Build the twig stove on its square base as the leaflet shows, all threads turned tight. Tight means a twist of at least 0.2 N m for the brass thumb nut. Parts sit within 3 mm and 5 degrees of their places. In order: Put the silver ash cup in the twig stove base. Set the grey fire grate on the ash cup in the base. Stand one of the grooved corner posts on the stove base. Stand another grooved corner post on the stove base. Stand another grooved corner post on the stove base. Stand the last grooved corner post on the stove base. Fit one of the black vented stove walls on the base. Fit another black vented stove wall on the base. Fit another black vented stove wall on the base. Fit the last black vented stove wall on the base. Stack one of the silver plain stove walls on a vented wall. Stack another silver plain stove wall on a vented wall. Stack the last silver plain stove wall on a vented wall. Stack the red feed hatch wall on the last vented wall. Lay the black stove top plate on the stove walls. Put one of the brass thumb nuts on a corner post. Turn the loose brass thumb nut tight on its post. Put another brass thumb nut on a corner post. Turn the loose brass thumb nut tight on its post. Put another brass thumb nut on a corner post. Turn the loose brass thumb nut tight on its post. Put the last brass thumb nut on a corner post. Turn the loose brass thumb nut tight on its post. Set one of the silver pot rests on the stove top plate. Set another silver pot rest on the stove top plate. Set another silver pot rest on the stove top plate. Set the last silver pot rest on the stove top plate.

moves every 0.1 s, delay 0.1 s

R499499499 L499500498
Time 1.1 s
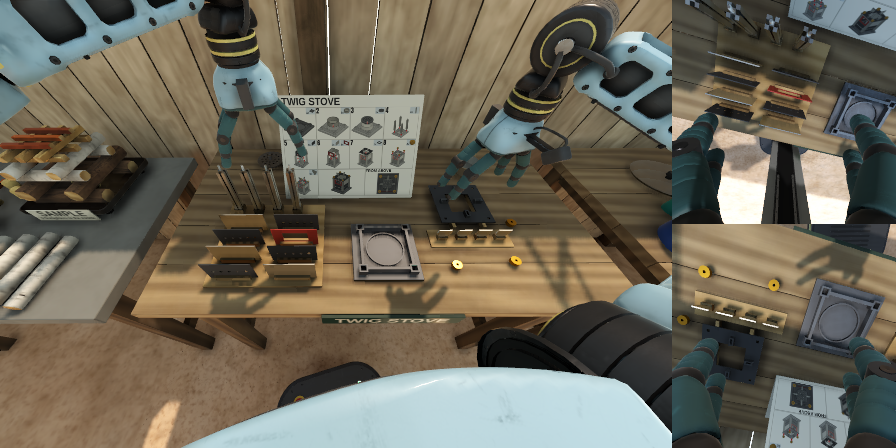C552 R570575335500600500404500474112t519434631i519566631m481566631r481434631e618543280 L467560338500600500596500526112t519566631i519434631m481434631r481566631e423519277 E485552

B503497497
B511491490
B521481481
L502501503 B531472472
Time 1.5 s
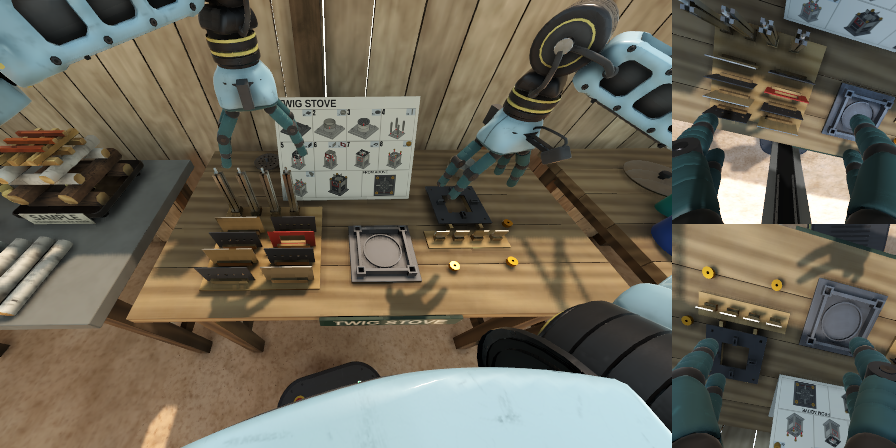C551 R570575336500600501404500474112t519434631i519566631m481566631r481434631e617543281 L468560339500600500596500527112t519566631i519434631m481434631r481566631e423519276 E485552

B539465465
B544460461
B546457458
B545457458
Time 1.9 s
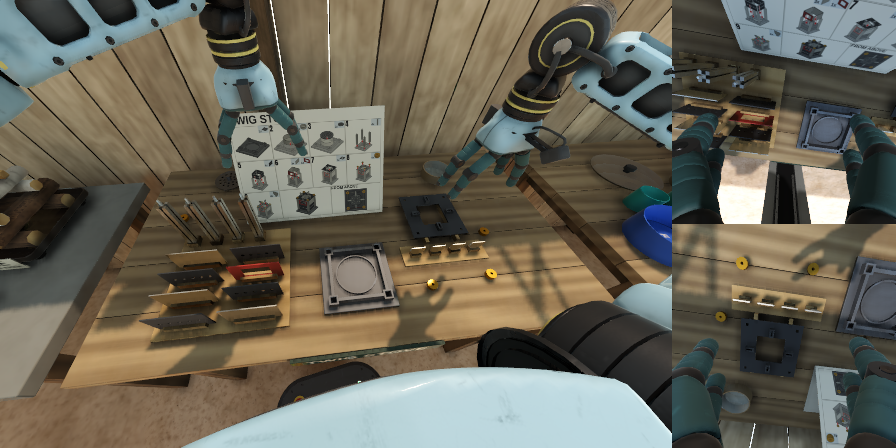C552 R570575335500600500404500474112t519434631i519566631m481566631r481434631e618543279 L467560338500600500596500527112t519566631i519434631m481434631r481566631e423519277 E485552

B543460460
B538465466
B530473472
B520481481
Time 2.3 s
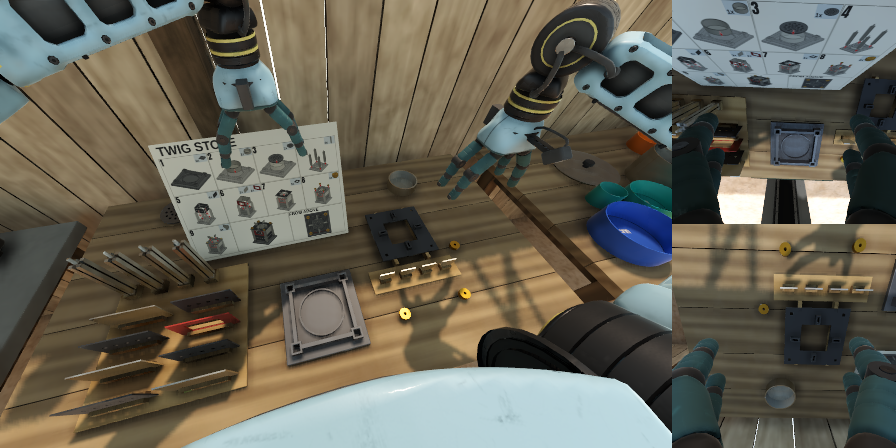C552 R569576334500600500404499474112t519434631i519566631m481566631r481434631e616543278 L467560337500600499596501526112t519566631i519434631m481434631r481566631e420519273 E485552

B510491490
hold
R498498496
hold
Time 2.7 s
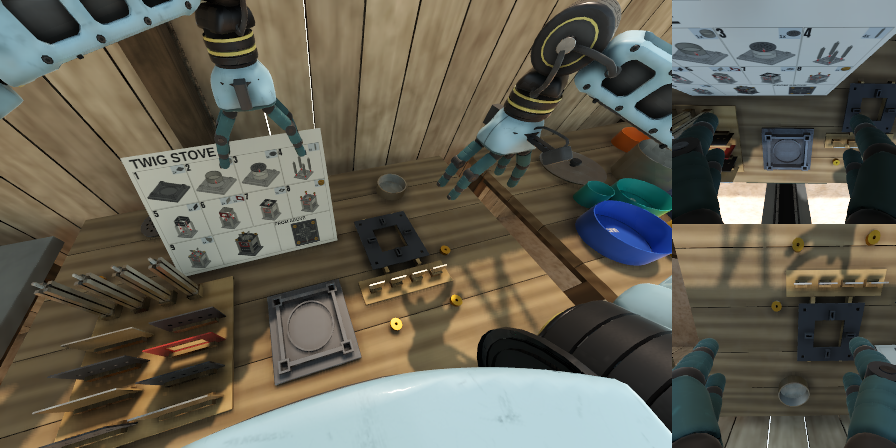C552 R569575334500600500404500474112t519434631i519566631m481566631r481434631e618543280 L467560338500600500596500527112t519566631i519434631m481434631r481566631e422519277 E485552

hold
hold
hold
hold
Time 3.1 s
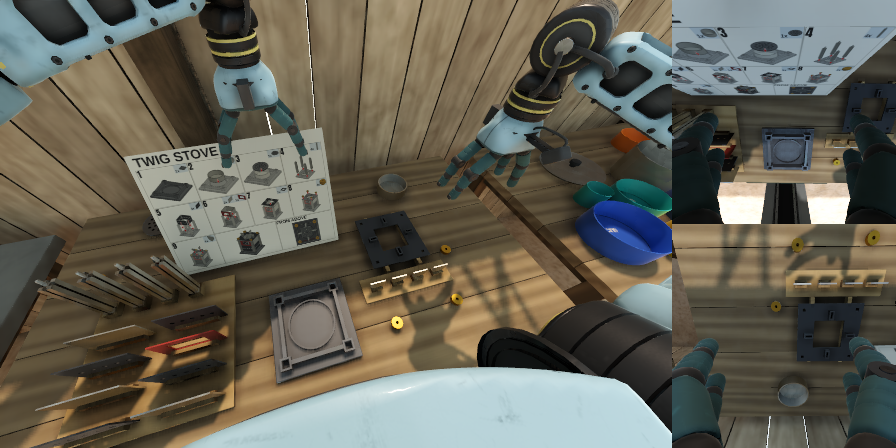C552 R570575335500600500404500474112t519434631i519566631m481566631r481434631e617543279 L467560338500600500596500527112t519566631i519434631m481434631r481566631e422519277 E485552

hold
hold
hold
hold
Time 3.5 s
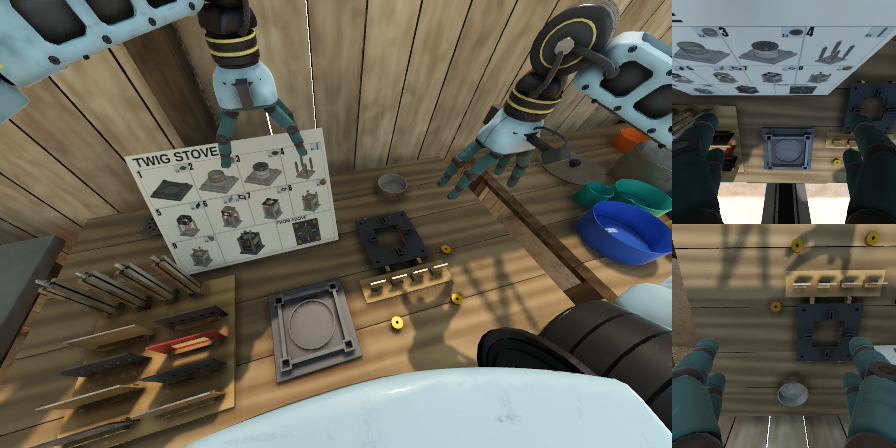C552 R570575335500600500404500474112t519434631i519566631m481566631r481434631e618543280 L467560338500600500596500527112t519566631i519434631m481434631r481566631e423519277 E485552

E504501
E522507
E545515
E561520
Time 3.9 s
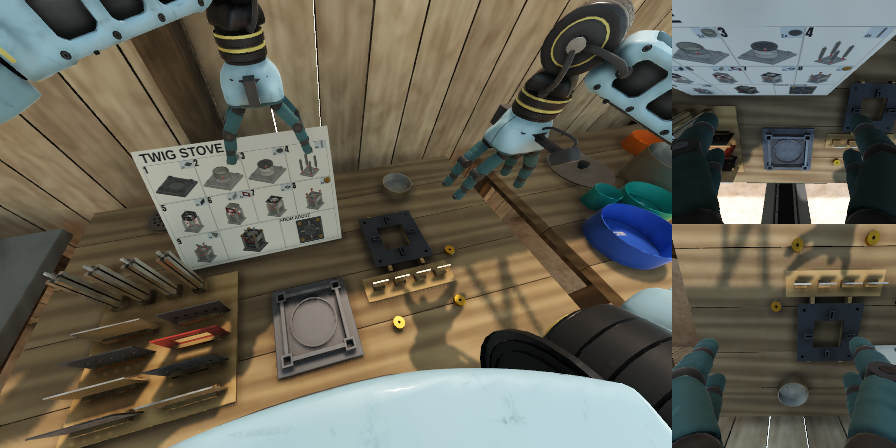C553 R577575330500600500402500481112t519434631i519566631m481566631r481434631e621543272 L475560341500600500598500520112t519566631i519434631m481434631r481566631e426518283 E489554

E555518
hold
hold
hold
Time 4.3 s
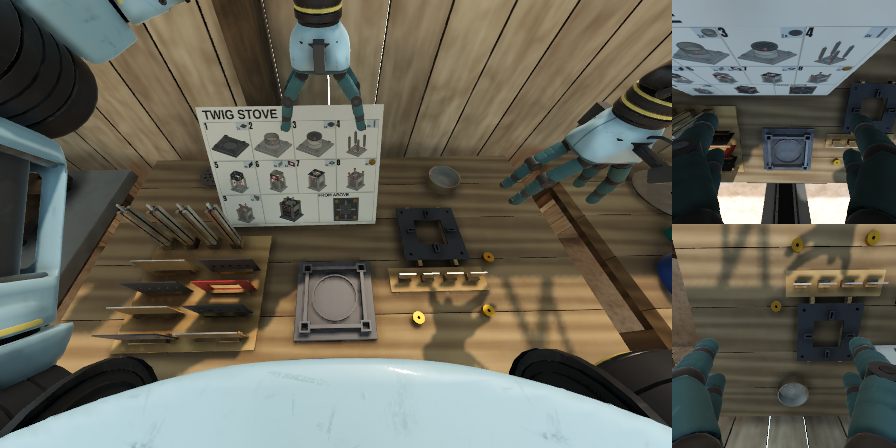C557 R594574315500600500400500499112t519434631i519566631m481566631r481434631e626542249 L496559344500600500600500501112t519566631i519434631m481434631r481566631e437517297 E500557

hold
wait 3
R498505507500499500500t500505500i500495500m500495500r500505500 L491499503501493500500t500488500i500512500m500512500r500488500
R497512517 L481499507502483499500
R495524533500497500500t500505500 L465499515504469498500t500489500i500511500m500511500r500489500
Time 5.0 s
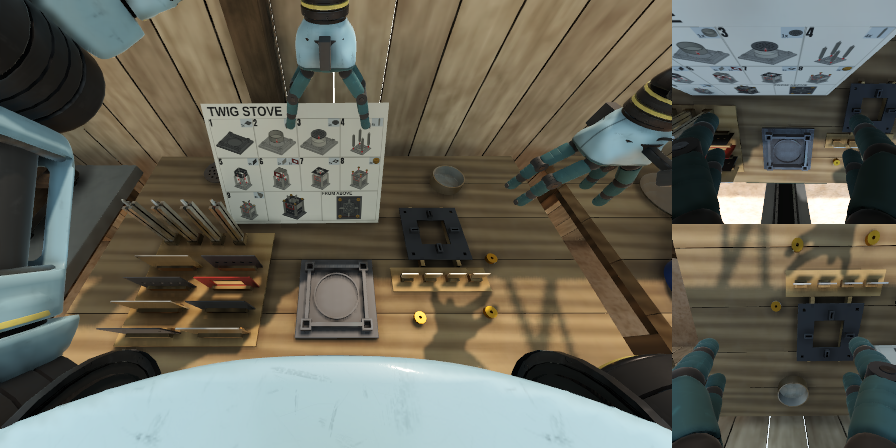C557 R594575316500600500400500499108t519438631i519562631m481562631r481438631e626541250 L494558345500600501600500507098t519557632i519442632m481442632r481558632e435517297 E500557

R494533547500496500500t500507502i500489503m500489503r500511503 L451499522506456497500t500489499i500510499m500510499r500489499
R492541558501495500500t500501500i500499500m500499500r500501500 L440498527507447496500t500489500i500511500m500511500r500489500
R492545564501495500500t500506501i500490502m500490502r500510502 L434498530507442495500t500489500i500511500m500511500r500489500
R492547566502494499500t500497499i500504499m500504499r500496499 L433498530506440493500t500488500i500512500m500512500r500488500
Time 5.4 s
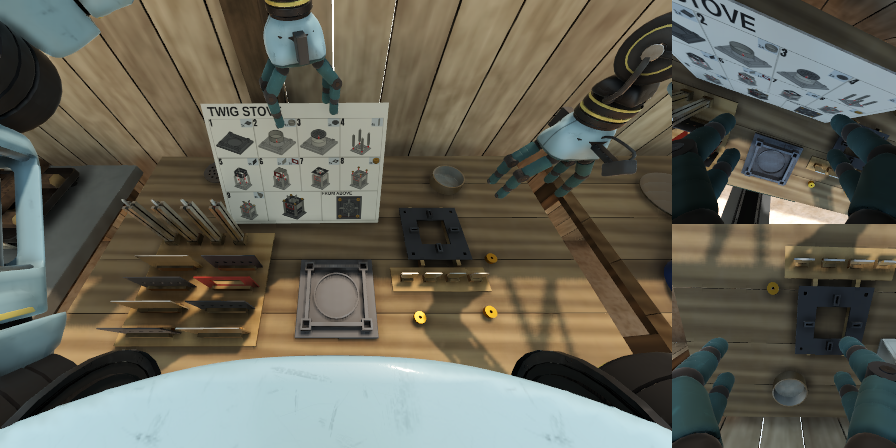C557 R592585331499600499400499495098t519442632i519557633m481557633r481443633e621534263 L480558352502600507586495550076t519545631i519453631m481453631r481547631e424517294 E500557

R492548567502494499500t500497499i500504498m500504498r500496498 L432498530506439492500t500488500i500511500m500511500r500489500e469500488
R492549567502494500500 L433498530506439490500t500488500i500511500m500511500r500489500e472500488
R491548567502495500500 L432498530506439489500t500488500i500512500m500512500r500488500
R492547566502495500500 L432497531506439488500t500488500i500512500m500512500r500488500
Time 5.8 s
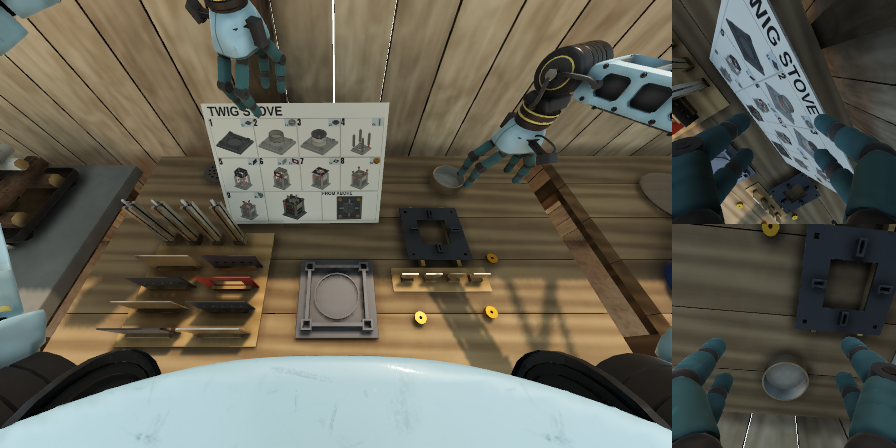C557 R590603355500600498401499488103t519440631i519560631m481560631r481440631e608535283 L456558364504598517525483595045t519529631i519467631m481467631r481533631e414517290 E500557

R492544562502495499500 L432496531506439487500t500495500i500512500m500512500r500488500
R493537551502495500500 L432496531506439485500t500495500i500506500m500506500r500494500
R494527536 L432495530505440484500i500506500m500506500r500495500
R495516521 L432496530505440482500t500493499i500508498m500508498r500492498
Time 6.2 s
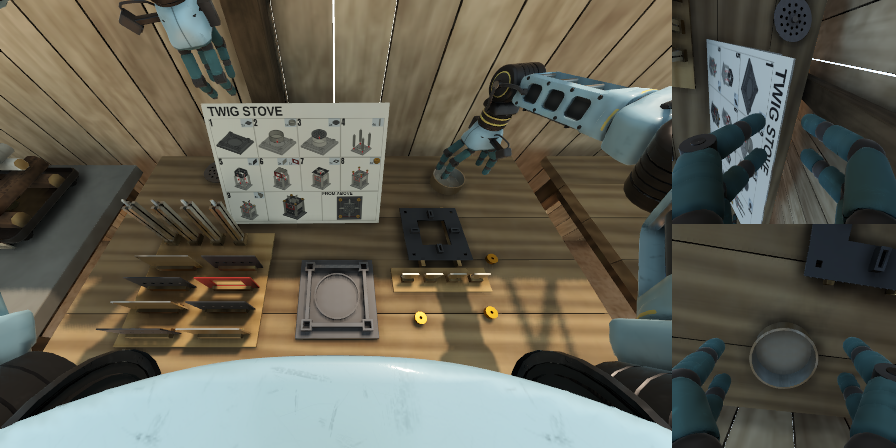C557 R588615372500600498401499483104t519440631i519560631m481560631r481440631e591546298 L436557373505597525464478591028t519522631i519477631m481477631r481523631e408519288 E500557

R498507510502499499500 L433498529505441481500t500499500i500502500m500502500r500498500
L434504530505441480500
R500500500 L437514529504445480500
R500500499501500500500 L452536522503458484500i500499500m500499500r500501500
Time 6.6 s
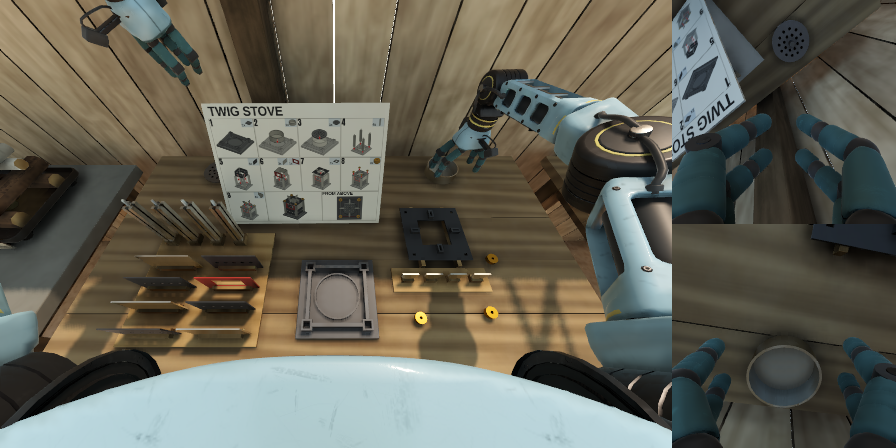C557 R588618376500600499402500482104t519440631i519560631m481560631r481440631e586549301 L414557384507594534412490547023t519519631i519480631m481480631r481520631e409524291 E500557

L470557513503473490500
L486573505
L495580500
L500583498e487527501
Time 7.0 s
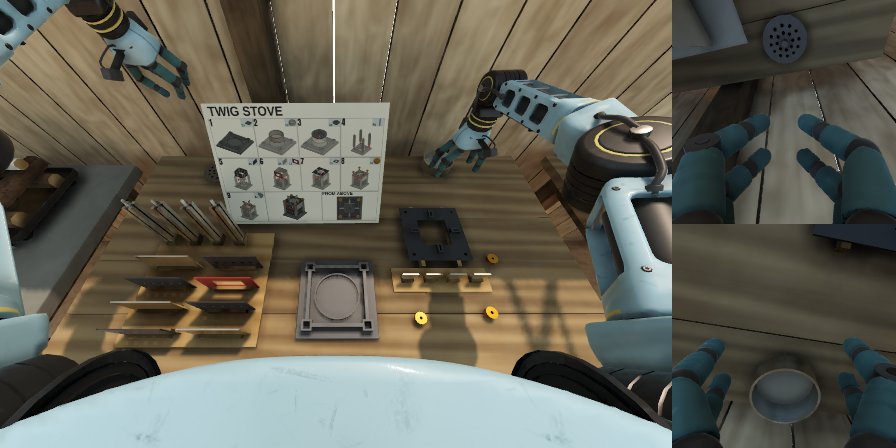C557 R588618376500600500402500482104t519440631i519560631m481560631r481440631e586549300 L404575389506592538401500517024t519520631i519480631m481480631r481520631e403533291 E500557

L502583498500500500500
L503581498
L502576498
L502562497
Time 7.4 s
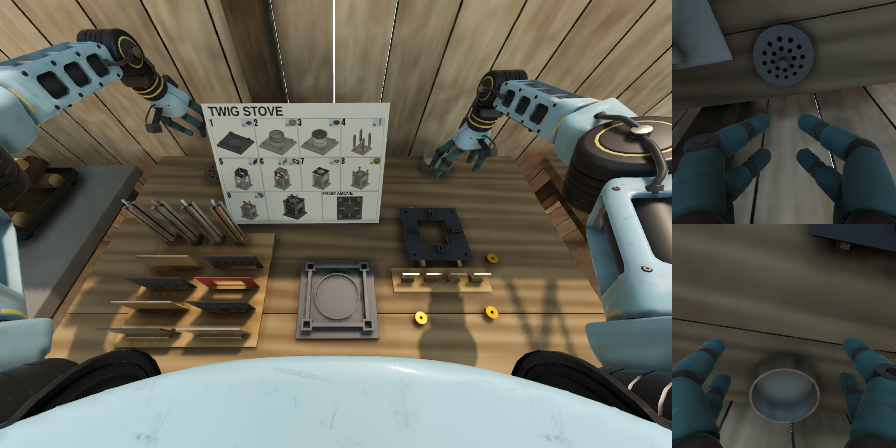C557 R588618376500600500402500482104t519440631i519560631m481560631r481440631e586549300 L403602389506592538401500516024t519520631i519480631m481480631r481520631e402542292 E500557

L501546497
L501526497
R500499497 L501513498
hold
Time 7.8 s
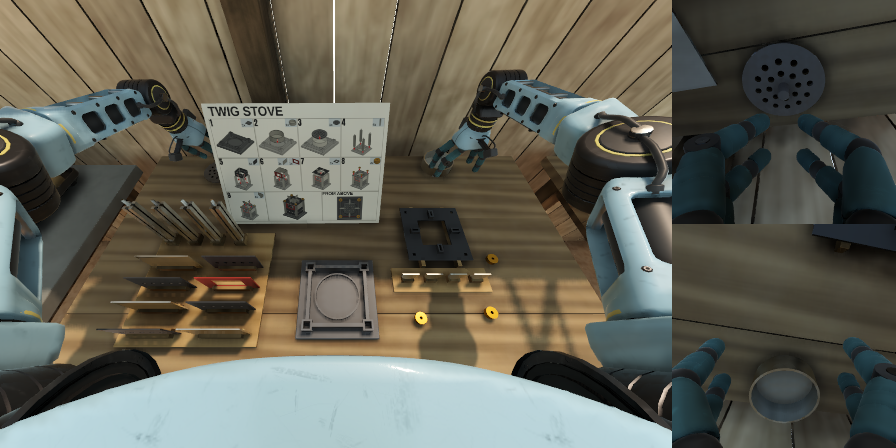C557 R588618376500600500402500482104t519440631i519560631m481560631r481440631e587549300 L404617389506592538401500517024t519520631i519480631m481480631r481520631e402547293 E500557

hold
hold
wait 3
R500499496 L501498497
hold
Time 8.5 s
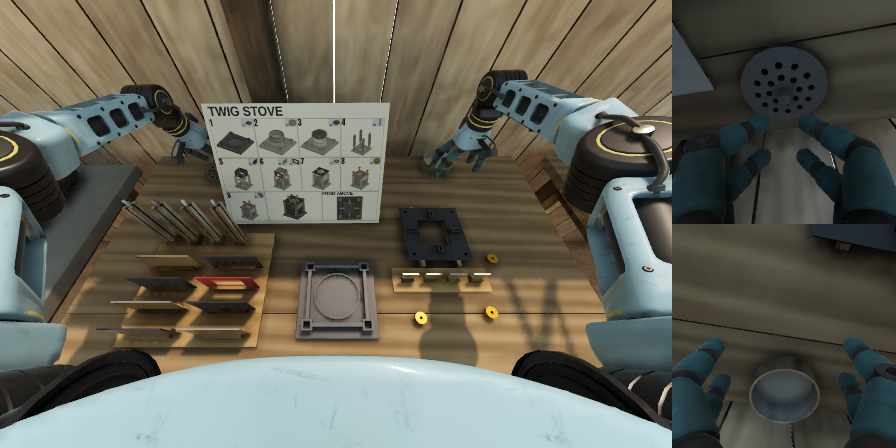C557 R588618376500600500402500482104t519440631i519560631m481560631r481440631e587549300 L404617389506592538401500517024t519520631i519480631m481480631r481520631e402548293 E500557

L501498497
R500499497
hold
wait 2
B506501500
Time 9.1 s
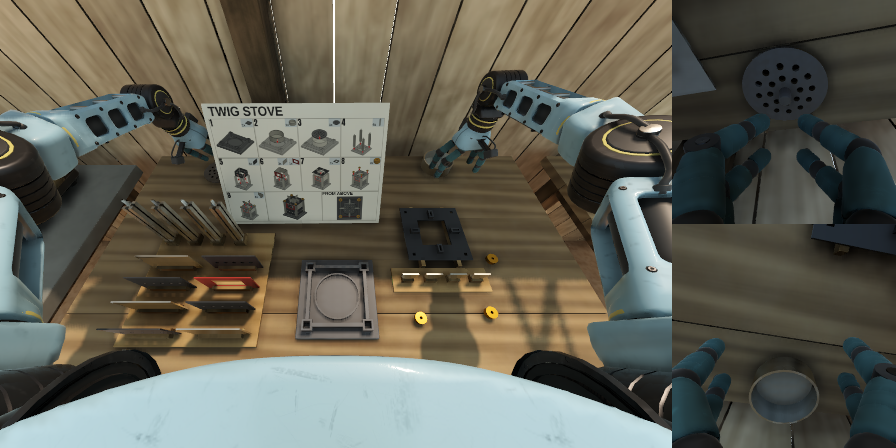C557 R588618376500600500402500482104t519440631i519560631m481560631r481440631e588548300 L404617389506592538401500517024t519520631i519480631m481480631r481520631e402547293 E500557

B517503500
B528505500
B532505500
B528504500
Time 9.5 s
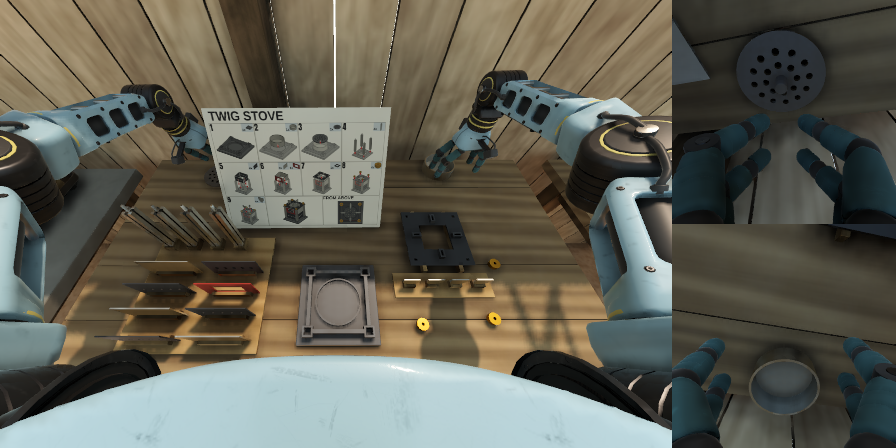C557 R588618376500600500402500482104t519440631i519560631m481560631r481440631e586549303 L404617389506592538401500517024t519520631i519480631m481480631r481520631e402548296 E500557

B518503500
R501495493
hold
hold
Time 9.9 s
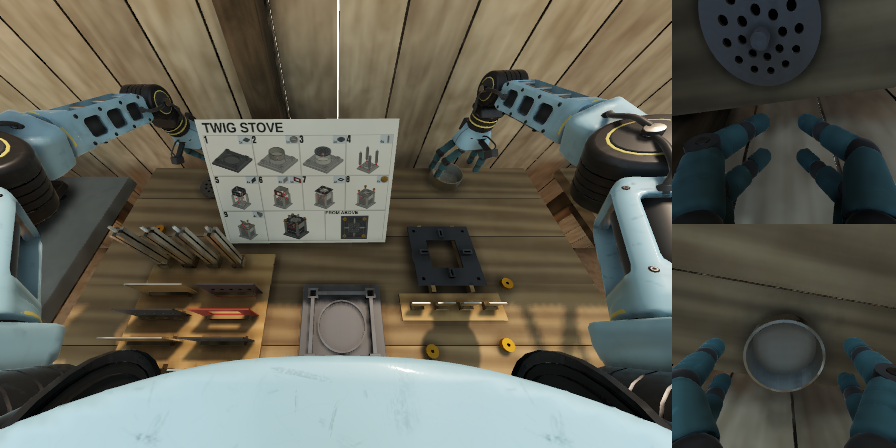C557 R588617375500600500402500482104t519440631i519560631m481560631r481440631e589547299 L404617388506592538401500517024t519520631i519480631m481480631r481520631e401547292 E500557

hold
hold
hold
hold
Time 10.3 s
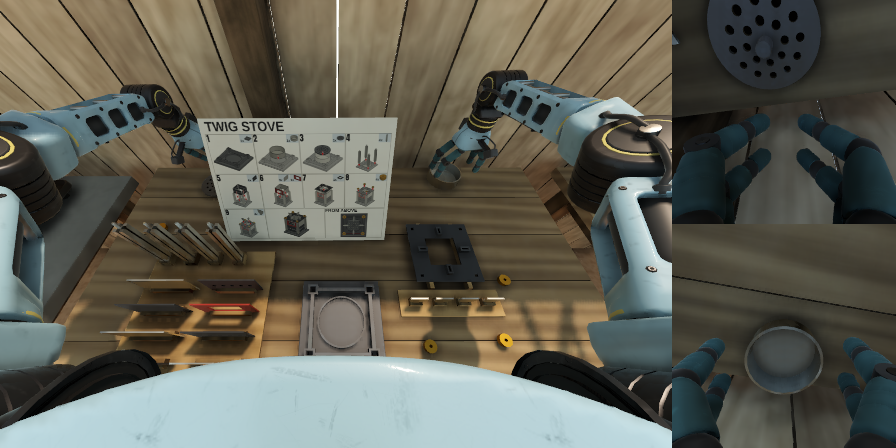C557 R587618375500600500402500482104t519440631i519560631m481560631r481440631e587548299 L404617388506592538401500517024t519520631i519480631m481480631r481520631e402547292 E500557

hold
hold
hold
hold
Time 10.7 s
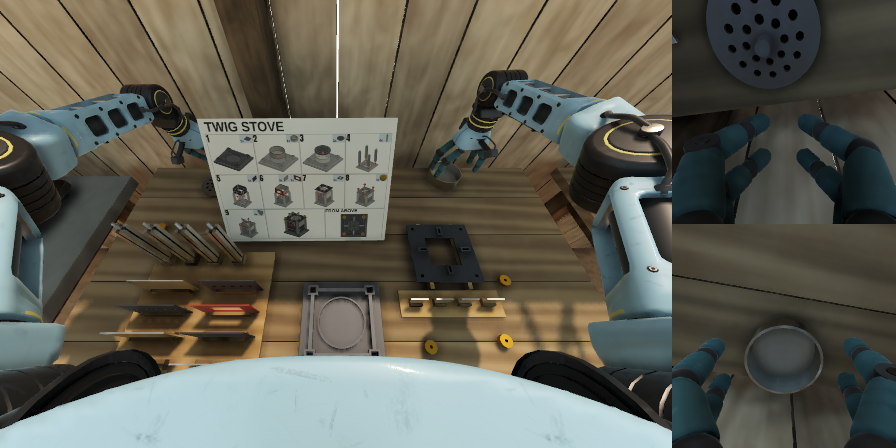C557 R588618376500600500402500482104t519440631i519560631m481560631r481440631e588548300 L404617389506592538401500517024t519520631i519480631m481480631r481520631e402547293 E500557

hold
hold
R500501502504500501500
R499505506507500501500
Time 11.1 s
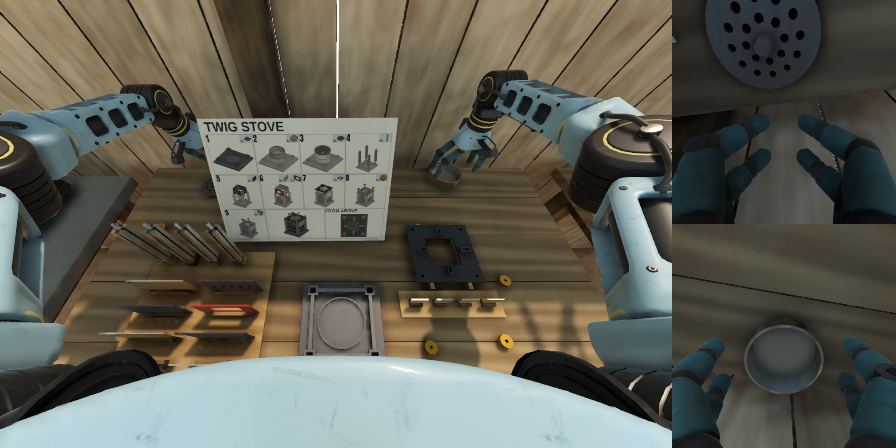C557 R587618376500600500402500482104t519440631i519560631m481560631r481440631e588548300 L404617389506592538401500517024t519520631i519480631m481480631r481520631e402547293 E500557

R498514509509500502500
R497521510510500502500
R498523507
R499520503
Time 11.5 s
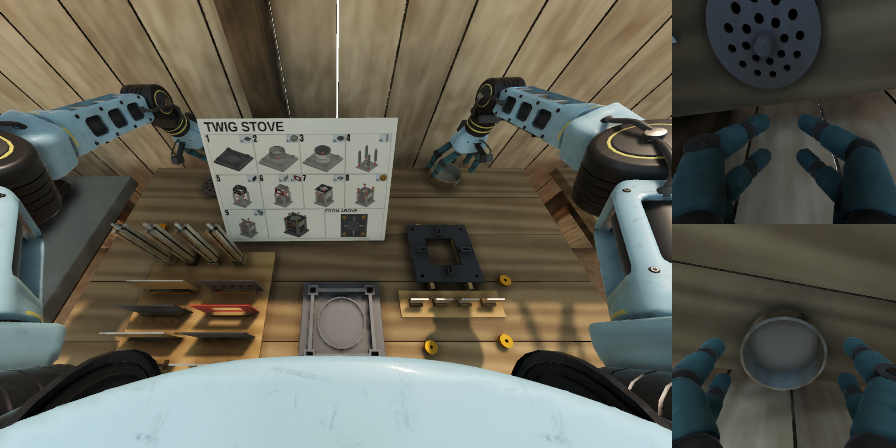C557 R587623379498600509402500482104t519440631i519560631m481560631r481440631e590550299 L404617389506592538401500517024t519520631i519480631m481480631r481520631e402547293 E500557

R500514500502500500500
Rt500506500i500493500m500493500r500507500
R500504498t500512500i500487500m500487500r500513500
Rt500512500i500487500m500487500r500513500
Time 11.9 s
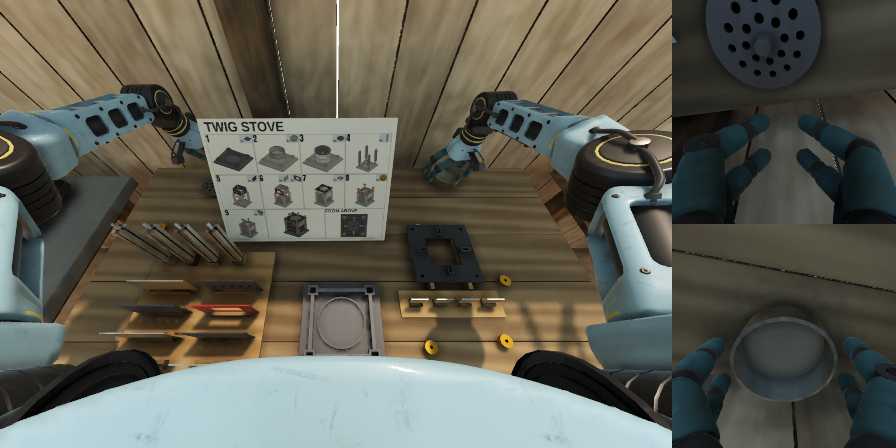C557 R587627380498599512402500482097t519444631i519557631m481557631r481443631e589552299 L404617389506592538401500517024t519520631i519480631m481480631r481520631e402547293 E500557

Rt500511500i500488500m500488500r500512500
Rt500501500i500496501m500495501r500504501
Rt500506501i500487502m500487502r500512502
Rt500512501i500479501m500478501r500520501
Rt500514501i500478500m500477500r500522500
Rm500479500
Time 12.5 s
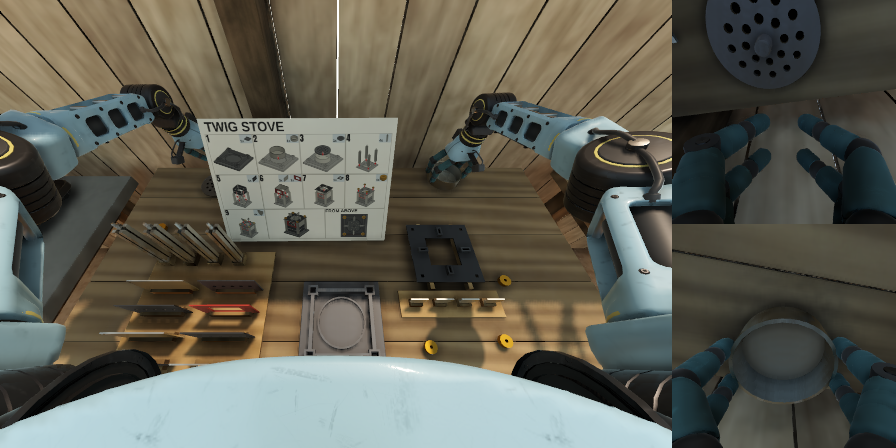C557 R587628380498599512402500482083t519450631i519549631m481550631r481450631e589552299 L404617389506592538401500517024t519520631i519480631m481480631r481520631e402547293 E500557

R499495496r500522500
R496487491500499500500
R489480477500497500500
R478478457500493500500
R468478439500490500500
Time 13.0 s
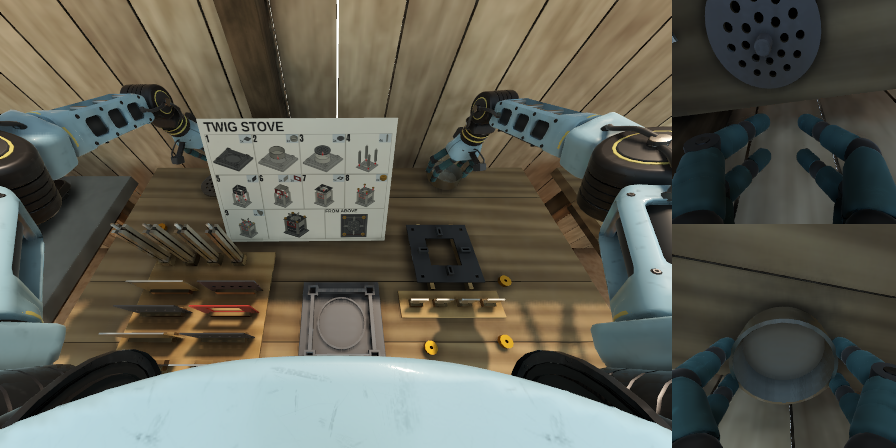C557 R584623374498599512402500479083t519450631i519549631m481550631r481450631e597546294 L404617388506592538401500517024t519520631i519480631m481480631r481520631e402547292 E500557

R461481427499488500500
R458482423499488500500e537486463
R456484423499488501500e531491465
R455487424499487501500
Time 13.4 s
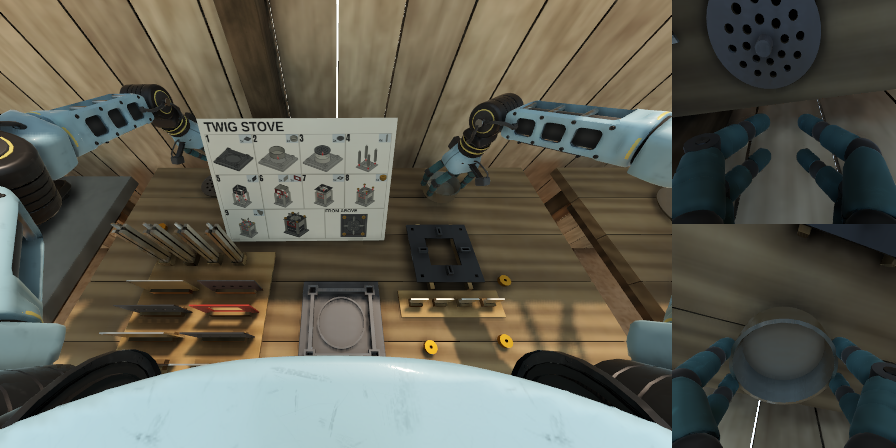C557 R571617351497599512406501467083t519450631i519549631m481550631r481450631e610539282 L404617389506592538401500517024t519520631i519480631m481480631r481520631e402547293 E500557

R452490426499487501500
R448493427498487500500
R445492429499487500500
R442492432499487500500
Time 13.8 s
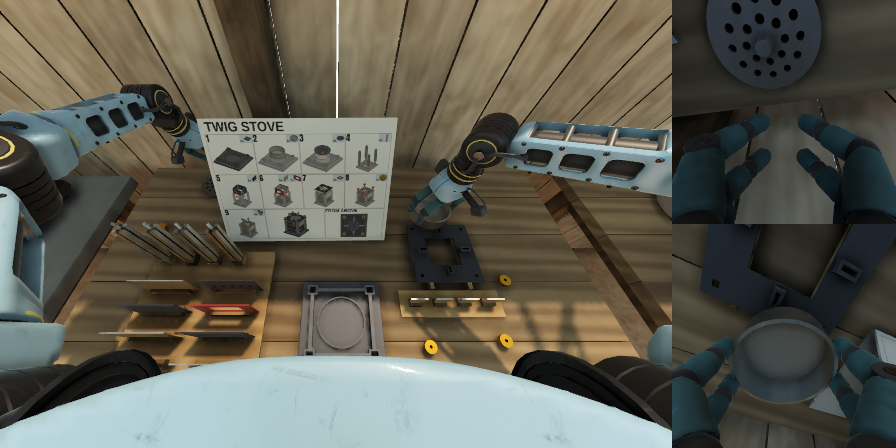C557 R554615328495599511411501454083t519450631i519549631m481550631r481450631e615538276 L404617389506592538401500517024t519520631i519480631m481480631r481520631e402547293 E500557

R440494435499487501500e483488517
R437498438499487501500
R435503440499487501500
R434507442499487500500
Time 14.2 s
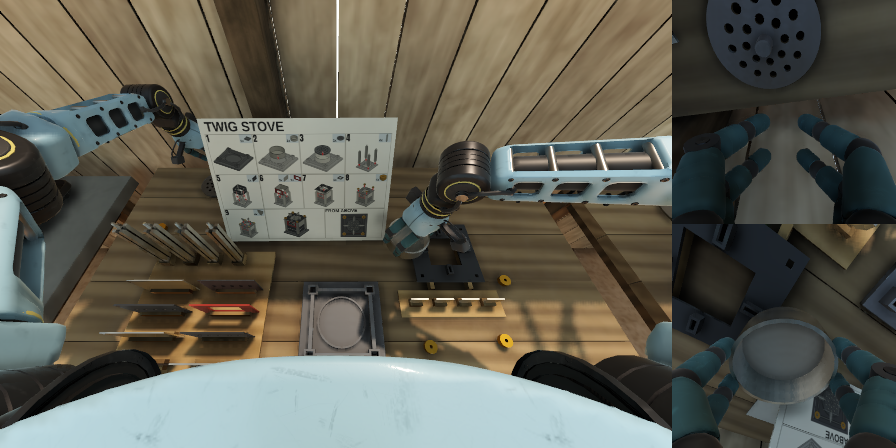C557 R537613310494599511418501443083t519450631i519549631m481550631r481450631e607533284 L404617389506592538401500517024t519520631i519480631m481480631r481520631e402547293 E500557

R435509444499487501500
R442508450499489501500
R454507459499491501500
R469504471e462500519
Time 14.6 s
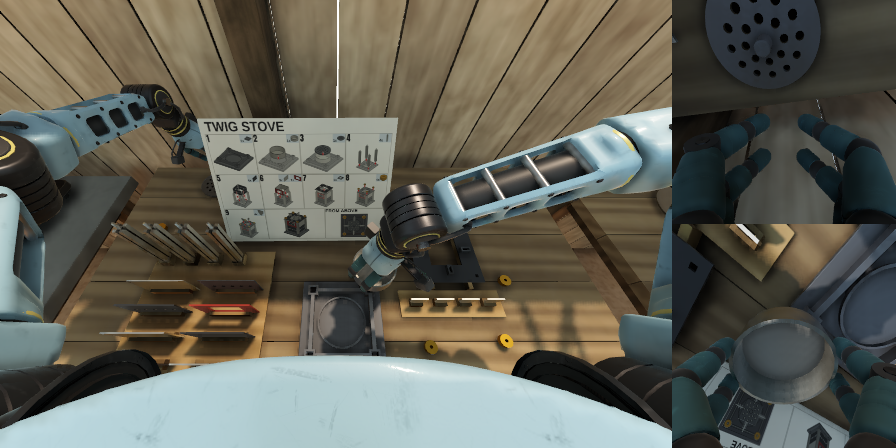C557 R517616293493599510426501433083t519450631i519549631m481550631r481450631e589533297 L404617389506592538401500517024t519520631i519480631m481480631r481520631e402547293 E500557

R483502483
hold
R498500497500499501500
R500500499500499501500
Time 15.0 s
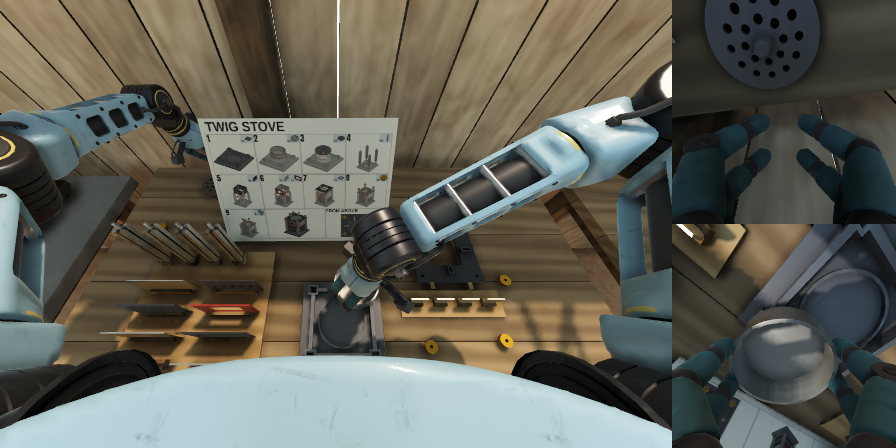C557 R511617288492599509428501430083t519450631i519549631m481550631r481450631e583532299 L404617389506592538401500517024t519520631i519480631m481480631r481520631e402547293 E500557

hold
B499500500
B491503501
B477509502
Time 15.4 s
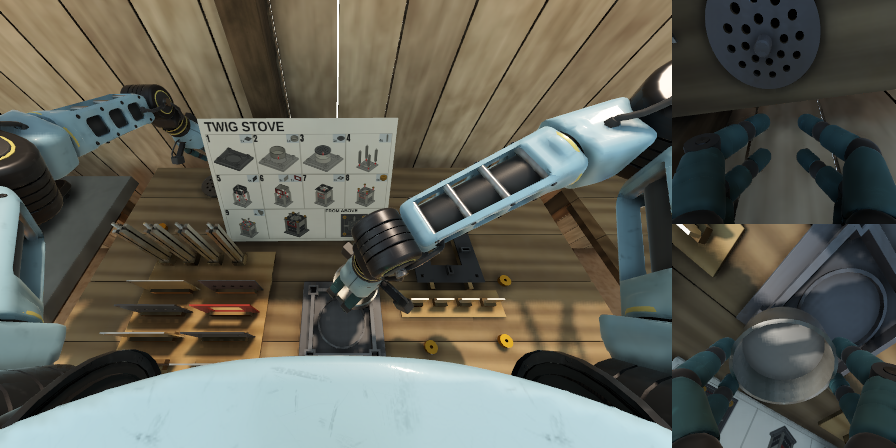C557 R511617288492599509429500430083t519450631i519549631m481550631r481450631e583532298 L404617389506592538401500517024t519520631i519480631m481480631r481520631e402547292 E500557

B465513503
B461514504
B468512503
B483507501
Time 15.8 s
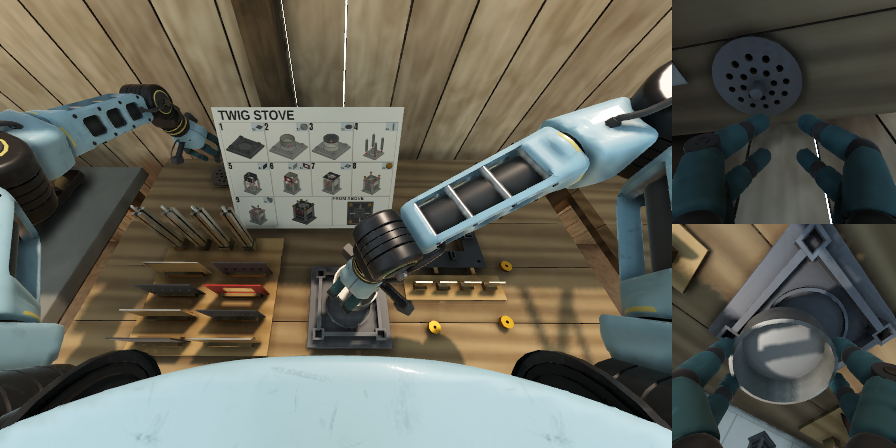C557 R511617288492599509429501430083t519450631i519549631m481550631r481450631e583533299 L404616389506592539401500517024t519520631i519480631m481480631r481520631e402547292 E500557

hold
hold
hold
hold
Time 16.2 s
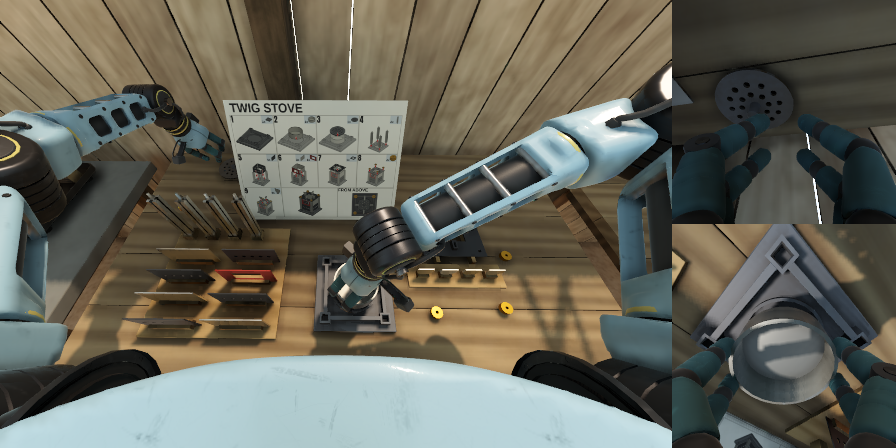C557 R511618288491599508429500430083t519450631i519549631m481550631r481450631e583533298 L404618389506592538401500517024t519520631i519480631m481480631r481520631e402548292 E500557

hold
hold
hold
hold
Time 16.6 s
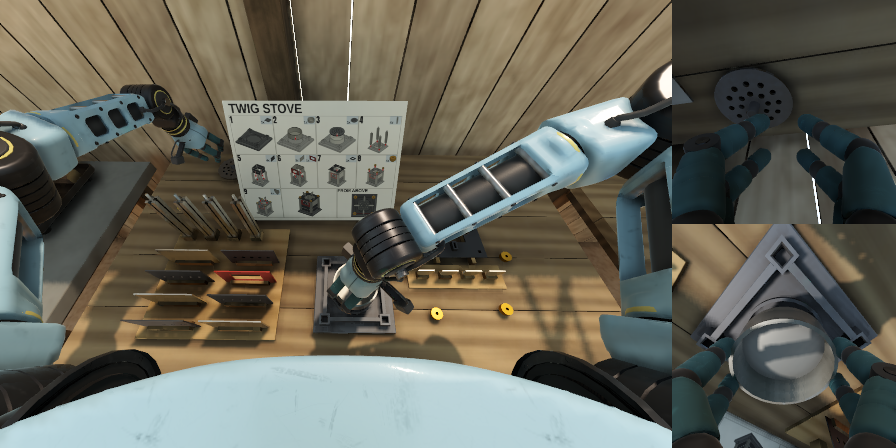C557 R511617288492599509429500430083t519450631i519549631m481550631r481450631e584533300 L404617389506592538401500517024t519520631i519480631m481480631r481520631e403548294 E500557

hold
hold
Ri501480500m501479500r501522500
hold
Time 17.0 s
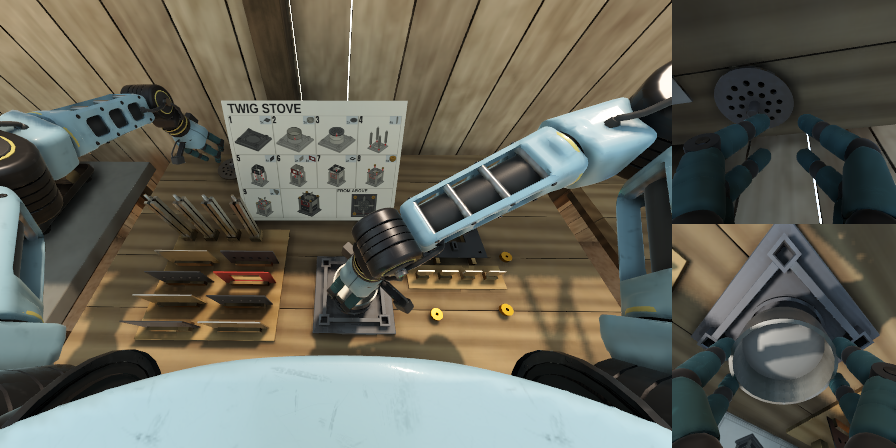C557 R511617288492599509429500430083t519450631i519549631m481550631r481450631e584533299 L404617389506592538401500517024t519520631i519480631m481480631r481520631e402547293 E500557

hold
R500503500
R500507499i501480500m501479500r501522500
R500511499t499514501i501480500m501479500r501522500
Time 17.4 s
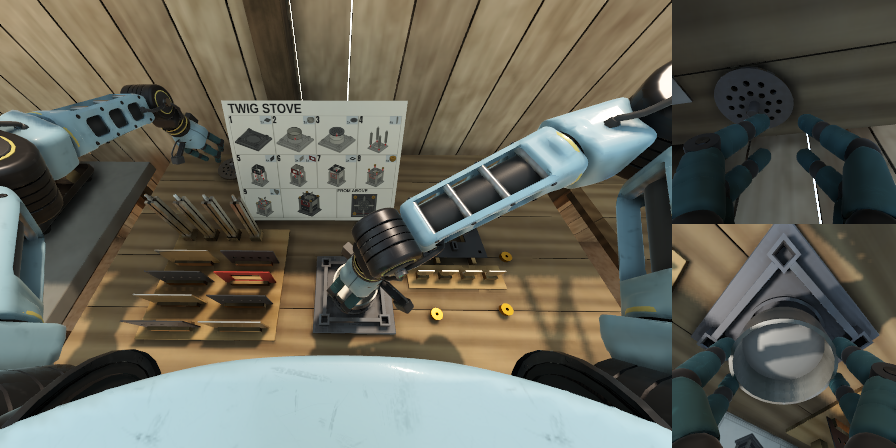C557 R511618288492599509429500430083t519450631i519549631m481550631r481450631e583533300 L404617389506592538401500517024t519520631i519480631m481480631r481520631e402547293 E500557

R500512499i501480500m501479500r501522500
R500509500i501480500m501479500r501522500
R500506500i501480500m501479500r501522500
Ri501480500m501479500r501522500
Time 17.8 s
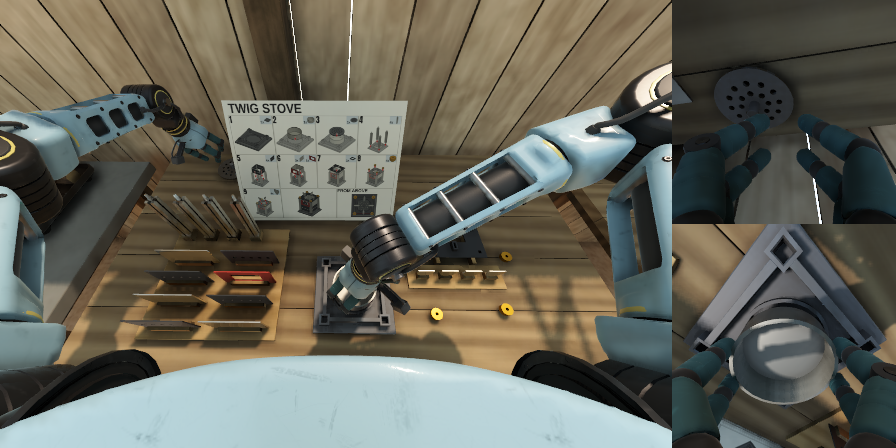C557 R510621288492599509429500430083t519450631i519549631m481550631r481450631e582535300 L404617389506592538401500517024t519520631i519480631m481480631r481520631e402547293 E500557

Ri501480500m501479500r501522500
Ri501480500m501479500r501522500
Ri501480500m501479500r501522500
Ri501480500m501479500r501522500
Ri501480500m501479500r501522500
Ri501480500m501479500r501522500
Ri501480500m501479500r501522500
Ri502480500m502479500r502522500
R502500500i502480500m502479500r502522500
Ri502480500m502479500r502522500
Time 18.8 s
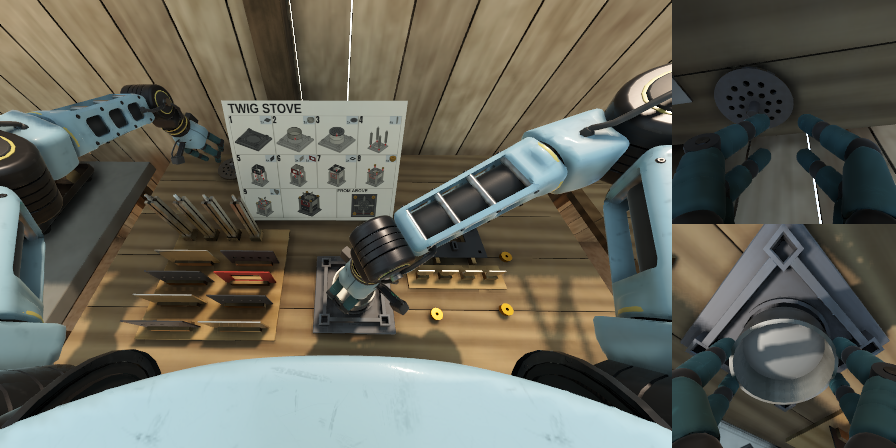C557 R510622288492599509429500430083t519450631i519549631m481550631r481450631e582535301 L404617389506592538401500517024t519520631i519480631m481480631r481520631e402547293 E500557

Ri502480500m502479500r502522500
Ri502480500m502479500r502522500
Ri502480500m502479500r502522500
Ri502480500m502479500r502522500
Ri502480500m502479500r502522500
R500500498i502480500m502479500r502522500
R500501498499500500500i502480500m502479500r502522500
R500503498i502480500m502479500r502522500
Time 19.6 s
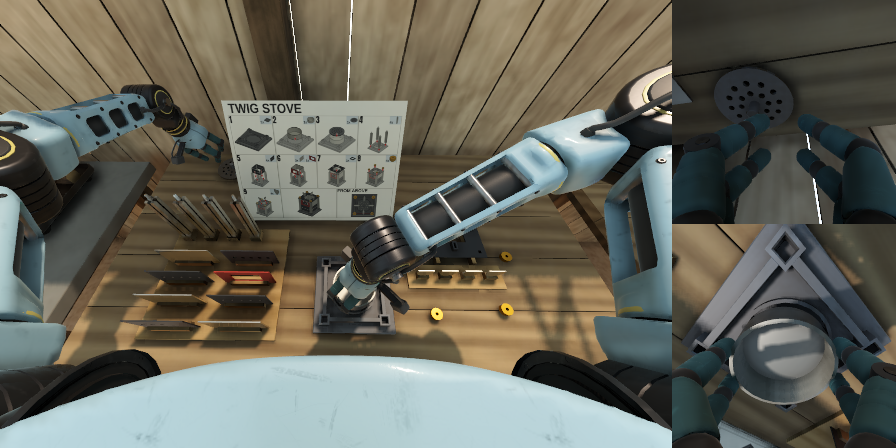C557 R511622288492599509429500430083t519450631i519549631m481550631r481450631e582536301 L404617389506592538401500517024t519520631i519480631m481480631r481520631e402547293 E500557

R501505499i502480500m502479500r502522500
R501506499i502480500m502479500r502522500
R501506499i502480500m502479500r502522500
R501506499i502480500m502479500r502522500
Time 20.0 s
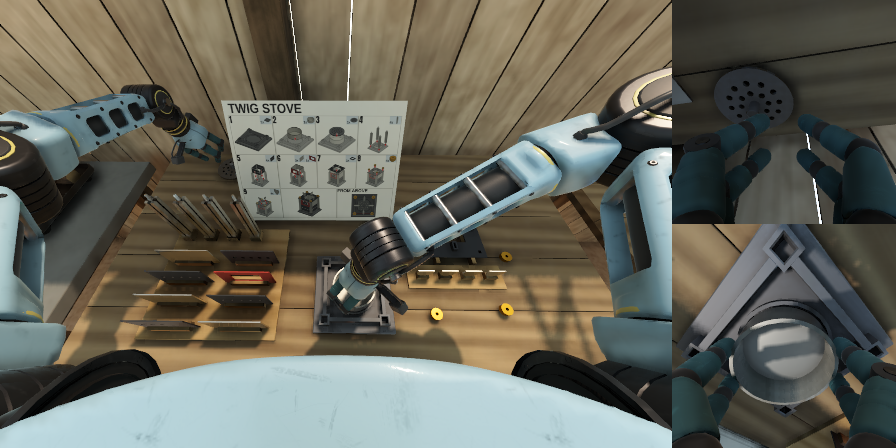C557 R511624288492599508429500430083t519450631i519549631m481550631r481450631e582537301 L404617389506592538401500517024t519520631i519480631m481480631r481520631e402547293 E500557

R501505499i502480500m502479500r502522500
R501503499i502480500m502479500r502522500
R501499499i502480500m502479500r502522500
Ri502480500m502479500r502522500
Ri502480500m502479500r502522500
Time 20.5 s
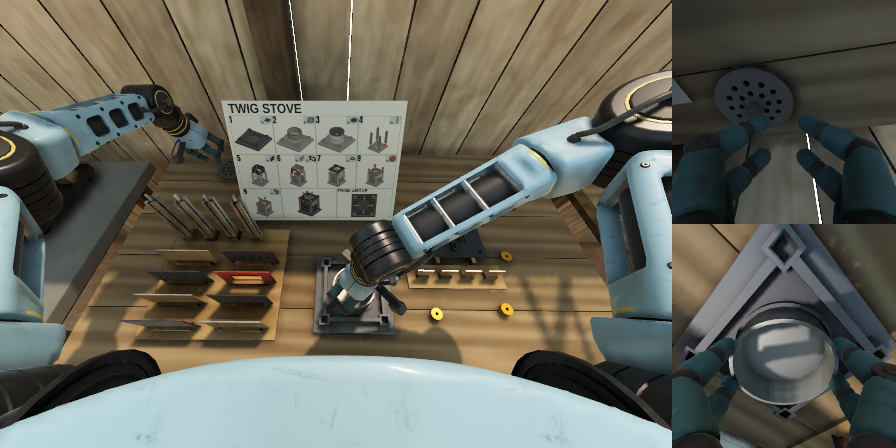C557 R511625288492599508429500430083t519450631i519549631m481550631r481450631e582538301 L404617389506592538401500517024t519520631i519480631m481480631r481520631e402547293 E500557

Ri502480500m502479500r502522500
Ri502480500m502479500r502522500
Ri502480500m502479500r502522500
R501500499t499511500i502483500m502482500r502519500
Rt500505501i501493501m501492501r501508501
R501499499t500499500i500501500m500501500r500499500
Rt500497500i500503500m500503500r500497500
Rt500495500i500504500m500504500r500495500
R500499499t500495500i500505500m500505500r500495500
hold
Rm500502500
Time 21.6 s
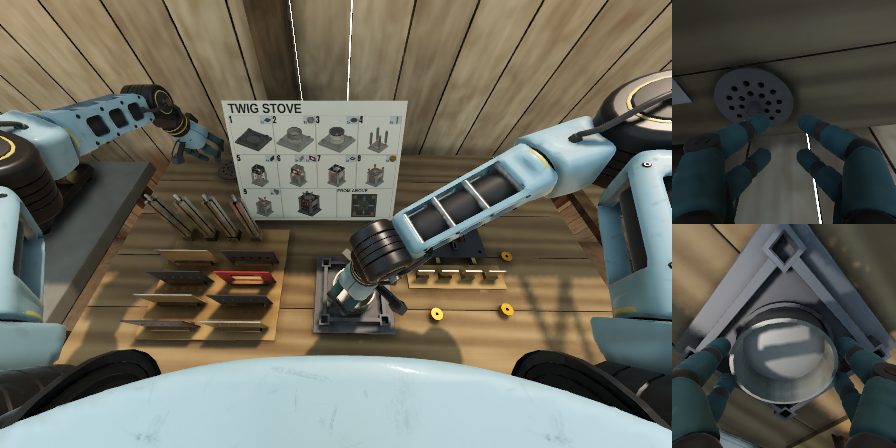C557 R510625288492599508429500430095t519444631i519556631m481556631r481444631e582537301 L404617389506592538401500517024t519520631i519480631m481480631r481520631e402547293 E500557

hold
R502496499 L502498499500503501500
R503487501500499500500 L504496499501510504500
R509475506500497500500 L507494500502521509500
R521464517500492501500 L511490501503536515500
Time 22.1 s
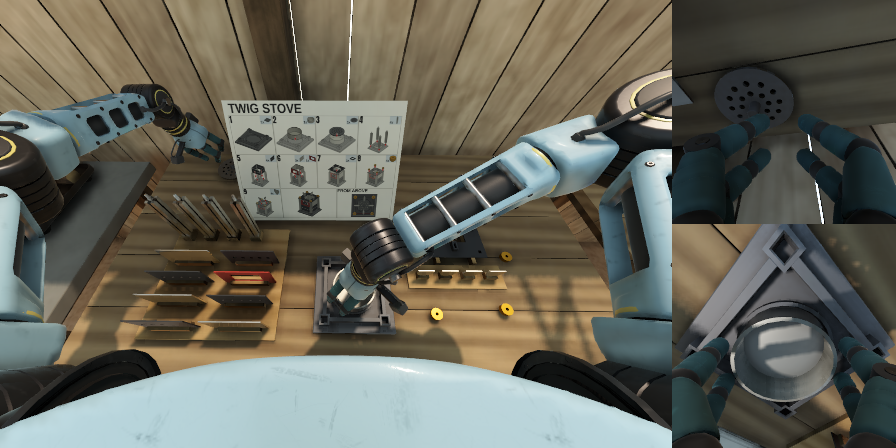C557 R511623288492599508429500429096t519444631i519556631m481556631r481444631e584536300 L405617389507592538403498523024t519520631i519480631m481480631r481520631e402547293 E500557

R535458528500487503500 L514487503504548520500
R548456535500483504500 L518484503504556523500
R557456536501480505500t500490500i500510500m500510500r500490500 L518484504505560525500
R563455532501477505500 L518484504505560525500
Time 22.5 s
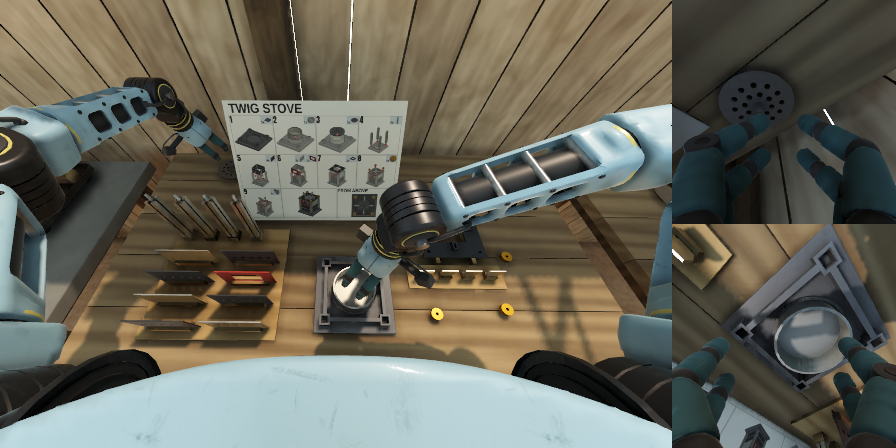C557 R524608299487599506442497418101t519441632i519558632m481559631r481441631e604532286 L409612390507592538437474573024t519520631i519480631m481480631r481520631e404546294 E500557

R566454523502476505500 L515486503504555523500
R568454512502475505500 L512488502503544518500
R569454499503475505500 L509492501502532513500
R568454485503476505500 L505495500502518507500
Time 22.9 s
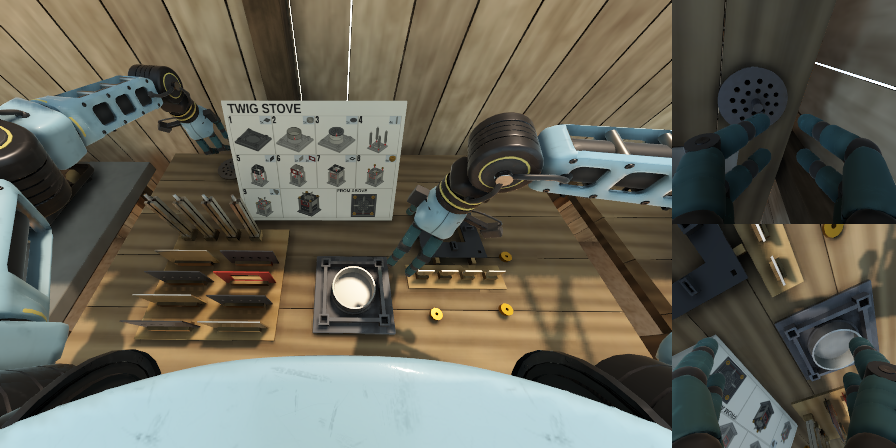C557 R546592305479598504467497406112t519434631i519566631m481566631r481434631e622539263 L414608392507592538491463592024t519520631i519480631m481480631r481520631e405546295 E500557

R565454474503477505500 L502498499501509503500
R560456466503479505500 L500499498501503501500
R552460465502481504500
R540469470502486503500 L500499499
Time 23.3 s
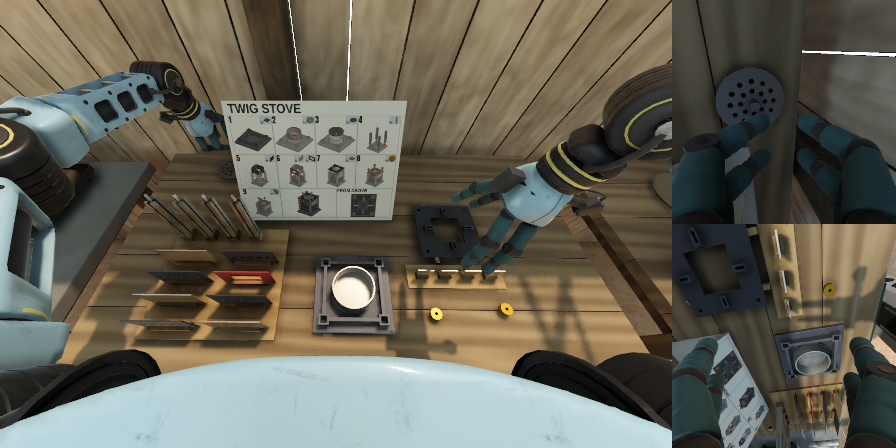C557 R563579298472596503488499401112t519434631i519566631m481566631r481434631e628550240 L414608392507592538499462592024t519520631i519480631m481480631r481520631e405546295 E500557

R528478478501490501500
R516488487500494500500
hold
R503498497
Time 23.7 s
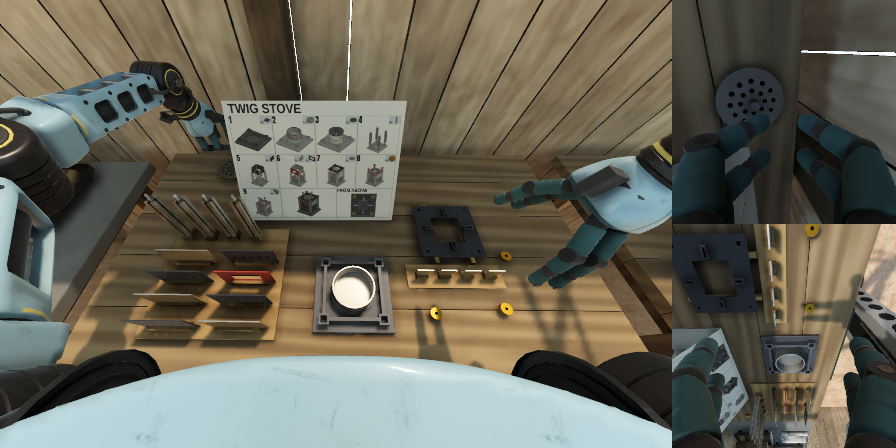C557 R572573291470595501499501400112t519434631i519566631m481566631r481434631e628554234 L414608392507592538499462592024t519520631i519480631m481480631r481520631e405546295 E500557

hold
R500499499
hold
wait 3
R499500499 L499500499
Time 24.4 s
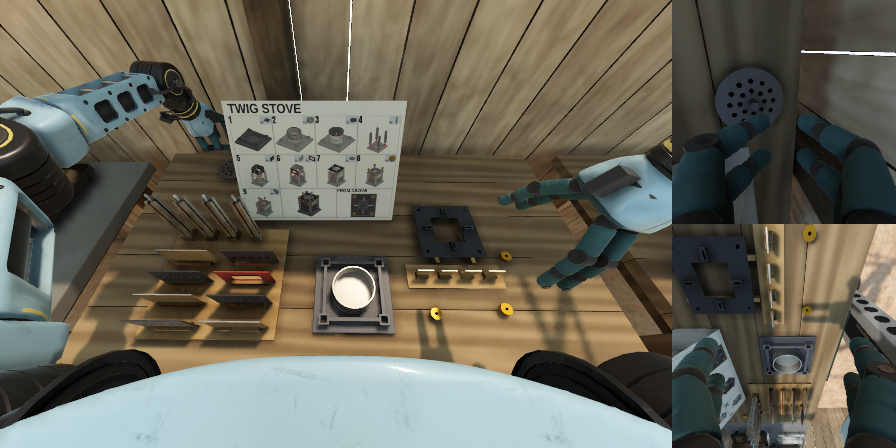C557 R573572291471596500500500400112t519434631i519566631m481566631r481434631e628554235 L414608392507592538499462592024t519520631i519480631m481480631r481520631e405546295 E500557

hold
L499500499
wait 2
L500502499499493497500
L500505499499484494500
L500508500498474489500
L500511500498466486500
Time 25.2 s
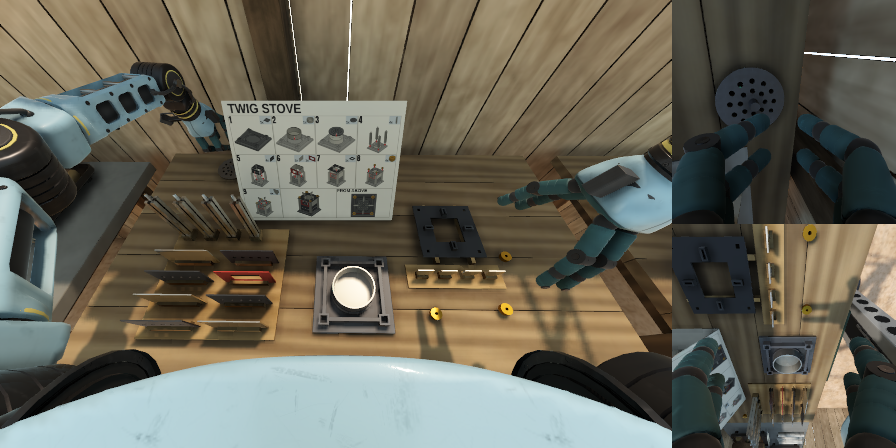C557 R573572291471596500500500400112t519434631i519566631m481566631r481434631e628554235 L414609392507592538488463592024t519520631i519480631m481480631r481520631e406546296 E500557

L499512501497461484500
L500514500497459483500
L500514501497459483500
L500513501497459483500
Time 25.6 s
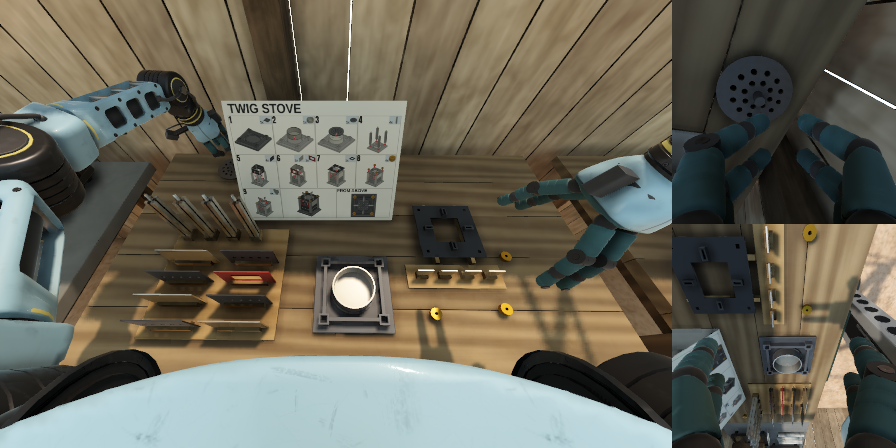C557 R573572291471596500500500400112t519434631i519566631m481566631r481434631e628554235 L414613393507592538445472578024t519520631i519480631m481480631r481520631e407549297 E500557

R499499498e500498501 L500513500497458483500e509505505
Re500503502 L500514500497458483500e508504505
L499516500497460483500
L499519500497464485500
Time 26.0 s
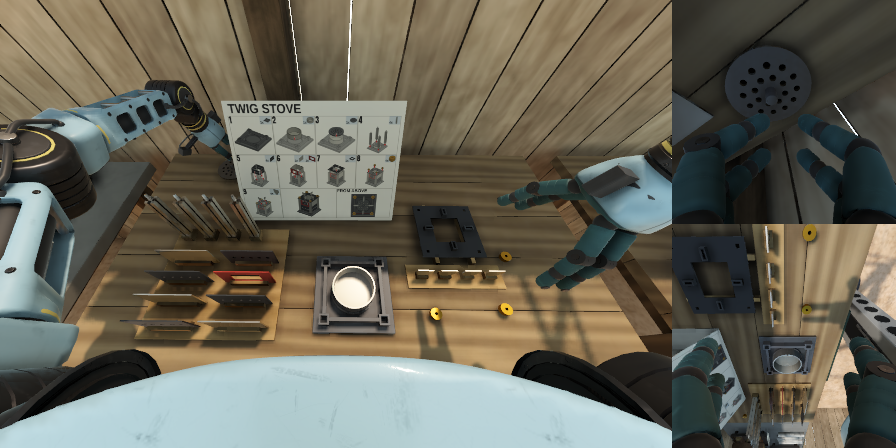C557 R573572291471596500500500400112t519434631i519566631m481566631r481434631e628554235 L414618394506592538411488544024t519520631i519480631m481480631r481520631e409550298 E500557

L500522500498474489500
L500524499t500495500i500505500m500505500r500495500
L500518499
L500511498t500495500i500505500m500505500r500495500
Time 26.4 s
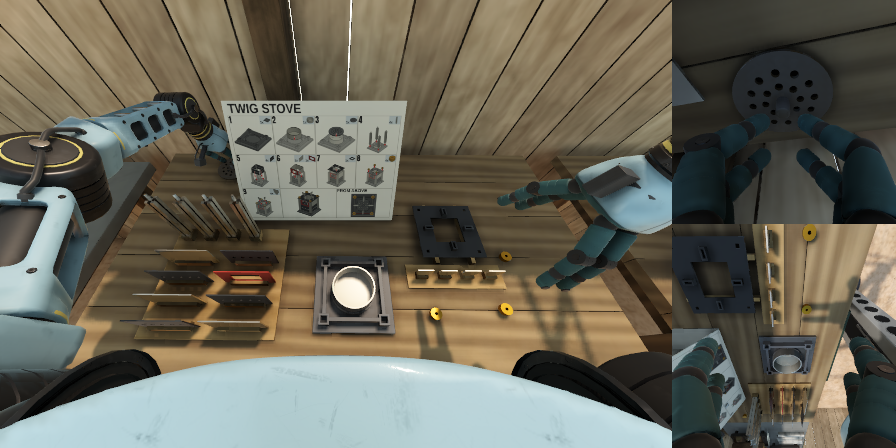C557 R573572291471596500500500400112t519434631i519566631m481566631r481434631e628555235 L414626394507592538402500518019t519517631i519482631m481482631r481518631e412555299 E500557

Lt500495500i500505500m500505500r500495500
Lt500495500i500505500m500505500r500495500
Lt500494500i500501500m500505500r500495500
Lt500500499m500505500r500495500
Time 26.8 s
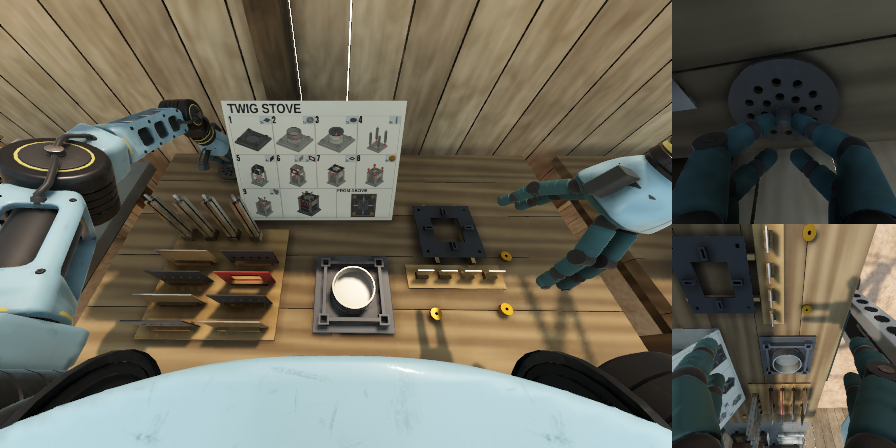C557 R573572291471596500500500400112t519434631i519566631m481566631r481434631e628555235 L414627394507592538402500518011t519513632i519486632m481488631r481512631e412555299 E500557

Li500500499m500505500r500495500
Lt500501499m500505500r500495500
Lt500499500m500503500r500497500
Lt500491497i500513495m500510495r500490495
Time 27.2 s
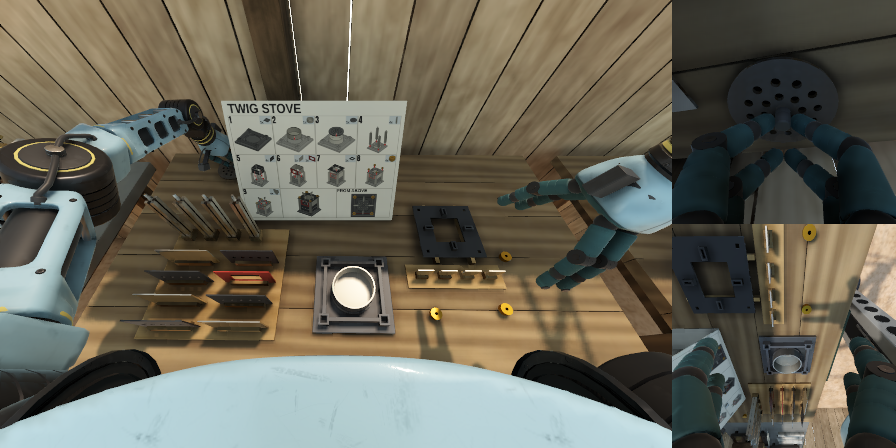C557 R573572291471596500500500400112t519434631i519566631m481566631r481434631e628555235 L414627394507592538402500518012t519513631i519485631m481493631r481507631e412555299 E500557

Lt500484493i500524489m500521487r500479487
Lt500479489i500531483m500528481r500472481
L500493499
L500482499i500530483
L500463499
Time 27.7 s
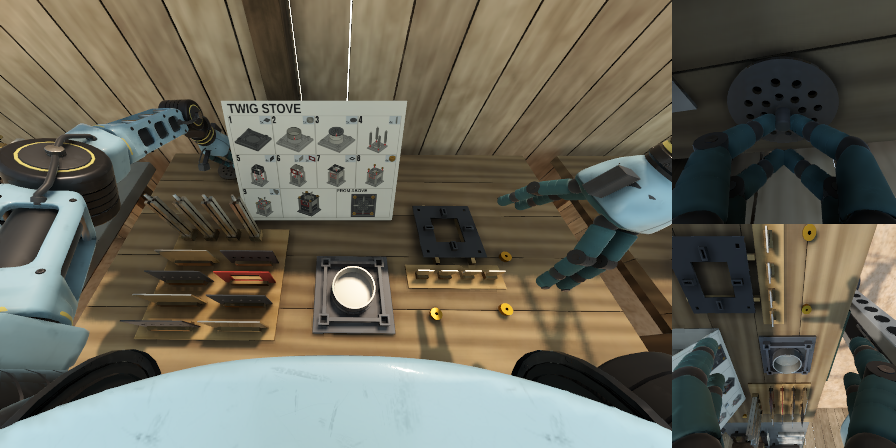C557 R573572291471596500500500400112t519434631i519566631m481566631r481434631e628555235 L414627394507592538402500518007t519511630i519487631m481495630r481505630e412554299 E500557

L499442498
L500424497
L500414497
L500410498
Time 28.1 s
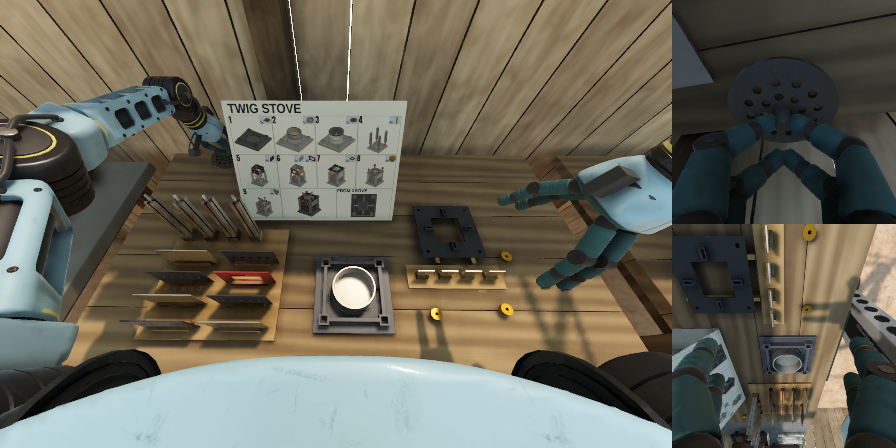C557 R573572291471596500500500400112t519434631i519566631m481566631r481434631e628555235 L414609394507592538402500518007t519511630i519487631m481495630r481505630e408543296 E500557

L500409498
L503409494500501500500
L507410488500502500500
L512414478499504500500
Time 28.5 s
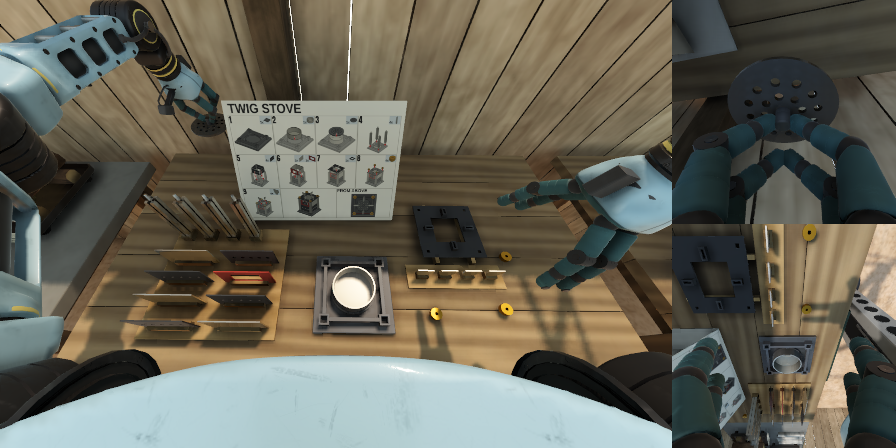C557 R573572291471596500500500400112t519434631i519566631m481566631r481434631e628555235 L414576393507592538402500518007t519511630i519487631m481495630r481505630e410532295 E500557

L518419468499507500500
L527435455498510501500e484464472
L536458441498513501500
L543481431497515501500
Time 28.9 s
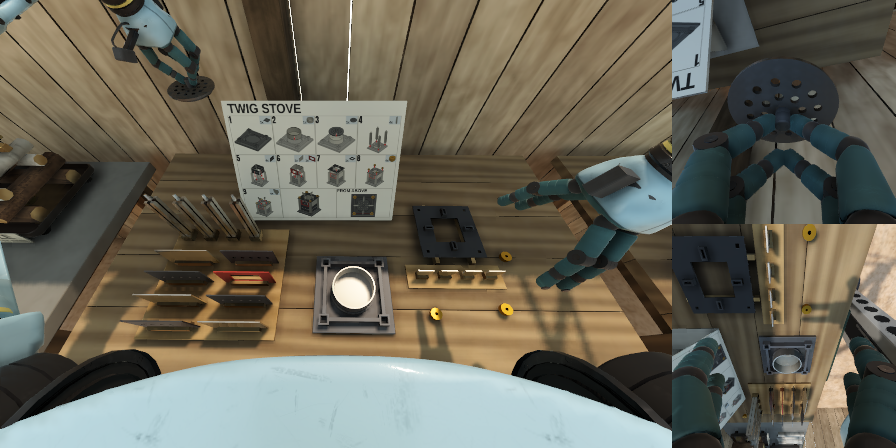C557 R573572291470596500500500400112t519434631i519566631m481566631r481434631e628555235 L421555383509592537403499526007t519510630i519487631m481495630r481505630e405520286 E500557

L548498426497516501500
L550513428497517500500
L551526432498517500500
L551536436498516500500
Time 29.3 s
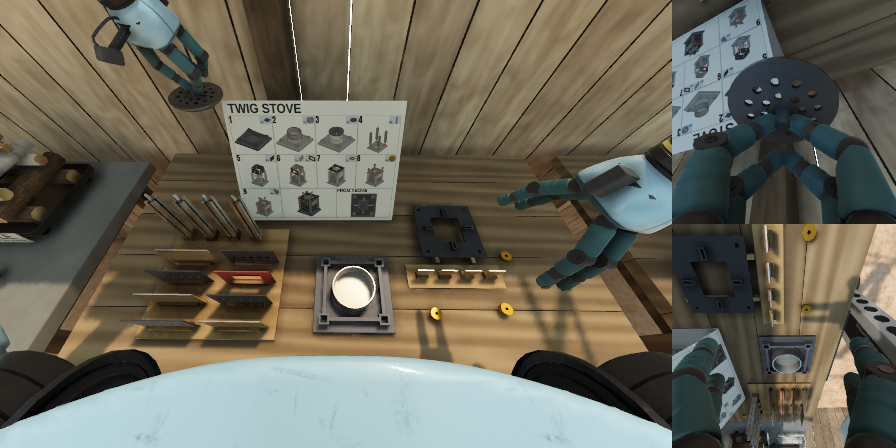C557 R573572291470596500500500400112t519434631i519566631m481566631r481434631e628555235 L438557359514593533410498544007t519510630i519487631m481495630r481505630e393519275 E500557

L551541438498516500500e485508486
L552543439498516499500e490506491
L552543440498516499500
L554542440498516499500
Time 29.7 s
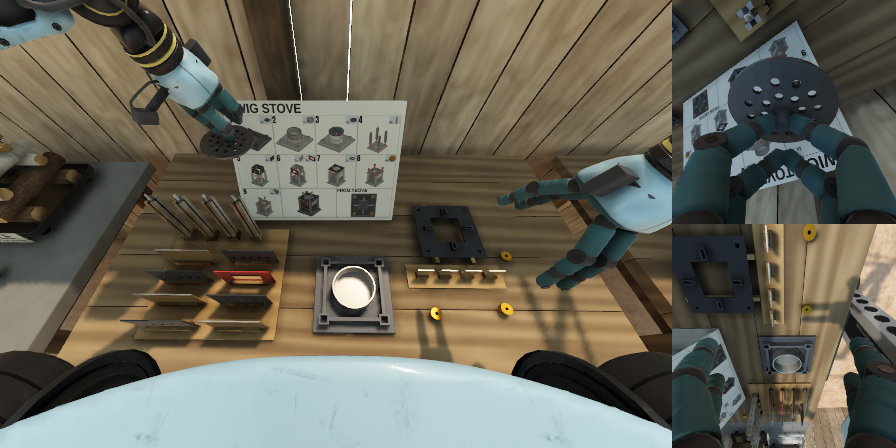C557 R573572291471596500500500400112t519434631i519566631m481566631r481434631e628554235 L455570340519594530419498559007t519510630i519487631m481495630r481505630e389521271 E500557

R500500499 L555542441498516499500
L556542443498516499500
L557542444499516498500e521493521
L559541445500516498500
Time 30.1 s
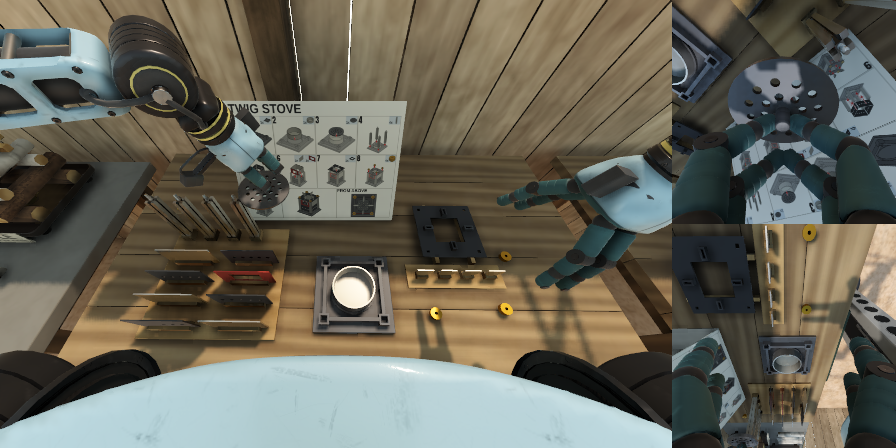C557 R573572291471596500500500400112t519434631i519566631m481566631r481434631e628555235 L474584322524594525430499572007t519510630i519487631m481495630r481505630e392521275 E500557

L560540445500516498500
L561540446500516498500
L562539447500516498500
L562539449500516498500
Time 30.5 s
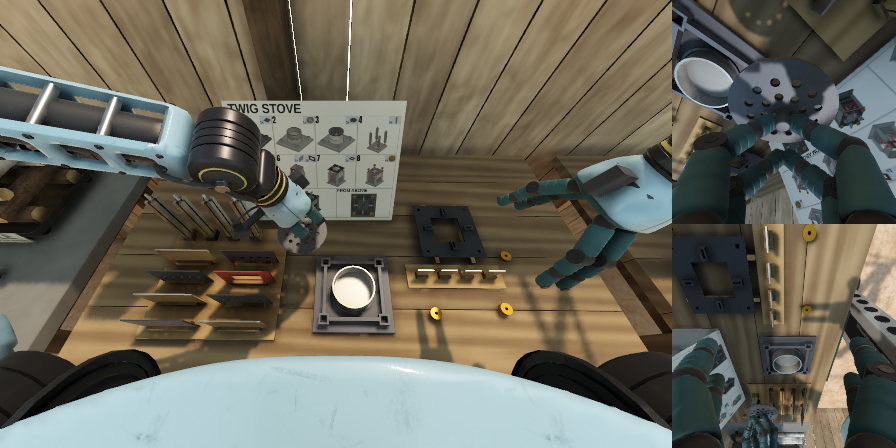C557 R573572291471596500500500400112t519434631i519566631m481566631r481434631e628554236 L491596307529593522442499581007t519510630i519487631m481495630r481505630e407517287 E500557

L561539451500515498500e573507537
L551538459500513497500e566514530
L536535470500509497500e550517522
L519527482e531516514
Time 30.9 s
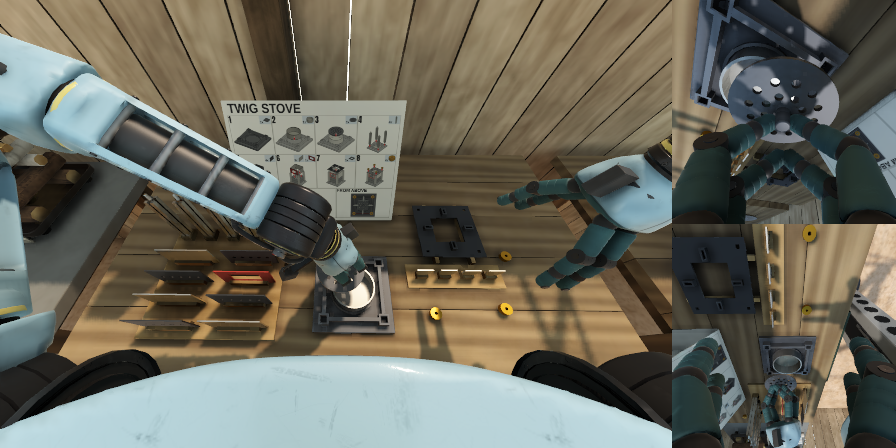C557 R573572291471596500500500400112t519434631i519566631m481566631r481434631e627554235 L510609293533593518455499589007t519510630i519487631m481495630r481505630e428520297 E500557

L507517490
R498499499 L502508496
L500503498500501500500
hold
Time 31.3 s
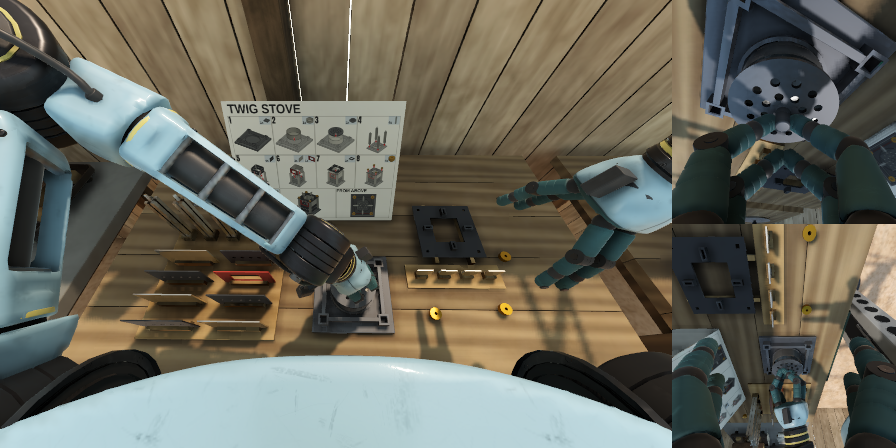C557 R572573291471596500500500400112t519434631i519566631m481566631r481434631e628554235 L513615290535592517458500591007t519510630i519487631m481495630r481505630e432523300 E500557

hold
hold
hold
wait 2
L500499499499500500500
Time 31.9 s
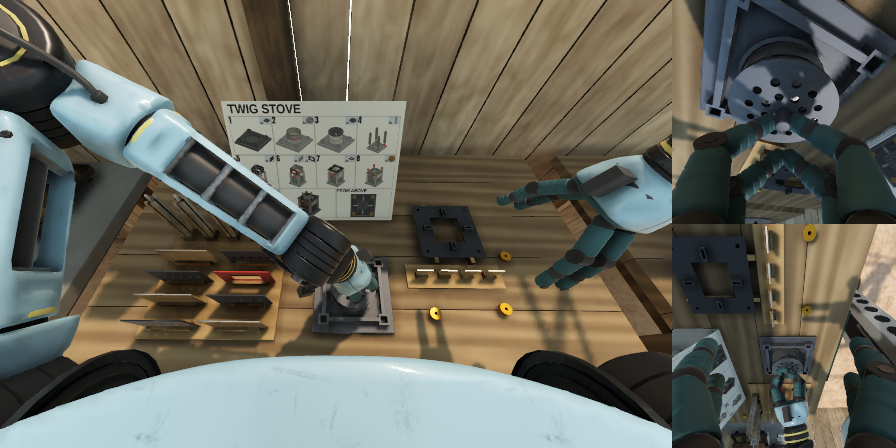C557 R572573291470596500500500400112t519434631i519566631m481566631r481434631e628555235 L513615290535592517458499591007t519510630i519487631m481495630r481505630e432523300 E500557

L500501500498500499500
L500502500
L499504500
L499505499
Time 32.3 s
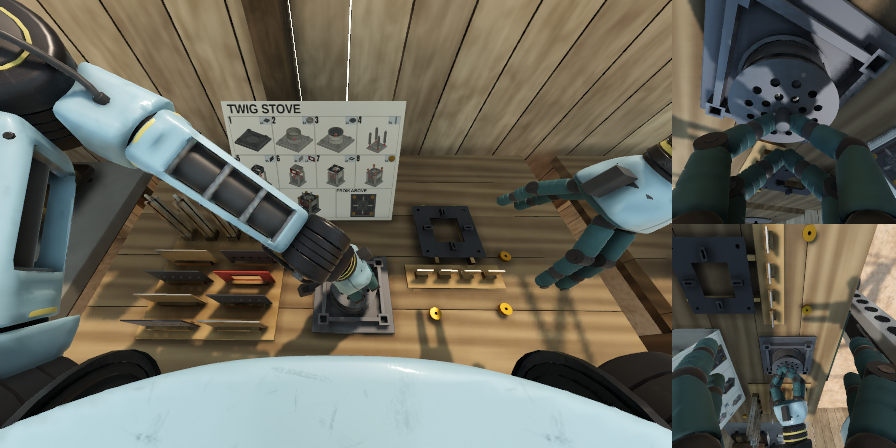C557 R572573291470596500500500400112t519434631i519566631m481566631r481434631e628555235 L513616291536592515458501591007t519510630i519487631m481495630r481505630e432524300 E500557

L499506499
L499505499
L499505499
L499504499
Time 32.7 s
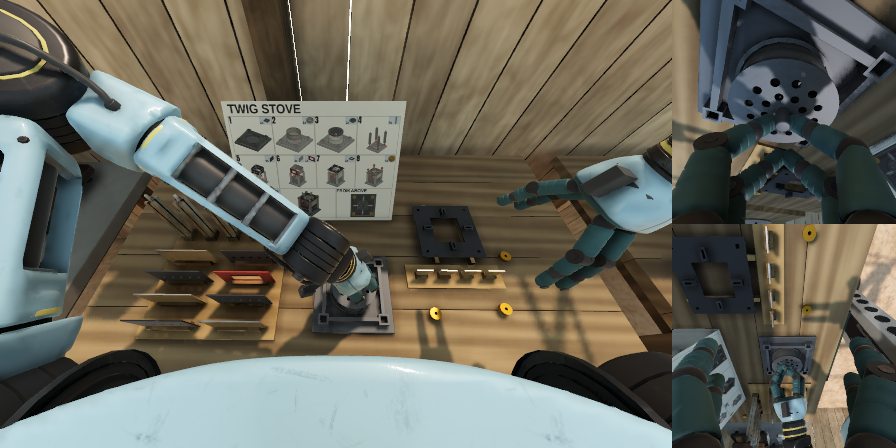C557 R572573291470596500500500400112t519434631i519566631m481566631r481434631e628555235 L513618291536592515458501591007t519510630i519487631m481495630r481505630e432526301 E500557

hold
hold
L499499499
hold
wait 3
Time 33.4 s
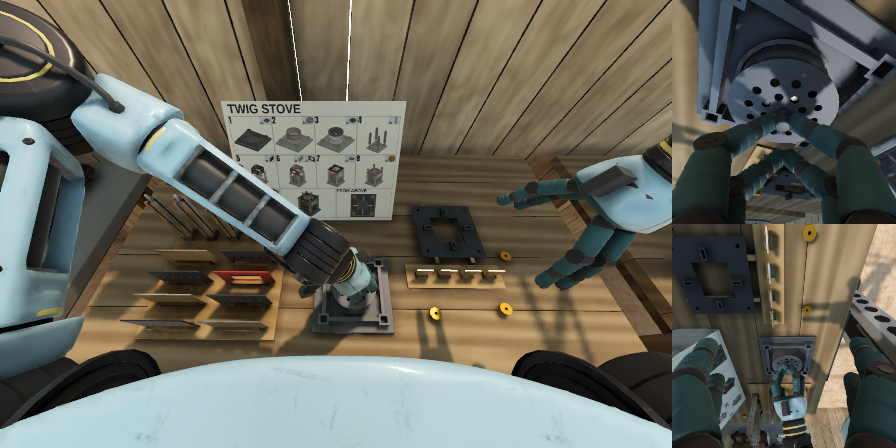C557 R572573291470596500500500400112t519434631i519566631m481566631r481434631e628555235 L513618291536592515458501591010t519512630i519486631m481494630r481506630e432526301 E500557

hold
Lt500485493i500524488m500521487r500479487
L499499499t500495498i500508497m500507497r500493497
Lt500501500i500499500m500499500r500501500
Lt500503500i500497500m500497500r500503500
L499499499t500505500i500495500m500495500r500505500
Lt500509500i500492500m500489500r500511500
Lt500506501i500494500m500489501r500511501
Li500499500
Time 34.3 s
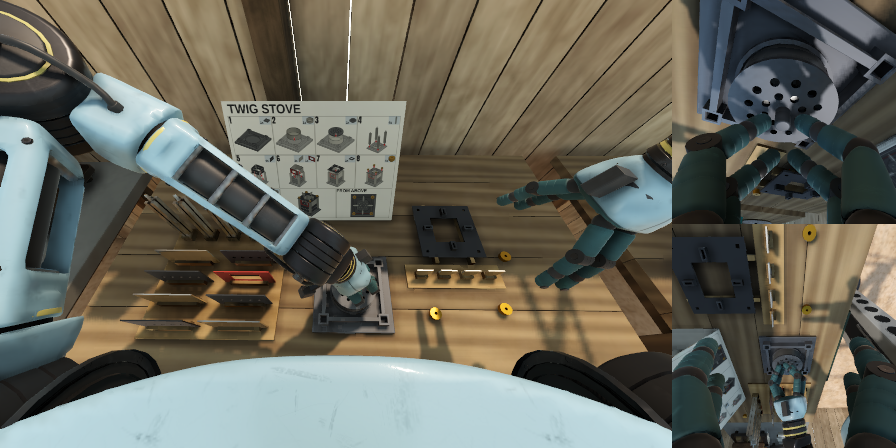C557 R572573291470596500500500400112t519434631i519566631m481566631r481434631e628555235 L513618291536592515458501591025t519520631i519478631m481483631r481517631e432526301 E500557

L498495500t500504500i500497500m500491500r500509500
L495485501500501500500t500504500
L485475507500503503500
L467468517500506506500m500498500r500502500
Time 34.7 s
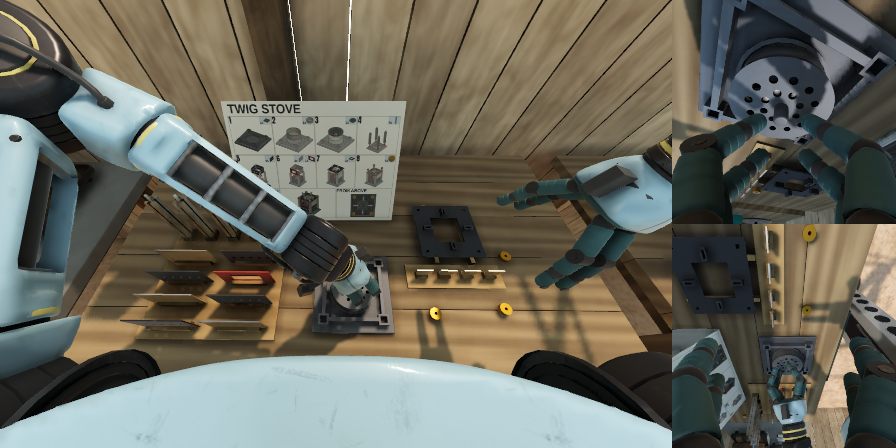C557 R572573291470596500500500400112t519434631i519566631m481566631r481434631e627555235 L512614291535593515459501591031t519523631i519476631m481477631r481523631e429523299 E500557

L450465527499509510500
L438465534499512512500
L432465537498514513500
L430466538498514513500
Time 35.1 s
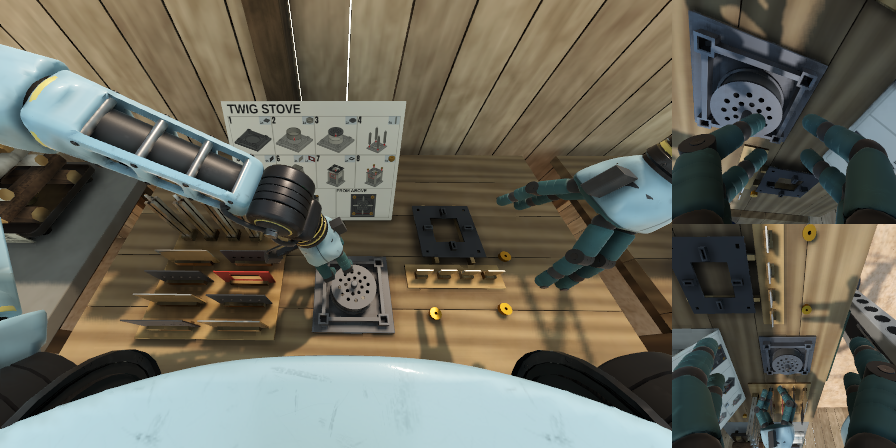C557 R572573291470596500500500400112t519434631i519566631m481566631r481434631e628555235 L494603302525596511470497595032t519524631i519476631m481476631r481524631e411519290 E500557

L429467538498514514500
L428467538497515514500
L428468538497515514500e471504475
L430468537496514513500e479502480
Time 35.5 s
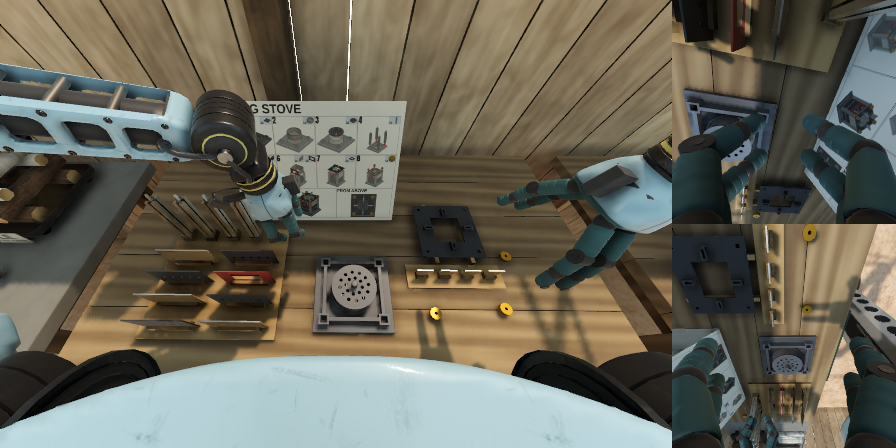C557 R573573291470596500500500400112t519434631i519566631m481566631r481434631e628555235 L471593314513599505486497599032t519524631i519476631m481476631r481524631e396521280 E500557

L437472533496512512500
L450477526497510510500
L465485518498507508500
L480491510
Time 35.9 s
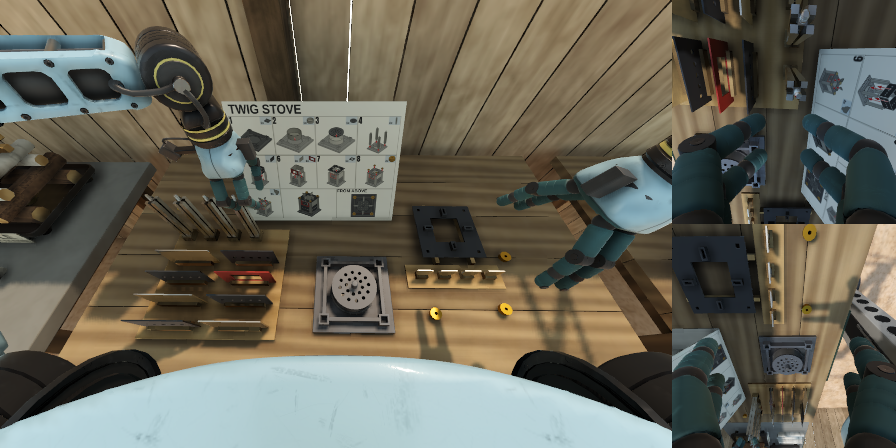C557 R573573291471596500500500400112t519434631i519566631m481566631r481434631e628555235 L453585324502600500499500600032t519524631i519476631m481476631r481524631e392522276 E500557

L490496505
hold
hold
hold
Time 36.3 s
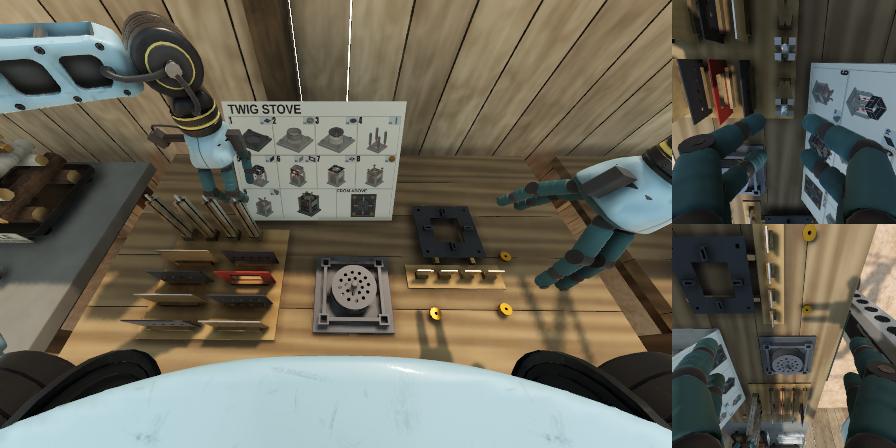C557 R573573291471596500500500400112t519434631i519566631m481566631r481434631e628555235 L451584325500600500500500600032t519524631i519476631m481476631r481524631e392522276 E500557

L499510499500501500500
L499522498
L499538498
L499547499
L499546499e502512509
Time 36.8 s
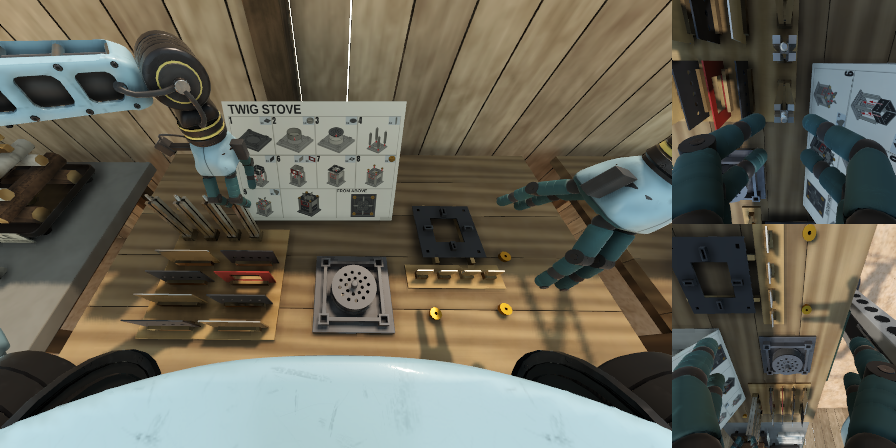C557 R573573291471596500500500400112t519434631i519566631m481566631r481434631e628555235 L451592325500600500501500600032t519524631i519476631m481476631r481524631e392525278 E500557

L500538499501501500500
L500524499
L500513498t500495500i500505500m500505500r500495500
hold
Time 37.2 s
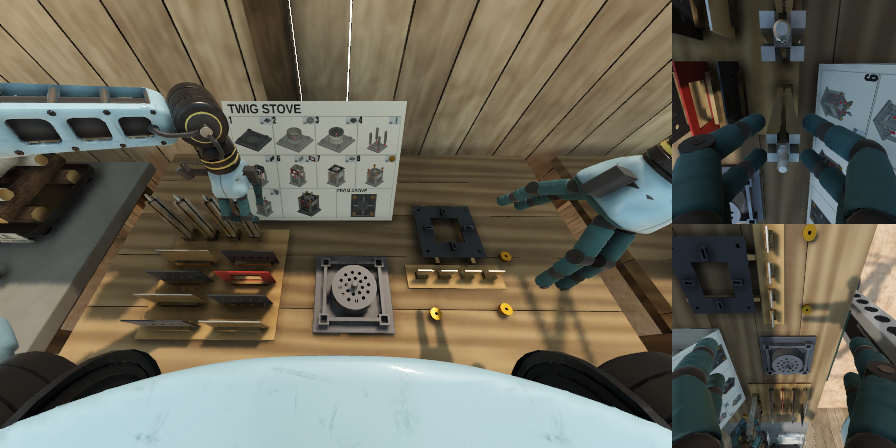C557 R573572291471596500500500400112t519434631i519566631m481566631r481434631e628555235 L451604325500600500502500600030t519523631i519477631m481477631r481523631e393527280 E500557

L499503499t500495500i500505500
Lt500495500i500505500m500505500r500495500
Lt500495500i500505500m500505500
Lt500495500i500505500r500496500
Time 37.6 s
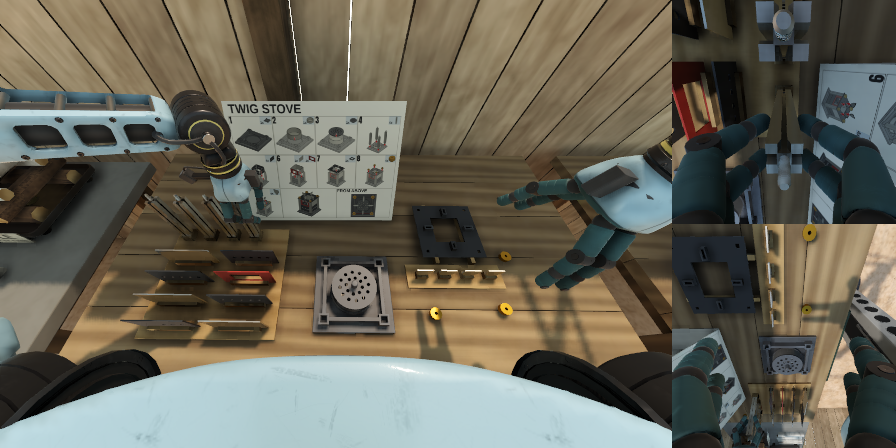C557 R573572291471596500500500400112t519434631i519566631m481566631r481434631e628555235 L451605325500600500502500600019t519517631i519482631m481482631r481518631e393528280 E500557

Lt500500499i500501500m500505500r500496500
Lt500501499i500500499m500505500r500496500
Lr500496500
Lm500505500r500496500
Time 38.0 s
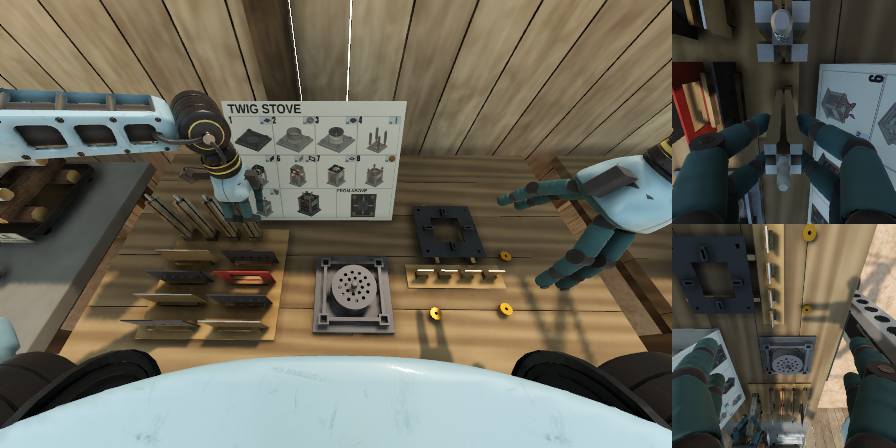C557 R573573291471596500500500400112t519434631i519566631m481566631r481434631e628555235 L451605325500600500502500600018t519517631i519482631m481488631r481513631e393528280 E500557

Lt500501500m500505500r500496500
Lm500505500r500496500
Lm500505500r500496500
Li500499500r500496500
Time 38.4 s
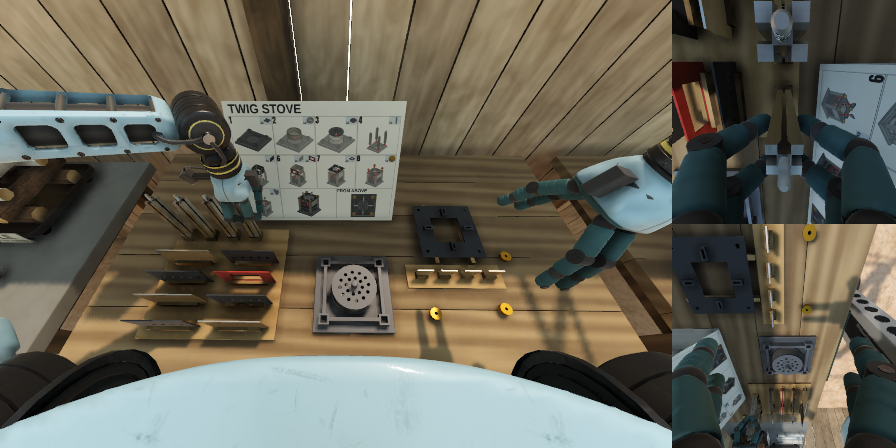C557 R573573291471596500500500400112t519434631i519566631m481566631r481434631e628555235 L451605325500600500502500600019t519518631i519482631m481493631r481509631e393528280 E500557

Lt500498500i500503500m500503499r500497499
Lt500486495i500521491m500520488r500480489
Lt500496501i500504501m500502500r500496500
Lt500493497i500510496m500512494r500488494
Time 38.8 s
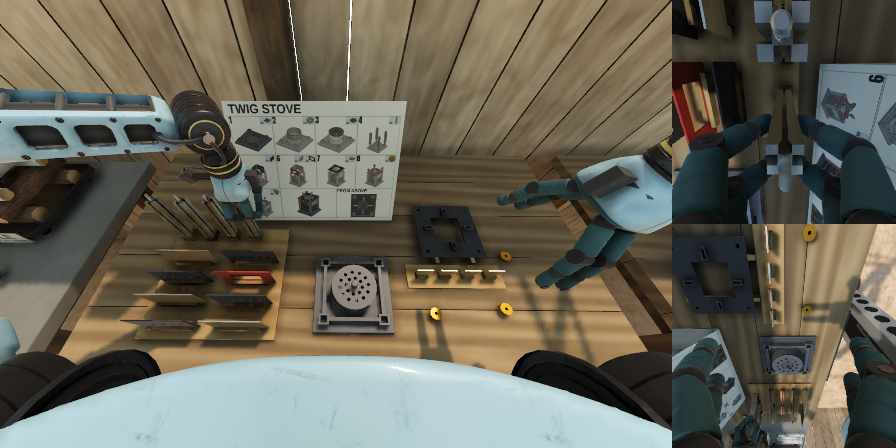C557 R573573291471596500500500400112t519434631i519566631m481566631r481434631e628555235 L451605325500600500502500600015t519515631i519484631m481495631r481506631e393528280 E500557

Lt500483492i500527486m500527483r500473483
L500496499t500473483i500540471m500539466r500461467
L500485499t500473484i500540471m500539466r500461467
L507474497i500541470m500540465r500461466
L524467492
L545467487500500500500
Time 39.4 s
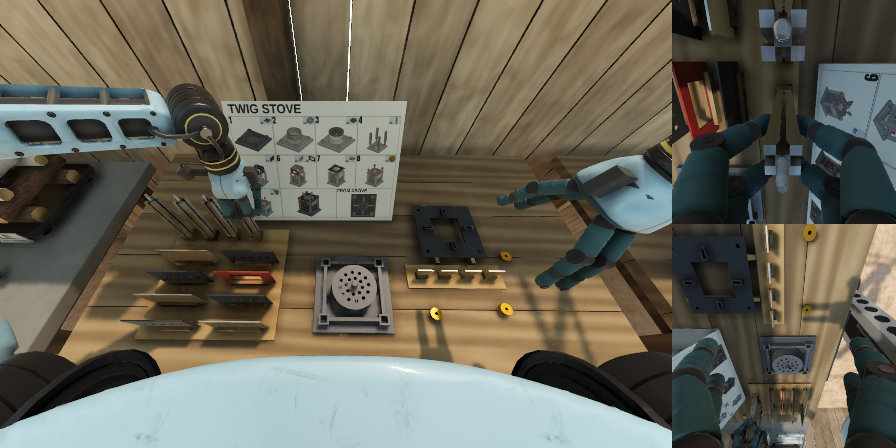C557 R573572291471596500500500400112t519434631i519566631m481566631r481434631e628555235 L452600325500600500502500600012t519514629i519485630m481496630r481505630e393525280 E500557

L564477482i500540471e540477524
L576486479e552478529
L582493477e561481530
L584496476e566486528
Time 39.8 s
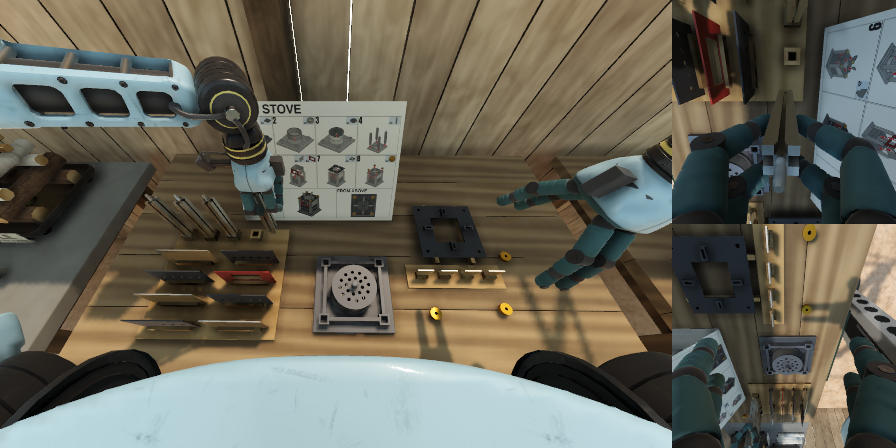C557 R573573291471596500500500400112t519434631i519566631m481566631r481434631e628555235 L472593320499600500502500600012t519514629i519485630m481496630r481505630e408518288 E500557

L585497476e570490525
L585497476500499498500e572494520
L585498476e575498514
L584499476e575502509
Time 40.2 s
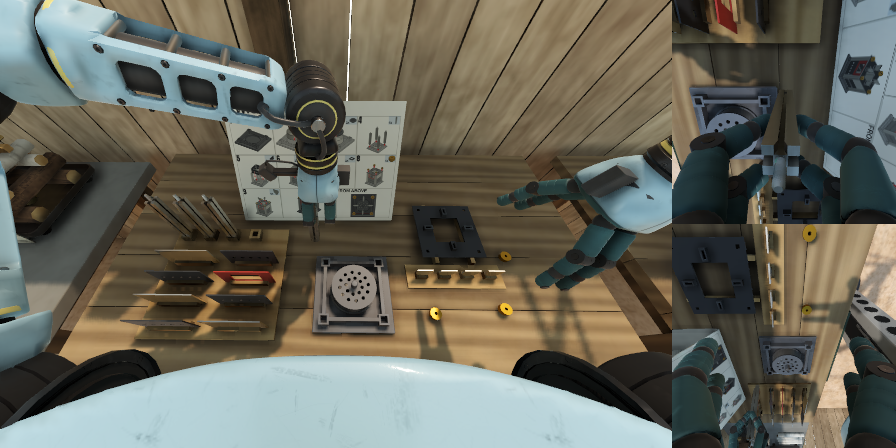C557 R573573291471596500500500400112t519434631i519566631m481566631r481434631e628555235 L503591312499600500501500600012t519514629i519485630m481496630r481505630e432515295 E500557

L582503476e575507504
L572509479e567511500
L551517484500500498500
L530520490
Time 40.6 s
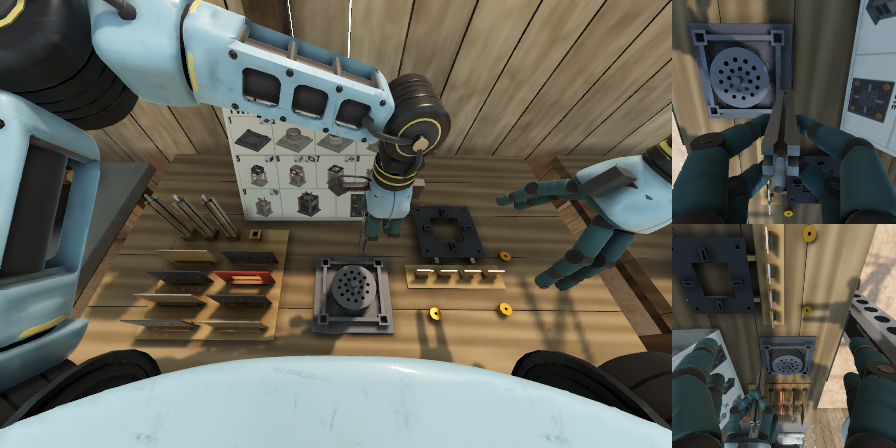C557 R572573291471596500500500400112t519434631i519566631m481566631r481434631e627554235 L525593306499600500501500600012t519514629i519485630m481496630r481505630e454518296 E500557

L513515496
L504509498
L500503499
hold
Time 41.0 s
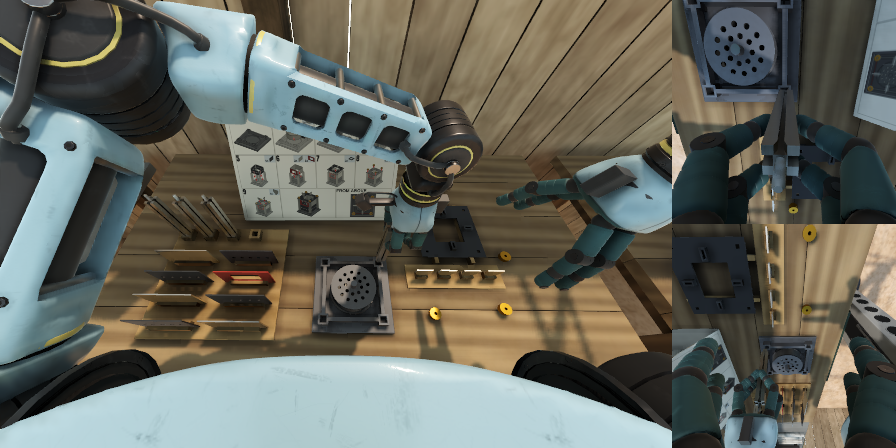C557 R572572291471596500500500400112t519434631i519566631m481566631r481434631e627554235 L531598304501600500501500600012t519514629i519485630m481496630r481505630e457520296 E500557

hold
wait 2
Lt500474486i500541470
hold
L498499500
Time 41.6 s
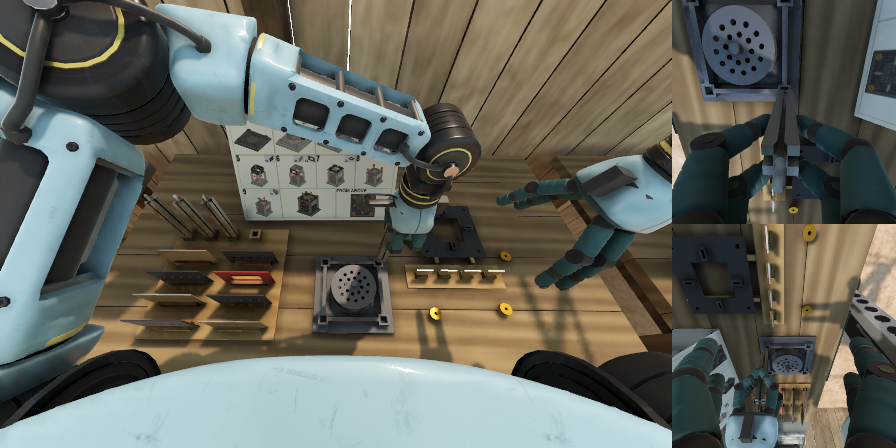C557 R572573291470596500500500400112t519434631i519566631m481566631r481434631e627554235 L531598304501600500501500600012t519514629i519485630m481496630r481505630e457520297 E500557

hold
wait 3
L499500499499500500500
L499502499
L499503499498500501500
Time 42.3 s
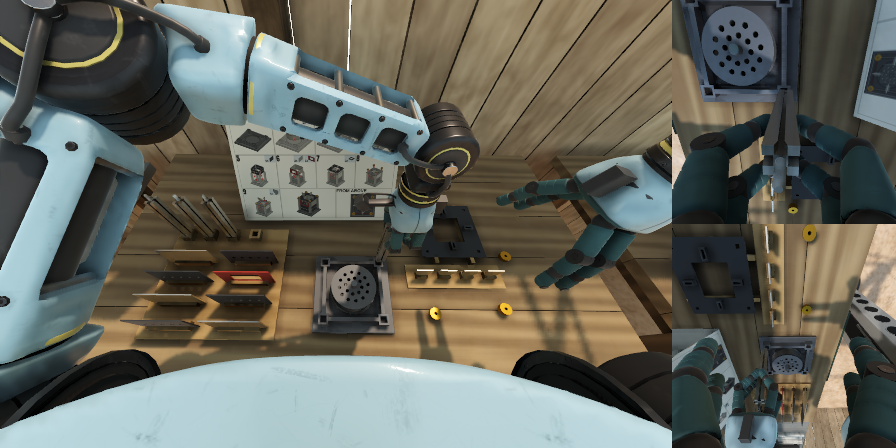C557 R572573291470596500500500400112t519434631i519566631m481566631r481434631e627554235 L530598305501600499501501600012t519514629i519485630m481496630r481505630e457520297 E500557

L499503499498499501500
L499504499
L498505499
L498506499499500500500
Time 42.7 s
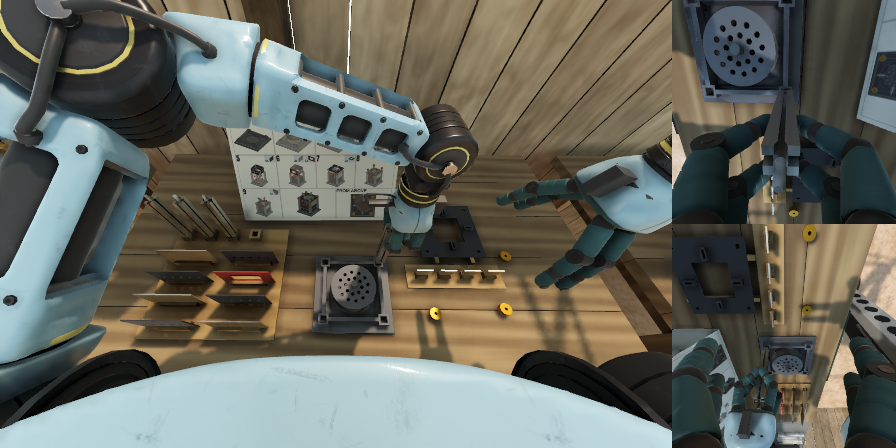C557 R572573291470596500500500400112t519434631i519566631m481566631r481434631e627554235 L530600305500600497500503600012t519514629i519485630m481496630r481505630e457522297 E500557

L499506499
L499506499
L499505499
L499505499
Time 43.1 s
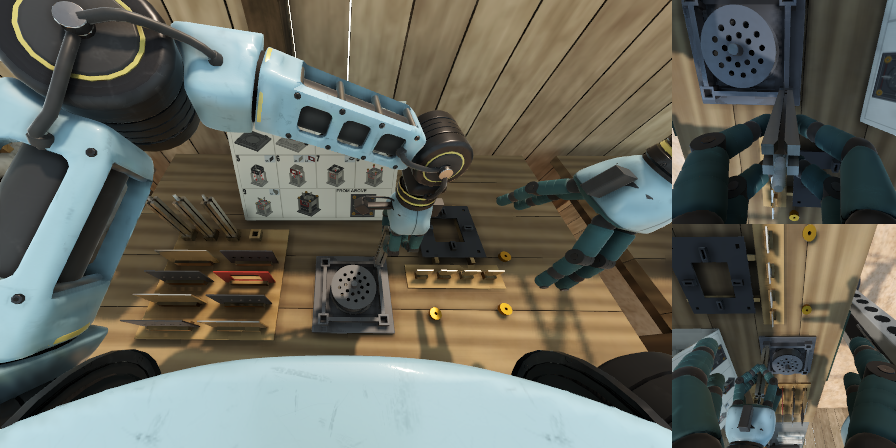C557 R572573291470596500500500400112t519434631i519566631m481566631r481434631e627554235 L530602305500600496500504600012t519514629i519485630m481496630r481505630e458523298 E500557

L499506499
L499506499
L499506499
L499504499
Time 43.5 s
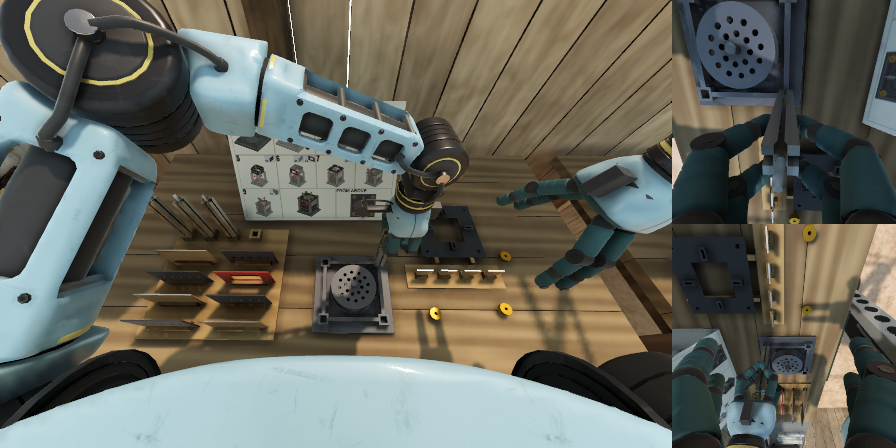C557 R572573291470596500500500400112t519434631i519566631m481566631r481434631e627554235 L530604305500600496500504600012t519514629i519485630m481496630r481505630e458524298 E500557

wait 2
Lt500484493i500528484m500527482r500473483
Lt500497499i500505498m500505498r500495498
Lt500502500i500498500m500498500r500502500
L499500499t500504500i500497500m500496500r500504500
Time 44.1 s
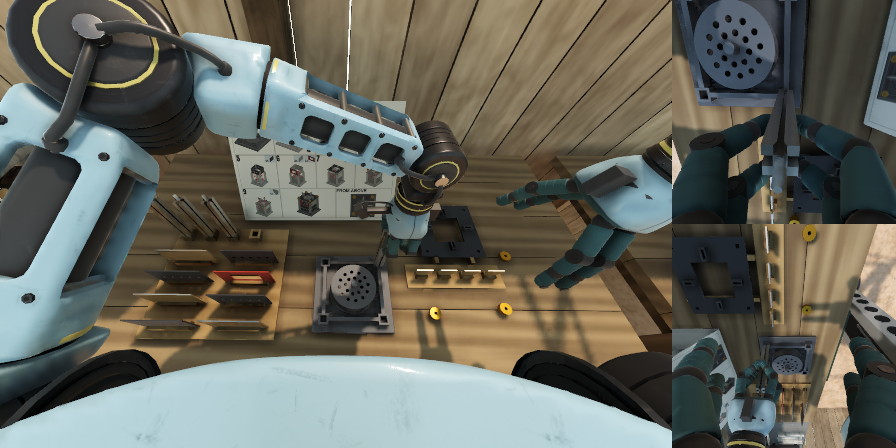C557 R572573291470596500500500400112t519434631i519566631m481566631r481434631e627554236 L530604305500600497500503600015t519515630i519484631m481495631r481507631e458524298 E500557

Lt500508500i500493500m500490499r500511499
Lt500513501i500489500m500483500r500515500
Lt500508501i500493500r500513500
Lt500501501i500498500m500490500r500509500
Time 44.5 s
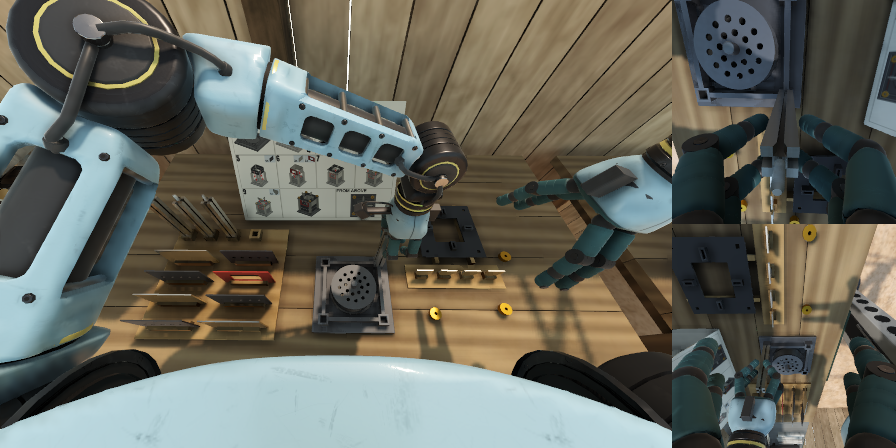C557 R572573291470596500500500400112t519434631i519566631m481566631r481434631e627554235 L530605305500600496500504600036t519527630i519474631m481481631r481520631e458524298 E500557

L499494499i500502500r500504500
L499484499
L498468499
L497449500
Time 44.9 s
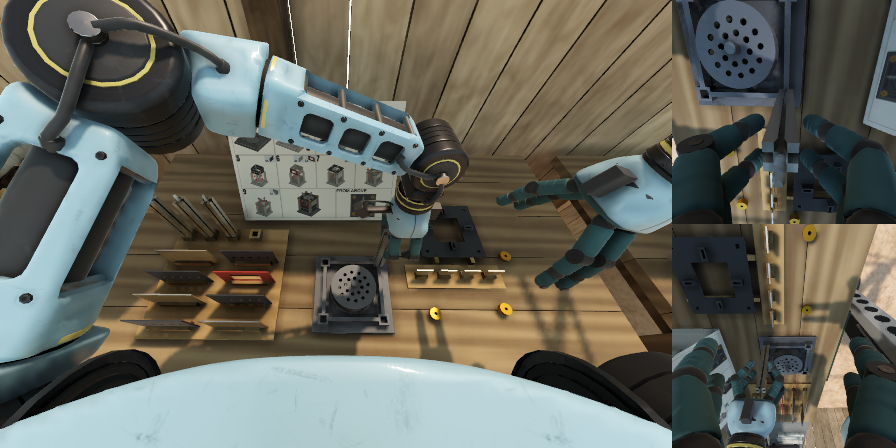C557 R572573291470596500500500400112t519434631i519566631m481566631r481434631e627554235 L530602305500600496500504600032t519524631i519476631m481476631r481524631e457522297 E500557

L486442502
L467447506
L446463510501500500500
L429480514
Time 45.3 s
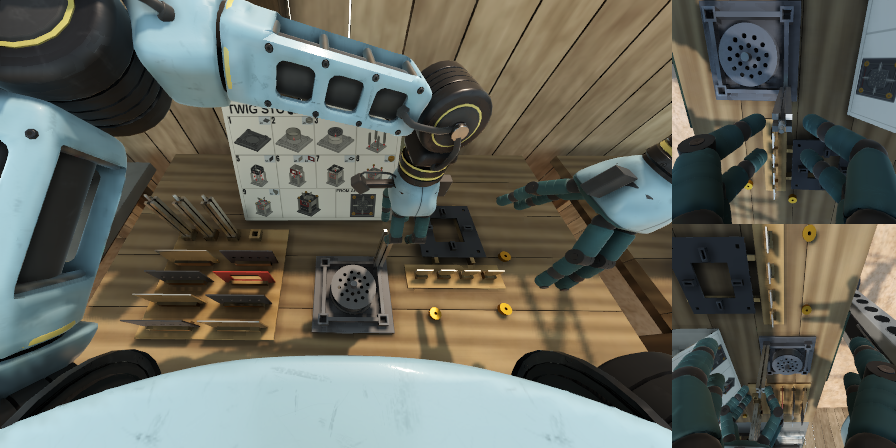C557 R572573291470595500500500400112t519434631i519566631m481566631r481434631e627554236 L524585306501600497500503600032t519524631i519476631m481476631r481524631e447515296 E500557

L421493516
L418500516
L417502516e429504485
L417503516
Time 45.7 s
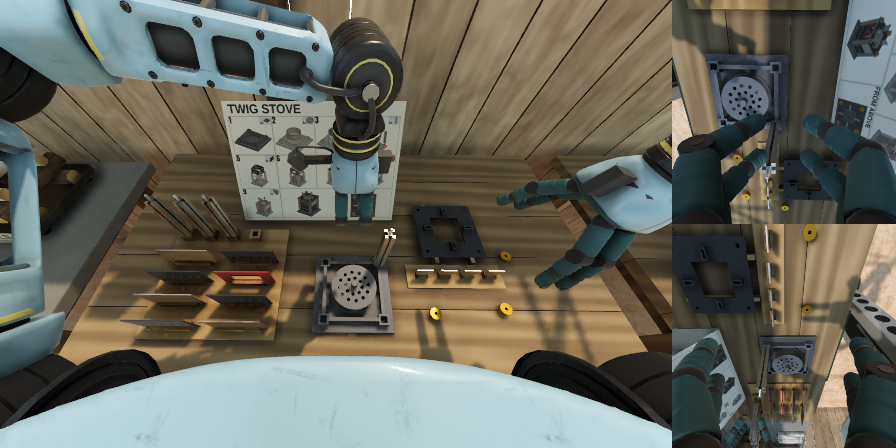C557 R572573291470595500500500400112t519434631i519566631m481566631r481434631e628555235 L500582311501600498500502600032t519524631i519476631m481476631r481524631e423514293 E500557

L417503516501500501500
L416504516
L416503516
L416504516
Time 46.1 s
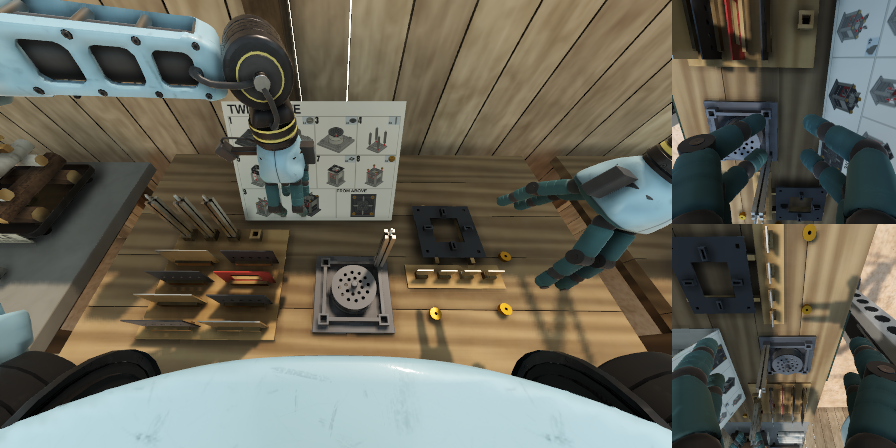C557 R573573291470595500500500400112t519434631i519566631m481566631r481434631e628555235 L474583317502600499500501600032t519524631i519476631m481476631r481524631e401519284 E500557

L418504515501500502500e454521464
L421504515e460521465
L431503513e469518469
L446502510
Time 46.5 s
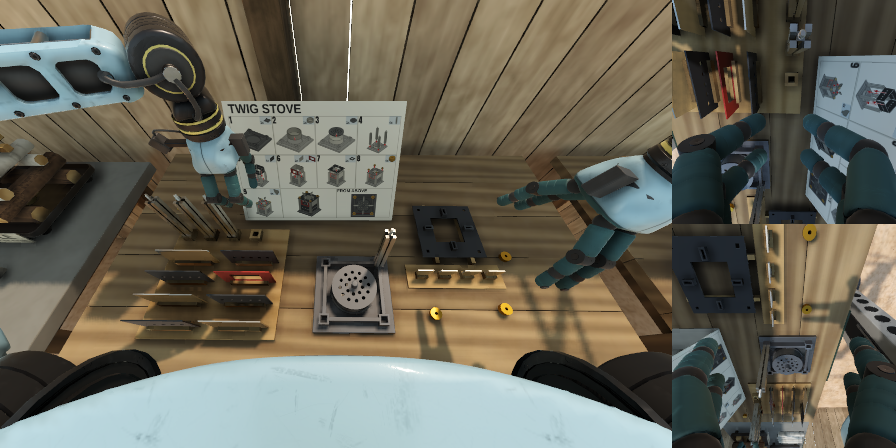C557 R573572291470596500500500400112t519434631i519566631m481566631r481434631e628555235 L448583323501600500500500600032t519524631i519476631m481476631r481524631e387526272 E500557

L463502506
L479501503
hold
hold
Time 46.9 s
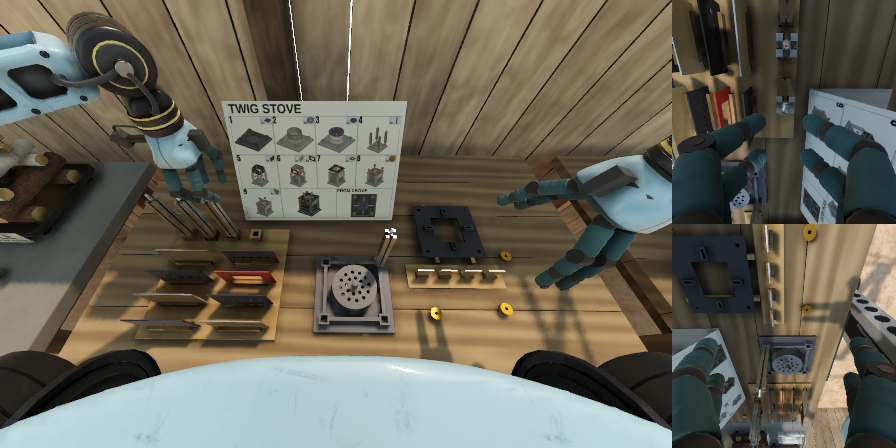C557 R573572291471596500500500400112t519434631i519566631m481566631r481434631e628555235 L436584325501600500500500600032t519524631i519476631m481476631r481524631e384529268 E500557

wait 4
L500500499
L501500499
hold
hold
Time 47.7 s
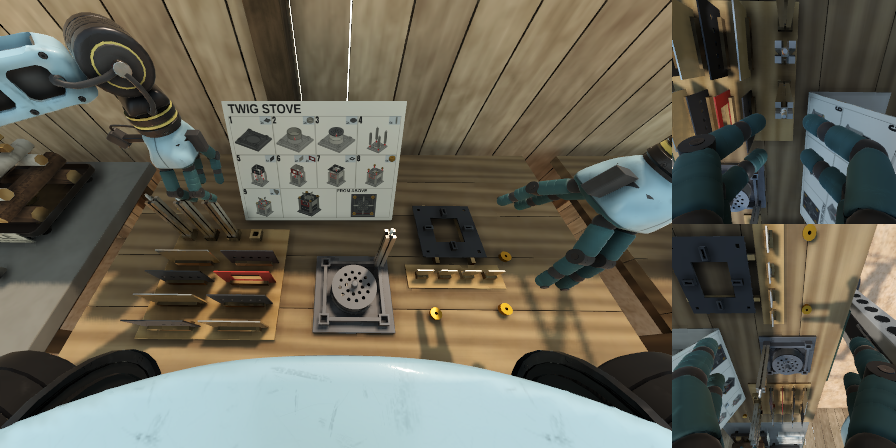C557 R573572291471596500500500400112t519434631i519566631m481566631r481434631e628555235 L436584325500600500500500600032t519524631i519476631m481476631r481524631e384529268 E500557

hold
hold
L500510499
L500522499
L500537499500501500500
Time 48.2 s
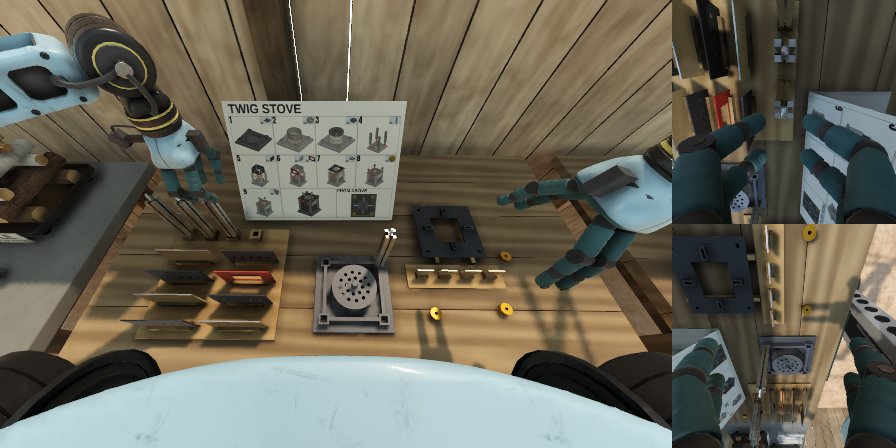C557 R573572291471596500500500400112t519434631i519566631m481566631r481434631e628555235 L436587325500600500500500600032t519524631i519476631m481476631r481524631e384530269 E500557

L500546499
L500545498
L500538498
L500524499
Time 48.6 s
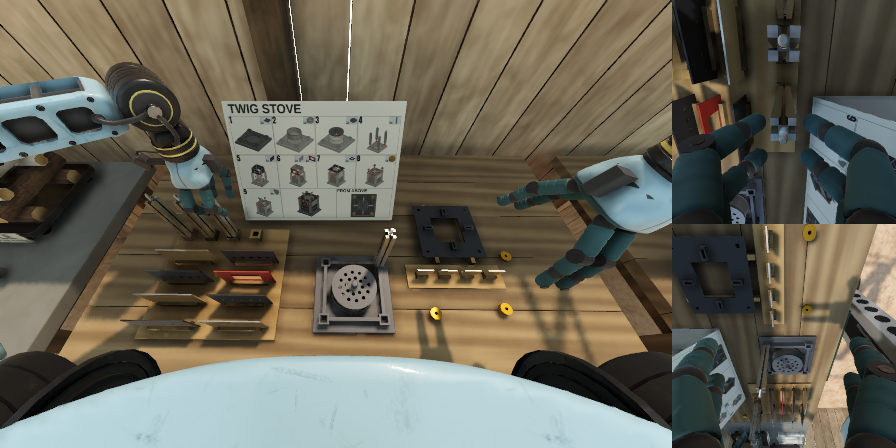C557 R573572291471596500500500400112t519434631i519566631m481566631r481434631e628555235 L436601325500600499501501600032t519524631i519476631m481476631r481524631e384534271 E500557

L500513499t500495500i500504500m500504500r500495500e501500502
L500505499
L500502499t500495500i500504500m500504500
Lt500495500i500504500m500504500r500496500
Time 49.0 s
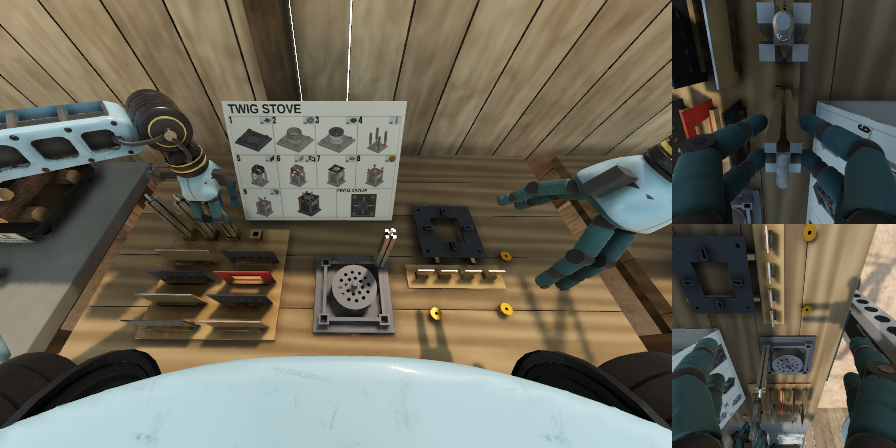C557 R573573291471596500500500400112t519434631i519566631m481566631r481434631e628555235 L436605325500600500501500600024t519520631i519479631m481479631r481520631e384534271 E500557

Lt500495500i500504500m500504500r500496500
Lt500495500i500504500m500504500r500496500
Lt500499500i500501500m500504500r500496500
Lt500501500i500499500m500504500r500496500
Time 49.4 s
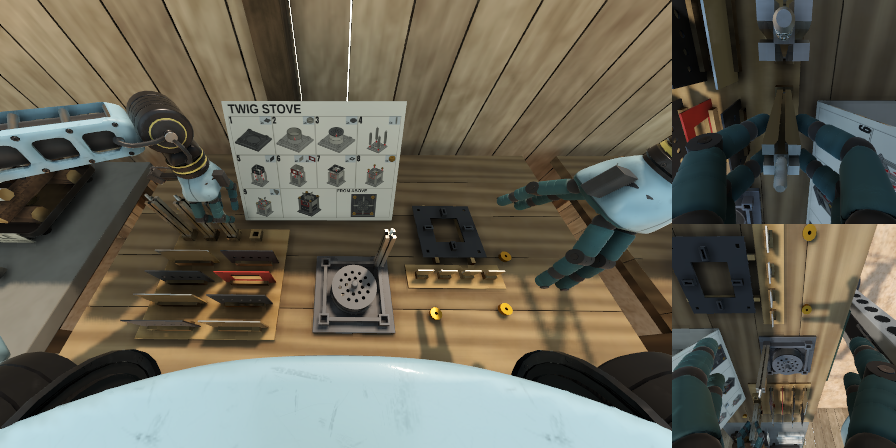C557 R573573291471596500500500400112t519434631i519566631m481566631r481434631e628555235 L436605325500600500501500600017t519515631i519482631m481484631r481515631e384534271 E500557

Lm500504500r500496500
Lm500504500r500496500
L500500499m500504500r500496500
Lm500504500r500496500
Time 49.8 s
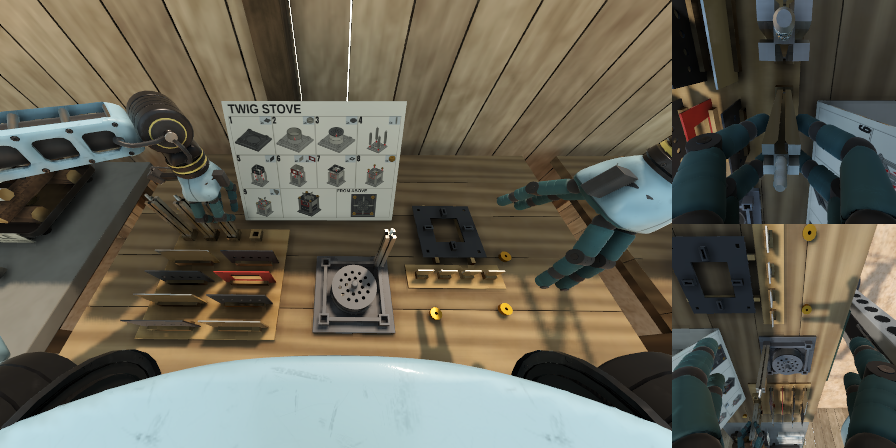C557 R573573291471596500500500400112t519434631i519566631m481566631r481434631e628555235 L436605325500600500501500600019t519517631i519481631m481489631r481511631e384534271 E500557

Lm500504500r500496500
Lm500504500r500496500
Lm500504500r500496500
Lt500496499i500505499m500504499r500496499
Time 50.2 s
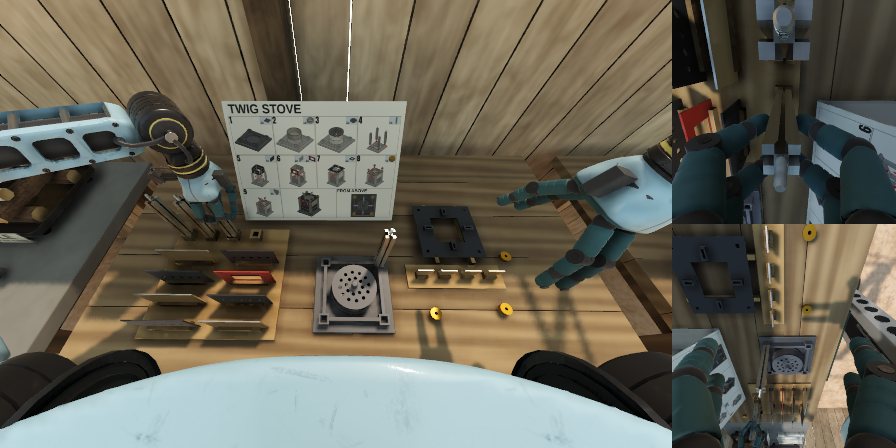C557 R573573291471596500500500400112t519434631i519566631m481566631r481434631e628555235 L436605325500600500501500600019t519516631i519481631m481493631r481507631e384534271 E500557

Lt500484493i500523490m500521488r500479488
Lt500474486i500537478m500534474r500466474
Lt500471483i500542471m500538467r500462467
L500495499m500537468
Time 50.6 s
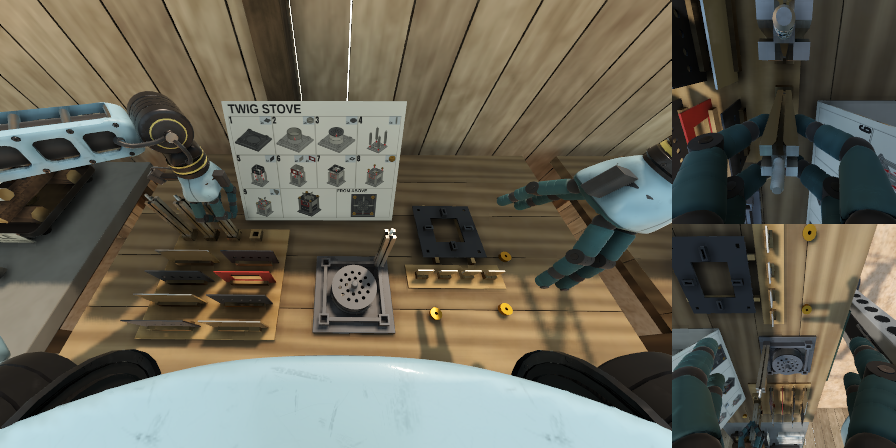C557 R573573291471596500500500400112t519434631i519566631m481566631r481434631e628555235 L436605325500600500501500600013t519513630i519484630m481495630r481504630e384534271 E500557

L500485499t500473484
L506474497
L522465492
L541463485
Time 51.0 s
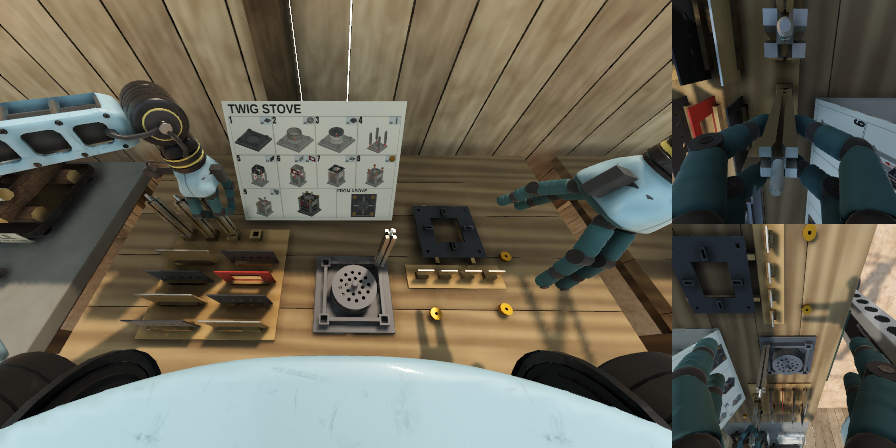C557 R573572291471596500500500400112t519434631i519566631m481566631r481434631e628555235 L438599324500600500501500600013t519513630i519484630m481495630r481504630e384532271 E500557

L559469479e524474521
L571478475500500499500e534472528
L578486473
L580492472
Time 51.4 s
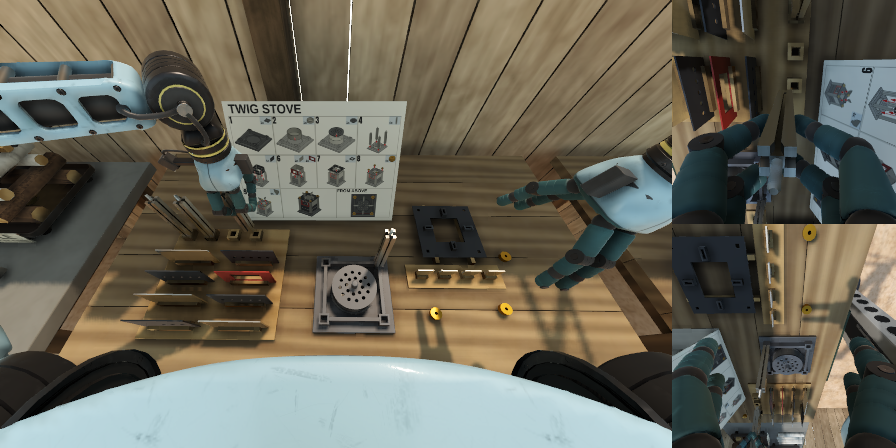C557 R573573291471596500500500400112t519434631i519566631m481566631r481434631e628555235 L459590318500600500501500600012t519513630i519484630m481495630r481504630e394524279 E500557

L581499471
L580506472
L578512472e566489531
L568517475e562494525
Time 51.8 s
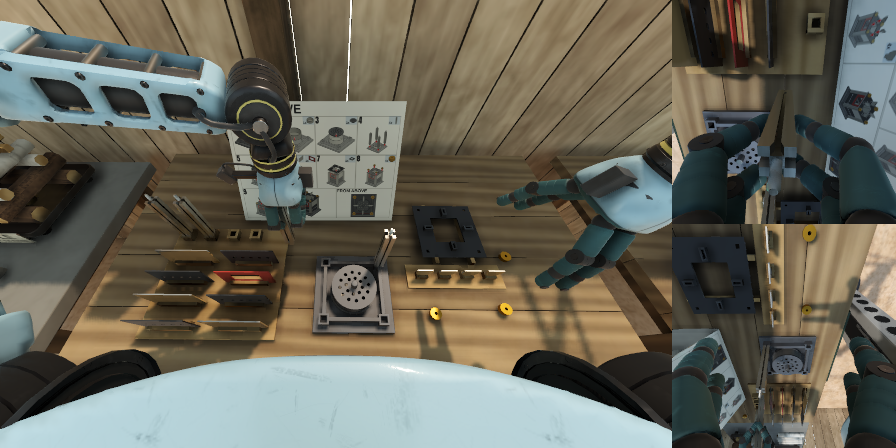C557 R573573291471596500500500400112t519434631i519566631m481566631r481434631e628554235 L485591309499600500501500600012t519513630i519484630m481495630r481504630e413518291 E500557

L549521481
L529521488
L512516494
hold
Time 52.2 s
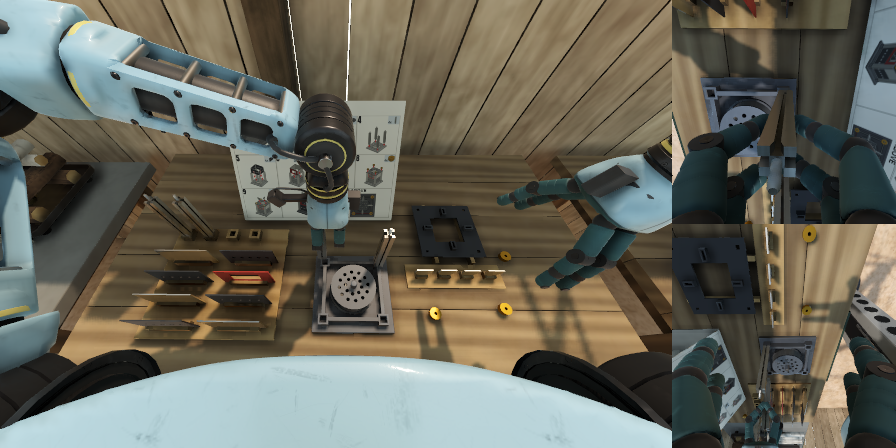C557 R572572291471596500500500400112t519434631i519566631m481566631r481434631e627554236 L498597305500600500501500600012t519513629i519484630m481495630r481504630e425518296 E500557

hold
L500501499
hold
hold
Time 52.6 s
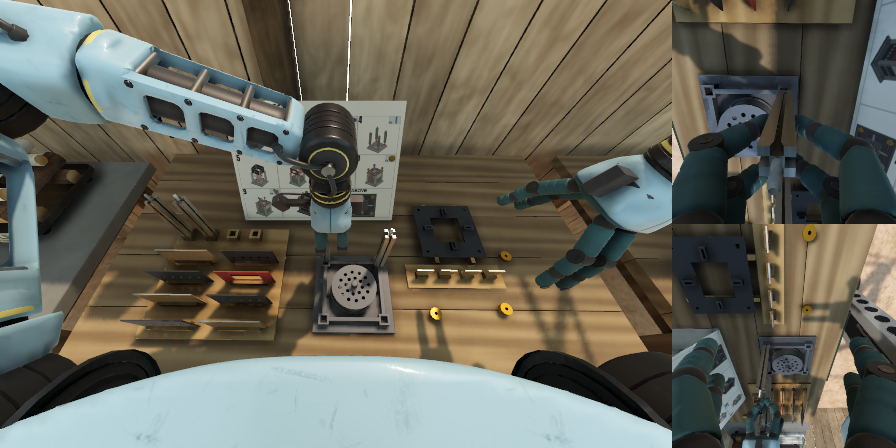C557 R573572291470596500500500400112t519434631i519566631m481566631r481434631e628554235 L498598305501600500501500600012t519513629i519484630m481495630r481504630e426518296 E500557

hold
hold
Lt500474485i500541470
hold
L498499499
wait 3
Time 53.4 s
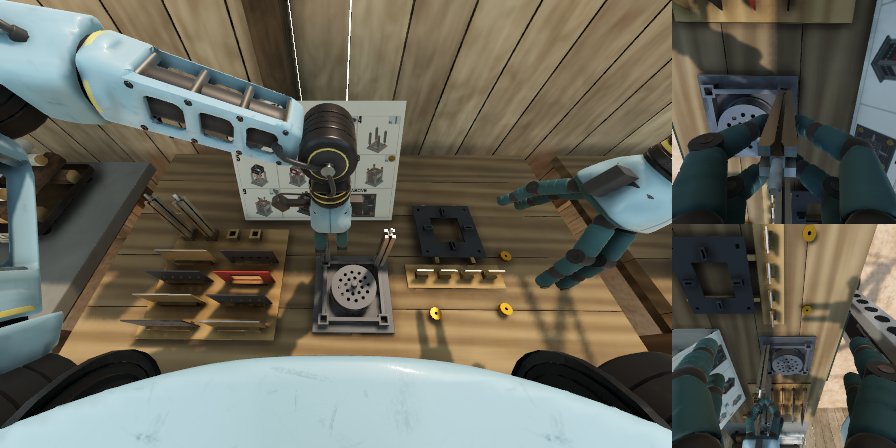C557 R573572291470596500500500400112t519434631i519566631m481566631r481434631e628554235 L498598305501600500501500600012t519513630i519484630m481495630r481504630e425518296 E500557

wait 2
L499501500499500500500
L499502500498500500500
L499503500497500501500
L500503500497500501500
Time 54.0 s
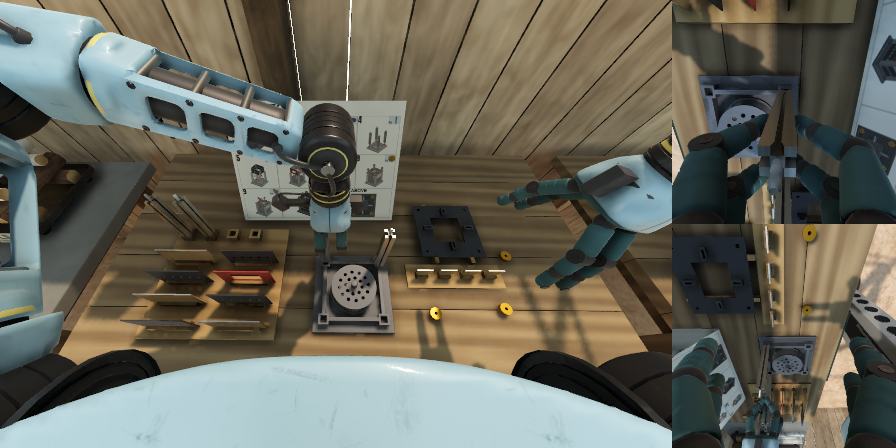C557 R573572291470596500500500400112t519434631i519566631m481566631r481434631e628554235 L498599305501600498501502600012t519513630i519484630m481495630r481504630e426519296 E500557

L500504500
L500505499
L499506499
L499506499
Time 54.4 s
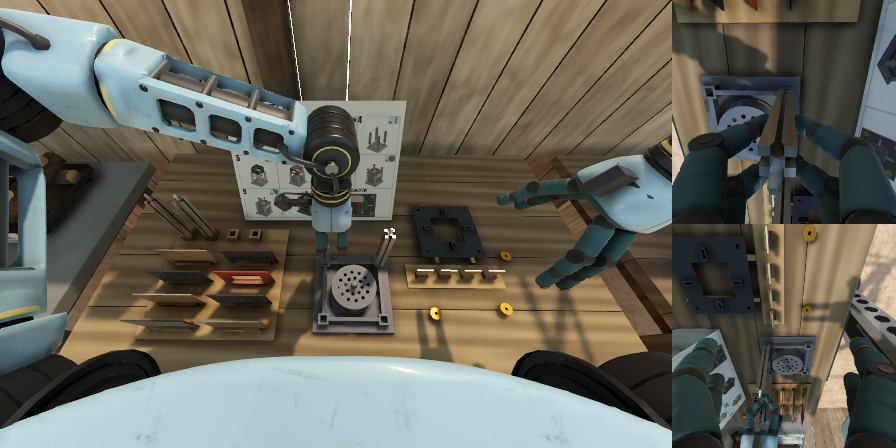C557 R573572291470596500500500400112t519434631i519566631m481566631r481434631e628554235 L498601305500600496501504600012t519513630i519484630m481495630r481504630e426520297 E500557

L498506499
L499506499
L499506499
L499507499
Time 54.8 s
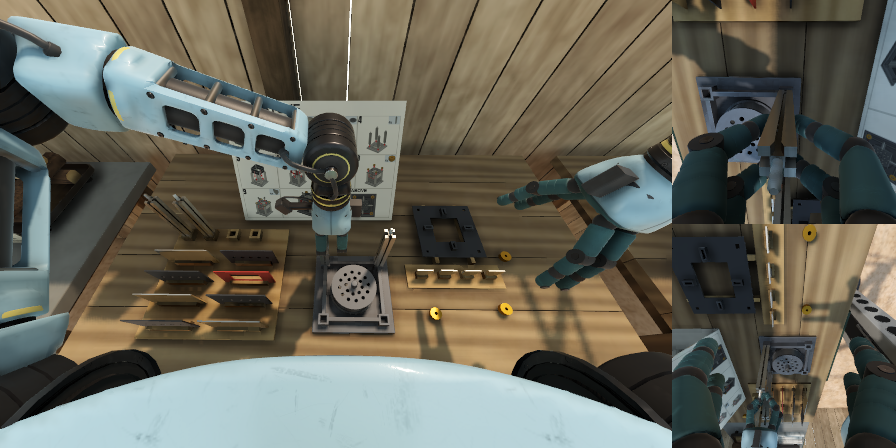C557 R573572291470596500500500400112t519434631i519566631m481566631r481434631e628554235 L498603305500600496501504600012t519513630i519484630m481495630r481504630e427521298 E500557

L499507499
L499506499
hold
hold
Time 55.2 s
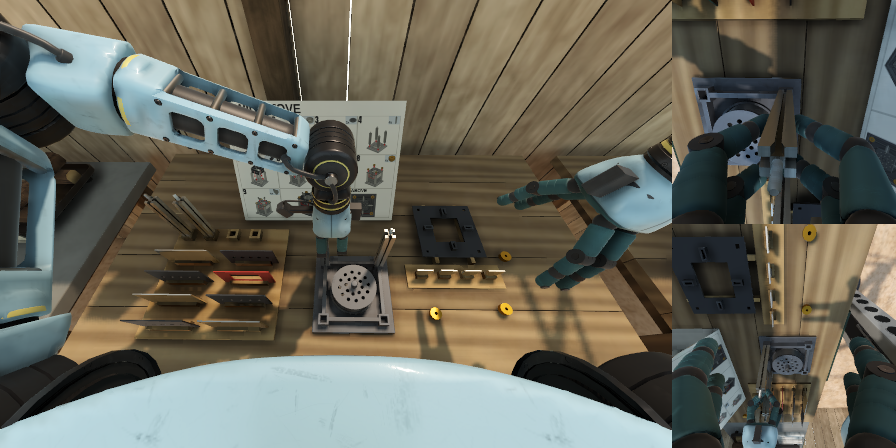C557 R573572291470596500500500400112t519434631i519566631m481566631r481434631e628554236 L498605305500600496501504600013t519513630i519484630m481495630r481505630e427522298 E500557

L499500499t500478489i500537476m500533475r500467474
Lt500490496i500517492m500515491r500484491
Lt500501500i500499500m500499500r500501500
Lt500503500i500497500m500497500r500503500
Lt500504500i500496500m500496500r500505500
Lt500511500i500490500m500485500r500516500
Lt500511501i500490501m500485501r500516501
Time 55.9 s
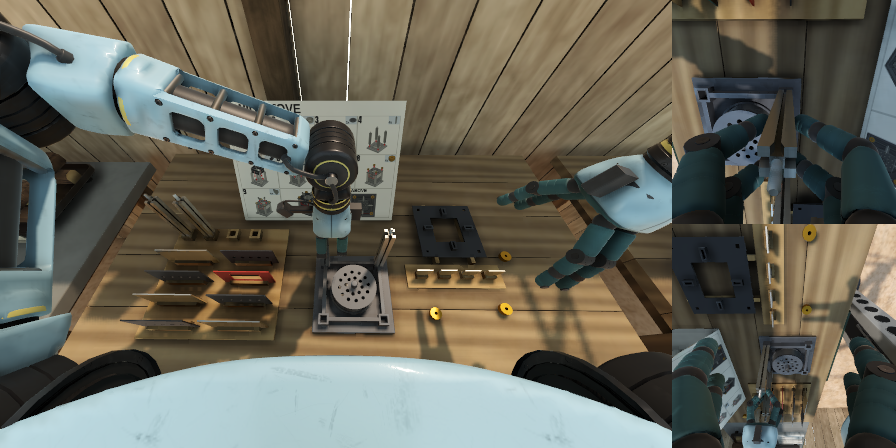C557 R573572291470596500500500400112t519434631i519566631m481566631r481434631e628554235 L498605305500600496501504600021t519517630i519480630m481491630r481509630e427522298 E500557

Lt500505501i500496501m500488501
Lt500501501i500501500m500493500
L499495499r500503500
L499486499m500498500
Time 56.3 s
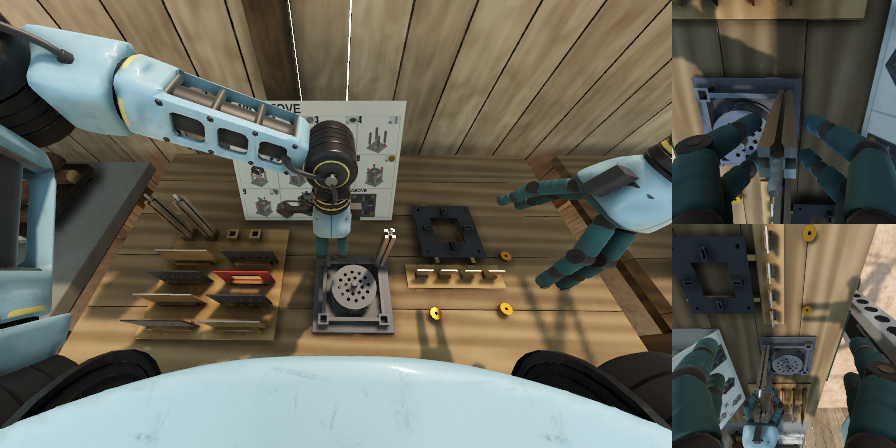C557 R573572291470596500500500400112t519434631i519566631m481566631r481434631e628554235 L498605305500600496501504600034t519525631i519474631m481477631r481523631e427522298 E500557

L499471499i500501500
L499453499
L490443501
L473445505
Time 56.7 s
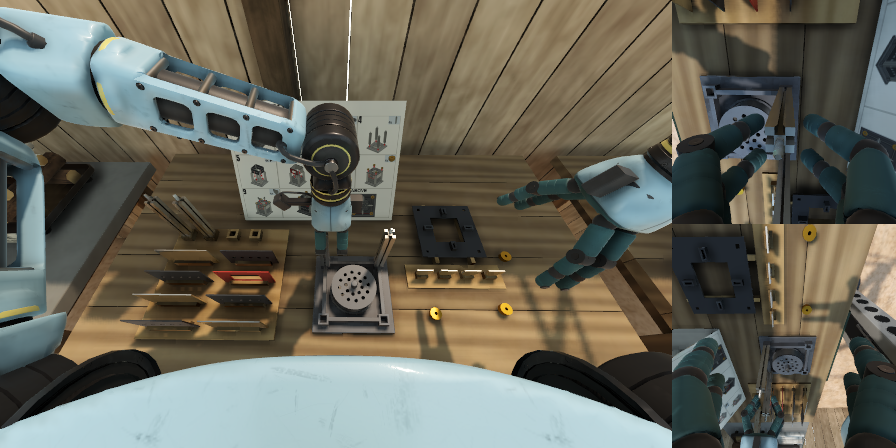C557 R572572291470596500500500400112t519434631i519566631m481566631r481434631e628554235 L498592305500600497501503600033t519525631i519475631m481476631r481524631e424517295 E500557

L454458511500500500500
L437476515501500500500e445501474
L426491518i500501500e440509471
L421499519
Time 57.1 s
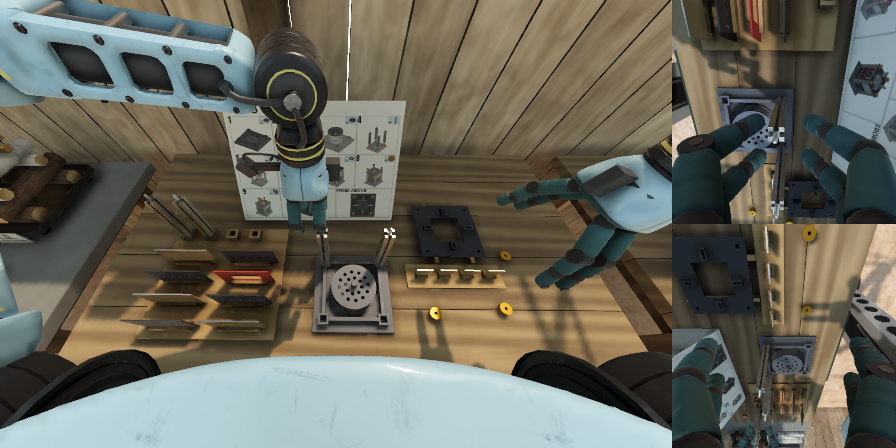C557 R572572291470595500500500400112t519434631i519566631m481566631r481434631e628554235 L484582309501600497501503600033t519525631i519475631m481475631r481524631e408517287 E500557

L420502519501500501500
L420504519501500501500
L419504519
L419504519501500501500
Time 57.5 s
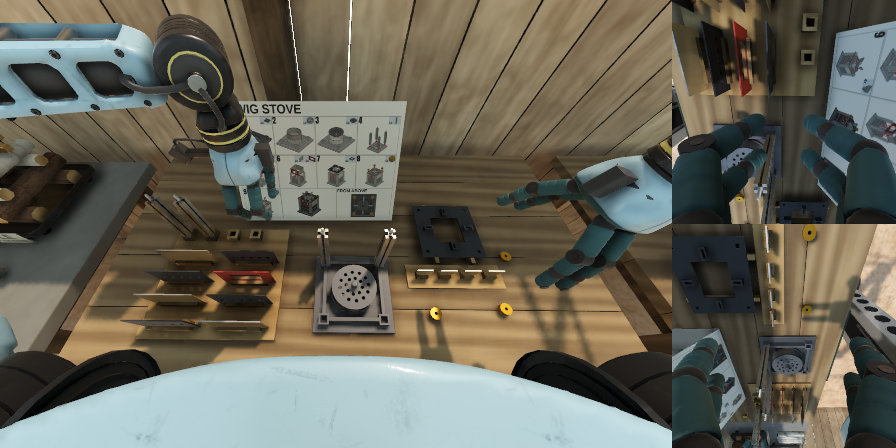C557 R573573291470595500500500400112t519434631i519566631m481566631r481434631e628555235 L455582316501600498501502600032t519525631i519476631m481475631r481524631e390525275 E500557

L420505519e468524464
L423505518501500501500
L432504516
L446503512
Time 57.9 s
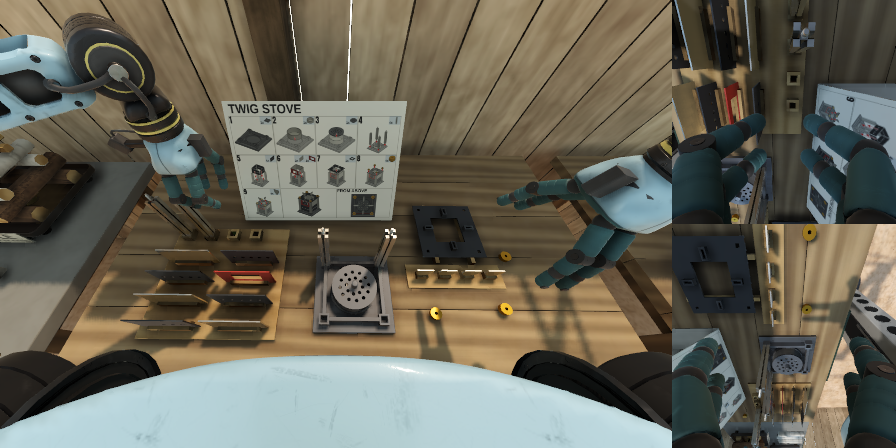C557 R573572291470596500500500400112t519434631i519566631m481566631r481434631e628555235 L431583323502600499501501600032t519525631i519476631m481475631r481524631e381533264 E500557

L463502508501500502500
L479502504
hold
L496500500
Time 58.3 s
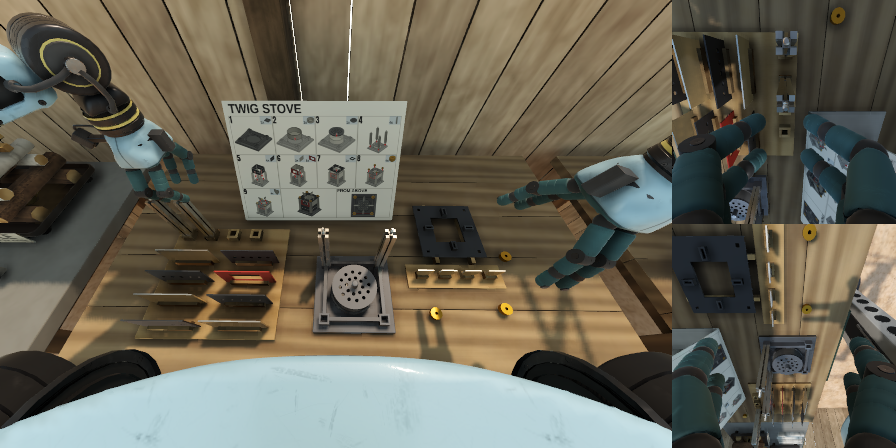C557 R573572291471596500500500400112t519434631i519566631m481566631r481434631e628555235 L421584325501600500501500600032t519525631i519476631m481475631r481524631e379535261 E500557

hold
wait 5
L501500499
hold
hold
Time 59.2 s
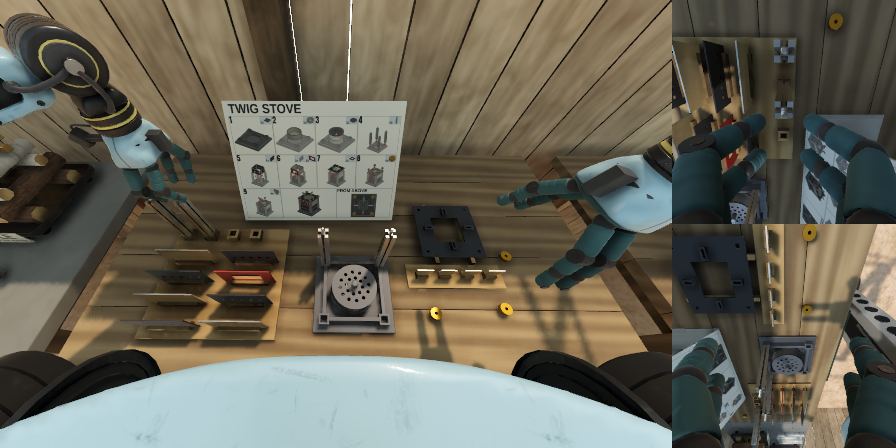C557 R573572291471596500500500400112t519434631i519566631m481566631r481434631e628555235 L421584325500600500501500600032t519525631i519476631m481475631r481524631e379535261 E500557

hold
L500510498
L500521499
L500536499
L500545499
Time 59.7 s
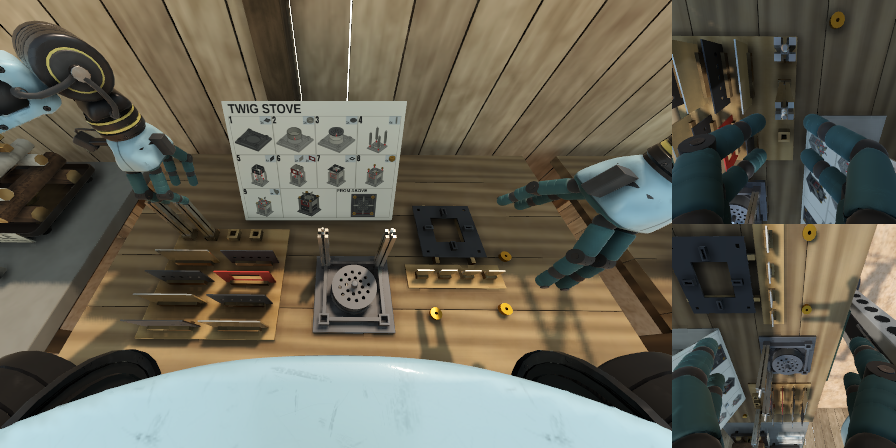C557 R573572291471596500500500400112t519434631i519566631m481566631r481434631e628555236 L421588325500600500501500600032t519525631i519476631m481475631r481524631e378537261 E500557

L500545499
L500538498e500505502
L501524499e499502500
L501513499t500495500i500505500m500505500r500495500
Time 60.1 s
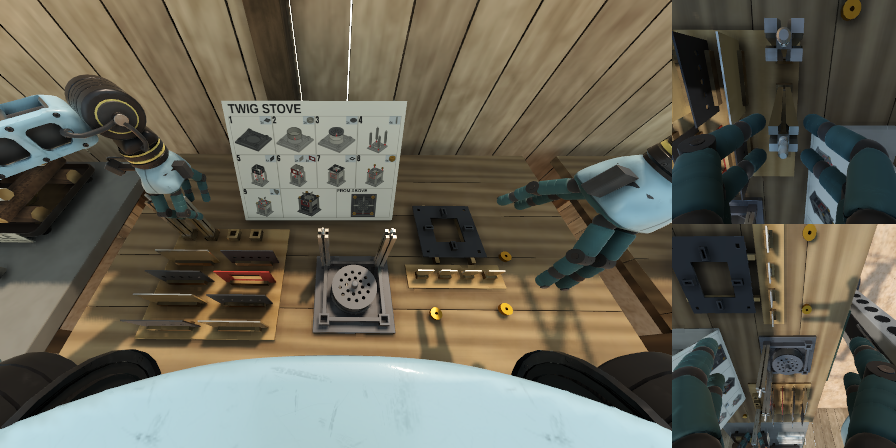C557 R573572291471596500500500400112t519434631i519566631m481566631r481434631e628554235 L421602325500600500501500600032t519525631i519476631m481475631r481524631e378539262 E500557

hold
L500503499t500495500i500505500m500505500r500495500
Lt500495500i500505500m500505500r500495500
Lt500495500i500505500m500505500r500495500
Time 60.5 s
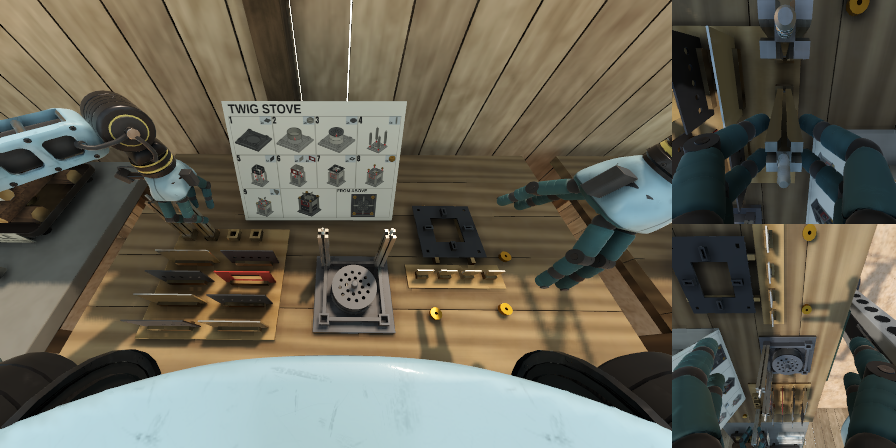C557 R573573291471596500500500400112t519434631i519566631m481566631r481434631e628555235 L421605325500600500501500600022t519519631i519481631m481480631r481519631e378540262 E500557

Lt500495500i500505500m500505500r500495500
Lt500499500i500499500m500505500r500495500
Lm500505500r500495500
Lt500501500m500505500r500495500
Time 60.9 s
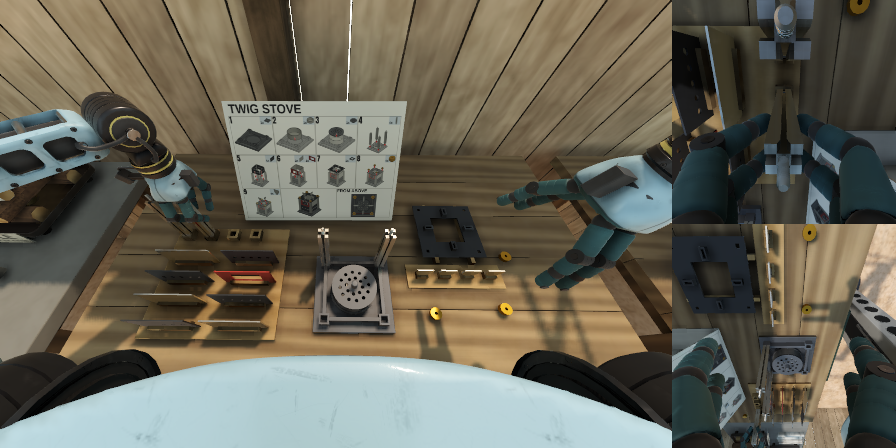C557 R573573291471596500500500400112t519434631i519566631m481566631r481434631e628555235 L421605325500600500501500600018t519516631i519482631m481487631r481513631e378540262 E500557

Li500501500m500505500r500495500
Li500501500m500505500r500495500
Lm500505500r500495500
Lm500505500r500495500
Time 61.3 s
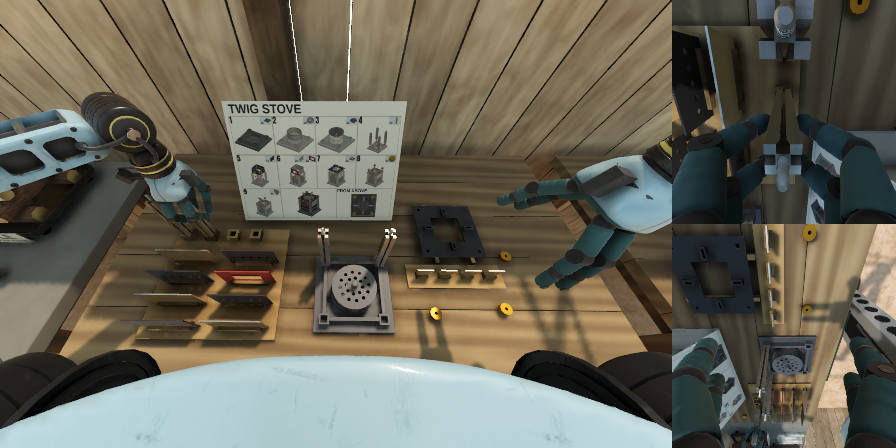C557 R573573291471596500500500400112t519434631i519566631m481566631r481434631e628555235 L421605325500600500501500600019t519517632i519482631m481492631r481507631e378540262 E500557

Lt500488496i500517494m500514493r500485493
Lt500476489i500533483m500529480r500470480
Lt500469481i500543469m500539465r500461465
Lt500471482m500538467r500462466
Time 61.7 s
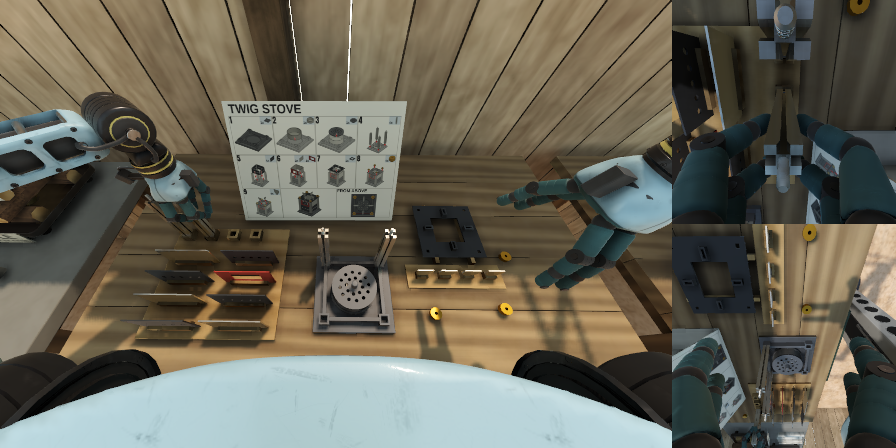C557 R573573291471596500500500400112t519434631i519566631m481566631r481434631e628555235 L421605325500600500501500600013t519513630i519484631m481495630r481505631e378540262 E500557

hold
Lt500472484
L500495499
L500487499
L506476498
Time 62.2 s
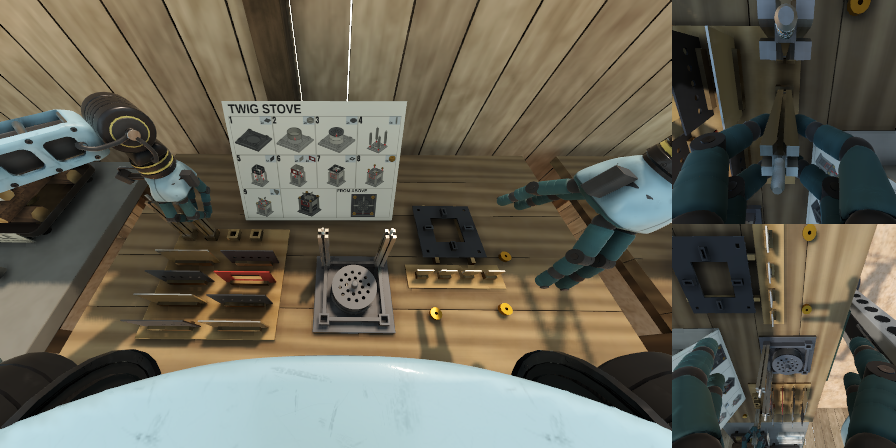C557 R573573291471596500500500400112t519434631i519566631m481566631r481434631e628555235 L421604325500600500501500600012t519513630i519484631m481495630r481504630e378540262 E500557

L521466496
L539461493
L557463491e518474525
L568468489e525470531
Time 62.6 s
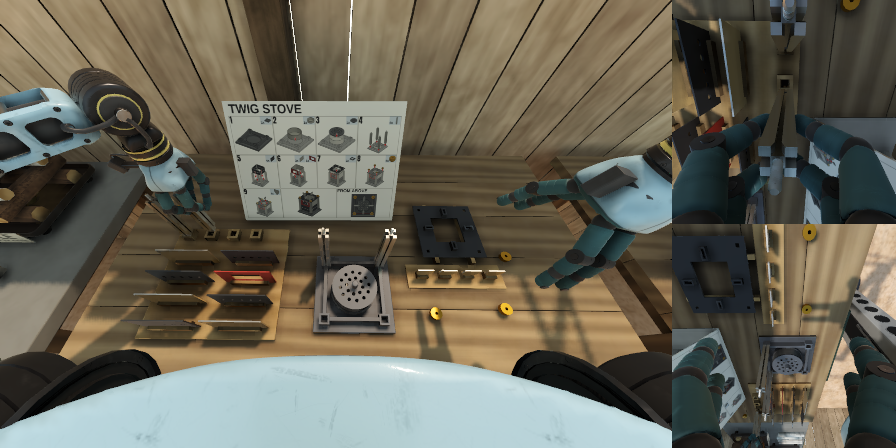C557 R573572291471596500500500400112t519434631i519566631m481566631r481434631e628555235 L431593324500600500500500600012t519513630i519484631m481495630r481504630e381535266 E500557

L574473488e532468535
L576475488500499499500e538468536
L577475488
L577475488
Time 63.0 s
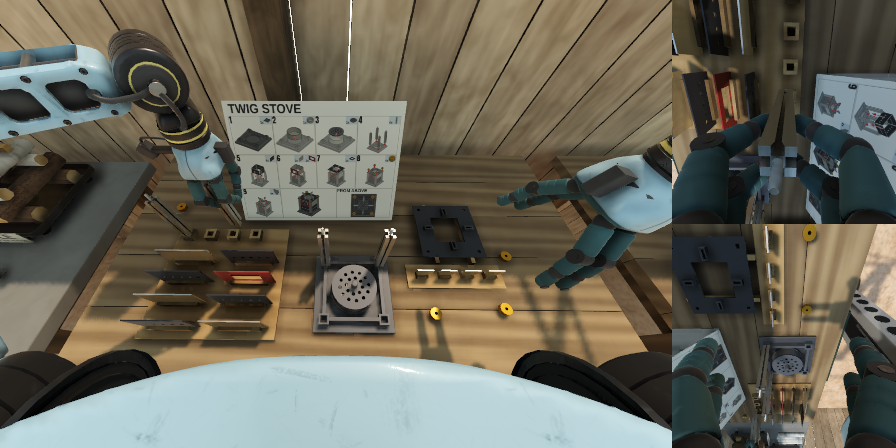C557 R573572291471596500500500400112t519434631i519566631m481566631r481434631e628554235 L452585321499600501500499600012t519513630i519484631m481495630r481504630e392524277 E500557

L577475487
L577475487
L577475487499500498500e560476524
L577475487
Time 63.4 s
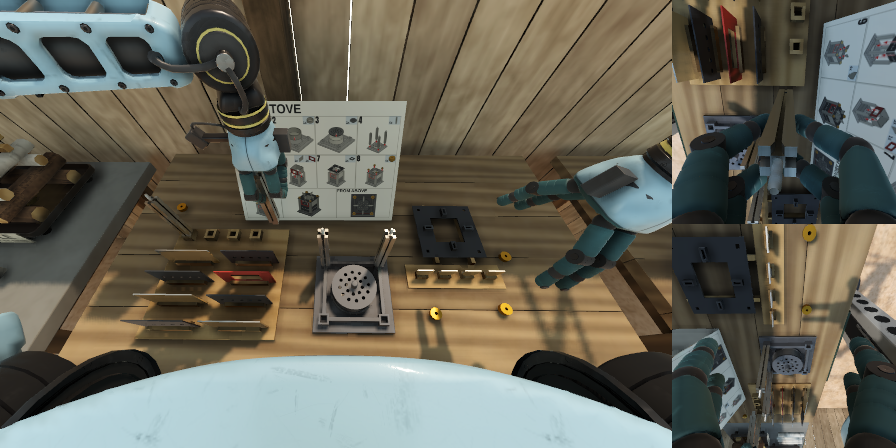C557 R573573291471596500500500400112t519434631i519566631m481566631r481434631e628554235 L477577317500600500500500600012t519513630i519484631m481495630r481504630e410516288 E500557

L577475487
L576476487
L574476488
L566479489
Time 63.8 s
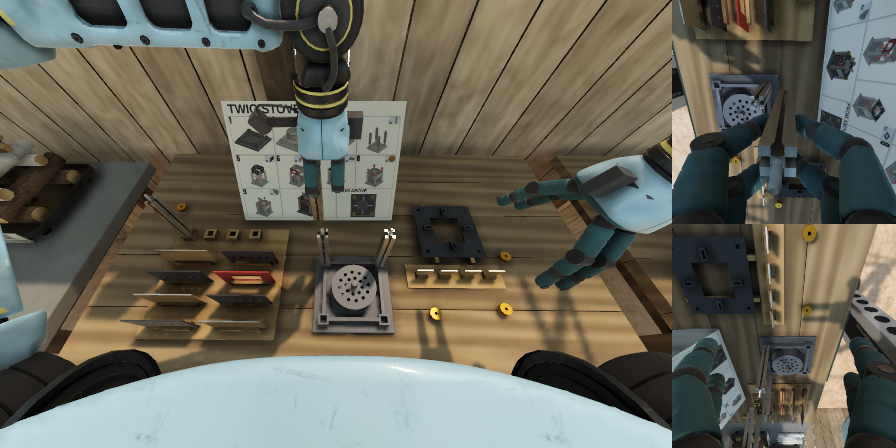C557 R573573291471596500500500400112t519434631i519566631m481566631r481434631e628554235 L502569314500600500500500600012t519513630i519484631m481495630r481504630e431510292 E500557

L553483491
L536488493
L519493496
L508496497
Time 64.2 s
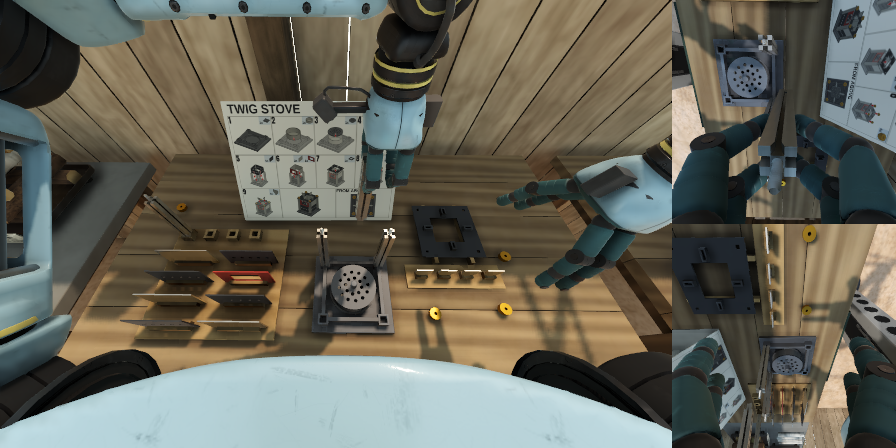C557 R572573291471596500500500400112t519434631i519566631m481566631r481434631e627554236 L519563311500600500500501600012t519513630i519484631m481495630r481504630e444509292 E500557

hold
L500499499t500473485i500543468
hold
hold
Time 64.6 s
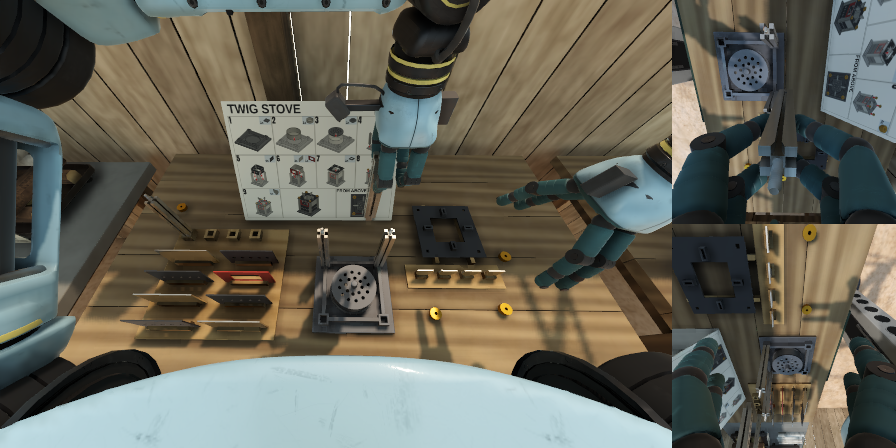C557 R572573291470596500500500400112t519434631i519566631m481566631r481434631e627554235 L520563311501600500500500600012t519513630i519484631m481495630r481504630e445509292 E500557

B494499500
B481496499
B466492499
L500497492501499500500 B454489498
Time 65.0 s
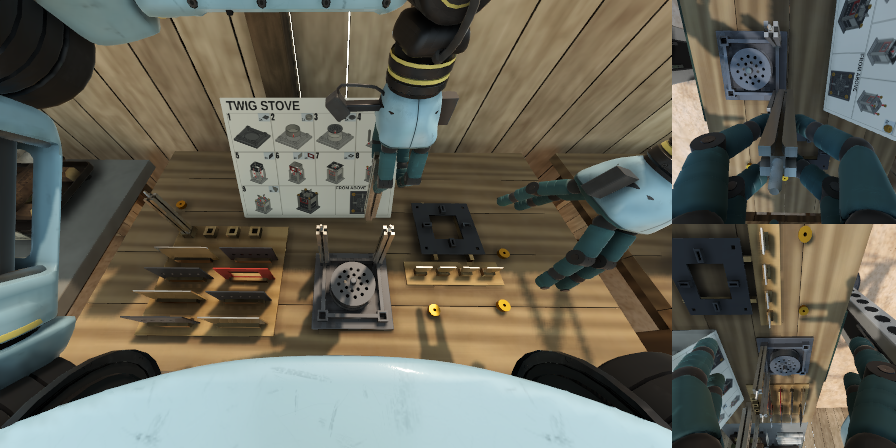C557 R573573290471596500500499400112t519434631i519566631m481566631r481434631e628555232 L521563310501600499500501600012t519513630i519484631m481495630r481504630e446509289 E500557

B446488498
B443488498
B447488498
B457490498
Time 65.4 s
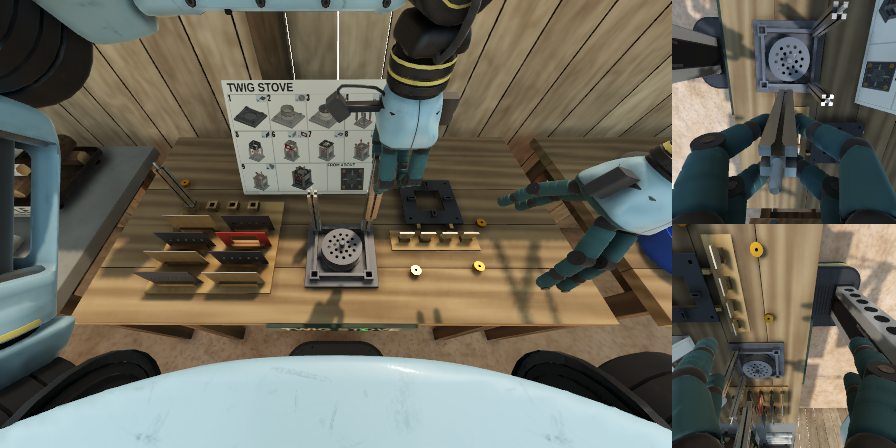C556 R572572291470596501500501400112t519434631i519566631m481566631r481434631e627555237 L520563311501600500499500600012t519513630i519484631m481495630r481504630e445509293 E500557

B470493499
B484497500
hold
hold
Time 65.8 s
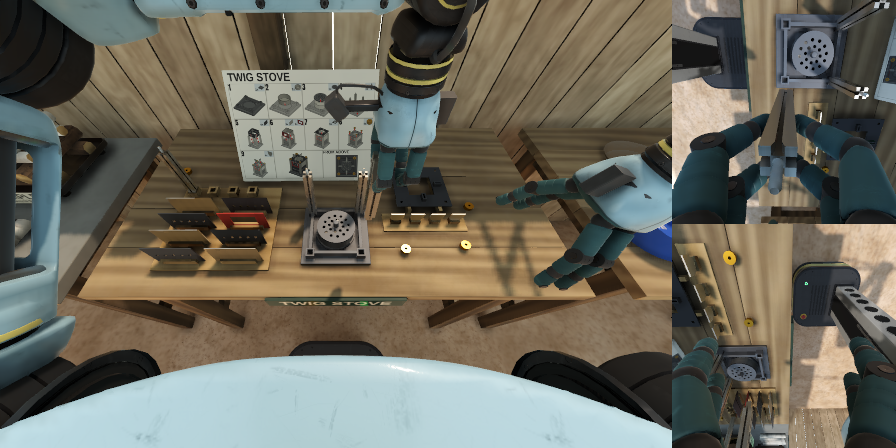C556 R572572292470596501500500400112t519434631i519566631m481566631r481434631e627554237 L520563312501600500499500600012t519513630i519484631m481495630r481504630e444509293 E500557

hold
hold
hold
hold
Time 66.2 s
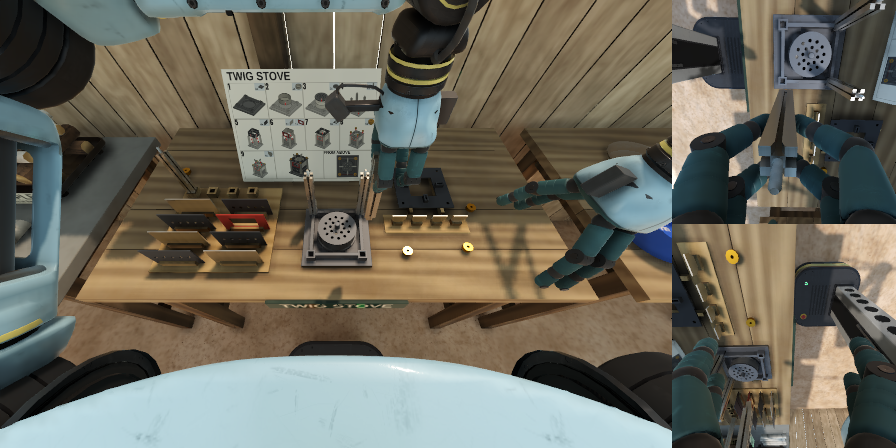C557 R572573291470596500500500400112t519434631i519566631m481566631r481434631e627555235 L520563311501600500499500600012t519513630i519484631m481495630r481504630e445509292 E500557

hold
hold
hold
hold
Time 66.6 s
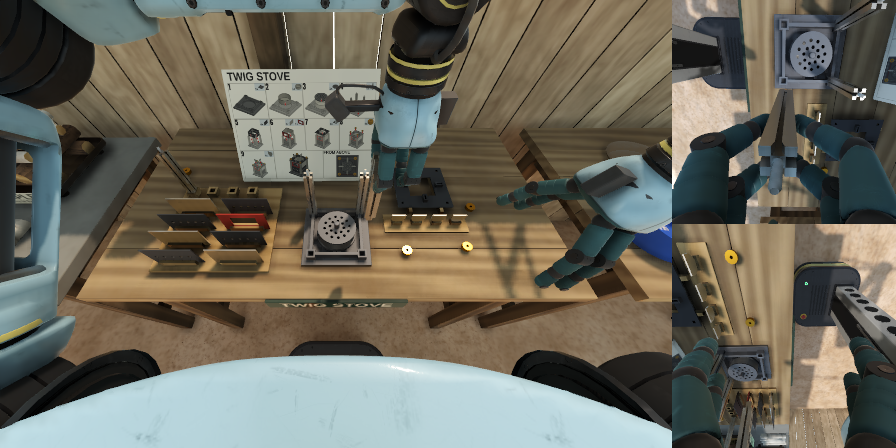C557 R572573291470596500500500400112t519434631i519566631m481566631r481434631e628554235 L520563311501600500499500600012t519513630i519484631m481495630r481504630e445509292 E500557

hold
L499509498
L499522499t500474486i500543467
L499542499
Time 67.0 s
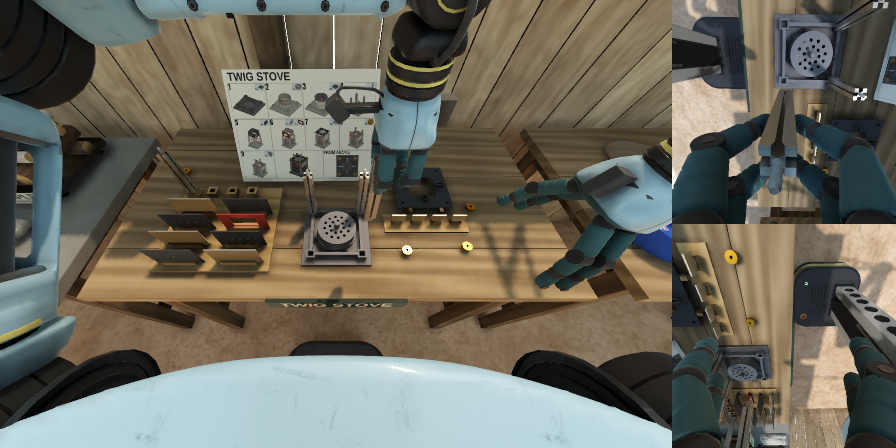C557 R572573291470596500500500400112t519434631i519566631m481566631r481434631e627554236 L520566311501600500499500600012t519513630i519484631m481495630r481504630e445510293 E500557

L500558498
L500569498500501500500
L500571497
L500560497
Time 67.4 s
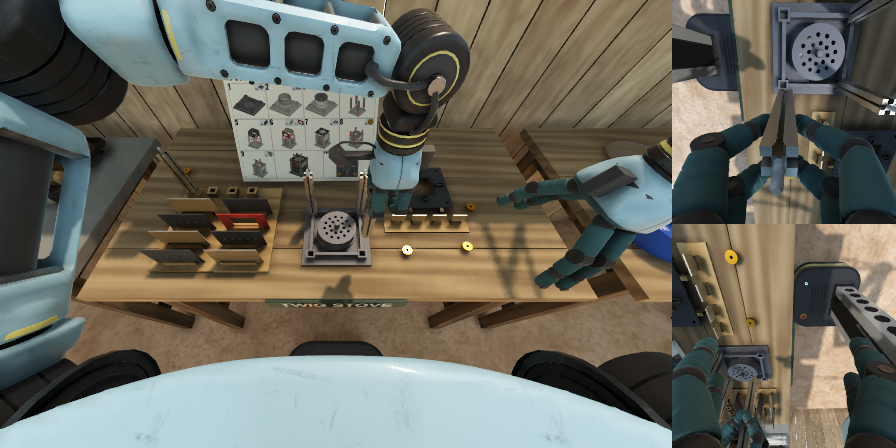C557 R572573291470596500500500400112t519434631i519566631m481566631r481434631e627554235 L521589311501600500500500600012t519513630i519485631m481495630r481504630e446517297 E500557

L500544497
L499526498
hold
L499504499
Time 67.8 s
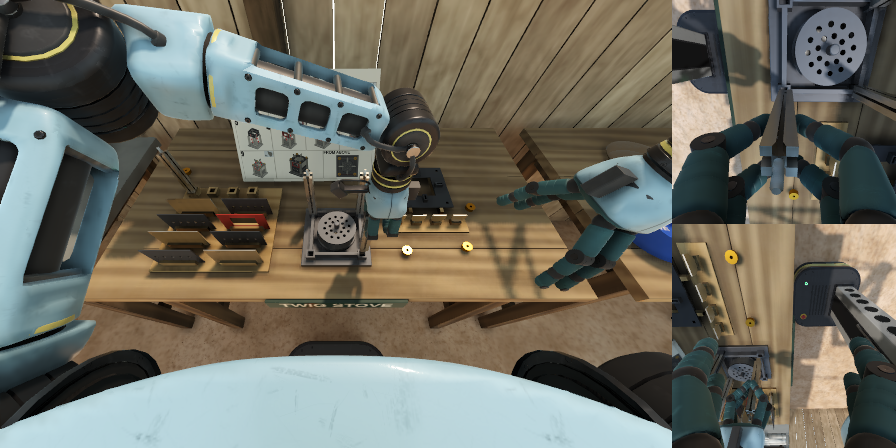C557 R572573291470596500500500400112t519434631i519566631m481566631r481434631e627554235 L521598311501600500500500600012t519513630i519485631m481495630r481504630e447521299 E500557

hold
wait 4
L498499499
hold
L498499499
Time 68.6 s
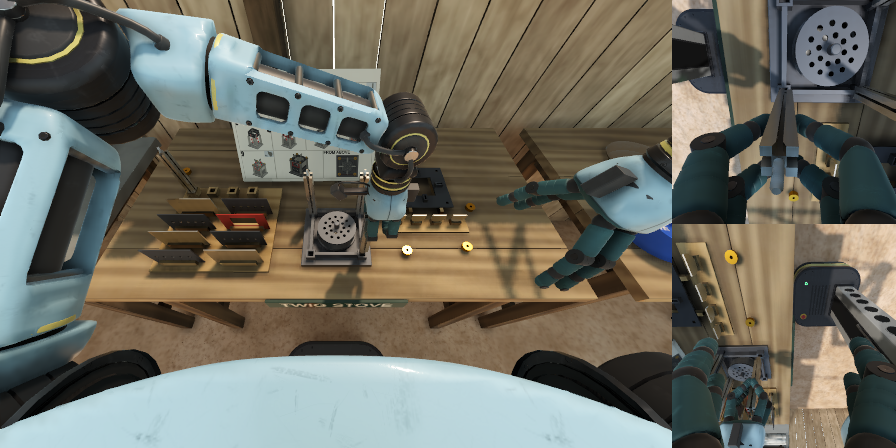C557 R572573291470596500500500400112t519434631i519566631m481566631r481434631e627554235 L521598311501600500500500600012t519513630i519485631m481495630r481504630e447521299 E500557

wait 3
L499500499499500501500
L499501499498500501500
L499502500497500501500
L500503500
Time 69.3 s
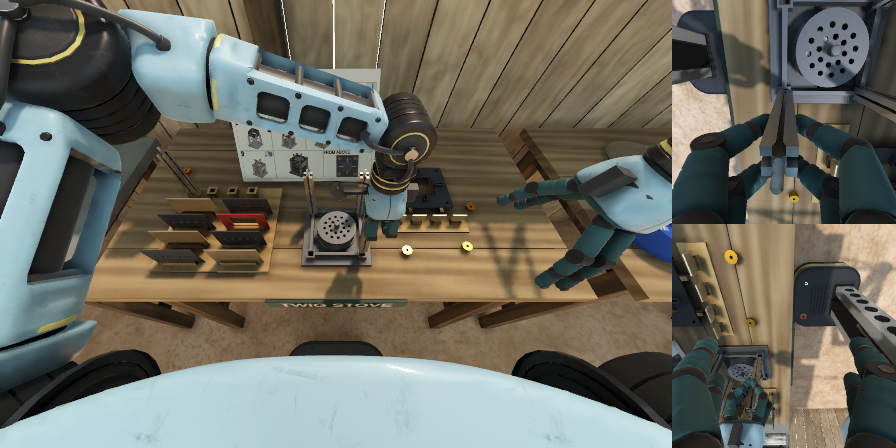C557 R572573291470596500500500400112t519434631i519566631m481566631r481434631e627554235 L521599311500600498500502600012t519513630i519485631m481495630r481504630e448522299 E500557

L499504500i500543466
L499505499
L499506499
L499506499
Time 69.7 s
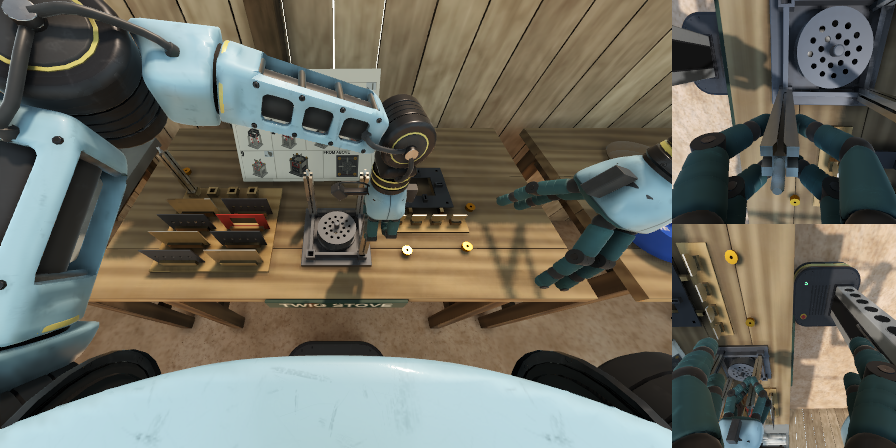C557 R572573291470596500500500400112t519434631i519566631m481566631r481434631e627554235 L521601311500600497500503600012t519513630i519485631m481495630r481504630e448523300 E500557

L499506499
L499506499
L499506499
L499506499
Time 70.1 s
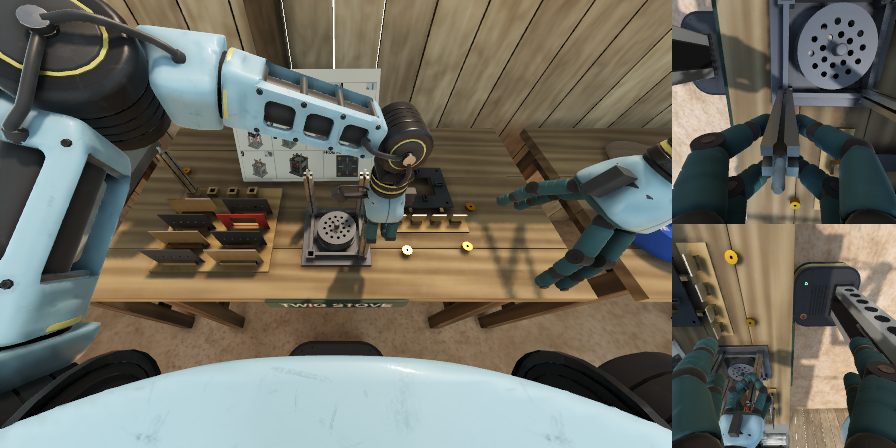C557 R572573291470596500500500400112t519434631i519566631m481566631r481434631e627554235 L521603311500600497500503600012t519513630i519485631m481495630r481504630e449524300 E500557

L499506499
L499505499
hold
hold
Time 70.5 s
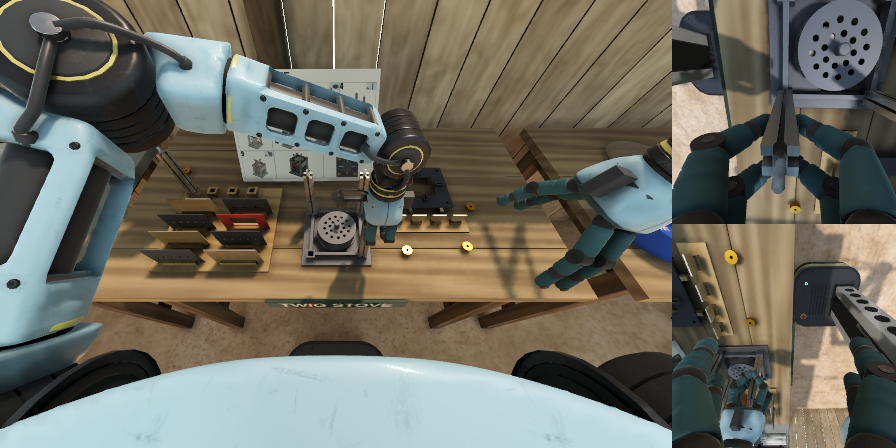C557 R572573291470596500500500400112t519434631i519566631m481566631r481434631e627554235 L521605311500600497500503600012t519513630i519485631m481495630r481504630e449525300 E500557

hold
L499500499t500486494i500526486m500522486r500478486
L499499499t500500501i500499500m500499500r500499500
Lt500502500i500498500m500498500r500502500
Lt500504500i500496500m500496500r500504500
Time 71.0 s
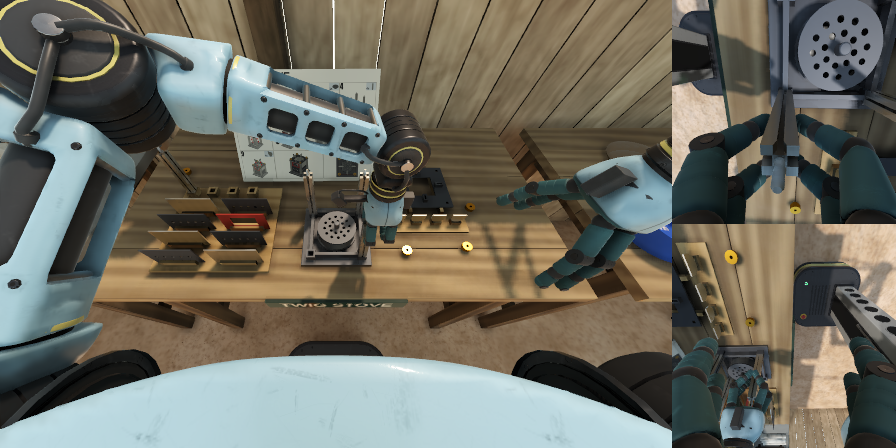C557 R572573291470596500500500400112t519434631i519566631m481566631r481434631e627554235 L521605311500600497500503600017t519515631i519482631m481493631r481506631e449525300 E500557

Lt500510500i500491500m500485500r500515500
Lt500512500i500488500m500484500r500517500
Lt500506500i500494500
Lt500501500i500501500m500493500
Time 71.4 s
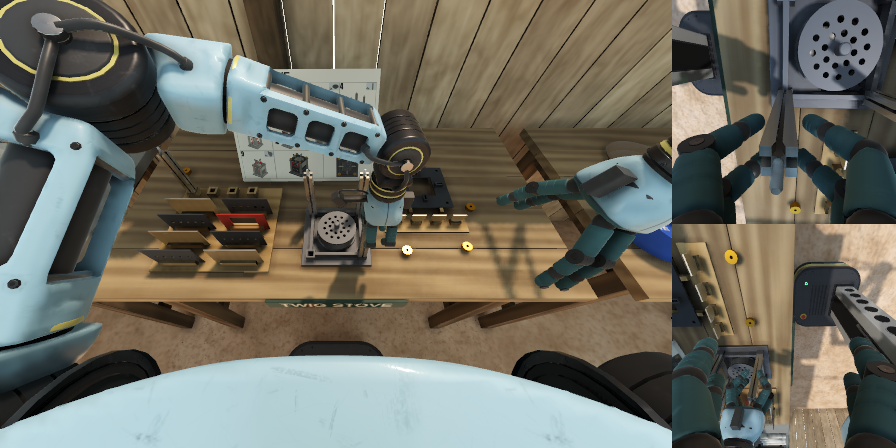C557 R572573291470596500500500400112t519434631i519566631m481566631r481434631e627554235 L521605311500600497500503600037t519526631i519473631m481478631r481522631e449525300 E500557

L499494499t500498500m500497500
L499484499r500501500
L499468499i500501500
L499449499
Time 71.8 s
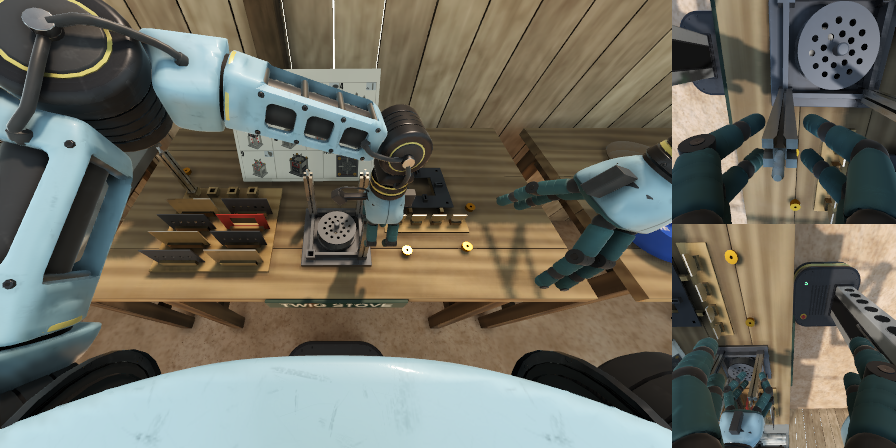C557 R572573291470596500500500400112t519434631i519566631m481566631r481434631e627554235 L521600311500600497500503600032t519524631i519476631m481476631r481524631e448523300 E500557

L490440503
L473442510
L454456518
L437475525e447491492
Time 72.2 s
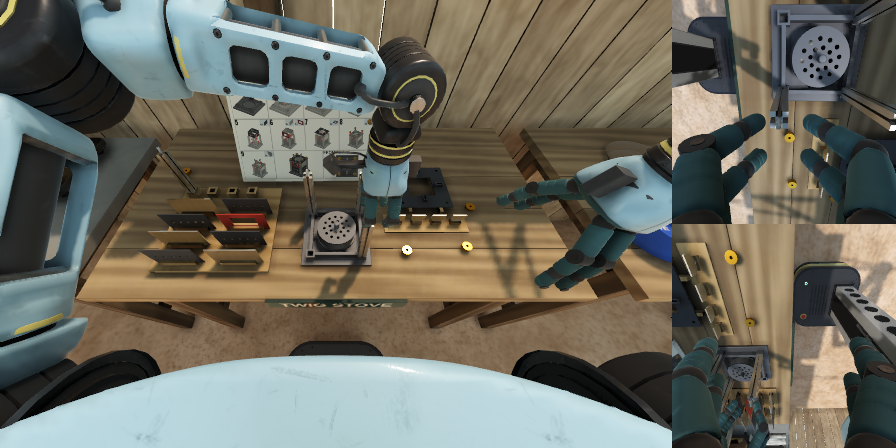C557 R572573291470595500500500400112t519434631i519566631m481566631r481434631e627554236 L514582314501600497500503600032t519524631i519476631m481476631r481524631e440517297 E500557

L427489529
L423497530
L422500531
L421502531501500501500
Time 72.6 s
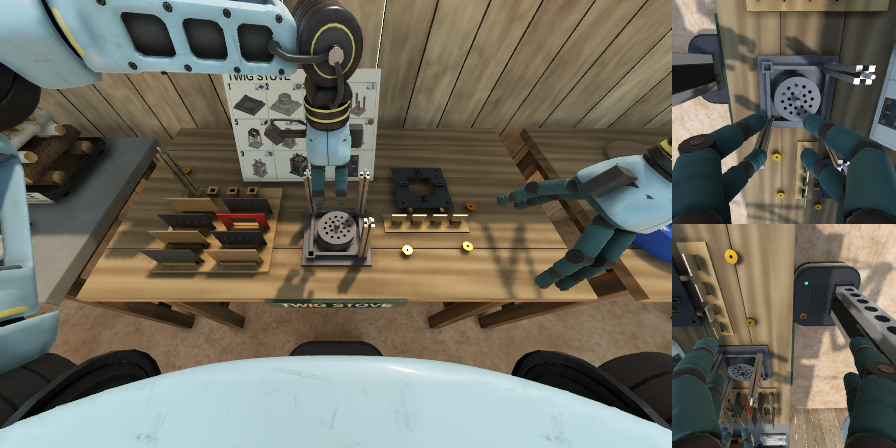C557 R573572291470596500500500400112t519434631i519566631m481566631r481434631e628555235 L491580324501600497500503600032t519524631i519476631m481476631r481524631e421517294 E500557

L421502531
L420502531
L421502531
L421503531501500501500e465513482
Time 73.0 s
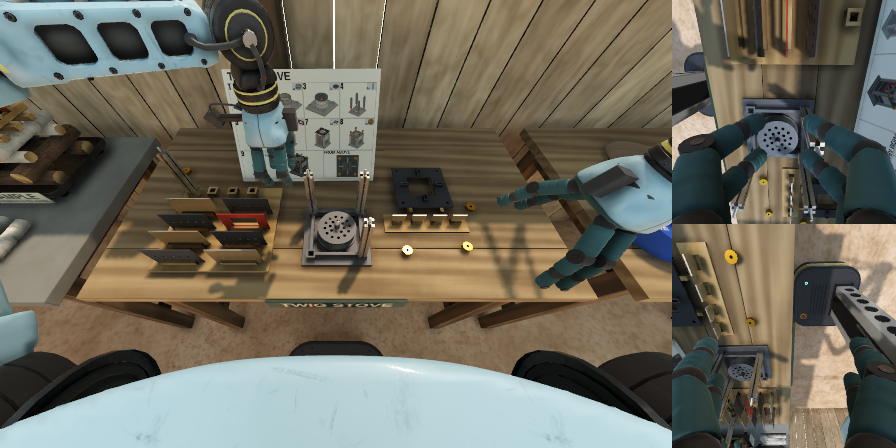C557 R573572291470596500500500400112t519434631i519566631m481566631r481434631e628555235 L463580335501600498500502600032t519524631i519476631m481476631r481524631e405522288 E500557

L421503532e471511483
L420502532
L420502531
L420502531
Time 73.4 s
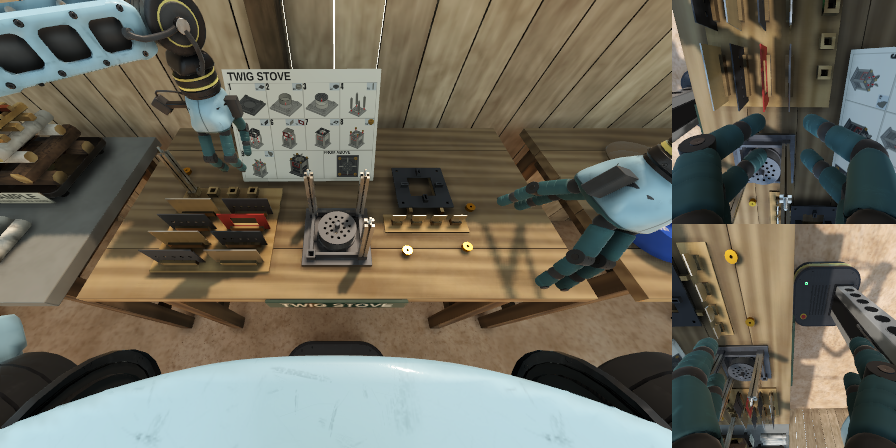C557 R573573291470596500500500400112t519434631i519566631m481566631r481434631e628555235 L438581346501600498500502600032t519524631i519476631m481476631r481524631e396526283 E500557

L421503531
L421503531501500501500
L422502531
L424502530502500502500
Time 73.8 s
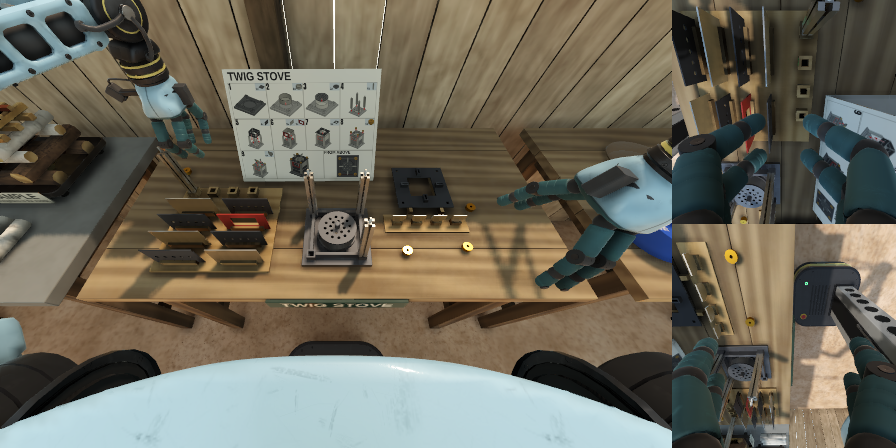C557 R573572291471596500500500400112t519434631i519566631m481566631r481434631e628555235 L413581356502600499500501600032t519524631i519476631m481476631r481524631e394530282 E500557

L434504525
L449506519
L467508512
L483506506
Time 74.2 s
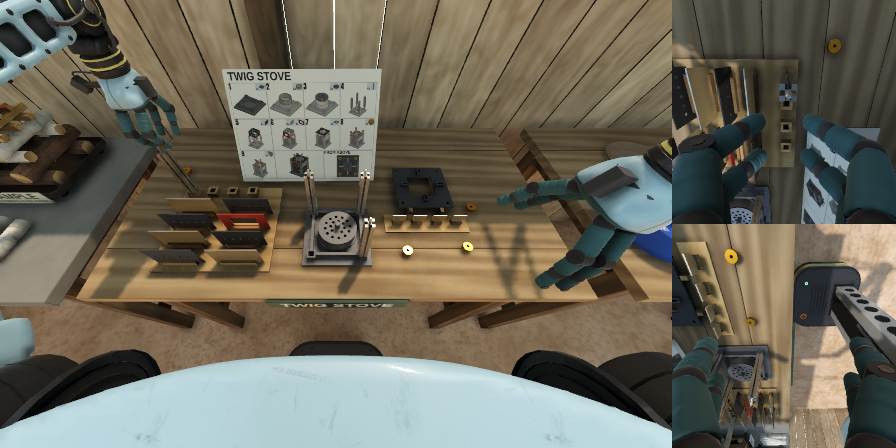C557 R573572291471596500500500400112t519434631i519566631m481566631r481434631e628555235 L398583362501600499500501600032t519524631i519476631m481476631r481524631e396533286 E500557

hold
hold
hold
L499500499
hold
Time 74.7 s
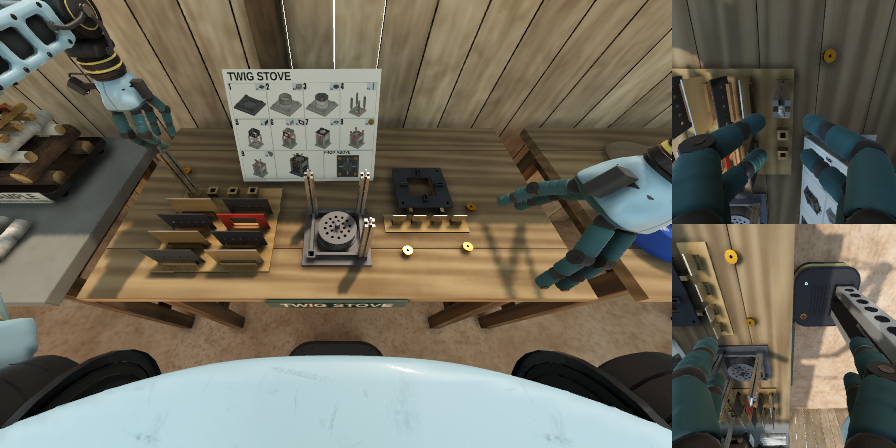C557 R573572291471596500500500400112t519434631i519566631m481566631r481434631e628555235 L396584363500600500500500600032t519524631i519476631m481476631r481524631e397533286 E500557

hold
hold
hold
L501500498
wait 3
L501510497
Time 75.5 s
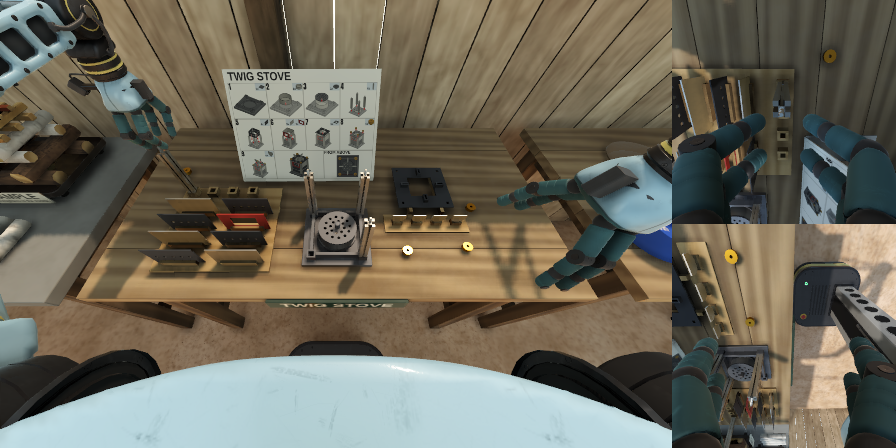C557 R573572291471596500500500400112t519434631i519566631m481566631r481434631e628555235 L396584363500600500500500600032t519524631i519476631m481476631r481524631e397533286 E500557

L501521496e496505498
L500537496e495510498
L500546497e496513501
L500545498
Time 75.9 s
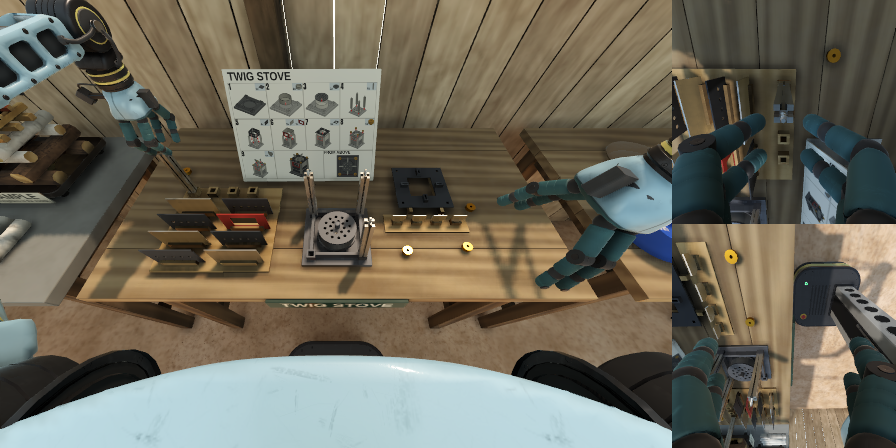C557 R573572291471596500500500400112t519434631i519566631m481566631r481434631e628555235 L396594362500600500500500600032t519524631i519476631m481476631r481524631e395536286 E500557

L500538498
L500524498
L500513499t500496500i500505500m500504500r500495500
L500505499
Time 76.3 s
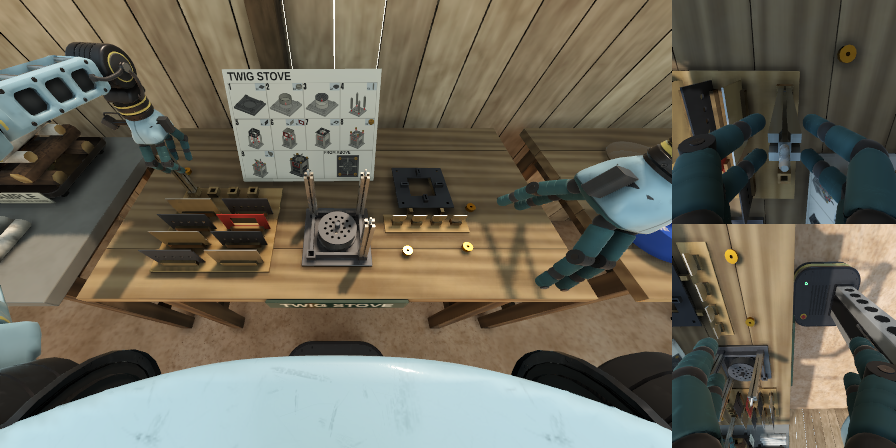C557 R573573291471596500500500400112t519434631i519566631m481566631r481434631e628555235 L396603362500600500500500600032t519524631i519476631m481476631r481524631e394539286 E500557

L500502499t500496500i500505500m500504500r500495500
L500501499t500496500i500505500m500504500r500495500
Lt500496500i500505500m500504500r500495500
Lt500496500i500505500m500504500r500495500
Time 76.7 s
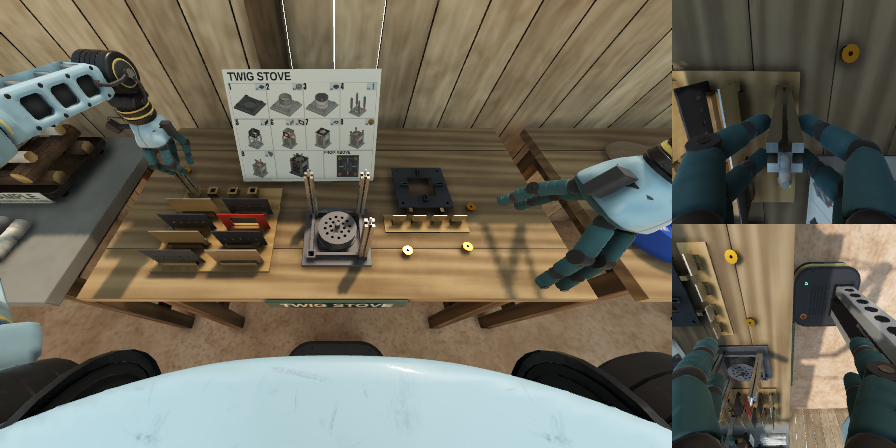C557 R573573291471596500500500400112t519434631i519566631m481566631r481434631e628555235 L396605362500600500500500600020t519518631i519482631m481481631r481518631e394540286 E500557

Lt500496500i500505500m500504500r500495500
Lt500501500i500500499m500504500r500495500
Li500500499m500504500r500495500
Lm500504500r500495500
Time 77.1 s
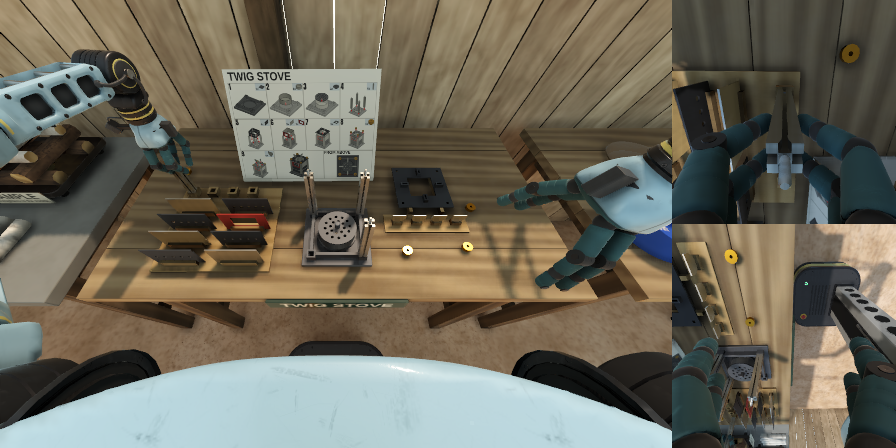C557 R573573291471596500500500400112t519434631i519566631m481566631r481434631e628555235 L396605362500600500500500600018t519518631i519483631m481485631r481512631e394540286 E500557

Lm500504500r500495500
Lm500504500r500495500
Lm500504500r500496500
Lm500504500
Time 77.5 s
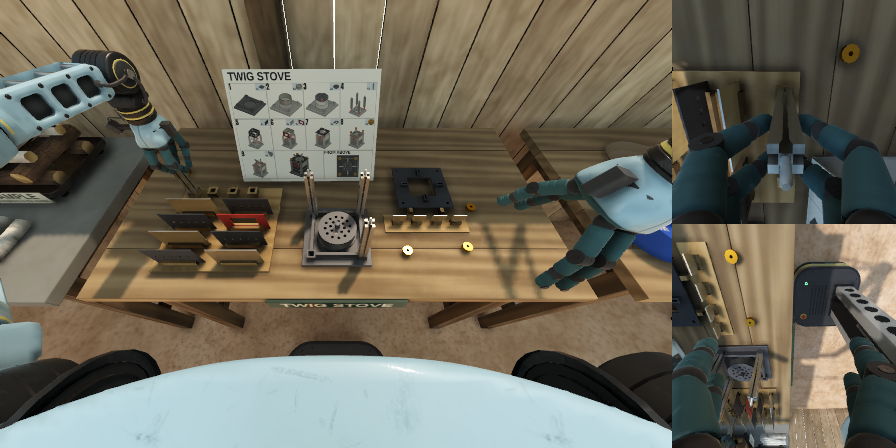C557 R573573291471596500500500400112t519434631i519566631m481566631r481434631e628555235 L396605362500600500500500600019t519518631i519483631m481490631r481506631e394540286 E500557

Lm500504500
Lm500505500
Lt500491497i500514495m500513494r500485493
Lt500479491i500530485m500528482r500470480
Lt500471483i500541471m500539466r500459464
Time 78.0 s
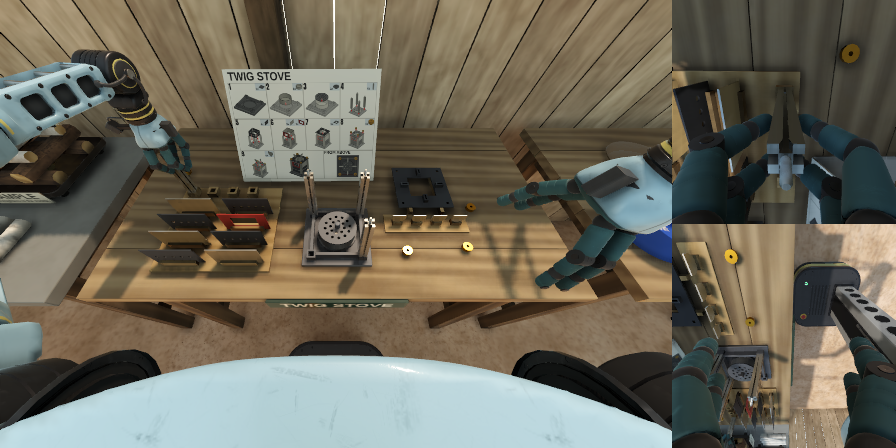C557 R573573291471596500500500400112t519434631i519566631m481566631r481434631e628555235 L396605362500600500500500600015t519517630i519485630m481494631r481505631e394540286 E500557

L500495499
L501485498t500472484i500540471
L507473495t500473485
L521461487
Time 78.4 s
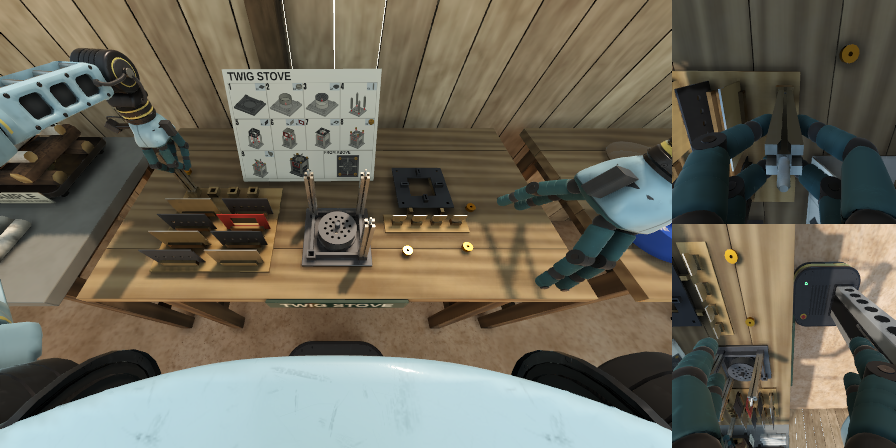C557 R573573291471596500500500400112t519434631i519566631m481566631r481434631e628555235 L397601362500600500500500600012t519515629i519486630m481495630r481504631e394538285 E500557

L537455478
L552456469
L562462463
L569469460
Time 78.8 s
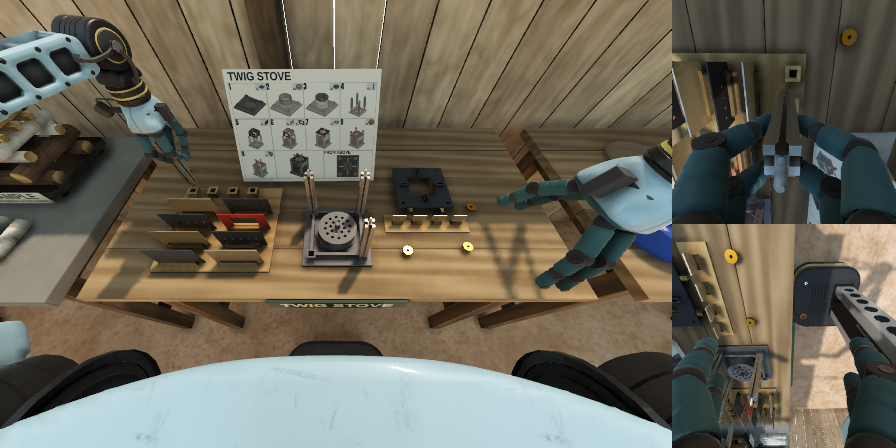C557 R573573291471596500500500400112t519434631i519566631m481566631r481434631e628555235 L411588354499600501500499600012t519515629i519486630m481495630r481504631e391532280 E500557

L572477458499500499500e500484492
L574486457e504485497
L575493456e508486502
L576497455e513487508
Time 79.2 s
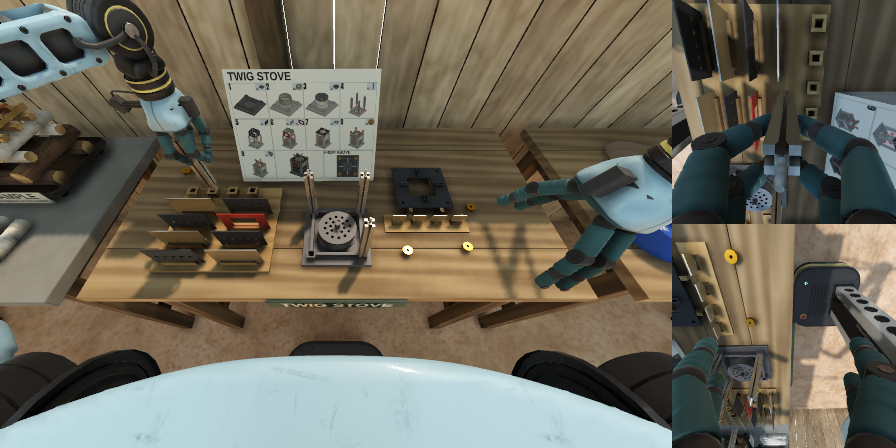C557 R573572291471596500500500400112t519434631i519566631m481566631r481434631e628555235 L431582343499600501500499600012t519515629i519486630m481495630r481504631e391527278 E500557

L575501455e518486512
L574507456
L574514456
L573520457
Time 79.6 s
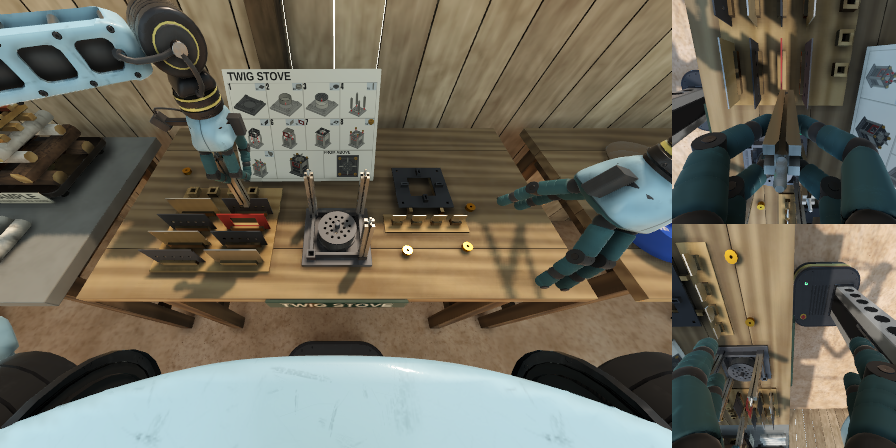C557 R573572291471596500500500400112t519434631i519566631m481566631r481434631e628555235 L459583328499600501500499600012t519515629i519486630m481495630r481504631e397523282 E500557

L572524457
L569525459
L561526463e545495524
L545526472
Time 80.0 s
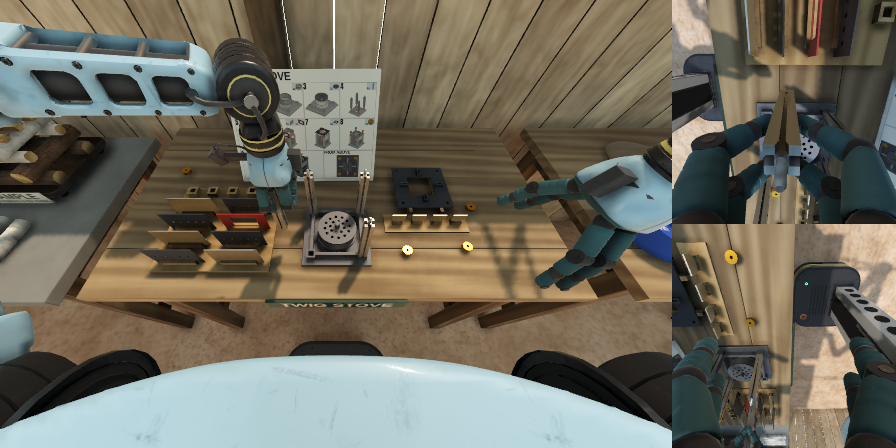C557 R573572291471596500500500400112t519434631i519566631m481566631r481434631e628554235 L481591315499600500500500600012t519515629i519486630m481495630r481504631e411520291 E500557

L528523481
L514516490
hold
L501503498t500474486i500540470
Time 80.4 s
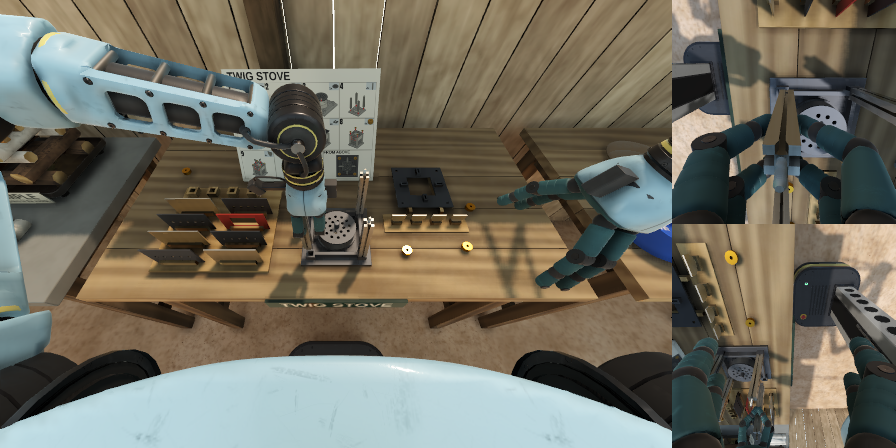C557 R572572291471596500500500400112t519434631i519566631m481566631r481434631e628554235 L489597311500600500500500600012t519515629i519486630m481495630r481504631e417521294 E500557

hold
hold
hold
hold
hold
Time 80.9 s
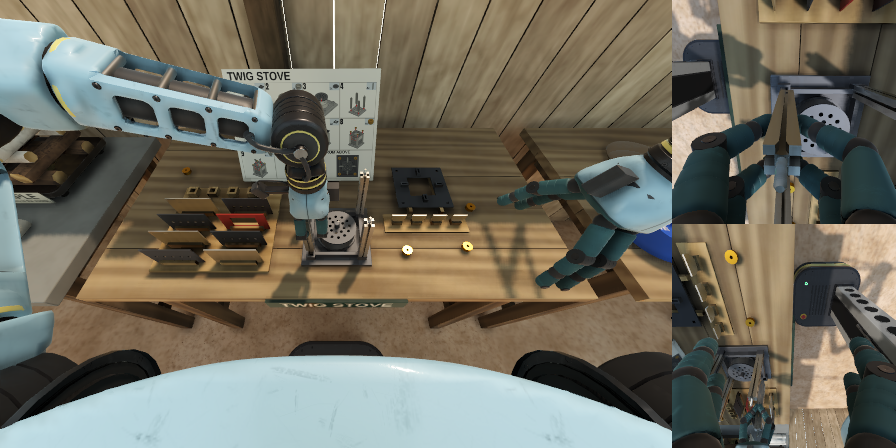C557 R573572291470596500500500400112t519434631i519566631m481566631r481434631e628555235 L489598311500600500500500600012t519515629i519486630m481495630r481504631e417521294 E500557

hold
L498499499
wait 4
L499501499499500500500
L499502499
L499503499498500500500
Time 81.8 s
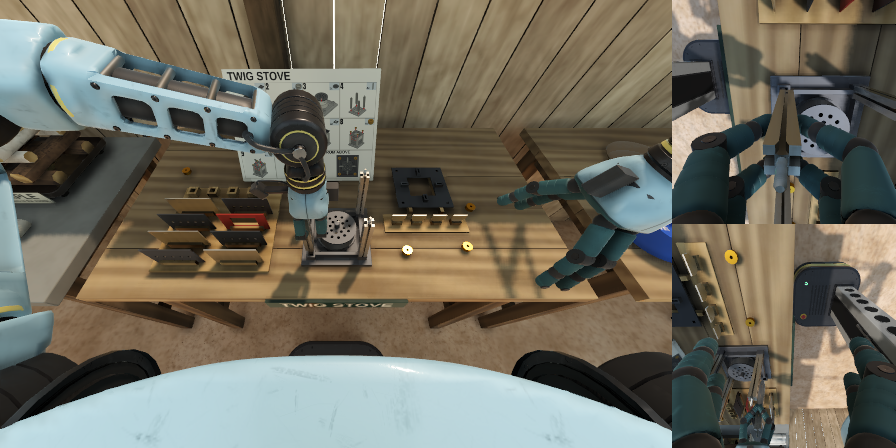C557 R573572291470596500500500400112t519434631i519566631m481566631r481434631e628555235 L489598311500600499500501600012t519515629i519486630m481495630r481504631e417521295 E500557

L499504499498500500500i500541469
L499504498498500500500
L499505498
L499505499
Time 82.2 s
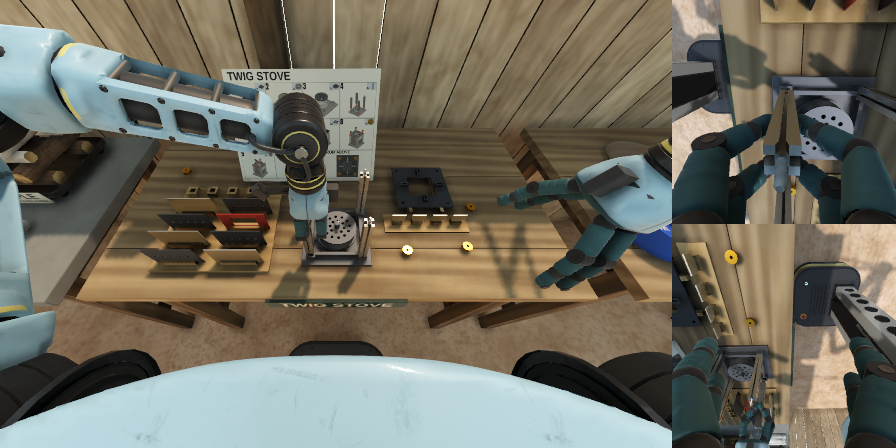C557 R573572291470596500500500400112t519434631i519566631m481566631r481434631e628555235 L489599310500600497500503600012t519515629i519486630m481495630r481504631e417522295 E500557

L499506499
L499506499
L499506499
L499506499
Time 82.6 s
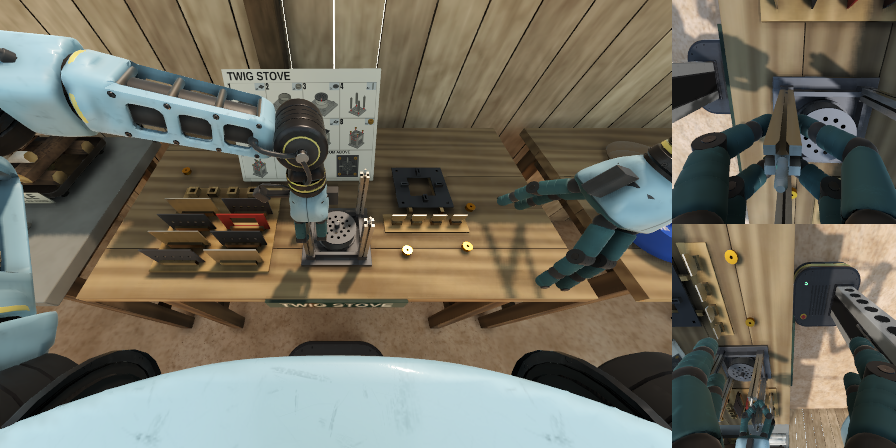C557 R573572291470596500500500400112t519434631i519566631m481566631r481434631e628555235 L489602310500600497500503600012t519515629i519486630m481495630r481504631e417523296 E500557

L499506499
L499506499
L499505499
L499504499
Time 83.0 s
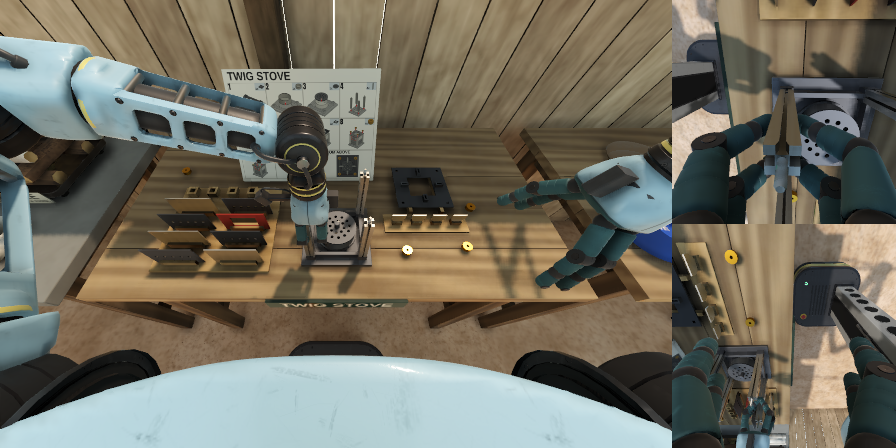C557 R573572291470596500500500400112t519434631i519566631m481566631r481434631e628555235 L489604310500600497500503600012t519515629i519486630m481495630r481504631e418524296 E500557

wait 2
L499500499t500478490i500537475m500534474r500464472
Lt500490496i500517492m500516491r500483490
Lt500501500i500499500m500499500r500501500
Lt500503500i500497500m500497500r500503500
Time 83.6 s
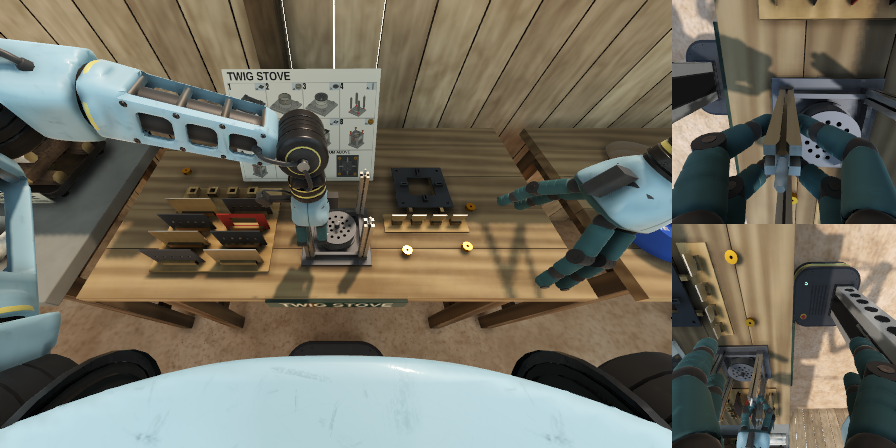C557 R573572291470596500500500400112t519434631i519566631m481566631r481434631e628554235 L489604311500600497500503600016t519517630i519484631m481493631r481505631e418524296 E500557

Lt500504500i500496500m500496500r500504500
Lt500511501i500490500m500485500r500518500
L499499499t500511501i500490500m500485500
Lt500504501i500495500m500488500
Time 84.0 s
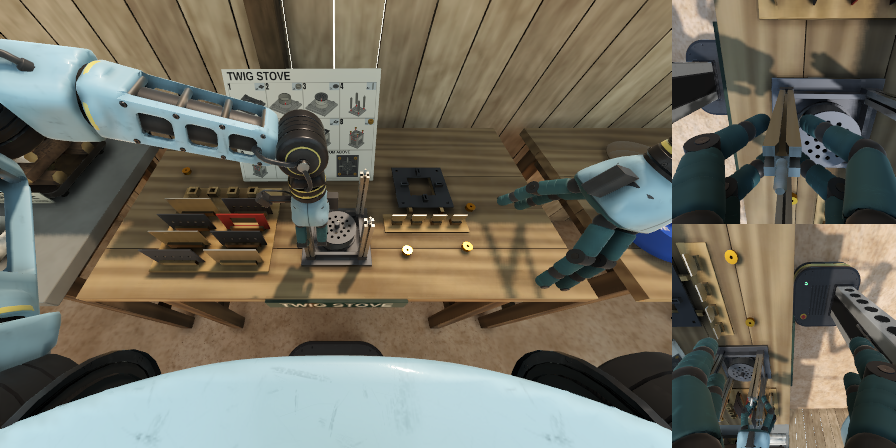C557 R573572291470596500500500400112t519434631i519566631m481566631r481434631e628554235 L489604310500600497500503600033t519526631i519477631m481482631r481518632e418524296 E500557

Lt500498500m500494500
L499495499t500497500
L499485499
L499469499m500499500
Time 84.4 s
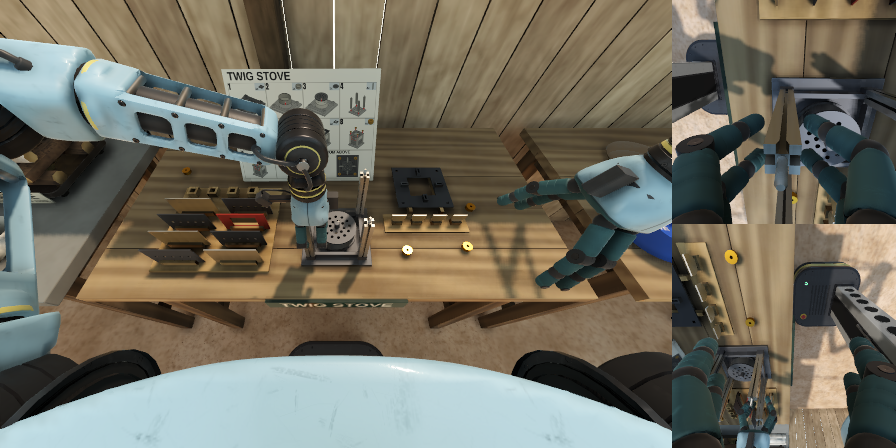C557 R573572291470596500500500400112t519434631i519566631m481566631r481434631e628554235 L489603310500600497500503600033t519524631i519475631m481476631r481524631e417524296 E500557

L499450499
L492441504
L477444513
L461463524500500500500
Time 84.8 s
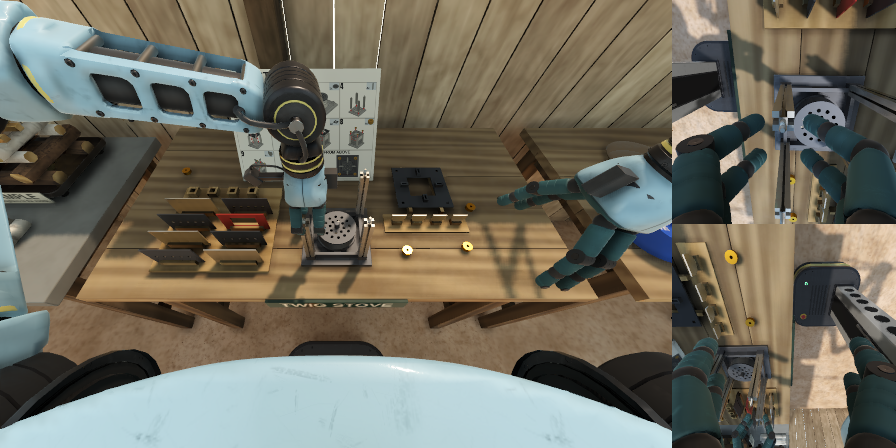C557 R573572291470596500500500400112t519434631i519566631m481566631r481434631e627555235 L486586312500600497500503600033t519524631i519475631m481476631r481524631e414519292 E500557

L447491534e466507484
L439515539501500500500t500496500i500509500m500505500r500494499
L436531541
L436538541502500501500t500496500i500504500m500505500r500494500
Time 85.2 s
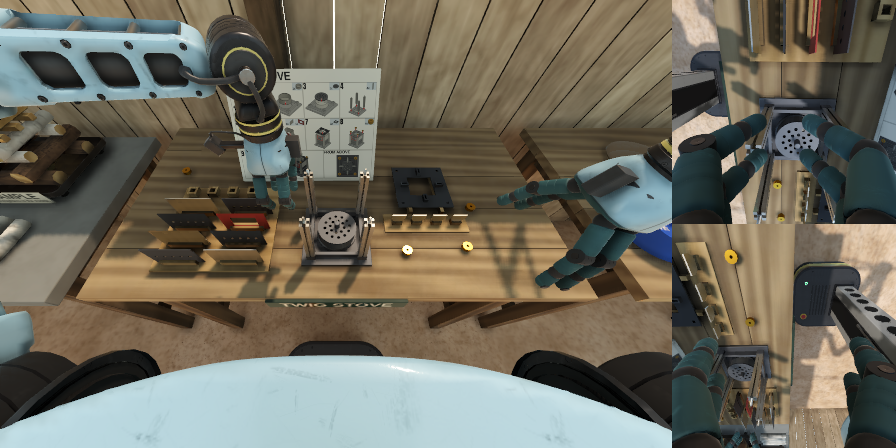C557 R573572291470596500500500400112t519434631i519566631m481566631r481434631e628554235 L469586324501600497500503600024t519522631i519481631m481479631r481520631e403523287 E500557

L437541540t500496500i500504500m500505500r500495500
L438542539t500496500m500505500
L439542538502500501500t500500501i500501500m500501500r500499500
L446539533t500495498i500508497m500508497r500491497e490519498
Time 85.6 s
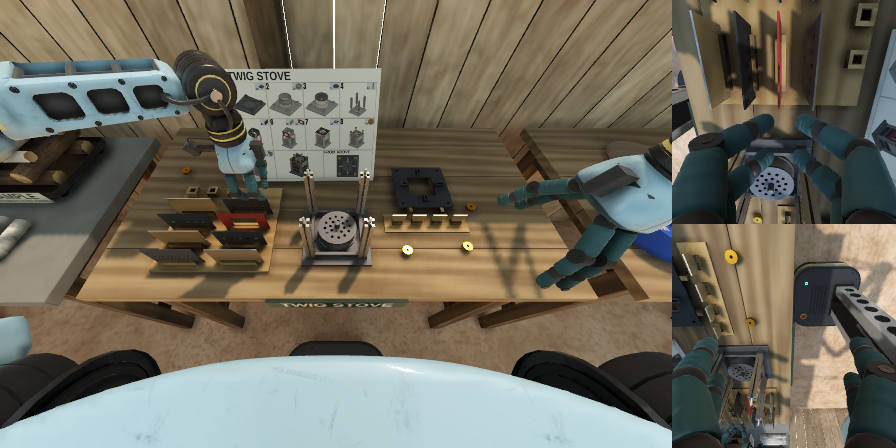C557 R573572291470596500500500400112t519434631i519566631m481566631r481434631e628555235 L449600337501600498500502600018t519518631i519484631m481483631r481516631e395531285 E500557

L460535524t500498500i500501500m500501500r500499500
L475527514t500495499i500507498m500508498r500493498
L488517506t500491497i500513495m500514495r500487495
Lt500501500i500497501m500498501r500503501
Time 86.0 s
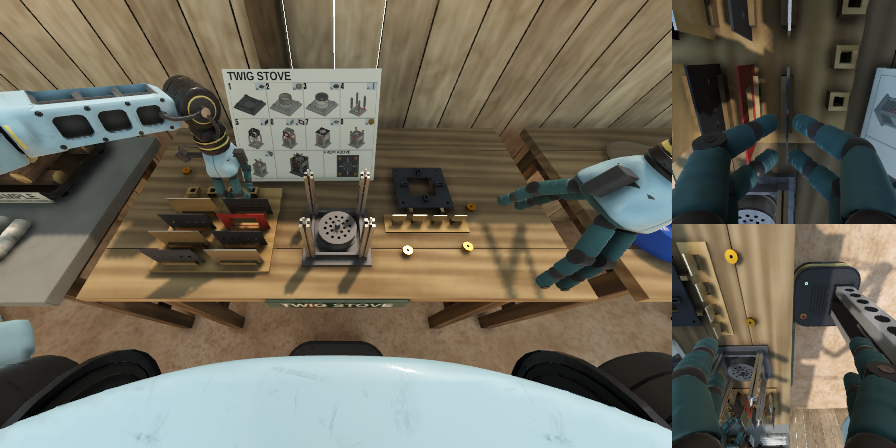C557 R573572291471596500500500400112t519434631i519566631m481566631r481434631e628555235 L439610344501600499500501600000t519510629i519494627m481493628r481507628e394535284 E500557

L498503500t500504502
Lm500492503
Lt500502501
Li500498501
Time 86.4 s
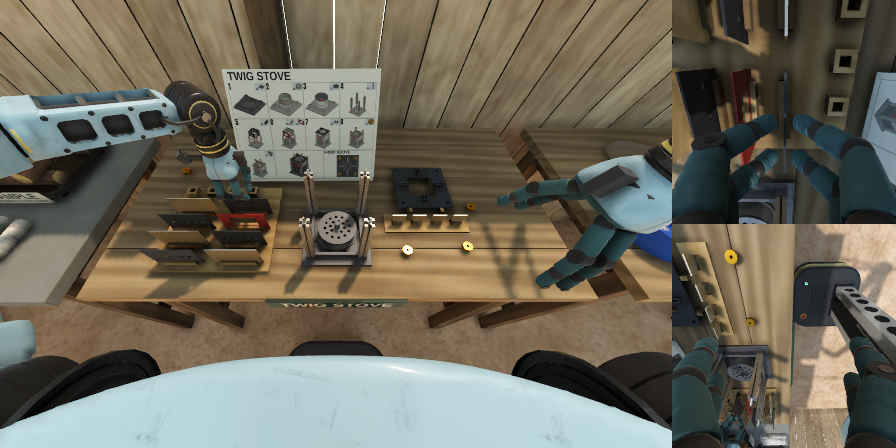C557 R573572291471596500500500400112t519434631i519566631m481566631r481434631e628555235 L438610344500600500500500600014t519516631i519485631m481485631r481515631e394536284 E500557

hold
L500500499
L500506499
L500512499t500495500i500505500m500505500r500496500
L500518499
L500520499t500495500i500505500m500505500r500496500
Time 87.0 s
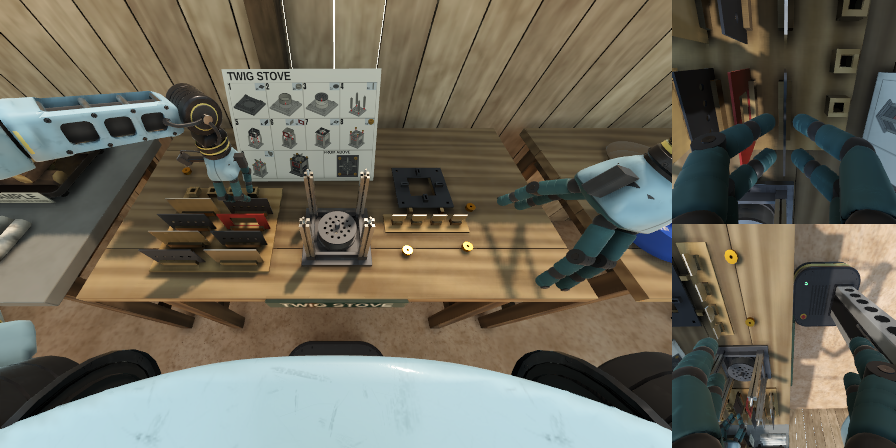C557 R573572291471596500500500400112t519434631i519566631m481566631r481434631e628555235 L439613344500600499500501600008t519512631i519487631m481488631r481513631e394537285 E500557

L500515499t500495500i500505500m500505500r500496500
Lt500495500i500505500m500505500r500496500
L500503499501500500500t500495500i500505500m500505500r500496500
Lt500499500i500502500m500501500r500496500
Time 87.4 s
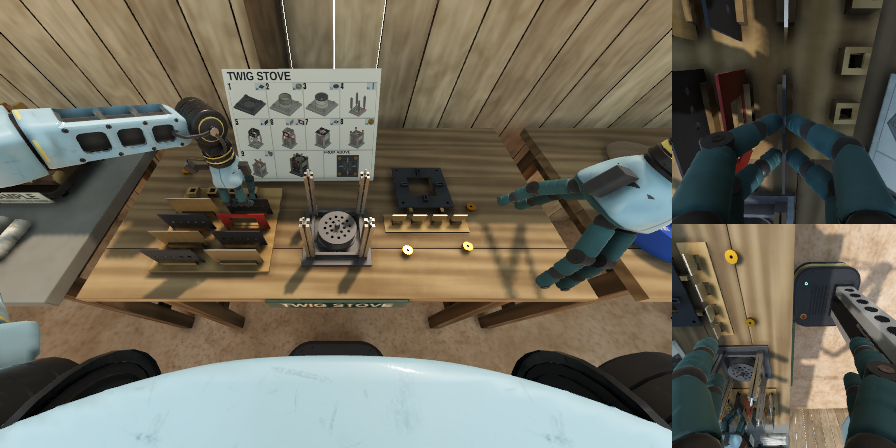C557 R573572291471596500500500400112t519434631i519566631m481566631r481434631e628555235 L439617344500600499500501600000t519508631i519492631m481492632r481509631e394538286 E500557

Lt500495497i500507496m500508496r500494497
Lt500483491i500524486m500525485r500477487
Lt500474483i500537472m500537471r500465473
Lt500472480i500540467m500540466r500462468
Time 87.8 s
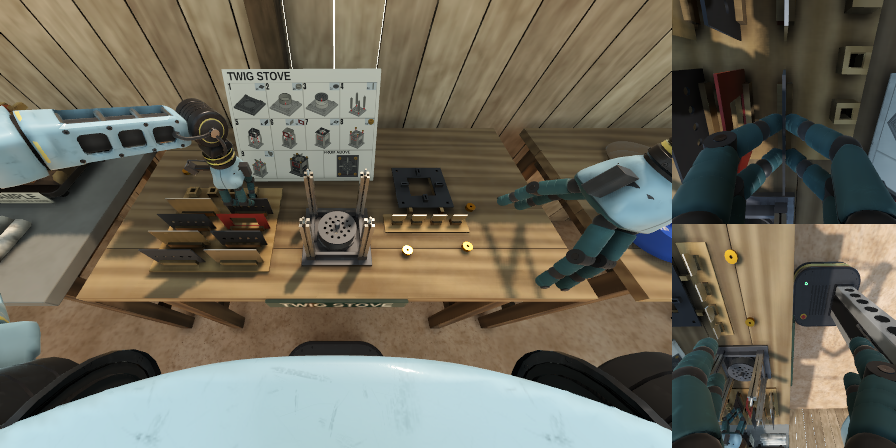C557 R573572291471596500500500400112t519434631i519566631m481566631r481434631e628555235 L439617344500600500500500600000t519506631i519493631m481494631r481507630e394538286 E500557

Li500539467
Lt500473481r500463469
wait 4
L500498499
hold
hold
L500489499
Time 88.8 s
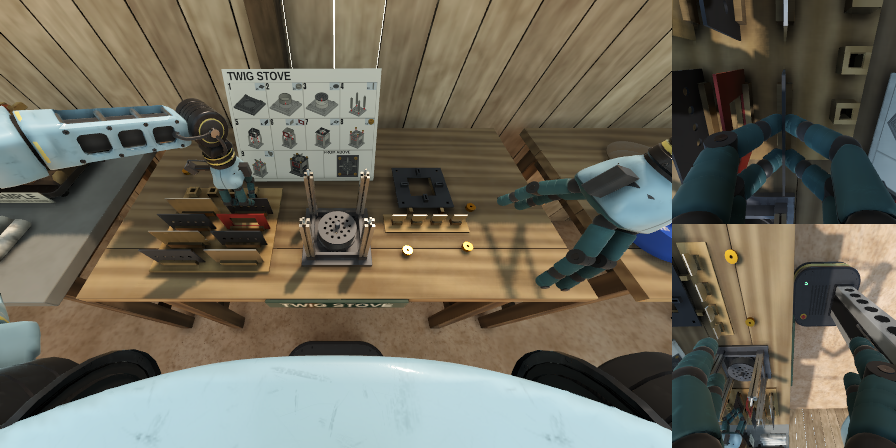C557 R573572291471596500500500400112t519434631i519566631m481566631r481434631e628555235 L439617344500600500500500600000t519505630i519494630m481494631r481506630e394538286 E500557

L502479500
L513464505
L526455509
L542451515e531478519
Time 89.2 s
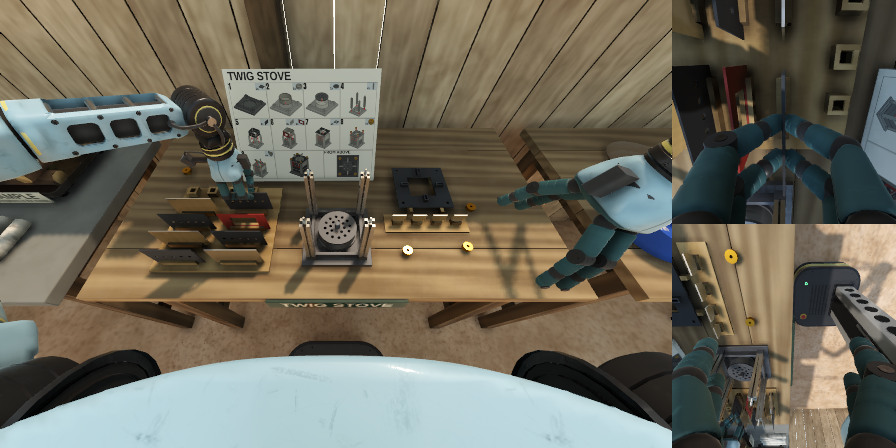C557 R573572291471596500500500400112t519434631i519566631m481566631r481434631e628555235 L442608345500600500499500600000t519505630i519494630m481494631r481506630e396535286 E500557

L554451516
L561452515
L564453511
L564452504
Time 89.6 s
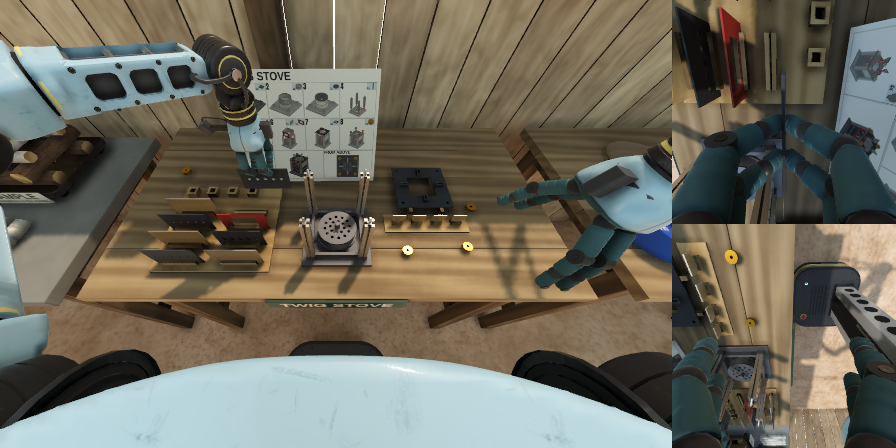C557 R573573291471596500500500400112t519434631i519566631m481566631r481434631e628555235 L463591351500600500499500600000t519505630i519494630m481494631r481506630e409528294 E500557

L564451498
L563450492
L562450487
L561457482t500474482i500539466
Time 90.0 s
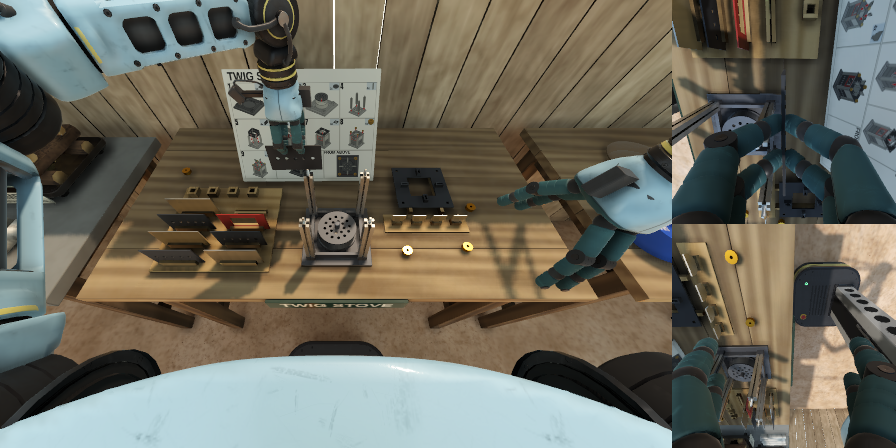C557 R573572291471596500500500400112t519434631i519566631m481566631r481434631e628555235 L481577350500600500499500600000t519505630i519494630m481494631r481506630e425522298 E500557

L558466479
L546482481500500499500
L532496485
L516504490
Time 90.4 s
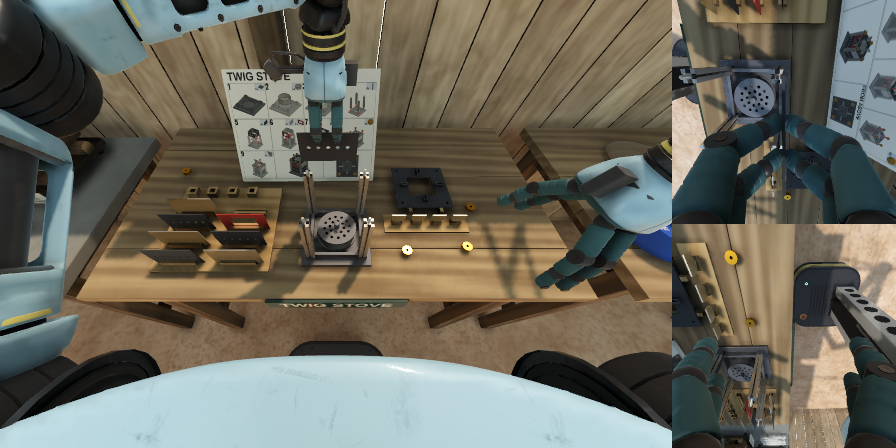C557 R572573291470596500500500400112t519434631i519566631m481566631r481434631e627555235 L498569344500600500499500600000t519505630i519494630m481494631r481506630e436519298 E500557

hold
L501502497
hold
hold
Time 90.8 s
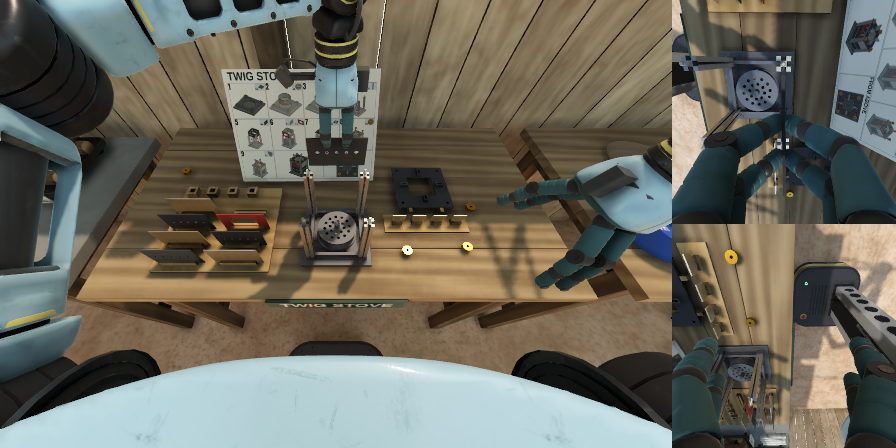C557 R572573291470596500500500400112t519434631i519566631m481566631r481434631e628555235 L500570343500600500499500600000t519505630i519494630m481494631r481506630e437519298 E500557

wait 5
L498499499
hold
hold
L498501498500500499500
L497503498500500498500
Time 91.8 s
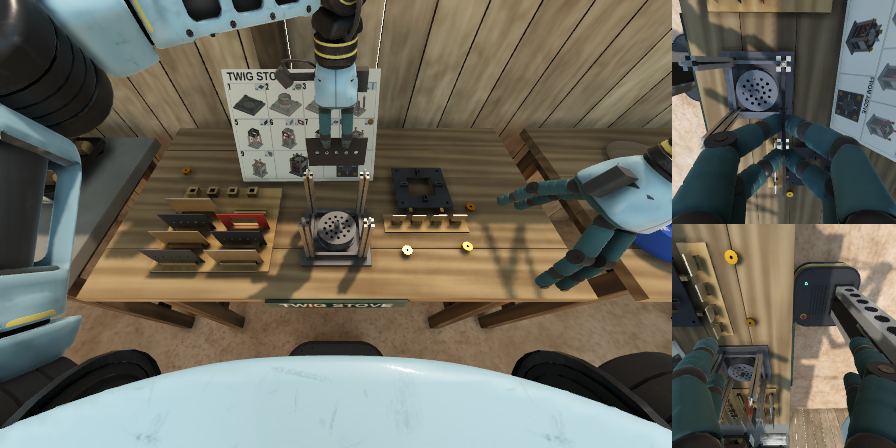C557 R572573291470596500500500400112t519434631i519566631m481566631r481434631e628555235 L500570343501600500499500600000t519505630i519494630m481494631r481506630e437519298 E500557

L496504498500501497500
L496505498500501496500e491501500
L496505499500501496500e491502500
L496505499500500496500e492501500
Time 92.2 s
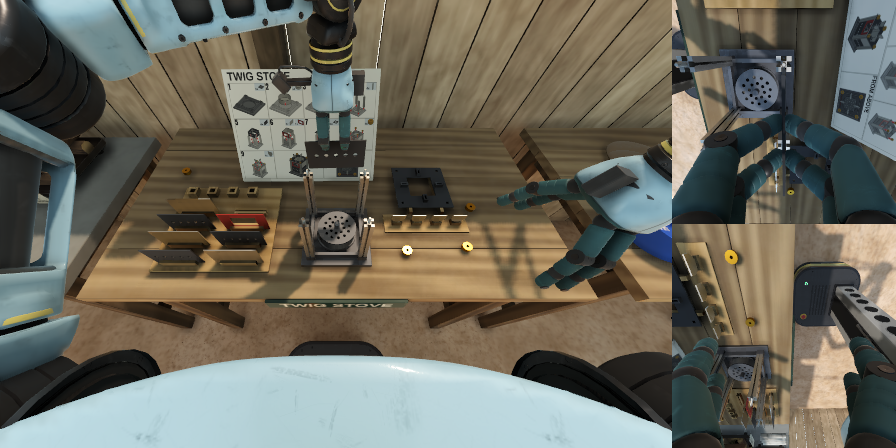C557 R572573291470596500500500400112t519434631i519566631m481566631r481434631e628555235 L499572343504600500500500600000t519505630i519494630m481494631r481506630e434520298 E500557

L497506499500500497500
L498506499
L499506498
L500506499
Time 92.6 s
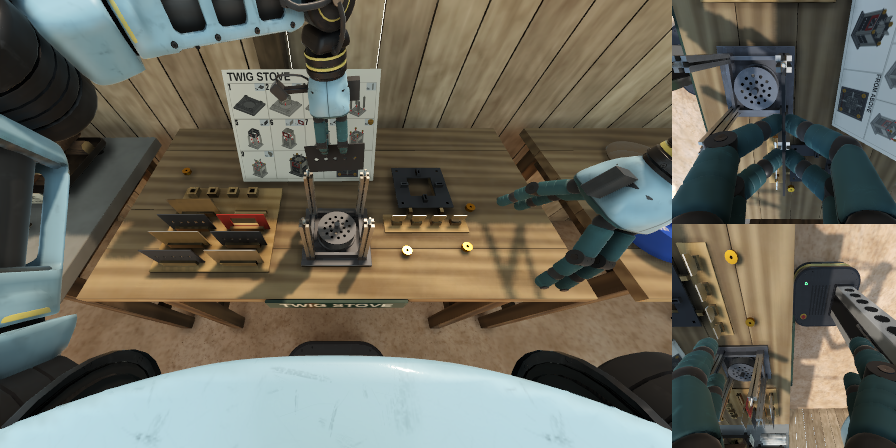C557 R573573291470596500500500400112t519434631i519566631m481566631r481434631e628555235 L499574343507600500500500600000t519505630i519494630m481494631r481506630e432521298 E500557

L499506499
L499506499
L498506498
L497506498
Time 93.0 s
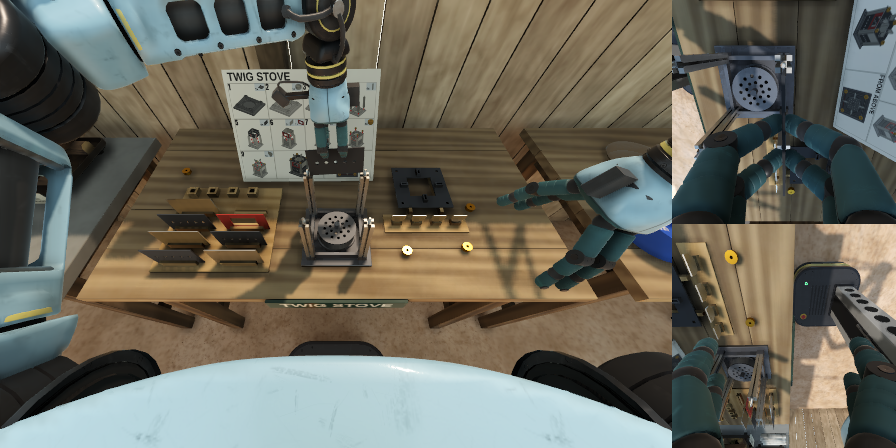C557 R572573291470596500500500400112t519434631i519566631m481566631r481434631e628555235 L499577343507600500500500600000t519505630i519494630m481494631r481506630e432522299 E500557

L497506499t500474483m500539466
L498506499
L500506499500500501500
L501506499500500503500
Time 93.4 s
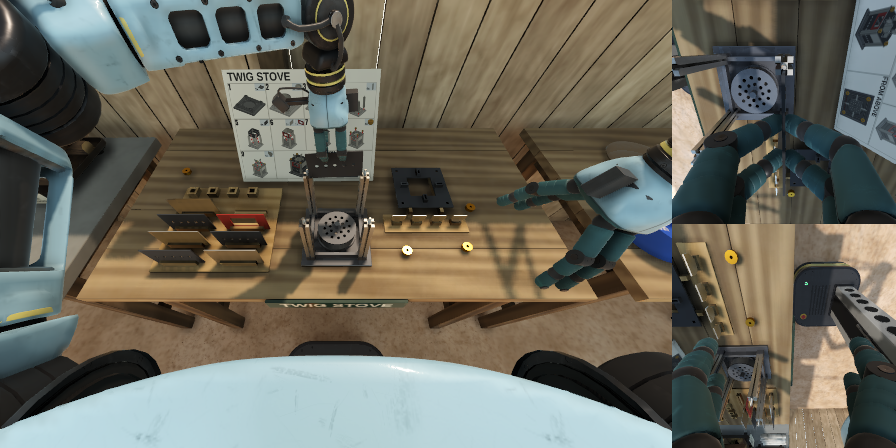C557 R573573291470596500500500400112t519434631i519566631m481566631r481434631e628555235 L498579343507600500500500600000t519505630i519494630m481494631r481506630e432522299 E500557

L501505499
hold
L500501499
hold
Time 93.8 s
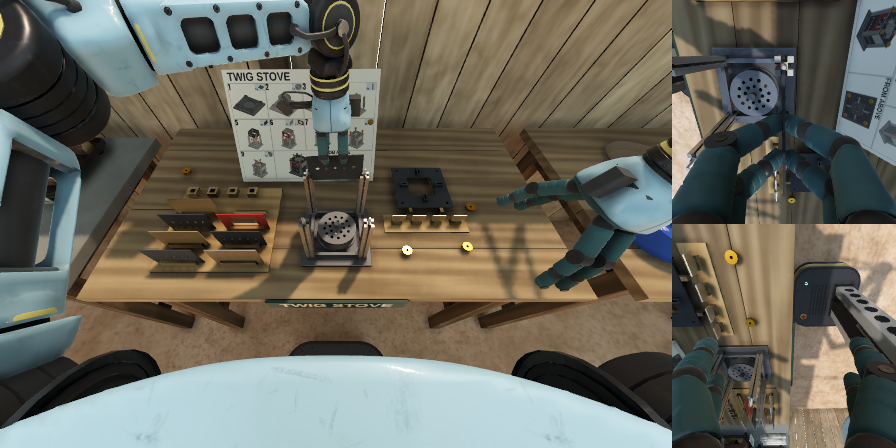C557 R572573291470596500500500400112t519434631i519566631m481566631r481434631e628555235 L499581343504600500500500600000t519505630i519494630m481494631r481506630e433523299 E500557

hold
hold
L500507498501500502500
L501517498501500504500
L502531498
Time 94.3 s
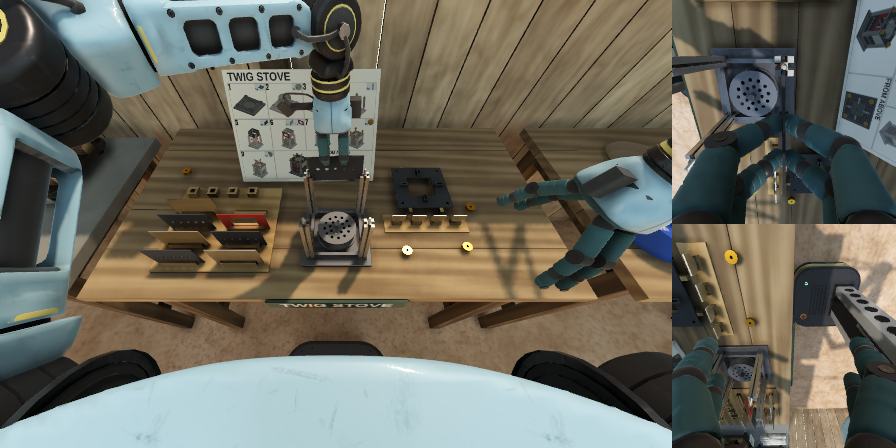C557 R573573291471596500500500400112t519434631i519566631m481566631r481434631e628555235 L499583343502600500500500600000t519505630i519494630m481494631r481506630e434523300 E500557

L502542499500500503500
L501551499
L500554499
L499552499
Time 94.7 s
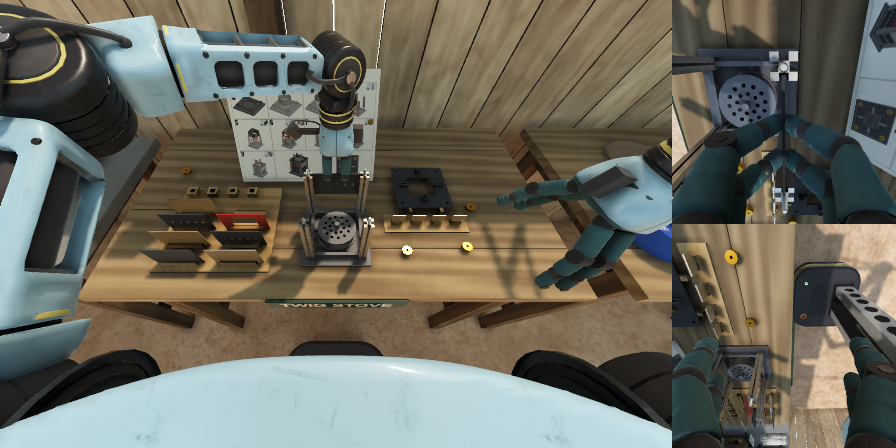C557 R572573291470596500500500400112t519434631i519566631m481566631r481434631e628555235 L500601343500600500500500600000t519505630i519494630m481494631r481506630e436529302 E500557

L499547498
L499536498
L499524499
L499512499
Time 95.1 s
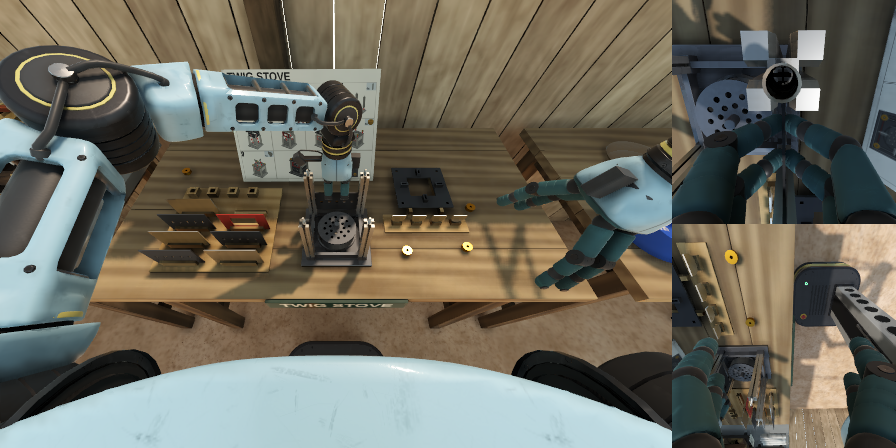C557 R572573291470596500500500400112t519434631i519566631m481566631r481434631e628555235 L500612343500600500500500600000t519505630i519494630m481494631r481506630e437536304 E500557

hold
hold
hold
hold
Lt500486493i500523486m500523486r500478487
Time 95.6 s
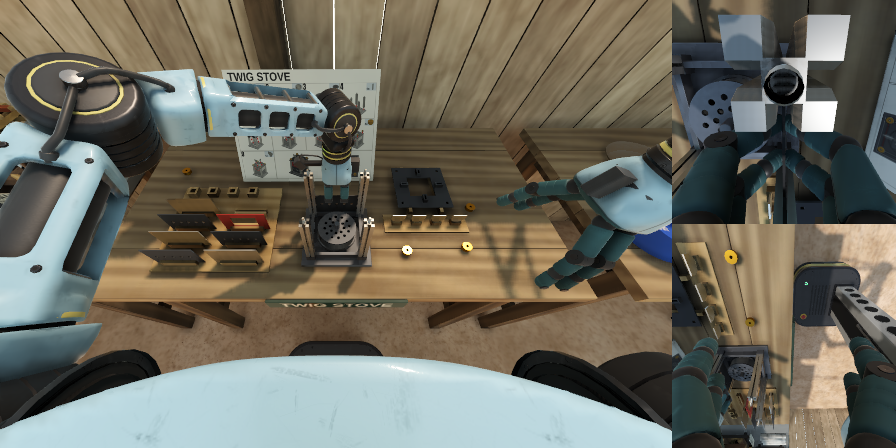C557 R572573291470596500500500400112t519434631i519566631m481566631r481434631e628555235 L500613343500600500500500600000t519506630i519494630m481494631r481506630e437536304 E500557

L499500499t500499500i500499500m500501500r500501500
Lt500502500i500498500m500498500r500502500
Lt500504500i500496500m500496500r500504500
Lt500508500i500493500m500492500r500507500
Lt500509500i500492500m500491500r500509500
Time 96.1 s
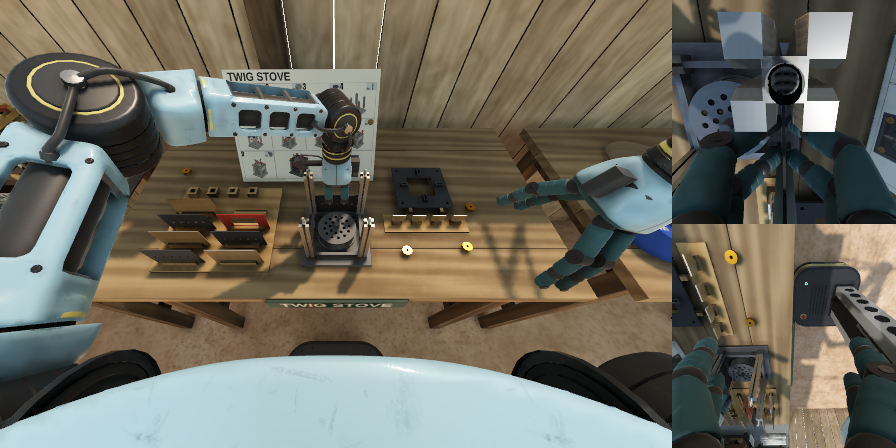C557 R572573291470596500500500400112t519434631i519566631m481566631r481434631e628555235 L500613343500600500500500600005t519511631i519489631m481490631r481511630e437536304 E500557

Lt500505500i500495500m500494500r500505500
Lr500502501
L499493499m500501500
L499484499m500501500
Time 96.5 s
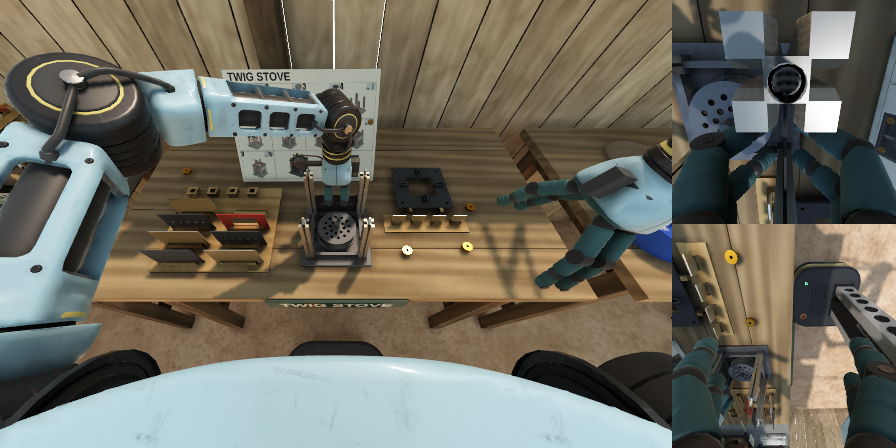C557 R572573291470596500500500400112t519434631i519566631m481566631r481434631e628555235 L500612343500600500500500600015t519516631i519484631m481484631r481516631e437536304 E500557

L499467499
L499449499
L496433498
L492425496e493467488
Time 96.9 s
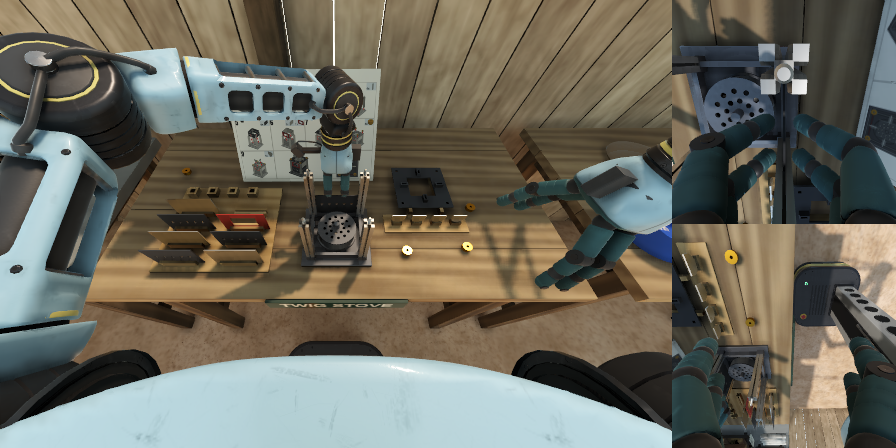C557 R572573291470596500500500400112t519434631i519566631m481566631r481434631e628555235 L500599343500600501500499600015t519516631i519484631m481485631r481516631e436530302 E500557

L477433490e479468485
L456453482e457474481
L437479475
L427502471
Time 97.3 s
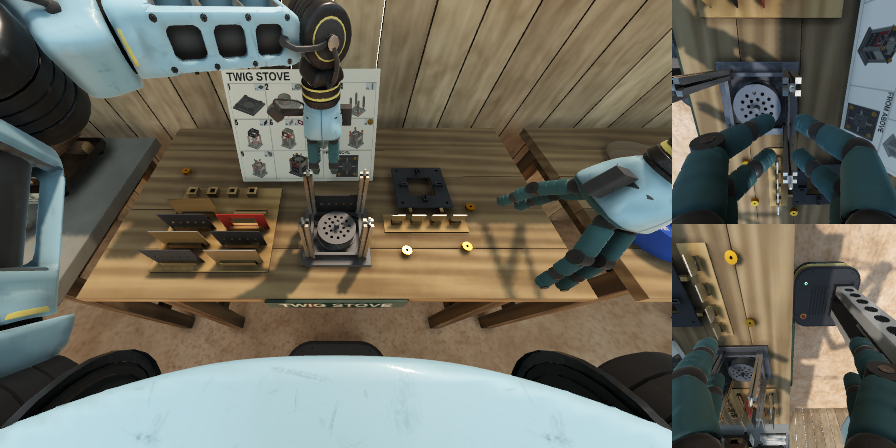C557 R572573291470595500500500400112t519434631i519566631m481566631r481434631e627555235 L486581338500600501500499600015t519516631i519484631m481485631r481516631e424521297 E500557

L425521470
L428533470
L430540471
L431543472499499500500e444523464
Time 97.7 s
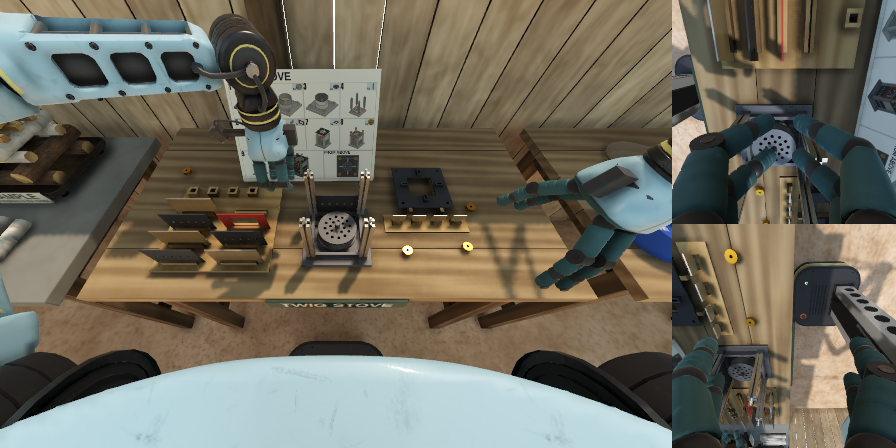C557 R573573291470595500500500400112t519434631i519566631m481566631r481434631e628555235 L466589330500600501500499600015t519516631i519484631m481485631r481516631e402524287 E500557

L433544472
L435543473
L445540476
L460534482
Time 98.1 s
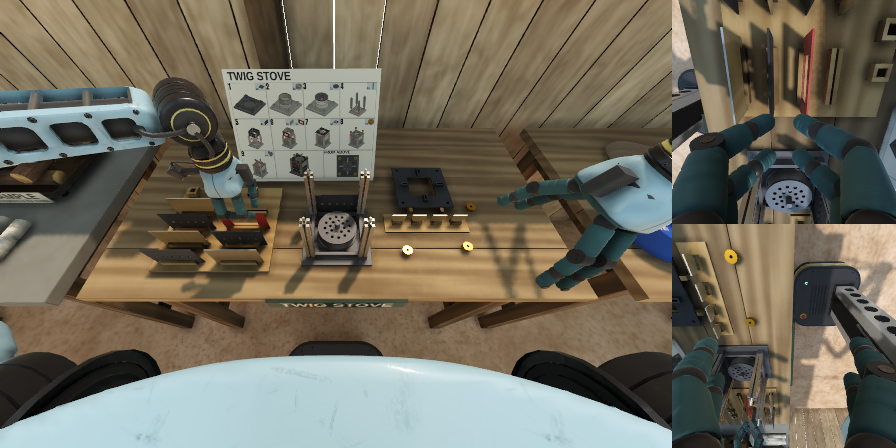C557 R573572291470596500500500400112t519434631i519566631m481566631r481434631e628555235 L443604321501600501499499600015t519516631i519484631m481485631r481516631e386533274 E500557

L477526489
L489516494
L496508497
hold
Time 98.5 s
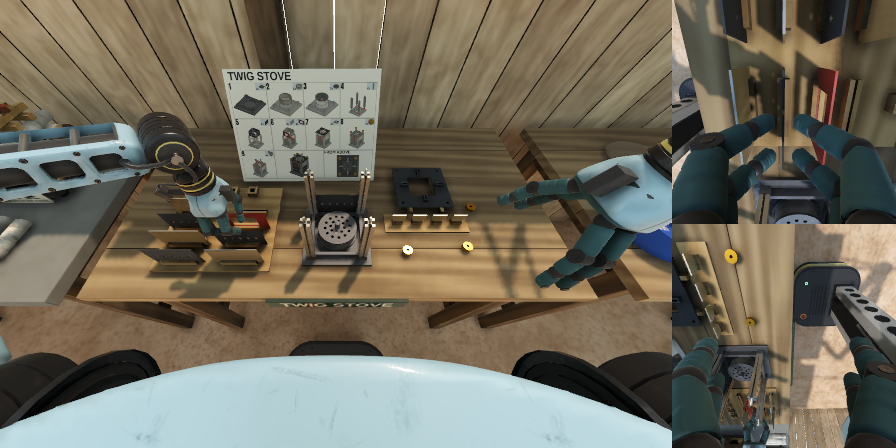C557 R573572291471596500500500400112t519434631i519566631m481566631r481434631e628554235 L439610319501600500499500600015t519516631i519484631m481485631r481516631e382537270 E500557

hold
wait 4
L501500500
hold
hold
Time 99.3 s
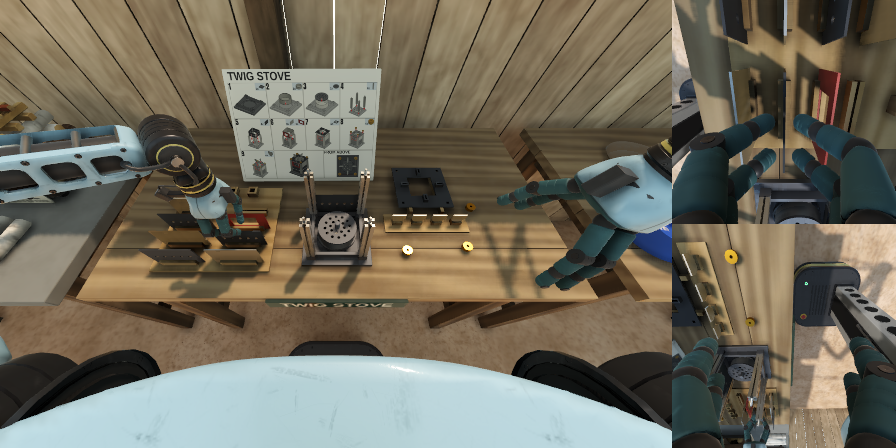C557 R573572291471596500500500400112t519434631i519566631m481566631r481434631e628555235 L439610319500600500499500600015t519516631i519484631m481485631r481516631e383537270 E500557

hold
hold
L500506498
L500514498t500496500i500504500m500505500r500494500e500508503
L500520499e501510505
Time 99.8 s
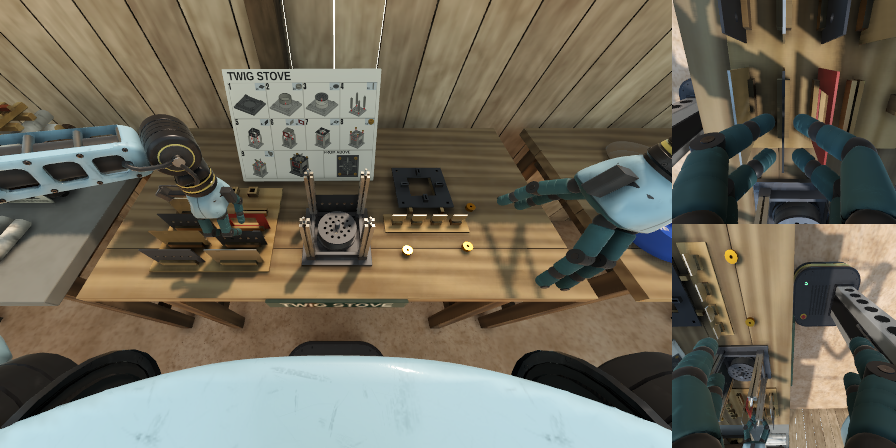C557 R573572291471596500500500400112t519434631i519566631m481566631r481434631e628554236 L439611319500600500499500600015t519516631i519484631m481485631r481516631e383538271 E500557

L499520500t500496500i500504500m500505500r500494499e501511505
L500514499t500496500i500504500m500505500r500494499e502505504
L500508499t500496500i500504500m500505500r500495500e501502502
Lt500496500i500504500m500505500r500496500e500502501
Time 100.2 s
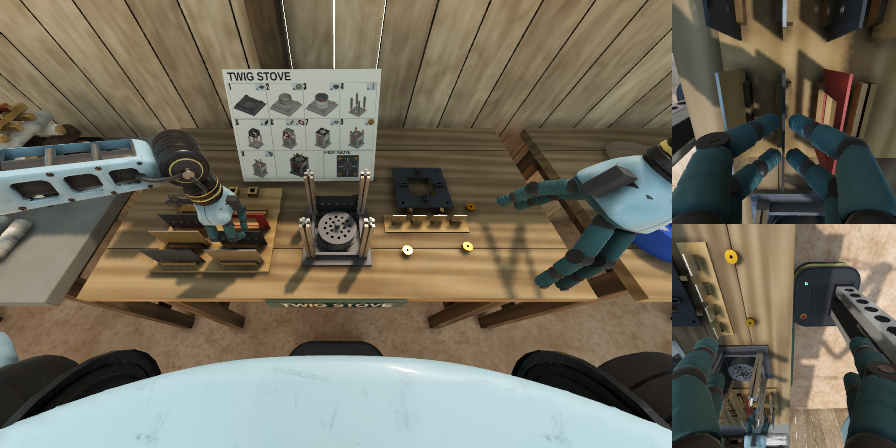C557 R573573291471596500500500400112t519434631i519566631m481566631r481434631e628555235 L439617319500600500499500600005t519510631i519489631m481491631r481508631e383540272 E500557

Lt500496500i500504500m500500499r500501500
L499500499t500498500i500504500m500499499
Lt500495497i500508496m500511495r500489495
Lt500485491i500524485m500528484r500473484
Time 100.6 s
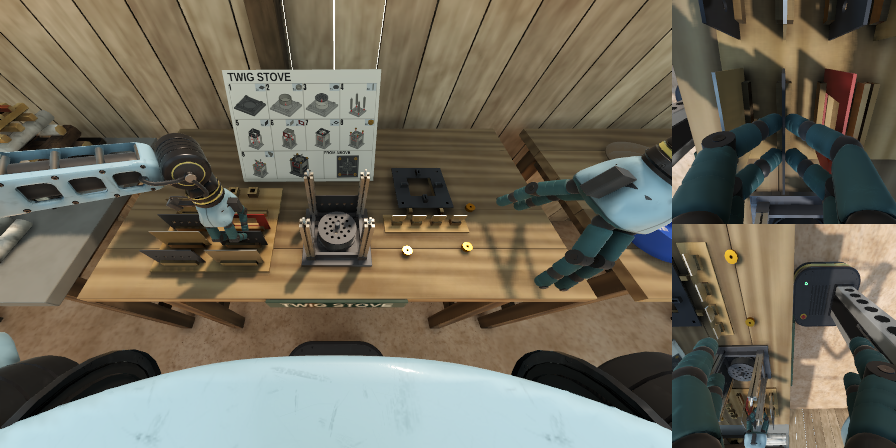C557 R573573291471596500500500400112t519434631i519566631m481566631r481434631e628555235 L439618319500600500499500600000t519507631i519492631m481491631r481509631e383541272 E500557

Lt500475483i500537471m500538471r500462471
Lt500474482i500538468m500540468r500460467
hold
L500499499
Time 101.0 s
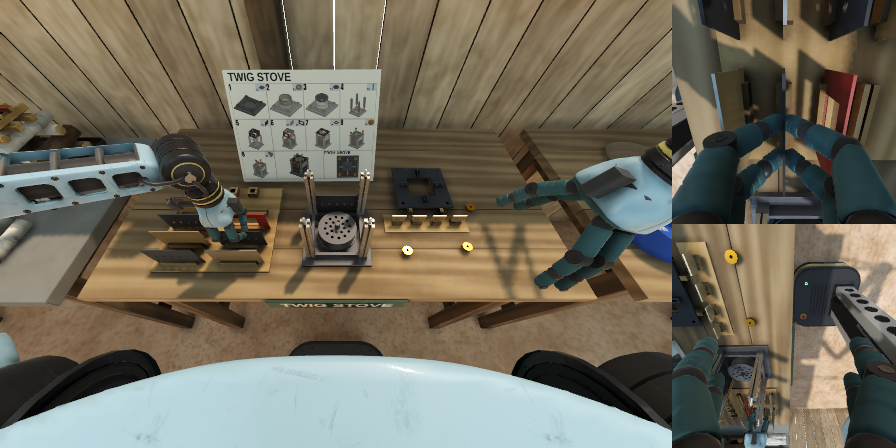C557 R573573291471596500500500400112t519434631i519566631m481566631r481434631e628555235 L439618319500600500499500600000t519506629i519494630m481494630r481506630e383541272 E500557

Lt500475483
L500494499
L500484499
L506469502500504500500
L516454507500510501500
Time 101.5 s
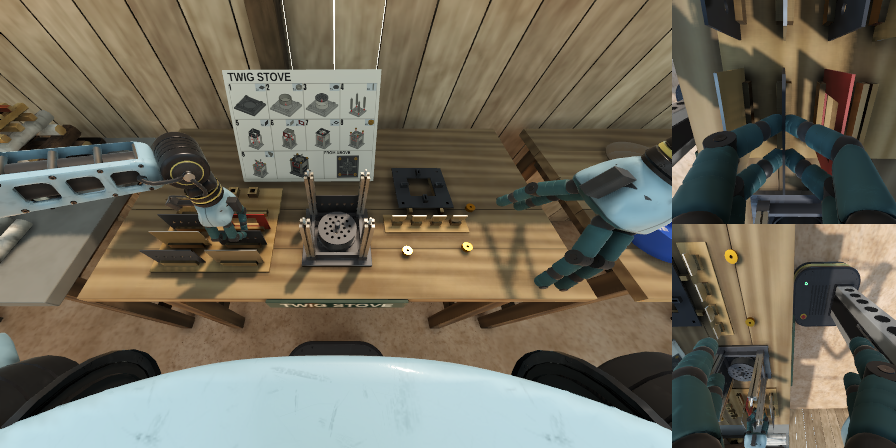C557 R573573291471596500500500400112t519434631i519566631m481566631r481434631e628555235 L439614319500600500500500600000t519506629i519494630m481494630r481506630e382540271 E500557

L530444513500518500500e520474520
L543441518500526500500
L554443520500532500500
L561447519500536500500
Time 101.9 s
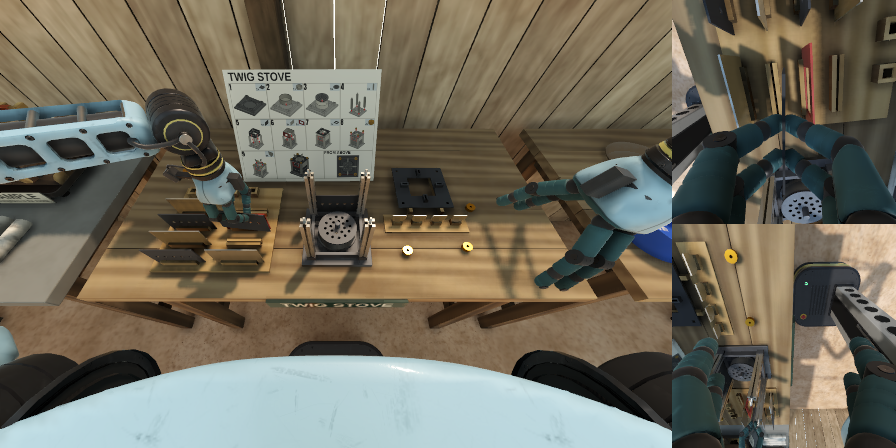C557 R573573291471596500500500400112t519434631i519566631m481566631r481434631e628555235 L449598324500600500520500598000t519506629i519494630m481494630r481506630e390531279 E500557

L565450516500538500500
L566451514500539499500
L567451512500539499500
L567452509500539499500e560481524
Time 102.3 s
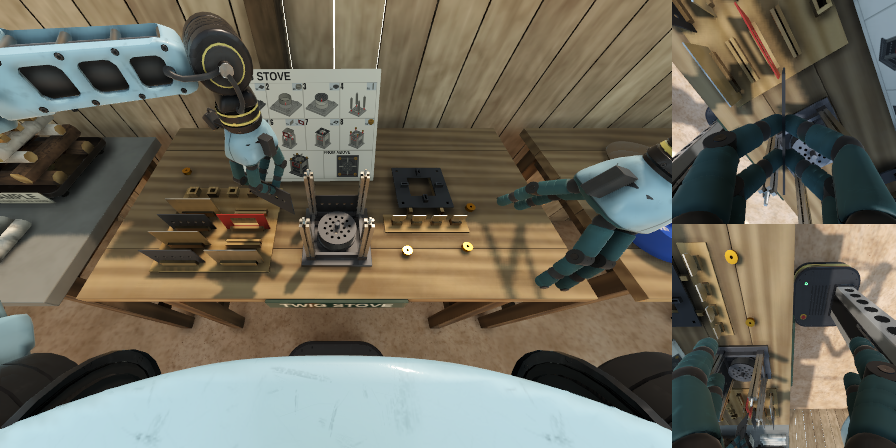C557 R573573291471596500500500400112t519434631i519566631m481566631r481434631e628555235 L470581330499600500559501581000t519506629i519494630m481494630r481506630e407524290 E500557

L570460503500540499500e562485521
L574475497500542499500e565492519
L577488491500544499500e566499516
L576495487500544499500t500476484m500539467e566503512
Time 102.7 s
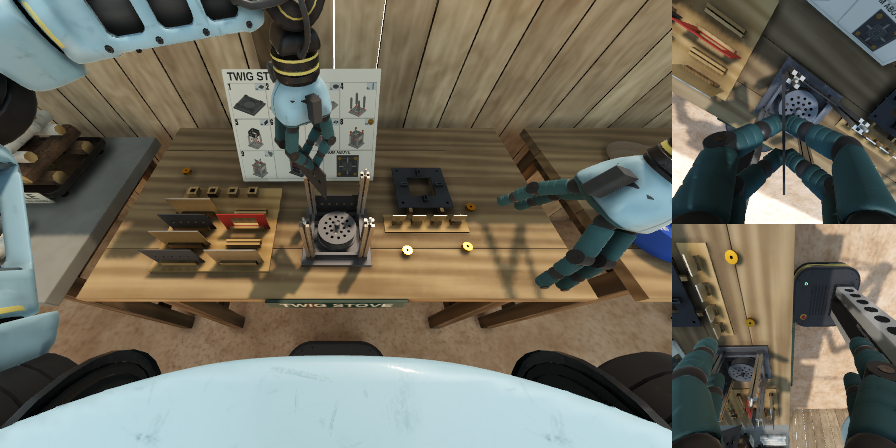C557 R573573291471596500500500400112t519434631i519566631m481566631r481434631e628555235 L493569331499600499589501545000t519506629i519494630m481494630r481506630e428520297 E500557

L566499485500538499500e558505507
L550504487501529499500e543506504
L530507491501518499500e526506502
L514506496
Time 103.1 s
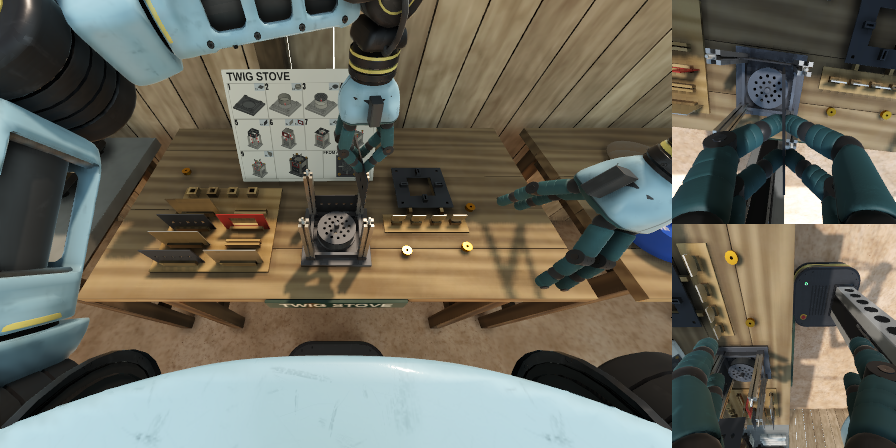C557 R572573291471596500500500400112t519434631i519566631m481566631r481434631e627554235 L514569327499600499600501506000t519506629i519494630m481494630r481506630e444521299 E500557

hold
L500501499500501499500
hold
hold
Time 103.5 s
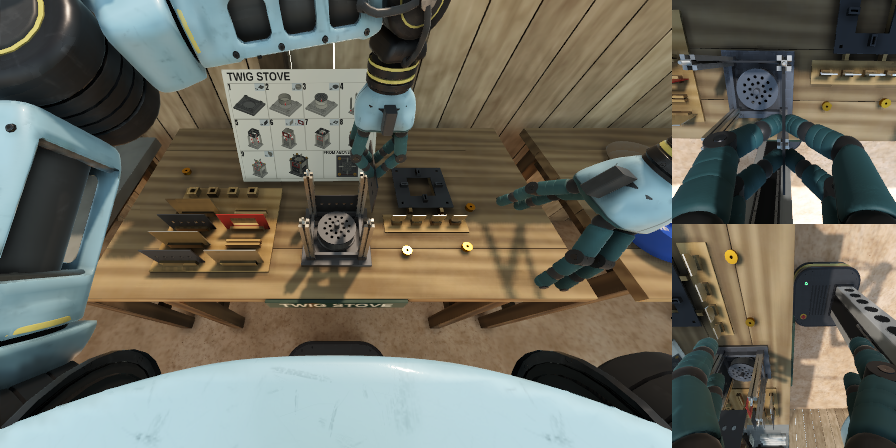C557 R572573291471596500500500400112t519434631i519566631m481566631r481434631e628555235 L517571327500600499600500501000t519506629i519494630m481494630r481506630e445522299 E500557

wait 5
L498499499
hold
hold
hold
hold
L498501500498500500500
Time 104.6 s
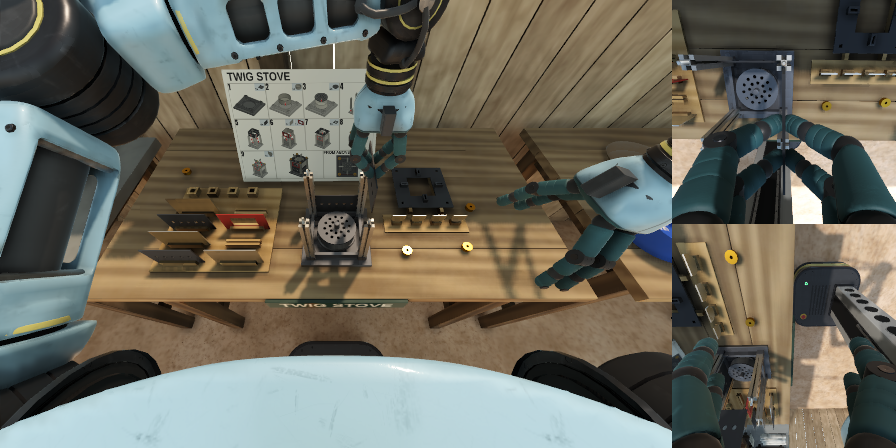C557 R572573291470596500500500400112t519434631i519566631m481566631r481434631e627555235 L516571327500600499600500501000t519506629i519494630m481494630r481506630e445522300 E500557

L498503501497501500500
L498505502495501500500
L498505501496501500500
L498505501496500500500t500476485m500539466
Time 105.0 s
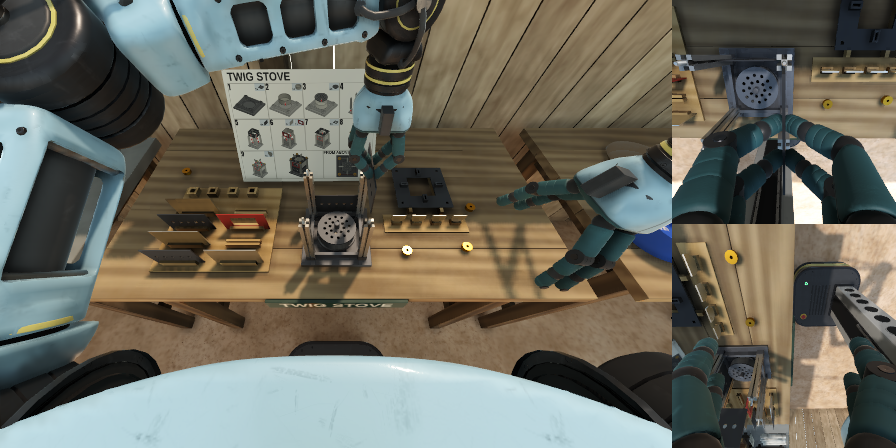C557 R572573291470596500500500400112t519434631i519566631m481566631r481434631e627555235 L516572328500600494600500500000t519506629i519494630m481494630r481506630e446524300 E500557

L499505500
L499506500
L499506499
L499506498
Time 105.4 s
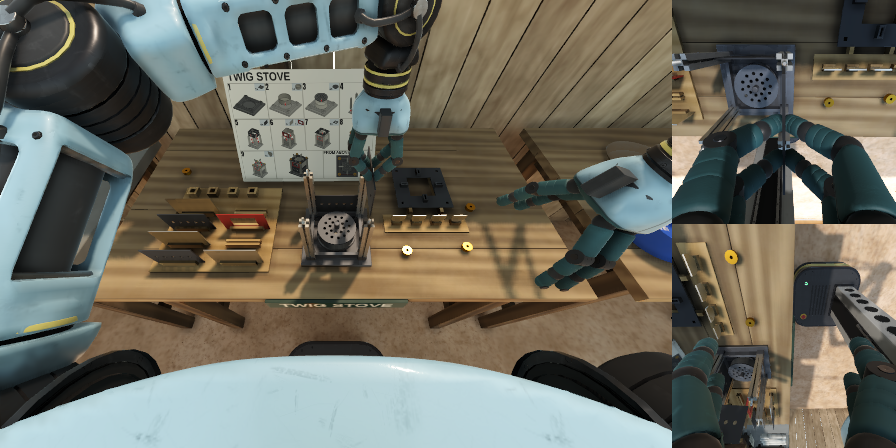C557 R572573291470596500500500400112t519434631i519566631m481566631r481434631e627555235 L516575328500600492600500500000t519506629i519494630m481494630r481506630e446525301 E500557

L499506498
L499506499
L498506500
L498506500
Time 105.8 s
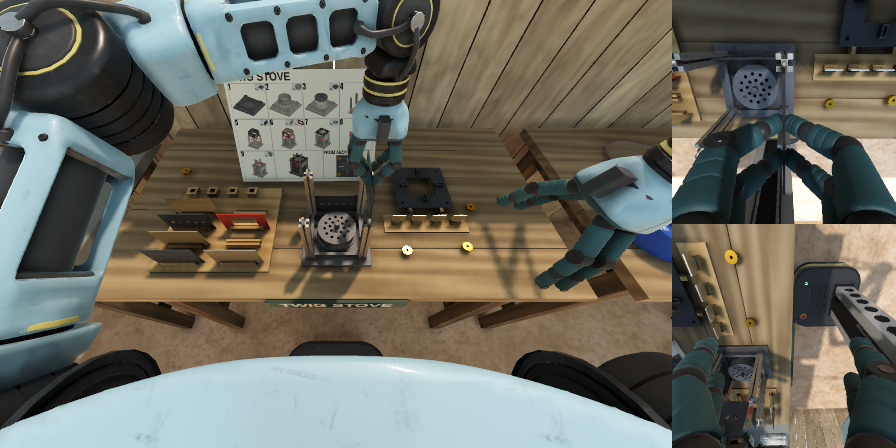C557 R572573291470596500500500400112t519434631i519566631m481566631r481434631e627555235 L516577328500600492600500500000t519506629i519494630m481494630r481506630e446526301 E500557

L499506500
L499507499
L499507498501500499500
L499506496503501499500
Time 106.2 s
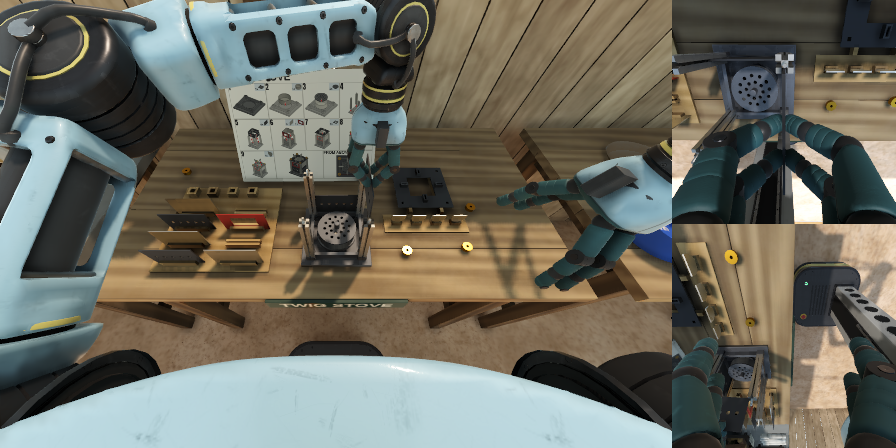C557 R572573291470596500500500400112t519434631i519566631m481566631r481434631e627555235 L516579328500600493600500500000t519506629i519494630m481494630r481506630e446527302 E500557

L499504496
hold
L499500498501500500500
hold
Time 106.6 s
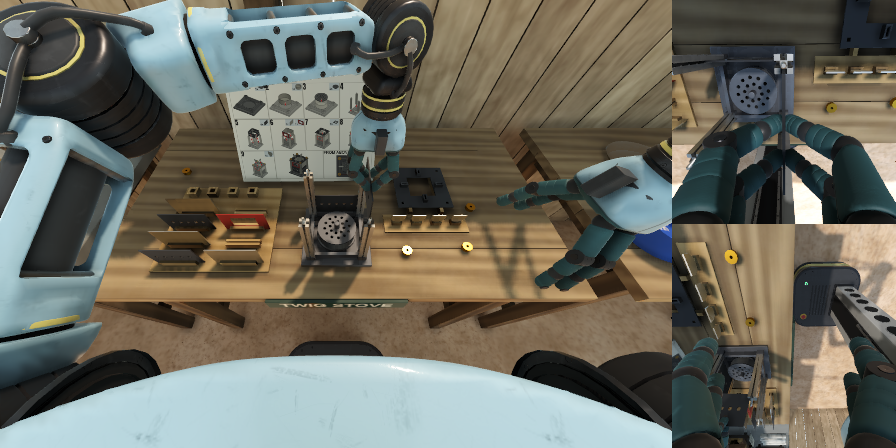C557 R572573291470596500500500400112t519434631i519566631m481566631r481434631e627555235 L516581327500600495600500499000t519506629i519494630m481494630r481506630e445527302 E500557

hold
L499500498
L499507498502499500500
L498517497504499500500
L498531497
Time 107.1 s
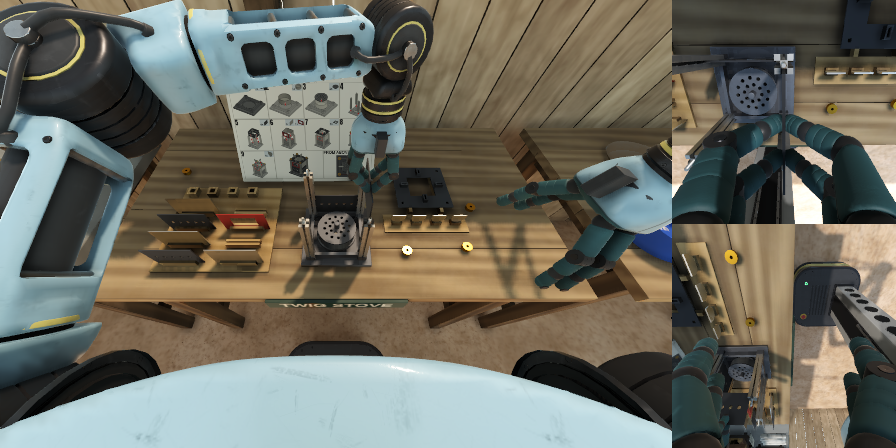C557 R572573291470596500500500400112t519434631i519566631m481566631r481434631e627555235 L516583327500600497600500500000t519506629i519494630m481494630r481506630e444528302 E500557

L498542497
L499550498
L499554498t500477485m500540465r500460466
L499552498
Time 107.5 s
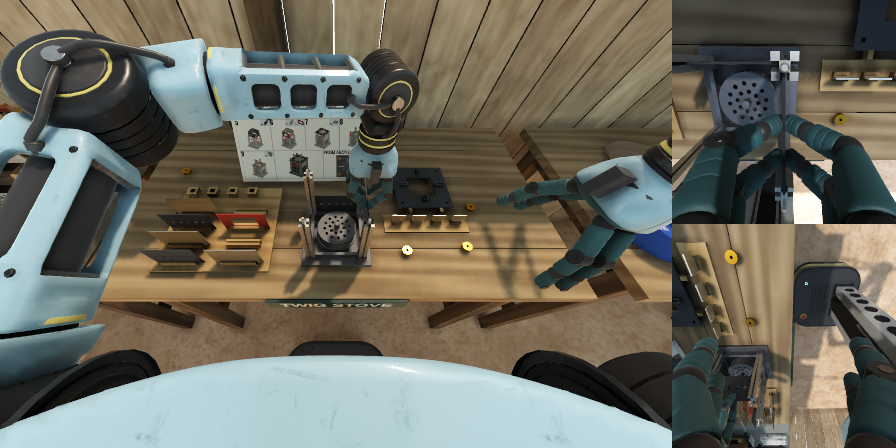C557 R572573291470596500500500400112t519434631i519566631m481566631r481434631e627555235 L516598327500600498600500500000t519506629i519494630m481494630r481506630e444534304 E500557

L499547498
L499535498
L499524499
hold
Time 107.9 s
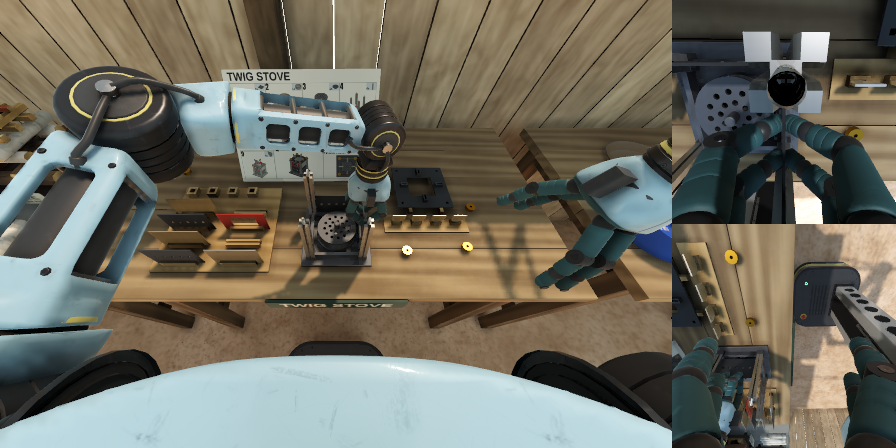C557 R572573291470596500500500400112t519434631i519566631m481566631r481434631e627555235 L516612327500600499600500500000t519506629i519494630m481494630r481506630e444540305 E500557

L499505499
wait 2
L499500499t500482490i500530478m500533476r500468477
L499499499t500494497i500511494m500513494r500488494
L499499499501500500500t500501500i500499500m500499500r500501500
Lt500503500i500497500m500497500r500503500
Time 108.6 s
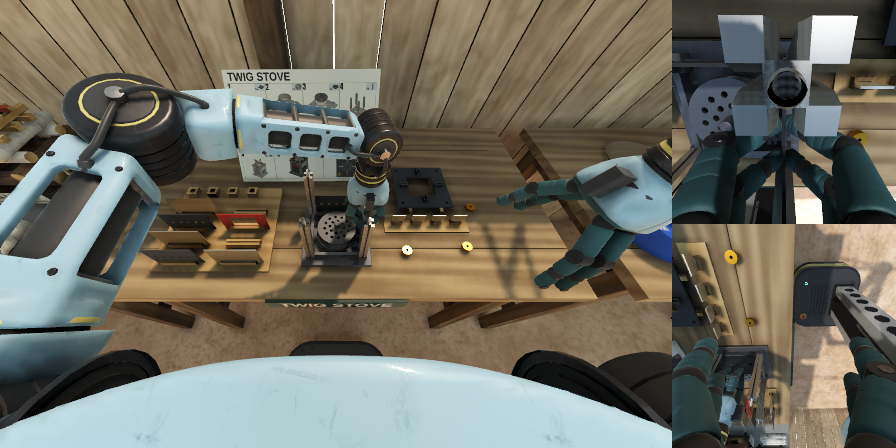C557 R572573291470596500500500400112t519434631i519566631m481566631r481434631e627555235 L516613327500600499600500500000t519507630i519493630m481494631r481507631e445540305 E500557

Lt500504500i500495500m500495500r500504500
Lt500508501i500493500m500491500r500508500
hold
Lt500504501i500496501m500495500
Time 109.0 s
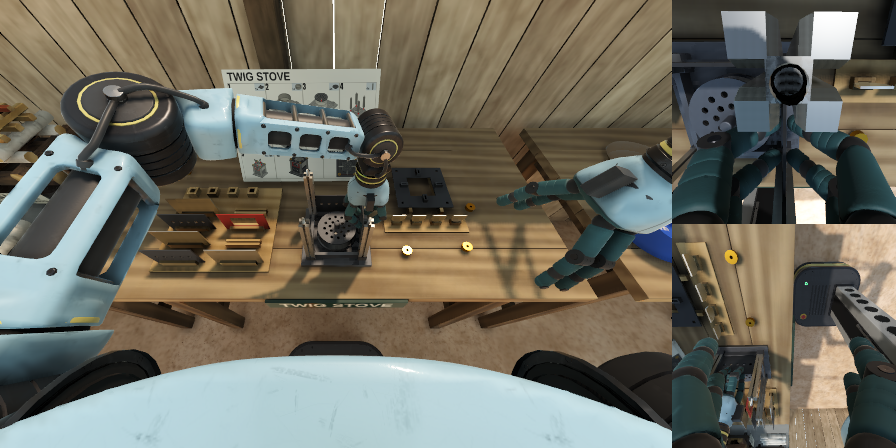C557 R572573291470596500500500400112t519434631i519566631m481566631r481434631e627555235 L516613327500600499600500500012t519514630i519486630m481486631r481514631e444540305 E500557

L498493499r500502500
L498483499e499489498
L486470500500495500500i500499500
L468461501500488500500
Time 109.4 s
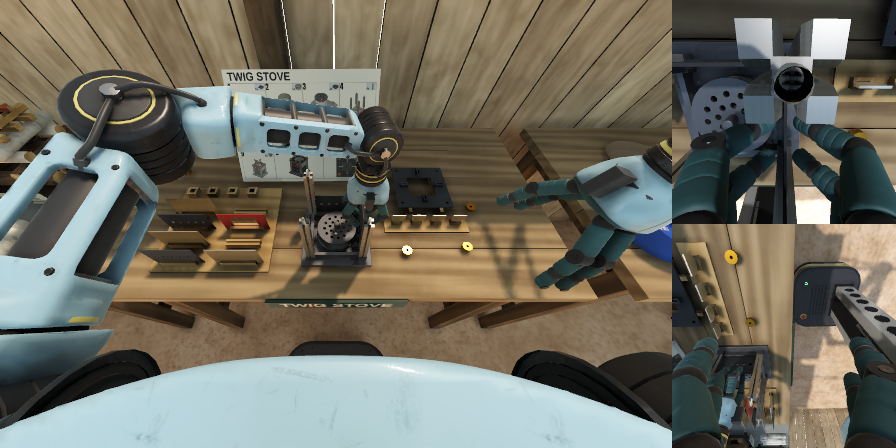C557 R572573291470596500500500400112t519434631i519566631m481566631r481434631e627554235 L515608327500600499600500501015t519516631i519484631m481484631r481516631e443537304 E500557

L446458502500479500500
L429460502500473500500
L419468502500469500500m500501500r500499500
L414477502499467501500i500501500
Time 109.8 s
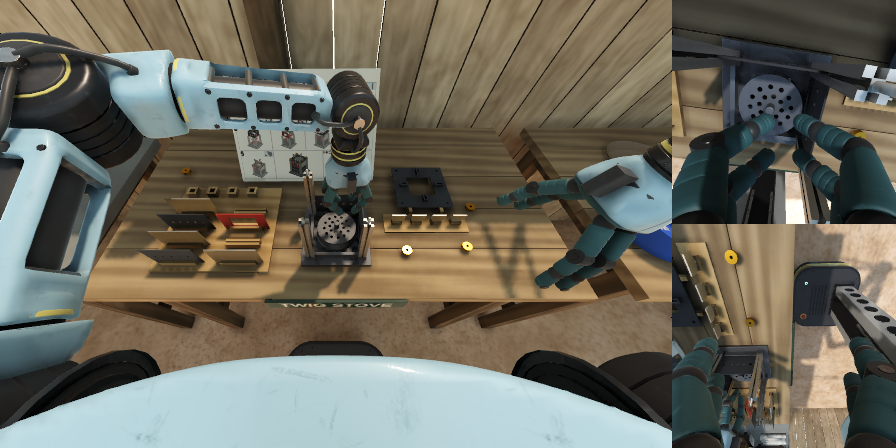C557 R572572291470595500500500400112t519434631i519566631m481566631r481434631e627554235 L499597328501600500597499523016t519516631i519484631m481484631r481516631e424530300 E500557

L412489502499466501500e431494469
L412502502499465501500e435501466
L412512502499465501500e439508463
L411518502499465501500e444514461
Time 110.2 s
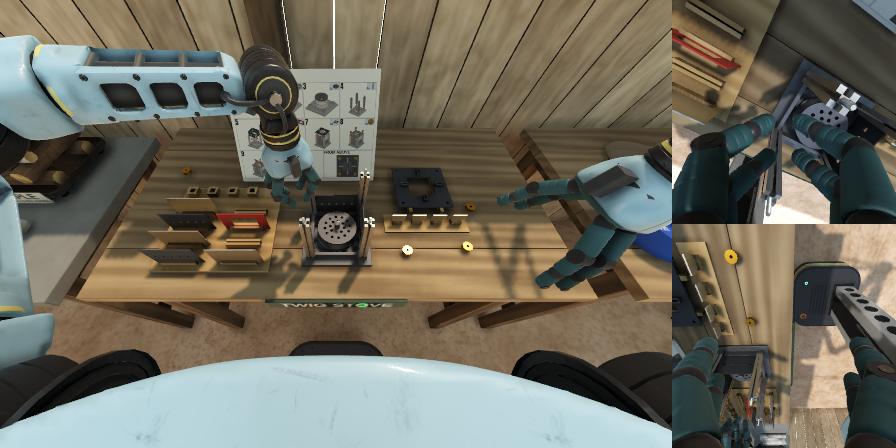C557 R573573291470595500500500400112t519434631i519566631m481566631r481434631e628555235 L471594329501600500582499557015t519516631i519485631m481485631r481515631e402529289 E500557

L411520502499465501500e449517458
L411520502500465501500
L412521502500465501500
L412521502500465501500
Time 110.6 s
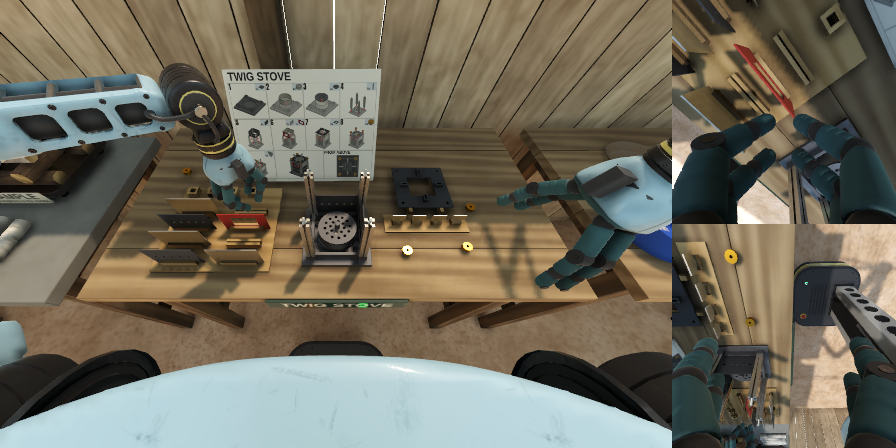C557 R573572291470596500500500400112t519434631i519566631m481566631r481434631e628555235 L443600330501600500554499584015t519516631i519485631m481485631r481515631e386535275 E500557

L412521502499466501500
L414521502499466502500
L424518502500470502500
L440515501500476502500
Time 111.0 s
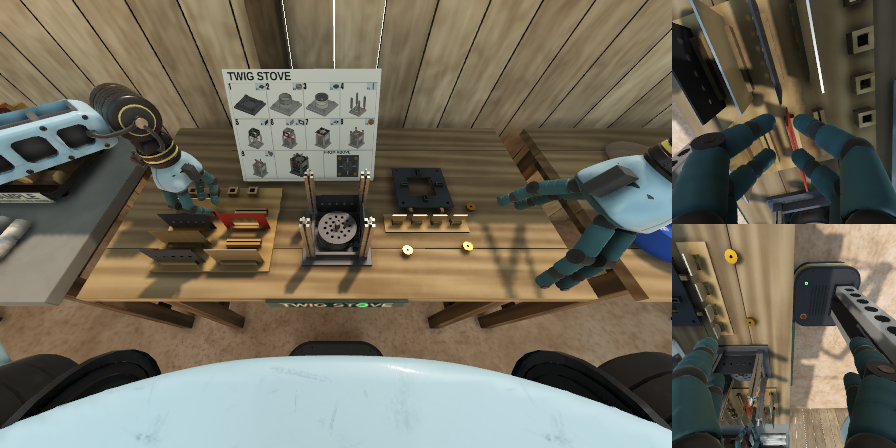C557 R573572291470596500500500400112t519434631i519566631m481566631r481434631e628555235 L412607331501600500514500599015t519516631i519485631m481485631r481515631e378542263 E500557

L459510500500484501500
L477506499500491501500
L489502499
hold
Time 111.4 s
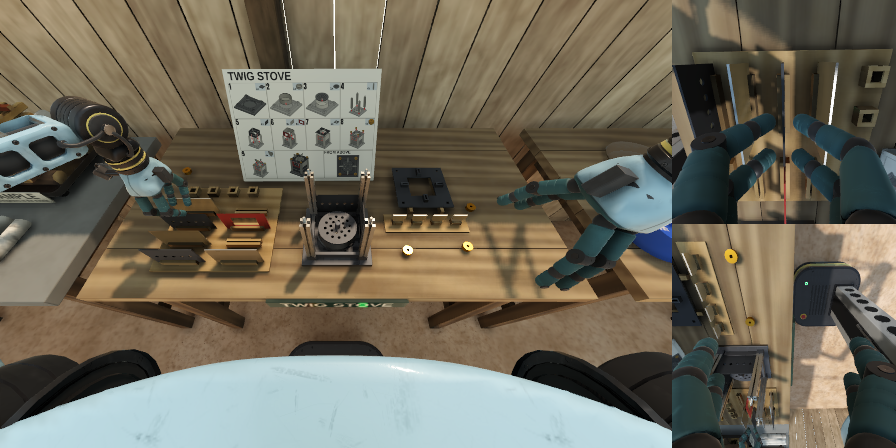C557 R573572291471596500500500400112t519434631i519566631m481566631r481434631e628555235 L402610331501600500500500600015t519516631i519485631m481485631r481515631e377544259 E500557

hold
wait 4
L501499500
L502499500e501497502
Le501496502
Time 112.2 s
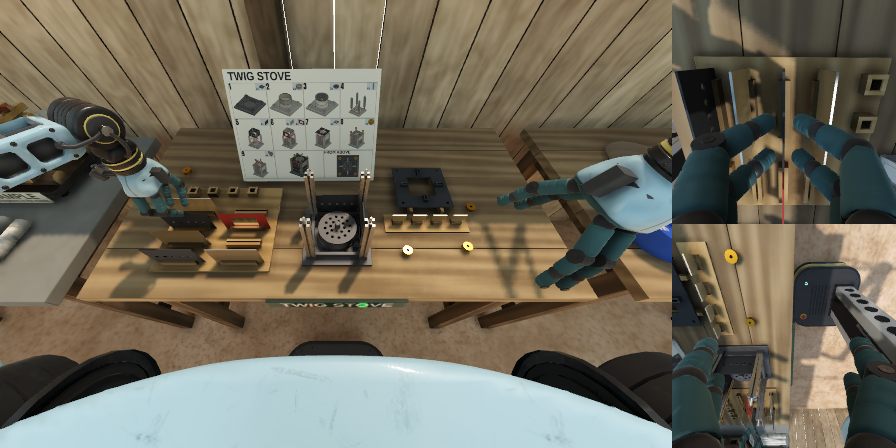C557 R573572291471596500500500400112t519434631i519566631m481566631r481434631e628555235 L401610332500600500500500600015t519516631i519485631m481485631r481515631e377544260 E500557

L501500499
hold
hold
hold
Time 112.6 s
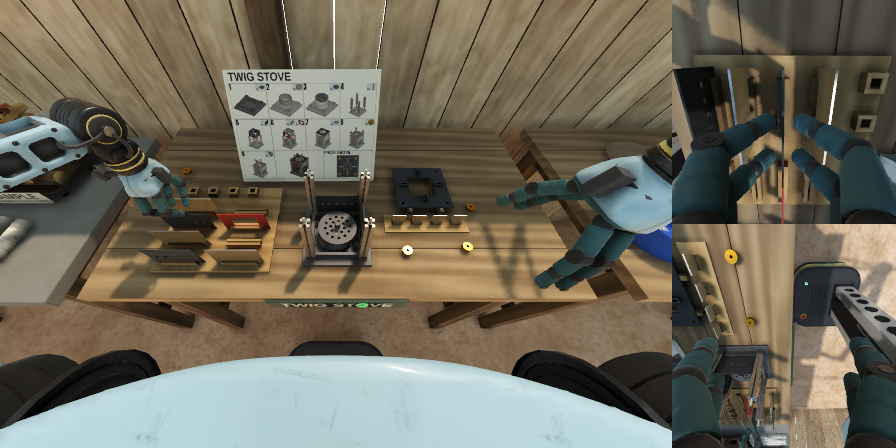C557 R573573291471596500500500400112t519434631i519566631m481566631r481434631e628555235 L402610332500600500500500600015t519516631i519485631m481485631r481515631e377544260 E500557

L500507499
L499514499t500495500i500505500m500504500r500495500
L499520498
L499521498t500495500i500505500m500504500r500495500
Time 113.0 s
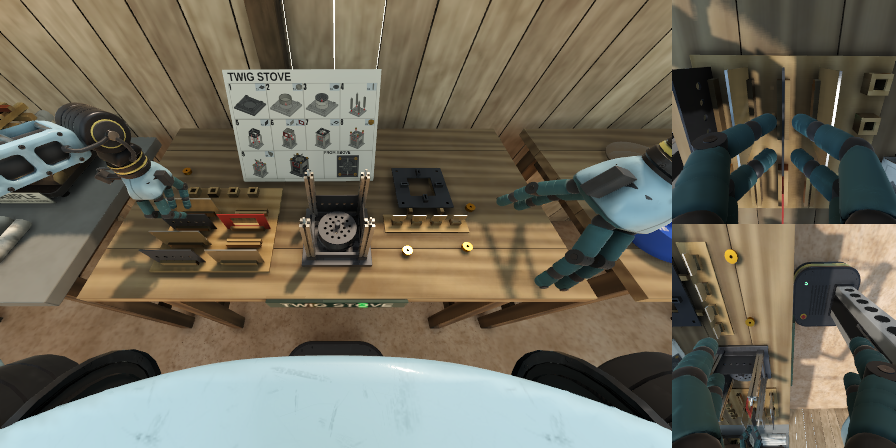C557 R573573291471596500500500400112t519434631i519566631m481566631r481434631e628555235 L402614332500600500500500600008t519512631i519488631m481487631r481512631e377545260 E500557

L500515498t500495500i500505500m500504500r500495500
Lt500495500i500505500m500504500r500495500
Lt500495500i500505500m500504500r500495500
Lt499500500i500500499m500504500r500496500
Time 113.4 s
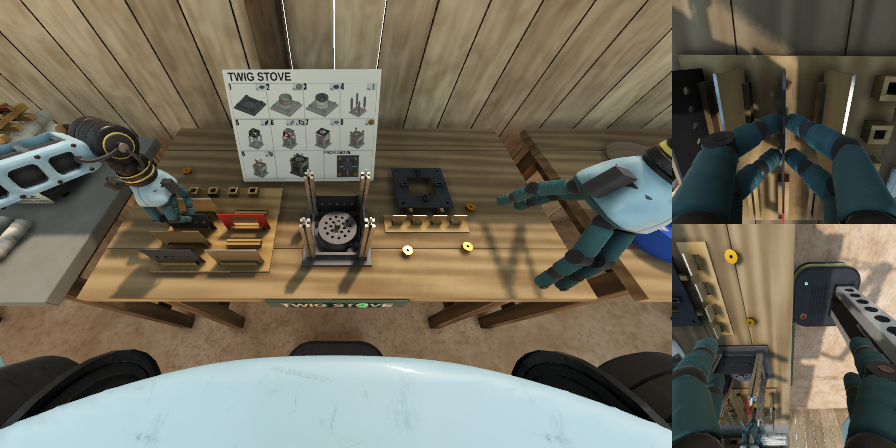C557 R573573291471596500500500400112t519434631i519566631m481566631r481434631e628555235 L402617331500600500500500600000t519507631i519492632m481491631r481508631e377545261 E500557

Lt500495498i500509496m500507497r500492497
Lt500483491i500526485m500524486r500476485
Lt500474482i500538471m500536472r500464471
Lt500472480i500540466m500539467r500461466
Lt500473481m500538468r500462467
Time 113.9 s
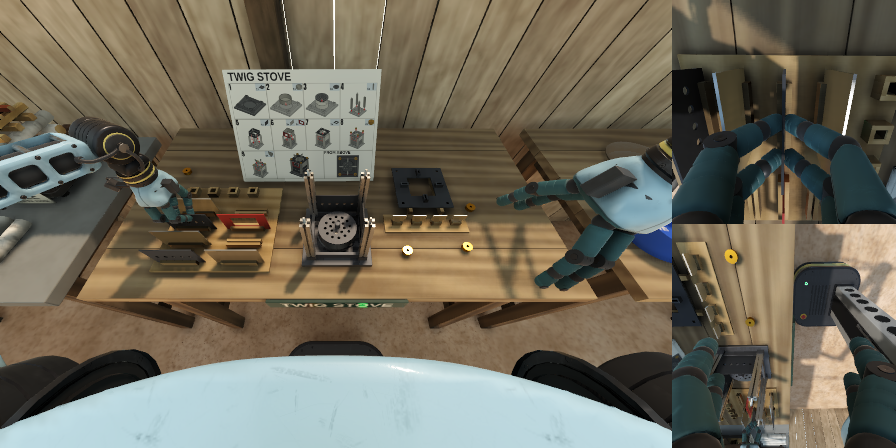C557 R573573291471596500500500400112t519434631i519566631m481566631r481434631e628555235 L402618331500600500500500600000t518505630i519493631m481493630r481505630e377545261 E500557

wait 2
L501490499
L504480498500502500500
L518468493500510500500
L534461487500519500500
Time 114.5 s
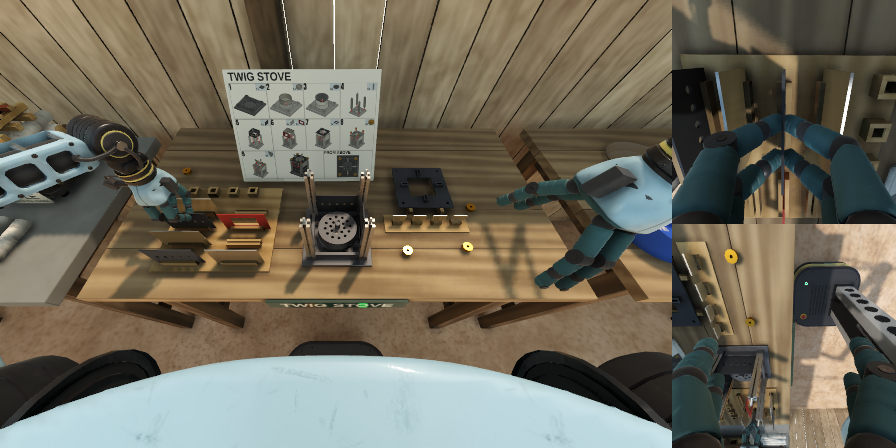C557 R573573291471596500500500400112t519434631i519566631m481566631r481434631e628555235 L403613331500600500502500600000t518505630i519493631m481493630r481505630e377545260 E500557

L552460480500528500500
L563463478500535500500e506484510
L569465478500538500500
L571466480499540500500
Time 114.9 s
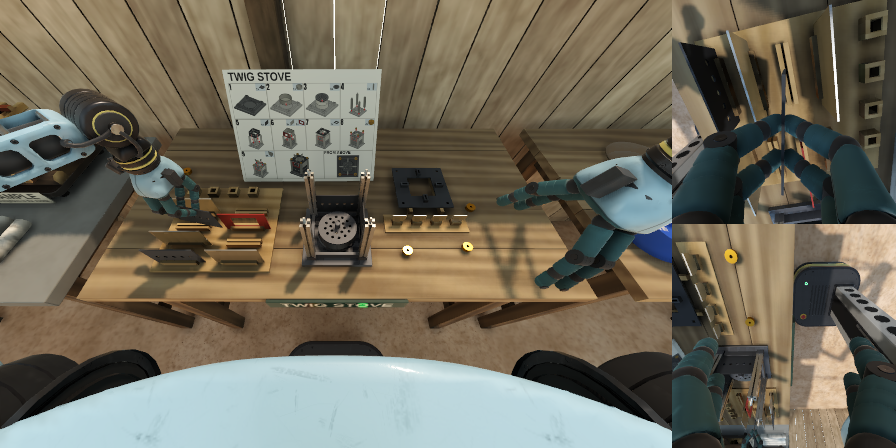C557 R573573291471596500500500400112t519434631i519566631m481566631r481434631e628555236 L419602326500600501531499595000t518505630i519493631m481493630r481505630e378540262 E500557

L572466484499540500500
L573465488499540499500
L573465493499540499500e534470540
L574464498499540499500e541468541
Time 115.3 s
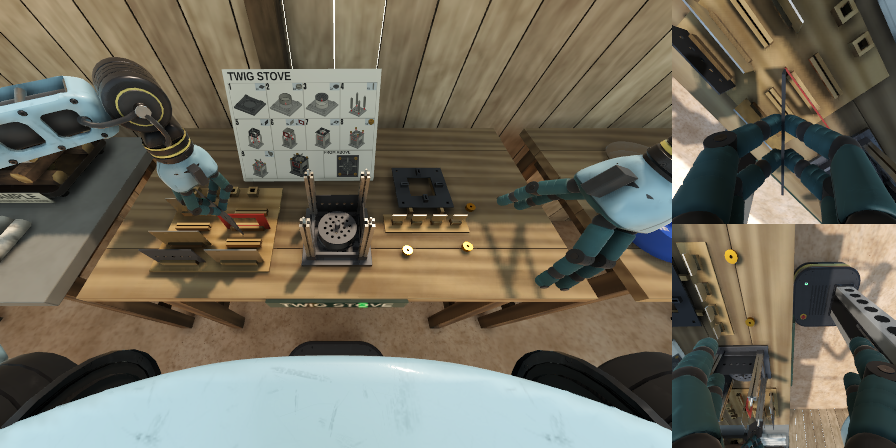C557 R573572291471596500500500400112t519434631i519566631m481566631r481434631e628554235 L442591321499600500569500572000t518505630i519493631m481493630r481505630e386532273 E500557

L574464503500540499500
L573464507500540499500
L571466510500538499500t500474482
L567468511500536498500
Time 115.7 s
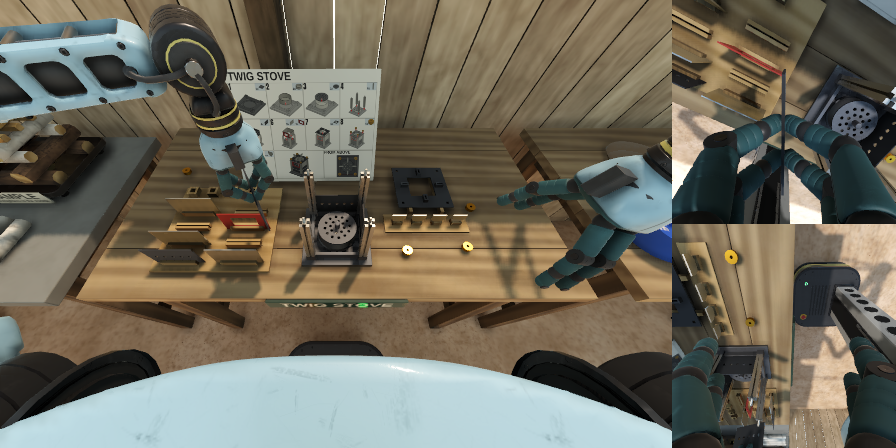C557 R573572291471596500500500400112t519434631i519566631m481566631r481434631e628554235 L468578323499600500595501530000t518505630i519493631m481493630r481505630e401523286 E500557

L554474509500529498500
L540481507500521498500
L523488503500513499500
L511494501
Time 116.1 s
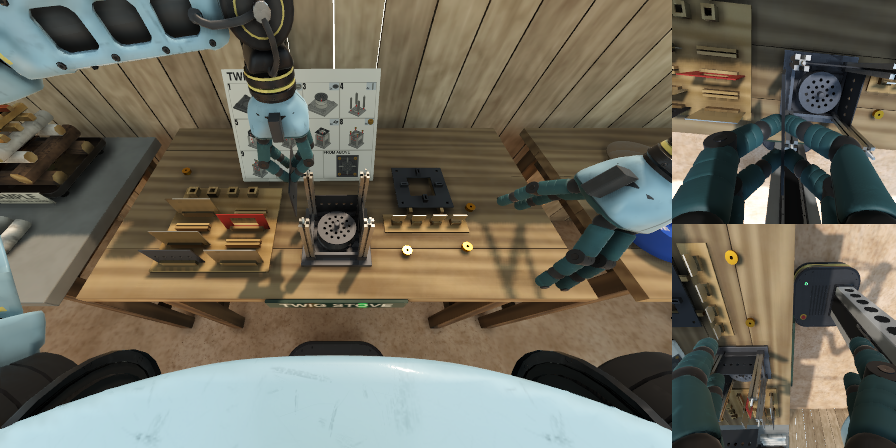C557 R573573291471596500500500400112t519434631i519566631m481566631r481434631e627555235 L483571326500600500600500503000t518505630i519493631m481493630r481505630e414520293 E500557

L503497500
hold
hold
hold
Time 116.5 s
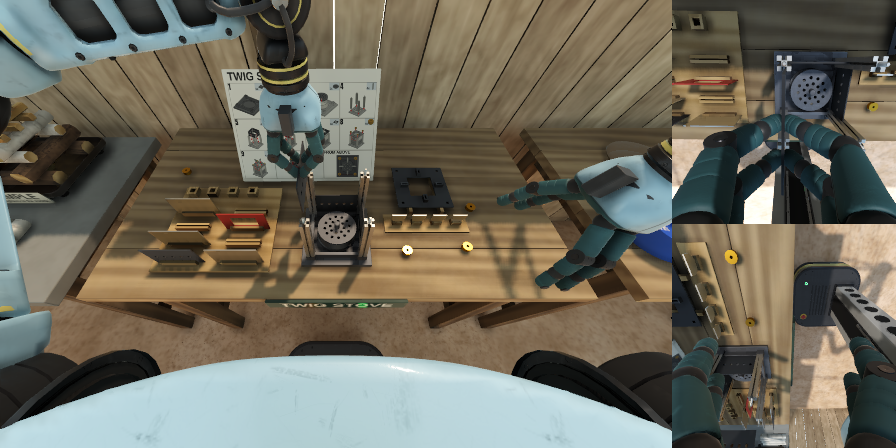C557 R573572291470596500500500400112t519434631i519566631m481566631r481434631e628555235 L484570327500600500600500501000t518505630i519493631m481493630r481505630e415520293 E500557

hold
hold
hold
L498499499
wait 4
L499502499498500501500
L500504501497500501500
L500505502496500501500
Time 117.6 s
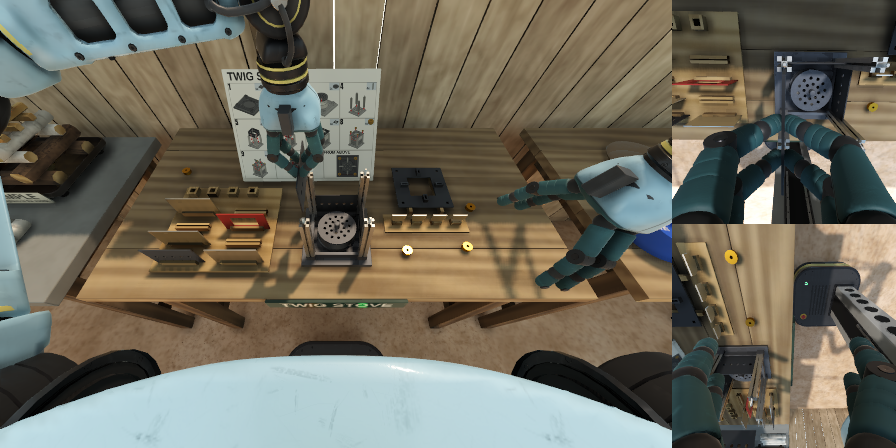C557 R573572291470596500500500400112t519434631i519566631m481566631r481434631e628555235 L484571327500600498600500501000t518505630i519493631m481493630r481505630e416521294 E500557

L500505502496500501500t501475483
L499505501
L499506500497500500500
L499506499
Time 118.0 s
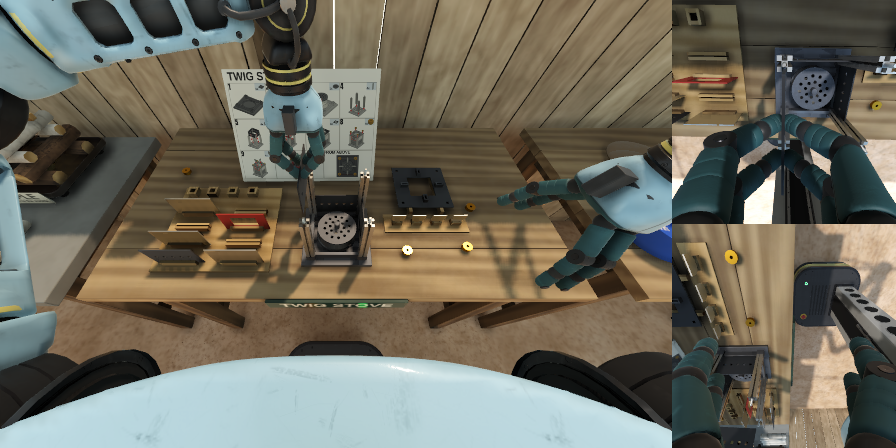C557 R573573291470596500500500400112t519434631i519566631m481566631r481434631e628555235 L484573328499600495600501501000t519505630i519493631m481493630r481505630e417522295 E500557

L499506498
L499506498e500499500
L499506498
L499506499
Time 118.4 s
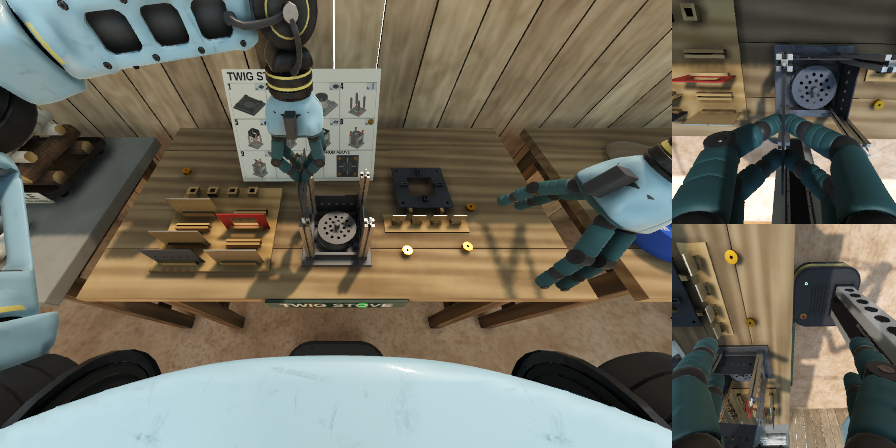C557 R573573291470596500500500400112t519434631i519566631m481566631r481434631e628555235 L484575327499600493600501501000t519505630i519493631m481493630r481505630e417522295 E500557

L499506500
L499506502
L499506501
L499507500
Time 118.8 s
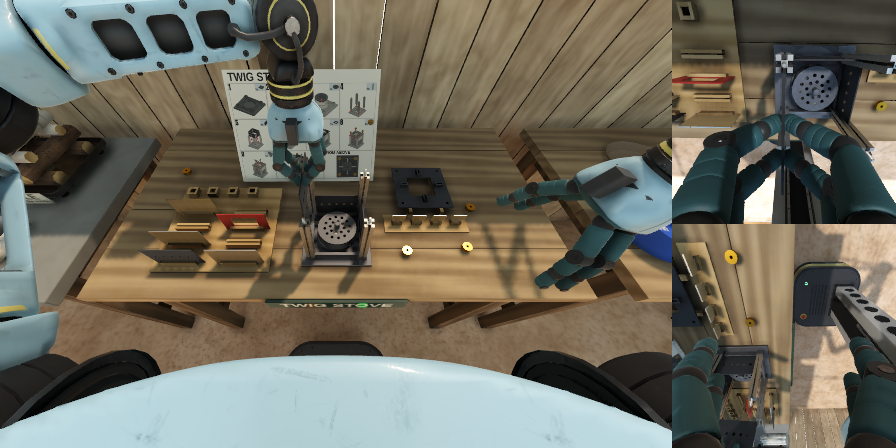C557 R573573291470596500500500400112t519434631i519566631m481566631r481434631e628555235 L484578328499600493600501501000t519505630i519493631m481493630r481505630e417523295 E500557

L499507498502500500500
L498506496503500500500
L498504496504500500500
L499502497
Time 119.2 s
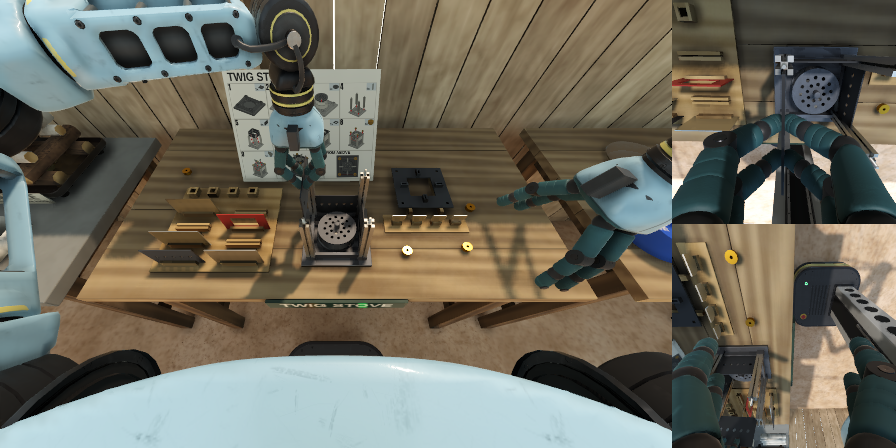C557 R573573291470596500500500400112t519434631i519566631m481566631r481434631e628555235 L484580328499600495600501501000t519505630i519493631m481493630r481505630e416524295 E500557

hold
hold
hold
L499508498501500500500
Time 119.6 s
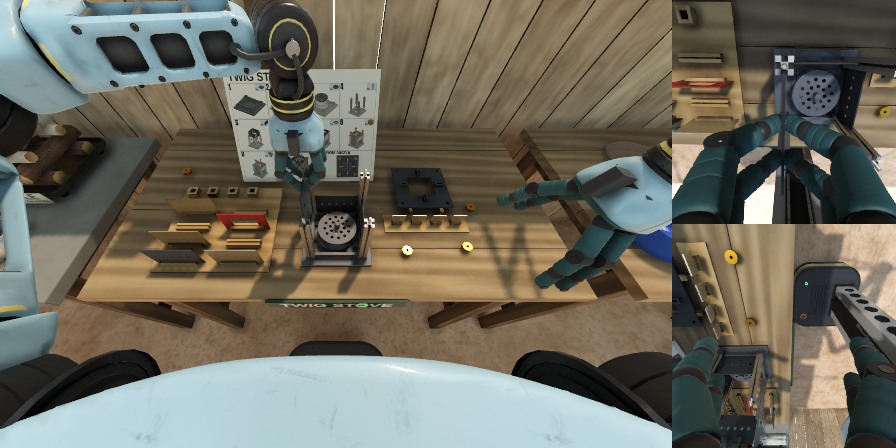C557 R573573291470596500500500400112t519434631i519566631m481566631r481434631e628555235 L484581328499600497600501501000t519505630i519493631m481493630r481505630e416524295 E500557

L499517497503500500500
L499532496
L499542497
L499551497
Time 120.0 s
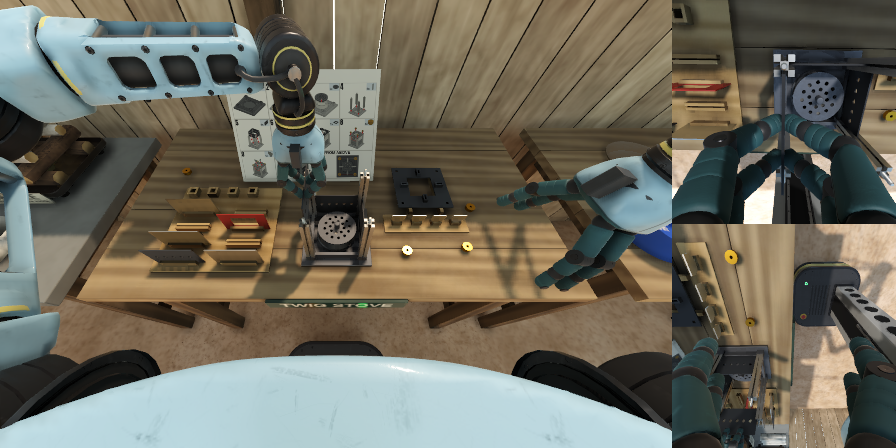C557 R573573291470596500500500400112t519434631i519566631m481566631r481434631e628555235 L484589327498600499600502501000t519505630i519493631m481493630r481505630e415527296 E500557

L499554498501500500500
L499552498e503519507
L499547498e503517506
L499536498e504513505
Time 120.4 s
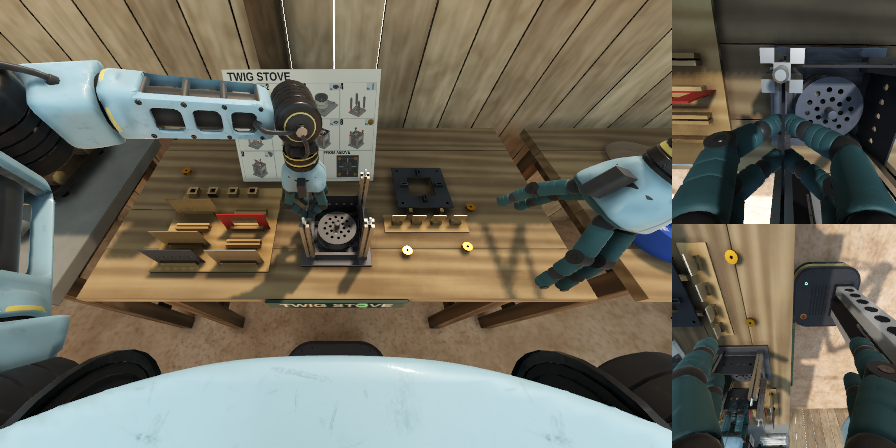C557 R573573291470596500500500400112t519434631i519566631m481566631r481434631e628555235 L484606327498600500600502501000t519505630i519493631m481493630r481505630e416533299 E500557

L499524499
L499512499
hold
hold
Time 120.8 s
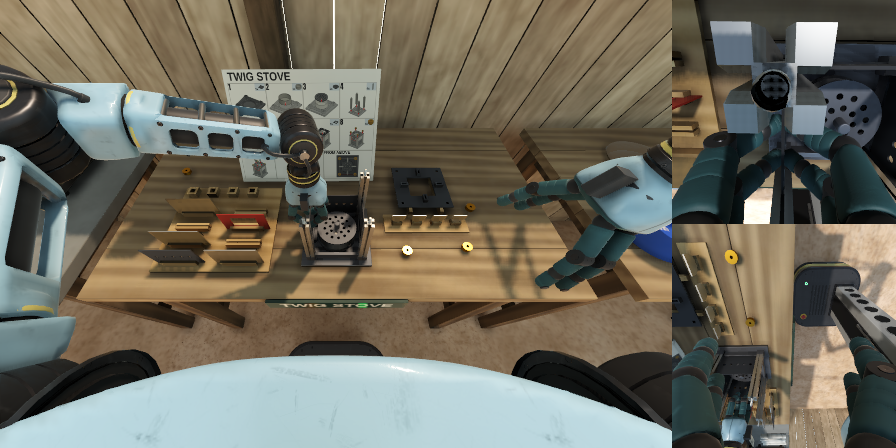C557 R573573291470596500500500400112t519434631i519566631m481566631r481434631e628555235 L484613327498600500600502501000t519505630i519493630m481493630r481505630e417535300 E500557

hold
Lt500481489i500533477m500531478r500469477
Lt500493497i500512494m500512494r500488494
Lt500501500i500499500m500499500r500501500
Lt500503500i500497500m500497500r500503500
Lt500505500i500495500m500495500r500505500
Lt500508500i500492500m500492500r500509500
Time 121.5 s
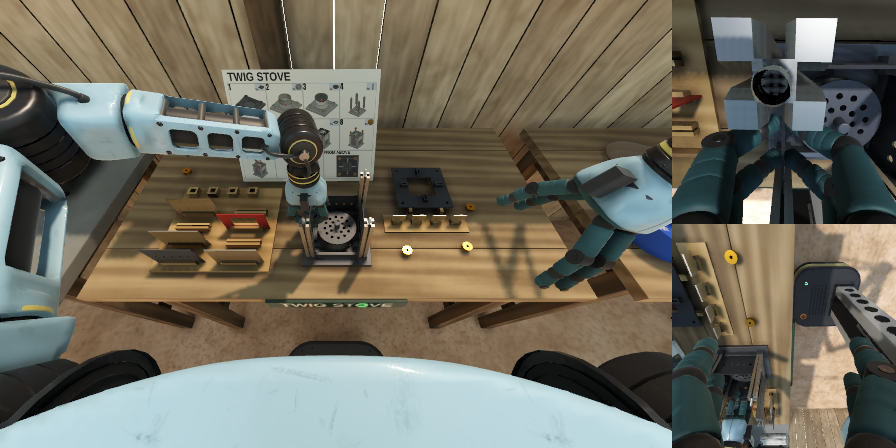C557 R573573291470596500500500400112t519434631i519566631m481566631r481434631e628555235 L484613327498600500600502501001t519508630i519491631m481490630r481508631e417536300 E500557

L499499499t500508500r500508500
Lt500505500i500496500m500496500r500505500
hold
L499497499i500501500r500499500
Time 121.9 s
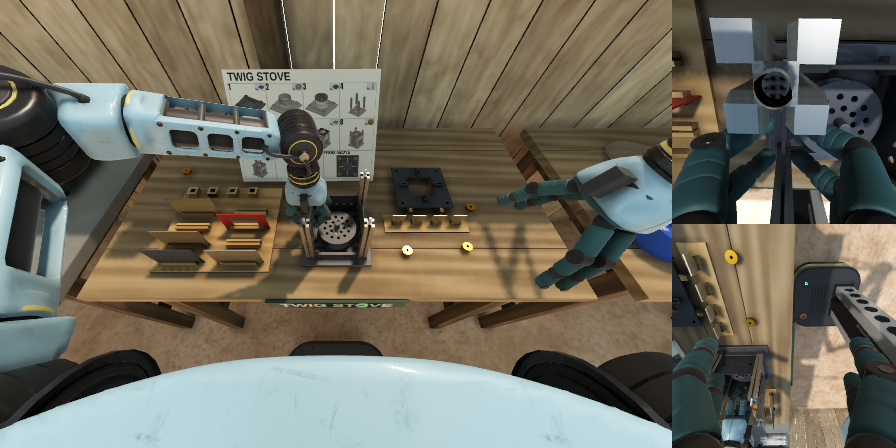C557 R573573291470596500500500400112t519434631i519566631m481566631r481434631e628555235 L484613327498600500600502501016t519516630i519484631m481484631r481516631e417535300 E500557

L498489499t500497499i500506498m500505498r500494498
L494480498500497499500t500501500i500501500m500499500r500501500
L477475494500488499500t500497499i500506498m500506498r500494498
L457476489500477499500t500493498i500511496m500511497r500489496
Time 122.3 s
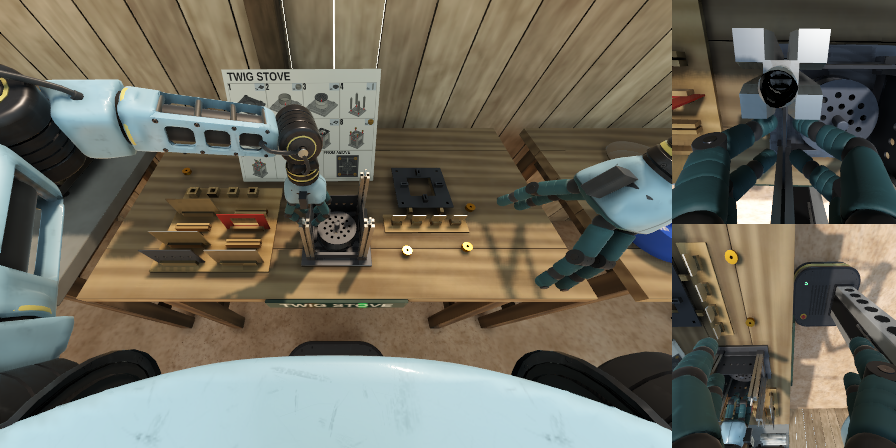C557 R573573291470596500500500400112t519434631i519566631m481566631r481434631e628555235 L483609326499600500600501502013t519515630i519487630m481485630r481513630e414533298 E500557

L437485484500467500500t500490497i500515494m500515495r500485494
L425496481500460500500t500503502i500494502m500495502r500506502
L419504479500456500500e439506449
L417507478500455500500m500492503
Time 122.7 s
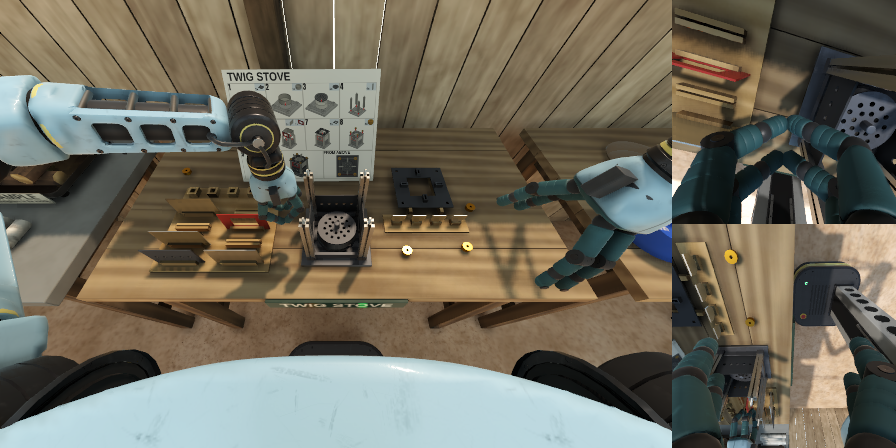C557 R573573291470595500500500400112t519434631i519566631m481566631r481434631e628555235 L464604322500600501593500538003t519512630i519492629m481490629r481509629e395533285 E500557

L417507478500454500500
L417507477499454500500
L417508477499454500500
L418508478499455500500
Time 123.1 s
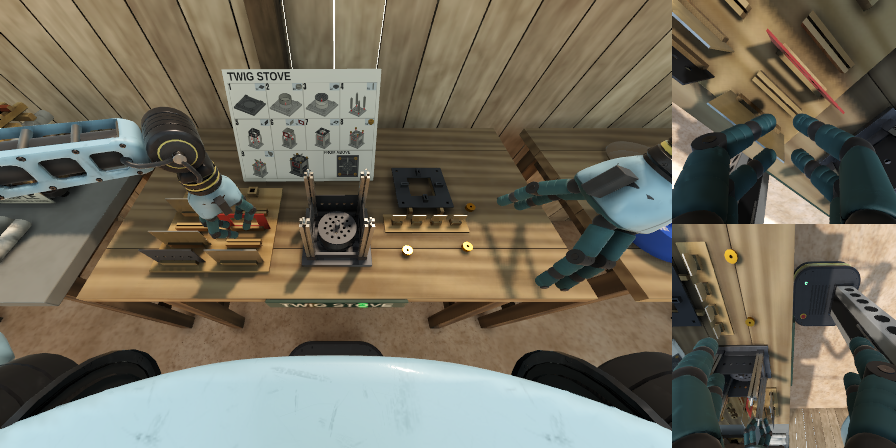C557 R573572291470595500500500400112t519434631i519566631m481566631r481434631e628555235 L434607315501600501557499582014t519516631i519485631m481485631r481515631e378541262 E500557

L419508478499456501500
L423507479499458501500
L436506482499465502500
L453505487499474502500
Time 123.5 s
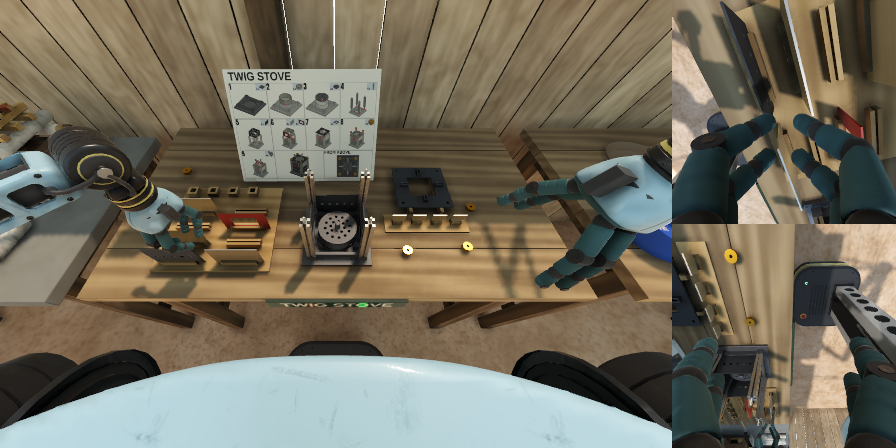C557 R573572291470596500500500400112t519434631i519566631m481566631r481434631e628555236 L412609309502600501518499598014t519516631i519485631m481485631r481515631e373553240 E500557

L471503492499484501500
L485502496
hold
L498500498500499501500
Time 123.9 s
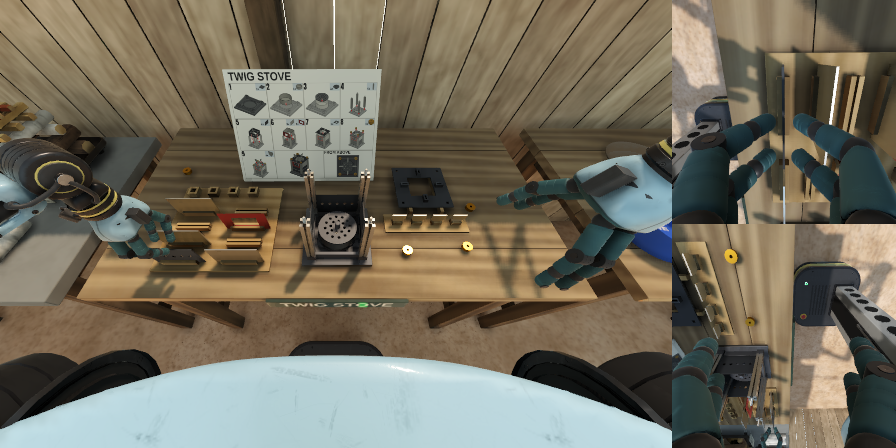C557 R573573291471596500500500400112t519434631i519566631m481566631r481434631e628554236 L402610306501600500500500600014t519516631i519485631m481485631r481515631e373555235 E500557

hold
hold
hold
hold
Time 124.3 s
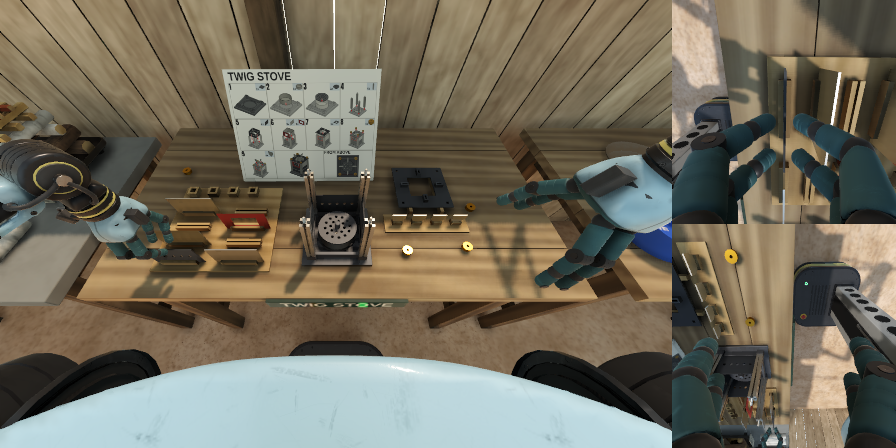C557 R573573291471596500500500400112t519434631i519566631m481566631r481434631e628554236 L402610306500600500499500600014t519516631i519485631m481485631r481515631e373555235 E500557

hold
L501500499
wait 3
L500506499
L500514499t500495500i500505500m500505500r500496500
L500520499
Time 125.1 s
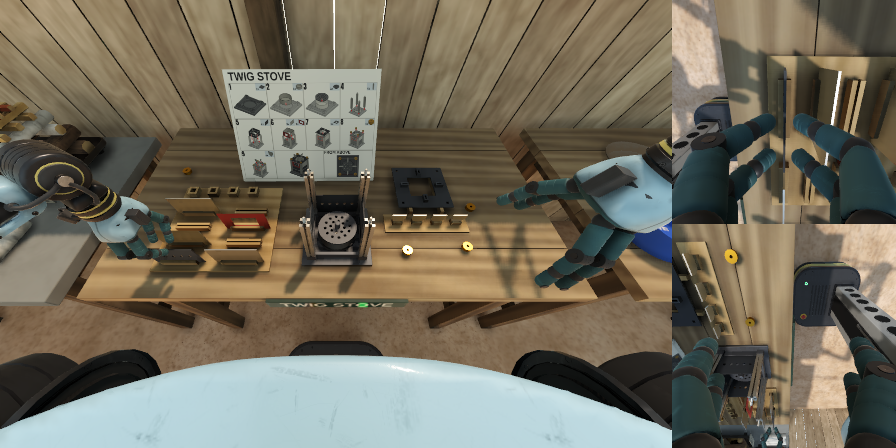C557 R573573291471596500500500400112t519434631i519566631m481566631r481434631e628554236 L402612306500600500499500600013t519515631i519486631m481485631r481515631e373555235 E500557

L500520499t500494500m500505500r500496500
L500515499t500494500i500505500m500505500r500496500
Lt500494500i500505500m500505500r500496500
Lt500495500i500505500m500505500r500496500
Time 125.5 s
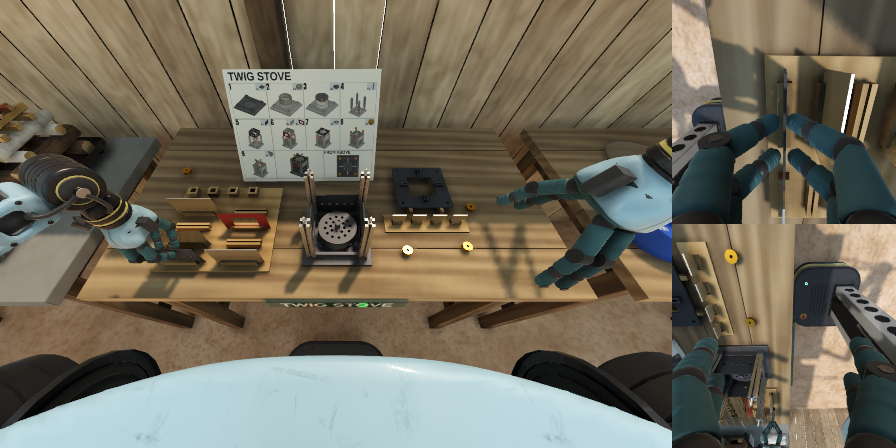C557 R573573291471596500500500400112t519434631i519566631m481566631r481434631e628555236 L402617306500600500499500600001t519508631i519491631m481491631r481510631e373555236 E500557

Lt500500499i500499500m500501500r500496501
Lt500500499r500496500
Lt500487494i500518491m500518491r500485492
Lt500476487i500534479m500533478r500471480
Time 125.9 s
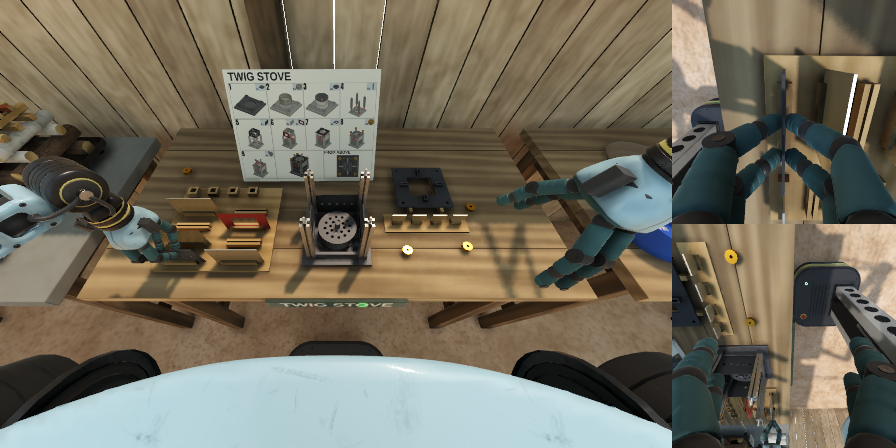C557 R573573291471596500500500400112t519434631i519566631m481566631r481434631e628554236 L402618306500600500499500600000t519507631i519491631m481491632r481507632e373555236 E500557

Lt500470480i500542466m500542464r500462467
hold
Lm500540465
hold
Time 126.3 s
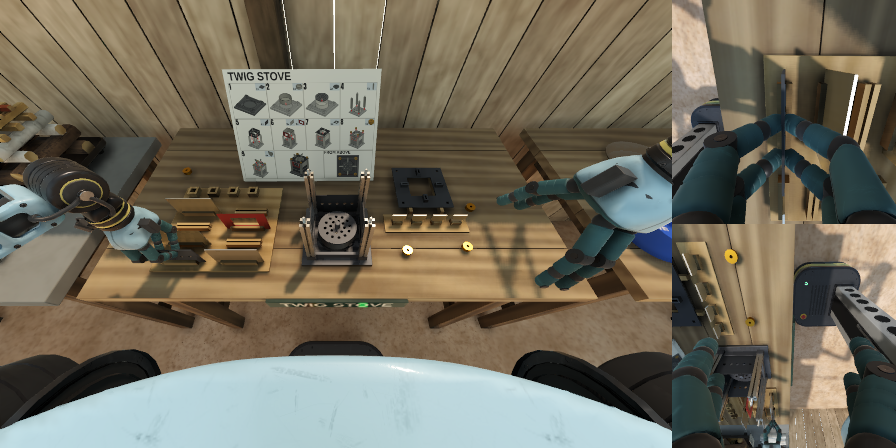C557 R573572291471596500500500400112t519434631i519566631m481566631r481434631e628555236 L402618306500600500500500600000t519505631i519493631m481494631r481505630e373555236 E500557

hold
L500488499
L500474499
L502452499
L506437499
L525433500
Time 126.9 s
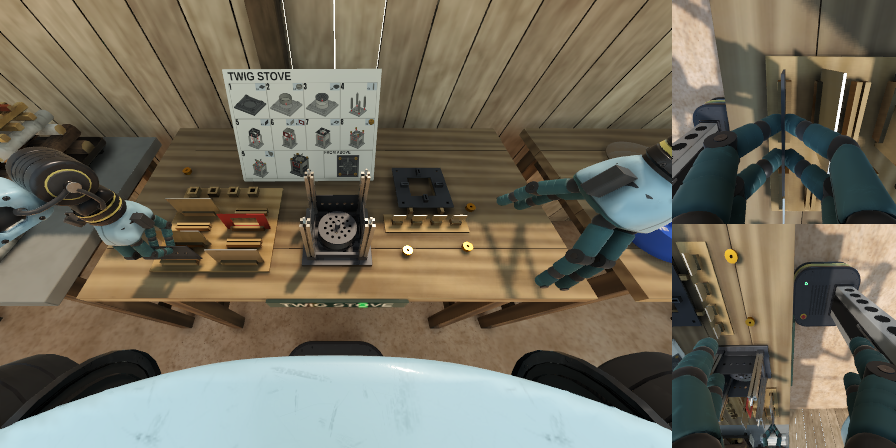C557 R573572291471596500500500400112t519434631i519566631m481566631r481434631e628555236 L402605306500600501499499600000t519505631i519493631m481494631r481505630e373554235 E500557

L546439501
L565449502
L576458503e510461554
L581463502e517454558
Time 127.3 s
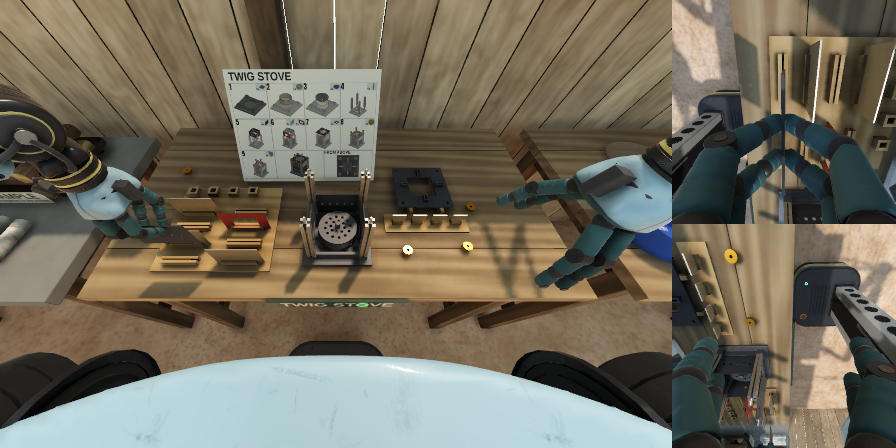C557 R573572291471596500500500400112t519434631i519566631m481566631r481434631e628554236 L416589307500600501499499600000t519505631i519493631m481494631r481505630e374546248 E500557

L583465502
L583465501
L583465501
L584467501e551453554
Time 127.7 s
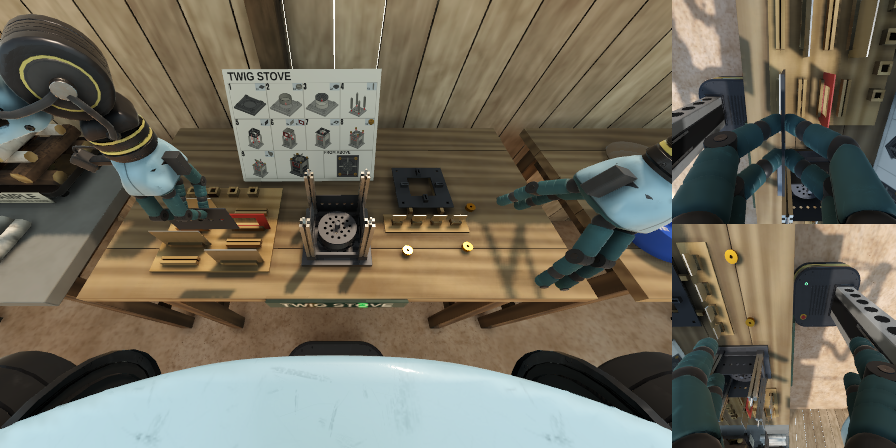C557 R573572291471596500500500400112t519434631i519566631m481566631r481434631e628554236 L446576309499600501499499600000t519505631i519493631m481494631r481505630e383530267 E500557

L586470501e558455549
L588478502e565461546
L589486502e570468542
L588493502e573477537
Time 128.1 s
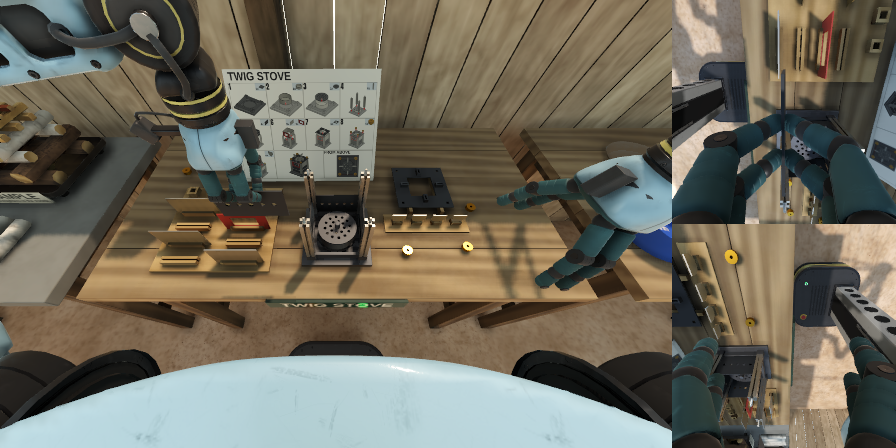C557 R573573291471596500500500400112t519434631i519566631m481566631r481434631e628554235 L474568310499600500499500600000t519505631i519493631m481494631r481505630e403516283 E500557

L583498501e573484531
L567504500500500498500e559492522
L547508500
L526509500
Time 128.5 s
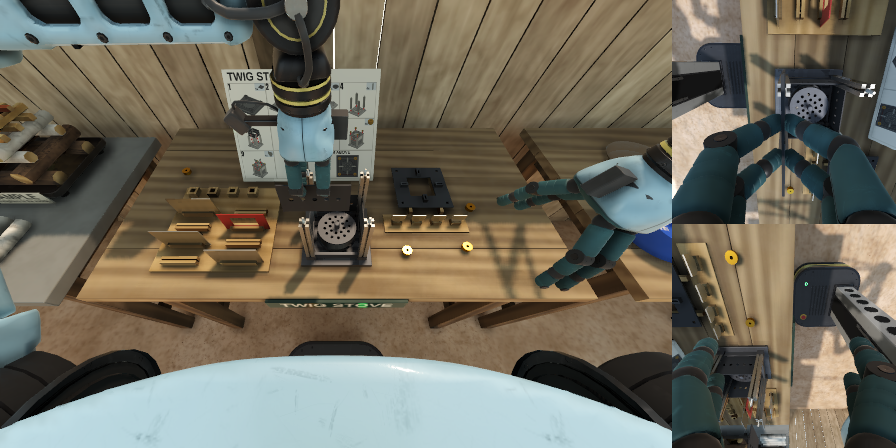C557 R572573291471596500500500400112t519434631i519566631m481566631r481434631e627555235 L495568311499600500500500600000t519505631i519493631m481494631r481505630e423512291 E500557

L511506500t500472481
hold
hold
hold
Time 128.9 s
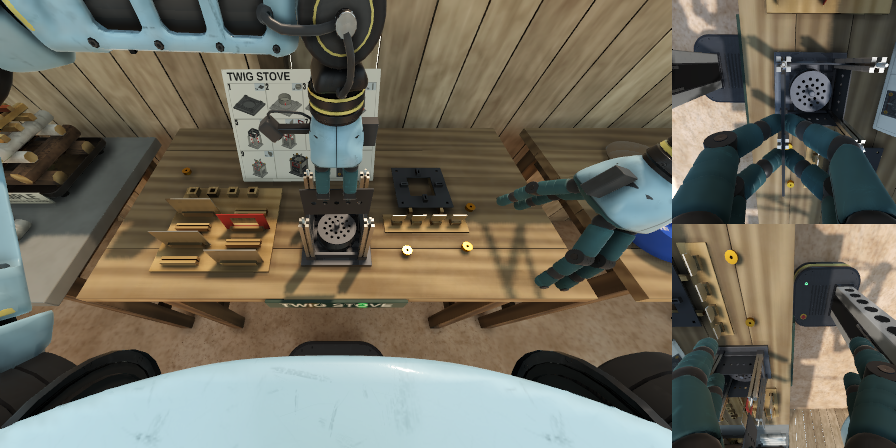C557 R572573291471596500500500400112t519434631i519566631m481566631r481434631e628554235 L500570311500600500499500600000t519505631i519493631m481494631r481505630e426513292 E500557

hold
L498502499500500498500
L497504498499501497500
L496506498499501496500
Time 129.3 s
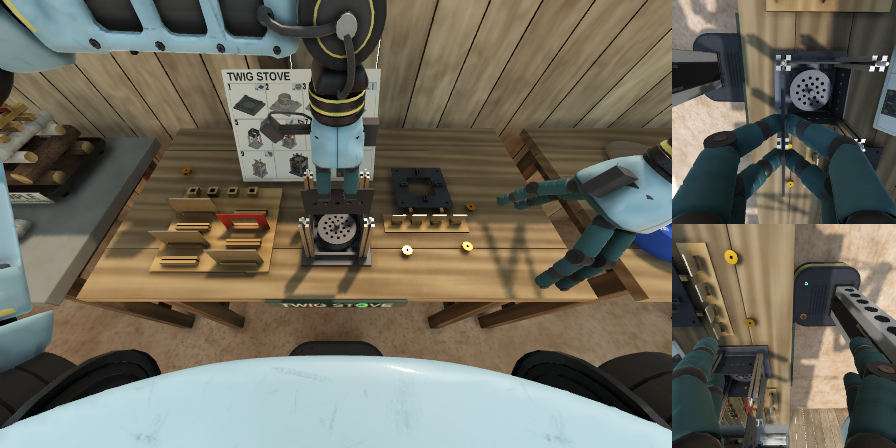C557 R572573291470596500500500400112t519434631i519566631m481566631r481434631e627555235 L500571311501600500500500600000t519505631i519493631m481494631r481505630e425513293 E500557

L497506498499501496500
L497506499500500496500
L497505499500500496500
L498505499
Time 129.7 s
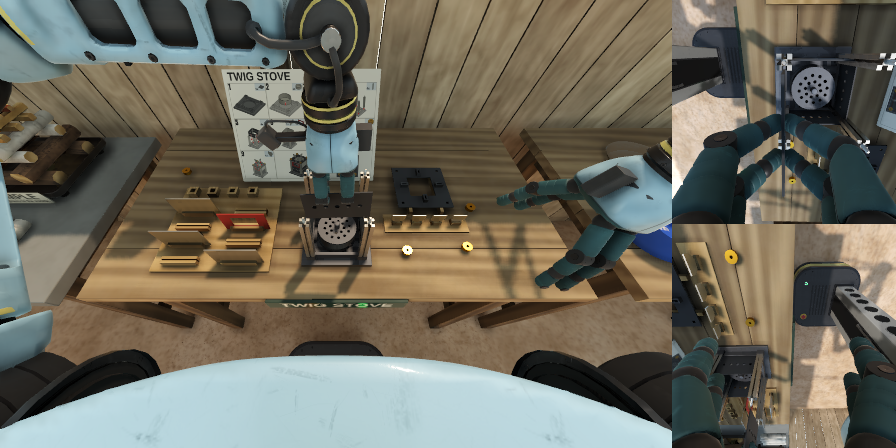C557 R573573291470596500500500400112t519434631i519566631m481566631r481434631e628555235 L500573311506600499500501600000t519505631i519493631m481494631r481505630e422515293 E500557

L499506499
L499506499
L500506499
L499507499
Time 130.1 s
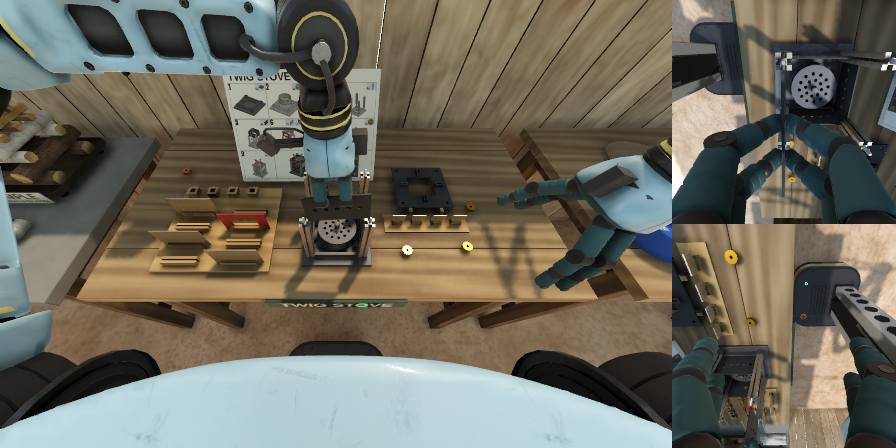C557 R573573291470596500500500400112t519434631i519566631m481566631r481434631e628555235 L500575311508600499500501600000t519505631i519493631m481494631r481505630e421516293 E500557

L499498499
hold
hold
hold
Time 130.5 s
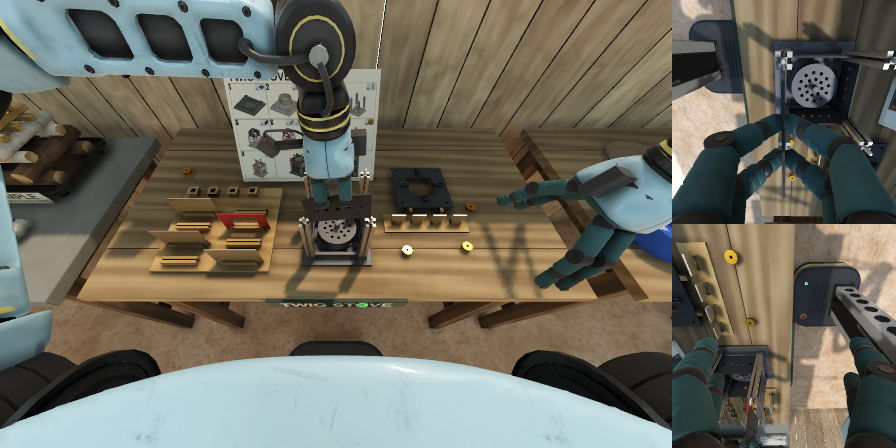C557 R573573291470596500500500400112t519434631i519566631m481566631r481434631e628555235 L500575311508600499501501600000t519505631i519493631m481494630r481506630e421516293 E500557

hold
hold
L498492499
L499486499t500473482i500540465m500540466r500463467
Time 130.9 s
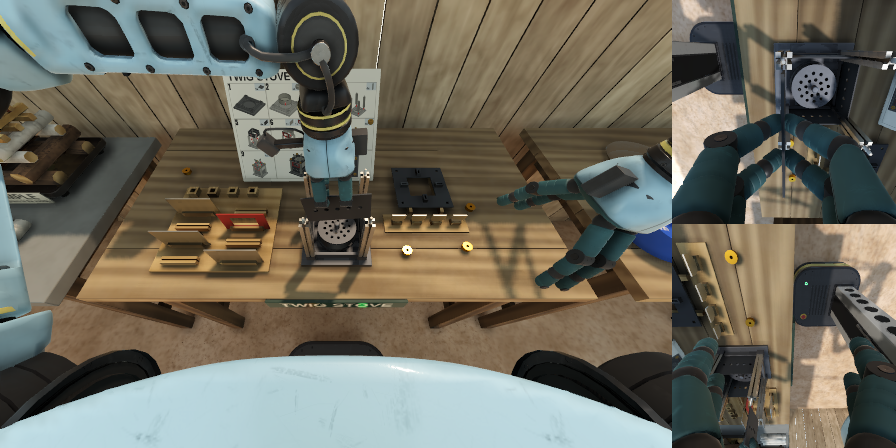C557 R573573291470596500500500400112t519434631i519566631m481566631r481434631e628555235 L500575311508600499500501600000t519505631i519493631m481494630r481506630e421516293 E500557

L499486499
L499490499
hold
hold
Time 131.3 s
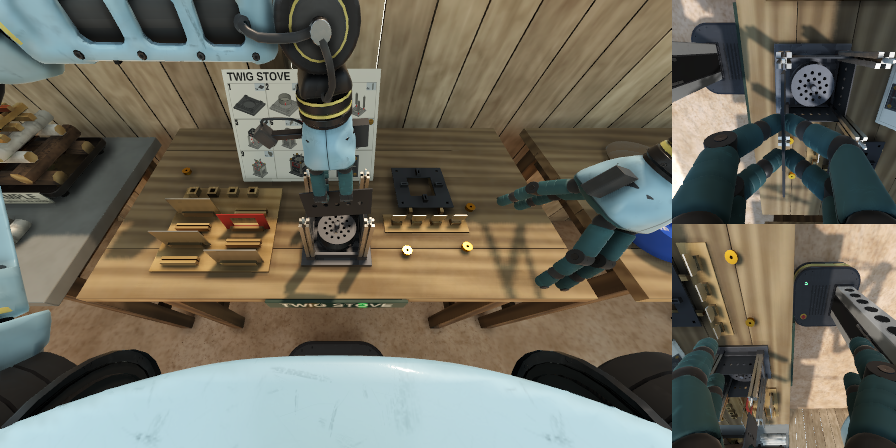C557 R573573291470596500500500400112t519434631i519566631m481566631r481434631e628555235 L500571311508600499500501600000t519505631i519493631m481494631r481506630e421515292 E500557

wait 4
L498499498
hold
hold
hold
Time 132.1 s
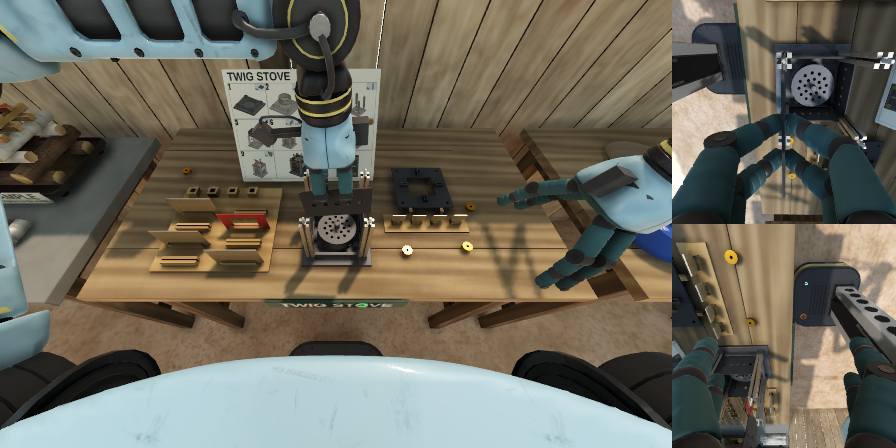C557 R573573291470596500500500400112t519434631i519566631m481566631r481434631e628555235 L499571311508600499500501600000t519505631i519493631m481494631r481506630e421514292 E500557

hold
L499501499500500502500
L499504499500501503500
L499506499500501503500
L498506498500501501500
L497506499500500499500
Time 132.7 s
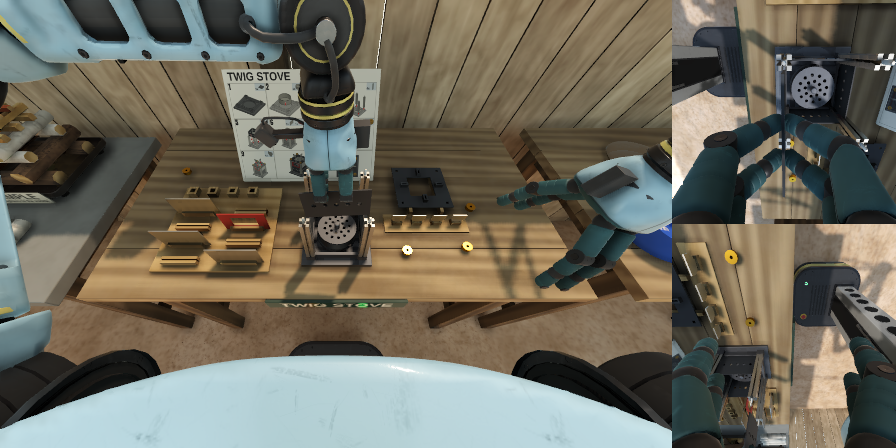C557 R573573291470596500500500400112t519434631i519566631m481566631r481434631e628555235 L499572311505600499501501600000t519505631i519493631m481494631r481506630e422515293 E500557

L497505499500500498500
L498506499
L499506499
L500506499
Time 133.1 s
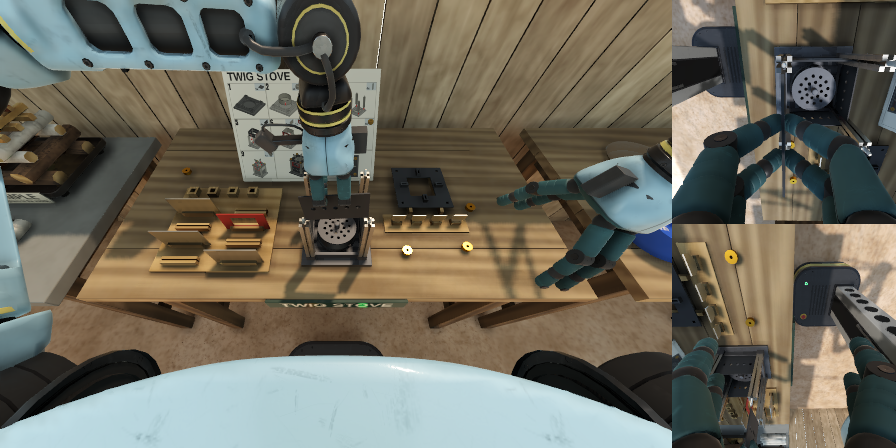C557 R573573291471596500500500400112t519434631i519566631m481566631r481434631e628555235 L499574311506600499501501600000t519505631i519493631m481494631r481506630e421516293 E500557

L500506499
L499506498
L497506498
L496506499
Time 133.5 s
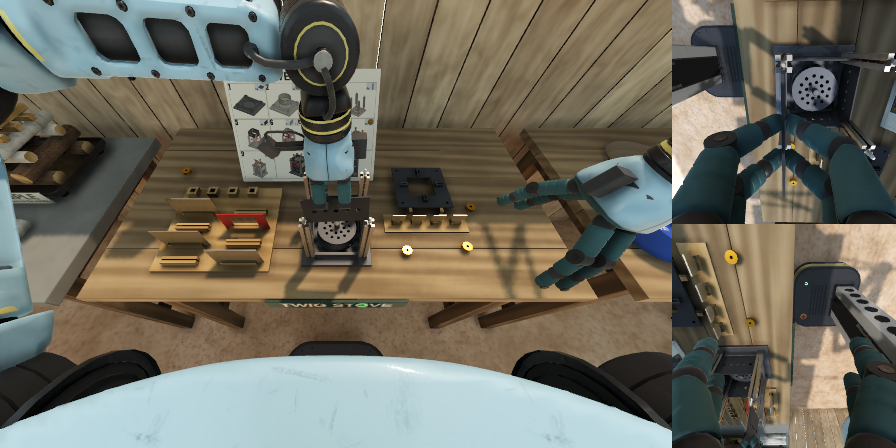C557 R573573291470596500500500400112t519434631i519566631m481566631r481434631e628555235 L499577311506600498501501600000t519505631i519493631m481494631r481506630e421517294 E500557

L497506499
L498506499
L500506499500500501500
L501506499500500503500
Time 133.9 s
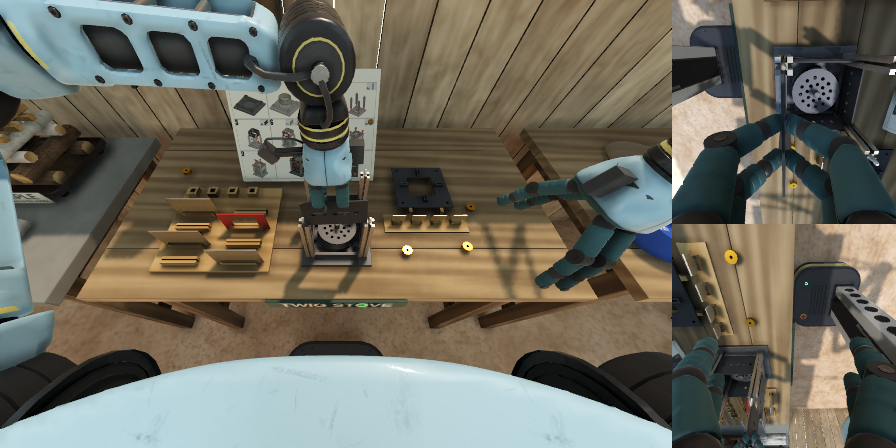C557 R573573291470596500500500400112t519434631i519566631m481566631r481434631e628555235 L499579311506600499501501600000t519505631i519493631m481494631r481506630e421517294 E500557

L502505499
hold
hold
hold
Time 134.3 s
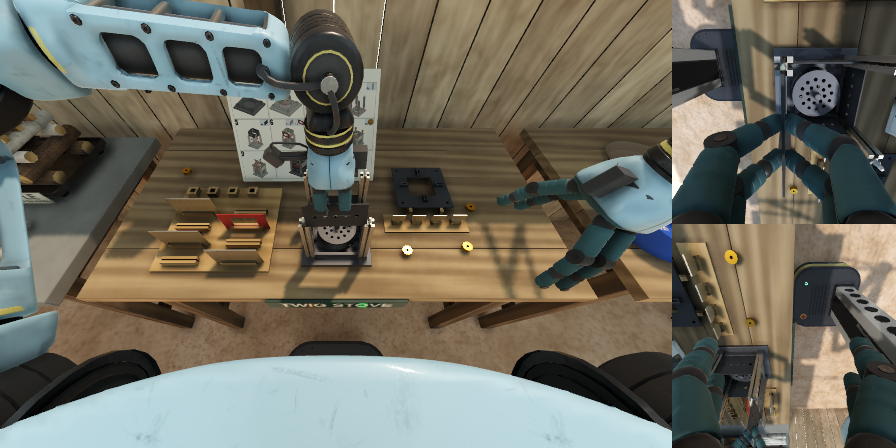C557 R573573291470596500500500400112t519434631i519566631m481566631r481434631e627555235 L499581311504600498501502600000t519505631i519493631m481494631r481506630e423517295 E500557

hold
L500507499500500502500
L501517499500500504500
L502532499
L502543499
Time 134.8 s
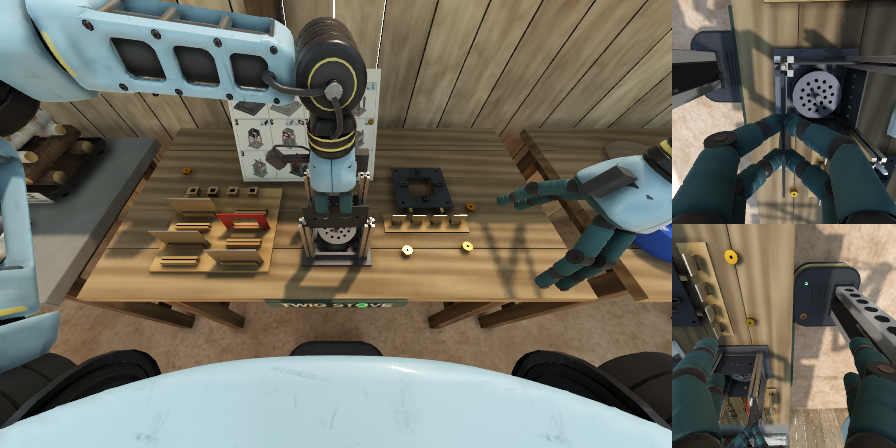C557 R573573291471596500500500400112t519434631i519566631m481566631r481434631e628555235 L500584311501600498501502600000t519505631i519493631m481494631r481506630e425519296 E500557

L501551499
L500554499
L499552498501500500500e510519510
L499547498e510516508
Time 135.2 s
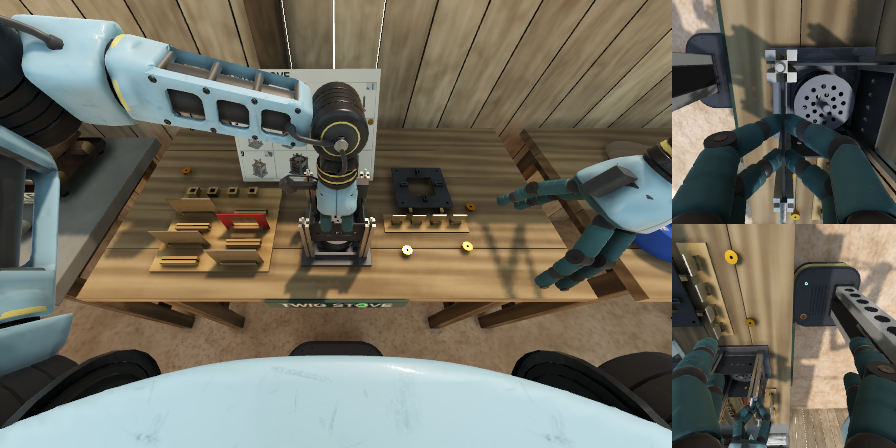C557 R572573291471596500500500400112t519434631i519566631m481566631r481434631e628555235 L500601311500600498501502600000t519505631i519493631m481494631r481506630e428525300 E500557

L499536498
L499524499
L499512499
L499505499500500500500t499474483i500541464r500462467
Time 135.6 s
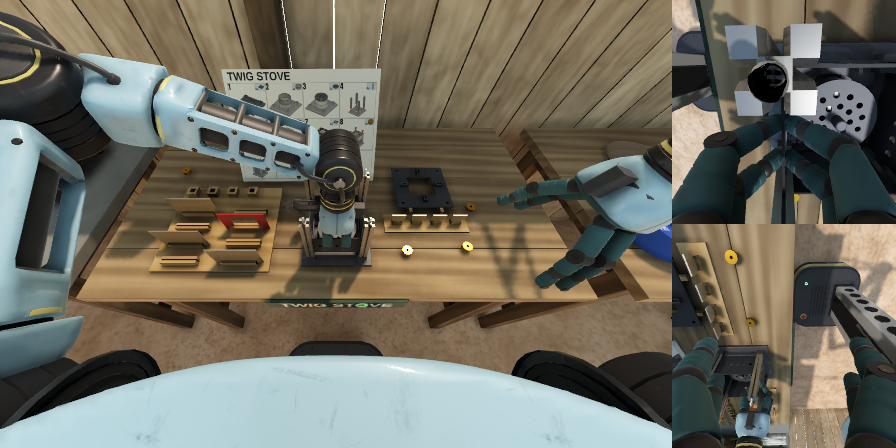C557 R573572291470596500500500400112t519434631i519566631m481566631r481434631e628555235 L500612311500600499501501600000t519505631i519493631m481494631r481506630e430528301 E500557

hold
hold
hold
Lt500479488i500533475m500532477r500469477
L499500499t500493497i500513494m500512494r500488494
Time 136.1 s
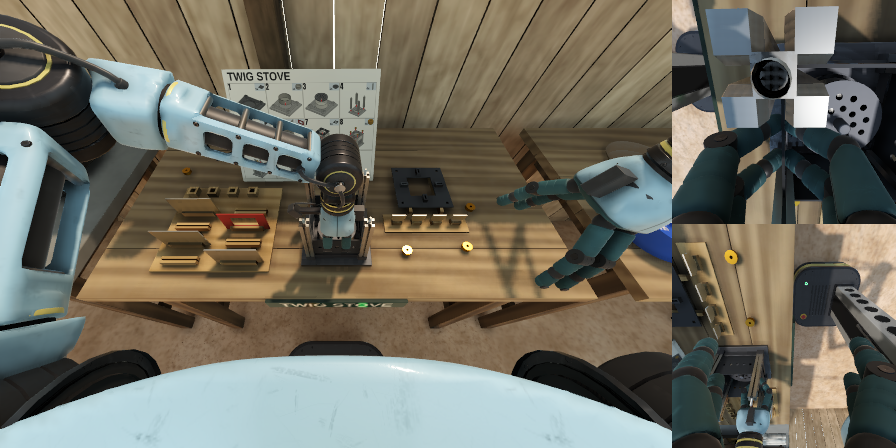C557 R572573291470596500500500400112t519434631i519566631m481566631r481434631e628554235 L500613311499600499501501600000t519506631i519493631m481493631r481507630e431529302 E500557

Lt500501500i500499500m500499500r500501500
Lt500503500i500497500m500497500r500503500
L499500500t500505500i500495500m500495500r500505500
Lt500510500i500491500m500491500r500509500
Lt500508500i500493500m500493500
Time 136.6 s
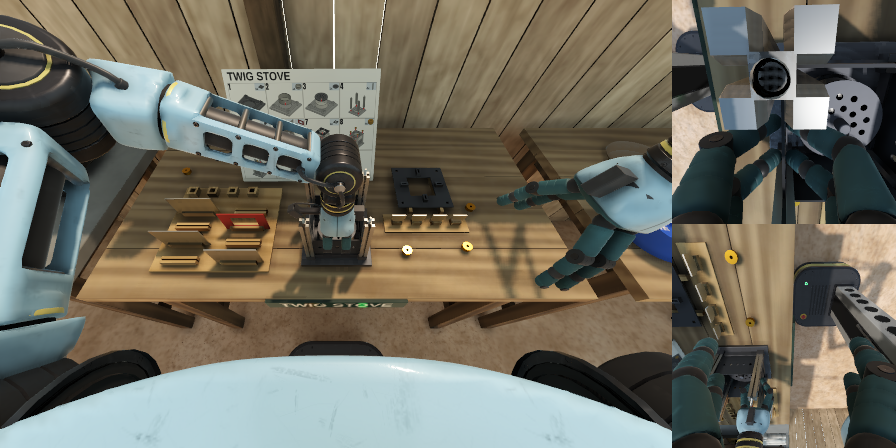C557 R572572291470596500500500400112t519434631i519566631m481566631r481434631e628554235 L500613311499600498501502600008t519512631i519488631m481488631r481512630e430529301 E500557

Li500496500r500504501
Lt500501500
L499494499
L499485499
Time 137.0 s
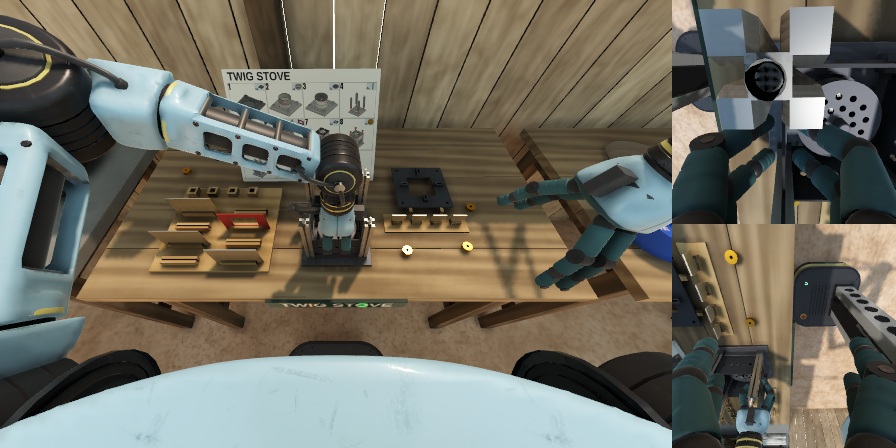C557 R572572291470596500500500400112t519434631i519566631m481566631r481434631e628555235 L500613311499600498501502600016t519516631i519484631m481484631r481516631e430529301 E500557

L499468499
L499450499
L497435498
L494426498
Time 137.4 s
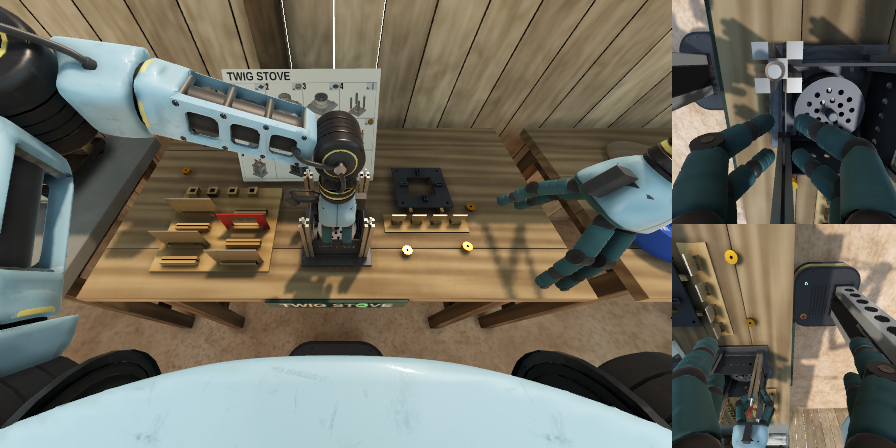C557 R572573291470596500500500400112t519434631i519566631m481566631r481434631e628555235 L500599311500600499501501600016t519516631i519484631m481484631r481516631e428523299 E500557

L479433497500500500500t500499500i500501500m500501500
L457449496
L437474495e441495473
L425497494500499500500
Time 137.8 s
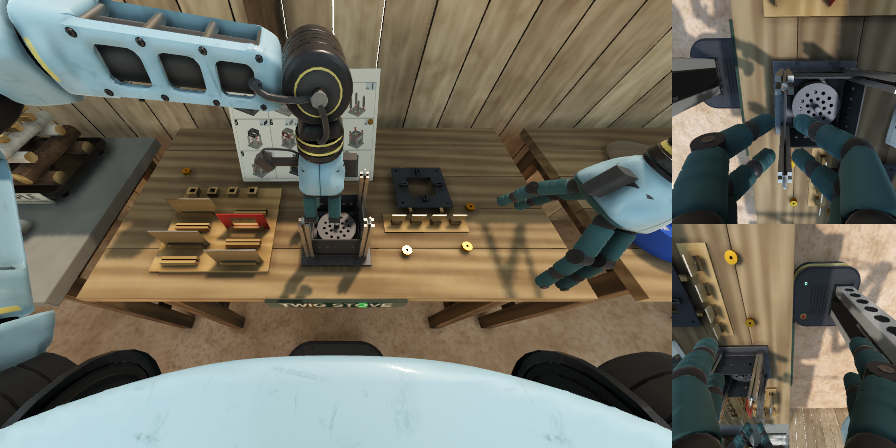C557 R572573291470595500500500400112t519434631i519566631m481566631r481434631e627555235 L489581310500600499501501600015t519515631i519484631m481484631r481516631e415517292 E500557

L423517493
L426531493
L429540494
L431545494
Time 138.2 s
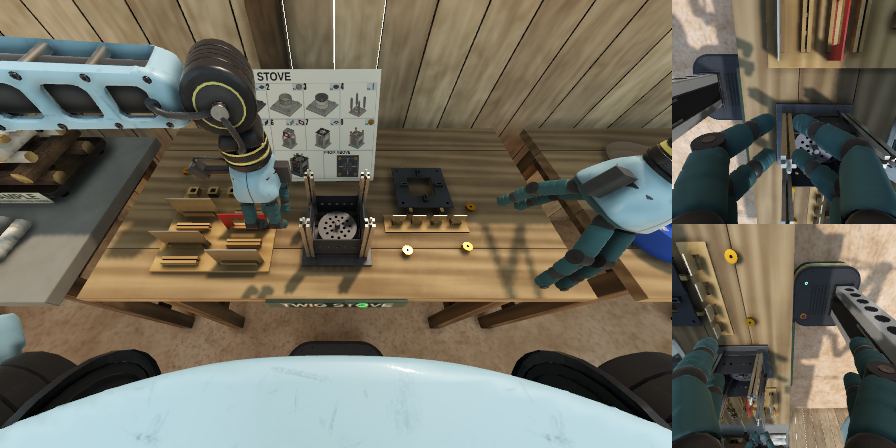C557 R573573291470595500500500400112t519434631i519566631m481566631r481434631e628555235 L466588309501600500500500600015t519515631i519485631m481485631r481516631e395525281 E500557

L432547493500499501500
L435546493
L445542493
L461536495e480522471
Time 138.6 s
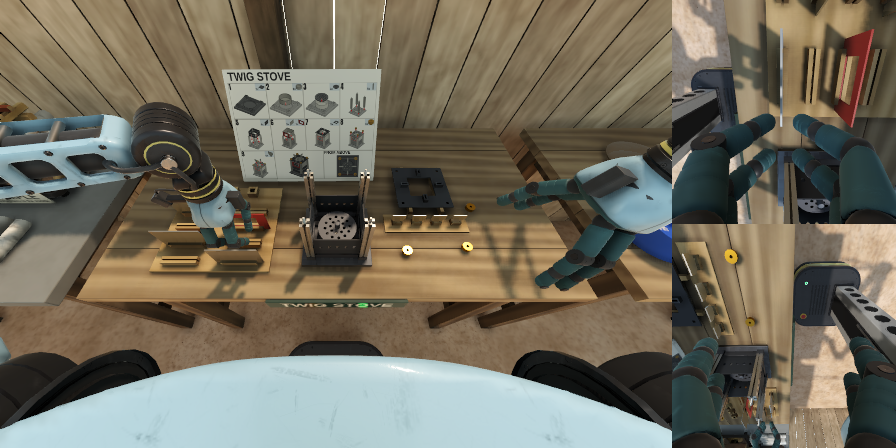C557 R573573291470596500500500400112t519434631i519566631m481566631r481434631e628555235 L445603307501600500499500600014t519515631i519485631m481485631r481516631e381538267 E500557

L477526496e489513483
L489516498501500501500e496504492
L496508499e498503497
Le499502499
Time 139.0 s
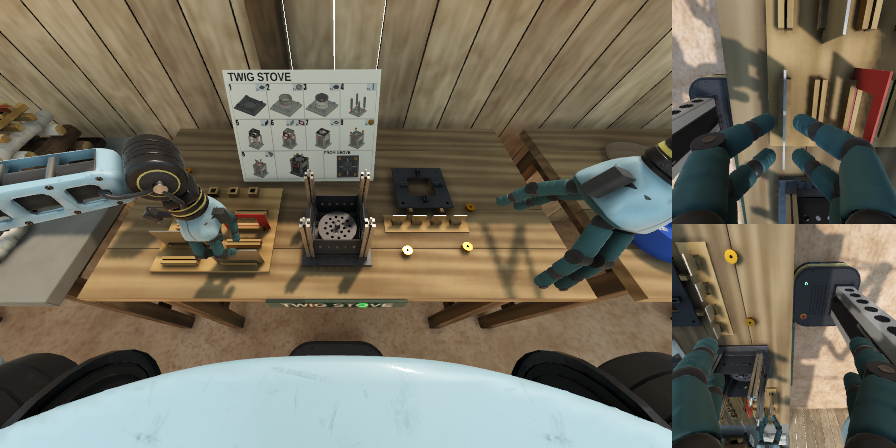C557 R573573291470596500500500400112t519434631i519566631m481566631r481434631e628555235 L439610307500600500499500600014t519515631i519485631m481485631r481516631e378541262 E500557

L499501499500500500500
L499500499
hold
hold
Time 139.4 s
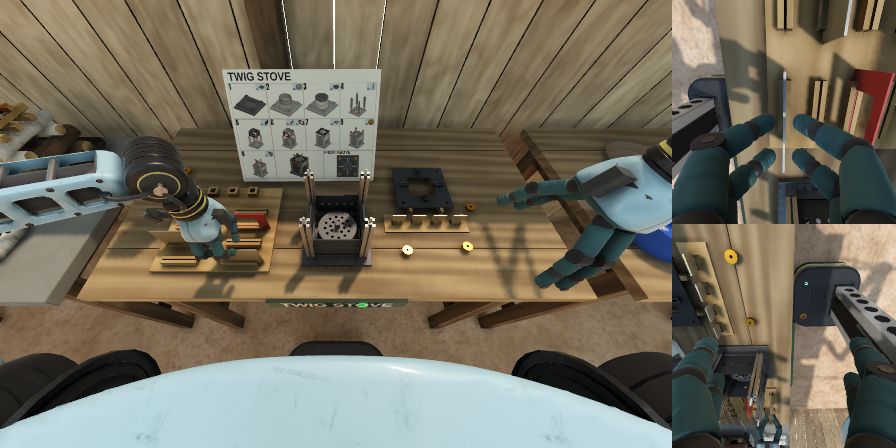C557 R573573291471596500500500400112t519434631i519566631m481566631r481434631e628555235 L439610307500600500499500600014t519515631i519485631m481485631r481516631e378541262 E500557

hold
hold
L500500499
L501500499
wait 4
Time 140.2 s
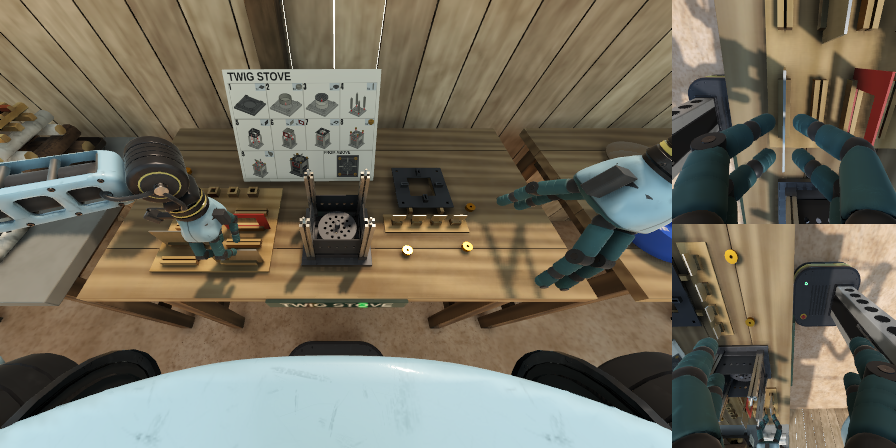C557 R573573291471596500500500400112t519434631i519566631m481566631r481434631e628555235 L439610307500600500499500600014t519515631i519485631m481485631r481516631e378541263 E500557

L499507499
L499514499t500495500i500505500m500505500r500495500
L499520500
L500520500t500495500i500505500m500505500r500494500
L500515499t500495500i500505500m500505500r500494500
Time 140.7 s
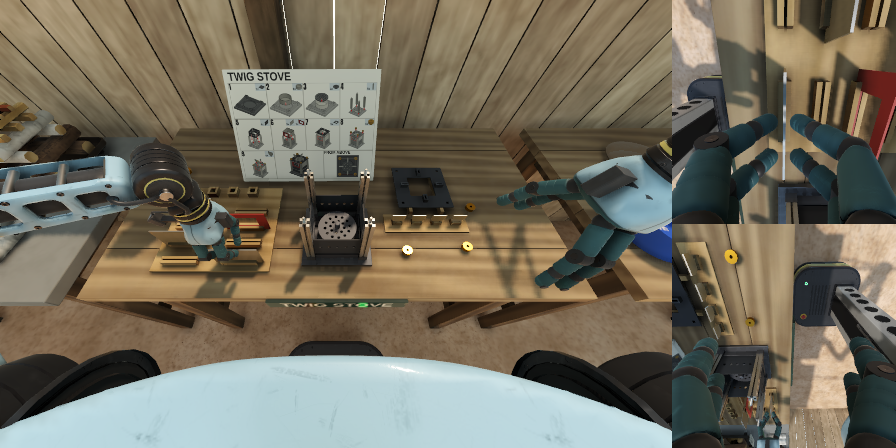C557 R573573291471596500500500400112t519434631i519566631m481566631r481434631e628555236 L439615307500600500499500600007t519511631i519488631m481488631r481512631e378543264 E500557

Lt500495500i500505500m500505500r500494500
Lt500495500i500505500m500505500r500495500
Lt500499499i500502499m500502499r500498499
Lt500489494i500518490m500518490r500482490
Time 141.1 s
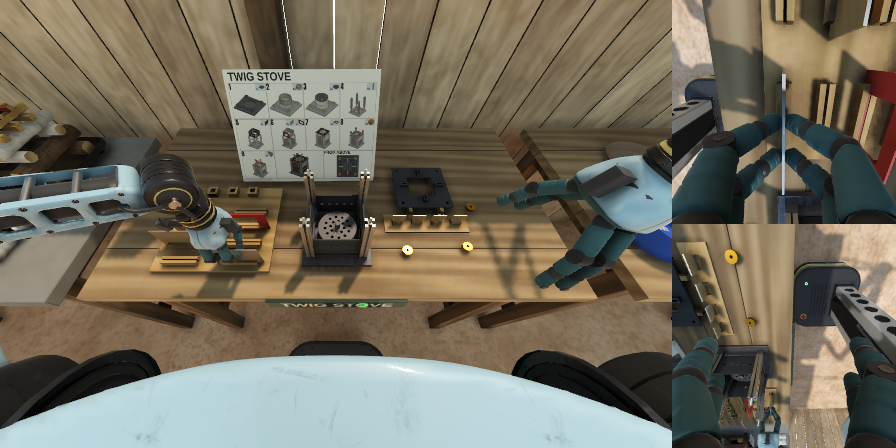C557 R573573291471596500500500400112t519434631i519566631m481566631r481434631e628555236 L439617307500600500499500600000t519507632i519492632m481492632r481508632e378543264 E500557

Lt500478486i500533477m500532477r500467476
Lt500472481i500540467m500539467r500460466
hold
Lt500474482m500538468
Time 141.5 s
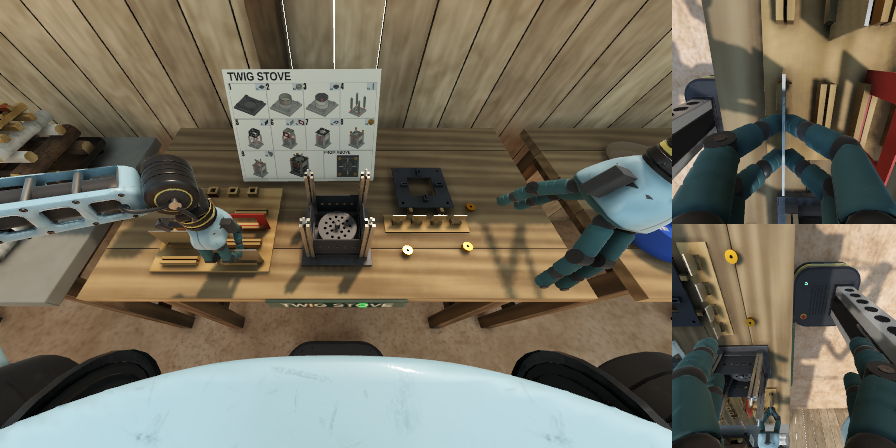C557 R573573291471596500500500400112t519434631i519566631m481566631r481434631e628555235 L439618307500600500499500600000t519505630i519494630m481494630r481505630e378543264 E500557

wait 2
L500489500
L503477501
L514462508
L528452516
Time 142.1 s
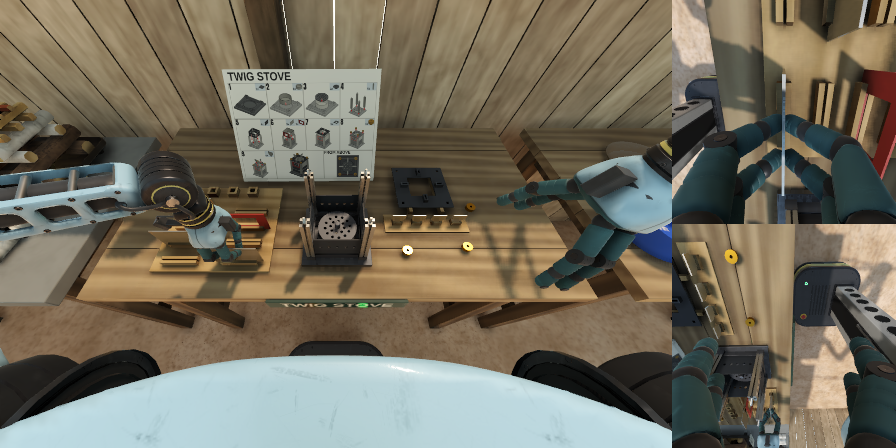C557 R573573291471596500500500400112t519434631i519566631m481566631r481434631e628555235 L440614307500600500499500600000t519505630i519494630m481494630r481505630e379542264 E500557

L543448525
L554449531
L560451534
L562453534
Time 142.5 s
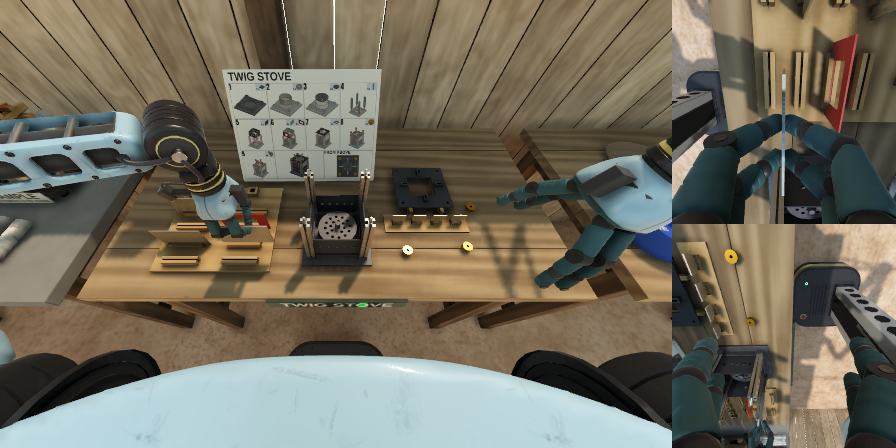C557 R573573291471596500500500400112t519434631i519566631m481566631r481434631e628554235 L455596317500600500499500600000t519505630i519494630m481494630r481505630e390531279 E500557

L563453534
L563453534
L563453535
L562455536
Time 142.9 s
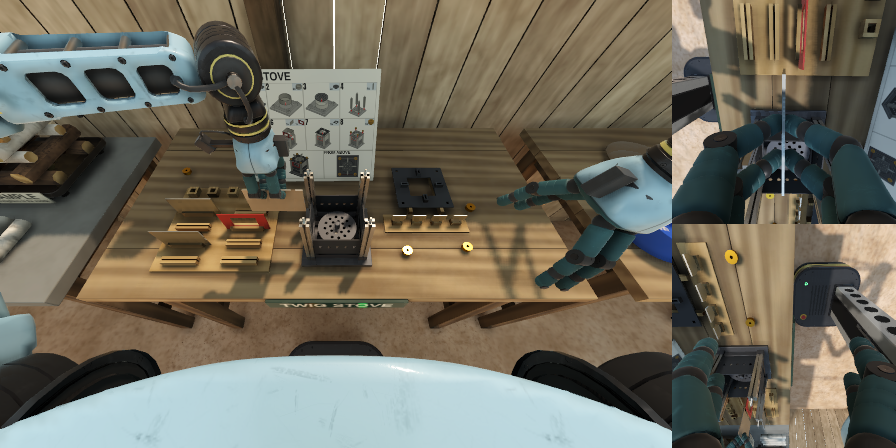C557 R573573291471596500500500400112t519434631i519566631m481566631r481434631e628555235 L476580329500600499499501600000t519505630i519494630m481494630r481505630e409523292 E500557

L562459536
L559467534
L548482527
L534497519
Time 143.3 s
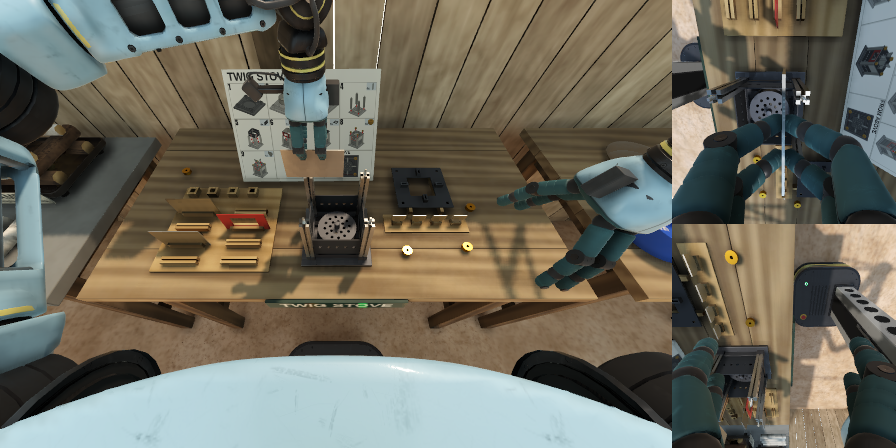C557 R573573291471596500500500400112t519434631i519566631m481566631r481434631e628555235 L493569339500600499499501600000t519505630i519494630m481494630r481505630e431521298 E500557

L518504511
L506505506
hold
L499501500
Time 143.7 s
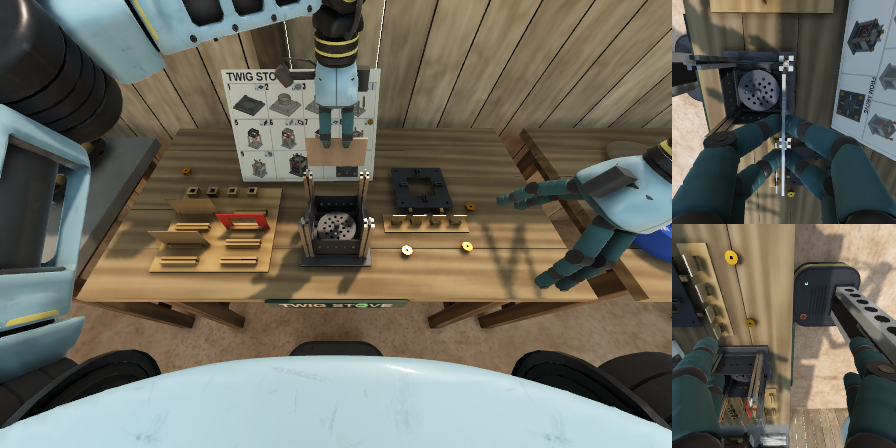C557 R572573291471596500500500400112t519434631i519566631m481566631r481434631e627555235 L500570343500600499499501600000t519505630i519494630m481494630r481505630e437522299 E500557

hold
hold
hold
hold
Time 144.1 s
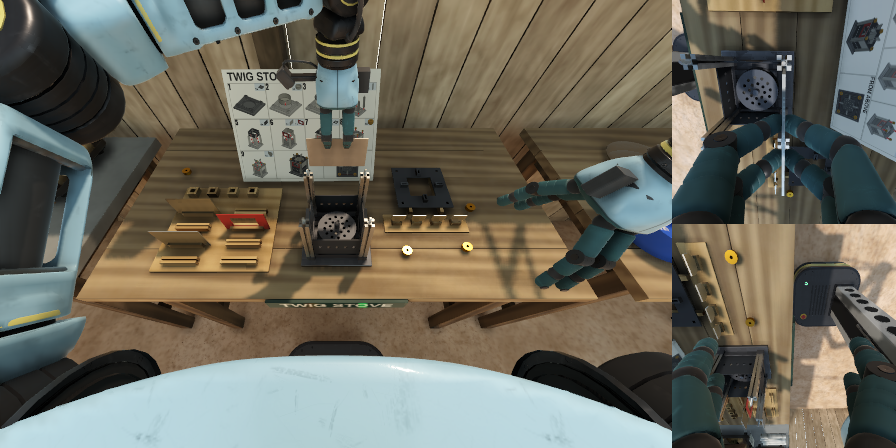C557 R572573291470596500500500400112t519434631i519566631m481566631r481434631e627555235 L500570343500600500499500600000t519505630i519494630m481494630r481505630e437522299 E500557

hold
hold
L498499498t500475483i500539467r500462467
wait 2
L498498499
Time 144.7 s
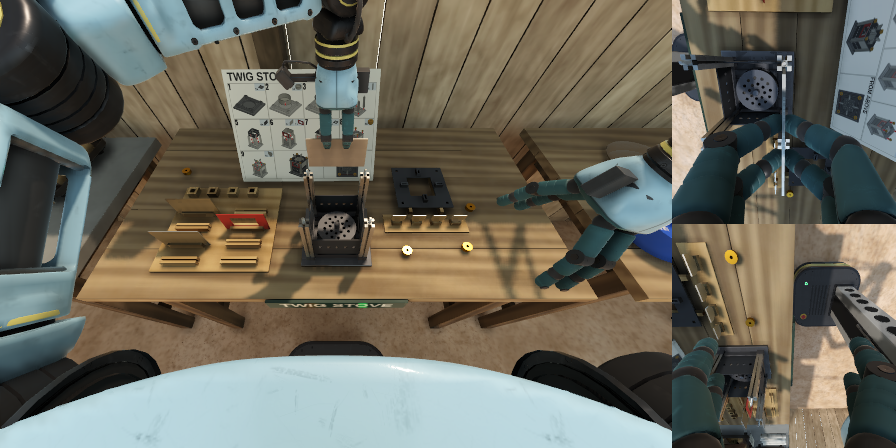C557 R572573291470596500500500400112t519434631i519566631m481566631r481434631e628555235 L500570343500600500499500600000t519505630i519494630m481494630r481505630e437522299 E500557

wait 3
L498500499500500499500
L498503499500500497500
L497505499500500496500
L496505499500500496500
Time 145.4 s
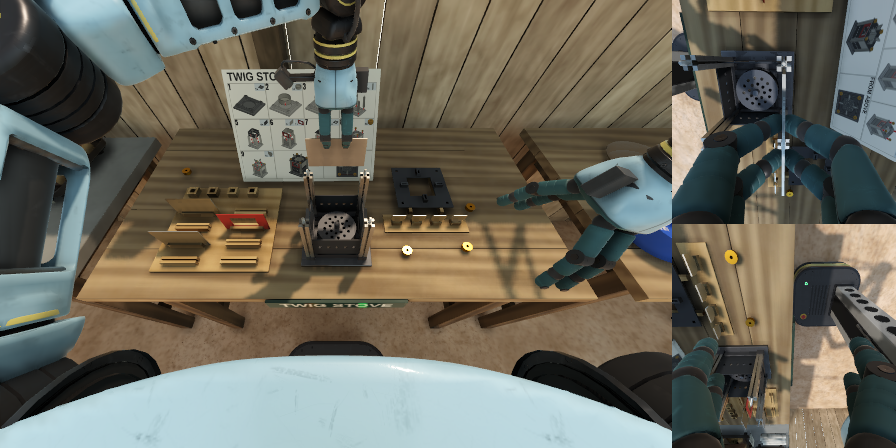C557 R572573291470596500500500400112t519434631i519566631m481566631r481434631e627555235 L500571343503600500499500600000t519505630i519494630m481494630r481505630e435522300 E500557

L496505498500500496500
L496505498500500496500
L497505498
L498506499500500498500
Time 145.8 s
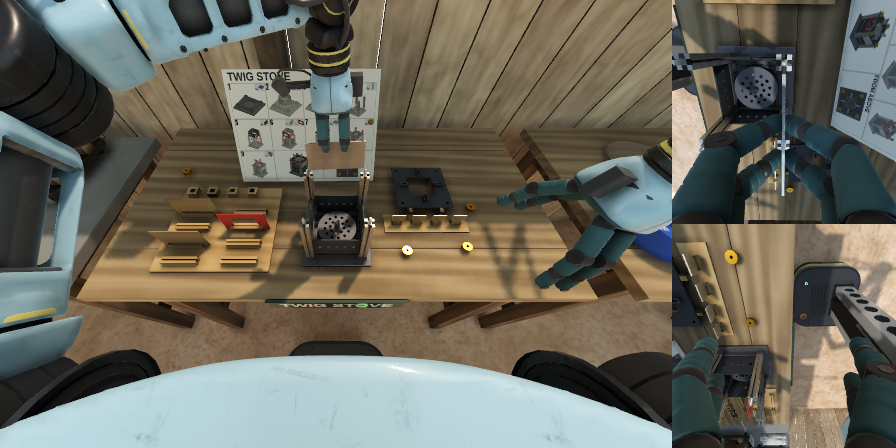C557 R572573291470596500500500400112t519434631i519566631m481566631r481434631e628555235 L499573343506600500499500600000t519505630i519494630m481494630r481505630e432524300 E500557

L499506499
L499506499
L499506499
L499506499e501500500
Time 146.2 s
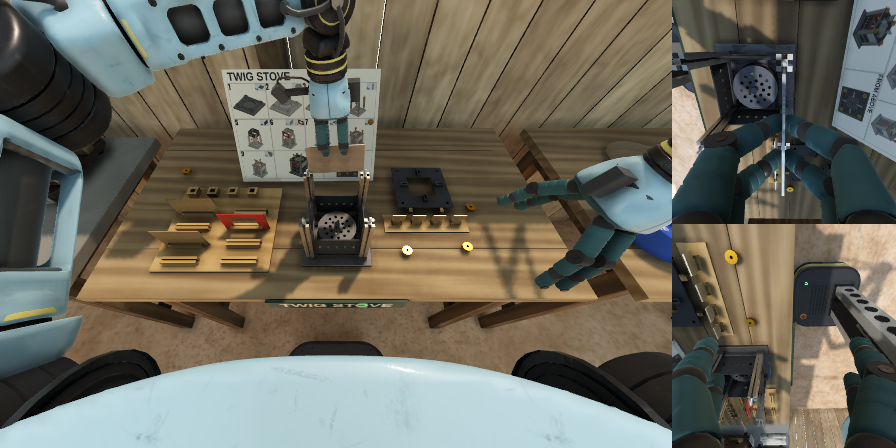C557 R573573291470596500500500400112t519434631i519566631m481566631r481434631e628555235 L499575343507600500499500600000t519505630i519494630m481494630r481505630e431525300 E500557

L498506499
L497506499
L497506499
L498506499
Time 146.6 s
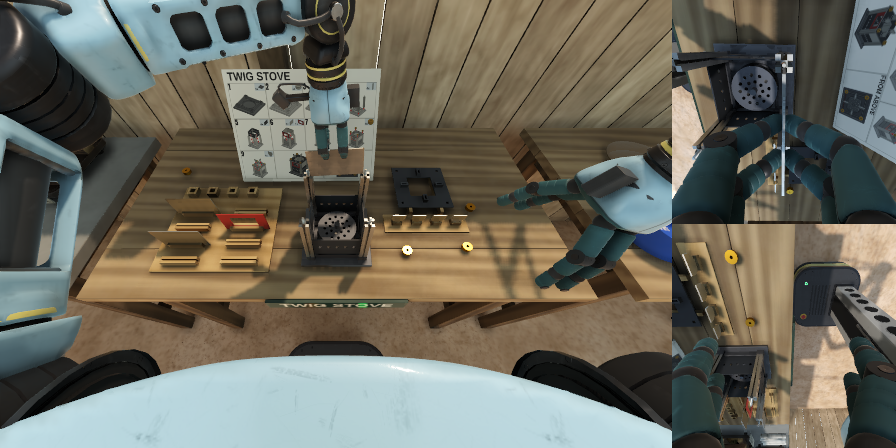C557 R572573291470596500500500400112t519434631i519566631m481566631r481434631e628555235 L499578343507600500499500600000t519505630i519494630m481494630r481505630e431525300 E500557

L500506499500500501500
L502506498500500503500
L502505498
hold
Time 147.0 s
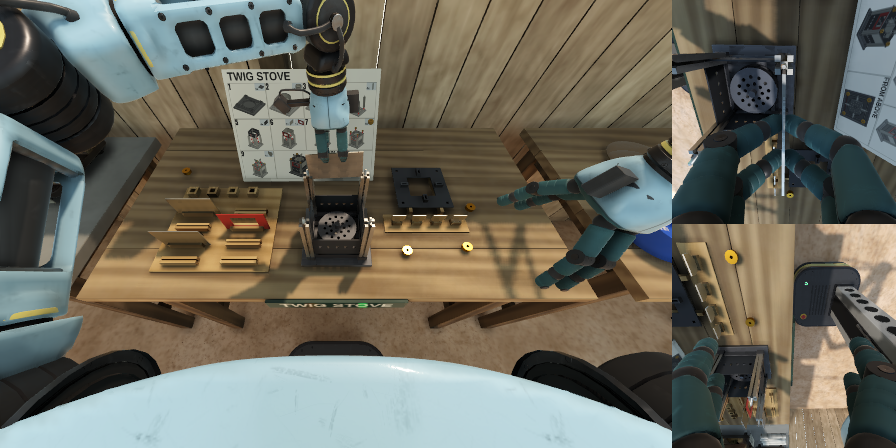C557 R573573291471596500500500400112t519434631i519566631m481566631r481434631e628555235 L499580343505600500499500600000t519505630i519494630m481494630r481505630e432525300 E500557

L499501499500500501500
hold
L499499499
hold
L499500499t500476484i500539466
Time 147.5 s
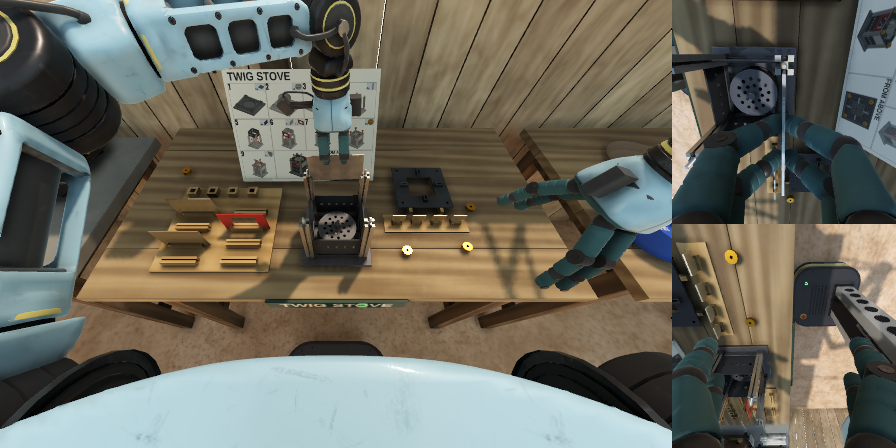C557 R572573291471596500500500400112t519434631i519566631m481566631r481434631e628555235 L499581343504600499499501600000t519505630i519494630m481494630r481505630e433526301 E500557

L500508499500500502500
L500517499500500504500
L501530499
L501537499
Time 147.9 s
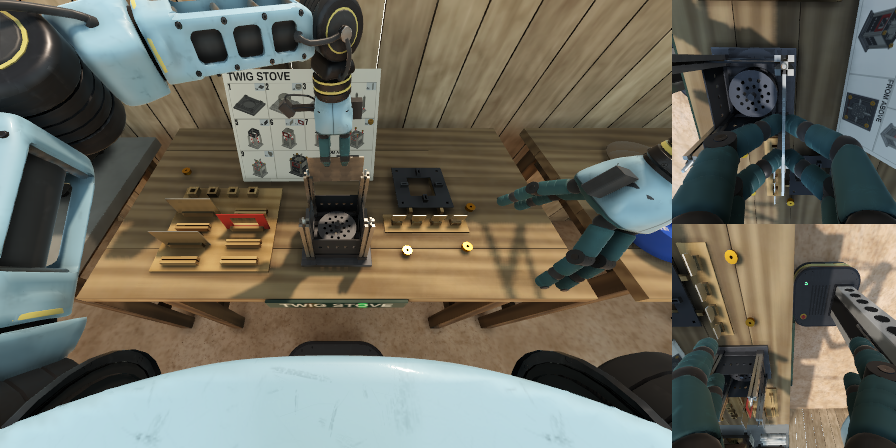C557 R573573291471596500500500400112t519434631i519566631m481566631r481434631e628555235 L499584343502600499499501600000t519505630i519494630m481494630r481505630e435527301 E500557

L501533498
L499525498
L499513498
hold
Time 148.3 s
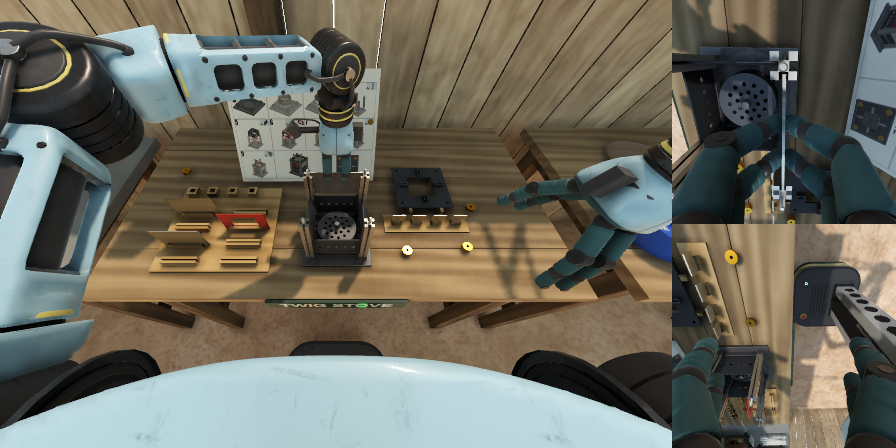C557 R572573291471596500500500400112t519434631i519566631m481566631r481434631e628555235 L500595343501600499499501600000t519505630i519494630m481494630r481505630e435531303 E500557

hold
hold
hold
Lt500487493i500523486m500522486r500478486
L499499499t500500501i500500501m500501500r500501500
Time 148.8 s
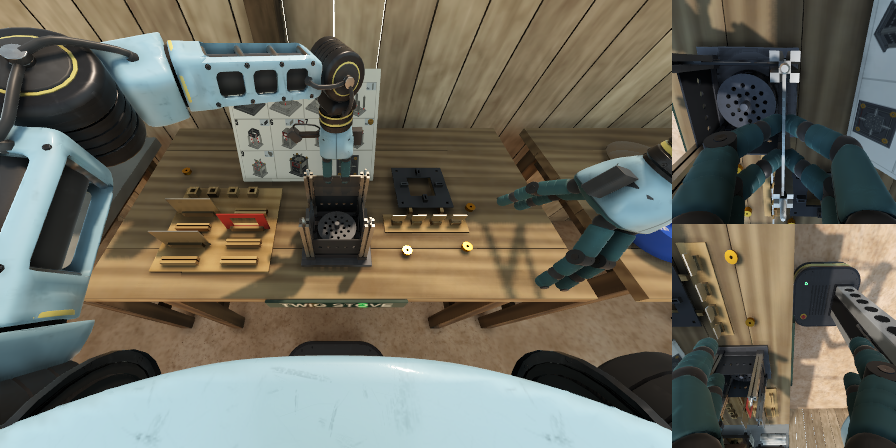C557 R572573291470596500500500400112t519434631i519566631m481566631r481434631e628555235 L500595343501600499499501600000t519507630i519493631m481493630r481507631e435531303 E500557

Lt500502500i500498500m500498500r500502500
Lt500504500i500496500m500496500r500504500
Lt500507499i500493499m500493499r500508499
Lt500508500i500492500m500492500r500508500
L499499499i500495500m500495500
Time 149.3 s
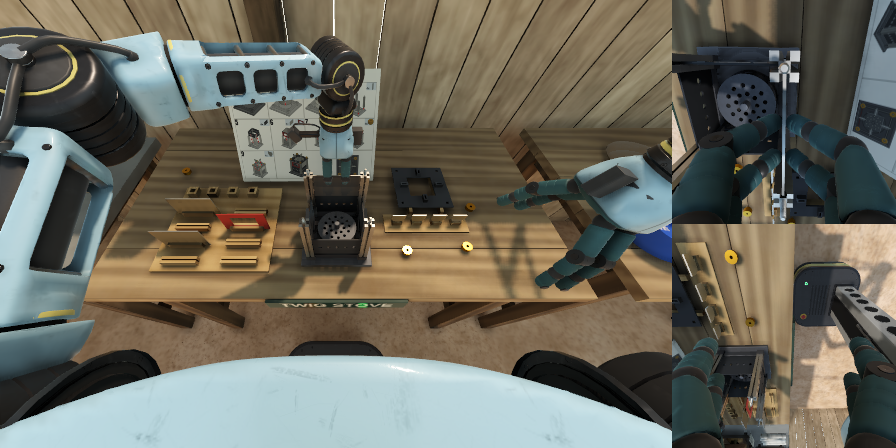C557 R572573291470596500500500400112t519434631i519566631m481566631r481434631e628555235 L500595343501600499499501600008t519512630i519488631m481488630r481512630e435531303 E500557

Lt500502501m500498501
L499493499r500500501
L498482499
L487470499r500499500
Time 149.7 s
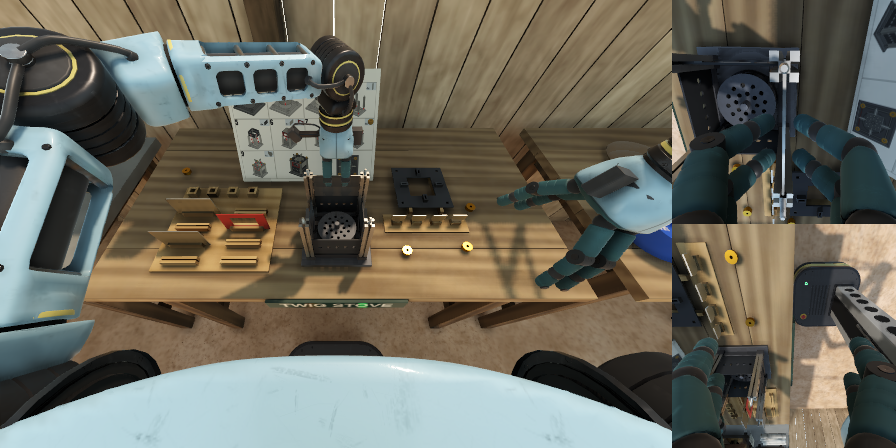C557 R572573291470596500500500400112t519434631i519566631m481566631r481434631e628555235 L500594343501600499499501600015t519516631i519484631m481484631r481516631e435530302 E500557

L469461499
L447465499
L428480500
L417498500e438499479
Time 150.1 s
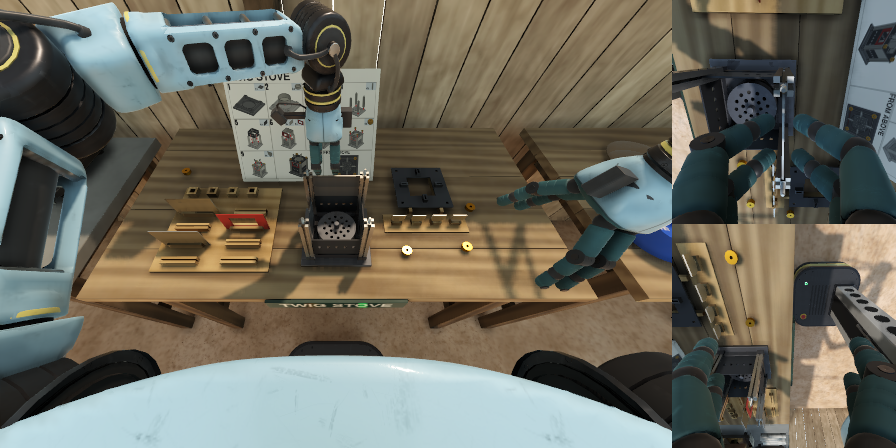C557 R572573291470595500500500400112t519434631i519566631m481566631r481434631e627555235 L486583343501600500499500600015t519516631i519484631m481484631r481515631e423526299 E500557

L413514500
L413524500
L414529499
L414531499500500501500
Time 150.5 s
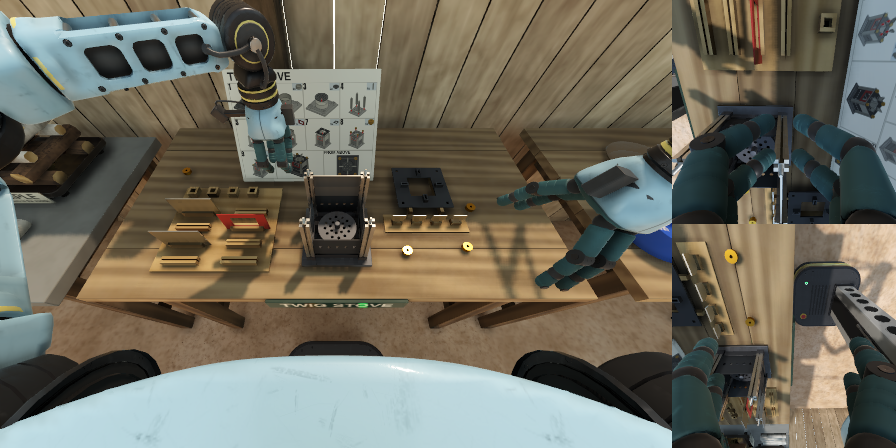C557 R573573291470595500500500400112t519434631i519566631m481566631r481434631e628555235 L462587344501600500499500600015t519516631i519484631m481484631r481515631e403529290 E500557

L414532499
L414532499
L414532499e467518469
L415531500
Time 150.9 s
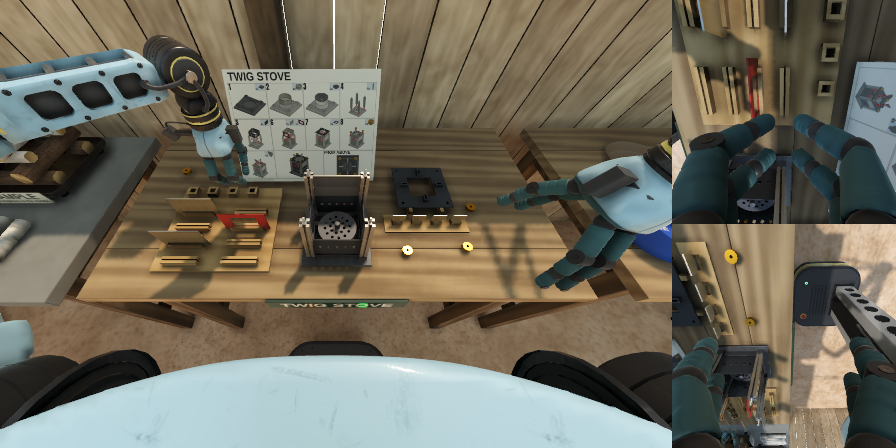C557 R573573291470596500500500400112t519434631i519566631m481566631r481434631e628555235 L435597344501600500499500600015t519516631i519484631m481484631r481515631e389537280 E500557

L417530500
L426527499
L442522499
L461515499
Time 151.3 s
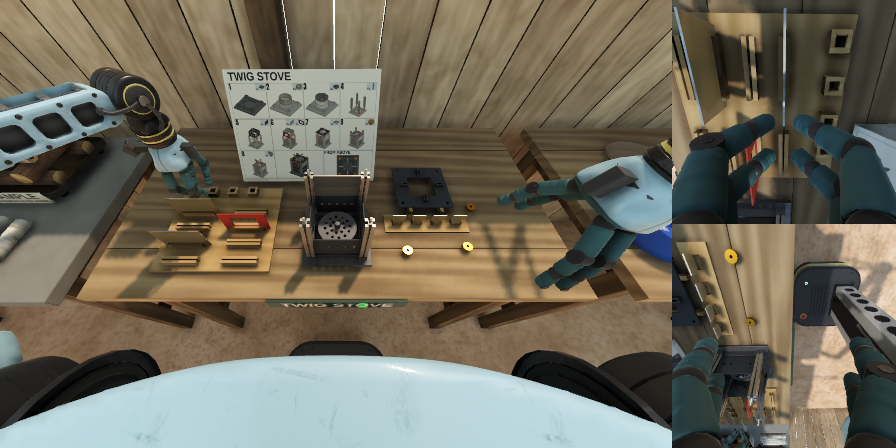C557 R573573291470596500500500400112t519434631i519566631m481566631r481434631e628555235 L409607344501600500499500600015t519516631i519484631m481484631r481515631e383542272 E500557

L478508499
hold
hold
hold
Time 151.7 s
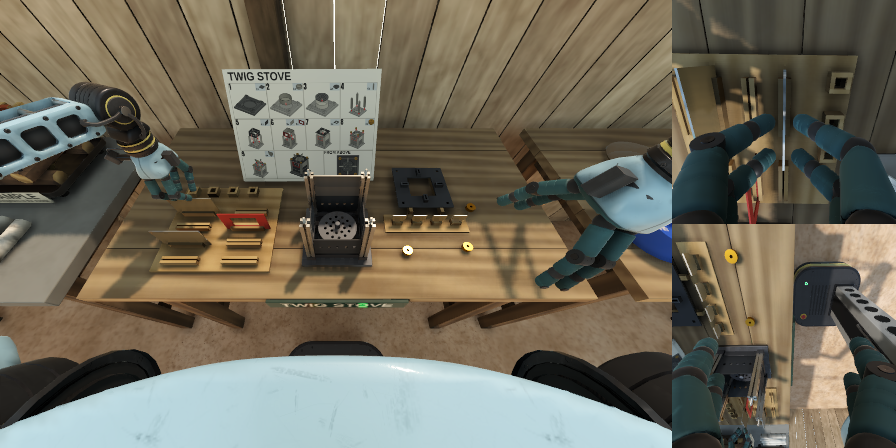C557 R573573291471596500500500400112t519434631i519566631m481566631r481434631e628555235 L401610344501600500499500600015t519516631i519484631m481484631r481515631e382543271 E500557

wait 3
L501499500
L502499500
hold
hold
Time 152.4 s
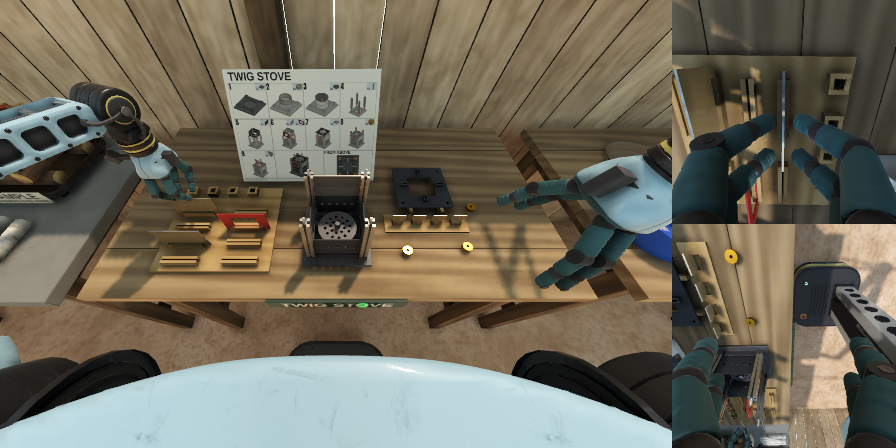C557 R573573291471596500500500400112t519434631i519566631m481566631r481434631e628555235 L402610344500600500499500600015t519516631i519484631m481484631r481515631e382543271 E500557

hold
hold
L500507499
L500514498t500495500i500504500m500505500r500495500
L499520498
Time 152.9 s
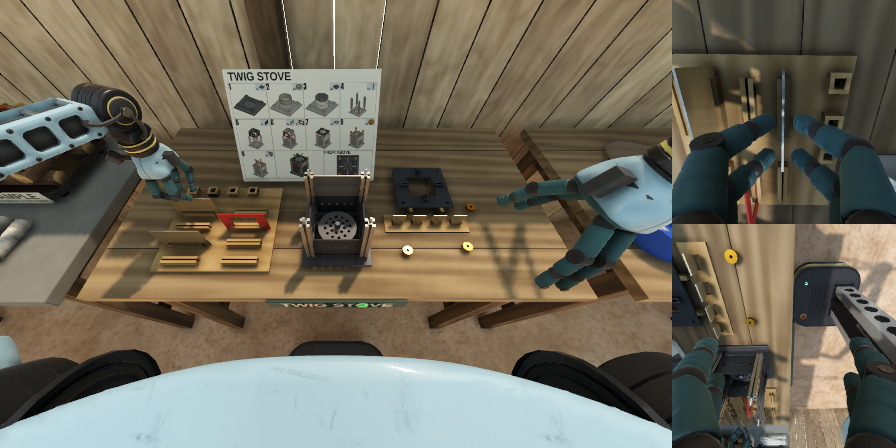C557 R573573291471596500500500400112t519434631i519566631m481566631r481434631e628555235 L402612344500600500499500600013t519515631i519485631m481485631r481514631e382543271 E500557

L499521498t500495500i500504500m500505500r500495500
L499515499t500495500i500504500m500505500r500495500
Lt500495500i500504500m500505500r500495500
Lt500495500i500504500m500505500r500495500
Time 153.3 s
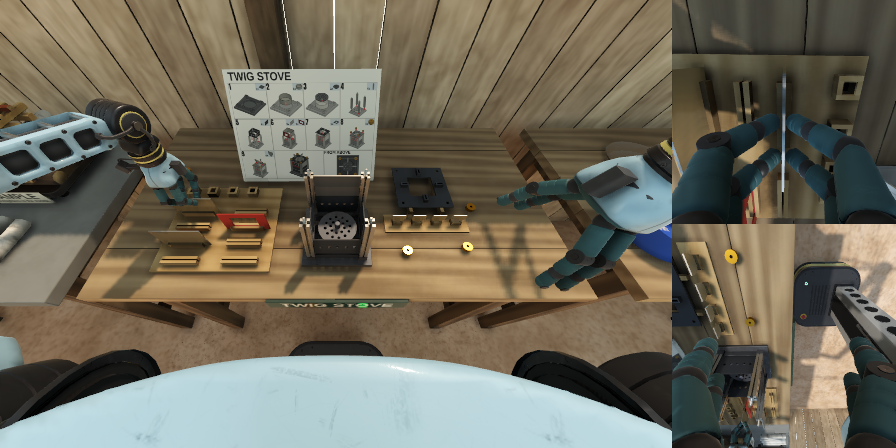C557 R573573291471596500500500400112t519434631i519566631m481566631r481434631e628555235 L402617344500600500499500600002t519508631i519490631m481491631r481508631e382545272 E500557

Lt500499500i500504501m500501500r500498500
Lt500495497i500507497m500509496r500492496
Lt500484490i500523486m500526484r500475485
Lt500474483i500536472m500538471r500463471
Lt500473481i500538468m500540466r500461466
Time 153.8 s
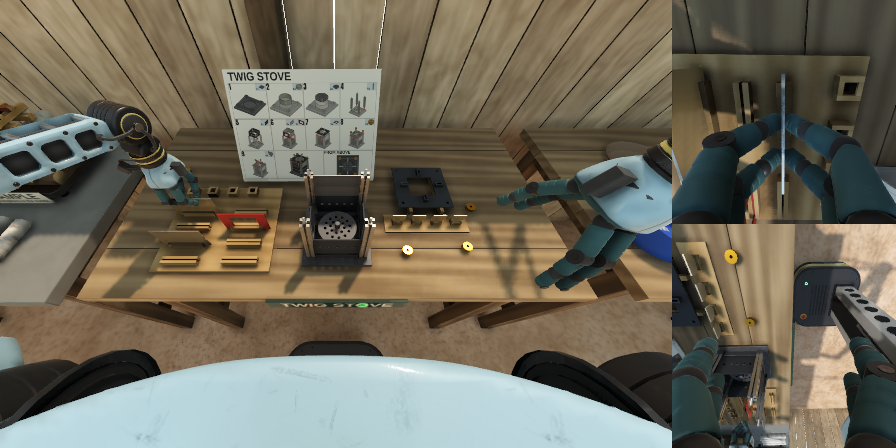C557 R573573291471596500500500400112t519434631i519566631m481566631r481434631e628555235 L401617344500600500499500600000t519505630i519493630m481493631r481506631e382545272 E500557

Lr500462467
Lt500474482
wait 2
L501488499500501501500
L504477498500502501500
L518463496501507500500e501486499
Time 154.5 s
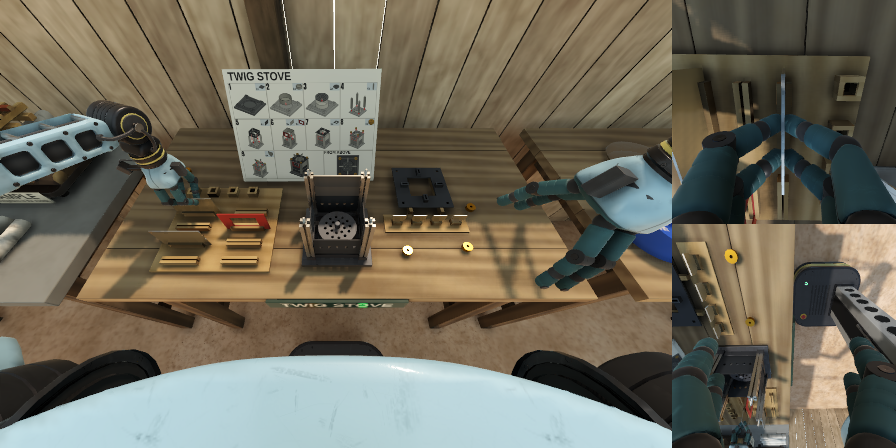C557 R573572291471596500500500400112t519434631i519566631m481566631r481434631e628555235 L402615344500600500500500600000t519505630i519493630m481493631r481505630e382544271 E500557

L535455493500513500500
L554454491500521500500
L567458489500526500500
L574461488500529500500
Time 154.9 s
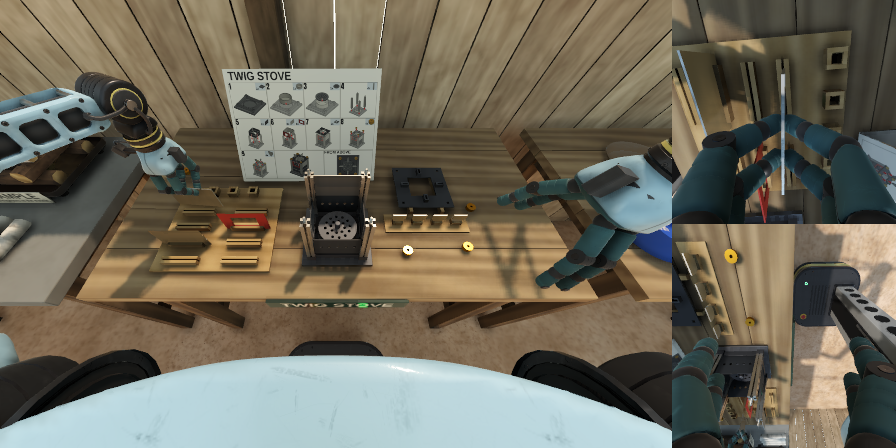C557 R573572291471596500500500400112t519434631i519566631m481566631r481434631e628554235 L413602342500600501515500599000t519505630i519493630m481493631r481505630e384539272 E500557

L577463487499530500500
L577463486499530500500
L578464486499530499500e531477528
L578464486499530499500
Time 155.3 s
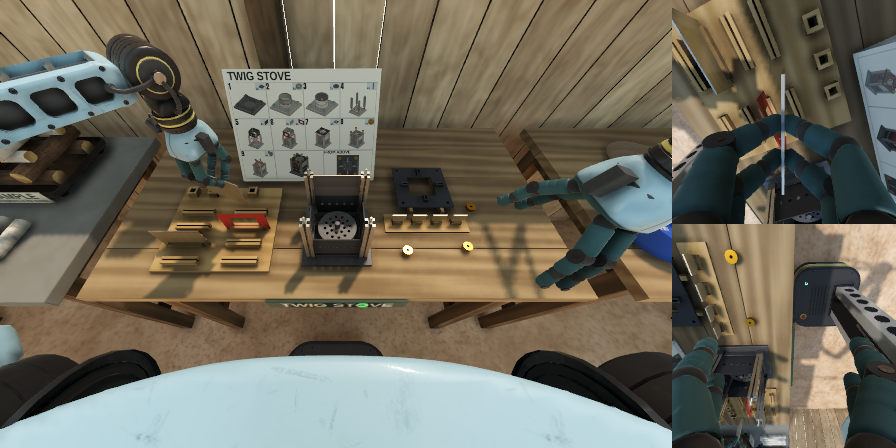C557 R573572291471596500500500400112t519434631i519566631m481566631r481434631e628554235 L441589338499600500550500586000t519505630i519493630m481493631r481505630e391532280 E500557

L578463487499531499500
L577463486500531499500
L578463487500531499500
L578465486500531499500
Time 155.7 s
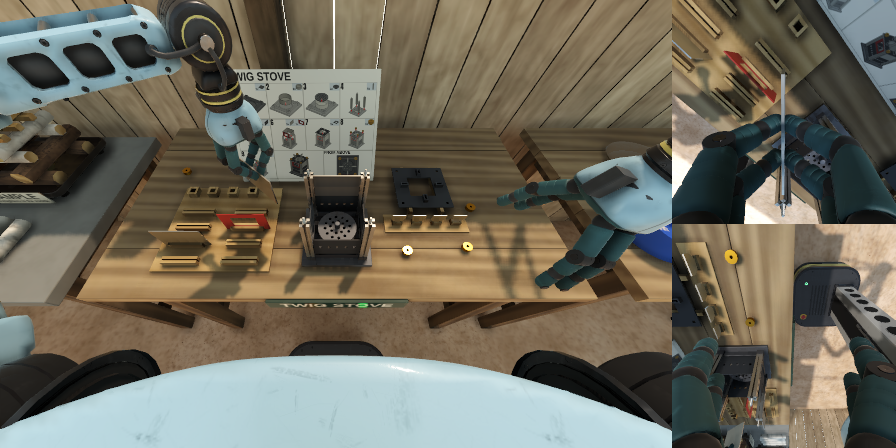C557 R573573291471596500500500400112t519434631i519566631m481566631r481434631e628555235 L463579335499600500574501568000t519505630i519493630m481493631r481505630e404525289 E500557

L579468486499531499500e559482522
L581475486499531499500t500475483e564486520
L582483486500532499500e568491517
L582491486500532499500e569498514
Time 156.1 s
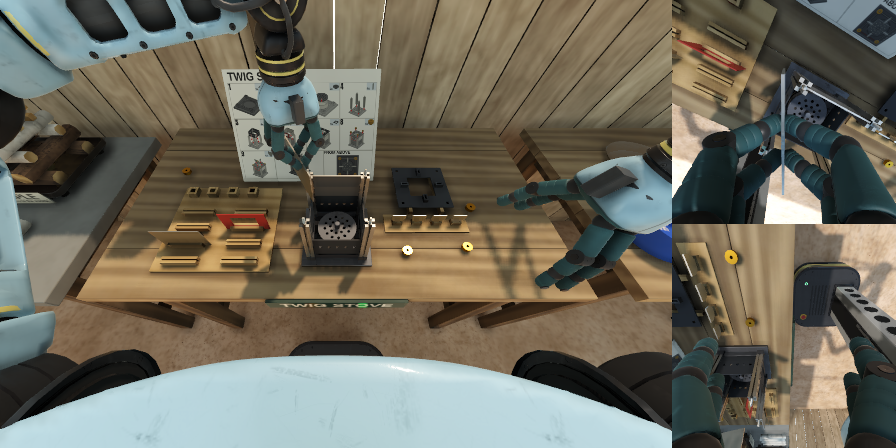C557 R573573291471596500500500400112t519434631i519566631m481566631r481434631e628555235 L492568331499600499594501534000t519505630i519493630m481494631r481505630e424520296 E500557

L577498486500531499500e566502509
L562504488500524498500
L544508491500517498500
L524508494500510498500
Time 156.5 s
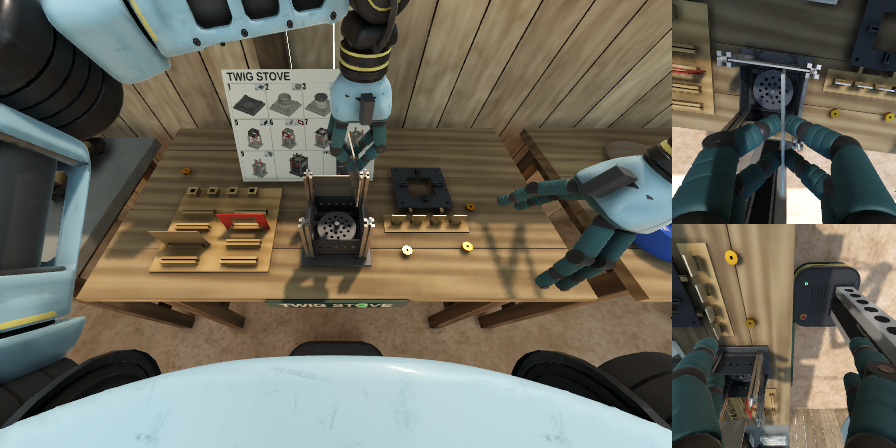C557 R572573291471596500500500400112t519434631i519566631m481566631r481434631e627554235 L512568328499600499600501507000t519505630i519493630m481494631r481505630e443521299 E500557

L510506497
hold
Li500538467
hold
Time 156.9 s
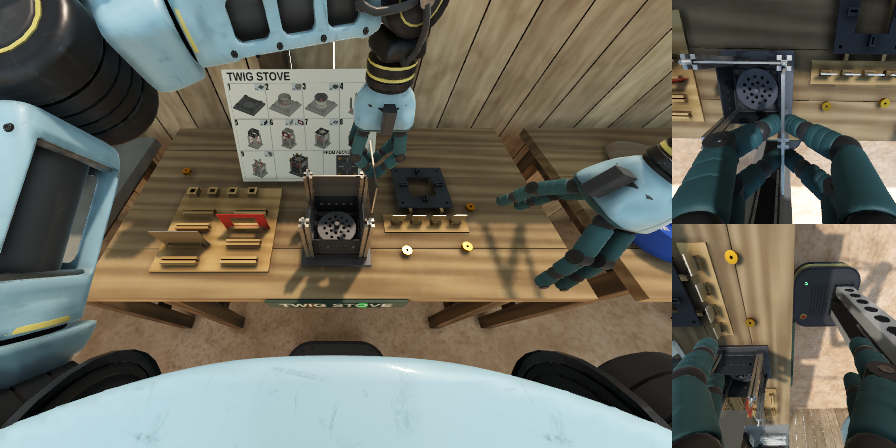C557 R572573291471596500500500400112t519434631i519566631m481566631r481434631e628554235 L517570327500600499600500501000t519505630i519493630m481493631r481505630e445522299 E500557

hold
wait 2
L498499499
hold
L498499498
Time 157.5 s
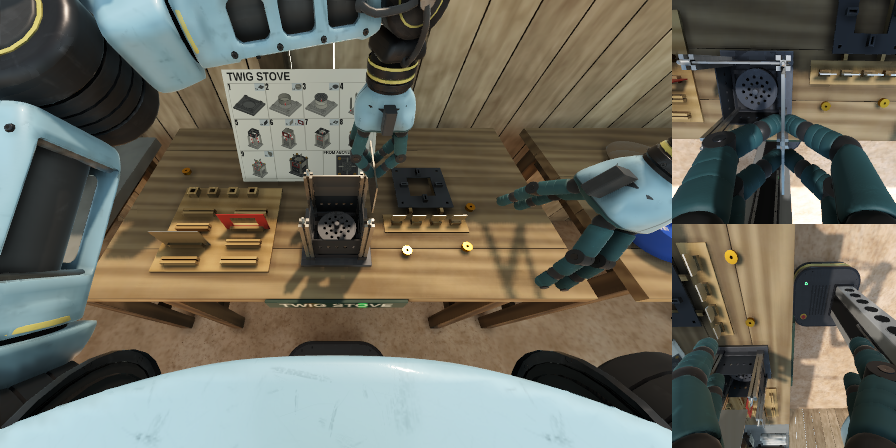C557 R572573291470596500500500400112t519434631i519566631m481566631r481434631e627555235 L517570327500600499600500501000t519505630i519493630m481494631r481505630e445522299 E500557

hold
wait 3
L499501500499500501500t500475484m500540466r500462467
L499503502497501502500
L499505502496501502500
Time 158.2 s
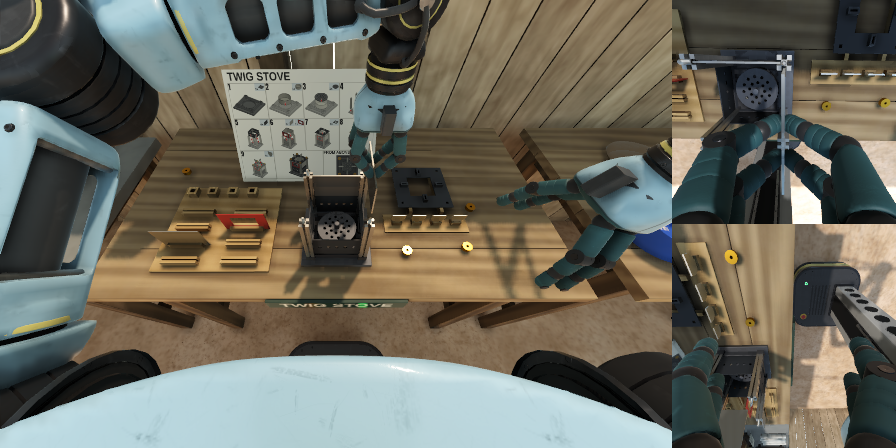C557 R572573291470596500500500400112t519434631i519566631m481566631r481434631e628555235 L516571327499600498600501501000t519505630i519493630m481494631r481505630e446522300 E500557

L499506502496501501500
L499506501497500500500
L499505501498500500500
L499505500
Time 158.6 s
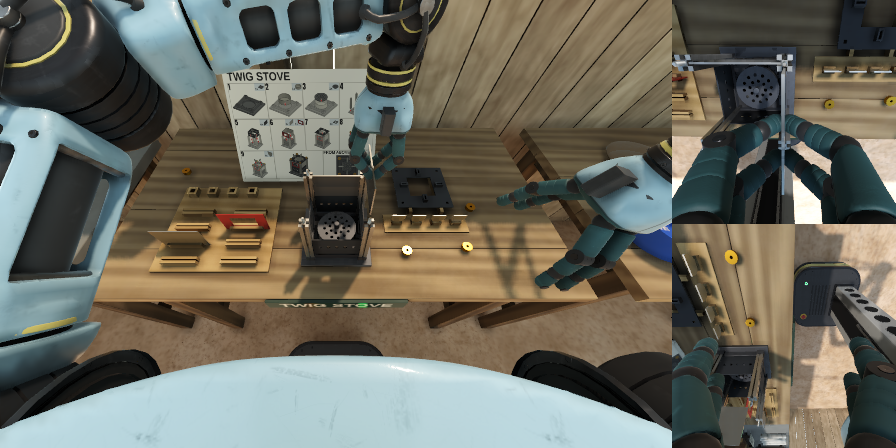C557 R572573291470596500500500400112t519434631i519566631m481566631r481434631e627555235 L516573328498600494600502500000t519505630i519493630m481494631r481505630e447524300 E500557

L499506498499500500500
L499507498
L499507498
L499506499
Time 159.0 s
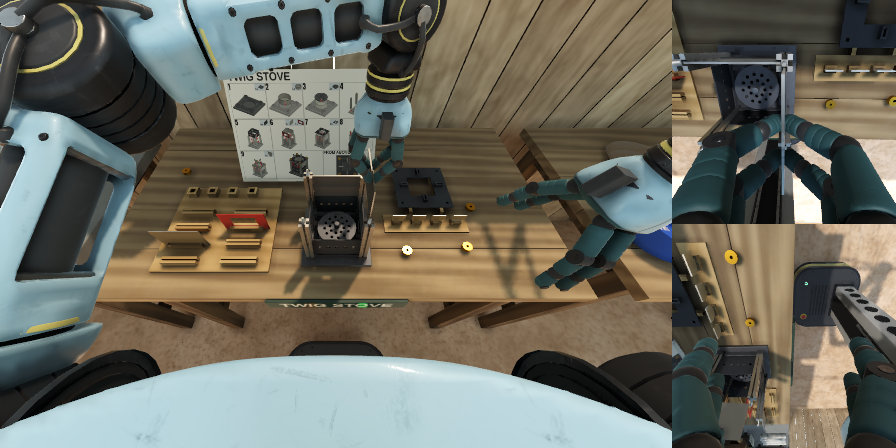C557 R572573291470596500500500400112t519434631i519566631m481566631r481434631e627555235 L516576328498600493600502500000t519505630i519493630m481494631r481505630e447525301 E500557

L499506500
L499506501
L499506500
L499506499
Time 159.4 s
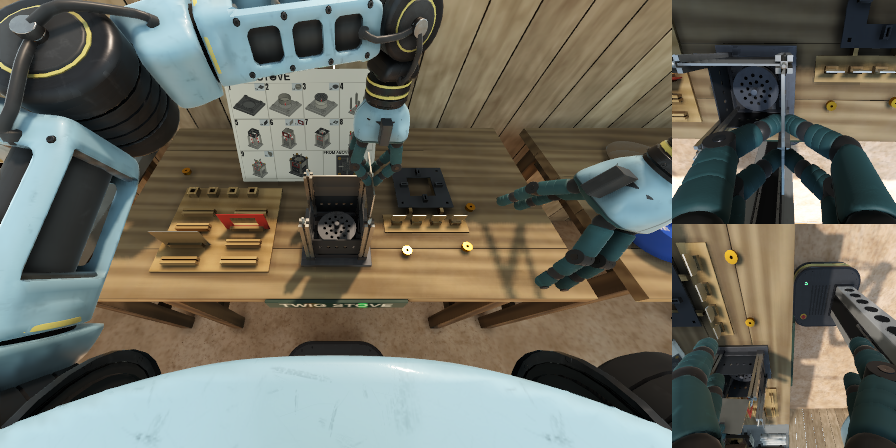C557 R572573291470596500500500400112t519434631i519566631m481566631r481434631e627555235 L517578328498600493600502500000t519505630i519493630m481494631r481505630e447527301 E500557

L498506498502500500500
L498506496503500499500
L499504496504500499500
L499502497
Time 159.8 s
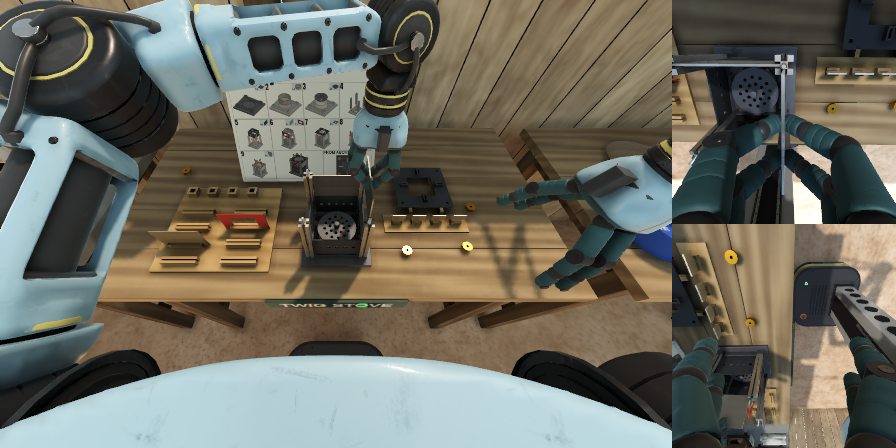C557 R572573291470596500500500400112t519434631i519566631m481566631r481434631e627555235 L516580328499600495600501500000t519505630i519493630m481494631r481505630e446527301 E500557

L499500498t500476485i500538466
hold
hold
L499508498502500500500
L499518497503500500500
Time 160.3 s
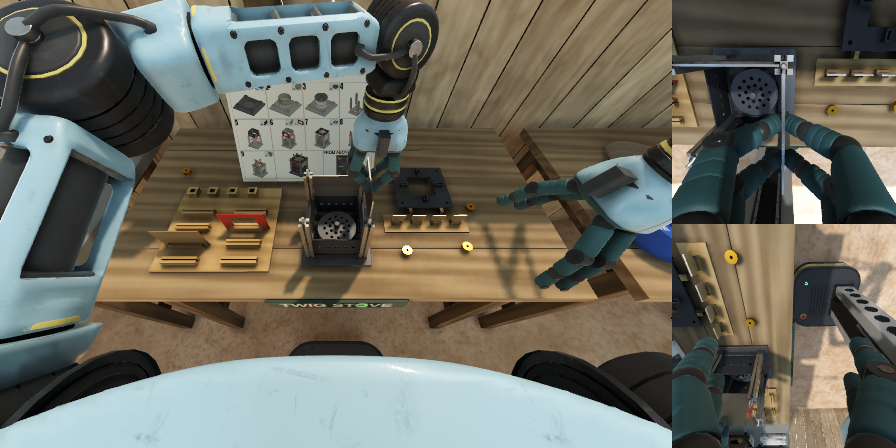C557 R572573291470596500500500400112t519434631i519566631m481566631r481434631e627555235 L517581328499600497600501500000t519505630i519493630m481494631r481505630e445527301 E500557

L498530496504500500500
L498537497
L498533497
L499524498
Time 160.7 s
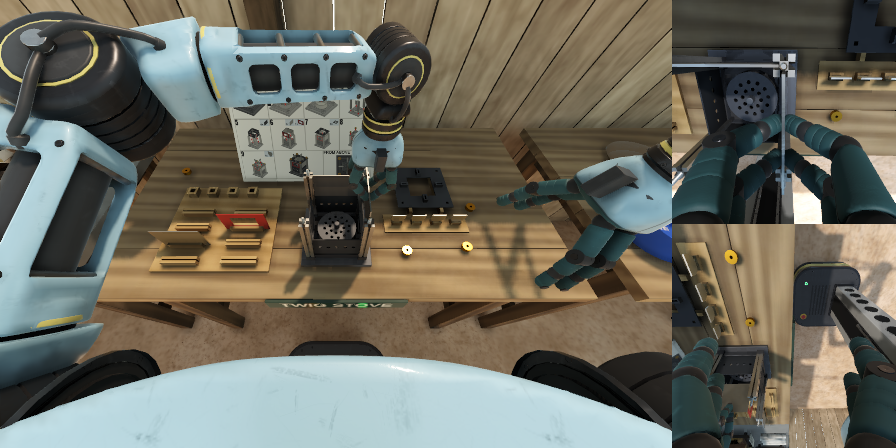C557 R572573291470596500500500400112t519434631i519566631m481566631r481434631e627555235 L516590327498600500600502500000t519505630i519494630m481494631r481505630e444530303 E500557

L499513498
hold
hold
hold
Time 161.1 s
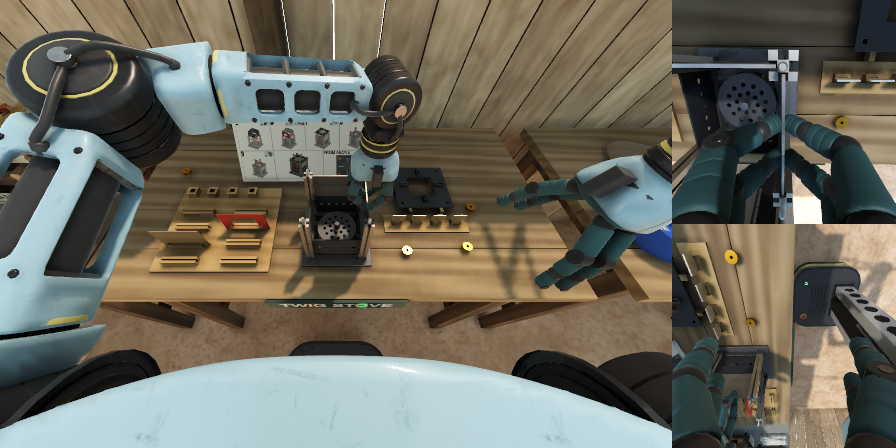C557 R572573291470596500500500400112t519434631i519566631m481566631r481434631e627555235 L516595327499600500600501500000t519505630i519494630m481494631r481505630e444532303 E500557

hold
Lt500481489i500531476m500533476r500469477
L499499499t500493497i500512494m500512494r500488494
Lt500501500i500499500m500499500r500501500
Lt500503500i500497500m500497500r500503500
Lt500505500i500496500m500496500r500505500
Lt500508500i500492500m500492500r500509500
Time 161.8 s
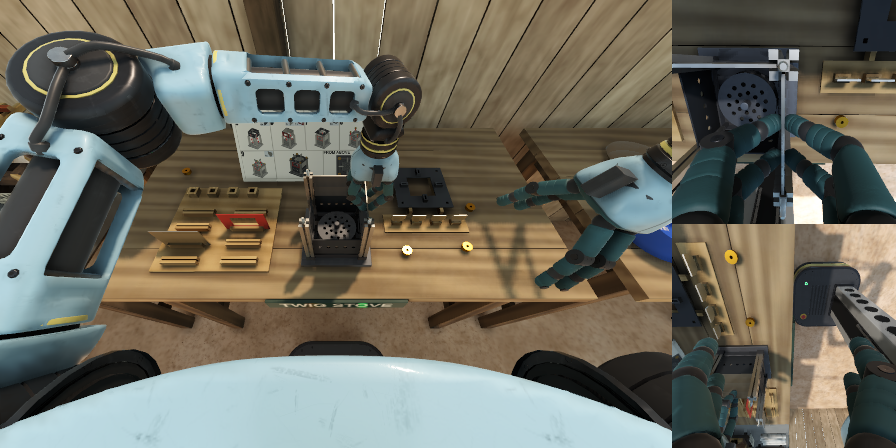C557 R572573291470596500500500400112t519434631i519566631m481566631r481434631e627555235 L516595327499600500600501500003t519509630i519490630m481490631r481509631e444532303 E500557

Lt500507501i500494500
Lm500496500
L498493499i500499500r500501500
L497483499500499500500
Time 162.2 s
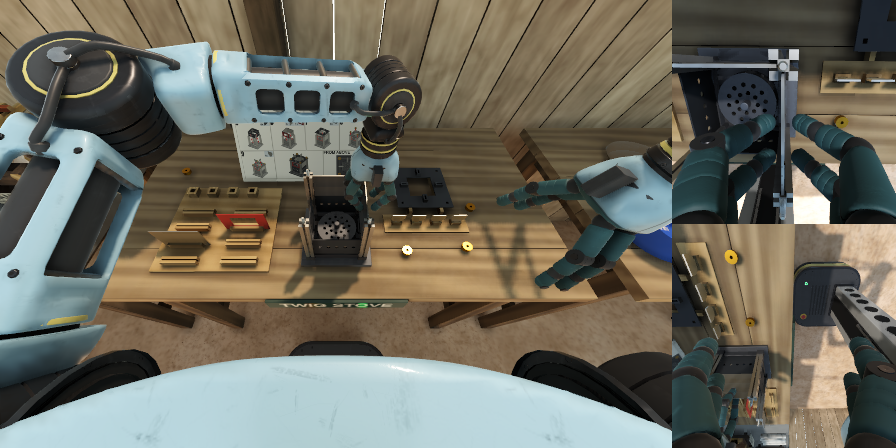C557 R572573291470596500500500400112t519434631i519566631m481566631r481434631e627555235 L516595327499600500600501500015t519515631i519484630m481484631r481516631e444532303 E500557

L485476498500494500500
L464475497500486500500
L441482495500477500500e445484491
L423493494500471500500e431488486
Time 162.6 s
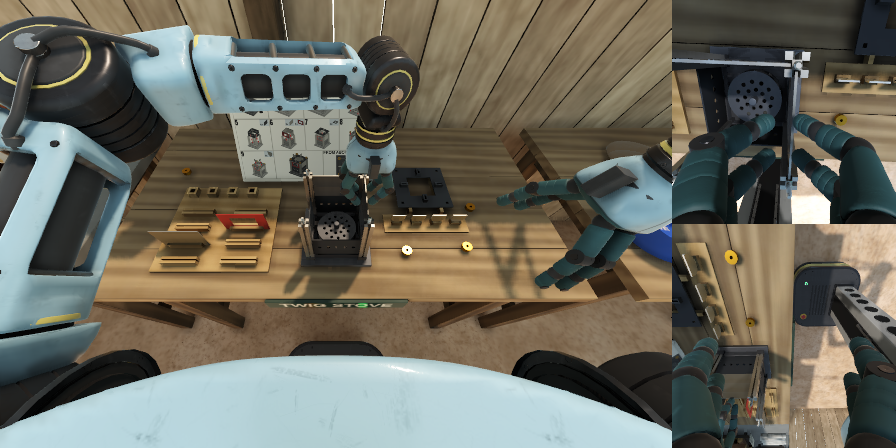C557 R572573291470595500500500400112t519434631i519566631m481566631r481434631e627555235 L510588326499600501600501509015t519516631i519484630m481484631r481515631e435527302 E500557

L414503493500467500500e425493480
L412509493500466500500e424500474
L412514493500466500500e427506468
L413518492499466500500e431511463
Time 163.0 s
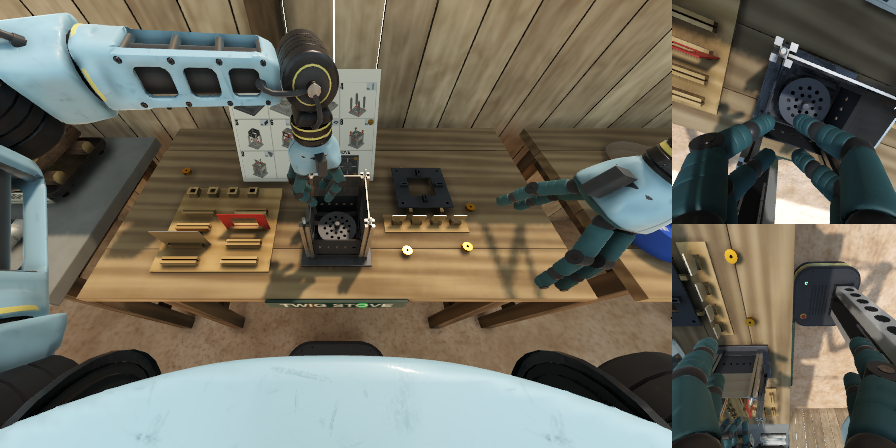C557 R573573291470595500500500400112t519434631i519566631m481566631r481434631e628555235 L484589325500600501590500543015t519516631i519484630m481484631r481515631e410526294 E500557

L413521492499466500500
L413522492499466500500
L413523492499466501500
L413523493499466501500
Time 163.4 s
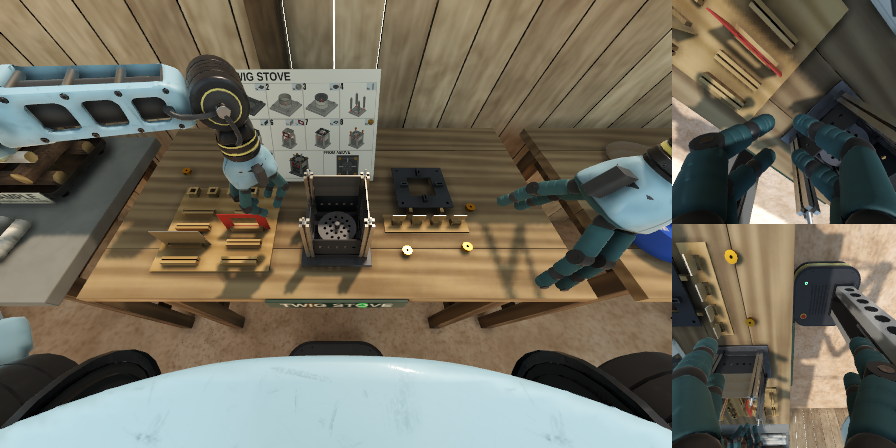C557 R573573291470595500500500400112t519434631i519566631m481566631r481434631e628555235 L456595323500600501567499574015t519516631i519484630m481484631r481515631e389533279 E500557

L414523493500466501500
L414523493500466501500
L415523492500466501500
L416523492499467501500
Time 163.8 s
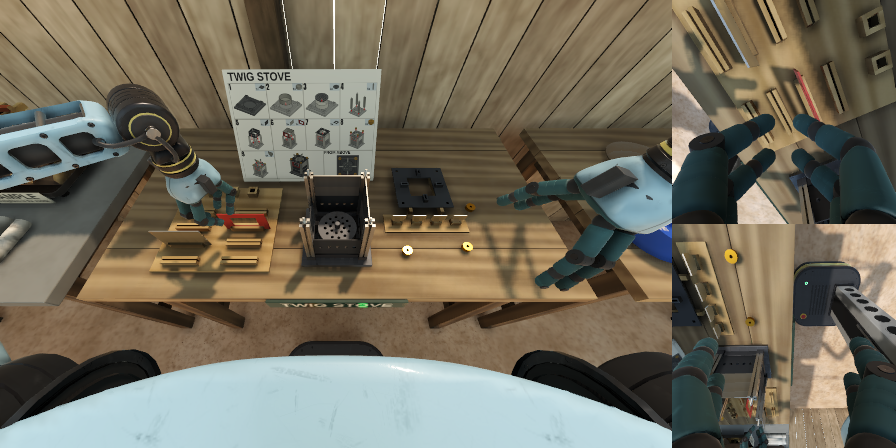C557 R573573291470596500500500400112t519434631i519566631m481566631r481434631e628555235 L428603321501600501535499594015t519516631i519484630m481484631r481515631e377542260 E500557

L425520493499471501500
L441516494500477501500
L461510496500485501500
L478506497500491501500
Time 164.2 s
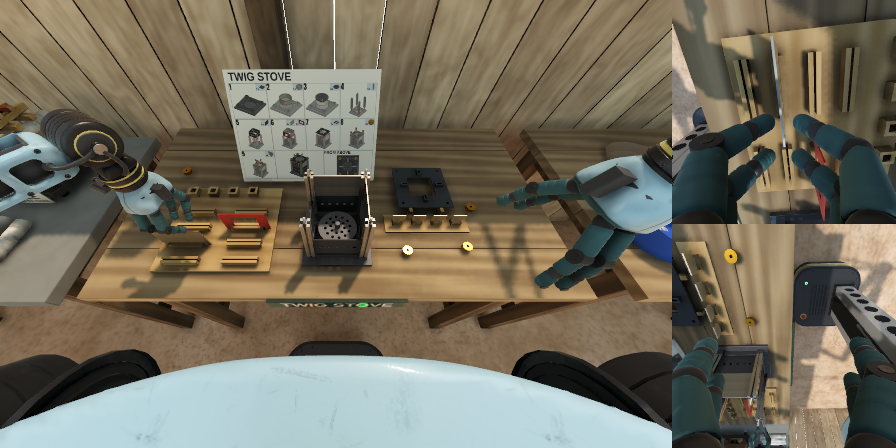C557 R573573291471596500500500400112t519434631i519566631m481566631r481434631e628555236 L404609319501600500503500600015t519516631i519484630m481484631r481515631e374549249 E500557

L490502499
hold
hold
hold
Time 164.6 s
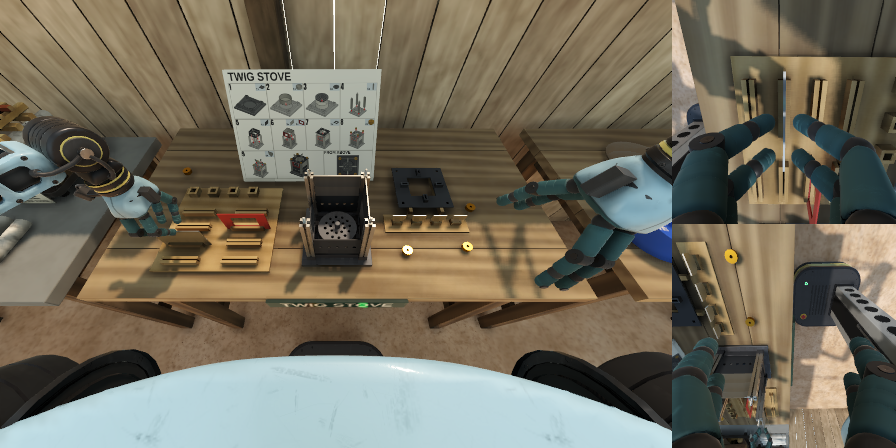C557 R573573291471596500500500400112t519434631i519566631m481566631r481434631e628555235 L401610319500600500499500600015t519516631i519484630m481484631r481515631e373549248 E500557

hold
hold
L501500499
hold
hold
L501499499
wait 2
L500507499
L500514499t500495500i500504500m500505500r500496500
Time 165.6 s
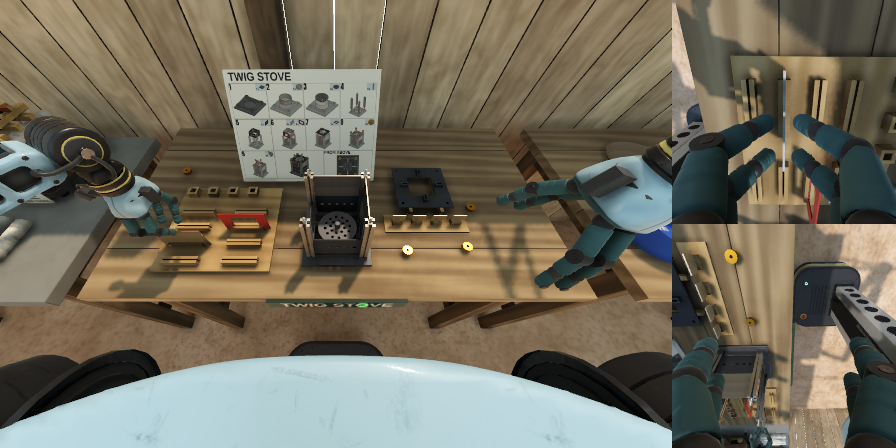C557 R573573291471596500500500400112t519434631i519566631m481566631r481434631e628555235 L402610319500600500499500600015t519516631i519484630m481484631r481515631e374549248 E500557

L500520499
L500521499t500495500m500505500r500496500
L500515499t500495500i500504500m500505500r500496500
Lt500495500m500505500r500496501
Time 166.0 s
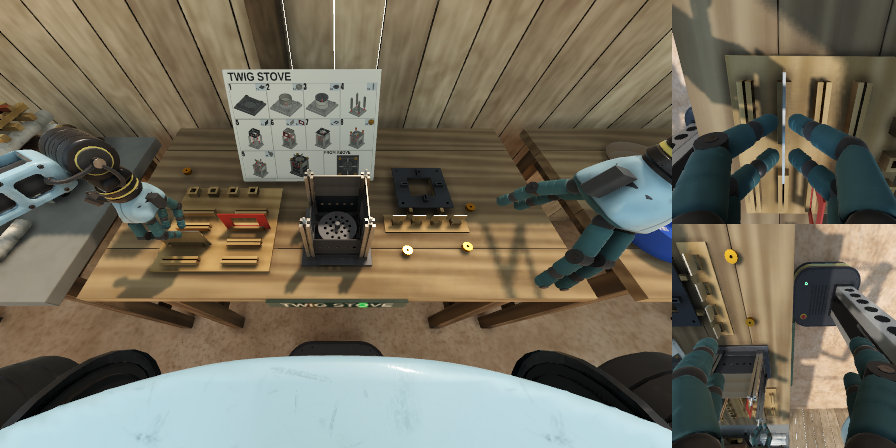C557 R573573291471596500500500400112t519434631i519566631m481566631r481434631e628555235 L402617319500600500500500600005t519509631i519488630m481490631r481511631e374550249 E500557

Lt500495500i500504501m500505500r500496501
Lt500499500i500504501m500501500r500495500
L500500499i500504501
Lt500493497i500508496m500511496r500490496
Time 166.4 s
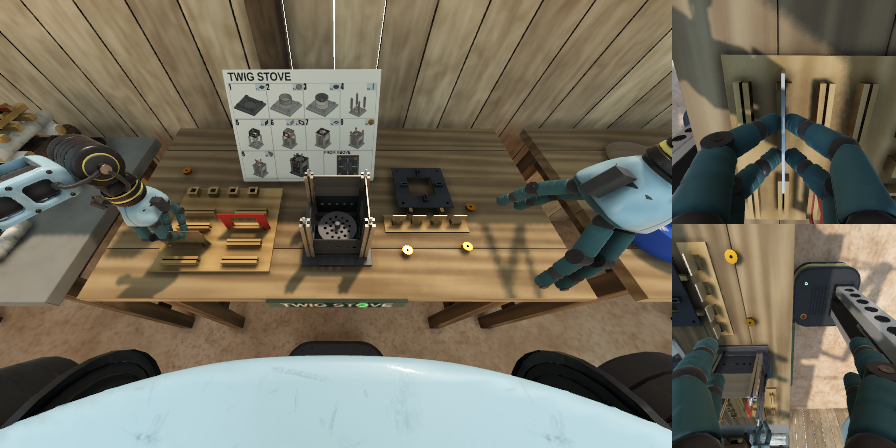C557 R573573291471596500500500400112t519434631i519566631m481566631r481434631e628555236 L402617319500600500500500600000t519507632i519491632m481491632r481507632e374550249 E500557

Lt500481490i500524485m500527484r500475485
Lt500472482i500536471m500539470r500463471
Lt500471480i500539467m500541465r500461466
Lt500472480
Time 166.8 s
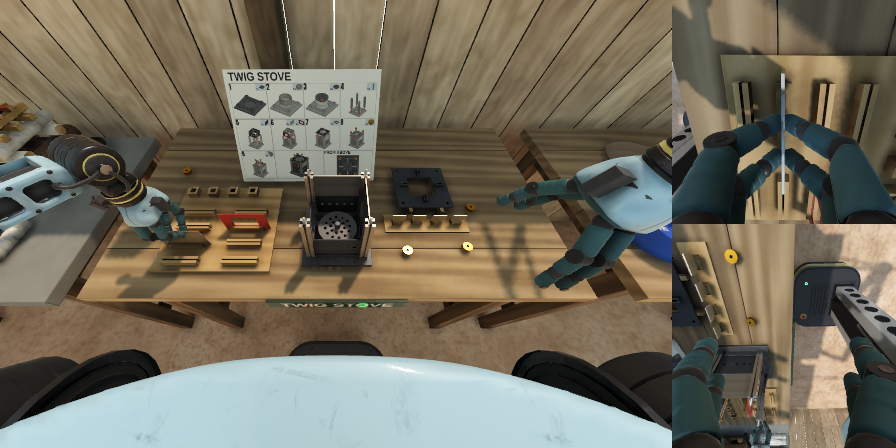C557 R573573291471596500500500400112t519434631i519566631m481566631r481434631e628555235 L402617319500600500500500600000t519505630i519493631m481494631r481505631e374550249 E500557

Lm500540466
Lr500462467
L501493499t500473481
L503482499500501501500
L514470500500508500500
L534460502500518500500e504486515
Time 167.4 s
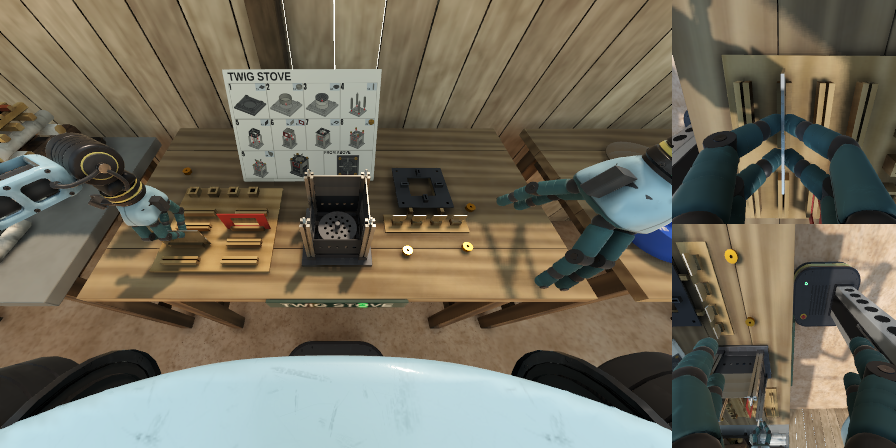C557 R573573291471596500500500400112t519434631i519566631m481566631r481434631e628555235 L402615319500600500500500600000t519505630i519493631m481494631r481505631e374549248 E500557

L554456504500529500500e508478528
L570456506500537500500e514471541
L577458506500542500500e520467547
L581460506499544500500e527465552
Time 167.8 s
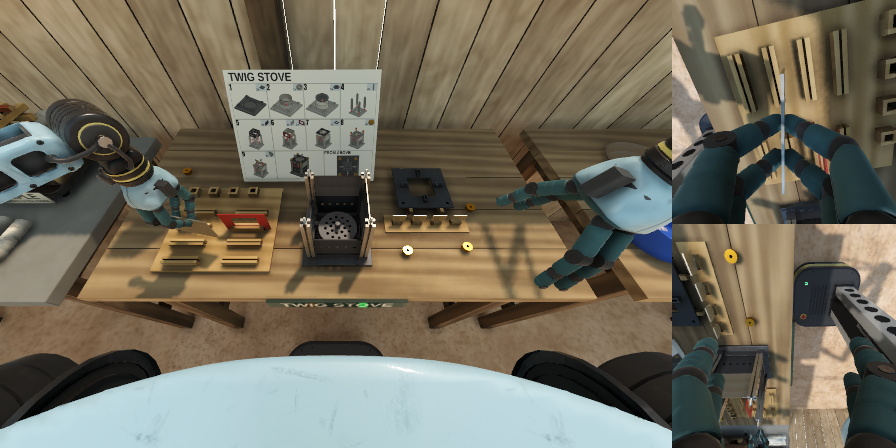C557 R573573291471596500500500400112t519434631i519566631m481566631r481434631e628554236 L422599321499600500537500593000t519505630i519493631m481494631r481505631e377541260 E500557

L582461506500545500500e534465553
L582461505500545499500e541466552
L582461505500545499500e546468549
L582461506499545499500e552471547
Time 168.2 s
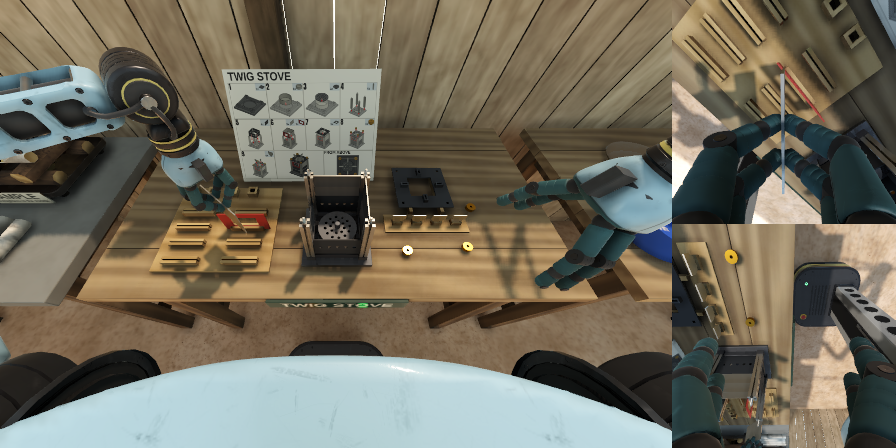C557 R573573291471596500500500400112t519434631i519566631m481566631r481434631e628554235 L445588323499600500574501568000t519505630i519493631m481494631r481505631e389530276 E500557

L582462506499544499500e557474543
L581463506500543498500e561478539
L572467504500539498500e556483530
L557474503500531498500
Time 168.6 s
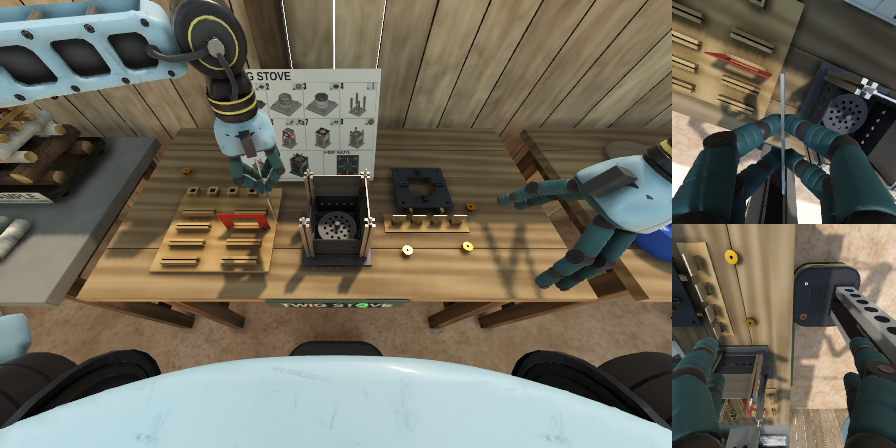C557 R573573291471596500500500400112t519434631i519566631m481566631r481434631e628554235 L471576326499600500597501525000t519505630i519493631m481494631r481505631e407522290 E500557

L537482501500521499500
L520490501
L508495500500505499500
hold
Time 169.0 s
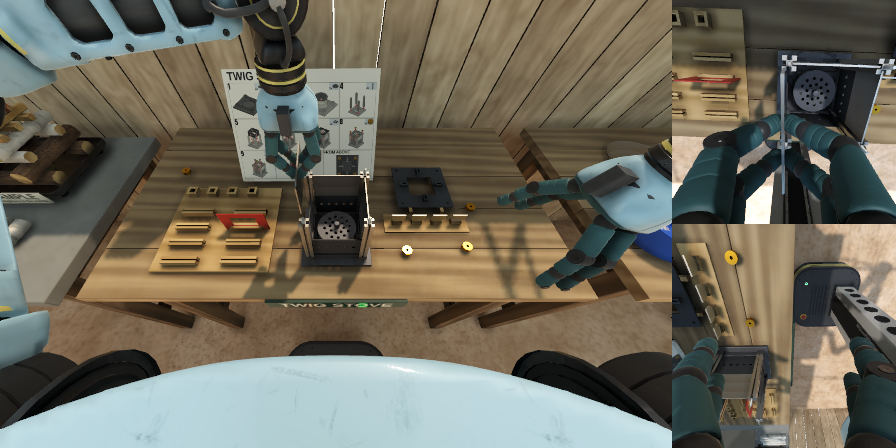C557 R572572291471596500500500400112t519434631i519566631m481566631r481434631e628554235 L484570327499600499600501501000t519505630i519493631m481494631r481505631e416520293 E500557

hold
Lt500474482i500539466
hold
hold
hold
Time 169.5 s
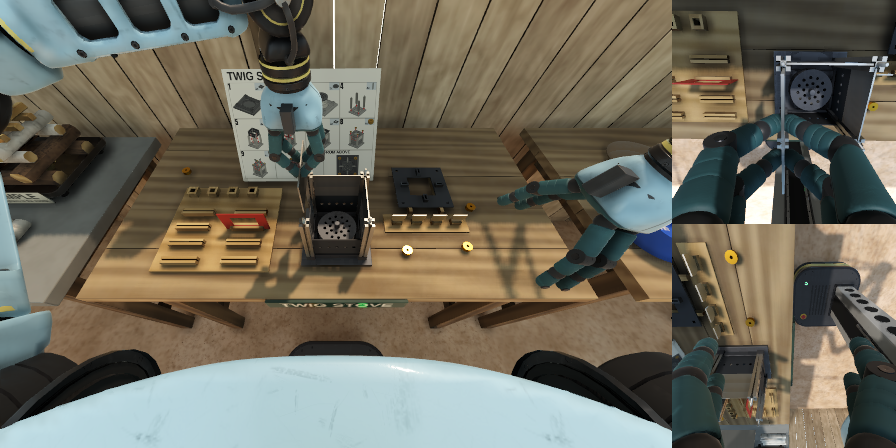C557 R573572291470596500500500400112t519434631i519566631m481566631r481434631e628555235 L484570327500600499600500501000t519505630i519493631m481494631r481505631e416520293 E500557

hold
L498499499
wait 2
L498501499
L499503500498501500500
L499505501496501501500
L499505502495501501500
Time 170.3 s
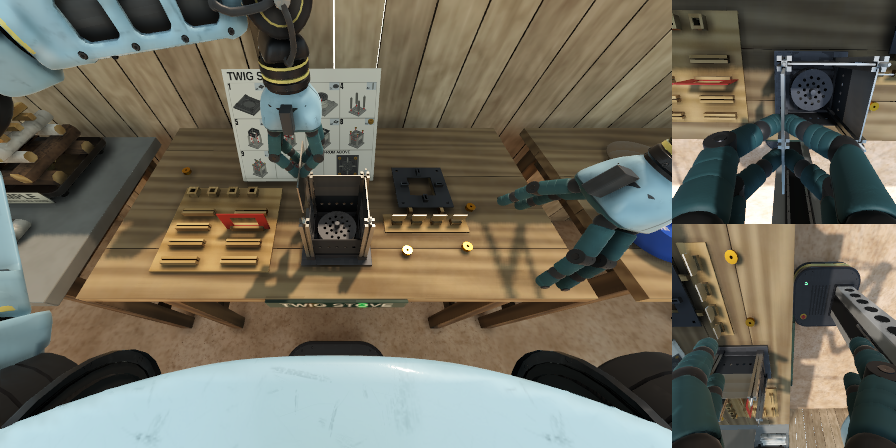C557 R573572291470596500500500400112t519434631i519566631m481566631r481434631e628555235 L484571327499600498600501500000t519505630i519493631m481494631r481505631e416521294 E500557

L499505502496500501500
L499505501497500500500
L499506500498500500500
L499506499
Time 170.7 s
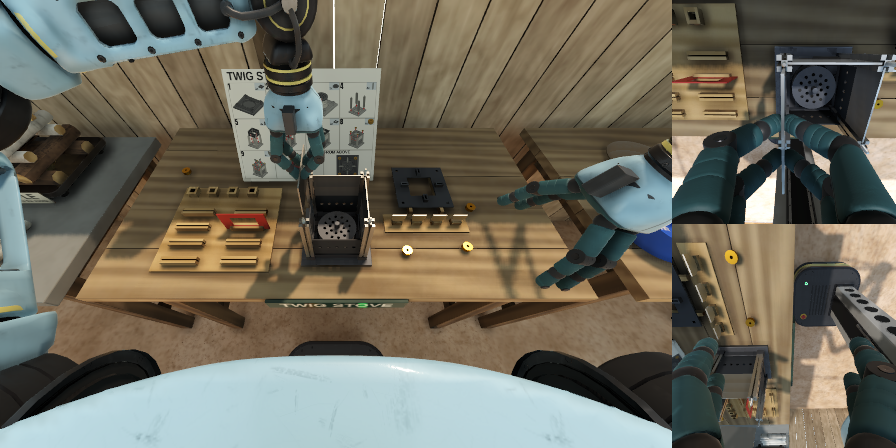C557 R573572291470596500500500400112t519434631i519566631m481566631r481434631e628555235 L484573328499600493600501500000t519505630i519493631m481494631r481505631e417522295 E500557

L499506498
L499506498
L499506498
L499506500
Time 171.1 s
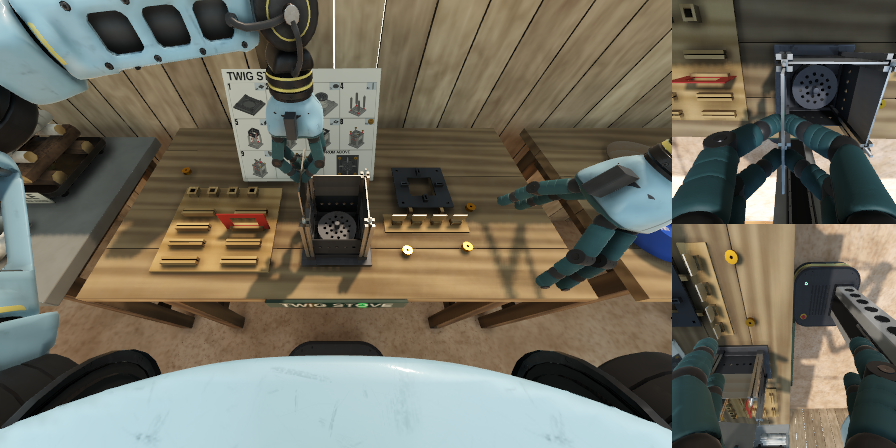C557 R573572291470596500500500400112t519434631i519566631m481566631r481434631e628555235 L484575328498600493600502500000t519505630i519493631m481494631r481505631e417523295 E500557

L499506501
L499506502
L499506501
L499506499
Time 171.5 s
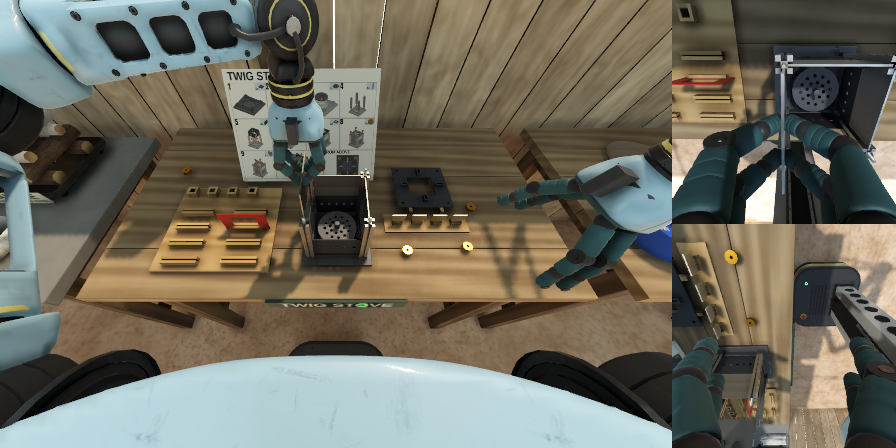C557 R573572291470596500500500400112t519434631i519566631m481566631r481434631e628555235 L484578328498600493600502500000t519505630i519493631m481494631r481505631e417524296 E500557

L499506497502500500500
L499506495504500500500
hold
hold
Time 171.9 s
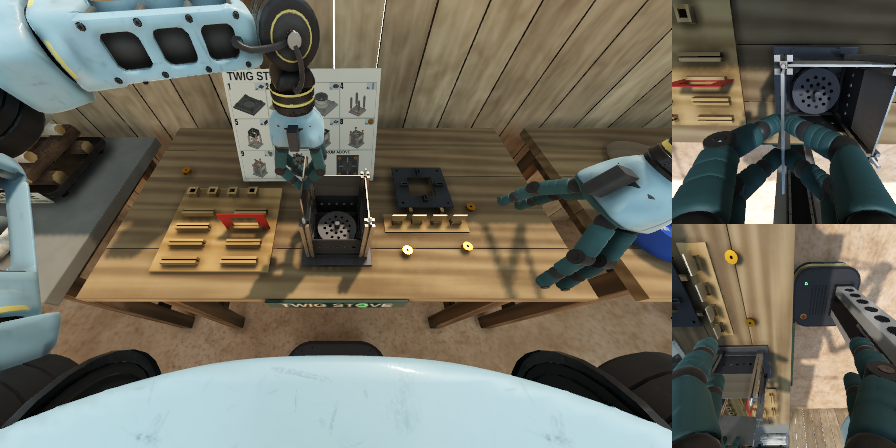C557 R573572291470596500500500400112t519434631i519566631m481566631r481434631e628555235 L484580327498600496600502500000t519505630i519493631m481494631r481505631e416524296 E500557

hold
hold
L499508498502500499500t500474483i500539465m500540465
L499518497503500499500
L498531496503500500500
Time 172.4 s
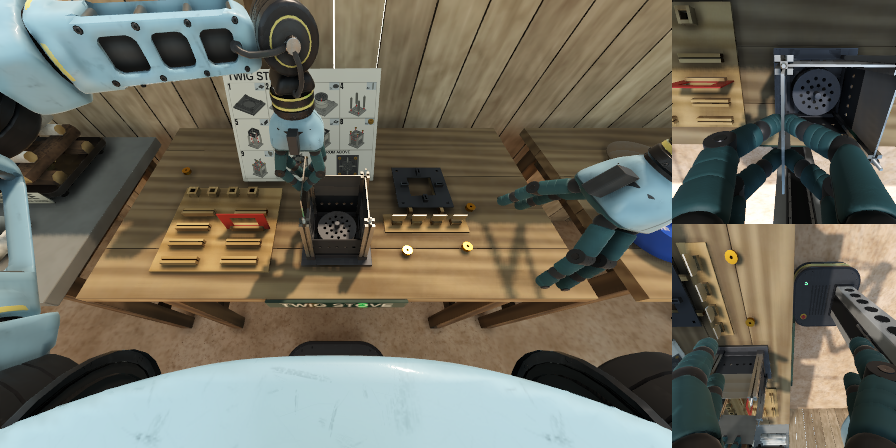C557 R573572291470596500500500400112t519434631i519566631m481566631r481434631e628555235 L484581327499600497600501500000t519505630i519493630m481494631r481505631e415525296 E500557

L498537497503500500500e499510504
L499534497
L499525498
L499514498
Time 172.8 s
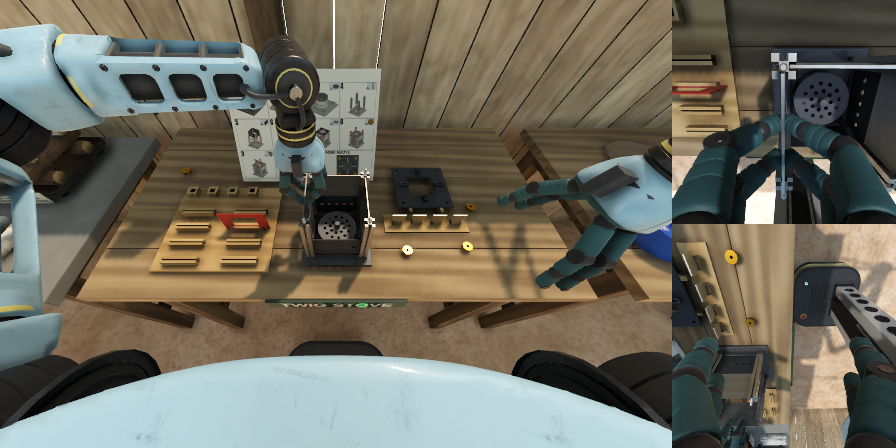C557 R573573291470596500500500400112t519434631i519566631m481566631r481434631e628555235 L484594327498600500600502500000t519505630i519493630m481494631r481505631e415528297 E500557

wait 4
Lt500486493i500523486m500524486r500478487
L499500499t501500500i500500501m500500501r500499500
Lt500502500i500498500m500498500r500502500
L499500499t500504500i500496500m500496500r500504500
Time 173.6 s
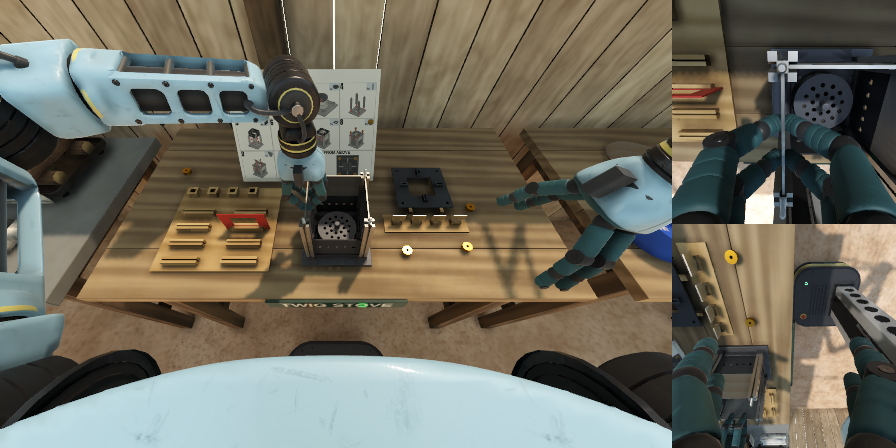C557 R573573291470596500500500400112t519434631i519566631m481566631r481434631e628555235 L484595327499600500600501500000t519507631i519491631m481492632r481507631e415529297 E500557

Lt500509500i500492499m500492499r500509499
Lt500509500i500491499m500491499r500509499
Lt500506500i500495500m500495500r500506500
Li500499500
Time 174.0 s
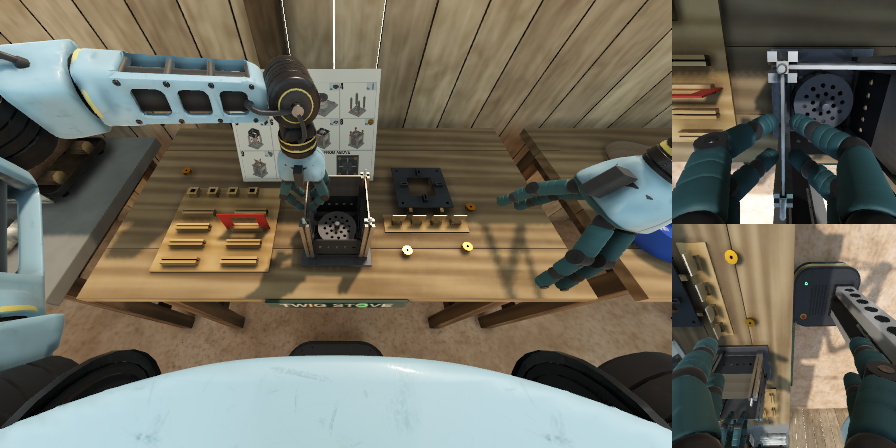C557 R573573291470596500500500400112t519434631i519566631m481566631r481434631e628555235 L484595327499600500600501500015t519515631i519484631m481484631r481515631e415529297 E500557

hold
hold
L498490499m500502500r500499500
L497481499500498500500t500496499i500505499m500507498r500494498
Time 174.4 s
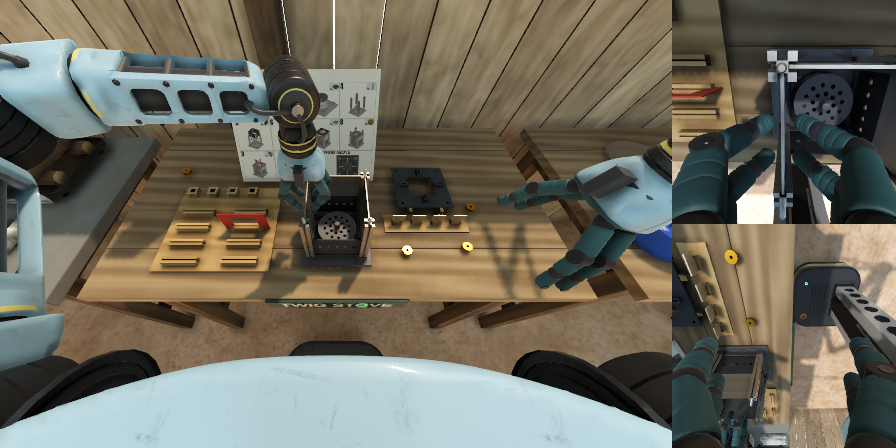C557 R573573291470596500500500400112t519434631i519566631m481566631r481434631e628555235 L484595327499600500600501500016t519516631i519484631m481484631r481516631e415529297 E500557

L488471500500489500500t500501500i500499500m500501500r500499500
L477470501500478500500t500500501i500500501m500499500
L461484503500463500500t500501501r500502501
L450503505500452499500
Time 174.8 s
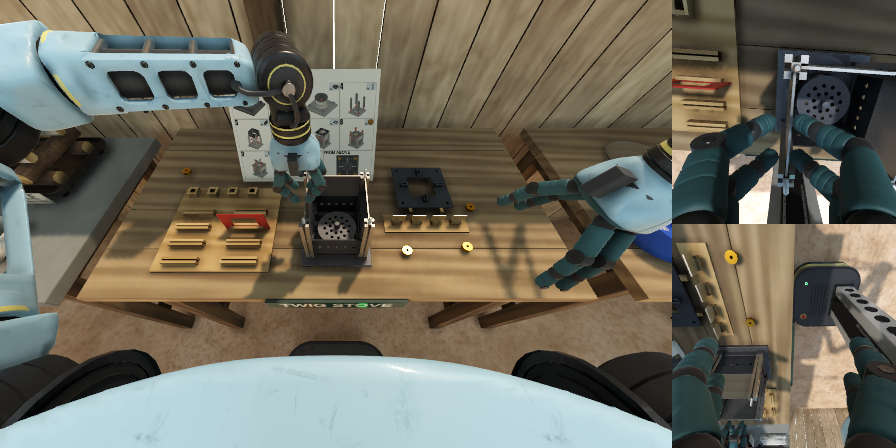C557 R573573291470596500500500400112t519434631i519566631m481566631r481434631e627555235 L480587327499600500599501514015t519516631i519485631m481486631r481514631e410526293 E500557

L443521505500444500500e462507478
L441530505500442500500e463510477
L441534505500441500500e466512477
L441535505500441500500
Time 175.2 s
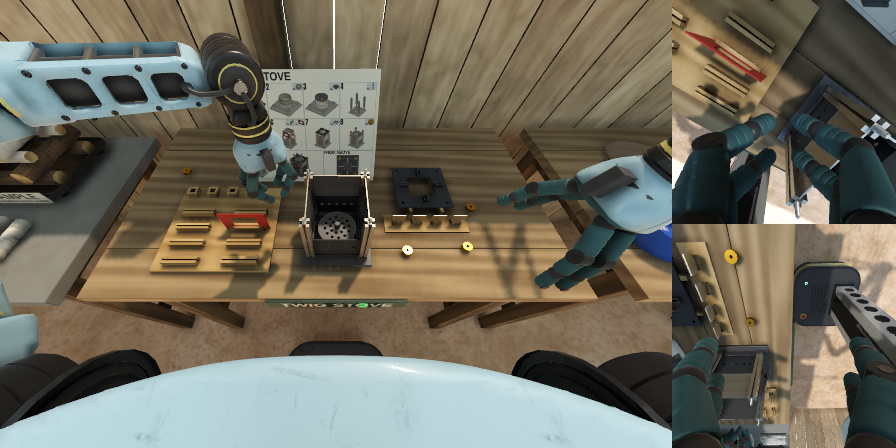C557 R573573291470596500500500400112t519434631i519566631m481566631r481434631e628555235 L462593329500600500573500569015t519516631i519485631m481485631r481515631e398529286 E500557

L443536505500443500500
L447535505501447501500
L459530503500459501500
L472525502500472501500
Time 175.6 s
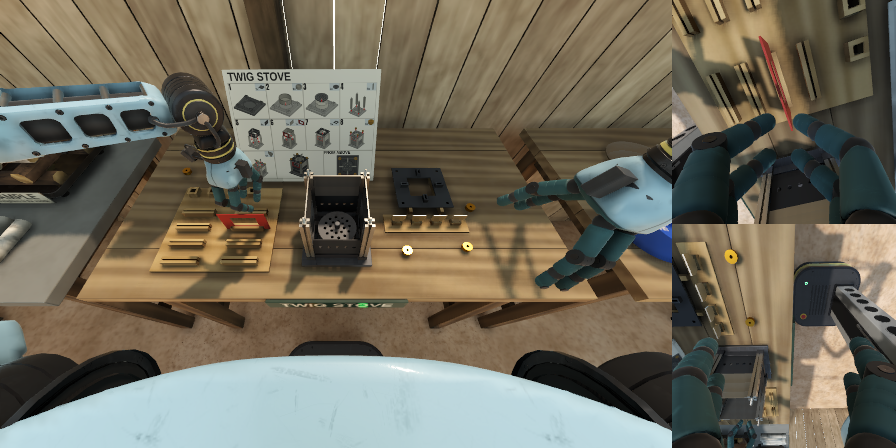C557 R573573291470596500500500400112t519434631i519566631m481566631r481434631e628555235 L444604331501600500518500598015t519516631i519485631m481485631r481515631e389534279 E500557

L486516500
L494509500
hold
hold
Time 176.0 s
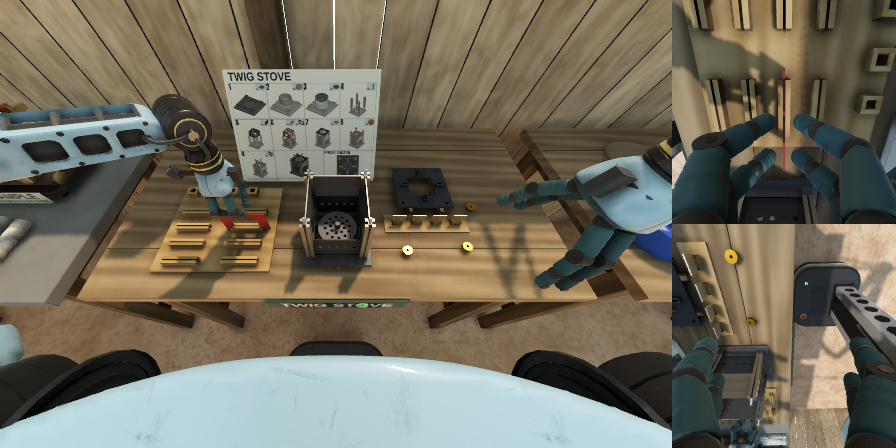C557 R573573291471596500500500400112t519434631i519566631m481566631r481434631e628555235 L439610331500600500500500600015t519516631i519485631m481485631r481515631e388536278 E500557

hold
L500500499
hold
hold
L501500499
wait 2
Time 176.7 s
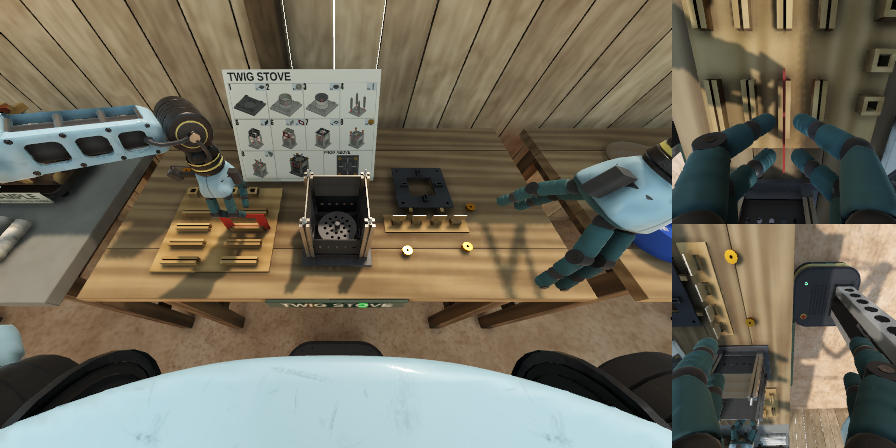C557 R573573291471596500500500400112t519434631i519566631m481566631r481434631e628555235 L439610332500600500500500600015t519516631i519485631m481485631r481515631e388536278 E500557

hold
L500499499500499500500
hold
L500500499
L499507499
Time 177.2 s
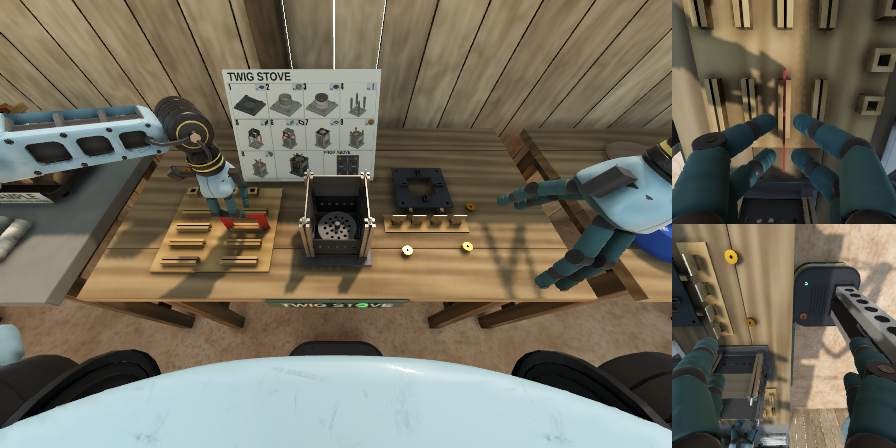C557 R573573291471596500500500400112t519434631i519566631m481566631r481434631e628555235 L439610332500600500499500600015t519516631i519485631m481485631r481515631e388536278 E500557

L499515499t500494500i500506500m500505500r500495500
L499520499
L500521499t500494500i500506500r500495500
L500515499t500494500i500506500m500505500r500495500
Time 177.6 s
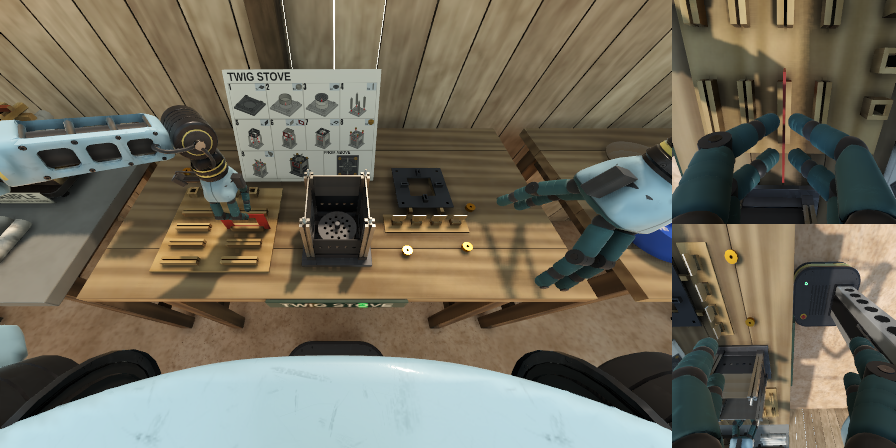C557 R573573291471596500500500400112t519434631i519566631m481566631r481434631e628555235 L439616331500600499499501600004t519510631i519490631m481489631r481511631e388538279 E500557

Lt500494500i500506500m500505500r500495500
L499503499t500499499i500501499m500505500r500495500
Lt500494497i500510496m500507497r500493497
Lt500483490i500527484m500523486r500477486
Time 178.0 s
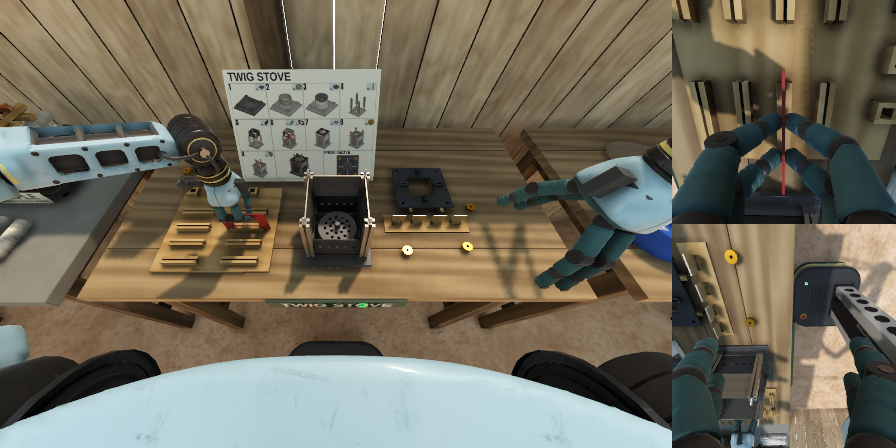C557 R573573291471596500500500400112t519434631i519566631m481566631r481434631e628555235 L439618332500600500499500600000t519507631i519492632m481492631r481507632e388539280 E500557

Lt500473483i500538470m500536472r500464472
Lt500471480i500541465m500539468r500461467
Lm500538468
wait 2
L500489499e500493498
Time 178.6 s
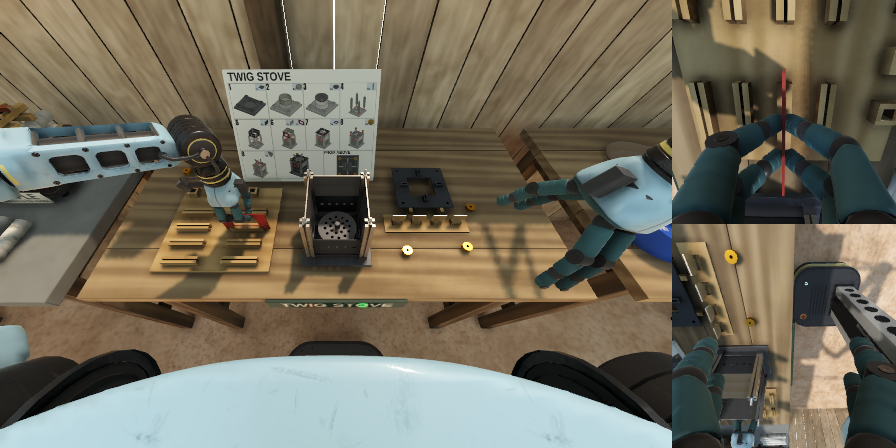C557 R573573291471596500500500400112t519434631i519566631m481566631r481434631e628555235 L439618332500600499499501600000t519505630i519494631m481494630r481506630e388539279 E500557

L502477499
L510458496
L520443492
L532434488
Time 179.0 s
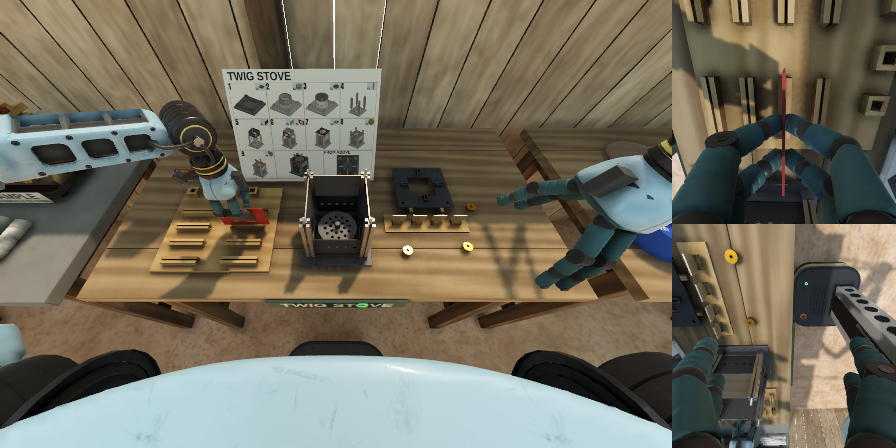C557 R573572291471596500500500400112t519434631i519566631m481566631r481434631e628555235 L442607331500600500499500600000t519505630i519494631m481494630r481506630e389535278 E500557

L541431485e515470505
L546431483e522466508
L549432481500500500500
L555439479
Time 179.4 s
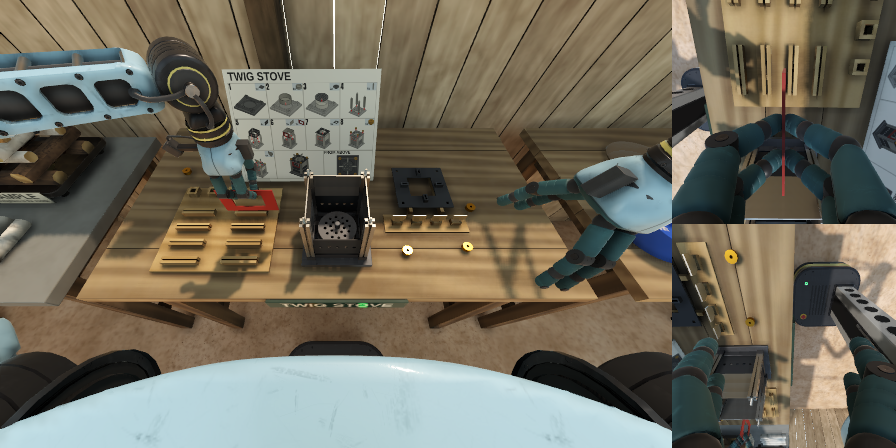C557 R573573291471596500500500400112t519434631i519566631m481566631r481434631e628555235 L455585326500600500499500600000t519505630i519494631m481494630r481506630e394524280 E500557

L562448477
L570463474
L575476472t500473482
L577485472e557477518
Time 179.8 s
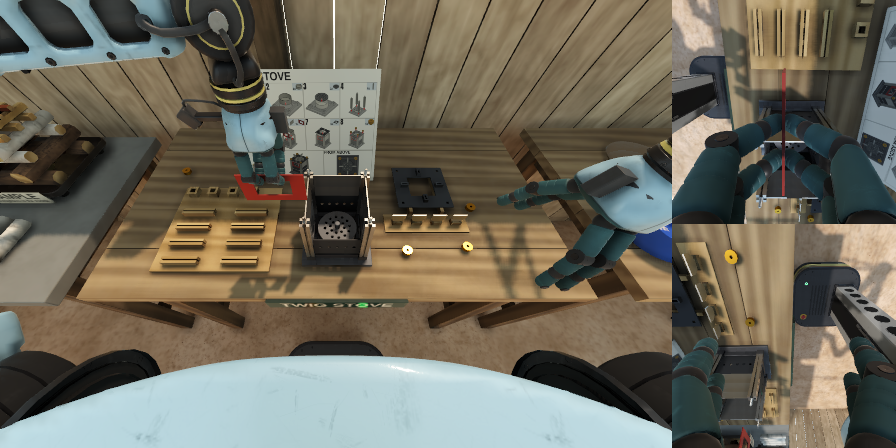C557 R573572291471596500500500400112t519434631i519566631m481566631r481434631e628554235 L477571319499600500499500600000t519505630i519494631m481494630r481506630e408515286 E500557

L574490473
L559497477
L542503483
L523505490
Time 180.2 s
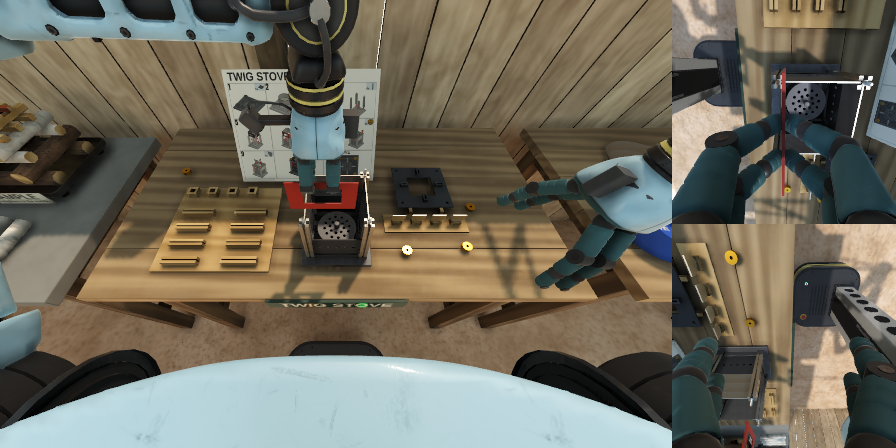C557 R572573291471596500500500400112t519434631i519566631m481566631r481434631e627555235 L497569312499600500499500600000t519505630i519494631m481494630r481506630e424510290 E500557

L510504495
L503502498
hold
hold
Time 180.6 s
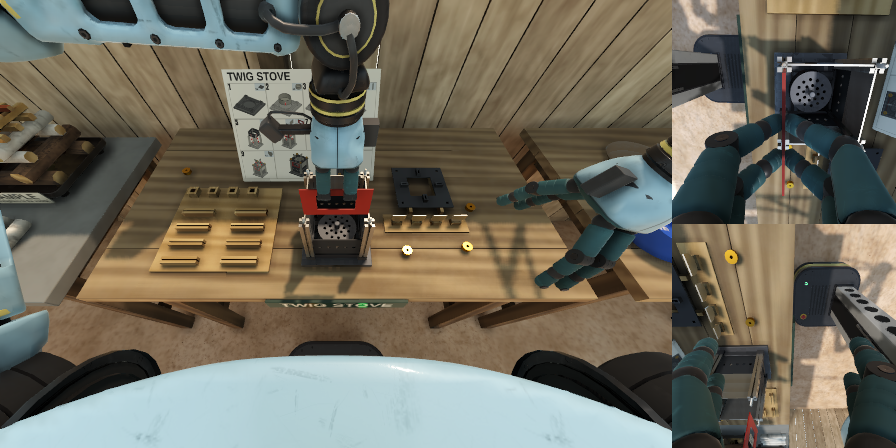C557 R572573291471596500500500400112t519434631i519566631m481566631r481434631e628554235 L500570311500600500499500600000t519505630i519494631m481494630r481506630e427510291 E500557

hold
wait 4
L498499498
hold
hold
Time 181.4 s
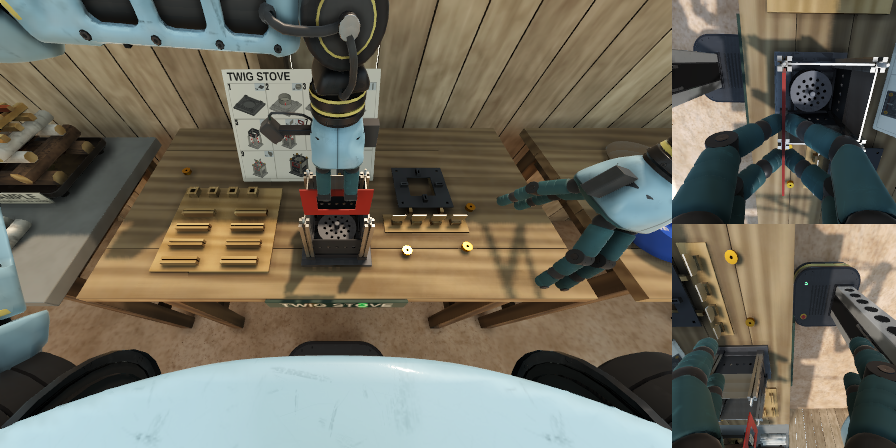C557 R573573291470596500500500400112t519434631i519566631m481566631r481434631e628555235 L500570311500600500499500600000t519505630i519494631m481494630r481506630e426510291 E500557

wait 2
L498501499500500498500
L497504499500500497500
L496506499499501496500
L496506499499501496500
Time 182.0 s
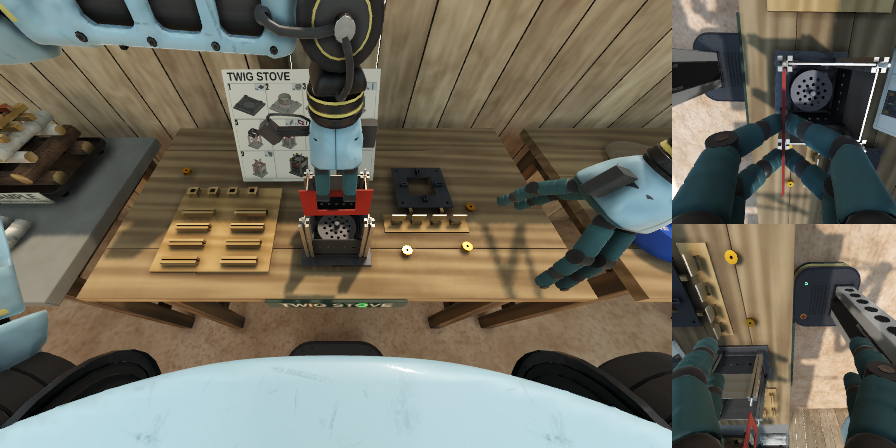C557 R572573291470596500500500400112t519434631i519566631m481566631r481434631e627555235 L500571311502600500499500600000t519505630i519494631m481494630r481506630e424511291 E500557

L496505499500500496500
L497505499500500497500
L498506499
L499506499
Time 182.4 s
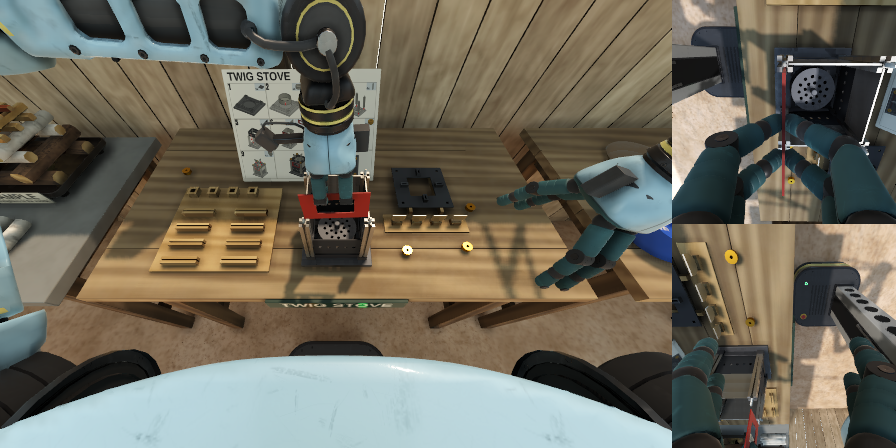C557 R573573291470596500500500400112t519434631i519566631m481566631r481434631e628555235 L499573311506600499500501600000t519505630i519494631m481494630r481506630e422512291 E500557

L500507499500500499500
L500507499
L499507499
L498506499
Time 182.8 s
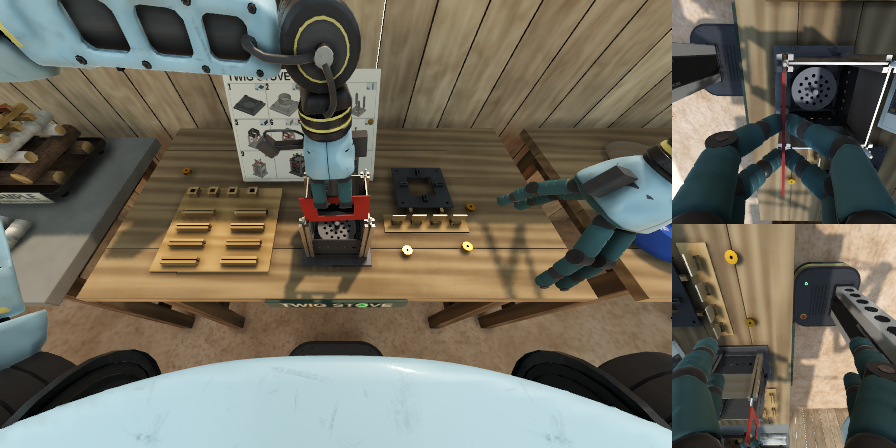C557 R573573291470596500500500400112t519434631i519566631m481566631r481434631e628555235 L499576311507600499500501600000t519505630i519494631m481494630r481506630e422513292 E500557

L497506499
L497506499
L497506499
L499506499500500501500t499474483m500538467r500462467
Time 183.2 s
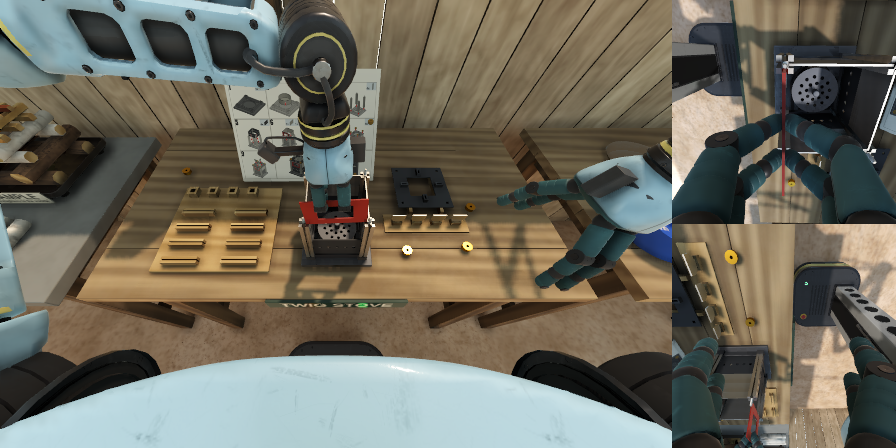C557 R573573291470596500500500400112t519434631i519566631m481566631r481434631e628555235 L499578311507600499500501600000t519505630i519494631m481494630r481506630e421514292 E500557

L500506499500500502500
L502506499500500503500
L501504499501500503500
hold
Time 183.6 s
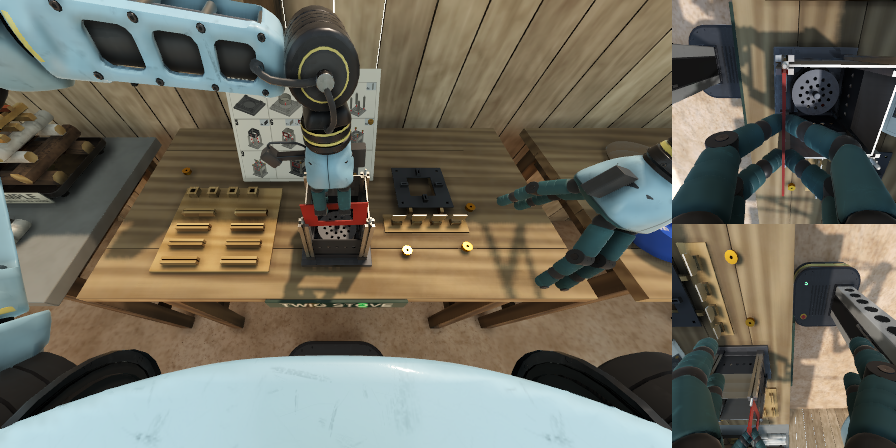C557 R573573291470596500500500400112t519434631i519566631m481566631r481434631e628555235 L499580311504600499500501600000t518505630i519494631m481494630r481506630e423514293 E500557

hold
L499499498500500500500
hold
hold
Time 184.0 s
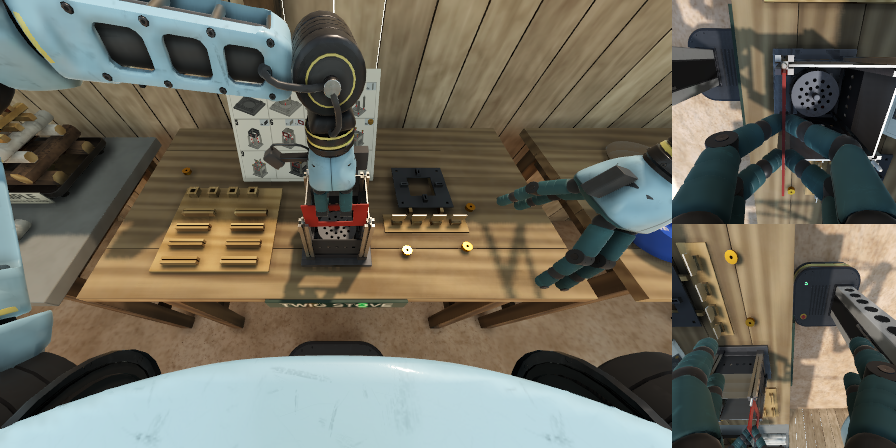C557 R573573291471596500500500400112t519434631i519566631m481566631r481434631e628555235 L499580311503600500500500600000t518506630i519494631m481494630r481506630e424514293 E500557

L500508499500500502500
L501518499500500504500
L501531499
L502537499500499502500
L501534499
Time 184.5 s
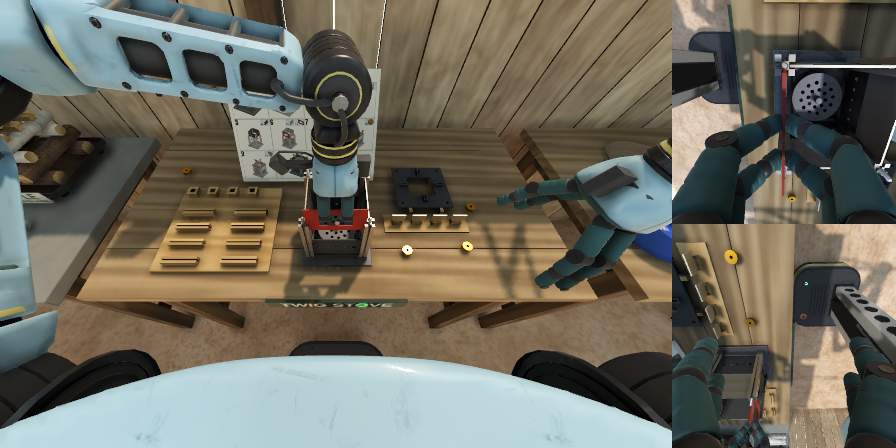C557 R573573291470596500500500400112t519434631i519566631m481566631r481434631e627555235 L500589311500600499499501600000t518506630i519494631m481494630r481506630e427516295 E500557

L500525499
L499514499
hold
hold
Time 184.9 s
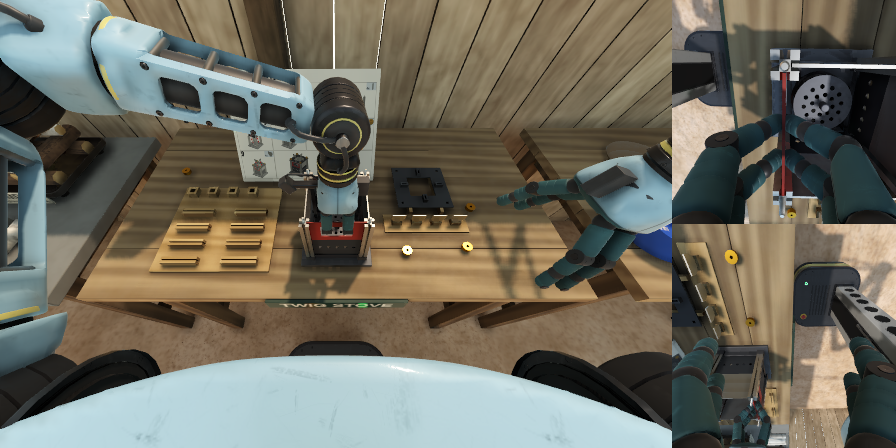C557 R572573291471596500500500400112t519434631i519566631m481566631r481434631e628555235 L500595311500600499499501600000t518506630i519494631m481494630r481506630e428519297 E500557

hold
Lt500480489i500533476m500531477r500469477
L499499499t500493497i500513494m500512494r500488494
Lt500501500i500499500m500499500r500501500
Lt500503500i500497500m500497500r500503500
Lt500505500i500495500m500495500r500505500
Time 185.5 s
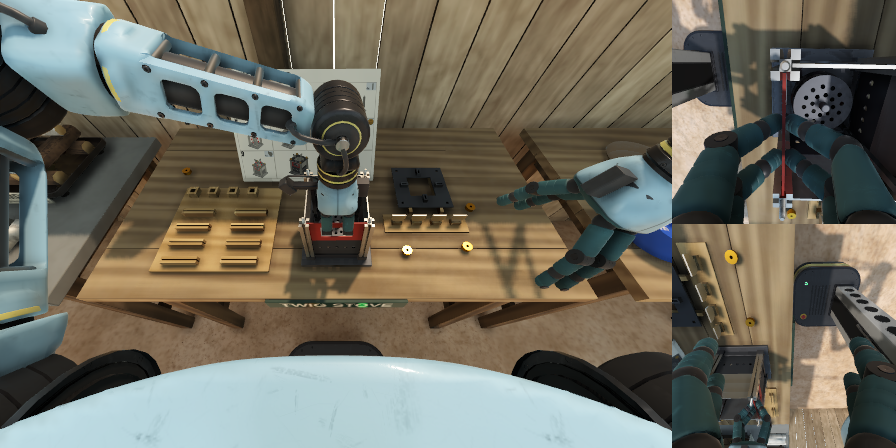C557 R572573291470596500500500400112t519434631i519566631m481566631r481434631e628555235 L500595311500600499499501600000t518508631i519491632m481491631r481508631e428519297 E500557

Lt500508500i500491499m500492500r500508500
Lt500507500
Li500496500m500496500
R498501502500499499500t500510500i500490500m500490500r500510500 L498495499t500508500i500492500m500492500r500509500
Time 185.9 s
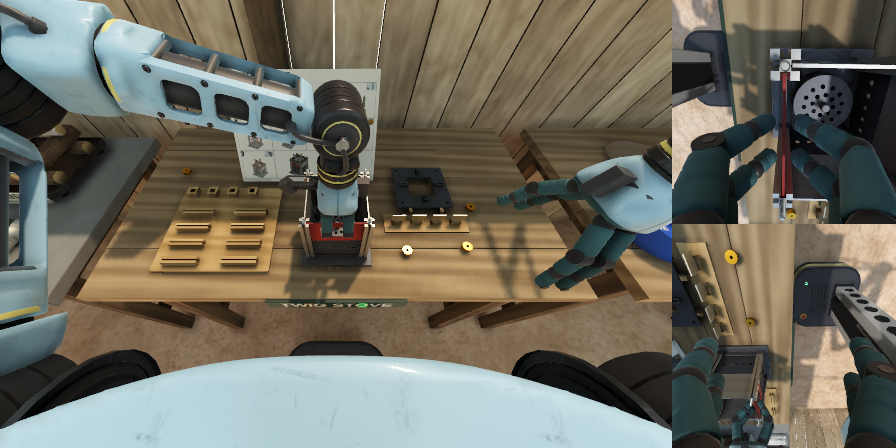C557 R572573291470596500500500400112t519434631i519566631m481566631r481434631e628555235 L500595311500600499499501600016t518516631i519484631m481484631r481516631e428519297 E500557

R496507509501496498500t500512500i500488500m500488500r500512500 L498484499t500519500i500481500m500481500r500520500
R494516520502492497500t500510499i500489499m500489499r500511499 L491471497500500499500t500529500i500471500m500470500r500530500
R490527535504487495500t500510499i500490499m500490499r500510499 L474460494500500496500t500535500i500464500m500464500r500536500e466486482
R487536548505482493500t500501500i500499500m500499500r500501500 L453457489500501493500t500532500i500466500m500465500r500534500
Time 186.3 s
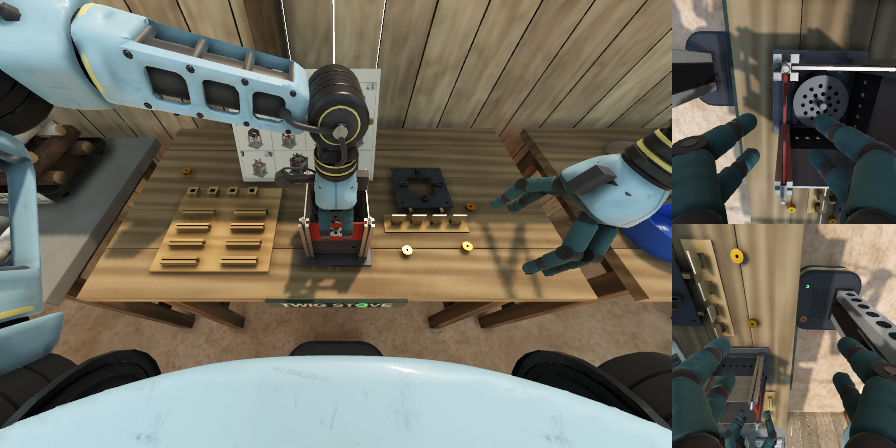C557 R571579299474597499510502400086t519449631i519552631m481552631r481448631e627551240 L496586310502600499499501600083t518551632i519452632m481452632r481548632e424516294 E500557

R484543557506479492500t500506501i500491501m500491501r500509501 L432464485500501490500t500520500
R483547561506477491500t500501500i500499500m500499500r500501500 L419473482500501489500t500510499
R483549563506476490500t500506500i500491500m500491500r500509500 L412481480500500488500m500496499
R483550564506475490500t500510500i500485500m500485500r500515500e474481566 L412485479500500488500
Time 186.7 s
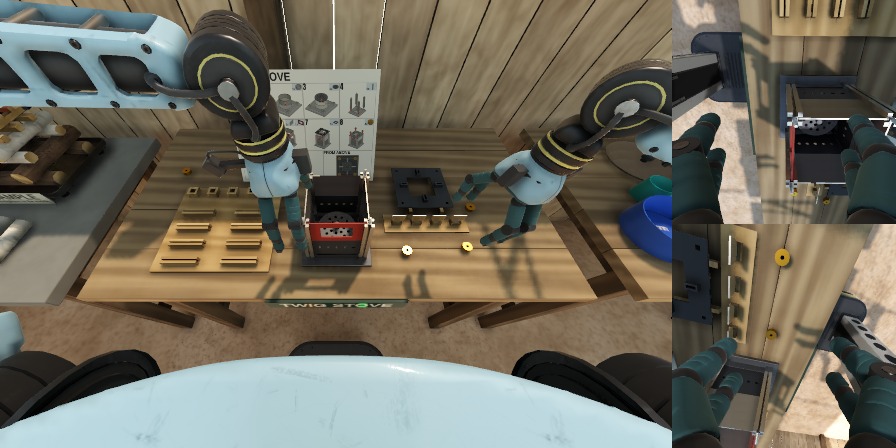C557 R566594319484599498535504406077t519453632i519546632m481546632r481454632e625542258 L471577305515599500499500600112t518566631i519434631m481434631r481566631e396520279 E500557

R483550564506475490500t500501500i500499500m500499500r500501500e467484566 L413487479499500488500
R484549564505475491500i500504499 L421488480499501489500
R485548562504476491500 L436491483499501491500
R486543556503478492500r500497499 L455494487499501494500
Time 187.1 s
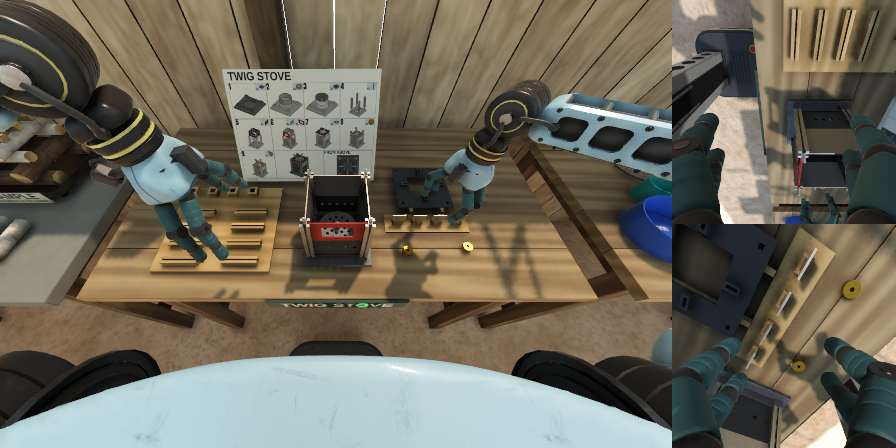C557 R562608337493600498557502418076t519453632i519546631m481546632r481454632e613538279 L450573299527596500500500600112t518566631i519434631m481434631r481566631e376538253 E500557

R489535545503482493500 L474497493
R492525532503488495500
R496514517502493498500
L500499498
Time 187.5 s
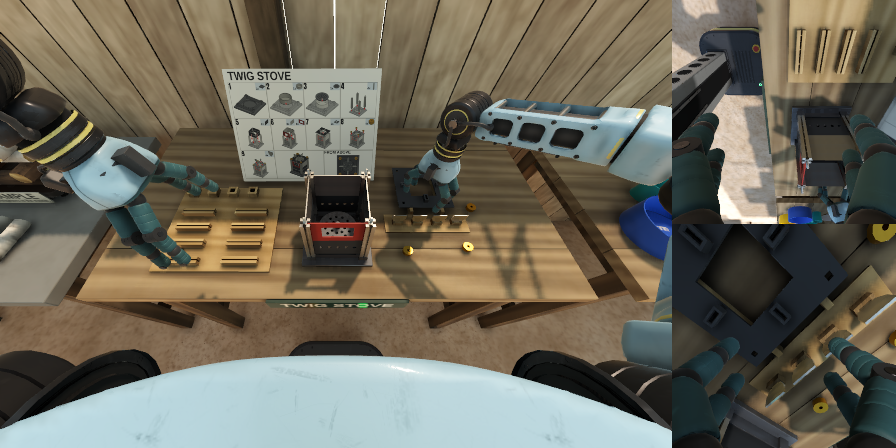C557 R559618350500600499571499429078t519453632i519547631m481547632r481453631e603541290 L443572298530595500500500600112t518566631i519434631m481434631r481566631e374543247 E500557

hold
R500499500
hold
hold
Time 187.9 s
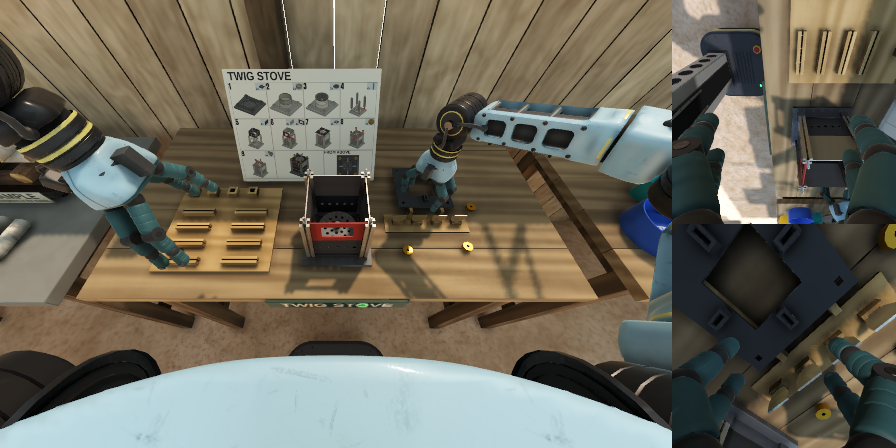C557 R559618350500600500571500430078t519453632i519547631m481547632r481453631e602541291 L443572298529596500500500600112t518566631i519434631m481434631r481566631e374543247 E500557

hold
L501500499
R501499499 L502499499
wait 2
R501500499
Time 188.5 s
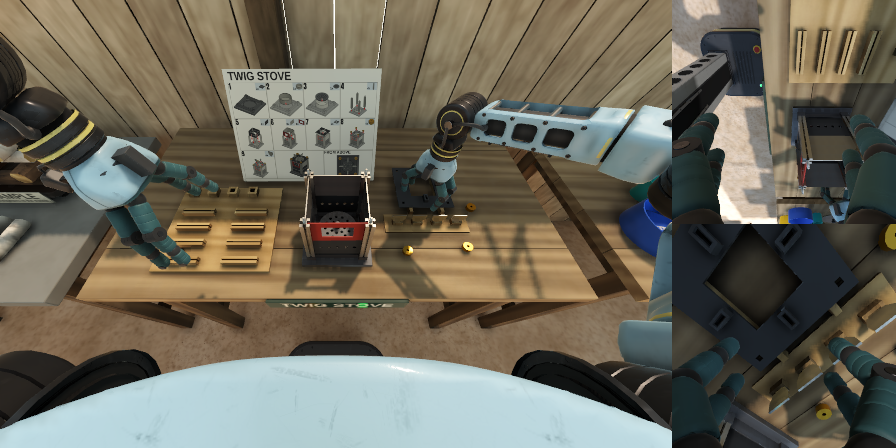C557 R559618350500600500571500429078t519453632i519547631m481547632r481453631e602541291 L443572298529596499500501600112t518566631i519434631m481434631r481566631e374543248 E500557

hold
hold
B502500500
B511502500
B524504500
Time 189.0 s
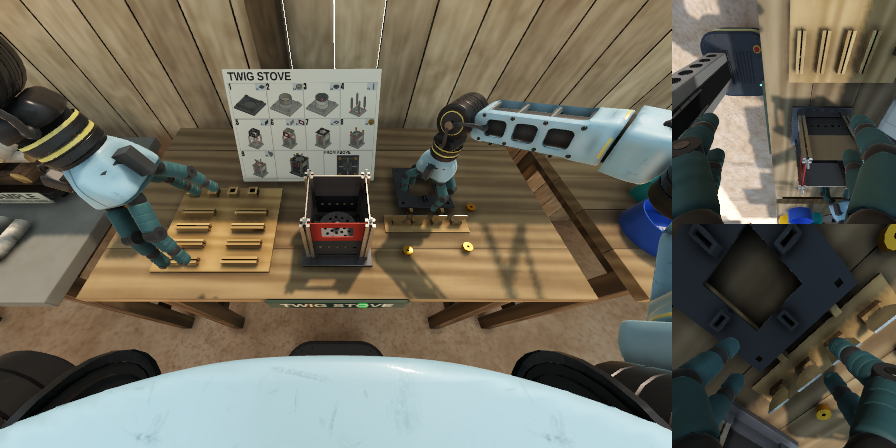C556 R559617351500600500571500429078t519453632i519547631m481547632r481453631e602542292 L443572298529596500500500600112t518566631i519434631m481434631r481566631e374543249 E500557

B536506500
L499502505 B544507501
B546508501
B543507501
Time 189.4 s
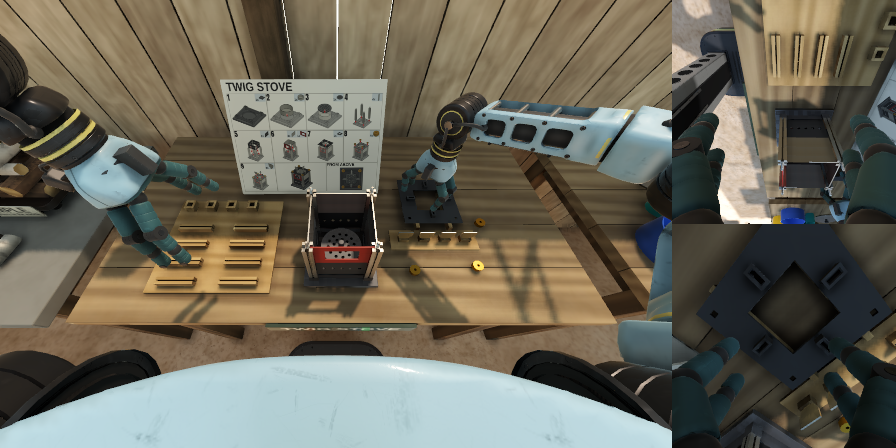C557 R559618350500600500571500429078t519453632i519547631m481547632r481453631e602541290 L443572298529596499500501600112t518566631i519434631m481434631r481566631e374543247 E500557

L500499496501500500500 B535506500
B523504500
hold
hold
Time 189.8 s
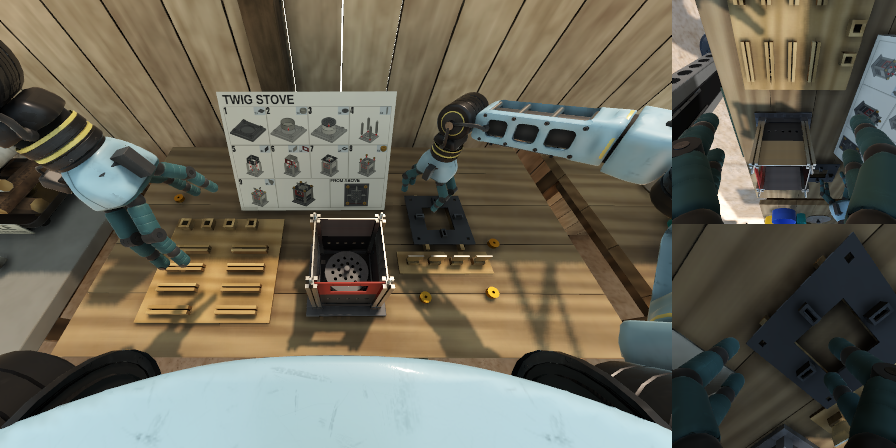C557 R559618349500600500571500429078t519453632i519547631m481547632r481453631e603541289 L443572297530596500500500600112t518566631i519434631m481434631r481566631e374543246 E500557

L502498496
hold
hold
hold
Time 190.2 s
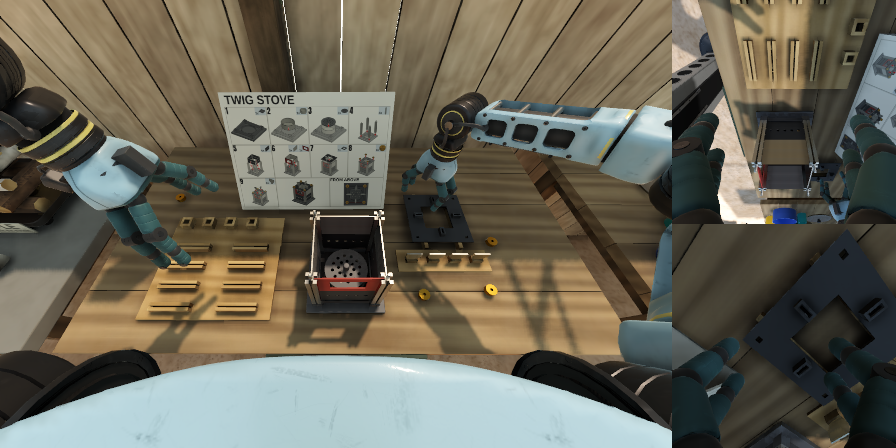C557 R559618350500600500571500430078t519453632i519547631m481547632r481453631e602541291 L443572298529596500500500600112t518566631i519434631m481434631r481566631e374543248 E500557

hold
hold
hold
hold
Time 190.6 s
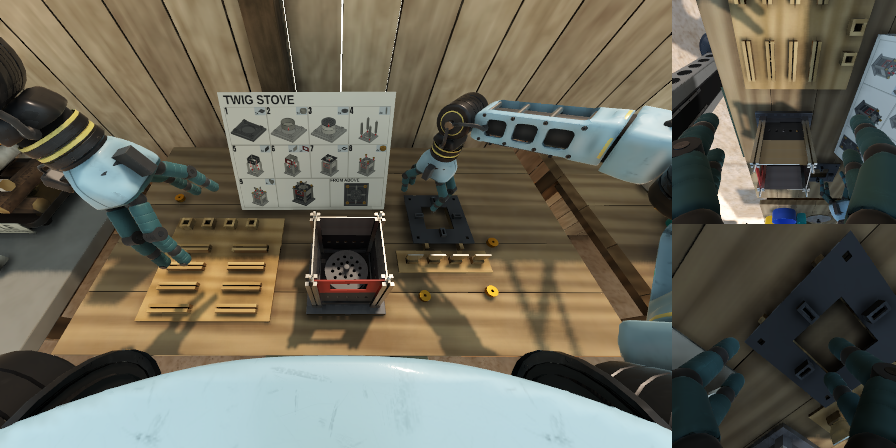C557 R559618350500600500571500429078t519453632i519547631m481547632r481453631e602541291 L443572298529596500500500600112t518566631i519434631m481434631r481566631e374543248 E500557

hold
R501506501
R501513501
R501524501
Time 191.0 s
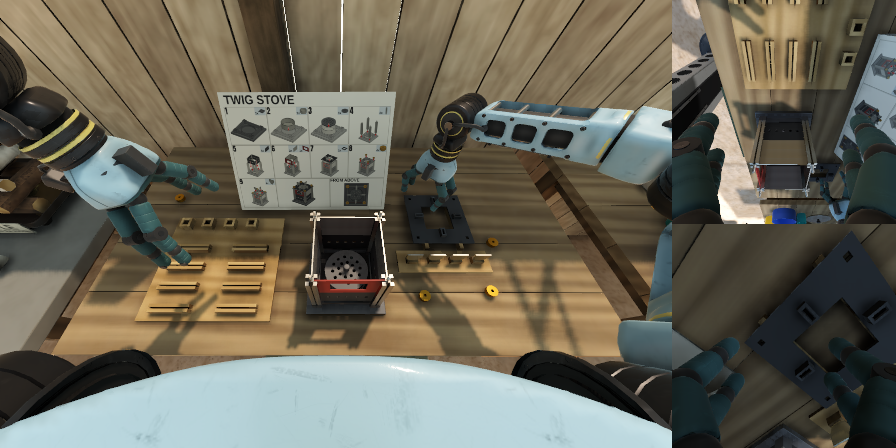C557 R559619351500600500571500429078t519453632i519547631m481547632r481453631e602542291 L443572298529596500500500600112t518566631i519434631m481434631r481566631e374543248 E500557

R501531501t500504499i500494500m500496499r500506500
R501532500
R500526500t500504500i500494500m500496500
R500516499t500506500i500494500m500495500r500505500
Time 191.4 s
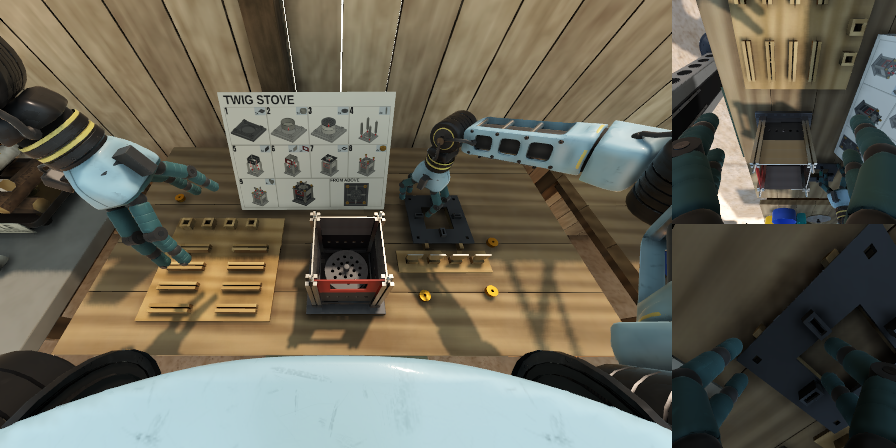C557 R559629351500600500571500430069t519457631i519542631m481543631r481458631e600546292 L443572298529596500500500600112t518566631i519434631m481434631r481566631e374543248 E500557

Ri500495500m500494500r500505500
Rt500505500i500499500r500505500
Rt500505500i500501500m500495500r500501500
Rt500505500i500491500m500492500r500508500
Rt500518497i500470495m500472495r500528495
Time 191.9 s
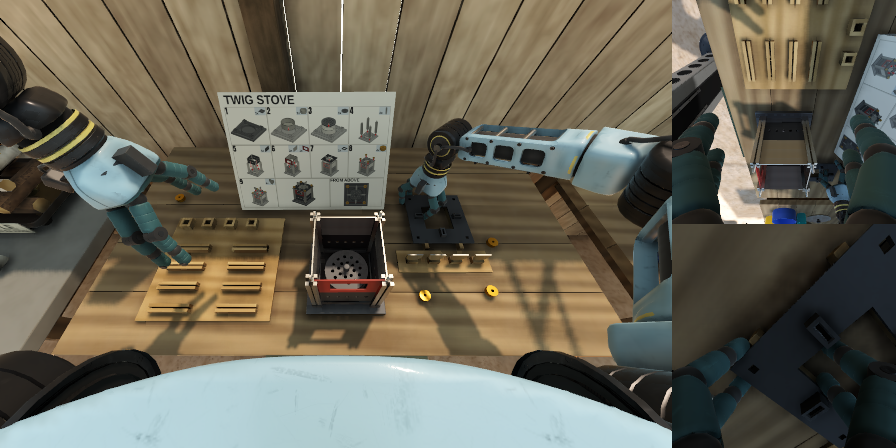C557 R559631351500600500571500430060t519463631i519540631m481538631r481462631e600547293 L443572298529596500500500600112t518566631i519434631m481434631r481566631e374543248 E500557

Rt500529492i500454484m500456485r500545484
Rt499532490i500452480m500452480r500548480
Ri500459482r500538483
Rt499527491i500462483r500535485
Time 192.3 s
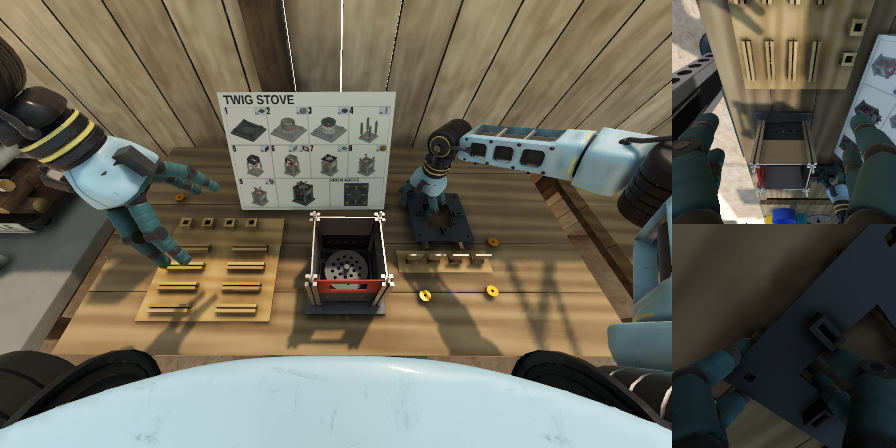C557 R559631351500600500572500431043t519469629i519529630m481534631r481473629e600547293 L443572298529596500500500600112t518566631i519434631m481434631r481566631e374543247 E500557

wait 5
R501497499
hold
hold
R500487498
R498475497
R490457492
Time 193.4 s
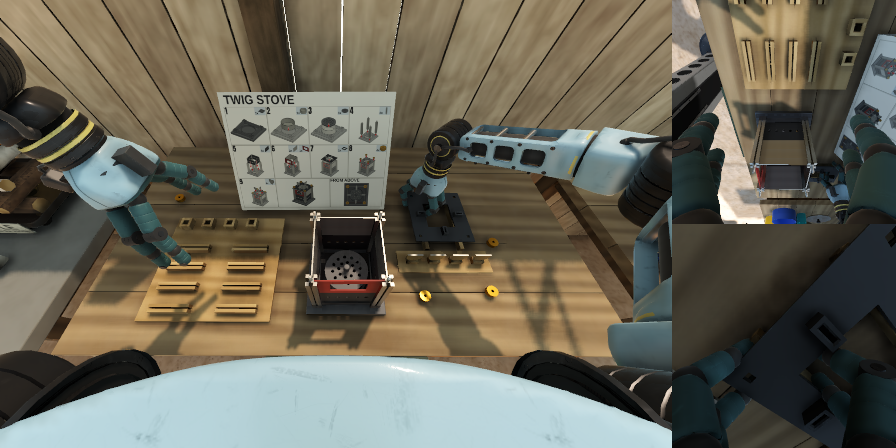C557 R559630351500600500572500431043t519470629i519529630m481534631r481473629e601546292 L443572298529596500500500600112t518566631i519434631m481434631r481566631e374543247 E500557

R479444484
R468434479e499471496
R461431474500500500500t499524493i500461482e495468497
R457431471
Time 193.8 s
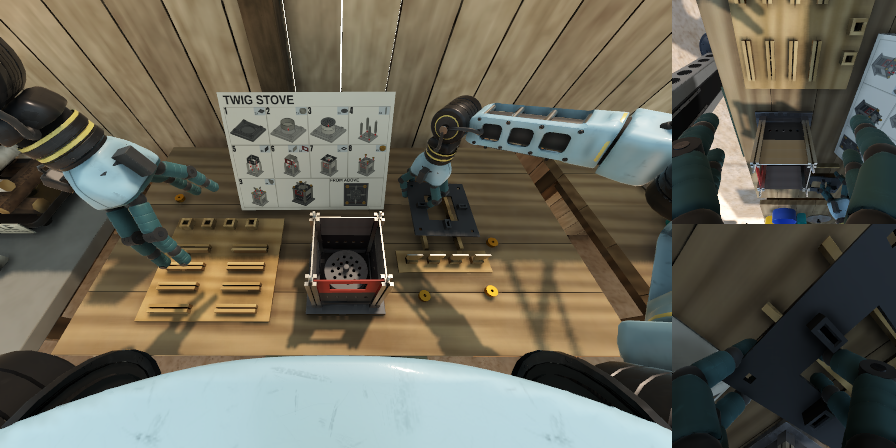C557 R552613346499600501571502429042t519471628i519529630m481533631r481474629e602538290 L443572298529596500500500600112t518566631i519434631m481434631r481566631e374543248 E500557

R456433469500500500500
R453437467
R448442465
R441454461499500500500
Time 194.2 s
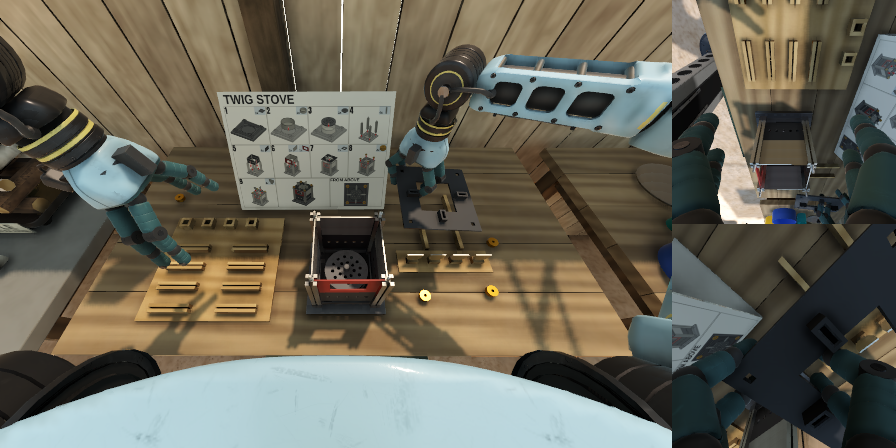C557 R538591337498600503571503429042t519471628i519529630m481533631r481474629e598528290 L443572298529596500500500600112t518566631i519434631m481434631r481566631e374543248 E500557

R436466457500500500500e466475511
R432480454e460478513
R430490453500500501500e454481514
R431497454500500501500e450485515
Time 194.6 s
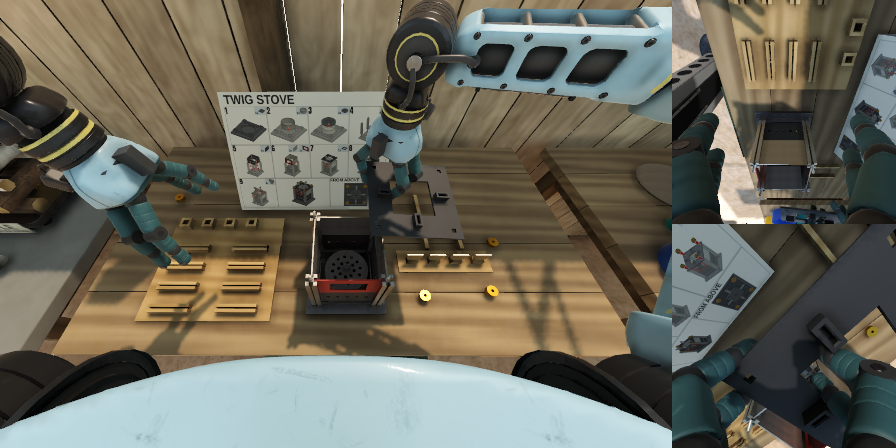C557 R514581322498600504570504429042t519471628i519529630m481533631r481474629e587521293 L443572298529596500500500600112t518566631i519434631m481434631r481566631e374543248 E500557

R435502456e449489513
R450508465e458494511
R467513476e470500508
R483512486e483502505
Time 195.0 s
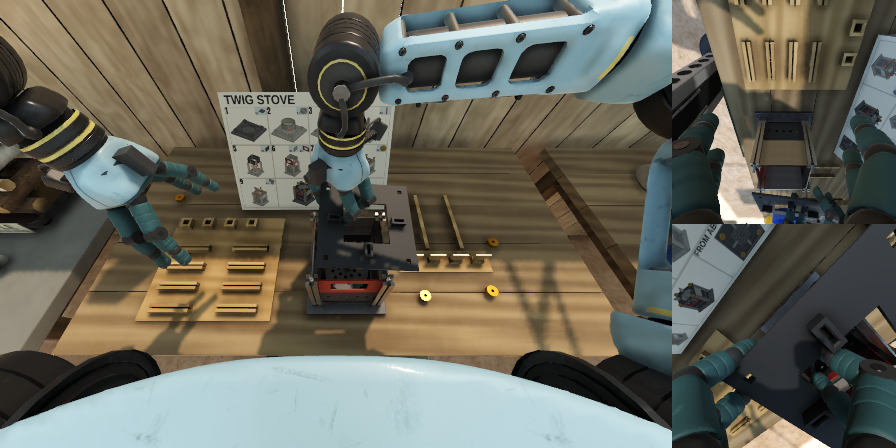C557 R498582311497600504570505429042t519471628i519529630m481533631r481474629e573518297 L443572298529596500500500600112t518566631i519434631m481434631r481566631e375543248 E500557

R494508493
R498503497
R500501498
hold
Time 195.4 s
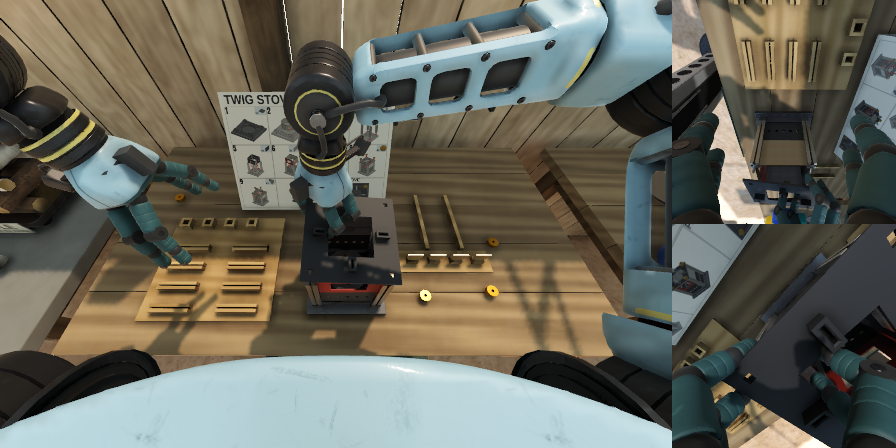C557 R494585309497600504570505429042t519471628i519529630m481533631r481474629e571518297 L443572298529596500500500600112t518566631i519434631m481434631r481566631e374543248 E500557

hold
hold
Rt499523494i500461481m500456479r500534486
hold
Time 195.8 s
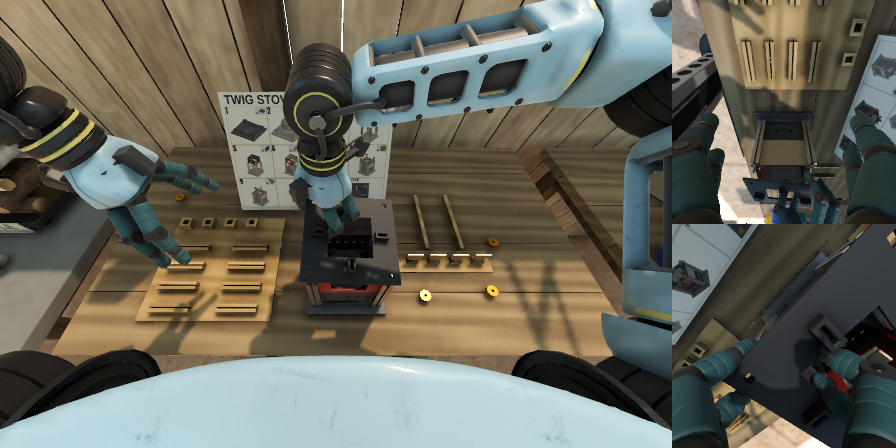C557 R494585309496600504570505429042t519471629i519529630m481533631r481474629e571518297 L443572298530596500500500600112t518566631i519434631m481434631r481566631e374543248 E500557

hold
R502499499
hold
hold
R501499498
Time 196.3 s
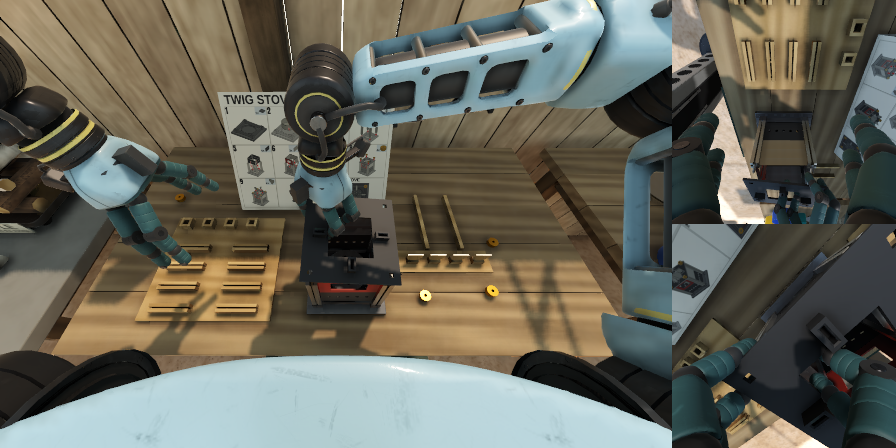C557 R495586309496600504570505429042t519470629i519529630m481532630r481474629e572518297 L443572298530596500500500600112t518566631i519434631m481434631r481566631e374543248 E500557

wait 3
R501499499
R500501500499499499500
R499503500
R500504500
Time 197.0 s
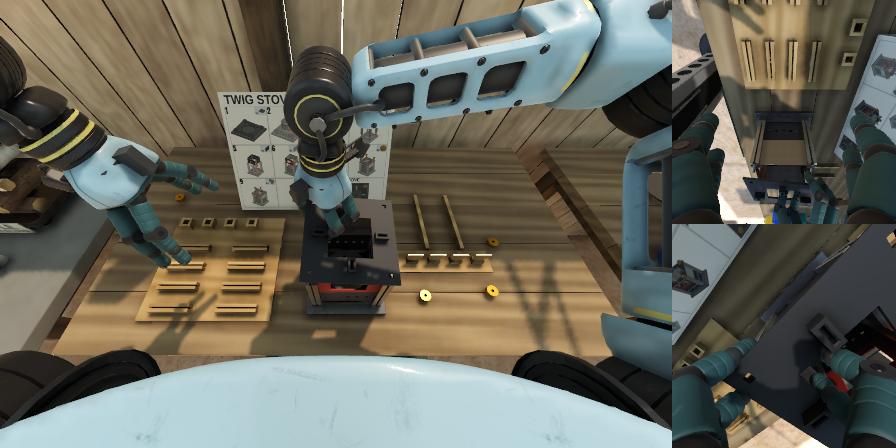C557 R494586309497600503571505429042t519470629i519529630m481532630r481474629e571519298 L443572298530596500500500600112t518566631i519434631m481434631r481566631e374543248 E500557

R500504500
R501504499
R501505499
R501505499
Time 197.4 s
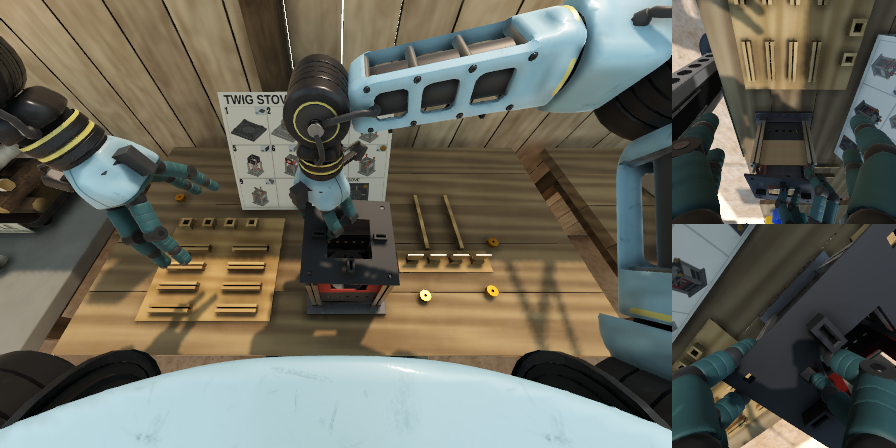C557 R494589309497600503571504430042t519470629i519529630m481532630r481474629e570520298 L443572298530596500500500600112t518566631i519434631m481434631r481566631e374543248 E500557

R501505499
R501505499
R501504498
hold
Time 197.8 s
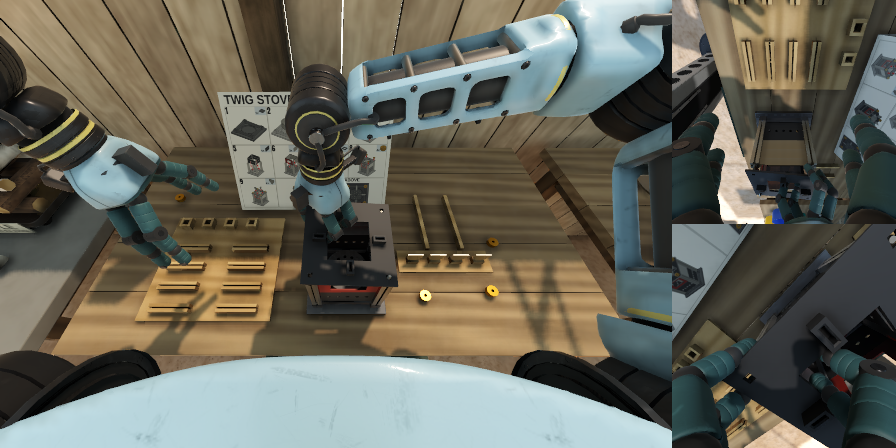C557 R494591309497600503571505430042t519470629i519529630m481532630r481474629e570521299 L443572298530596500500500600112t518566631i519434631m481434631r481566631e374543248 E500557

hold
R501499499
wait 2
R501501499500500500500t499512498i500478493m500476493r500518495
R501503499t500501500i500500501m500501500r500500499
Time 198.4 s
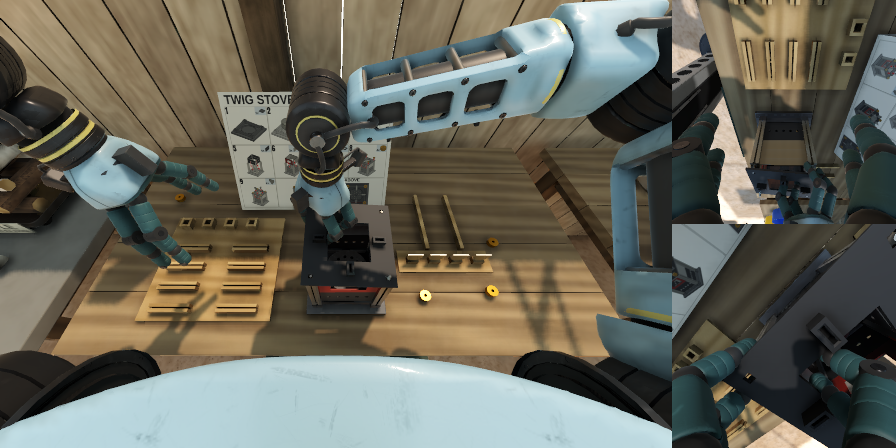C557 R494591309497600503571505430043t519470629i519529630m481532630r481473629e570521299 L443572298530596500500500600112t518566631i519434631m481434631r481566631e374543248 E500557

R501504499t500498500i500502500m500502500r500498500
R501504499t500500499i500500499m500499500r500501500
R501504499t500499500i500501499m500501500r500499500
R501504499m500499500
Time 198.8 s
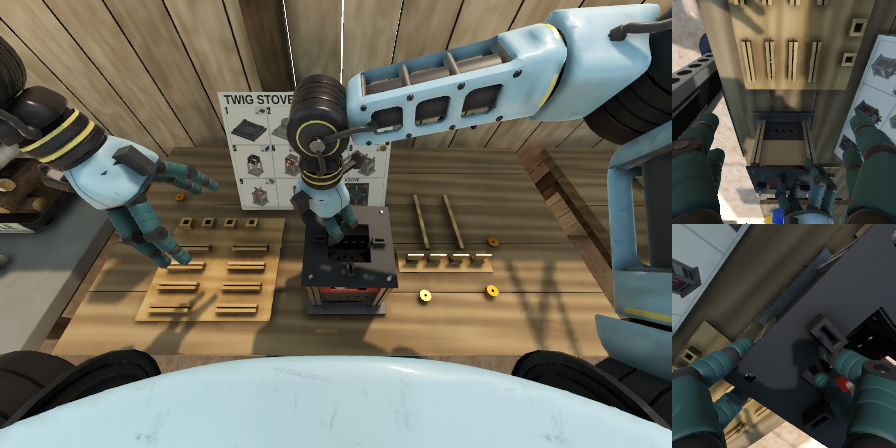C557 R494593309497600503571504430049t520467629i519533630m481536630r481470629e570521299 L443572298530596500500500600112t518566631i519434631m481434631r481566631e374543248 E500557

Rt499488501i500512501m500510500r500487501
R501501499t499491501i500509501m500507500r500489501
Rt499485501i500515500m500513500r500482501
Rt499492501i500508500m500507500r500490500
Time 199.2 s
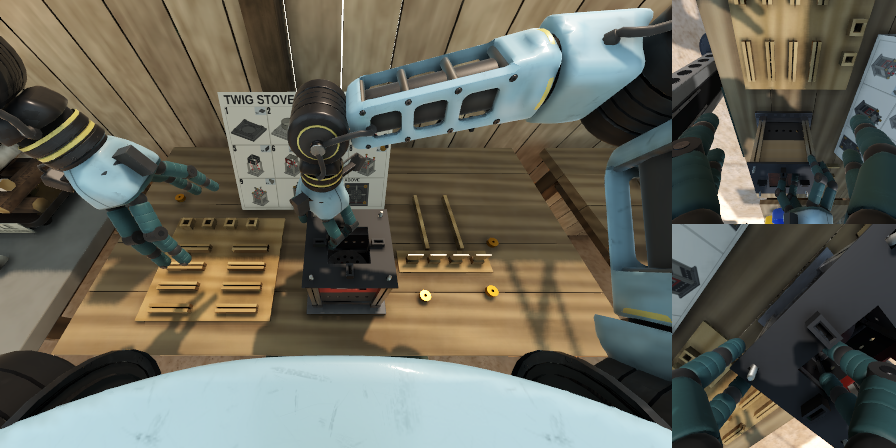C557 R494594310497600503571504430071t519456630i519543631m481544631r481458631e570522299 L443572298530596500500500600112t518566631i519434631m481434631r481566631e374543248 E500557

R502500499t500497501i500504500m500502500r500496500
Rt500502500i500499500r500501500
hold
hold
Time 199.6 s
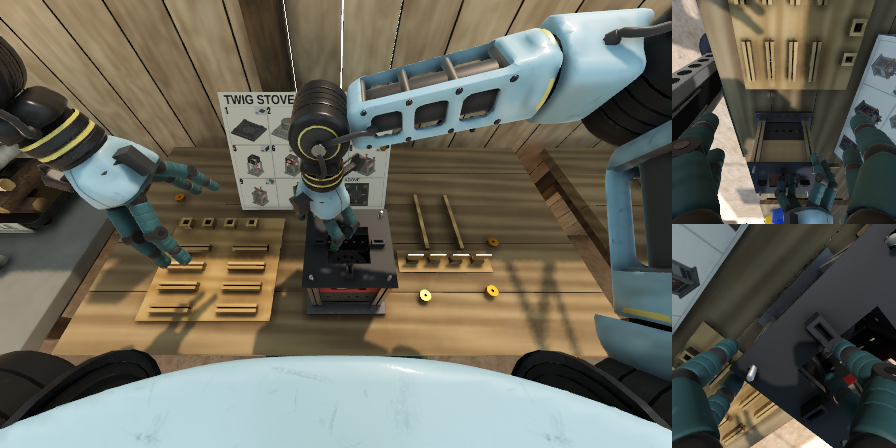C557 R494594310497600503571504430076t518454631i519546631m481547631r481454631e570522299 L443572298530596500500500600112t518566631i519434631m481434631r481566631e374543248 E500557

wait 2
R501490499t500489500i500511500m500511500r500489500 L494505506500498501500t500488500i500512500m500512500r500488500
R502479498501501500500t500483501i500520500m500519500r500480500 L486512515499496502500
R510464497500503501500t500486501i500518500r500482500 L474523529499493503500t500489499i500510499m500511499r500490499
R522457495500507503500t500490500 L464532540498490504500t500489500i500509499m500511500r500491499
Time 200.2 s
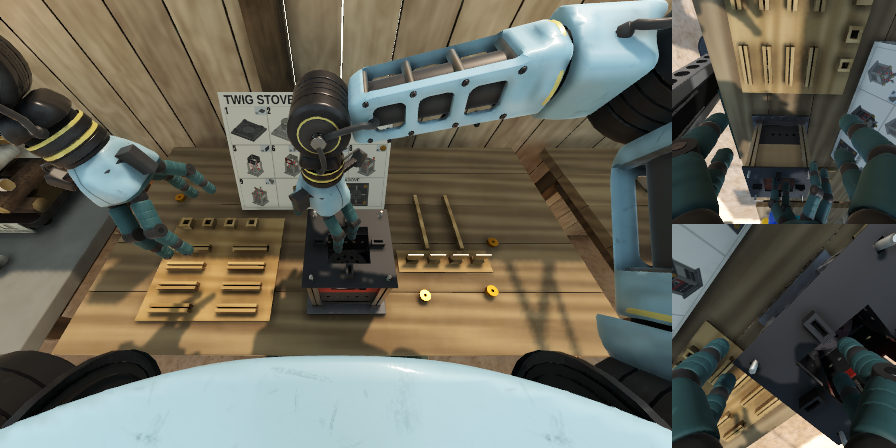C557 R495588309497600504570505429107t518439632i519562631m481562631r481438631e571520298 L439575302528596500497501600093t518554631i519445632m481445631r481555632e374544248 E500557

R544463493499513505500m500504500 L456539549498488506500t500488500i500510499m500511500r500490499
R563475490498518507500 L452542554498487507500t500487500i500511500m500512500r500489500
R576485488497522508500e581508460 L450544556499487507500t500488500i500512500m500511500r500488500
R581490486496523508500e583517450 L449545556500486507500t500488500i500512500m500511500r500488500
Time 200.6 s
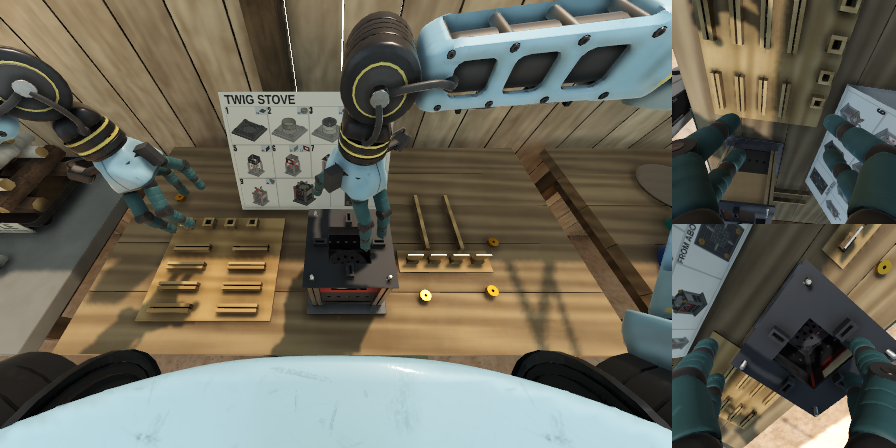C557 R512578307490599504556509418112t518434631i519566631m481566631r481434631e592519289 L424589319523597500483504598066t518539631i519457631m481458631r481543631e375544252 E500557

R582491485495524508500e579526441 L448545556500486507500t500488500i500512500m500512500r500488500
R582492485494524508500e572535434 L447545556500486507500t500495500i500512500m500512500r500488500
R582492485493524508500 L447545557500486507500t500495500i500506500m500505500r500494500
R581492486493524508500 L448544557501486508500i500505500m500505500r500495500e521498545
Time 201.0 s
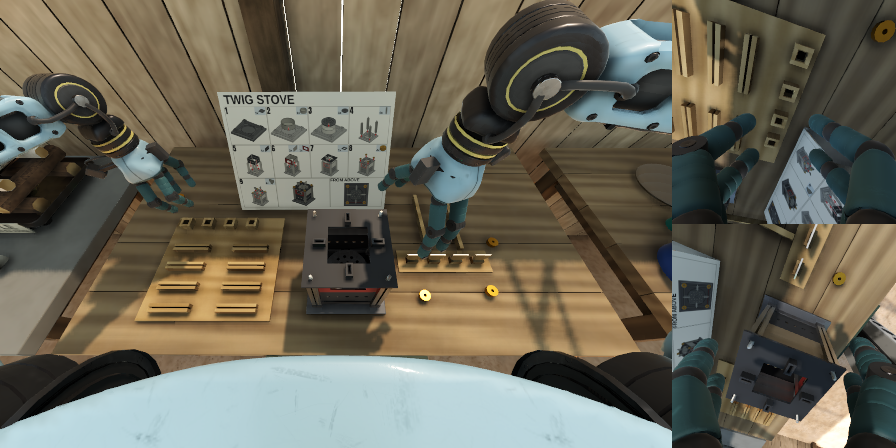C557 R538575303481598503531509405112t518434631i519566631m481566631r481434631e617529269 L407604338517598501468505595043t518529631i519470631m481470631r481530631e378543263 E500557

R579492486493523508500 L448544556501486508500i500504499m500505499r500496499e526504548
R574493487493522507500 L451541553502486507500t500491497i500515496m500516496r500485496e530509549
R561495489494517505500 L459534544502489506500t500496499i500505499m500505499r500495499
R544496491495513503500 L470525532502492505500t500501501i500499501m500498501r500501501
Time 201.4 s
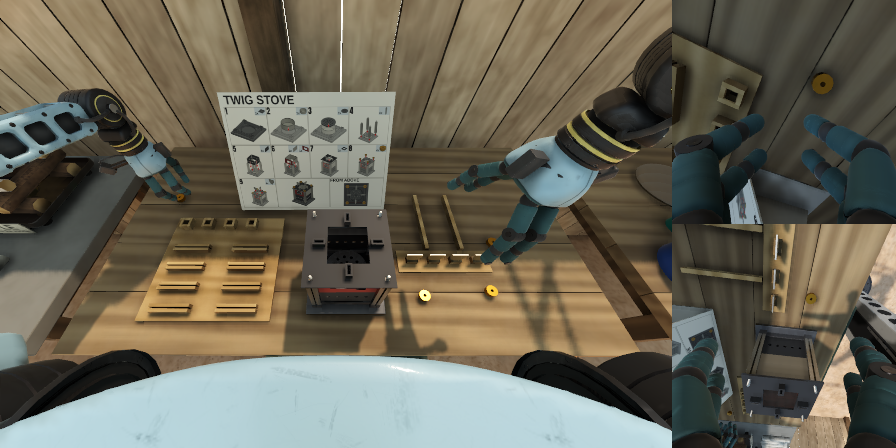C557 R563573299471596501505503400112t518434631i519566631m481566631r481434631e627545247 L389619356510599502453503588027t519522630i519479629m481480630r481521629e387545279 E500557

R526498494 L482515520502495503500
R514499496498504500500 L491507510t500503501
hold
L499500501
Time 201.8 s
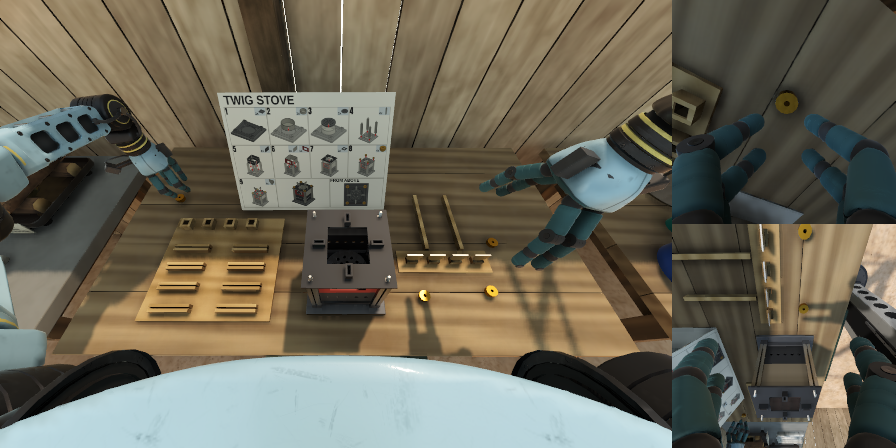C557 R568573298471596501500501400112t518434631i519566631m481566631r481434631e628549242 L386622360508600504450501587035t518526631i519475631m481475631r481525631e391548284 E500557

hold
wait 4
R499500499 L500499498
hold
hold
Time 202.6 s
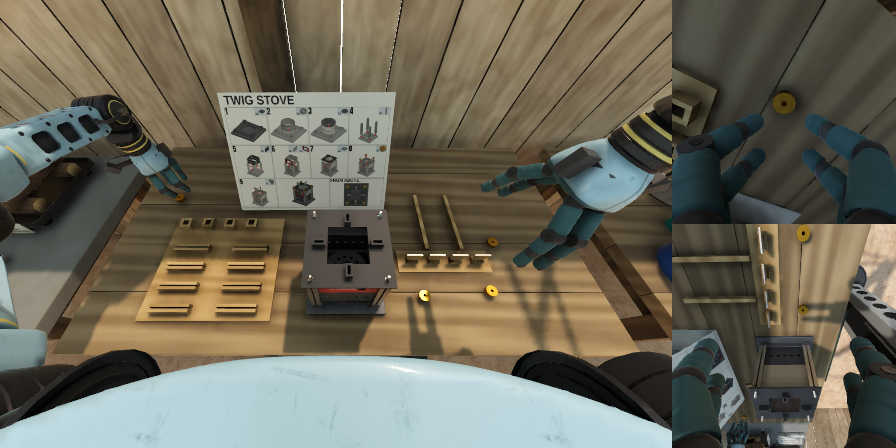C557 R568573298471596501500500400112t518434631i519566631m481566631r481434631e628549242 L386622360508600504450500587035t518526631i519474631m481474631r481526631e391548284 E500557

hold
hold
R500499499 L500508499
L499518499
L499526499500500501500
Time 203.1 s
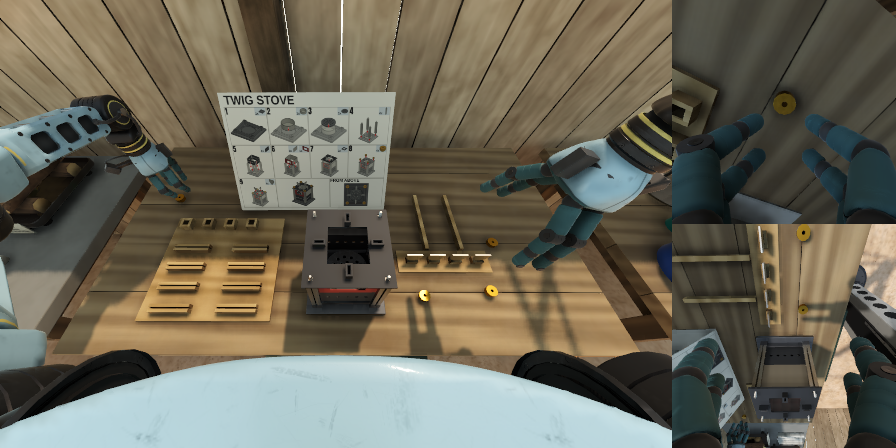C557 R568573298471596501500500400112t518434631i519566631m481566631r481434631e628549242 L386624360508600504450500587035t518526631i519474631m481474631r481526631e392549284 E500557

L499527499
L500519499
L500511499t500494500i500506500m500506500r500494500
Lt500488500i500512500m500513500r500488500
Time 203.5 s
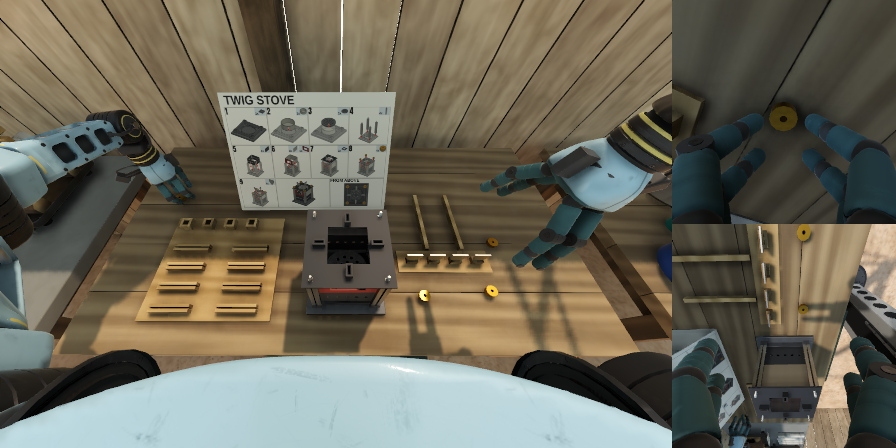C557 R568573298471596501500500400112t518434631i519566631m481566631r481434631e628549242 L385631360507600504450500587035t518526631i519474631m481474631r481526631e393553286 E500557

L500502498t500488500i500512500r500488500
Lt500497499i500504499m500505499r500496499
Lt500495497i500510496m500507496r500493497
Lt500490495i500517492m500513493r500487493
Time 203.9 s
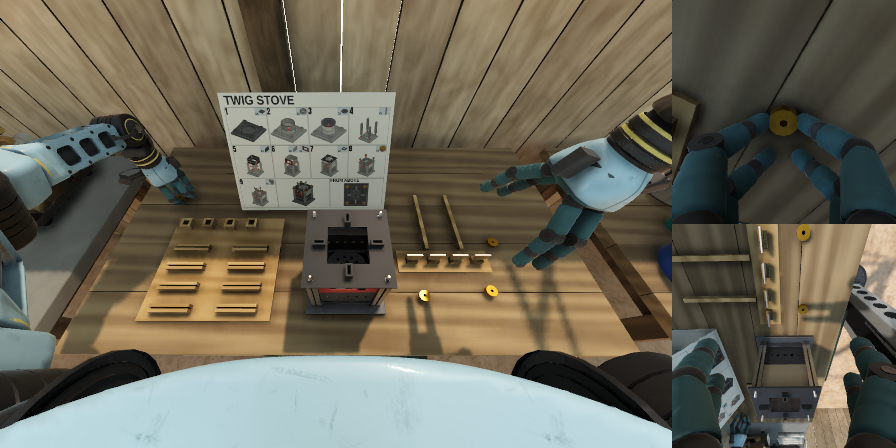C557 R568573298471596501500500400112t518434631i519566631m481566631r481434631e628549242 L385632360507600504450500587020t518518631i519482631m481486630r481515630e393553286 E500557

Lt500488495i500519492m500514493r500486493
Lt500486495i500520492m500512495r500488495
Li500519492m500507497r500493497
L503494498500499500500
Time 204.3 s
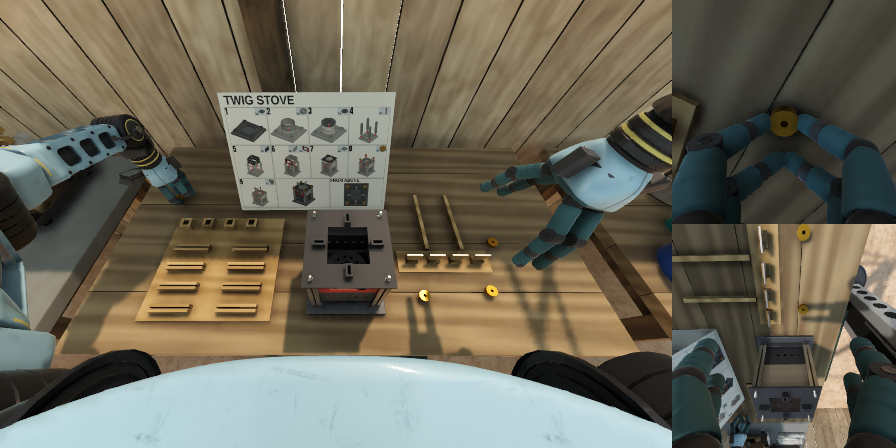C557 R568573298471596501500500400112t518434631i519566631m481566631r481434631e628549242 L385632360507600504450500587018t519517630i519483631m481494627r481506627e393553286 E500557

L507486497500498500500r500493497
L520476492500495500500
L540470485500491500500
L558467478500487500500
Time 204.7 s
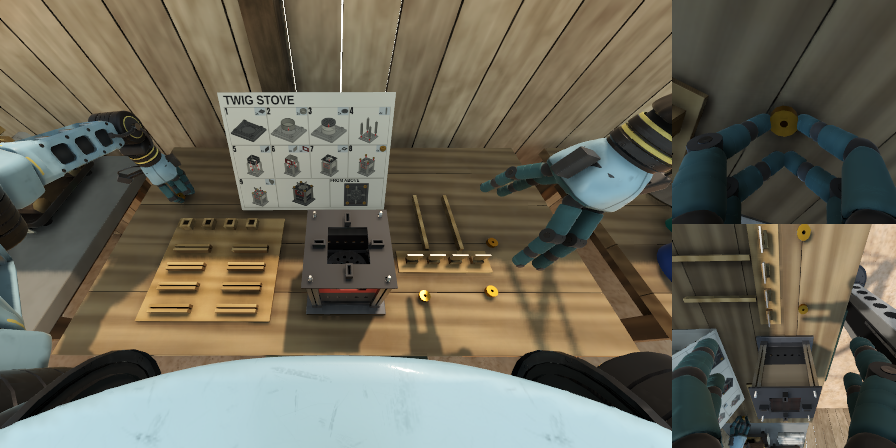C557 R568573298471596500500500400112t518434631i519566631m481566631r481434631e628549242 L389627359507600504447500585018t519517630i519483631m481494627r481506627e390548282 E500557

L569466473500484500500
L575466472499482500500e494476488
L577466471499482499500
L578467471499482499500
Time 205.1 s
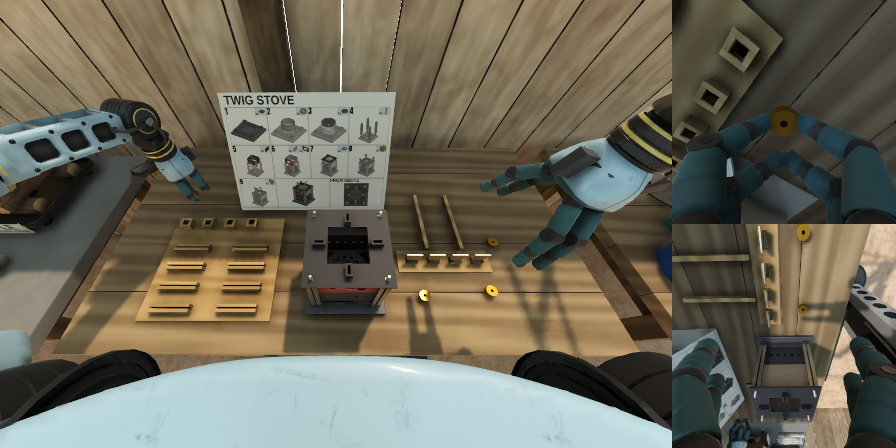C557 R568572298471596500500500400112t518434631i519566631m481566631r481434631e628549242 L411617352505600506433499574018t519517630i519483631m481494627r481506627e386541277 E500557

L577467471499482499500
L577467470499482499500
L577466470499482499500e519478515
L577466471499482499500e525474518
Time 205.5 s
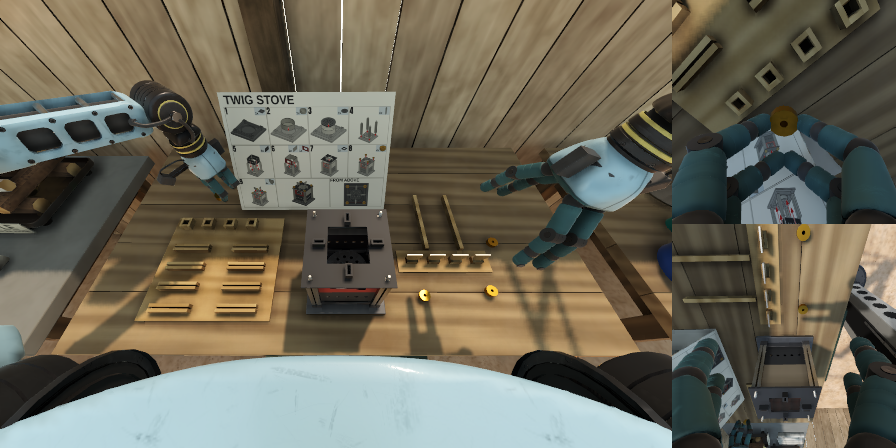C557 R568572298471596500500500400112t518434631i519566631m481566631r481434631e628548242 L436606343504600507419499559018t519517630i519483631m481494627r481506627e389534279 E500557

L577467471500481499500
L577467471500481500500
L577467470500482499500
L576467471500482499500
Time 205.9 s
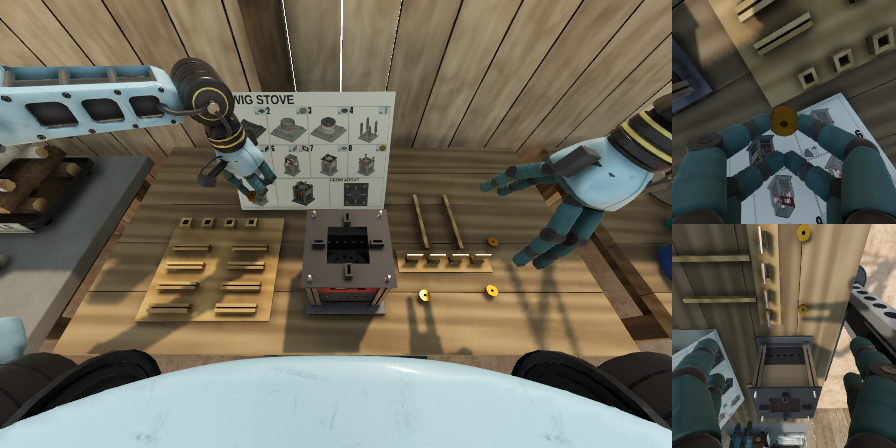C557 R568572298471596500500500400112t518434631i519566631m481566631r481434631e628548242 L461595334502600508409499541018t519517630i519482631m481494627r481506627e400525286 E500557

L575468472500483499500
L566472475499485499500e549474514
L552478479499488499500e540480509
L534485485500492499500
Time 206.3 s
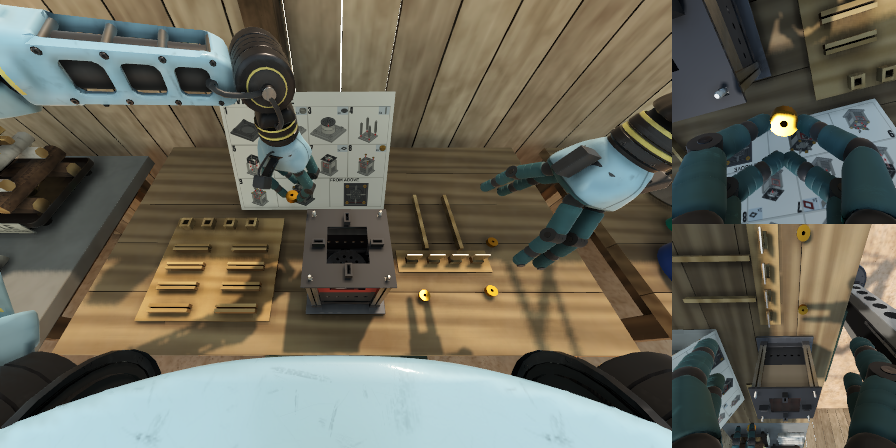C557 R568572298471596500500500400112t518434631i519566631m481566631r481434631e627548242 L485584325501600508402499522018t519517630i519482631m481494627r481506627e415517291 E500557

L519491491500495499500
hold
hold
L500499499500500499500
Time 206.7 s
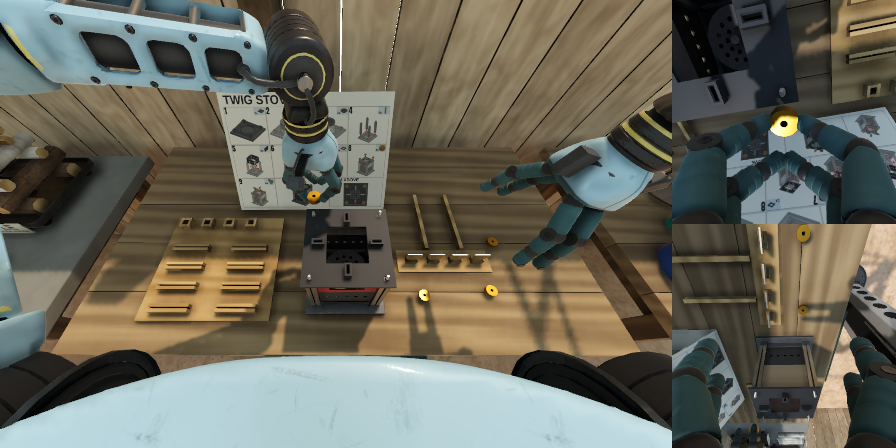C557 R568572298471596501500500400112t518434631i519566631m481566631r481434631e628548243 L491582323501600508402499518018t519517630i519482631m481494627r481506627e419515292 E500557

hold
hold
L499500499
hold
hold
L498500499
L498500499
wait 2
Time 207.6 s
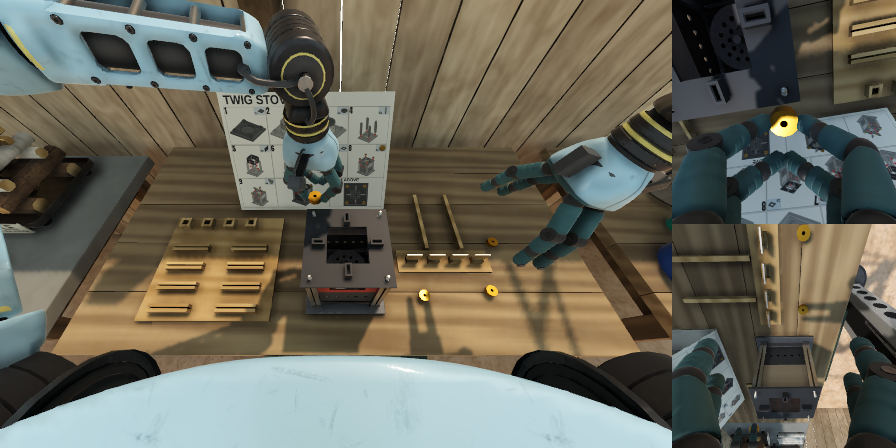C557 R568572298471596501500500400112t518434631i519566631m481566631r481434631e628548242 L490582323501600508402500518018t519517630i519482631m481494627r481506627e419515292 E500557

hold
L498500497
L498499495t500488496i500520492
L498499493
L498500492
L498501491
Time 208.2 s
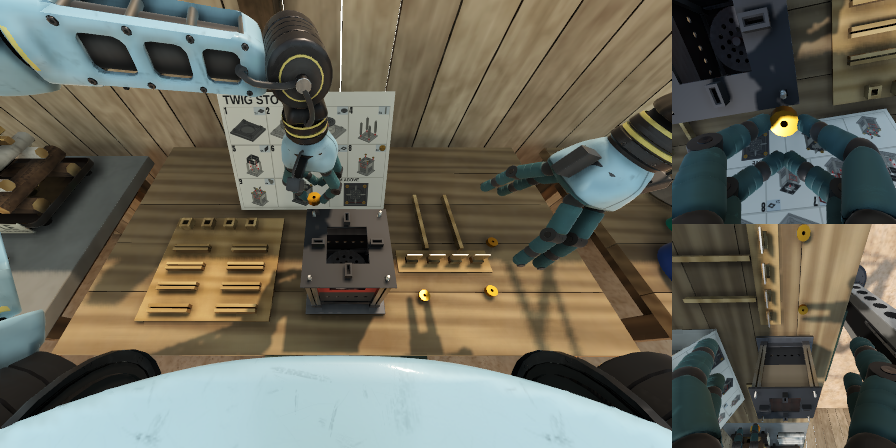C557 R568572298471596501500500400112t518434631i519566631m481566631r481434631e628548242 L490582322502600508402500518018t519517630i519483631m481494627r481506627e418515291 E500557

L498501491
L498501492
L498502493
L498503495
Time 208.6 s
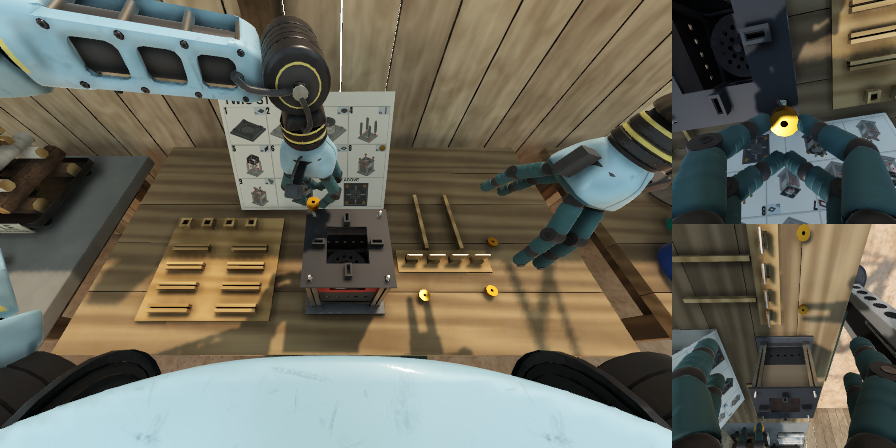C557 R568572298471596501500500400112t518434631i519566631m481566631r481434631e628548242 L490583319502600508402500518018t519517631i519483631m481494627r481506627e417515291 E500557

L498504497
L499505498
L499505499
L499505499
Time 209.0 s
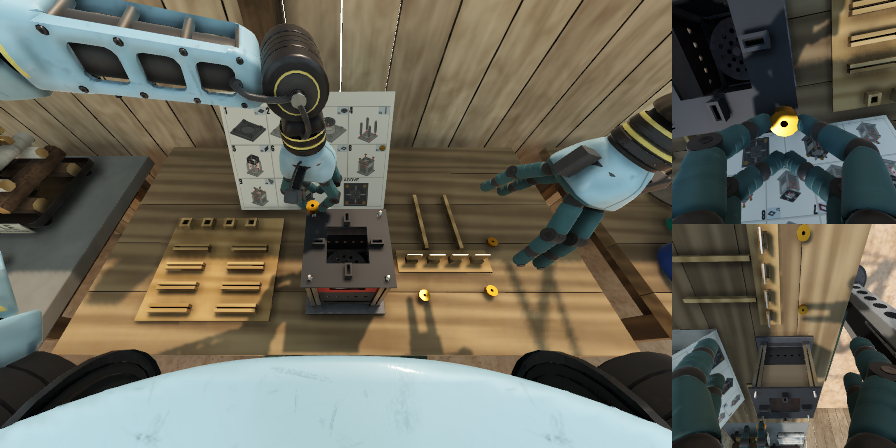C557 R568572298471596501500500400112t518434631i519566631m481566631r481434631e628548242 L490584319501600508402500518018t519517631i519483631m481494627r481506627e417515291 E500557

L499506499
L499506498
L499506499
L499505499
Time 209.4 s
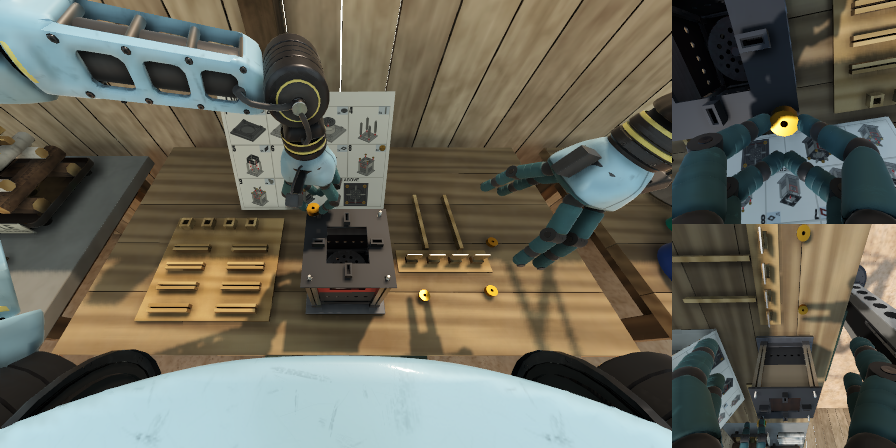C557 R568572298471596501500500400112t518434631i519566631m481566631r481434631e628548242 L490586319501600508402500518018t519517631i519483631m481494627r481506627e417516292 E500557

hold
hold
hold
L502501498500524500500
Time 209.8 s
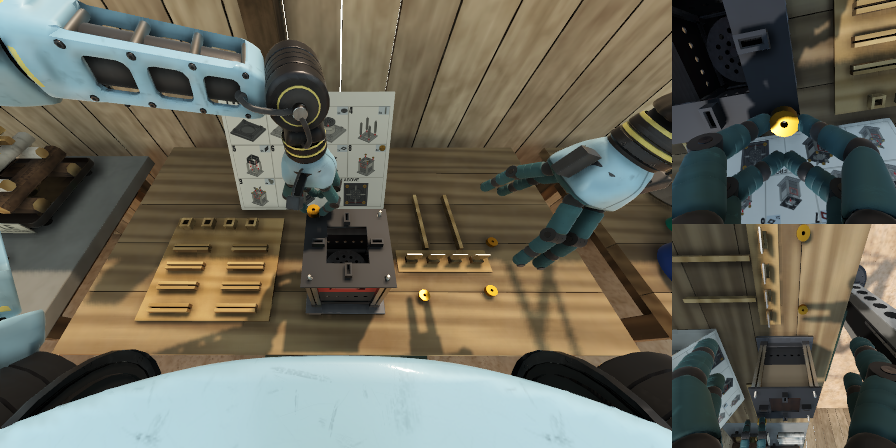C557 R568572299471596501500500400112t518434631i519566631m481566631r481434631e628548243 L490587319501600508402500518018t519517630i519483631m481494627r481506627e417516292 E500557

L505501496500548500500
L507501494500567500500
L507501492500574500500
L505501491500577499500e495517507
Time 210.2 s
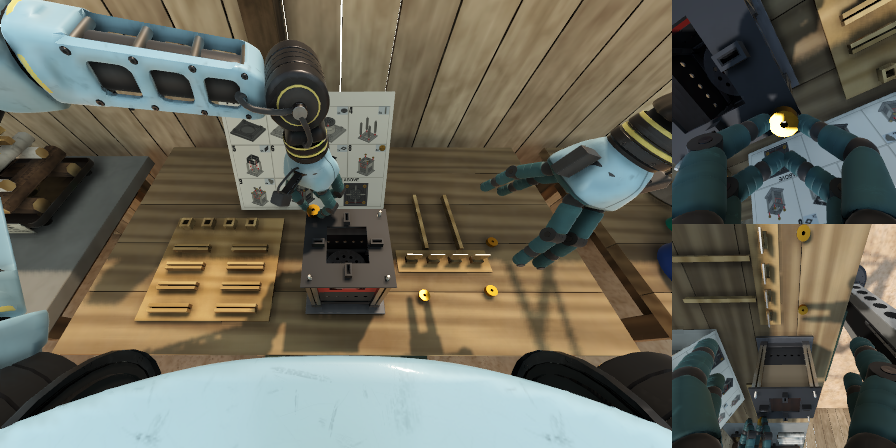C557 R568572299471596501500500400112t518434631i519566631m481566631r481434631e628548243 L492587317505600505429500571018t519517630i519483631m481494627r481506627e416520294 E500557

L504501489500578499500
L501501489500578499500
L499501488500577499500
L496501489500577499500
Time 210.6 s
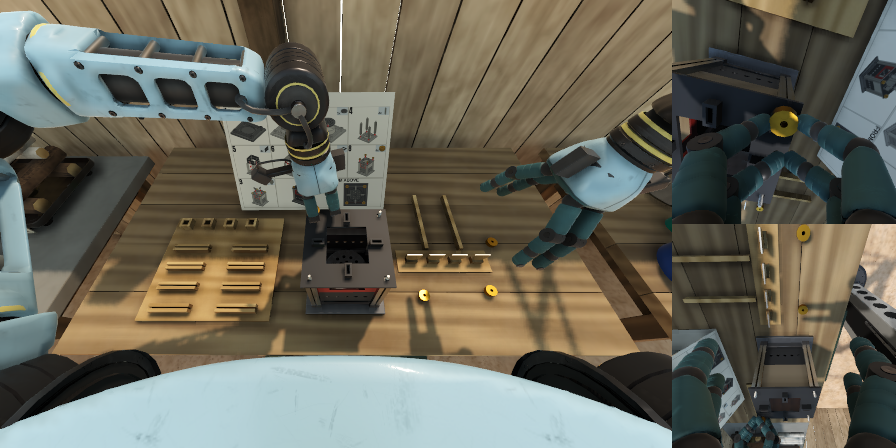C557 R568573299471596501500500400112t518434631i519566631m481566631r481434631e628549243 L493587314508600499508500600018t519517630i519483631m481494627r481506627e415526296 E500557

L494501489500577499500
L492501491500578499500e499513504
L490501492500578499500e500511503
L489501494500578500500
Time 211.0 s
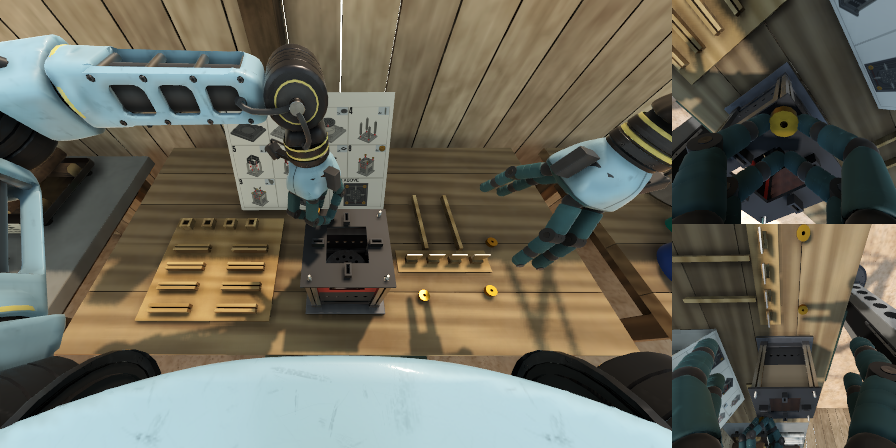C557 R568573299471596501500500400112t518434631i519566631m481566631r481434631e628548243 L492587311505600493581500558018t519517630i519483631m481494627r481506627e414530297 E500557

L488501496500577500500
L488501499500577500500
L488501501500577500500
L488501503500578500500e499508502
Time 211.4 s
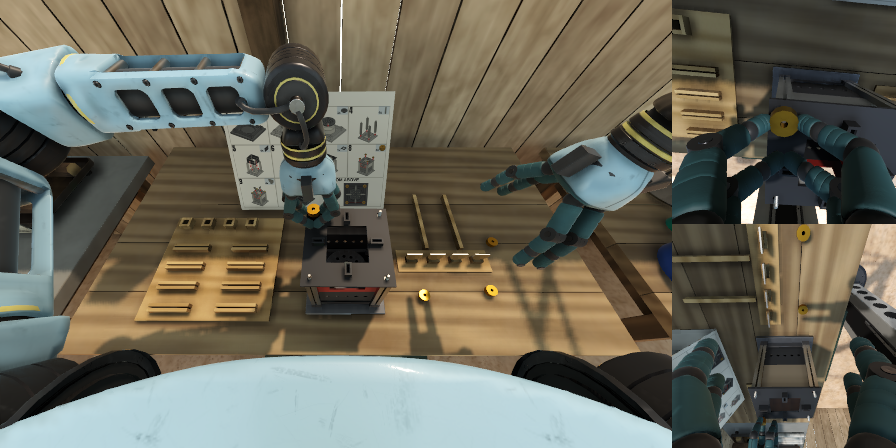C557 R568572299471596501500500400112t518434631i519566631m481566631r481434631e628548243 L488587310499600492599500487018t519517630i519483631m481494627r481506627e414534298 E500557

L489501505500578500500e500507502
L491501507499578500500e501506502
L493501509499577500500e501507502
L496501510500577500500e501507502
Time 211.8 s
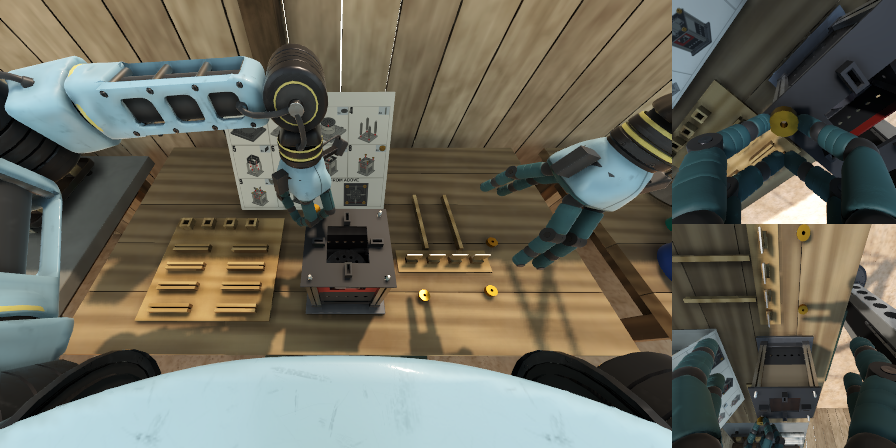C557 R568572299471596501500500400112t518434631i519566631m481566631r481434631e628549243 L485588312493600496554500416018t519517630i519483631m481494627r481506627e414536299 E500557

L498501510500577500500e501508502
L500501510500578500500e502507502
L502501510500578501500e502506502
L504501509501578501500e500505501
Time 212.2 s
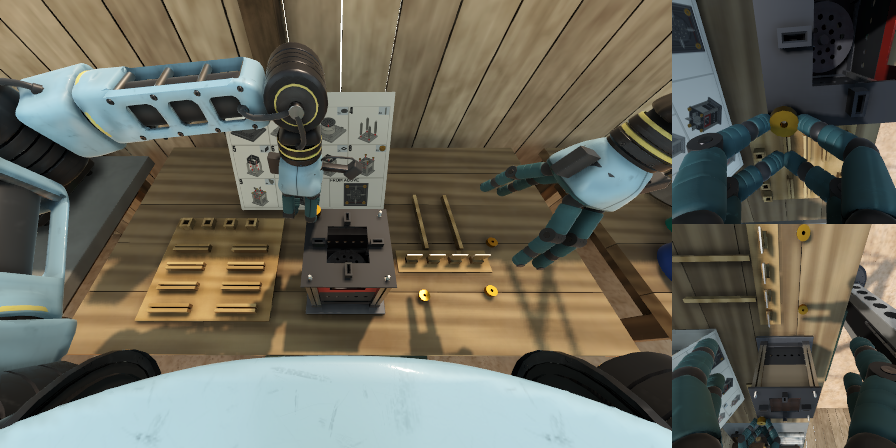C557 R568572299471596501500500400112t518434631i519566631m481566631r481434631e628548243 L485588316493600503460500408018t519517630i519483631m481494627r481506627e414538299 E500557

L506501507501574500500t500491497i500515494m500505498r500495498
L505501505501554500500t500497499i500505498m500502499r500498499
L503501502500532500500t500501500i500499500m500499500r500501500
Lt500503500i500497500m500497500r500503500
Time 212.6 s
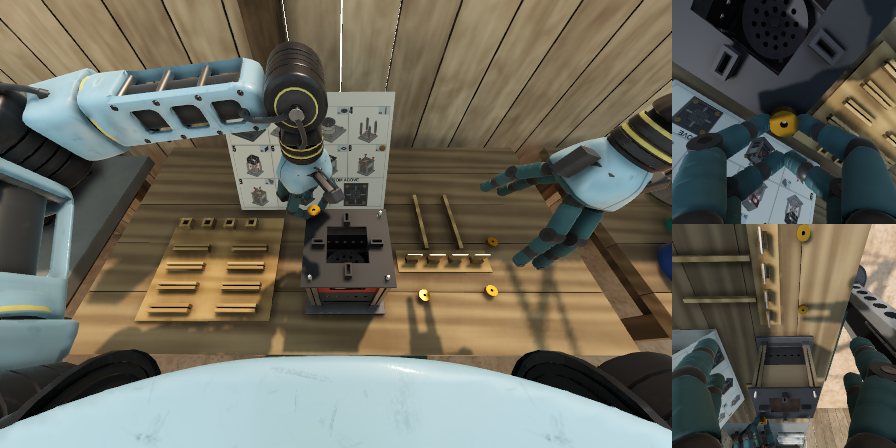C557 R568572299471596501500500400112t518434631i519566631m481566631r481434631e628548243 L487587318496600507414500450020t519518631i519482631m481494627r481507627e414539299 E500557

Lt500505500i500495500m500495500r500505500
Lm500496500
Lt500501500i500498500m500493501r500507501
Lt500500501m500491503r500508503
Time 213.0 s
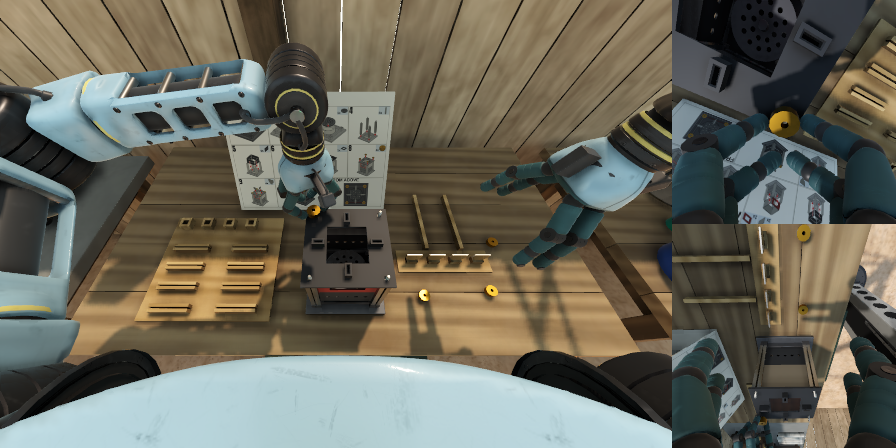C557 R568572298471596501500500400112t518434631i519566631m481566631r481434631e628548242 L487588318496600507410500456029t519523631i519477631m481488627r481512627e414540299 E500557

Lm500491503r500509503
Lt500501500m500492502
L498500499500496500500m500495502r500505502
L496499497500476500500r500503501
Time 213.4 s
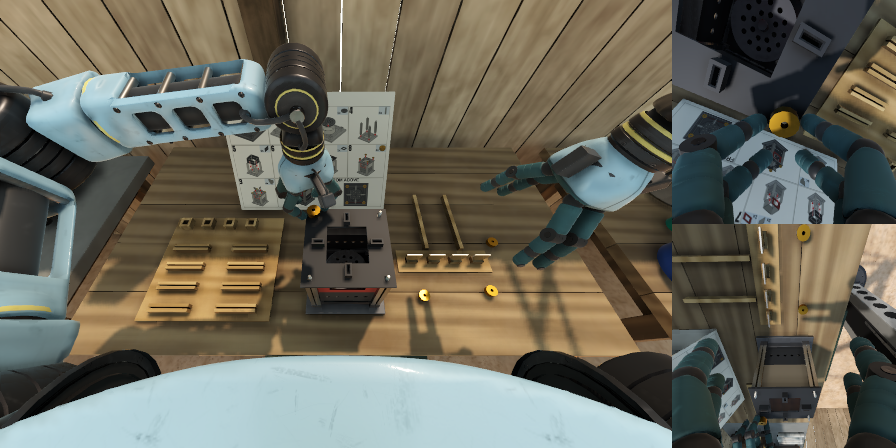C557 R568572298471596501500500400112t518434631i519566631m481566631r481434631e628548242 L487588318496600507411500455029t519523631i519477631m481479630r481521630e414540299 E500557

L493499495500453500500m500498501
L492499492500435500500
L493499490500427500500r500501500
L495499488500424500500e501493499
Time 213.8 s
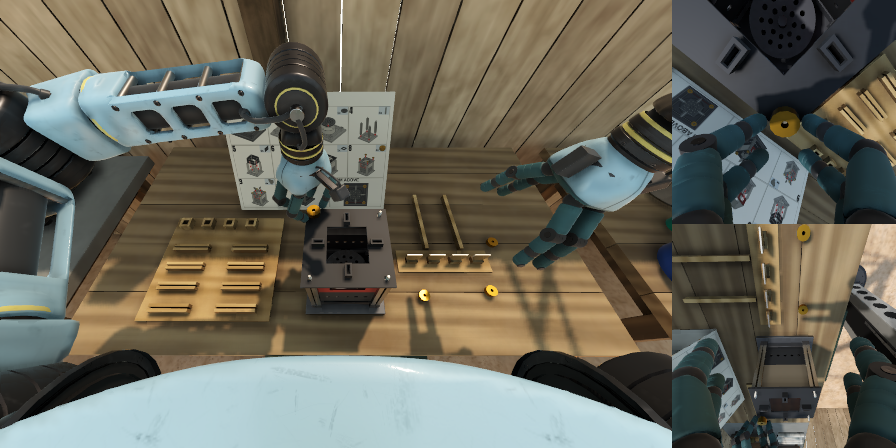C557 R568572298471596501500500400112t518434631i519566631m481566631r481434631e628548242 L485588317493600505443500418030t519523631i519477631m481478631r481522631e414539299 E500557

L497499488500424500500e501493499
L500499488500423500500e499491498
L501500488500423500500
L504500489500423500500
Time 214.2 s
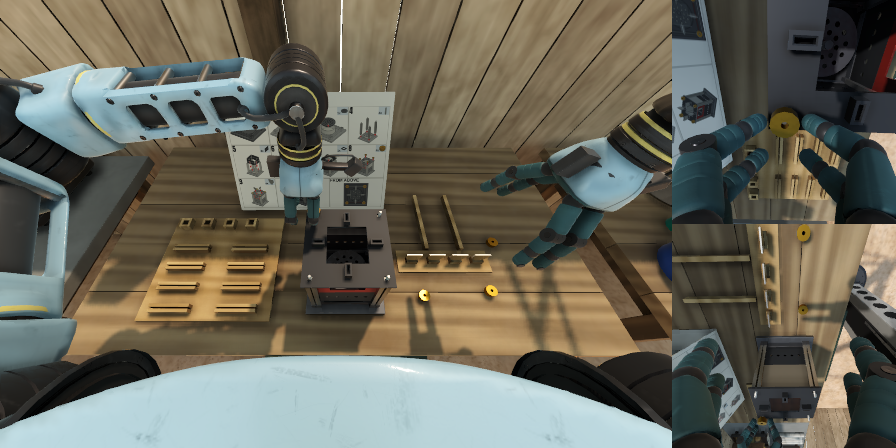C557 R568573298471596501500500400112t518434631i519566631m481566631r481434631e628549242 L485588313492600497536500407030t519523631i519477631m481477631r481523631e414536299 E500557

L506500490500423500500
L508500492500424500500
L509499494500424500500e501491498
L509499497500424500500e500489497
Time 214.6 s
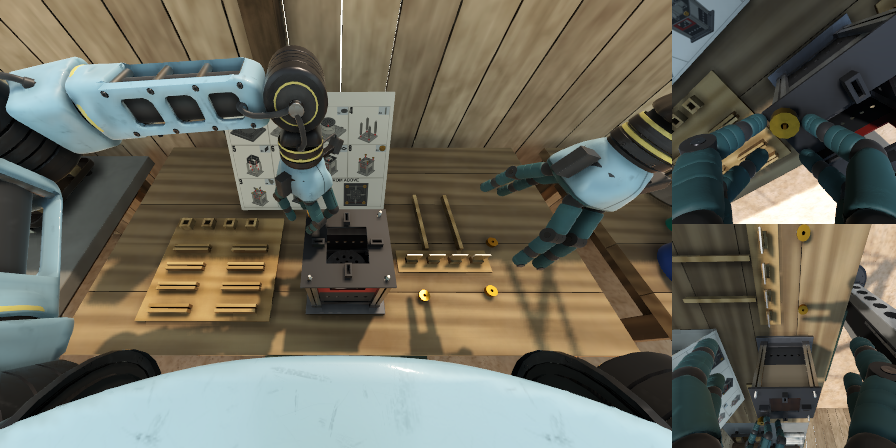C557 R568572298471596501500500400112t518434631i519566631m481566631r481434631e628548242 L487588310497600493590500457030t519523631i519477631m481477631r481523631e414535298 E500557

L510499499500423500500
L510500501500423500500
L509500503500423500500
L508499505500423500500
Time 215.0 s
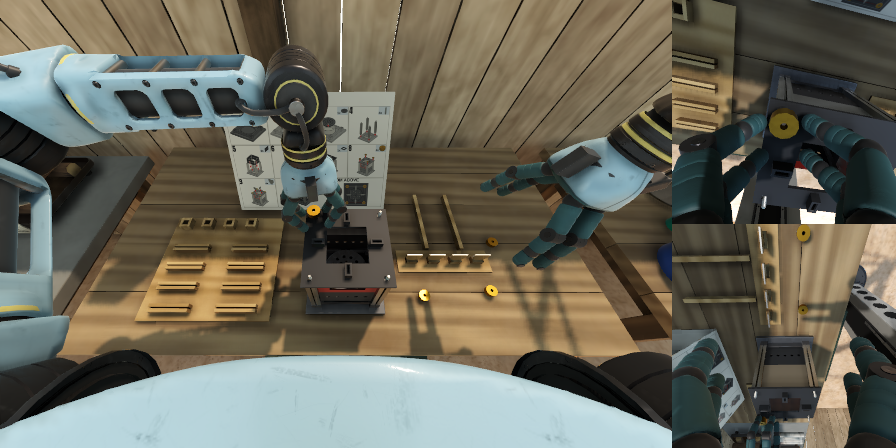C557 R568572298471596501500500400112t518434631i519566631m481566631r481434631e628548242 L491588310503600493591500541030t519523631i519477631m481477631r481523631e414531297 E500557

L506499507500423500500e501487496
L504499509500423499500e501485495
L502499510500423499500e502483494
L500499510500424500500
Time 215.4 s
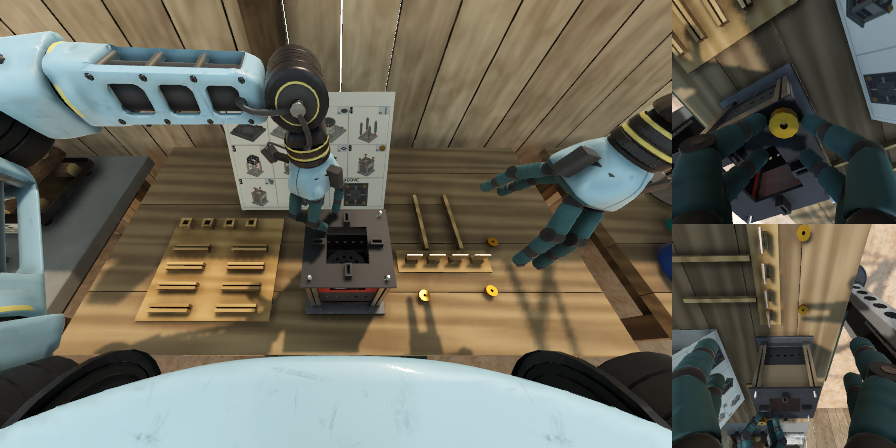C557 R568572298471596501500500400112t518434631i519566631m481566631r481434631e628548242 L493588313508600498528500596030t519523631i519477631m481477631r481523631e415526296 E500557

L498500510500424500500
L495500510500423500500
L493500509501423500500
L491499507501423500500
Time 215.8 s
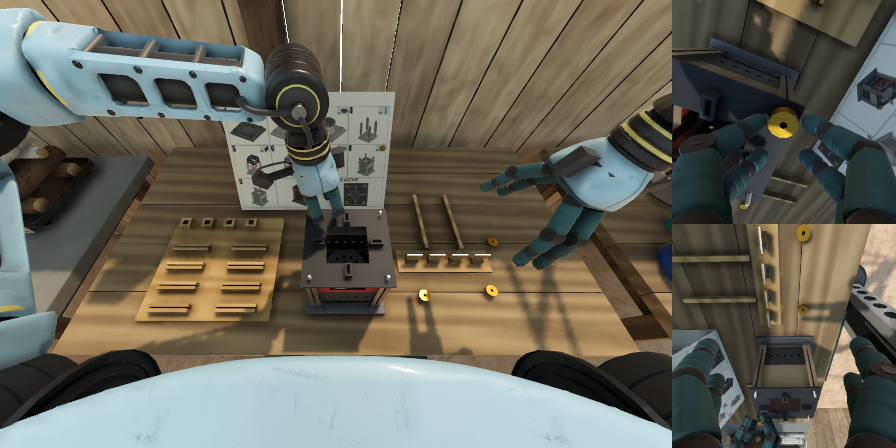C557 R568572298471596500500500400112t518434631i519566631m481566631r481434631e628548242 L492588317506600505436500577030t519523631i519477631m481477631r481523631e416521294 E500557

L490499505500427500500t500495500i500505500m500506500r500494500
L492499502500446500500t500497500i500501500m500502500r500498500
L495499501500468500500t500495499i500508498m500509498r500492498
Lt500495500i500504500m500505500r500495500
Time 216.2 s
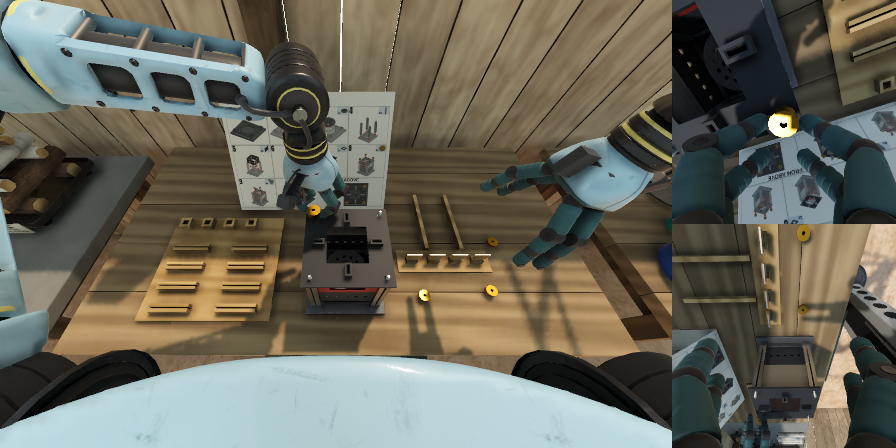C557 R568572298471596501500500400112t518434631i519566631m481566631r481434631e628548243 L490588319502600508403500524024t519520631i519480631m481480631r481520631e417517292 E500557

L498500499500497500500i500501500
L499500499500505500500t500501501i500498501m500503501r500497501e500498499
L501500498500513500500t500499500i500501500m500501500
L504500497500533500500t500494498i500509498m500507498r500494498
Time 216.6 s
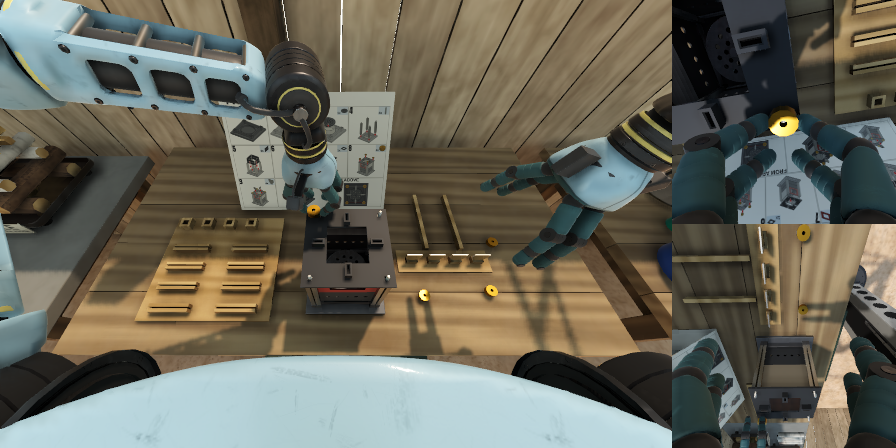C557 R568572298471596501500500400112t518434631i519566631m481566631r481434631e628548243 L490588319502600508403500523023t519519632i519480631m481486631r481514631e417517292 E500557

L506500495500552500500t500489496i500516494m500513494r500487494
L507500493500567499500t500486494i500520492m500517492r500484492
L506500491500573499500
L505499489500576499500t500486495i500520492
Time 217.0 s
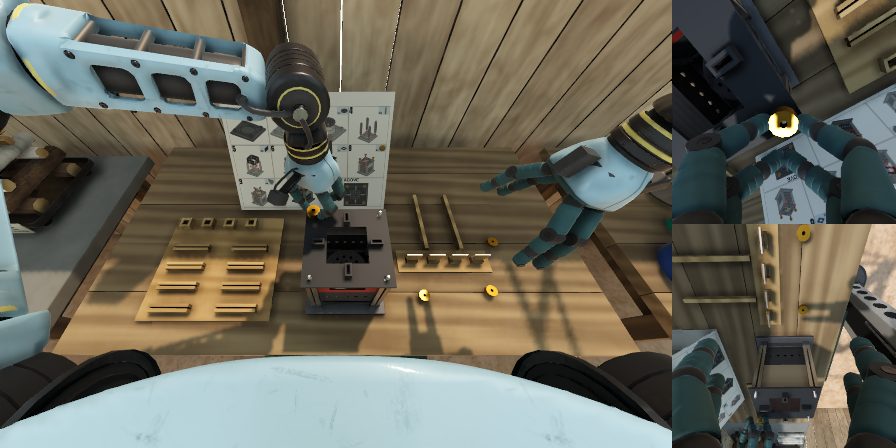C557 R568572298471596500500500400112t518434631i519566631m481566631r481434631e628548242 L492588317506600506429500570018t519516631i519482631m481494627r481506627e416521294 E500557

L503499488500577500500
L501499488500577500500e498514505
L498499488500576500500e498514505
L496500488500576499500e498513504
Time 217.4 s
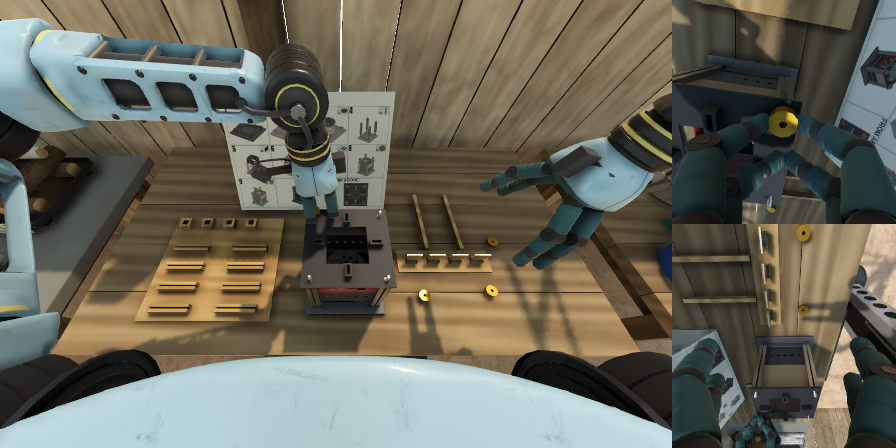C557 R568572298471596501500500400112t518434631i519566631m481566631r481434631e628548242 L493588313508600498517500598018t519516631i519482631m481495627r481506627e415527296 E500557

L493499489500576499500e498513504
L491500491500577500500
L490500493500577500500
L489499495500577500500
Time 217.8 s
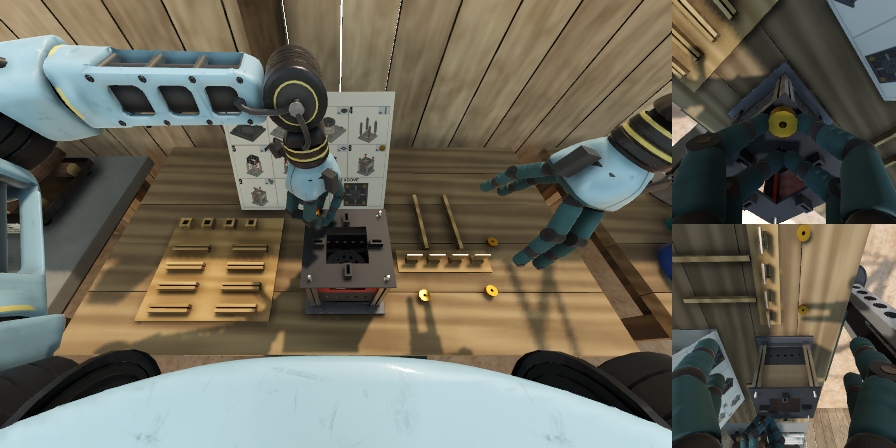C557 R568572298471596501500500400112t518434631i519566631m481566631r481434631e628548242 L492588311505600493580500560018t519516631i519482631m481495627r481506627e414531297 E500557

L488500497500576500500
L488500499500576500500e500507502
L488499501500576500500
L489500504500577500500
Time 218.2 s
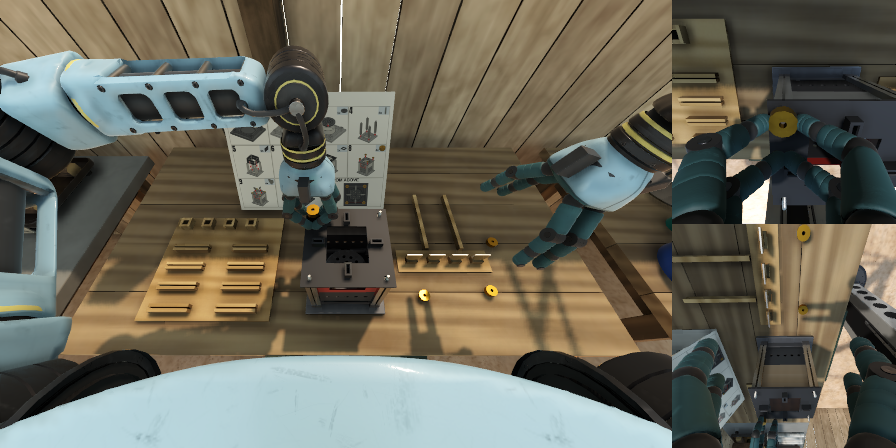C557 R568572298471596501500500400112t518434631i519566631m481566631r481434631e628548242 L488588310498600492598500478018t519516631i519482631m481495627r481506627e414534298 E500557

L490500506500577500500
L492500508500577500500
L494499509500576500500
L496499510500576500500e500504501
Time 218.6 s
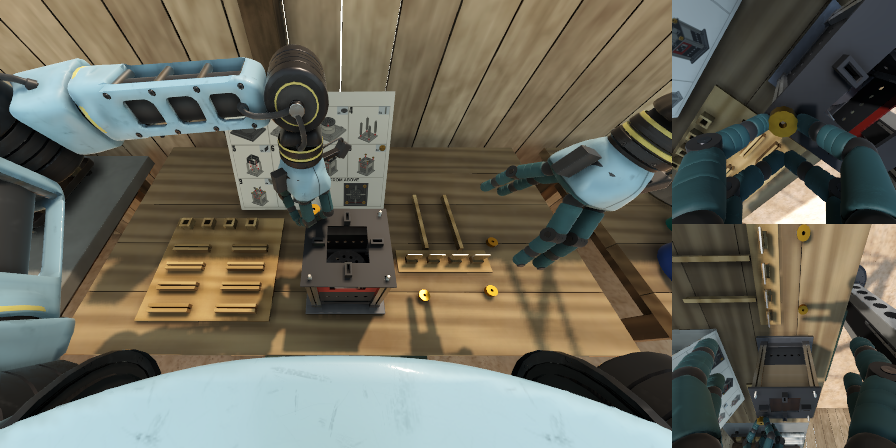C557 R568572299471596501500500400112t518434631i519566631m481566631r481434631e628548243 L485588313492600497537500407018t519516631i519482631m481495627r481506627e414537299 E500557

L498500510500576500500e501503501
L501500510500577500500e501503501
L503500509500577500500
L506499508500577500500
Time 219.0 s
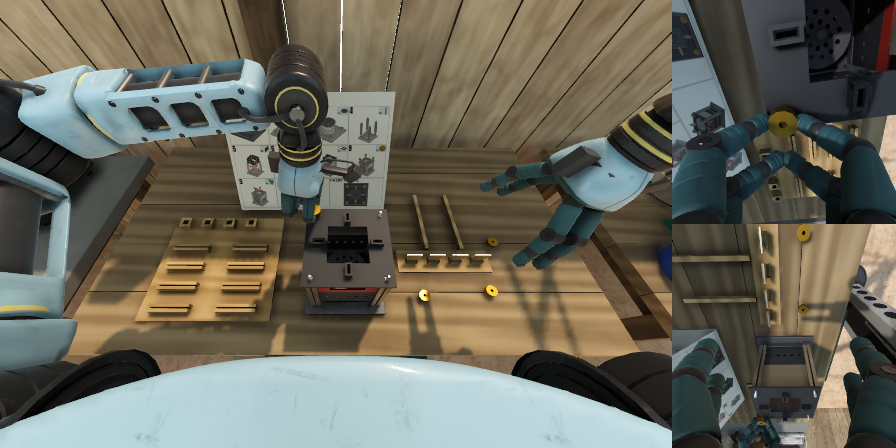C557 R568573298471596501500500400112t518434631i519566631m481566631r481434631e628549242 L485588316492600503463500407018t519516631i519482631m481495627r481506627e414539299 E500557

L507499507500573500500t500490497i500516494m500507497r500493497
L506499504500554500500t500497499i500505498m500502499r500498499
L503500502500532500500t500501500i500499500m500499500r500501500
Lt500503500i500497500m500497500r500503500
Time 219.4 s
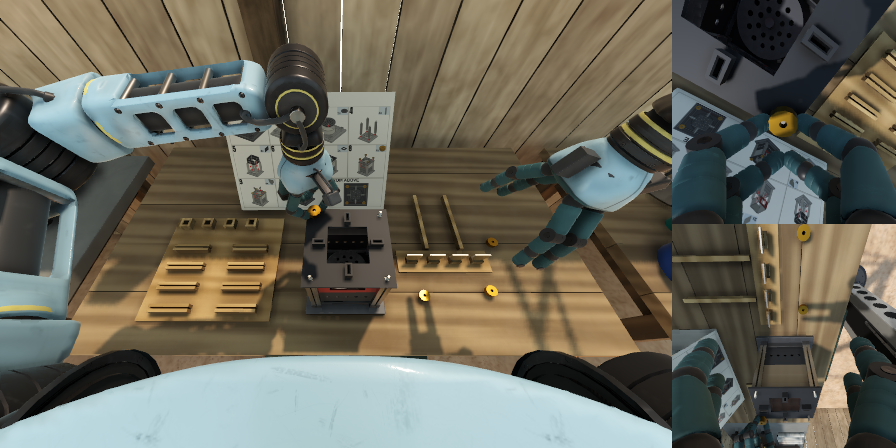C557 R568573298471596501500500400112t518434631i519566631m481566631r481434631e628549242 L487588318496600508409500459021t519518631i519481631m481494628r481507628e414541300 E500557

Lt500505500i500495500m500495500r500505500
Lt500506500i500494500m500488502r500511502
L499499499i500498500m500488503r500511503
Lt500501500m500490502r500510502
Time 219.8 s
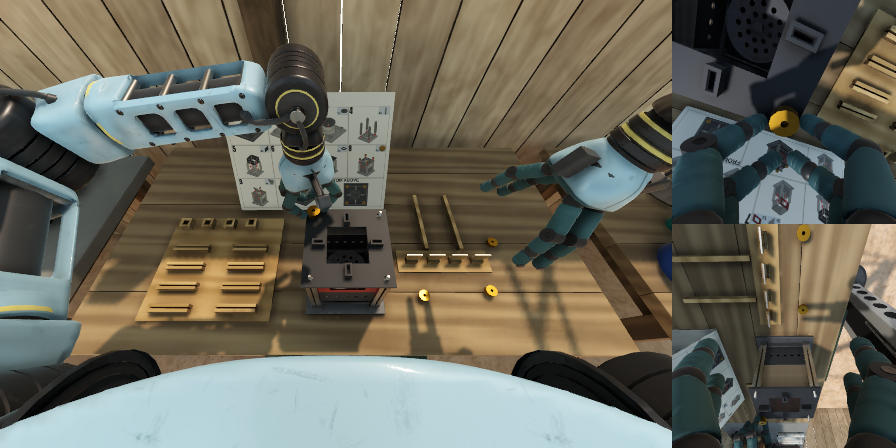C557 R568573298471596501500500400112t518434631i519566631m481566631r481434631e628549242 L487588319497600508407500463032t519524631i519476631m481484629r481516629e414541300 E500557

Lm500493502r500506502
Lm500496501r500504501
hold
hold
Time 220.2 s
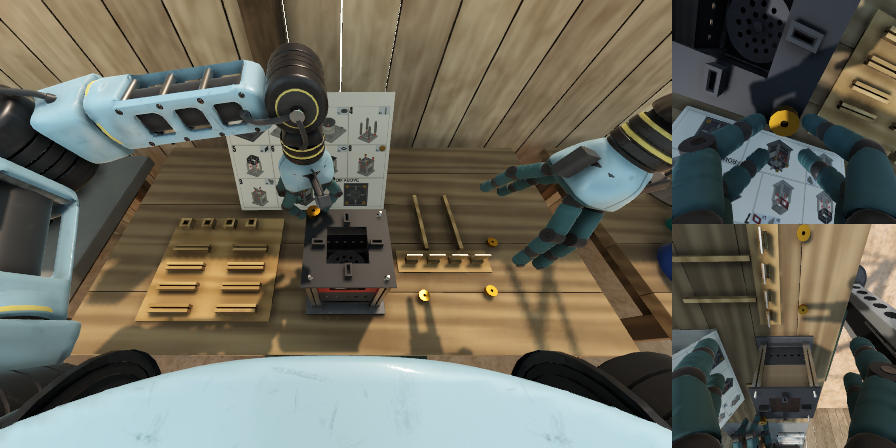C557 R568573298471596501500500400112t518434631i519566631m481566631r481434631e628549242 L487588319497600508407500463031t519523631i519476631m481477631r481523631e414541300 E500557

Lm500499500r500501500
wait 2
L496499496501476500500
L493499494501452500500
L492499492500432500500e500493499
L492499490500425500500e499491498
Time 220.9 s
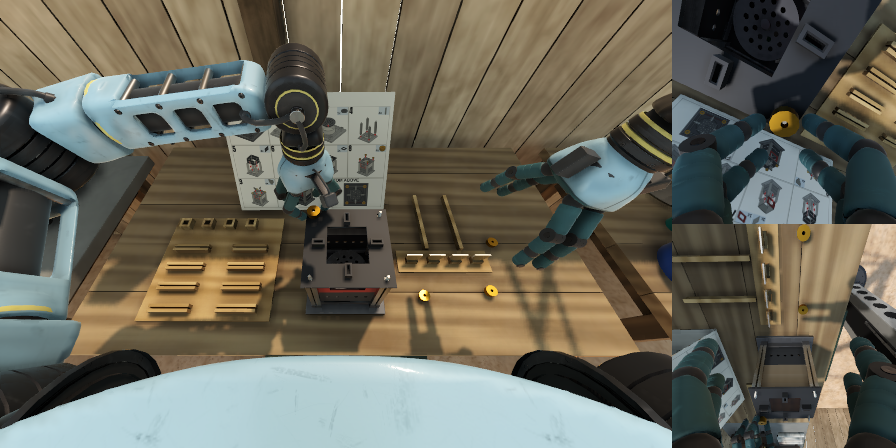C557 R568573298471596501500500400112t518434631i519566631m481566631r481434631e628549242 L486588317494600506429500429031t519523631i519476631m481477631r481523631e414540299 E500557

L494500489500423500500
L496500488500423500500
L499499488500422500500
L501499488500422500500
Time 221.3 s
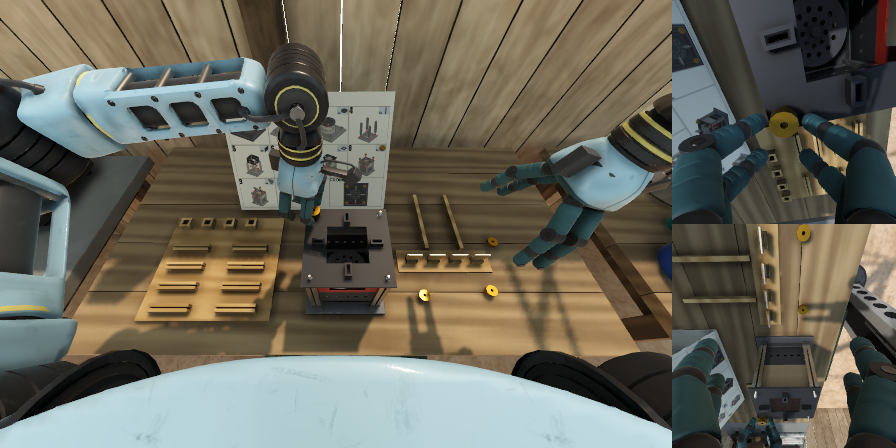C557 R568572298471596501500500400112t518434631i519566631m481566631r481434631e628548242 L485587314492600499509500400031t519523631i519476631m481477631r481523631e414537299 E500557

L503500489500422500500e501494499
L505500490500422500500e499492498
L507500491500422500500e500491498
L509500493500422500500e500492498
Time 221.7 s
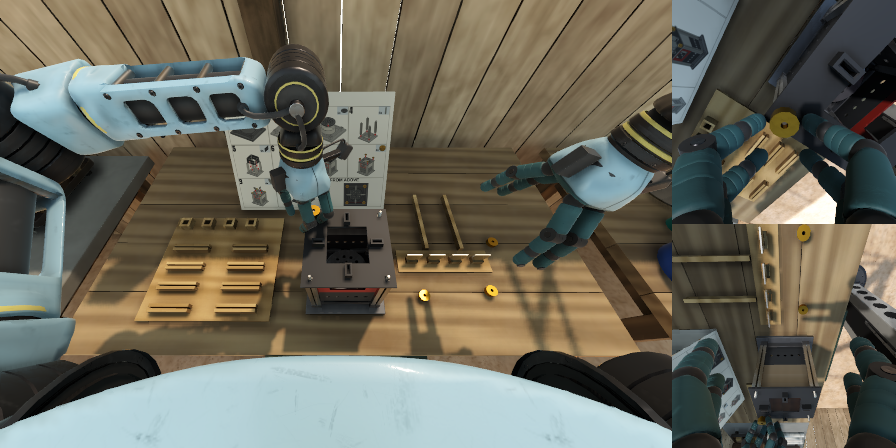C557 R568572298471596501500500400112t518434631i519566631m481566631r481434631e628548242 L486588311494600494576500435031t519523631i519476631m481477631r481523631e414535298 E500557

L510499496500422500500e500492498
L511499498500423500500e500492498
L510499501500423500500e500490497
L509499503500422500500e500490497
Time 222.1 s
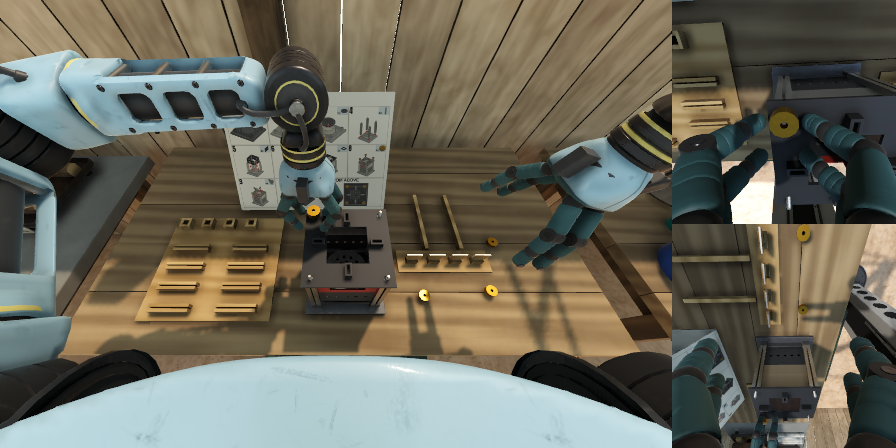C557 R568573298471596501500500400112t518434631i519566631m481566631r481434631e628548242 L490588310502600492596500527031t519523631i519476631m481477631r481523631e414532298 E500557

L508500505500422500500e500488496
L507499507500422500500
L505500509500422500500
L503499510500422500500
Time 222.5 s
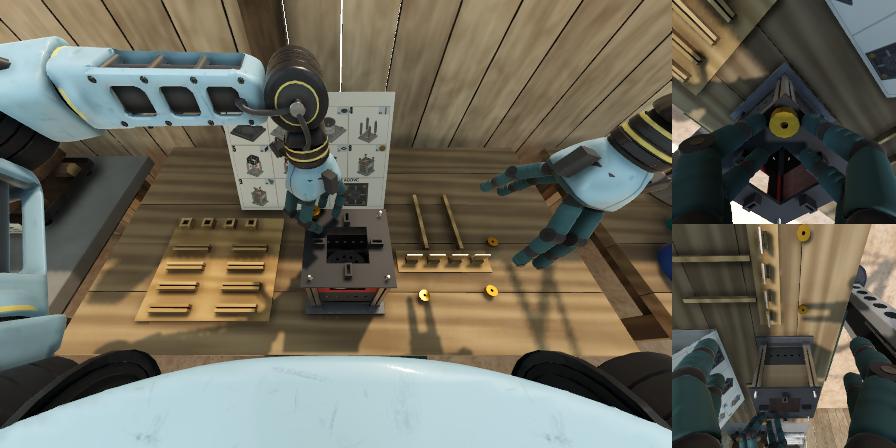C557 R568572298471596501500500400112t518434631i519566631m481566631r481434631e628548242 L493588312507600496541500591031t519523631i519476631m481477631r481523631e415528296 E500557

L500499510501422500500
L497499510501422500500e503483494
L495499509501423500500e503481493
L493500509500423499500e504481493
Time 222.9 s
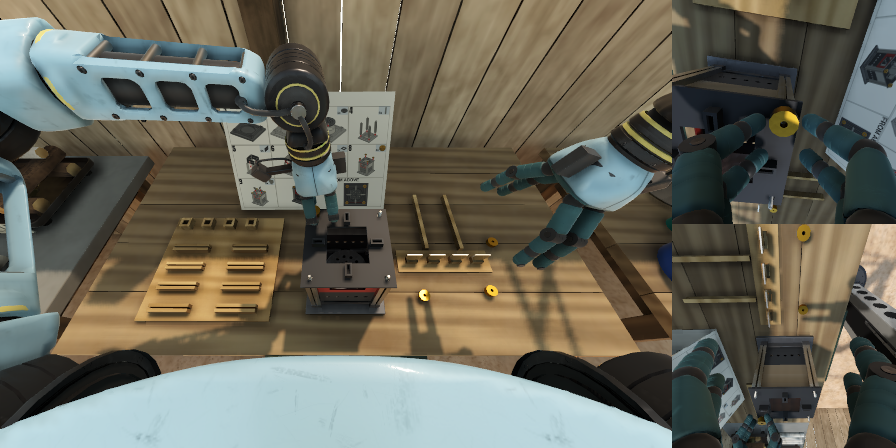C557 R568572298471596501500500400112t518434631i519566631m481566631r481434631e628548242 L493588316507600504455500590031t519523631i519476631m481477631r481523631e415523295 E500557

L491500507500422499500
L490500505500426500500t500494500i500506500m500506500r500494500
L492499503500445500500t500497500i500502500m500502500r500498500
L494499501500467500500t500495499i500508498m500509498r500491498
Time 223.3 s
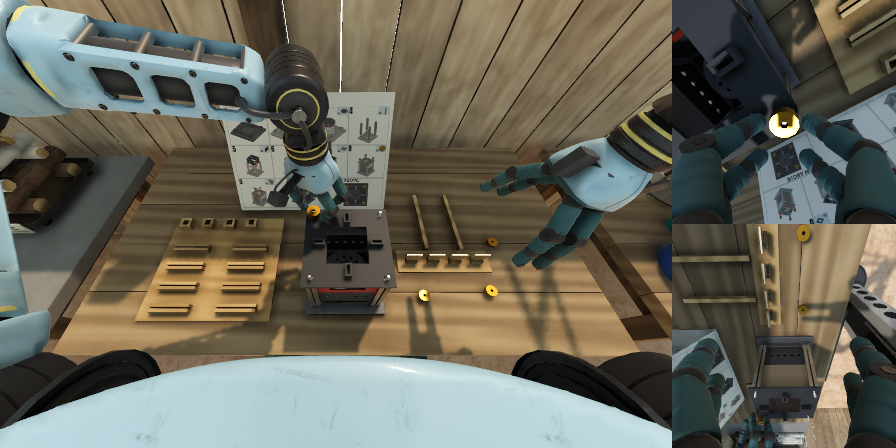C557 R568573298471596500500500400112t518434631i519566631m481566631r481434631e628549242 L491588318503600508407500536025t519520631i519479631m481479631r481521631e417518293 E500557

L497499500t500495500i500505500m500505500r500495500
L498500499500497500500t499500500
L500500499500505500500t500501500i500498501m500503501r500497501
L501500498500514500500t500497499i500502499m500501500r500499500
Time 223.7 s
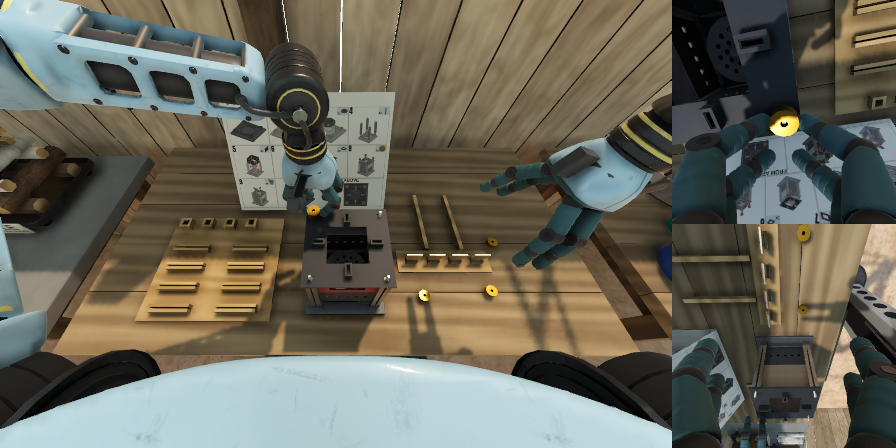C557 R568573298471596501500500400112t518434631i519566631m481566631r481434631e628549242 L490588319502600508402500518022t518519631i519481631m481485631r481515631e417517292 E500557

L504500497500533500500t500491498i500510497m500508497r500492497
L506500495500553500500t500487496i500518494m500514494r500486494
L507499493500567500500t500487495i500520492m500516492r500484492
L507499491500573499500
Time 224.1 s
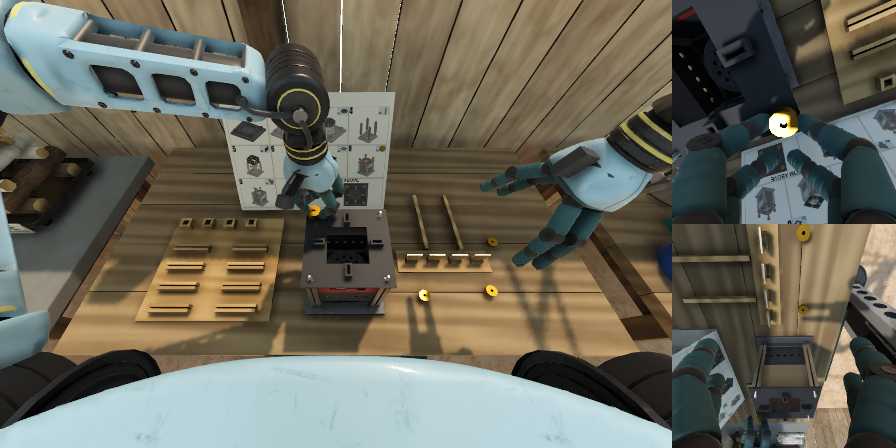C557 R568573298471596501500500400112t518434631i519566631m481566631r481434631e628549242 L491588318504600507416500554019t519517631i519482631m481493628r481506628e416521294 E500557

L505500489500575499500t500486495i500521492r500491496e496515505
L503500488500576499500m500509496
L501499488501577500500i500521491
L498499488501577500500
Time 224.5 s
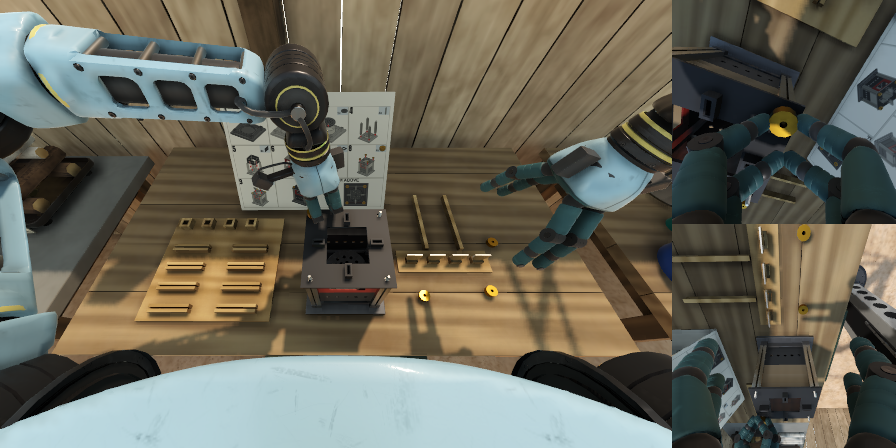C557 R568572298471596501500500400112t518434631i519566631m481566631r481434631e628548242 L493588315508600501485500599018t519517631i519482631m481494627r481506627e415525295 E500557

L496500489500577500500
L493500489500576500500
L491499491500576500500
L490499492500576500500e499510503
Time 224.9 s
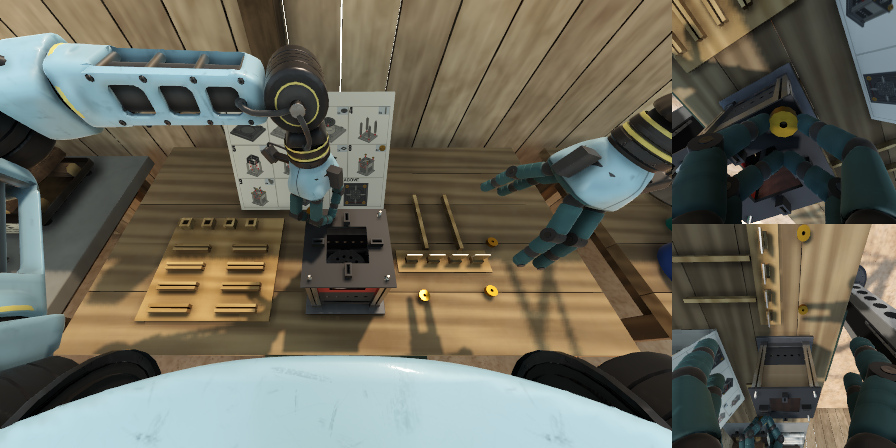C557 R568572298471596501500500400112t518434631i519566631m481566631r481434631e628548242 L492588311506600495565500576018t519517631i519482631m481494628r481506628e414531297 E500557

L489500494500577500500e500509503
L488500497500577500500e501509503
L488500499500577500500e501510503
L488499502500576500500e500508502
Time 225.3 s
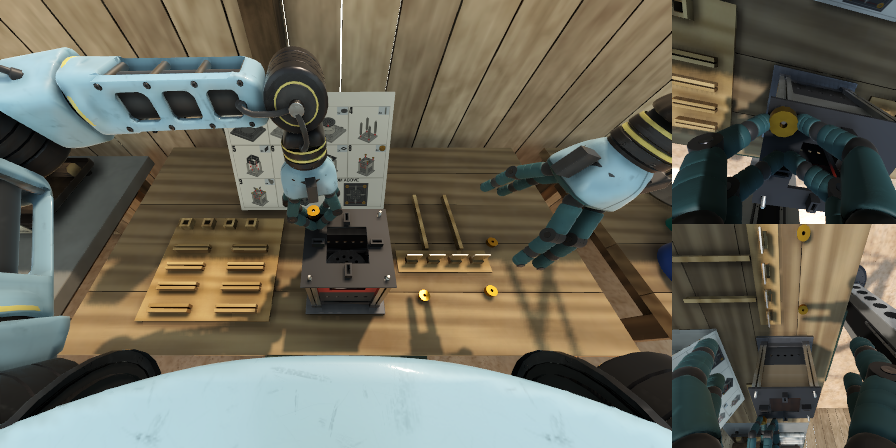C557 R568572298471596501500500400112t518434631i519566631m481566631r481434631e628548242 L488588310499600492599500488018t519517631i519482631m481494628r481506628e414534298 E500557

L489500504500576500500e501507502
L490500506500576500500
L492499508500576500500
L494499509500577500500
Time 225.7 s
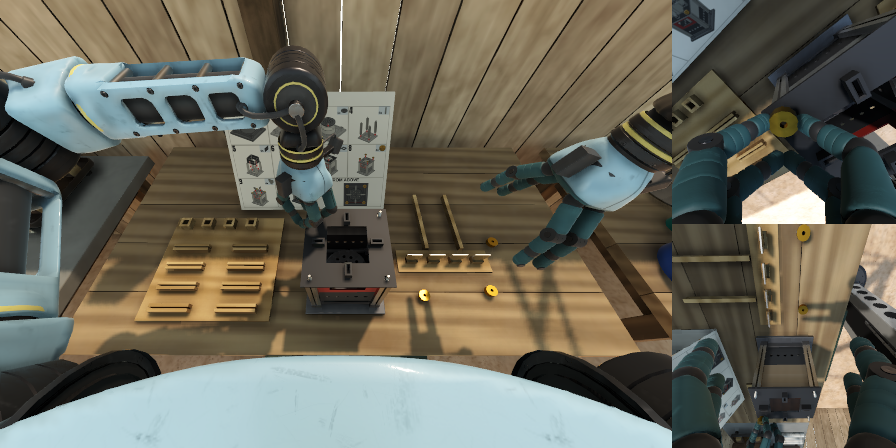C557 R568572298471596501500500400112t518434631i519566631m481566631r481434631e628548243 L486588311494600495565500424018t519517631i519482631m481494628r481506628e414536299 E500557

L496500510500577500500
L499500510500577500500e500504501
L501500510500576500500
L503499509500576500500
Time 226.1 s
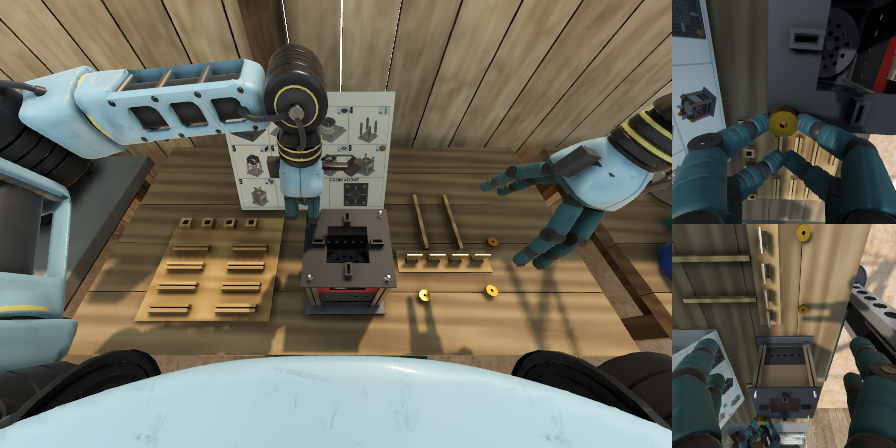C557 R568572298471596501500500400112t518434631i519566631m481566631r481434631e628548242 L485588315492600502473500404018t519517631i519482631m481494628r481506628e414538299 E500557

L505499508501576500500
L507499506501573500500t500490496i500516494m500507496r500493496
L505500504501555500500t500496499i500505498m500502499r500498499
L503499502500533500500t500501500i500499500m500499500r500501500
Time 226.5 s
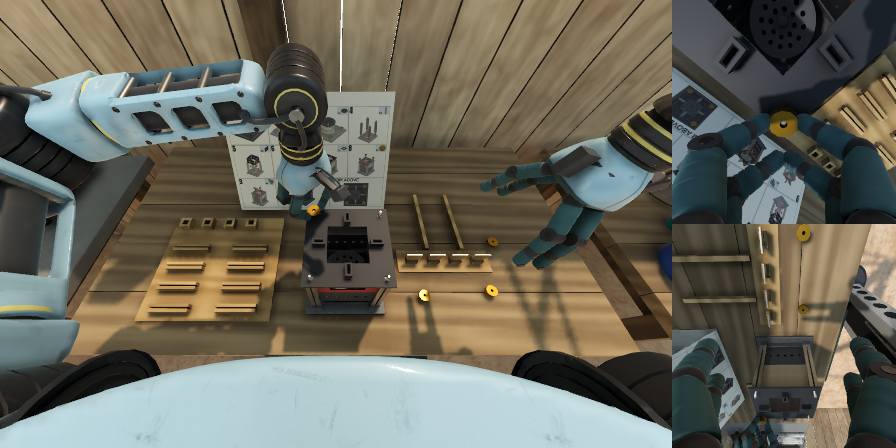C557 R568572298471596500500500400112t518434631i519566631m481566631r481434631e628548242 L487588318496600507416500446019t519517631i519482631m481494628r481506628e414540299 E500557

L501499500t500503500i500497500m500497500r500503500
Lt500505500i500495500m500495500r500505500
Lt500506500i500494500m500489502r500511502
L499500499t500504500i500498500m500488503r500512503
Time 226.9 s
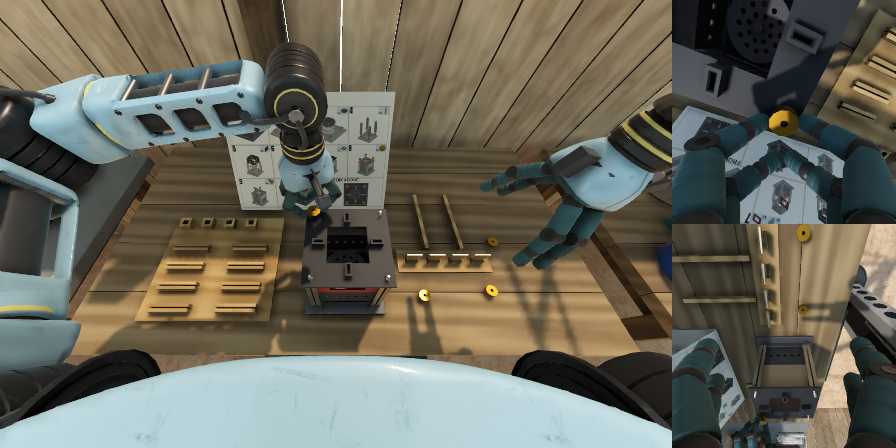C557 R568572298471596501500500400112t518434631i519566631m481566631r481434631e628548242 L487588318497600508407500463027t519521631i519478631m481490628r481510628e414541300 E500557

Lt500501500m500490503r500510503
Lm500493502r500507502
L497500498500487500500
L494500496500464500500
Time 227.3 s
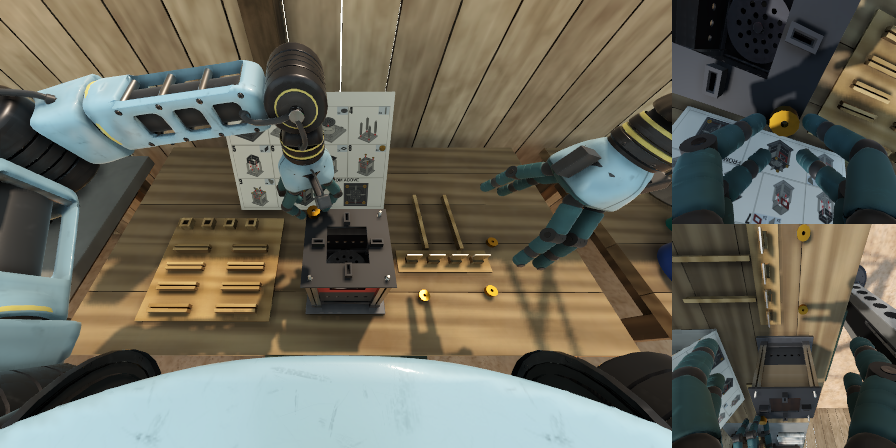C557 R568572298471596501500500400112t518434631i519566631m481566631r481434631e628548242 L487588318497600508408500461031t519523631i519477631m481478631r481522631e414541300 E500557

L492500493500442500500e500494499
L492500491500429500500r500501500e501492499
L493499490500424500500e501493499
L495499488500423500500e501493499
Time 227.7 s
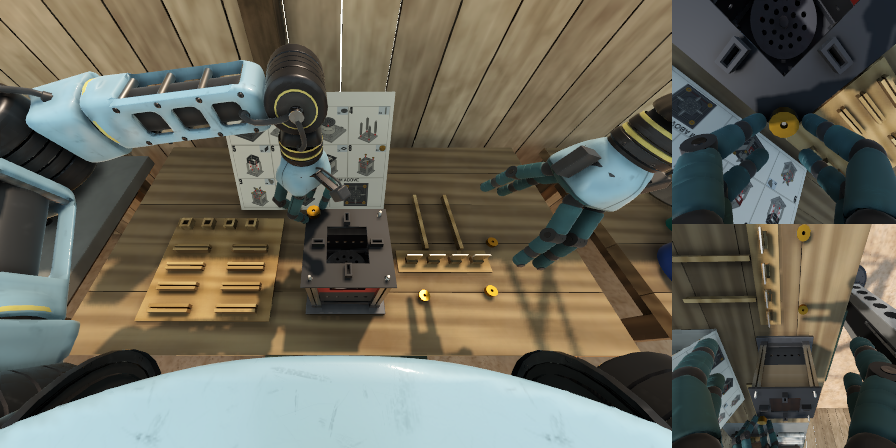C557 R568572298471596501500500400112t518434631i519566631m481566631r481434631e628548242 L485588316493600504455500410031t519523631i519477631m481477631r481523631e414539299 E500557

L497499488500422500500e501494499
L500499488500422500500e500494499
L502500488500422500500e501494499
L505500489500422500500
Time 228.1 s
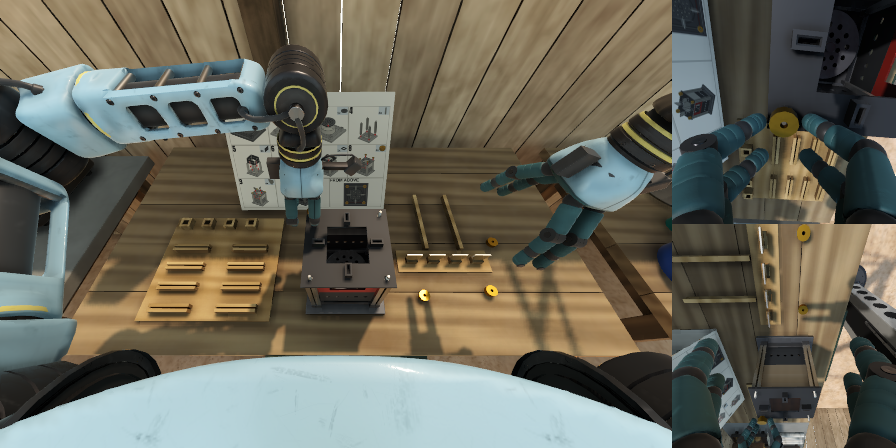C557 R568572298471596501500500400112t518434631i519566631m481566631r481434631e628548242 L485588313492600497530500405031t519523631i519477631m481477631r481523631e414537299 E500557

L507500491500422500500
L508500492500422500500
L509500495500422500500
L510499497500423500500e499489497
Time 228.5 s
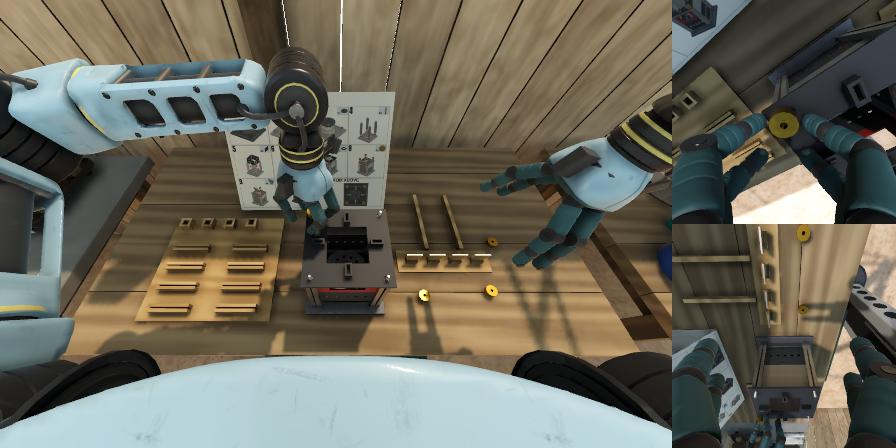C557 R568572298471596501500500400112t518434631i519566631m481566631r481434631e628549242 L488588310498600492596500473031t519523631i519477631m481477631r481523631e414535298 E500557

L510499500500423500500
L510499502500423500500
L509499504500422500500
L508500506500422499500
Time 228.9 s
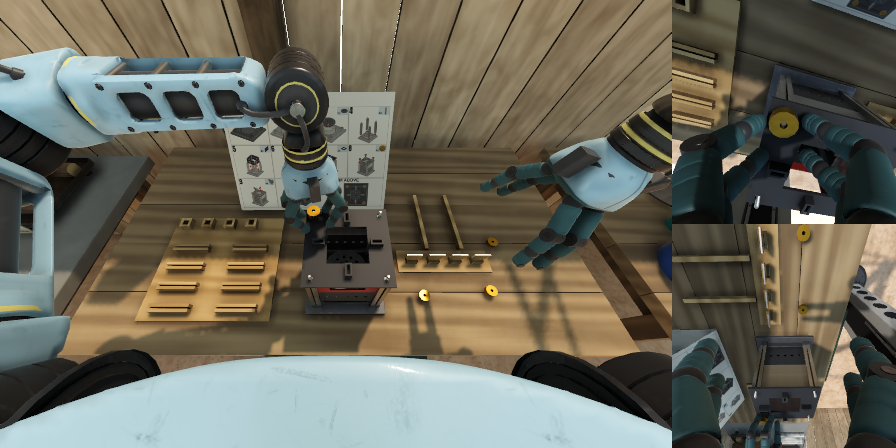C557 R568572298471596501500500400112t518434631i519566631m481566631r481434631e628548242 L491588310504600493588500547031t519523631i519477631m481477631r481523631e414531298 E500557

L506499508500422499500
L503500509500422499500e501485495
L501499510500422500500
L499500510500422500500
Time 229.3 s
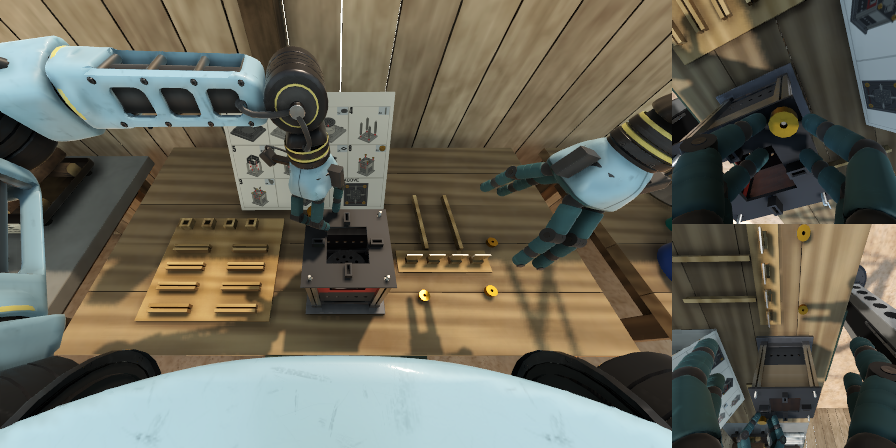C557 R568573298471596500500500400112t518434631i519566631m481566631r481434631e628548242 L493588314509600499509500600031t519523631i519477631m481477631r481523631e415527296 E500557

L496499510500422500500
L494499509500423500500
L492499508500423500500e505482493
L490500506500422500500
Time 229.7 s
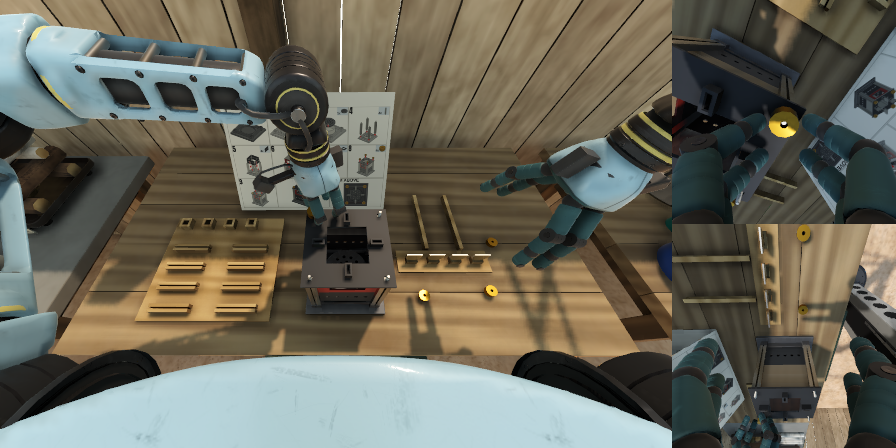C557 R568573298471596500500500400112t518434631i519566631m481566631r481434631e628549242 L492588317506600505437500578030t519523631i519477631m481477631r481523631e416522294 E500557

L491500504500434500500t500489500i500511500m500506500r500489500
L493499502501456500500
L496499500501478500500t500495500i500506500m500506500r500494500
Lt500501499i500501499m500506500r500496500
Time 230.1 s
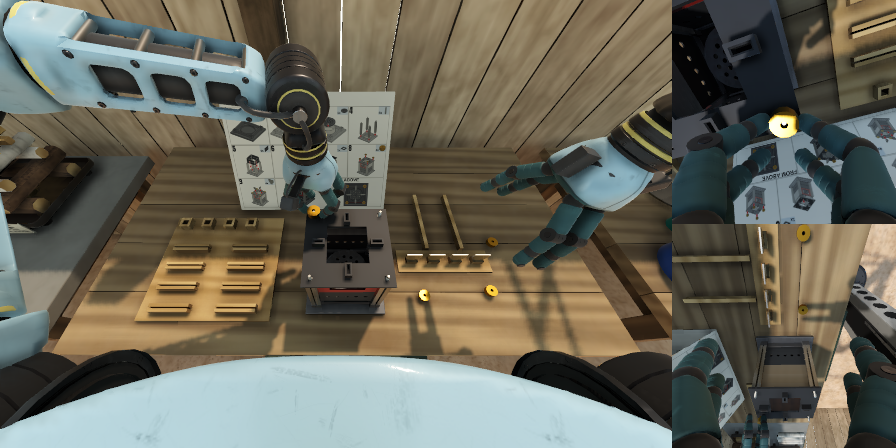C557 R568572298471596501500500400112t518434631i519566631m481566631r481434631e628548243 L490588319502600508402500521020t519518632i519481632m481482631r481515631e417518293 E500557

L499500499500501500500t500497498i500505498m500501499r500498499
L500500499500508500500t500491497i500512496m500507497r500491497
L502500498500523500500t500486496i500519493m500513494r500485493
L505499496500543500500t500484494i500523490m500517492r500482491
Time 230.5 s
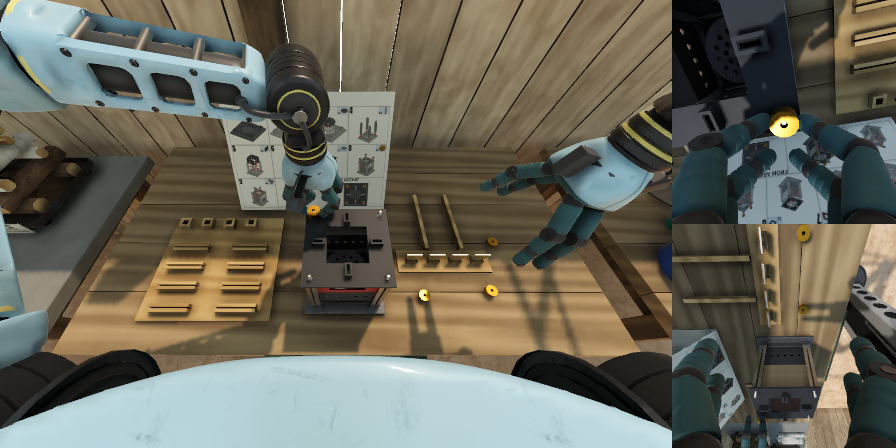C557 R568572298471596501500500400112t518434631i519566631m481566631r481434631e628548242 L490588319502600508403500523019t519517631i519482632m481488630r481509630e417518293 E500557

L507499494500561500500i500523490m500513494r500488493
L507499492500571500500m500510495r500491495
L506500490500575500500
L504499489500576500500e497515506
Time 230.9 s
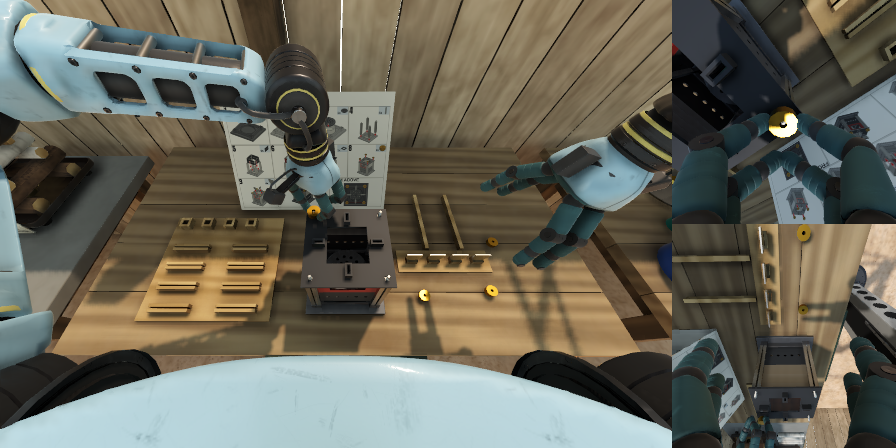C557 R568572298471596500500500400112t518434631i519566631m481566631r481434631e628548242 L492588317506600506437500577018t519516631i519482632m481492628r481504627e415523295 E500557

L502499488500576500500e497514505
L499499488500576500500e498512504
L497500488500577500500
L495499488500577500500
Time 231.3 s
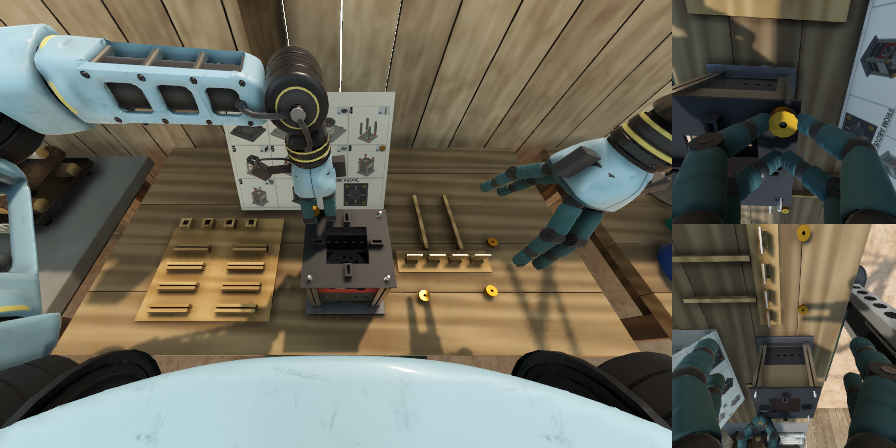C557 R568572298471596501500500400112t518434631i519566631m481566631r481434631e628548242 L493588313508600498528500596018t519516631i519482632m481492628r481504627e414528296 E500557

L493499490500577500500
L490500491500576500500
L489499493500576500500
L488499495500576500500e501510503
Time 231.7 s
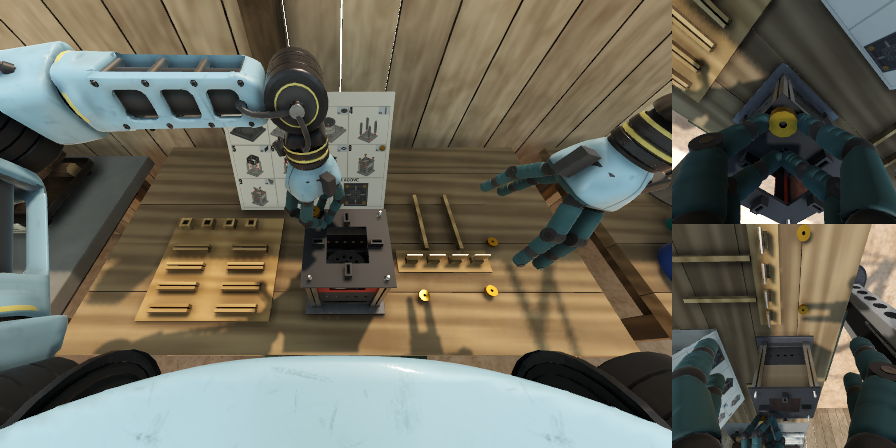C557 R568572298471596501500500400112t518434631i519566631m481566631r481434631e628548242 L491588310504600493586500551018t519516631i519482632m481492628r481504627e414533298 E500557

L488500498500577500500e500507502
L488499501500577500500
L488499503500577500500
L489500505500576500500
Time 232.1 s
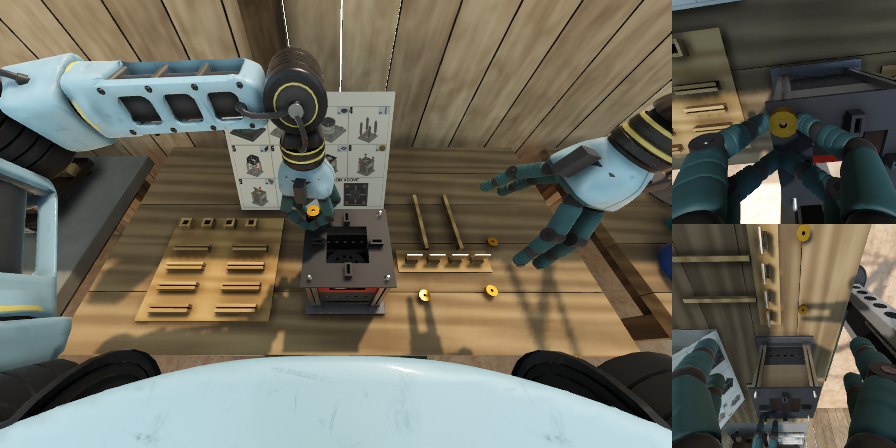C557 R568572298471596501500500400112t518434631i519566631m481566631r481434631e628548242 L488588310497600492594500467018t519516631i519482632m481492628r481504627e414535298 E500557

L491499507500576500500
L493500508500576500500
L495499509500577500500e500504501
L497500510500577500500e501503501
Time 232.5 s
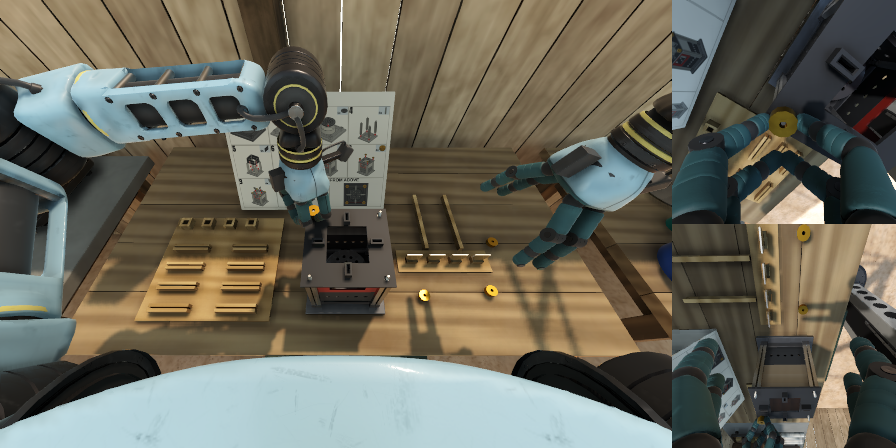C557 R568572298471596501500500400112t518434631i519566631m481566631r481434631e628548242 L485588312492600497537500407018t519516631i519482632m481492628r481504627e414538299 E500557

L500499510500577500500
L502499510501576500500
L505499509501576500500
L507499508501576500500
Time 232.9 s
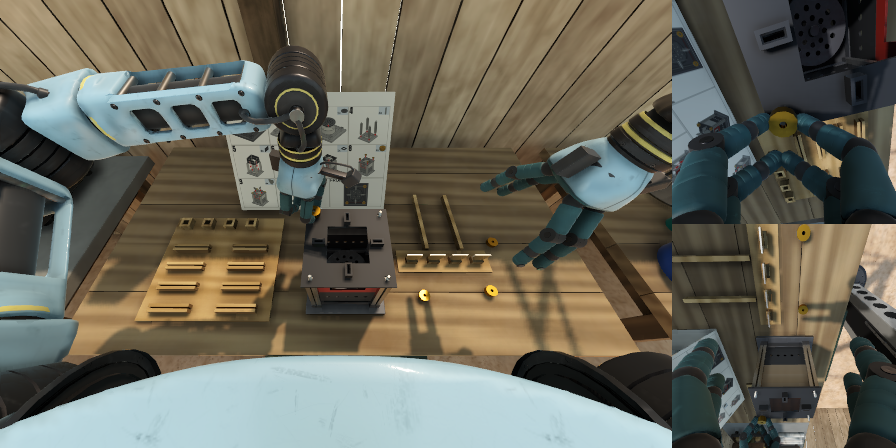C557 R568572298471596501500500400112t518434631i519566631m481566631r481434631e628548242 L485588316493600504453500412018t519516631i519482632m481492628r481504627e414540299 E500557

L506500505500565500500t500493498i500512496m500505498r500495498
L504499503500543500500t500499500i500499500m500499500r500499500
L502499500500522500500t500502500i500498500m500498500r500502500
L500500500500509500500t500504500i500496500m500496500r500504500
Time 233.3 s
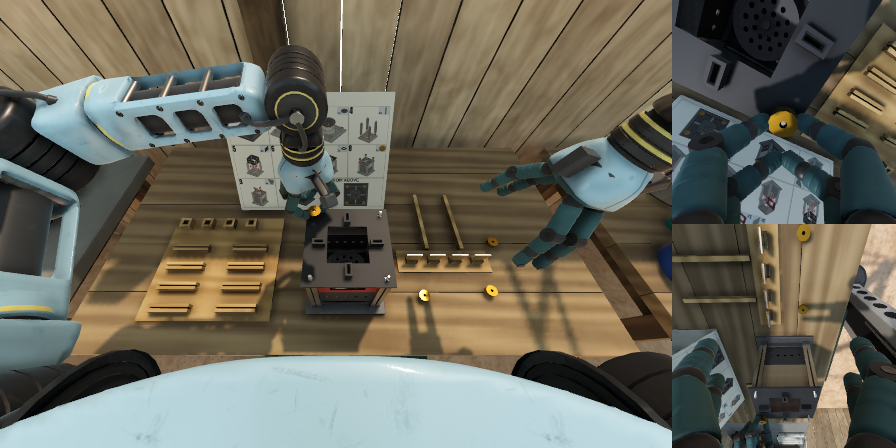C557 R568572298471596501500500400112t518434631i519566631m481566631r481434631e628549242 L487588318497600508408500461022t519518631i519480632m481491628r481505628e414541300 E500557

L500500499t500507499i500494499m500492501r500512501
Lt500507499i500497499m500490502r500514502
Lt500502500m500491503r500512503
Li500501500m500493502r500508502
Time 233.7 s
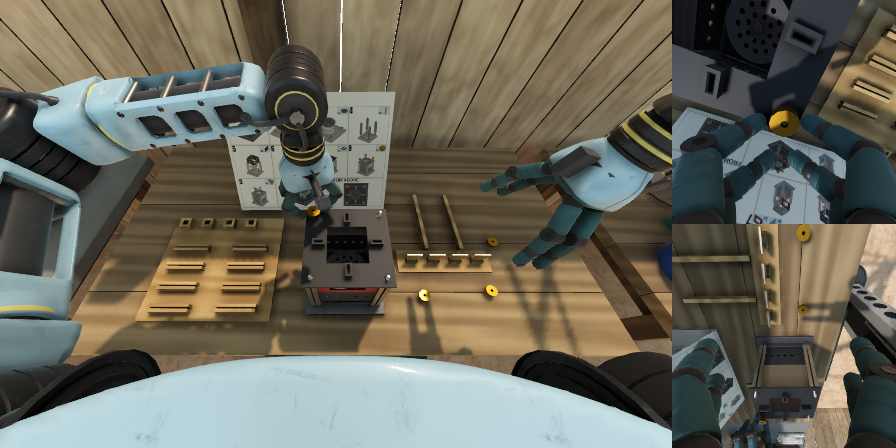C557 R568572298471596501500500400112t518434631i519566631m481566631r481434631e628548242 L487588318497600508407500464032t519525631i519476631m481483629r481516629e414541300 E500557

L498499499500496500500r500505501
L495499497500475500500r500503501e500495499
L493499495500452500500m500498500e500493499
L492500492500434500500e500493499
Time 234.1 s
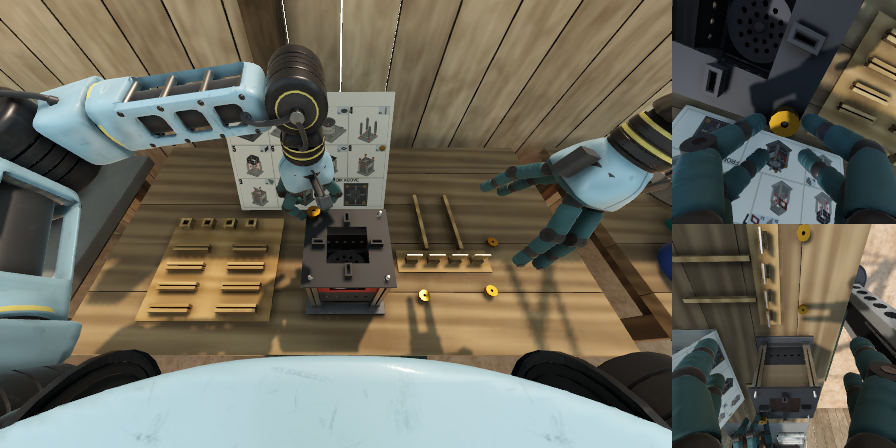C557 R568572298471596500500500400112t518434631i519566631m481566631r481434631e628548242 L487588318496600507412500452030t519523631i519477631m481478631r481522631e414540299 E500557

L492499490500426500500r500501500e500494499
L494500489500423500500e500495499
L496500488500422500500e500495499
L498499488500422500500e500495499
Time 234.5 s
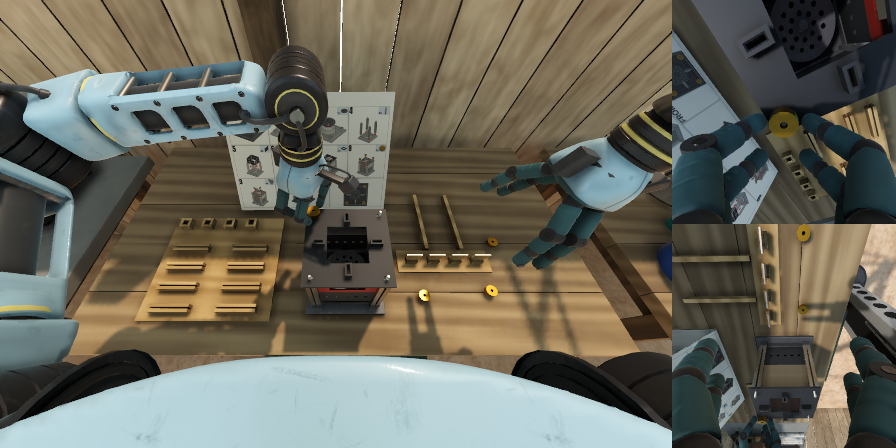C557 R568572298471596500500500400112t518434631i519566631m481566631r481434631e628548242 L485588315492600501486500401030t519523631i519477631m481477631r481523631e414538299 E500557

L501499488500422500500e500494499
L503500489500422500500
L506500490500422500500
L507500492500422500500
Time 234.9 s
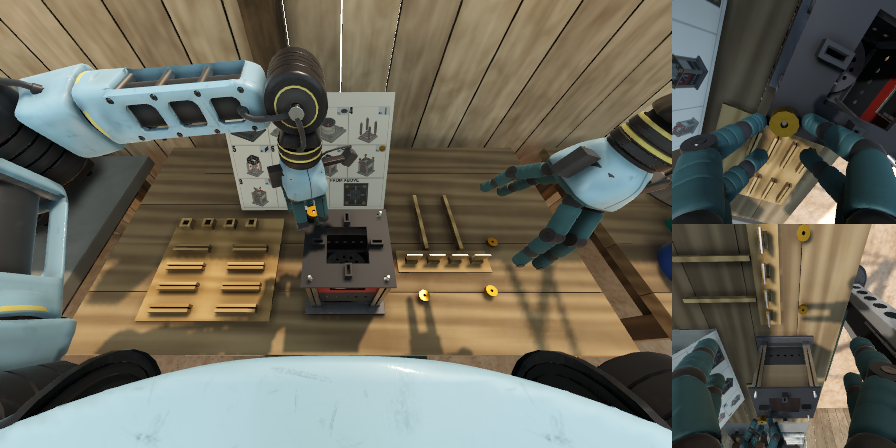C557 R568573298471596501500500400112t518434631i519566631m481566631r481434631e628549242 L486588311494600494568500426030t519523631i519477631m481477631r481523631e414537299 E500557

L509499493500422500500
L510499495500422500500e500492498
L510499498500423500500e500489497
L510500501500423500500e500489497
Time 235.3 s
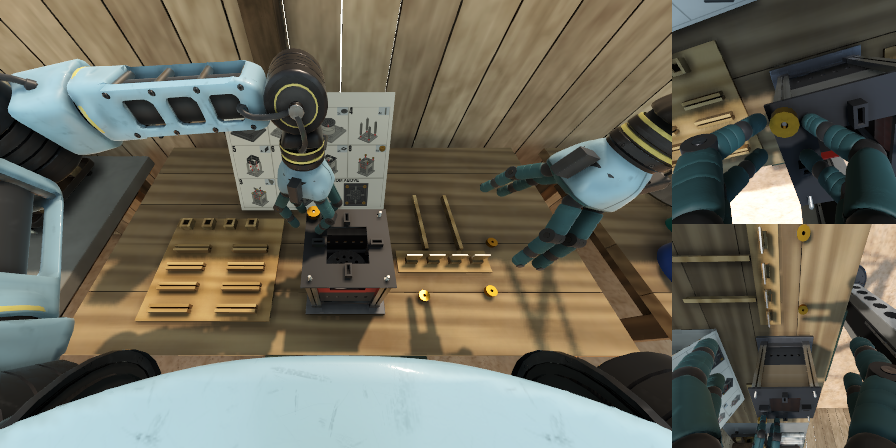C557 R568573298471596500500500400112t518434631i519566631m481566631r481434631e628549242 L489588310499600492600500494030t519523631i519477631m481477631r481523631e414534298 E500557

L509500503500422500500e501489497
L508499505500422500500e501489497
L507499507500422500500e501486496
L505499509500422499500
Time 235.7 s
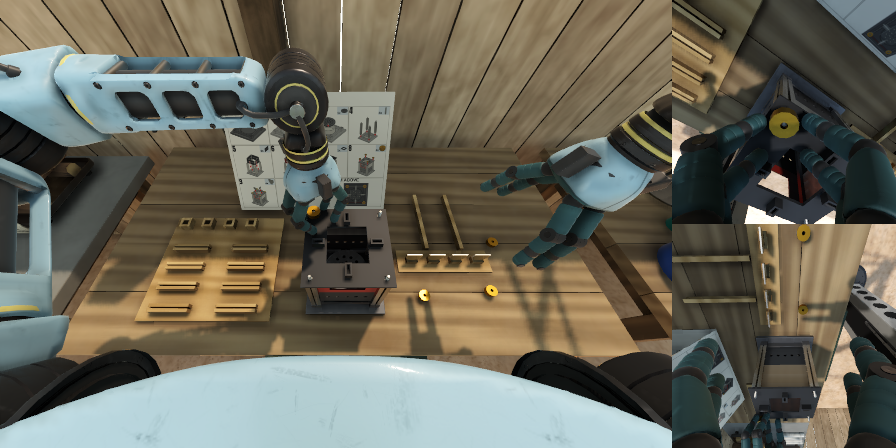C557 R568572298471596501500500400112t518434631i519566631m481566631r481434631e628548242 L492588311506600494568500573030t519523631i519477631m481477631r481523631e414530297 E500557

L503500510500422499500
L500500510500422499500
L497499510500423500500
L495499509500423500500
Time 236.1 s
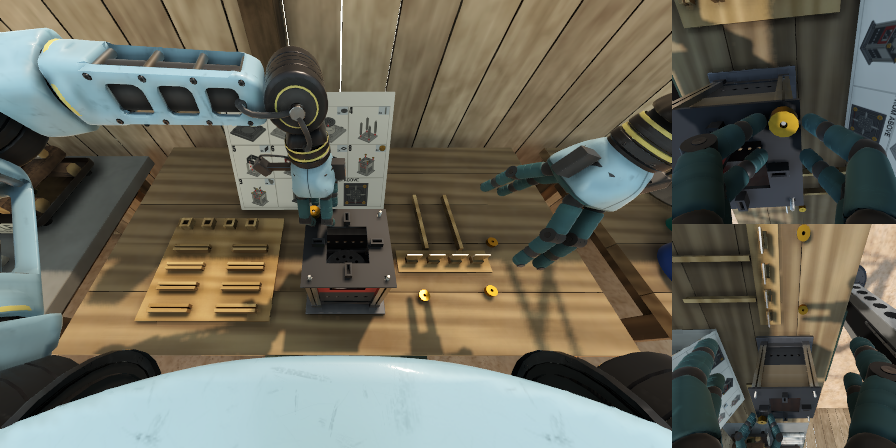C557 R568572298471596501500500400112t518434631i519566631m481566631r481434631e628548242 L493588315508600501487500599030t519523631i519477631m481477631r481523631e415526296 E500557

L493499508500422500500e505482494
L491499507500422500500e505481493
L490499505500426500500
L492500503500445500500
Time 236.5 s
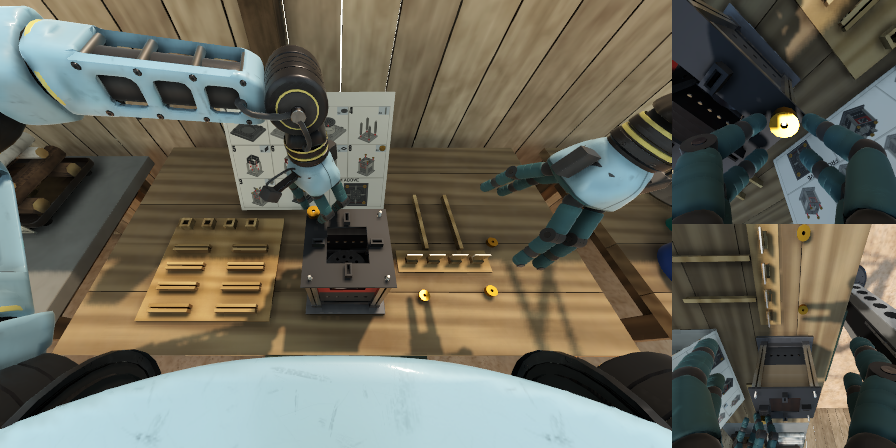C557 R568572298471596501500500400112t518434631i519566631m481566631r481434631e628548242 L491588318504600507411500545030t519523631i519477631m481477631r481523631e416520293 E500557

L495500502500467500500t499495500i500506500m500504500r500495500
L497500501500485500500
L498499500500493500500t500495500i500506500m500504500r500495500
Lt500496500i500501500m500504500r500495500
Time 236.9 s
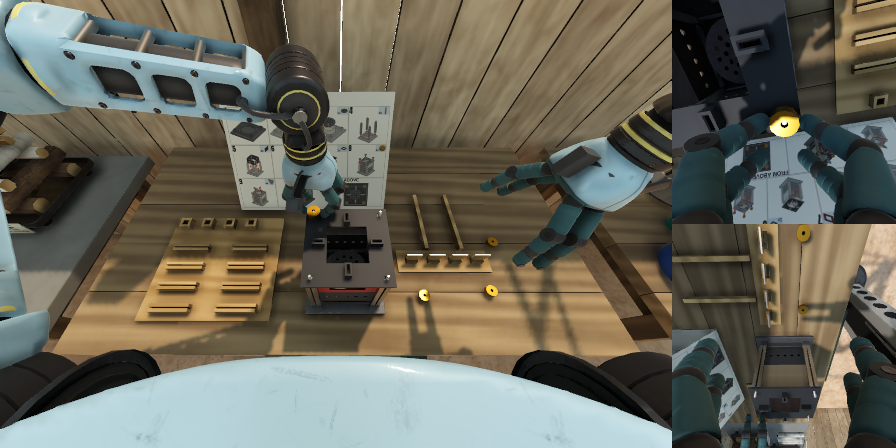C557 R568572298471596501500500400112t518434631i519566631m481566631r481434631e628548242 L490588319501600508402500517023t518519631i519481632m481480631r481519631e417518293 E500557

Lt500499500i500503499m500501500r500499500
Lt500489496i500519493m500515495r500484494
L499500499t500479490i500533482m500529485r500471484
L499500499501501500500t500471483i500543470m500538474r500462473
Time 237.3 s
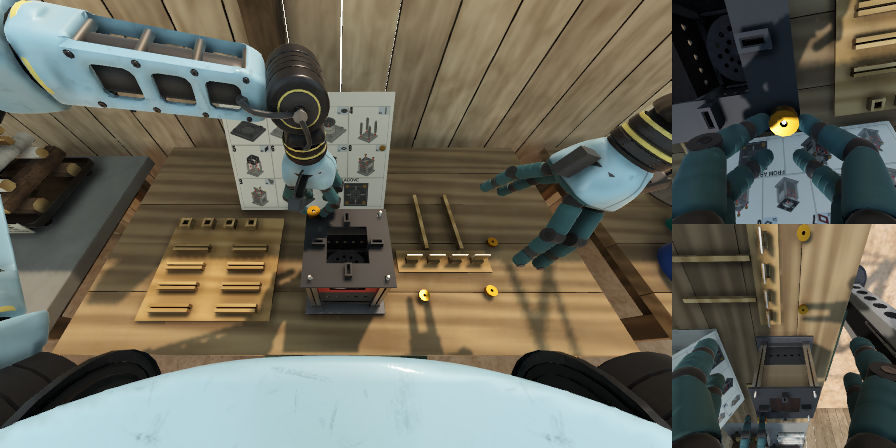C557 R568572298471596501500500400112t518434631i519566631m481566631r481434631e628548242 L490588319501600508401500515019t518518631i519482631m481489629r481510629e417518293 E500557

L500499498501506500500i500543470m500528479r500473479
L503499497500526500500t500470483i500544469m500528479r500472479
L506499496500548500500t500471484r500473480
L507499494500565500500
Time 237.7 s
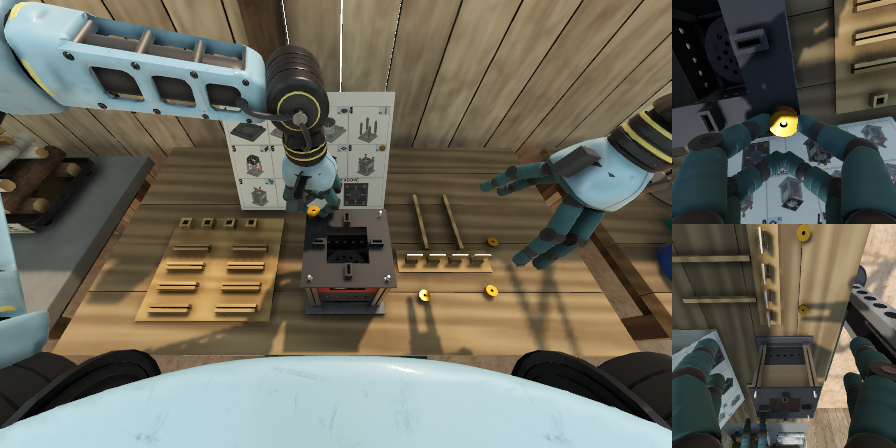C557 R568572298471596500500500400112t518434631i519566631m481566631r481434631e628548242 L491588318503600508407500538017t518516630i519483631m481494626r481504626e416520293 E500557

L507499492500572500500
L506499490500574500500
L504499488500575500500e498514505
L501499488500575500500e498512504
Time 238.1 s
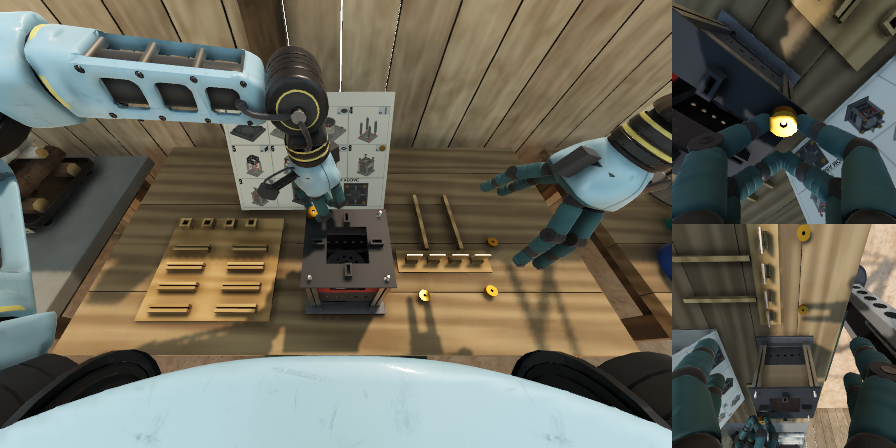C557 R568572298471596501500500400112t518434631i519566631m481566631r481434631e628548242 L493588316508600504455500589017t518516630i519483631m481494626r481504626e415525295 E500557

L499499487500576500500
L497499488500575500500
L495499489500575500500
L492499490500575500500
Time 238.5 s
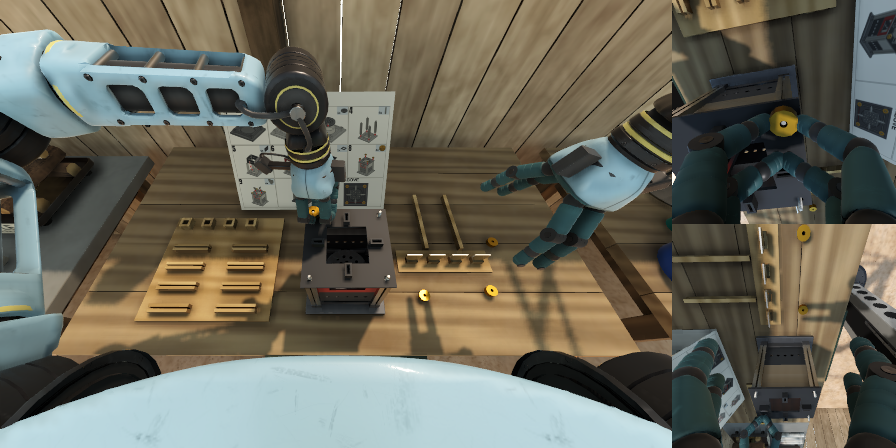C557 R568572298471596501500500400112t518434631i519566631m481566631r481434631e628548242 L493588312508600497537500593017t518516630i519483631m481494626r481504626e414530297 E500557

L491499491500576500500
L489499493500576499500e500511503
L488499495500576499500e499508502
L488499498500575499500e500507502
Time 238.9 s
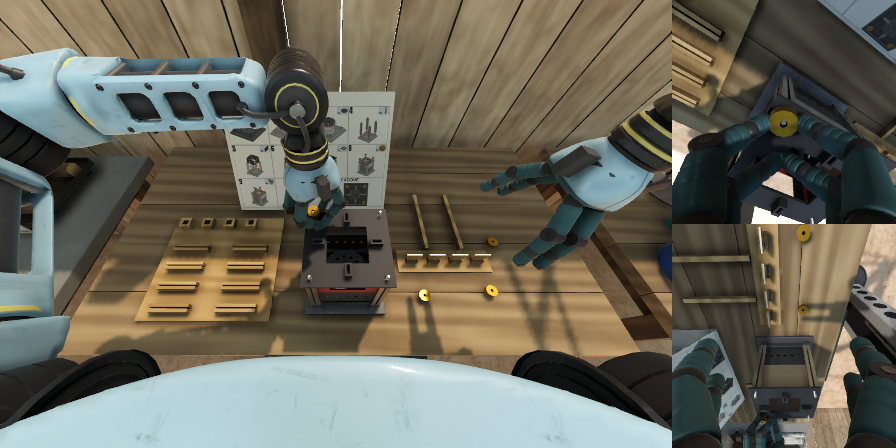C557 R568572298471596501500500400112t518434631i519566631m481566631r481434631e628548242 L490588310502600491597500523017t518516630i519483631m481494626r481504626e414534298 E500557

L488499500501575500500e500507502
L489499503501575500500e501507502
L489499504500574500500e501508502
L491499505500563500500e499506501
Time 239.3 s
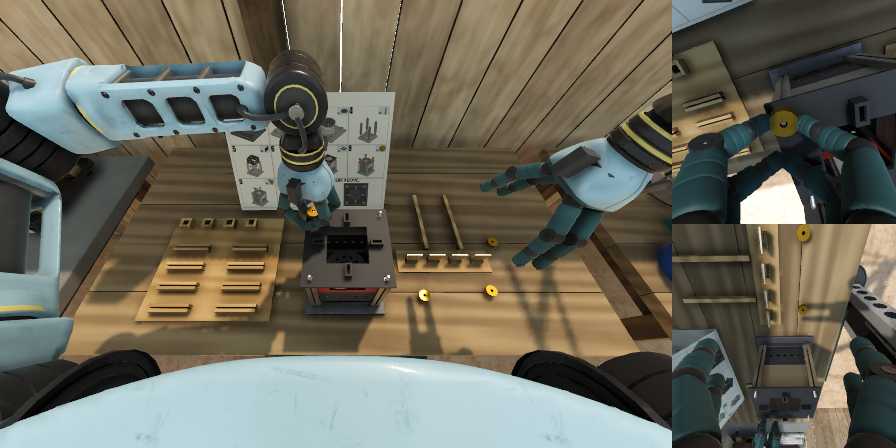C557 R568572298471596501500500400112t518434631i519566631m481566631r481434631e628549242 L487588310496600493587500451017t518516630i519483631m481494626r481504626e414536299 E500557

L493499505500550500500e500504501
L496499504500536500500
L497499502500525500500
L498499501500515499500
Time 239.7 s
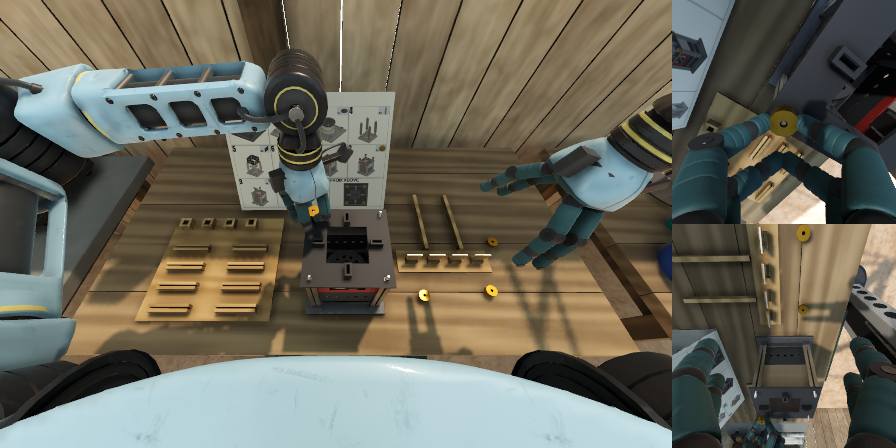C557 R568573298471596501500500400112t518434631i519566631m481566631r481434631e628548242 L485589312492600496548500412017t519516630i519483631m481494626r481504626e414537299 E500557

hold
hold
L499499499500501500500
hold
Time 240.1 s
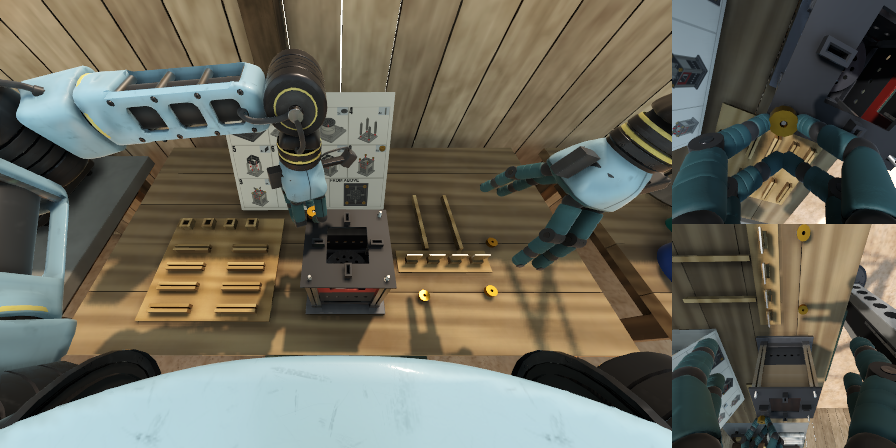C557 R568573298471596501500500400112t518434631i519566631m481566631r481434631e628549242 L485589312492600497540500408017t519516630i519483631m481494626r481504626e414538299 E500557

hold
L499499501500510500500
L498499502500520500500
L498499503500528500500
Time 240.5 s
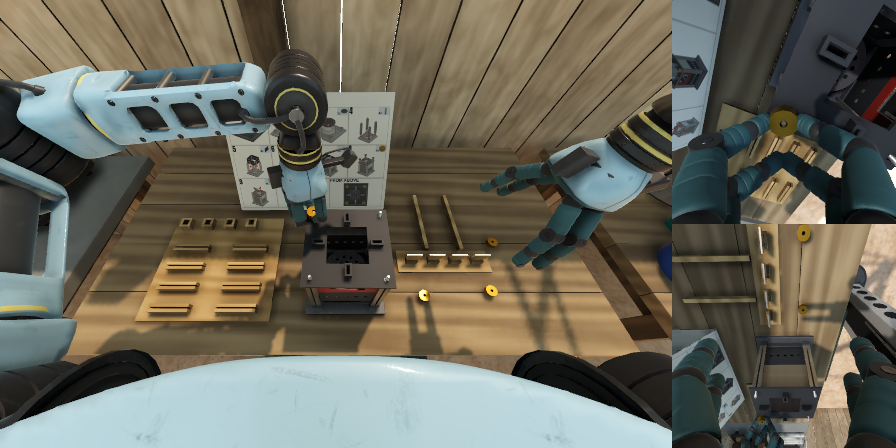C557 R568573298471596501500500400112t518434631i519566631m481566631r481434631e628549242 L485589312492600497535500406017t519516630i519483631m481494626r481504626e414538299 E500557

L498499504500531499500
L499499504500532499500
L499499504500532500500
L499499504500532500500
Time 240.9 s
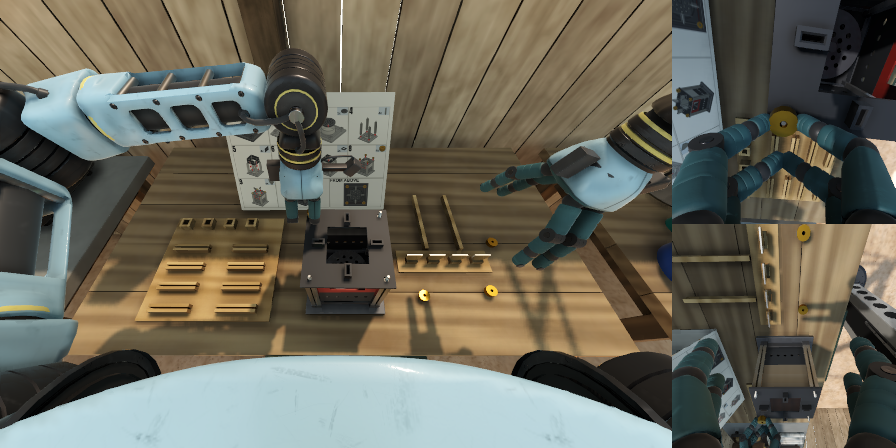C557 R568573298471596501500500400112t518434631i519566631m481566631r481434631e628549242 L484589314491600500498500400017t519516630i519483631m481494626r481504626e414539299 E500557

L500499504500530500500
L500499502500522500500
hold
hold
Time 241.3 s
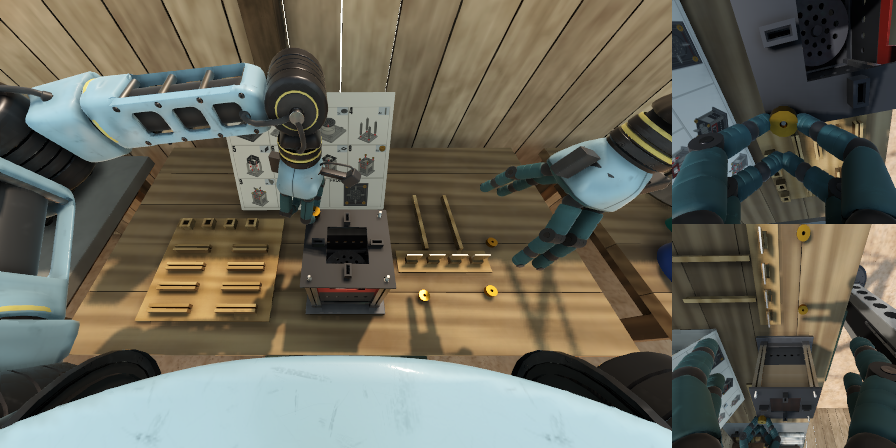C557 R568573298471596501500500400112t518434631i519566631m481566631r481434631e628549242 L484589315491600502473500404017t520516630i519483631m481494626r481504626e414540299 E500557

hold
hold
L499499499500499499500t499478490i501536479m500522486r500478486
L499499499500498499500t500492497i500514495m500508496r500492496
Lt500501500i500499500m500499500r500501500
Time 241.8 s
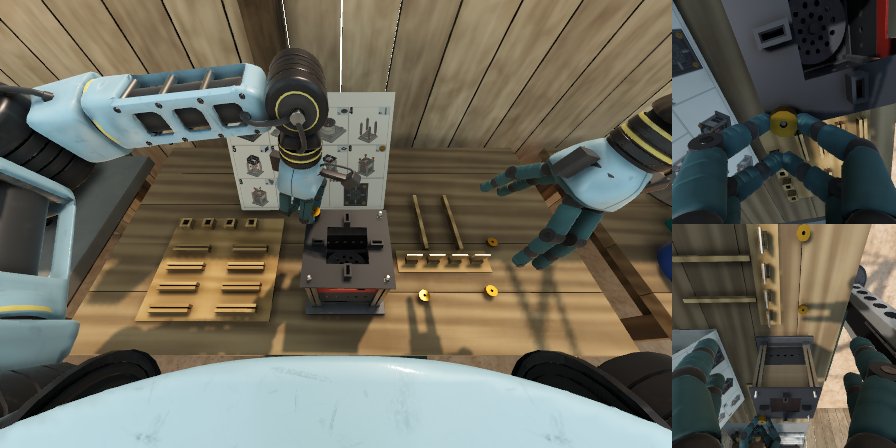C557 R568573298471596501500500400112t518434631i519566631m481566631r481434631e628549242 L484589315492600503472500404017t520516630i519483631m481494626r481504626e414540299 E500557

L499499499500499500500t500503500i500497500m500497500r500503500
Lt500504500i500495500m500496500r500505500
Lt499507500i500493499m500489502r500513502
Lt499507501i500495500m500487504r500514504
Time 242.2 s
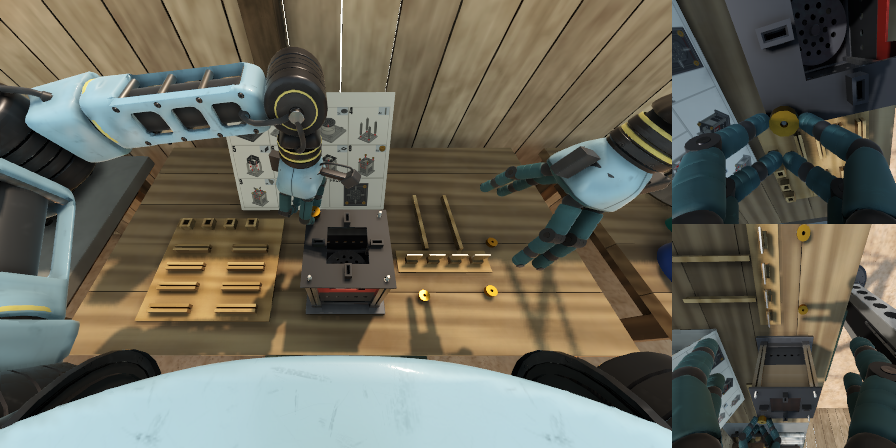C557 R568573298471596501500500400112t518434631i519566631m481566631r481434631e628549242 L484588315492600503473500404026t520521630i519479631m481490627r481508626e414540299 E500557

Lt499503501m500488504r500513504
R501502500501496500500t500512500i500488500m500488500r500512500 L498494498500499500500t499509500i500490500m500483502r500518502
R504506502503489499500 L497484498500496499500t500520500i500479500m500474501r500526501
R510513505506477497500t500510499i500489500m500489500r500511500 L492478496501485498500t500531500i500469500m500466501r500534501
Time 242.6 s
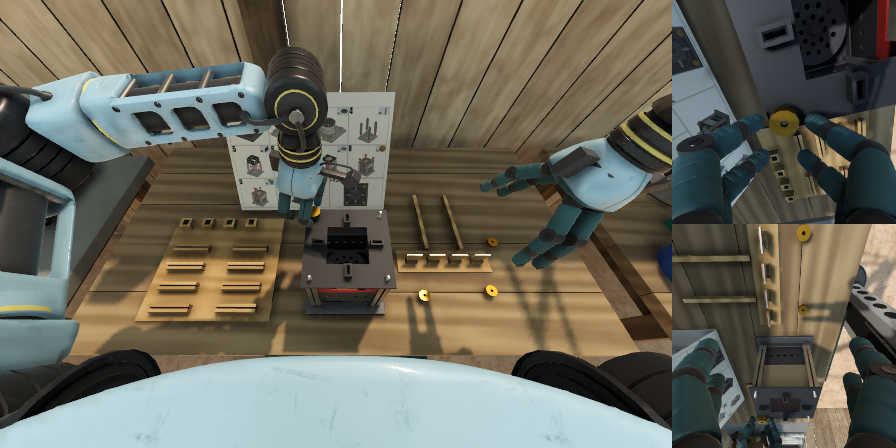C557 R568573299471596500502501400103t518441632i519560632m481560632r481439632e628549242 L484588315492600502473500404043t519530631i519471631m481473631r481527631e414539299 E500557

R516520508510464495500t500510499i500489499m500489499r500511499 L485479494502468496500t500530500i500468500m500467500r500532501e482489489
R521526511513453494500t500511500i500489500m500489500r500511500 L478485491502453494500t500519500i500477499m500476499r500524500e473491484
R525530513514445493500t500512500i500488500m500489500r500511500 L474491489502443492500t500511499i500487499r500514499e467495480
R527532514514441492500t500512500i500488500m500488500r500512500 L472494488500438492500e464498477
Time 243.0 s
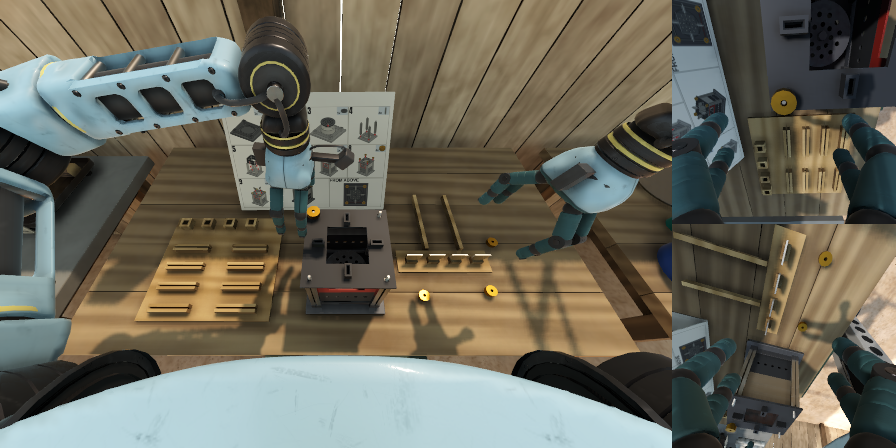C557 R575581302476597500549512413073t518456631i519545631m481546631r481454631e628550241 L479581313497600502518503402112t519564631i519436631m481436631r481564632e406536295 E500557

R527533515513439492500t500511500i500488500m500488500r500512500 L472495489499436492500
R528534515512438492500t500512500i500488500m500488500r500512500 L471495489498436492500
R528534515510438492500t500511500i500488500m500488500r500512500 L471494489497436492500
R528534515509438492500t500504499i500494499m500494499r500506499 L471493488495436492500
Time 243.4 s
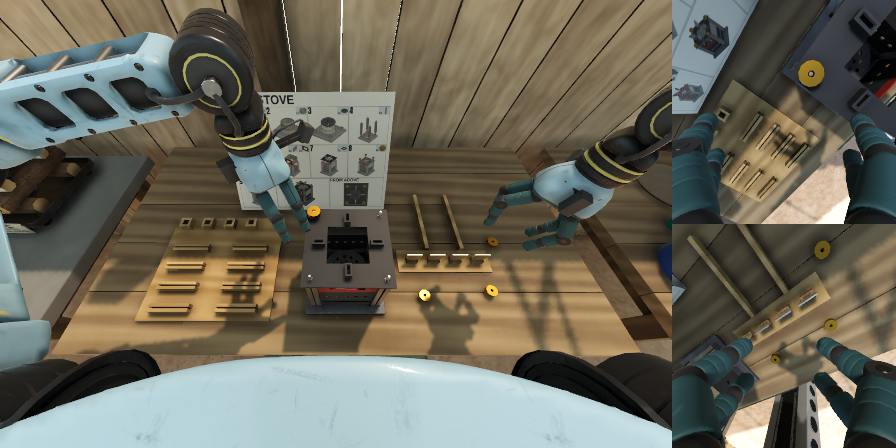C557 R585592308485599499593514466045t519470631i519532631m481532631r481468631e628551241 L470579310505600502579497438112t519566631i519434631m481434631r481566631e395536286 E500557

R528534515508437492500t500514496i500478494m500478494r500522494 L472493488494436493500
R528534515506437492500t500504499i500495499m500495499r500505499 L472493488492436493500e472501466
R529534515505437492500t500512497i500483495m500483495r500517495 L472493488491436493500
R528534515504437492500t500495502i500507502m500507502r500494502 L472493488490437493500
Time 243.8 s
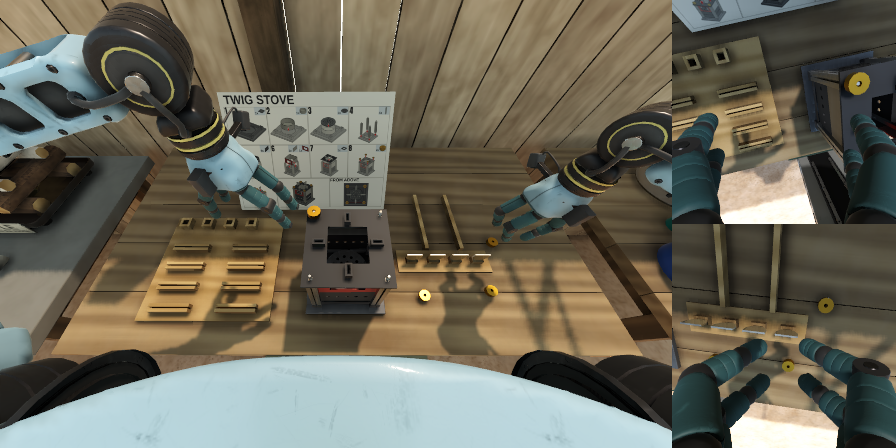C557 R593602312493600499596507528024t519479629i519519629m481520629r481480629e628551243 L462577307512599501599488497112t519566631i519434631m481434631r481566631e385537274 E500557

R528534515502437492500 L472493488489437493500
R527534515501438493500i500510503 L472493489487437493500
R527533515499440493500 L472493489486437493500
R524528513499447494500 L472493489485439493500
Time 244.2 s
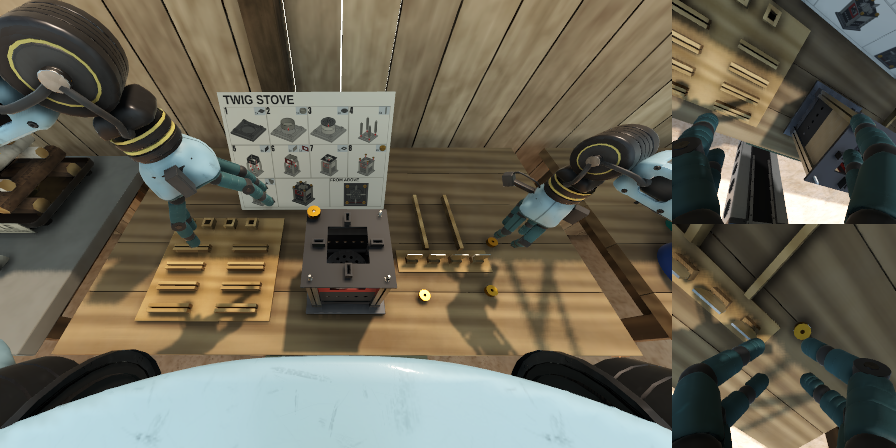C557 R604615318503600499548500588034t519474631i519525631m481525631r481475630e627550247 L452575303522598501568484571112t519566631i519434631m481434631r481566631e378540262 E500557

R519522510499458495500e498497512 L473493489484441494500
R512514506499472496500e499497508 L476494489485448494500
R506507503500484498500 L482495491488459496500
L488497494491473497500
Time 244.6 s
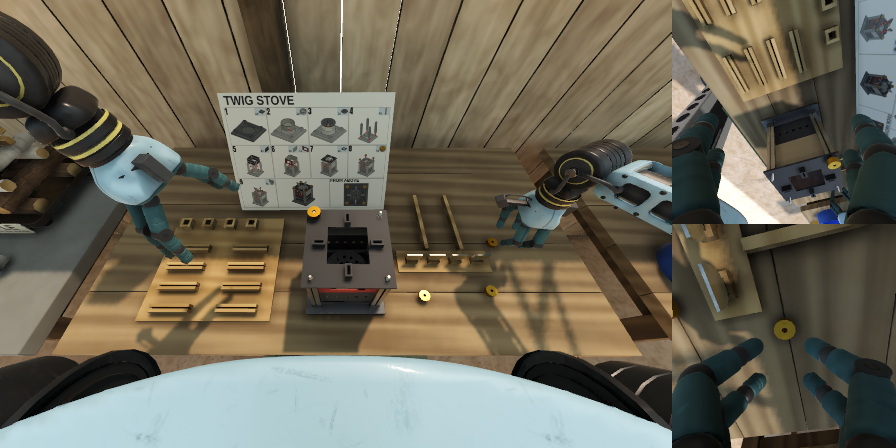C557 R609622321508600499513500599035t519474631i519526631m481526631r481475631e627551250 L445574300528596500519494598112t519566631i519434631m481434631r481566631e374544251 E500557

L493498497495485499500
hold
hold
hold
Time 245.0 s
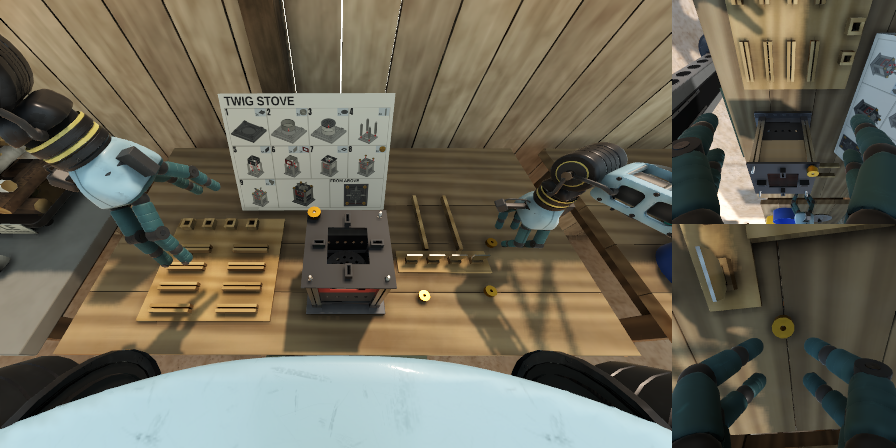C557 R609622321508600499509500600035t519474631i519526631m481526631r481475631e627551250 L443573299530596500500500600112t519566631i519434631m481434631r481566631e374545249 E500557

L500500499500500500500
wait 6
R499509498
R498518498
R498526498
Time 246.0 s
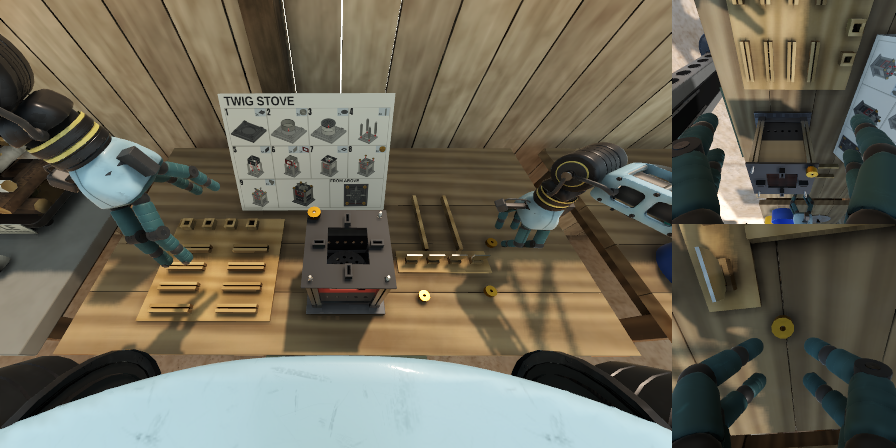C557 R609623321508600500509500600035t519474631i519526631m481526631r481475631e627551251 L443573299530596500500500600112t519566631i519434631m481434631r481566631e374545249 E500557

R499526498
R500519499500500499500
R500511499t500506500i500494500m500495500r500505500
R500505499t500512500i500488500m500489500r500511500
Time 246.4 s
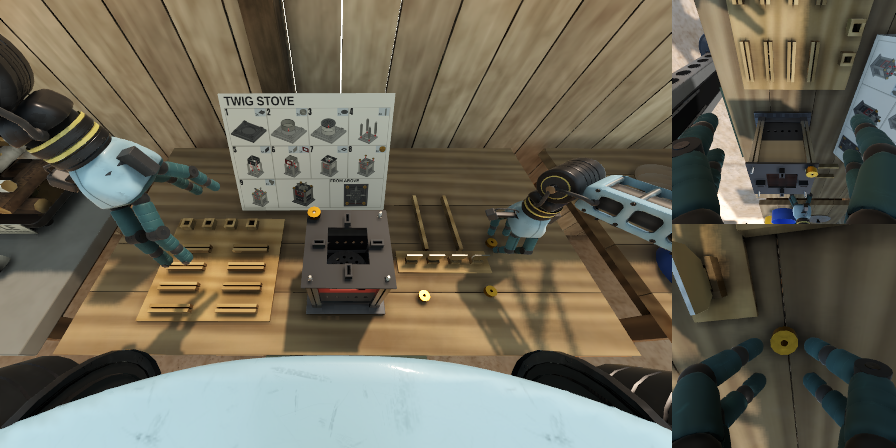C557 R609631321509600499509500600033t519476631i519525631m481525631r481476631e626552252 L443573299530596500500500600112t519566631i519434631m481434631r481566631e374545249 E500557

Rt500512500i500488500m500489500r500511500
R500501499t500502500i500495500m500490500r500506500
Rt500498499i500500499m500496500r500504500
Rt500503499i500496499m500501500r500500501 L501500499
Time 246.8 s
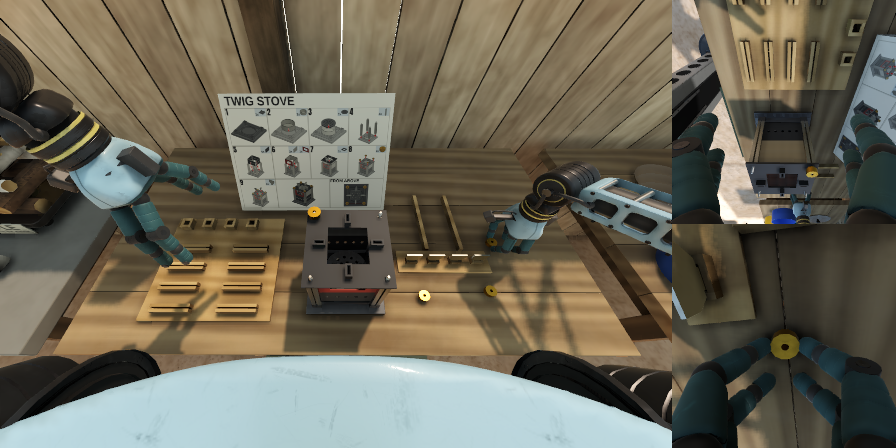C557 R609632321509600500509500600023t518480632i519520632m481514631r481485631e627552253 L443573299530596500500500600112t519566631i519434631m481434631r481566631e374545249 E500557

Rt500510498i500489497m500495498r500507498
Rt500514496i500482494m500487495r500513495
Rt500516494i500477491m500483492r500517492
R497495499500499500500m500487494
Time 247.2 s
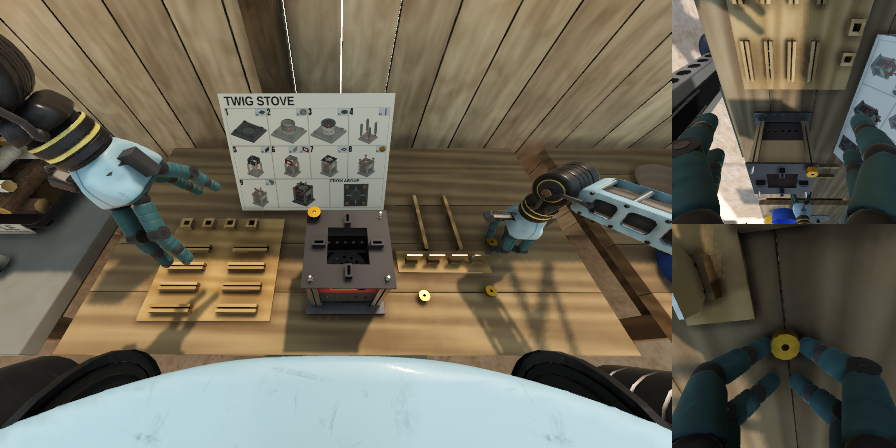C557 R609632321509600499509500600020t518483631i519520632m481507628r481493628e626552253 L443573299530596500500500600112t519566631i519434631m481434631r481566631e374545249 E500557

R492485499500497500500i500476490
R478474500500491501500
R458465500500483501500
R440460500500476501500
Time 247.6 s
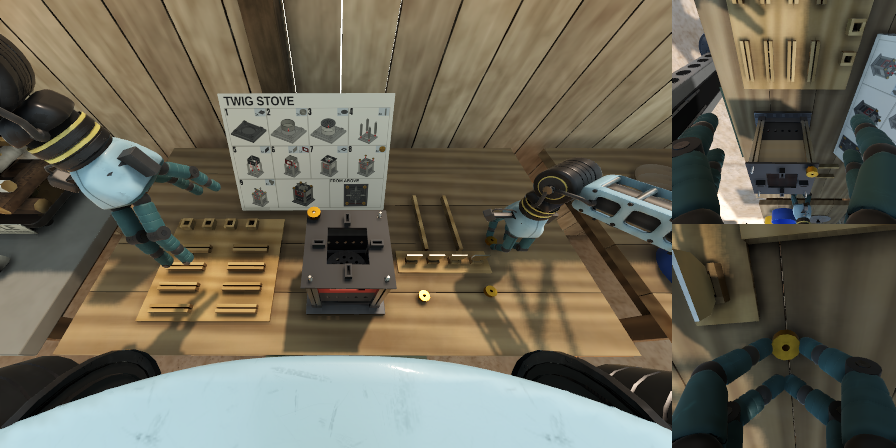C557 R605627321508600500503500600019t518484631i519519632m481506627r481494628e626551252 L443573299529596500500500600112t519566631i519434631m481434631r481566631e374545249 E500557

R429457501499471501500
R424457501499469501500e489484534
R422457501499468501500e484480542
R421457500500467501500e480477544
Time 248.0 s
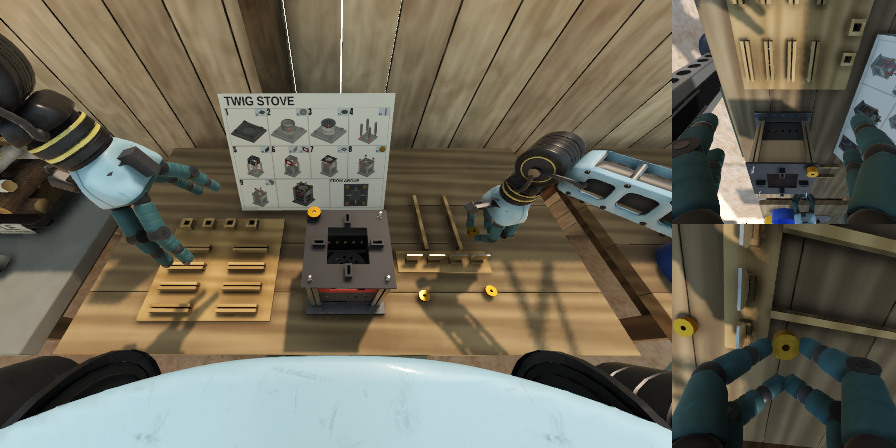C557 R583614322507600502472500596019t518484631i519519632m481506627r481494628e624547262 L443573299529596500500500600112t519566631i519434631m481434631r481566631e374545249 E500557

R421457500500467501500e473474548
R421457500500467501500e468475549
R420457500500468500500e461473550
R421457500500468500500e456473548
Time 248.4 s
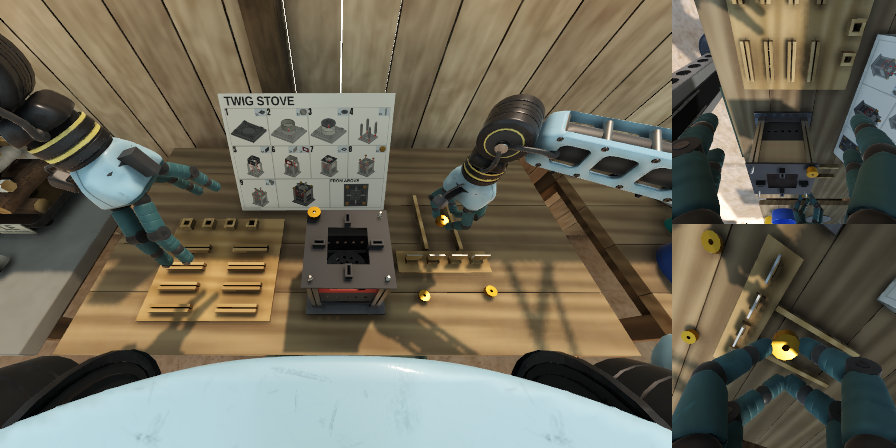C557 R557600322506600504439500580019t518484631i519519632m481506627r481494628e614538278 L443573299529596500500500600112t519566631i519434631m481434631r481566631e374545249 E500557

R422458500501468500500e451473544
R431463500500472501500
R445471499500478501500
R464480499500485501500
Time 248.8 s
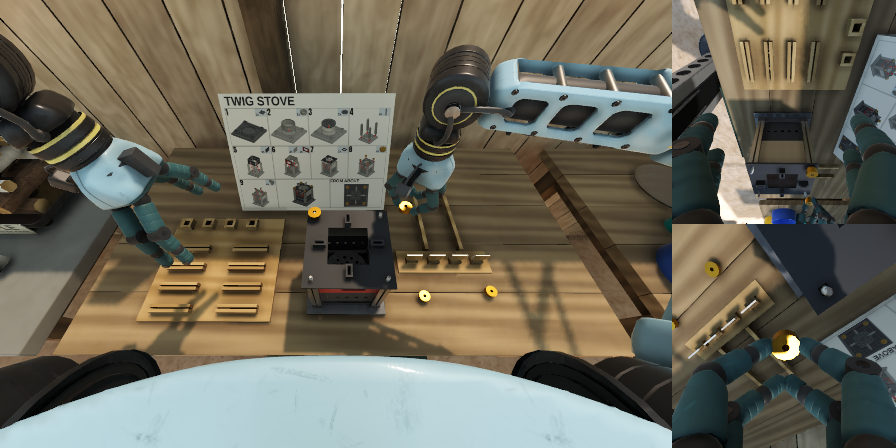C557 R531586322505600507415501553019t518484631i519519632m481506627r481494628e600530290 L443573299530596500500500600112t519566631i519434631m481434631r481566631e374545249 E500557

R480489499 L501499499
hold
hold
hold
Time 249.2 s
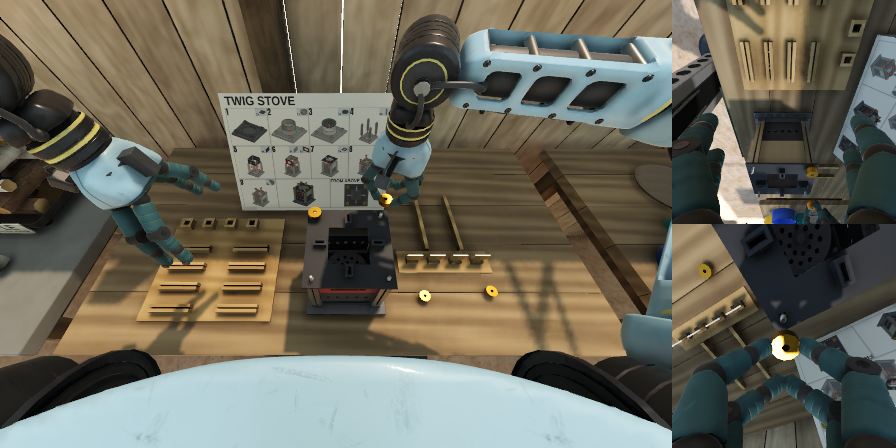C557 R526583322504600507412500547019t518484631i519519632m481506627r481494628e595529292 L443573299530596500500500600112t519566631i519434631m481434631r481566631e374545249 E500557

hold
R500499498
R499499496
R499499494
R499500493
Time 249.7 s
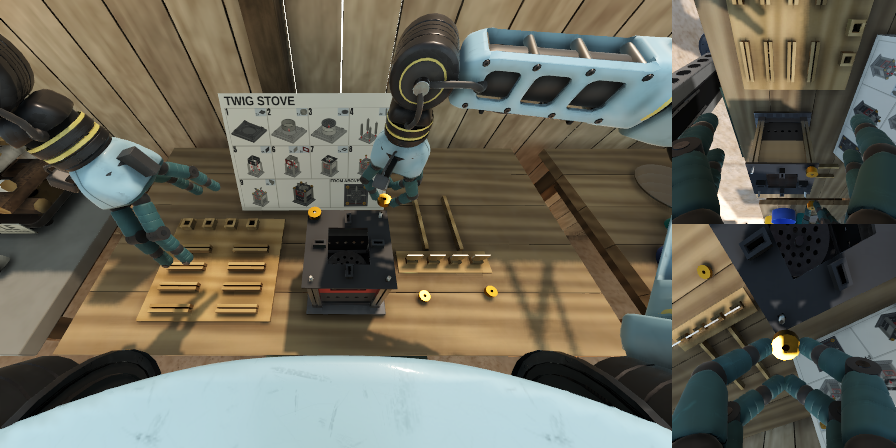C557 R525583322504600507411500546019t518484631i519519632m481506627r481494628e595529292 L443573299530596500500500600112t519566631i519434631m481434631r481566631e374545249 E500557

R499500492
R498501492
R498501493
R499502494
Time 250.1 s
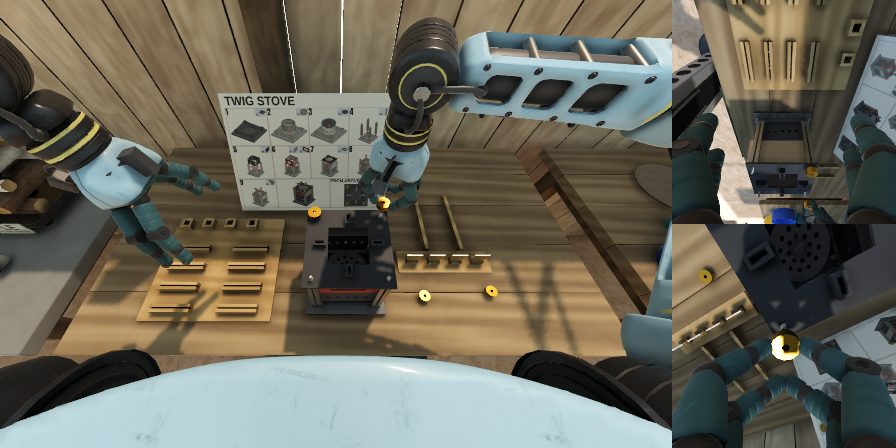C557 R525583319504600507411500546019t518484631i519519632m481506627r481494628e595529292 L443573299530596500500500600112t519566631i519434631m481434631r481566631e374545249 E500557

R500503495
R500504496
R500505497
R500505498
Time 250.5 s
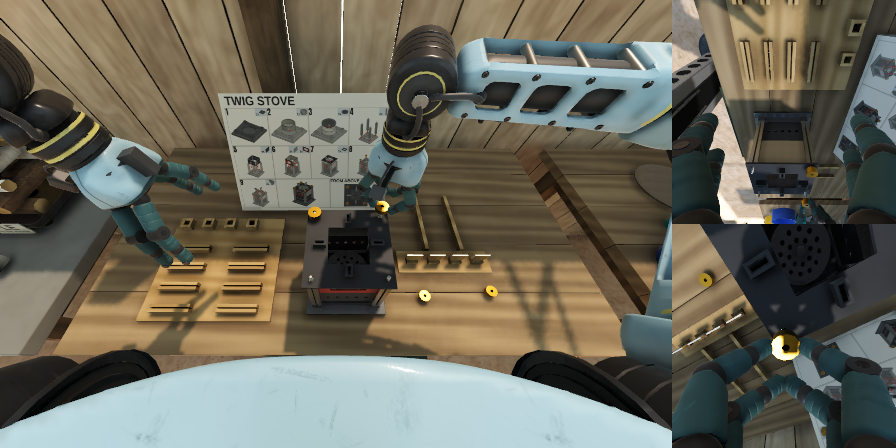C557 R524585318504600507411500547019t518484631i519519632m481506627r481494628e595529292 L443573299530596500500500600112t519566631i519434631m481434631r481566631e374545249 E500557

R501505499
R501505499
R501506499
R501500499
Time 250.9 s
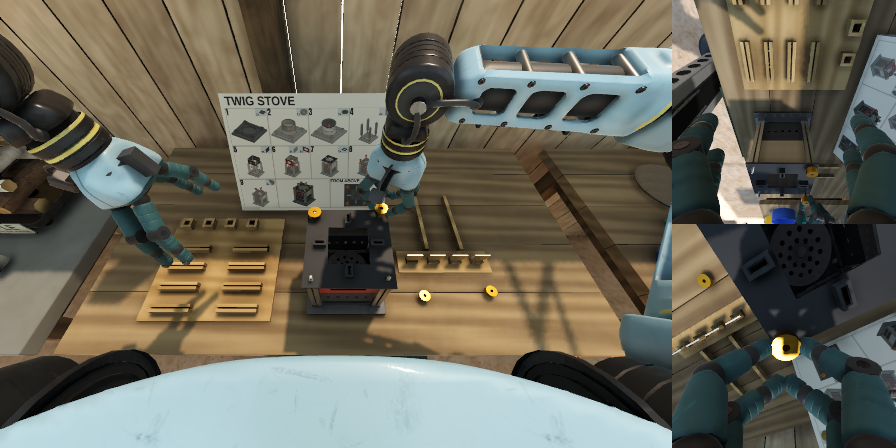C557 R524586318504600507411500547019t518484631i519519632m481506627r481494628e596530293 L443573299530596500500500600112t519566631i519434631m481434631r481566631e374545249 E500557

R501498500
hold
hold
hold
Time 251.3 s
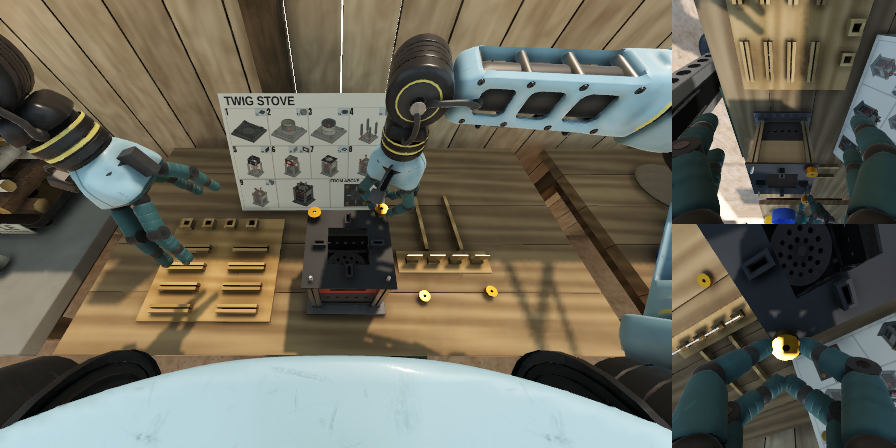C557 R524586318504600507411500547019t518484631i519519632m481506627r481494628e595530293 L443573299530596500500500600112t519566631i519434631m481434631r481566631e374545249 E500557

hold
R501499500
R502495501
R503491504t500513496
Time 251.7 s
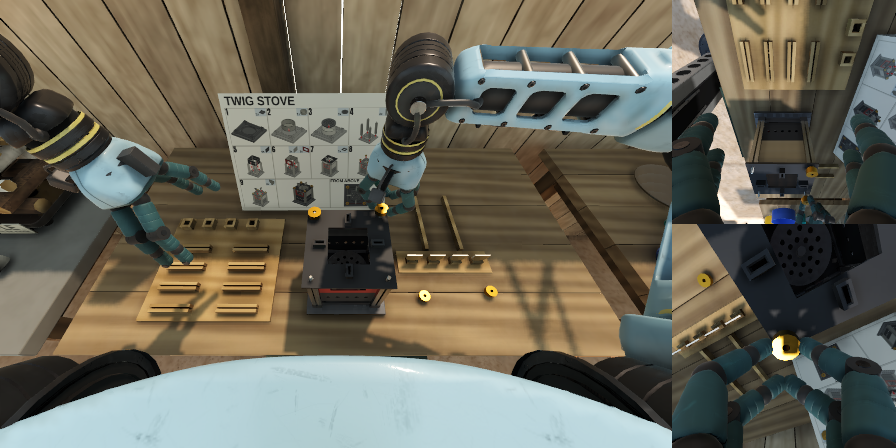C557 R524585319504600507411500547019t518484631i519519632m481506627r481494628e596530293 L443573299530596500500500600112t519566631i519434631m481434631r481566631e374545249 E500557

R504490508
R505493510500499500500
R505496508
R504499505
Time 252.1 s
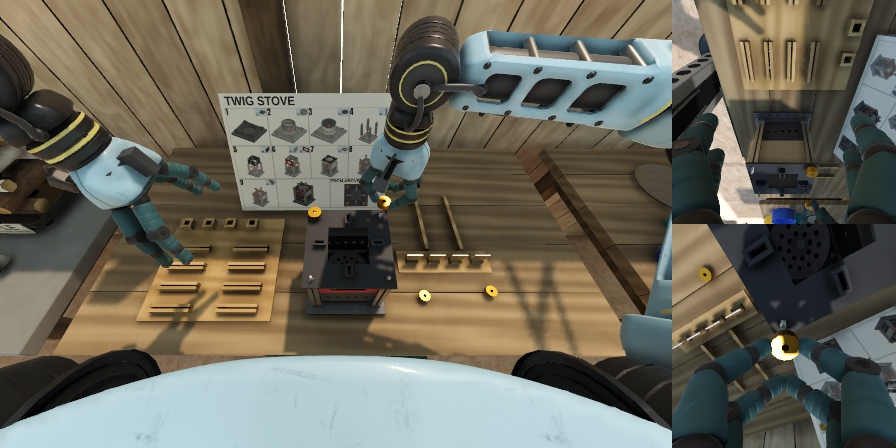C557 R526583322504600507411500546019t518484631i519519632m481506627r481494628e596530292 L443573299530596500500500600112t519566631i519434631m481434631r481566631e374545249 E500557

R502499502501500500500
hold
hold
hold
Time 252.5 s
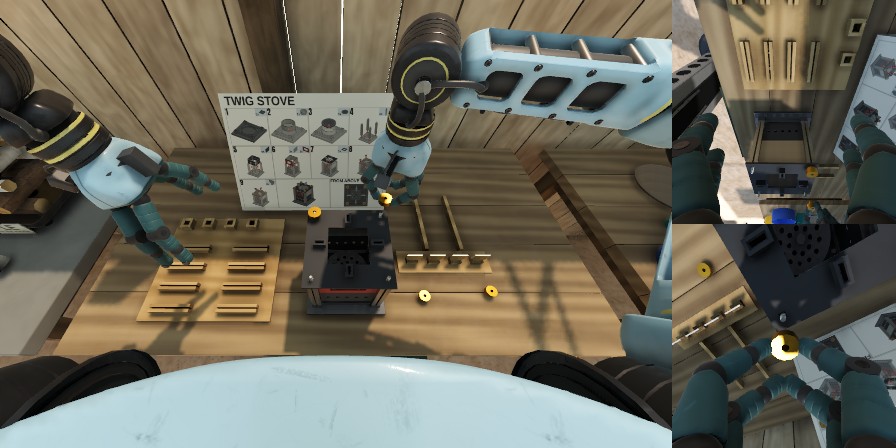C557 R526583322504600508411500546019t518484631i519519632m481506627r481494628e596530292 L443573299530596500500500600112t519566631i519434631m481434631r481566631e374545249 E500557

hold
R500500497
R499500495
R498500493
R498500492
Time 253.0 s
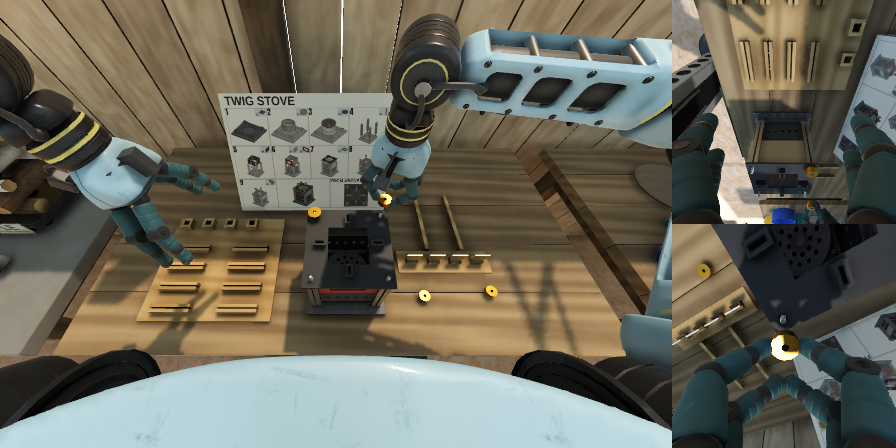C557 R525583321504600508411500546019t518484631i519519632m481506627r481494628e596530292 L443573299530596500500500600112t519566631i519434631m481434631r481566631e374545249 E500557

R498500492
R498501492
R498502493
R498502494
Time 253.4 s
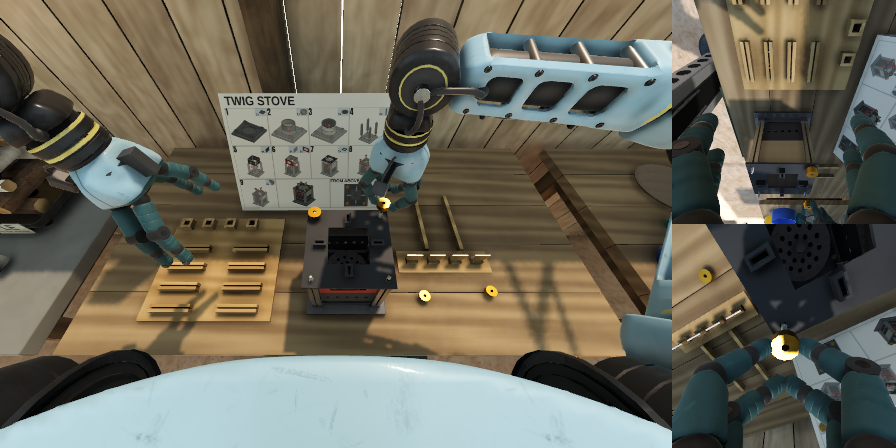C557 R525584319504600508411500546019t518484631i519519632m481506627r481494628e596529292 L443573299530596500500500600112t519566631i519434631m481434631r481566631e374545249 E500557

R499503496
R500504497
R501505498
R501505499
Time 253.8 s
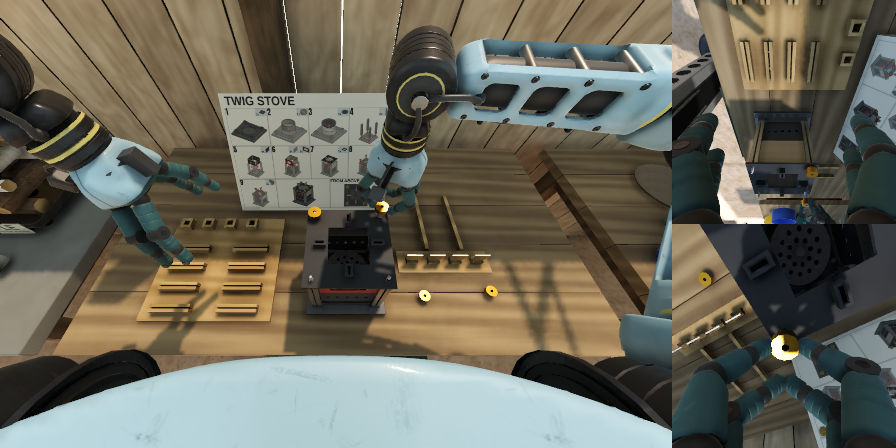C557 R524585318504600508411500546019t518484631i519519632m481506627r481494628e596530293 L443573299530596500500500600112t519566631i519434631m481434631r481566631e374545249 E500557

R501505499
R501506499
R501506499
R501506499
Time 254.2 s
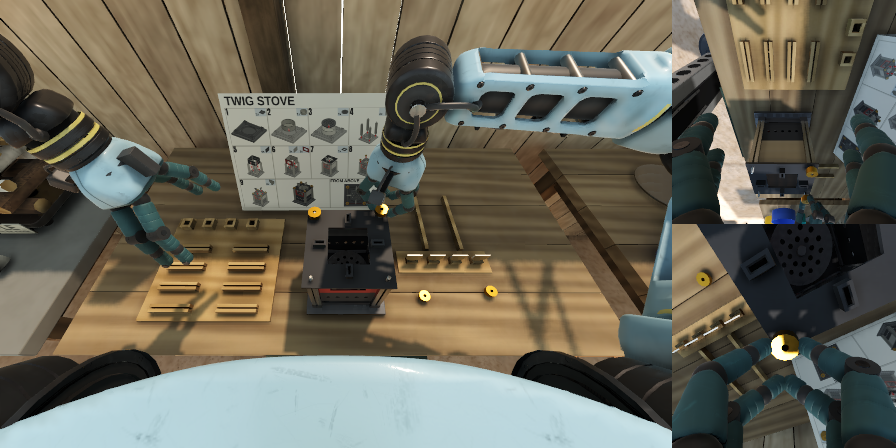C557 R524587318504600508411500546019t518484631i519519632m481506627r481494628e596531293 L443573299530596500500500600112t519566631i519434631m481434631r481566631e374545249 E500557

R500504499
hold
hold
R503501496500524500500
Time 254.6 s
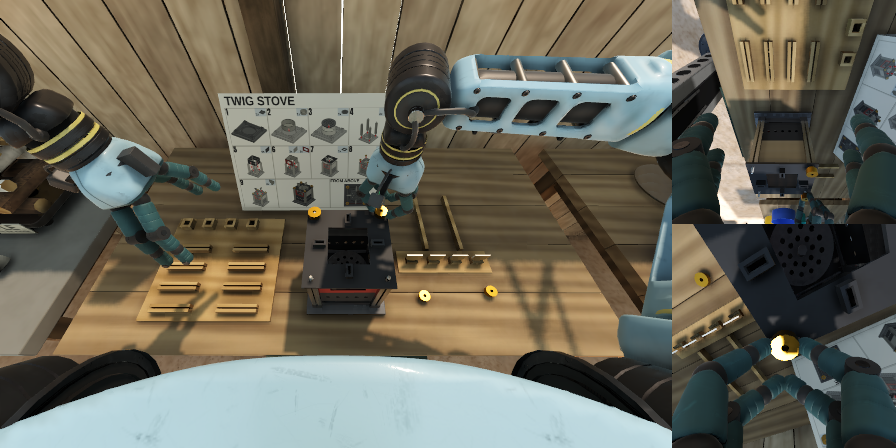C557 R524588318504600508412500547019t518483631i519519631m481506627r481494628e595531293 L443573299530596500500500600112t519566631i519434631m481434631r481566631e374545249 E500557

R506501494500549500500e497493499
R507501491500568500500e497490498
R506500490500576500500e497490498
R504500489500578500500e497491498
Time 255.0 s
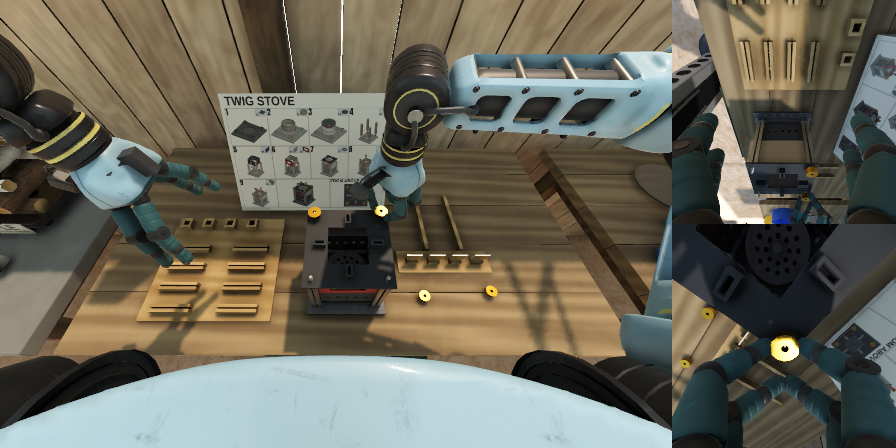C557 R526588316507600504454500589019t518483631i519518631m481506627r481494628e595529292 L443573299530596500500500600112t519566631i519434631m481434631r481566631e374545249 E500557

R502500488500578500500e497491498
R499501488500578499500e497491498
R497501489500578499500e497491498
R495501490500578499500e497491498
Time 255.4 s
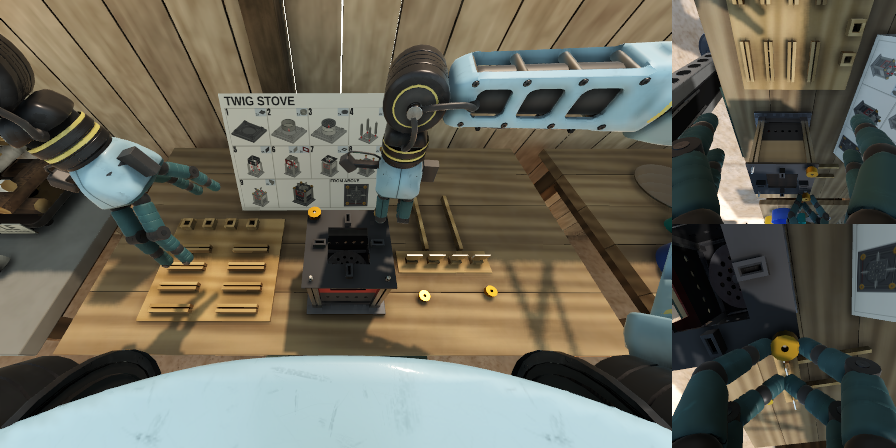C557 R526588313508600497539500592019t518483631i519518631m481506627r481494628e594526292 L443573299530596500500500600112t519566631i519434631m481434631r481566631e374545249 E500557

R493500491500578500500e497492498
R491500493500578500500t501514494i499477490e497490497
R490501495500578500500i499477490e498489496
R490501498500578500500i499477491e496488496
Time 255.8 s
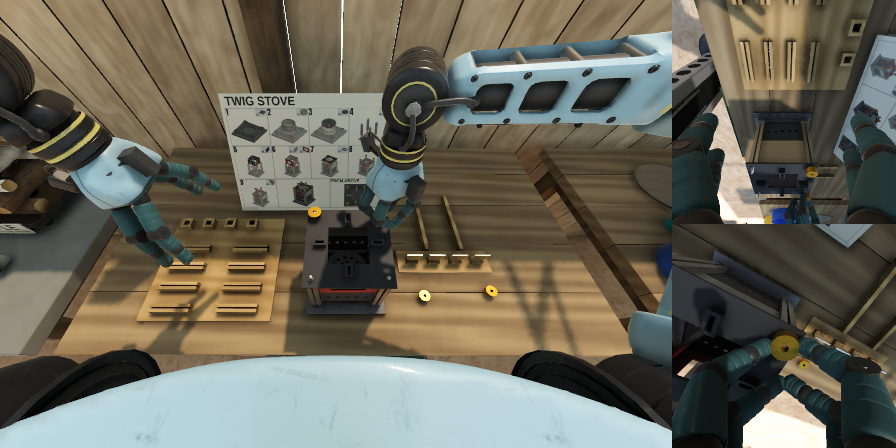C557 R523588310502600492596500528019t519484631i519518631m481506627r481494628e593522291 L443573299530596500500500600112t519566631i519434631m481434631r481566631e374545249 E500557

R490500501500578500500t500514495i499477491e496488496
R491500503500578500500i499477491e496487495
R492500505500578500500i499477490e495486494
R493500507500578500500i499477490e495485493
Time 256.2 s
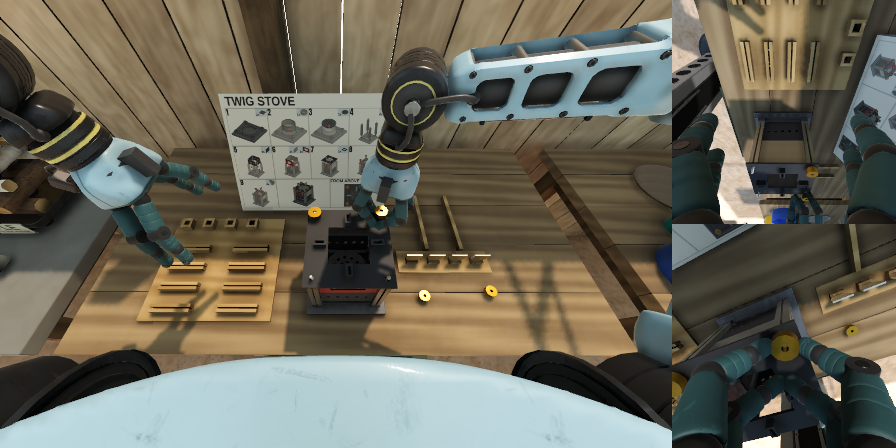C557 R519588311495600493583500444019t518484631i519519631m481506627r481494628e592518289 L443573299530596500500500600112t519566631i519434631m481434631r481566631e374545249 E500557

R495501508500577500500i499477491e493484493
R497501509500577500500i499477491e493482492
R499501510500578500500i499477491e491481491
R502500510500578500500i499477491e490480490
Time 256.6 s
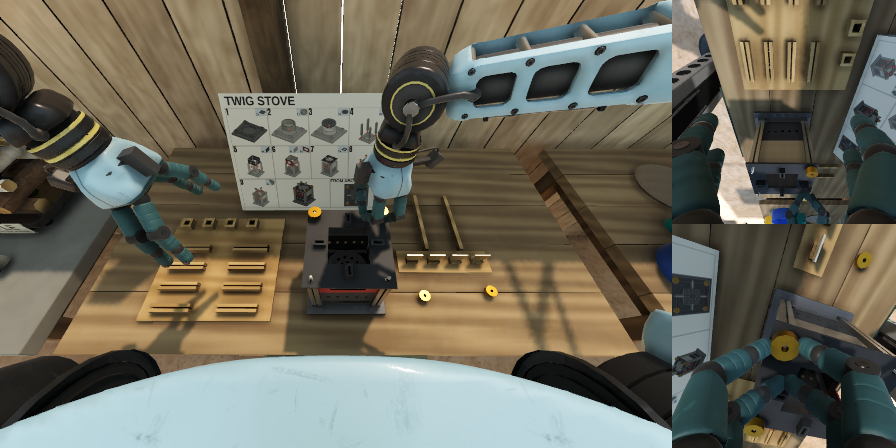C557 R518588314492600499510500401019t518484631i519518631m481506627r481494628e590512286 L443573299530596500500500600112t519566631i519434631m481434631r481566631e374545249 E500557

R504500510500578500500i499477491e488479489
R506500508501578500500i498477491e486477488
R508501507501578500500i498477491e483476487
R510501505501578500500i498477491e481476486
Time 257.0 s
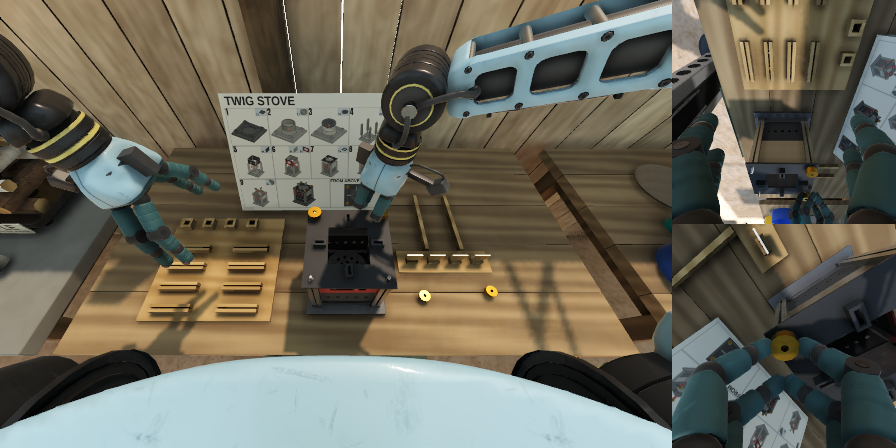C557 R519588318495600506423500437019t518483631i519518631m481506627r481494628e586505282 L443573299530596500500500600112t519566631i519434631m481434631r481566631e374545249 E500557

R511501503500574500500t500511496i499483493m500493497r500507497e480478486
R508500502500554500500t500504499i500494498m500498499r500502499
R505500500500532500500t500499500i500501500m500501500r500499500
Rt500497500i500503500m500503500r500497500
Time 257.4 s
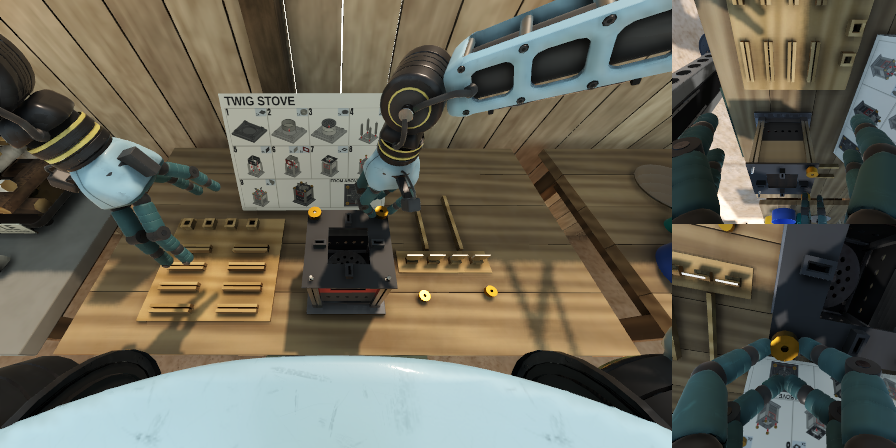C557 R522588319499600508401500488021t518482631i519519631m481507628r481493628e581499278 L443573299530596500500500600112t519566631i519434631m481434631r481566631e374545249 E500557

Rt500495500i500505500m500505500r500495500
R501500499t500494500i500506500m500511502r500488502
Rt500496500i500502500m500512503r500488503
Rt500499499m500510502r500490502
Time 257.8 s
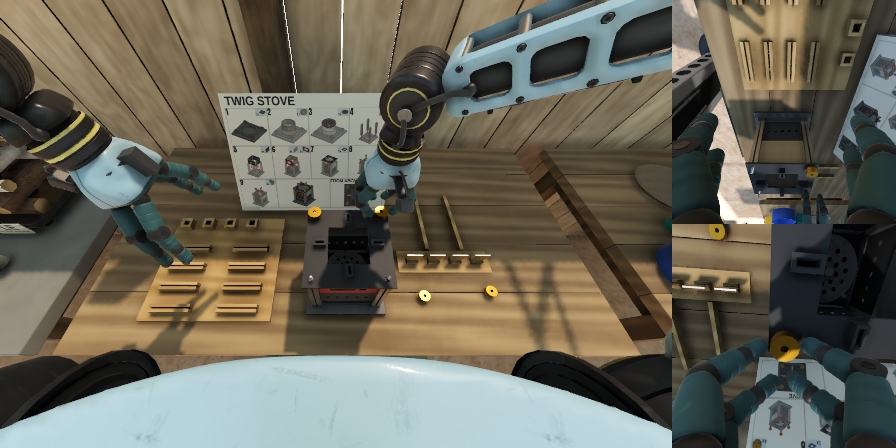C557 R522588319499600508400500492032t518476631i519524632m481518630r481482630e580499278 L443573299530596500500500600112t519566631i519434631m481434631r481566631e374545249 E500557

Rm500506502r500494502
R499500499500488500500m500504501r500496501
R495499498500465500500
R492499496500444500500
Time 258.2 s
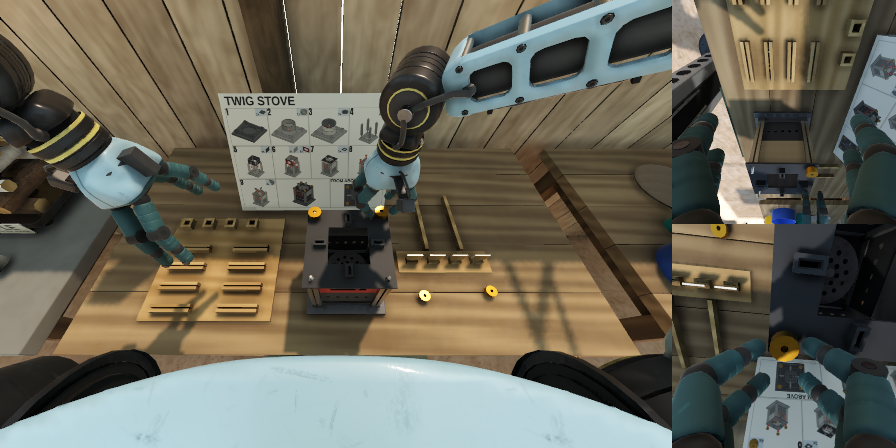C557 R521588319498600508404500471031t518477631i519524632m481522631r481478631e581500279 L443573299530595500500500600112t519566631i519434631m481434631r481566631e374545249 E500557

R492499494500432500500
R493500493500428501500
R494500491500426501500
R496500490500426501500e514522512
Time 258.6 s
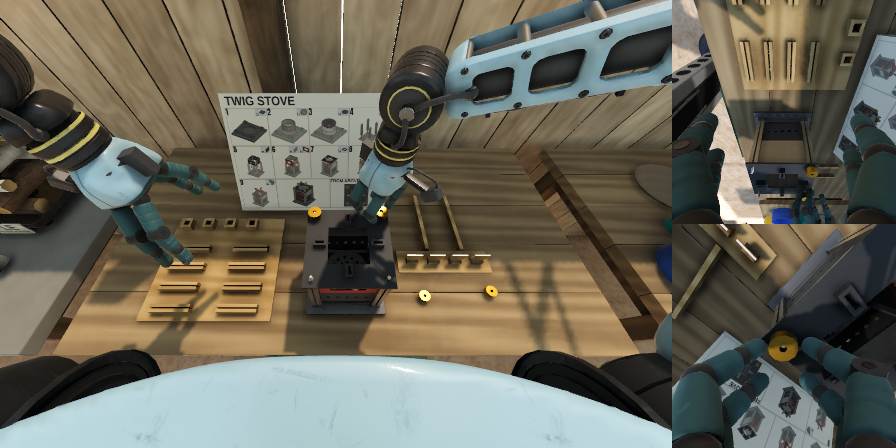C557 R518588317493600504446500416031t518477631i519524632m481523631r481478631e587507284 L443573299530595500500500600112t519566631i519434631m481434631r481566631e374545249 E500557

R498500488500425501500e512520510
R500500488500426501500
R502499488500426501500
R505499489500426500500
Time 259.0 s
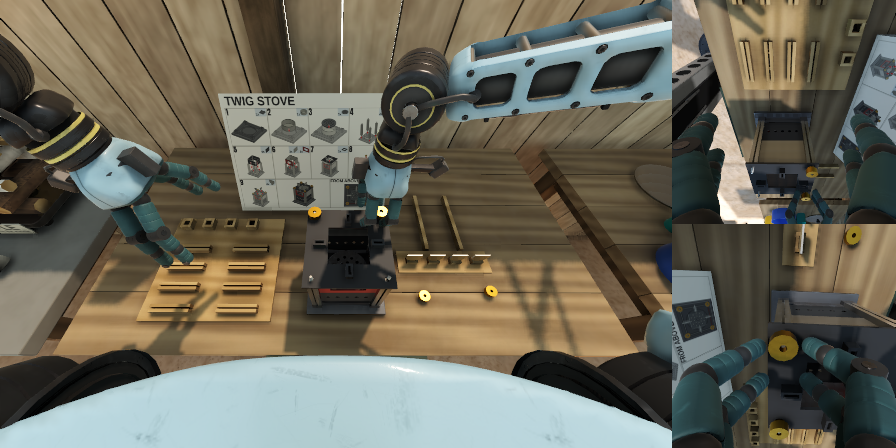C557 R518588313492600498526500403031t518477631i519524632m481523631r481477631e591514287 L443573299530595500500500600112t519566631i519434631m481434631r481566631e374545249 E500557

R507500490500425500500e506517508
R509500491500425500500e505516507
R510500493500426501500e504514506
R510500495500426501500e504514505
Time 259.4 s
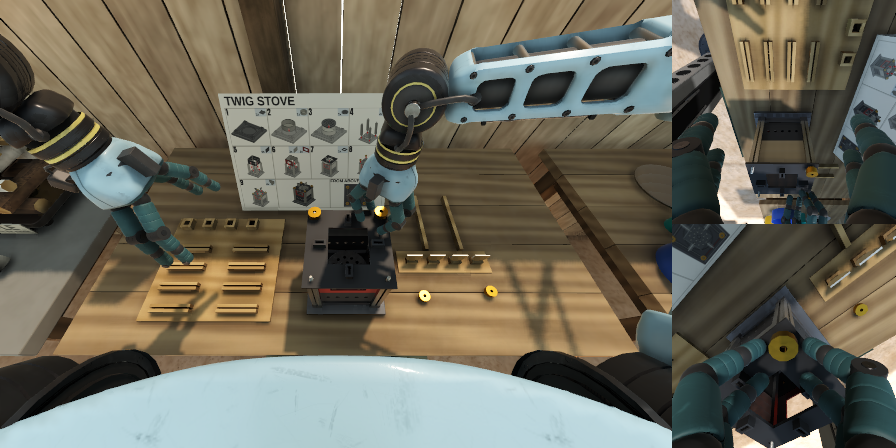C557 R520588310497600493589500455031t518477631i519524632m481523631r481477631e593519289 L443573299530596500500500600112t519566631i519434631m481434631r481566631e374545249 E500557

R511500497500426500500e503513505
R512500500500425500500e502512505
R511499502500425500500e502511505
R510499504499426500500e502510504
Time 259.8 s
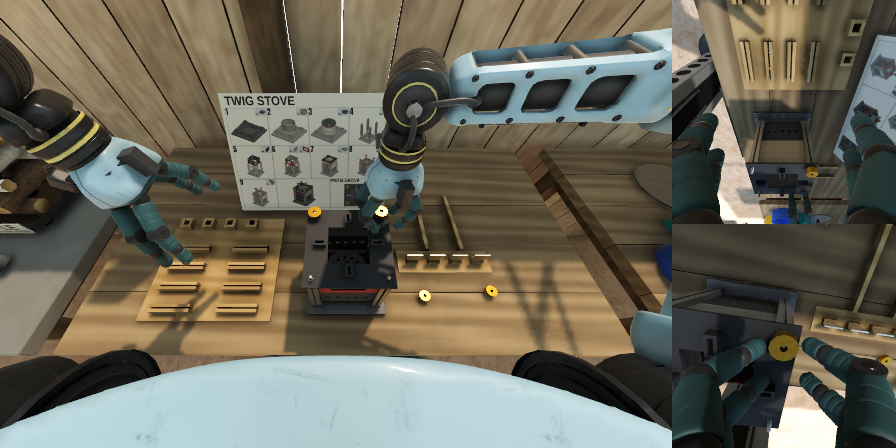C557 R524588310504600493588500547031t518477631i519524632m481523631r481477631e594523291 L443573299530596500500500600112t519566631i519434631m481434631r481566631e374545249 E500557

R509500506499426500500e501510504
R507500508500426500500e501510504
R506500509500426500500e502509503
R503499509500426500500e501508503
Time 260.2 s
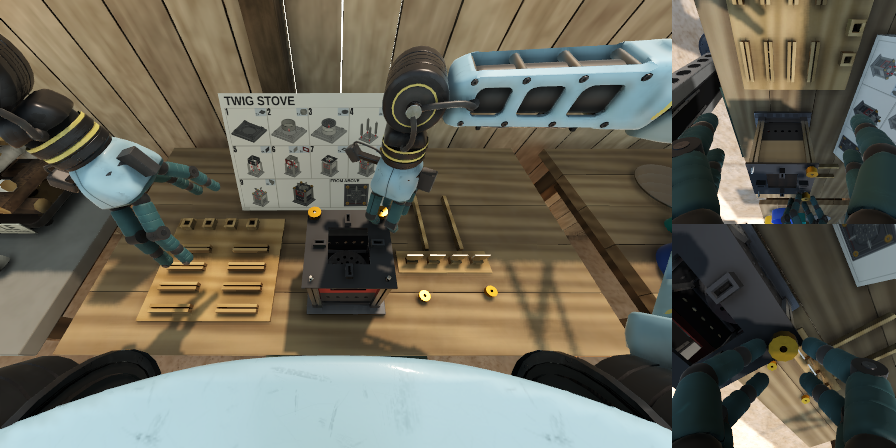C557 R526588313508600498525500597031t518477631i519524632m481523631r481477631e595526292 L443573299530596500500500600112t519566631i519434631m481434631r481566631e374545249 E500557

R502500509500425500500e501509503
R499500509500425500500e501509503
R497500509500425500500e501509503
R496500507500437500500t501511501i500488500m500489500r500510500e501507502
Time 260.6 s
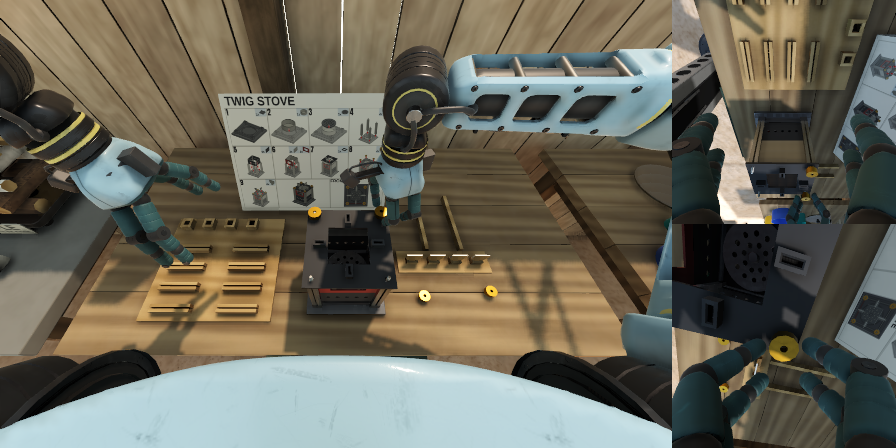C557 R526588317508600504453500588031t518477631i519524632m481523631r481477631e595529293 L443573299530596500500500600112t519566631i519434631m481434631r481566631e374545249 E500557

R497499504500458500500
R499500502500479500500t500501500i500496499m500497499r500504499
Rt500503497i500491496m500494497r500507497
R501500499500501500500t500508495i500483492m500489494r500512494
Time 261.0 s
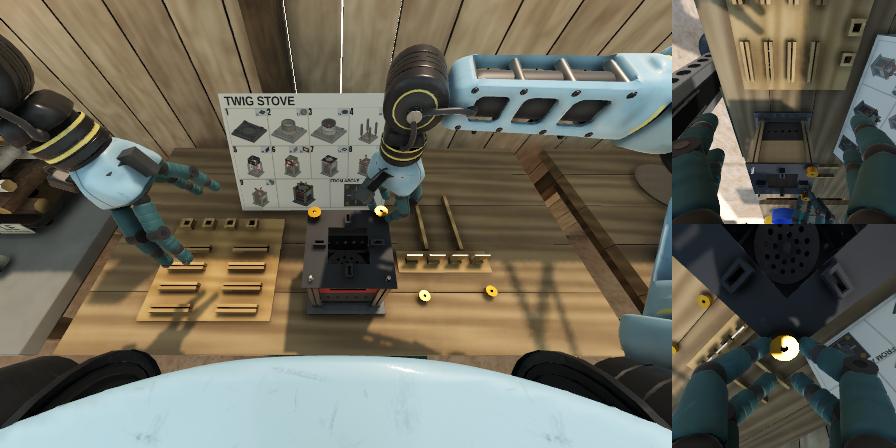C557 R525588318506600506424500565021t519481631i519518632m481515630r481486630e595530293 L443573299530596500500500600112t519566631i519434631m481434631r481566631e374545249 E500557

R501499498500508500500t500512495i500481491m500485493r500516493
R503499496500523500500i500482492r500511495
R504499493500543500500t500513496i500481492m500492497r500508497
R505499490500561500500
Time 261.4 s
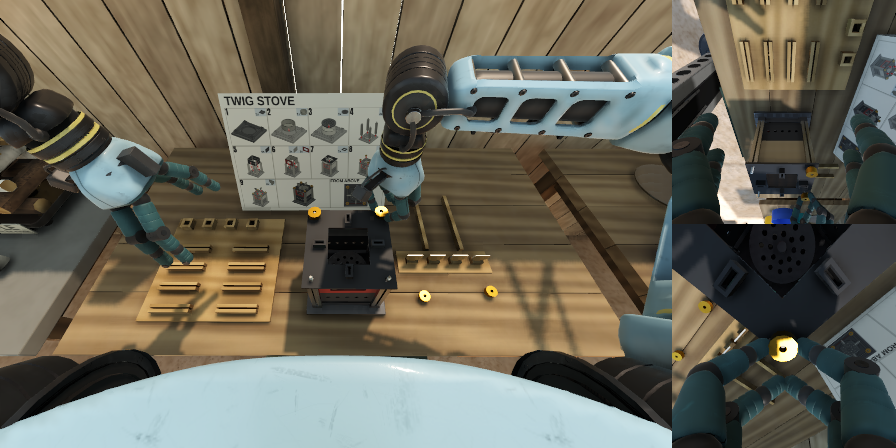C557 R526588317507600505440500580018t519482630i519517631m481506627r481494627e595530293 L443573299530596500500500600112t519566631i519434631m481434631r481566631e374545249 E500557

R504499489501571500500e498492498
R502499488501575500500e498490497
R500499488500576500500e498489497
R497499488500577500500e498490497
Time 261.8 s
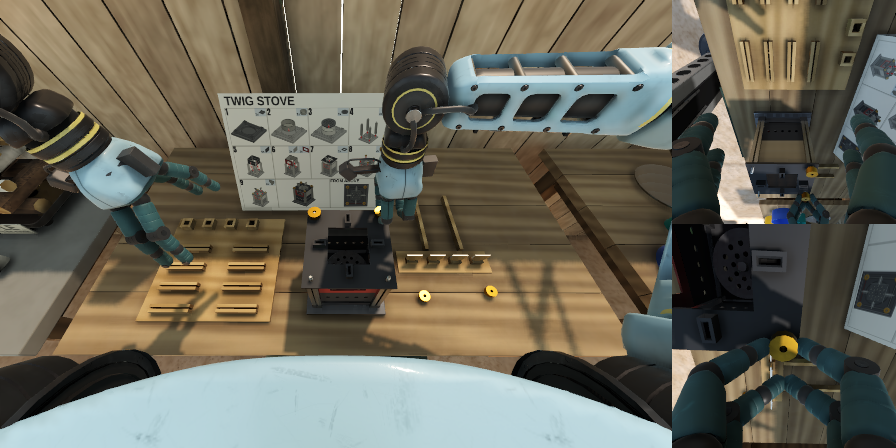C557 R526588314508600499517500599018t519482631i519517631m481506627r481494627e595527292 L443573299530596500500500600112t519566631i519434631m481434631r481566631e374545249 E500557

R495499489500577500500e498491497
R493499490500577500500e498491497
R491499492500576500500e498490497
R491499494500576500500e497490497
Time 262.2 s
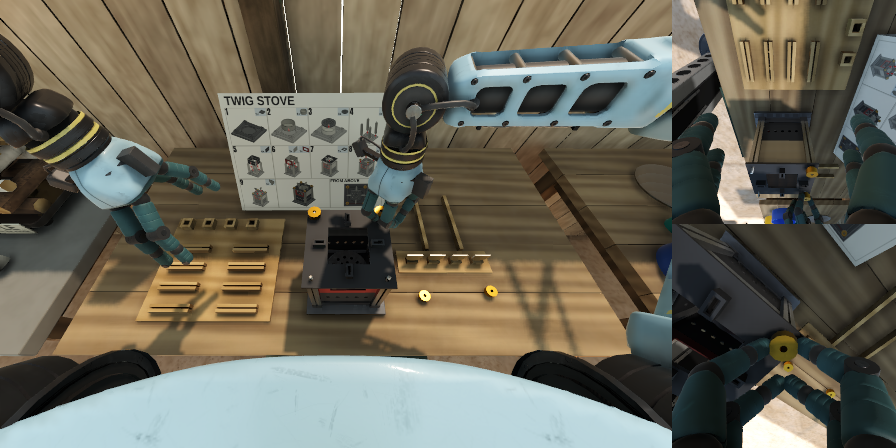C557 R524588310504600493586500551018t519483631i519517631m481506627r481494627e594524291 L443573299530596500500500600112t519566631i519434631m481434631r481566631e374545249 E500557

R490499497500576500500e497489496
R490499499500577500500e497488495
R490499502500577500500
R491499504500577500500
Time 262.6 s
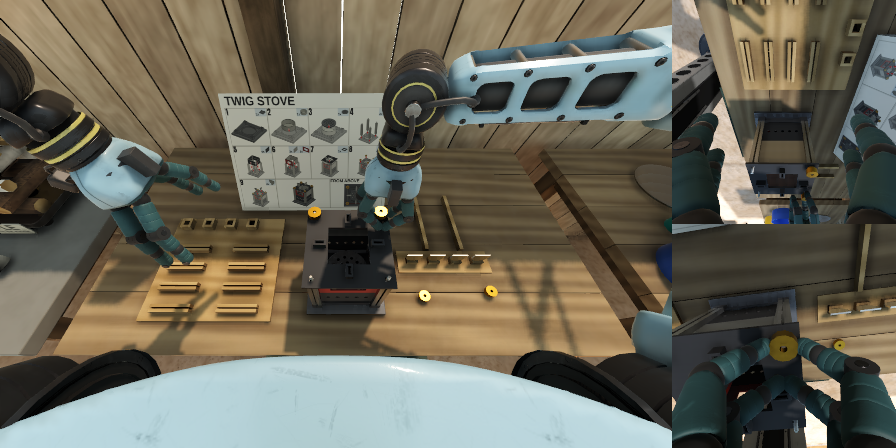C557 R521588310497600492595500468018t519483631i519517631m481506627r481494627e593520290 L443573299530596500500500600112t519566631i519434631m481434631r481566631e374545249 E500557

R492499506500576500500
R493499507501576499500e493482493
R495499509501576499500e491480492
R498499510501577499500e490479491
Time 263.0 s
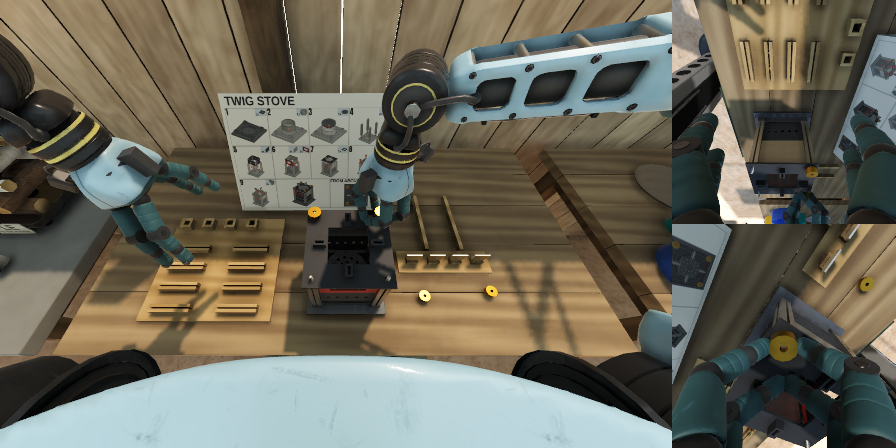C557 R518588313492600497537500407018t519483631i519517631m481506627r481494627e591515288 L443573299530596500500500600112t519566631i519434631m481434631r481566631e374545249 E500557

R500499510500577500500e490479490
R503499510500577500500
R505499509500576500500
R507499508501576500500
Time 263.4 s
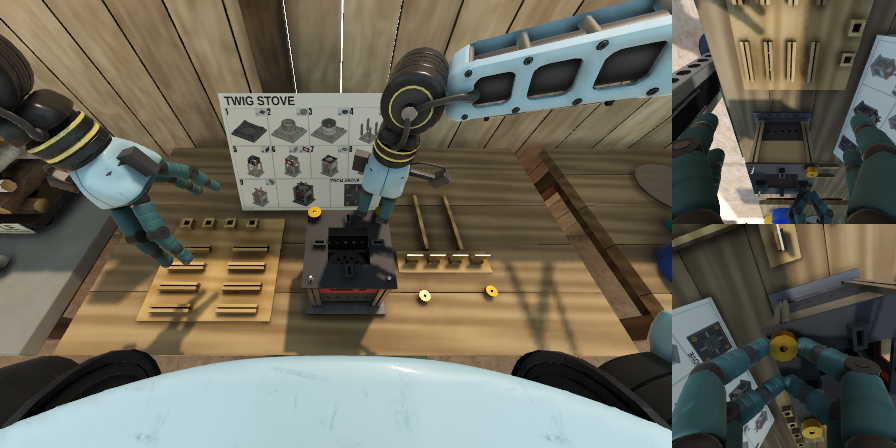C557 R518588317493600504454500411018t519483631i519517631m481506627r481494627e588508284 L443573299530596500500500600112t519566631i519434631m481434631r481566631e374545249 E500557

R509499506501577500500
R510499504501577500500e480476485
R512499502500577500500e477476485
R510499501500564500500t500506498i500490497m500496498r500504498
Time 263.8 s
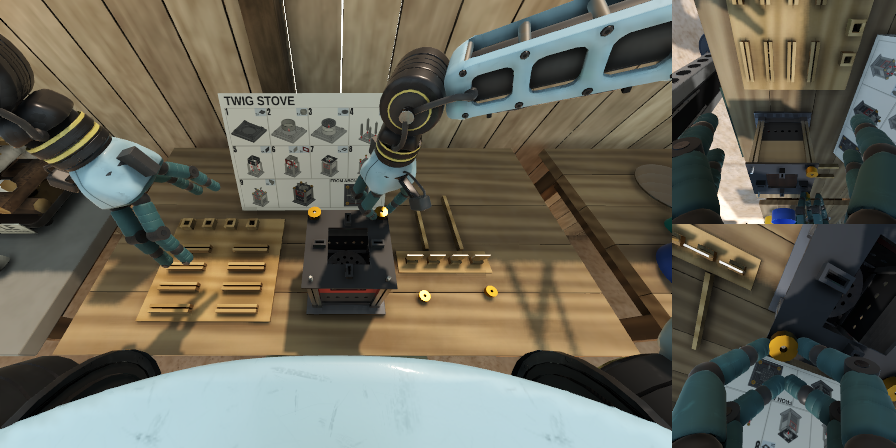C557 R521588319498600508403500478018t519483631i519517631m481506627r481494627e582500279 L443573299530596500500500600112t519566631i519434631m481434631r481566631e374545249 E500557

R507499500500543500500t500501500i500501500m500499500r500499500
R504499500500522500500t500498500i500502500m500502500r500498500
Rt500496500i500504500m500504500r500496500
R502500499500503500500t500494499i500505499m500510501r500490501
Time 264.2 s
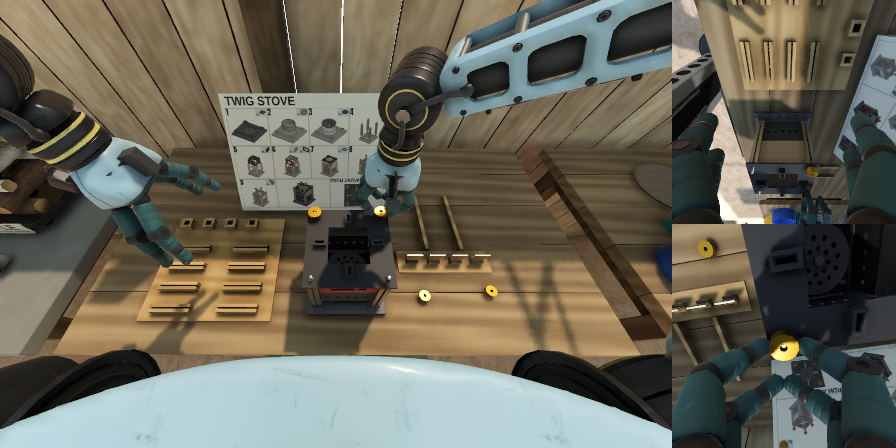C557 R523588319501600508401500516025t519479631i519521631m481509627r481491628e579497277 L443573299530596500500500600112t519566631i519434631m481434631r481566631e374545249 E500557

Rt500495500i500504500m500512503r500488503
Rt500499501i500502500m500511503r500489503
Rt500501501r500493502
Rm500505501r500495501
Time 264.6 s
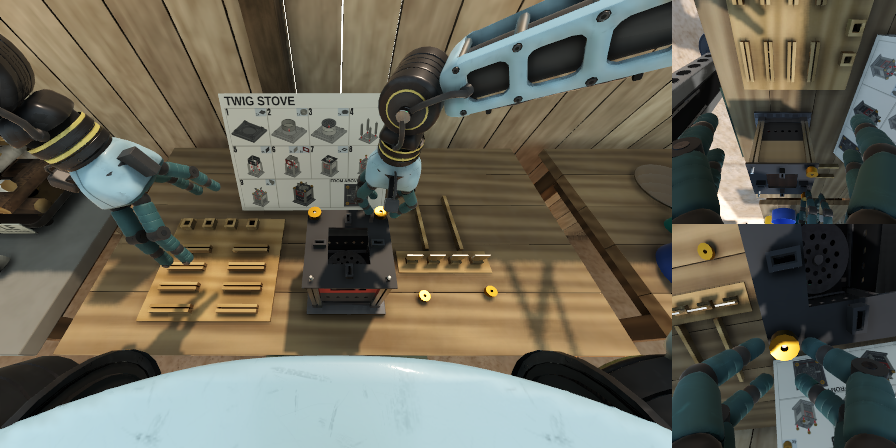C557 R523588319501600508401500516030t519477631i519523631m481520630r481480630e578497277 L443573299530596500500500600112t519566631i519434631m481434631r481566631e374545249 E500557

hold
hold
R501499499
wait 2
R497499499500476500500
R493500498500451500500
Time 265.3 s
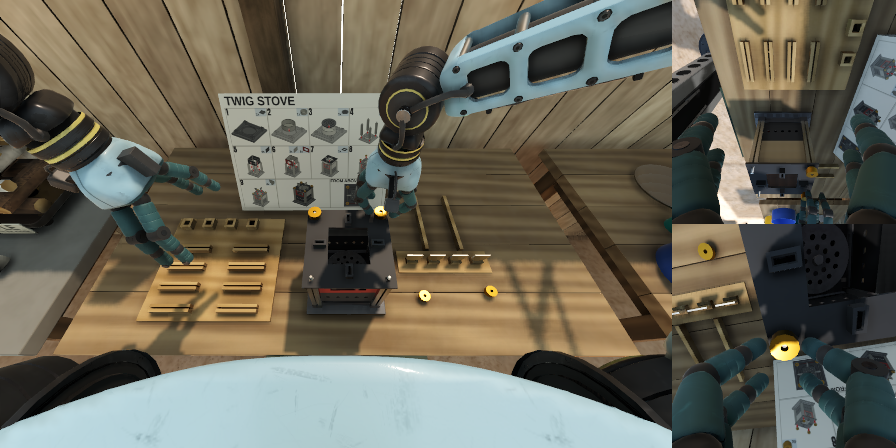C557 R523588319501600508401500516030t519477631i519523631m481523631r481477631e579498278 L443573299530596500500500600112t519566631i519434631m481434631r481566631e374545249 E500557

R491500497500432500500
R491500495500425500500
R492500493500423501500
R493499491500423501500
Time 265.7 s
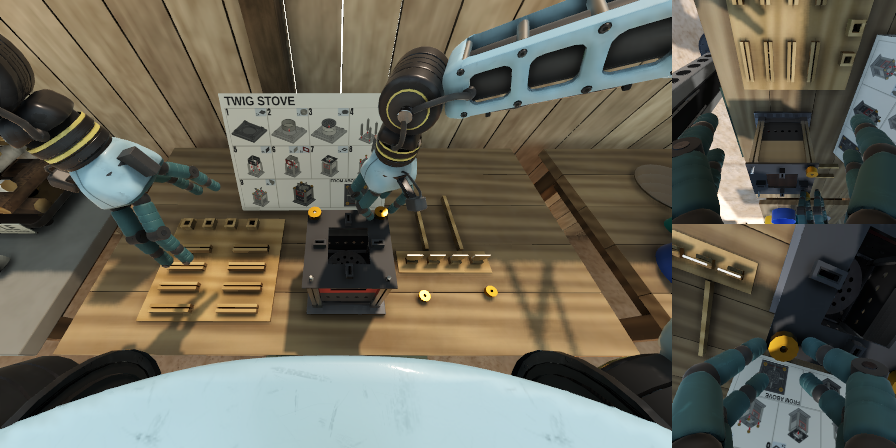C557 R519588318495600506422500437030t519477631i519523631m481523631r481477631e585505282 L443573299530595500500500600112t519566631i519434631m481434631r481566631e374545249 E500557

R495499490500423501500e515523512
R497499489500423501500e512521511
R500500488500422501500e510520510
R502500488500422500500
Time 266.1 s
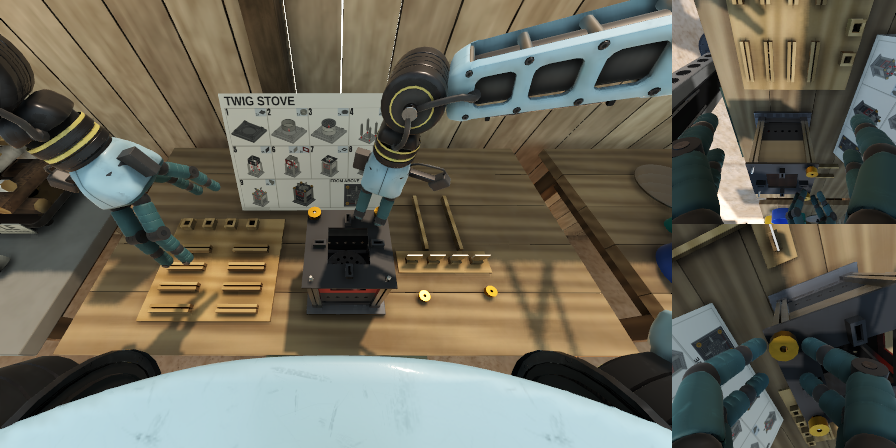C557 R518588314492600500498500400030t519477631i519523631m481523631r481477631e590512286 L443573299530595500500500600112t519566631i519434631m481434631r481566631e374545249 E500557

R504500488500422500500
R506500489500423500500
R508500491500423501500
R510500493500423501500e506515505
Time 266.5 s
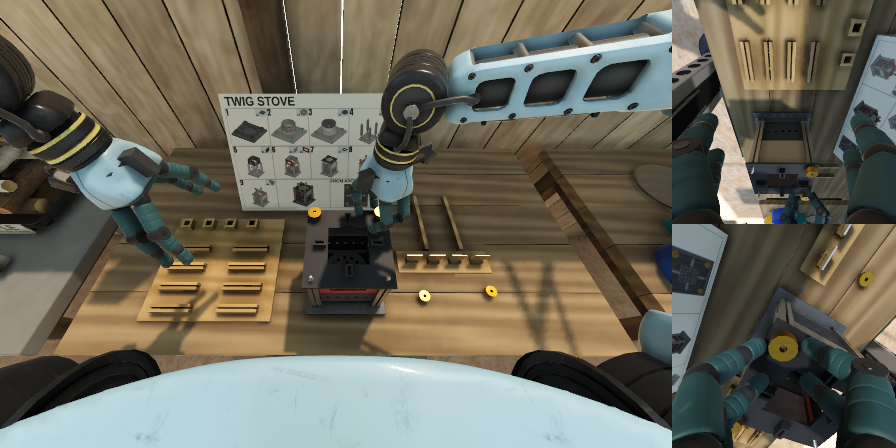C557 R519588311494600495568500427030t519477631i519523631m481523631r481477631e593519289 L443573299530595500500500600112t519566631i519434631m481434631r481566631e374545249 E500557

R512500495499422500500e503513505
R512500497500422500500e502511504
R512499499500422500500e502512505
R511499501500423500500e502512505
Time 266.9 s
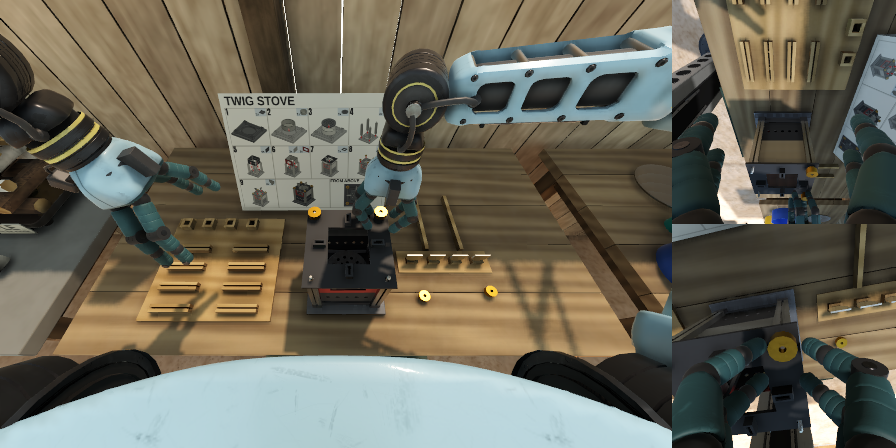C557 R522588310501600492600500506030t519477631i519523631m481523631r481477631e594523290 L443573299530596500500500600112t519566631i519434631m481434631r481566631e374545249 E500557

R510499504500423500500e502510504
R509500506499423500500e501510504
R508500508499422500500e501510504
R506500510500422500500e502510503
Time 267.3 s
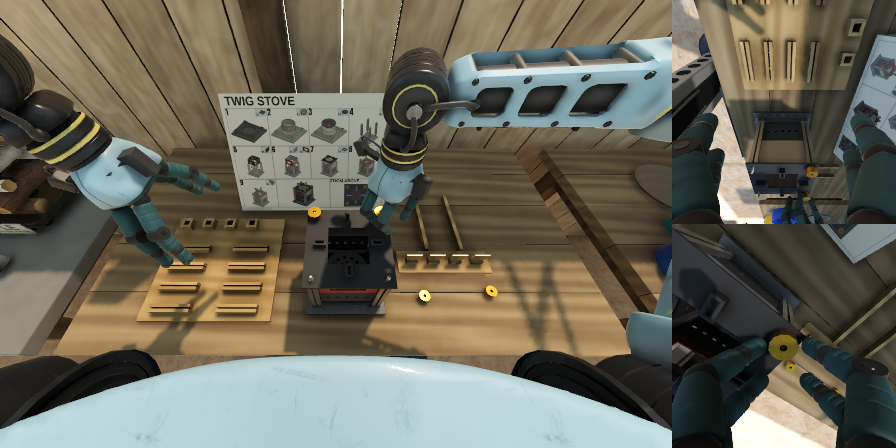C557 R526588312507600496551500586030t519477631i519523631m481523631r481477631e595526292 L443573299530596500500500600112t519566631i519434631m481434631r481566631e374545249 E500557

R503500510500422500500e501509503
R501500510500423500500e501509503
R498500510500423500500e501509503
R496500509500426500500t500507500i500494500m500495500r500505500e500508503
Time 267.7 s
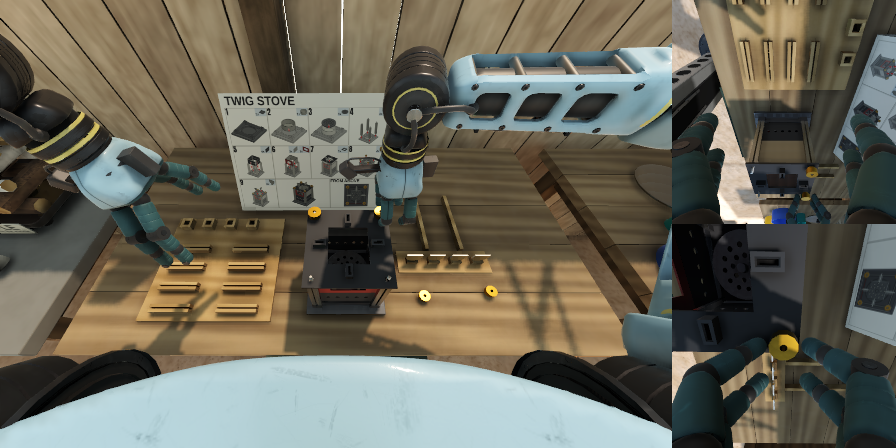C557 R526588316508600503466500594030t519477631i519523631m481523631r481477631e595529293 L443573299530596500500500600112t519566631i519434631m481434631r481566631e374545249 E500557

R497499506500445500500t500503500i500498500m500499500r500501500
R498499503500467500500t500506498i500491498m500492498r500508498
Rt500501499i500495500m500496500r500504500
R500500499500497500500i500500501m500497501
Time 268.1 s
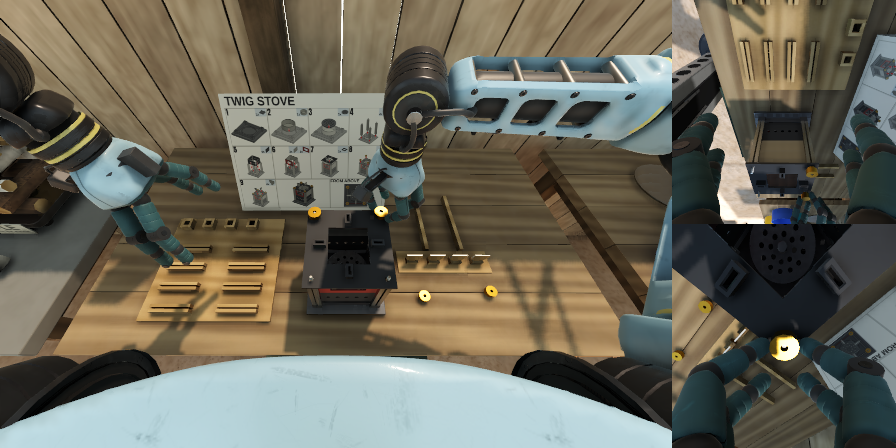C557 R525588318506600506426500568021t519482631i519519631m481518630r481482630e595531293 L443573299530596500500500600112t519566631i519434631m481434631r481566631e374545249 E500557

R501500498500505500500t500499500i500501500m500498501r500502501
R502500497500514500500m500497501r500503501
R504500495500533500500m500496500r500504500
R505500492500553500500t500504499i500492498m500495498r500505498
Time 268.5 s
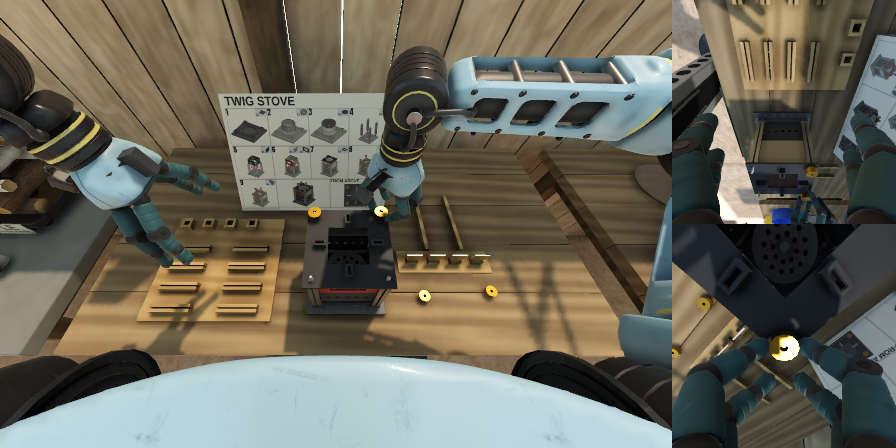C557 R525588318506600506431500573023t519480631i519520631m481515631r481485631e595530293 L443573299530596500500500600112t519566631i519434631m481434631r481566631e374545249 E500557

R505499490500567500500t500509497i500484495m500489495r500511495e498492498
R503499488501573500500t500513496i500478492m500483492r500517492e498490497
R501499488501575500500r500514494e498490497
R499499488500576500500t500513496e498491497
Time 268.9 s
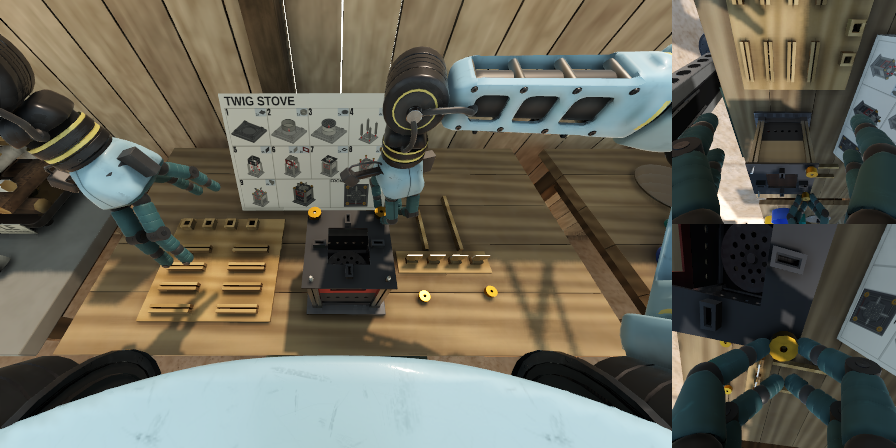C557 R527588314508600500497500600019t519482630i519517631m481506627r481494627e595528292 L443573299530596500500500600112t519566631i519434631m481434631r481566631e374545249 E500557

R496499489500577500500e498491498
R494499490500577500500e498490497
R492500491500577500500
R491499493500577500500
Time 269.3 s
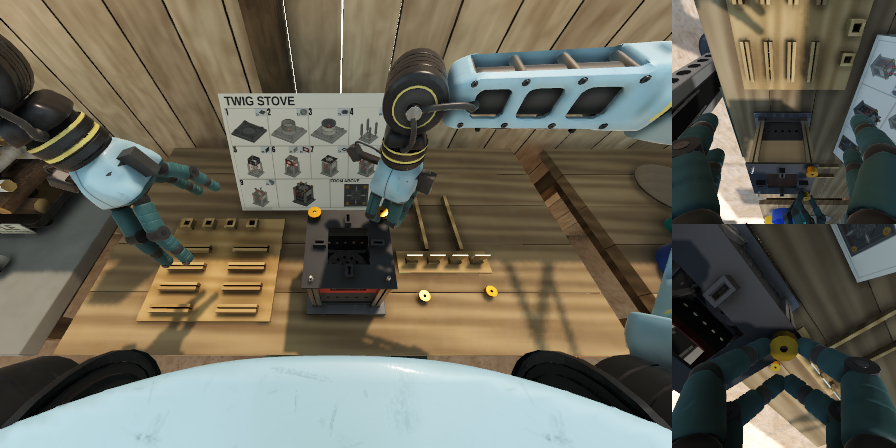C557 R525589311506600494574500567019t519483631i519518631m481506627r481494628e594525291 L443573299530596500500500600112t519566631i519434631m481434631r481566631e374545249 E500557

R490499495500576500500
R490499498500576500500e497488496
R490500500500576500500e496486495
R490500503500577500500e495484494
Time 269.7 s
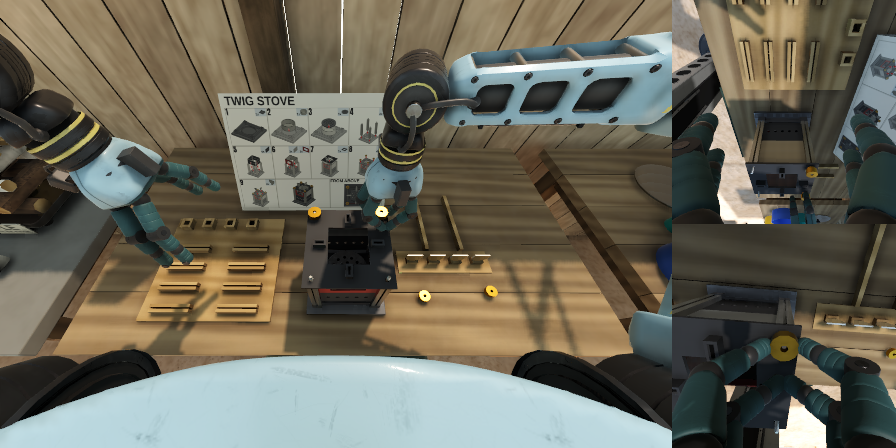C557 R521589310499600492599500487019t519483631i519518631m481506627r481494628e593521290 L443573299530596500500500600112t519566631i519434631m481434631r481566631e374545249 E500557

R491500505500577500500
R493499507500577500500
R495499508500576500500
R497500509500576500500
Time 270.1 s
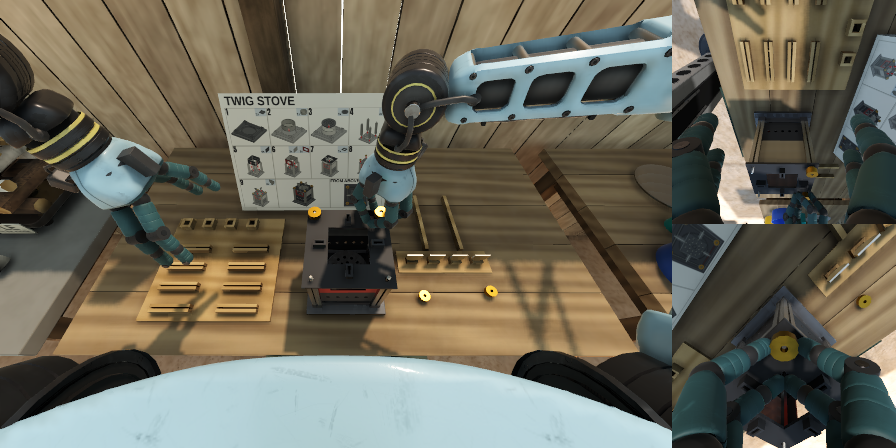C557 R518588312492600496545500411019t519483631i519518631m481506627r481494628e592516288 L443573299530596500500500600112t519566631i519434631m481434631r481566631e374545249 E500557

R499500510500576500500e490480491
R502500510500577500500
R504499509501577499500
R506499508501577499500
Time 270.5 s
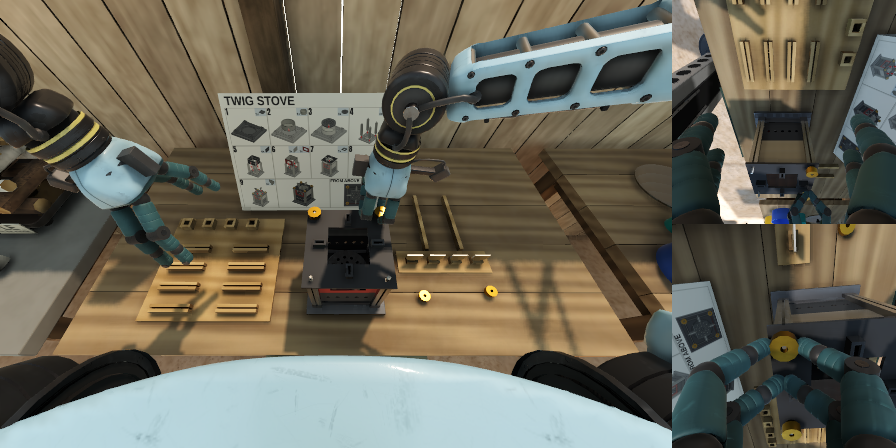C557 R518588316492600503462500408019t519483631i519518631m481506627r481494628e589510285 L443573299530596500500500600112t519566631i519434631m481434631r481566631e374545249 E500557

R508499507500576499500
R510499506500576500500
R511499504501577500500e480476486
R511499501501573500500t500509497i500484494m500493497r500507497e478476485
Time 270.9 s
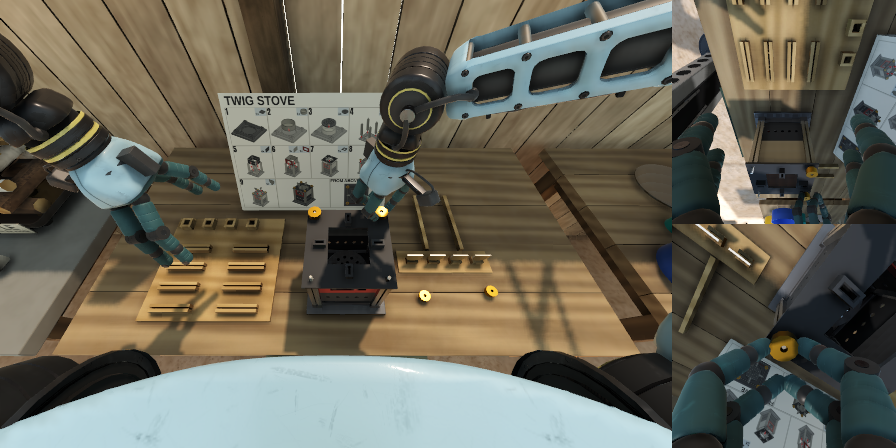C557 R520588318497600507409500458019t519483631i519518631m481506627r481494628e584502281 L443573299530596500500500600112t519566631i519434631m481434631r481566631e374545249 E500557

R509499500501554500500t500503499i500494498m500498499r500502499
R506500499500532500500t500499500i500501500m500501500r500499500
R503500499500514500500t500497500i500503500m500503500r500497500
Rt500495500i500505500m500505500r500495500
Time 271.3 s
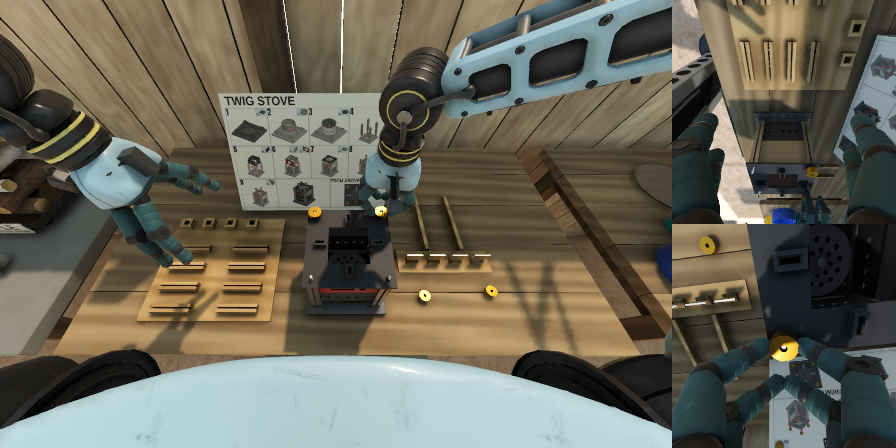C557 R523588319501600508401500515022t519481631i519519631m481507628r481493628e579498278 L443573299530596500500500600112t519566631i519434631m481434631r481566631e374545249 E500557

Rt500494500i500505500m500511502r500488502
Rt500497500i500503500m500512503r500488503
Rt500500501m500510502r500490502
Rt500501500m500506501r500494501
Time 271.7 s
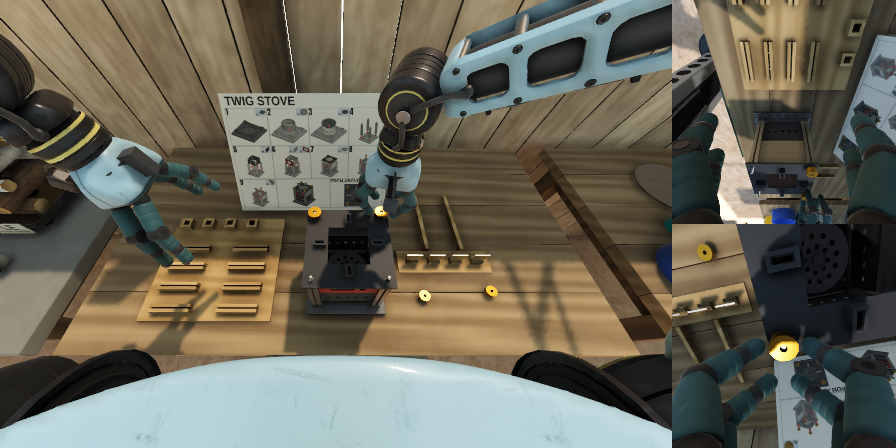C557 R523589319502600508402500517031t519476631i519524631m481519630r481481630e579498278 L443573299530596500500500600112t519566631i519434631m481434631r481566631e374545249 E500557

R499499499500487500500t500501500i500499500m500504501r500496501
R496499499500464500500
R493500498500442500500
R491500497500429500500
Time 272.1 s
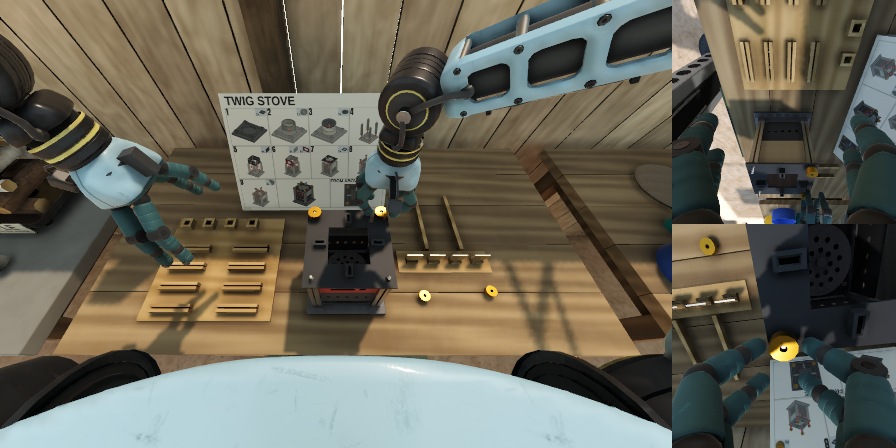C557 R522588319499600508401500487030t519477631i519523631m481522631r481478631e582500280 L443573299530595500500500600112t519566631i519434631m481434631r481566631e374545249 E500557

R491500495500424501500
R492499492500422501500
R494500490500422501500
R496500489500422501500e513522511
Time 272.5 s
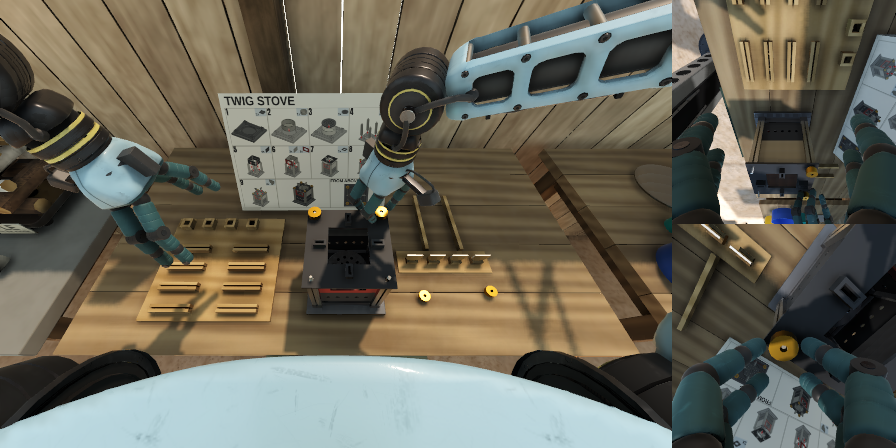C557 R519588317493600505437500422030t519477631i519523631m481523631r481477631e588509284 L443573299530595500500500600112t519566631i519434631m481434631r481566631e374545249 E500557

R498500488500422500500
R500499488500422500500
R503499488500422500500
R505500489500422501500e507519508
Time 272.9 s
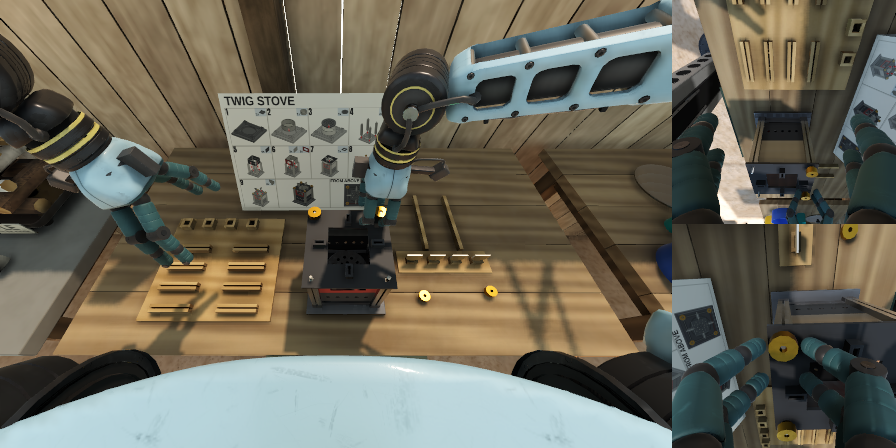C557 R518588313492600498520500402030t519477631i519523631m481523631r481477631e591515288 L443573299530595500500500600112t519566631i519434631m481434631r481566631e374545249 E500557

R508500490500422501500e506517507
R509500491499422500500e505514506
R511499493500422500500e504514506
R512500496500422500500e503514506
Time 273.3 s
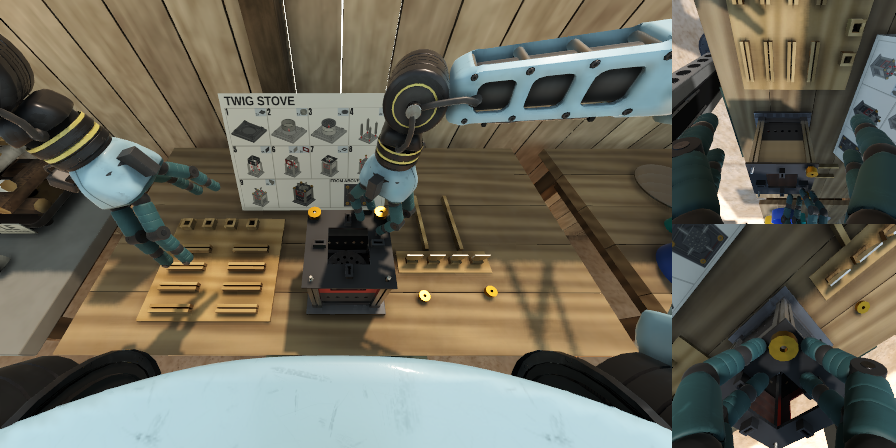C557 R520589310496600493588500453030t519477631i519523631m481523631r481477631e593521290 L443573299530596500500500600112t519566631i519434631m481434631r481566631e374545249 E500557

R512500499500423500500e503513505
R512500501499423500500e502512505
R511499503499422500500e501510504
R510500505499422500500e502511504
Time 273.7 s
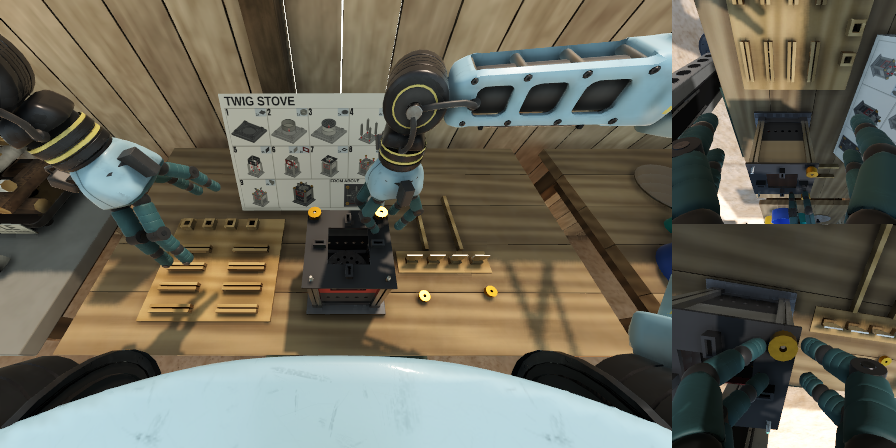C557 R524589310503600492593500538030t519477631i519523631m481523631r481477631e594525291 L443573299530596500500500600112t519566631i519434631m481434631r481566631e374545249 E500557

R508500507500422500500e502510503
R506500509500422500500e502509503
R504499510500422500500e501509503
R502499510500422500500e502509503
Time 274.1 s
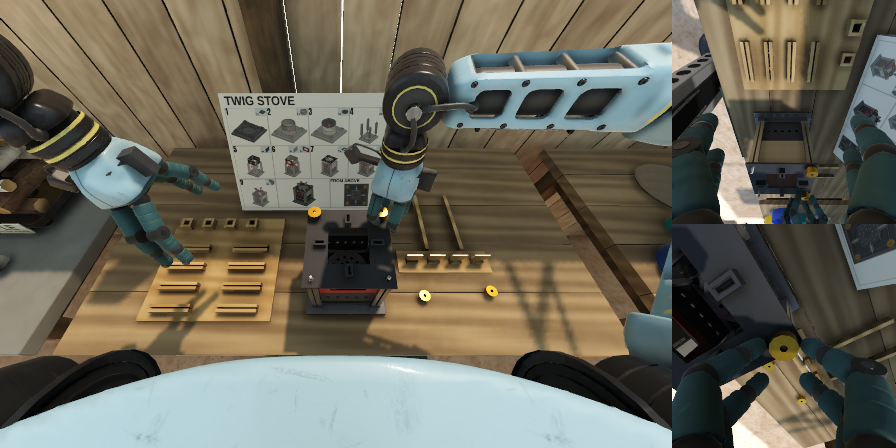C557 R526588313508600498530500595030t519477631i519523631m481523631r481477631e595527292 L443573299530596500500500600112t519566631i519434631m481434631r481566631e374545249 E500557

R499500510500422500500e502509503
R497500509500422500500e503509502
R496500508500434500500t500511500i500494500m500489500r500510500e501507502
R497500504500456500500
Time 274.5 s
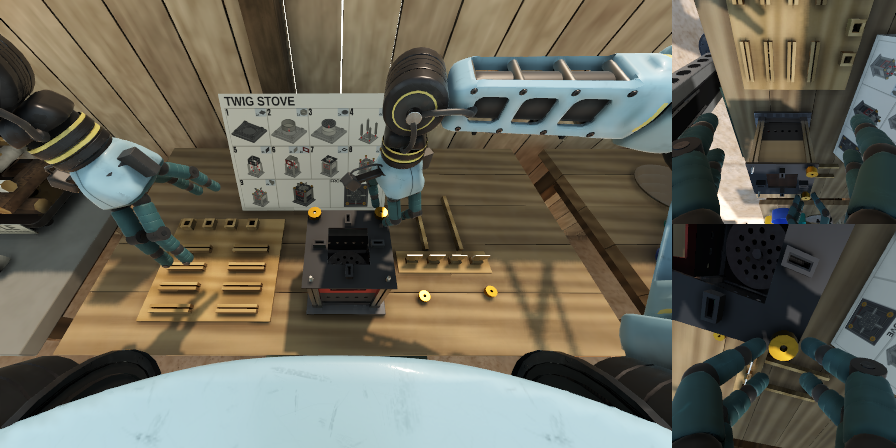C557 R526589317507600505446500584029t519477631i519523631m481522631r481478631e595531293 L443573299530596500500500600112t519566631i519434631m481434631r481566631e374545249 E500557

R499499502500478500500t500506500i500494500m500495500r500506500
Rt500502499i500497499m500499499r500502499
R501500499500501500500t500507497i500489496m500493497r500507497
R501500498500508500500t500512495i500482493m500486494r500514494
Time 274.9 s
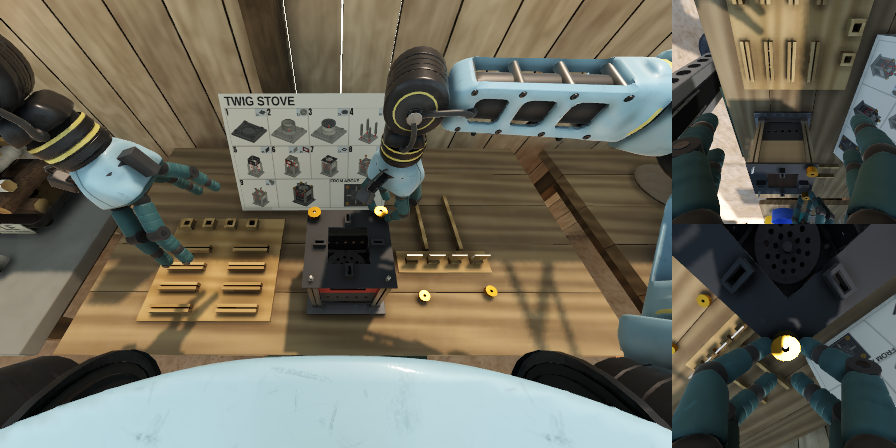C557 R525588318506600507424500565021t519483632i519520632m481514631r481486631e595531293 L443573299530596500500500600112t519566631i519434631m481434631r481566631e374545249 E500557

R503500496500523500500t500514494i500478491m500483492r500517492
R504500494500543500500i500479491m500488494r500512494
R505499491500561500500e499493498
R504499489500571500500e498491498
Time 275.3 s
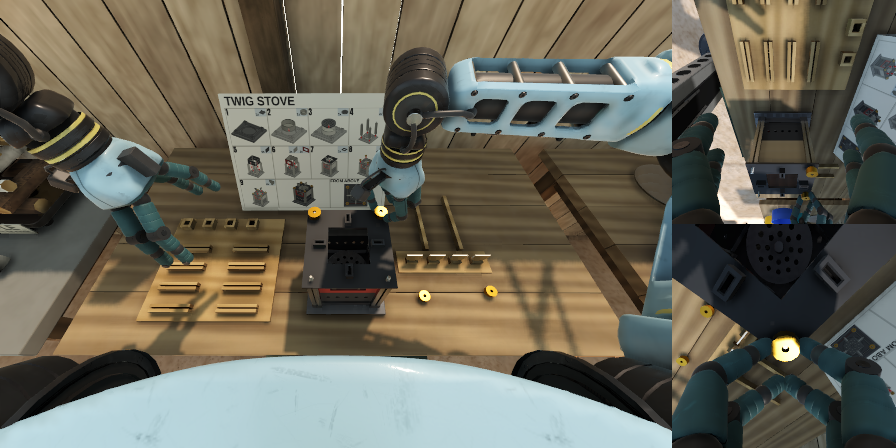C557 R526589316508600504455500589018t519484631i519519631m481506627r481494627e595530293 L443573299530596500500500600112t519566631i519434631m481434631r481566631e374545249 E500557

R502499488500575500500e498490497
R500499488500576500500
R498499489500577500500
R496499490500577500500
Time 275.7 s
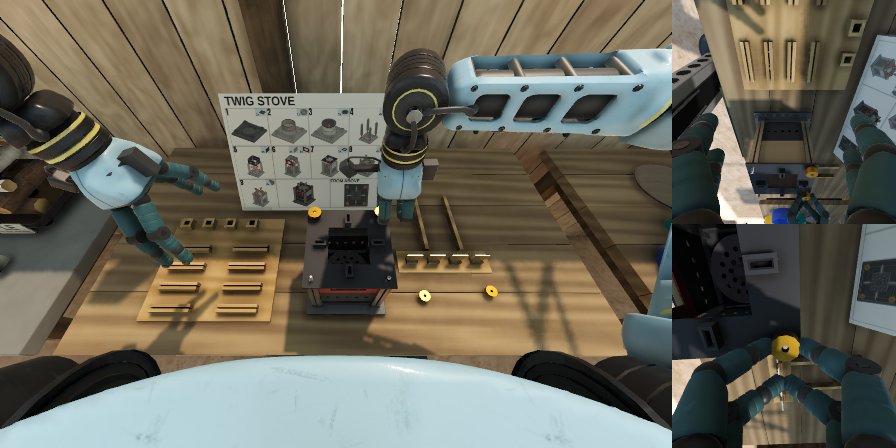C557 R526589313508600498527500596018t519484631i519519631m481506627r481494627e595527292 L443573299530596500500500600112t519566631i519434631m481434631r481566631e374545249 E500557

R494499491500577499500e498490497
R492499492500577499500e497489497
R491499494500577500500e497488496
R491500497501576500500e498489496
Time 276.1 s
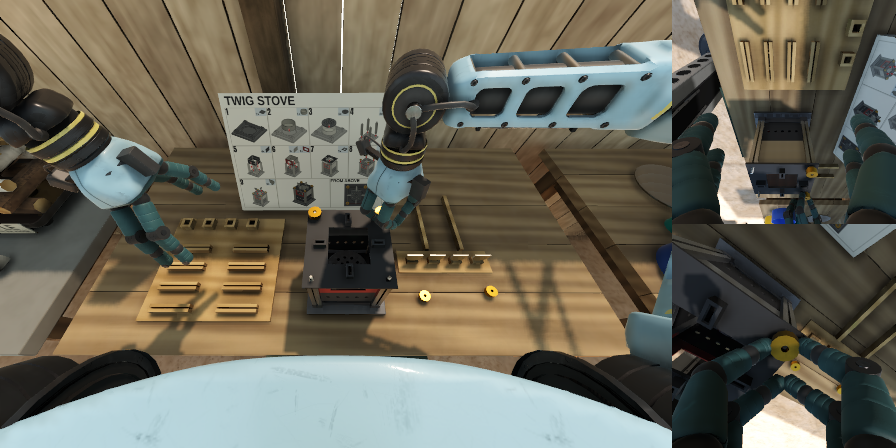C557 R524588310504600492591500541018t519484631i519518631m481506627r481494627e594524291 L443573299530595500500500600112t519566631i519434631m481434631r481566631e374545249 E500557

R491499499501576500500e499488495
R491499501500576500500e497487495
R491499503500577500500
R492499505500577500500
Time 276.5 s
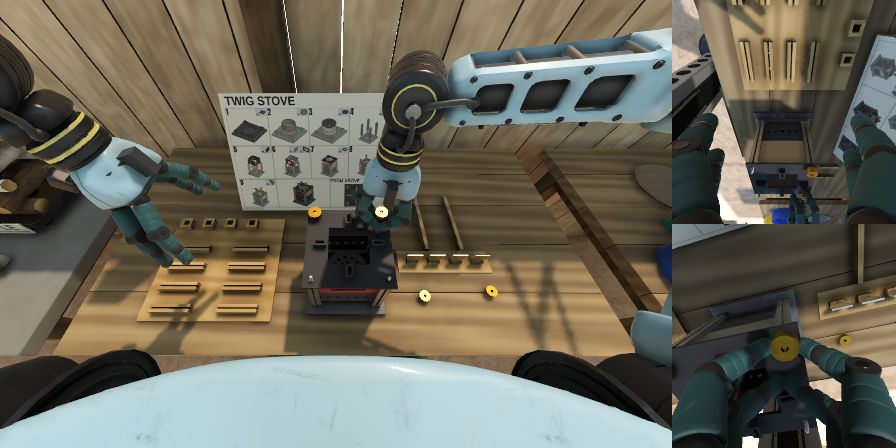C557 R520589310497600492591500458018t519484631i519518631m481506627r481494627e593520289 L443573299530595500500500600112t519566631i519434631m481434631r481566631e374545249 E500557

R494500507500577500500
R496499508500577500500e493482493
R498499509500577500500e491480492
R501499510501577500500e490479491
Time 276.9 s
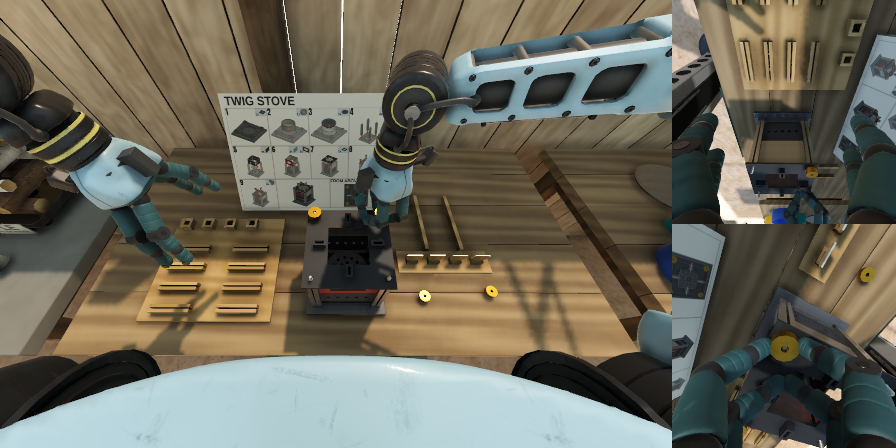C557 R518589314492600498516500401018t519484631i519518631m481506627r481494627e591515287 L443573299530596500500500600112t519566631i519434631m481434631r481566631e374545249 E500557

R503499509501576500500e489479490
R505499509501576500500e487479490
R507499508500576500500e485478489
R509499506500577500500
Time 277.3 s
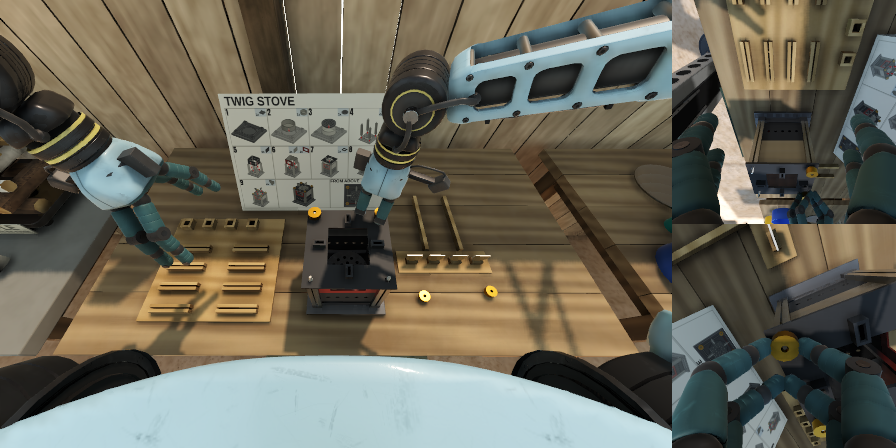C557 R518589317493600505444500417018t519484631i519518631m481506627r481494627e588508284 L443573299530596500500500600112t519566631i519434631m481434631r481566631e374545249 E500557

R510499505500577500500
R511499502500577500500
R510499501500565500500t500507498i500490497m500496498r500504498
R507499500500543499500t500499500i500499500m500499500r500499500
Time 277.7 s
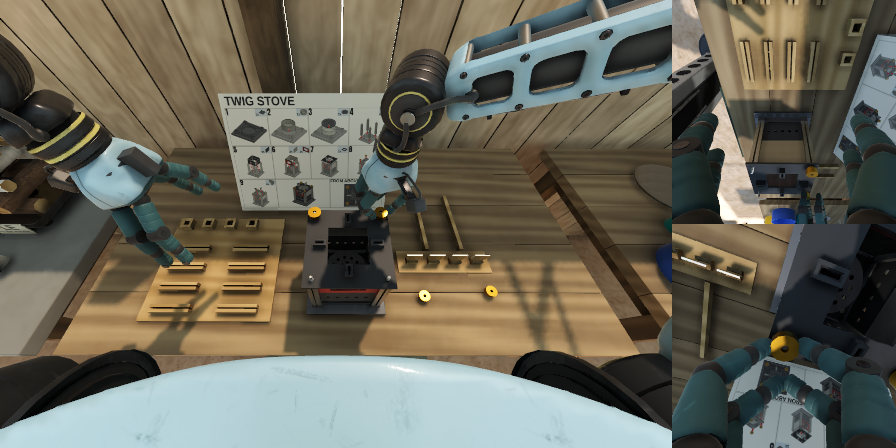C557 R522589319499600508401500488018t519484631i519518631m481506627r481494627e582501280 L443573299530596500500500600112t519566631i519434631m481434631r481566631e374545249 E500557

R504499499500522500500t500498500i500502500m500502500r500498500
Rt500496500i500504500m500504500r500496500
R501500499500503500500t500494499i500506499m500510501r500490501
R501500499t500495500m500512503r500488503
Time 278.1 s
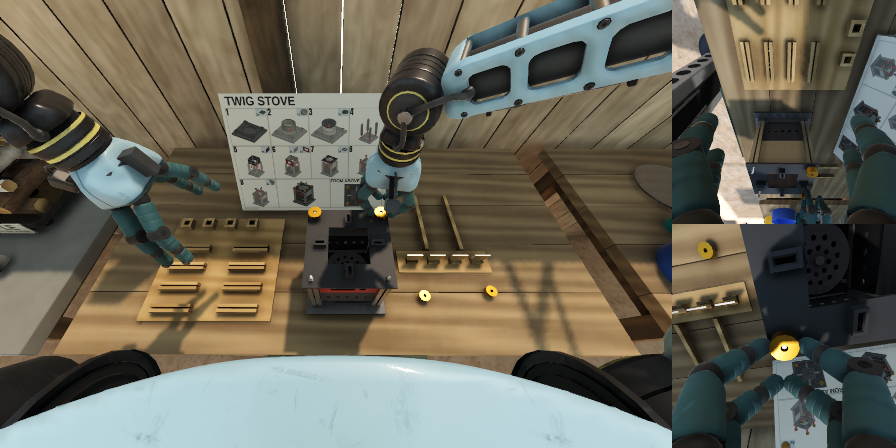C557 R523589319501600508401500516027t519479631i519522631m481510628r481489628e581499279 L443573299530596500500500600112t519566631i519434631m481434631r481566631e374545249 E500557

Rt500498500i500501500m500511503r500489503
Rm500508502r500493502
R500500499500496500500r500496501
R497500499500475500500
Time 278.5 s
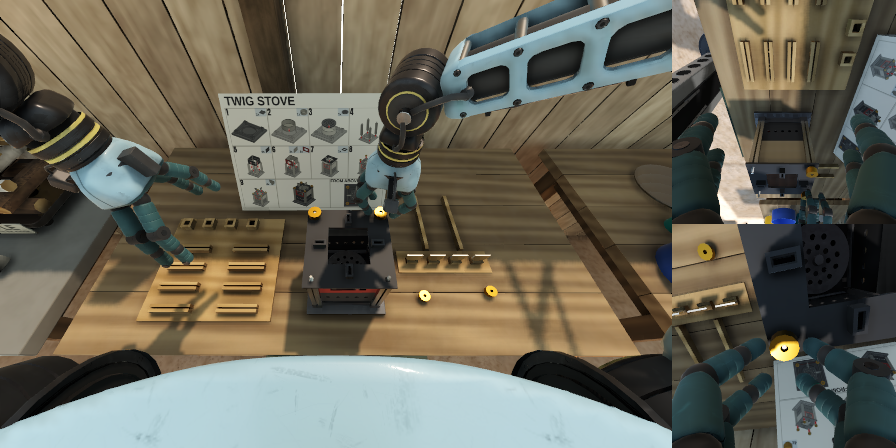C557 R523589319502600508401500517031t519477631i519524631m481521631r481479631e580499279 L443573299530596500500500600112t519566631i519434631m481434631r481566631e374545249 E500557

R494499499500451500500r500498500
R491499497500433501500m500501500
R491500495500425501500
R492500493500423501500e516522512
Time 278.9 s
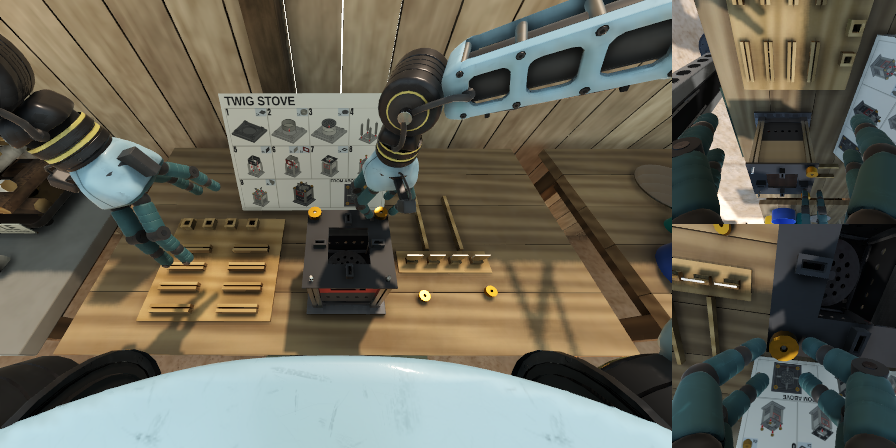C557 R520589319497600508406500465030t519477631i519523631m481522631r481477631e585505283 L443573299530595500500500600112t519566631i519434631m481434631r481566631e374545249 E500557

R493500491500422500500
R495499489500422501500
R497499488500422501500
R500500488500422501500
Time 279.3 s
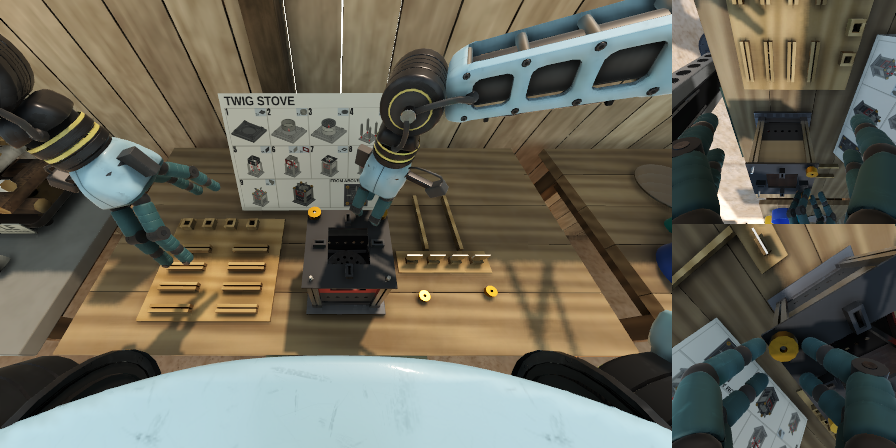C557 R518589316492600502468500405030t519477631i519523631m481523631r481477631e590512286 L443573299530595500500500600112t519566631i519434631m481434631r481566631e374545249 E500557

R502500488500422501500e508519509
R504500489500422500500e506517508
R506499489500422500500e505516507
R508499491500422500500e504516507
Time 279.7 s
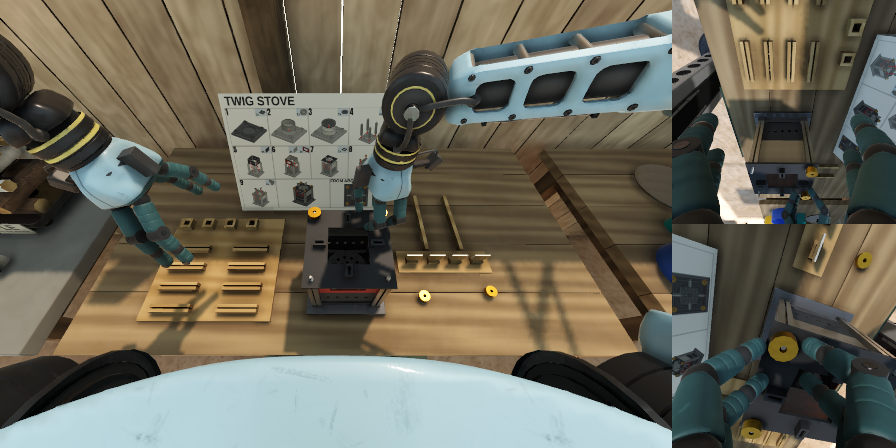C557 R518589312494600495561500421030t519477631i519523631m481523631r481477631e592518289 L443573299530596500500500600112t519566631i519434631m481434631r481566631e374545249 E500557

R510500492500422501500e505516506
R512500495500422501500e504514505
R513500497500422500500e503513505
R512500500500422500500e502512505
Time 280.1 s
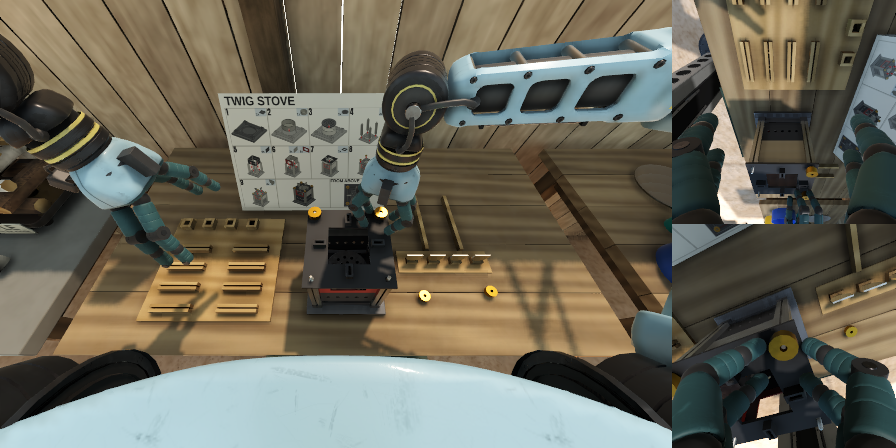C557 R521589310499600492599500486030t519477631i519523631m481523631r481477631e594523291 L443573299530596500500500600112t519566631i519434631m481434631r481566631e374545249 E500557

R512500502500422500500e501511504
R510500505499422500500e501510504
R509500507500422500500e501509503
R507499509500422500500e501508503
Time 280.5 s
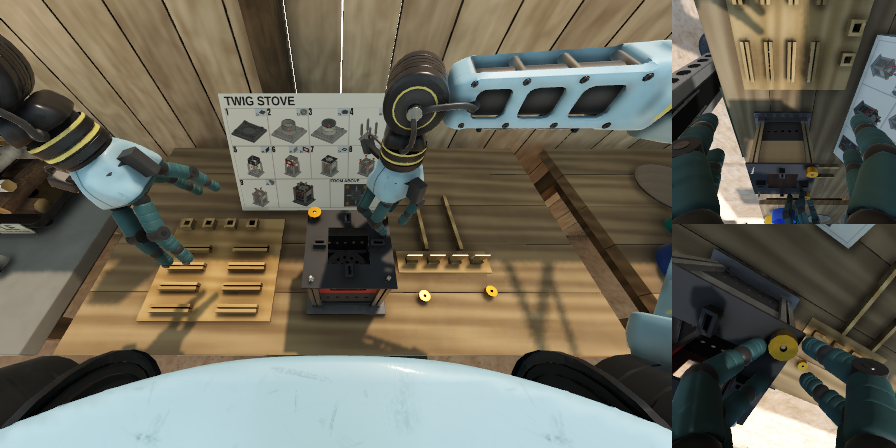C557 R525589312506600495566500575030t519477631i519523631m481523631r481477631e595526292 L443573299530596500500500600112t519566631i519434631m481434631r481566631e374545249 E500557

R505499509500422500500
R503499510500422500500
R500500510500421500500
R498500510500421500500e502508502
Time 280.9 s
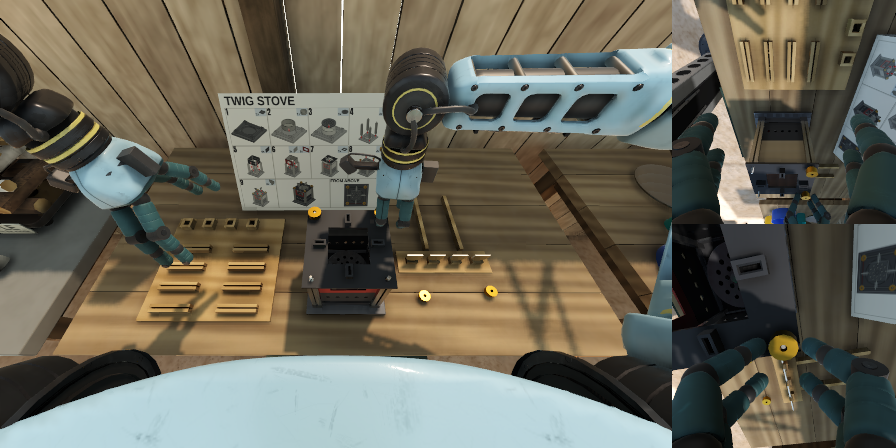C557 R526589315508600501495500600030t519477631i519523631m481523631r481477631e595530293 L443573299530596500500500600112t519566631i519434631m481434631r481566631e374545249 E500557

R496500509500425500500e501506502
R496499506500445500500
R497500502500468500500t500505500i500495500m500496500r500504500
R499500500500485500500
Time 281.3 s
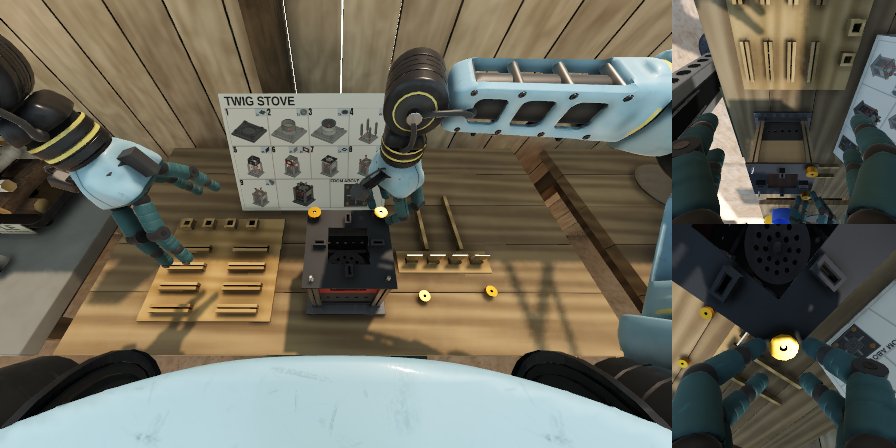C557 R525589318506600506425500566028t519478631i519523631m481522631r481478631e595531293 L443573299530596500500500600112t519566631i519434631m481434631r481566631e374545249 E500557

R500500499500493500500t500505500i500495500m500496500r500504500
Rt500504500i500495500m500496500r500504500
Rt500501500i500498499m500499500r500501500
Rt500511496i500482493m500484494r500516494
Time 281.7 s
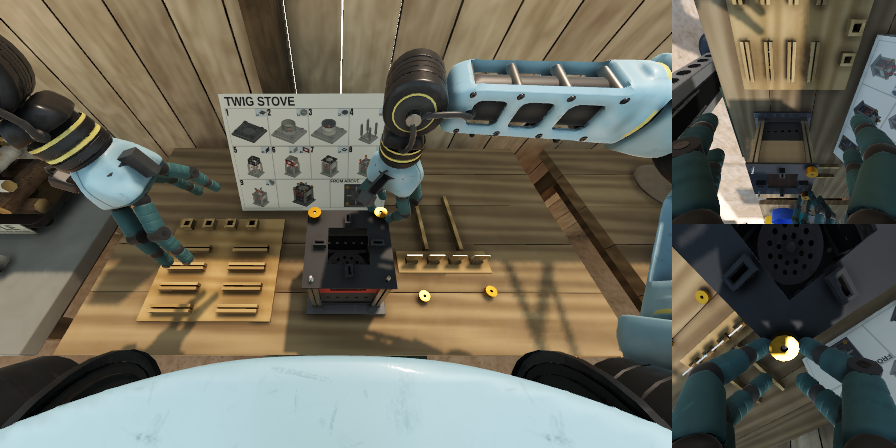C557 R525589318505600506421500561022t519482631i519520632m481518631r481482631e595532293 L443573299530596500500500600112t519566631i519434631m481434631r481566631e374545249 E500557

Rt500521490i500467483m500471485r500530485
R501500499501501500500t500529483i500457471m500463474r500538474
R501499498501506500500m500473480r500527480
R503499496500525500500t500529484i500457470m500472480r500528480
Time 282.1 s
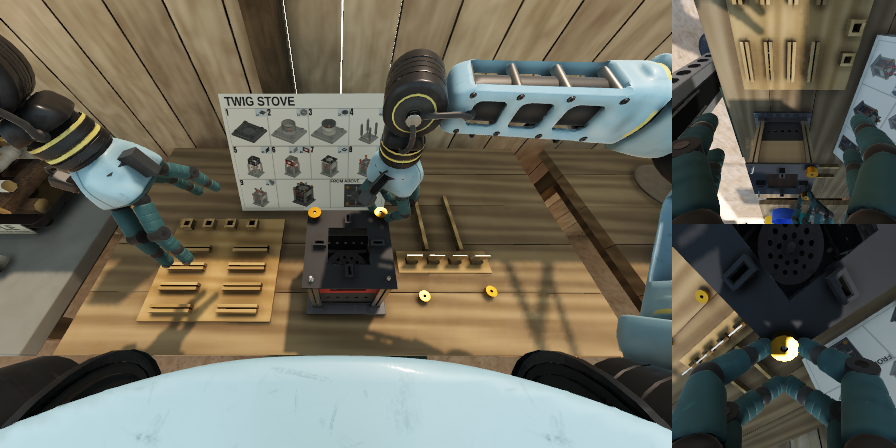C557 R525589318505600507422500563017t519484630i519518631m481505626r481495626e595532293 L443573299530596500500500600112t519566631i519434631m481434631r481566631e374545249 E500557

R505499494500547500500
R505499491500563500500e497493499
R504499490500570500500e498491498
R502499489500573500500e498491498
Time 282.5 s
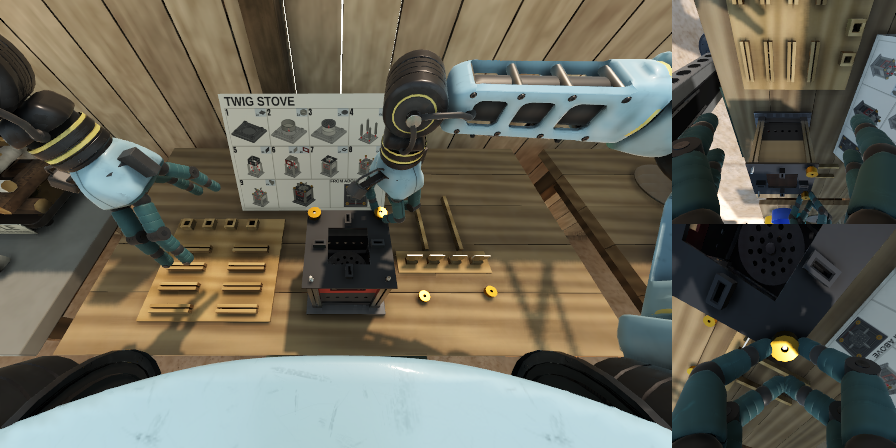C557 R526589316508600504461500592017t518484630i519518631m481505626r481495626e595530293 L443573299530596500500500600112t519566631i519434631m481434631r481566631e374545249 E500557

R501499489500573500500e498492498
R498499489500574500500e498492498
R497499489500574500500e498491497
R495499490500574500500
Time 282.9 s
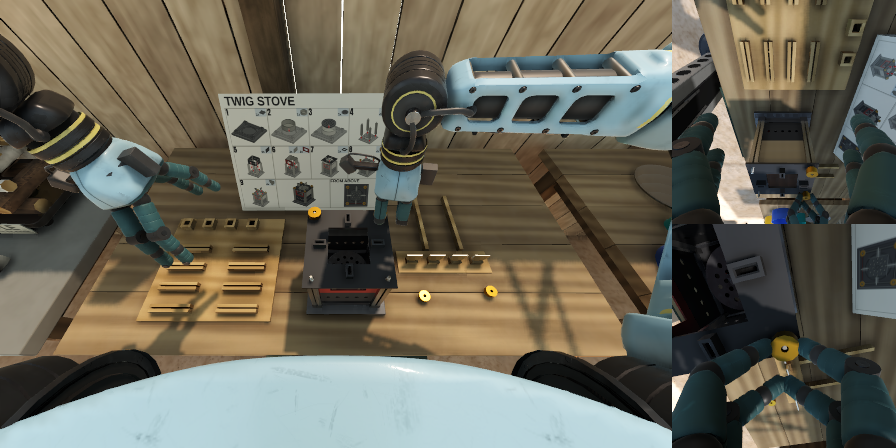C557 R526589312507600496551500586017t518484630i519518631m481505626r481495626e595527292 L443573299530596500500500600112t519566631i519434631m481434631r481566631e374545249 E500557

R493499492500574500500
R492499494500573500500
R491499496500573500500e498491497
R491499498500574500500e498489496
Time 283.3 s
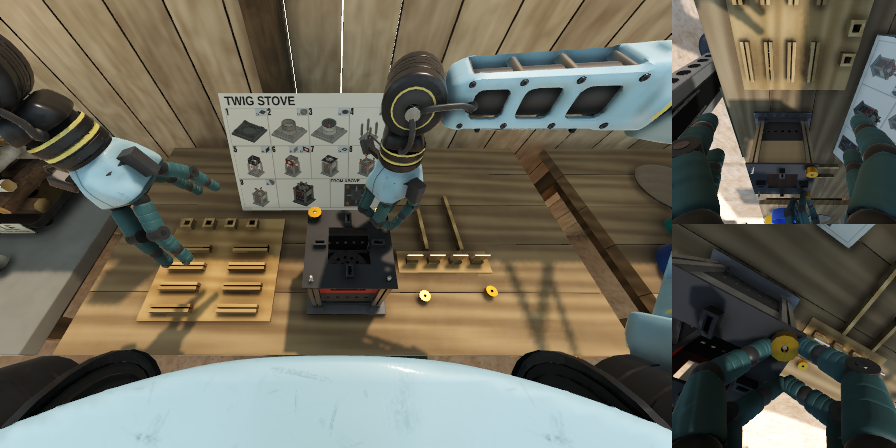C557 R523589310503600492595500531017t518484630i519517631m481505626r481495626e594524291 L443573299530595500500500600112t519566631i519434631m481434631r481566631e374545249 E500557

R491499500500574500500e498487495
R492499502500574500500e498487495
R493499504501574500500e497487494
R494499506501574500500e497486494
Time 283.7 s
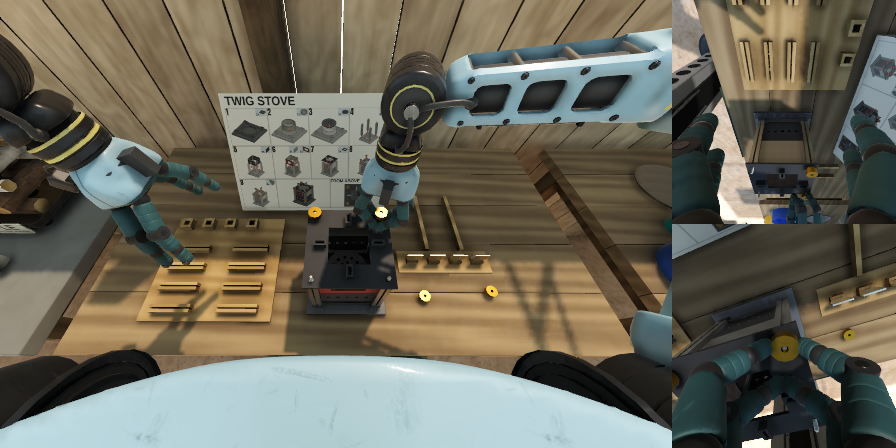C557 R520589311496600493581499442017t518484630i519517631m481505626r481495626e593520290 L443573299530595500500500600112t519566631i519434631m481434631r481566631e374545249 E500557

R495499507501572500500e496485493
R497499507501561500500e496486494
R499499505501549500500t500528485i500456469m500472479r500528479e496489495
R500499503500536501500e497492496
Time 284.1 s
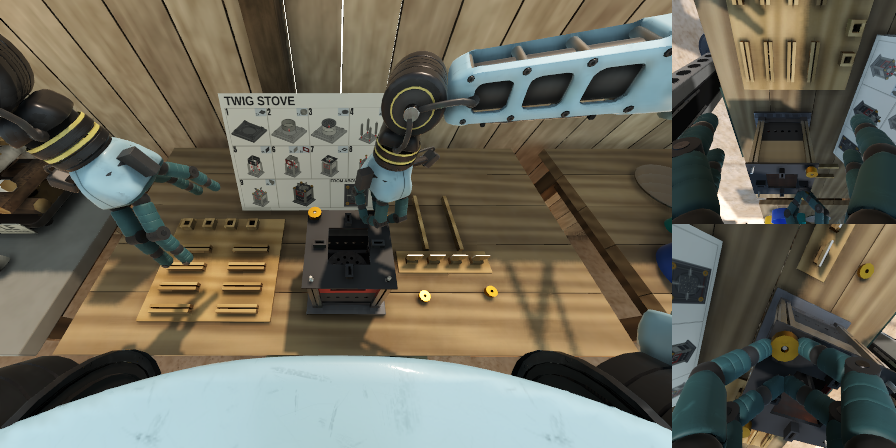C557 R518589313492600498529500404017t518484630i519517631m481505626r481495626e592516288 L443573299530596500500500600112t519566631i519434631m481434631r481566631e374545249 E500557

R500499502500526501500
R500499501500515500500
hold
hold
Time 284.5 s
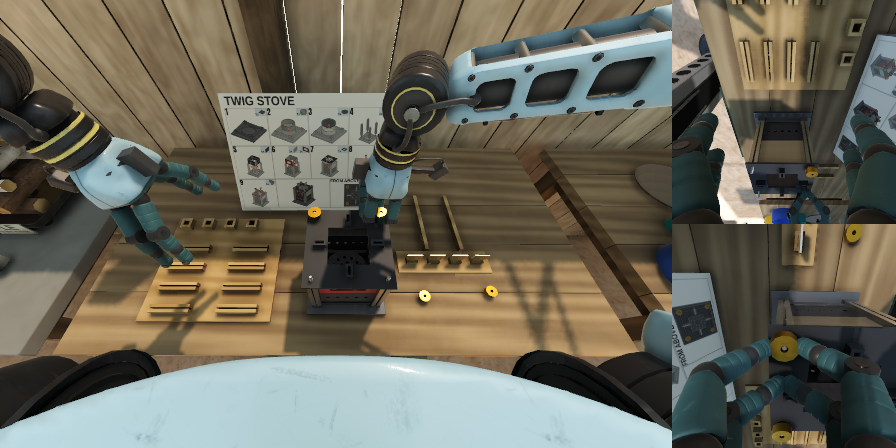C557 R517589314492600500500500400017t518484630i519517631m481505626r481495626e591514287 L443573299530596500500500600112t519566631i519434631m481434631r481566631e374545249 E500557

R500499498501501500500
hold
hold
hold
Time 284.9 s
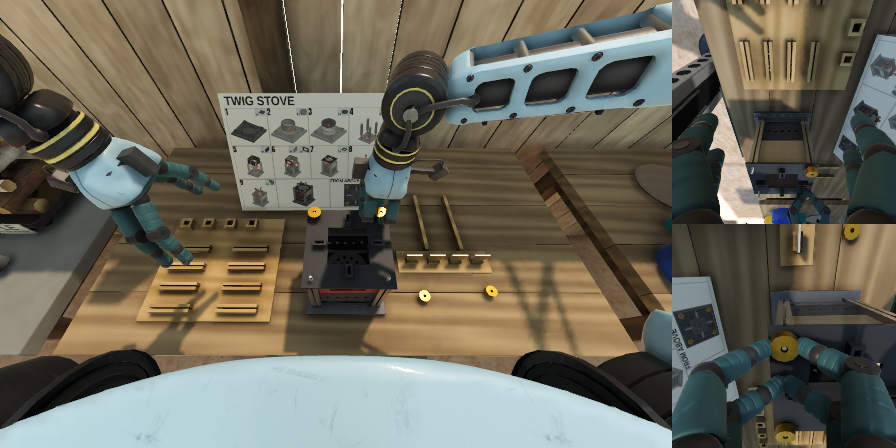C557 R517589314492600500500500400017t518484630i519517631m481505626r481495626e591514287 L443573299530596500500500600112t519566631i519434631m481434631r481566631e374545249 E500557

R501499500500510500500
R501499501500519500500
R501499503500527500500
R501499503500529500500
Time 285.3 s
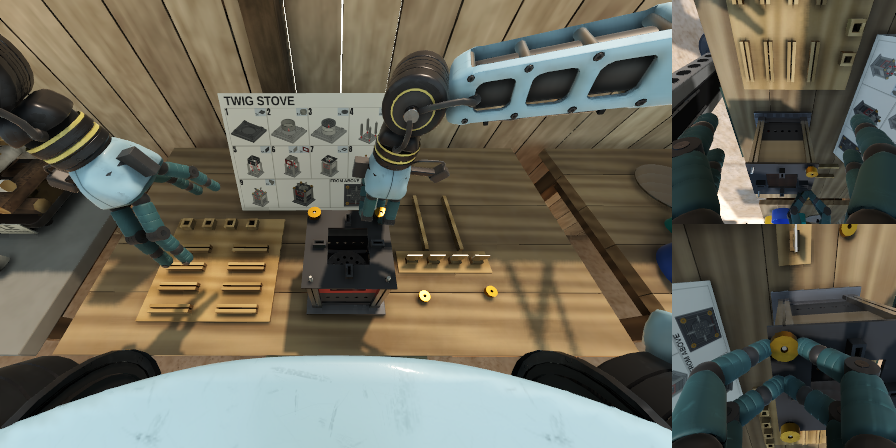C557 R518589315492600501488500401017t518484630i519517631m481505626r481495626e590513286 L443573299530596500500500600112t519566631i519434631m481434631r481566631e374545249 E500557

R502499503500530500500
R502499503500530500500
R503499503501531500500
R503499502501529500500
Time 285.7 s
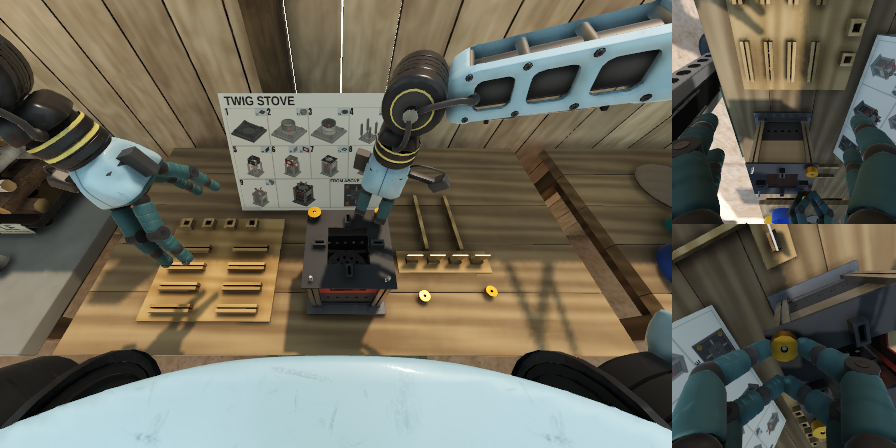C557 R518589316492600503456500410017t517484630i519517631m481505626r481495626e589511285 L443573299530596500500500600112t519566631i519434631m481434631r481566631e374545249 E500557

R502499501501521500500
R502499500500512500500
hold
R501499499t502529485i499457469
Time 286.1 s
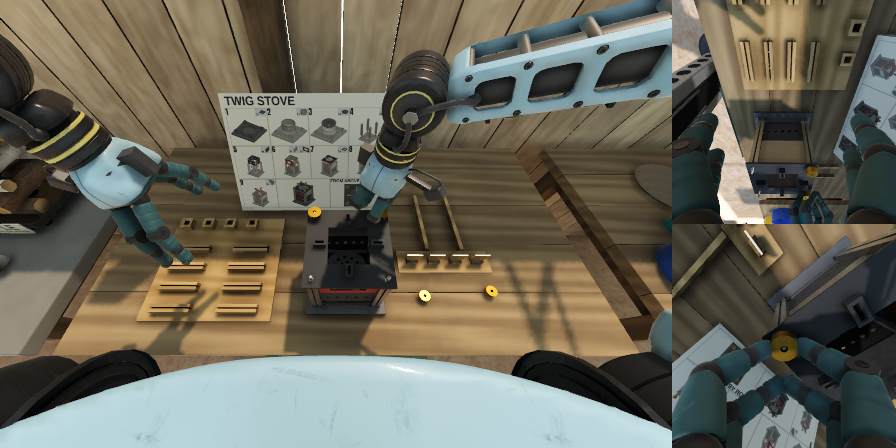C557 R519589317493600505438500422017t517484630i519517631m481505626r481495626e589509285 L443573299530596500500500600112t519566631i519434631m481434631r481566631e374545249 E500557

Ri499457469
Ri498457469
R501499499500500500500t501515494i499475488m500485491r500515491
R500499499500498500500t499500500i500501500m500499500r500499500
Rt500498500i500502500m500502500r500498500
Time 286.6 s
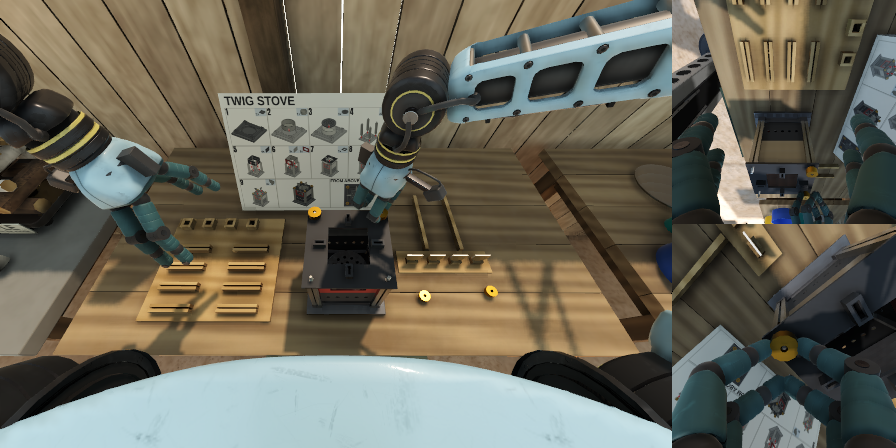C557 R519589317493600505438500422018t517483630i519517631m481505626r481495627e589509285 L443573299530596500500500600112t519566631i519434631m481434631r481566631e374545249 E500557

Rt500496500i500504500m500504500r500497500
Rt501493500i500507500m500511502r500490502
Rt501492500m500514503r500487503
Rt501496500i500503500m500513503r500487503
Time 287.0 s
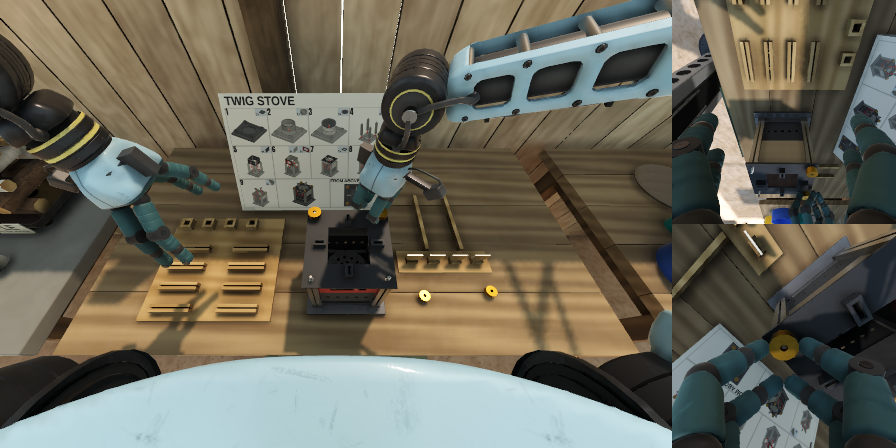C557 R518589317493600505439500421032t518476631i519524631m481514628r481485629e589510285 L443573299530596500500500600112t519566631i519434631m481434631r481566631e374545249 E500557

Rm500509502r500491502
R501498498i500501500m500507502r500493502
R501490498r500495501
R504481498500497500500t500500501
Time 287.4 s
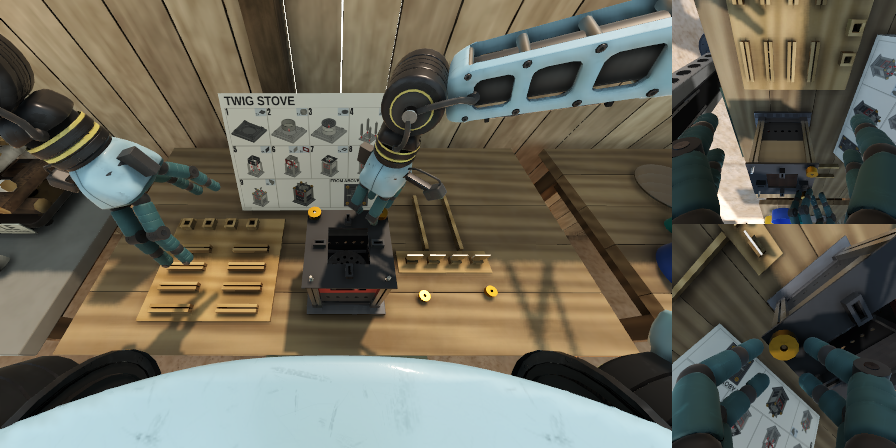C557 R518589317493600505439500421035t518474631i519525631m481524631r481476631e589509285 L443573299530596500500500600112t519566631i519434631m481434631r481566631e374545249 E500557

R515473496500485499500
R530473494500471498500m500501500e527504483
R545487491500456497500
R555505489500446496500
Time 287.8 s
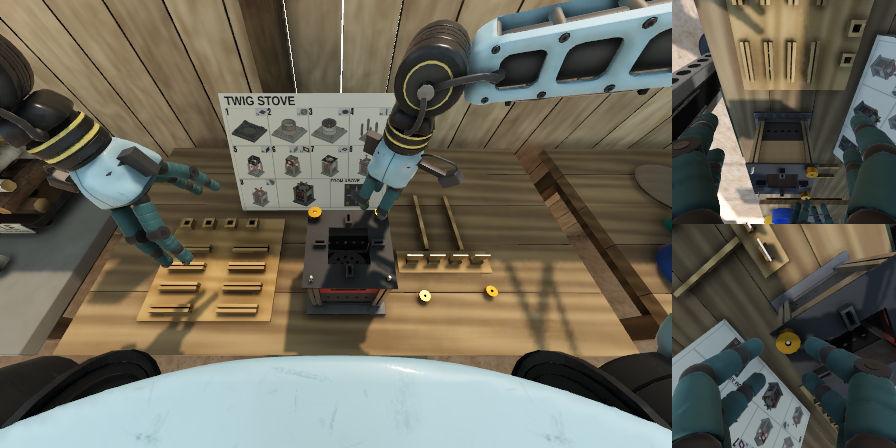C557 R526580316494600504461501408035t518474632i519526631m481526631r481474631e597510280 L443573299530595500500500600112t519566631i519434631m481434631r481566631e374545249 E500557

R560522487500440496500
R562532487499438497500e546538477
R562536486499438497500
R561538486499438498500e540548470
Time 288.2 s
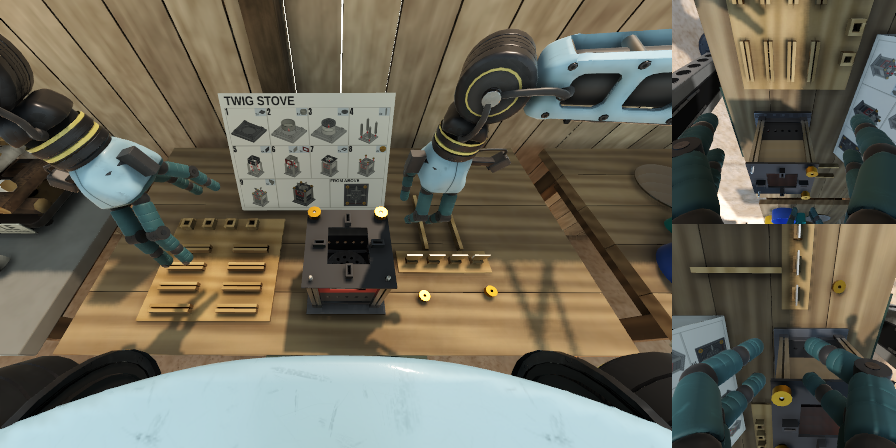C557 R545589312495600500527501404035t518474632i519526631m481526631r481474631e612523272 L443573299530595500500500600112t519566631i519434631m481434631r481566631e374545249 E500557

R561538486499438498500e537553466
R562539486498437499500e532554462
R563539486498437499500
R562539486497438500500
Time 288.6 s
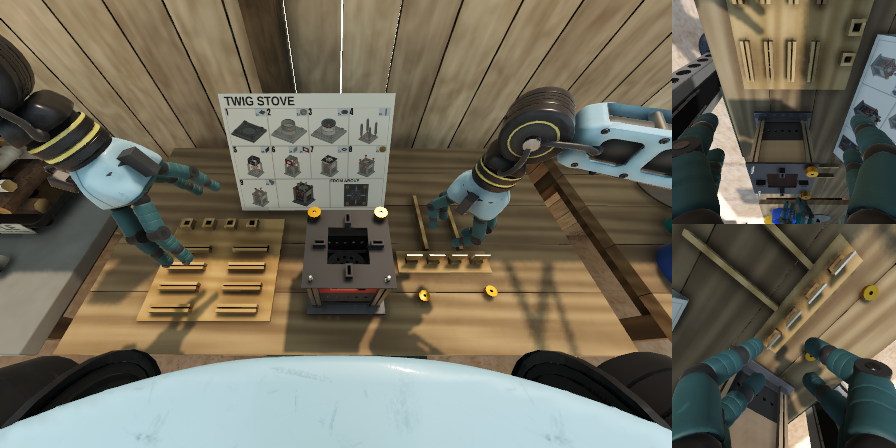C557 R563600309497600497578500437035t518474632i519526631m481526631r481474631e624540260 L443573299530595500500500600112t519566631i519434631m481434631r481566631e374545249 E500557

R560538487497440500500
R556537487497444500500
R543534490498456500500
R529530492498470500500
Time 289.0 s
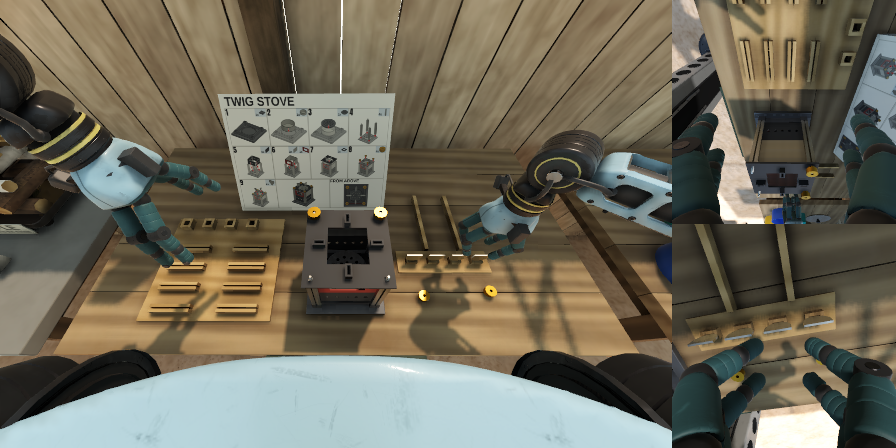C557 R582612305500600493600500498035t518474632i519526631m481526631r481474631e627550248 L443573299530595500500500600112t519566631i519434631m481434631r481566631e374545249 E500557

R515520496499484500500
R507511498
hold
hold
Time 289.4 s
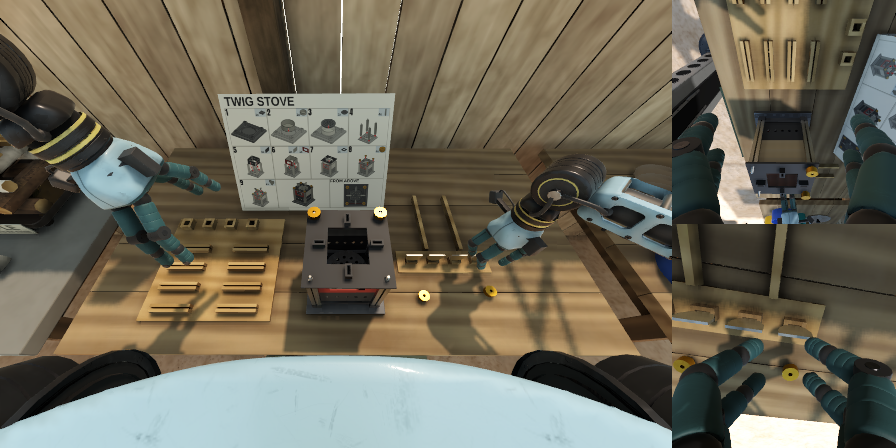C557 R587619304501600491598500518035t518474632i519526631m481526631r481474631e628551246 L443573299530596500500500600112t519566631i519434631m481434631r481566631e374545249 E500557

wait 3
R499499499
hold
R498499499
hold
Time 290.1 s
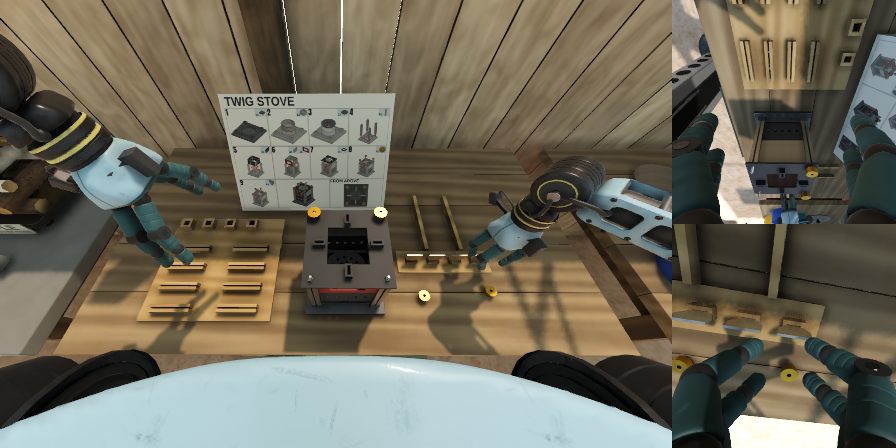C557 R587619304501600492598500518035t518474632i519526631m481526631r481474631e628551246 L443573299530596500500500600112t519566631i519434631m481434631r481566631e374545249 E500557

hold
hold
hold
B496499500
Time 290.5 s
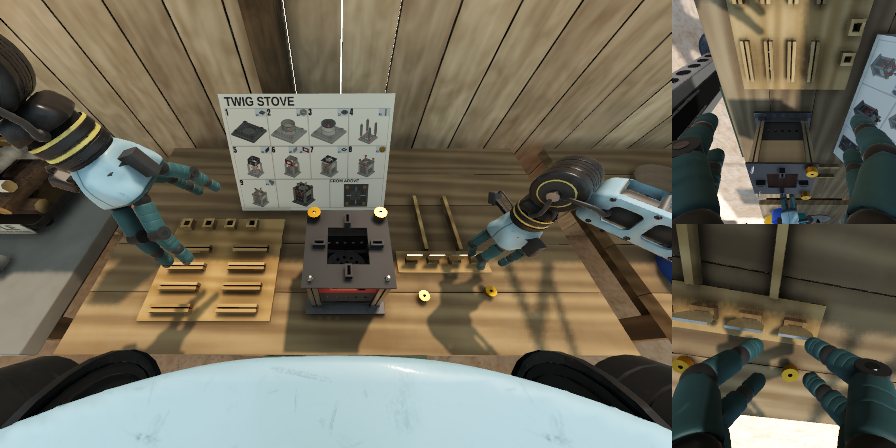C557 R587619304501600492598500518035t518474632i519526631m481526631r481474631e628551246 L443573299530596500500500600112t519566631i519434631m481434631r481566631e374545249 E500557

B484496500
B468491500
B458489500
B459489500
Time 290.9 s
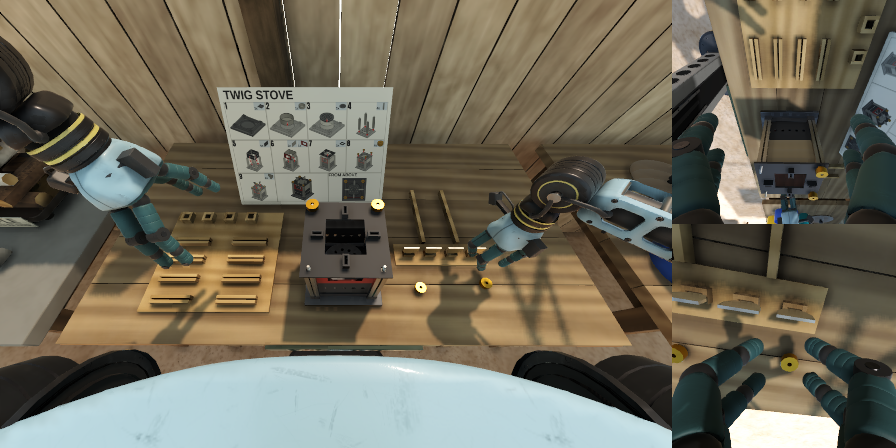C557 R587618303501600491598500518035t518474632i519526631m481526631r481474631e628551244 L443573298530595500500500600112t519566631i519434631m481434631r481566631e374545247 E500557

B470492500
B486496500
hold
hold
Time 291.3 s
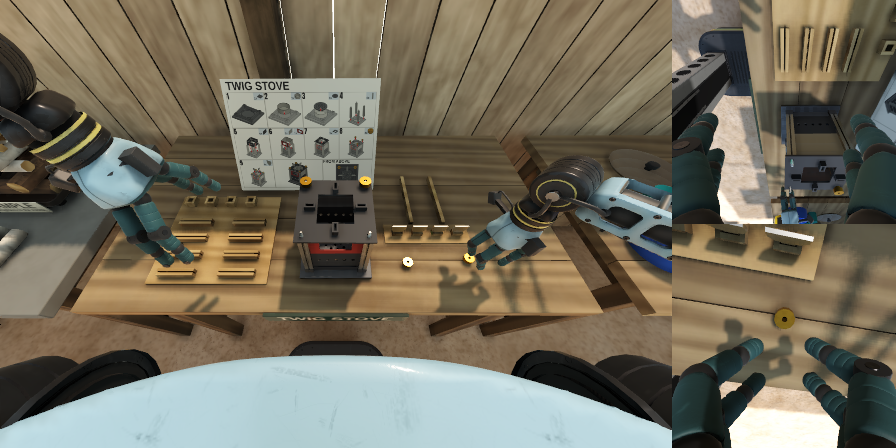C557 R587619305501600491598500518035t518474632i519526631m481526631r481474631e628551246 L443574299530596500500500600112t519566631i519434631m481434631r481566631e374545249 E500557

hold
hold
hold
hold
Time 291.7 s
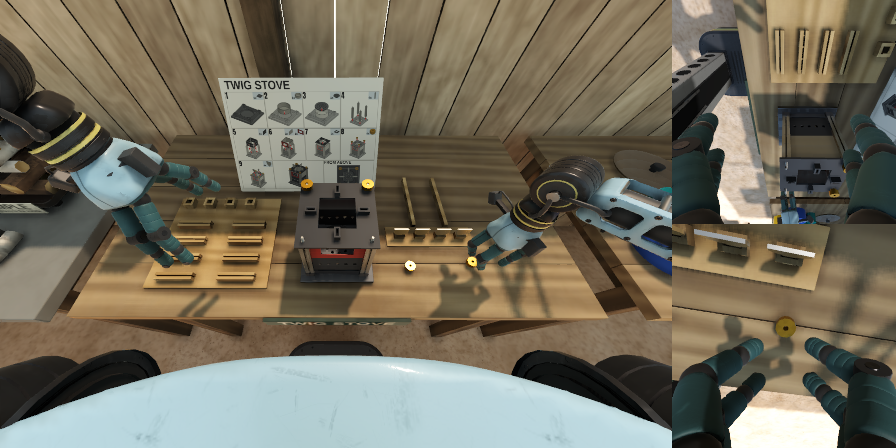C557 R587618304501600492598500518035t518474632i519526631m481526631r481474631e628551246 L443573299530596500500500600112t519566631i519434631m481434631r481566631e374545249 E500557

R500500501
hold
hold
hold
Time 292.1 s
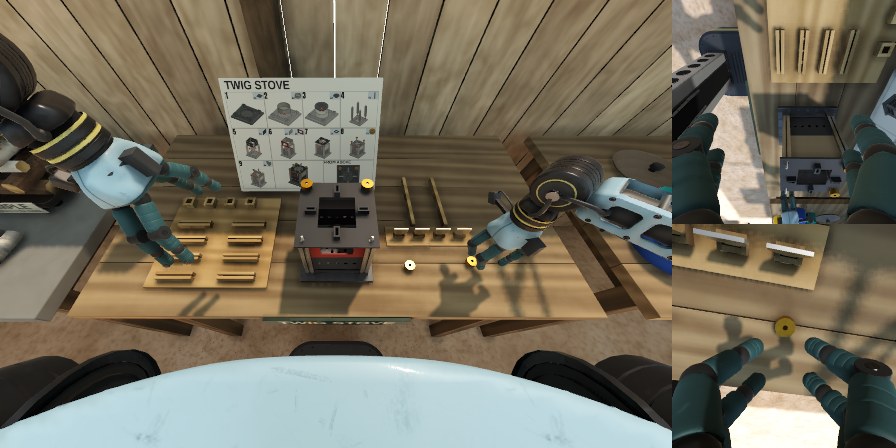C557 R587619304501600491598500518035t518474632i519526631m481526631r481474631e628551246 L443574299530596500500500600112t519566631i519434631m481434631r481566631e374545249 E500557

R501506496
R502512495
R502512495
R501508497
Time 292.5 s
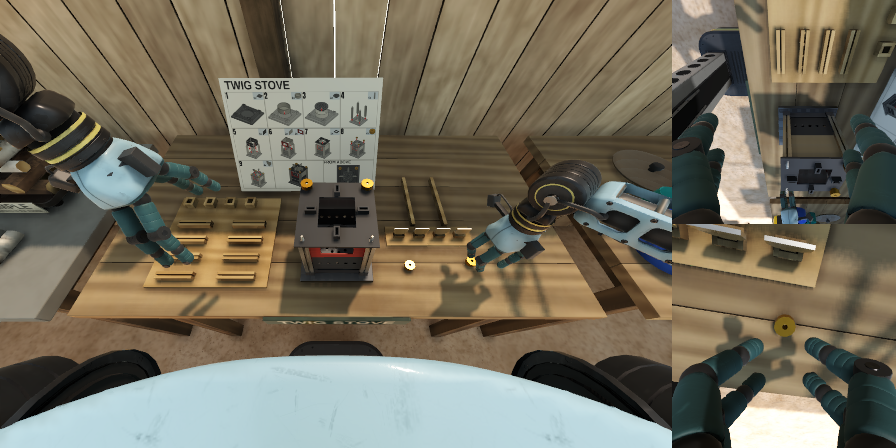C557 R587621303501600491598500518035t518474632i519526631m481526631r481474631e628552245 L443573299530596500500500600112t519566631i519434631m481434631r481566631e374545249 E500557

hold
R500501498
hold
hold
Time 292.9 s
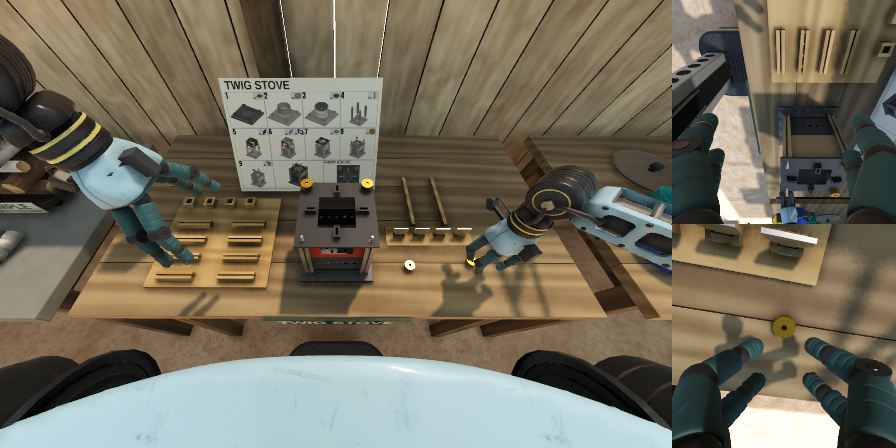C557 R588622303501600492598500518035t518474632i519526631m481526631r481474631e628552245 L443573299530596500500500600112t519566631i519434631m481434631r481566631e374545249 E500557

hold
R500509500
R500518500
R499526500
R500526500
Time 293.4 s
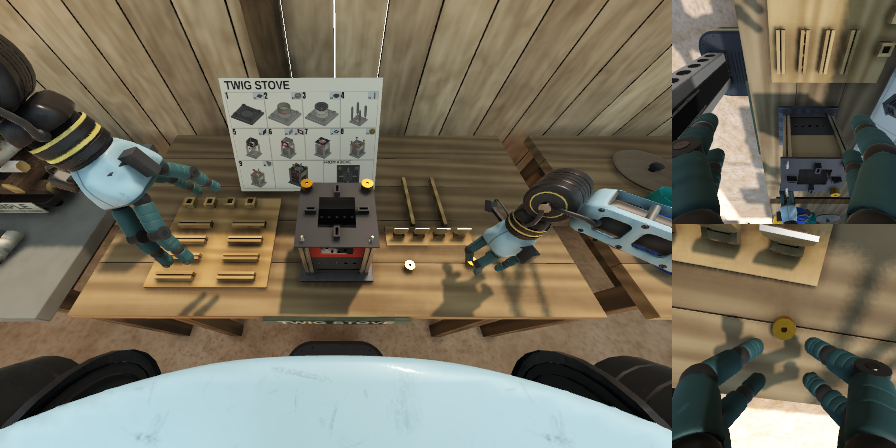C557 R588626303501600491598500518035t518474632i519526631m481526631r481474631e628552247 L443573299530596500500500600112t519566631i519434631m481434631r481566631e374545249 E500557

R500519499
R500511499501501500500t500507500i500494500m500494500r500506500
R500505499t500513500i500488500m500488500r500512500
Ri500488500m500488500r500512500
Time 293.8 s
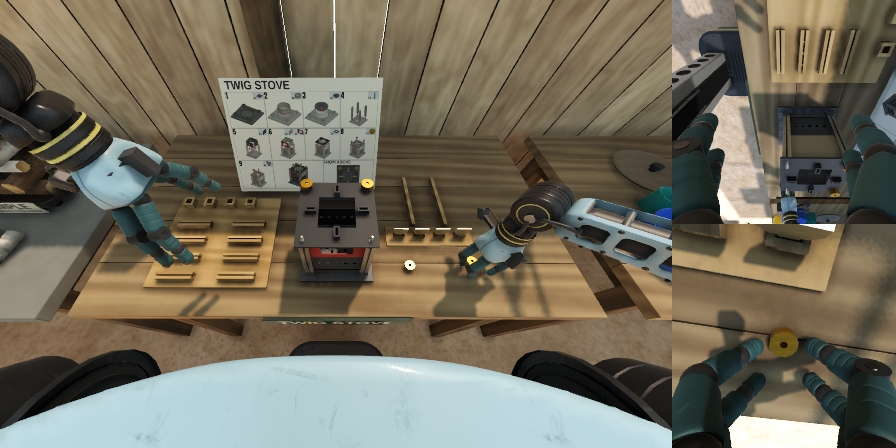C557 R587632303501600492599500517024t518481632i519521631m481521631r481479631e627552248 L443573299530596500500500600112t519566631i519434631m481434631r481566631e374545249 E500557

R500501499t500504500i500494500m500495500r500505500
R500501499t501500499i500500499m500495500r500505500
Rt501508497i500490497m500494498r500506498
Rt500514495i500482493m500487494r500513494
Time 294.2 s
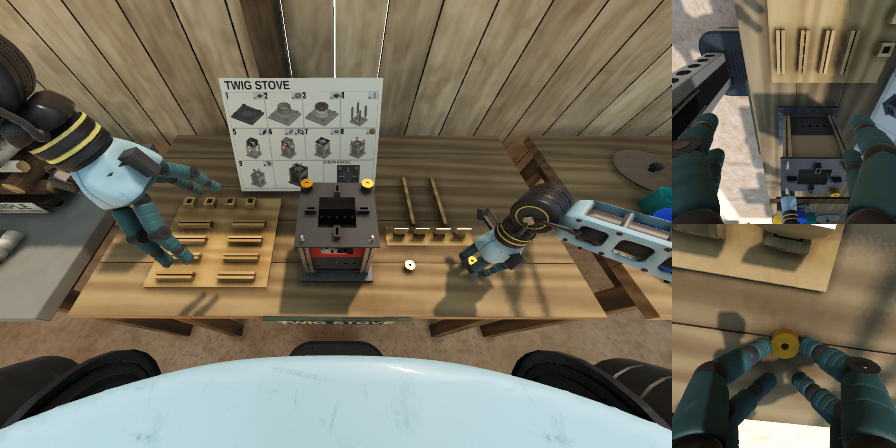C557 R588632303501600492599500517022t519482632i519520632m481514631r481486631e627552248 L443573299530596500500500600112t519566631i519434631m481434631r481566631e374545249 E500557

Rt500516494i500477491m500483492r500517492
Ri500477490m500487493r500513493
R499494499500498500500m500491495r500509495
R496485500500496500500
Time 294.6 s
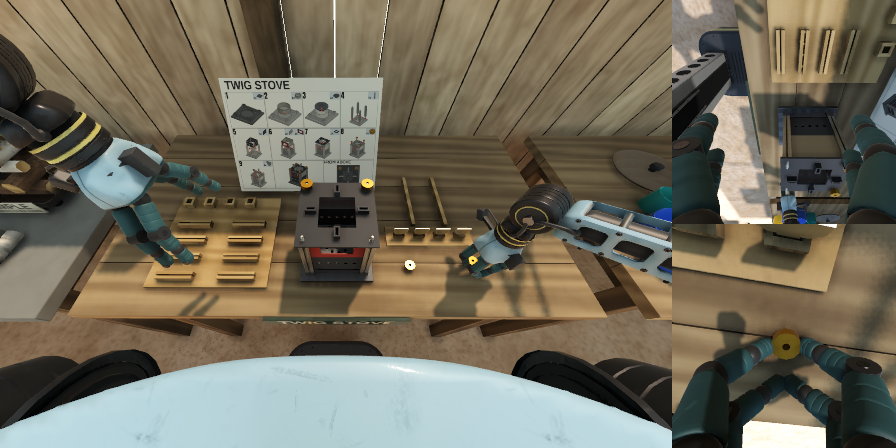C557 R587632303501600492599500517018t519485631i519519632m481506628r481494627e627552248 L443573299530596500500500600112t519566631i519434631m481434631r481566631e374545249 E500557

R487474501501485501500
R472465502501469502500
R457461503502453503500
R448460504502442503500
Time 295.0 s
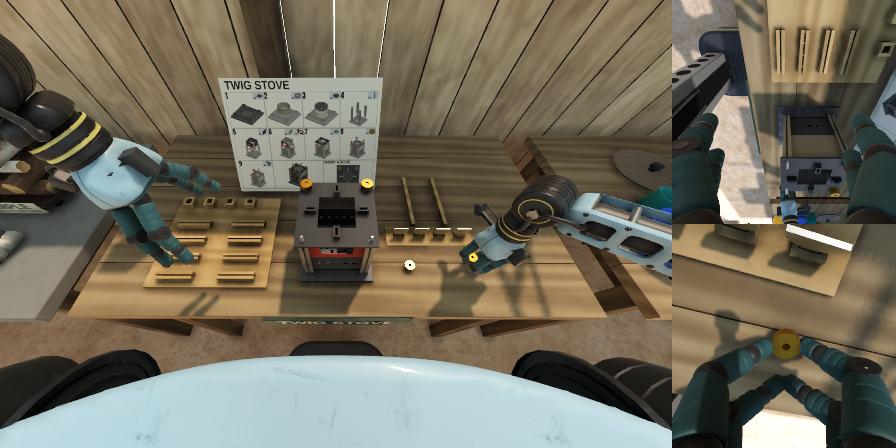C557 R582624304502600493593501537018t519485631i519519632m481506627r481494627e627550251 L443573299529596500500500600112t519566631i519434631m481434631r481566631e374545249 E500557

R444461504502437503500
R443460504502435503500
R443459503502435502500
R442458503502435502500
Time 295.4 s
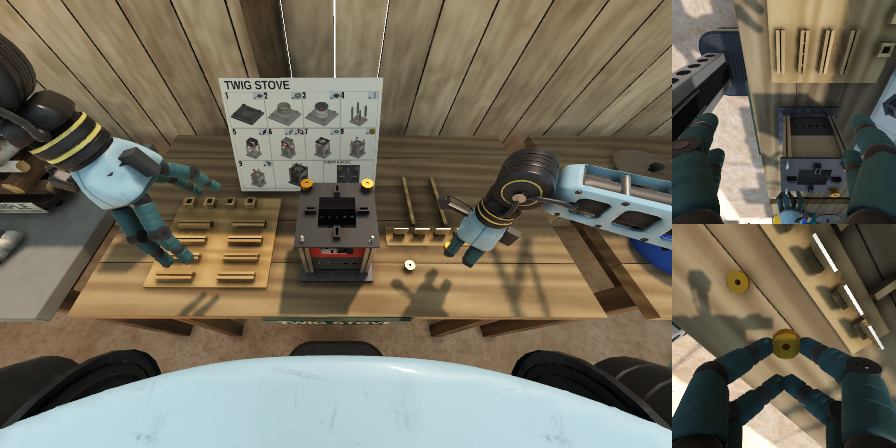C557 R564611306503600497547501588018t519485631i519519632m481506627r481494627e623543264 L443573299529596500500500600112t519566631i519434631m481434631r481566631e374545249 E500557

R442457503502435501500
R442456504502435500500
R442456504502435500500
R442456504502434499500
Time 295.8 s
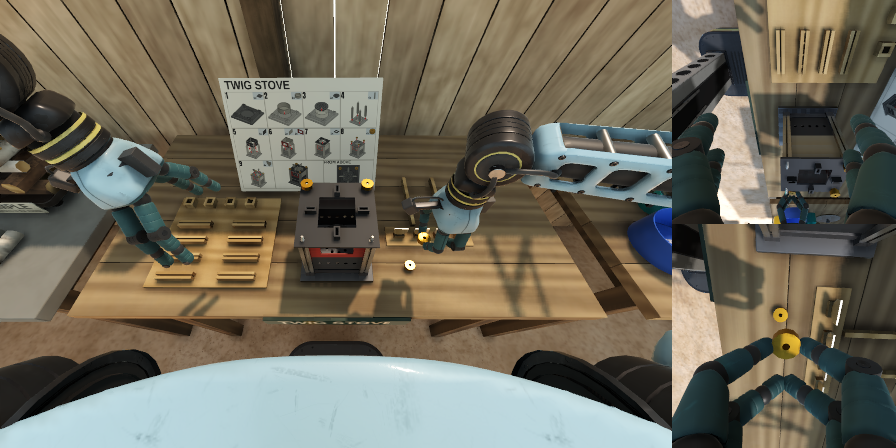C557 R546597307503600502476499597018t519485631i519519632m481506627r481494627e613534278 L443573299529596500500500600112t519566631i519434631m481434631r481566631e374545249 E500557

R442459503502435498500e456474536
R444464503502437498500i501477491e453478533
R451475503501445498500i501477491e459484527
R462488502501458498500i501477491
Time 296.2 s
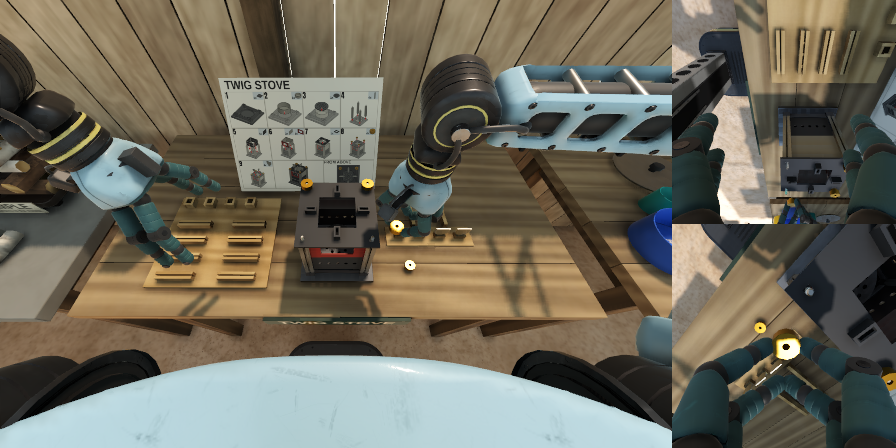C557 R525583309503600507414499550018t519485631i519519632m481506627r481494627e598527289 L443573299529596500500500600112t519566631i519434631m481434631r481566631e374545249 E500557

R476498501501472499500i502477491
R488502500i502477491
Ri502477491
Ri502477491
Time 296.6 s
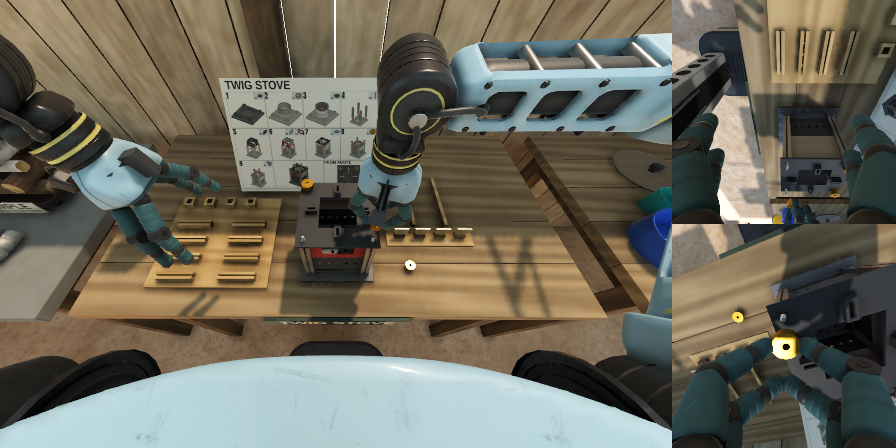C557 R519583309503600508404500528018t519485631i519519632m481506627r481494627e593526293 L443574299530596500500500600112t519566631i519434631m481434631r481566631e374545249 E500557

Ri502477491
Ri502477490
Ri502477490
Ri502477490
Ri502477490
Ri502477490
R502500498t499514495i502477490
Ri502477490
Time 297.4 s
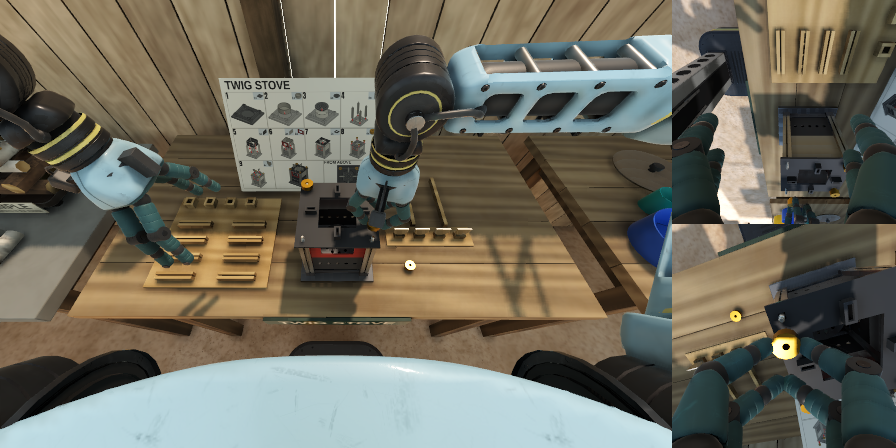C557 R519583309502600508404500528018t519485631i519519632m481506627r481494627e593527293 L443574299530596500500500600112t519566631i519434631m481434631r481566631e374545249 E500557

Ri502477490
Ri502477491
Ri502477491
Ri502477491
Ri502477490
Ri502477490
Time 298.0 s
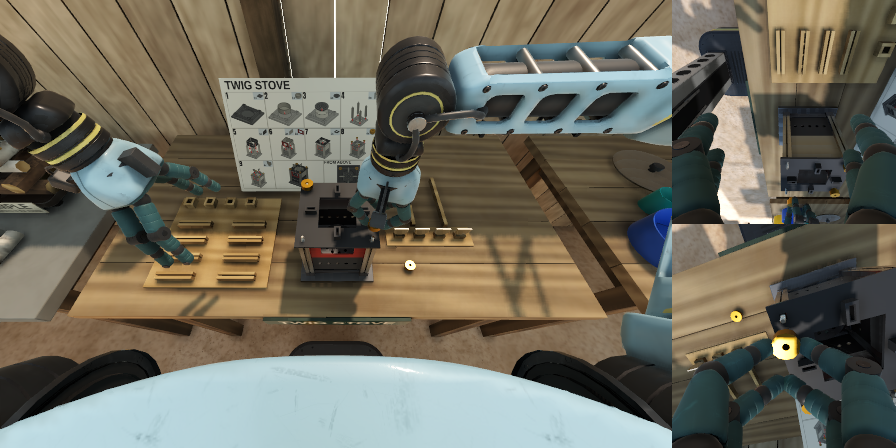C557 R519583309502600508404500528018t518485631i519519632m481506627r481494627e593527293 L443574299530596500500500600112t519566631i519434631m481434631r481566631e374545249 E500557

R501499497i502477490
R500498494i502477490
R500498493i502477490
R500499492i502477490
R500500492i502477490
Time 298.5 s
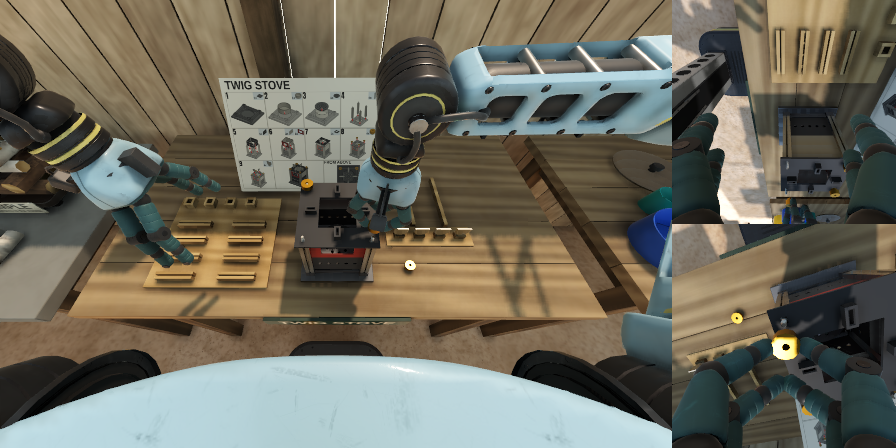C557 R519583308502600508404500528018t518485631i519519631m481506627r481494627e593526293 L443574299530596500500500600112t519566631i519434631m481434631r481566631e374545249 E500557

R500501492i502477490
R500502493i502477490
R500503495i502477490
R500504496i502477490
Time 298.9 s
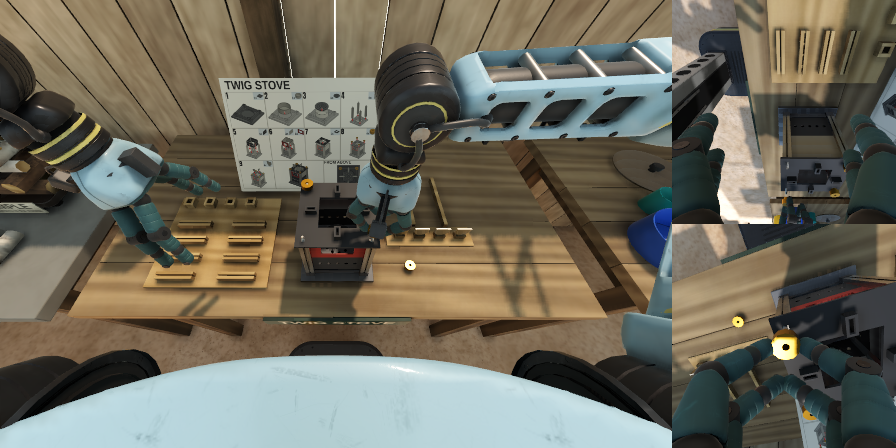C557 R519584305502600508404500528018t518485631i519519631m481506627r481494627e593526293 L443574299530596500500500600112t519566631i519434631m481434631r481566631e374545249 E500557

R500504497i502477490
R501505498i502477490
R501505499i502477490
R501506499i502477490
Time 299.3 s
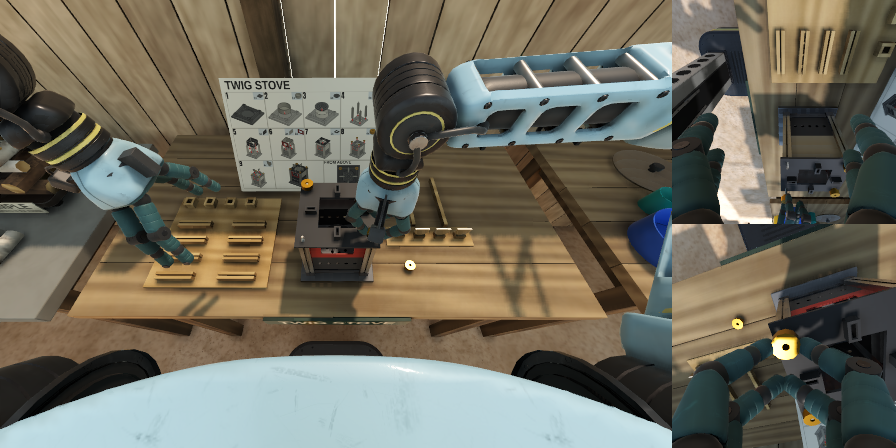C557 R519586305502600508404500528018t518485631i519519631m481506627r481494627e593527293 L443574299530596500500500600112t519566631i519434631m481434631r481566631e374545249 E500557

R501506499i502477490
R501506499i502477490
R501506499i502477490
Ri502477490
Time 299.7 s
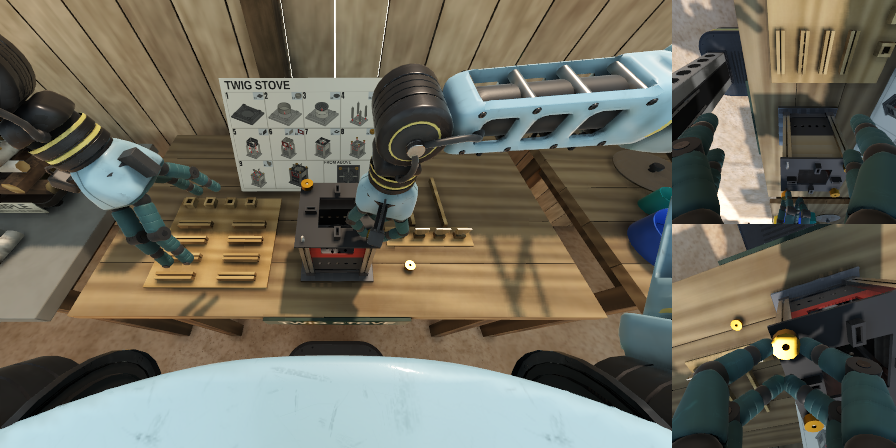C557 R519588305502600508404500528018t518485631i519519631m481506627r481494627e593528293 L443574299530596500500500600112t519566631i519434631m481434631r481566631e374545249 E500557

Ri502477490
Ri502477490
Ri502477490
Ri502477490
Ri502477490
R502500497500513500500i502477490
R505500495500536500500i502477490e498492498
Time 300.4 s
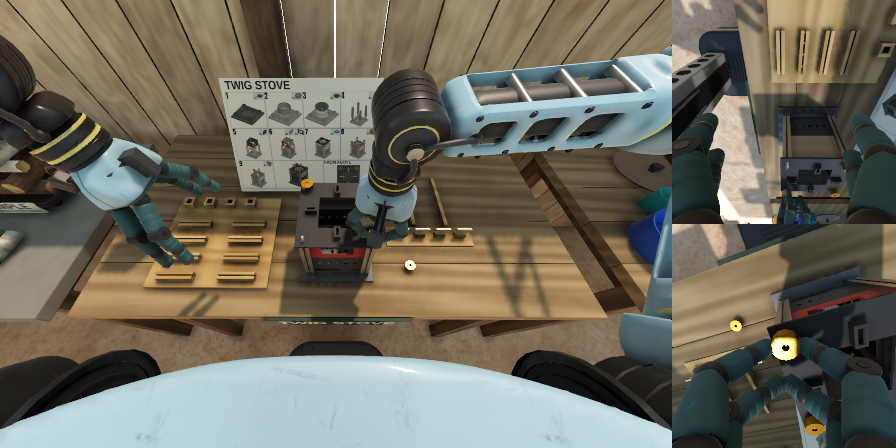C557 R519588305503600508406500535018t518485631i519519631m481506627r481494627e593528293 L443574299530596500500500600112t519566631i519434631m481434631r481566631e374545249 E500557

R507500493500558500500i502477490e497489497
R508500491500571500500i502477490e497488496
R506500489500576499500i502477490e495488497
R504500488500578499500i502477490e497487496
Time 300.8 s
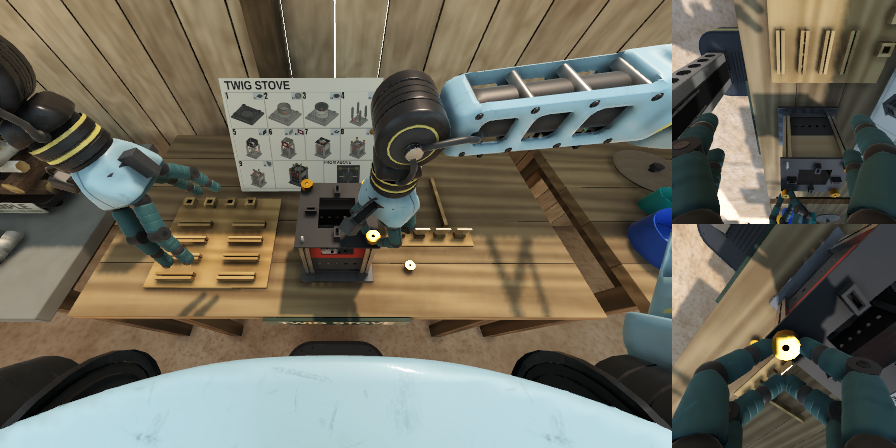C557 R521588303507600504447500585018t518485631i519519631m481506627r481494627e592524292 L443574299530596500500500600112t519566631i519434631m481434631r481566631e374545249 E500557

R502500488501578499500i502477490e496487496
R500500488501578500500i502477490e495489496
R497500488501578500500i502477490e496489496
R495500489500578500500i502477490e496487495
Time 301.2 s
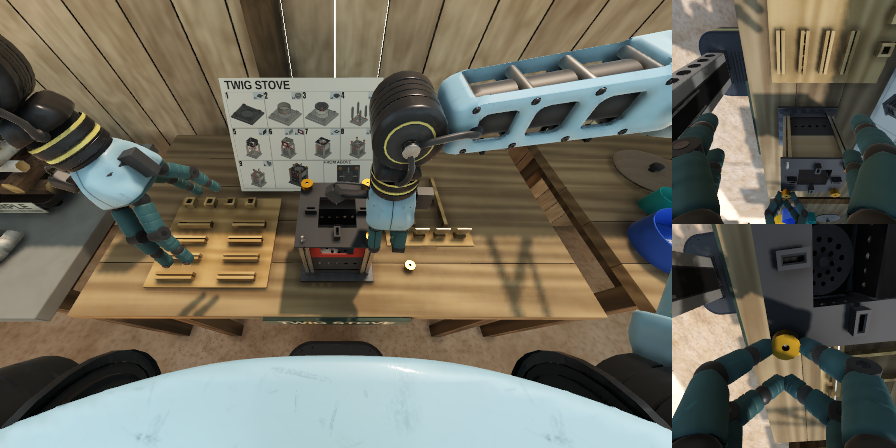C557 R521588299508600498532500595018t518485631i519519631m481506627r481494627e591520291 L443573299530596500500500600112t519566631i519434631m481434631r481566631e374545249 E500557

R493500491500578500500t501514495i501477490e496486494
R492500493500578500500i501477490e495486494
R490500495500578500500i501477490e495485493
R490500498500577500500i501477490e493484492
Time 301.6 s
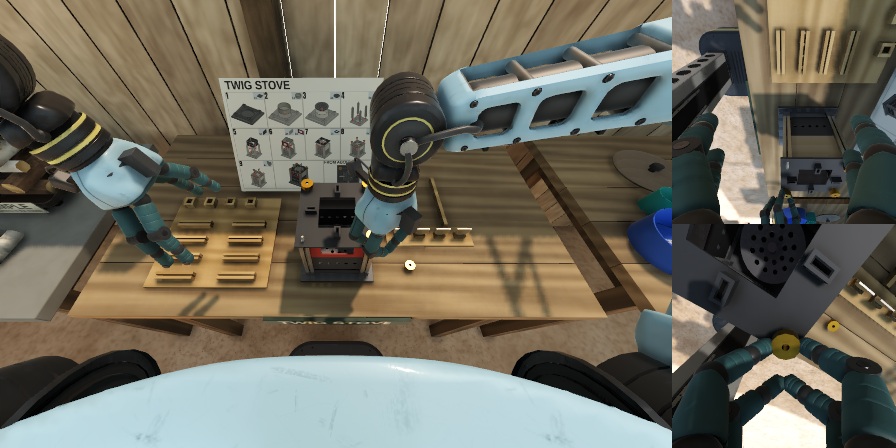C557 R518588297503600492593500536018t518484632i519519631m481506627r481494627e590515289 L443574299530596500500500600112t519566631i519434631m481434631r481566631e374545249 E500557

R490501500500577500500i501477490
R490501502500578500500i501477490
R491501505500578499500i501477490
R493500507500578499500i501477490e489478487
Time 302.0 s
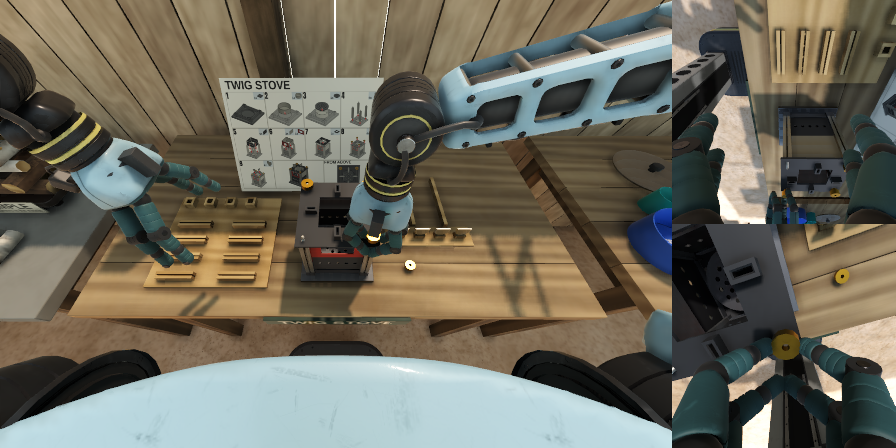C557 R514588298495600493581500442018t518485632i519519631m481506627r481494627e588510286 L443574299530596500500500600112t519566631i519434631m481434631r481566631e374545249 E500557

R495500508500578500500i502477490e488476484
R497500509501578500500i502477490
R499500510501578500500i502477490
R502501510500578500500i502477490
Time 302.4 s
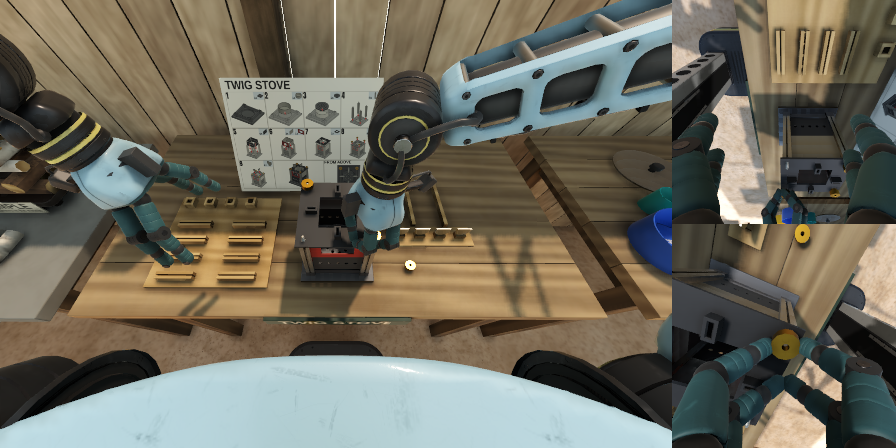C557 R513588301492600499518500402018t518484632i519519631m481506627r481494627e584502280 L443574299530595500500500600112t519566631i519434631m481434631r481566631e374545249 E500557

R505500510500578500500i502477490e487483486
R507500509500578500500i502477490e493492493
R509500507501578500500i502477490e497497497
R511501505501578500500i502477490e497497498
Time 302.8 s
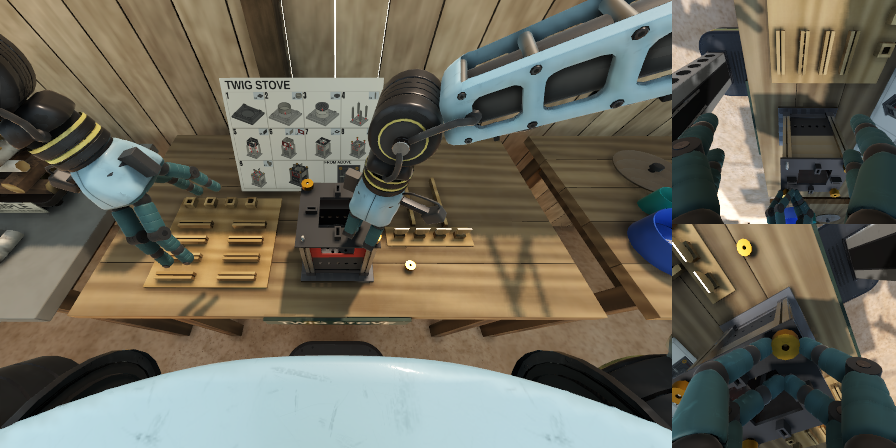C557 R514588304494600505436500423018t518484632i519519631m481506627r481494627e581497276 L443574299530595500500500600112t519566631i519434631m481434631r481566631e374545249 E500557

R510501503501565500500t500507497i501488496m500496498r500504498e495495496
R507500501500543500500t500499500i500499500m500499500r500499500
R504500499500521500500t500498500i500502500m500502500r500498500
R502500499500508500500t500496500i500504500m500504500r500496500
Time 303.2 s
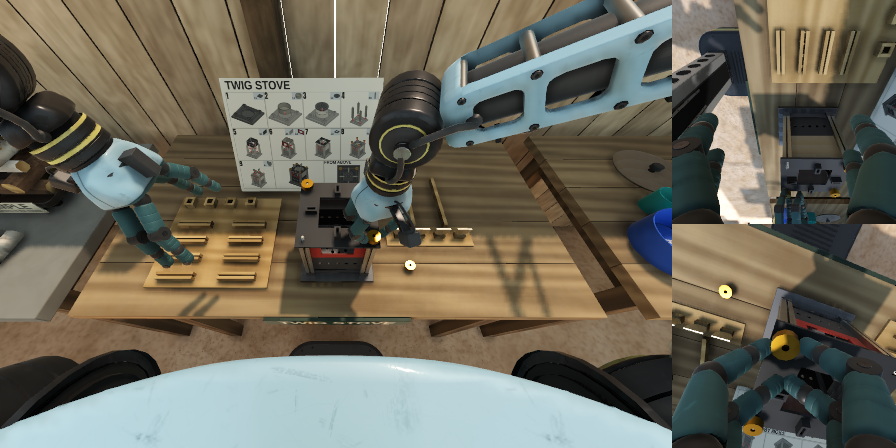C557 R516588305498600508404500471022t518482632i519521632m481507628r481492628e579496275 L443574299530595500500500600112t519566631i519434631m481434631r481566631e374545249 E500557

Rt500493499i500507499m500511501r500491501
Rm500512502r500489502
Rt500497500i500501500m500511503r500489503
Ri500498500m500507502
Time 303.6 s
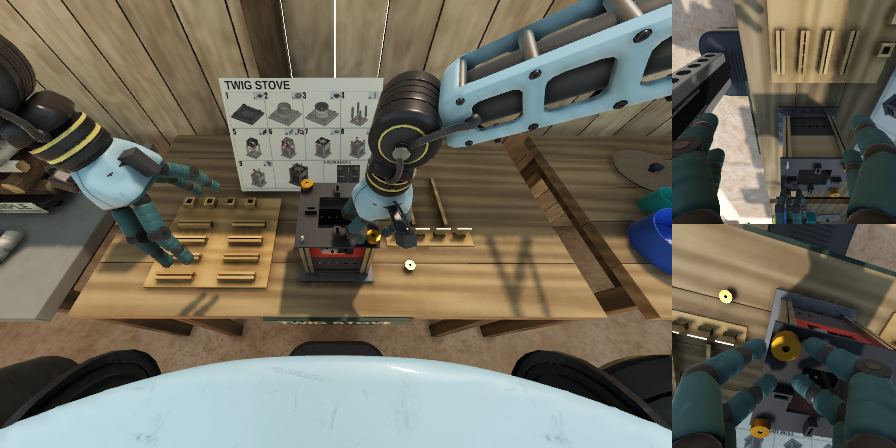C557 R516588305498600508404500474034t518476631i519526631m481518630r481482629e579496275 L443574299530596500500500600112t519566631i519434631m481434631r481566631e374545249 E500557

R500500498500496500500i500497500m500505501r500495501
R497500497500477500500m500503501r500497501
R494499495500454500500
R492499494500437500500
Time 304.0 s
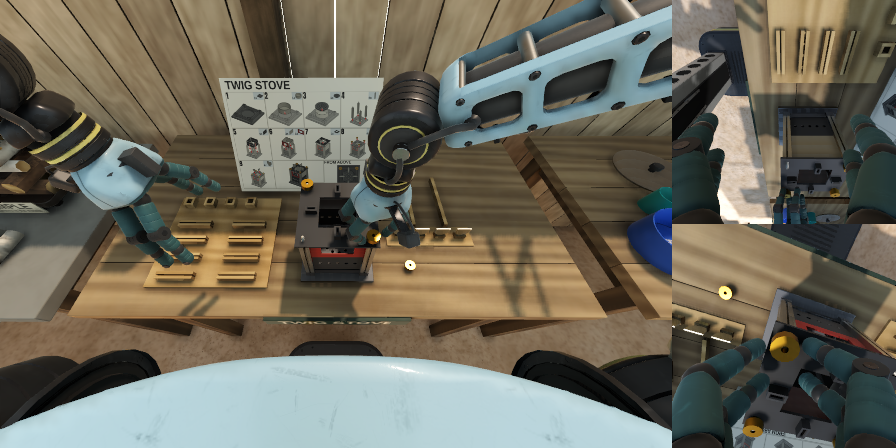C557 R515588305497600508411500454031t518476631i519524631m481523631r481478631e581498277 L443574299530595500500500600112t519566631i519434631m481434631r481566631e374545249 E500557

R493499492500429501500
R495500491500427501500
R497500489500426501500
R499500488500426500500e512523515
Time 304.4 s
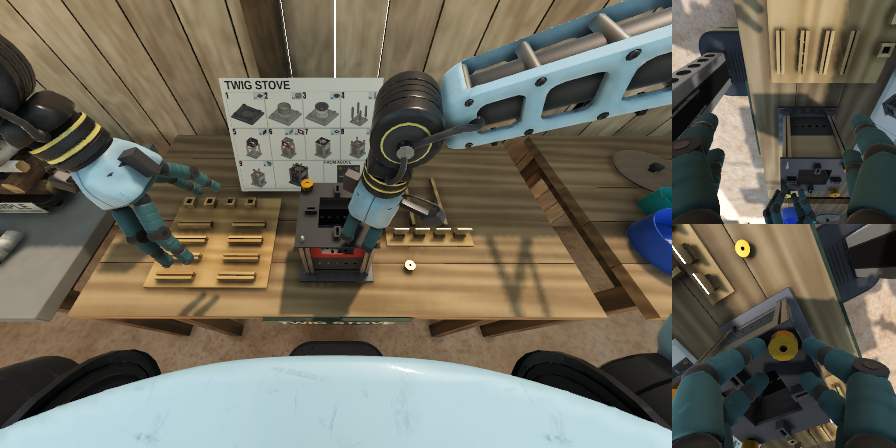C557 R513588302492600502482500402031t518476631i519524631m481523631r481477631e587506283 L443574299530595500500500600112t519566631i519434631m481434631r481566631e374545249 E500557

R501500488500426500500e509522513
R503500489500426500500e508521512
R505500489499426500500e509520511
R508500491499426500500e507520511
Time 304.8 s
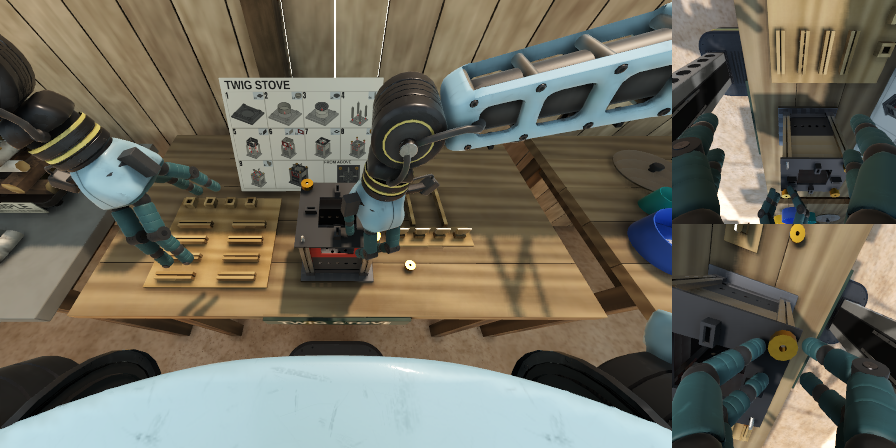C557 R514588298494600495561500421031t518476631i519524631m481523631r481477631e590513287 L443573299530595500500500600112t519566631i519434631m481434631r481566631e374545249 E500557

R509500492499426500500e506519510
R510500494500426501500e505519509
R511499495500426501500e503518508
R512499498500426501500e503515506
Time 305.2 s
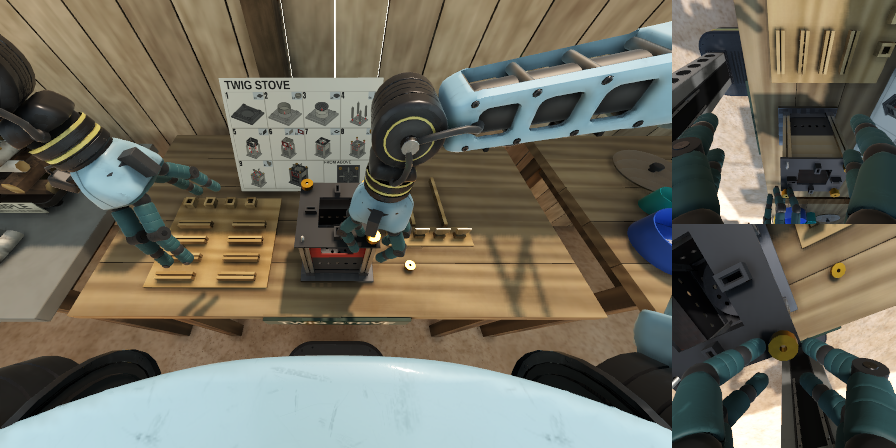C557 R516588297498600492598500482031t518476631i519524631m481523631r481477631e591519290 L443573299530596500500500600112t519566631i519434631m481434631r481566631e374545249 E500557

R512500500500426500500e502514506
R511500503500425500500e501513506
R510500504500425500500e501513506
R508500507499426500500e501513506
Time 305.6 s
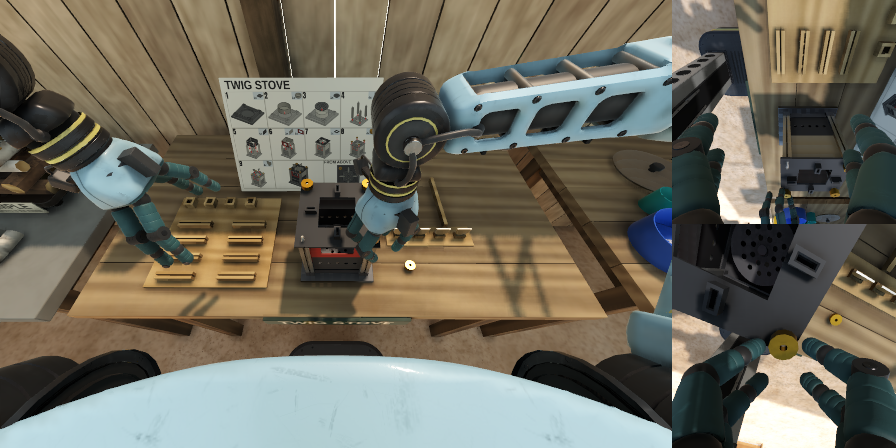C557 R520588297505600494579500561031t518476631i519524631m481523631r481477631e592524292 L443573299530596500500500600112t519566631i519434631m481434631r481566631e374545249 E500557

R507500508499426500500e501511505
R505500509500426500500e500511504
R503500509500426500500e501510504
R500499509500426500500e501510504
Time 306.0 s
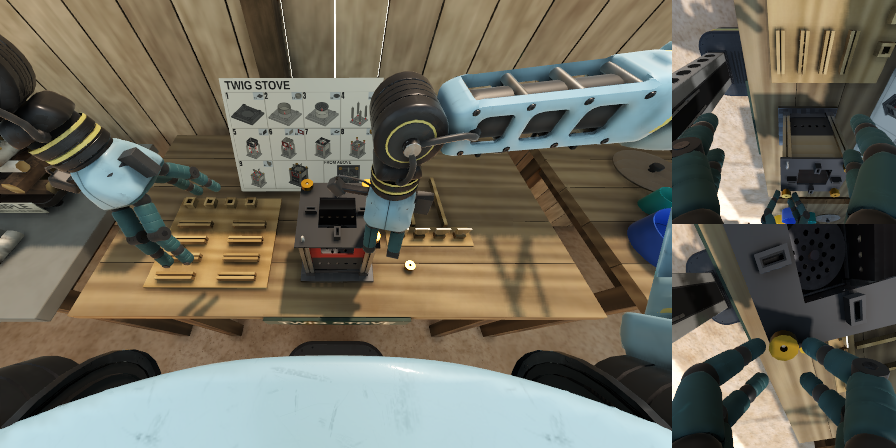C557 R522588301508600499507500600031t518476631i519524631m481523631r481477631e593527293 L443574299530596500500500600112t519566631i519434631m481434631r481566631e374545249 E500557

R498499509500426500500e502509503
R496500509500426500500e501510503
R495500508500429500500t500507500i500494500m500494500r500506500e501510503
R496500505500447500500t500503499i500498499m500497499r500502499
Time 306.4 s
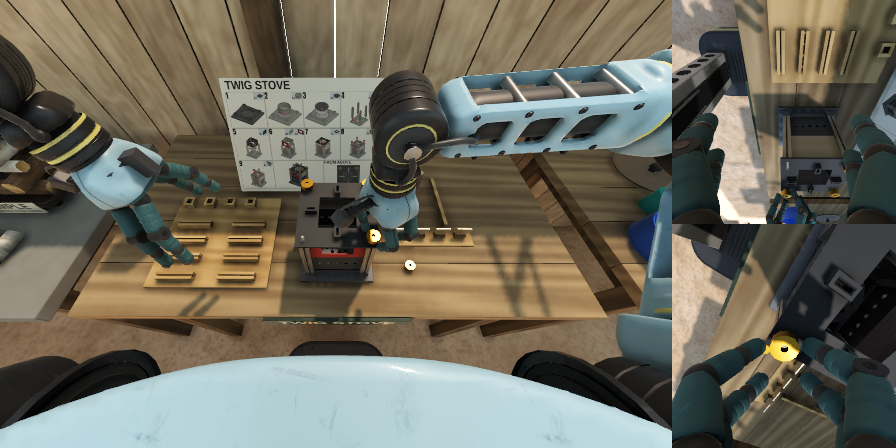C557 R520588304506600506425500566025t518480631i519521631m481521631r481479631e593530294 L443573299530596500500500600112t519566631i519434631m481434631r481566631e374545249 E500557

R498500502500469500500t500506498i500491498m500491497r500509497
Rt500501500i500495500m500495500r500505500
R500499499500497500500t500499501i500501501r500503501
R501499498500504500500m500498501r500502501
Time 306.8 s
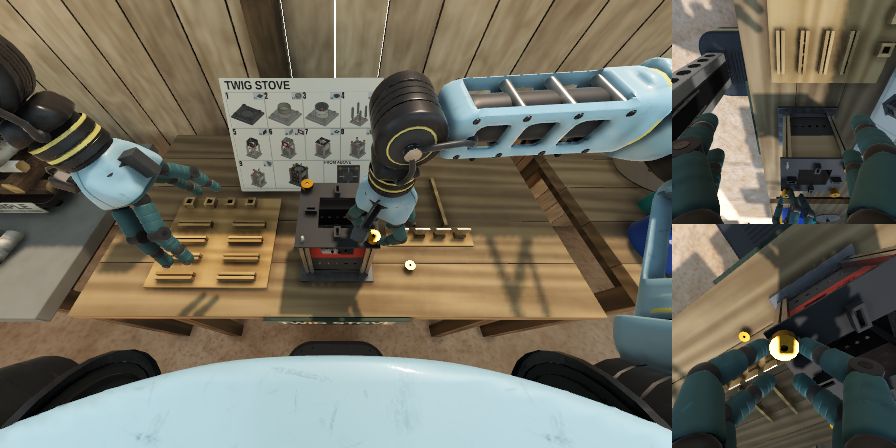C557 R520588305505600507415500552024t518480631i519520631m481515631r481484631e593532295 L443574299530595500500500600112t519566631i519434631m481434631r481566631e374545249 E500557

R502500498500513500500m500497501r500504501
R505500495500533500500t500506498i500491497m500494498r500506498
R506500493500553500500t500512496i500483494m500487494r500513494e500494498
R506499491501567500500t500515494i500478491m500483491r500517491e499490497
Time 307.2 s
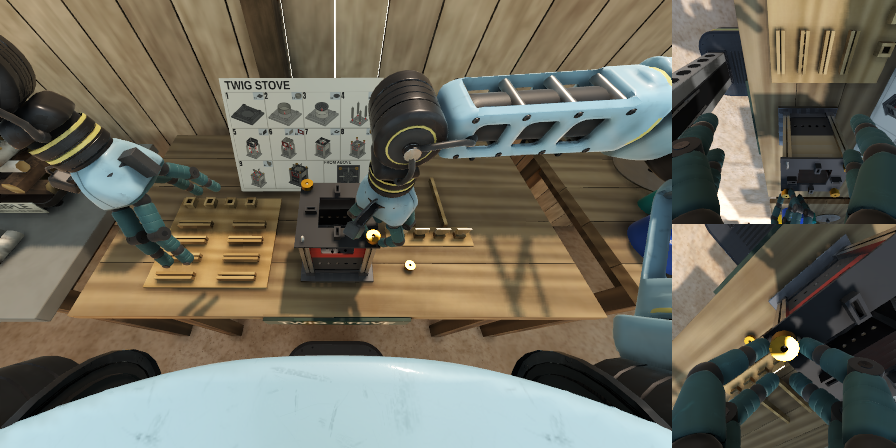C557 R521588303507600505441500581020t518482631i519519631m481507628r481493628e593531295 L443574299530596500500500600112t519566631i519434631m481434631r481566631e374545249 E500557

R505499489501574500500m500487494r500513494e499489496
R503499488501576500500t501512496i500479492e499489496
R501499488500577500500e499489496
R499499488500576500500e499489496
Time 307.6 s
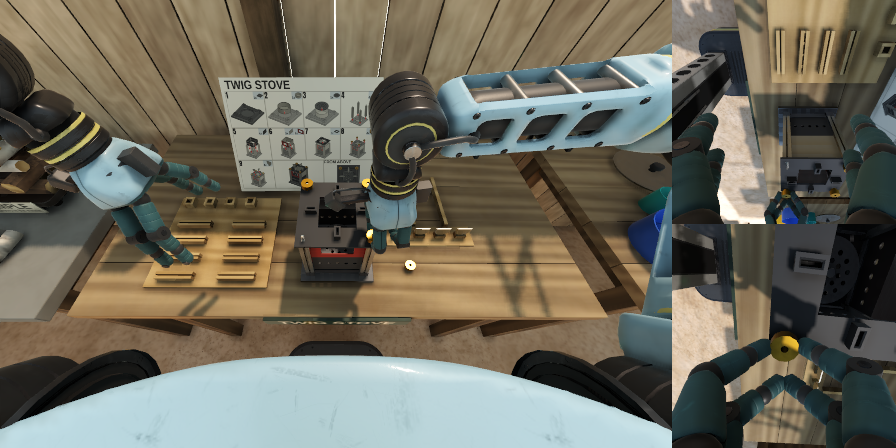C557 R521588300509600499511500599019t519483630i519518631m481506628r481494628e593527293 L443573299530596500500500600112t519566631i519434631m481434631r481566631e374545249 E500557

R497499489500576500500e499489496
R494499490500576500500e499489496
R492500491500577500500e498489496
R491499494500577500500e498488495
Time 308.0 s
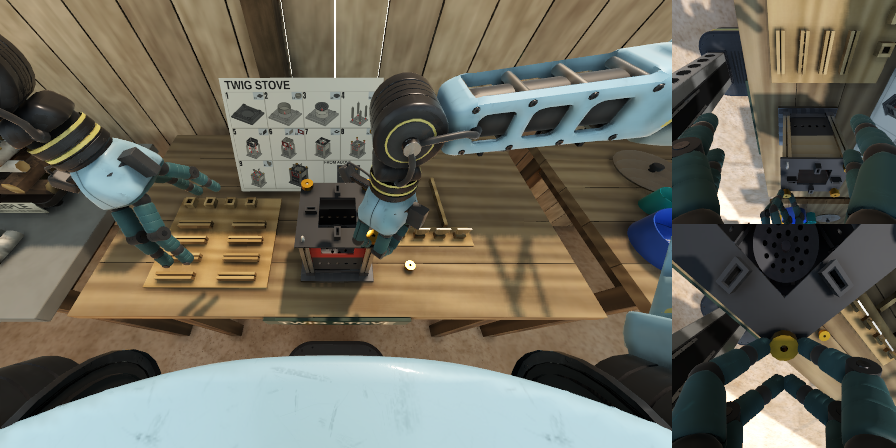C557 R519589297504600492588500547019t519483631i519518631m481506628r481494628e592523292 L443574299530596500500500600112t519566631i519434631m481434631r481566631e374545249 E500557

R490499496500577500500e498487494
R490499498501576500500e497487494
R490499500501576500500e496485493
R491500503500576500500e496484492
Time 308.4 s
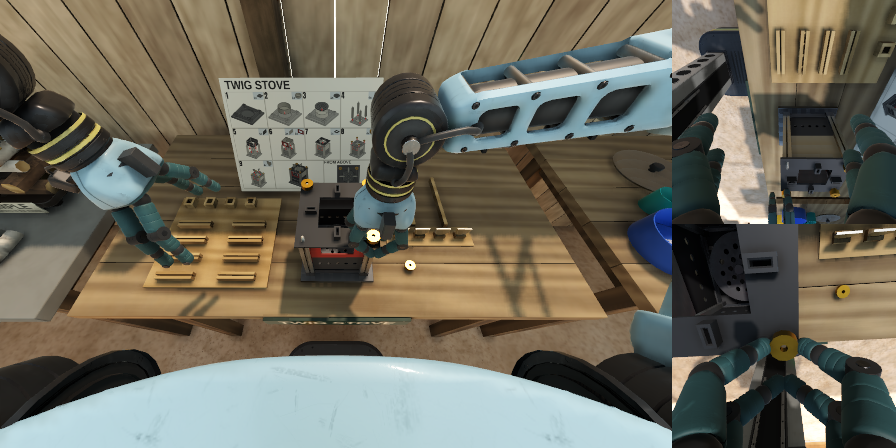C557 R515588297497600492593500464019t519482631i519518631m481506628r481494628e591519290 L443574299530596500500500600112t519566631i519434631m481434631r481566631e374545249 E500557

R492500505500577500500e495482491
R493499507500577500500e494481491
R495499508500577500500e492480490
R498500509500576500500e491479489
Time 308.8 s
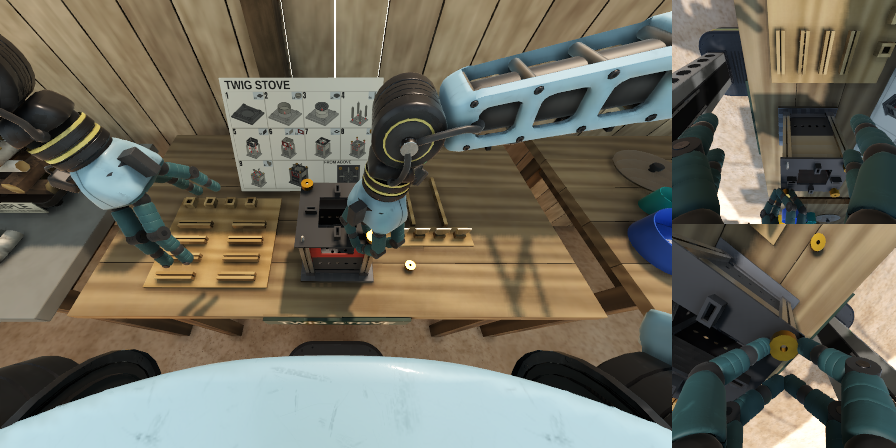C557 R513589299492600496543500410019t519482631i519518631m481506628r481494628e589513287 L443574299530596500500500600112t519566631i519434631m481434631r481566631e374545249 E500557

R500500510500576500500e489477487
R502500510501576499500e487476486
R504499509501577499500e485476484
R507499508501577500500e484476483
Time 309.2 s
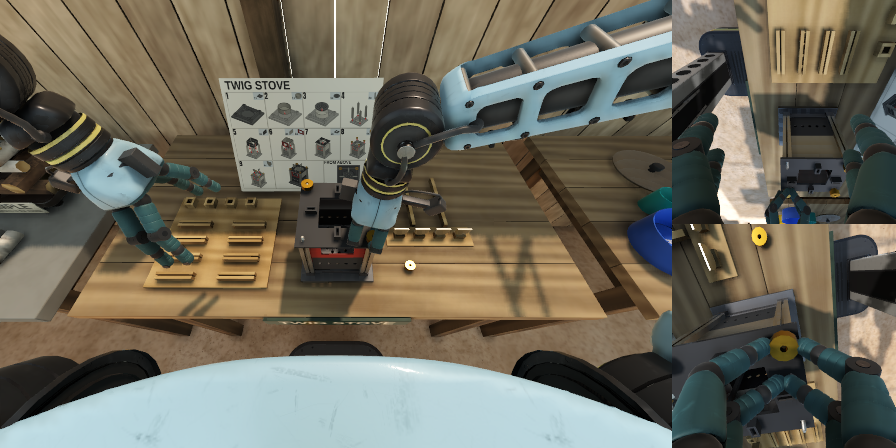C557 R513589303493600503460500408019t519482631i519518631m481506628r481494628e586505282 L443574299530596500500500600112t519566631i519434631m481434631r481566631e374545249 E500557

R509499507501577500500e483475481
R510499505500577500500e480475480
R511500503500573500500t500510497i501485495m500493497r500507497e478477481
R509499502501554500500t500503499i500495498m500498499r500502499
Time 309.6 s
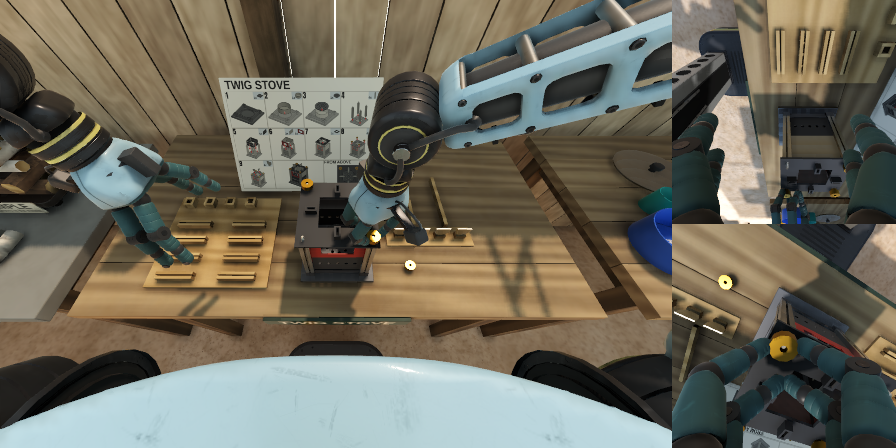C557 R516588305498600508404500471019t519482631i519518631m481506628r481494628e580497276 L443573299530596500500500600112t519566631i519434631m481434631r481566631e374545249 E500557

R506499500501532500500t500499500i500501500m500501500r500499500
R503500500500514500500t500497500i500503500m500503500r500497500
R502500499500505500500t500495500i500505500m500505500r500495500
Rt500494500i500506500m500512502r500489502
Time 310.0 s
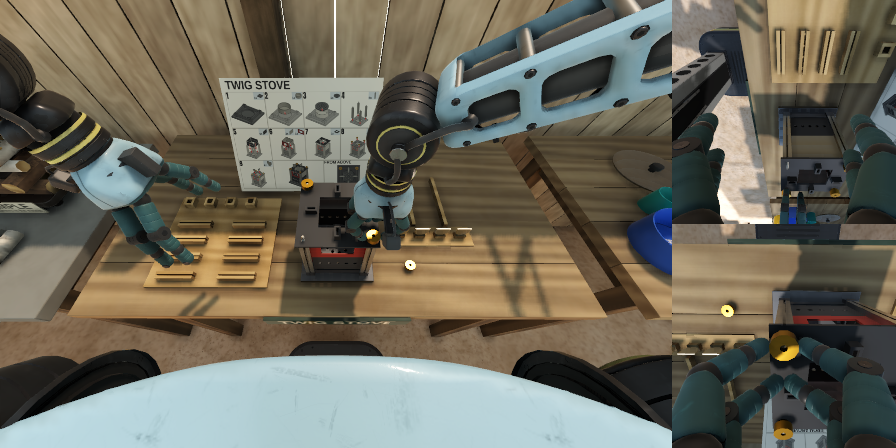C557 R517589306500600508400500499028t519478631i519522631m481510628r481490628e577494274 L443574299530596500500500600112t519566631i519434631m481434631r481566631e374545249 E500557

Rt500498500i500502500m500512502r500488502
Rm500510502r500490502
Rm500506501r500493501
R499499499500487500500m500504501r500496501
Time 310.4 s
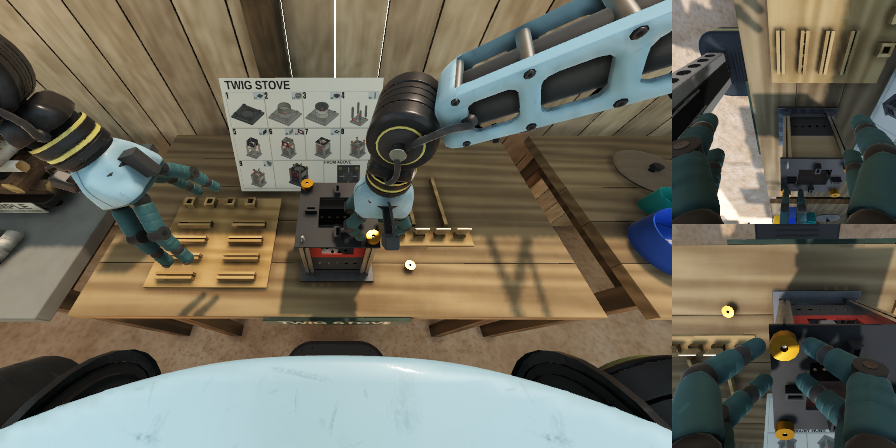C557 R517588305500600509400500499030t519477631i519523631m481521630r481479630e577494274 L443574299530595500500500600112t519566631i519434631m481434631r481566631e374545249 E500557

R495499498500464500500
R492499496500442500500
R491500495500429501500
R493500493500424501500
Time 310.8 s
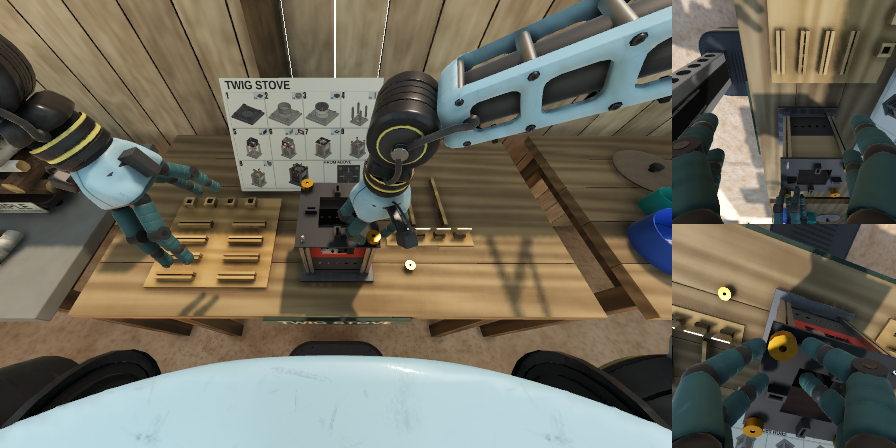C557 R514588304495600507420500441030t519477631i519523631m481523631r481478631e581499278 L443574299530595500500500600112t519566631i519434631m481434631r481566631e374545249 E500557

R494500491500423501500
R496499489500423500500
R498499488500423500500
R500500488500423500500e511523514
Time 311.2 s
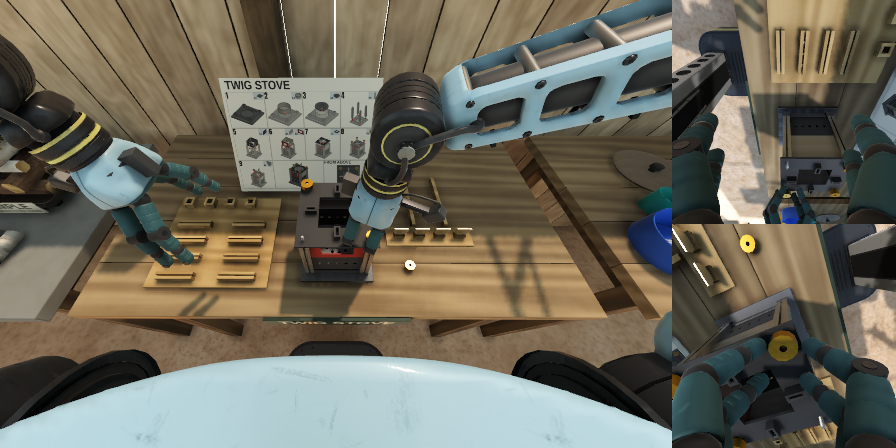C557 R513588301492600502483500401030t519477631i519523631m481523631r481477631e587508284 L443573299530596500500500600112t519566631i519434631m481434631r481566631e374545249 E500557

R502500488500423501500e509522512
R505500489499422501500e507521511
R507500489499422500500
R509500491500422500500
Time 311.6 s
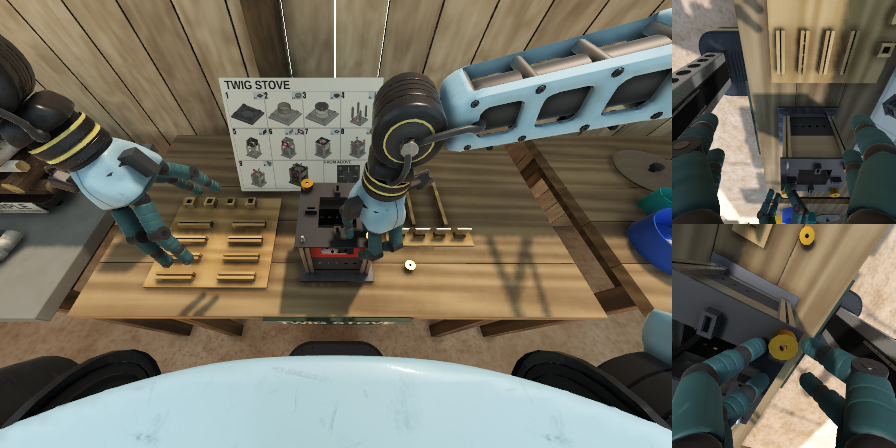C557 R514588298494600494565500424030t519477631i519523631m481523631r481477631e590515288 L443573299530595500500500600112t519566631i519434631m481434631r481566631e374545249 E500557

R510500493500423500500
R511500496500423501500e504517508
R512500498499423500500e503514507
R512500500500423500500e503513506
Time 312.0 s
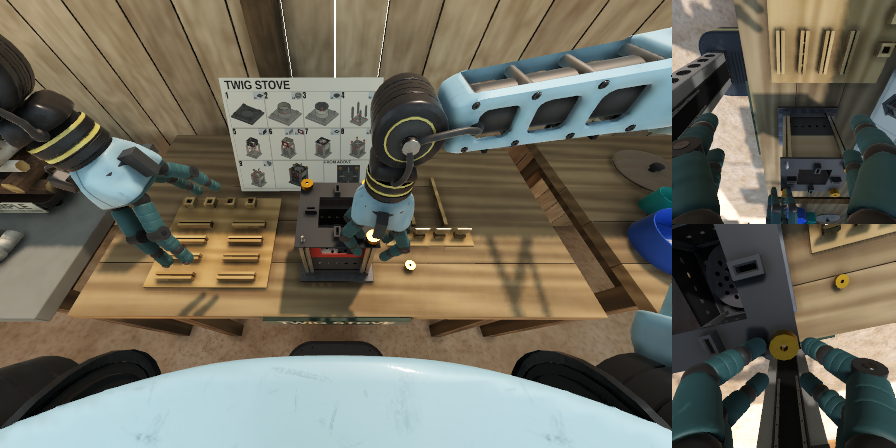C557 R517588296500600492600500501030t519477631i519523631m481523631r481477631e592521291 L443573299530596500500500600112t519566631i519434631m481434631r481566631e374545249 E500557

R512500502500422500500e502512505
R511499504500422500500
R509499507499422500500
R507500509499423500500
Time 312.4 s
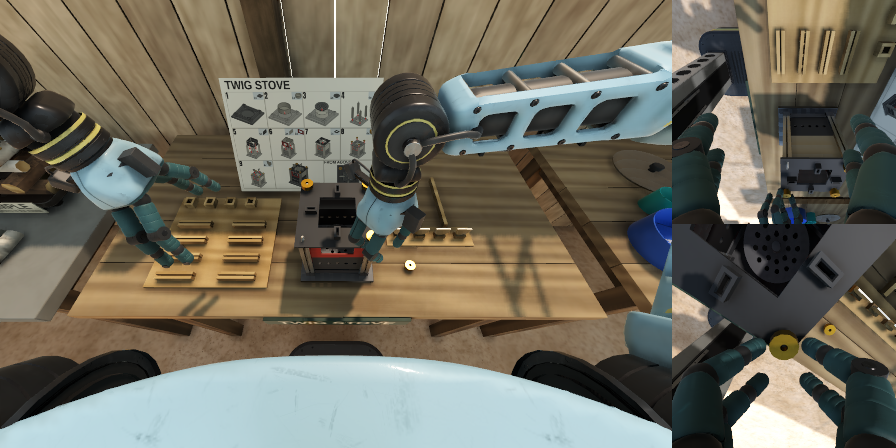C557 R521588298507600495563500577030t519477631i519523631m481523631r481477631e592525293 L443573299530596500500500600112t519566631i519434631m481434631r481566631e374545249 E500557

R505500510499423500500e501511504
R502500510500423500500e502508503
R500500510500423500500e501508503
R497499509500423501500e501510503
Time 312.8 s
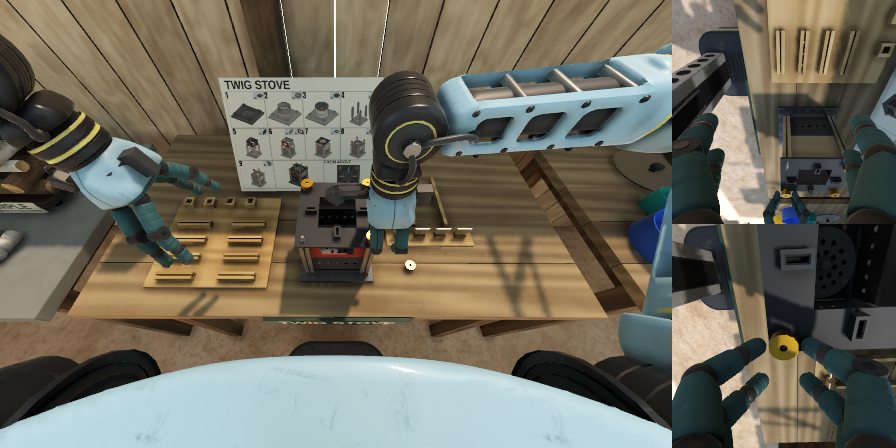C557 R521588302508600502471500596030t519477631i519523631m481523631r481477631e593528294 L443573299530596500500500600112t519566631i519434631m481434631r481566631e374545249 E500557

R496500509500422500500e501511503
R495500507500434500500t500511500i500489500m500489500r500510500e500509503
R497500504500456500500t500503499i500495499m500495499r500505499
R498499501500478500500t500503500i500496500m500497500r500503500
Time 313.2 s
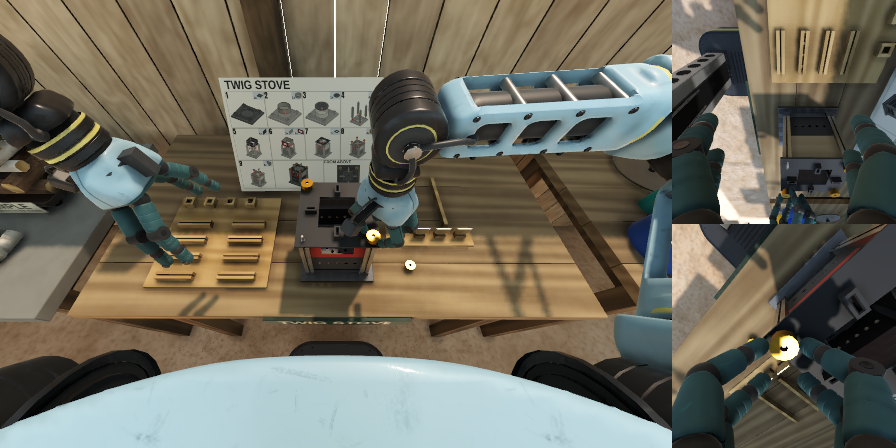C557 R520588305505600507419500559022t519482631i519519632m481517631r481483631e593531295 L443573299530596500500500600112t519566631i519434631m481434631r481566631e374545249 E500557

Rt500499500i500500499m500496500r500504500
R501500498500501500500i500499500
R502500498500508500500
R504500496500523500500t500504499i500494499m500497499r500503499
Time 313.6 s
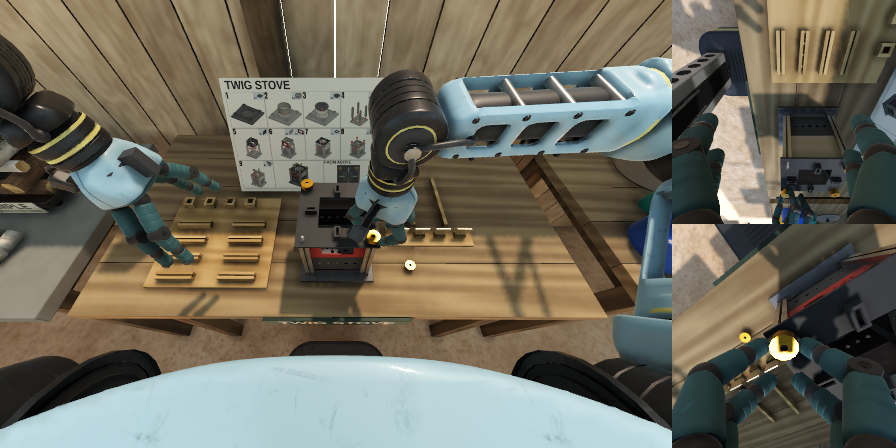C557 R520588305505600507417500556024t519480631i519520631m481514631r481486631e593532295 L443573299530596500500500600112t519566631i519434631m481434631r481566631e374545249 E500557

R505500494500543500500t500509497i500486495m500490496r500510496
R506500492501561500500t500512495i500481492m500485493r500515493e498492498
R506499490501571500500t500512495i500480491m500486493r500514493e498490497
R504499488501575500500t500511496i500481492m500491495e499488496
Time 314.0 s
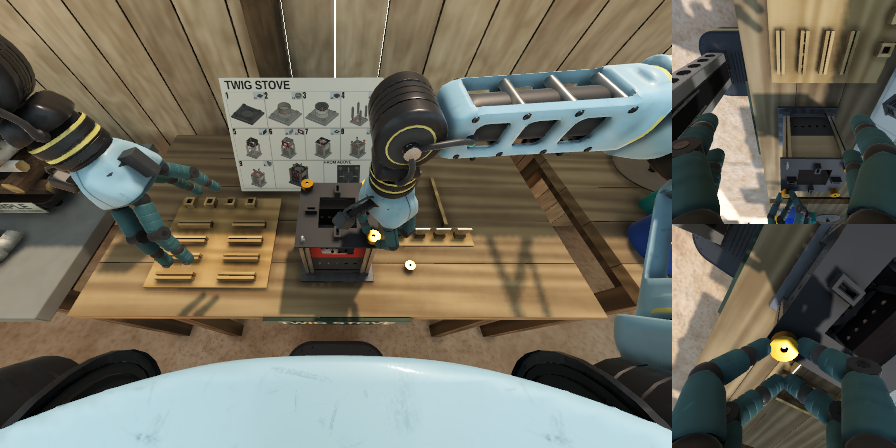C557 R521589303508600503460500592018t519483630i519518631m481506627r481494627e593530294 L443573299530596500500500600112t519566631i519434631m481434631r481566631e374545249 E500557

R502499488500576500500r500508496e499489496
R500499488500577500500e499489496
R497499488500577500500e499490496
R495499489500577500500e499490496
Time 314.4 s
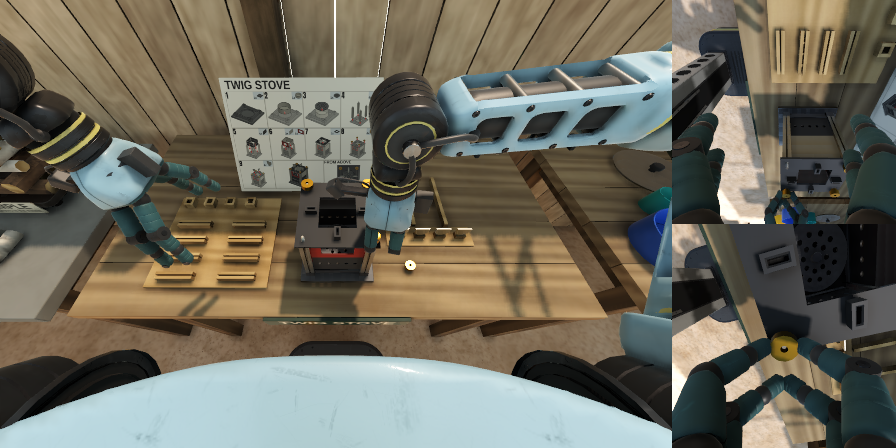C557 R521588299508600496544500590018t519483630i519518631m481506627r481494627e592526293 L443573299530595500500500600112t519566631i519434631m481434631r481566631e374545249 E500557

R493499491500576500500e499489496
R492499492500576500500e498488495
R491499494500576500500e497488495
R490499497500576500500e498487494
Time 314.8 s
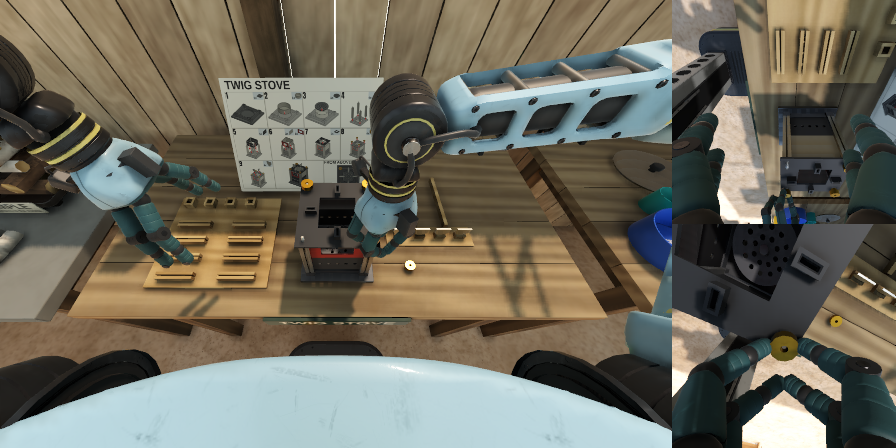C557 R518588296502600492597500525018t519483630i519518631m481506627r481494627e592522291 L443573299530596500500500600112t519566631i519434631m481434631r481566631e374545249 E500557

R490499499500577500500e497486494
R490499501501577499500e496484493
R491499503501577499500e495483492
R493499505500576500500e494482491
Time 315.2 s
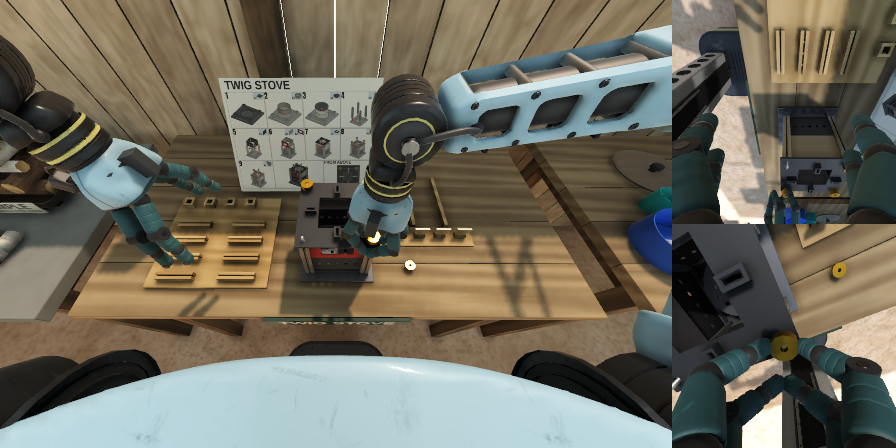C557 R514588297495600494575500434018t519483630i519518631m481506627r481494627e591517289 L443573299530596500500500600112t519566631i519434631m481434631r481566631e374545249 E500557

R494499507500576500500e494480490
R496499508501576500500
R498499509501577500500
R501499510501577500500
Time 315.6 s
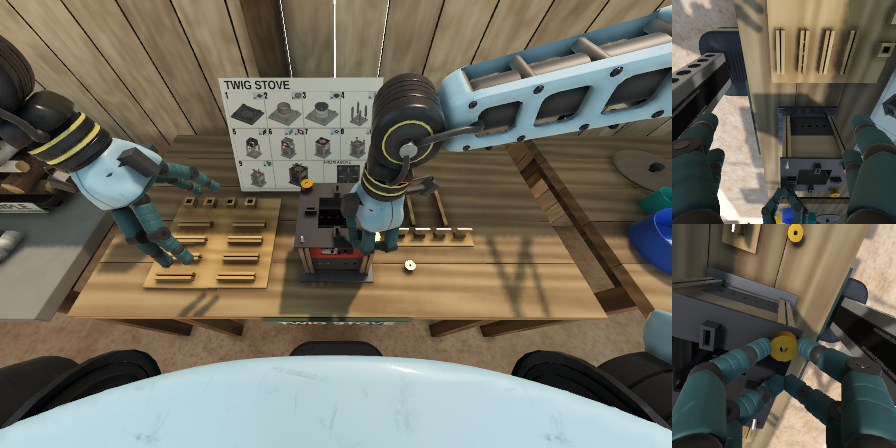C557 R513589300492600499510500401018t519483630i519517631m481506627r481494627e588511286 L443573299530596500500500600112t519566631i519434631m481434631r481566631e374545249 E500557

R503499510500577500500e487476485
R505499509500577500500
R507499508500577500500
R509499506501576500500
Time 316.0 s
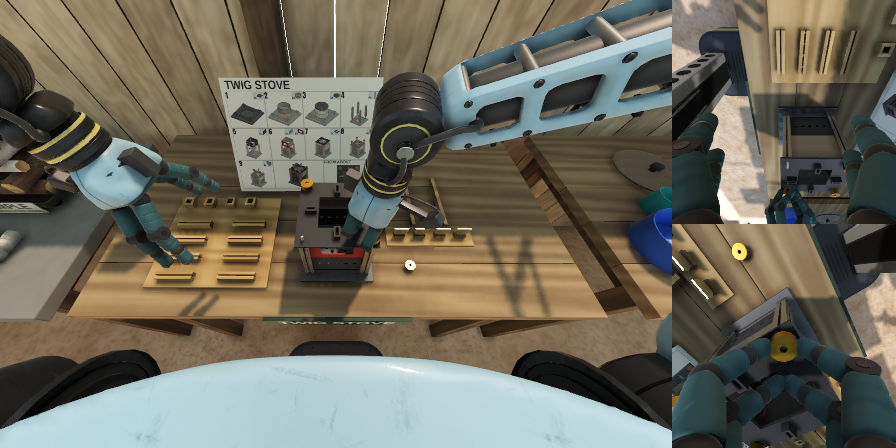C557 R514589304494600505431500428018t519483630i519517631m481506627r481494627e584503281 L443573299530596500500500600112t519566631i519434631m481434631r481566631e374545249 E500557

R511499504501576499500
R510499502501564499500t500506498i500490497m500496498r500504498
R507499501500544500500t500499500i500499500m500501500r500501500
R504499500500523500500t500498500i500502500m500502500r500498500
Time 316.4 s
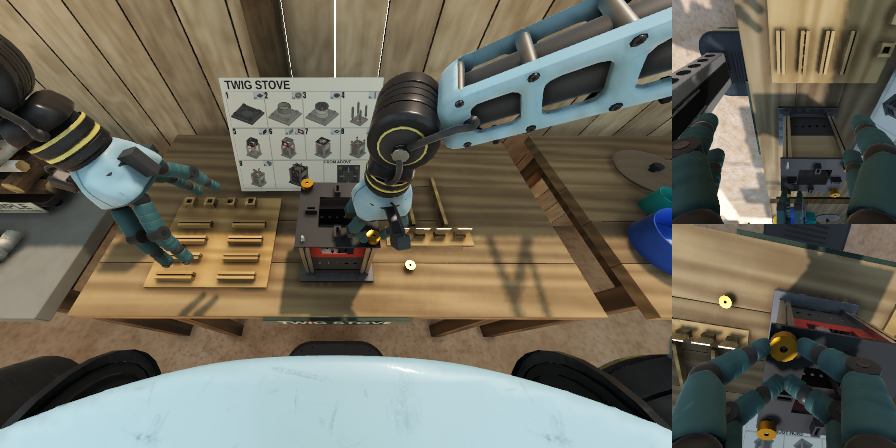C557 R517588305500600509400500493020t519482630i519518631m481507628r481494628e579496275 L443573299530595500500500600112t519566631i519434631m481434631r481566631e374545249 E500557

Rt500496500i500504500m500504500r500496500
Rt500496500i500504500m500504500r500495500
R501500499m500505501r500495501
Rt500499500m500509502r500491502
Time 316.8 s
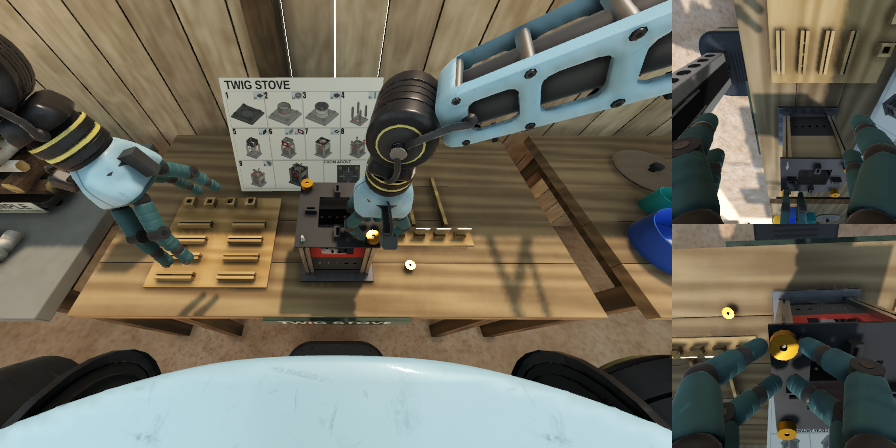C557 R517588305500600508400500502029t519477631i519522631m481512628r481488628e578495275 L443573299530596500500500600112t519566631i519434631m481434631r481566631e374545249 E500557

Rm500510503r500490503
R501500499500496500500m500509502r500491502
R498500498500475500500
R494500497500452501500m500504501r500496501
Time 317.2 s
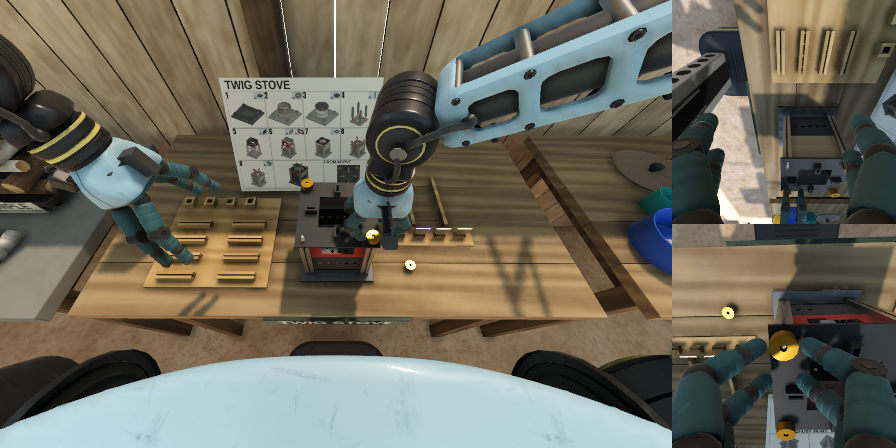C557 R517588306500600508400500495029t519477631i519523631m481521630r481479630e578496275 L443573299530595500500500600112t519566631i519434631m481434631r481566631e374545249 E500557

R492500495500433501500
R492500494500426501500
R493499492500423500500e517524518
R494499490500422500500t500500501e514524517
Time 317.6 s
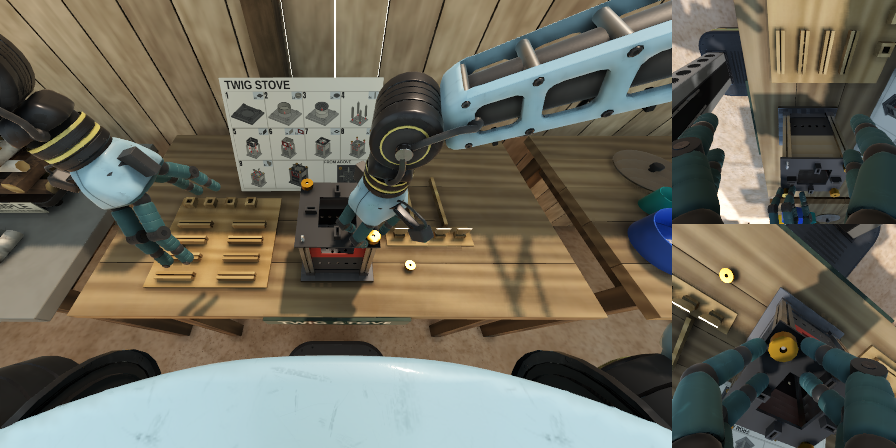C557 R514589304494600505433500426029t519477631i519523631m481523631r481477631e585503281 L443573299530596500500500600112t519566631i519434631m481434631r481566631e374545249 E500557

R496499489500422500500e513524516
R498500488500422501500e512525515
R501500488500422501500e511524514
R504500488500422501500e509523512
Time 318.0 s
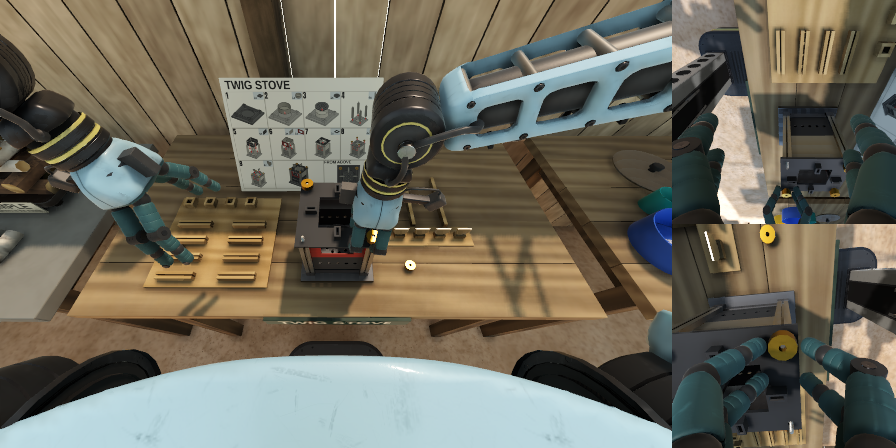C557 R513589300492600498525500403029t519477631i519523631m481523631r481477631e589511286 L443573299530595500500500600112t519566631i519434631m481434631r481566631e374545249 E500557

R506500489500422500500e508521511
R508500490500422500500e506521510
R510499492499422500500e505519509
R511499494499422500500e503518509
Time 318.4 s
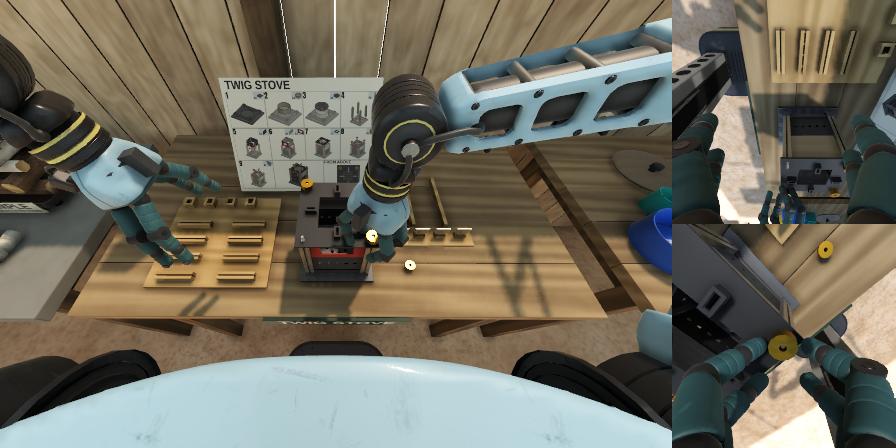C557 R515588297496600493586500448029t519477631i519523631m481523631r481477631e591518290 L443573299530595500500500600112t519566631i519434631m481434631r481566631e374545249 E500557

R512500497499422500500e503516508
R512500499500422501500e504515506
R512500502500422501500e502513505
R511500503500422500500
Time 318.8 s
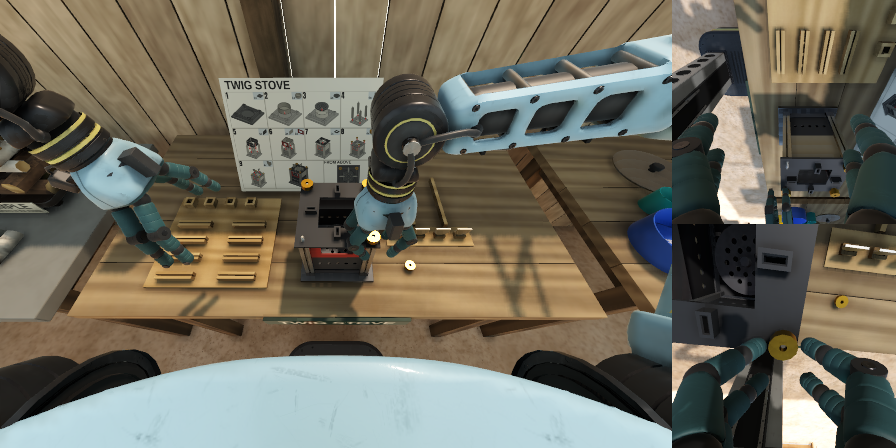C557 R519588297503600492594500533029t519477631i519523631m481523631r481477631e592523292 L443573299530596500500500600112t519566631i519434631m481434631r481566631e374545249 E500557

R509500506500422500500
R508500507499422500500
R505499509499422500500e501511505
R504499510500422500500e501509503
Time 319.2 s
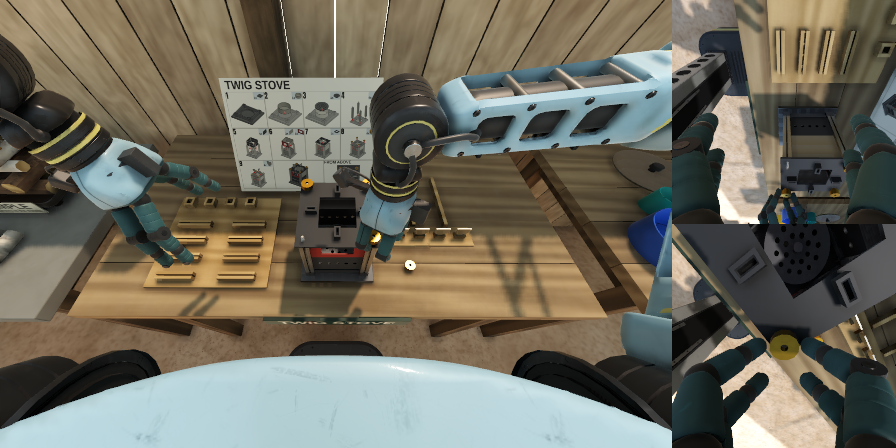C557 R521589299508600497534500594029t519477631i519523631m481523631r481477631e593527293 L443573299530596500500500600112t519566631i519434631m481434631r481566631e374545249 E500557

R501500511500422500500e501508503
R499500510500422500500e501510503
R496500509500422500500e502510503
R495500508500426500500t500506500i500494500m500494500r500506500e501510503
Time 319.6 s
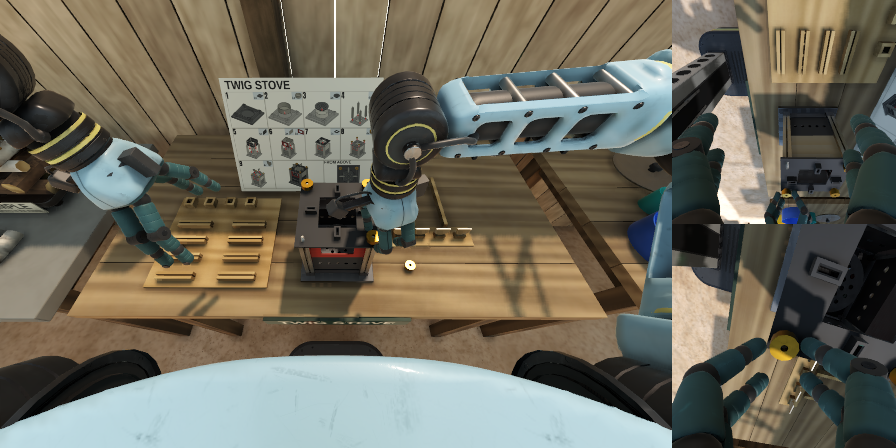C557 R521588304507600505440500580029t519477632i519523631m481523631r481477631e593530294 L443573299530596500500500600112t519566631i519434631m481434631r481566631e374545249 E500557

R495500505500445500500i500489500m500489500r500511500
R497500503500467500500t500506500i500495500m500495500r500505500
Rt500501500i500501500m500495500r500505500
R501500499500497500500t500505498i500494497m500496498r500504498
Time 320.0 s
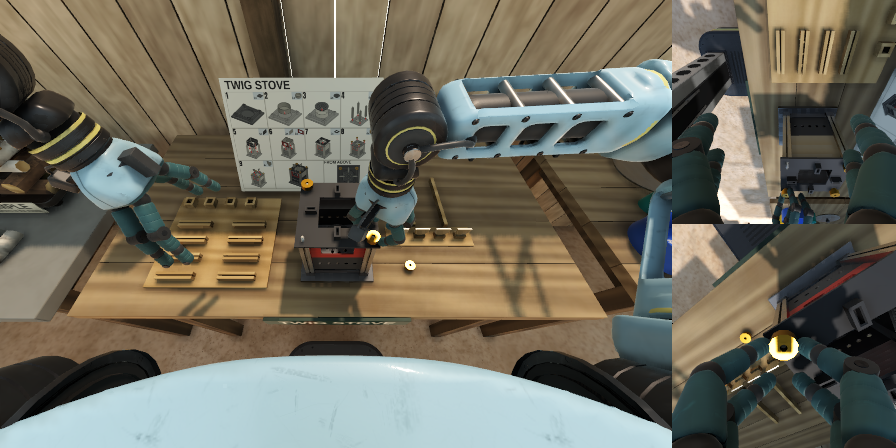C557 R519589305505600507414500552022t519481632i519520632m481515631r481485631e593532295 L443573299530596500500500600112t519566631i519434631m481434631r481566631e374545249 E500557

R502500498500505500500t500510497i500485495m500489496r500511496
R503500498500514500500t500514494i500478491m500483492r500517492
R504499495500533500500i500477491m500485493r500515493
R506499493501552500500t500514495
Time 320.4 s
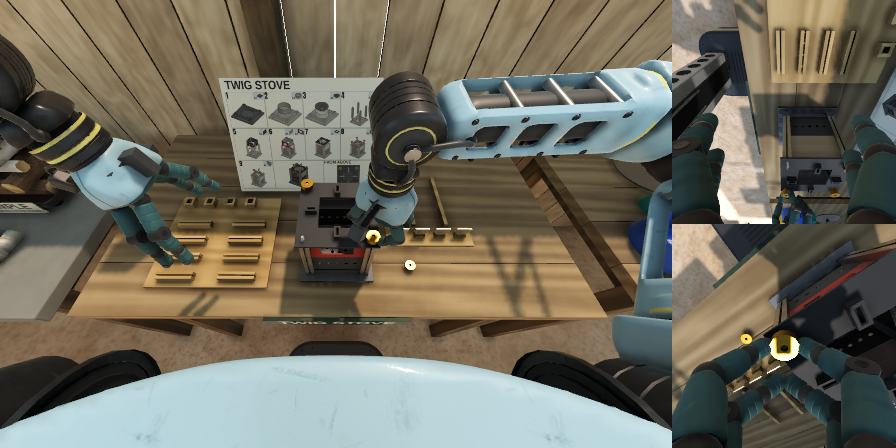C557 R520589304506600506423500563018t519483631i519518631m481506627r481494627e593532295 L443574299530596500500500600112t519566631i519434631m481434631r481566631e374545249 E500557

R506499490501567500500e499490497
R505499489501573500500e499490497
R503499488500576500500e499488496
R501499488500576500500e499488496
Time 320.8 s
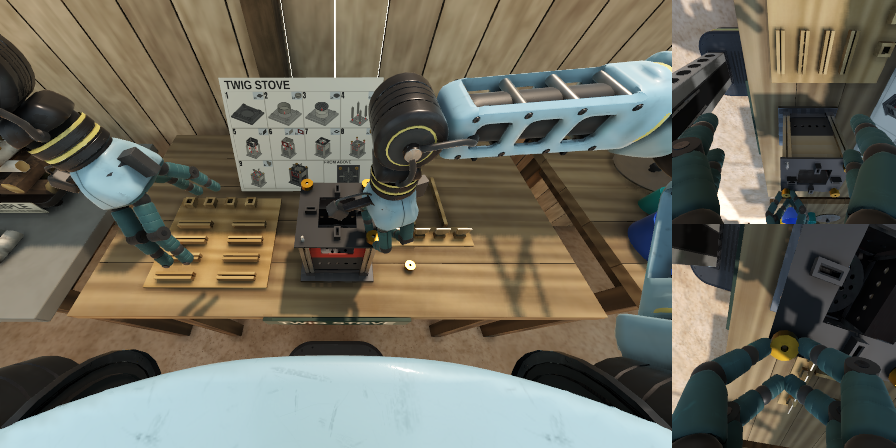C557 R522589301508600500500500600018t519483631i519518631m481506627r481494627e593529294 L443573299530596500500500600112t519566631i519434631m481434631r481566631e374545249 E500557

R498499488500577500500
R496499489500577500500
R494499490500577500500
R493499492500576500500e498490496
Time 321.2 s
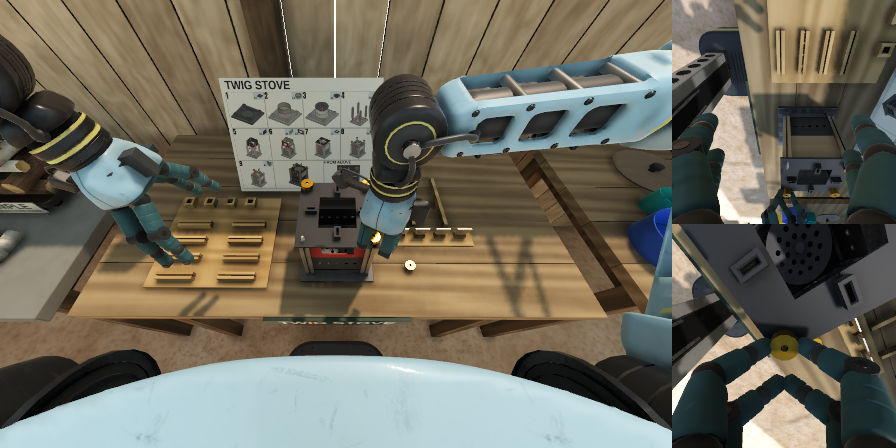C557 R520589298506600494569500573018t519483631i519518631m481506627r481494627e592526293 L443574299530596500500500600112t519566631i519434631m481434631r481566631e374545249 E500557

R491500494500576500500e498487495
R490500496500576500500e498485494
R490500498500577500500
R490499500500577500500
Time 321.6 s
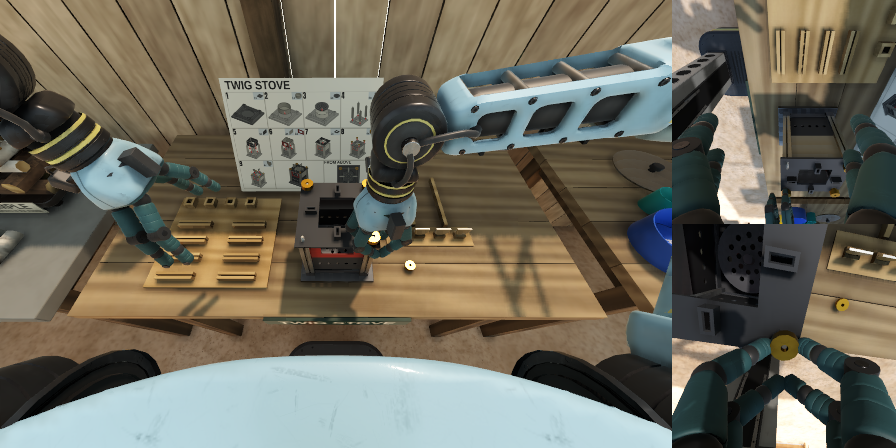C557 R517589296499600491600500495018t519483631i519518631m481506627r481494627e592521291 L443574299530596500500500600112t519566631i519434631m481434631r481566631e374545249 E500557

R491499503500577499500
R492499505500576499500e495482492
R494499507501576500500e494480490
R496499508501576500500e493478488
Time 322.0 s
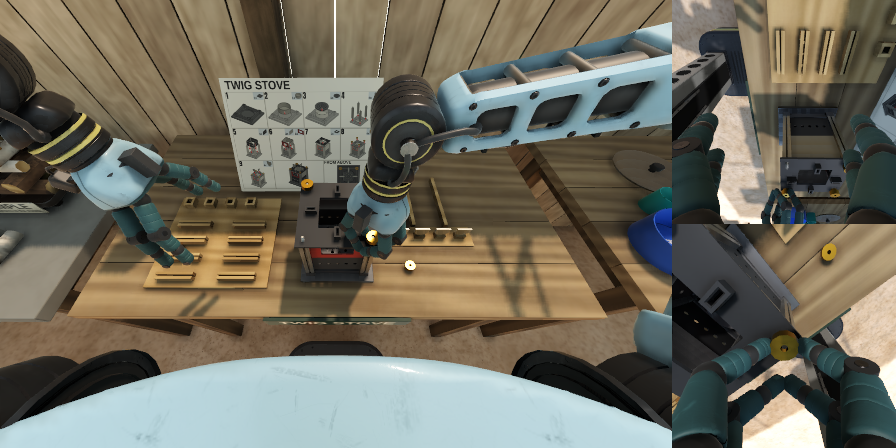C557 R513589299493600496553500415018t519483631i519518631m481506627r481494627e590516289 L443574299530596500500500600112t519566631i519434631m481434631r481566631e374545249 E500557

R498500509501577500500
R500500509500577500500
R502499509500577500500
R504499509500577500500
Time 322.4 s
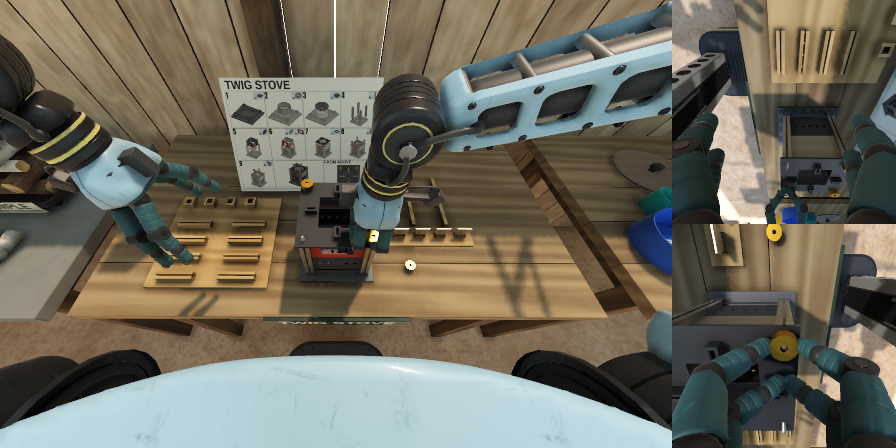C557 R513589302492600502480500402018t519483631i519517631m481506627r481494627e588509285 L443573299530596500500500600112t519566631i519434631m481434631r481566631e374545249 E500557

R507499508500577500500e485474484
R509500507501577500500
R510499505501576499500
R511499503501573499500t500511496i500483494m500493497r500507497
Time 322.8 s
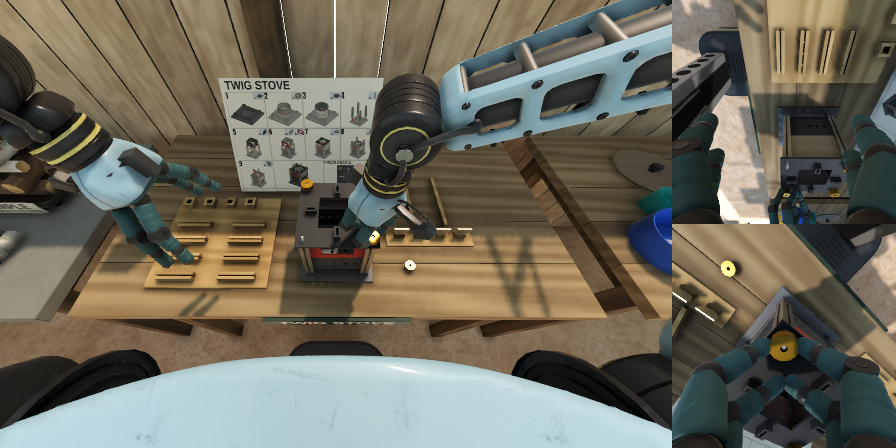C557 R515589305496600507412500452018t518483631i519517631m481506627r481494627e583501279 L443574299530596500500500600112t519566631i519434631m481434631r481566631e374545249 E500557

R509499501500554500500t500504499i500494498m500498499r500502499
R506500500500533500500t500499500i500501500m500501500r500499500
Rt500497500i500503500m500503500r500497500
Rt500495500i500505500m500505500r500495500
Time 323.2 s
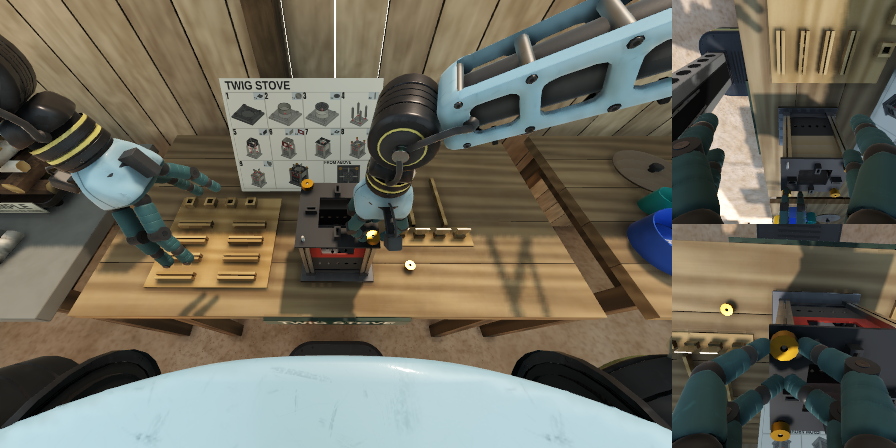C557 R517589305500600508400500498022t518481632i519520632m481508628r481492628e579496276 L443574299530596500500500600112t519566631i519434631m481434631r481566631e374545249 E500557

Rt500493500i500506500m500511502r500489502
Rt500497500i500503500m500512503r500488503
Rm500510502r500490502
Ri500499499m500507501r500493501
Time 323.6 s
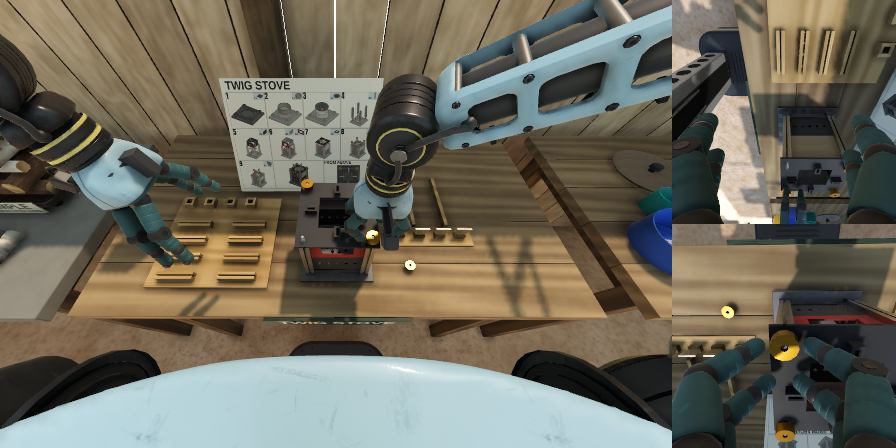C557 R517589306500600508400500499032t518476632i519524632m481520630r481480630e579496276 L443574299530596500500500600112t519566631i519434631m481434631r481566631e374545249 E500557

R499499498500487500500m500504501r500496501
R495499498500464501500
R492499496500442501500
R492500495500430501500
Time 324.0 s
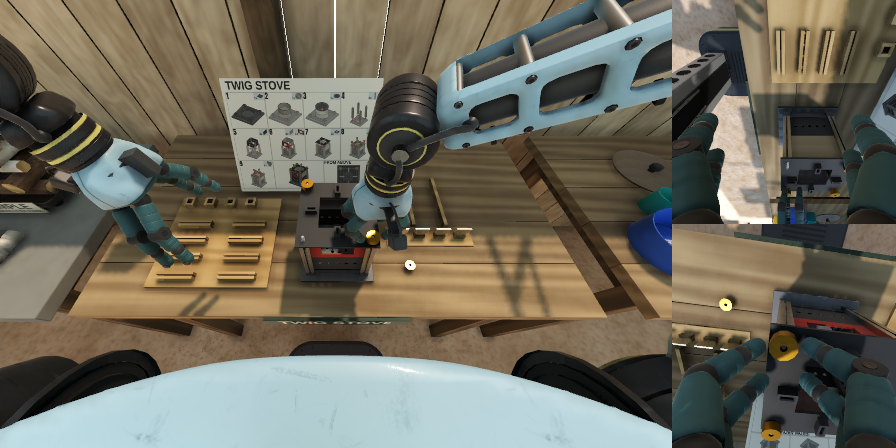C557 R515589305497600507409500459030t518476632i519523631m481523631r481477631e582499278 L443574299530595500500500600112t519566631i519434631m481434631r481566631e374545249 E500557

R493500493500425500500
R494500491500424500500
R495500489500423501500e513524515
R497500488500423501500
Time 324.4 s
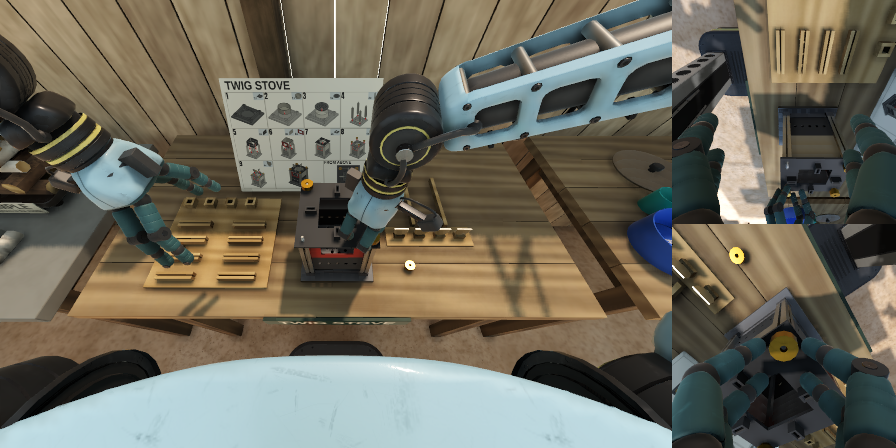C557 R513589303493600503461500408030t518476632i519523631m481523631r481477631e587508284 L443574299530595500500500600112t519566631i519434631m481434631r481566631e374545249 E500557

R500500488500423501500
R502499488500424501500
R505499489500424500500
R507499490500423500500e506519509
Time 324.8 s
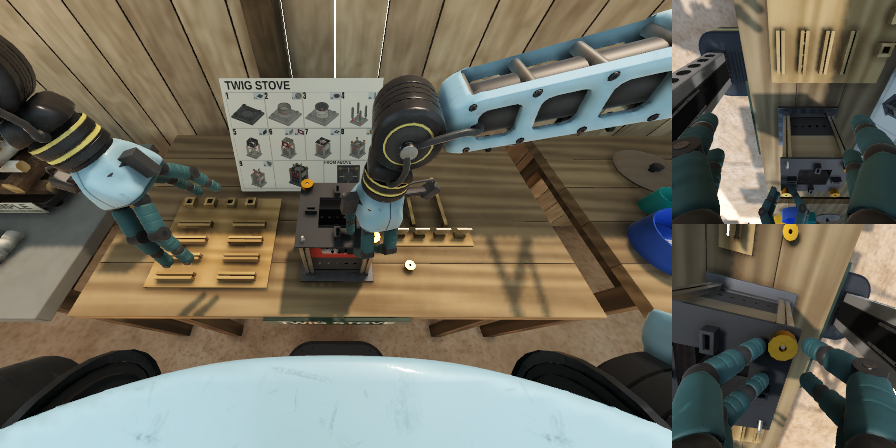C557 R513589298493600496554500416030t518476632i519523631m481523631r481477631e590515288 L443574299530596500500500600112t519566631i519434631m481434631r481566631e374545249 E500557

R508500491500423500500e504517508
R510500493500423501500e504516507
R511500495499423501500e504516507
R512500498499423500500
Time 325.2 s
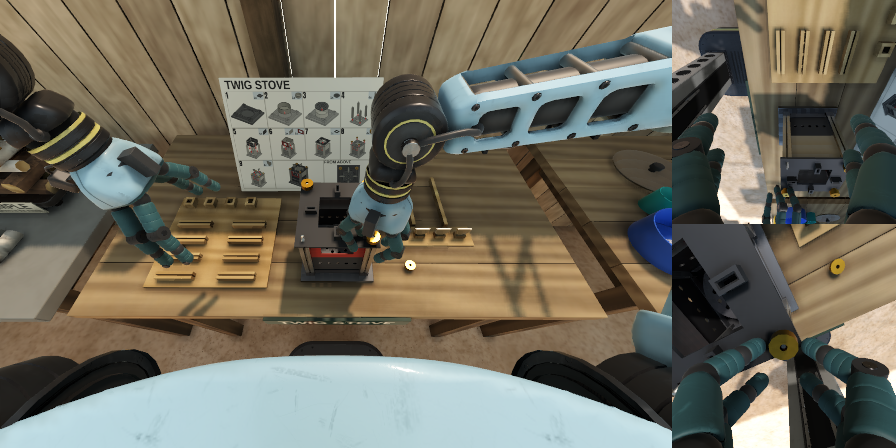C557 R517589296499600492599500487030t518476632i519523631m481523631r481477631e592520291 L443574299530595500500500600112t519566631i519434631m481434631r481566631e374545249 E500557

R512500500500423500500
R511500502500423500500
R510500504500423500500e502512505
R509500506500423500500e501510504
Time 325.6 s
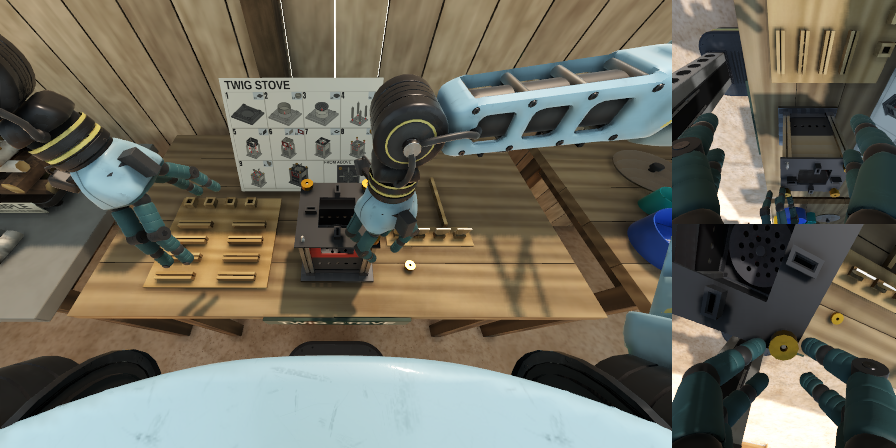C557 R520589297505600493581500559030t518476632i519523631m481523631r481477631e592525293 L443573299530596500500500600112t519566631i519434631m481434631r481566631e374545249 E500557

R507500508500424500500e501508503
R506499509500424500500e501510503
R503499510500423500500e501510503
R501500510500423500500e502510503
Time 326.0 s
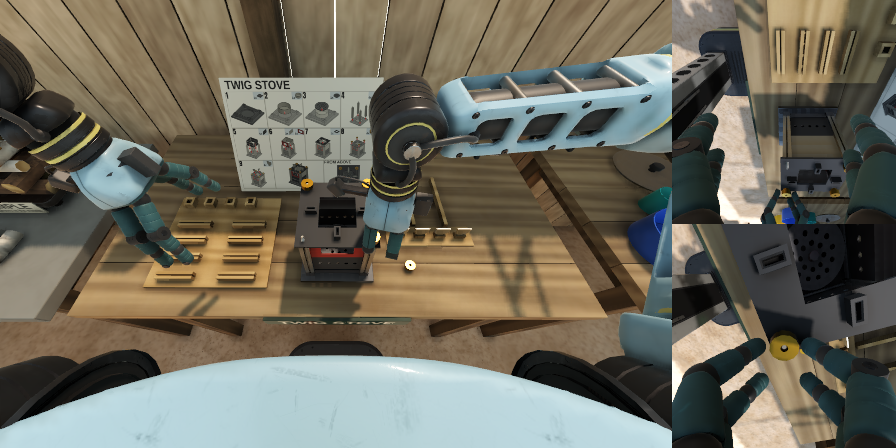C557 R522589301508600500507500600030t518476632i519523631m481523631r481477631e593528294 L443573299530596500500500600112t519566631i519434631m481434631r481566631e374545249 E500557

R498500510500423500500e500511504
R496500509500423500500e501510503
R495500507500436500500
R496500504500457500500
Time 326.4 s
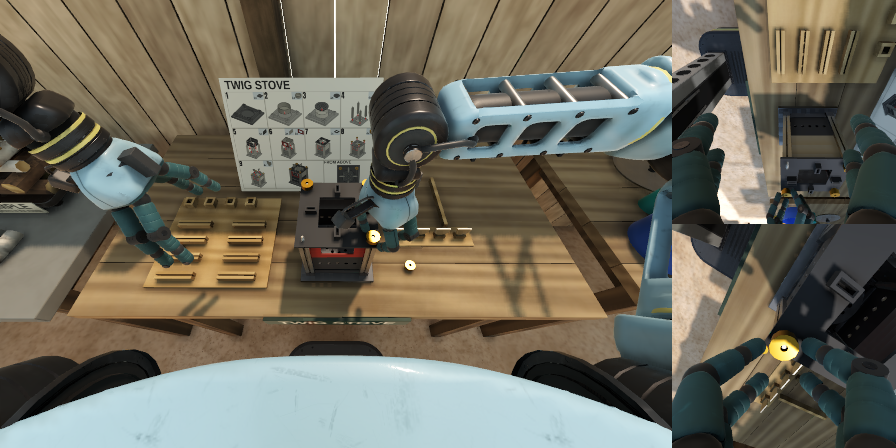C557 R520589304506600506426500567030t518476632i519523631m481523631r481477631e593531295 L443573299530596500500500600112t519566631i519434631m481434631r481566631e374545249 E500557

R498500501500478500500t500506499i500496500m500495500r500505500
R500499499500490500500
R500499499500495500500t500506500i500496500m500495500r500505500
Rt501500500i500496500m500496500r500504500
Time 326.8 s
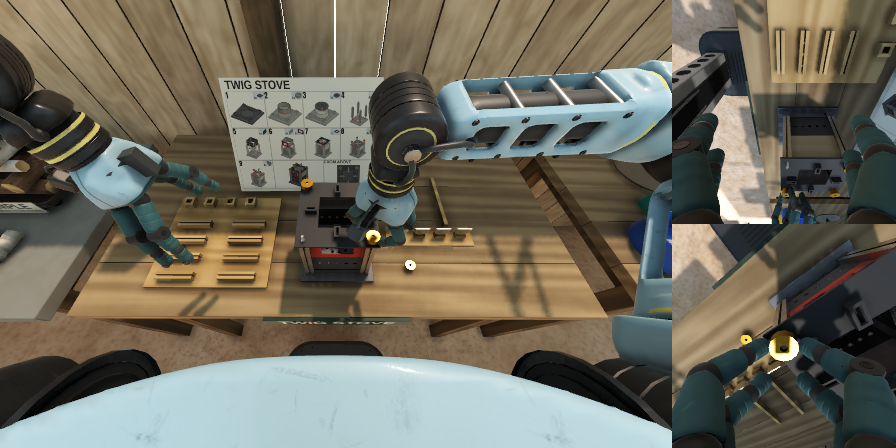C557 R520589305505600507417500556023t518481631i519520631m481519631r481482631e593532295 L443573299530596500500500600112t519566631i519434631m481434631r481566631e374545249 E500557

Rt500504499i500493498m500493498r500507498
Rt500515493i500478490m500479490r500521490
Rt500525488i500465480m500467480r500533480
R501500498500502500500t500529484i500459473m500467476r500533476
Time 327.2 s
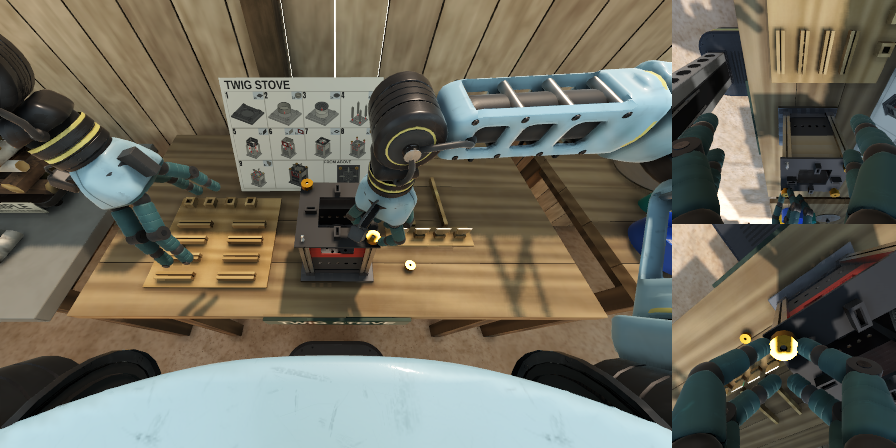C557 R519589305505600507417500555018t519483630i519517630m481505626r481495626e593532295 L443573299530596500500500600112t519566631i519434631m481434631r481566631e374545249 E500557

R502499497500516500500m500472479r500527479
R505499495500539500500t500529484i500459472m500472479r500528479
R506499492500560500500e500492498
R506499490500572500500e499490497
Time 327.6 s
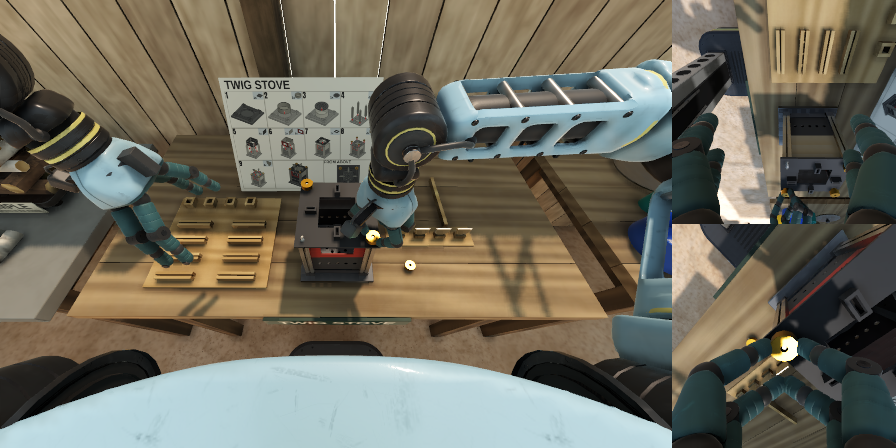C557 R521589303507600505440500580017t519484630i519517630m481505626r481495626e593531295 L443573299530596500500500600112t519566631i519434631m481434631r481566631e374545249 E500557

R504499488501577500500e499489497
R502499488500578500500e499489496
R499499488500579500500
R497499488500579500500
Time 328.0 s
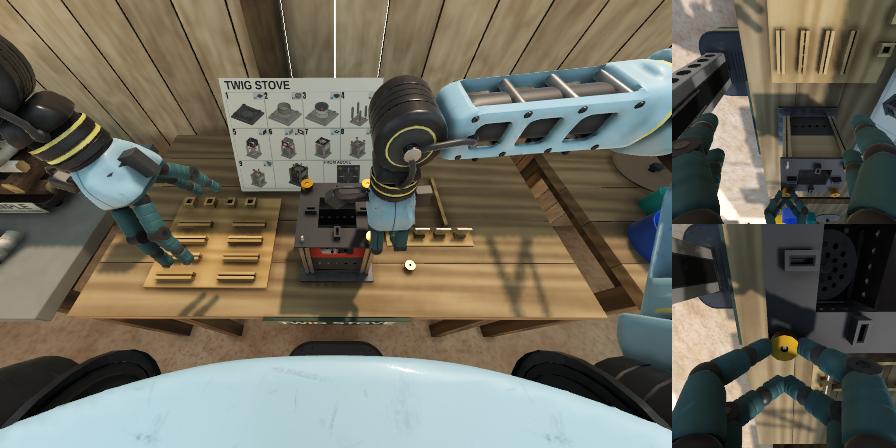C557 R521589299508600497533500595017t519484630i519517630m481505626r481495626e593528294 L443573299530596500500500600112t519566631i519434631m481434631r481566631e374545249 E500557

R495499490500579500500
R493499491500579500500e498488496
R491499493500579500500e498486495
R491499495500579500500e498485494
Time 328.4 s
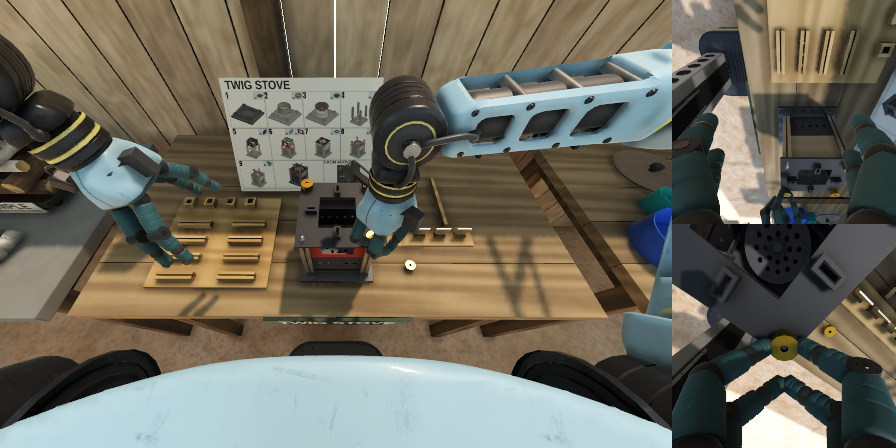C557 R519589297504600493590500544017t519484630i519517630m481505626r481495626e592524292 L443574299530596500500500600112t519566631i519434631m481434631r481566631e374545249 E500557

R490499498500579500500e498486494
R490499500500578500500e498485493
R491499502500578500500
R492499504500579500500
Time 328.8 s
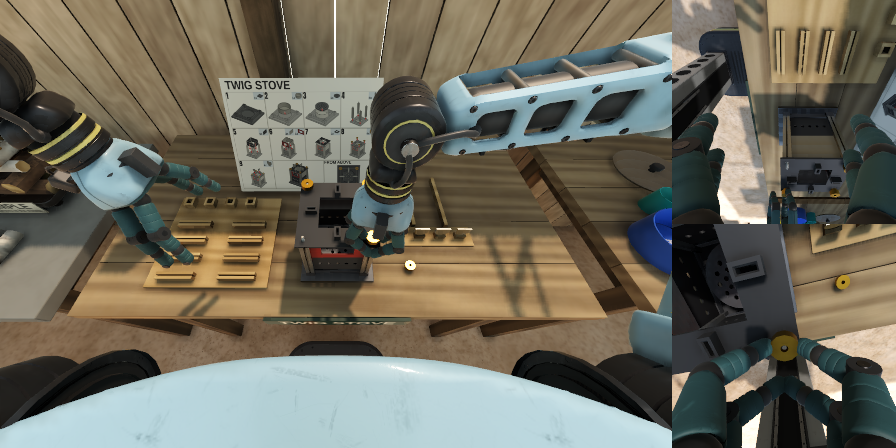C557 R515589297497600492591500459017t519484630i519517630m481505626r481495626e591519290 L443574299530595500500500600112t519566631i519434631m481434631r481566631e374545249 E500557

R494499506500579500500
R495499508501579500500e494480490
R497499508501571500500e493479490
R499499507501559500500e493482491
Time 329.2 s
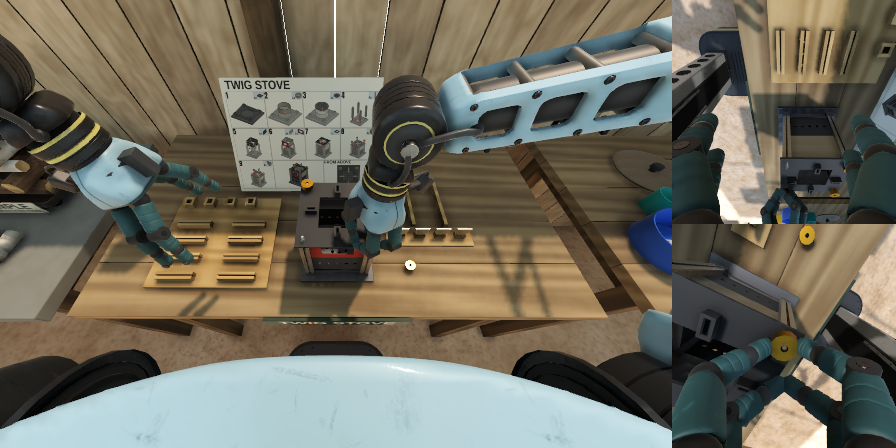C557 R513589300492600499518500402017t519484630i519517630m481505626r481495626e590514287 L443573299530596500500500600112t519566631i519434631m481434631r481566631e374545249 E500557

R500499505500544500500e495487493
R501499503500531500500
R501499501500520500500
R501499500
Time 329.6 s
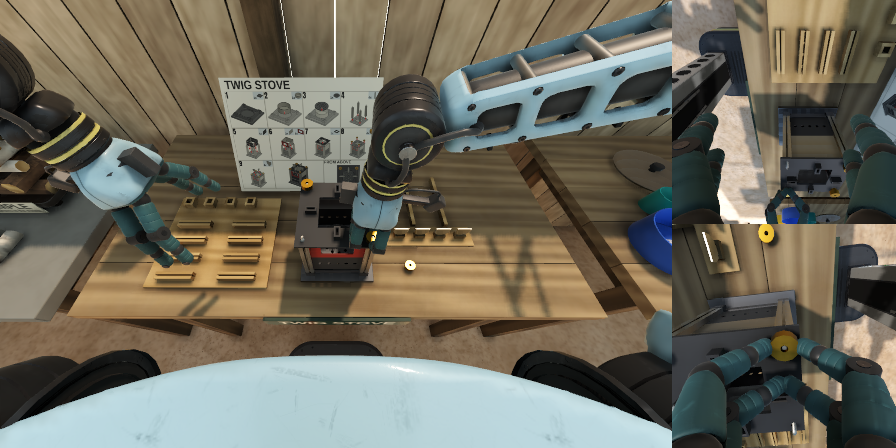C557 R513589302491600501484500401017t518484630i519517630m481505626r481495626e588510285 L443573299530596500500500600112t519566631i519434631m481434631r481566631e374545249 E500557

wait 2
R501499499500501500500
hold
R501499499500502500500
R501499500500510500500
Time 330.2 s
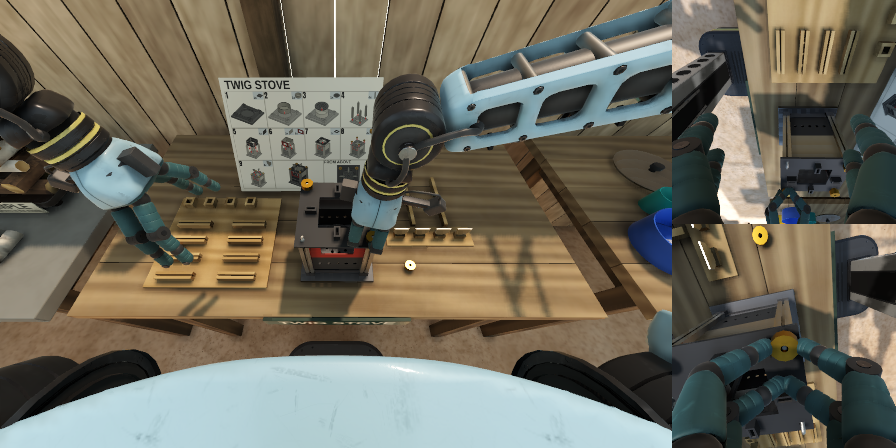C557 R513589302492600501481500402017t518484630i519517630m481505626r481495626e588510285 L443573299530596500500500600112t519566631i519434631m481434631r481566631e374545249 E500557

R502499501500519500500
R502499502501527500500
R502499503501530500500
R503499503500531500500
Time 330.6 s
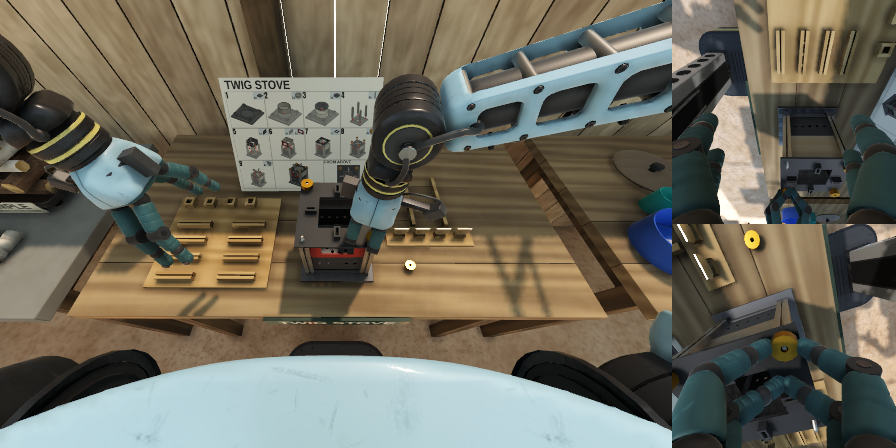C557 R513589303492600504458500409017t518484630i519517630m481505626r481495626e587508284 L443573299530596500500500600112t519566631i519434631m481434631r481566631e374545249 E500557

R503499502500531500500
R504499502500531500500
R504499502500529499500
R503499501500521500500
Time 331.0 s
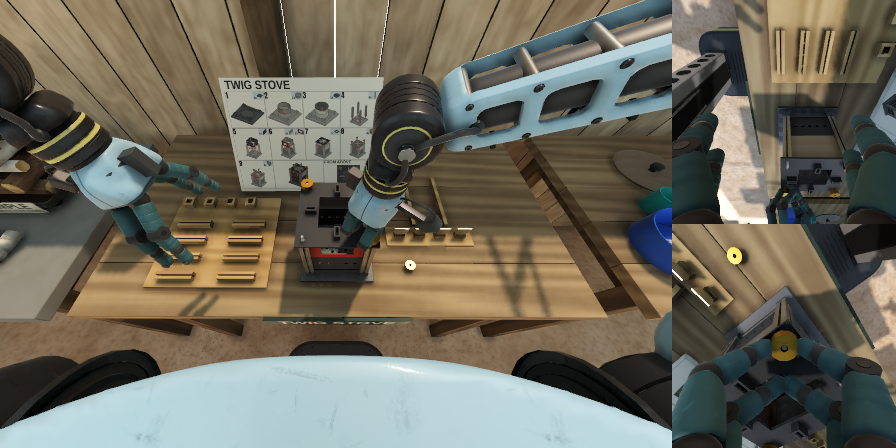C557 R514589304493600506433500426017t518484630i519517630m481505626r481495626e586505282 L443573299530596500500500600112t519566631i519434631m481434631r481566631e374545249 E500557

R502499500500512500500
hold
hold
hold
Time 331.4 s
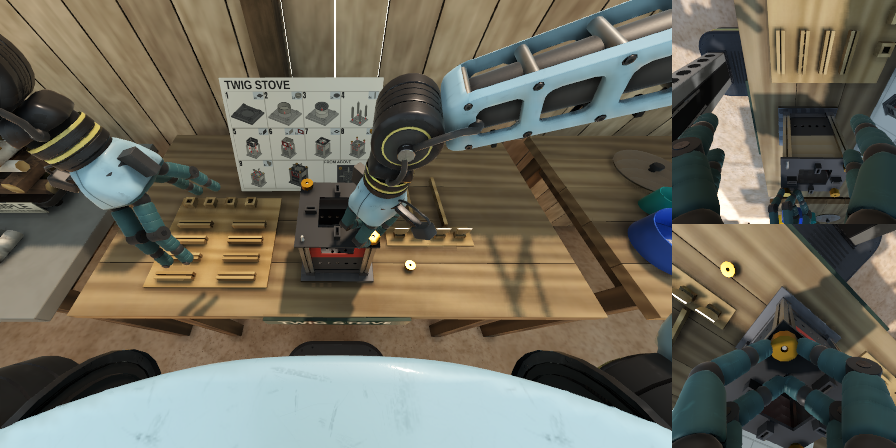C557 R514589304494600506423500436017t518484630i519517630m481505626r481495626e585504282 L443573299530596500500500600112t519566631i519434631m481434631r481566631e374545249 E500557

R501499499501499500500t501522490i500466481m500478486r500522486
R500499499501498500500t500508497i500487495m500492496r500508496
Rt500499500i500501500m500501500r500499500
Rt500497500i500503500m500503500r500497500
Rt500496500i500505500m500504500r500496500
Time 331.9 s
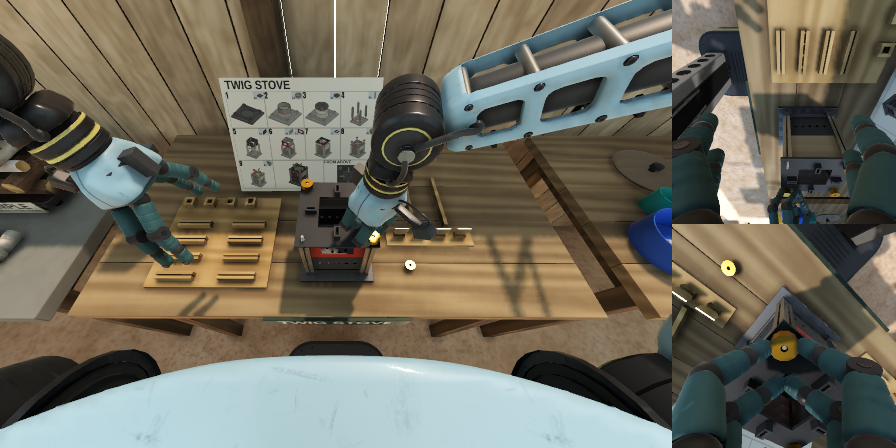C557 R514589304494600507425500434021t517482630i519519630m481507627r481493627e585504282 L443573299530596500500500600112t519566631i519434631m481434631r481566631e374545249 E500557

R501500499t501493500i500507500m500512502r500488502
Rt501493501m500514504r500486504
Rt501497501i500502501m500513504r500487504
R501494499500499500500t500499500i500501500m500509502r500491502
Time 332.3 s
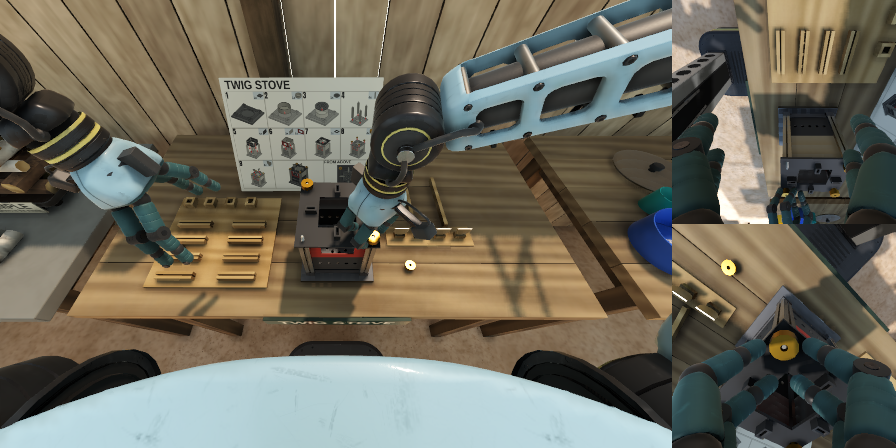C557 R514589304494600507425500434035t518474631i519526631m481520630r481480630e585504282 L443573299530596500500500600112t519566631i519434631m481434631r481566631e374545249 E500557

R501484499m500506501r500494501
R506477498500489499500t500499500
R514475497499473498500e518504493
R521480496499456497500
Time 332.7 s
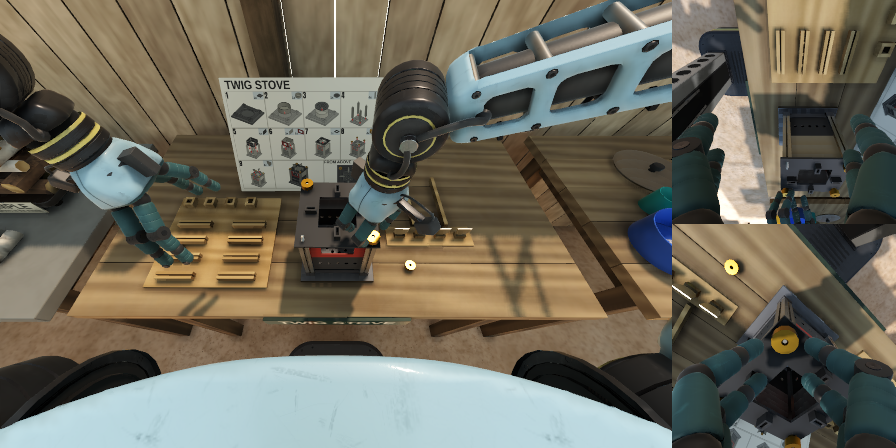C557 R515584304494600507429501430035t518474631i519526631m481525631r481475631e588504280 L443573299530595500500500600112t519566631i519434631m481434631r481566631e374545249 E500557

R527489496499444496500
R529498496499439496500
R529506496499436496500
R529513496499436497500e525526499
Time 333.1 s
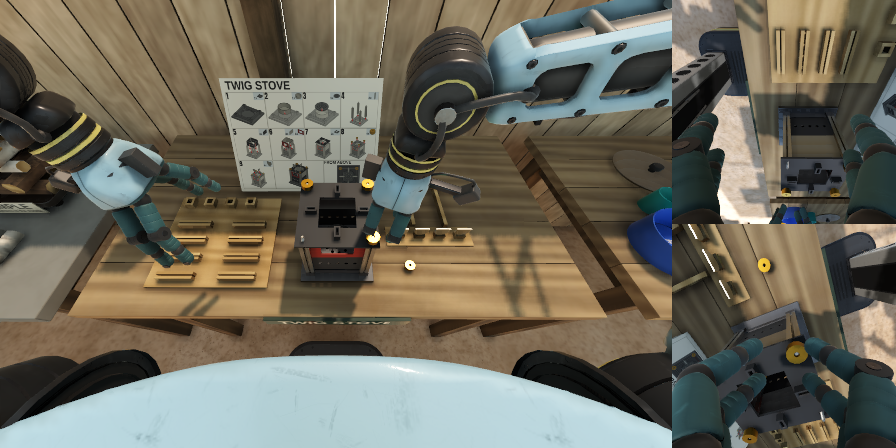C557 R524581303496600502491502400036t518474631i519526631m481525631r481475631e598511279 L443574299530595500500500600112t519566631i519434631m481434631r481566631e374545249 E500557

R529519496498435498500e524526498
R530526496498435499500e523529498
R530533495498435499500e522530498
R530542496498435500500e521532498
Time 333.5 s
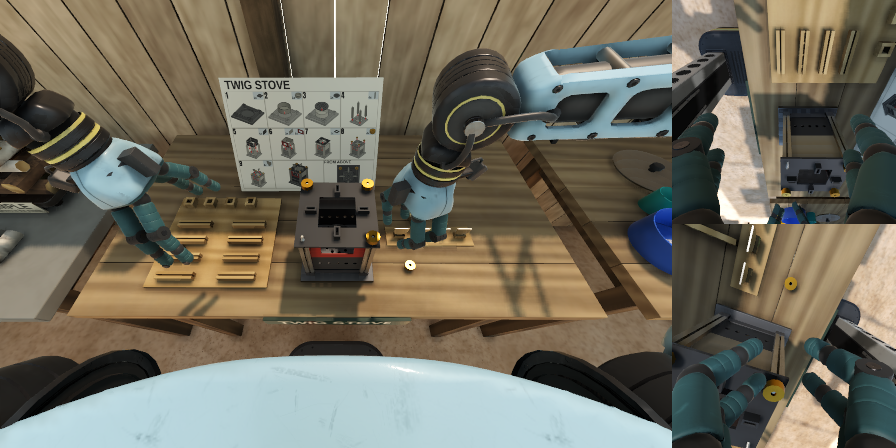C557 R534589302498600498560499420036t518474631i519526631m481525631r481475631e606520279 L443573299530595500500500600112t519566631i519434631m481434631r481566631e374545249 E500557

R529551495497436500500e518534500
R528560495497437501500e516534500
R527567495497440502500e512533501
R523563496497449502500
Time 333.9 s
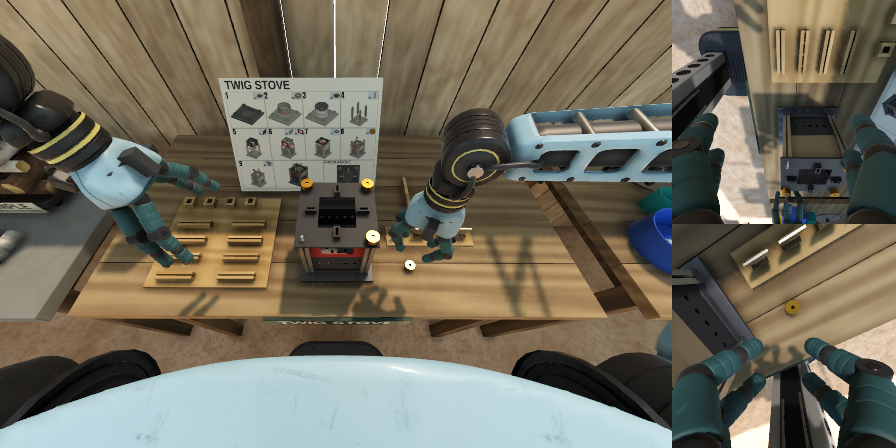C557 R542605301500600494595498470036t518474631i519526631m481525631r481475631e611531279 L443573299530595500500500600112t519566631i519434631m481434631r481566631e374545249 E500557

R518551496498460502500
R512534497499474501500e505521501
R507519498500485501500e505517499
Re503511499
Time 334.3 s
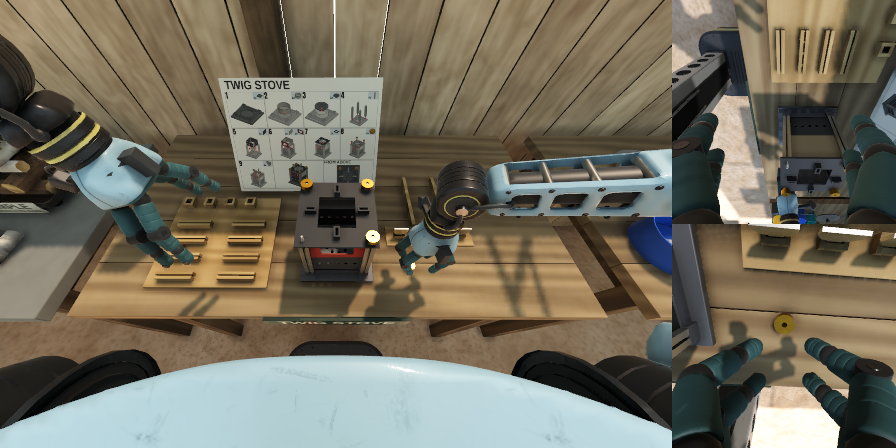C557 R547621300501600491599500514036t518474631i519526631m481525631r481475631e613539279 L443573299530596500500500600112t519566631i519434631m481434631r481566631e374545249 E500557

hold
hold
hold
hold
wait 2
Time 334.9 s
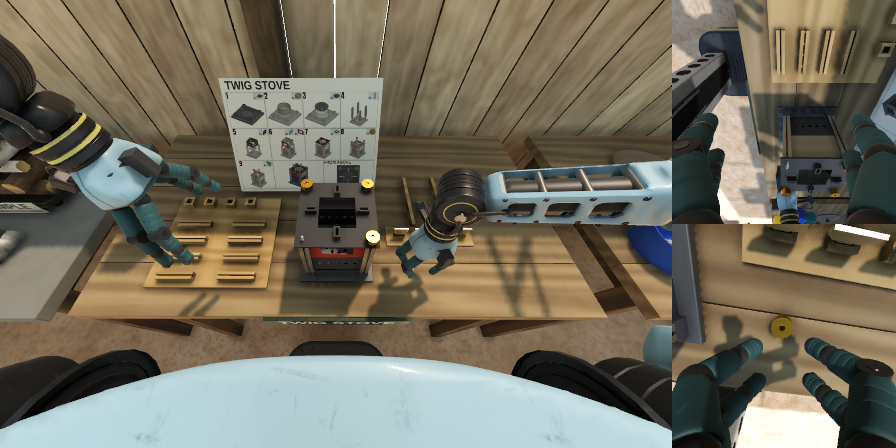C557 R548622300501600491599500517036t518474631i519526631m481525631r481475631e614540279 L443574299530596500500500600112t519566631i519434631m481434631r481566631e374545249 E500557

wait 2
R499509499
R498519499
R498527499
R499527499
R500520500e497515505
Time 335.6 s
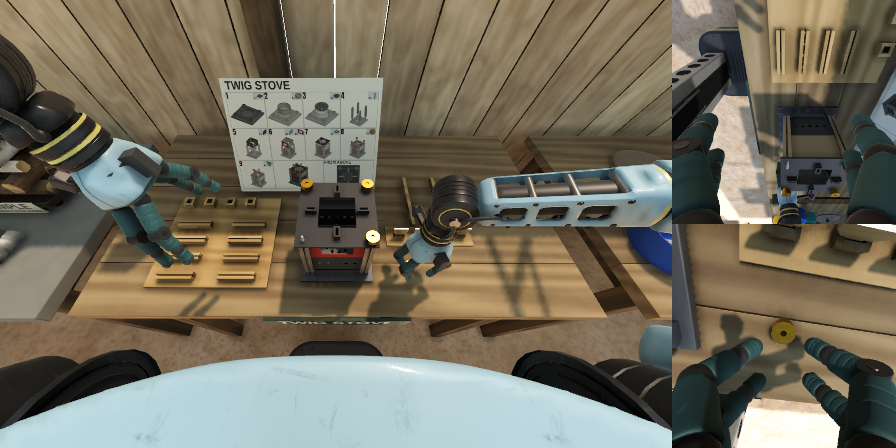C557 R547628300502600491598500517036t518474631i519526631m481525631r481475631e612543282 L443574299530596500500500600112t519566631i519434631m481434631r481566631e374545249 E500557

R500511499t500505500i500495500m500495500r500505500e502512500
R501505499t500511500i500489500m500489500r500511500e501510499
R500503499t500511500i500489500m500489500r500511500
Rt500503500i500497500m500498500r500502500
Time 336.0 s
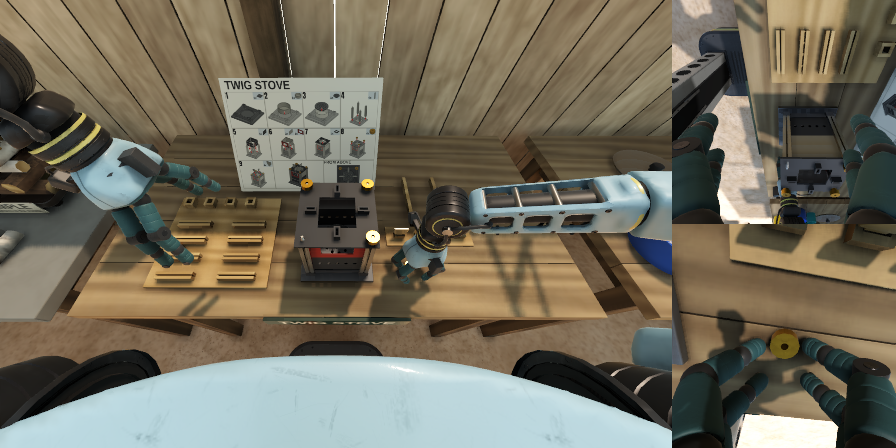C557 R547632300502600491599500517023t518481631i519520631m481519631r481481631e612546282 L443573299530596500500500600112t519566631i519434631m481434631r481566631e374545249 E500557

R500501499t500502499i500495498m500496498r500504498
Rt500507496i500487494m500490495r500510495
Rt500511495i500481492m500484493r500516493
Ri500483493
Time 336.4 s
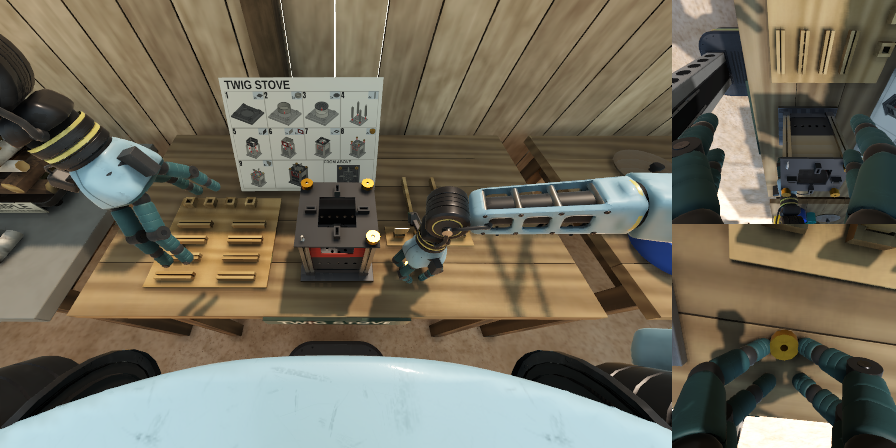C557 R547632300501600491599500517019t518482630i519518630m481508627r481492627e612546282 L443573299530596500500500600112t519566631i519434631m481434631r481566631e374545249 E500557

Rt500512496i500482493m500491497r500509497
R500493499
R500483499500499500500
R497466500501495500500
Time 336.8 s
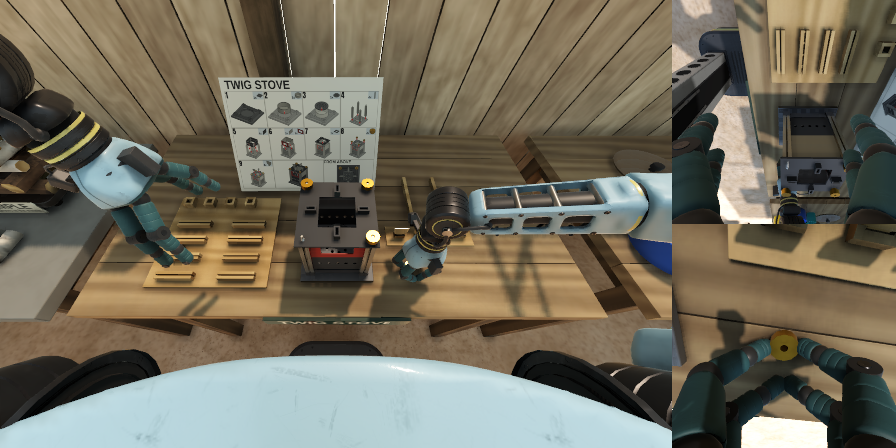C557 R547631300501600491598500517018t518483630i519518630m481506627r481494627e613545281 L443573299530596500500500600112t519566631i519434631m481434631r481566631e374545249 E500557

R492448501501489501500
R487432501501483501500
R484423501501479502500e494469498
R480419501500473502500
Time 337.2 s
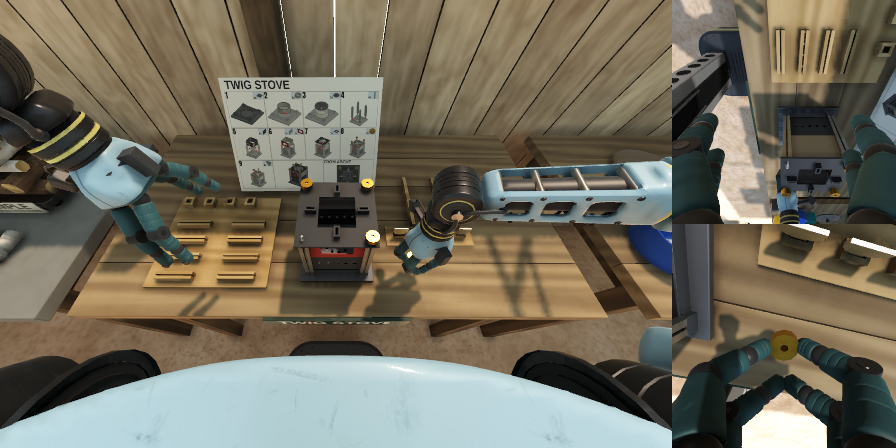C557 R544611301501600493595501532018t518483630i519518630m481506627r481494627e613539279 L443573299530596500500500600112t519566631i519434631m481434631r481566631e374545249 E500557

R476418502501468502500
R469424503501459502500
R461434504502449502500
R455452505502441502500e462477526
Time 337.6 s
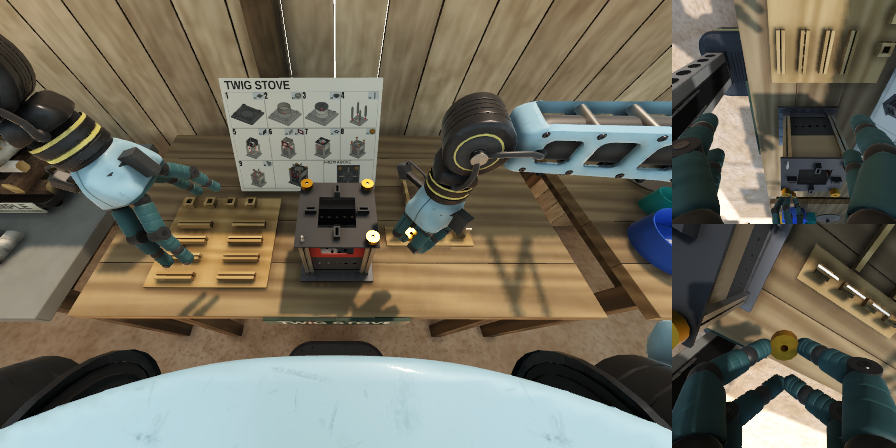C557 R536589302502600496578502562018t518483630i519518630m481506627r481494627e607528283 L443573299530596500500500600112t519566631i519434631m481434631r481566631e374545249 E500557

R451472506502437502500e459485529
R450488506502435502500e457493530
R450498506502435502500e456500529
R451503506502435501500e455504527
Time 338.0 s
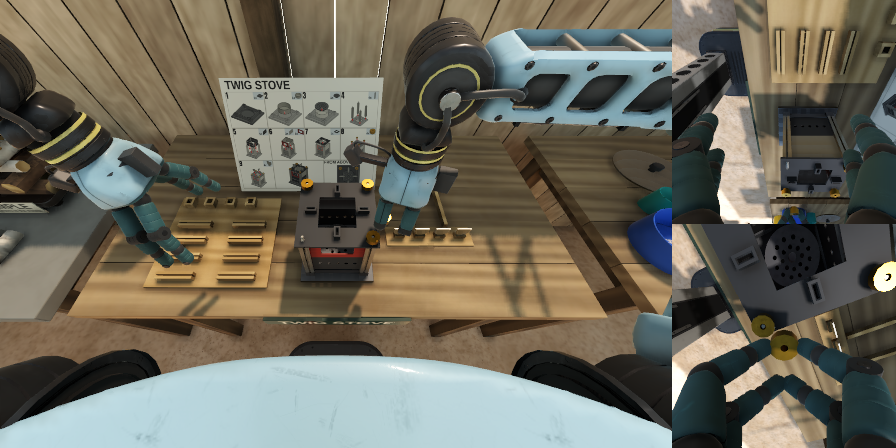C557 R521580305502600499519500598018t518483630i519518630m481506627r481494627e593525292 L443574299530596500500500600112t519566631i519434631m481434631r481566631e374545249 E500557

R451504506502435500500e454506525
R450504506503434500500e453507522
R450503506503434499500e453507519
R451501506503435499500e453507515
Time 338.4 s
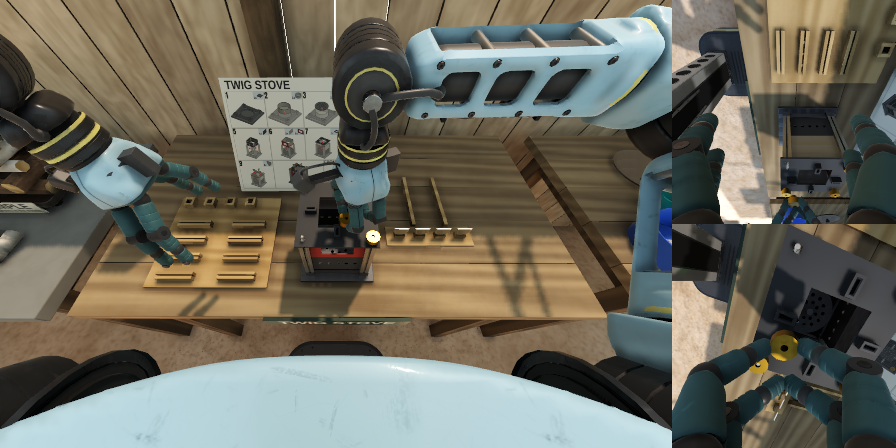C557 R503581307502600504441498580018t518483630i519518630m481506627r481494627e578526299 L443573299530596500500500600112t519566631i519434631m481434631r481566631e374545249 E500557

R453499505503437498500e454505511
R459500505503445498500
R468504503502457498500
R479506502502472499500
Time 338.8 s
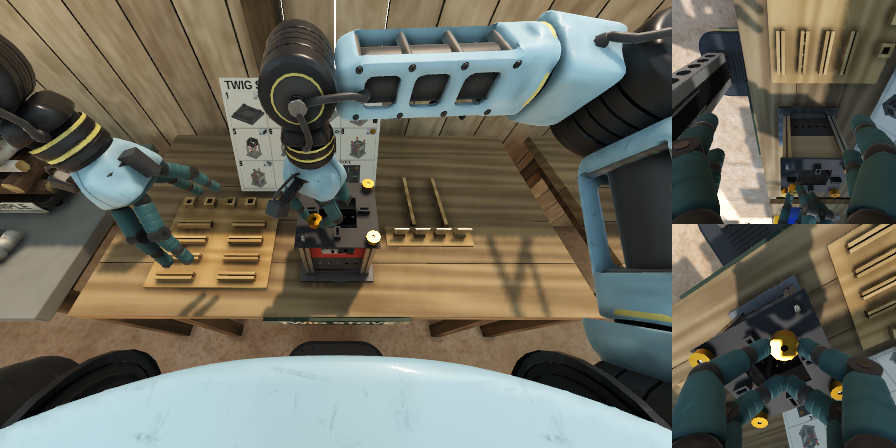C557 R489581309502600507404500529018t518483630i519518630m481506627r481494627e564528302 L443574299530596500500500600112t519566631i519434631m481434631r481566631e375545249 E500557

R490506501501485500500
hold
hold
hold
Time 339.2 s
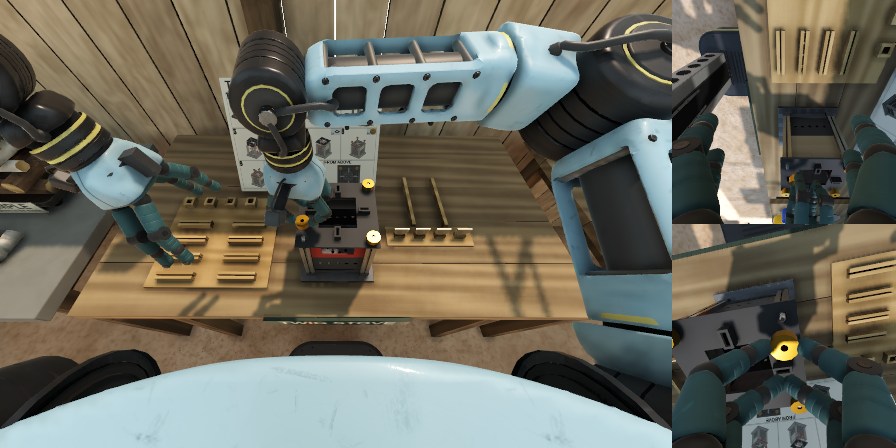C557 R486583310501600508401500516018t518483630i519518630m481506627r481494627e562529303 L443573299530596500500500600112t519566631i519434631m481434631r481566631e374545249 E500557

hold
hold
R500500497
R500501494
R500502492
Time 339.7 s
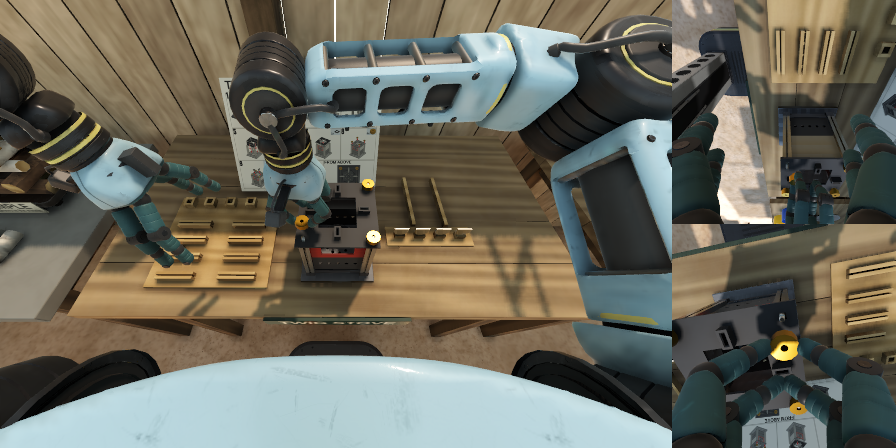C557 R486583309501600508401500516018t518483630i519518630m481506627r481494627e562529303 L443573299530595500500500600112t519566631i519434631m481434631r481566631e374545249 E500557

R500501492
R500501492
R500501492
R501502493
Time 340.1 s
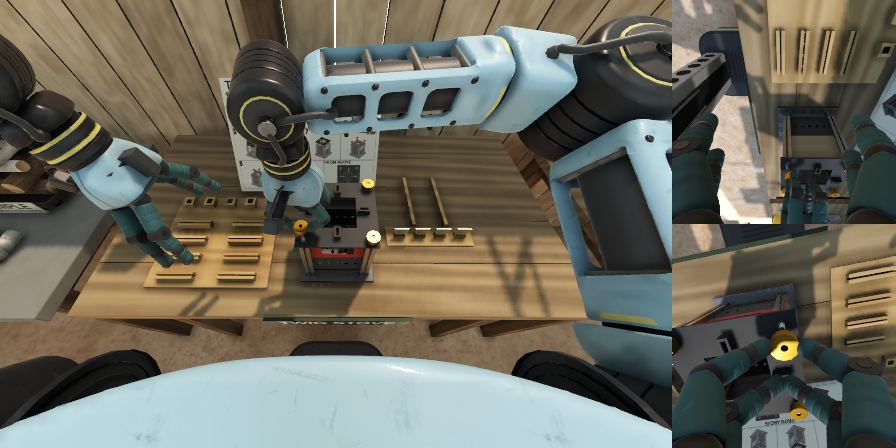C557 R485584307501600508401500516018t518483630i519518630m481506627r481494627e561529303 L443573299530595500500500600112t519566631i519434631m481434631r481566631e374545249 E500557

R501502494
R501503496
R501504497
R501505498
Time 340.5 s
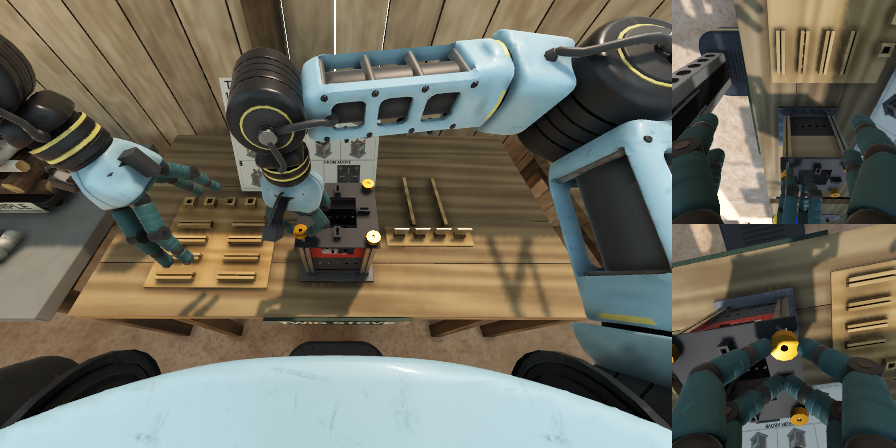C557 R485585306501600508401500516018t518483630i519518630m481506627r481494627e561529303 L443573299530596500500500600112t519566631i519434631m481434631r481566631e374545249 E500557

R501505499
R501505499
R501506499
R501507499
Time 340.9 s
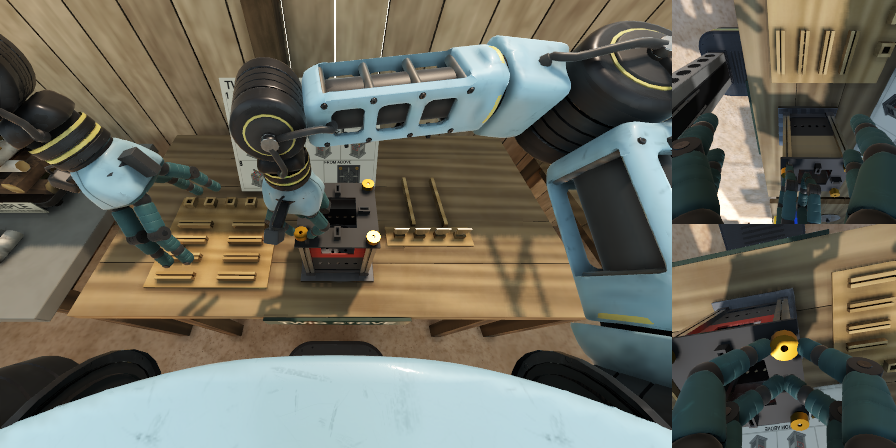C557 R485587306501600508401500516018t518483630i519518630m481506627r481494627e561530303 L443573299530596500500500600112t519566631i519434631m481434631r481566631e374545249 E500557

R501507499
hold
hold
hold
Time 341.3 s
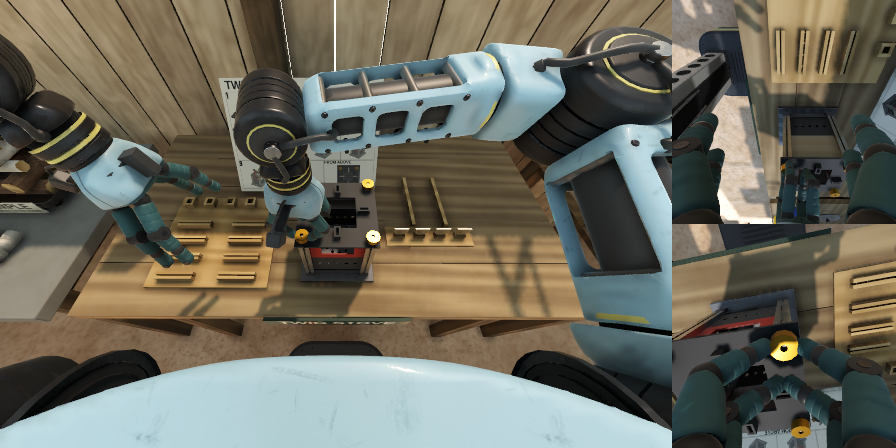C557 R485588306501600508401500516018t518483630i519518630m481506627r481494627e561531304 L443573299530596500500500600112t519566631i519434631m481434631r481566631e374545249 E500557

R504501498500524500500
R507501496500549499500
R509500494500568499500
R509500492501576499500e497487496
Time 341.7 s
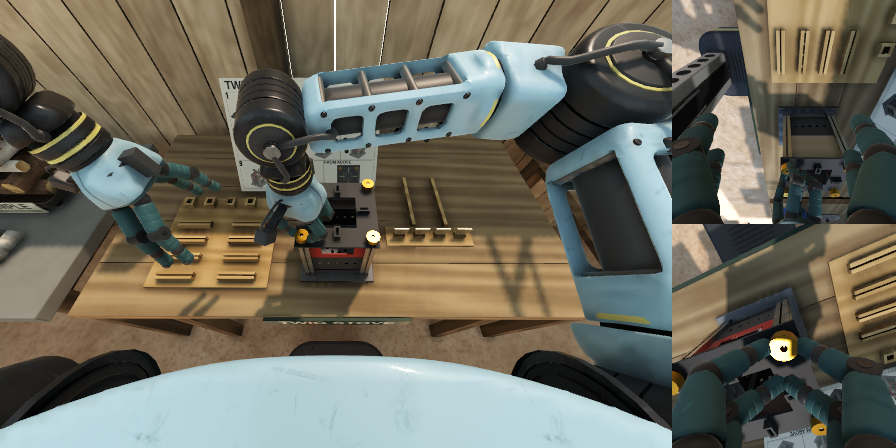C557 R487588305505600507416500554018t518483630i519518630m481506627r481494627e561530303 L443573299530596500500500600112t519566631i519434631m481434631r481566631e374545249 E500557

R507500490501578500500e498486495
R505501489501578500500e498486495
R503501488500578500500e498488495
R500500488500579500500
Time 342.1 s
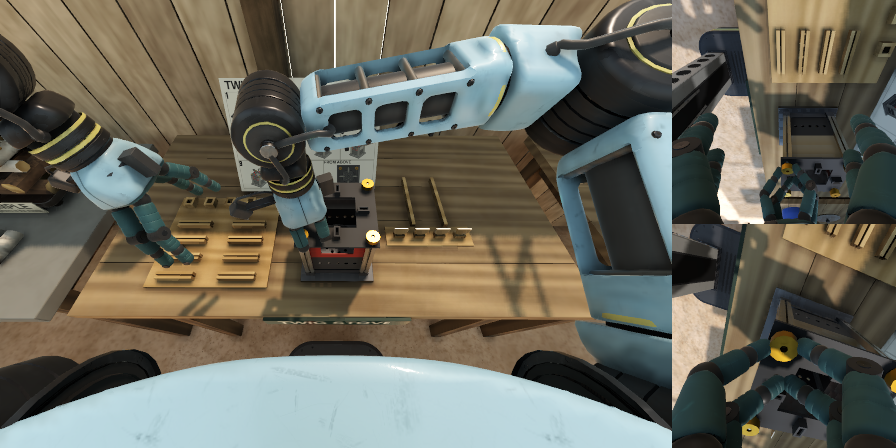C557 R489588302508600501486500599018t518483630i519518630m481506627r481494627e560525302 L443573299530596500500500600112t519566631i519434631m481434631r481566631e374545249 E500557

R498500488500579500500
R496500489500579499500
R494501491500578499500e496486494
R492501492500578500500e496483492
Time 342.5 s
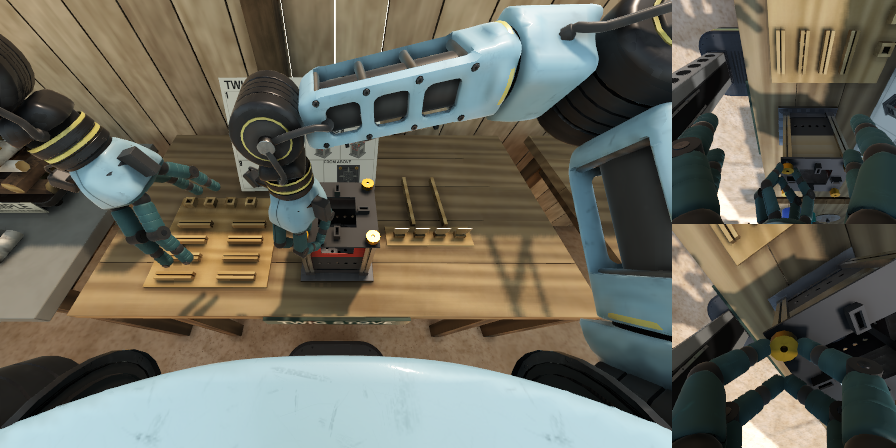C557 R488588298506600494568500573018t518483630i519518630m481506627r481494627e559521300 L443573299530596500500500600112t519566631i519434631m481434631r481566631e374545249 E500557

R491501494500578500500
R490501496500578500500
R489501499500578500500
R489500502500578500500e493479487
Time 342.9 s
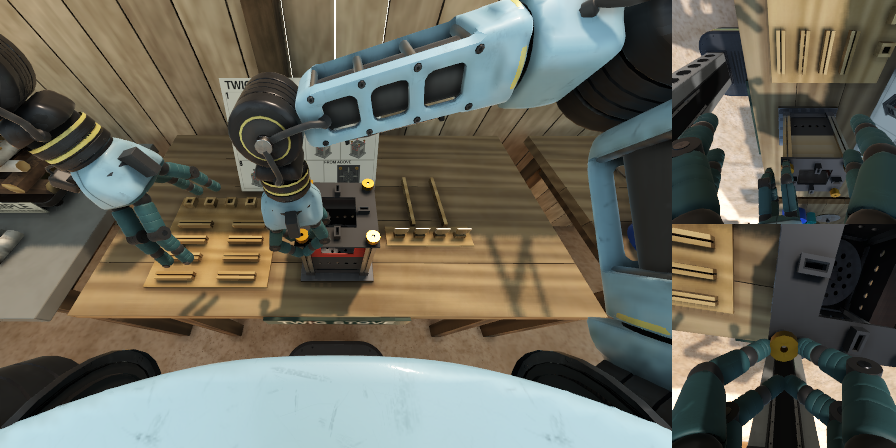C557 R484588297500600492600500495018t518483630i519518630m481506627r481494627e558515297 L443573299530596500500500600112t519566631i519434631m481434631r481566631e374545249 E500557

R491501504500578500500t500511497i500481493
R492501506500578500500
R494501508500578500500
R495501509500578500500
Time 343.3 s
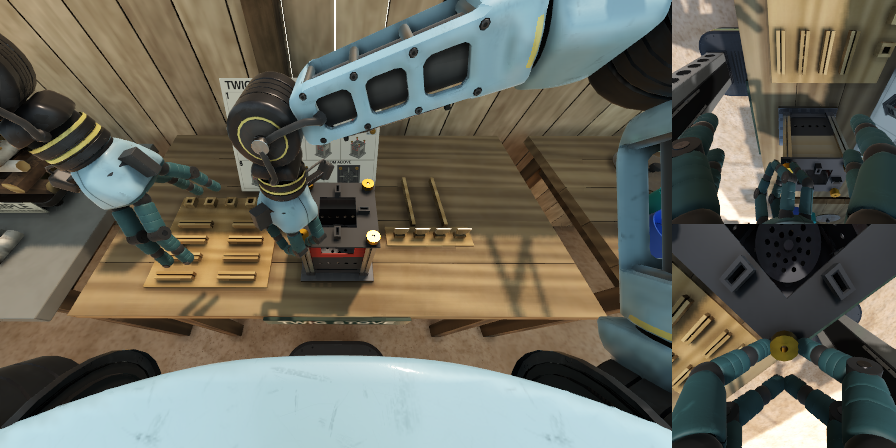C557 R481588299494600495560500420018t518483630i519518630m481506627r481494627e556508292 L443574299530596500500500600112t519566631i519434631m481434631r481566631e374545249 E500557

R498501510501578500500e485474475
R500501510501578500500e482474472
R503501510501578500500e480475470
R505501510501578500500e478477469
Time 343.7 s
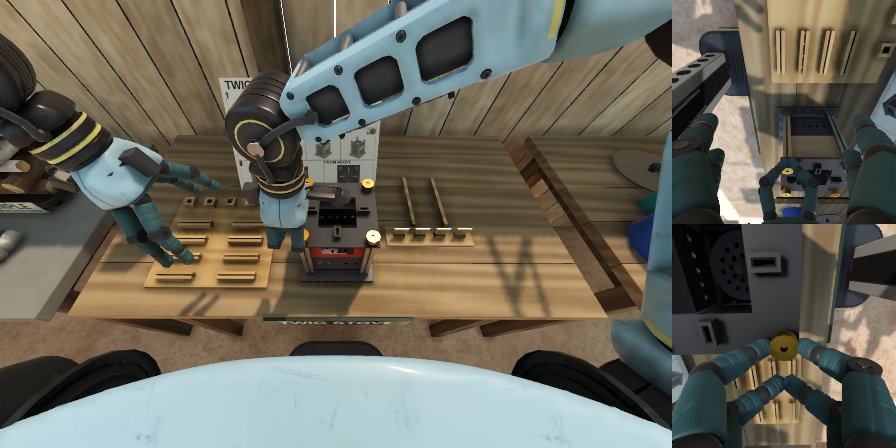C557 R480588302492600502477500403018t518483631i519517630m481506627r481494627e551500283 L443573299530596500500500600112t519566631i519434631m481434631r481566631e374545249 E500557

R507501509501578500500e478480469
R509501507501575501500t501509497i500486495m500495498r500505498e482487476
R507501505501555501500t500503499i500495498m500498499r500502499e489493485
R505501502500532501500t500499500i500501500m500501500r500499500
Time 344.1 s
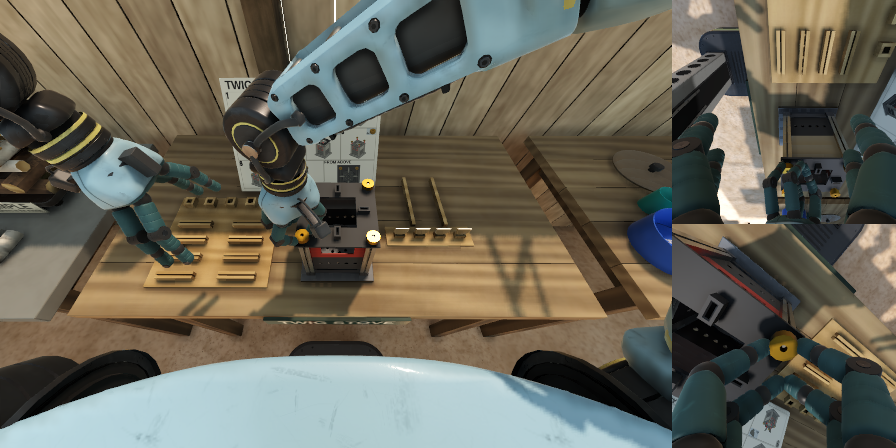C557 R483588305496600508411500455020t518482631i519518630m481507627r481494627e545494275 L443573299530596500500500600112t519566631i519434631m481434631r481566631e374545249 E500557

R503501500500514500500t500497500i500503500m500503500r500497500
Rt500495500i500505500m500505500r500495500
hold
Rt500499500i500502500m500507501r500493501
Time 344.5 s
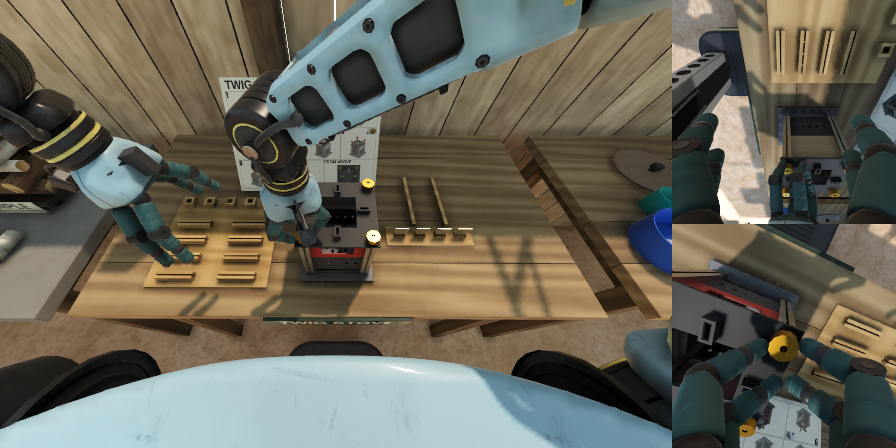C557 R483588305497600508408500462028t518477631i519522630m481511627r481490627e545494274 L443573299530595500500500600112t519566631i519434631m481434631r481566631e375545249 E500557

R501499499m500509502r500491502
Rt500500501m500509503r500491503
R499499498500486500500t500499500m500507502r500493502
R496499496500463500500i500500501m500505502r500495502
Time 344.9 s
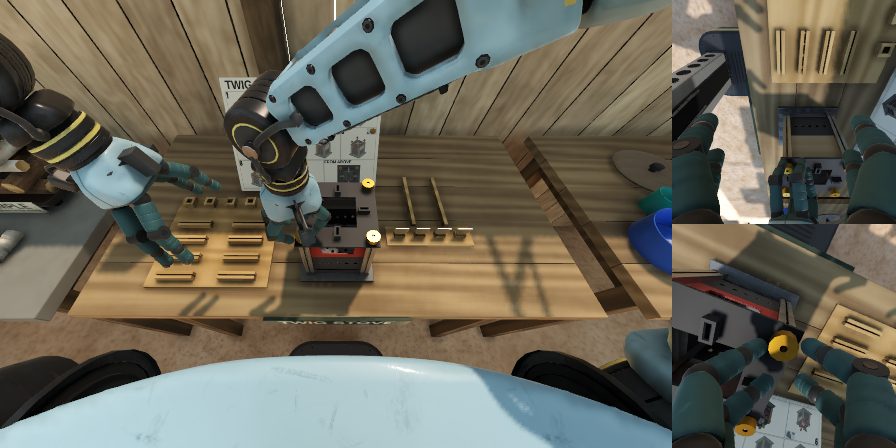C557 R483588305497600508409500459029t518477631i519523630m481520630r481480630e545494275 L443573299530596500500500600112t519566631i519434631m481434631r481566631e375545249 E500557

R494498493500442501500
R494499491500429501500
R496499489500424501500
R498499488500423500500m500501500r500499500
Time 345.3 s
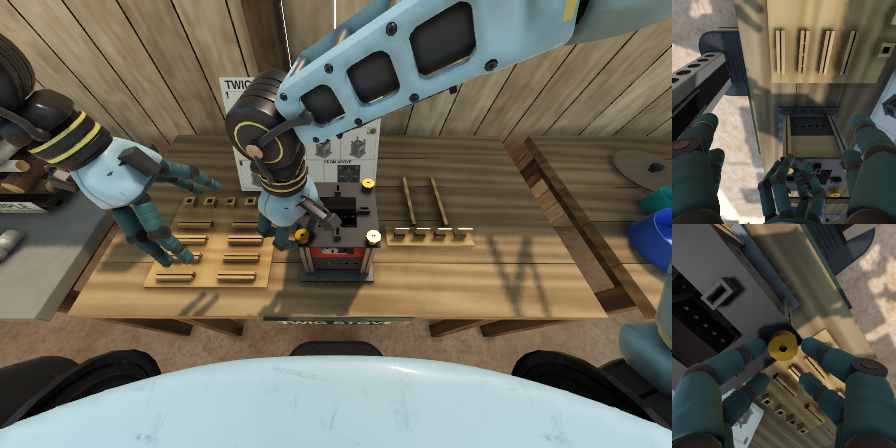C557 R481588303492600504458500409030t518477631i519523631m481522631r481478631e551499283 L443573299530595500500500600112t519566631i519434631m481434631r481566631e374545249 E500557

R500499488500423500500
R502499488500423500500
R504500489500422501500e512526523
R507500490500422501500e510525520
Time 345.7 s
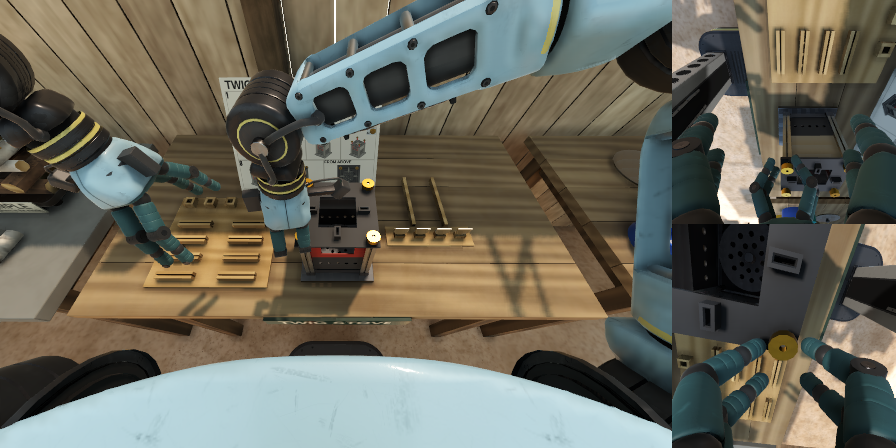C557 R481588299493600497543500410030t518477631i519523631m481523631r481477631e556508292 L443573299530595500500500600112t519566631i519434631m481434631r481566631e374545249 E500557

R509500491499422500500e508524517
R510500493500423500500e506524516
R511500495500423500500e505523514
R512500497500423500500e504521512
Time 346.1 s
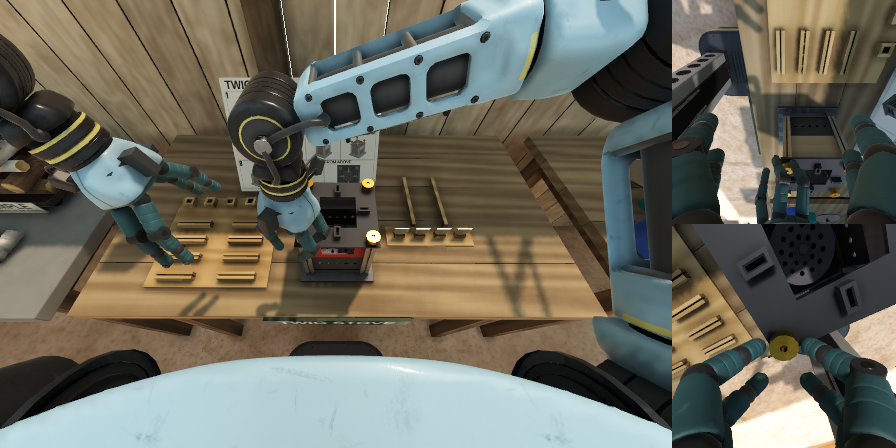C557 R484588297499600492599500486030t518477631i519523631m481523631r481477631e559515297 L443573299530595500500500600112t519566631i519434631m481434631r481566631e374545249 E500557

R512500499499422500500e503519510
R512499502499422500500
R511499505500422500500
R510500507500422500500
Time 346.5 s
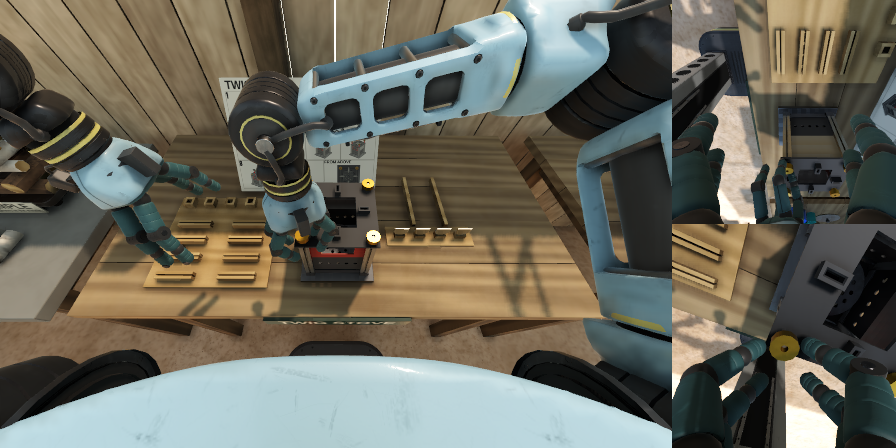C557 R487588297505600493581500559030t518477631i519523631m481523631r481477631e560521300 L443573299530595500500500600112t519566631i519434631m481434631r481566631e374545249 E500557

R507500508500423500500e501514506
R505500509500423500500e501512505
R503499510500423500500e500510504
R501500510500422500500e501513505
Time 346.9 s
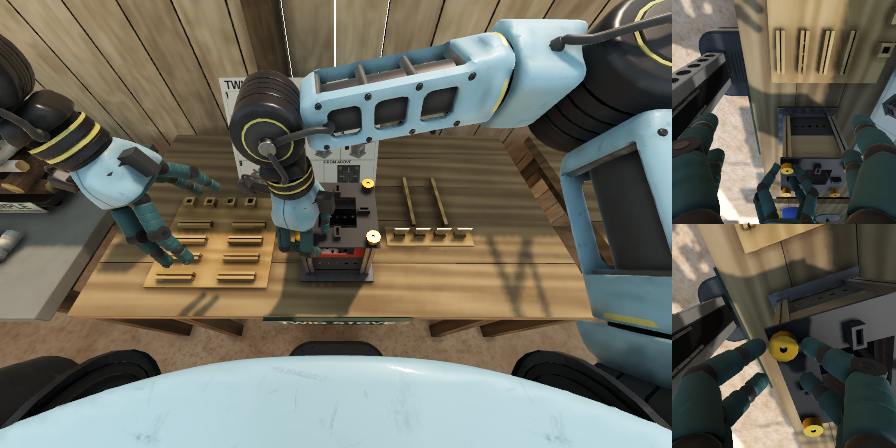C557 R489588301508600500507500600030t518477631i519523631m481523631r481477631e560526302 L443573299530595500500500600112t519566631i519434631m481434631r481566631e374545249 E500557

R498500510500422500500e500512504
R496500509500422500500e500512504
R495499507500434500500t500511500i500489500m500489500r500511500e500509503
R497499504500456500500t500503500i500494499m500495499r500505499
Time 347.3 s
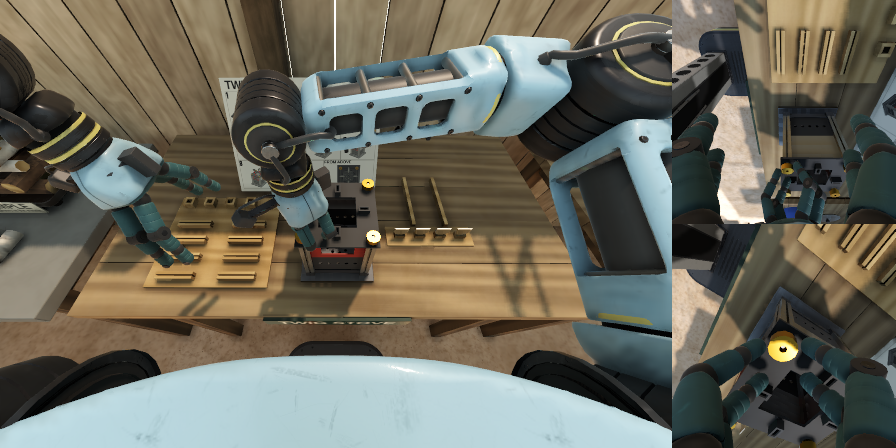C557 R487588304505600506424500565022t518481631i519519632m481519631r481481631e561530303 L443573299530596500500500600112t519566631i519434631m481434631r481566631e374545249 E500557

R499500501500478500500t500503500i500496500m500496500r500504500
Rt500499500i500499499m500495500r500505500
R501500499500501500500m500496500r500504500
R502500498500508500500m500496500r500504500
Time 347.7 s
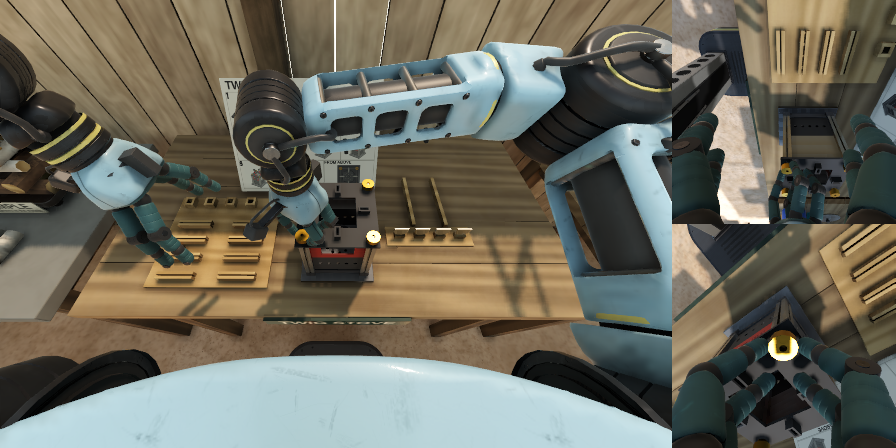C557 R487588305505600507418500557024t518479631i519519631m481514631r481486631e561531303 L443574299530595500500500600112t519566631i519434631m481434631r481566631e374545249 E500557

R504500496500523500500t500506498i500491497m500495498r500505498
R505499494500543500500t500511496i500484494m500489495r500511495
R506499491500561500500t500514495i500479492m500484492r500516492
R506499490500571500500r500512494e499489496
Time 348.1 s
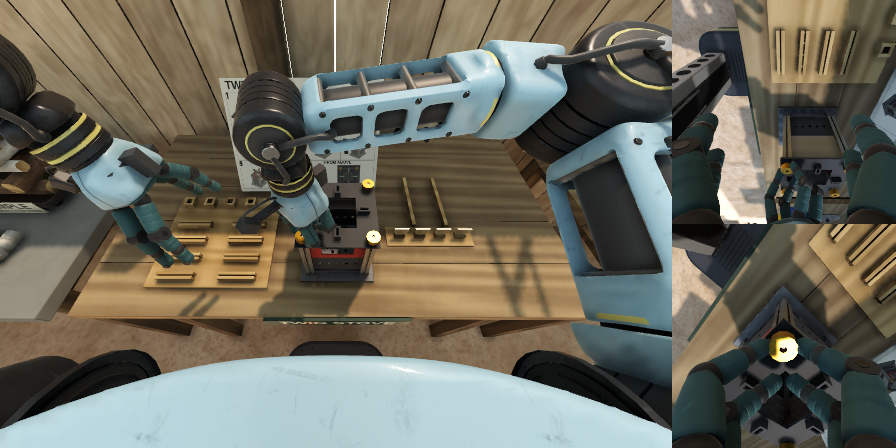C557 R488588303507600505445500584019t518482630i519517631m481506628r481494628e561529303 L443574299530595500500500600112t519566631i519434631m481434631r481566631e374545249 E500557

R504499488500575500500t500513496i500479492
R502499487500576500500m500491496r500509496
R499499488500577500500
R497499488500577499500
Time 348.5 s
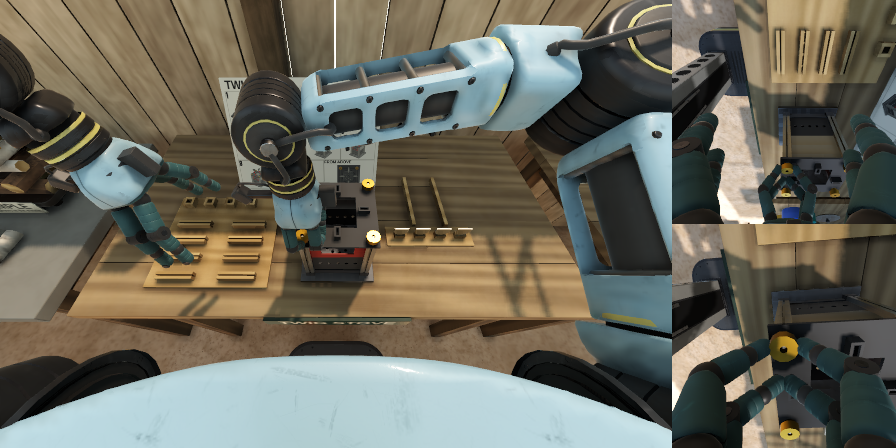C557 R489588300508600498527500596018t518482631i519517631m481506627r481494628e561525302 L443573299530596500500500600112t519566631i519434631m481434631r481566631e374545249 E500557

R495499490500577499500e497485494
R493499491500576500500
R491499493501576500500
R490500495501576500500
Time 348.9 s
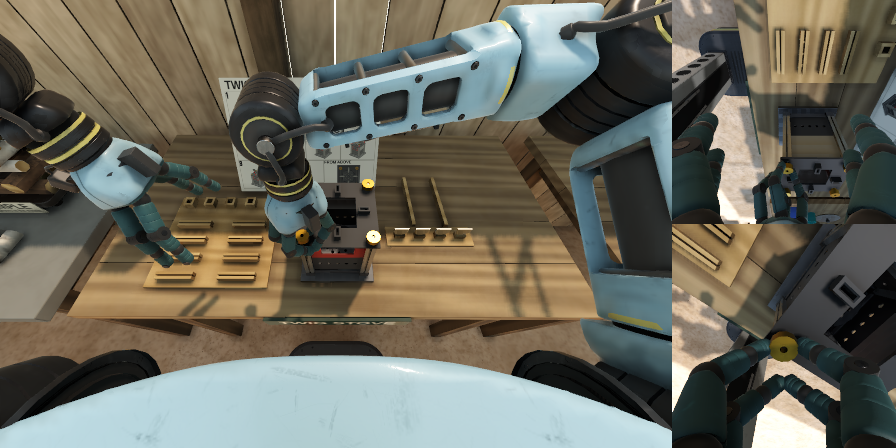C557 R486588297504600492591500542018t518483631i519517631m481506628r481494628e560521300 L443573299530596500500500600112t519566631i519434631m481434631r481566631e374545249 E500557

R490500497500576500500
R490500500500577500500e496480489
R490500502500577500500e494478487
R491499504500577500500e493476485
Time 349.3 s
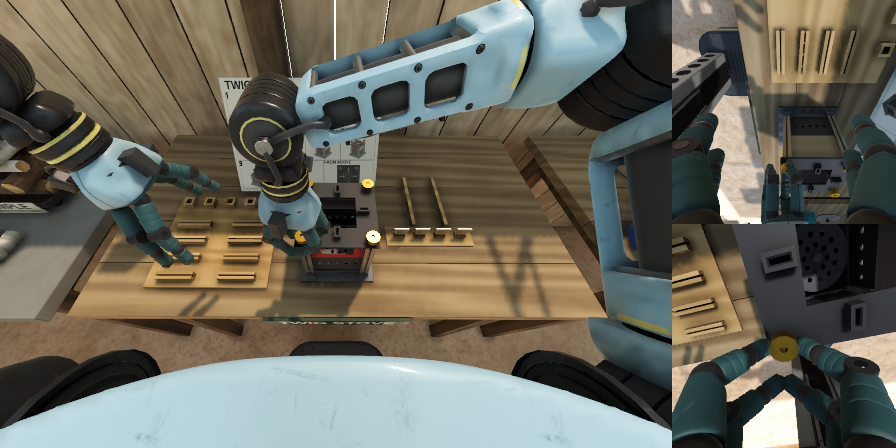C557 R483589297497600492591500459018t518483631i519517631m481506628r481494628e558515296 L443573299530596500500500600112t519566631i519434631m481434631r481566631e374545249 E500557

R492499506500576500500
R494499508501576500500
R496500509501576500500
R499500510501576500500
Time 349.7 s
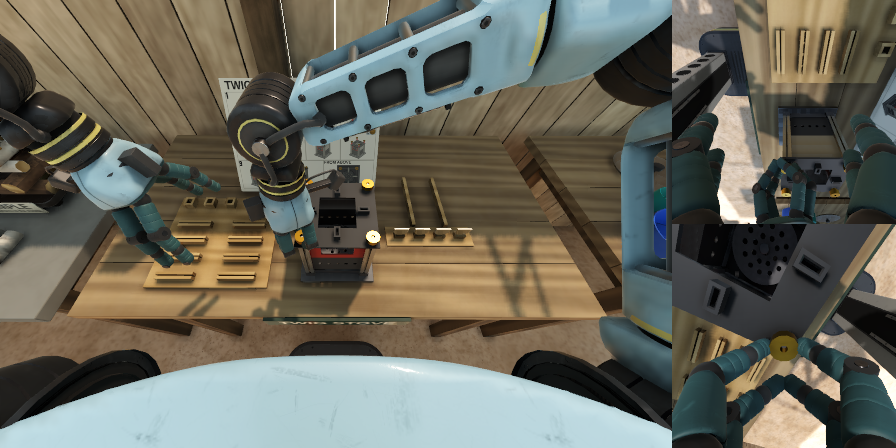C557 R480589300492600499517500402018t518483631i519517631m481506628r481494628e555507291 L443574299530596500500500600112t519566631i519434631m481434631r481566631e374545249 E500557

R501500510501577500500
R503500510501577500500e482475472
R506500509501577500500e480476470
R508499508501576500500e479479469
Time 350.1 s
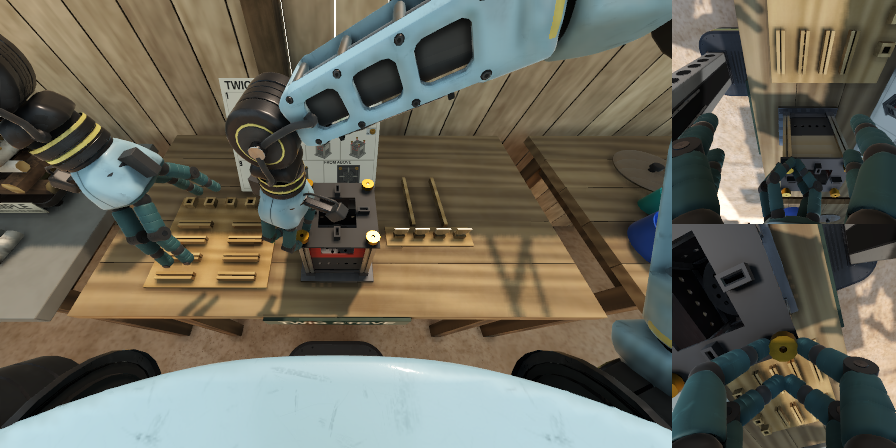C557 R481589303493600505445500417018t518482631i519517631m481506628r481494628e550499282 L443574299530596500500500600112t519566631i519434631m481434631r481566631e374545249 E500557

R509499507501576500500e478482469
R511500505501576500500e476484468
R510500503501565500500t500506498i500489496m500495498r500505498
R507500501500543500500t500501500i500501500m500500499r500501500
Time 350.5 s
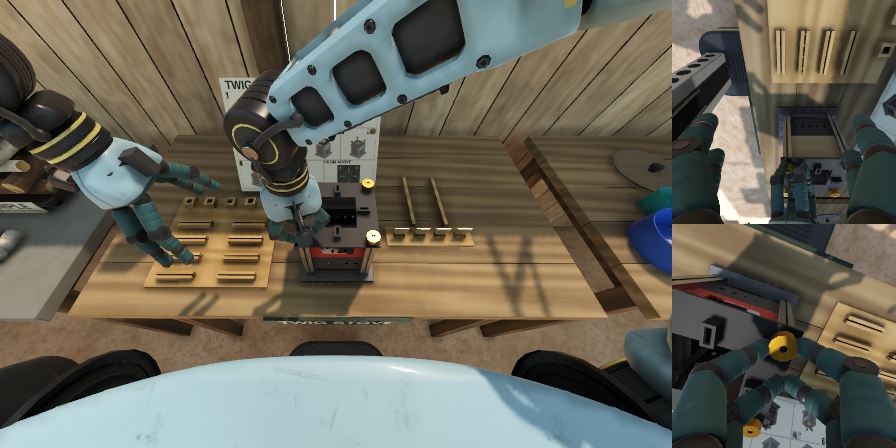C557 R484589306500600509400500492019t518482631i519517631m481506628r481494628e543493272 L443573299530596500500500600112t519566631i519434631m481434631r481566631e374545249 E500557

R504500500500522500500t500498500i500502500m500502500r500498500
Rt500496500i500504500m500504500r500496500
Rt500494500i500506500m500510501r500489501
Ri500504500m500512502r500488502
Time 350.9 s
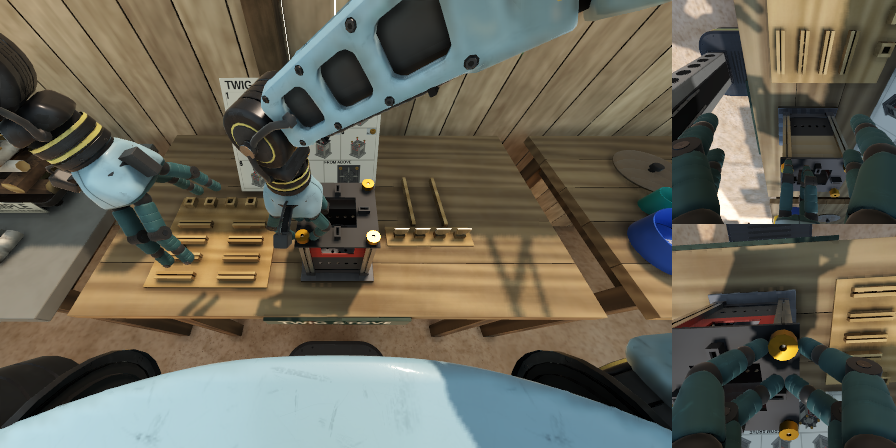C557 R485589306501600508400500504027t518478631i519521631m481511628r481490628e541493270 L443574299530596500500500600112t519566631i519434631m481434631r481566631e374545249 E500557

Rt501499500m500511503r500489503
Rm500507502r500493502
Rm500504501r500495501
Rt500501500
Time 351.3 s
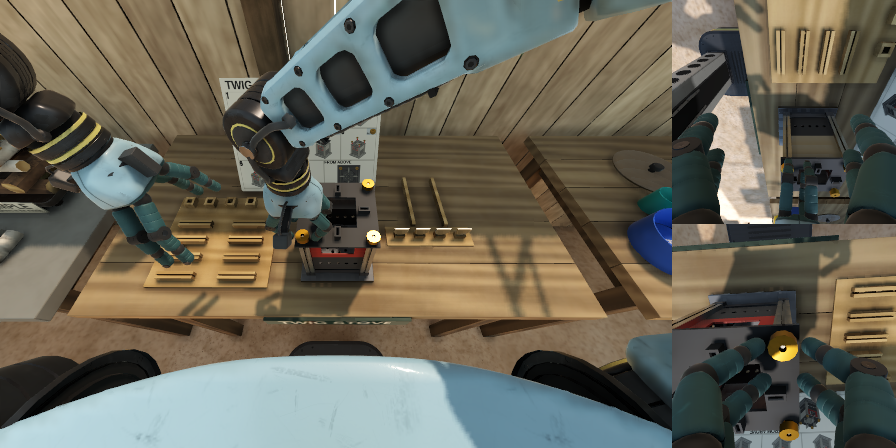C557 R485589306501600508400500504031t519476631i519523632m481521631r481479631e541493270 L443573299530595500500500600112t519566631i519434631m481434631r481566631e374545249 E500557

hold
R502499499m500501500
hold
hold
hold
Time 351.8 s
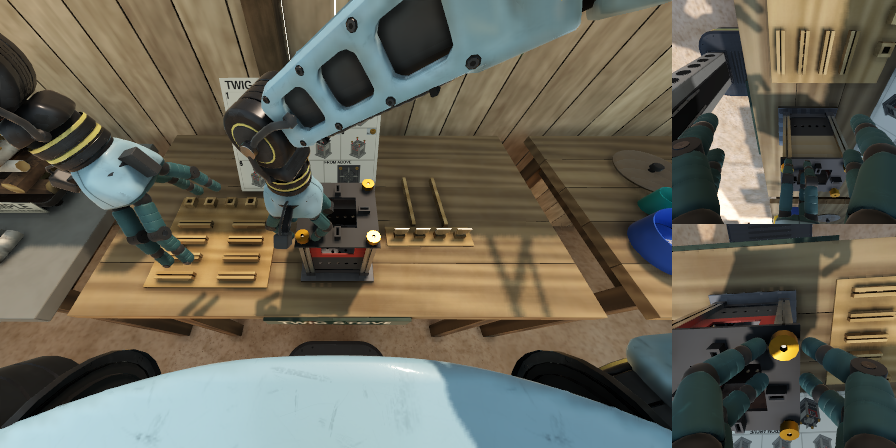C557 R485588306501600508400500504030t519477631i519523632m481523631r481477631e541492270 L443574299530596500500500600112t519566631i519434631m481434631r481566631e374545249 E500557

R501500499
hold
R500500499500497501500
R497499498500476501500
R494499497500453501500
R492499496500435500500
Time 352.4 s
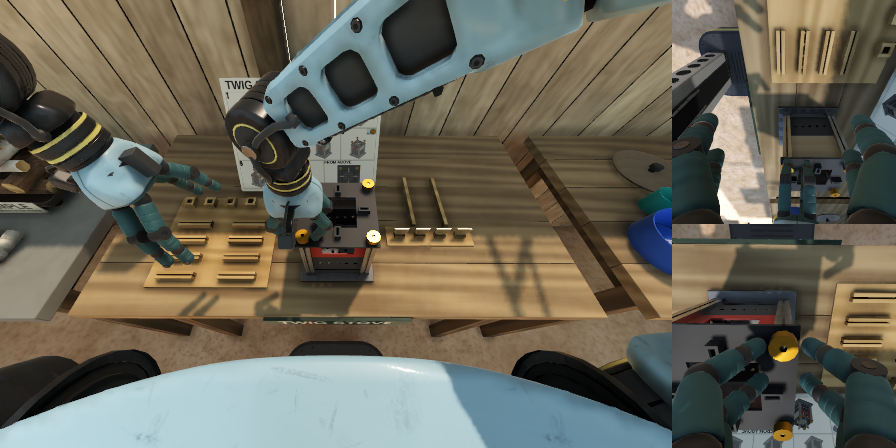C557 R484588305498600508401500483030t519477631i519523632m481523631r481477631e544493273 L443574299530595500500500600112t519566631i519434631m481434631r481566631e375545249 E500557

R492500495500427500500
R493500493500424500500
R494499491500424501500
R496499489500424501500
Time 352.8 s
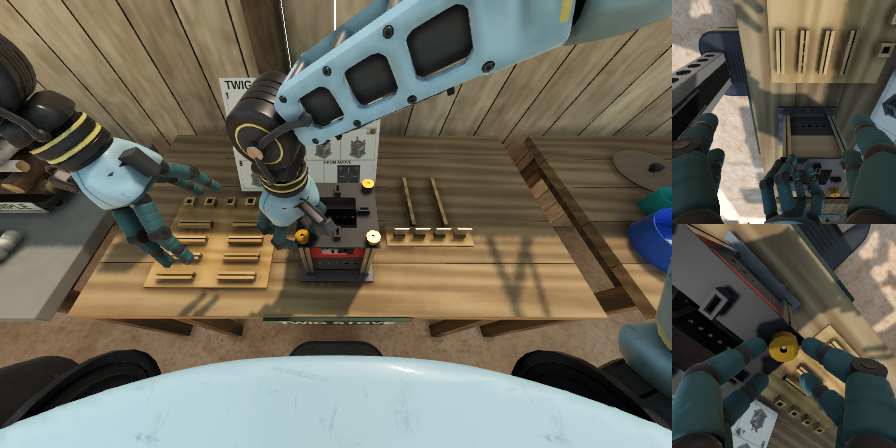C557 R481589303493600504447500415030t519477631i519523632m481523631r481477631e551499283 L443574299530595500500500600112t519566631i519434631m481434631r481566631e374545249 E500557

R498499488500424501500
R501500488500424501500
R503500488500423501500
R505500489500423501500
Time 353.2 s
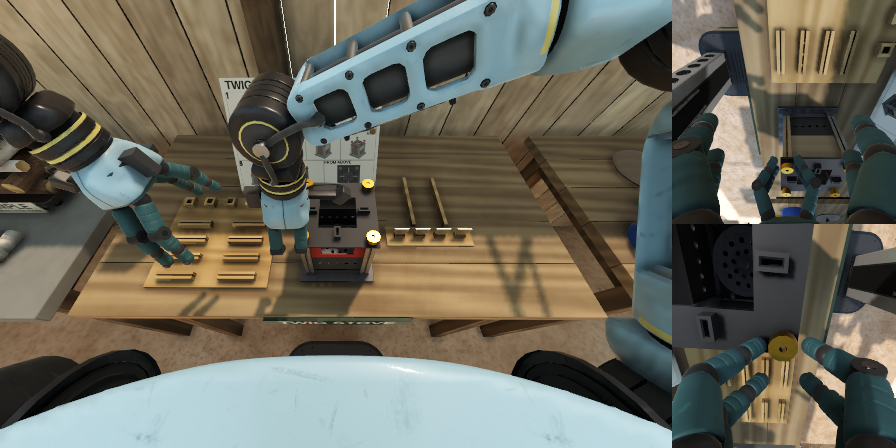C557 R480589300492600497530500404030t519477631i519523632m481523631r481477631e556508291 L443573299530595500500500600112t519566631i519434631m481434631r481566631e374545249 E500557

R507499490500423501500e508524517
R509499492500424500500e506522514
R511499494500424500500e505521513
R512500496500424500500e504521512
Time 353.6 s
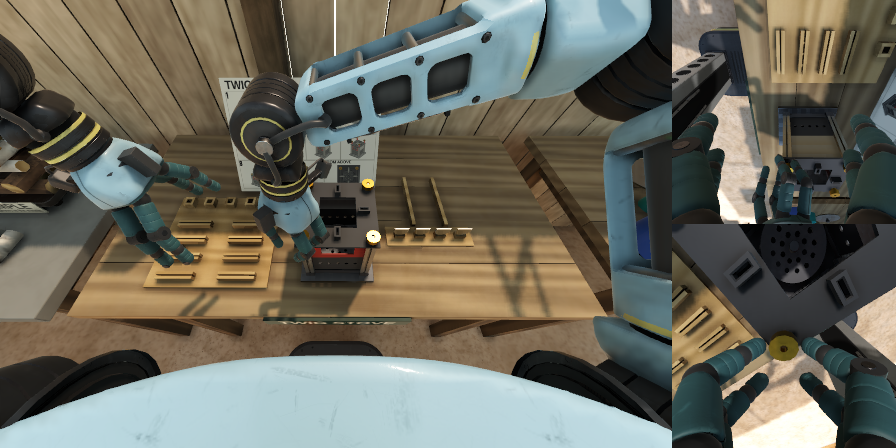C557 R483588297497600492592500461030t519477631i519523632m481523631r481477631e559515297 L443573299530595500500500600112t519566631i519434631m481434631r481566631e374545249 E500557

R512500498500423500500e504520511
R512500500500423500500e503519510
R511500502500423500500e502517508
R510500505500424500500e502515507
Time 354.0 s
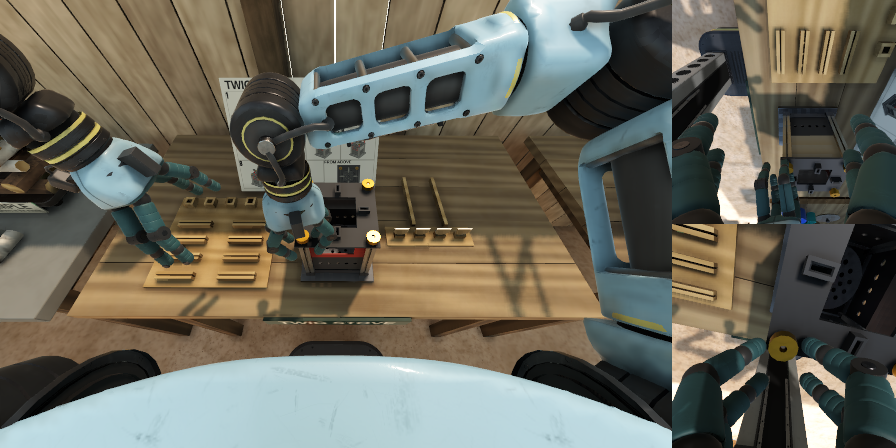C557 R487588297505600493584500554030t519477631i519523632m481523631r481477631e560521300 L443573299530595500500500600112t519566631i519434631m481434631r481566631e374545249 E500557

R509500507500424500500e501514506
R507499508499424500500e501514506
R505499509499423500500e501515506
R503499510500423500500e500513505
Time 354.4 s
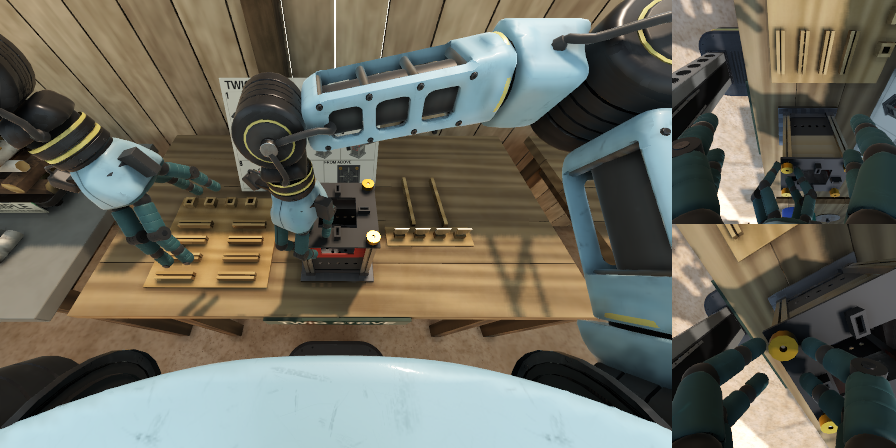C557 R489588300508600498524500597030t519477631i519523632m481523631r481477631e561526302 L443573299530595500500500600112t519566631i519434631m481434631r481566631e374545249 E500557

R500500510500423500500e500512504
R498500509500423500500e500510503
R496500508500427500500t500506499i500493499m500495500r500506500
R497500506500446500500t500503500i500497499m500499500r500502500
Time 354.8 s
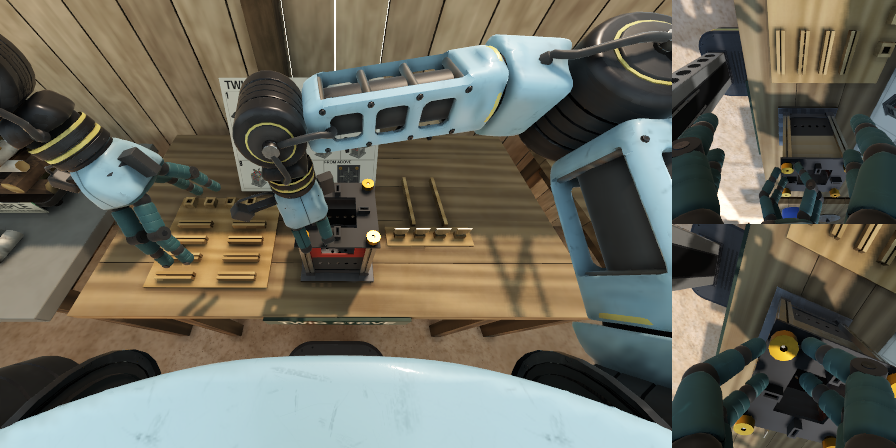C557 R488588303507600505442500582028t519478631i519522631m481522631r481478631e561529303 L443573299530595500500500600112t519566631i519434631m481434631r481566631e374545249 E500557

R498500503500468500500t500506498i500491497m500492498r500508498
Rt500504500i500495500m500496500r500505500
R500499499500497500500t500499501i500501501
R501499498501505500500m500498501r500503501
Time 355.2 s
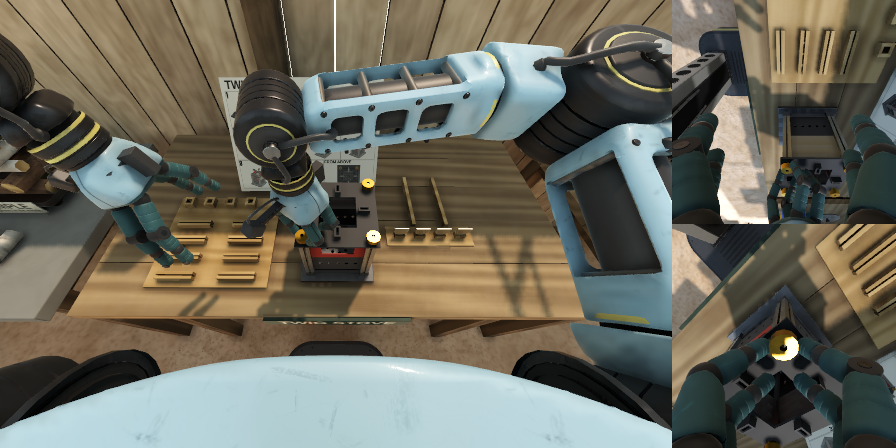C557 R488588305505600506422500563022t519481631i519519631m481517630r481484631e561531303 L443573299530596500500500600112t519566631i519434631m481434631r481566631e374545249 E500557

R502500497501513500500t500499500i500501500m500497501r500504501
R504500495500533500500m500496500
R506500492500553500500t500505498i500493498m500496498r500504498
R506499490500567500500t500510497i500486496m500490496r500511495
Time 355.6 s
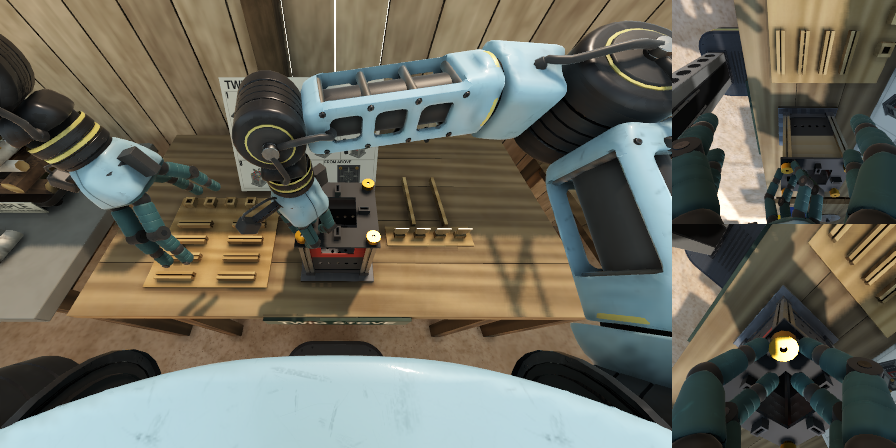C557 R488588303507600505444500583022t519481631i519519631m481513631r481488631e561530303 L443573299530595500500500600112t519566631i519434631m481434631r481566631e374545249 E500557

R504499489500573500500t500501500i500498500m500499500r500502500e500488496
R502499488500576500500t500505498i500492497m500495498r500506498
R500499488500577500500t500509497i500484494m500490496r500510496
R497500488500577500500t500513495i500480491m500486493r500515492
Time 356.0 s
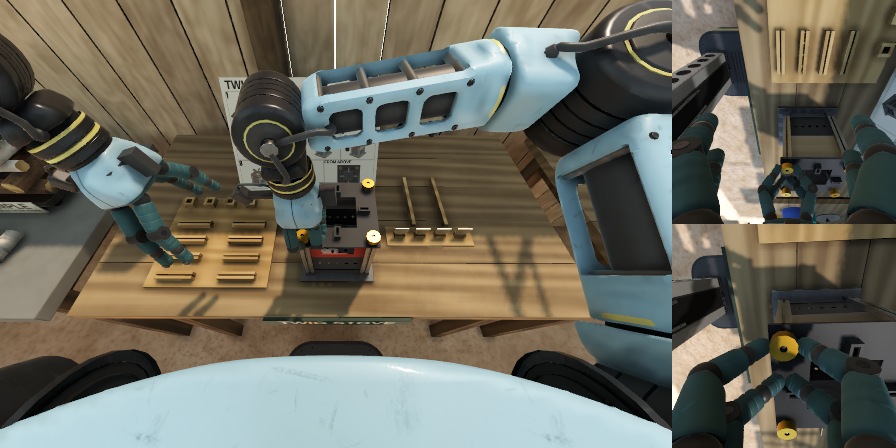C557 R489588299508600497535500594019t519482631i519518631m481507628r481495629e561526302 L443573299530595500500500600112t519566631i519434631m481434631r481566631e374545249 E500557

R495499489500576500500i500481492r500513493
R493499491500576500500i500480492m500487494e498485494
R492499493500576500500e497483493
R491499495500577500500e497482492
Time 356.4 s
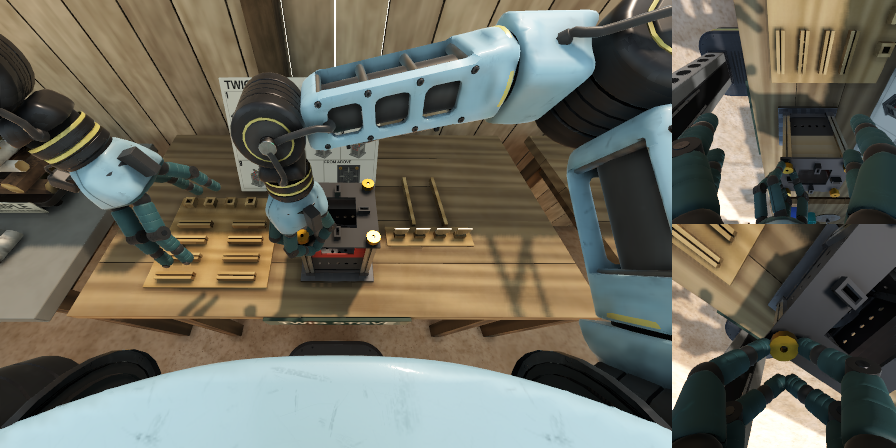C557 R487589297504600492589500545019t519483630i519518631m481507628r481495628e560522300 L443573299530596500500500600112t519566631i519434631m481434631r481566631e374545249 E500557

R490499497500577500500e496482491
R490499500500577500500
R490499502500576500500
R491499504500576500500
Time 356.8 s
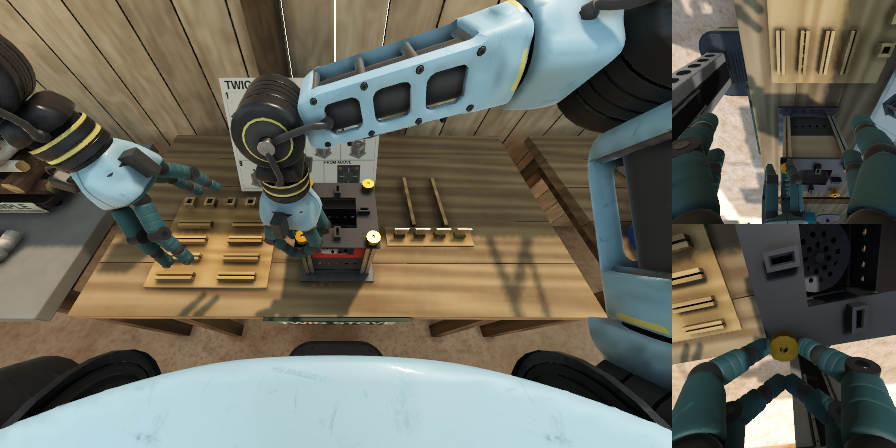C557 R483589297496600492592500461019t519483630i519518631m481507628r481495628e559516297 L443574299530596500500500600112t519566631i519434631m481434631r481566631e374545249 E500557

R493499506500576500500
R495499508500577500500e490475482
R496499509500577500500
R499499510501577499500
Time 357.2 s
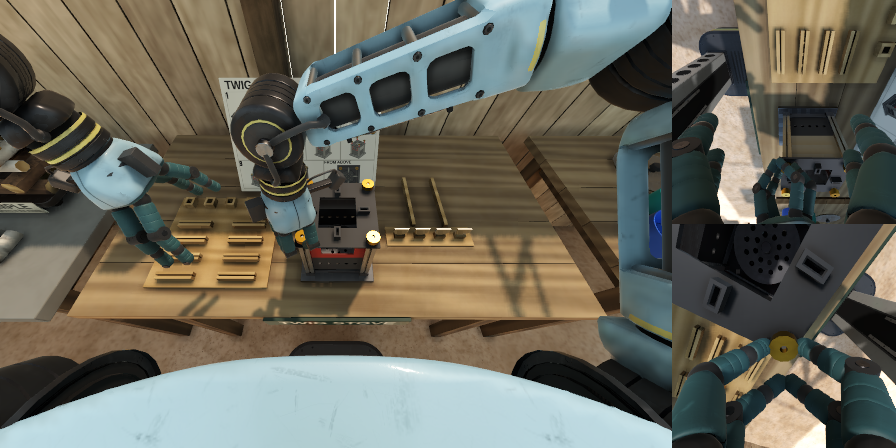C557 R480589300491600498520500402019t519482630i519517631m481507628r481495628e556508292 L443573299530596500500500600112t519566631i519434631m481434631r481566631e374545249 E500557

R501499510501576499500
R504500510501576500500
R506499509500576500500
R508499508500577500500
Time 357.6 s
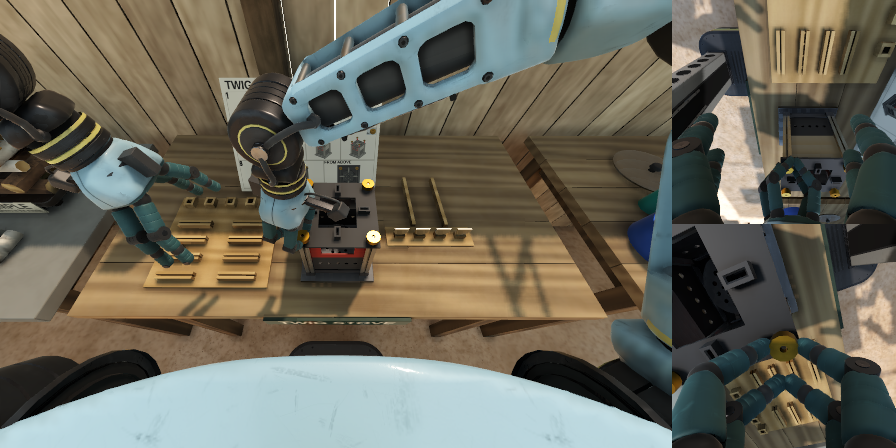C557 R481589304493600505439500421019t519482630i519517631m481507628r481495628e551500284 L443573299530596500500500600112t519566631i519434631m481434631r481566631e374545249 E500557

R510499507500577500500
R511500504501577500500
R511500502501573500500t500509497i500485494m500491495r500510495
R509499501501554500500t500503499i500495498m500497498r500503498
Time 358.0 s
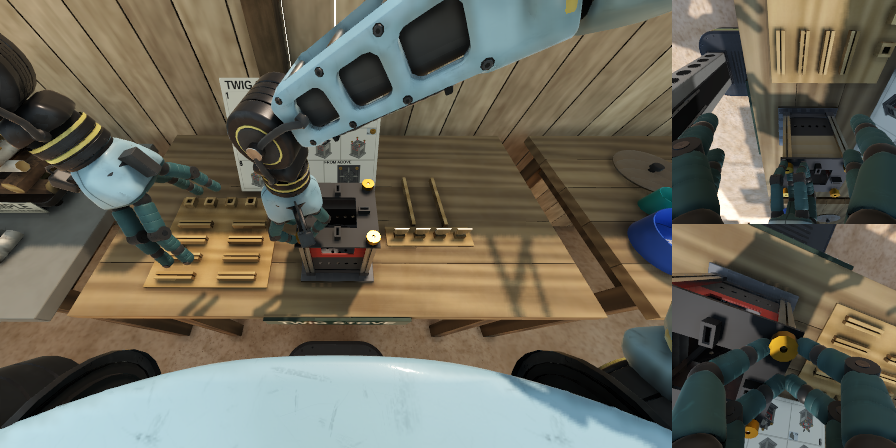C557 R484589305498600508401500484019t519482630i519517631m481507628r481495628e545494274 L443573299530596500500500600112t519566631i519434631m481434631r481566631e374545249 E500557

R506499500500532500500t500499500i500501500m500501500r500499500
R503499500500514500500t500497500i500503500m500503500r500497500
Rt500495500i500505500m500505500r500495500
R501500499t500494500i500506500m500511501r500487501
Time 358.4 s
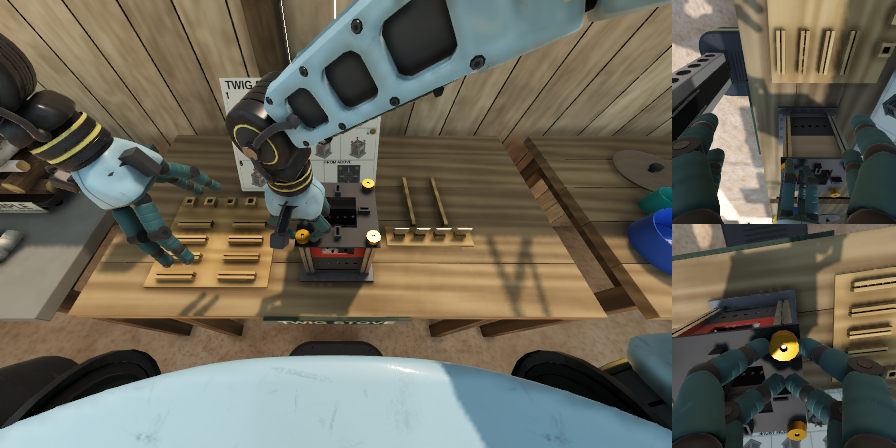C557 R485589306501600508401500513028t519478631i519522631m481511629r481491629e542493271 L443574299530596500500500600112t519566631i519434631m481434631r481566631e375545249 E500557

Rt500497500i500503500m500512502r500486502
Rt500500501r500489502
Ri500499500m500506501r500493501
R499499499500486500500t500501500m500503501
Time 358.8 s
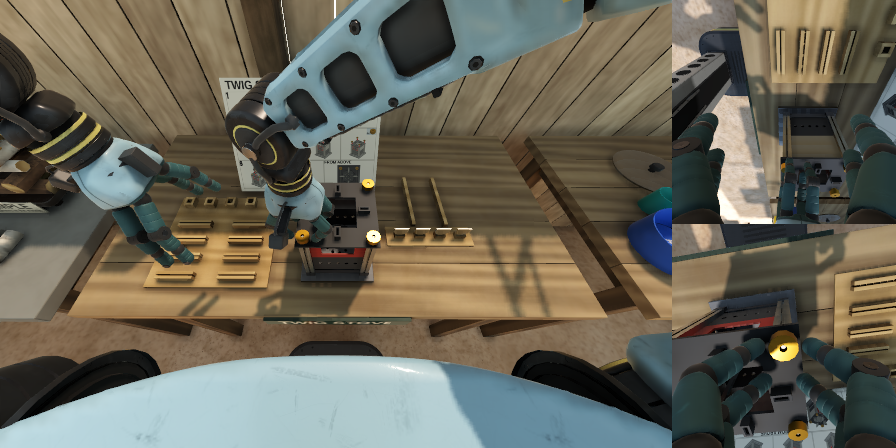C557 R485589306501600508401500513031t519476631i519524631m481521630r481479631e542493271 L443573299530595500500500600112t519566631i519434631m481434631r481566631e374545249 E500557

R496499499500463500500m500502501
R493499497500442500500
R491500496500429500500
R492500494500424500500
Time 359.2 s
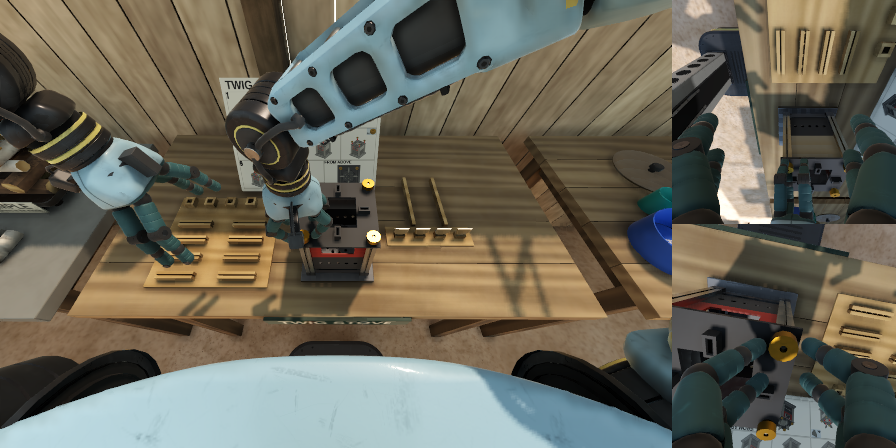C557 R483589305497600508408500461030t519477631i519523631m481523631r481477631e546495277 L443573299530595500500500600112t519566631i519434631m481434631r481566631e374545249 E500557

R493500492500423501500
R494499490500422501500
R496499488500422501500
R499499488500422500500
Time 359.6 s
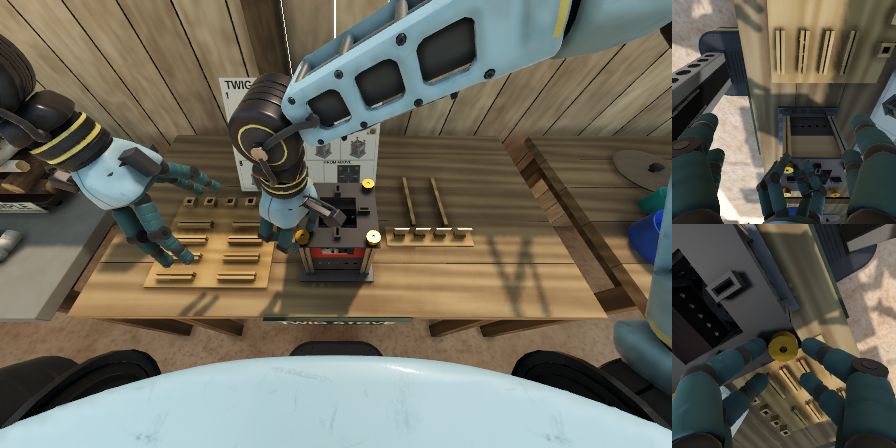C557 R480589302492600502471500404030t519477631i519523631m481523631r481477631e553502287 L443573299530595500500500600112t519566631i519434631m481434631r481566631e374545249 E500557

R501500488500423500500
R504500489500423500500e511525520
R506500489500422501500e509524518
R508499490500422501500
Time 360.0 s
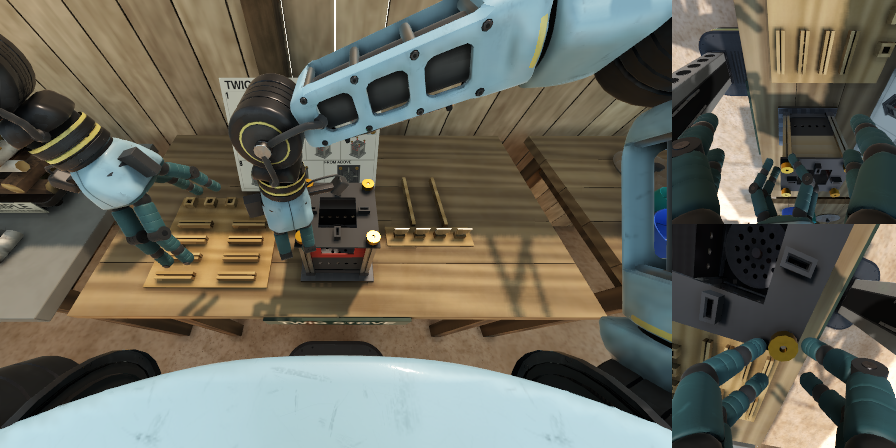C557 R481589298493600496555500416030t519477631i519523631m481523631r481477631e557511294 L443573299530595500500500600112t519566631i519434631m481434631r481566631e374545249 E500557

R510499491500422501500
R511499494500422500500
R512500496500422500500
R512500499499422500500e502519510
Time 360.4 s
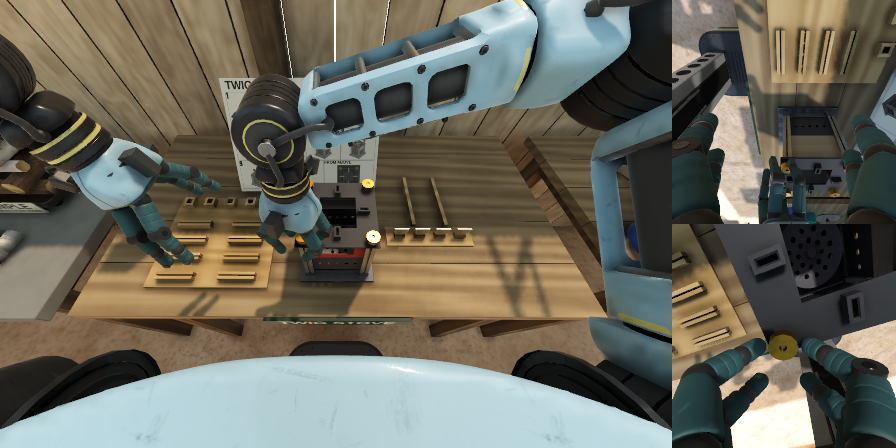C557 R485589296500600492600500500030t519477631i519523631m481523631r481477631e560518299 L443574299530595500500500600112t519566631i519434631m481434631r481566631e374545249 E500557

R512500502499422500500e502517508
R511500504500422500500e501516507
R510500506500422500500e501515506
R508500507500422500500e501515506
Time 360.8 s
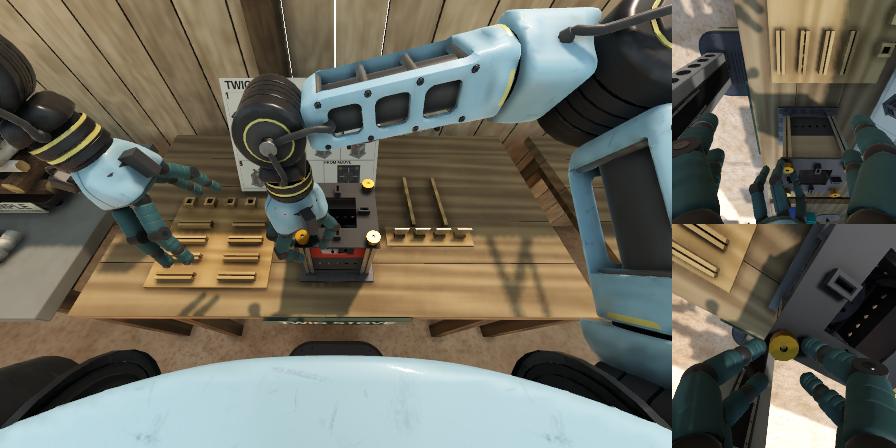C557 R488589298506600494571500570030t519477631i519523631m481523631r481477631e561524301 L443573299530595500500500600112t519566631i519434631m481434631r481566631e374545249 E500557

R506499509500423500500e500513505
R504499510500423500500e500511504
R502499510500422500500
R499500510500422500500
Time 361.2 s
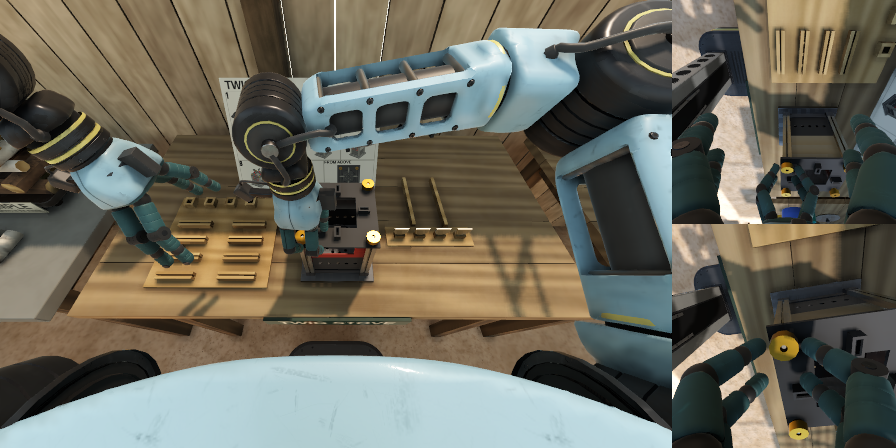C557 R489588301508600501492500600030t519477631i519523631m481523631r481477631e561528302 L443573299530595500500500600112t519566631i519434631m481434631r481566631e374545249 E500557

R496500509500422500500
R496500507500434500500t500511500i500489500m500489500r500511500
R497500504500456500500t500503500i500495499m500495499r500504500
R499500502500478500500t500503500i500496500m500496500r500503500
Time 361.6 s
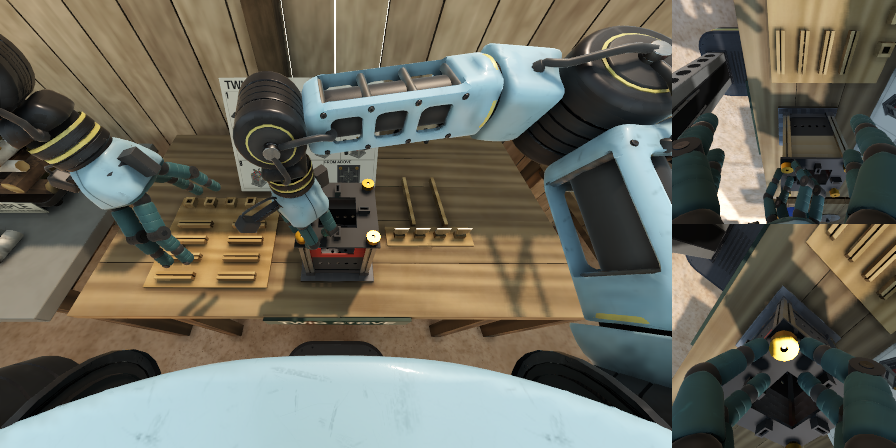C557 R488589304506600506426500567021t519482631i519519631m481517631r481483631e561531304 L443573299530595500500500600112t519566631i519434631m481434631r481566631e374545249 E500557

Rt500499500i500500499m500495500r500504500
R501499499500501500500
R502499498501508500500
R503499496501523500500t500504499i500495499m500496498r500503499
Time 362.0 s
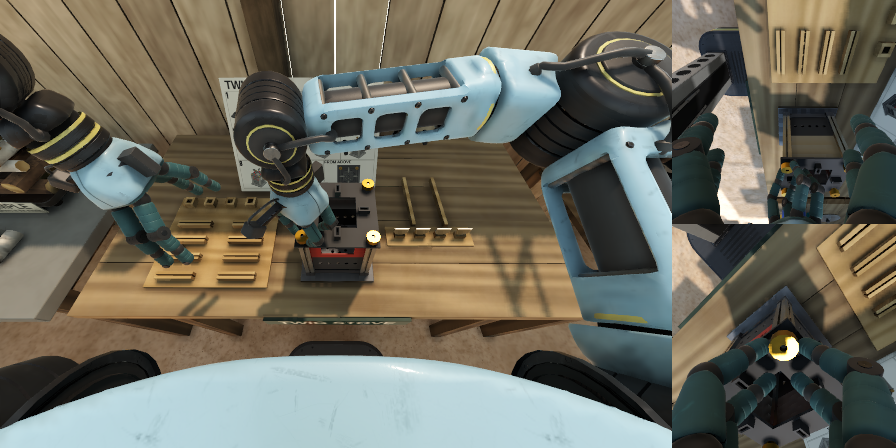C557 R488589304506600506423500564023t519480631i519519631m481513631r481486631e561532304 L443573299530596500500500600112t519566631i519434631m481434631r481566631e374545249 E500557

R505500493500543500500t500509497i500488496m500490495r500509496e500492498
R506500491500561500500t500513495i500481493m500484492r500515493e500489497
R505500489500571500500i500480492m500486493r500514493e500488496
R503499488500575500500t500513495i500480492m500490495r500511495
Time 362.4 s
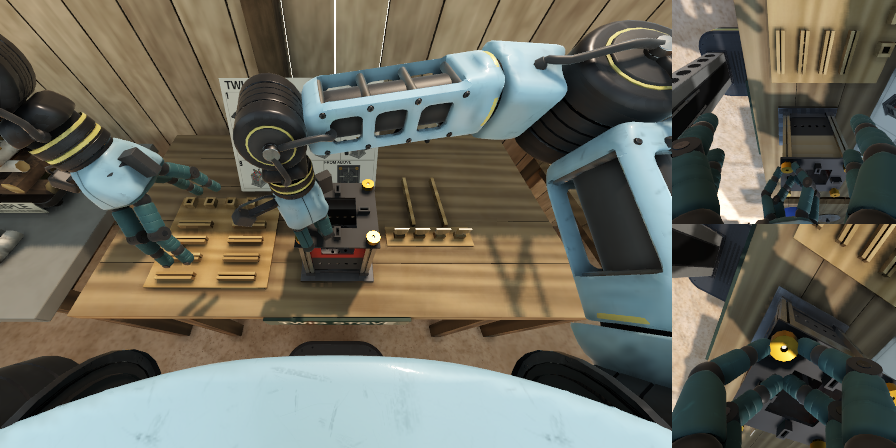C557 R489589302508600502480500598018t518483630i519518630m481505627r481493628e561529303 L443574299530596500500500600112t519566631i519434631m481434631r481566631e374545249 E500557

R501499488500576500500
R498499488500576500500t500512496
R496499489500576500500
R494499490500577500500e498486495
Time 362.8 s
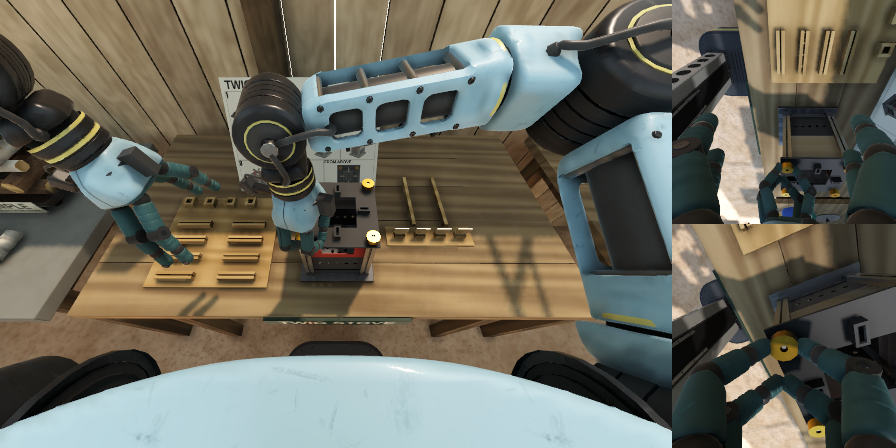C557 R488589298507600495561500579018t518483630i519518630m481505627r481493628e561525302 L443573299530596500500500600112t519566631i519434631m481434631r481566631e374545249 E500557

R493499492500577500500e498484494
R491499494500577500500e497483493
R490500496500576500500e497483492
R490499498500576500500
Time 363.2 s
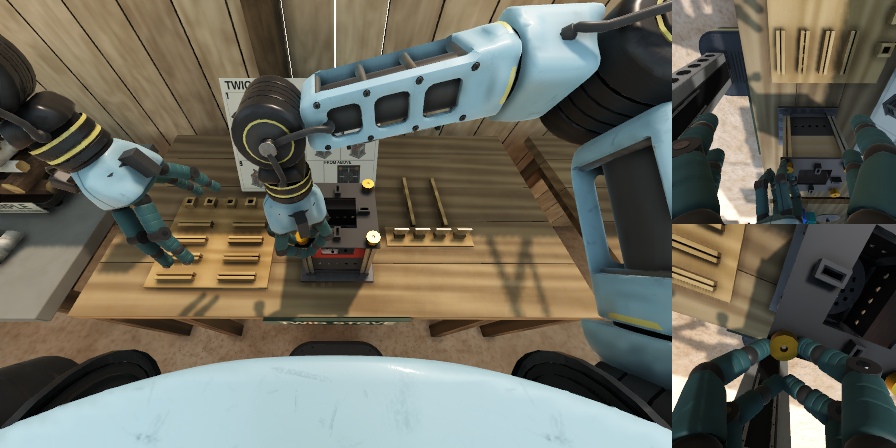C557 R485589296501600492599500515018t518483631i519518630m481505627r481493628e560520299 L443574299530595500500500600112t519566631i519434631m481434631r481566631e374545249 E500557

R490499501500576500500
R491499503500577500500
R492500505500577500500
R494500507501577500500
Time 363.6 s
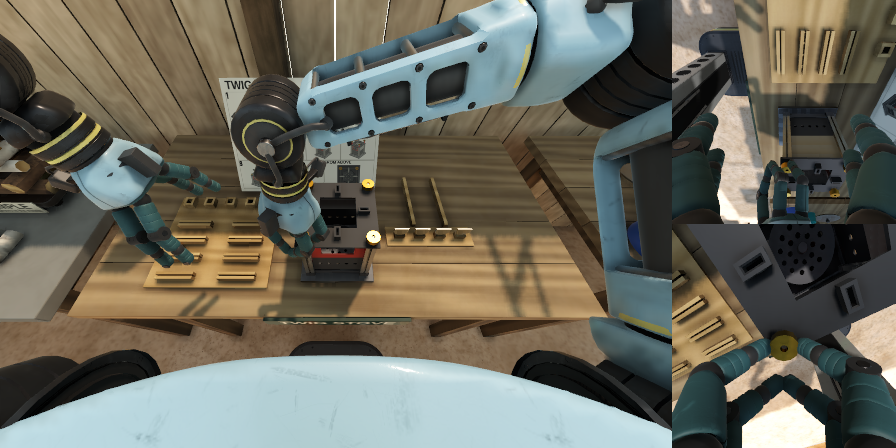C557 R482589297494600494576500435018t518483631i519518630m481505627r481493628e559514296 L443574299530595500500500600112t519566631i519434631m481434631r481566631e374545249 E500557

R496500508500576500500e489475482
R498499509500576500500
R500499510500576500500
R502500510500577500500
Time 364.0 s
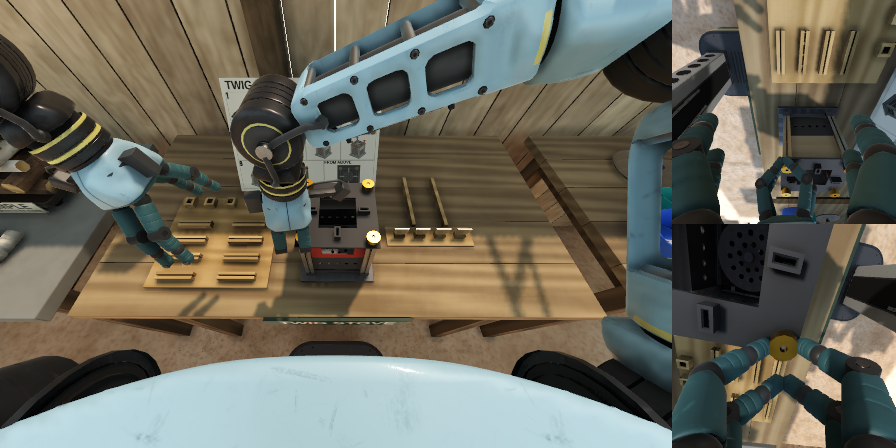C557 R480589301491600500500500400018t518483631i519517630m481505627r481493628e555506290 L443574299530595500500500600112t519566631i519434631m481434631r481566631e374545249 E500557

R505500509500577500500
R507500508500577500500
R509500507501577500500
R510499505501577499500
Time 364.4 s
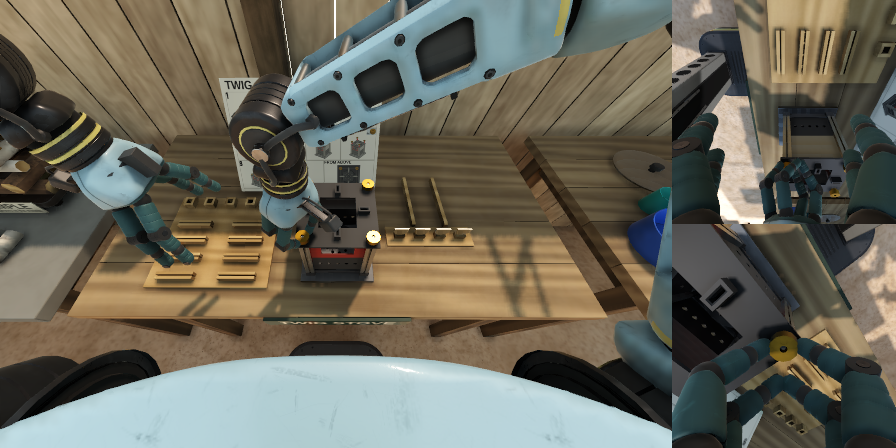C557 R482589304494600506424500435018t518483631i519517630m481505627r481493628e550498281 L443574299530596500500500600112t519566631i519434631m481434631r481566631e374545249 E500557

R512499503500576499500
R510499501500564500500t500506498i500490497m500495498r500505498
R508500500500543500500t501500500i500499500m500499500r500499500
R505500499501522500500t500498500i500502500m500502500r500498500
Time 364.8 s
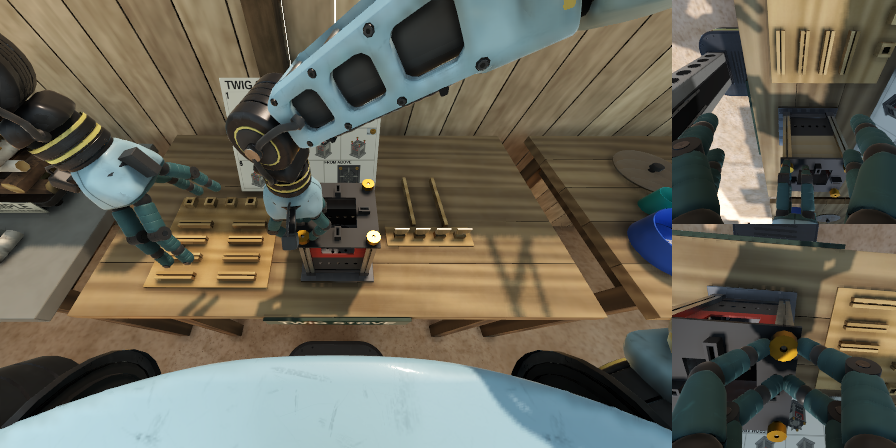C557 R485589305501600508400500507021t518482631i519519631m481505628r481492628e544493273 L443574299530595500500500600112t519566631i519434631m481434631r481566631e375545249 E500557

Rt500496500i500504500m500504500r500496500
Rt500494500i500505500m500511501r500491501
Rt500496500i500506500m500513502r500489502
Rt500499500i500502500m500512503r500490502
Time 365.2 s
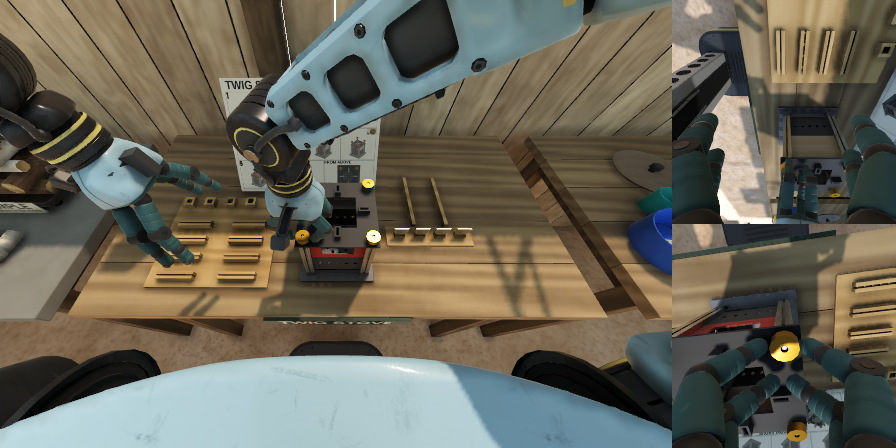C557 R485589305501600509401500511032t518476631i519524631m481516629r481483629e543493272 L443574299530596500500500600112t519566631i519434631m481434631r481566631e374545249 E500557

Rm500508502r500493502
R500499499500496500500
R497499499500476500500i500499500m500503501r500497501
R494499498499453501500
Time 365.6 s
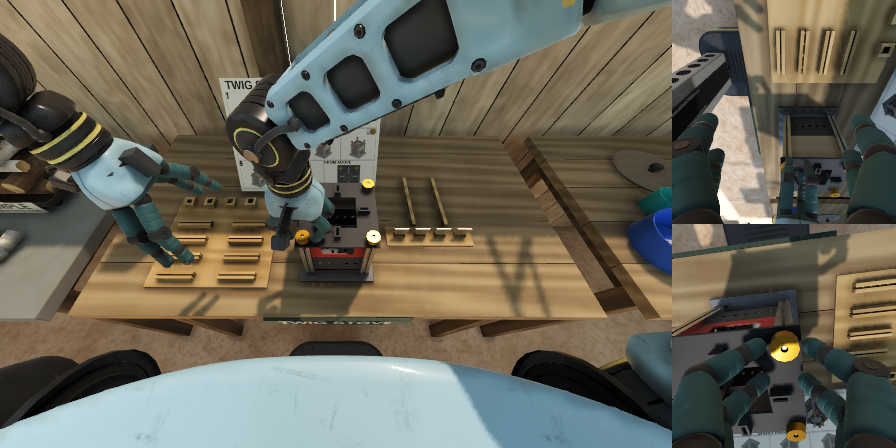C557 R485589306500600509400500498030t518477631i519524631m481522631r481478631e543493273 L443574299530595500500500600112t519566631i519434631m481434631r481566631e375545249 E500557

R491499497500434501500
R491499495500426501500
R492499493500424500500
R493500491500423500500
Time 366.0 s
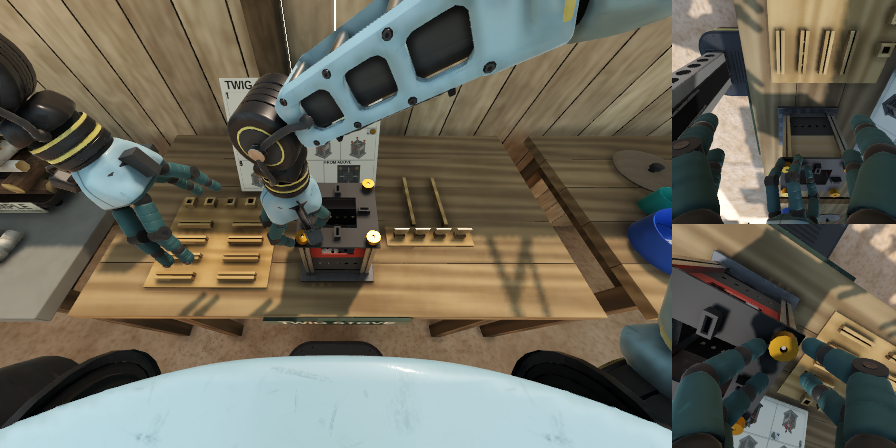C557 R481589304494600505433500426030t518477631i519523631m481523631r481477631e550498282 L443574299530596500500500600112t519566631i519434631m481434631r481566631e374545249 E500557

R495500489500423500500
R498500488500423501500
R501499488500423501500
R503499489500423501500
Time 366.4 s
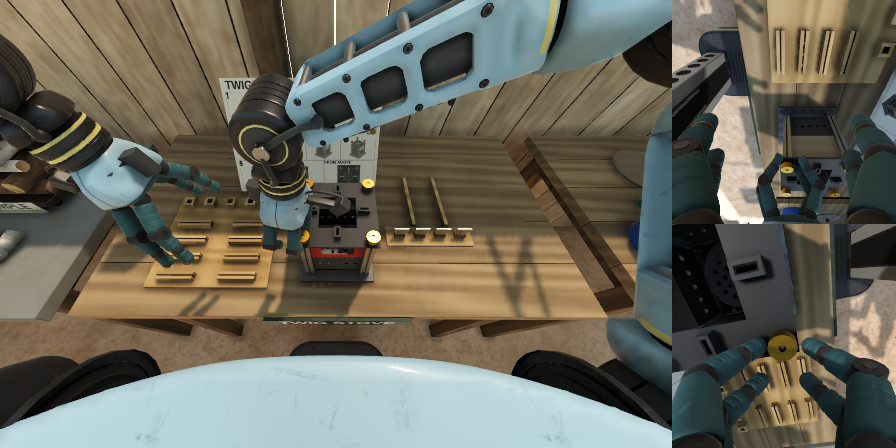C557 R480589301492600500503500400030t518477631i519523631m481523631r481477631e556507291 L443574299530595500500500600112t519566631i519434631m481434631r481566631e374545249 E500557

R505499489500423501500e509524518
R507500490500423500500
R509500491500423500500
R510500493500423500500
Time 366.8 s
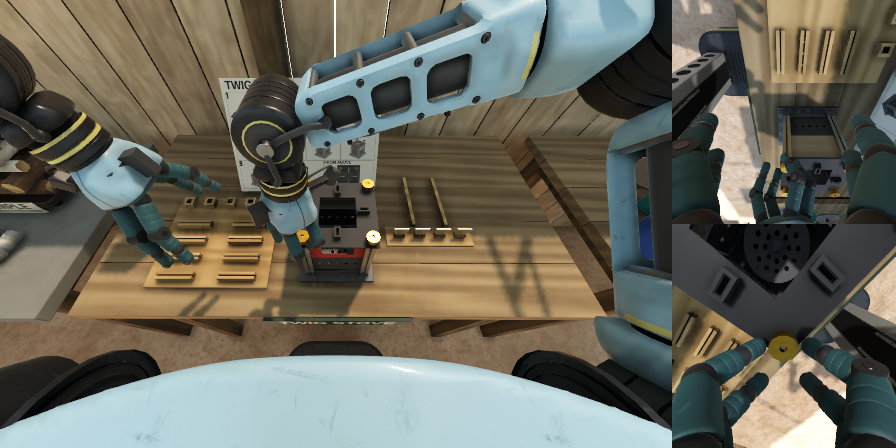C557 R482589297496600493585500447030t518477631i519523631m481523631r481477631e559514296 L443574299530595500500500600112t519566631i519434631m481434631r481566631e374545249 E500557

R511500495500423500500
R512500497500423500500
R512499500499423500500e503517508
R512499502499423500500e502515507
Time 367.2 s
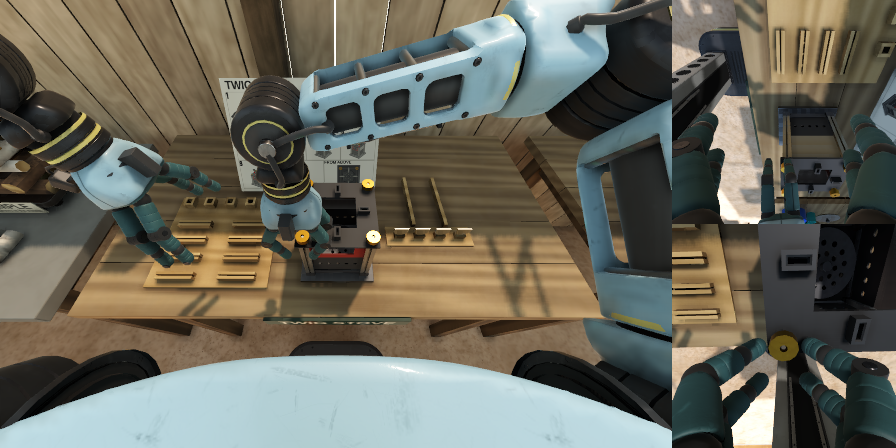C557 R486589296502600492598500520030t518477631i519523631m481523631r481477631e560522300 L443574299530595500500500600112t519566631i519434631m481434631r481566631e374545249 E500557

R511499505499423500500e502514506
R509500506500423501500e501515506
R507500508500423501500e501514505
R505500509500423500500e500511504
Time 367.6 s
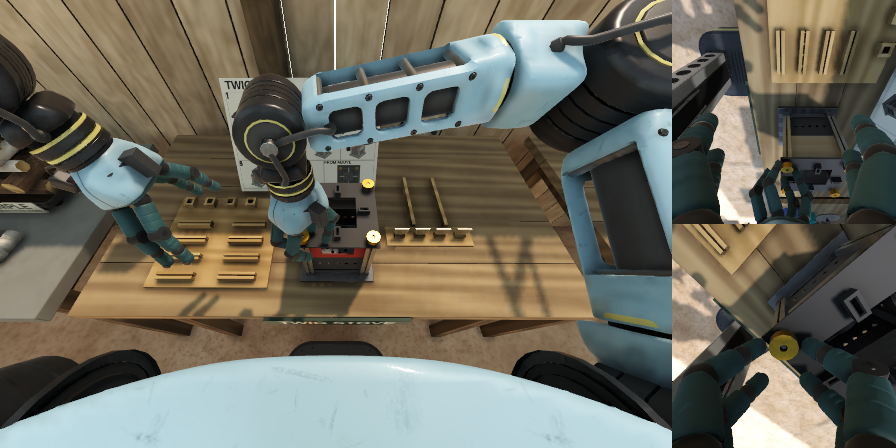C557 R489589299507600496548500588030t518477631i519523631m481523631r481477631e561526302 L443574299530595500500500600112t519566631i519434631m481434631r481566631e374545249 E500557

R503500510500423500500
R501500510500423500500
R498500510500423500500
R496499509500426500500
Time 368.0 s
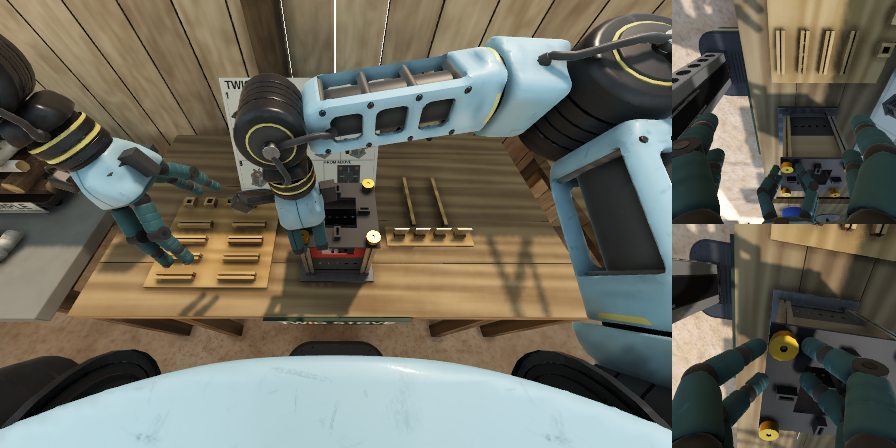C557 R489589303507600504454500589030t518477631i519523631m481523631r481477631e561530303 L443573299530595500500500600112t519566631i519434631m481434631r481566631e374545249 E500557

R497499506500445500500
R498499502500467500500t500505500i500495500m500495500r500505500
R499500500500485500500
R500500499500493500500t500505500i500495500m500495500r500505500
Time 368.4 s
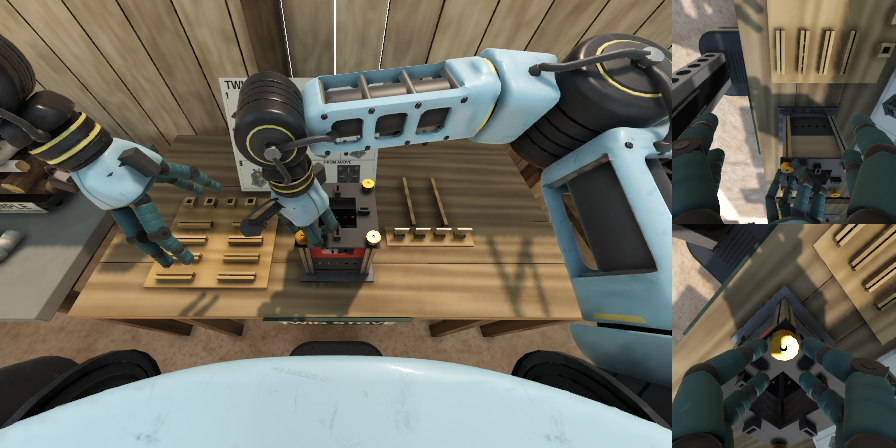C557 R488589304506600506424500565023t518480631i519520631m481520631r481480631e561532304 L443573299530596500500500600112t519566631i519434631m481434631r481566631e374545249 E500557

Rt500504500i500495500m500496500r500504500
Rt500509497i500486495m500486495r500514495
Rt500518492i500473487m500473487r500527487
Rt500525487i500463477m500466478r500534478
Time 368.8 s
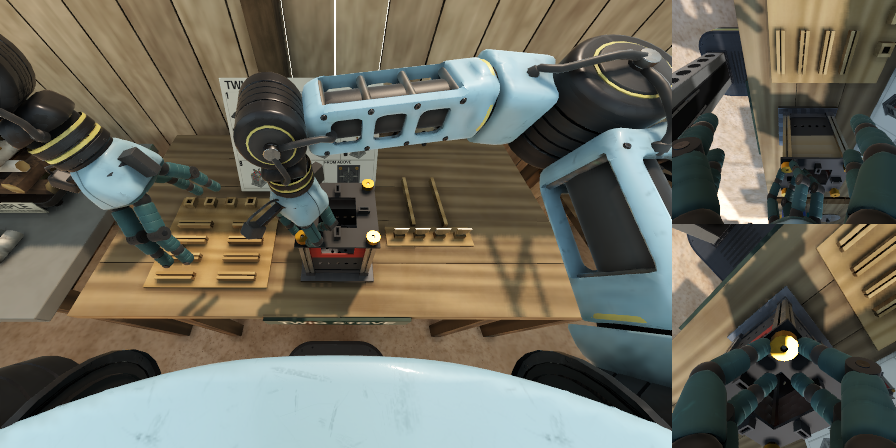C557 R487589304506600506422500562018t518483630i519517631m481505627r481494627e561532304 L443573299530596500500500600112t519566631i519434631m481434631r481566631e374545249 E500557

R501499499501501500500t500527485i500460473m500472479r500528479
R502499498501507500500t500529484i500458471m500471478r500529478
R503499496500527500500m500471478e499493498
R505499493500550500500i500457471r500529478
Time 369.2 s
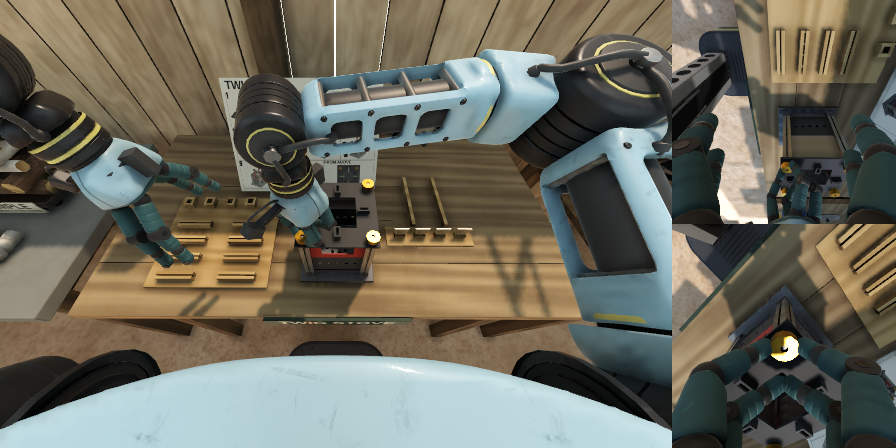C557 R488589304506600506428500569017t518484630i519517631m481505626r481495626e561532304 L443573299530596500500500600112t519566631i519434631m481434631r481566631e374545249 E500557

R505499491500567500500
R504499489500575500500
R502499488500578500500
R500499488500578500500
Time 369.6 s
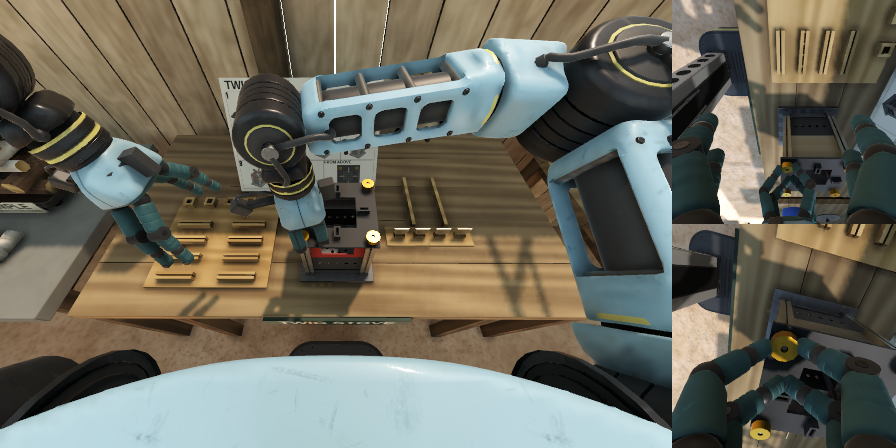C557 R489589301508600500498500600017t518484630i519517631m481505626r481495626e560529303 L443573299530596500500500600112t519566631i519434631m481434631r481566631e374545249 E500557

R497499489500578500500e499486495
R495499490500578500500
R493499491500579500500
R492499493500579500500
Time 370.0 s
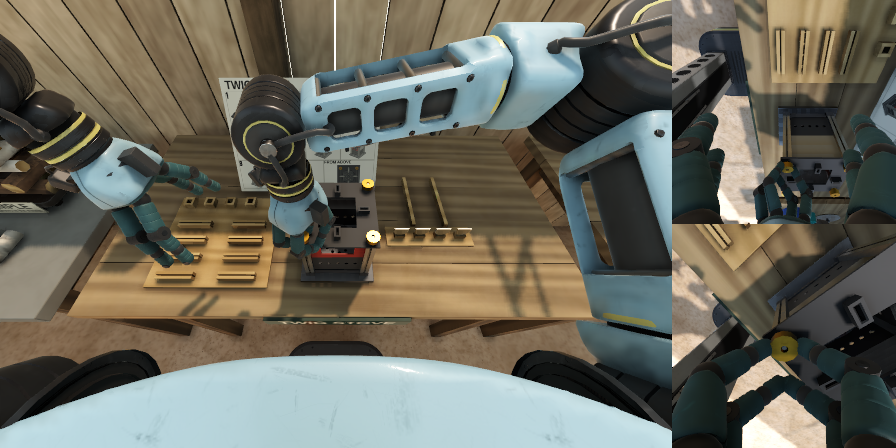C557 R487589298505600494576500565017t518484630i519517631m481505626r481495626e560524301 L443573299530596500500500600112t519566631i519434631m481434631r481566631e374545249 E500557

R491499495500579500500
R490499497500579500500
R490499500500578500500e496480490
R491499502500578500500
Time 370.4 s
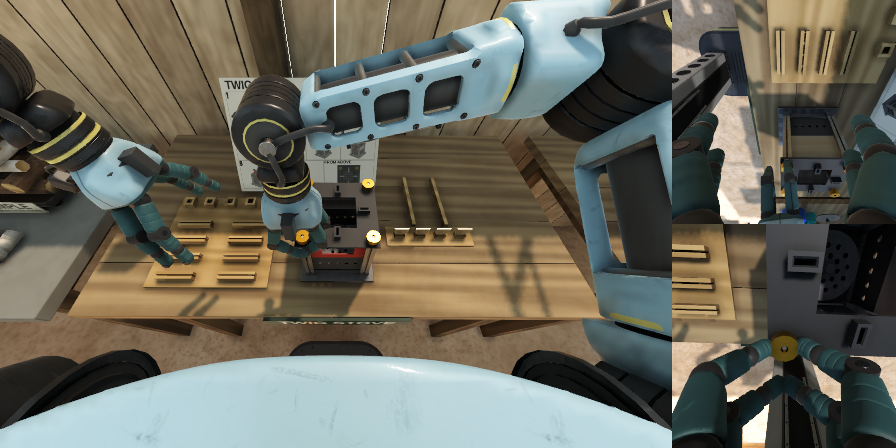C557 R483589297497600492596500472017t518484630i519517631m481505626r481495626e560519299 L443573299530595500500500600112t519566631i519434631m481434631r481566631e374545249 E500557

R492499504500578500500
R493499506500579500500
R495499508500579500500
R497499509500577500500
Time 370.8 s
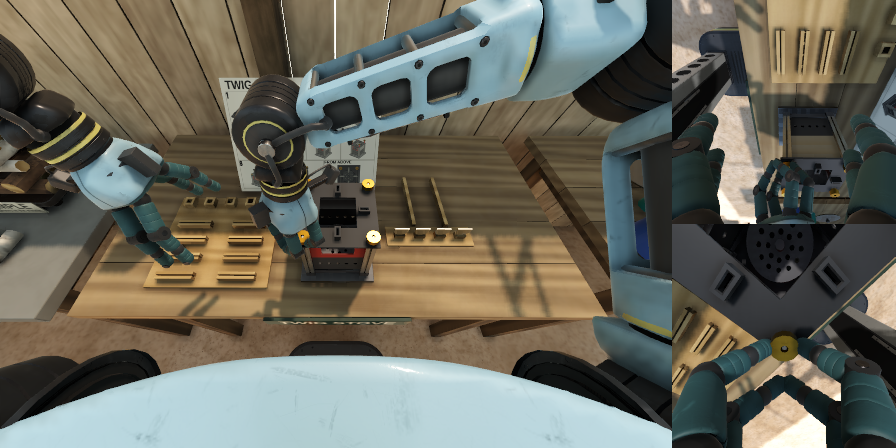C557 R481589299492600496549500413017t518484630i519517631m481505626r481495626e558512294 L443573299530596500500500600112t519566631i519434631m481434631r481566631e374545249 E500557

R499499508501565500500
R501499506501551500500e490481485
R501499504500536500500e491486488
R501499502500525500500e493490491
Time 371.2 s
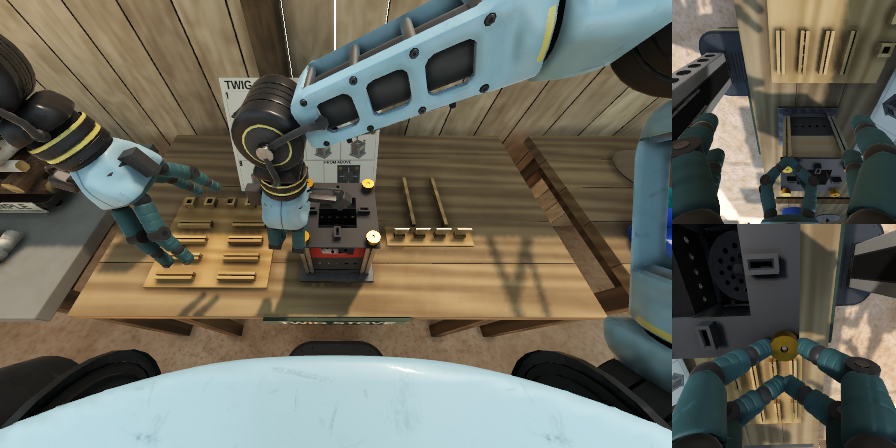C557 R480589302491600501483500401017t518484630i519517631m481505626r481495626e555505290 L443574299530596500500500600112t519566631i519434631m481434631r481566631e374545249 E500557

R501499501500515500500
hold
hold
hold
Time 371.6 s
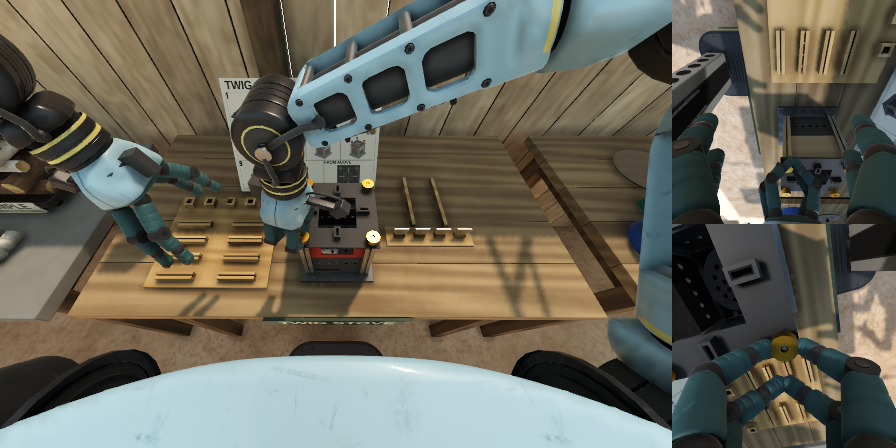C557 R480589302491600502474500403017t518484630i519517631m481505626r481495626e554504288 L443574299530596500500500600112t519566631i519434631m481434631r481566631e374545249 E500557

hold
R501499500500511500500
R502499502500521500500i499457470
R503499503500528500500
R503499503500531500500
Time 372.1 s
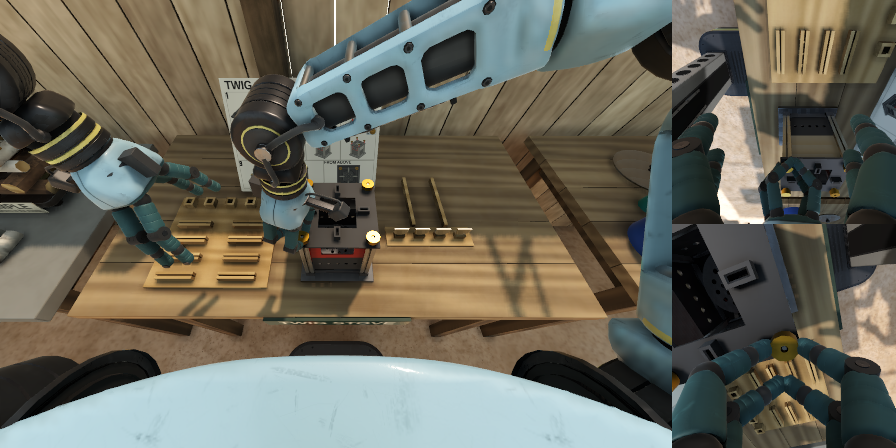C557 R481589303492600503458500409017t518484630i519517631m481505626r481495626e553502287 L443574299530596500500500600112t519566631i519434631m481434631r481566631e374545249 E500557

R503500503500531500500
R504499503501532499500
R504499503501532499500
R504499502501531500500
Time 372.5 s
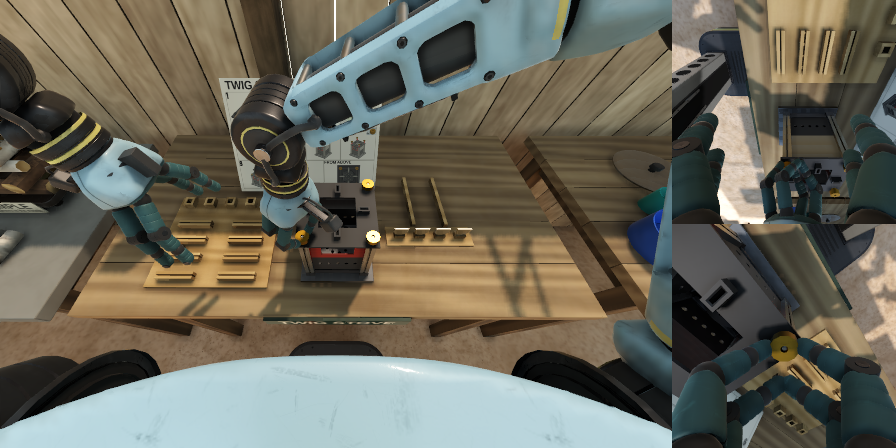C557 R482589304494600506429500429017t517484630i519517631m481505626r481495626e551499283 L443574299530596500500500600112t519566631i519434631m481434631r481566631e374545249 E500557

R503499501500522500500
hold
R502499500500505500500i499457470
Ri499457470
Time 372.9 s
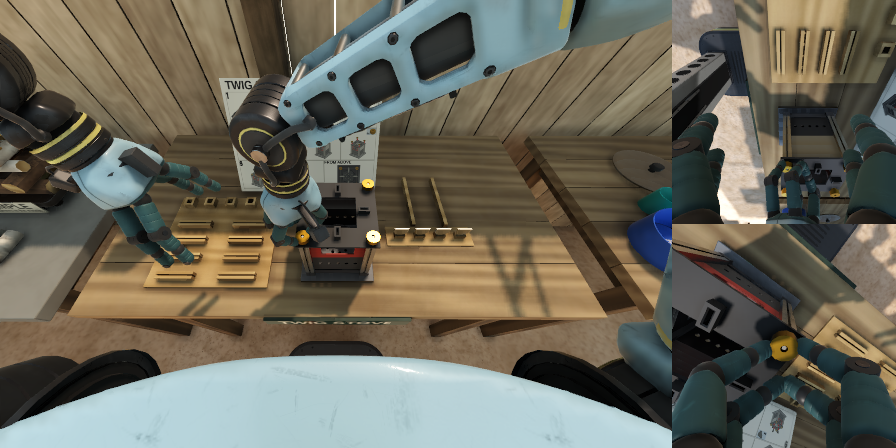C557 R482589305495600507418500443017t517484630i519517631m481505626r481495626e549498281 L443574299530596500500500600112t519566631i519434631m481434631r481566631e374545249 E500557

Rt502529485i499457470
Ri498457470
Ri498457470
Rt502522490i498465480m500477485r500523485
R501500499500500500500t501508497i499487495m500492496r500508496
R501500499500498500500t500499500i500501500m500501500r500499500
Rt500497500i500503500m500503500r500497500
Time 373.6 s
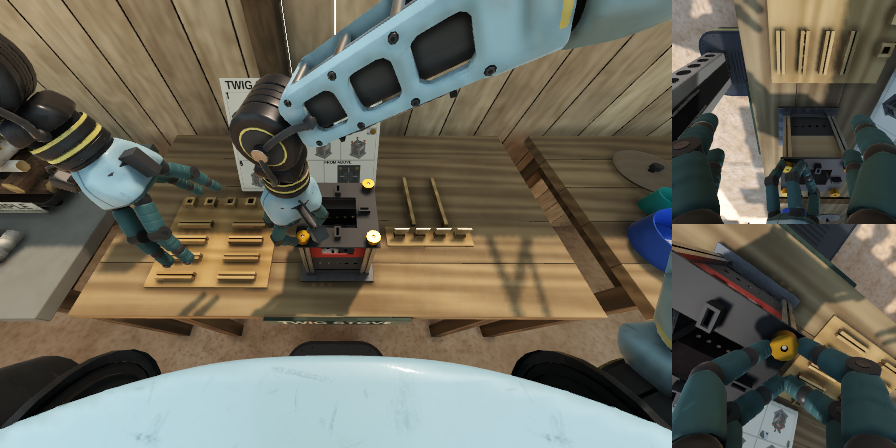C557 R482589305495600507418500442021t517482630i519519631m481507627r481493627e550498281 L443574299530596500500500600112t519566631i519434631m481434631r481566631e374545249 E500557

Rt500495500i500504500m500504500r500496500
Rt501492500i500507500m500513502r500487502
Rt501494500i500507500m500514503r500486503
Rt501497501i500503500m500513503r500488503
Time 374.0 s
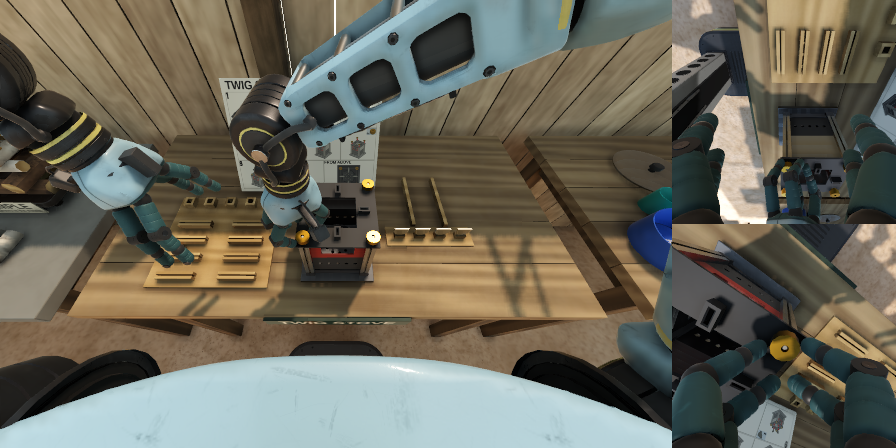C557 R482589305495600507419500442034t518475630i519525631m481516629r481484629e550498281 L443574299530595500500500600112t519566631i519434631m481434631r481566631e374545249 E500557

Rm500508502r500492502
R501494499i500499500 L500499504
R501484499m500503501r500497501 L498499512
R507473501500497500500i500499500 L494499525
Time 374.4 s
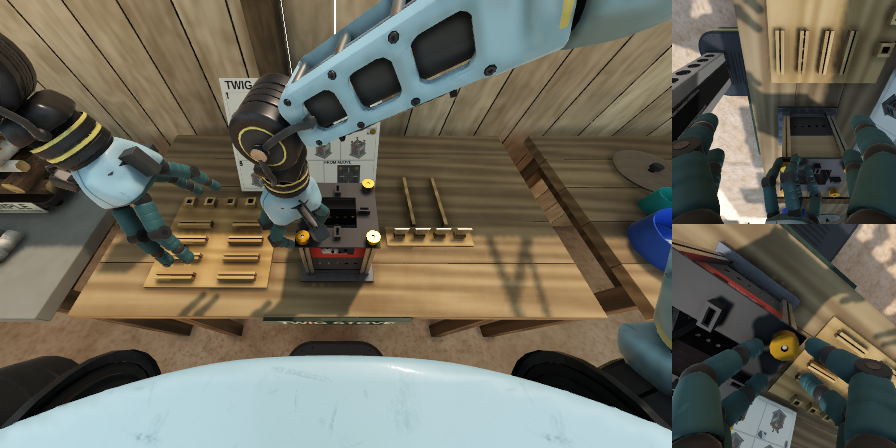C557 R482587305495600507419500442035t518475631i519526631m481524631r481476631e550498281 L443573301530595500500500600112t519566631i519434631m481434631r481566631e375545250 E500557

R519463506500492499500 L490499539
R537466513499483498500 L489499544
R555478521499474497500 L490499540
R569491526499468497500t500506500i500495500m500495500r500505500 L494499529
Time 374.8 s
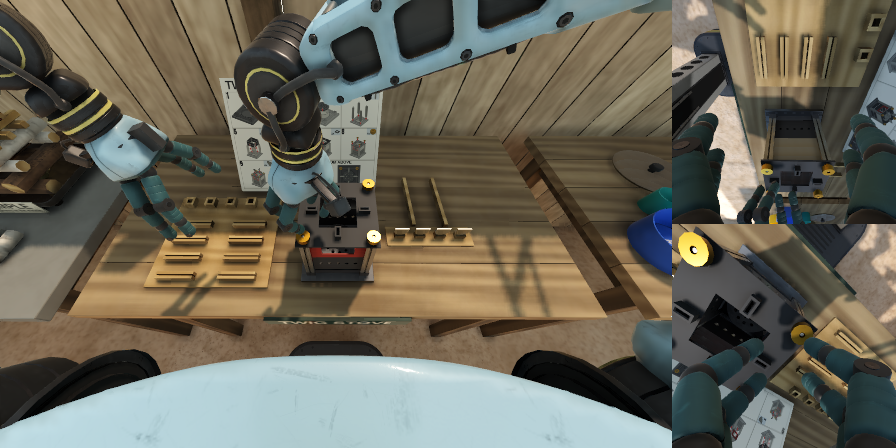C557 R494577310495600506432501427034t518475631i519525631m481525631r481476631e562496280 L439573314530595499500501600112t519566631i519434631m481434631r481566631e377543257 E500557

R576500528499464496500 L497499516
R578504528498463496500t500506500i500495500m500495500r500505500
R578507528498463496500t500505500i500495500m500495500r500505500 L500499501
R572517526498466496500i500495500m500495500r500505500
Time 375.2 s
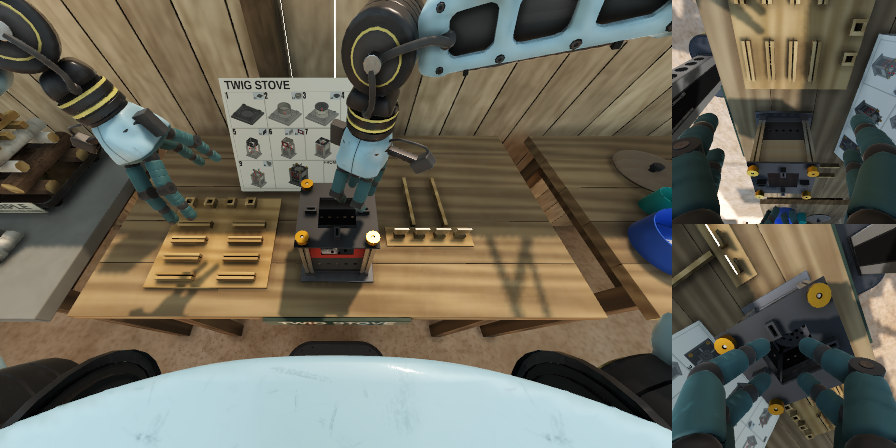C557 R515577318497600503462501407022t518482631i519520631m481519631r481481631e583503282 L438573317530595500500500600112t519566631i519434631m481434631r481566631e377543259 E500557

R562536523499470497500t500503499i500496499m500496499r500504499e538528503
R549555517499477497500t501509497i500488496m500488496r500512496e528534510
R535569512499483498500t501501500i500499500m500499500r500501500e520539517
R525575508500488498500t500498501i500501501e516547521
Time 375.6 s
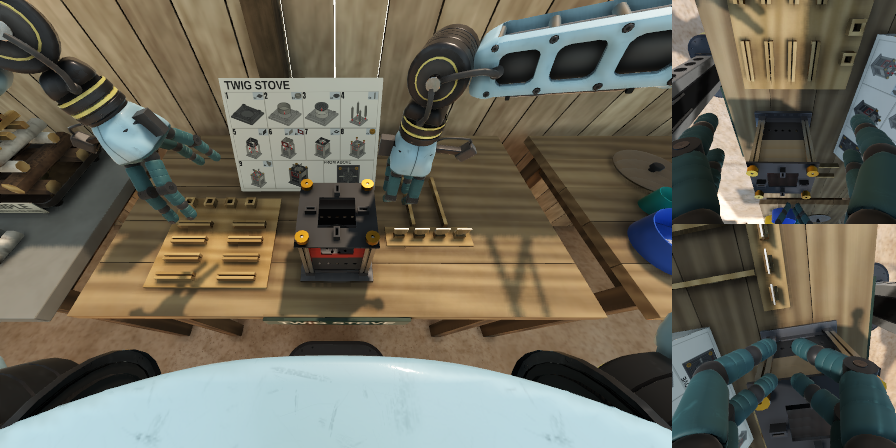C557 R533592325499600500490500400007t519488630i519512629m481511629r481489629e594514284 L438573317530595500500500600112t519566631i519434631m481434631r481566631e377543259 E500557

R519577505500491499500e513551521
R514569503500493499500e509548518
R509554501
R505536500
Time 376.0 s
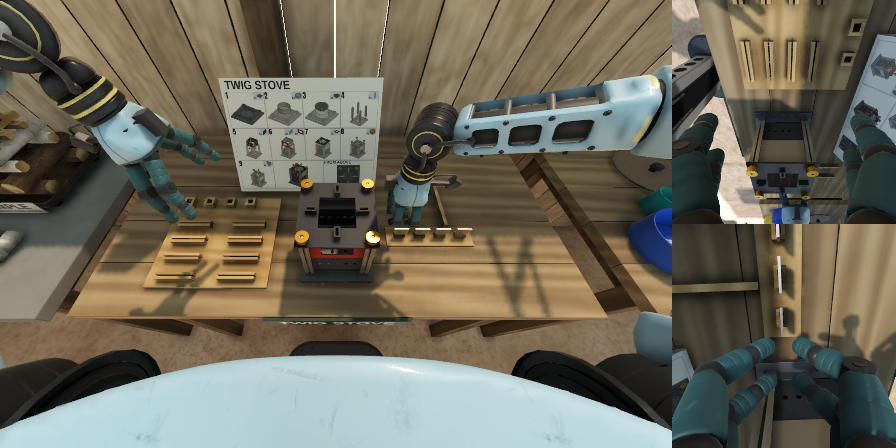C557 R538614327500600499499499400014t518484631i519515631m481515631r481485631e598529290 L438573317530596500500500600112t519566631i519434631m481434631r481566631e377543259 E500557

R502520499501499500500
R501509499
hold
hold
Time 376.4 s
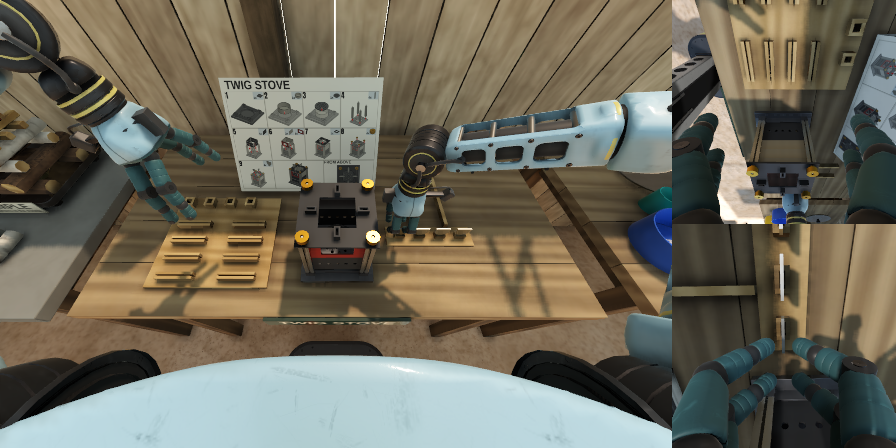C557 R538620327500600500500500400014t518484631i519515631m481515631r481485631e598531292 L438573317530596500500500600112t519566631i519434631m481434631r481566631e377543259 E500557

hold
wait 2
R500507499
R500515499t500505500i500495500m500496500r500504500e500512504
R501521499e497513506
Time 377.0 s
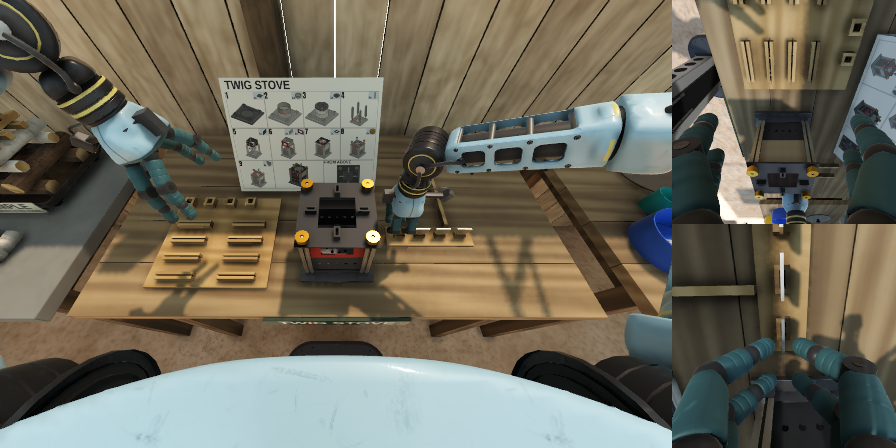C557 R538622327500600500500500400010t518487631i519513631m481514631r481487631e598533292 L438573317530596500500500600112t519566631i519434631m481434631r481566631e377543259 E500557

R501521499t500506500i500495500m500495500r500504500e498512505
R501515499t500506500i500495500m500495500r500504500e498509504
Rt500506500i500495500m500495500r500504500
Rt500505500i500495500m500495500r500504500
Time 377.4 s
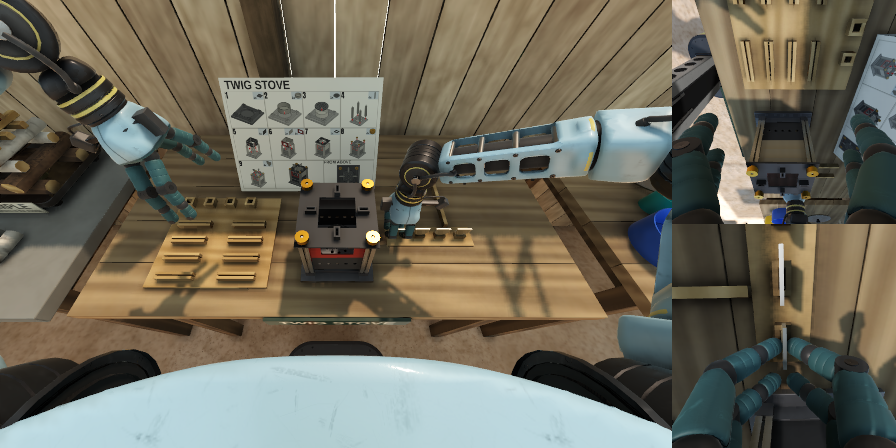C557 R538627327500600500500500400000t518493632i519509632m481508631r481491631e597536293 L438573317530596500500500600112t519566631i519434631m481434631r481566631e377543259 E500557

Rt500500499i500500499m500495500r500504500
Rt500503499i500497499m500499500r500501500
Rt500514493i500480490m500484491r500517491
Rt500524486i500466477m500469478r500531478
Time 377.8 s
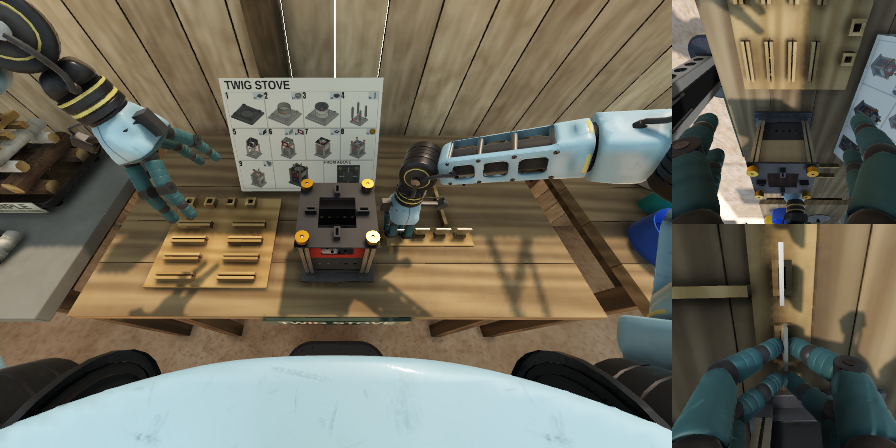C557 R538627327500600500500500400000t518495631i519508631m481505630r481494630e597536293 L438573317530596500500500600112t519566631i519434631m481434631r481566631e377543259 E500557

Rt500529479i500458465m500462466r500538467
Rt500528480m500463468
Rr500537469
hold
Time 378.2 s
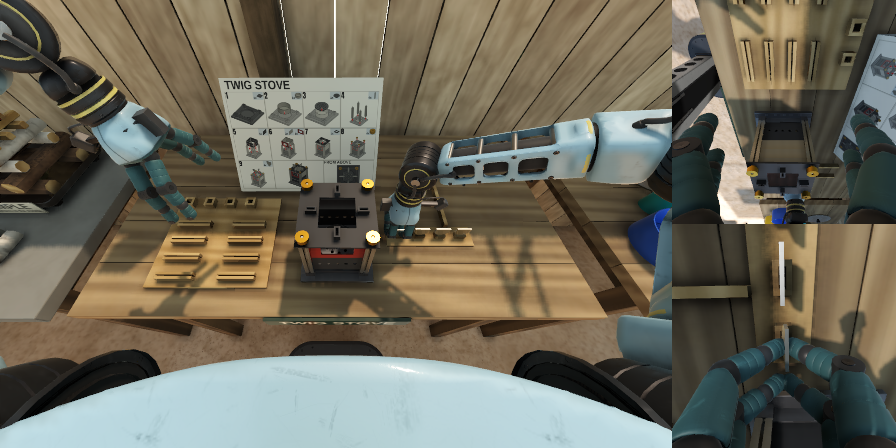C557 R538627327500600500500500400000t518496630i519508631m481504630r481495630e597536293 L438573317530596500500500600112t519566631i519434631m481434631r481566631e377543259 E500557

hold
R501489499
R501476499
R500455499
R500437499
R498424499500498500500e506471484
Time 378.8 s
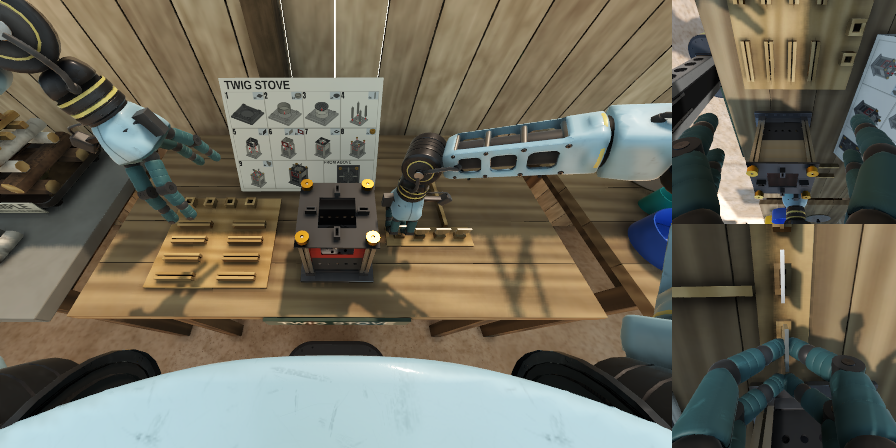C557 R538619327500600500500500400000t518496630i519508631m481504630r481495630e599532290 L438573317530596500500500600112t519566631i519434631m481434631r481566631e377543259 E500557

R495418499500493500500e502470485
R482421498500477500500e490472494
R468427498499460500500e479475503
R455438497499446499500
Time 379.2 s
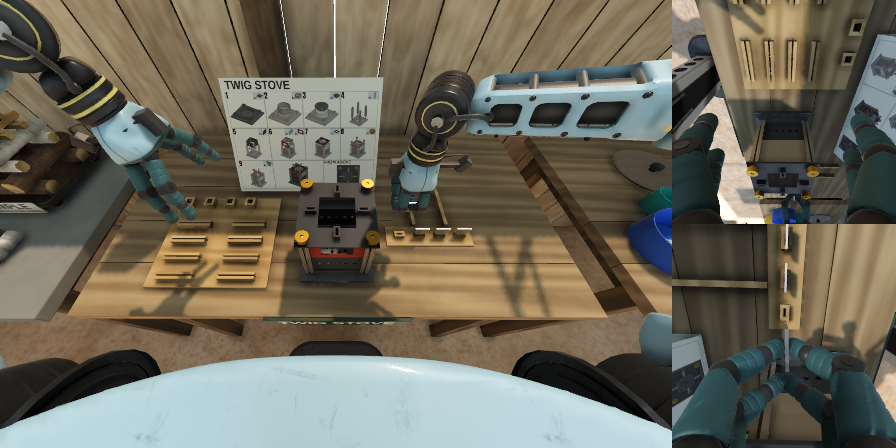C557 R535593327500600501513501401000t518496630i519508631m481504630r481495630e598522287 L438573317530596500500500600112t519566631i519434631m481434631r481566631e377543259 E500557

R448449497499439500500
R445464496500435500500
R445478496500434500500
R446491496500435501500
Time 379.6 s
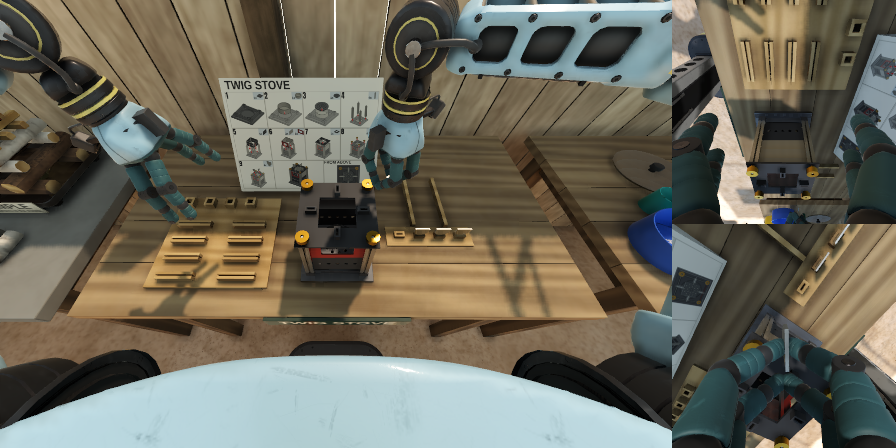C557 R517576326501600500578500438000t518496630i519508631m481504630r481495630e586519293 L438573317530596500500500600112t519566631i519434631m481434631r481566631e377543259 E500557

R450500497500439501500t500527482i500459465e458507519
R460509498500452501500
R472514498500466501500
R485513498500481501500
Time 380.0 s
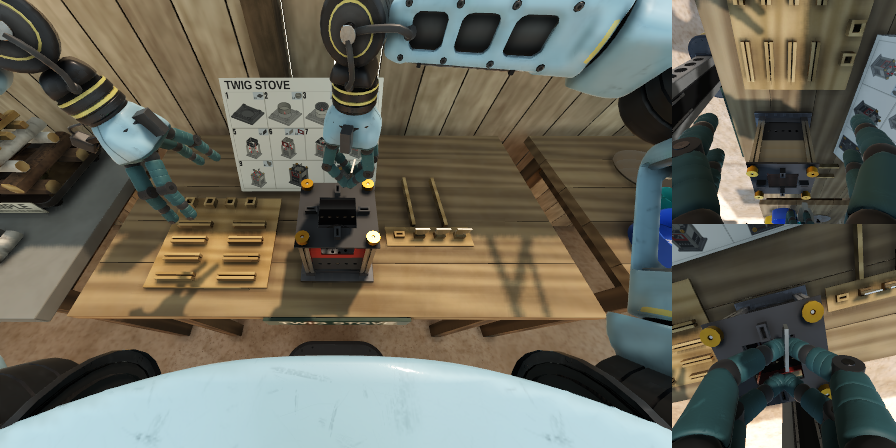C557 R504577326501600500599499488000t518496630i519508631m481504630r481495630e574521298 L438573317530596500500500600112t519566631i519434631m481434631r481566631e377543259 E500557

R494508498
hold
hold
R501500499
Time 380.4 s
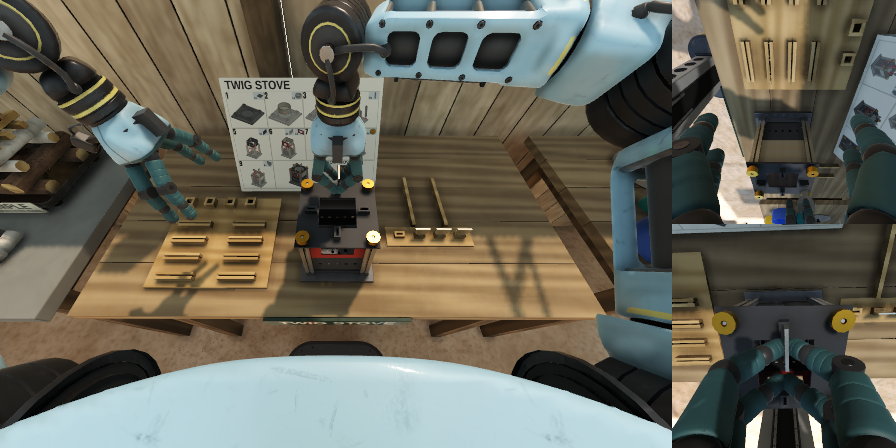C557 R501580326500600500600500499000t518496630i519508631m481504630r481495630e572523299 L438573317530596500500500600112t519566631i519434631m481434631r481566631e377543259 E500557

hold
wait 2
R501500499500500499500
R500501499500500498500
R500501499500501497500
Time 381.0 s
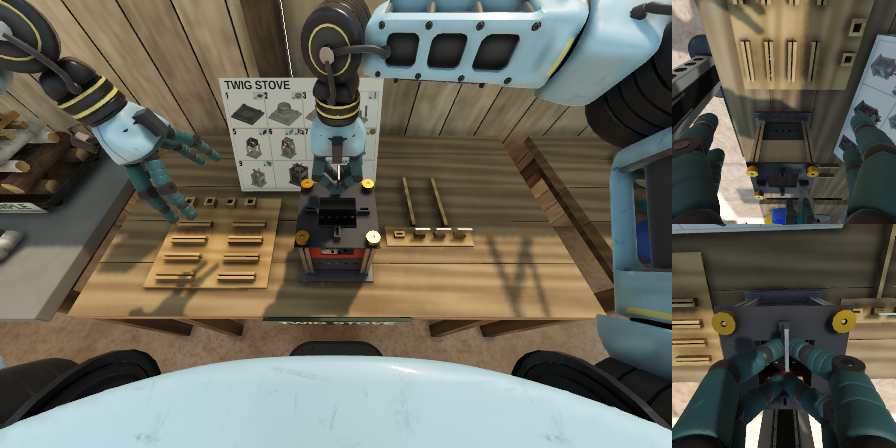C557 R501580326501600500600499499000t518496630i519508631m481504630r481495630e572523299 L438573317530596500500500600112t519566631i519434631m481434631r481566631e377543259 E500557

R500501499500501497500
R500501499501501496500t501526482i500458464
R500501499501501496500
R500501499500501496500
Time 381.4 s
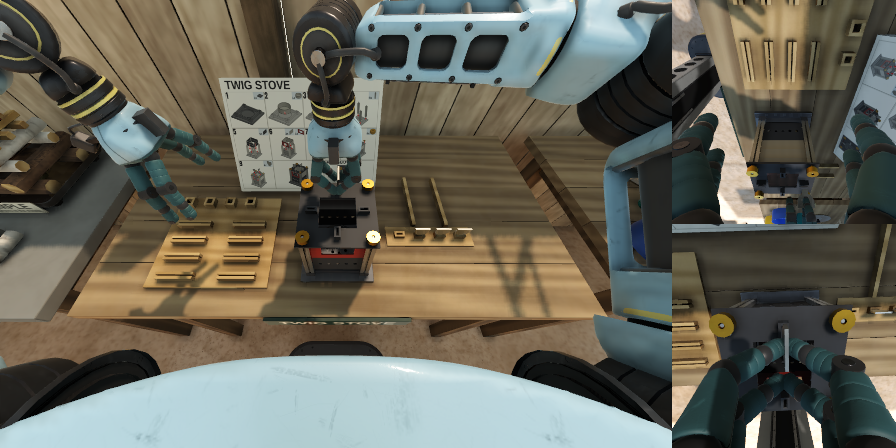C557 R500581326505600500600495498000t519496630i519508631m481504630r481495630e570522299 L438573317530596500500500600112t519566631i519434631m481434631r481566631e377543259 E500557

R500502499500501496500
R500503499
R501504499
R501505498
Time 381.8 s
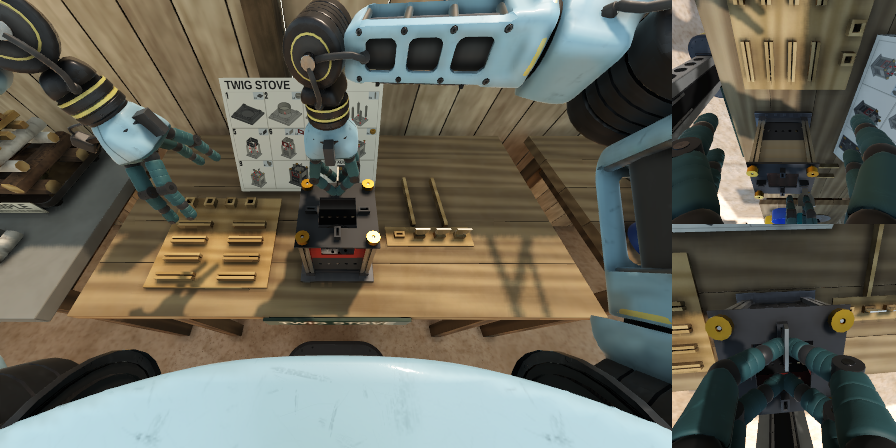C557 R500582326509600500600491497000t519496630i519508631m481504630r481495630e568522300 L438573317530595500500500600112t519566631i519434631m481434631r481566631e377543259 E500557

R501505498
R501506499
R501506499
R501506499
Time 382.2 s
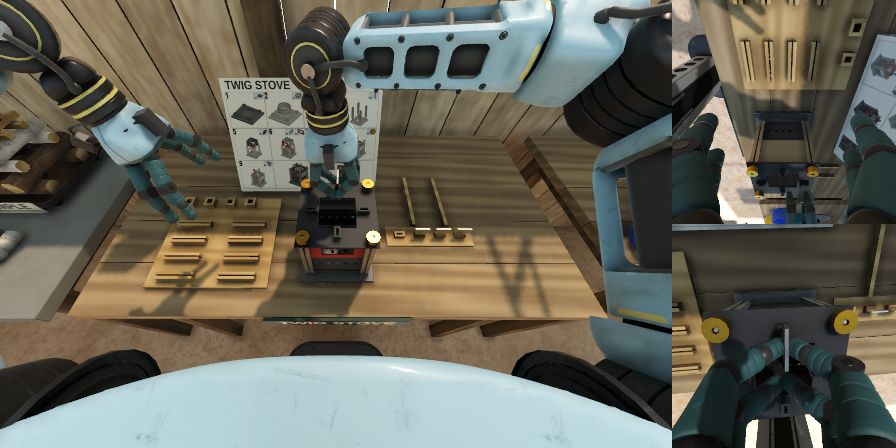C557 R500584326509600500600491497000t519496630i519508631m481504630r481495630e567523300 L438573317530596500500500600112t519566631i519434631m481434631r481566631e377543259 E500557

R501506499
R501505499
hold
hold
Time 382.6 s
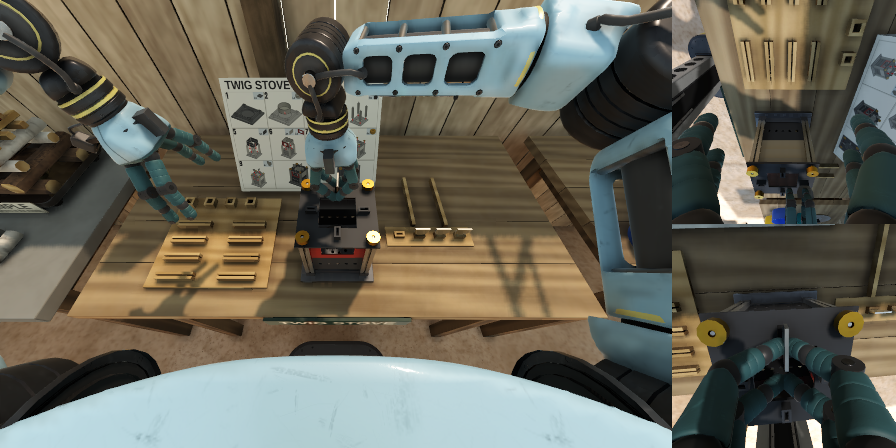C557 R500586326509600500600491497000t519496630i519508631m481504630r481495630e567524300 L438573317530596500500500600112t519566631i519434631m481434631r481566631e377543259 E500557

hold
R501500499t500514493i500475485m500479487r500521487
R501499499t500499500i500499500m500501500r500501500
Rt500498500i500502500m500502500r500498500
Rt500496500i500504500m500504500r500496500
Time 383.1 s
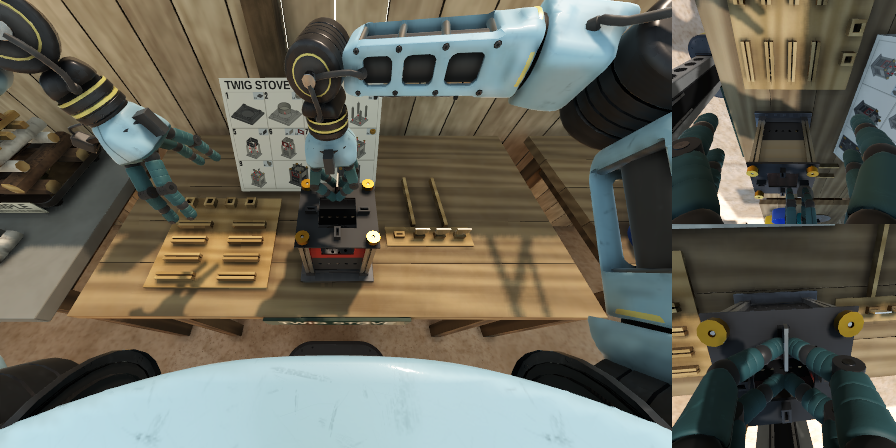C557 R500585326509600500600491497000t519493631i519509632m481507631r481493630e567524300 L438573317530596500500500600112t519566631i519434631m481434631r481566631e377543259 E500557

Rt500492500i500508500m500507500r500492500
Rt500490500i500508499m500507500
Rt500494501i500504500m500506501r500494501
hold
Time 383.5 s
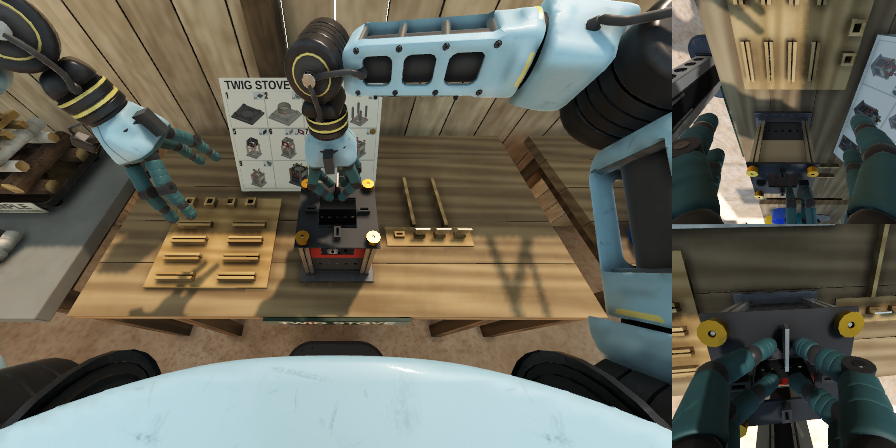C557 R500586326509600500600491497016t519484631i519517631m481513631r481486630e567524300 L438573317530596500500500600112t519566631i519434631m481434631r481566631e377543259 E500557

Rm500502500
Rm500502500
R501498499i500499500m500501500
R501490499
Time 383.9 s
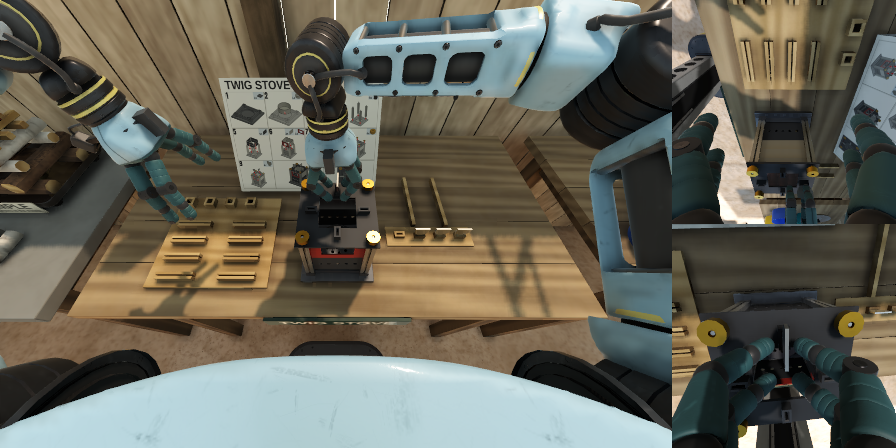C557 R500585326509600500600491497016t519484632i519516631m481516631r481485631e567524300 L438573317530596500500500600112t519566631i519434631m481434631r481566631e377543259 E500557

R503480499500502500500
R513470499501510500500
R526468499502521501500
R545481500503536502500
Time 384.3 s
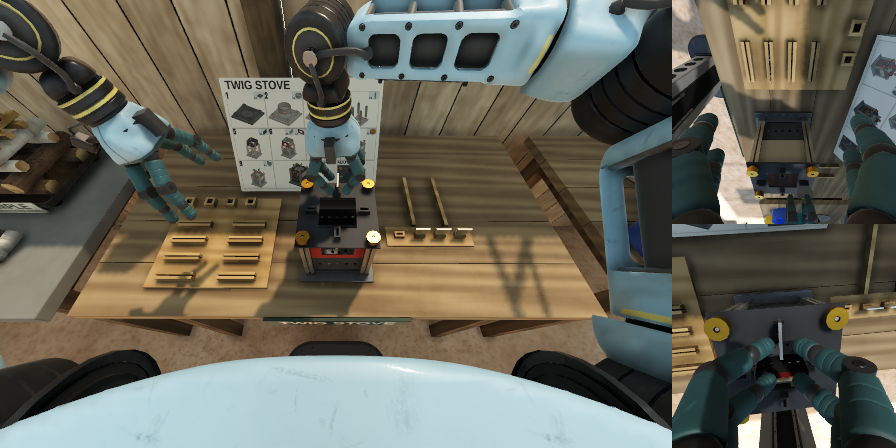C557 R503578326508600500599492488015t519484632i519516631m481516631r481485631e571520298 L438573317530595500500500600112t519566631i519434631m481434631r481566631e377543259 E500557

R559500500503548503500e552494481
R568519500503555503500
R569532500503557503500t500500499
R563544500502553502500
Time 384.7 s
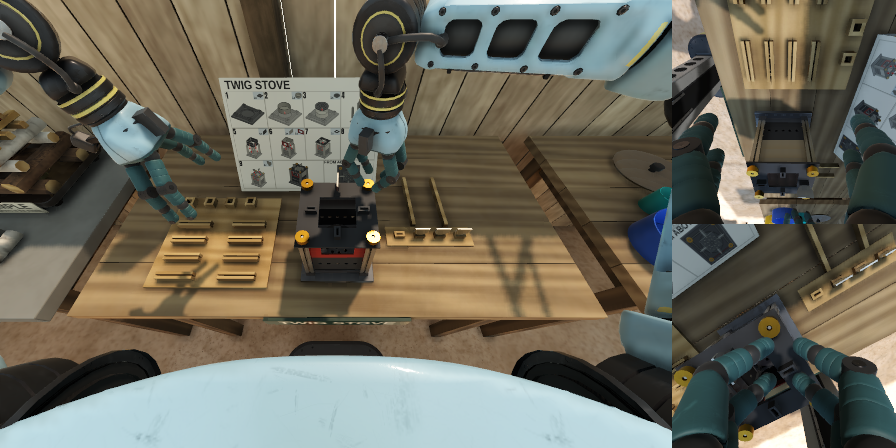C557 R525582327504600501572498430015t519484631i519516631m481516631r481485631e588520292 L438573317530595500500500600112t519566631i519434631m481434631r481566631e377543259 E500557

R557554500501548502500
R551561499501544502500
R548564499501541502500
R545563499501538501500e526525488
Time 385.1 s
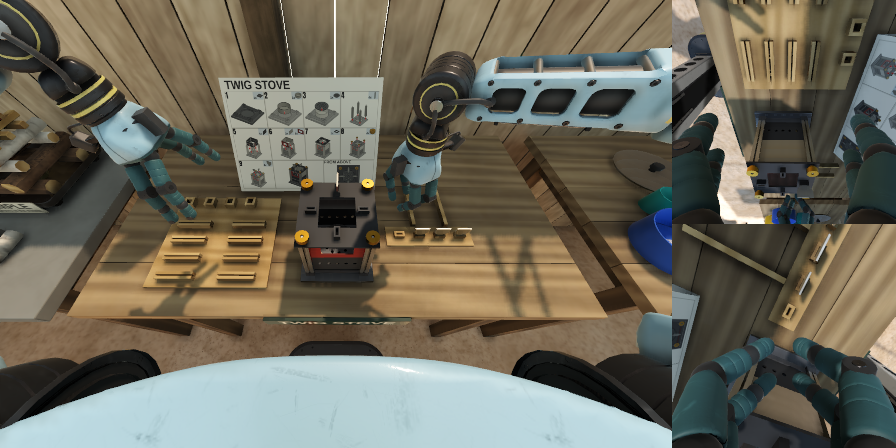C557 R540599327501600500535500406015t519484631i519516631m481516631r481485631e602528286 L438573317530595500500500600112t519566631i519434631m481434631r481566631e377543259 E500557

R541560499500534501500e520522490
R531549499500525501500
R519537499500516501500e509518497
R510522499501508500500e506516499
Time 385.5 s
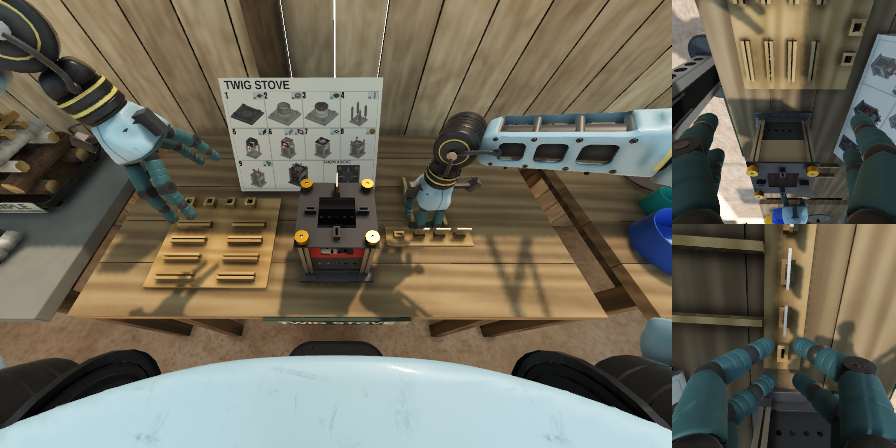C557 R551617327500600499503499400015t519484631i519516631m481516631r481485631e608534284 L438573317530596500500500600112t519566631i519434631m481434631r481566631e377543259 E500557

R504511499e502512501
R501504499e501507501
hold
hold
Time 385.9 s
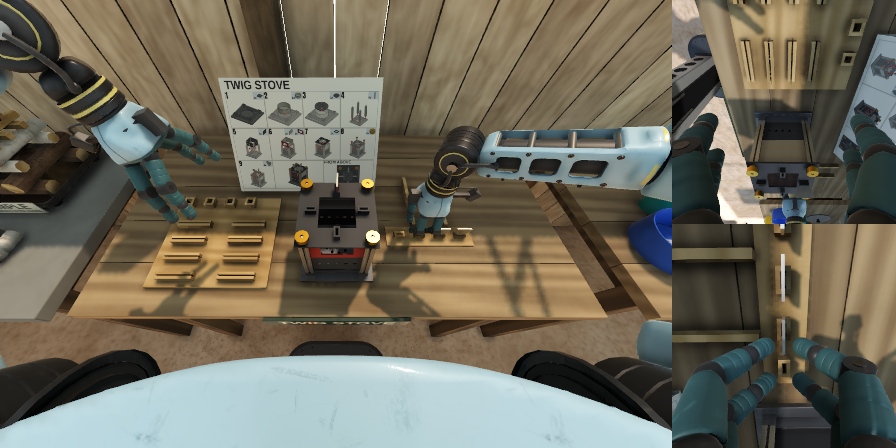C557 R552620327500600500500500400015t519484631i519516631m481516631r481485631e609538284 L438573317530596500500500600112t519566631i519434631m481434631r481566631e377543259 E500557

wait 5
R500499499
hold
hold
R500507499
R500514499t500504500i500495500m500495500r500505500
R500520499
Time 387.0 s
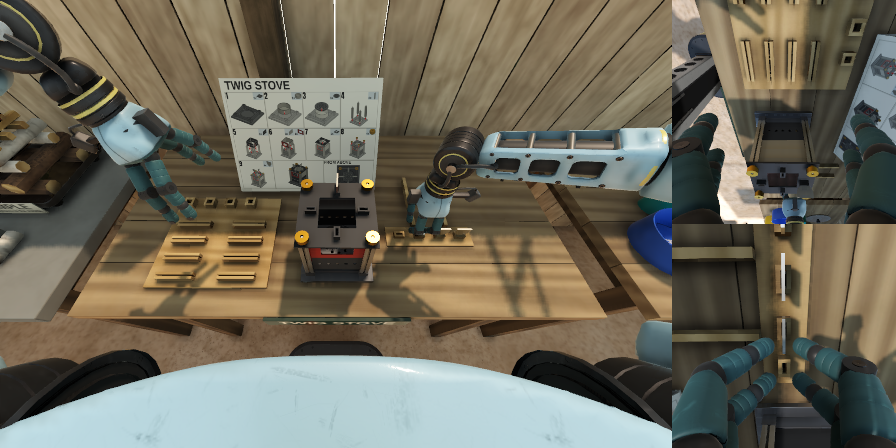C557 R552622327500600500500500400014t519485631i519515631m481515631r481485631e609539284 L438573317530596500500500600112t519566631i519434631m481434631r481566631e377543259 E500557

R500521499t500504500i500494500m500495500r500505500
R500515499t500504500i500494500m500495500r500505500
R500508499t500504500i500494500m500495500r500505500
Rt500504500i500495500m500495500r500505500
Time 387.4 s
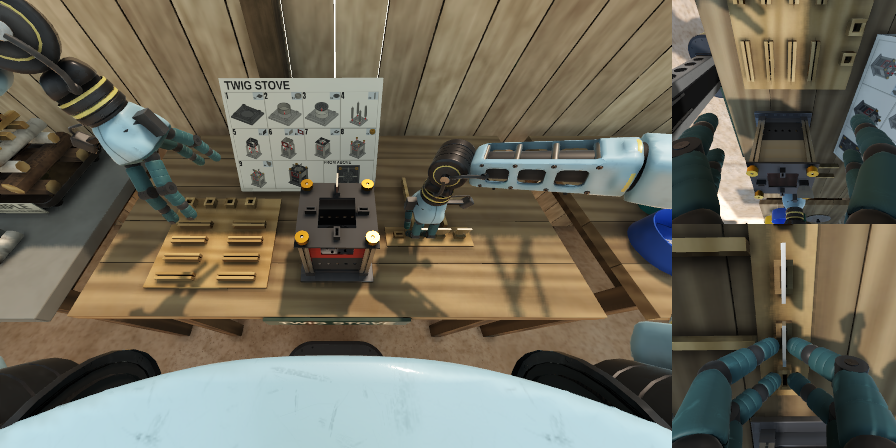C557 R552627327500600500500500400003t519490631i519509631m481509631r481491631e608541285 L438573317530596500500500600112t519566631i519434631m481434631r481566631e377543259 E500557

Rt500501500i500499499m500497500r500502500
Rt500510495i500483491m500484492r500516492
Rt500520488i500468478m500470479r500530479
Rt500527482i500460466m500462467r500539467
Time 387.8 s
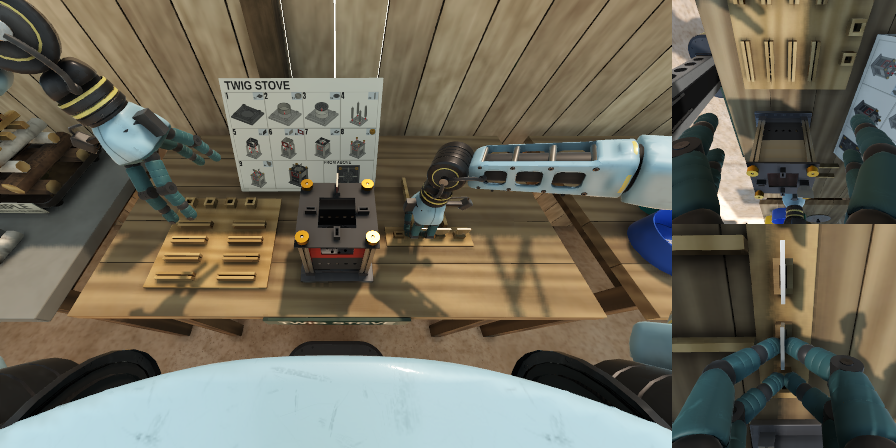C557 R552628327500600500500500400000t519492630i519506631m481505631r481494631e608541286 L438573317530596500500500600112t519566631i519434631m481434631r481566631e377543259 E500557

hold
hold
R500490499
R499479499
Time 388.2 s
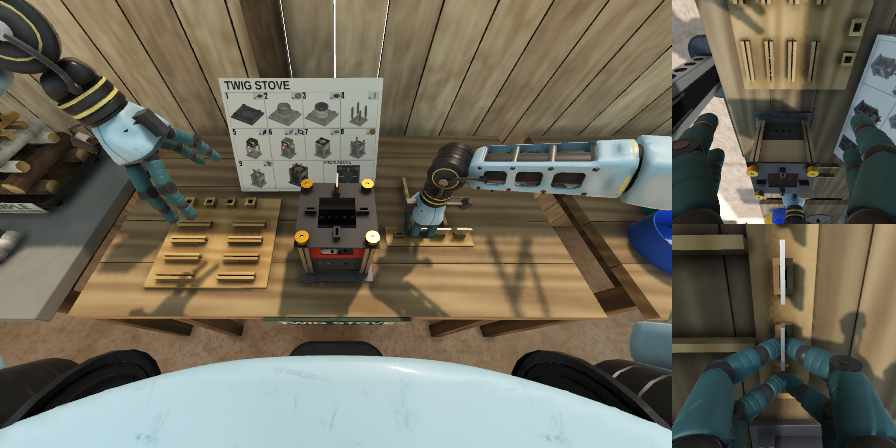C557 R552627327500600500500500400000t519493629i519505630m481504630r481495630e608541285 L438573317530596500500500600112t519566631i519434631m481434631r481566631e377543259 E500557

R492461498
R483447497
R472437495e489474503
R464433494e482470507
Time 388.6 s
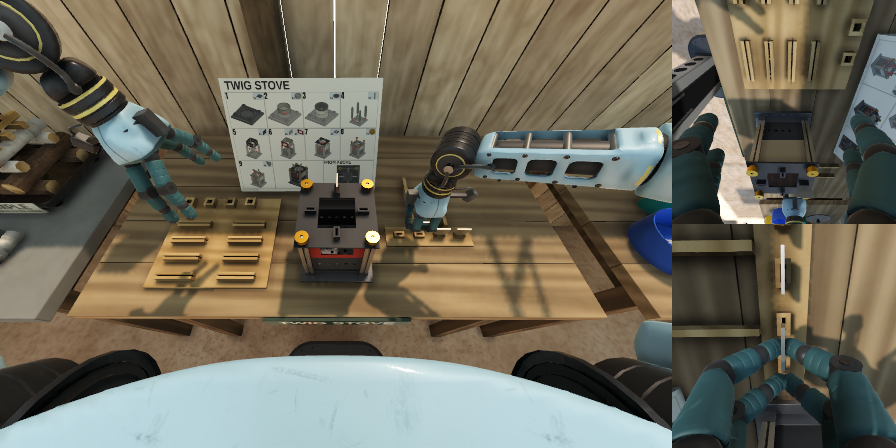C557 R549615327500600501500501400000t519493629i519505630m481504630r481495630e607535284 L438573317530596500500500600112t519566631i519434631m481434631r481566631e377543259 E500557

R458432493499500500500e476468510
R455433492
R449439491
R442446490
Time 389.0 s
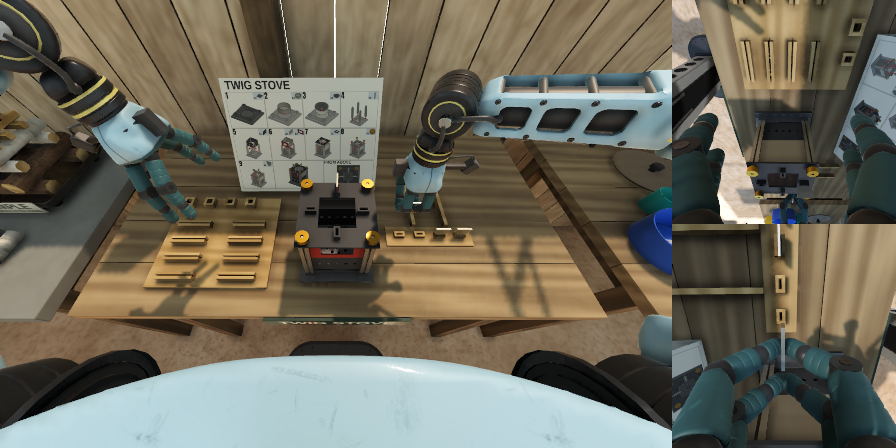C557 R535593325500600501500501400000t519493629i519505630m481504630r481495630e599525287 L438573317530596500500500600112t519566631i519434631m481434631r481566631e377543259 E500557

R434457489
R428467489
R424478488e436483518
R422486488
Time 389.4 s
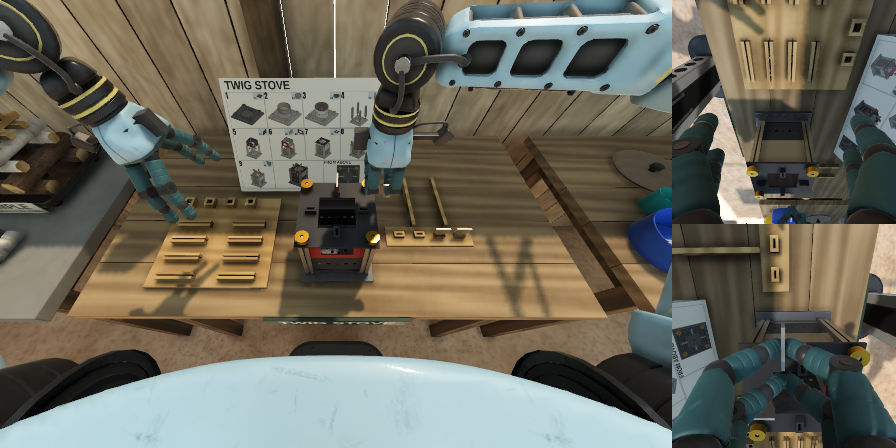C557 R514579322501600500500500400000t519493629i519505630m481504630r481495630e582518294 L438573317529596500500500600112t519566631i519434631m481434631r481566631e377543259 E500557

R424494487500501501500
R428500488
R445507490
R463512493
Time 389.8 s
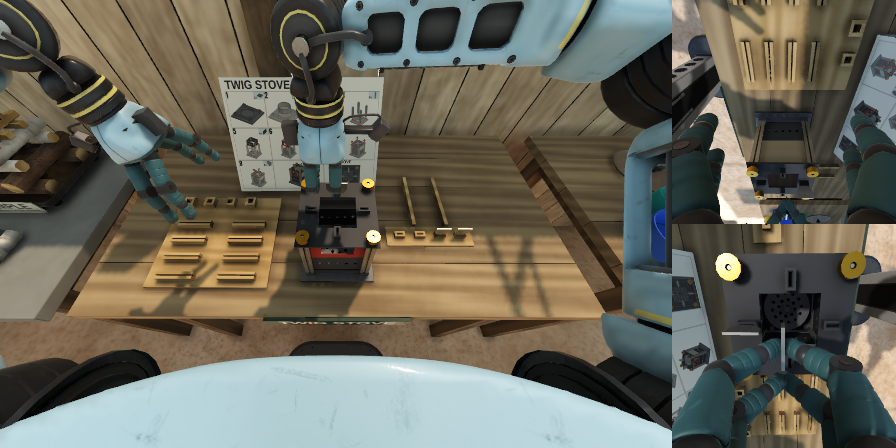C557 R490577318501600500499500400000t519493629i519505630m481504630r481495630e561516297 L438573317530596500500500600112t519566631i519434631m481434631r481566631e377543259 E500557

R481511496
R493508498
hold
hold
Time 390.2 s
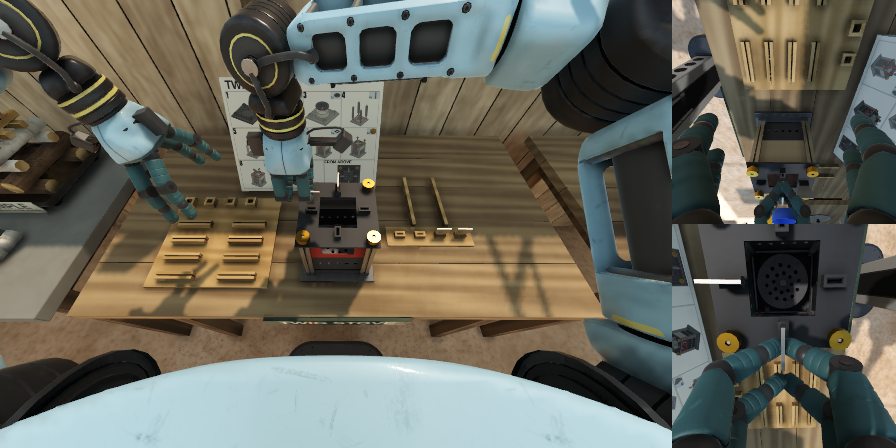C557 R483580317500600500499500400000t519493629i519505630m481504630r481495630e556517298 L438573317530596500500500600112t519566631i519434631m481434631r481566631e377543259 E500557

hold
hold
R501500499
R501501499
R501503499500499500500
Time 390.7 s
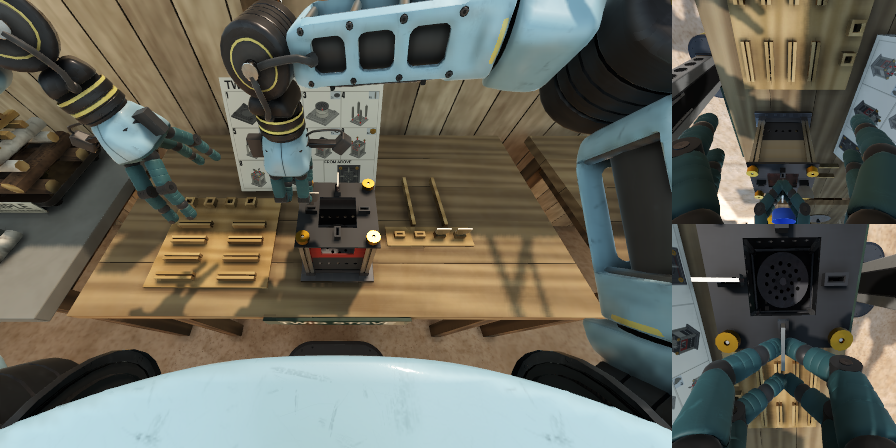C557 R483580317500600500499500400000t519493629i519505630m481504630r481495630e556517298 L438573317530595500500500600112t519566631i519434631m481434631r481566631e377543259 E500557

R501503499
R501504499500499499500
R501505499
R501505499
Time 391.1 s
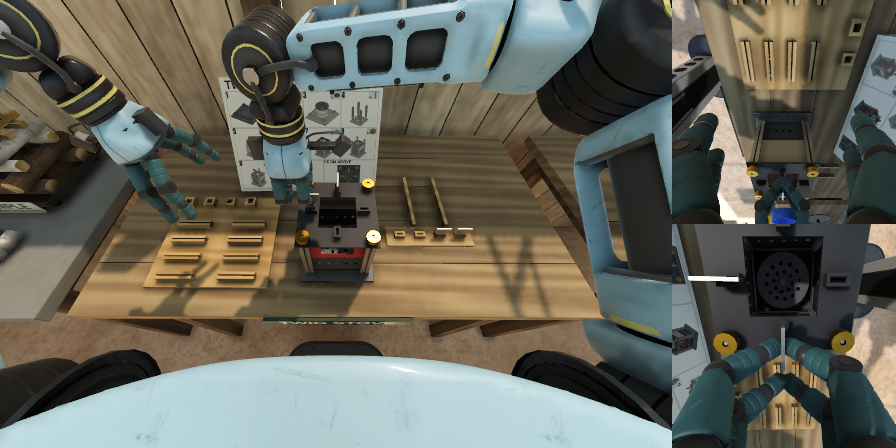C557 R482582317501600500500500400000t519493629i519505630m481504630r481495630e556518298 L438573317530596500500500600112t519566631i519434631m481434631r481566631e377543259 E500557

R501506499
R501506498
R501506498
R501506499
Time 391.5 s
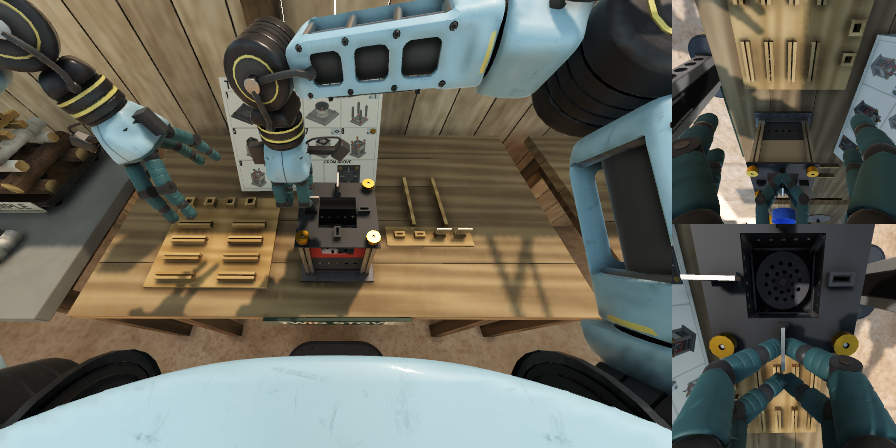C557 R482584317501600500500500400000t519493629i519505630m481504630r481495630e556519298 L438573317530596500500500600112t519566631i519434631m481434631r481566631e377543259 E500557

R501506499
R501505499i500461466
hold
hold
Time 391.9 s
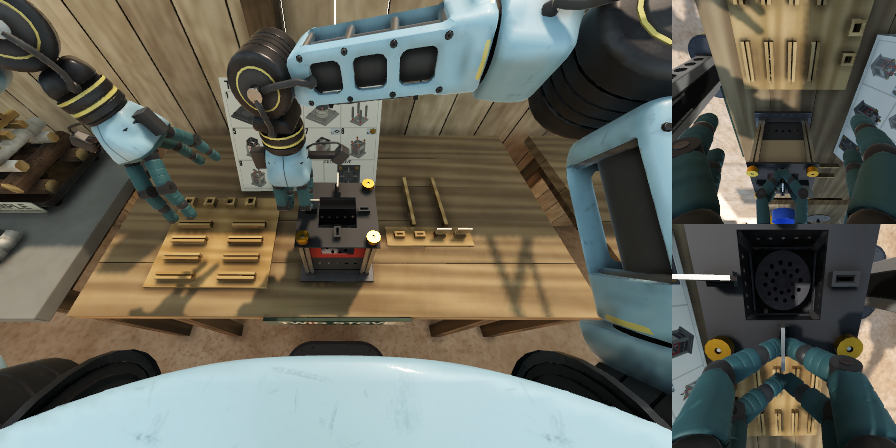C557 R482585317501600500500500400000t519493629i519505630m481504630r481495630e556519299 L438573317530596500500500600112t519566631i519434631m481434631r481566631e377543259 E500557

R501500499t500519488i500468476m500470478r500531477
R501499499t500507497i500488494m500489494r500512494
Rt500499500i500501500m500501500r500499500
Rt500497500i500503500m500503500r500497500
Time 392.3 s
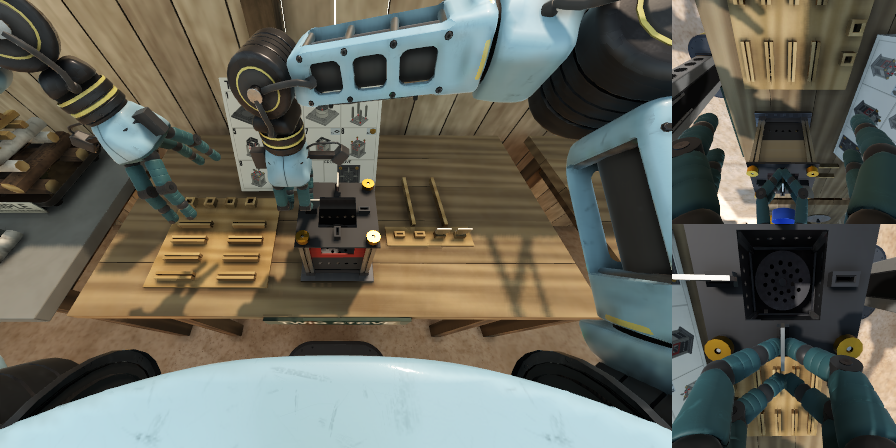C557 R482585317501600500500500400000t519492630i519507631m481506630r481494630e556519299 L438573317530595500500500600112t519566631i519434631m481434631r481566631e377543259 E500557

Rt500495500i500505500m500504500r500495500
Rt500492501i500509500m500507500r500492500
Rm500507500
Rt500497501i500505500r500495500
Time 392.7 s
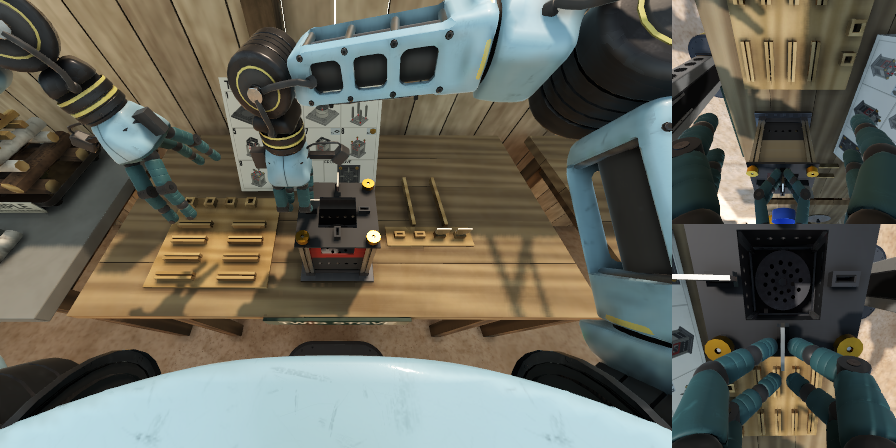C557 R482585317501600500500500400014t519484630i519514631m481512630r481487631e556519299 L438573317530595500500500600112t519566631i519434631m481434631r481566631e377543259 E500557

Rm500504500r500497500
hold
R502499499
hold
hold
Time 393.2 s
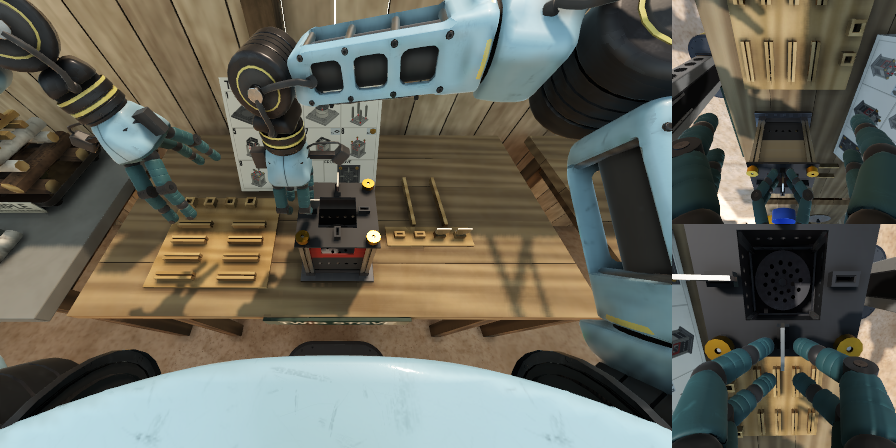C557 R483585317501600500500500400016t519484631i519516631m481516630r481484631e556519299 L438573317530595500500500600112t519566631i519434631m481434631r481566631e377543259 E500557

hold
R502489499
R506479499t500503499i500495499m500495499r500505499
R523472501t499500500i500501500m500501500r500499500
R544472504t500503499i500495499m500496499r500505499
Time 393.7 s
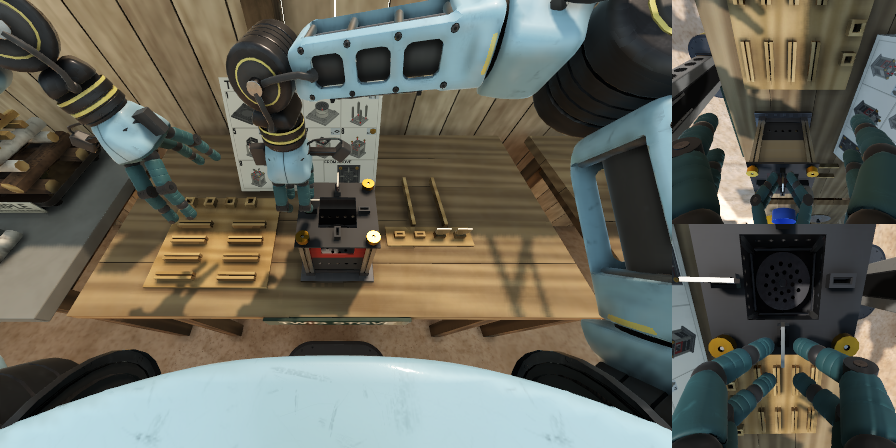C557 R484581317501600500500500400013t519485630i519514631m481515630r481486630e558517298 L438573317530595500500500600112t519566631i519434631m481434631r481566631e377543259 E500557

R564481506t500499501i500501501m500501501r500498501
R577492508
R582508508500500500500e570506484
R582520508r500499500e568513482
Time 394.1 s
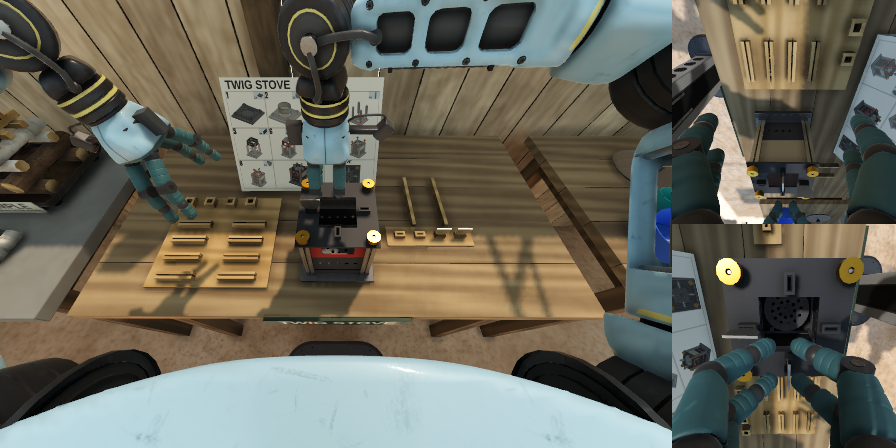C557 R503576320500600500500500400014t519484631i519514631m481515631r481485631e579516294 L438573317530595500500500600112t519566631i519434631m481434631r481566631e377543259 E500557

R578533507i500501500e562519481
R574543507e556525480
R570550506e550529480
R567555506e545531479
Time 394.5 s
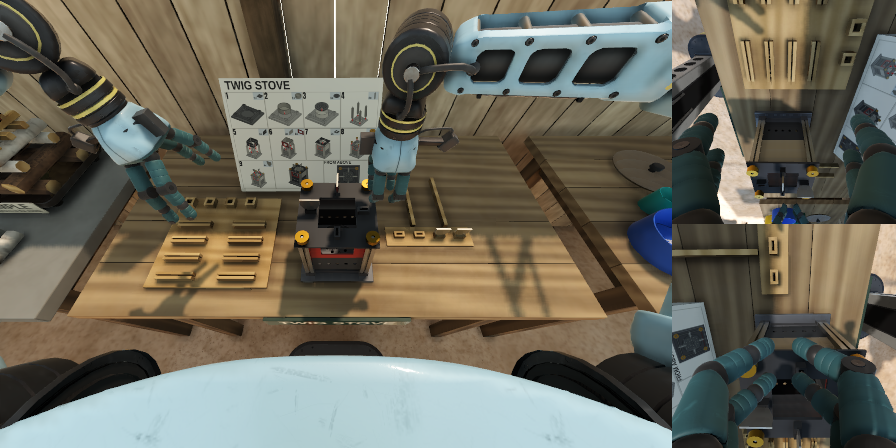C557 R528587323500600500500500400015t519484631i519515631m481515631r481485631e598524288 L438573317530595500500500600112t519566631i519434631m481434631r481566631e377543259 E500557

R566557505e540531478
R565557506500500500500e535531477
R563556505e531529476
R560553505
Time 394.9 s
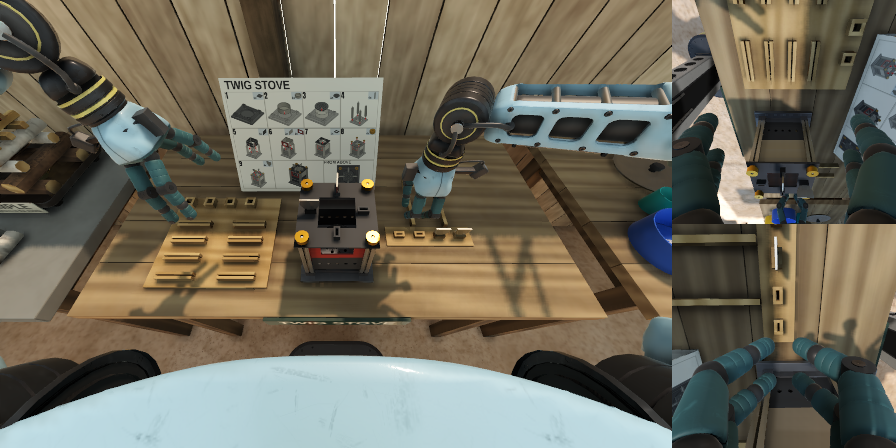C557 R551607326499600500500500400015t519484631i519515631m481515631r481485631e611534280 L438573317530595500500500600112t519566631i519434631m481434631r481566631e377543259 E500557

R549544503
R537532503
R522519501
R511510500
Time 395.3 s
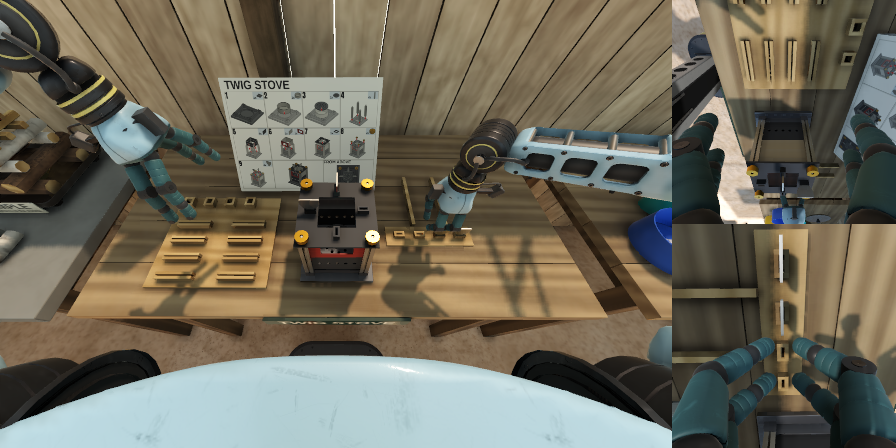C557 R564618327499600500500500400015t519484631i519515631m481515631r481485631e616540275 L438573317530596500500500600112t519566631i519434631m481434631r481566631e377543259 E500557

hold
R501501499
hold
hold
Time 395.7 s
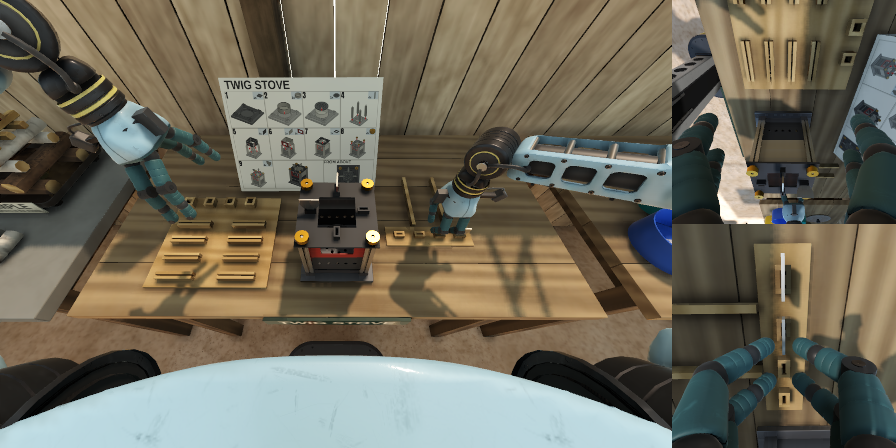C557 R566620327500600500500500400015t519484631i519515631m481515631r481485631e616540275 L438573317530596500500500600112t519566631i519434631m481434631r481566631e377543259 E500557

hold
hold
hold
R499499500
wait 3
R500507498
R500514498t500506500i500495500m500495500r500505500e500510503
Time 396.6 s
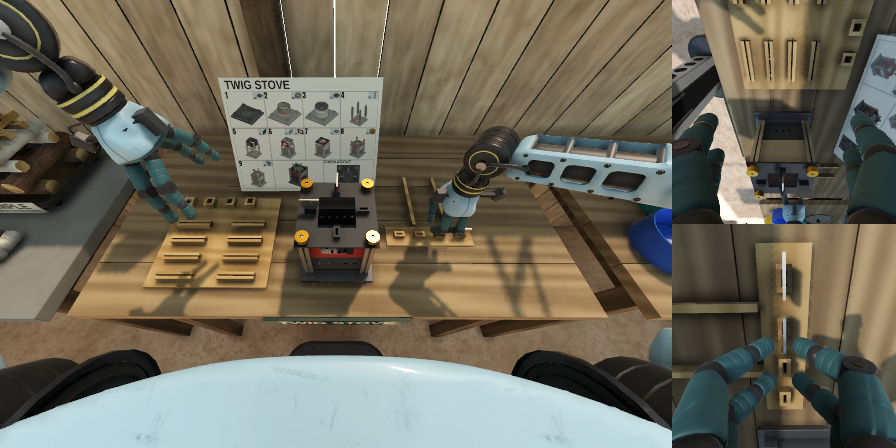C557 R566620327500600500500500400015t519484631i519515631m481515631r481485631e616540275 L438573317530596500500500600112t519566631i519434631m481434631r481566631e377543259 E500557

R501520498e499513504
R501521499t500506500i500495500m500495500
R501515499t500506500i500494500m500495500r500505500
R500508499t500506500i500495500m500495500r500505500
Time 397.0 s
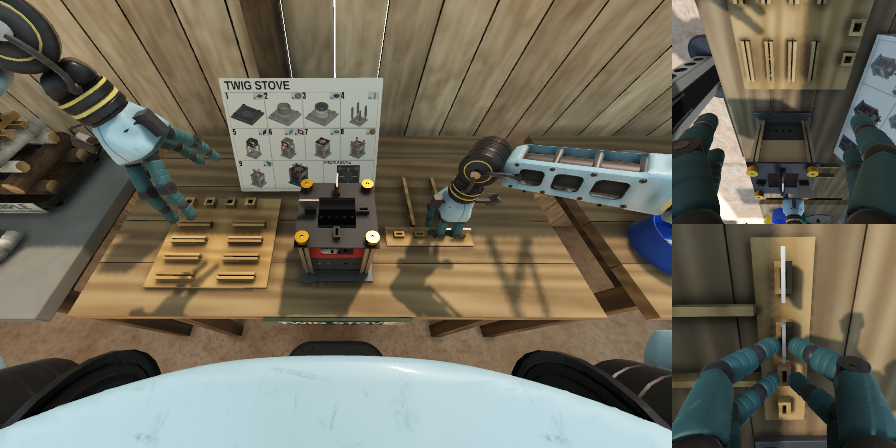C557 R566626327500600500500500400004t519491631i519511631m481510631r481489631e616544276 L438573317530596500500500600112t519566631i519434631m481434631r481566631e377543259 E500557

Ri500494500m500495500r500505500
Rt500502499i500497499m500499500r500501500
Rt500513493i500481489m500484491r500516491
Rt500523485i500466476m500469478r500530478
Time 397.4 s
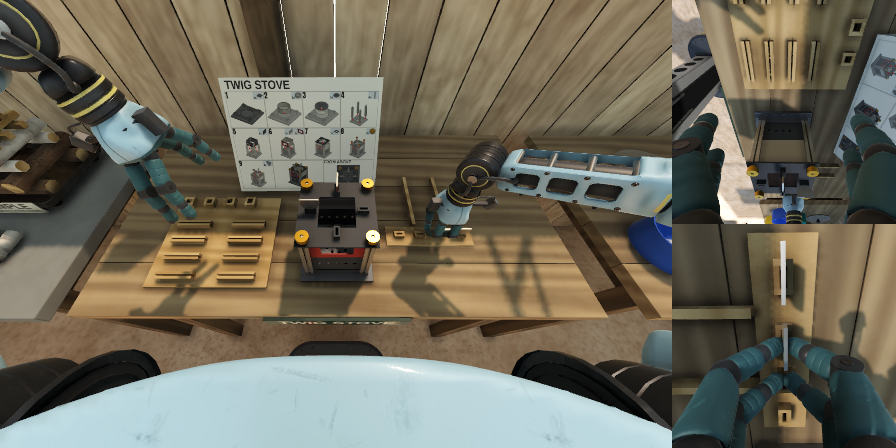C557 R566627327500600500500500400000t519493632i519509632m481507631r481493631e616544277 L438573317530596500500500600112t519566631i519434631m481434631r481566631e377543259 E500557

Rt500529479i500459465m500462467r500538468
hold
Rt500527481
hold
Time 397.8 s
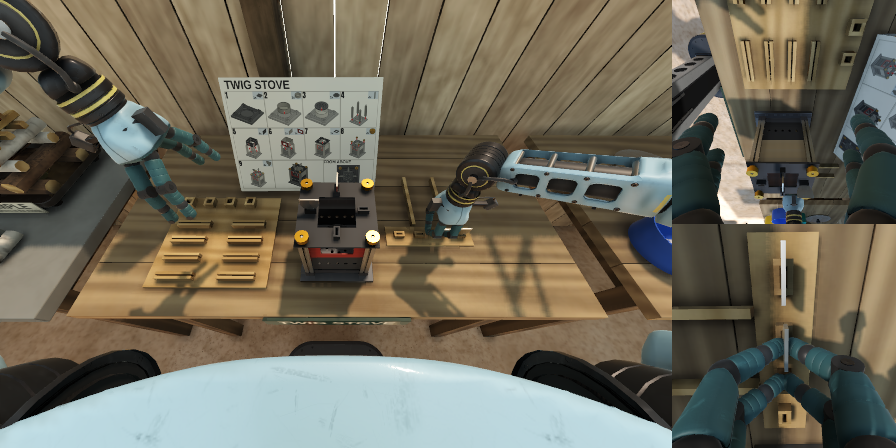C557 R566627327500600500500500400000t519495630i519507631m481505630r481495629e616544276 L438573317530596500500500600112t519566631i519434631m481434631r481566631e377543259 E500557

hold
R499489499
R495477498
R482461496
R467450493
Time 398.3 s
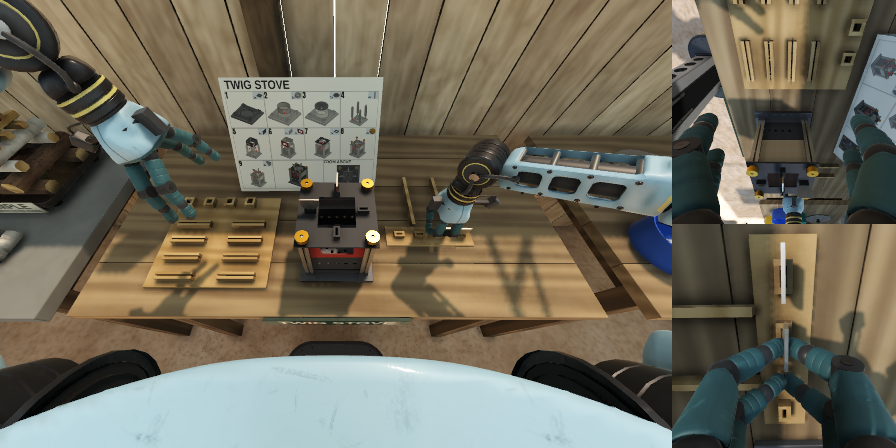C557 R564622327500600500500500400000t519495630i519507631m481505630r481495629e616542276 L438573317530596500500500600112t519566631i519434631m481434631r481566631e377543259 E500557

R453443491
R444442489e476472522
R439441488e470469525
R437442488e465467526
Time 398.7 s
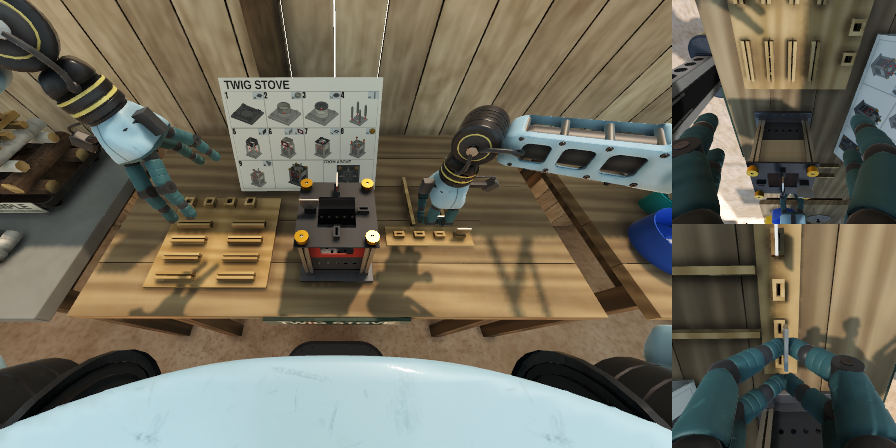C557 R550605325500600501500501400000t519495630i519507631m481505630r481495629e610534282 L438573317530596500500500600112t519566631i519434631m481434631r481566631e377543259 E500557

R436443487
R434447487
R431454487
R431464486499501501500
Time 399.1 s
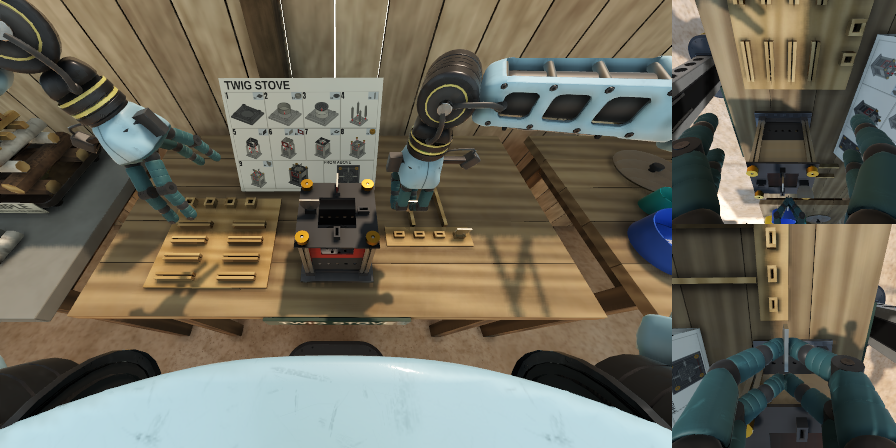C557 R526586320500600500500500400000t519496630i519507631m481505630r481495629e596524290 L438573317529596500500500600112t519566631i519434631m481434631r481566631e377543259 E500557

R441478488t500526482i500459465m500464469
R456490490500501501500
R474498494
hold
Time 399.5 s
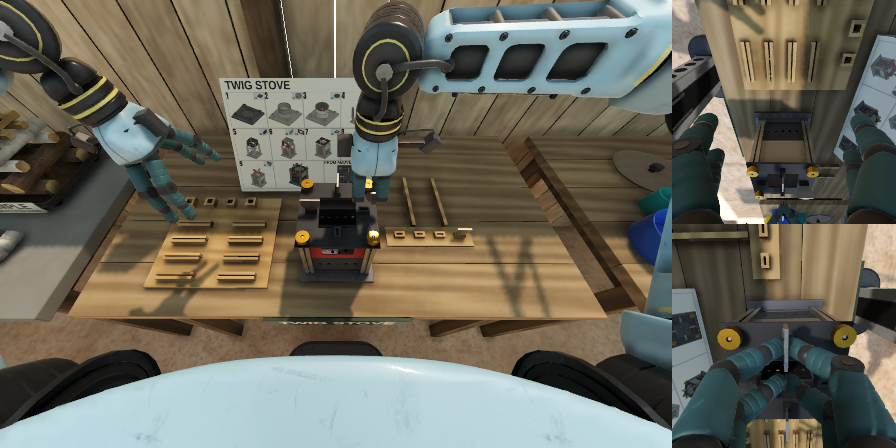C557 R511580317500600500499500400000t519495630i519507631m481505630r481495629e583520295 L438573317530596500500500600112t519566631i519434631m481434631r481566631e377543259 E500557

R497501498
L501499499
hold
hold
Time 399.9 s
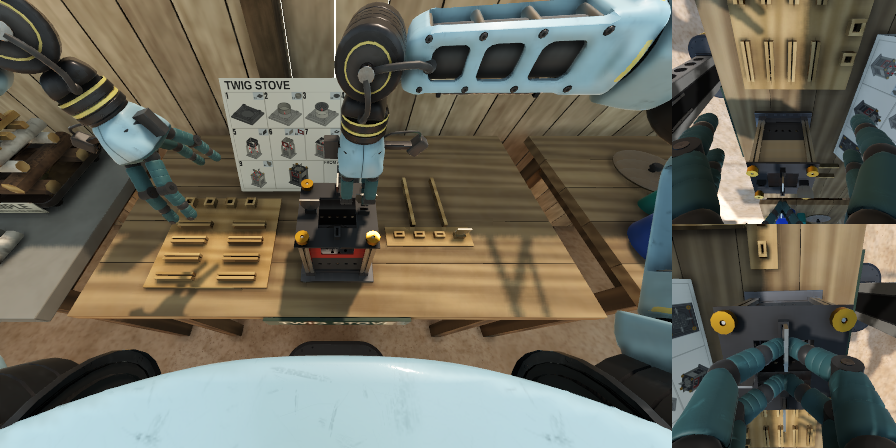C557 R509581317500600500499500400000t519495630i519507631m481505630r481495629e582520295 L438573317530596500500500600112t519566631i519434631m481434631r481566631e377543259 E500557

hold
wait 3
R502500499i500459464
hold
hold
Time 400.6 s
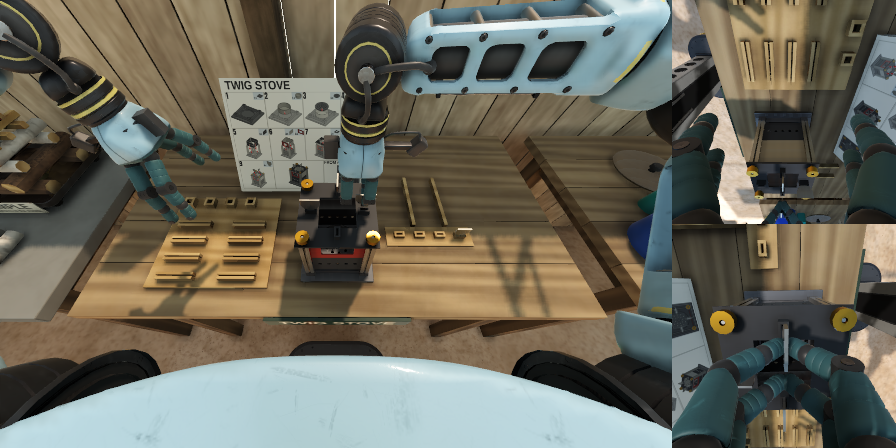C557 R509581317500600500499500400000t519495630i519507631m481505630r481495629e583520295 L438573317530595500500500600112t519566631i519434631m481434631r481566631e377543259 E500557

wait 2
R501500499499500500500
R501501500498500500500
R501501500497499500500
R502501500496499500500
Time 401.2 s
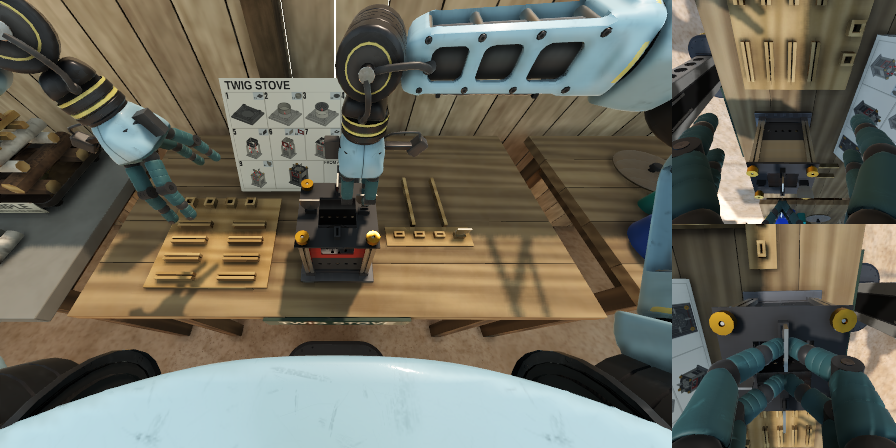C557 R509581317500600498499498400000t519495630i519507631m481505630r481495629e582521296 L438573317530596500500500600112t519566631i519434631m481434631r481566631e377543259 E500557

R502501500496499500500
R501502500496500499500
R501503499
R501505499499500500500
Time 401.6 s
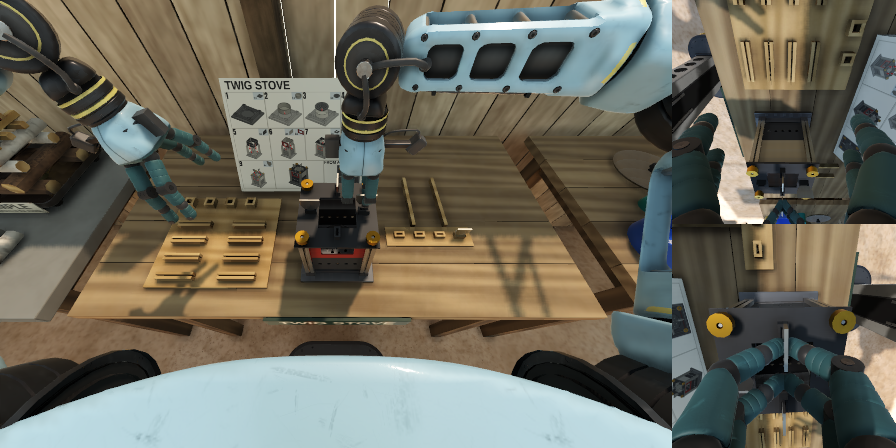C557 R509582317501600494500494400000t519495630i519507631m481505630r481495629e581522296 L438573317530596500500500600112t519566631i519434631m481434631r481566631e377543259 E500557

R501506499
R501506499
R501506499
R501506499
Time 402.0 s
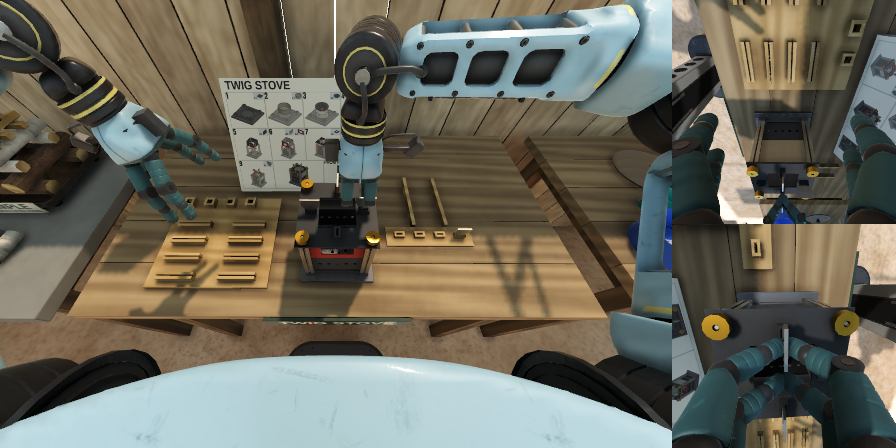C557 R509584317500600494500494400000t519495630i519507631m481505630r481495629e582523297 L438573317530596500500500600112t519566631i519434631m481434631r481566631e377543259 E500557

R501506499e498500500
R501506499
hold
hold
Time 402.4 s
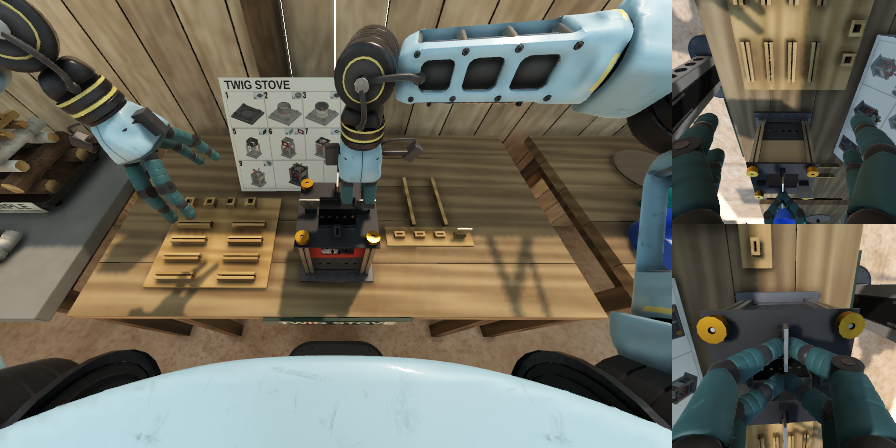C557 R509586317500600494500494400000t519495630i519507631m481505630r481495629e581523297 L438573317530596500500500600112t519566631i519434631m481434631r481566631e377543259 E500557

hold
Rt500520488i500466475m500470478r500529479
R501500499t500507496i500487493m500489494r500511494
Rt500499500i500501500m500501500r500499500
Rt500497500i500503500m500503500r500497500
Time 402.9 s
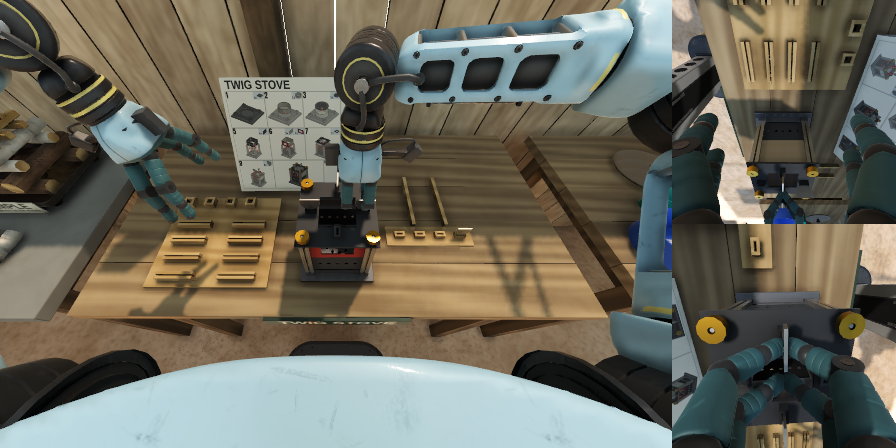C557 R509586317500600494500494400000t519494630i519508631m481506630r481494630e581523297 L438573317530596500500500600112t519566631i519434631m481434631r481566631e377543259 E500557

Rt500496500i500505500m500505500r500495500
Rt500491500i500508499m500507500r500493500
R501499499i500506500m500507501r500493501
hold
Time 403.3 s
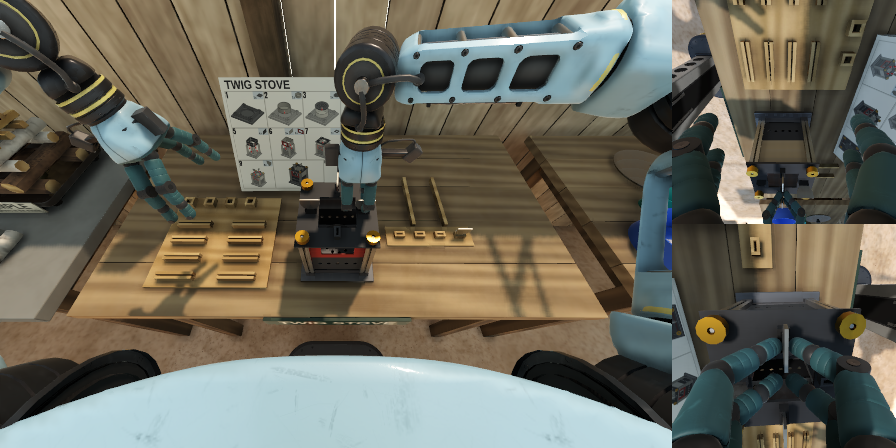C557 R509586317500600494500494400013t519486631i519515631m481512630r481487630e581523297 L438573317530596500500500600112t519566631i519434631m481434631r481566631e377543259 E500557

Ri500501500m500503501r500497501
R501497499i500499500
R501488499i500499500
R505477499
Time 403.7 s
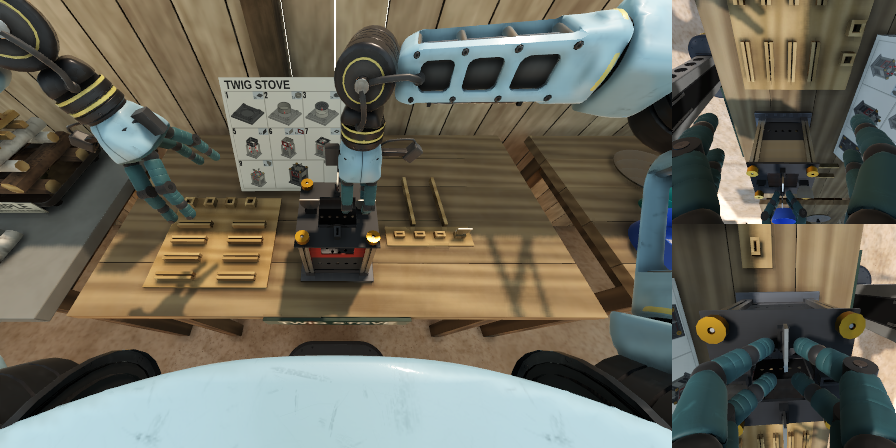C557 R509585317500600494500494400016t519484631i519516631m481515631r481485631e581522296 L438573317530596500500500600112t519566631i519434631m481434631r481566631e377543259 E500557

R520468501
R539468504501500500500
R559485507
R572508508502500500500
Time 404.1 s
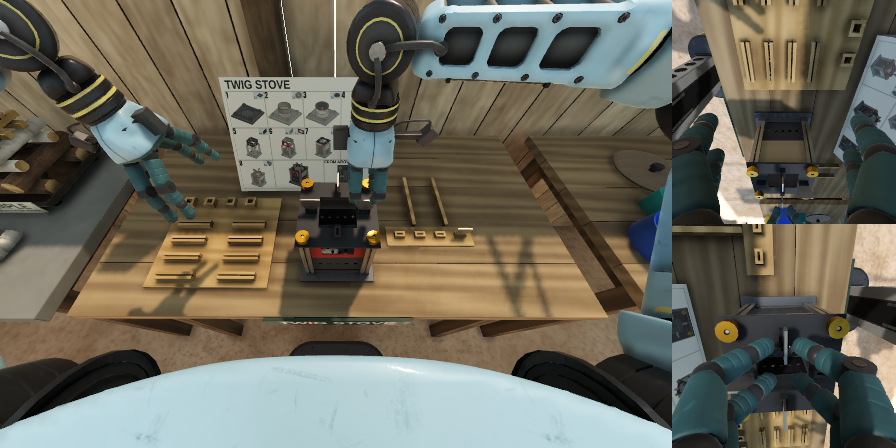C557 R519575319500600495500495400015t519484631i519515631m481515631r481485631e590521292 L438573317530595500500500600112t519566631i519434631m481434631r481566631e377543259 E500557

R576530508e555523472
R575544508e551528471
R573552508501500499500e545530470
R572555507502500499500
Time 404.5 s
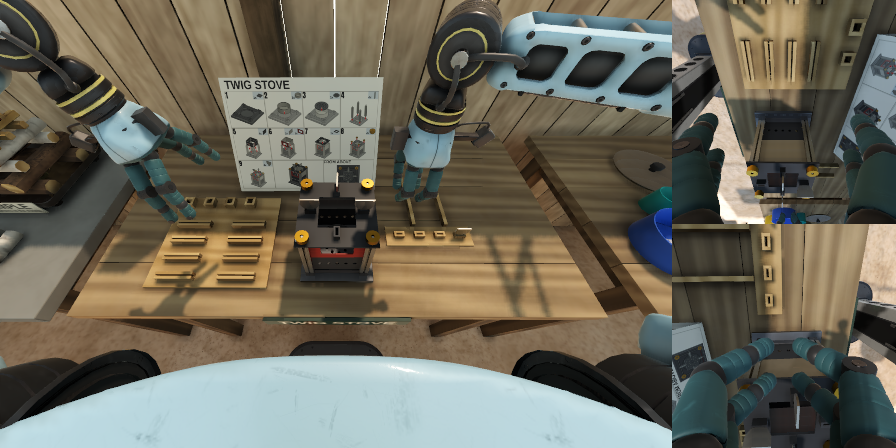C557 R540585322499600496500496400015t519484631i519515631m481515631r481485631e607529282 L438573317530595500500500600112t519566631i519434631m481434631r481566631e377543259 E500557

R571556507
R571556507502499499500
R570556507502499499500
R566554507502500499500
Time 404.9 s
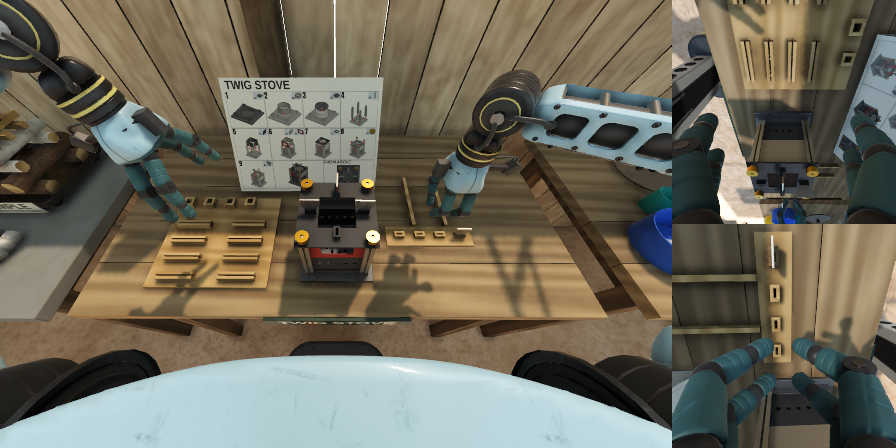C557 R563603325499600498500498400015t519484631i519515631m481515631r481485631e618540272 L438573317530595500500500600112t519566631i519434631m481434631r481566631e377543259 E500557

R552547505502500499500
R535538502
R518525500
hold
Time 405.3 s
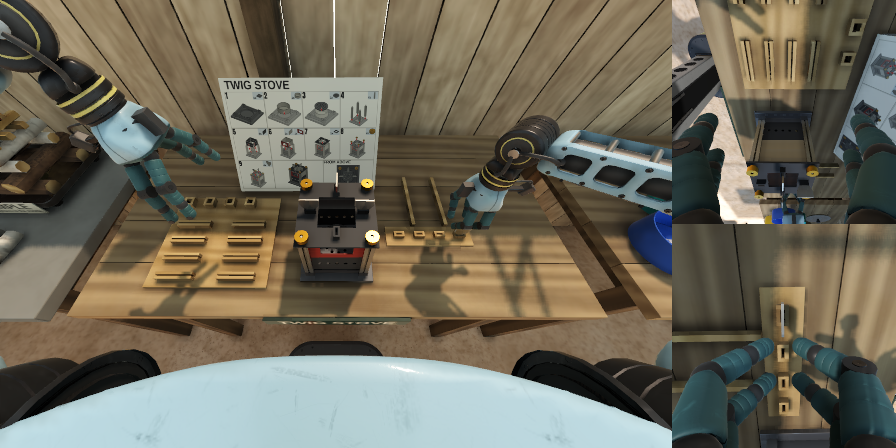C557 R579618327499600499500499400015t519484631i519515631m481515631r481485631e622545266 L438573317530596500500500600112t519566631i519434631m481434631r481566631e377543259 E500557

R502505499
hold
hold
hold
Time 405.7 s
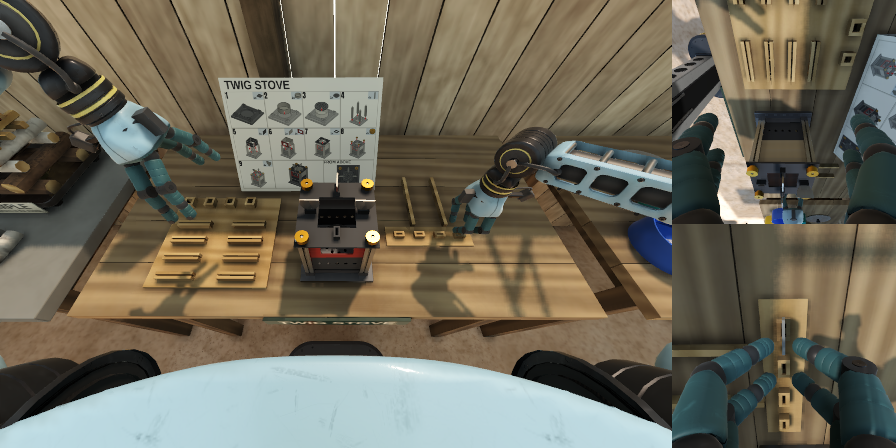C557 R580620327500600500500500400015t519484631i519515631m481515631r481485631e622546266 L438573317530596500500500600112t519566631i519434631m481434631r481566631e377543259 E500557

hold
hold
R499500500
hold
hold
R499499499
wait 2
R500506499
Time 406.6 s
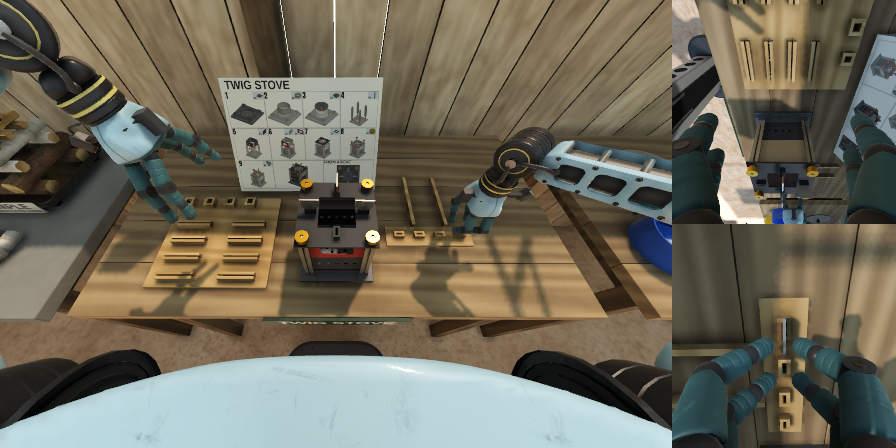C557 R579620327500600500500500400015t519484631i519515631m481515631r481485631e622546266 L438573317530596500500500600112t519566631i519434631m481434631r481566631e377543259 E500557

R500514499t500504501i500495500m500495500r500505500e498498504
R500520498e498501505
R500521499t500504500i500495500m500494500r500505500e498502505
R501515498t500506500i500495500m500494500r500505500
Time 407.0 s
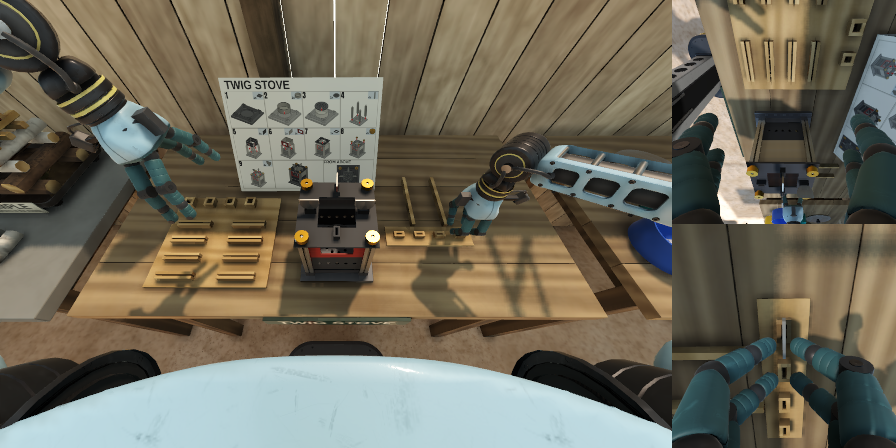C557 R579624327500600500501500400008t519487631i519512631m481511631r481488631e621546268 L438573317530596500500500600112t519566631i519434631m481434631r481566631e377543259 E500557

R501508499t500506500i500495500m500494500r500505500
Rt500505500i500495500m500495500r500505500
Rt500505498i500492497m500492497r500507497
Rt500516491i500476485m500477485r500523486
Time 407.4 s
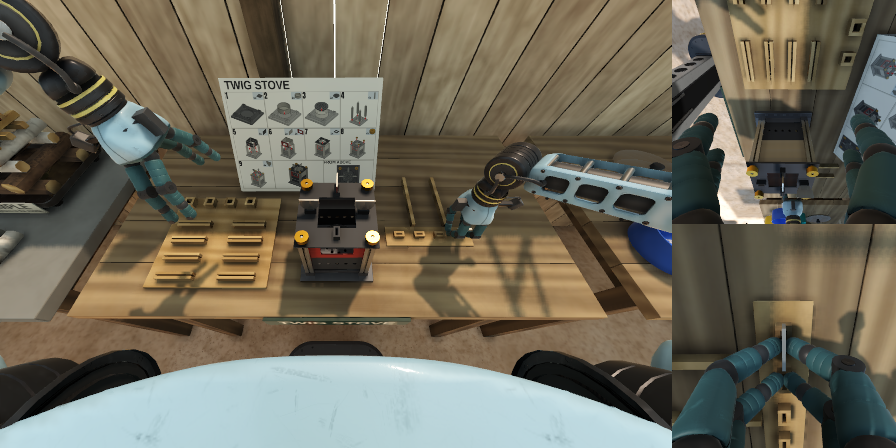C557 R580627327500600500500500400000t519492632i519508632m481506632r481493631e621547268 L438573317530596500500500600112t519566631i519434631m481434631r481566631e377543259 E500557

Rt500525483i500463471m500464471r500535472
Rt500527480i500461466m500462466r500538467
Rt500527481i500461466
Rt500526482m500462467r500538468
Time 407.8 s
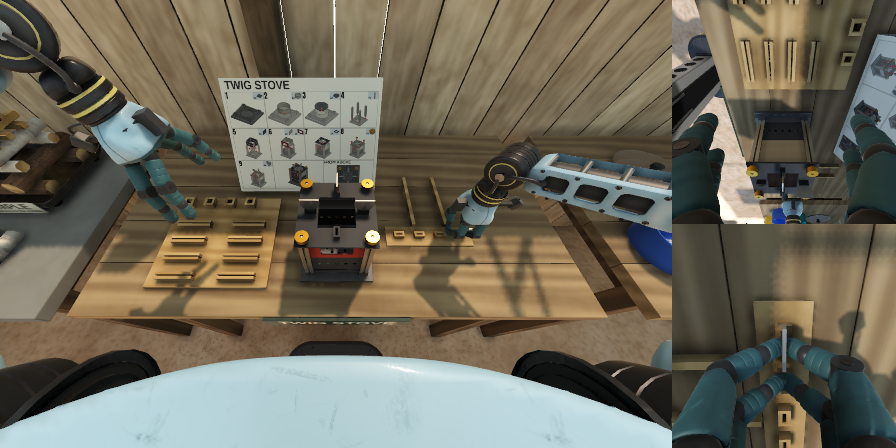C557 R580627327500600500500500400000t519494630i519506630m481504630r481495630e621547268 L438573317530596500500500600112t519566631i519434631m481434631r481566631e377543259 E500557

Ri500461467
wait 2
R499489499500499500500
R496478497500497500500
R483463493501490500500
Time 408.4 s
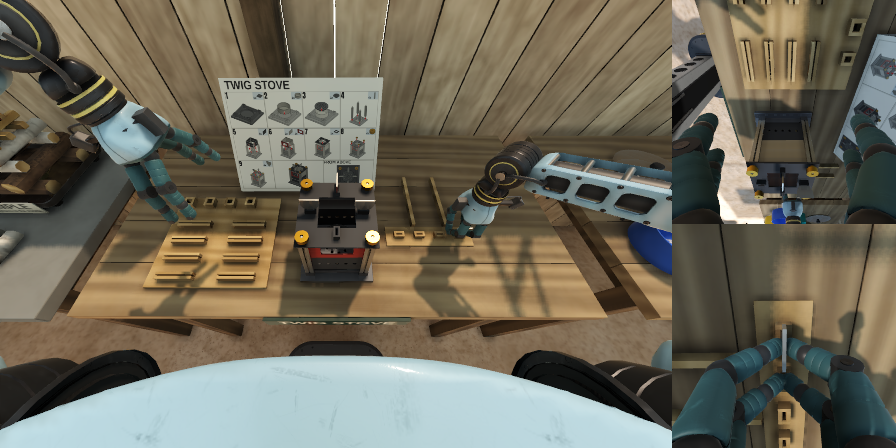C557 R579625327500600500501500400000t519494630i519506630m481504630r481495630e621546268 L438573317530596500500500600112t519566631i519434631m481434631r481566631e377543259 E500557

R468454487500482500500
R452449483500473500500
R441450479500467500500e487478519
R436452476500464500500
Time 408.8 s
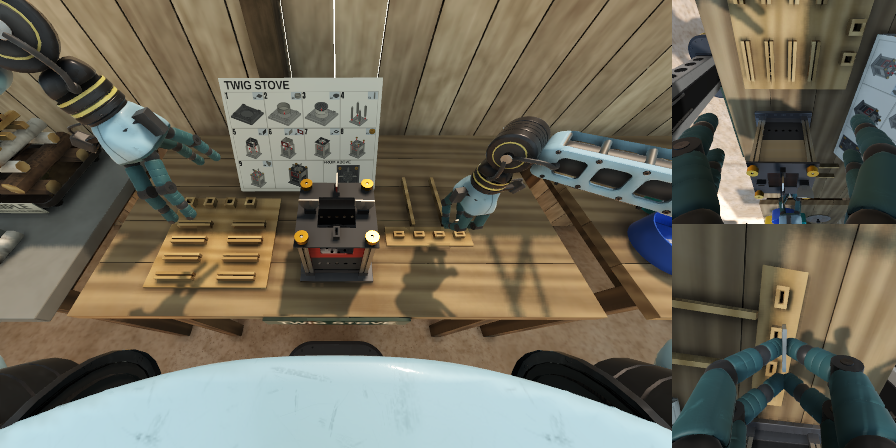C557 R566609323500600501526501404000t519494630i519506630m481504630r481495630e620542269 L438573317530596500500500600112t519566631i519434631m481434631r481566631e377543259 E500557

R434453475499462500500
R433453475499462500500
R433453475499462500500
R433451475499462500500e461468532
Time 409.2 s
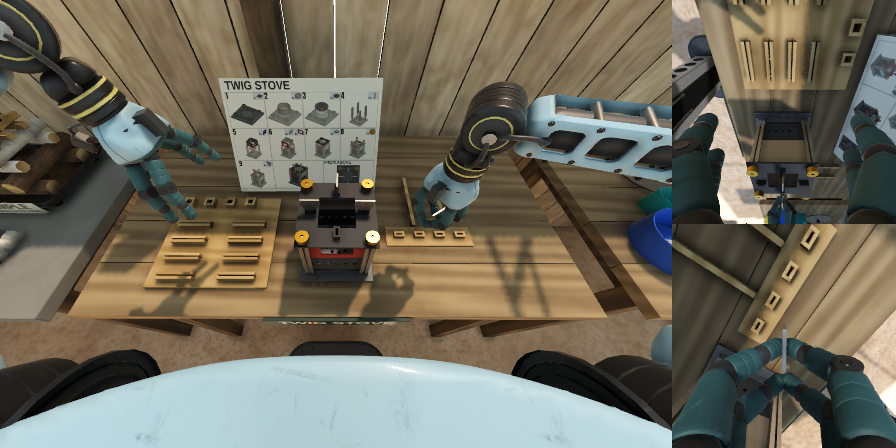C557 R545594315501600501564500423000t519494630i519506630m481504630r481495630e612533279 L438573317529596500500500600112t519566631i519434631m481434631r481566631e377543259 E500557

R433452475499462501500e456468530
R431457474499461501500e451471530
R429466473499460501500e445475530
R427478472499458501500e439482530
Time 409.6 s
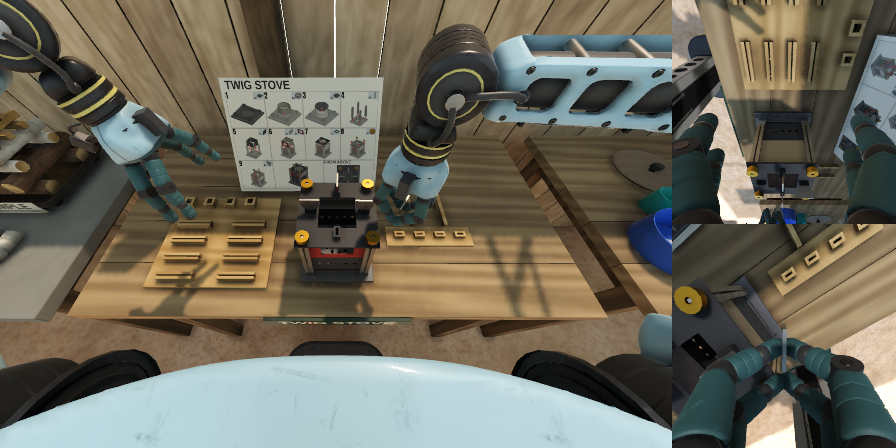C557 R523580307501600501590499457000t519494630i519506630m481504630r481495630e596523289 L438573317529596500500500600112t519566631i519434631m481434631r481566631e377543259 E500557

R428490473499459501500t500526483i500461466e437489528
R442502478499467501500
R460510484499477501500
R479511491
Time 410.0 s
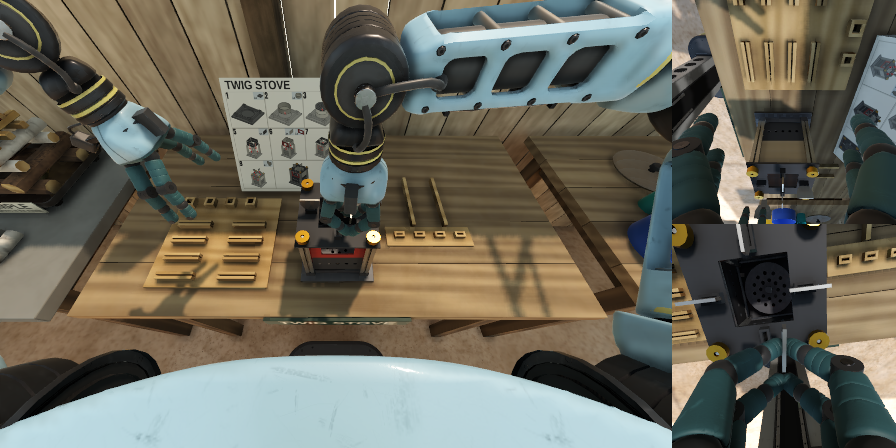C557 R502579300502600500600498496000t519494630i519506630m481504630r481495630e579520296 L438573317530596500500500600112t519566631i519434631m481434631r481566631e378543259 E500557

R491508495
R498504498500498502500
hold
hold
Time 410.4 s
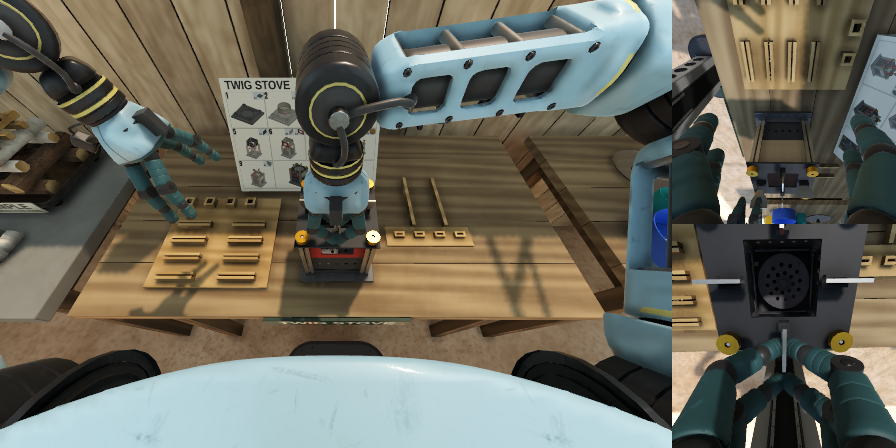C557 R500581299500600500600500500000t519494630i519506630m481504630r481495630e576521297 L438573317530596500500500600112t519566631i519434631m481434631r481566631e377543259 E500557

hold
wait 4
R502500498
hold
hold
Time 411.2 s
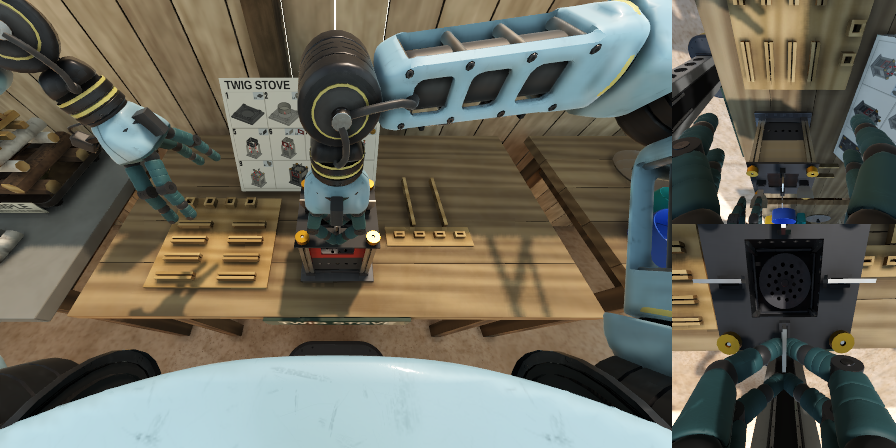C557 R501581299500600500600500500000t519494630i519506630m481504630r481495630e577521297 L438573317530595500500500600112t519566631i519434631m481434631r481566631e377543259 E500557

R502499499
Ri500460465
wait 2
R501500499
R500502499
R500504499500499501500
R501506499
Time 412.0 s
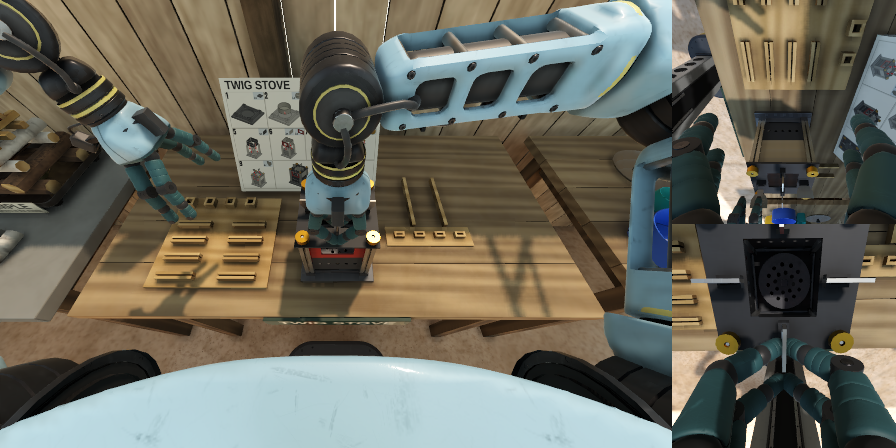C557 R500581299499600500600501500000t519494630i519506630m481504630r481495630e577521298 L438573317530595500500500600112t519566631i519434631m481434631r481566631e377543259 E500557

R501506499
R501506499
R501506498
R501507498
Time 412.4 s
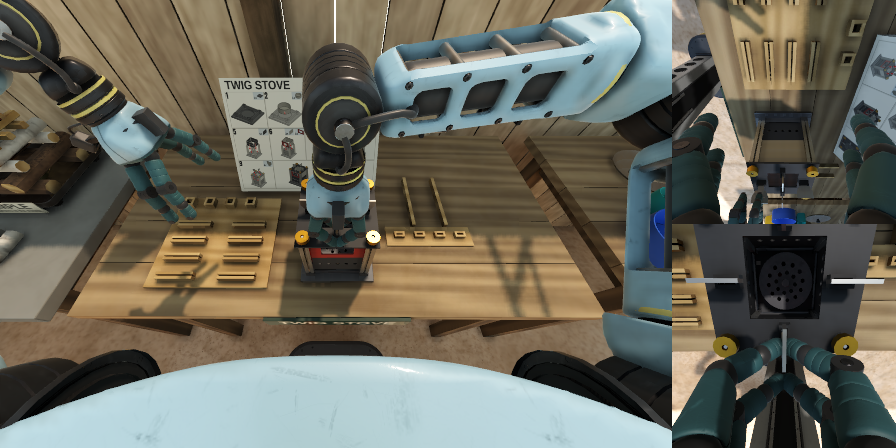C557 R500583299499600500600501500000t519494630i519506630m481504630r481495630e577522298 L438573317530596500500500600112t519566631i519434631m481434631r481566631e377543259 E500557

R501507499
R501507499t499525484
R501505499
hold
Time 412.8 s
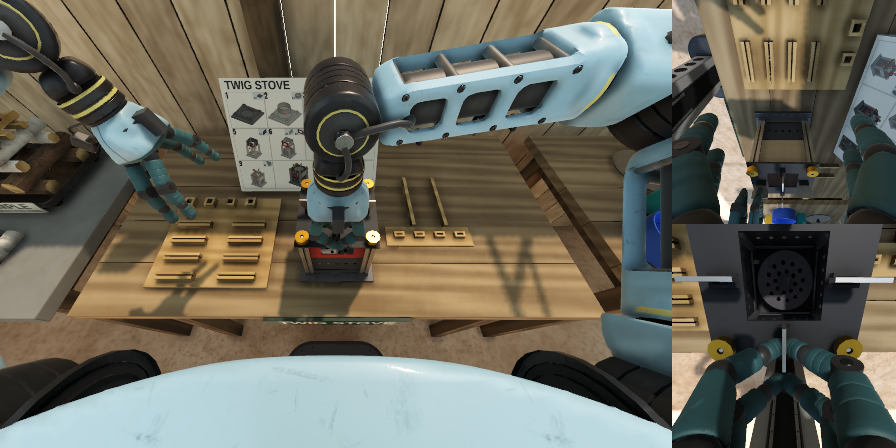C557 R501586299499600500600501500000t518494630i519506630m481504630r481495630e577523298 L438573317530596500500500600112t519566631i519434631m481434631r481566631e377543259 E500557

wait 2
Rt500514493i500476485m500478486r500522487
R500499499t500501500i500501500m500501500r500501500
Rt500498500i500502500m500502500r500498500
Rt500496500i500504500m500504500r500496500
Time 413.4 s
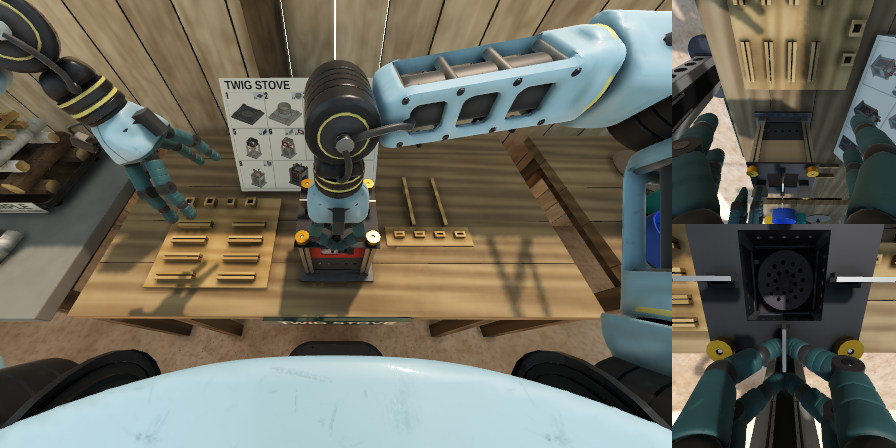C557 R500586299499600500600501500000t518493630i519509631m481507631r481493631e577523298 L438573317530595500500500600112t519566631i519434631m481434631r481566631e377543259 E500557

Rt500492500i500507500m500508500r500493500
Rt500491500i500507500m500508500r500493500
Rt500495500r500494500
Ri500502500
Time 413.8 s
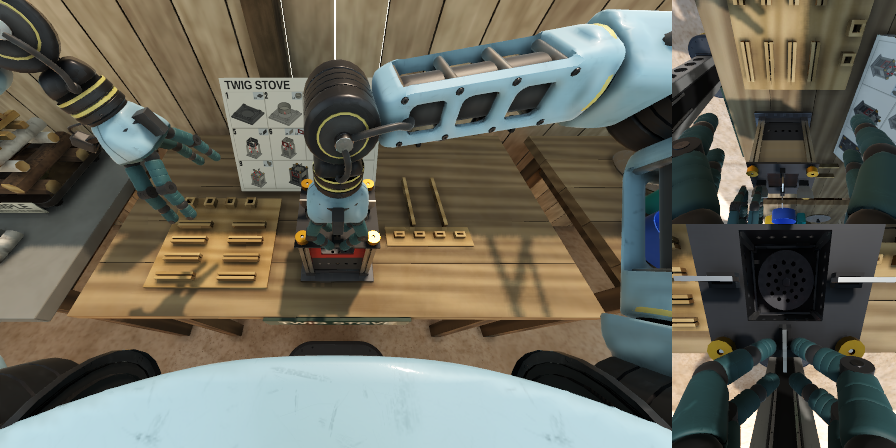C557 R500586299499600500600501500015t518484630i519515631m481514631r481486631e577523298 L438573317530596500500500600112t519566631i519434631m481434631r481566631e377543259 E500557

R502494499500501500500t500489500i500511500m500513500r500487500
R502486500t500478500i500523500m500524500r500476500
R512477502500508501500t500468500i500533500m500533500r500467500
R529473507500520504500t500464500i500538500m500538500r500462500
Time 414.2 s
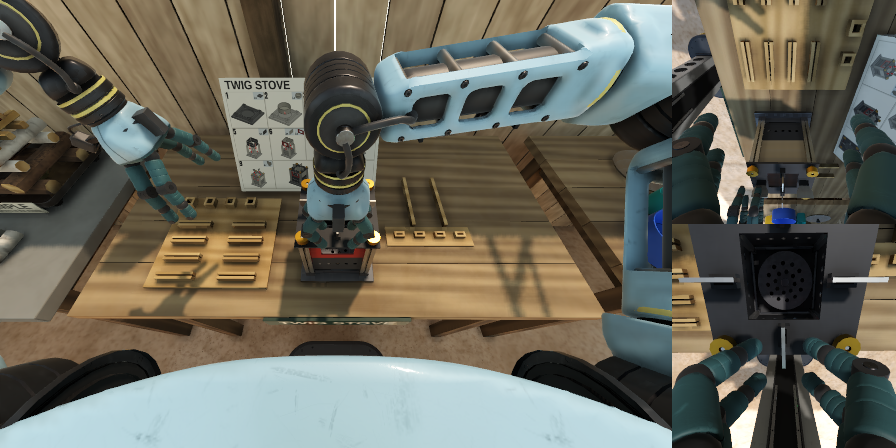C557 R502581300498600500600502496067t518457631i519540632m481540632r481460632e578522297 L438573317530595500500500600112t519566631i519434631m481434631r481566631e377543259 E500557

R548476512499533506500t500474501i500531500m500531500r500469500
R565483516498544508500t500485500i500520499m500520499e570505463
R574490518496551509500t500493500r500491499
R577494519494554509500i500503499
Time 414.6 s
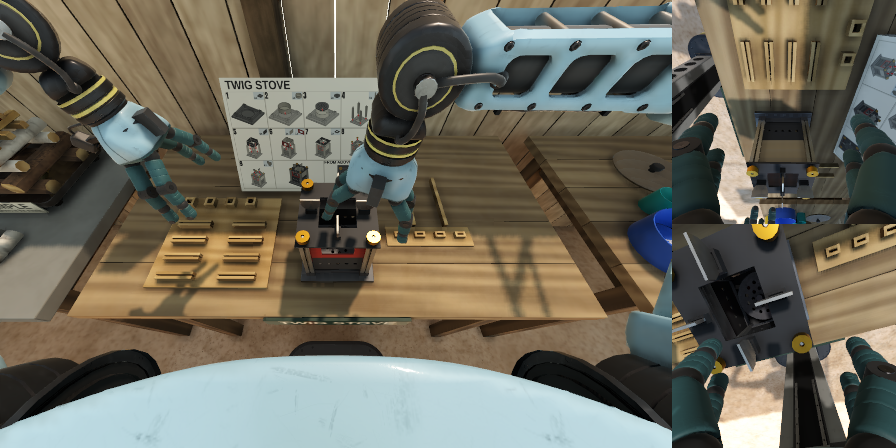C557 R522575305489599500586510450112t518435632i519566631m481566631r481435631e599523287 L438573317530595500500500600112t519566631i519434631m481434631r481566631e377543259 E500557

R578495520492555509500
R578496520491555509500
R577497520489554509500
R574497519488551509500
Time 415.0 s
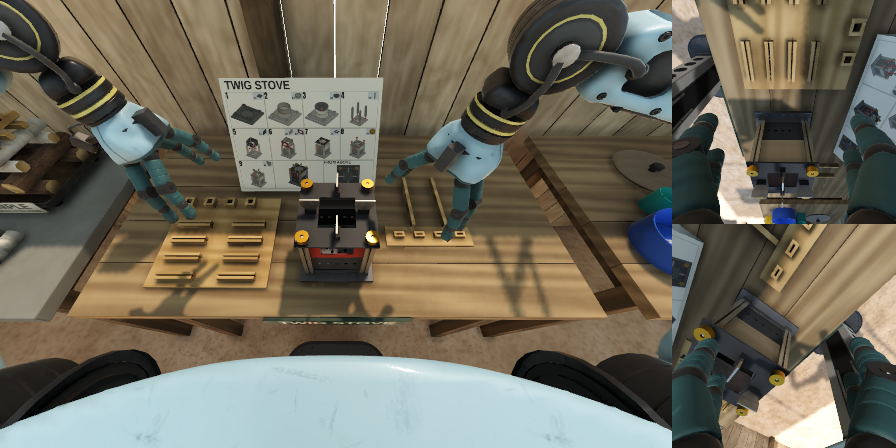C557 R543574312478598500546510412112t518434632i519566631m481566631r481434631e618533270 L438573317530595500500500600112t519566631i519434631m481434631r481566631e377543259 E500557

R565497516489544507500
R550498512491534505500
R533499508494523503500
R518500504496513501500
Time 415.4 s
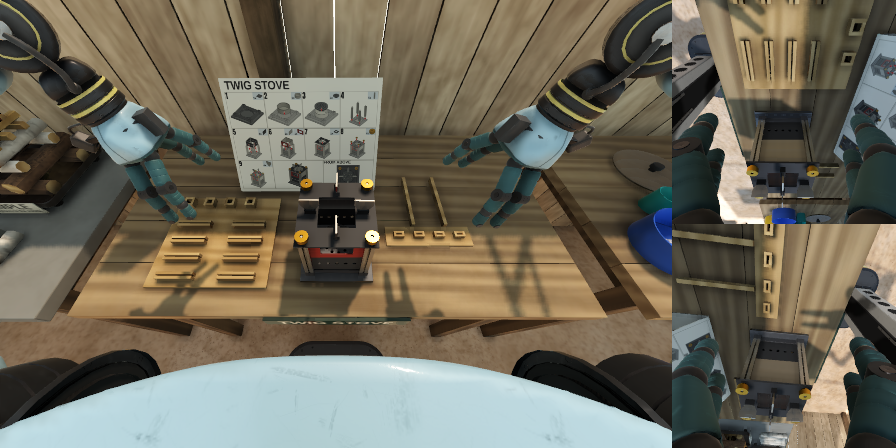C557 R561573317471596500505502400112t518434632i519566631m481566631r481434631e624540259 L438573317530596500500500600112t519566631i519434631m481434631r481566631e377543259 E500557

hold
R503500500
hold
hold
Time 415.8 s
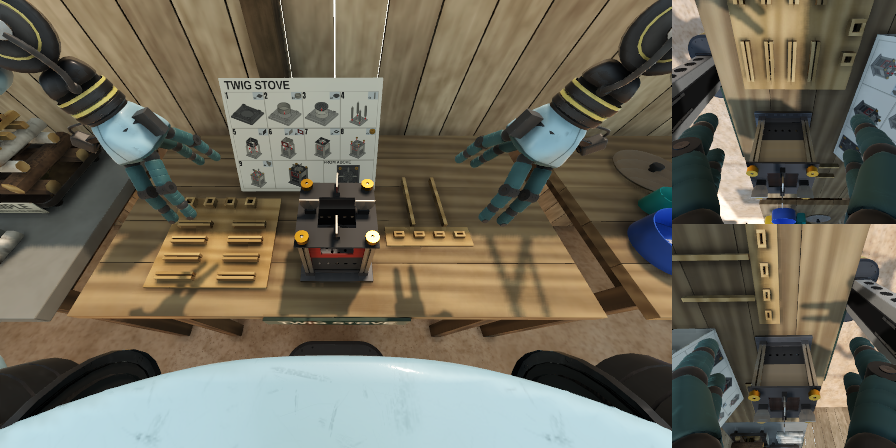C557 R563573317471596500500500400112t518434632i519566631m481566631r481434631e624540258 L438573317530596500500500600112t519566631i519434631m481434631r481566631e377543259 E500557

hold
hold
hold
R499499499
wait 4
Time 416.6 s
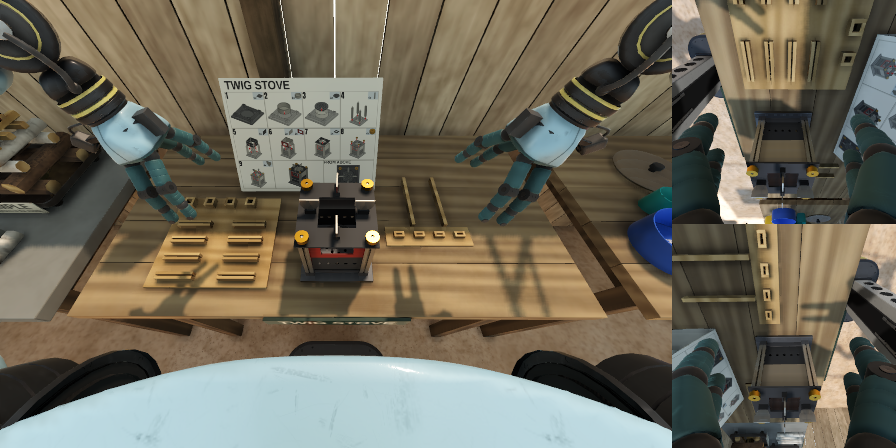C557 R563573317471596500500500400112t518434632i519566631m481566631r481434631e624540259 L438573317530596500500500600112t519566631i519434631m481434631r481566631e377543259 E500557

hold
hold
hold
hold
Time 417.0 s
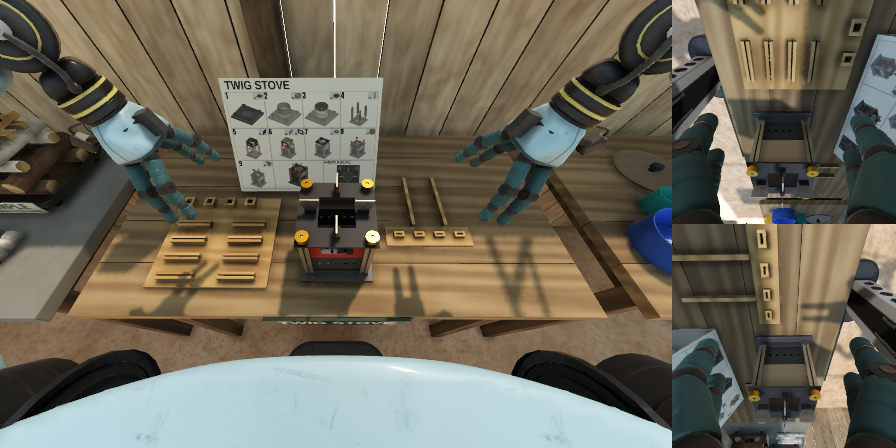C557 R563573317471596500500500400112t518434632i519566631m481566631r481434631e624540259 L438573317530596500500500600112t519566631i519434631m481434631r481566631e377543259 E500557

hold
hold
hold
hold
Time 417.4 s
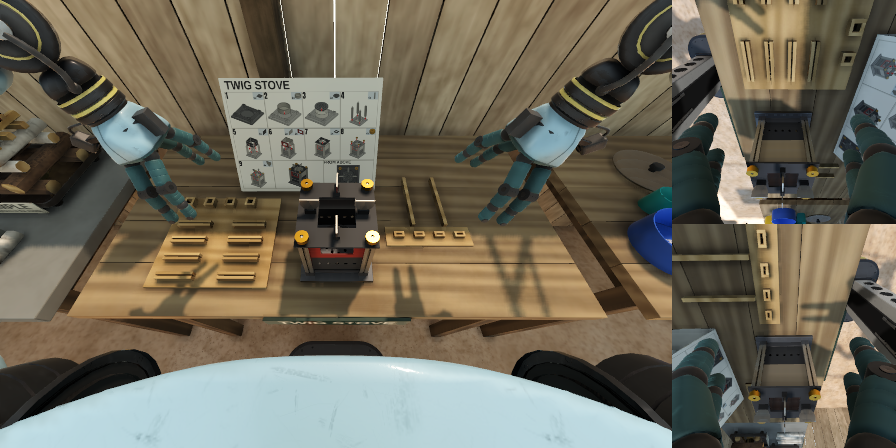C557 R563573317471596500500500400112t518434632i519566631m481566631r481434631e624540259 L438573317530596500500500600112t519566631i519434631m481434631r481566631e377543259 E500557

done
